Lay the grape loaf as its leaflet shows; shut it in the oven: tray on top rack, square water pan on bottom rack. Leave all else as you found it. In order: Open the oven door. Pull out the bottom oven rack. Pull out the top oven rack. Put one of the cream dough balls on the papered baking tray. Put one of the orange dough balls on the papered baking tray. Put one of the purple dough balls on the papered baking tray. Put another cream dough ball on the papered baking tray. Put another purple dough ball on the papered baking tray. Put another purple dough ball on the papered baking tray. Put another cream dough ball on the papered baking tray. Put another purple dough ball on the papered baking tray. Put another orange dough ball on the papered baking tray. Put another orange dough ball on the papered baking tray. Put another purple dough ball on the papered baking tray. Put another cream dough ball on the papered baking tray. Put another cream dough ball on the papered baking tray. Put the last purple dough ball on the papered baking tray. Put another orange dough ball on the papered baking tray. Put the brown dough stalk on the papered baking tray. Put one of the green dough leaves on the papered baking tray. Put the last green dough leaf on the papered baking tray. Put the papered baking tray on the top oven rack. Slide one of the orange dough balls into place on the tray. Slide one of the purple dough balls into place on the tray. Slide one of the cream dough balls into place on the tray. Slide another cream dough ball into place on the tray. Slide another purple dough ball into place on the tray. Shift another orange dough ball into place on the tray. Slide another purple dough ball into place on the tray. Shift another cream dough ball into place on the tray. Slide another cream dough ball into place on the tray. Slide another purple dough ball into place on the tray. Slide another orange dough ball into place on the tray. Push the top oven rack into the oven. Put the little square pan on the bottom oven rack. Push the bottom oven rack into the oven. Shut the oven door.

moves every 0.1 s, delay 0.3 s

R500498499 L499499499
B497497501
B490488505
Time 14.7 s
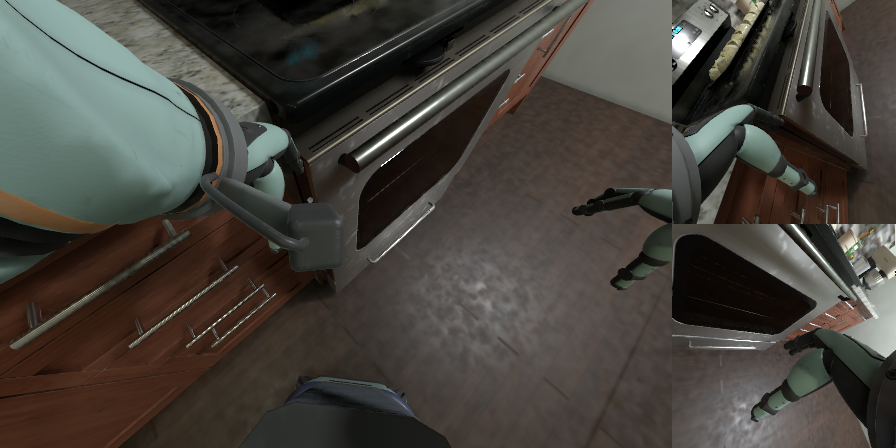C560 R581568280500600500510500600080t513490603i518589604m503590605e634537208 L484548286500600500490500400081t513510603i518411604m503411605e409498277 E506532

B480477511
B472467515
B466460518
B463457519
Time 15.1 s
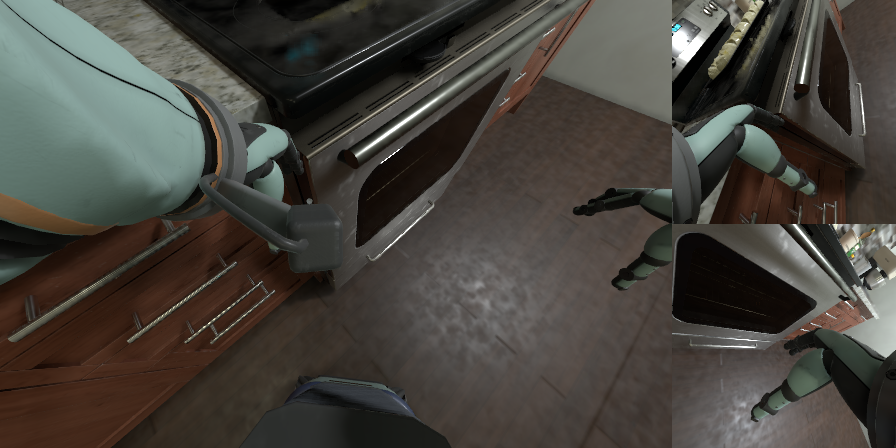C560 R581567280500600499510501599080t513490603i518589604m503590605e635536206 L484548286500600499490499400081t513510603i518411604m503411605e410498276 E506532

B463457519
R499499500 B466460518
B471467515
B479476511
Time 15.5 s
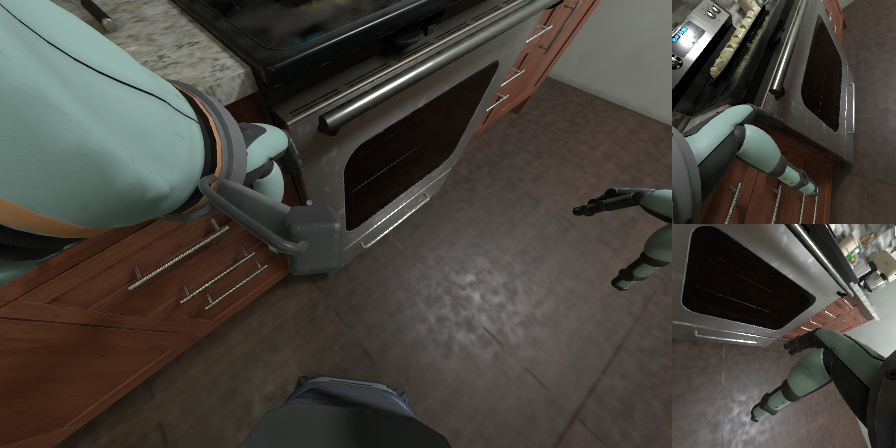C560 R581568280500600500510500599080t513490603i518589604m503590605e632537209 L484548286500600500490500400081t513510603i518411604m503411605e407498280 E506532

L497499501 B489487506
hold
hold
hold
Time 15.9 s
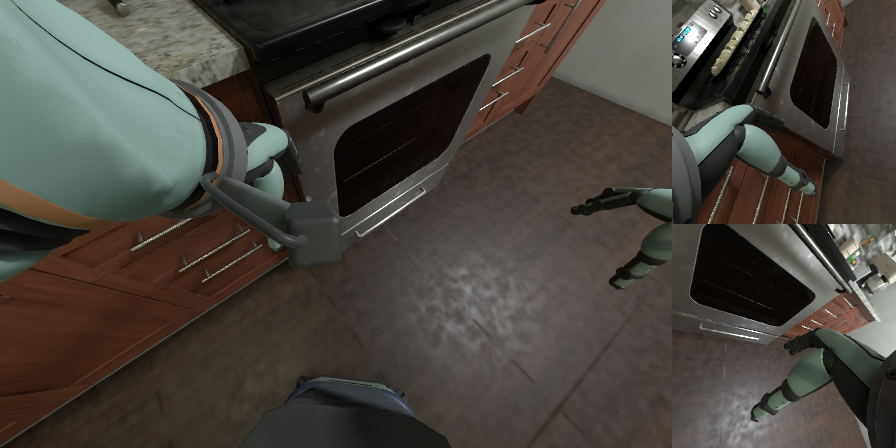C560 R580568281500600500510500600080t513490603i518589604m503590605e632537209 L484548287500600500490500400081t513510603i518411604m503411605e407499279 E506532

hold
hold
hold
hold
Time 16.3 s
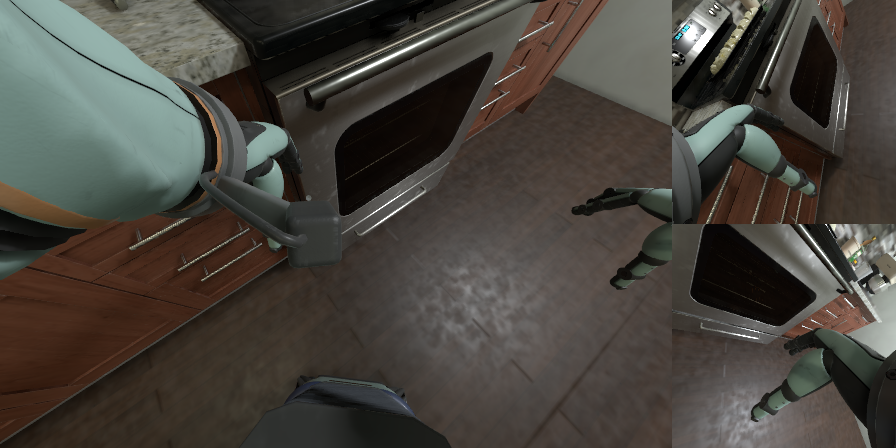C560 R581568280500600500510500600080t513490603i518589604m503590605e634537207 L484548286500600500490500400081t513510603i518411604m503411605e409498277 E506532

hold
hold
hold
R501498499500501501500
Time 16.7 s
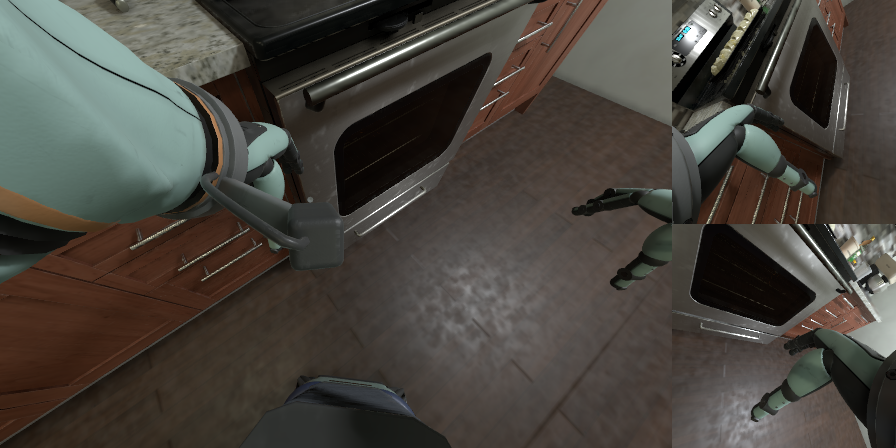C560 R581568280500600500510500600080t513490603i518589604m503590605e634537208 L484548286500600500490500400081t513510603i518411604m503411605e409498277 E506532

R504497500500507505500
R511494502499518511500e501500495
R521490503499530518500e501499489
R531486502499542525500e500502482 Le499502501
R543483501499553531500e500503477 Le499503501
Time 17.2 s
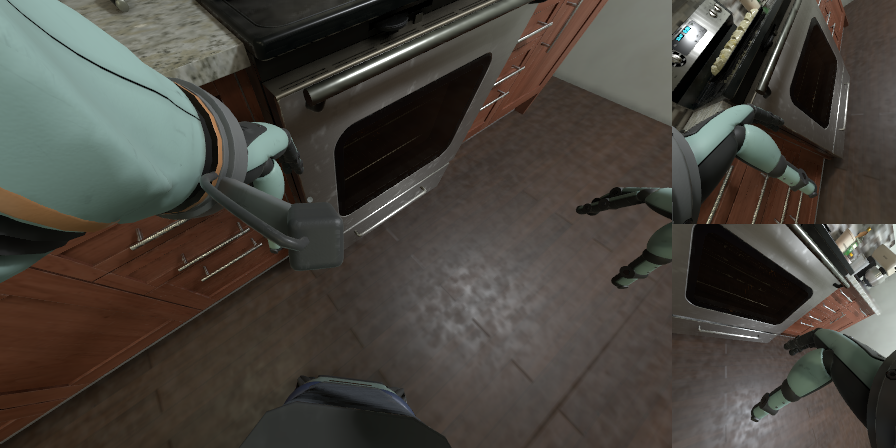C560 R582567281494600500518501598080t513490603i518589604m503590605e634538207 L484548286500600500490500400081t513510603i518411604m503411605e409498277 E506532

R554479497500562535500e499501472 Le499502501
R564474490501569537500e497496467 Le499501501
R572470480503573537500e495492465
R574467470504574535500e493486464
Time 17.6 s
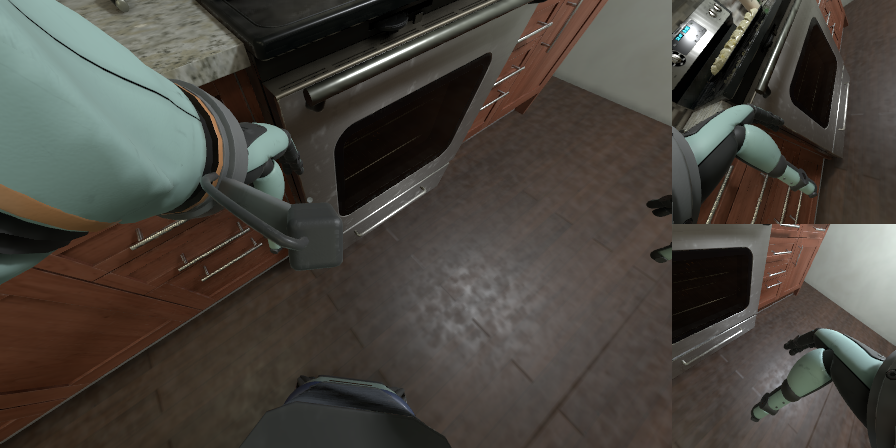C560 R597561282457589516573523565080t513490603i518589604m503590605e634539199 L484548286500600500490500400081t513510603i518411604m503411605e408498277 E506532

R571464462505572533500e491481465
R563462457506566529500e490479469
R551461455507559524500e490479474
R538464458507549519500e490480479
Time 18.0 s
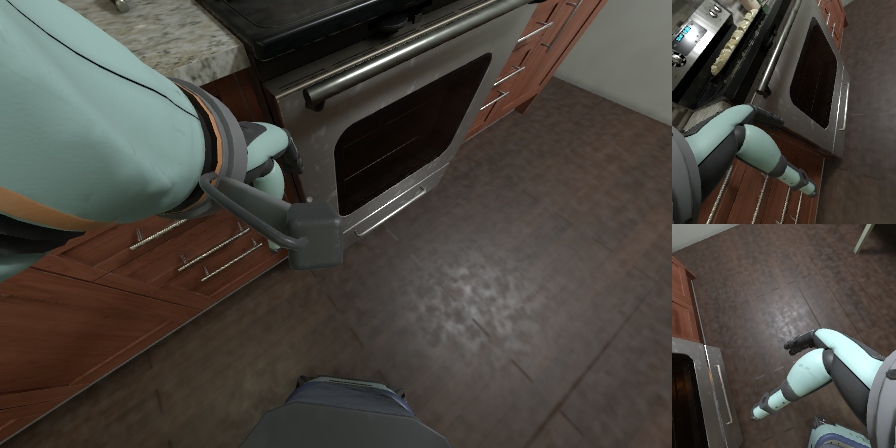C560 R629547274463560570570569478080t513490603i518589604m503590605e631537183 L484547286500600500490500400081t513510603i518411604m503411605e408498277 E506532

R526470466506537515500e492483486
R516478478504525510500e495487493
R507488489502513504500e498493497
Re500498501
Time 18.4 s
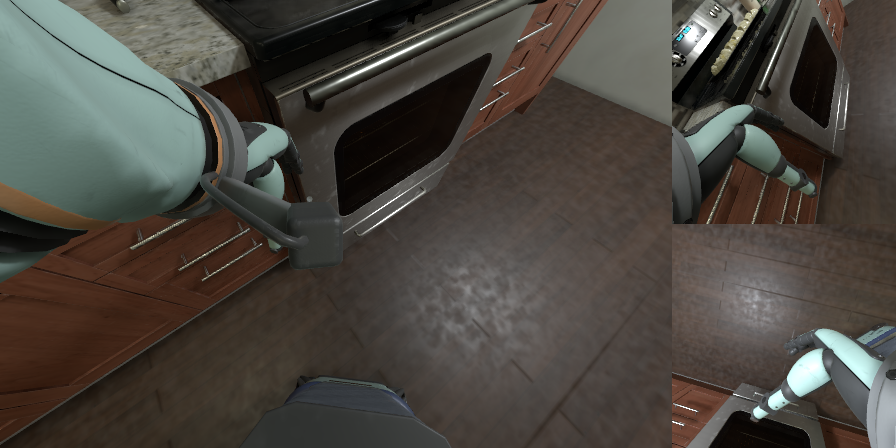C560 R651532256512546588509588452080t513490603i518589604m503590605e627529170 L484548286500600500490500400081t513510603i518411604m503411605e408498277 E506532

hold
hold
hold
hold
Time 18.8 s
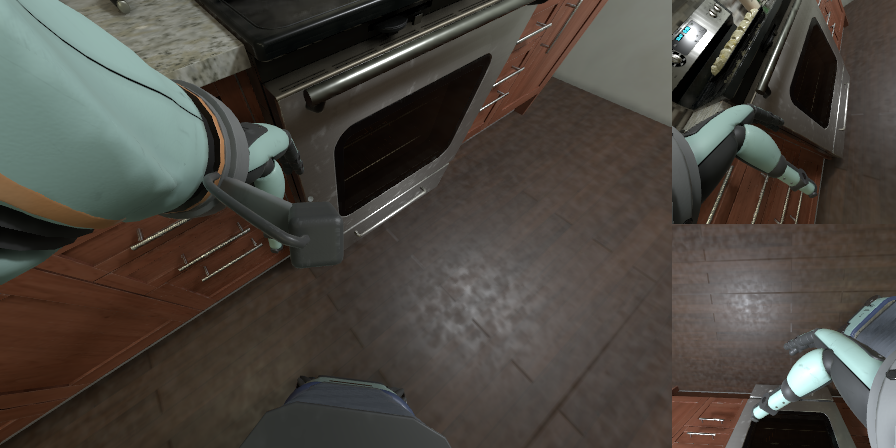C560 R655528252524545586495589455080t513490603i518589604m503590605e625526168 L484548287500600500490500400081t513510603i518411604m503411605e408498277 E506532

hold
R498496498
hold
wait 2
R499498499 B500500501
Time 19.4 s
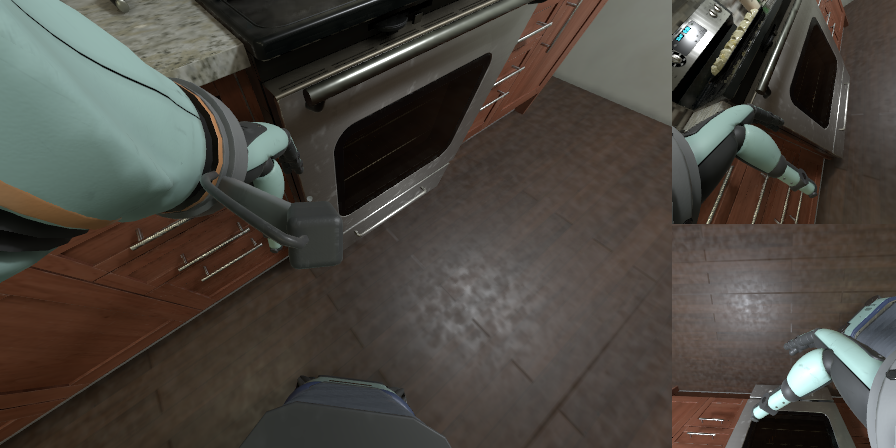C560 R654528252524545586496589455080t513490603i518589604m503590605e625525167 L484548286500600500490500400081t513510603i518411604m503411605e408498277 E506532

B500499507
B501498518
B501497530
B501495542
B502494552
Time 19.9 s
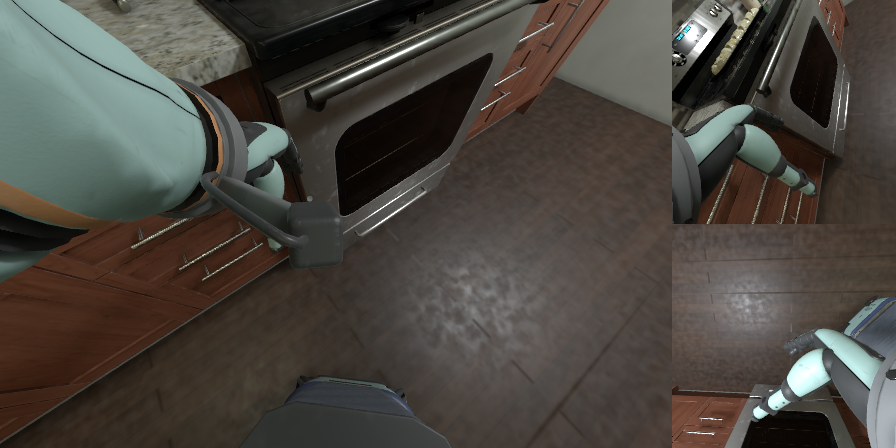C560 R654527252524545586496589455080t513490603i518589604m503590605e625525169 L484548287500600500490500400081t513510603i518411604m503411605e407498276 E506532

B502493560
B502493566
B503492571
B503492575
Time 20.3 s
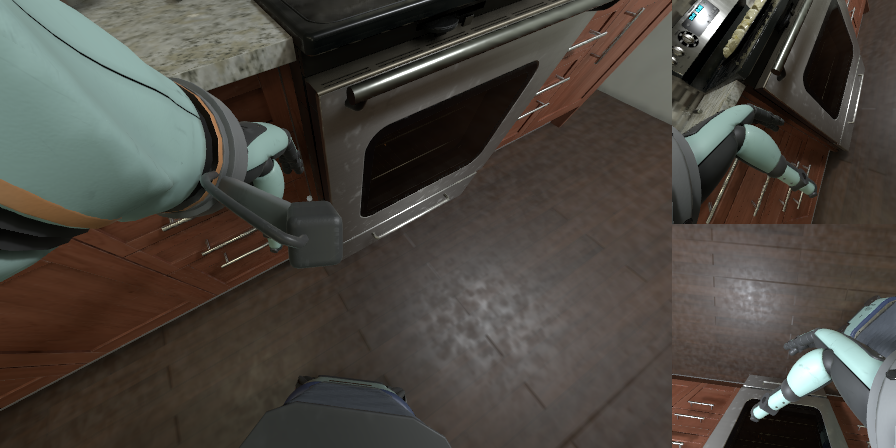C560 R654527252524545586496589455080t513490603i518589604m503590605e625525168 L484548287500600500490500400081t513510603i518411604m503411605e408498277 E506532

B503492576
B503492575
B503492571
B503492566
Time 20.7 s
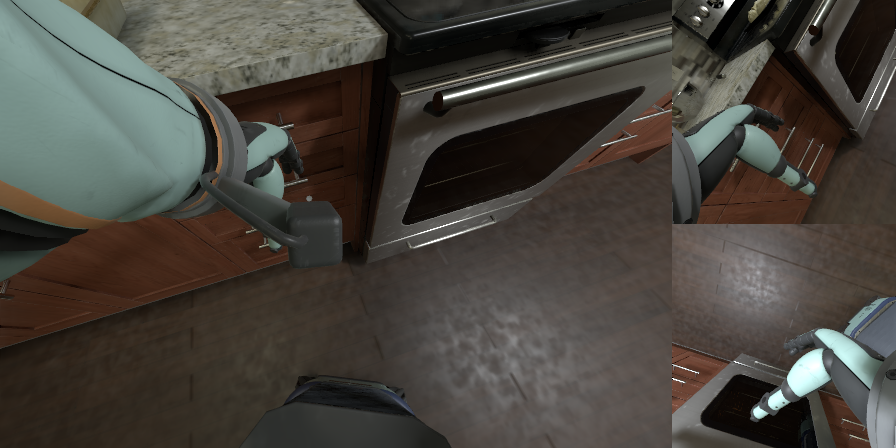C560 R654527252523545586496589454080t513490603i518589604m503590605e625525171 L484548286500600500490500400081t513510603i518411604m503411605e406498275 E506532

B502493559
B502495550
B501496540
B501497529
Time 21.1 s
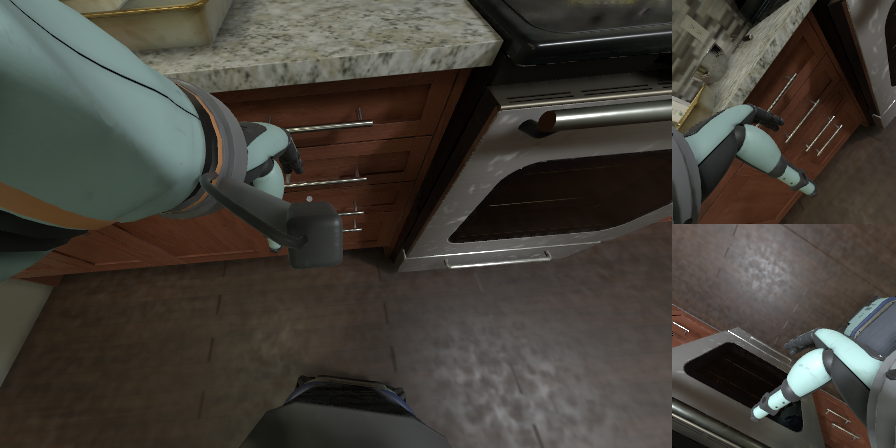C560 R654527252524545586496589454080t513490603i518589604m503590605e625525167 L484548286500600500490500400081t513510603i518411604m503411605e408498277 E506532

B501498517
hold
hold
hold
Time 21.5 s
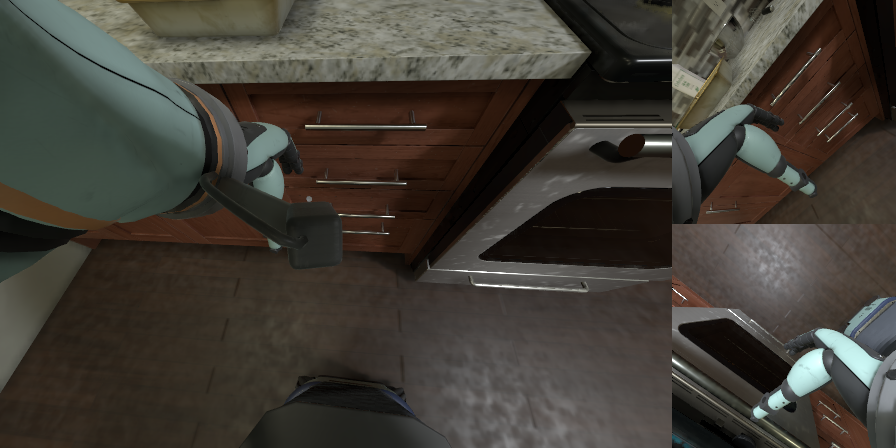C560 R654527252524545586496589454080t513490603i518589604m503590605e625525167 L484548286500600500490500400081t513510603i518411604m503411605e409498277 E506532

hold
hold
hold
E488497
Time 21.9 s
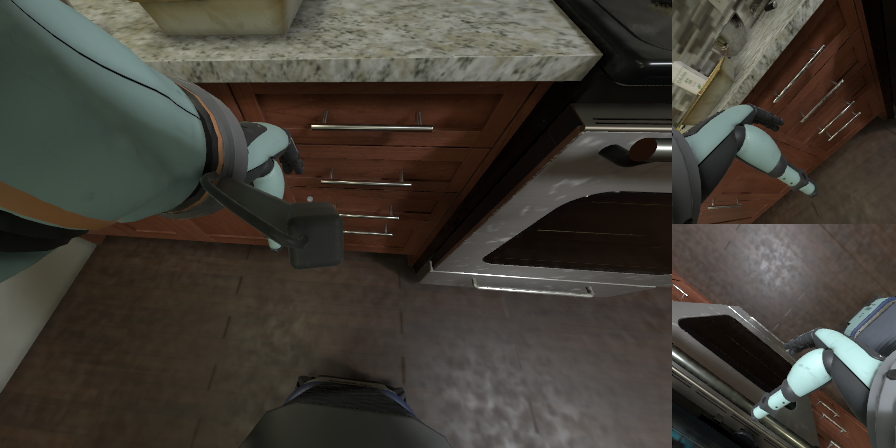C560 R654527252524545586496589455080t513490603i518589604m503590605e625525167 L484548286500600500490500400081t513510603i518411604m503411605e408498277 E506532

E462491
E428484
E399477
E384473
E387474
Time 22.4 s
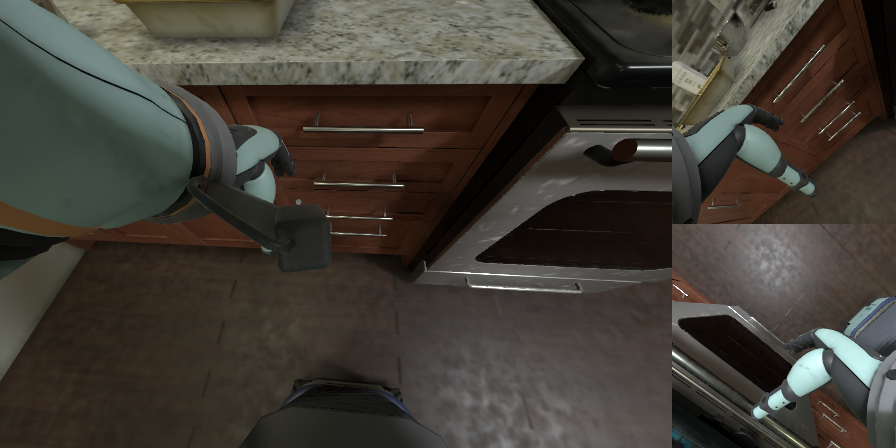C559 R652528263517545588499589454080t513490603i518589604m503590605e629526177 L480548285500600500498500400081t513510603i518411604m503411605e405498269 E501531

E409479
E444487
hold
hold
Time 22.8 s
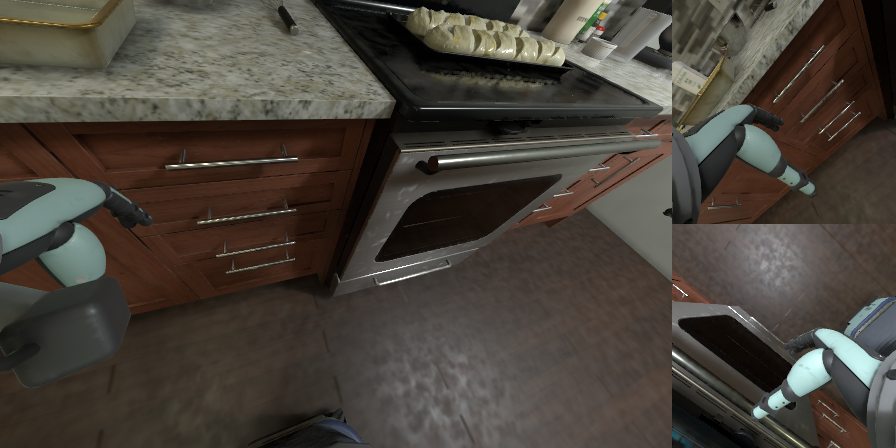C549 R623530321479545587518589458080t513490603i518589604m503590605e638528232 L457551269500600500539500408081t513510603i518411604m503411605e396501224 E474525

hold
hold
hold
hold
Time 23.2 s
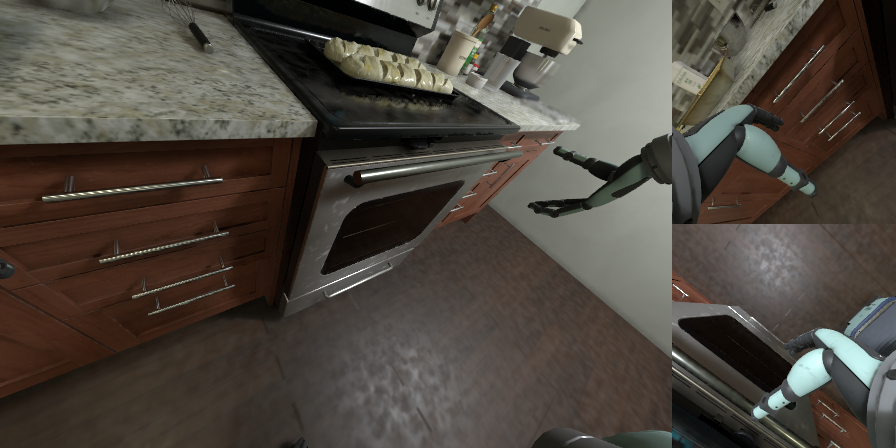C544 R610532335468545583523589461080t513490603i518589604m503590605e636530249 L453552263500600500551500414081t513510603i518411604m503411605e397502210 E466523

R495503508t500502501i500498501m500497500
R491509519t500505501i500495501m500495500
R486514528t500504501m500495500
R483517534t500506500i500495500m500495500
R482518537t500506500i500495500m500495500
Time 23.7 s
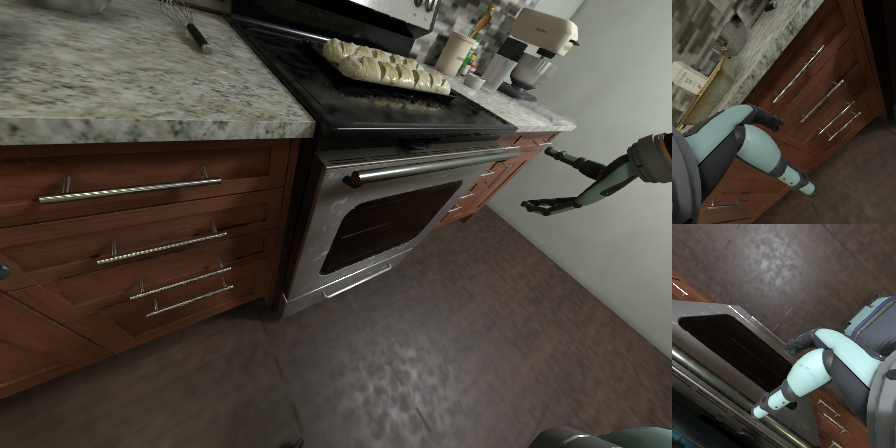C544 R608534340468545583524589461080t513492604i518586605m503587605e636530253 L452552263500600500551500414081t513510603i518411604m503411605e397502210 E466523

R482519537t500505500i500495500m500495500
R483519537t500505500i500495500m500495500
R483518536501500500500t500506500i500495500m500495500
R484517534i500495500m500495500
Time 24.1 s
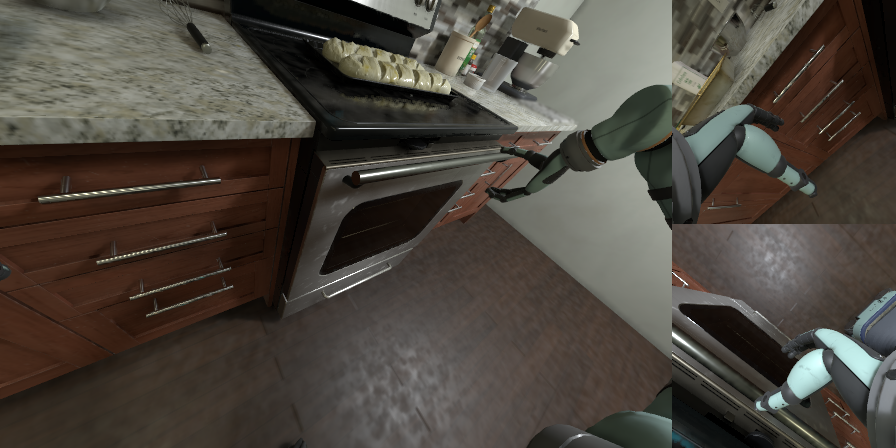C544 R601543356468546583524589460068t513499604i518579605m504581605e631529266 L453552263500600500551500414081t513510603i518411604m503411605e397502210 E466523

R486515531t500505500i500495500m500495500
R489512525t500505500i500495500m500495500
R492508518t500505500i500495500m500495500
R496503509t500505500i500495500m500495500
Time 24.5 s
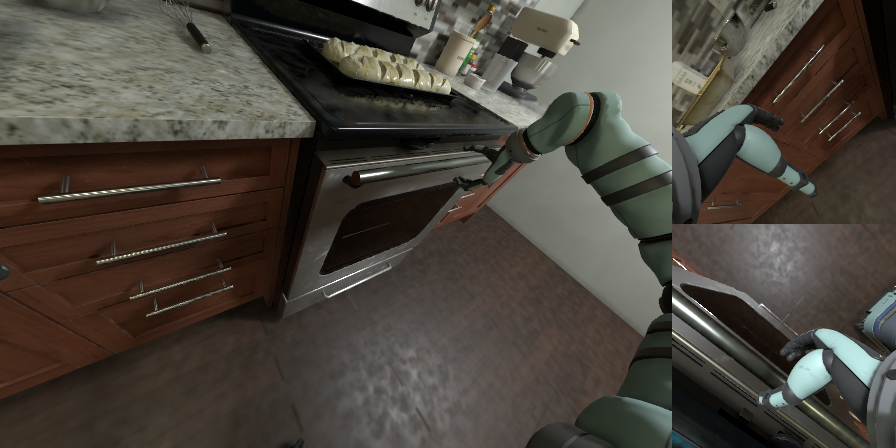C544 R595551370468545583524589461058t513504604i518574605m504575605e626528275 L453552262500600500551500414081t513510603i518411604m503411605e397502210 E466523

Rt500505500i500495500m500495500
R499498499t500504500i500495500m500495500
Rt500504500i500495500m500495500
Rt500504500i500495500m500495500
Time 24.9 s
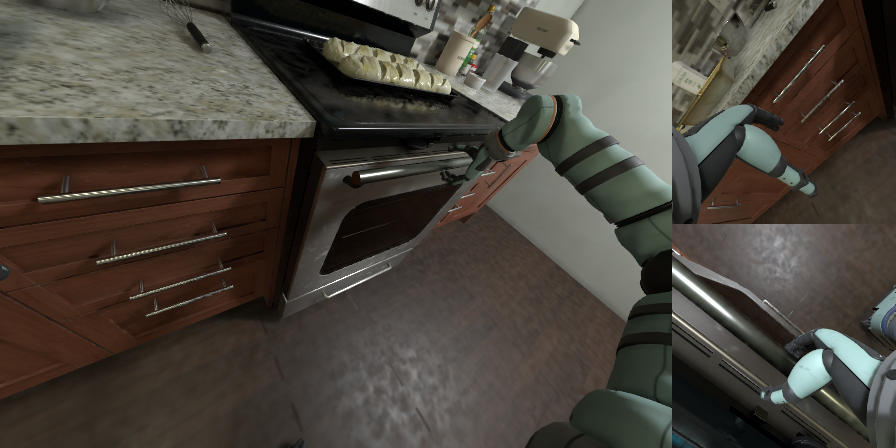C544 R592554377468545583524589461046t513510604i518568605m504569605e621526281 L453552262500600500551500414081t513510603i518411604m503411605e397502210 E466523

Rt500504500i500495500m500495500
Rt500504500i500495500m500495500
Rt500504500i500495500m500495500
Rt500504500i500495500m500495500
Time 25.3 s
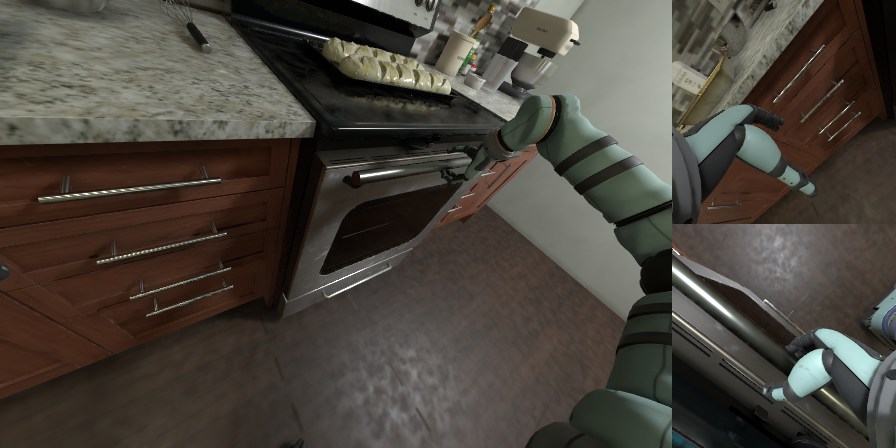C544 R592555377468545583524589461033t513515604i518561605m504562605e621526281 L453552262500600500551500414081t513510603i518411604m503411605e397502210 E466523

Rt500504500i500495500m500495500
Rt500504500i500495500m500495500
Rt500504500i500495500m500495500
Rt500505500i500495500m500495500
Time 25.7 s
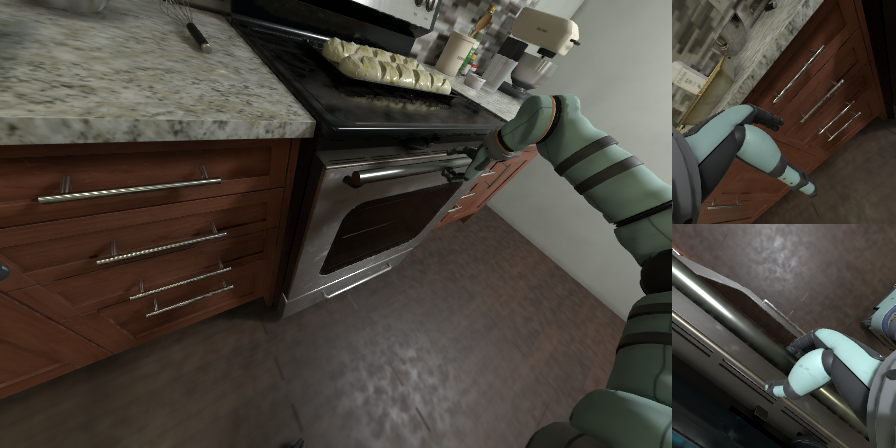C544 R592555377468545583524589461023t513520604i517555605m504556605e621526281 L453552262500600500551500414081t513510603i518411604m503411605e397502210 E466523

Rt500505500i500494500m500495500
Rt500505500i500494500m500495500
Rt500505500i500494500m500495500
Rt499505500i500497500m500495500
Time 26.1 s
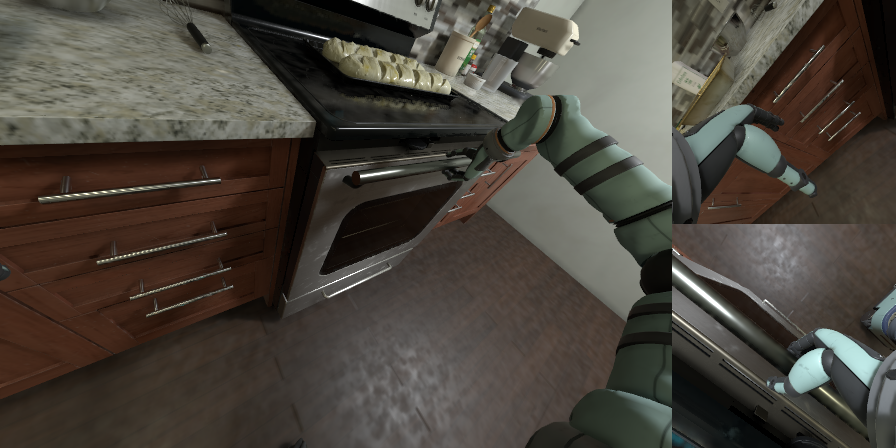C544 R592555377468545583524589461013t513524605i518549606m504550605e621526281 L453552262500600500551500414081t513510603i518411604m503411605e397502210 E466523

Rt499505500i500498499m500495500
Rt500506498i499489496m500498499
R500496497t503520492i498480492m500496497
R505498489t505531484i497472486m500492494
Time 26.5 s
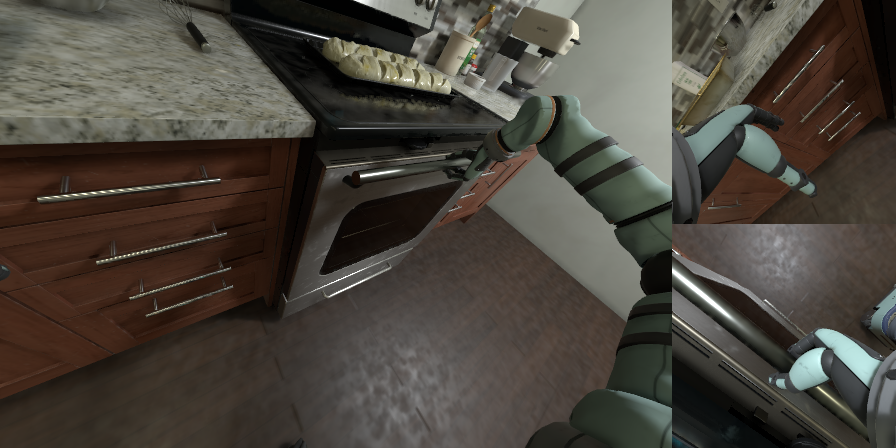C544 R592555377468545583523589461006t513528605i518549607m504544606e621526281 L453552262500600500551500414081t513510603i518411604m503411605e397502210 E466523

R509498482500499500500t505532482i496472485
R509498483t504531483i495476486
Rt503528485i497479488
Rt503526486m501499500
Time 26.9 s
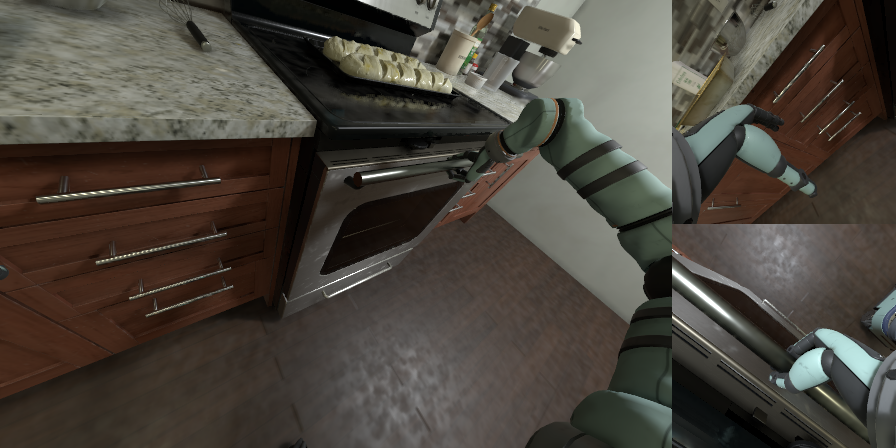C545 R593555375468545583523589461000t514532603i519542605m503537601e623526279 L453552262500600500551500414081t513510603i518411604m503411605e397502209 E466523

hold
R503497492
R512500478499500500500
R522504462
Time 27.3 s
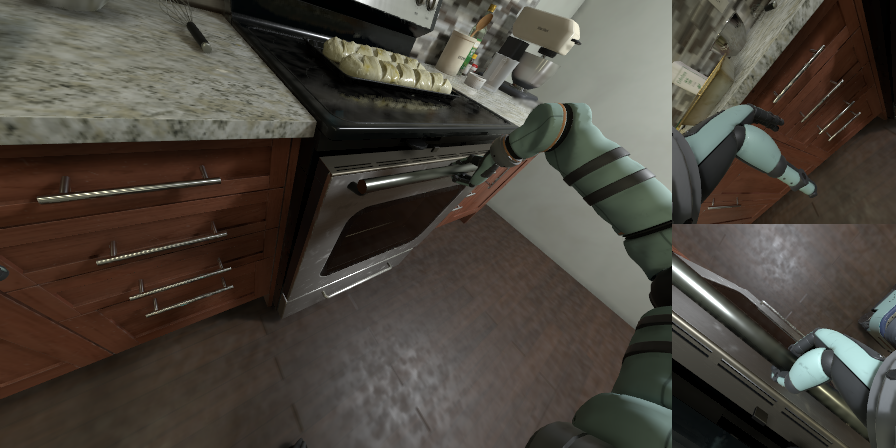C544 R594555373467545583523589461000t514534602i518542605m504536601e624527277 L453552262500600500551500414081t513510603i518411604m503411605e397502209 E466523

R528508452499499500500
R529510451
R528512452499499500500e517511457
R527514453498499499500
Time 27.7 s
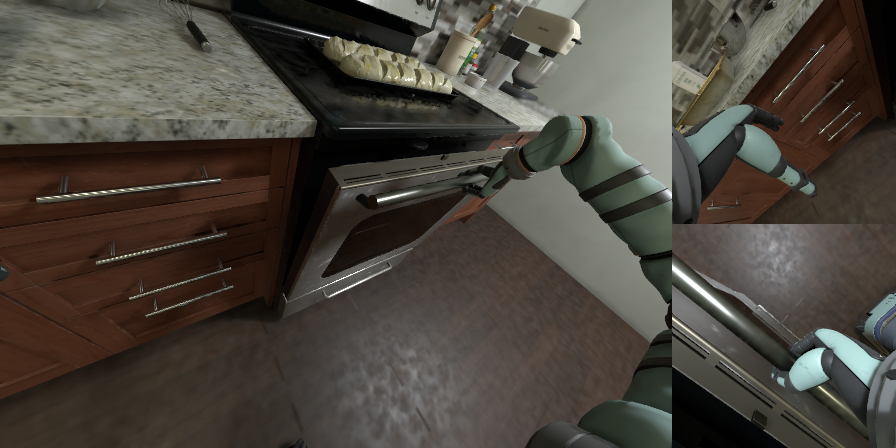C544 R600557363467546583523589460000t514534602i518542605m504536601e629530270 L453552262500600500551500414081t513510603i518411604m503411605e397502209 E466523

R527516453498499499500
R527517454498498500500
R526519454t503524488i498478488
R526520455498499499500
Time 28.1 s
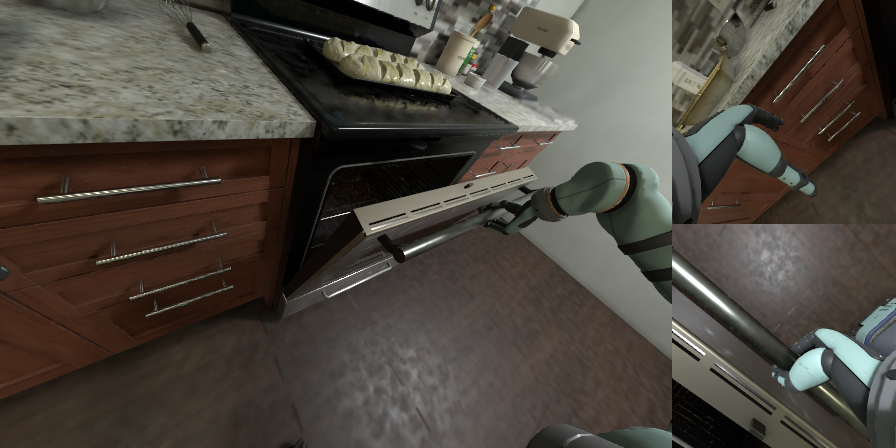C544 R611565345466547582524588460000t514536601i518542605m504536601e637537251 L453552262500600500551500414081t513510603i518411604m503411605e397502209 E466523

R526522456497499499500
R525523456
R525525457498499499500
R524527458498498499500e491511465
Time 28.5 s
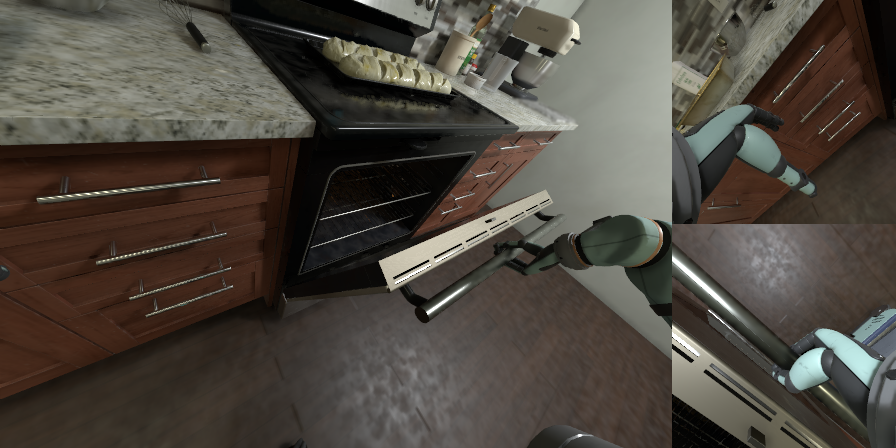C544 R622575327464548580525588459000t514536602i517543605m504536601e639543231 L453552262500600500551500414081t513510603i518411604m503411605e397502209 E466523

R524529458497499499500t502522488i498477487e490511468
R524530459497499499500e489509471
R523531461
R522533462498499499500
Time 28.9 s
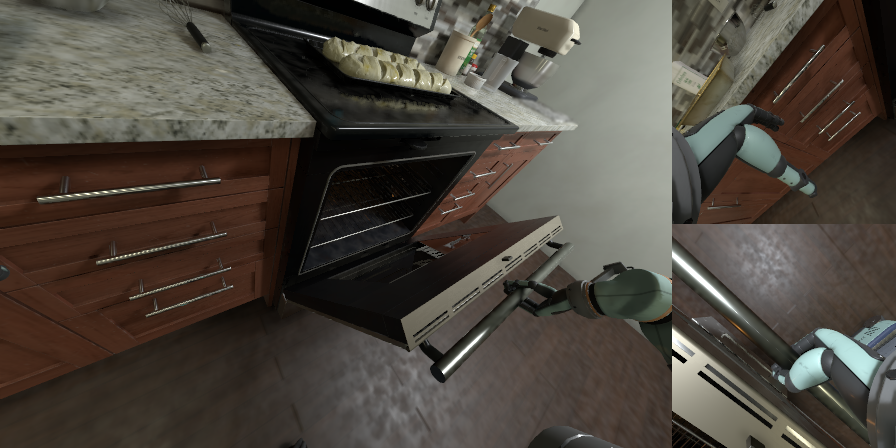C544 R631589311462549578526587458000t514537602i517543605m504536601e635549214 L453552262500600500551500414081t513510603i518411604m503411605e397502209 E466523

R522534462
R521536463497500499500
R520538465
R520539466498499499500t503524486i498478488e490516490
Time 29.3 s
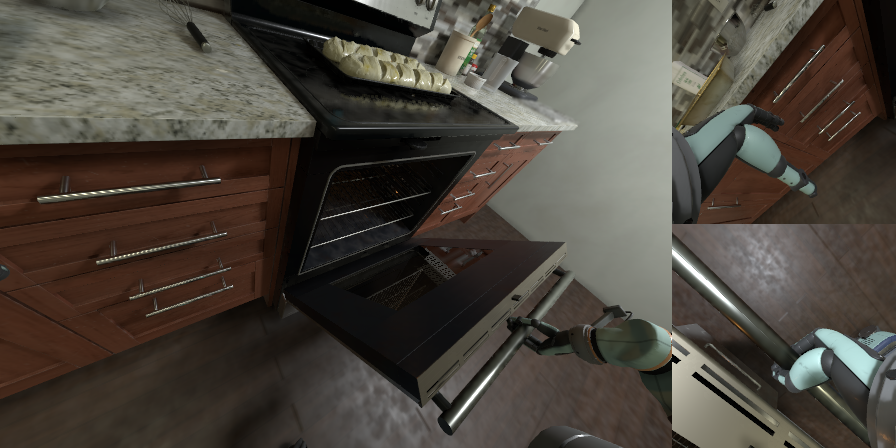C544 R640604296461551577526586456000t514537602i518542605m504536601e630554202 L453552262500600500551500414081t513510603i518411604m503411605e397502210 E466523

R519540467498499498500e491518494
R518541469498500498500e492516496
R517542471497500499500e493517499
R516543472
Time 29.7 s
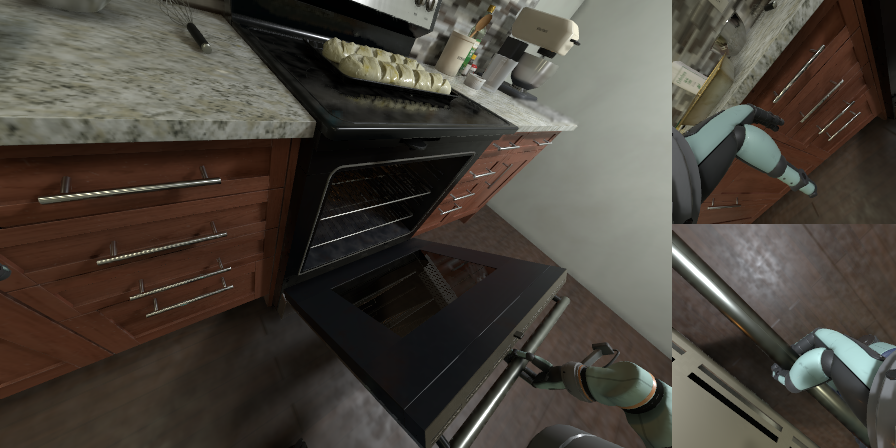C544 R647623285459552575527585455000t514537601i518542605m504536601e626561197 L452552263500600500551500414081t513510603i518411604m503411605e397502210 E466523

R515545473498499499500
R515547474
R514547476498500498500
R513546478497500498500e494525515
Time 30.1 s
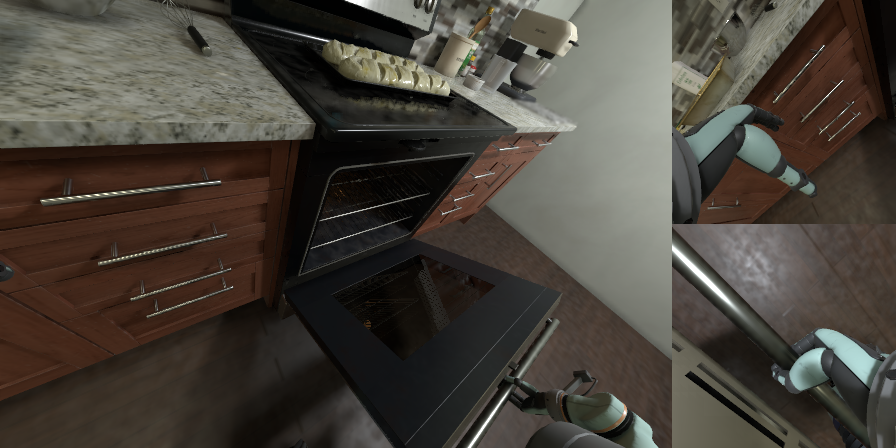C544 R652643276459554573527584454000t514537601i518542605m504536601e622571198 L452553263500600500551500414081t513510603i518411604m503411605e397503210 E466523

R511544480e494526518
R509541482498500499500e495523520
R508532485e497517518
R506521487498500499500e498512514
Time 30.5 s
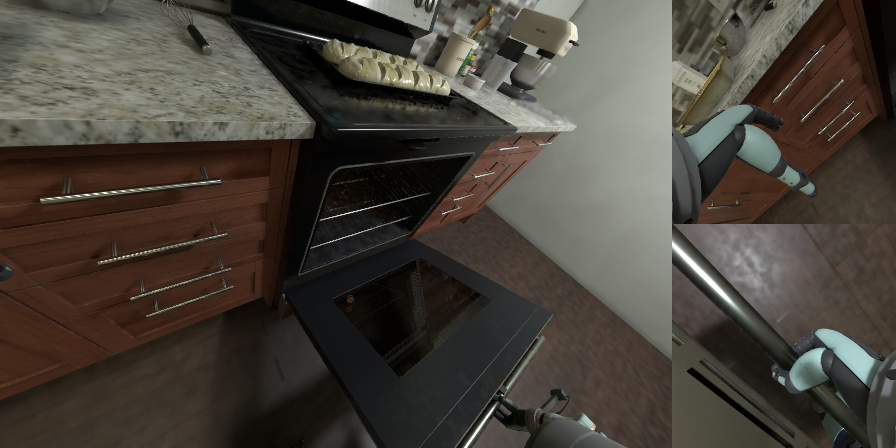C544 R657664268458556572529583452000t513536601i517542605m504536601e620581204 L453552263500600500551500414081t513510603i518411604m503411605e397502210 E466523

R505509490
hold
hold
R504498492500500499500
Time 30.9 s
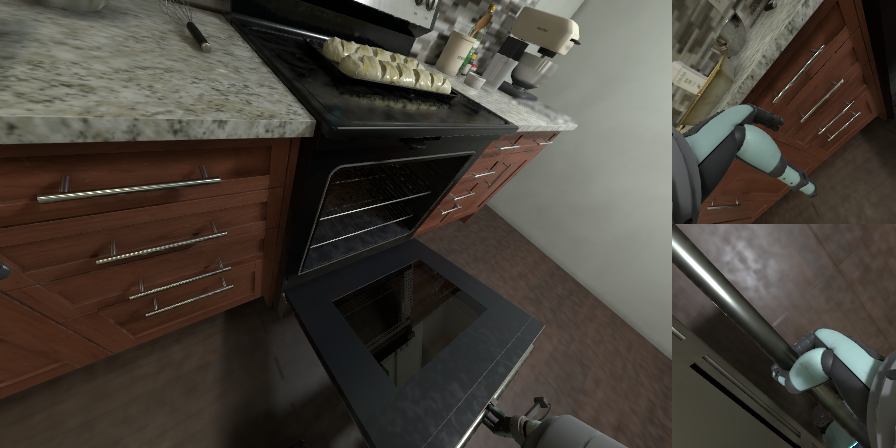C544 R658677265457557570529582451000t513536601i518542605m504536601e618589212 L453552263500600500551500414081t513510603i518411604m503411605e397502210 E466523

hold
hold
R500498499500500500500
hold
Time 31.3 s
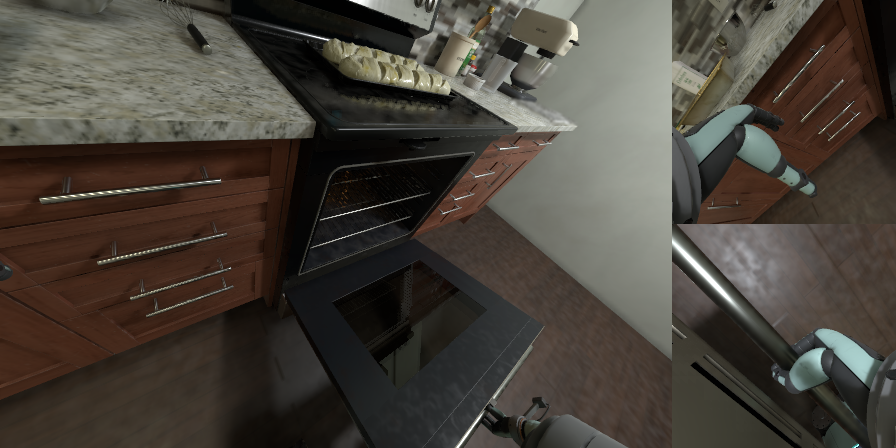C544 R658678265457557570529582451000t513536601i517542605m504536601e618590213 L453552263500600500551500414081t513510603i518411604m503411605e397502210 E466523

R501498498
hold
R500498500
hold
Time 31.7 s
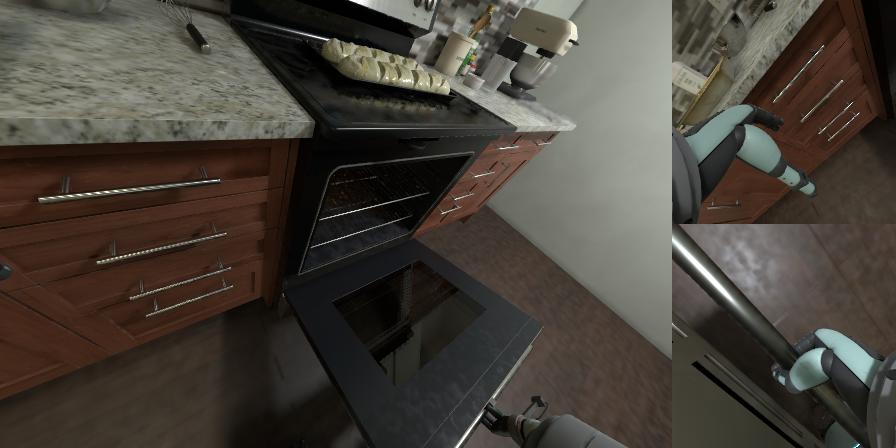C544 R658678266457557570529582451000t513537601i517542605m504536601e618590214 L452552263500600500551500414081t513510603i518411604m503411605e397502210 E466523

R500498499t504524487
Rt504523487
Rt503521488i498481490m499499499
Rt501510495i500491497m499500500
Rt499498499i501502501m500501500
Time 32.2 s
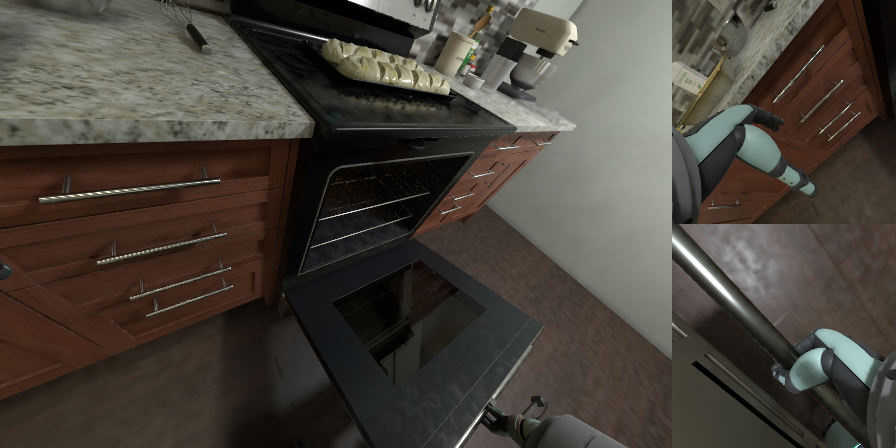C544 R658678266457557570529582451000t513537601i518542605m504536601e618590214 L452552263500600500551500414081t513510603i518411604m503411605e397503210 E466523

Rt499497499i500502500
Rt499497500i499502500m500503501
Rt499497500m500504501
Rt498495500i500503499m500505501
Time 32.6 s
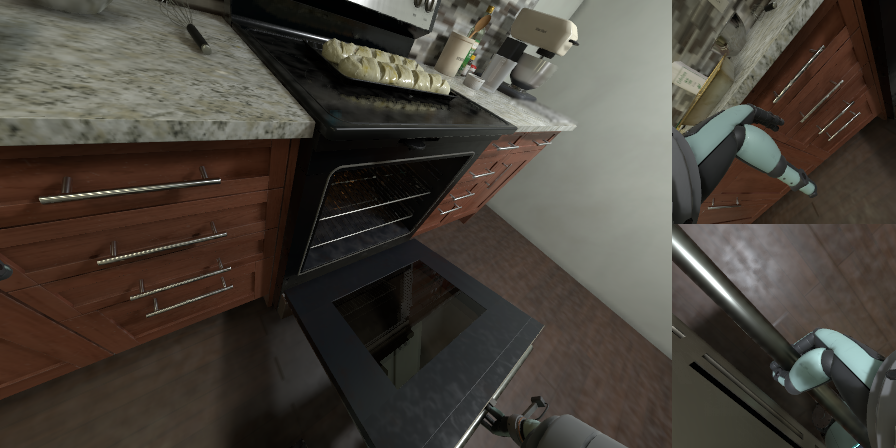C544 R658678266457557570529582451000t514535600i519545606m504536600e618590214 L452552263500600500551500414081t513510603i518411604m503411605e397503210 E466523

Rt498487502i499513499m500511502
Rt498481503i499518500m500519504
Rt499478503i499520500m500521503
Rt500485502m500516502
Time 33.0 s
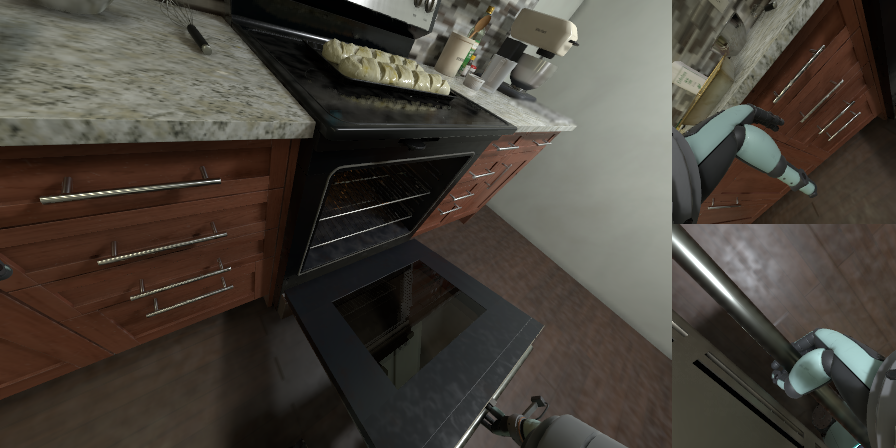C544 R658678266457557570529582451004t512529601i519549605m504543602e618590214 L452552263500600500551500414081t513510603i518411604m503411605e397503210 E466523

Rt501493501i500506500m500512501
hold
hold
Rt501501501
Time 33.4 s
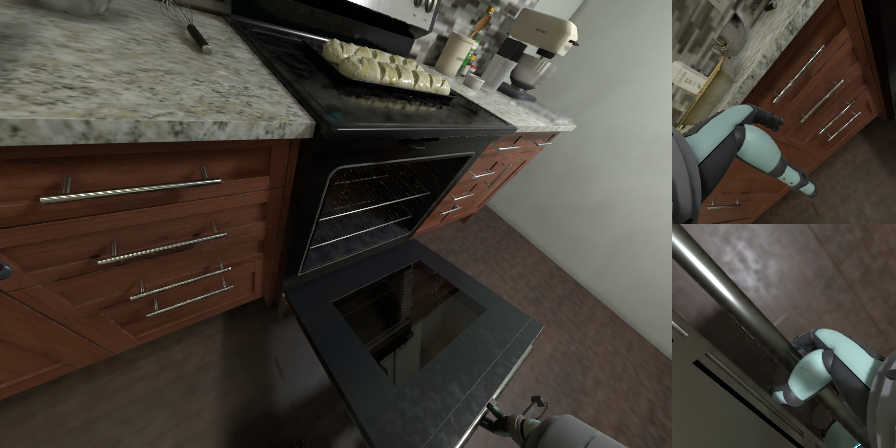C544 R658678266457557570529582451043t512510604i518568605m504563605e618590214 L452552263500600500551500414081t513510603i518411604m503411605e397503210 E466523

R505493491
R512484478t500501500
R515472472500501499500
R514460474
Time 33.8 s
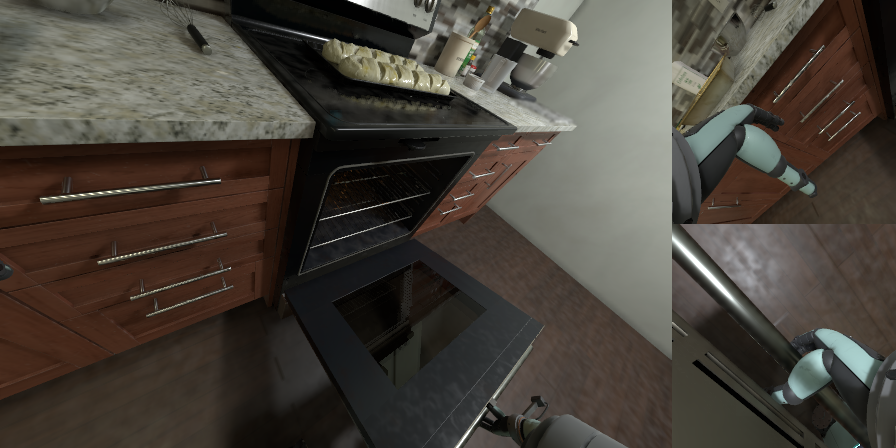C544 R659677265457557570529582451046t513509605i518569606m504568605e618589213 L452552263500600500551500414081t513510603i518411604m503411605e397503210 E466523

R508452481
R501448488e502469471
R496446495e499470472
R493446500
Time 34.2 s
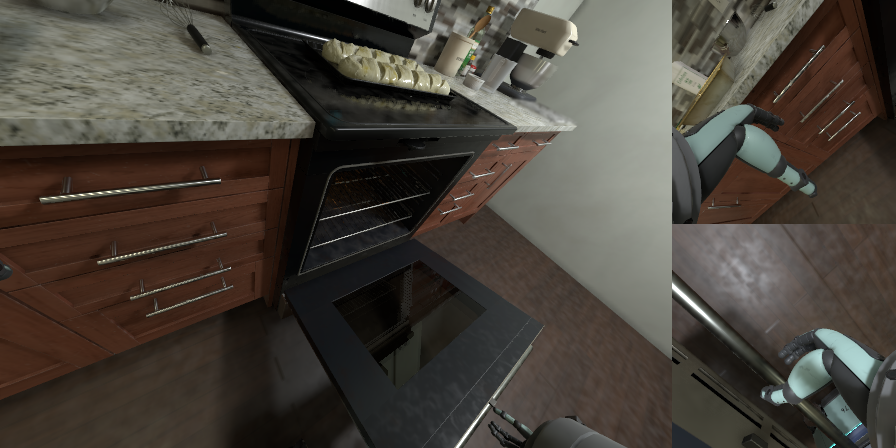C544 R664661254459558570530581450046t513510604i518569606m504568605e620578201 L452552263500600500551500414081t513510603i518411604m503411605e397503211 E466523

R487450508502499501500
R480458518503499503500
R474468529504500504500
R470480537506500504500e499502500
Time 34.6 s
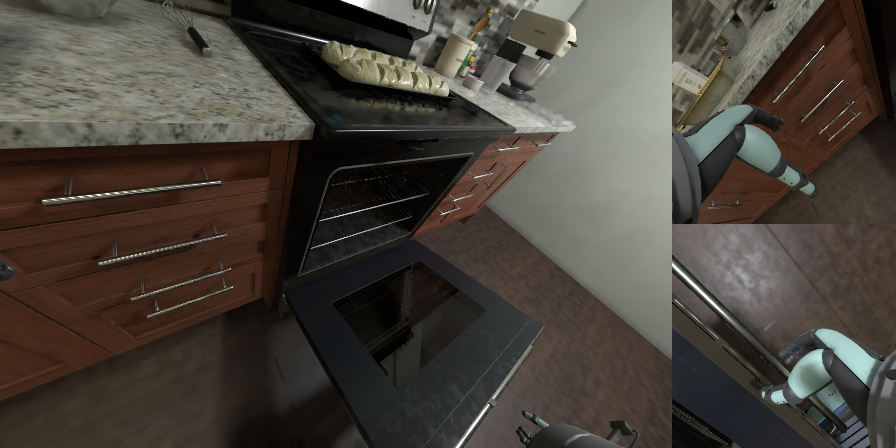C544 R662642254459558570530581450046t513510604i518569606m504568605e620568193 L452553263500600500551500414081t513510603i518411604m503411605e397503211 E466523

R468489540506500504500e500513506
R468493541506500503500
R467495541506499503500
R466497541506499504500
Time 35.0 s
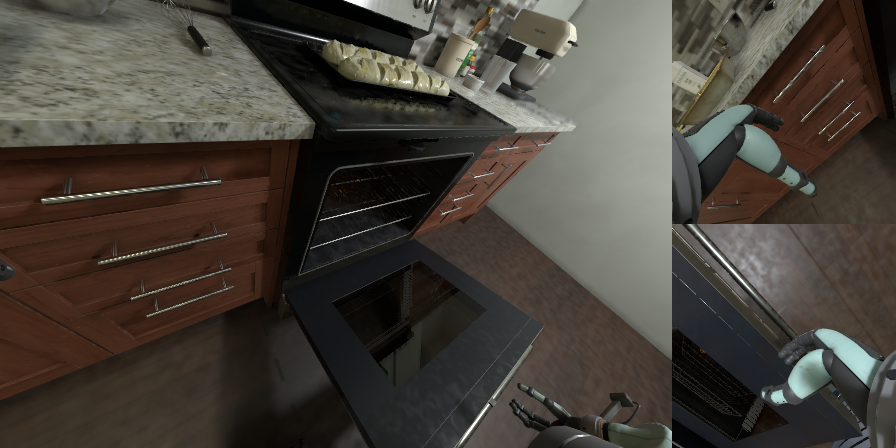C544 R648629270456551574526586456046t513510604i518569606m504568605e619563190 L452552263500600500551500414081t513510603i518411604m503411605e397503211 E466523

R466500540505500503500
R466502540e504521520
R466504539502500501500e504523525
R465506539502500501500e504523529
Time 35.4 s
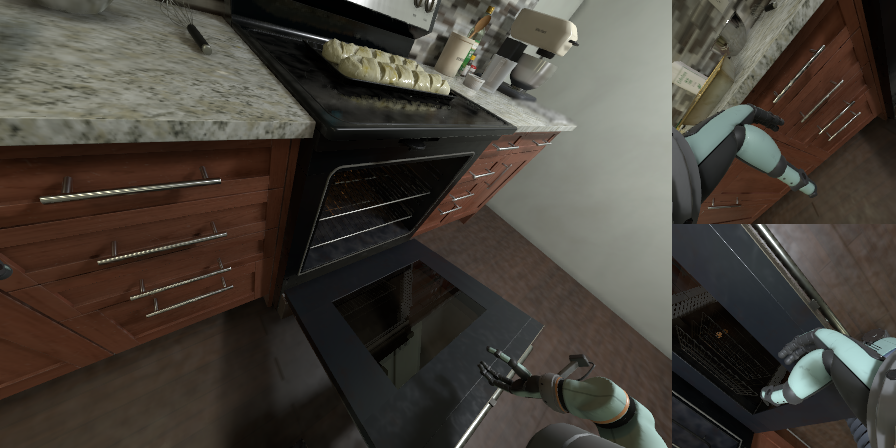C544 R635628286454544577523590463046t513510604i518569606m504568605e621568194 L452552263500600500551500414081t513510603i518411604m503411605e397503211 E466523

R465507538502500501500e502524530
R465509537
R465509538501500501500
R465510537502500501500
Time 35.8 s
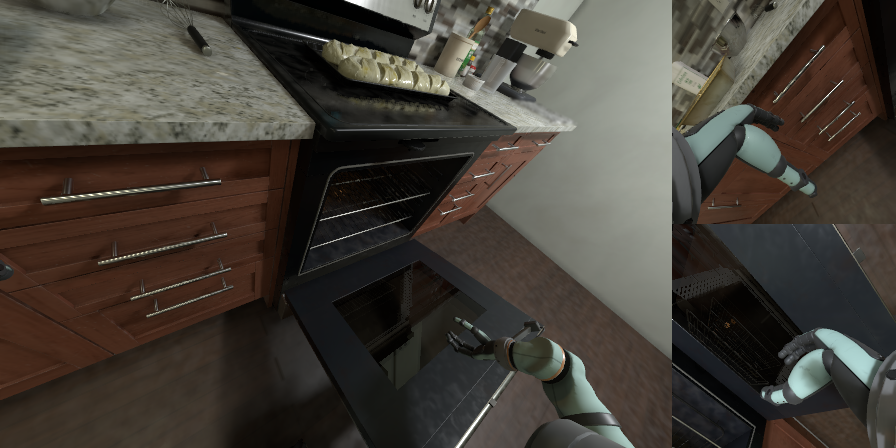C544 R620631304453541578521591465046t513510604i518569606m504568605e622577204 L452552263500600500551500414081t513510603i518411604m503411605e397503211 E466523

R465510537
R465509537501500501500e490524539
R465509537501500501500
R465510537502500500500
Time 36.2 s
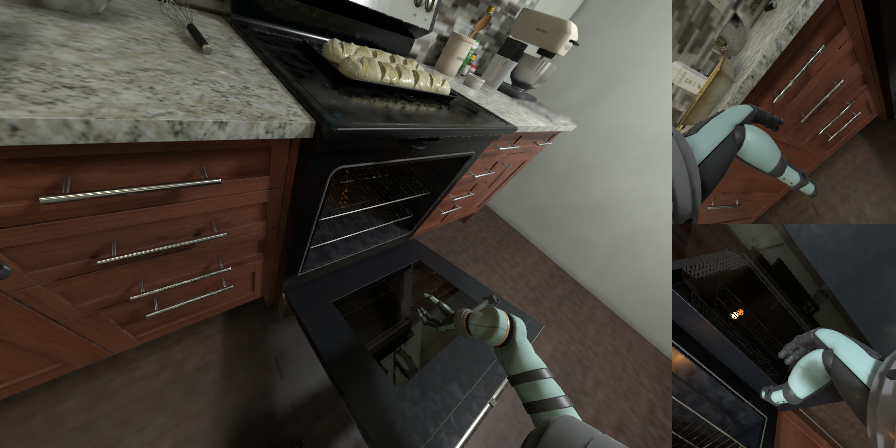C544 R604636321453539579520592467046t513510604i518569606m504568605e622587219 L452552263500600500551500414081t513510603i518411604m503411605e397502210 E466523

R465510537502500500500
R466509537
R467510538501500501500e475518541
R467511539
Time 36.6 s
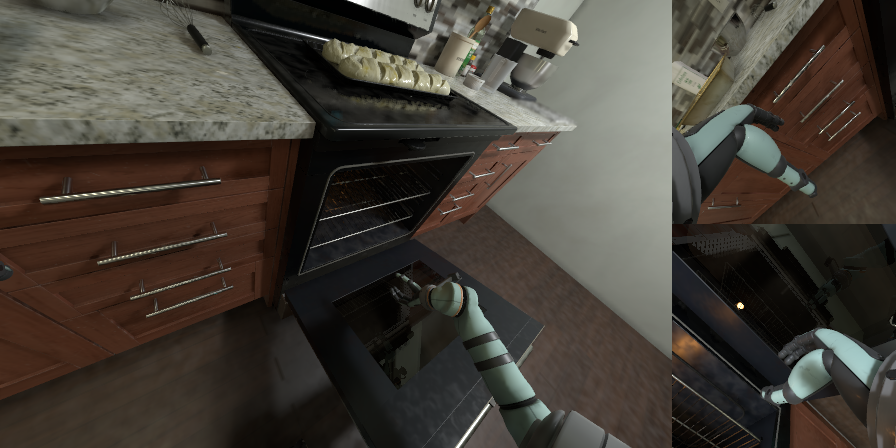C544 R586642341452536580519593469046t513510604i518569606m504568605e616599241 L452552263500600500551500414081t513510603i518411604m503411605e397502210 E466523

R468513539e476508543
R471514539501501500500e478500545
R476512534e481496540
R483509526500500500500e483496532
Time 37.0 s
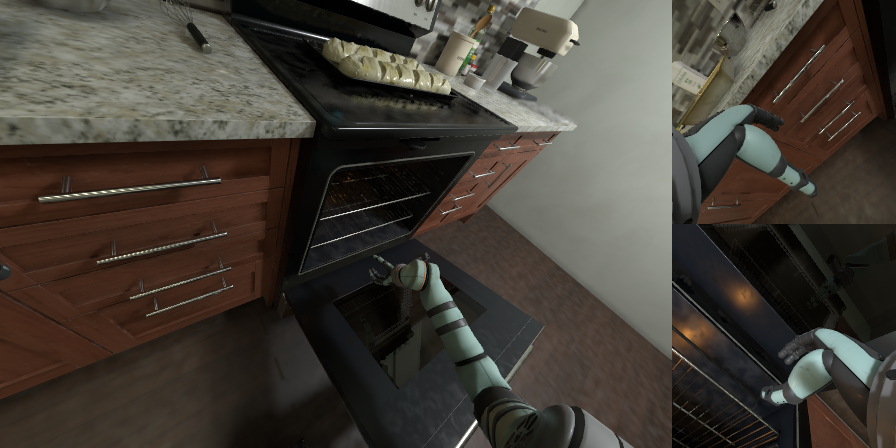C544 R572648358451535580518594470046t513510604i518569606m504568605e605604259 L453552263500600500551500414081t513510603i518411604m503411605e397502210 E466523

R490505516
hold
hold
hold
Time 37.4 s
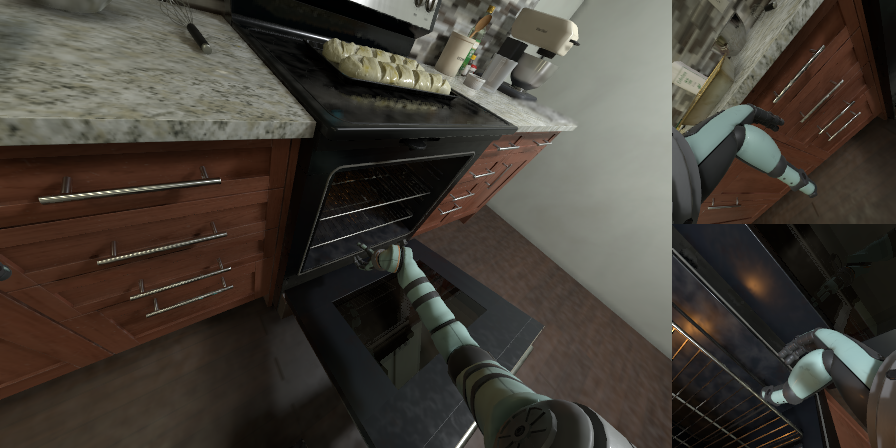C544 R564653370452534580518594470046t513510604i518569606m504568605e600603271 L453552263500600500551500414081t513510603i518411604m503411605e397502210 E466523

hold
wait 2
R501499500
hold
hold
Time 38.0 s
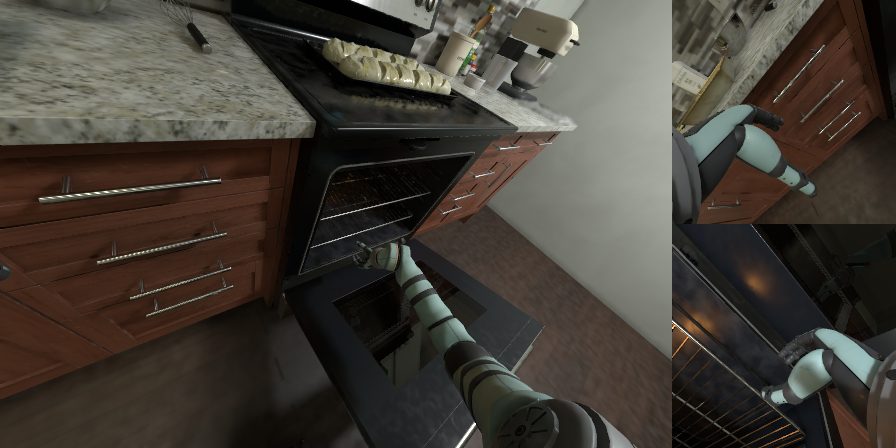C544 R564653371452535580518594470046t513510604i518569606m504568605e599603272 L453552263500600500551500414081t513510603i518411604m503411605e397502210 E466523

R499498501t500501500m500499500
R494502510t500505500i500495500m500495500
R486506520e480497524
R480510530t500505500i500495500m500495500e470493535
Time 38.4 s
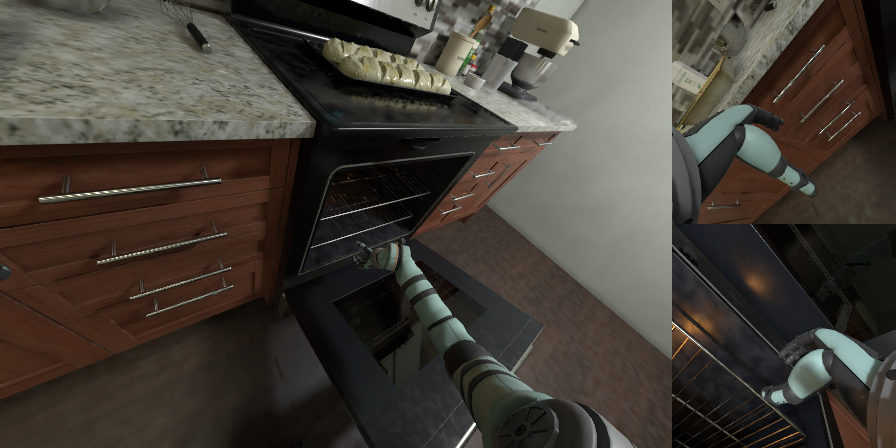C544 R564653371452535580518594470046t513510604i518569606m504568605e598603272 L453552263500600500551500414081t513510603i518411604m503411605e397502210 E466523

R478512537t500504500i500494500m500495500
R481510532t500504500i500494500m500495500
R485506522t500504500i500494500m500495500
R491502511t500504500i500494500m500495500
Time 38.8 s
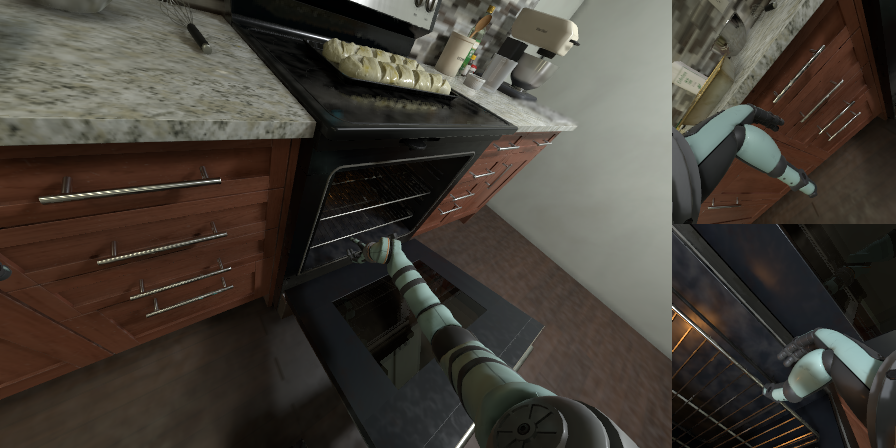C544 R559657380451534580518594470037t513515604i518564606m504563605e591601282 L453552263500600500551500414081t513510603i518411604m503411605e397502210 E466523

Rt500504500i500494500m500495500
Rt500504500i500494500m500495500
Rt500504500i500494500m500495500
Rt500505500i500494500m500494500
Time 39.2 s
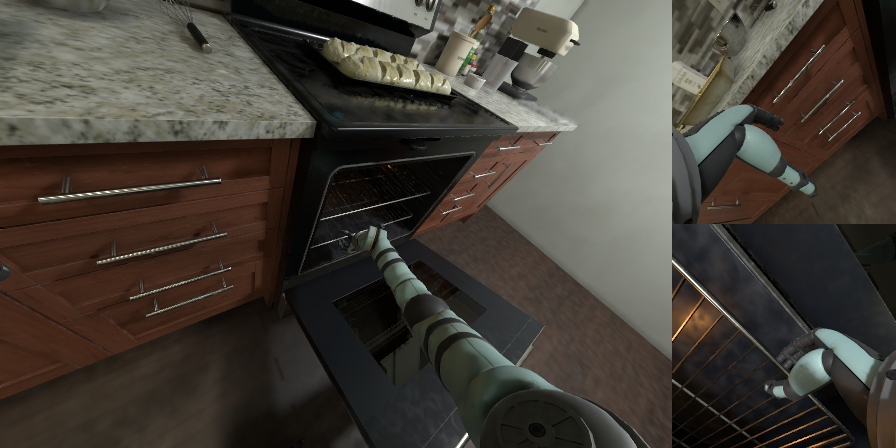C544 R553661390451534580518594470025t513519604i518557606m504557605e577597293 L453552262500600500551500414081t513510603i518411604m503411605e397502210 E466523

Rt500505500i500493500m499494500
Rt500499500i500493500m499494500
Ri500494499m500494499
Rt500505499i499496498m500499499
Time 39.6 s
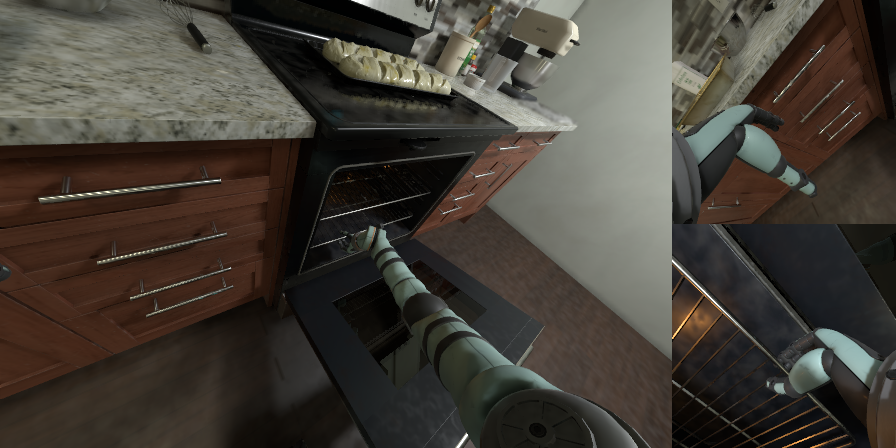C544 R552661391452535580518594470014t513523605i518549606m504551606e577597293 L453552262500600500551500414081t513510603i518411604m503411605e397502210 E466523

Rt501517496i499491496m501497498
Rt503528489i498485492m501494496
Rt503531485i498483490m500492495
Rt503531484i498482489m500493496
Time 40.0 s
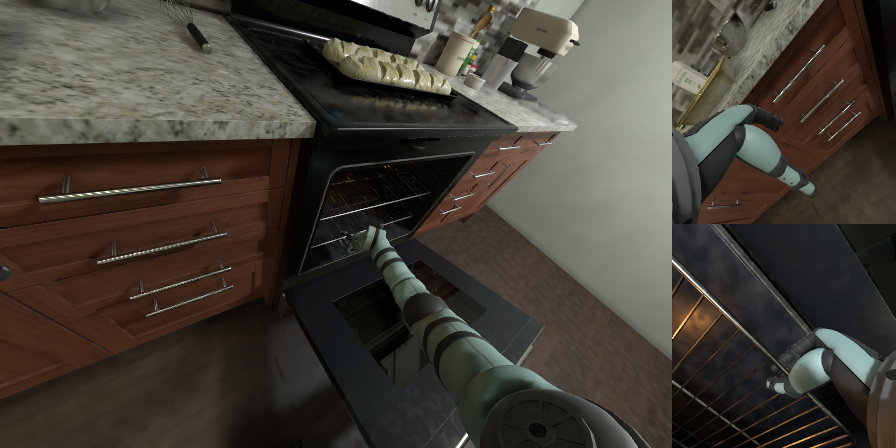C544 R552661391452535580518594470006t513524605i518541605m503544605e577597293 L453552262500600500551500414081t513510603i518411604m503411605e397502210 E466523

R499498498500500500500m500497499
Rt500525486i498480489m500497499
Ri498479489
Ri498477488
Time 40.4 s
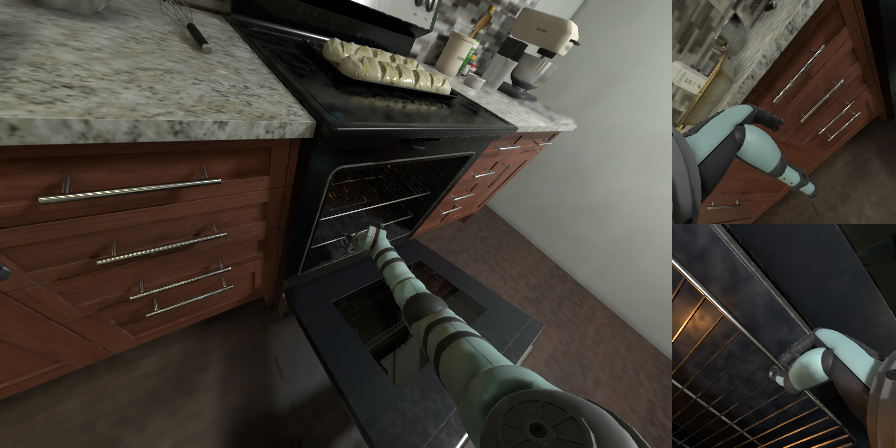C544 R553661391452534581518594470000t517535602i518540604m504537600e577597293 L453552262500600500551500414081t513510603i518411604m503411605e397502210 E466523

Rt500524487i497476487
Ri497475486m501497500
Rt500525486
Rt501526485i496475485m501497499
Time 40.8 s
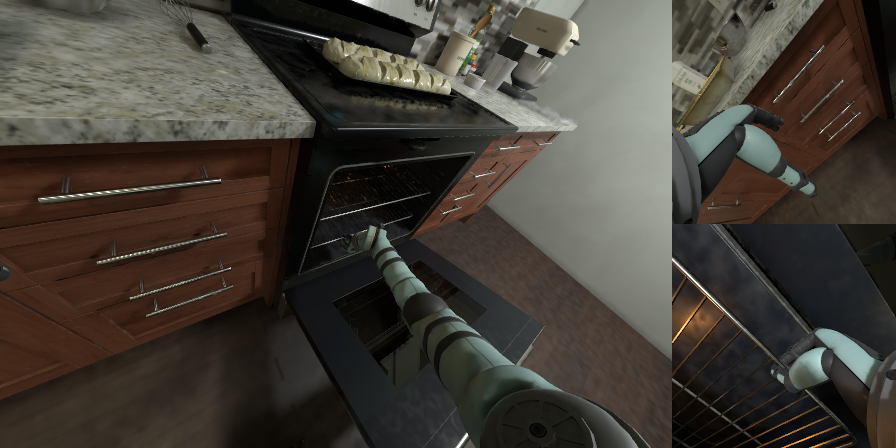C544 R553661391452534581518594471000t517537601i517542605m503536600e577597293 L453552262500600500551500414081t513510603i518411604m503411605e397502210 E466523

Rm500496498
hold
Ri496475485
Rm500497498
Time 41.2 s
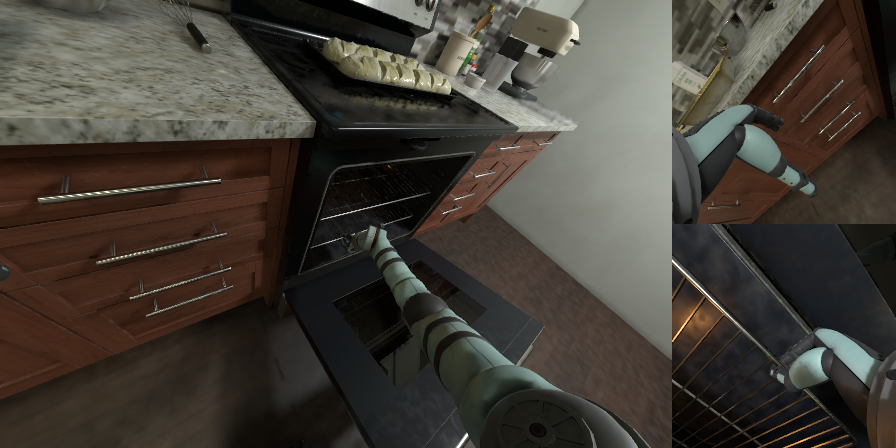C544 R553661391452534581518594470000t517536602i518542605m505535602e577597293 L453552262500600500551500414081t513510603i518411604m503411605e397502210 E466523

hold
R500498497
R504498490
R508497482
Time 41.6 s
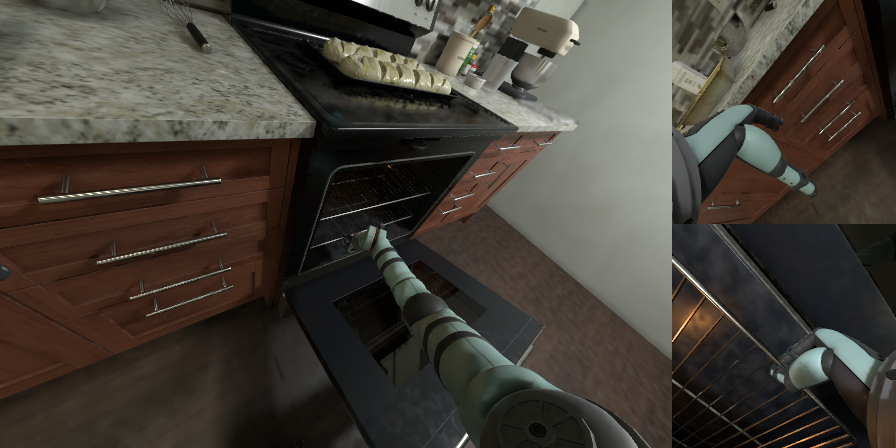C544 R553661391452534581518594470000t517537602i518542605m504535601e577597293 L453552262500600500551500414081t513510603i518411604m503411605e397502210 E466523

R514497473i496474485
R518498466
R522498460t500526485i496474484e532511464
R524497456
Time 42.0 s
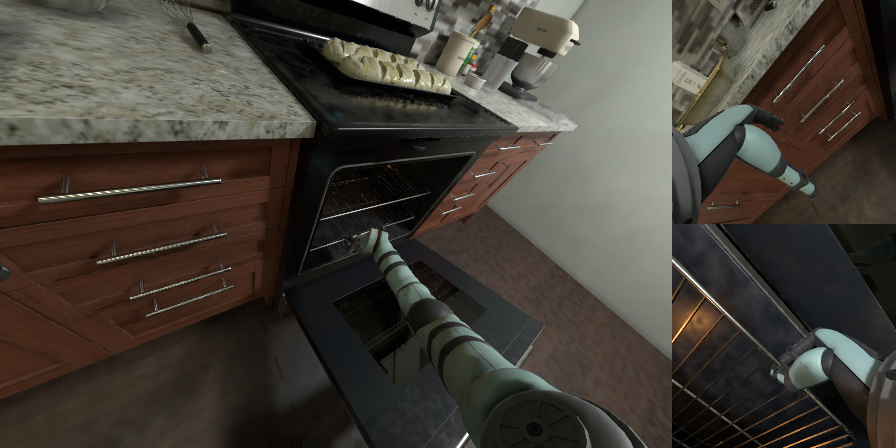C544 R555661387452534581518594470000t517537602i518542605m504534601e581599290 L453552262500600500551500414081t513510603i518411604m503411605e397502210 E466523

R526497454
R526498454
R526498454
R526498454e523497457
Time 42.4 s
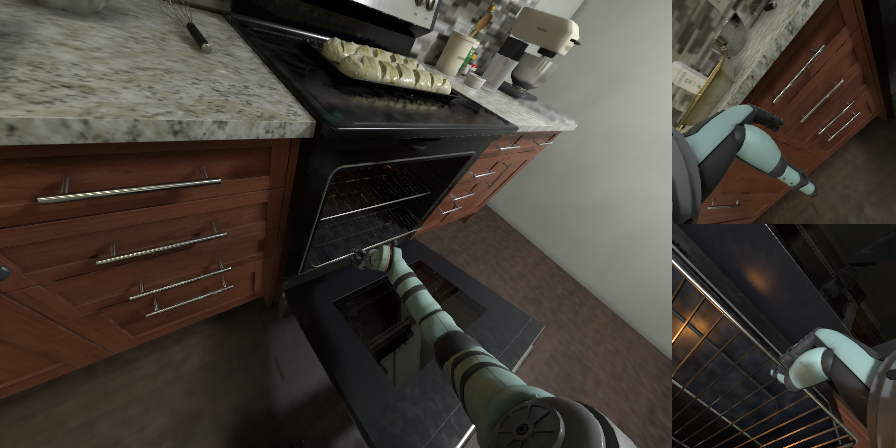C544 R564661372452534581518594470000t517537602i518542605m504534601e596603274 L453552262500600500551500414081t513510603i518411604m503411605e397502210 E466523

R525498454t501526485
R525498456
R522498461
R518498467i496473484
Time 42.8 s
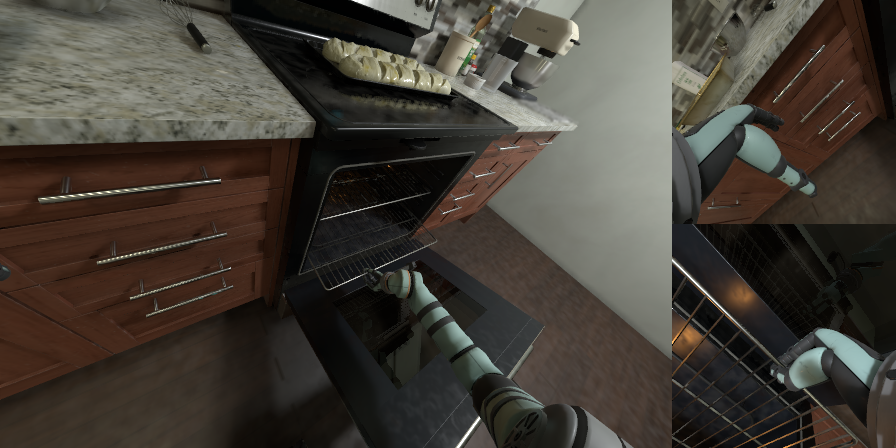C544 R575661353452534581518594471000t517537602i518542605m504534601e609602256 L453552262500600500551500414081t513510603i518411604m503411605e397502210 E466523

R514498474
R510498481
R505498489
hold
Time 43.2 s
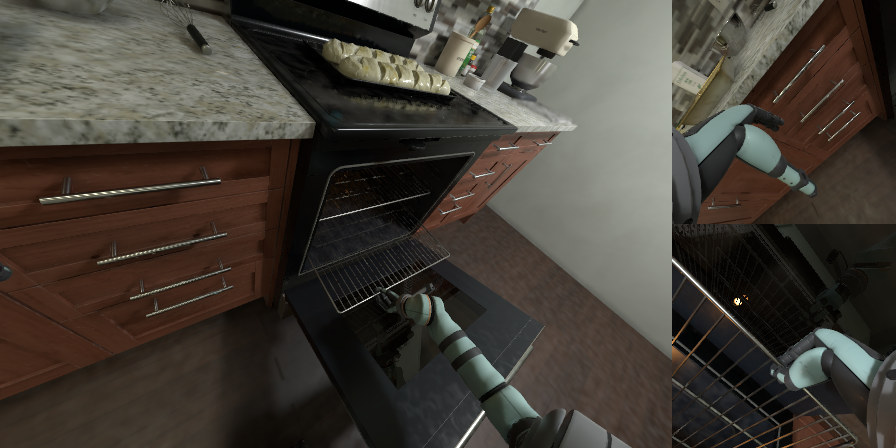C544 R585661337452534581518594471000t517537602i518542606m504535601e616598241 L452552263500600500551500414081t513510603i518411604m503411605e397502210 E466523

hold
hold
R500498499
hold
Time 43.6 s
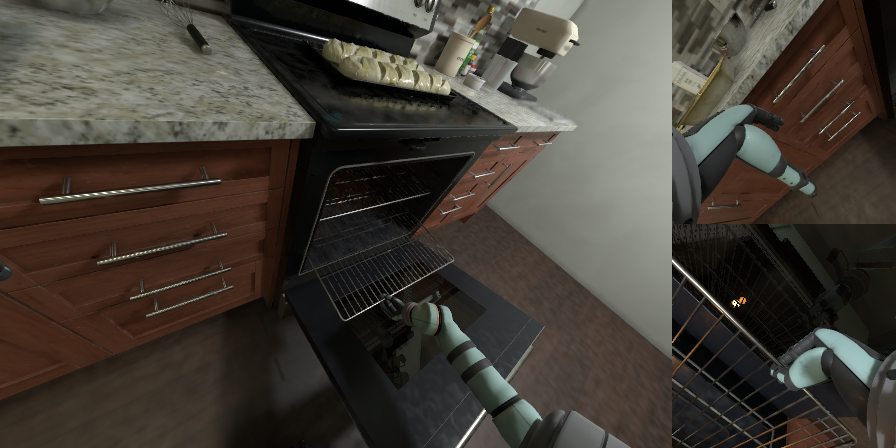C544 R587661333452534581517594471000t517537602i518542606m503535601e617597237 L452552263500600500551500414081t513510603i518411604m503411605e397502210 E466523

hold
hold
R500498499
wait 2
Rt501525484i496474484
Rt501524484
Ri496475485
R500498499t500523484i496476485
Rt500522484i496477485
Rt500517488i497483490
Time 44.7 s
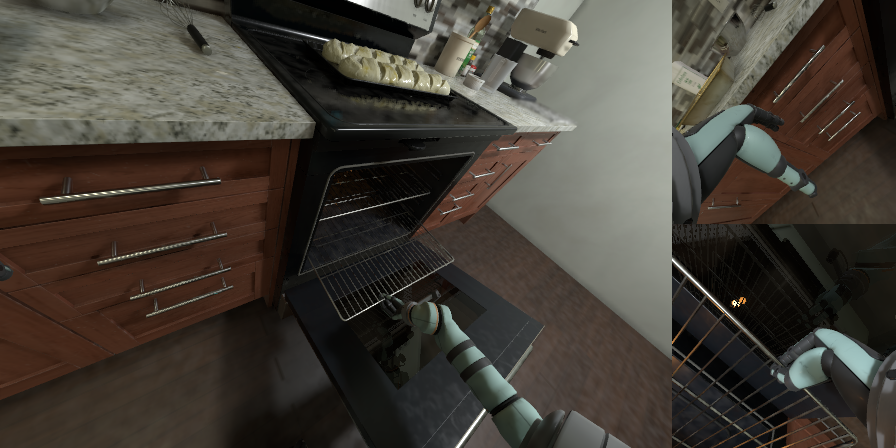C544 R587661334452534581517594471000t516537601i518542605m504534601e617597238 L452552263500600500551500414081t513510603i518411604m503411605e397502210 E466523

Rt499503495i499496499m500499500
Rt499494499i501506502m500501500
Rt499493499i501507502
Rt499494500i501506501m500502500
Ri501507501m499503500
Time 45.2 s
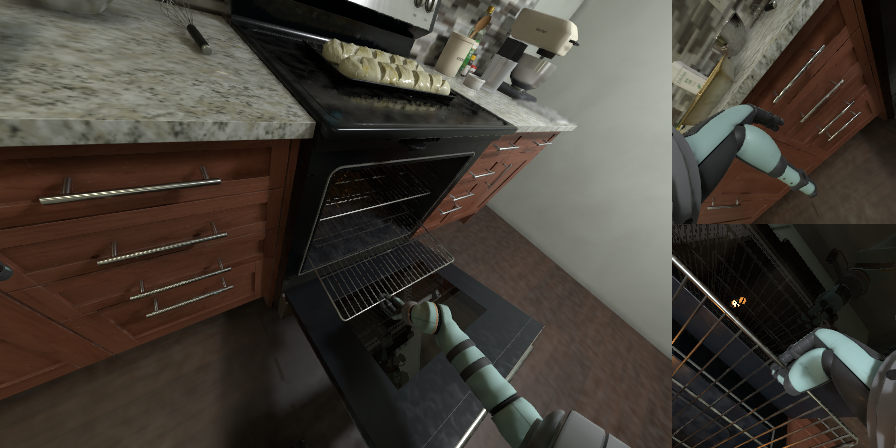C544 R587661334452534581518594470000t517535599i519544606m503535601e617597238 L452552263500600500551500414081t513510603i518411604m503411605e397502210 E466523

Rt498495502i500508501m499507500
Rt497489504i499509499m497521503
Rt496481505i499516501m499519503
Rt497485503i500514499m500515502
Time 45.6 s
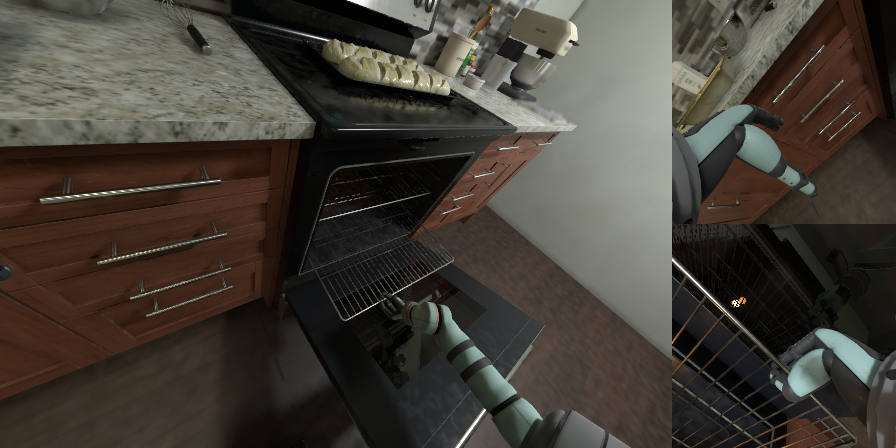C544 R587661334452534581518594471002t516529599i519548607m503539601e617597238 L452552263500600500551500414081t513510603i518411604m503411605e397502210 E466523

Rt499494501i500507499m502508501
Rt500501500
Rt500503501i499499499
Rt500503500
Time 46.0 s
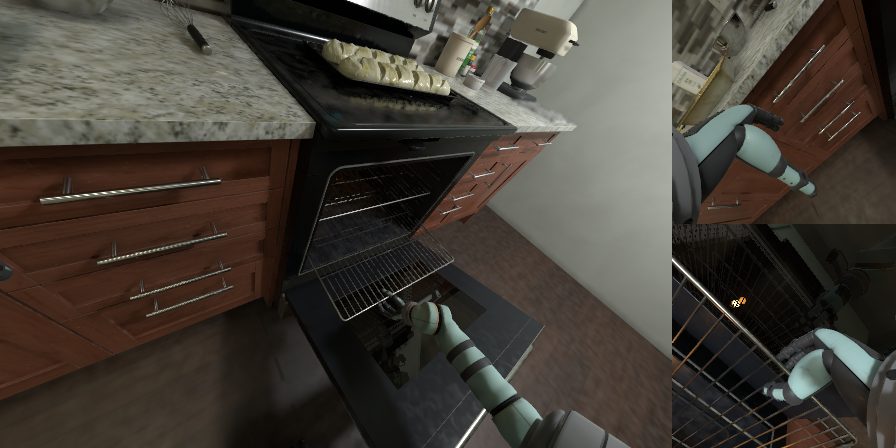C544 R587661334452534581518594470036t513513604i519563607m502559604e617597238 L452552263500600500551500414081t513510603i518411604m503411605e397502210 E466523

R501498498t500502500
R506493487
R513487475i500500499
R513472475
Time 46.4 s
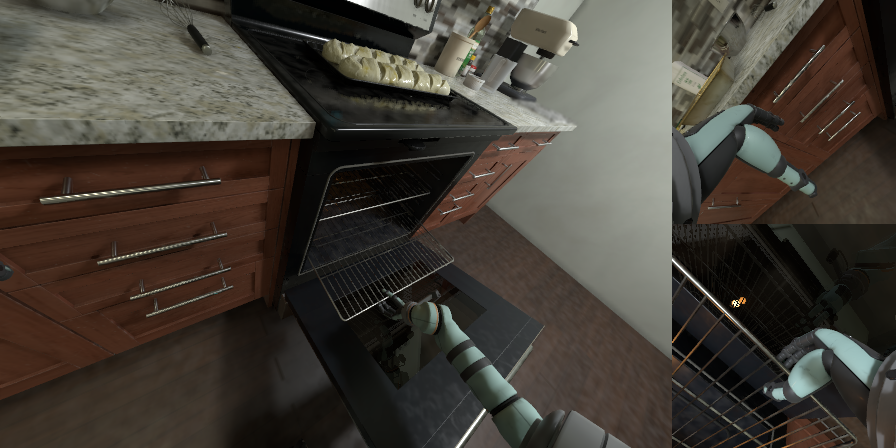C544 R587661333452534581518594470033t513516604i518562606m503561605e617597238 L452552263500600500551500414081t513510603i518411604m503411605e397502210 E466523

R509457481
R504448490
R501445498
R496445506
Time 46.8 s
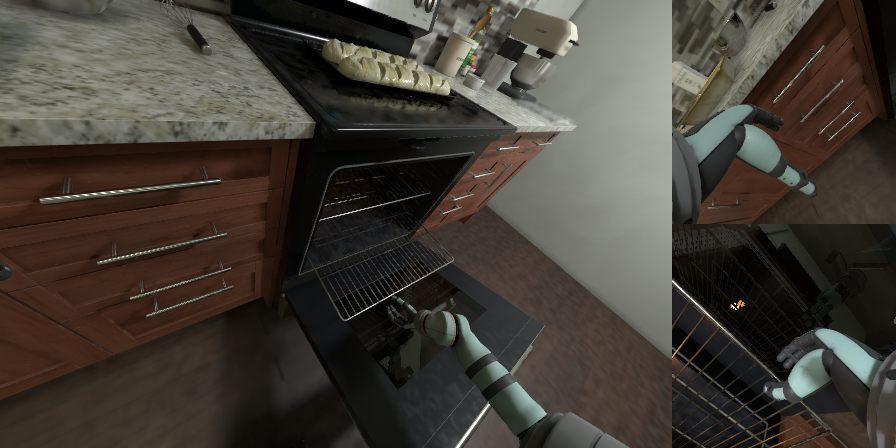C544 R592652325452535581518594470032t513516604i518562605m503561605e622591230 L452552263500600500551500414081t513510603i518411604m503411605e397503210 E466523

R491447513
R485453523
R480461532
R476470539e498501549
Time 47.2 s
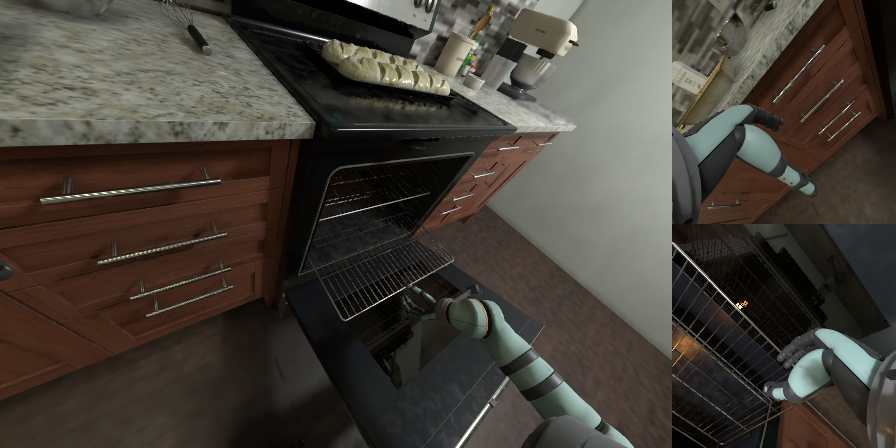C544 R591627326452535581518594470032t513516604i518562605m503561605e631577229 L452552263500600500551500414081t513510603i518411604m503411605e397503210 E466523

R474478542
R473484544
R472488545
R472496545
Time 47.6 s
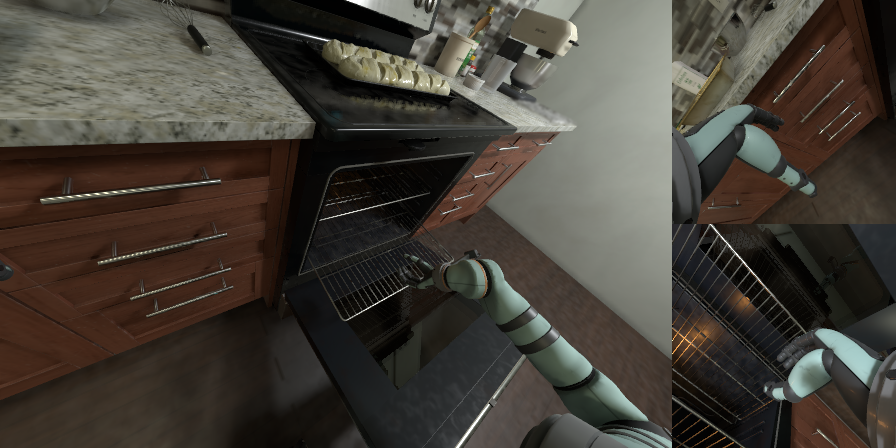C544 R581614343452535580518594470032t513516604i518562605m503561605e631575250 L452552263500600500551500414081t513510603i518411604m503411605e397503210 E466523

R473504544
R473510543
R474514541e466514540
R478513534e468515531
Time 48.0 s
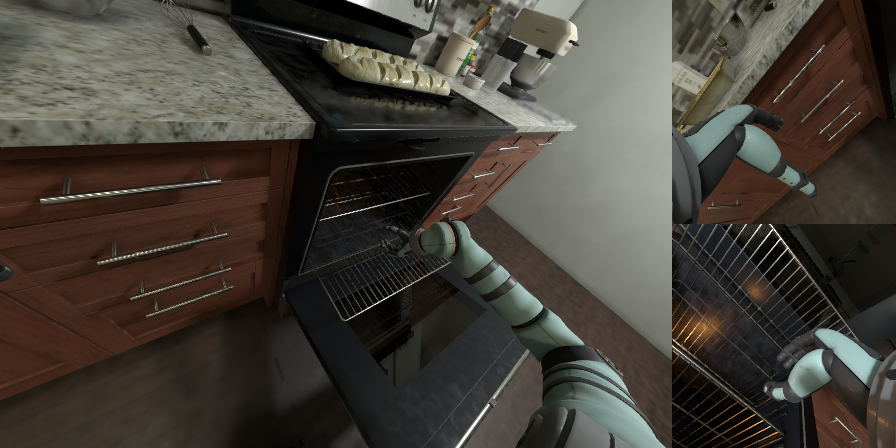C544 R570612361452535580518594470032t513516604i518562605m503561605e625575267 L452552263500600500551500414081t513510603i518411604m503411605e397502210 E466523

R483510525
R491505513
hold
R499499498
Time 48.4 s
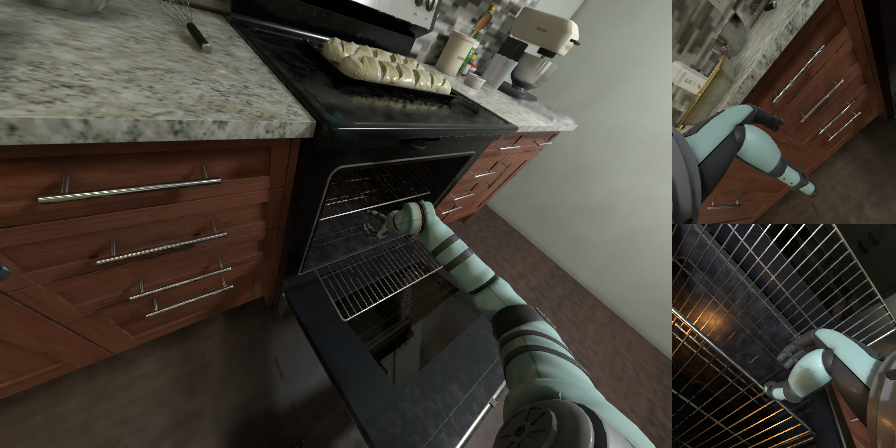C544 R560618377452535581517594470032t513516604i518562605m503561605e613579284 L453552262500600500551500414081t513510603i518411604m503411605e397502210 E466523

hold
hold
hold
hold
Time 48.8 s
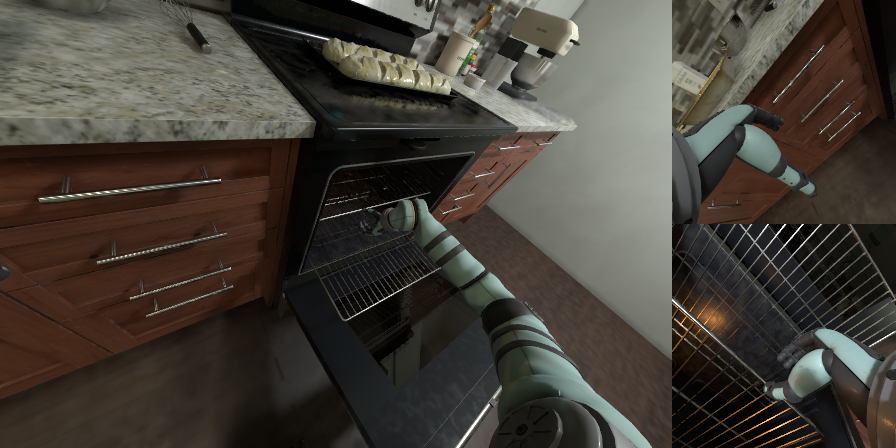C544 R559619380452534581518594471032t513516604i518562605m503561605e609580287 L453552262500600500551500414081t513510603i518411604m503411605e397502210 E466523

hold
R499498499
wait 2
R494502510t500501500i500499500m500498500
R488507521t500504500i500496500m500496500
R486508524m500496500
R487506520t500504500i500496500m500496500
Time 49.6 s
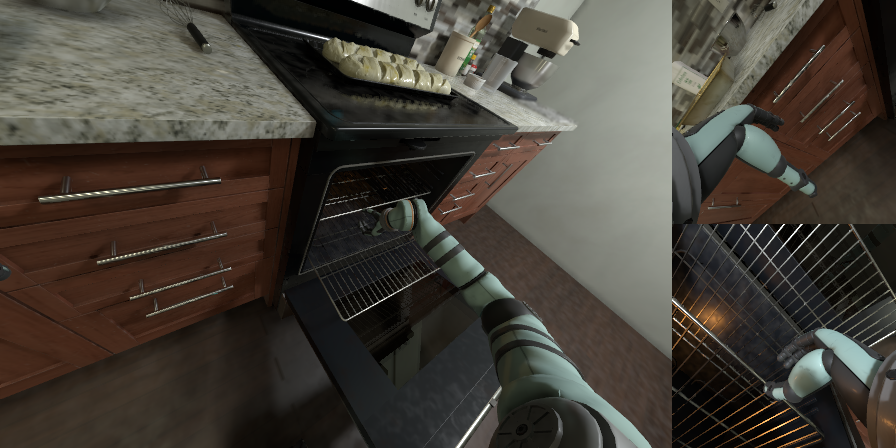C544 R557620382452534581518594470032t513516604i518562605m503561605e607581288 L453552263500600500551500414081t513510603i518411604m503411605e397502210 E466523

R492502511501500500500i500496500m500496500
Rt500503500i500496500m500496500
Rt500503500i500496500m500496500
Rt500503500i500496500m500496500
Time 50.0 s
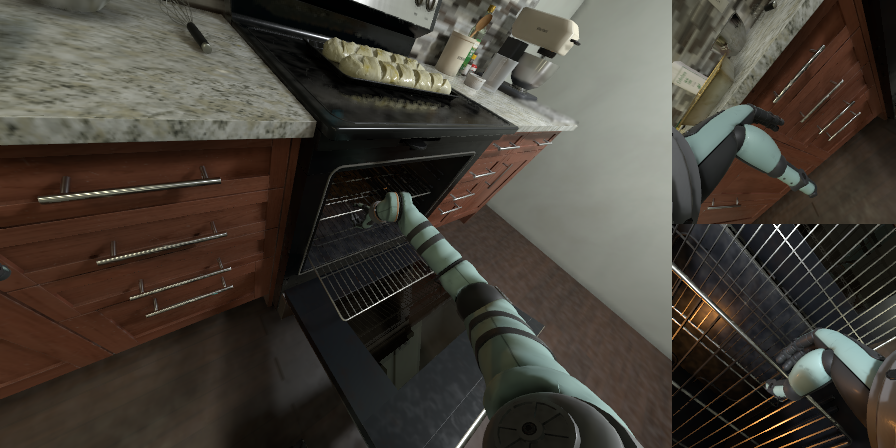C544 R552623390452534581518594471023t513521604i518557605m503556605e598582295 L453552262500600500551500414081t513510603i518411604m503411605e397502210 E466523

Rt500503500i500496500m500496500
Rt500503500i500496500m500495500
Rt500499500i500496500m500495500
R500498499i500496500m500495500
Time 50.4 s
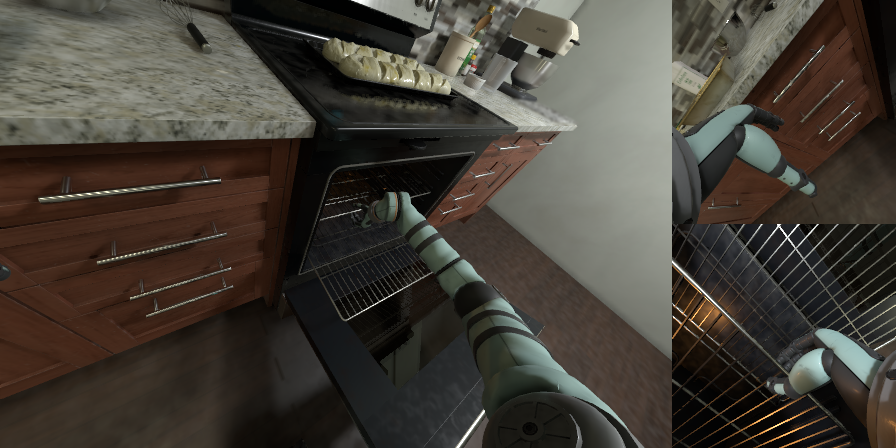C544 R552623390452534581518594471016t513523604i518552605m503551605e598582295 L453552262500600500551500414081t513510603i518411604m503411605e397502210 E466523

Ri500495500m500495500
Ri500495500m500496500
Ri500495500
Rt500506499i500498499
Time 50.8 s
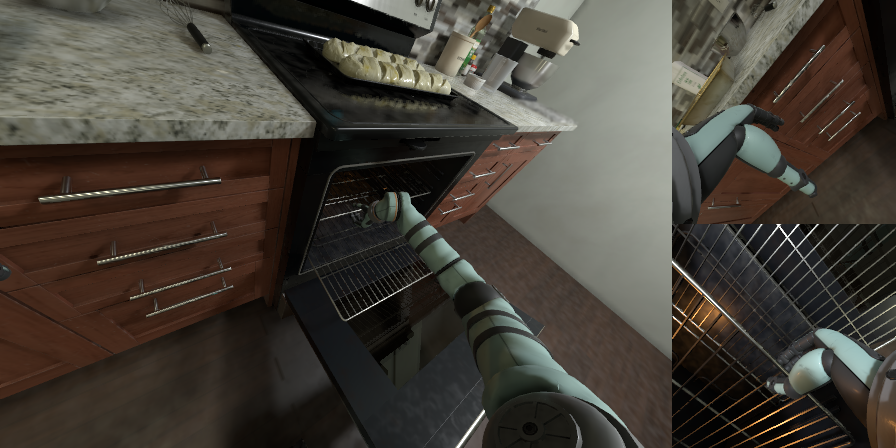C544 R552623390452534581517594471010t513523604i518547605m503545605e598582295 L453552262500600500551500414081t513510603i518411604m503411605e397502210 E466523

Rt501517496i499492496m501495498
Rt502527490i499485492m501492495
Rt504532485i499483490m501490494
Rt503529485
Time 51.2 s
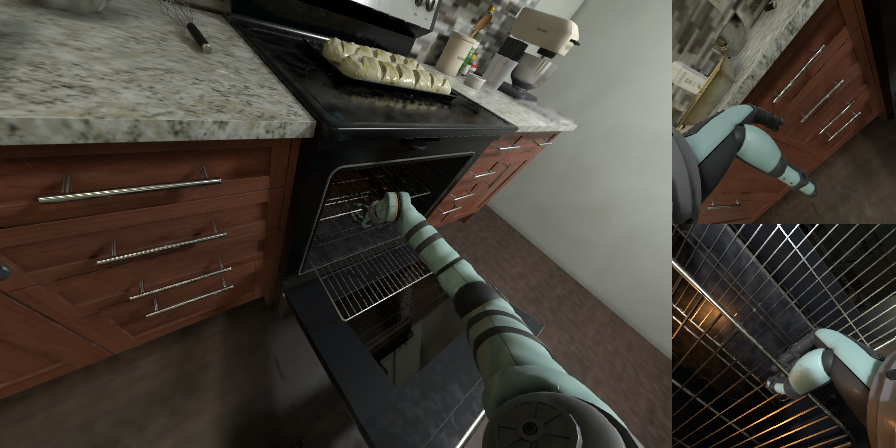C544 R552623390452534581517594471002t513526604i517541604m503541605e598582295 L453552262500600500551500414081t513510603i518411604m503411605e397502210 E466523

Rt500527486i499482490
Rt499523487m500496498
Rm500496498
Ri498479488m500495498
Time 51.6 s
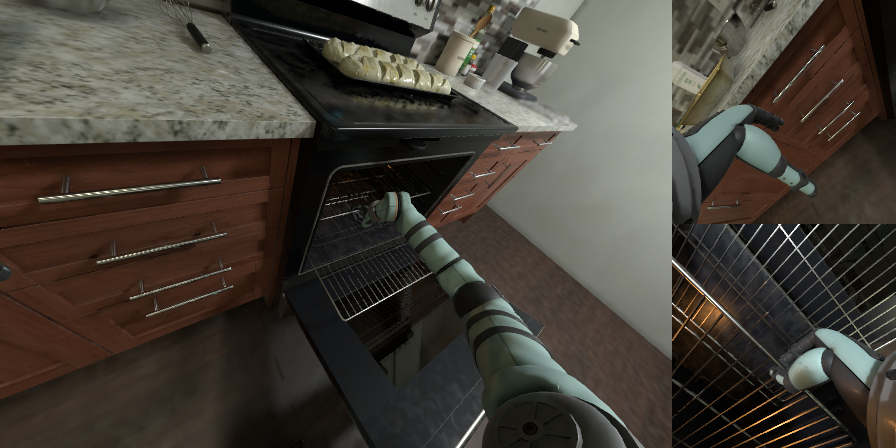C544 R552623391452534581517594471000t518536601i517541604m504534601e598582295 L453552262500600500551500414081t513510603i518411604m503411605e397502210 E466523

Rt499523488i498478488
hold
Rt499523487m500495497
Ri498477487
Rt499524486
hold
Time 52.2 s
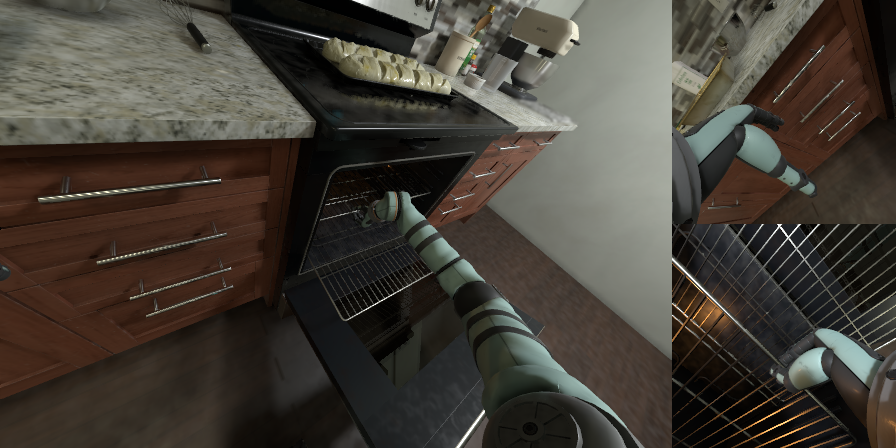C544 R553623391452534581518594471000t518537601i517542605m504533601e598582295 L453552262500600500551500414081t513510603i518411604m503411605e397502210 E466523

R502498494
R506498486
R512498477
R516498470
R520498464e527501473
R523498459e529500467
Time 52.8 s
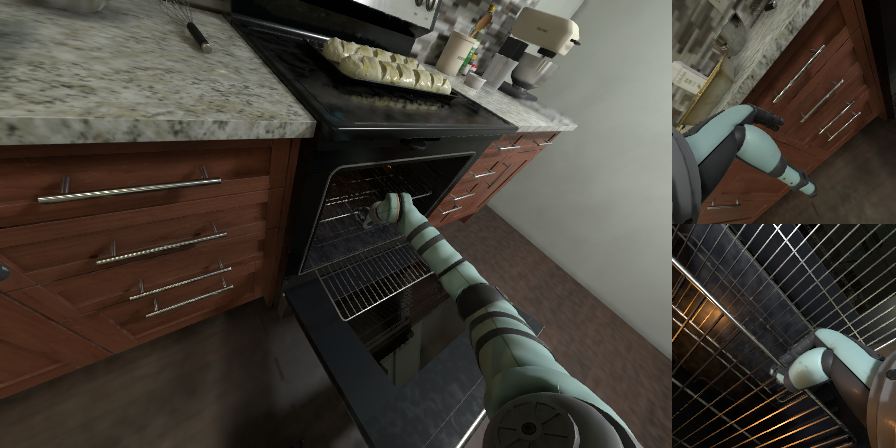C544 R554623388452534581518594471000t518537601i517542605m504533601e600582293 L453552262500600500551500414081t513510603i518411604m503411605e397502210 E466523

R525498455e530498463
R526498454e529496461
R526498454e526495460
R526498454e523494458
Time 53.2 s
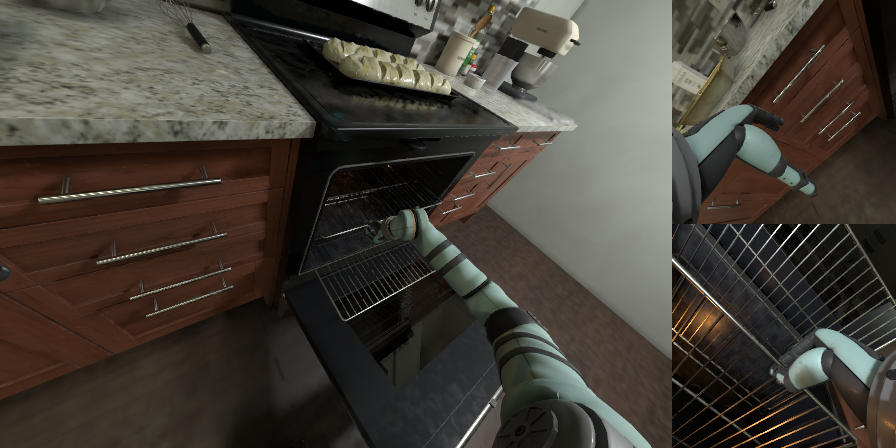C544 R562623374452534581518594471000t518537601i517542605m504533601e613582281 L453552262500600500551500414081t513510603i518411604m503411605e397502210 E466523

R526498455e520494457
R525498455e517493456
R523498459e513493459
R520498465
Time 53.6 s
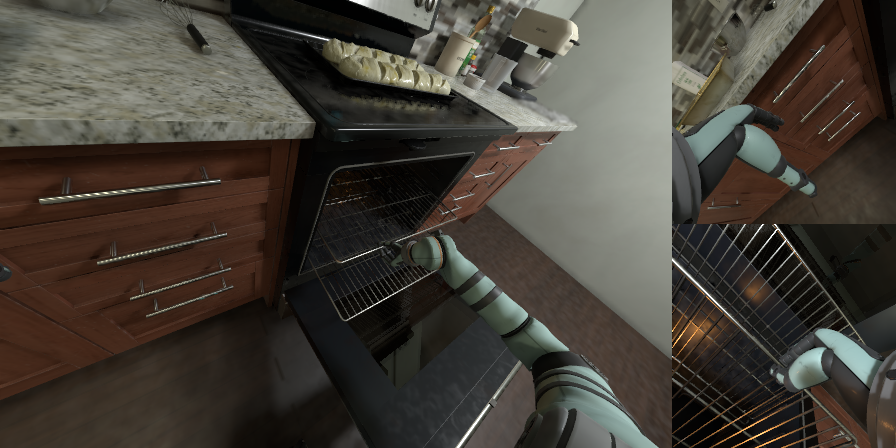C544 R574624355452534581518594471000t518537601i517542605m504533601e625579262 L452552263500600500551500414081t513510603i518411604m503411605e397502210 E466523

R516498472
R511498478
R507498486m501495497
R503498493
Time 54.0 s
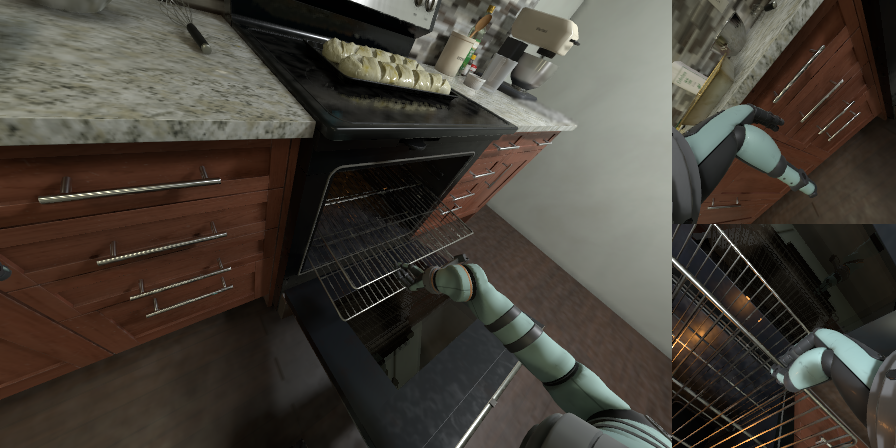C544 R584623338452534581518594471000t518537601i517542605m504533601e631576244 L453552263500600500551500414081t513510603i518411604m503411605e397502210 E466523

Rm501494496
Ri497477487
Rt500525486
R500497499i497477487
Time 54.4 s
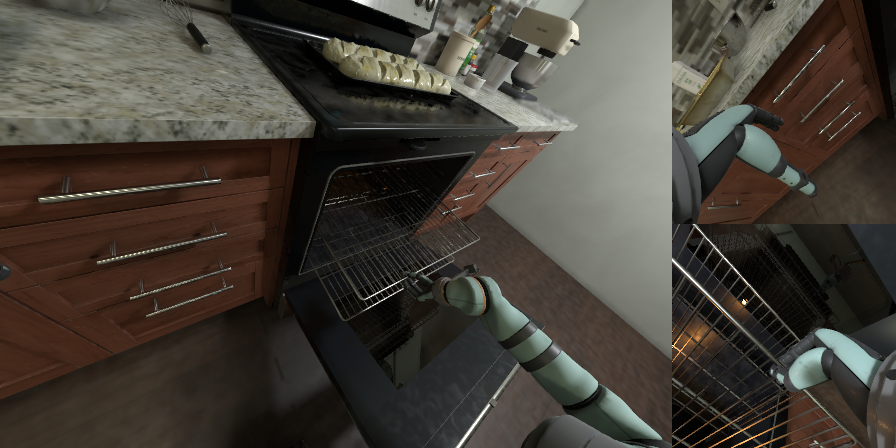C544 R587623333452534581518594471000t518537602i517541605m504533602e632574237 L453552263500600500551500414081t513510603i518411604m503411605e397502210 E466523

Rm501494496
Ri496476486
hold
R500498499
hold
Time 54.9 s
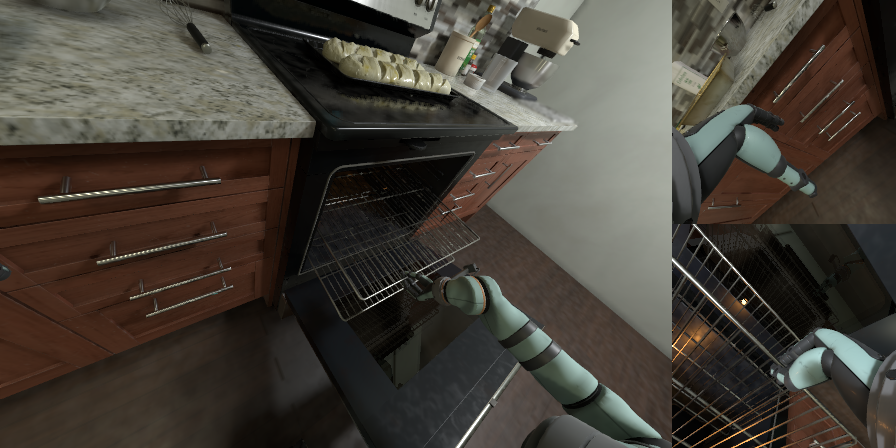C544 R587623333452534581517594471000t517537602i518542605m504533602e632574238 L453552263500600500551500414081t513510603i518411604m503411605e397502210 E466523

hold
Rt500524485i496477486
R500498499t500523485i496477487
Ri497478487
Rt500522485i497479488
Rt500521485i497480488
Rt499516488i498485492m501495497
Rt499503495i500498499m500498499
Rt499494498i501506502m500501500
Rt499494499i501507502m500502500
Rt499494500i500507502m500502500
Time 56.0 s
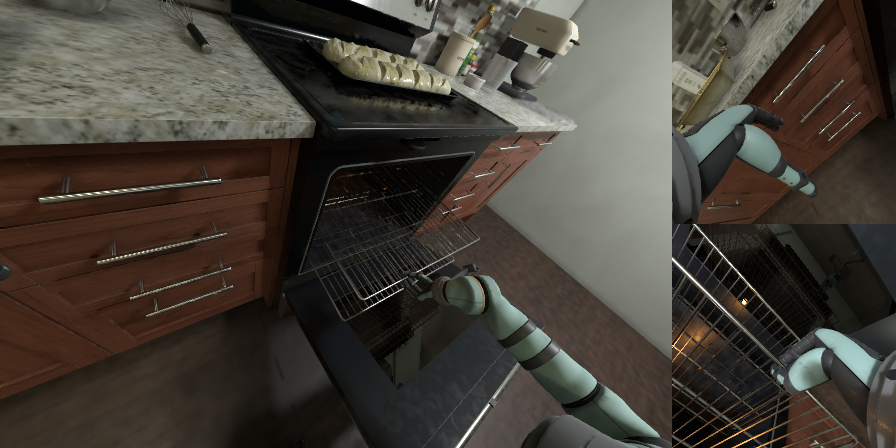C544 R587623333452534581518594471000t517536600i518542605m504532601e632574238 L453552263500600500551500414081t513510603i518411604m503411605e397502210 E466523

Rt499496501m500503500
Rt499495502i500505500m499507501
Rt497488504i500510499m499520502
Rt496485505i500511499m499524502
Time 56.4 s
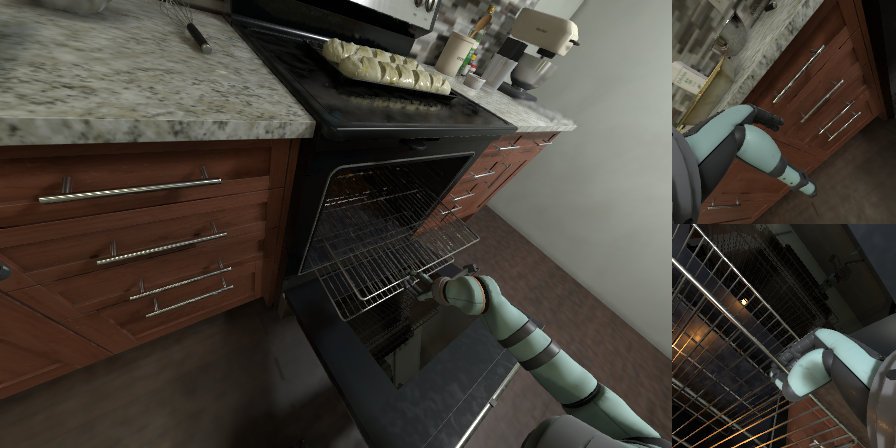C544 R587623333452534581517594471000t517531598i519548607m504534602e632574238 L453552263500600500551500414081t513510603i518411604m503411605e397502210 E466523

Rt497490503i499507499m500516502
Rt498497501
Rt499502501m500501501
R500497498t499503501
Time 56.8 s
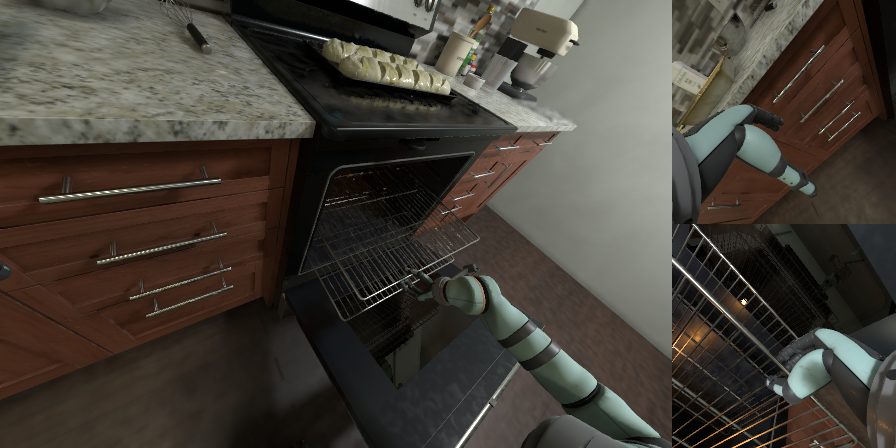C544 R587623333452534581517594471022t515520602i519557607m503552604e632574238 L453552263500600500551500414081t513510603i518411604m503411605e397502210 E466523

R506494488
R512489477t500502500i500499499
R516478474499500499500t500502500
R518467476497499499500
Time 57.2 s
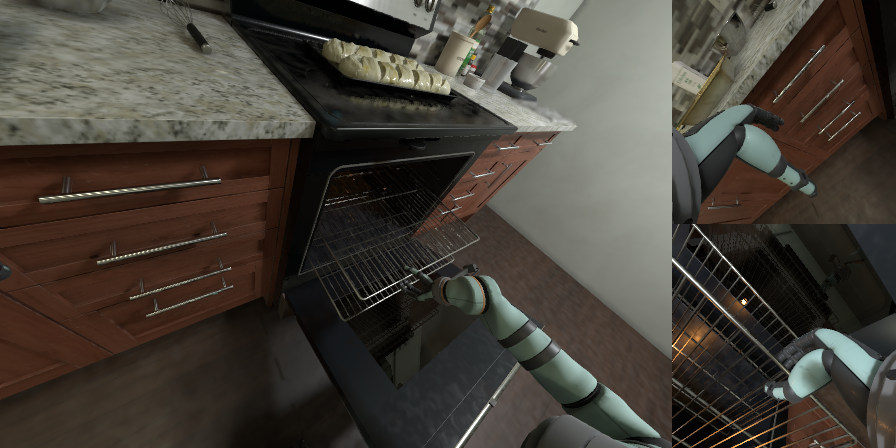C544 R587623332452534581517594471029t513518604i518560606m503559605e633573236 L453552263500600500551500414081t513510603i518411604m503411605e397502210 E466523

R518459482497499499500
R516453490497500498500
R514451493496500498500
R514450493496500498500
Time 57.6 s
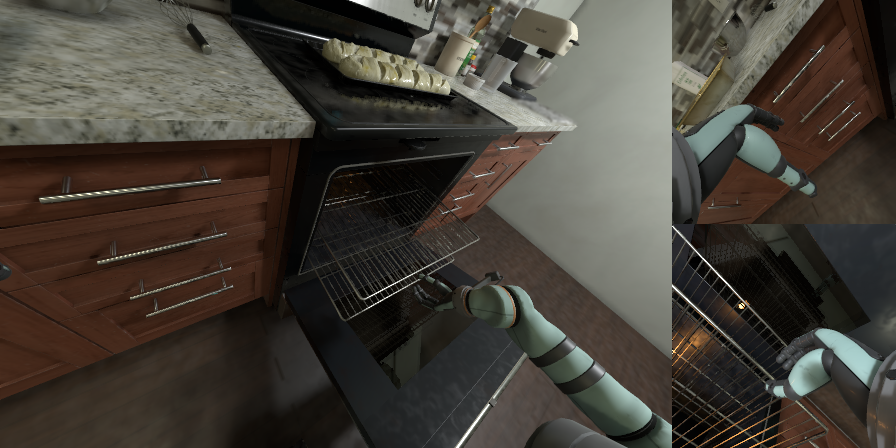C544 R595612322452537579519593468026t513520604i518559605m503559605e636561226 L452552263500600500551500414081t513510603i518411604m503411605e397502210 E466523

R514450493497500498500
R514450492497500498500
R514451492497500498500e500476498
R514452493497500498500e500487501
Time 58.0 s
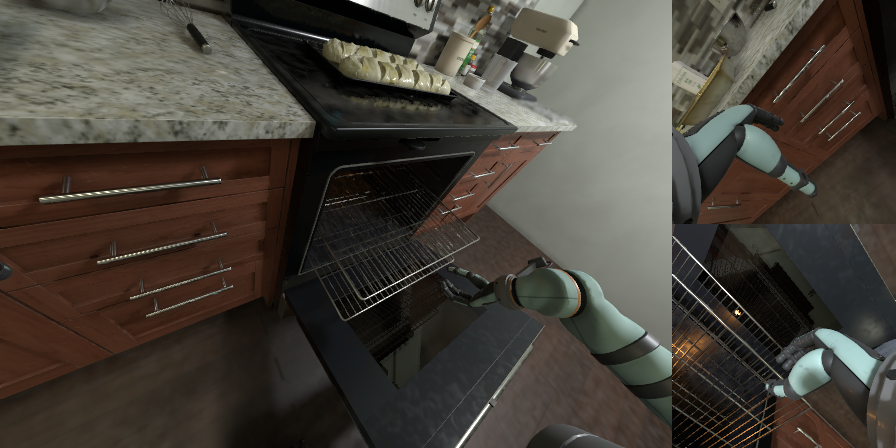C544 R601594319453543577522590463026t513520604i518559605m503559605e637549224 L452552263500600500551500414081t513510603i518411604m503411605e397502210 E466523

R511460495497500498500e501492502
R508471496e500495505
R504483498e500498504
R502493499500500500500e501500503
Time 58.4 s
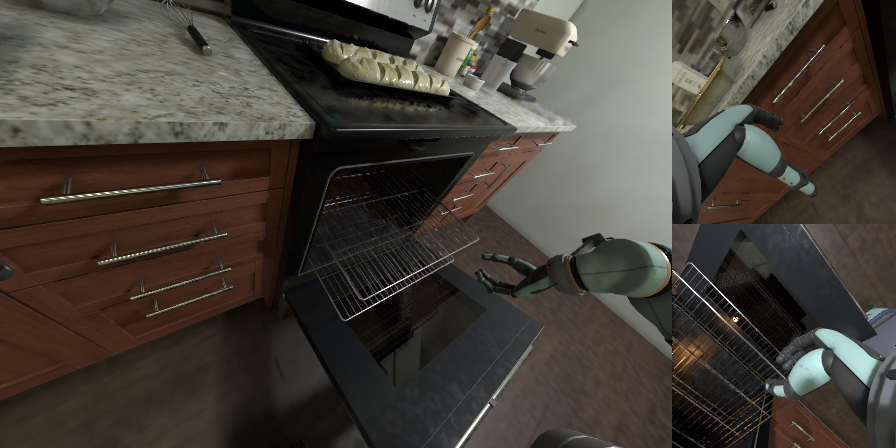C544 R607574316455548575525587458026t513520604i518559605m503559605e637540222 L452552263500600500551500414081t513510603i518411604m503411605e397503210 E466523

hold
hold
hold
hold
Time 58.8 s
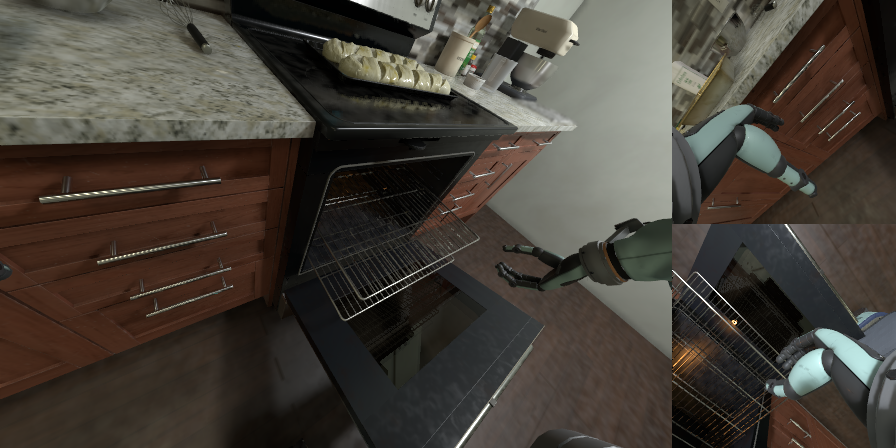C544 R609566315455550574526586457026t513520604i518559605m503559605e637538222 L452552263500600500551500414081t513510603i518411604m503411605e397503210 E466523

L500498498
L500497497
hold
hold
hold
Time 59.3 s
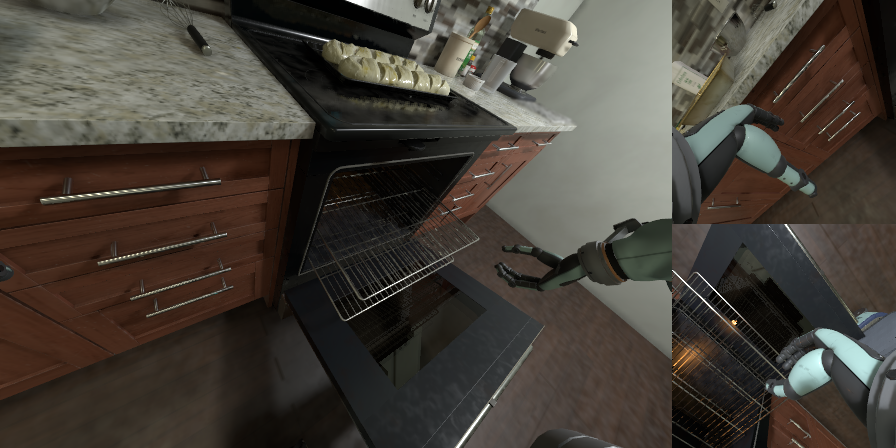C544 R609567315455550574526586457026t513520604i518559605m503559605e637538222 L452552263500600500551500414081t513510603i518411604m503411605e397503210 E466523

R500496498 L499497499
R500491498e502491500 L500491498e502491496
R500485498501500500500e504482500 L501484497501500500500e505480492
R501480497e506475500 L501478496e506474490
R501476497501500501500e507472502 L501475497501500501500e506472490
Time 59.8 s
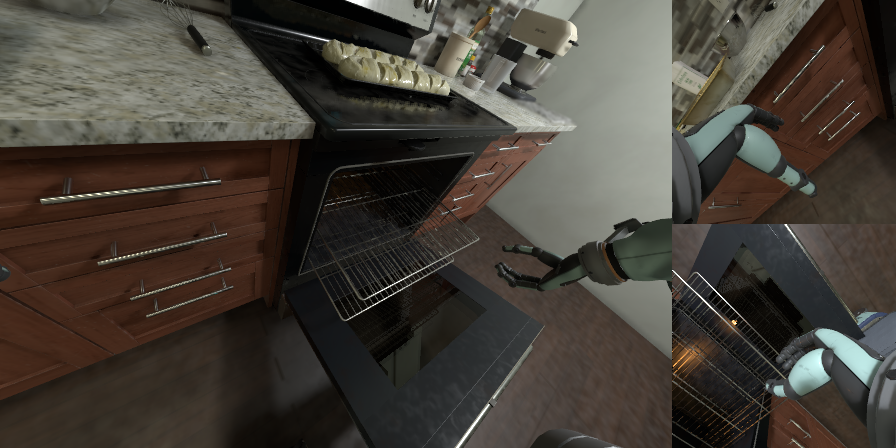C544 R609566315455550574526586457026t513520604i518559605m503559605e637538222 L452552263500600500551500414081t513510603i518411604m503411605e397502210 E466523

R500471498e508470503 L500472498e507471490
R500473499e508471504 L500474499e506473490
R500477500e507474505 L499477499e505476492
R500480499e507477505 L499481499e504479494
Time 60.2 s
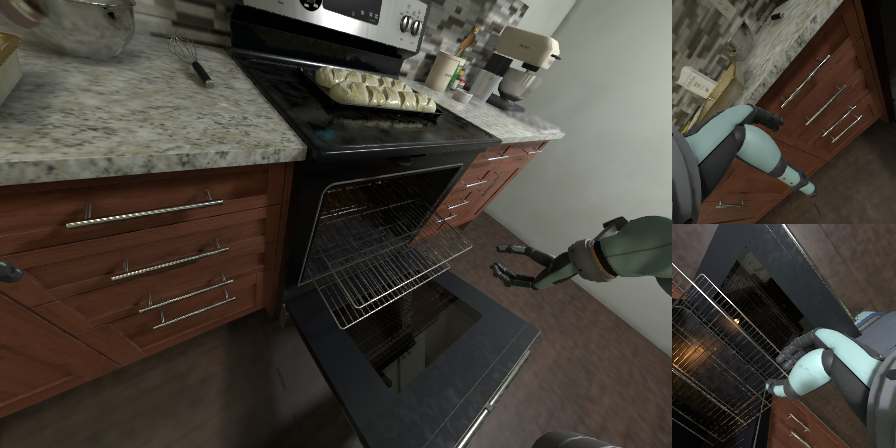C542 R605569321454549574526587459026t513520604i518559605m503559605e637539229 L449554267499600501552501415081t513510603i518411604m503411605e397502209 E466523

R499478499e507476504 L500479499e505477494
R499479499e506476504 L500479499e505477494
R500480498e506478504 L499480499e504479494
R500479499e506478504 L499480499e504479495
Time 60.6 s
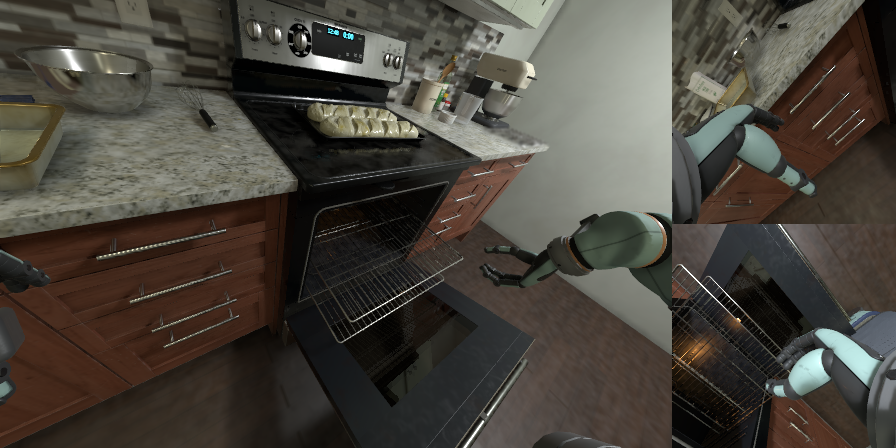C538 R599574331452549573526587459026t513520604i518559605m503559605e636541240 L444559274499600501553501416081t513510603i518411604m503411605e396504211 E466523

R499478499e506476505 L500480499e505478495
R500478499e505476505 L499479499e505478495
R500478499e505476505 L499479499e505478495
R499478499e504476505 L499479499e505478495
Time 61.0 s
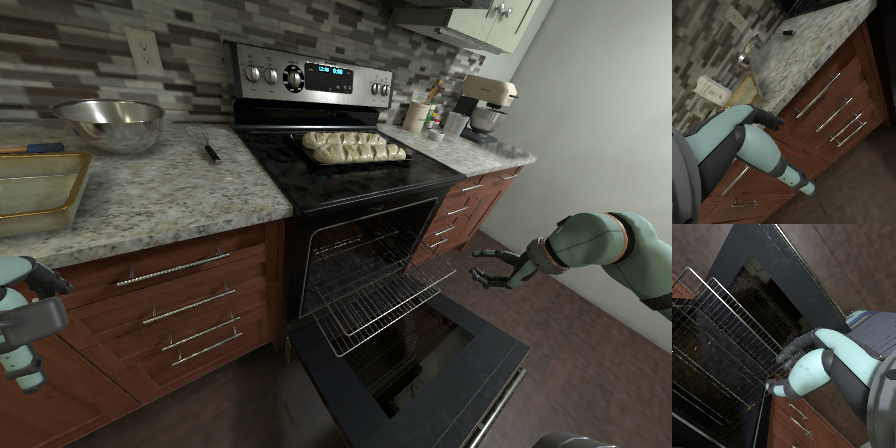C536 R594579339452549573527587459026t513520604i518559605m503559605e634545249 L439564280499600501554501416081t513510603i518411604m503411605e394507214 E466523

R499479499499500499500e504478506 L499480500500500499500e505480496
R499480499e503479506 L499482500e504481497
R499484500e503480504 L499485500e504482498
R499490499e503485504 L499490499500500500500e503487499
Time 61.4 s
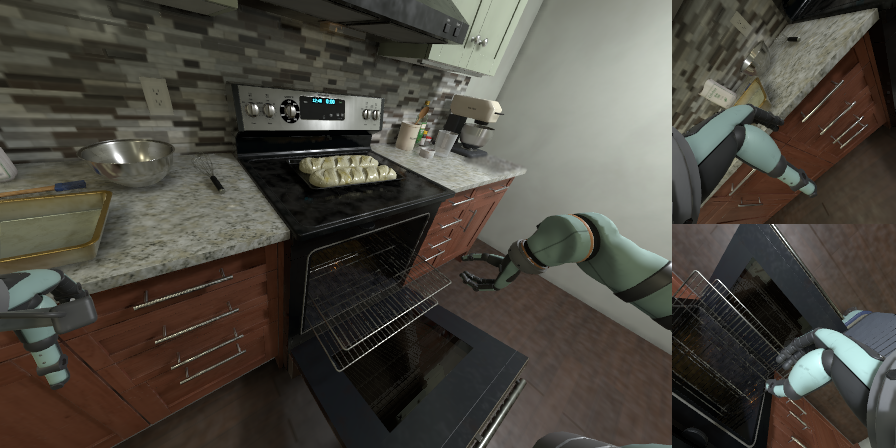C533 R589583345451549572527587459026t513520604i518559605m503559605e632549257 L435568286499600501555501416081t513510603i518411604m503411605e392511217 E466523

R500495499 L499496499
hold
L499499499500500500500
R499497499
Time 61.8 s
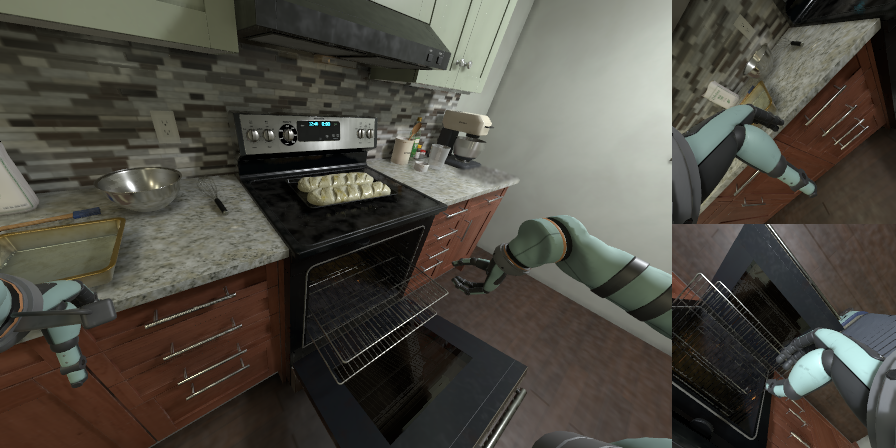C531 R585588352451550572528587459026t513520604i518559605m503559605e629553265 L431574291500600500555500417081t513510603i518411604m503411605e390515221 E466523

R500497498500500500500 L500497498
L499498497t500498501i500502501m500502500
R500497498 L491500490500504500500t500493501i500507501m500508500
L481502481500509500500t500489501i500511501m500512500
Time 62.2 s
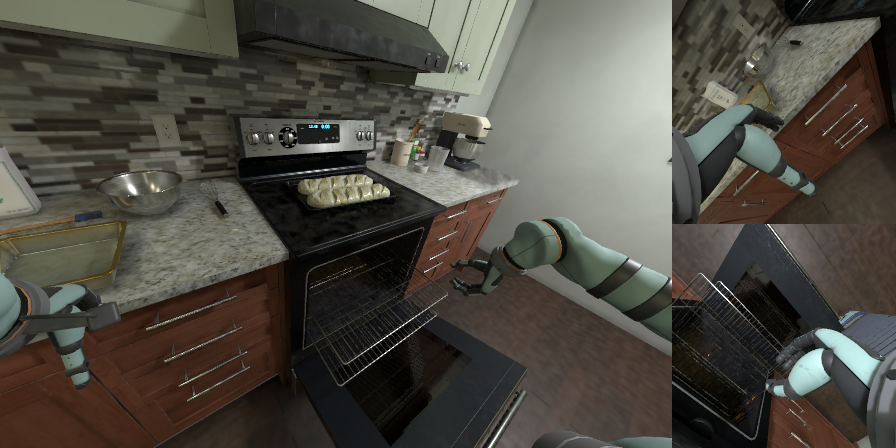C531 R585588352451550571528587458026t513520604i518559605m503559605e630552264 L431574291500600500555500417081t513510603i518411604m503411605e390515220 E466523

L470505472500514499500t500494500i500505500m500506500
L462507466500517499500t500495500i500504500m500505500
L460508464500518500500m500501500
L461508464500518501500t500489501i500508501m500505500
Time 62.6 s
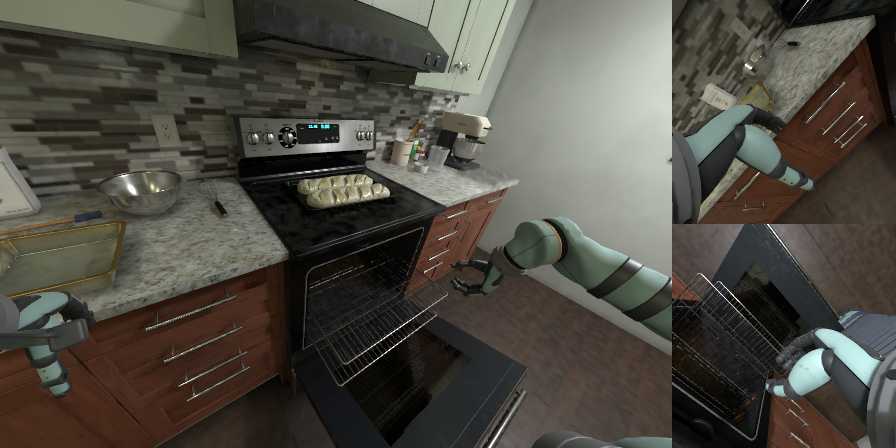C531 R585588352451550571528586458026t513520604i518559605m503559605e629552264 L426575288500600500550500413072t513503605i518419606m503418605e386518214 E466523

L461507464500518500500t500499500i500499500m500501500
L460507464499518500500t500493500i500503500m500503500
L460508465500519501500t500504499i500498499m500499500
L460508465500519501500
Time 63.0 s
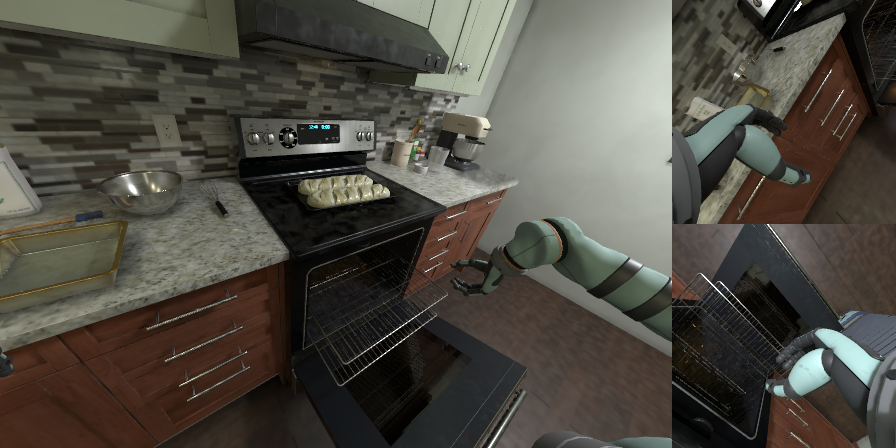C531 R585588352451550571528587458026t513520604i518559605m503559605e630552265 L408580271500600500522500402058t513495605i518425606m503424605e382528177 E466523

L460508464499519500500t500504500m500499500
L460508464499519500500
L461508465500519501500
L462508466500518501500
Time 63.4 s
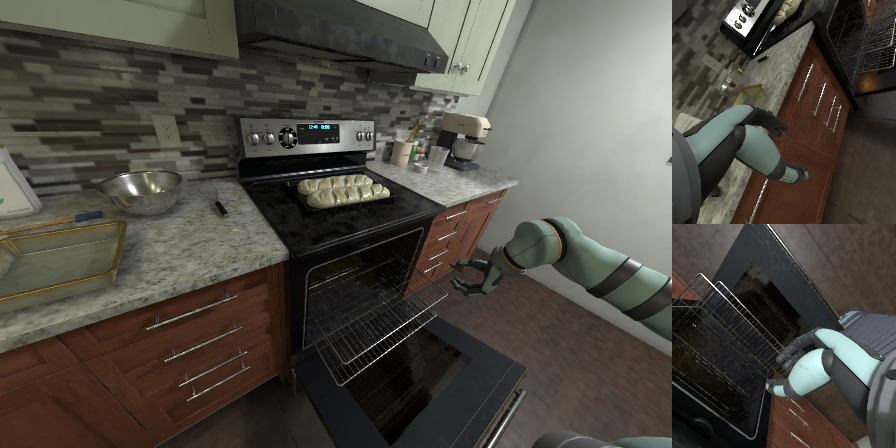C531 R585588352451550571528587458026t513520604i518559605m503559605e630552265 L392583258501600500498500400060t513496604i518424605m503423605e387529162 E466523

L469506471500515500500
L478504479500512500500
L488501488500507501500
hold
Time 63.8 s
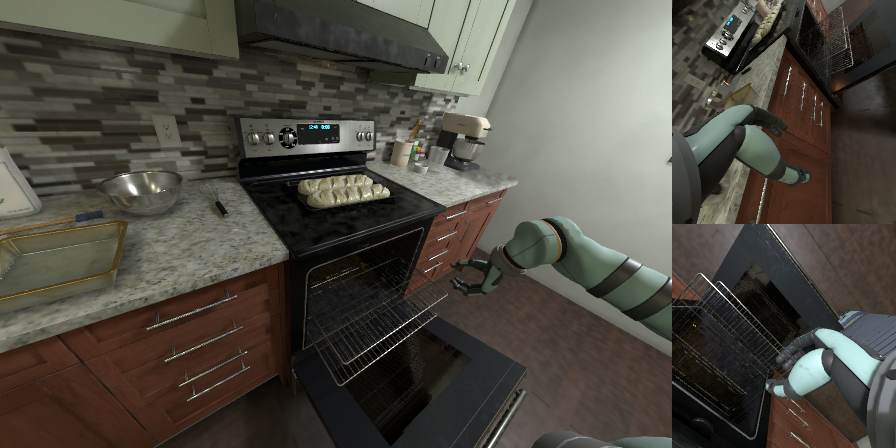C531 R585588352451550571528587458026t513520604i518559605m503559605e630552265 L374587243501600500470500404062t513498605i518423605m503423605e391529155 E466523

hold
hold
hold
hold
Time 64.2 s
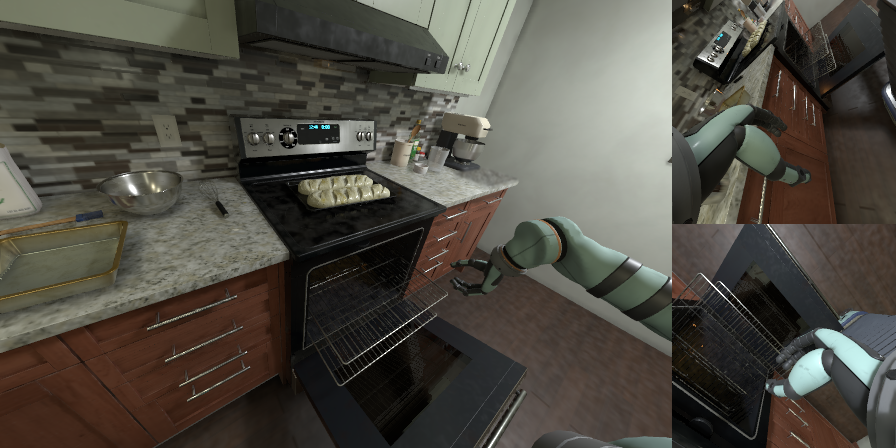C531 R585588352451550571528587458026t513520604i518559605m503559605e630552265 L368589237501600500460501408062t513498605i518423605m503423605e391530155 E466523

hold
L501499500
hold
hold
hold
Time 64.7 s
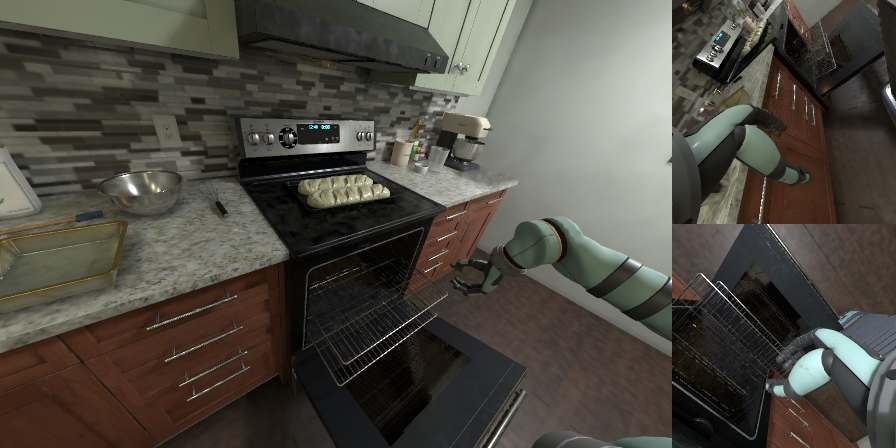C531 R585588352451550571528587458026t513520604i518559605m503559605e630552265 L368589237500600500460500408062t513498605i518423605m503423605e391530155 E466523

B499500498
B494499491
B486497480
B478496469
B472495459
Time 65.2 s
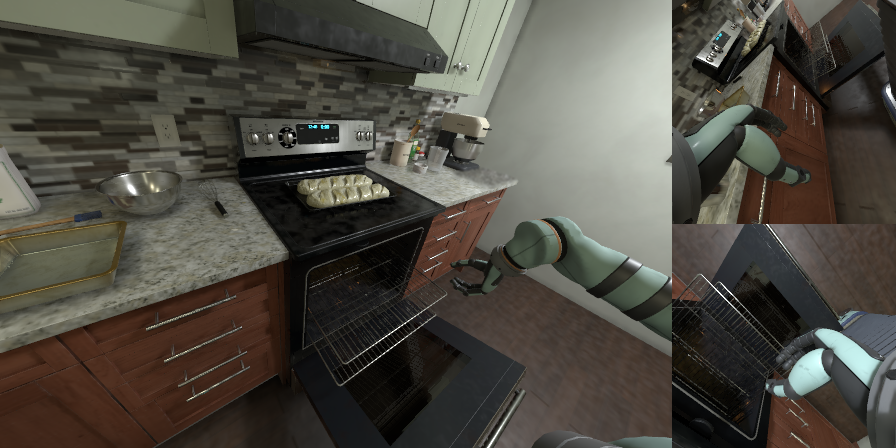C531 R585588352451550571528586458026t513520604i518559605m503559605e630552264 L368589237501600500460500408062t513498605i518423605m503423605e392529154 E466523

L503497497 B466495449
B460494441
B455493434
B451493429
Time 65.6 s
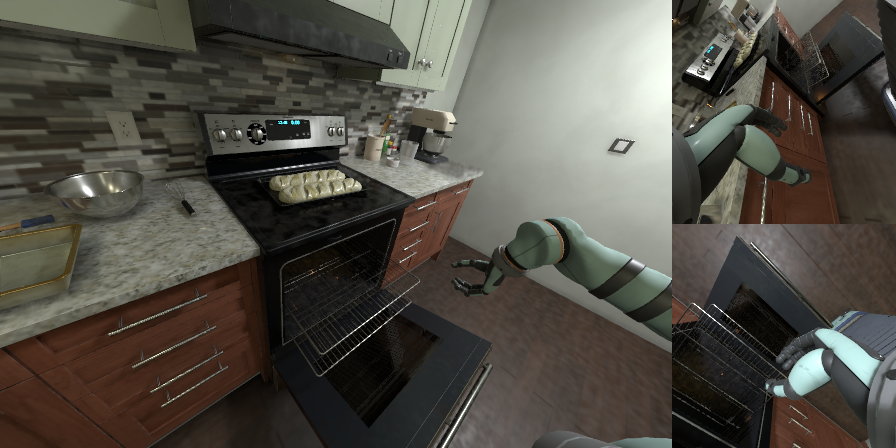C531 R585588351451550572528587458026t513520604i518559605m503559605e628552268 L369589237500600500460500408062t513498605i518423605m503423605e391529153 E466523

B449493425
L500498498500500500500 B448493423
B447493423
L499500499 B448493424
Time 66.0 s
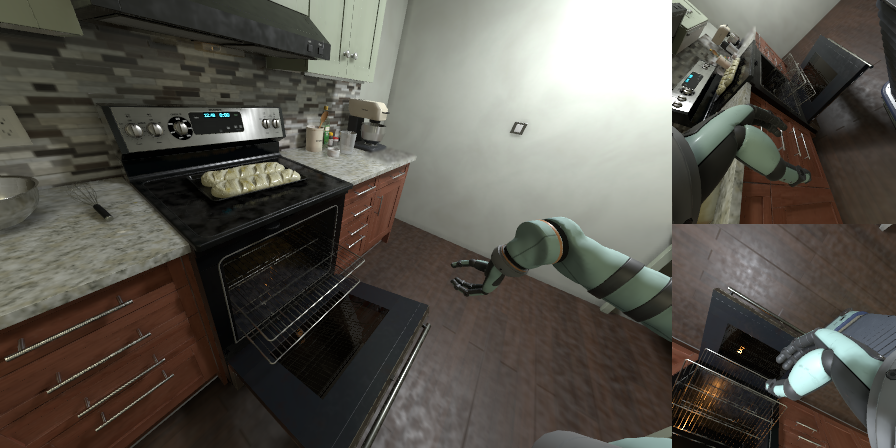C531 R585588352451550571528586458026t513520604i518559605m503559605e626552269 L368589237500600500460500408062t513498605i518423605m503423605e391529153 E466523

B450494427
B453494431
B457494437
B462494445
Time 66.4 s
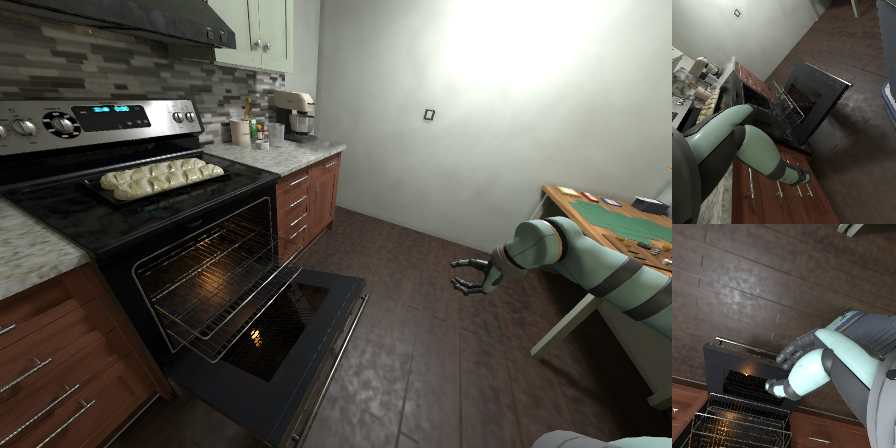C531 R585588352451550571528587458026t513520604i518559605m503559605e625552270 L368589237500600500460500408062t513498605i518423605m503423605e390530154 E466523

B468495453
B475496463
B482497473
B490498484
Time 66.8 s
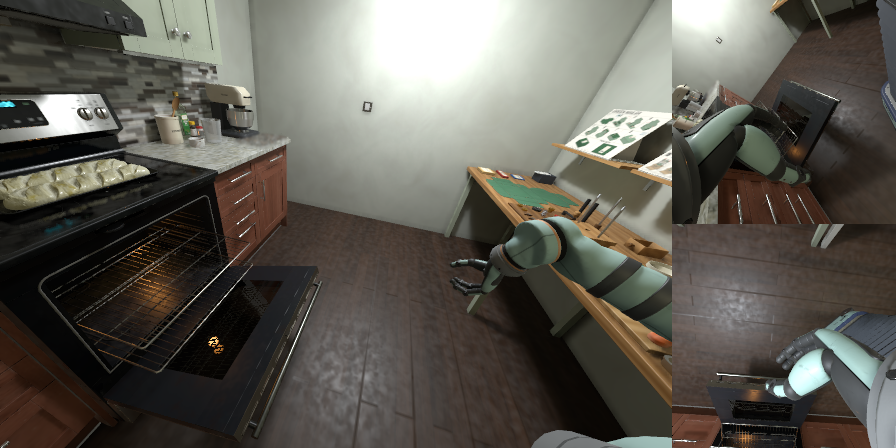C531 R584588352451550572528587459026t513520604i518559605m503559605e627552269 L368589237500600500460500408062t513498605i518423605m503423605e390530155 E466523

hold
B501500497
B504500493
B506500488
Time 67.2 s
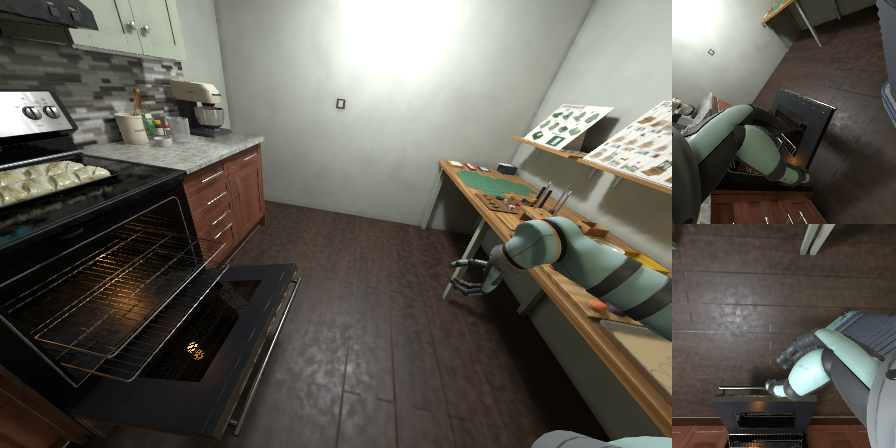C530 R584588352451550572528587459026t513520604i518559605m503559605e629553266 L368589237500600500460500408062t513498605i518423605m503423605e390530156 E466523

B508500483
B510501478
B512501474
B514500469
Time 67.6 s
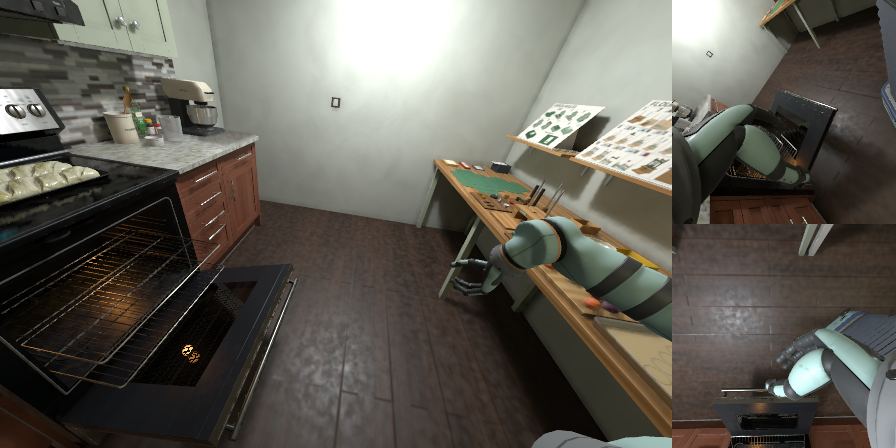C531 R585588352451550571528587458026t513520604i518559605m503559605e630552266 L368589237501600500460500408062t513498605i518423605m503423605e392530154 E466523

B516500465
B517500460
B519500456
B521501452
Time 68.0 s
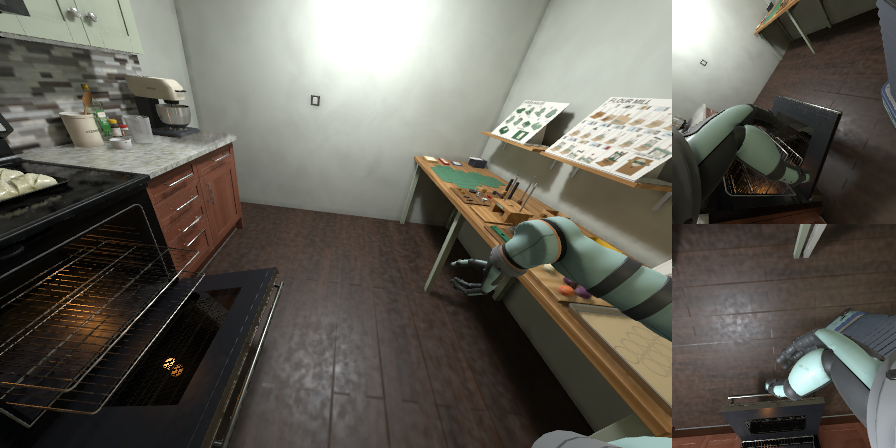C531 R585588352451550572528587459026t513520604i518559605m503559605e629552267 L368589237501600500460500408062t513498605i518423605m503423605e392530153 E466523

B523501449
B525500445
B527500441
B528500437
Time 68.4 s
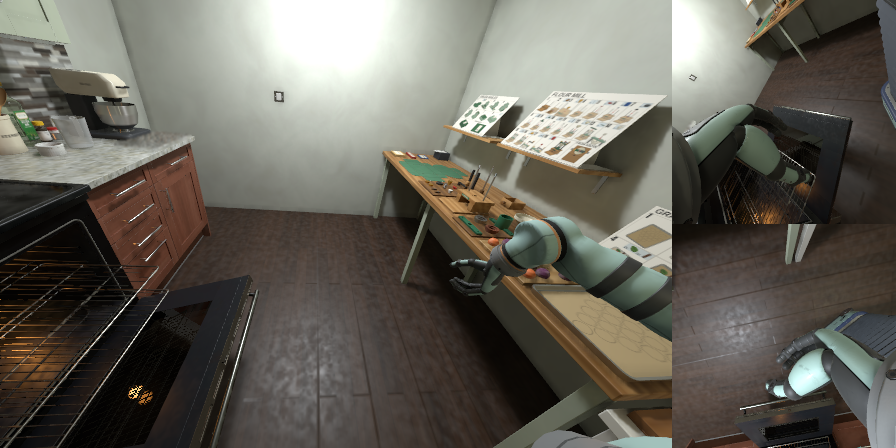C531 R585588352451550571528587458026t513520604i518559605m503559605e629552267 L368589237500600500460500408062t513498605i518423605m503423605e393530152 E466523

B529500434
B530500432
B532500429
B533499426
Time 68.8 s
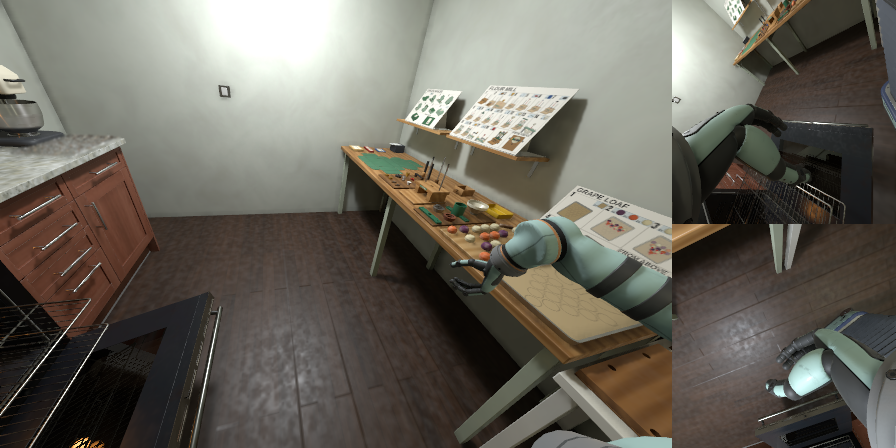C531 R585588352451550571528587458026t513520604i518559605m503559605e630552265 L368589237501600500460500408062t513498605i518423605m503423605e391530155 E466523

B534499424
B535499423
B536500420
B536499418
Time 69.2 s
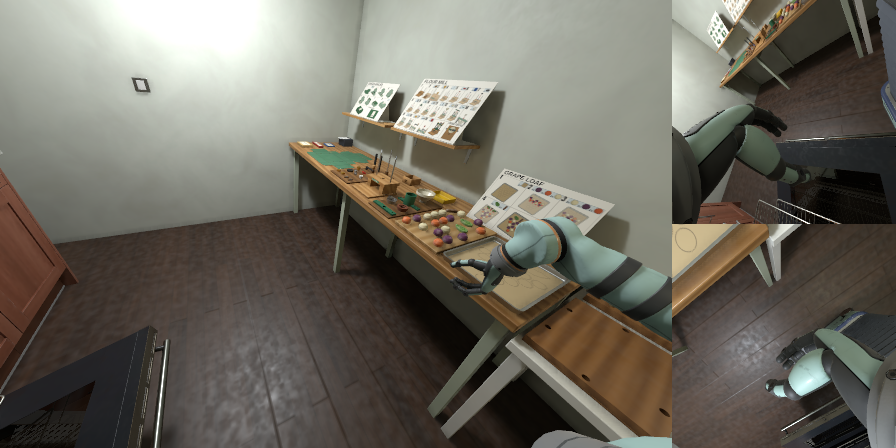C531 R585588352451550571528587458026t513520604i518559605m503559605e630552266 L368589237501600500460500408062t513498605i518423605m503423605e391530156 E466523

B537499417
B537499417
B537499416
B538499415
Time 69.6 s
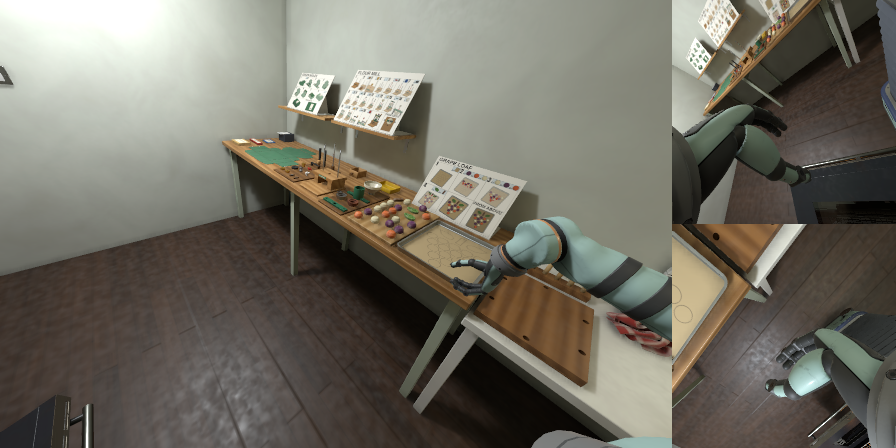C531 R585588352451550572528587459026t513520604i518559605m503559605e630552265 L368589237501600500460500408062t513498605i518423605m503423605e391530156 E466523

B538500415
B538499415
B538499415
B538499416
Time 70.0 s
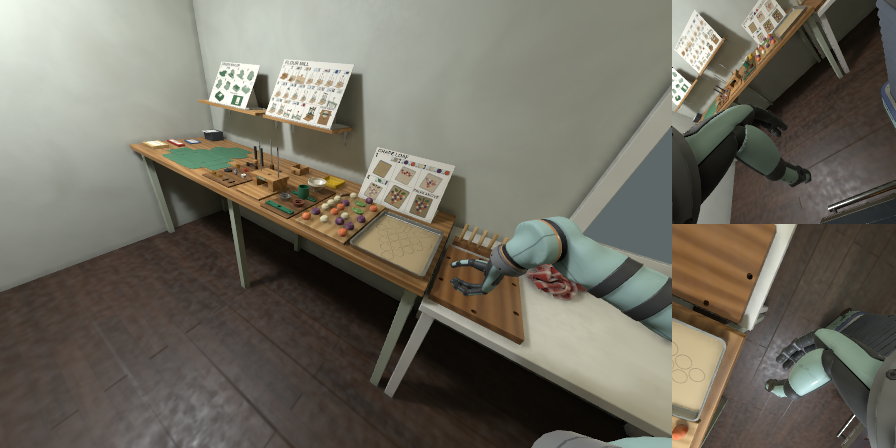C531 R585588352451550571528587458026t513520604i518559605m503559605e630552265 L368589237501600500460500408062t513498605i518423605m503423605e391530155 E466523

B537499417
B536499418
B536500419
B535500421
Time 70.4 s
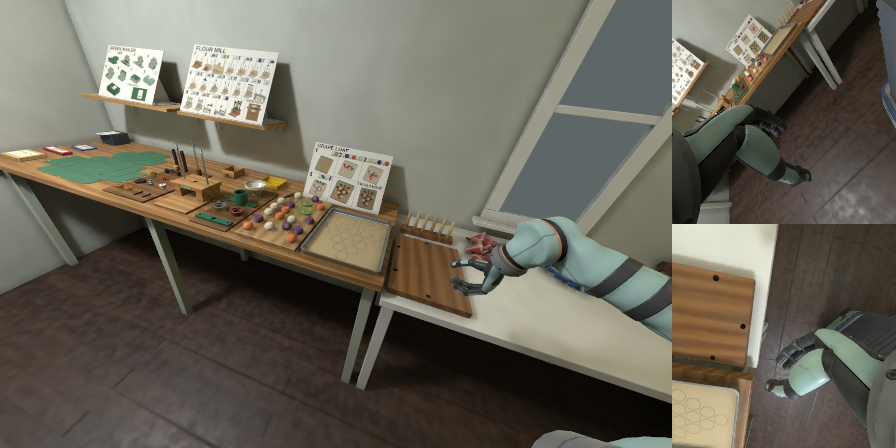C531 R585588352451550571528587458026t513520604i518559605m503559605e629552267 L368589237501600500460500408062t513498605i518423605m503423605e394530150 E466523

B534499423
B534499425
B533500427
B531500429
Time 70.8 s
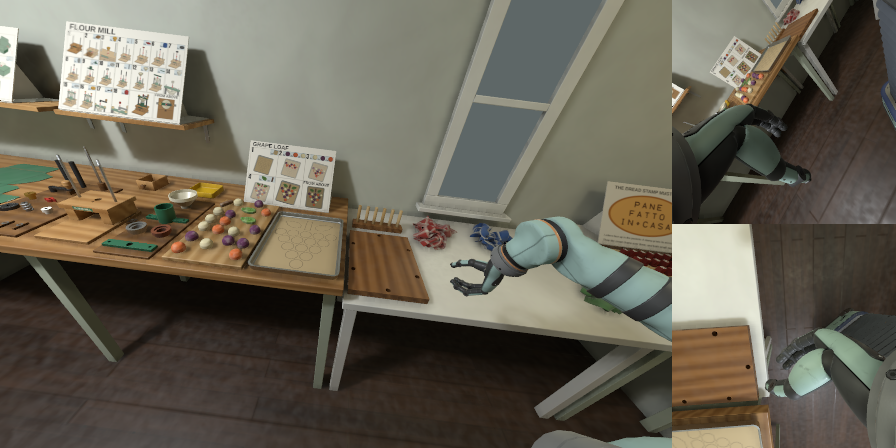C531 R585588352451550571528587458026t513520604i518559605m503559605e629552267 L368589237501600500460500408062t513498605i518423605m503423605e394530150 E466523

B530499433
B529500436
B527500439
B525500442
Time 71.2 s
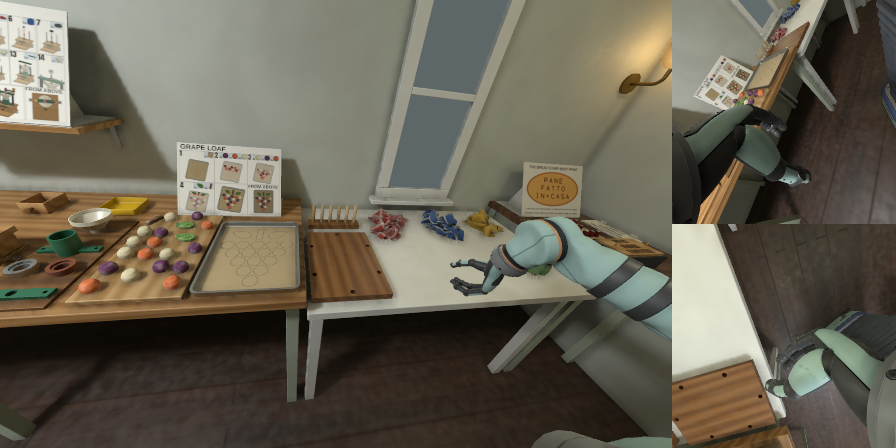C531 R585588352451550571528587458026t513520604i518559605m503559605e630552267 L368589237501600500460500408062t513498605i518423605m503423605e394530151 E466523

B524500445
B523500449
B521500454
B519500458
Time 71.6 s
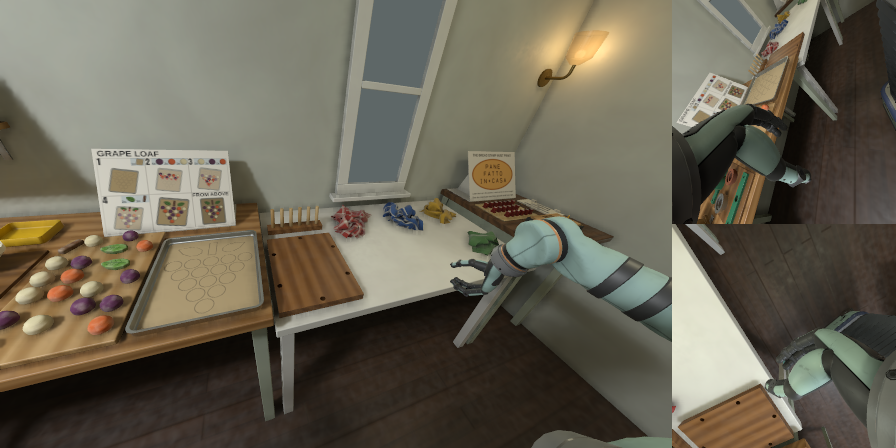C531 R585588352451550571528587458026t513520604i518559605m503559605e630552265 L368589237501600500460500408062t513498605i518423605m503423605e391530155 E466523

B517501462
B515501466
B513500471
B511500475
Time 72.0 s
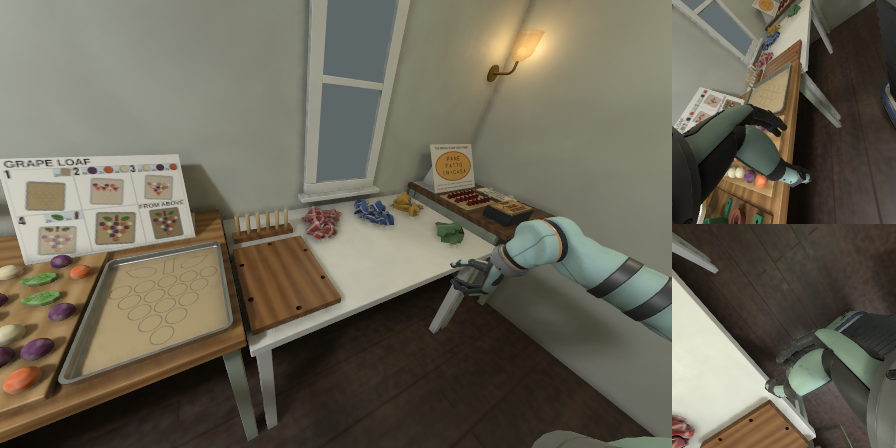C531 R585588352451550571528587458026t513520604i518559605m503559605e630552265 L368589237501600500460500408062t513498605i518423605m503423605e391530155 E466523

B509500480
B507500484
B505500489
B503500494
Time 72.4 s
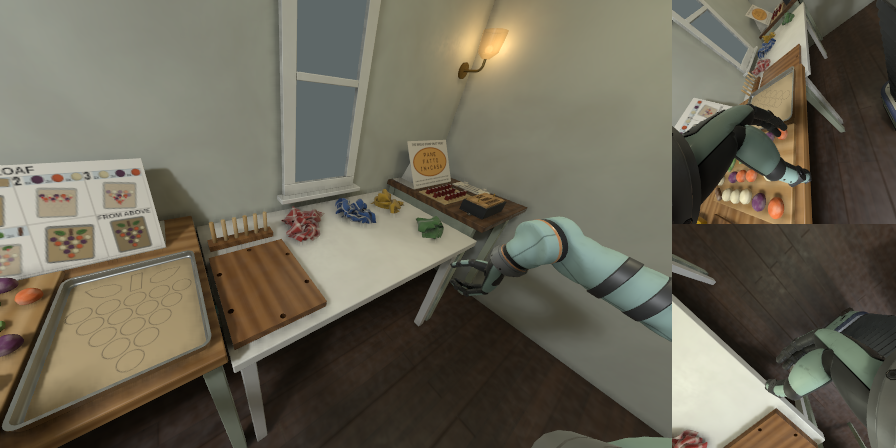C531 R585588352451550571528587458026t513520604i518559605m503559605e630552265 L368589237501600500460500408062t513498605i518423605m503423605e392530154 E466523

hold
hold
hold
E513504
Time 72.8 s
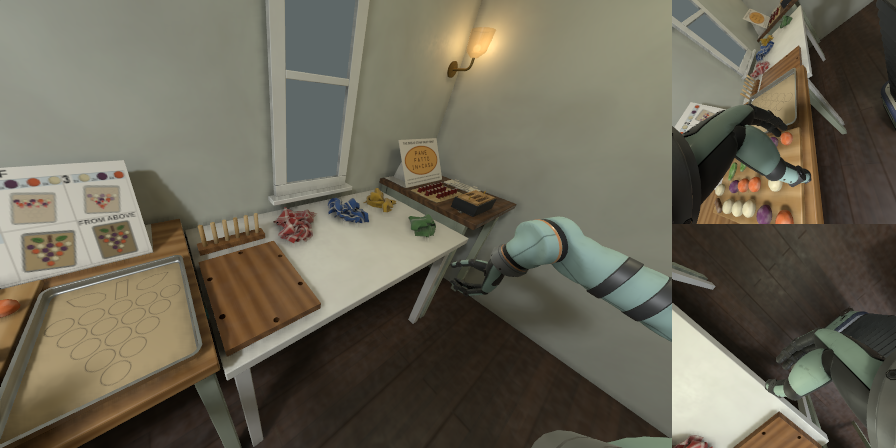C531 R585588352451550571528587458026t513520604i518559605m503559605e630552265 L368589237501600500460500408062t513498605i518423605m503423605e391530155 E466523

E540511
E575521
E605529
E622534
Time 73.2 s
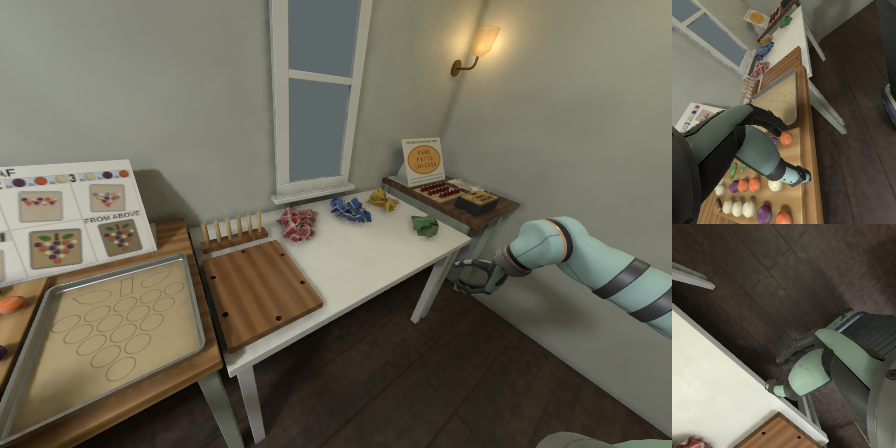C531 R588588350453550573527587458026t513520604i518559605m503559605e631552262 L368589241501600500457500410062t513498605i518423605m503423605e389529158 E467523

E622533
E605529
E574520
hold
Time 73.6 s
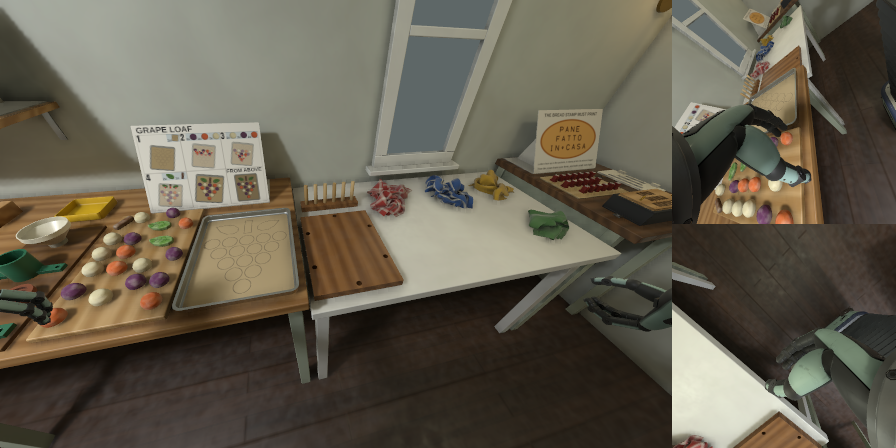C540 R632585302489550586506587450026t513520604i518559605m503559605e633549204 L387585297500600500423500436062t513498605i518423605m503423605e370526214 E493530

hold
hold
hold
hold
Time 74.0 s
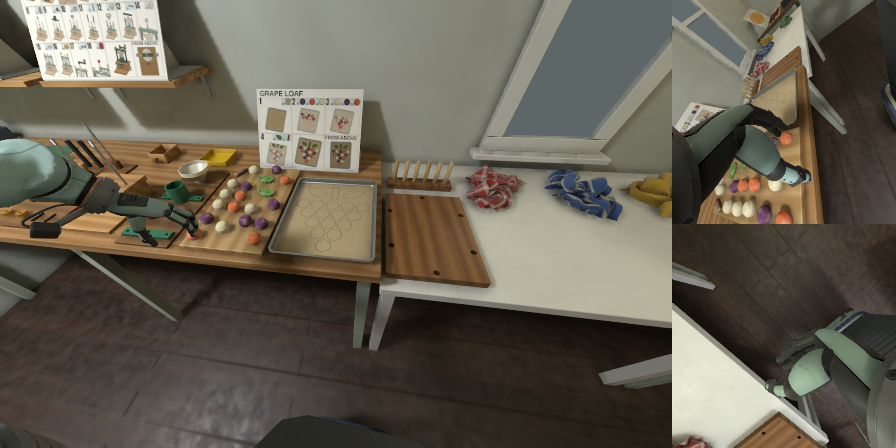C545 R648583260515550585491587451026t513520604i518559605m503559605e619547166 L413584329500600500407500463062t513498605i518423605m503423605e372525255 E511535

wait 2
B503502500
B511507501
B522514502
B532521503
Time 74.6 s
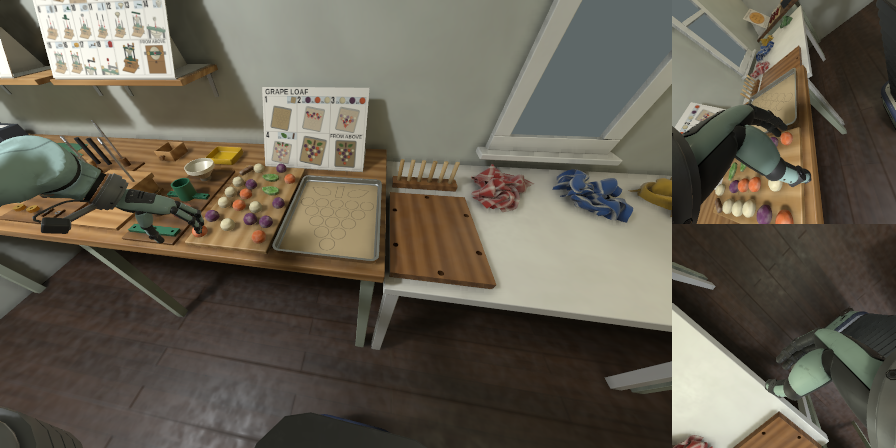C545 R649583258516550585490587451026t513520604i518559605m503559605e619547165 L414584330500600500407500464062t513498605i518423605m503423605e372525257 E511535

B540527504
B546532505
B550534506
B550534506
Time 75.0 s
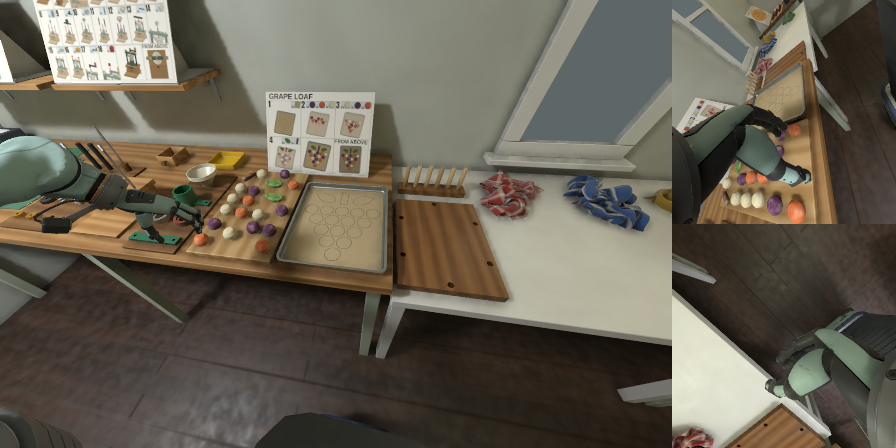C545 R648583259516550585490587451026t513520604i518559605m503559605e619547164 L414583331500600500407500464062t513498605i518423605m503423605e373525256 E511535

B547532505
B542528504
B535523504
B525517503
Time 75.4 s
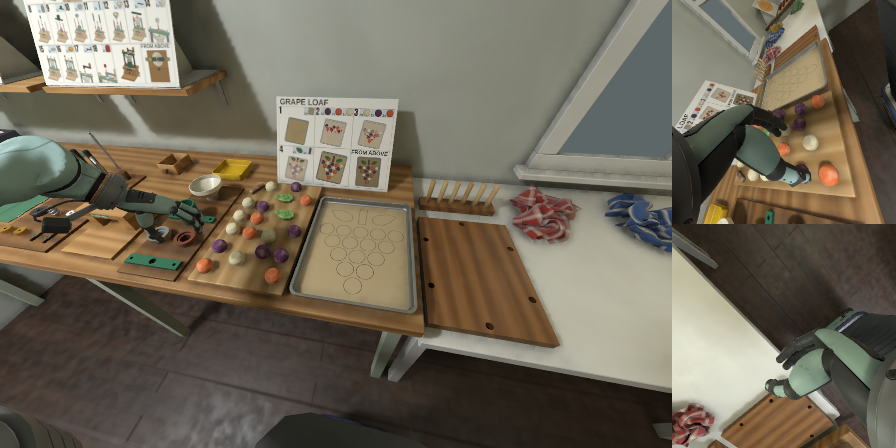C545 R649583258516550585490586451026t513520604i518559605m503559605e619547164 L414584330500600499407500464062t513498605i518423605m503423605e373524256 E511535

B514509501
hold
hold
hold
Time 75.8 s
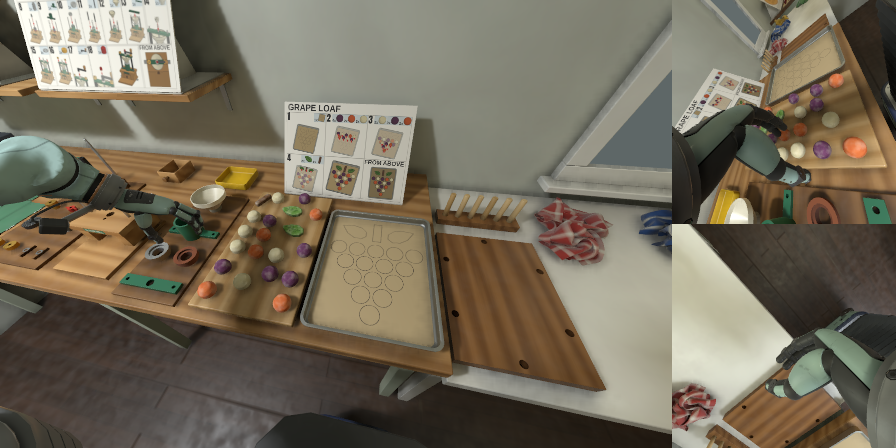C545 R649583257516550585491586450026t513520604i518559605m503559605e620547162 L414584329501600499407500464062t513498605i518423605m503423605e373524253 E512535

hold
hold
hold
hold
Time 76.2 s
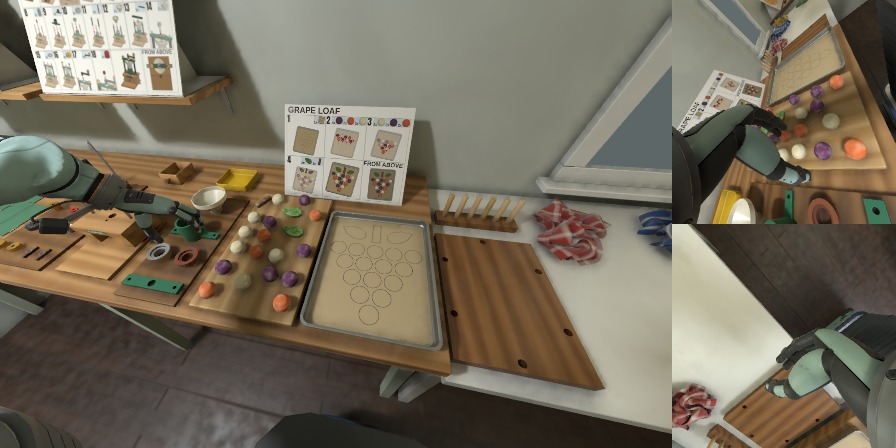C545 R649583258516550585490587451026t513520604i518559605m503559605e618548166 L414583331500600500407500464062t513498605i518423605m503423605e372525257 E511535

hold
hold
hold
hold
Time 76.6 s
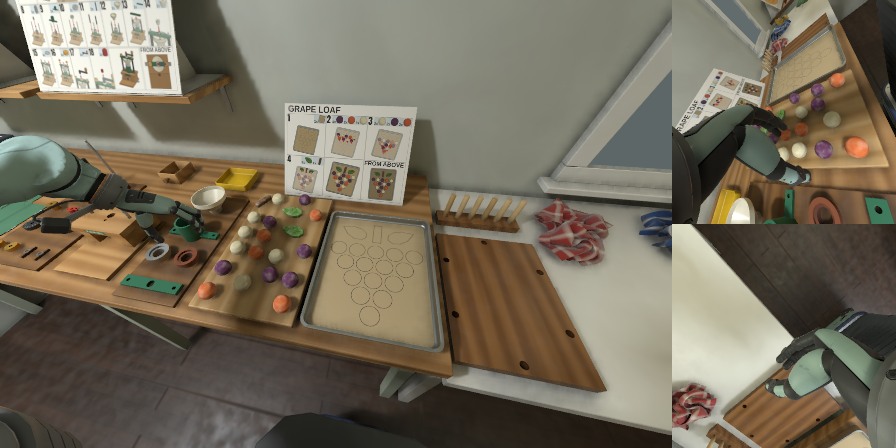C545 R649583258516550585490586451026t513520604i518559605m503559605e619547165 L414584330500600499407500464062t513498605i518423605m503423605e373525256 E511535

Lt500503500i499497500m500509499
Lt500507500i497492500m500527487
Lt500510499i496490499m501537468
Lt500509498i496492498m502527463
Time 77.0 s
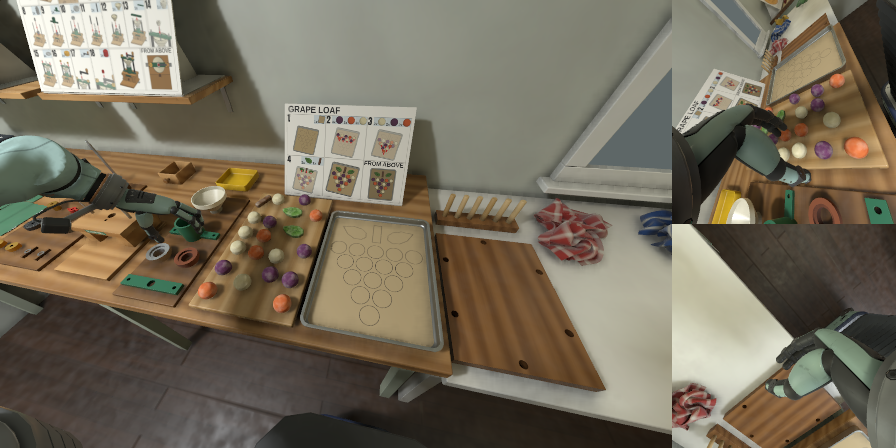C545 R649583258516550585490587451026t513520604i518559605m503559605e619547165 L414584330500600499407500464062t513498605i518423605m503424605e372525257 E511535

Lt500506499i498496499m501512475
hold
Lm500501494
hold
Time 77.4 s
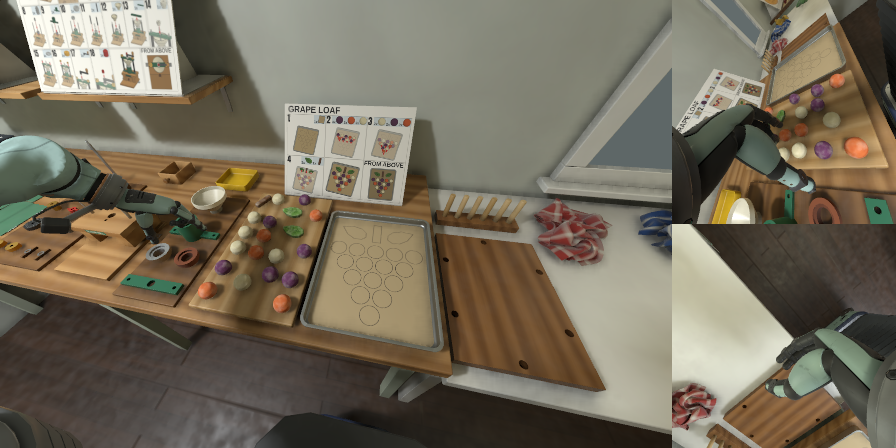C545 R649583258516550585490587451026t513520604i518559605m503559605e619547165 L414584330500600500407500464059t513508604i513412604m505462571e372525257 E511535

L502500504500498500500t500490501i500505501
L507502514500495500500t500485501i500510501
L511505525500492500500i500511501
L516507535500488500500t500495500
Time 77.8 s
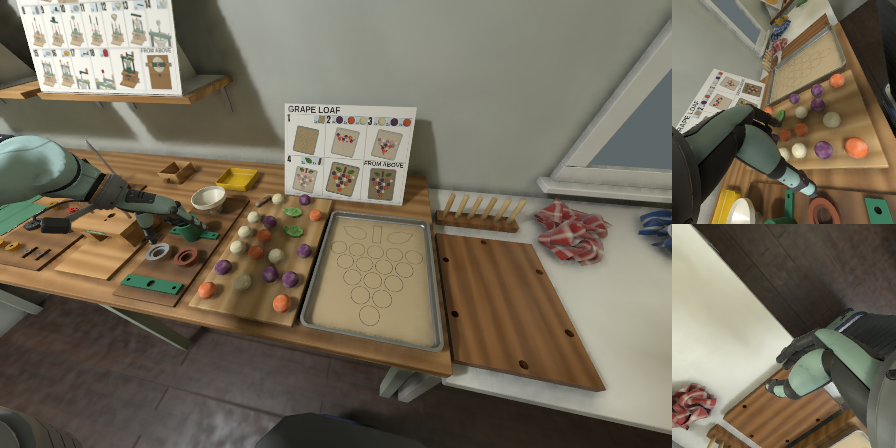C545 R649583258516550585490587451026t513520604i518559605m503559605e619547165 L414584331500600499407500463060t513510603i513411604m505463563e373525257 E511535

L519508541501486500500t500498500i500502500
L520509543501485500500i500503500
L520509543501485500500
L520508543501485500500
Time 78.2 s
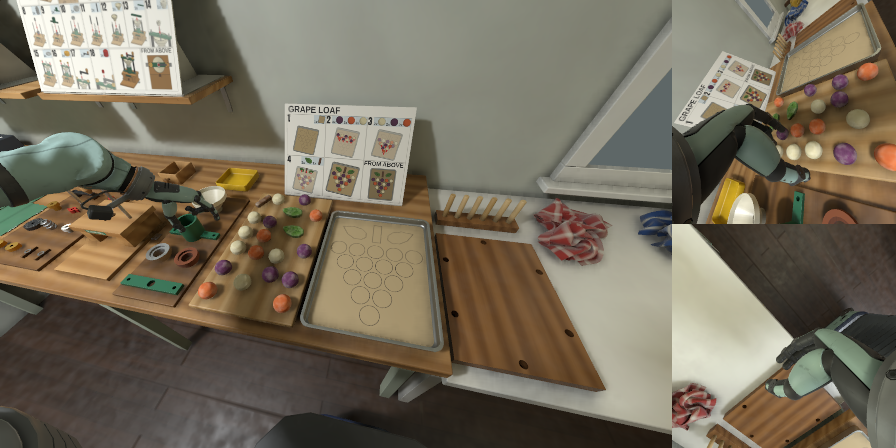C545 R649583258516550585490586451026t513520604i518559605m503559605e619547165 L421588346500600499414500448041t513496604i513423605m505463562e376527270 E511535

L520508543501485501500e523506536
L520508544502485501500e526504535
L520508544502485500500e529505534
L520508543501485500500
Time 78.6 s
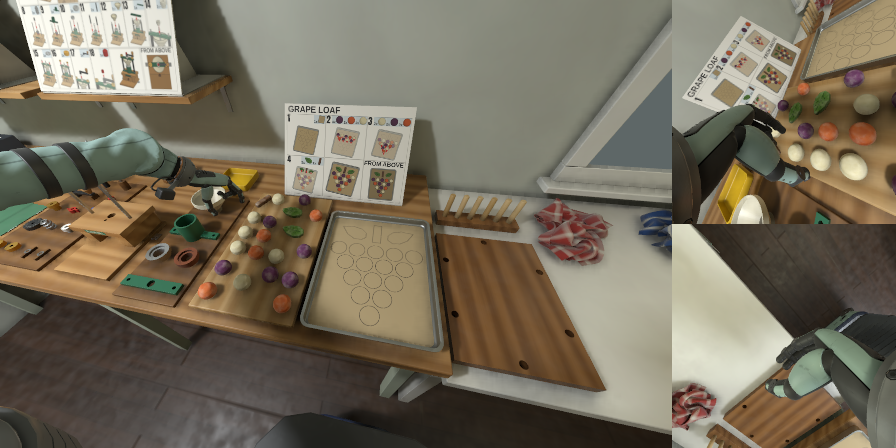C545 R649583258516550585490587451026t513520604i518559605m503559605e619547165 L429592363501600498426499432039t513496604i513425605m505463562e381531282 E511535

L520509543501485501500
L520508543502484501500
L518511541502485500500
L516518536501487500500
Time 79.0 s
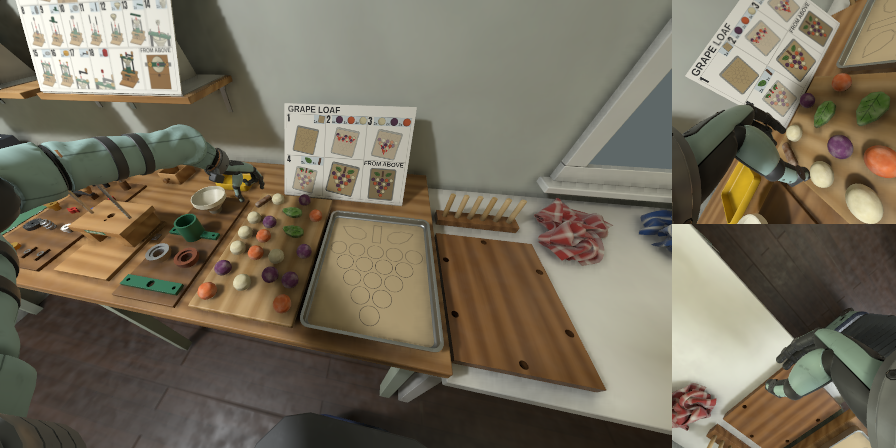C545 R649583258516550585490587451026t513520604i518559605m503559605e619547164 L439597384500600498445499416039t513496604i513425605m505463562e398535301 E511535

L512523527501490500500
L505524513
L500519503
L499508500
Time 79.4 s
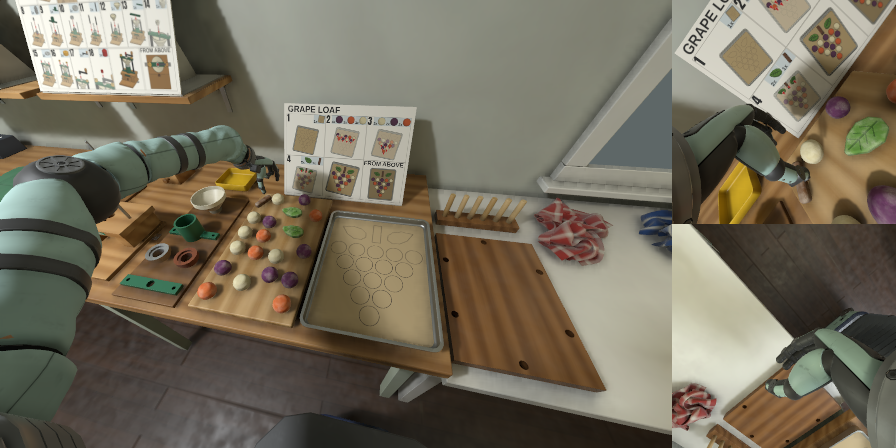C545 R649583258516550585490586451026t513520604i518559605m503559605e618547164 L446603399501600499461499408039t513496604i513425605m505463562e412540309 E511535

hold
hold
hold
L499500499
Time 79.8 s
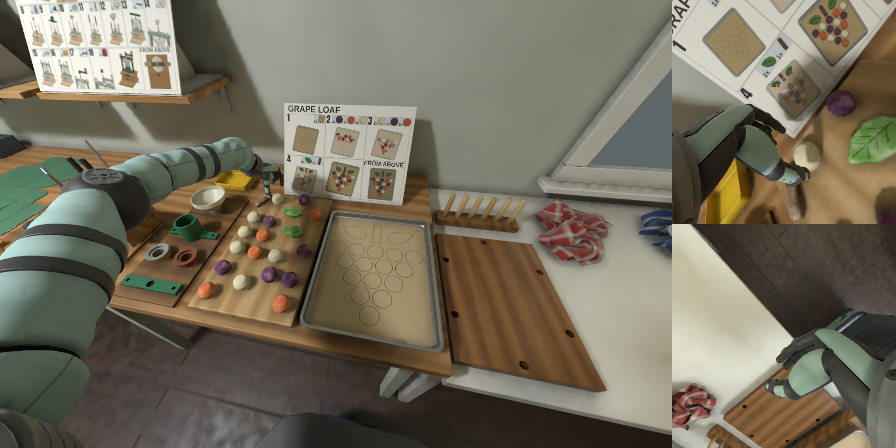C545 R649583258516550585490587451026t513520604i518559605m503559605e618547164 L447610401501600499463500407039t513496604i513425605m505463562e418547312 E511535

L498502498
L498503498
L498504498
L499504498500500501500
L499504499
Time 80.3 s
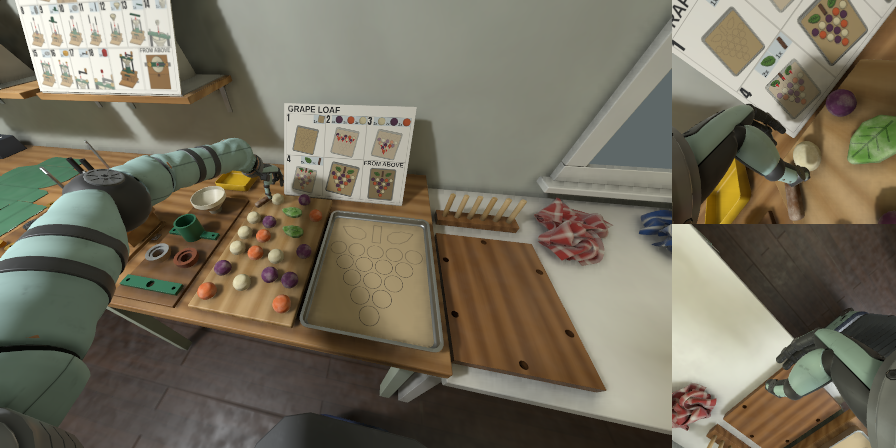C545 R649583258516550585490587451026t513520604i518559605m503559605e618547164 L447611401500600500463500407039t513496604i513425605m505463562e418547312 E511535

L499504499
L499504498
L498504498
L498504498501500500500
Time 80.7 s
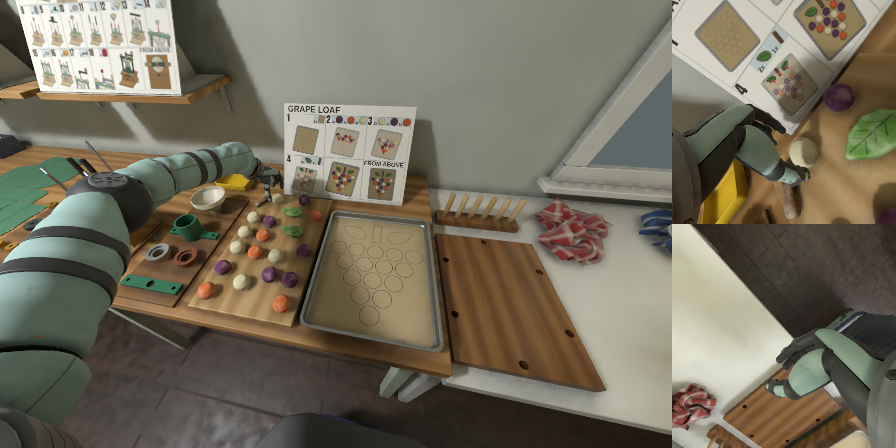C545 R649583258516550585490587451026t513520604i518559605m503559605e618547164 L446613401499600500463499407039t513496604i513425605m505463562e418549312 E511535

L499504499
L499503499
L500503499
L500503499
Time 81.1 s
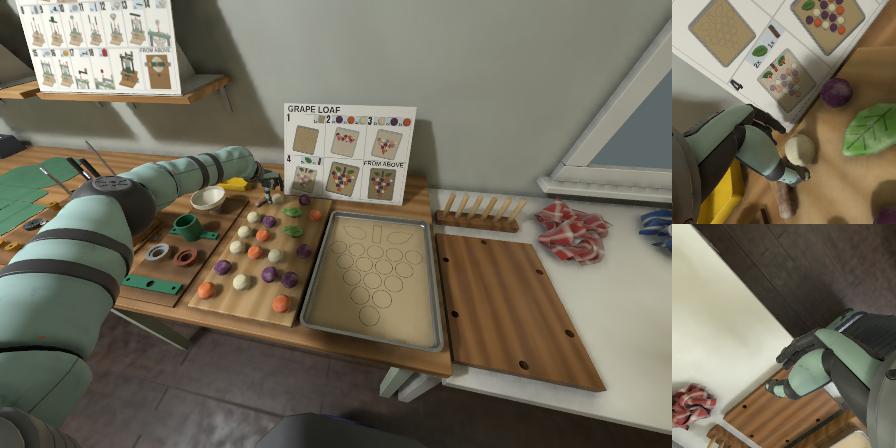C545 R649583258516550585490587451026t513520604i518559605m503559605e618547164 L446616401499600500463500407039t513496604i513425605m505463562e418550312 E511535

L499503498
L499502498
L499502499
L499503499
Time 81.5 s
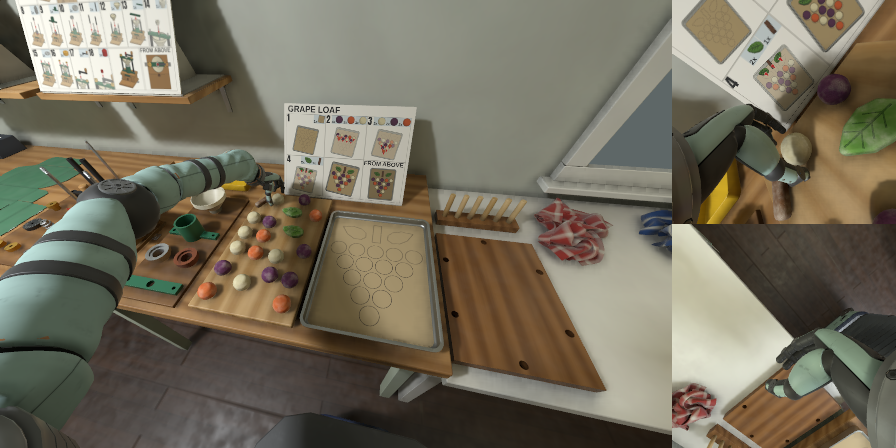C545 R649583258516550585490587451026t513520604i518559605m503559605e618547164 L446618401499600500463500407039t513496604i513425605m505463562e418552312 E511535

L499504498e504502501
L500503499
L499498499
hold
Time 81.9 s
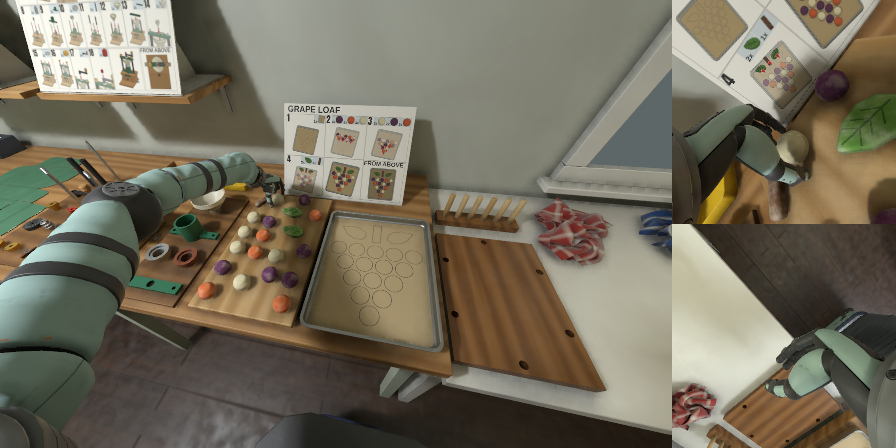C545 R649583258516550585490587451026t513520604i518559605m503559605e618547164 L446620401499600500463500407039t513496604i513425605m505463562e419553312 E511535

L499499499
hold
hold
hold
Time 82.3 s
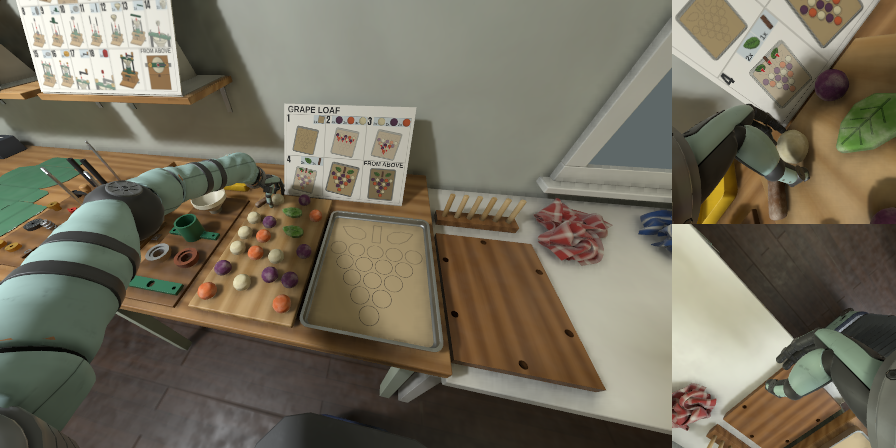C545 R649583258516550585490587451026t513520604i518559605m503559605e618547164 L446620401499600500463500407039t513496604i513425605m505463562e419552312 E511535

L501497499t500496500i500505500
L503495499500499499500
L502494499t500496500i500505500
L500495499500500500500t500496500i499505500
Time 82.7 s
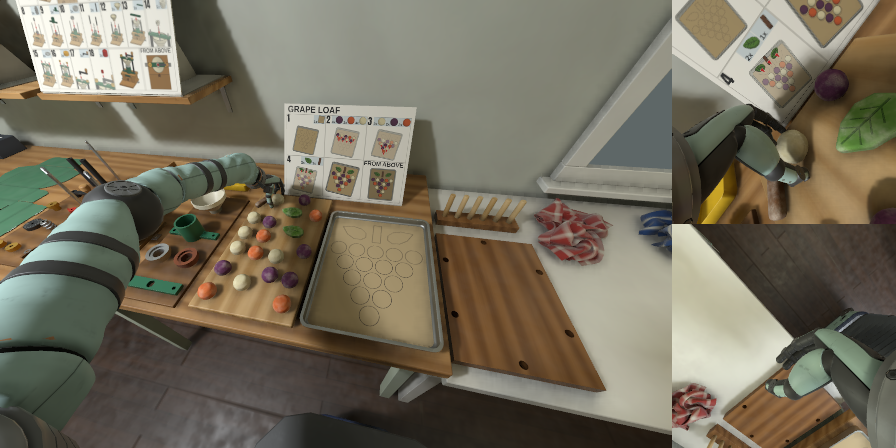C545 R649583258516550585490587451026t513520604i518559605m503559605e618547164 L446620401499600500463500407039t513496604i513425605m505463562e419552313 E511535

Lt500496500i499505500
L500498499t500496500i500505500
Lt500496500i500505500
Lt500496500i500505500
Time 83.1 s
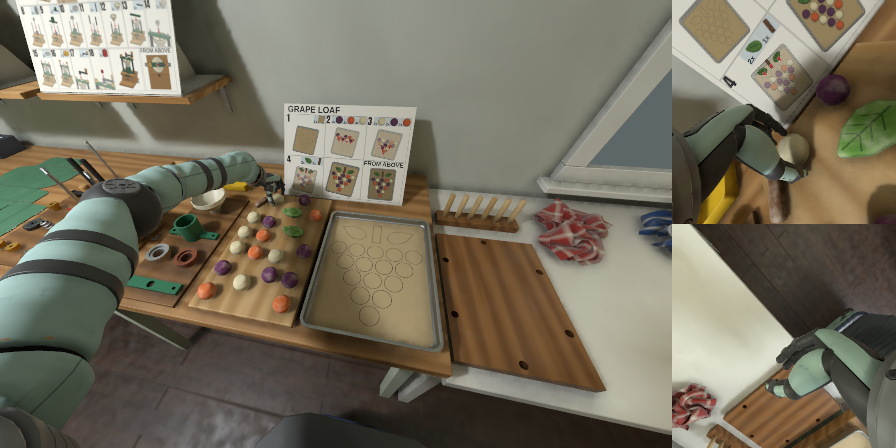C545 R649583258516550585490587451026t513520604i518559605m503559605e618547164 L447619401500600500464500407031t512491604i513432605m505463562e419551313 E511535

Lt500496500i500505500
Lt500497500i500503500
Li501503499m500500498
L499496499t501495499i501505499m500500497
L499484499
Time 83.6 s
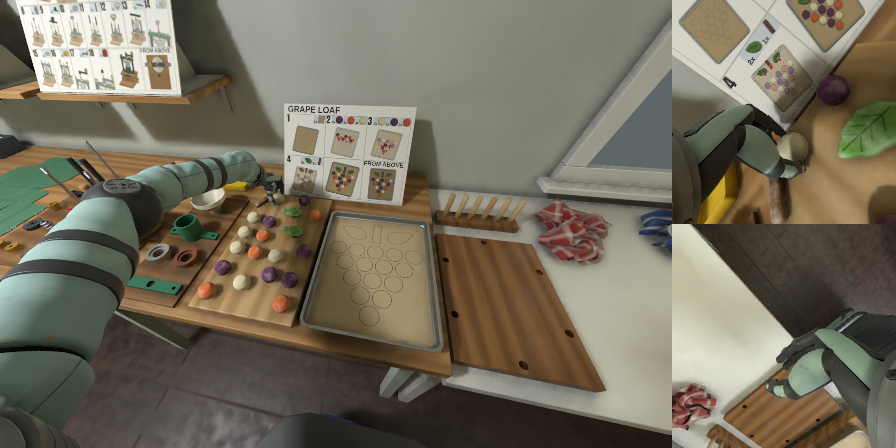C545 R649583258516550585490587451026t513520604i518559605m503559605e618547164 L447618401500600500464500407024t512487605i512437606m505463562e420551313 E511535

L502472497m500500498
L512469490500499500500
L525472483
L536482478500498500500
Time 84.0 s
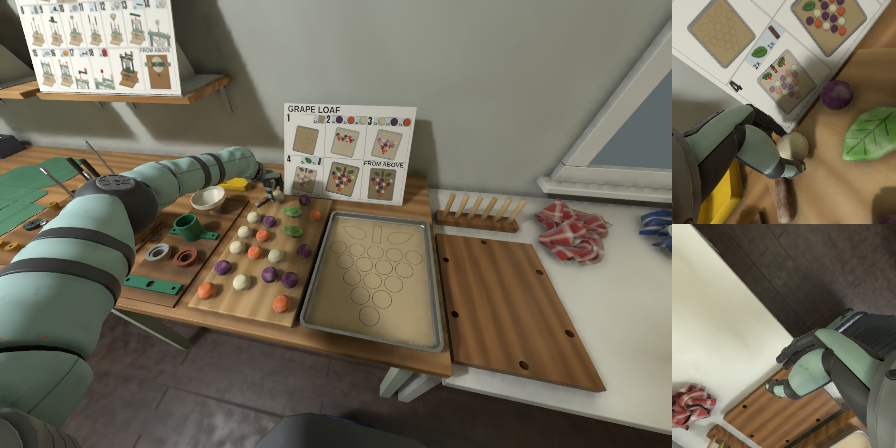C545 R649583258516550585490587451026t513520604i518559605m503559605e618547164 L447614401500600500464500407023t513486604i513438605m505463559e419550312 E511535

L543493474
L546498472499498500500
L547499472499497499500
L546498472
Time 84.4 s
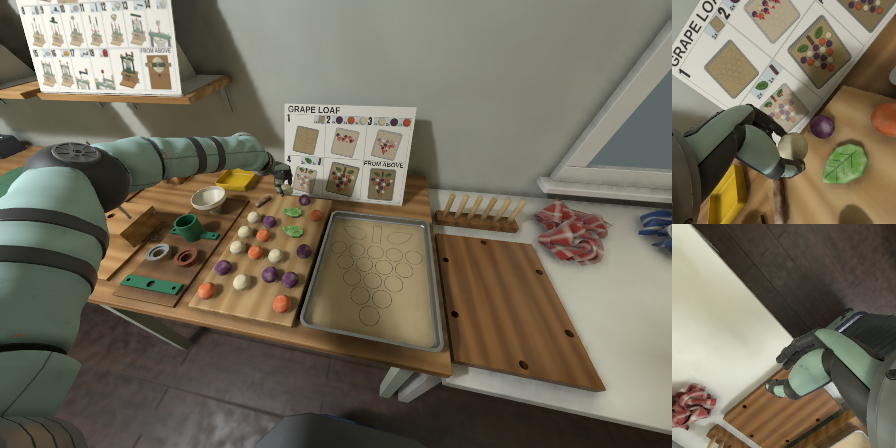C545 R649583258516550585490587451026t513520604i518559605m503559605e618547164 L462605392499600501466501406022t513485604i513439605m505463558e418534311 E511535

L546498472500498499500
L545499472499497500500
L545499472
L546499473500498499500
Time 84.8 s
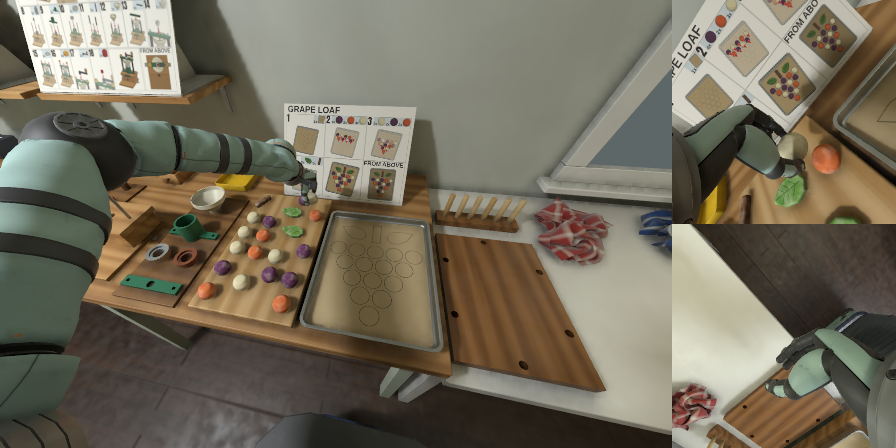C545 R649583258516550585490587451026t513520604i518559605m503559605e618547164 L480605382500600500469500405022t513485604i513439605m505463558e424528312 E511535

L546499473500498499500e534494501
L545498472500498500500
L545498472500497500500
L545498472
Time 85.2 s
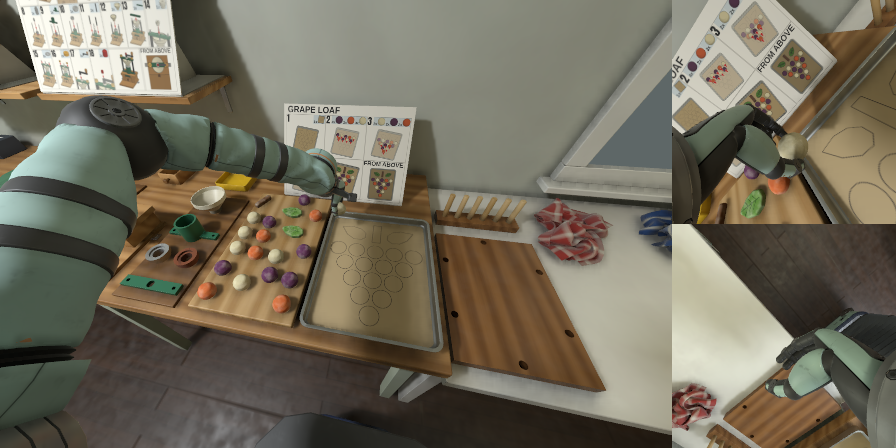C545 R649583258516550585490586451026t513520604i518559605m503559605e618547164 L501605370500600500472500404021t513485604i513439605m505463558e436525313 E511535

L545498473500498499500
L545499473500498499500
L545499473500498500500e544502489
L544498473500498500500
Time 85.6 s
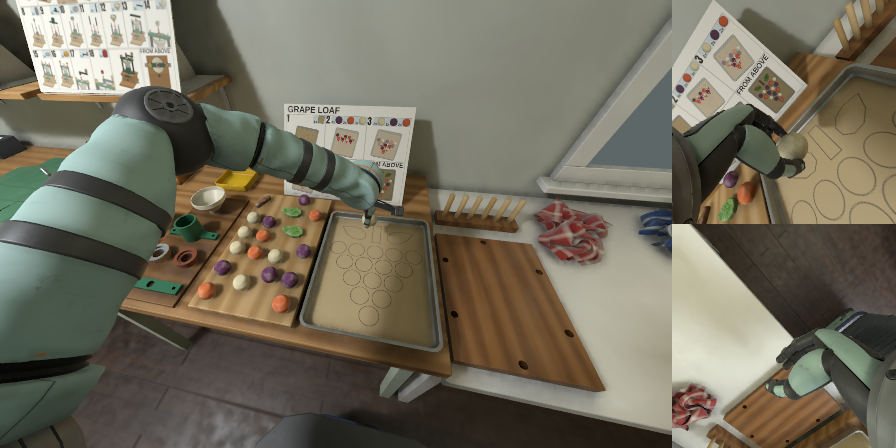C545 R648583258516550585490587451026t513520604i518559605m503559605e618547164 L524605357500600500476500403021t513485604i513439605m505463558e456524312 E511535

L541500474500498500500
L530508481
L517518489500499499500
L506523495
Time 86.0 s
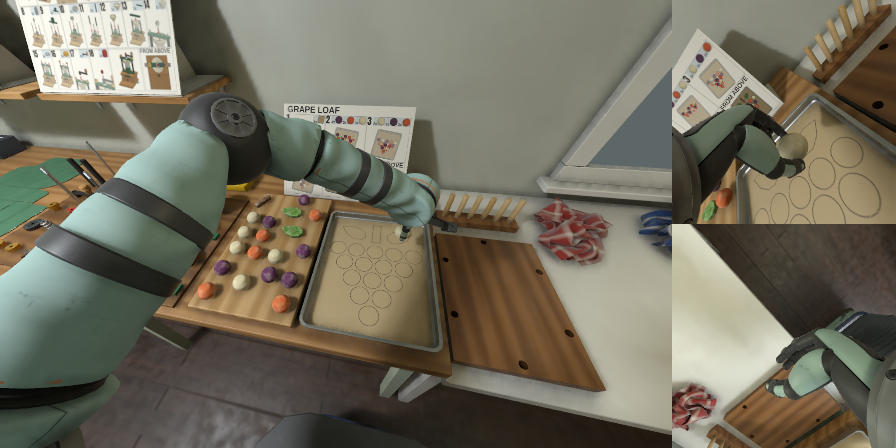C545 R648583258516550585490587451026t513520604i518559605m503559605e618547164 L544605345499600500479500402021t513485604i513439605m505463558e474525307 E511535

L500525498
L498523500
L499520499
L499511499
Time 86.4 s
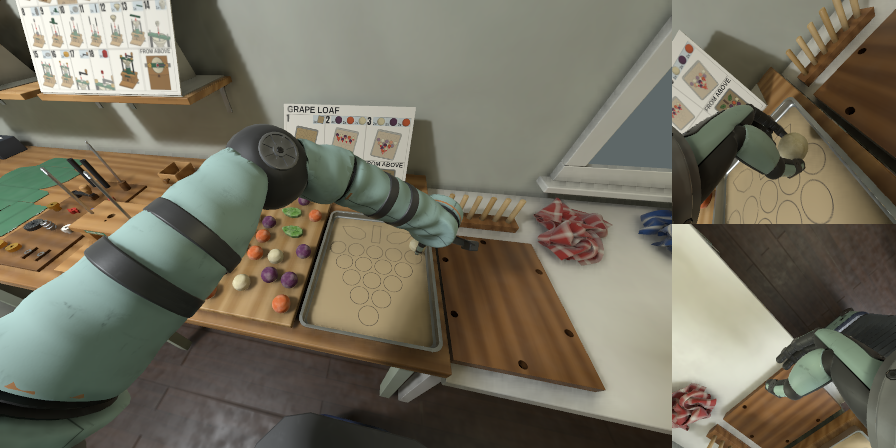C545 R648583258516550585490586451026t513520604i518559605m503559605e618547164 L548614342500600500480500402021t513485604i513439605m505463558e480531305 E511535

hold
hold
hold
hold
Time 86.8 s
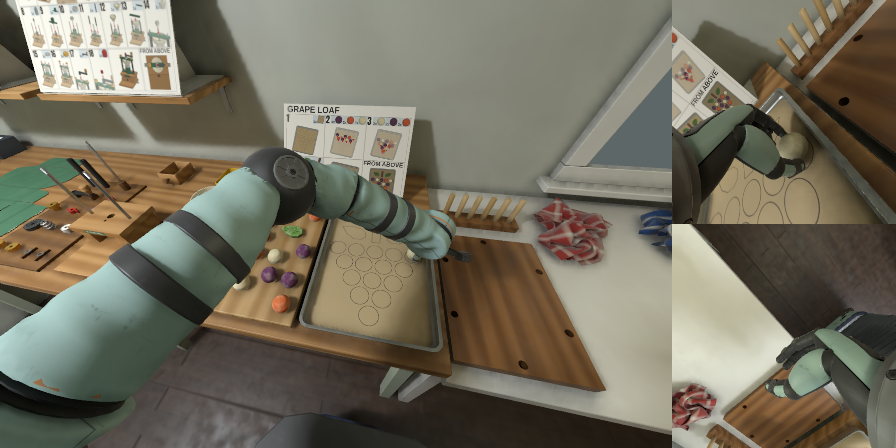C545 R648583258516550585490587451026t513520604i518559605m503559605e618547164 L548621342500600500480500402021t513485604i513439605m505463558e481538306 E511535

hold
L498498499
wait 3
Lt500498500i500502500
Lt500501500i500501500
Li500499500
Lt500502500i500498500
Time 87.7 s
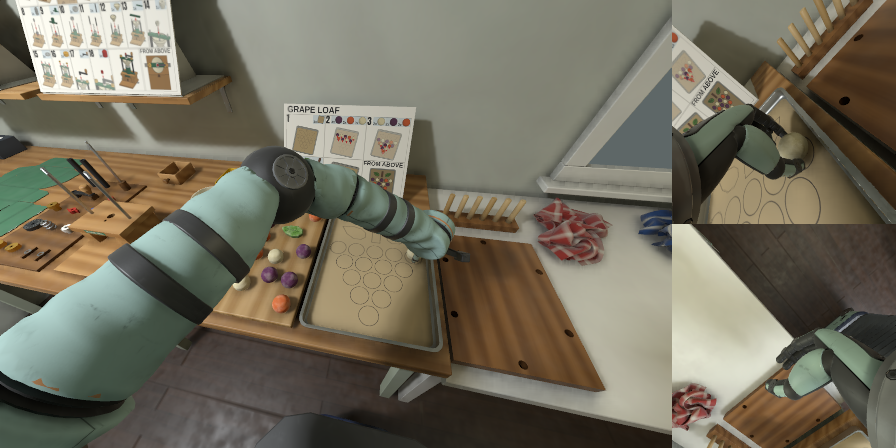C545 R648583258516550585490587451026t513520604i518559605m503559605e618547164 L548621342500600500480500402021t513485604i513439605m505463558e481537306 E511535

Lt500502500i500497500
Lt500503500i500497500
Lt500508500i500491500m500500502
Li500490500m500500503
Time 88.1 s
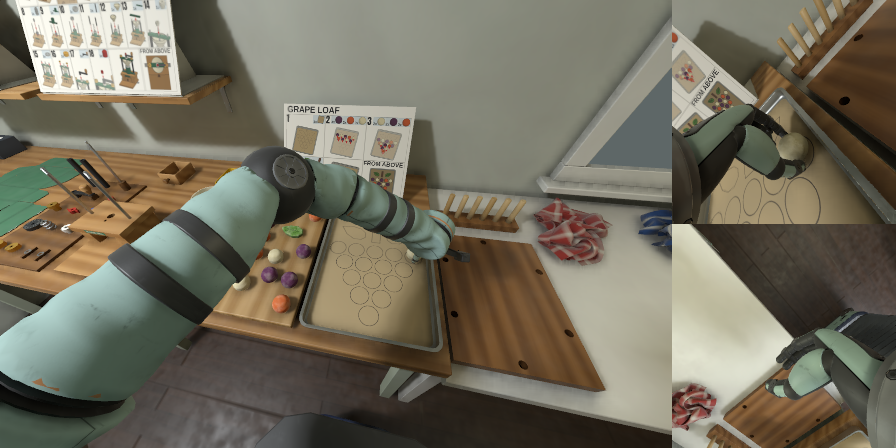C545 R648583258516550585490587451026t513520604i518559605m503559605e618547164 L548621342500600500480500402025t513487604i513437605m505463558e481537306 E511535

Lm500500503
hold
Lm500500501
hold
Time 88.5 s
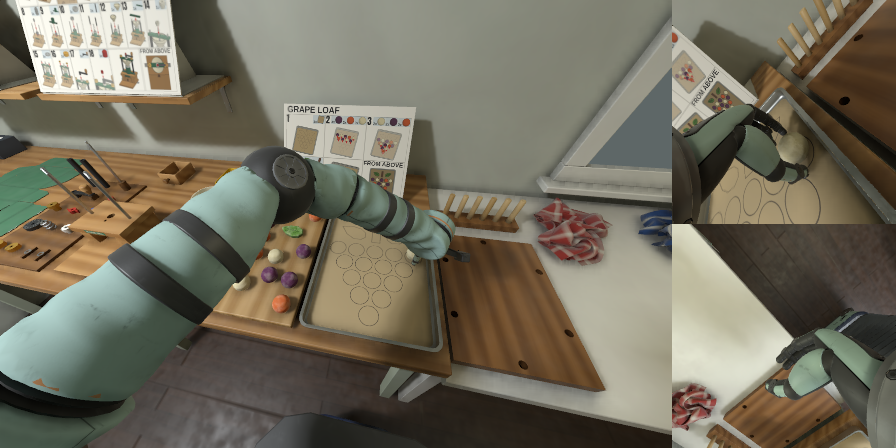C545 R648583258516550585490587451026t513520604i518559605m503559605e618547164 L548621342500600500480500402036t513494604i513428605m505463561e481537306 E511535

L499491500
L499478500e499485498
L494467501
L487459505500501500500
L476467511500502500500
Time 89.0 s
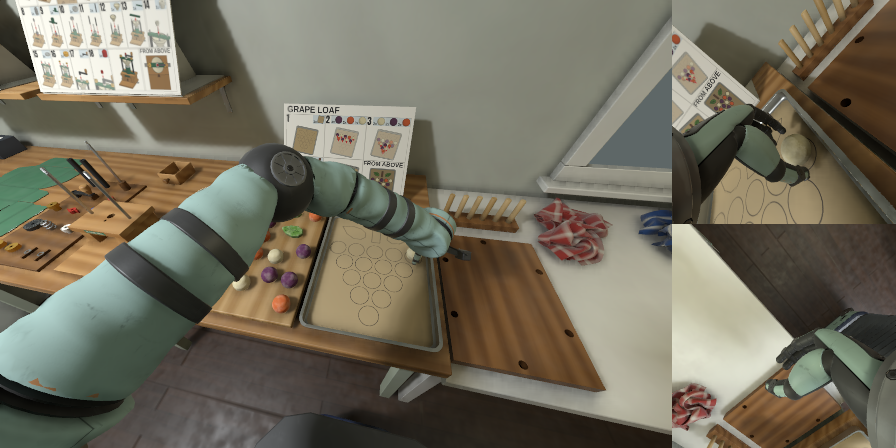C545 R648583258516550585490587451026t513520604i518559605m503559605e618547164 L548619342500600500480500402038t513495604i513426605m505463562e481537306 E511535

L462484519500502500500
L454495524500503500500
L453498525500503500500e461495510
L453499524500503500500
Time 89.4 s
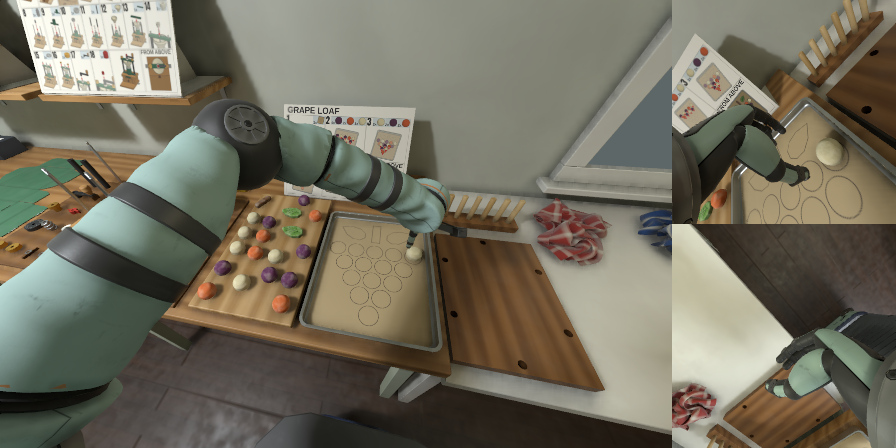C545 R648583258516550585490587451026t513520604i518559605m503559605e618547165 L541605347500600500478500402038t513495604i513426605m505463562e473526308 E511535

L453498524500503500500
L452498524500503501500
L452499524500503501500
L453499525500503500500e466503500
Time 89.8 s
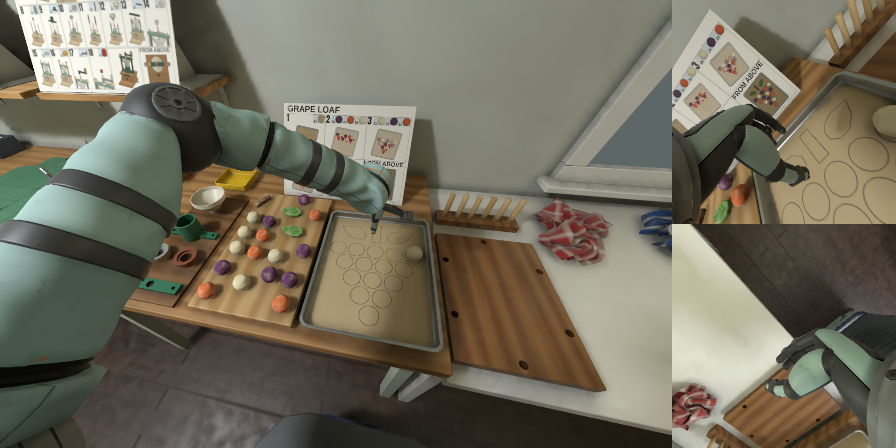C545 R648583258516550585490587451026t513520604i518559605m503559605e618547164 L518605359501600500473501404038t513495604i513426605m505463562e451523312 E511535

L453499525500503500500e469502498
L453499524500503500500
L454499524500503500500
L461503520500503500500
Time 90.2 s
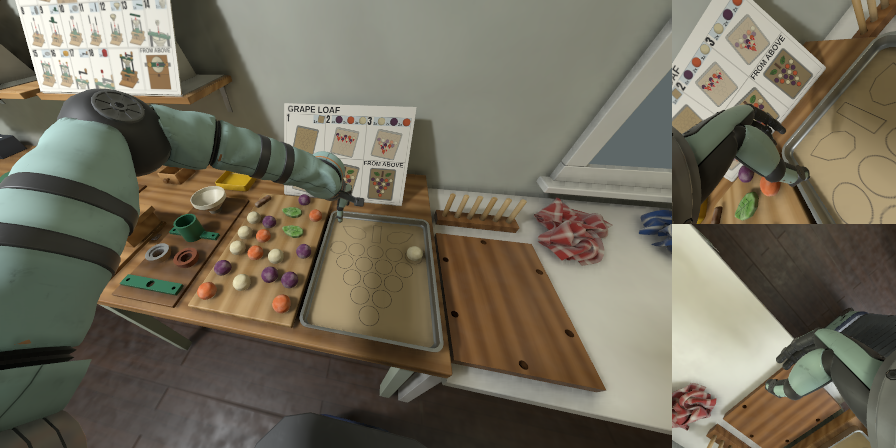C545 R648583258516550585490587451026t513520604i518559605m503559605e618547164 L500605369500600500469500405038t513495604i513426605m505463562e438524313 E511535

L474511512
L486512506500501500500
hold
L499500499
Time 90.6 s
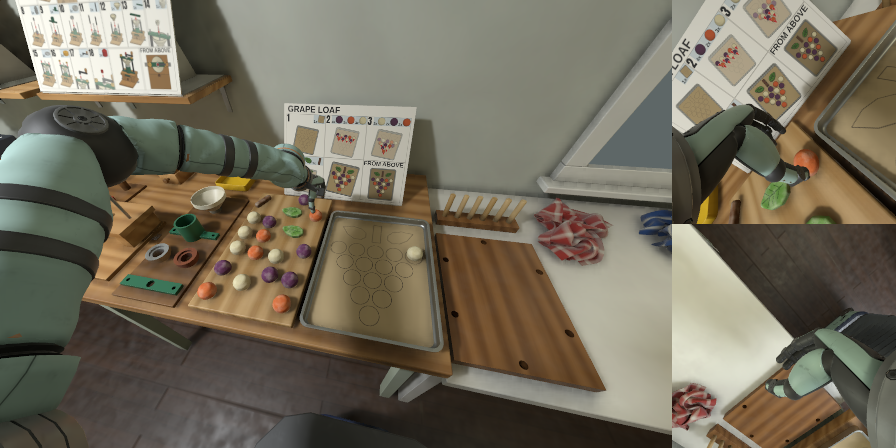C545 R649583258516550585490587451026t513520604i518559605m503559605e618547164 L482607379500600500464500407038t513495604i513426605m505463562e426527312 E511535

hold
hold
hold
L498510498t500496500i500503500
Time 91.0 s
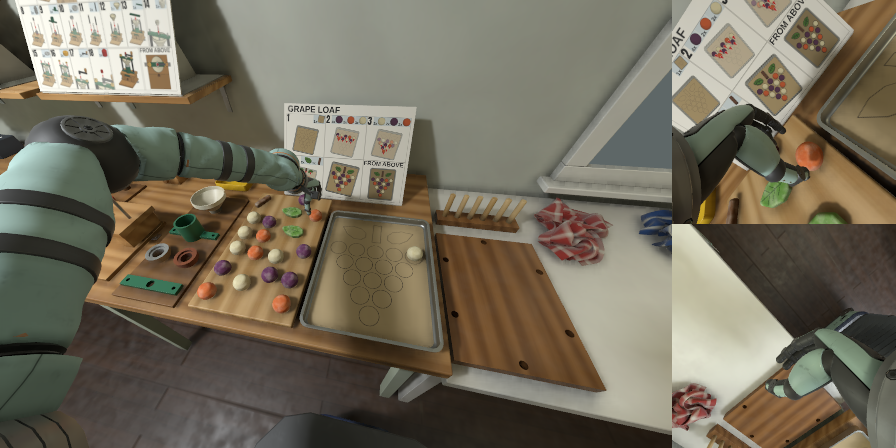C545 R649583258516550585490587451026t513520604i518559605m503559605e618547164 L480609380500600500464500407038t513495604i513426605m505463562e424530312 E511535

L497521496501501500500t500494500i500505500
L498520497t500494500i500505500
L499514498500500500500t500495500i500505500
L499506499t500495500i500505500
L499501499i500505500
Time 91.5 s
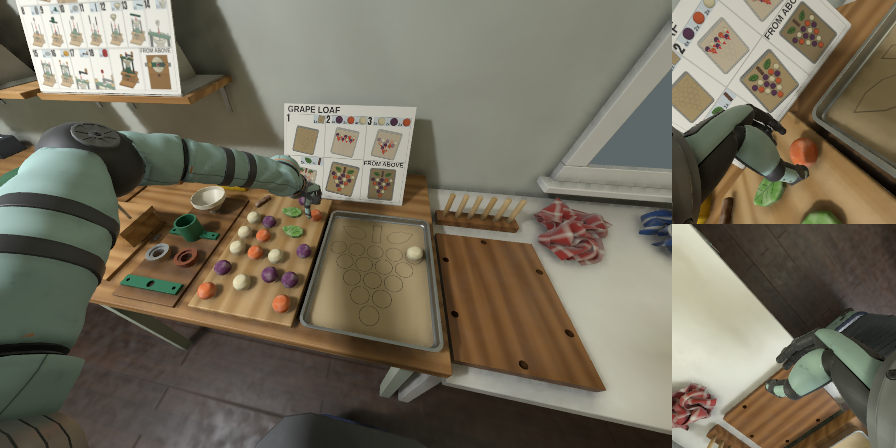C545 R649583258516550585490587451026t513520604i518559605m503559605e618547164 L479615379500600500463500407032t513491604i513430605m505463562e425534313 E511535

Lt500496500i500505500
Li500505500
Lt500499500i500502500
L499496499t500497500i500503500m500500498
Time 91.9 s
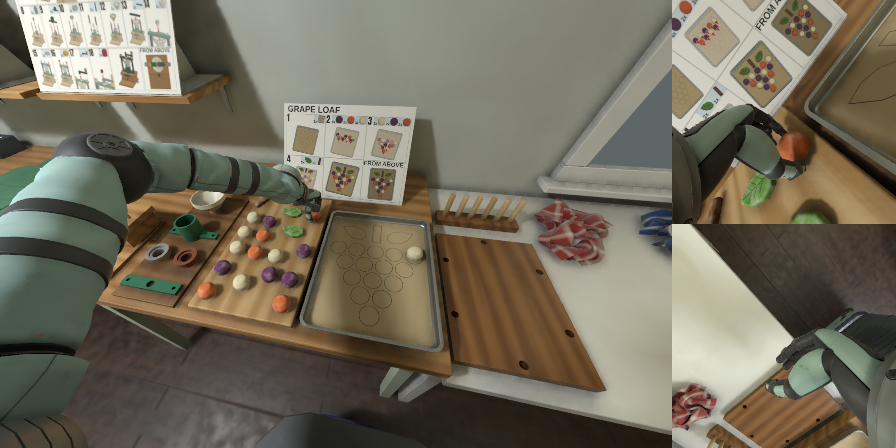C545 R649583258516550585490587451026t513520604i518559605m503559605e618547164 L480618379500600500463500407025t513487604i513435605m505463562e425535313 E511535

L499485499t500495500i500504500e500490498
L501474498m500500497e500483497
L510469492500498500500i500505499
L522471484500497500500m500500498
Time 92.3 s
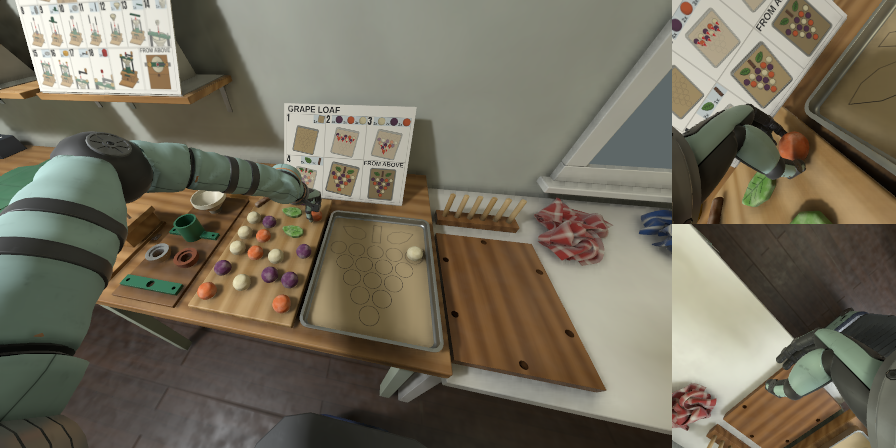C545 R649583258516550585490587451026t513520604i518559605m503559605e618547164 L480616379500600500463500407023t513486604i513437606m505463560e425533313 E511535

L533481478500497500500t500495499
L541493475500497500500
L543499473500497500500e533493503
L543499473500496500500
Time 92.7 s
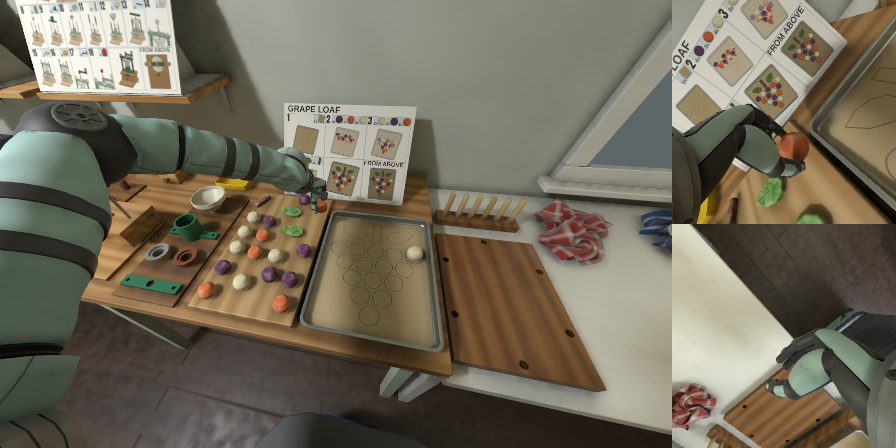C545 R649583258516550585490587451026t513520604i518559605m503559605e618547164 L487605374500600501466501406022t513485605i513438605m505463558e426526312 E511535

L543498473500496500500
L543499472499497499500
L543498472500497499500
L543498473500496500500
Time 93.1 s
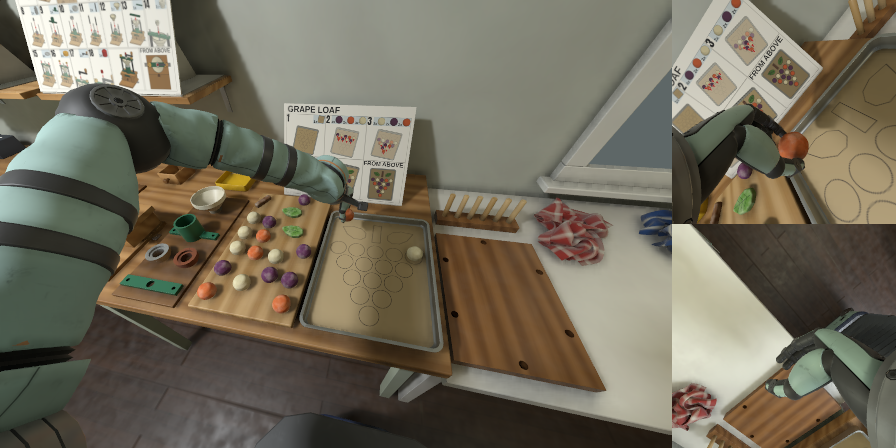C545 R649583258516550585490586451026t513520604i518559605m503559605e618547164 L506605363499600501471500404021t513484604i512438605m505463558e439522313 E511535

L541500474500496500500e541501493
L538502476500497499500e540502491
L526510482500498499500e529508494
L513517490e518516499
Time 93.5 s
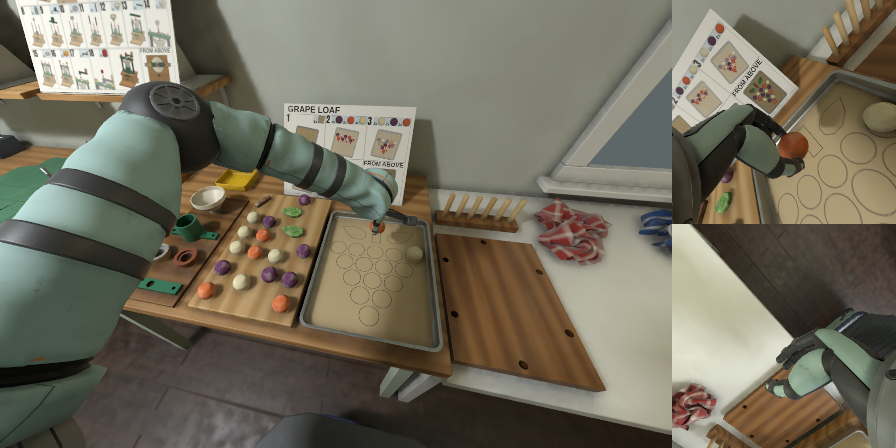C545 R648583258516550585490587451026t513520604i518559605m503559605e618547164 L525605351500600500477500403021t513484604i512438605m505463558e455522312 E511535

L504524496
L500525499500500500500
L499523500
L499518499
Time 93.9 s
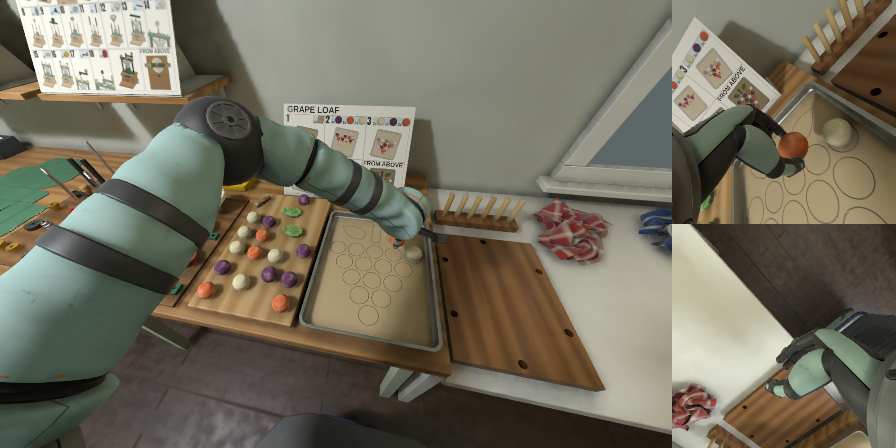C545 R648583258516550585490587451026t513520604i518559605m503559605e618547165 L536613345500600500479500402020t513484604i512438605m505463558e469528310 E511535

L499509499
hold
hold
L498499499
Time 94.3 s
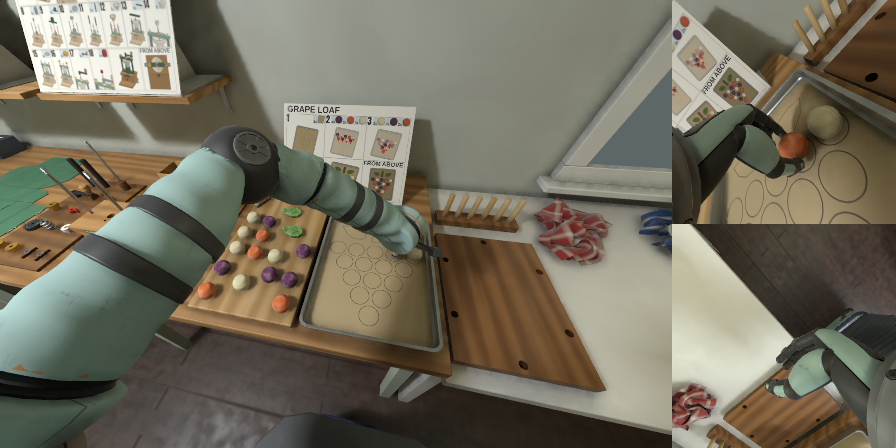C545 R648583258516550585490587451026t513520604i518559605m503559605e618547164 L536621345500600500480500402020t513484604i512438605m505463558e470533310 E511535

Lt500498500i501503500
L499498499500499500500t500499500i500501500
Lt500501500i500499500
Lt500501500i500499500
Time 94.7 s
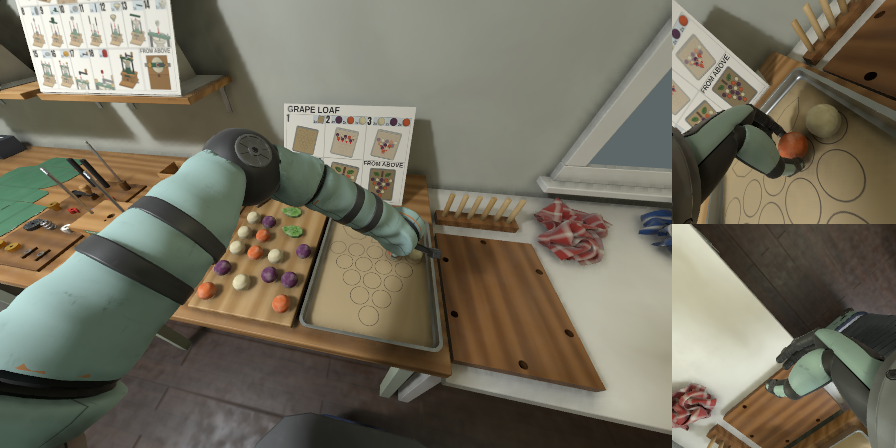C545 R648583258516550585490587451026t513520604i518559605m503559605e618547164 L536621345500600500479500402020t513484604i513438605m505463558e470534310 E511535

Lt500502500i500498500
Lt500503500i500497500
Lt500506500i500494500m500500501
Lt500509500i500491500m500500503
Lm500500503
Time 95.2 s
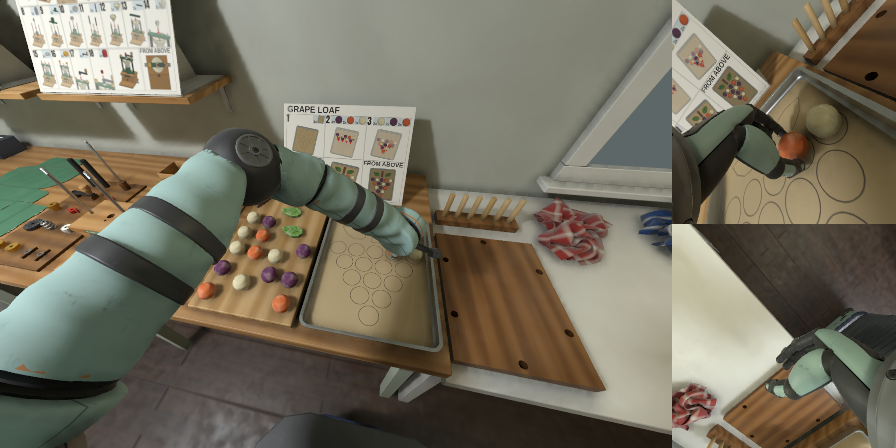C545 R648583258516550585490587451026t513520604i518559605m503559605e618547164 L536621345500600500480500402023t513486604i513436605m505463558e471534310 E511535

Lm500500503
Li500498500
hold
L499497499
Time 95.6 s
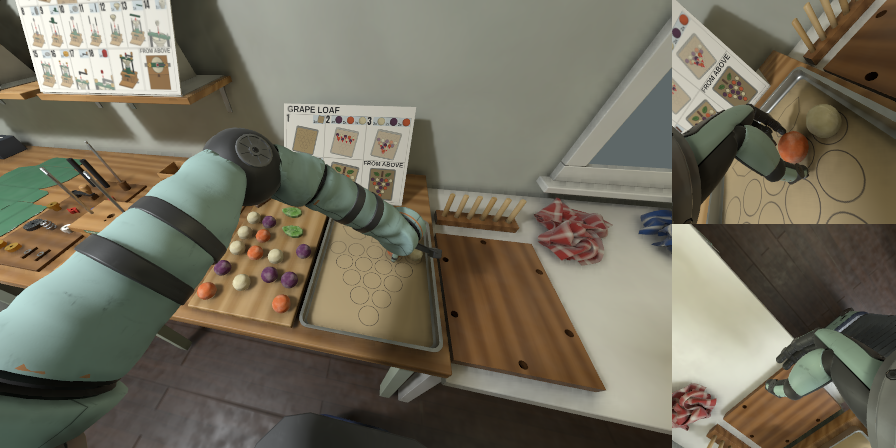C545 R648583258516550585490587451026t513520604i518559605m503559605e618547164 L536621345500600500480500402036t513494604i513427605m505464561e471534310 E511535

L499486499
L498474499
L492463499500501500500e490474498
L483461499500502500500e482469498
L468474500500503500500
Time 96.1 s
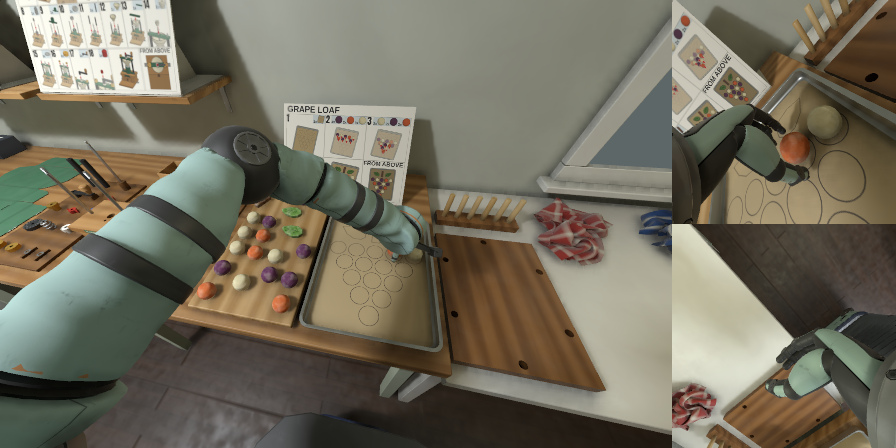C545 R648583258516550585490587451026t513520604i518559605m503559605e618547164 L536618345500600500480500402038t513495604i513426605m505464562e469530310 E511535

L455489500500503500500
L449497500500503500500
L448499500500504500500
L448499499499504500500
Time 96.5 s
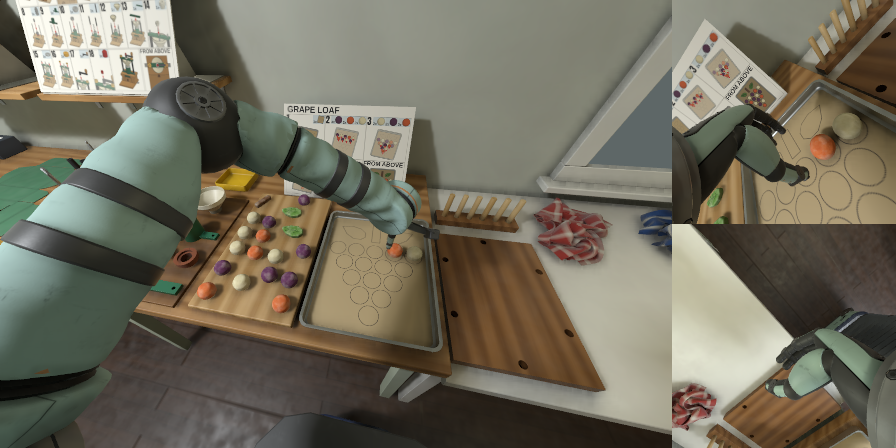C545 R648583258516550585490587451026t513520604i518559605m503559605e618547165 L526605345500600501477501403038t513495604i513426605m505464562e456519311 E511535

L448499499499504501500e454494495
L449499499500503501500
L449499499500503500500
L449500499500504500500
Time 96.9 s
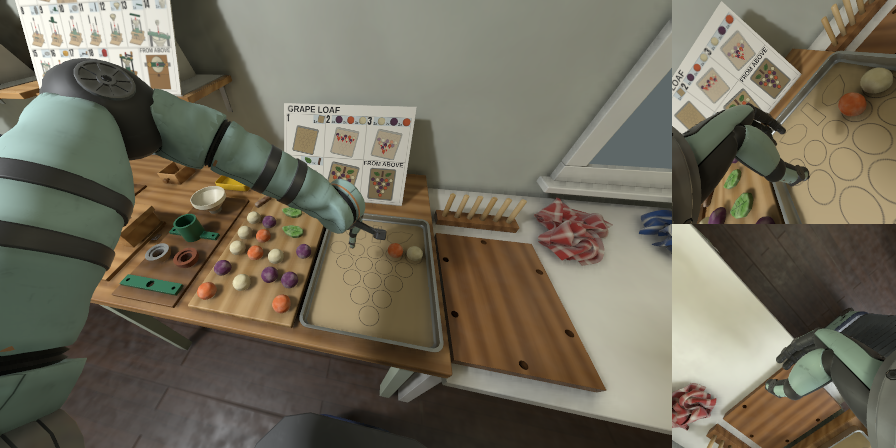C545 R648583258516550585490587451026t513520604i518559605m503559605e618547164 L503605345501600500471500404038t513495604i513426605m505464562e434516310 E511535

L452502499499504500500
L465508499
L480513499500501501500
L492509500500501501500e498504501
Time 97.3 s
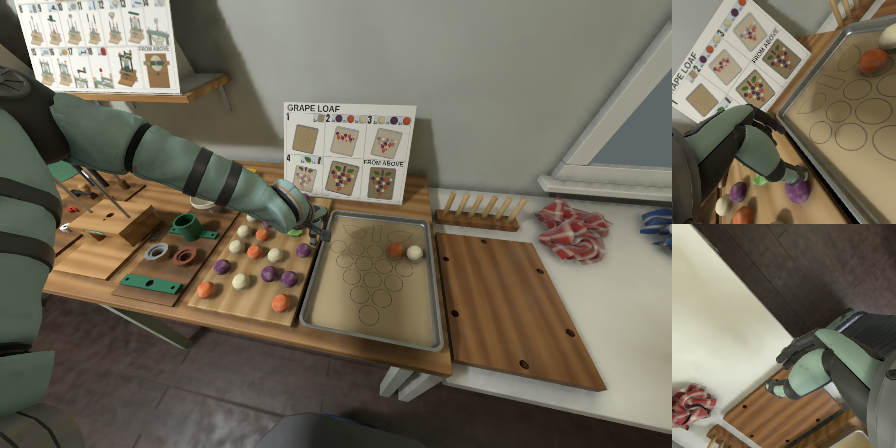C545 R648583257516550585490587451026t513520604i518559605m503559605e618547164 L481605345501600501466501406038t513495604i513426605m505464562e413517304 E511535

Le501500501
L500499499
hold
L499500499t500496500i500502500
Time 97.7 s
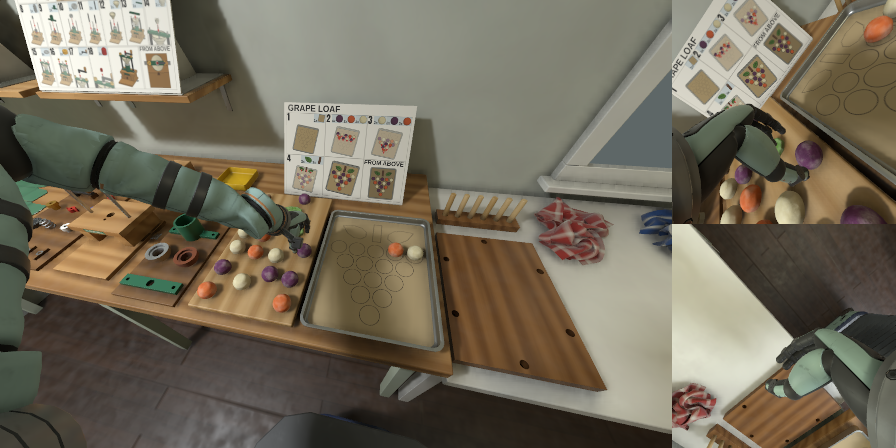C545 R649583258516550585490587451026t513520604i518559605m503559605e618547164 L474609345500600500464500407038t513495604i513426605m505464562e410519303 E511535

L499510497t500494500i500505500
L499519494t500494500
L499519496t500495500i500505500
L500513498t500496500i500505500
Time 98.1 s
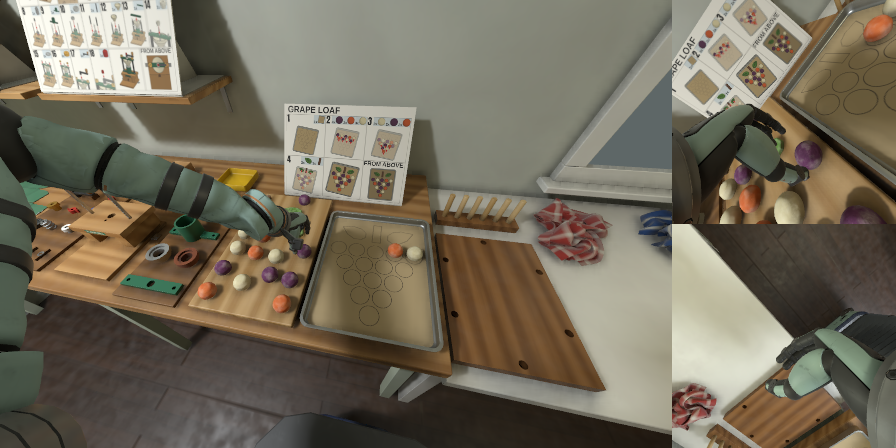C545 R649583258516550585490587451026t513520604i518559605m503559605e618547165 L474610345500600500464500407035t513493604i513427605m505464562e410521304 E511535

L499506499t500497500i500505500
Lt500496500i500505500
Li500505500
Lt500499500i500502500
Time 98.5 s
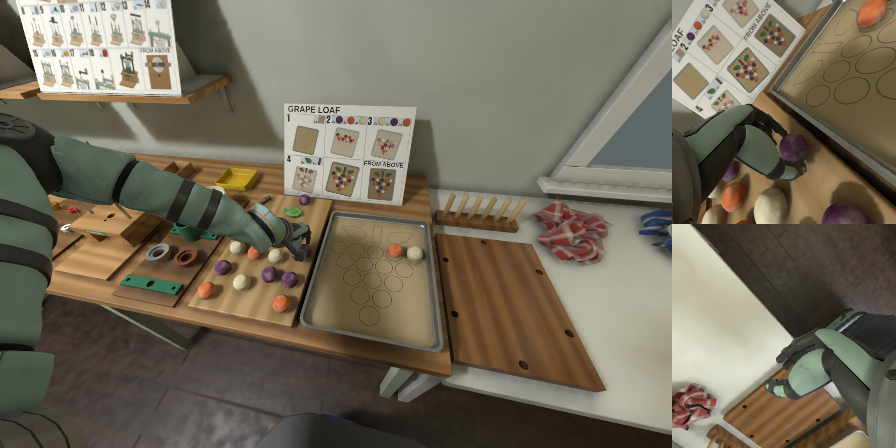C545 R649583258516550585490587451026t513520604i518559605m503559605e618547164 L474618344500600500464500407027t513488604i513433605m505464562e410526306 E511535

Lt500497500i500504500m500500499
L499496499m500500498
Re501500502 L499484499t500495499i500505499m500500497e501487496
L502472500t500494499i501505499e503479494
L516469500500499500500i501505499m500500498e513477498
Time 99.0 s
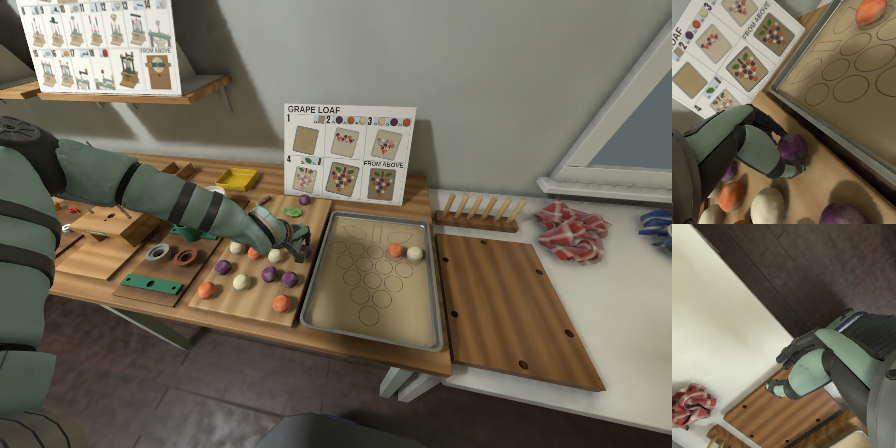C545 R649583258516550585490587451026t513520604i518559605m503559605e618547164 L474618344500600500464500407024t513486604i512436606m505464561e410527306 E511535

L531473500500497500500
L544484501500495500500m500500499
L552493502500495500500
L554498502500495500500e556500513
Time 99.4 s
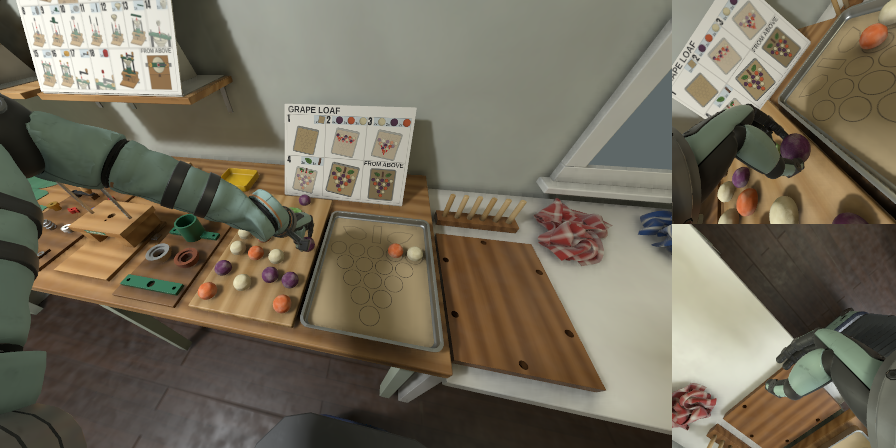C545 R649583258516550585490587451026t513520604i518559605m503559605e619547165 L479608344500600500465500406020t513484604i513439605m505464558e413519305 E511535

L554498502500495500500e558500508
L553498501501495499500
L550501501501495499500
L537507501501496500500
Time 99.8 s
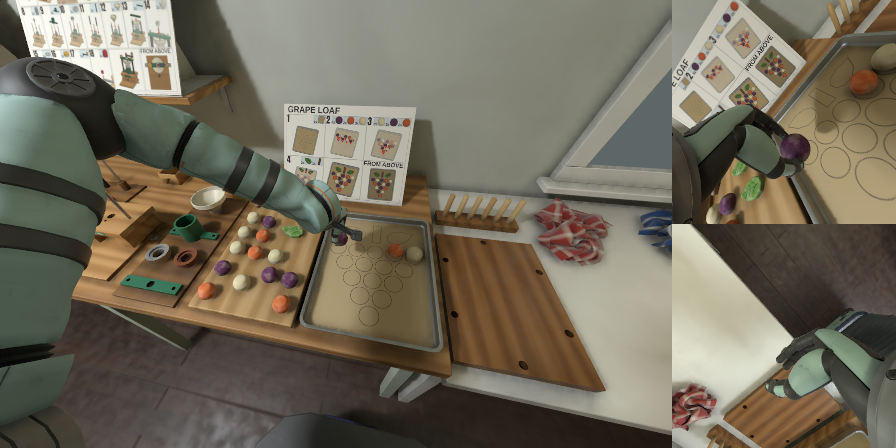C545 R649583258516550585490586451026t513520604i518559605m503559605e618547164 L505605345499600499474499404020t513484604i513439605m505464558e440516310 E511535

L523517500500497500500
L509524500500499499500
L501526500
L498524499
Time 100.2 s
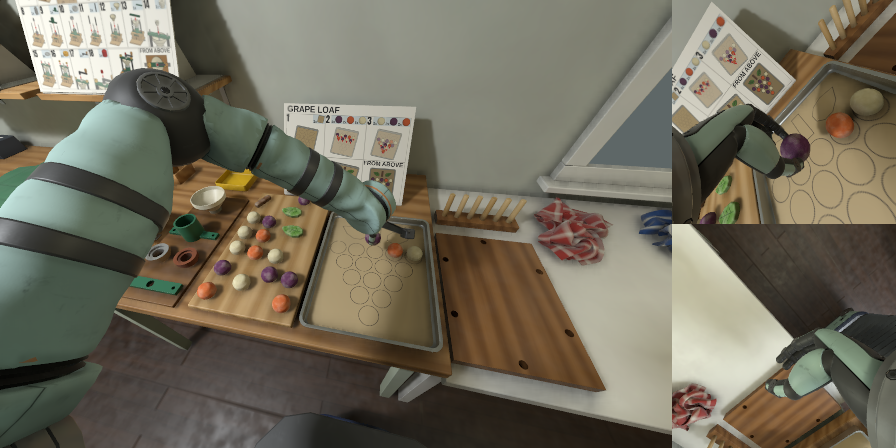C545 R648583258516550585490586451026t513520604i518559605m503559605e618547164 L521608346499600500480500402020t513483604i513439605m505464558e454520311 E511535

L498520499
L499511499
hold
Lt502497500
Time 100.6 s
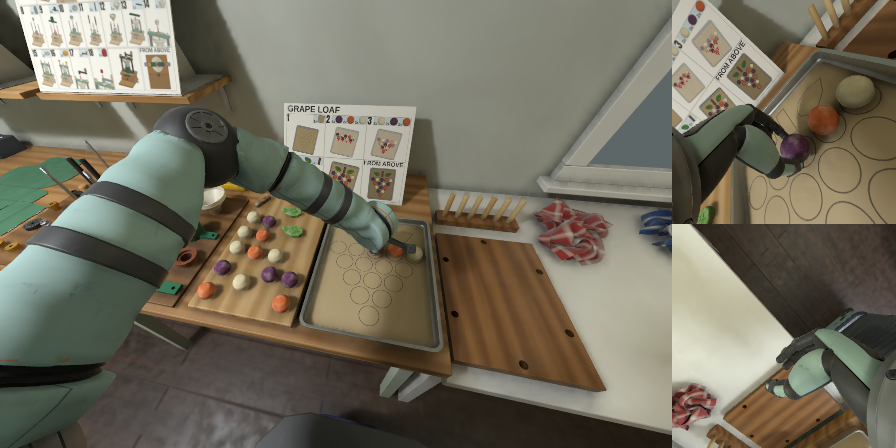C545 R648583258516550585490587451026t513520604i518559605m503559605e618547164 L523619346500600500480500402020t513483604i513439605m505464558e459528313 E511535

hold
L499499500
hold
L499499499
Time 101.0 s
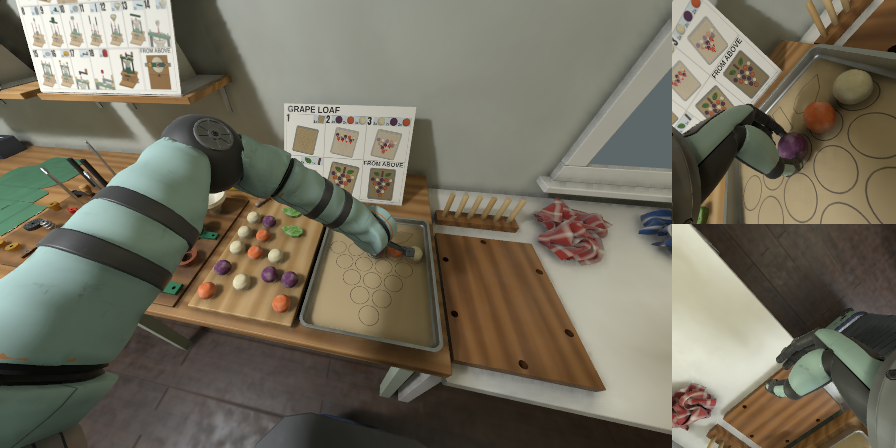C545 R648583258516550585490587451026t513520604i518559605m503559605e618547165 L523621346500600500480500402020t512483604i513438605m505464558e459531313 E511535

hold
Lt501498500
Lt500499500i500502500
L498500499t500501500i500499500
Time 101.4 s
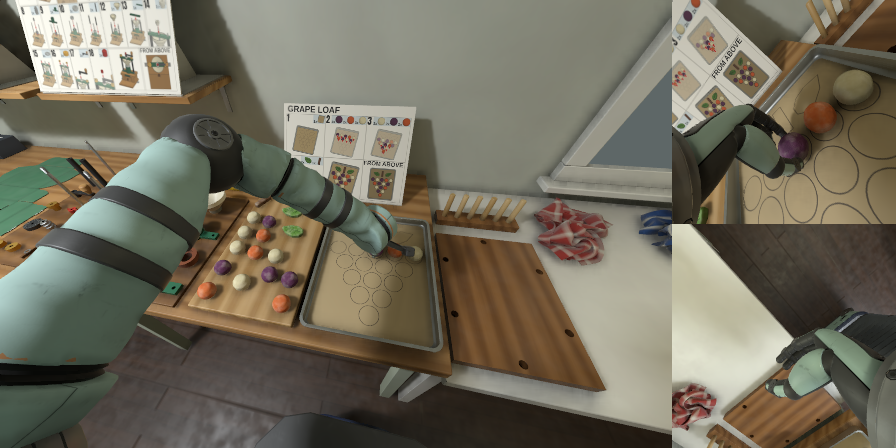C545 R648583258516550585490587451026t513520604i518559605m503559605e618547165 L523621346500600500480500402020t513483604i513438605m505464558e459531313 E511535

L498501499
Lt500502500i500498500
Lt500503500i500498500
Lt500505500i500496500
Lt500510500i500491500m500500502
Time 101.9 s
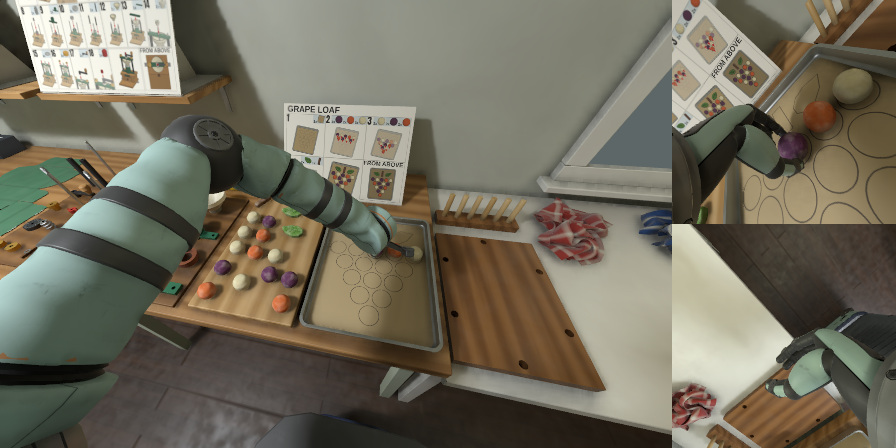C545 R648583258516550585490587451026t513520604i518559605m503559605e618547164 L523621346500600500480500402022t512484604i513436605m505464558e459531313 E511535

Lm500500503
Lm500500504
Li500498500
hold
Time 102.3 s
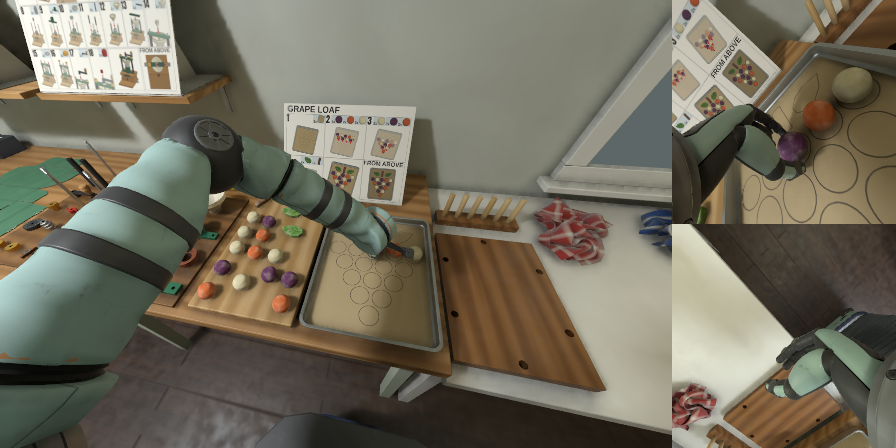C545 R648583258516550585490587451026t513520604i518559605m503559605e618547164 L523621346500600500480500402032t512492604i513429605m505464559e459531313 E511535

L499497499
L499487499500499500500
L498474499500498500500
L491465498500496500500
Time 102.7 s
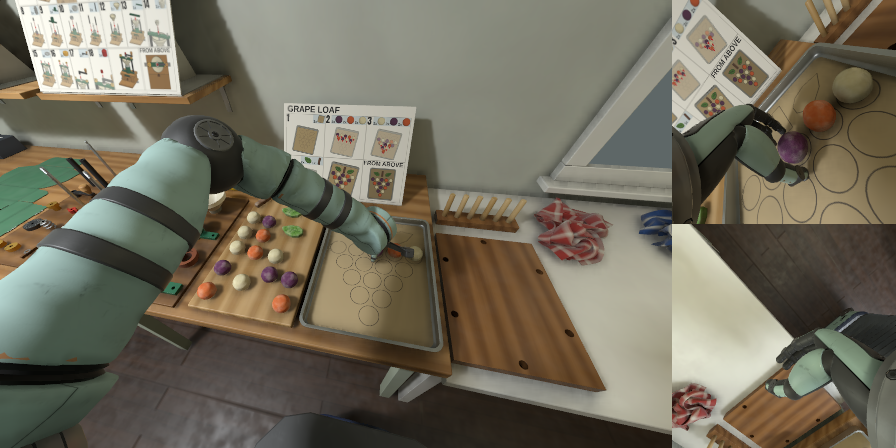C545 R648583258516550585490587451026t513520604i518559605m503559605e618547164 L523621346500600500480500402038t512495604i513426605m505464562e459531313 E511535

L481462498500494500500
L466473497500490500500
L452489496500487500500e474482496
L446498495500485500500e474486496
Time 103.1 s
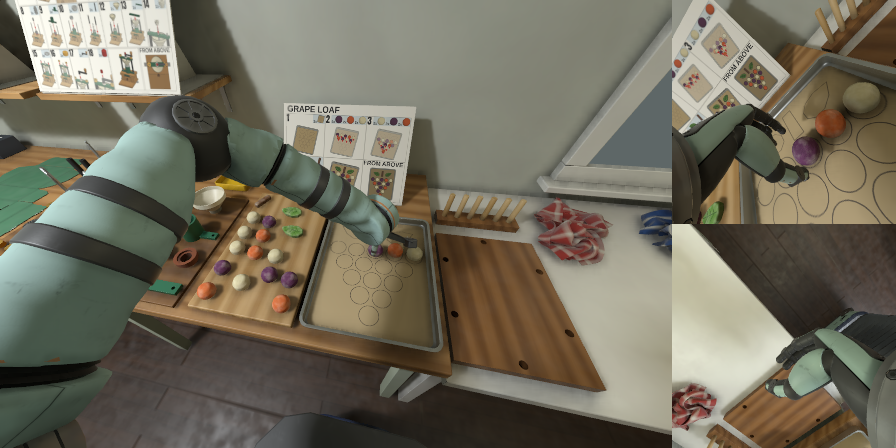C545 R648583258516550585490587451026t513520604i518559605m503559605e618547164 L521612345500600500483500401038t512495604i513426605m505464562e457524312 E511535

L445499495500484500500
L445499495499485501500
L444499494499485501500
L444499494500484501500e460503495
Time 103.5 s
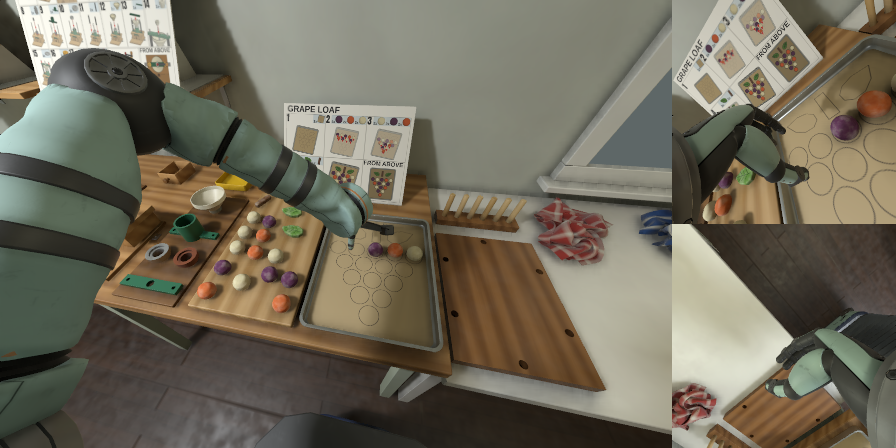C545 R648583258516550585490587451026t513520604i518559605m503559605e618547164 L500605344501600501504501400038t512495604i513426605m505464562e441514310 E511535

L444499495500484501500e452511494
L445500495500484500500e455511491
L446502495500484500500e457511488
L459507496500488501500e469513492
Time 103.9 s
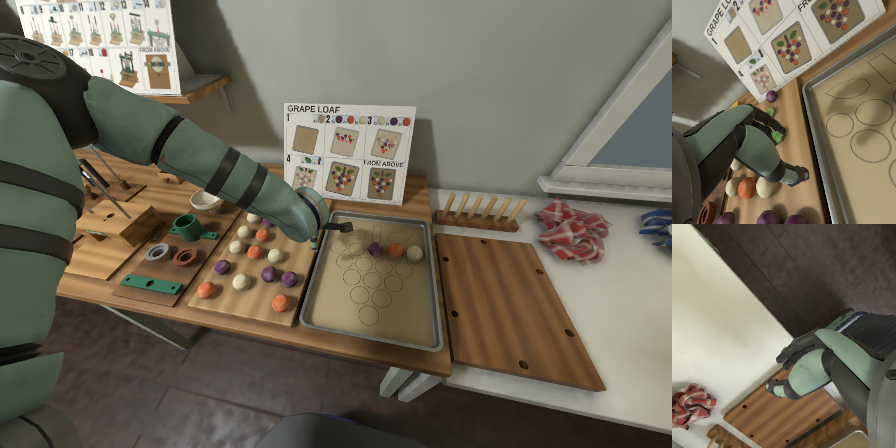C545 R648583258516550585490587451026t513520604i518559605m503559605e618547164 L479605342500600500524500403038t512495604i513426605m505464562e428513308 E511535

L476513497500492501500
L489510499
L496504499500498501500
L499500499
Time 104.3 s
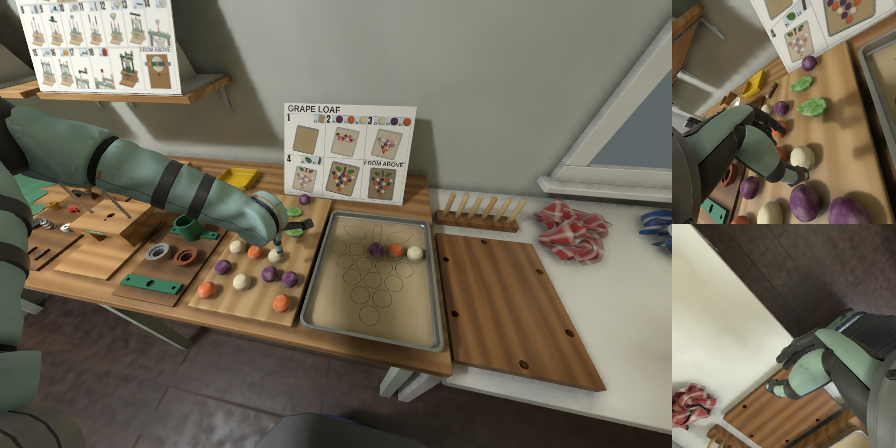C545 R649583258516550585490587451026t513520604i518559605m503559605e619547165 L458607340501600500544500410038t512495604i513426605m505464562e411518303 E511535

L499499499500500500500
hold
L499499499t501496501i500502500
L501507499t501493501i500505500
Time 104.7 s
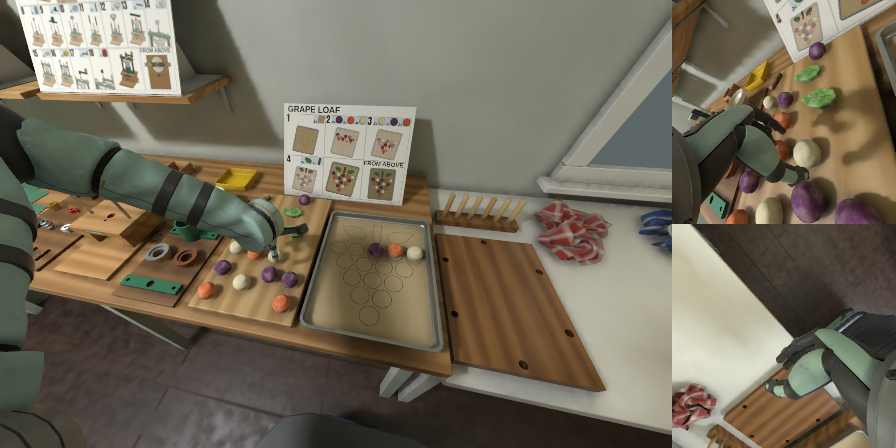C545 R649583258516550585490587451026t513520604i518559605m503559605e618547164 L455610340500600500548500412038t512495604i513426605m505464562e410520304 E511535

L502517499499500499500i500505500
Re501500502 L501519499i500505500e500519507
L500514499t500498500i500505500e496518504
L499507499t500498500i500505500
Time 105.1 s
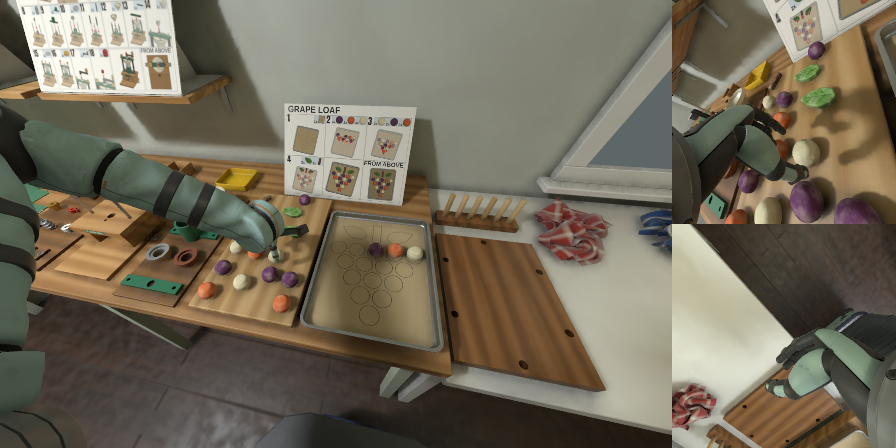C545 R649583258516550585490587451026t513520604i518559605m503559605e618547165 L456611340500600500548500412034t513492605i513428605m505464562e411521305 E511535

Lt500497500i500505500
Lt500496500i500505500
L499499499t500496500i500502500
Lt500497499i501503499
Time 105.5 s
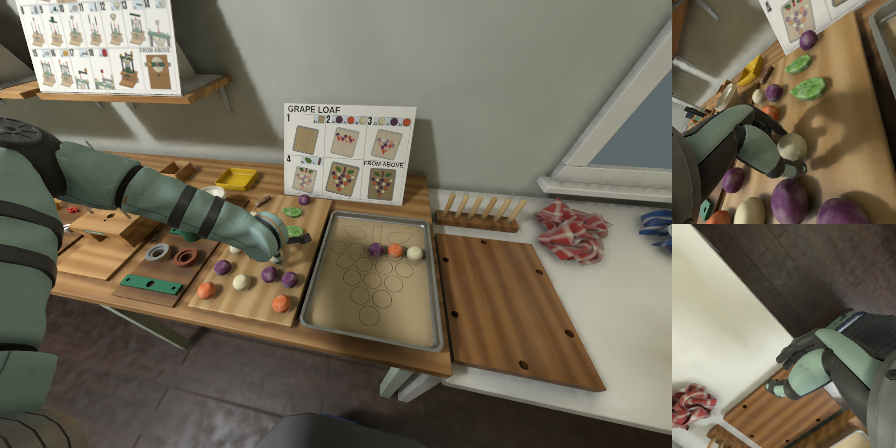C545 R649583258516550585490587451026t513520604i518559605m503559605e618547164 L456618340500600499548499412027t513488605i513435605m505464562e410527306 E511535

L499498500t500497499i501504499m500500498
L499488500t500496499i500505499m500500497
L500474499500502500500
L509468500501505500500t500495500m500500498
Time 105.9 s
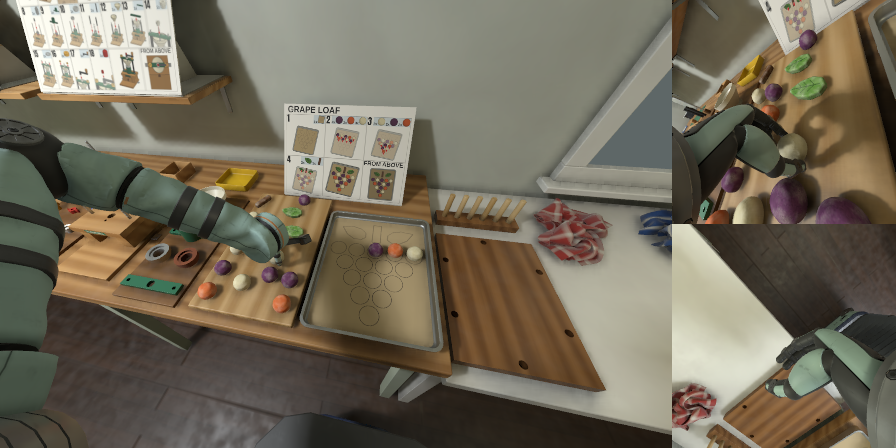C545 R649583258516550585490587451026t513520604i518559605m503559605e618547165 L456618340501600499548499412024t513487605i513437605m505464562e410528307 E511535

L522471502500509500500m500500498
L536481505500514500500
L547492508500517500500
L551498508500518500500
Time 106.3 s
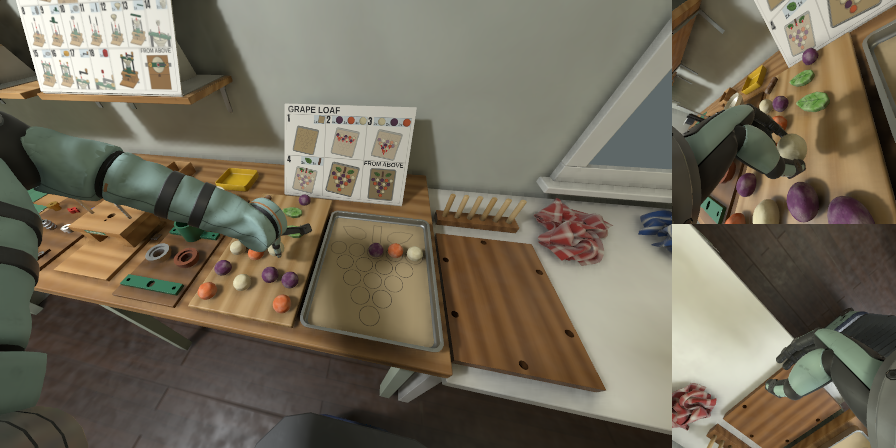C545 R649583258516550585490587451026t513520604i518559605m503559605e619547165 L461607341501600500541499409023t513486605i513438605m505463558e410521304 E511535

L551499507500518500500
L551499507500518499500e532505511
L550499507500518499500
L549499507501518499500
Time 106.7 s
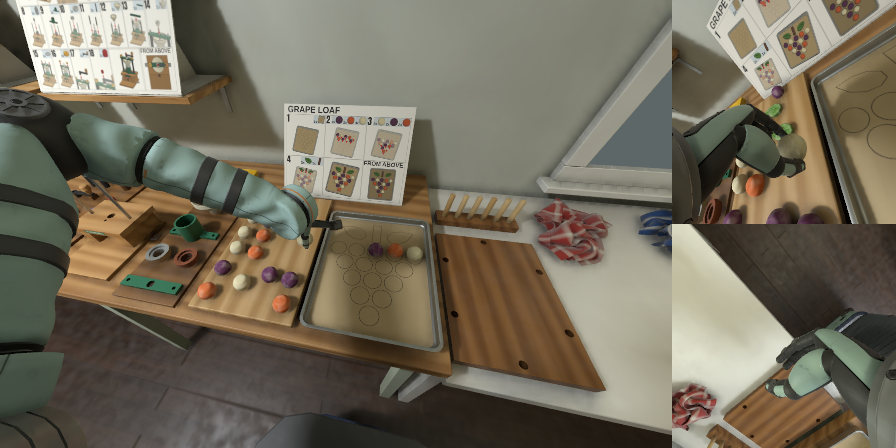C545 R649583258516550585490586451026t513520604i518559605m503559605e618547164 L480605344500600499519499402022t513485605i512438605m505464558e419522309 E511535

L546501507501518499500
L534508505500514499500
L520516503500508499500
L508523501
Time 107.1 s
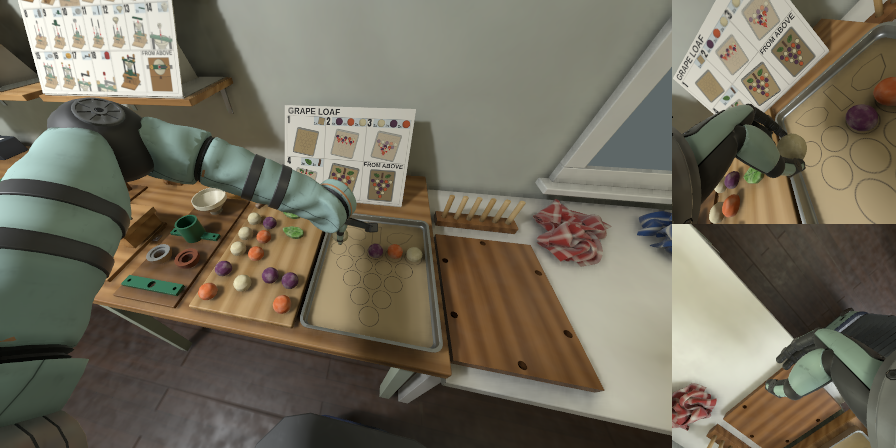C545 R649584258516550585490587451026t513520604i518559605m503559605e618548165 L502606348499600499492499400022t513485605i513438605m505464558e433526313 E511535

L501525500501501499500
L499524499501501499500
L499521499
L499513499
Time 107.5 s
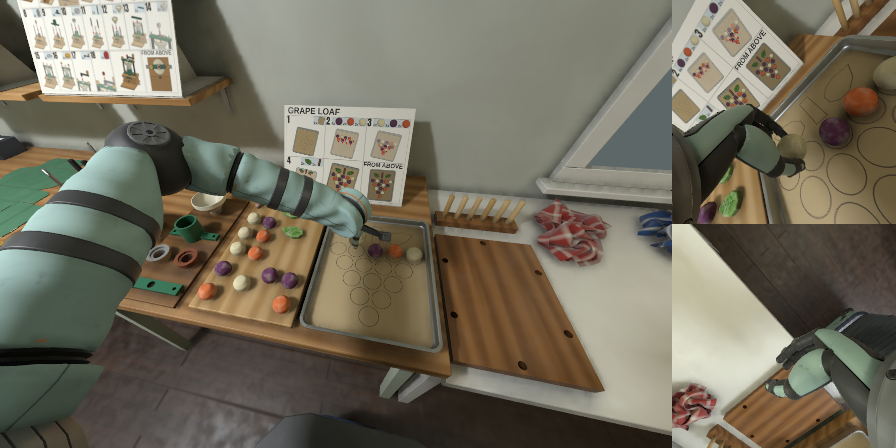C545 R648584258516550585490587451026t513520604i518559605m503559605e618547165 L510615349500600499481499402021t513485605i513438605m505464558e441535316 E511535

L499504499
Le502499501
hold
hold
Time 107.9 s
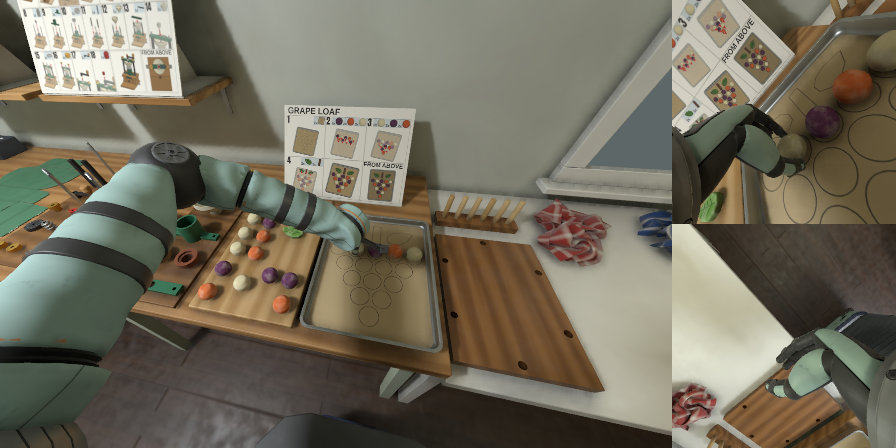C545 R649584258516550585490587451026t513520604i518559605m503559605e618547165 L510622349500600500481500402021t513485605i513438605m505464558e442540316 E511535

hold
Lt500499500i500502500
Lt500501500i500499500
hold
Lt500502500i500498500
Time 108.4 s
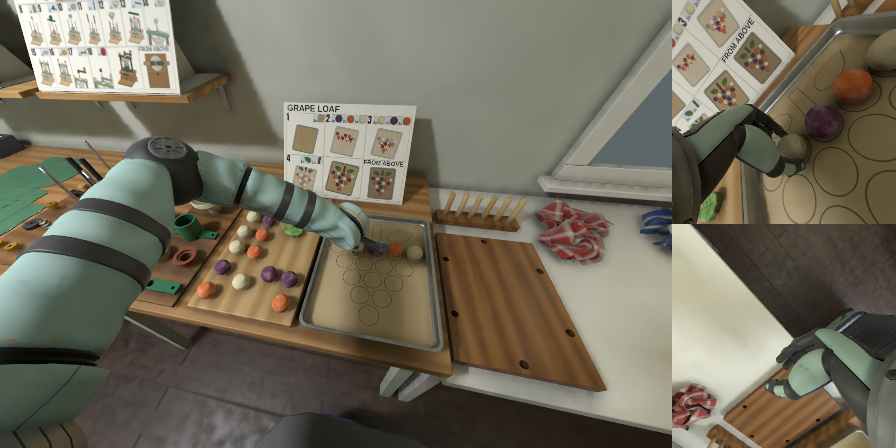C545 R648583257516550585490587451026t513520604i518559605m503559605e618547164 L510621348500600500481500402022t513485605i512438605m505464558e442538316 E511535

Lt500503500i500497500
Lt500505500i500495500
Lt500509500i500491500m500500502
Lm500500503
Li500495500m500500504
hold
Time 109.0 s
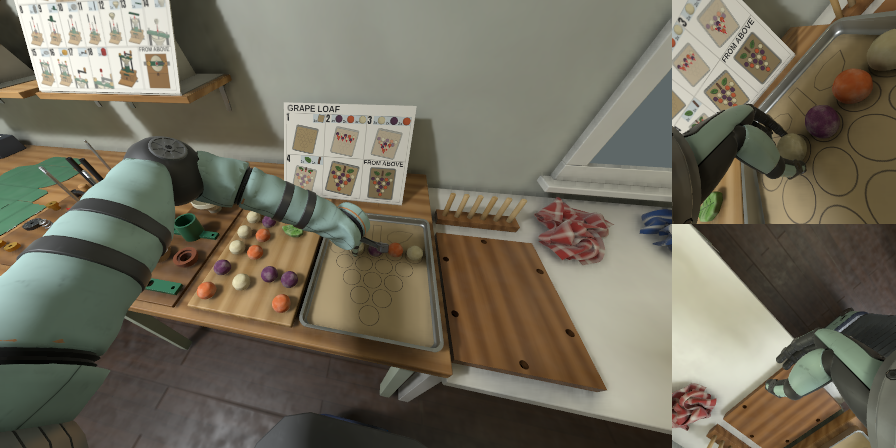C545 R648583258516550585490587451026t513520604i518559605m503559605e618547164 L510621348500600500481500402028t513489605i512433605m505464558e442538316 E511535

hold
L499498499
L499488499
L498475500
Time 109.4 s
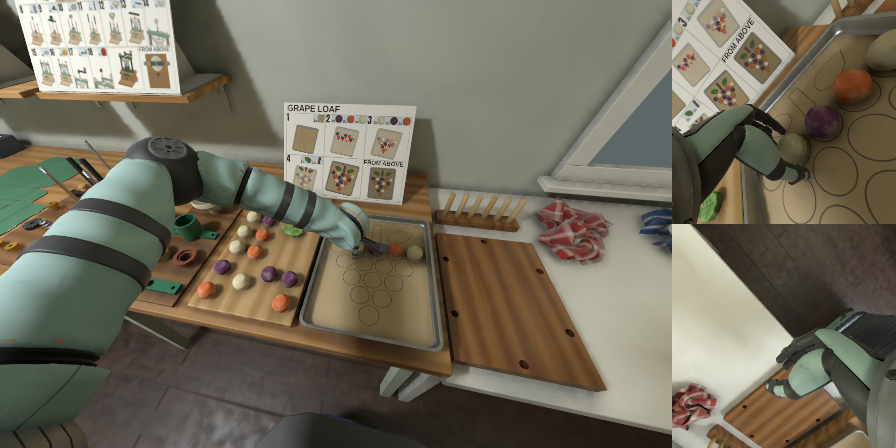C545 R648583258516550585490587451026t513520604i518559605m503559605e618547164 L510621348500600500481500402038t513496605i512427605m505464562e442538316 E511535

L495465504
L490459509500499500500
L481470520500498500500e485483495
L471487532500497500500e482496497
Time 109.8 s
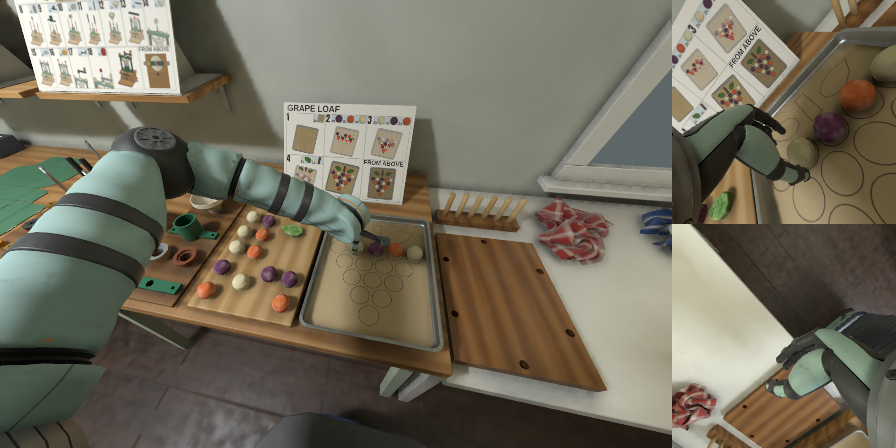C545 R648583257516550585490587451026t513520604i518559605m503559605e618547164 L510614349500600500481500402038t513496605i512427605m505464562e441535315 E511535

L466497539500496500500e483505499
L465500540500496500500e484508499
L466499539500496500500e487508499
L466498538501496500500e491509500
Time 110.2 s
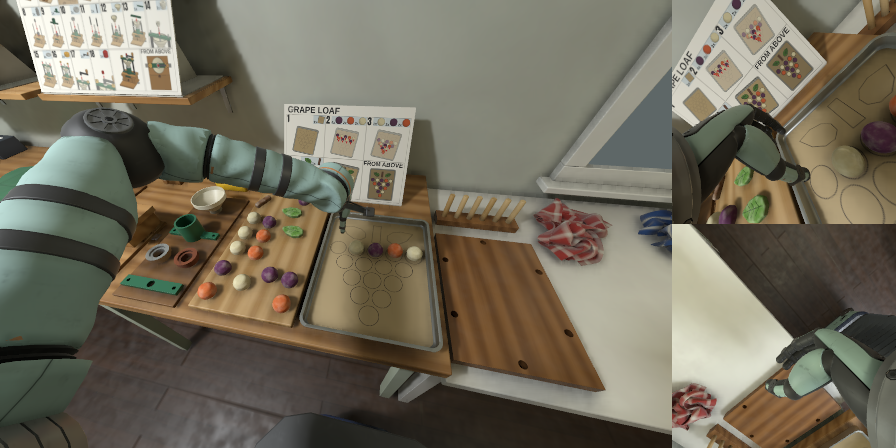C545 R648583258516550585490587451026t513520604i518559605m503559605e618547165 L499605362500600500485500401038t513496605i512427605m505464562e432529314 E511535

L466498538501496500500e494511501
L466498538501496500500e497511501
L466500538501496500500
L467500538501496500500
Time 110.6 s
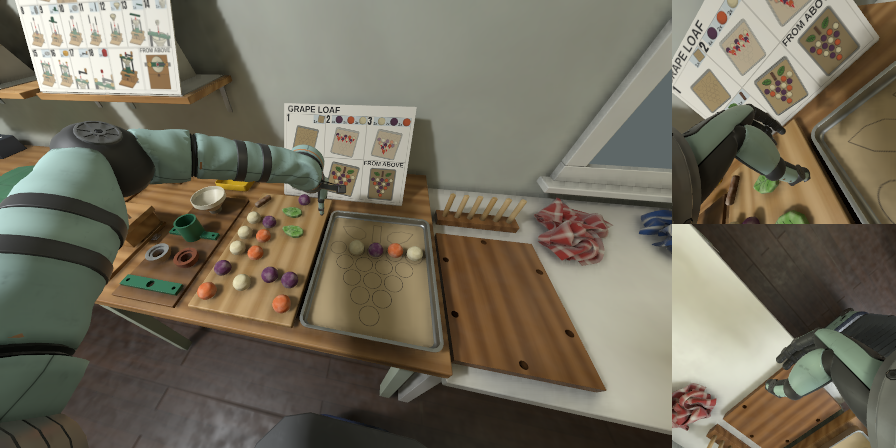C545 R649583258516550585490587451026t513520604i518559605m503559605e618547164 L486605378500600499490499400038t513496605i512427605m505464562e428532314 E511535

L474506528501497500500
L484513516501498500500
L493511507
hold
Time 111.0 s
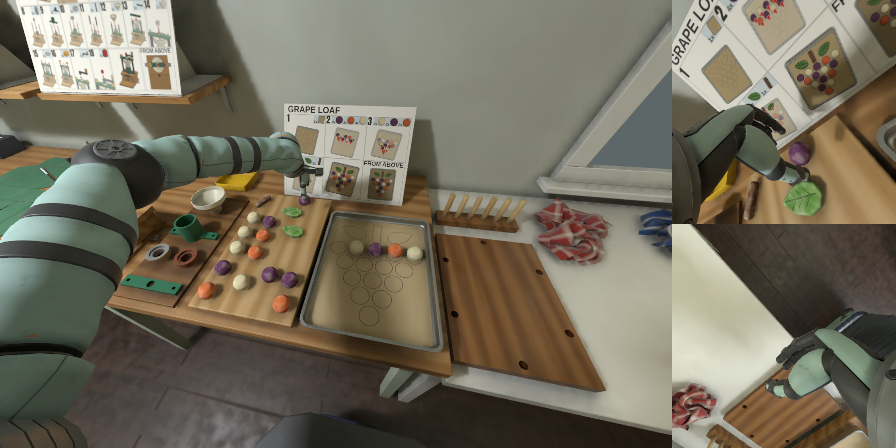C545 R649583258516550585490587451026t513520604i518559605m503559605e618547164 L472605395500600499496499400038t513496605i512427605m505464562e427538314 E511535

hold
hold
hold
hold
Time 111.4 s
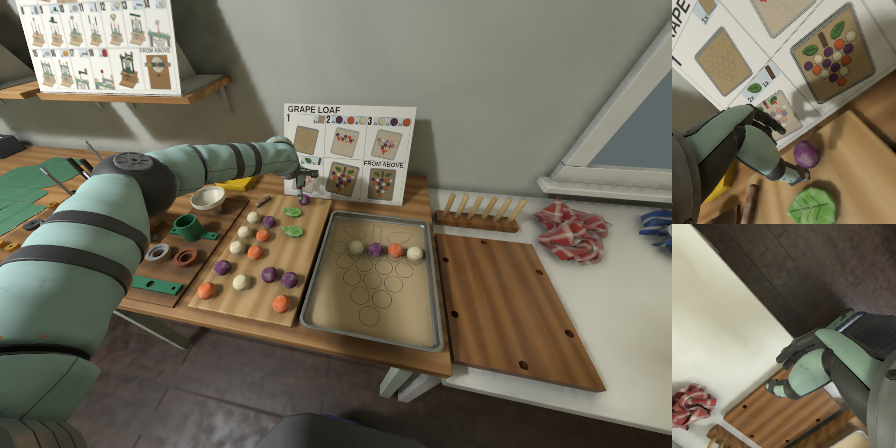C545 R649583258516550585490587451026t513520604i518559605m503559605e618547164 L469609398500600500497500400038t513496605i512427605m505464562e429543315 E511535

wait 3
L500510498t500497500i500506501
L500521498499499500500t500496500
L500520499i500505500
L499514499t500497500i500504500
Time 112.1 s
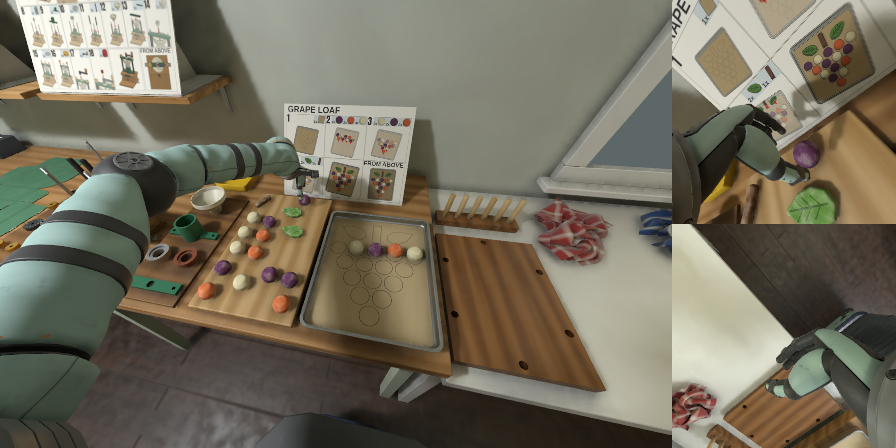C545 R649583258516550585490587451026t513520604i518559605m503559605e618547164 L469610398500600500497500400038t513496605i512427605m505464562e429543315 E511535

L499506499t500497500i500505500
Lt500497500i500505500
Lt500496500i500506500
Lt500496500i500507500
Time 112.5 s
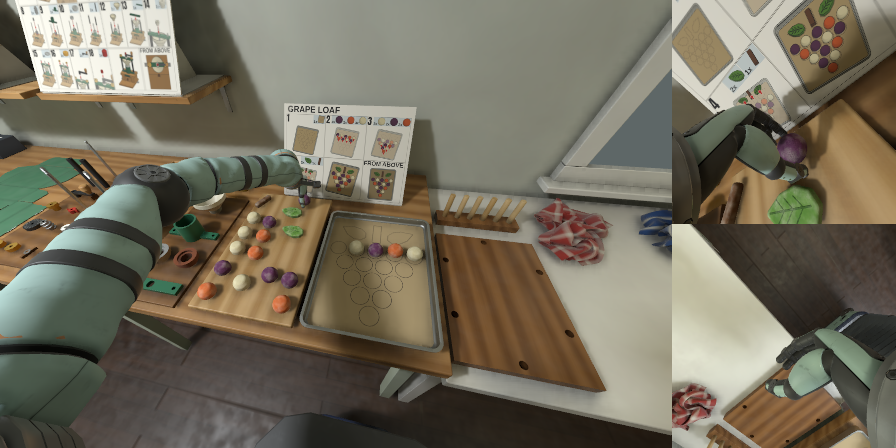C545 R649583258516550585490586451026t513520604i518559605m503559605e618547164 L470618397500600499498499400030t513492605i512434606m505464562e431548315 E511535

Lt500496500i500507500
L499497499i501505499
L499486499t500496499m500500498
L500474497m500500497e496483499
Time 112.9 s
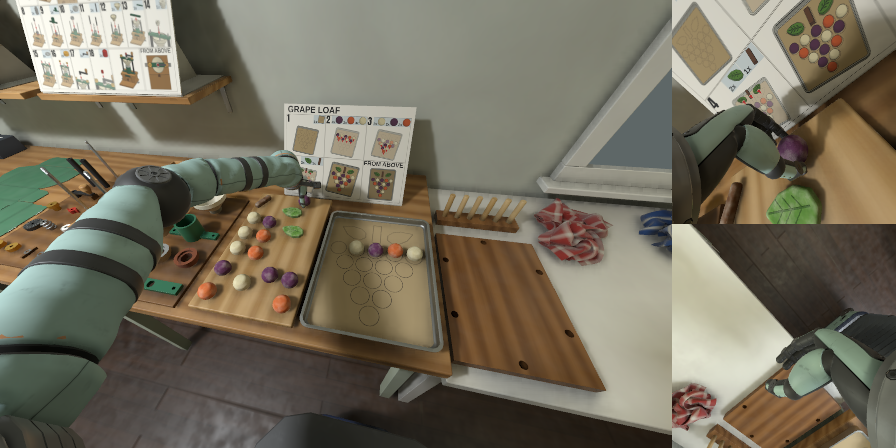C545 R649583258516550585490587451026t513520604i518559605m503559605e618547164 L470618398500600499498499400025t513489605i512439606m505464562e431548316 E511535

L506468487500502500500i500503499e491475497
L513470476500503500500t500496500m500500498e488473495
L519481465500504500500
L523493457500504500500
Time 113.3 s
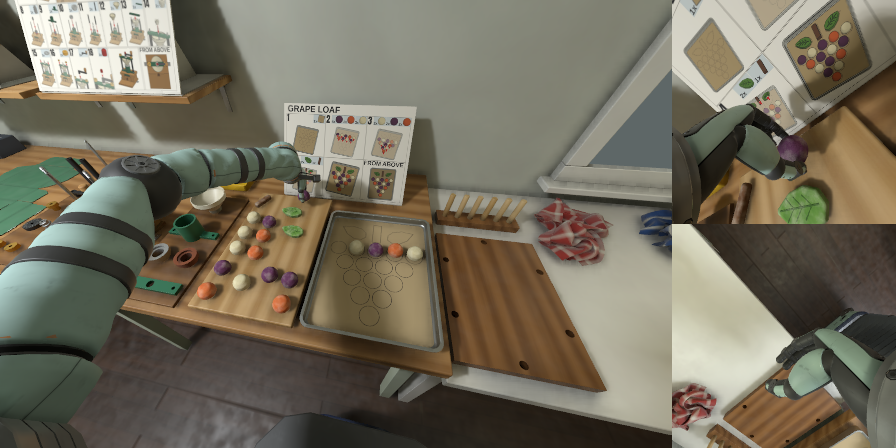C545 R649583257516550585490586451026t513520604i518559605m503559605e618547164 L471609395500600499497499400024t513489604i513440605m505464559e428541315 E511535

L525498455500504500500t500495500i500504500m500500499
L526499455499505500500
L526499455499505500500
L526499455499505500500
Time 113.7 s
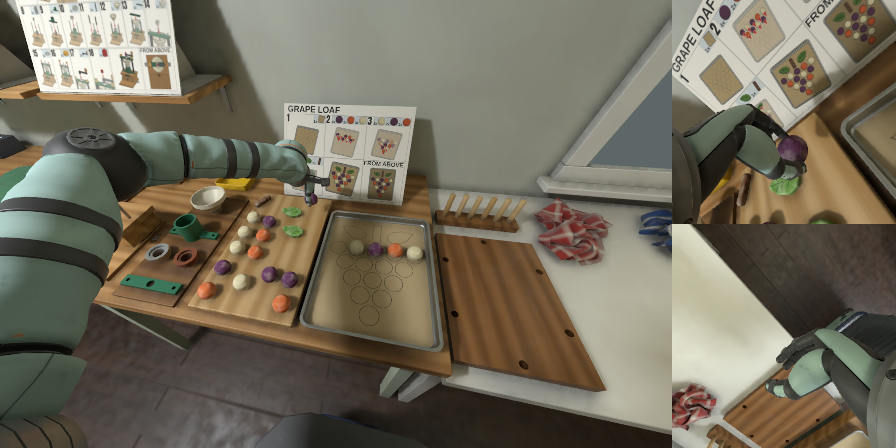C545 R649583258516550585490587451026t513520604i518559605m503559605e618547164 L480605381500600500492500400024t513488605i513441605m505464558e424533313 E511535

L526500455499505500500e510493501
L524502459499504500500e513495502
L516510471499503499500e510503503
L508518484
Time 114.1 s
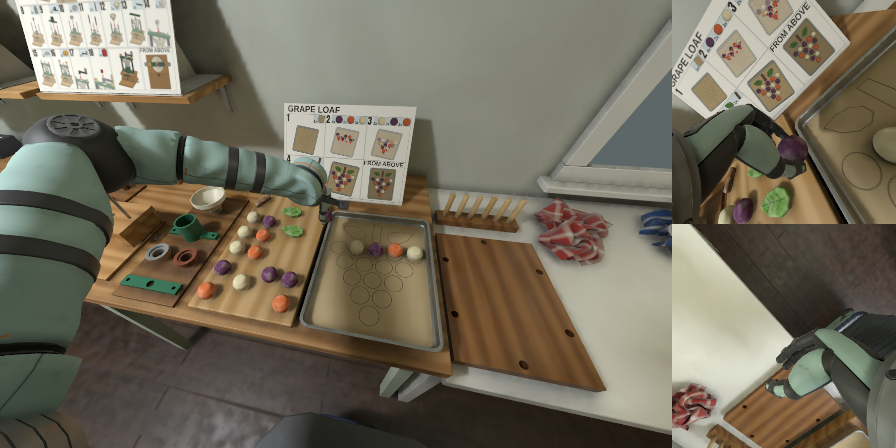C545 R649583258516550585490587451026t513520604i518559605m503559605e618547164 L493605359500600500483500401023t513487605i512441606m505464557e425528312 E511535

L502524493
L500525498
L499523499
L499519499i501505499
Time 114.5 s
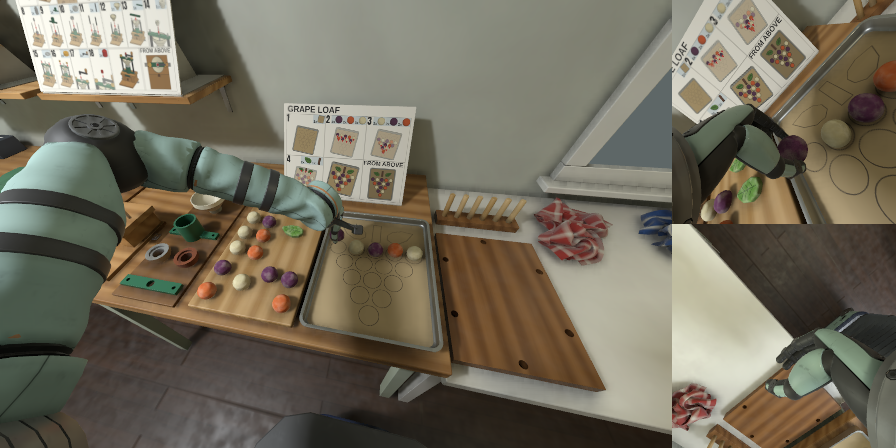C545 R648583258516550585490587451026t513520604i518559605m503559605e618547164 L497613351500600500481500402022t513487605i512441606m505464557e429532314 E511535

L499510499
L499502499
hold
hold
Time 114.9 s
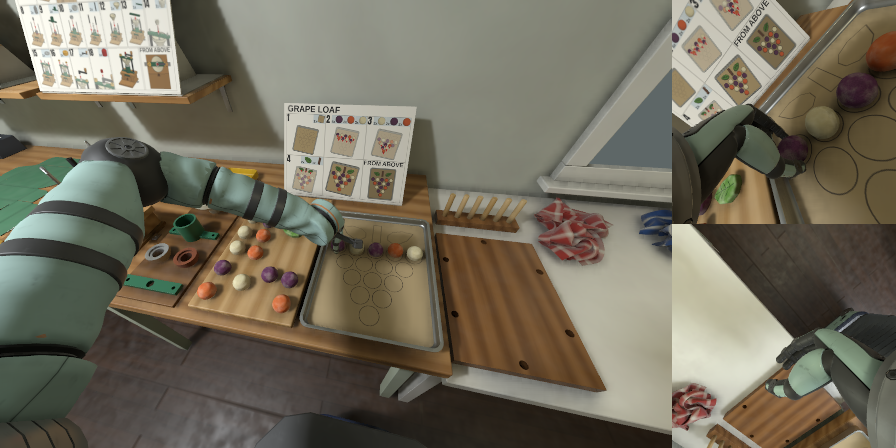C545 R648583258516550585490587451026t513520604i518559605m503559605e618547164 L498621351500600499481499402022t513487605i513441606m505464557e430537315 E511535

Lt500498500i500502500
Lt501500500i500499500
Lt500501500
Lt500502500i500498500
Lt500503500i500498500
Lt500503500i500497500
Lt500507500i500489500m500500502
Lt500508500i500487500m500500503
Lt500505500m500500504
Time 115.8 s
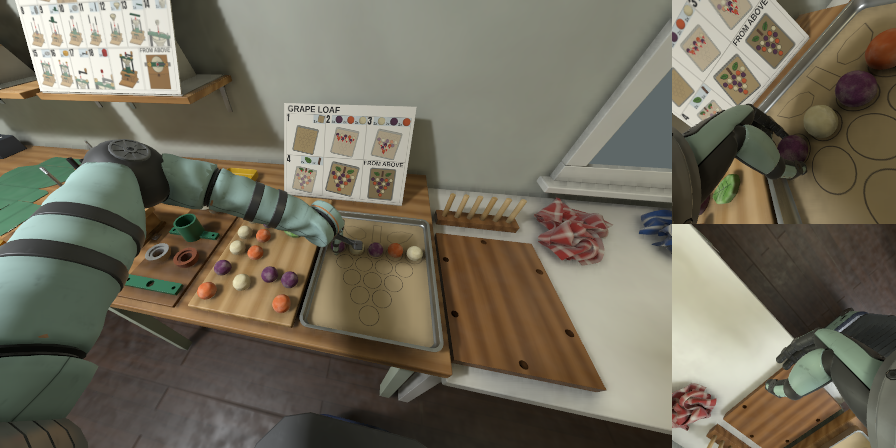C545 R648583258516550585490587451026t513520604i518559605m503559605e618547164 L498621351500600499481499402025t513489605i513439606m505464557e430538315 E511535

Lt500501500
L499491499i500499500
L499477499501501500500
L494466501501503500500e490475494
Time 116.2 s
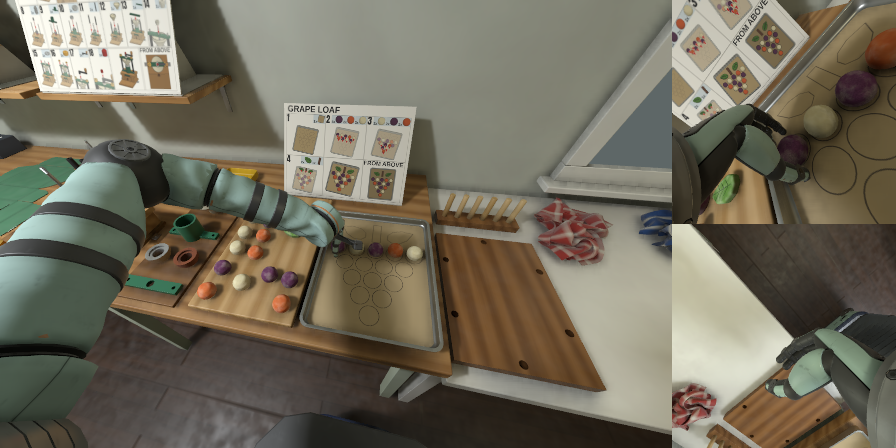C545 R648583258516550585490587451026t513520604i518559605m503559605e618547164 L498621351500600499481499402039t513497605i513426606m505464561e430538315 E511535

L485461505500505500500
L472468510500508500500
L458484515500511500500
L450496519500513500500m500500501
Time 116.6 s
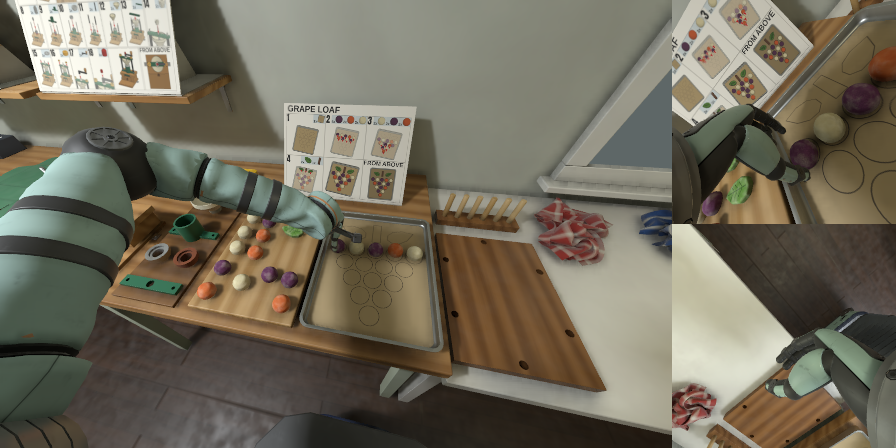C545 R648583258516550585490587451026t513520604i518559605m503559605e618547164 L497613351500600500479500402039t513496605i513426606m505464562e427532313 E511535

L448499521500514500500
L448499520500514500500
L448499519500514501500e476498485
L448499519501514501500
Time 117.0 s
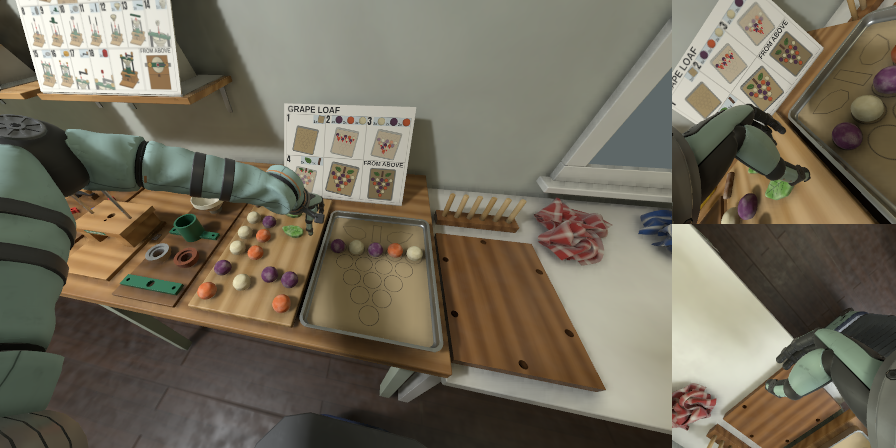C545 R648583258516550585490587451026t513520604i518559605m503559605e618547164 L481605358500600500464500407039t513496605i513426606m505464562e411528307 E511535

L449499520501514500500
L457504517500512500500
L471512510500509500500
L485512504501506501500
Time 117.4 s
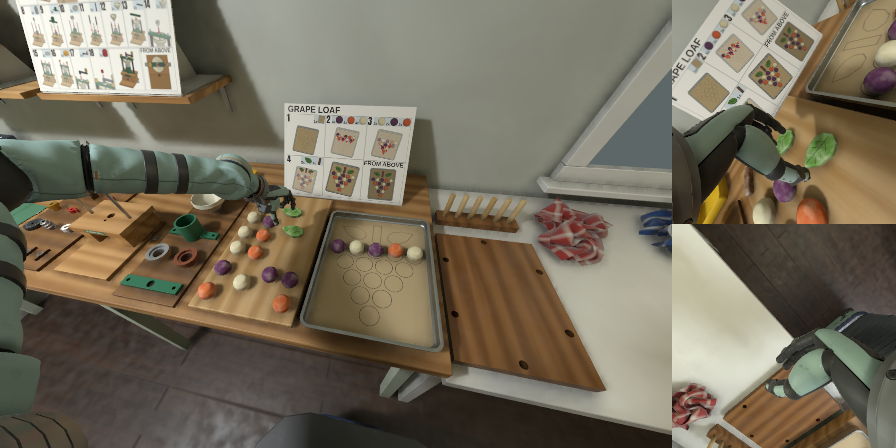C545 R649583258516550585490587451026t513520604i518559605m503559605e618547164 L458605367500600500445500416039t513496605i513426606m505464563e399528300 E511535

L495505501
L500500499
L501499499500500500500
L500499499
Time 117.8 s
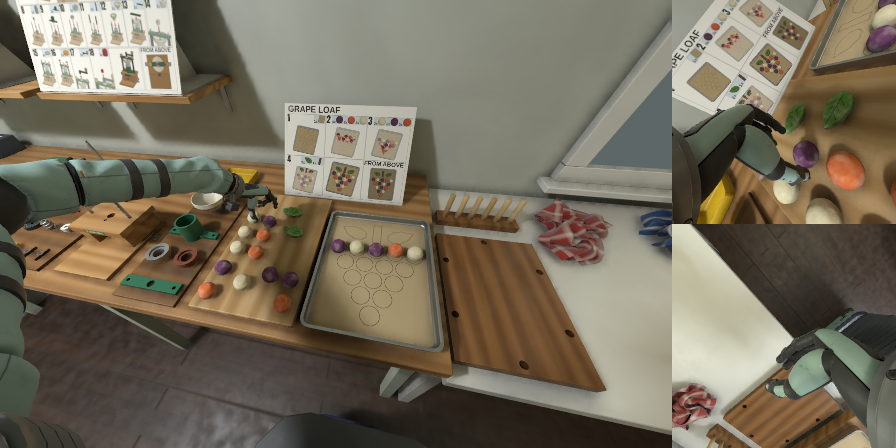C545 R649583258516550585490587451026t513520604i518559605m503559605e619547164 L444609372500600501434501425039t513496605i513426606m505464563e395536298 E511535

hold
L500505499t500497500i500503500
L501515499499500500500
L501520499t500497500
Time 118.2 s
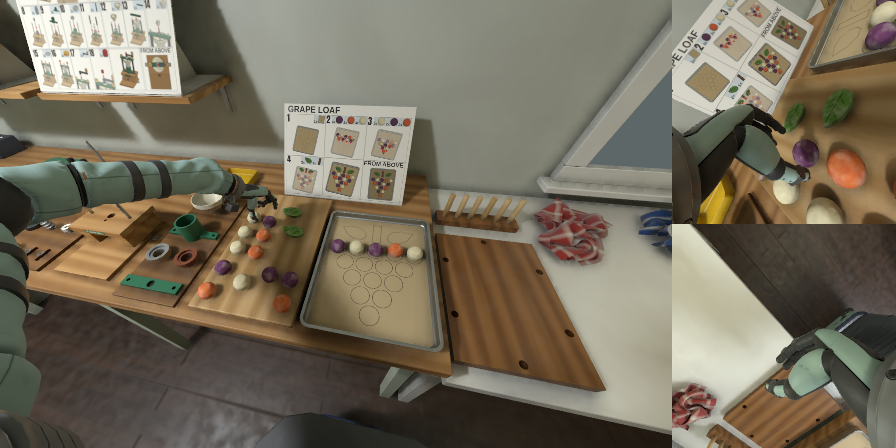C545 R649583258516550585490587451026t513520604i518559605m503559605e618547164 L445610373500600501434501425039t513496605i513426606m505464563e394536298 E511535

L500516499t500497500i500503500
L500510499i500503500
Lt500497500i500503500
Lt500497500i500504500
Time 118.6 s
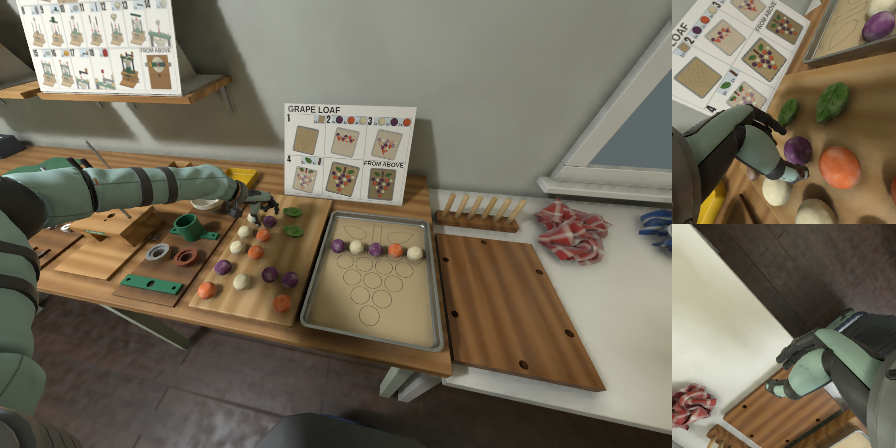C545 R649583258516550585490587451026t513520604i518559605m503559605e618547164 L445615372500600499434500425035t513493605i513428606m505464563e396539299 E511535

Lt500496500i500504500
Li500505500
Lt500496500i500505500
Lt500496500i500506500
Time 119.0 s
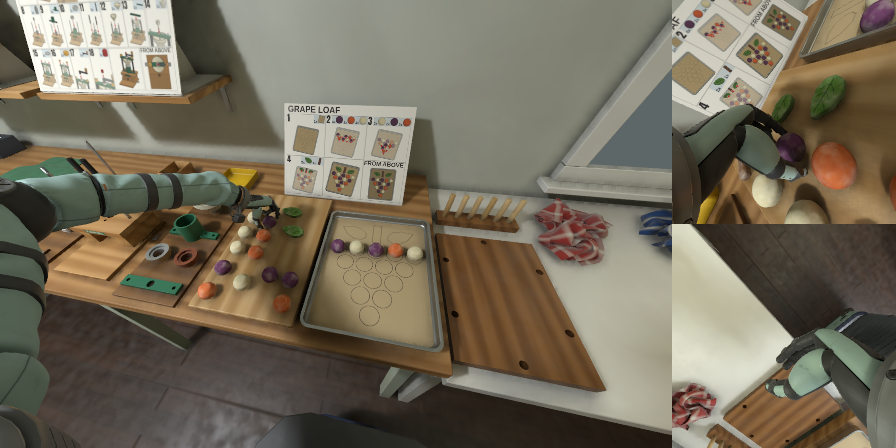C545 R649583258516550585490587451026t513520604i518559605m503559605e618547164 L445618372500600500434500425030t513490605i513432606m505464563e396541300 E511535

Lt500500499i500502500
L500491499t500496499i500505499m500500499
L499478499m500500497
L506470496500498500500t500494500i500505499e501480498
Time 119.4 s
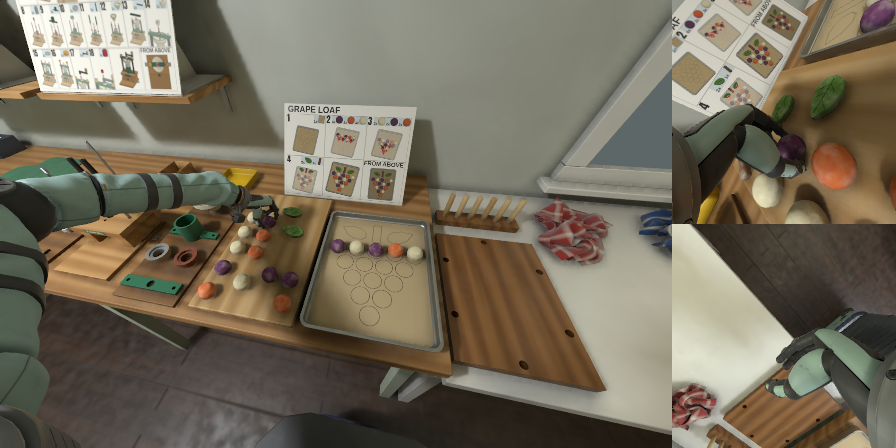C545 R649583258516550585490587451026t513520604i518559605m503559605e618547164 L445618372500600500434500425024t513487605i513437606m505464563e396541300 E511535

L520469490500496500500m500500497
L533476485500494500500
L542488481500493500500m500500498
L547496479500493500500
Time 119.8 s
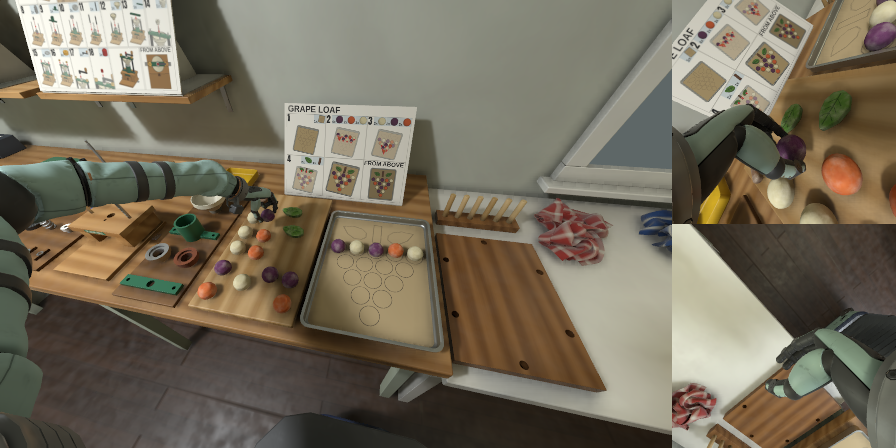C545 R649583258516550585490587451026t513520604i518559605m503559605e619547164 L449608371500600500436500423023t513486605i512438605m505464560e396533298 E511535

L548499478499493499500
L548499478499493499500
L548498478500492500500
L548498478500492500500
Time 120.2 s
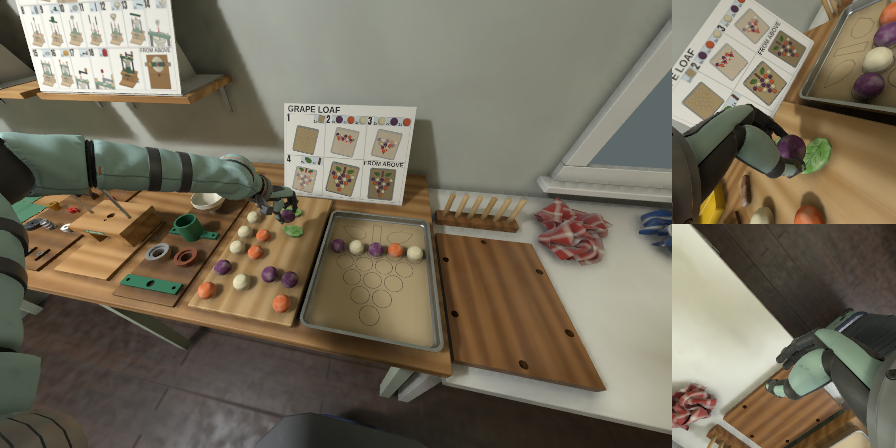C545 R649583258516550585490587451026t513520604i518559605m503559605e618547164 L466605363500600500443500418022t513486605i512439605m505464558e402526301 E511535

L548499478500493499500e536499515
L548499478500493499500
L547498478500492499500
L547498478500492499500
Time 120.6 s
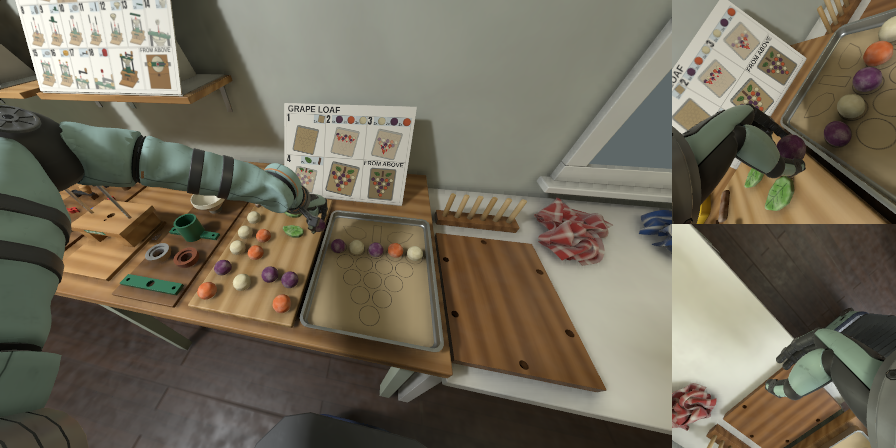C545 R649583258516550585490587451026t513520604i518559605m503559605e618547164 L491605353500600500454500411022t513485605i512439605m505464558e418525309 E511535

L547499478500493499500
L547498478500493500500e551499503
L547498478500493500500e556497498
L547499478500492499500
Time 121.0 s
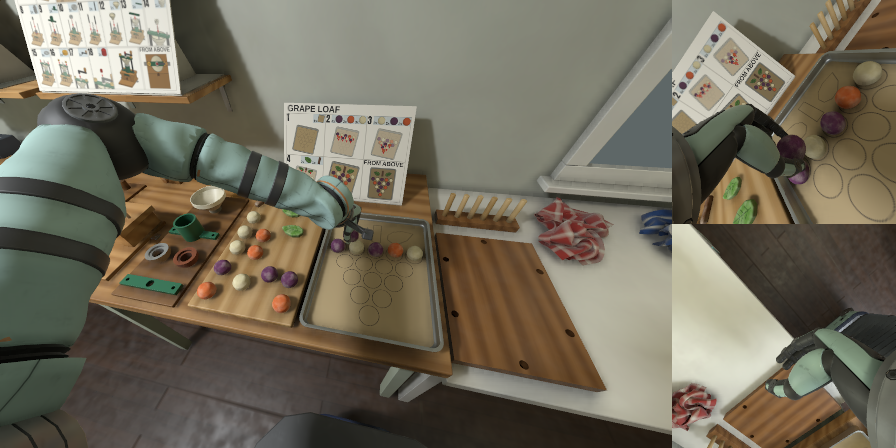C545 R648583258516550585490586451026t513520604i518559605m503559605e618547164 L512605343500600500464500407021t513485605i512439605m505464558e438525313 E511535

L545499478500493499500
L536505482500494500500
L523514489500496500500
L511521494500498499500
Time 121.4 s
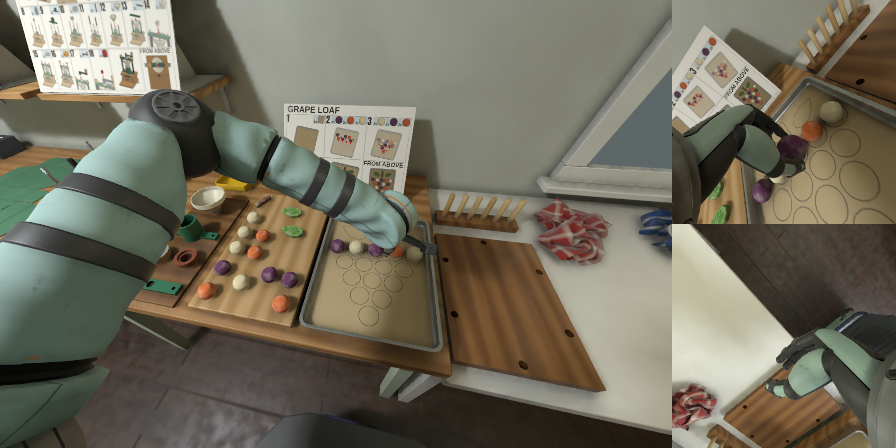C545 R648583258516550585490587451026t513520604i518559605m503559605e618547164 L533605334500600500475500403021t513485605i512439605m505464558e461525311 E511535

L503524498
L499524499
L498522499
L499515499t499496499i501505499
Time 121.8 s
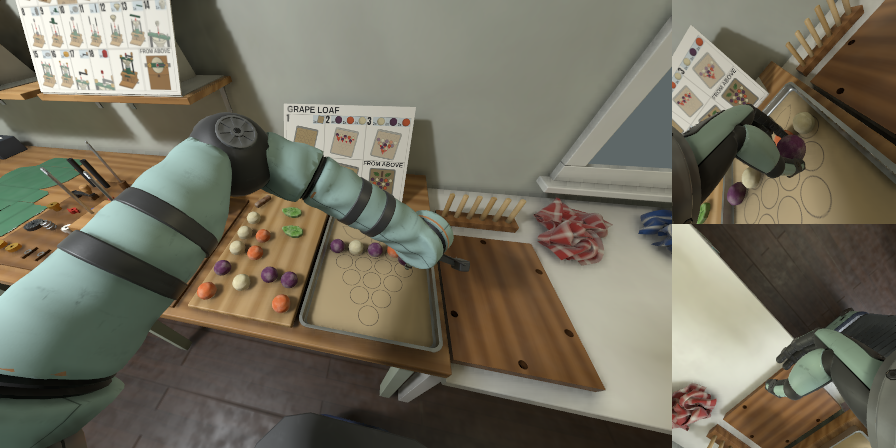C545 R648583258516550585490587451026t513520604i518559605m503559605e618547164 L540614331500600499479499402021t513485605i512439605m505464558e470532310 E511535

L499506499
hold
L498498499501499500500
hold
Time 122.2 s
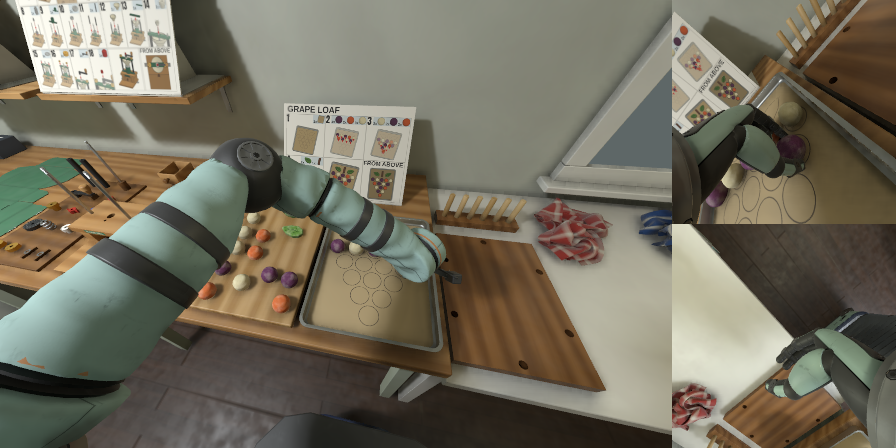C545 R648583258516550585490587451026t513520604i518559605m503559605e618547164 L540621331500600499479499402021t512485604i513440605m505464558e471537310 E511535

L499498500500500500500
hold
hold
Lt500498500i500502500
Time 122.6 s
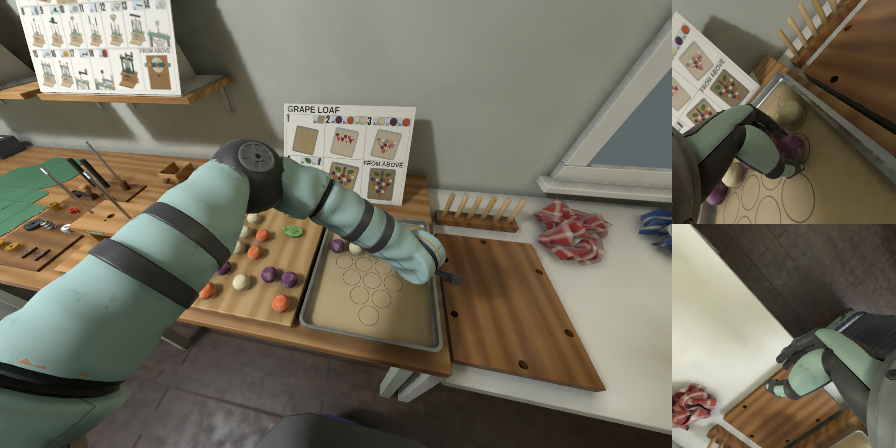C545 R648583258516550585490587451026t513520604i518559605m503559605e618547164 L540622331500600500480500402021t512485604i513440605m505464558e471537310 E511535

Lt500501500i500499500
hold
Lt500502500i500498500
Lt500502500i500498500
Lt500503500i500497500
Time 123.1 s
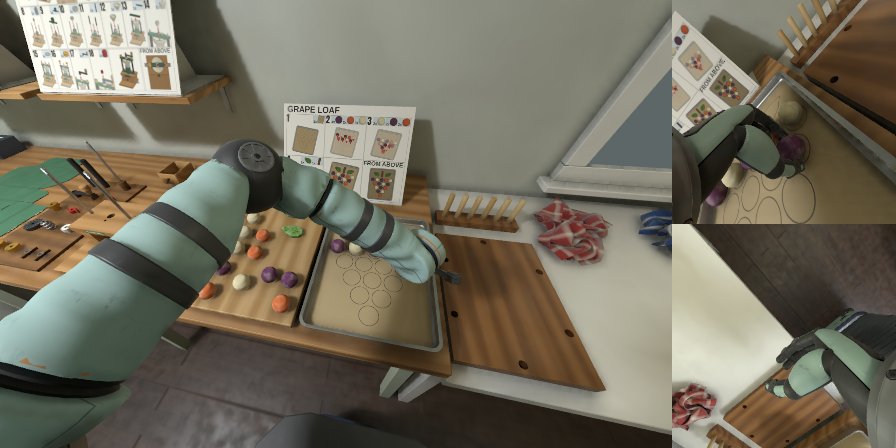C545 R648583258516550585490587451026t513520604i518559605m503559605e618547164 L540621331500600500480500402022t512486604i513439605m505464558e471537310 E511535

Lt500508500i500491500m500500502
Lt501508500i500490500m500500503
Li500492500m500500504
Lt501502500
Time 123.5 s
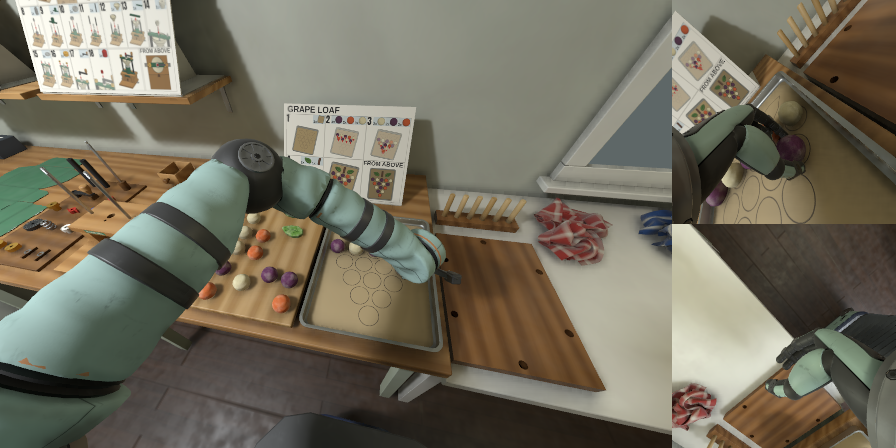C545 R648583258516550585490587451026t513520604i518559605m503559605e618547164 L540621331500600500480500402025t512488604i513437605m505464558e471537310 E511535

hold
hold
L499491499
L499477499
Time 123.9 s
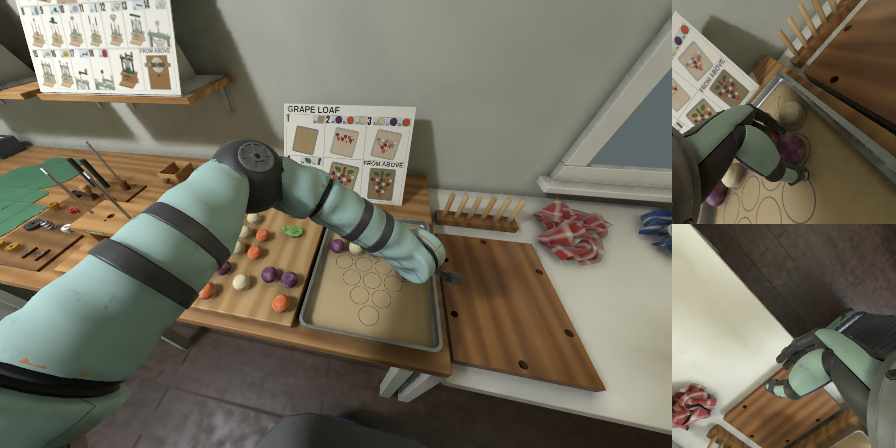C545 R648583258516550585490587451026t513520604i518559605m503559605e618547164 L540621331500600500480500402038t513495604i513426605m505464562e471537310 E511535

L494466501500501500500e491475499
L485460505500502500500
L472467511500503500500
L459484516500504500500
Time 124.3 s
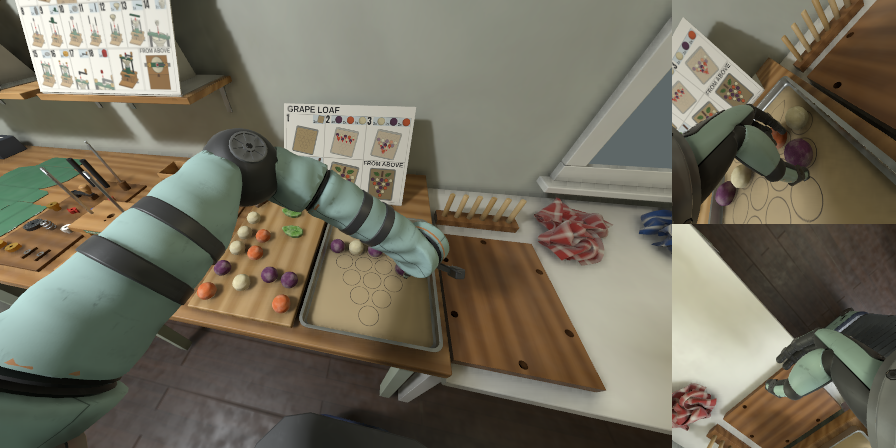C545 R648583258516550585490587451026t513520604i518559605m503559605e618547164 L539615331500600500480500402038t513495604i513426605m505464562e470534310 E511535

L451496520500504500500
L448499521500504500500
L448499521500504501500
L449499521500504501500e453499497
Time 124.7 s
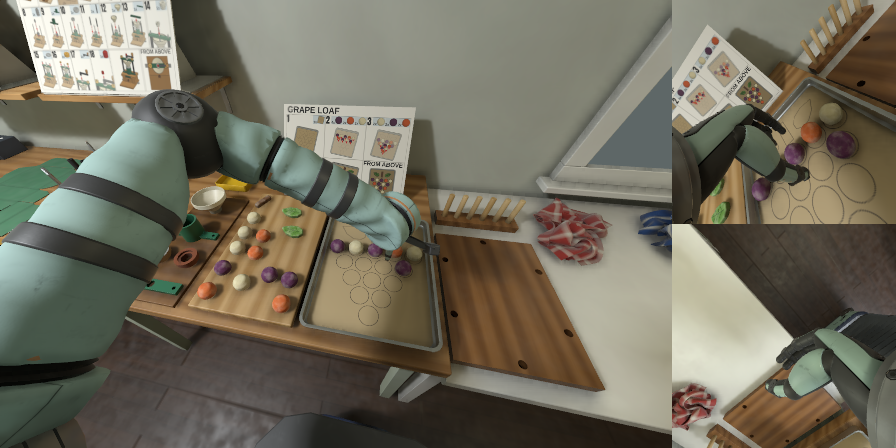C545 R648583258516550585490587451026t513520604i518559605m503559605e618547165 L523605338501600500474501403038t513495604i513426605m505464562e451524313 E511535

L449499521500504500500e456500494
L449498521500504500500
L449498520500504501500
L448499520500504500500
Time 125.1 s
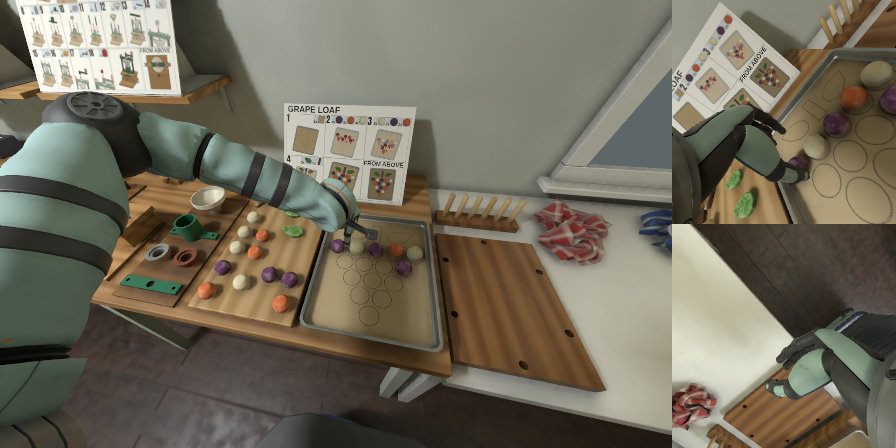C545 R648583258516550585490587451026t513520604i518559605m503559605e618547164 L501605348501600500468500405038t513495604i513426605m505464562e429524312 E511535

L448499521500504500500
L449499521500505500500
L449499521500505500500e476497485
L449498521500504501500e480499487
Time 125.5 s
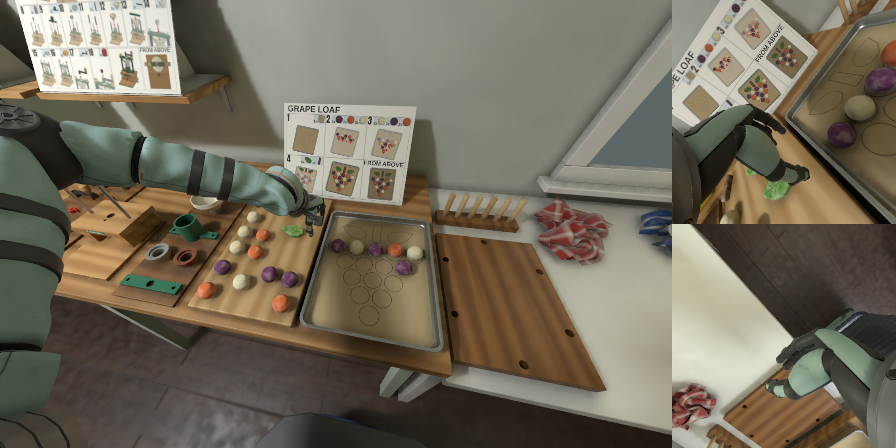C545 R649583258516550585490587451026t513520604i518559605m503559605e618547164 L481605356501600500462500407038t513495604i513426605m505464562e414525308 E511535

L450498521500504501500e482502488
L449499520500505500500e483505489
L449499521501505500500
L449499521501504501500
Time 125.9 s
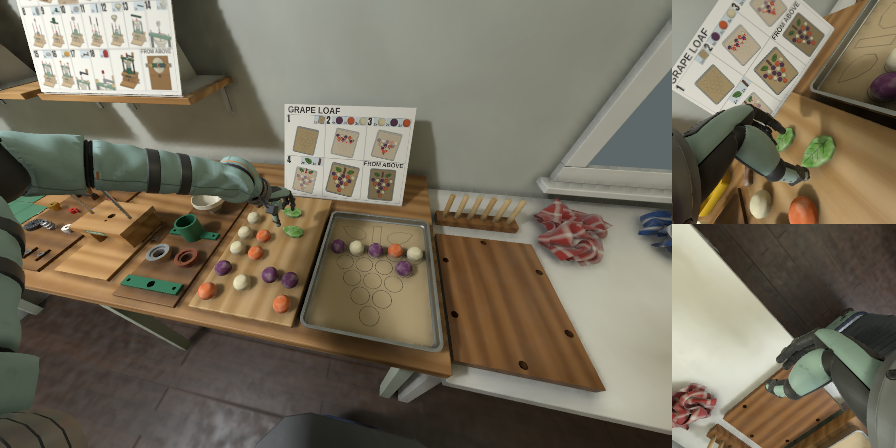C545 R649583258516550585490587451026t513520604i518559605m503559605e618547165 L456605367500600499455500410038t513495604i513426605m505464562e400525300 E511535

L458504516500504501500
L472512510500504500500
L485512505
L495506502
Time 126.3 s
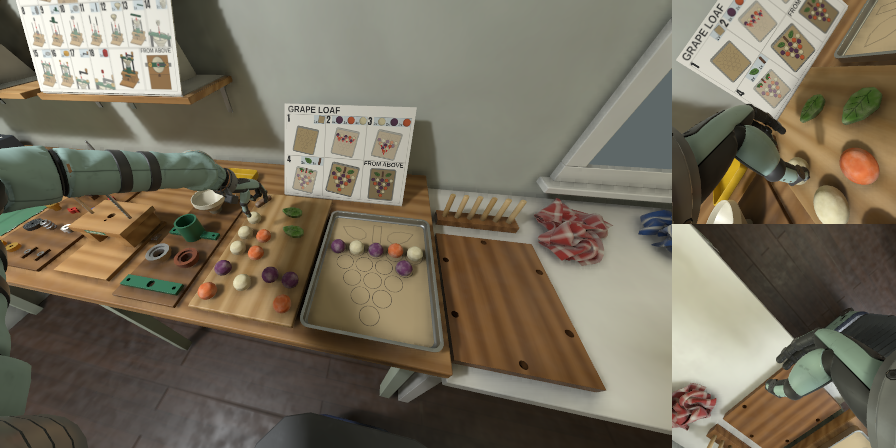C545 R649583258516550585490587451026t513520604i518559605m503559605e619547164 L437605375500600500451500413038t513495604i513426605m505464562e395530297 E511535

hold
hold
hold
hold
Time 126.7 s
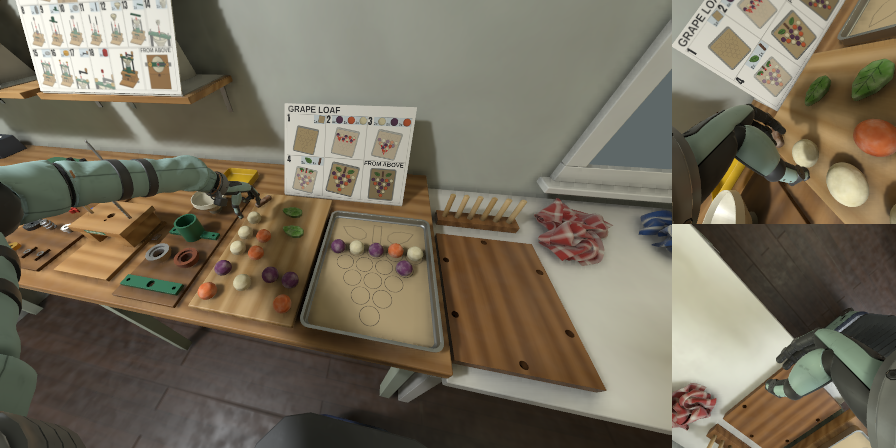C545 R649583258516550585490587451026t513520604i518559605m503559605e619547164 L431610378500600500448500414038t513495604i513426605m505464562e393536297 E511535

L500510499t500496500i500503500
L500520499t500494500i500505500
L499519500i500505500
L500513500501501501500t500496500i500505500
L500506499t500496500i500505500
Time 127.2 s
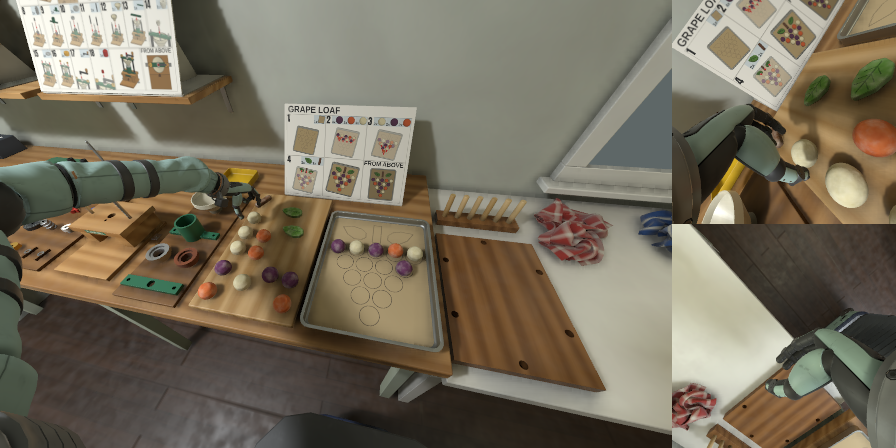C545 R649583258516550585490587451026t513520604i518559605m503559605e618547165 L432612378500600500448500414037t513495604i513427605m505464562e394537297 E511535

L500500498500500500500t500496500i500505500
Lt500496500i500505500
Lt500496500i500505500
Lt500499500i500502500
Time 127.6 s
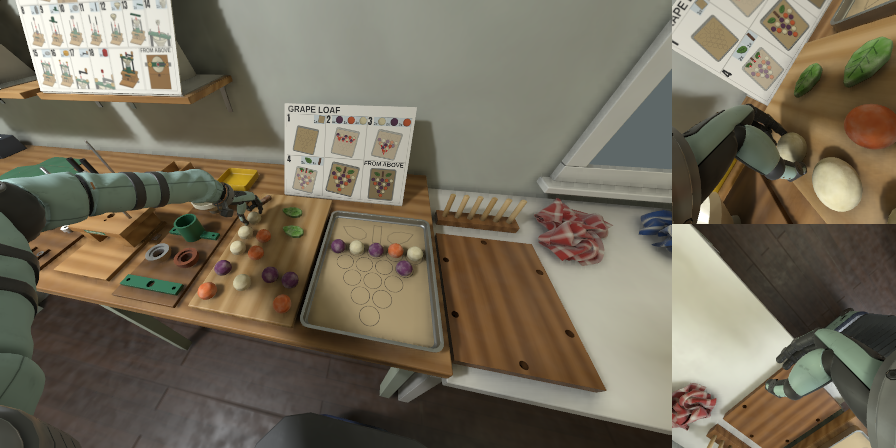C545 R649583258516550585490587451026t513520604i518559605m503559605e619547164 L432618378499600500447500415027t513489604i513434605m505464562e394540298 E511535

L499497500t500497500i500503500m500500499
L499485499m500500498
L502473498500499500500t500495499i500505499m500500497e499483496
L513468493500498500500t500494499e502475497
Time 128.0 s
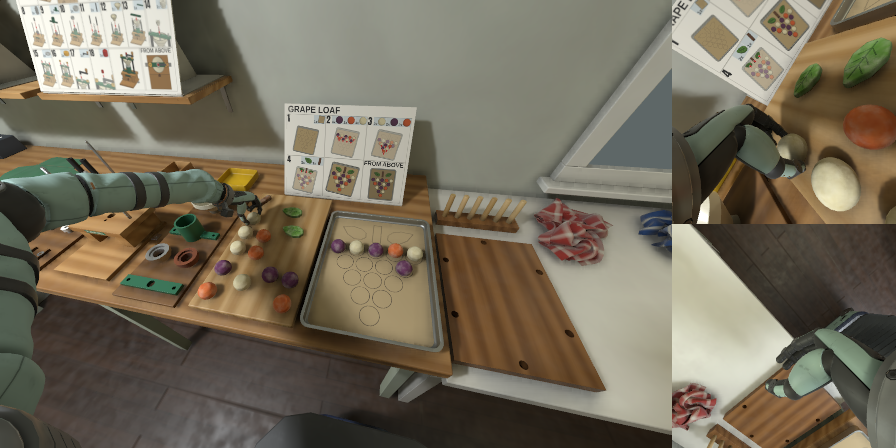C545 R649583258516550585490587451026t513520604i518559605m503559605e618547164 L432618378500600500448500415024t513487605i513437605m505464562e394540298 E511535

L527471486500497500500m500500498
L538482481500496500500
L546493478500495500500m500500499
L548498477500495500500
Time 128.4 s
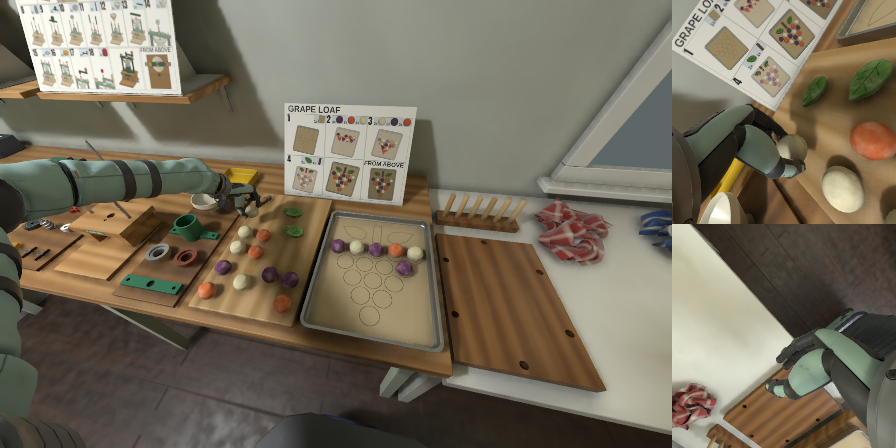C545 R649583258516550585490587451026t513520604i518559605m503559605e619547164 L434609376500600500449500414023t513486604i512438605m505464559e394533297 E511535

L549499477500495500500
L549499477499495499500
L548499477499495499500
L548498477500495499500
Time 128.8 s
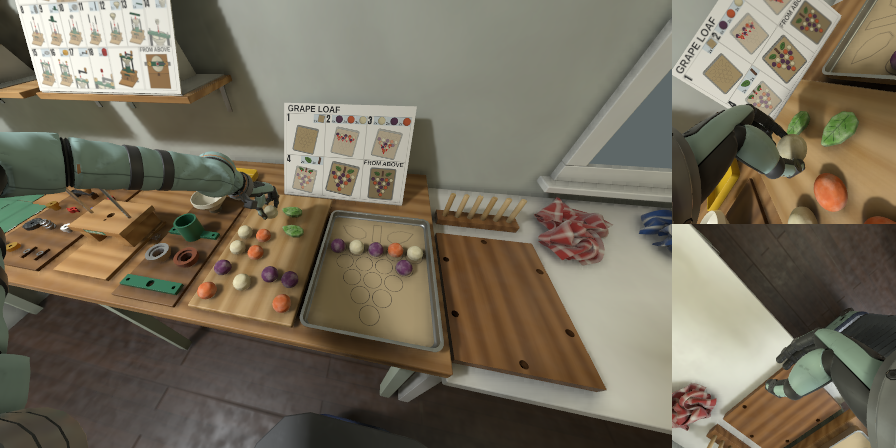C545 R649583258516550585490587451026t513520604i518559605m503559605e618547164 L456605366499600501456500410022t513485604i512438605m505464558e402523300 E511535

L548498477500495499500e531497515
L548499477500495499500e537496515
L548499477500495500500
L547499477500495500500
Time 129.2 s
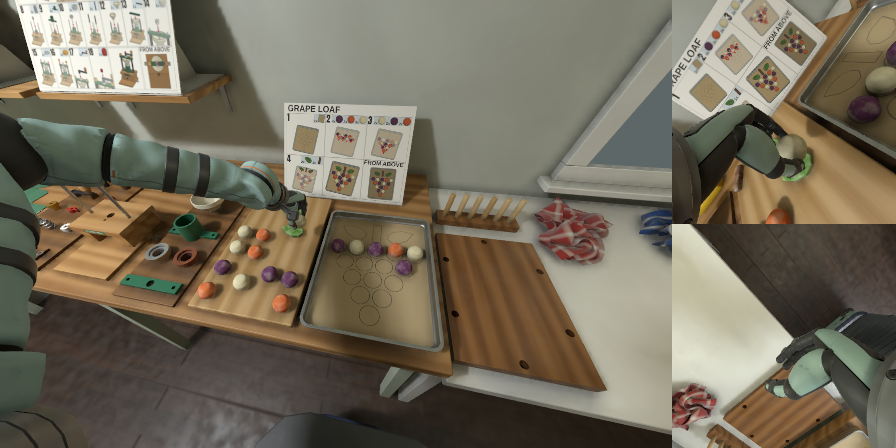C545 R649583258516550585490586451026t513520604i518559605m503559605e618547164 L477605357500600500463500407021t513485604i512438605m505464558e413522306 E511535

L547498477500495499500
L547498476500495499500
L547499477500495500500e552497503
L547499478500496500500
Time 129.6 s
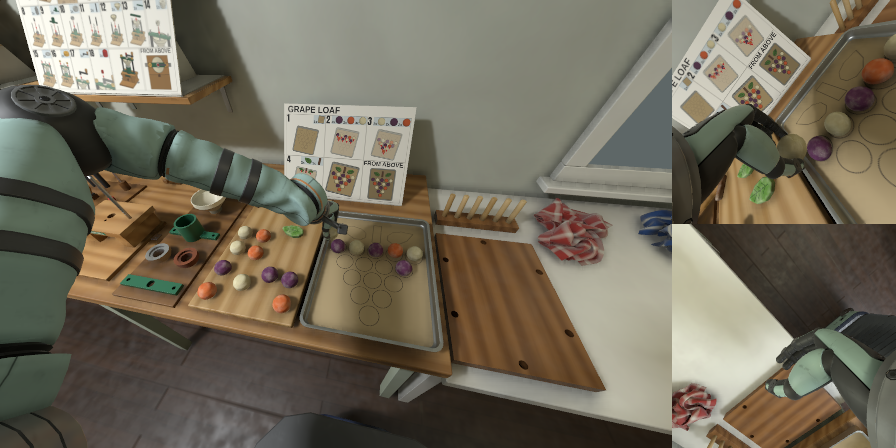C545 R649583258516550585490587451026t513520604i518559605m503559605e618547164 L496605348499600500469500405021t513485604i512438605m505464558e427522311 E511535

L544501479500496499500
L531508484500497499500
L517517490500498500500
L507523495
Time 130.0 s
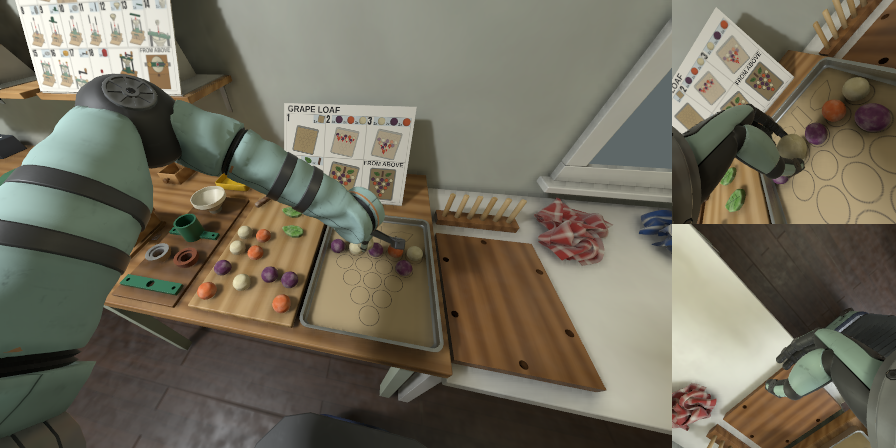C545 R648583258516550585490586451026t513520604i518559605m503559605e618547164 L517605338499600500476500403021t513484604i512438605m505464558e449521312 E511535

L501526498
L499524500500500499500
L498519499
L498510499
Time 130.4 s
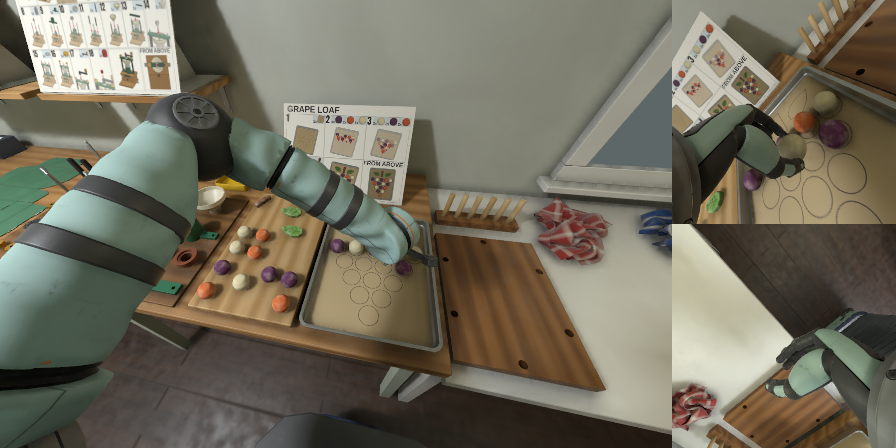C545 R648583258516550585490587451026t513520604i518559605m503559605e618547164 L527614333499600500479500402021t513484604i512438605m505464558e461529312 E511535

hold
L499499499
hold
L499499500500499500500t500498500i501503500
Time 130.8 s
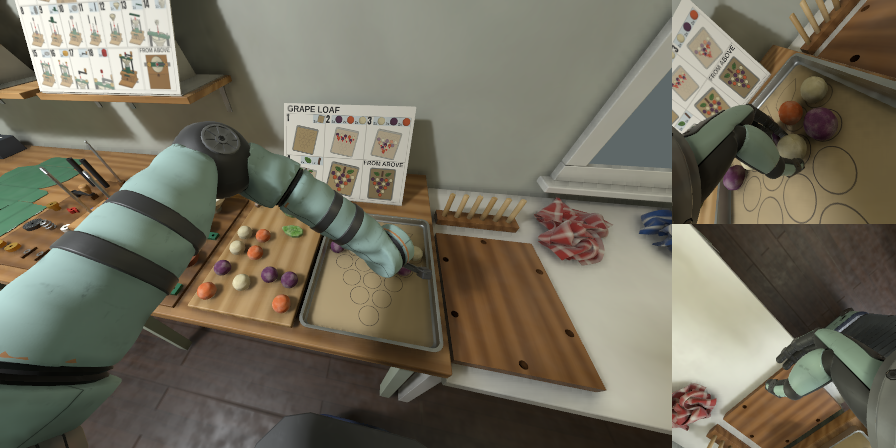C545 R648583258516550585490587451026t513520604i518559605m503559605e618547164 L527621333500600500480500402021t513484604i512438605m505464558e462533313 E511535

Lt500499500i500501500
L499498499t500501500i500499500
Lt500501500i500498500
Lt500502500i500498500
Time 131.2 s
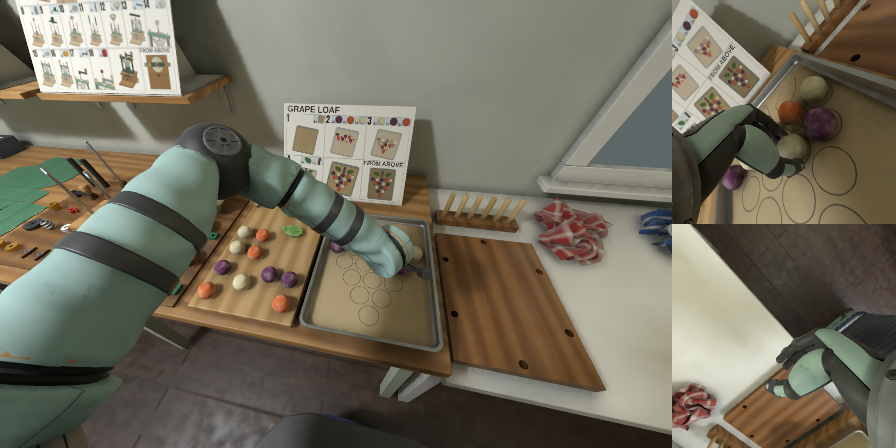C545 R648583258516550585490587451026t513520604i518559605m503559605e618547164 L527621334500600500480500402021t513485604i513438605m505464558e462533313 E511535

Lt500503500i500497500
Lt500506500i500494500m500500501
Lt500509500i500491500m500500502
Lm500500503
Lm500500503
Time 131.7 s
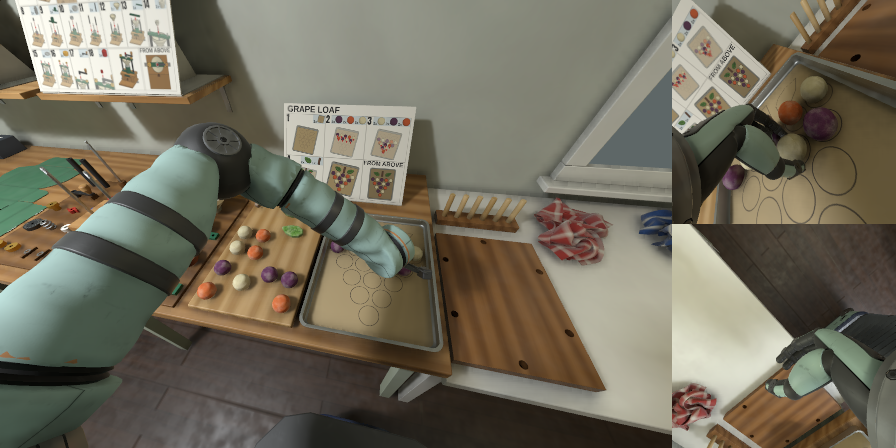C545 R648583258516550585490587451026t513520604i518559605m503559605e618547164 L527621333500600500480500402025t512487604i512435605m505464558e462533313 E511535

Li500498500
hold
L499497499m500500501
L499486499500501500500
L498473499e495480497
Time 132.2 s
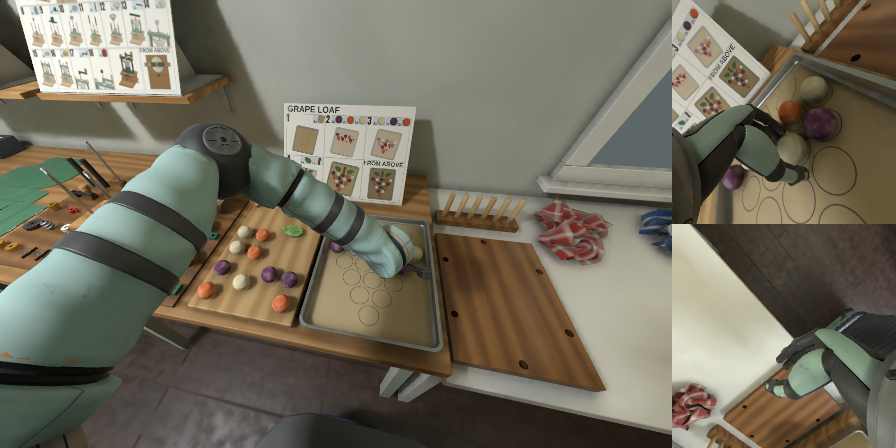C545 R648583258516550585490587451026t513520604i518559605m503559605e618547164 L527621333500600500480500402038t512495604i512426605m505464562e462533313 E511535

L493464498500503500500e488472496
L485462497500506500500
L470474494500510500500
L456490491500513500500
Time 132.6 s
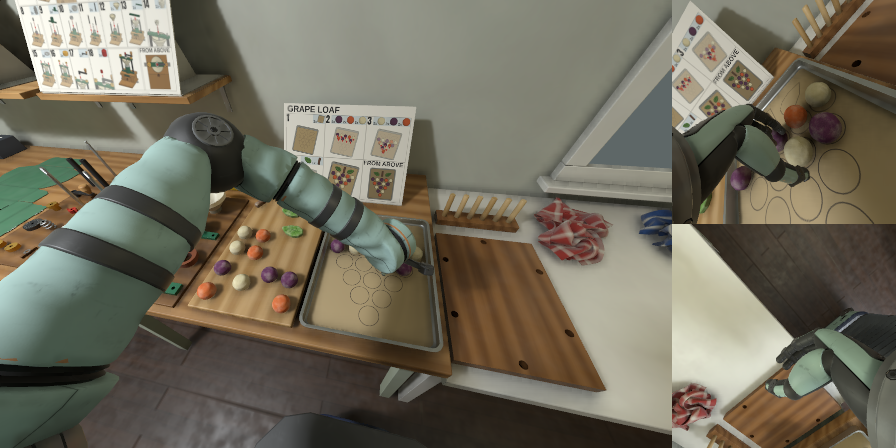C545 R648583258516550585490587451026t513520604i518559605m503559605e618547164 L527614333500600500479500402038t513496604i512426605m505464562e459525312 E511535

L450498490500515500500
L449499490500516500500
L449499490499516500500e441498488
L449499489499515500500
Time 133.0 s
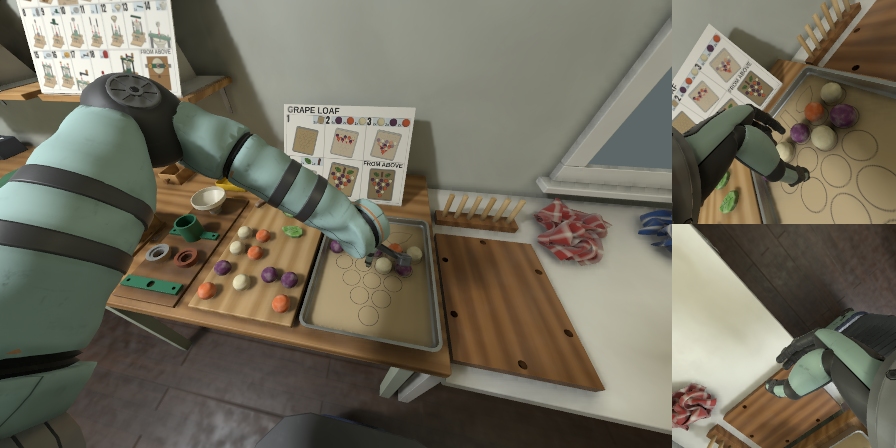C545 R648583258516550585490587451026t513520604i518559605m503559605e618547165 L515605331500600500466500406038t513496604i512426605m505464562e444520312 E511535

L449500489500515501500
L449500490500516501500
L450501490499516500500
L454502491499515500500
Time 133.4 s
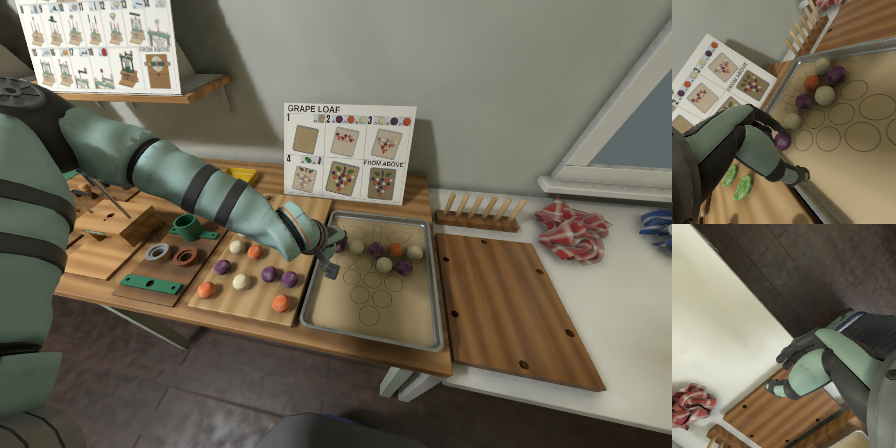C545 R648583258516550585490587451026t513520604i518559605m503559605e618547164 L493604327501600500444501417038t513496604i512426605m505464562e418520307 E511535

L467508493500511500500
L482513496500506500500e488510492
L493510499499503501500e496508500
L498503500e499503501
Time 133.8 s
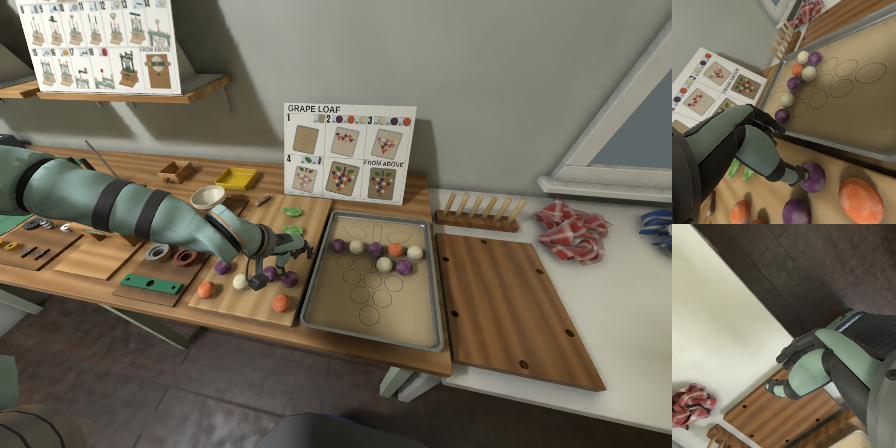C545 R649583258516550585490587451026t513520604i518559605m503559605e619547164 L473605323501600500426501433038t513496604i512426605m505464562e395520293 E511535

Le501500501
hold
hold
L498510499t500496500i500503500
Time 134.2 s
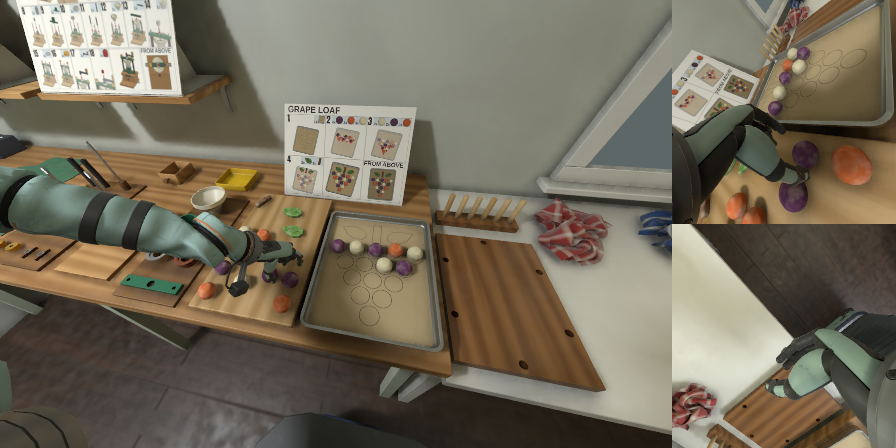C545 R649583258516550585490587451026t513520604i518559605m503559605e618547165 L468610322500600500422500437038t513496604i512426605m505464562e391523291 E511535

L498520499t500494500i500505500
L499519500i500505500
L499514500t500495500i500505500
L499507499t500496500i500505500
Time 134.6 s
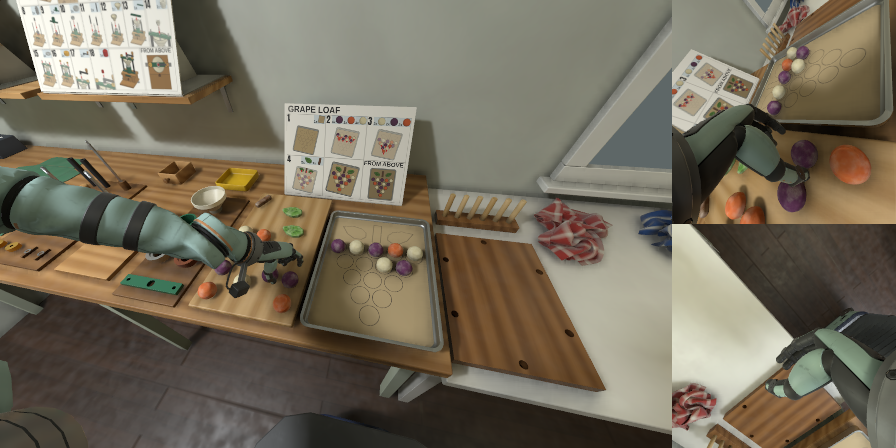C545 R649583258516550585490587451026t513520604i518559605m503559605e618547165 L468611322500600500422500437037t512495604i512427605m505464562e391525292 E511535

Lt500496500i500505500
Lt500496500i500505500
Lt500496500i500505500
Lt500499500i500502500
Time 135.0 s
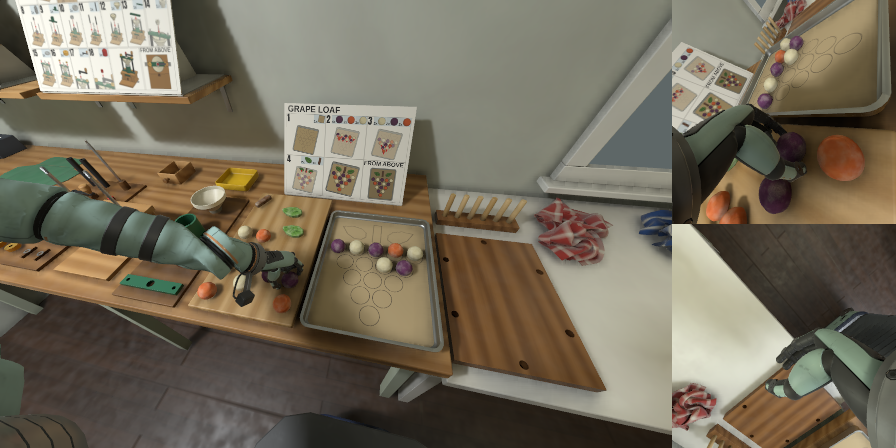C545 R649583258516550585490587451026t513520604i518559605m503559605e618547164 L468618322500600500422500437028t513489604i512433605m505464562e392530294 E511535

L499496499t500497500i501504500m500500498
L499485499
L501473500501498500500t500495499i500505499m500500497
L511469502501494500500t500494499
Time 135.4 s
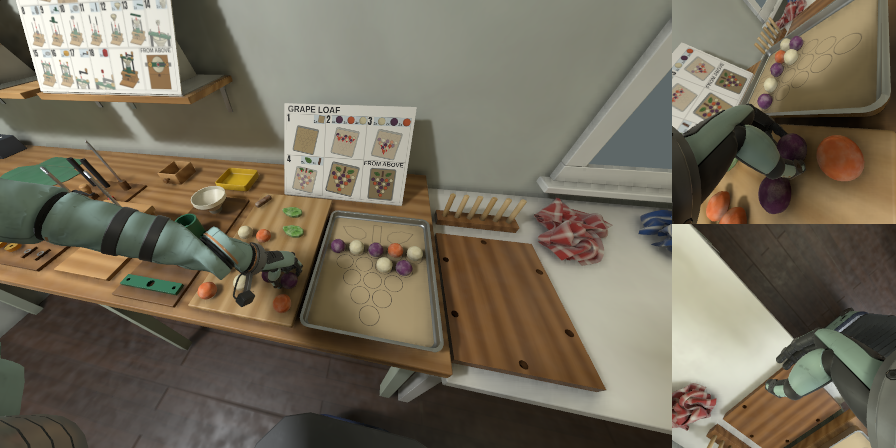C545 R649583258516550585490587451026t513520604i518559605m503559605e618547165 L468618322500600500422500437024t513487604i512436605m505464562e392530294 E511535

L522472506500490500500i500504499m500500498e519485511
L533483510499486500500e532490524
L541493513500483500500m500500499e544497532
L545498513501482500500
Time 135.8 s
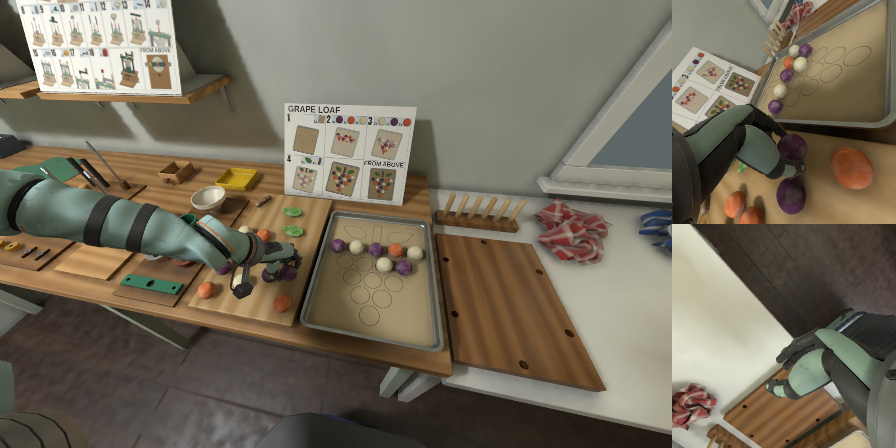C545 R649583258516550585490587451026t513520604i518559605m503559605e619547165 L470609323500600501425500434023t513486604i512438605m505464559e392524292 E511535

L545499513501482500500
L544498512501482499500
L543498511501482499500
L541499512500482500500
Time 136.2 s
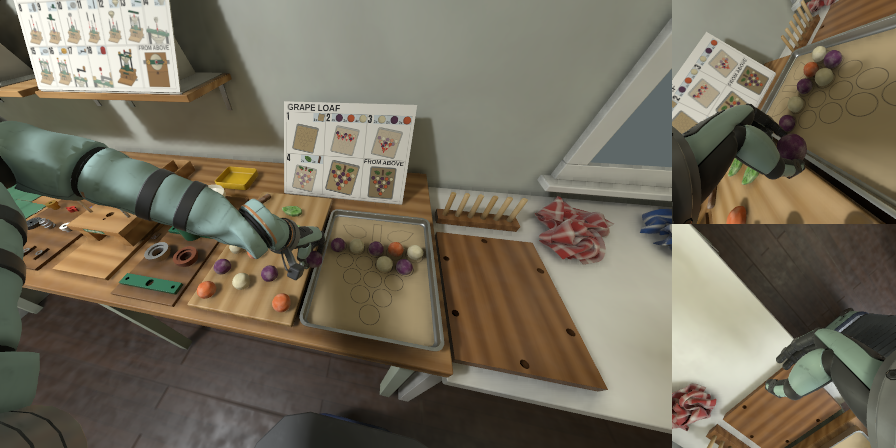C545 R649582257516550585490586451026t513520604i518559605m503559605e618547164 L486604327499600500443499418022t512485604i512438605m505464558e410521304 E511535

L538502511500483500500
L527509508501488499500
L515517504501494499500e527511503
L505523501e515517504
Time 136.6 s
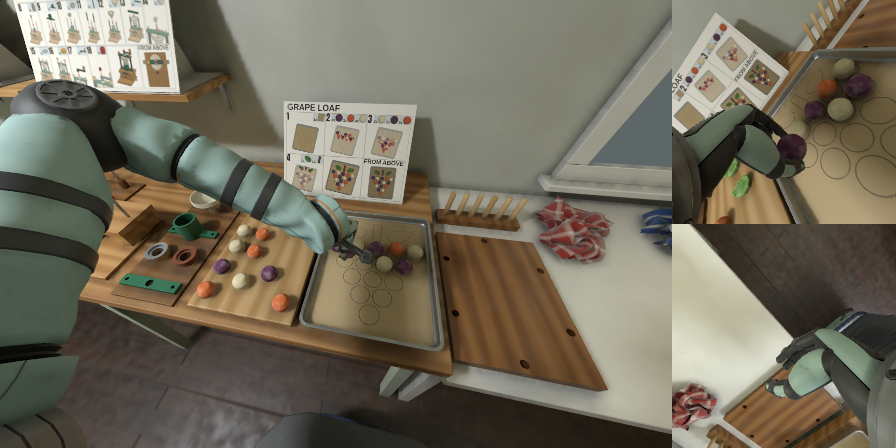C545 R648582257516550585490587451026t513520604i518559605m503559605e618547164 L506604333499600500468499405021t513485604i512438605m505464558e434521312 E511535

L500525500501499500500e510519504
L498525499500499500500e507520504
L499519500
L499511499
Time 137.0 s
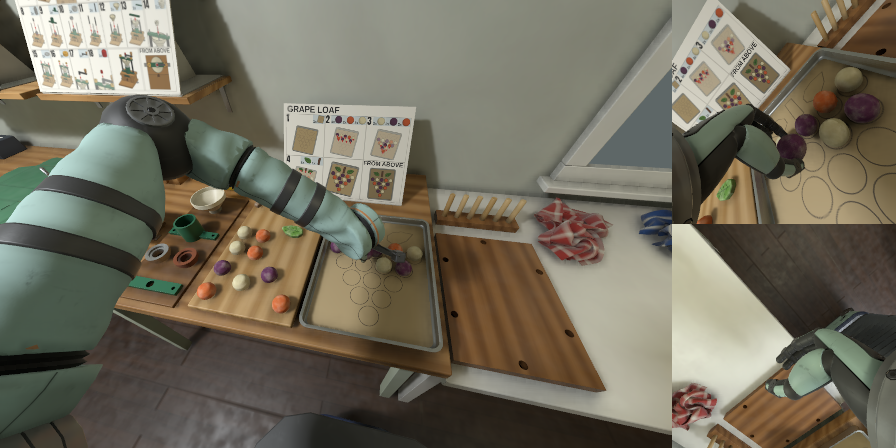C545 R648583258516550585490587451026t513520604i518559605m503559605e618547164 L514612336500600500479500402021t513485604i512438605m505464558e447527314 E511535

L499502499
hold
hold
Lt500498500
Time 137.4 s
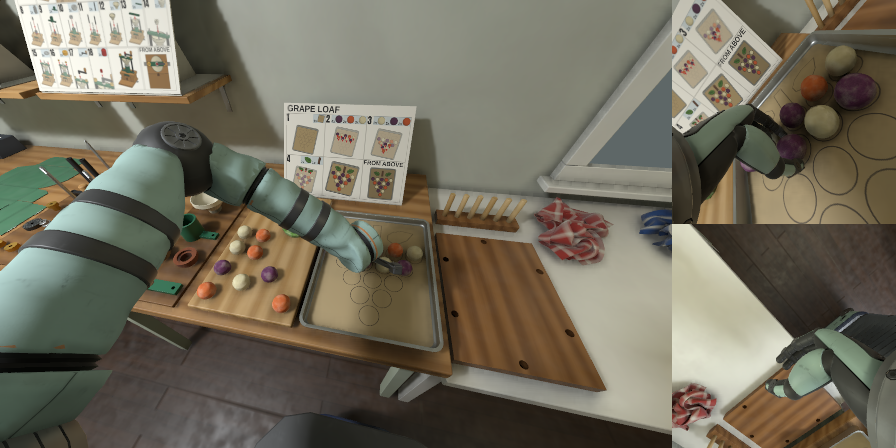C545 R648583258516550585490586451026t513520604i518559605m503559605e618547164 L514621336499600500480500402021t513484604i512438605m505464558e449534315 E511535

Lt500499500i500501500
Lt500501500i500499500
Lt500501500i500498500
Lt500502500i500498500
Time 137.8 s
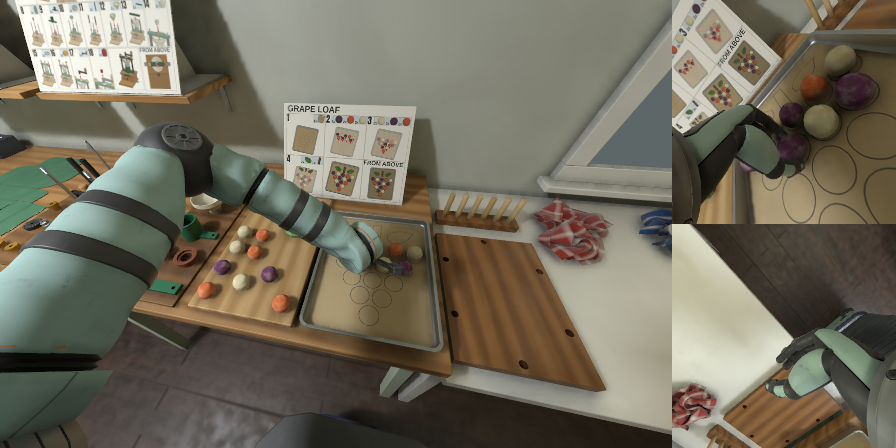C545 R648583258516550585490587451026t513520604i518559605m503559605e618547164 L514621336499600500480500402021t512485604i512438605m505464558e449534315 E511535

Lt500503500i500497500
Lt500506500i500494500m500500501
Lt500508500i500491500m500500502
Lt500507500m500500503
Lm500500503
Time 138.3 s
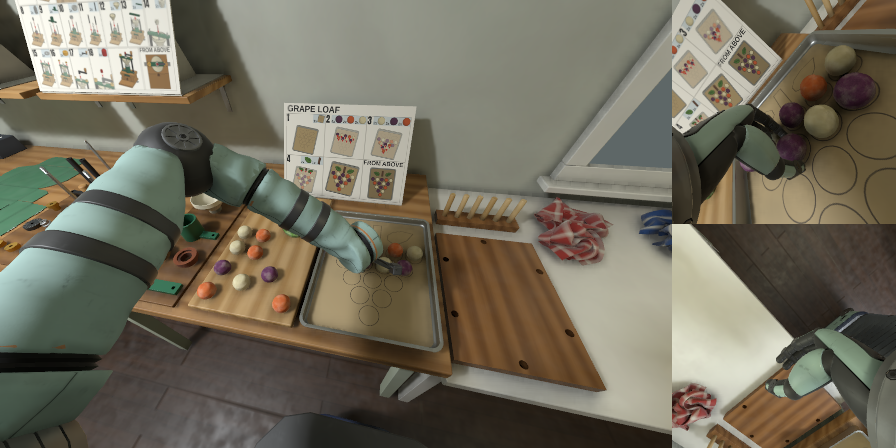C545 R648583258516550585490587451026t513520604i518559605m503559605e618547164 L514621336499600500480500402027t512488604i512434605m505464558e449534315 E511535

hold
hold
hold
Lm500500501
L499496499
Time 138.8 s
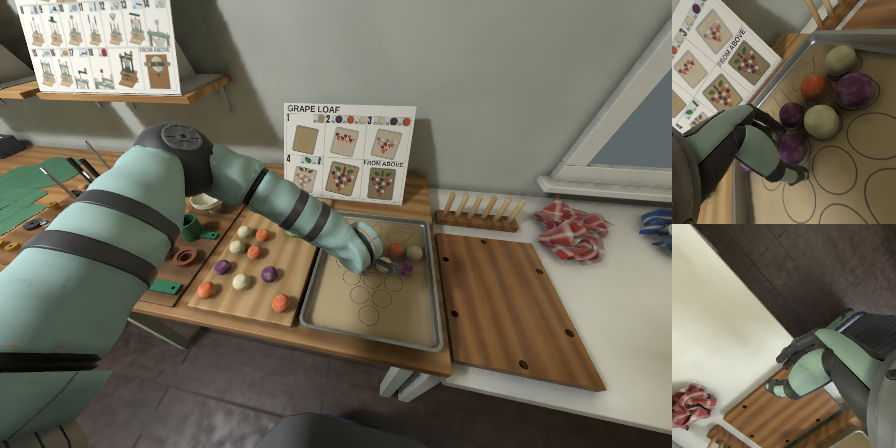C545 R648583258516550585490587451026t513520604i518559605m503559605e618547164 L514621336499600500480500402037t512495604i512427605m505464562e449534315 E511535

L499486499
L498473500
L492463502501502499500
L483461503501504499500
L468475508500507500500
L456490513499509501500e451495493
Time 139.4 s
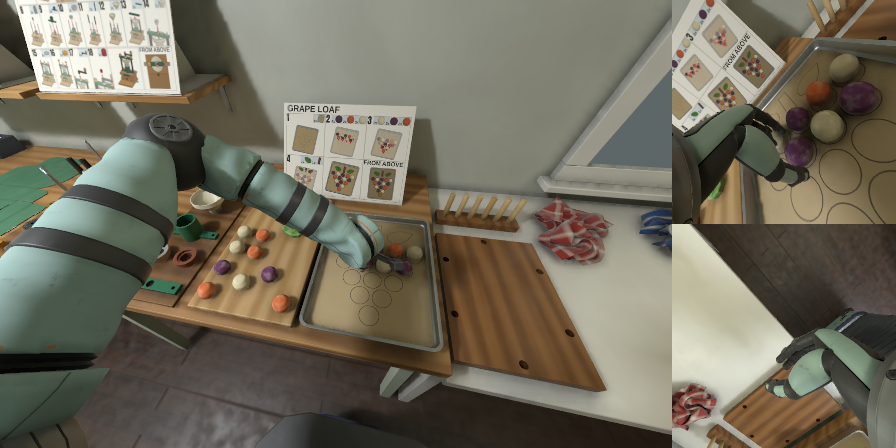C545 R648583258516550585490587451026t513520604i518559605m503559605e618547164 L514613336500600500480500402038t512496604i512427605m505464563e445527314 E511535

L451497515500509500500e450499490
L450499515500510500500e449500486
L450500514500510500500e452502483
L450499514500509500500e458502481
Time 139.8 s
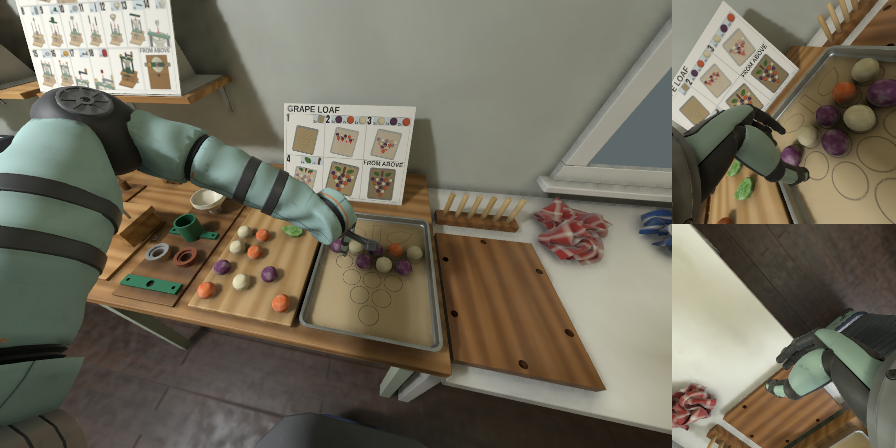C545 R648583258516550585490587451026t513520604i518559605m503559605e618547165 L502605340500600500471500404038t512496604i512427605m505464563e430523312 E511535

L450499514500509500500e462500479
L451499515500510500500
L450498515500510500500
L450499514500510501500
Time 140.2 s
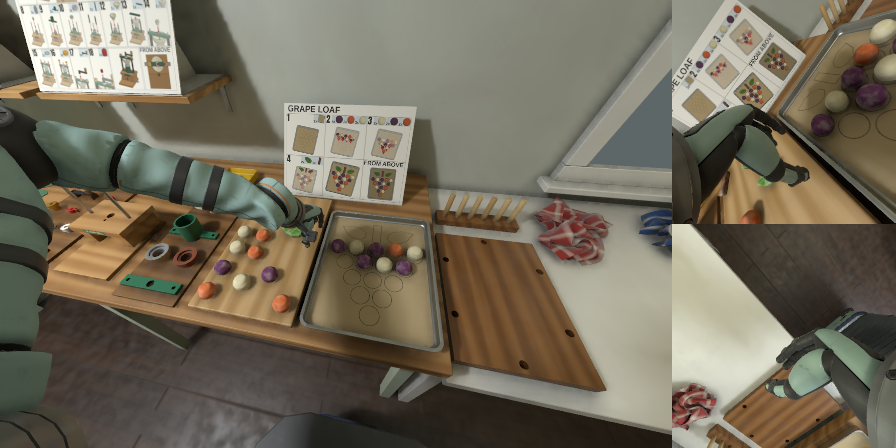C545 R649583258516550585490587451026t513520604i518559605m503559605e618547164 L480605347500600501457501410038t512496604i512427605m505464563e409523304 E511535

L451500514500510501500e481502484
L454501514500510500500e481510486
L466507510500508500500e488512493
L481512505501505501500
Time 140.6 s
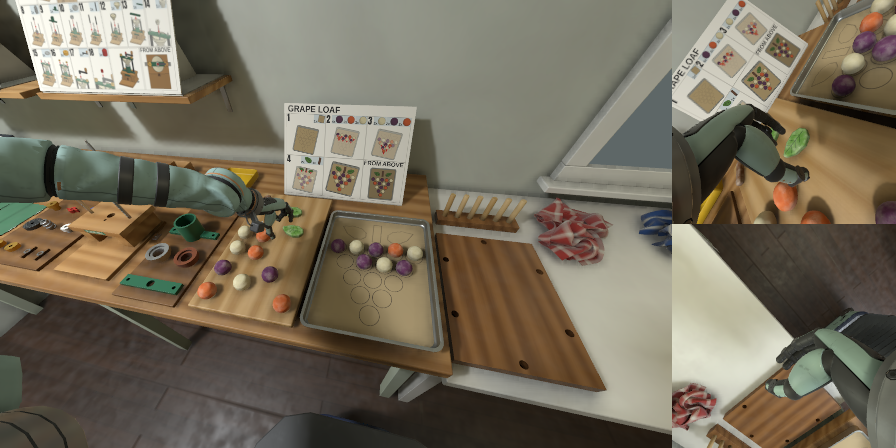C545 R649583258516550585490587451026t513520604i518559605m503559605e618547164 L458605353501600500444501417038t512496604i512427605m505464563e396522295 E511535

L492509502501503501500
hold
hold
hold
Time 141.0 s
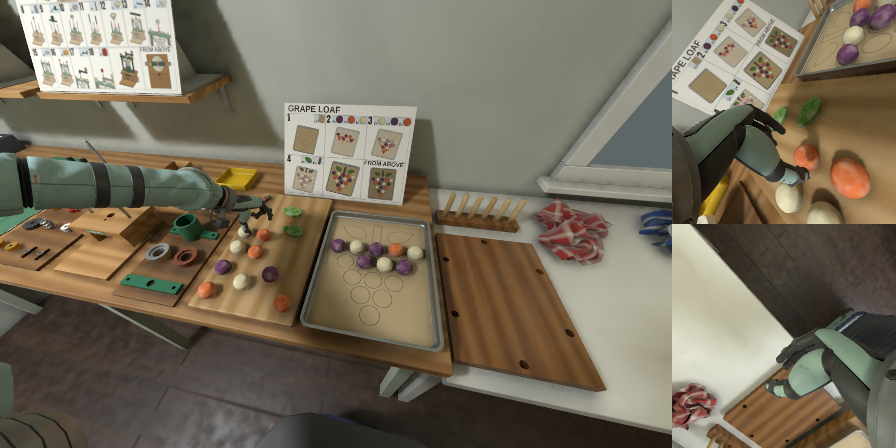C545 R649583258516550585490587451026t513520604i518559605m503559605e619547164 L444608358501600500435501424038t512496604i512427605m505464563e390526291 E511535

hold
hold
L500511499499500500500t500494500i500506500
L500521498
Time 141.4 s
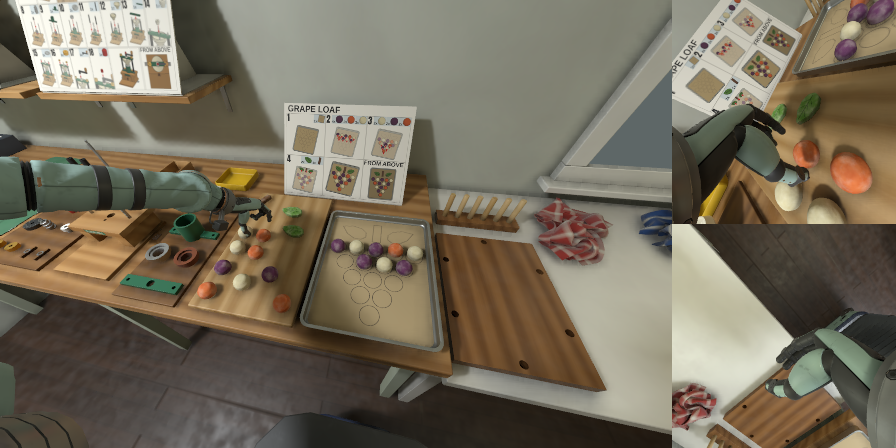C545 R649583258516550585490587451026t513520604i518559605m503559605e618547164 L443609359500600501434501425038t512496604i512427605m505464563e390527291 E511535

L500520499t500495500i500506500
L500514499t500496500i500505500
L499506499t500496500i500505500
Lt500496500i500505500
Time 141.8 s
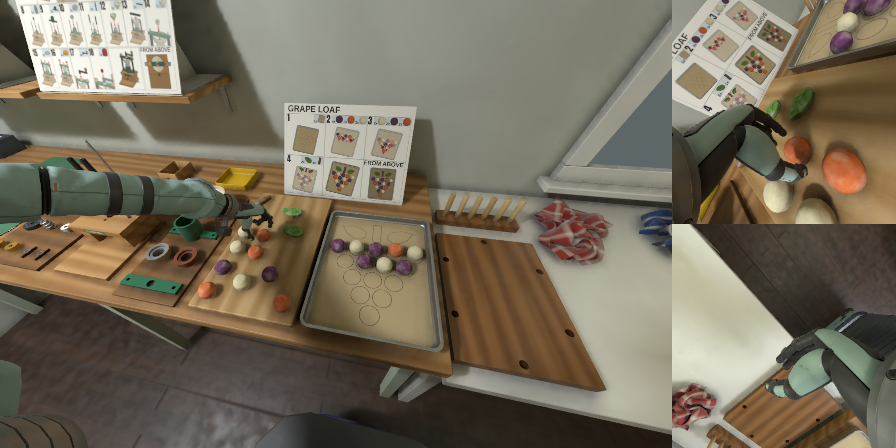C545 R649583258516550585490587451026t513520604i518559605m503559605e618547164 L443615358500600500434500425031t512491604i512432605m505464563e391529293 E511535

Lt500496500i500505500
L500499499t501500500i500501500
Lt501497500i501503500m500500498
L500496499
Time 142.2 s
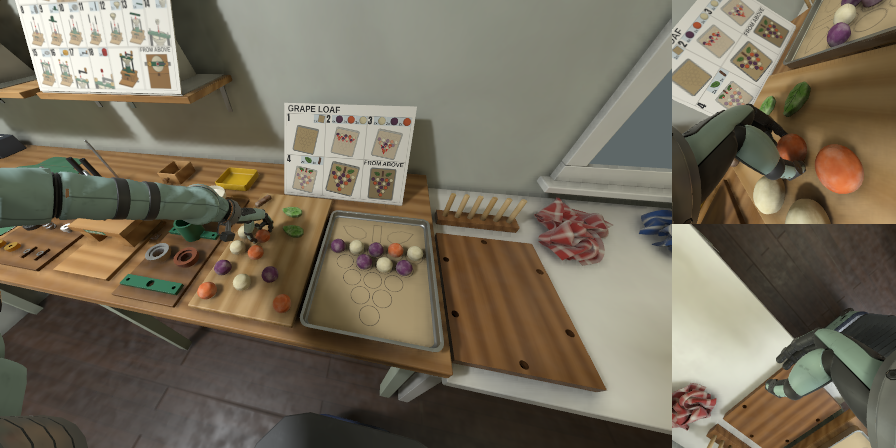C545 R649583258516550585490587451026t513520604i518559605m503559605e618547164 L443618358500600500434500425024t512487604i512437605m505464563e392531294 E511535

L500484499t500495500i501504500m500500497
L502472498500499500500
L515468493500495500500i500505499m500500498
L531472488499491500500m500500498e510482503
L543484484499489500500t500496499e515489510
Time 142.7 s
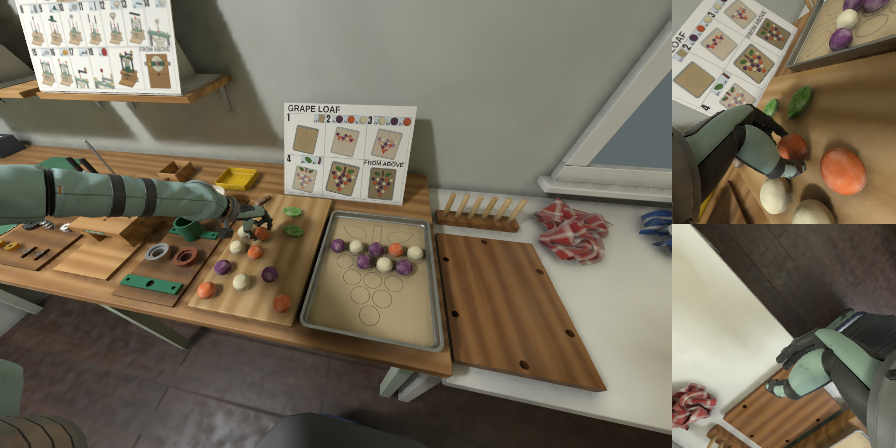C545 R649583258516550585490587451026t513520604i518559605m503559605e618547164 L444614358500600500434500425023t513486604i513438606m505464560e391530293 E511535

L550495483500488500500e521498518
L552498483500487500500
L552498482500487499500
L552498481500487499500
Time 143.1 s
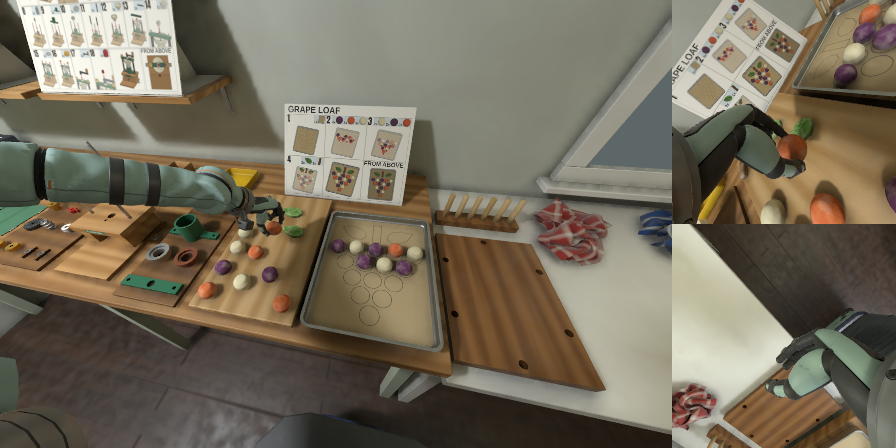C545 R649583258516550585490587451026t513520604i518559605m503559605e618547165 L461605352500600499447499415022t513486604i513439605m505464558e397523296 E511535

L552498481500487499500
L551499481500487499500e552497522
L549501482500487499500
L537508487501490500500
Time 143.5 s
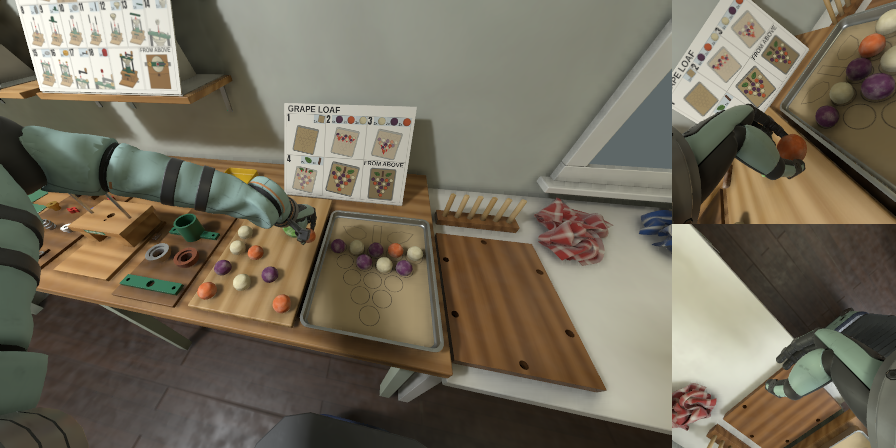C545 R649583258516550585490586451026t513520604i518559605m503559605e618547164 L482605345500600499462499407022t513486604i513439605m505464558e408524304 E511535

L522516491500494500500
L509523495500497499500
L501526499
L498525499500499499500
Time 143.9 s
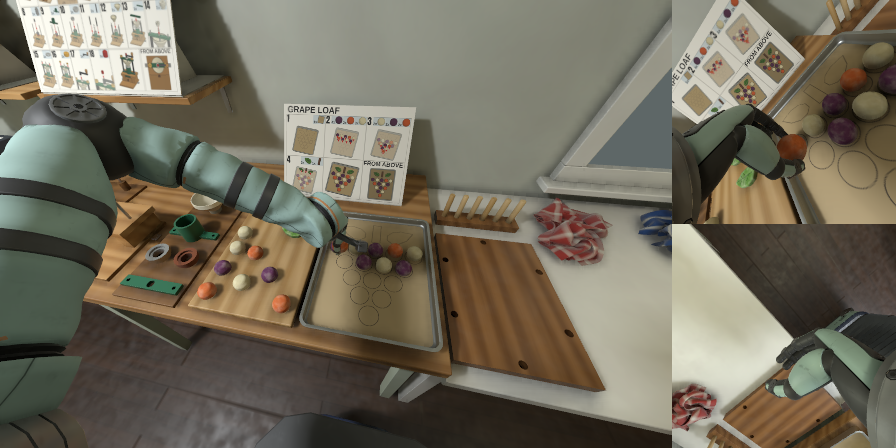C545 R648583258516550585490586451026t513520604i518559605m503559605e618547165 L500608339500600500478500403022t513486604i513439605m505464558e429524312 E511535

L499520499
L500511499
hold
hold
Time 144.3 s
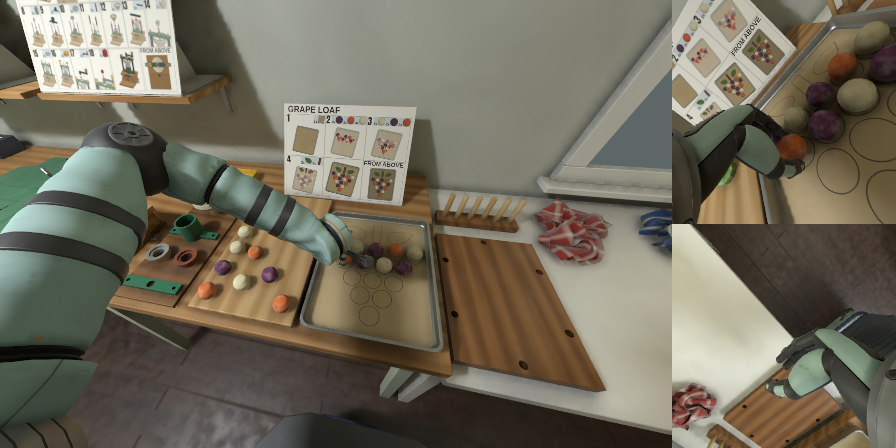C545 R648583258516550585490587451026t513520604i518559605m503559605e618547164 L502620338501600499480500402021t513485604i513439605m505464558e435534315 E511535

hold
hold
hold
Lt500498500i500502500
Lt500501500i500499500
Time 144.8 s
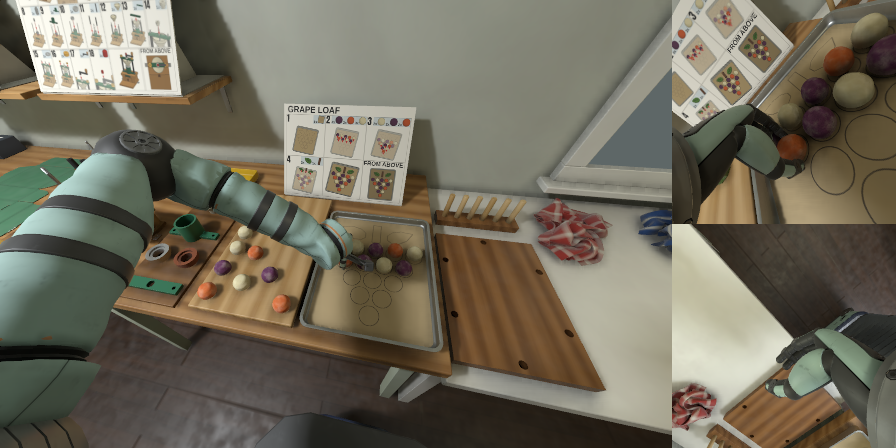C545 R648583258516550585490587451026t513520604i518559605m503559605e618547164 L502622338501600500480500402021t513485604i513439605m505464558e435535315 E511535

hold
Lt500502500i500498500
Lt500502500i500498500
Lt500503500i500497500
Lt500508500i500491500m500500502
Li500490500m500500503
Lm500500503
Lm500500503
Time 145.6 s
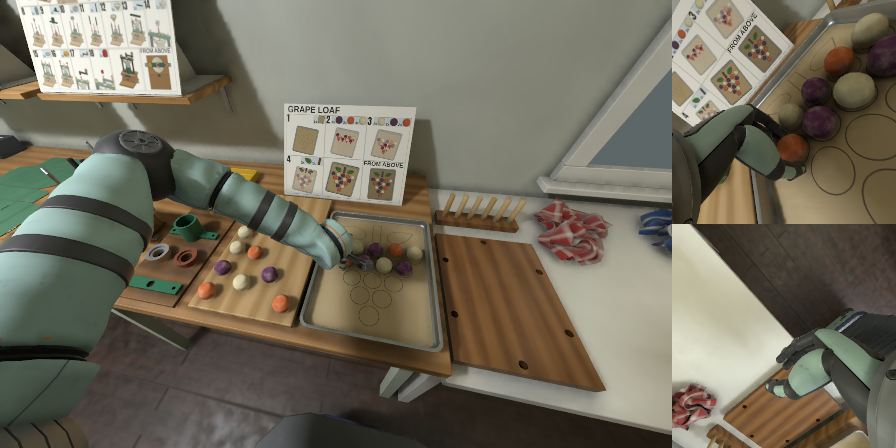C545 R648583258516550585490587451026t513520604i518559605m503559605e618547164 L502621338501600500480500402027t512489604i512435605m505464558e435535315 E511535

hold
hold
L499492499
L499480499
L495468500e494475494
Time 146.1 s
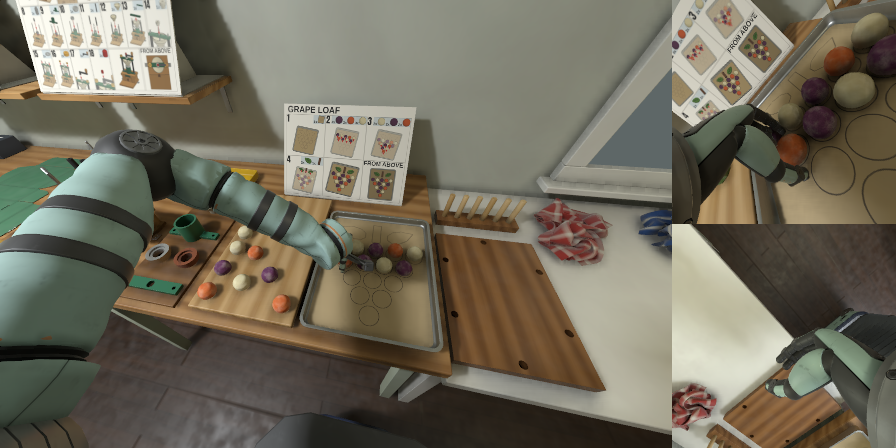C545 R648583258516550585490587451026t513520604i518559605m503559605e618547164 L502621338501600500480500402038t512495604i512426605m505464562e435535315 E511535

L489461500500501501500
L478466500500502501500
L462482502500503500500
L451495504500504500500
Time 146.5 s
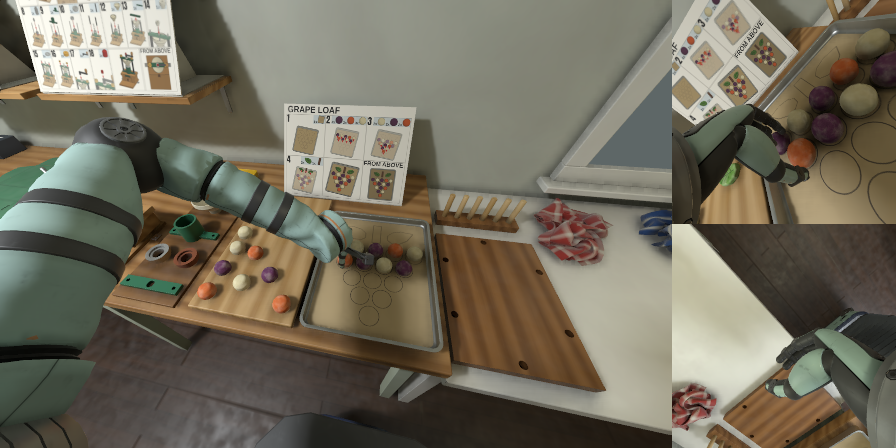C545 R648584258516550585490587451026t513520604i518559605m503559605e618547164 L501614339501600500480500402038t512495604i512426605m505464562e433529314 E511535

L448499504500504500500
L449499503500504500500
L450499503500504501500
L450499503500503501500e462499472
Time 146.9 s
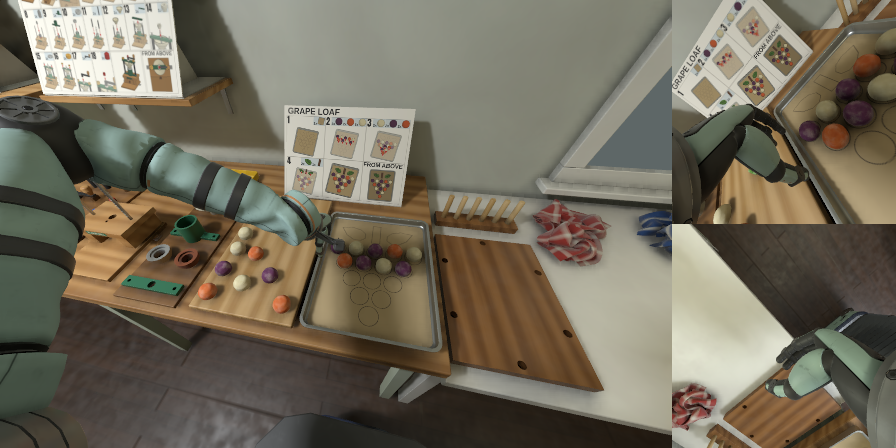C545 R649584258516550585490587451026t513520604i518559605m503559605e618547165 L484606340500600500475500403038t512495604i512426605m505464562e411524306 E511535

L450498503500503500500e464500469
L450499504500504500500e467501468
L450500504500504501500e472500469
L458505502500503501500e481502477
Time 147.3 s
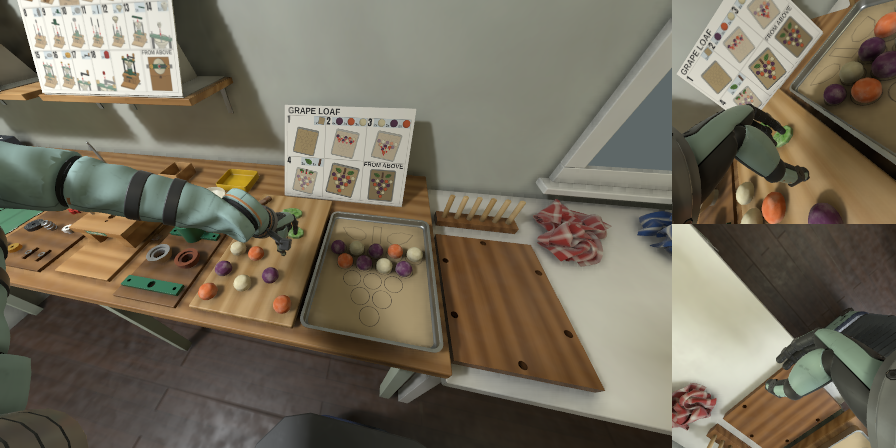C545 R649583258516550585490587451026t513520604i518559605m503559605e618547165 L465605342500600500470500405038t512495604i512426605m505464562e397524297 E511535

L474511501500502500500
L487511501
L495505500
hold
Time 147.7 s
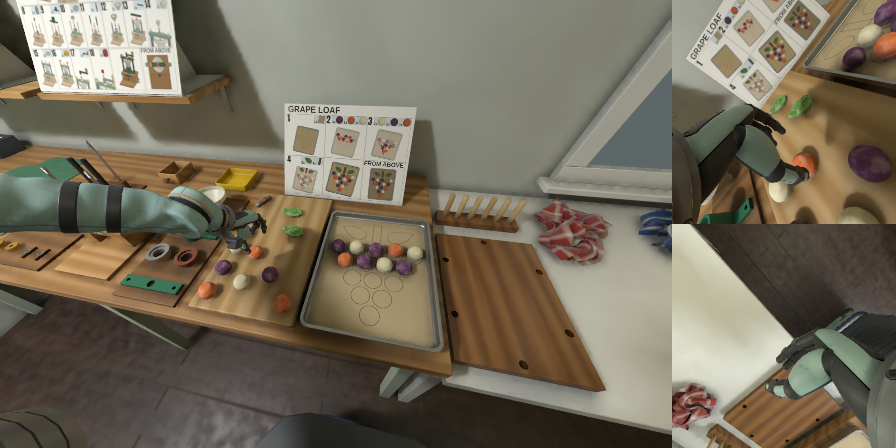C545 R649583258516550585490587451026t513520604i518559605m503559605e619547165 L444606343500600500465500406038t512495604i512426605m505464562e385524283 E511535

L500499499
hold
L500505499500501500500t500493500i500506500
L500516498
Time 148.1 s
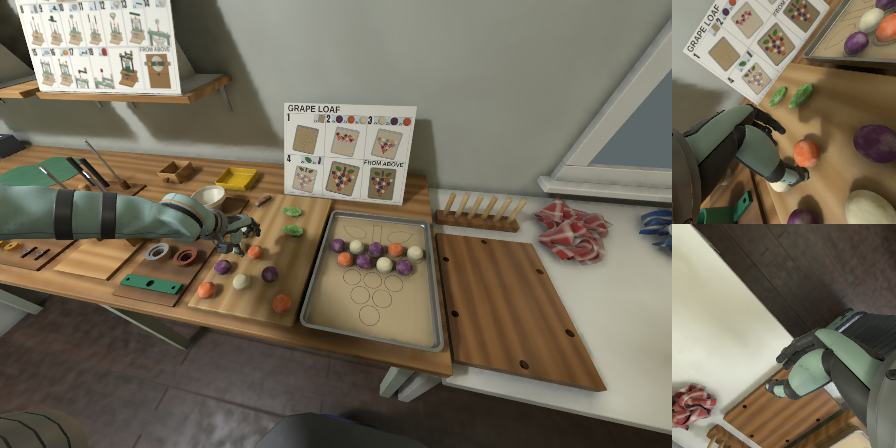C545 R649583258516550585490586451026t513520604i518559605m503559605e618547164 L441609343500600500464500407038t512495604i512426605m505464562e383525282 E511535

L500520498i500506500
L500516499t500495500i500505500
L500509499i500505500
L499503499t500497500i500505500
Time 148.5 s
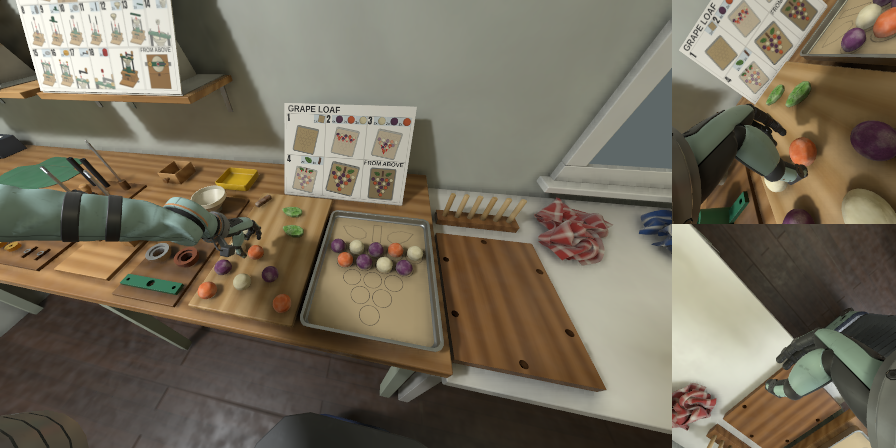C545 R649583258516550585490587451026t513520604i518559605m503559605e619547165 L441613343500600500463500407031t512491604i512431605m505464562e384527284 E511535

Lt500497500i500505500
Lt500499500i500502500
Lt501497500i501503500m500500498
hold
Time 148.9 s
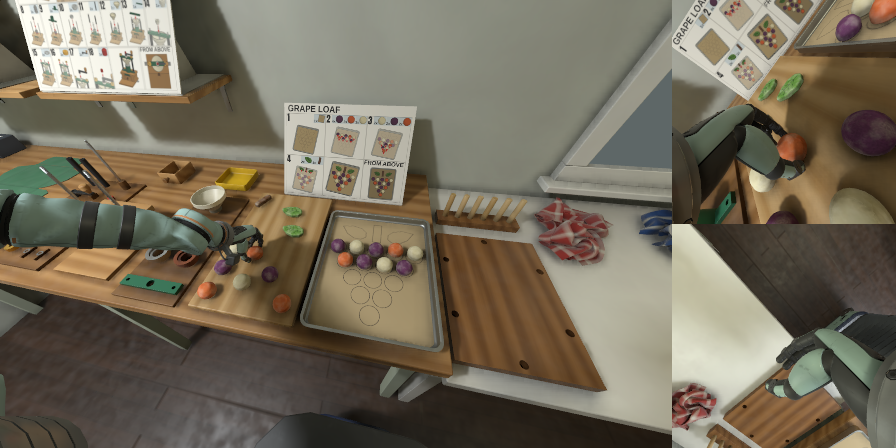C545 R649583258516550585490587451026t513520604i518559605m503559605e618547164 L441618343500600500463500407024t512487604i512436605m505464562e385530286 E511535

L500491499t501495500i501504500m500500497
L500478499t500495500
L507470498500499500500i500504499m500500498
L521469494i500505499
L535477491500498500500m500499499e515489514
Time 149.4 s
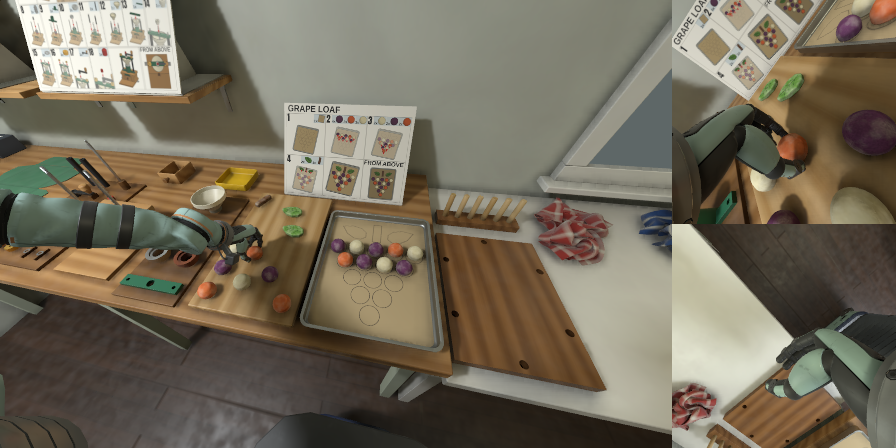C545 R649583258516550585490587451026t513520604i518559605m503559605e619547164 L441617343500600500463500407023t513486604i513437606m505464560e385529285 E511535

L546489489500497500500
L551497488500497500500
L552499487500498500500
L551499486500498500500
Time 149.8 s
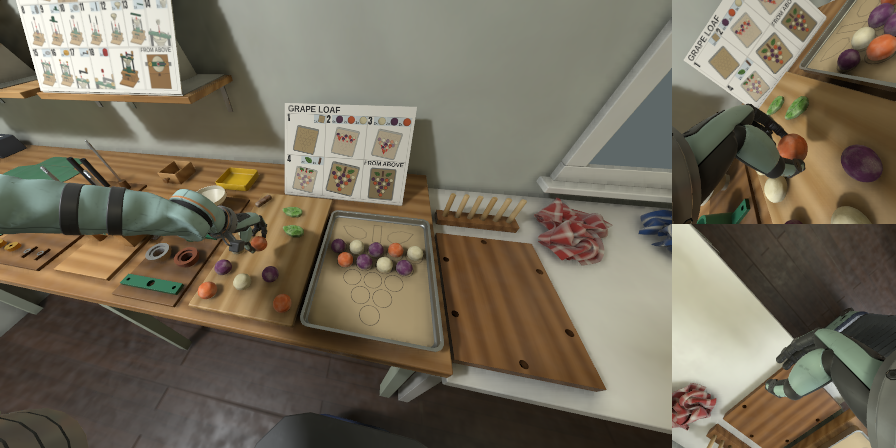C545 R649583258516550585490587451026t513520604i518559605m503559605e619547165 L450605341500600500465500406022t513485605i513438605m505464558e387524286 E511535

L550499486500497499500e546498530
L551498486500497499500e551496527
L551498487500498500500e553497524
L551498487500498500500
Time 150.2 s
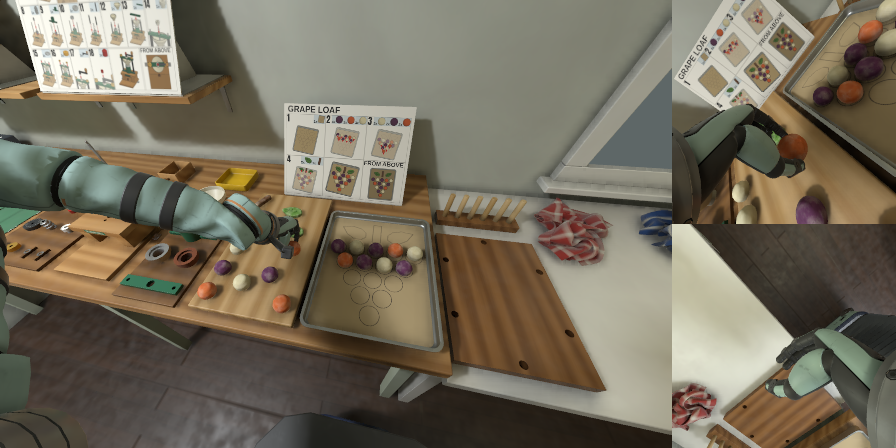C545 R649583258516550585490586451026t513520604i518559605m503559605e618547164 L475605335499600500470500405022t513485605i513438605m505463558e407523303 E511535

L551498487501497499500
L550499487500497499500t500495499
L550498487500498499500
L550498487500498499500
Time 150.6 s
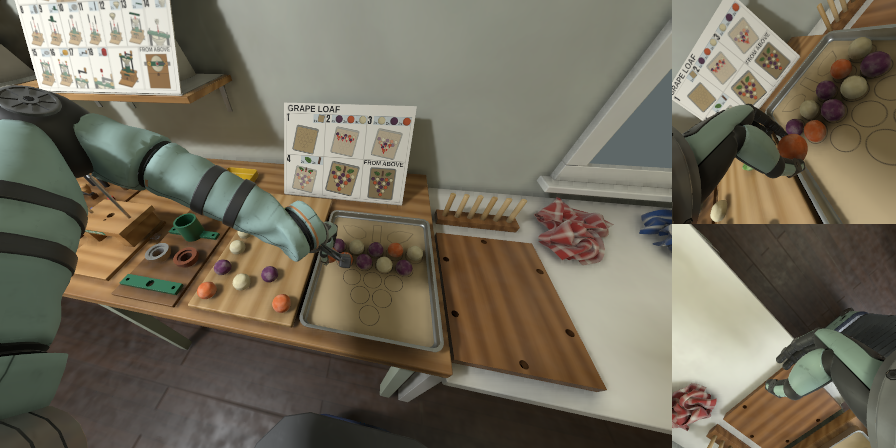C545 R649583258516550585490586451026t513520604i518559605m503559605e618547164 L495605330499600500473499404022t513485605i513439605m505463558e425522310 E511535

L549499487500497500500e555501495
L540505489
L525513492501499499500
L512521496
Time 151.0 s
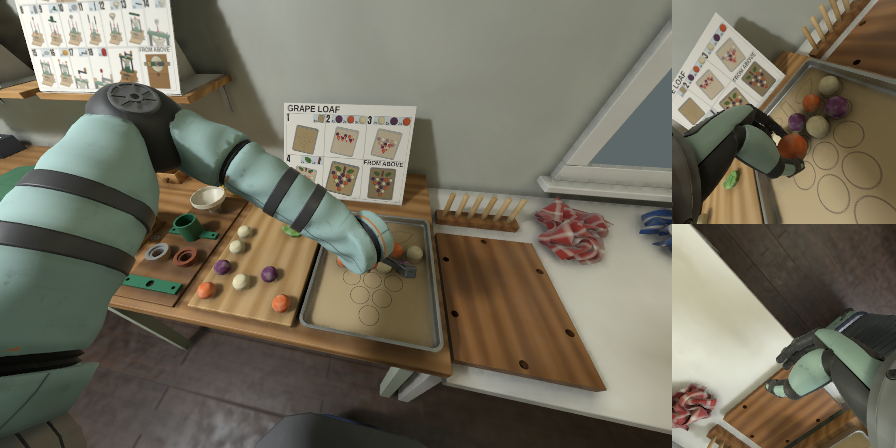C545 R648583258516550585490586451026t513520604i518559605m503559605e618547164 L518605324499600500477500403021t513484604i513439605m505463558e449523313 E511535

L503525499
L499524500
L498522499
L498515499
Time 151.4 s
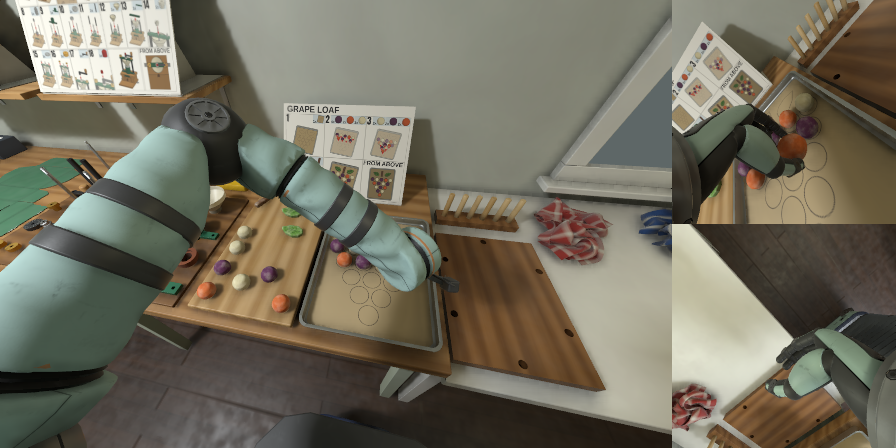C545 R648583258516550585490587451026t513520604i518559605m503559605e618547165 L531611321499600500479500402021t513484604i513439605m505463558e464528311 E511535

L499506499
L499500499
hold
hold
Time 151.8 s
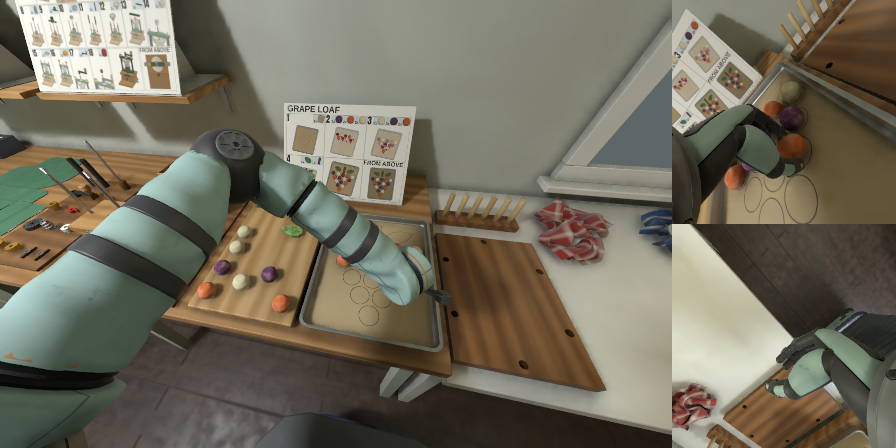C545 R648583258516550585490587451026t513520604i518559605m503559605e618547164 L531621321500600500479500402021t513484604i513439605m505463558e466535312 E511535

L499499500500499500500t500498500i500502500
Lt499500500i500499500
L499498499500500500500t500501500
Lt500502500i500498500
Lt500502500i500498500
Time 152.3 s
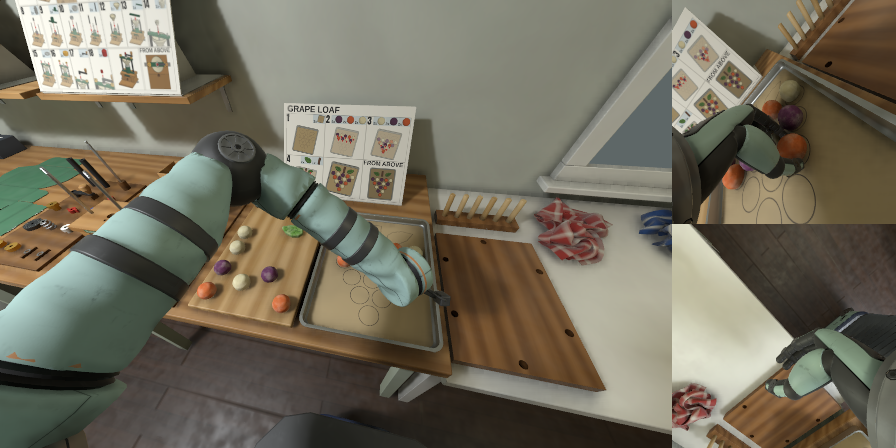C545 R648583258516550585490587451026t513520604i518559605m503559605e618547164 L531621321500600500480500402021t512484604i513439605m505463558e466535312 E511535

Lt500503500i500497500
Lt500508500i500492500m500500502
Lt501509500i500491500m500500503
Li500493500m500500503
Lm500500502
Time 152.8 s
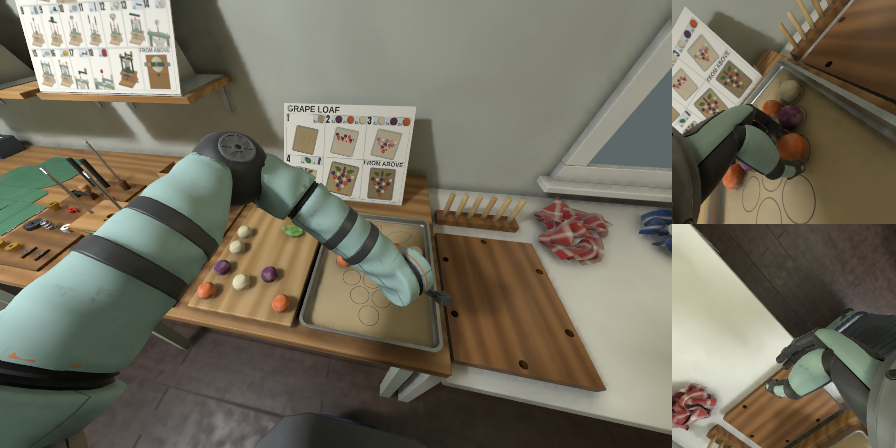C545 R648583258516550585490587451026t513520604i518559605m503559605e618547164 L531621321500600500480500402026t512487604i513435605m505463558e466535312 E511535

Lm500500502
hold
L499492500
L499479499
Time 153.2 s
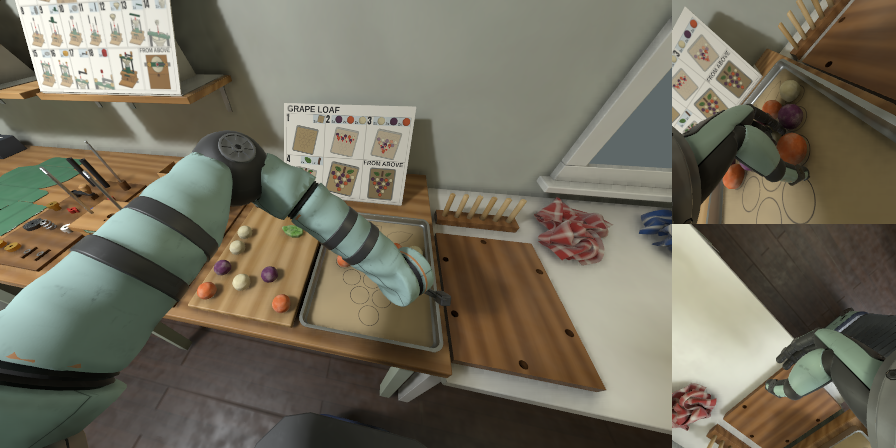C545 R648583258516550585490587451026t513520604i518559605m503559605e618547164 L531621321500600500480500402038t513495604i513427605m505463561e466535312 E511535

L494467499500502500500
L486460500500504500500
L473467501500505500500
L458484502500507500500
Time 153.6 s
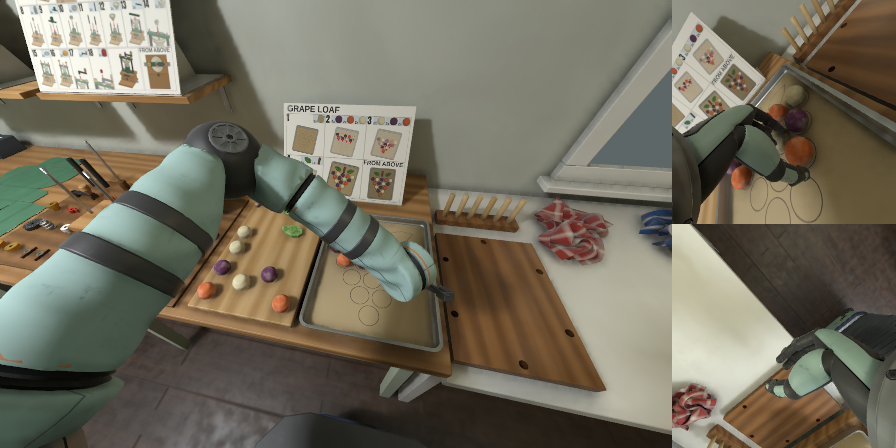C545 R648583258516550585490587451026t513520604i518559605m503559605e618547164 L531615321500600500479500402038t513496604i513426605m505463562e465532312 E511535

L449496503500509500500
L446499503499510500500e441498499
L446499502499510501500e442497493
L447499502500509501500
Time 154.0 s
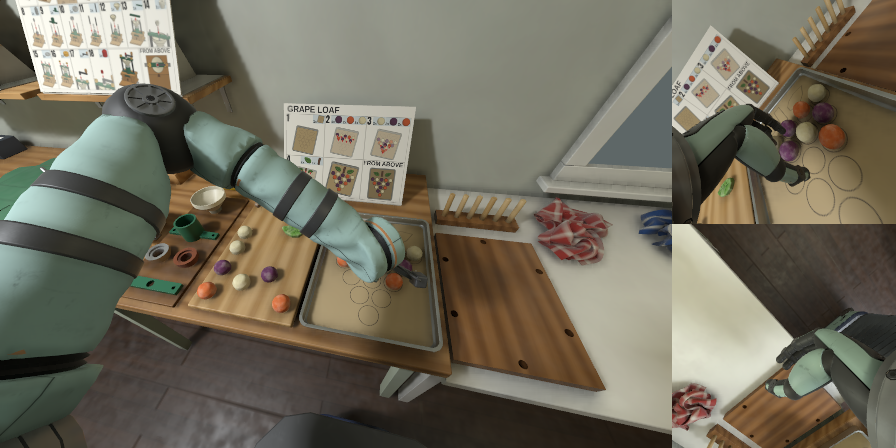C545 R648583258516550585490587451026t513520604i518559605m503559605e618547165 L517605322500600501470501405038t513496604i513426605m505463562e450523313 E511535

L447499502500509500500
L446500502500509500500
L446499502500509501500
L447499503499510501500
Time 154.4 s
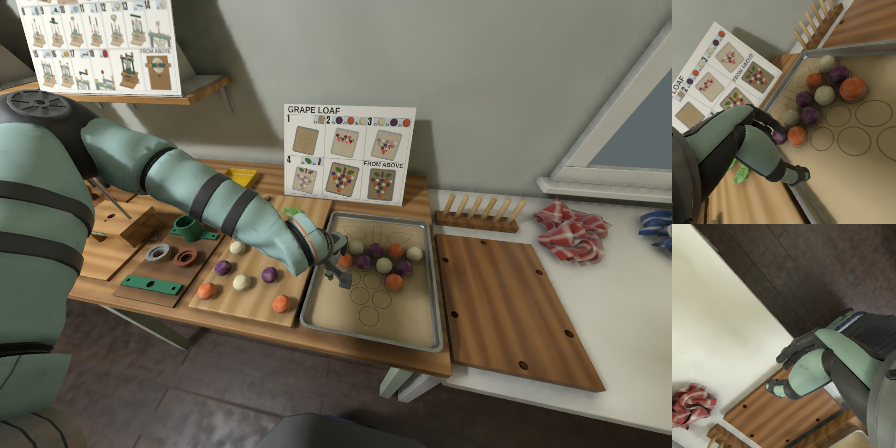C545 R649583258516550585490587451026t513520604i518559605m503559605e618547164 L494605324500600500456500410038t513496604i513426605m505463562e423523310 E511535

L447499503499510500500
L447499502500509500500e460498457
L456504502500508500500e472499466
L472512501500506501500e485503483
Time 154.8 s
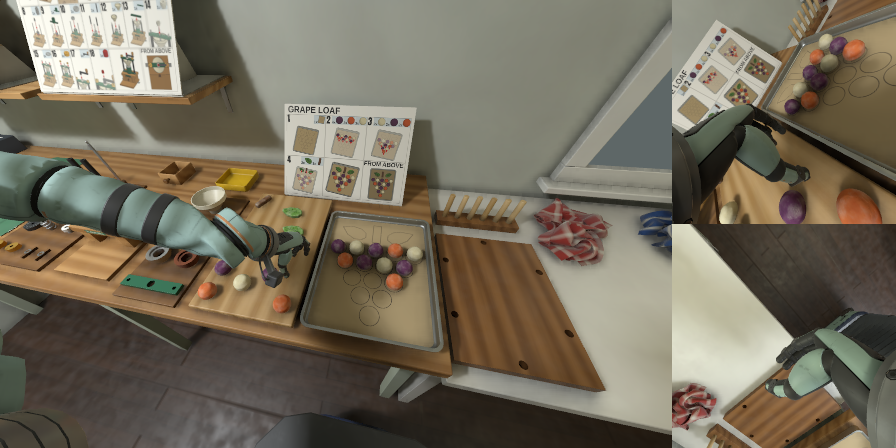C545 R649583258516550585490587451026t513520604i518559605m503559605e618547165 L468605325500600500442500419038t513496604i513426605m505463562e391524292 E511535

L485512501500504501500e496504496
L495506500
L499500499
hold
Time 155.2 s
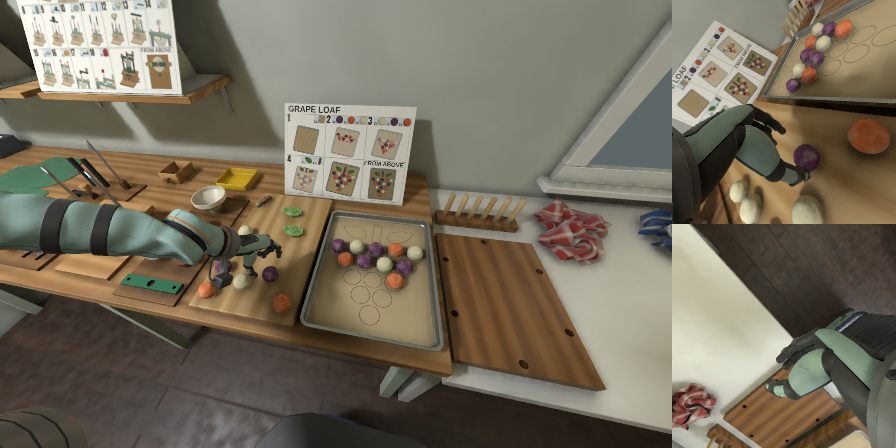C545 R649583258516550585490587451026t513520604i518559605m503559605e619547165 L455608326500600500435500424038t513496604i513426605m505463562e384524282 E511535

hold
hold
L500499500
L500499501
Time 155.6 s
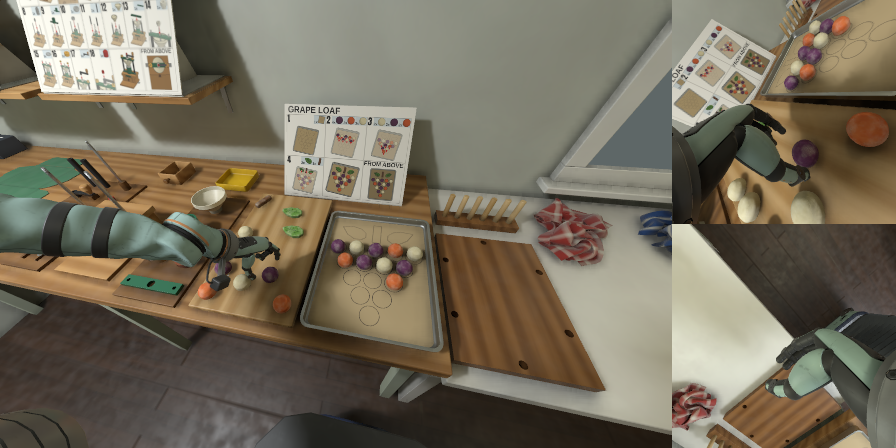C545 R649583258516550585490587451026t513520604i518559605m503559605e619547165 L454610326500600500434500425038t513496604i513426605m505463562e383525282 E511535

hold
hold
hold
L499510499t500494500i500505500
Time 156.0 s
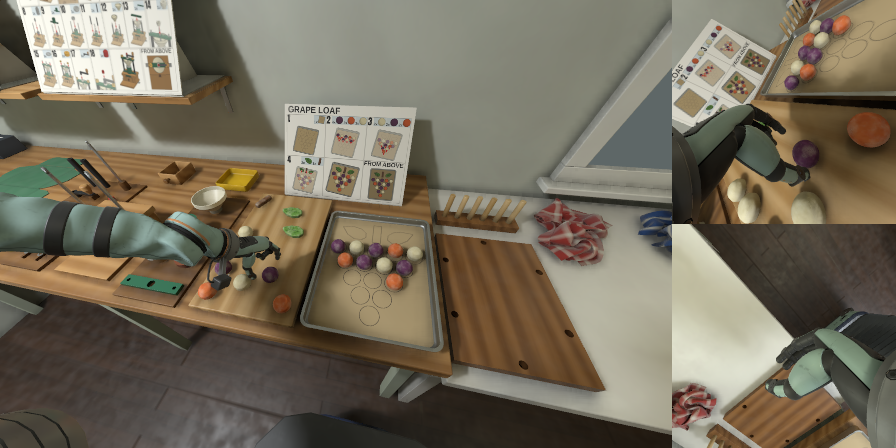C545 R649583258516550585490587451026t513520604i518559605m503559605e619547165 L455610326500600500434500425038t513496604i513426605m505463562e384525282 E511535

L499520499
L500520499t500494500i500505500
L500513499t500496500i500505500
L499506499t500496500i500505500
Lt500497500i500505500
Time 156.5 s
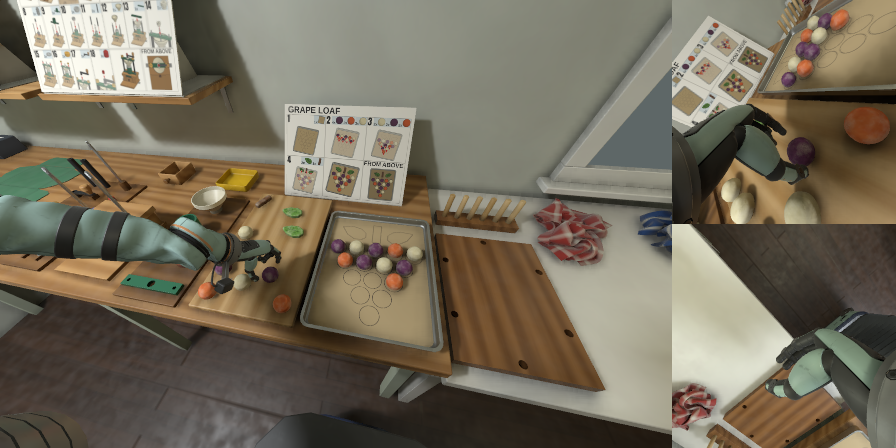C545 R649583258516550585490587451026t513520604i518559605m503559605e619547165 L455616326500600500434500425032t513491604i513431605m505463562e385529286 E511535

Lt500496500i500505500
Lt500496500i500505500
Lt500498500i500502500
L500497500t500497500i501503500m500500498
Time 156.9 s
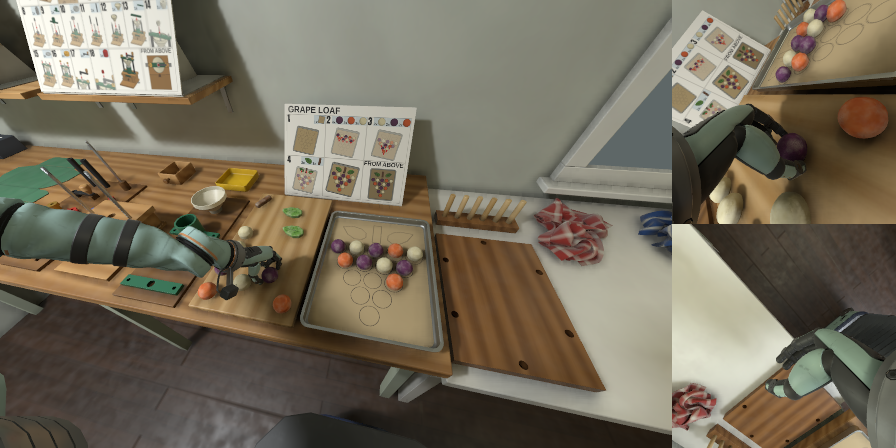C545 R649583258516550585490587451026t513520604i518559605m503559605e619547165 L455618326500600500434500425025t513487604i513436605m505463562e385530286 E511535

L500486499t500495499i501505499m500500497
L501474499500499500500
L512469499501496500500m500500497
L525471498500493500500t500495500
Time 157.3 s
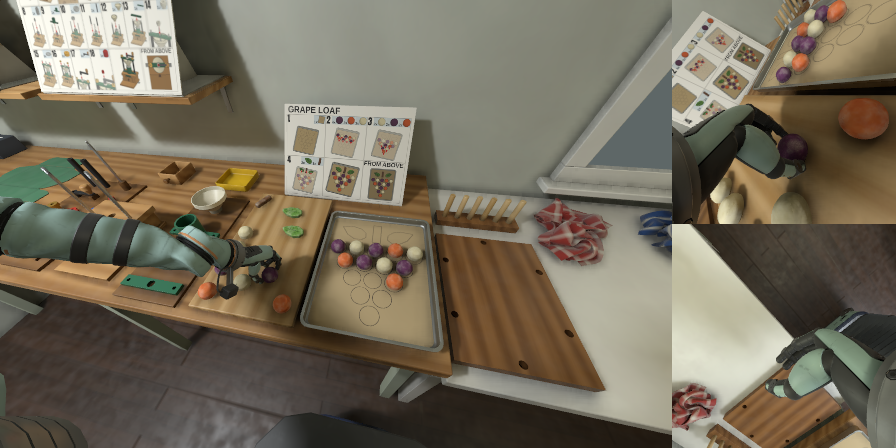C545 R649583258516550585490587451026t513520604i518559605m503559605e619547165 L455617326500600500434500425024t513487604i513437606m505463561e385530286 E511535

L538482498500491500500e525492527
L547494498500490500500e540495540
L551498497500489500500e547498542
L551498497500489499500e553499538
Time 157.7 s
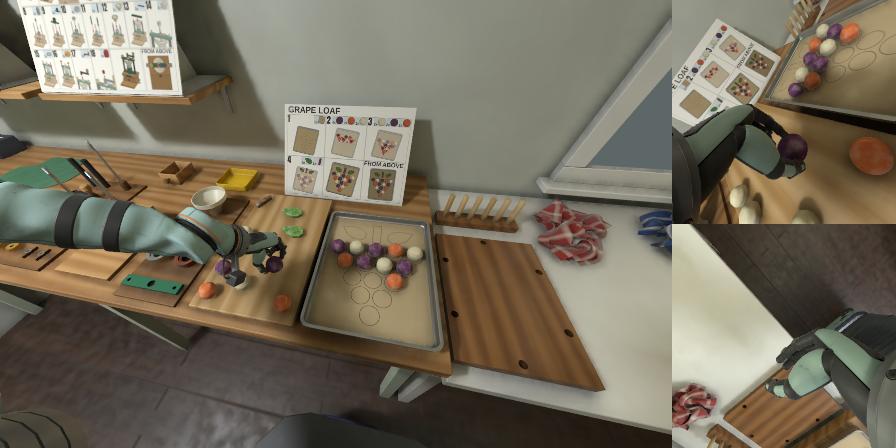C545 R649583258516550585490587451026t513520604i518559605m503559605e619547165 L463606326500600500440500420023t513486604i513438605m505463558e386525286 E511535

L550498497501489499500
L550498497501488499500
L550499496500488499500
L550499497500489499500
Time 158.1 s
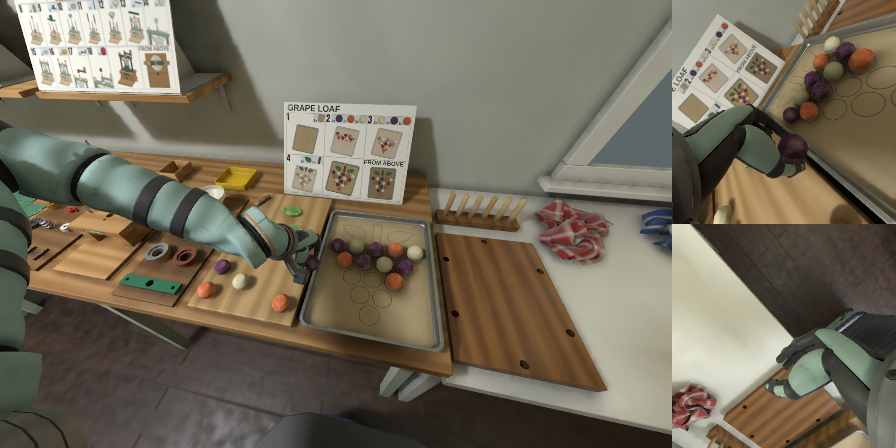C545 R649583258516550585490586451026t513520604i518559605m503559605e618547164 L485605325499600500454500411022t513485605i513438605m505463558e406522302 E511535

L548500497500489500500e561500508
L543502497500490500500e558500502
L530509498501493499500
L514518499501496499500
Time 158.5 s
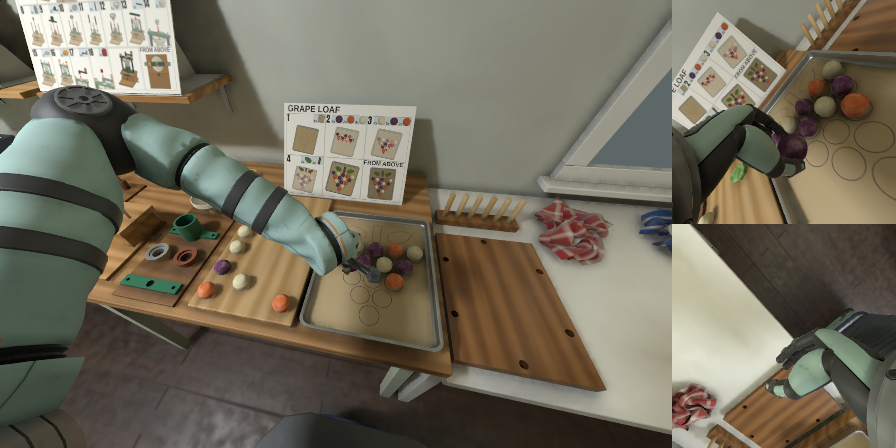C545 R649583258516550585490586451026t513520604i518559605m503559605e618547164 L507605324500600500471500404022t513485605i513438605m505463558e433523312 E511535

L504523499
L500525499
L498523499
L499518499
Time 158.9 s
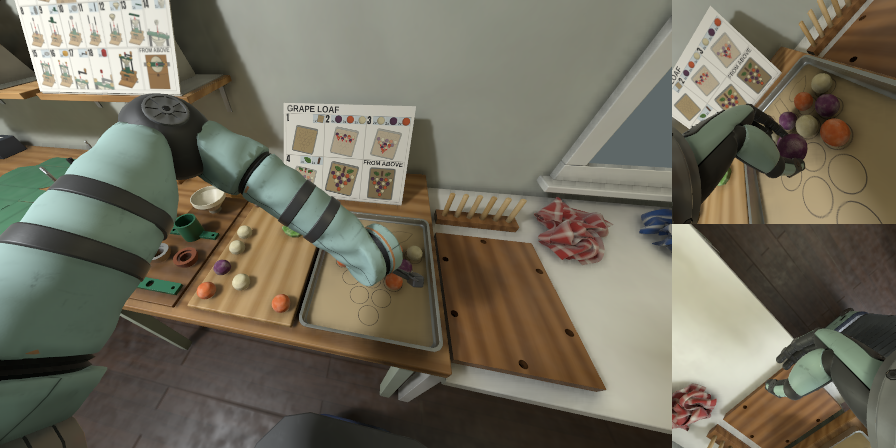C545 R648583258516550585490587451026t513520604i518559605m503559605e618547164 L519613324500600500480500402021t513485605i513438605m505463558e453528314 E511535

L499509499
hold
hold
hold
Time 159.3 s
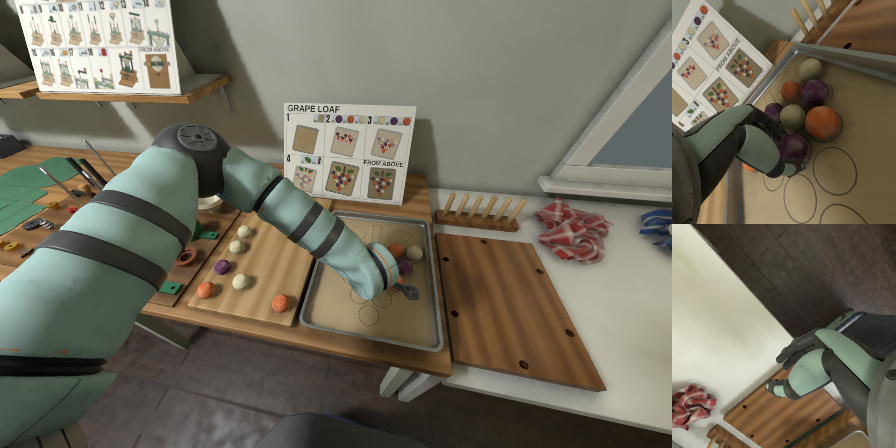C545 R648583258516550585490587451026t513520604i518559605m503559605e618547164 L519621323500600500480500402021t513485605i513439605m505463558e454534315 E511535

L499499500t501496500
L499499500500499500500t501498500i500502500
Lt499500500i500499500
Lt500501500
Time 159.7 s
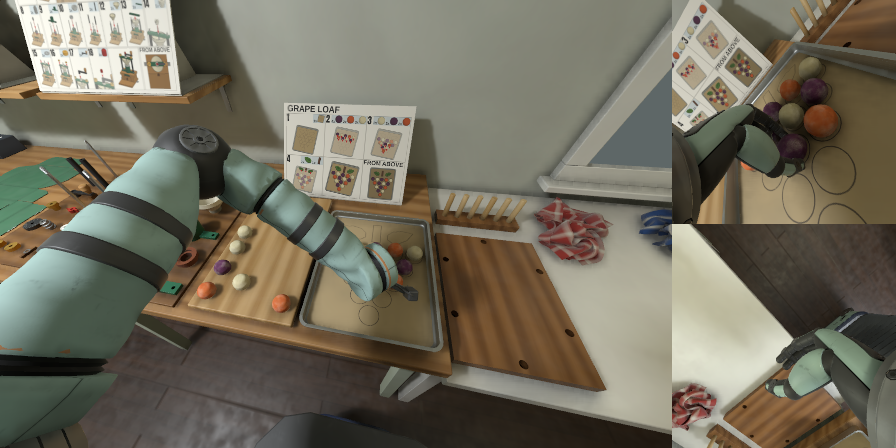C545 R648583258516550585490587451026t513520604i518559605m503559605e618547164 L519621323500600500480500402021t513485605i513439605m505463558e454534315 E511535

Lt500502500i500498500
Lt500503500i500498500
Lt500503500i500497500
Lt500508500i500492500m500500502
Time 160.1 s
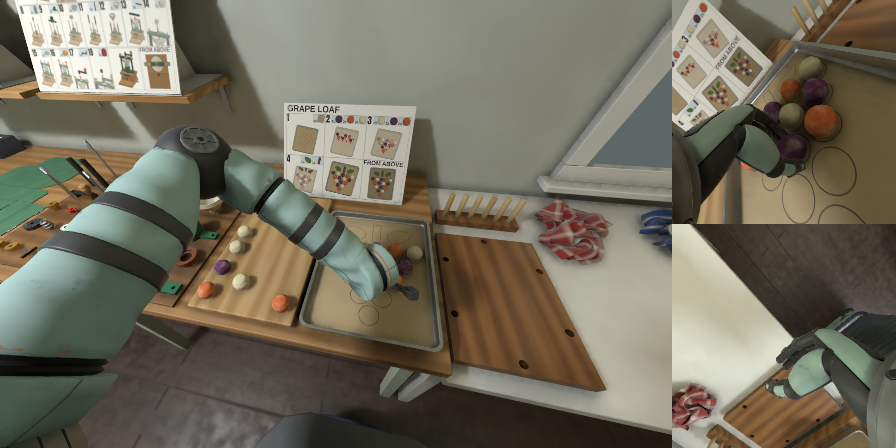C545 R648583258516550585490587451026t513520604i518559605m503559605e618547164 L519621324500600500481500402023t513485605i513437605m505463558e454534315 E511535

Lt500508500i500491500m500500503
Lm500500503
Lm500500503
hold
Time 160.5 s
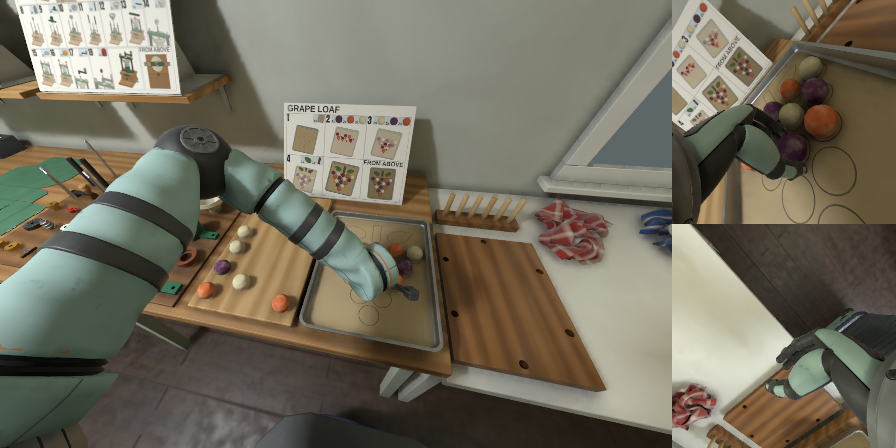C545 R648583258516550585490587451026t513520604i518559605m503559605e618547164 L519621324500600500481500402031t513491605i513431605m505463559e454534315 E511535

hold
L499492499
L499479499500501500500
L495468501500502500500
L488461504500503500500
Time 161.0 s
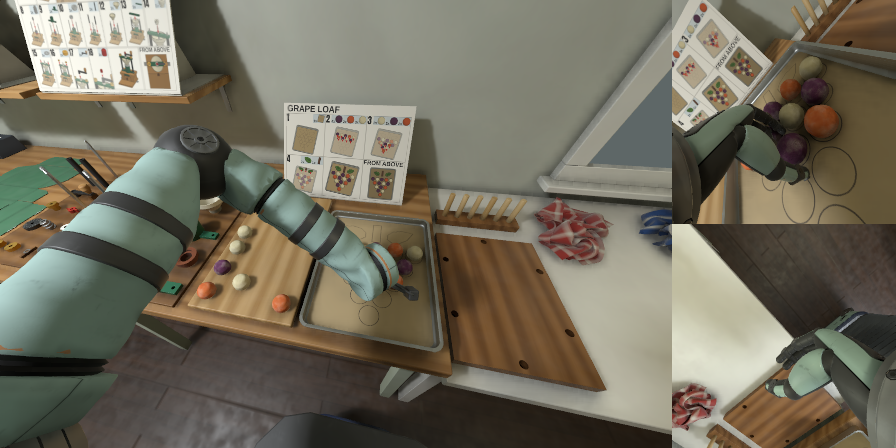C545 R648583258516550585490587451026t513520604i518559605m503559605e618547164 L519621324500600500481500402038t513495605i513427605m505463562e454534315 E511535

L476467509500504500500
L463483515499506500500
L454495519499507500500e447498495
L451499520500507500500e446500491
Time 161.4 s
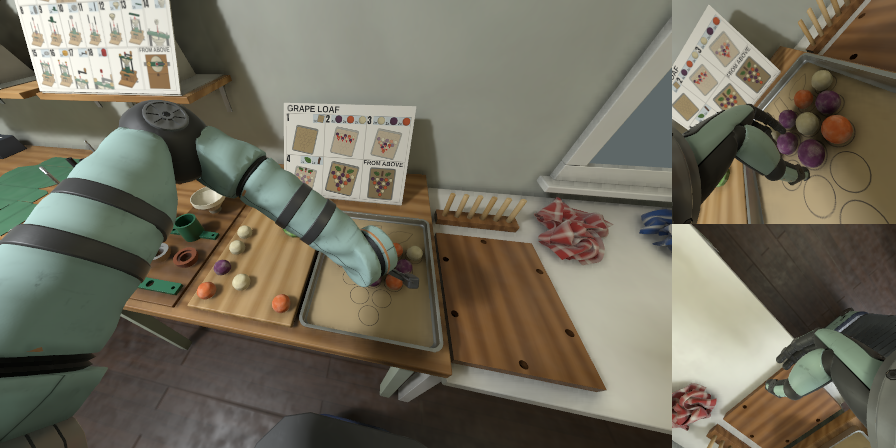C545 R648583258516550585490587451026t513520604i518559605m503559605e618547164 L516609325500600500478500402038t513495605i513426605m505463562e448526314 E511535

L451499519500507500500e447502487
L452499519500508500500e450503484
L452499519500508500500e453502480
L452499519500507500500e458501478
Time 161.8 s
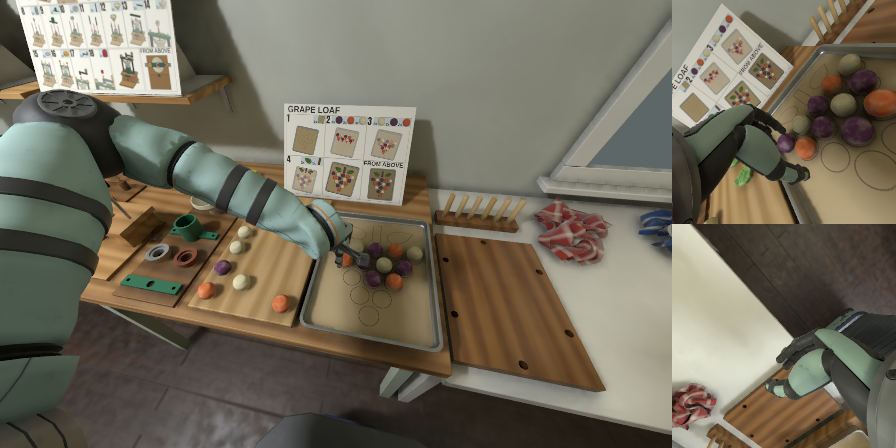C545 R648583258516550585490587451026t513520604i518559605m503559605e618547164 L499605333500600500468500405038t513495605i513426605m505463562e426524311 E511535

L452498520501507500500e466500478
L452499520500507501500
L452499519500507501500
L452499519500508500500
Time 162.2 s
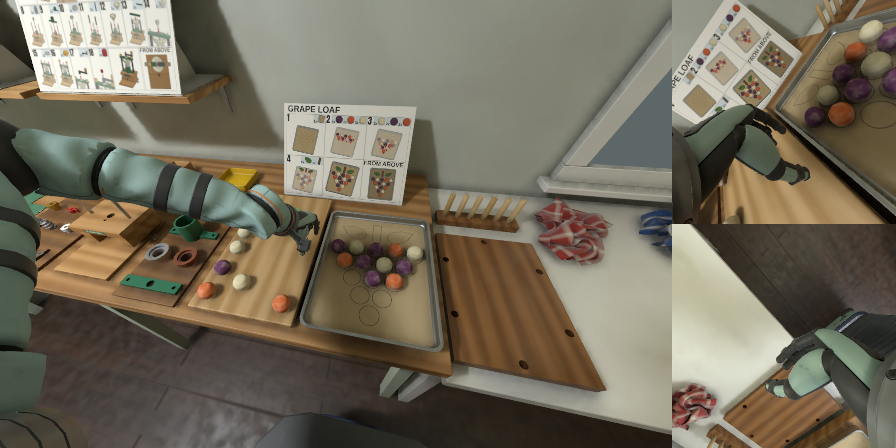C545 R649583258516550585490587451026t513520604i518559605m503559605e618547164 L478605341501600499458500409038t513495605i513426605m505463562e405524302 E511535

L452499519500508500500
L452498520501508500500
L452498520501508501500
L453499519500508501500
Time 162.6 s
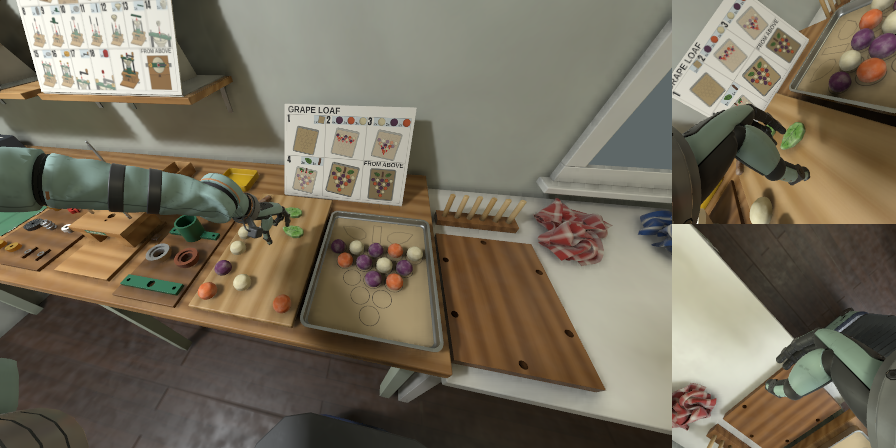C545 R649583258516550585490587451026t513520604i518559605m503559605e618547165 L457605350500600499448500415038t513495605i513426605m505463562e393524293 E511535

L461504515500507500500
L475512510501505500500
L488512505501503501500
L496506501
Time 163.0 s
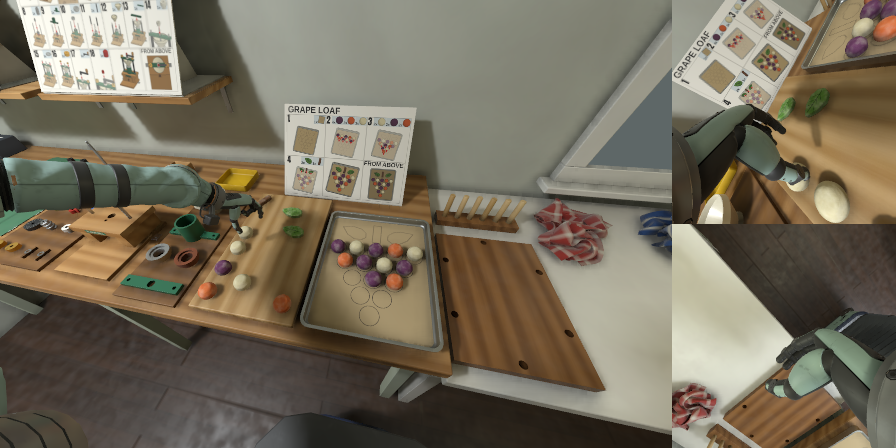C545 R649583258516550585490587451026t513520604i518559605m503559605e619547165 L433606361500600499437500422038t513495605i513426605m505463562e386529287 E511535

hold
hold
L500498498
L499504498500501500500t500496500i500506500
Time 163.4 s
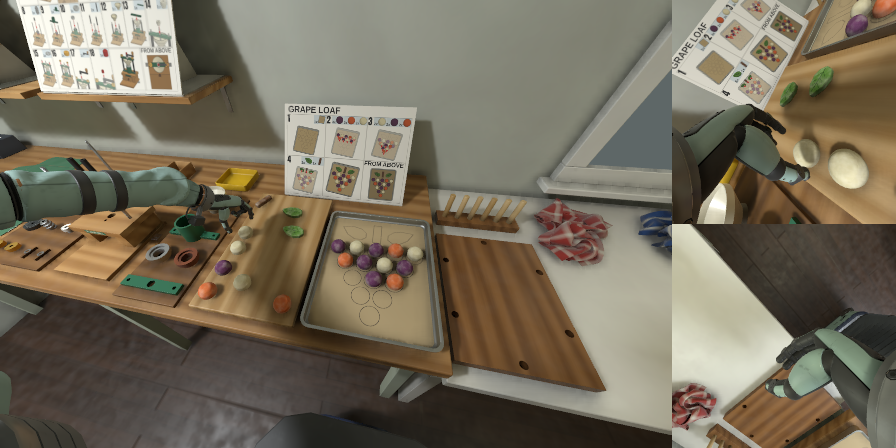C545 R649583258516550585490587451026t513520604i518559605m503559605e619547164 L429610363500600500435500424038t513495605i513426605m505463562e386531288 E511535

L499515498
L500520498t500496500i500505500
L500516498t500497500i500505500
L499509498t500497500i500505500
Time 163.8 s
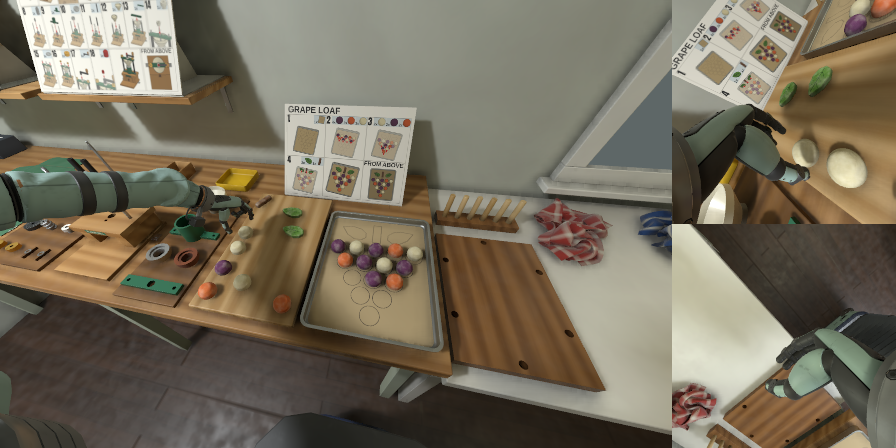C545 R649583258516550585490587451026t513520604i518559605m503559605e619547165 L429611363500600500434500425037t513495605i513428605m505463562e386532288 E511535

Lt500496500i500505500
L500499499t500496500i500505500
Lt500496500i500505500
Lt500499500i500501500
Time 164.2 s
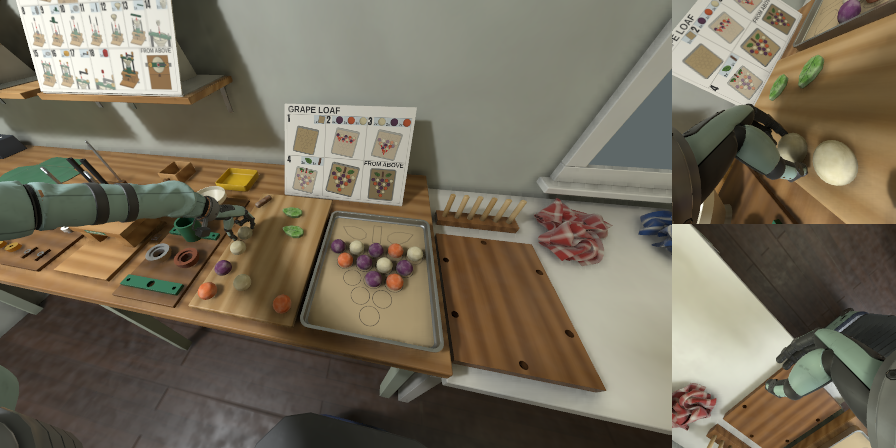C545 R649583258516550585490587451026t513520604i518559605m503559605e619547164 L428618362500600500434500425028t513490605i513436605m505463562e386535289 E511535

Lt500496499i500503499m500500498
L499491499m500500497
L499477499t500495499i500505499e500489495
L508469495500498500500m500500497e501481495
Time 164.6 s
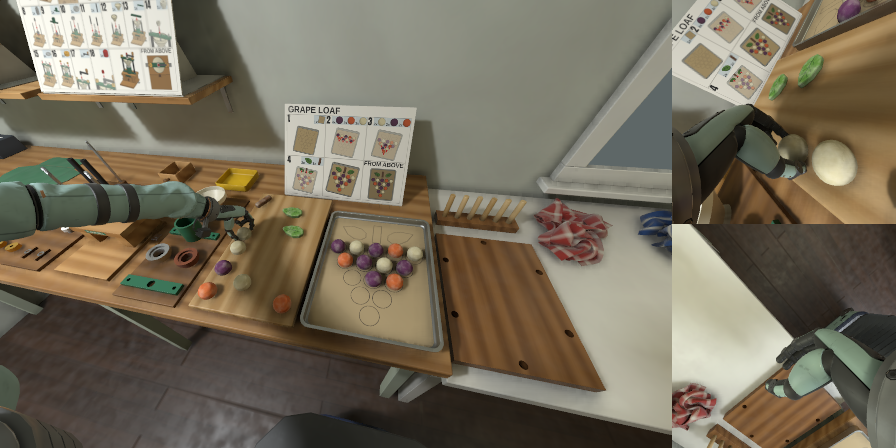C545 R649583258516550585490587451026t513520604i518559605m503559605e619547165 L429618362500600500434500425025t513488605i513438605m505463562e386535290 E511535

L523469489499495499500t500496500e504476496
L536477483499493500500e507478500
L545489478500492500500e511483506
L549497476500491500500e515489512
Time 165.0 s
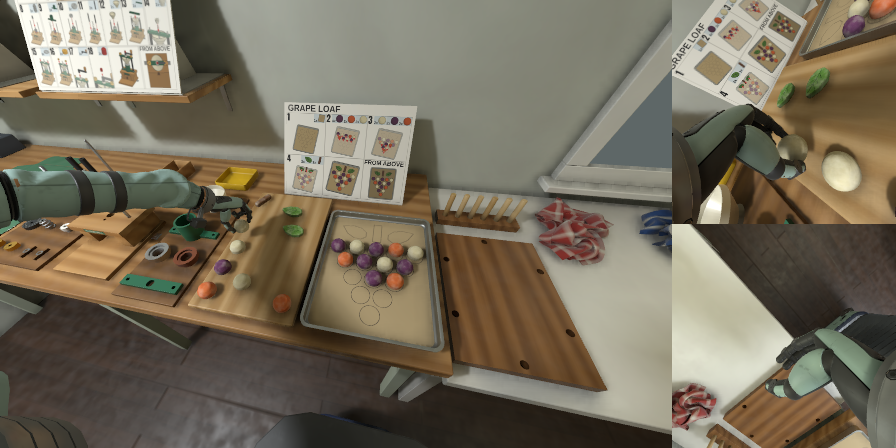C545 R649582258516550585490587451026t513520604i518559605m503559605e619547164 L431608360500600500436500423023t513487604i513439605m505463558e386530287 E511535

L550499477499490500500
L550499478500490499500
L550498477500491499500
L549498476500491499500
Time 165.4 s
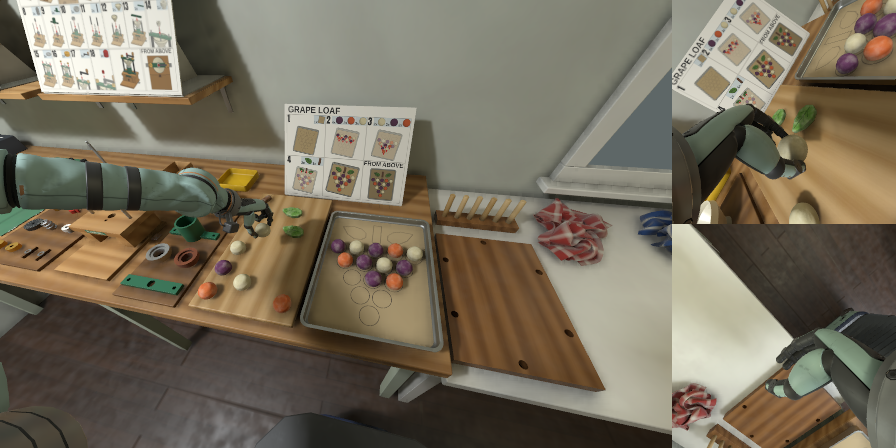C545 R649583258516550585490587451026t513520604i518559605m503559605e619547165 L451605352499600499446499416023t513487604i513439605m505463558e390523290 E511535

L549498476500490499500
L550499476500490499500e544500527
L550499476500491499500e550497525
L549499477500491499500e555496522
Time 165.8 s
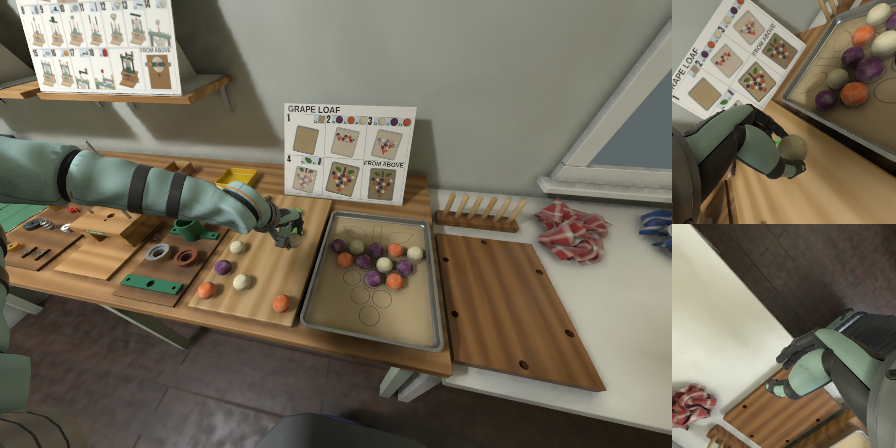C545 R649583258516550585490587451026t513520604i518559605m503559605e618547165 L473605341500600500458499409023t513487604i513440605m505463558e400523299 E511535

L548499477500490499500e558497517
L540503480500492500500
L527512486500494500500
L514521492
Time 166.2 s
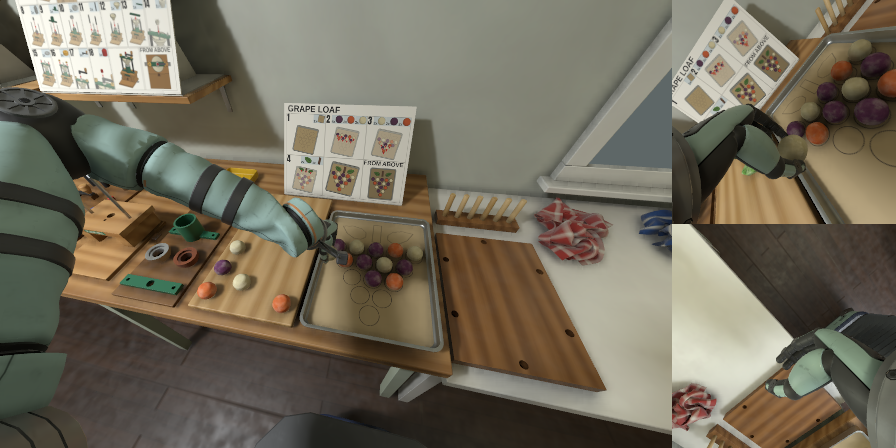C545 R649583258516550585490586451026t513520604i518559605m503559605e618547164 L495605331500600500471500404023t513486604i513440605m505463558e421522309 E511535

L504525497500499499500
L499526499500499499500
L498523499
L499516499
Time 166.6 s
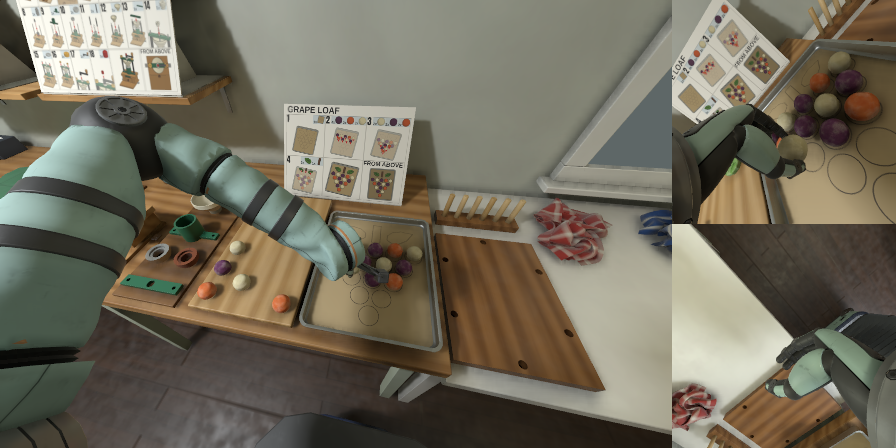C545 R648583258516550585490587451026t513520604i518559605m503559605e618547165 L506612326500600500479500402022t513486604i513440605m505463558e439526314 E511535

L499506499
hold
hold
hold
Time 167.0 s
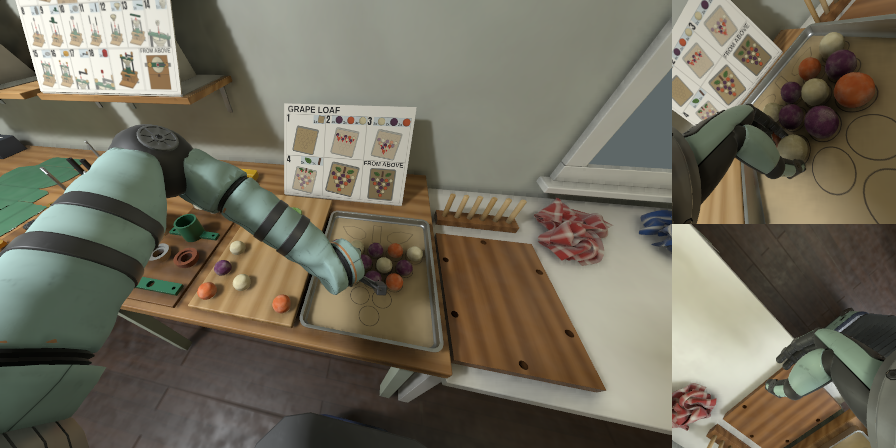C545 R648583258516550585490587451026t513520604i518559605m503559605e618547164 L506621326500600500480500402022t513486604i513440605m505463558e441534315 E511535

hold
Lt500496500
hold
hold
Lt500498500i501502500
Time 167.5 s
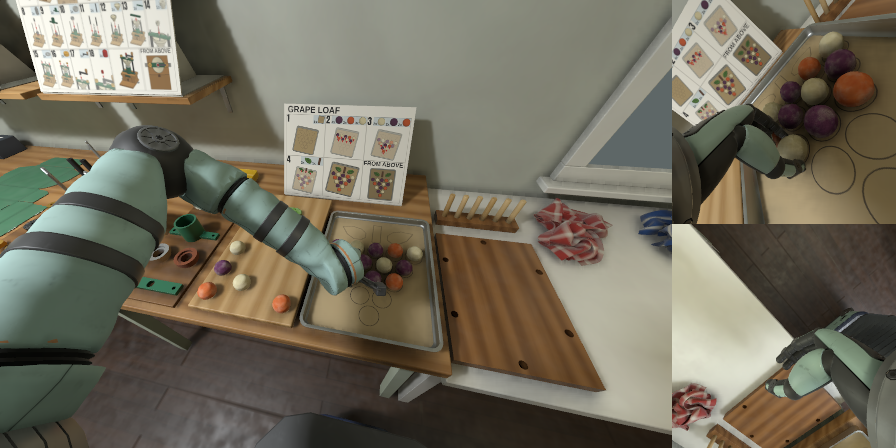C545 R648583258516550585490587451026t513520604i518559605m503559605e618547164 L506621326500600500479500402022t513486604i513440605m505463558e441534316 E511535

L498499500t500501500i500501500
Li500499500
Lt500502500i500498500
L499498499t500502500i500497500
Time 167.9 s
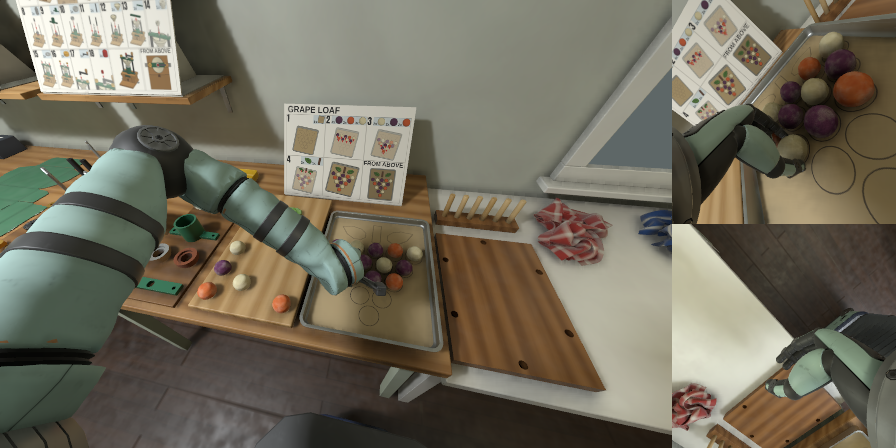C545 R648583258516550585490587451026t513520604i518559605m503559605e618547164 L506621326500600500479500402022t513486605i513440605m505463558e441534316 E511535

Lt500503500i500497500
Lt500508500i500490500m500500502
Li500490500m500500503
Lt500505500i500492500m500500503
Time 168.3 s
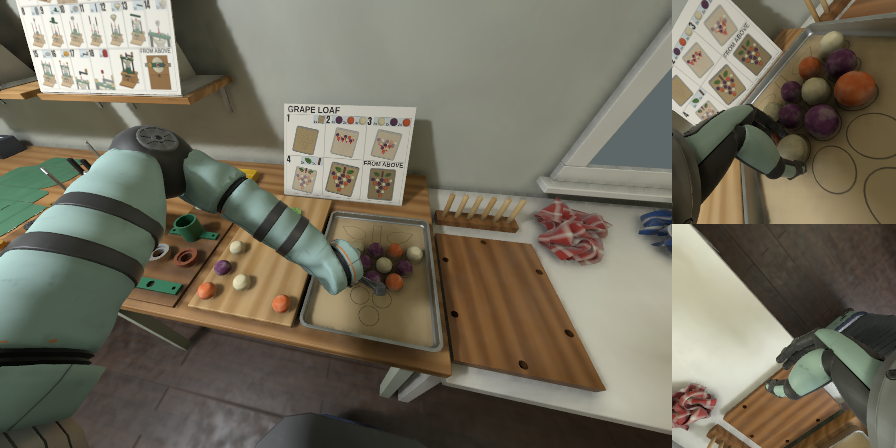C545 R648583258516550585490587451026t513520604i518559605m503559605e618547164 L506621326500600500479500402026t513488605i513437605m505463558e441534316 E511535

Lm500500503
hold
hold
L499491499
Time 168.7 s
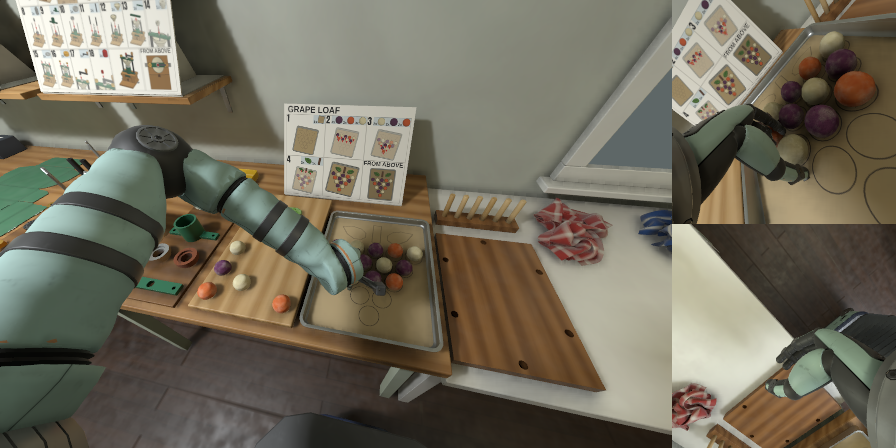C545 R648583258516550585490587451026t513520604i518559605m503559605e618547164 L506621326500600500479500402038t512496605i513426605m505463562e441534316 E511535

L499478499
L494466501
L484461503e479470491
L470469507e466476489
L456485511e455490488
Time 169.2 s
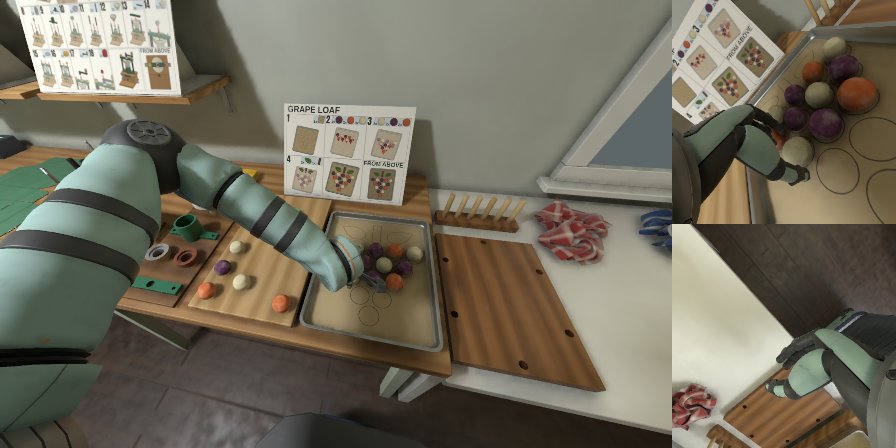C545 R648583258516550585490587451026t513520604i518559605m503559605e618547164 L506617326501600500480500402039t512496605i513426605m505463562e440531315 E511535

L448495514500499501500
L446499514
L446500513
L446499513
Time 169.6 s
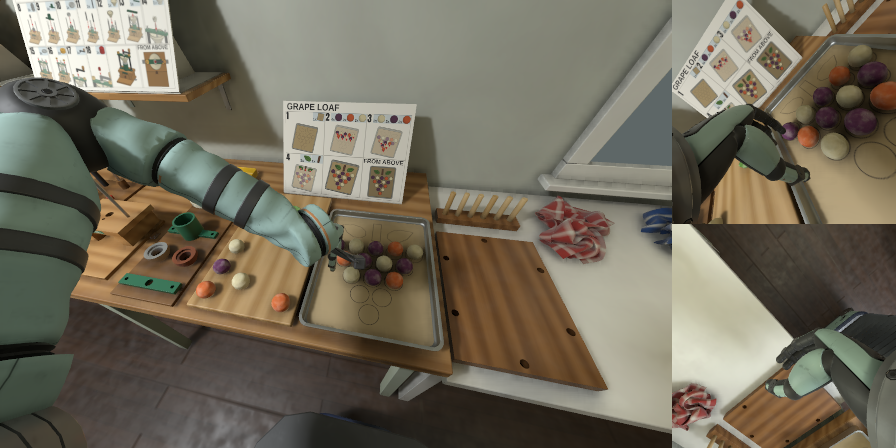C545 R648582257516550585490587451026t513520604i518559605m503559605e618547164 L494604329501600500479500402039t512496605i513426605m505463562e424521310 E511535

L446499514e458502471
L446499514e464501470
L447499514e467501469
L447499514e472502470
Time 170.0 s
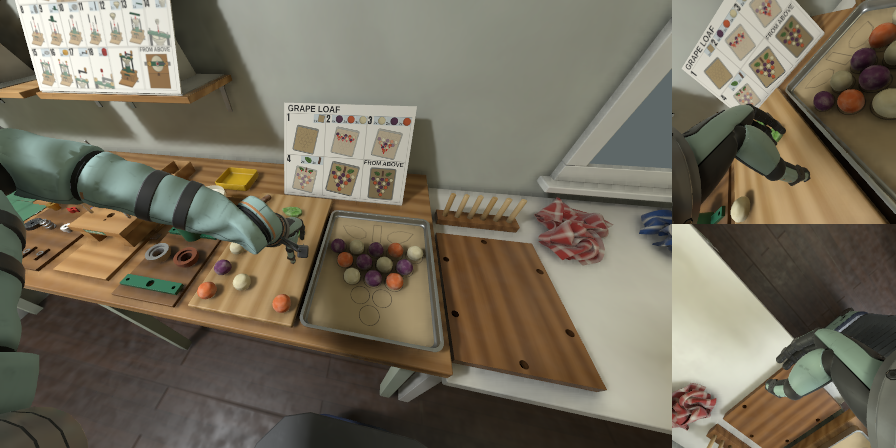C545 R649583258516550585490587451026t513520604i518559605m503559605e618547164 L470605336500600500480500402039t512496605i513426605m505463562e402523300 E511535

L447499515
L447499514
L456504511
L470511507
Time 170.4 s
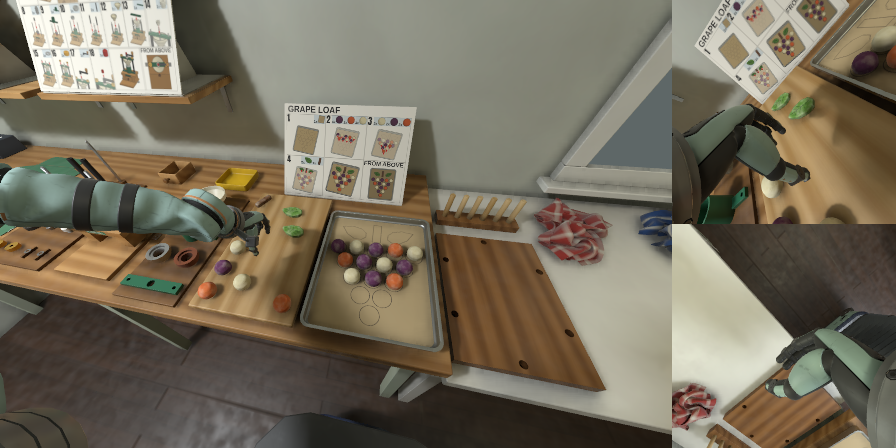C545 R649583258516550585490587451026t513520604i518559605m503559605e619547165 L444605344500600500480500402039t512496605i513426605m505463562e384524283 E511535

L484512504
L494506501
hold
hold
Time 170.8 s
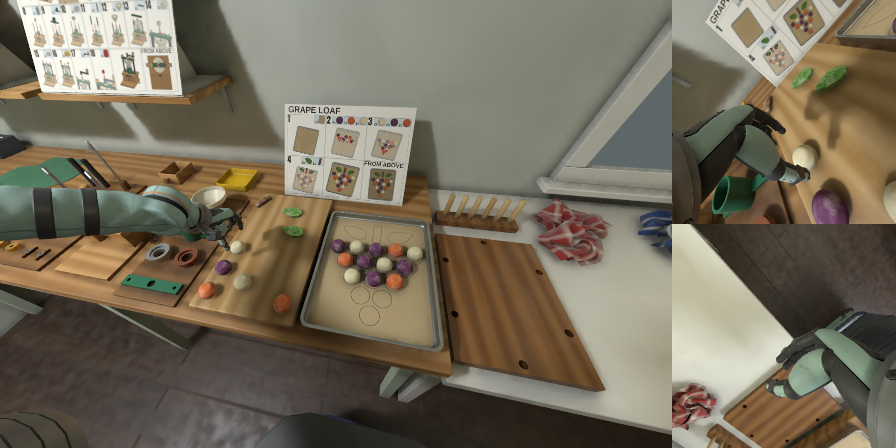C545 R649583258516550585490587451026t513520604i518559605m503559605e619547165 L429608348500600500480500402039t512496605i513426605m505463562e381526278 E511535

hold
hold
hold
L501498499
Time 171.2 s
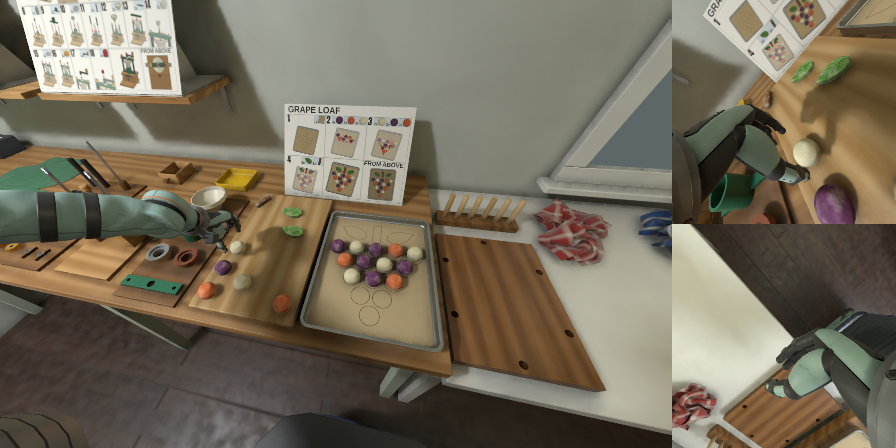C545 R649583258516550585490587451026t513520604i518559605m503559605e619547165 L427610348500600500480500402039t512496605i513426605m505463562e380526278 E511535

L501498499
hold
hold
L500511500t500499500i500504500
L501521500t500496500i500506500
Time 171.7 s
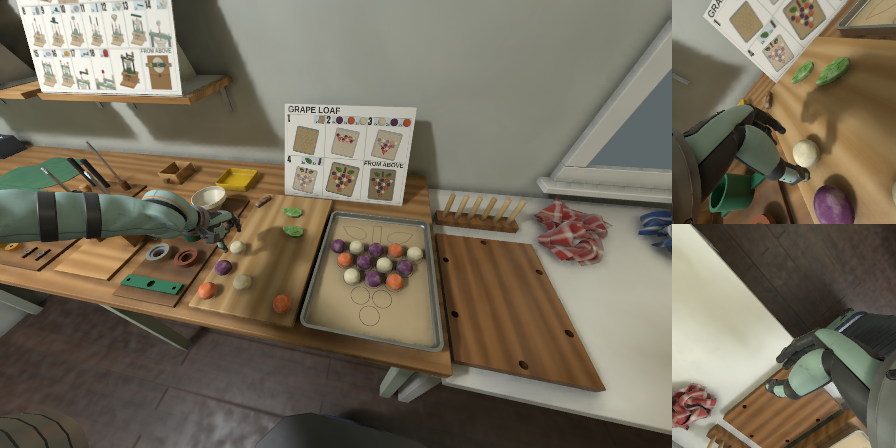C545 R649583258516550585490587451026t513520604i518559605m503559605e619547165 L427609348500600500480500402039t512496605i513426605m505463562e381526279 E511535

L501520499i500506500
L500514499t500497500i500506500
L500506499t500497500i500505500
Lt500497500i500505500
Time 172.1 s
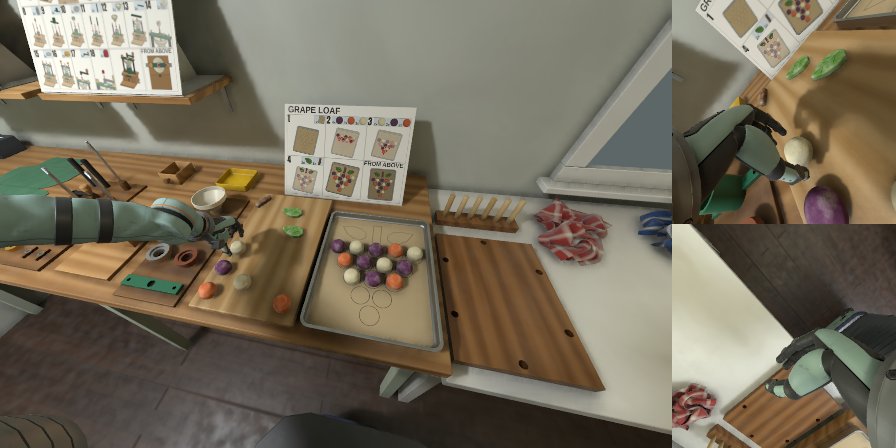C545 R649583258516550585490587451026t513520604i518559605m503559605e619547165 L428616349500600500480500402034t512494605i513431605m505463562e382528281 E511535

Lt500497500i500505500
Lt500496500i500505500
Lt500496500i500504500
Lt500498500i500502500
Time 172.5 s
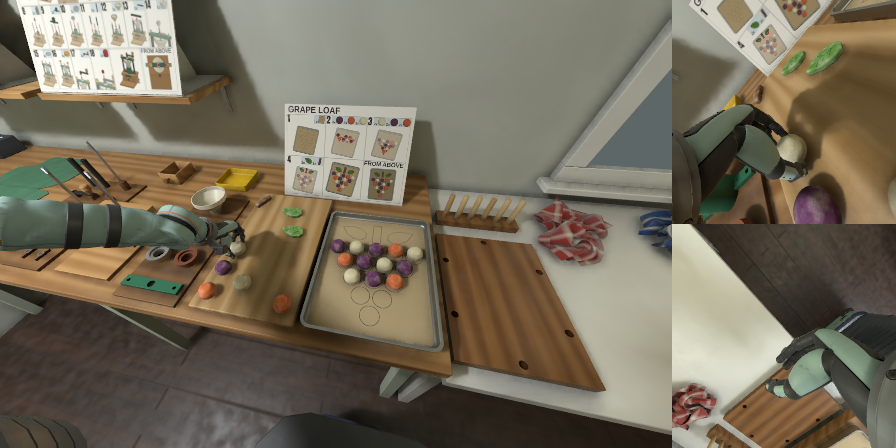C545 R649583258516550585490587451026t513520604i518559605m503559605e619547165 L428619348500600500480500402028t512490605i513437605m505463562e382530283 E511535

Lt500496499i500503499m500500498
L499497499t500495499i500505499m500500497
L499486499
L502474498m500500497e498487491
L513468494
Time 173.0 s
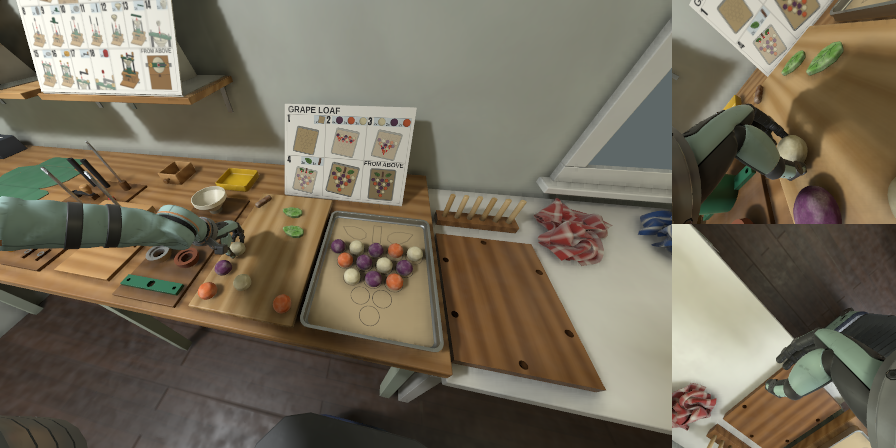C545 R649583258516550585490587451026t513520604i518559605m503559605e619547165 L428618348500600500480500402025t513488604i513439605m506463561e382530283 E511535

L526470489
L538482485
L545494482
L548499481
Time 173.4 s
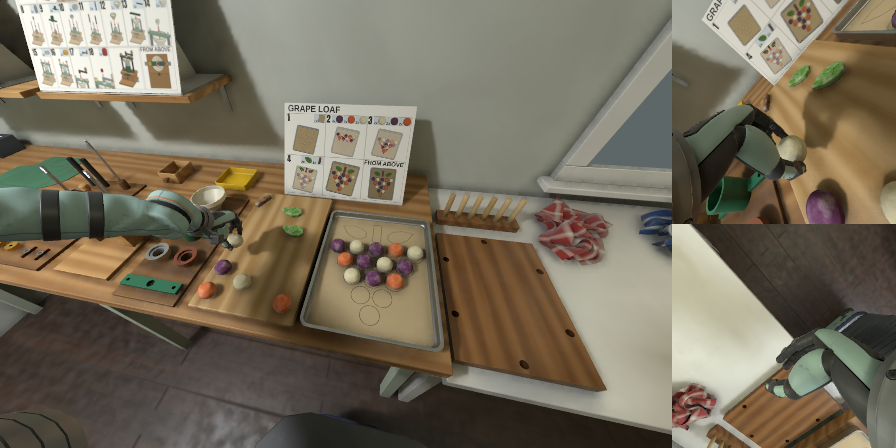C545 R649583258516550585490587451026t513520604i518559605m503559605e619547165 L432607347500600500480500402024t512488604i512440605m506463558e382525279 E511535

L549499481e527495530
L549499481
L548498480
L548499480
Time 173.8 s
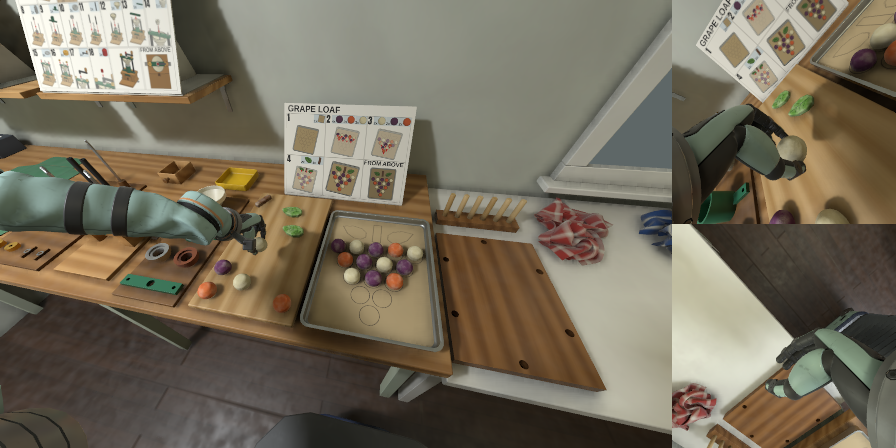C545 R649583258516550585490586451026t513520604i518559605m503559605e619547165 L454605338500600500480500402023t512488604i512441605m506463558e390523290 E511535

L548499480500500499500
L548499481e549496526
L548498481
L548498480
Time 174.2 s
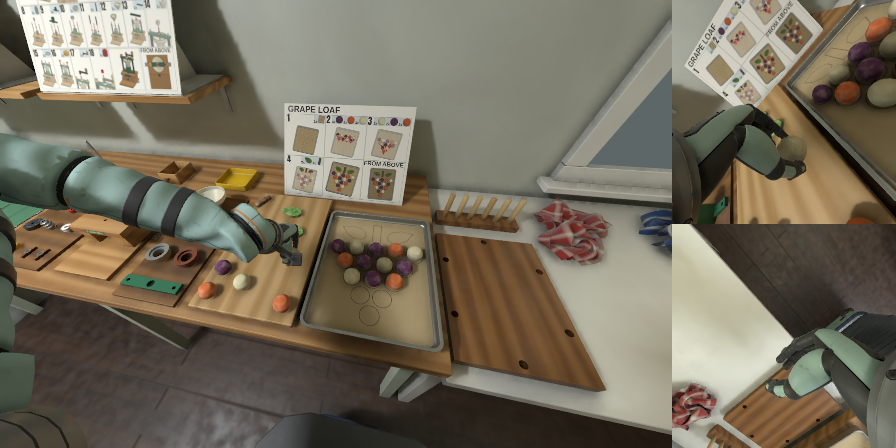C545 R649583258516550585490587451026t513520604i518559605m503559605e618547165 L473605331499600500480500402023t512488604i512441605m506463558e402523300 E511535

L547499480
L547498480
L547498481
L546499481e554498499
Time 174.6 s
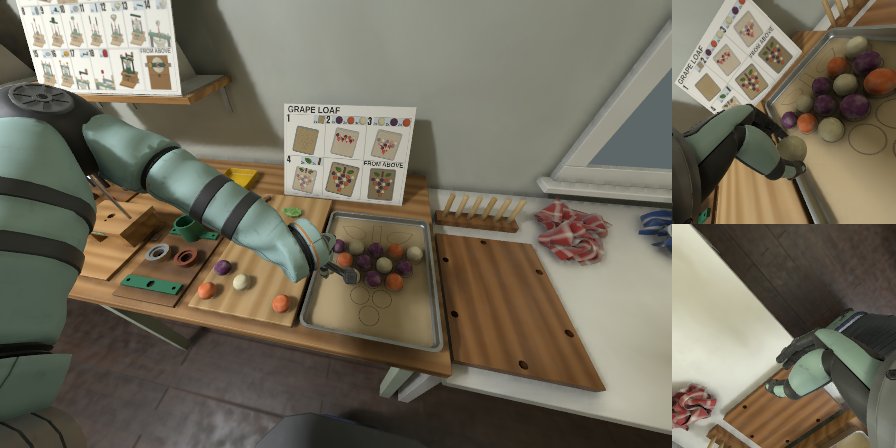C545 R649583258516550585490586451026t513520604i518559605m503559605e618547165 L495605322500600500480500402023t512487604i512441605m506463558e425521310 E511535

L542501482
L529510487
L516518493
L506523497
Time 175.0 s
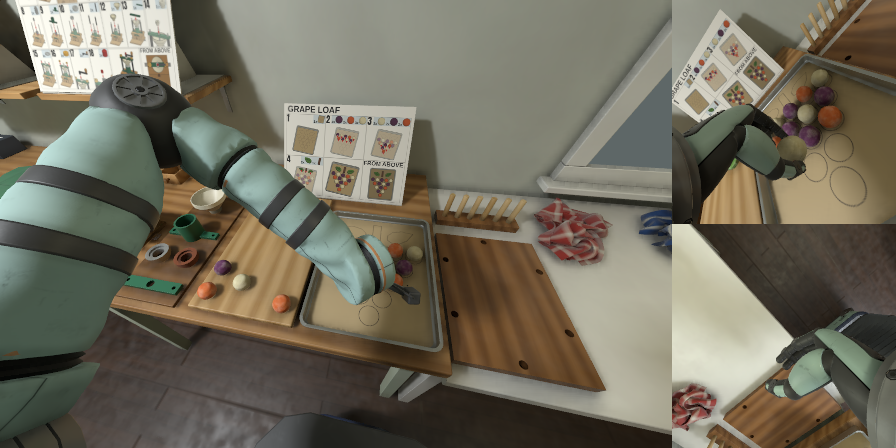C545 R648583258516550585490586451026t513520604i518559605m503559605e618547164 L516605314500600500481500402023t512487604i512441605m506463558e450521312 E511535

L500525499
L498523499
L498519500
L499510499
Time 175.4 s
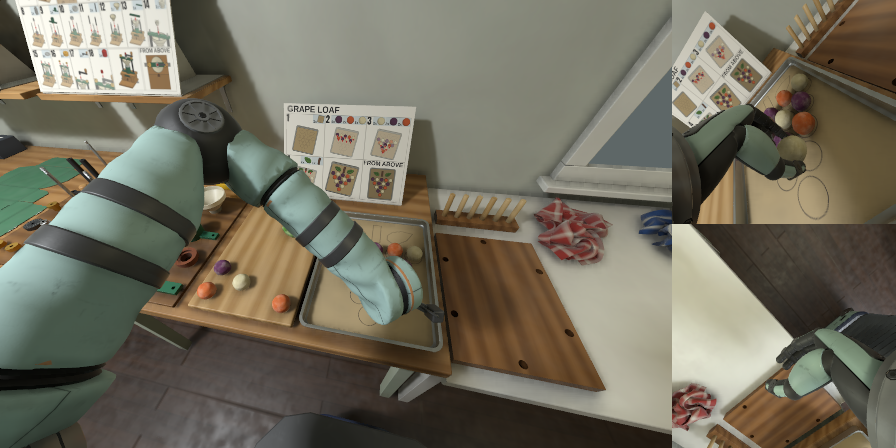C545 R648583258516550585490587451026t513520604i518559605m503559605e618547164 L523614311500600500480500402023t512487604i512441605m506463558e461527312 E511535

L499502499
hold
hold
hold
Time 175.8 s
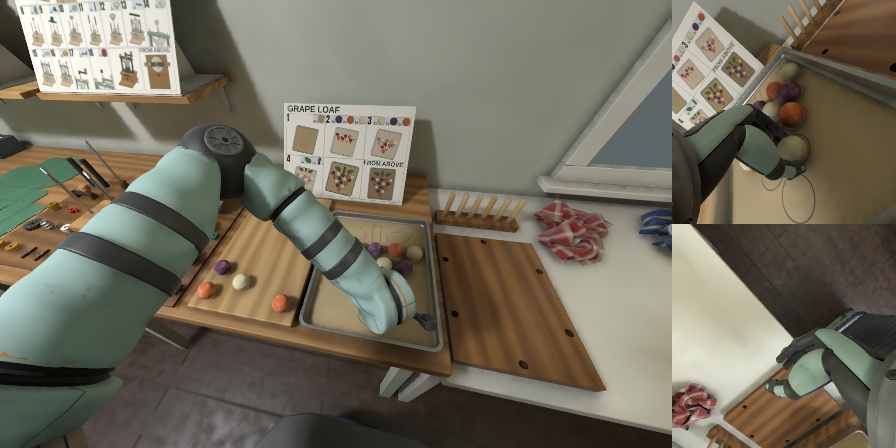C545 R648583258516550585490587451026t513520604i518559605m503559605e618547164 L523621311500600500480500402023t512487604i512441605m506463558e463533313 E511535

hold
hold
Lt499496500i501504500
hold
L498499500
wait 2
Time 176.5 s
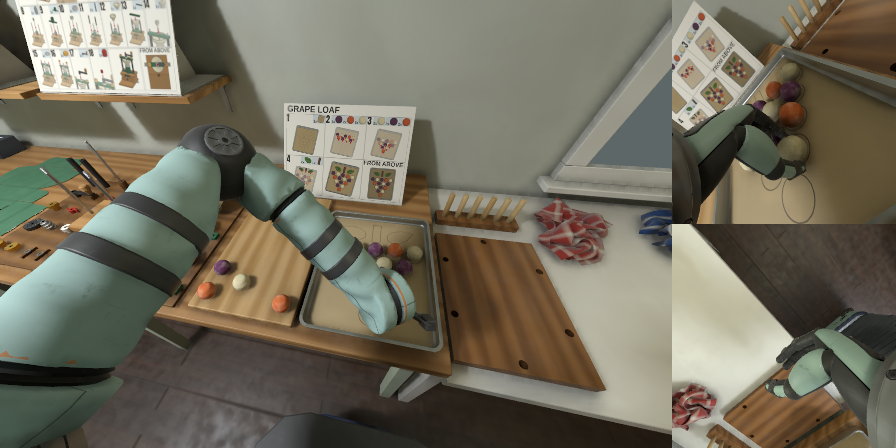C545 R648583258516550585490587451026t513520604i518559605m503559605e618547164 L523621311500600500480500402023t512487604i513441605m506463558e463534313 E511535

Lt500498500i500502500
Lt501500500i500499500
Lt500501500
Lt500502500i500498500
L499498499t500503500i500498500
Lt500503500i500497500
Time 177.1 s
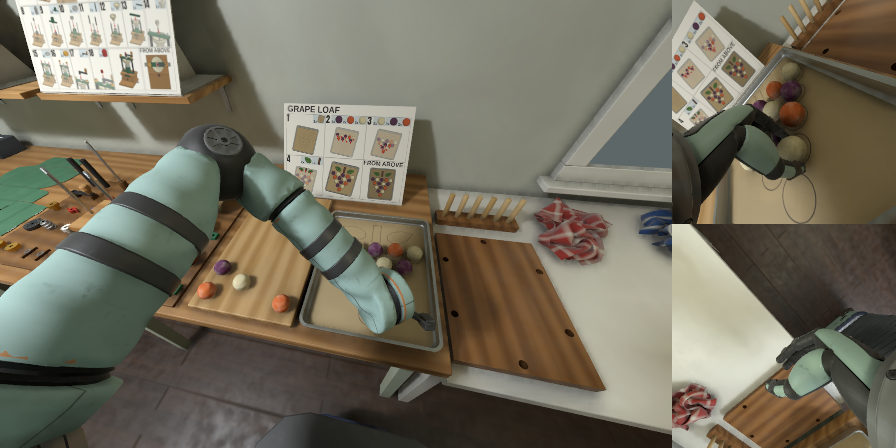C545 R648583258516550585490587451026t513520604i518559605m503559605e618547165 L522621312500600500480500402023t512488604i513441606m506463558e462534313 E511535

Lt500508500i500489500m500500502
Lt501508500i500488500m500500503
Lt501504500m500500504
Lt501500500
L499492499i500498500
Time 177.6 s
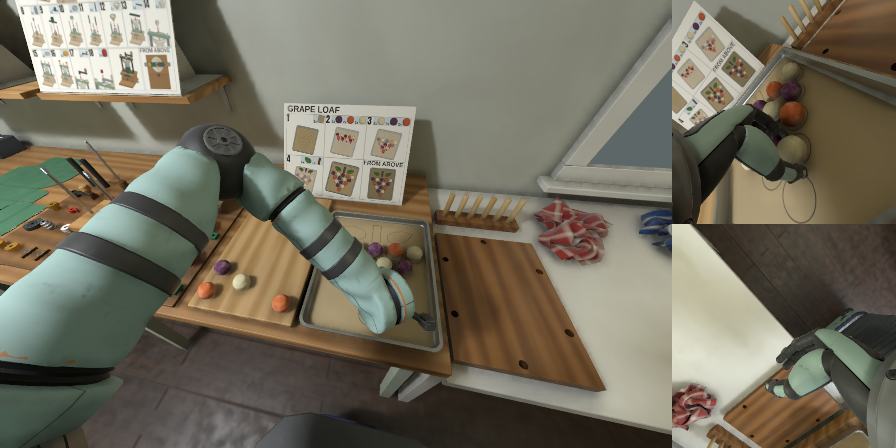C545 R648583258516550585490587451026t513520604i518559605m503559605e618547164 L522621311500600500480500402034t512494604i513433606m506463559e462534313 E511535

L499479499
L494467500
L486460502500501500500
L473467504500502500500
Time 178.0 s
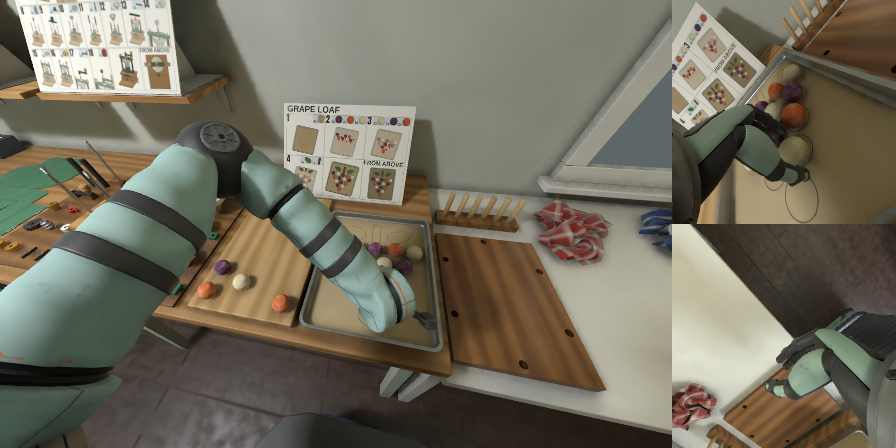C545 R648583258516550585490587451026t513520604i518559605m503559605e618547164 L522619311500600500480500402039t513496604i513426606m506463562e462533313 E511535

L459483507500502500500
L449495510500502501500
L446499511500502501500
L447500510500502500500
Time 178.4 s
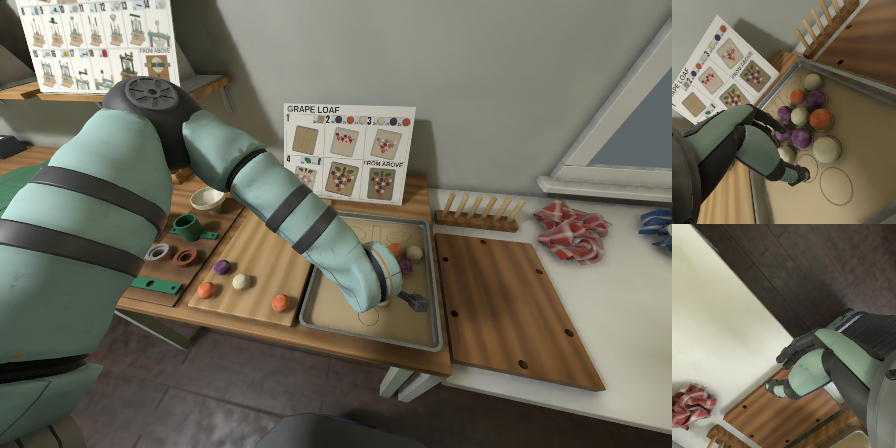C545 R648583258516550585490587451026t513520604i518559605m503559605e618547165 L511605314501600500478500402039t513496604i513426606m506463562e446520312 E511535

L447499509500502500500e442501485
L447499509500503501500
L447499509
L447499510500502501500
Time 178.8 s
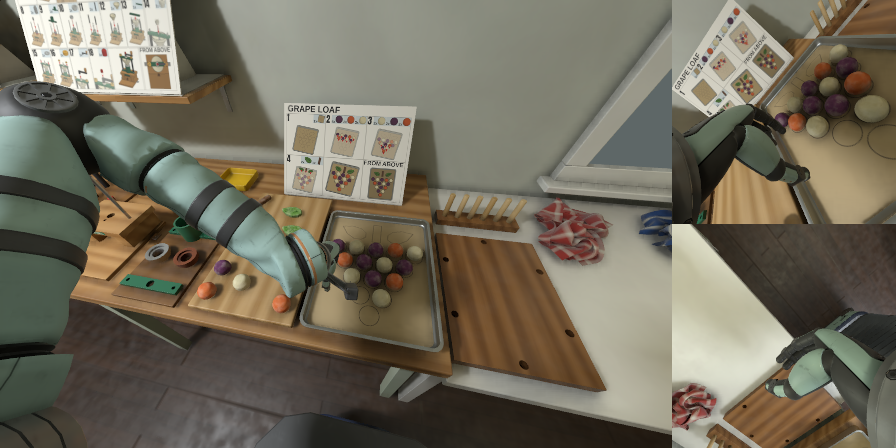C545 R648583258516550585490587451026t513520604i518559605m503559605e618547164 L491605318501600500475500403039t513496604i513426606m506463562e426521310 E511535

L447499511500502500500
L447499510500502500500
L447499510500503500500
L447499510500503501500
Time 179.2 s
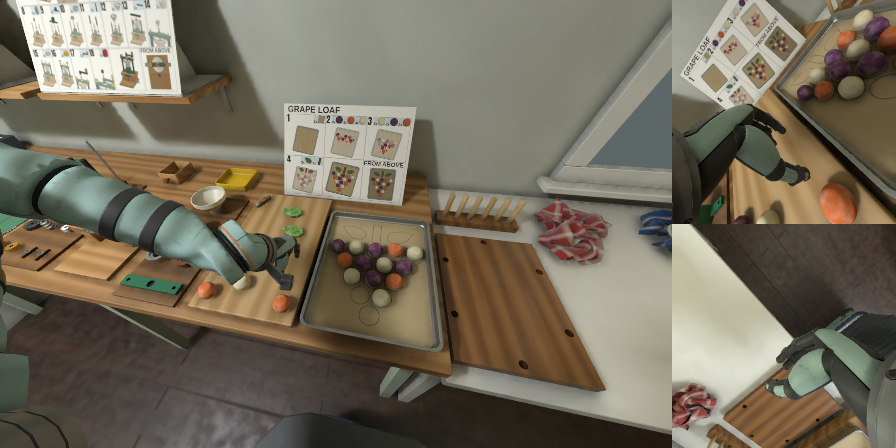C545 R649583258516550585490587451026t513520604i518559605m503559605e618547165 L468605323500600500471500404039t513496604i513426606m506463562e400522298 E511535

L447499510500502501500
L448499510500502500500
L448499510500503500500
L456503508
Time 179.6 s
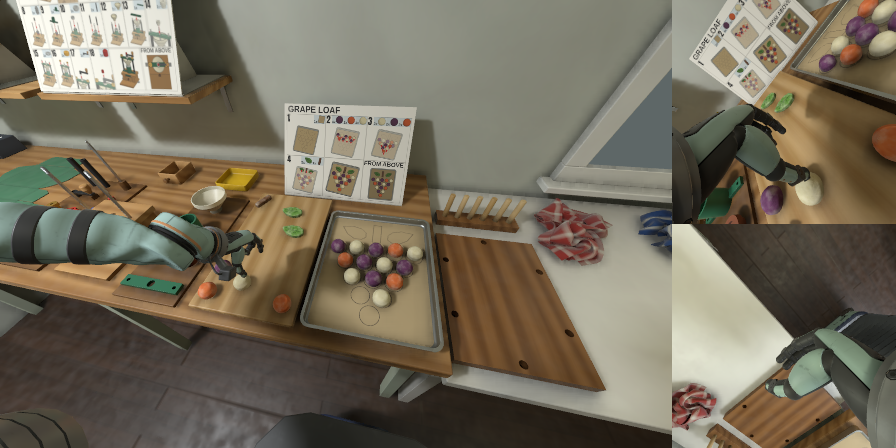C545 R649583258516550585490587451026t513520604i518559605m503559605e619547165 L442605328500600500467500406039t513496604i513426606m506463562e378525273 E511535

L471511505501502501500
L485512502
L494506500
hold
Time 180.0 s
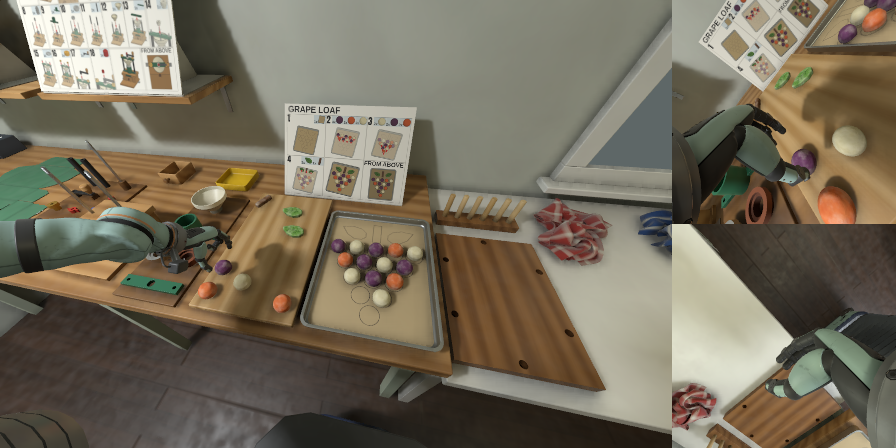C545 R649583258516550585490587451026t513520604i518559605m503559605e619547165 L425607332501600500465500406039t513496604i513426606m506463562e373527262 E511535

hold
hold
hold
L501499500
hold
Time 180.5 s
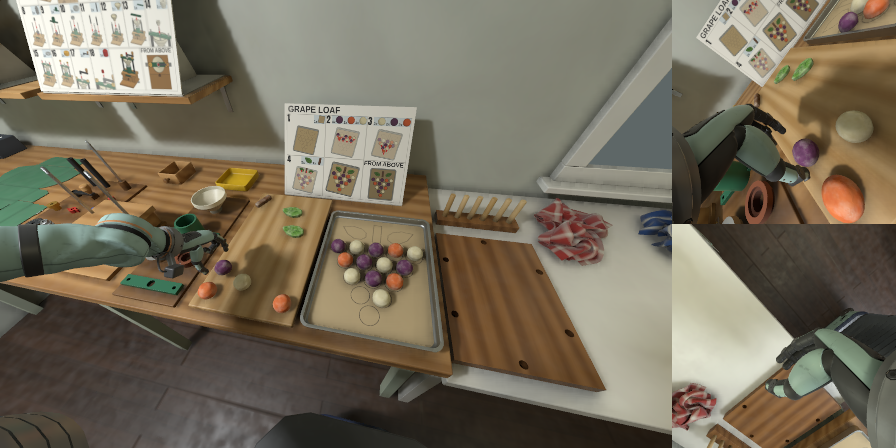C545 R649583258516550585490587451026t513520604i518559605m503559605e619547165 L422610332500600500464500407039t513496604i513426606m506463562e373527262 E511535

hold
hold
L501509499t500495500i500504500
L501520499
L500519500499500500500i500504500
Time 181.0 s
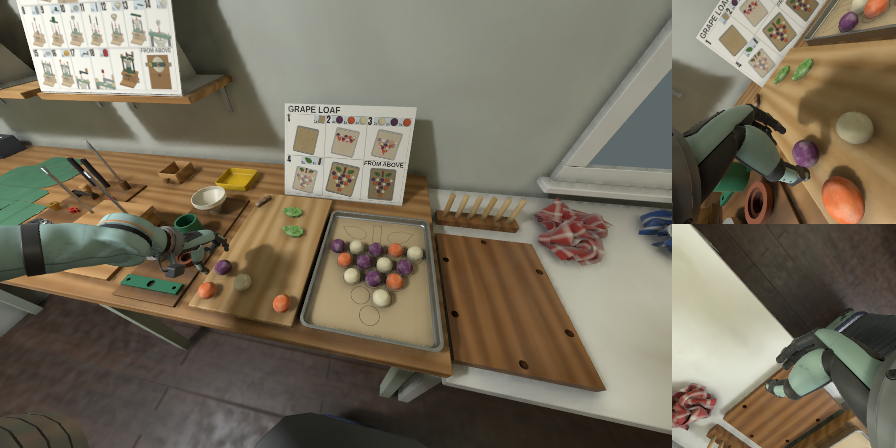C545 R649583258516550585490587451026t513520604i518559605m503559605e619547165 L423610332500600500464500407039t513496604i513426606m506463562e373527262 E511535

L500513500t500496500i500504500
L500506499t500496500i500504500
Lt500496500i500504500
Lt500496500i500505500
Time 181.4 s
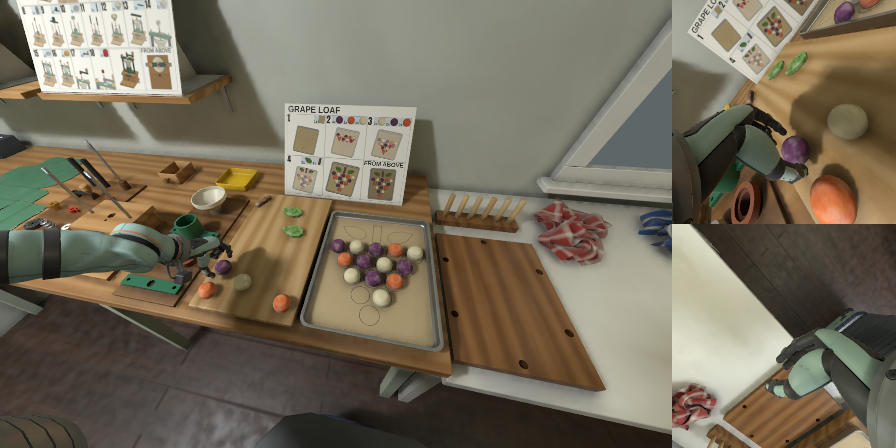C545 R649583258516550585490586451026t513520604i518559605m503559605e619547165 L423617332500600499464499407032t513491604i513430606m506463562e375528268 E511535

L500499499t500496500i500505500
Lt500496500i500506500
Lt500499500i500502500
Lt500497499i500504499m500500499
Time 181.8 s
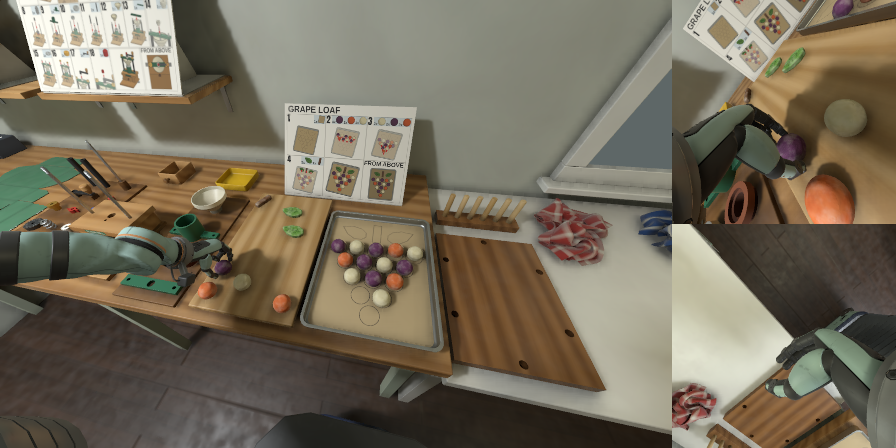C545 R649583258516550585490587451026t513520604i518559605m503559605e619547165 L423618332500600499464499407026t513487604i513435606m506463562e375529268 E511535

L499497499m500500497
L499486499t500494499i500505499
L502474499t500494500m500500497
L513469496500499500500
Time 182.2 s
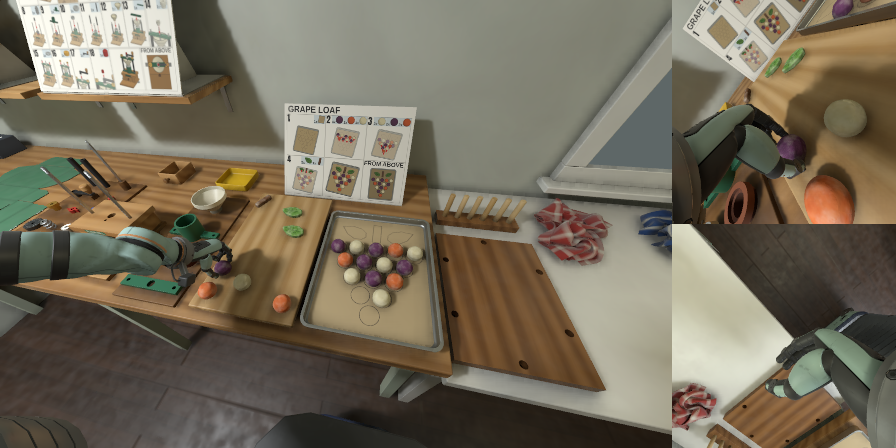C545 R649583258516550585490587451026t513520604i518559605m503559605e619547165 L423618332500600499464499407023t513486604i513438605m506463561e375528268 E511535

L526471493500498500500
L539481492500498500500
L547493490500497500500
L550499489500497500500
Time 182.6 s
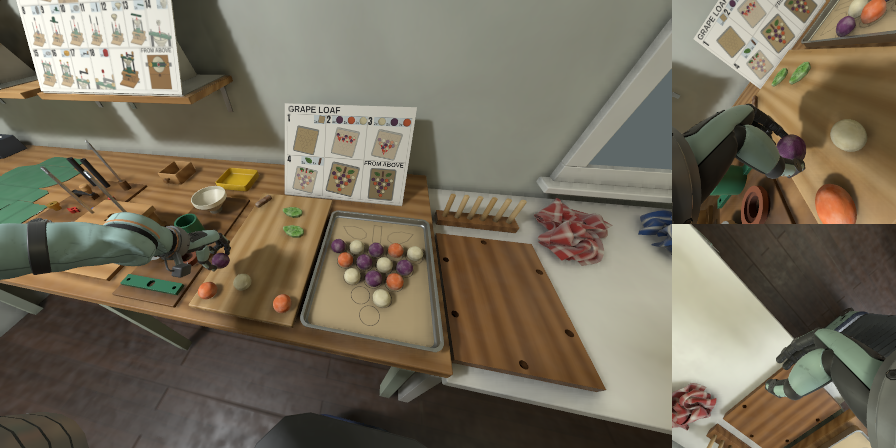C545 R649583258516550585490587451026t513520604i518559605m503559605e619547165 L427608331500600499465499406022t513485605i512438605m506463558e374527264 E511535

L551499489500498500500
L551498489500498499500
L550498488501497499500e537497546
L550499488500497499500e547496546
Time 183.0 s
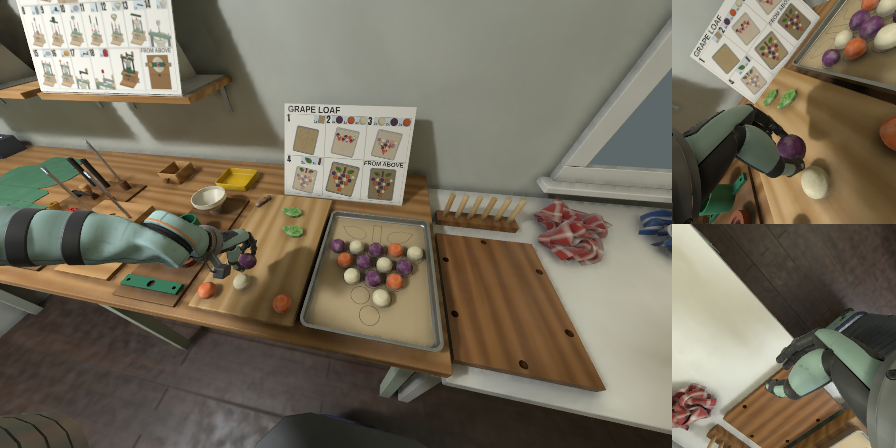C545 R649583258516550585490586451026t513520604i518559605m503559605e619547165 L451605326499600499469499405021t513484605i512438605m506463558e382526280 E511535

L551499489500497499500
L550499489500497499500
L550499489500497500500
L550498489500497500500e560498526
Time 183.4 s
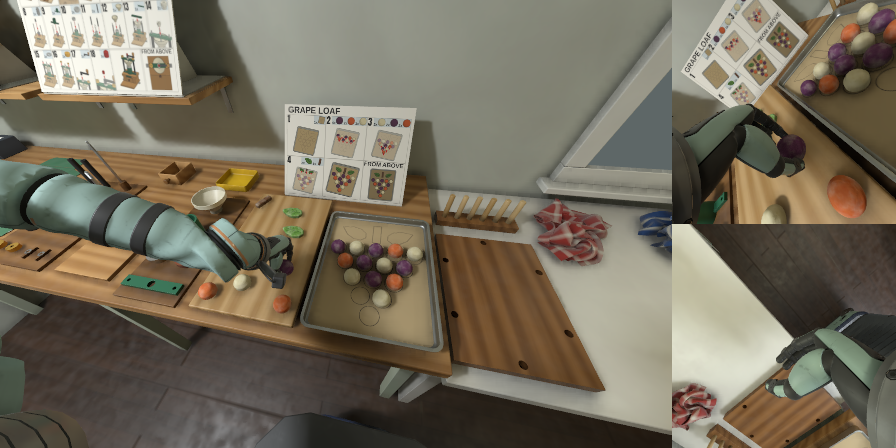C545 R649584258516550585490587451026t513520604i518559605m503559605e619547165 L473606322500600500473500404021t513484605i512438605m506463558e401525301 E511535

L549498488500498499500e560496518
L548499489500498499500
L544501490500497499500
L530510492
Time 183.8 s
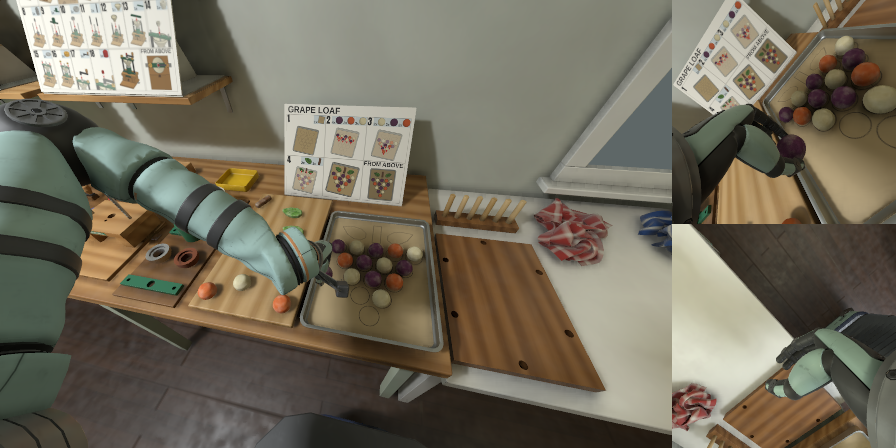C545 R649583258516550585490586451026t513520604i518559605m503559605e618547164 L496605317499600499477499403021t513484605i512438605m506463558e427524312 E511535

L515519495
L505524498
L500525499
L499522500
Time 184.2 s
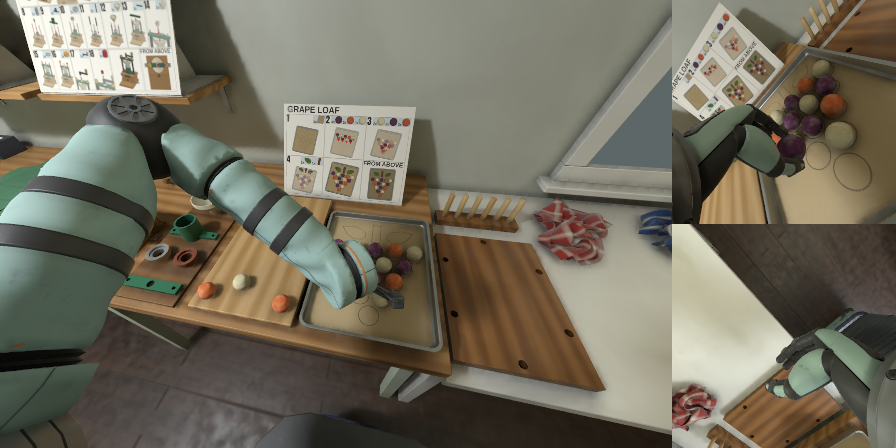C545 R648583258516550585490587451026t513520604i518559605m503559605e618547165 L509609314500600499480499402021t513484605i512438605m506463558e443526314 E511535

L499518499
L499510499
hold
L498499499
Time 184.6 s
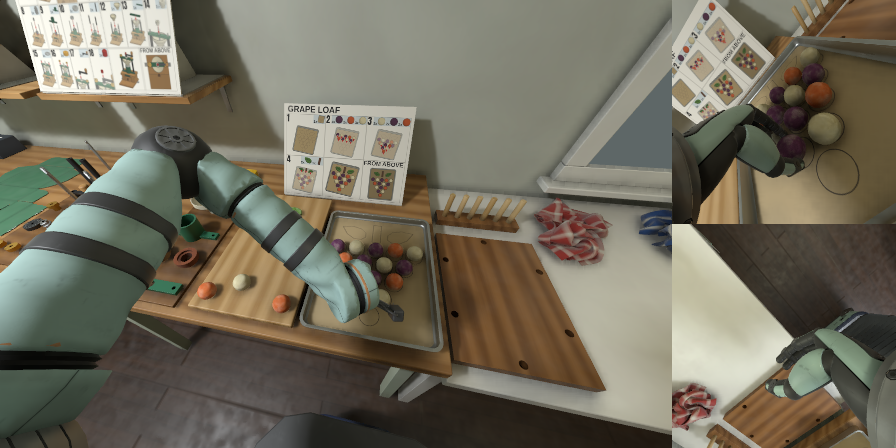C545 R648583258516550585490586451026t513520604i518559605m503559605e618547164 L510619314500600499480499402021t513484605i512438605m506463558e447535316 E511535

L498499499500499500500
hold
hold
hold
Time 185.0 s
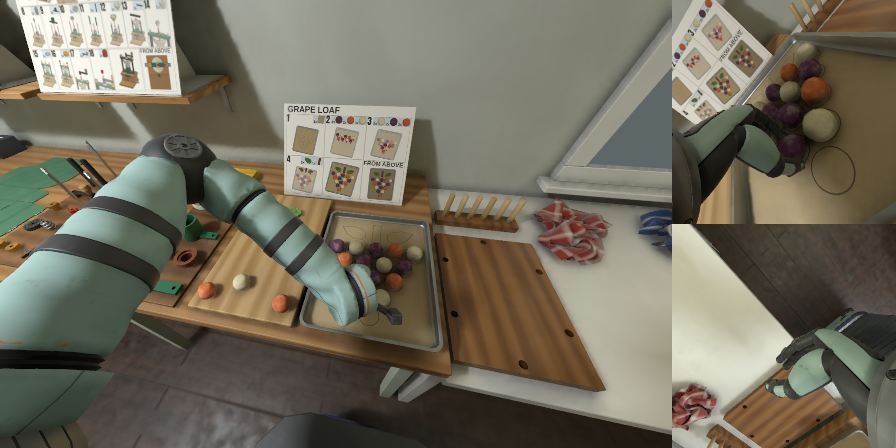C545 R648583258516550585490587451026t513520604i518559605m503559605e618547165 L510621314500600499480499402021t513484605i512438605m506463558e447537316 E511535

hold
hold
L498499500
hold
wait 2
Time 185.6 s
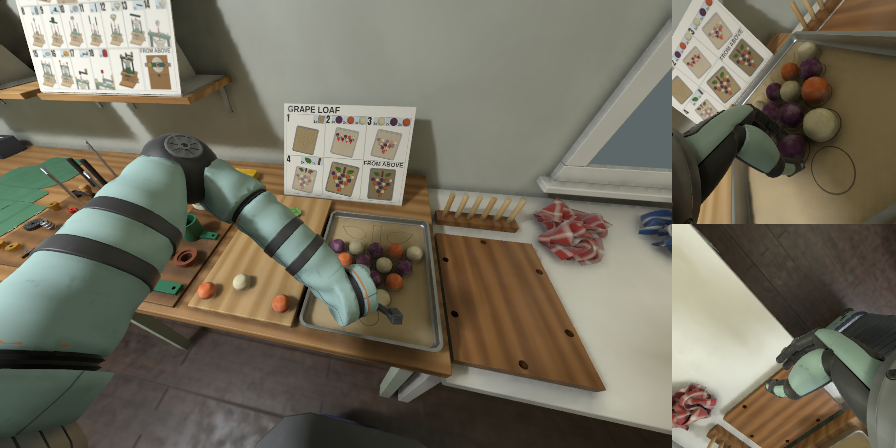C545 R648583258516550585490587451026t513520604i518559605m503559605e618547165 L510621314500600499480499402021t513484605i512438605m506463558e448537316 E511535

Lt499498500i500502500
Lt501500500i500500501
Lt500501500i500499500
Lt500502500i500498500
Lt500503500i500498499
Lt500503500i500497500
Lt500508500i500492500m500500502
Lt500508500i500491500m500500503
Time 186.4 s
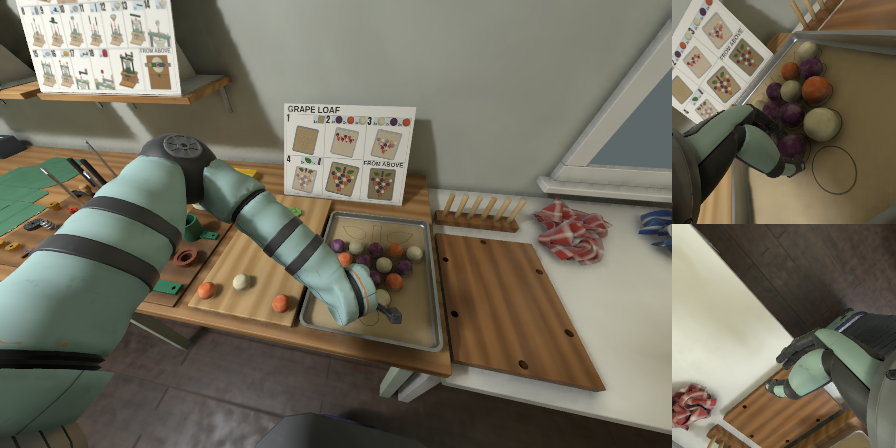C545 R648583258516550585490587451026t513520604i518559605m503559605e618547165 L510621314500600499480499402023t513485605i512437606m506463558e447537316 E511535

L499498499m500500503
Lm500500502
Lm500500502
Lt500501500
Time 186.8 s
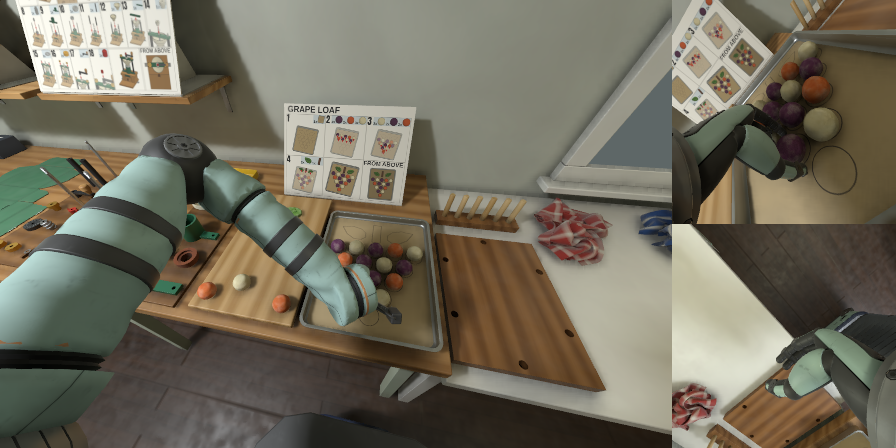C545 R648583258516550585490587451026t513520604i518559605m503559605e618547164 L510621314500600499480499402033t513492605i512429605m506463559e447537316 E511535

L499491499501501500500
L499478499501502500500
L497468499500504500500
L493463498500506500500
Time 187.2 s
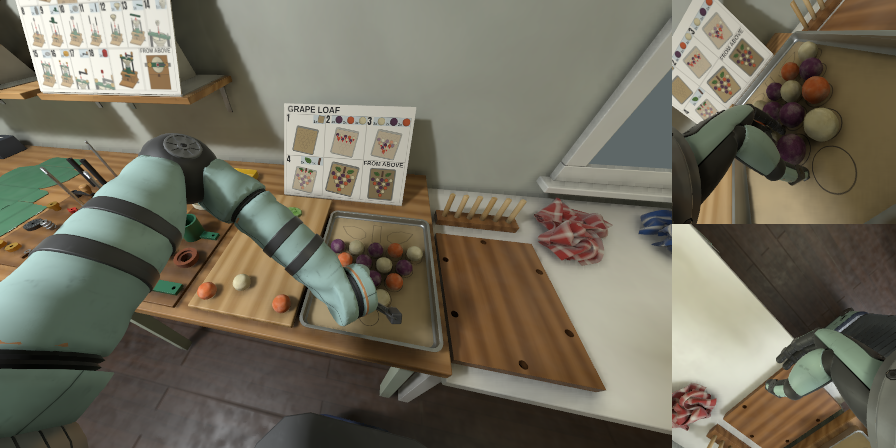C545 R648583258516550585490587451026t513520604i518559605m503559605e618547164 L510621314500600499480499402038t513495605i512427605m506463562e447537316 E511535

L488469497501510500500e476476494
L483483496500515500500
L480494496500517500500
L478498497500518500500
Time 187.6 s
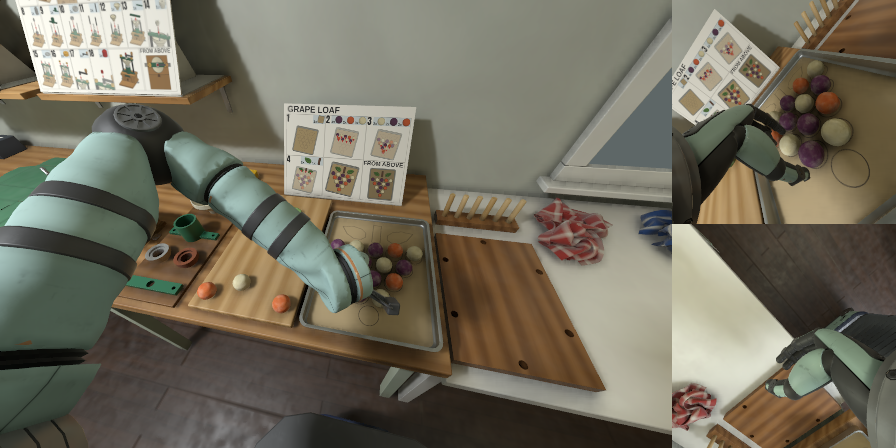C545 R648583258516550585490587451026t513520604i518559605m503559605e618547165 L507606313500600501470501405038t513496605i512427605m506463562e439526314 E511535

L478499497500518500500
L478499496500518500500
L478499495500518500500
L477499496499518500500
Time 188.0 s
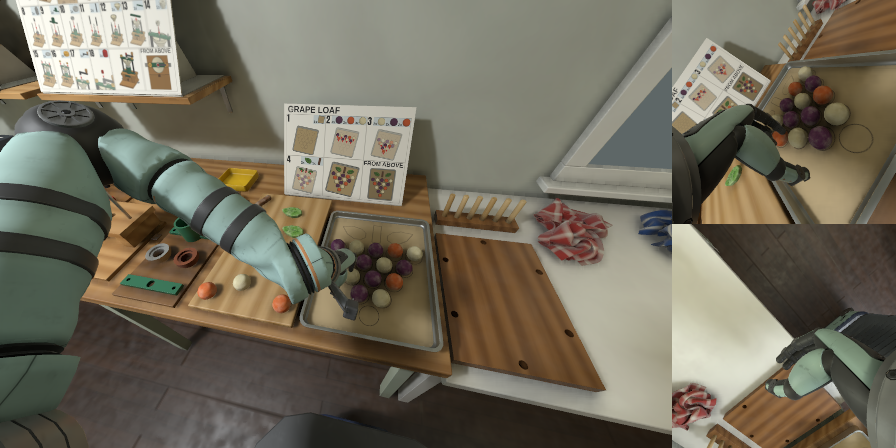C545 R648583258516550585490587451026t513520604i518559605m503559605e618547164 L500605312500600501448501414038t513496605i512427605m506463562e426526312 E511535

L477499496499518501500
L477499496500518501500
L478499496500518500500
L478499496500518500500
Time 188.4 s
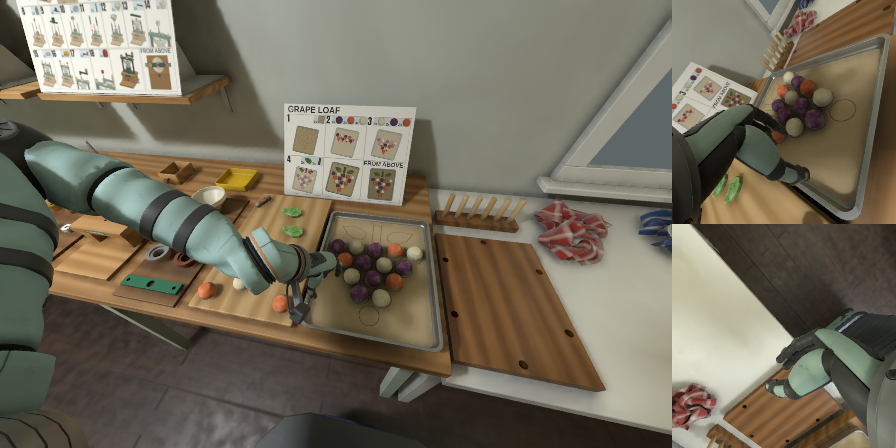C545 R649583258516550585490587451026t513520604i518559605m503559605e618547165 L490605311500600500427500432038t513496605i512427605m506463562e409527306 E511535

L478499496500518500500e483486481
L478499496500519500500e489485483
L479499496500519501500e491486485
L478499496500518501500e492487486
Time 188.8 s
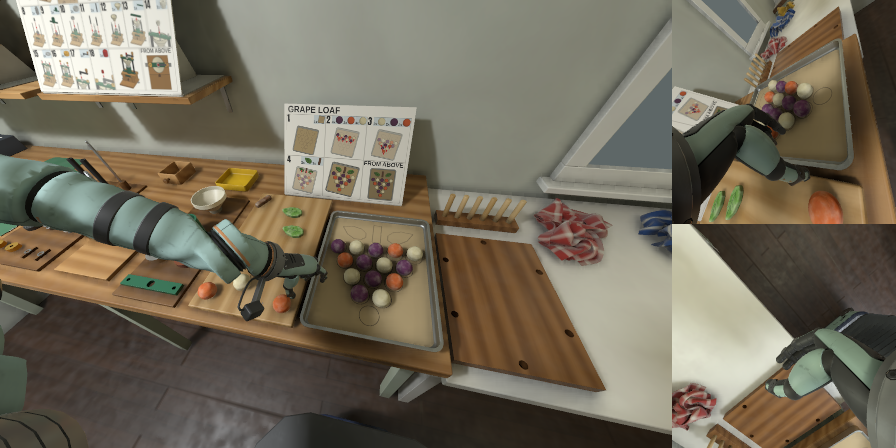C545 R649583258516550585490587451026t513520604i518559605m503559605e618547165 L481605309500600501411500454038t513496605i512427605m506463562e397525297 E511535

L479500497500518500500e492495488
L482501498500518500500
L485505497500516500500
L488510496500512500500
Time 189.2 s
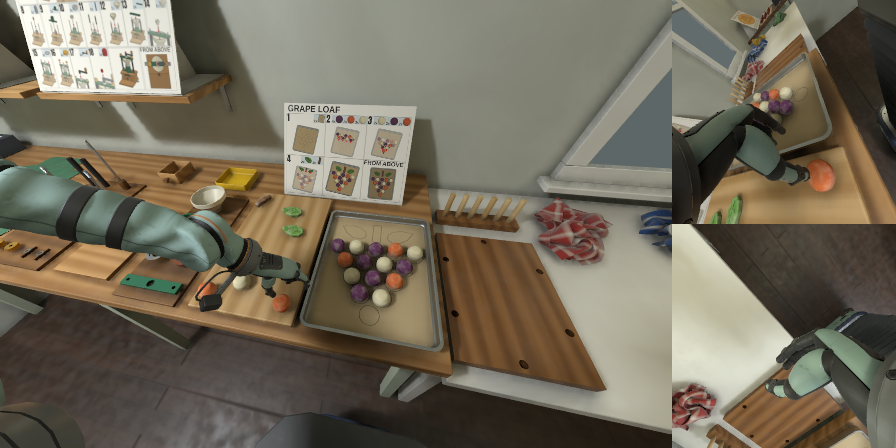C545 R649583258516550585490587451026t513520604i518559605m503559605e618547165 L470605308500600500401500484038t513496605i512427605m506463562e390518288 E511535

L492511497500508500500
hold
hold
hold
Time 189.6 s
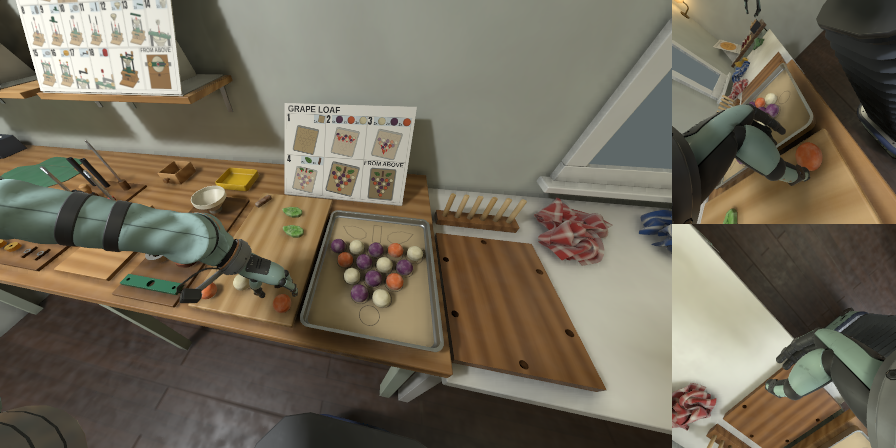C545 R649583258516550585490587451026t513520604i518559605m503559605e619547165 L465609307501600500400501502038t513496605i512427605m506463562e387524286 E511535

hold
L499511500t500498500i500503500
L500521500500499501500t500496500i500506500
L500520500
L500513500t500497500i500505500e503510507
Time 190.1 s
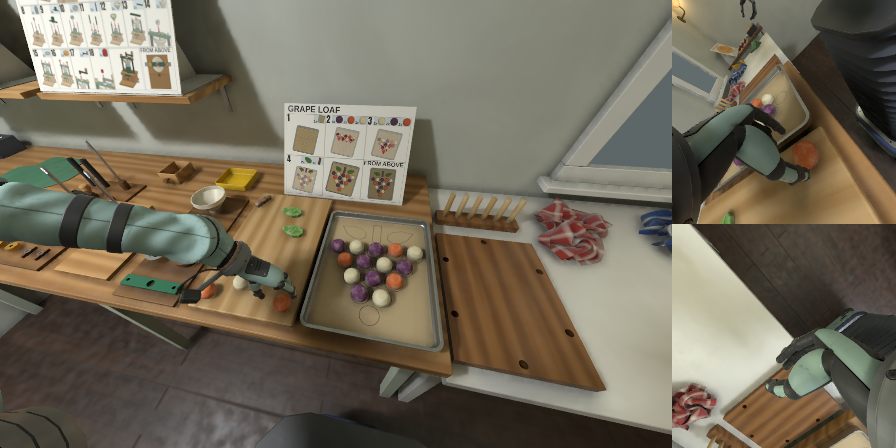C545 R649583258516550585490587451026t513520604i518559605m503559605e618547165 L465609307501600500400501503038t513496605i512427605m506463562e387524286 E511535

L499506499t500497500i500505500
Lt500497500i500505500
Lt500496500i500505500
Lt500496500i500505500
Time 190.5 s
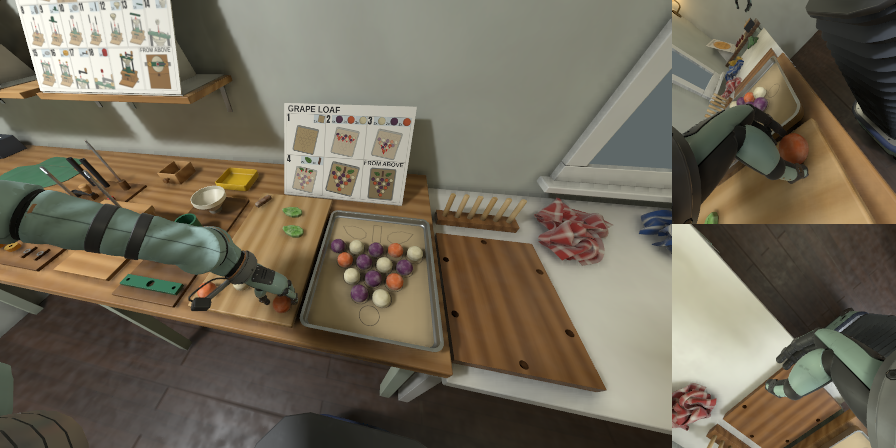C545 R649583258516550585490586451026t513520604i518559605m503559605e618547164 L465618307500600500400500502032t513492605i512433605m506463562e389527291 E511535

Lt500496500i500505500
Lt500498500i501502500
Lt500496499i501503499m500500498
L499497499t500494499i501505499m500500497
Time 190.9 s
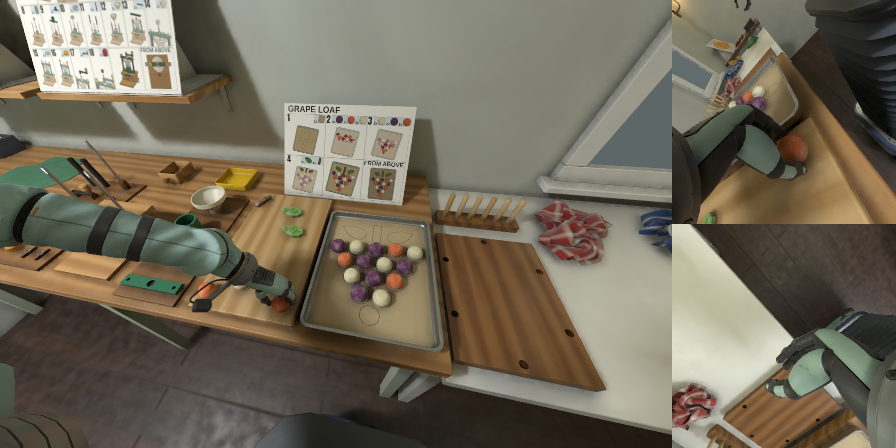C545 R649583258516550585490587451026t513520604i518559605m503559605e618547165 L465618307500600500400500502025t513489605i512439605m506463562e389528291 E511535

L499486499500499500500
L501473499500497500500t500496500m500500497
L506469499500493500500
L511473497500489500500e500487494
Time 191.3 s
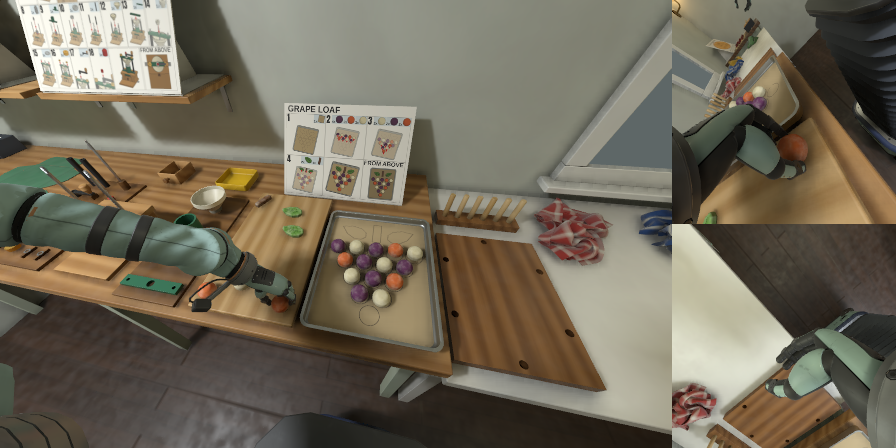C545 R649583258516550585490587451026t513520604i518559605m503559605e618547165 L465617307500600500400500502024t513487604i513439605m506463560e389528291 E511535

L516484497500486500500e505493503
L520494497500484500500
L522497497500482500500
L522499496500482500500
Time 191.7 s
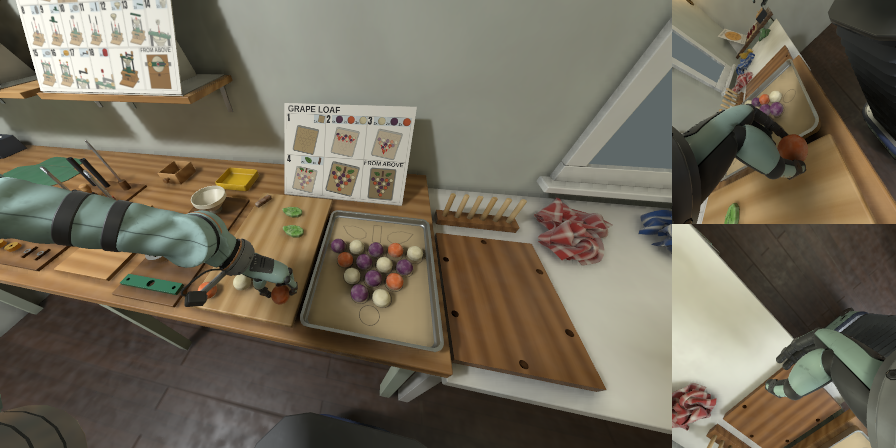C545 R649583258516550585490587451026t513520604i518559605m503559605e618547165 L470606307499600500401499486023t513487605i513440605m506463558e388522287 E511535

L523498497500482499500
L523498497500481499500e522507522
L524498496500481499500t501495500e543480525
L523498496500482499500e563458522
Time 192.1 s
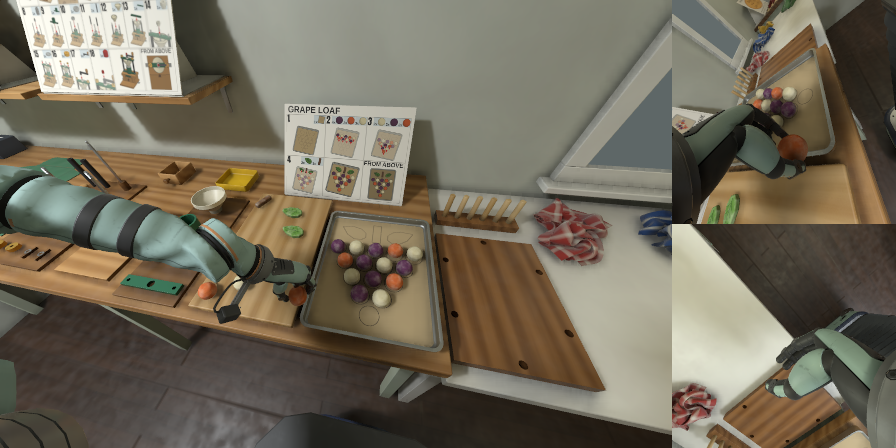C545 R649583258516550585490587451026t513520604i518559605m503559605e618547165 L479605306498600500407498464023t513487605i513440605m506463558e393524293 E511535

L522498497500482500500e562462517
L522499497500481500500e553483514
L521498497500481499500e546496511
L520498498500482499500
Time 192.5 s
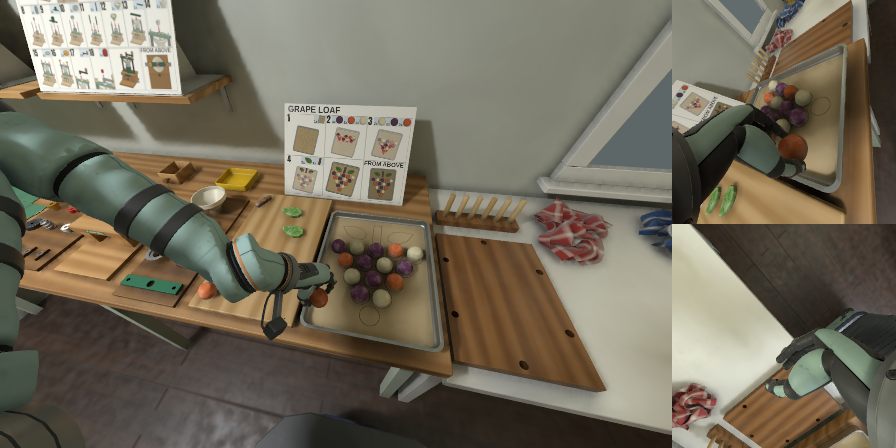C545 R649583258516550585490586451026t513520604i518559605m503559605e618547164 L489605304499600500420499440022t513486605i513440605m506463558e411516303 E511535

L521498497500482499500
L522499496500482500500
L522499496501482500500
L522499497501482500500
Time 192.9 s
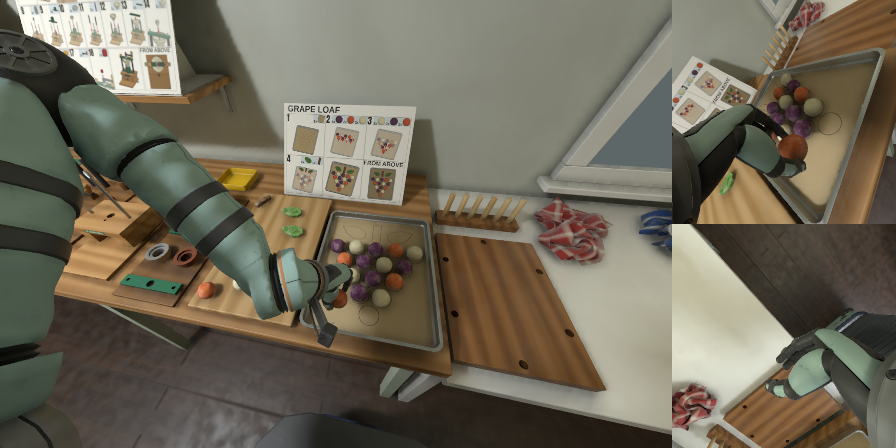C545 R648583258516550585490586451026t513520604i518559605m503559605e618547164 L499605304499600499440499420022t513486605i513440605m506463558e432511308 E511535

L519500497500483500500
L516503497500484499500
L512510498500489499500
L508516498500494500500
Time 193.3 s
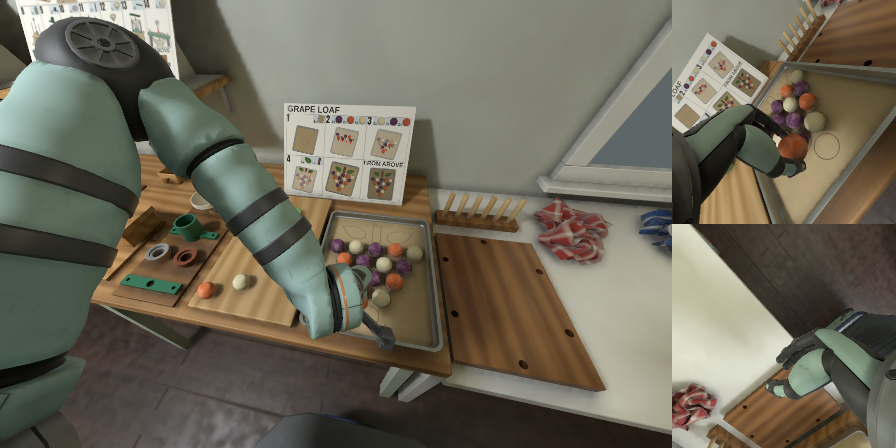C545 R648583258516550585490587451026t513520604i518559605m503559605e618547165 L510605302499600500467499406021t513486605i513440605m506463558e455510307 E511535

L503521499500497500500
L500524499500498499500
L499524499
L499519499501499500500
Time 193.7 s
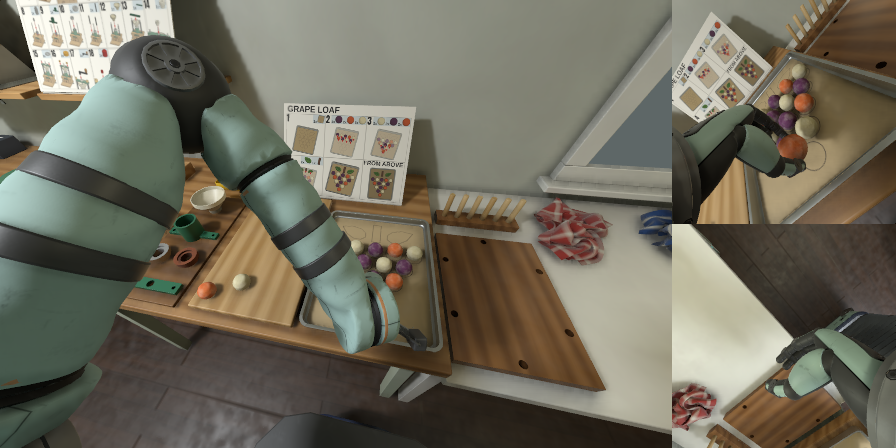C545 R648583258516550585490587451026t513520604i518559605m503559605e618547165 L514611302499600499479499402021t513486605i513440605m506463558e464514307 E511535

L498510499e502515504
L499502499e498508503
Le499502501
hold
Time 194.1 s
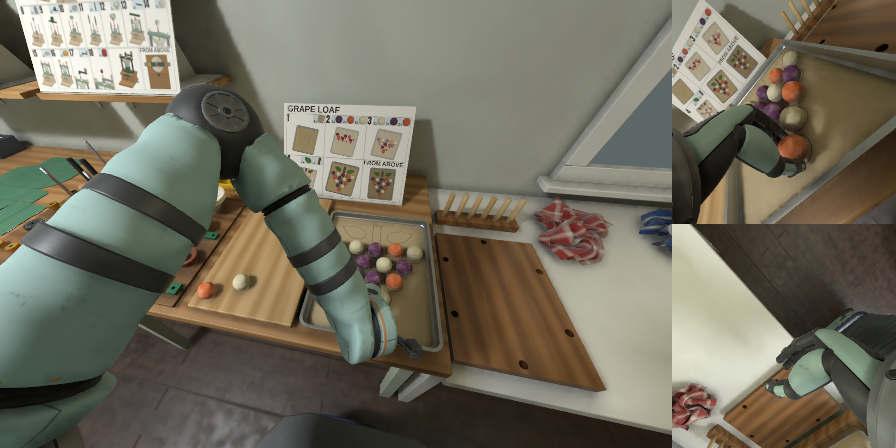C545 R648583258516550585490587451026t513520604i518559605m503559605e618547164 L514621302499600500481500402021t513486605i513440605m506463558e468524309 E511535

Lt500498500
Lt500499500i500501500
Lt500501500i500499500
Lt500501500i500498500
Lt500502500i500498500
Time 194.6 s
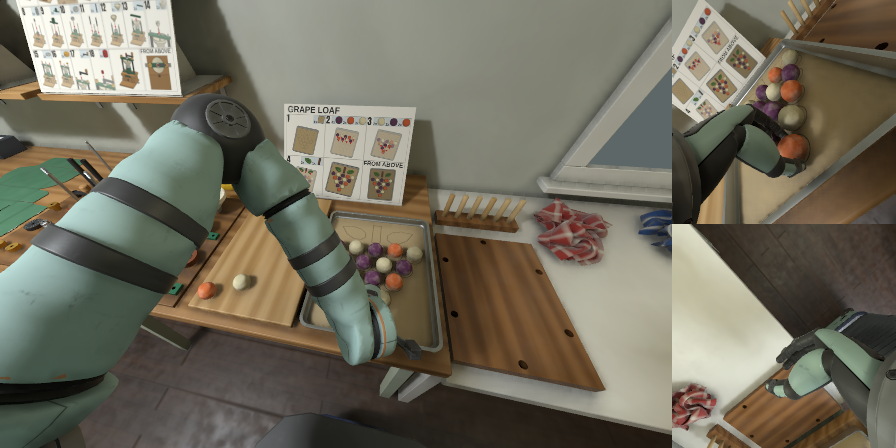C545 R648583258516550585490587451026t513520604i518559605m503559605e618547165 L514621302499600500481500402021t513486605i513440605m506463558e468525309 E511535

Lt500503500i500498500
Lt500505500i500494500m500500501
Li500493500m500500503
Lt500502500m500500503
Lm500500503
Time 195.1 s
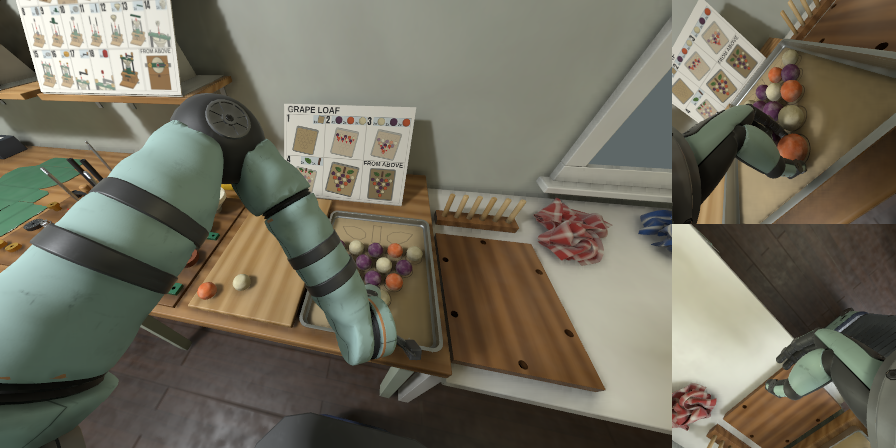C545 R648583258516550585490587451026t513520604i518559605m503559605e618547165 L514621302499600500481500402026t513489605i513437605m506463558e468525309 E511535

L499497499
L499490499
L499481500
L499472500
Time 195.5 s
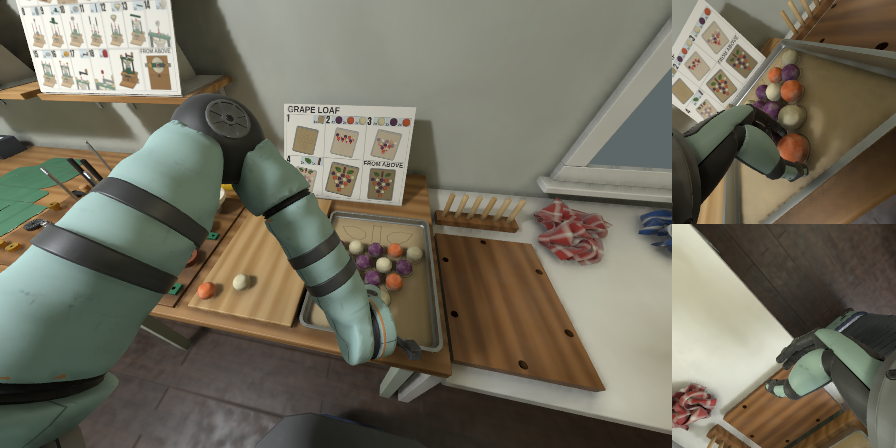C545 R648583258516550585490587451026t513520604i518559605m503559605e618547165 L514621302499600500481500402032t513491605i513431605m506463561e468525309 E511535

L499467499
L499472499
L499480499
L499489499
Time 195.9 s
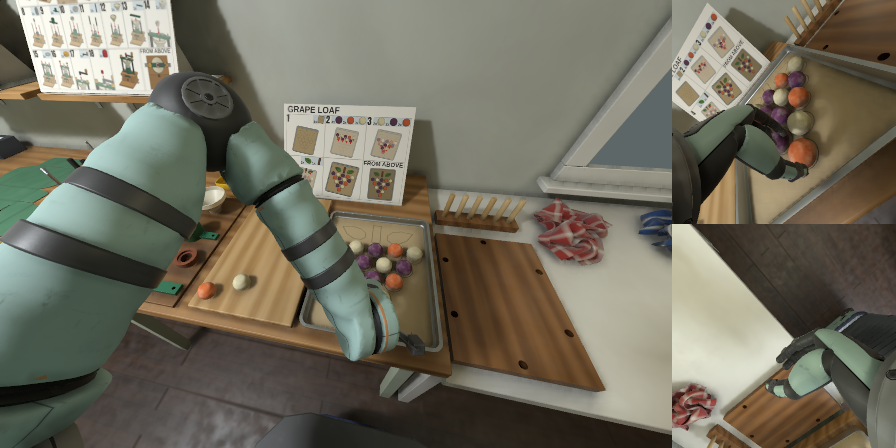C545 R648583258516550585490587451026t513520604i518559605m503559605e618547165 L514612302499600500481500402032t513492605i513431605m506463562e464515307 E511535

hold
hold
B501500500
B510501500
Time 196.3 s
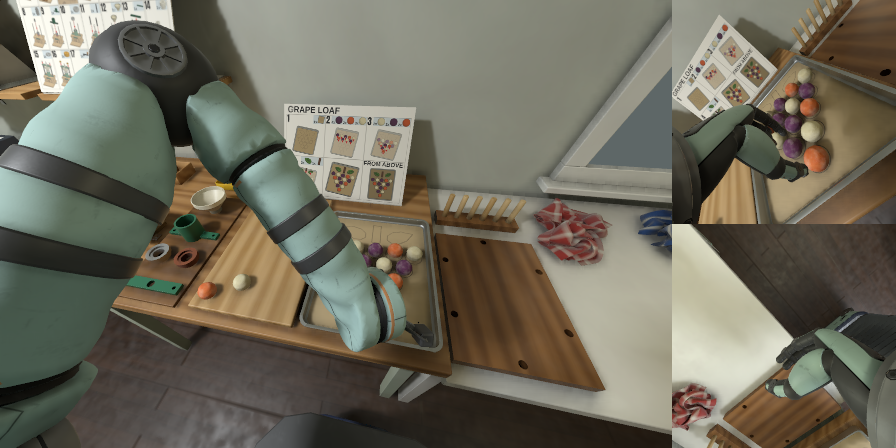C545 R648583258516550585490587451026t513520604i518559605m503559605e618547165 L514605302499600500480500402032t513492605i513431605m506463562e462511306 E511535

B524502500
L499500504 B536502500
B540502500
L500501505499500500500 B535502500
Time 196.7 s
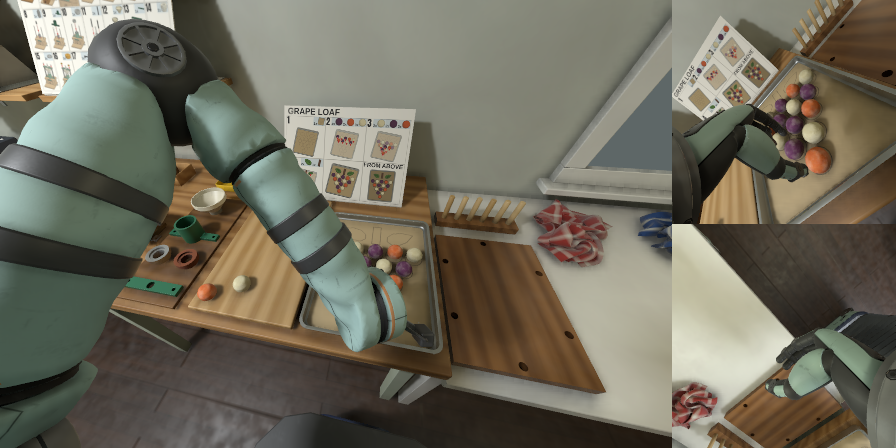C544 R648583259516549585490587451026t513520604i518559605m503559605e618547166 L514605303499600501480501402032t513492605i513431605m506463562e462512307 E511535

B520501500
hold
hold
hold
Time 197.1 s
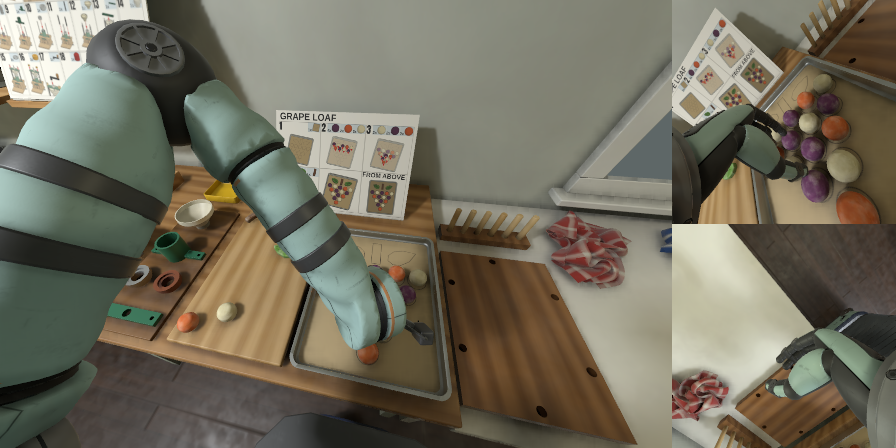C546 R648583257516551584490586450026t513520604i518559605m503559605e617547160 L514606300499600498481498402032t513491605i513431605m506463562e461510302 E511535

hold
hold
hold
hold
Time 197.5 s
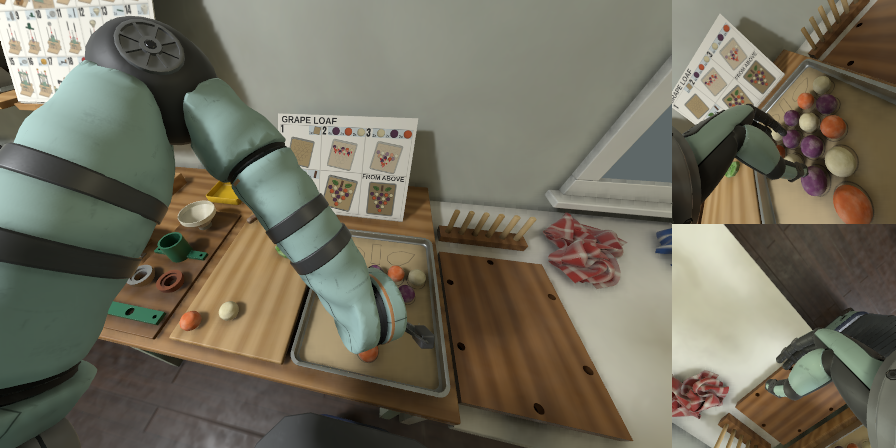C545 R648583258516549585490587452026t513520604i518559605m503559605e618548166 L514605302499600501480501402032t513491605i513431605m506463562e463511308 E511535

hold
hold
L497498501500499500500i500501500
L489499510500496500500t500499499i500502500
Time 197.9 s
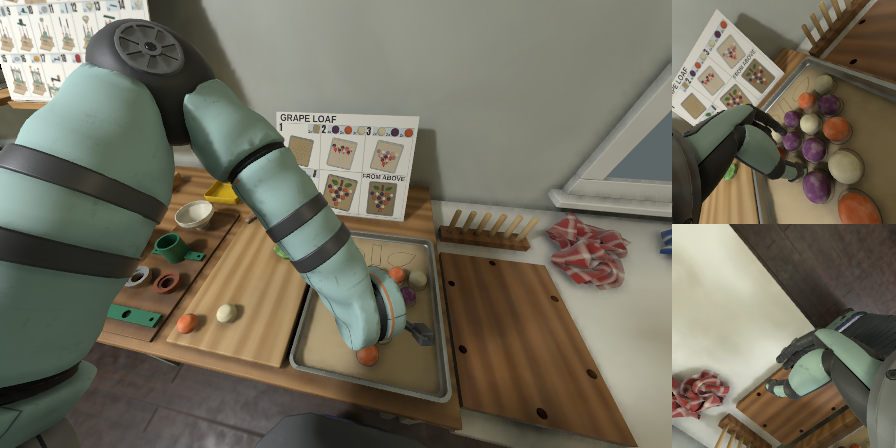C545 R648583258516550585490587451026t513520604i518559605m503559605e618547164 L514605302499600500480500402032t513491605i513431605m506463562e462511306 E511535

L479498520500492500500t500496499i500505500m500500499
L468497528500488500500t499500500i500501500m500500501
L461496533500486500500t500499500
L459496535501485500500
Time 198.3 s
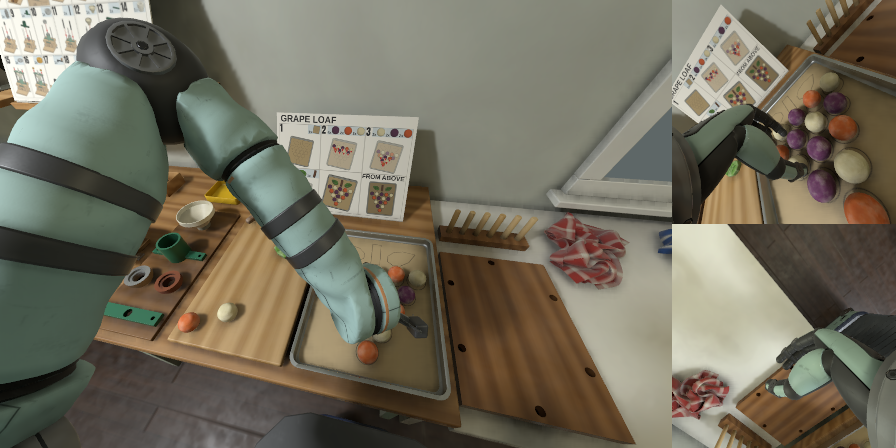C545 R648583258516550585490587451026t513520604i518559605m503559605e618547165 L511605305499600500485500401030t513491604i513432605m506463562e460511306 E511535

L460496536501485500500t500499500
L460496536500485500500
L460496537500484500500
L459496536501484500500
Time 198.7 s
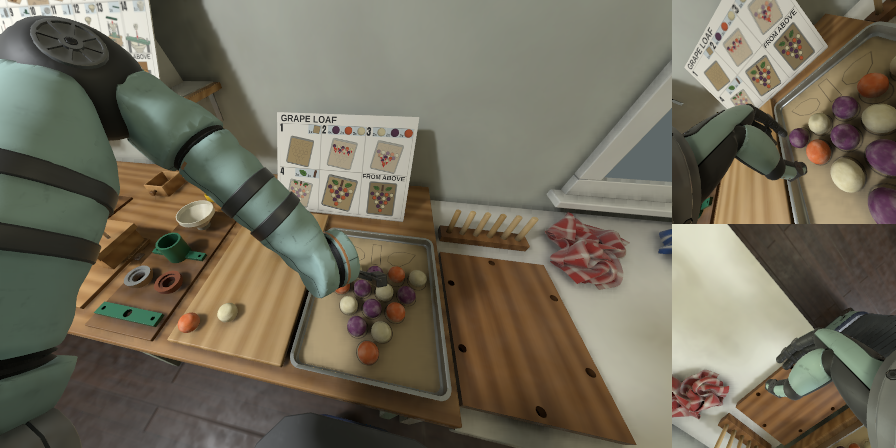C545 R648583258516550585490587451026t513520604i518559605m503559605e618547165 L495604320500600500506500400029t513489604i513433605m506463563e444510308 E511535

L459496536501485500500
L460496536501485501500
L460496536501484501500e479510498
L460496536501484500500e477513498
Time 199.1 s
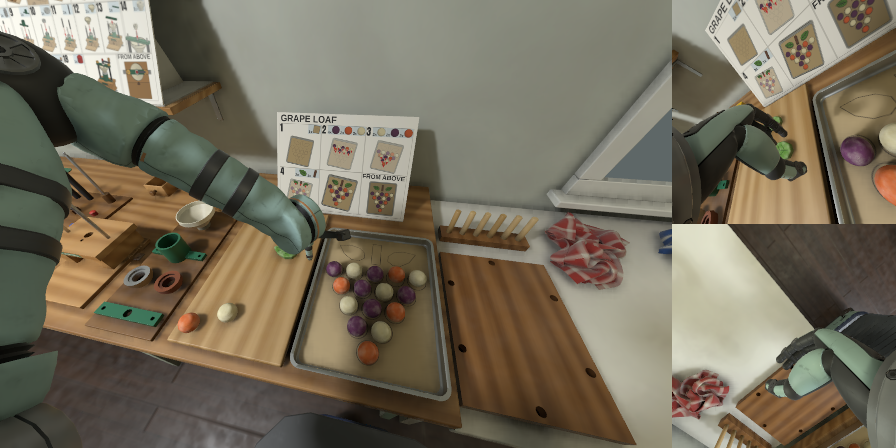C545 R648583258516550585490587451026t513520604i518559605m503559605e618547164 L477603336500600499530499404028t513489604i513433605m506463563e429511307 E511535

L459496536501485500500
L460496536501485500500
L460496536501485500500
L460496536501485501500
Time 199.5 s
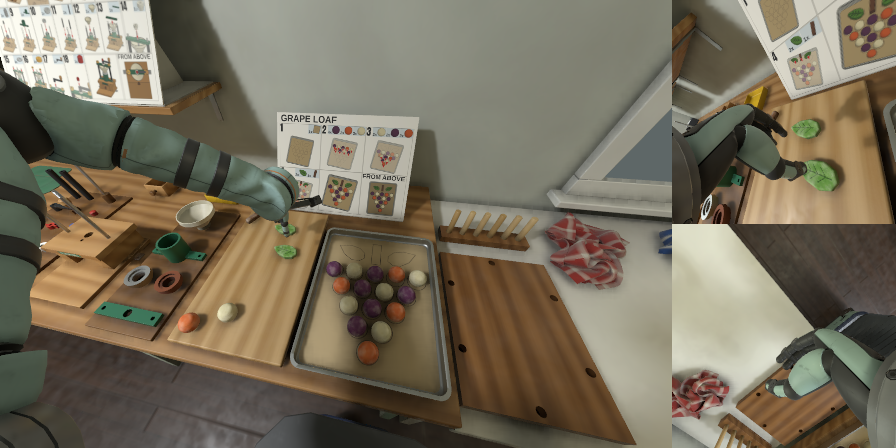C545 R649583258516550585490587451026t513520604i518559605m503559605e618547164 L460602353500600500552499414028t513489604i513433605m506463563e418515305 E511535

L460498536500485501500
L463503534501485500500
L468509530501487500500
L480517519501492500500
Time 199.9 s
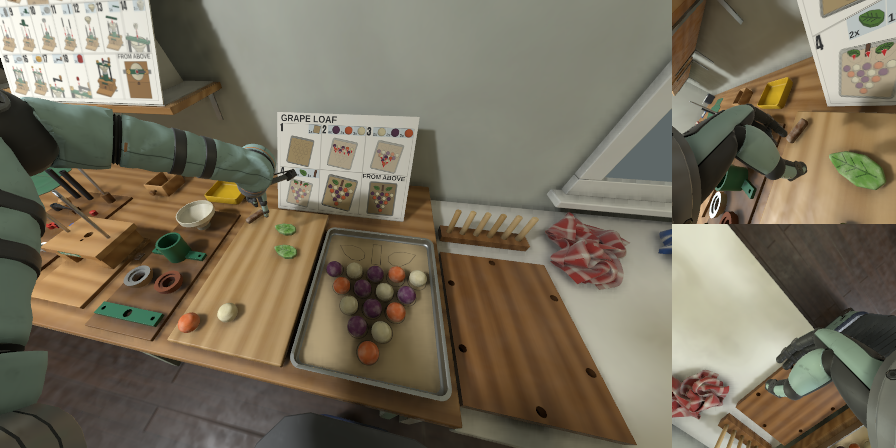C545 R649583258516550585490587451026t513520604i518559605m503559605e618547164 L440601371500600499572499431028t513489604i513433605m506463563e414520306 E511535

L492522508
L498514501
L500503499
hold
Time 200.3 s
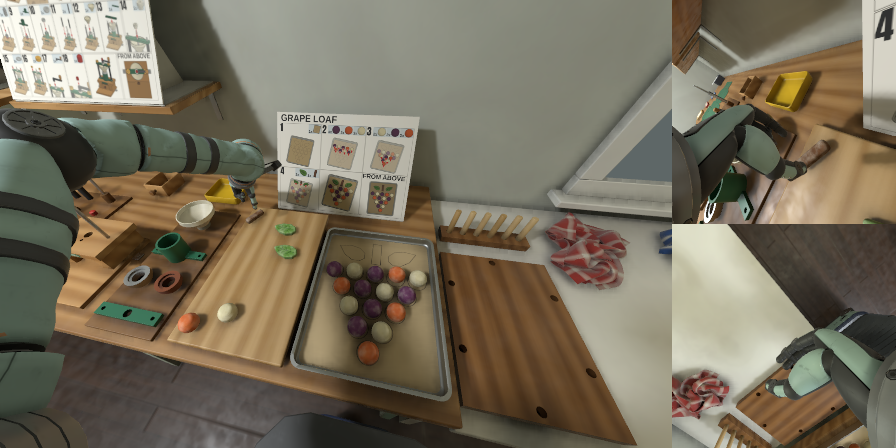C545 R649583258516550585490587451026t513520604i518559605m503559605e618547164 L431608380501600499581499441028t513489604i513433605m506463563e416528309 E511535

L500499499
hold
hold
L500511498500498501500t500495500i500505500
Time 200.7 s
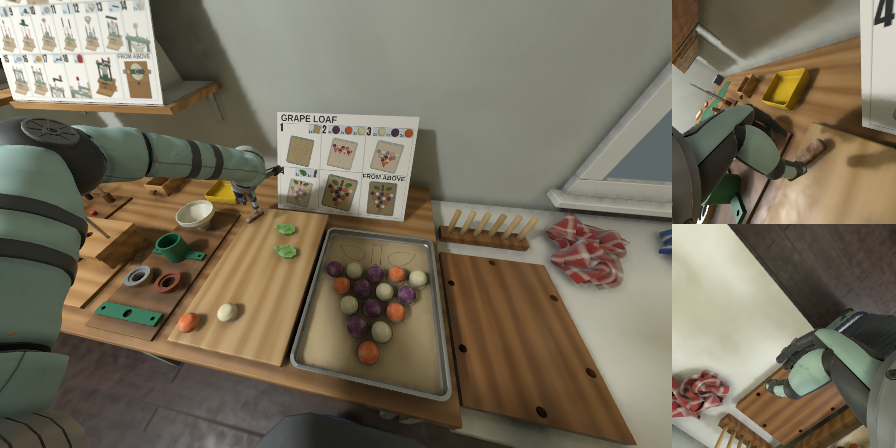C545 R649583258516550585490587451026t513520604i518559605m503559605e618547164 L431609380500600500580500441028t513489604i513433605m506463563e416529309 E511535

L501522498500497501500
L501521499t500495500i500505500
L500515499t500496500i500505500e507507503
L499507499t500496500i500504500e505503502
Lt500496500i500505500
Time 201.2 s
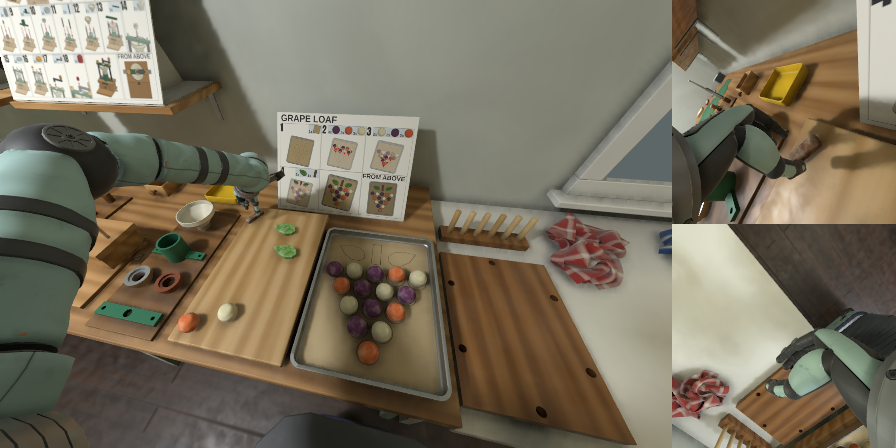C545 R649583258516550585490587451026t513520604i518559605m503559605e618547164 L431616380499600500582500443023t513485604i513437605m506463563e419533311 E511535

Lt500496500i500504500
Lt500496500i500505500
Lt500496500i500505500
Lt500496500i500505500
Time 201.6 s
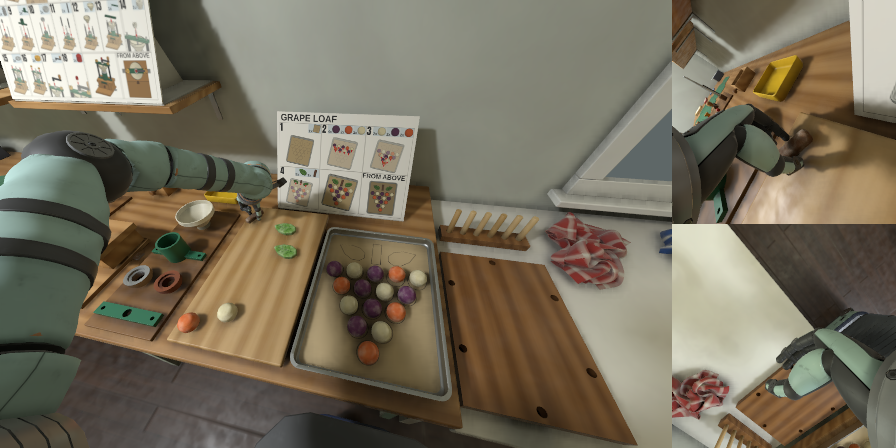C545 R649583258516550585490587451026t513520604i518559605m503559605e618547164 L431619380499600500582501443016t513481604i513441605m506463563e420533312 E511535

Lt499496500i500505500
Lt499500500i500501500
Lt500496499i501504499m500500498
L499497499m500500497
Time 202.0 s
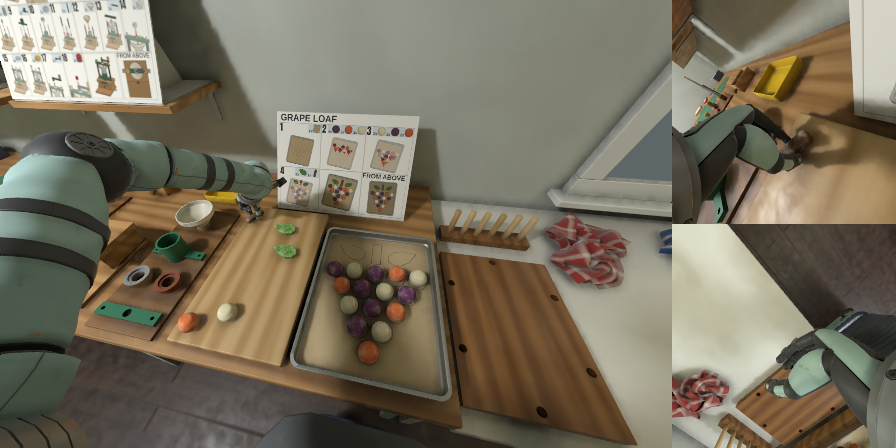C545 R649583258516550585490587451026t513520604i518559605m503559605e618547164 L431619380499600500582501443009t513477605i513447605m506463563e420533312 E511535

L499485499500502500500t501494499i501505499
L501472498500505500500m500500497
L505468496500509500500
L510471495500513500500t500496499m500500498
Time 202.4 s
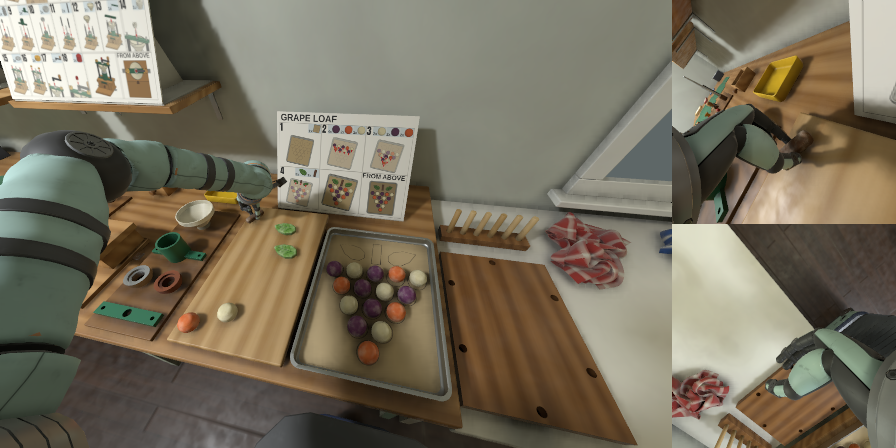C545 R649583258516550585490587451026t513520604i518559605m503559605e618547164 L431618380499600500582501442008t513476604i513448606m506463561e419532311 E511535

L516481493500516500500
L520492491500518499500
L521498491500518499500
L521499491500518500500
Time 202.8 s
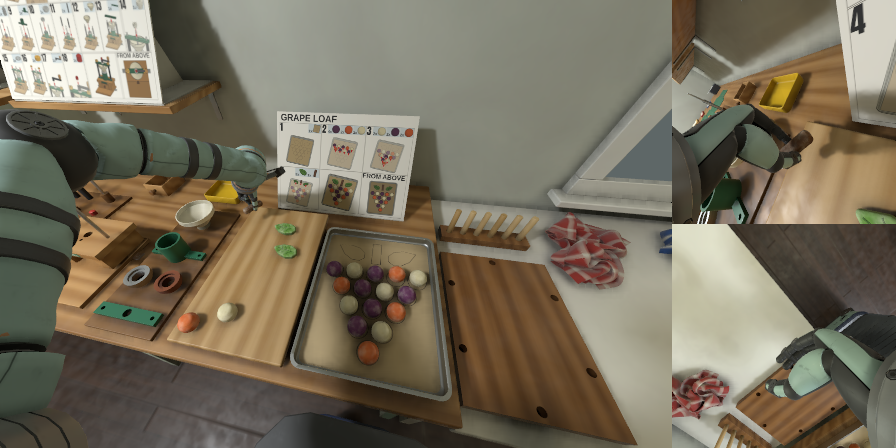C545 R649583258516550585490587451026t513520604i518559605m503559605e618547164 L434606379499600500574501432007t513475605i513449606m506463558e415526308 E511535

L521499490500518500500
L522499490500518500500
L522499490499518500500e499499499
L522499490499518499500e500497499
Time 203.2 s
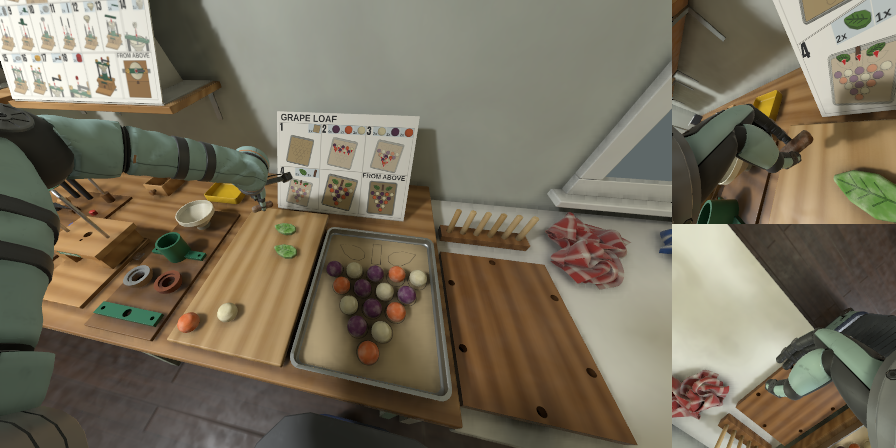C545 R649583258516550585490587451026t513520604i518559605m503559605e618547164 L443605375499600501552501415006t513475604i513449606m506463558e412524306 E511535

L522499491500518499500
L521498491500518499500
L521499490500518500500
L521499490500518500500
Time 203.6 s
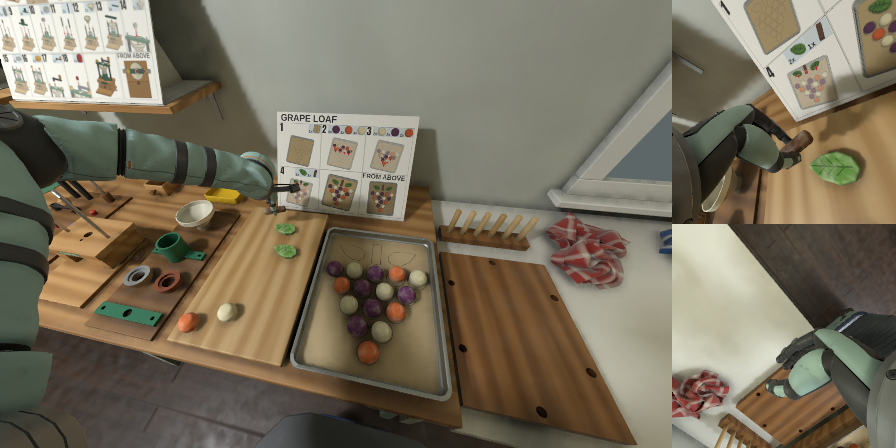C545 R649583258516550585490587451026t513520604i518559605m503559605e618547164 L455605371499600500523500403006t513475604i513449606m506463558e411523306 E511535

L522499491500518499500
L522498490500518499500
L522498490500518499500
L522498491500518499500
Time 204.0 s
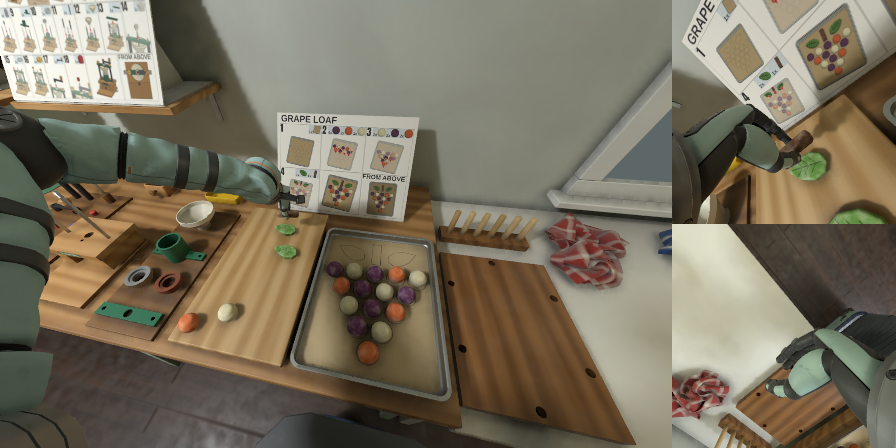C545 R649583258516550585490587451026t513520604i518559605m503559605e618547164 L465605367499600500495500400006t513475604i513449606m506463558e411524306 E511535

L521499491500518500500
L521499490500518500500e508500504
L521499490500517499500t501496499e510498504
L521498491500517499500e510499504
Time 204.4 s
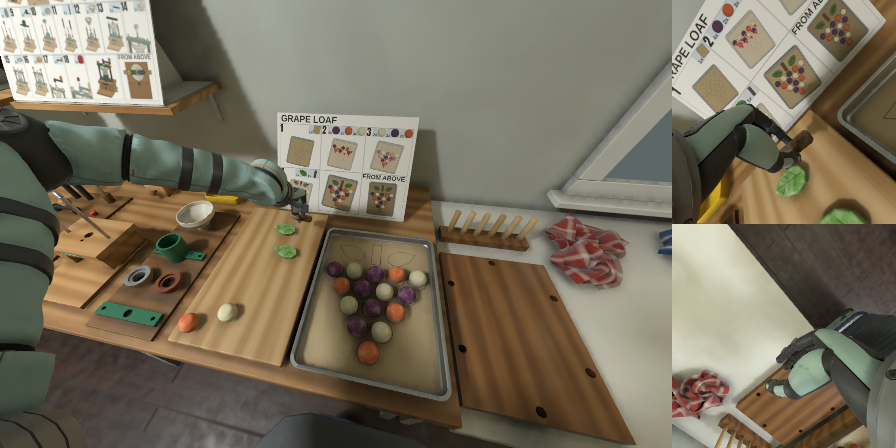C545 R649583258516550585490587451026t513520604i518559605m503559605e618547165 L475605363500600501468500405006t513475604i513449606m506463558e412525307 E511535

L521498491500518500500
L521499490500518500500
L521499490500518500500
L521498491500518499500
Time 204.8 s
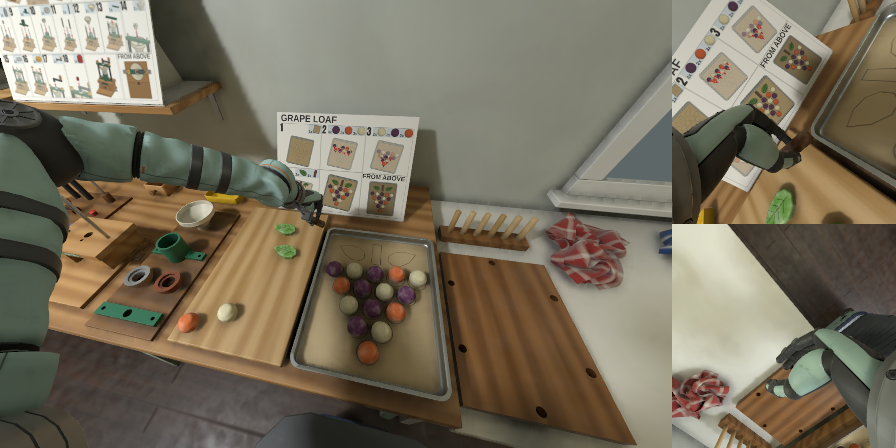C545 R649583258516550585490587451026t513520604i518559605m503559605e618547164 L484605360500600501447501415006t513475604i513449606m506463558e415524308 E511535

L521498491500518499500
L521499490500518500500
L521499490500518500500
L521499490500519500500
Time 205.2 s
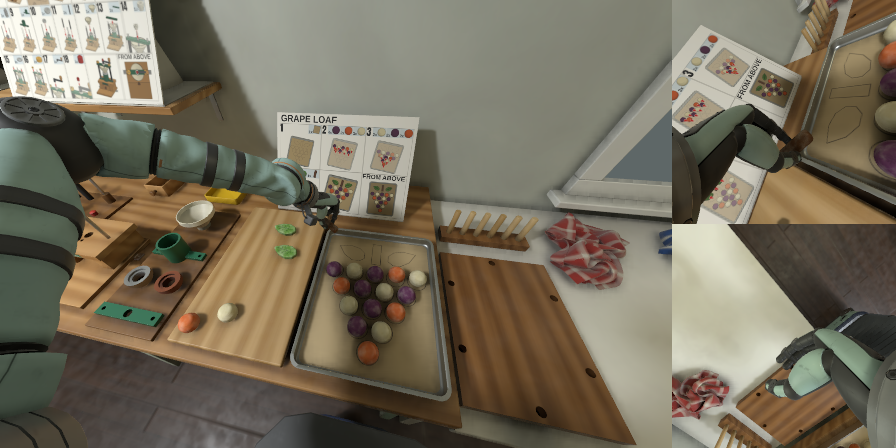C545 R649583258516550585490587451026t513520604i518559605m503559605e618547164 L493605356500600501426501433006t514475604i513449606m506463558e420524310 E511535

L520499491500519500500
L520498491500518499500
L521498490500518499500
L521499490500518500500
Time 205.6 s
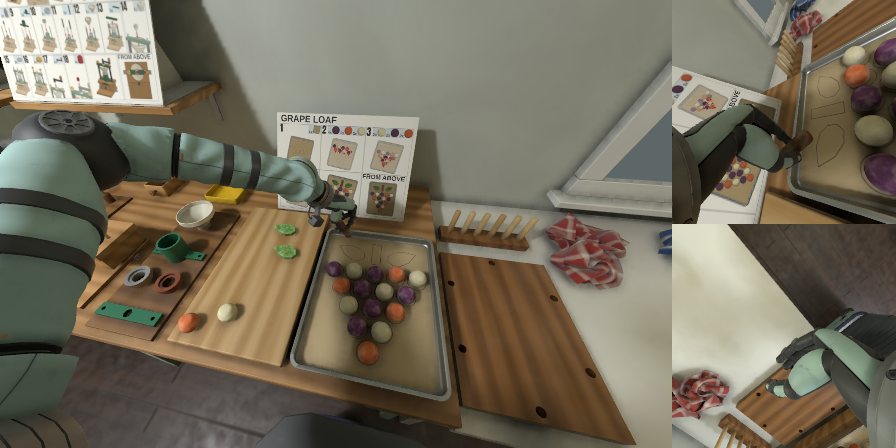C545 R649583258516550585490587451026t513520604i518559605m503559605e618547164 L503605352500600500410500456006t514475604i513449606m506463558e424529312 E511535

L521499491500518500500
L521499491500518499500
L518501491501517499500
L515503492501516500500e520513503
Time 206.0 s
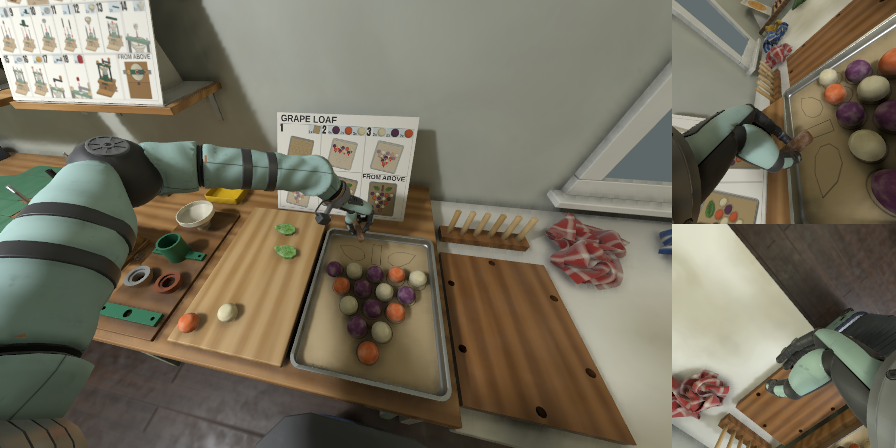C545 R649583258516550585490587451026t513520604i518559605m503559605e618547164 L513605348500600500401500483006t514475604i513449606m506463558e428538315 E511535

L511510494500512500500e518513502
L508517496500507500500
L503523498500504500500
L500525499500503500500
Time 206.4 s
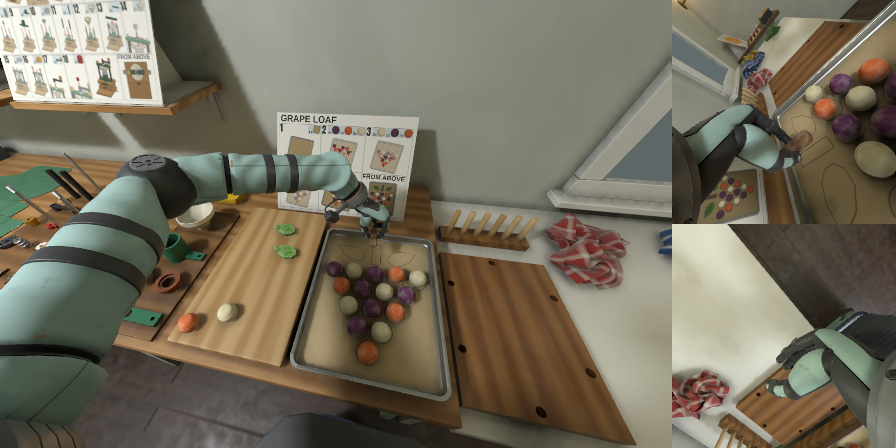C545 R648583258516550585490587451026t513520604i518559605m503559605e618547164 L522607344500600500401500512006t514475604i513449606m506463558e438546316 E511535

L499524499501502500500
L498520499501501500500
L499510499500501499500
L499502499
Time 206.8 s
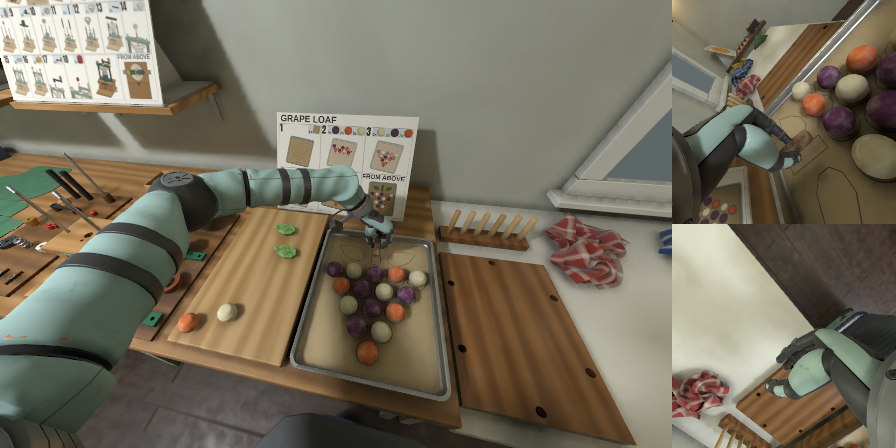C545 R648583258516550585490587451026t513520604i518559605m503559605e618547164 L524618344500600499402500518006t514475604i513449606m506463558e441554316 E511535

L499499499
hold
L499499499500500501500t501497500i500503499
Lt500499500i500501500
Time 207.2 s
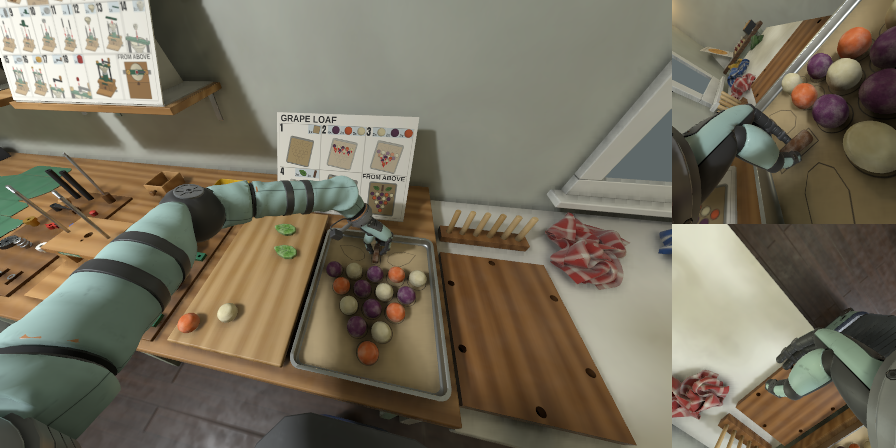C545 R648583258516550585490587451026t513520604i518559605m503559605e618547164 L524622344501600500402501520006t514475604i514449606m506463558e441557316 E511535

Lt500501500i500499500
Li500498500
Lt500502500i500498500
Lt500503500i500497500
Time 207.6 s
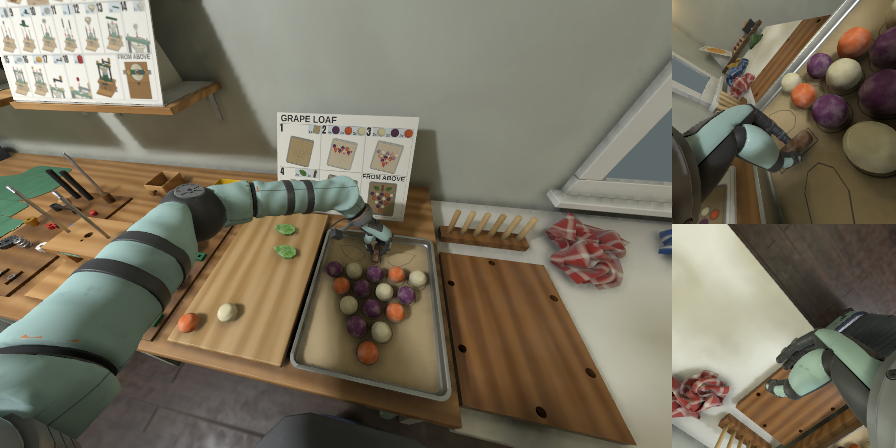C545 R648583258516550585490587451026t513520604i518559605m503559605e618547164 L524622344500600500402500520008t514476605i513448606m506463558e441557316 E511535

Lt500506500i500493500m500500501
Lt500510500i500488500m500500502
Lt500514500i500485500
Lt499514500i499485500m500500503
Lt499509500
Lm500500502
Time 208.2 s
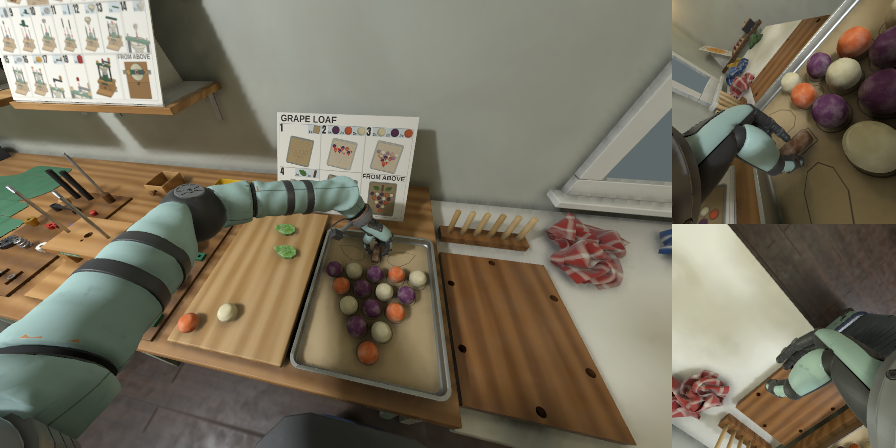C545 R648583258516550585490587451026t513520604i518559605m503559605e618547164 L524622344500600500402500520018t513482605i513440606m506463559e441557316 E511535

L499496499
L499485499501499500500
L498472499501498500500
L495463500501496500500e492473502
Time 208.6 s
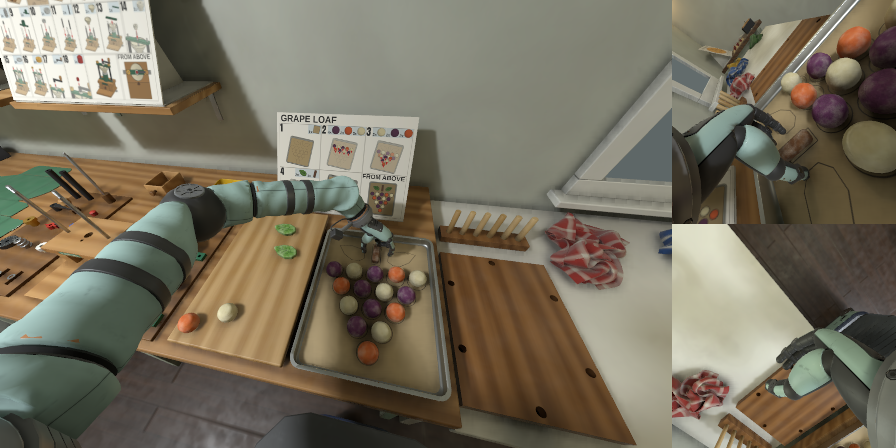C545 R648583258516550585490587451026t513520604i518559605m503559605e618547164 L524622344500600500402500520038t512495605i512426606m506463562e441557316 E511535

L490461502502494500500e488468500
L483473504503489501500
L477488506504485501500
L473496507504484501500
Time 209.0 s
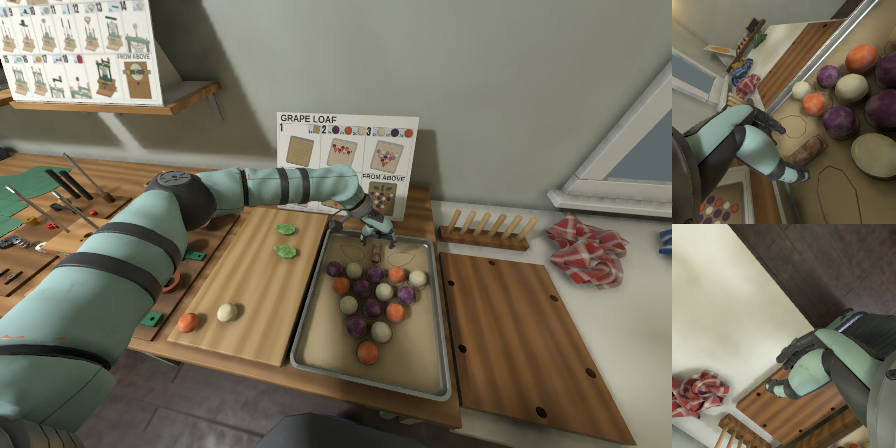C545 R648583258516550585490587451026t513520604i518559605m503559605e618547164 L523610344500600502401499515039t512496605i512426606m506463562e437545316 E511535

L471498508504484501500
L471499508505483501500
L471498508505483501500
L471498507505484501500e488478492
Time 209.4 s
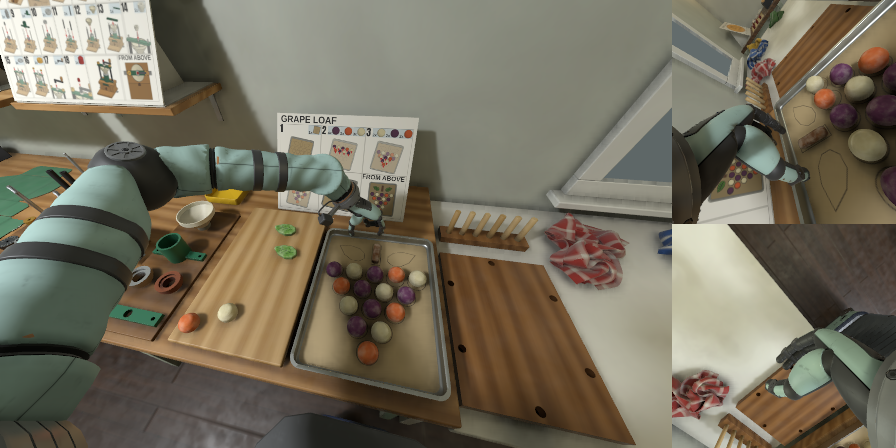C545 R648583258516550585490587451026t513520604i518559605m503559605e618547165 L513605348497600507400498492039t512496605i512426606m506463562e427536314 E511535

L471499507505484501500e492480493
L471499508504483501500
L471499509504483501500
L472498509504483502500
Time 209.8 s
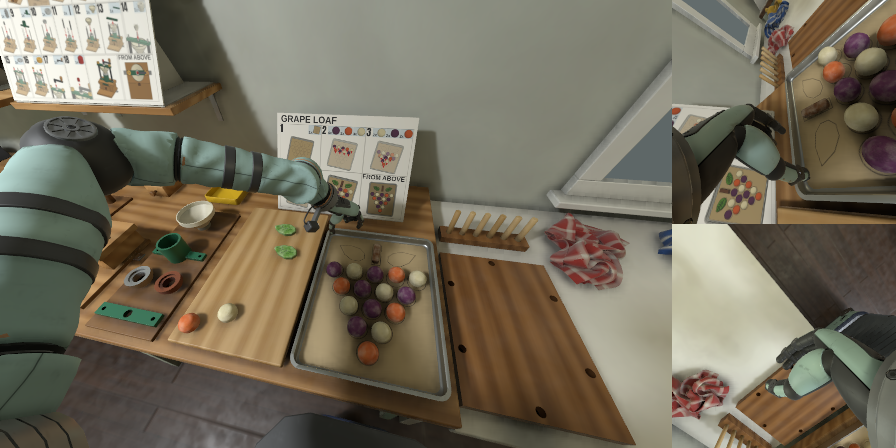C545 R649583258516550585490587451026t513520604i518559605m503559605e618547165 L500605352493599514405498467039t512496605i512426606m506463562e421526311 E511535

L472499508504483504500
L472499508504483504500
L472499508503483504500
L472499508503483504500
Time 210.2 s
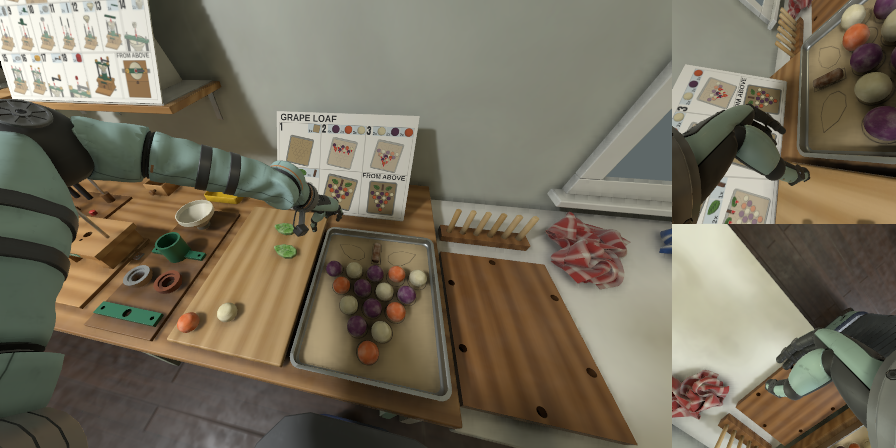C545 R649583258516550585490587451026t513520604i518559605m503559605e618547164 L489605355488598517415499447039t512496605i512426606m506463562e416524308 E511535

L472499508503483504500
L472499508503483504500
L473499508504483504500
L474500508504484504500
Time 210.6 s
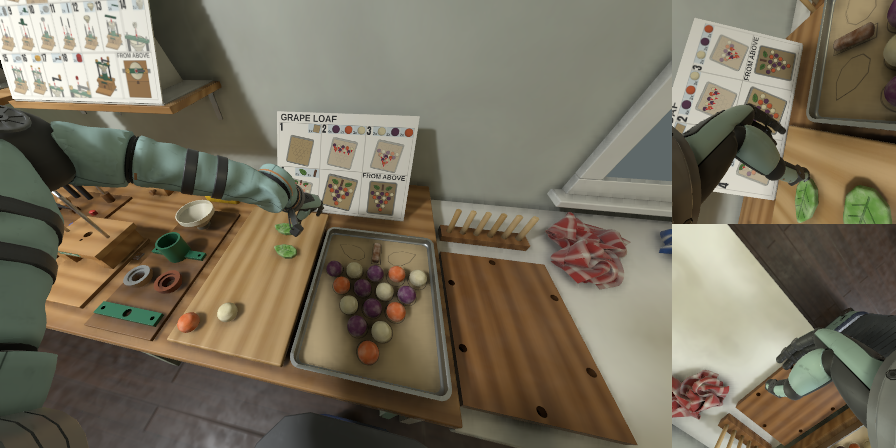C545 R649583258516550585490587451026t513520604i518559605m503559605e618547164 L477605359478596518432498427039t512496605i512426606m506463562e412525307 E511535

L477502507503484504500e504500502
L483508505502488503500e507502504
L489512503502492502500
L494509501
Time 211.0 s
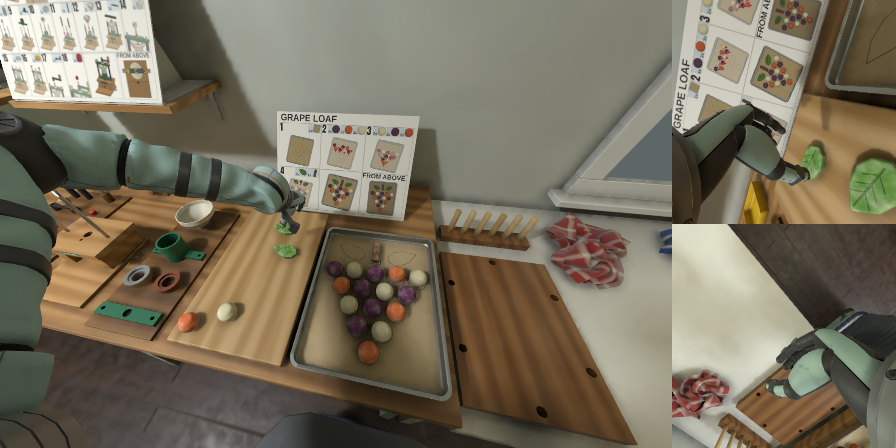C545 R649583258516550585490587451026t513520604i518559605m503559605e618547164 L465605363468594516453499412039t512496605i512426606m506463562e410525306 E511535

hold
hold
hold
L500510498500497500500t500497500i500503500
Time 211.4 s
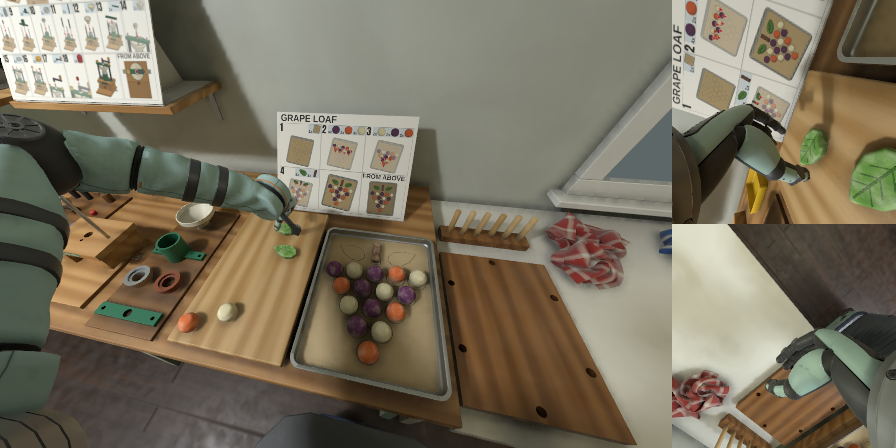C545 R649583258516550585490587451026t513520604i518559605m503559605e618547164 L459609365463592513465500406039t512496605i512426606m506463562e412527307 E511535

L500522497500494500500
L500521498500495499500
L499514499t500497500i500503500
L499507498500500500500
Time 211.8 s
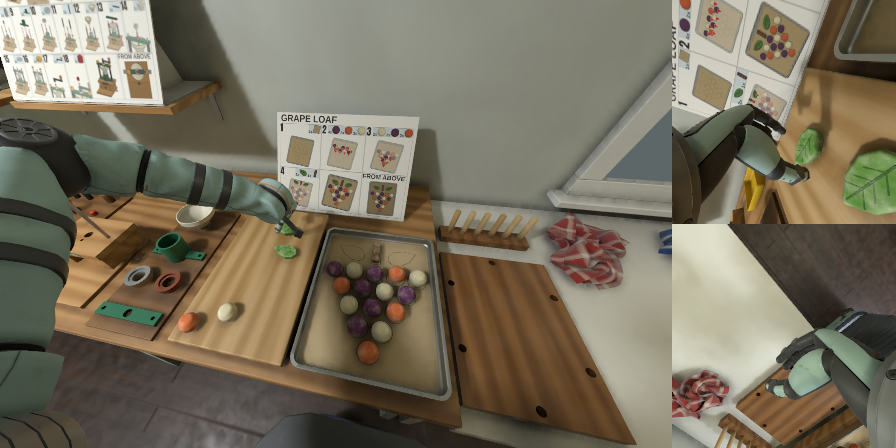C545 R649583258516550585490587451026t513520604i518559605m503559605e618547165 L460615364463592512469500405036t512494605i512428606m506463562e414530309 E511535

Lt500498500i500503500
Lt500497500i500503500
Li500504500
Lt500496500i500505500
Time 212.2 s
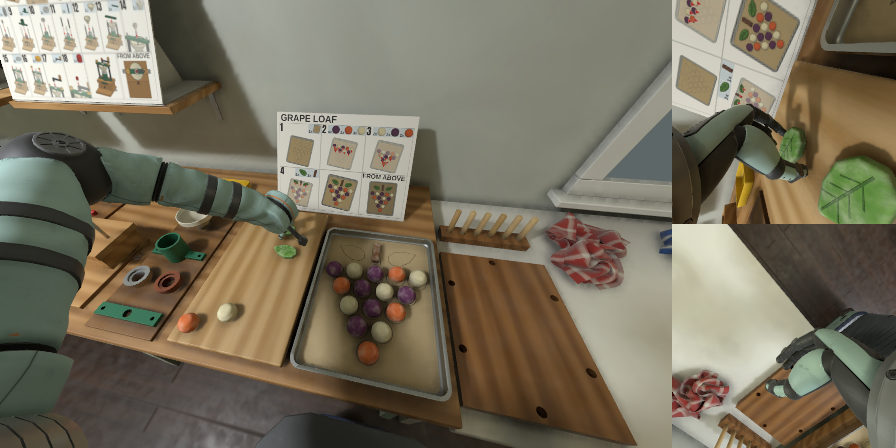C545 R649583258516550585490587451026t513520604i518559605m503559605e618547164 L460619364463592511471500404032t512491605i512430606m506463562e415533310 E511535

Lt500496500i500506500
Lt500496500i500506500
L499496499t500500499i500503500
L499485499500502500500t501496499i501505499m500500499
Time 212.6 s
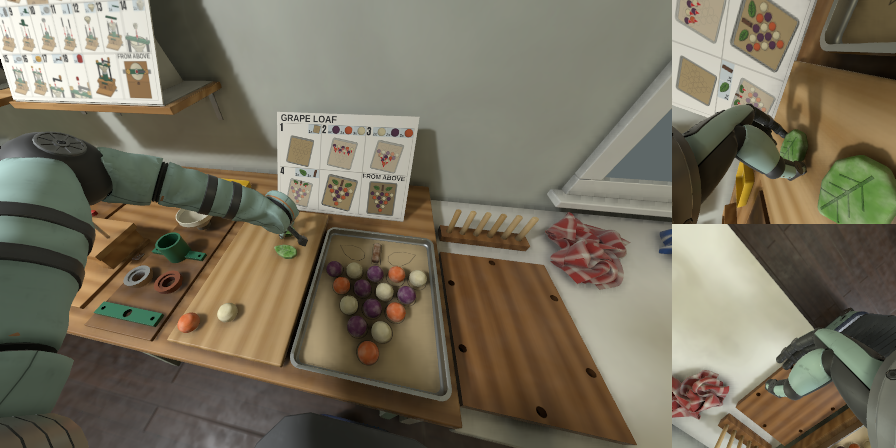C545 R649583258516550585490587451026t513520604i518559605m503559605e618547164 L460619364463592511471500404026t513488605i512435606m506463562e415533310 E511535

L500472499500505500500m500500498
L504468497500509500500t500494500i500505499m500500497
L509471495500513500500i500505499e493482492
L513482494500516500500m500500498
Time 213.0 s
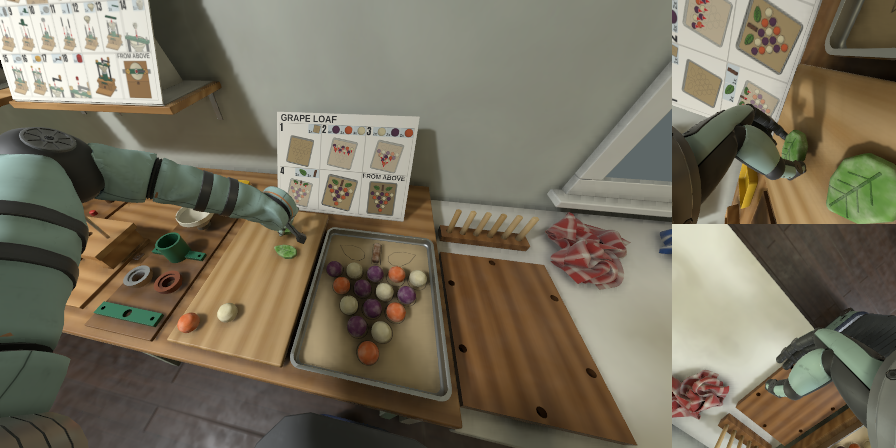C545 R649583258516550585490587451026t513520604i518559605m503559605e618547164 L460615364463592512468500405024t513488604i513438606m506463561e414531309 E511535

L516492493500518500500
L518498493500518500500
L518499493500518499500
L519499492500518499500
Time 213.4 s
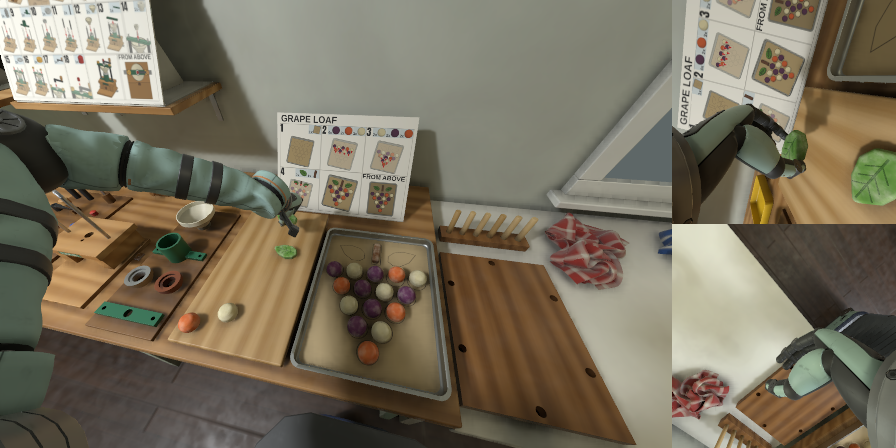C545 R649583258516550585490587451026t513520604i518559605m503559605e618547165 L466605362467592521446500416023t513486605i512439605m506463558e410525306 E511535

L519498492500518500500
L518498492500518500500
L518499492500518499500
L519499492499518499500
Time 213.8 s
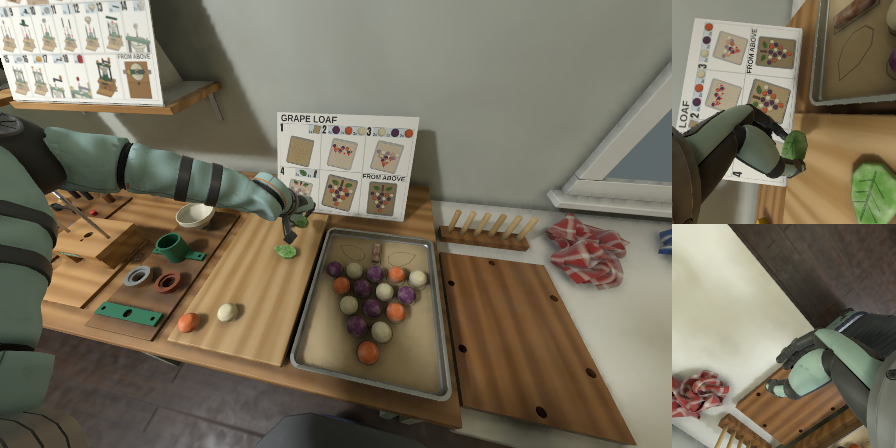C545 R649583258516550585490587451026t513520604i518559605m503559605e618547164 L475605359474592529425500434022t513486605i512439605m506463558e411525306 E511535

L519499493499518500500e511493504
L518499493500518500500e512493503
L518498492500518500500e512493502
L519498492500519499500e517490503
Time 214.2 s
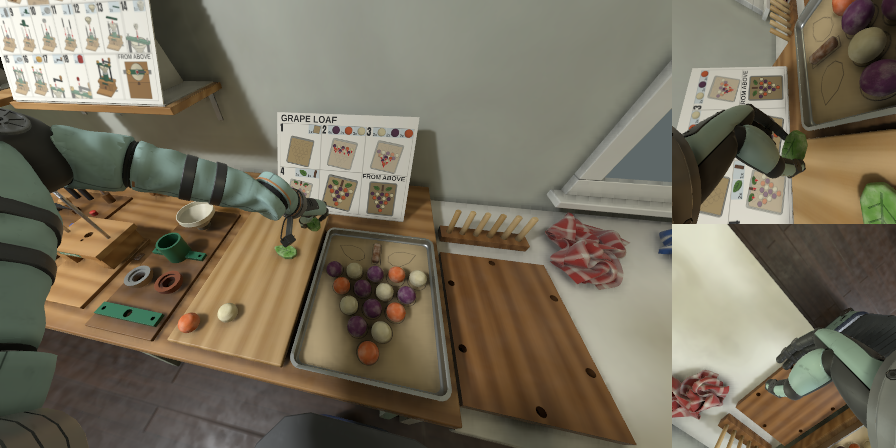C545 R649583258516550585490587451026t513520604i518559605m503559605e618547164 L484605356483592535410499457022t513486605i512439605m506463558e413524307 E511535

L519499492500519499500
L519499492500518500500
L519499493500518500500
L518498493500518500500e558469496
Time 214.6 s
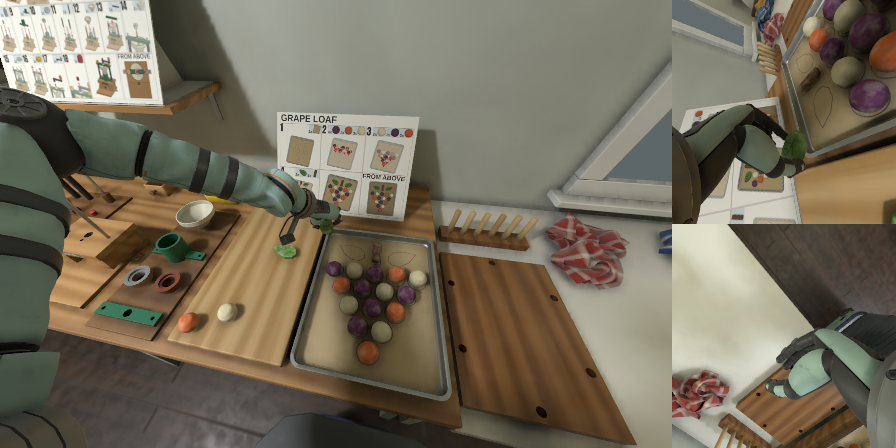C545 R649583258516550585490587451026t513520604i518559605m503559605e618547164 L492605354492592538402500481022t513486605i512439605m506463558e418521308 E511535

L518496493501518500500e548481496
L517498492500518500500e533495499
L517499492499518500500e523504502
L517500493499518500500e517507503
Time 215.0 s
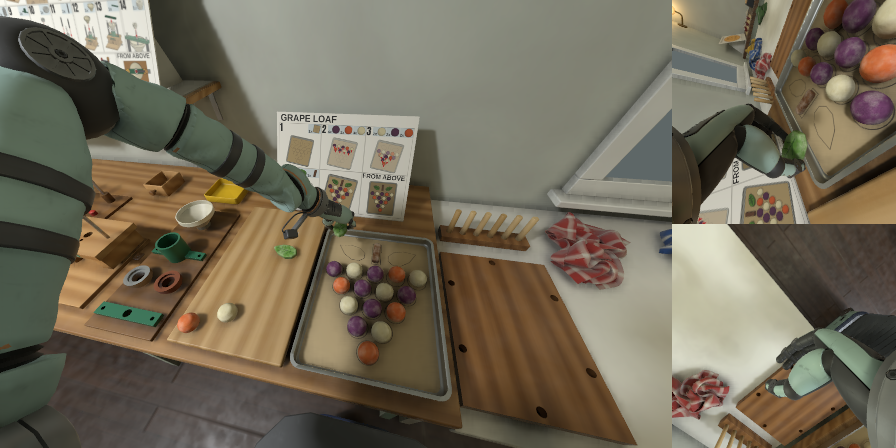C545 R649583258516550585490587451026t513520604i518559605m503559605e618547164 L501605351503592539400499509022t513486605i512439605m506463558e436510307 E511535

L518499494500518500500e514509504
L519498493500518500500e511510504
L518498492500518499500e509514506
L518499493500518499500e508517507
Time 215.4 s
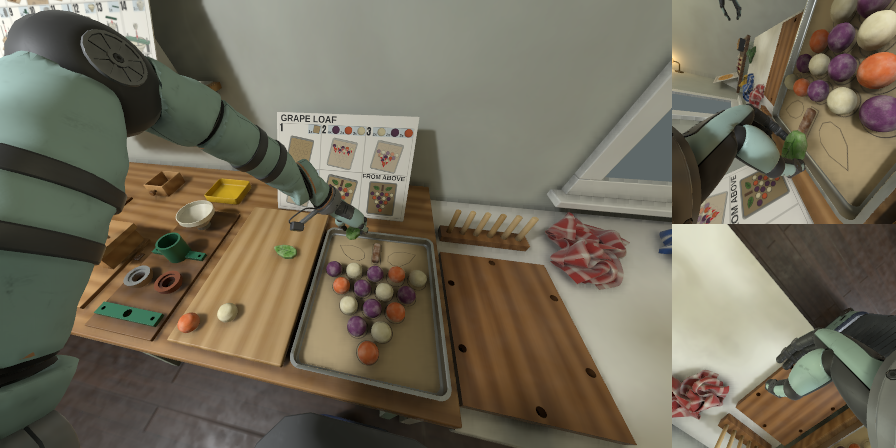C545 R648583258516550585490587451026t513520604i518559605m503559605e618547164 L511605348515592536408499539022t513486605i512439605m506463558e449511308 E511535

L518499494500518499500e509518507
Re501501501 L518498494500518500500e510518506
L518498494500518500500e511519505
L518498493500518499500e511521505
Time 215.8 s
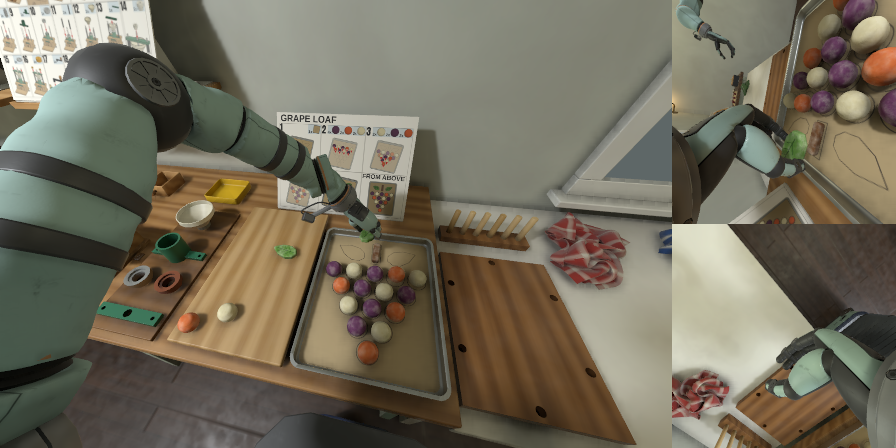C545 R648583258516550585490587451026t513520604i518559605m503559605e618547164 L518605345523592531420500560022t513486605i512439605m506463558e451515310 E511535

L518499493501518499500e513524506
L518499494501518500500
L518499494500518500500
L516500495500517499500
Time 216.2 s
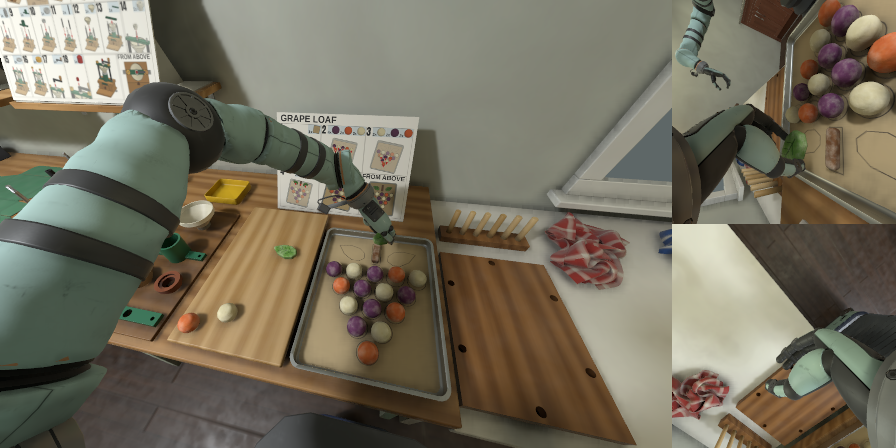C545 R648583258516550585490587451026t513520604i518559605m503559605e618548164 L527605342531592523440500580022t513486605i512439605m506463558e456523312 E511535

L513503495500516499500
L510510496500512500500
L507517497501507500500
L503523498501504500500
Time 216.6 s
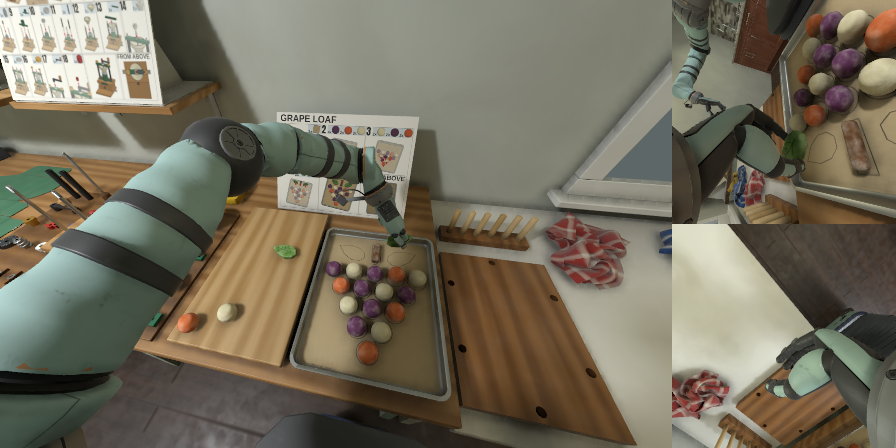C545 R648583258516550585490587451026t513520604i518559605m503559605e618548164 L535606340536592514464500593022t513486605i512439605m506463558e465531312 E511535

L500525498500503499500
L499524498500502499500
L498520499e504525498
L498511499e502517499
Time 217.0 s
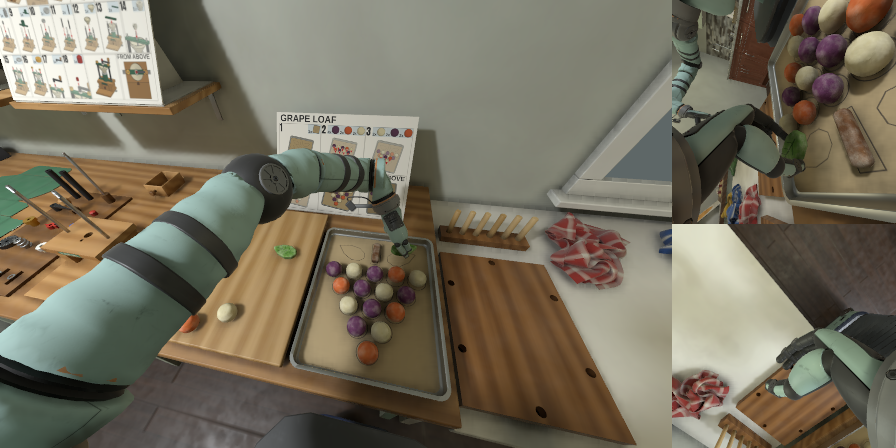C545 R648583258516550585490587451026t513520604i518559605m503559605e618547164 L538615339537592510475500597022t513486605i512439605m506463558e472542310 E511535

Le502507500
hold
hold
L499498499500501500500t500498500i501502500
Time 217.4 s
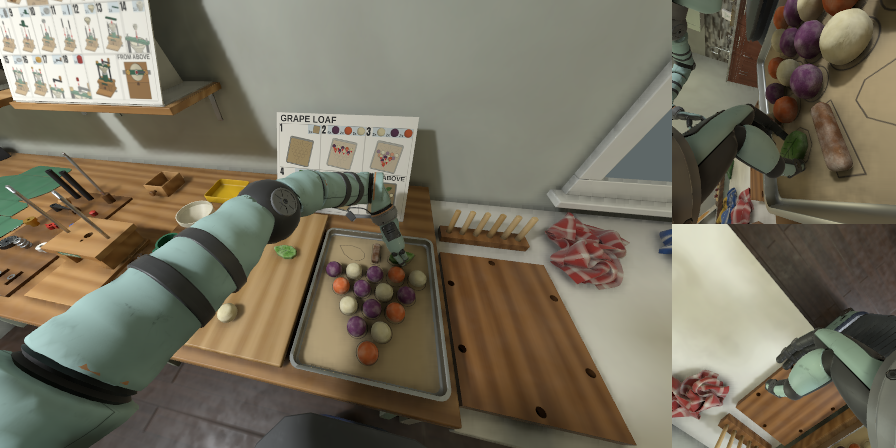C545 R648583258516550585490587451026t513520604i518559605m503559605e618548164 L538622339538592509476500597022t512485605i512439605m506463558e474551310 E511535

Lt499500500i500500501
Lt500501500i500499500
Lt500502500i500498500
Lt500503500i500498499
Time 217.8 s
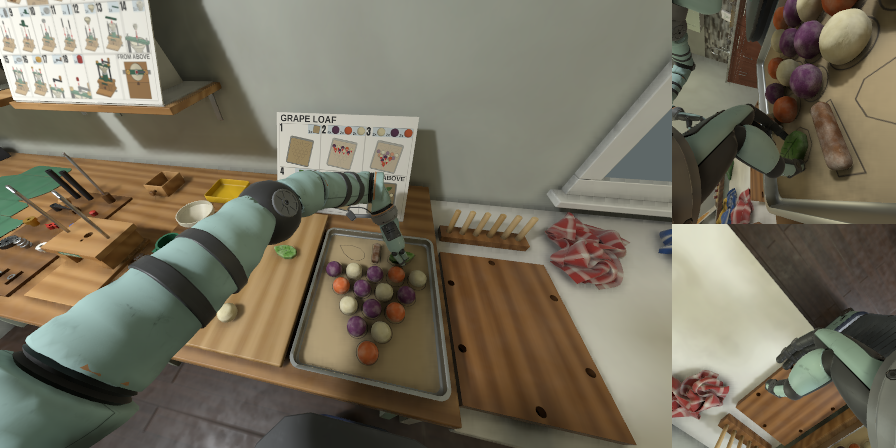C545 R648583258516550585490587451026t513520604i518559605m503559605e618548164 L538622339538592509477500597022t512486605i513439605m506463558e474552309 E511535

Lt500503500i500497500
Lt501508500i500491500m500500502
Li500490500m500500503
Lm500500503
Lt500502500
Lm499500502
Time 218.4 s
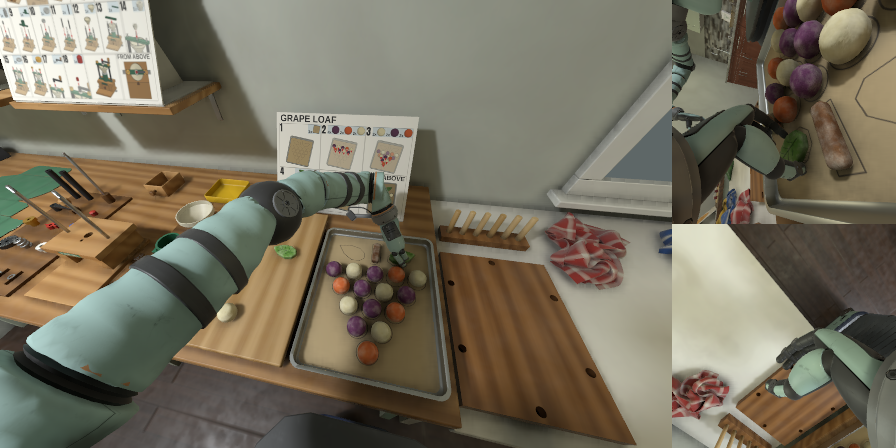C545 R648583258516550585490587451026t513520604i518559605m503559605e618548164 L538622339538592509477500597029t512490605i513434605m506463558e474552309 E511535

hold
L498491498500499500500m500500501
L499478498500497501500
L497467499500495501500
L493461498499493501500
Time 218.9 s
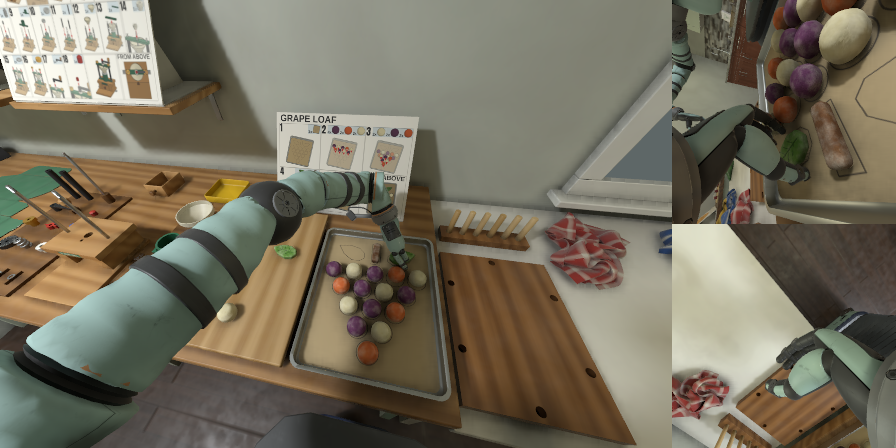C545 R648583258516550585490587451026t513520604i518559605m503559605e618548164 L538622339538592509477500597038t513496605i513426605m505463562e474552309 E511535

L489466498499489501500
L486481499498485501500
L483492500497483502500
L481497500497483502500
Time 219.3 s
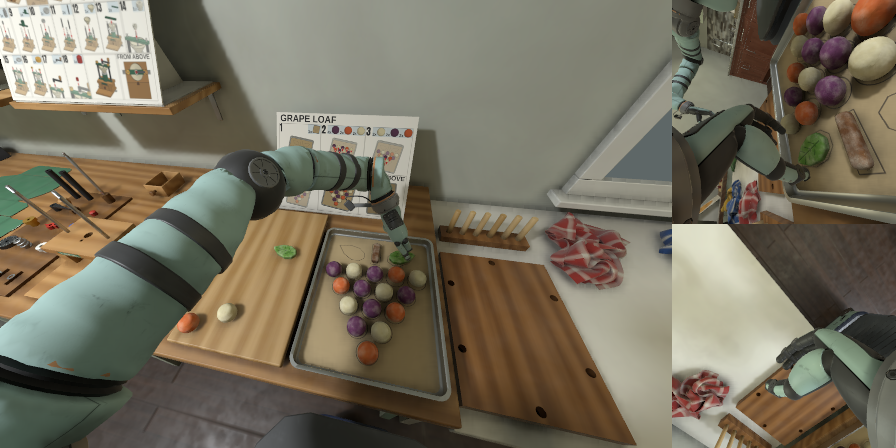C545 R648583258516550585490587451026t513520604i518559605m503559605e618548164 L537610339536593512470500595038t513496605i513426605m505463562e469539311 E511535

L480498500497483501500
L479498500498483502500
L479498499498483502500
L480498499498483502500
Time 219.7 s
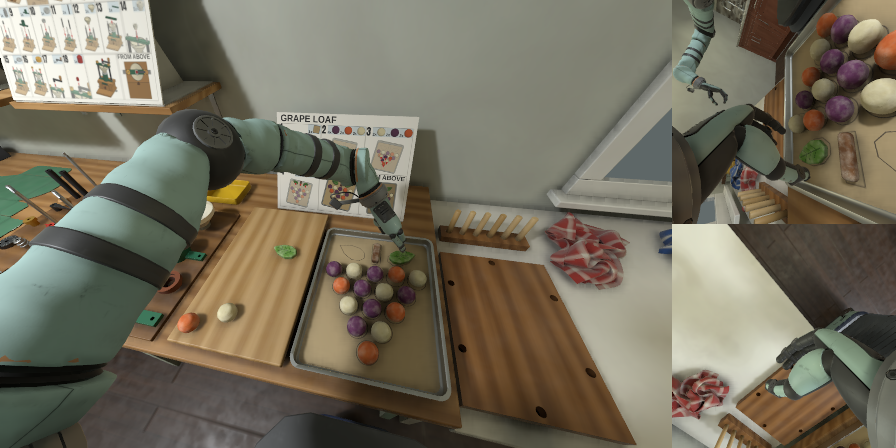C545 R648583258516550585490587451026t513520604i518559605m503559605e618548164 L529605340529594517444502583038t513496605i513426605m505463562e455527313 E511535

L480499500497483502500
L480499501497483502500
L479499501498482502500
L480498500498483502500
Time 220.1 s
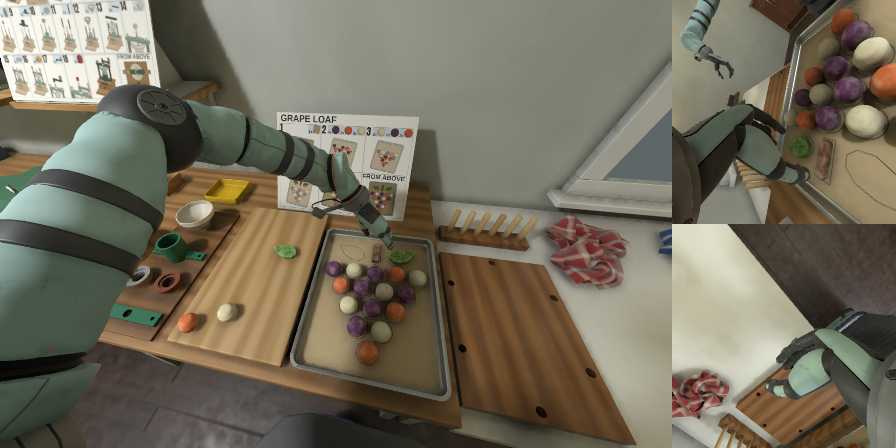C545 R648583258516550585490587451026t513520604i518559605m503559605e618548164 L520605340521596521424502565038t513496605i513426605m505463562e446521312 E511535

L480498500497483502500
L480498500497483502500
L480498500498483502500
L480499501498482502500
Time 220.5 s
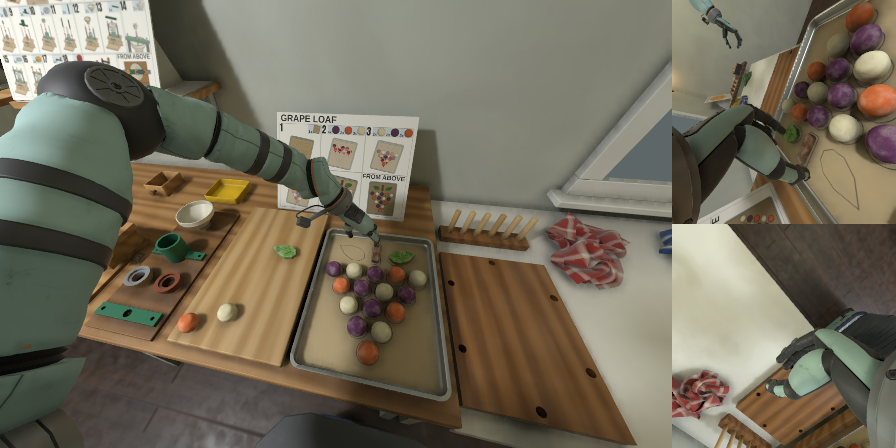C545 R648583258516550585490587451026t513520604i518559605m503559605e618548164 L513605341513597522411502545038t513496605i513426605m505463562e441517311 E511535

L480499501498482501500
L480498501498483500500
L480498501497483500500
L480499501497483499500
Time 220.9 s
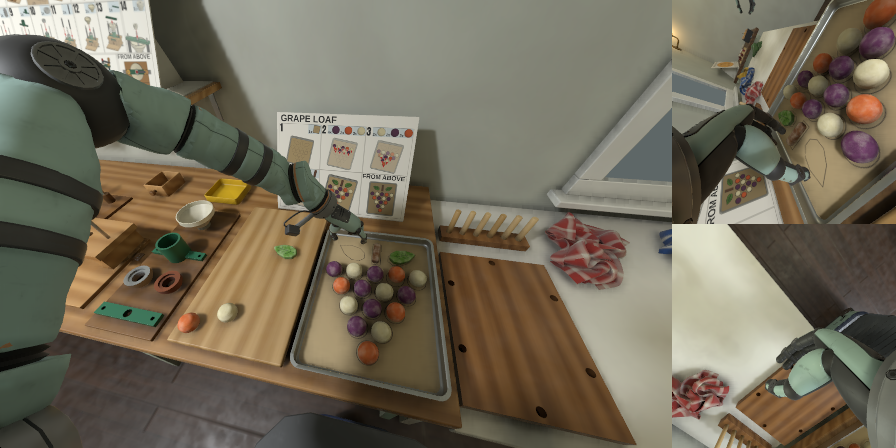C545 R648583258516550585490587451026t513520604i518559605m503559605e618548164 L504605341505598521402501519038t513496605i513426605m505463562e436512308 E511535

L480499501498483499500
L479499500497483499500
L480498500497483499500
L480498501498483499500
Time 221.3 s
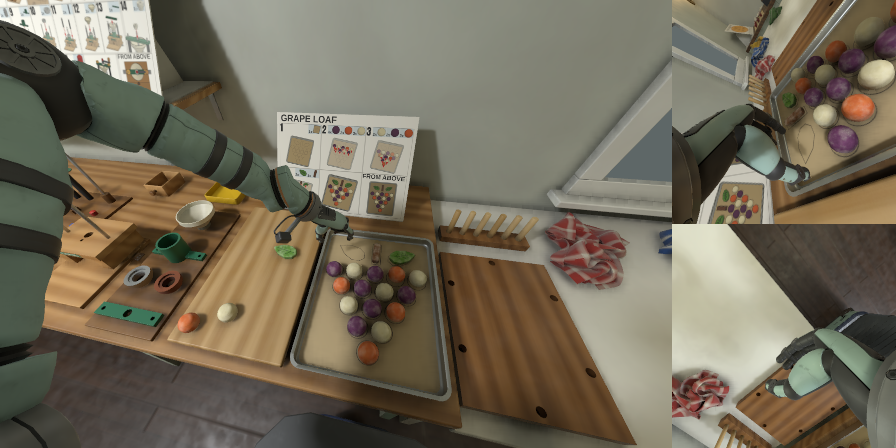C545 R649583258516550585490587451026t513520604i518559605m503559605e618548164 L495605342500599517400502493038t513496605i513426605m505463562e430509306 E511535

L480498501498482498500
L480499501497482498500
L479499501497483499500
L480499501498483499500
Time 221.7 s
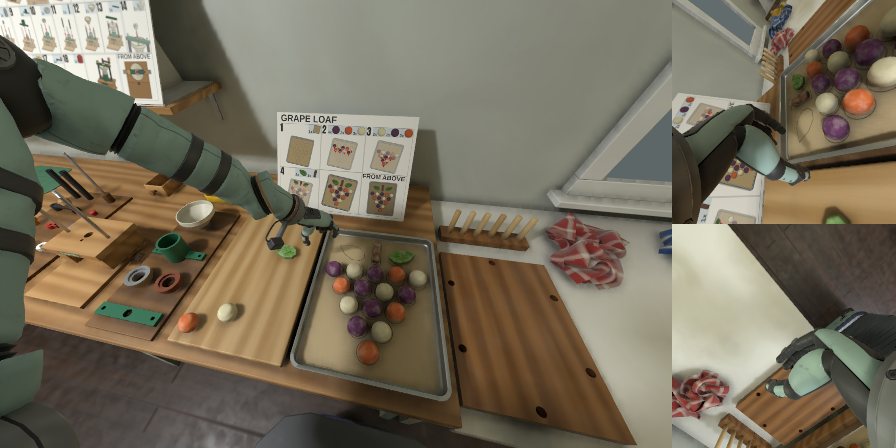C545 R649583258516550585490587451026t513520604i518559605m503559605e618548164 L487605342498599513406503467038t513496605i513426605m505463562e424508304 E511535

L480499501498483499500
L480499500497483499500
L480498501497482498500
L479498501498482498500e486505495
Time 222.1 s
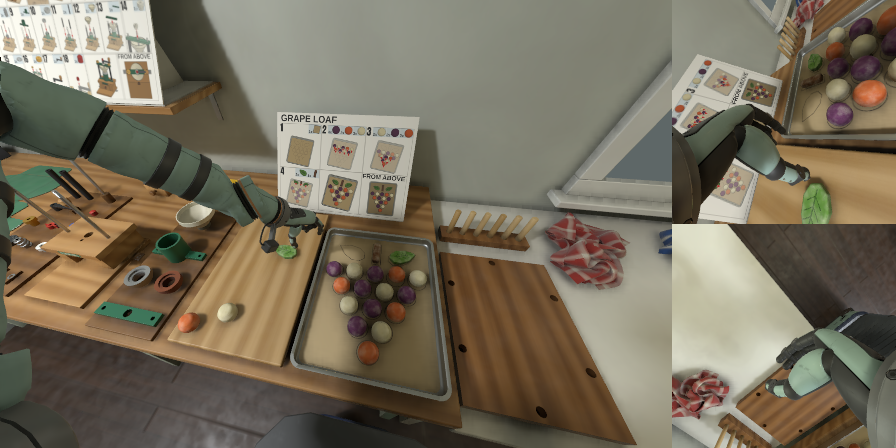C545 R649583258516550585490587451026t513520604i518559605m503559605e618548165 L478605343498600509418503442038t513496605i513426605m505463562e418507301 E511535

L480499501498483499500e483507495
L483501500497483499500e485509497
L486505501498485499500e487513500
L489511500499488499500e486519502
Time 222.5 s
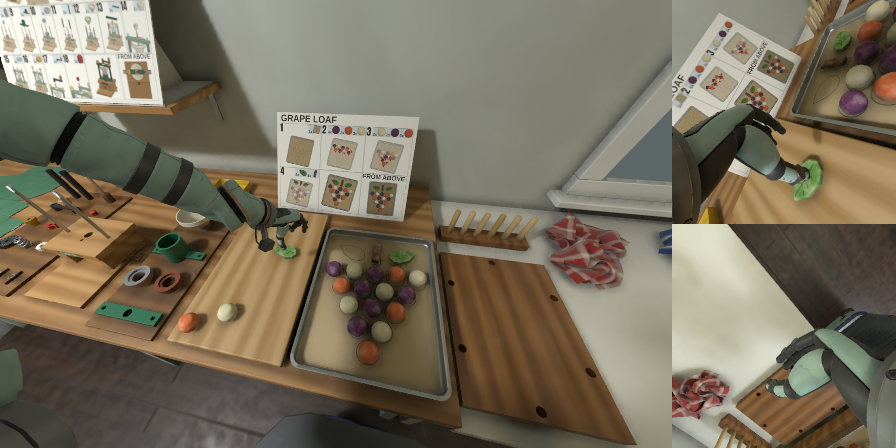C545 R649583258516550585490587451026t513520604i518559605m503559605e618548165 L469605344499600504437502422038t513496605i513426605m505463562e412507298 E511535

L492511500499492499500e491517503
L496505500
hold
hold
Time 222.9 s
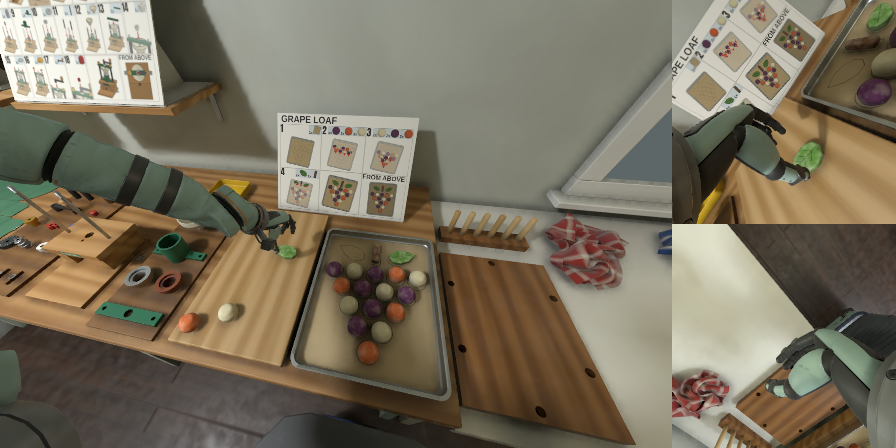C545 R649583258516550585490587451026t513520604i518559605m503559605e618548165 L463609344500600500458500409038t513496605i513426605m505463562e404515298 E511535

hold
hold
L500511500501497500500t500497500i500506500e498515506
L500523500501494500500e495529510
L499522500t500497500i500506500e494530508
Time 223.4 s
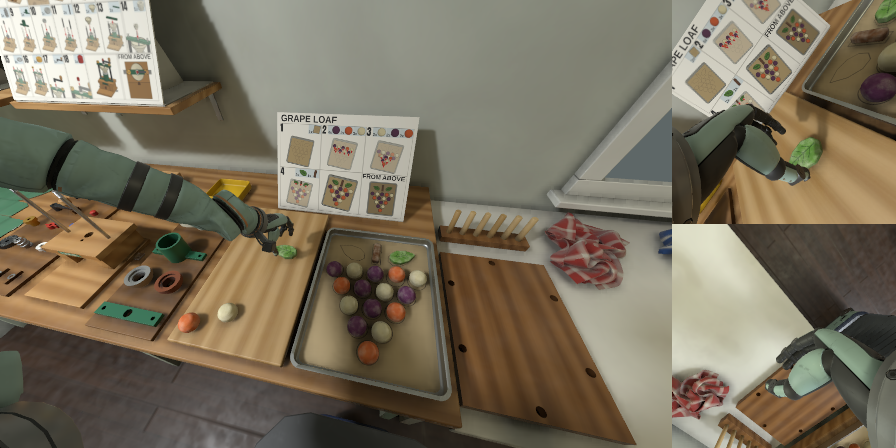C545 R649583258516550585490587451026t513520604i518559605m503559605e618548165 L462609344500600500459500409038t513496605i513426605m505463562e404515298 E511535

L499514500t500497500i500505500e495519504
L499506499t500497500i500505500
Lt500497500i500505500
L500499499t500496500i500505500
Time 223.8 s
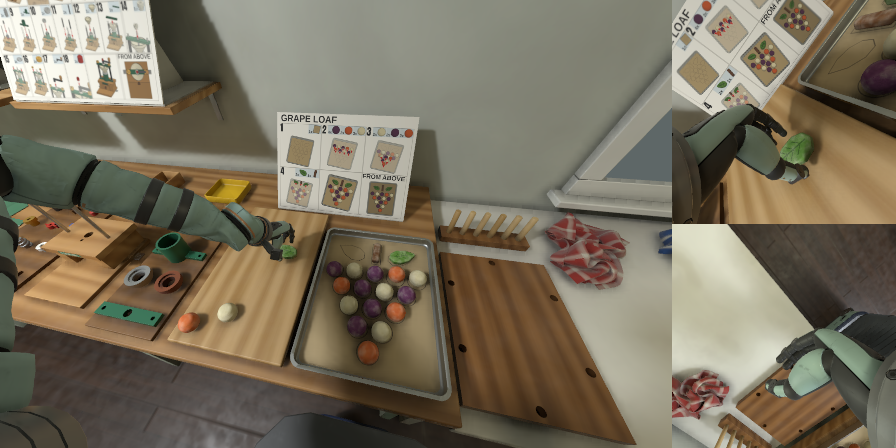C545 R649583258516550585490586451026t513520604i518559605m503559605e618548165 L463617344500600500464500407033t513493605i513432605m505463562e402524301 E511535

Lt500496500i500505500
Lt500500499i500501500
L499496499t500496499i501503499m500500499
L499484499m500500497e496496495
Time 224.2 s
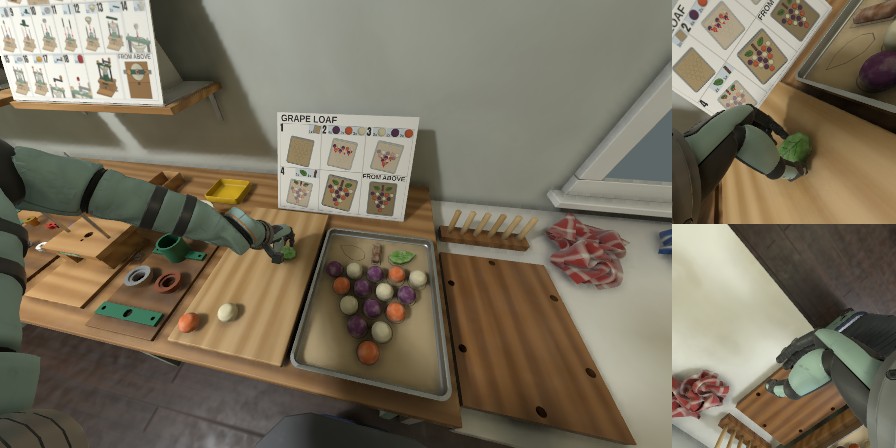C545 R649583258516550585490587451026t513520604i518559605m503559605e618548165 L463619344500600500464500407027t513490605i513438605m505463562e402526301 E511535

L501472499t500495500i500504500e493490491
L513468500500502500500i500504500m500500497e503483496
L529470500500505500500e518481505
L543481501500507500500t500496500i500505499m500500498e532487515
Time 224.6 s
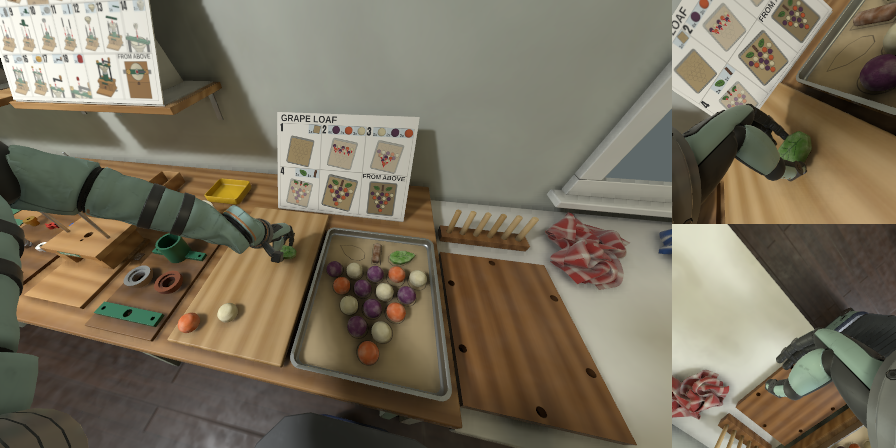C545 R649583258516550585490586451026t513520604i518559605m503559605e618548164 L463615344500600501464501407025t513489604i513439605m505463561e400524299 E511535

L551493501500508500500
L554498501500509500500
L553499501500509500500
L551499500500508499500
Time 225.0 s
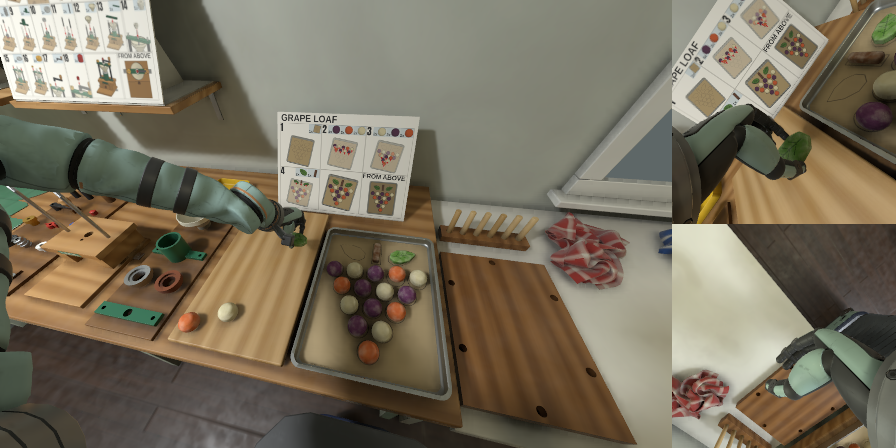C545 R649583258516550585490587451026t513520604i518559605m503559605e619548165 L475605345500600501458500409024t513488604i513440605m506463558e408518302 E511535

L548501500500508499500e543505512
L534510500500506499500e532509509
L519519500501503499500
L507524500
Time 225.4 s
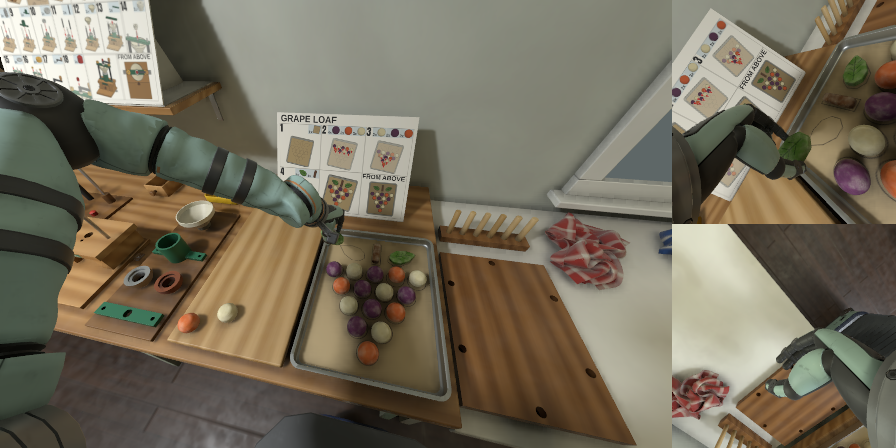C545 R649583258516550585490586451026t513520604i518559605m503559605e618548164 L501605345499600500445500417023t513488604i512440605m506463557e431519311 E511535

L500526500
L498525499500501499500
L499520498
L499511499
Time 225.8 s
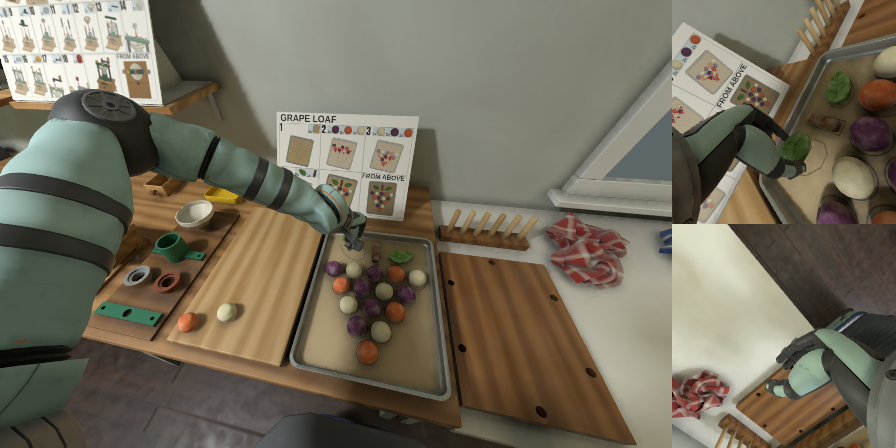C545 R648583258516550585490587451026t513520604i518559605m503559605e618547164 L509613345500600500441500419023t513487604i512441605m506463557e436525313 E511535

hold
hold
Lt500495500i501504500
Lt500497500i501503500
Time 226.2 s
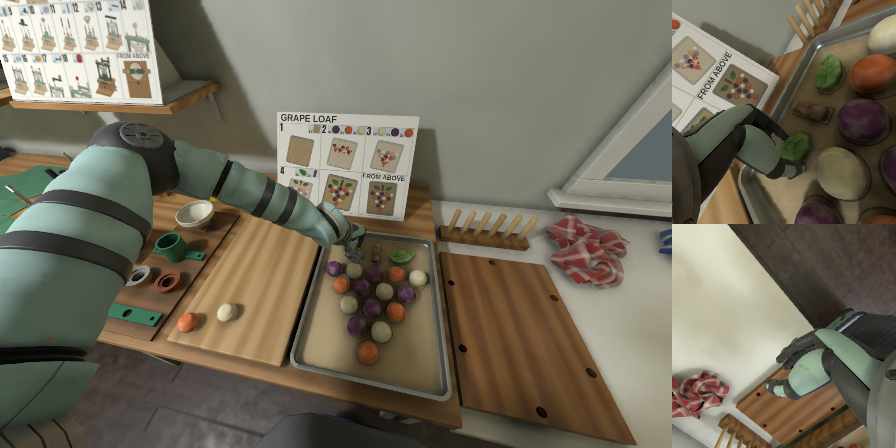C545 R648583258516550585490587451026t513520604i518559605m503559605e618547164 L509622345500600500441500419023t513487604i512441605m506463557e436533315 E511535

Lt500499500i500501500
Lt500501500i500499500
Lt500502500i500498500
Lt500502500i500498500
Lt500503500i500497500
Lt500506500i500493500m500500501
Lt500505500i500492500m500500503
Lt500502500m500500504
Lt500499500
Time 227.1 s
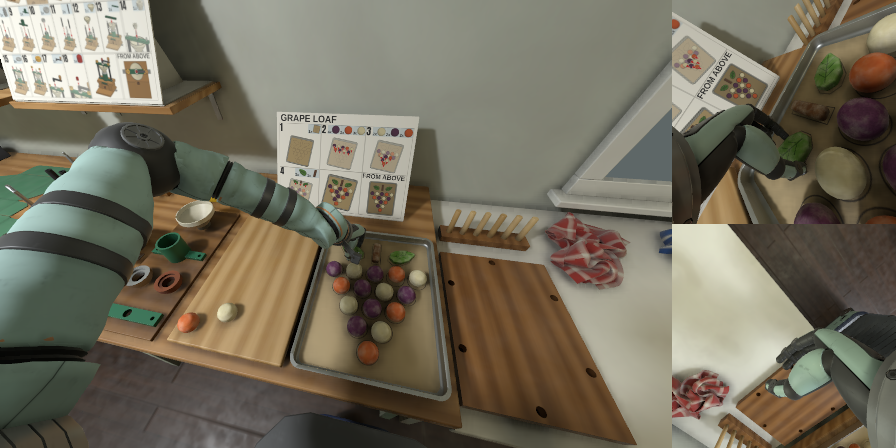C545 R648583258516550585490587451026t513520604i518559605m503559605e618547164 L509622345500600500441500419026t513490605i513438605m506463557e436533315 E511535

L499496499i500498500
L499484499m500500501
L498472499
L494467496502503501500e496473493
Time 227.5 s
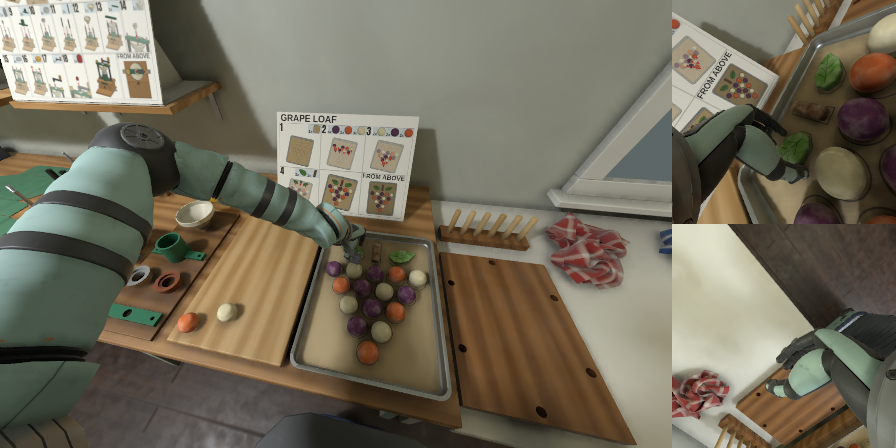C545 R648583258516550585490587451026t513520604i518559605m503559605e618547164 L509622345500600500441500419034t513493605i513430605m506463561e436533315 E511535

L491468493504507502500e491472491
L490477493505511502500
L490487493507514503500
L489493492508515504500
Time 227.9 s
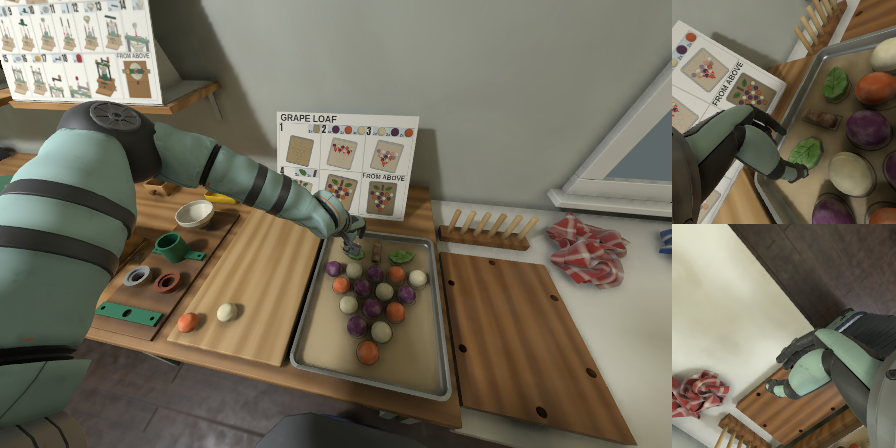C545 R648583258516550585490587451026t513520604i518559605m503559605e618547164 L508612345500600502439501421033t513492605i513429605m505463562e434525313 E511535

L488494491508516503500
L487495490508516503500
L487495490509516503500
L487495490509516503500
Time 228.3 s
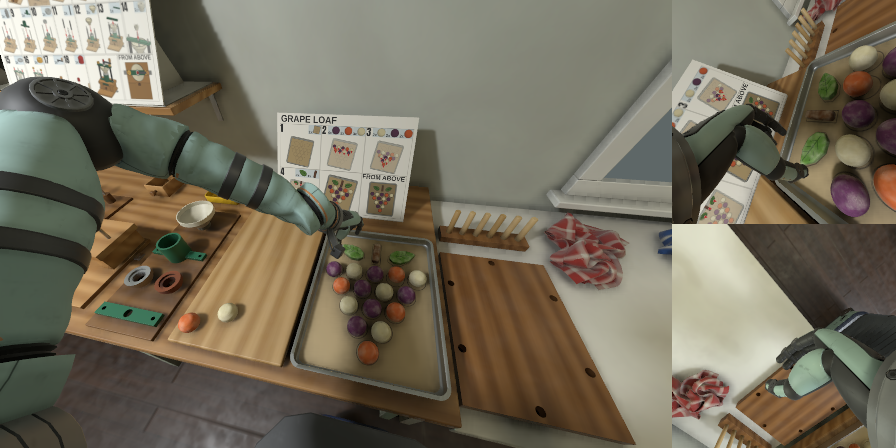C545 R649583258516550585490587451026t513520604i518559605m503559605e618548165 L504606342497599512425506434033t513492605i513429605m505463562e428520311 E511535

L486495490508516504500
L486495490508515504500
L486495490508515503500
L486495491508516503500
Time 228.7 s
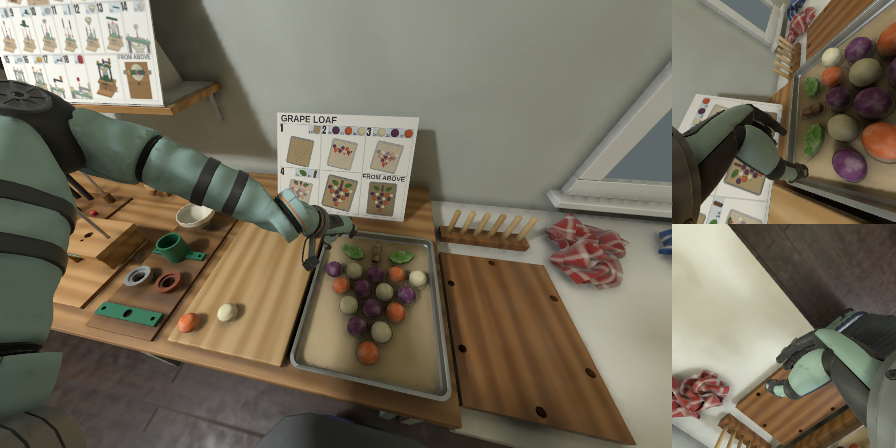C545 R649583258516550585490587451026t513520604i518559605m503559605e618548165 L499604339497596527411509456033t513492605i513429605m505463562e420520308 E511535

L486495491508516503500
L486495490508516504500
L487495490508516504500
L487495490508515503500
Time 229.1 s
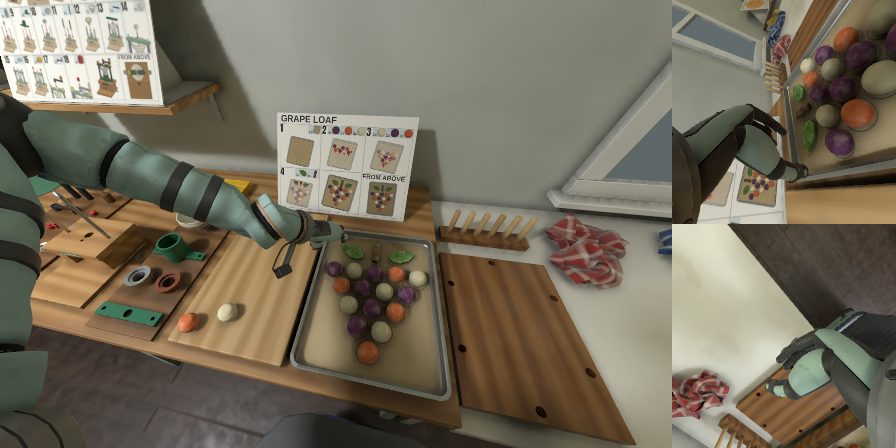C545 R649583258516550585490587451026t513520604i518559605m503559605e618548165 L493602335500592539402508480033t513492605i513429605m505463562e412519304 E511535

L486496491508515503500
L488496493506512503500
L491497495504509502500
L495498497502505501500
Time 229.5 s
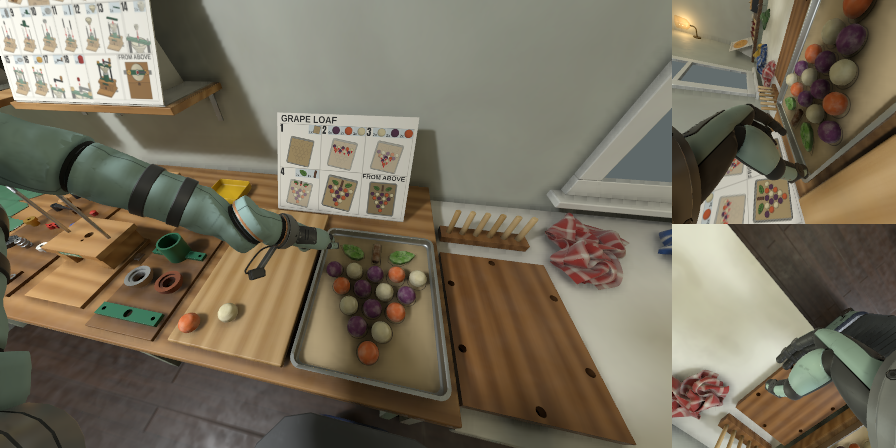C545 R649583258516550585490587451026t513520604i518559605m503559605e618548165 L488600331506586550400504505033t513492605i513429605m505463562e405517300 E511535

hold
hold
hold
B496500500
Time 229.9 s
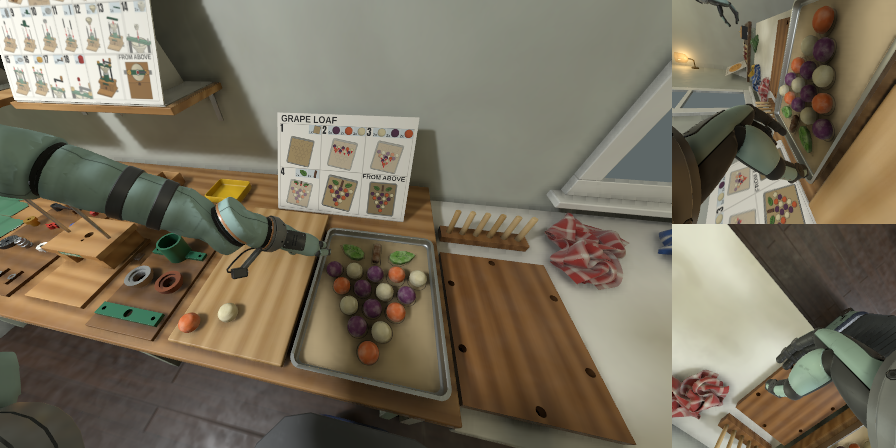C545 R649583258516550585490587451026t513520604i518559605m503559605e619548165 L484599330511583555402500520033t513492605i513429605m505463562e402515297 E511535

B483500500
B468500500
B458500500
B456500500
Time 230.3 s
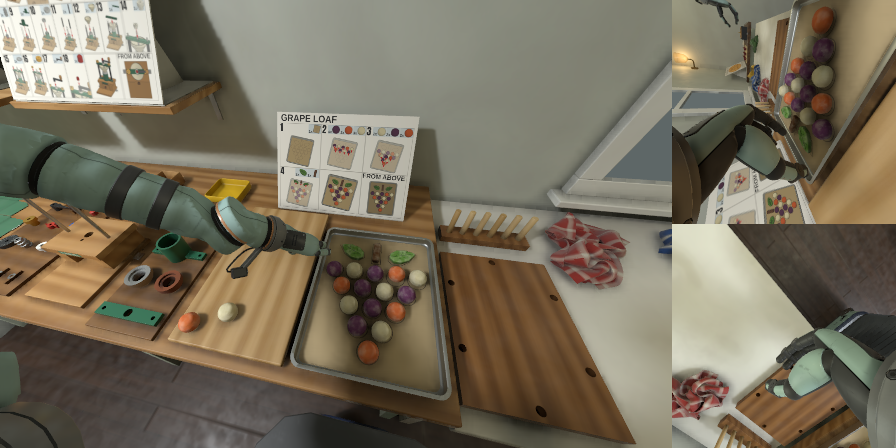C545 R648584257516551585490586450026t513520604i518559605m503559605e618547162 L484600329511583554402500520033t513492605i513429605m505463562e402515294 E511535

B463500500
B479500500
hold
hold
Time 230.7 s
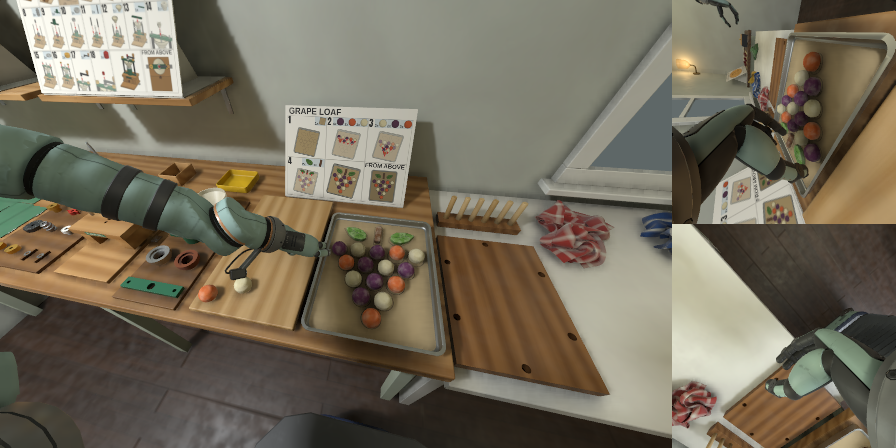C544 R649583258516549585490587452026t513520604i518559605m503559605e619548167 L484598330511582556402500520033t513492605i513429605m505463562e403516300 E511535

hold
hold
hold
hold
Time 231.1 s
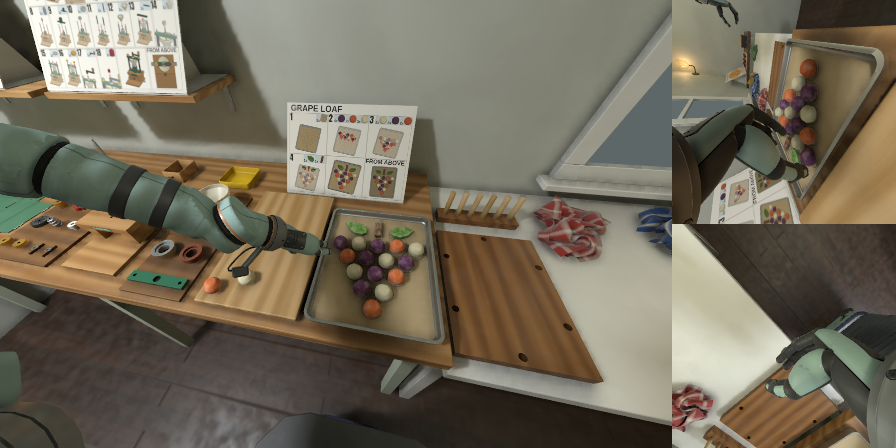C545 R649584258516551585490586450026t513520604i518559605m503559605e618547163 L484600329511583554402500519033t513492605i513429605m505463562e402515295 E511535

hold
hold
hold
hold
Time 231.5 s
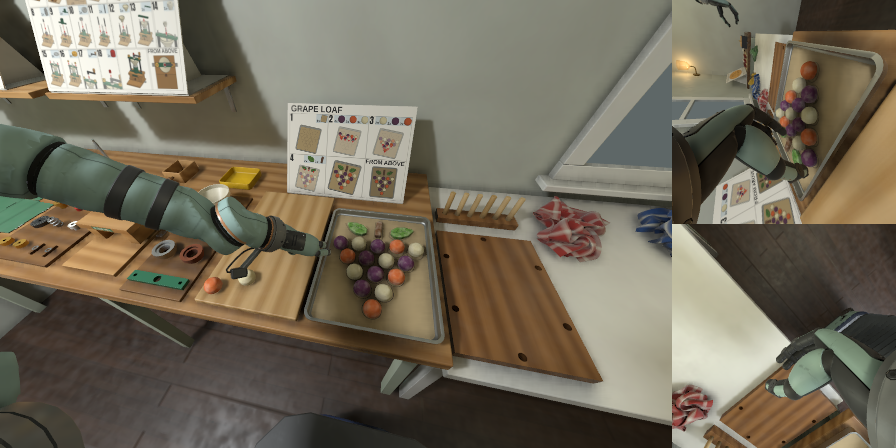C545 R649583258516550585490587451026t513520604i518559605m503559605e618548165 L484599330511583555402500520033t513492605i513429605m505463562e402515298 E511535

Li500499500m500500501
Lt500504500i501494500m499499510
Lt500511500i503489500m498492527
Lt500516499i504487500m498468539
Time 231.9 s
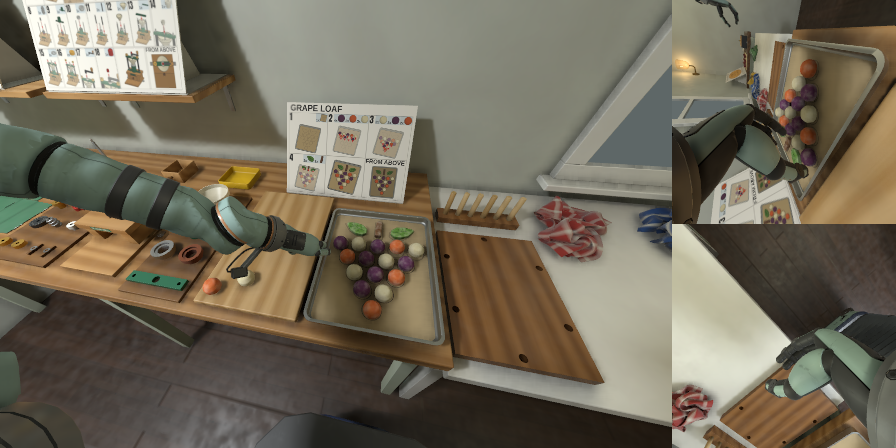C545 R649583258516550585490586451026t513520604i518559605m503559605e618548164 L484599329511583555402500520033t513492605i513429605m505463562e402515297 E511535

Lt500514499i504488499m499450531
Lm500463515
Lm501478501
Lm500490499
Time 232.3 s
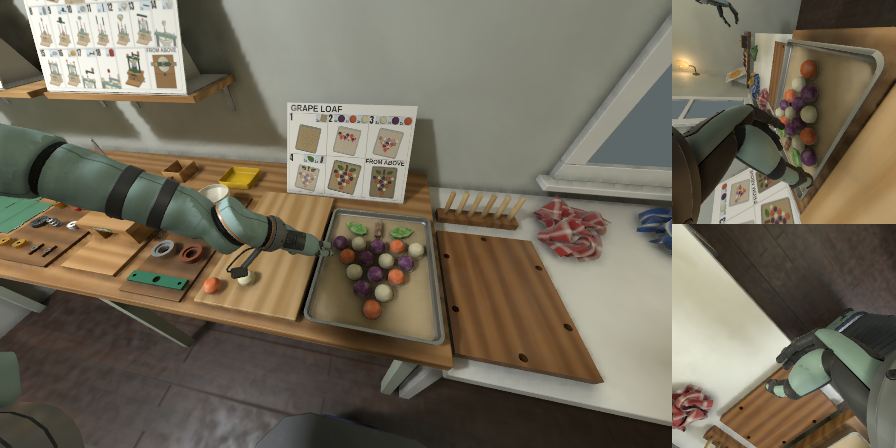C545 R649583258516550585490587451026t513520604i518559605m503559605e618548165 L484599330511583555402500520070t513507604i516414605m503435604e402515297 E511535

hold
hold
hold
Lm500499500
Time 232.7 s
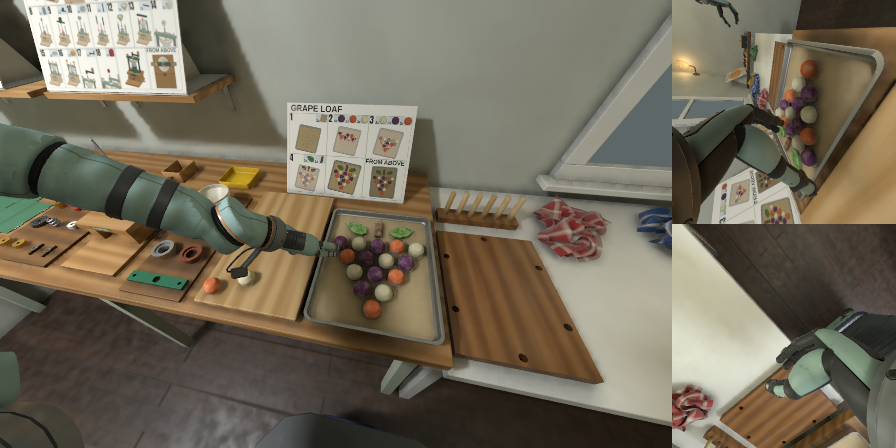C545 R649583258516550585490587451026t513520604i518559605m503559605e618548165 L484599330511583555402500520081t513510603i518412605m504413605e402515297 E511535

Rt500504500i500496500m500495500 L500502501t500490501i500506501m500506500
L501507505t500485501i500511501m500512500
Rt500501500i500498500m500499500 L501510507t500486501i500511500m500512500
Rt501507498i500496499m500498499 L501510507t500488500i500507499m500512500
Rt500501500i500499500m500499500 L500507504t500488500i500507499m500512500
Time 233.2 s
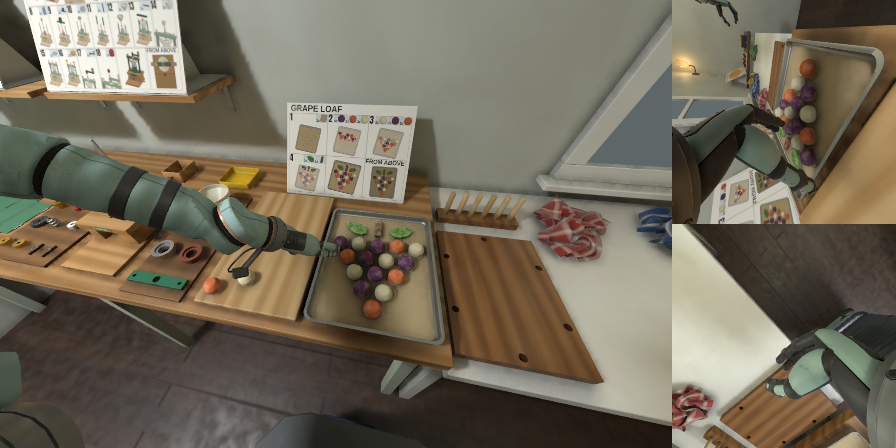C545 R649583258516550585490587451020t513523604i518556605m503555605e618548165 L485601331511583555402500519071t513502605i517418607m503417605e403517298 E511535

Rt500504499i500497499m500498499 L499502501t500488500i500511500m500512500
Rt501510497i500493498m500496499 Lt500489500i500511500m500512500
Rt500499501i500500501m500500501 Lt500490500i500512500m500512500
Rt500501500i500500501m501500500 Lt500491500i500512500m500510500
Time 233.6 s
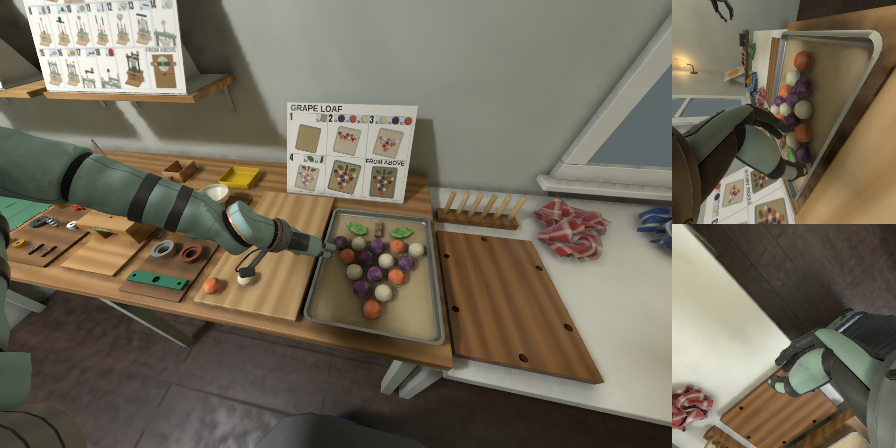C545 R649583258516550585490587451016t513526604i518554605m503554605e618548165 L485604333511583555402500519047t513489605i517428605m503430605e403520300 E511535

Rt499494502i500504501m500502501 Lt501492498i500507499m500503499
Lt500499500i500502500m500502500
Lt500497499i500504499m500502499
R498498500 Lt501487496i500511497m500506498
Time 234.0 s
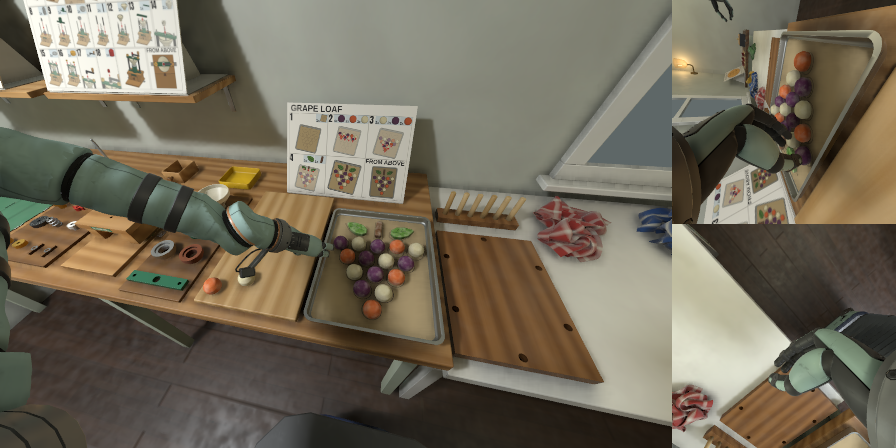C545 R649583258516550585490587451012t513528604i518552605m504553605e618548165 L485604333511583555402500520019t513476604i517444605m503444605e403520300 E511535

R495499504502499502500 Lt500499500i500502500m500501500
R488500511505497505500 Lt501492498i500505499m500503500
R480501518508494508500e504509506 Lt499507502i500495501m500499501
R472500526512493512500e505510508 Li500496501m500499501
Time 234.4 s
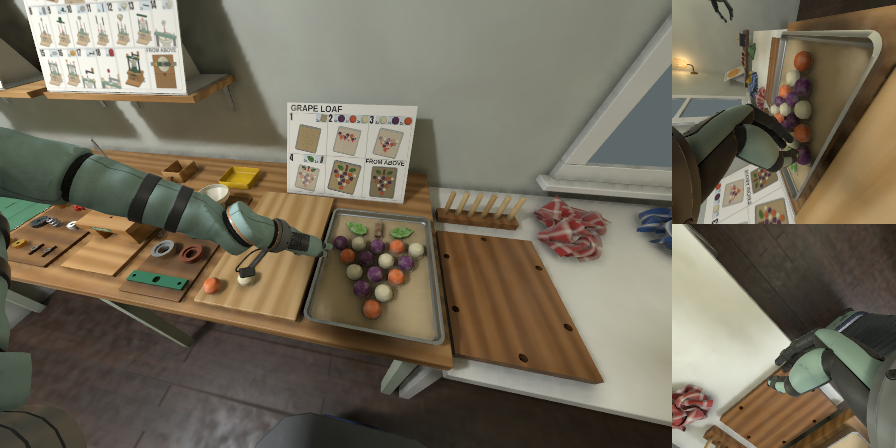C545 R648583258516550585490587451016t513525604i518554605m503554605e619548165 L485604333511583555402500520006t514468602i517451604m503448604e403520300 E511535

R464497532516492515500e506512511
R456493537519491519500e507517514
R450486540521490523500e509520518
R447478542523491527500e509521521
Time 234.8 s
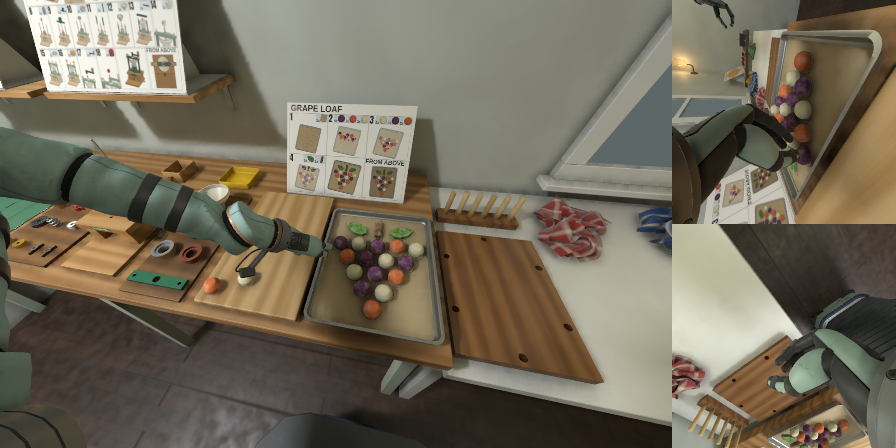C545 R636584271499535594478591466016t513525604i518554605m503554605e621553168 L485604333511583555402500520014t513474604i517447605m503447605e403520300 E511535

R446471542524493530500e509521524
R448464540523495534500e509522527
R452458537520497537500e509521531
R458458535515499539500e509520535
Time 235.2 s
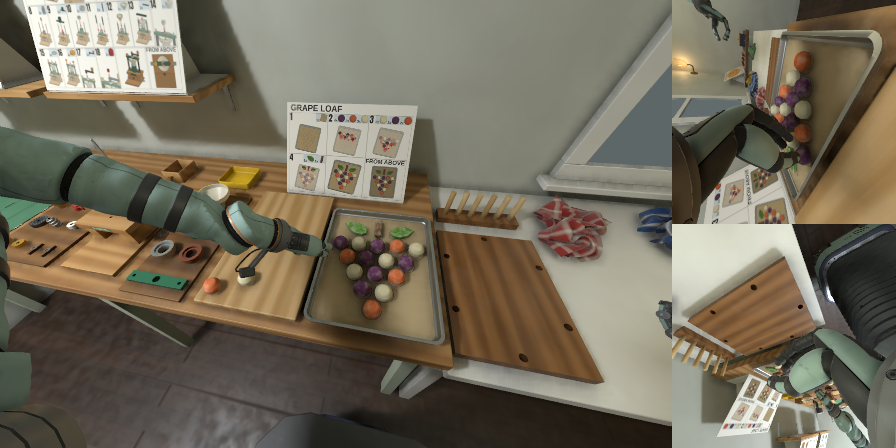C545 R616576287482503598451586488016t513525604i518554605m503554605e624559174 L485604333511583555402500520016t513475604i517446605m503447605e403520300 E511535

R465461533510501541500e508517536
R470467532503503541500e507514538
R473477532496504539500e506511540
R474489532489504536500e505507542
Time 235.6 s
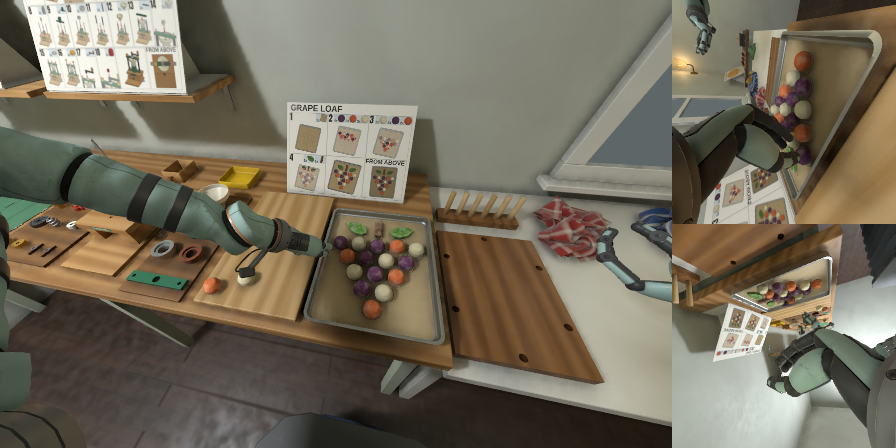C545 R595556306491466594408540506016t513525604i518554605m503554605e629568191 L485604333511583555402500519016t513475604i517446605m503447605e403520300 E511535

R473502531481503531500
R470514526475502526500
R466523519471501520500e501493538
R464531512468500514500e501490536
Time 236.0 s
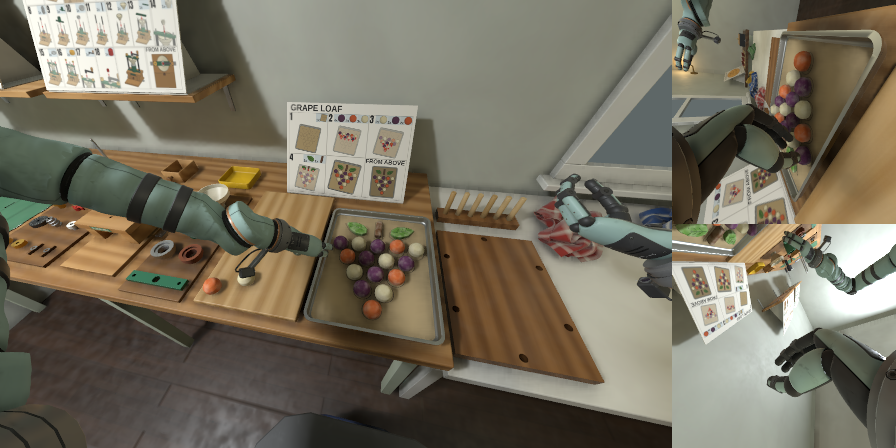C545 R586551319511478597401493510016t513525604i518554605m503554605e631571204 L485604333511583555402500519016t513475604i517446605m503447605e403520300 E511535

R463536503467498508500e500486534 L500499499
R465537494467497503500e500483530
R468535486468496500500e499480528
R473533480471495497500e499483523
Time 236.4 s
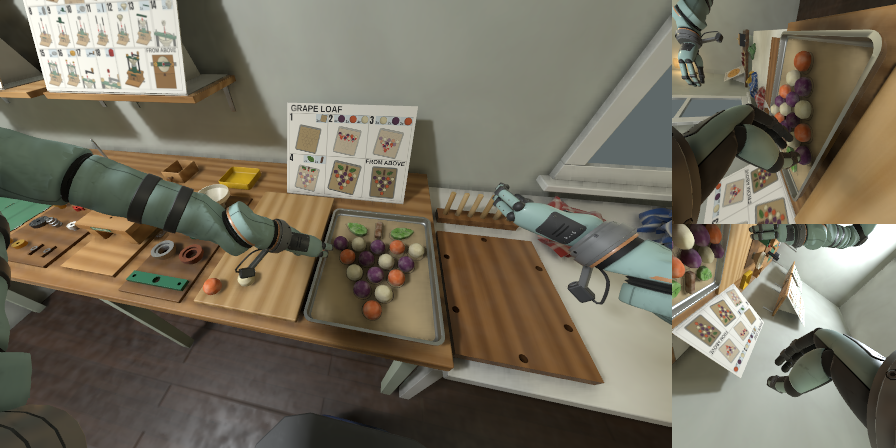C545 R570567327513531594406473521016t513525604i518554605m503554605e631569224 L485604333511583555402500519016t513475604i517446605m503447605e403520300 E511535

R478528477474494495500e498485520
R483522476477494494500
R488518478481495495500
R492513481486496496500
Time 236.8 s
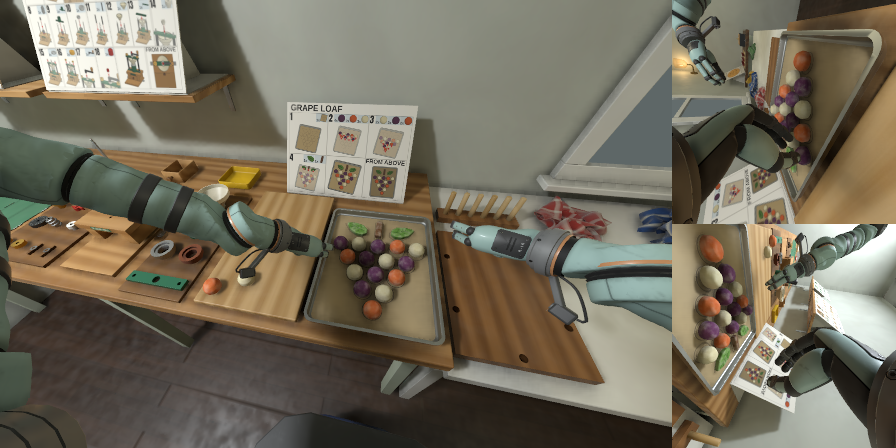C545 R558583319509568573404487524016t513525604i518554605m503554605e631562234 L485605333511583555402500519016t513475604i517446605m503447605e404520300 E511535

R495508486490497496500
R497503492494499498500
R498500496497500499500
hold
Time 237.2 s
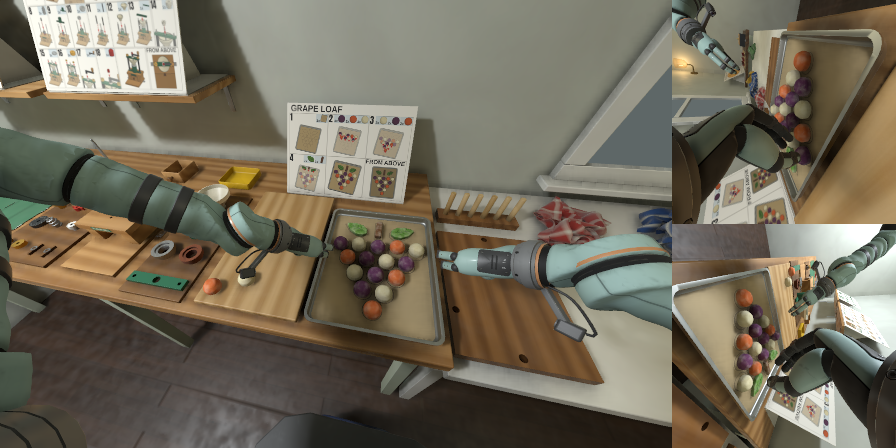C545 R554590311510581558402498520016t513525604i518554605m503554605e630558238 L485605333511583555402500520016t513475604i517446605m503447605e404520300 E511535

hold
hold
Le496506500
Le491512499
L499498500e488516498
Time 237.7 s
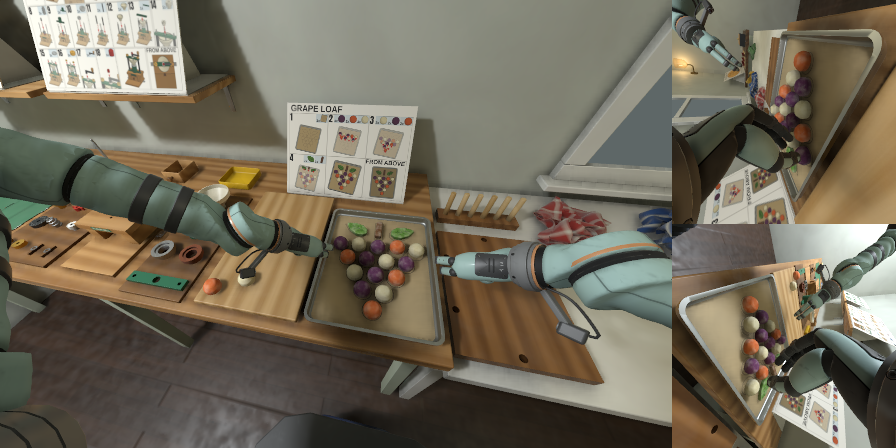C545 R554591310512583555402500520016t513525604i518554605m503554605e630557239 L485605333511583555402500520016t513475604i517446605m503447605e404520300 E511535

Le487519498
Re499500501 Le488522498
Le488525497
R500499499 Le489528497
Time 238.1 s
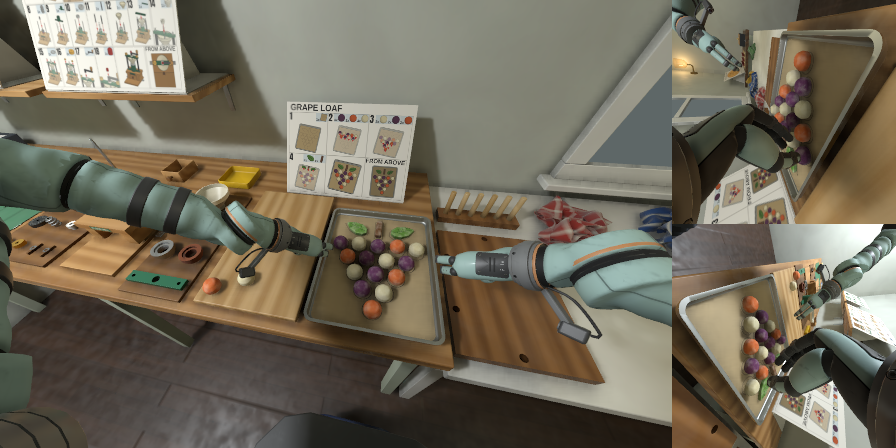C545 R554590309511583555402500520016t513525604i518554605m503554605e630557239 L485604333511583555402500520016t513475604i517446605m503447605e400524299 E511535

Le489531496
Le489534495
Le490534494
Le493538494
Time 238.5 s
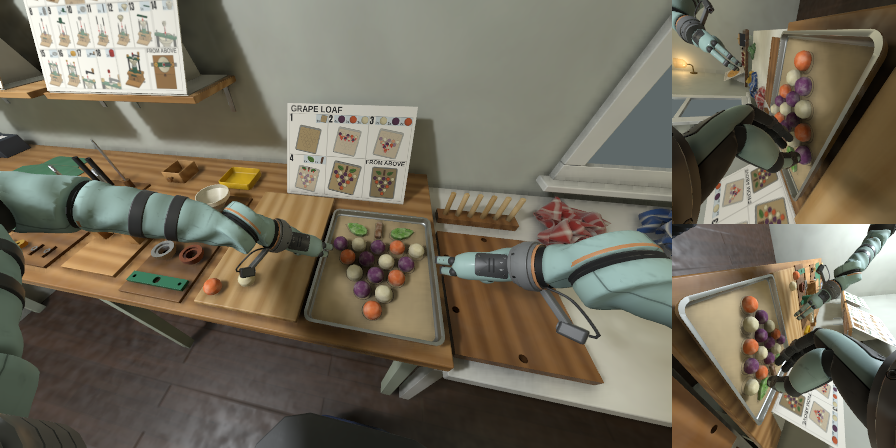C545 R554591310511583555402500520016t513525604i518554605m503554605e630557239 L485604333511583555402500519016t513475604i517446605m503447605e393539297 E511535

Le495541493
Le497544491
Le501545491
hold
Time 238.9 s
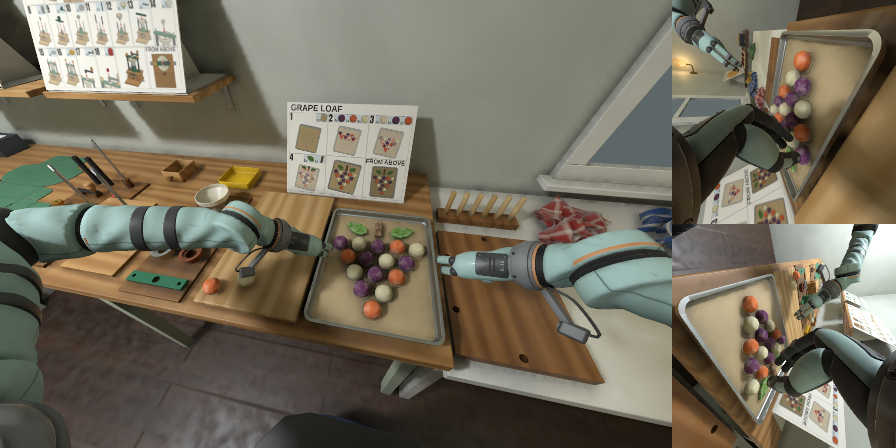C545 R554591310511583555402500520016t513525604i518554605m503554605e630557239 L485604333511583554402500520016t513475604i517446605m503447605e390550295 E511535

Le501511498
hold
hold
hold
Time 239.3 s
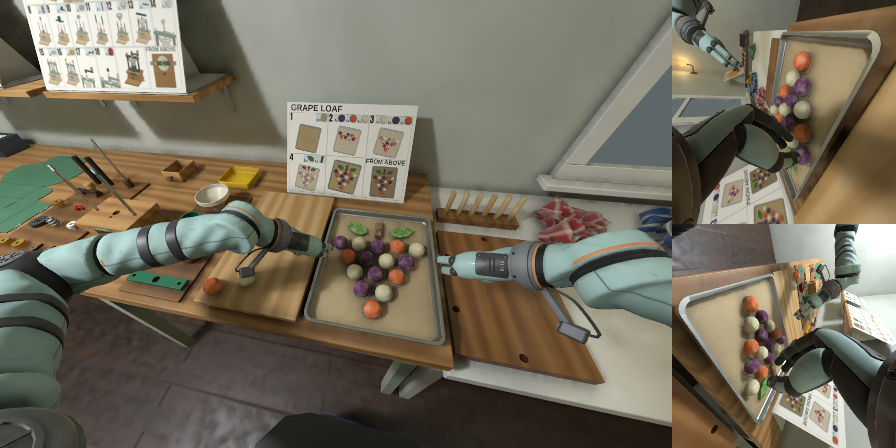C545 R554591310511583555402500520016t513525604i518554605m503554605e630557239 L485604333511583554402500520016t513475604i517446605m503447605e389566291 E511535

E494492
E479472
E462449
E454439
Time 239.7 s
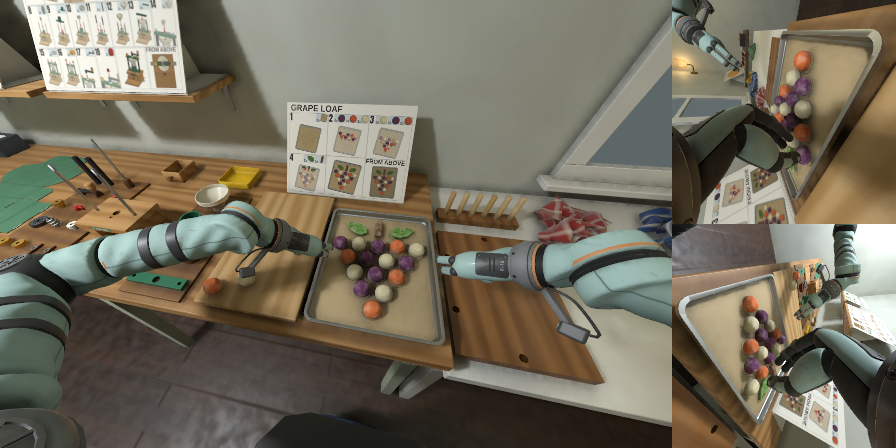C545 R554591310511583555402500520016t513525604i518554605m503554605e630557239 L485604333511583555402500520016t513475604i517446605m503447605e389567291 E511535

E463451
hold
hold
hold
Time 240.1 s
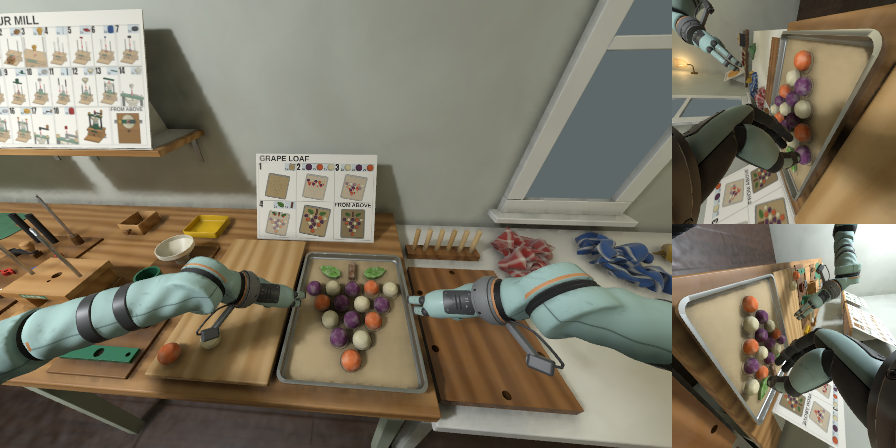C532 R539595315502583556400500503016t513525604i518554605m503554605e626562258 L468609326502583556400500503016t513475604i517446605m503447605e380571269 E502522

hold
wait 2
R500509506 L500505502
R500520513 L500511507
R500530520 L501516511
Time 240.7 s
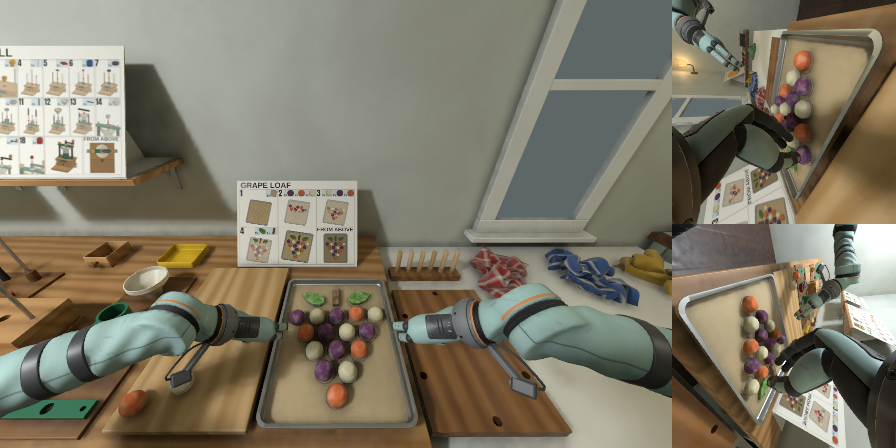C530 R537596316500583556400500500016t513525604i518554605m503554605e625562262 L465610325500583556400500500016t513475604i517446605m503447605e379572265 E500520

R500535524500499501500 L500519512
R500536524 L500518511
R500533522501500500500 L500515510501500500500
R500528518 L500515510
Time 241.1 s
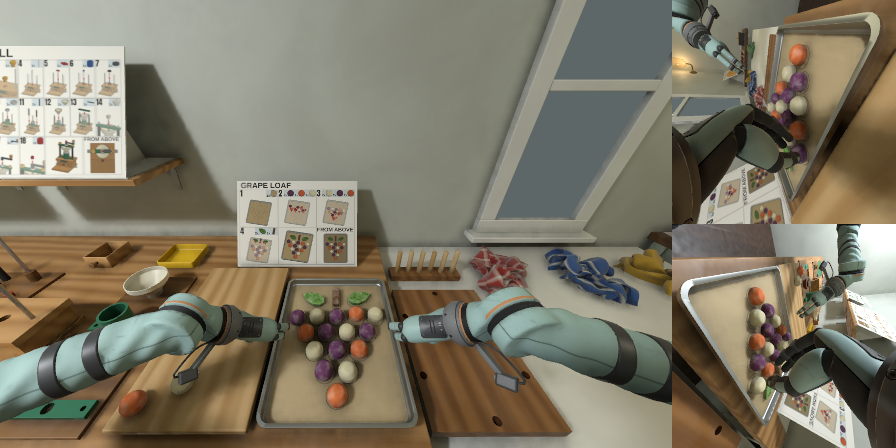C530 R537605321500583556400500500016t513525604i518554605m503554605e623569263 L465614328500583556400500500016t512475604i517446605m503447605e381575266 E500520

R500524515 L500514509
R500520513 L500512508
R500516510 L500509506
R500508506 L500505503
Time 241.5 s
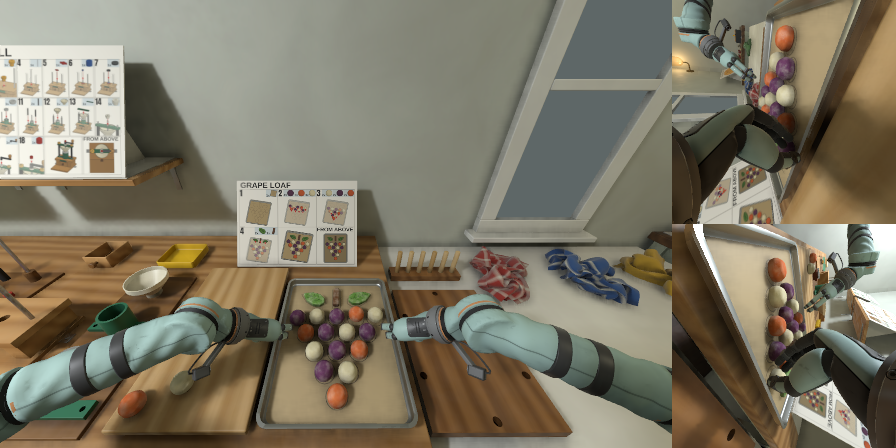C530 R537620331499583556400500499016t513525604i518554605m503554605e619579265 L465623333500583556400500500016t512475604i517446605m503447605e384580267 E500520

hold
Lt501504501
R500498499
Rt500503500i500498500m500497500 Lt501501501i500502500m500503500
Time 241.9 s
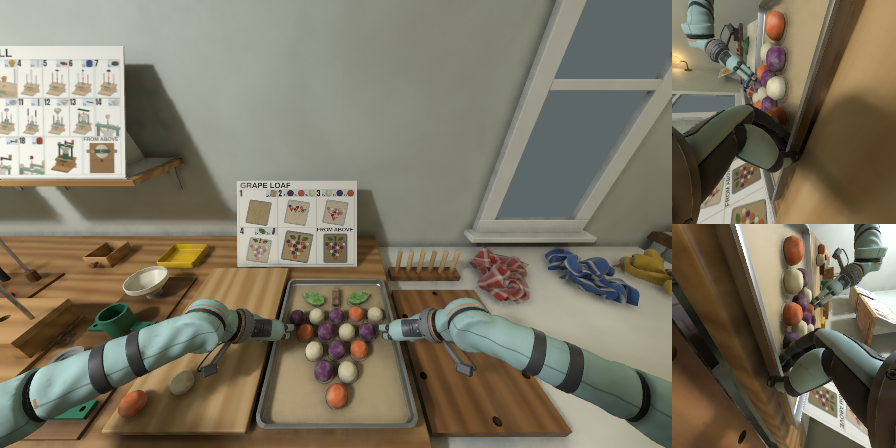C530 R537627336499583556400500499016t513525604i518554605m503554605e615583267 L465627336500583556400500500013t512472604i517446605m503447605e385583268 E500520

Rt500505500i500496500m500494500 Lt501498501i500505500m500505500
Rt500505500 Lm500505500
Rt500505500i500496500m500494500 Lt501496500i500505500m500505500
Rt500505500i500496500m500494500 Lt500496500i500505500m500505500
Rt500505500i500496500m500494500 Lt500496500i500505500m500506500
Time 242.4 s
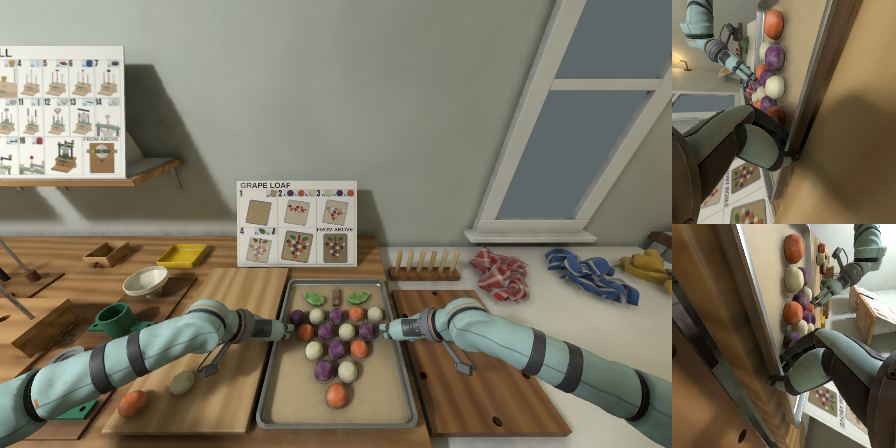C530 R537627336499583556400500500010t513528605i518552605m503550606e616583267 L465627336500583556400500500009t512471604i518449605m503450605e386583268 E500520

Rt500505500i500495500m500499499 Lt500496500i500506500m500501499
Rt500500499i500495500 Lt500499500i500502500m500502499
R500499499t500501499i500497500m501497498 Lt501487495i499509496m500506497
Rt501514494i499492496m501492497 Lt503475487i499517491m501510495
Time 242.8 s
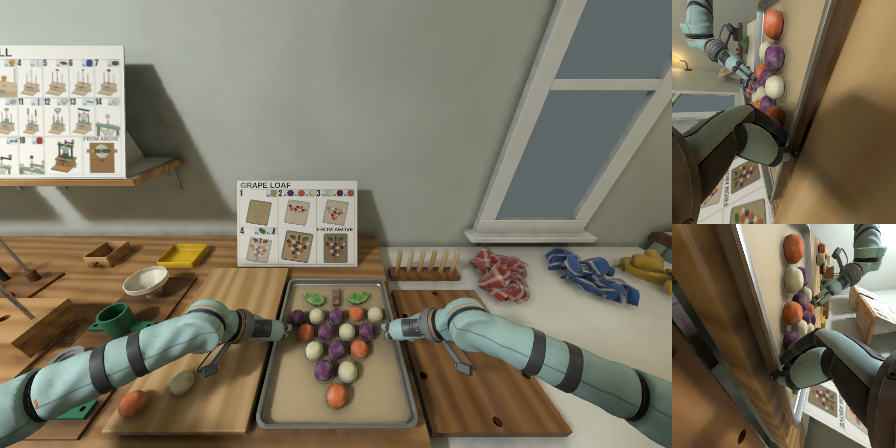C530 R537627336499583556400500500001t513532605i518548605m503546606e616583267 L465627336500583556400500500001t513467605i518454606m503454606e386583268 E500520

Rt503527488i499485492m501489495 Lt505468481i498522487m501513493
Rt505534481i498480488m501486493 Lt505470482
Lt505470482i499522488m500513493
Ri501480489
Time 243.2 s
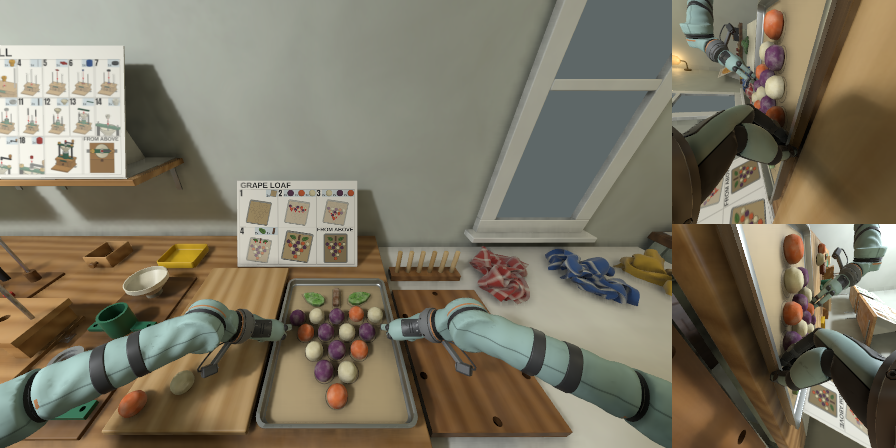C530 R537627336499583556400500500000t513533604i518545606m504545606e616583267 L465627336500583556400500500000t513465604i517455605m503455606e386583268 E500520

hold
hold
hold
hold
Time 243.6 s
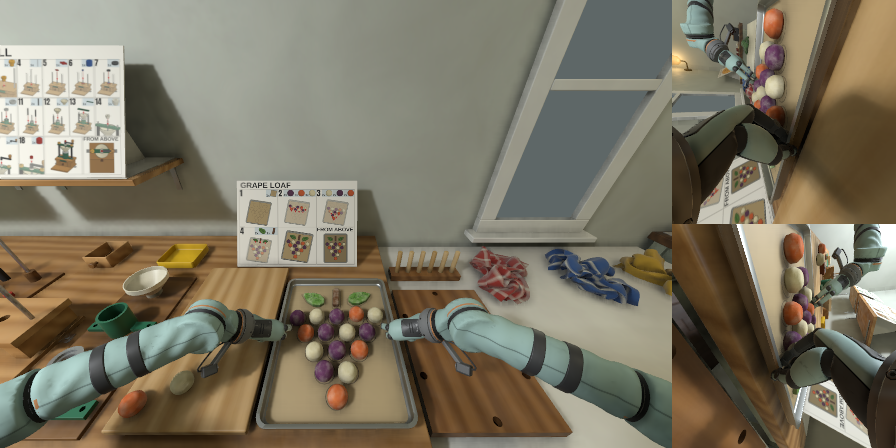C530 R537627336499583556400500499000t513535604i518544605m502544606e616583267 L465627336500583556400500500000t513465604i518456605m503455605e386583268 E500520

L501498499
R501498499
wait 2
R500488499 L500487498
R500476499 L500476498
R500467498 L500468499
R500464497 L500464498
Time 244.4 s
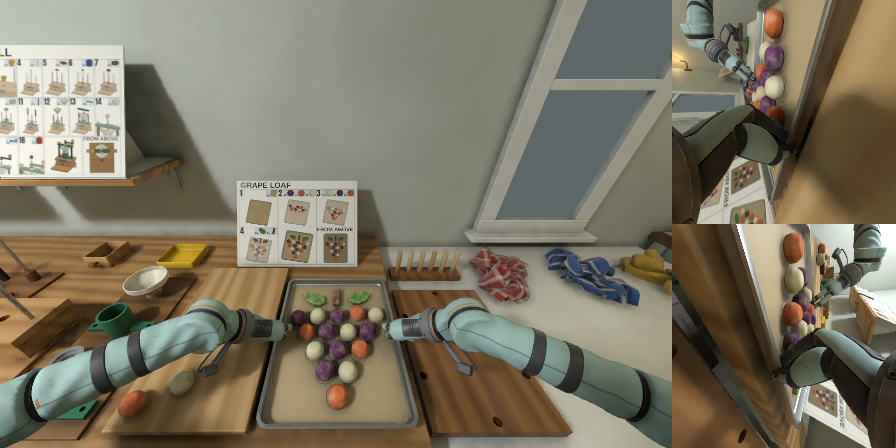C530 R537627336499583556400500499000t513535604i518544605m502544606e616583267 L465627336500583556400500500000t513465604i518456605m503456605e386583268 E500520

R500467498 L500467498
R500475499 L500475498
R500486499 L500486499
hold
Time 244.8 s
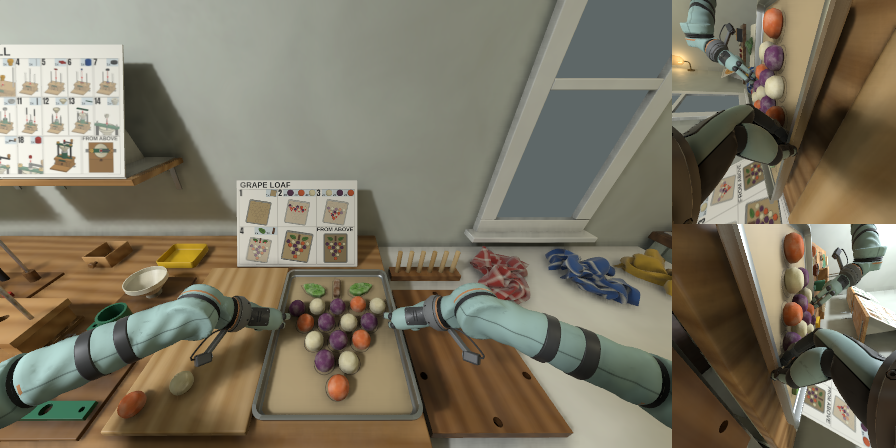C530 R537614336499583556400500499000t513535604i518544605m502544606e618574268 L465614336500583556400500500000t513465604i518456605m503455605e384574270 E500520

hold
L500497498
hold
hold
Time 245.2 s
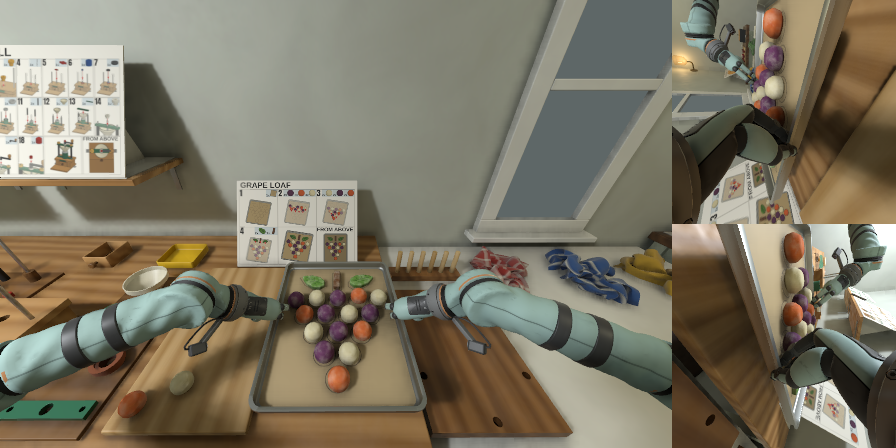C530 R537610336499583556400500499000t513535604i518544605m502544606e618572269 L466610336500583556400500500000t513465604i518456605m503455605e383573270 E500520

hold
R499498498t503532481
Lt503469482
hold
R500497498
hold
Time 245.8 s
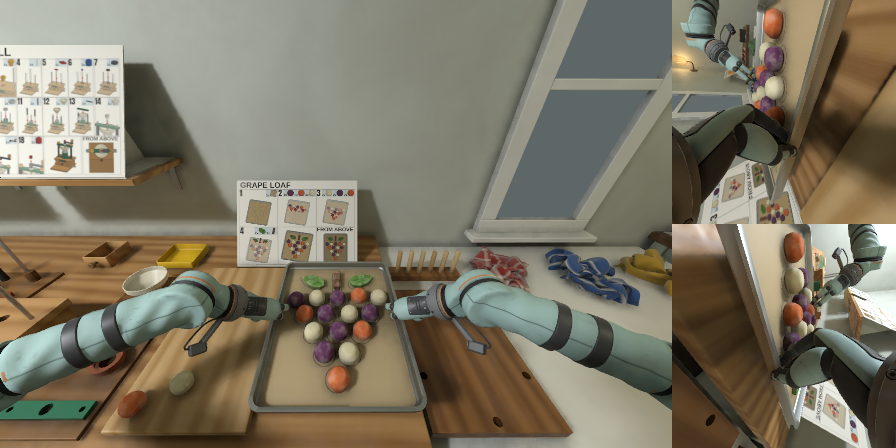C530 R537610336499583556400500499000t513535604i518544605m502544606e618572269 L465610336500583556400500500000t513465604i518456605m503456605e383573270 E500520

R500493498 L500493498
R500486498 L499486499
R499480499501500500500 L499480499501500500500
R499476499 L499476499
R499477499501501500500 L499477499501500500500
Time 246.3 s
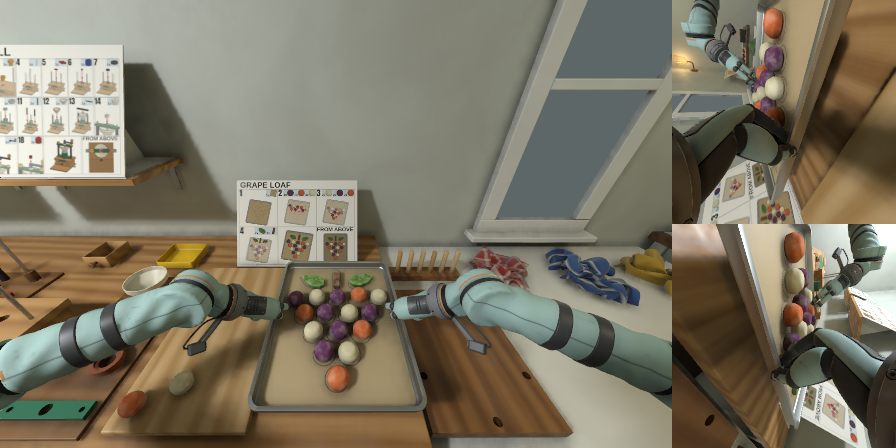C530 R537607336499583556400500499000t513535604i518544605m502544606e618571269 L465607336500583556400500500000t513465604i518456605m503456605e383571270 E500520

R499480499 L499481499
R499486499501500500500 L499487499501500500500
L500492499
hold
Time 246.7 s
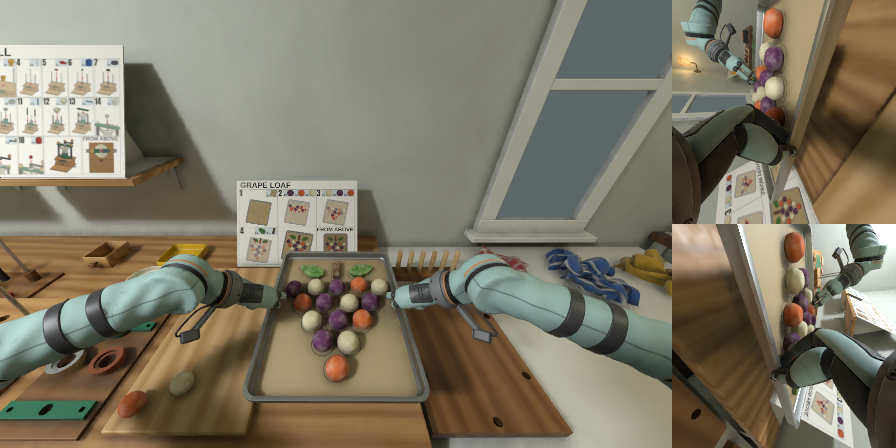C530 R537600336500582557400500500000t513535604i518544605m502544606e619567270 L465600336500582557400500500000t513465604i518456605m503456605e383567271 E500520

hold
hold
hold
hold
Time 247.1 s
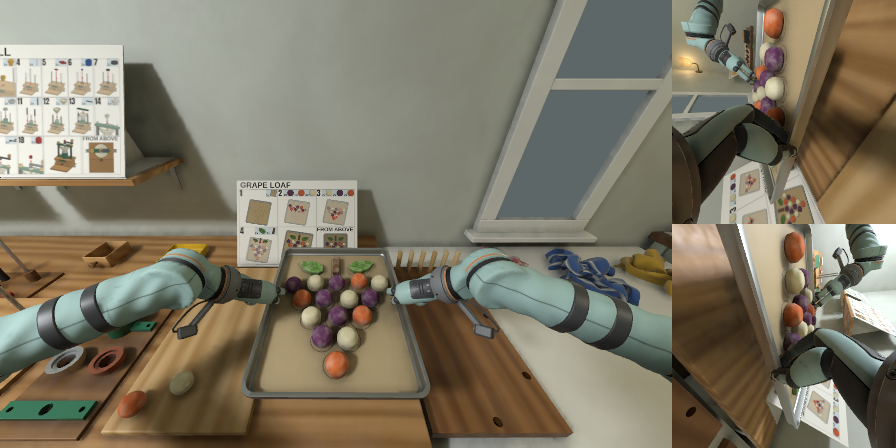C530 R537598336500582557400500500000t513535604i518544605m502544606e619566270 L465598337500582558400500500000t513465604i518456605m503456605e382566271 E500520

R500497498 L500498497
hold
hold
hold
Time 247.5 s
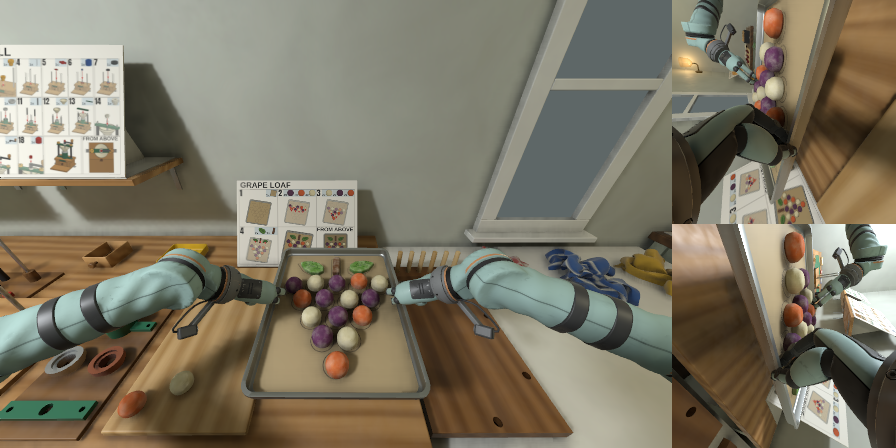C530 R537598336500582557400500500000t513535604i518544605m502544606e619566270 L465598337500582558400500500000t513465604i518456605m503456605e382566271 E500520

R500497498502500500500 L500497498501500500500
L500497498502500500500
hold
R500497498501500500500 L500497498501500500500
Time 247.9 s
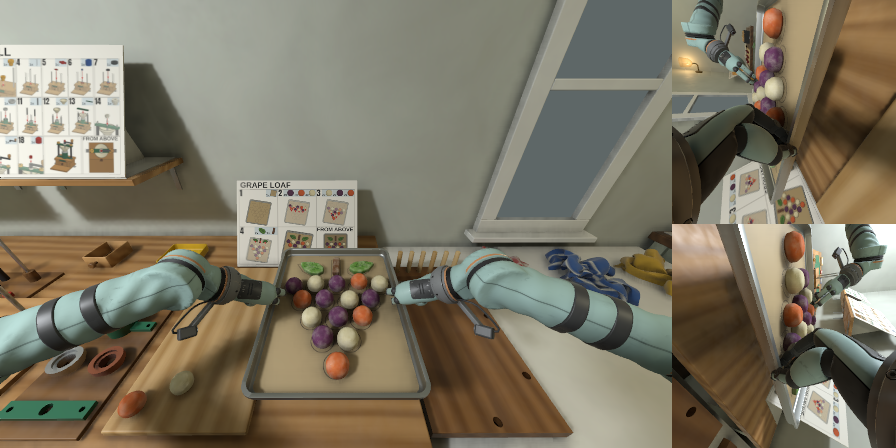C530 R537598336500581558400500500000t513535604i518544605m502544606e619566270 L465598336501581558400500500000t513465604i518456605m503456605e382566271 E500520

hold
Rt502532481m503486492
hold
B499500498
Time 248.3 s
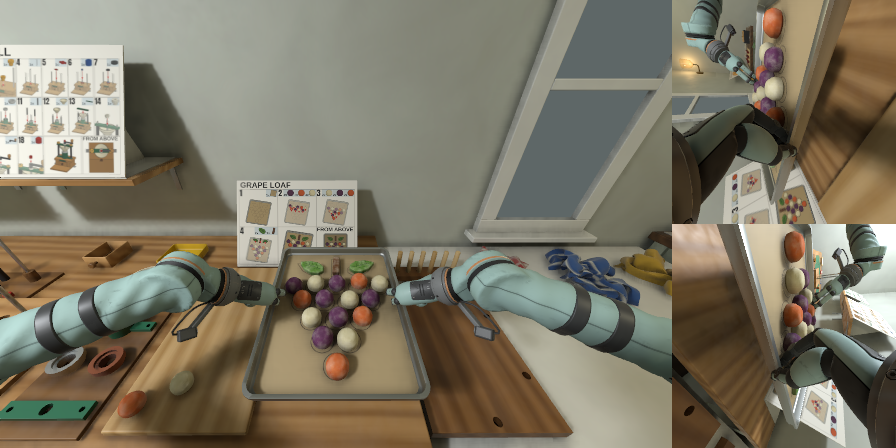C530 R537598336500581559400500499000t513535604i518544605m502544606e619566270 L465598336501581559400500501000t513465604i518456605m503456605e382566270 E500520

B498499493
B498497488
L501497498 B497496484
B495496479
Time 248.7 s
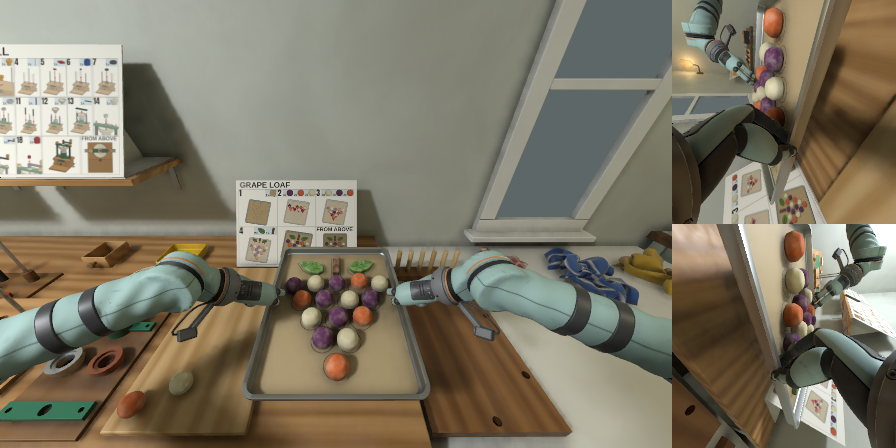C530 R537598336500581559400500499000t512535604i518544605m502544606e619566270 L465598336501581559400500501000t513465604i518456605m503456605e382566270 E500520

B494495474
B494494470
B493493466
B491492461
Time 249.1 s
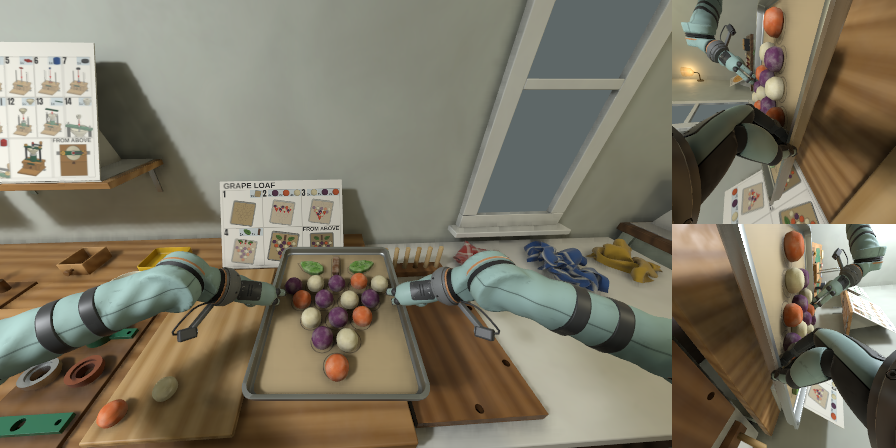C530 R537598336500581559400500499000t512535604i518544605m502544606e618566271 L465598336501581559400500501000t513465604i518456605m503456605e381566269 E500520

B490492456
B490491452
B489490449
B488489446
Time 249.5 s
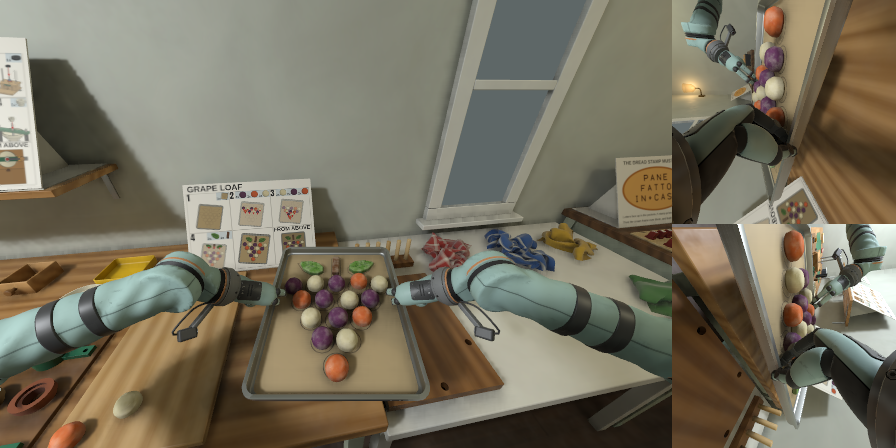C530 R537598336500581559400500499000t512535604i518544605m502544606e618566272 L465598336501581559400500501000t513465604i518456605m503456605e381566268 E500520

B487489442
B486488438
B486488434
B485487432
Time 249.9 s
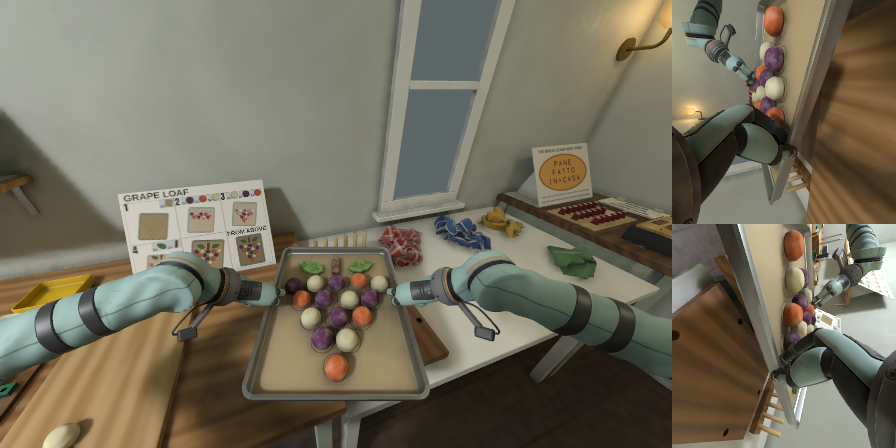C530 R537598336500581559400500499000t512535604i518544605m502544606e619566269 L465598336501581559400500501000t513465604i518456605m503456605e382566270 E500520

B484487429
B484486427
B483486424
B483485422
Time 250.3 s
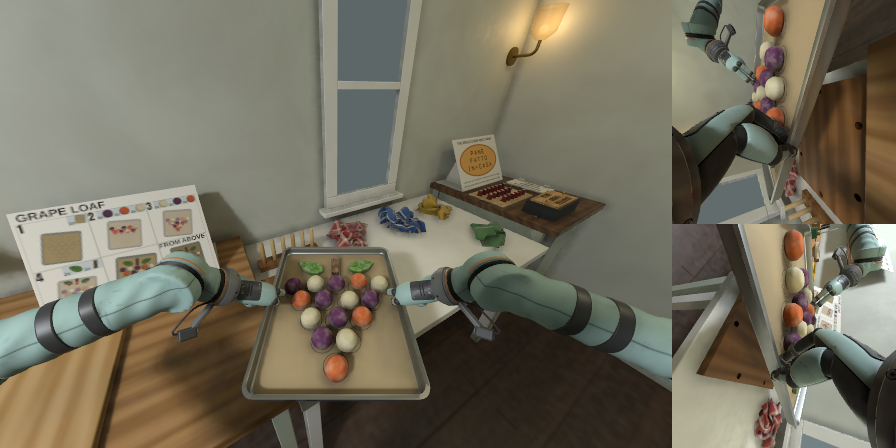C530 R537598336500581559400500499000t512535604i518544605m502544606e616566273 L465598336501581559400500501000t513465604i518456605m503456605e380566268 E500520

B482485420
B482485419
Rm503485491 B482485418
B481484416
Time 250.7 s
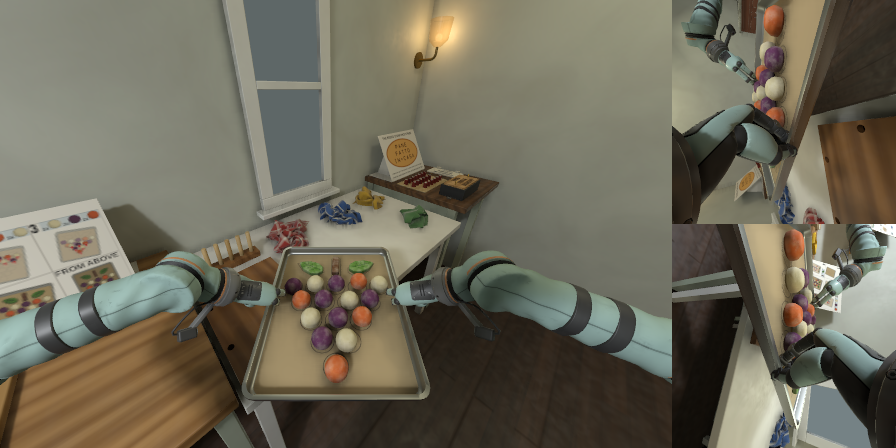C530 R537598336499581559400500499000t512535604i518544605m502544606e616566274 L465598336501581559400500501000t513465604i518456605m503456605e379566267 E500520

B481484415
B481484415
Rm502486492 B481484416
B481484415
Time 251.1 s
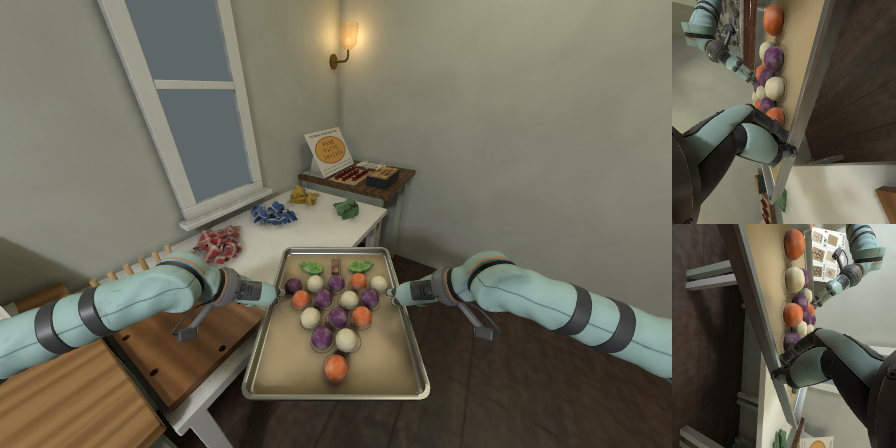C530 R537598336499581559400500499000t512535604i518544605m503544606e619566269 L465598336501581559400500501000t513465604i518456605m503456605e382566270 E500520

B481485415
B481485416
Rm503485491 B481484417
B482484418
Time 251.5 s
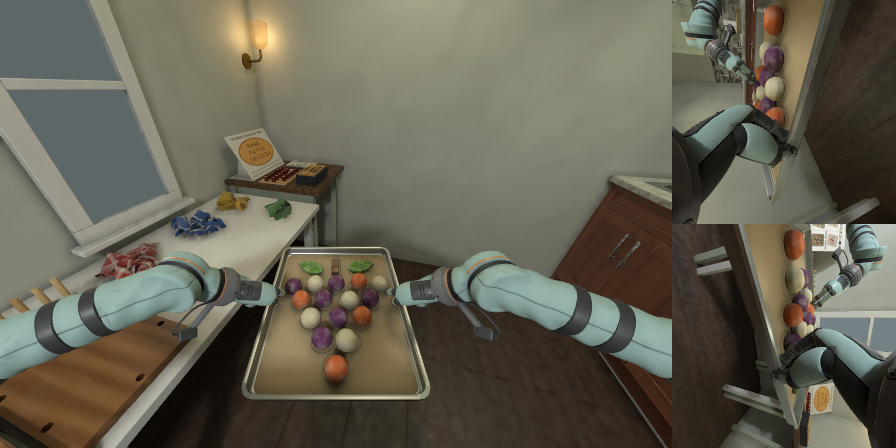C530 R537598336499581559400500499000t512535604i518544605m502544606e615566274 L465598336501581559400500501000t513465604i518456605m503456605e379566267 E500520

Li498522487 B482485419
B482486421
B483486423
B483486425
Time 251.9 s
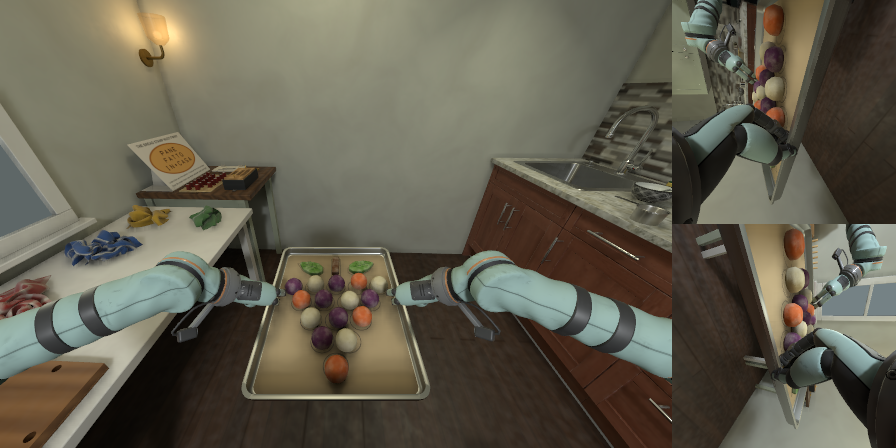C530 R537598336499581559400500499000t512535604i518544605m503544606e616566274 L465598336501581559400500501000t513465604i518456605m503456605e379566267 E500520

B484486427
B484486429
B485487433
B486488436
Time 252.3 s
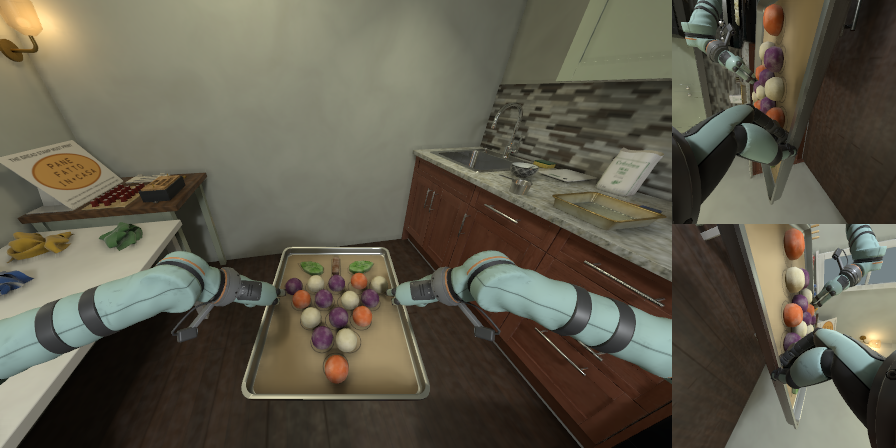C530 R537598336499581559400500499000t512535604i518544605m503544606e619566270 L465598336501581559400500501000t513465604i517456605m503456605e382566270 E500520

B487489439
B487489442
B488489446
B489490450
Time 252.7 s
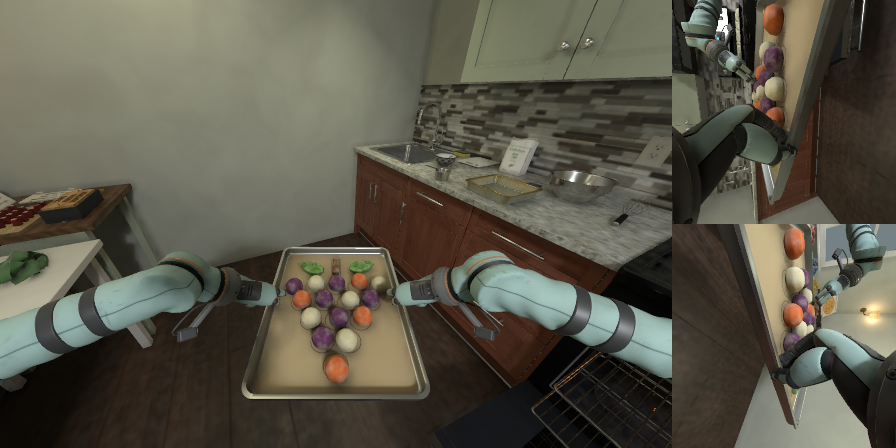C530 R536598336499581559400500499000t512535604i518544605m503544606e619566270 L465598336500581559400500501000t513465604i517456605m503456605e382566270 E500520

B490491454
B491492458
B492493462
B493494466
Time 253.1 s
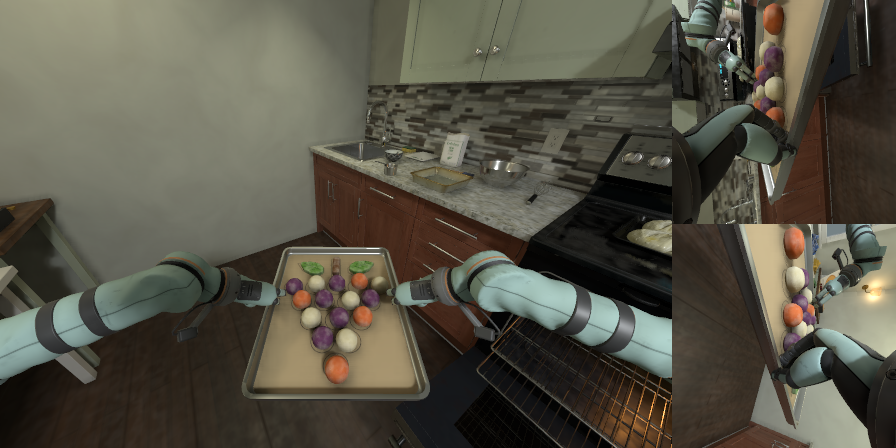C530 R536598336499581559400500499000t512535604i518544605m503544606e617566272 L465598336500581559400500501000t513465604i517456605m503456605e380566269 E500520

B494494471
B494495476
B495496480
B497497484
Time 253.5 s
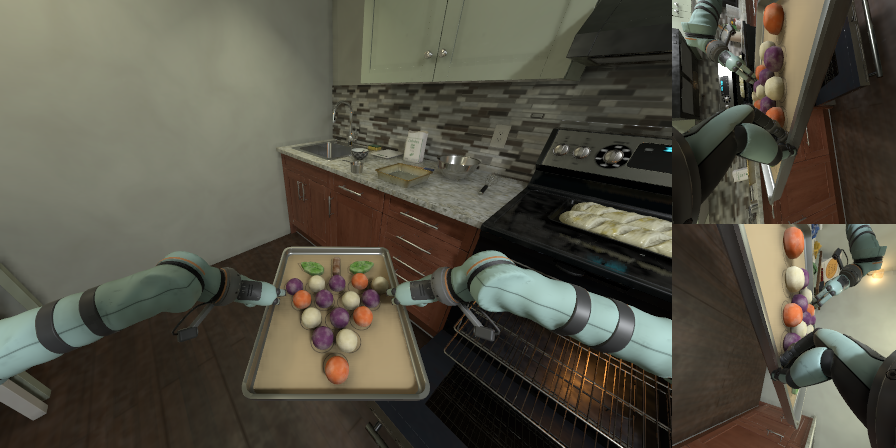C530 R537598336499581559400500499000t512535604i518544605m503544606e618566272 L465598336501581559400500501000t513465604i517456605m503456605e381566270 E500520

B498498489
B499499495
hold
Lt502469481
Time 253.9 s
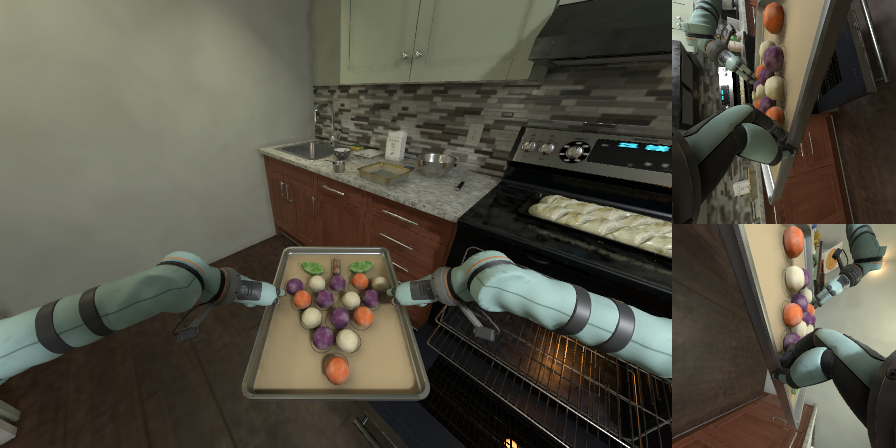C530 R536598337499581559400500499000t512535604i518544605m503544606e619567270 L465598337501581559400500501000t513465604i517456605m503456605e382566271 E500520

hold
hold
hold
L500497498500500500500
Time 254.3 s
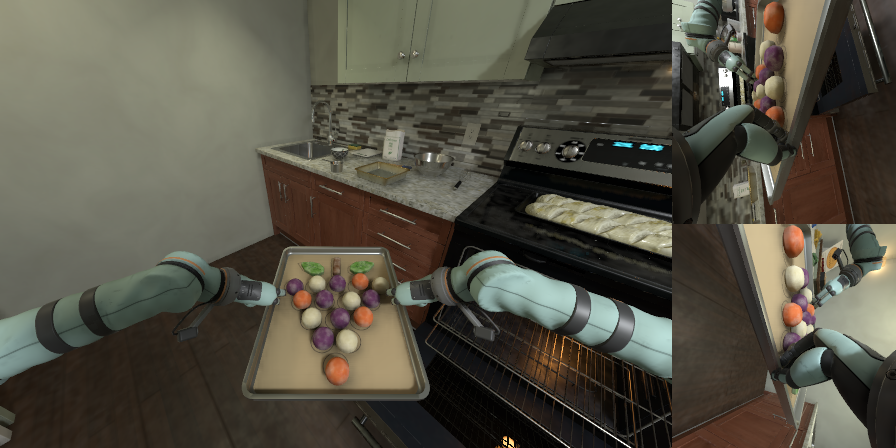C530 R537598336500581559400500499000t512535604i518544605m503544606e619566270 L465598336501581559400500501000t512465604i517456605m503456605e382566270 E500520

R500497498499500500500
R500496498 L500497498499500500500
R500496498499500499500 L500498498498500499500
R500496498499500499500
R500497499499500500500 L500497499499500500500
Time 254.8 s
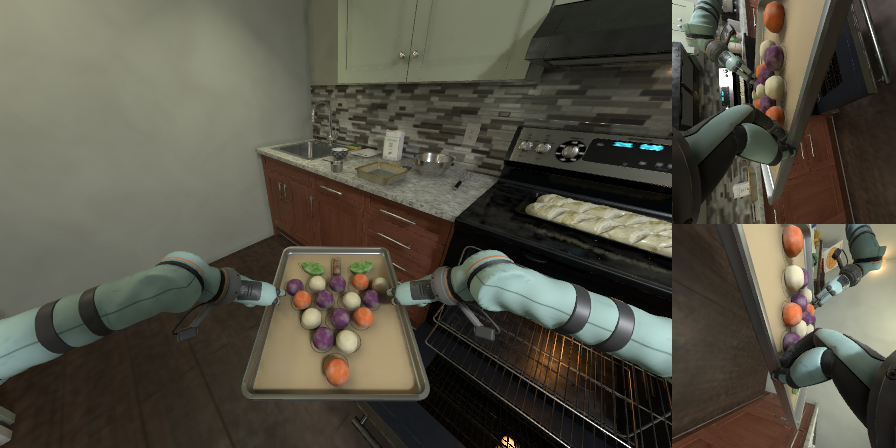C530 R537598336499581558400500499000t512535604i518544605m503544606e619566270 L465598336501581559400500501000t512465604i517456605m503456605e382566270 E500520

R500497499499500500500
hold
L500498498500500500500
hold
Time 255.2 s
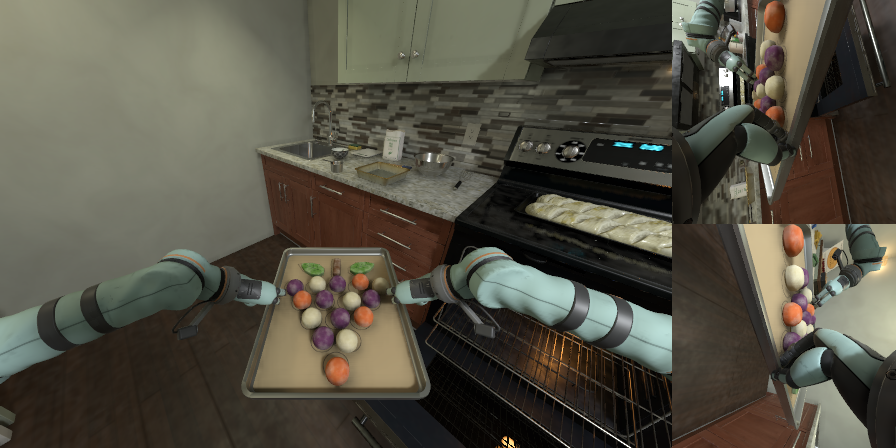C530 R537598336500582557400501499000t512535604i518544605m503544606e618566271 L465598336501582557400501501000t512465604i517456605m503456605e382566271 E500520

hold
hold
B501500497
B502498490
R500497498 B504496479
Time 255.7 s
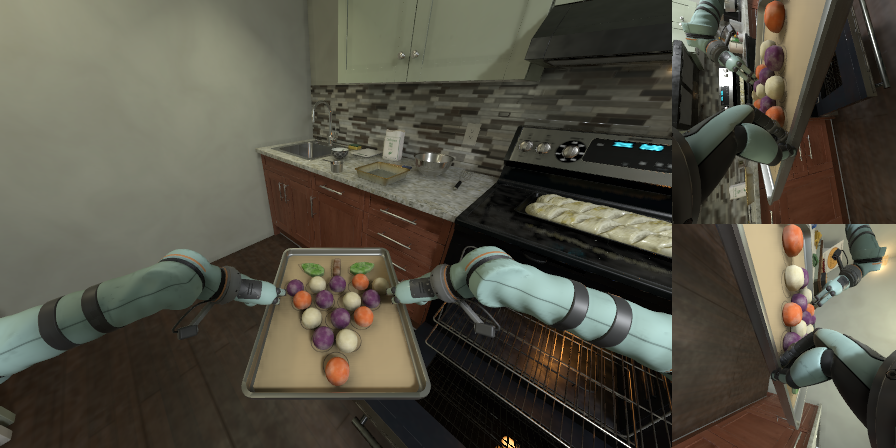C530 R537598336500582557400501499000t512535604i518544605m503544606e618566271 L465598336502582557400501501000t512465604i517456605m503456605e382566271 E500520

B507494467
B509493457
L502497499 B511491448
B513489440
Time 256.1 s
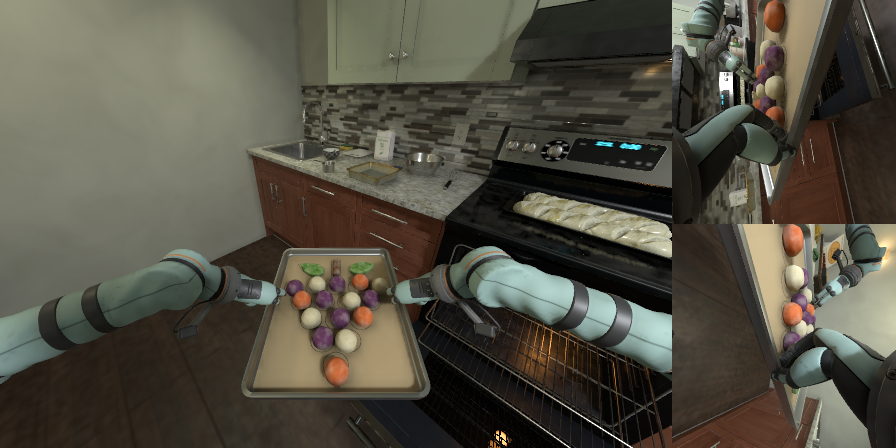C530 R537597337500582557400501499000t512535604i518544605m503544606e618566272 L465598337502582557400502501000t512465604i517456605m503456605e382566269 E500520

B514488434
B515487429
B515486425
B516486423
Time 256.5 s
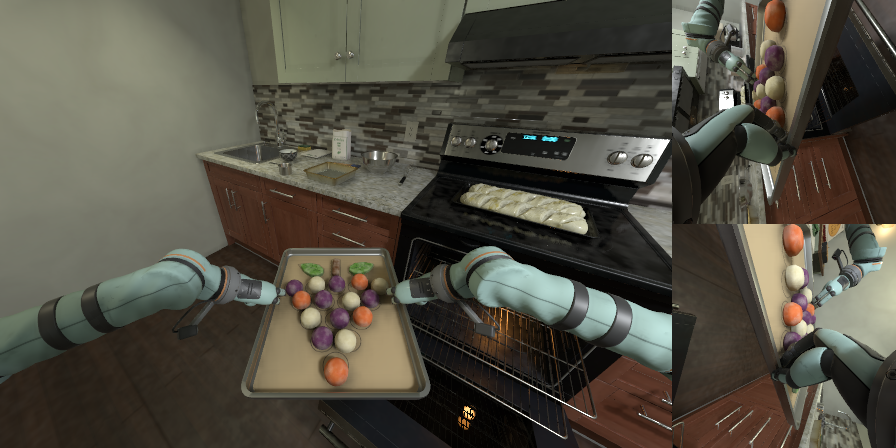C530 R537598336500582557400501499000t512535604i518544605m503544606e619565271 L465598336502582557400501501000t512465604i517456605m503456605e383566271 E500520

B516486423
B515486425
B515487429
B514488433
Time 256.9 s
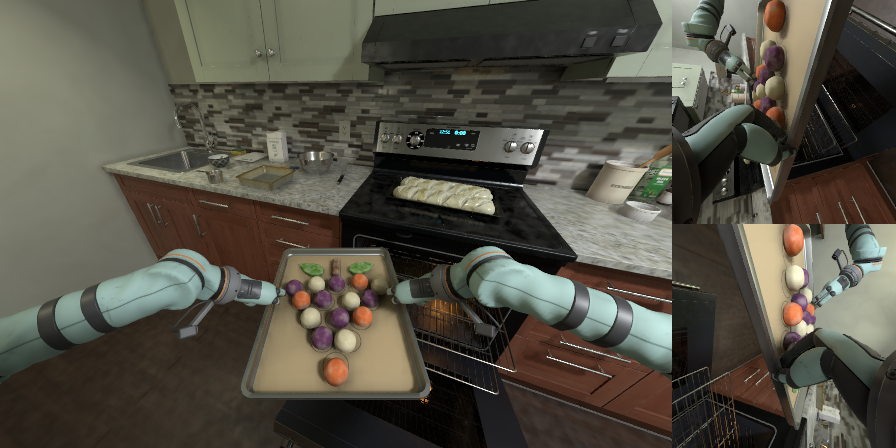C530 R537597336500582557400501499000t512535604i518544605m503544606e619565270 L465598336502582557400501501000t512465604i517456605m503456605e382566271 E500520

B512489439
B511491448
B509493457
B507494467
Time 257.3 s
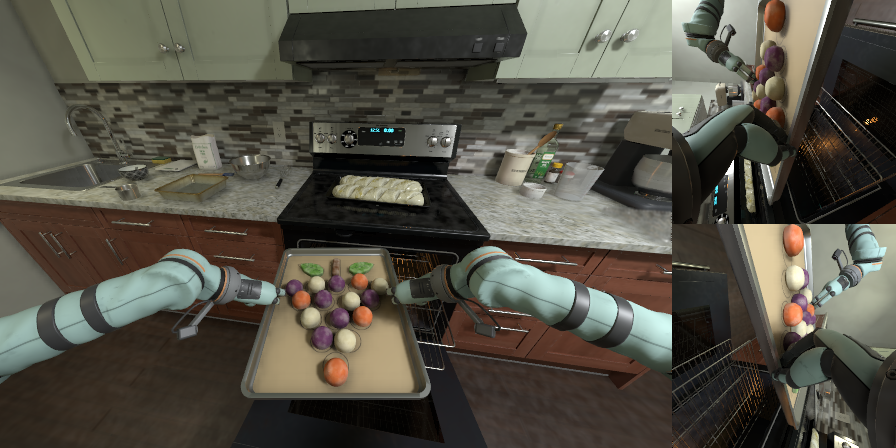C530 R537598336500582557400501499000t512535604i518544605m503544606e616565272 L465598336501582557400501501000t512465604i517456605m503456605e380566267 E500520

B505496477
B502498488
hold
hold
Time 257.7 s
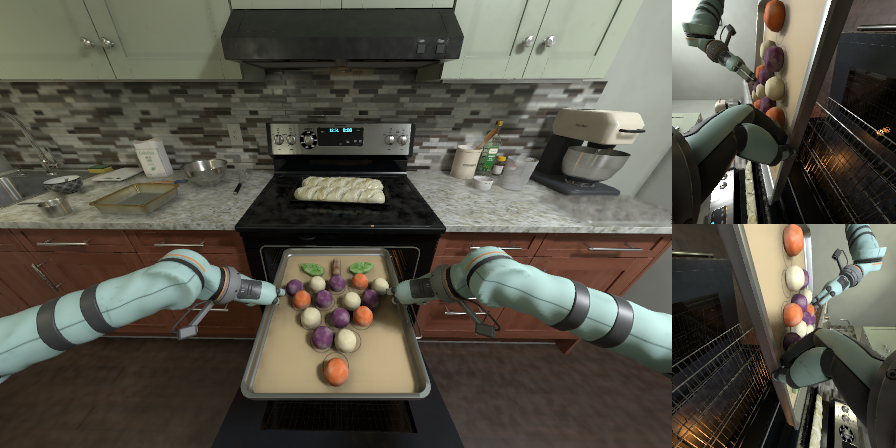C530 R536598336500582557400500499000t512535604i518544605m503544606e618565270 L465598336501582557400501501000t512465604i517456605m503456605e382566270 E500520

hold
hold
hold
Rm502486492
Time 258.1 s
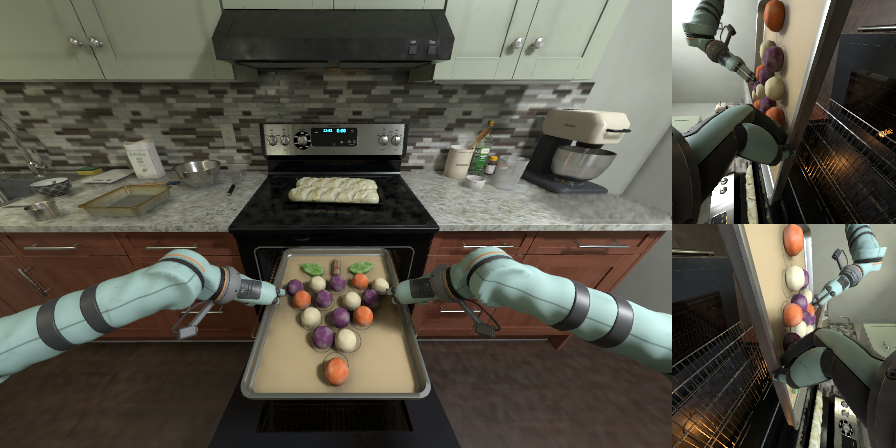C530 R537597336500582557400501499000t512535604i518544605m503544606e619565271 L465598336502582557400501501000t512465604i517456605m503456605e382566271 E500520

hold
hold
L500497498500500500500
hold
R500497498499500500500 L500497498499500500500
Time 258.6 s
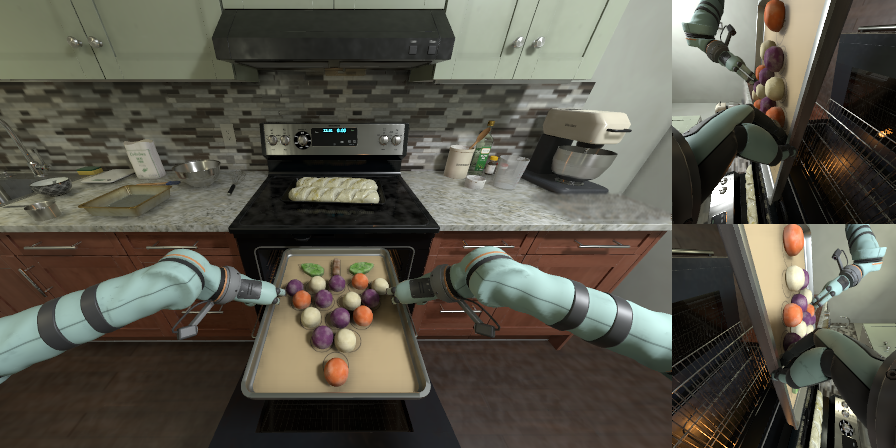C530 R537597336500582557400501499000t512535604i518544605m502544606e618565271 L465598336502582557400501501000t512465604i517456605m503456605e382566271 E500520

R500496498498500500500 L500497498
L500497498499500500500
R500497499499500499500 L500498498499500499500
L500498499499500500500
R500497498 L500497499499500500500
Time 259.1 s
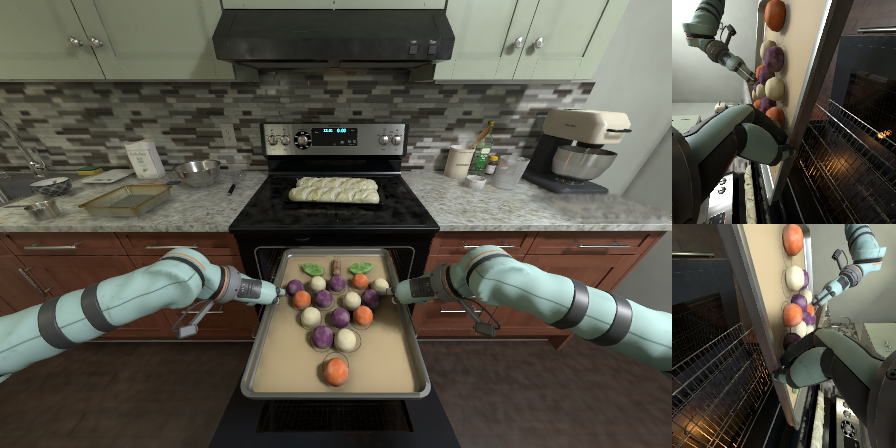C530 R537597336500583555400501499000t512535604i518544605m502544606e618565271 L465598336502583556400501501000t512465604i517456605m503456605e382566271 E500520

L500497498
hold
hold
hold
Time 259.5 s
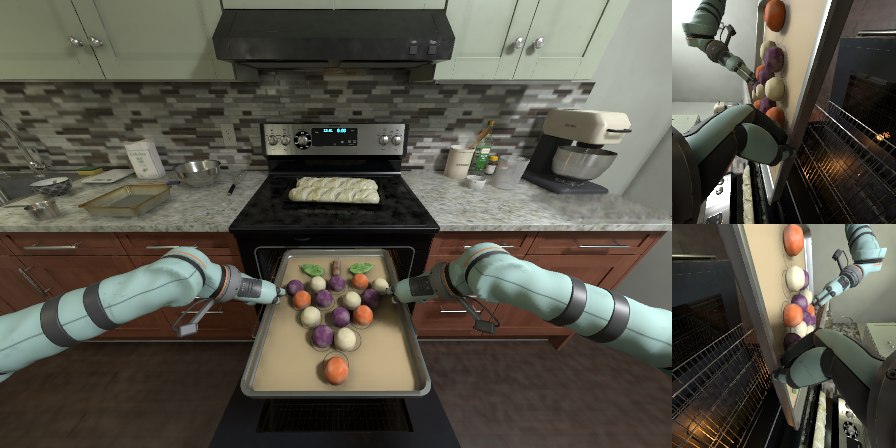C530 R537597336501584554400501499000t512535604i518544605m502544606e618565271 L465598336502584554400502501000t512465604i517456605m503456605e383566271 E500520

R500501499e499504503 L500501499e501504502
R500508499499500500500e500510504 L500508499t504469482m501512494e500510504
R500514499e501517506 L500514499e499517505
R500518500e502521506 L500519499499500500500m500510495e498521507
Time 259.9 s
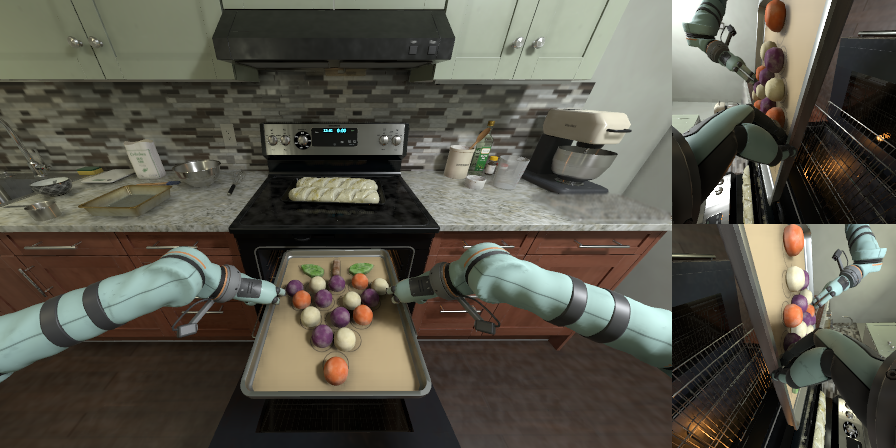C530 R537597336501584555400501499000t512535604i518544605m502544606e618565272 L465598336502584554400502501000t512465604i517456605m503456605e383566271 E500520

R500522499e502524506 L500523499t503469481m496507496e498524507
R500524499500500500500e502525506 L500524499e498525506
R500521498e502523506 L500520498m498510495e498523506
R500516498e502521507 L500516498m500512494e498521507
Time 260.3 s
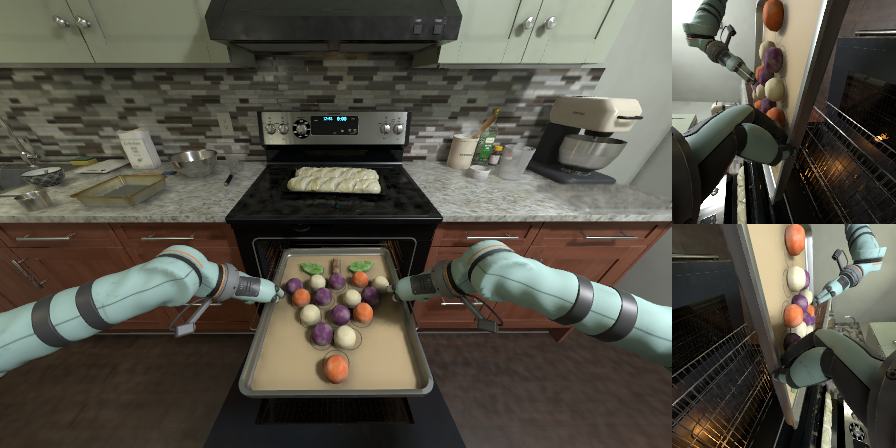C532 R537597331501585553400501499000t512535604i518544605m502544606e619565268 L465598331502585553400502501000t513465604i517456605m507456606e381566268 E500520

R500515498e502521507 L500516498e498521508
R500517498e502522508 L500517498m502513493e498522508
R500518499e503523508 L500518499m504514492e498523508
R500518499e502523508 L500518499m502512493e498523508
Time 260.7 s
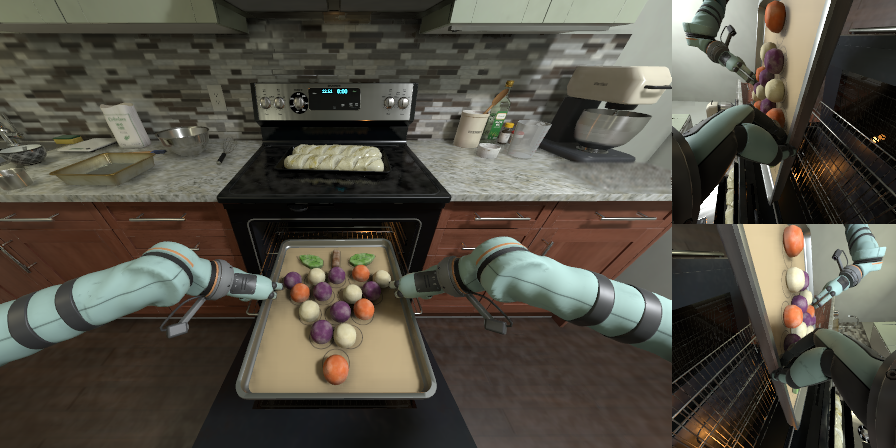C536 R537595324501585553400501499000t512535604i518544605m502544606e620562264 L465596325502585553400502501000t512465604i517456605m501456606e380563263 E500520

R500517498e502522508 L500517498m500511494e498522508
R500516498e502522508 L500516498e498521508
R500516498e502521508 L500515498e498521508
R500516498e502521508 L500516498m499510495e498521508
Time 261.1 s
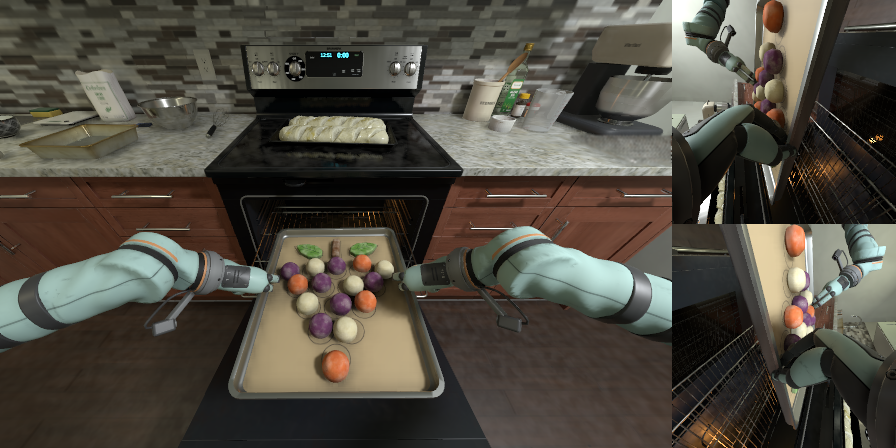C539 R537591317501585553400501499000t512535604i518544605m502544606e622557259 L465593317502585553400502501000t513465604i517456605m503456606e379559258 E500520

R500516498e502522508 L500517498e498522508
R500515498e502522508 L500515498e498521508
R500513498e502520508 L500513498e498520508
R500510498e502518508 L500510498e498518508
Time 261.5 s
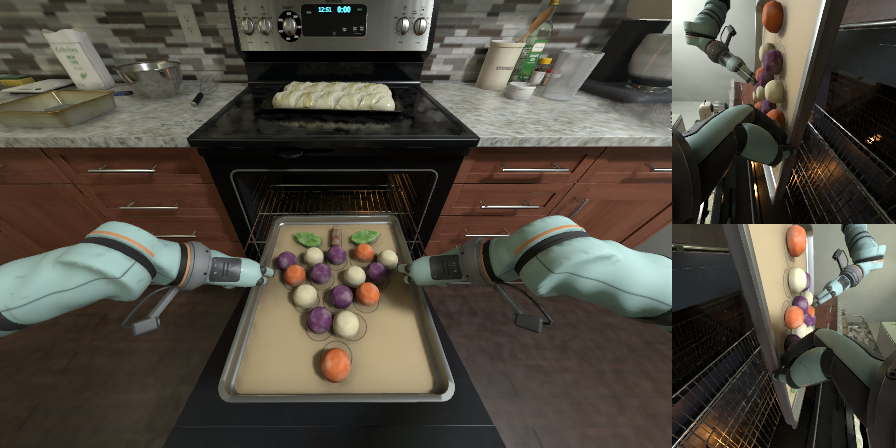C543 R537585308501585553400501499000t512535604i518544605m502544606e624553253 L465586308502585553400502501000t513465604i517456605m506456606e377554252 E500520

R500505497501500500500e502515507 L500505497501500500500e498514508
R500498497 L500498497e499508505
R500495498501500500500 L500495498e501504503
Le502502502
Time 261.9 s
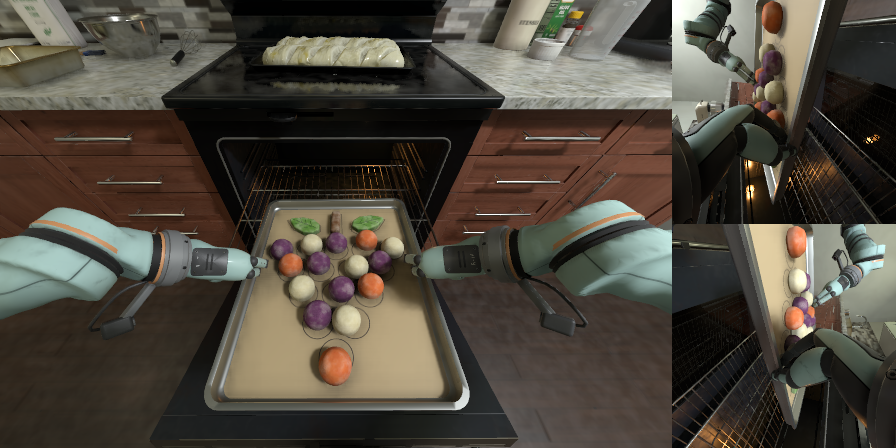C547 R537578301501585553400501499000t512535604i518544605m502544606e625546248 L465579301502585553400502501000t513465604i517456605m506456606e376547247 E500520

hold
hold
R500503506502500501500 L500502505502500501500
R500507512504500501500 L500504512504499501500
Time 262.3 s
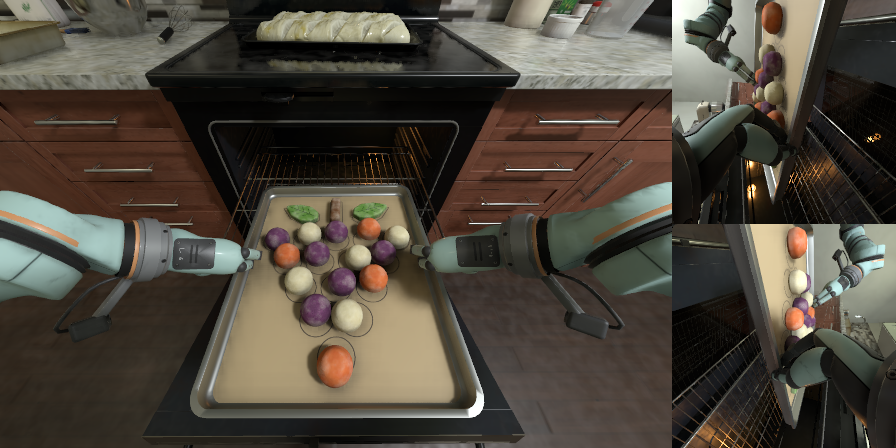C549 R537573298501584555400502499000t512535604i518544605m502544606e625542246 L465574298502584554400502501000t513465604i517456605m506456606e375543245 E500520

R500511520505500501500 L500508520505499501500
R500514528505500501500 L500512527505500501500
R499518537 L500516536503500501500
R499520543 L499520543t504469482m498511494
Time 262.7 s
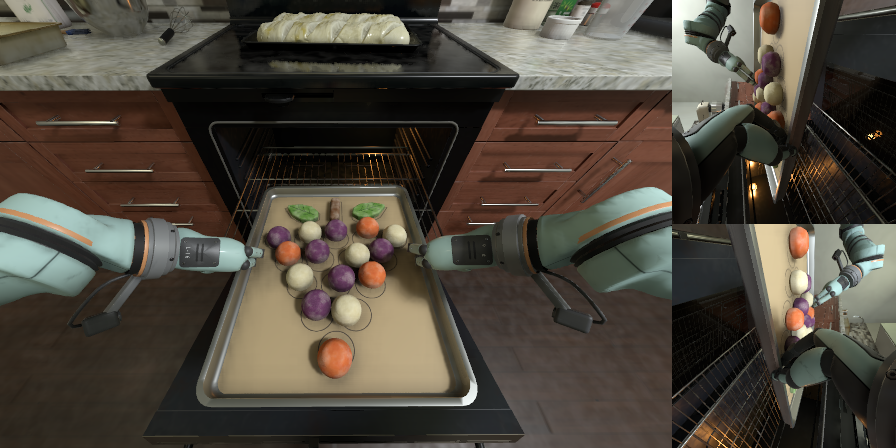C548 R537575301500582557400501499000t512535604i518544605m502544606e625544247 L465575301501583556400501500000t513465604i517456605m506456606e376545247 E500520

R499521546 L499521546
R500521547 L500521547
R500521547 L500521547
R499521547 L499521547i499521488m501512493
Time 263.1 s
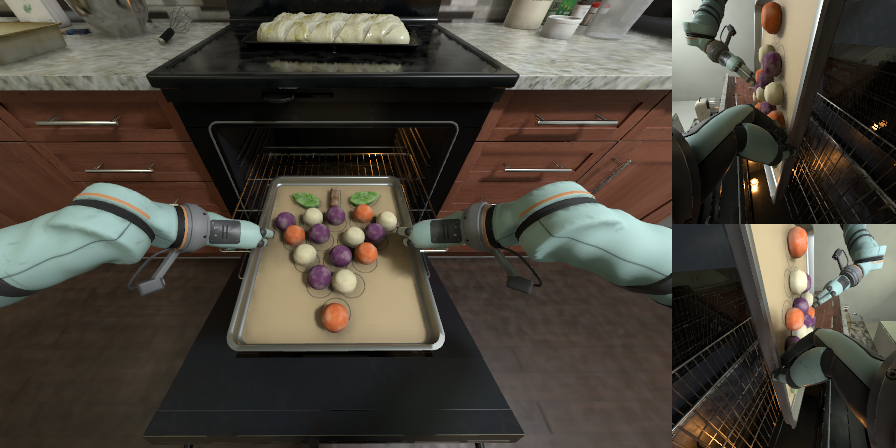C549 R536583317499580560400500499000t512535604i518544605m502544606e620554253 L465583317501580560400500500000t513465604i517456605m505455606e381554253 E500520

R499521546 L499521547
R499520546 L500520546
R500518544 L500519544m497511494
R500516542 L499517541
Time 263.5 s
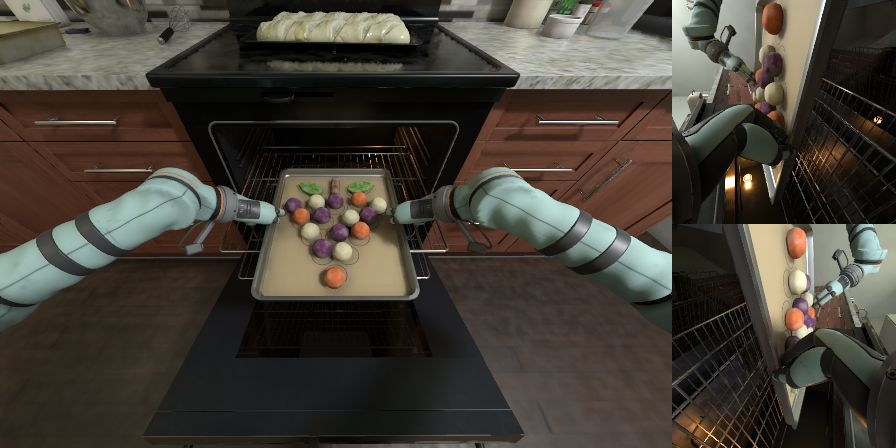C549 R536594339499580559400500499000t512535604i518544605m502544606e609563262 L465594338501580559400500501000t513465604i517456605m504456606e391563262 E500520

R500514539 L499514538
R500513535 L499513535500499500500
R500510528500500500500i499479488m502485491 L500510529
R500507520 L500508520m503512493
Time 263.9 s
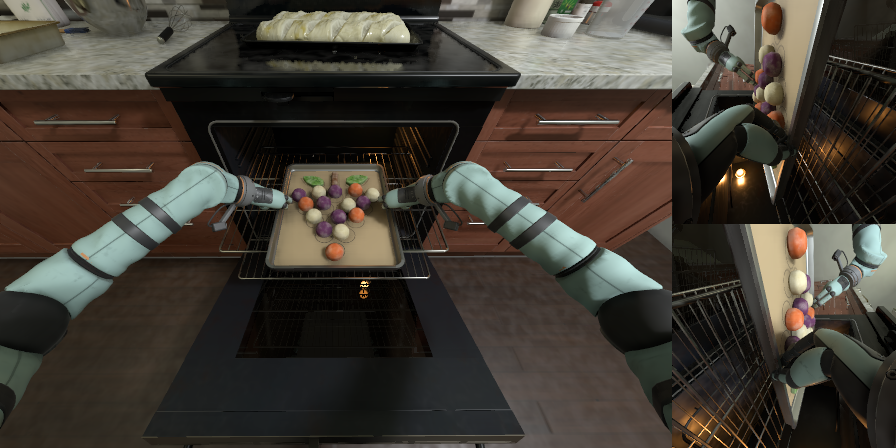C549 R536605361499580559400500498000t512535604i518544605m502544606e590569273 L464605361501581559400500501000t513465604i517456605m502456606e410569273 E500520

R499506510500501500500 L500506510
R499506503i499480488m501486492 L500506503500500500500
R500504499500500500500 L500505499499500500500
R500504497499500500500 L501505497
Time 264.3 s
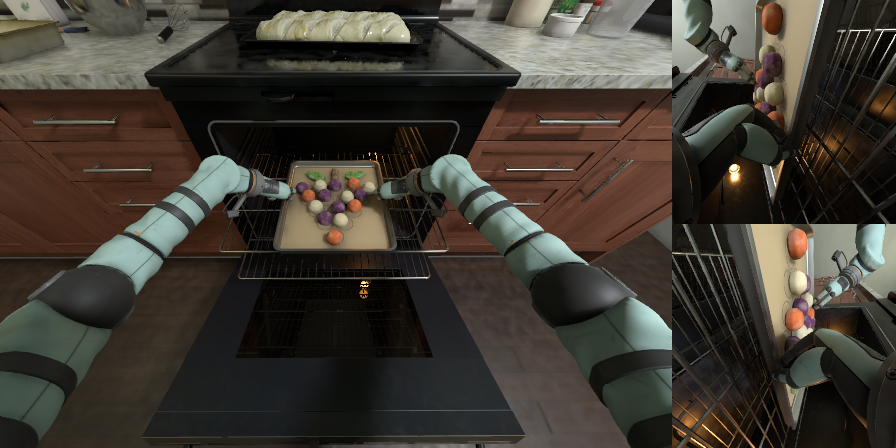C549 R536611373498581559400499498000t512535604i517544605m503544606e576567278 L464611372501581559400501501000t512465604i517456605m501456606e423567278 E500520

R500501496 L500501496500499501500
R500501495 L500500496
hold
hold
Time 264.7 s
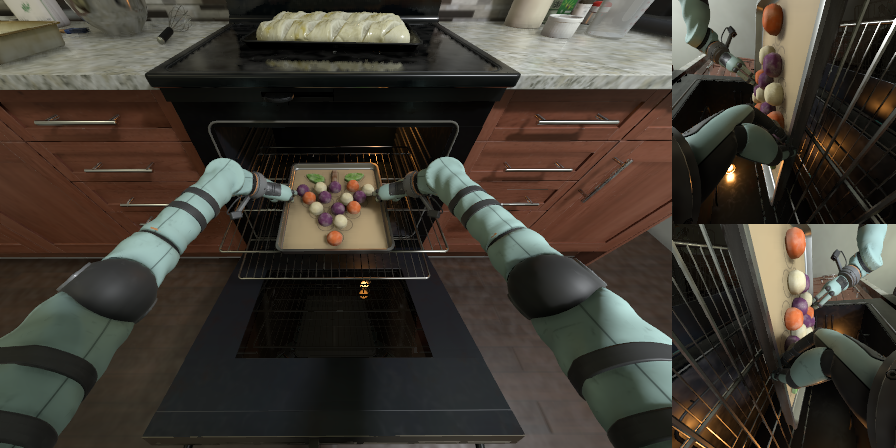C548 R536615375498581558400499498000t512535604i518544604m503544606e569565281 L464615375501581558400501501000t512466604i517456605m501456605e429567280 E500520

R500497496500500500500 L500498497
hold
R500498497
hold
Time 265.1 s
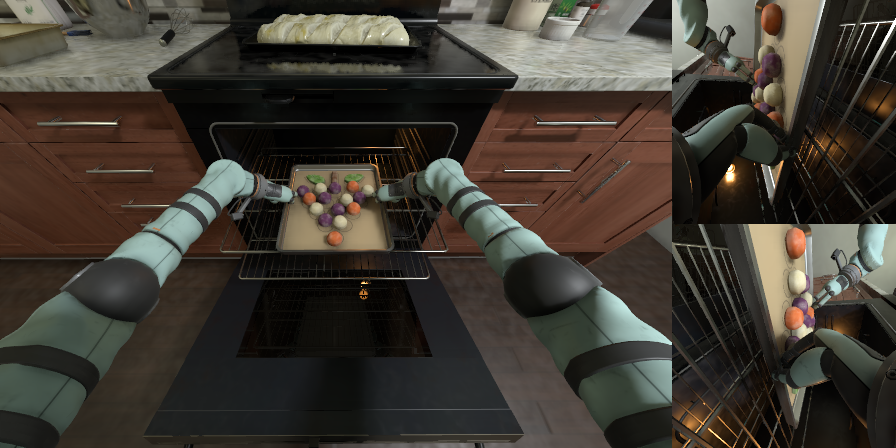C548 R536615375498581558400499498000t512535604i518544604m503544606e570566281 L464615375500582558400500500000t512466604i517456605m501456605e429567280 E500520

R500499497t502528485i499483491m501488494 L500499498t503473486i499518491
R500500497t501512496i499492497m500495498 L500500498t501488495i500508497m502505498
R500501497500500499500t500499500i501500500m501500500 L500501498t500501500i500499500m500499500
R500501497i501501500m501501500
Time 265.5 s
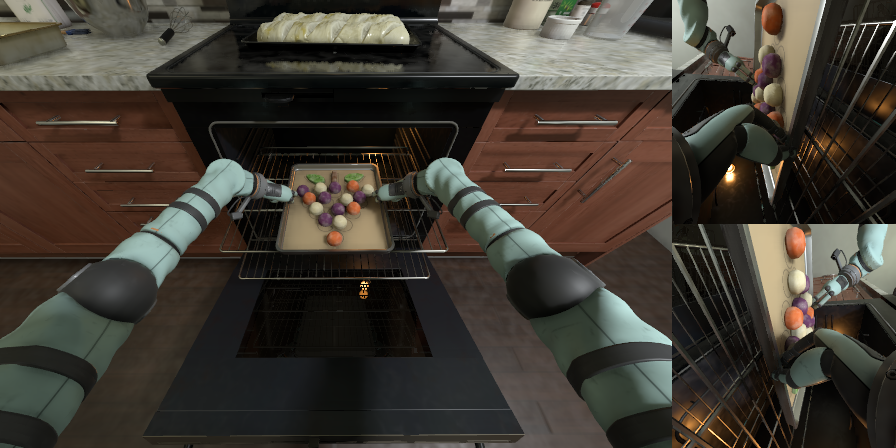C548 R536614375498581558400499498000t512535604i518544604m503544606e570566281 L464615374500582558400500500000t512466604i517456605m501456605e428567280 E500520

Rt500499500i501502500m500502500 Lt500501500i500498500m499498500
R501501497t500499500i500503500m500502500 Lt500501500i500497500m499498500
Rt501496499i500506500m501505499 Lt500503499i500494500m499495499
Rt501490499i500513501m501510499 Lt501510500i500487501m500490500
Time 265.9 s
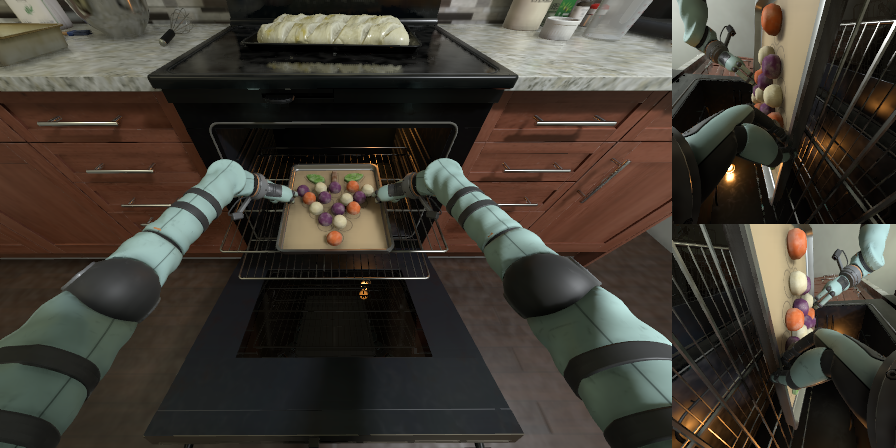C548 R536615375499581558400500498001t512532605i518545604m503546606e569566281 L465615375500581558400500500000t512468604i517456605m501455606e430567281 E500520

Ri500516501m500508499 Lt501508500i500485501m502491500
Rt500495500i501517502m500505500 Li501485501m502495500
Ri501514502 Li501488501m502498500
Ri501511501 Li502491501m502500500
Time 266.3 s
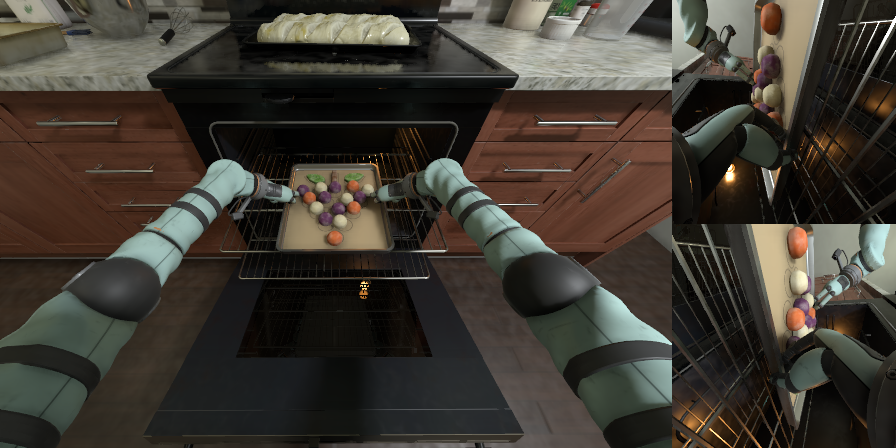C548 R536615375499581558400500498008t512528604i517547603m504551605e568565281 L464615375500582558400500500008t512472604i517453604m500449605e430567281 E500520

Ri501509501
Ri501506501
Ri501504502 Li502496502
R500493492i502503502 L500493494500500500500i501497502
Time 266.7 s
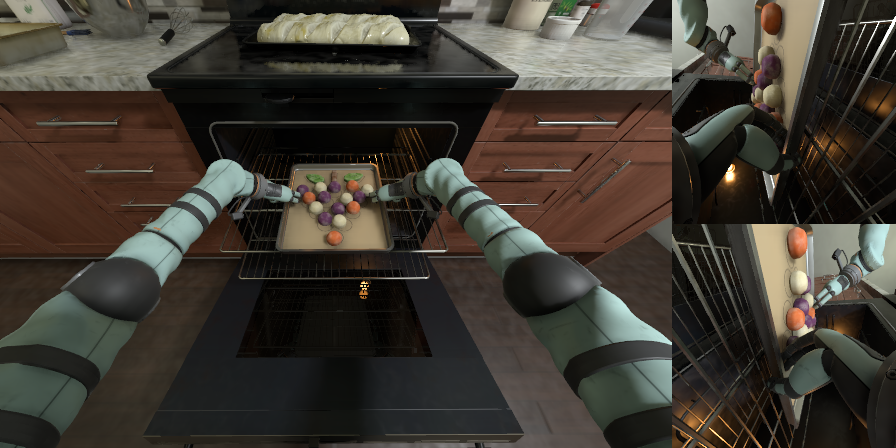C548 R536615375499581558400499498022t512523604i517560604m504556605e568565281 L464615375500582558400500500022t513477604i517441604m503444605e430567281 E500520

R500485486i502502501 L500485488i501498502
R501474481i500497500 L500474481i500502500
R501466475i499492499 L500466475i499506499
R501470476i499492499 L500470477i499506499
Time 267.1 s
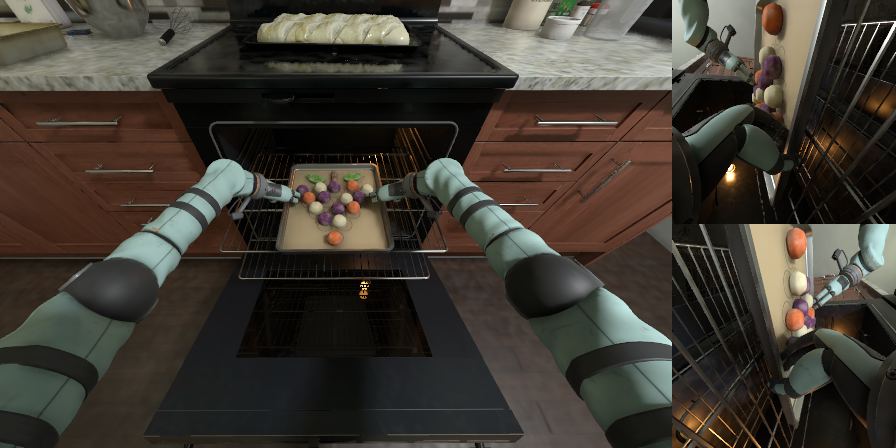C549 R536614374499582558400499498025t512523604i518565606m504556605e571567280 L464614374500582558400500500024t513477604i519438606m504444605e428567280 E500520

R501478483 L500479483
R500489491i500497500 L499489491
L499495496
L500498498
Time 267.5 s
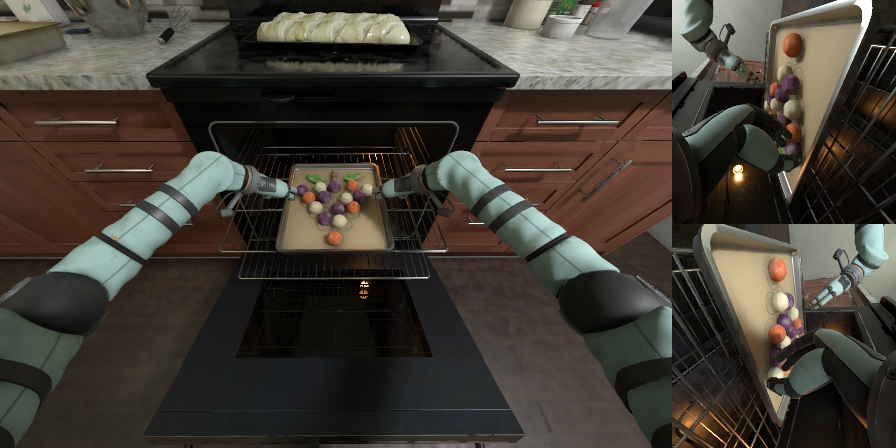C548 R536603366499581559400500499021t512523604i518559605m504556605e587567275 L465603366500581558400500500021t513477604i518443605m504444605e413567275 E500520

hold
hold
hold
Ri500501500
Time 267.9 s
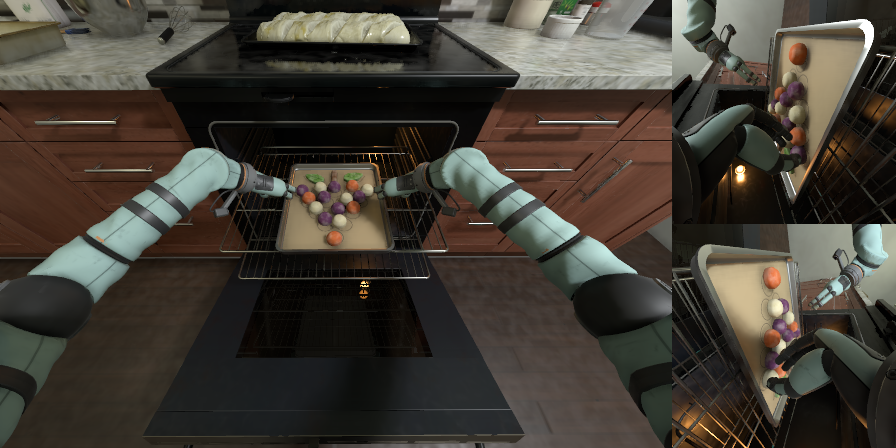C549 R536600363499581558400500498020t512523604i518556605m504556605e590566274 L464600363500582558400500500020t513477604i518444605m504444605e410566274 E500520

Rt500494502i499508502m500494496
Rt500483502i498519502m501485484
Rt500473500i496527499m501481468
Rt501473497i496524496m501489466
Rm500496477
Rm501500489
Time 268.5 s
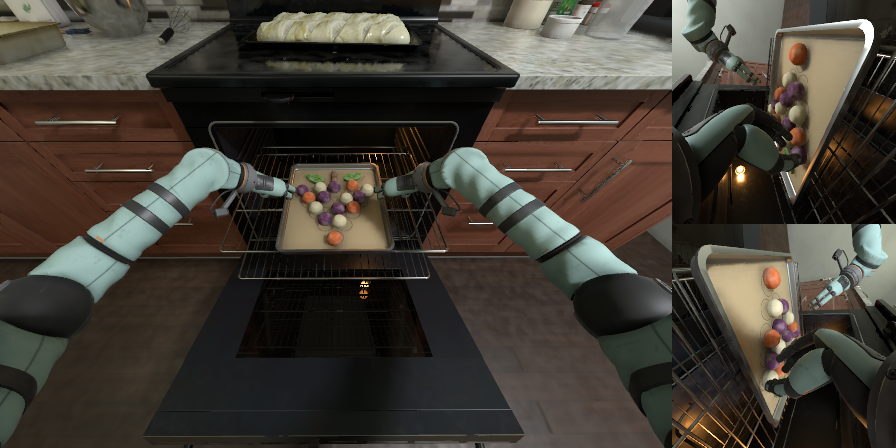C549 R536600363499581558400500498027t512517606i517565608m504548599e590566274 L464600363500582558400500500020t513477604i518444605m504444605e410566274 E500520

hold
Rm500500498
Rm500500499
hold
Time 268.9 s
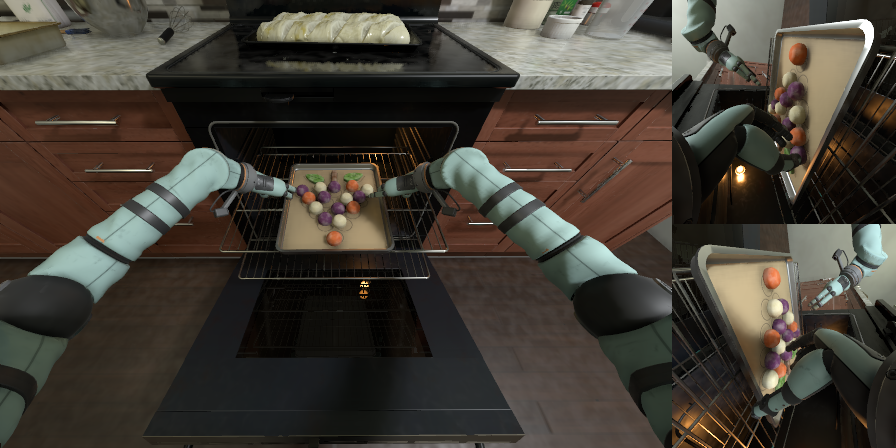C549 R536600363499581558400500498060t513490603i513589604m505536564e590566274 L464600363500582558400500500020t513477604i518444605m504444605e410566274 E500520

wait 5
R506496493499505501500t500509502i500491502 L499493492498497498500t500504500i500496500m500496500
R511494487498510503500t500514502i500485502 L497487484496494496500t500510500i500490500m500490500
R515493481497513505500t500516501i500484501 L496482476494491494500t500514500i500485500m500485500
R518493478497515505500t500512500i500488500e528495484 L496480471493489492500t500517500i500483500m500483500
R518492477497517505500t500508500i500496500e527493482 L495479470493488491500t500518500i500483500m500483500e475489486
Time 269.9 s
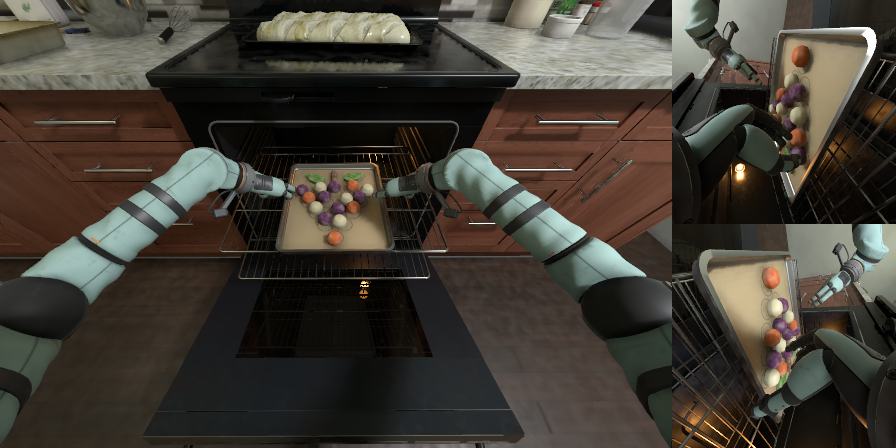C549 R538600362501582557400499504053t513494604i513584605m505536563e592566273 L464598361500583556400502497025t513479604i518442605m504442605e409566273 E500520

R518493477496517506500t500502500 L495479470492488491500t500514500i500487500m500487500
R519493477496517506500t500507500i500494500m500500499 L495478470491488492500
R520493478496517505500t500501500i500498500 L495478471491488492500
R520493479497517505500t500505500i500494500 L496477471492488491500
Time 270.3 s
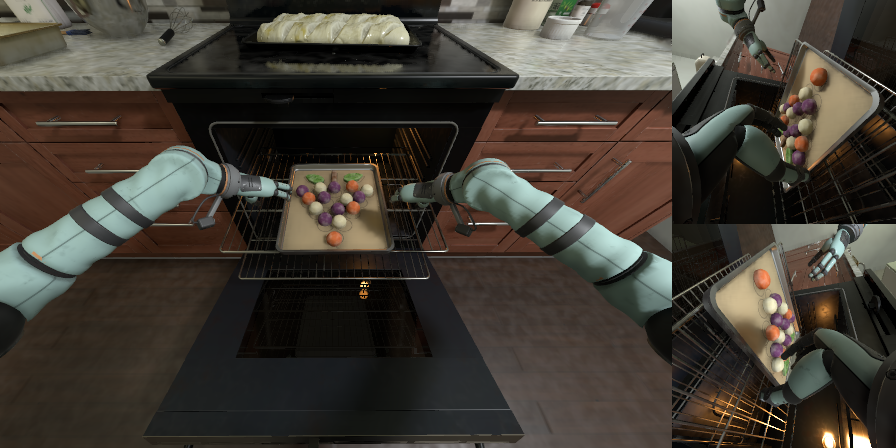C548 R546597353508585553404492528032t513509605i513570605m505536563e605565266 L462591349501588548403512479066t512500605i518421606m504421606e397563267 E500520

R520494479497517506500t500499500i500501500 L497477471492488491500
R521494480496517506500 L497476472492488492500
R522495481496517505500 L498476473492488492500
R521496483496517505500m500500501 L498477475492488492500
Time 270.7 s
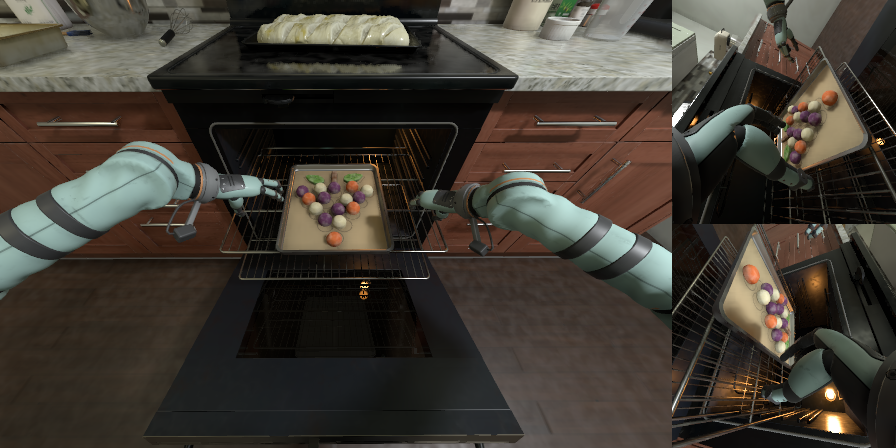C548 R555595343513588545416486552026t513512605i513566606m505536562e615562257 L460582336505593537411521460076t512505604i518416606m504417605e387556261 E500520

R519496485496517506500 L498478477492488492500
R517497487497517506500 L499479480492488491500
R516498489497517505500 L500480481492488491500
R515498490496517505500 L500481482492488492500
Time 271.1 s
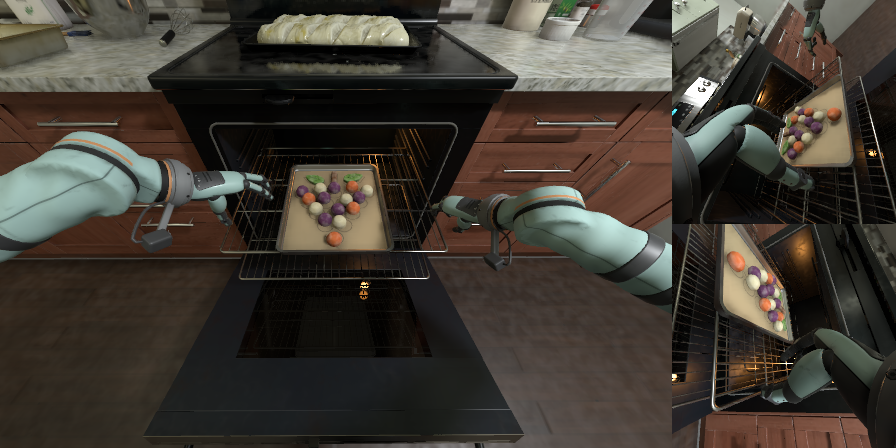C548 R565594334516592535436482575029t513511605i513568605m505536563e623558247 L459571323511596526425525439076t512505604i518416606m504417605e380546253 E500520

R515498490496517505500 L500481482492488492500
R517498490497518505500 L500480482492488492500
R517497490497517505500 L501480482492488492500
R517498490496517505500 L501480482492488491500
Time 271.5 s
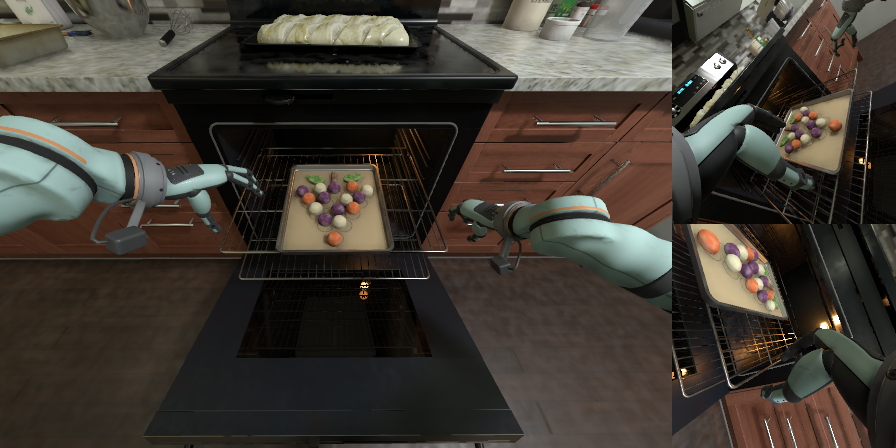C548 R571594330516595527456482588029t513511605i513568605m505536563e625557244 L459564316518597518439526425076t512505604i518416606m504417605e377541250 E500520

R516499491496517505500 L501479483492488491500
R517499491497517505500 L501479483492488492500
R518499491497517505500 L502479483492488492500
R518499492496517505500 L502479483492488492500
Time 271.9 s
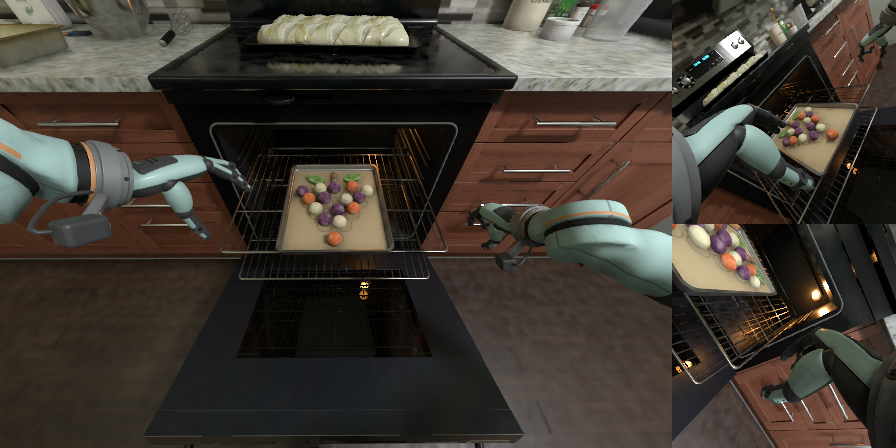C548 R580594326514598517486485598029t513511605i513568605m505536563e628554240 L460555308529595510460522411076t512505604i518416606m504417605e375533245 E500520

R518499492496517505500 L501479483492488492500
R518499491497517505500 L501479483492488492500
R518499491497517505500 L502479483493488492500
R517499491496517505500 L502479483493488492500
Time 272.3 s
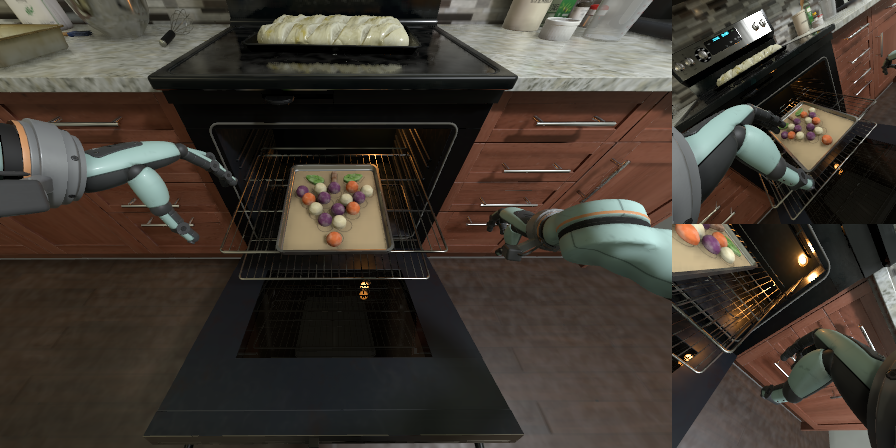C548 R587594322510599509509490599029t513511605i513568605m505536563e629551238 L461547301538592506478515404076t512505604i518416606m504417605e375528242 E500520

R517499492497517505500 L501480484493489492500
R514499493497514504500 L501484487494491494500
R510498494498510503500 L501489490495494496500
R506498497499505501500 L501494494497497497500
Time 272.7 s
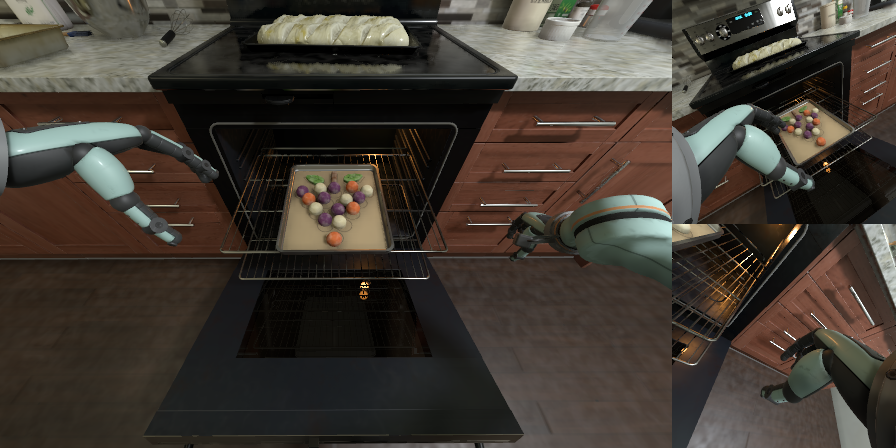C548 R594594319503600503535496593029t513511605i513568605m505536563e630547236 L462538294548588504497506400076t512505604i518416606m504417605e375523240 E500520

L500497498
hold
hold
hold
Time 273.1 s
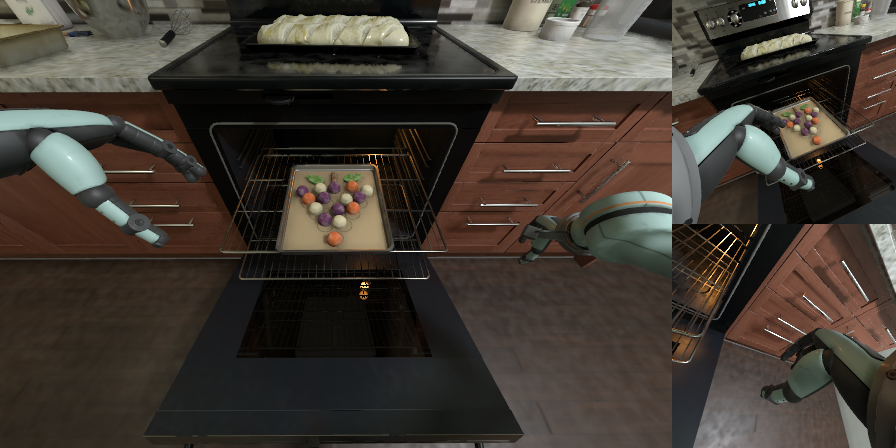C548 R598594317500600500547500588029t513511605i513568605m505536563e631545234 L463534291553585503506500400076t512505604i518416606m504417605e375521239 E500520

hold
L500498499
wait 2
B500500501
B500502508
B500505521
R498497500 B499508535
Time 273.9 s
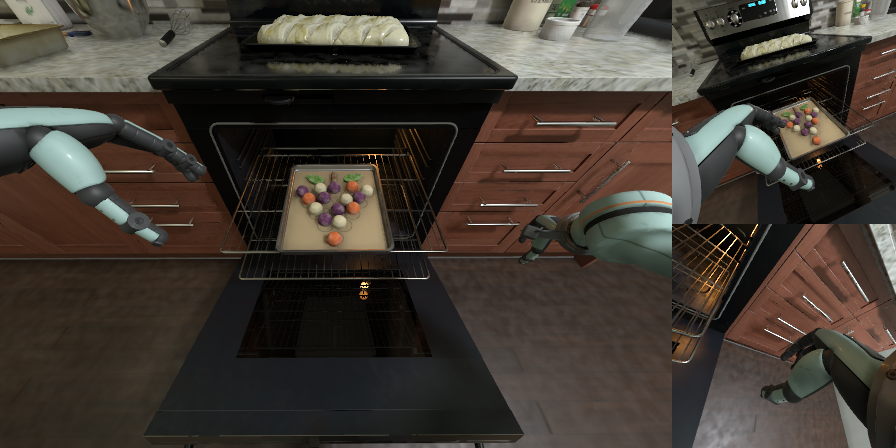C548 R598594317500600500547500588029t513511605i513568605m505536563e631545234 L463534291553585503505500400076t512505604i518416606m504417605e375521239 E500520

B499510548
B499512558
L499498499 B499514566
B499516570
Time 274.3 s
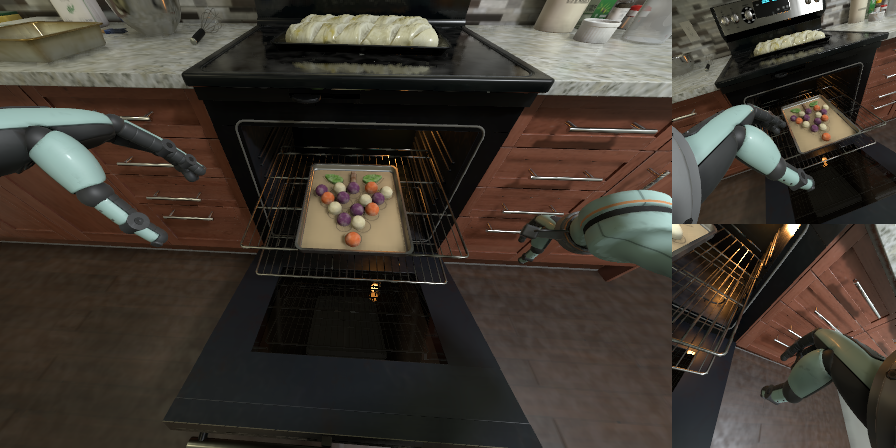C548 R598594317500600500547500588029t513511605i513568605m505536563e632545232 L463534291553585503506500400076t512505604i518416606m504417605e376521241 E500520

B499516570
B498515567
B498513562
B499511553
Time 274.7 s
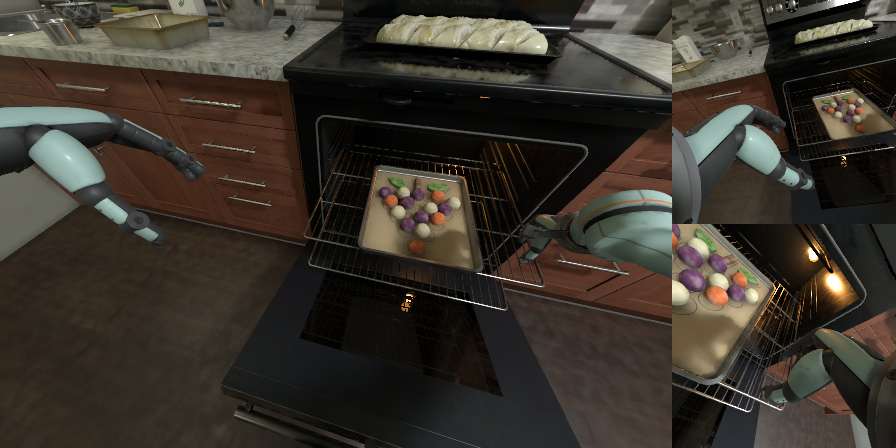C548 R598594317500600500547500588029t513511605i513568605m505536563e631545234 L463534291553585503505500400076t512505604i518416606m504417605e375521239 E500520

B500509541
R501500499 B500506527
B500503513
hold
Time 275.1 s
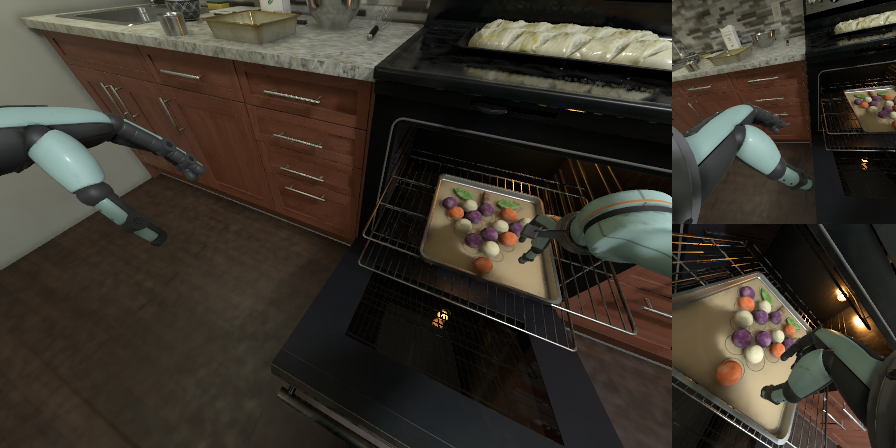C548 R598594317500600500547500588029t513511605i513568605m505536563e631545235 L463534291553585503505500400076t512505604i518416606m504417605e375521239 E500520

hold
hold
hold
hold
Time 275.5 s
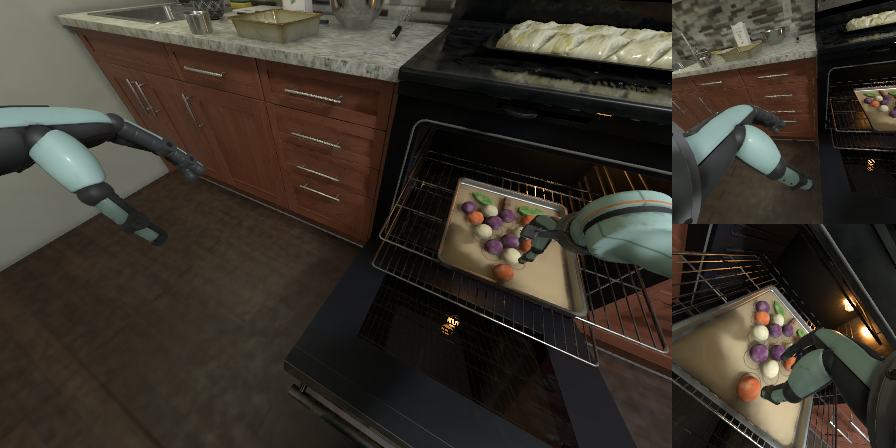C548 R598594317500600500547500588029t513511605i513568605m505536563e630545235 L463534291553585503505500400076t512505604i518416606m504417605e375521239 E500520

E495499
E474495
E443490
E414484
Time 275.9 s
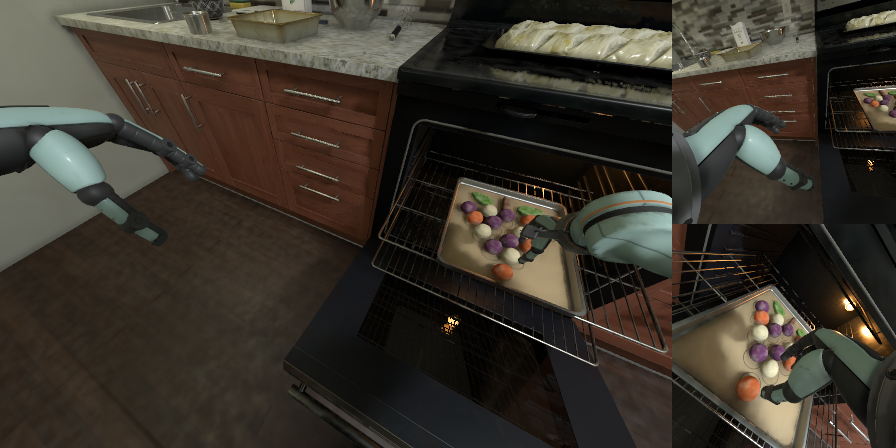C548 R597594317500600500547500589029t513511605i513568605m505536563e630545235 L463534291553585503506500400076t512505604i518416606m504417605e375521238 E500520

E400482
E406483
E432488
hold
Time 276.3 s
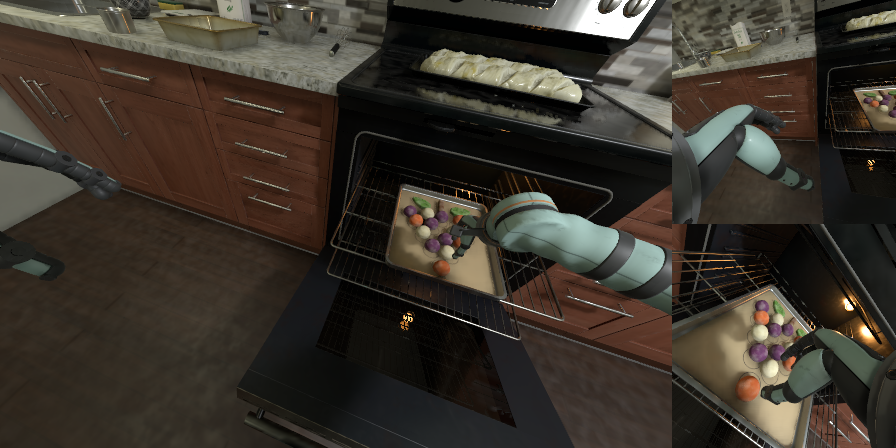C544 R575596336500600500526500597029t513511605i513568605m505536563e625546262 L449535280551585514527500404076t512505604i518416606m504417605e375522210 E485517

hold
hold
hold
hold
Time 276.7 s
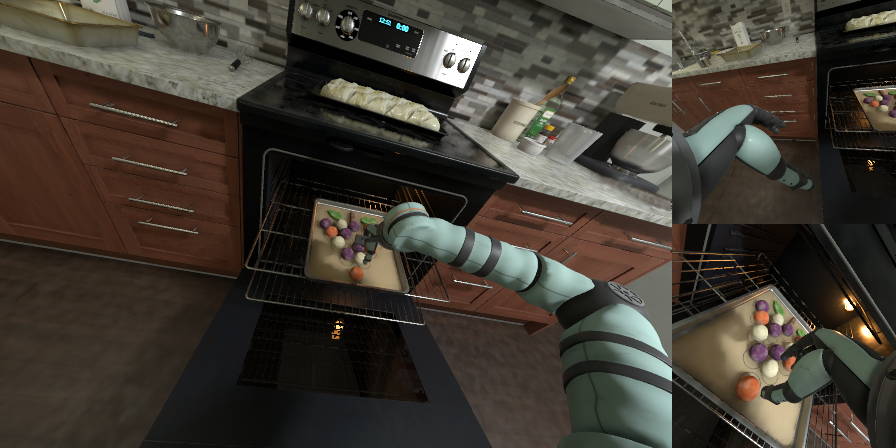C538 R544598351500600500500500600029t513511605i513568605m505536563e611549293 L437537264546585527551500414076t512505604i518416606m504417605e383524177 E469514

hold
R500499499500499500500
R501500499500496500500
R501502498500491500500
R501503498500487500500
R501505498500484500500
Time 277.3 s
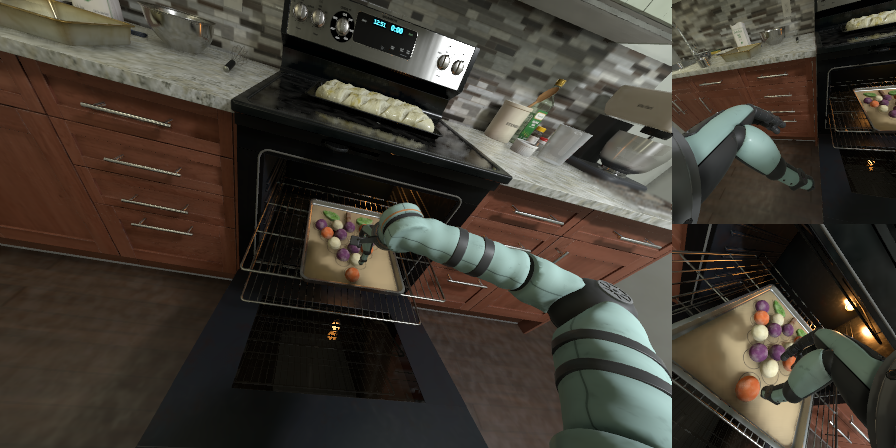C537 R543598351500600500498500600029t513511605i513568605m505536563e611548293 L436537264546585527552500415076t512505604i518416606m504417605e383524177 E468514

R502506498501483500500
R502505498501483501500
R502506497500482501500
R502506497499482500500
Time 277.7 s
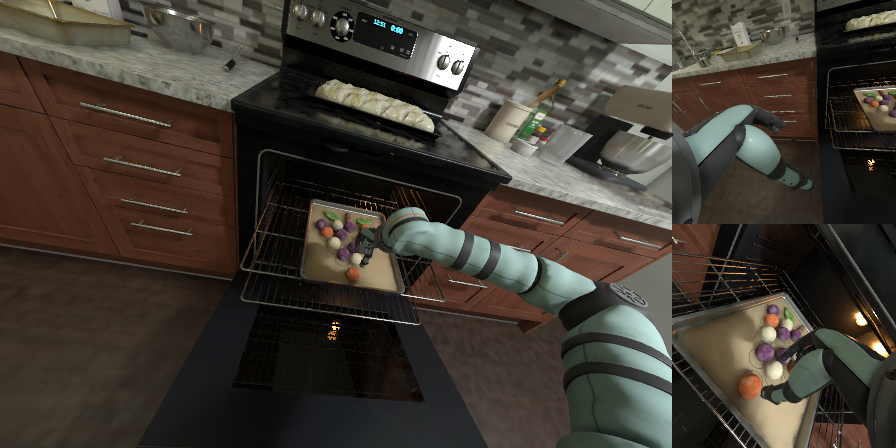C537 R543600350501600500481501598029t513511605i513568605m505536563e613547291 L436537264546585527552500415076t512505604i518416606m504417605e383524177 E468514

R502506497499483500500
R502506498500483500500
R501506498501482500500
R501506498500483500500
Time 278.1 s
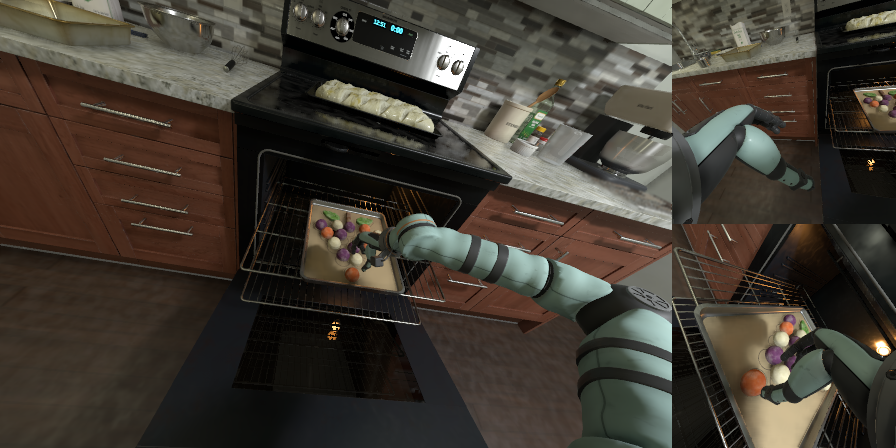C537 R544604350500600500452500588029t513511605i513568605m505536563e616544288 L436537264546585527552500415076t512505604i518416606m504417605e383524177 E468514

R501508498500486500500
R501512498500489500500
R501515498
R501515498
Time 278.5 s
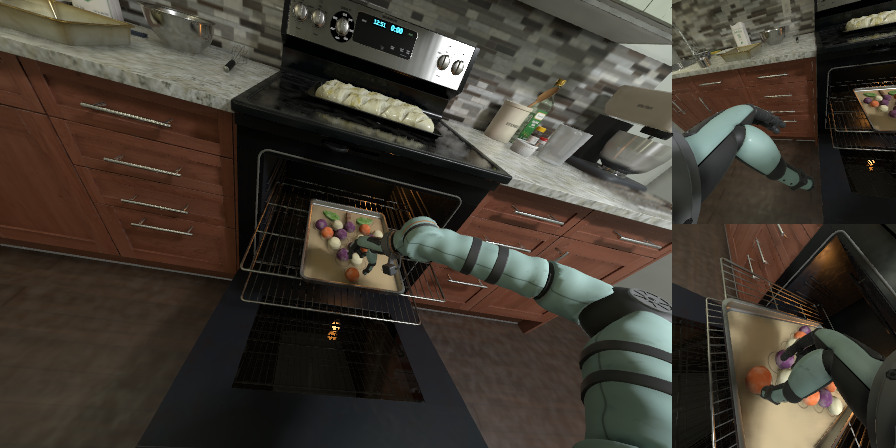C537 R544607349500600500433500574029t513511605i513568605m505536563e617545288 L436537264546585527552500415076t512505604i518416606m504417605e383524177 E468514

R501514499
R500512499
R500506499
hold
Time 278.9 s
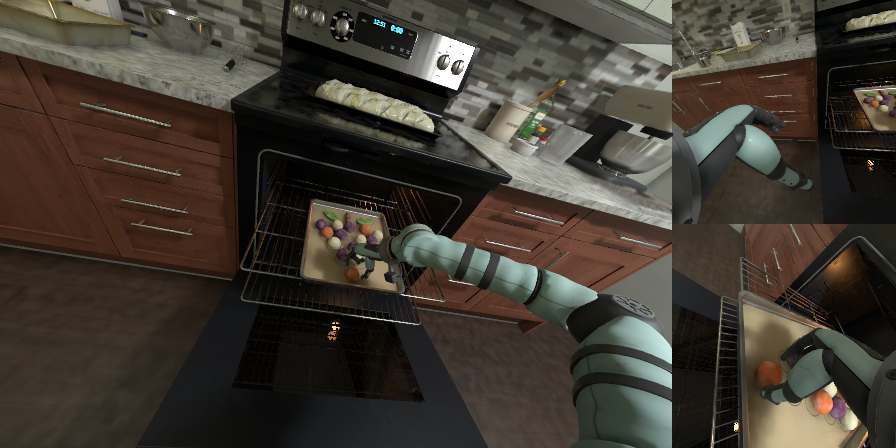C537 R545615349500600499426500568029t513511605i513568605m505536563e616551288 L436537264546585527552500415076t512505604i518416606m504417605e383524177 E468514

hold
Rt500503500i500497500
Rt500505500i500495500
hold
Rt500505500i500495500
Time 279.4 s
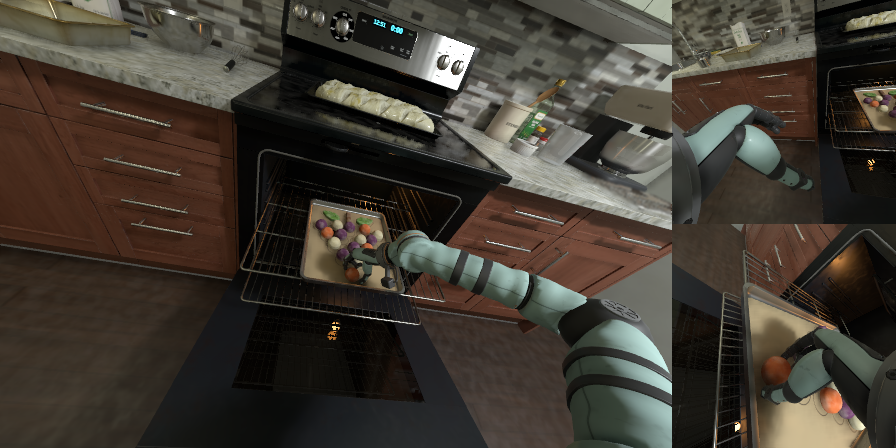C537 R545618349500600500426500568028t513511605i513567605m505536563e616553288 L436537264546585527552500415076t512505604i518416606m504417605e383524177 E468514

Rt500503499i500497499m500500499
Rt500504499i500496499m500500498
Rt500505499i500495499m500500497
Rm500500497
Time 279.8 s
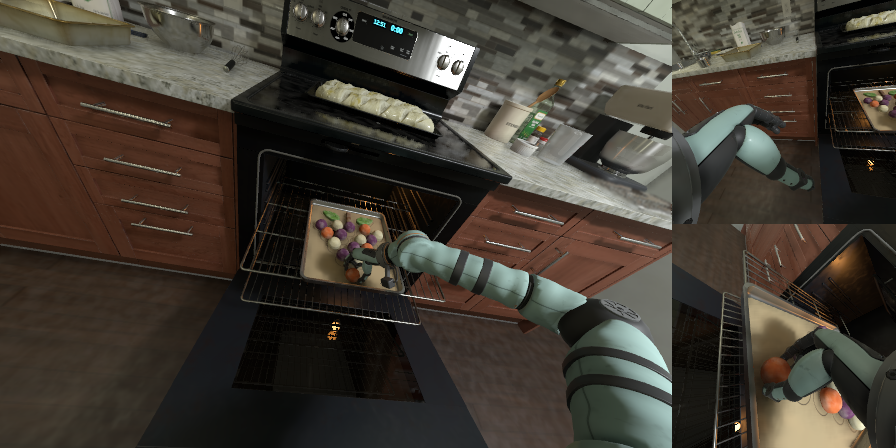C537 R545617349500600500426500568023t513514605i513564606m505536563e616553288 L436537264546585527552500415076t512505604i518416606m504417605e383524177 E468514

Rm500500497
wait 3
R501497501
R501496504
R501497506
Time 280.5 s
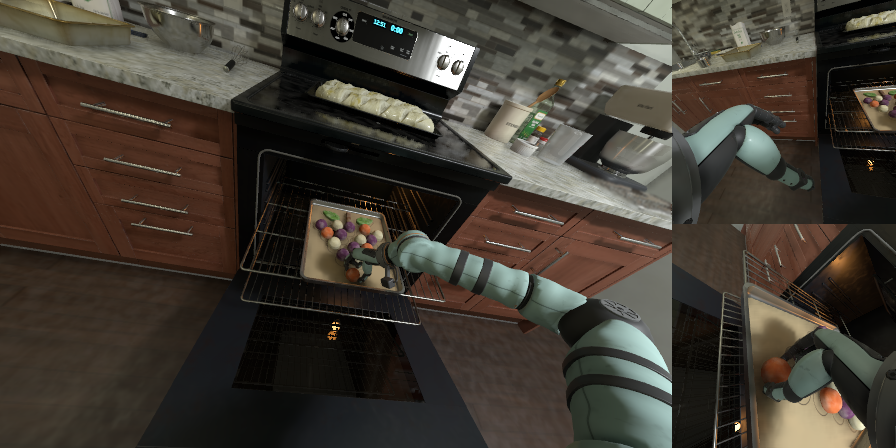C537 R545617349500600500426500568022t513515604i513563605m505536558e616553288 L436537264546585527552500415076t512505604i518416606m504417605e383524177 E468514

R501499504
R501500502
hold
hold
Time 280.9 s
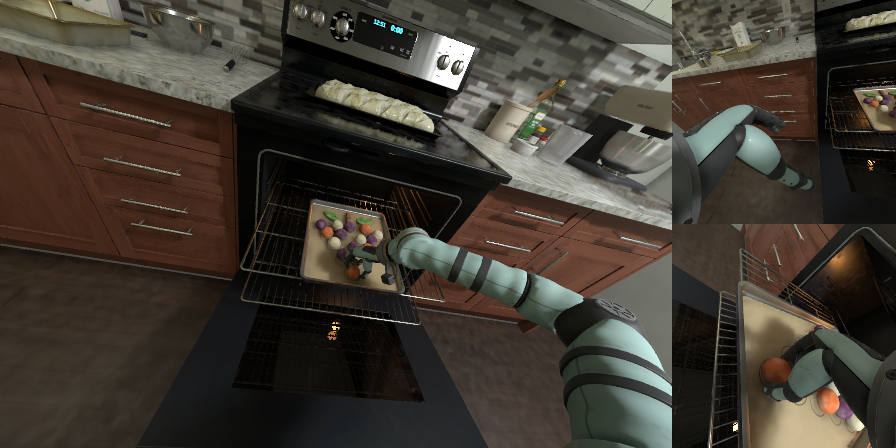C537 R545617351500600499426500568021t513515604i513563605m505536558e616554288 L436537264546585527552500415076t512505604i518416606m504417605e383524177 E468514

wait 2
Rt499503500i500497500
Rt500501500i500499500
Rt500499500i500501500
Rt500498500i500502500
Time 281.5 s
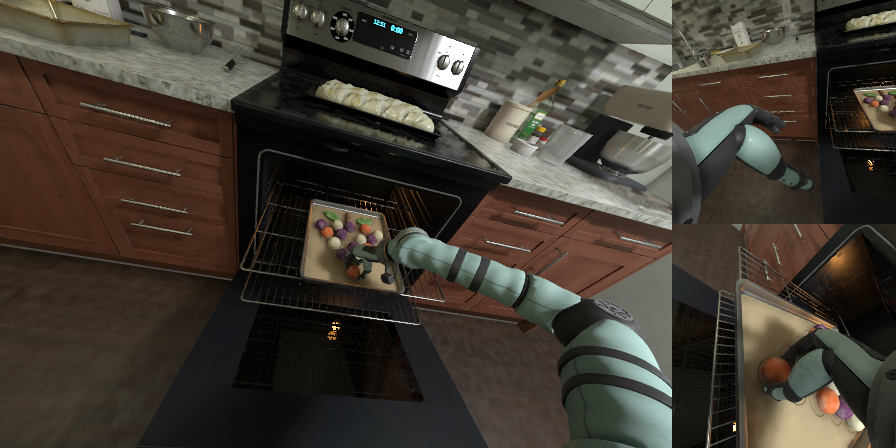C537 R545618351500600500426500568021t513516604i513562605m505536558e615554289 L436537264546585527552500415076t512505604i518416606m504417605e383524177 E468514

Rt500498500i500502500
Rt500497500i500503500
hold
Rt500498500i500502500m500500502
Ri500502500m500500503
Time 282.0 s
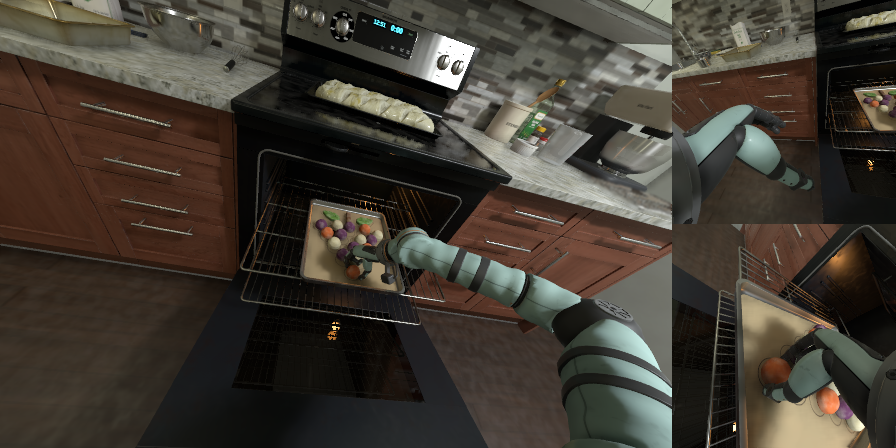C537 R545618351500600500426500568026t513513604i512566605m505536558e615554289 L436537264546585527552500415076t512505604i518416606m504417605e383524177 E468514

Rt500499500m500500503
Rm500500502
hold
R501496499m500500501
R501485499
R500475500501501500500
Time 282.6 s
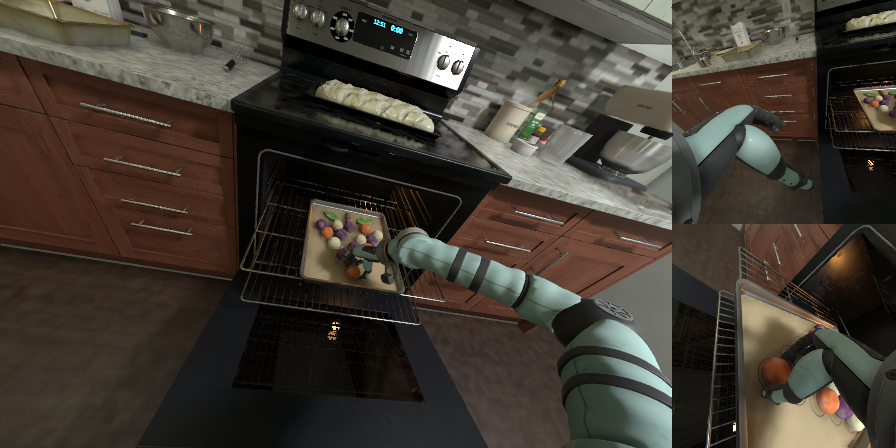C537 R545618351500600500426500568028t512511604i512568605m505536561e615554289 L436537264546585527552500415076t512505604i518416606m504417605e383524177 E468514

R498476503501506500500
R497483505500512500500
R497491507500515500500
R496496509500517500500
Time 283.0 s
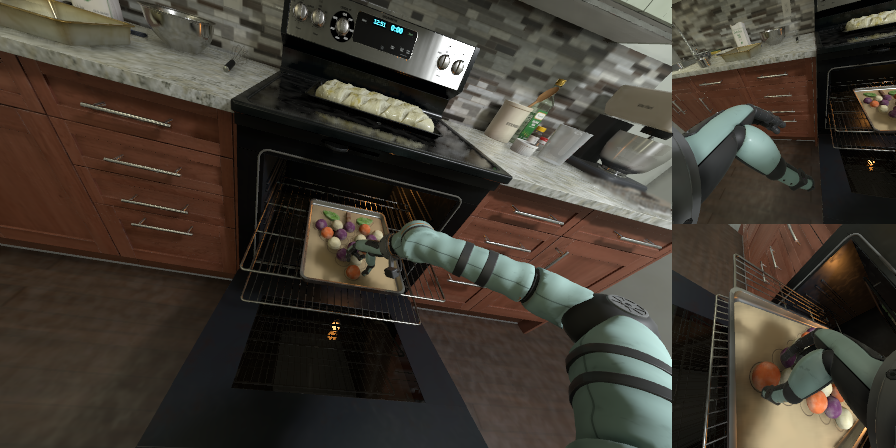C537 R545611352500600500428500569028t512511604i512568605m505536562e616550288 L436537264546585527552500415076t512505604i518416606m504417605e383524177 E468514

R495498509500518501500
R495498509501518500500
R495498509501517500500
R495498509501518500500
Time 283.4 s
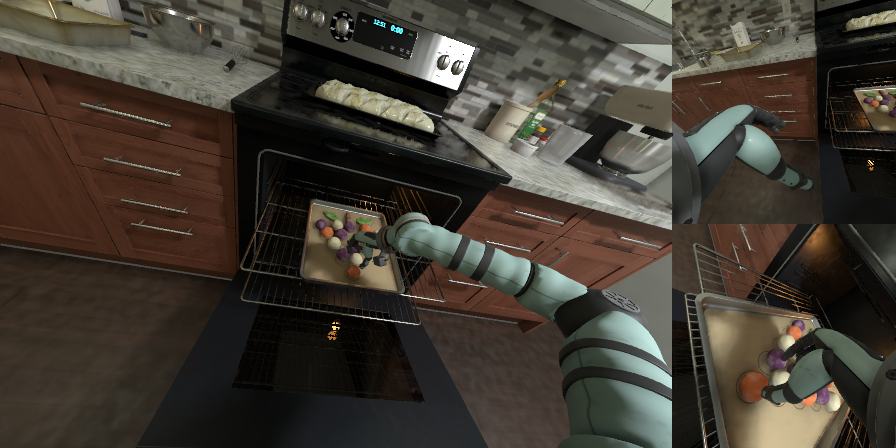C537 R543608356500600500449500586028t512511604i512568605m505536562e613551291 L436537264546585527552500415076t512505604i518416606m504417605e383524177 E468514

R496498509500518500500
R496498509500518500500
R495498509501517500500
R495500508500517500500
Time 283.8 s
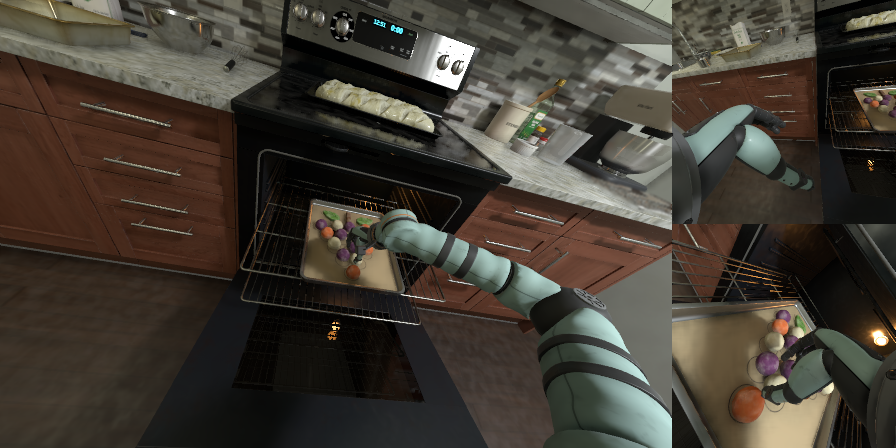C537 R541608360500600500471500596028t513511604i512568605m505536562e610556294 L436537264546585527552500415076t512505604i518416606m504417605e383524177 E468514

R496503507500515500500
R497507505500511500500
R499511503501506500500
R500514501501502500500
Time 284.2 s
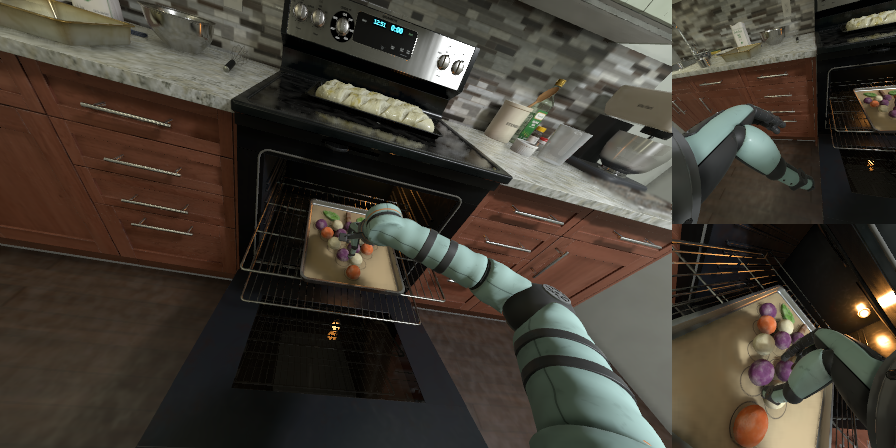C537 R539609365500600500497500600028t513511604i512568605m505536562e603561298 L436537264546585527552500415076t512505604i518416606m504417605e383524177 E468514

R500515499
R500513499
R501507499
hold
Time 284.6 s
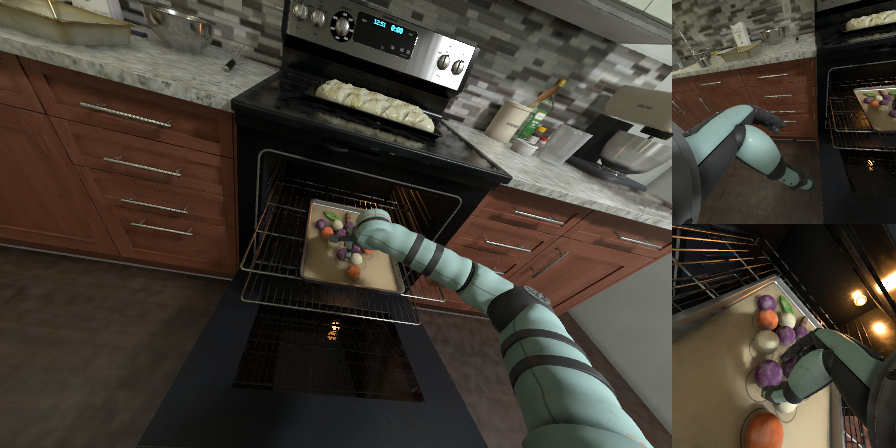C537 R538615366500600500505500600028t513511604i512568605m505536562e599566299 L436537264546585527552500415076t512505604i518416606m504417605e383524177 E468514

hold
hold
Rt500503500i500497500
R500498499t500505500i500495500
Rt500505500i500495500
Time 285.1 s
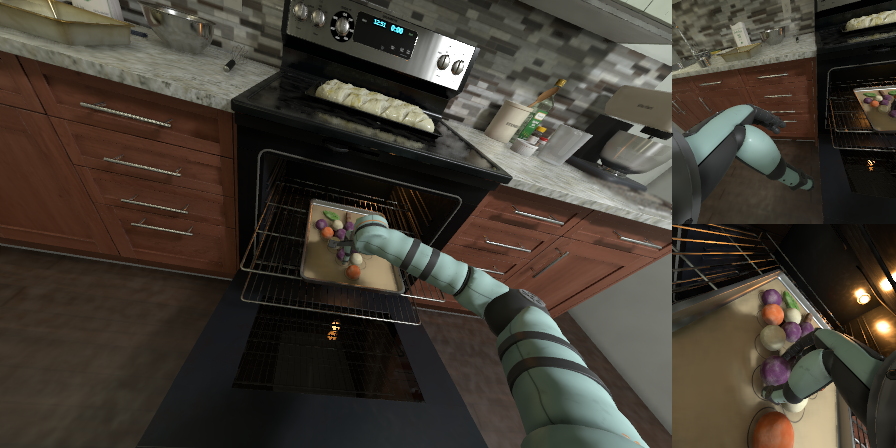C537 R539618366500600501505499600028t513511604i512568605m505536562e599567299 L436537264546585527552500415076t512505604i518416606m504417605e383524177 E468514

Rt500504500i500495500
Rt500502500i500498500
Rt501503500i501496500m500500498
Rt501505499i501495499
Rt500505499m500500497
hold
Ri500496500m500500498
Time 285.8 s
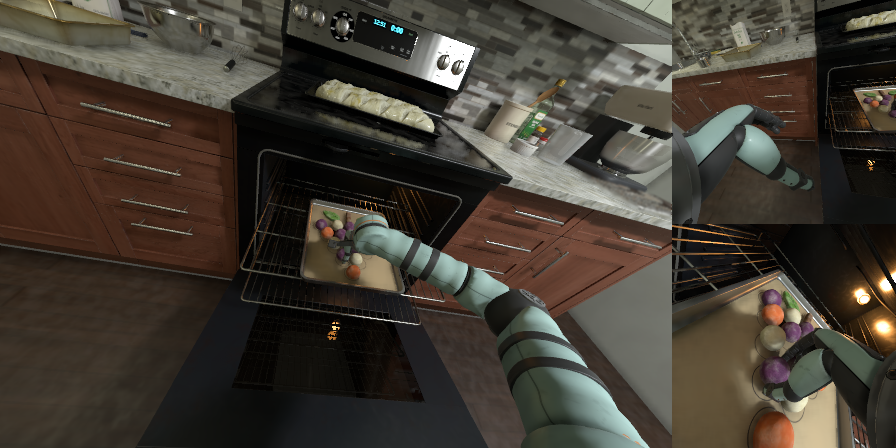C537 R539618366500600501505499600023t513514605i513564605m505536562e599567299 L436537264546585527552500415076t512505604i518416606m504417605e383524177 E468514

hold
R500497498
R499496497
R499496494
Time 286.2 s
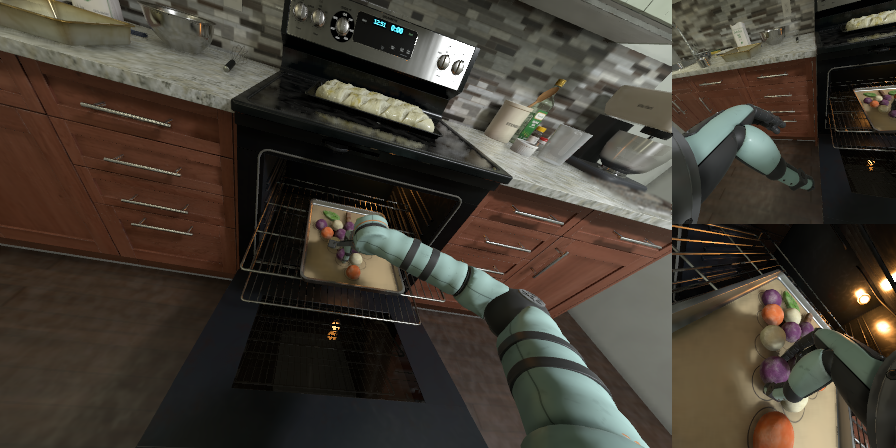C537 R539618366500600501505499600022t513515604i513563605m505536559e599567299 L436537264546585527552500415076t512505604i518416606m504417605e383524177 E468514

R498497491
R498499492
R499500495
R500500497
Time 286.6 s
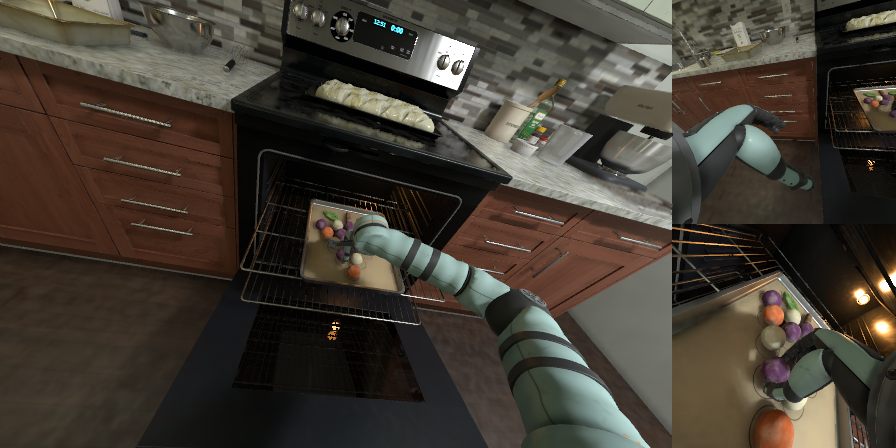C537 R538617364500600501505499600021t513516604i513563605m505536558e600567298 L436537264546585527552500415076t512505604i518416606m504417605e383524177 E468514

hold
hold
hold
Rt500502500i500498500
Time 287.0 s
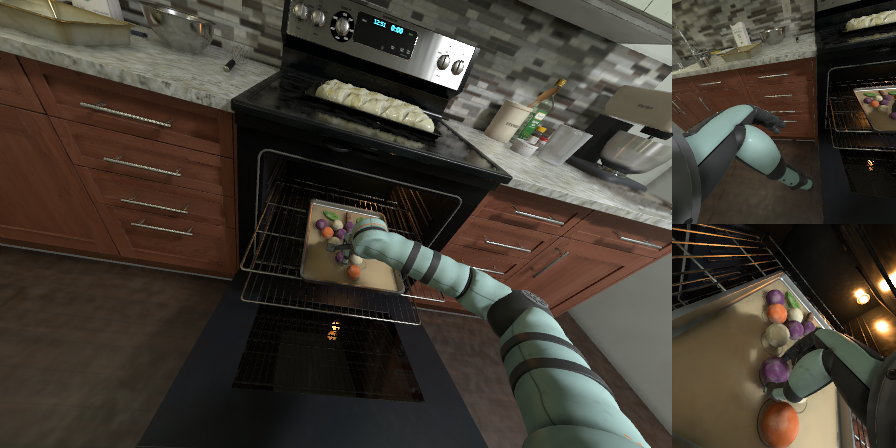C537 R538617363500600501505499600021t513516604i513562605m505536558e600567298 L436537264546585527552500415076t512505604i518416606m504417605e383524177 E468514

Rt500499500i500501500
hold
Rt500498500i500502500
Rt500498500i500502500
Rt500497500i500503500
Rt500497500i500504500
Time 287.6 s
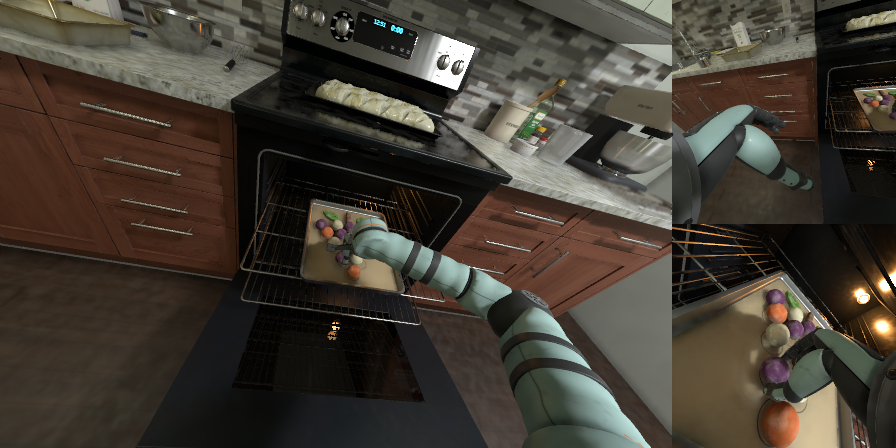C537 R538618363500600501505499600023t512515604i513564605m505536558e600567298 L436537264546585527552500415076t512505604i518416606m504417605e383524177 E468514

Ri500503500m500500502
Rm500500503
Rm500500503
Rm500500502
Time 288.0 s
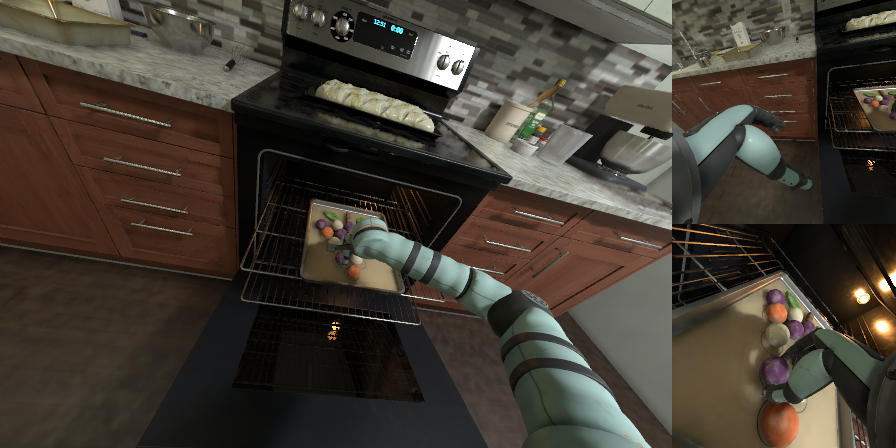C537 R538618363500600501505499600027t512512604i513567605m505536558e600567298 L436537264546585527552500415076t512505604i518416606m504417605e383524177 E468514

Rm500500502
R500492499
R500480499
R501475500499497500500
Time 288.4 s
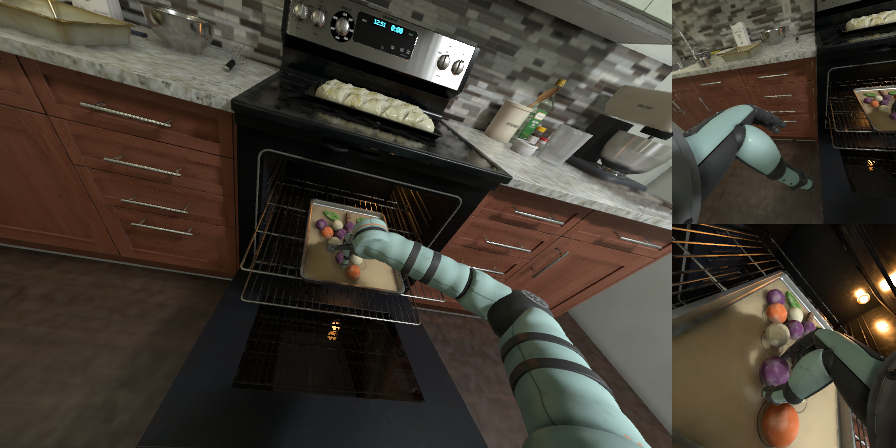C537 R538618363500600501505499600028t512511604i513568605m505536561e600567298 L436537264546585527552500415076t512505604i518416606m504417605e383524177 E468514

R504479500499492499500
R506486499500488500500
R507493499500485500500
R508497500500483500500
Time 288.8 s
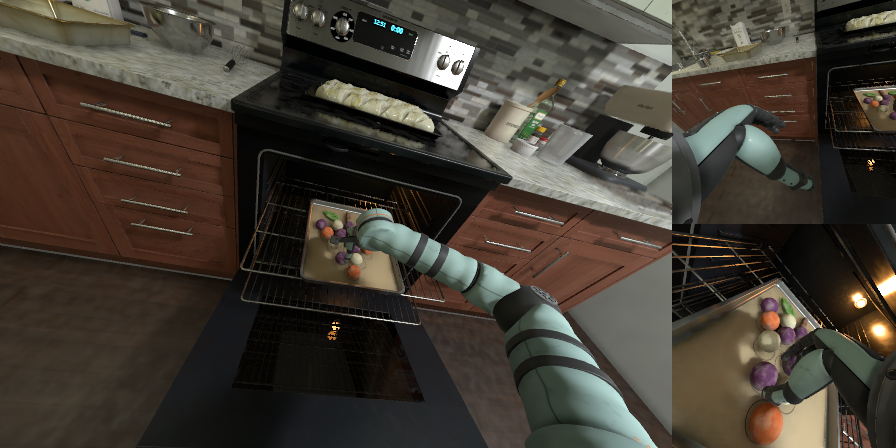C537 R538610363500600500501500600029t512511604i513568605m505536563e601564299 L436537264546585527552500415076t512505604i518416606m504417605e383524177 E468514

R508498501500483500500
R508498500499483500500
R508498500500483500500
R508498500500483500500
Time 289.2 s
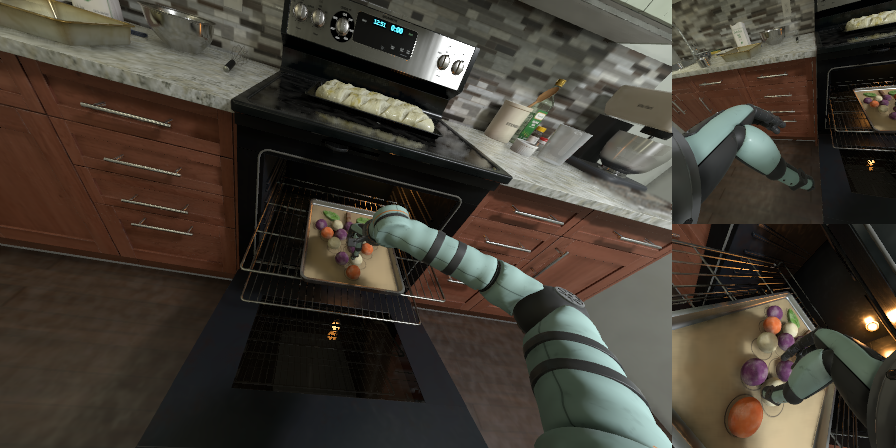C537 R541608363501600500475500597029t512511604i513568605m505536563e607558295 L436537264546585527552500414076t512505604i518416606m504417605e383524177 E468514

R508498499500483500500
R508499499500483500500
R507499500500483500500
R507501500500485500500
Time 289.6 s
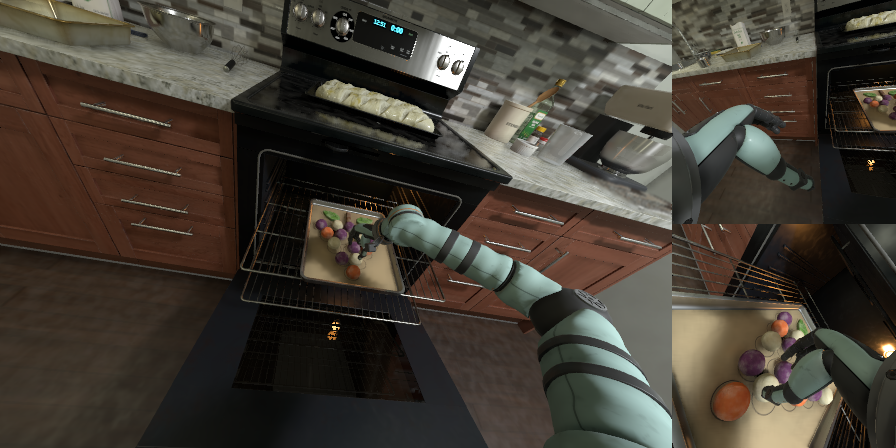C537 R544608363501600500453501588029t512511604i513568605m505536563e610556294 L436537264546585527552500415076t512505604i518416606m504417605e383524177 E468514

R506506500500488500500
R504510499500492500500
R502513499500496500500
R501514499
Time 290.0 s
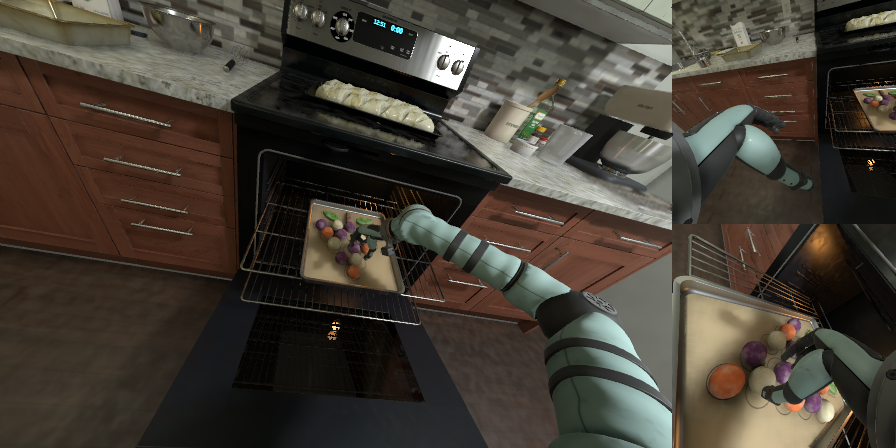C537 R547609364501600500434501575029t512511604i513568605m505536563e612555292 L436537264546585527552500415076t512505604i518416606m504417605e383524177 E468514

R500513499
R500509499
hold
hold
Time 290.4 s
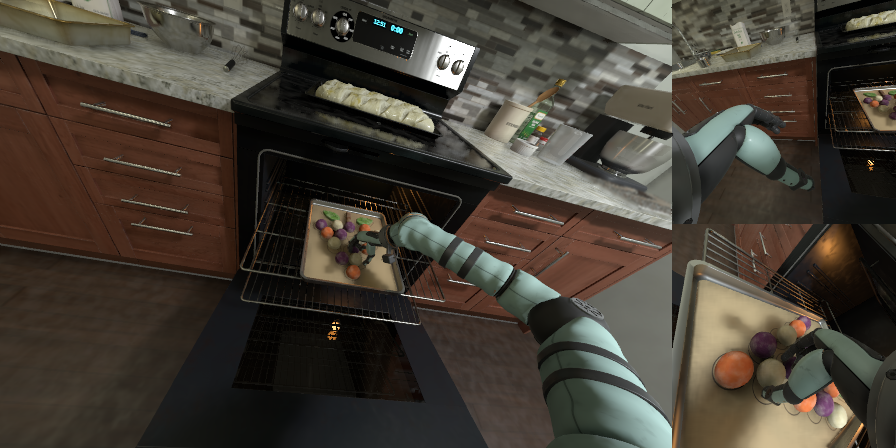C537 R548616364501600499430501571029t512511604i513568605m505536563e611559292 L436537264546585527552500415076t512505604i518416606m504417605e383524177 E468514

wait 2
Rt500503500i500497500
Rt500505500i500495500
Ri500495500
Rt500504500i500494500
Rt500502500i500497500
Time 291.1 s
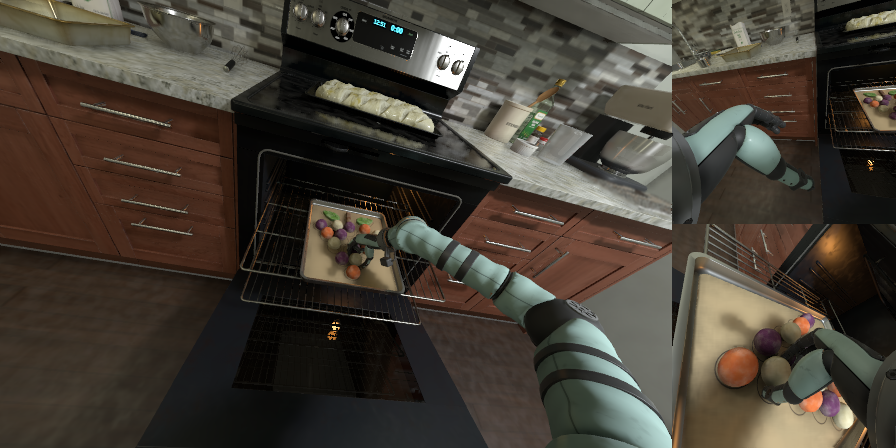C537 R548618364501600500430501571027t512512604i513567605m505536563e611561292 L436537264546585527552500415076t512505604i518416606m504417605e383524177 E468514

Rt501503500i501496499m500500498
Rt501505499i501495499m500500497
hold
Rm500500497
Rt500505500
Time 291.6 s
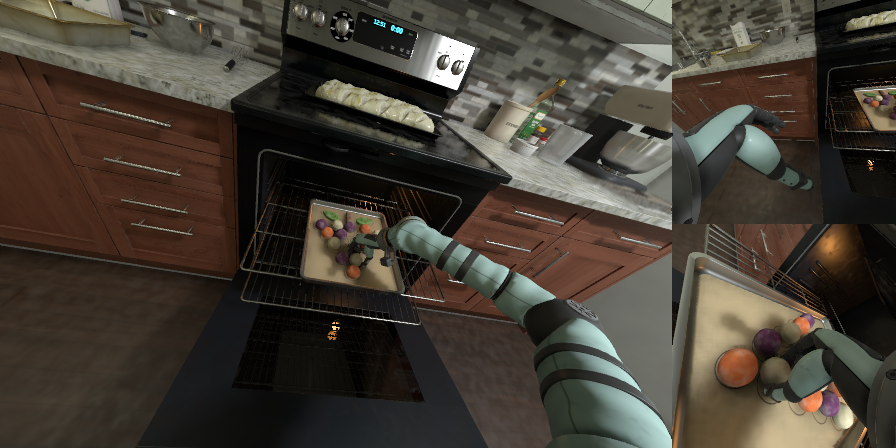C537 R548618364501600500430501571023t512514604i513563606m505536562e611561292 L436537264546585527552500415076t512505604i518416606m504417605e383524177 E468514

hold
R501497499
R503496498
R506497498
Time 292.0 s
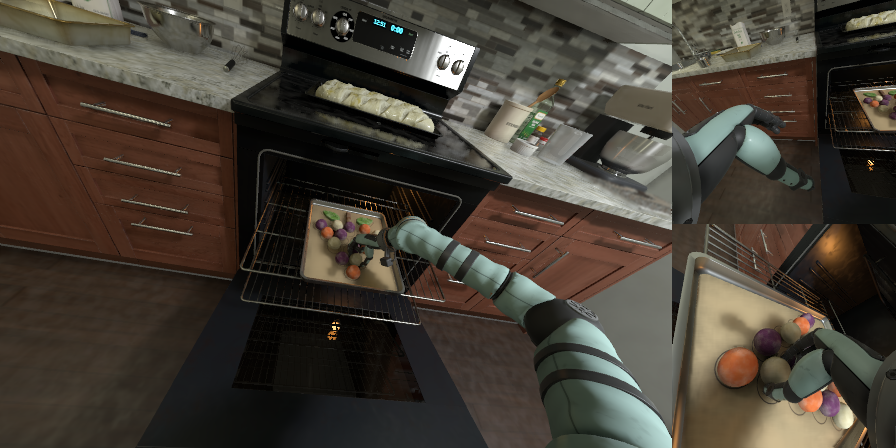C537 R548618364501600500430501571022t513515604i513563605m505536558e611561292 L436537264546585527552500415076t512505604i518416606m504417605e383524177 E468514

R509498497
R508499498
R505500498
hold
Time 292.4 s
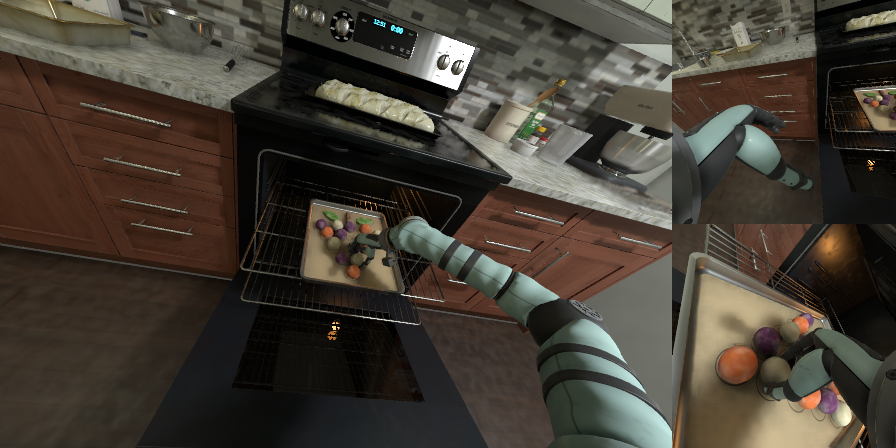C537 R549617363501600500430501571021t513516605i513563605m505536558e612560291 L436537264546585527552500414076t512505604i518416606m504417605e383524177 E468514

hold
hold
Rt500502500i500498500
Rt500499500i500501500
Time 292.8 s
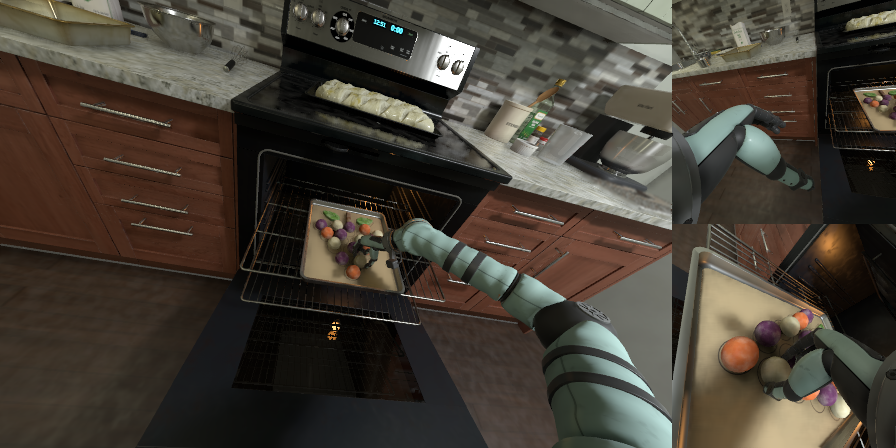C537 R552618363501600500430501571021t513516605i513563605m505536558e613559290 L436537264546585527552500415076t512505604i518416606m504417605e383524177 E468514

hold
Rt500498500i500502500
Rt500497500i500502500
Rt500497500i500503500
Rt500496500
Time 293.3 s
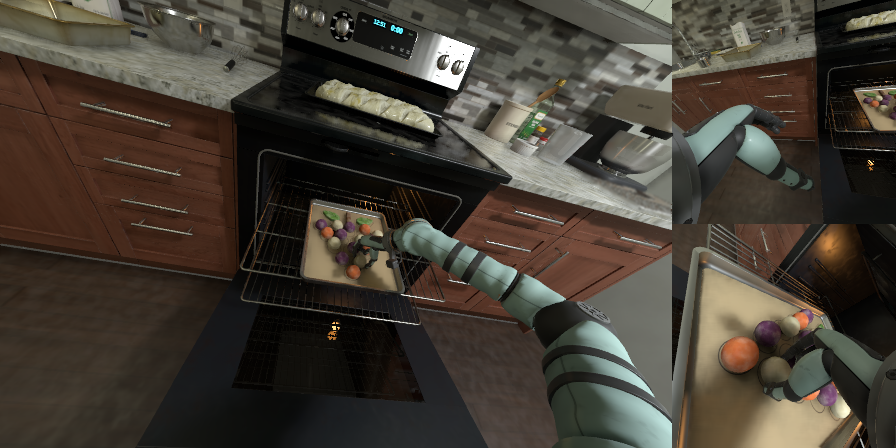C537 R552618363501600500430501571022t513515605i513564605m505536558e613559290 L436537264546585527552500415076t512505604i518416606m504417605e383524177 E468514

Ri500502500m500500502
Rm500500503
Rm500500503
Rm500500502
Rm500500502
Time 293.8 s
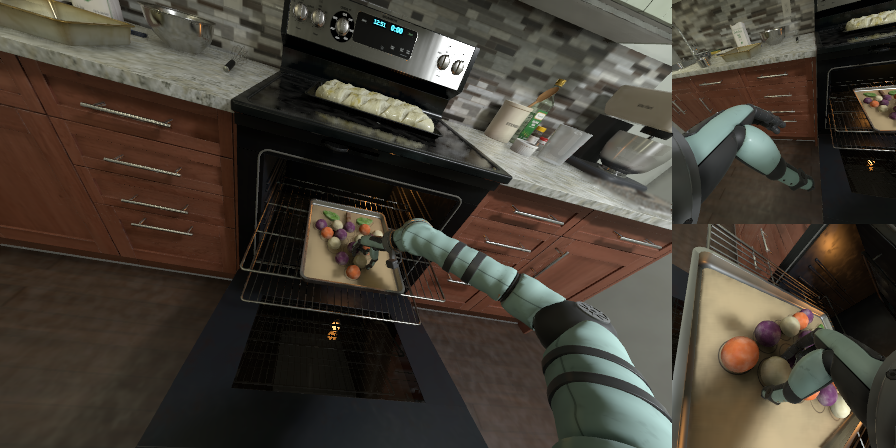C537 R552618363501600500430501571028t513511605i513567605m505536559e613559290 L436537264546585527552500415076t512505604i518416606m504417605e383524177 E468514

R500491499
R500479499501499501500
R496475502501496501500
R488479507500492500500
R480487513500488500500
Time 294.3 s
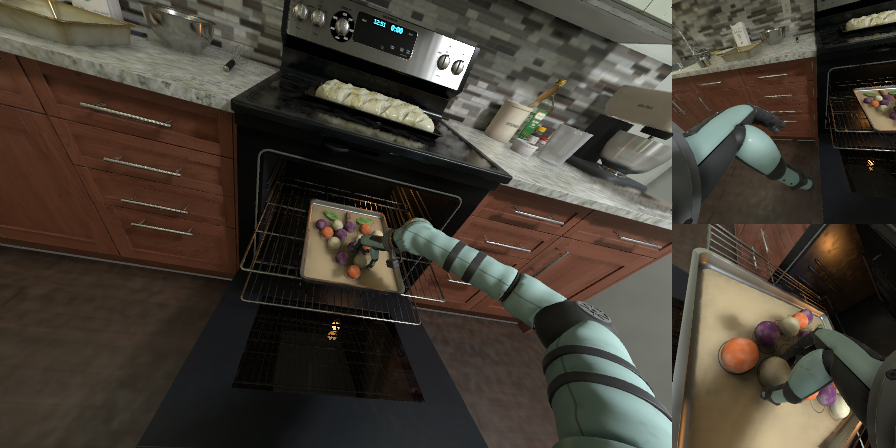C537 R552615363500600500430501571029t513510605i513568605m505536562e613557290 L436537264546585527552500414076t512505604i518416606m504417605e383524177 E468514

R475494517500484500500
R473497518500483500500
R472498517500483500500
R475500515501484500500
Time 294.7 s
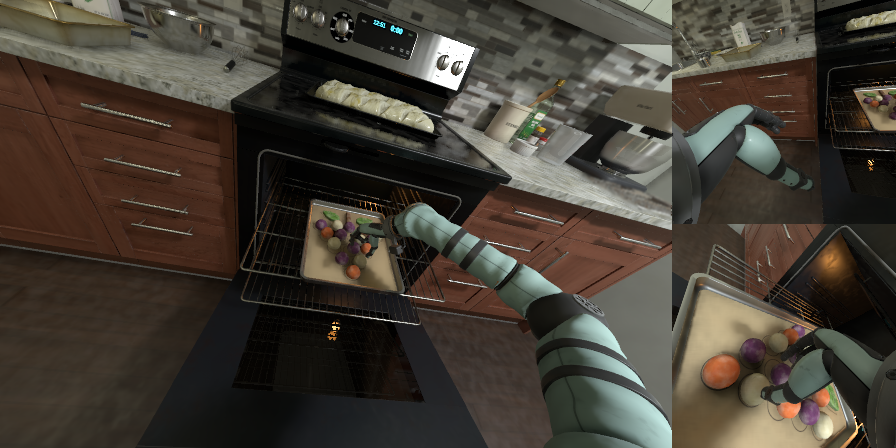C537 R547608367500600500422500562029t513510605i513568605m505536562e609559294 L436537264546585527552500415076t512505604i518416606m504417605e383524177 E468514

R480505512501488500500
R487510507501492500500
R495513502
R499514500
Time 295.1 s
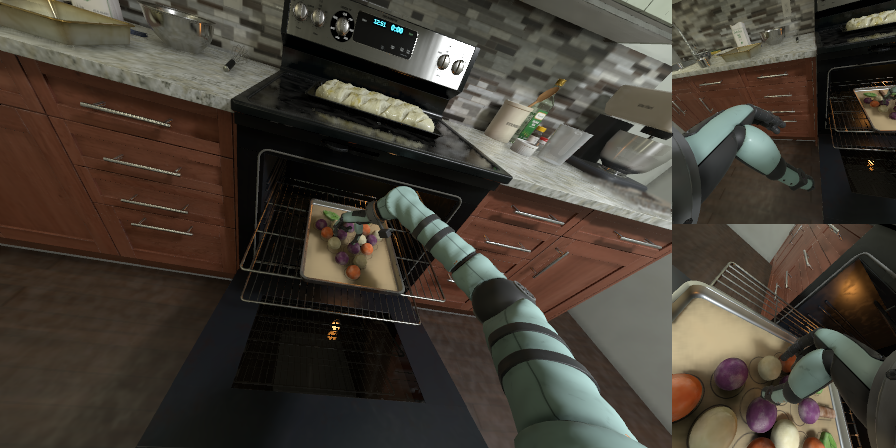C537 R534609375500600500407500538029t513510605i513568605m505536562e588567304 L436537264546585527552500415076t512505604i518416606m504417605e383524177 E468514

R501513499
R501509498
hold
R500499499
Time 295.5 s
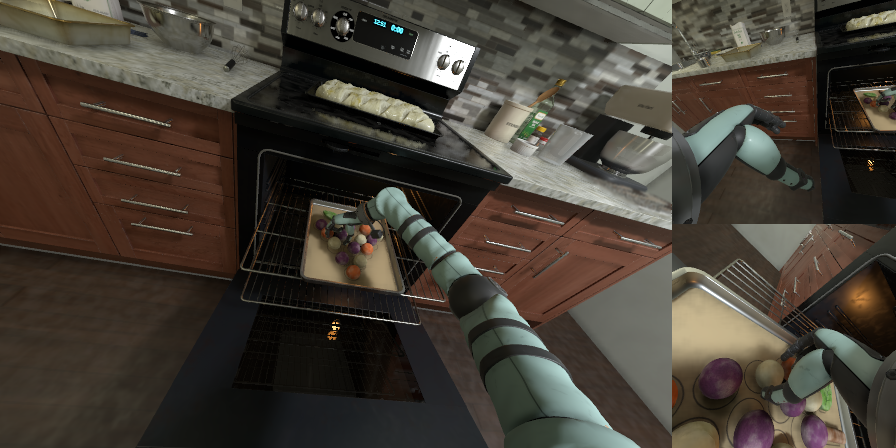C537 R531615377500600500406500533029t513510605i513568605m505536562e585570305 L437537264546585527552500415076t512505604i518416606m504417605e383524177 E468514

hold
hold
Rt500505500i500495500
hold
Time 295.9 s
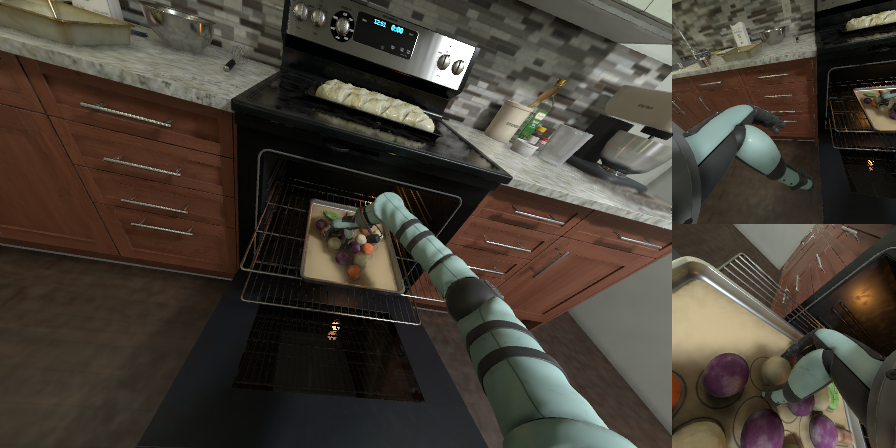C537 R531618377500600500406500533029t513510605i513568605m505536562e585571305 L437537264546585527552500415076t512505604i518416606m504417605e383524177 E468514

Rt500505500i500495500
Rt500500499i500499500
Rt500504499i500496499m500500499
Rm500500498
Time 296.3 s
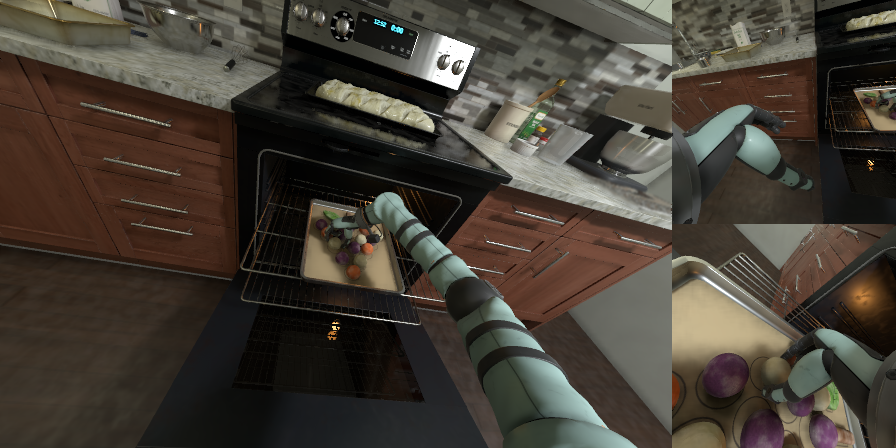C537 R531618377500600500406500533025t513513605i513564605m505536562e585571305 L437537264546585527552500415076t512505604i518416606m504417605e383524177 E468514

Rm500500497
Rm500500497
hold
Rm500500498
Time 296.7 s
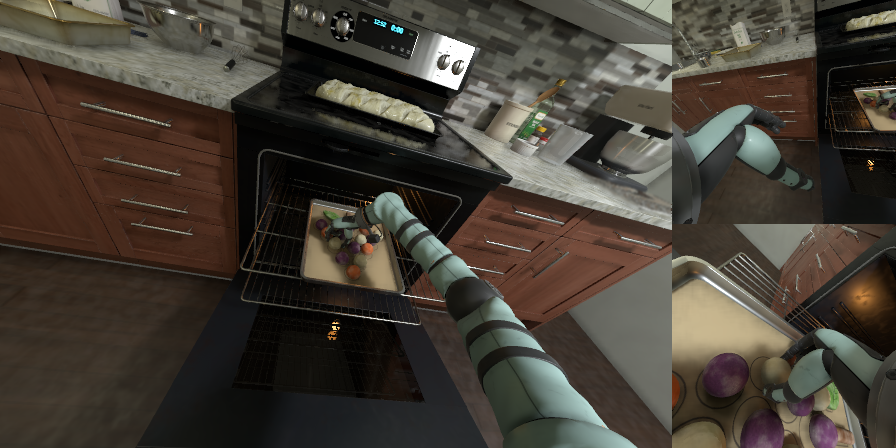C537 R532618377500600500406500533023t513514604i513563605m505536561e585571305 L437537264546585527552500414076t512505604i518416606m504417605e383524177 E468514

hold
R501497498
R501496495
R501497493
R502498493
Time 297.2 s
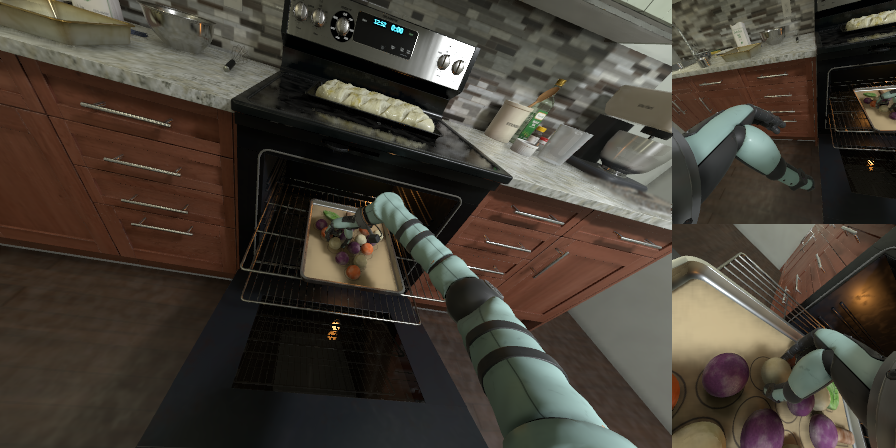C537 R532618377500600500406500533022t513514604i513563605m505536558e585571305 L437537264546585527552500414076t512505604i518416606m504417605e383524177 E468514

R502499495
R501500497
R500499498
hold
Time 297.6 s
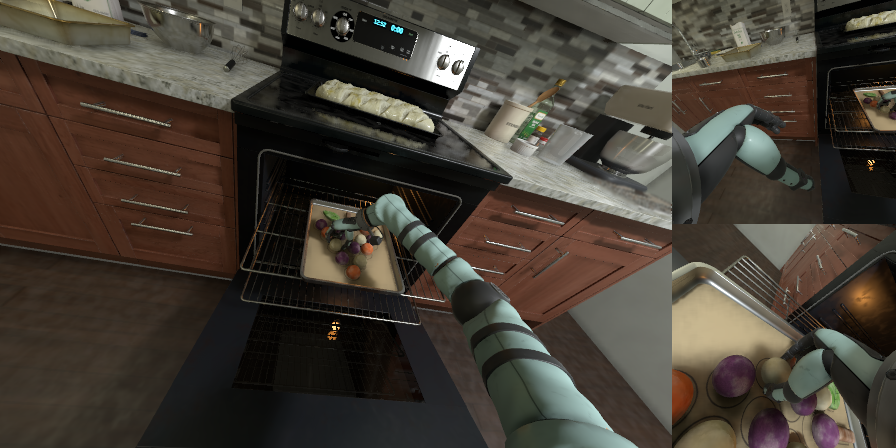C537 R532617375500600500406500534022t513515604i513563605m505536558e587571304 L437537264546585527552500414076t512505604i518416606m504417605e383524177 E468514

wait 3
Rt500501500i500499500
Rt500499500i500501500
Rt500498500i500502500
Rt500498500i500502500
Rt500497500i500503500
Rm500500501
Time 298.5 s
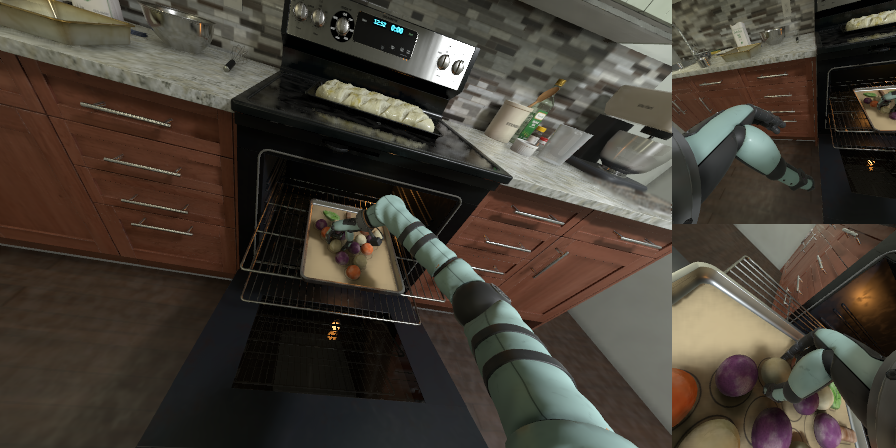C537 R532618374500600500406500534023t513514604i513563605m505536558e588571303 L437537264546585527552500415076t512505604i518416606m504417605e383524177 E468514

Ri500502500m500500503
Ri500502500m500500504
hold
R500496498
R500485498
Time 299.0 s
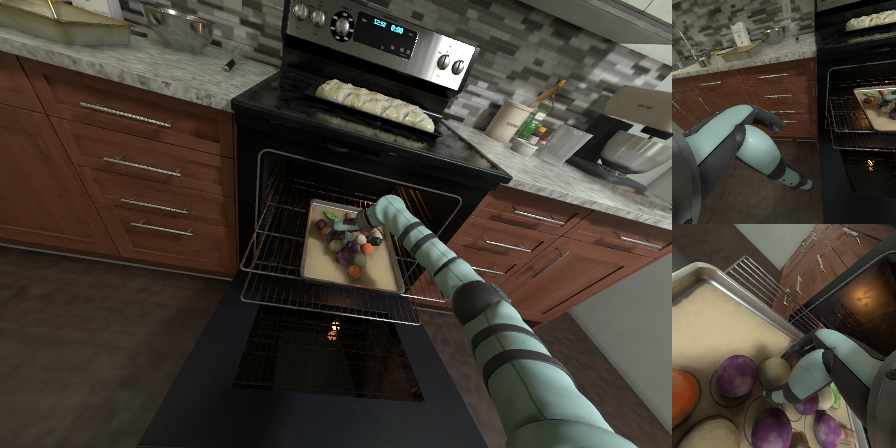C537 R532618374500600500406500533028t512511604i513567605m505536560e588571303 L436537264546585527552500415076t512505604i518416606m504417605e383524177 E468514

R502475499500501500500m500500501
R510476500500506500500
R518482500499511500500
R525490501499514500500
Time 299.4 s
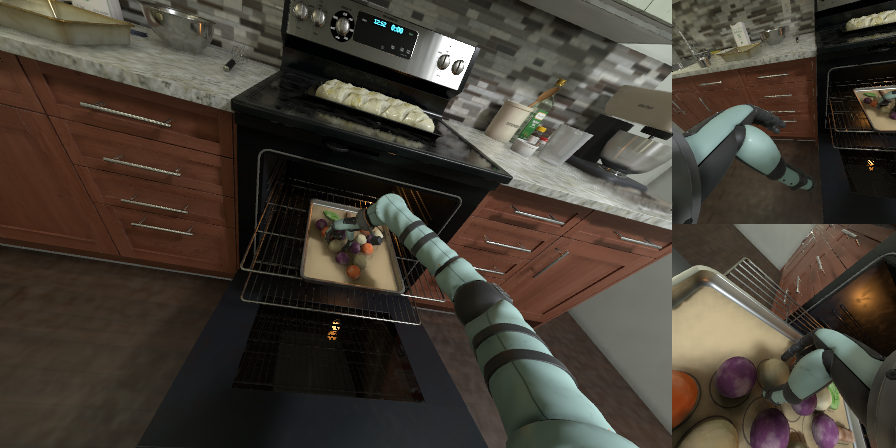C537 R532615374500600500406500534028t512511604i512568605m505536562e589570303 L437537264546585527552500414076t512505604i518416606m504417605e383524177 E468514

R528497502500515500500e519491492
R525503501500514500500
R519508500500511500500
R511512500500506500500
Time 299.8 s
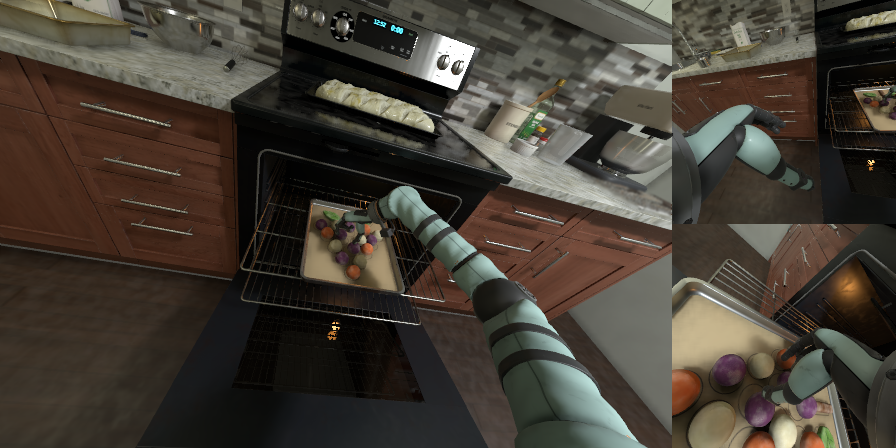C537 R539608375500600500412500547028t512511604i512568605m505536562e596565302 L436537264546585527552500414076t512505604i518416606m504417605e383524177 E468514

R504514500
R500514499
R500512498501500500500
R500506498
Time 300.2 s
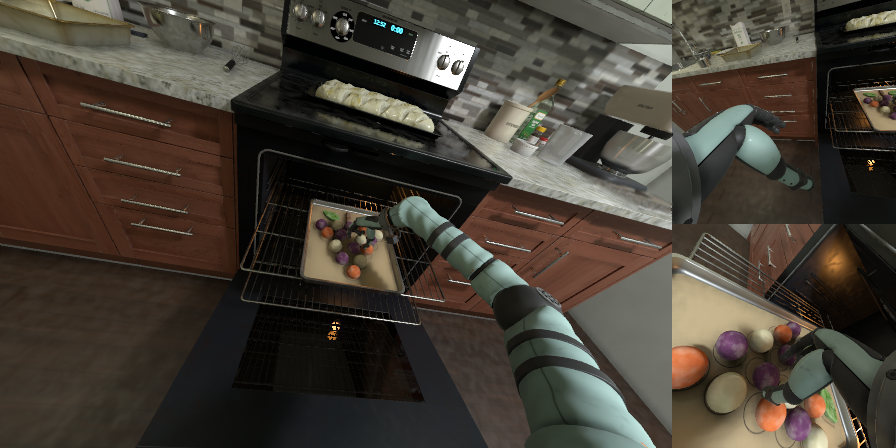C537 R548613375500600499420500561028t512511604i512568605m505536562e601565298 L436537264546585527552500415076t512505604i518416606m504417605e383524177 E468514

hold
hold
hold
hold
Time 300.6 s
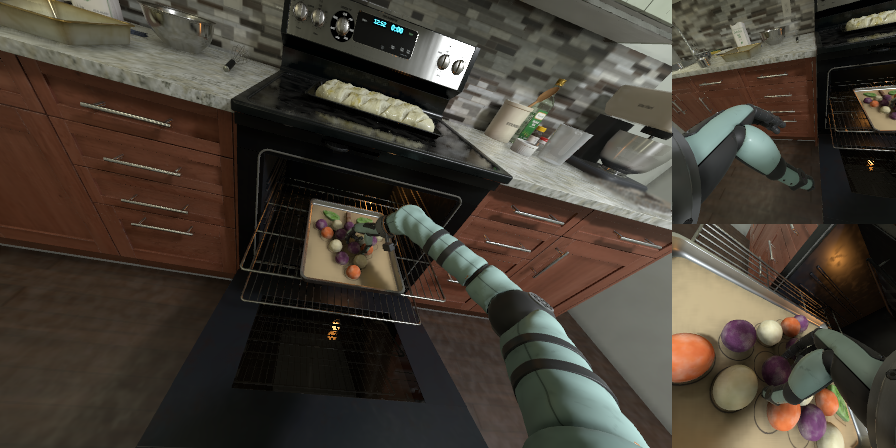C537 R548617375500600500421500561028t512511604i512568605m505536562e601567298 L436537264546585527552500414076t512505604i518416606m504417605e383524177 E468514

hold
R499498500
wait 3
Rt500505501i500495501
hold
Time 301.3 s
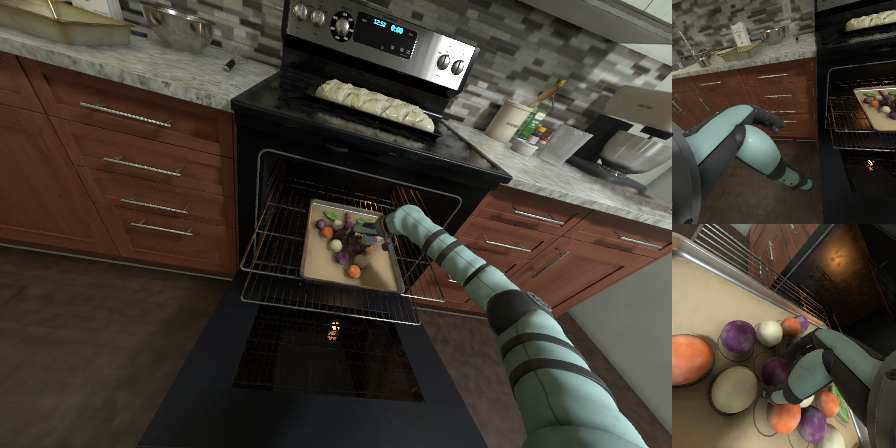C537 R547618376500600500420500561028t512511604i512568605m505536562e600567298 L436537264546585527552500415076t512505604i518416606m504417605e383524177 E468514

Rt500505500i500495500
Rt500501500i500499500
Rt501504499i501495499m500500499
Rm500500498
Rt500504499m500500497
Rm500500497
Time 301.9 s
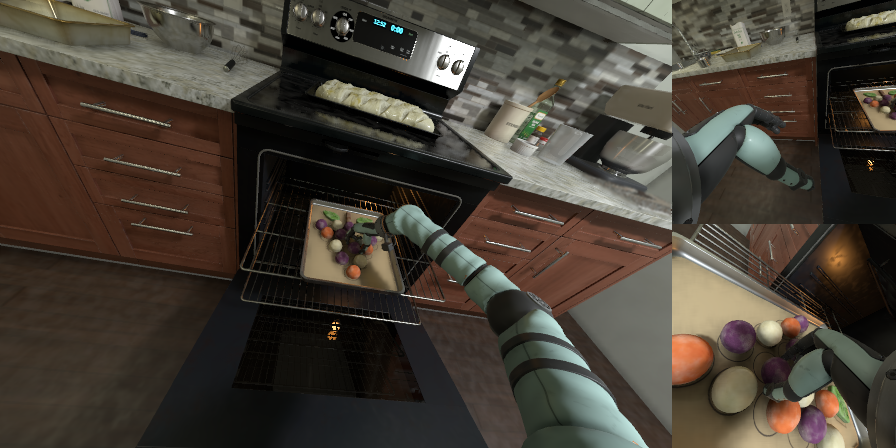C537 R547618376500600500420500561023t513514605i512565606m505536562e600567298 L436537264546585527552500415076t512505604i518416606m504417605e383524177 E468514

Rt500504500
R500497498m500500498
hold
R499496498
R497496497
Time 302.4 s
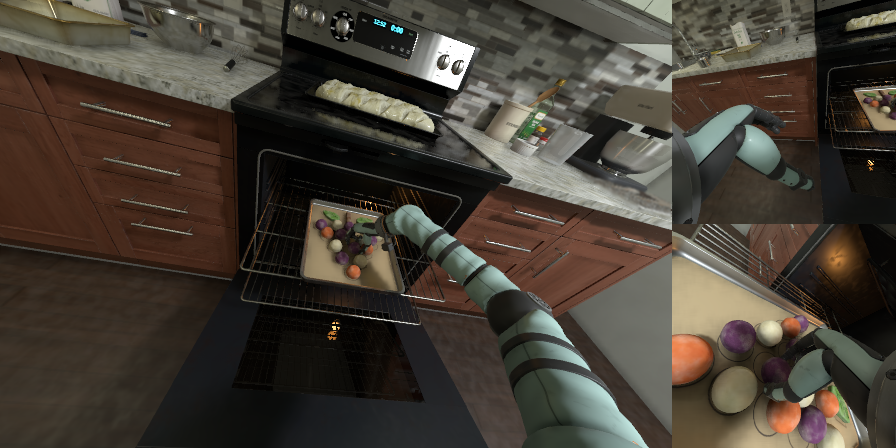C537 R547618375500600500420500561022t513515604i513563605m505536559e601567298 L436537264546585527552500414076t512505604i518416606m504417605e383524177 E468514

R495497496
R495499496
R496500497
hold
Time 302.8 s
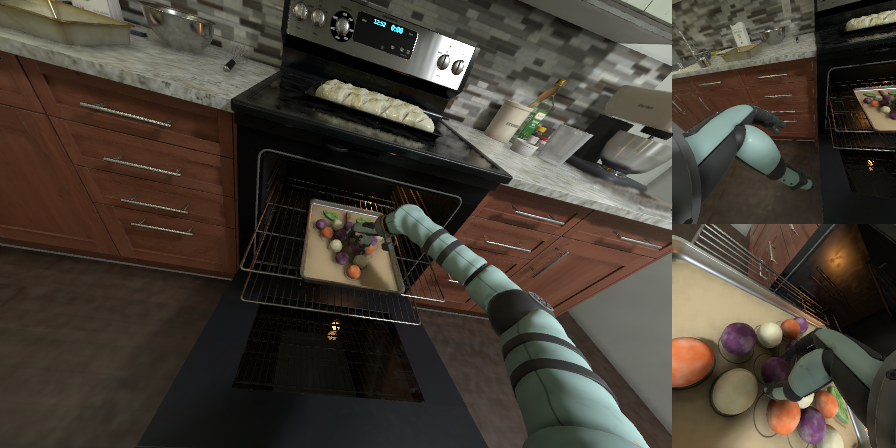C537 R546617375500600500421500561021t513516605i513563605m505536558e601566298 L436537264546585527552500415076t512505604i518416606m504417605e383524177 E468514

R500498498
R500498498
hold
hold
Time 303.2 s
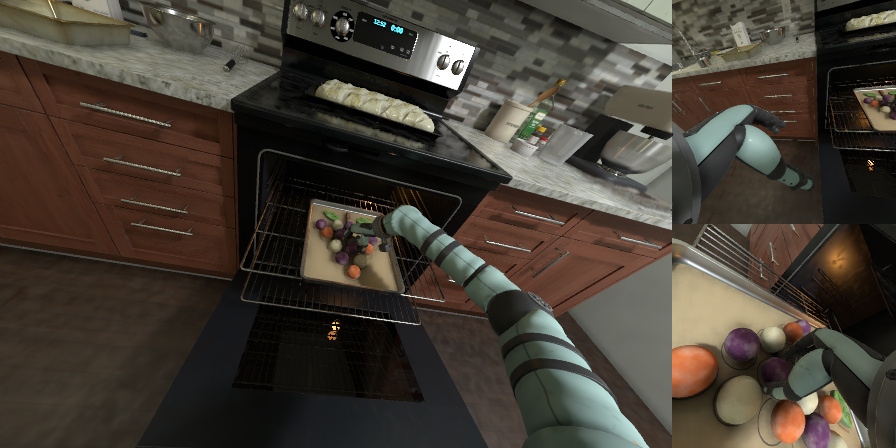C537 R545617374500600500421500561021t513516605i513563605m505536558e601567298 L436537264546585527552500415076t512505604i518416606m504417605e383524177 E468514

Rt500502500i500498500
Rt500499500i500501500
hold
Rt500498500i500502500
Rt500498500i500502500
Rt500497500i500503500
Rt500496500
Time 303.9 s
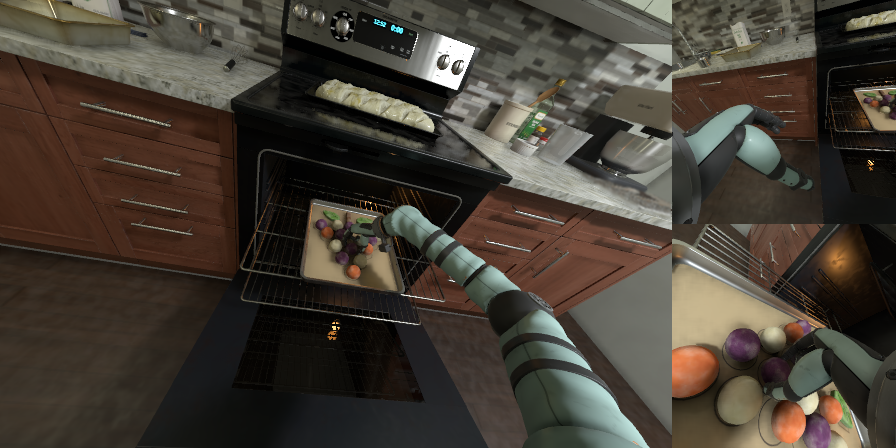C537 R545617374500600500421500561022t513515605i513564605m505536558e601567298 L436537264546585527552500415076t512505604i518416606m504417605e383524177 E468514

Rt500497500i500502500m500500502
Rm500500503
Rm500500504
hold
hold
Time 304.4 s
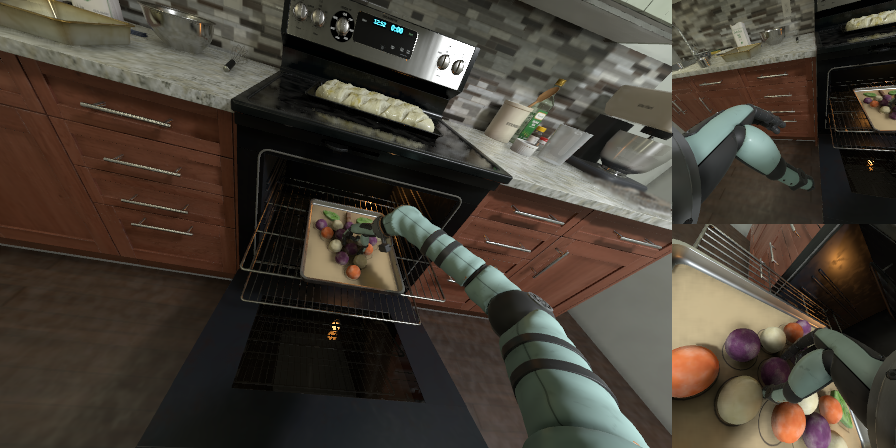C537 R545617374500600500421500561028t513511605i513567605m505536558e601567298 L436537264546585527552500415076t512505604i518416606m504417605e383524177 E468514

R500492499
R500481499500499500500
R503475499501497500500
R509478500502493499500
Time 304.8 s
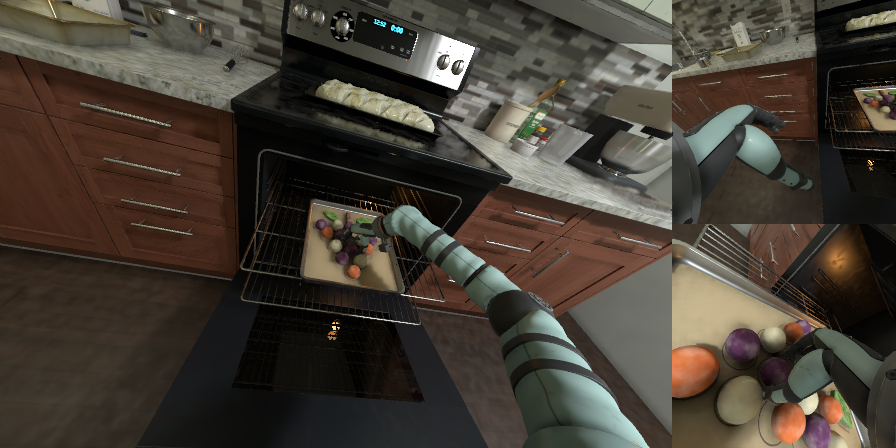C537 R545617374500600500421500561029t513510605i513567605m505536562e601567298 L436537264546585527552500415076t512505604i518416606m504417605e383524177 E468514

R514486501502489499500
R518494502503486498500
R519498503504484498500
R519498503504484498500
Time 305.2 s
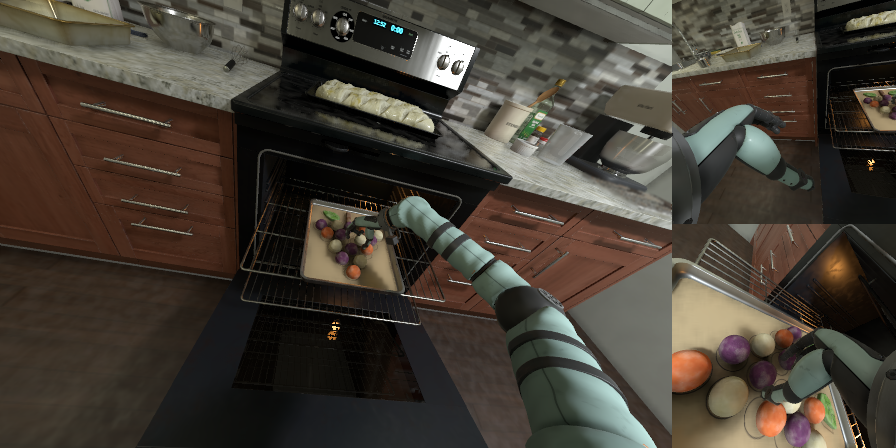C537 R547609374501600502417500556029t513510605i513567605m505536562e602563298 L436537264546585527552500415076t512505604i518416606m504417605e383524177 E468514

R517501501503486498500
R513507500502490499500
R508512500501494499500
R503513500
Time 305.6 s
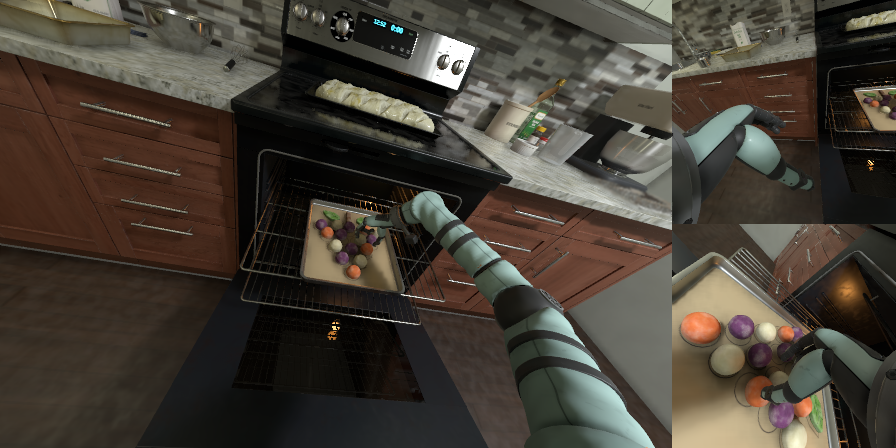C537 R555608376502600507407499536029t513510605i513567605m505536562e601564298 L436537264546585527552500414076t512505604i518416606m504417605e383524177 E468514

R500513499
R500512499
R500508498
hold
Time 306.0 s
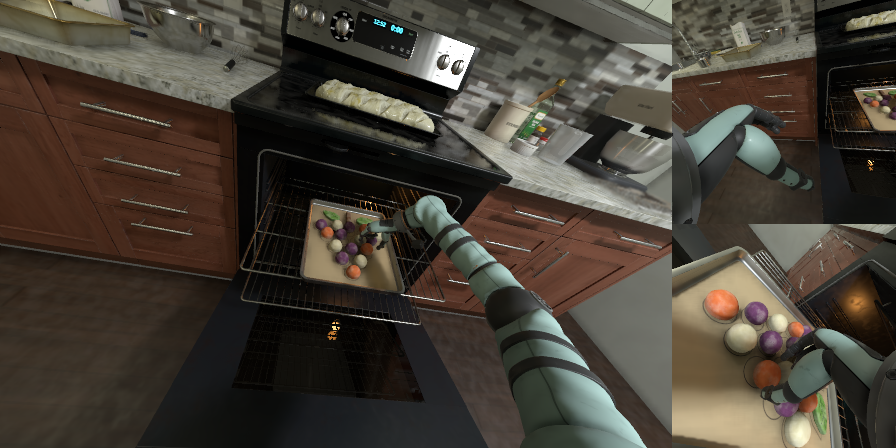C537 R559613377502600509403500525029t513510605i513567605m505536562e599567299 L436537264546585527552500415076t512505604i518416606m504417605e383524177 E468514

R500499499
hold
hold
Rt500505500i500495500
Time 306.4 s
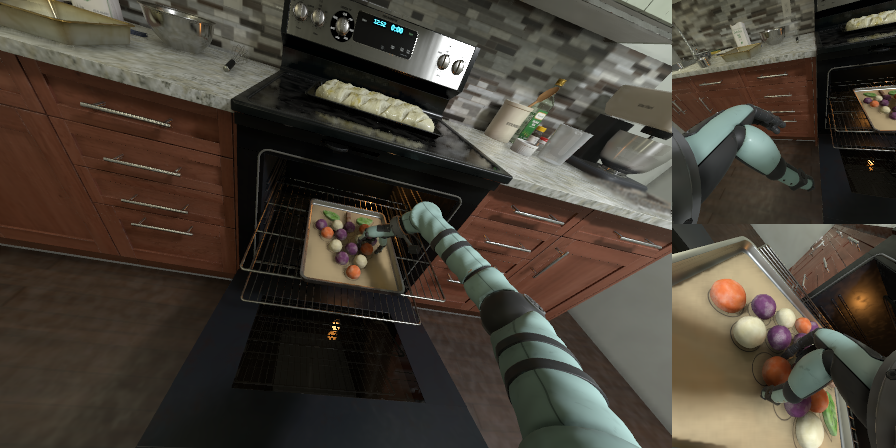C537 R559618376502600509403500526029t513510605i513567605m505536562e599569299 L436537264546585527552500414076t512505604i518416606m504417605e383524177 E468514

hold
Rt500505500i500495500
Rt500501500i499500500
Rt500504500i500497500m500500499
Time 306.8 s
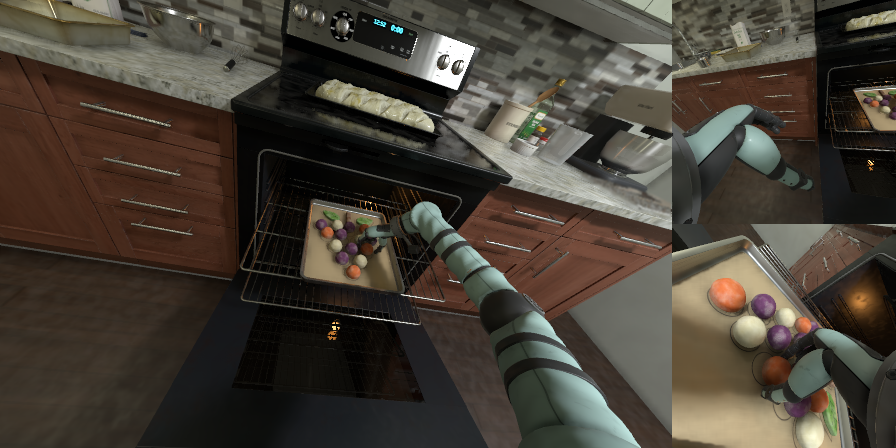C537 R559618377503600509403500526026t513512605i513565605m505536562e598569299 L436537264546585527552500415076t512505604i518416606m504417605e383524177 E468514

Rt500504499m500500498
Rt500505499i501495499m500500497
hold
Rm500500498
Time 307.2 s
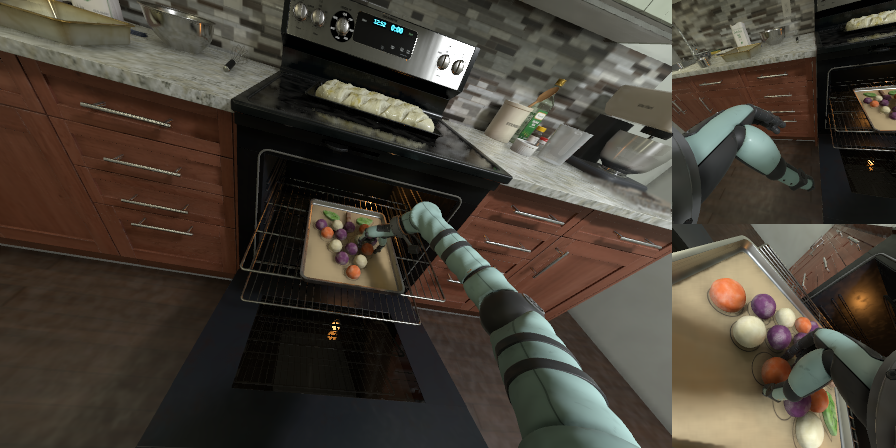C537 R559618377503600509403500526023t513514605i513564605m505536561e598569299 L436537264546585527552500415076t512505604i518416606m504417605e383524177 E468514

Ri500496500
R500497498
R500496497
R500496496
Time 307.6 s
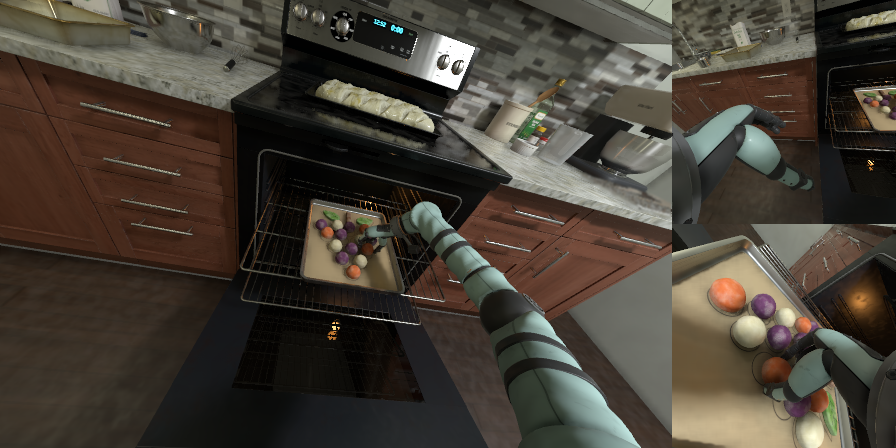C537 R559618377503600509403500526022t513515604i513563605m505536558e598569299 L436537264546585527552500415076t512505604i518416606m504417605e383524177 E468514

R499497493
R498498492
R499500494
hold
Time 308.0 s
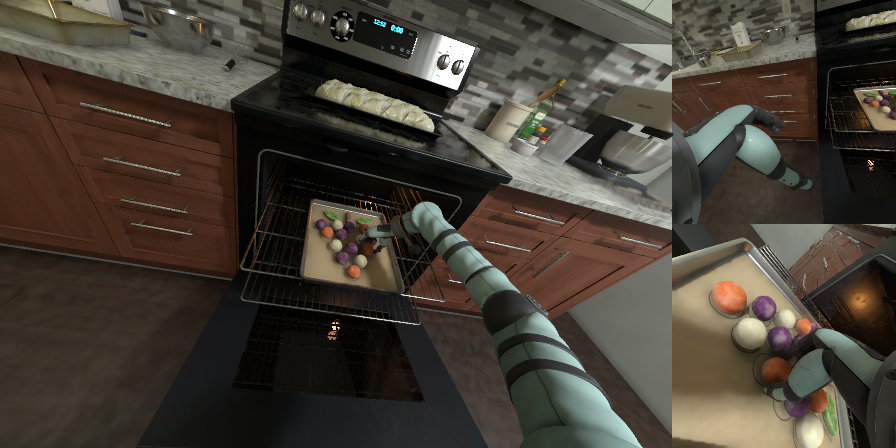C537 R558617376503600509403500526021t513515604i513562605m505536558e599568298 L436537264546585527552500414076t512505604i518416606m504417605e383524177 E468514

hold
hold
Rm500500499
Rt500501500i500499500m500500499
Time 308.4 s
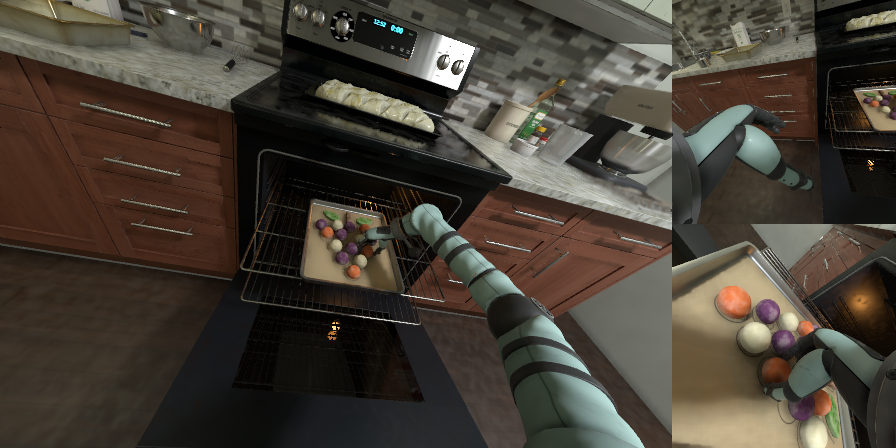C537 R558618374503600509403500526021t513515604i513562605m505536558e601569297 L436537264546585527552500414076t512505604i518416606m504417605e383524177 E468514

Rt500499500i500501500m500500501
Rt500498500i500502500m500500501
Rt500498500i500502500
Rt500497500i500503500
Rt500497500i500503500
Ri500503500m500500501
Rm500500503
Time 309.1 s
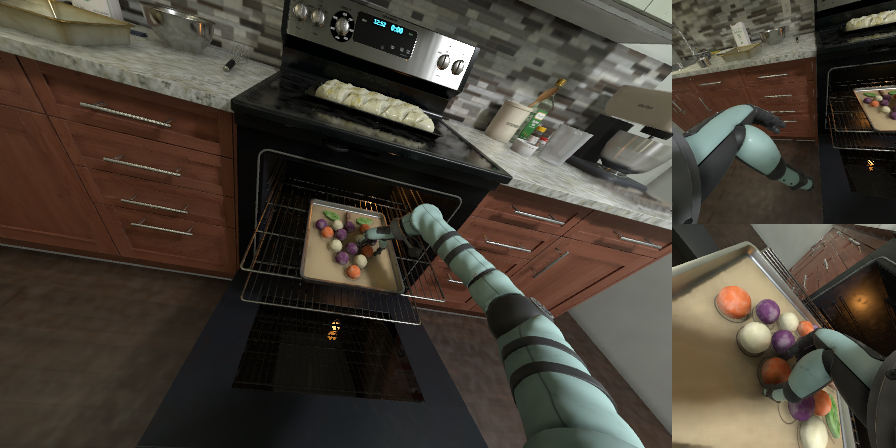C537 R558618374503600509403500526025t512513604i513565605m505536558e601569297 L436537264546585527552500415076t512505604i518416606m504417605e383524177 E468514

Rm500500503
hold
Rm500500501
R500496498m500500501
R500486498
R498476500501501500500
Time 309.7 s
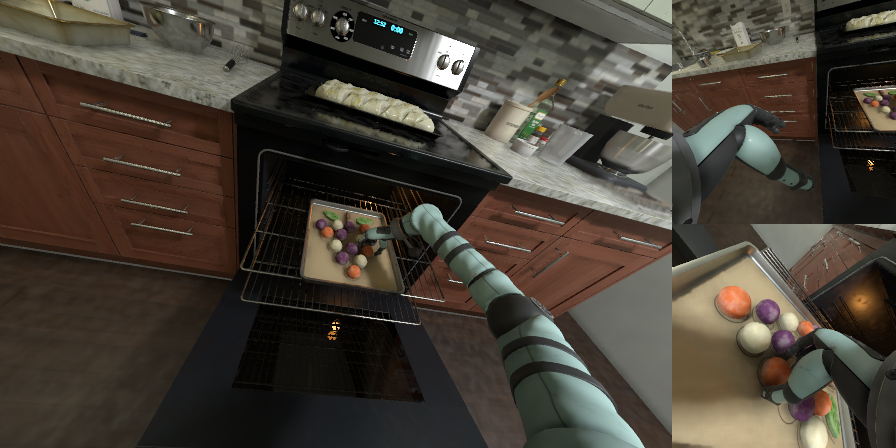C537 R558618374503600509403500526028t512511604i513568605m505536561e601569297 L436537264546585527552500415076t512505604i518416606m504417605e383524177 E468514

R487475507503505499500
R475481514504509499500
R466490521504512499500
R461497524505514498500
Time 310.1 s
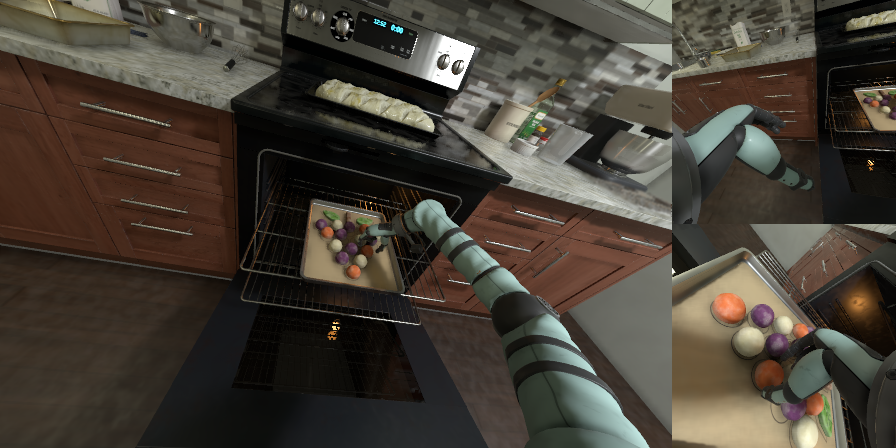C537 R558613374503599510404500526028t512511604i513568605m505536562e602566297 L436537264546585527552500414076t512505604i518416606m504417605e383524177 E468514

R465503521505512498500
R473507515504509499500
R486511507
R496514501
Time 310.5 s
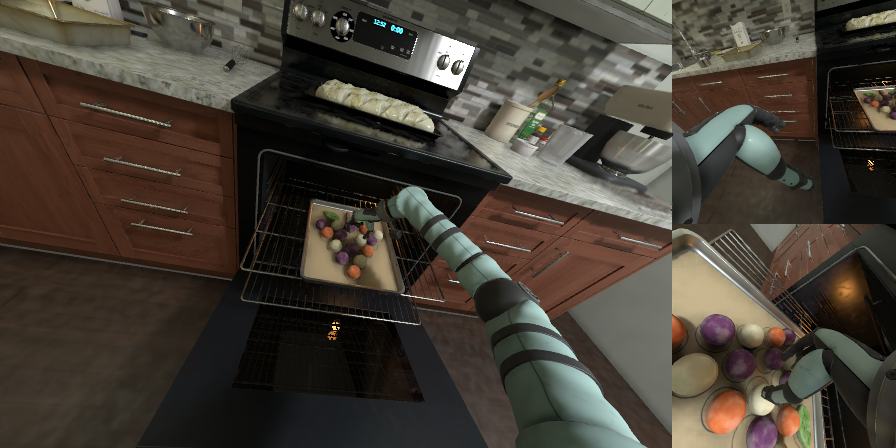C537 R544608383508599514409501542028t512511604i513568605m505536562e593565303 L436537264546585527552500415076t512505604i518416606m504417605e383524177 E468514

R500514499501501500500
R500512499
R500507499
hold
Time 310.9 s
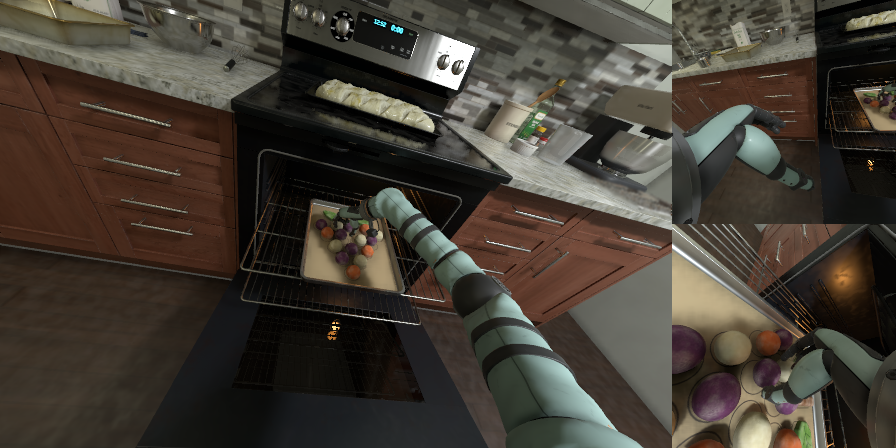C537 R537615388510598517413500550028t512511604i513568605m505536562e586569305 L437537264546585527552500415076t512505604i518416606m504417605e383524177 E468514

hold
hold
Rt500505500i500495500
hold
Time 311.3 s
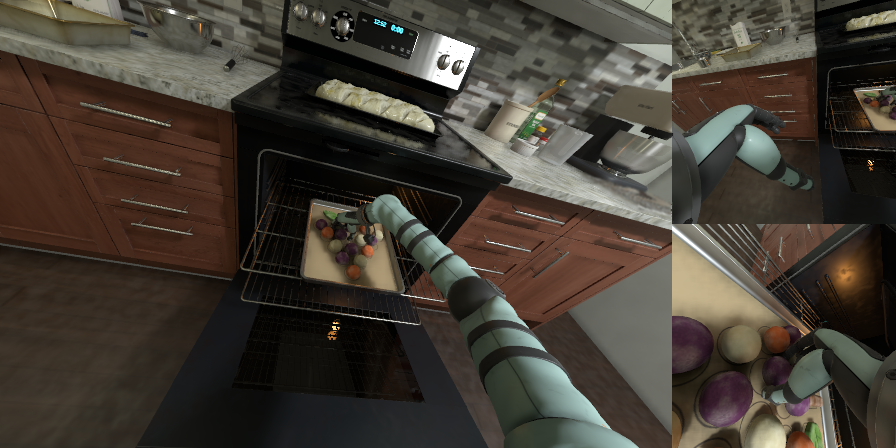C537 R537618388510598517414500550028t512511604i513568605m505536562e585570305 L437537264546585527552500415076t512505604i518416606m504417605e383524177 E468514

Rt500505500i500495500
Rt500501500i500499500
Rt500503500i500496500m500500499
Rm500500498
Rt501505499i501495499m500500497
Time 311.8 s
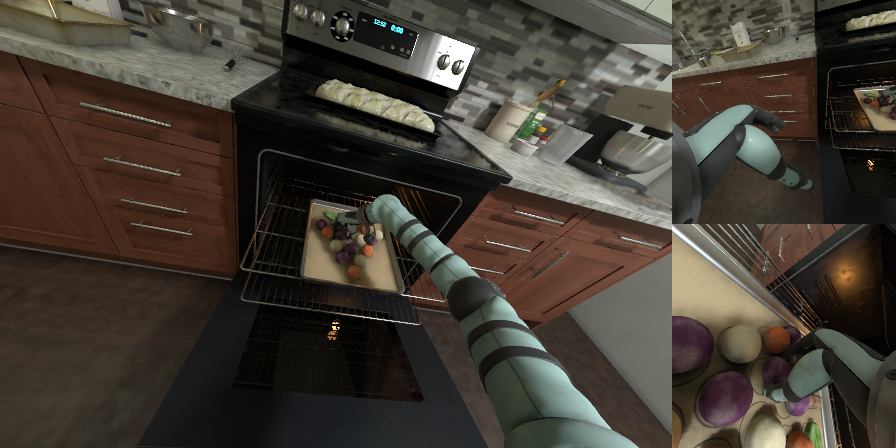C537 R537618388510598517414500550023t512514605i512564606m505536562e585570305 L437537264546585527552500415076t512505604i518416606m504417605e383524177 E468514

Ri501495499
Rt500505499m500500498
Rm500500498
R501497498
R501496497
R502496495
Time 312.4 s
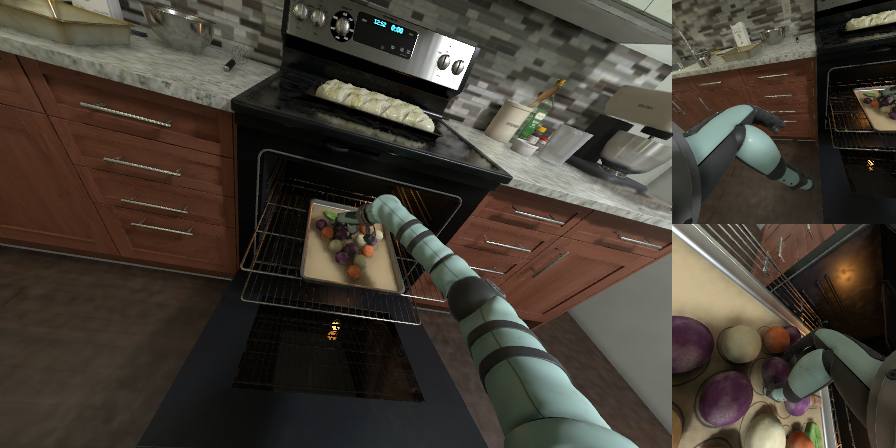C537 R537618388510598517414500550022t513515604i513563605m505536559e585570305 L437537264546585527552500414076t512505604i518416606m504417605e383524177 E468514

R504497493
R504498493
R502499494
R502500496
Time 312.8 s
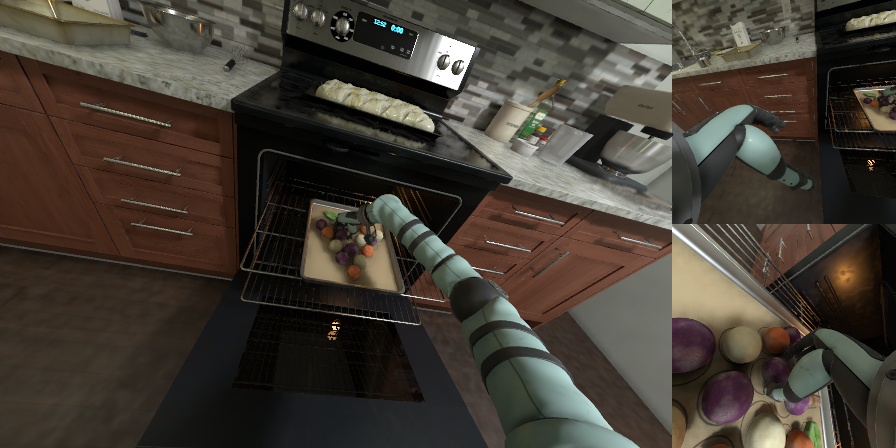C537 R538617387510598517414500550021t513515604i513563605m505536558e588570304 L437537264546585527552500414076t512505604i518416606m504417605e383524177 E468514

hold
hold
hold
Rt500502500i500498500
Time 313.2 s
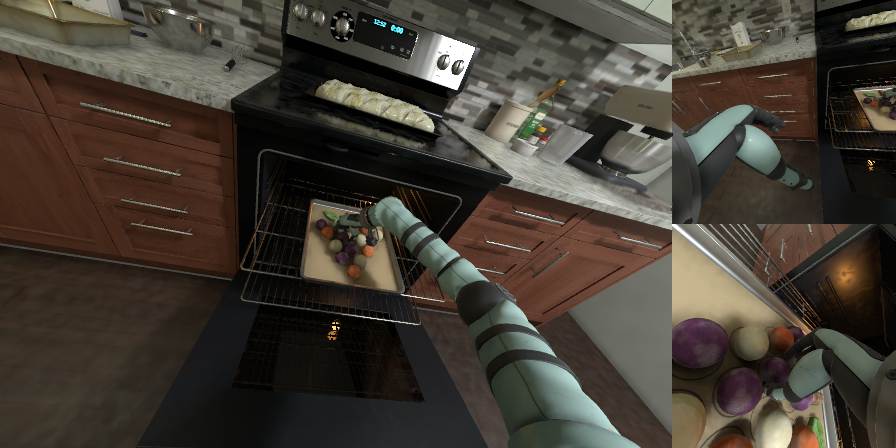C537 R539618385510598517414500550021t513515604i513562605m505536557e590570303 L436537264546585527552500415076t512505604i518416606m504417605e383524177 E468514

Rt500499500i500501500
hold
Rt500498500i500502500
Rt500498500i500502500
Rt500497500i500503500
hold
Ri500502500m500500502
Rt500499500m500500504
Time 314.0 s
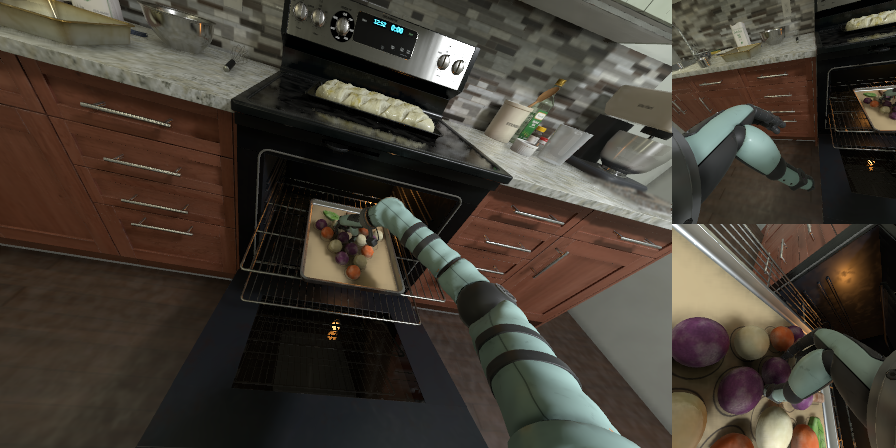C537 R539618385510598517414500550027t512512604i513566605m505536557e590570303 L437537264546585527552500415076t512505604i518416606m504417605e383524177 E468514

Ri500501500
hold
Rm500500501
R500491499m500500501
R500479499
R508474499499501501500e503486503
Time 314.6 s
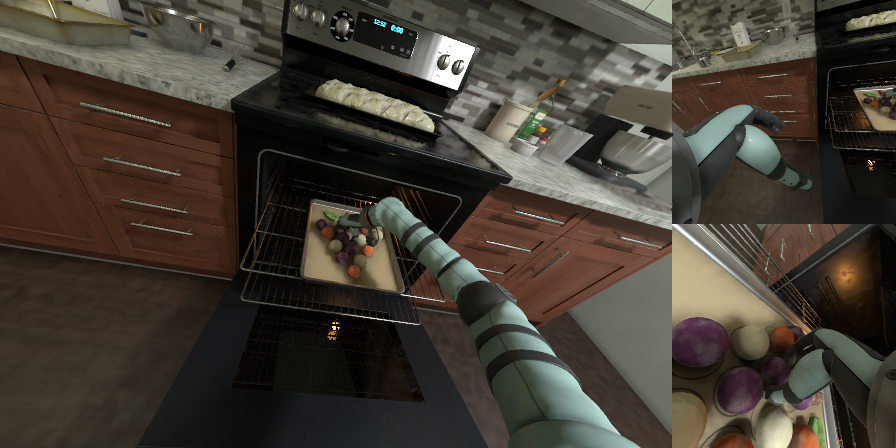C537 R539618385510598517414500550028t512511604i513567605m505536561e590570303 L436537264546585527552500415076t512505604i518416606m504417605e383524177 E468514

R524478500496503502500e508486500
R534489501494505503500
R534502501494506503500
R525509501496504502500
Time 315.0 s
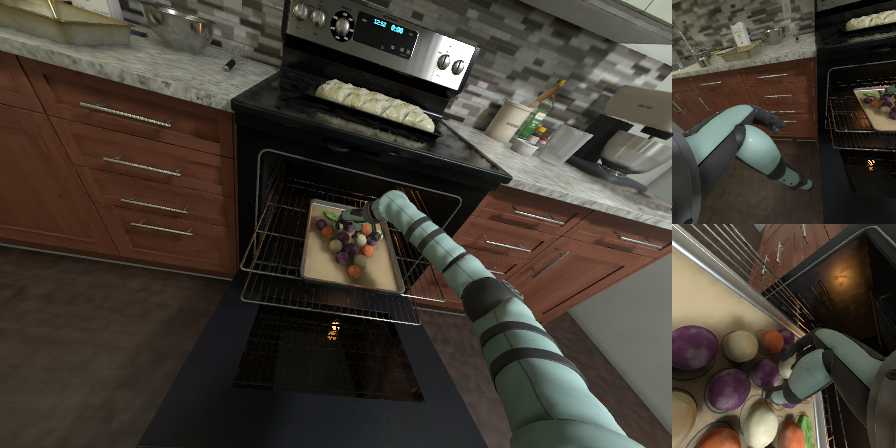C537 R540611385509598517414500551028t512511604i513568605m505536562e592566303 L436538264546585527552500415076t512505604i518416606m504417605e383524177 E468514

R511513500
R503514499
R500513499
R500509498
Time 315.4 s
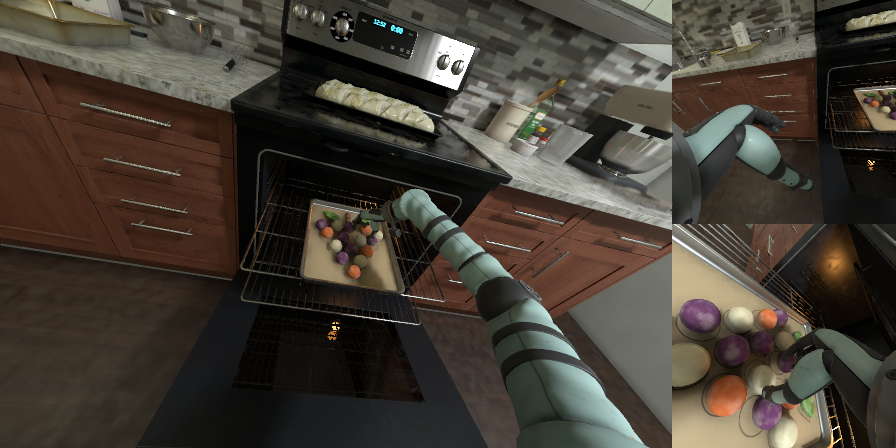C537 R553611386506599508418500557028t512511604i513568605m505536562e595565302 L436537264546585527552500415076t512505604i518416606m504417605e383524177 E468514

R500503498
hold
hold
Rt501505500i500495500
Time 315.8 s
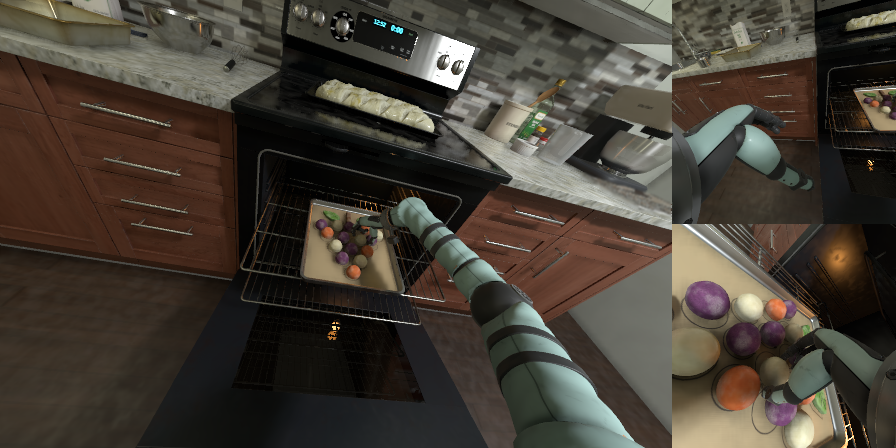C537 R554617386506599508418501557028t512511604i513568605m505536562e594568301 L436537264546585527552500414076t512505604i518416606m504417605e383524177 E468514

hold
R500498499t500505500i500495500
Rt500501500i500499500
Rt500503500i500496500m500500499
Rm500500498
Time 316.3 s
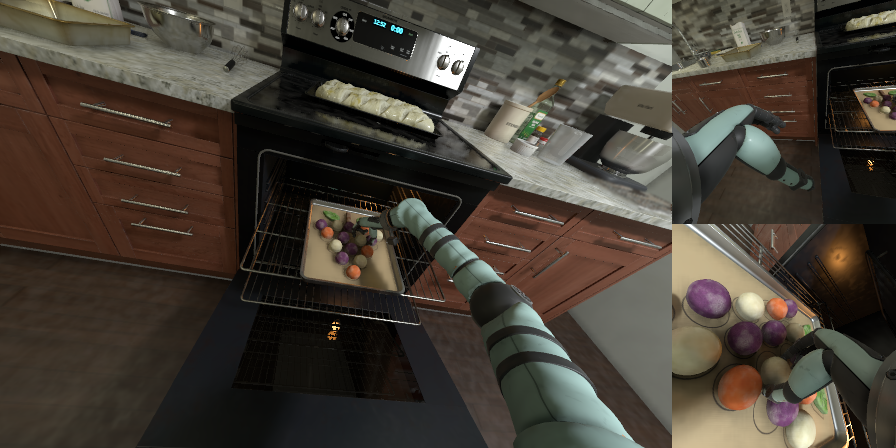C537 R554617386506599508418501557023t513514604i513564605m505536562e594568302 L436537264546585527552500415076t512505604i518416606m504417605e383524177 E468514

Rt500504500m500500497
Rt500505499i500496499
Ri501495499m500500498
Rm500500498
hold
R499496498
R497496498
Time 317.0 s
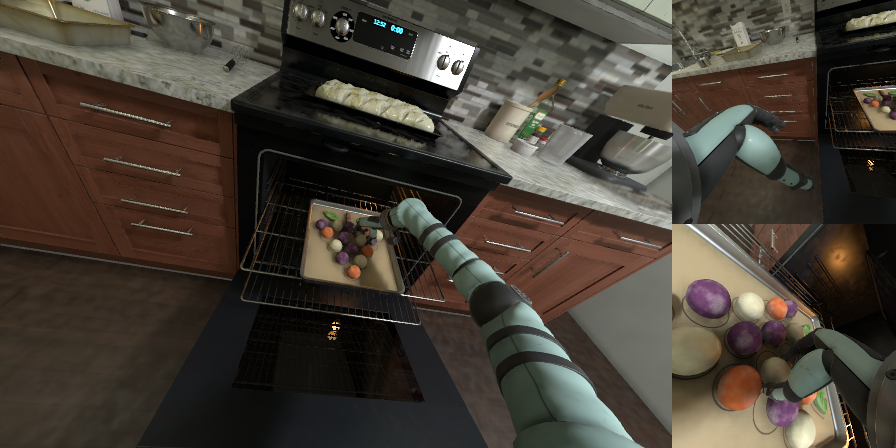C537 R554617386506599508418501557022t513515604i513563605m505536559e594568302 L436537264546585527552500415076t512505604i518416606m504417605e383524177 E468514

R495497498
R495498497
R497499498
R499500498
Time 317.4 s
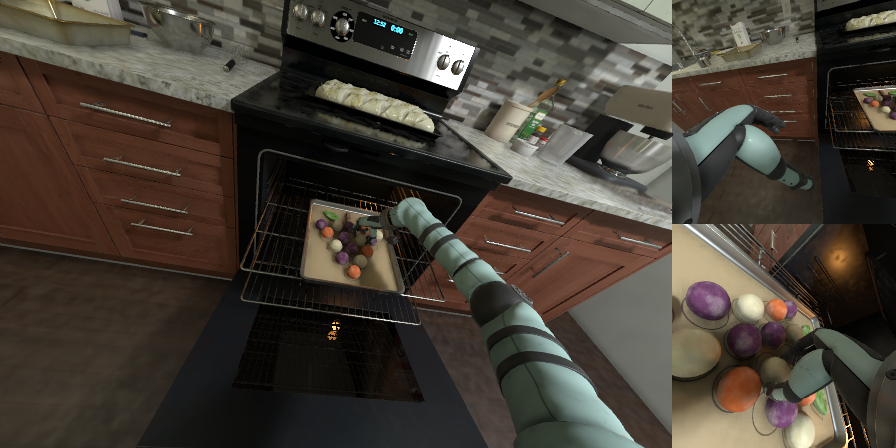C537 R553617386506599508418501557021t513515604i513563605m505536558e594568302 L436537264546585527552500415076t512505604i518416606m504417605e383524177 E468514

R499499498
hold
hold
Rt500503500i500497500
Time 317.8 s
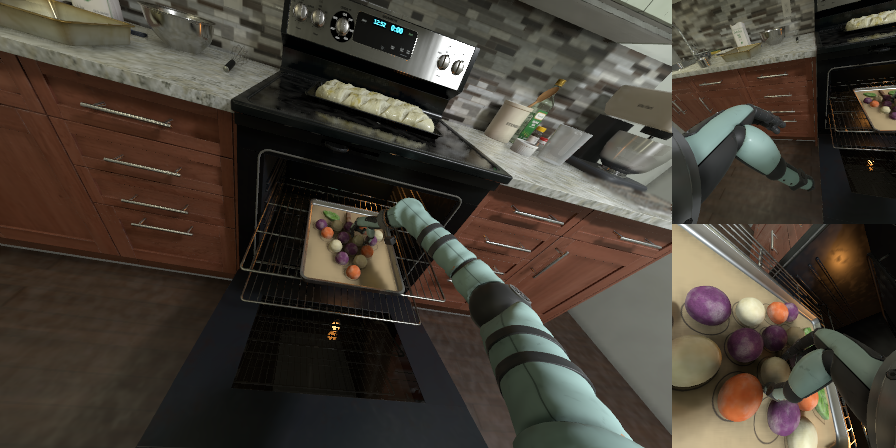C537 R552618385506599508418501557021t513516604i513562605m505536558e594568302 L436537264546585527552500415076t512505604i518416606m504417605e383524177 E468514

Rt500501500i500499500
Rt500499500i500501500
Rt500499500i500501500
Rt500498500i500502500
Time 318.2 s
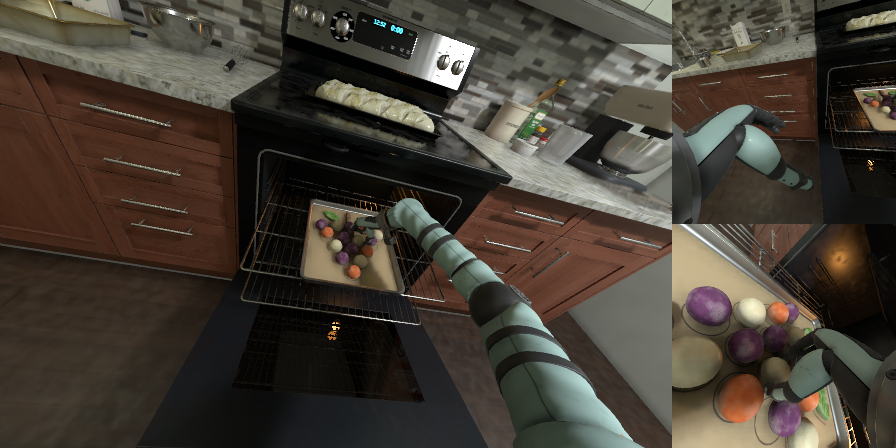C537 R551618385506599508418501557021t513516604i513562605m505536558e594568302 L436537264546585527552500415076t512505604i518416606m504417605e383524177 E468514

Rt500497500i500503500
Rt500497500
Ri500502500m500500501
Ri500502500m500500503
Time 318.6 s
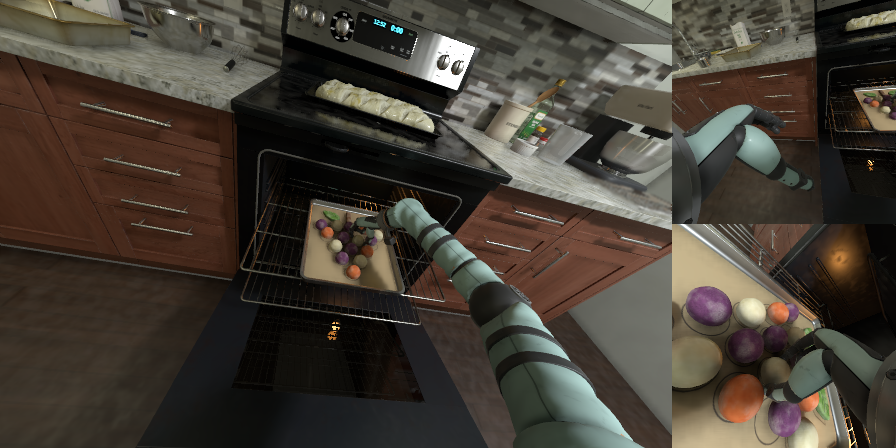C537 R551618385506599508418501557024t512514604i513564605m505536558e594568302 L436537264546585527552500415076t512505604i518416606m504417605e383524177 E468514

Rt500499500m500500504
hold
hold
R500496499m500500501
R500486499
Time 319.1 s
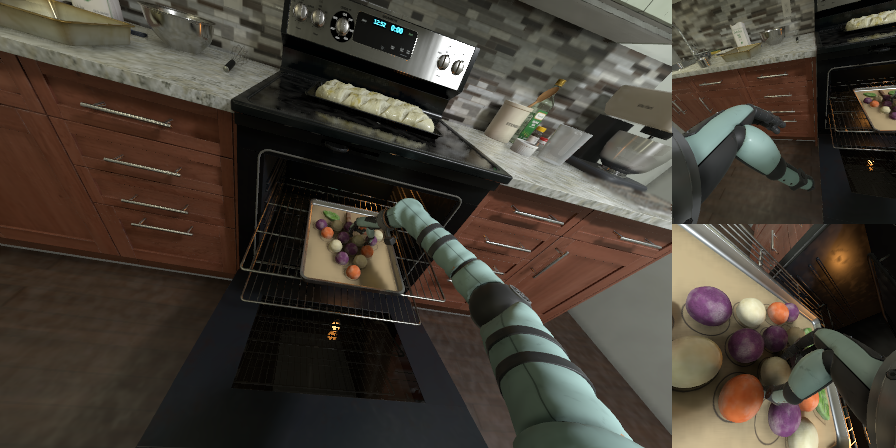C537 R551618385506599508418501557028t512511604i513567605m505536561e594568302 L436537264546585527552500415076t512505604i518416606m504417605e383524177 E468514

R499475500501501500500
R489475506505502498500
R478482513508503495500
R470491519510505492500
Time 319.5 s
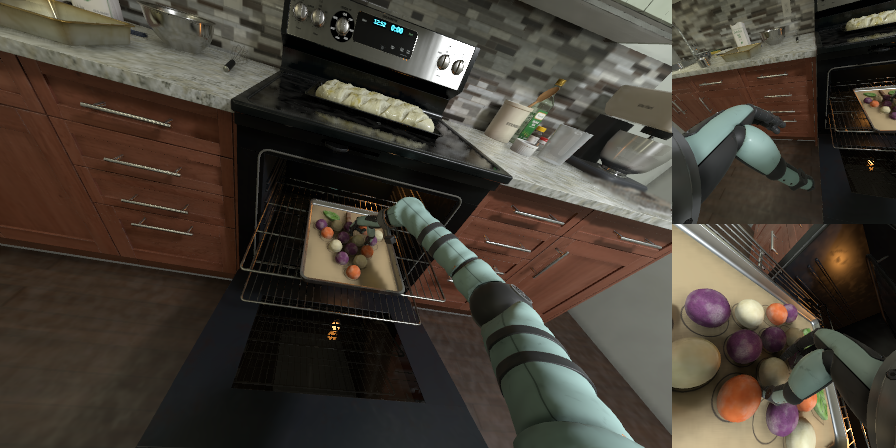C537 R551614385506599508418501557028t512511604i513568605m505536562e595566302 L436537264546585527552500414076t512505604i518416606m504417605e383524177 E468514

R466498522512505491500
R470503519511504492500
R478508513508503494500
R488512506505501497500
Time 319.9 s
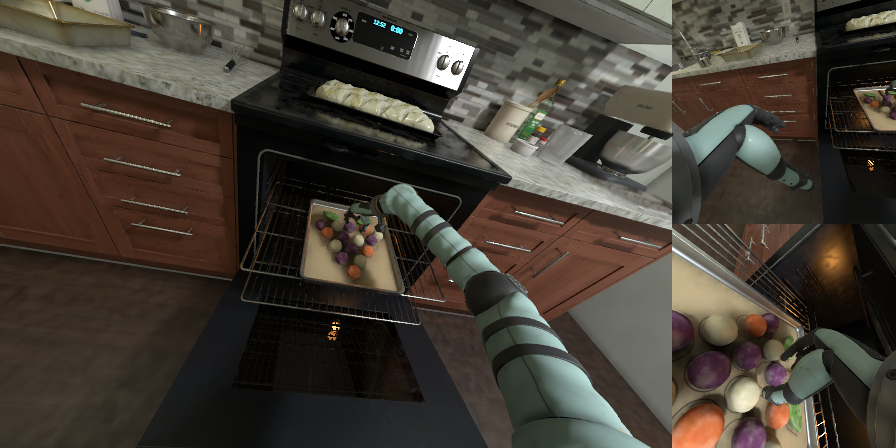C537 R543608391514597518421501561028t512511604i513568605m505536562e589564305 L436538264546585527552500415076t512505604i518416606m504417605e383524177 E468514

R496514501
R500514498
R501512498
R501506498
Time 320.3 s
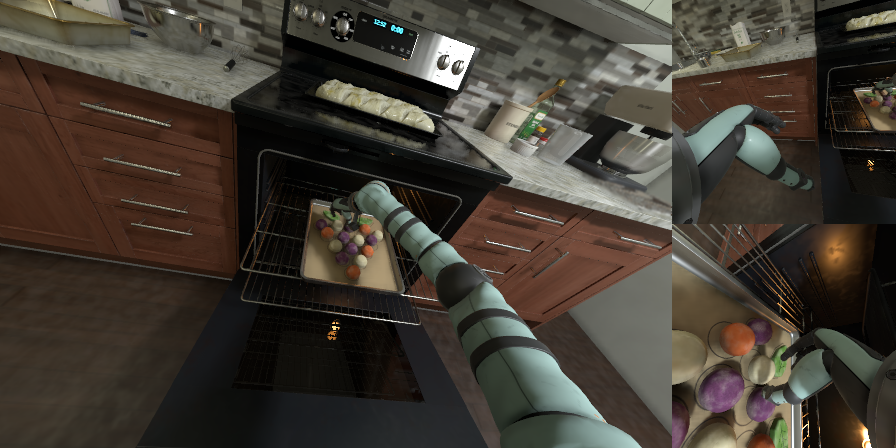C537 R534612398524593528423500564028t512511604i513568605m505536562e578567308 L437537264546585527552500415076t512505604i518416606m504417605e384524177 E468514

hold
R500498499
hold
R500498498
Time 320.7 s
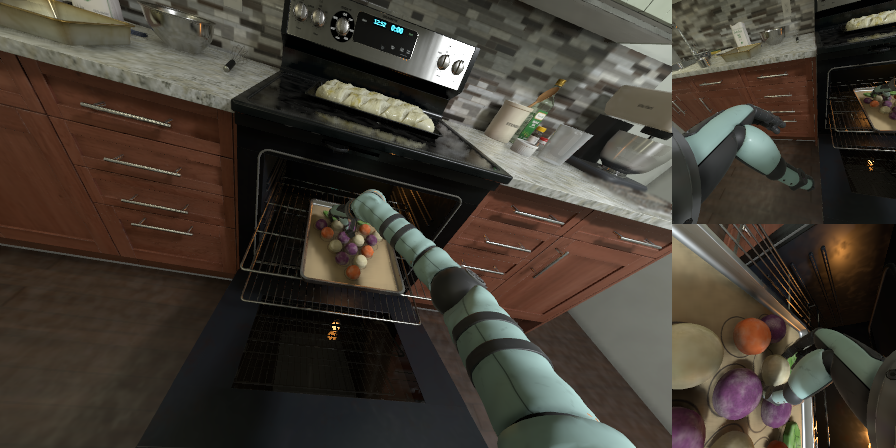C537 R534617398524593529423500564028t512511604i513568605m505536562e577569308 L437537264546585527552500415076t512505604i518416606m504417605e383524177 E468514

hold
hold
Rt500503500i499497500
Rt500505500i499495500
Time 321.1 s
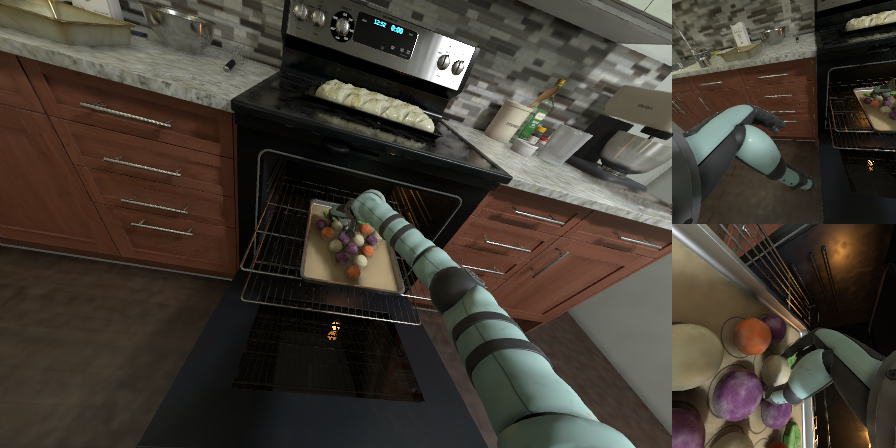C537 R534618398524593529423500564028t512511604i513568605m505536562e577569308 L437537264546585527552500415076t512505604i518416606m504417605e383524177 E468514

Ri500495500
Rt500504500i500495500
Rt501502500i501497500
Rt501503500i501496500m500500498
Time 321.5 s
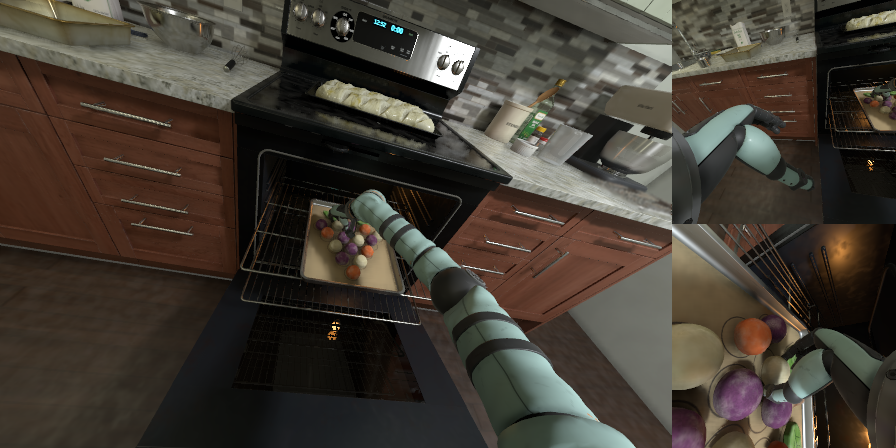C537 R534618398524593529423500564024t512514604i512565605m505536562e577569308 L437537264546585527552500415076t512505604i518416606m504417605e383524177 E468514

Rt501505500
Ri500496499m500500497
Ri500495499
Rm500500498
hold
R500497498
R499496497
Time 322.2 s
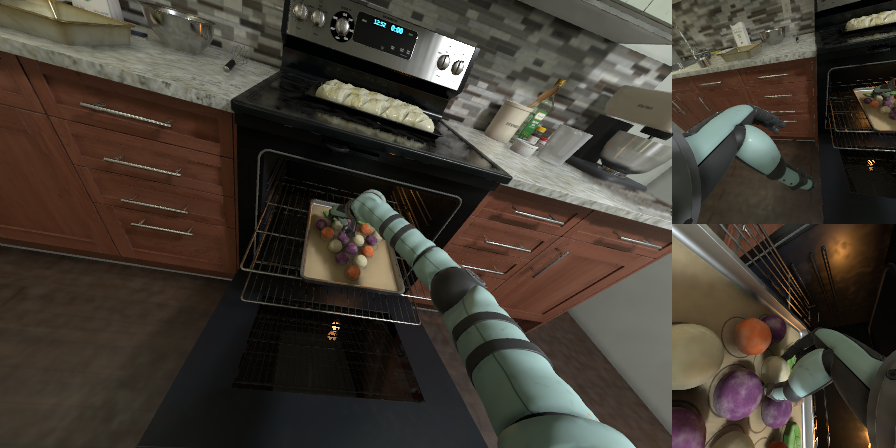C537 R534618398524593529423500564022t513515605i513563605m505536559e577569308 L437537264546585527552500415076t512505604i518416606m504417605e383524177 E468514

R497497495
R496498494
R497499495
R499499496
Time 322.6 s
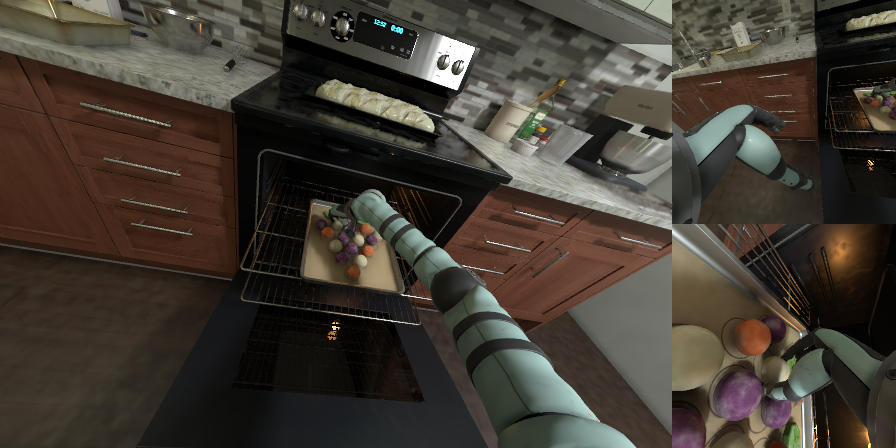C537 R534617398524593529423500564021t513515605i513562605m505536558e577569308 L437537264546585527552500414076t512505604i518416606m504417605e383524177 E468514

R499499497
hold
hold
Rt500503500i500498500
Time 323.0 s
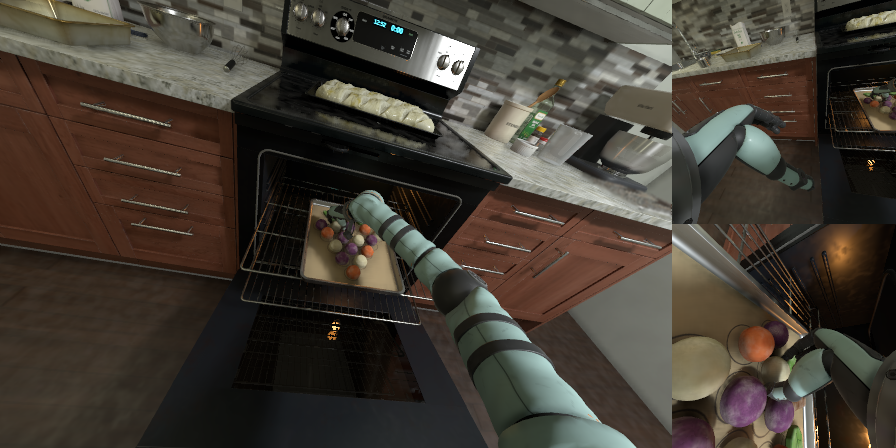C537 R532617396524593529423500564021t513515605i513562605m505536558e578570307 L437537264546585527552500415076t512505604i518416606m504417605e383524177 E468514

Rt500501500i500499500
Rt500499500i500501500
Rt500498500i500501500
R501498499t500498500i500502500
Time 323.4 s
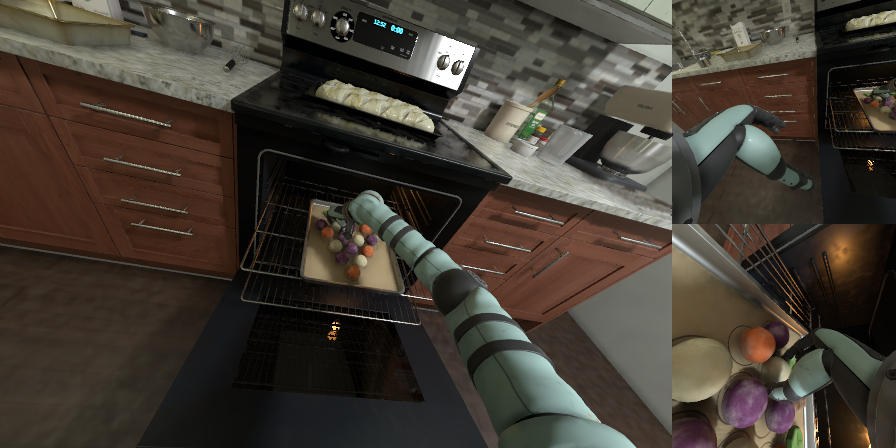C537 R532618396524593529423500564021t513516605i513562605m505536558e578570307 L436537264546585527552500415076t512505604i518416606m504417605e383524177 E468514

Rt500497500i500503500
Rt500496500i500504500
Rm500500501
Rm500500503
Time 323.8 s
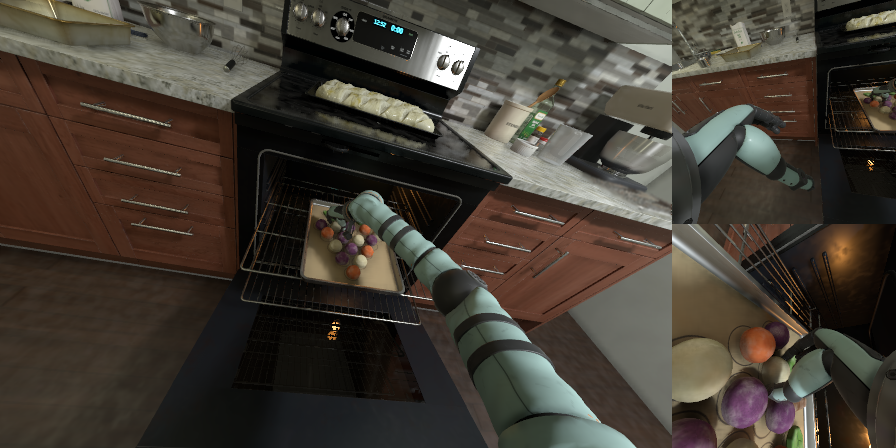C537 R532618396524593529423500564024t512513605i512564605m505536558e578570307 L437537264546585527552500415076t512505604i518416606m504417605e383524177 E468514

hold
hold
Rm500500501
R500496499m500500501
R500486498
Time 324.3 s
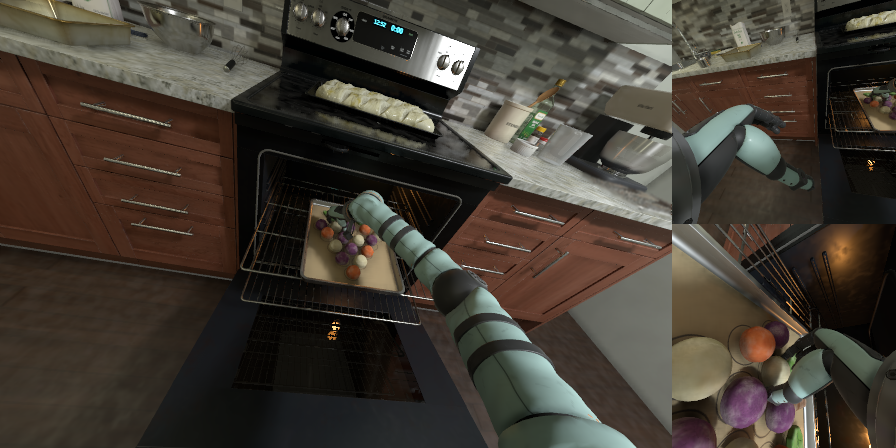C537 R532618397524593529423500564029t512510605i512567605m505536560e578570307 L437537264546585527552500415076t512505604i518416606m504417605e383524177 E468514

R503476499t500501500
R515476502500499500500m500500501
R526483505500498500500
R530495506500498500500
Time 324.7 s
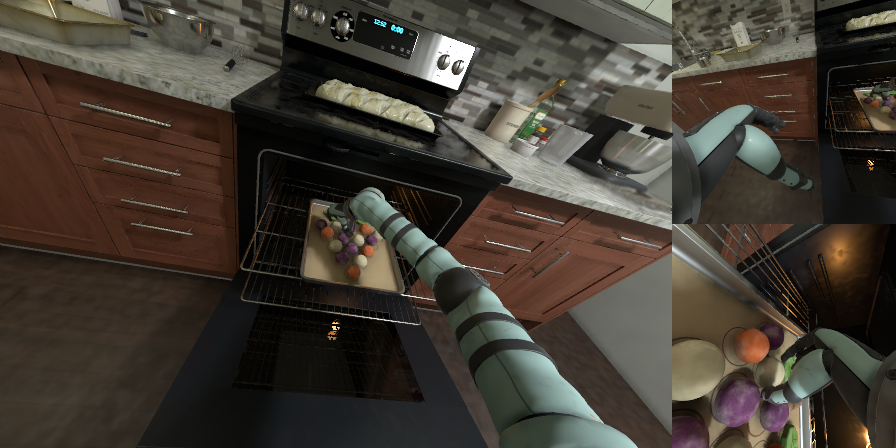C537 R532614396524593529423500564029t512510605i512567605m505536562e578569307 L437537264546585527552500414076t512505604i518416606m504417605e383524177 E468514

R526507505500498500500
R515512503500498500500
R505513500
R501513498
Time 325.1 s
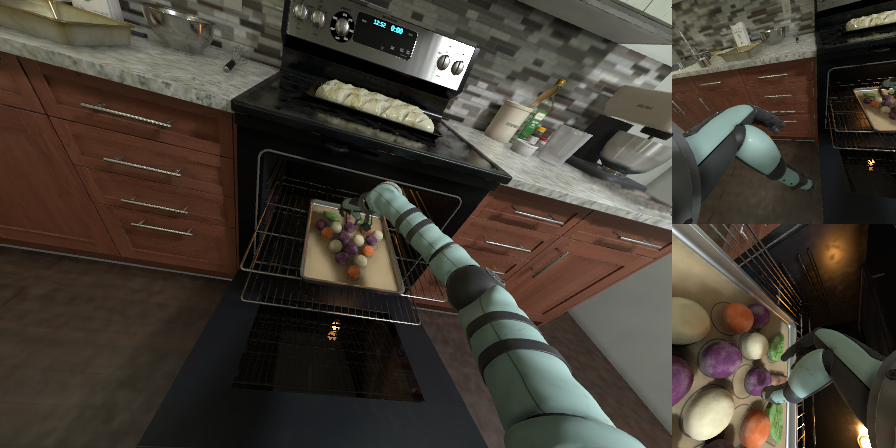C537 R544611399522593529421500562028t512511605i512567605m505536562e583566307 L436537264546585527552500415076t512505604i518416606m504417605e383524177 E468514

R500511498
R500506498
R500500498
hold
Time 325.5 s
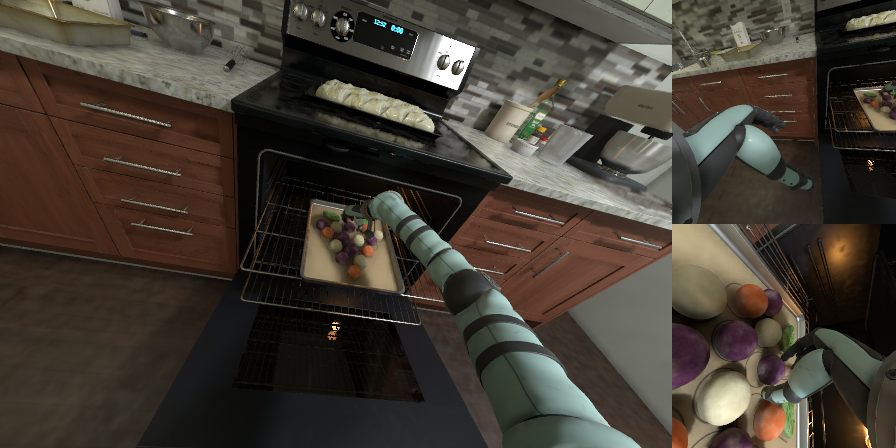C537 R545616400522593529421500561028t512511605i512567605m505536562e582568306 L437537264546585527552500415076t512505604i518416606m504417605e383524177 E468514

hold
Rt500503500i500497500
Rt500505500i500495500
Rt500505500i500495500
Rt500505500i500495500
Rt500502500i500498500
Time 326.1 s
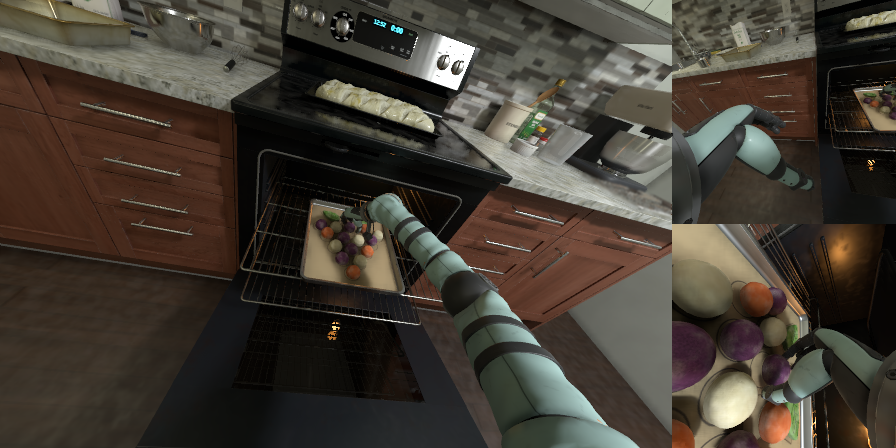C537 R545618400522593529421500561026t512512605i512566605m505536562e582569306 L436537264546585527552500415076t512505604i518416606m504417605e383524177 E468514

Rt501504499i501496499m500500498
Rt501505499i501494499
Rm500500497
hold
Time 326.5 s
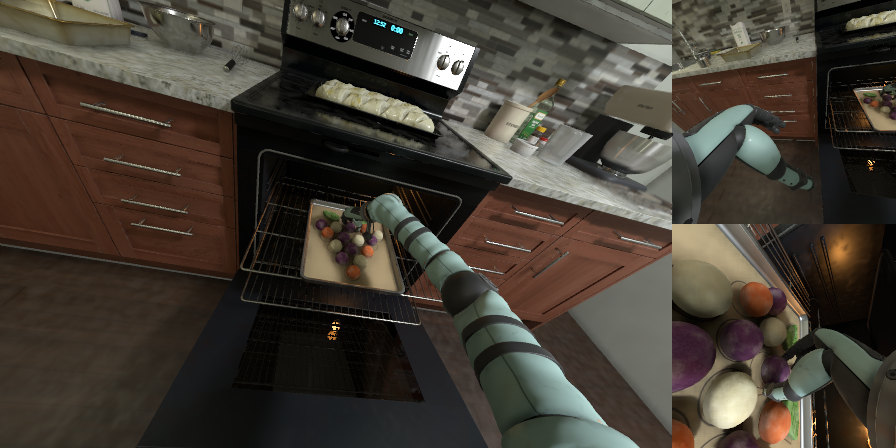C537 R545618400522593529421500561023t512514605i512564605m505536562e582569306 L436537264546585527552500415076t512505604i518416606m504417605e383524177 E468514

Ri500496500m500500498
Rm500501498
R500497498
R500496496
R500496493
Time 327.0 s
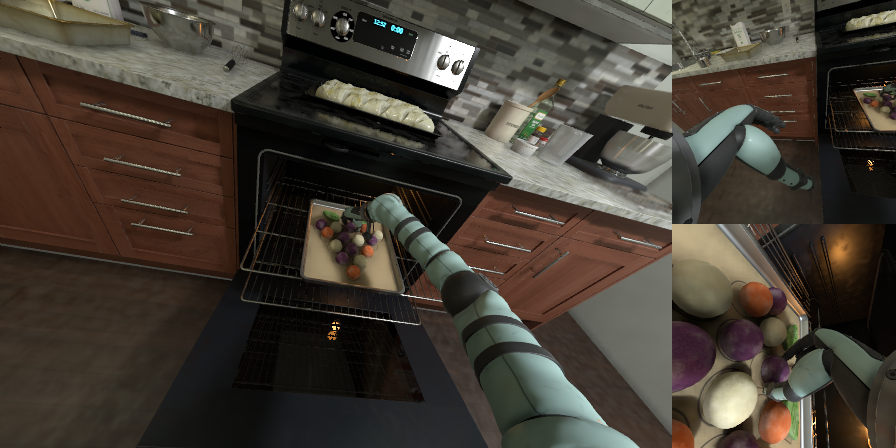C537 R545618400522593529421500561022t513515604i513563605m505536559e582569306 L437537264546585527552500415076t512505604i518416606m504417605e383524177 E468514

R501498491
R501499492
R500499494e501498500
Rt499505499i501495499e499498501
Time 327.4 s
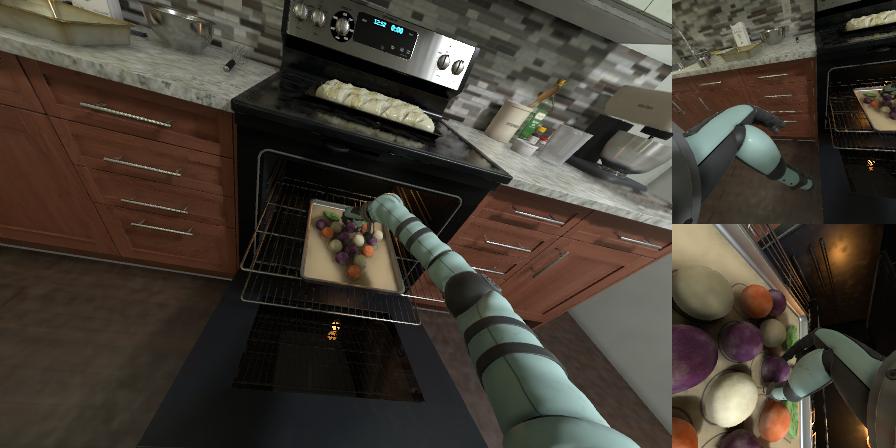C537 R545617399522593530421500561022t513515604i512562605m505537558e584569306 L437537264546585527552500414076t512505604i518416606m504417605e383524177 E468514

R500498498
hold
hold
hold
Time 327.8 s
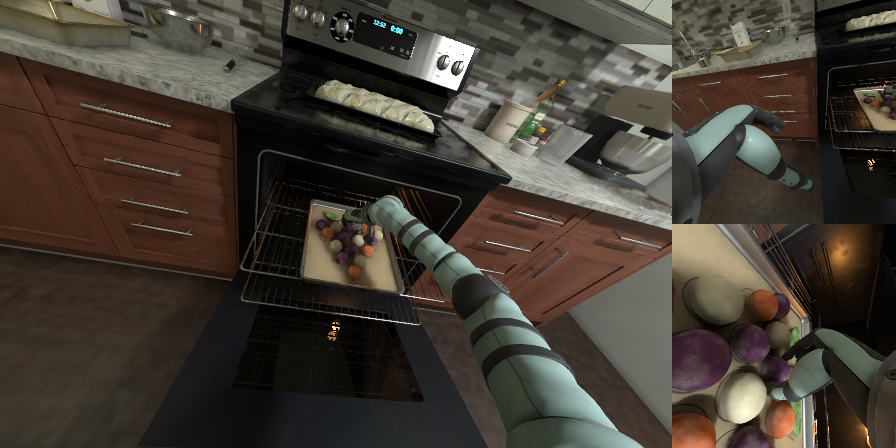C537 R545618396522593529421500561021t513516604i513562605m505537558e586568305 L436537264546585527552500415076t512505604i518416606m504417605e383524177 E468514

hold
Rt500502500i500498500
Rt500499500i500501500
hold
Rt500498500i500502500
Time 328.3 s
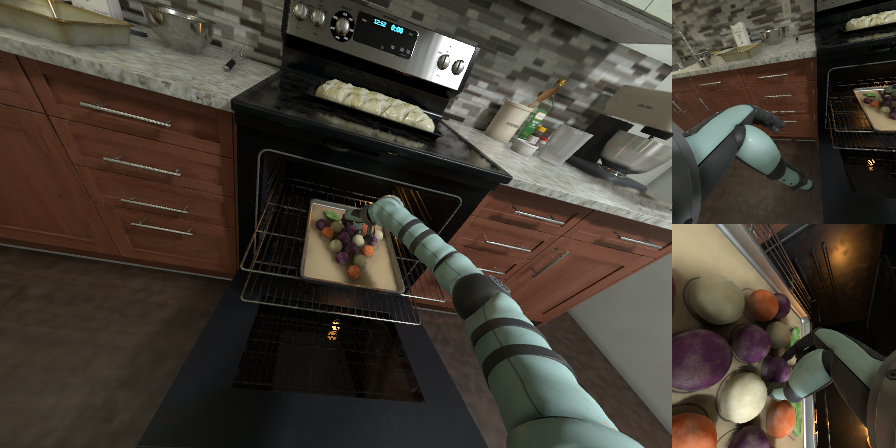C537 R545617396522593529421500561020t512516604i513561605m505537558e586568305 L437537264546585527552500414076t512505604i518416606m504417605e383524177 E468514

Rt500498500i500502500
Rt500497500i500503500
Rt500497500i500503500
Ri500503500m500500502
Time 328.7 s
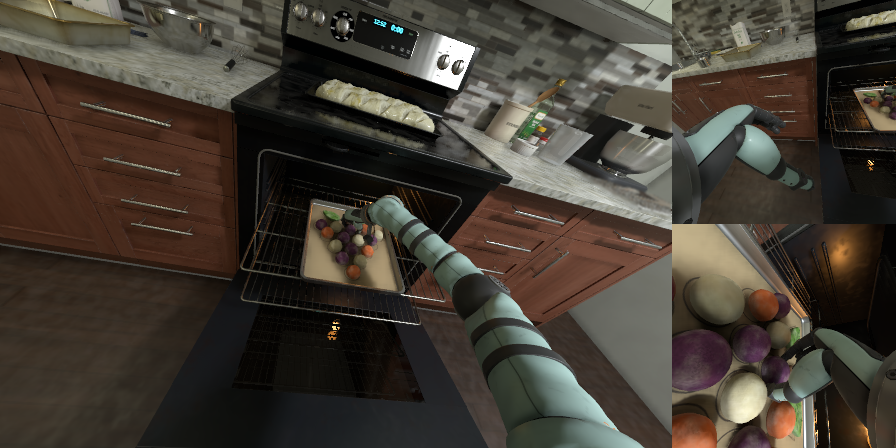C537 R545617396522593529421500561023t512515604i513563605m505537558e586568305 L437537264546585527552500414076t512505604i518416606m504417605e383524177 E468514

Rt501498500m500499503
Rm500499504
Rm500500503
hold
R500492499
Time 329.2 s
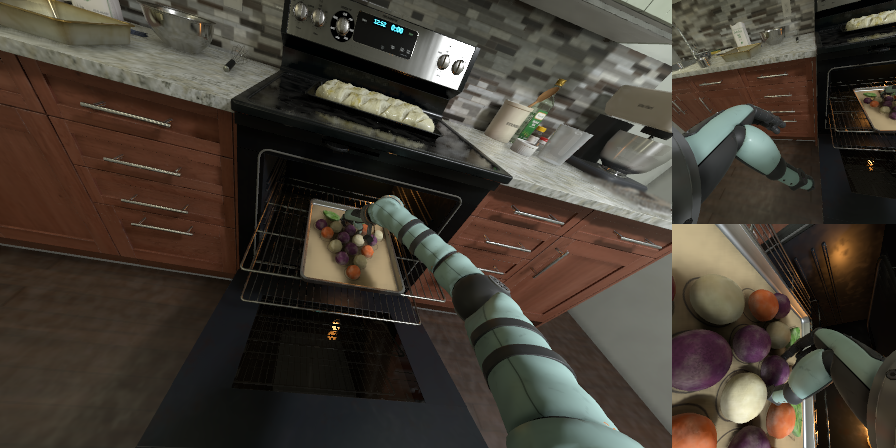C537 R545617396522593529421500561028t512511604i513567605m505537559e586568305 L437537264546585527552500414076t512505604i518416606m504417605e383524177 E468514

R500480499
R506475496498500502500
R517478491494500504500
R529485487491500507500
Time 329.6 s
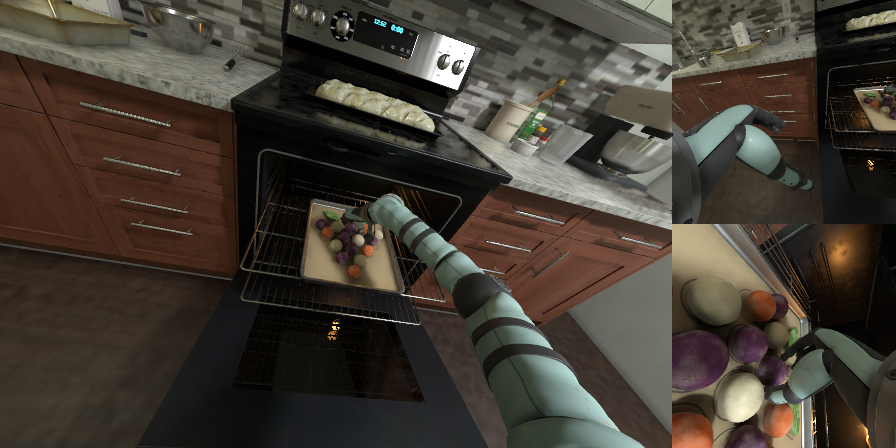C537 R545615396522593529421500561029t513511604i513567605m505537562e587568305 L437537264546585527552500414076t512505604i518416606m504417605e383524177 E468514

R537493484488500509500
R535500485488500509500
R527506488491500507500
R517511492494500504500
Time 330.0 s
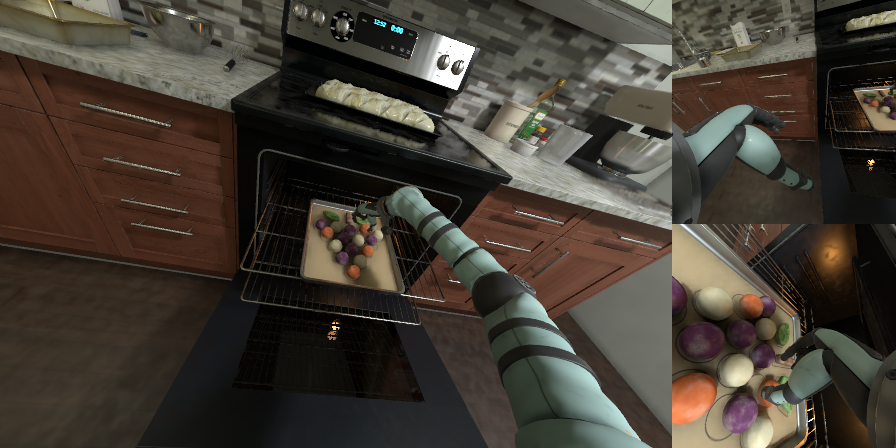C537 R554608392515597520421500561029t513511604i513567605m505537562e593563303 L437537264546585527552500414076t512505604i518416606m504417605e383524177 E468514

R507513496
R501514498
R500513499
R500508499
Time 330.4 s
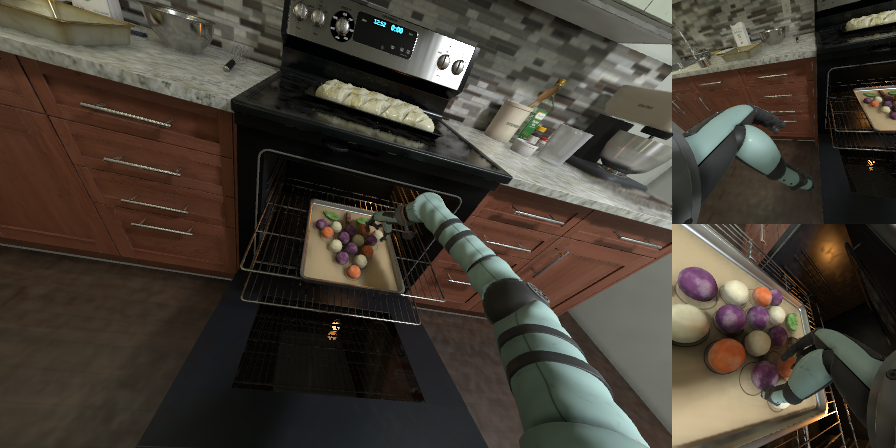C537 R564613388506600508421500561029t513511604i513567605m505537562e597564301 L436537264546585527552500415076t512505604i518416606m504417605e383524177 E468514

R500502499
hold
hold
Rt500503500i500497500
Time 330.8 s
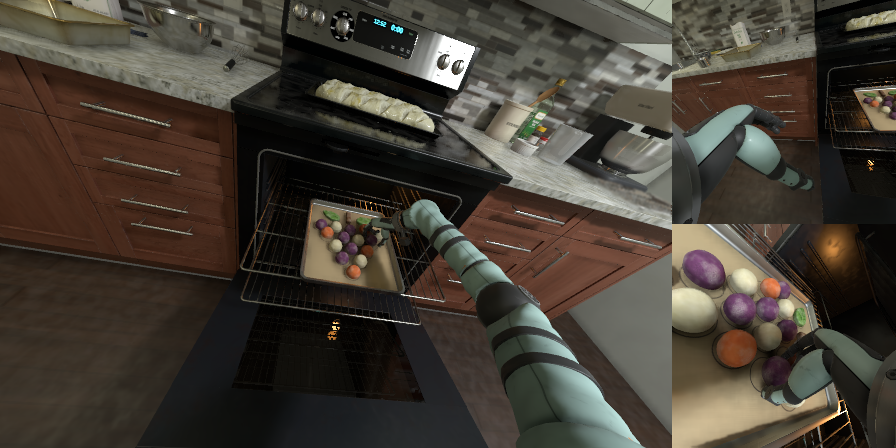C537 R564618388506600508421500561029t513511604i513568605m505537562e596567301 L436537264546585527552500414076t512505604i518416606m504417605e383524177 E468514

Rt500505500i500495500
Rt500505500
Rt500505500i500495500
Rt500502500i500498500
Rt500503500i500496500m500500498
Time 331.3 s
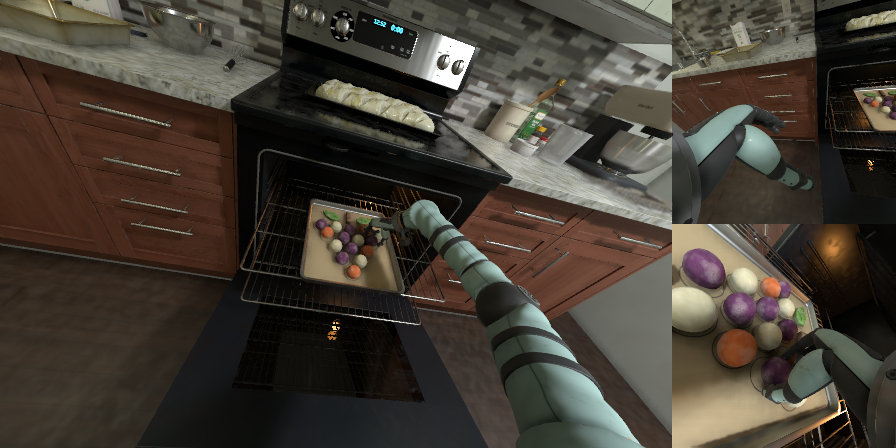C537 R564618388506600508421500561024t513514604i513564605m505537562e596567301 L436537264546585527552500415076t512505604i518416606m504417605e383524177 E468514

Rt500504500i500495500m500500497
Ri500495499
Rt500505499m500500497
hold
R500498498
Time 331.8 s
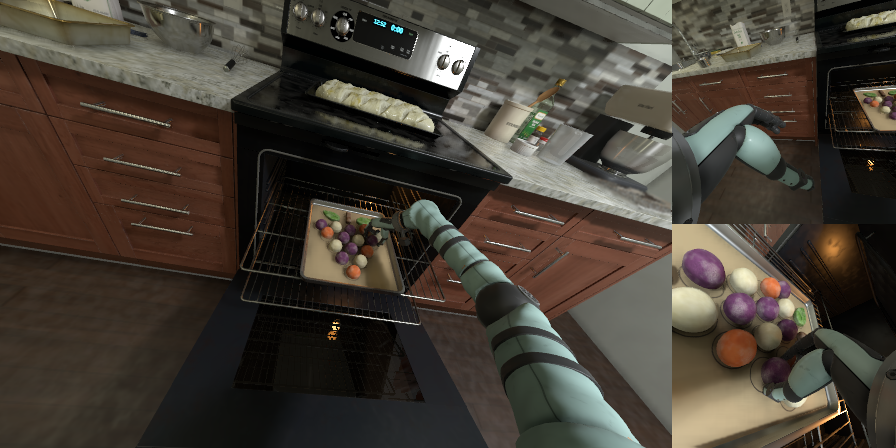C537 R564618388506600508421500561023t513514605i513563606m505537560e596567301 L436537264546585527552500415076t512505604i518416606m504417605e383524177 E468514

R500497497
R501496496
R502496494
R502498492
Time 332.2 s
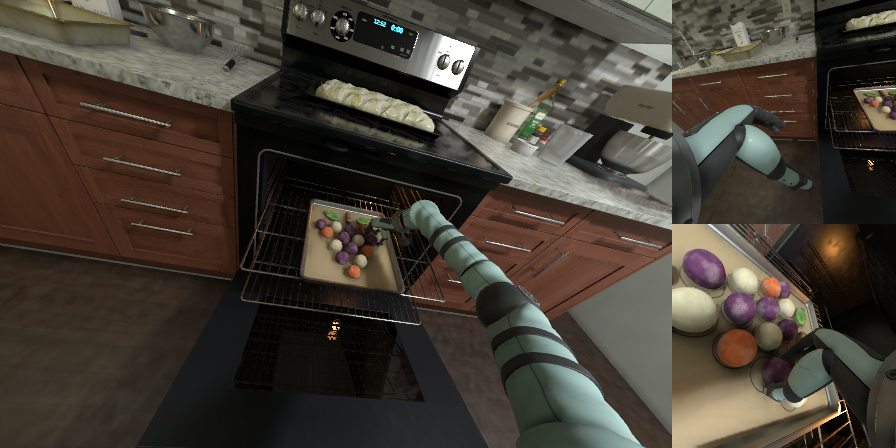C537 R564617388506599508421500561022t513515604i512563605m505537558e596567301 L436537264546585527552500414076t512505604i518416606m504417605e383524177 E468514

R501499493
R501500495
hold
hold
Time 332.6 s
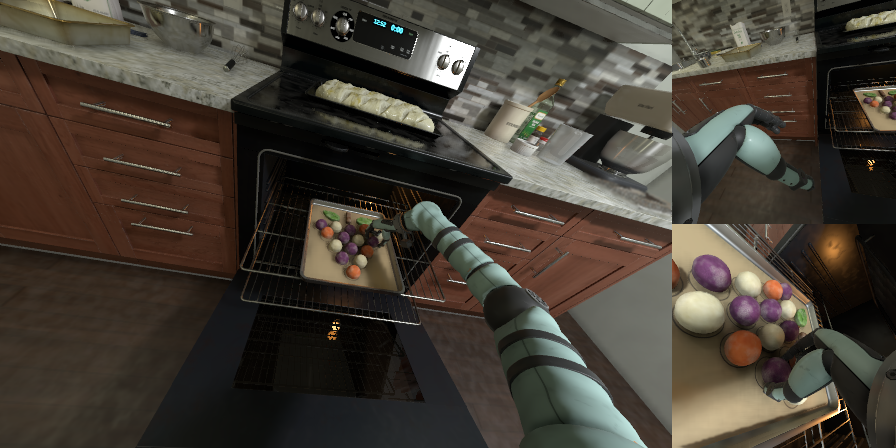C537 R565617386506599508421500561021t513516604i512563605m505537558e599566299 L436537264546585527552500414076t512505604i518416606m504417605e383524177 E468514

hold
Rt500502500i501498500
Rt500499500i500501500
hold
Rt500498500i500502500
Rt500498500i500502500
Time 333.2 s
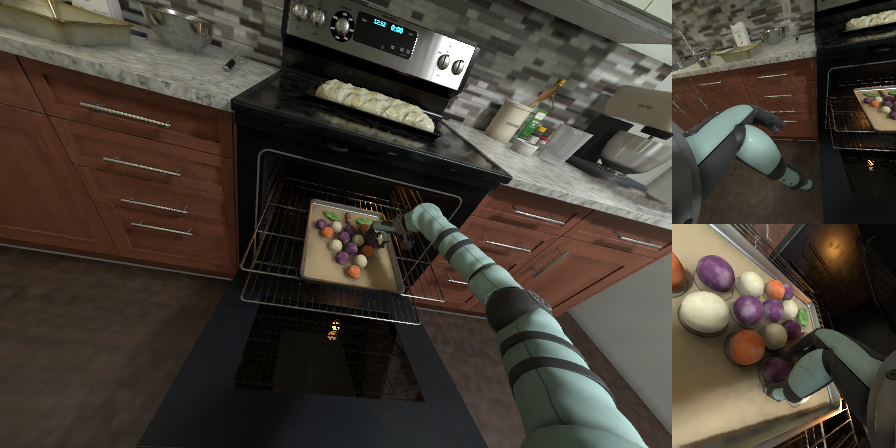C537 R565618385506600508421500561021t513516604i513562605m505537558e600566299 L436537264546585527552500414076t512505604i518416606m504417605e383524177 E468514

Rt500497500i500503500
hold
Rt500498500i500502500m500500502
Rm500500503
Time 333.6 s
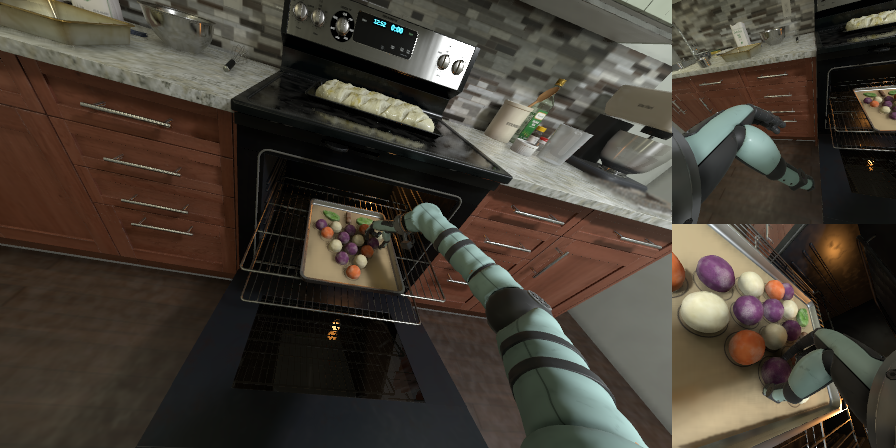C537 R565618385506600508421500561027t513512604i512567605m505537558e600566299 L436537264546585527552500415076t512505604i518416606m504417605e383524177 E468514

Ri500501500m500500504
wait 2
R500490499500501500500m500500501
R500477499500503501500
R500473499500506502500
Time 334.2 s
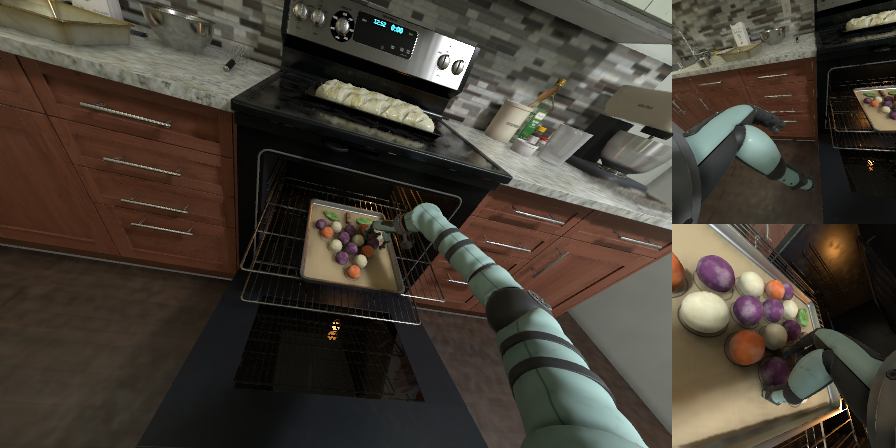C537 R565618385506600508421500561028t512511604i512567605m505537561e600566299 L436537264546585527552500414076t512505604i518416606m504417605e383524177 E468514

R500479501499511503500
R499488503498515503500
R499493503498516504500
R499495502498517505500
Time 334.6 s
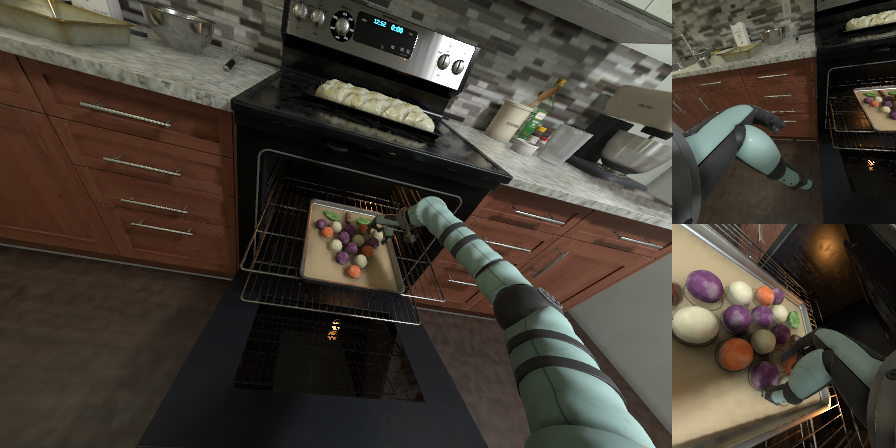C537 R565611385505600507424499565028t512511604i512568605m505537562e602563298 L436537264546585527552500414076t512505604i518416606m504417605e383524177 E468514

R500496502498518505500
R499496502498518504500
R499497503498518504500
R499497503498518505500
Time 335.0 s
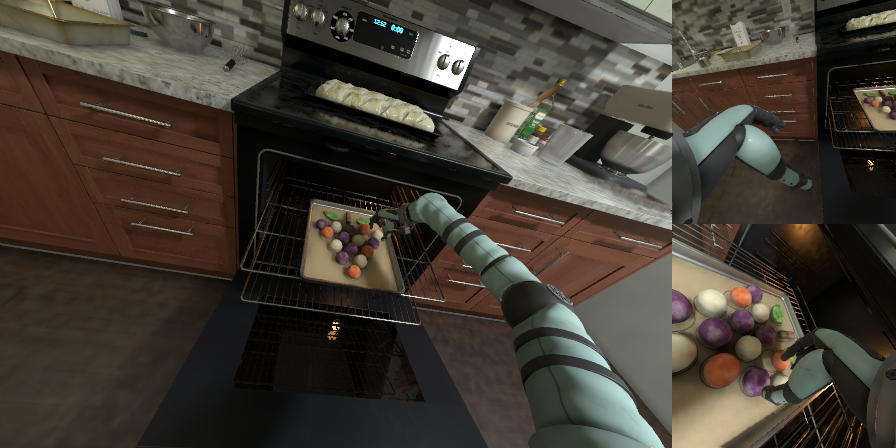C537 R564608387501600503442498581028t512511604i512568605m505537562e603560298 L436537264546585527552500414076t512505604i518416606m504417605e383524177 E468514

R500497502498517505500
R500497503498517504500
R499497503498518504500
R499497503499518505500
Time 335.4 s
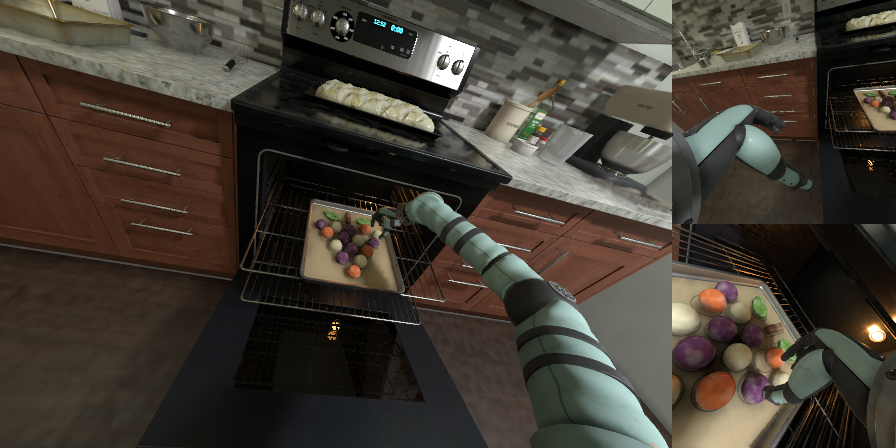C537 R564607389493600500470498595028t512511604i512568605m505537562e603558298 L436537264546585527552500415076t512505604i518416606m504417605e383524177 E468514

R498498503500518505500
R498498504501518505500e493500505
R499499505501517504500
R498499505502517504500
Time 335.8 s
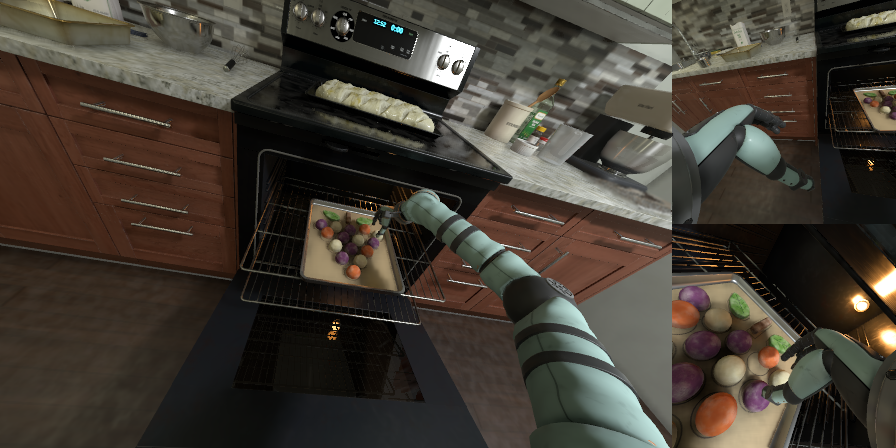C537 R563607390487599500493499600028t512511604i512568605m505537562e602558299 L436537264546585527552500415076t512505604i518416606m504417605e383524177 E468514

R498499505502518505500
R498499506502518505500
R498499506503518505500
R497499505503518504500
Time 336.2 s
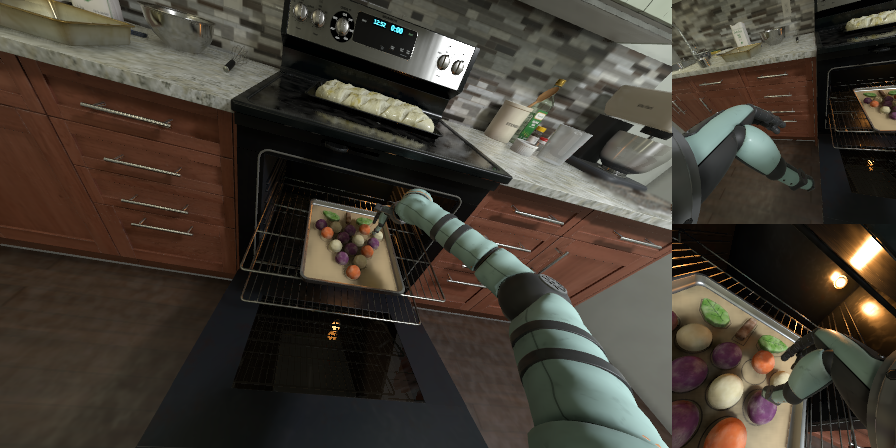C537 R562607393480598507524498597028t512511604i512568605m505537562e599558301 L436537264546585527552500415076t512505604i518416606m504417605e383524177 E468514

R497499505502518504500
R498499505502518505500
R498500504502517505500
R498502504502516504500
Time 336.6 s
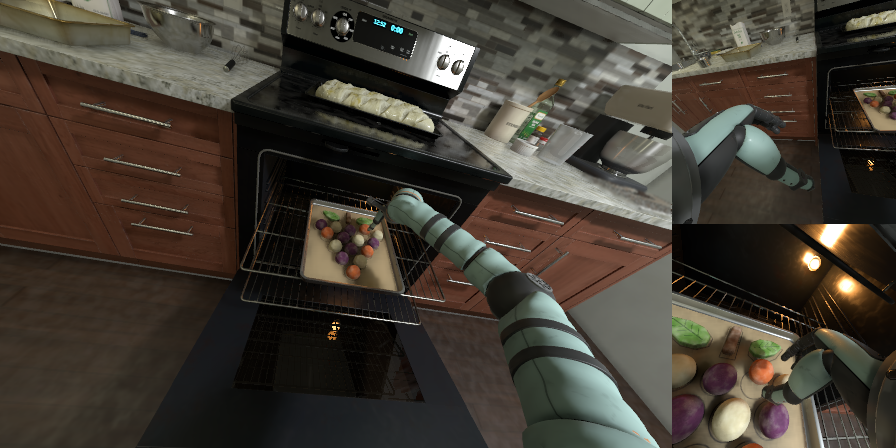C537 R561607396477596515546497589028t512511604i512568605m505537562e596560302 L436537264546585527552500415076t512505604i518416606m504417605e383524177 E468514

R498504504502515503500
R498508503501511502500
R499514501
R500516499
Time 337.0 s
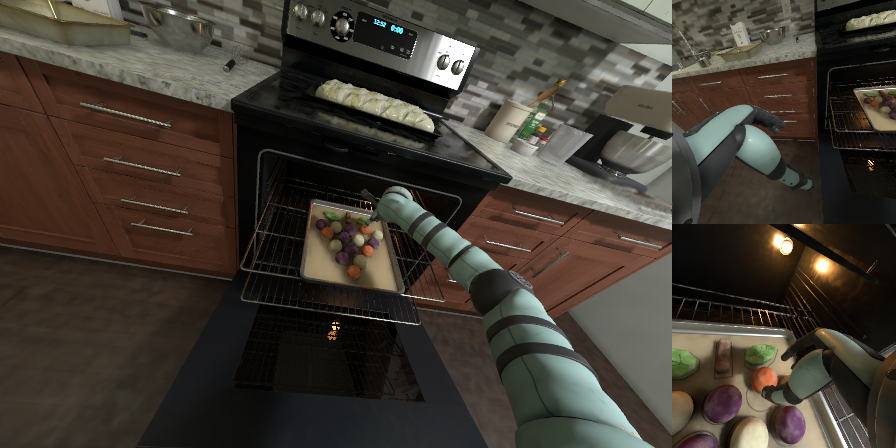C537 R560608399475594524568499573028t512511604i512568605m505537562e591563304 L436537264546585527552500415076t512505604i518416606m504417605e383524177 E468514

R500515498501500500500
R500510498
hold
hold
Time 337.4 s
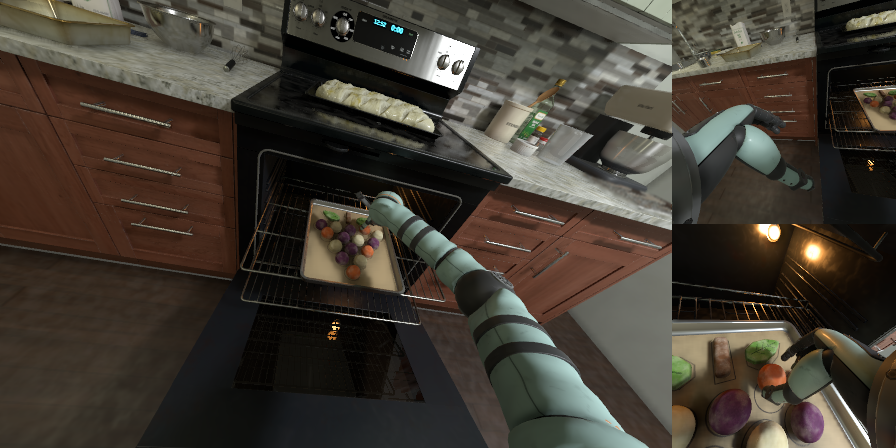C537 R560614401476593527575500566028t512511604i512568605m505537562e587566305 L437537264546585527552500415076t512505604i518416606m504417605e383524177 E468514

hold
R501498499
Rt500503500i500497500
Rt500505500i500495500
hold
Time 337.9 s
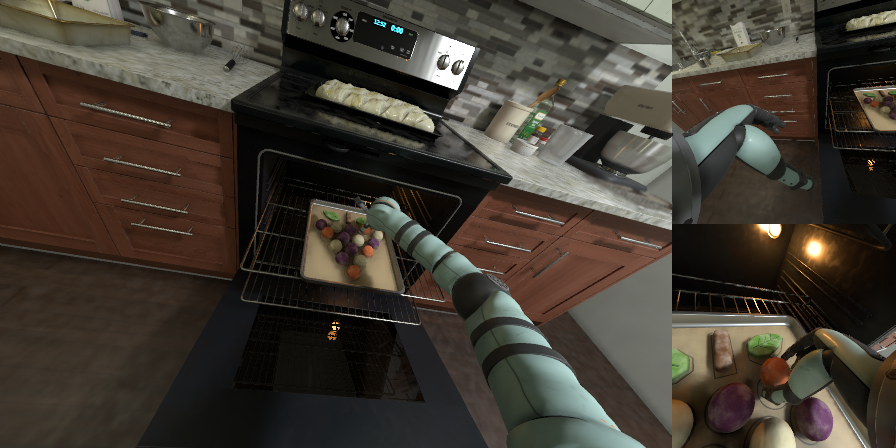C537 R560617400476593528575500566028t512511604i512568605m505537562e586568305 L436537264546585527552500415076t512505604i518416606m504417605e383524177 E468514

Rt500504500i500495500
Ri500497500m500500499
Ri501497500m500500498
Rt500505500i501496500m500500497
hold
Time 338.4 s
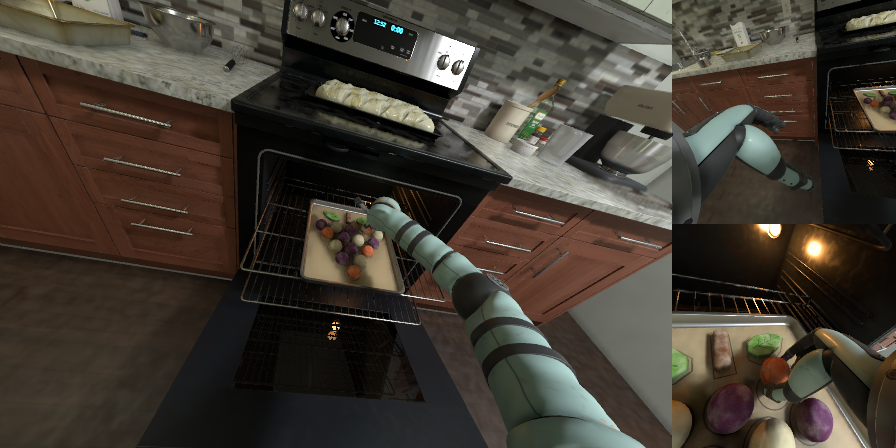C537 R560618401476593528575500566023t513514604i512564605m505537562e586568305 L436537264546585527552500415076t512505604i518416606m504417605e383524177 E468514

Ri500495499m500500497
hold
hold
R499497497
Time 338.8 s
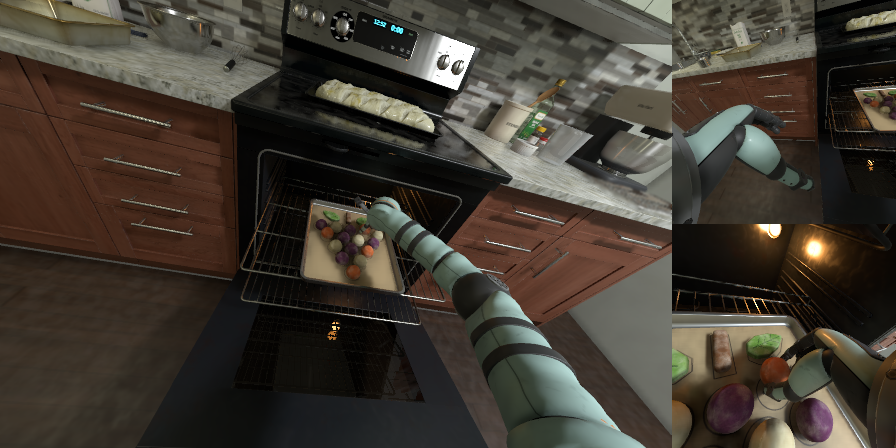C537 R560617401476593528575500566022t513515605i513563605m505537559e586568305 L436537264546585527552500415076t512505604i518416606m504417605e383524177 E468514

R499496496
R498496492
R497498489
R498499491
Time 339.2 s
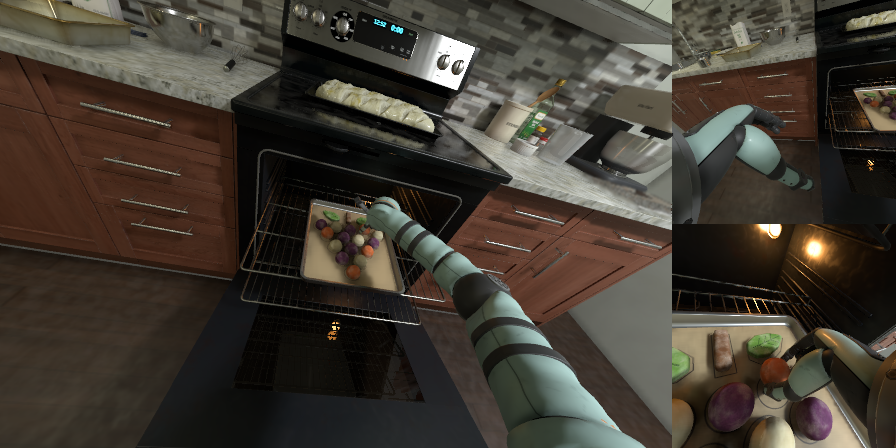C537 R560617400476593528575500566022t512515605i512562605m505537557e587568305 L437537264546585527552500414076t512505604i518416606m504417605e383524177 E468514

R499499495
R500499497
R500499498
hold
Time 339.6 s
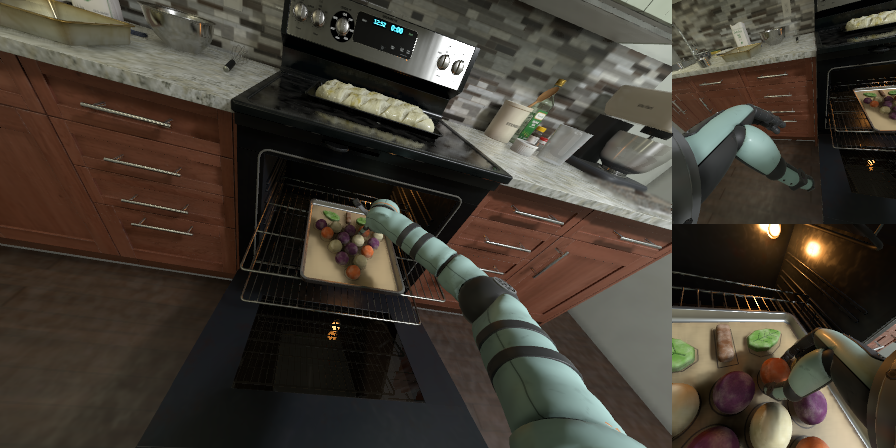C537 R558617397476593528575500566021t512515605i513562605m505537557e589568304 L436537264546585527552500415076t512505604i518416606m504417605e383524177 E468514

hold
Rt500503499i500498500
Rt500501500i500499500
Rt500499500i500501500
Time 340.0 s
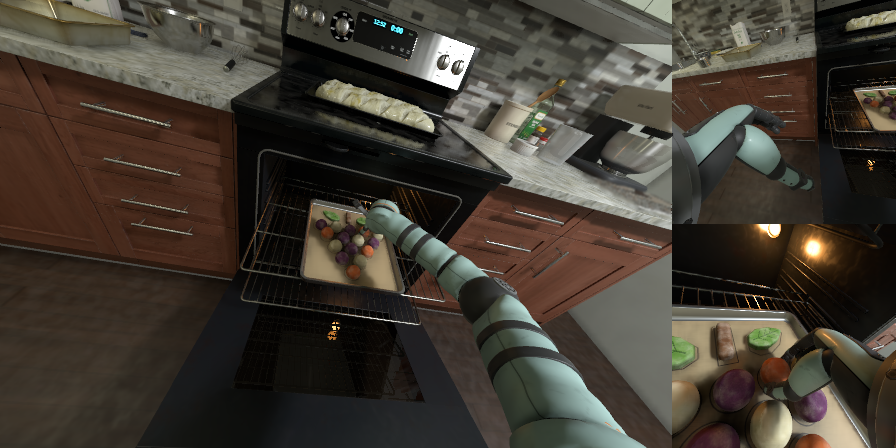C537 R558618397476593528575500566021t512516605i513562605m505537557e589568304 L436537264546585527552500415076t512505604i518416606m504417605e383524177 E468514

Rt500498500i500501500
Rt500498500i500502500
Rt500497500i500503500
Rt500496500i500503500
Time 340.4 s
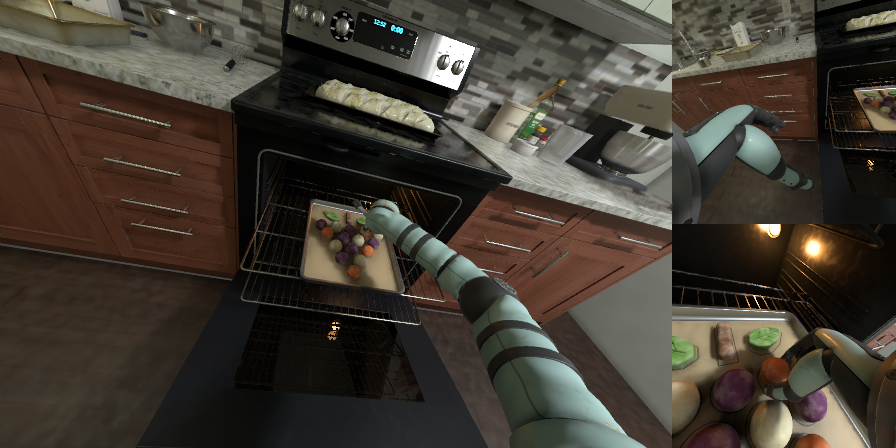C537 R558618397476593528575500566022t512515605i512563605m505537557e589568304 L436537264546585527552500415076t512505604i518416606m504417605e383524177 E468514

Rm500500501
Rm500500503
Ri500501500m500500504
hold
Rm500500502
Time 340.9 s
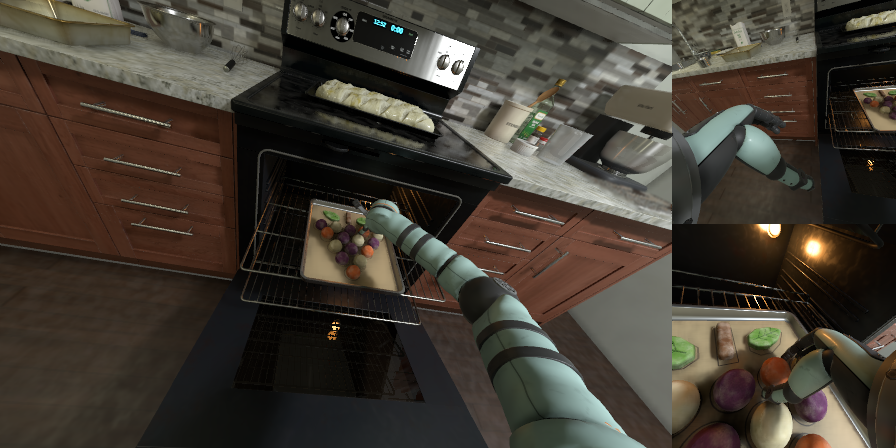C537 R558618397476593528575500566028t512511605i512567605m505537558e589568304 L436537264546585527552500415076t512505604i518416606m504417605e383524177 E468514

R500496499
R500485499
R501473497500499500500e504487502
R505474486498495498500
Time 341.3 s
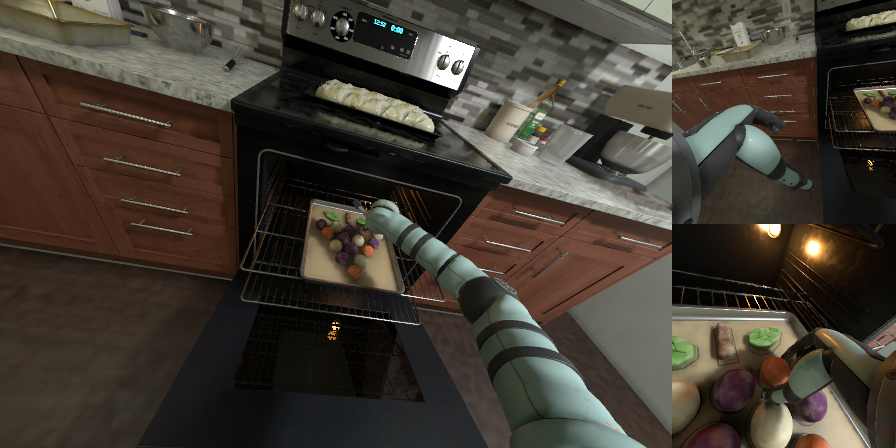C537 R558618397476593528575500566029t512510605i512567605m505537562e589568304 L436537264546585527552500415076t512505604i518416606m504417605e383524177 E468514

R509480476497490496500
R512486469496486495500
R514491464495484494500
R514493462495484494500
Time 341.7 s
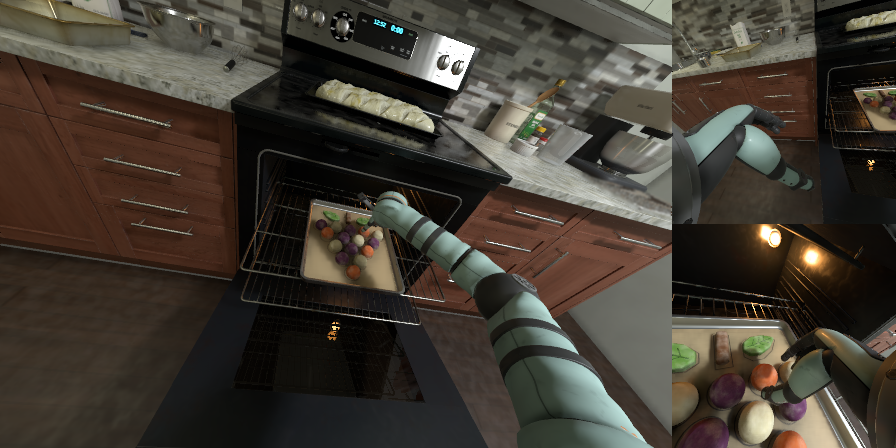C537 R560608392477594524569499572029t512510605i512568605m505537562e597561302 L437538264546585527552500414076t512505604i518416606m504417605e383524177 E468514

R515493462495484494500
R516494462494484493500
R518494461496484493500
R522495459503487493500
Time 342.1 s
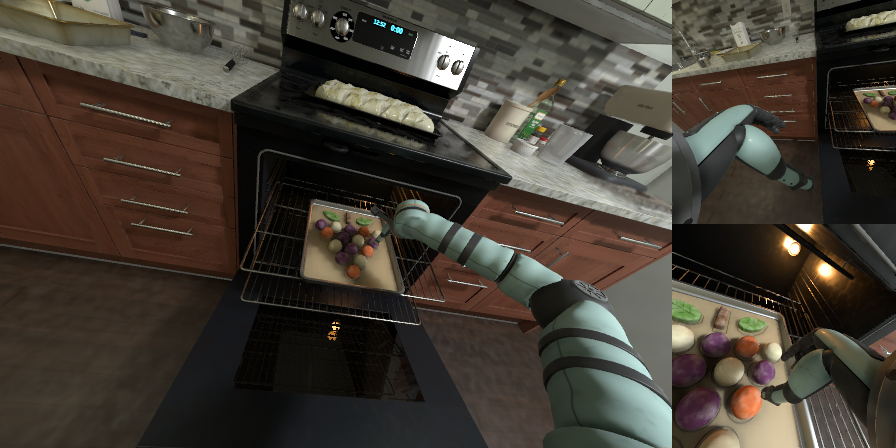C537 R567605375481597513550498586029t512510605i512568605m505537562e612549293 L436537264546585527552500414076t512505604i518416606m504417605e383524177 E468514

R524495456509489493500
R525496453512490493500e492439478
R526498452512490493500
R528499452512490493500
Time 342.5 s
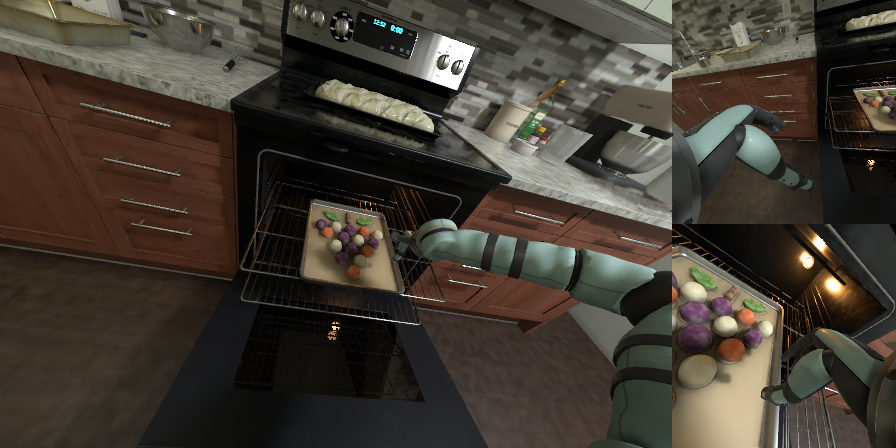C537 R574604361489599513534492594029t512510605i512568605m505537562e617532285 L436537264546585527552500414076t512505604i518416606m504417605e383524177 E468514

R529499452512490493500
R527498456512491494500e504490483
R525498459511492494500e514500479
R521498464510493495500e519507475
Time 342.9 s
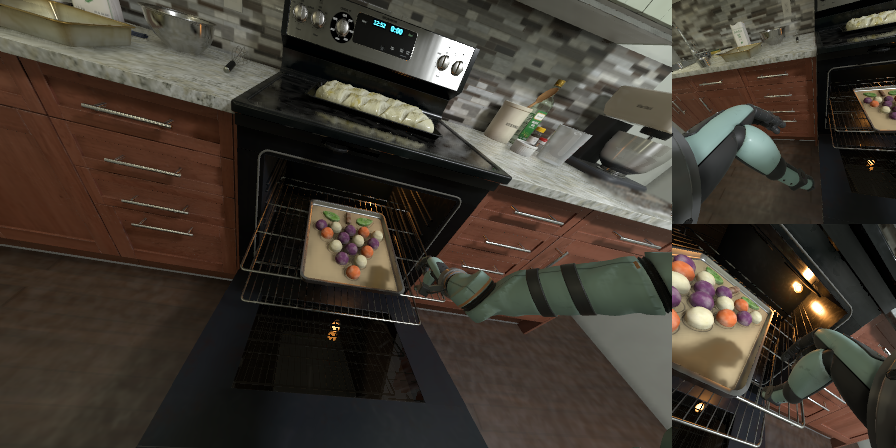C537 R586603341497595531517470594029t512510605i512568605m505537562e613509275 L436538264546585527552500415076t512505604i518416606m504417605e383524177 E468514

R517499471508494496500e519510475
R510500482505496497500e513508484
Re506504495
R501499498
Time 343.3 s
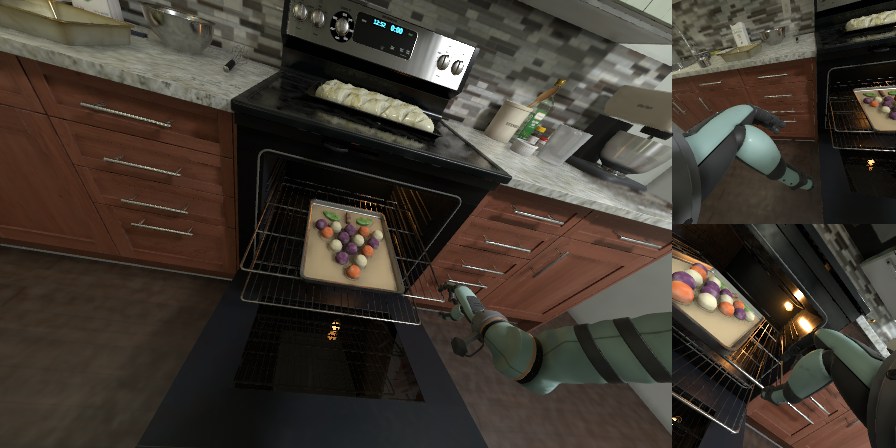C537 R596602325500589546503454589029t512510605i512568605m505537562e618507265 L436537264546585527552500414076t512505604i518416606m504417605e383524177 E468514

hold
hold
hold
Ri500501500
Rt500497500i501505501m500500506
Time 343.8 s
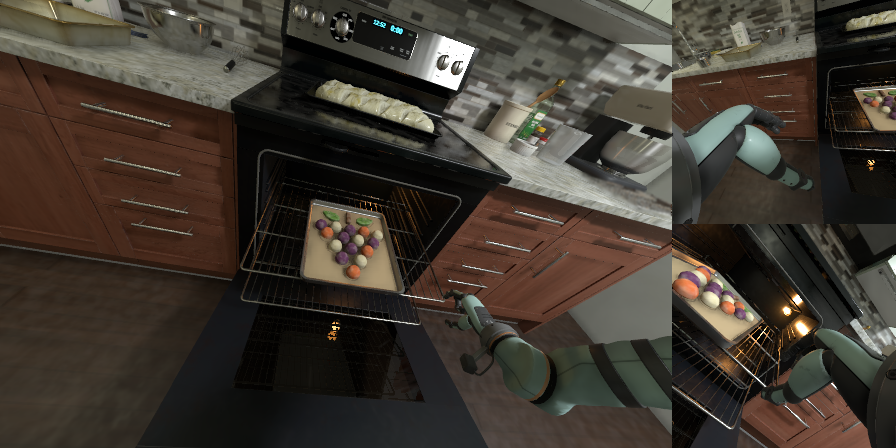C537 R598603322501588548500452588029t512510605i512568605m505537562e621509261 L436538264546585527552500415076t512505604i518416606m504417605e383524177 E468514

Rt500490501i503512501m499505522
Rt500484500i504515501m498526538
Rt501483498i504513499m499546534
Ri502509498m501543519
Rm499526504
Ri501503499m499514500
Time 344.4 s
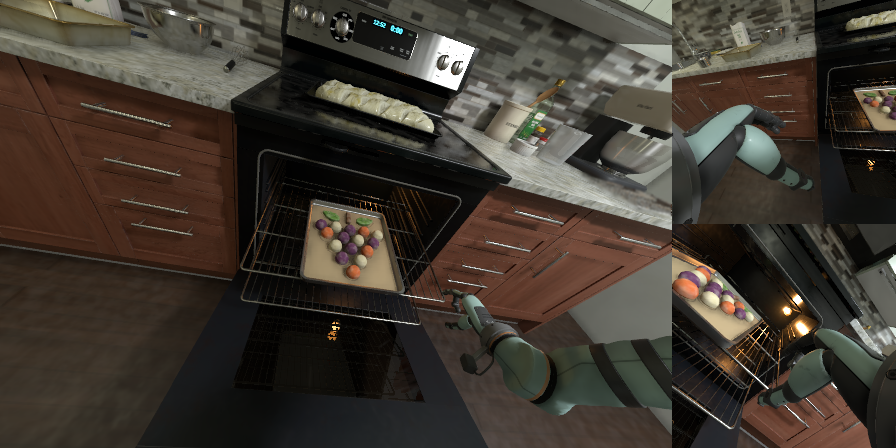C537 R598603322501588548500452588056t512497605i516582606m504550595e621509261 L436538264546585527552500415076t512505604i518416606m504417605e383524177 E468514

Rt500499500m499507500
hold
hold
hold
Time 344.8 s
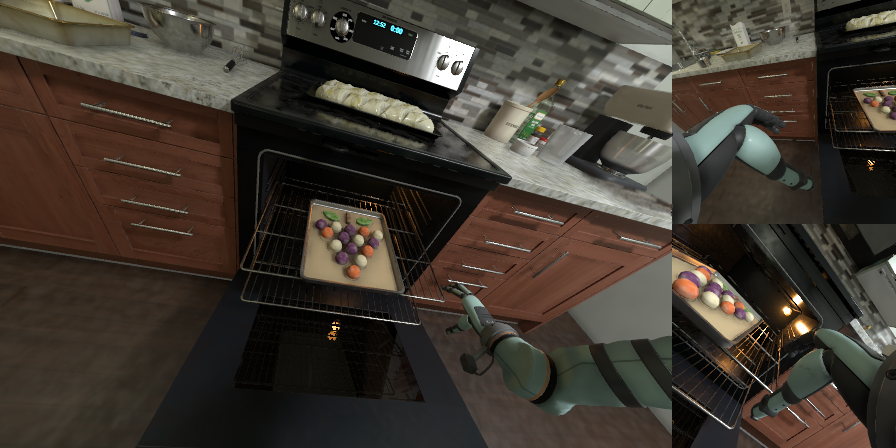C537 R598603322501588548500452588080t513490603i517588604m504586605e621509261 L436538264546585527552500415076t512505604i518416606m504417605e383524177 E468514

R501509499498500500500
R503521499496500501500
R504530500495500501500e505523518
R505534500494500500500e505527518
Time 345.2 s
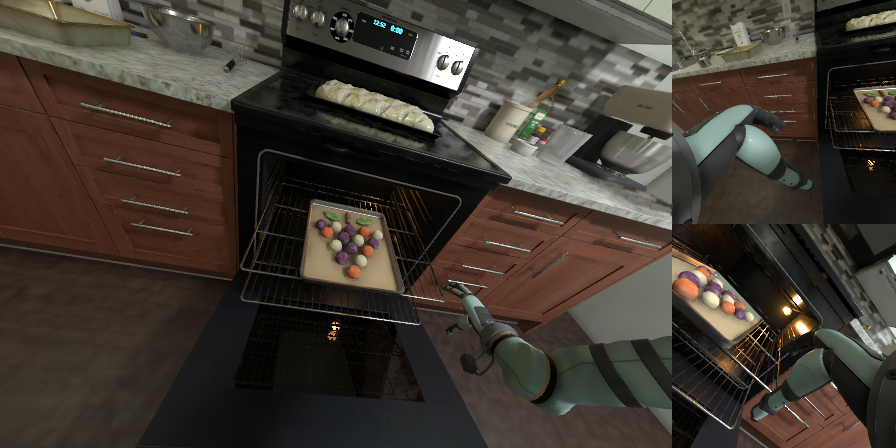C537 R598605322501588547500453588080t513489603i518589604m503589605e621510262 L436538264546585527552500415076t512505604i518416606m504417605e383525177 E468514

R505535500494500500500e503527519
R504534500494500500500e502527517
R503528500495501500500e501523513
R503520501496501500500e500517510
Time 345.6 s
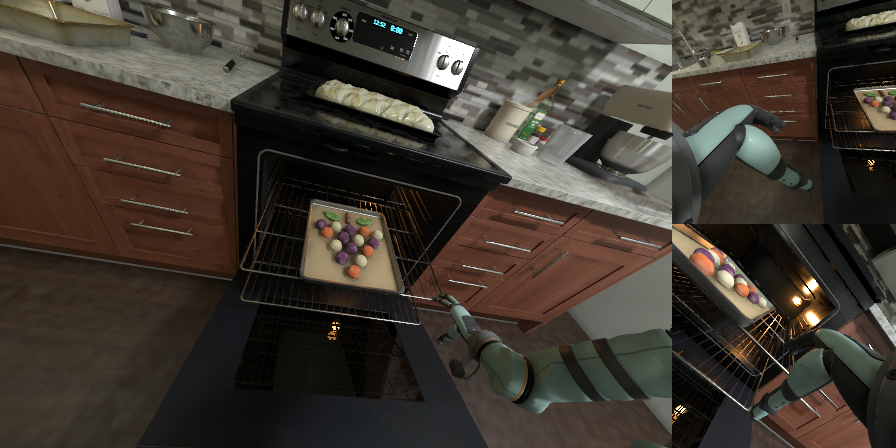C537 R600618322500591541500459591080t513489603i518589604m503589605e623517268 L436537264546585527552500415076t512505604i518416606m504417605e383524177 E468514

R502510507e498510509
R501502514e496504509
R500499518e495502509
R500498522e495502510
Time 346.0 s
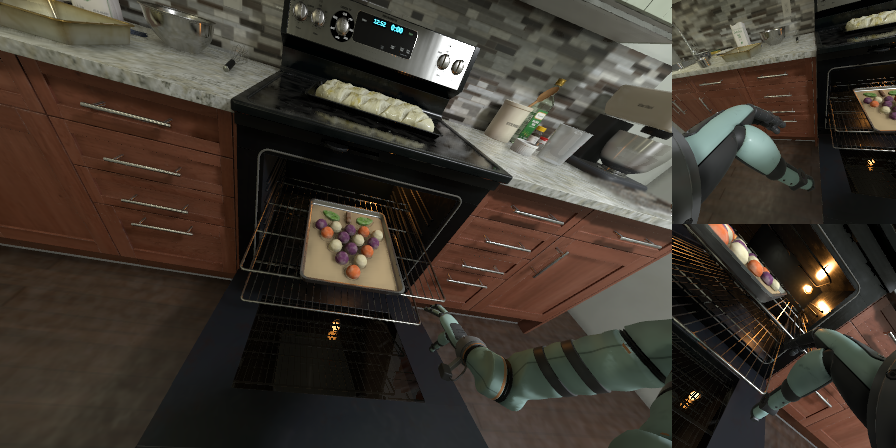C537 R601630324499594535501465594080t513489603i518589604m503589605e623528274 L436538264546585527552500415076t512505604i518416606m504417605e383524177 E468514

R500498527
R500499533m500504499
R500499539m500506499
R500499544m500506499
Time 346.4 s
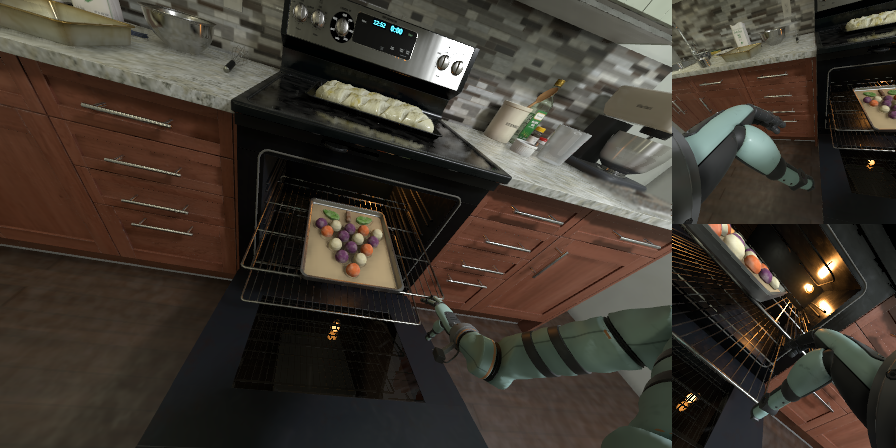C537 R602630332500594534501466594080t513489603i518589604m503585606e622528277 L436538264546585528552500415076t512505604i518416606m504417605e383525177 E468514

R499499548m500507499e490512519
R500498551m500507498
R500498552m500508498
R500498552
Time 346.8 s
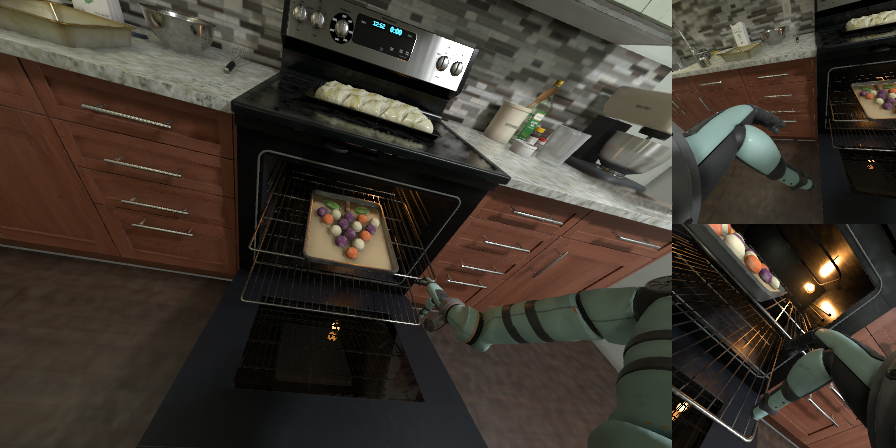C537 R602630349500594534501466594080t513490603i518589604m503586606e619531283 L436538264546585527552500415076t512505604i518416606m504417605e383525177 E468514

R500497549m500508498e484522518
R500497546e486525516
R500498540e486525514
R500498534m501508498e486524512
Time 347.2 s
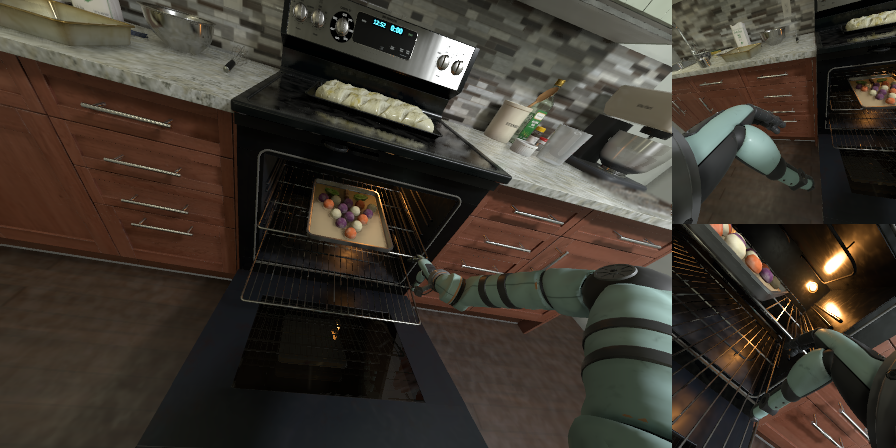C537 R602630372499594534501466594080t513490603i518589604m503588606e613537291 L436537264546585527552500415076t512505604i518416606m504417605e383524177 E468514

R500498528e487523510
R500497523e488521508
R500498516
R500498511m500505499
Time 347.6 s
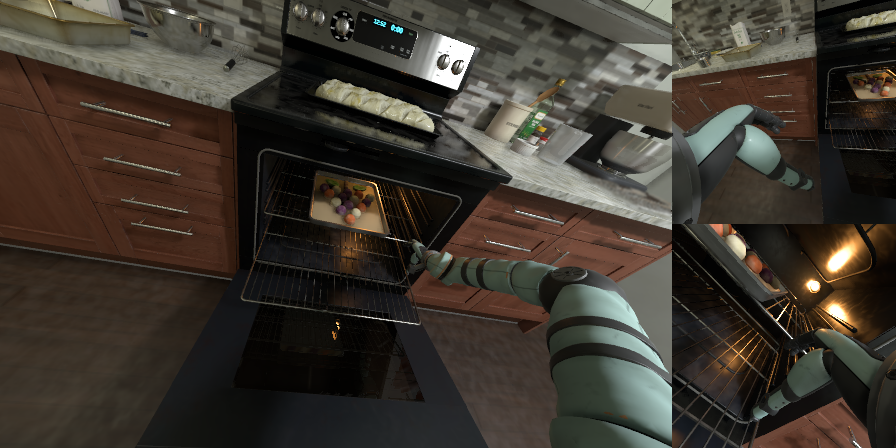C537 R602630388499594534501466594080t513490603i518589604m503590605e608547296 L436537264546585527552500415076t512505604i518416606m504417605e383524177 E468514

R500498505
R500498501500499499500
R500499500
hold
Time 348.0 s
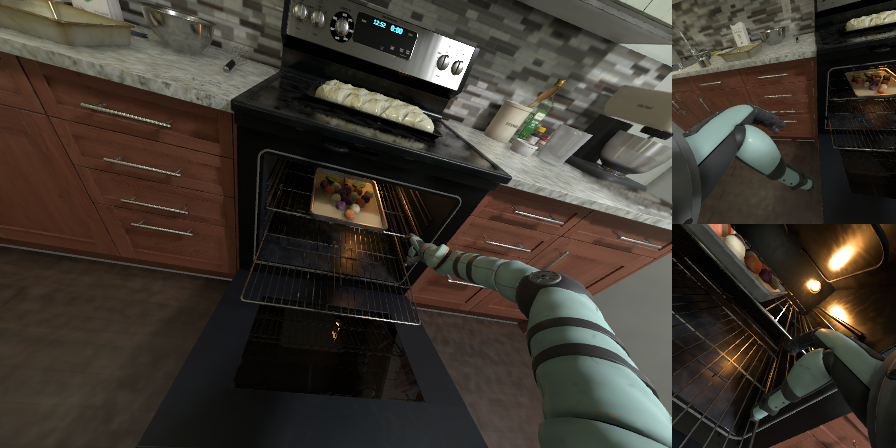C537 R602630395499594534502466594080t513490603i518589604m504590605e604553299 L436538264546585527552500415076t512505604i518416606m504417605e383524177 E468514

R500499498t500502500i500494501m500500499
R500499485t500504501m500496500
R500499470t500505501i500496501m500495500
R500497456t500505501i500498500m500499500
R499497446t500502500i500500501m500497500
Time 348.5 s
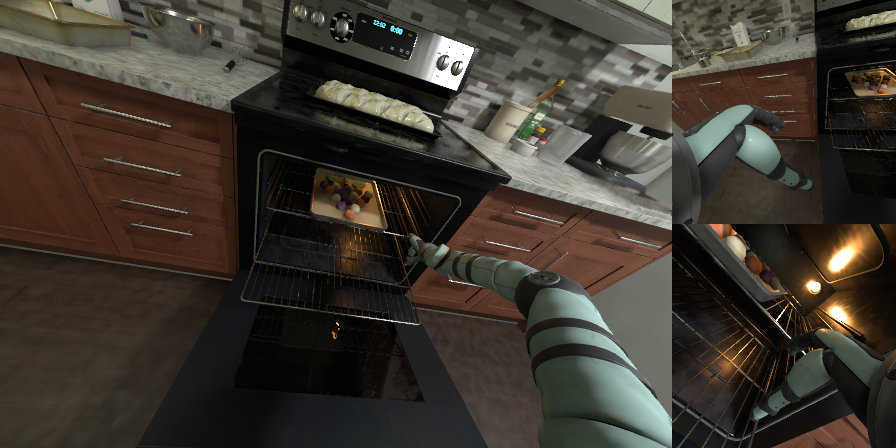C537 R602630395500594535501465594080t513490603i518587605m504590605e604554299 L436538264546585527552500415076t512505604i518416606m504417605e383524177 E468514

R498497443i500501500
R497496443
R492492445
R485486448499499501500
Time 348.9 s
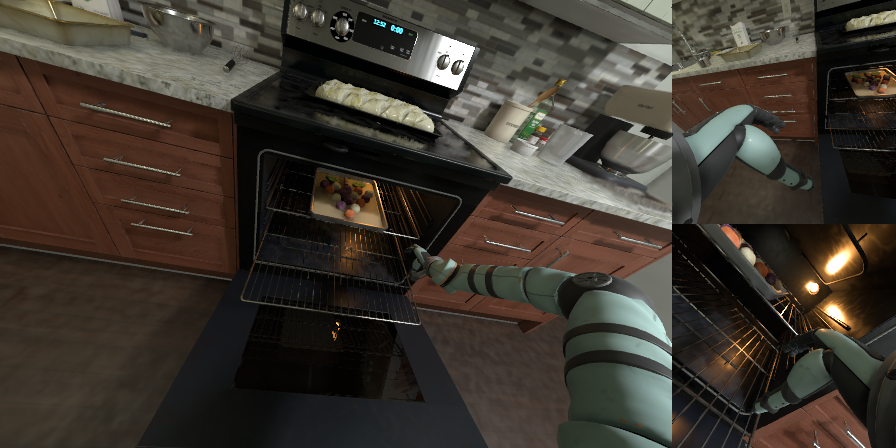C537 R602630378500594535501465594076t513496604i518583606m504586605e613543291 L436537264546585527552500414076t512505604i518416606m504417605e383524177 E468514

R479478453496497503500
R473472460494494505500
R468468467494493506500
R465465474494494506500
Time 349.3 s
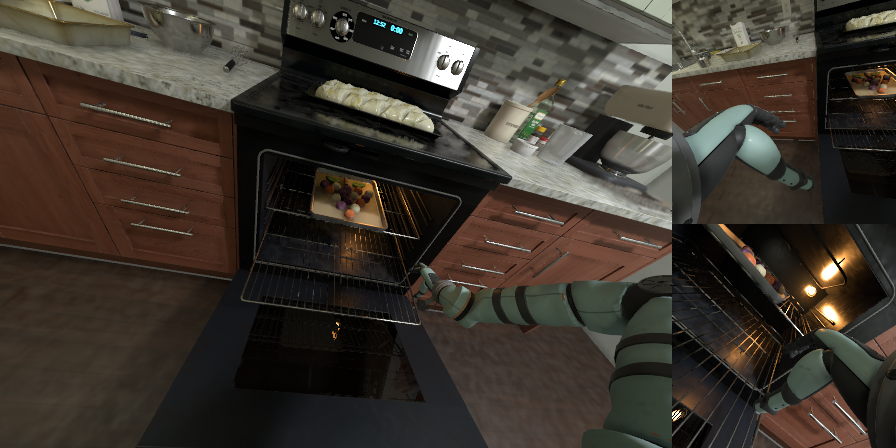C537 R598627355500594534500466594074t513495604i518581607m504584605e619532283 L436538264546585527552500414076t512505604i518416606m504417605e383524177 E468514

R463463478494494506500
R463463479495493506500
R463463479495493506500
R463463479494494506500
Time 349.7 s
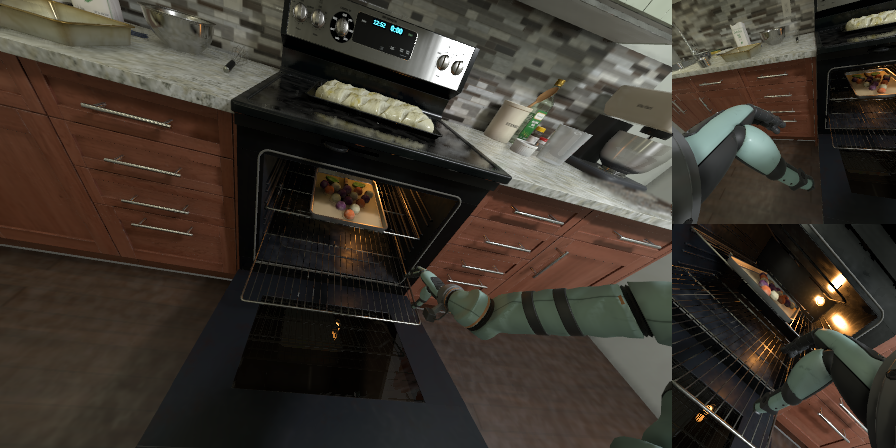C537 R584614341490596526495473596074t513495604i518581607m504584605e620519274 L436538264546585527552500415076t512505604i518416606m504417605e383524177 E468514

R462462479494494506500
R462462479495494506500
R463463480495494506500
R463463480495494506500
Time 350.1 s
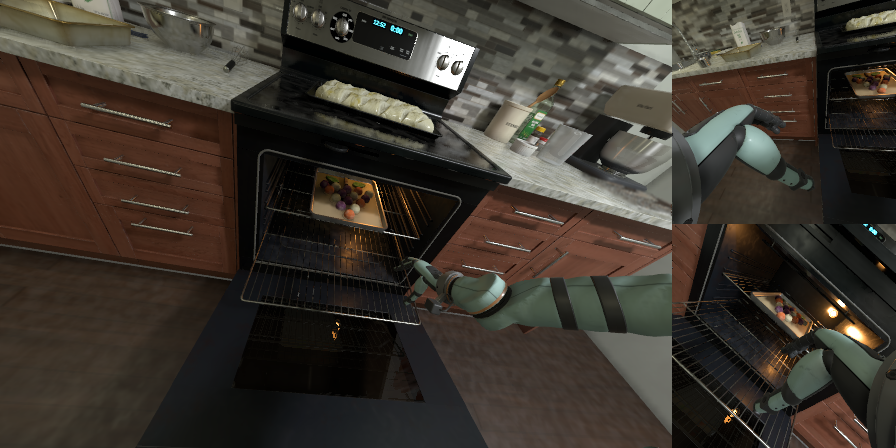C537 R568598332480597517488480597074t513495604i518581607m504584605e618508266 L436538264546585527552500415076t512505604i518416606m504417605e383524177 E468514

R463463479495494506500
R463463479494493506500e478475487
R464464480495494506500e489487489
R464464481495494506500e499497493
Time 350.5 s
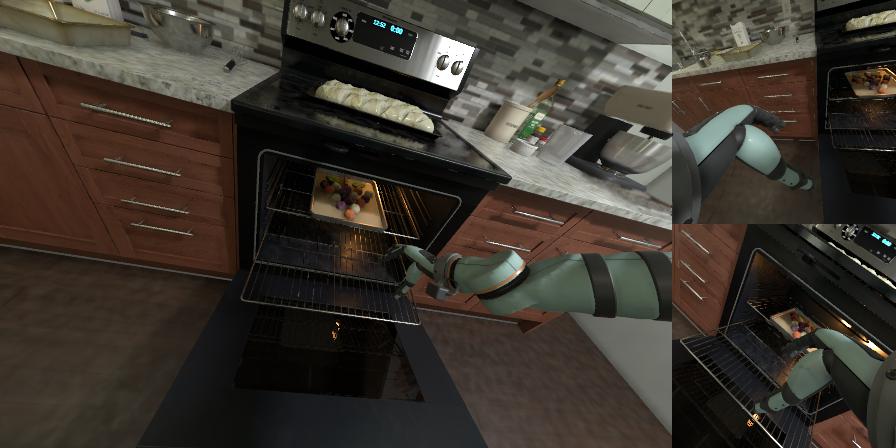C537 R551582324472596508481486597074t513495604i518581607m504584605e612497260 L436538264546585527552500415076t512505604i518416606m504417605e383524177 E468514

R464464481495494506500e505504499
R464464480495494506500e514515510
R464464479494493506500e519526524
R464464479494493506500e515530536
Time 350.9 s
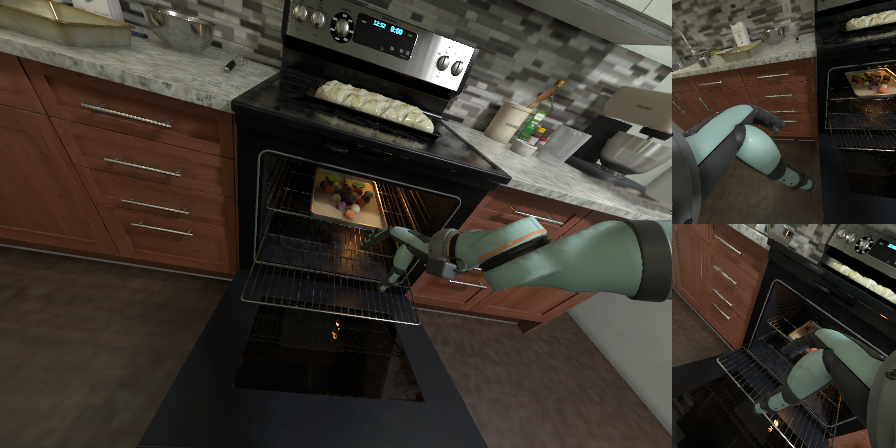C537 R532565315463593497472492596074t513495604i518581607m504584605e607490254 L436538264546585527552500415076t512505604i518416606m504417605e383524177 E468514

R464464480495494506500e503523538
R465464482495495506500e489505526
R471470484495495505500e483491511
R478477487497496504500e484488504
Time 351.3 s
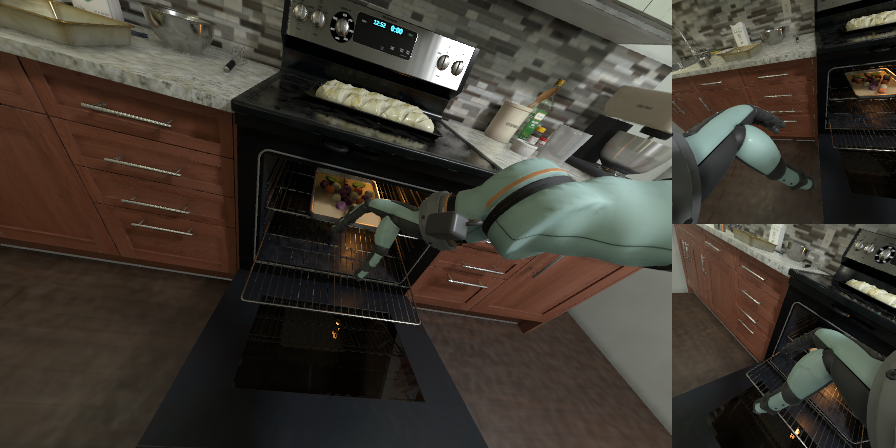C537 R518551307457590487465497594074t513495604i518581607m504584605e612498262 L436537264546585527552500415076t512505604i518416606m504417605e383524177 E468514

R488487492498498503500
R497496497
hold
hold
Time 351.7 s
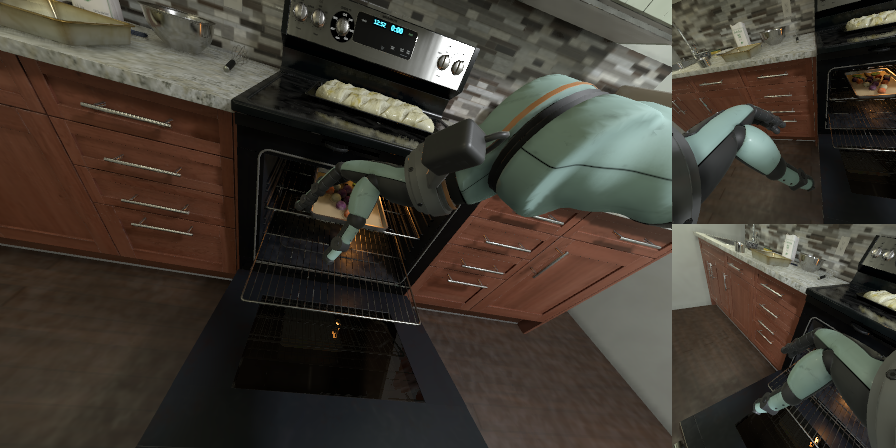C537 R504538300453585478458500591074t513495604i518581607m504584605e607496268 L436538264546585527552500415076t512505604i518416606m504417605e384524177 E468514

R501498499
hold
R501497499 L501496499
R502491498501500500500e498491498 L501491498e501495501
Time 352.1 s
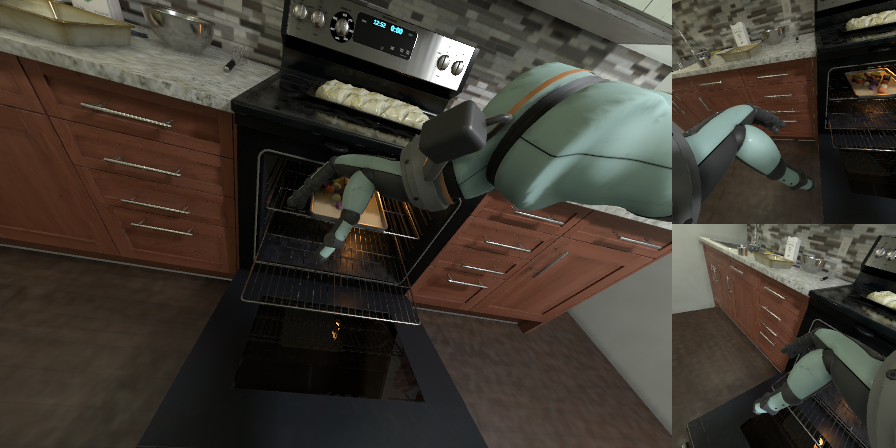C537 R503538299452585477458501591074t513495604i518581607m504584605e606496268 L436538264546585527552500415076t512505604i518416606m504417605e383524177 E468514

R502483497e498479494 L502484497501500500500e502486498
R503477496501500501500e496468492 L502477496e503479496
R503474497e495464491 L501473496501500501500e504475497
R502471498e495465492 L501471498e504475499
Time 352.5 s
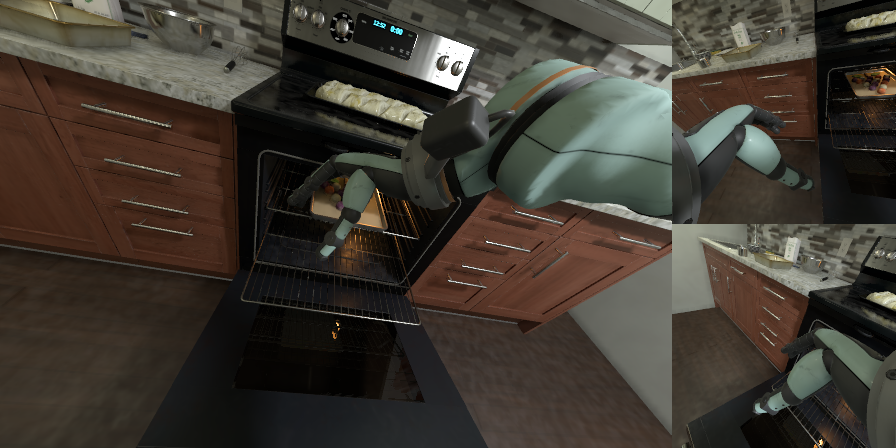C537 R503537299452585478458500591074t513495604i518581607m504584605e606496268 L436537264546585527552500415076t512505604i518416606m504417605e383524177 E468514

R501475500500500500500e494468494 L501475500e504477500
R500479501e494469495 L500479501e503479499
R500480500e494470496 L500480500e503479498
R501480499e494470496 L500480499e504479497
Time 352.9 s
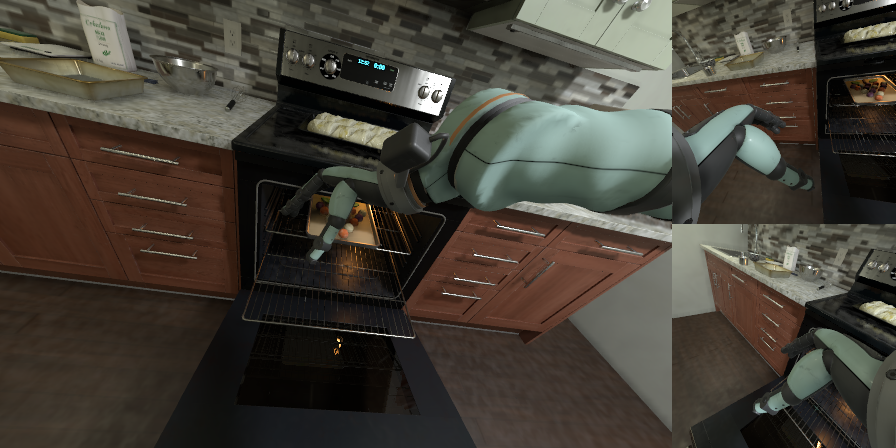C534 R499540306452585478456499590074t513495604i518581607m504584605e601497273 L432540270544585529553501415076t512505604i518416606m504417605e382528181 E468514

R501480498e494470496 L501480499e504479498
R501479499e493470496 L500480499e504479498
R501479500e493471496 L500479500e504479499
R500480500e493473497 L500480500e504479499
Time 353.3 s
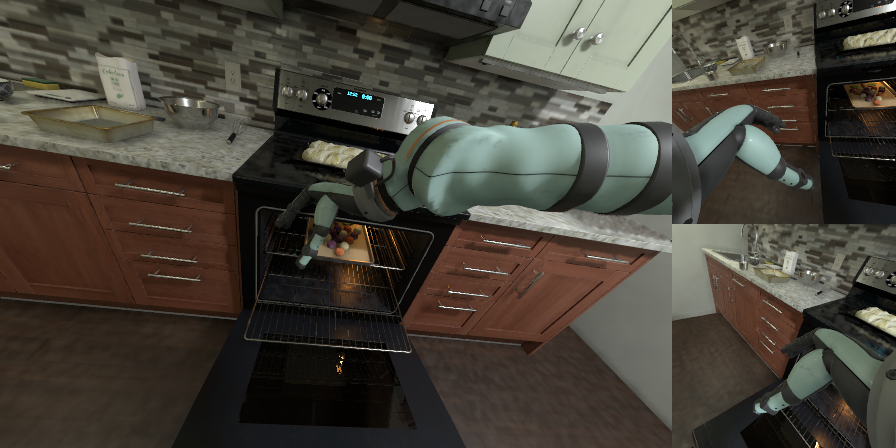C531 R494546313452585477455499589074t513495604i518581607m504584605e595497278 L428545276544585530554501416076t512505604i518416606m504417605e381532185 E468514

R500482500e494475498 L500482500e504481499
R501483500e494476499 L500482500500500500500e503482499
R501481501500500500500e494476499 L500481500e504481500
R500482500e493476499 L500482500e504481500
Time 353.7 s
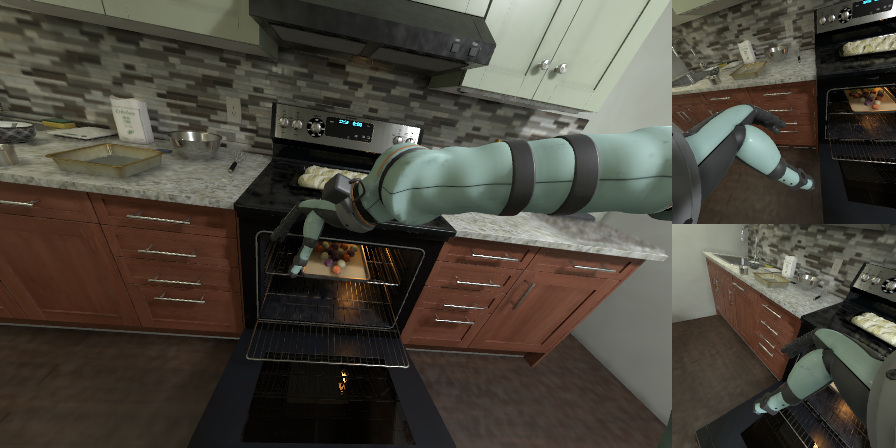C528 R489550321452585476454499589074t513495604i518581607m504584605e589498284 L424550283544585530555501417076t512505604i518416606m504417605e379536189 E468514

R500486500e492477500 L500486500499500500500e503483500
R500492500499500500500e493483502 L500492501e503488500
R500498501e495493503 L500498501
Re497500502
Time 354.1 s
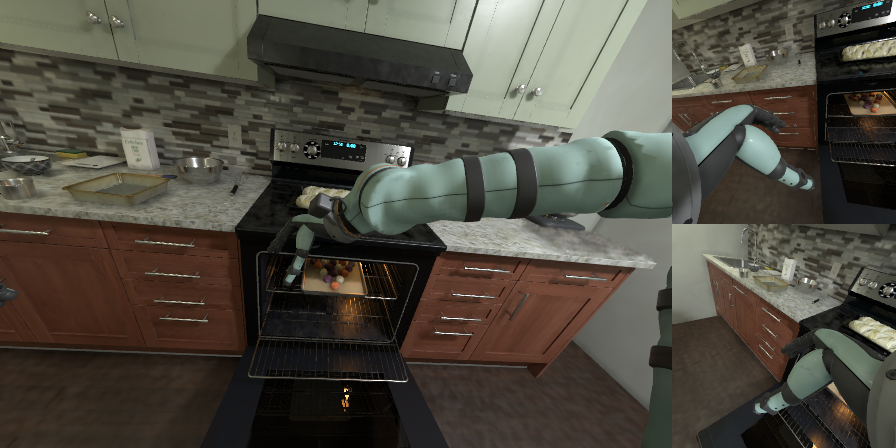C525 R484555327453585476454499589074t513495604i518581607m504584605e583500290 L419555289544585530556501417076t512505604i518416606m504417605e378539193 E468514

hold
hold
hold
E503500
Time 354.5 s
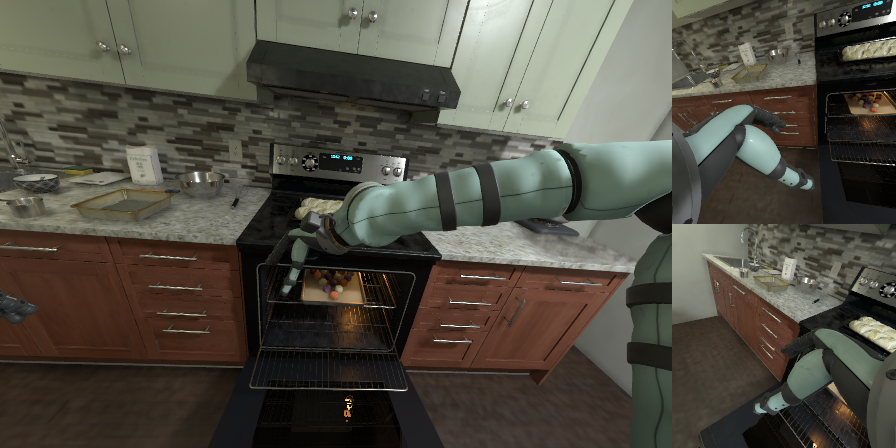C524 R482560331453585475453500588074t513495604i518581607m504584605e579501293 L417560292544585529556500417076t512505604i518416606m504417605e377542196 E468514

E521501
E551503
E584506
E607508
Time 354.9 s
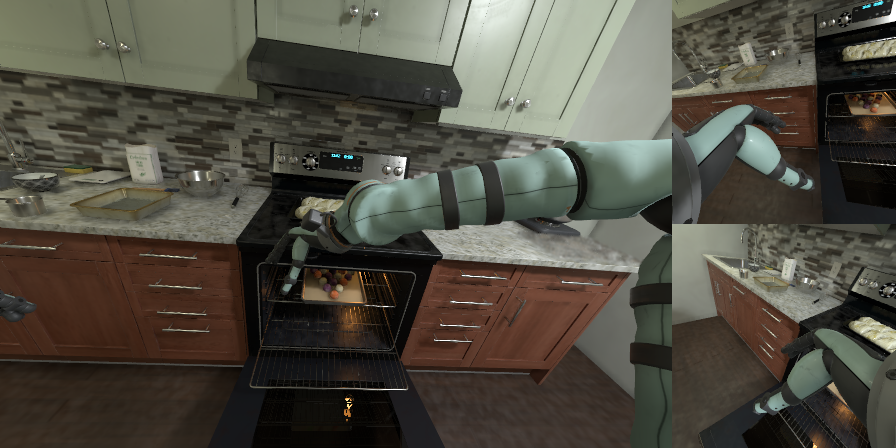C524 R483559330453584475454500589074t513495604i518581607m504584605e580501293 L418559292544585529556500417076t512505604i518416606m504417605e377542196 E469514

E615508
E604508
E577506
hold
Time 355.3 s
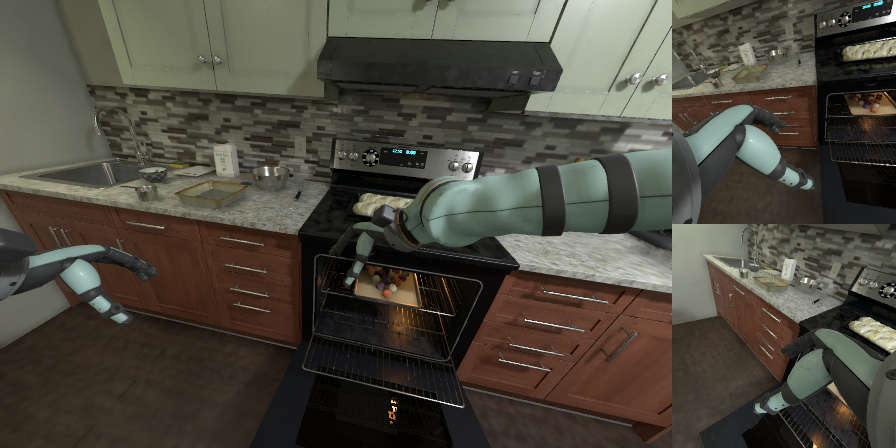C527 R520558330447584493488500599074t513495604i518581607m504584605e598500261 L446558317552585512523500403076t512505604i518416606m504417605e374541241 E490516

hold
hold
hold
hold
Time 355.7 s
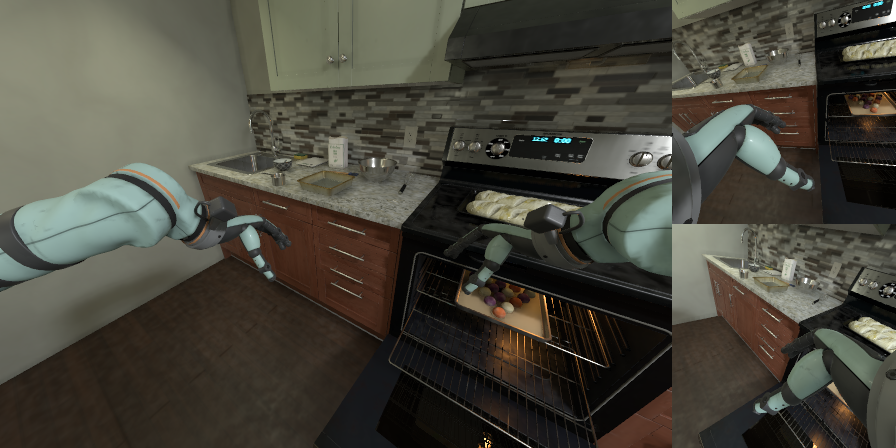C528 R551558320447584510518500598074t513495604i518581607m504584605e604499230 L476558330553585496492500400076t512505604i518416606m504417605e384540279 E507517

hold
L500498499
Re505505503
Re514514505
Re519521507
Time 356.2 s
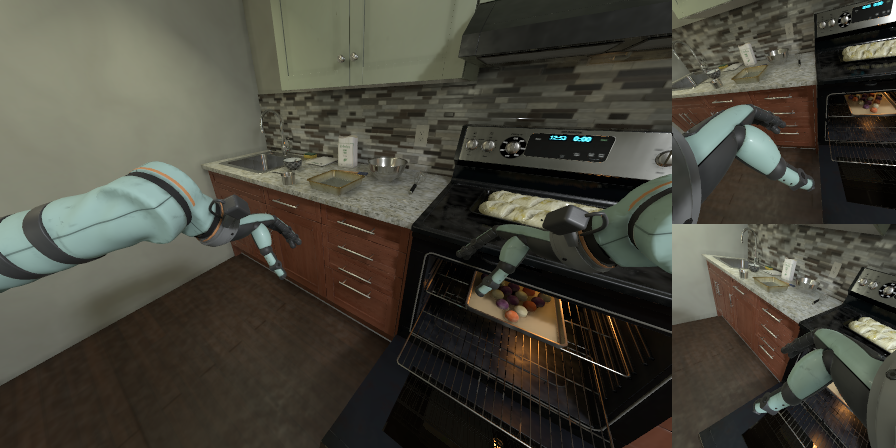C528 R553558319448584511520500598074t513495604i518581607m504584605e604499228 L478558330553585495490500400076t512505604i518416606m504417605e385540281 E509517

Re520524508
R500498498500500500500e518524508
R500498498e515522508
Re513522508
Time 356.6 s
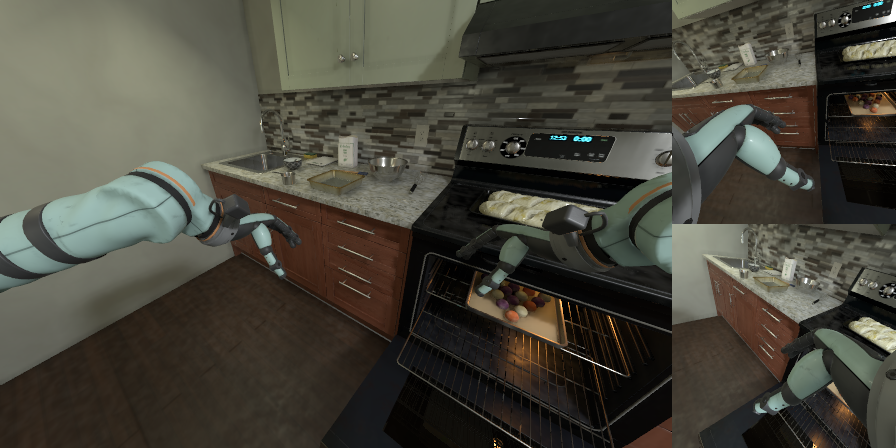C528 R552557318448585511520500598074t513495604i518581607m504584605e611507230 L478557330553585495490500400076t512505604i518416606m504417605e386540281 E509517

Re511521508
Re509520508
Re507519508
Re506519508
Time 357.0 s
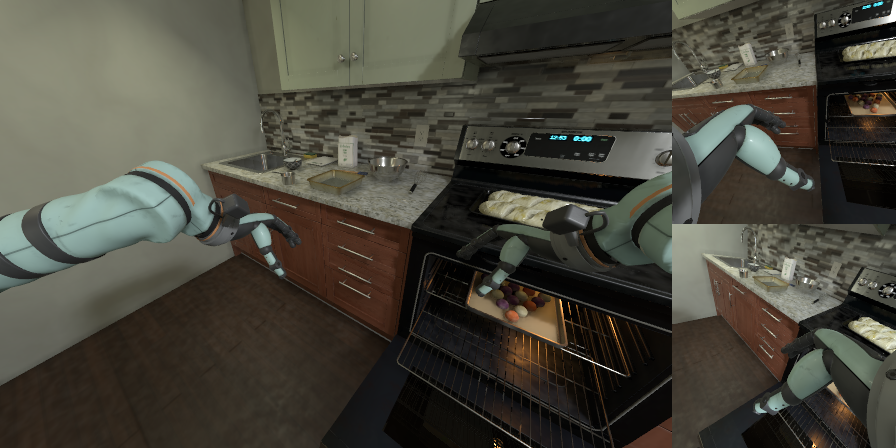C528 R553558318448585511520500598074t513495604i518581607m504584605e616514232 L478557330553585495490500400076t512505604i518416606m504417605e385540281 E509517

Re505518508
hold
hold
hold
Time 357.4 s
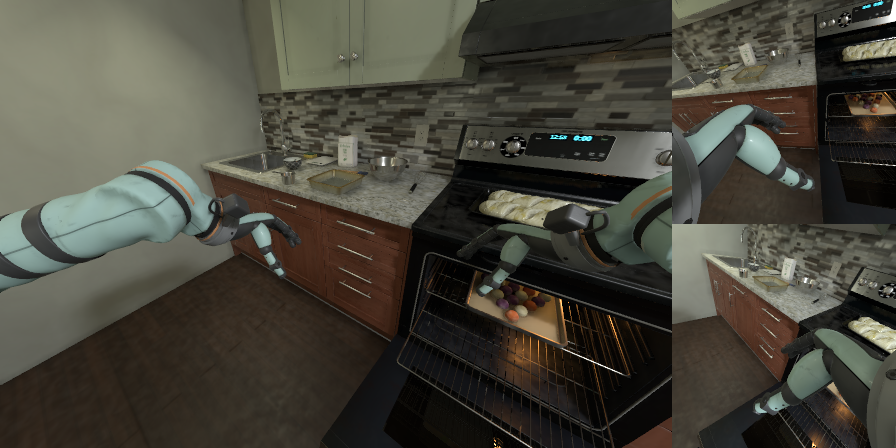C528 R553557318448585510520500598074t513495604i518581607m504584605e621524235 L478557330553585495490500400076t512505604i518416606m504417605e385540281 E509517

hold
hold
R500498499
R502498499500501499500
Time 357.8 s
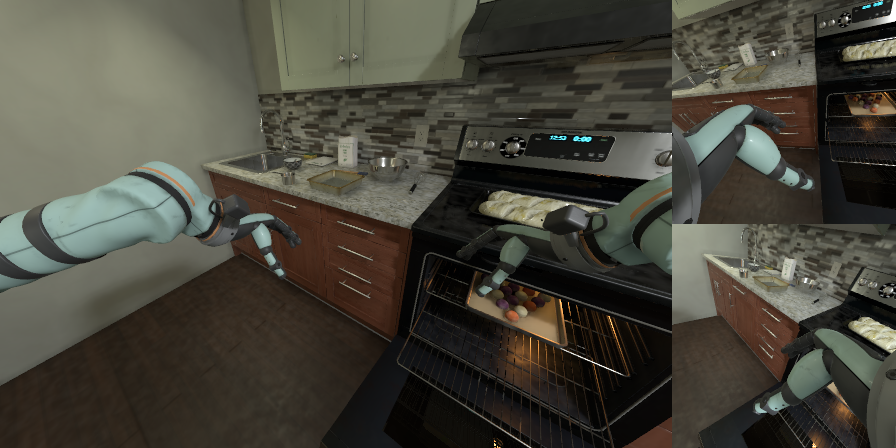C528 R553558318448585510520500598074t513495604i518581607m504584605e621525235 L478558330553585495490500400076t512505604i518416606m504417605e385540281 E509517

R505497499501501498500
R508495498501502498500
R512494498501503497500
R516493497502504496500e501494491
R520492497502505495500e501490487
R524490496503507495500e501491485
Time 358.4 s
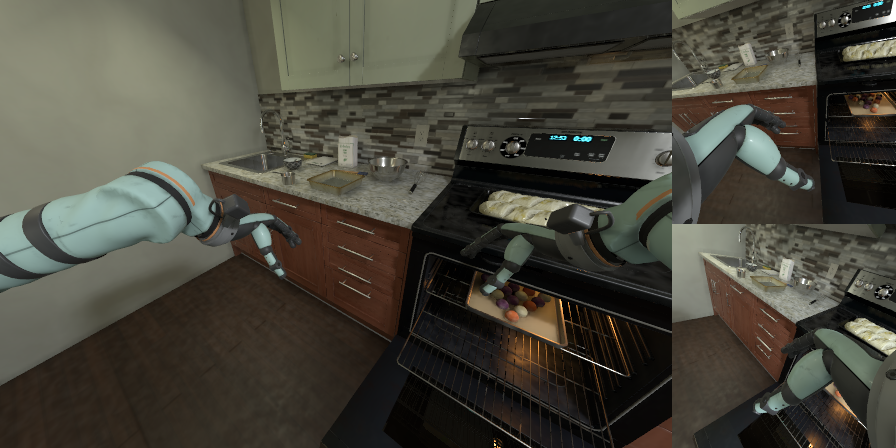C528 R555557318450586513523499597074t513495604i518581607m504584605e622525233 L478557330553585495490500400076t512505604i518416606m504417605e385540281 E509517

R527489495503508496500e503494483
R530488494503508496500e504496481
R533487493503508497500e504498480
R534488492503509498500e505501480
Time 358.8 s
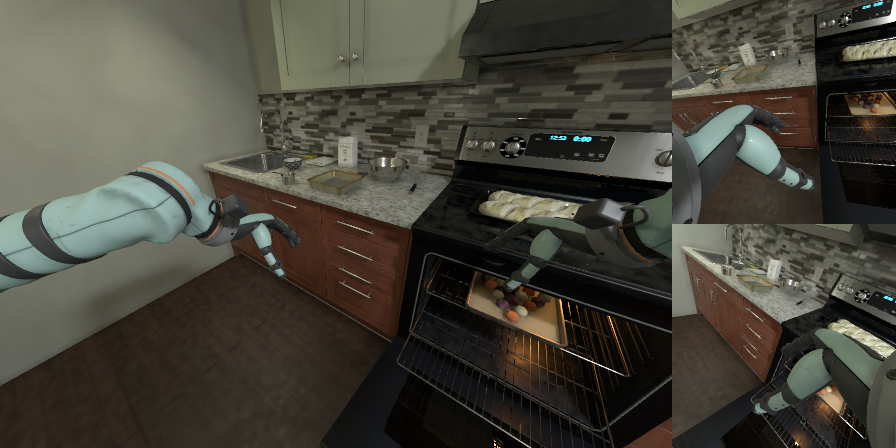C528 R564554318457588519530494595074t513495604i518581607m504584605e622521228 L478557330553585495490500400076t512505604i518416606m504417605e385540281 E509517

R533490491503510500500e506505481
R531492491503509501500e507509482
R529495491502508503500e508513485
R524498492502507504500e508516488
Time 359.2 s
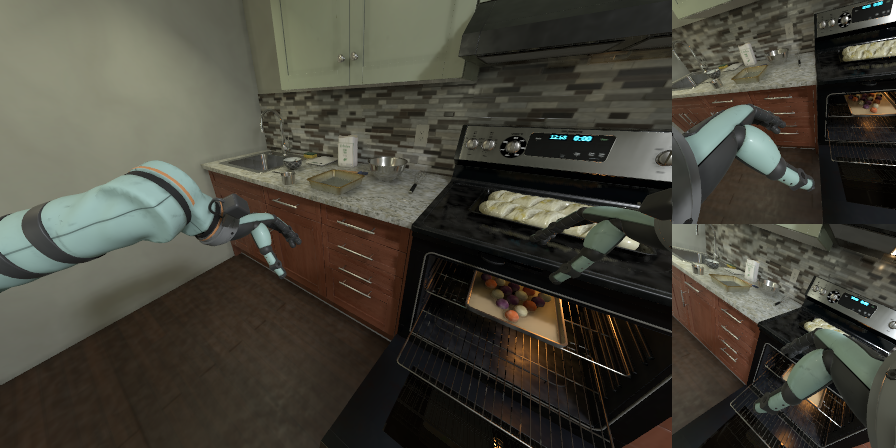C528 R578549315463589528541488590074t513495604i518581607m504584605e625521219 L478557330553585495490500400076t512505604i518416606m504417605e385540281 E509517

R518502494501505505500e509517493
R510505497501503507500e508521499
R502506501501500507500e508522505
R495508503499498507500e506519511
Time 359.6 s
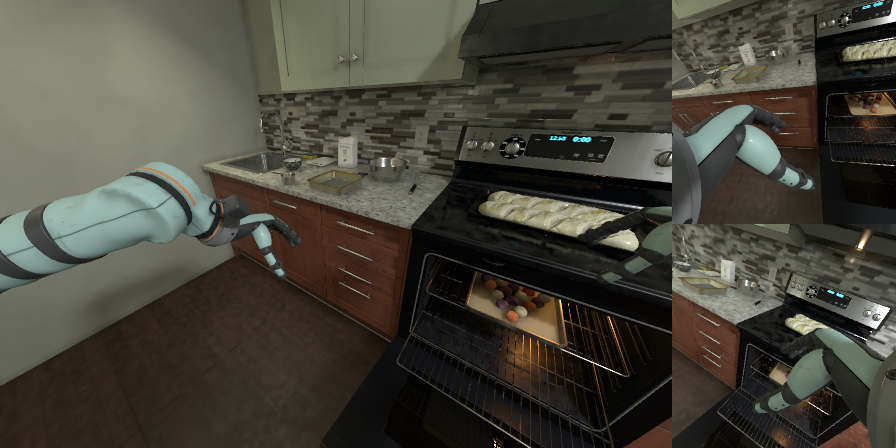C528 R591548313463586536553487584074t513495604i518581607m504584605e628528211 L478558330553585495490500400076t512505604i518416606m504417605e385540282 E509517

R486508504499496506500e505519516
R479508506499495505500e504517519
R473507507498493504500e501514526
R469506508498491503500e500513528
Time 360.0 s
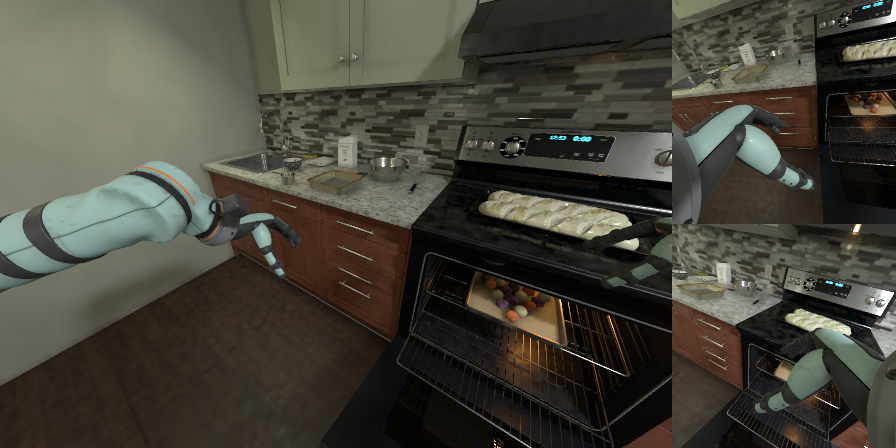C528 R592551313454581536555493584074t513495604i518581607m504584605e632538213 L478557330553585495490500400076t512505604i518416606m504417605e385540282 E509517

R466505508498491502500e498508529
R464503506498491500500e497503530
R464501503499490499500e495501528
R465500501499491498500e493499528
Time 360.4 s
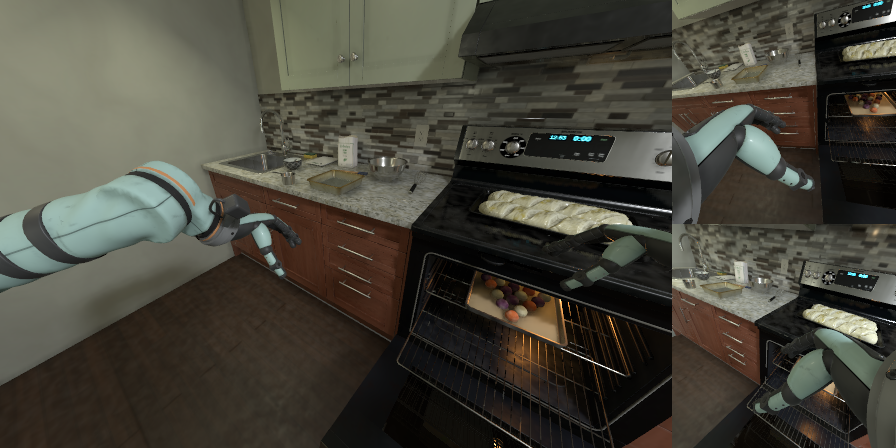C528 R581555316446579529546499589074t513495604i518581607m504584605e633544223 L478557330553585495490500400076t512505604i518416606m504417605e385540282 E509517

R469499501499492497500e492495526
R473499500499492496500e492495523
R477500499499494496500e494495518
R481499498500495497500e494494514
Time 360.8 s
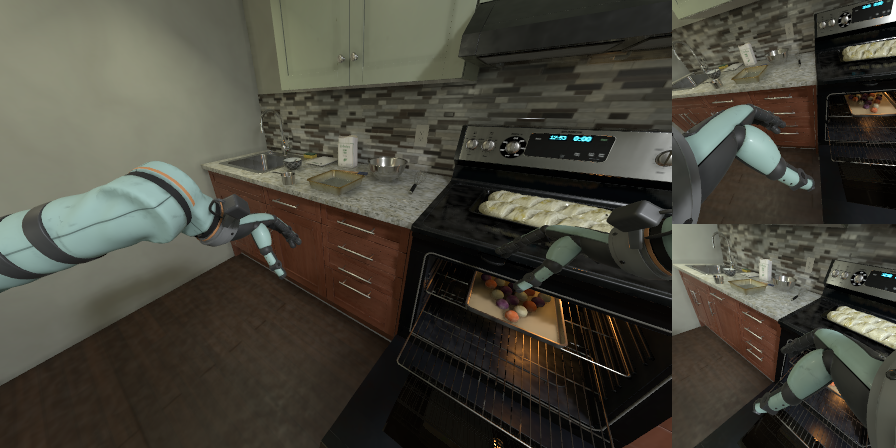C528 R565557318444580519533501594074t513495604i518581607m504584605e631544235 L478558330553585495490500400076t512505604i518416606m504417605e385540282 E509517

R486498498500496498500e494495512
R490498498500497498500e496495508
R494499498e498499505
hold
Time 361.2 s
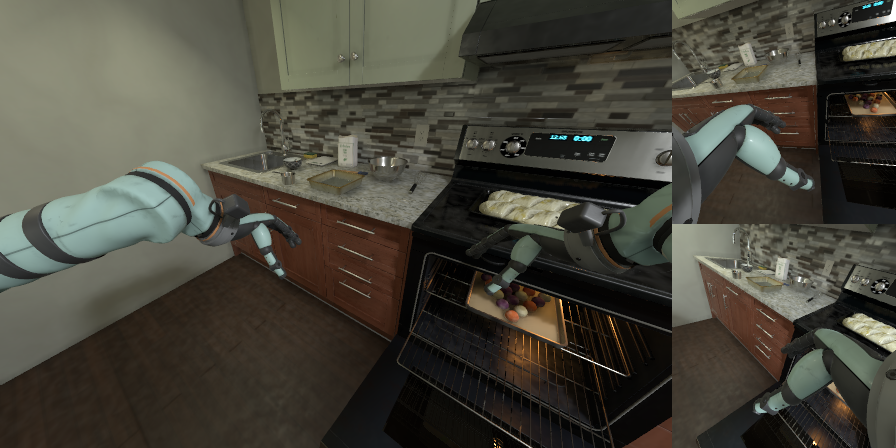C528 R555557318447584513524500597074t513495604i518581607m504584605e628541242 L478557330553585495490500400076t512505604i518416606m504417605e385540281 E509517

hold
hold
hold
hold
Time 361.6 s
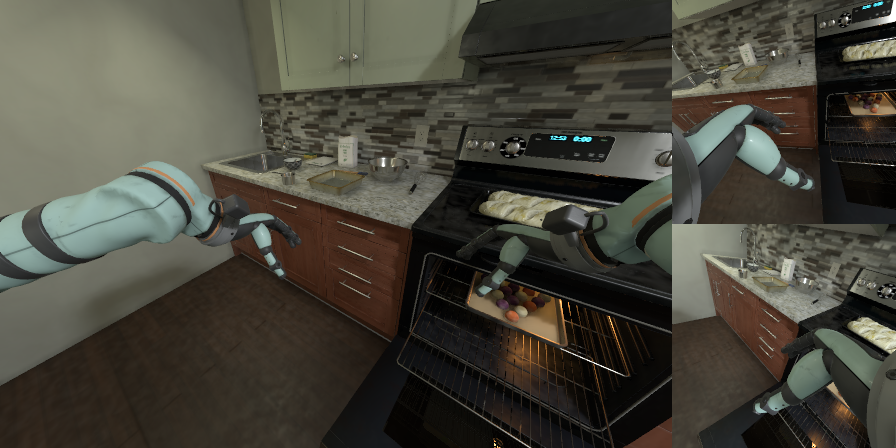C528 R552557318448585511521500598074t513495604i518581607m504584605e627540245 L478558330553585495490500400076t512505604i518416606m504417605e385540281 E509517

hold
R501499498
hold
R500498499
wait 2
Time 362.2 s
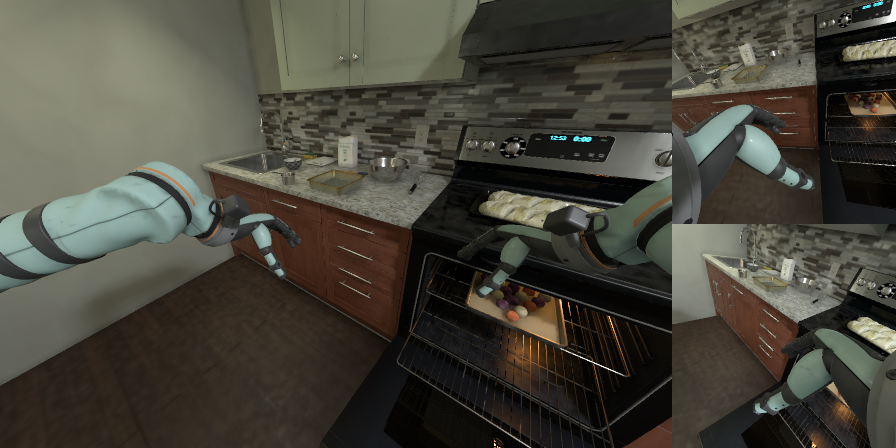C528 R553557318448585511521500598074t513495604i518581607m504584605e627540244 L478558330553585495490500400076t512505604i518416606m504417605e385540281 E509517

B500502499
B502509497
B504518494
B506527490
B509536486
B511544483
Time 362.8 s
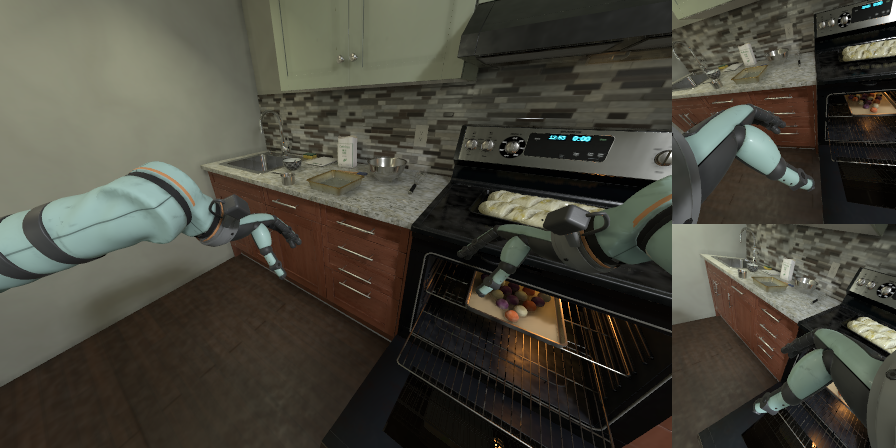C528 R552557318448585511521500598074t513495604i518581607m504584605e625540245 L478557330552585495490500400076t512505604i518416606m504417605e384540282 E509517

B512550481
B513555479
B515560477
B516563476
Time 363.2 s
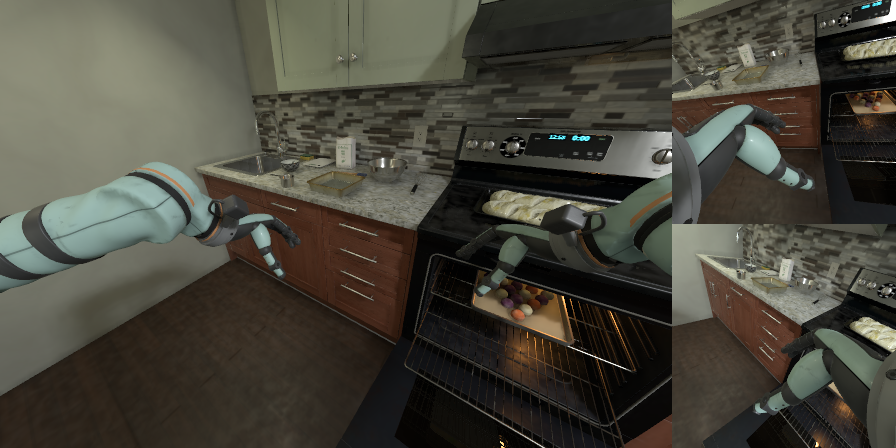C528 R552557318448585511521500598074t513495604i518581607m504584605e626540245 L477558331553585495490500400076t512505604i518416606m504417605e385540282 E509517

B516565475
B516566475
B516565476
B515562477
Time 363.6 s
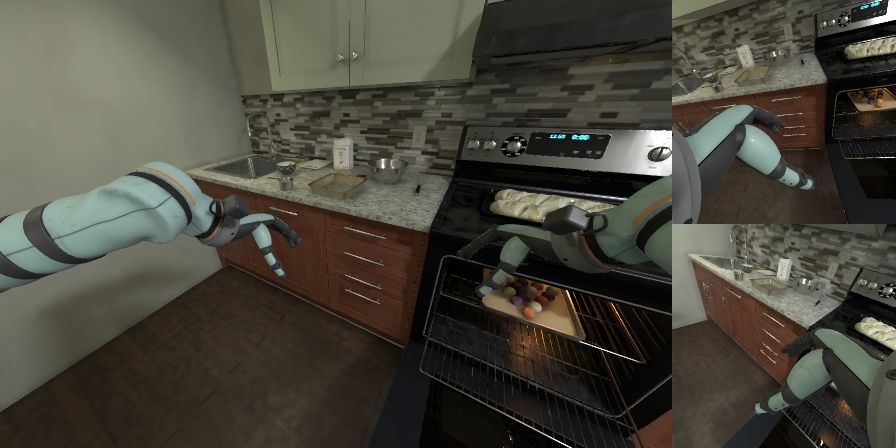C528 R552557318448585511521500598074t513495604i518581607m504584605e626540245 L478557330553585495490500400076t512505604i518416606m504417605e385540282 E509517

B514558478
B513553479
B511547482
L503498498500500500500 B509540485
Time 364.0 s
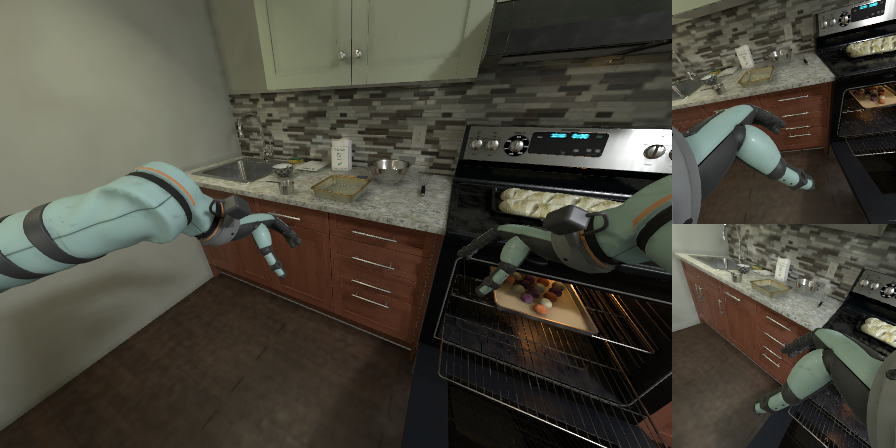C528 R553557318448585511521500598074t513495604i518581607m504584605e627540244 L478558330553585495490500400076t512505604i518416606m504417605e386540281 E509517

B508532488
B506523491
B503514494
B501506498
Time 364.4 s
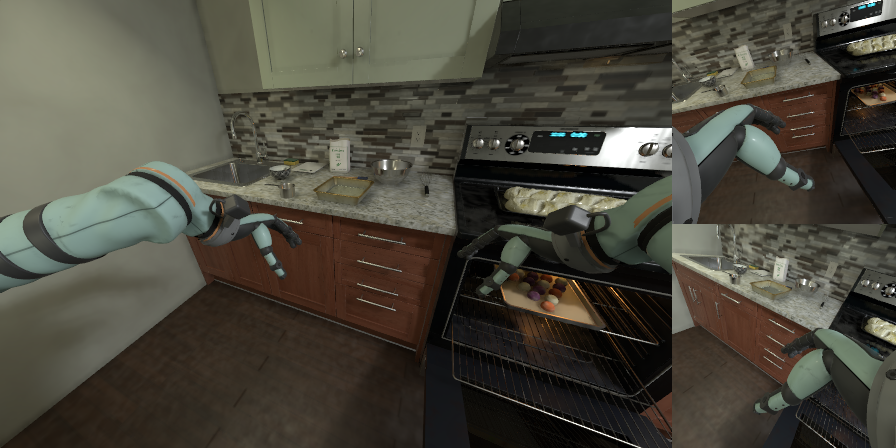C528 R553557318448585511521500598074t513495604i518581607m504584605e628540244 L478558330553585495490500400076t512505604i518416606m504417605e386540281 E509517

B503503499
L501498498 B509506497
B515511495
B520515493
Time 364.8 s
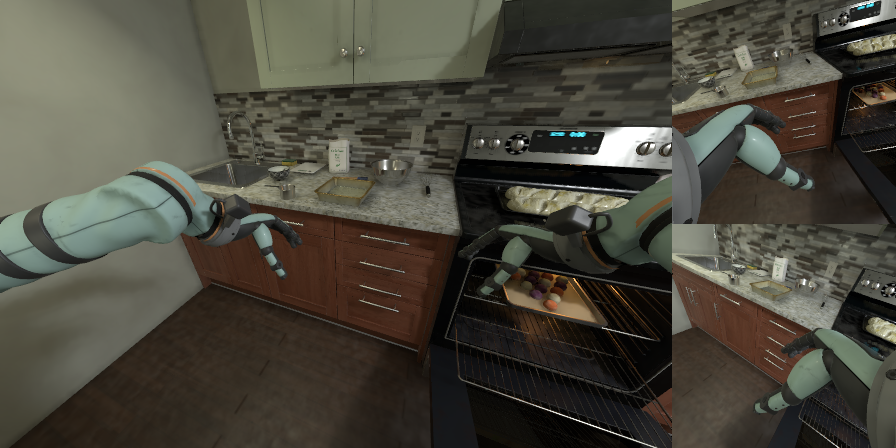C528 R553557318448585511521500598074t513495604i518581607m504584605e627540244 L478557330553585495490500400076t512505604i518416606m504417605e386540282 E509517

B525520492
B531524490
B535527488
B539530486
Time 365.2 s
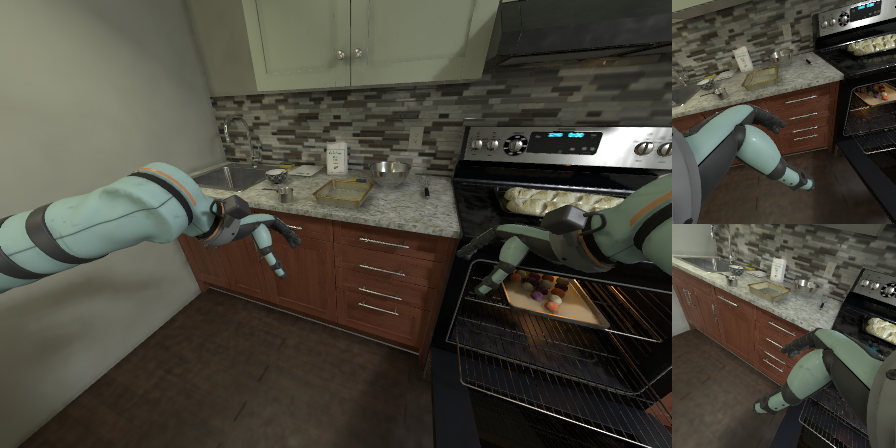C528 R552558319448585511521500598074t513495604i518581607m504584605e626540246 L478558331553585495490500400076t512505604i518416606m504417605e385540283 E509517

B544534485
B548536484
B550538484
B552540483
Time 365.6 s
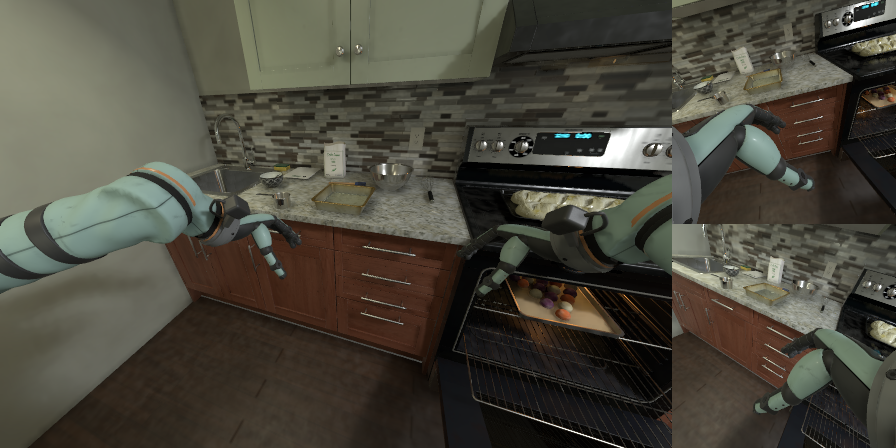C528 R553557319448585511521500598074t513495604i518581607m504584605e626540245 L478558331553585495490500400076t512505604i518416606m504417605e385540282 E509517

B554542482
B555543481
B556543481
B556543481
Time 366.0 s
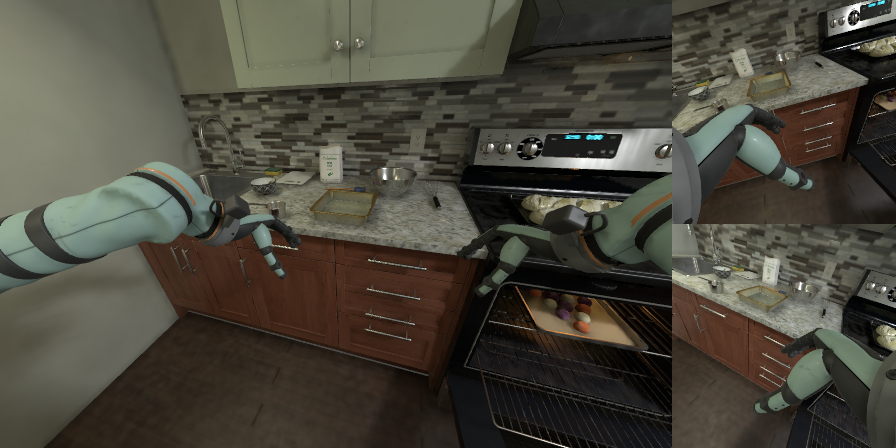C528 R553558318448585511521500598074t513495604i518581607m504584605e627540245 L478558330553585495490500400076t512505604i518416606m504417605e385540282 E509517

B556542482
B554541482
B552540482
B550538483
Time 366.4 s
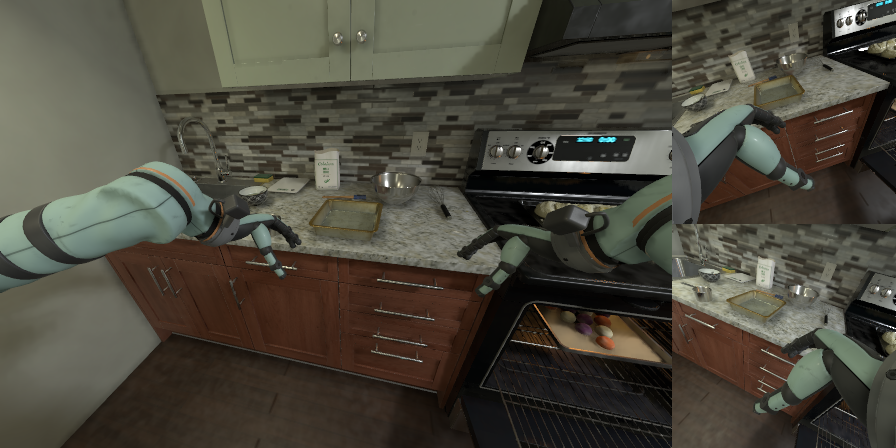C528 R553557318448585511521500598074t513495604i518581607m504584605e625540247 L478558330553585495490500400076t512505604i518416606m504417605e384540285 E509517

B547536485
B543534486
B539531486
B535527488
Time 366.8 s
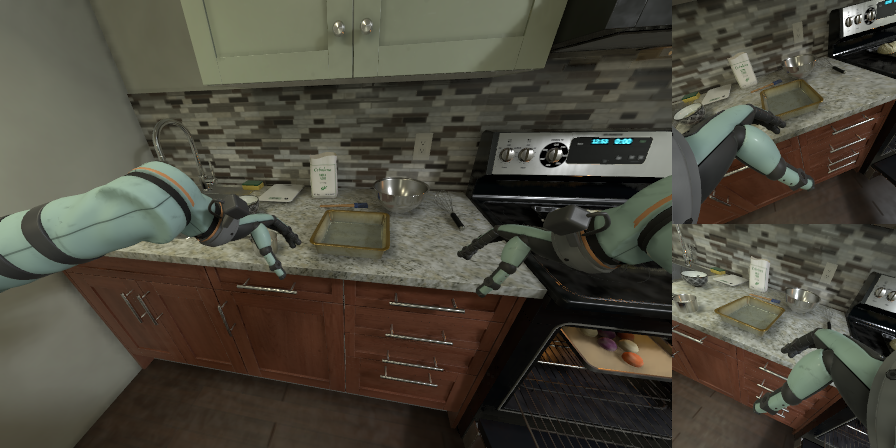C528 R553557318448585511521500598074t513495604i518581607m504584605e626540246 L478558330553585495490500400076t512505604i518416606m504417605e384540284 E509517

B531523490
B526519492
B520515493
B514511495
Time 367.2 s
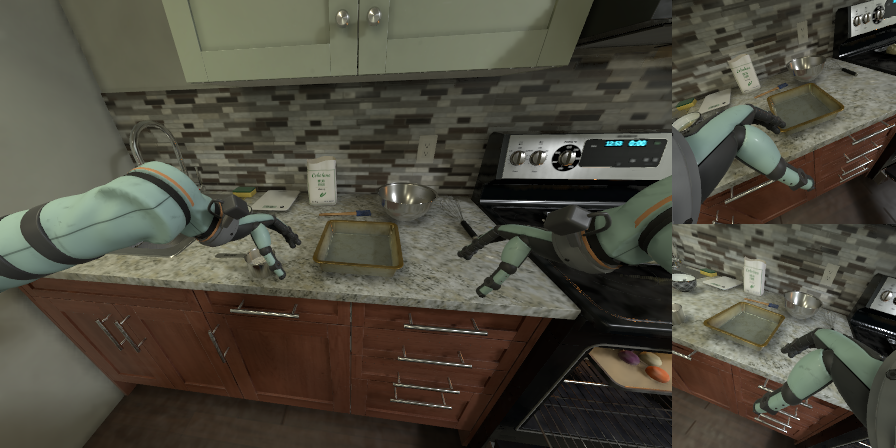C528 R553557318448585511521500598074t513495604i518581607m504584605e627539243 L478558330553585495490500400076t512505604i518416606m504417605e386540280 E509517

B508507497
hold
hold
hold
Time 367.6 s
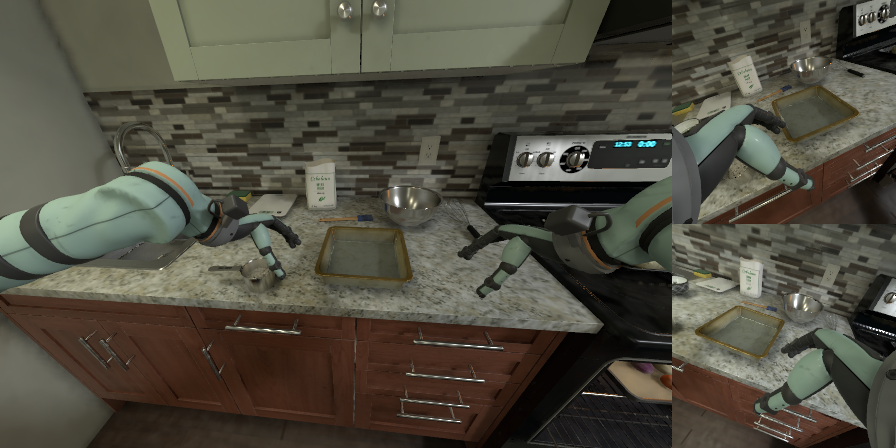C528 R553557318448585511521500598074t513495604i518581607m504584605e627539243 L478558330553585495490500400076t512505604i518416606m504417605e385540280 E509517

hold
hold
hold
hold
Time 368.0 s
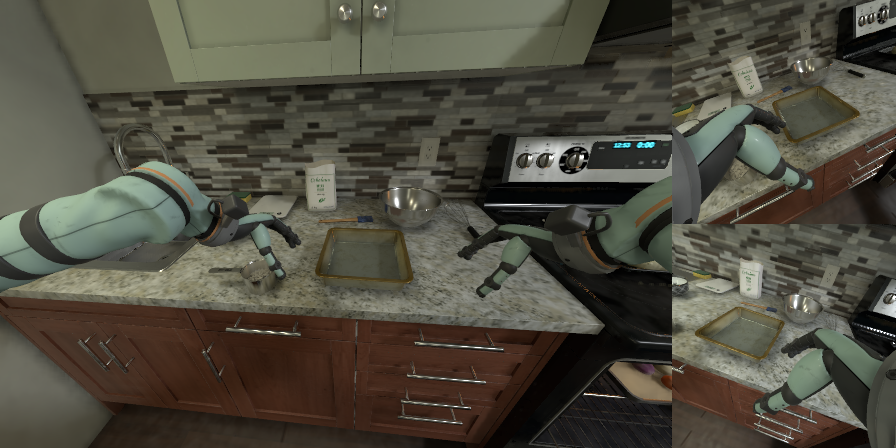C528 R552557318448585511521500598074t513495604i518581607m504584605e627540245 L478557330553585495490500400076t512505604i518416606m504417605e385540282 E509517

hold
hold
hold
E497500
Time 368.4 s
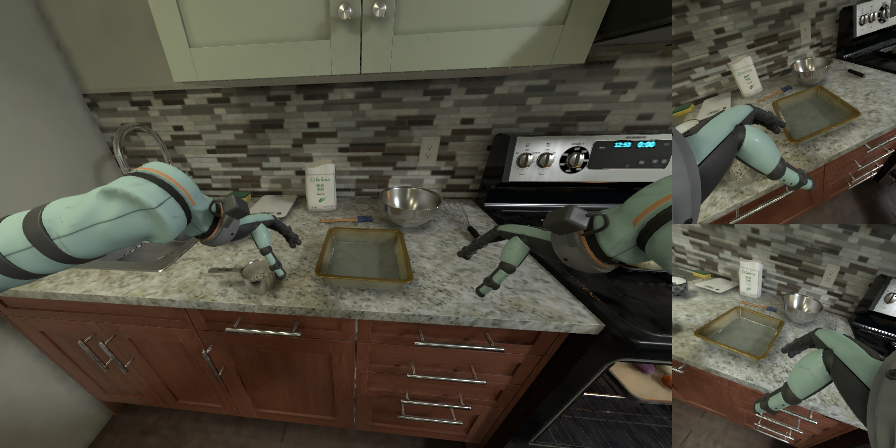C528 R553557318448585511521500598074t513495604i518581607m504584605e627540244 L478558330553585495490500400076t512505604i518416606m504417605e385540281 E509517

E485500
E469500
E463500
E472500
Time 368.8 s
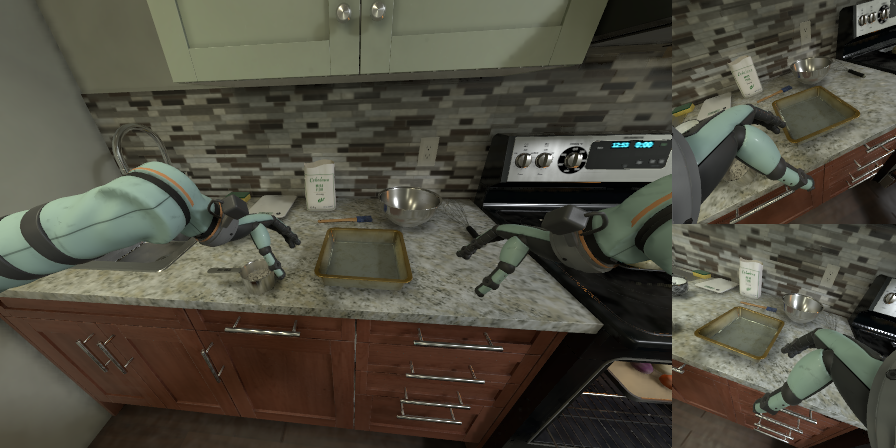C528 R551557319448585510519500598074t513495604i518581607m504584605e626540246 L476558330553585496492500400076t512505604i518416606m504417605e384540279 E508517

hold
hold
hold
hold
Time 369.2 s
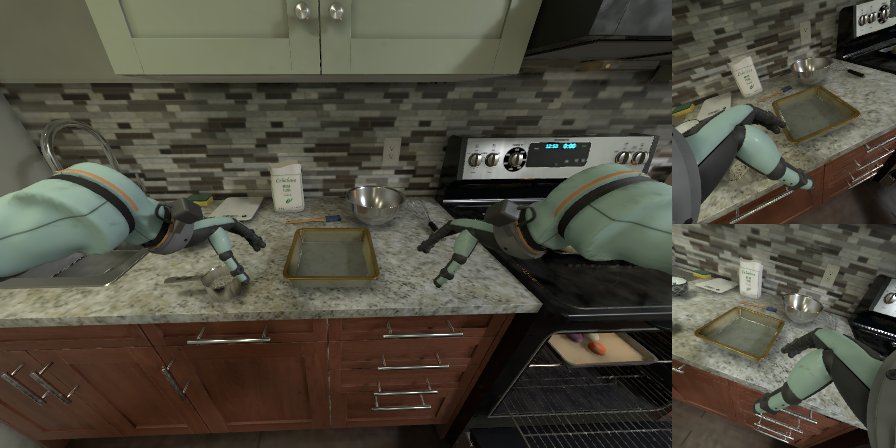C528 R539557324447585504507500600074t513495604i518581607m504584605e623540261 L464558326553585502504500400076t512505604i518416606m504417605e379540265 E501517

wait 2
R498504512 L499504511
R496509527 L498509526
R495514540 L496514539500499500500
R494517547500499500500 L495518546
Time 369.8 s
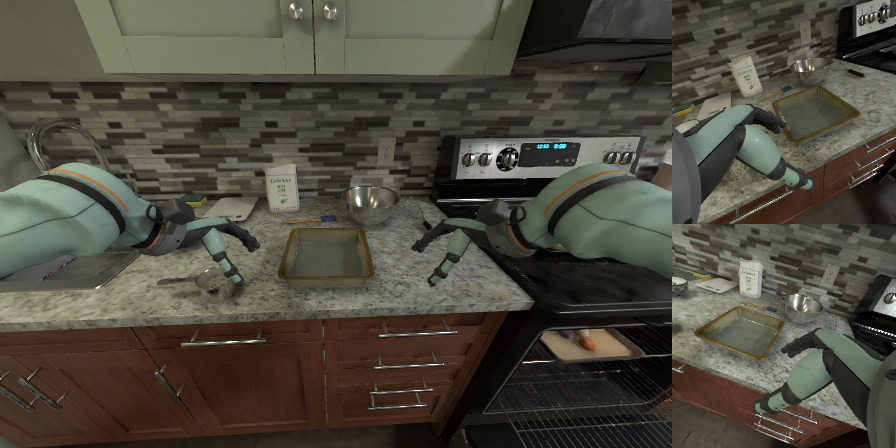C528 R538558326447585503506500600074t513495604i518581607m504584605e623540263 L463558326553585503505500400076t512505604i518416606m504417605e378540264 E500517

R493518549 L496519548
R493518549 L496518548501499500500
R493518549 L495517548
R493518549501500500500 L495518547
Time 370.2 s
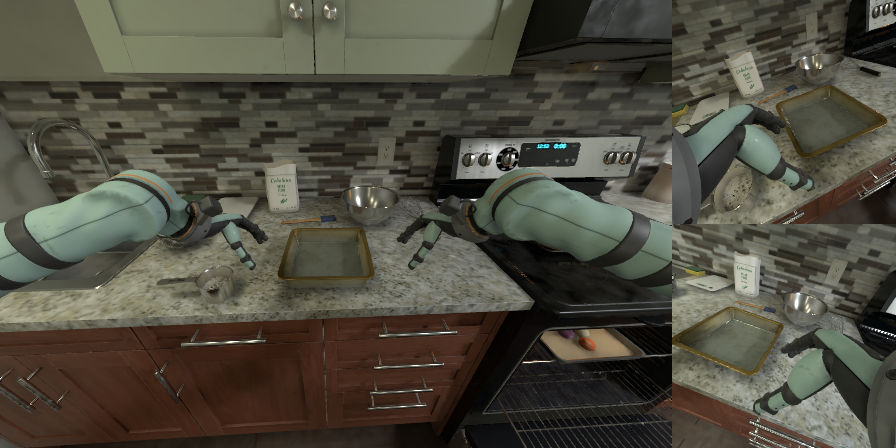C528 R536565344447585502505501600074t513495604i518581607m504584605e616546273 L461565344553585502506499400076t512505604i518416606m504417605e383546271 E500517

R493519547 L496520544501498500500
R494521542502500500500 L497522539
R495525529 L499525527
R496528516 L502528513
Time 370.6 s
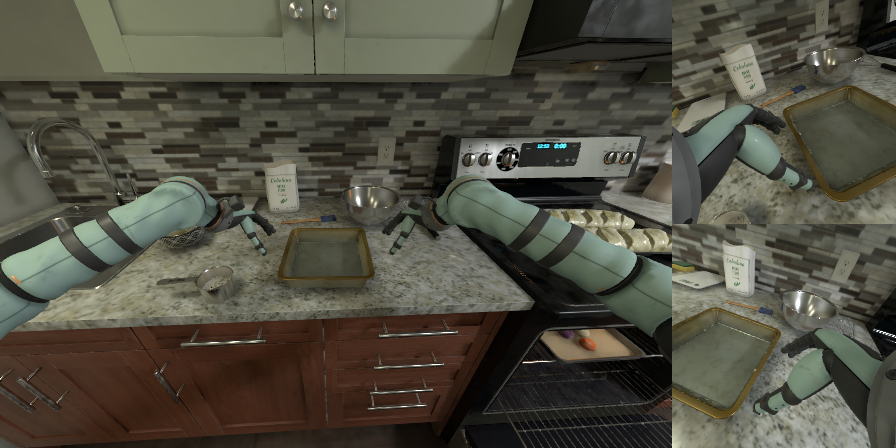C528 R533573366447585501504502600074t513495604i518581607m504584605e604554285 L459574366553585502506499400076t512505604i518416606m504417605e393554281 E500517

R493528506 L506528504
R490526500 L509525500
R489522498 L511520499
R488516498 L513514499
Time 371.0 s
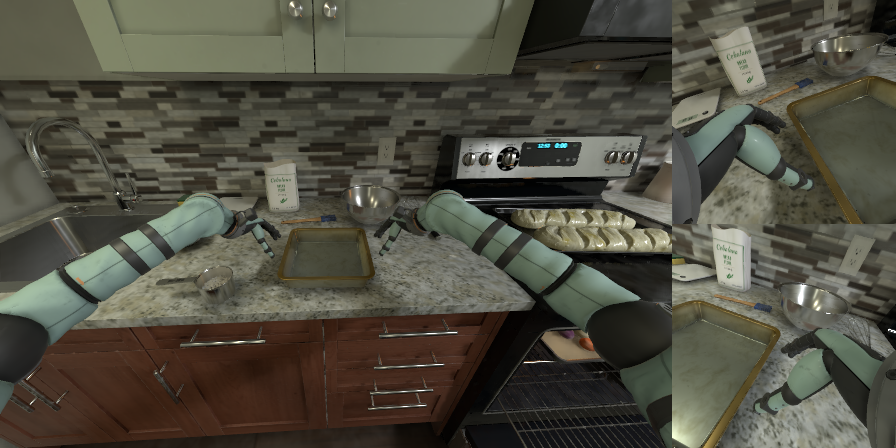C529 R531585377447585502504500600074t513495604i518581607m504584605e593560290 L459586376553585503507499400076t512505604i518416606m504417605e401560287 E500517

R490508499 L511508499
R491502498 L509502498
R491499498 L509499498
R492498498i500505498 L509498499
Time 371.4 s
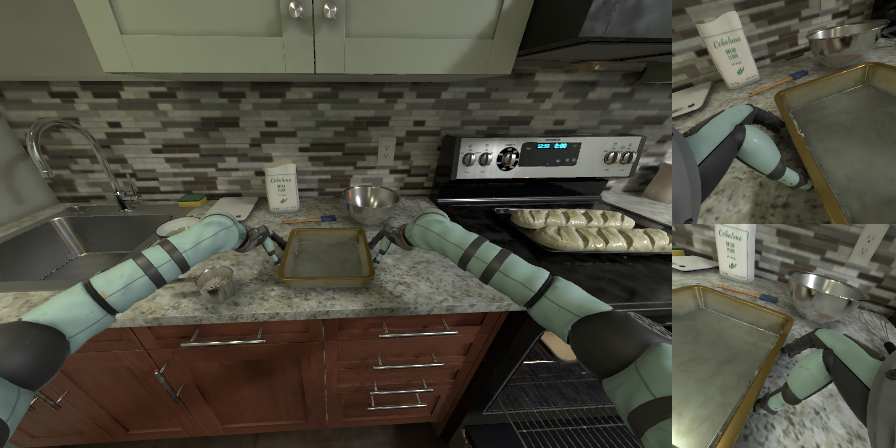C529 R525595378447585502504500600074t513495604i518581607m504584605e590566291 L465595376553585504508500400076t512505604i518416606m504417605e404566288 E500517

R494497498i501506498 Lt502500500
Rt502500501i502506497 L506497498t504500501
R495497497t503500501i503506497 Lt506500501
Rt504500501i503506497 Li503501500
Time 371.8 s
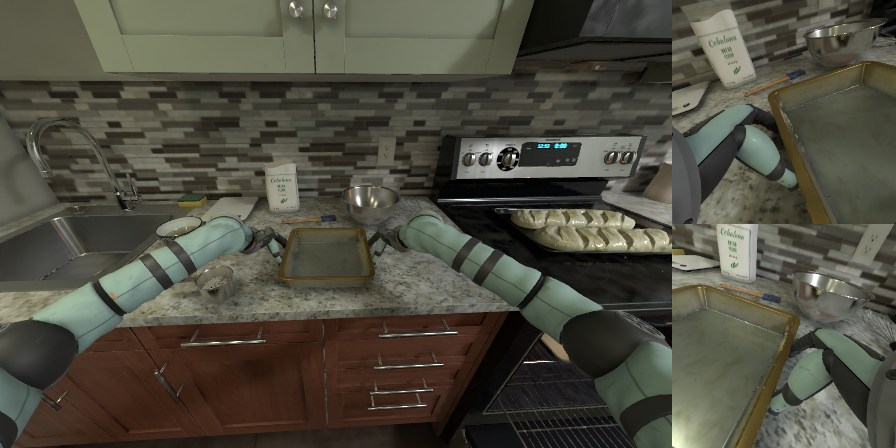C529 R523595378447585503505500600075t510495604i515582606m504584605e589566292 L467595377553585504508500400076t509505604i516416605m504417605e405566288 E500517

Rt504502501i503504499 Lt507499501
R495493498t504506501i502499500m500498500 L505493498t508499501i504502500
R495489498t504512502i502494502m500496500 L505489498t509498501
R495484497t504515501i502491502m500495500 L505484497i504502501
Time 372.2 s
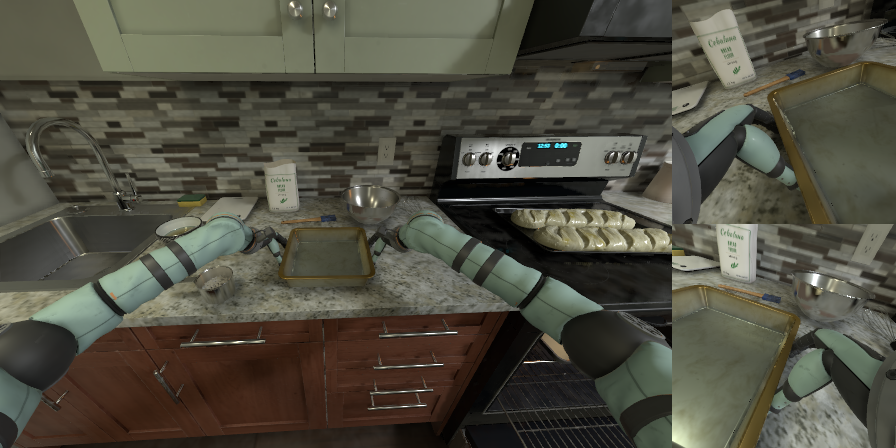C529 R523595377447585502505500600077t509494604i515586605m504584605e589567292 L467595376553584504508500400077t509506604i515415605m504417605e405566288 E500517

R495479496t504510501 L505479497t509498500i504502501
R496475494t504502501i502497501m500500501 L505475495t509499500i504502501
R496474492t504496500i502499500m500502500 L505474492t508499499
R497476486t504494500i503500500m500503500 L506475486
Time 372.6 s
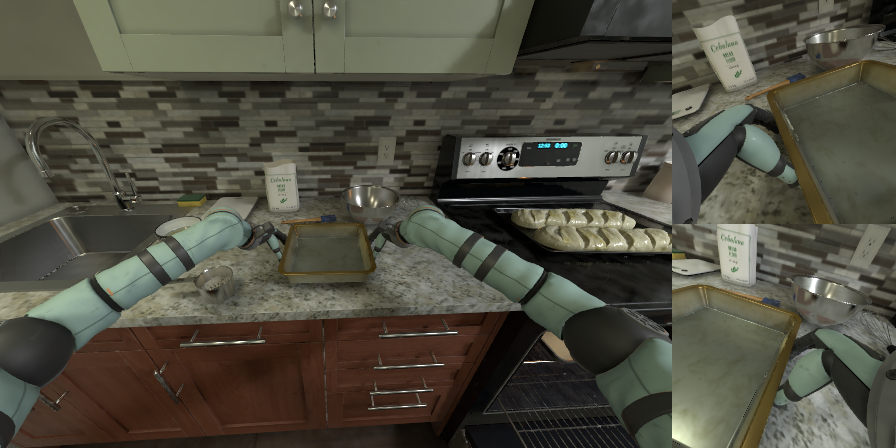C529 R523590377447585502505500600059t509508606i515579607m504579605e589564292 L467590376553584504508500400075t511504605i517416605m504417605e405564288 E500517

R498478479t504494500i503500500 L507478480t506501500
R499484471t504495500i503503499m500502500 L509484473500501501500i503500500
R500490465 L509489466
R501494459t504502500i502501499m500499500e523493487 L510494461
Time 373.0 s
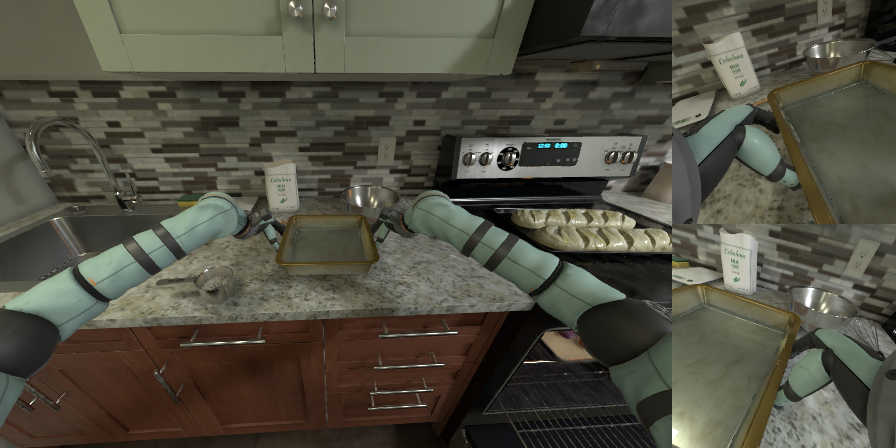C529 R524582374447585503505500600065t509502606i515579607m504581605e591561291 L467582372553584504508500400074t514504604i518418606m504417605e403560288 E500517

R501496456499500499500t504506501i502499500e523493485 L510496458500502500500
R501497457i502498500m500498500 L510497458t506500500
R501498460t504502500i503500499m500499500 L509497461
R500498464t504499500i503503499m500501500 L509498466i503500500
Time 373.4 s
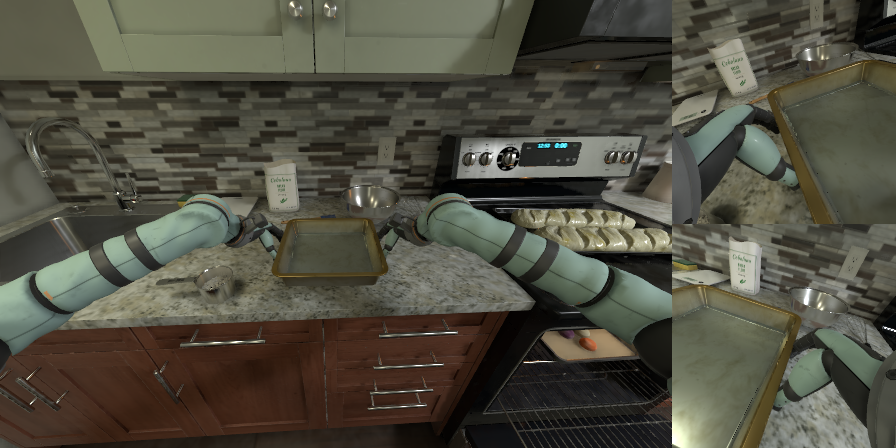C529 R525579359447584503506499600067t509501605i515579607m504582605e601558286 L469579358553585504508500400075t513505604i518417605m504417605e395558283 E500517

R500498469t504497500i502505499 L508497470499501501500i503499500
R499498474t504496500 L507497476
R498498479t504496500i502505499m500501500 L507498480
R498498484500500499500m500501500 L506498484
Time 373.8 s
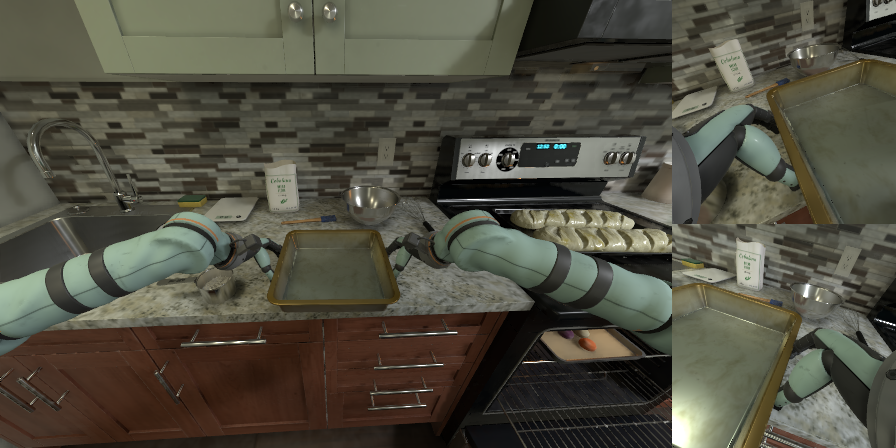C528 R527579344447585504506500600064t508502605i515577607m504581605e611556279 L472579343554584504507501400076t513505604i518417605m504417605e389557278 E500517

R497498488 L505497489t506500501
Rt505500500i503502499 L504497493i502500501
R496498496t505502501i503500500m500499500 L504498496500501501500
Rt505502501 L504498498i502502501
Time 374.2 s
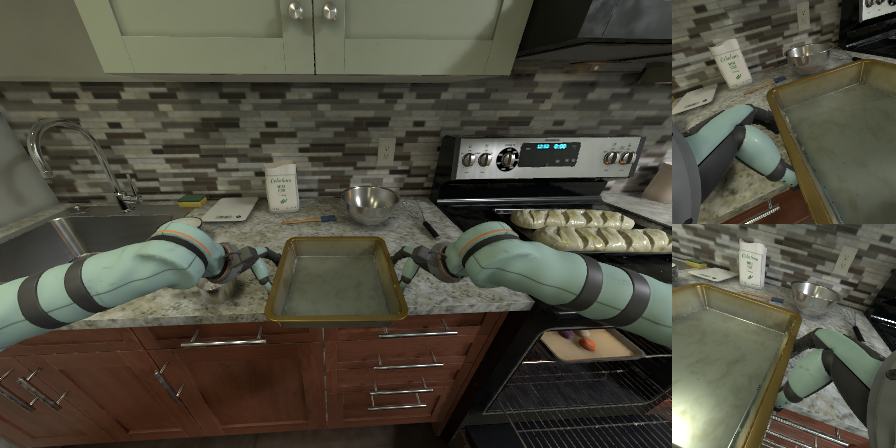C528 R528579336447584504507500600069t508499605i515580607m504582605e615555275 L473579336554584504506500400076t513505604i518416605m504417605e386555275 E500517

Lt504499501i501501501
R497497498500499499500t504500500i502502499 Lt501493502i500504501m500502500
Rt504501500 Lt501487502i500508502m500504500 B496498500
Lt502480502i501511502m500506500 B490495501
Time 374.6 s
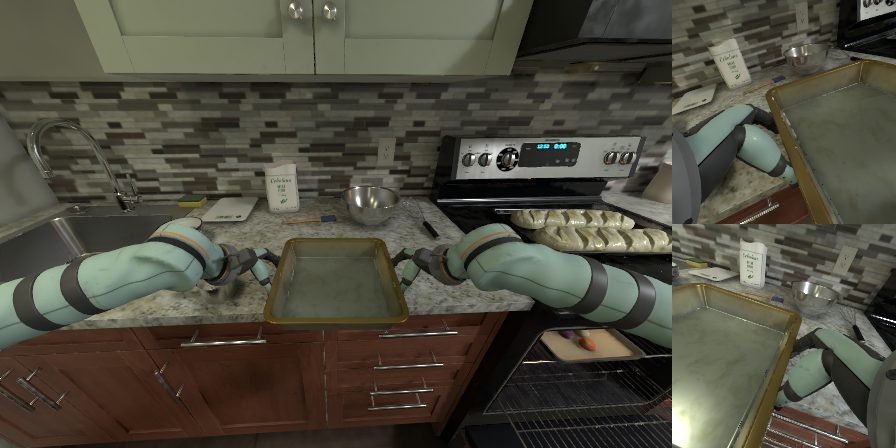C528 R528579335446584504507500600066t508501605i515578607m504582605e615555274 L473579335554584503506500400079t512507604i518414605m504417605e386555275 E500517

Rt504500500 B483491501
Rt504498500i502504499m500501500 Lt502493500m500502500 B476488502
R499496495t504497500 Lt501503500i502499499m500498500 B469484502
Rt504497500i502506498 Lt501508500i502496499m500497500 B463481502
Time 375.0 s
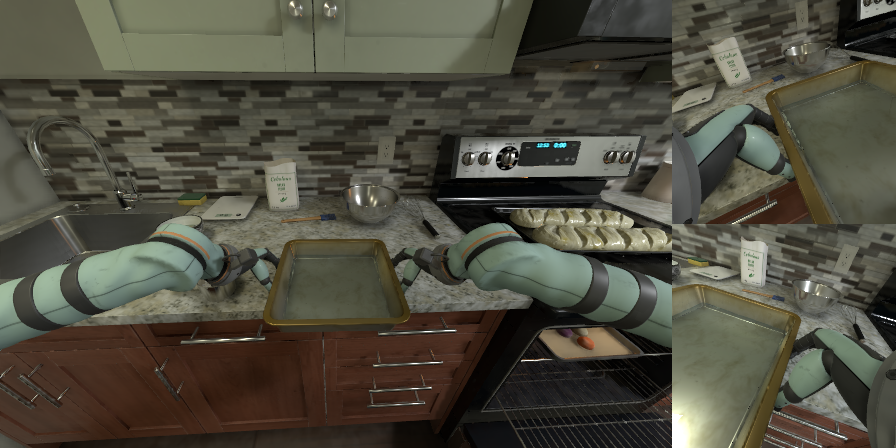C529 R528579335447585503506500600065t509501605i515577607m504582605e615554274 L473580335554584503506500400057t511492606i515423607m504421605e386555274 E500517

Lt501509499i502494498m500497500 B458478503
Rt504498500m500501500 Lt501508499i503494498m500497500 B453476504
Lt501506499i503494498 B448473504
Lt501505499i503495498 B444471504
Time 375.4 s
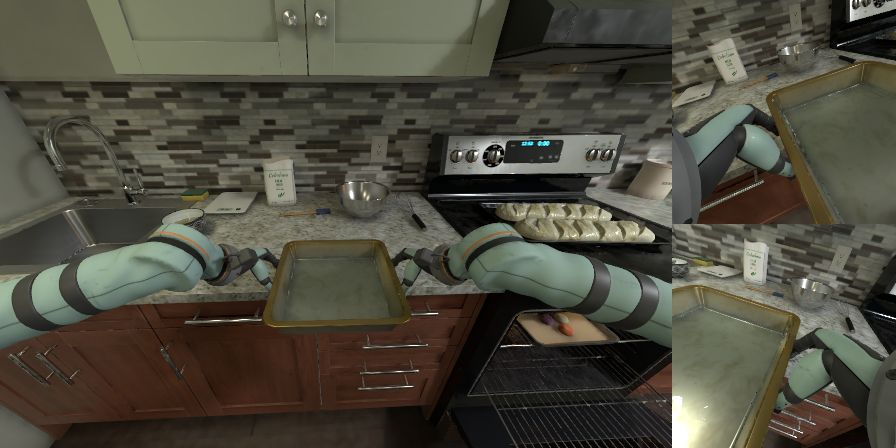C529 R528579335447584503506500600069t508499605i515578607m504582605e616554274 L473579335554584503507500400059t511494606i515425608m504420605e386555274 E500517

Lt502504500m500499500 B442470504
Rt504499501 Li503496499 B440469504
Ri502504499 Lt502502500 B438468504
Rt505502501i502503499m500499500 Lt502497500i503499499m500501500 B438468504
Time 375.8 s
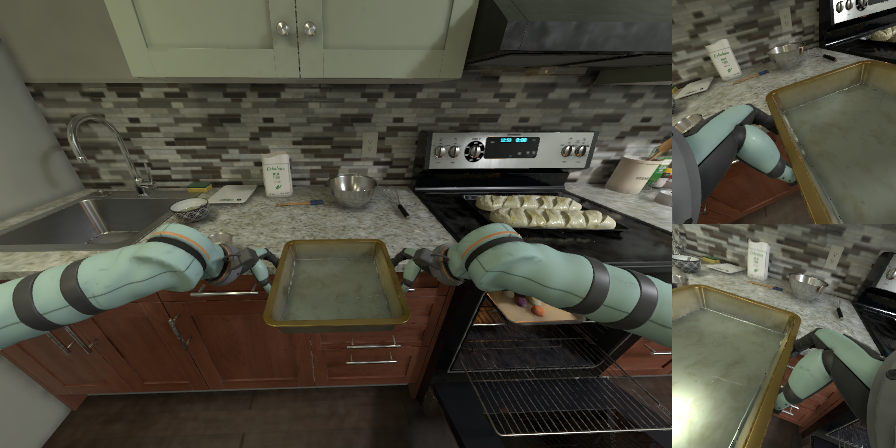C528 R528579335447584504506500600070t508498605i515578607m504583605e615554274 L473579335554584503506500400068t511500605i515422607m504418605e386555275 E500517

Rt505507501i502500499m500498500 Lt502492501i503503500m500503500 B439469504
Rt505512501i502497500m500496500 Lt502492501i502504500 B440469504
R496498499t505511501i502496500m500496500 Lt502496500i503501499 B442470504
Rt504505501i502500499m500498500 Lt502501500i503498499m500499500 B445471504
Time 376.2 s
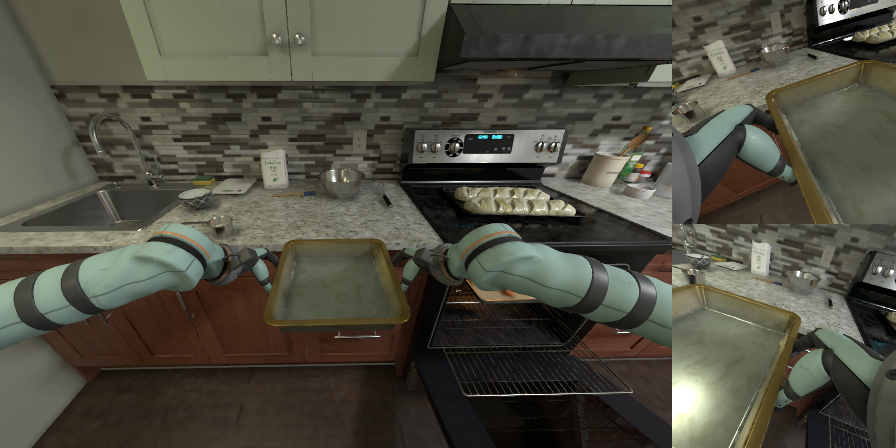C528 R528579335446584504506500600068t508499605i515578607m504582605e615555275 L473579336553584503506500400065t511498606i515422607m504419605e386555275 E500517

Rt504498501i502504499m500501500 Lt501504500i503495499 B448474504
Rt503495500i502507498m500502500 Lt501505500m500498500 B452476503
Rt504495499i502507498m500503500 Lt502505499i503494498m500498500 B458478503
Rt504496499i502507498 Lt502503500i503496499m500499500 B464481503
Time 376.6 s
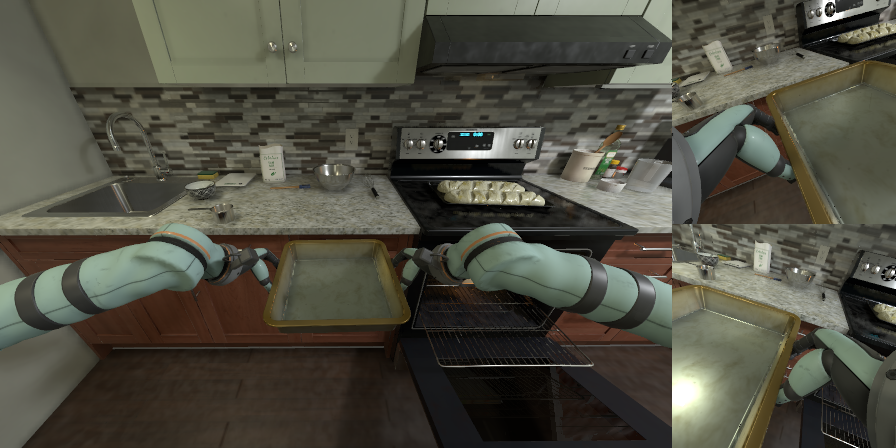C528 R528579336446584504506500600057t509507606i515573608m504579605e614555278 L473579336553584503507500400061t511496606i515425608m504420605e384555279 E500517

Rt504496500 Lt502499500i503498499 B470485502
Rt503495500 Lt502497500i503499499m500501500 B476488501
Ri502506498m500501500 Lt502494500i502501499m500502500 B483491501
Rt504498500i502505499 Li502501499 B490495501
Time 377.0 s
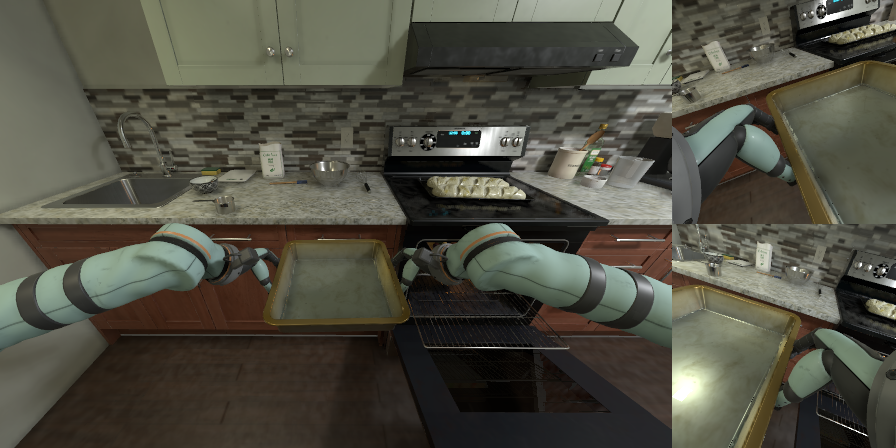C528 R528579336446584504507500600064t509502605i515576607m504582605e614555277 L473579336553585504507500400068t511501606i515422607m504418605e385555278 E500517

Rt504503501i502502499m500499500 Lt502501500i503498499m500501500
Rt504505501i502501499m500498500 Lt501504500i503496499m500499500
Ri502501499 Lt501505500i503495499m500498500
Ri502502499 Lt502505500i503495499
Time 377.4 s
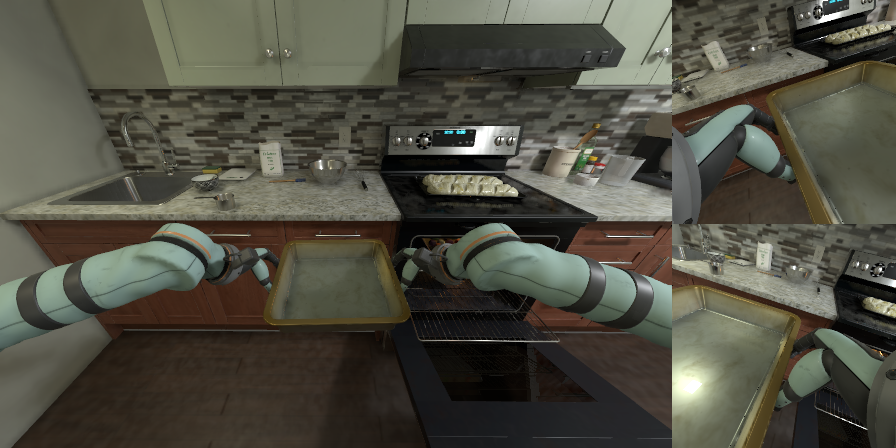C528 R528579336446584504506500600067t509500605i515577607m504582605e614555276 L473579336553585504507500400061t511495606i515425608m504420605e385555276 E500517

Rt504500500i502503499
Rt503499500i502504499m500501500 Lt502501500i503497499
Rt503497500i502505499 Lt502495500i503500499m500501500
Rt503496500i502506499 Lt502492501i503502500m500503500
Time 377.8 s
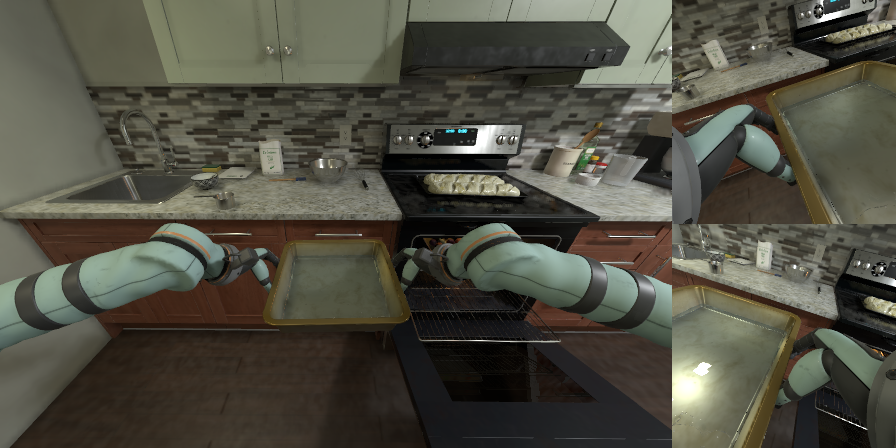C529 R528579335447584504507500600062t509503606i515576608m504581605e615554274 L473579335554584503507500400069t511501606i515422607m504418606e386555275 E500517

Rm500501500 Lt502494501i503501500m500502500
Rt504499500i502504499 Lt502499500i503499499
Rt504502500i502501499m500499500 Lt501502500i503497499m500499500
Rt504504501i502499500 Lt501504500i503496499m500498500
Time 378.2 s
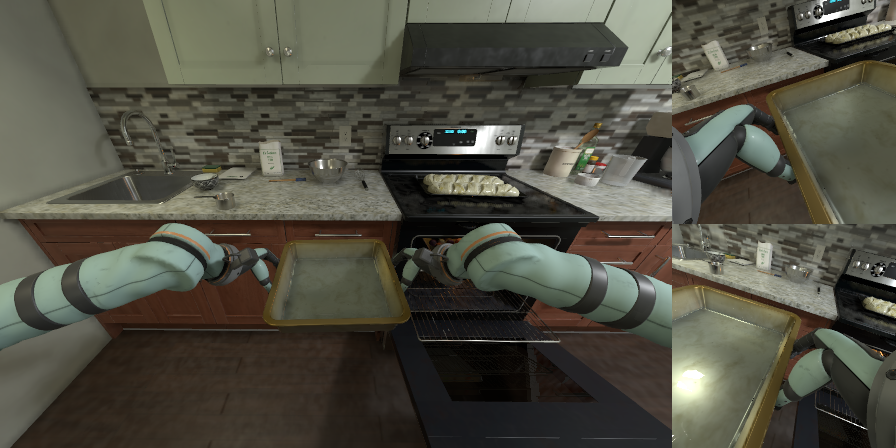C528 R528579335447584504506500600067t509500605i515578607m504582605e615554274 L473579336553584503506500400061t511496606i515424607m504420605e386555275 E500517

Lt502505499i503495498
Rt504500500i502503499
Rt504498500i502504499m500501500 Lt502499500i502498499m500501500
Lm500501500 B501496500
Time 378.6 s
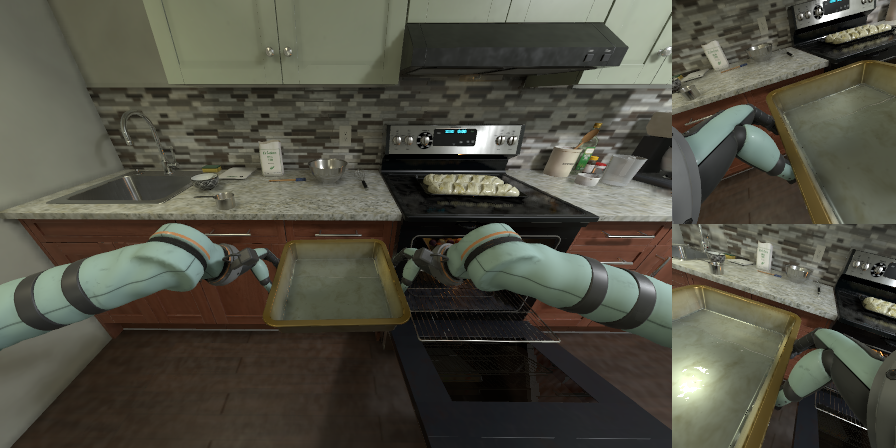C528 R528579335446584504506500600064t509502606i515576607m504581605e615555274 L473579335553584503506500400065t511498606i515423607m504419606e386555275 E500517

Rt503497500i502505499 Lt502501500i503497499m500499500 B502489500
Lt502503500i503496499m500499500 B503482500
Rt504500500i502504499 B504476500
Rt504502500i502502499 Li503496499 B505470500
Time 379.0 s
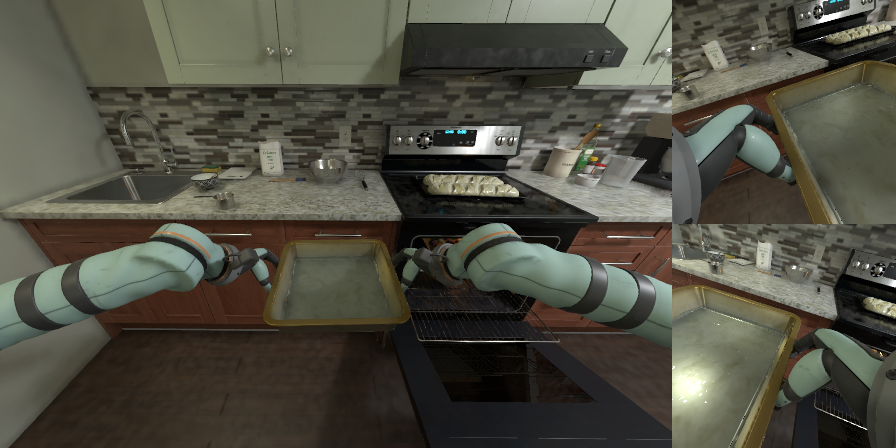C528 R529579335447585504507500600066t509500605i515577607m504582605e617555275 L473579336554584503506500400065t511498606i515423607m504419606e387555275 E500517

Rm500499500 Lt502499500i503498499 B506464500
Rt503500500i502503499 Lt502496500i503500499m500501500 B507458499
Rt503497500i502505499m500501500 B509453499
Lt502499500i503499499 B510448500
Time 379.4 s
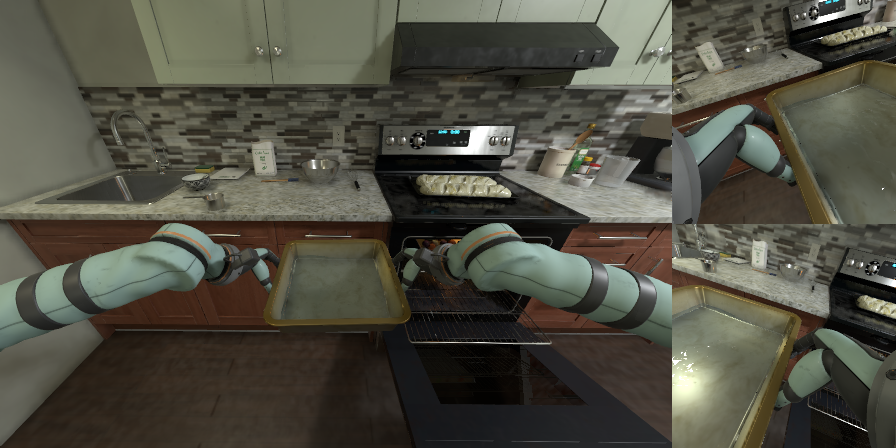C528 R528579335447585504507500600065t509502605i515577607m504582605e616555274 L473579336554584503506500400068t511500605i515422607m504418606e387555275 E500517

Rt503496500i502505498 Lt501502500i503497499 B510444500
Lt501504500i503496499m500499500 B510440500
Li503495499 B511437500
Rt504501500i502503499 Lt502503500 B511435499
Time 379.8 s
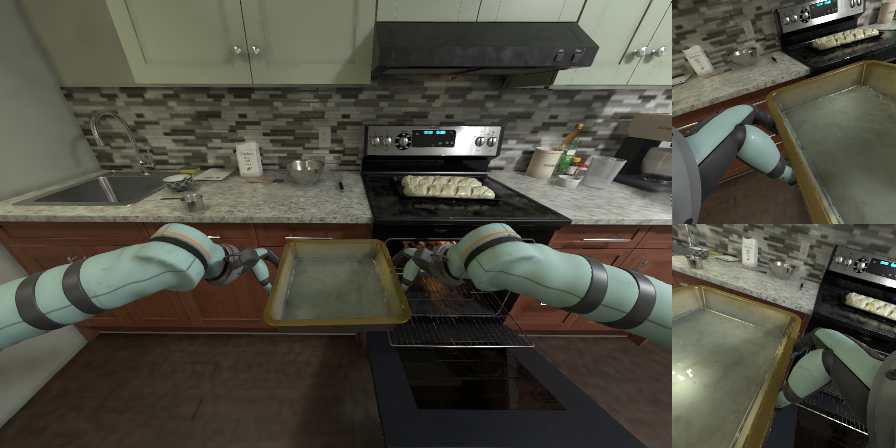C528 R528579335447585504507500600068t509500605i515578607m504582605e616554274 L473579336554584503506500400064t511498605i515423607m504419606e386555275 E500517

Rt504507500i502501499m500495500 Li503496499 B512433499
Lt502498500i503499499 B512431500
Rt503502500i502503499 Lt502496501i502500500m500501500 B512430500
Rt503499500i502505498 Lt502496501 B512430499
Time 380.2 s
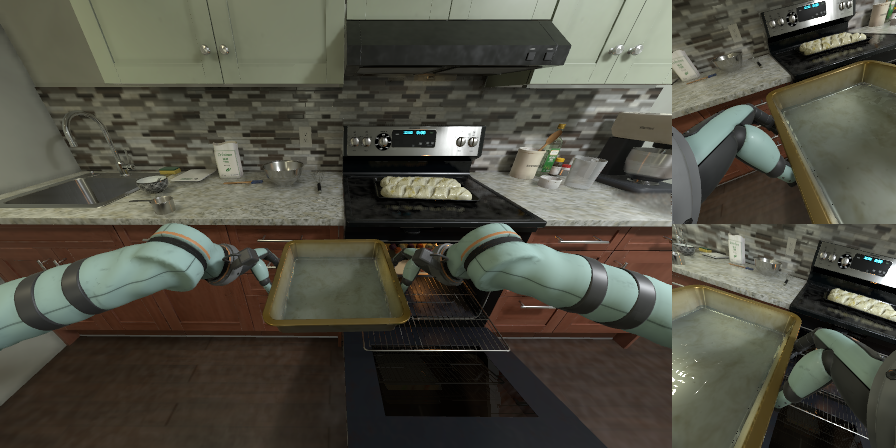C528 R528579335447584504507500600067t509500605i515577607m504582605e612554274 L473579335554584503506500400069t511501605i515421607m504418606e382555274 E500517

Rt503498500i502505498 Lt502498500i503499499 B513430499
Rt503494500i502505498m500505500 Li503499499 B512431500
Rt503493500i502505498 Li503499499 B512433500
Rt503493500 Lt502502500i503497499 B511435499
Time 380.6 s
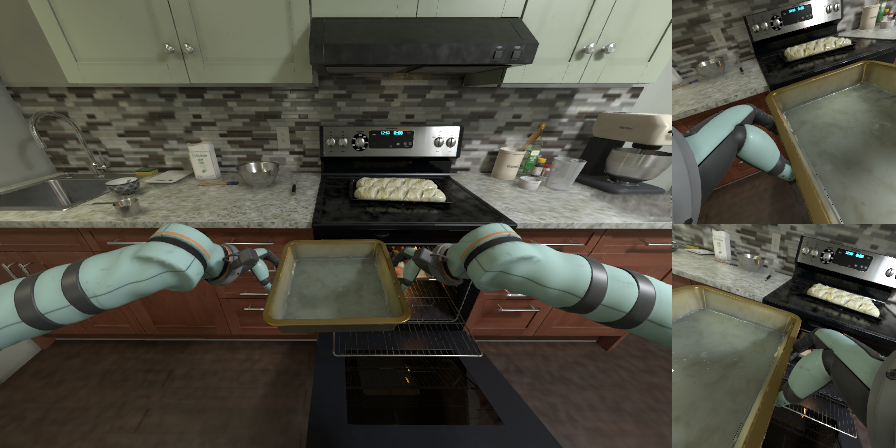C528 R528579335446584504507500600060t510505605i515577607m504578605e611554274 L473579335553584503506500400065t511498606i515423607m504419606e382555274 E500517

Lt501503500i503496499m500499500 B511438499
Lt502504500 B510442500
Rt504500501i502504499 Li503495499 B510447500
Rt504504501i502502499m500499500 Li503496499 B509451500
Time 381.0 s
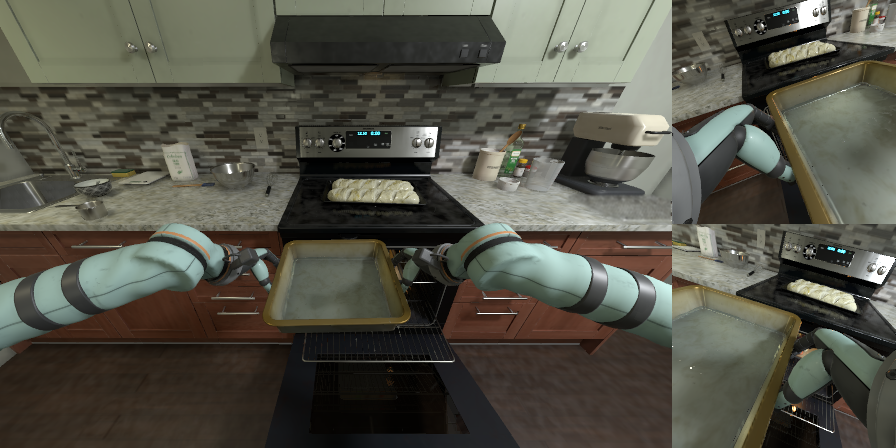C528 R528579335446584504507500600069t509499605i515577607m504582605e611554274 L473579335553584503506500400065t511498605i515423607m504419606e382555274 E500517

Rt504506501i502501499m500498500 Lt502497500i503499499m500501500 B508455500
Rt504513500i502498500m500492500 Lt502495501i502501500 B507461500
Ri502499499 B506467500
Rt503505500i502501499m500496500 Lt502499500i503498499 B504473500
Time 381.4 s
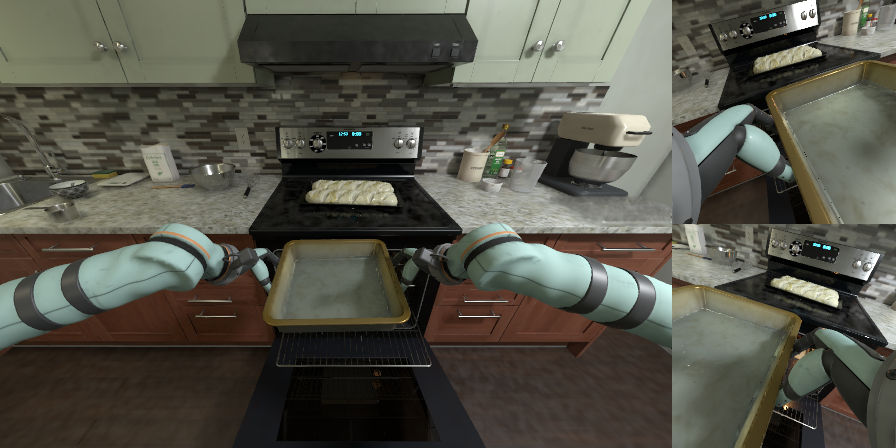C528 R528579335446584504506500600067t509500605i515577607m504582605e612554274 L473579335553585503506500400069t511501605i515421607m504418606e383555274 E500517

Rt503498500i502504499 Lt502500500 B503479500
Ri502504498 Lt502501500i503497499 B503485499
Rt503496500i502505498m500501500 Lt502502500i503497499m500499500 B502492500
Rt503491500i502507498m500507500 Lt502503500i503496499
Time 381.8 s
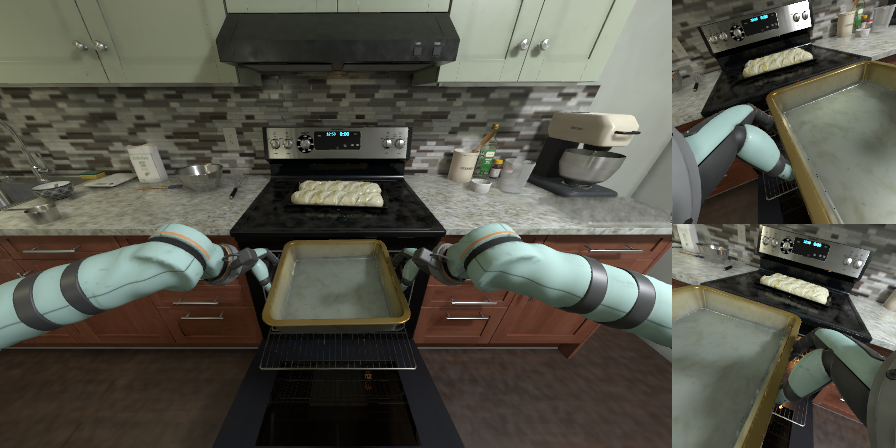C529 R528579335446584504507500600053t510509605i515574608m504575605e613554274 L473579335553585503506500400064t511497606i515423607m504419606e384555274 E500517

Rt503491500
Lt502499500i503498499
Rt503496499 Lt502496500i502500499m500501500
Rt503499500 Lt502495500i502500499m500502500
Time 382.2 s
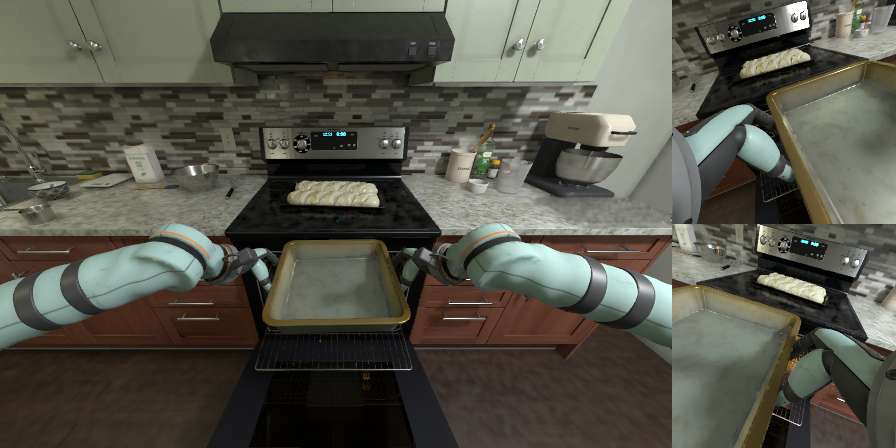C529 R528579335446584504507500600063t510502605i515577607m504579606e615554274 L473579335553585503506500400067t511500606i515423607m504418606e385555275 E500517

Rt503502501i502503499m500499500 Lt502498500
Rt503501501i502503499 Lt501501500i503497499m500499500
Rt503500500i502504499m499500500 Lt501504500i503496499
Rt503502500i502502499 Lt501505500i503495499
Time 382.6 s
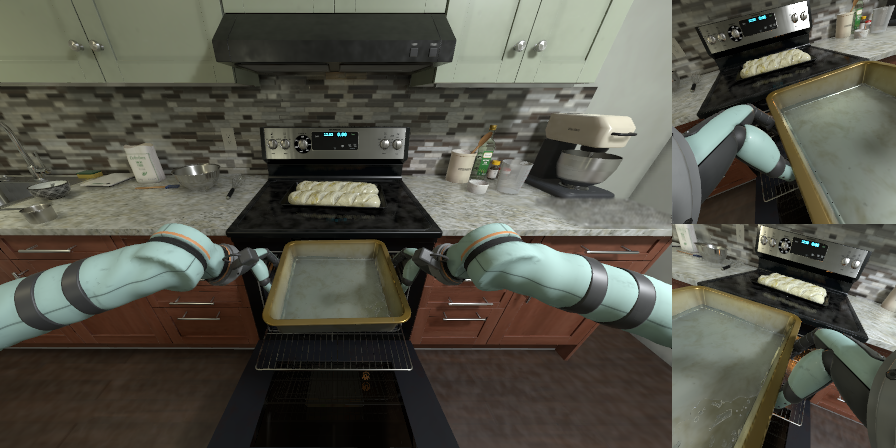C528 R528579335447584504507500600068t509499605i515577607m504582605e615554274 L473579335553584503506500400062t512496606i515424607m504419606e386555275 E500517

Rt503503500i502501499m500499500 Lm500499500
Ri502502499 Li503496499
Rt503499501i502504499m501500500 Lt502497500i503499499m500501500
Rt503497500i502505498m500501500 Lt502494501i503501500m500502500
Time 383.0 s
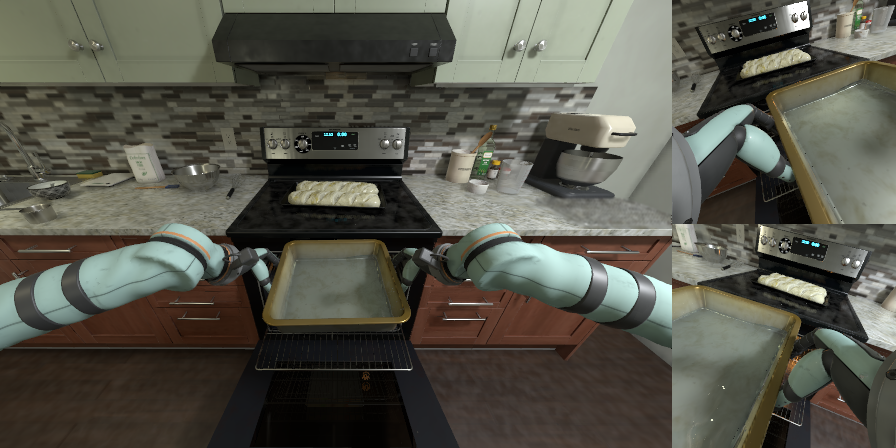C528 R528579335447584504507500600065t509501605i515576607m503582606e615555274 L473579335554584503506500400067t511500606i515423607m504418606e386555275 E500517

Rt503497500
R497498498t504501500i502503499 L503498498t502498500i503499499
R497503498t504503501i502502499m500499500e497506505 L503502498t501501500i503497499e503506505
R497510499499499499500i502502499e497513507 L503509499t501502500i503496499m500499500e502513507
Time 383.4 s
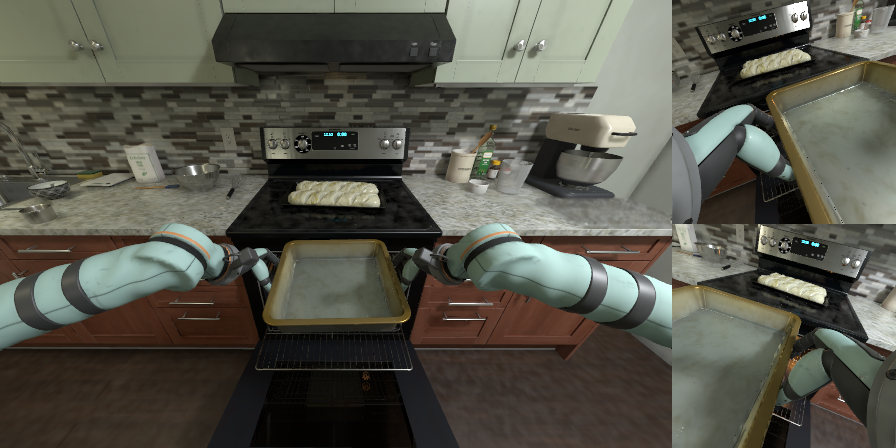C528 R528579335447584504507500600066t509500605i515577607m504582606e615554274 L473579335553584503506500400063t511497606i515424607m504419606e386555275 E500517

R497516500t503501500e498520510 L503517500499501501500t501504500i503495499e502520509
R497521500i502503499e499524510 L503521500m500498500e501524510
R497525499i502503499e499527510 L503525499m500499500e500527510
R497523498t503499500i502504499m500501500e499526510 L503522498t502497500i502500499m500501500e500525510
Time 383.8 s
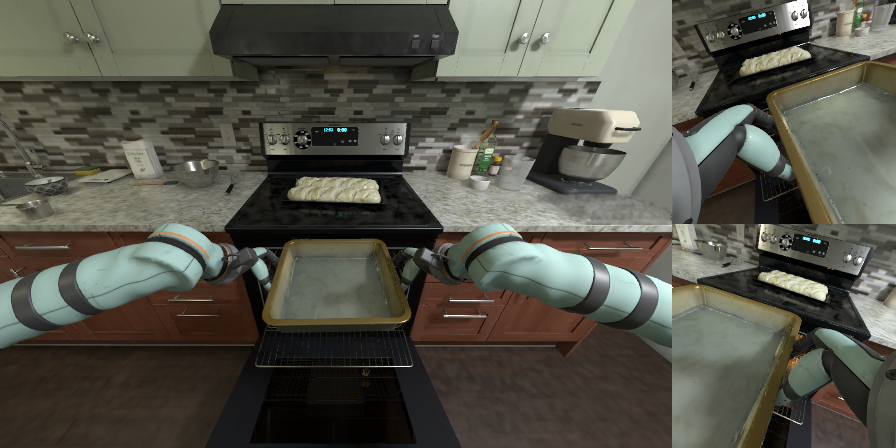C529 R528579334447584503506501600064t509502606i515576607m503581605e615554273 L473579334553584503507500400064t511498606i515423607m504419606e386554274 E500517

R497519497t503498500e499524511 L503518497t502494500i502501499m500502500e500523510
R497518498499499499500t503497500i502505498e499524511 L503518497t502493501i502502500m500502500e500524511
R497518498t503497500m500501500e499524512 L503519497500501500500t502496500i502500499e500525511
R497518498t503497500e500524511 L503518498t501499500i503498499e500524512
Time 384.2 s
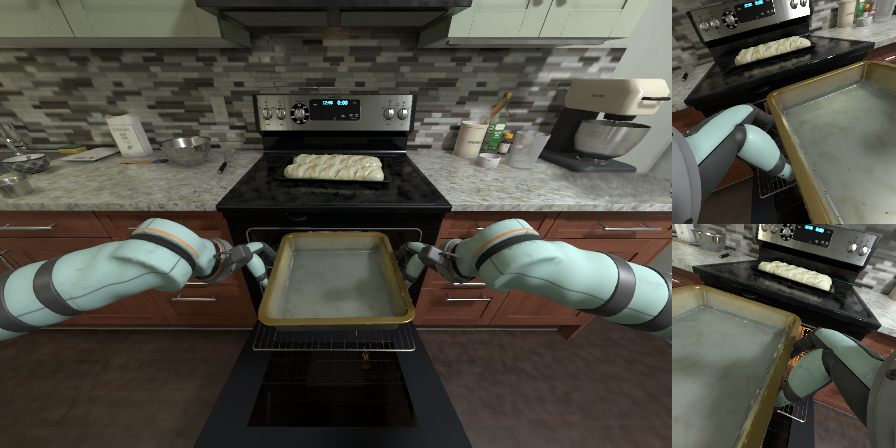C533 R528579326447585503507501600064t510502605i515576607m503581606e616552268 L473578327553585502507499400065t511498606i515423607m504419606e385552269 E500517

R497519498e500525512 L503518498t501502500i503497499m500499500e501524512
R497517498t503499500e500524512 L504517498t501504500i503495499e501524512
R497515497t503501501i502503499e499522512 L503515497t501505500m500498500e501523512
R497516497t503503501i502502499m500499500e500524512 L503516497i503495499e501523512
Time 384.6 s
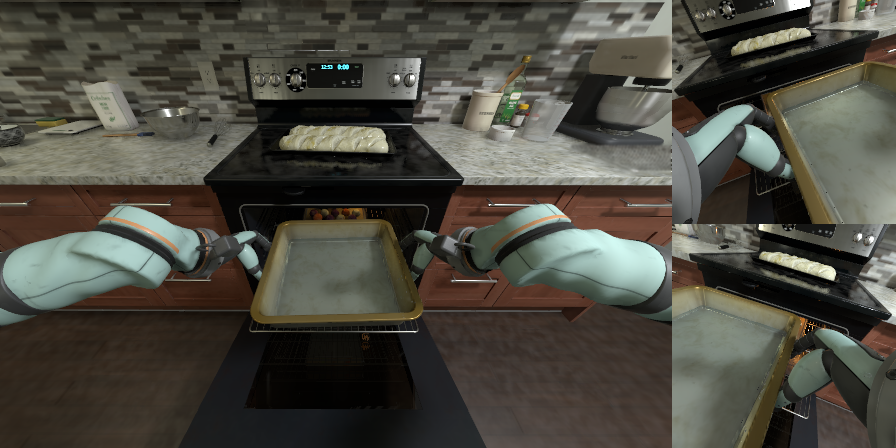C537 R528574318447585502506502600068t509499605i515577607m503582606e618548263 L473574318554584502507498400059t511494606i515425608m504420606e383548264 E500517

R497516498i502501499e499524512 L503516497e501524512
R497514497t504506500i502500499m500498500e499521512 L503513497t502499500i503498499e501521512
R497512496501500499500t504506500i502499499m500498500e499520512 L503511496t502495500i502501499m500502500e501520512
R497508496i502501499e499519512 L503508496501502501500t502494500i502501499e501519512
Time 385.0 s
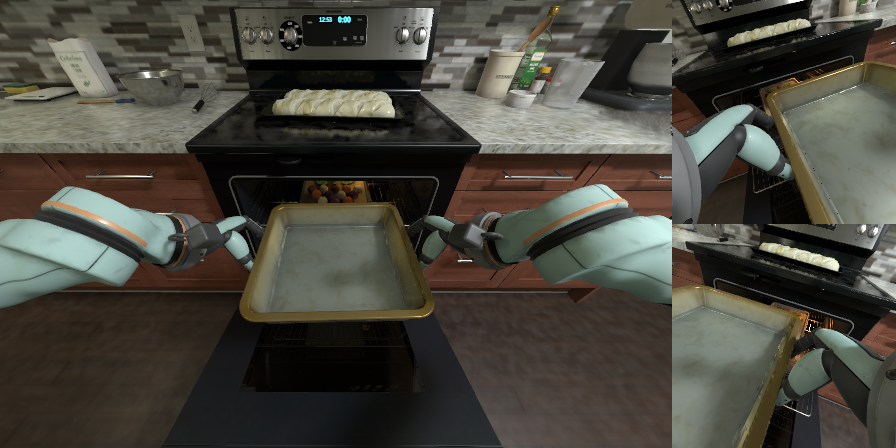C542 R528567309447585502506502600066t509500606i515577607m503582606e619544258 L473567309554584502507498400066t511499606i515423607m504418606e382544258 E500517

R497502497501499499500t503499501i502503499m500501500e498513510 L503502496t502497500i502500499e502512510
R497497496501499499500t503496500i502505498 L503496496502501501500t501501500i503497499
R497494496t503496500i503506498m500502500 L503494496t501505500i503495499m500499500
Rt503497500 Lt501506500m500498500
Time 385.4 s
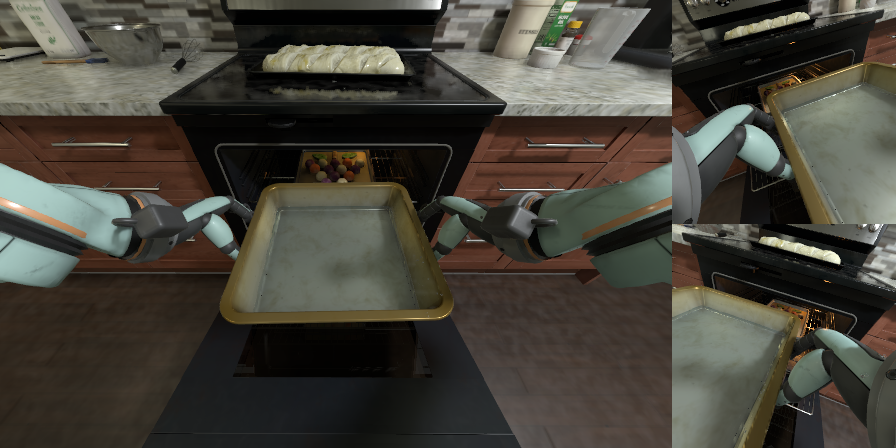C545 R528559301447585503507501600060t510505605i515574608m503580606e620536253 L473559301554584502507498400059t511494606i515425608m504420606e381537254 E500517

R497500498500499499500t503497500 Lt502506499i503494498
hold
Rt503501500i502503499 Lt502500500i503497499
Rt503504501i502501499m500499500 Lt502499500i503499499
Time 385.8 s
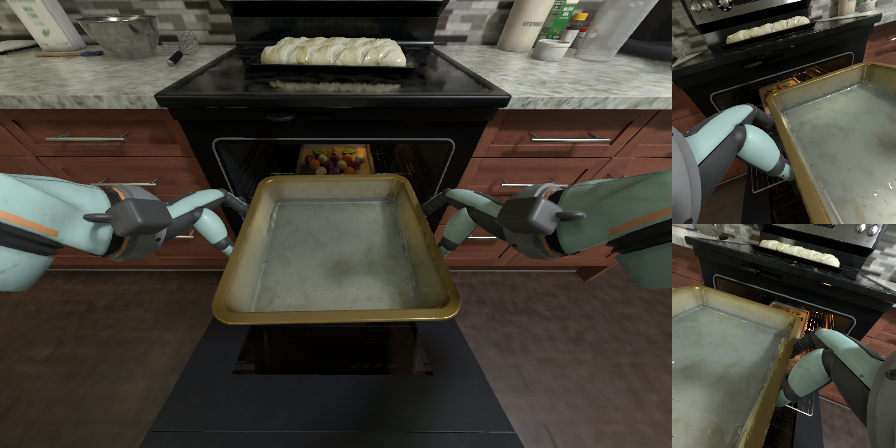C545 R528557300447584504507500600067t509500605i515577607m503582606e620536254 L473557300554584504507500400065t511499606i515423607m504419606e381536254 E500517

Ri502501499 Lt502500500i503498499
Ri502502499 Li503497499
Rt503501500i502503499 Lt502502500i503497499
Li503496499
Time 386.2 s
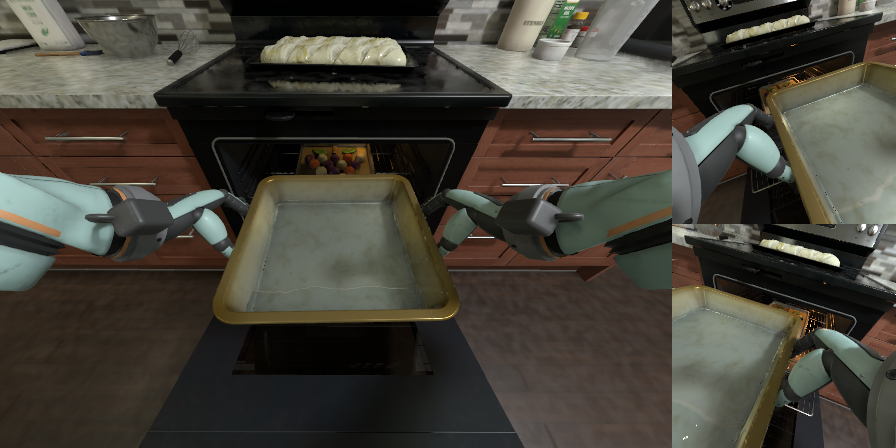C546 R528557300446584504507500600064t509502606i515576608m503581606e620536253 L473557300554584504507500400066t511499605i515423607m504418606e381536254 E500517

Lt502503500m500499500
Rt503500500i502503499
Rt503498500i502504499m500501500 Lt502501500i503497499
Rt503497500i503505499 Lt502497500i503499499m500501500
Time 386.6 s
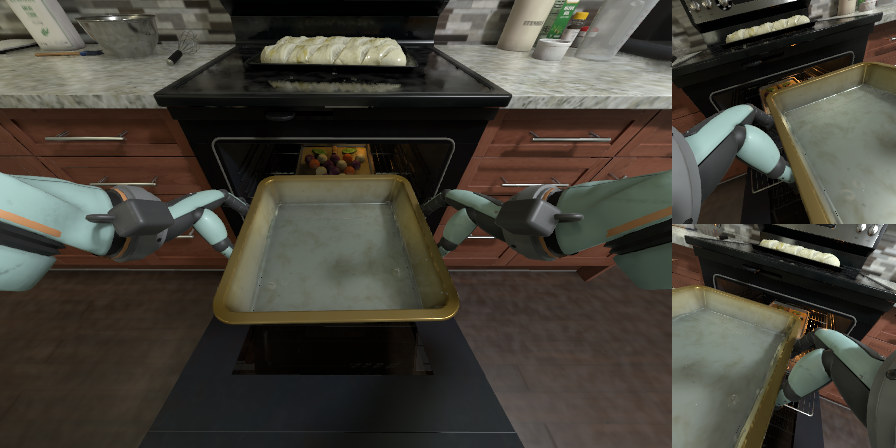C546 R528557300446584504507500600064t510502605i515576608m503581606e620536253 L473557300554584504507500400068t511500605i515422607m504418606e381536253 E500517

Rt503496500i503506498 Lt502494501i503501500m500502500
Rm500501500
Rt503499500i502504499 Lt502499500i503498499
Rt503503501i502501499m500499500 Lt502502500i503497499m500499500
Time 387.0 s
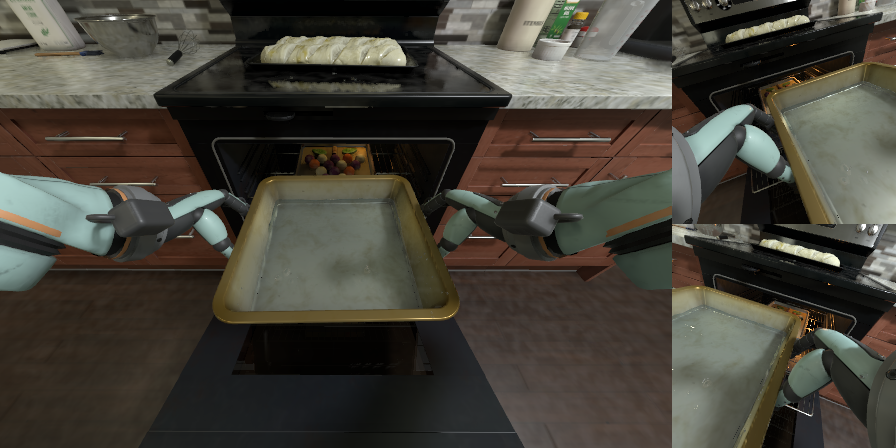C546 R528557300447584504507500600066t510501605i515577607m503582606e620536253 L473557300554584504507500400067t511499605i515422607m504418606e381536254 E500517

Rt503505501i502500499m500498500 Lt502503500i503496499
Lt502504500i503495499
Ri502501499 Lt502502500i503496499
Ri502502499 Lt502498500i503499499
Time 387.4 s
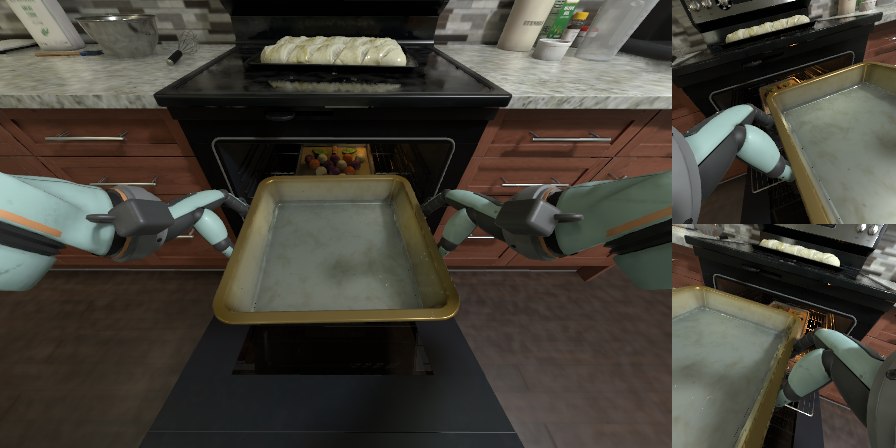C546 R528557300446584504507500600066t509500606i515577607m503582606e620536253 L473557300554584504507500400065t511498606i515423607m504419606e381536254 E500517

Rt503500500i502503499 Lt502495501i503501500m500502500
Rt503499500i502504499m500501500
Lt502497500i503500499m500501500
Rt503498500i503505499 Lt502499500i503498499
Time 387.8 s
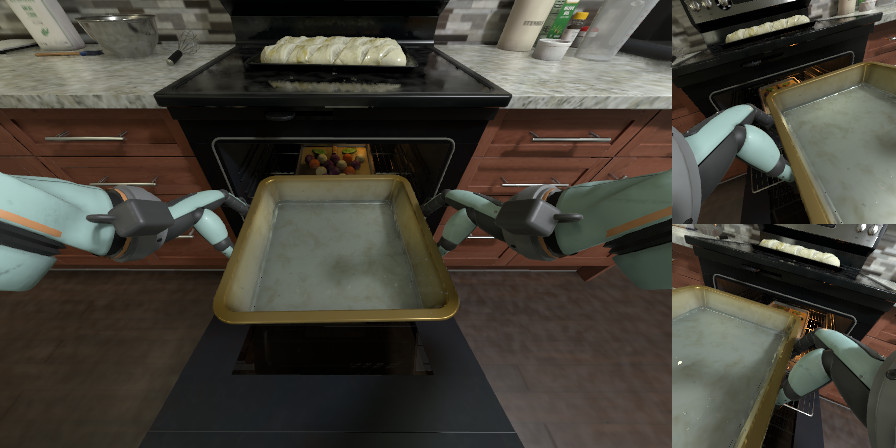C546 R528557300446584504507500600063t509503606i515576608m503581606e620536253 L473557300554584504507500400066t511499606i515422607m504418606e381536254 E500517

Rt503497500m500501500 Lt502501500i503497499m500499500
Lt502503500i503496499
Rt503499500 Lt502503500i503496499
Rt503502500i502502499m500499500 Lt502503500i503496499m500499500
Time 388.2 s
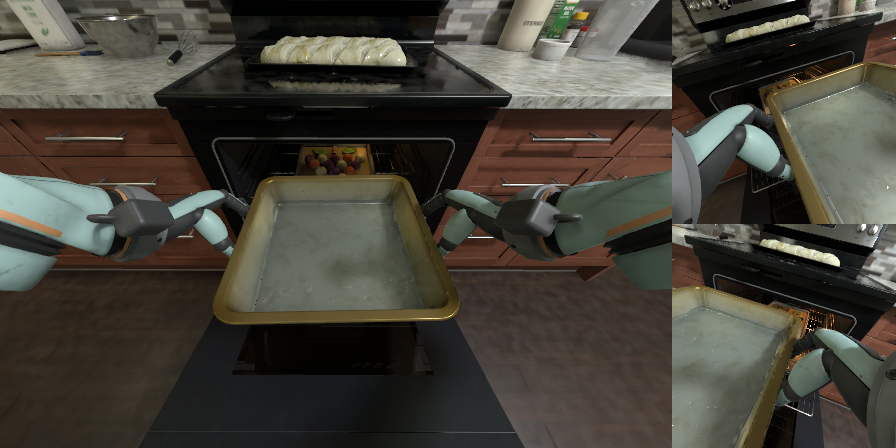C546 R528557300446584504507500600065t509501605i515577607m503581606e620536253 L473557300554584504507500400062t511496606i515424607m504420606e381536254 E500517

Rt503504501i502501499 Lt502501500i503497499
Ri502501499 Lt502498500i503499499
Rt503501500i502503499 Lt502496500i503500499m500501500
Rt503499500i502503499 Lt502496500i503500499
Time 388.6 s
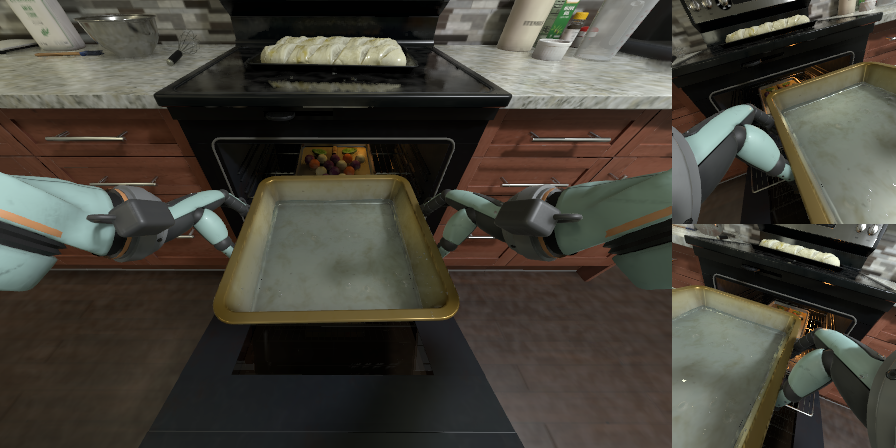C546 R528557300446584504507500600065t509501605i515577607m503582606e620536253 L473557300554584504507500400067t511500606i515422607m504419606e381536254 E500517

Ri502503499 Lt502498500i503499499
Ri502504499m500501500 Lt502502500i503497499
Rt503498500 Lt502504500i503496499m500499500
Rt503498500i503505499 Lt502505500i503495499
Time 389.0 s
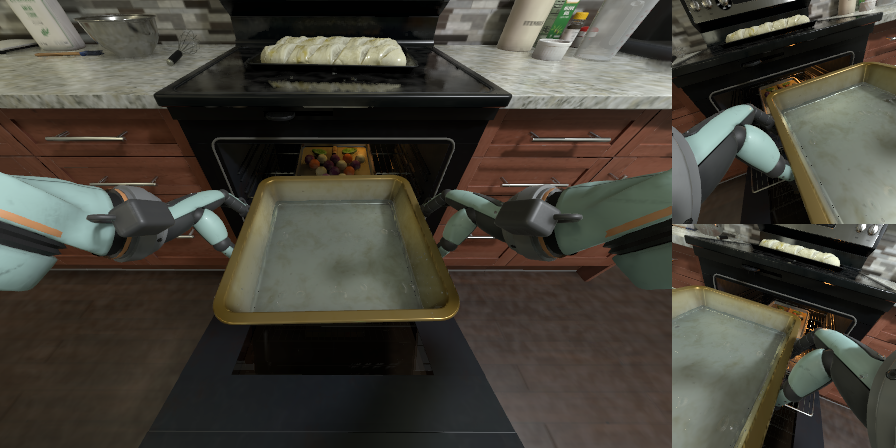C546 R528557300446584504507500600064t509502605i515576607m503581606e620536253 L473557300554584504507500400062t511496606i515424607m504419606e381536254 E500517

Lt502504500m500498500
Rt503500500i502503499 Lt502503500i503495499
Rt503501500 Lt502499500i503498499m500501500
Ri502502499m500499500 Lt502494501i503501500m500502500
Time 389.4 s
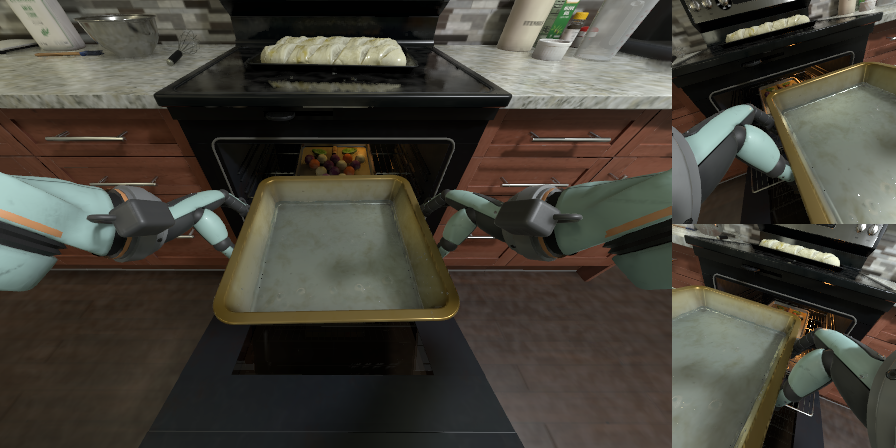C546 R528557300447584504507500600067t509500605i515577607m503582606e620536253 L473557300554584504507500400067t511500606i515422607m504418606e381536254 E500517

Lt502492501i503503500m500503500
Rt503498500i503504499m500501500 Li503502500
Rt503497500i503505498 Lt502498500i503499499m500501500
Rt503497500 Lt502501500i503497499m500499500
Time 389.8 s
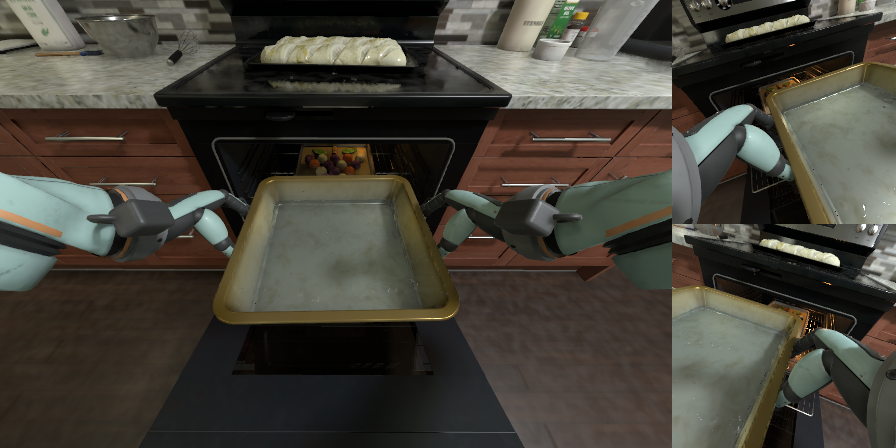C546 R528557300446584504507500600065t509502605i515576607m503581606e620536253 L473557300554584504507500400064t511498606i515423607m504419606e381536254 E500517

Rt503497500 Lt502504500i503496499
Lt502505499i503495498m500498499
Rt504500501i502503499 Lt502505499i503494498m500498500
Rt504503501i502502499m500499500 Lt502503500i503496499m500499500
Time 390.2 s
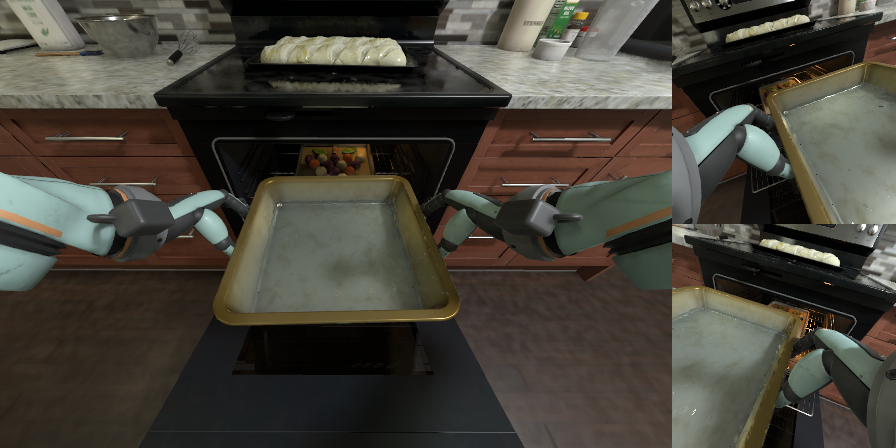C546 R528557300446584504507500600067t509500605i515577607m503582606e620536253 L473557300554584504507500400060t511495606i515425608m504420606e381536254 E500517

Rt503505501i502501499m500498500 Lt502503500i503496499
Rt503509501i502498500m500497500 Li503496499
Ri502498500 Lt502497500i503499499m500501500
Rt503504500i502500499 Lt502495500i503501499m500502500
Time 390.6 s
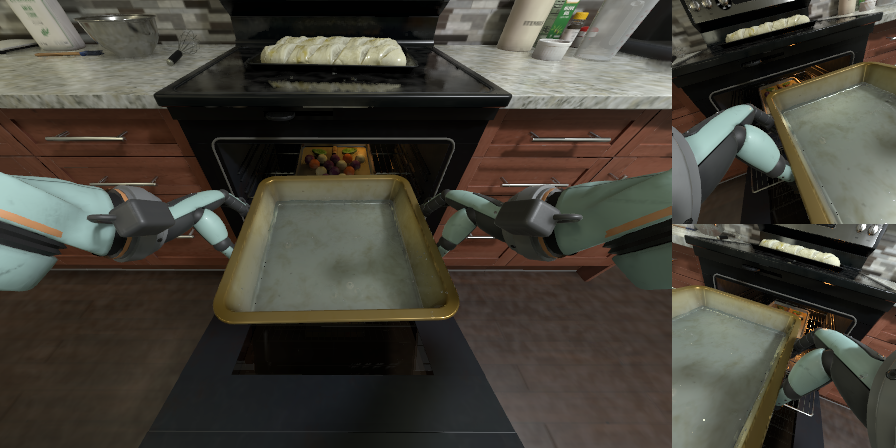C546 R528557300446584504507500600067t509500606i515577607m503582606e620536253 L473557300554584504507500400067t511500606i515422607m504418605e381536254 E500517

Rt503500500i502503499m500501500 Li503501499
Rt503496500i502506499 Lt502499500i503499499
Rt503495500i503507498m500502500 Lt502502500i503496499m500499500
Rt503494499m500502500 Lt502504500
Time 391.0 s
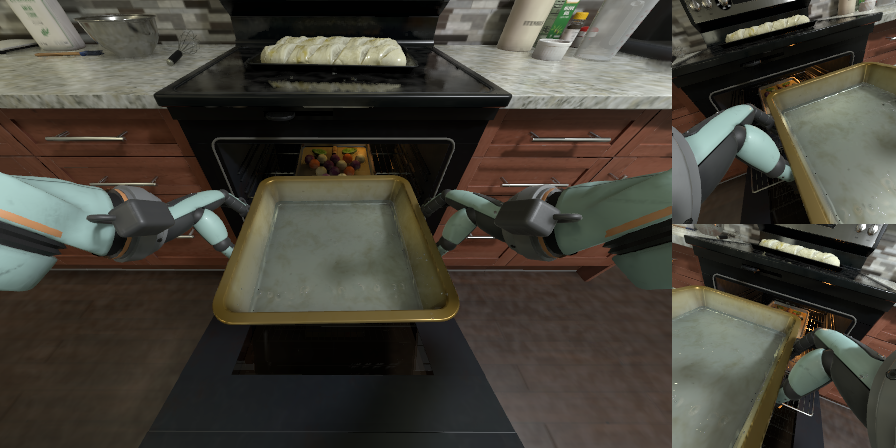C546 R528557300446584504507500600058t510506606i515573608m503580606e620536253 L473557300554584504507500400063t511497606i515424607m504419605e381536254 E500517

Rt503495499i503506498 Lt502505500i503495499m500498500
Rt503497500i502505499
Lt502503500i503495499
Rt503498500i502504499 Lt502500500i503497499
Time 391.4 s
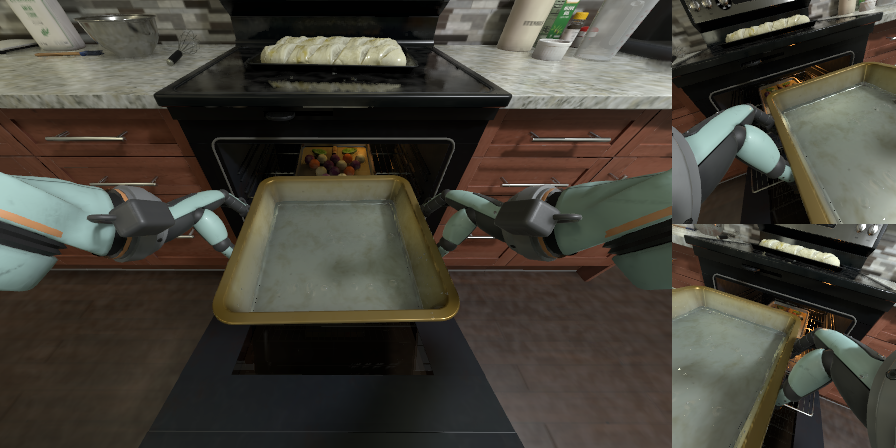C546 R528557300447584504507500600065t510502605i515576607m503582606e620536253 L473557300554584504507500400065t511499605i515423607m504419605e381536254 E500517

Rt503500500i502503499 Lt502496500i503500499m500501500
Rt503503500i502501499m500499500 Lt502494501i503502500m500502500
Ri502501499 Li503500499
Rt503501501 Lt502500500i503498499m500501500
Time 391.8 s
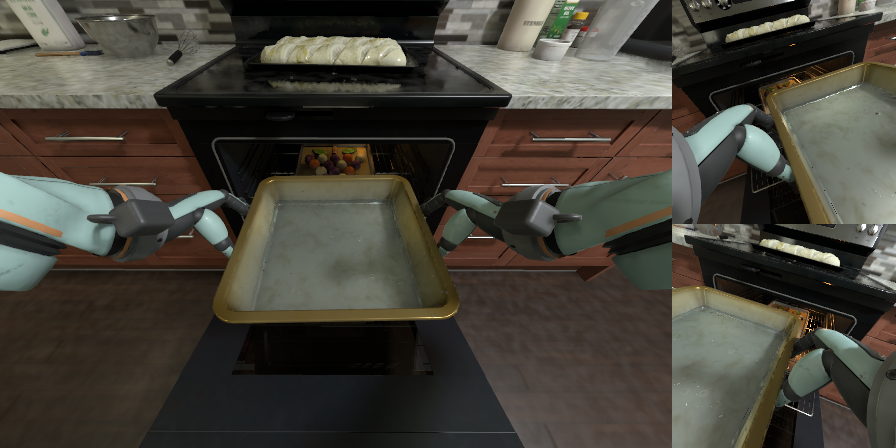C546 R528557300447584504507500600067t510500605i515578607m503582606e620536253 L473557300554584504507500400068t511500605i515422607m504418605e381536254 E500517

Rt503498500i503504499 Lt502502500i503496499m500499500
Rt503497500m500501500 Lt502503500i503496499
R498500500t503498500 L503500500t502504500i503495499m500498500
R498504503i502504499 L503504502t502502500i503496499m500499500
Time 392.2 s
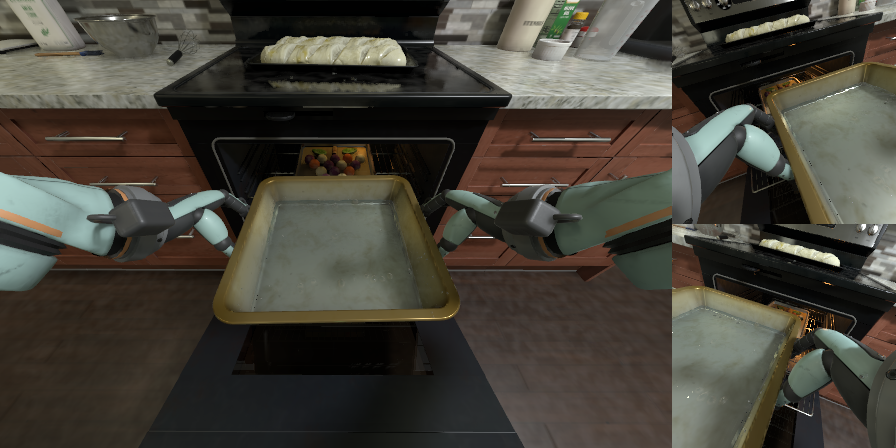C546 R528557300447584504507500600065t510501606i515576607m503581606e620536253 L473557300554584504507500400063t511497606i515424607m504419605e381536254 E500517

R497509506 L503508506t502498500i503499499m500501500
R497513509t503502500i502502499m500499500 L502512509t502493500i503502499m500502500
R497517513t503503501 L502517512t502492501i503503500m500503500
R497521516i502501499 L503521516t502496500i502501499m500501500
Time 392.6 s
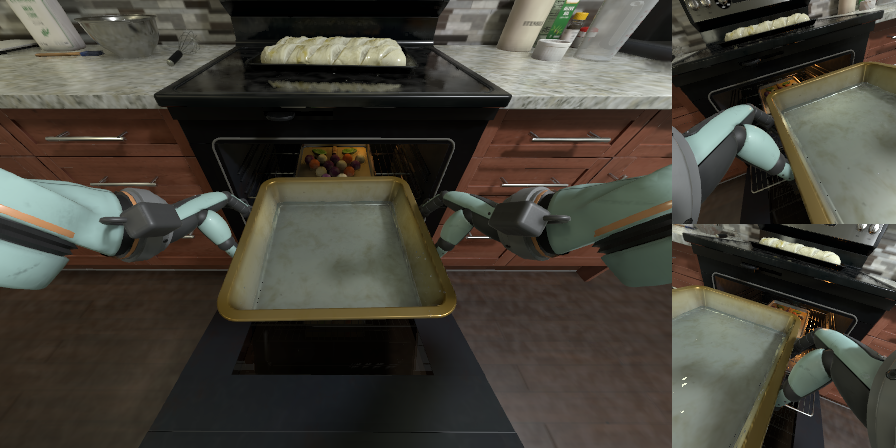C546 R528559301447584503507500600067t510500605i515577607m503582606e620537254 L473559301554584504507500400068t511500606i515422607m504418605e381537254 E500517

R497525519t503501500i502503499 L502525519500501501500t502502500i502498500
R497530521 L502529522t502505500i502497500m500498500
R497534524t502501500i502502499 L502533525t502507499i503496499
R497537527t502500500i502503499 L502537527t503506499m500498500
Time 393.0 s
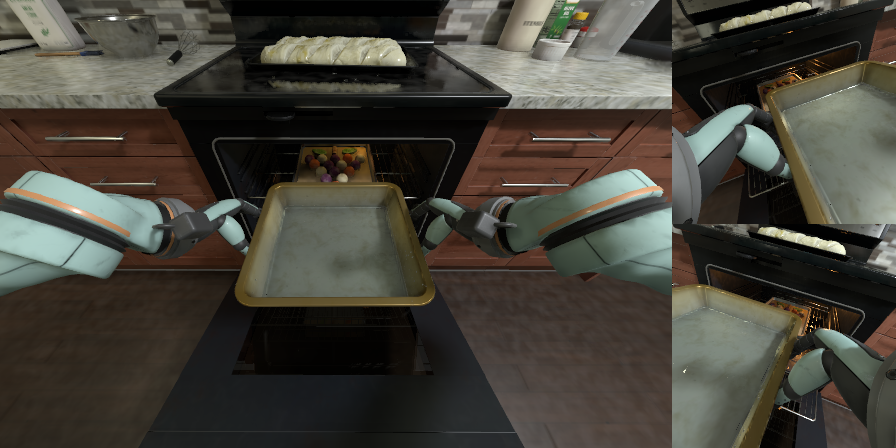C546 R528568308447584503507500600064t510502606i515576607m503581606e619543255 L473568308554584503506500400059t510493606i515424606m504420605e382543256 E500517

R496540529t502497500i502504499 L502540529t503505499i503497499
R496541530t502496500m500501500 L501541530t503505500m500499500
R497540530t502496500i503505499 L502540530t503504500i502498500m500499500
R497540530 L502540530
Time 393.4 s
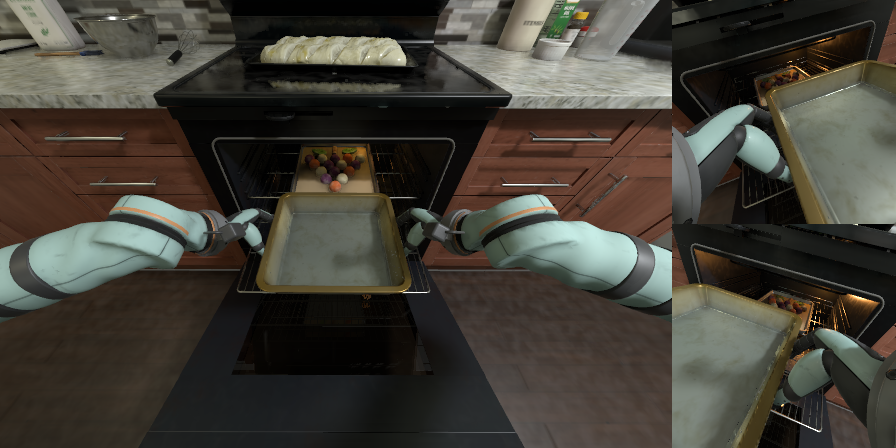C546 R528584320447585503506501600063t511503606i515576607m503581606e615554258 L473584320554584502506499400067t510499605i515420606m504418605e385554258 E500517

R497541530t501502500i502502499m500499500 L502540531
R497541530t501506501i502499500m500498500 L502541531t503502500i502499500
R496541529t501506501i502498500 L502541529
R496540528t501504500i502500499e472517513 L502539528e527517513
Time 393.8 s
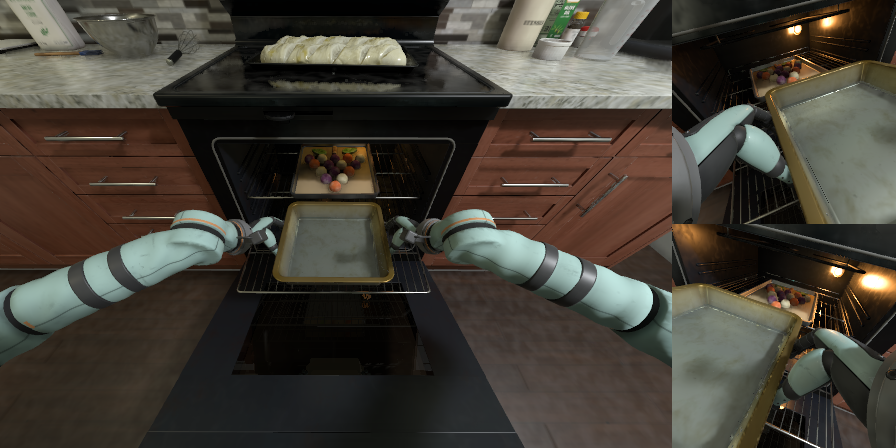C546 R527603334447585503506501600068t511499606i515578607m503582606e609566261 L472603334554584502506499400072t510502605i515418605m504417605e391566261 E500517

R497538526t501501500i502502499 L502537526t503499500i502500500
R497535523t501498500i502504499 L502535524t503498501i502502501
R497533520t501496500i502505499m500501500 L502533521t503497500m500501500
R497532517t501495499i502506498m500502500 L503532517t503499500
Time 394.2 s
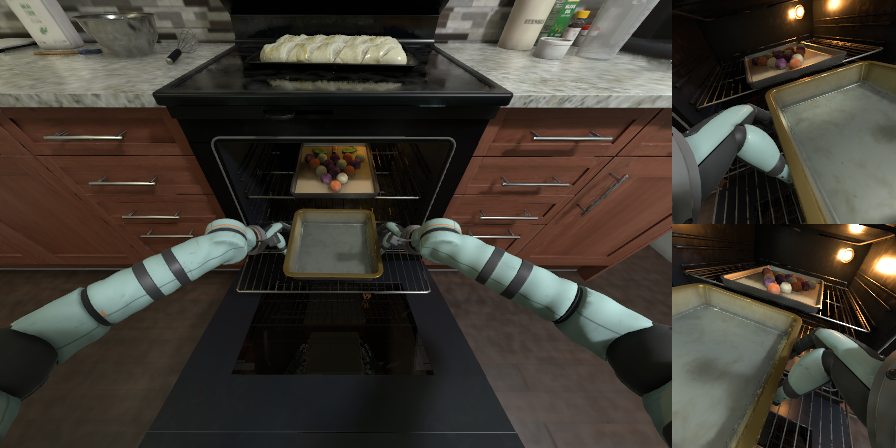C546 R527623348447585502506501600059t512505606i515575608m503580606e596575266 L472623348554584502505499400073t509503605i515417605m504417605e404575265 E500517

R497529514t501497499 L503529514t503498500
R497526512t501500500i502503499m500500499 L503525512t503500500
R497521509i502502499m500499500 L503521509t503501500i502500500m500499500
R497516506t501500500i502503499 L503516506
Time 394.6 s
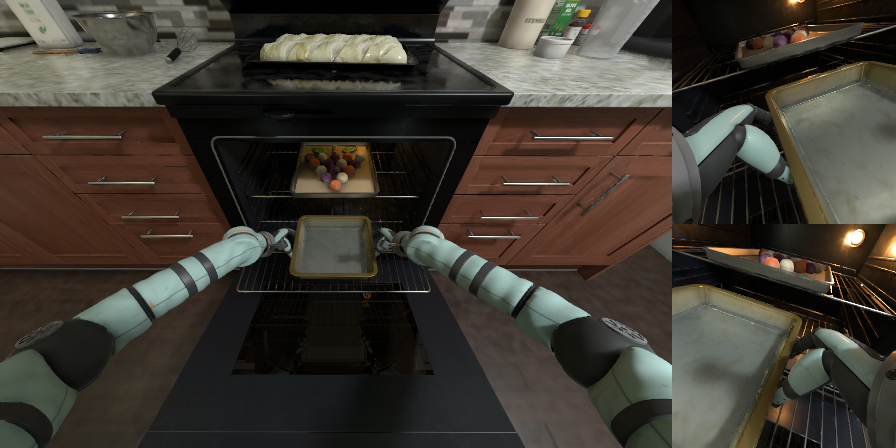C546 R527637356447585502506501600065t512502606i515576607m503582606e587579269 L472637356554584502506499400070t510501605i515418606m504418605e413579268 E500517

R497511503t501498499i502504498m500501500 L503512504t502502500i502499500
R497508501t501498500 L503509501t502502500
R497507500t501498500 L503506499
R497507498t501498500i502505498 L503506499t502502500
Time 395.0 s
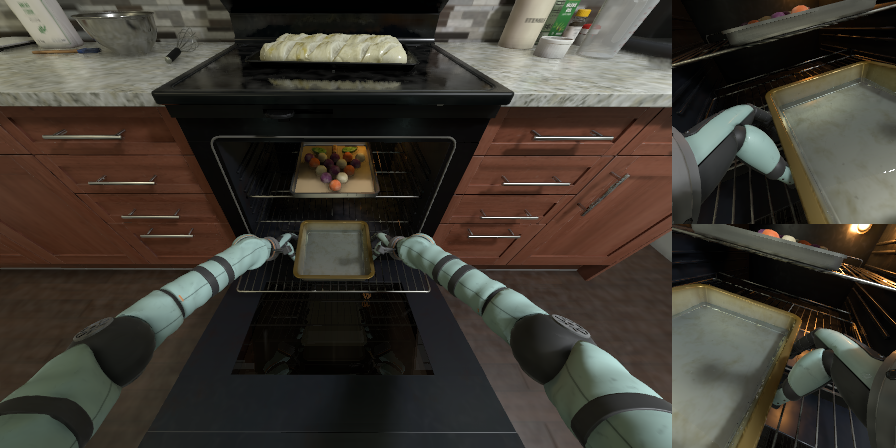C546 R527648361447585503506501600065t512501605i515576607m503581605e572583271 L472648361554584502506499400071t510502605i515418606m504417605e427583271 E500517

R497505497t501500500i502504499 L503505498
R498504497t501502500i502503499m500499500 L503504497
R497503495i502502499 L503502496t503500500
Ri501502499 Lt502498500i501501500
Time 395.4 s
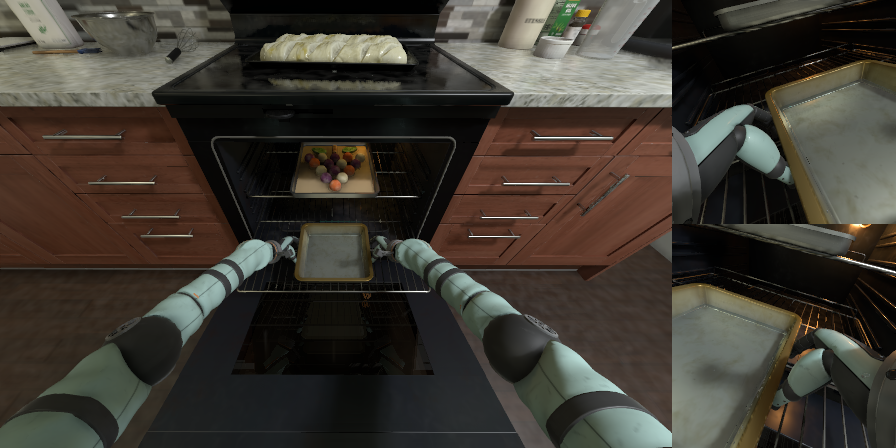C546 R527653362447585503506500600068t511499605i516577607m503582605e566584272 L472653361554584503506500400073t510503605i516417606m503417605e433585271 E500517

Rt501499500i501503498
Rt501498500i501504498m500501500
Rt501497500i501505498 Lt501499500
Ri501505498 Lt501500500i501500500
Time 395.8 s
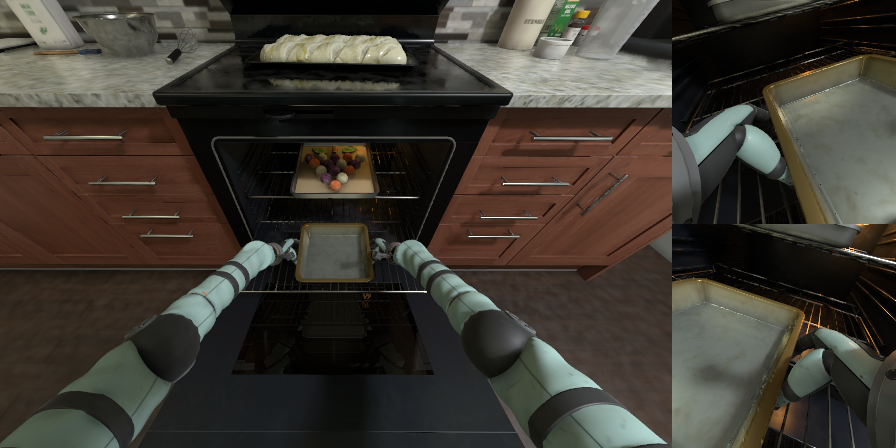C546 R527655362447585503506500600065t512501605i517577608m503582605e557583273 L473655362553584503506500400074t511504605i517417606m503417605e440584272 E500517

Rt501497499i501505498
Rt501501500i501503499
Rt501503500i501501499m500499500 Li501500500
Rt501502501i501502499
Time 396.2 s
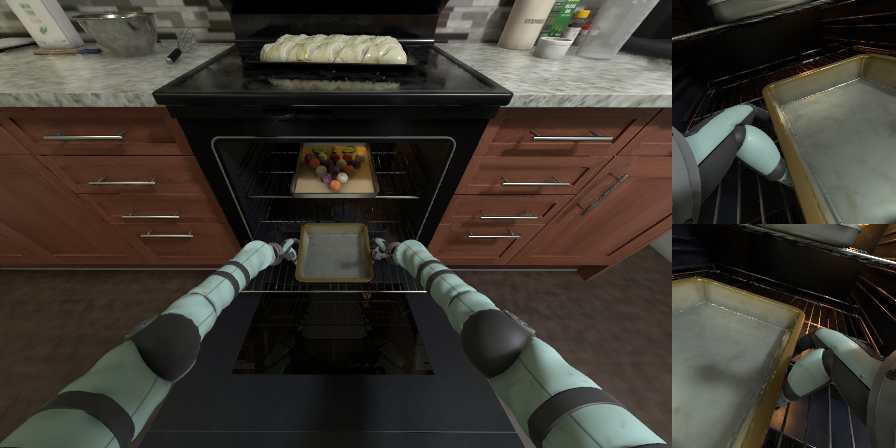C546 R527655362447585503506500600068t511499605i517578607m503582605e557583273 L473655362553585503506500400074t511504604i517417605m503417605e440584272 E500517

Rt501500500i501503498 Lt501500500
Rt501498500i501504498m500501500
L500495496
R503494496t501498499i501505498e506502499 L497495496t501501500i501499500m500499500
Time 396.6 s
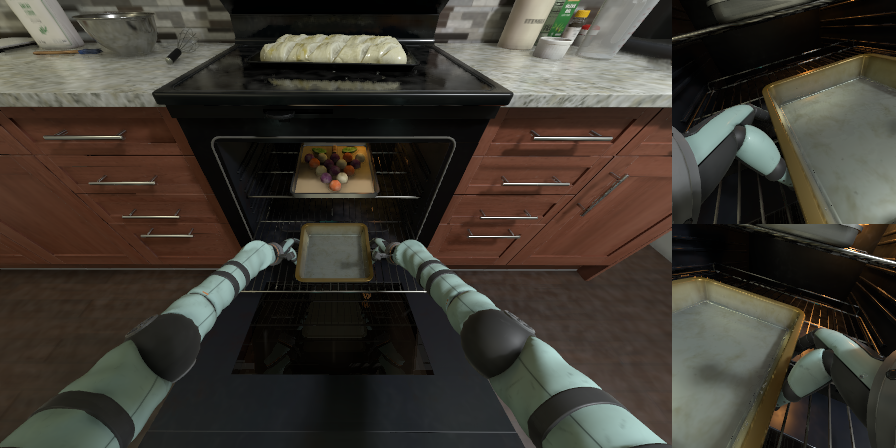C546 R527655362447585503506500600067t511500606i517577607m503582605e557583273 L473655362553585503506500400074t511504604i517417605m503417605e440584272 E500517

R507494495t501495499i501507498m500503500e515505497 L493494496t501503500i501498500m500497500
R510493495t501493499i501509498m501504500e517505497 L490493496500501501500t500504500i500497500m500497500
R512491496e519503497 L488491496m500497500
R516480496m500502500e535500496 L484481496500501500500i500499500
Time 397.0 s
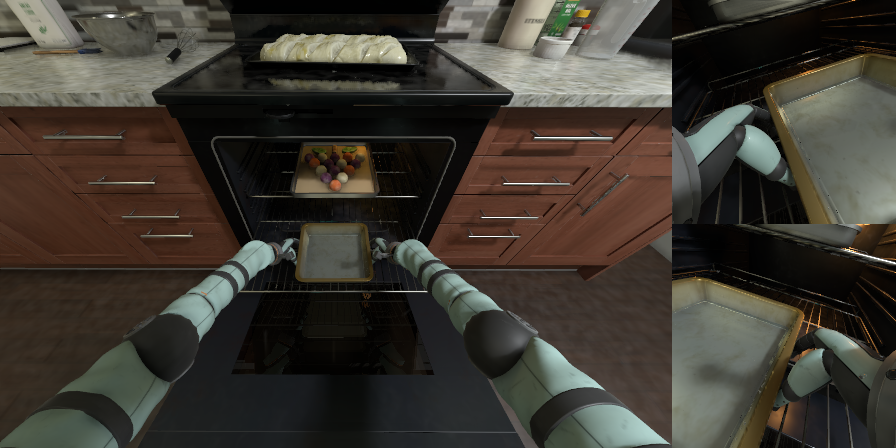C546 R528655362447585503506500600071t513498605i517579607m503583605e560584272 L471655362553585503506500400077t513505604i518416605m503416605e438584272 E500517

R521470493e549494494 L478470494
R523462483 L477462484
R523459471 L477460472e435480484
R522460463500500501500 L478461464
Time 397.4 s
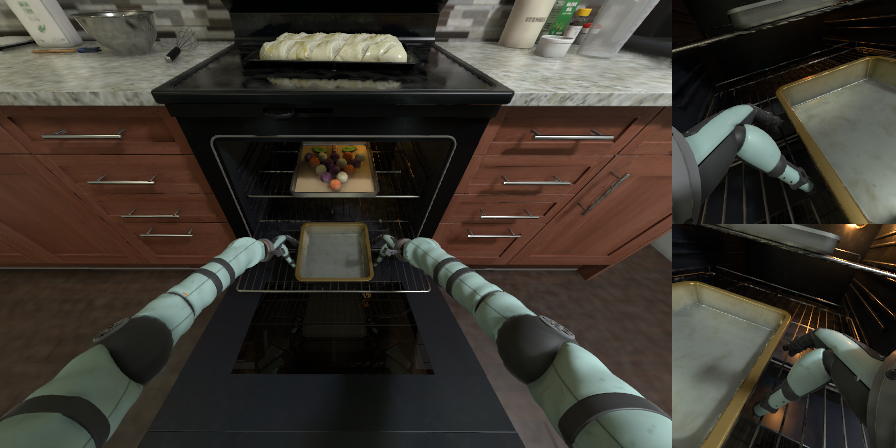C546 R534650361448585503506500600080t513492604i518586605m504587605e570584271 L465650361553585502504500400081t513508604i518414605m504413605e430584271 E500517

R522462460 L479462461
R521465460 L479464460
R522466459 L479466459
R523468458 L479468458
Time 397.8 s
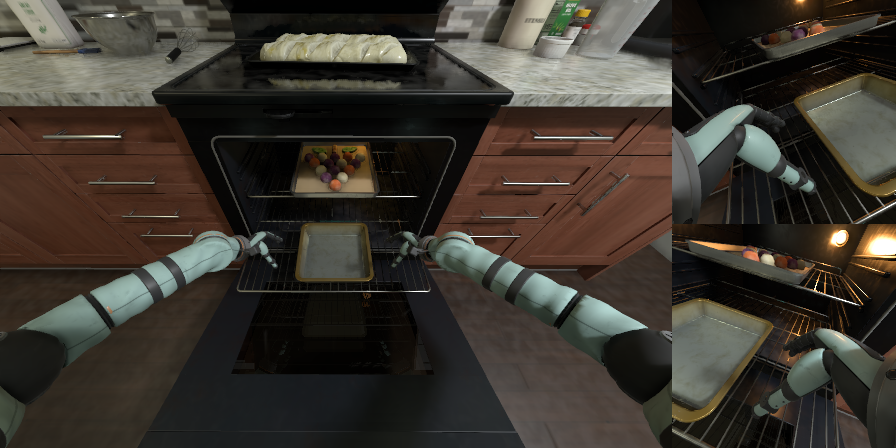C546 R544634349448585504507499600080t513492604i518586605m503587605e599577264 L455634350552585502505500400081t513508604i518414605m504413605e402576264 E500517

R523469458 L478470457
R524471458 L478471457
R525472458 L478472457
R525473458 L477473457
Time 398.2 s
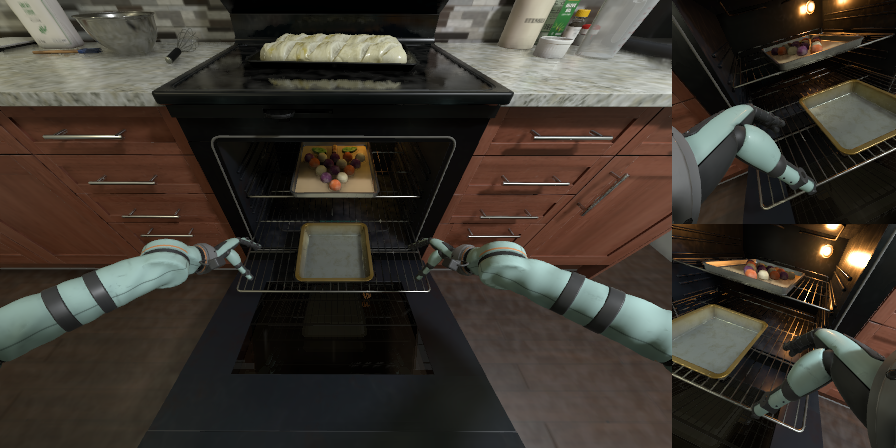C546 R554620331447585504507499600080t513492604i518586605m503587605e618567250 L445620332552585503505500400081t513508604i518414605m504413605e383566251 E500517

R525473457 L476473457
R525473457500500500500 L477473457
R525473457 L477473456
R525474458 L477474457
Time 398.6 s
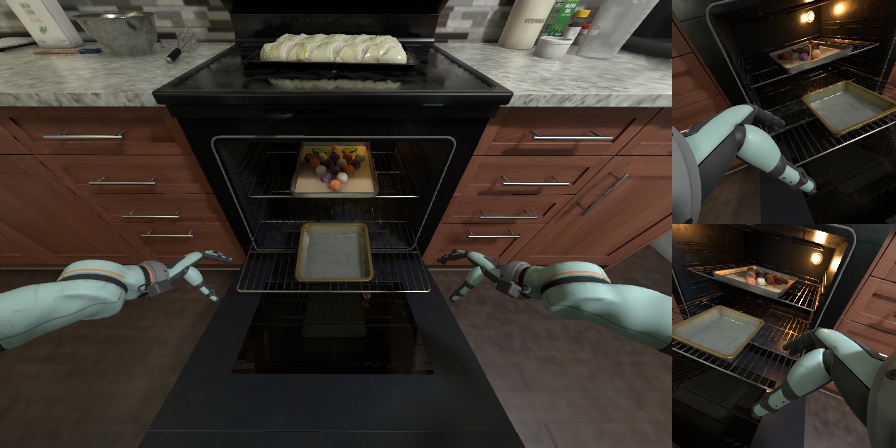C546 R565609313447585504506500600080t513492604i518586605m503587605e630550235 L435609313552585502504500400081t513508604i518414605m504413605e371550235 E500517

R524474458 L478475457
R519478463 L483479463
R515483471 L488483471
R509492484 L493491484
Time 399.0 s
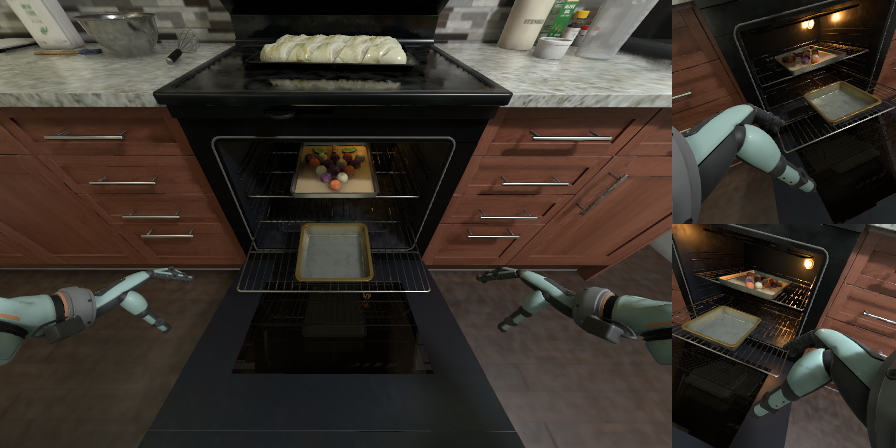C546 R576598295448585504507500600080t513492604i518586605m503587605e630521221 L425598295552585502504499400081t513508604i518414605m504413605e371521221 E500517

R504497495
R501499499
hold
hold
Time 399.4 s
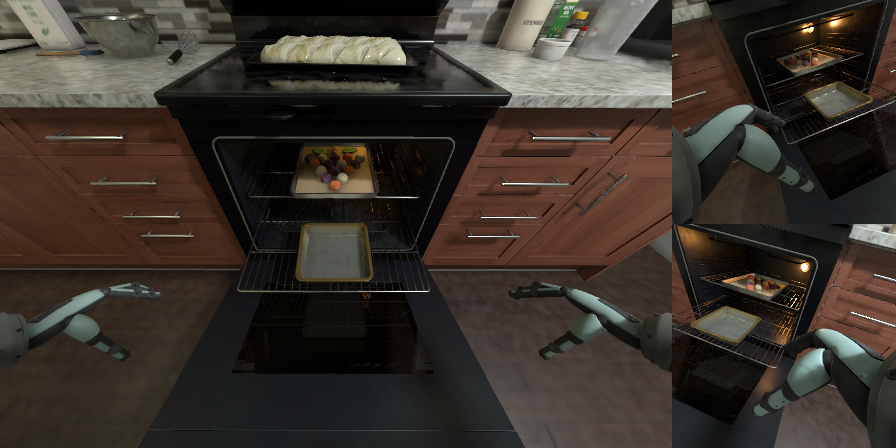C546 R581592285447585504507500600080t513492604i518586605m503587605e626508209 L420592285553585502504499400081t513508604i518414605m504413605e376506211 E500517

R497500498501498500500
R490504497502491498500
R480508495505482496500 L500499499
R470512492509473495500
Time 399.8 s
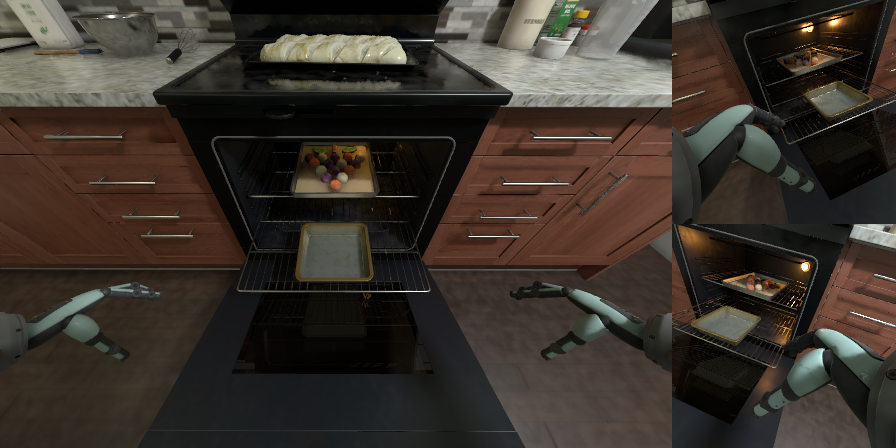C546 R581592285447585504506499600080t513492604i518586605m503587605e626508209 L420592285553585502504499400081t513508604i518414605m504413605e376506211 E500517

R461515487513465494500
R454517481519459495500
R450516476525455497500
R450513472533452499500e510551516
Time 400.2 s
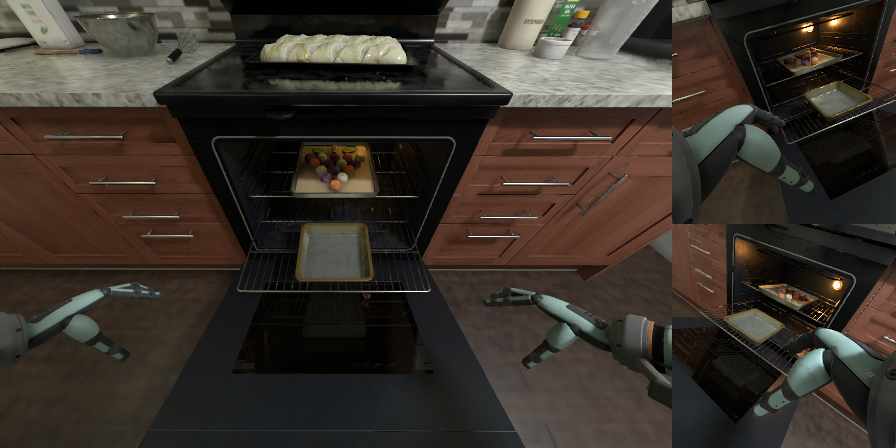C546 R571597283453588496473490596080t513492604i518586605m503587605e628512214 L420592285553585502504499400081t513508604i518414605m504413605e376506211 E500517

R453509470541453502500e510559507
R460505472548458504500e508565493
R468501478554464505500e504570481
R480498487559472503500e499570466
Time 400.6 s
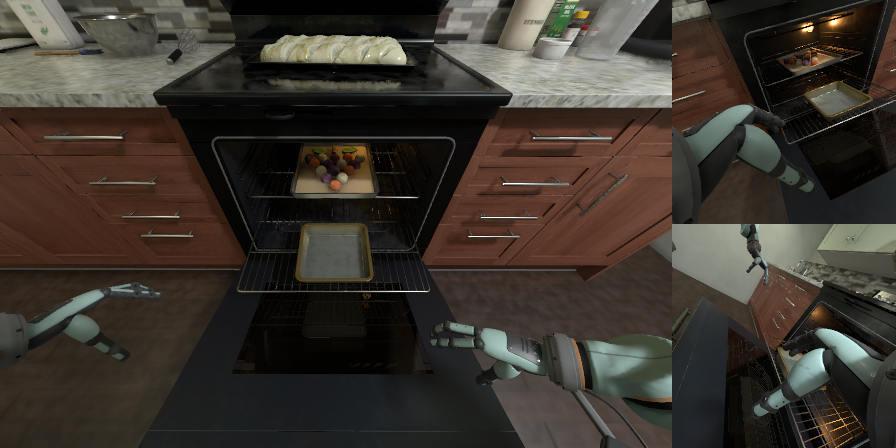C546 R549605273458591505420460545080t513492604i518586605m503587605e632530223 L420593285553585502504499400081t513508604i518414605m504413605e376506211 E500517

R495497495563483499500e493564450
R513499501563492492500e486557435
R533504504560500482500e479544424
R554511504553507471500e471529418
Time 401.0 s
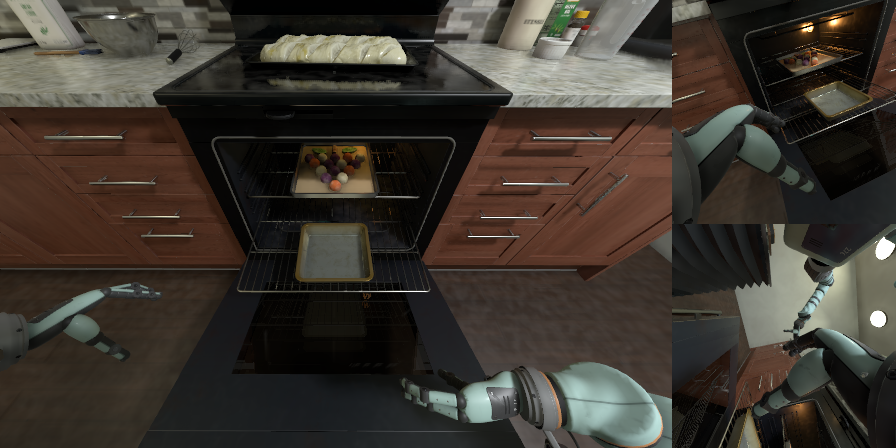C546 R536604267442564550419456462080t513492604i518586605m503587605e634559214 L420593285553585502504499400081t513508604i518414605m504413605e376506211 E500517

R571518497544511461500e465514417
R584521485533511454500e460501421
R590520471521510450500e457490430
R590517459510509449500e456483440
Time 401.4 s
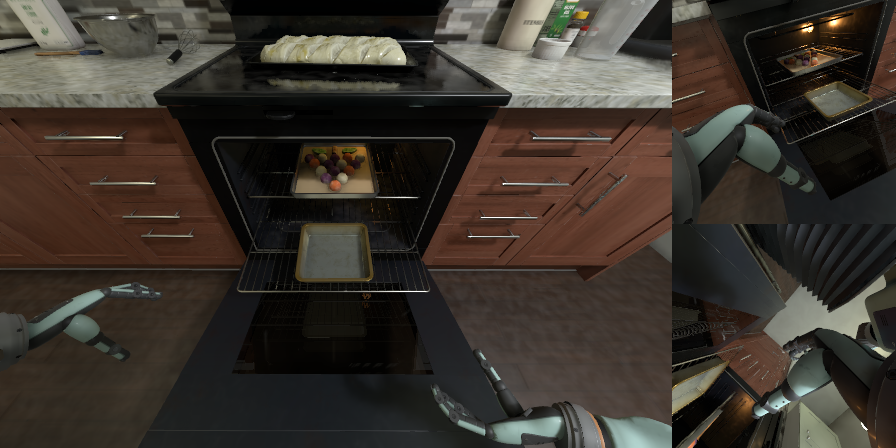C546 R555606269457520588416526453080t513492604i518586605m503587605e625578182 L420592285553585502504500400081t513508604i518414605m504413605e376506212 E500517

R584511450501508452500e458478450
R572504447495506459500e462478461
R557499451492504467500e467483472
R541496462492503476500e477487482
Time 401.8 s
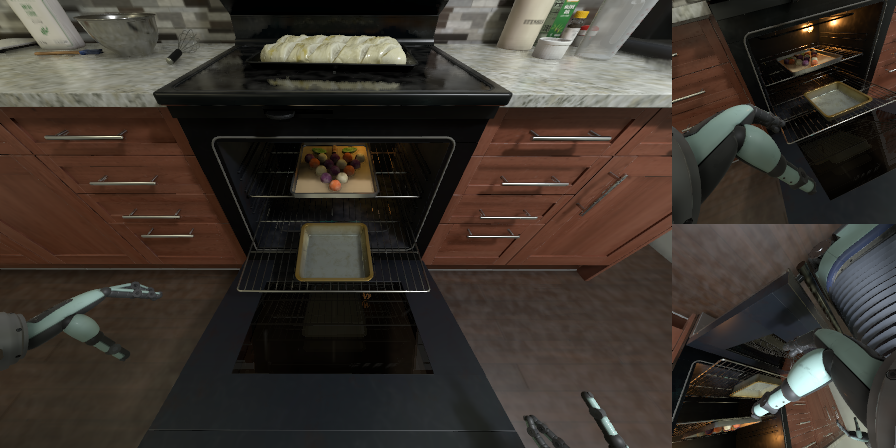C546 R594615255482518597457587476080t513492604i518586605m503587605e606574150 L420592285553585502504500400081t513508604i518414605m504413605e376506212 E500517

R525496476495502486500e486492489
R510497490498501494500
R502499498
hold
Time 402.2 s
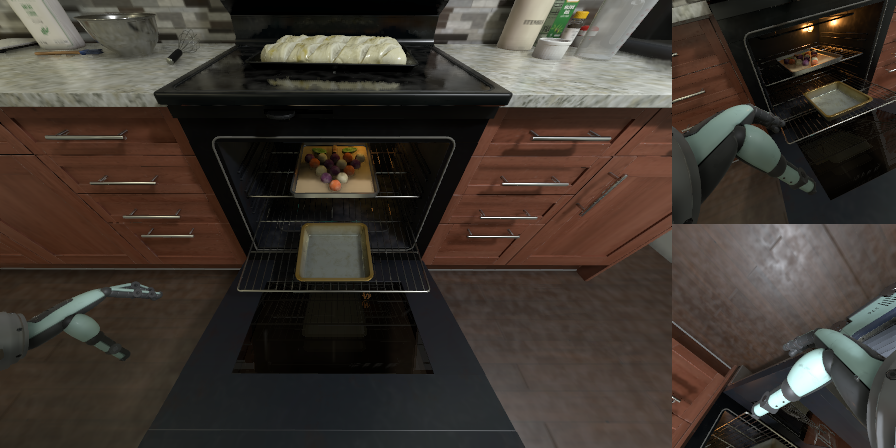C546 R618615235499533594497594467080t513492604i518586605m503587605e591565136 L420592286553585502504499400081t513508604i518414605m504413605e376506212 E500517

hold
hold
hold
hold
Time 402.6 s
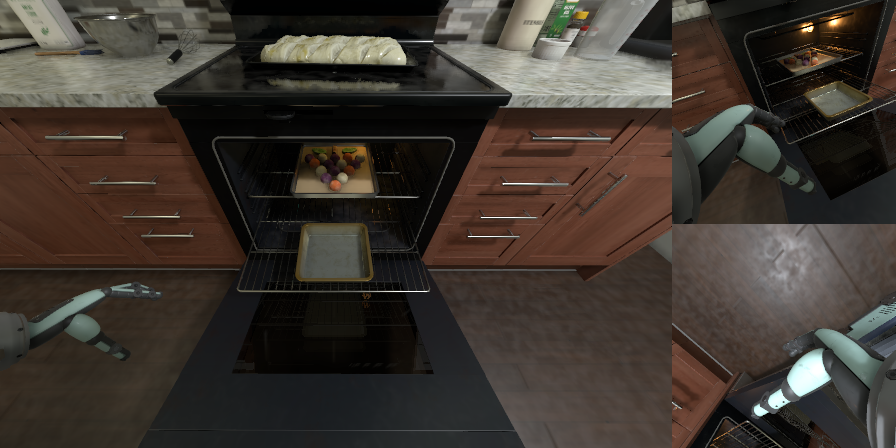C546 R619615234500534594500594466080t513492604i518586605m503587605e590564135 L420593286553585502504499400081t513508604i518414605m504413605e376506212 E500517

R500499501
hold
hold
hold
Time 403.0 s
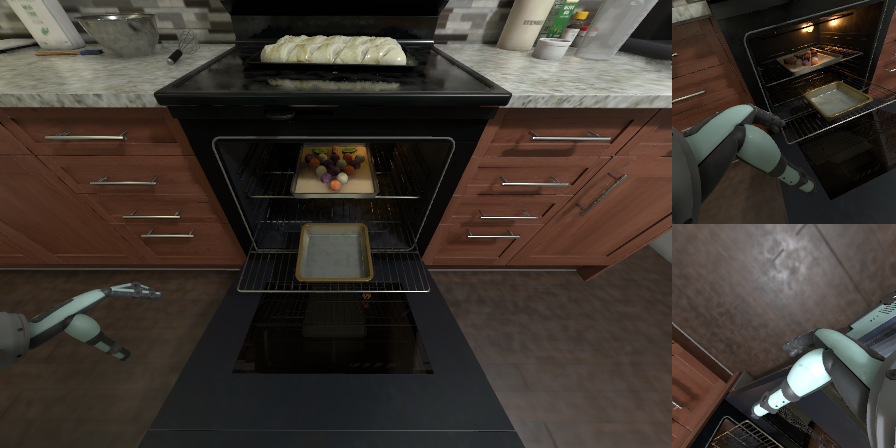C546 R619615234500534594500594466080t513492604i518586605m503587605e590564135 L420592286553585502504499400081t513508604i518414605m504413605e376506212 E500517

B499503500
B497509500
B495517500
B493525500
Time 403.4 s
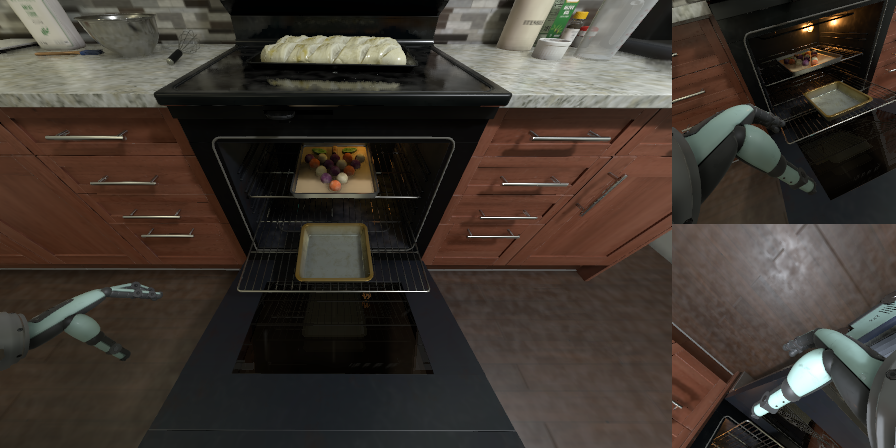C546 R619615234500534594500594466080t513492604i518586605m503587605e590564135 L420592286553585502504499400081t513508604i518414605m504413605e376506212 E500517

B490533500
B488540500
B486547500
B484552500
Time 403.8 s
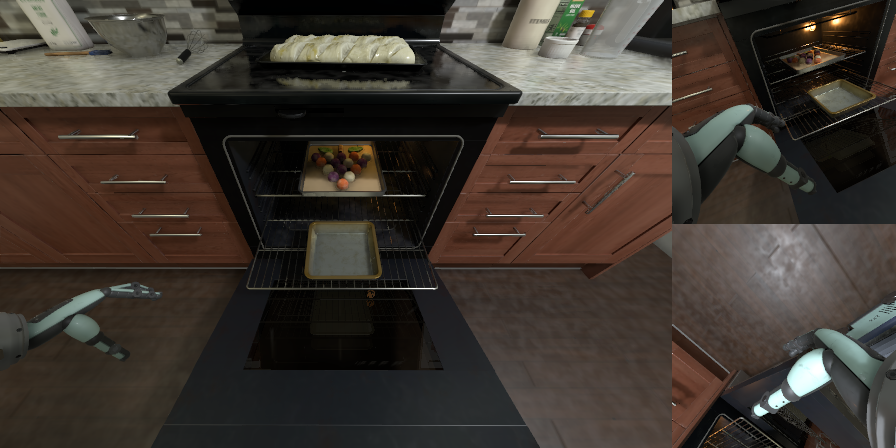C546 R619615234500534594500594466080t513492604i518586605m503587605e591564135 L420592285553585502504499400081t513508604i518414605m504413605e377506212 E500517

B483557500
B482561500
B481564500
B481565500
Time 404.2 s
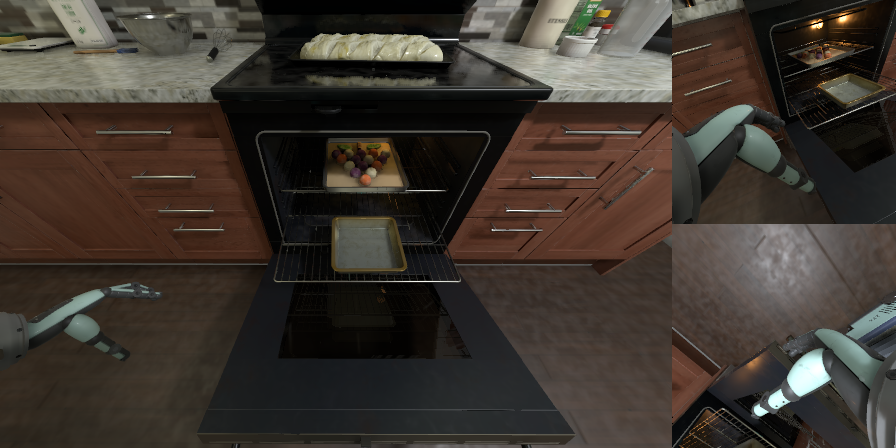C546 R619615234500534594500594466080t513492604i518586605m503587605e590564135 L420592285553585502504499400081t513508604i518414605m504413605e376506212 E500517

B480566500
B480566500
B481565500
B482562500
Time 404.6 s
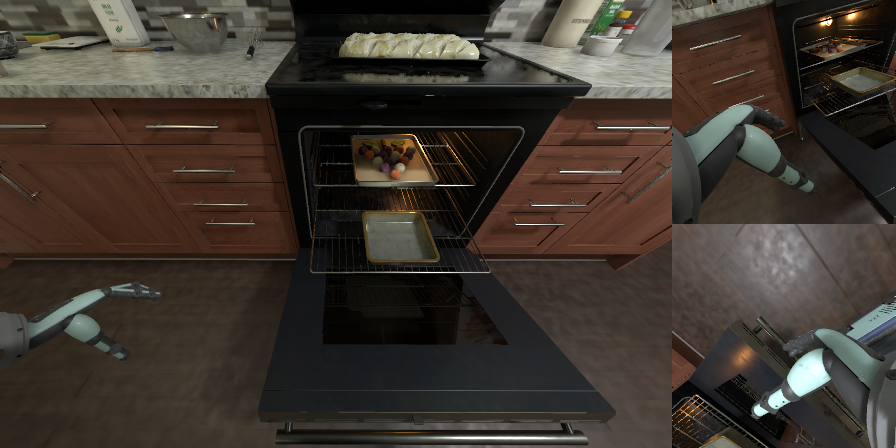C546 R619615234500534594500594466080t513492604i518586605m503587605e590564135 L420592286553585502504499400081t513508604i518414605m504413605e376506212 E500517

B482559500
B483555500
B485549500
B487543500
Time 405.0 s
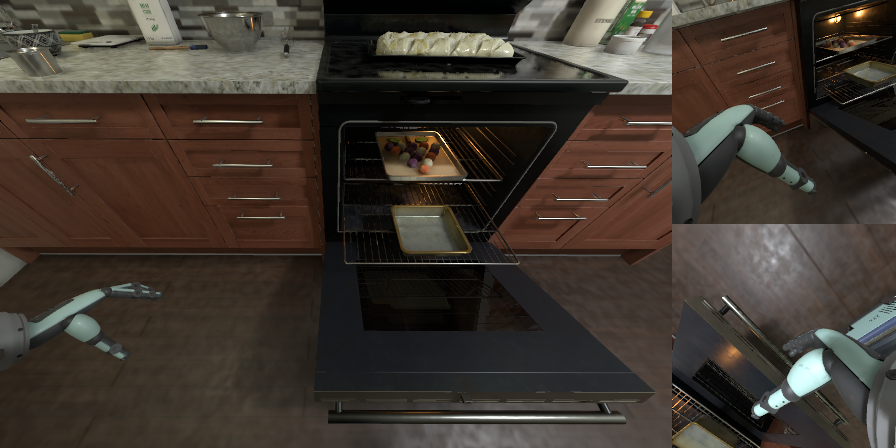C546 R619615234500534594500594466080t513492604i518586605m503587605e594564136 L420593286553585502504499400081t513508604i518414605m504413605e380506213 E500517

B489537500
B491530500
B494522500
B496514500
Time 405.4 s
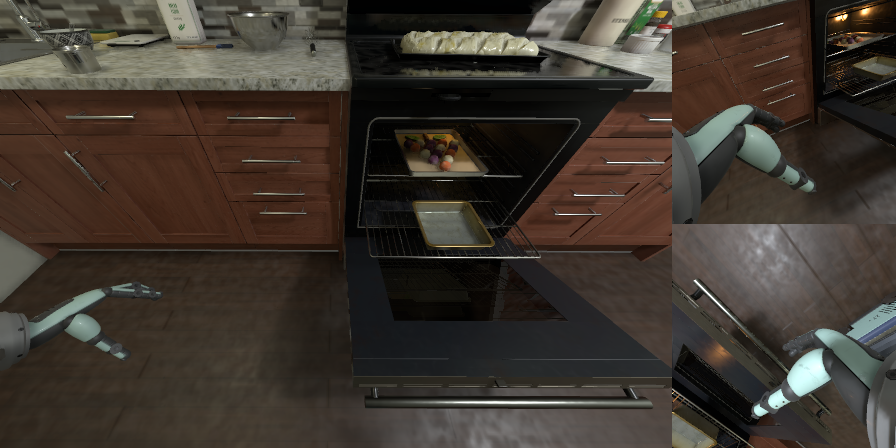C546 R619615234500534594500594466080t513492604i518586605m503587605e593564136 L420593286553585502504500400081t513508604i518414605m504413605e379506213 E500517

hold
B503503500
B511505499
B519509499
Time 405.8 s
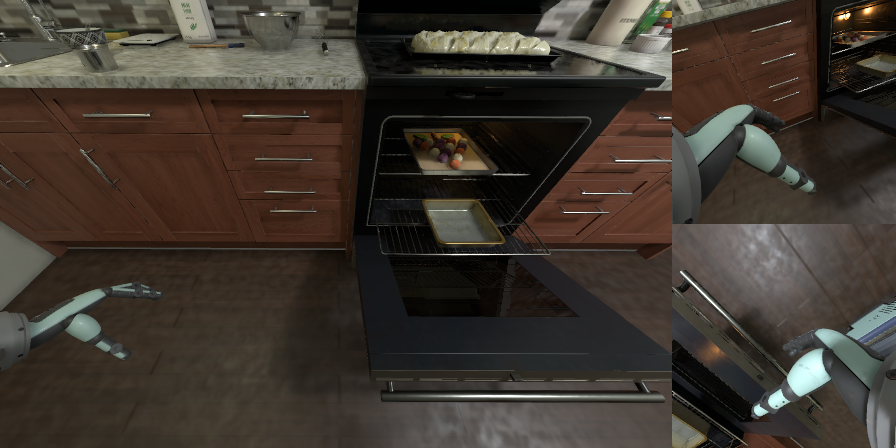C546 R620615234500534594500594466080t513492604i518586605m503587605e591564135 L421593286553585502504499400081t513508604i518414605m504413605e377506212 E500517

B527514500
B534518500
B541521499
B547524499
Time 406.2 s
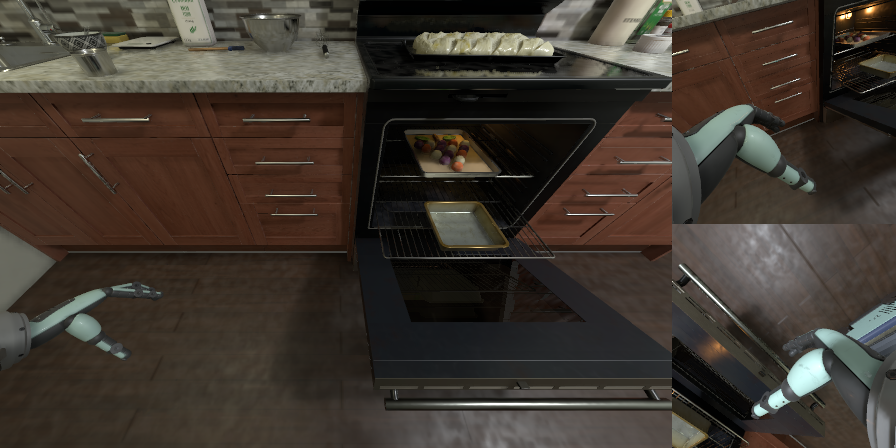C545 R619616235500534594500594466080t513492604i518586605m503587605e590565136 L420593286553585502504500400081t513508604i518414605m504413605e376507213 E500517

B551527500
B555529500
B558530499
B560531499
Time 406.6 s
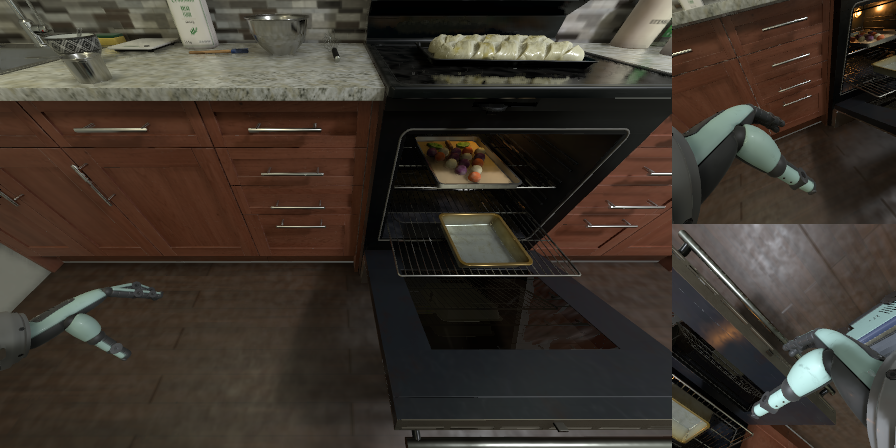C545 R619615235500534594500594466080t513492604i518586605m503587605e592565133 L420593286553585502504500400081t513508604i518414605m504413605e377506210 E500517

B561531500
B560531500
B558531499
B556529499
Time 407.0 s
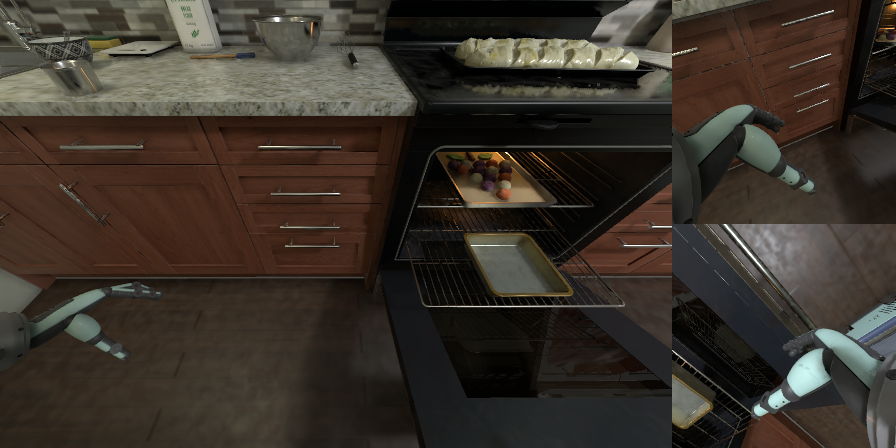C546 R619615234500534594500594466080t513492604i518586605m503587605e590564135 L420593286553585502504499400081t513508604i518414605m504413605e376506212 E500517

B552527499
B547525500
B541522500
B535518500
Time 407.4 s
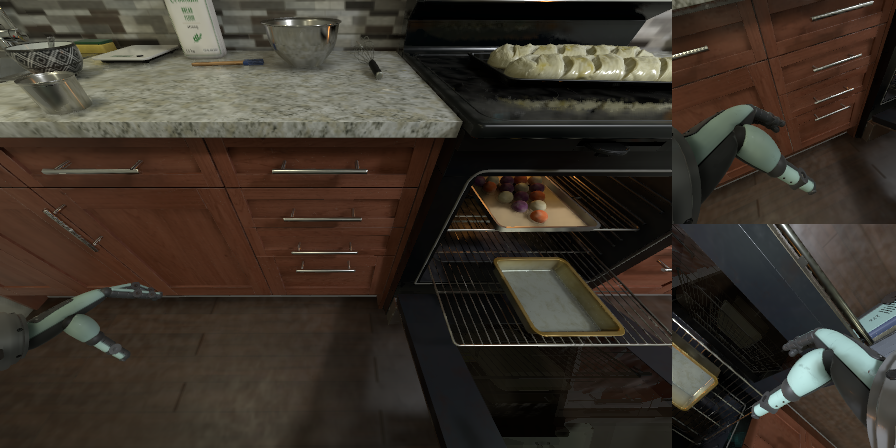C546 R619615234500534594500594466080t513492604i518586605m503587605e592564132 L420593285553585502504499400081t513508604i518414605m504413605e378506209 E500517

B528514499
B520510499
B512506500
hold
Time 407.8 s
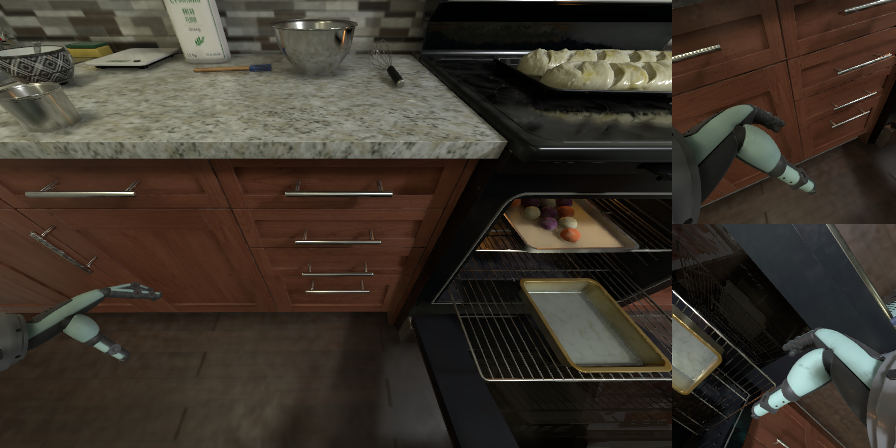C546 R619615234500534594500594466080t513492604i518586605m503587605e591564133 L420592285553585502504499400081t513508604i518414605m504413605e378506210 E500517

hold
hold
hold
hold
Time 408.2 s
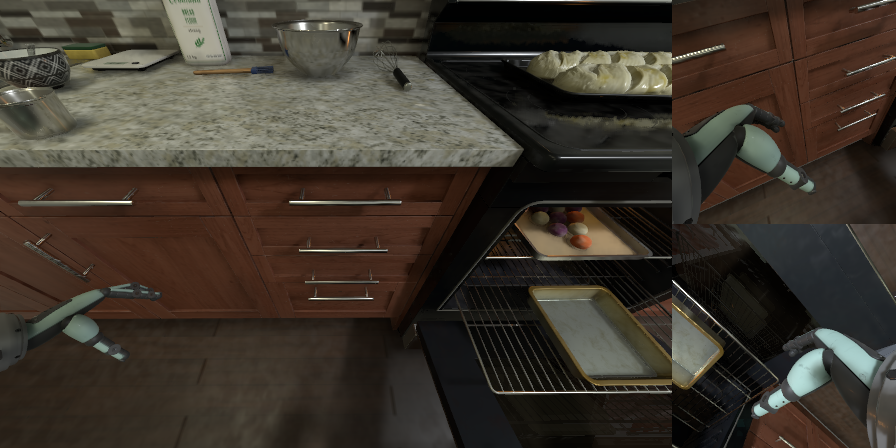C546 R619615234500534594500594466080t513492604i518586605m503587605e590564135 L420592285553585502504500400081t513508604i518414605m504413605e376506212 E500517

hold
hold
hold
E490501
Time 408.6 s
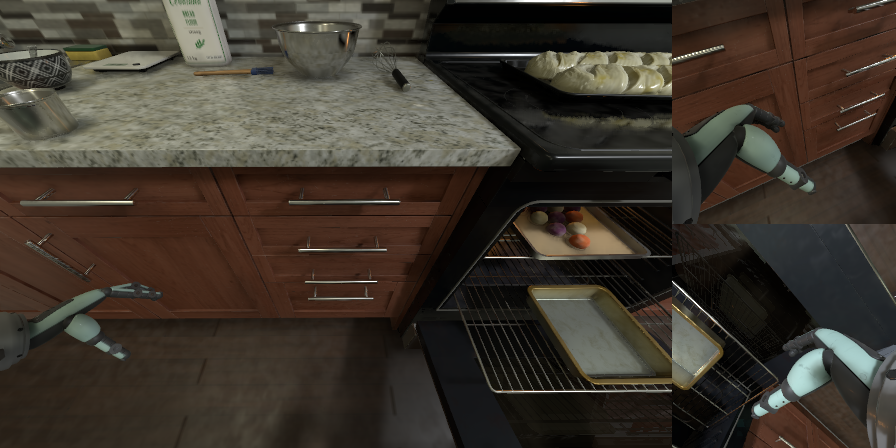C546 R619615234500534594500594466080t513492604i518586605m503587605e590564135 L420593286553585502504499400081t513508604i518414605m504413605e376506212 E500517

E465505
E432511
E405516
E394518
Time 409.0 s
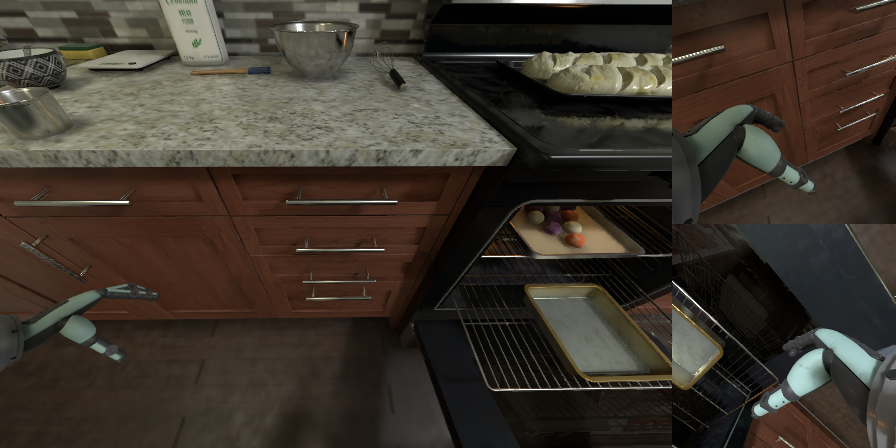C546 R619615237498534594501594466080t513492604i518586605m503587605e592564137 L419592284553585503506499400081t513508604i518414605m504413605e376506210 E499517

E403516
E431511
hold
hold
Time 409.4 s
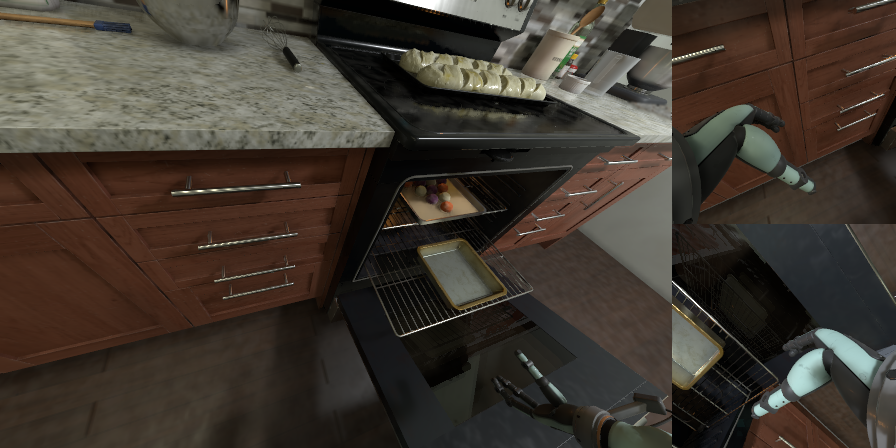C546 R605615282462534586514594469080t513492604i518586605m503587605e618564180 L402592249548585523544499410081t513508604i518414605m504413605e391506164 E473522

hold
hold
hold
hold
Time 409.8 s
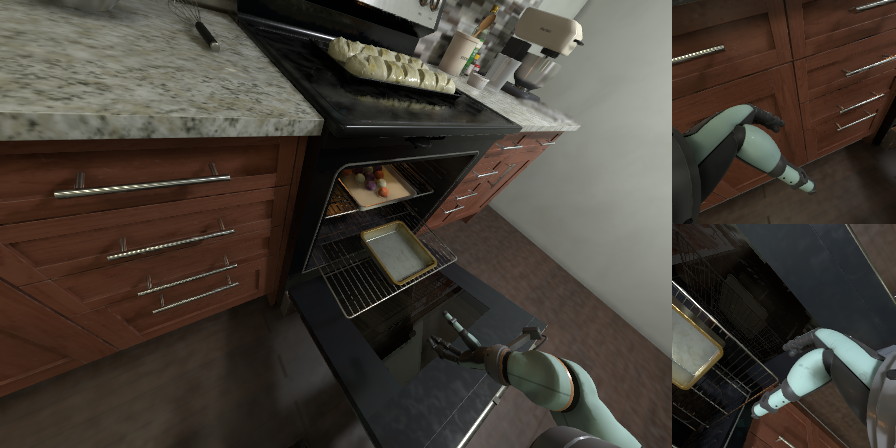C544 R597615295452534581517594470080t513492604i518586605m503587605e623564194 L400593238545585528554499416081t513508604i518414605m504413605e399506152 E466523

R500500500t500501500m500499500
R498506502501500501500t500508500i500495500m500494500
R495513504502500501500t500513500i500489500m500488500
R492521506503500502500t500512500i500489500m500488500
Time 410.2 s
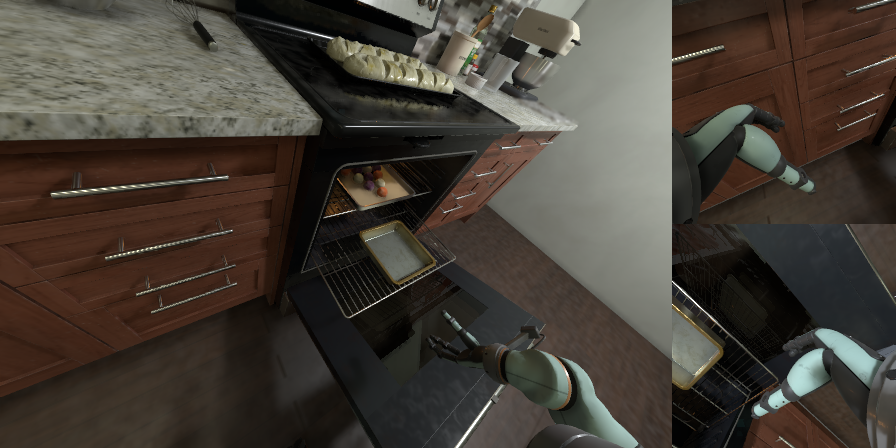C544 R597615295452534581517594470080t513492604i518586605m503587605e623564195 L400593237544585528555499416081t513508604i518414605m504413605e400506152 E466523

R490526508504500503500t500512500i500490500m500488500
R489529509504500503500t500511500i500489500m500488500
R489531509504500502500t500505500i500490500m500495500
R489532509505500502500t500504500i500496500m500495500
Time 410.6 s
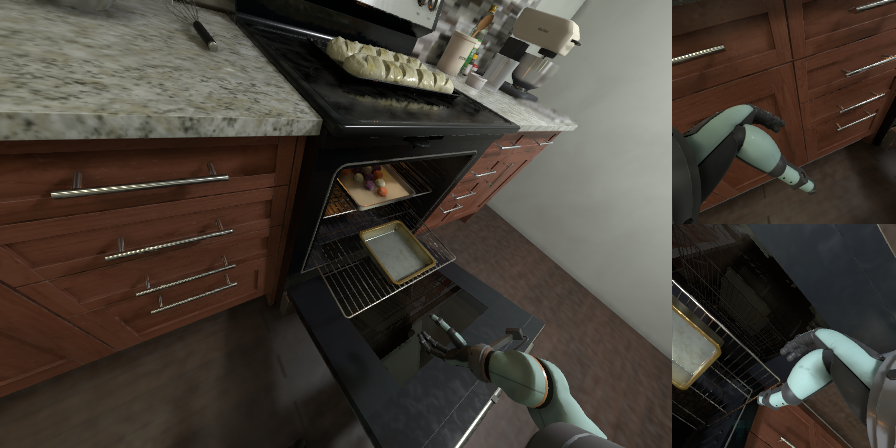C544 R594623297451530582515595474057t513505604i518575606m503575605e621570196 L400593237544585528555499416081t513508604i518414605m504413605e400506152 E466523

R488531510505500503500i500498500m500499500
R488530512504500503500t500512498i500493498m500495499
R489530513503500502500t499500500i500499500m500499500
R490529514t500508499i500494499m500496499
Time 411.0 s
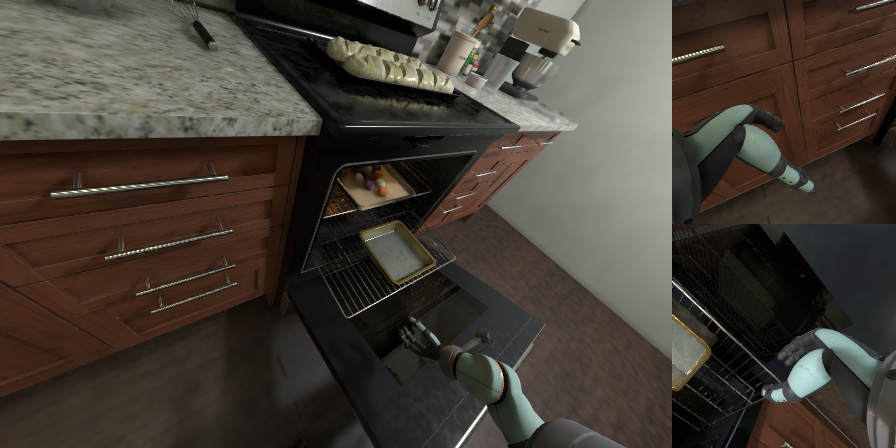C544 R589637302450522584511598481040t513513605i518565606m503566605e616582199 L400593237544585528555499416081t513508604i518414605m504413605e400506152 E466523

R489528516t500496501i500502501m500500501
R489526518
R489523519
R487515521t500498500
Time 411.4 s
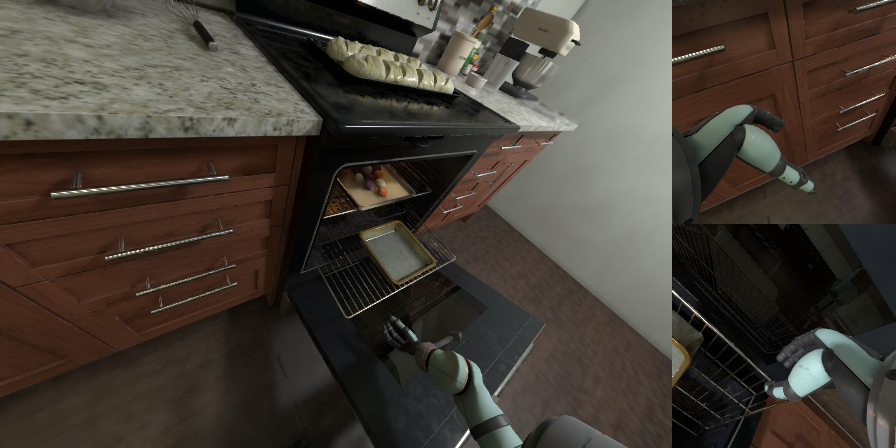C544 R583652309449517584508599485029t513519604i518560605m503562605e610596207 L400593237544585528555499416081t513508604i518414605m504413605e400506152 E466523

R486506523
R486501524
R486499524e488515522
R486498524
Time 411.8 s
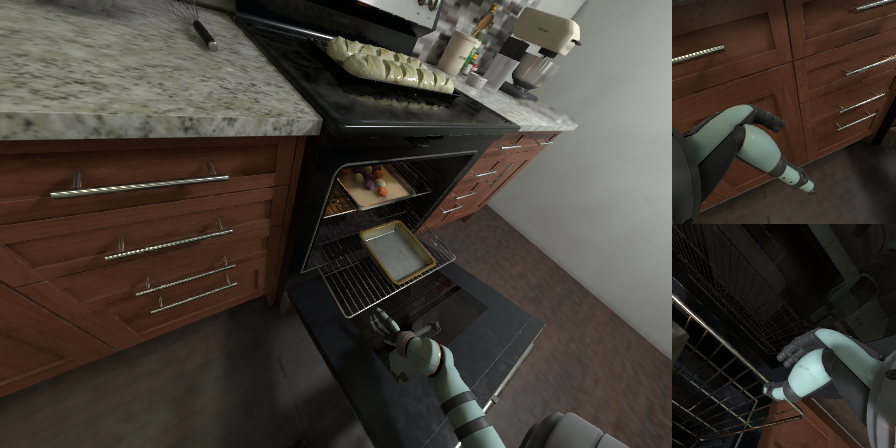C544 R578659317449517584509599485036t513515605i518563606m503564606e606602214 L400593237544585528555499416081t513508604i518414605m504413605e400506151 E466523

R487498523
R489499519
R492499514
R495499509
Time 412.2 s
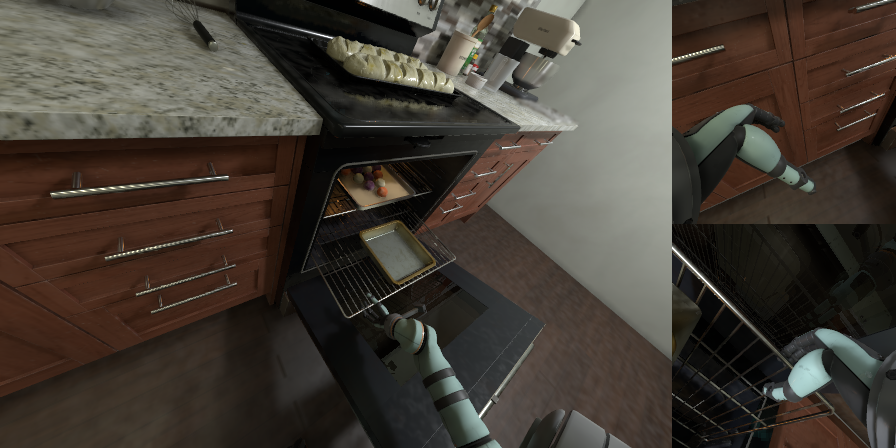C544 R571659330449517584509598485036t513515605i518563606m503564606e601609226 L400592237544585528555499416081t513508604i518414605m504413605e400506151 E466523

R496498506
R497498505
R497499505
R497499506
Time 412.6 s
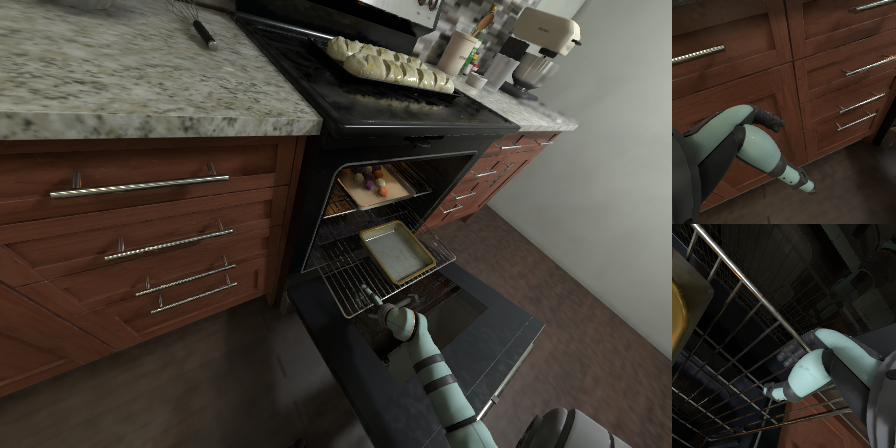C544 R568659334449517584509598485036t513515605i518563606m503564606e600610230 L400592237544585528555499416081t513508604i518414605m504413605e400506151 E466523

R496498508
R493498511
R491498514
R489498518
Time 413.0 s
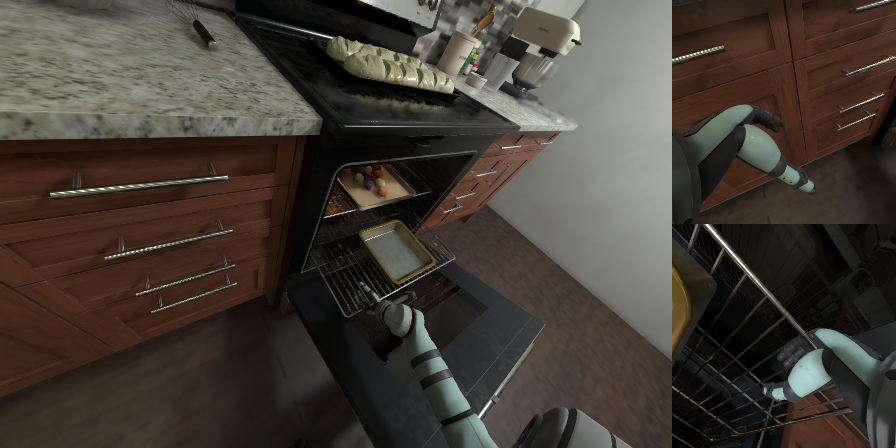C544 R567660337449517585509598485036t513515605i518563606m503564606e599611232 L400592237544585528555500416081t513508604i518414605m504413605e400506151 E466523

R487498521
R485498525
R482498529
R480497533
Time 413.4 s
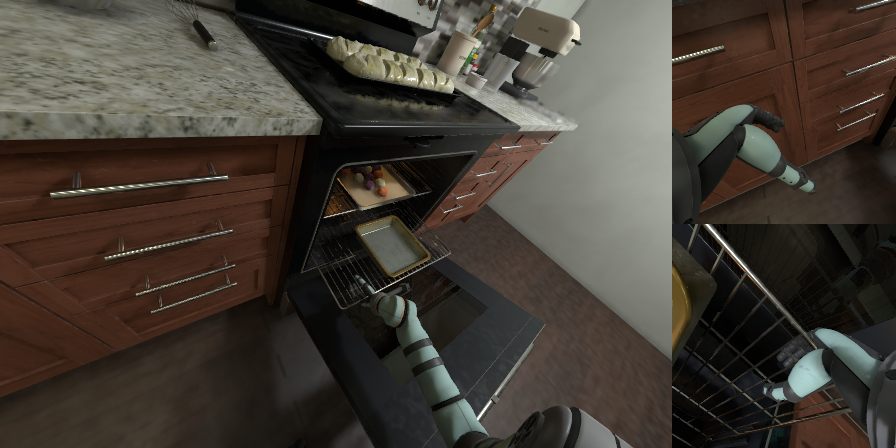C544 R563660343449517585509598485036t513515605i518563606m503564606e597612238 L400592237544585528555499416081t513508604i518414605m504413605e400506151 E466523

R479497535
R478497536e476501538
R477497537e474499539
R477497537e474495540
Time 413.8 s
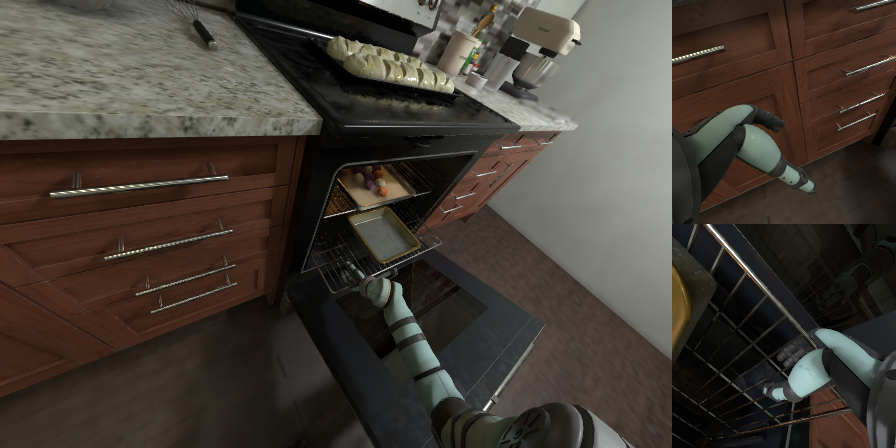C544 R554660358449517585508599485036t513515605i518563606m503564606e589614254 L400592237544585528555499416081t513508604i518414605m504413605e400506151 E466523

R478497536e474492540
R479497534
R480497531
R482497528e482484535
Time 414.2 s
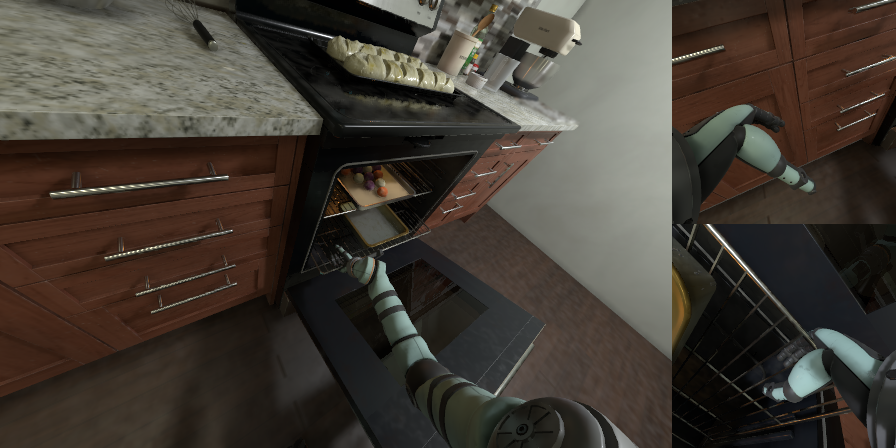C544 R545660373449517584508599485036t513515605i518563606m503564606e579613269 L400592237544585528555499416081t513508604i518414605m504413605e400506151 E466523

R485497524
R488497520
R490496517
R492496513e488486520
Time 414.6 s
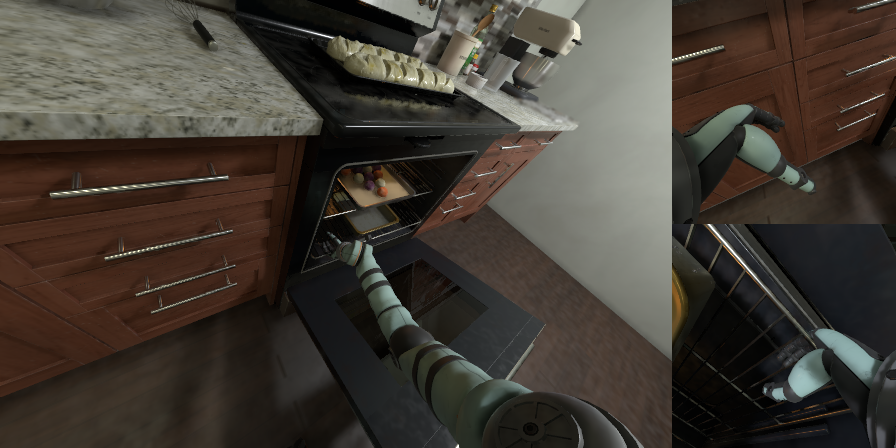C544 R538660384449517584508599485036t513515605i518563606m503564606e573609280 L400592237544585528555499416081t513508604i518414605m504413605e400506151 E466523

R494497509e491488517
R496497506
R497496505
R497497505
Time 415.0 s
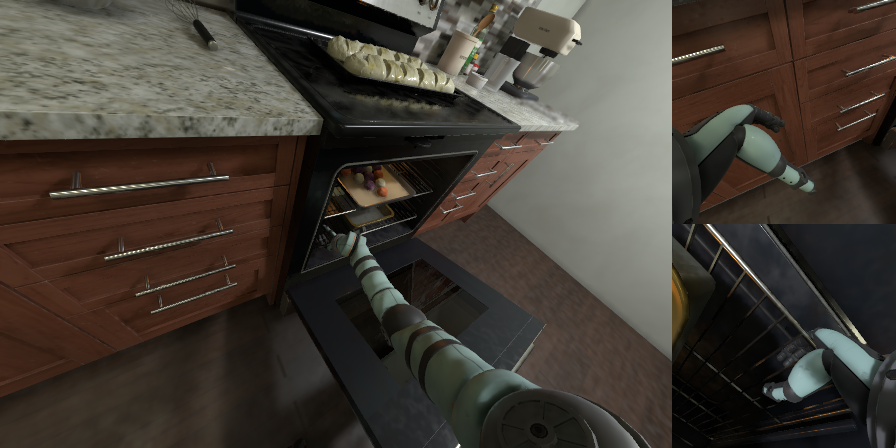C544 R534660391449517585508599485036t513515605i518563606m503564606e568603288 L400592237544585528555499416081t513508604i518414605m504413605e400506151 E466523

R497497505
hold
R499496500
hold
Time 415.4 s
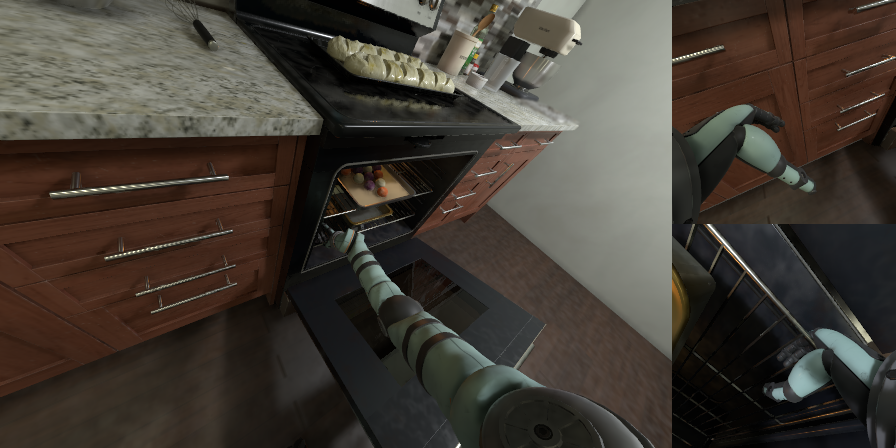C544 R533660393449517585508599485036t513515605i518563606m503564606e564600293 L400592237544585528555499416081t513508604i518414605m504413605e400506151 E466523

hold
R507496488t500495500i500505500m500505500
R515496475t500490500i500510500m500510500
R522498463
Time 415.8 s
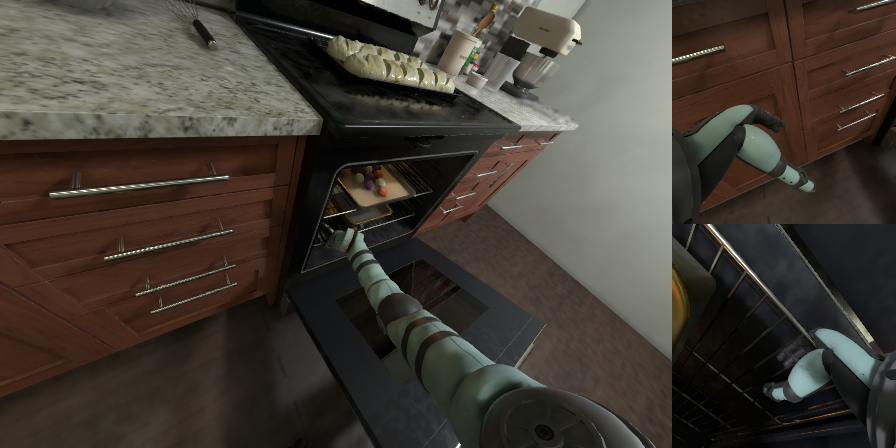C544 R533660393450517585508599485036t513515605i518563606m503564606e564600293 L400592237544585528555499416081t513508604i518414605m504413605e400506151 E466523

R526498455
R528498452e537516454
R528498452500499500500e533511454
R530497453
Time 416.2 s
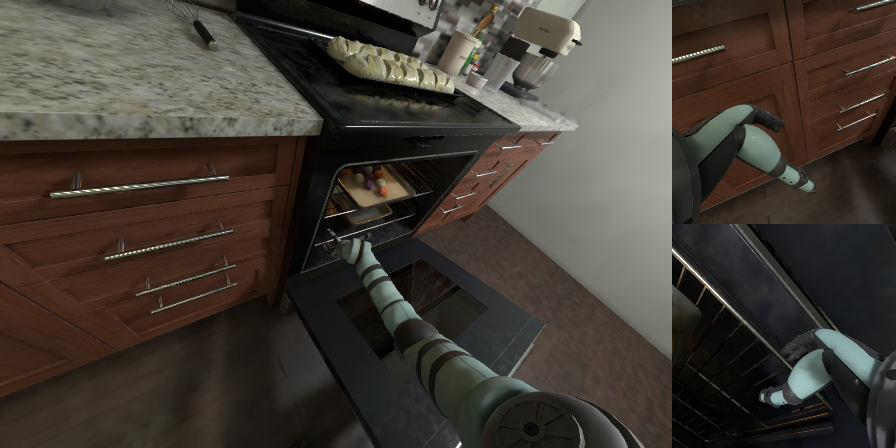C544 R540659382450518585509598485053t513506605i518572606m503572606e575606282 L400592237545585528555499416081t513508604i518414605m504413605e400506151 E466523

R531495454
R534491458499500500500
R538487461498500499500
R540484464497500498500
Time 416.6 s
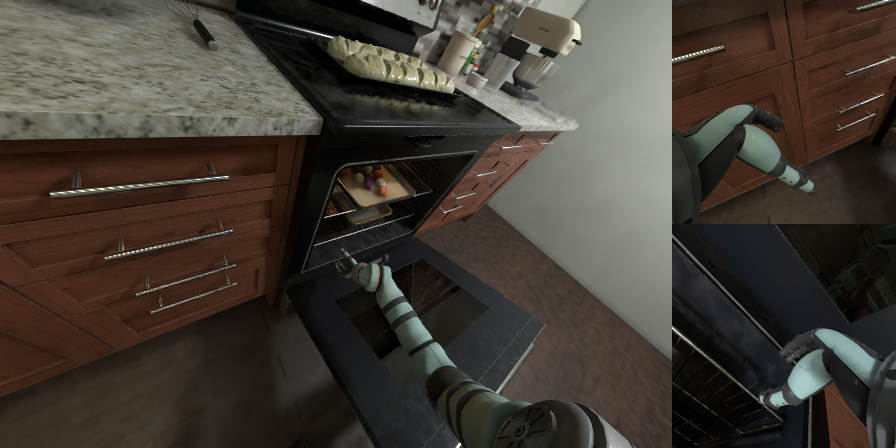C544 R552658361449518584510598484055t513505605i518573606m503573606e591611262 L400592237545585528555499416081t513508604i518414605m504413605e400506151 E466523

R541482467497499498500
R541481467497499499500
R541481467497500498500e527476470
R541481468497500498500e523474470
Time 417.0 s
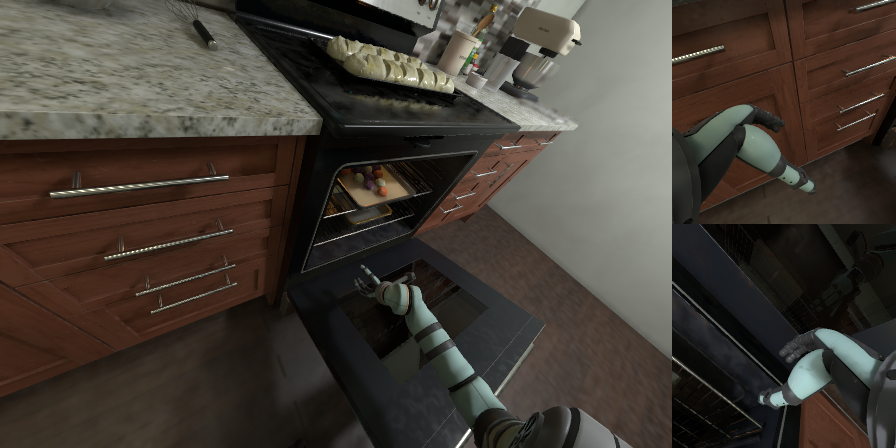C544 R568653345450523584512597481055t513505605i518573606m503573606e606606246 L400592237545585528555499416081t513508604i518414605m504413605e400506151 E466523

R541481468497500499500
R541481468497500498500
R540482468497500498500
R540482468497500498500
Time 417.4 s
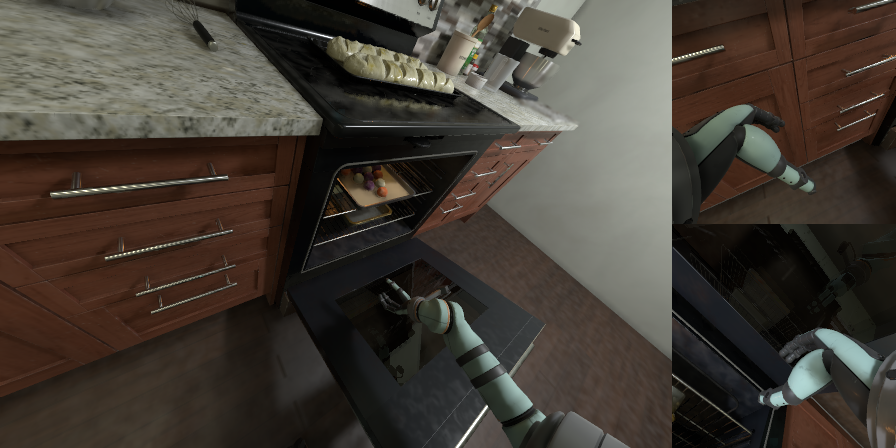C544 R586646331451528582515596476055t513505605i518573606m503573606e619595232 L400593237544585528555499416081t513508604i518414605m504413605e400506151 E466523

R541482468497500498500
R540481468497499499500e507470473
R540481468497500499500
R540483468497500498500
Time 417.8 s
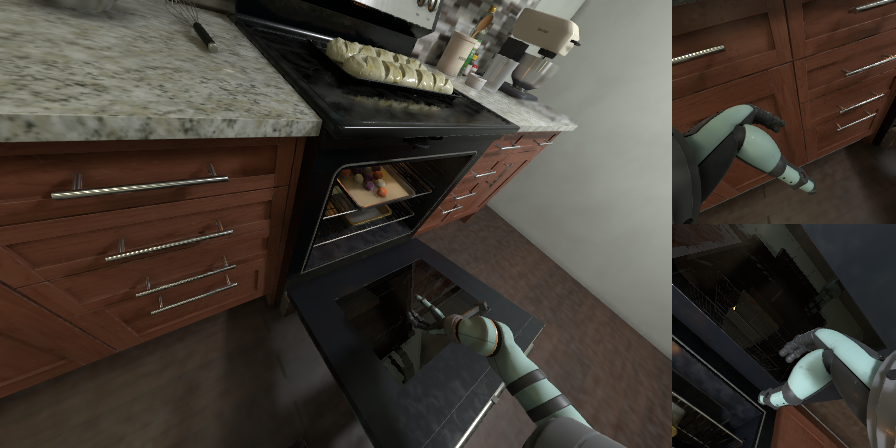C544 R604639316452534581518594471055t513505605i518573606m503573606e627580220 L400593237544585528555499416081t513508604i518414605m504413605e399507151 E466523

R540484467497500498500
R540486465497500498500
R539489464497500498500
R538493462496500498500
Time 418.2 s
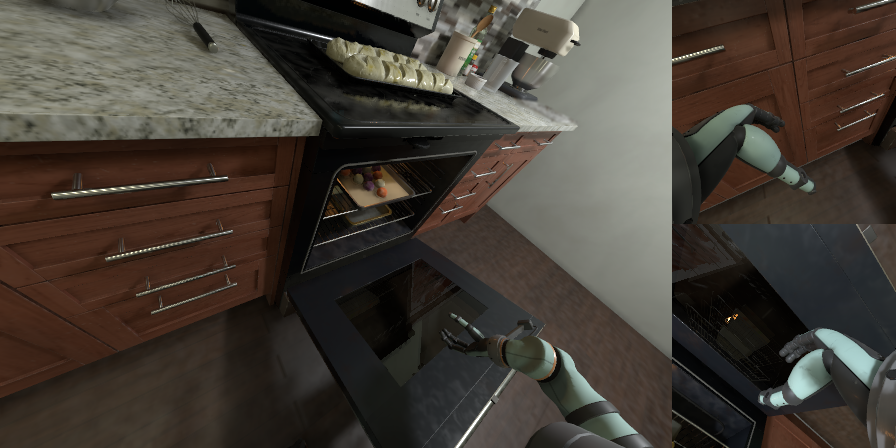C544 R622631302452539579520592467055t513505605i518573606m503573606e629566208 L400593237544585528555499416081t513508604i518414605m504413605e399507151 E466523

R537495461496500497500e494485484
R535498460495500497500e494489487
R535502459495500497500
R534505458495500497500
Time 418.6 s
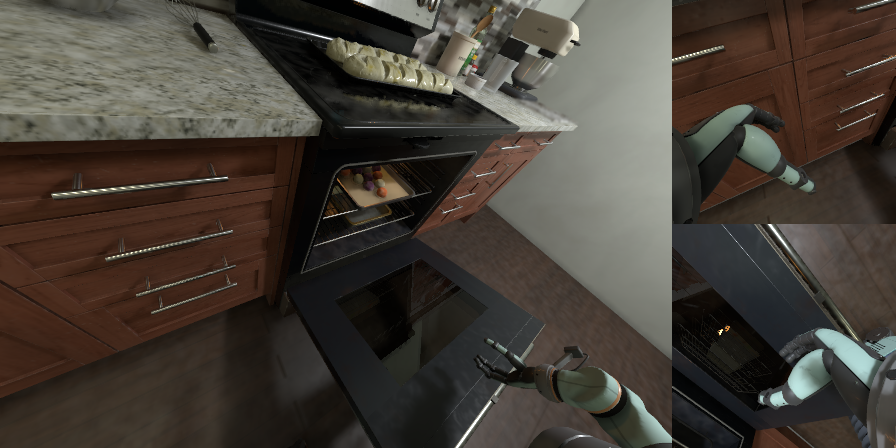C544 R639627286454545577523589461055t513505605i518573606m503573606e628556200 L400593237544585528555499416081t513508604i518414605m504413605e399507152 E466523

R532509459495500497500
R530518463495500497500
R527529469495500497500
R520540481
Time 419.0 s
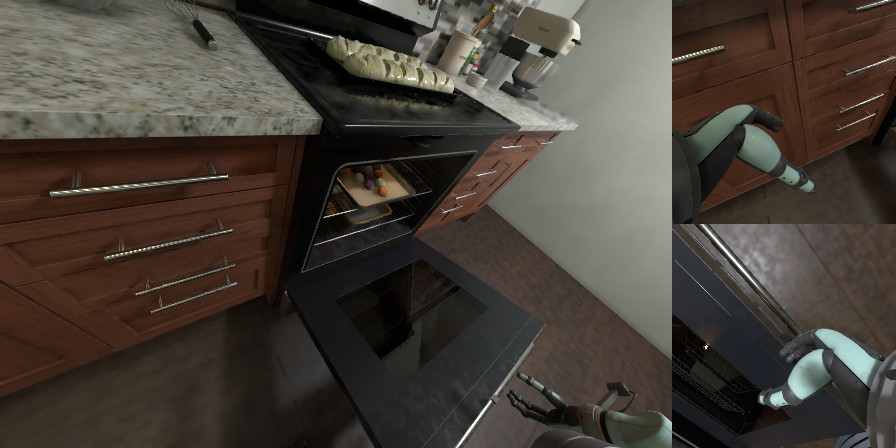C544 R656630265456553573527585455055t513505605i518573606m503573606e625551194 L400592237544585528555500416081t513508604i518414605m504413605e400506152 E466523

R513549492
R508553499499500499500
R505552503e498542526
R503542504e497536524
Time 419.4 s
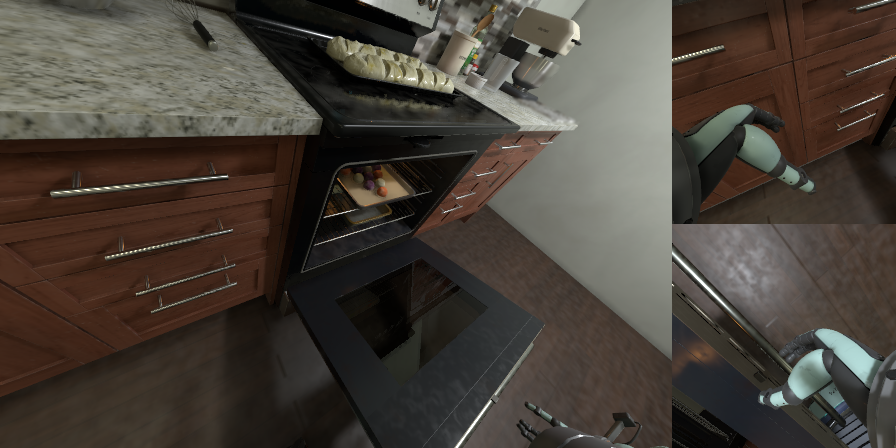C544 R665644255457557570529582451055t513505605i518573606m503573606e626557197 L400592237544585528555499416081t513508604i518414605m504413605e400506152 E466523

R501531504
R501516503
R500504501
R500500500
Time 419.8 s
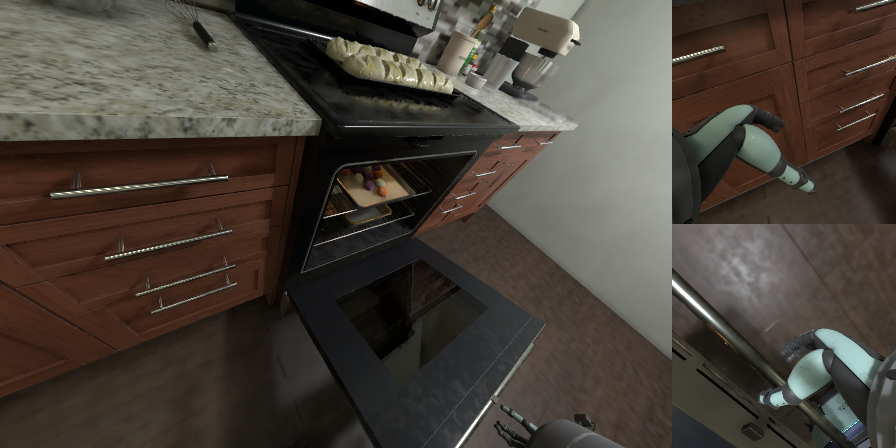C544 R666664256457557570529582451055t513505605i518573606m503573606e625575207 L400593237544585528555499416081t513508604i518414605m504413605e399506152 E466523

hold
hold
R495507509t500503500i500499500m500497500
R490515517t500506500i500497500m500495500
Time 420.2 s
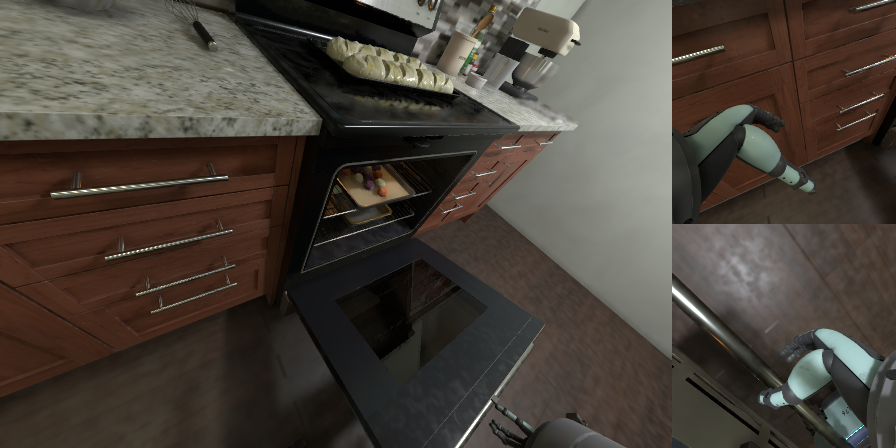C544 R667667257458558570530582451055t513505605i518573606m503573606e625578210 L400593237544585528555499416081t513508604i518414605m504413605e399506152 E466523

R489517519500501500500m500495500
R490515517t500505500i500496500m500495500
R494508510t500504500i500496500m500494500
R498501503t500504500i500496500m500494500
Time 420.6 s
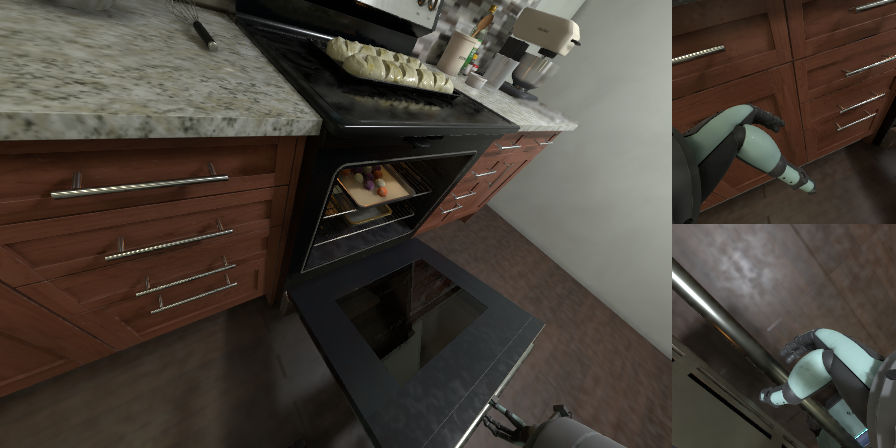C544 R664672262458558570530582451049t513509605i518571606m503570606e624580212 L400593237544585528555499416081t513508604i518414605m504413605e399506152 E466523

Rt500504500i500495500m500494500
Rt500504500i500495500m500494500
Rt500504500i500494500m500494500
Rt500504500i500494500m500494500
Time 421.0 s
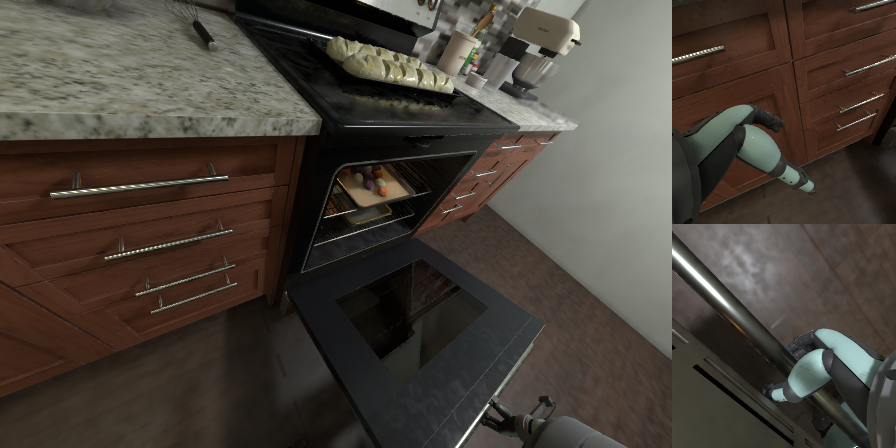C544 R662675265458558570529582450037t513514605i518566606m503562606e624583215 L400593237544585528555499416081t513508604i518414605m504413605e399506152 E466523

Rt500504500i500493500m500494500
R500498500t500505500i500493500m500494500
R499490502501500500500t500505500i500493500m500494500
R498479504t500505500i500493500m500493500
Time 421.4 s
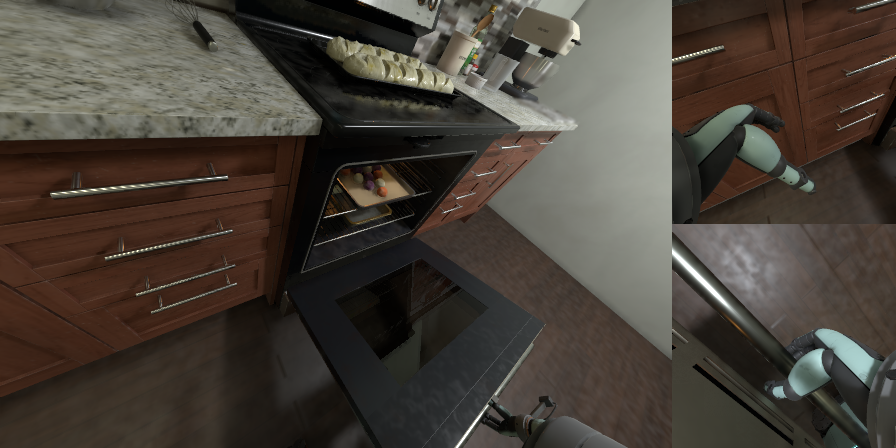C544 R662675265458558570529582450027t513518605i518559606m503556606e624583215 L400593237544585528555499416081t513508604i518414605m504413605e399506152 E466523

R496467506501501500500t500505500i500497499m500493499
R495456509t500505500m500499499e506471479
R492451513502501500500t500505500
R491449515t500505499
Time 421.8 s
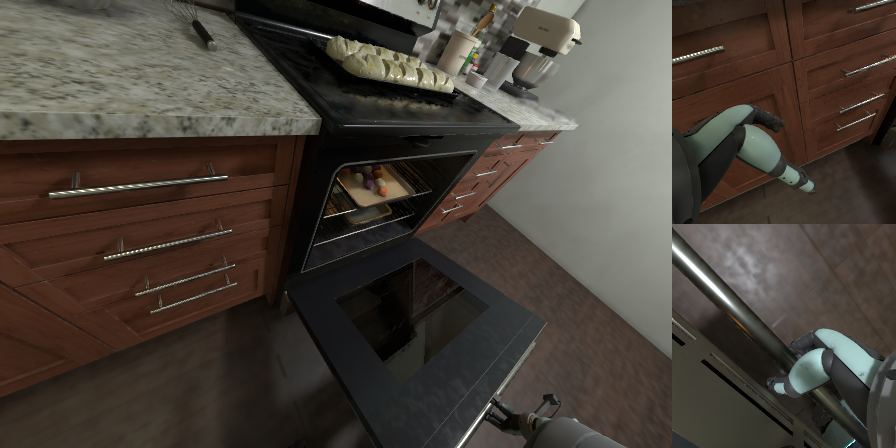C544 R661669266459557571529582451016t513524605i518556607m503549606e624580212 L400592237544585528555499416081t513508604i518414605m504413605e399506151 E466523

R490448517502500501500t500505500i500498500
R489449519502500501500t500505500
R488450520502501500500e504472494
R487451521502501500500t499505500
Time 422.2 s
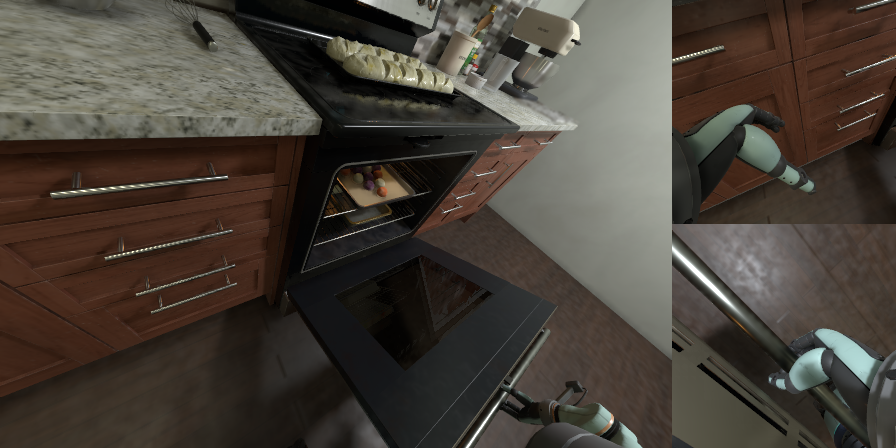C544 R658648272460556572529583451010t513529604i518556606m503549606e627566204 L400592237544585528555500416081t513508604i518414605m504413605e399506152 E466523

R486452523t500502499i499495498m500499499
R485454524502500501500t500507497i499490498m500497499
R484455526502501501500t501513494i499487496m500495498
R483456527502501501500t502516492i499485495m501494497e504487507
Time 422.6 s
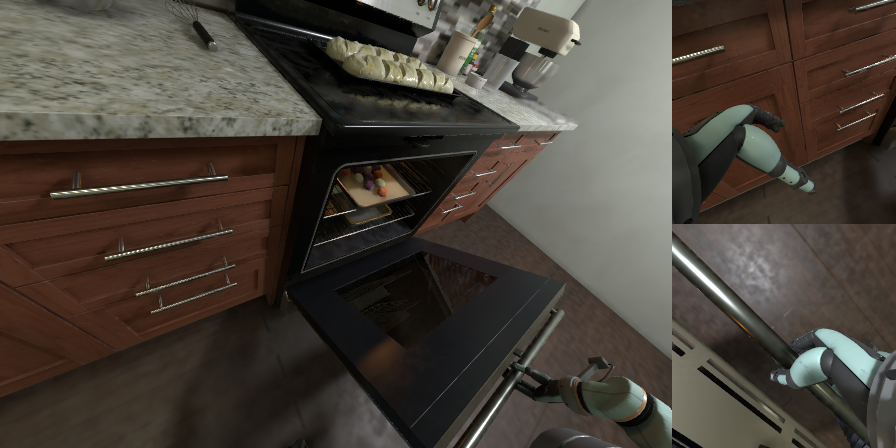C544 R652627282461555574528583453006t513535605i518557606m503549605e629553201 L400593237544585528555500416081t513508604i518414605m504413605e399506152 E466523

R482457528502501500500t502512494e504497508
R482458530502501500500t501510495e505503511
R482459531t501508496e507499517
R481461532502501500500e508493522
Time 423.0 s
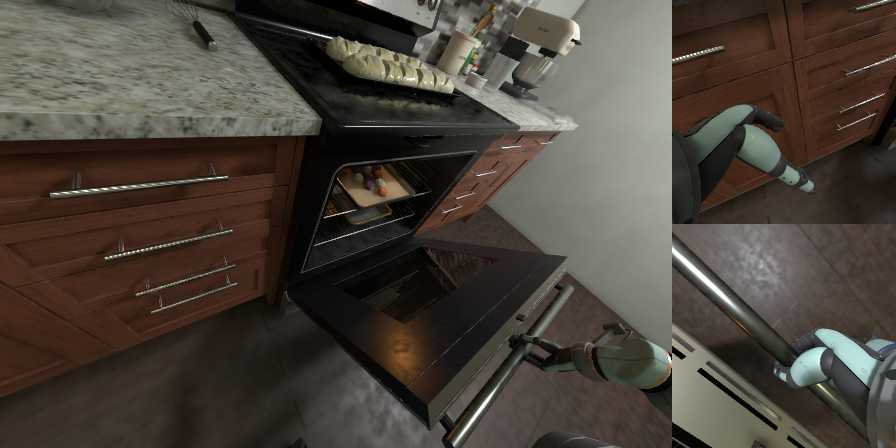C544 R645608294462553576527585454000t514542601i517550604m504545603e632543203 L400593237544585528555499416081t513508604i518414605m504413605e399506151 E466523

R480460533e509499526
R479461533502501500500
R479464535t500508496
R478467535502501500500
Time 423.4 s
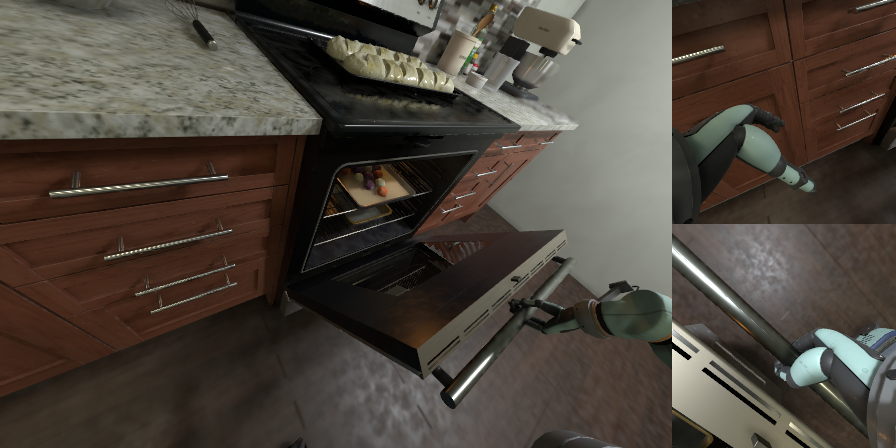C544 R635589310464552577526585455000t514543601i517550604m504544603e635542213 L400592237544585528555499416081t513508604i518414605m504413605e399506151 E466523

R477468537
R476470538502501500500
R475472539502501500500
R475474539502501500500
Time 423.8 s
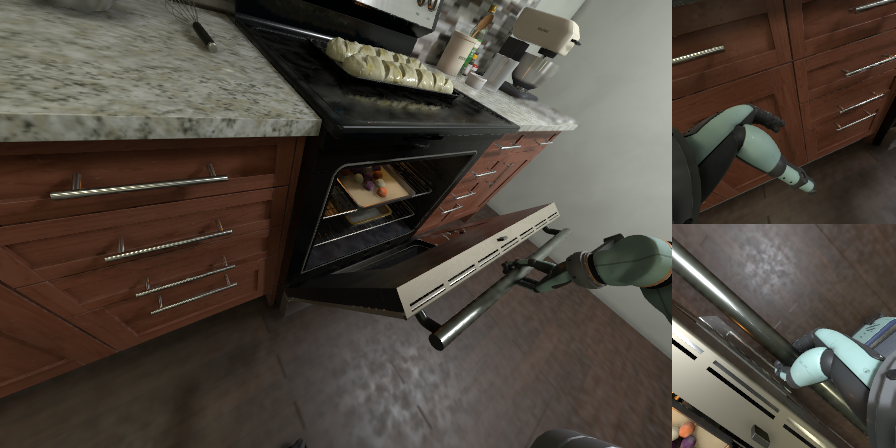C544 R626575326465550579526586457000t513543601i517550604m504544603e638537229 L400593237544585528555499416081t513508604i518414605m504413605e399506151 E466523

R475476540502501500500
R476479539502501500500
R479482534t501509496
R482485528i500491497
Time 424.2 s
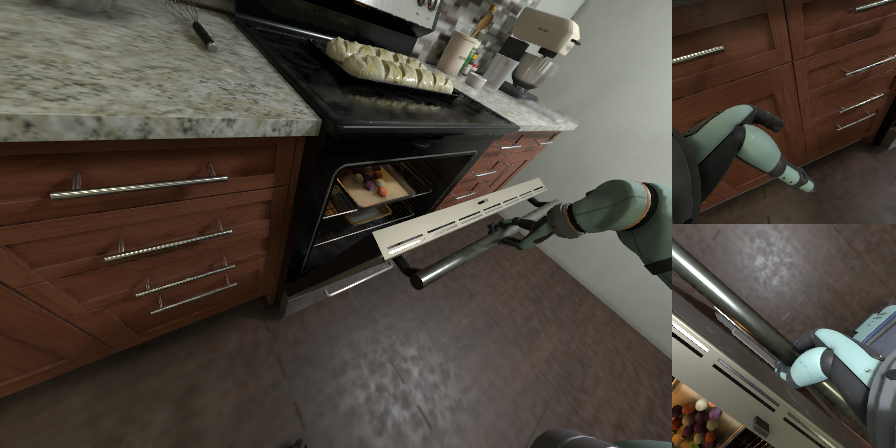C544 R616565342466549580525587458000t513543601i517549604m504544603e638533243 L400593237544585528555499416081t513508604i518414605m504413605e399506151 E466523

R485489523502501500500
R487492520
R488493519
R488493519
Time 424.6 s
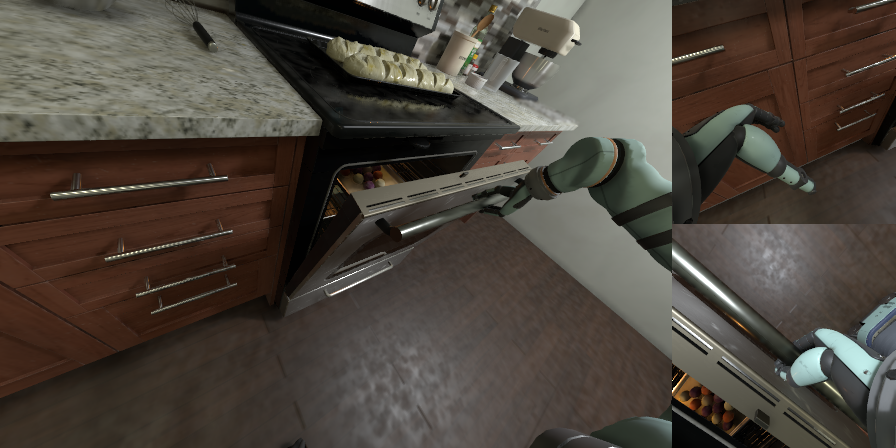C544 R607559357466547581524588459000t513543601i517549604m504544603e634529260 L400593237544585528555499416081t513508604i518414605m504413605e399506151 E466523

R488493519501501500500i500490496
R488493519
R488494519
R488494519501500500500
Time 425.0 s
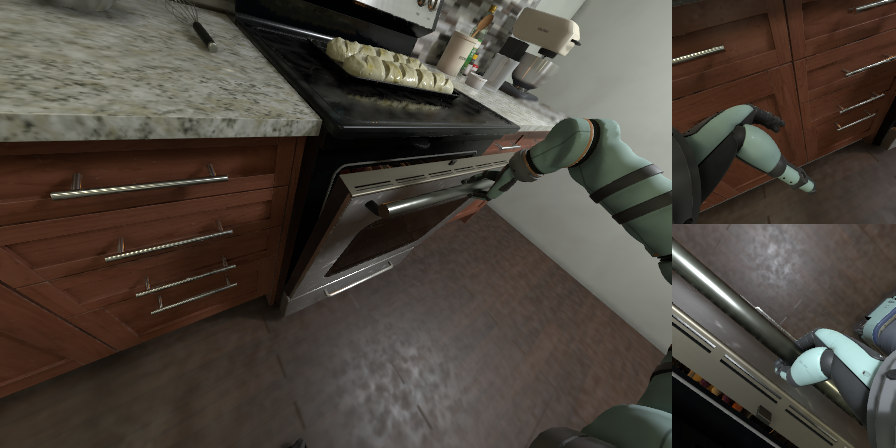C544 R602557366467547582524588460000t513543601i517549604m504544603e629527269 L400593237544585528555499416081t513508604i518414605m504413605e399506151 E466523

R491495514
R496497505501501500500
Rm500497499
hold
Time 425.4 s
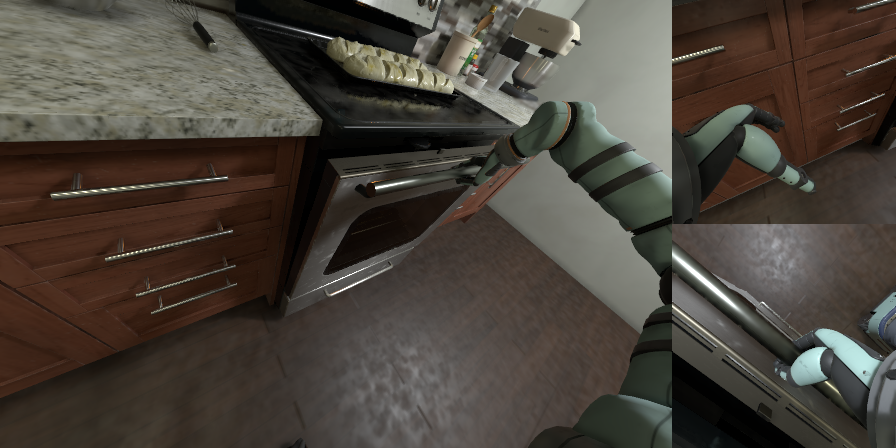C544 R596554376467546583524589460000t513542601i518548604m504544603e623524279 L400593237544585528555499416081t513508604i518414605m504413605e400506151 E466523

R500498498t501510495
hold
R501498498
Ri499492497
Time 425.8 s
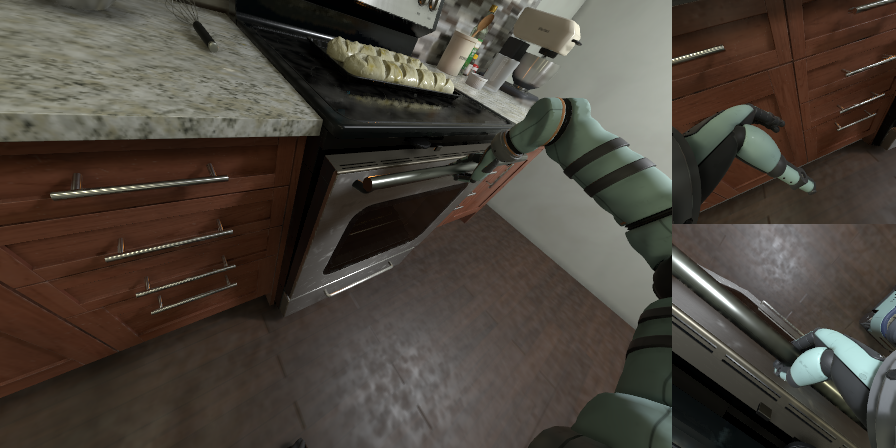C544 R596554377468545583523589460000t513542601i518548604m504543603e622524280 L400593237544585528555499416081t513508604i518414605m504413605e400506151 E466523

hold
R501498498t500504497i499496498m499500500
R498498503t499496501i500501501m499502502
R494497508t499494501i500503501m500503501
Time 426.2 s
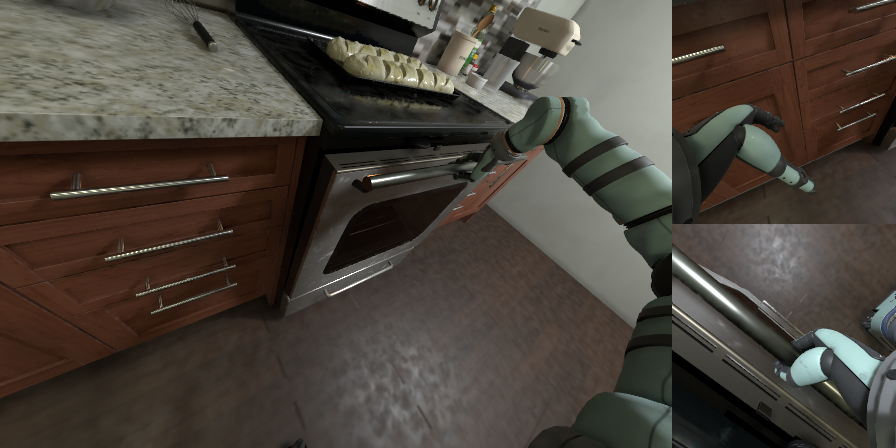C544 R596554377468545583523589461000t513542601i518548604m504543603e622524280 L400593237544585528555499416081t513508604i518414605m504413605e400506151 E466523

R494497509501500500500m500502501
R496497506t500503499i500498499m500500499
Rt501511496i500492497m500497498
Rt500494502i500502501m500501501
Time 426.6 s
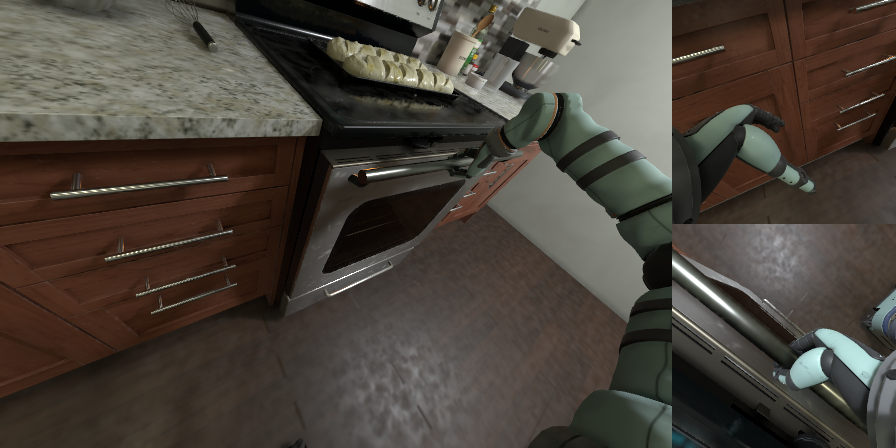C544 R593554380468545583523589461000t512536602i518550605m504546604e619523283 L400593237544585528555499416081t513508604i518414605m504413605e400506151 E466523

R500498499t500495503m500498502
Rt500497503
Rm500496500
Rt500493501i500499500m500507500
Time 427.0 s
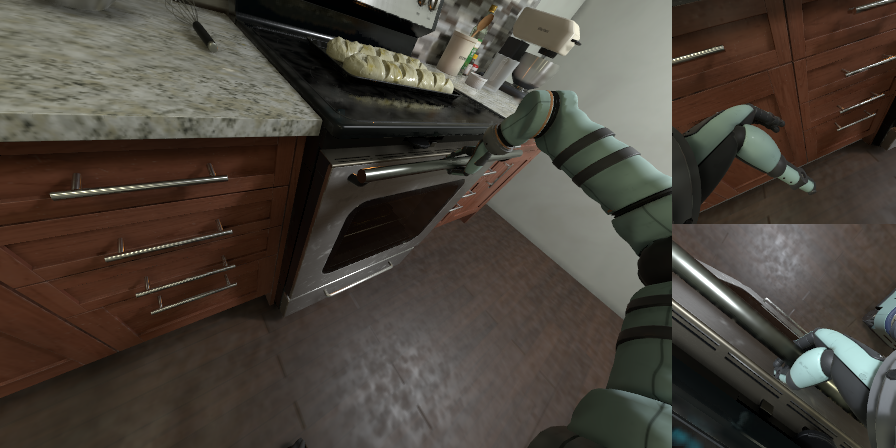C544 R593553381468545583523589461000t513537602i518550605m503546604e619523284 L400593237544585528555499416081t513508604i518414605m504413605e400506151 E466523

Rt500487500i500505500m500512500
Rt500482500i499512499m500516500
Rt500481500i499518499m500516500
Rt500481500i500517500m500518500
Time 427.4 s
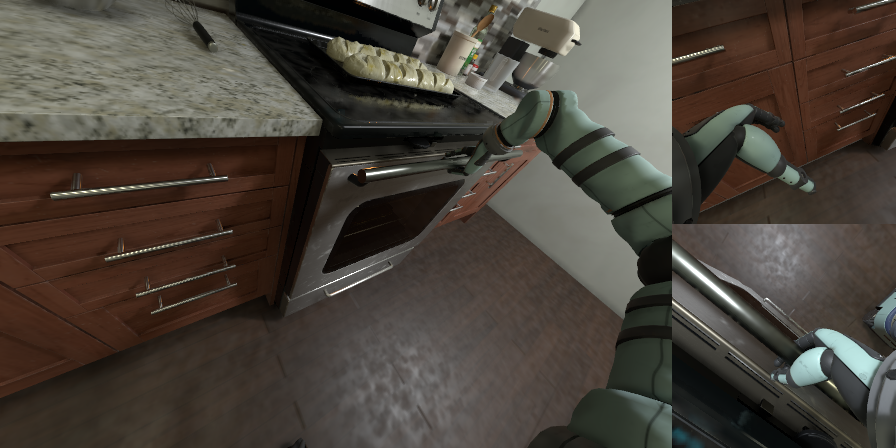C544 R593553381468545583523589461005t513532605i518552606m503547605e618523284 L400593237544585528555499416081t513508604i518414605m504413605e400506151 E466523

Rt500485499i500513500m500516500
hold
Ri500503500
Rt500498500
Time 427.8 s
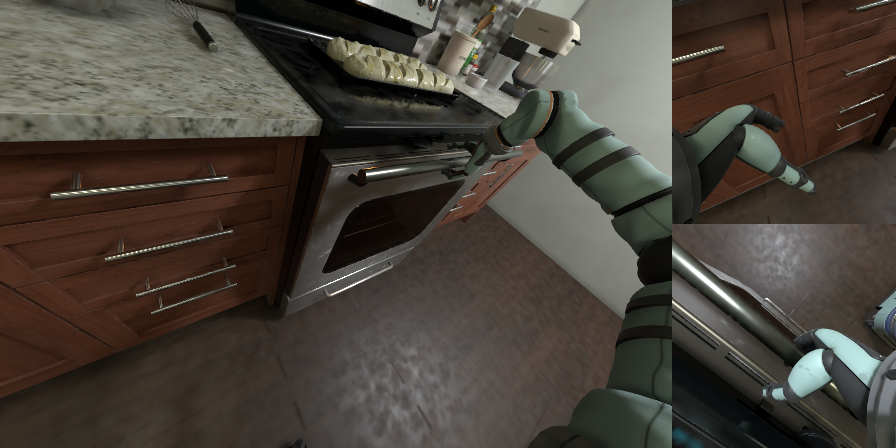C544 R593553381468545583523589461047t512510605i517571605m503568606e618523284 L400593237544585528555499416081t513508604i518414605m504413605e400506151 E466523

hold
hold
hold
hold
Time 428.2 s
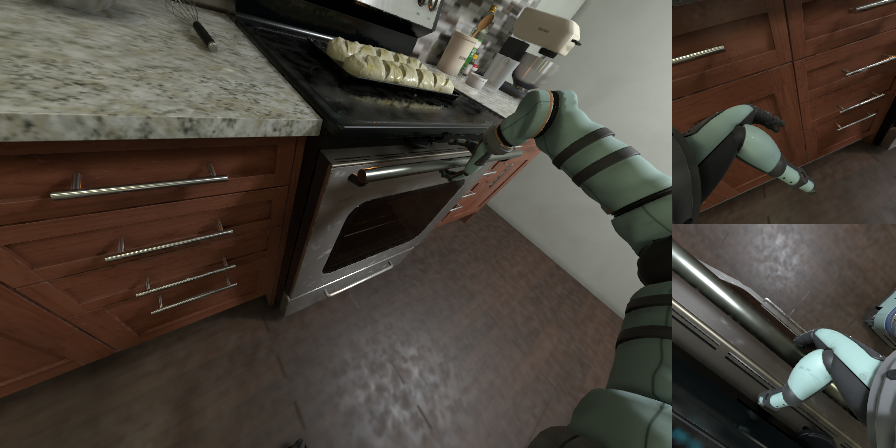C544 R593553381468545583523589461060t512503604i517576605m503575605e618523284 L400593237544585528555499416081t513508604i518414605m504413605e400506151 E466523

hold
hold
hold
hold
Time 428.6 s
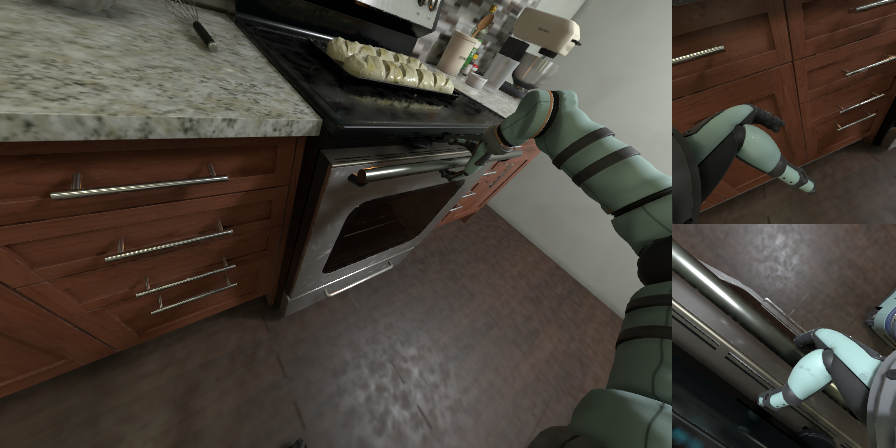C544 R593553381468545583523589461060t512503604i517576605m503575605e618523284 L400593237544585528555499416081t513508604i518414605m504413605e400506151 E466523

hold
R502496495
R506491485
R511485473
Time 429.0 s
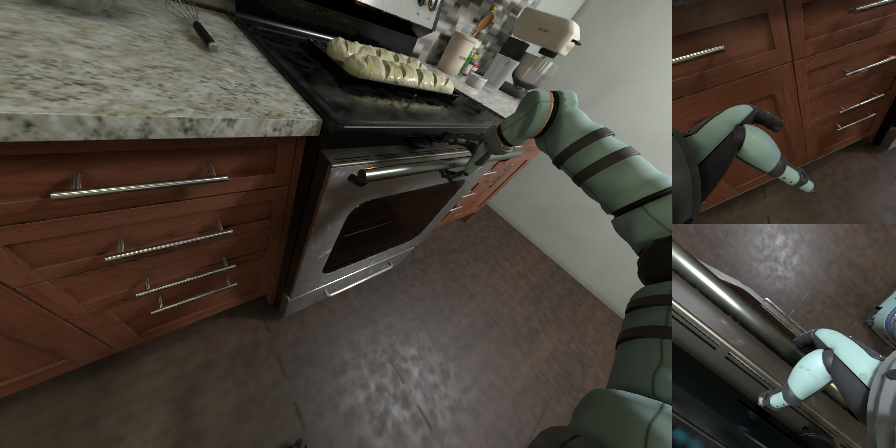C544 R593553381468545583523589461060t512503604i517576605m503575605e618523284 L400593237544585528555499416081t513508604i518414605m504413605e400506151 E466523

R515480462
R518476455
R519476453e519504468
R517478456
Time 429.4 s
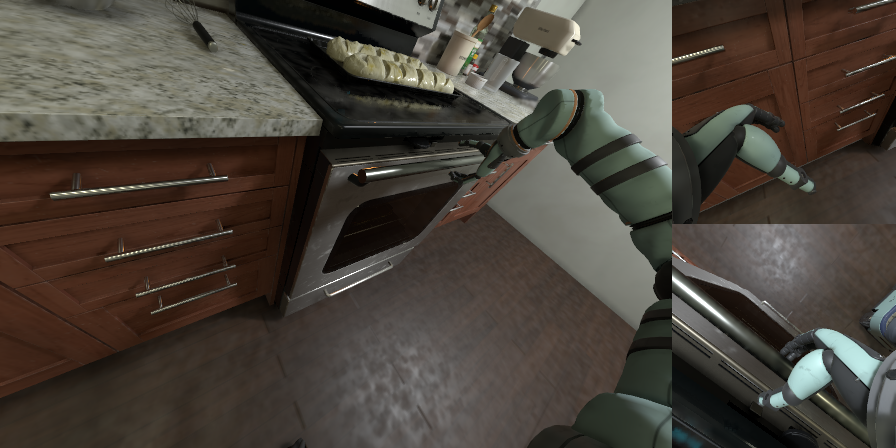C544 R596549373468544584523589461060t512503604i517576605m503575605e623524279 L400593237544585528555499416081t513508604i518414605m504413605e400506151 E466523

R514481465
R510486475
R505493488
R501497496
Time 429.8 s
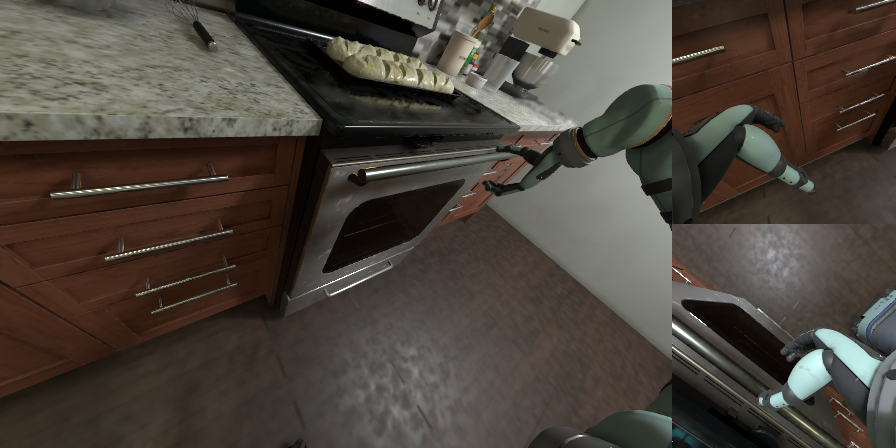C544 R604540354468544584523589462060t512503604i517576605m503575605e632527264 L400593237544585528555500416081t513508604i518414605m504413605e400506151 E466523

hold
hold
hold
hold
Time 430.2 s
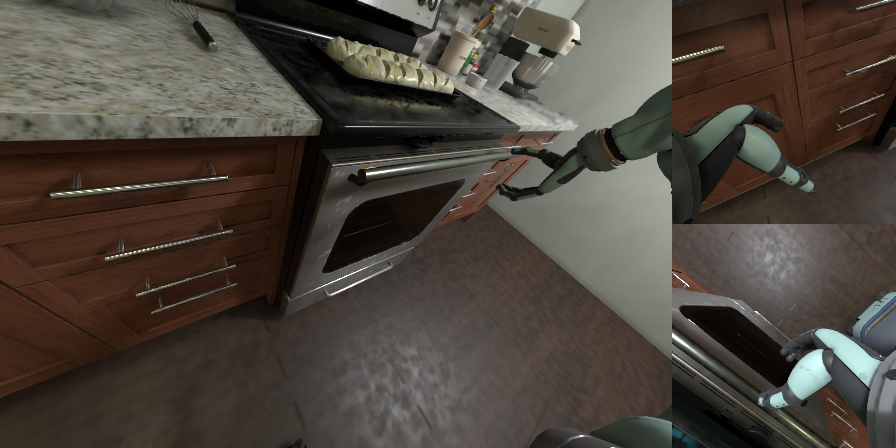C544 R606537350468545584523589461060t512503604i517576605m503575605e634527259 L400593237544585528555499416081t513508604i518414605m504413605e399506151 E466523

hold
hold
hold
hold
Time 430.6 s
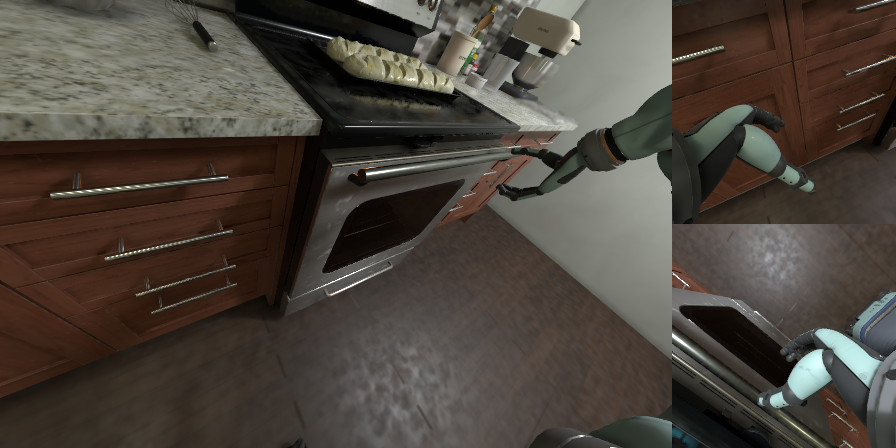C544 R606537350468545583523589461060t512503604i517576605m503575605e634527259 L400593237544585528555499416081t513508604i518414605m504413605e400506151 E466523

hold
hold
hold
hold
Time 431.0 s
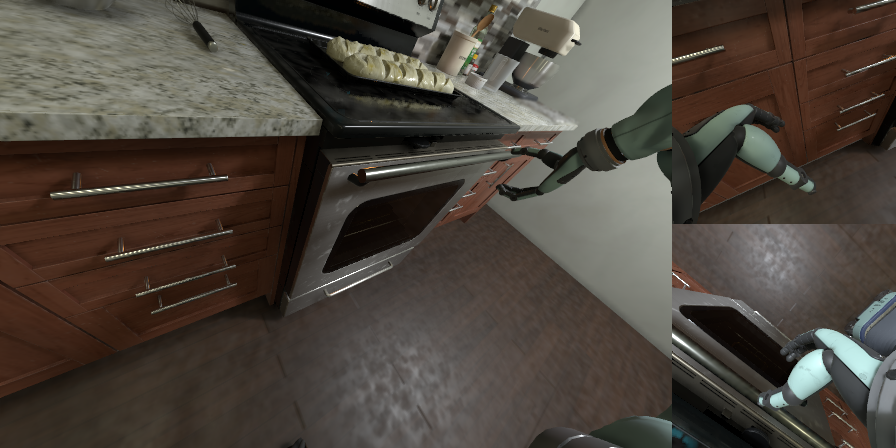C544 R606537350468545583523589461060t512503604i517576605m503575605e634527259 L400593237544585528555499416081t513508604i518414605m504413605e400506151 E466523

hold
hold
hold
hold
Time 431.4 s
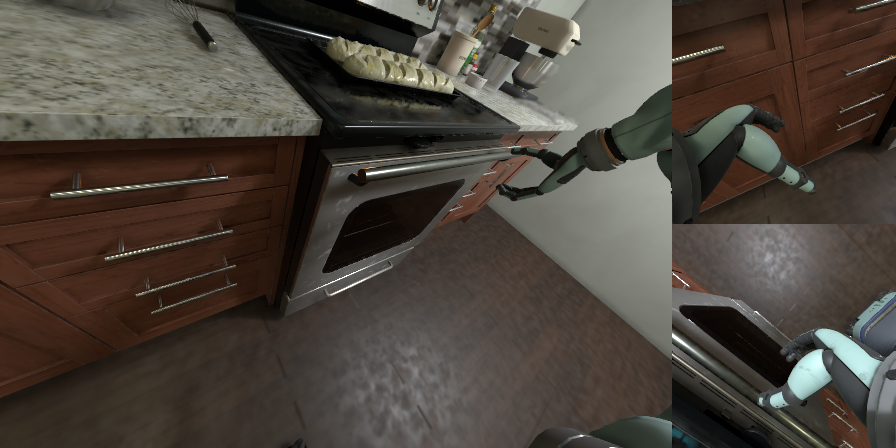C544 R606537350468545583523589461060t512503604i517576605m503575605e634527259 L400593237544585528555499416081t513508604i518414605m504413605e400506151 E466523

hold
hold
hold
hold
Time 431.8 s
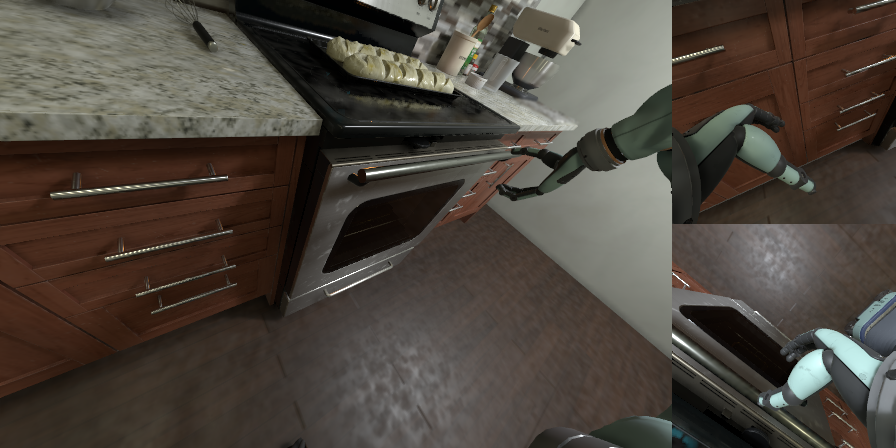C544 R606537350468545583523589461060t512503604i517576605m503575605e634527259 L400593237544585528555499416081t513508604i518414605m504413605e400506151 E466523

done
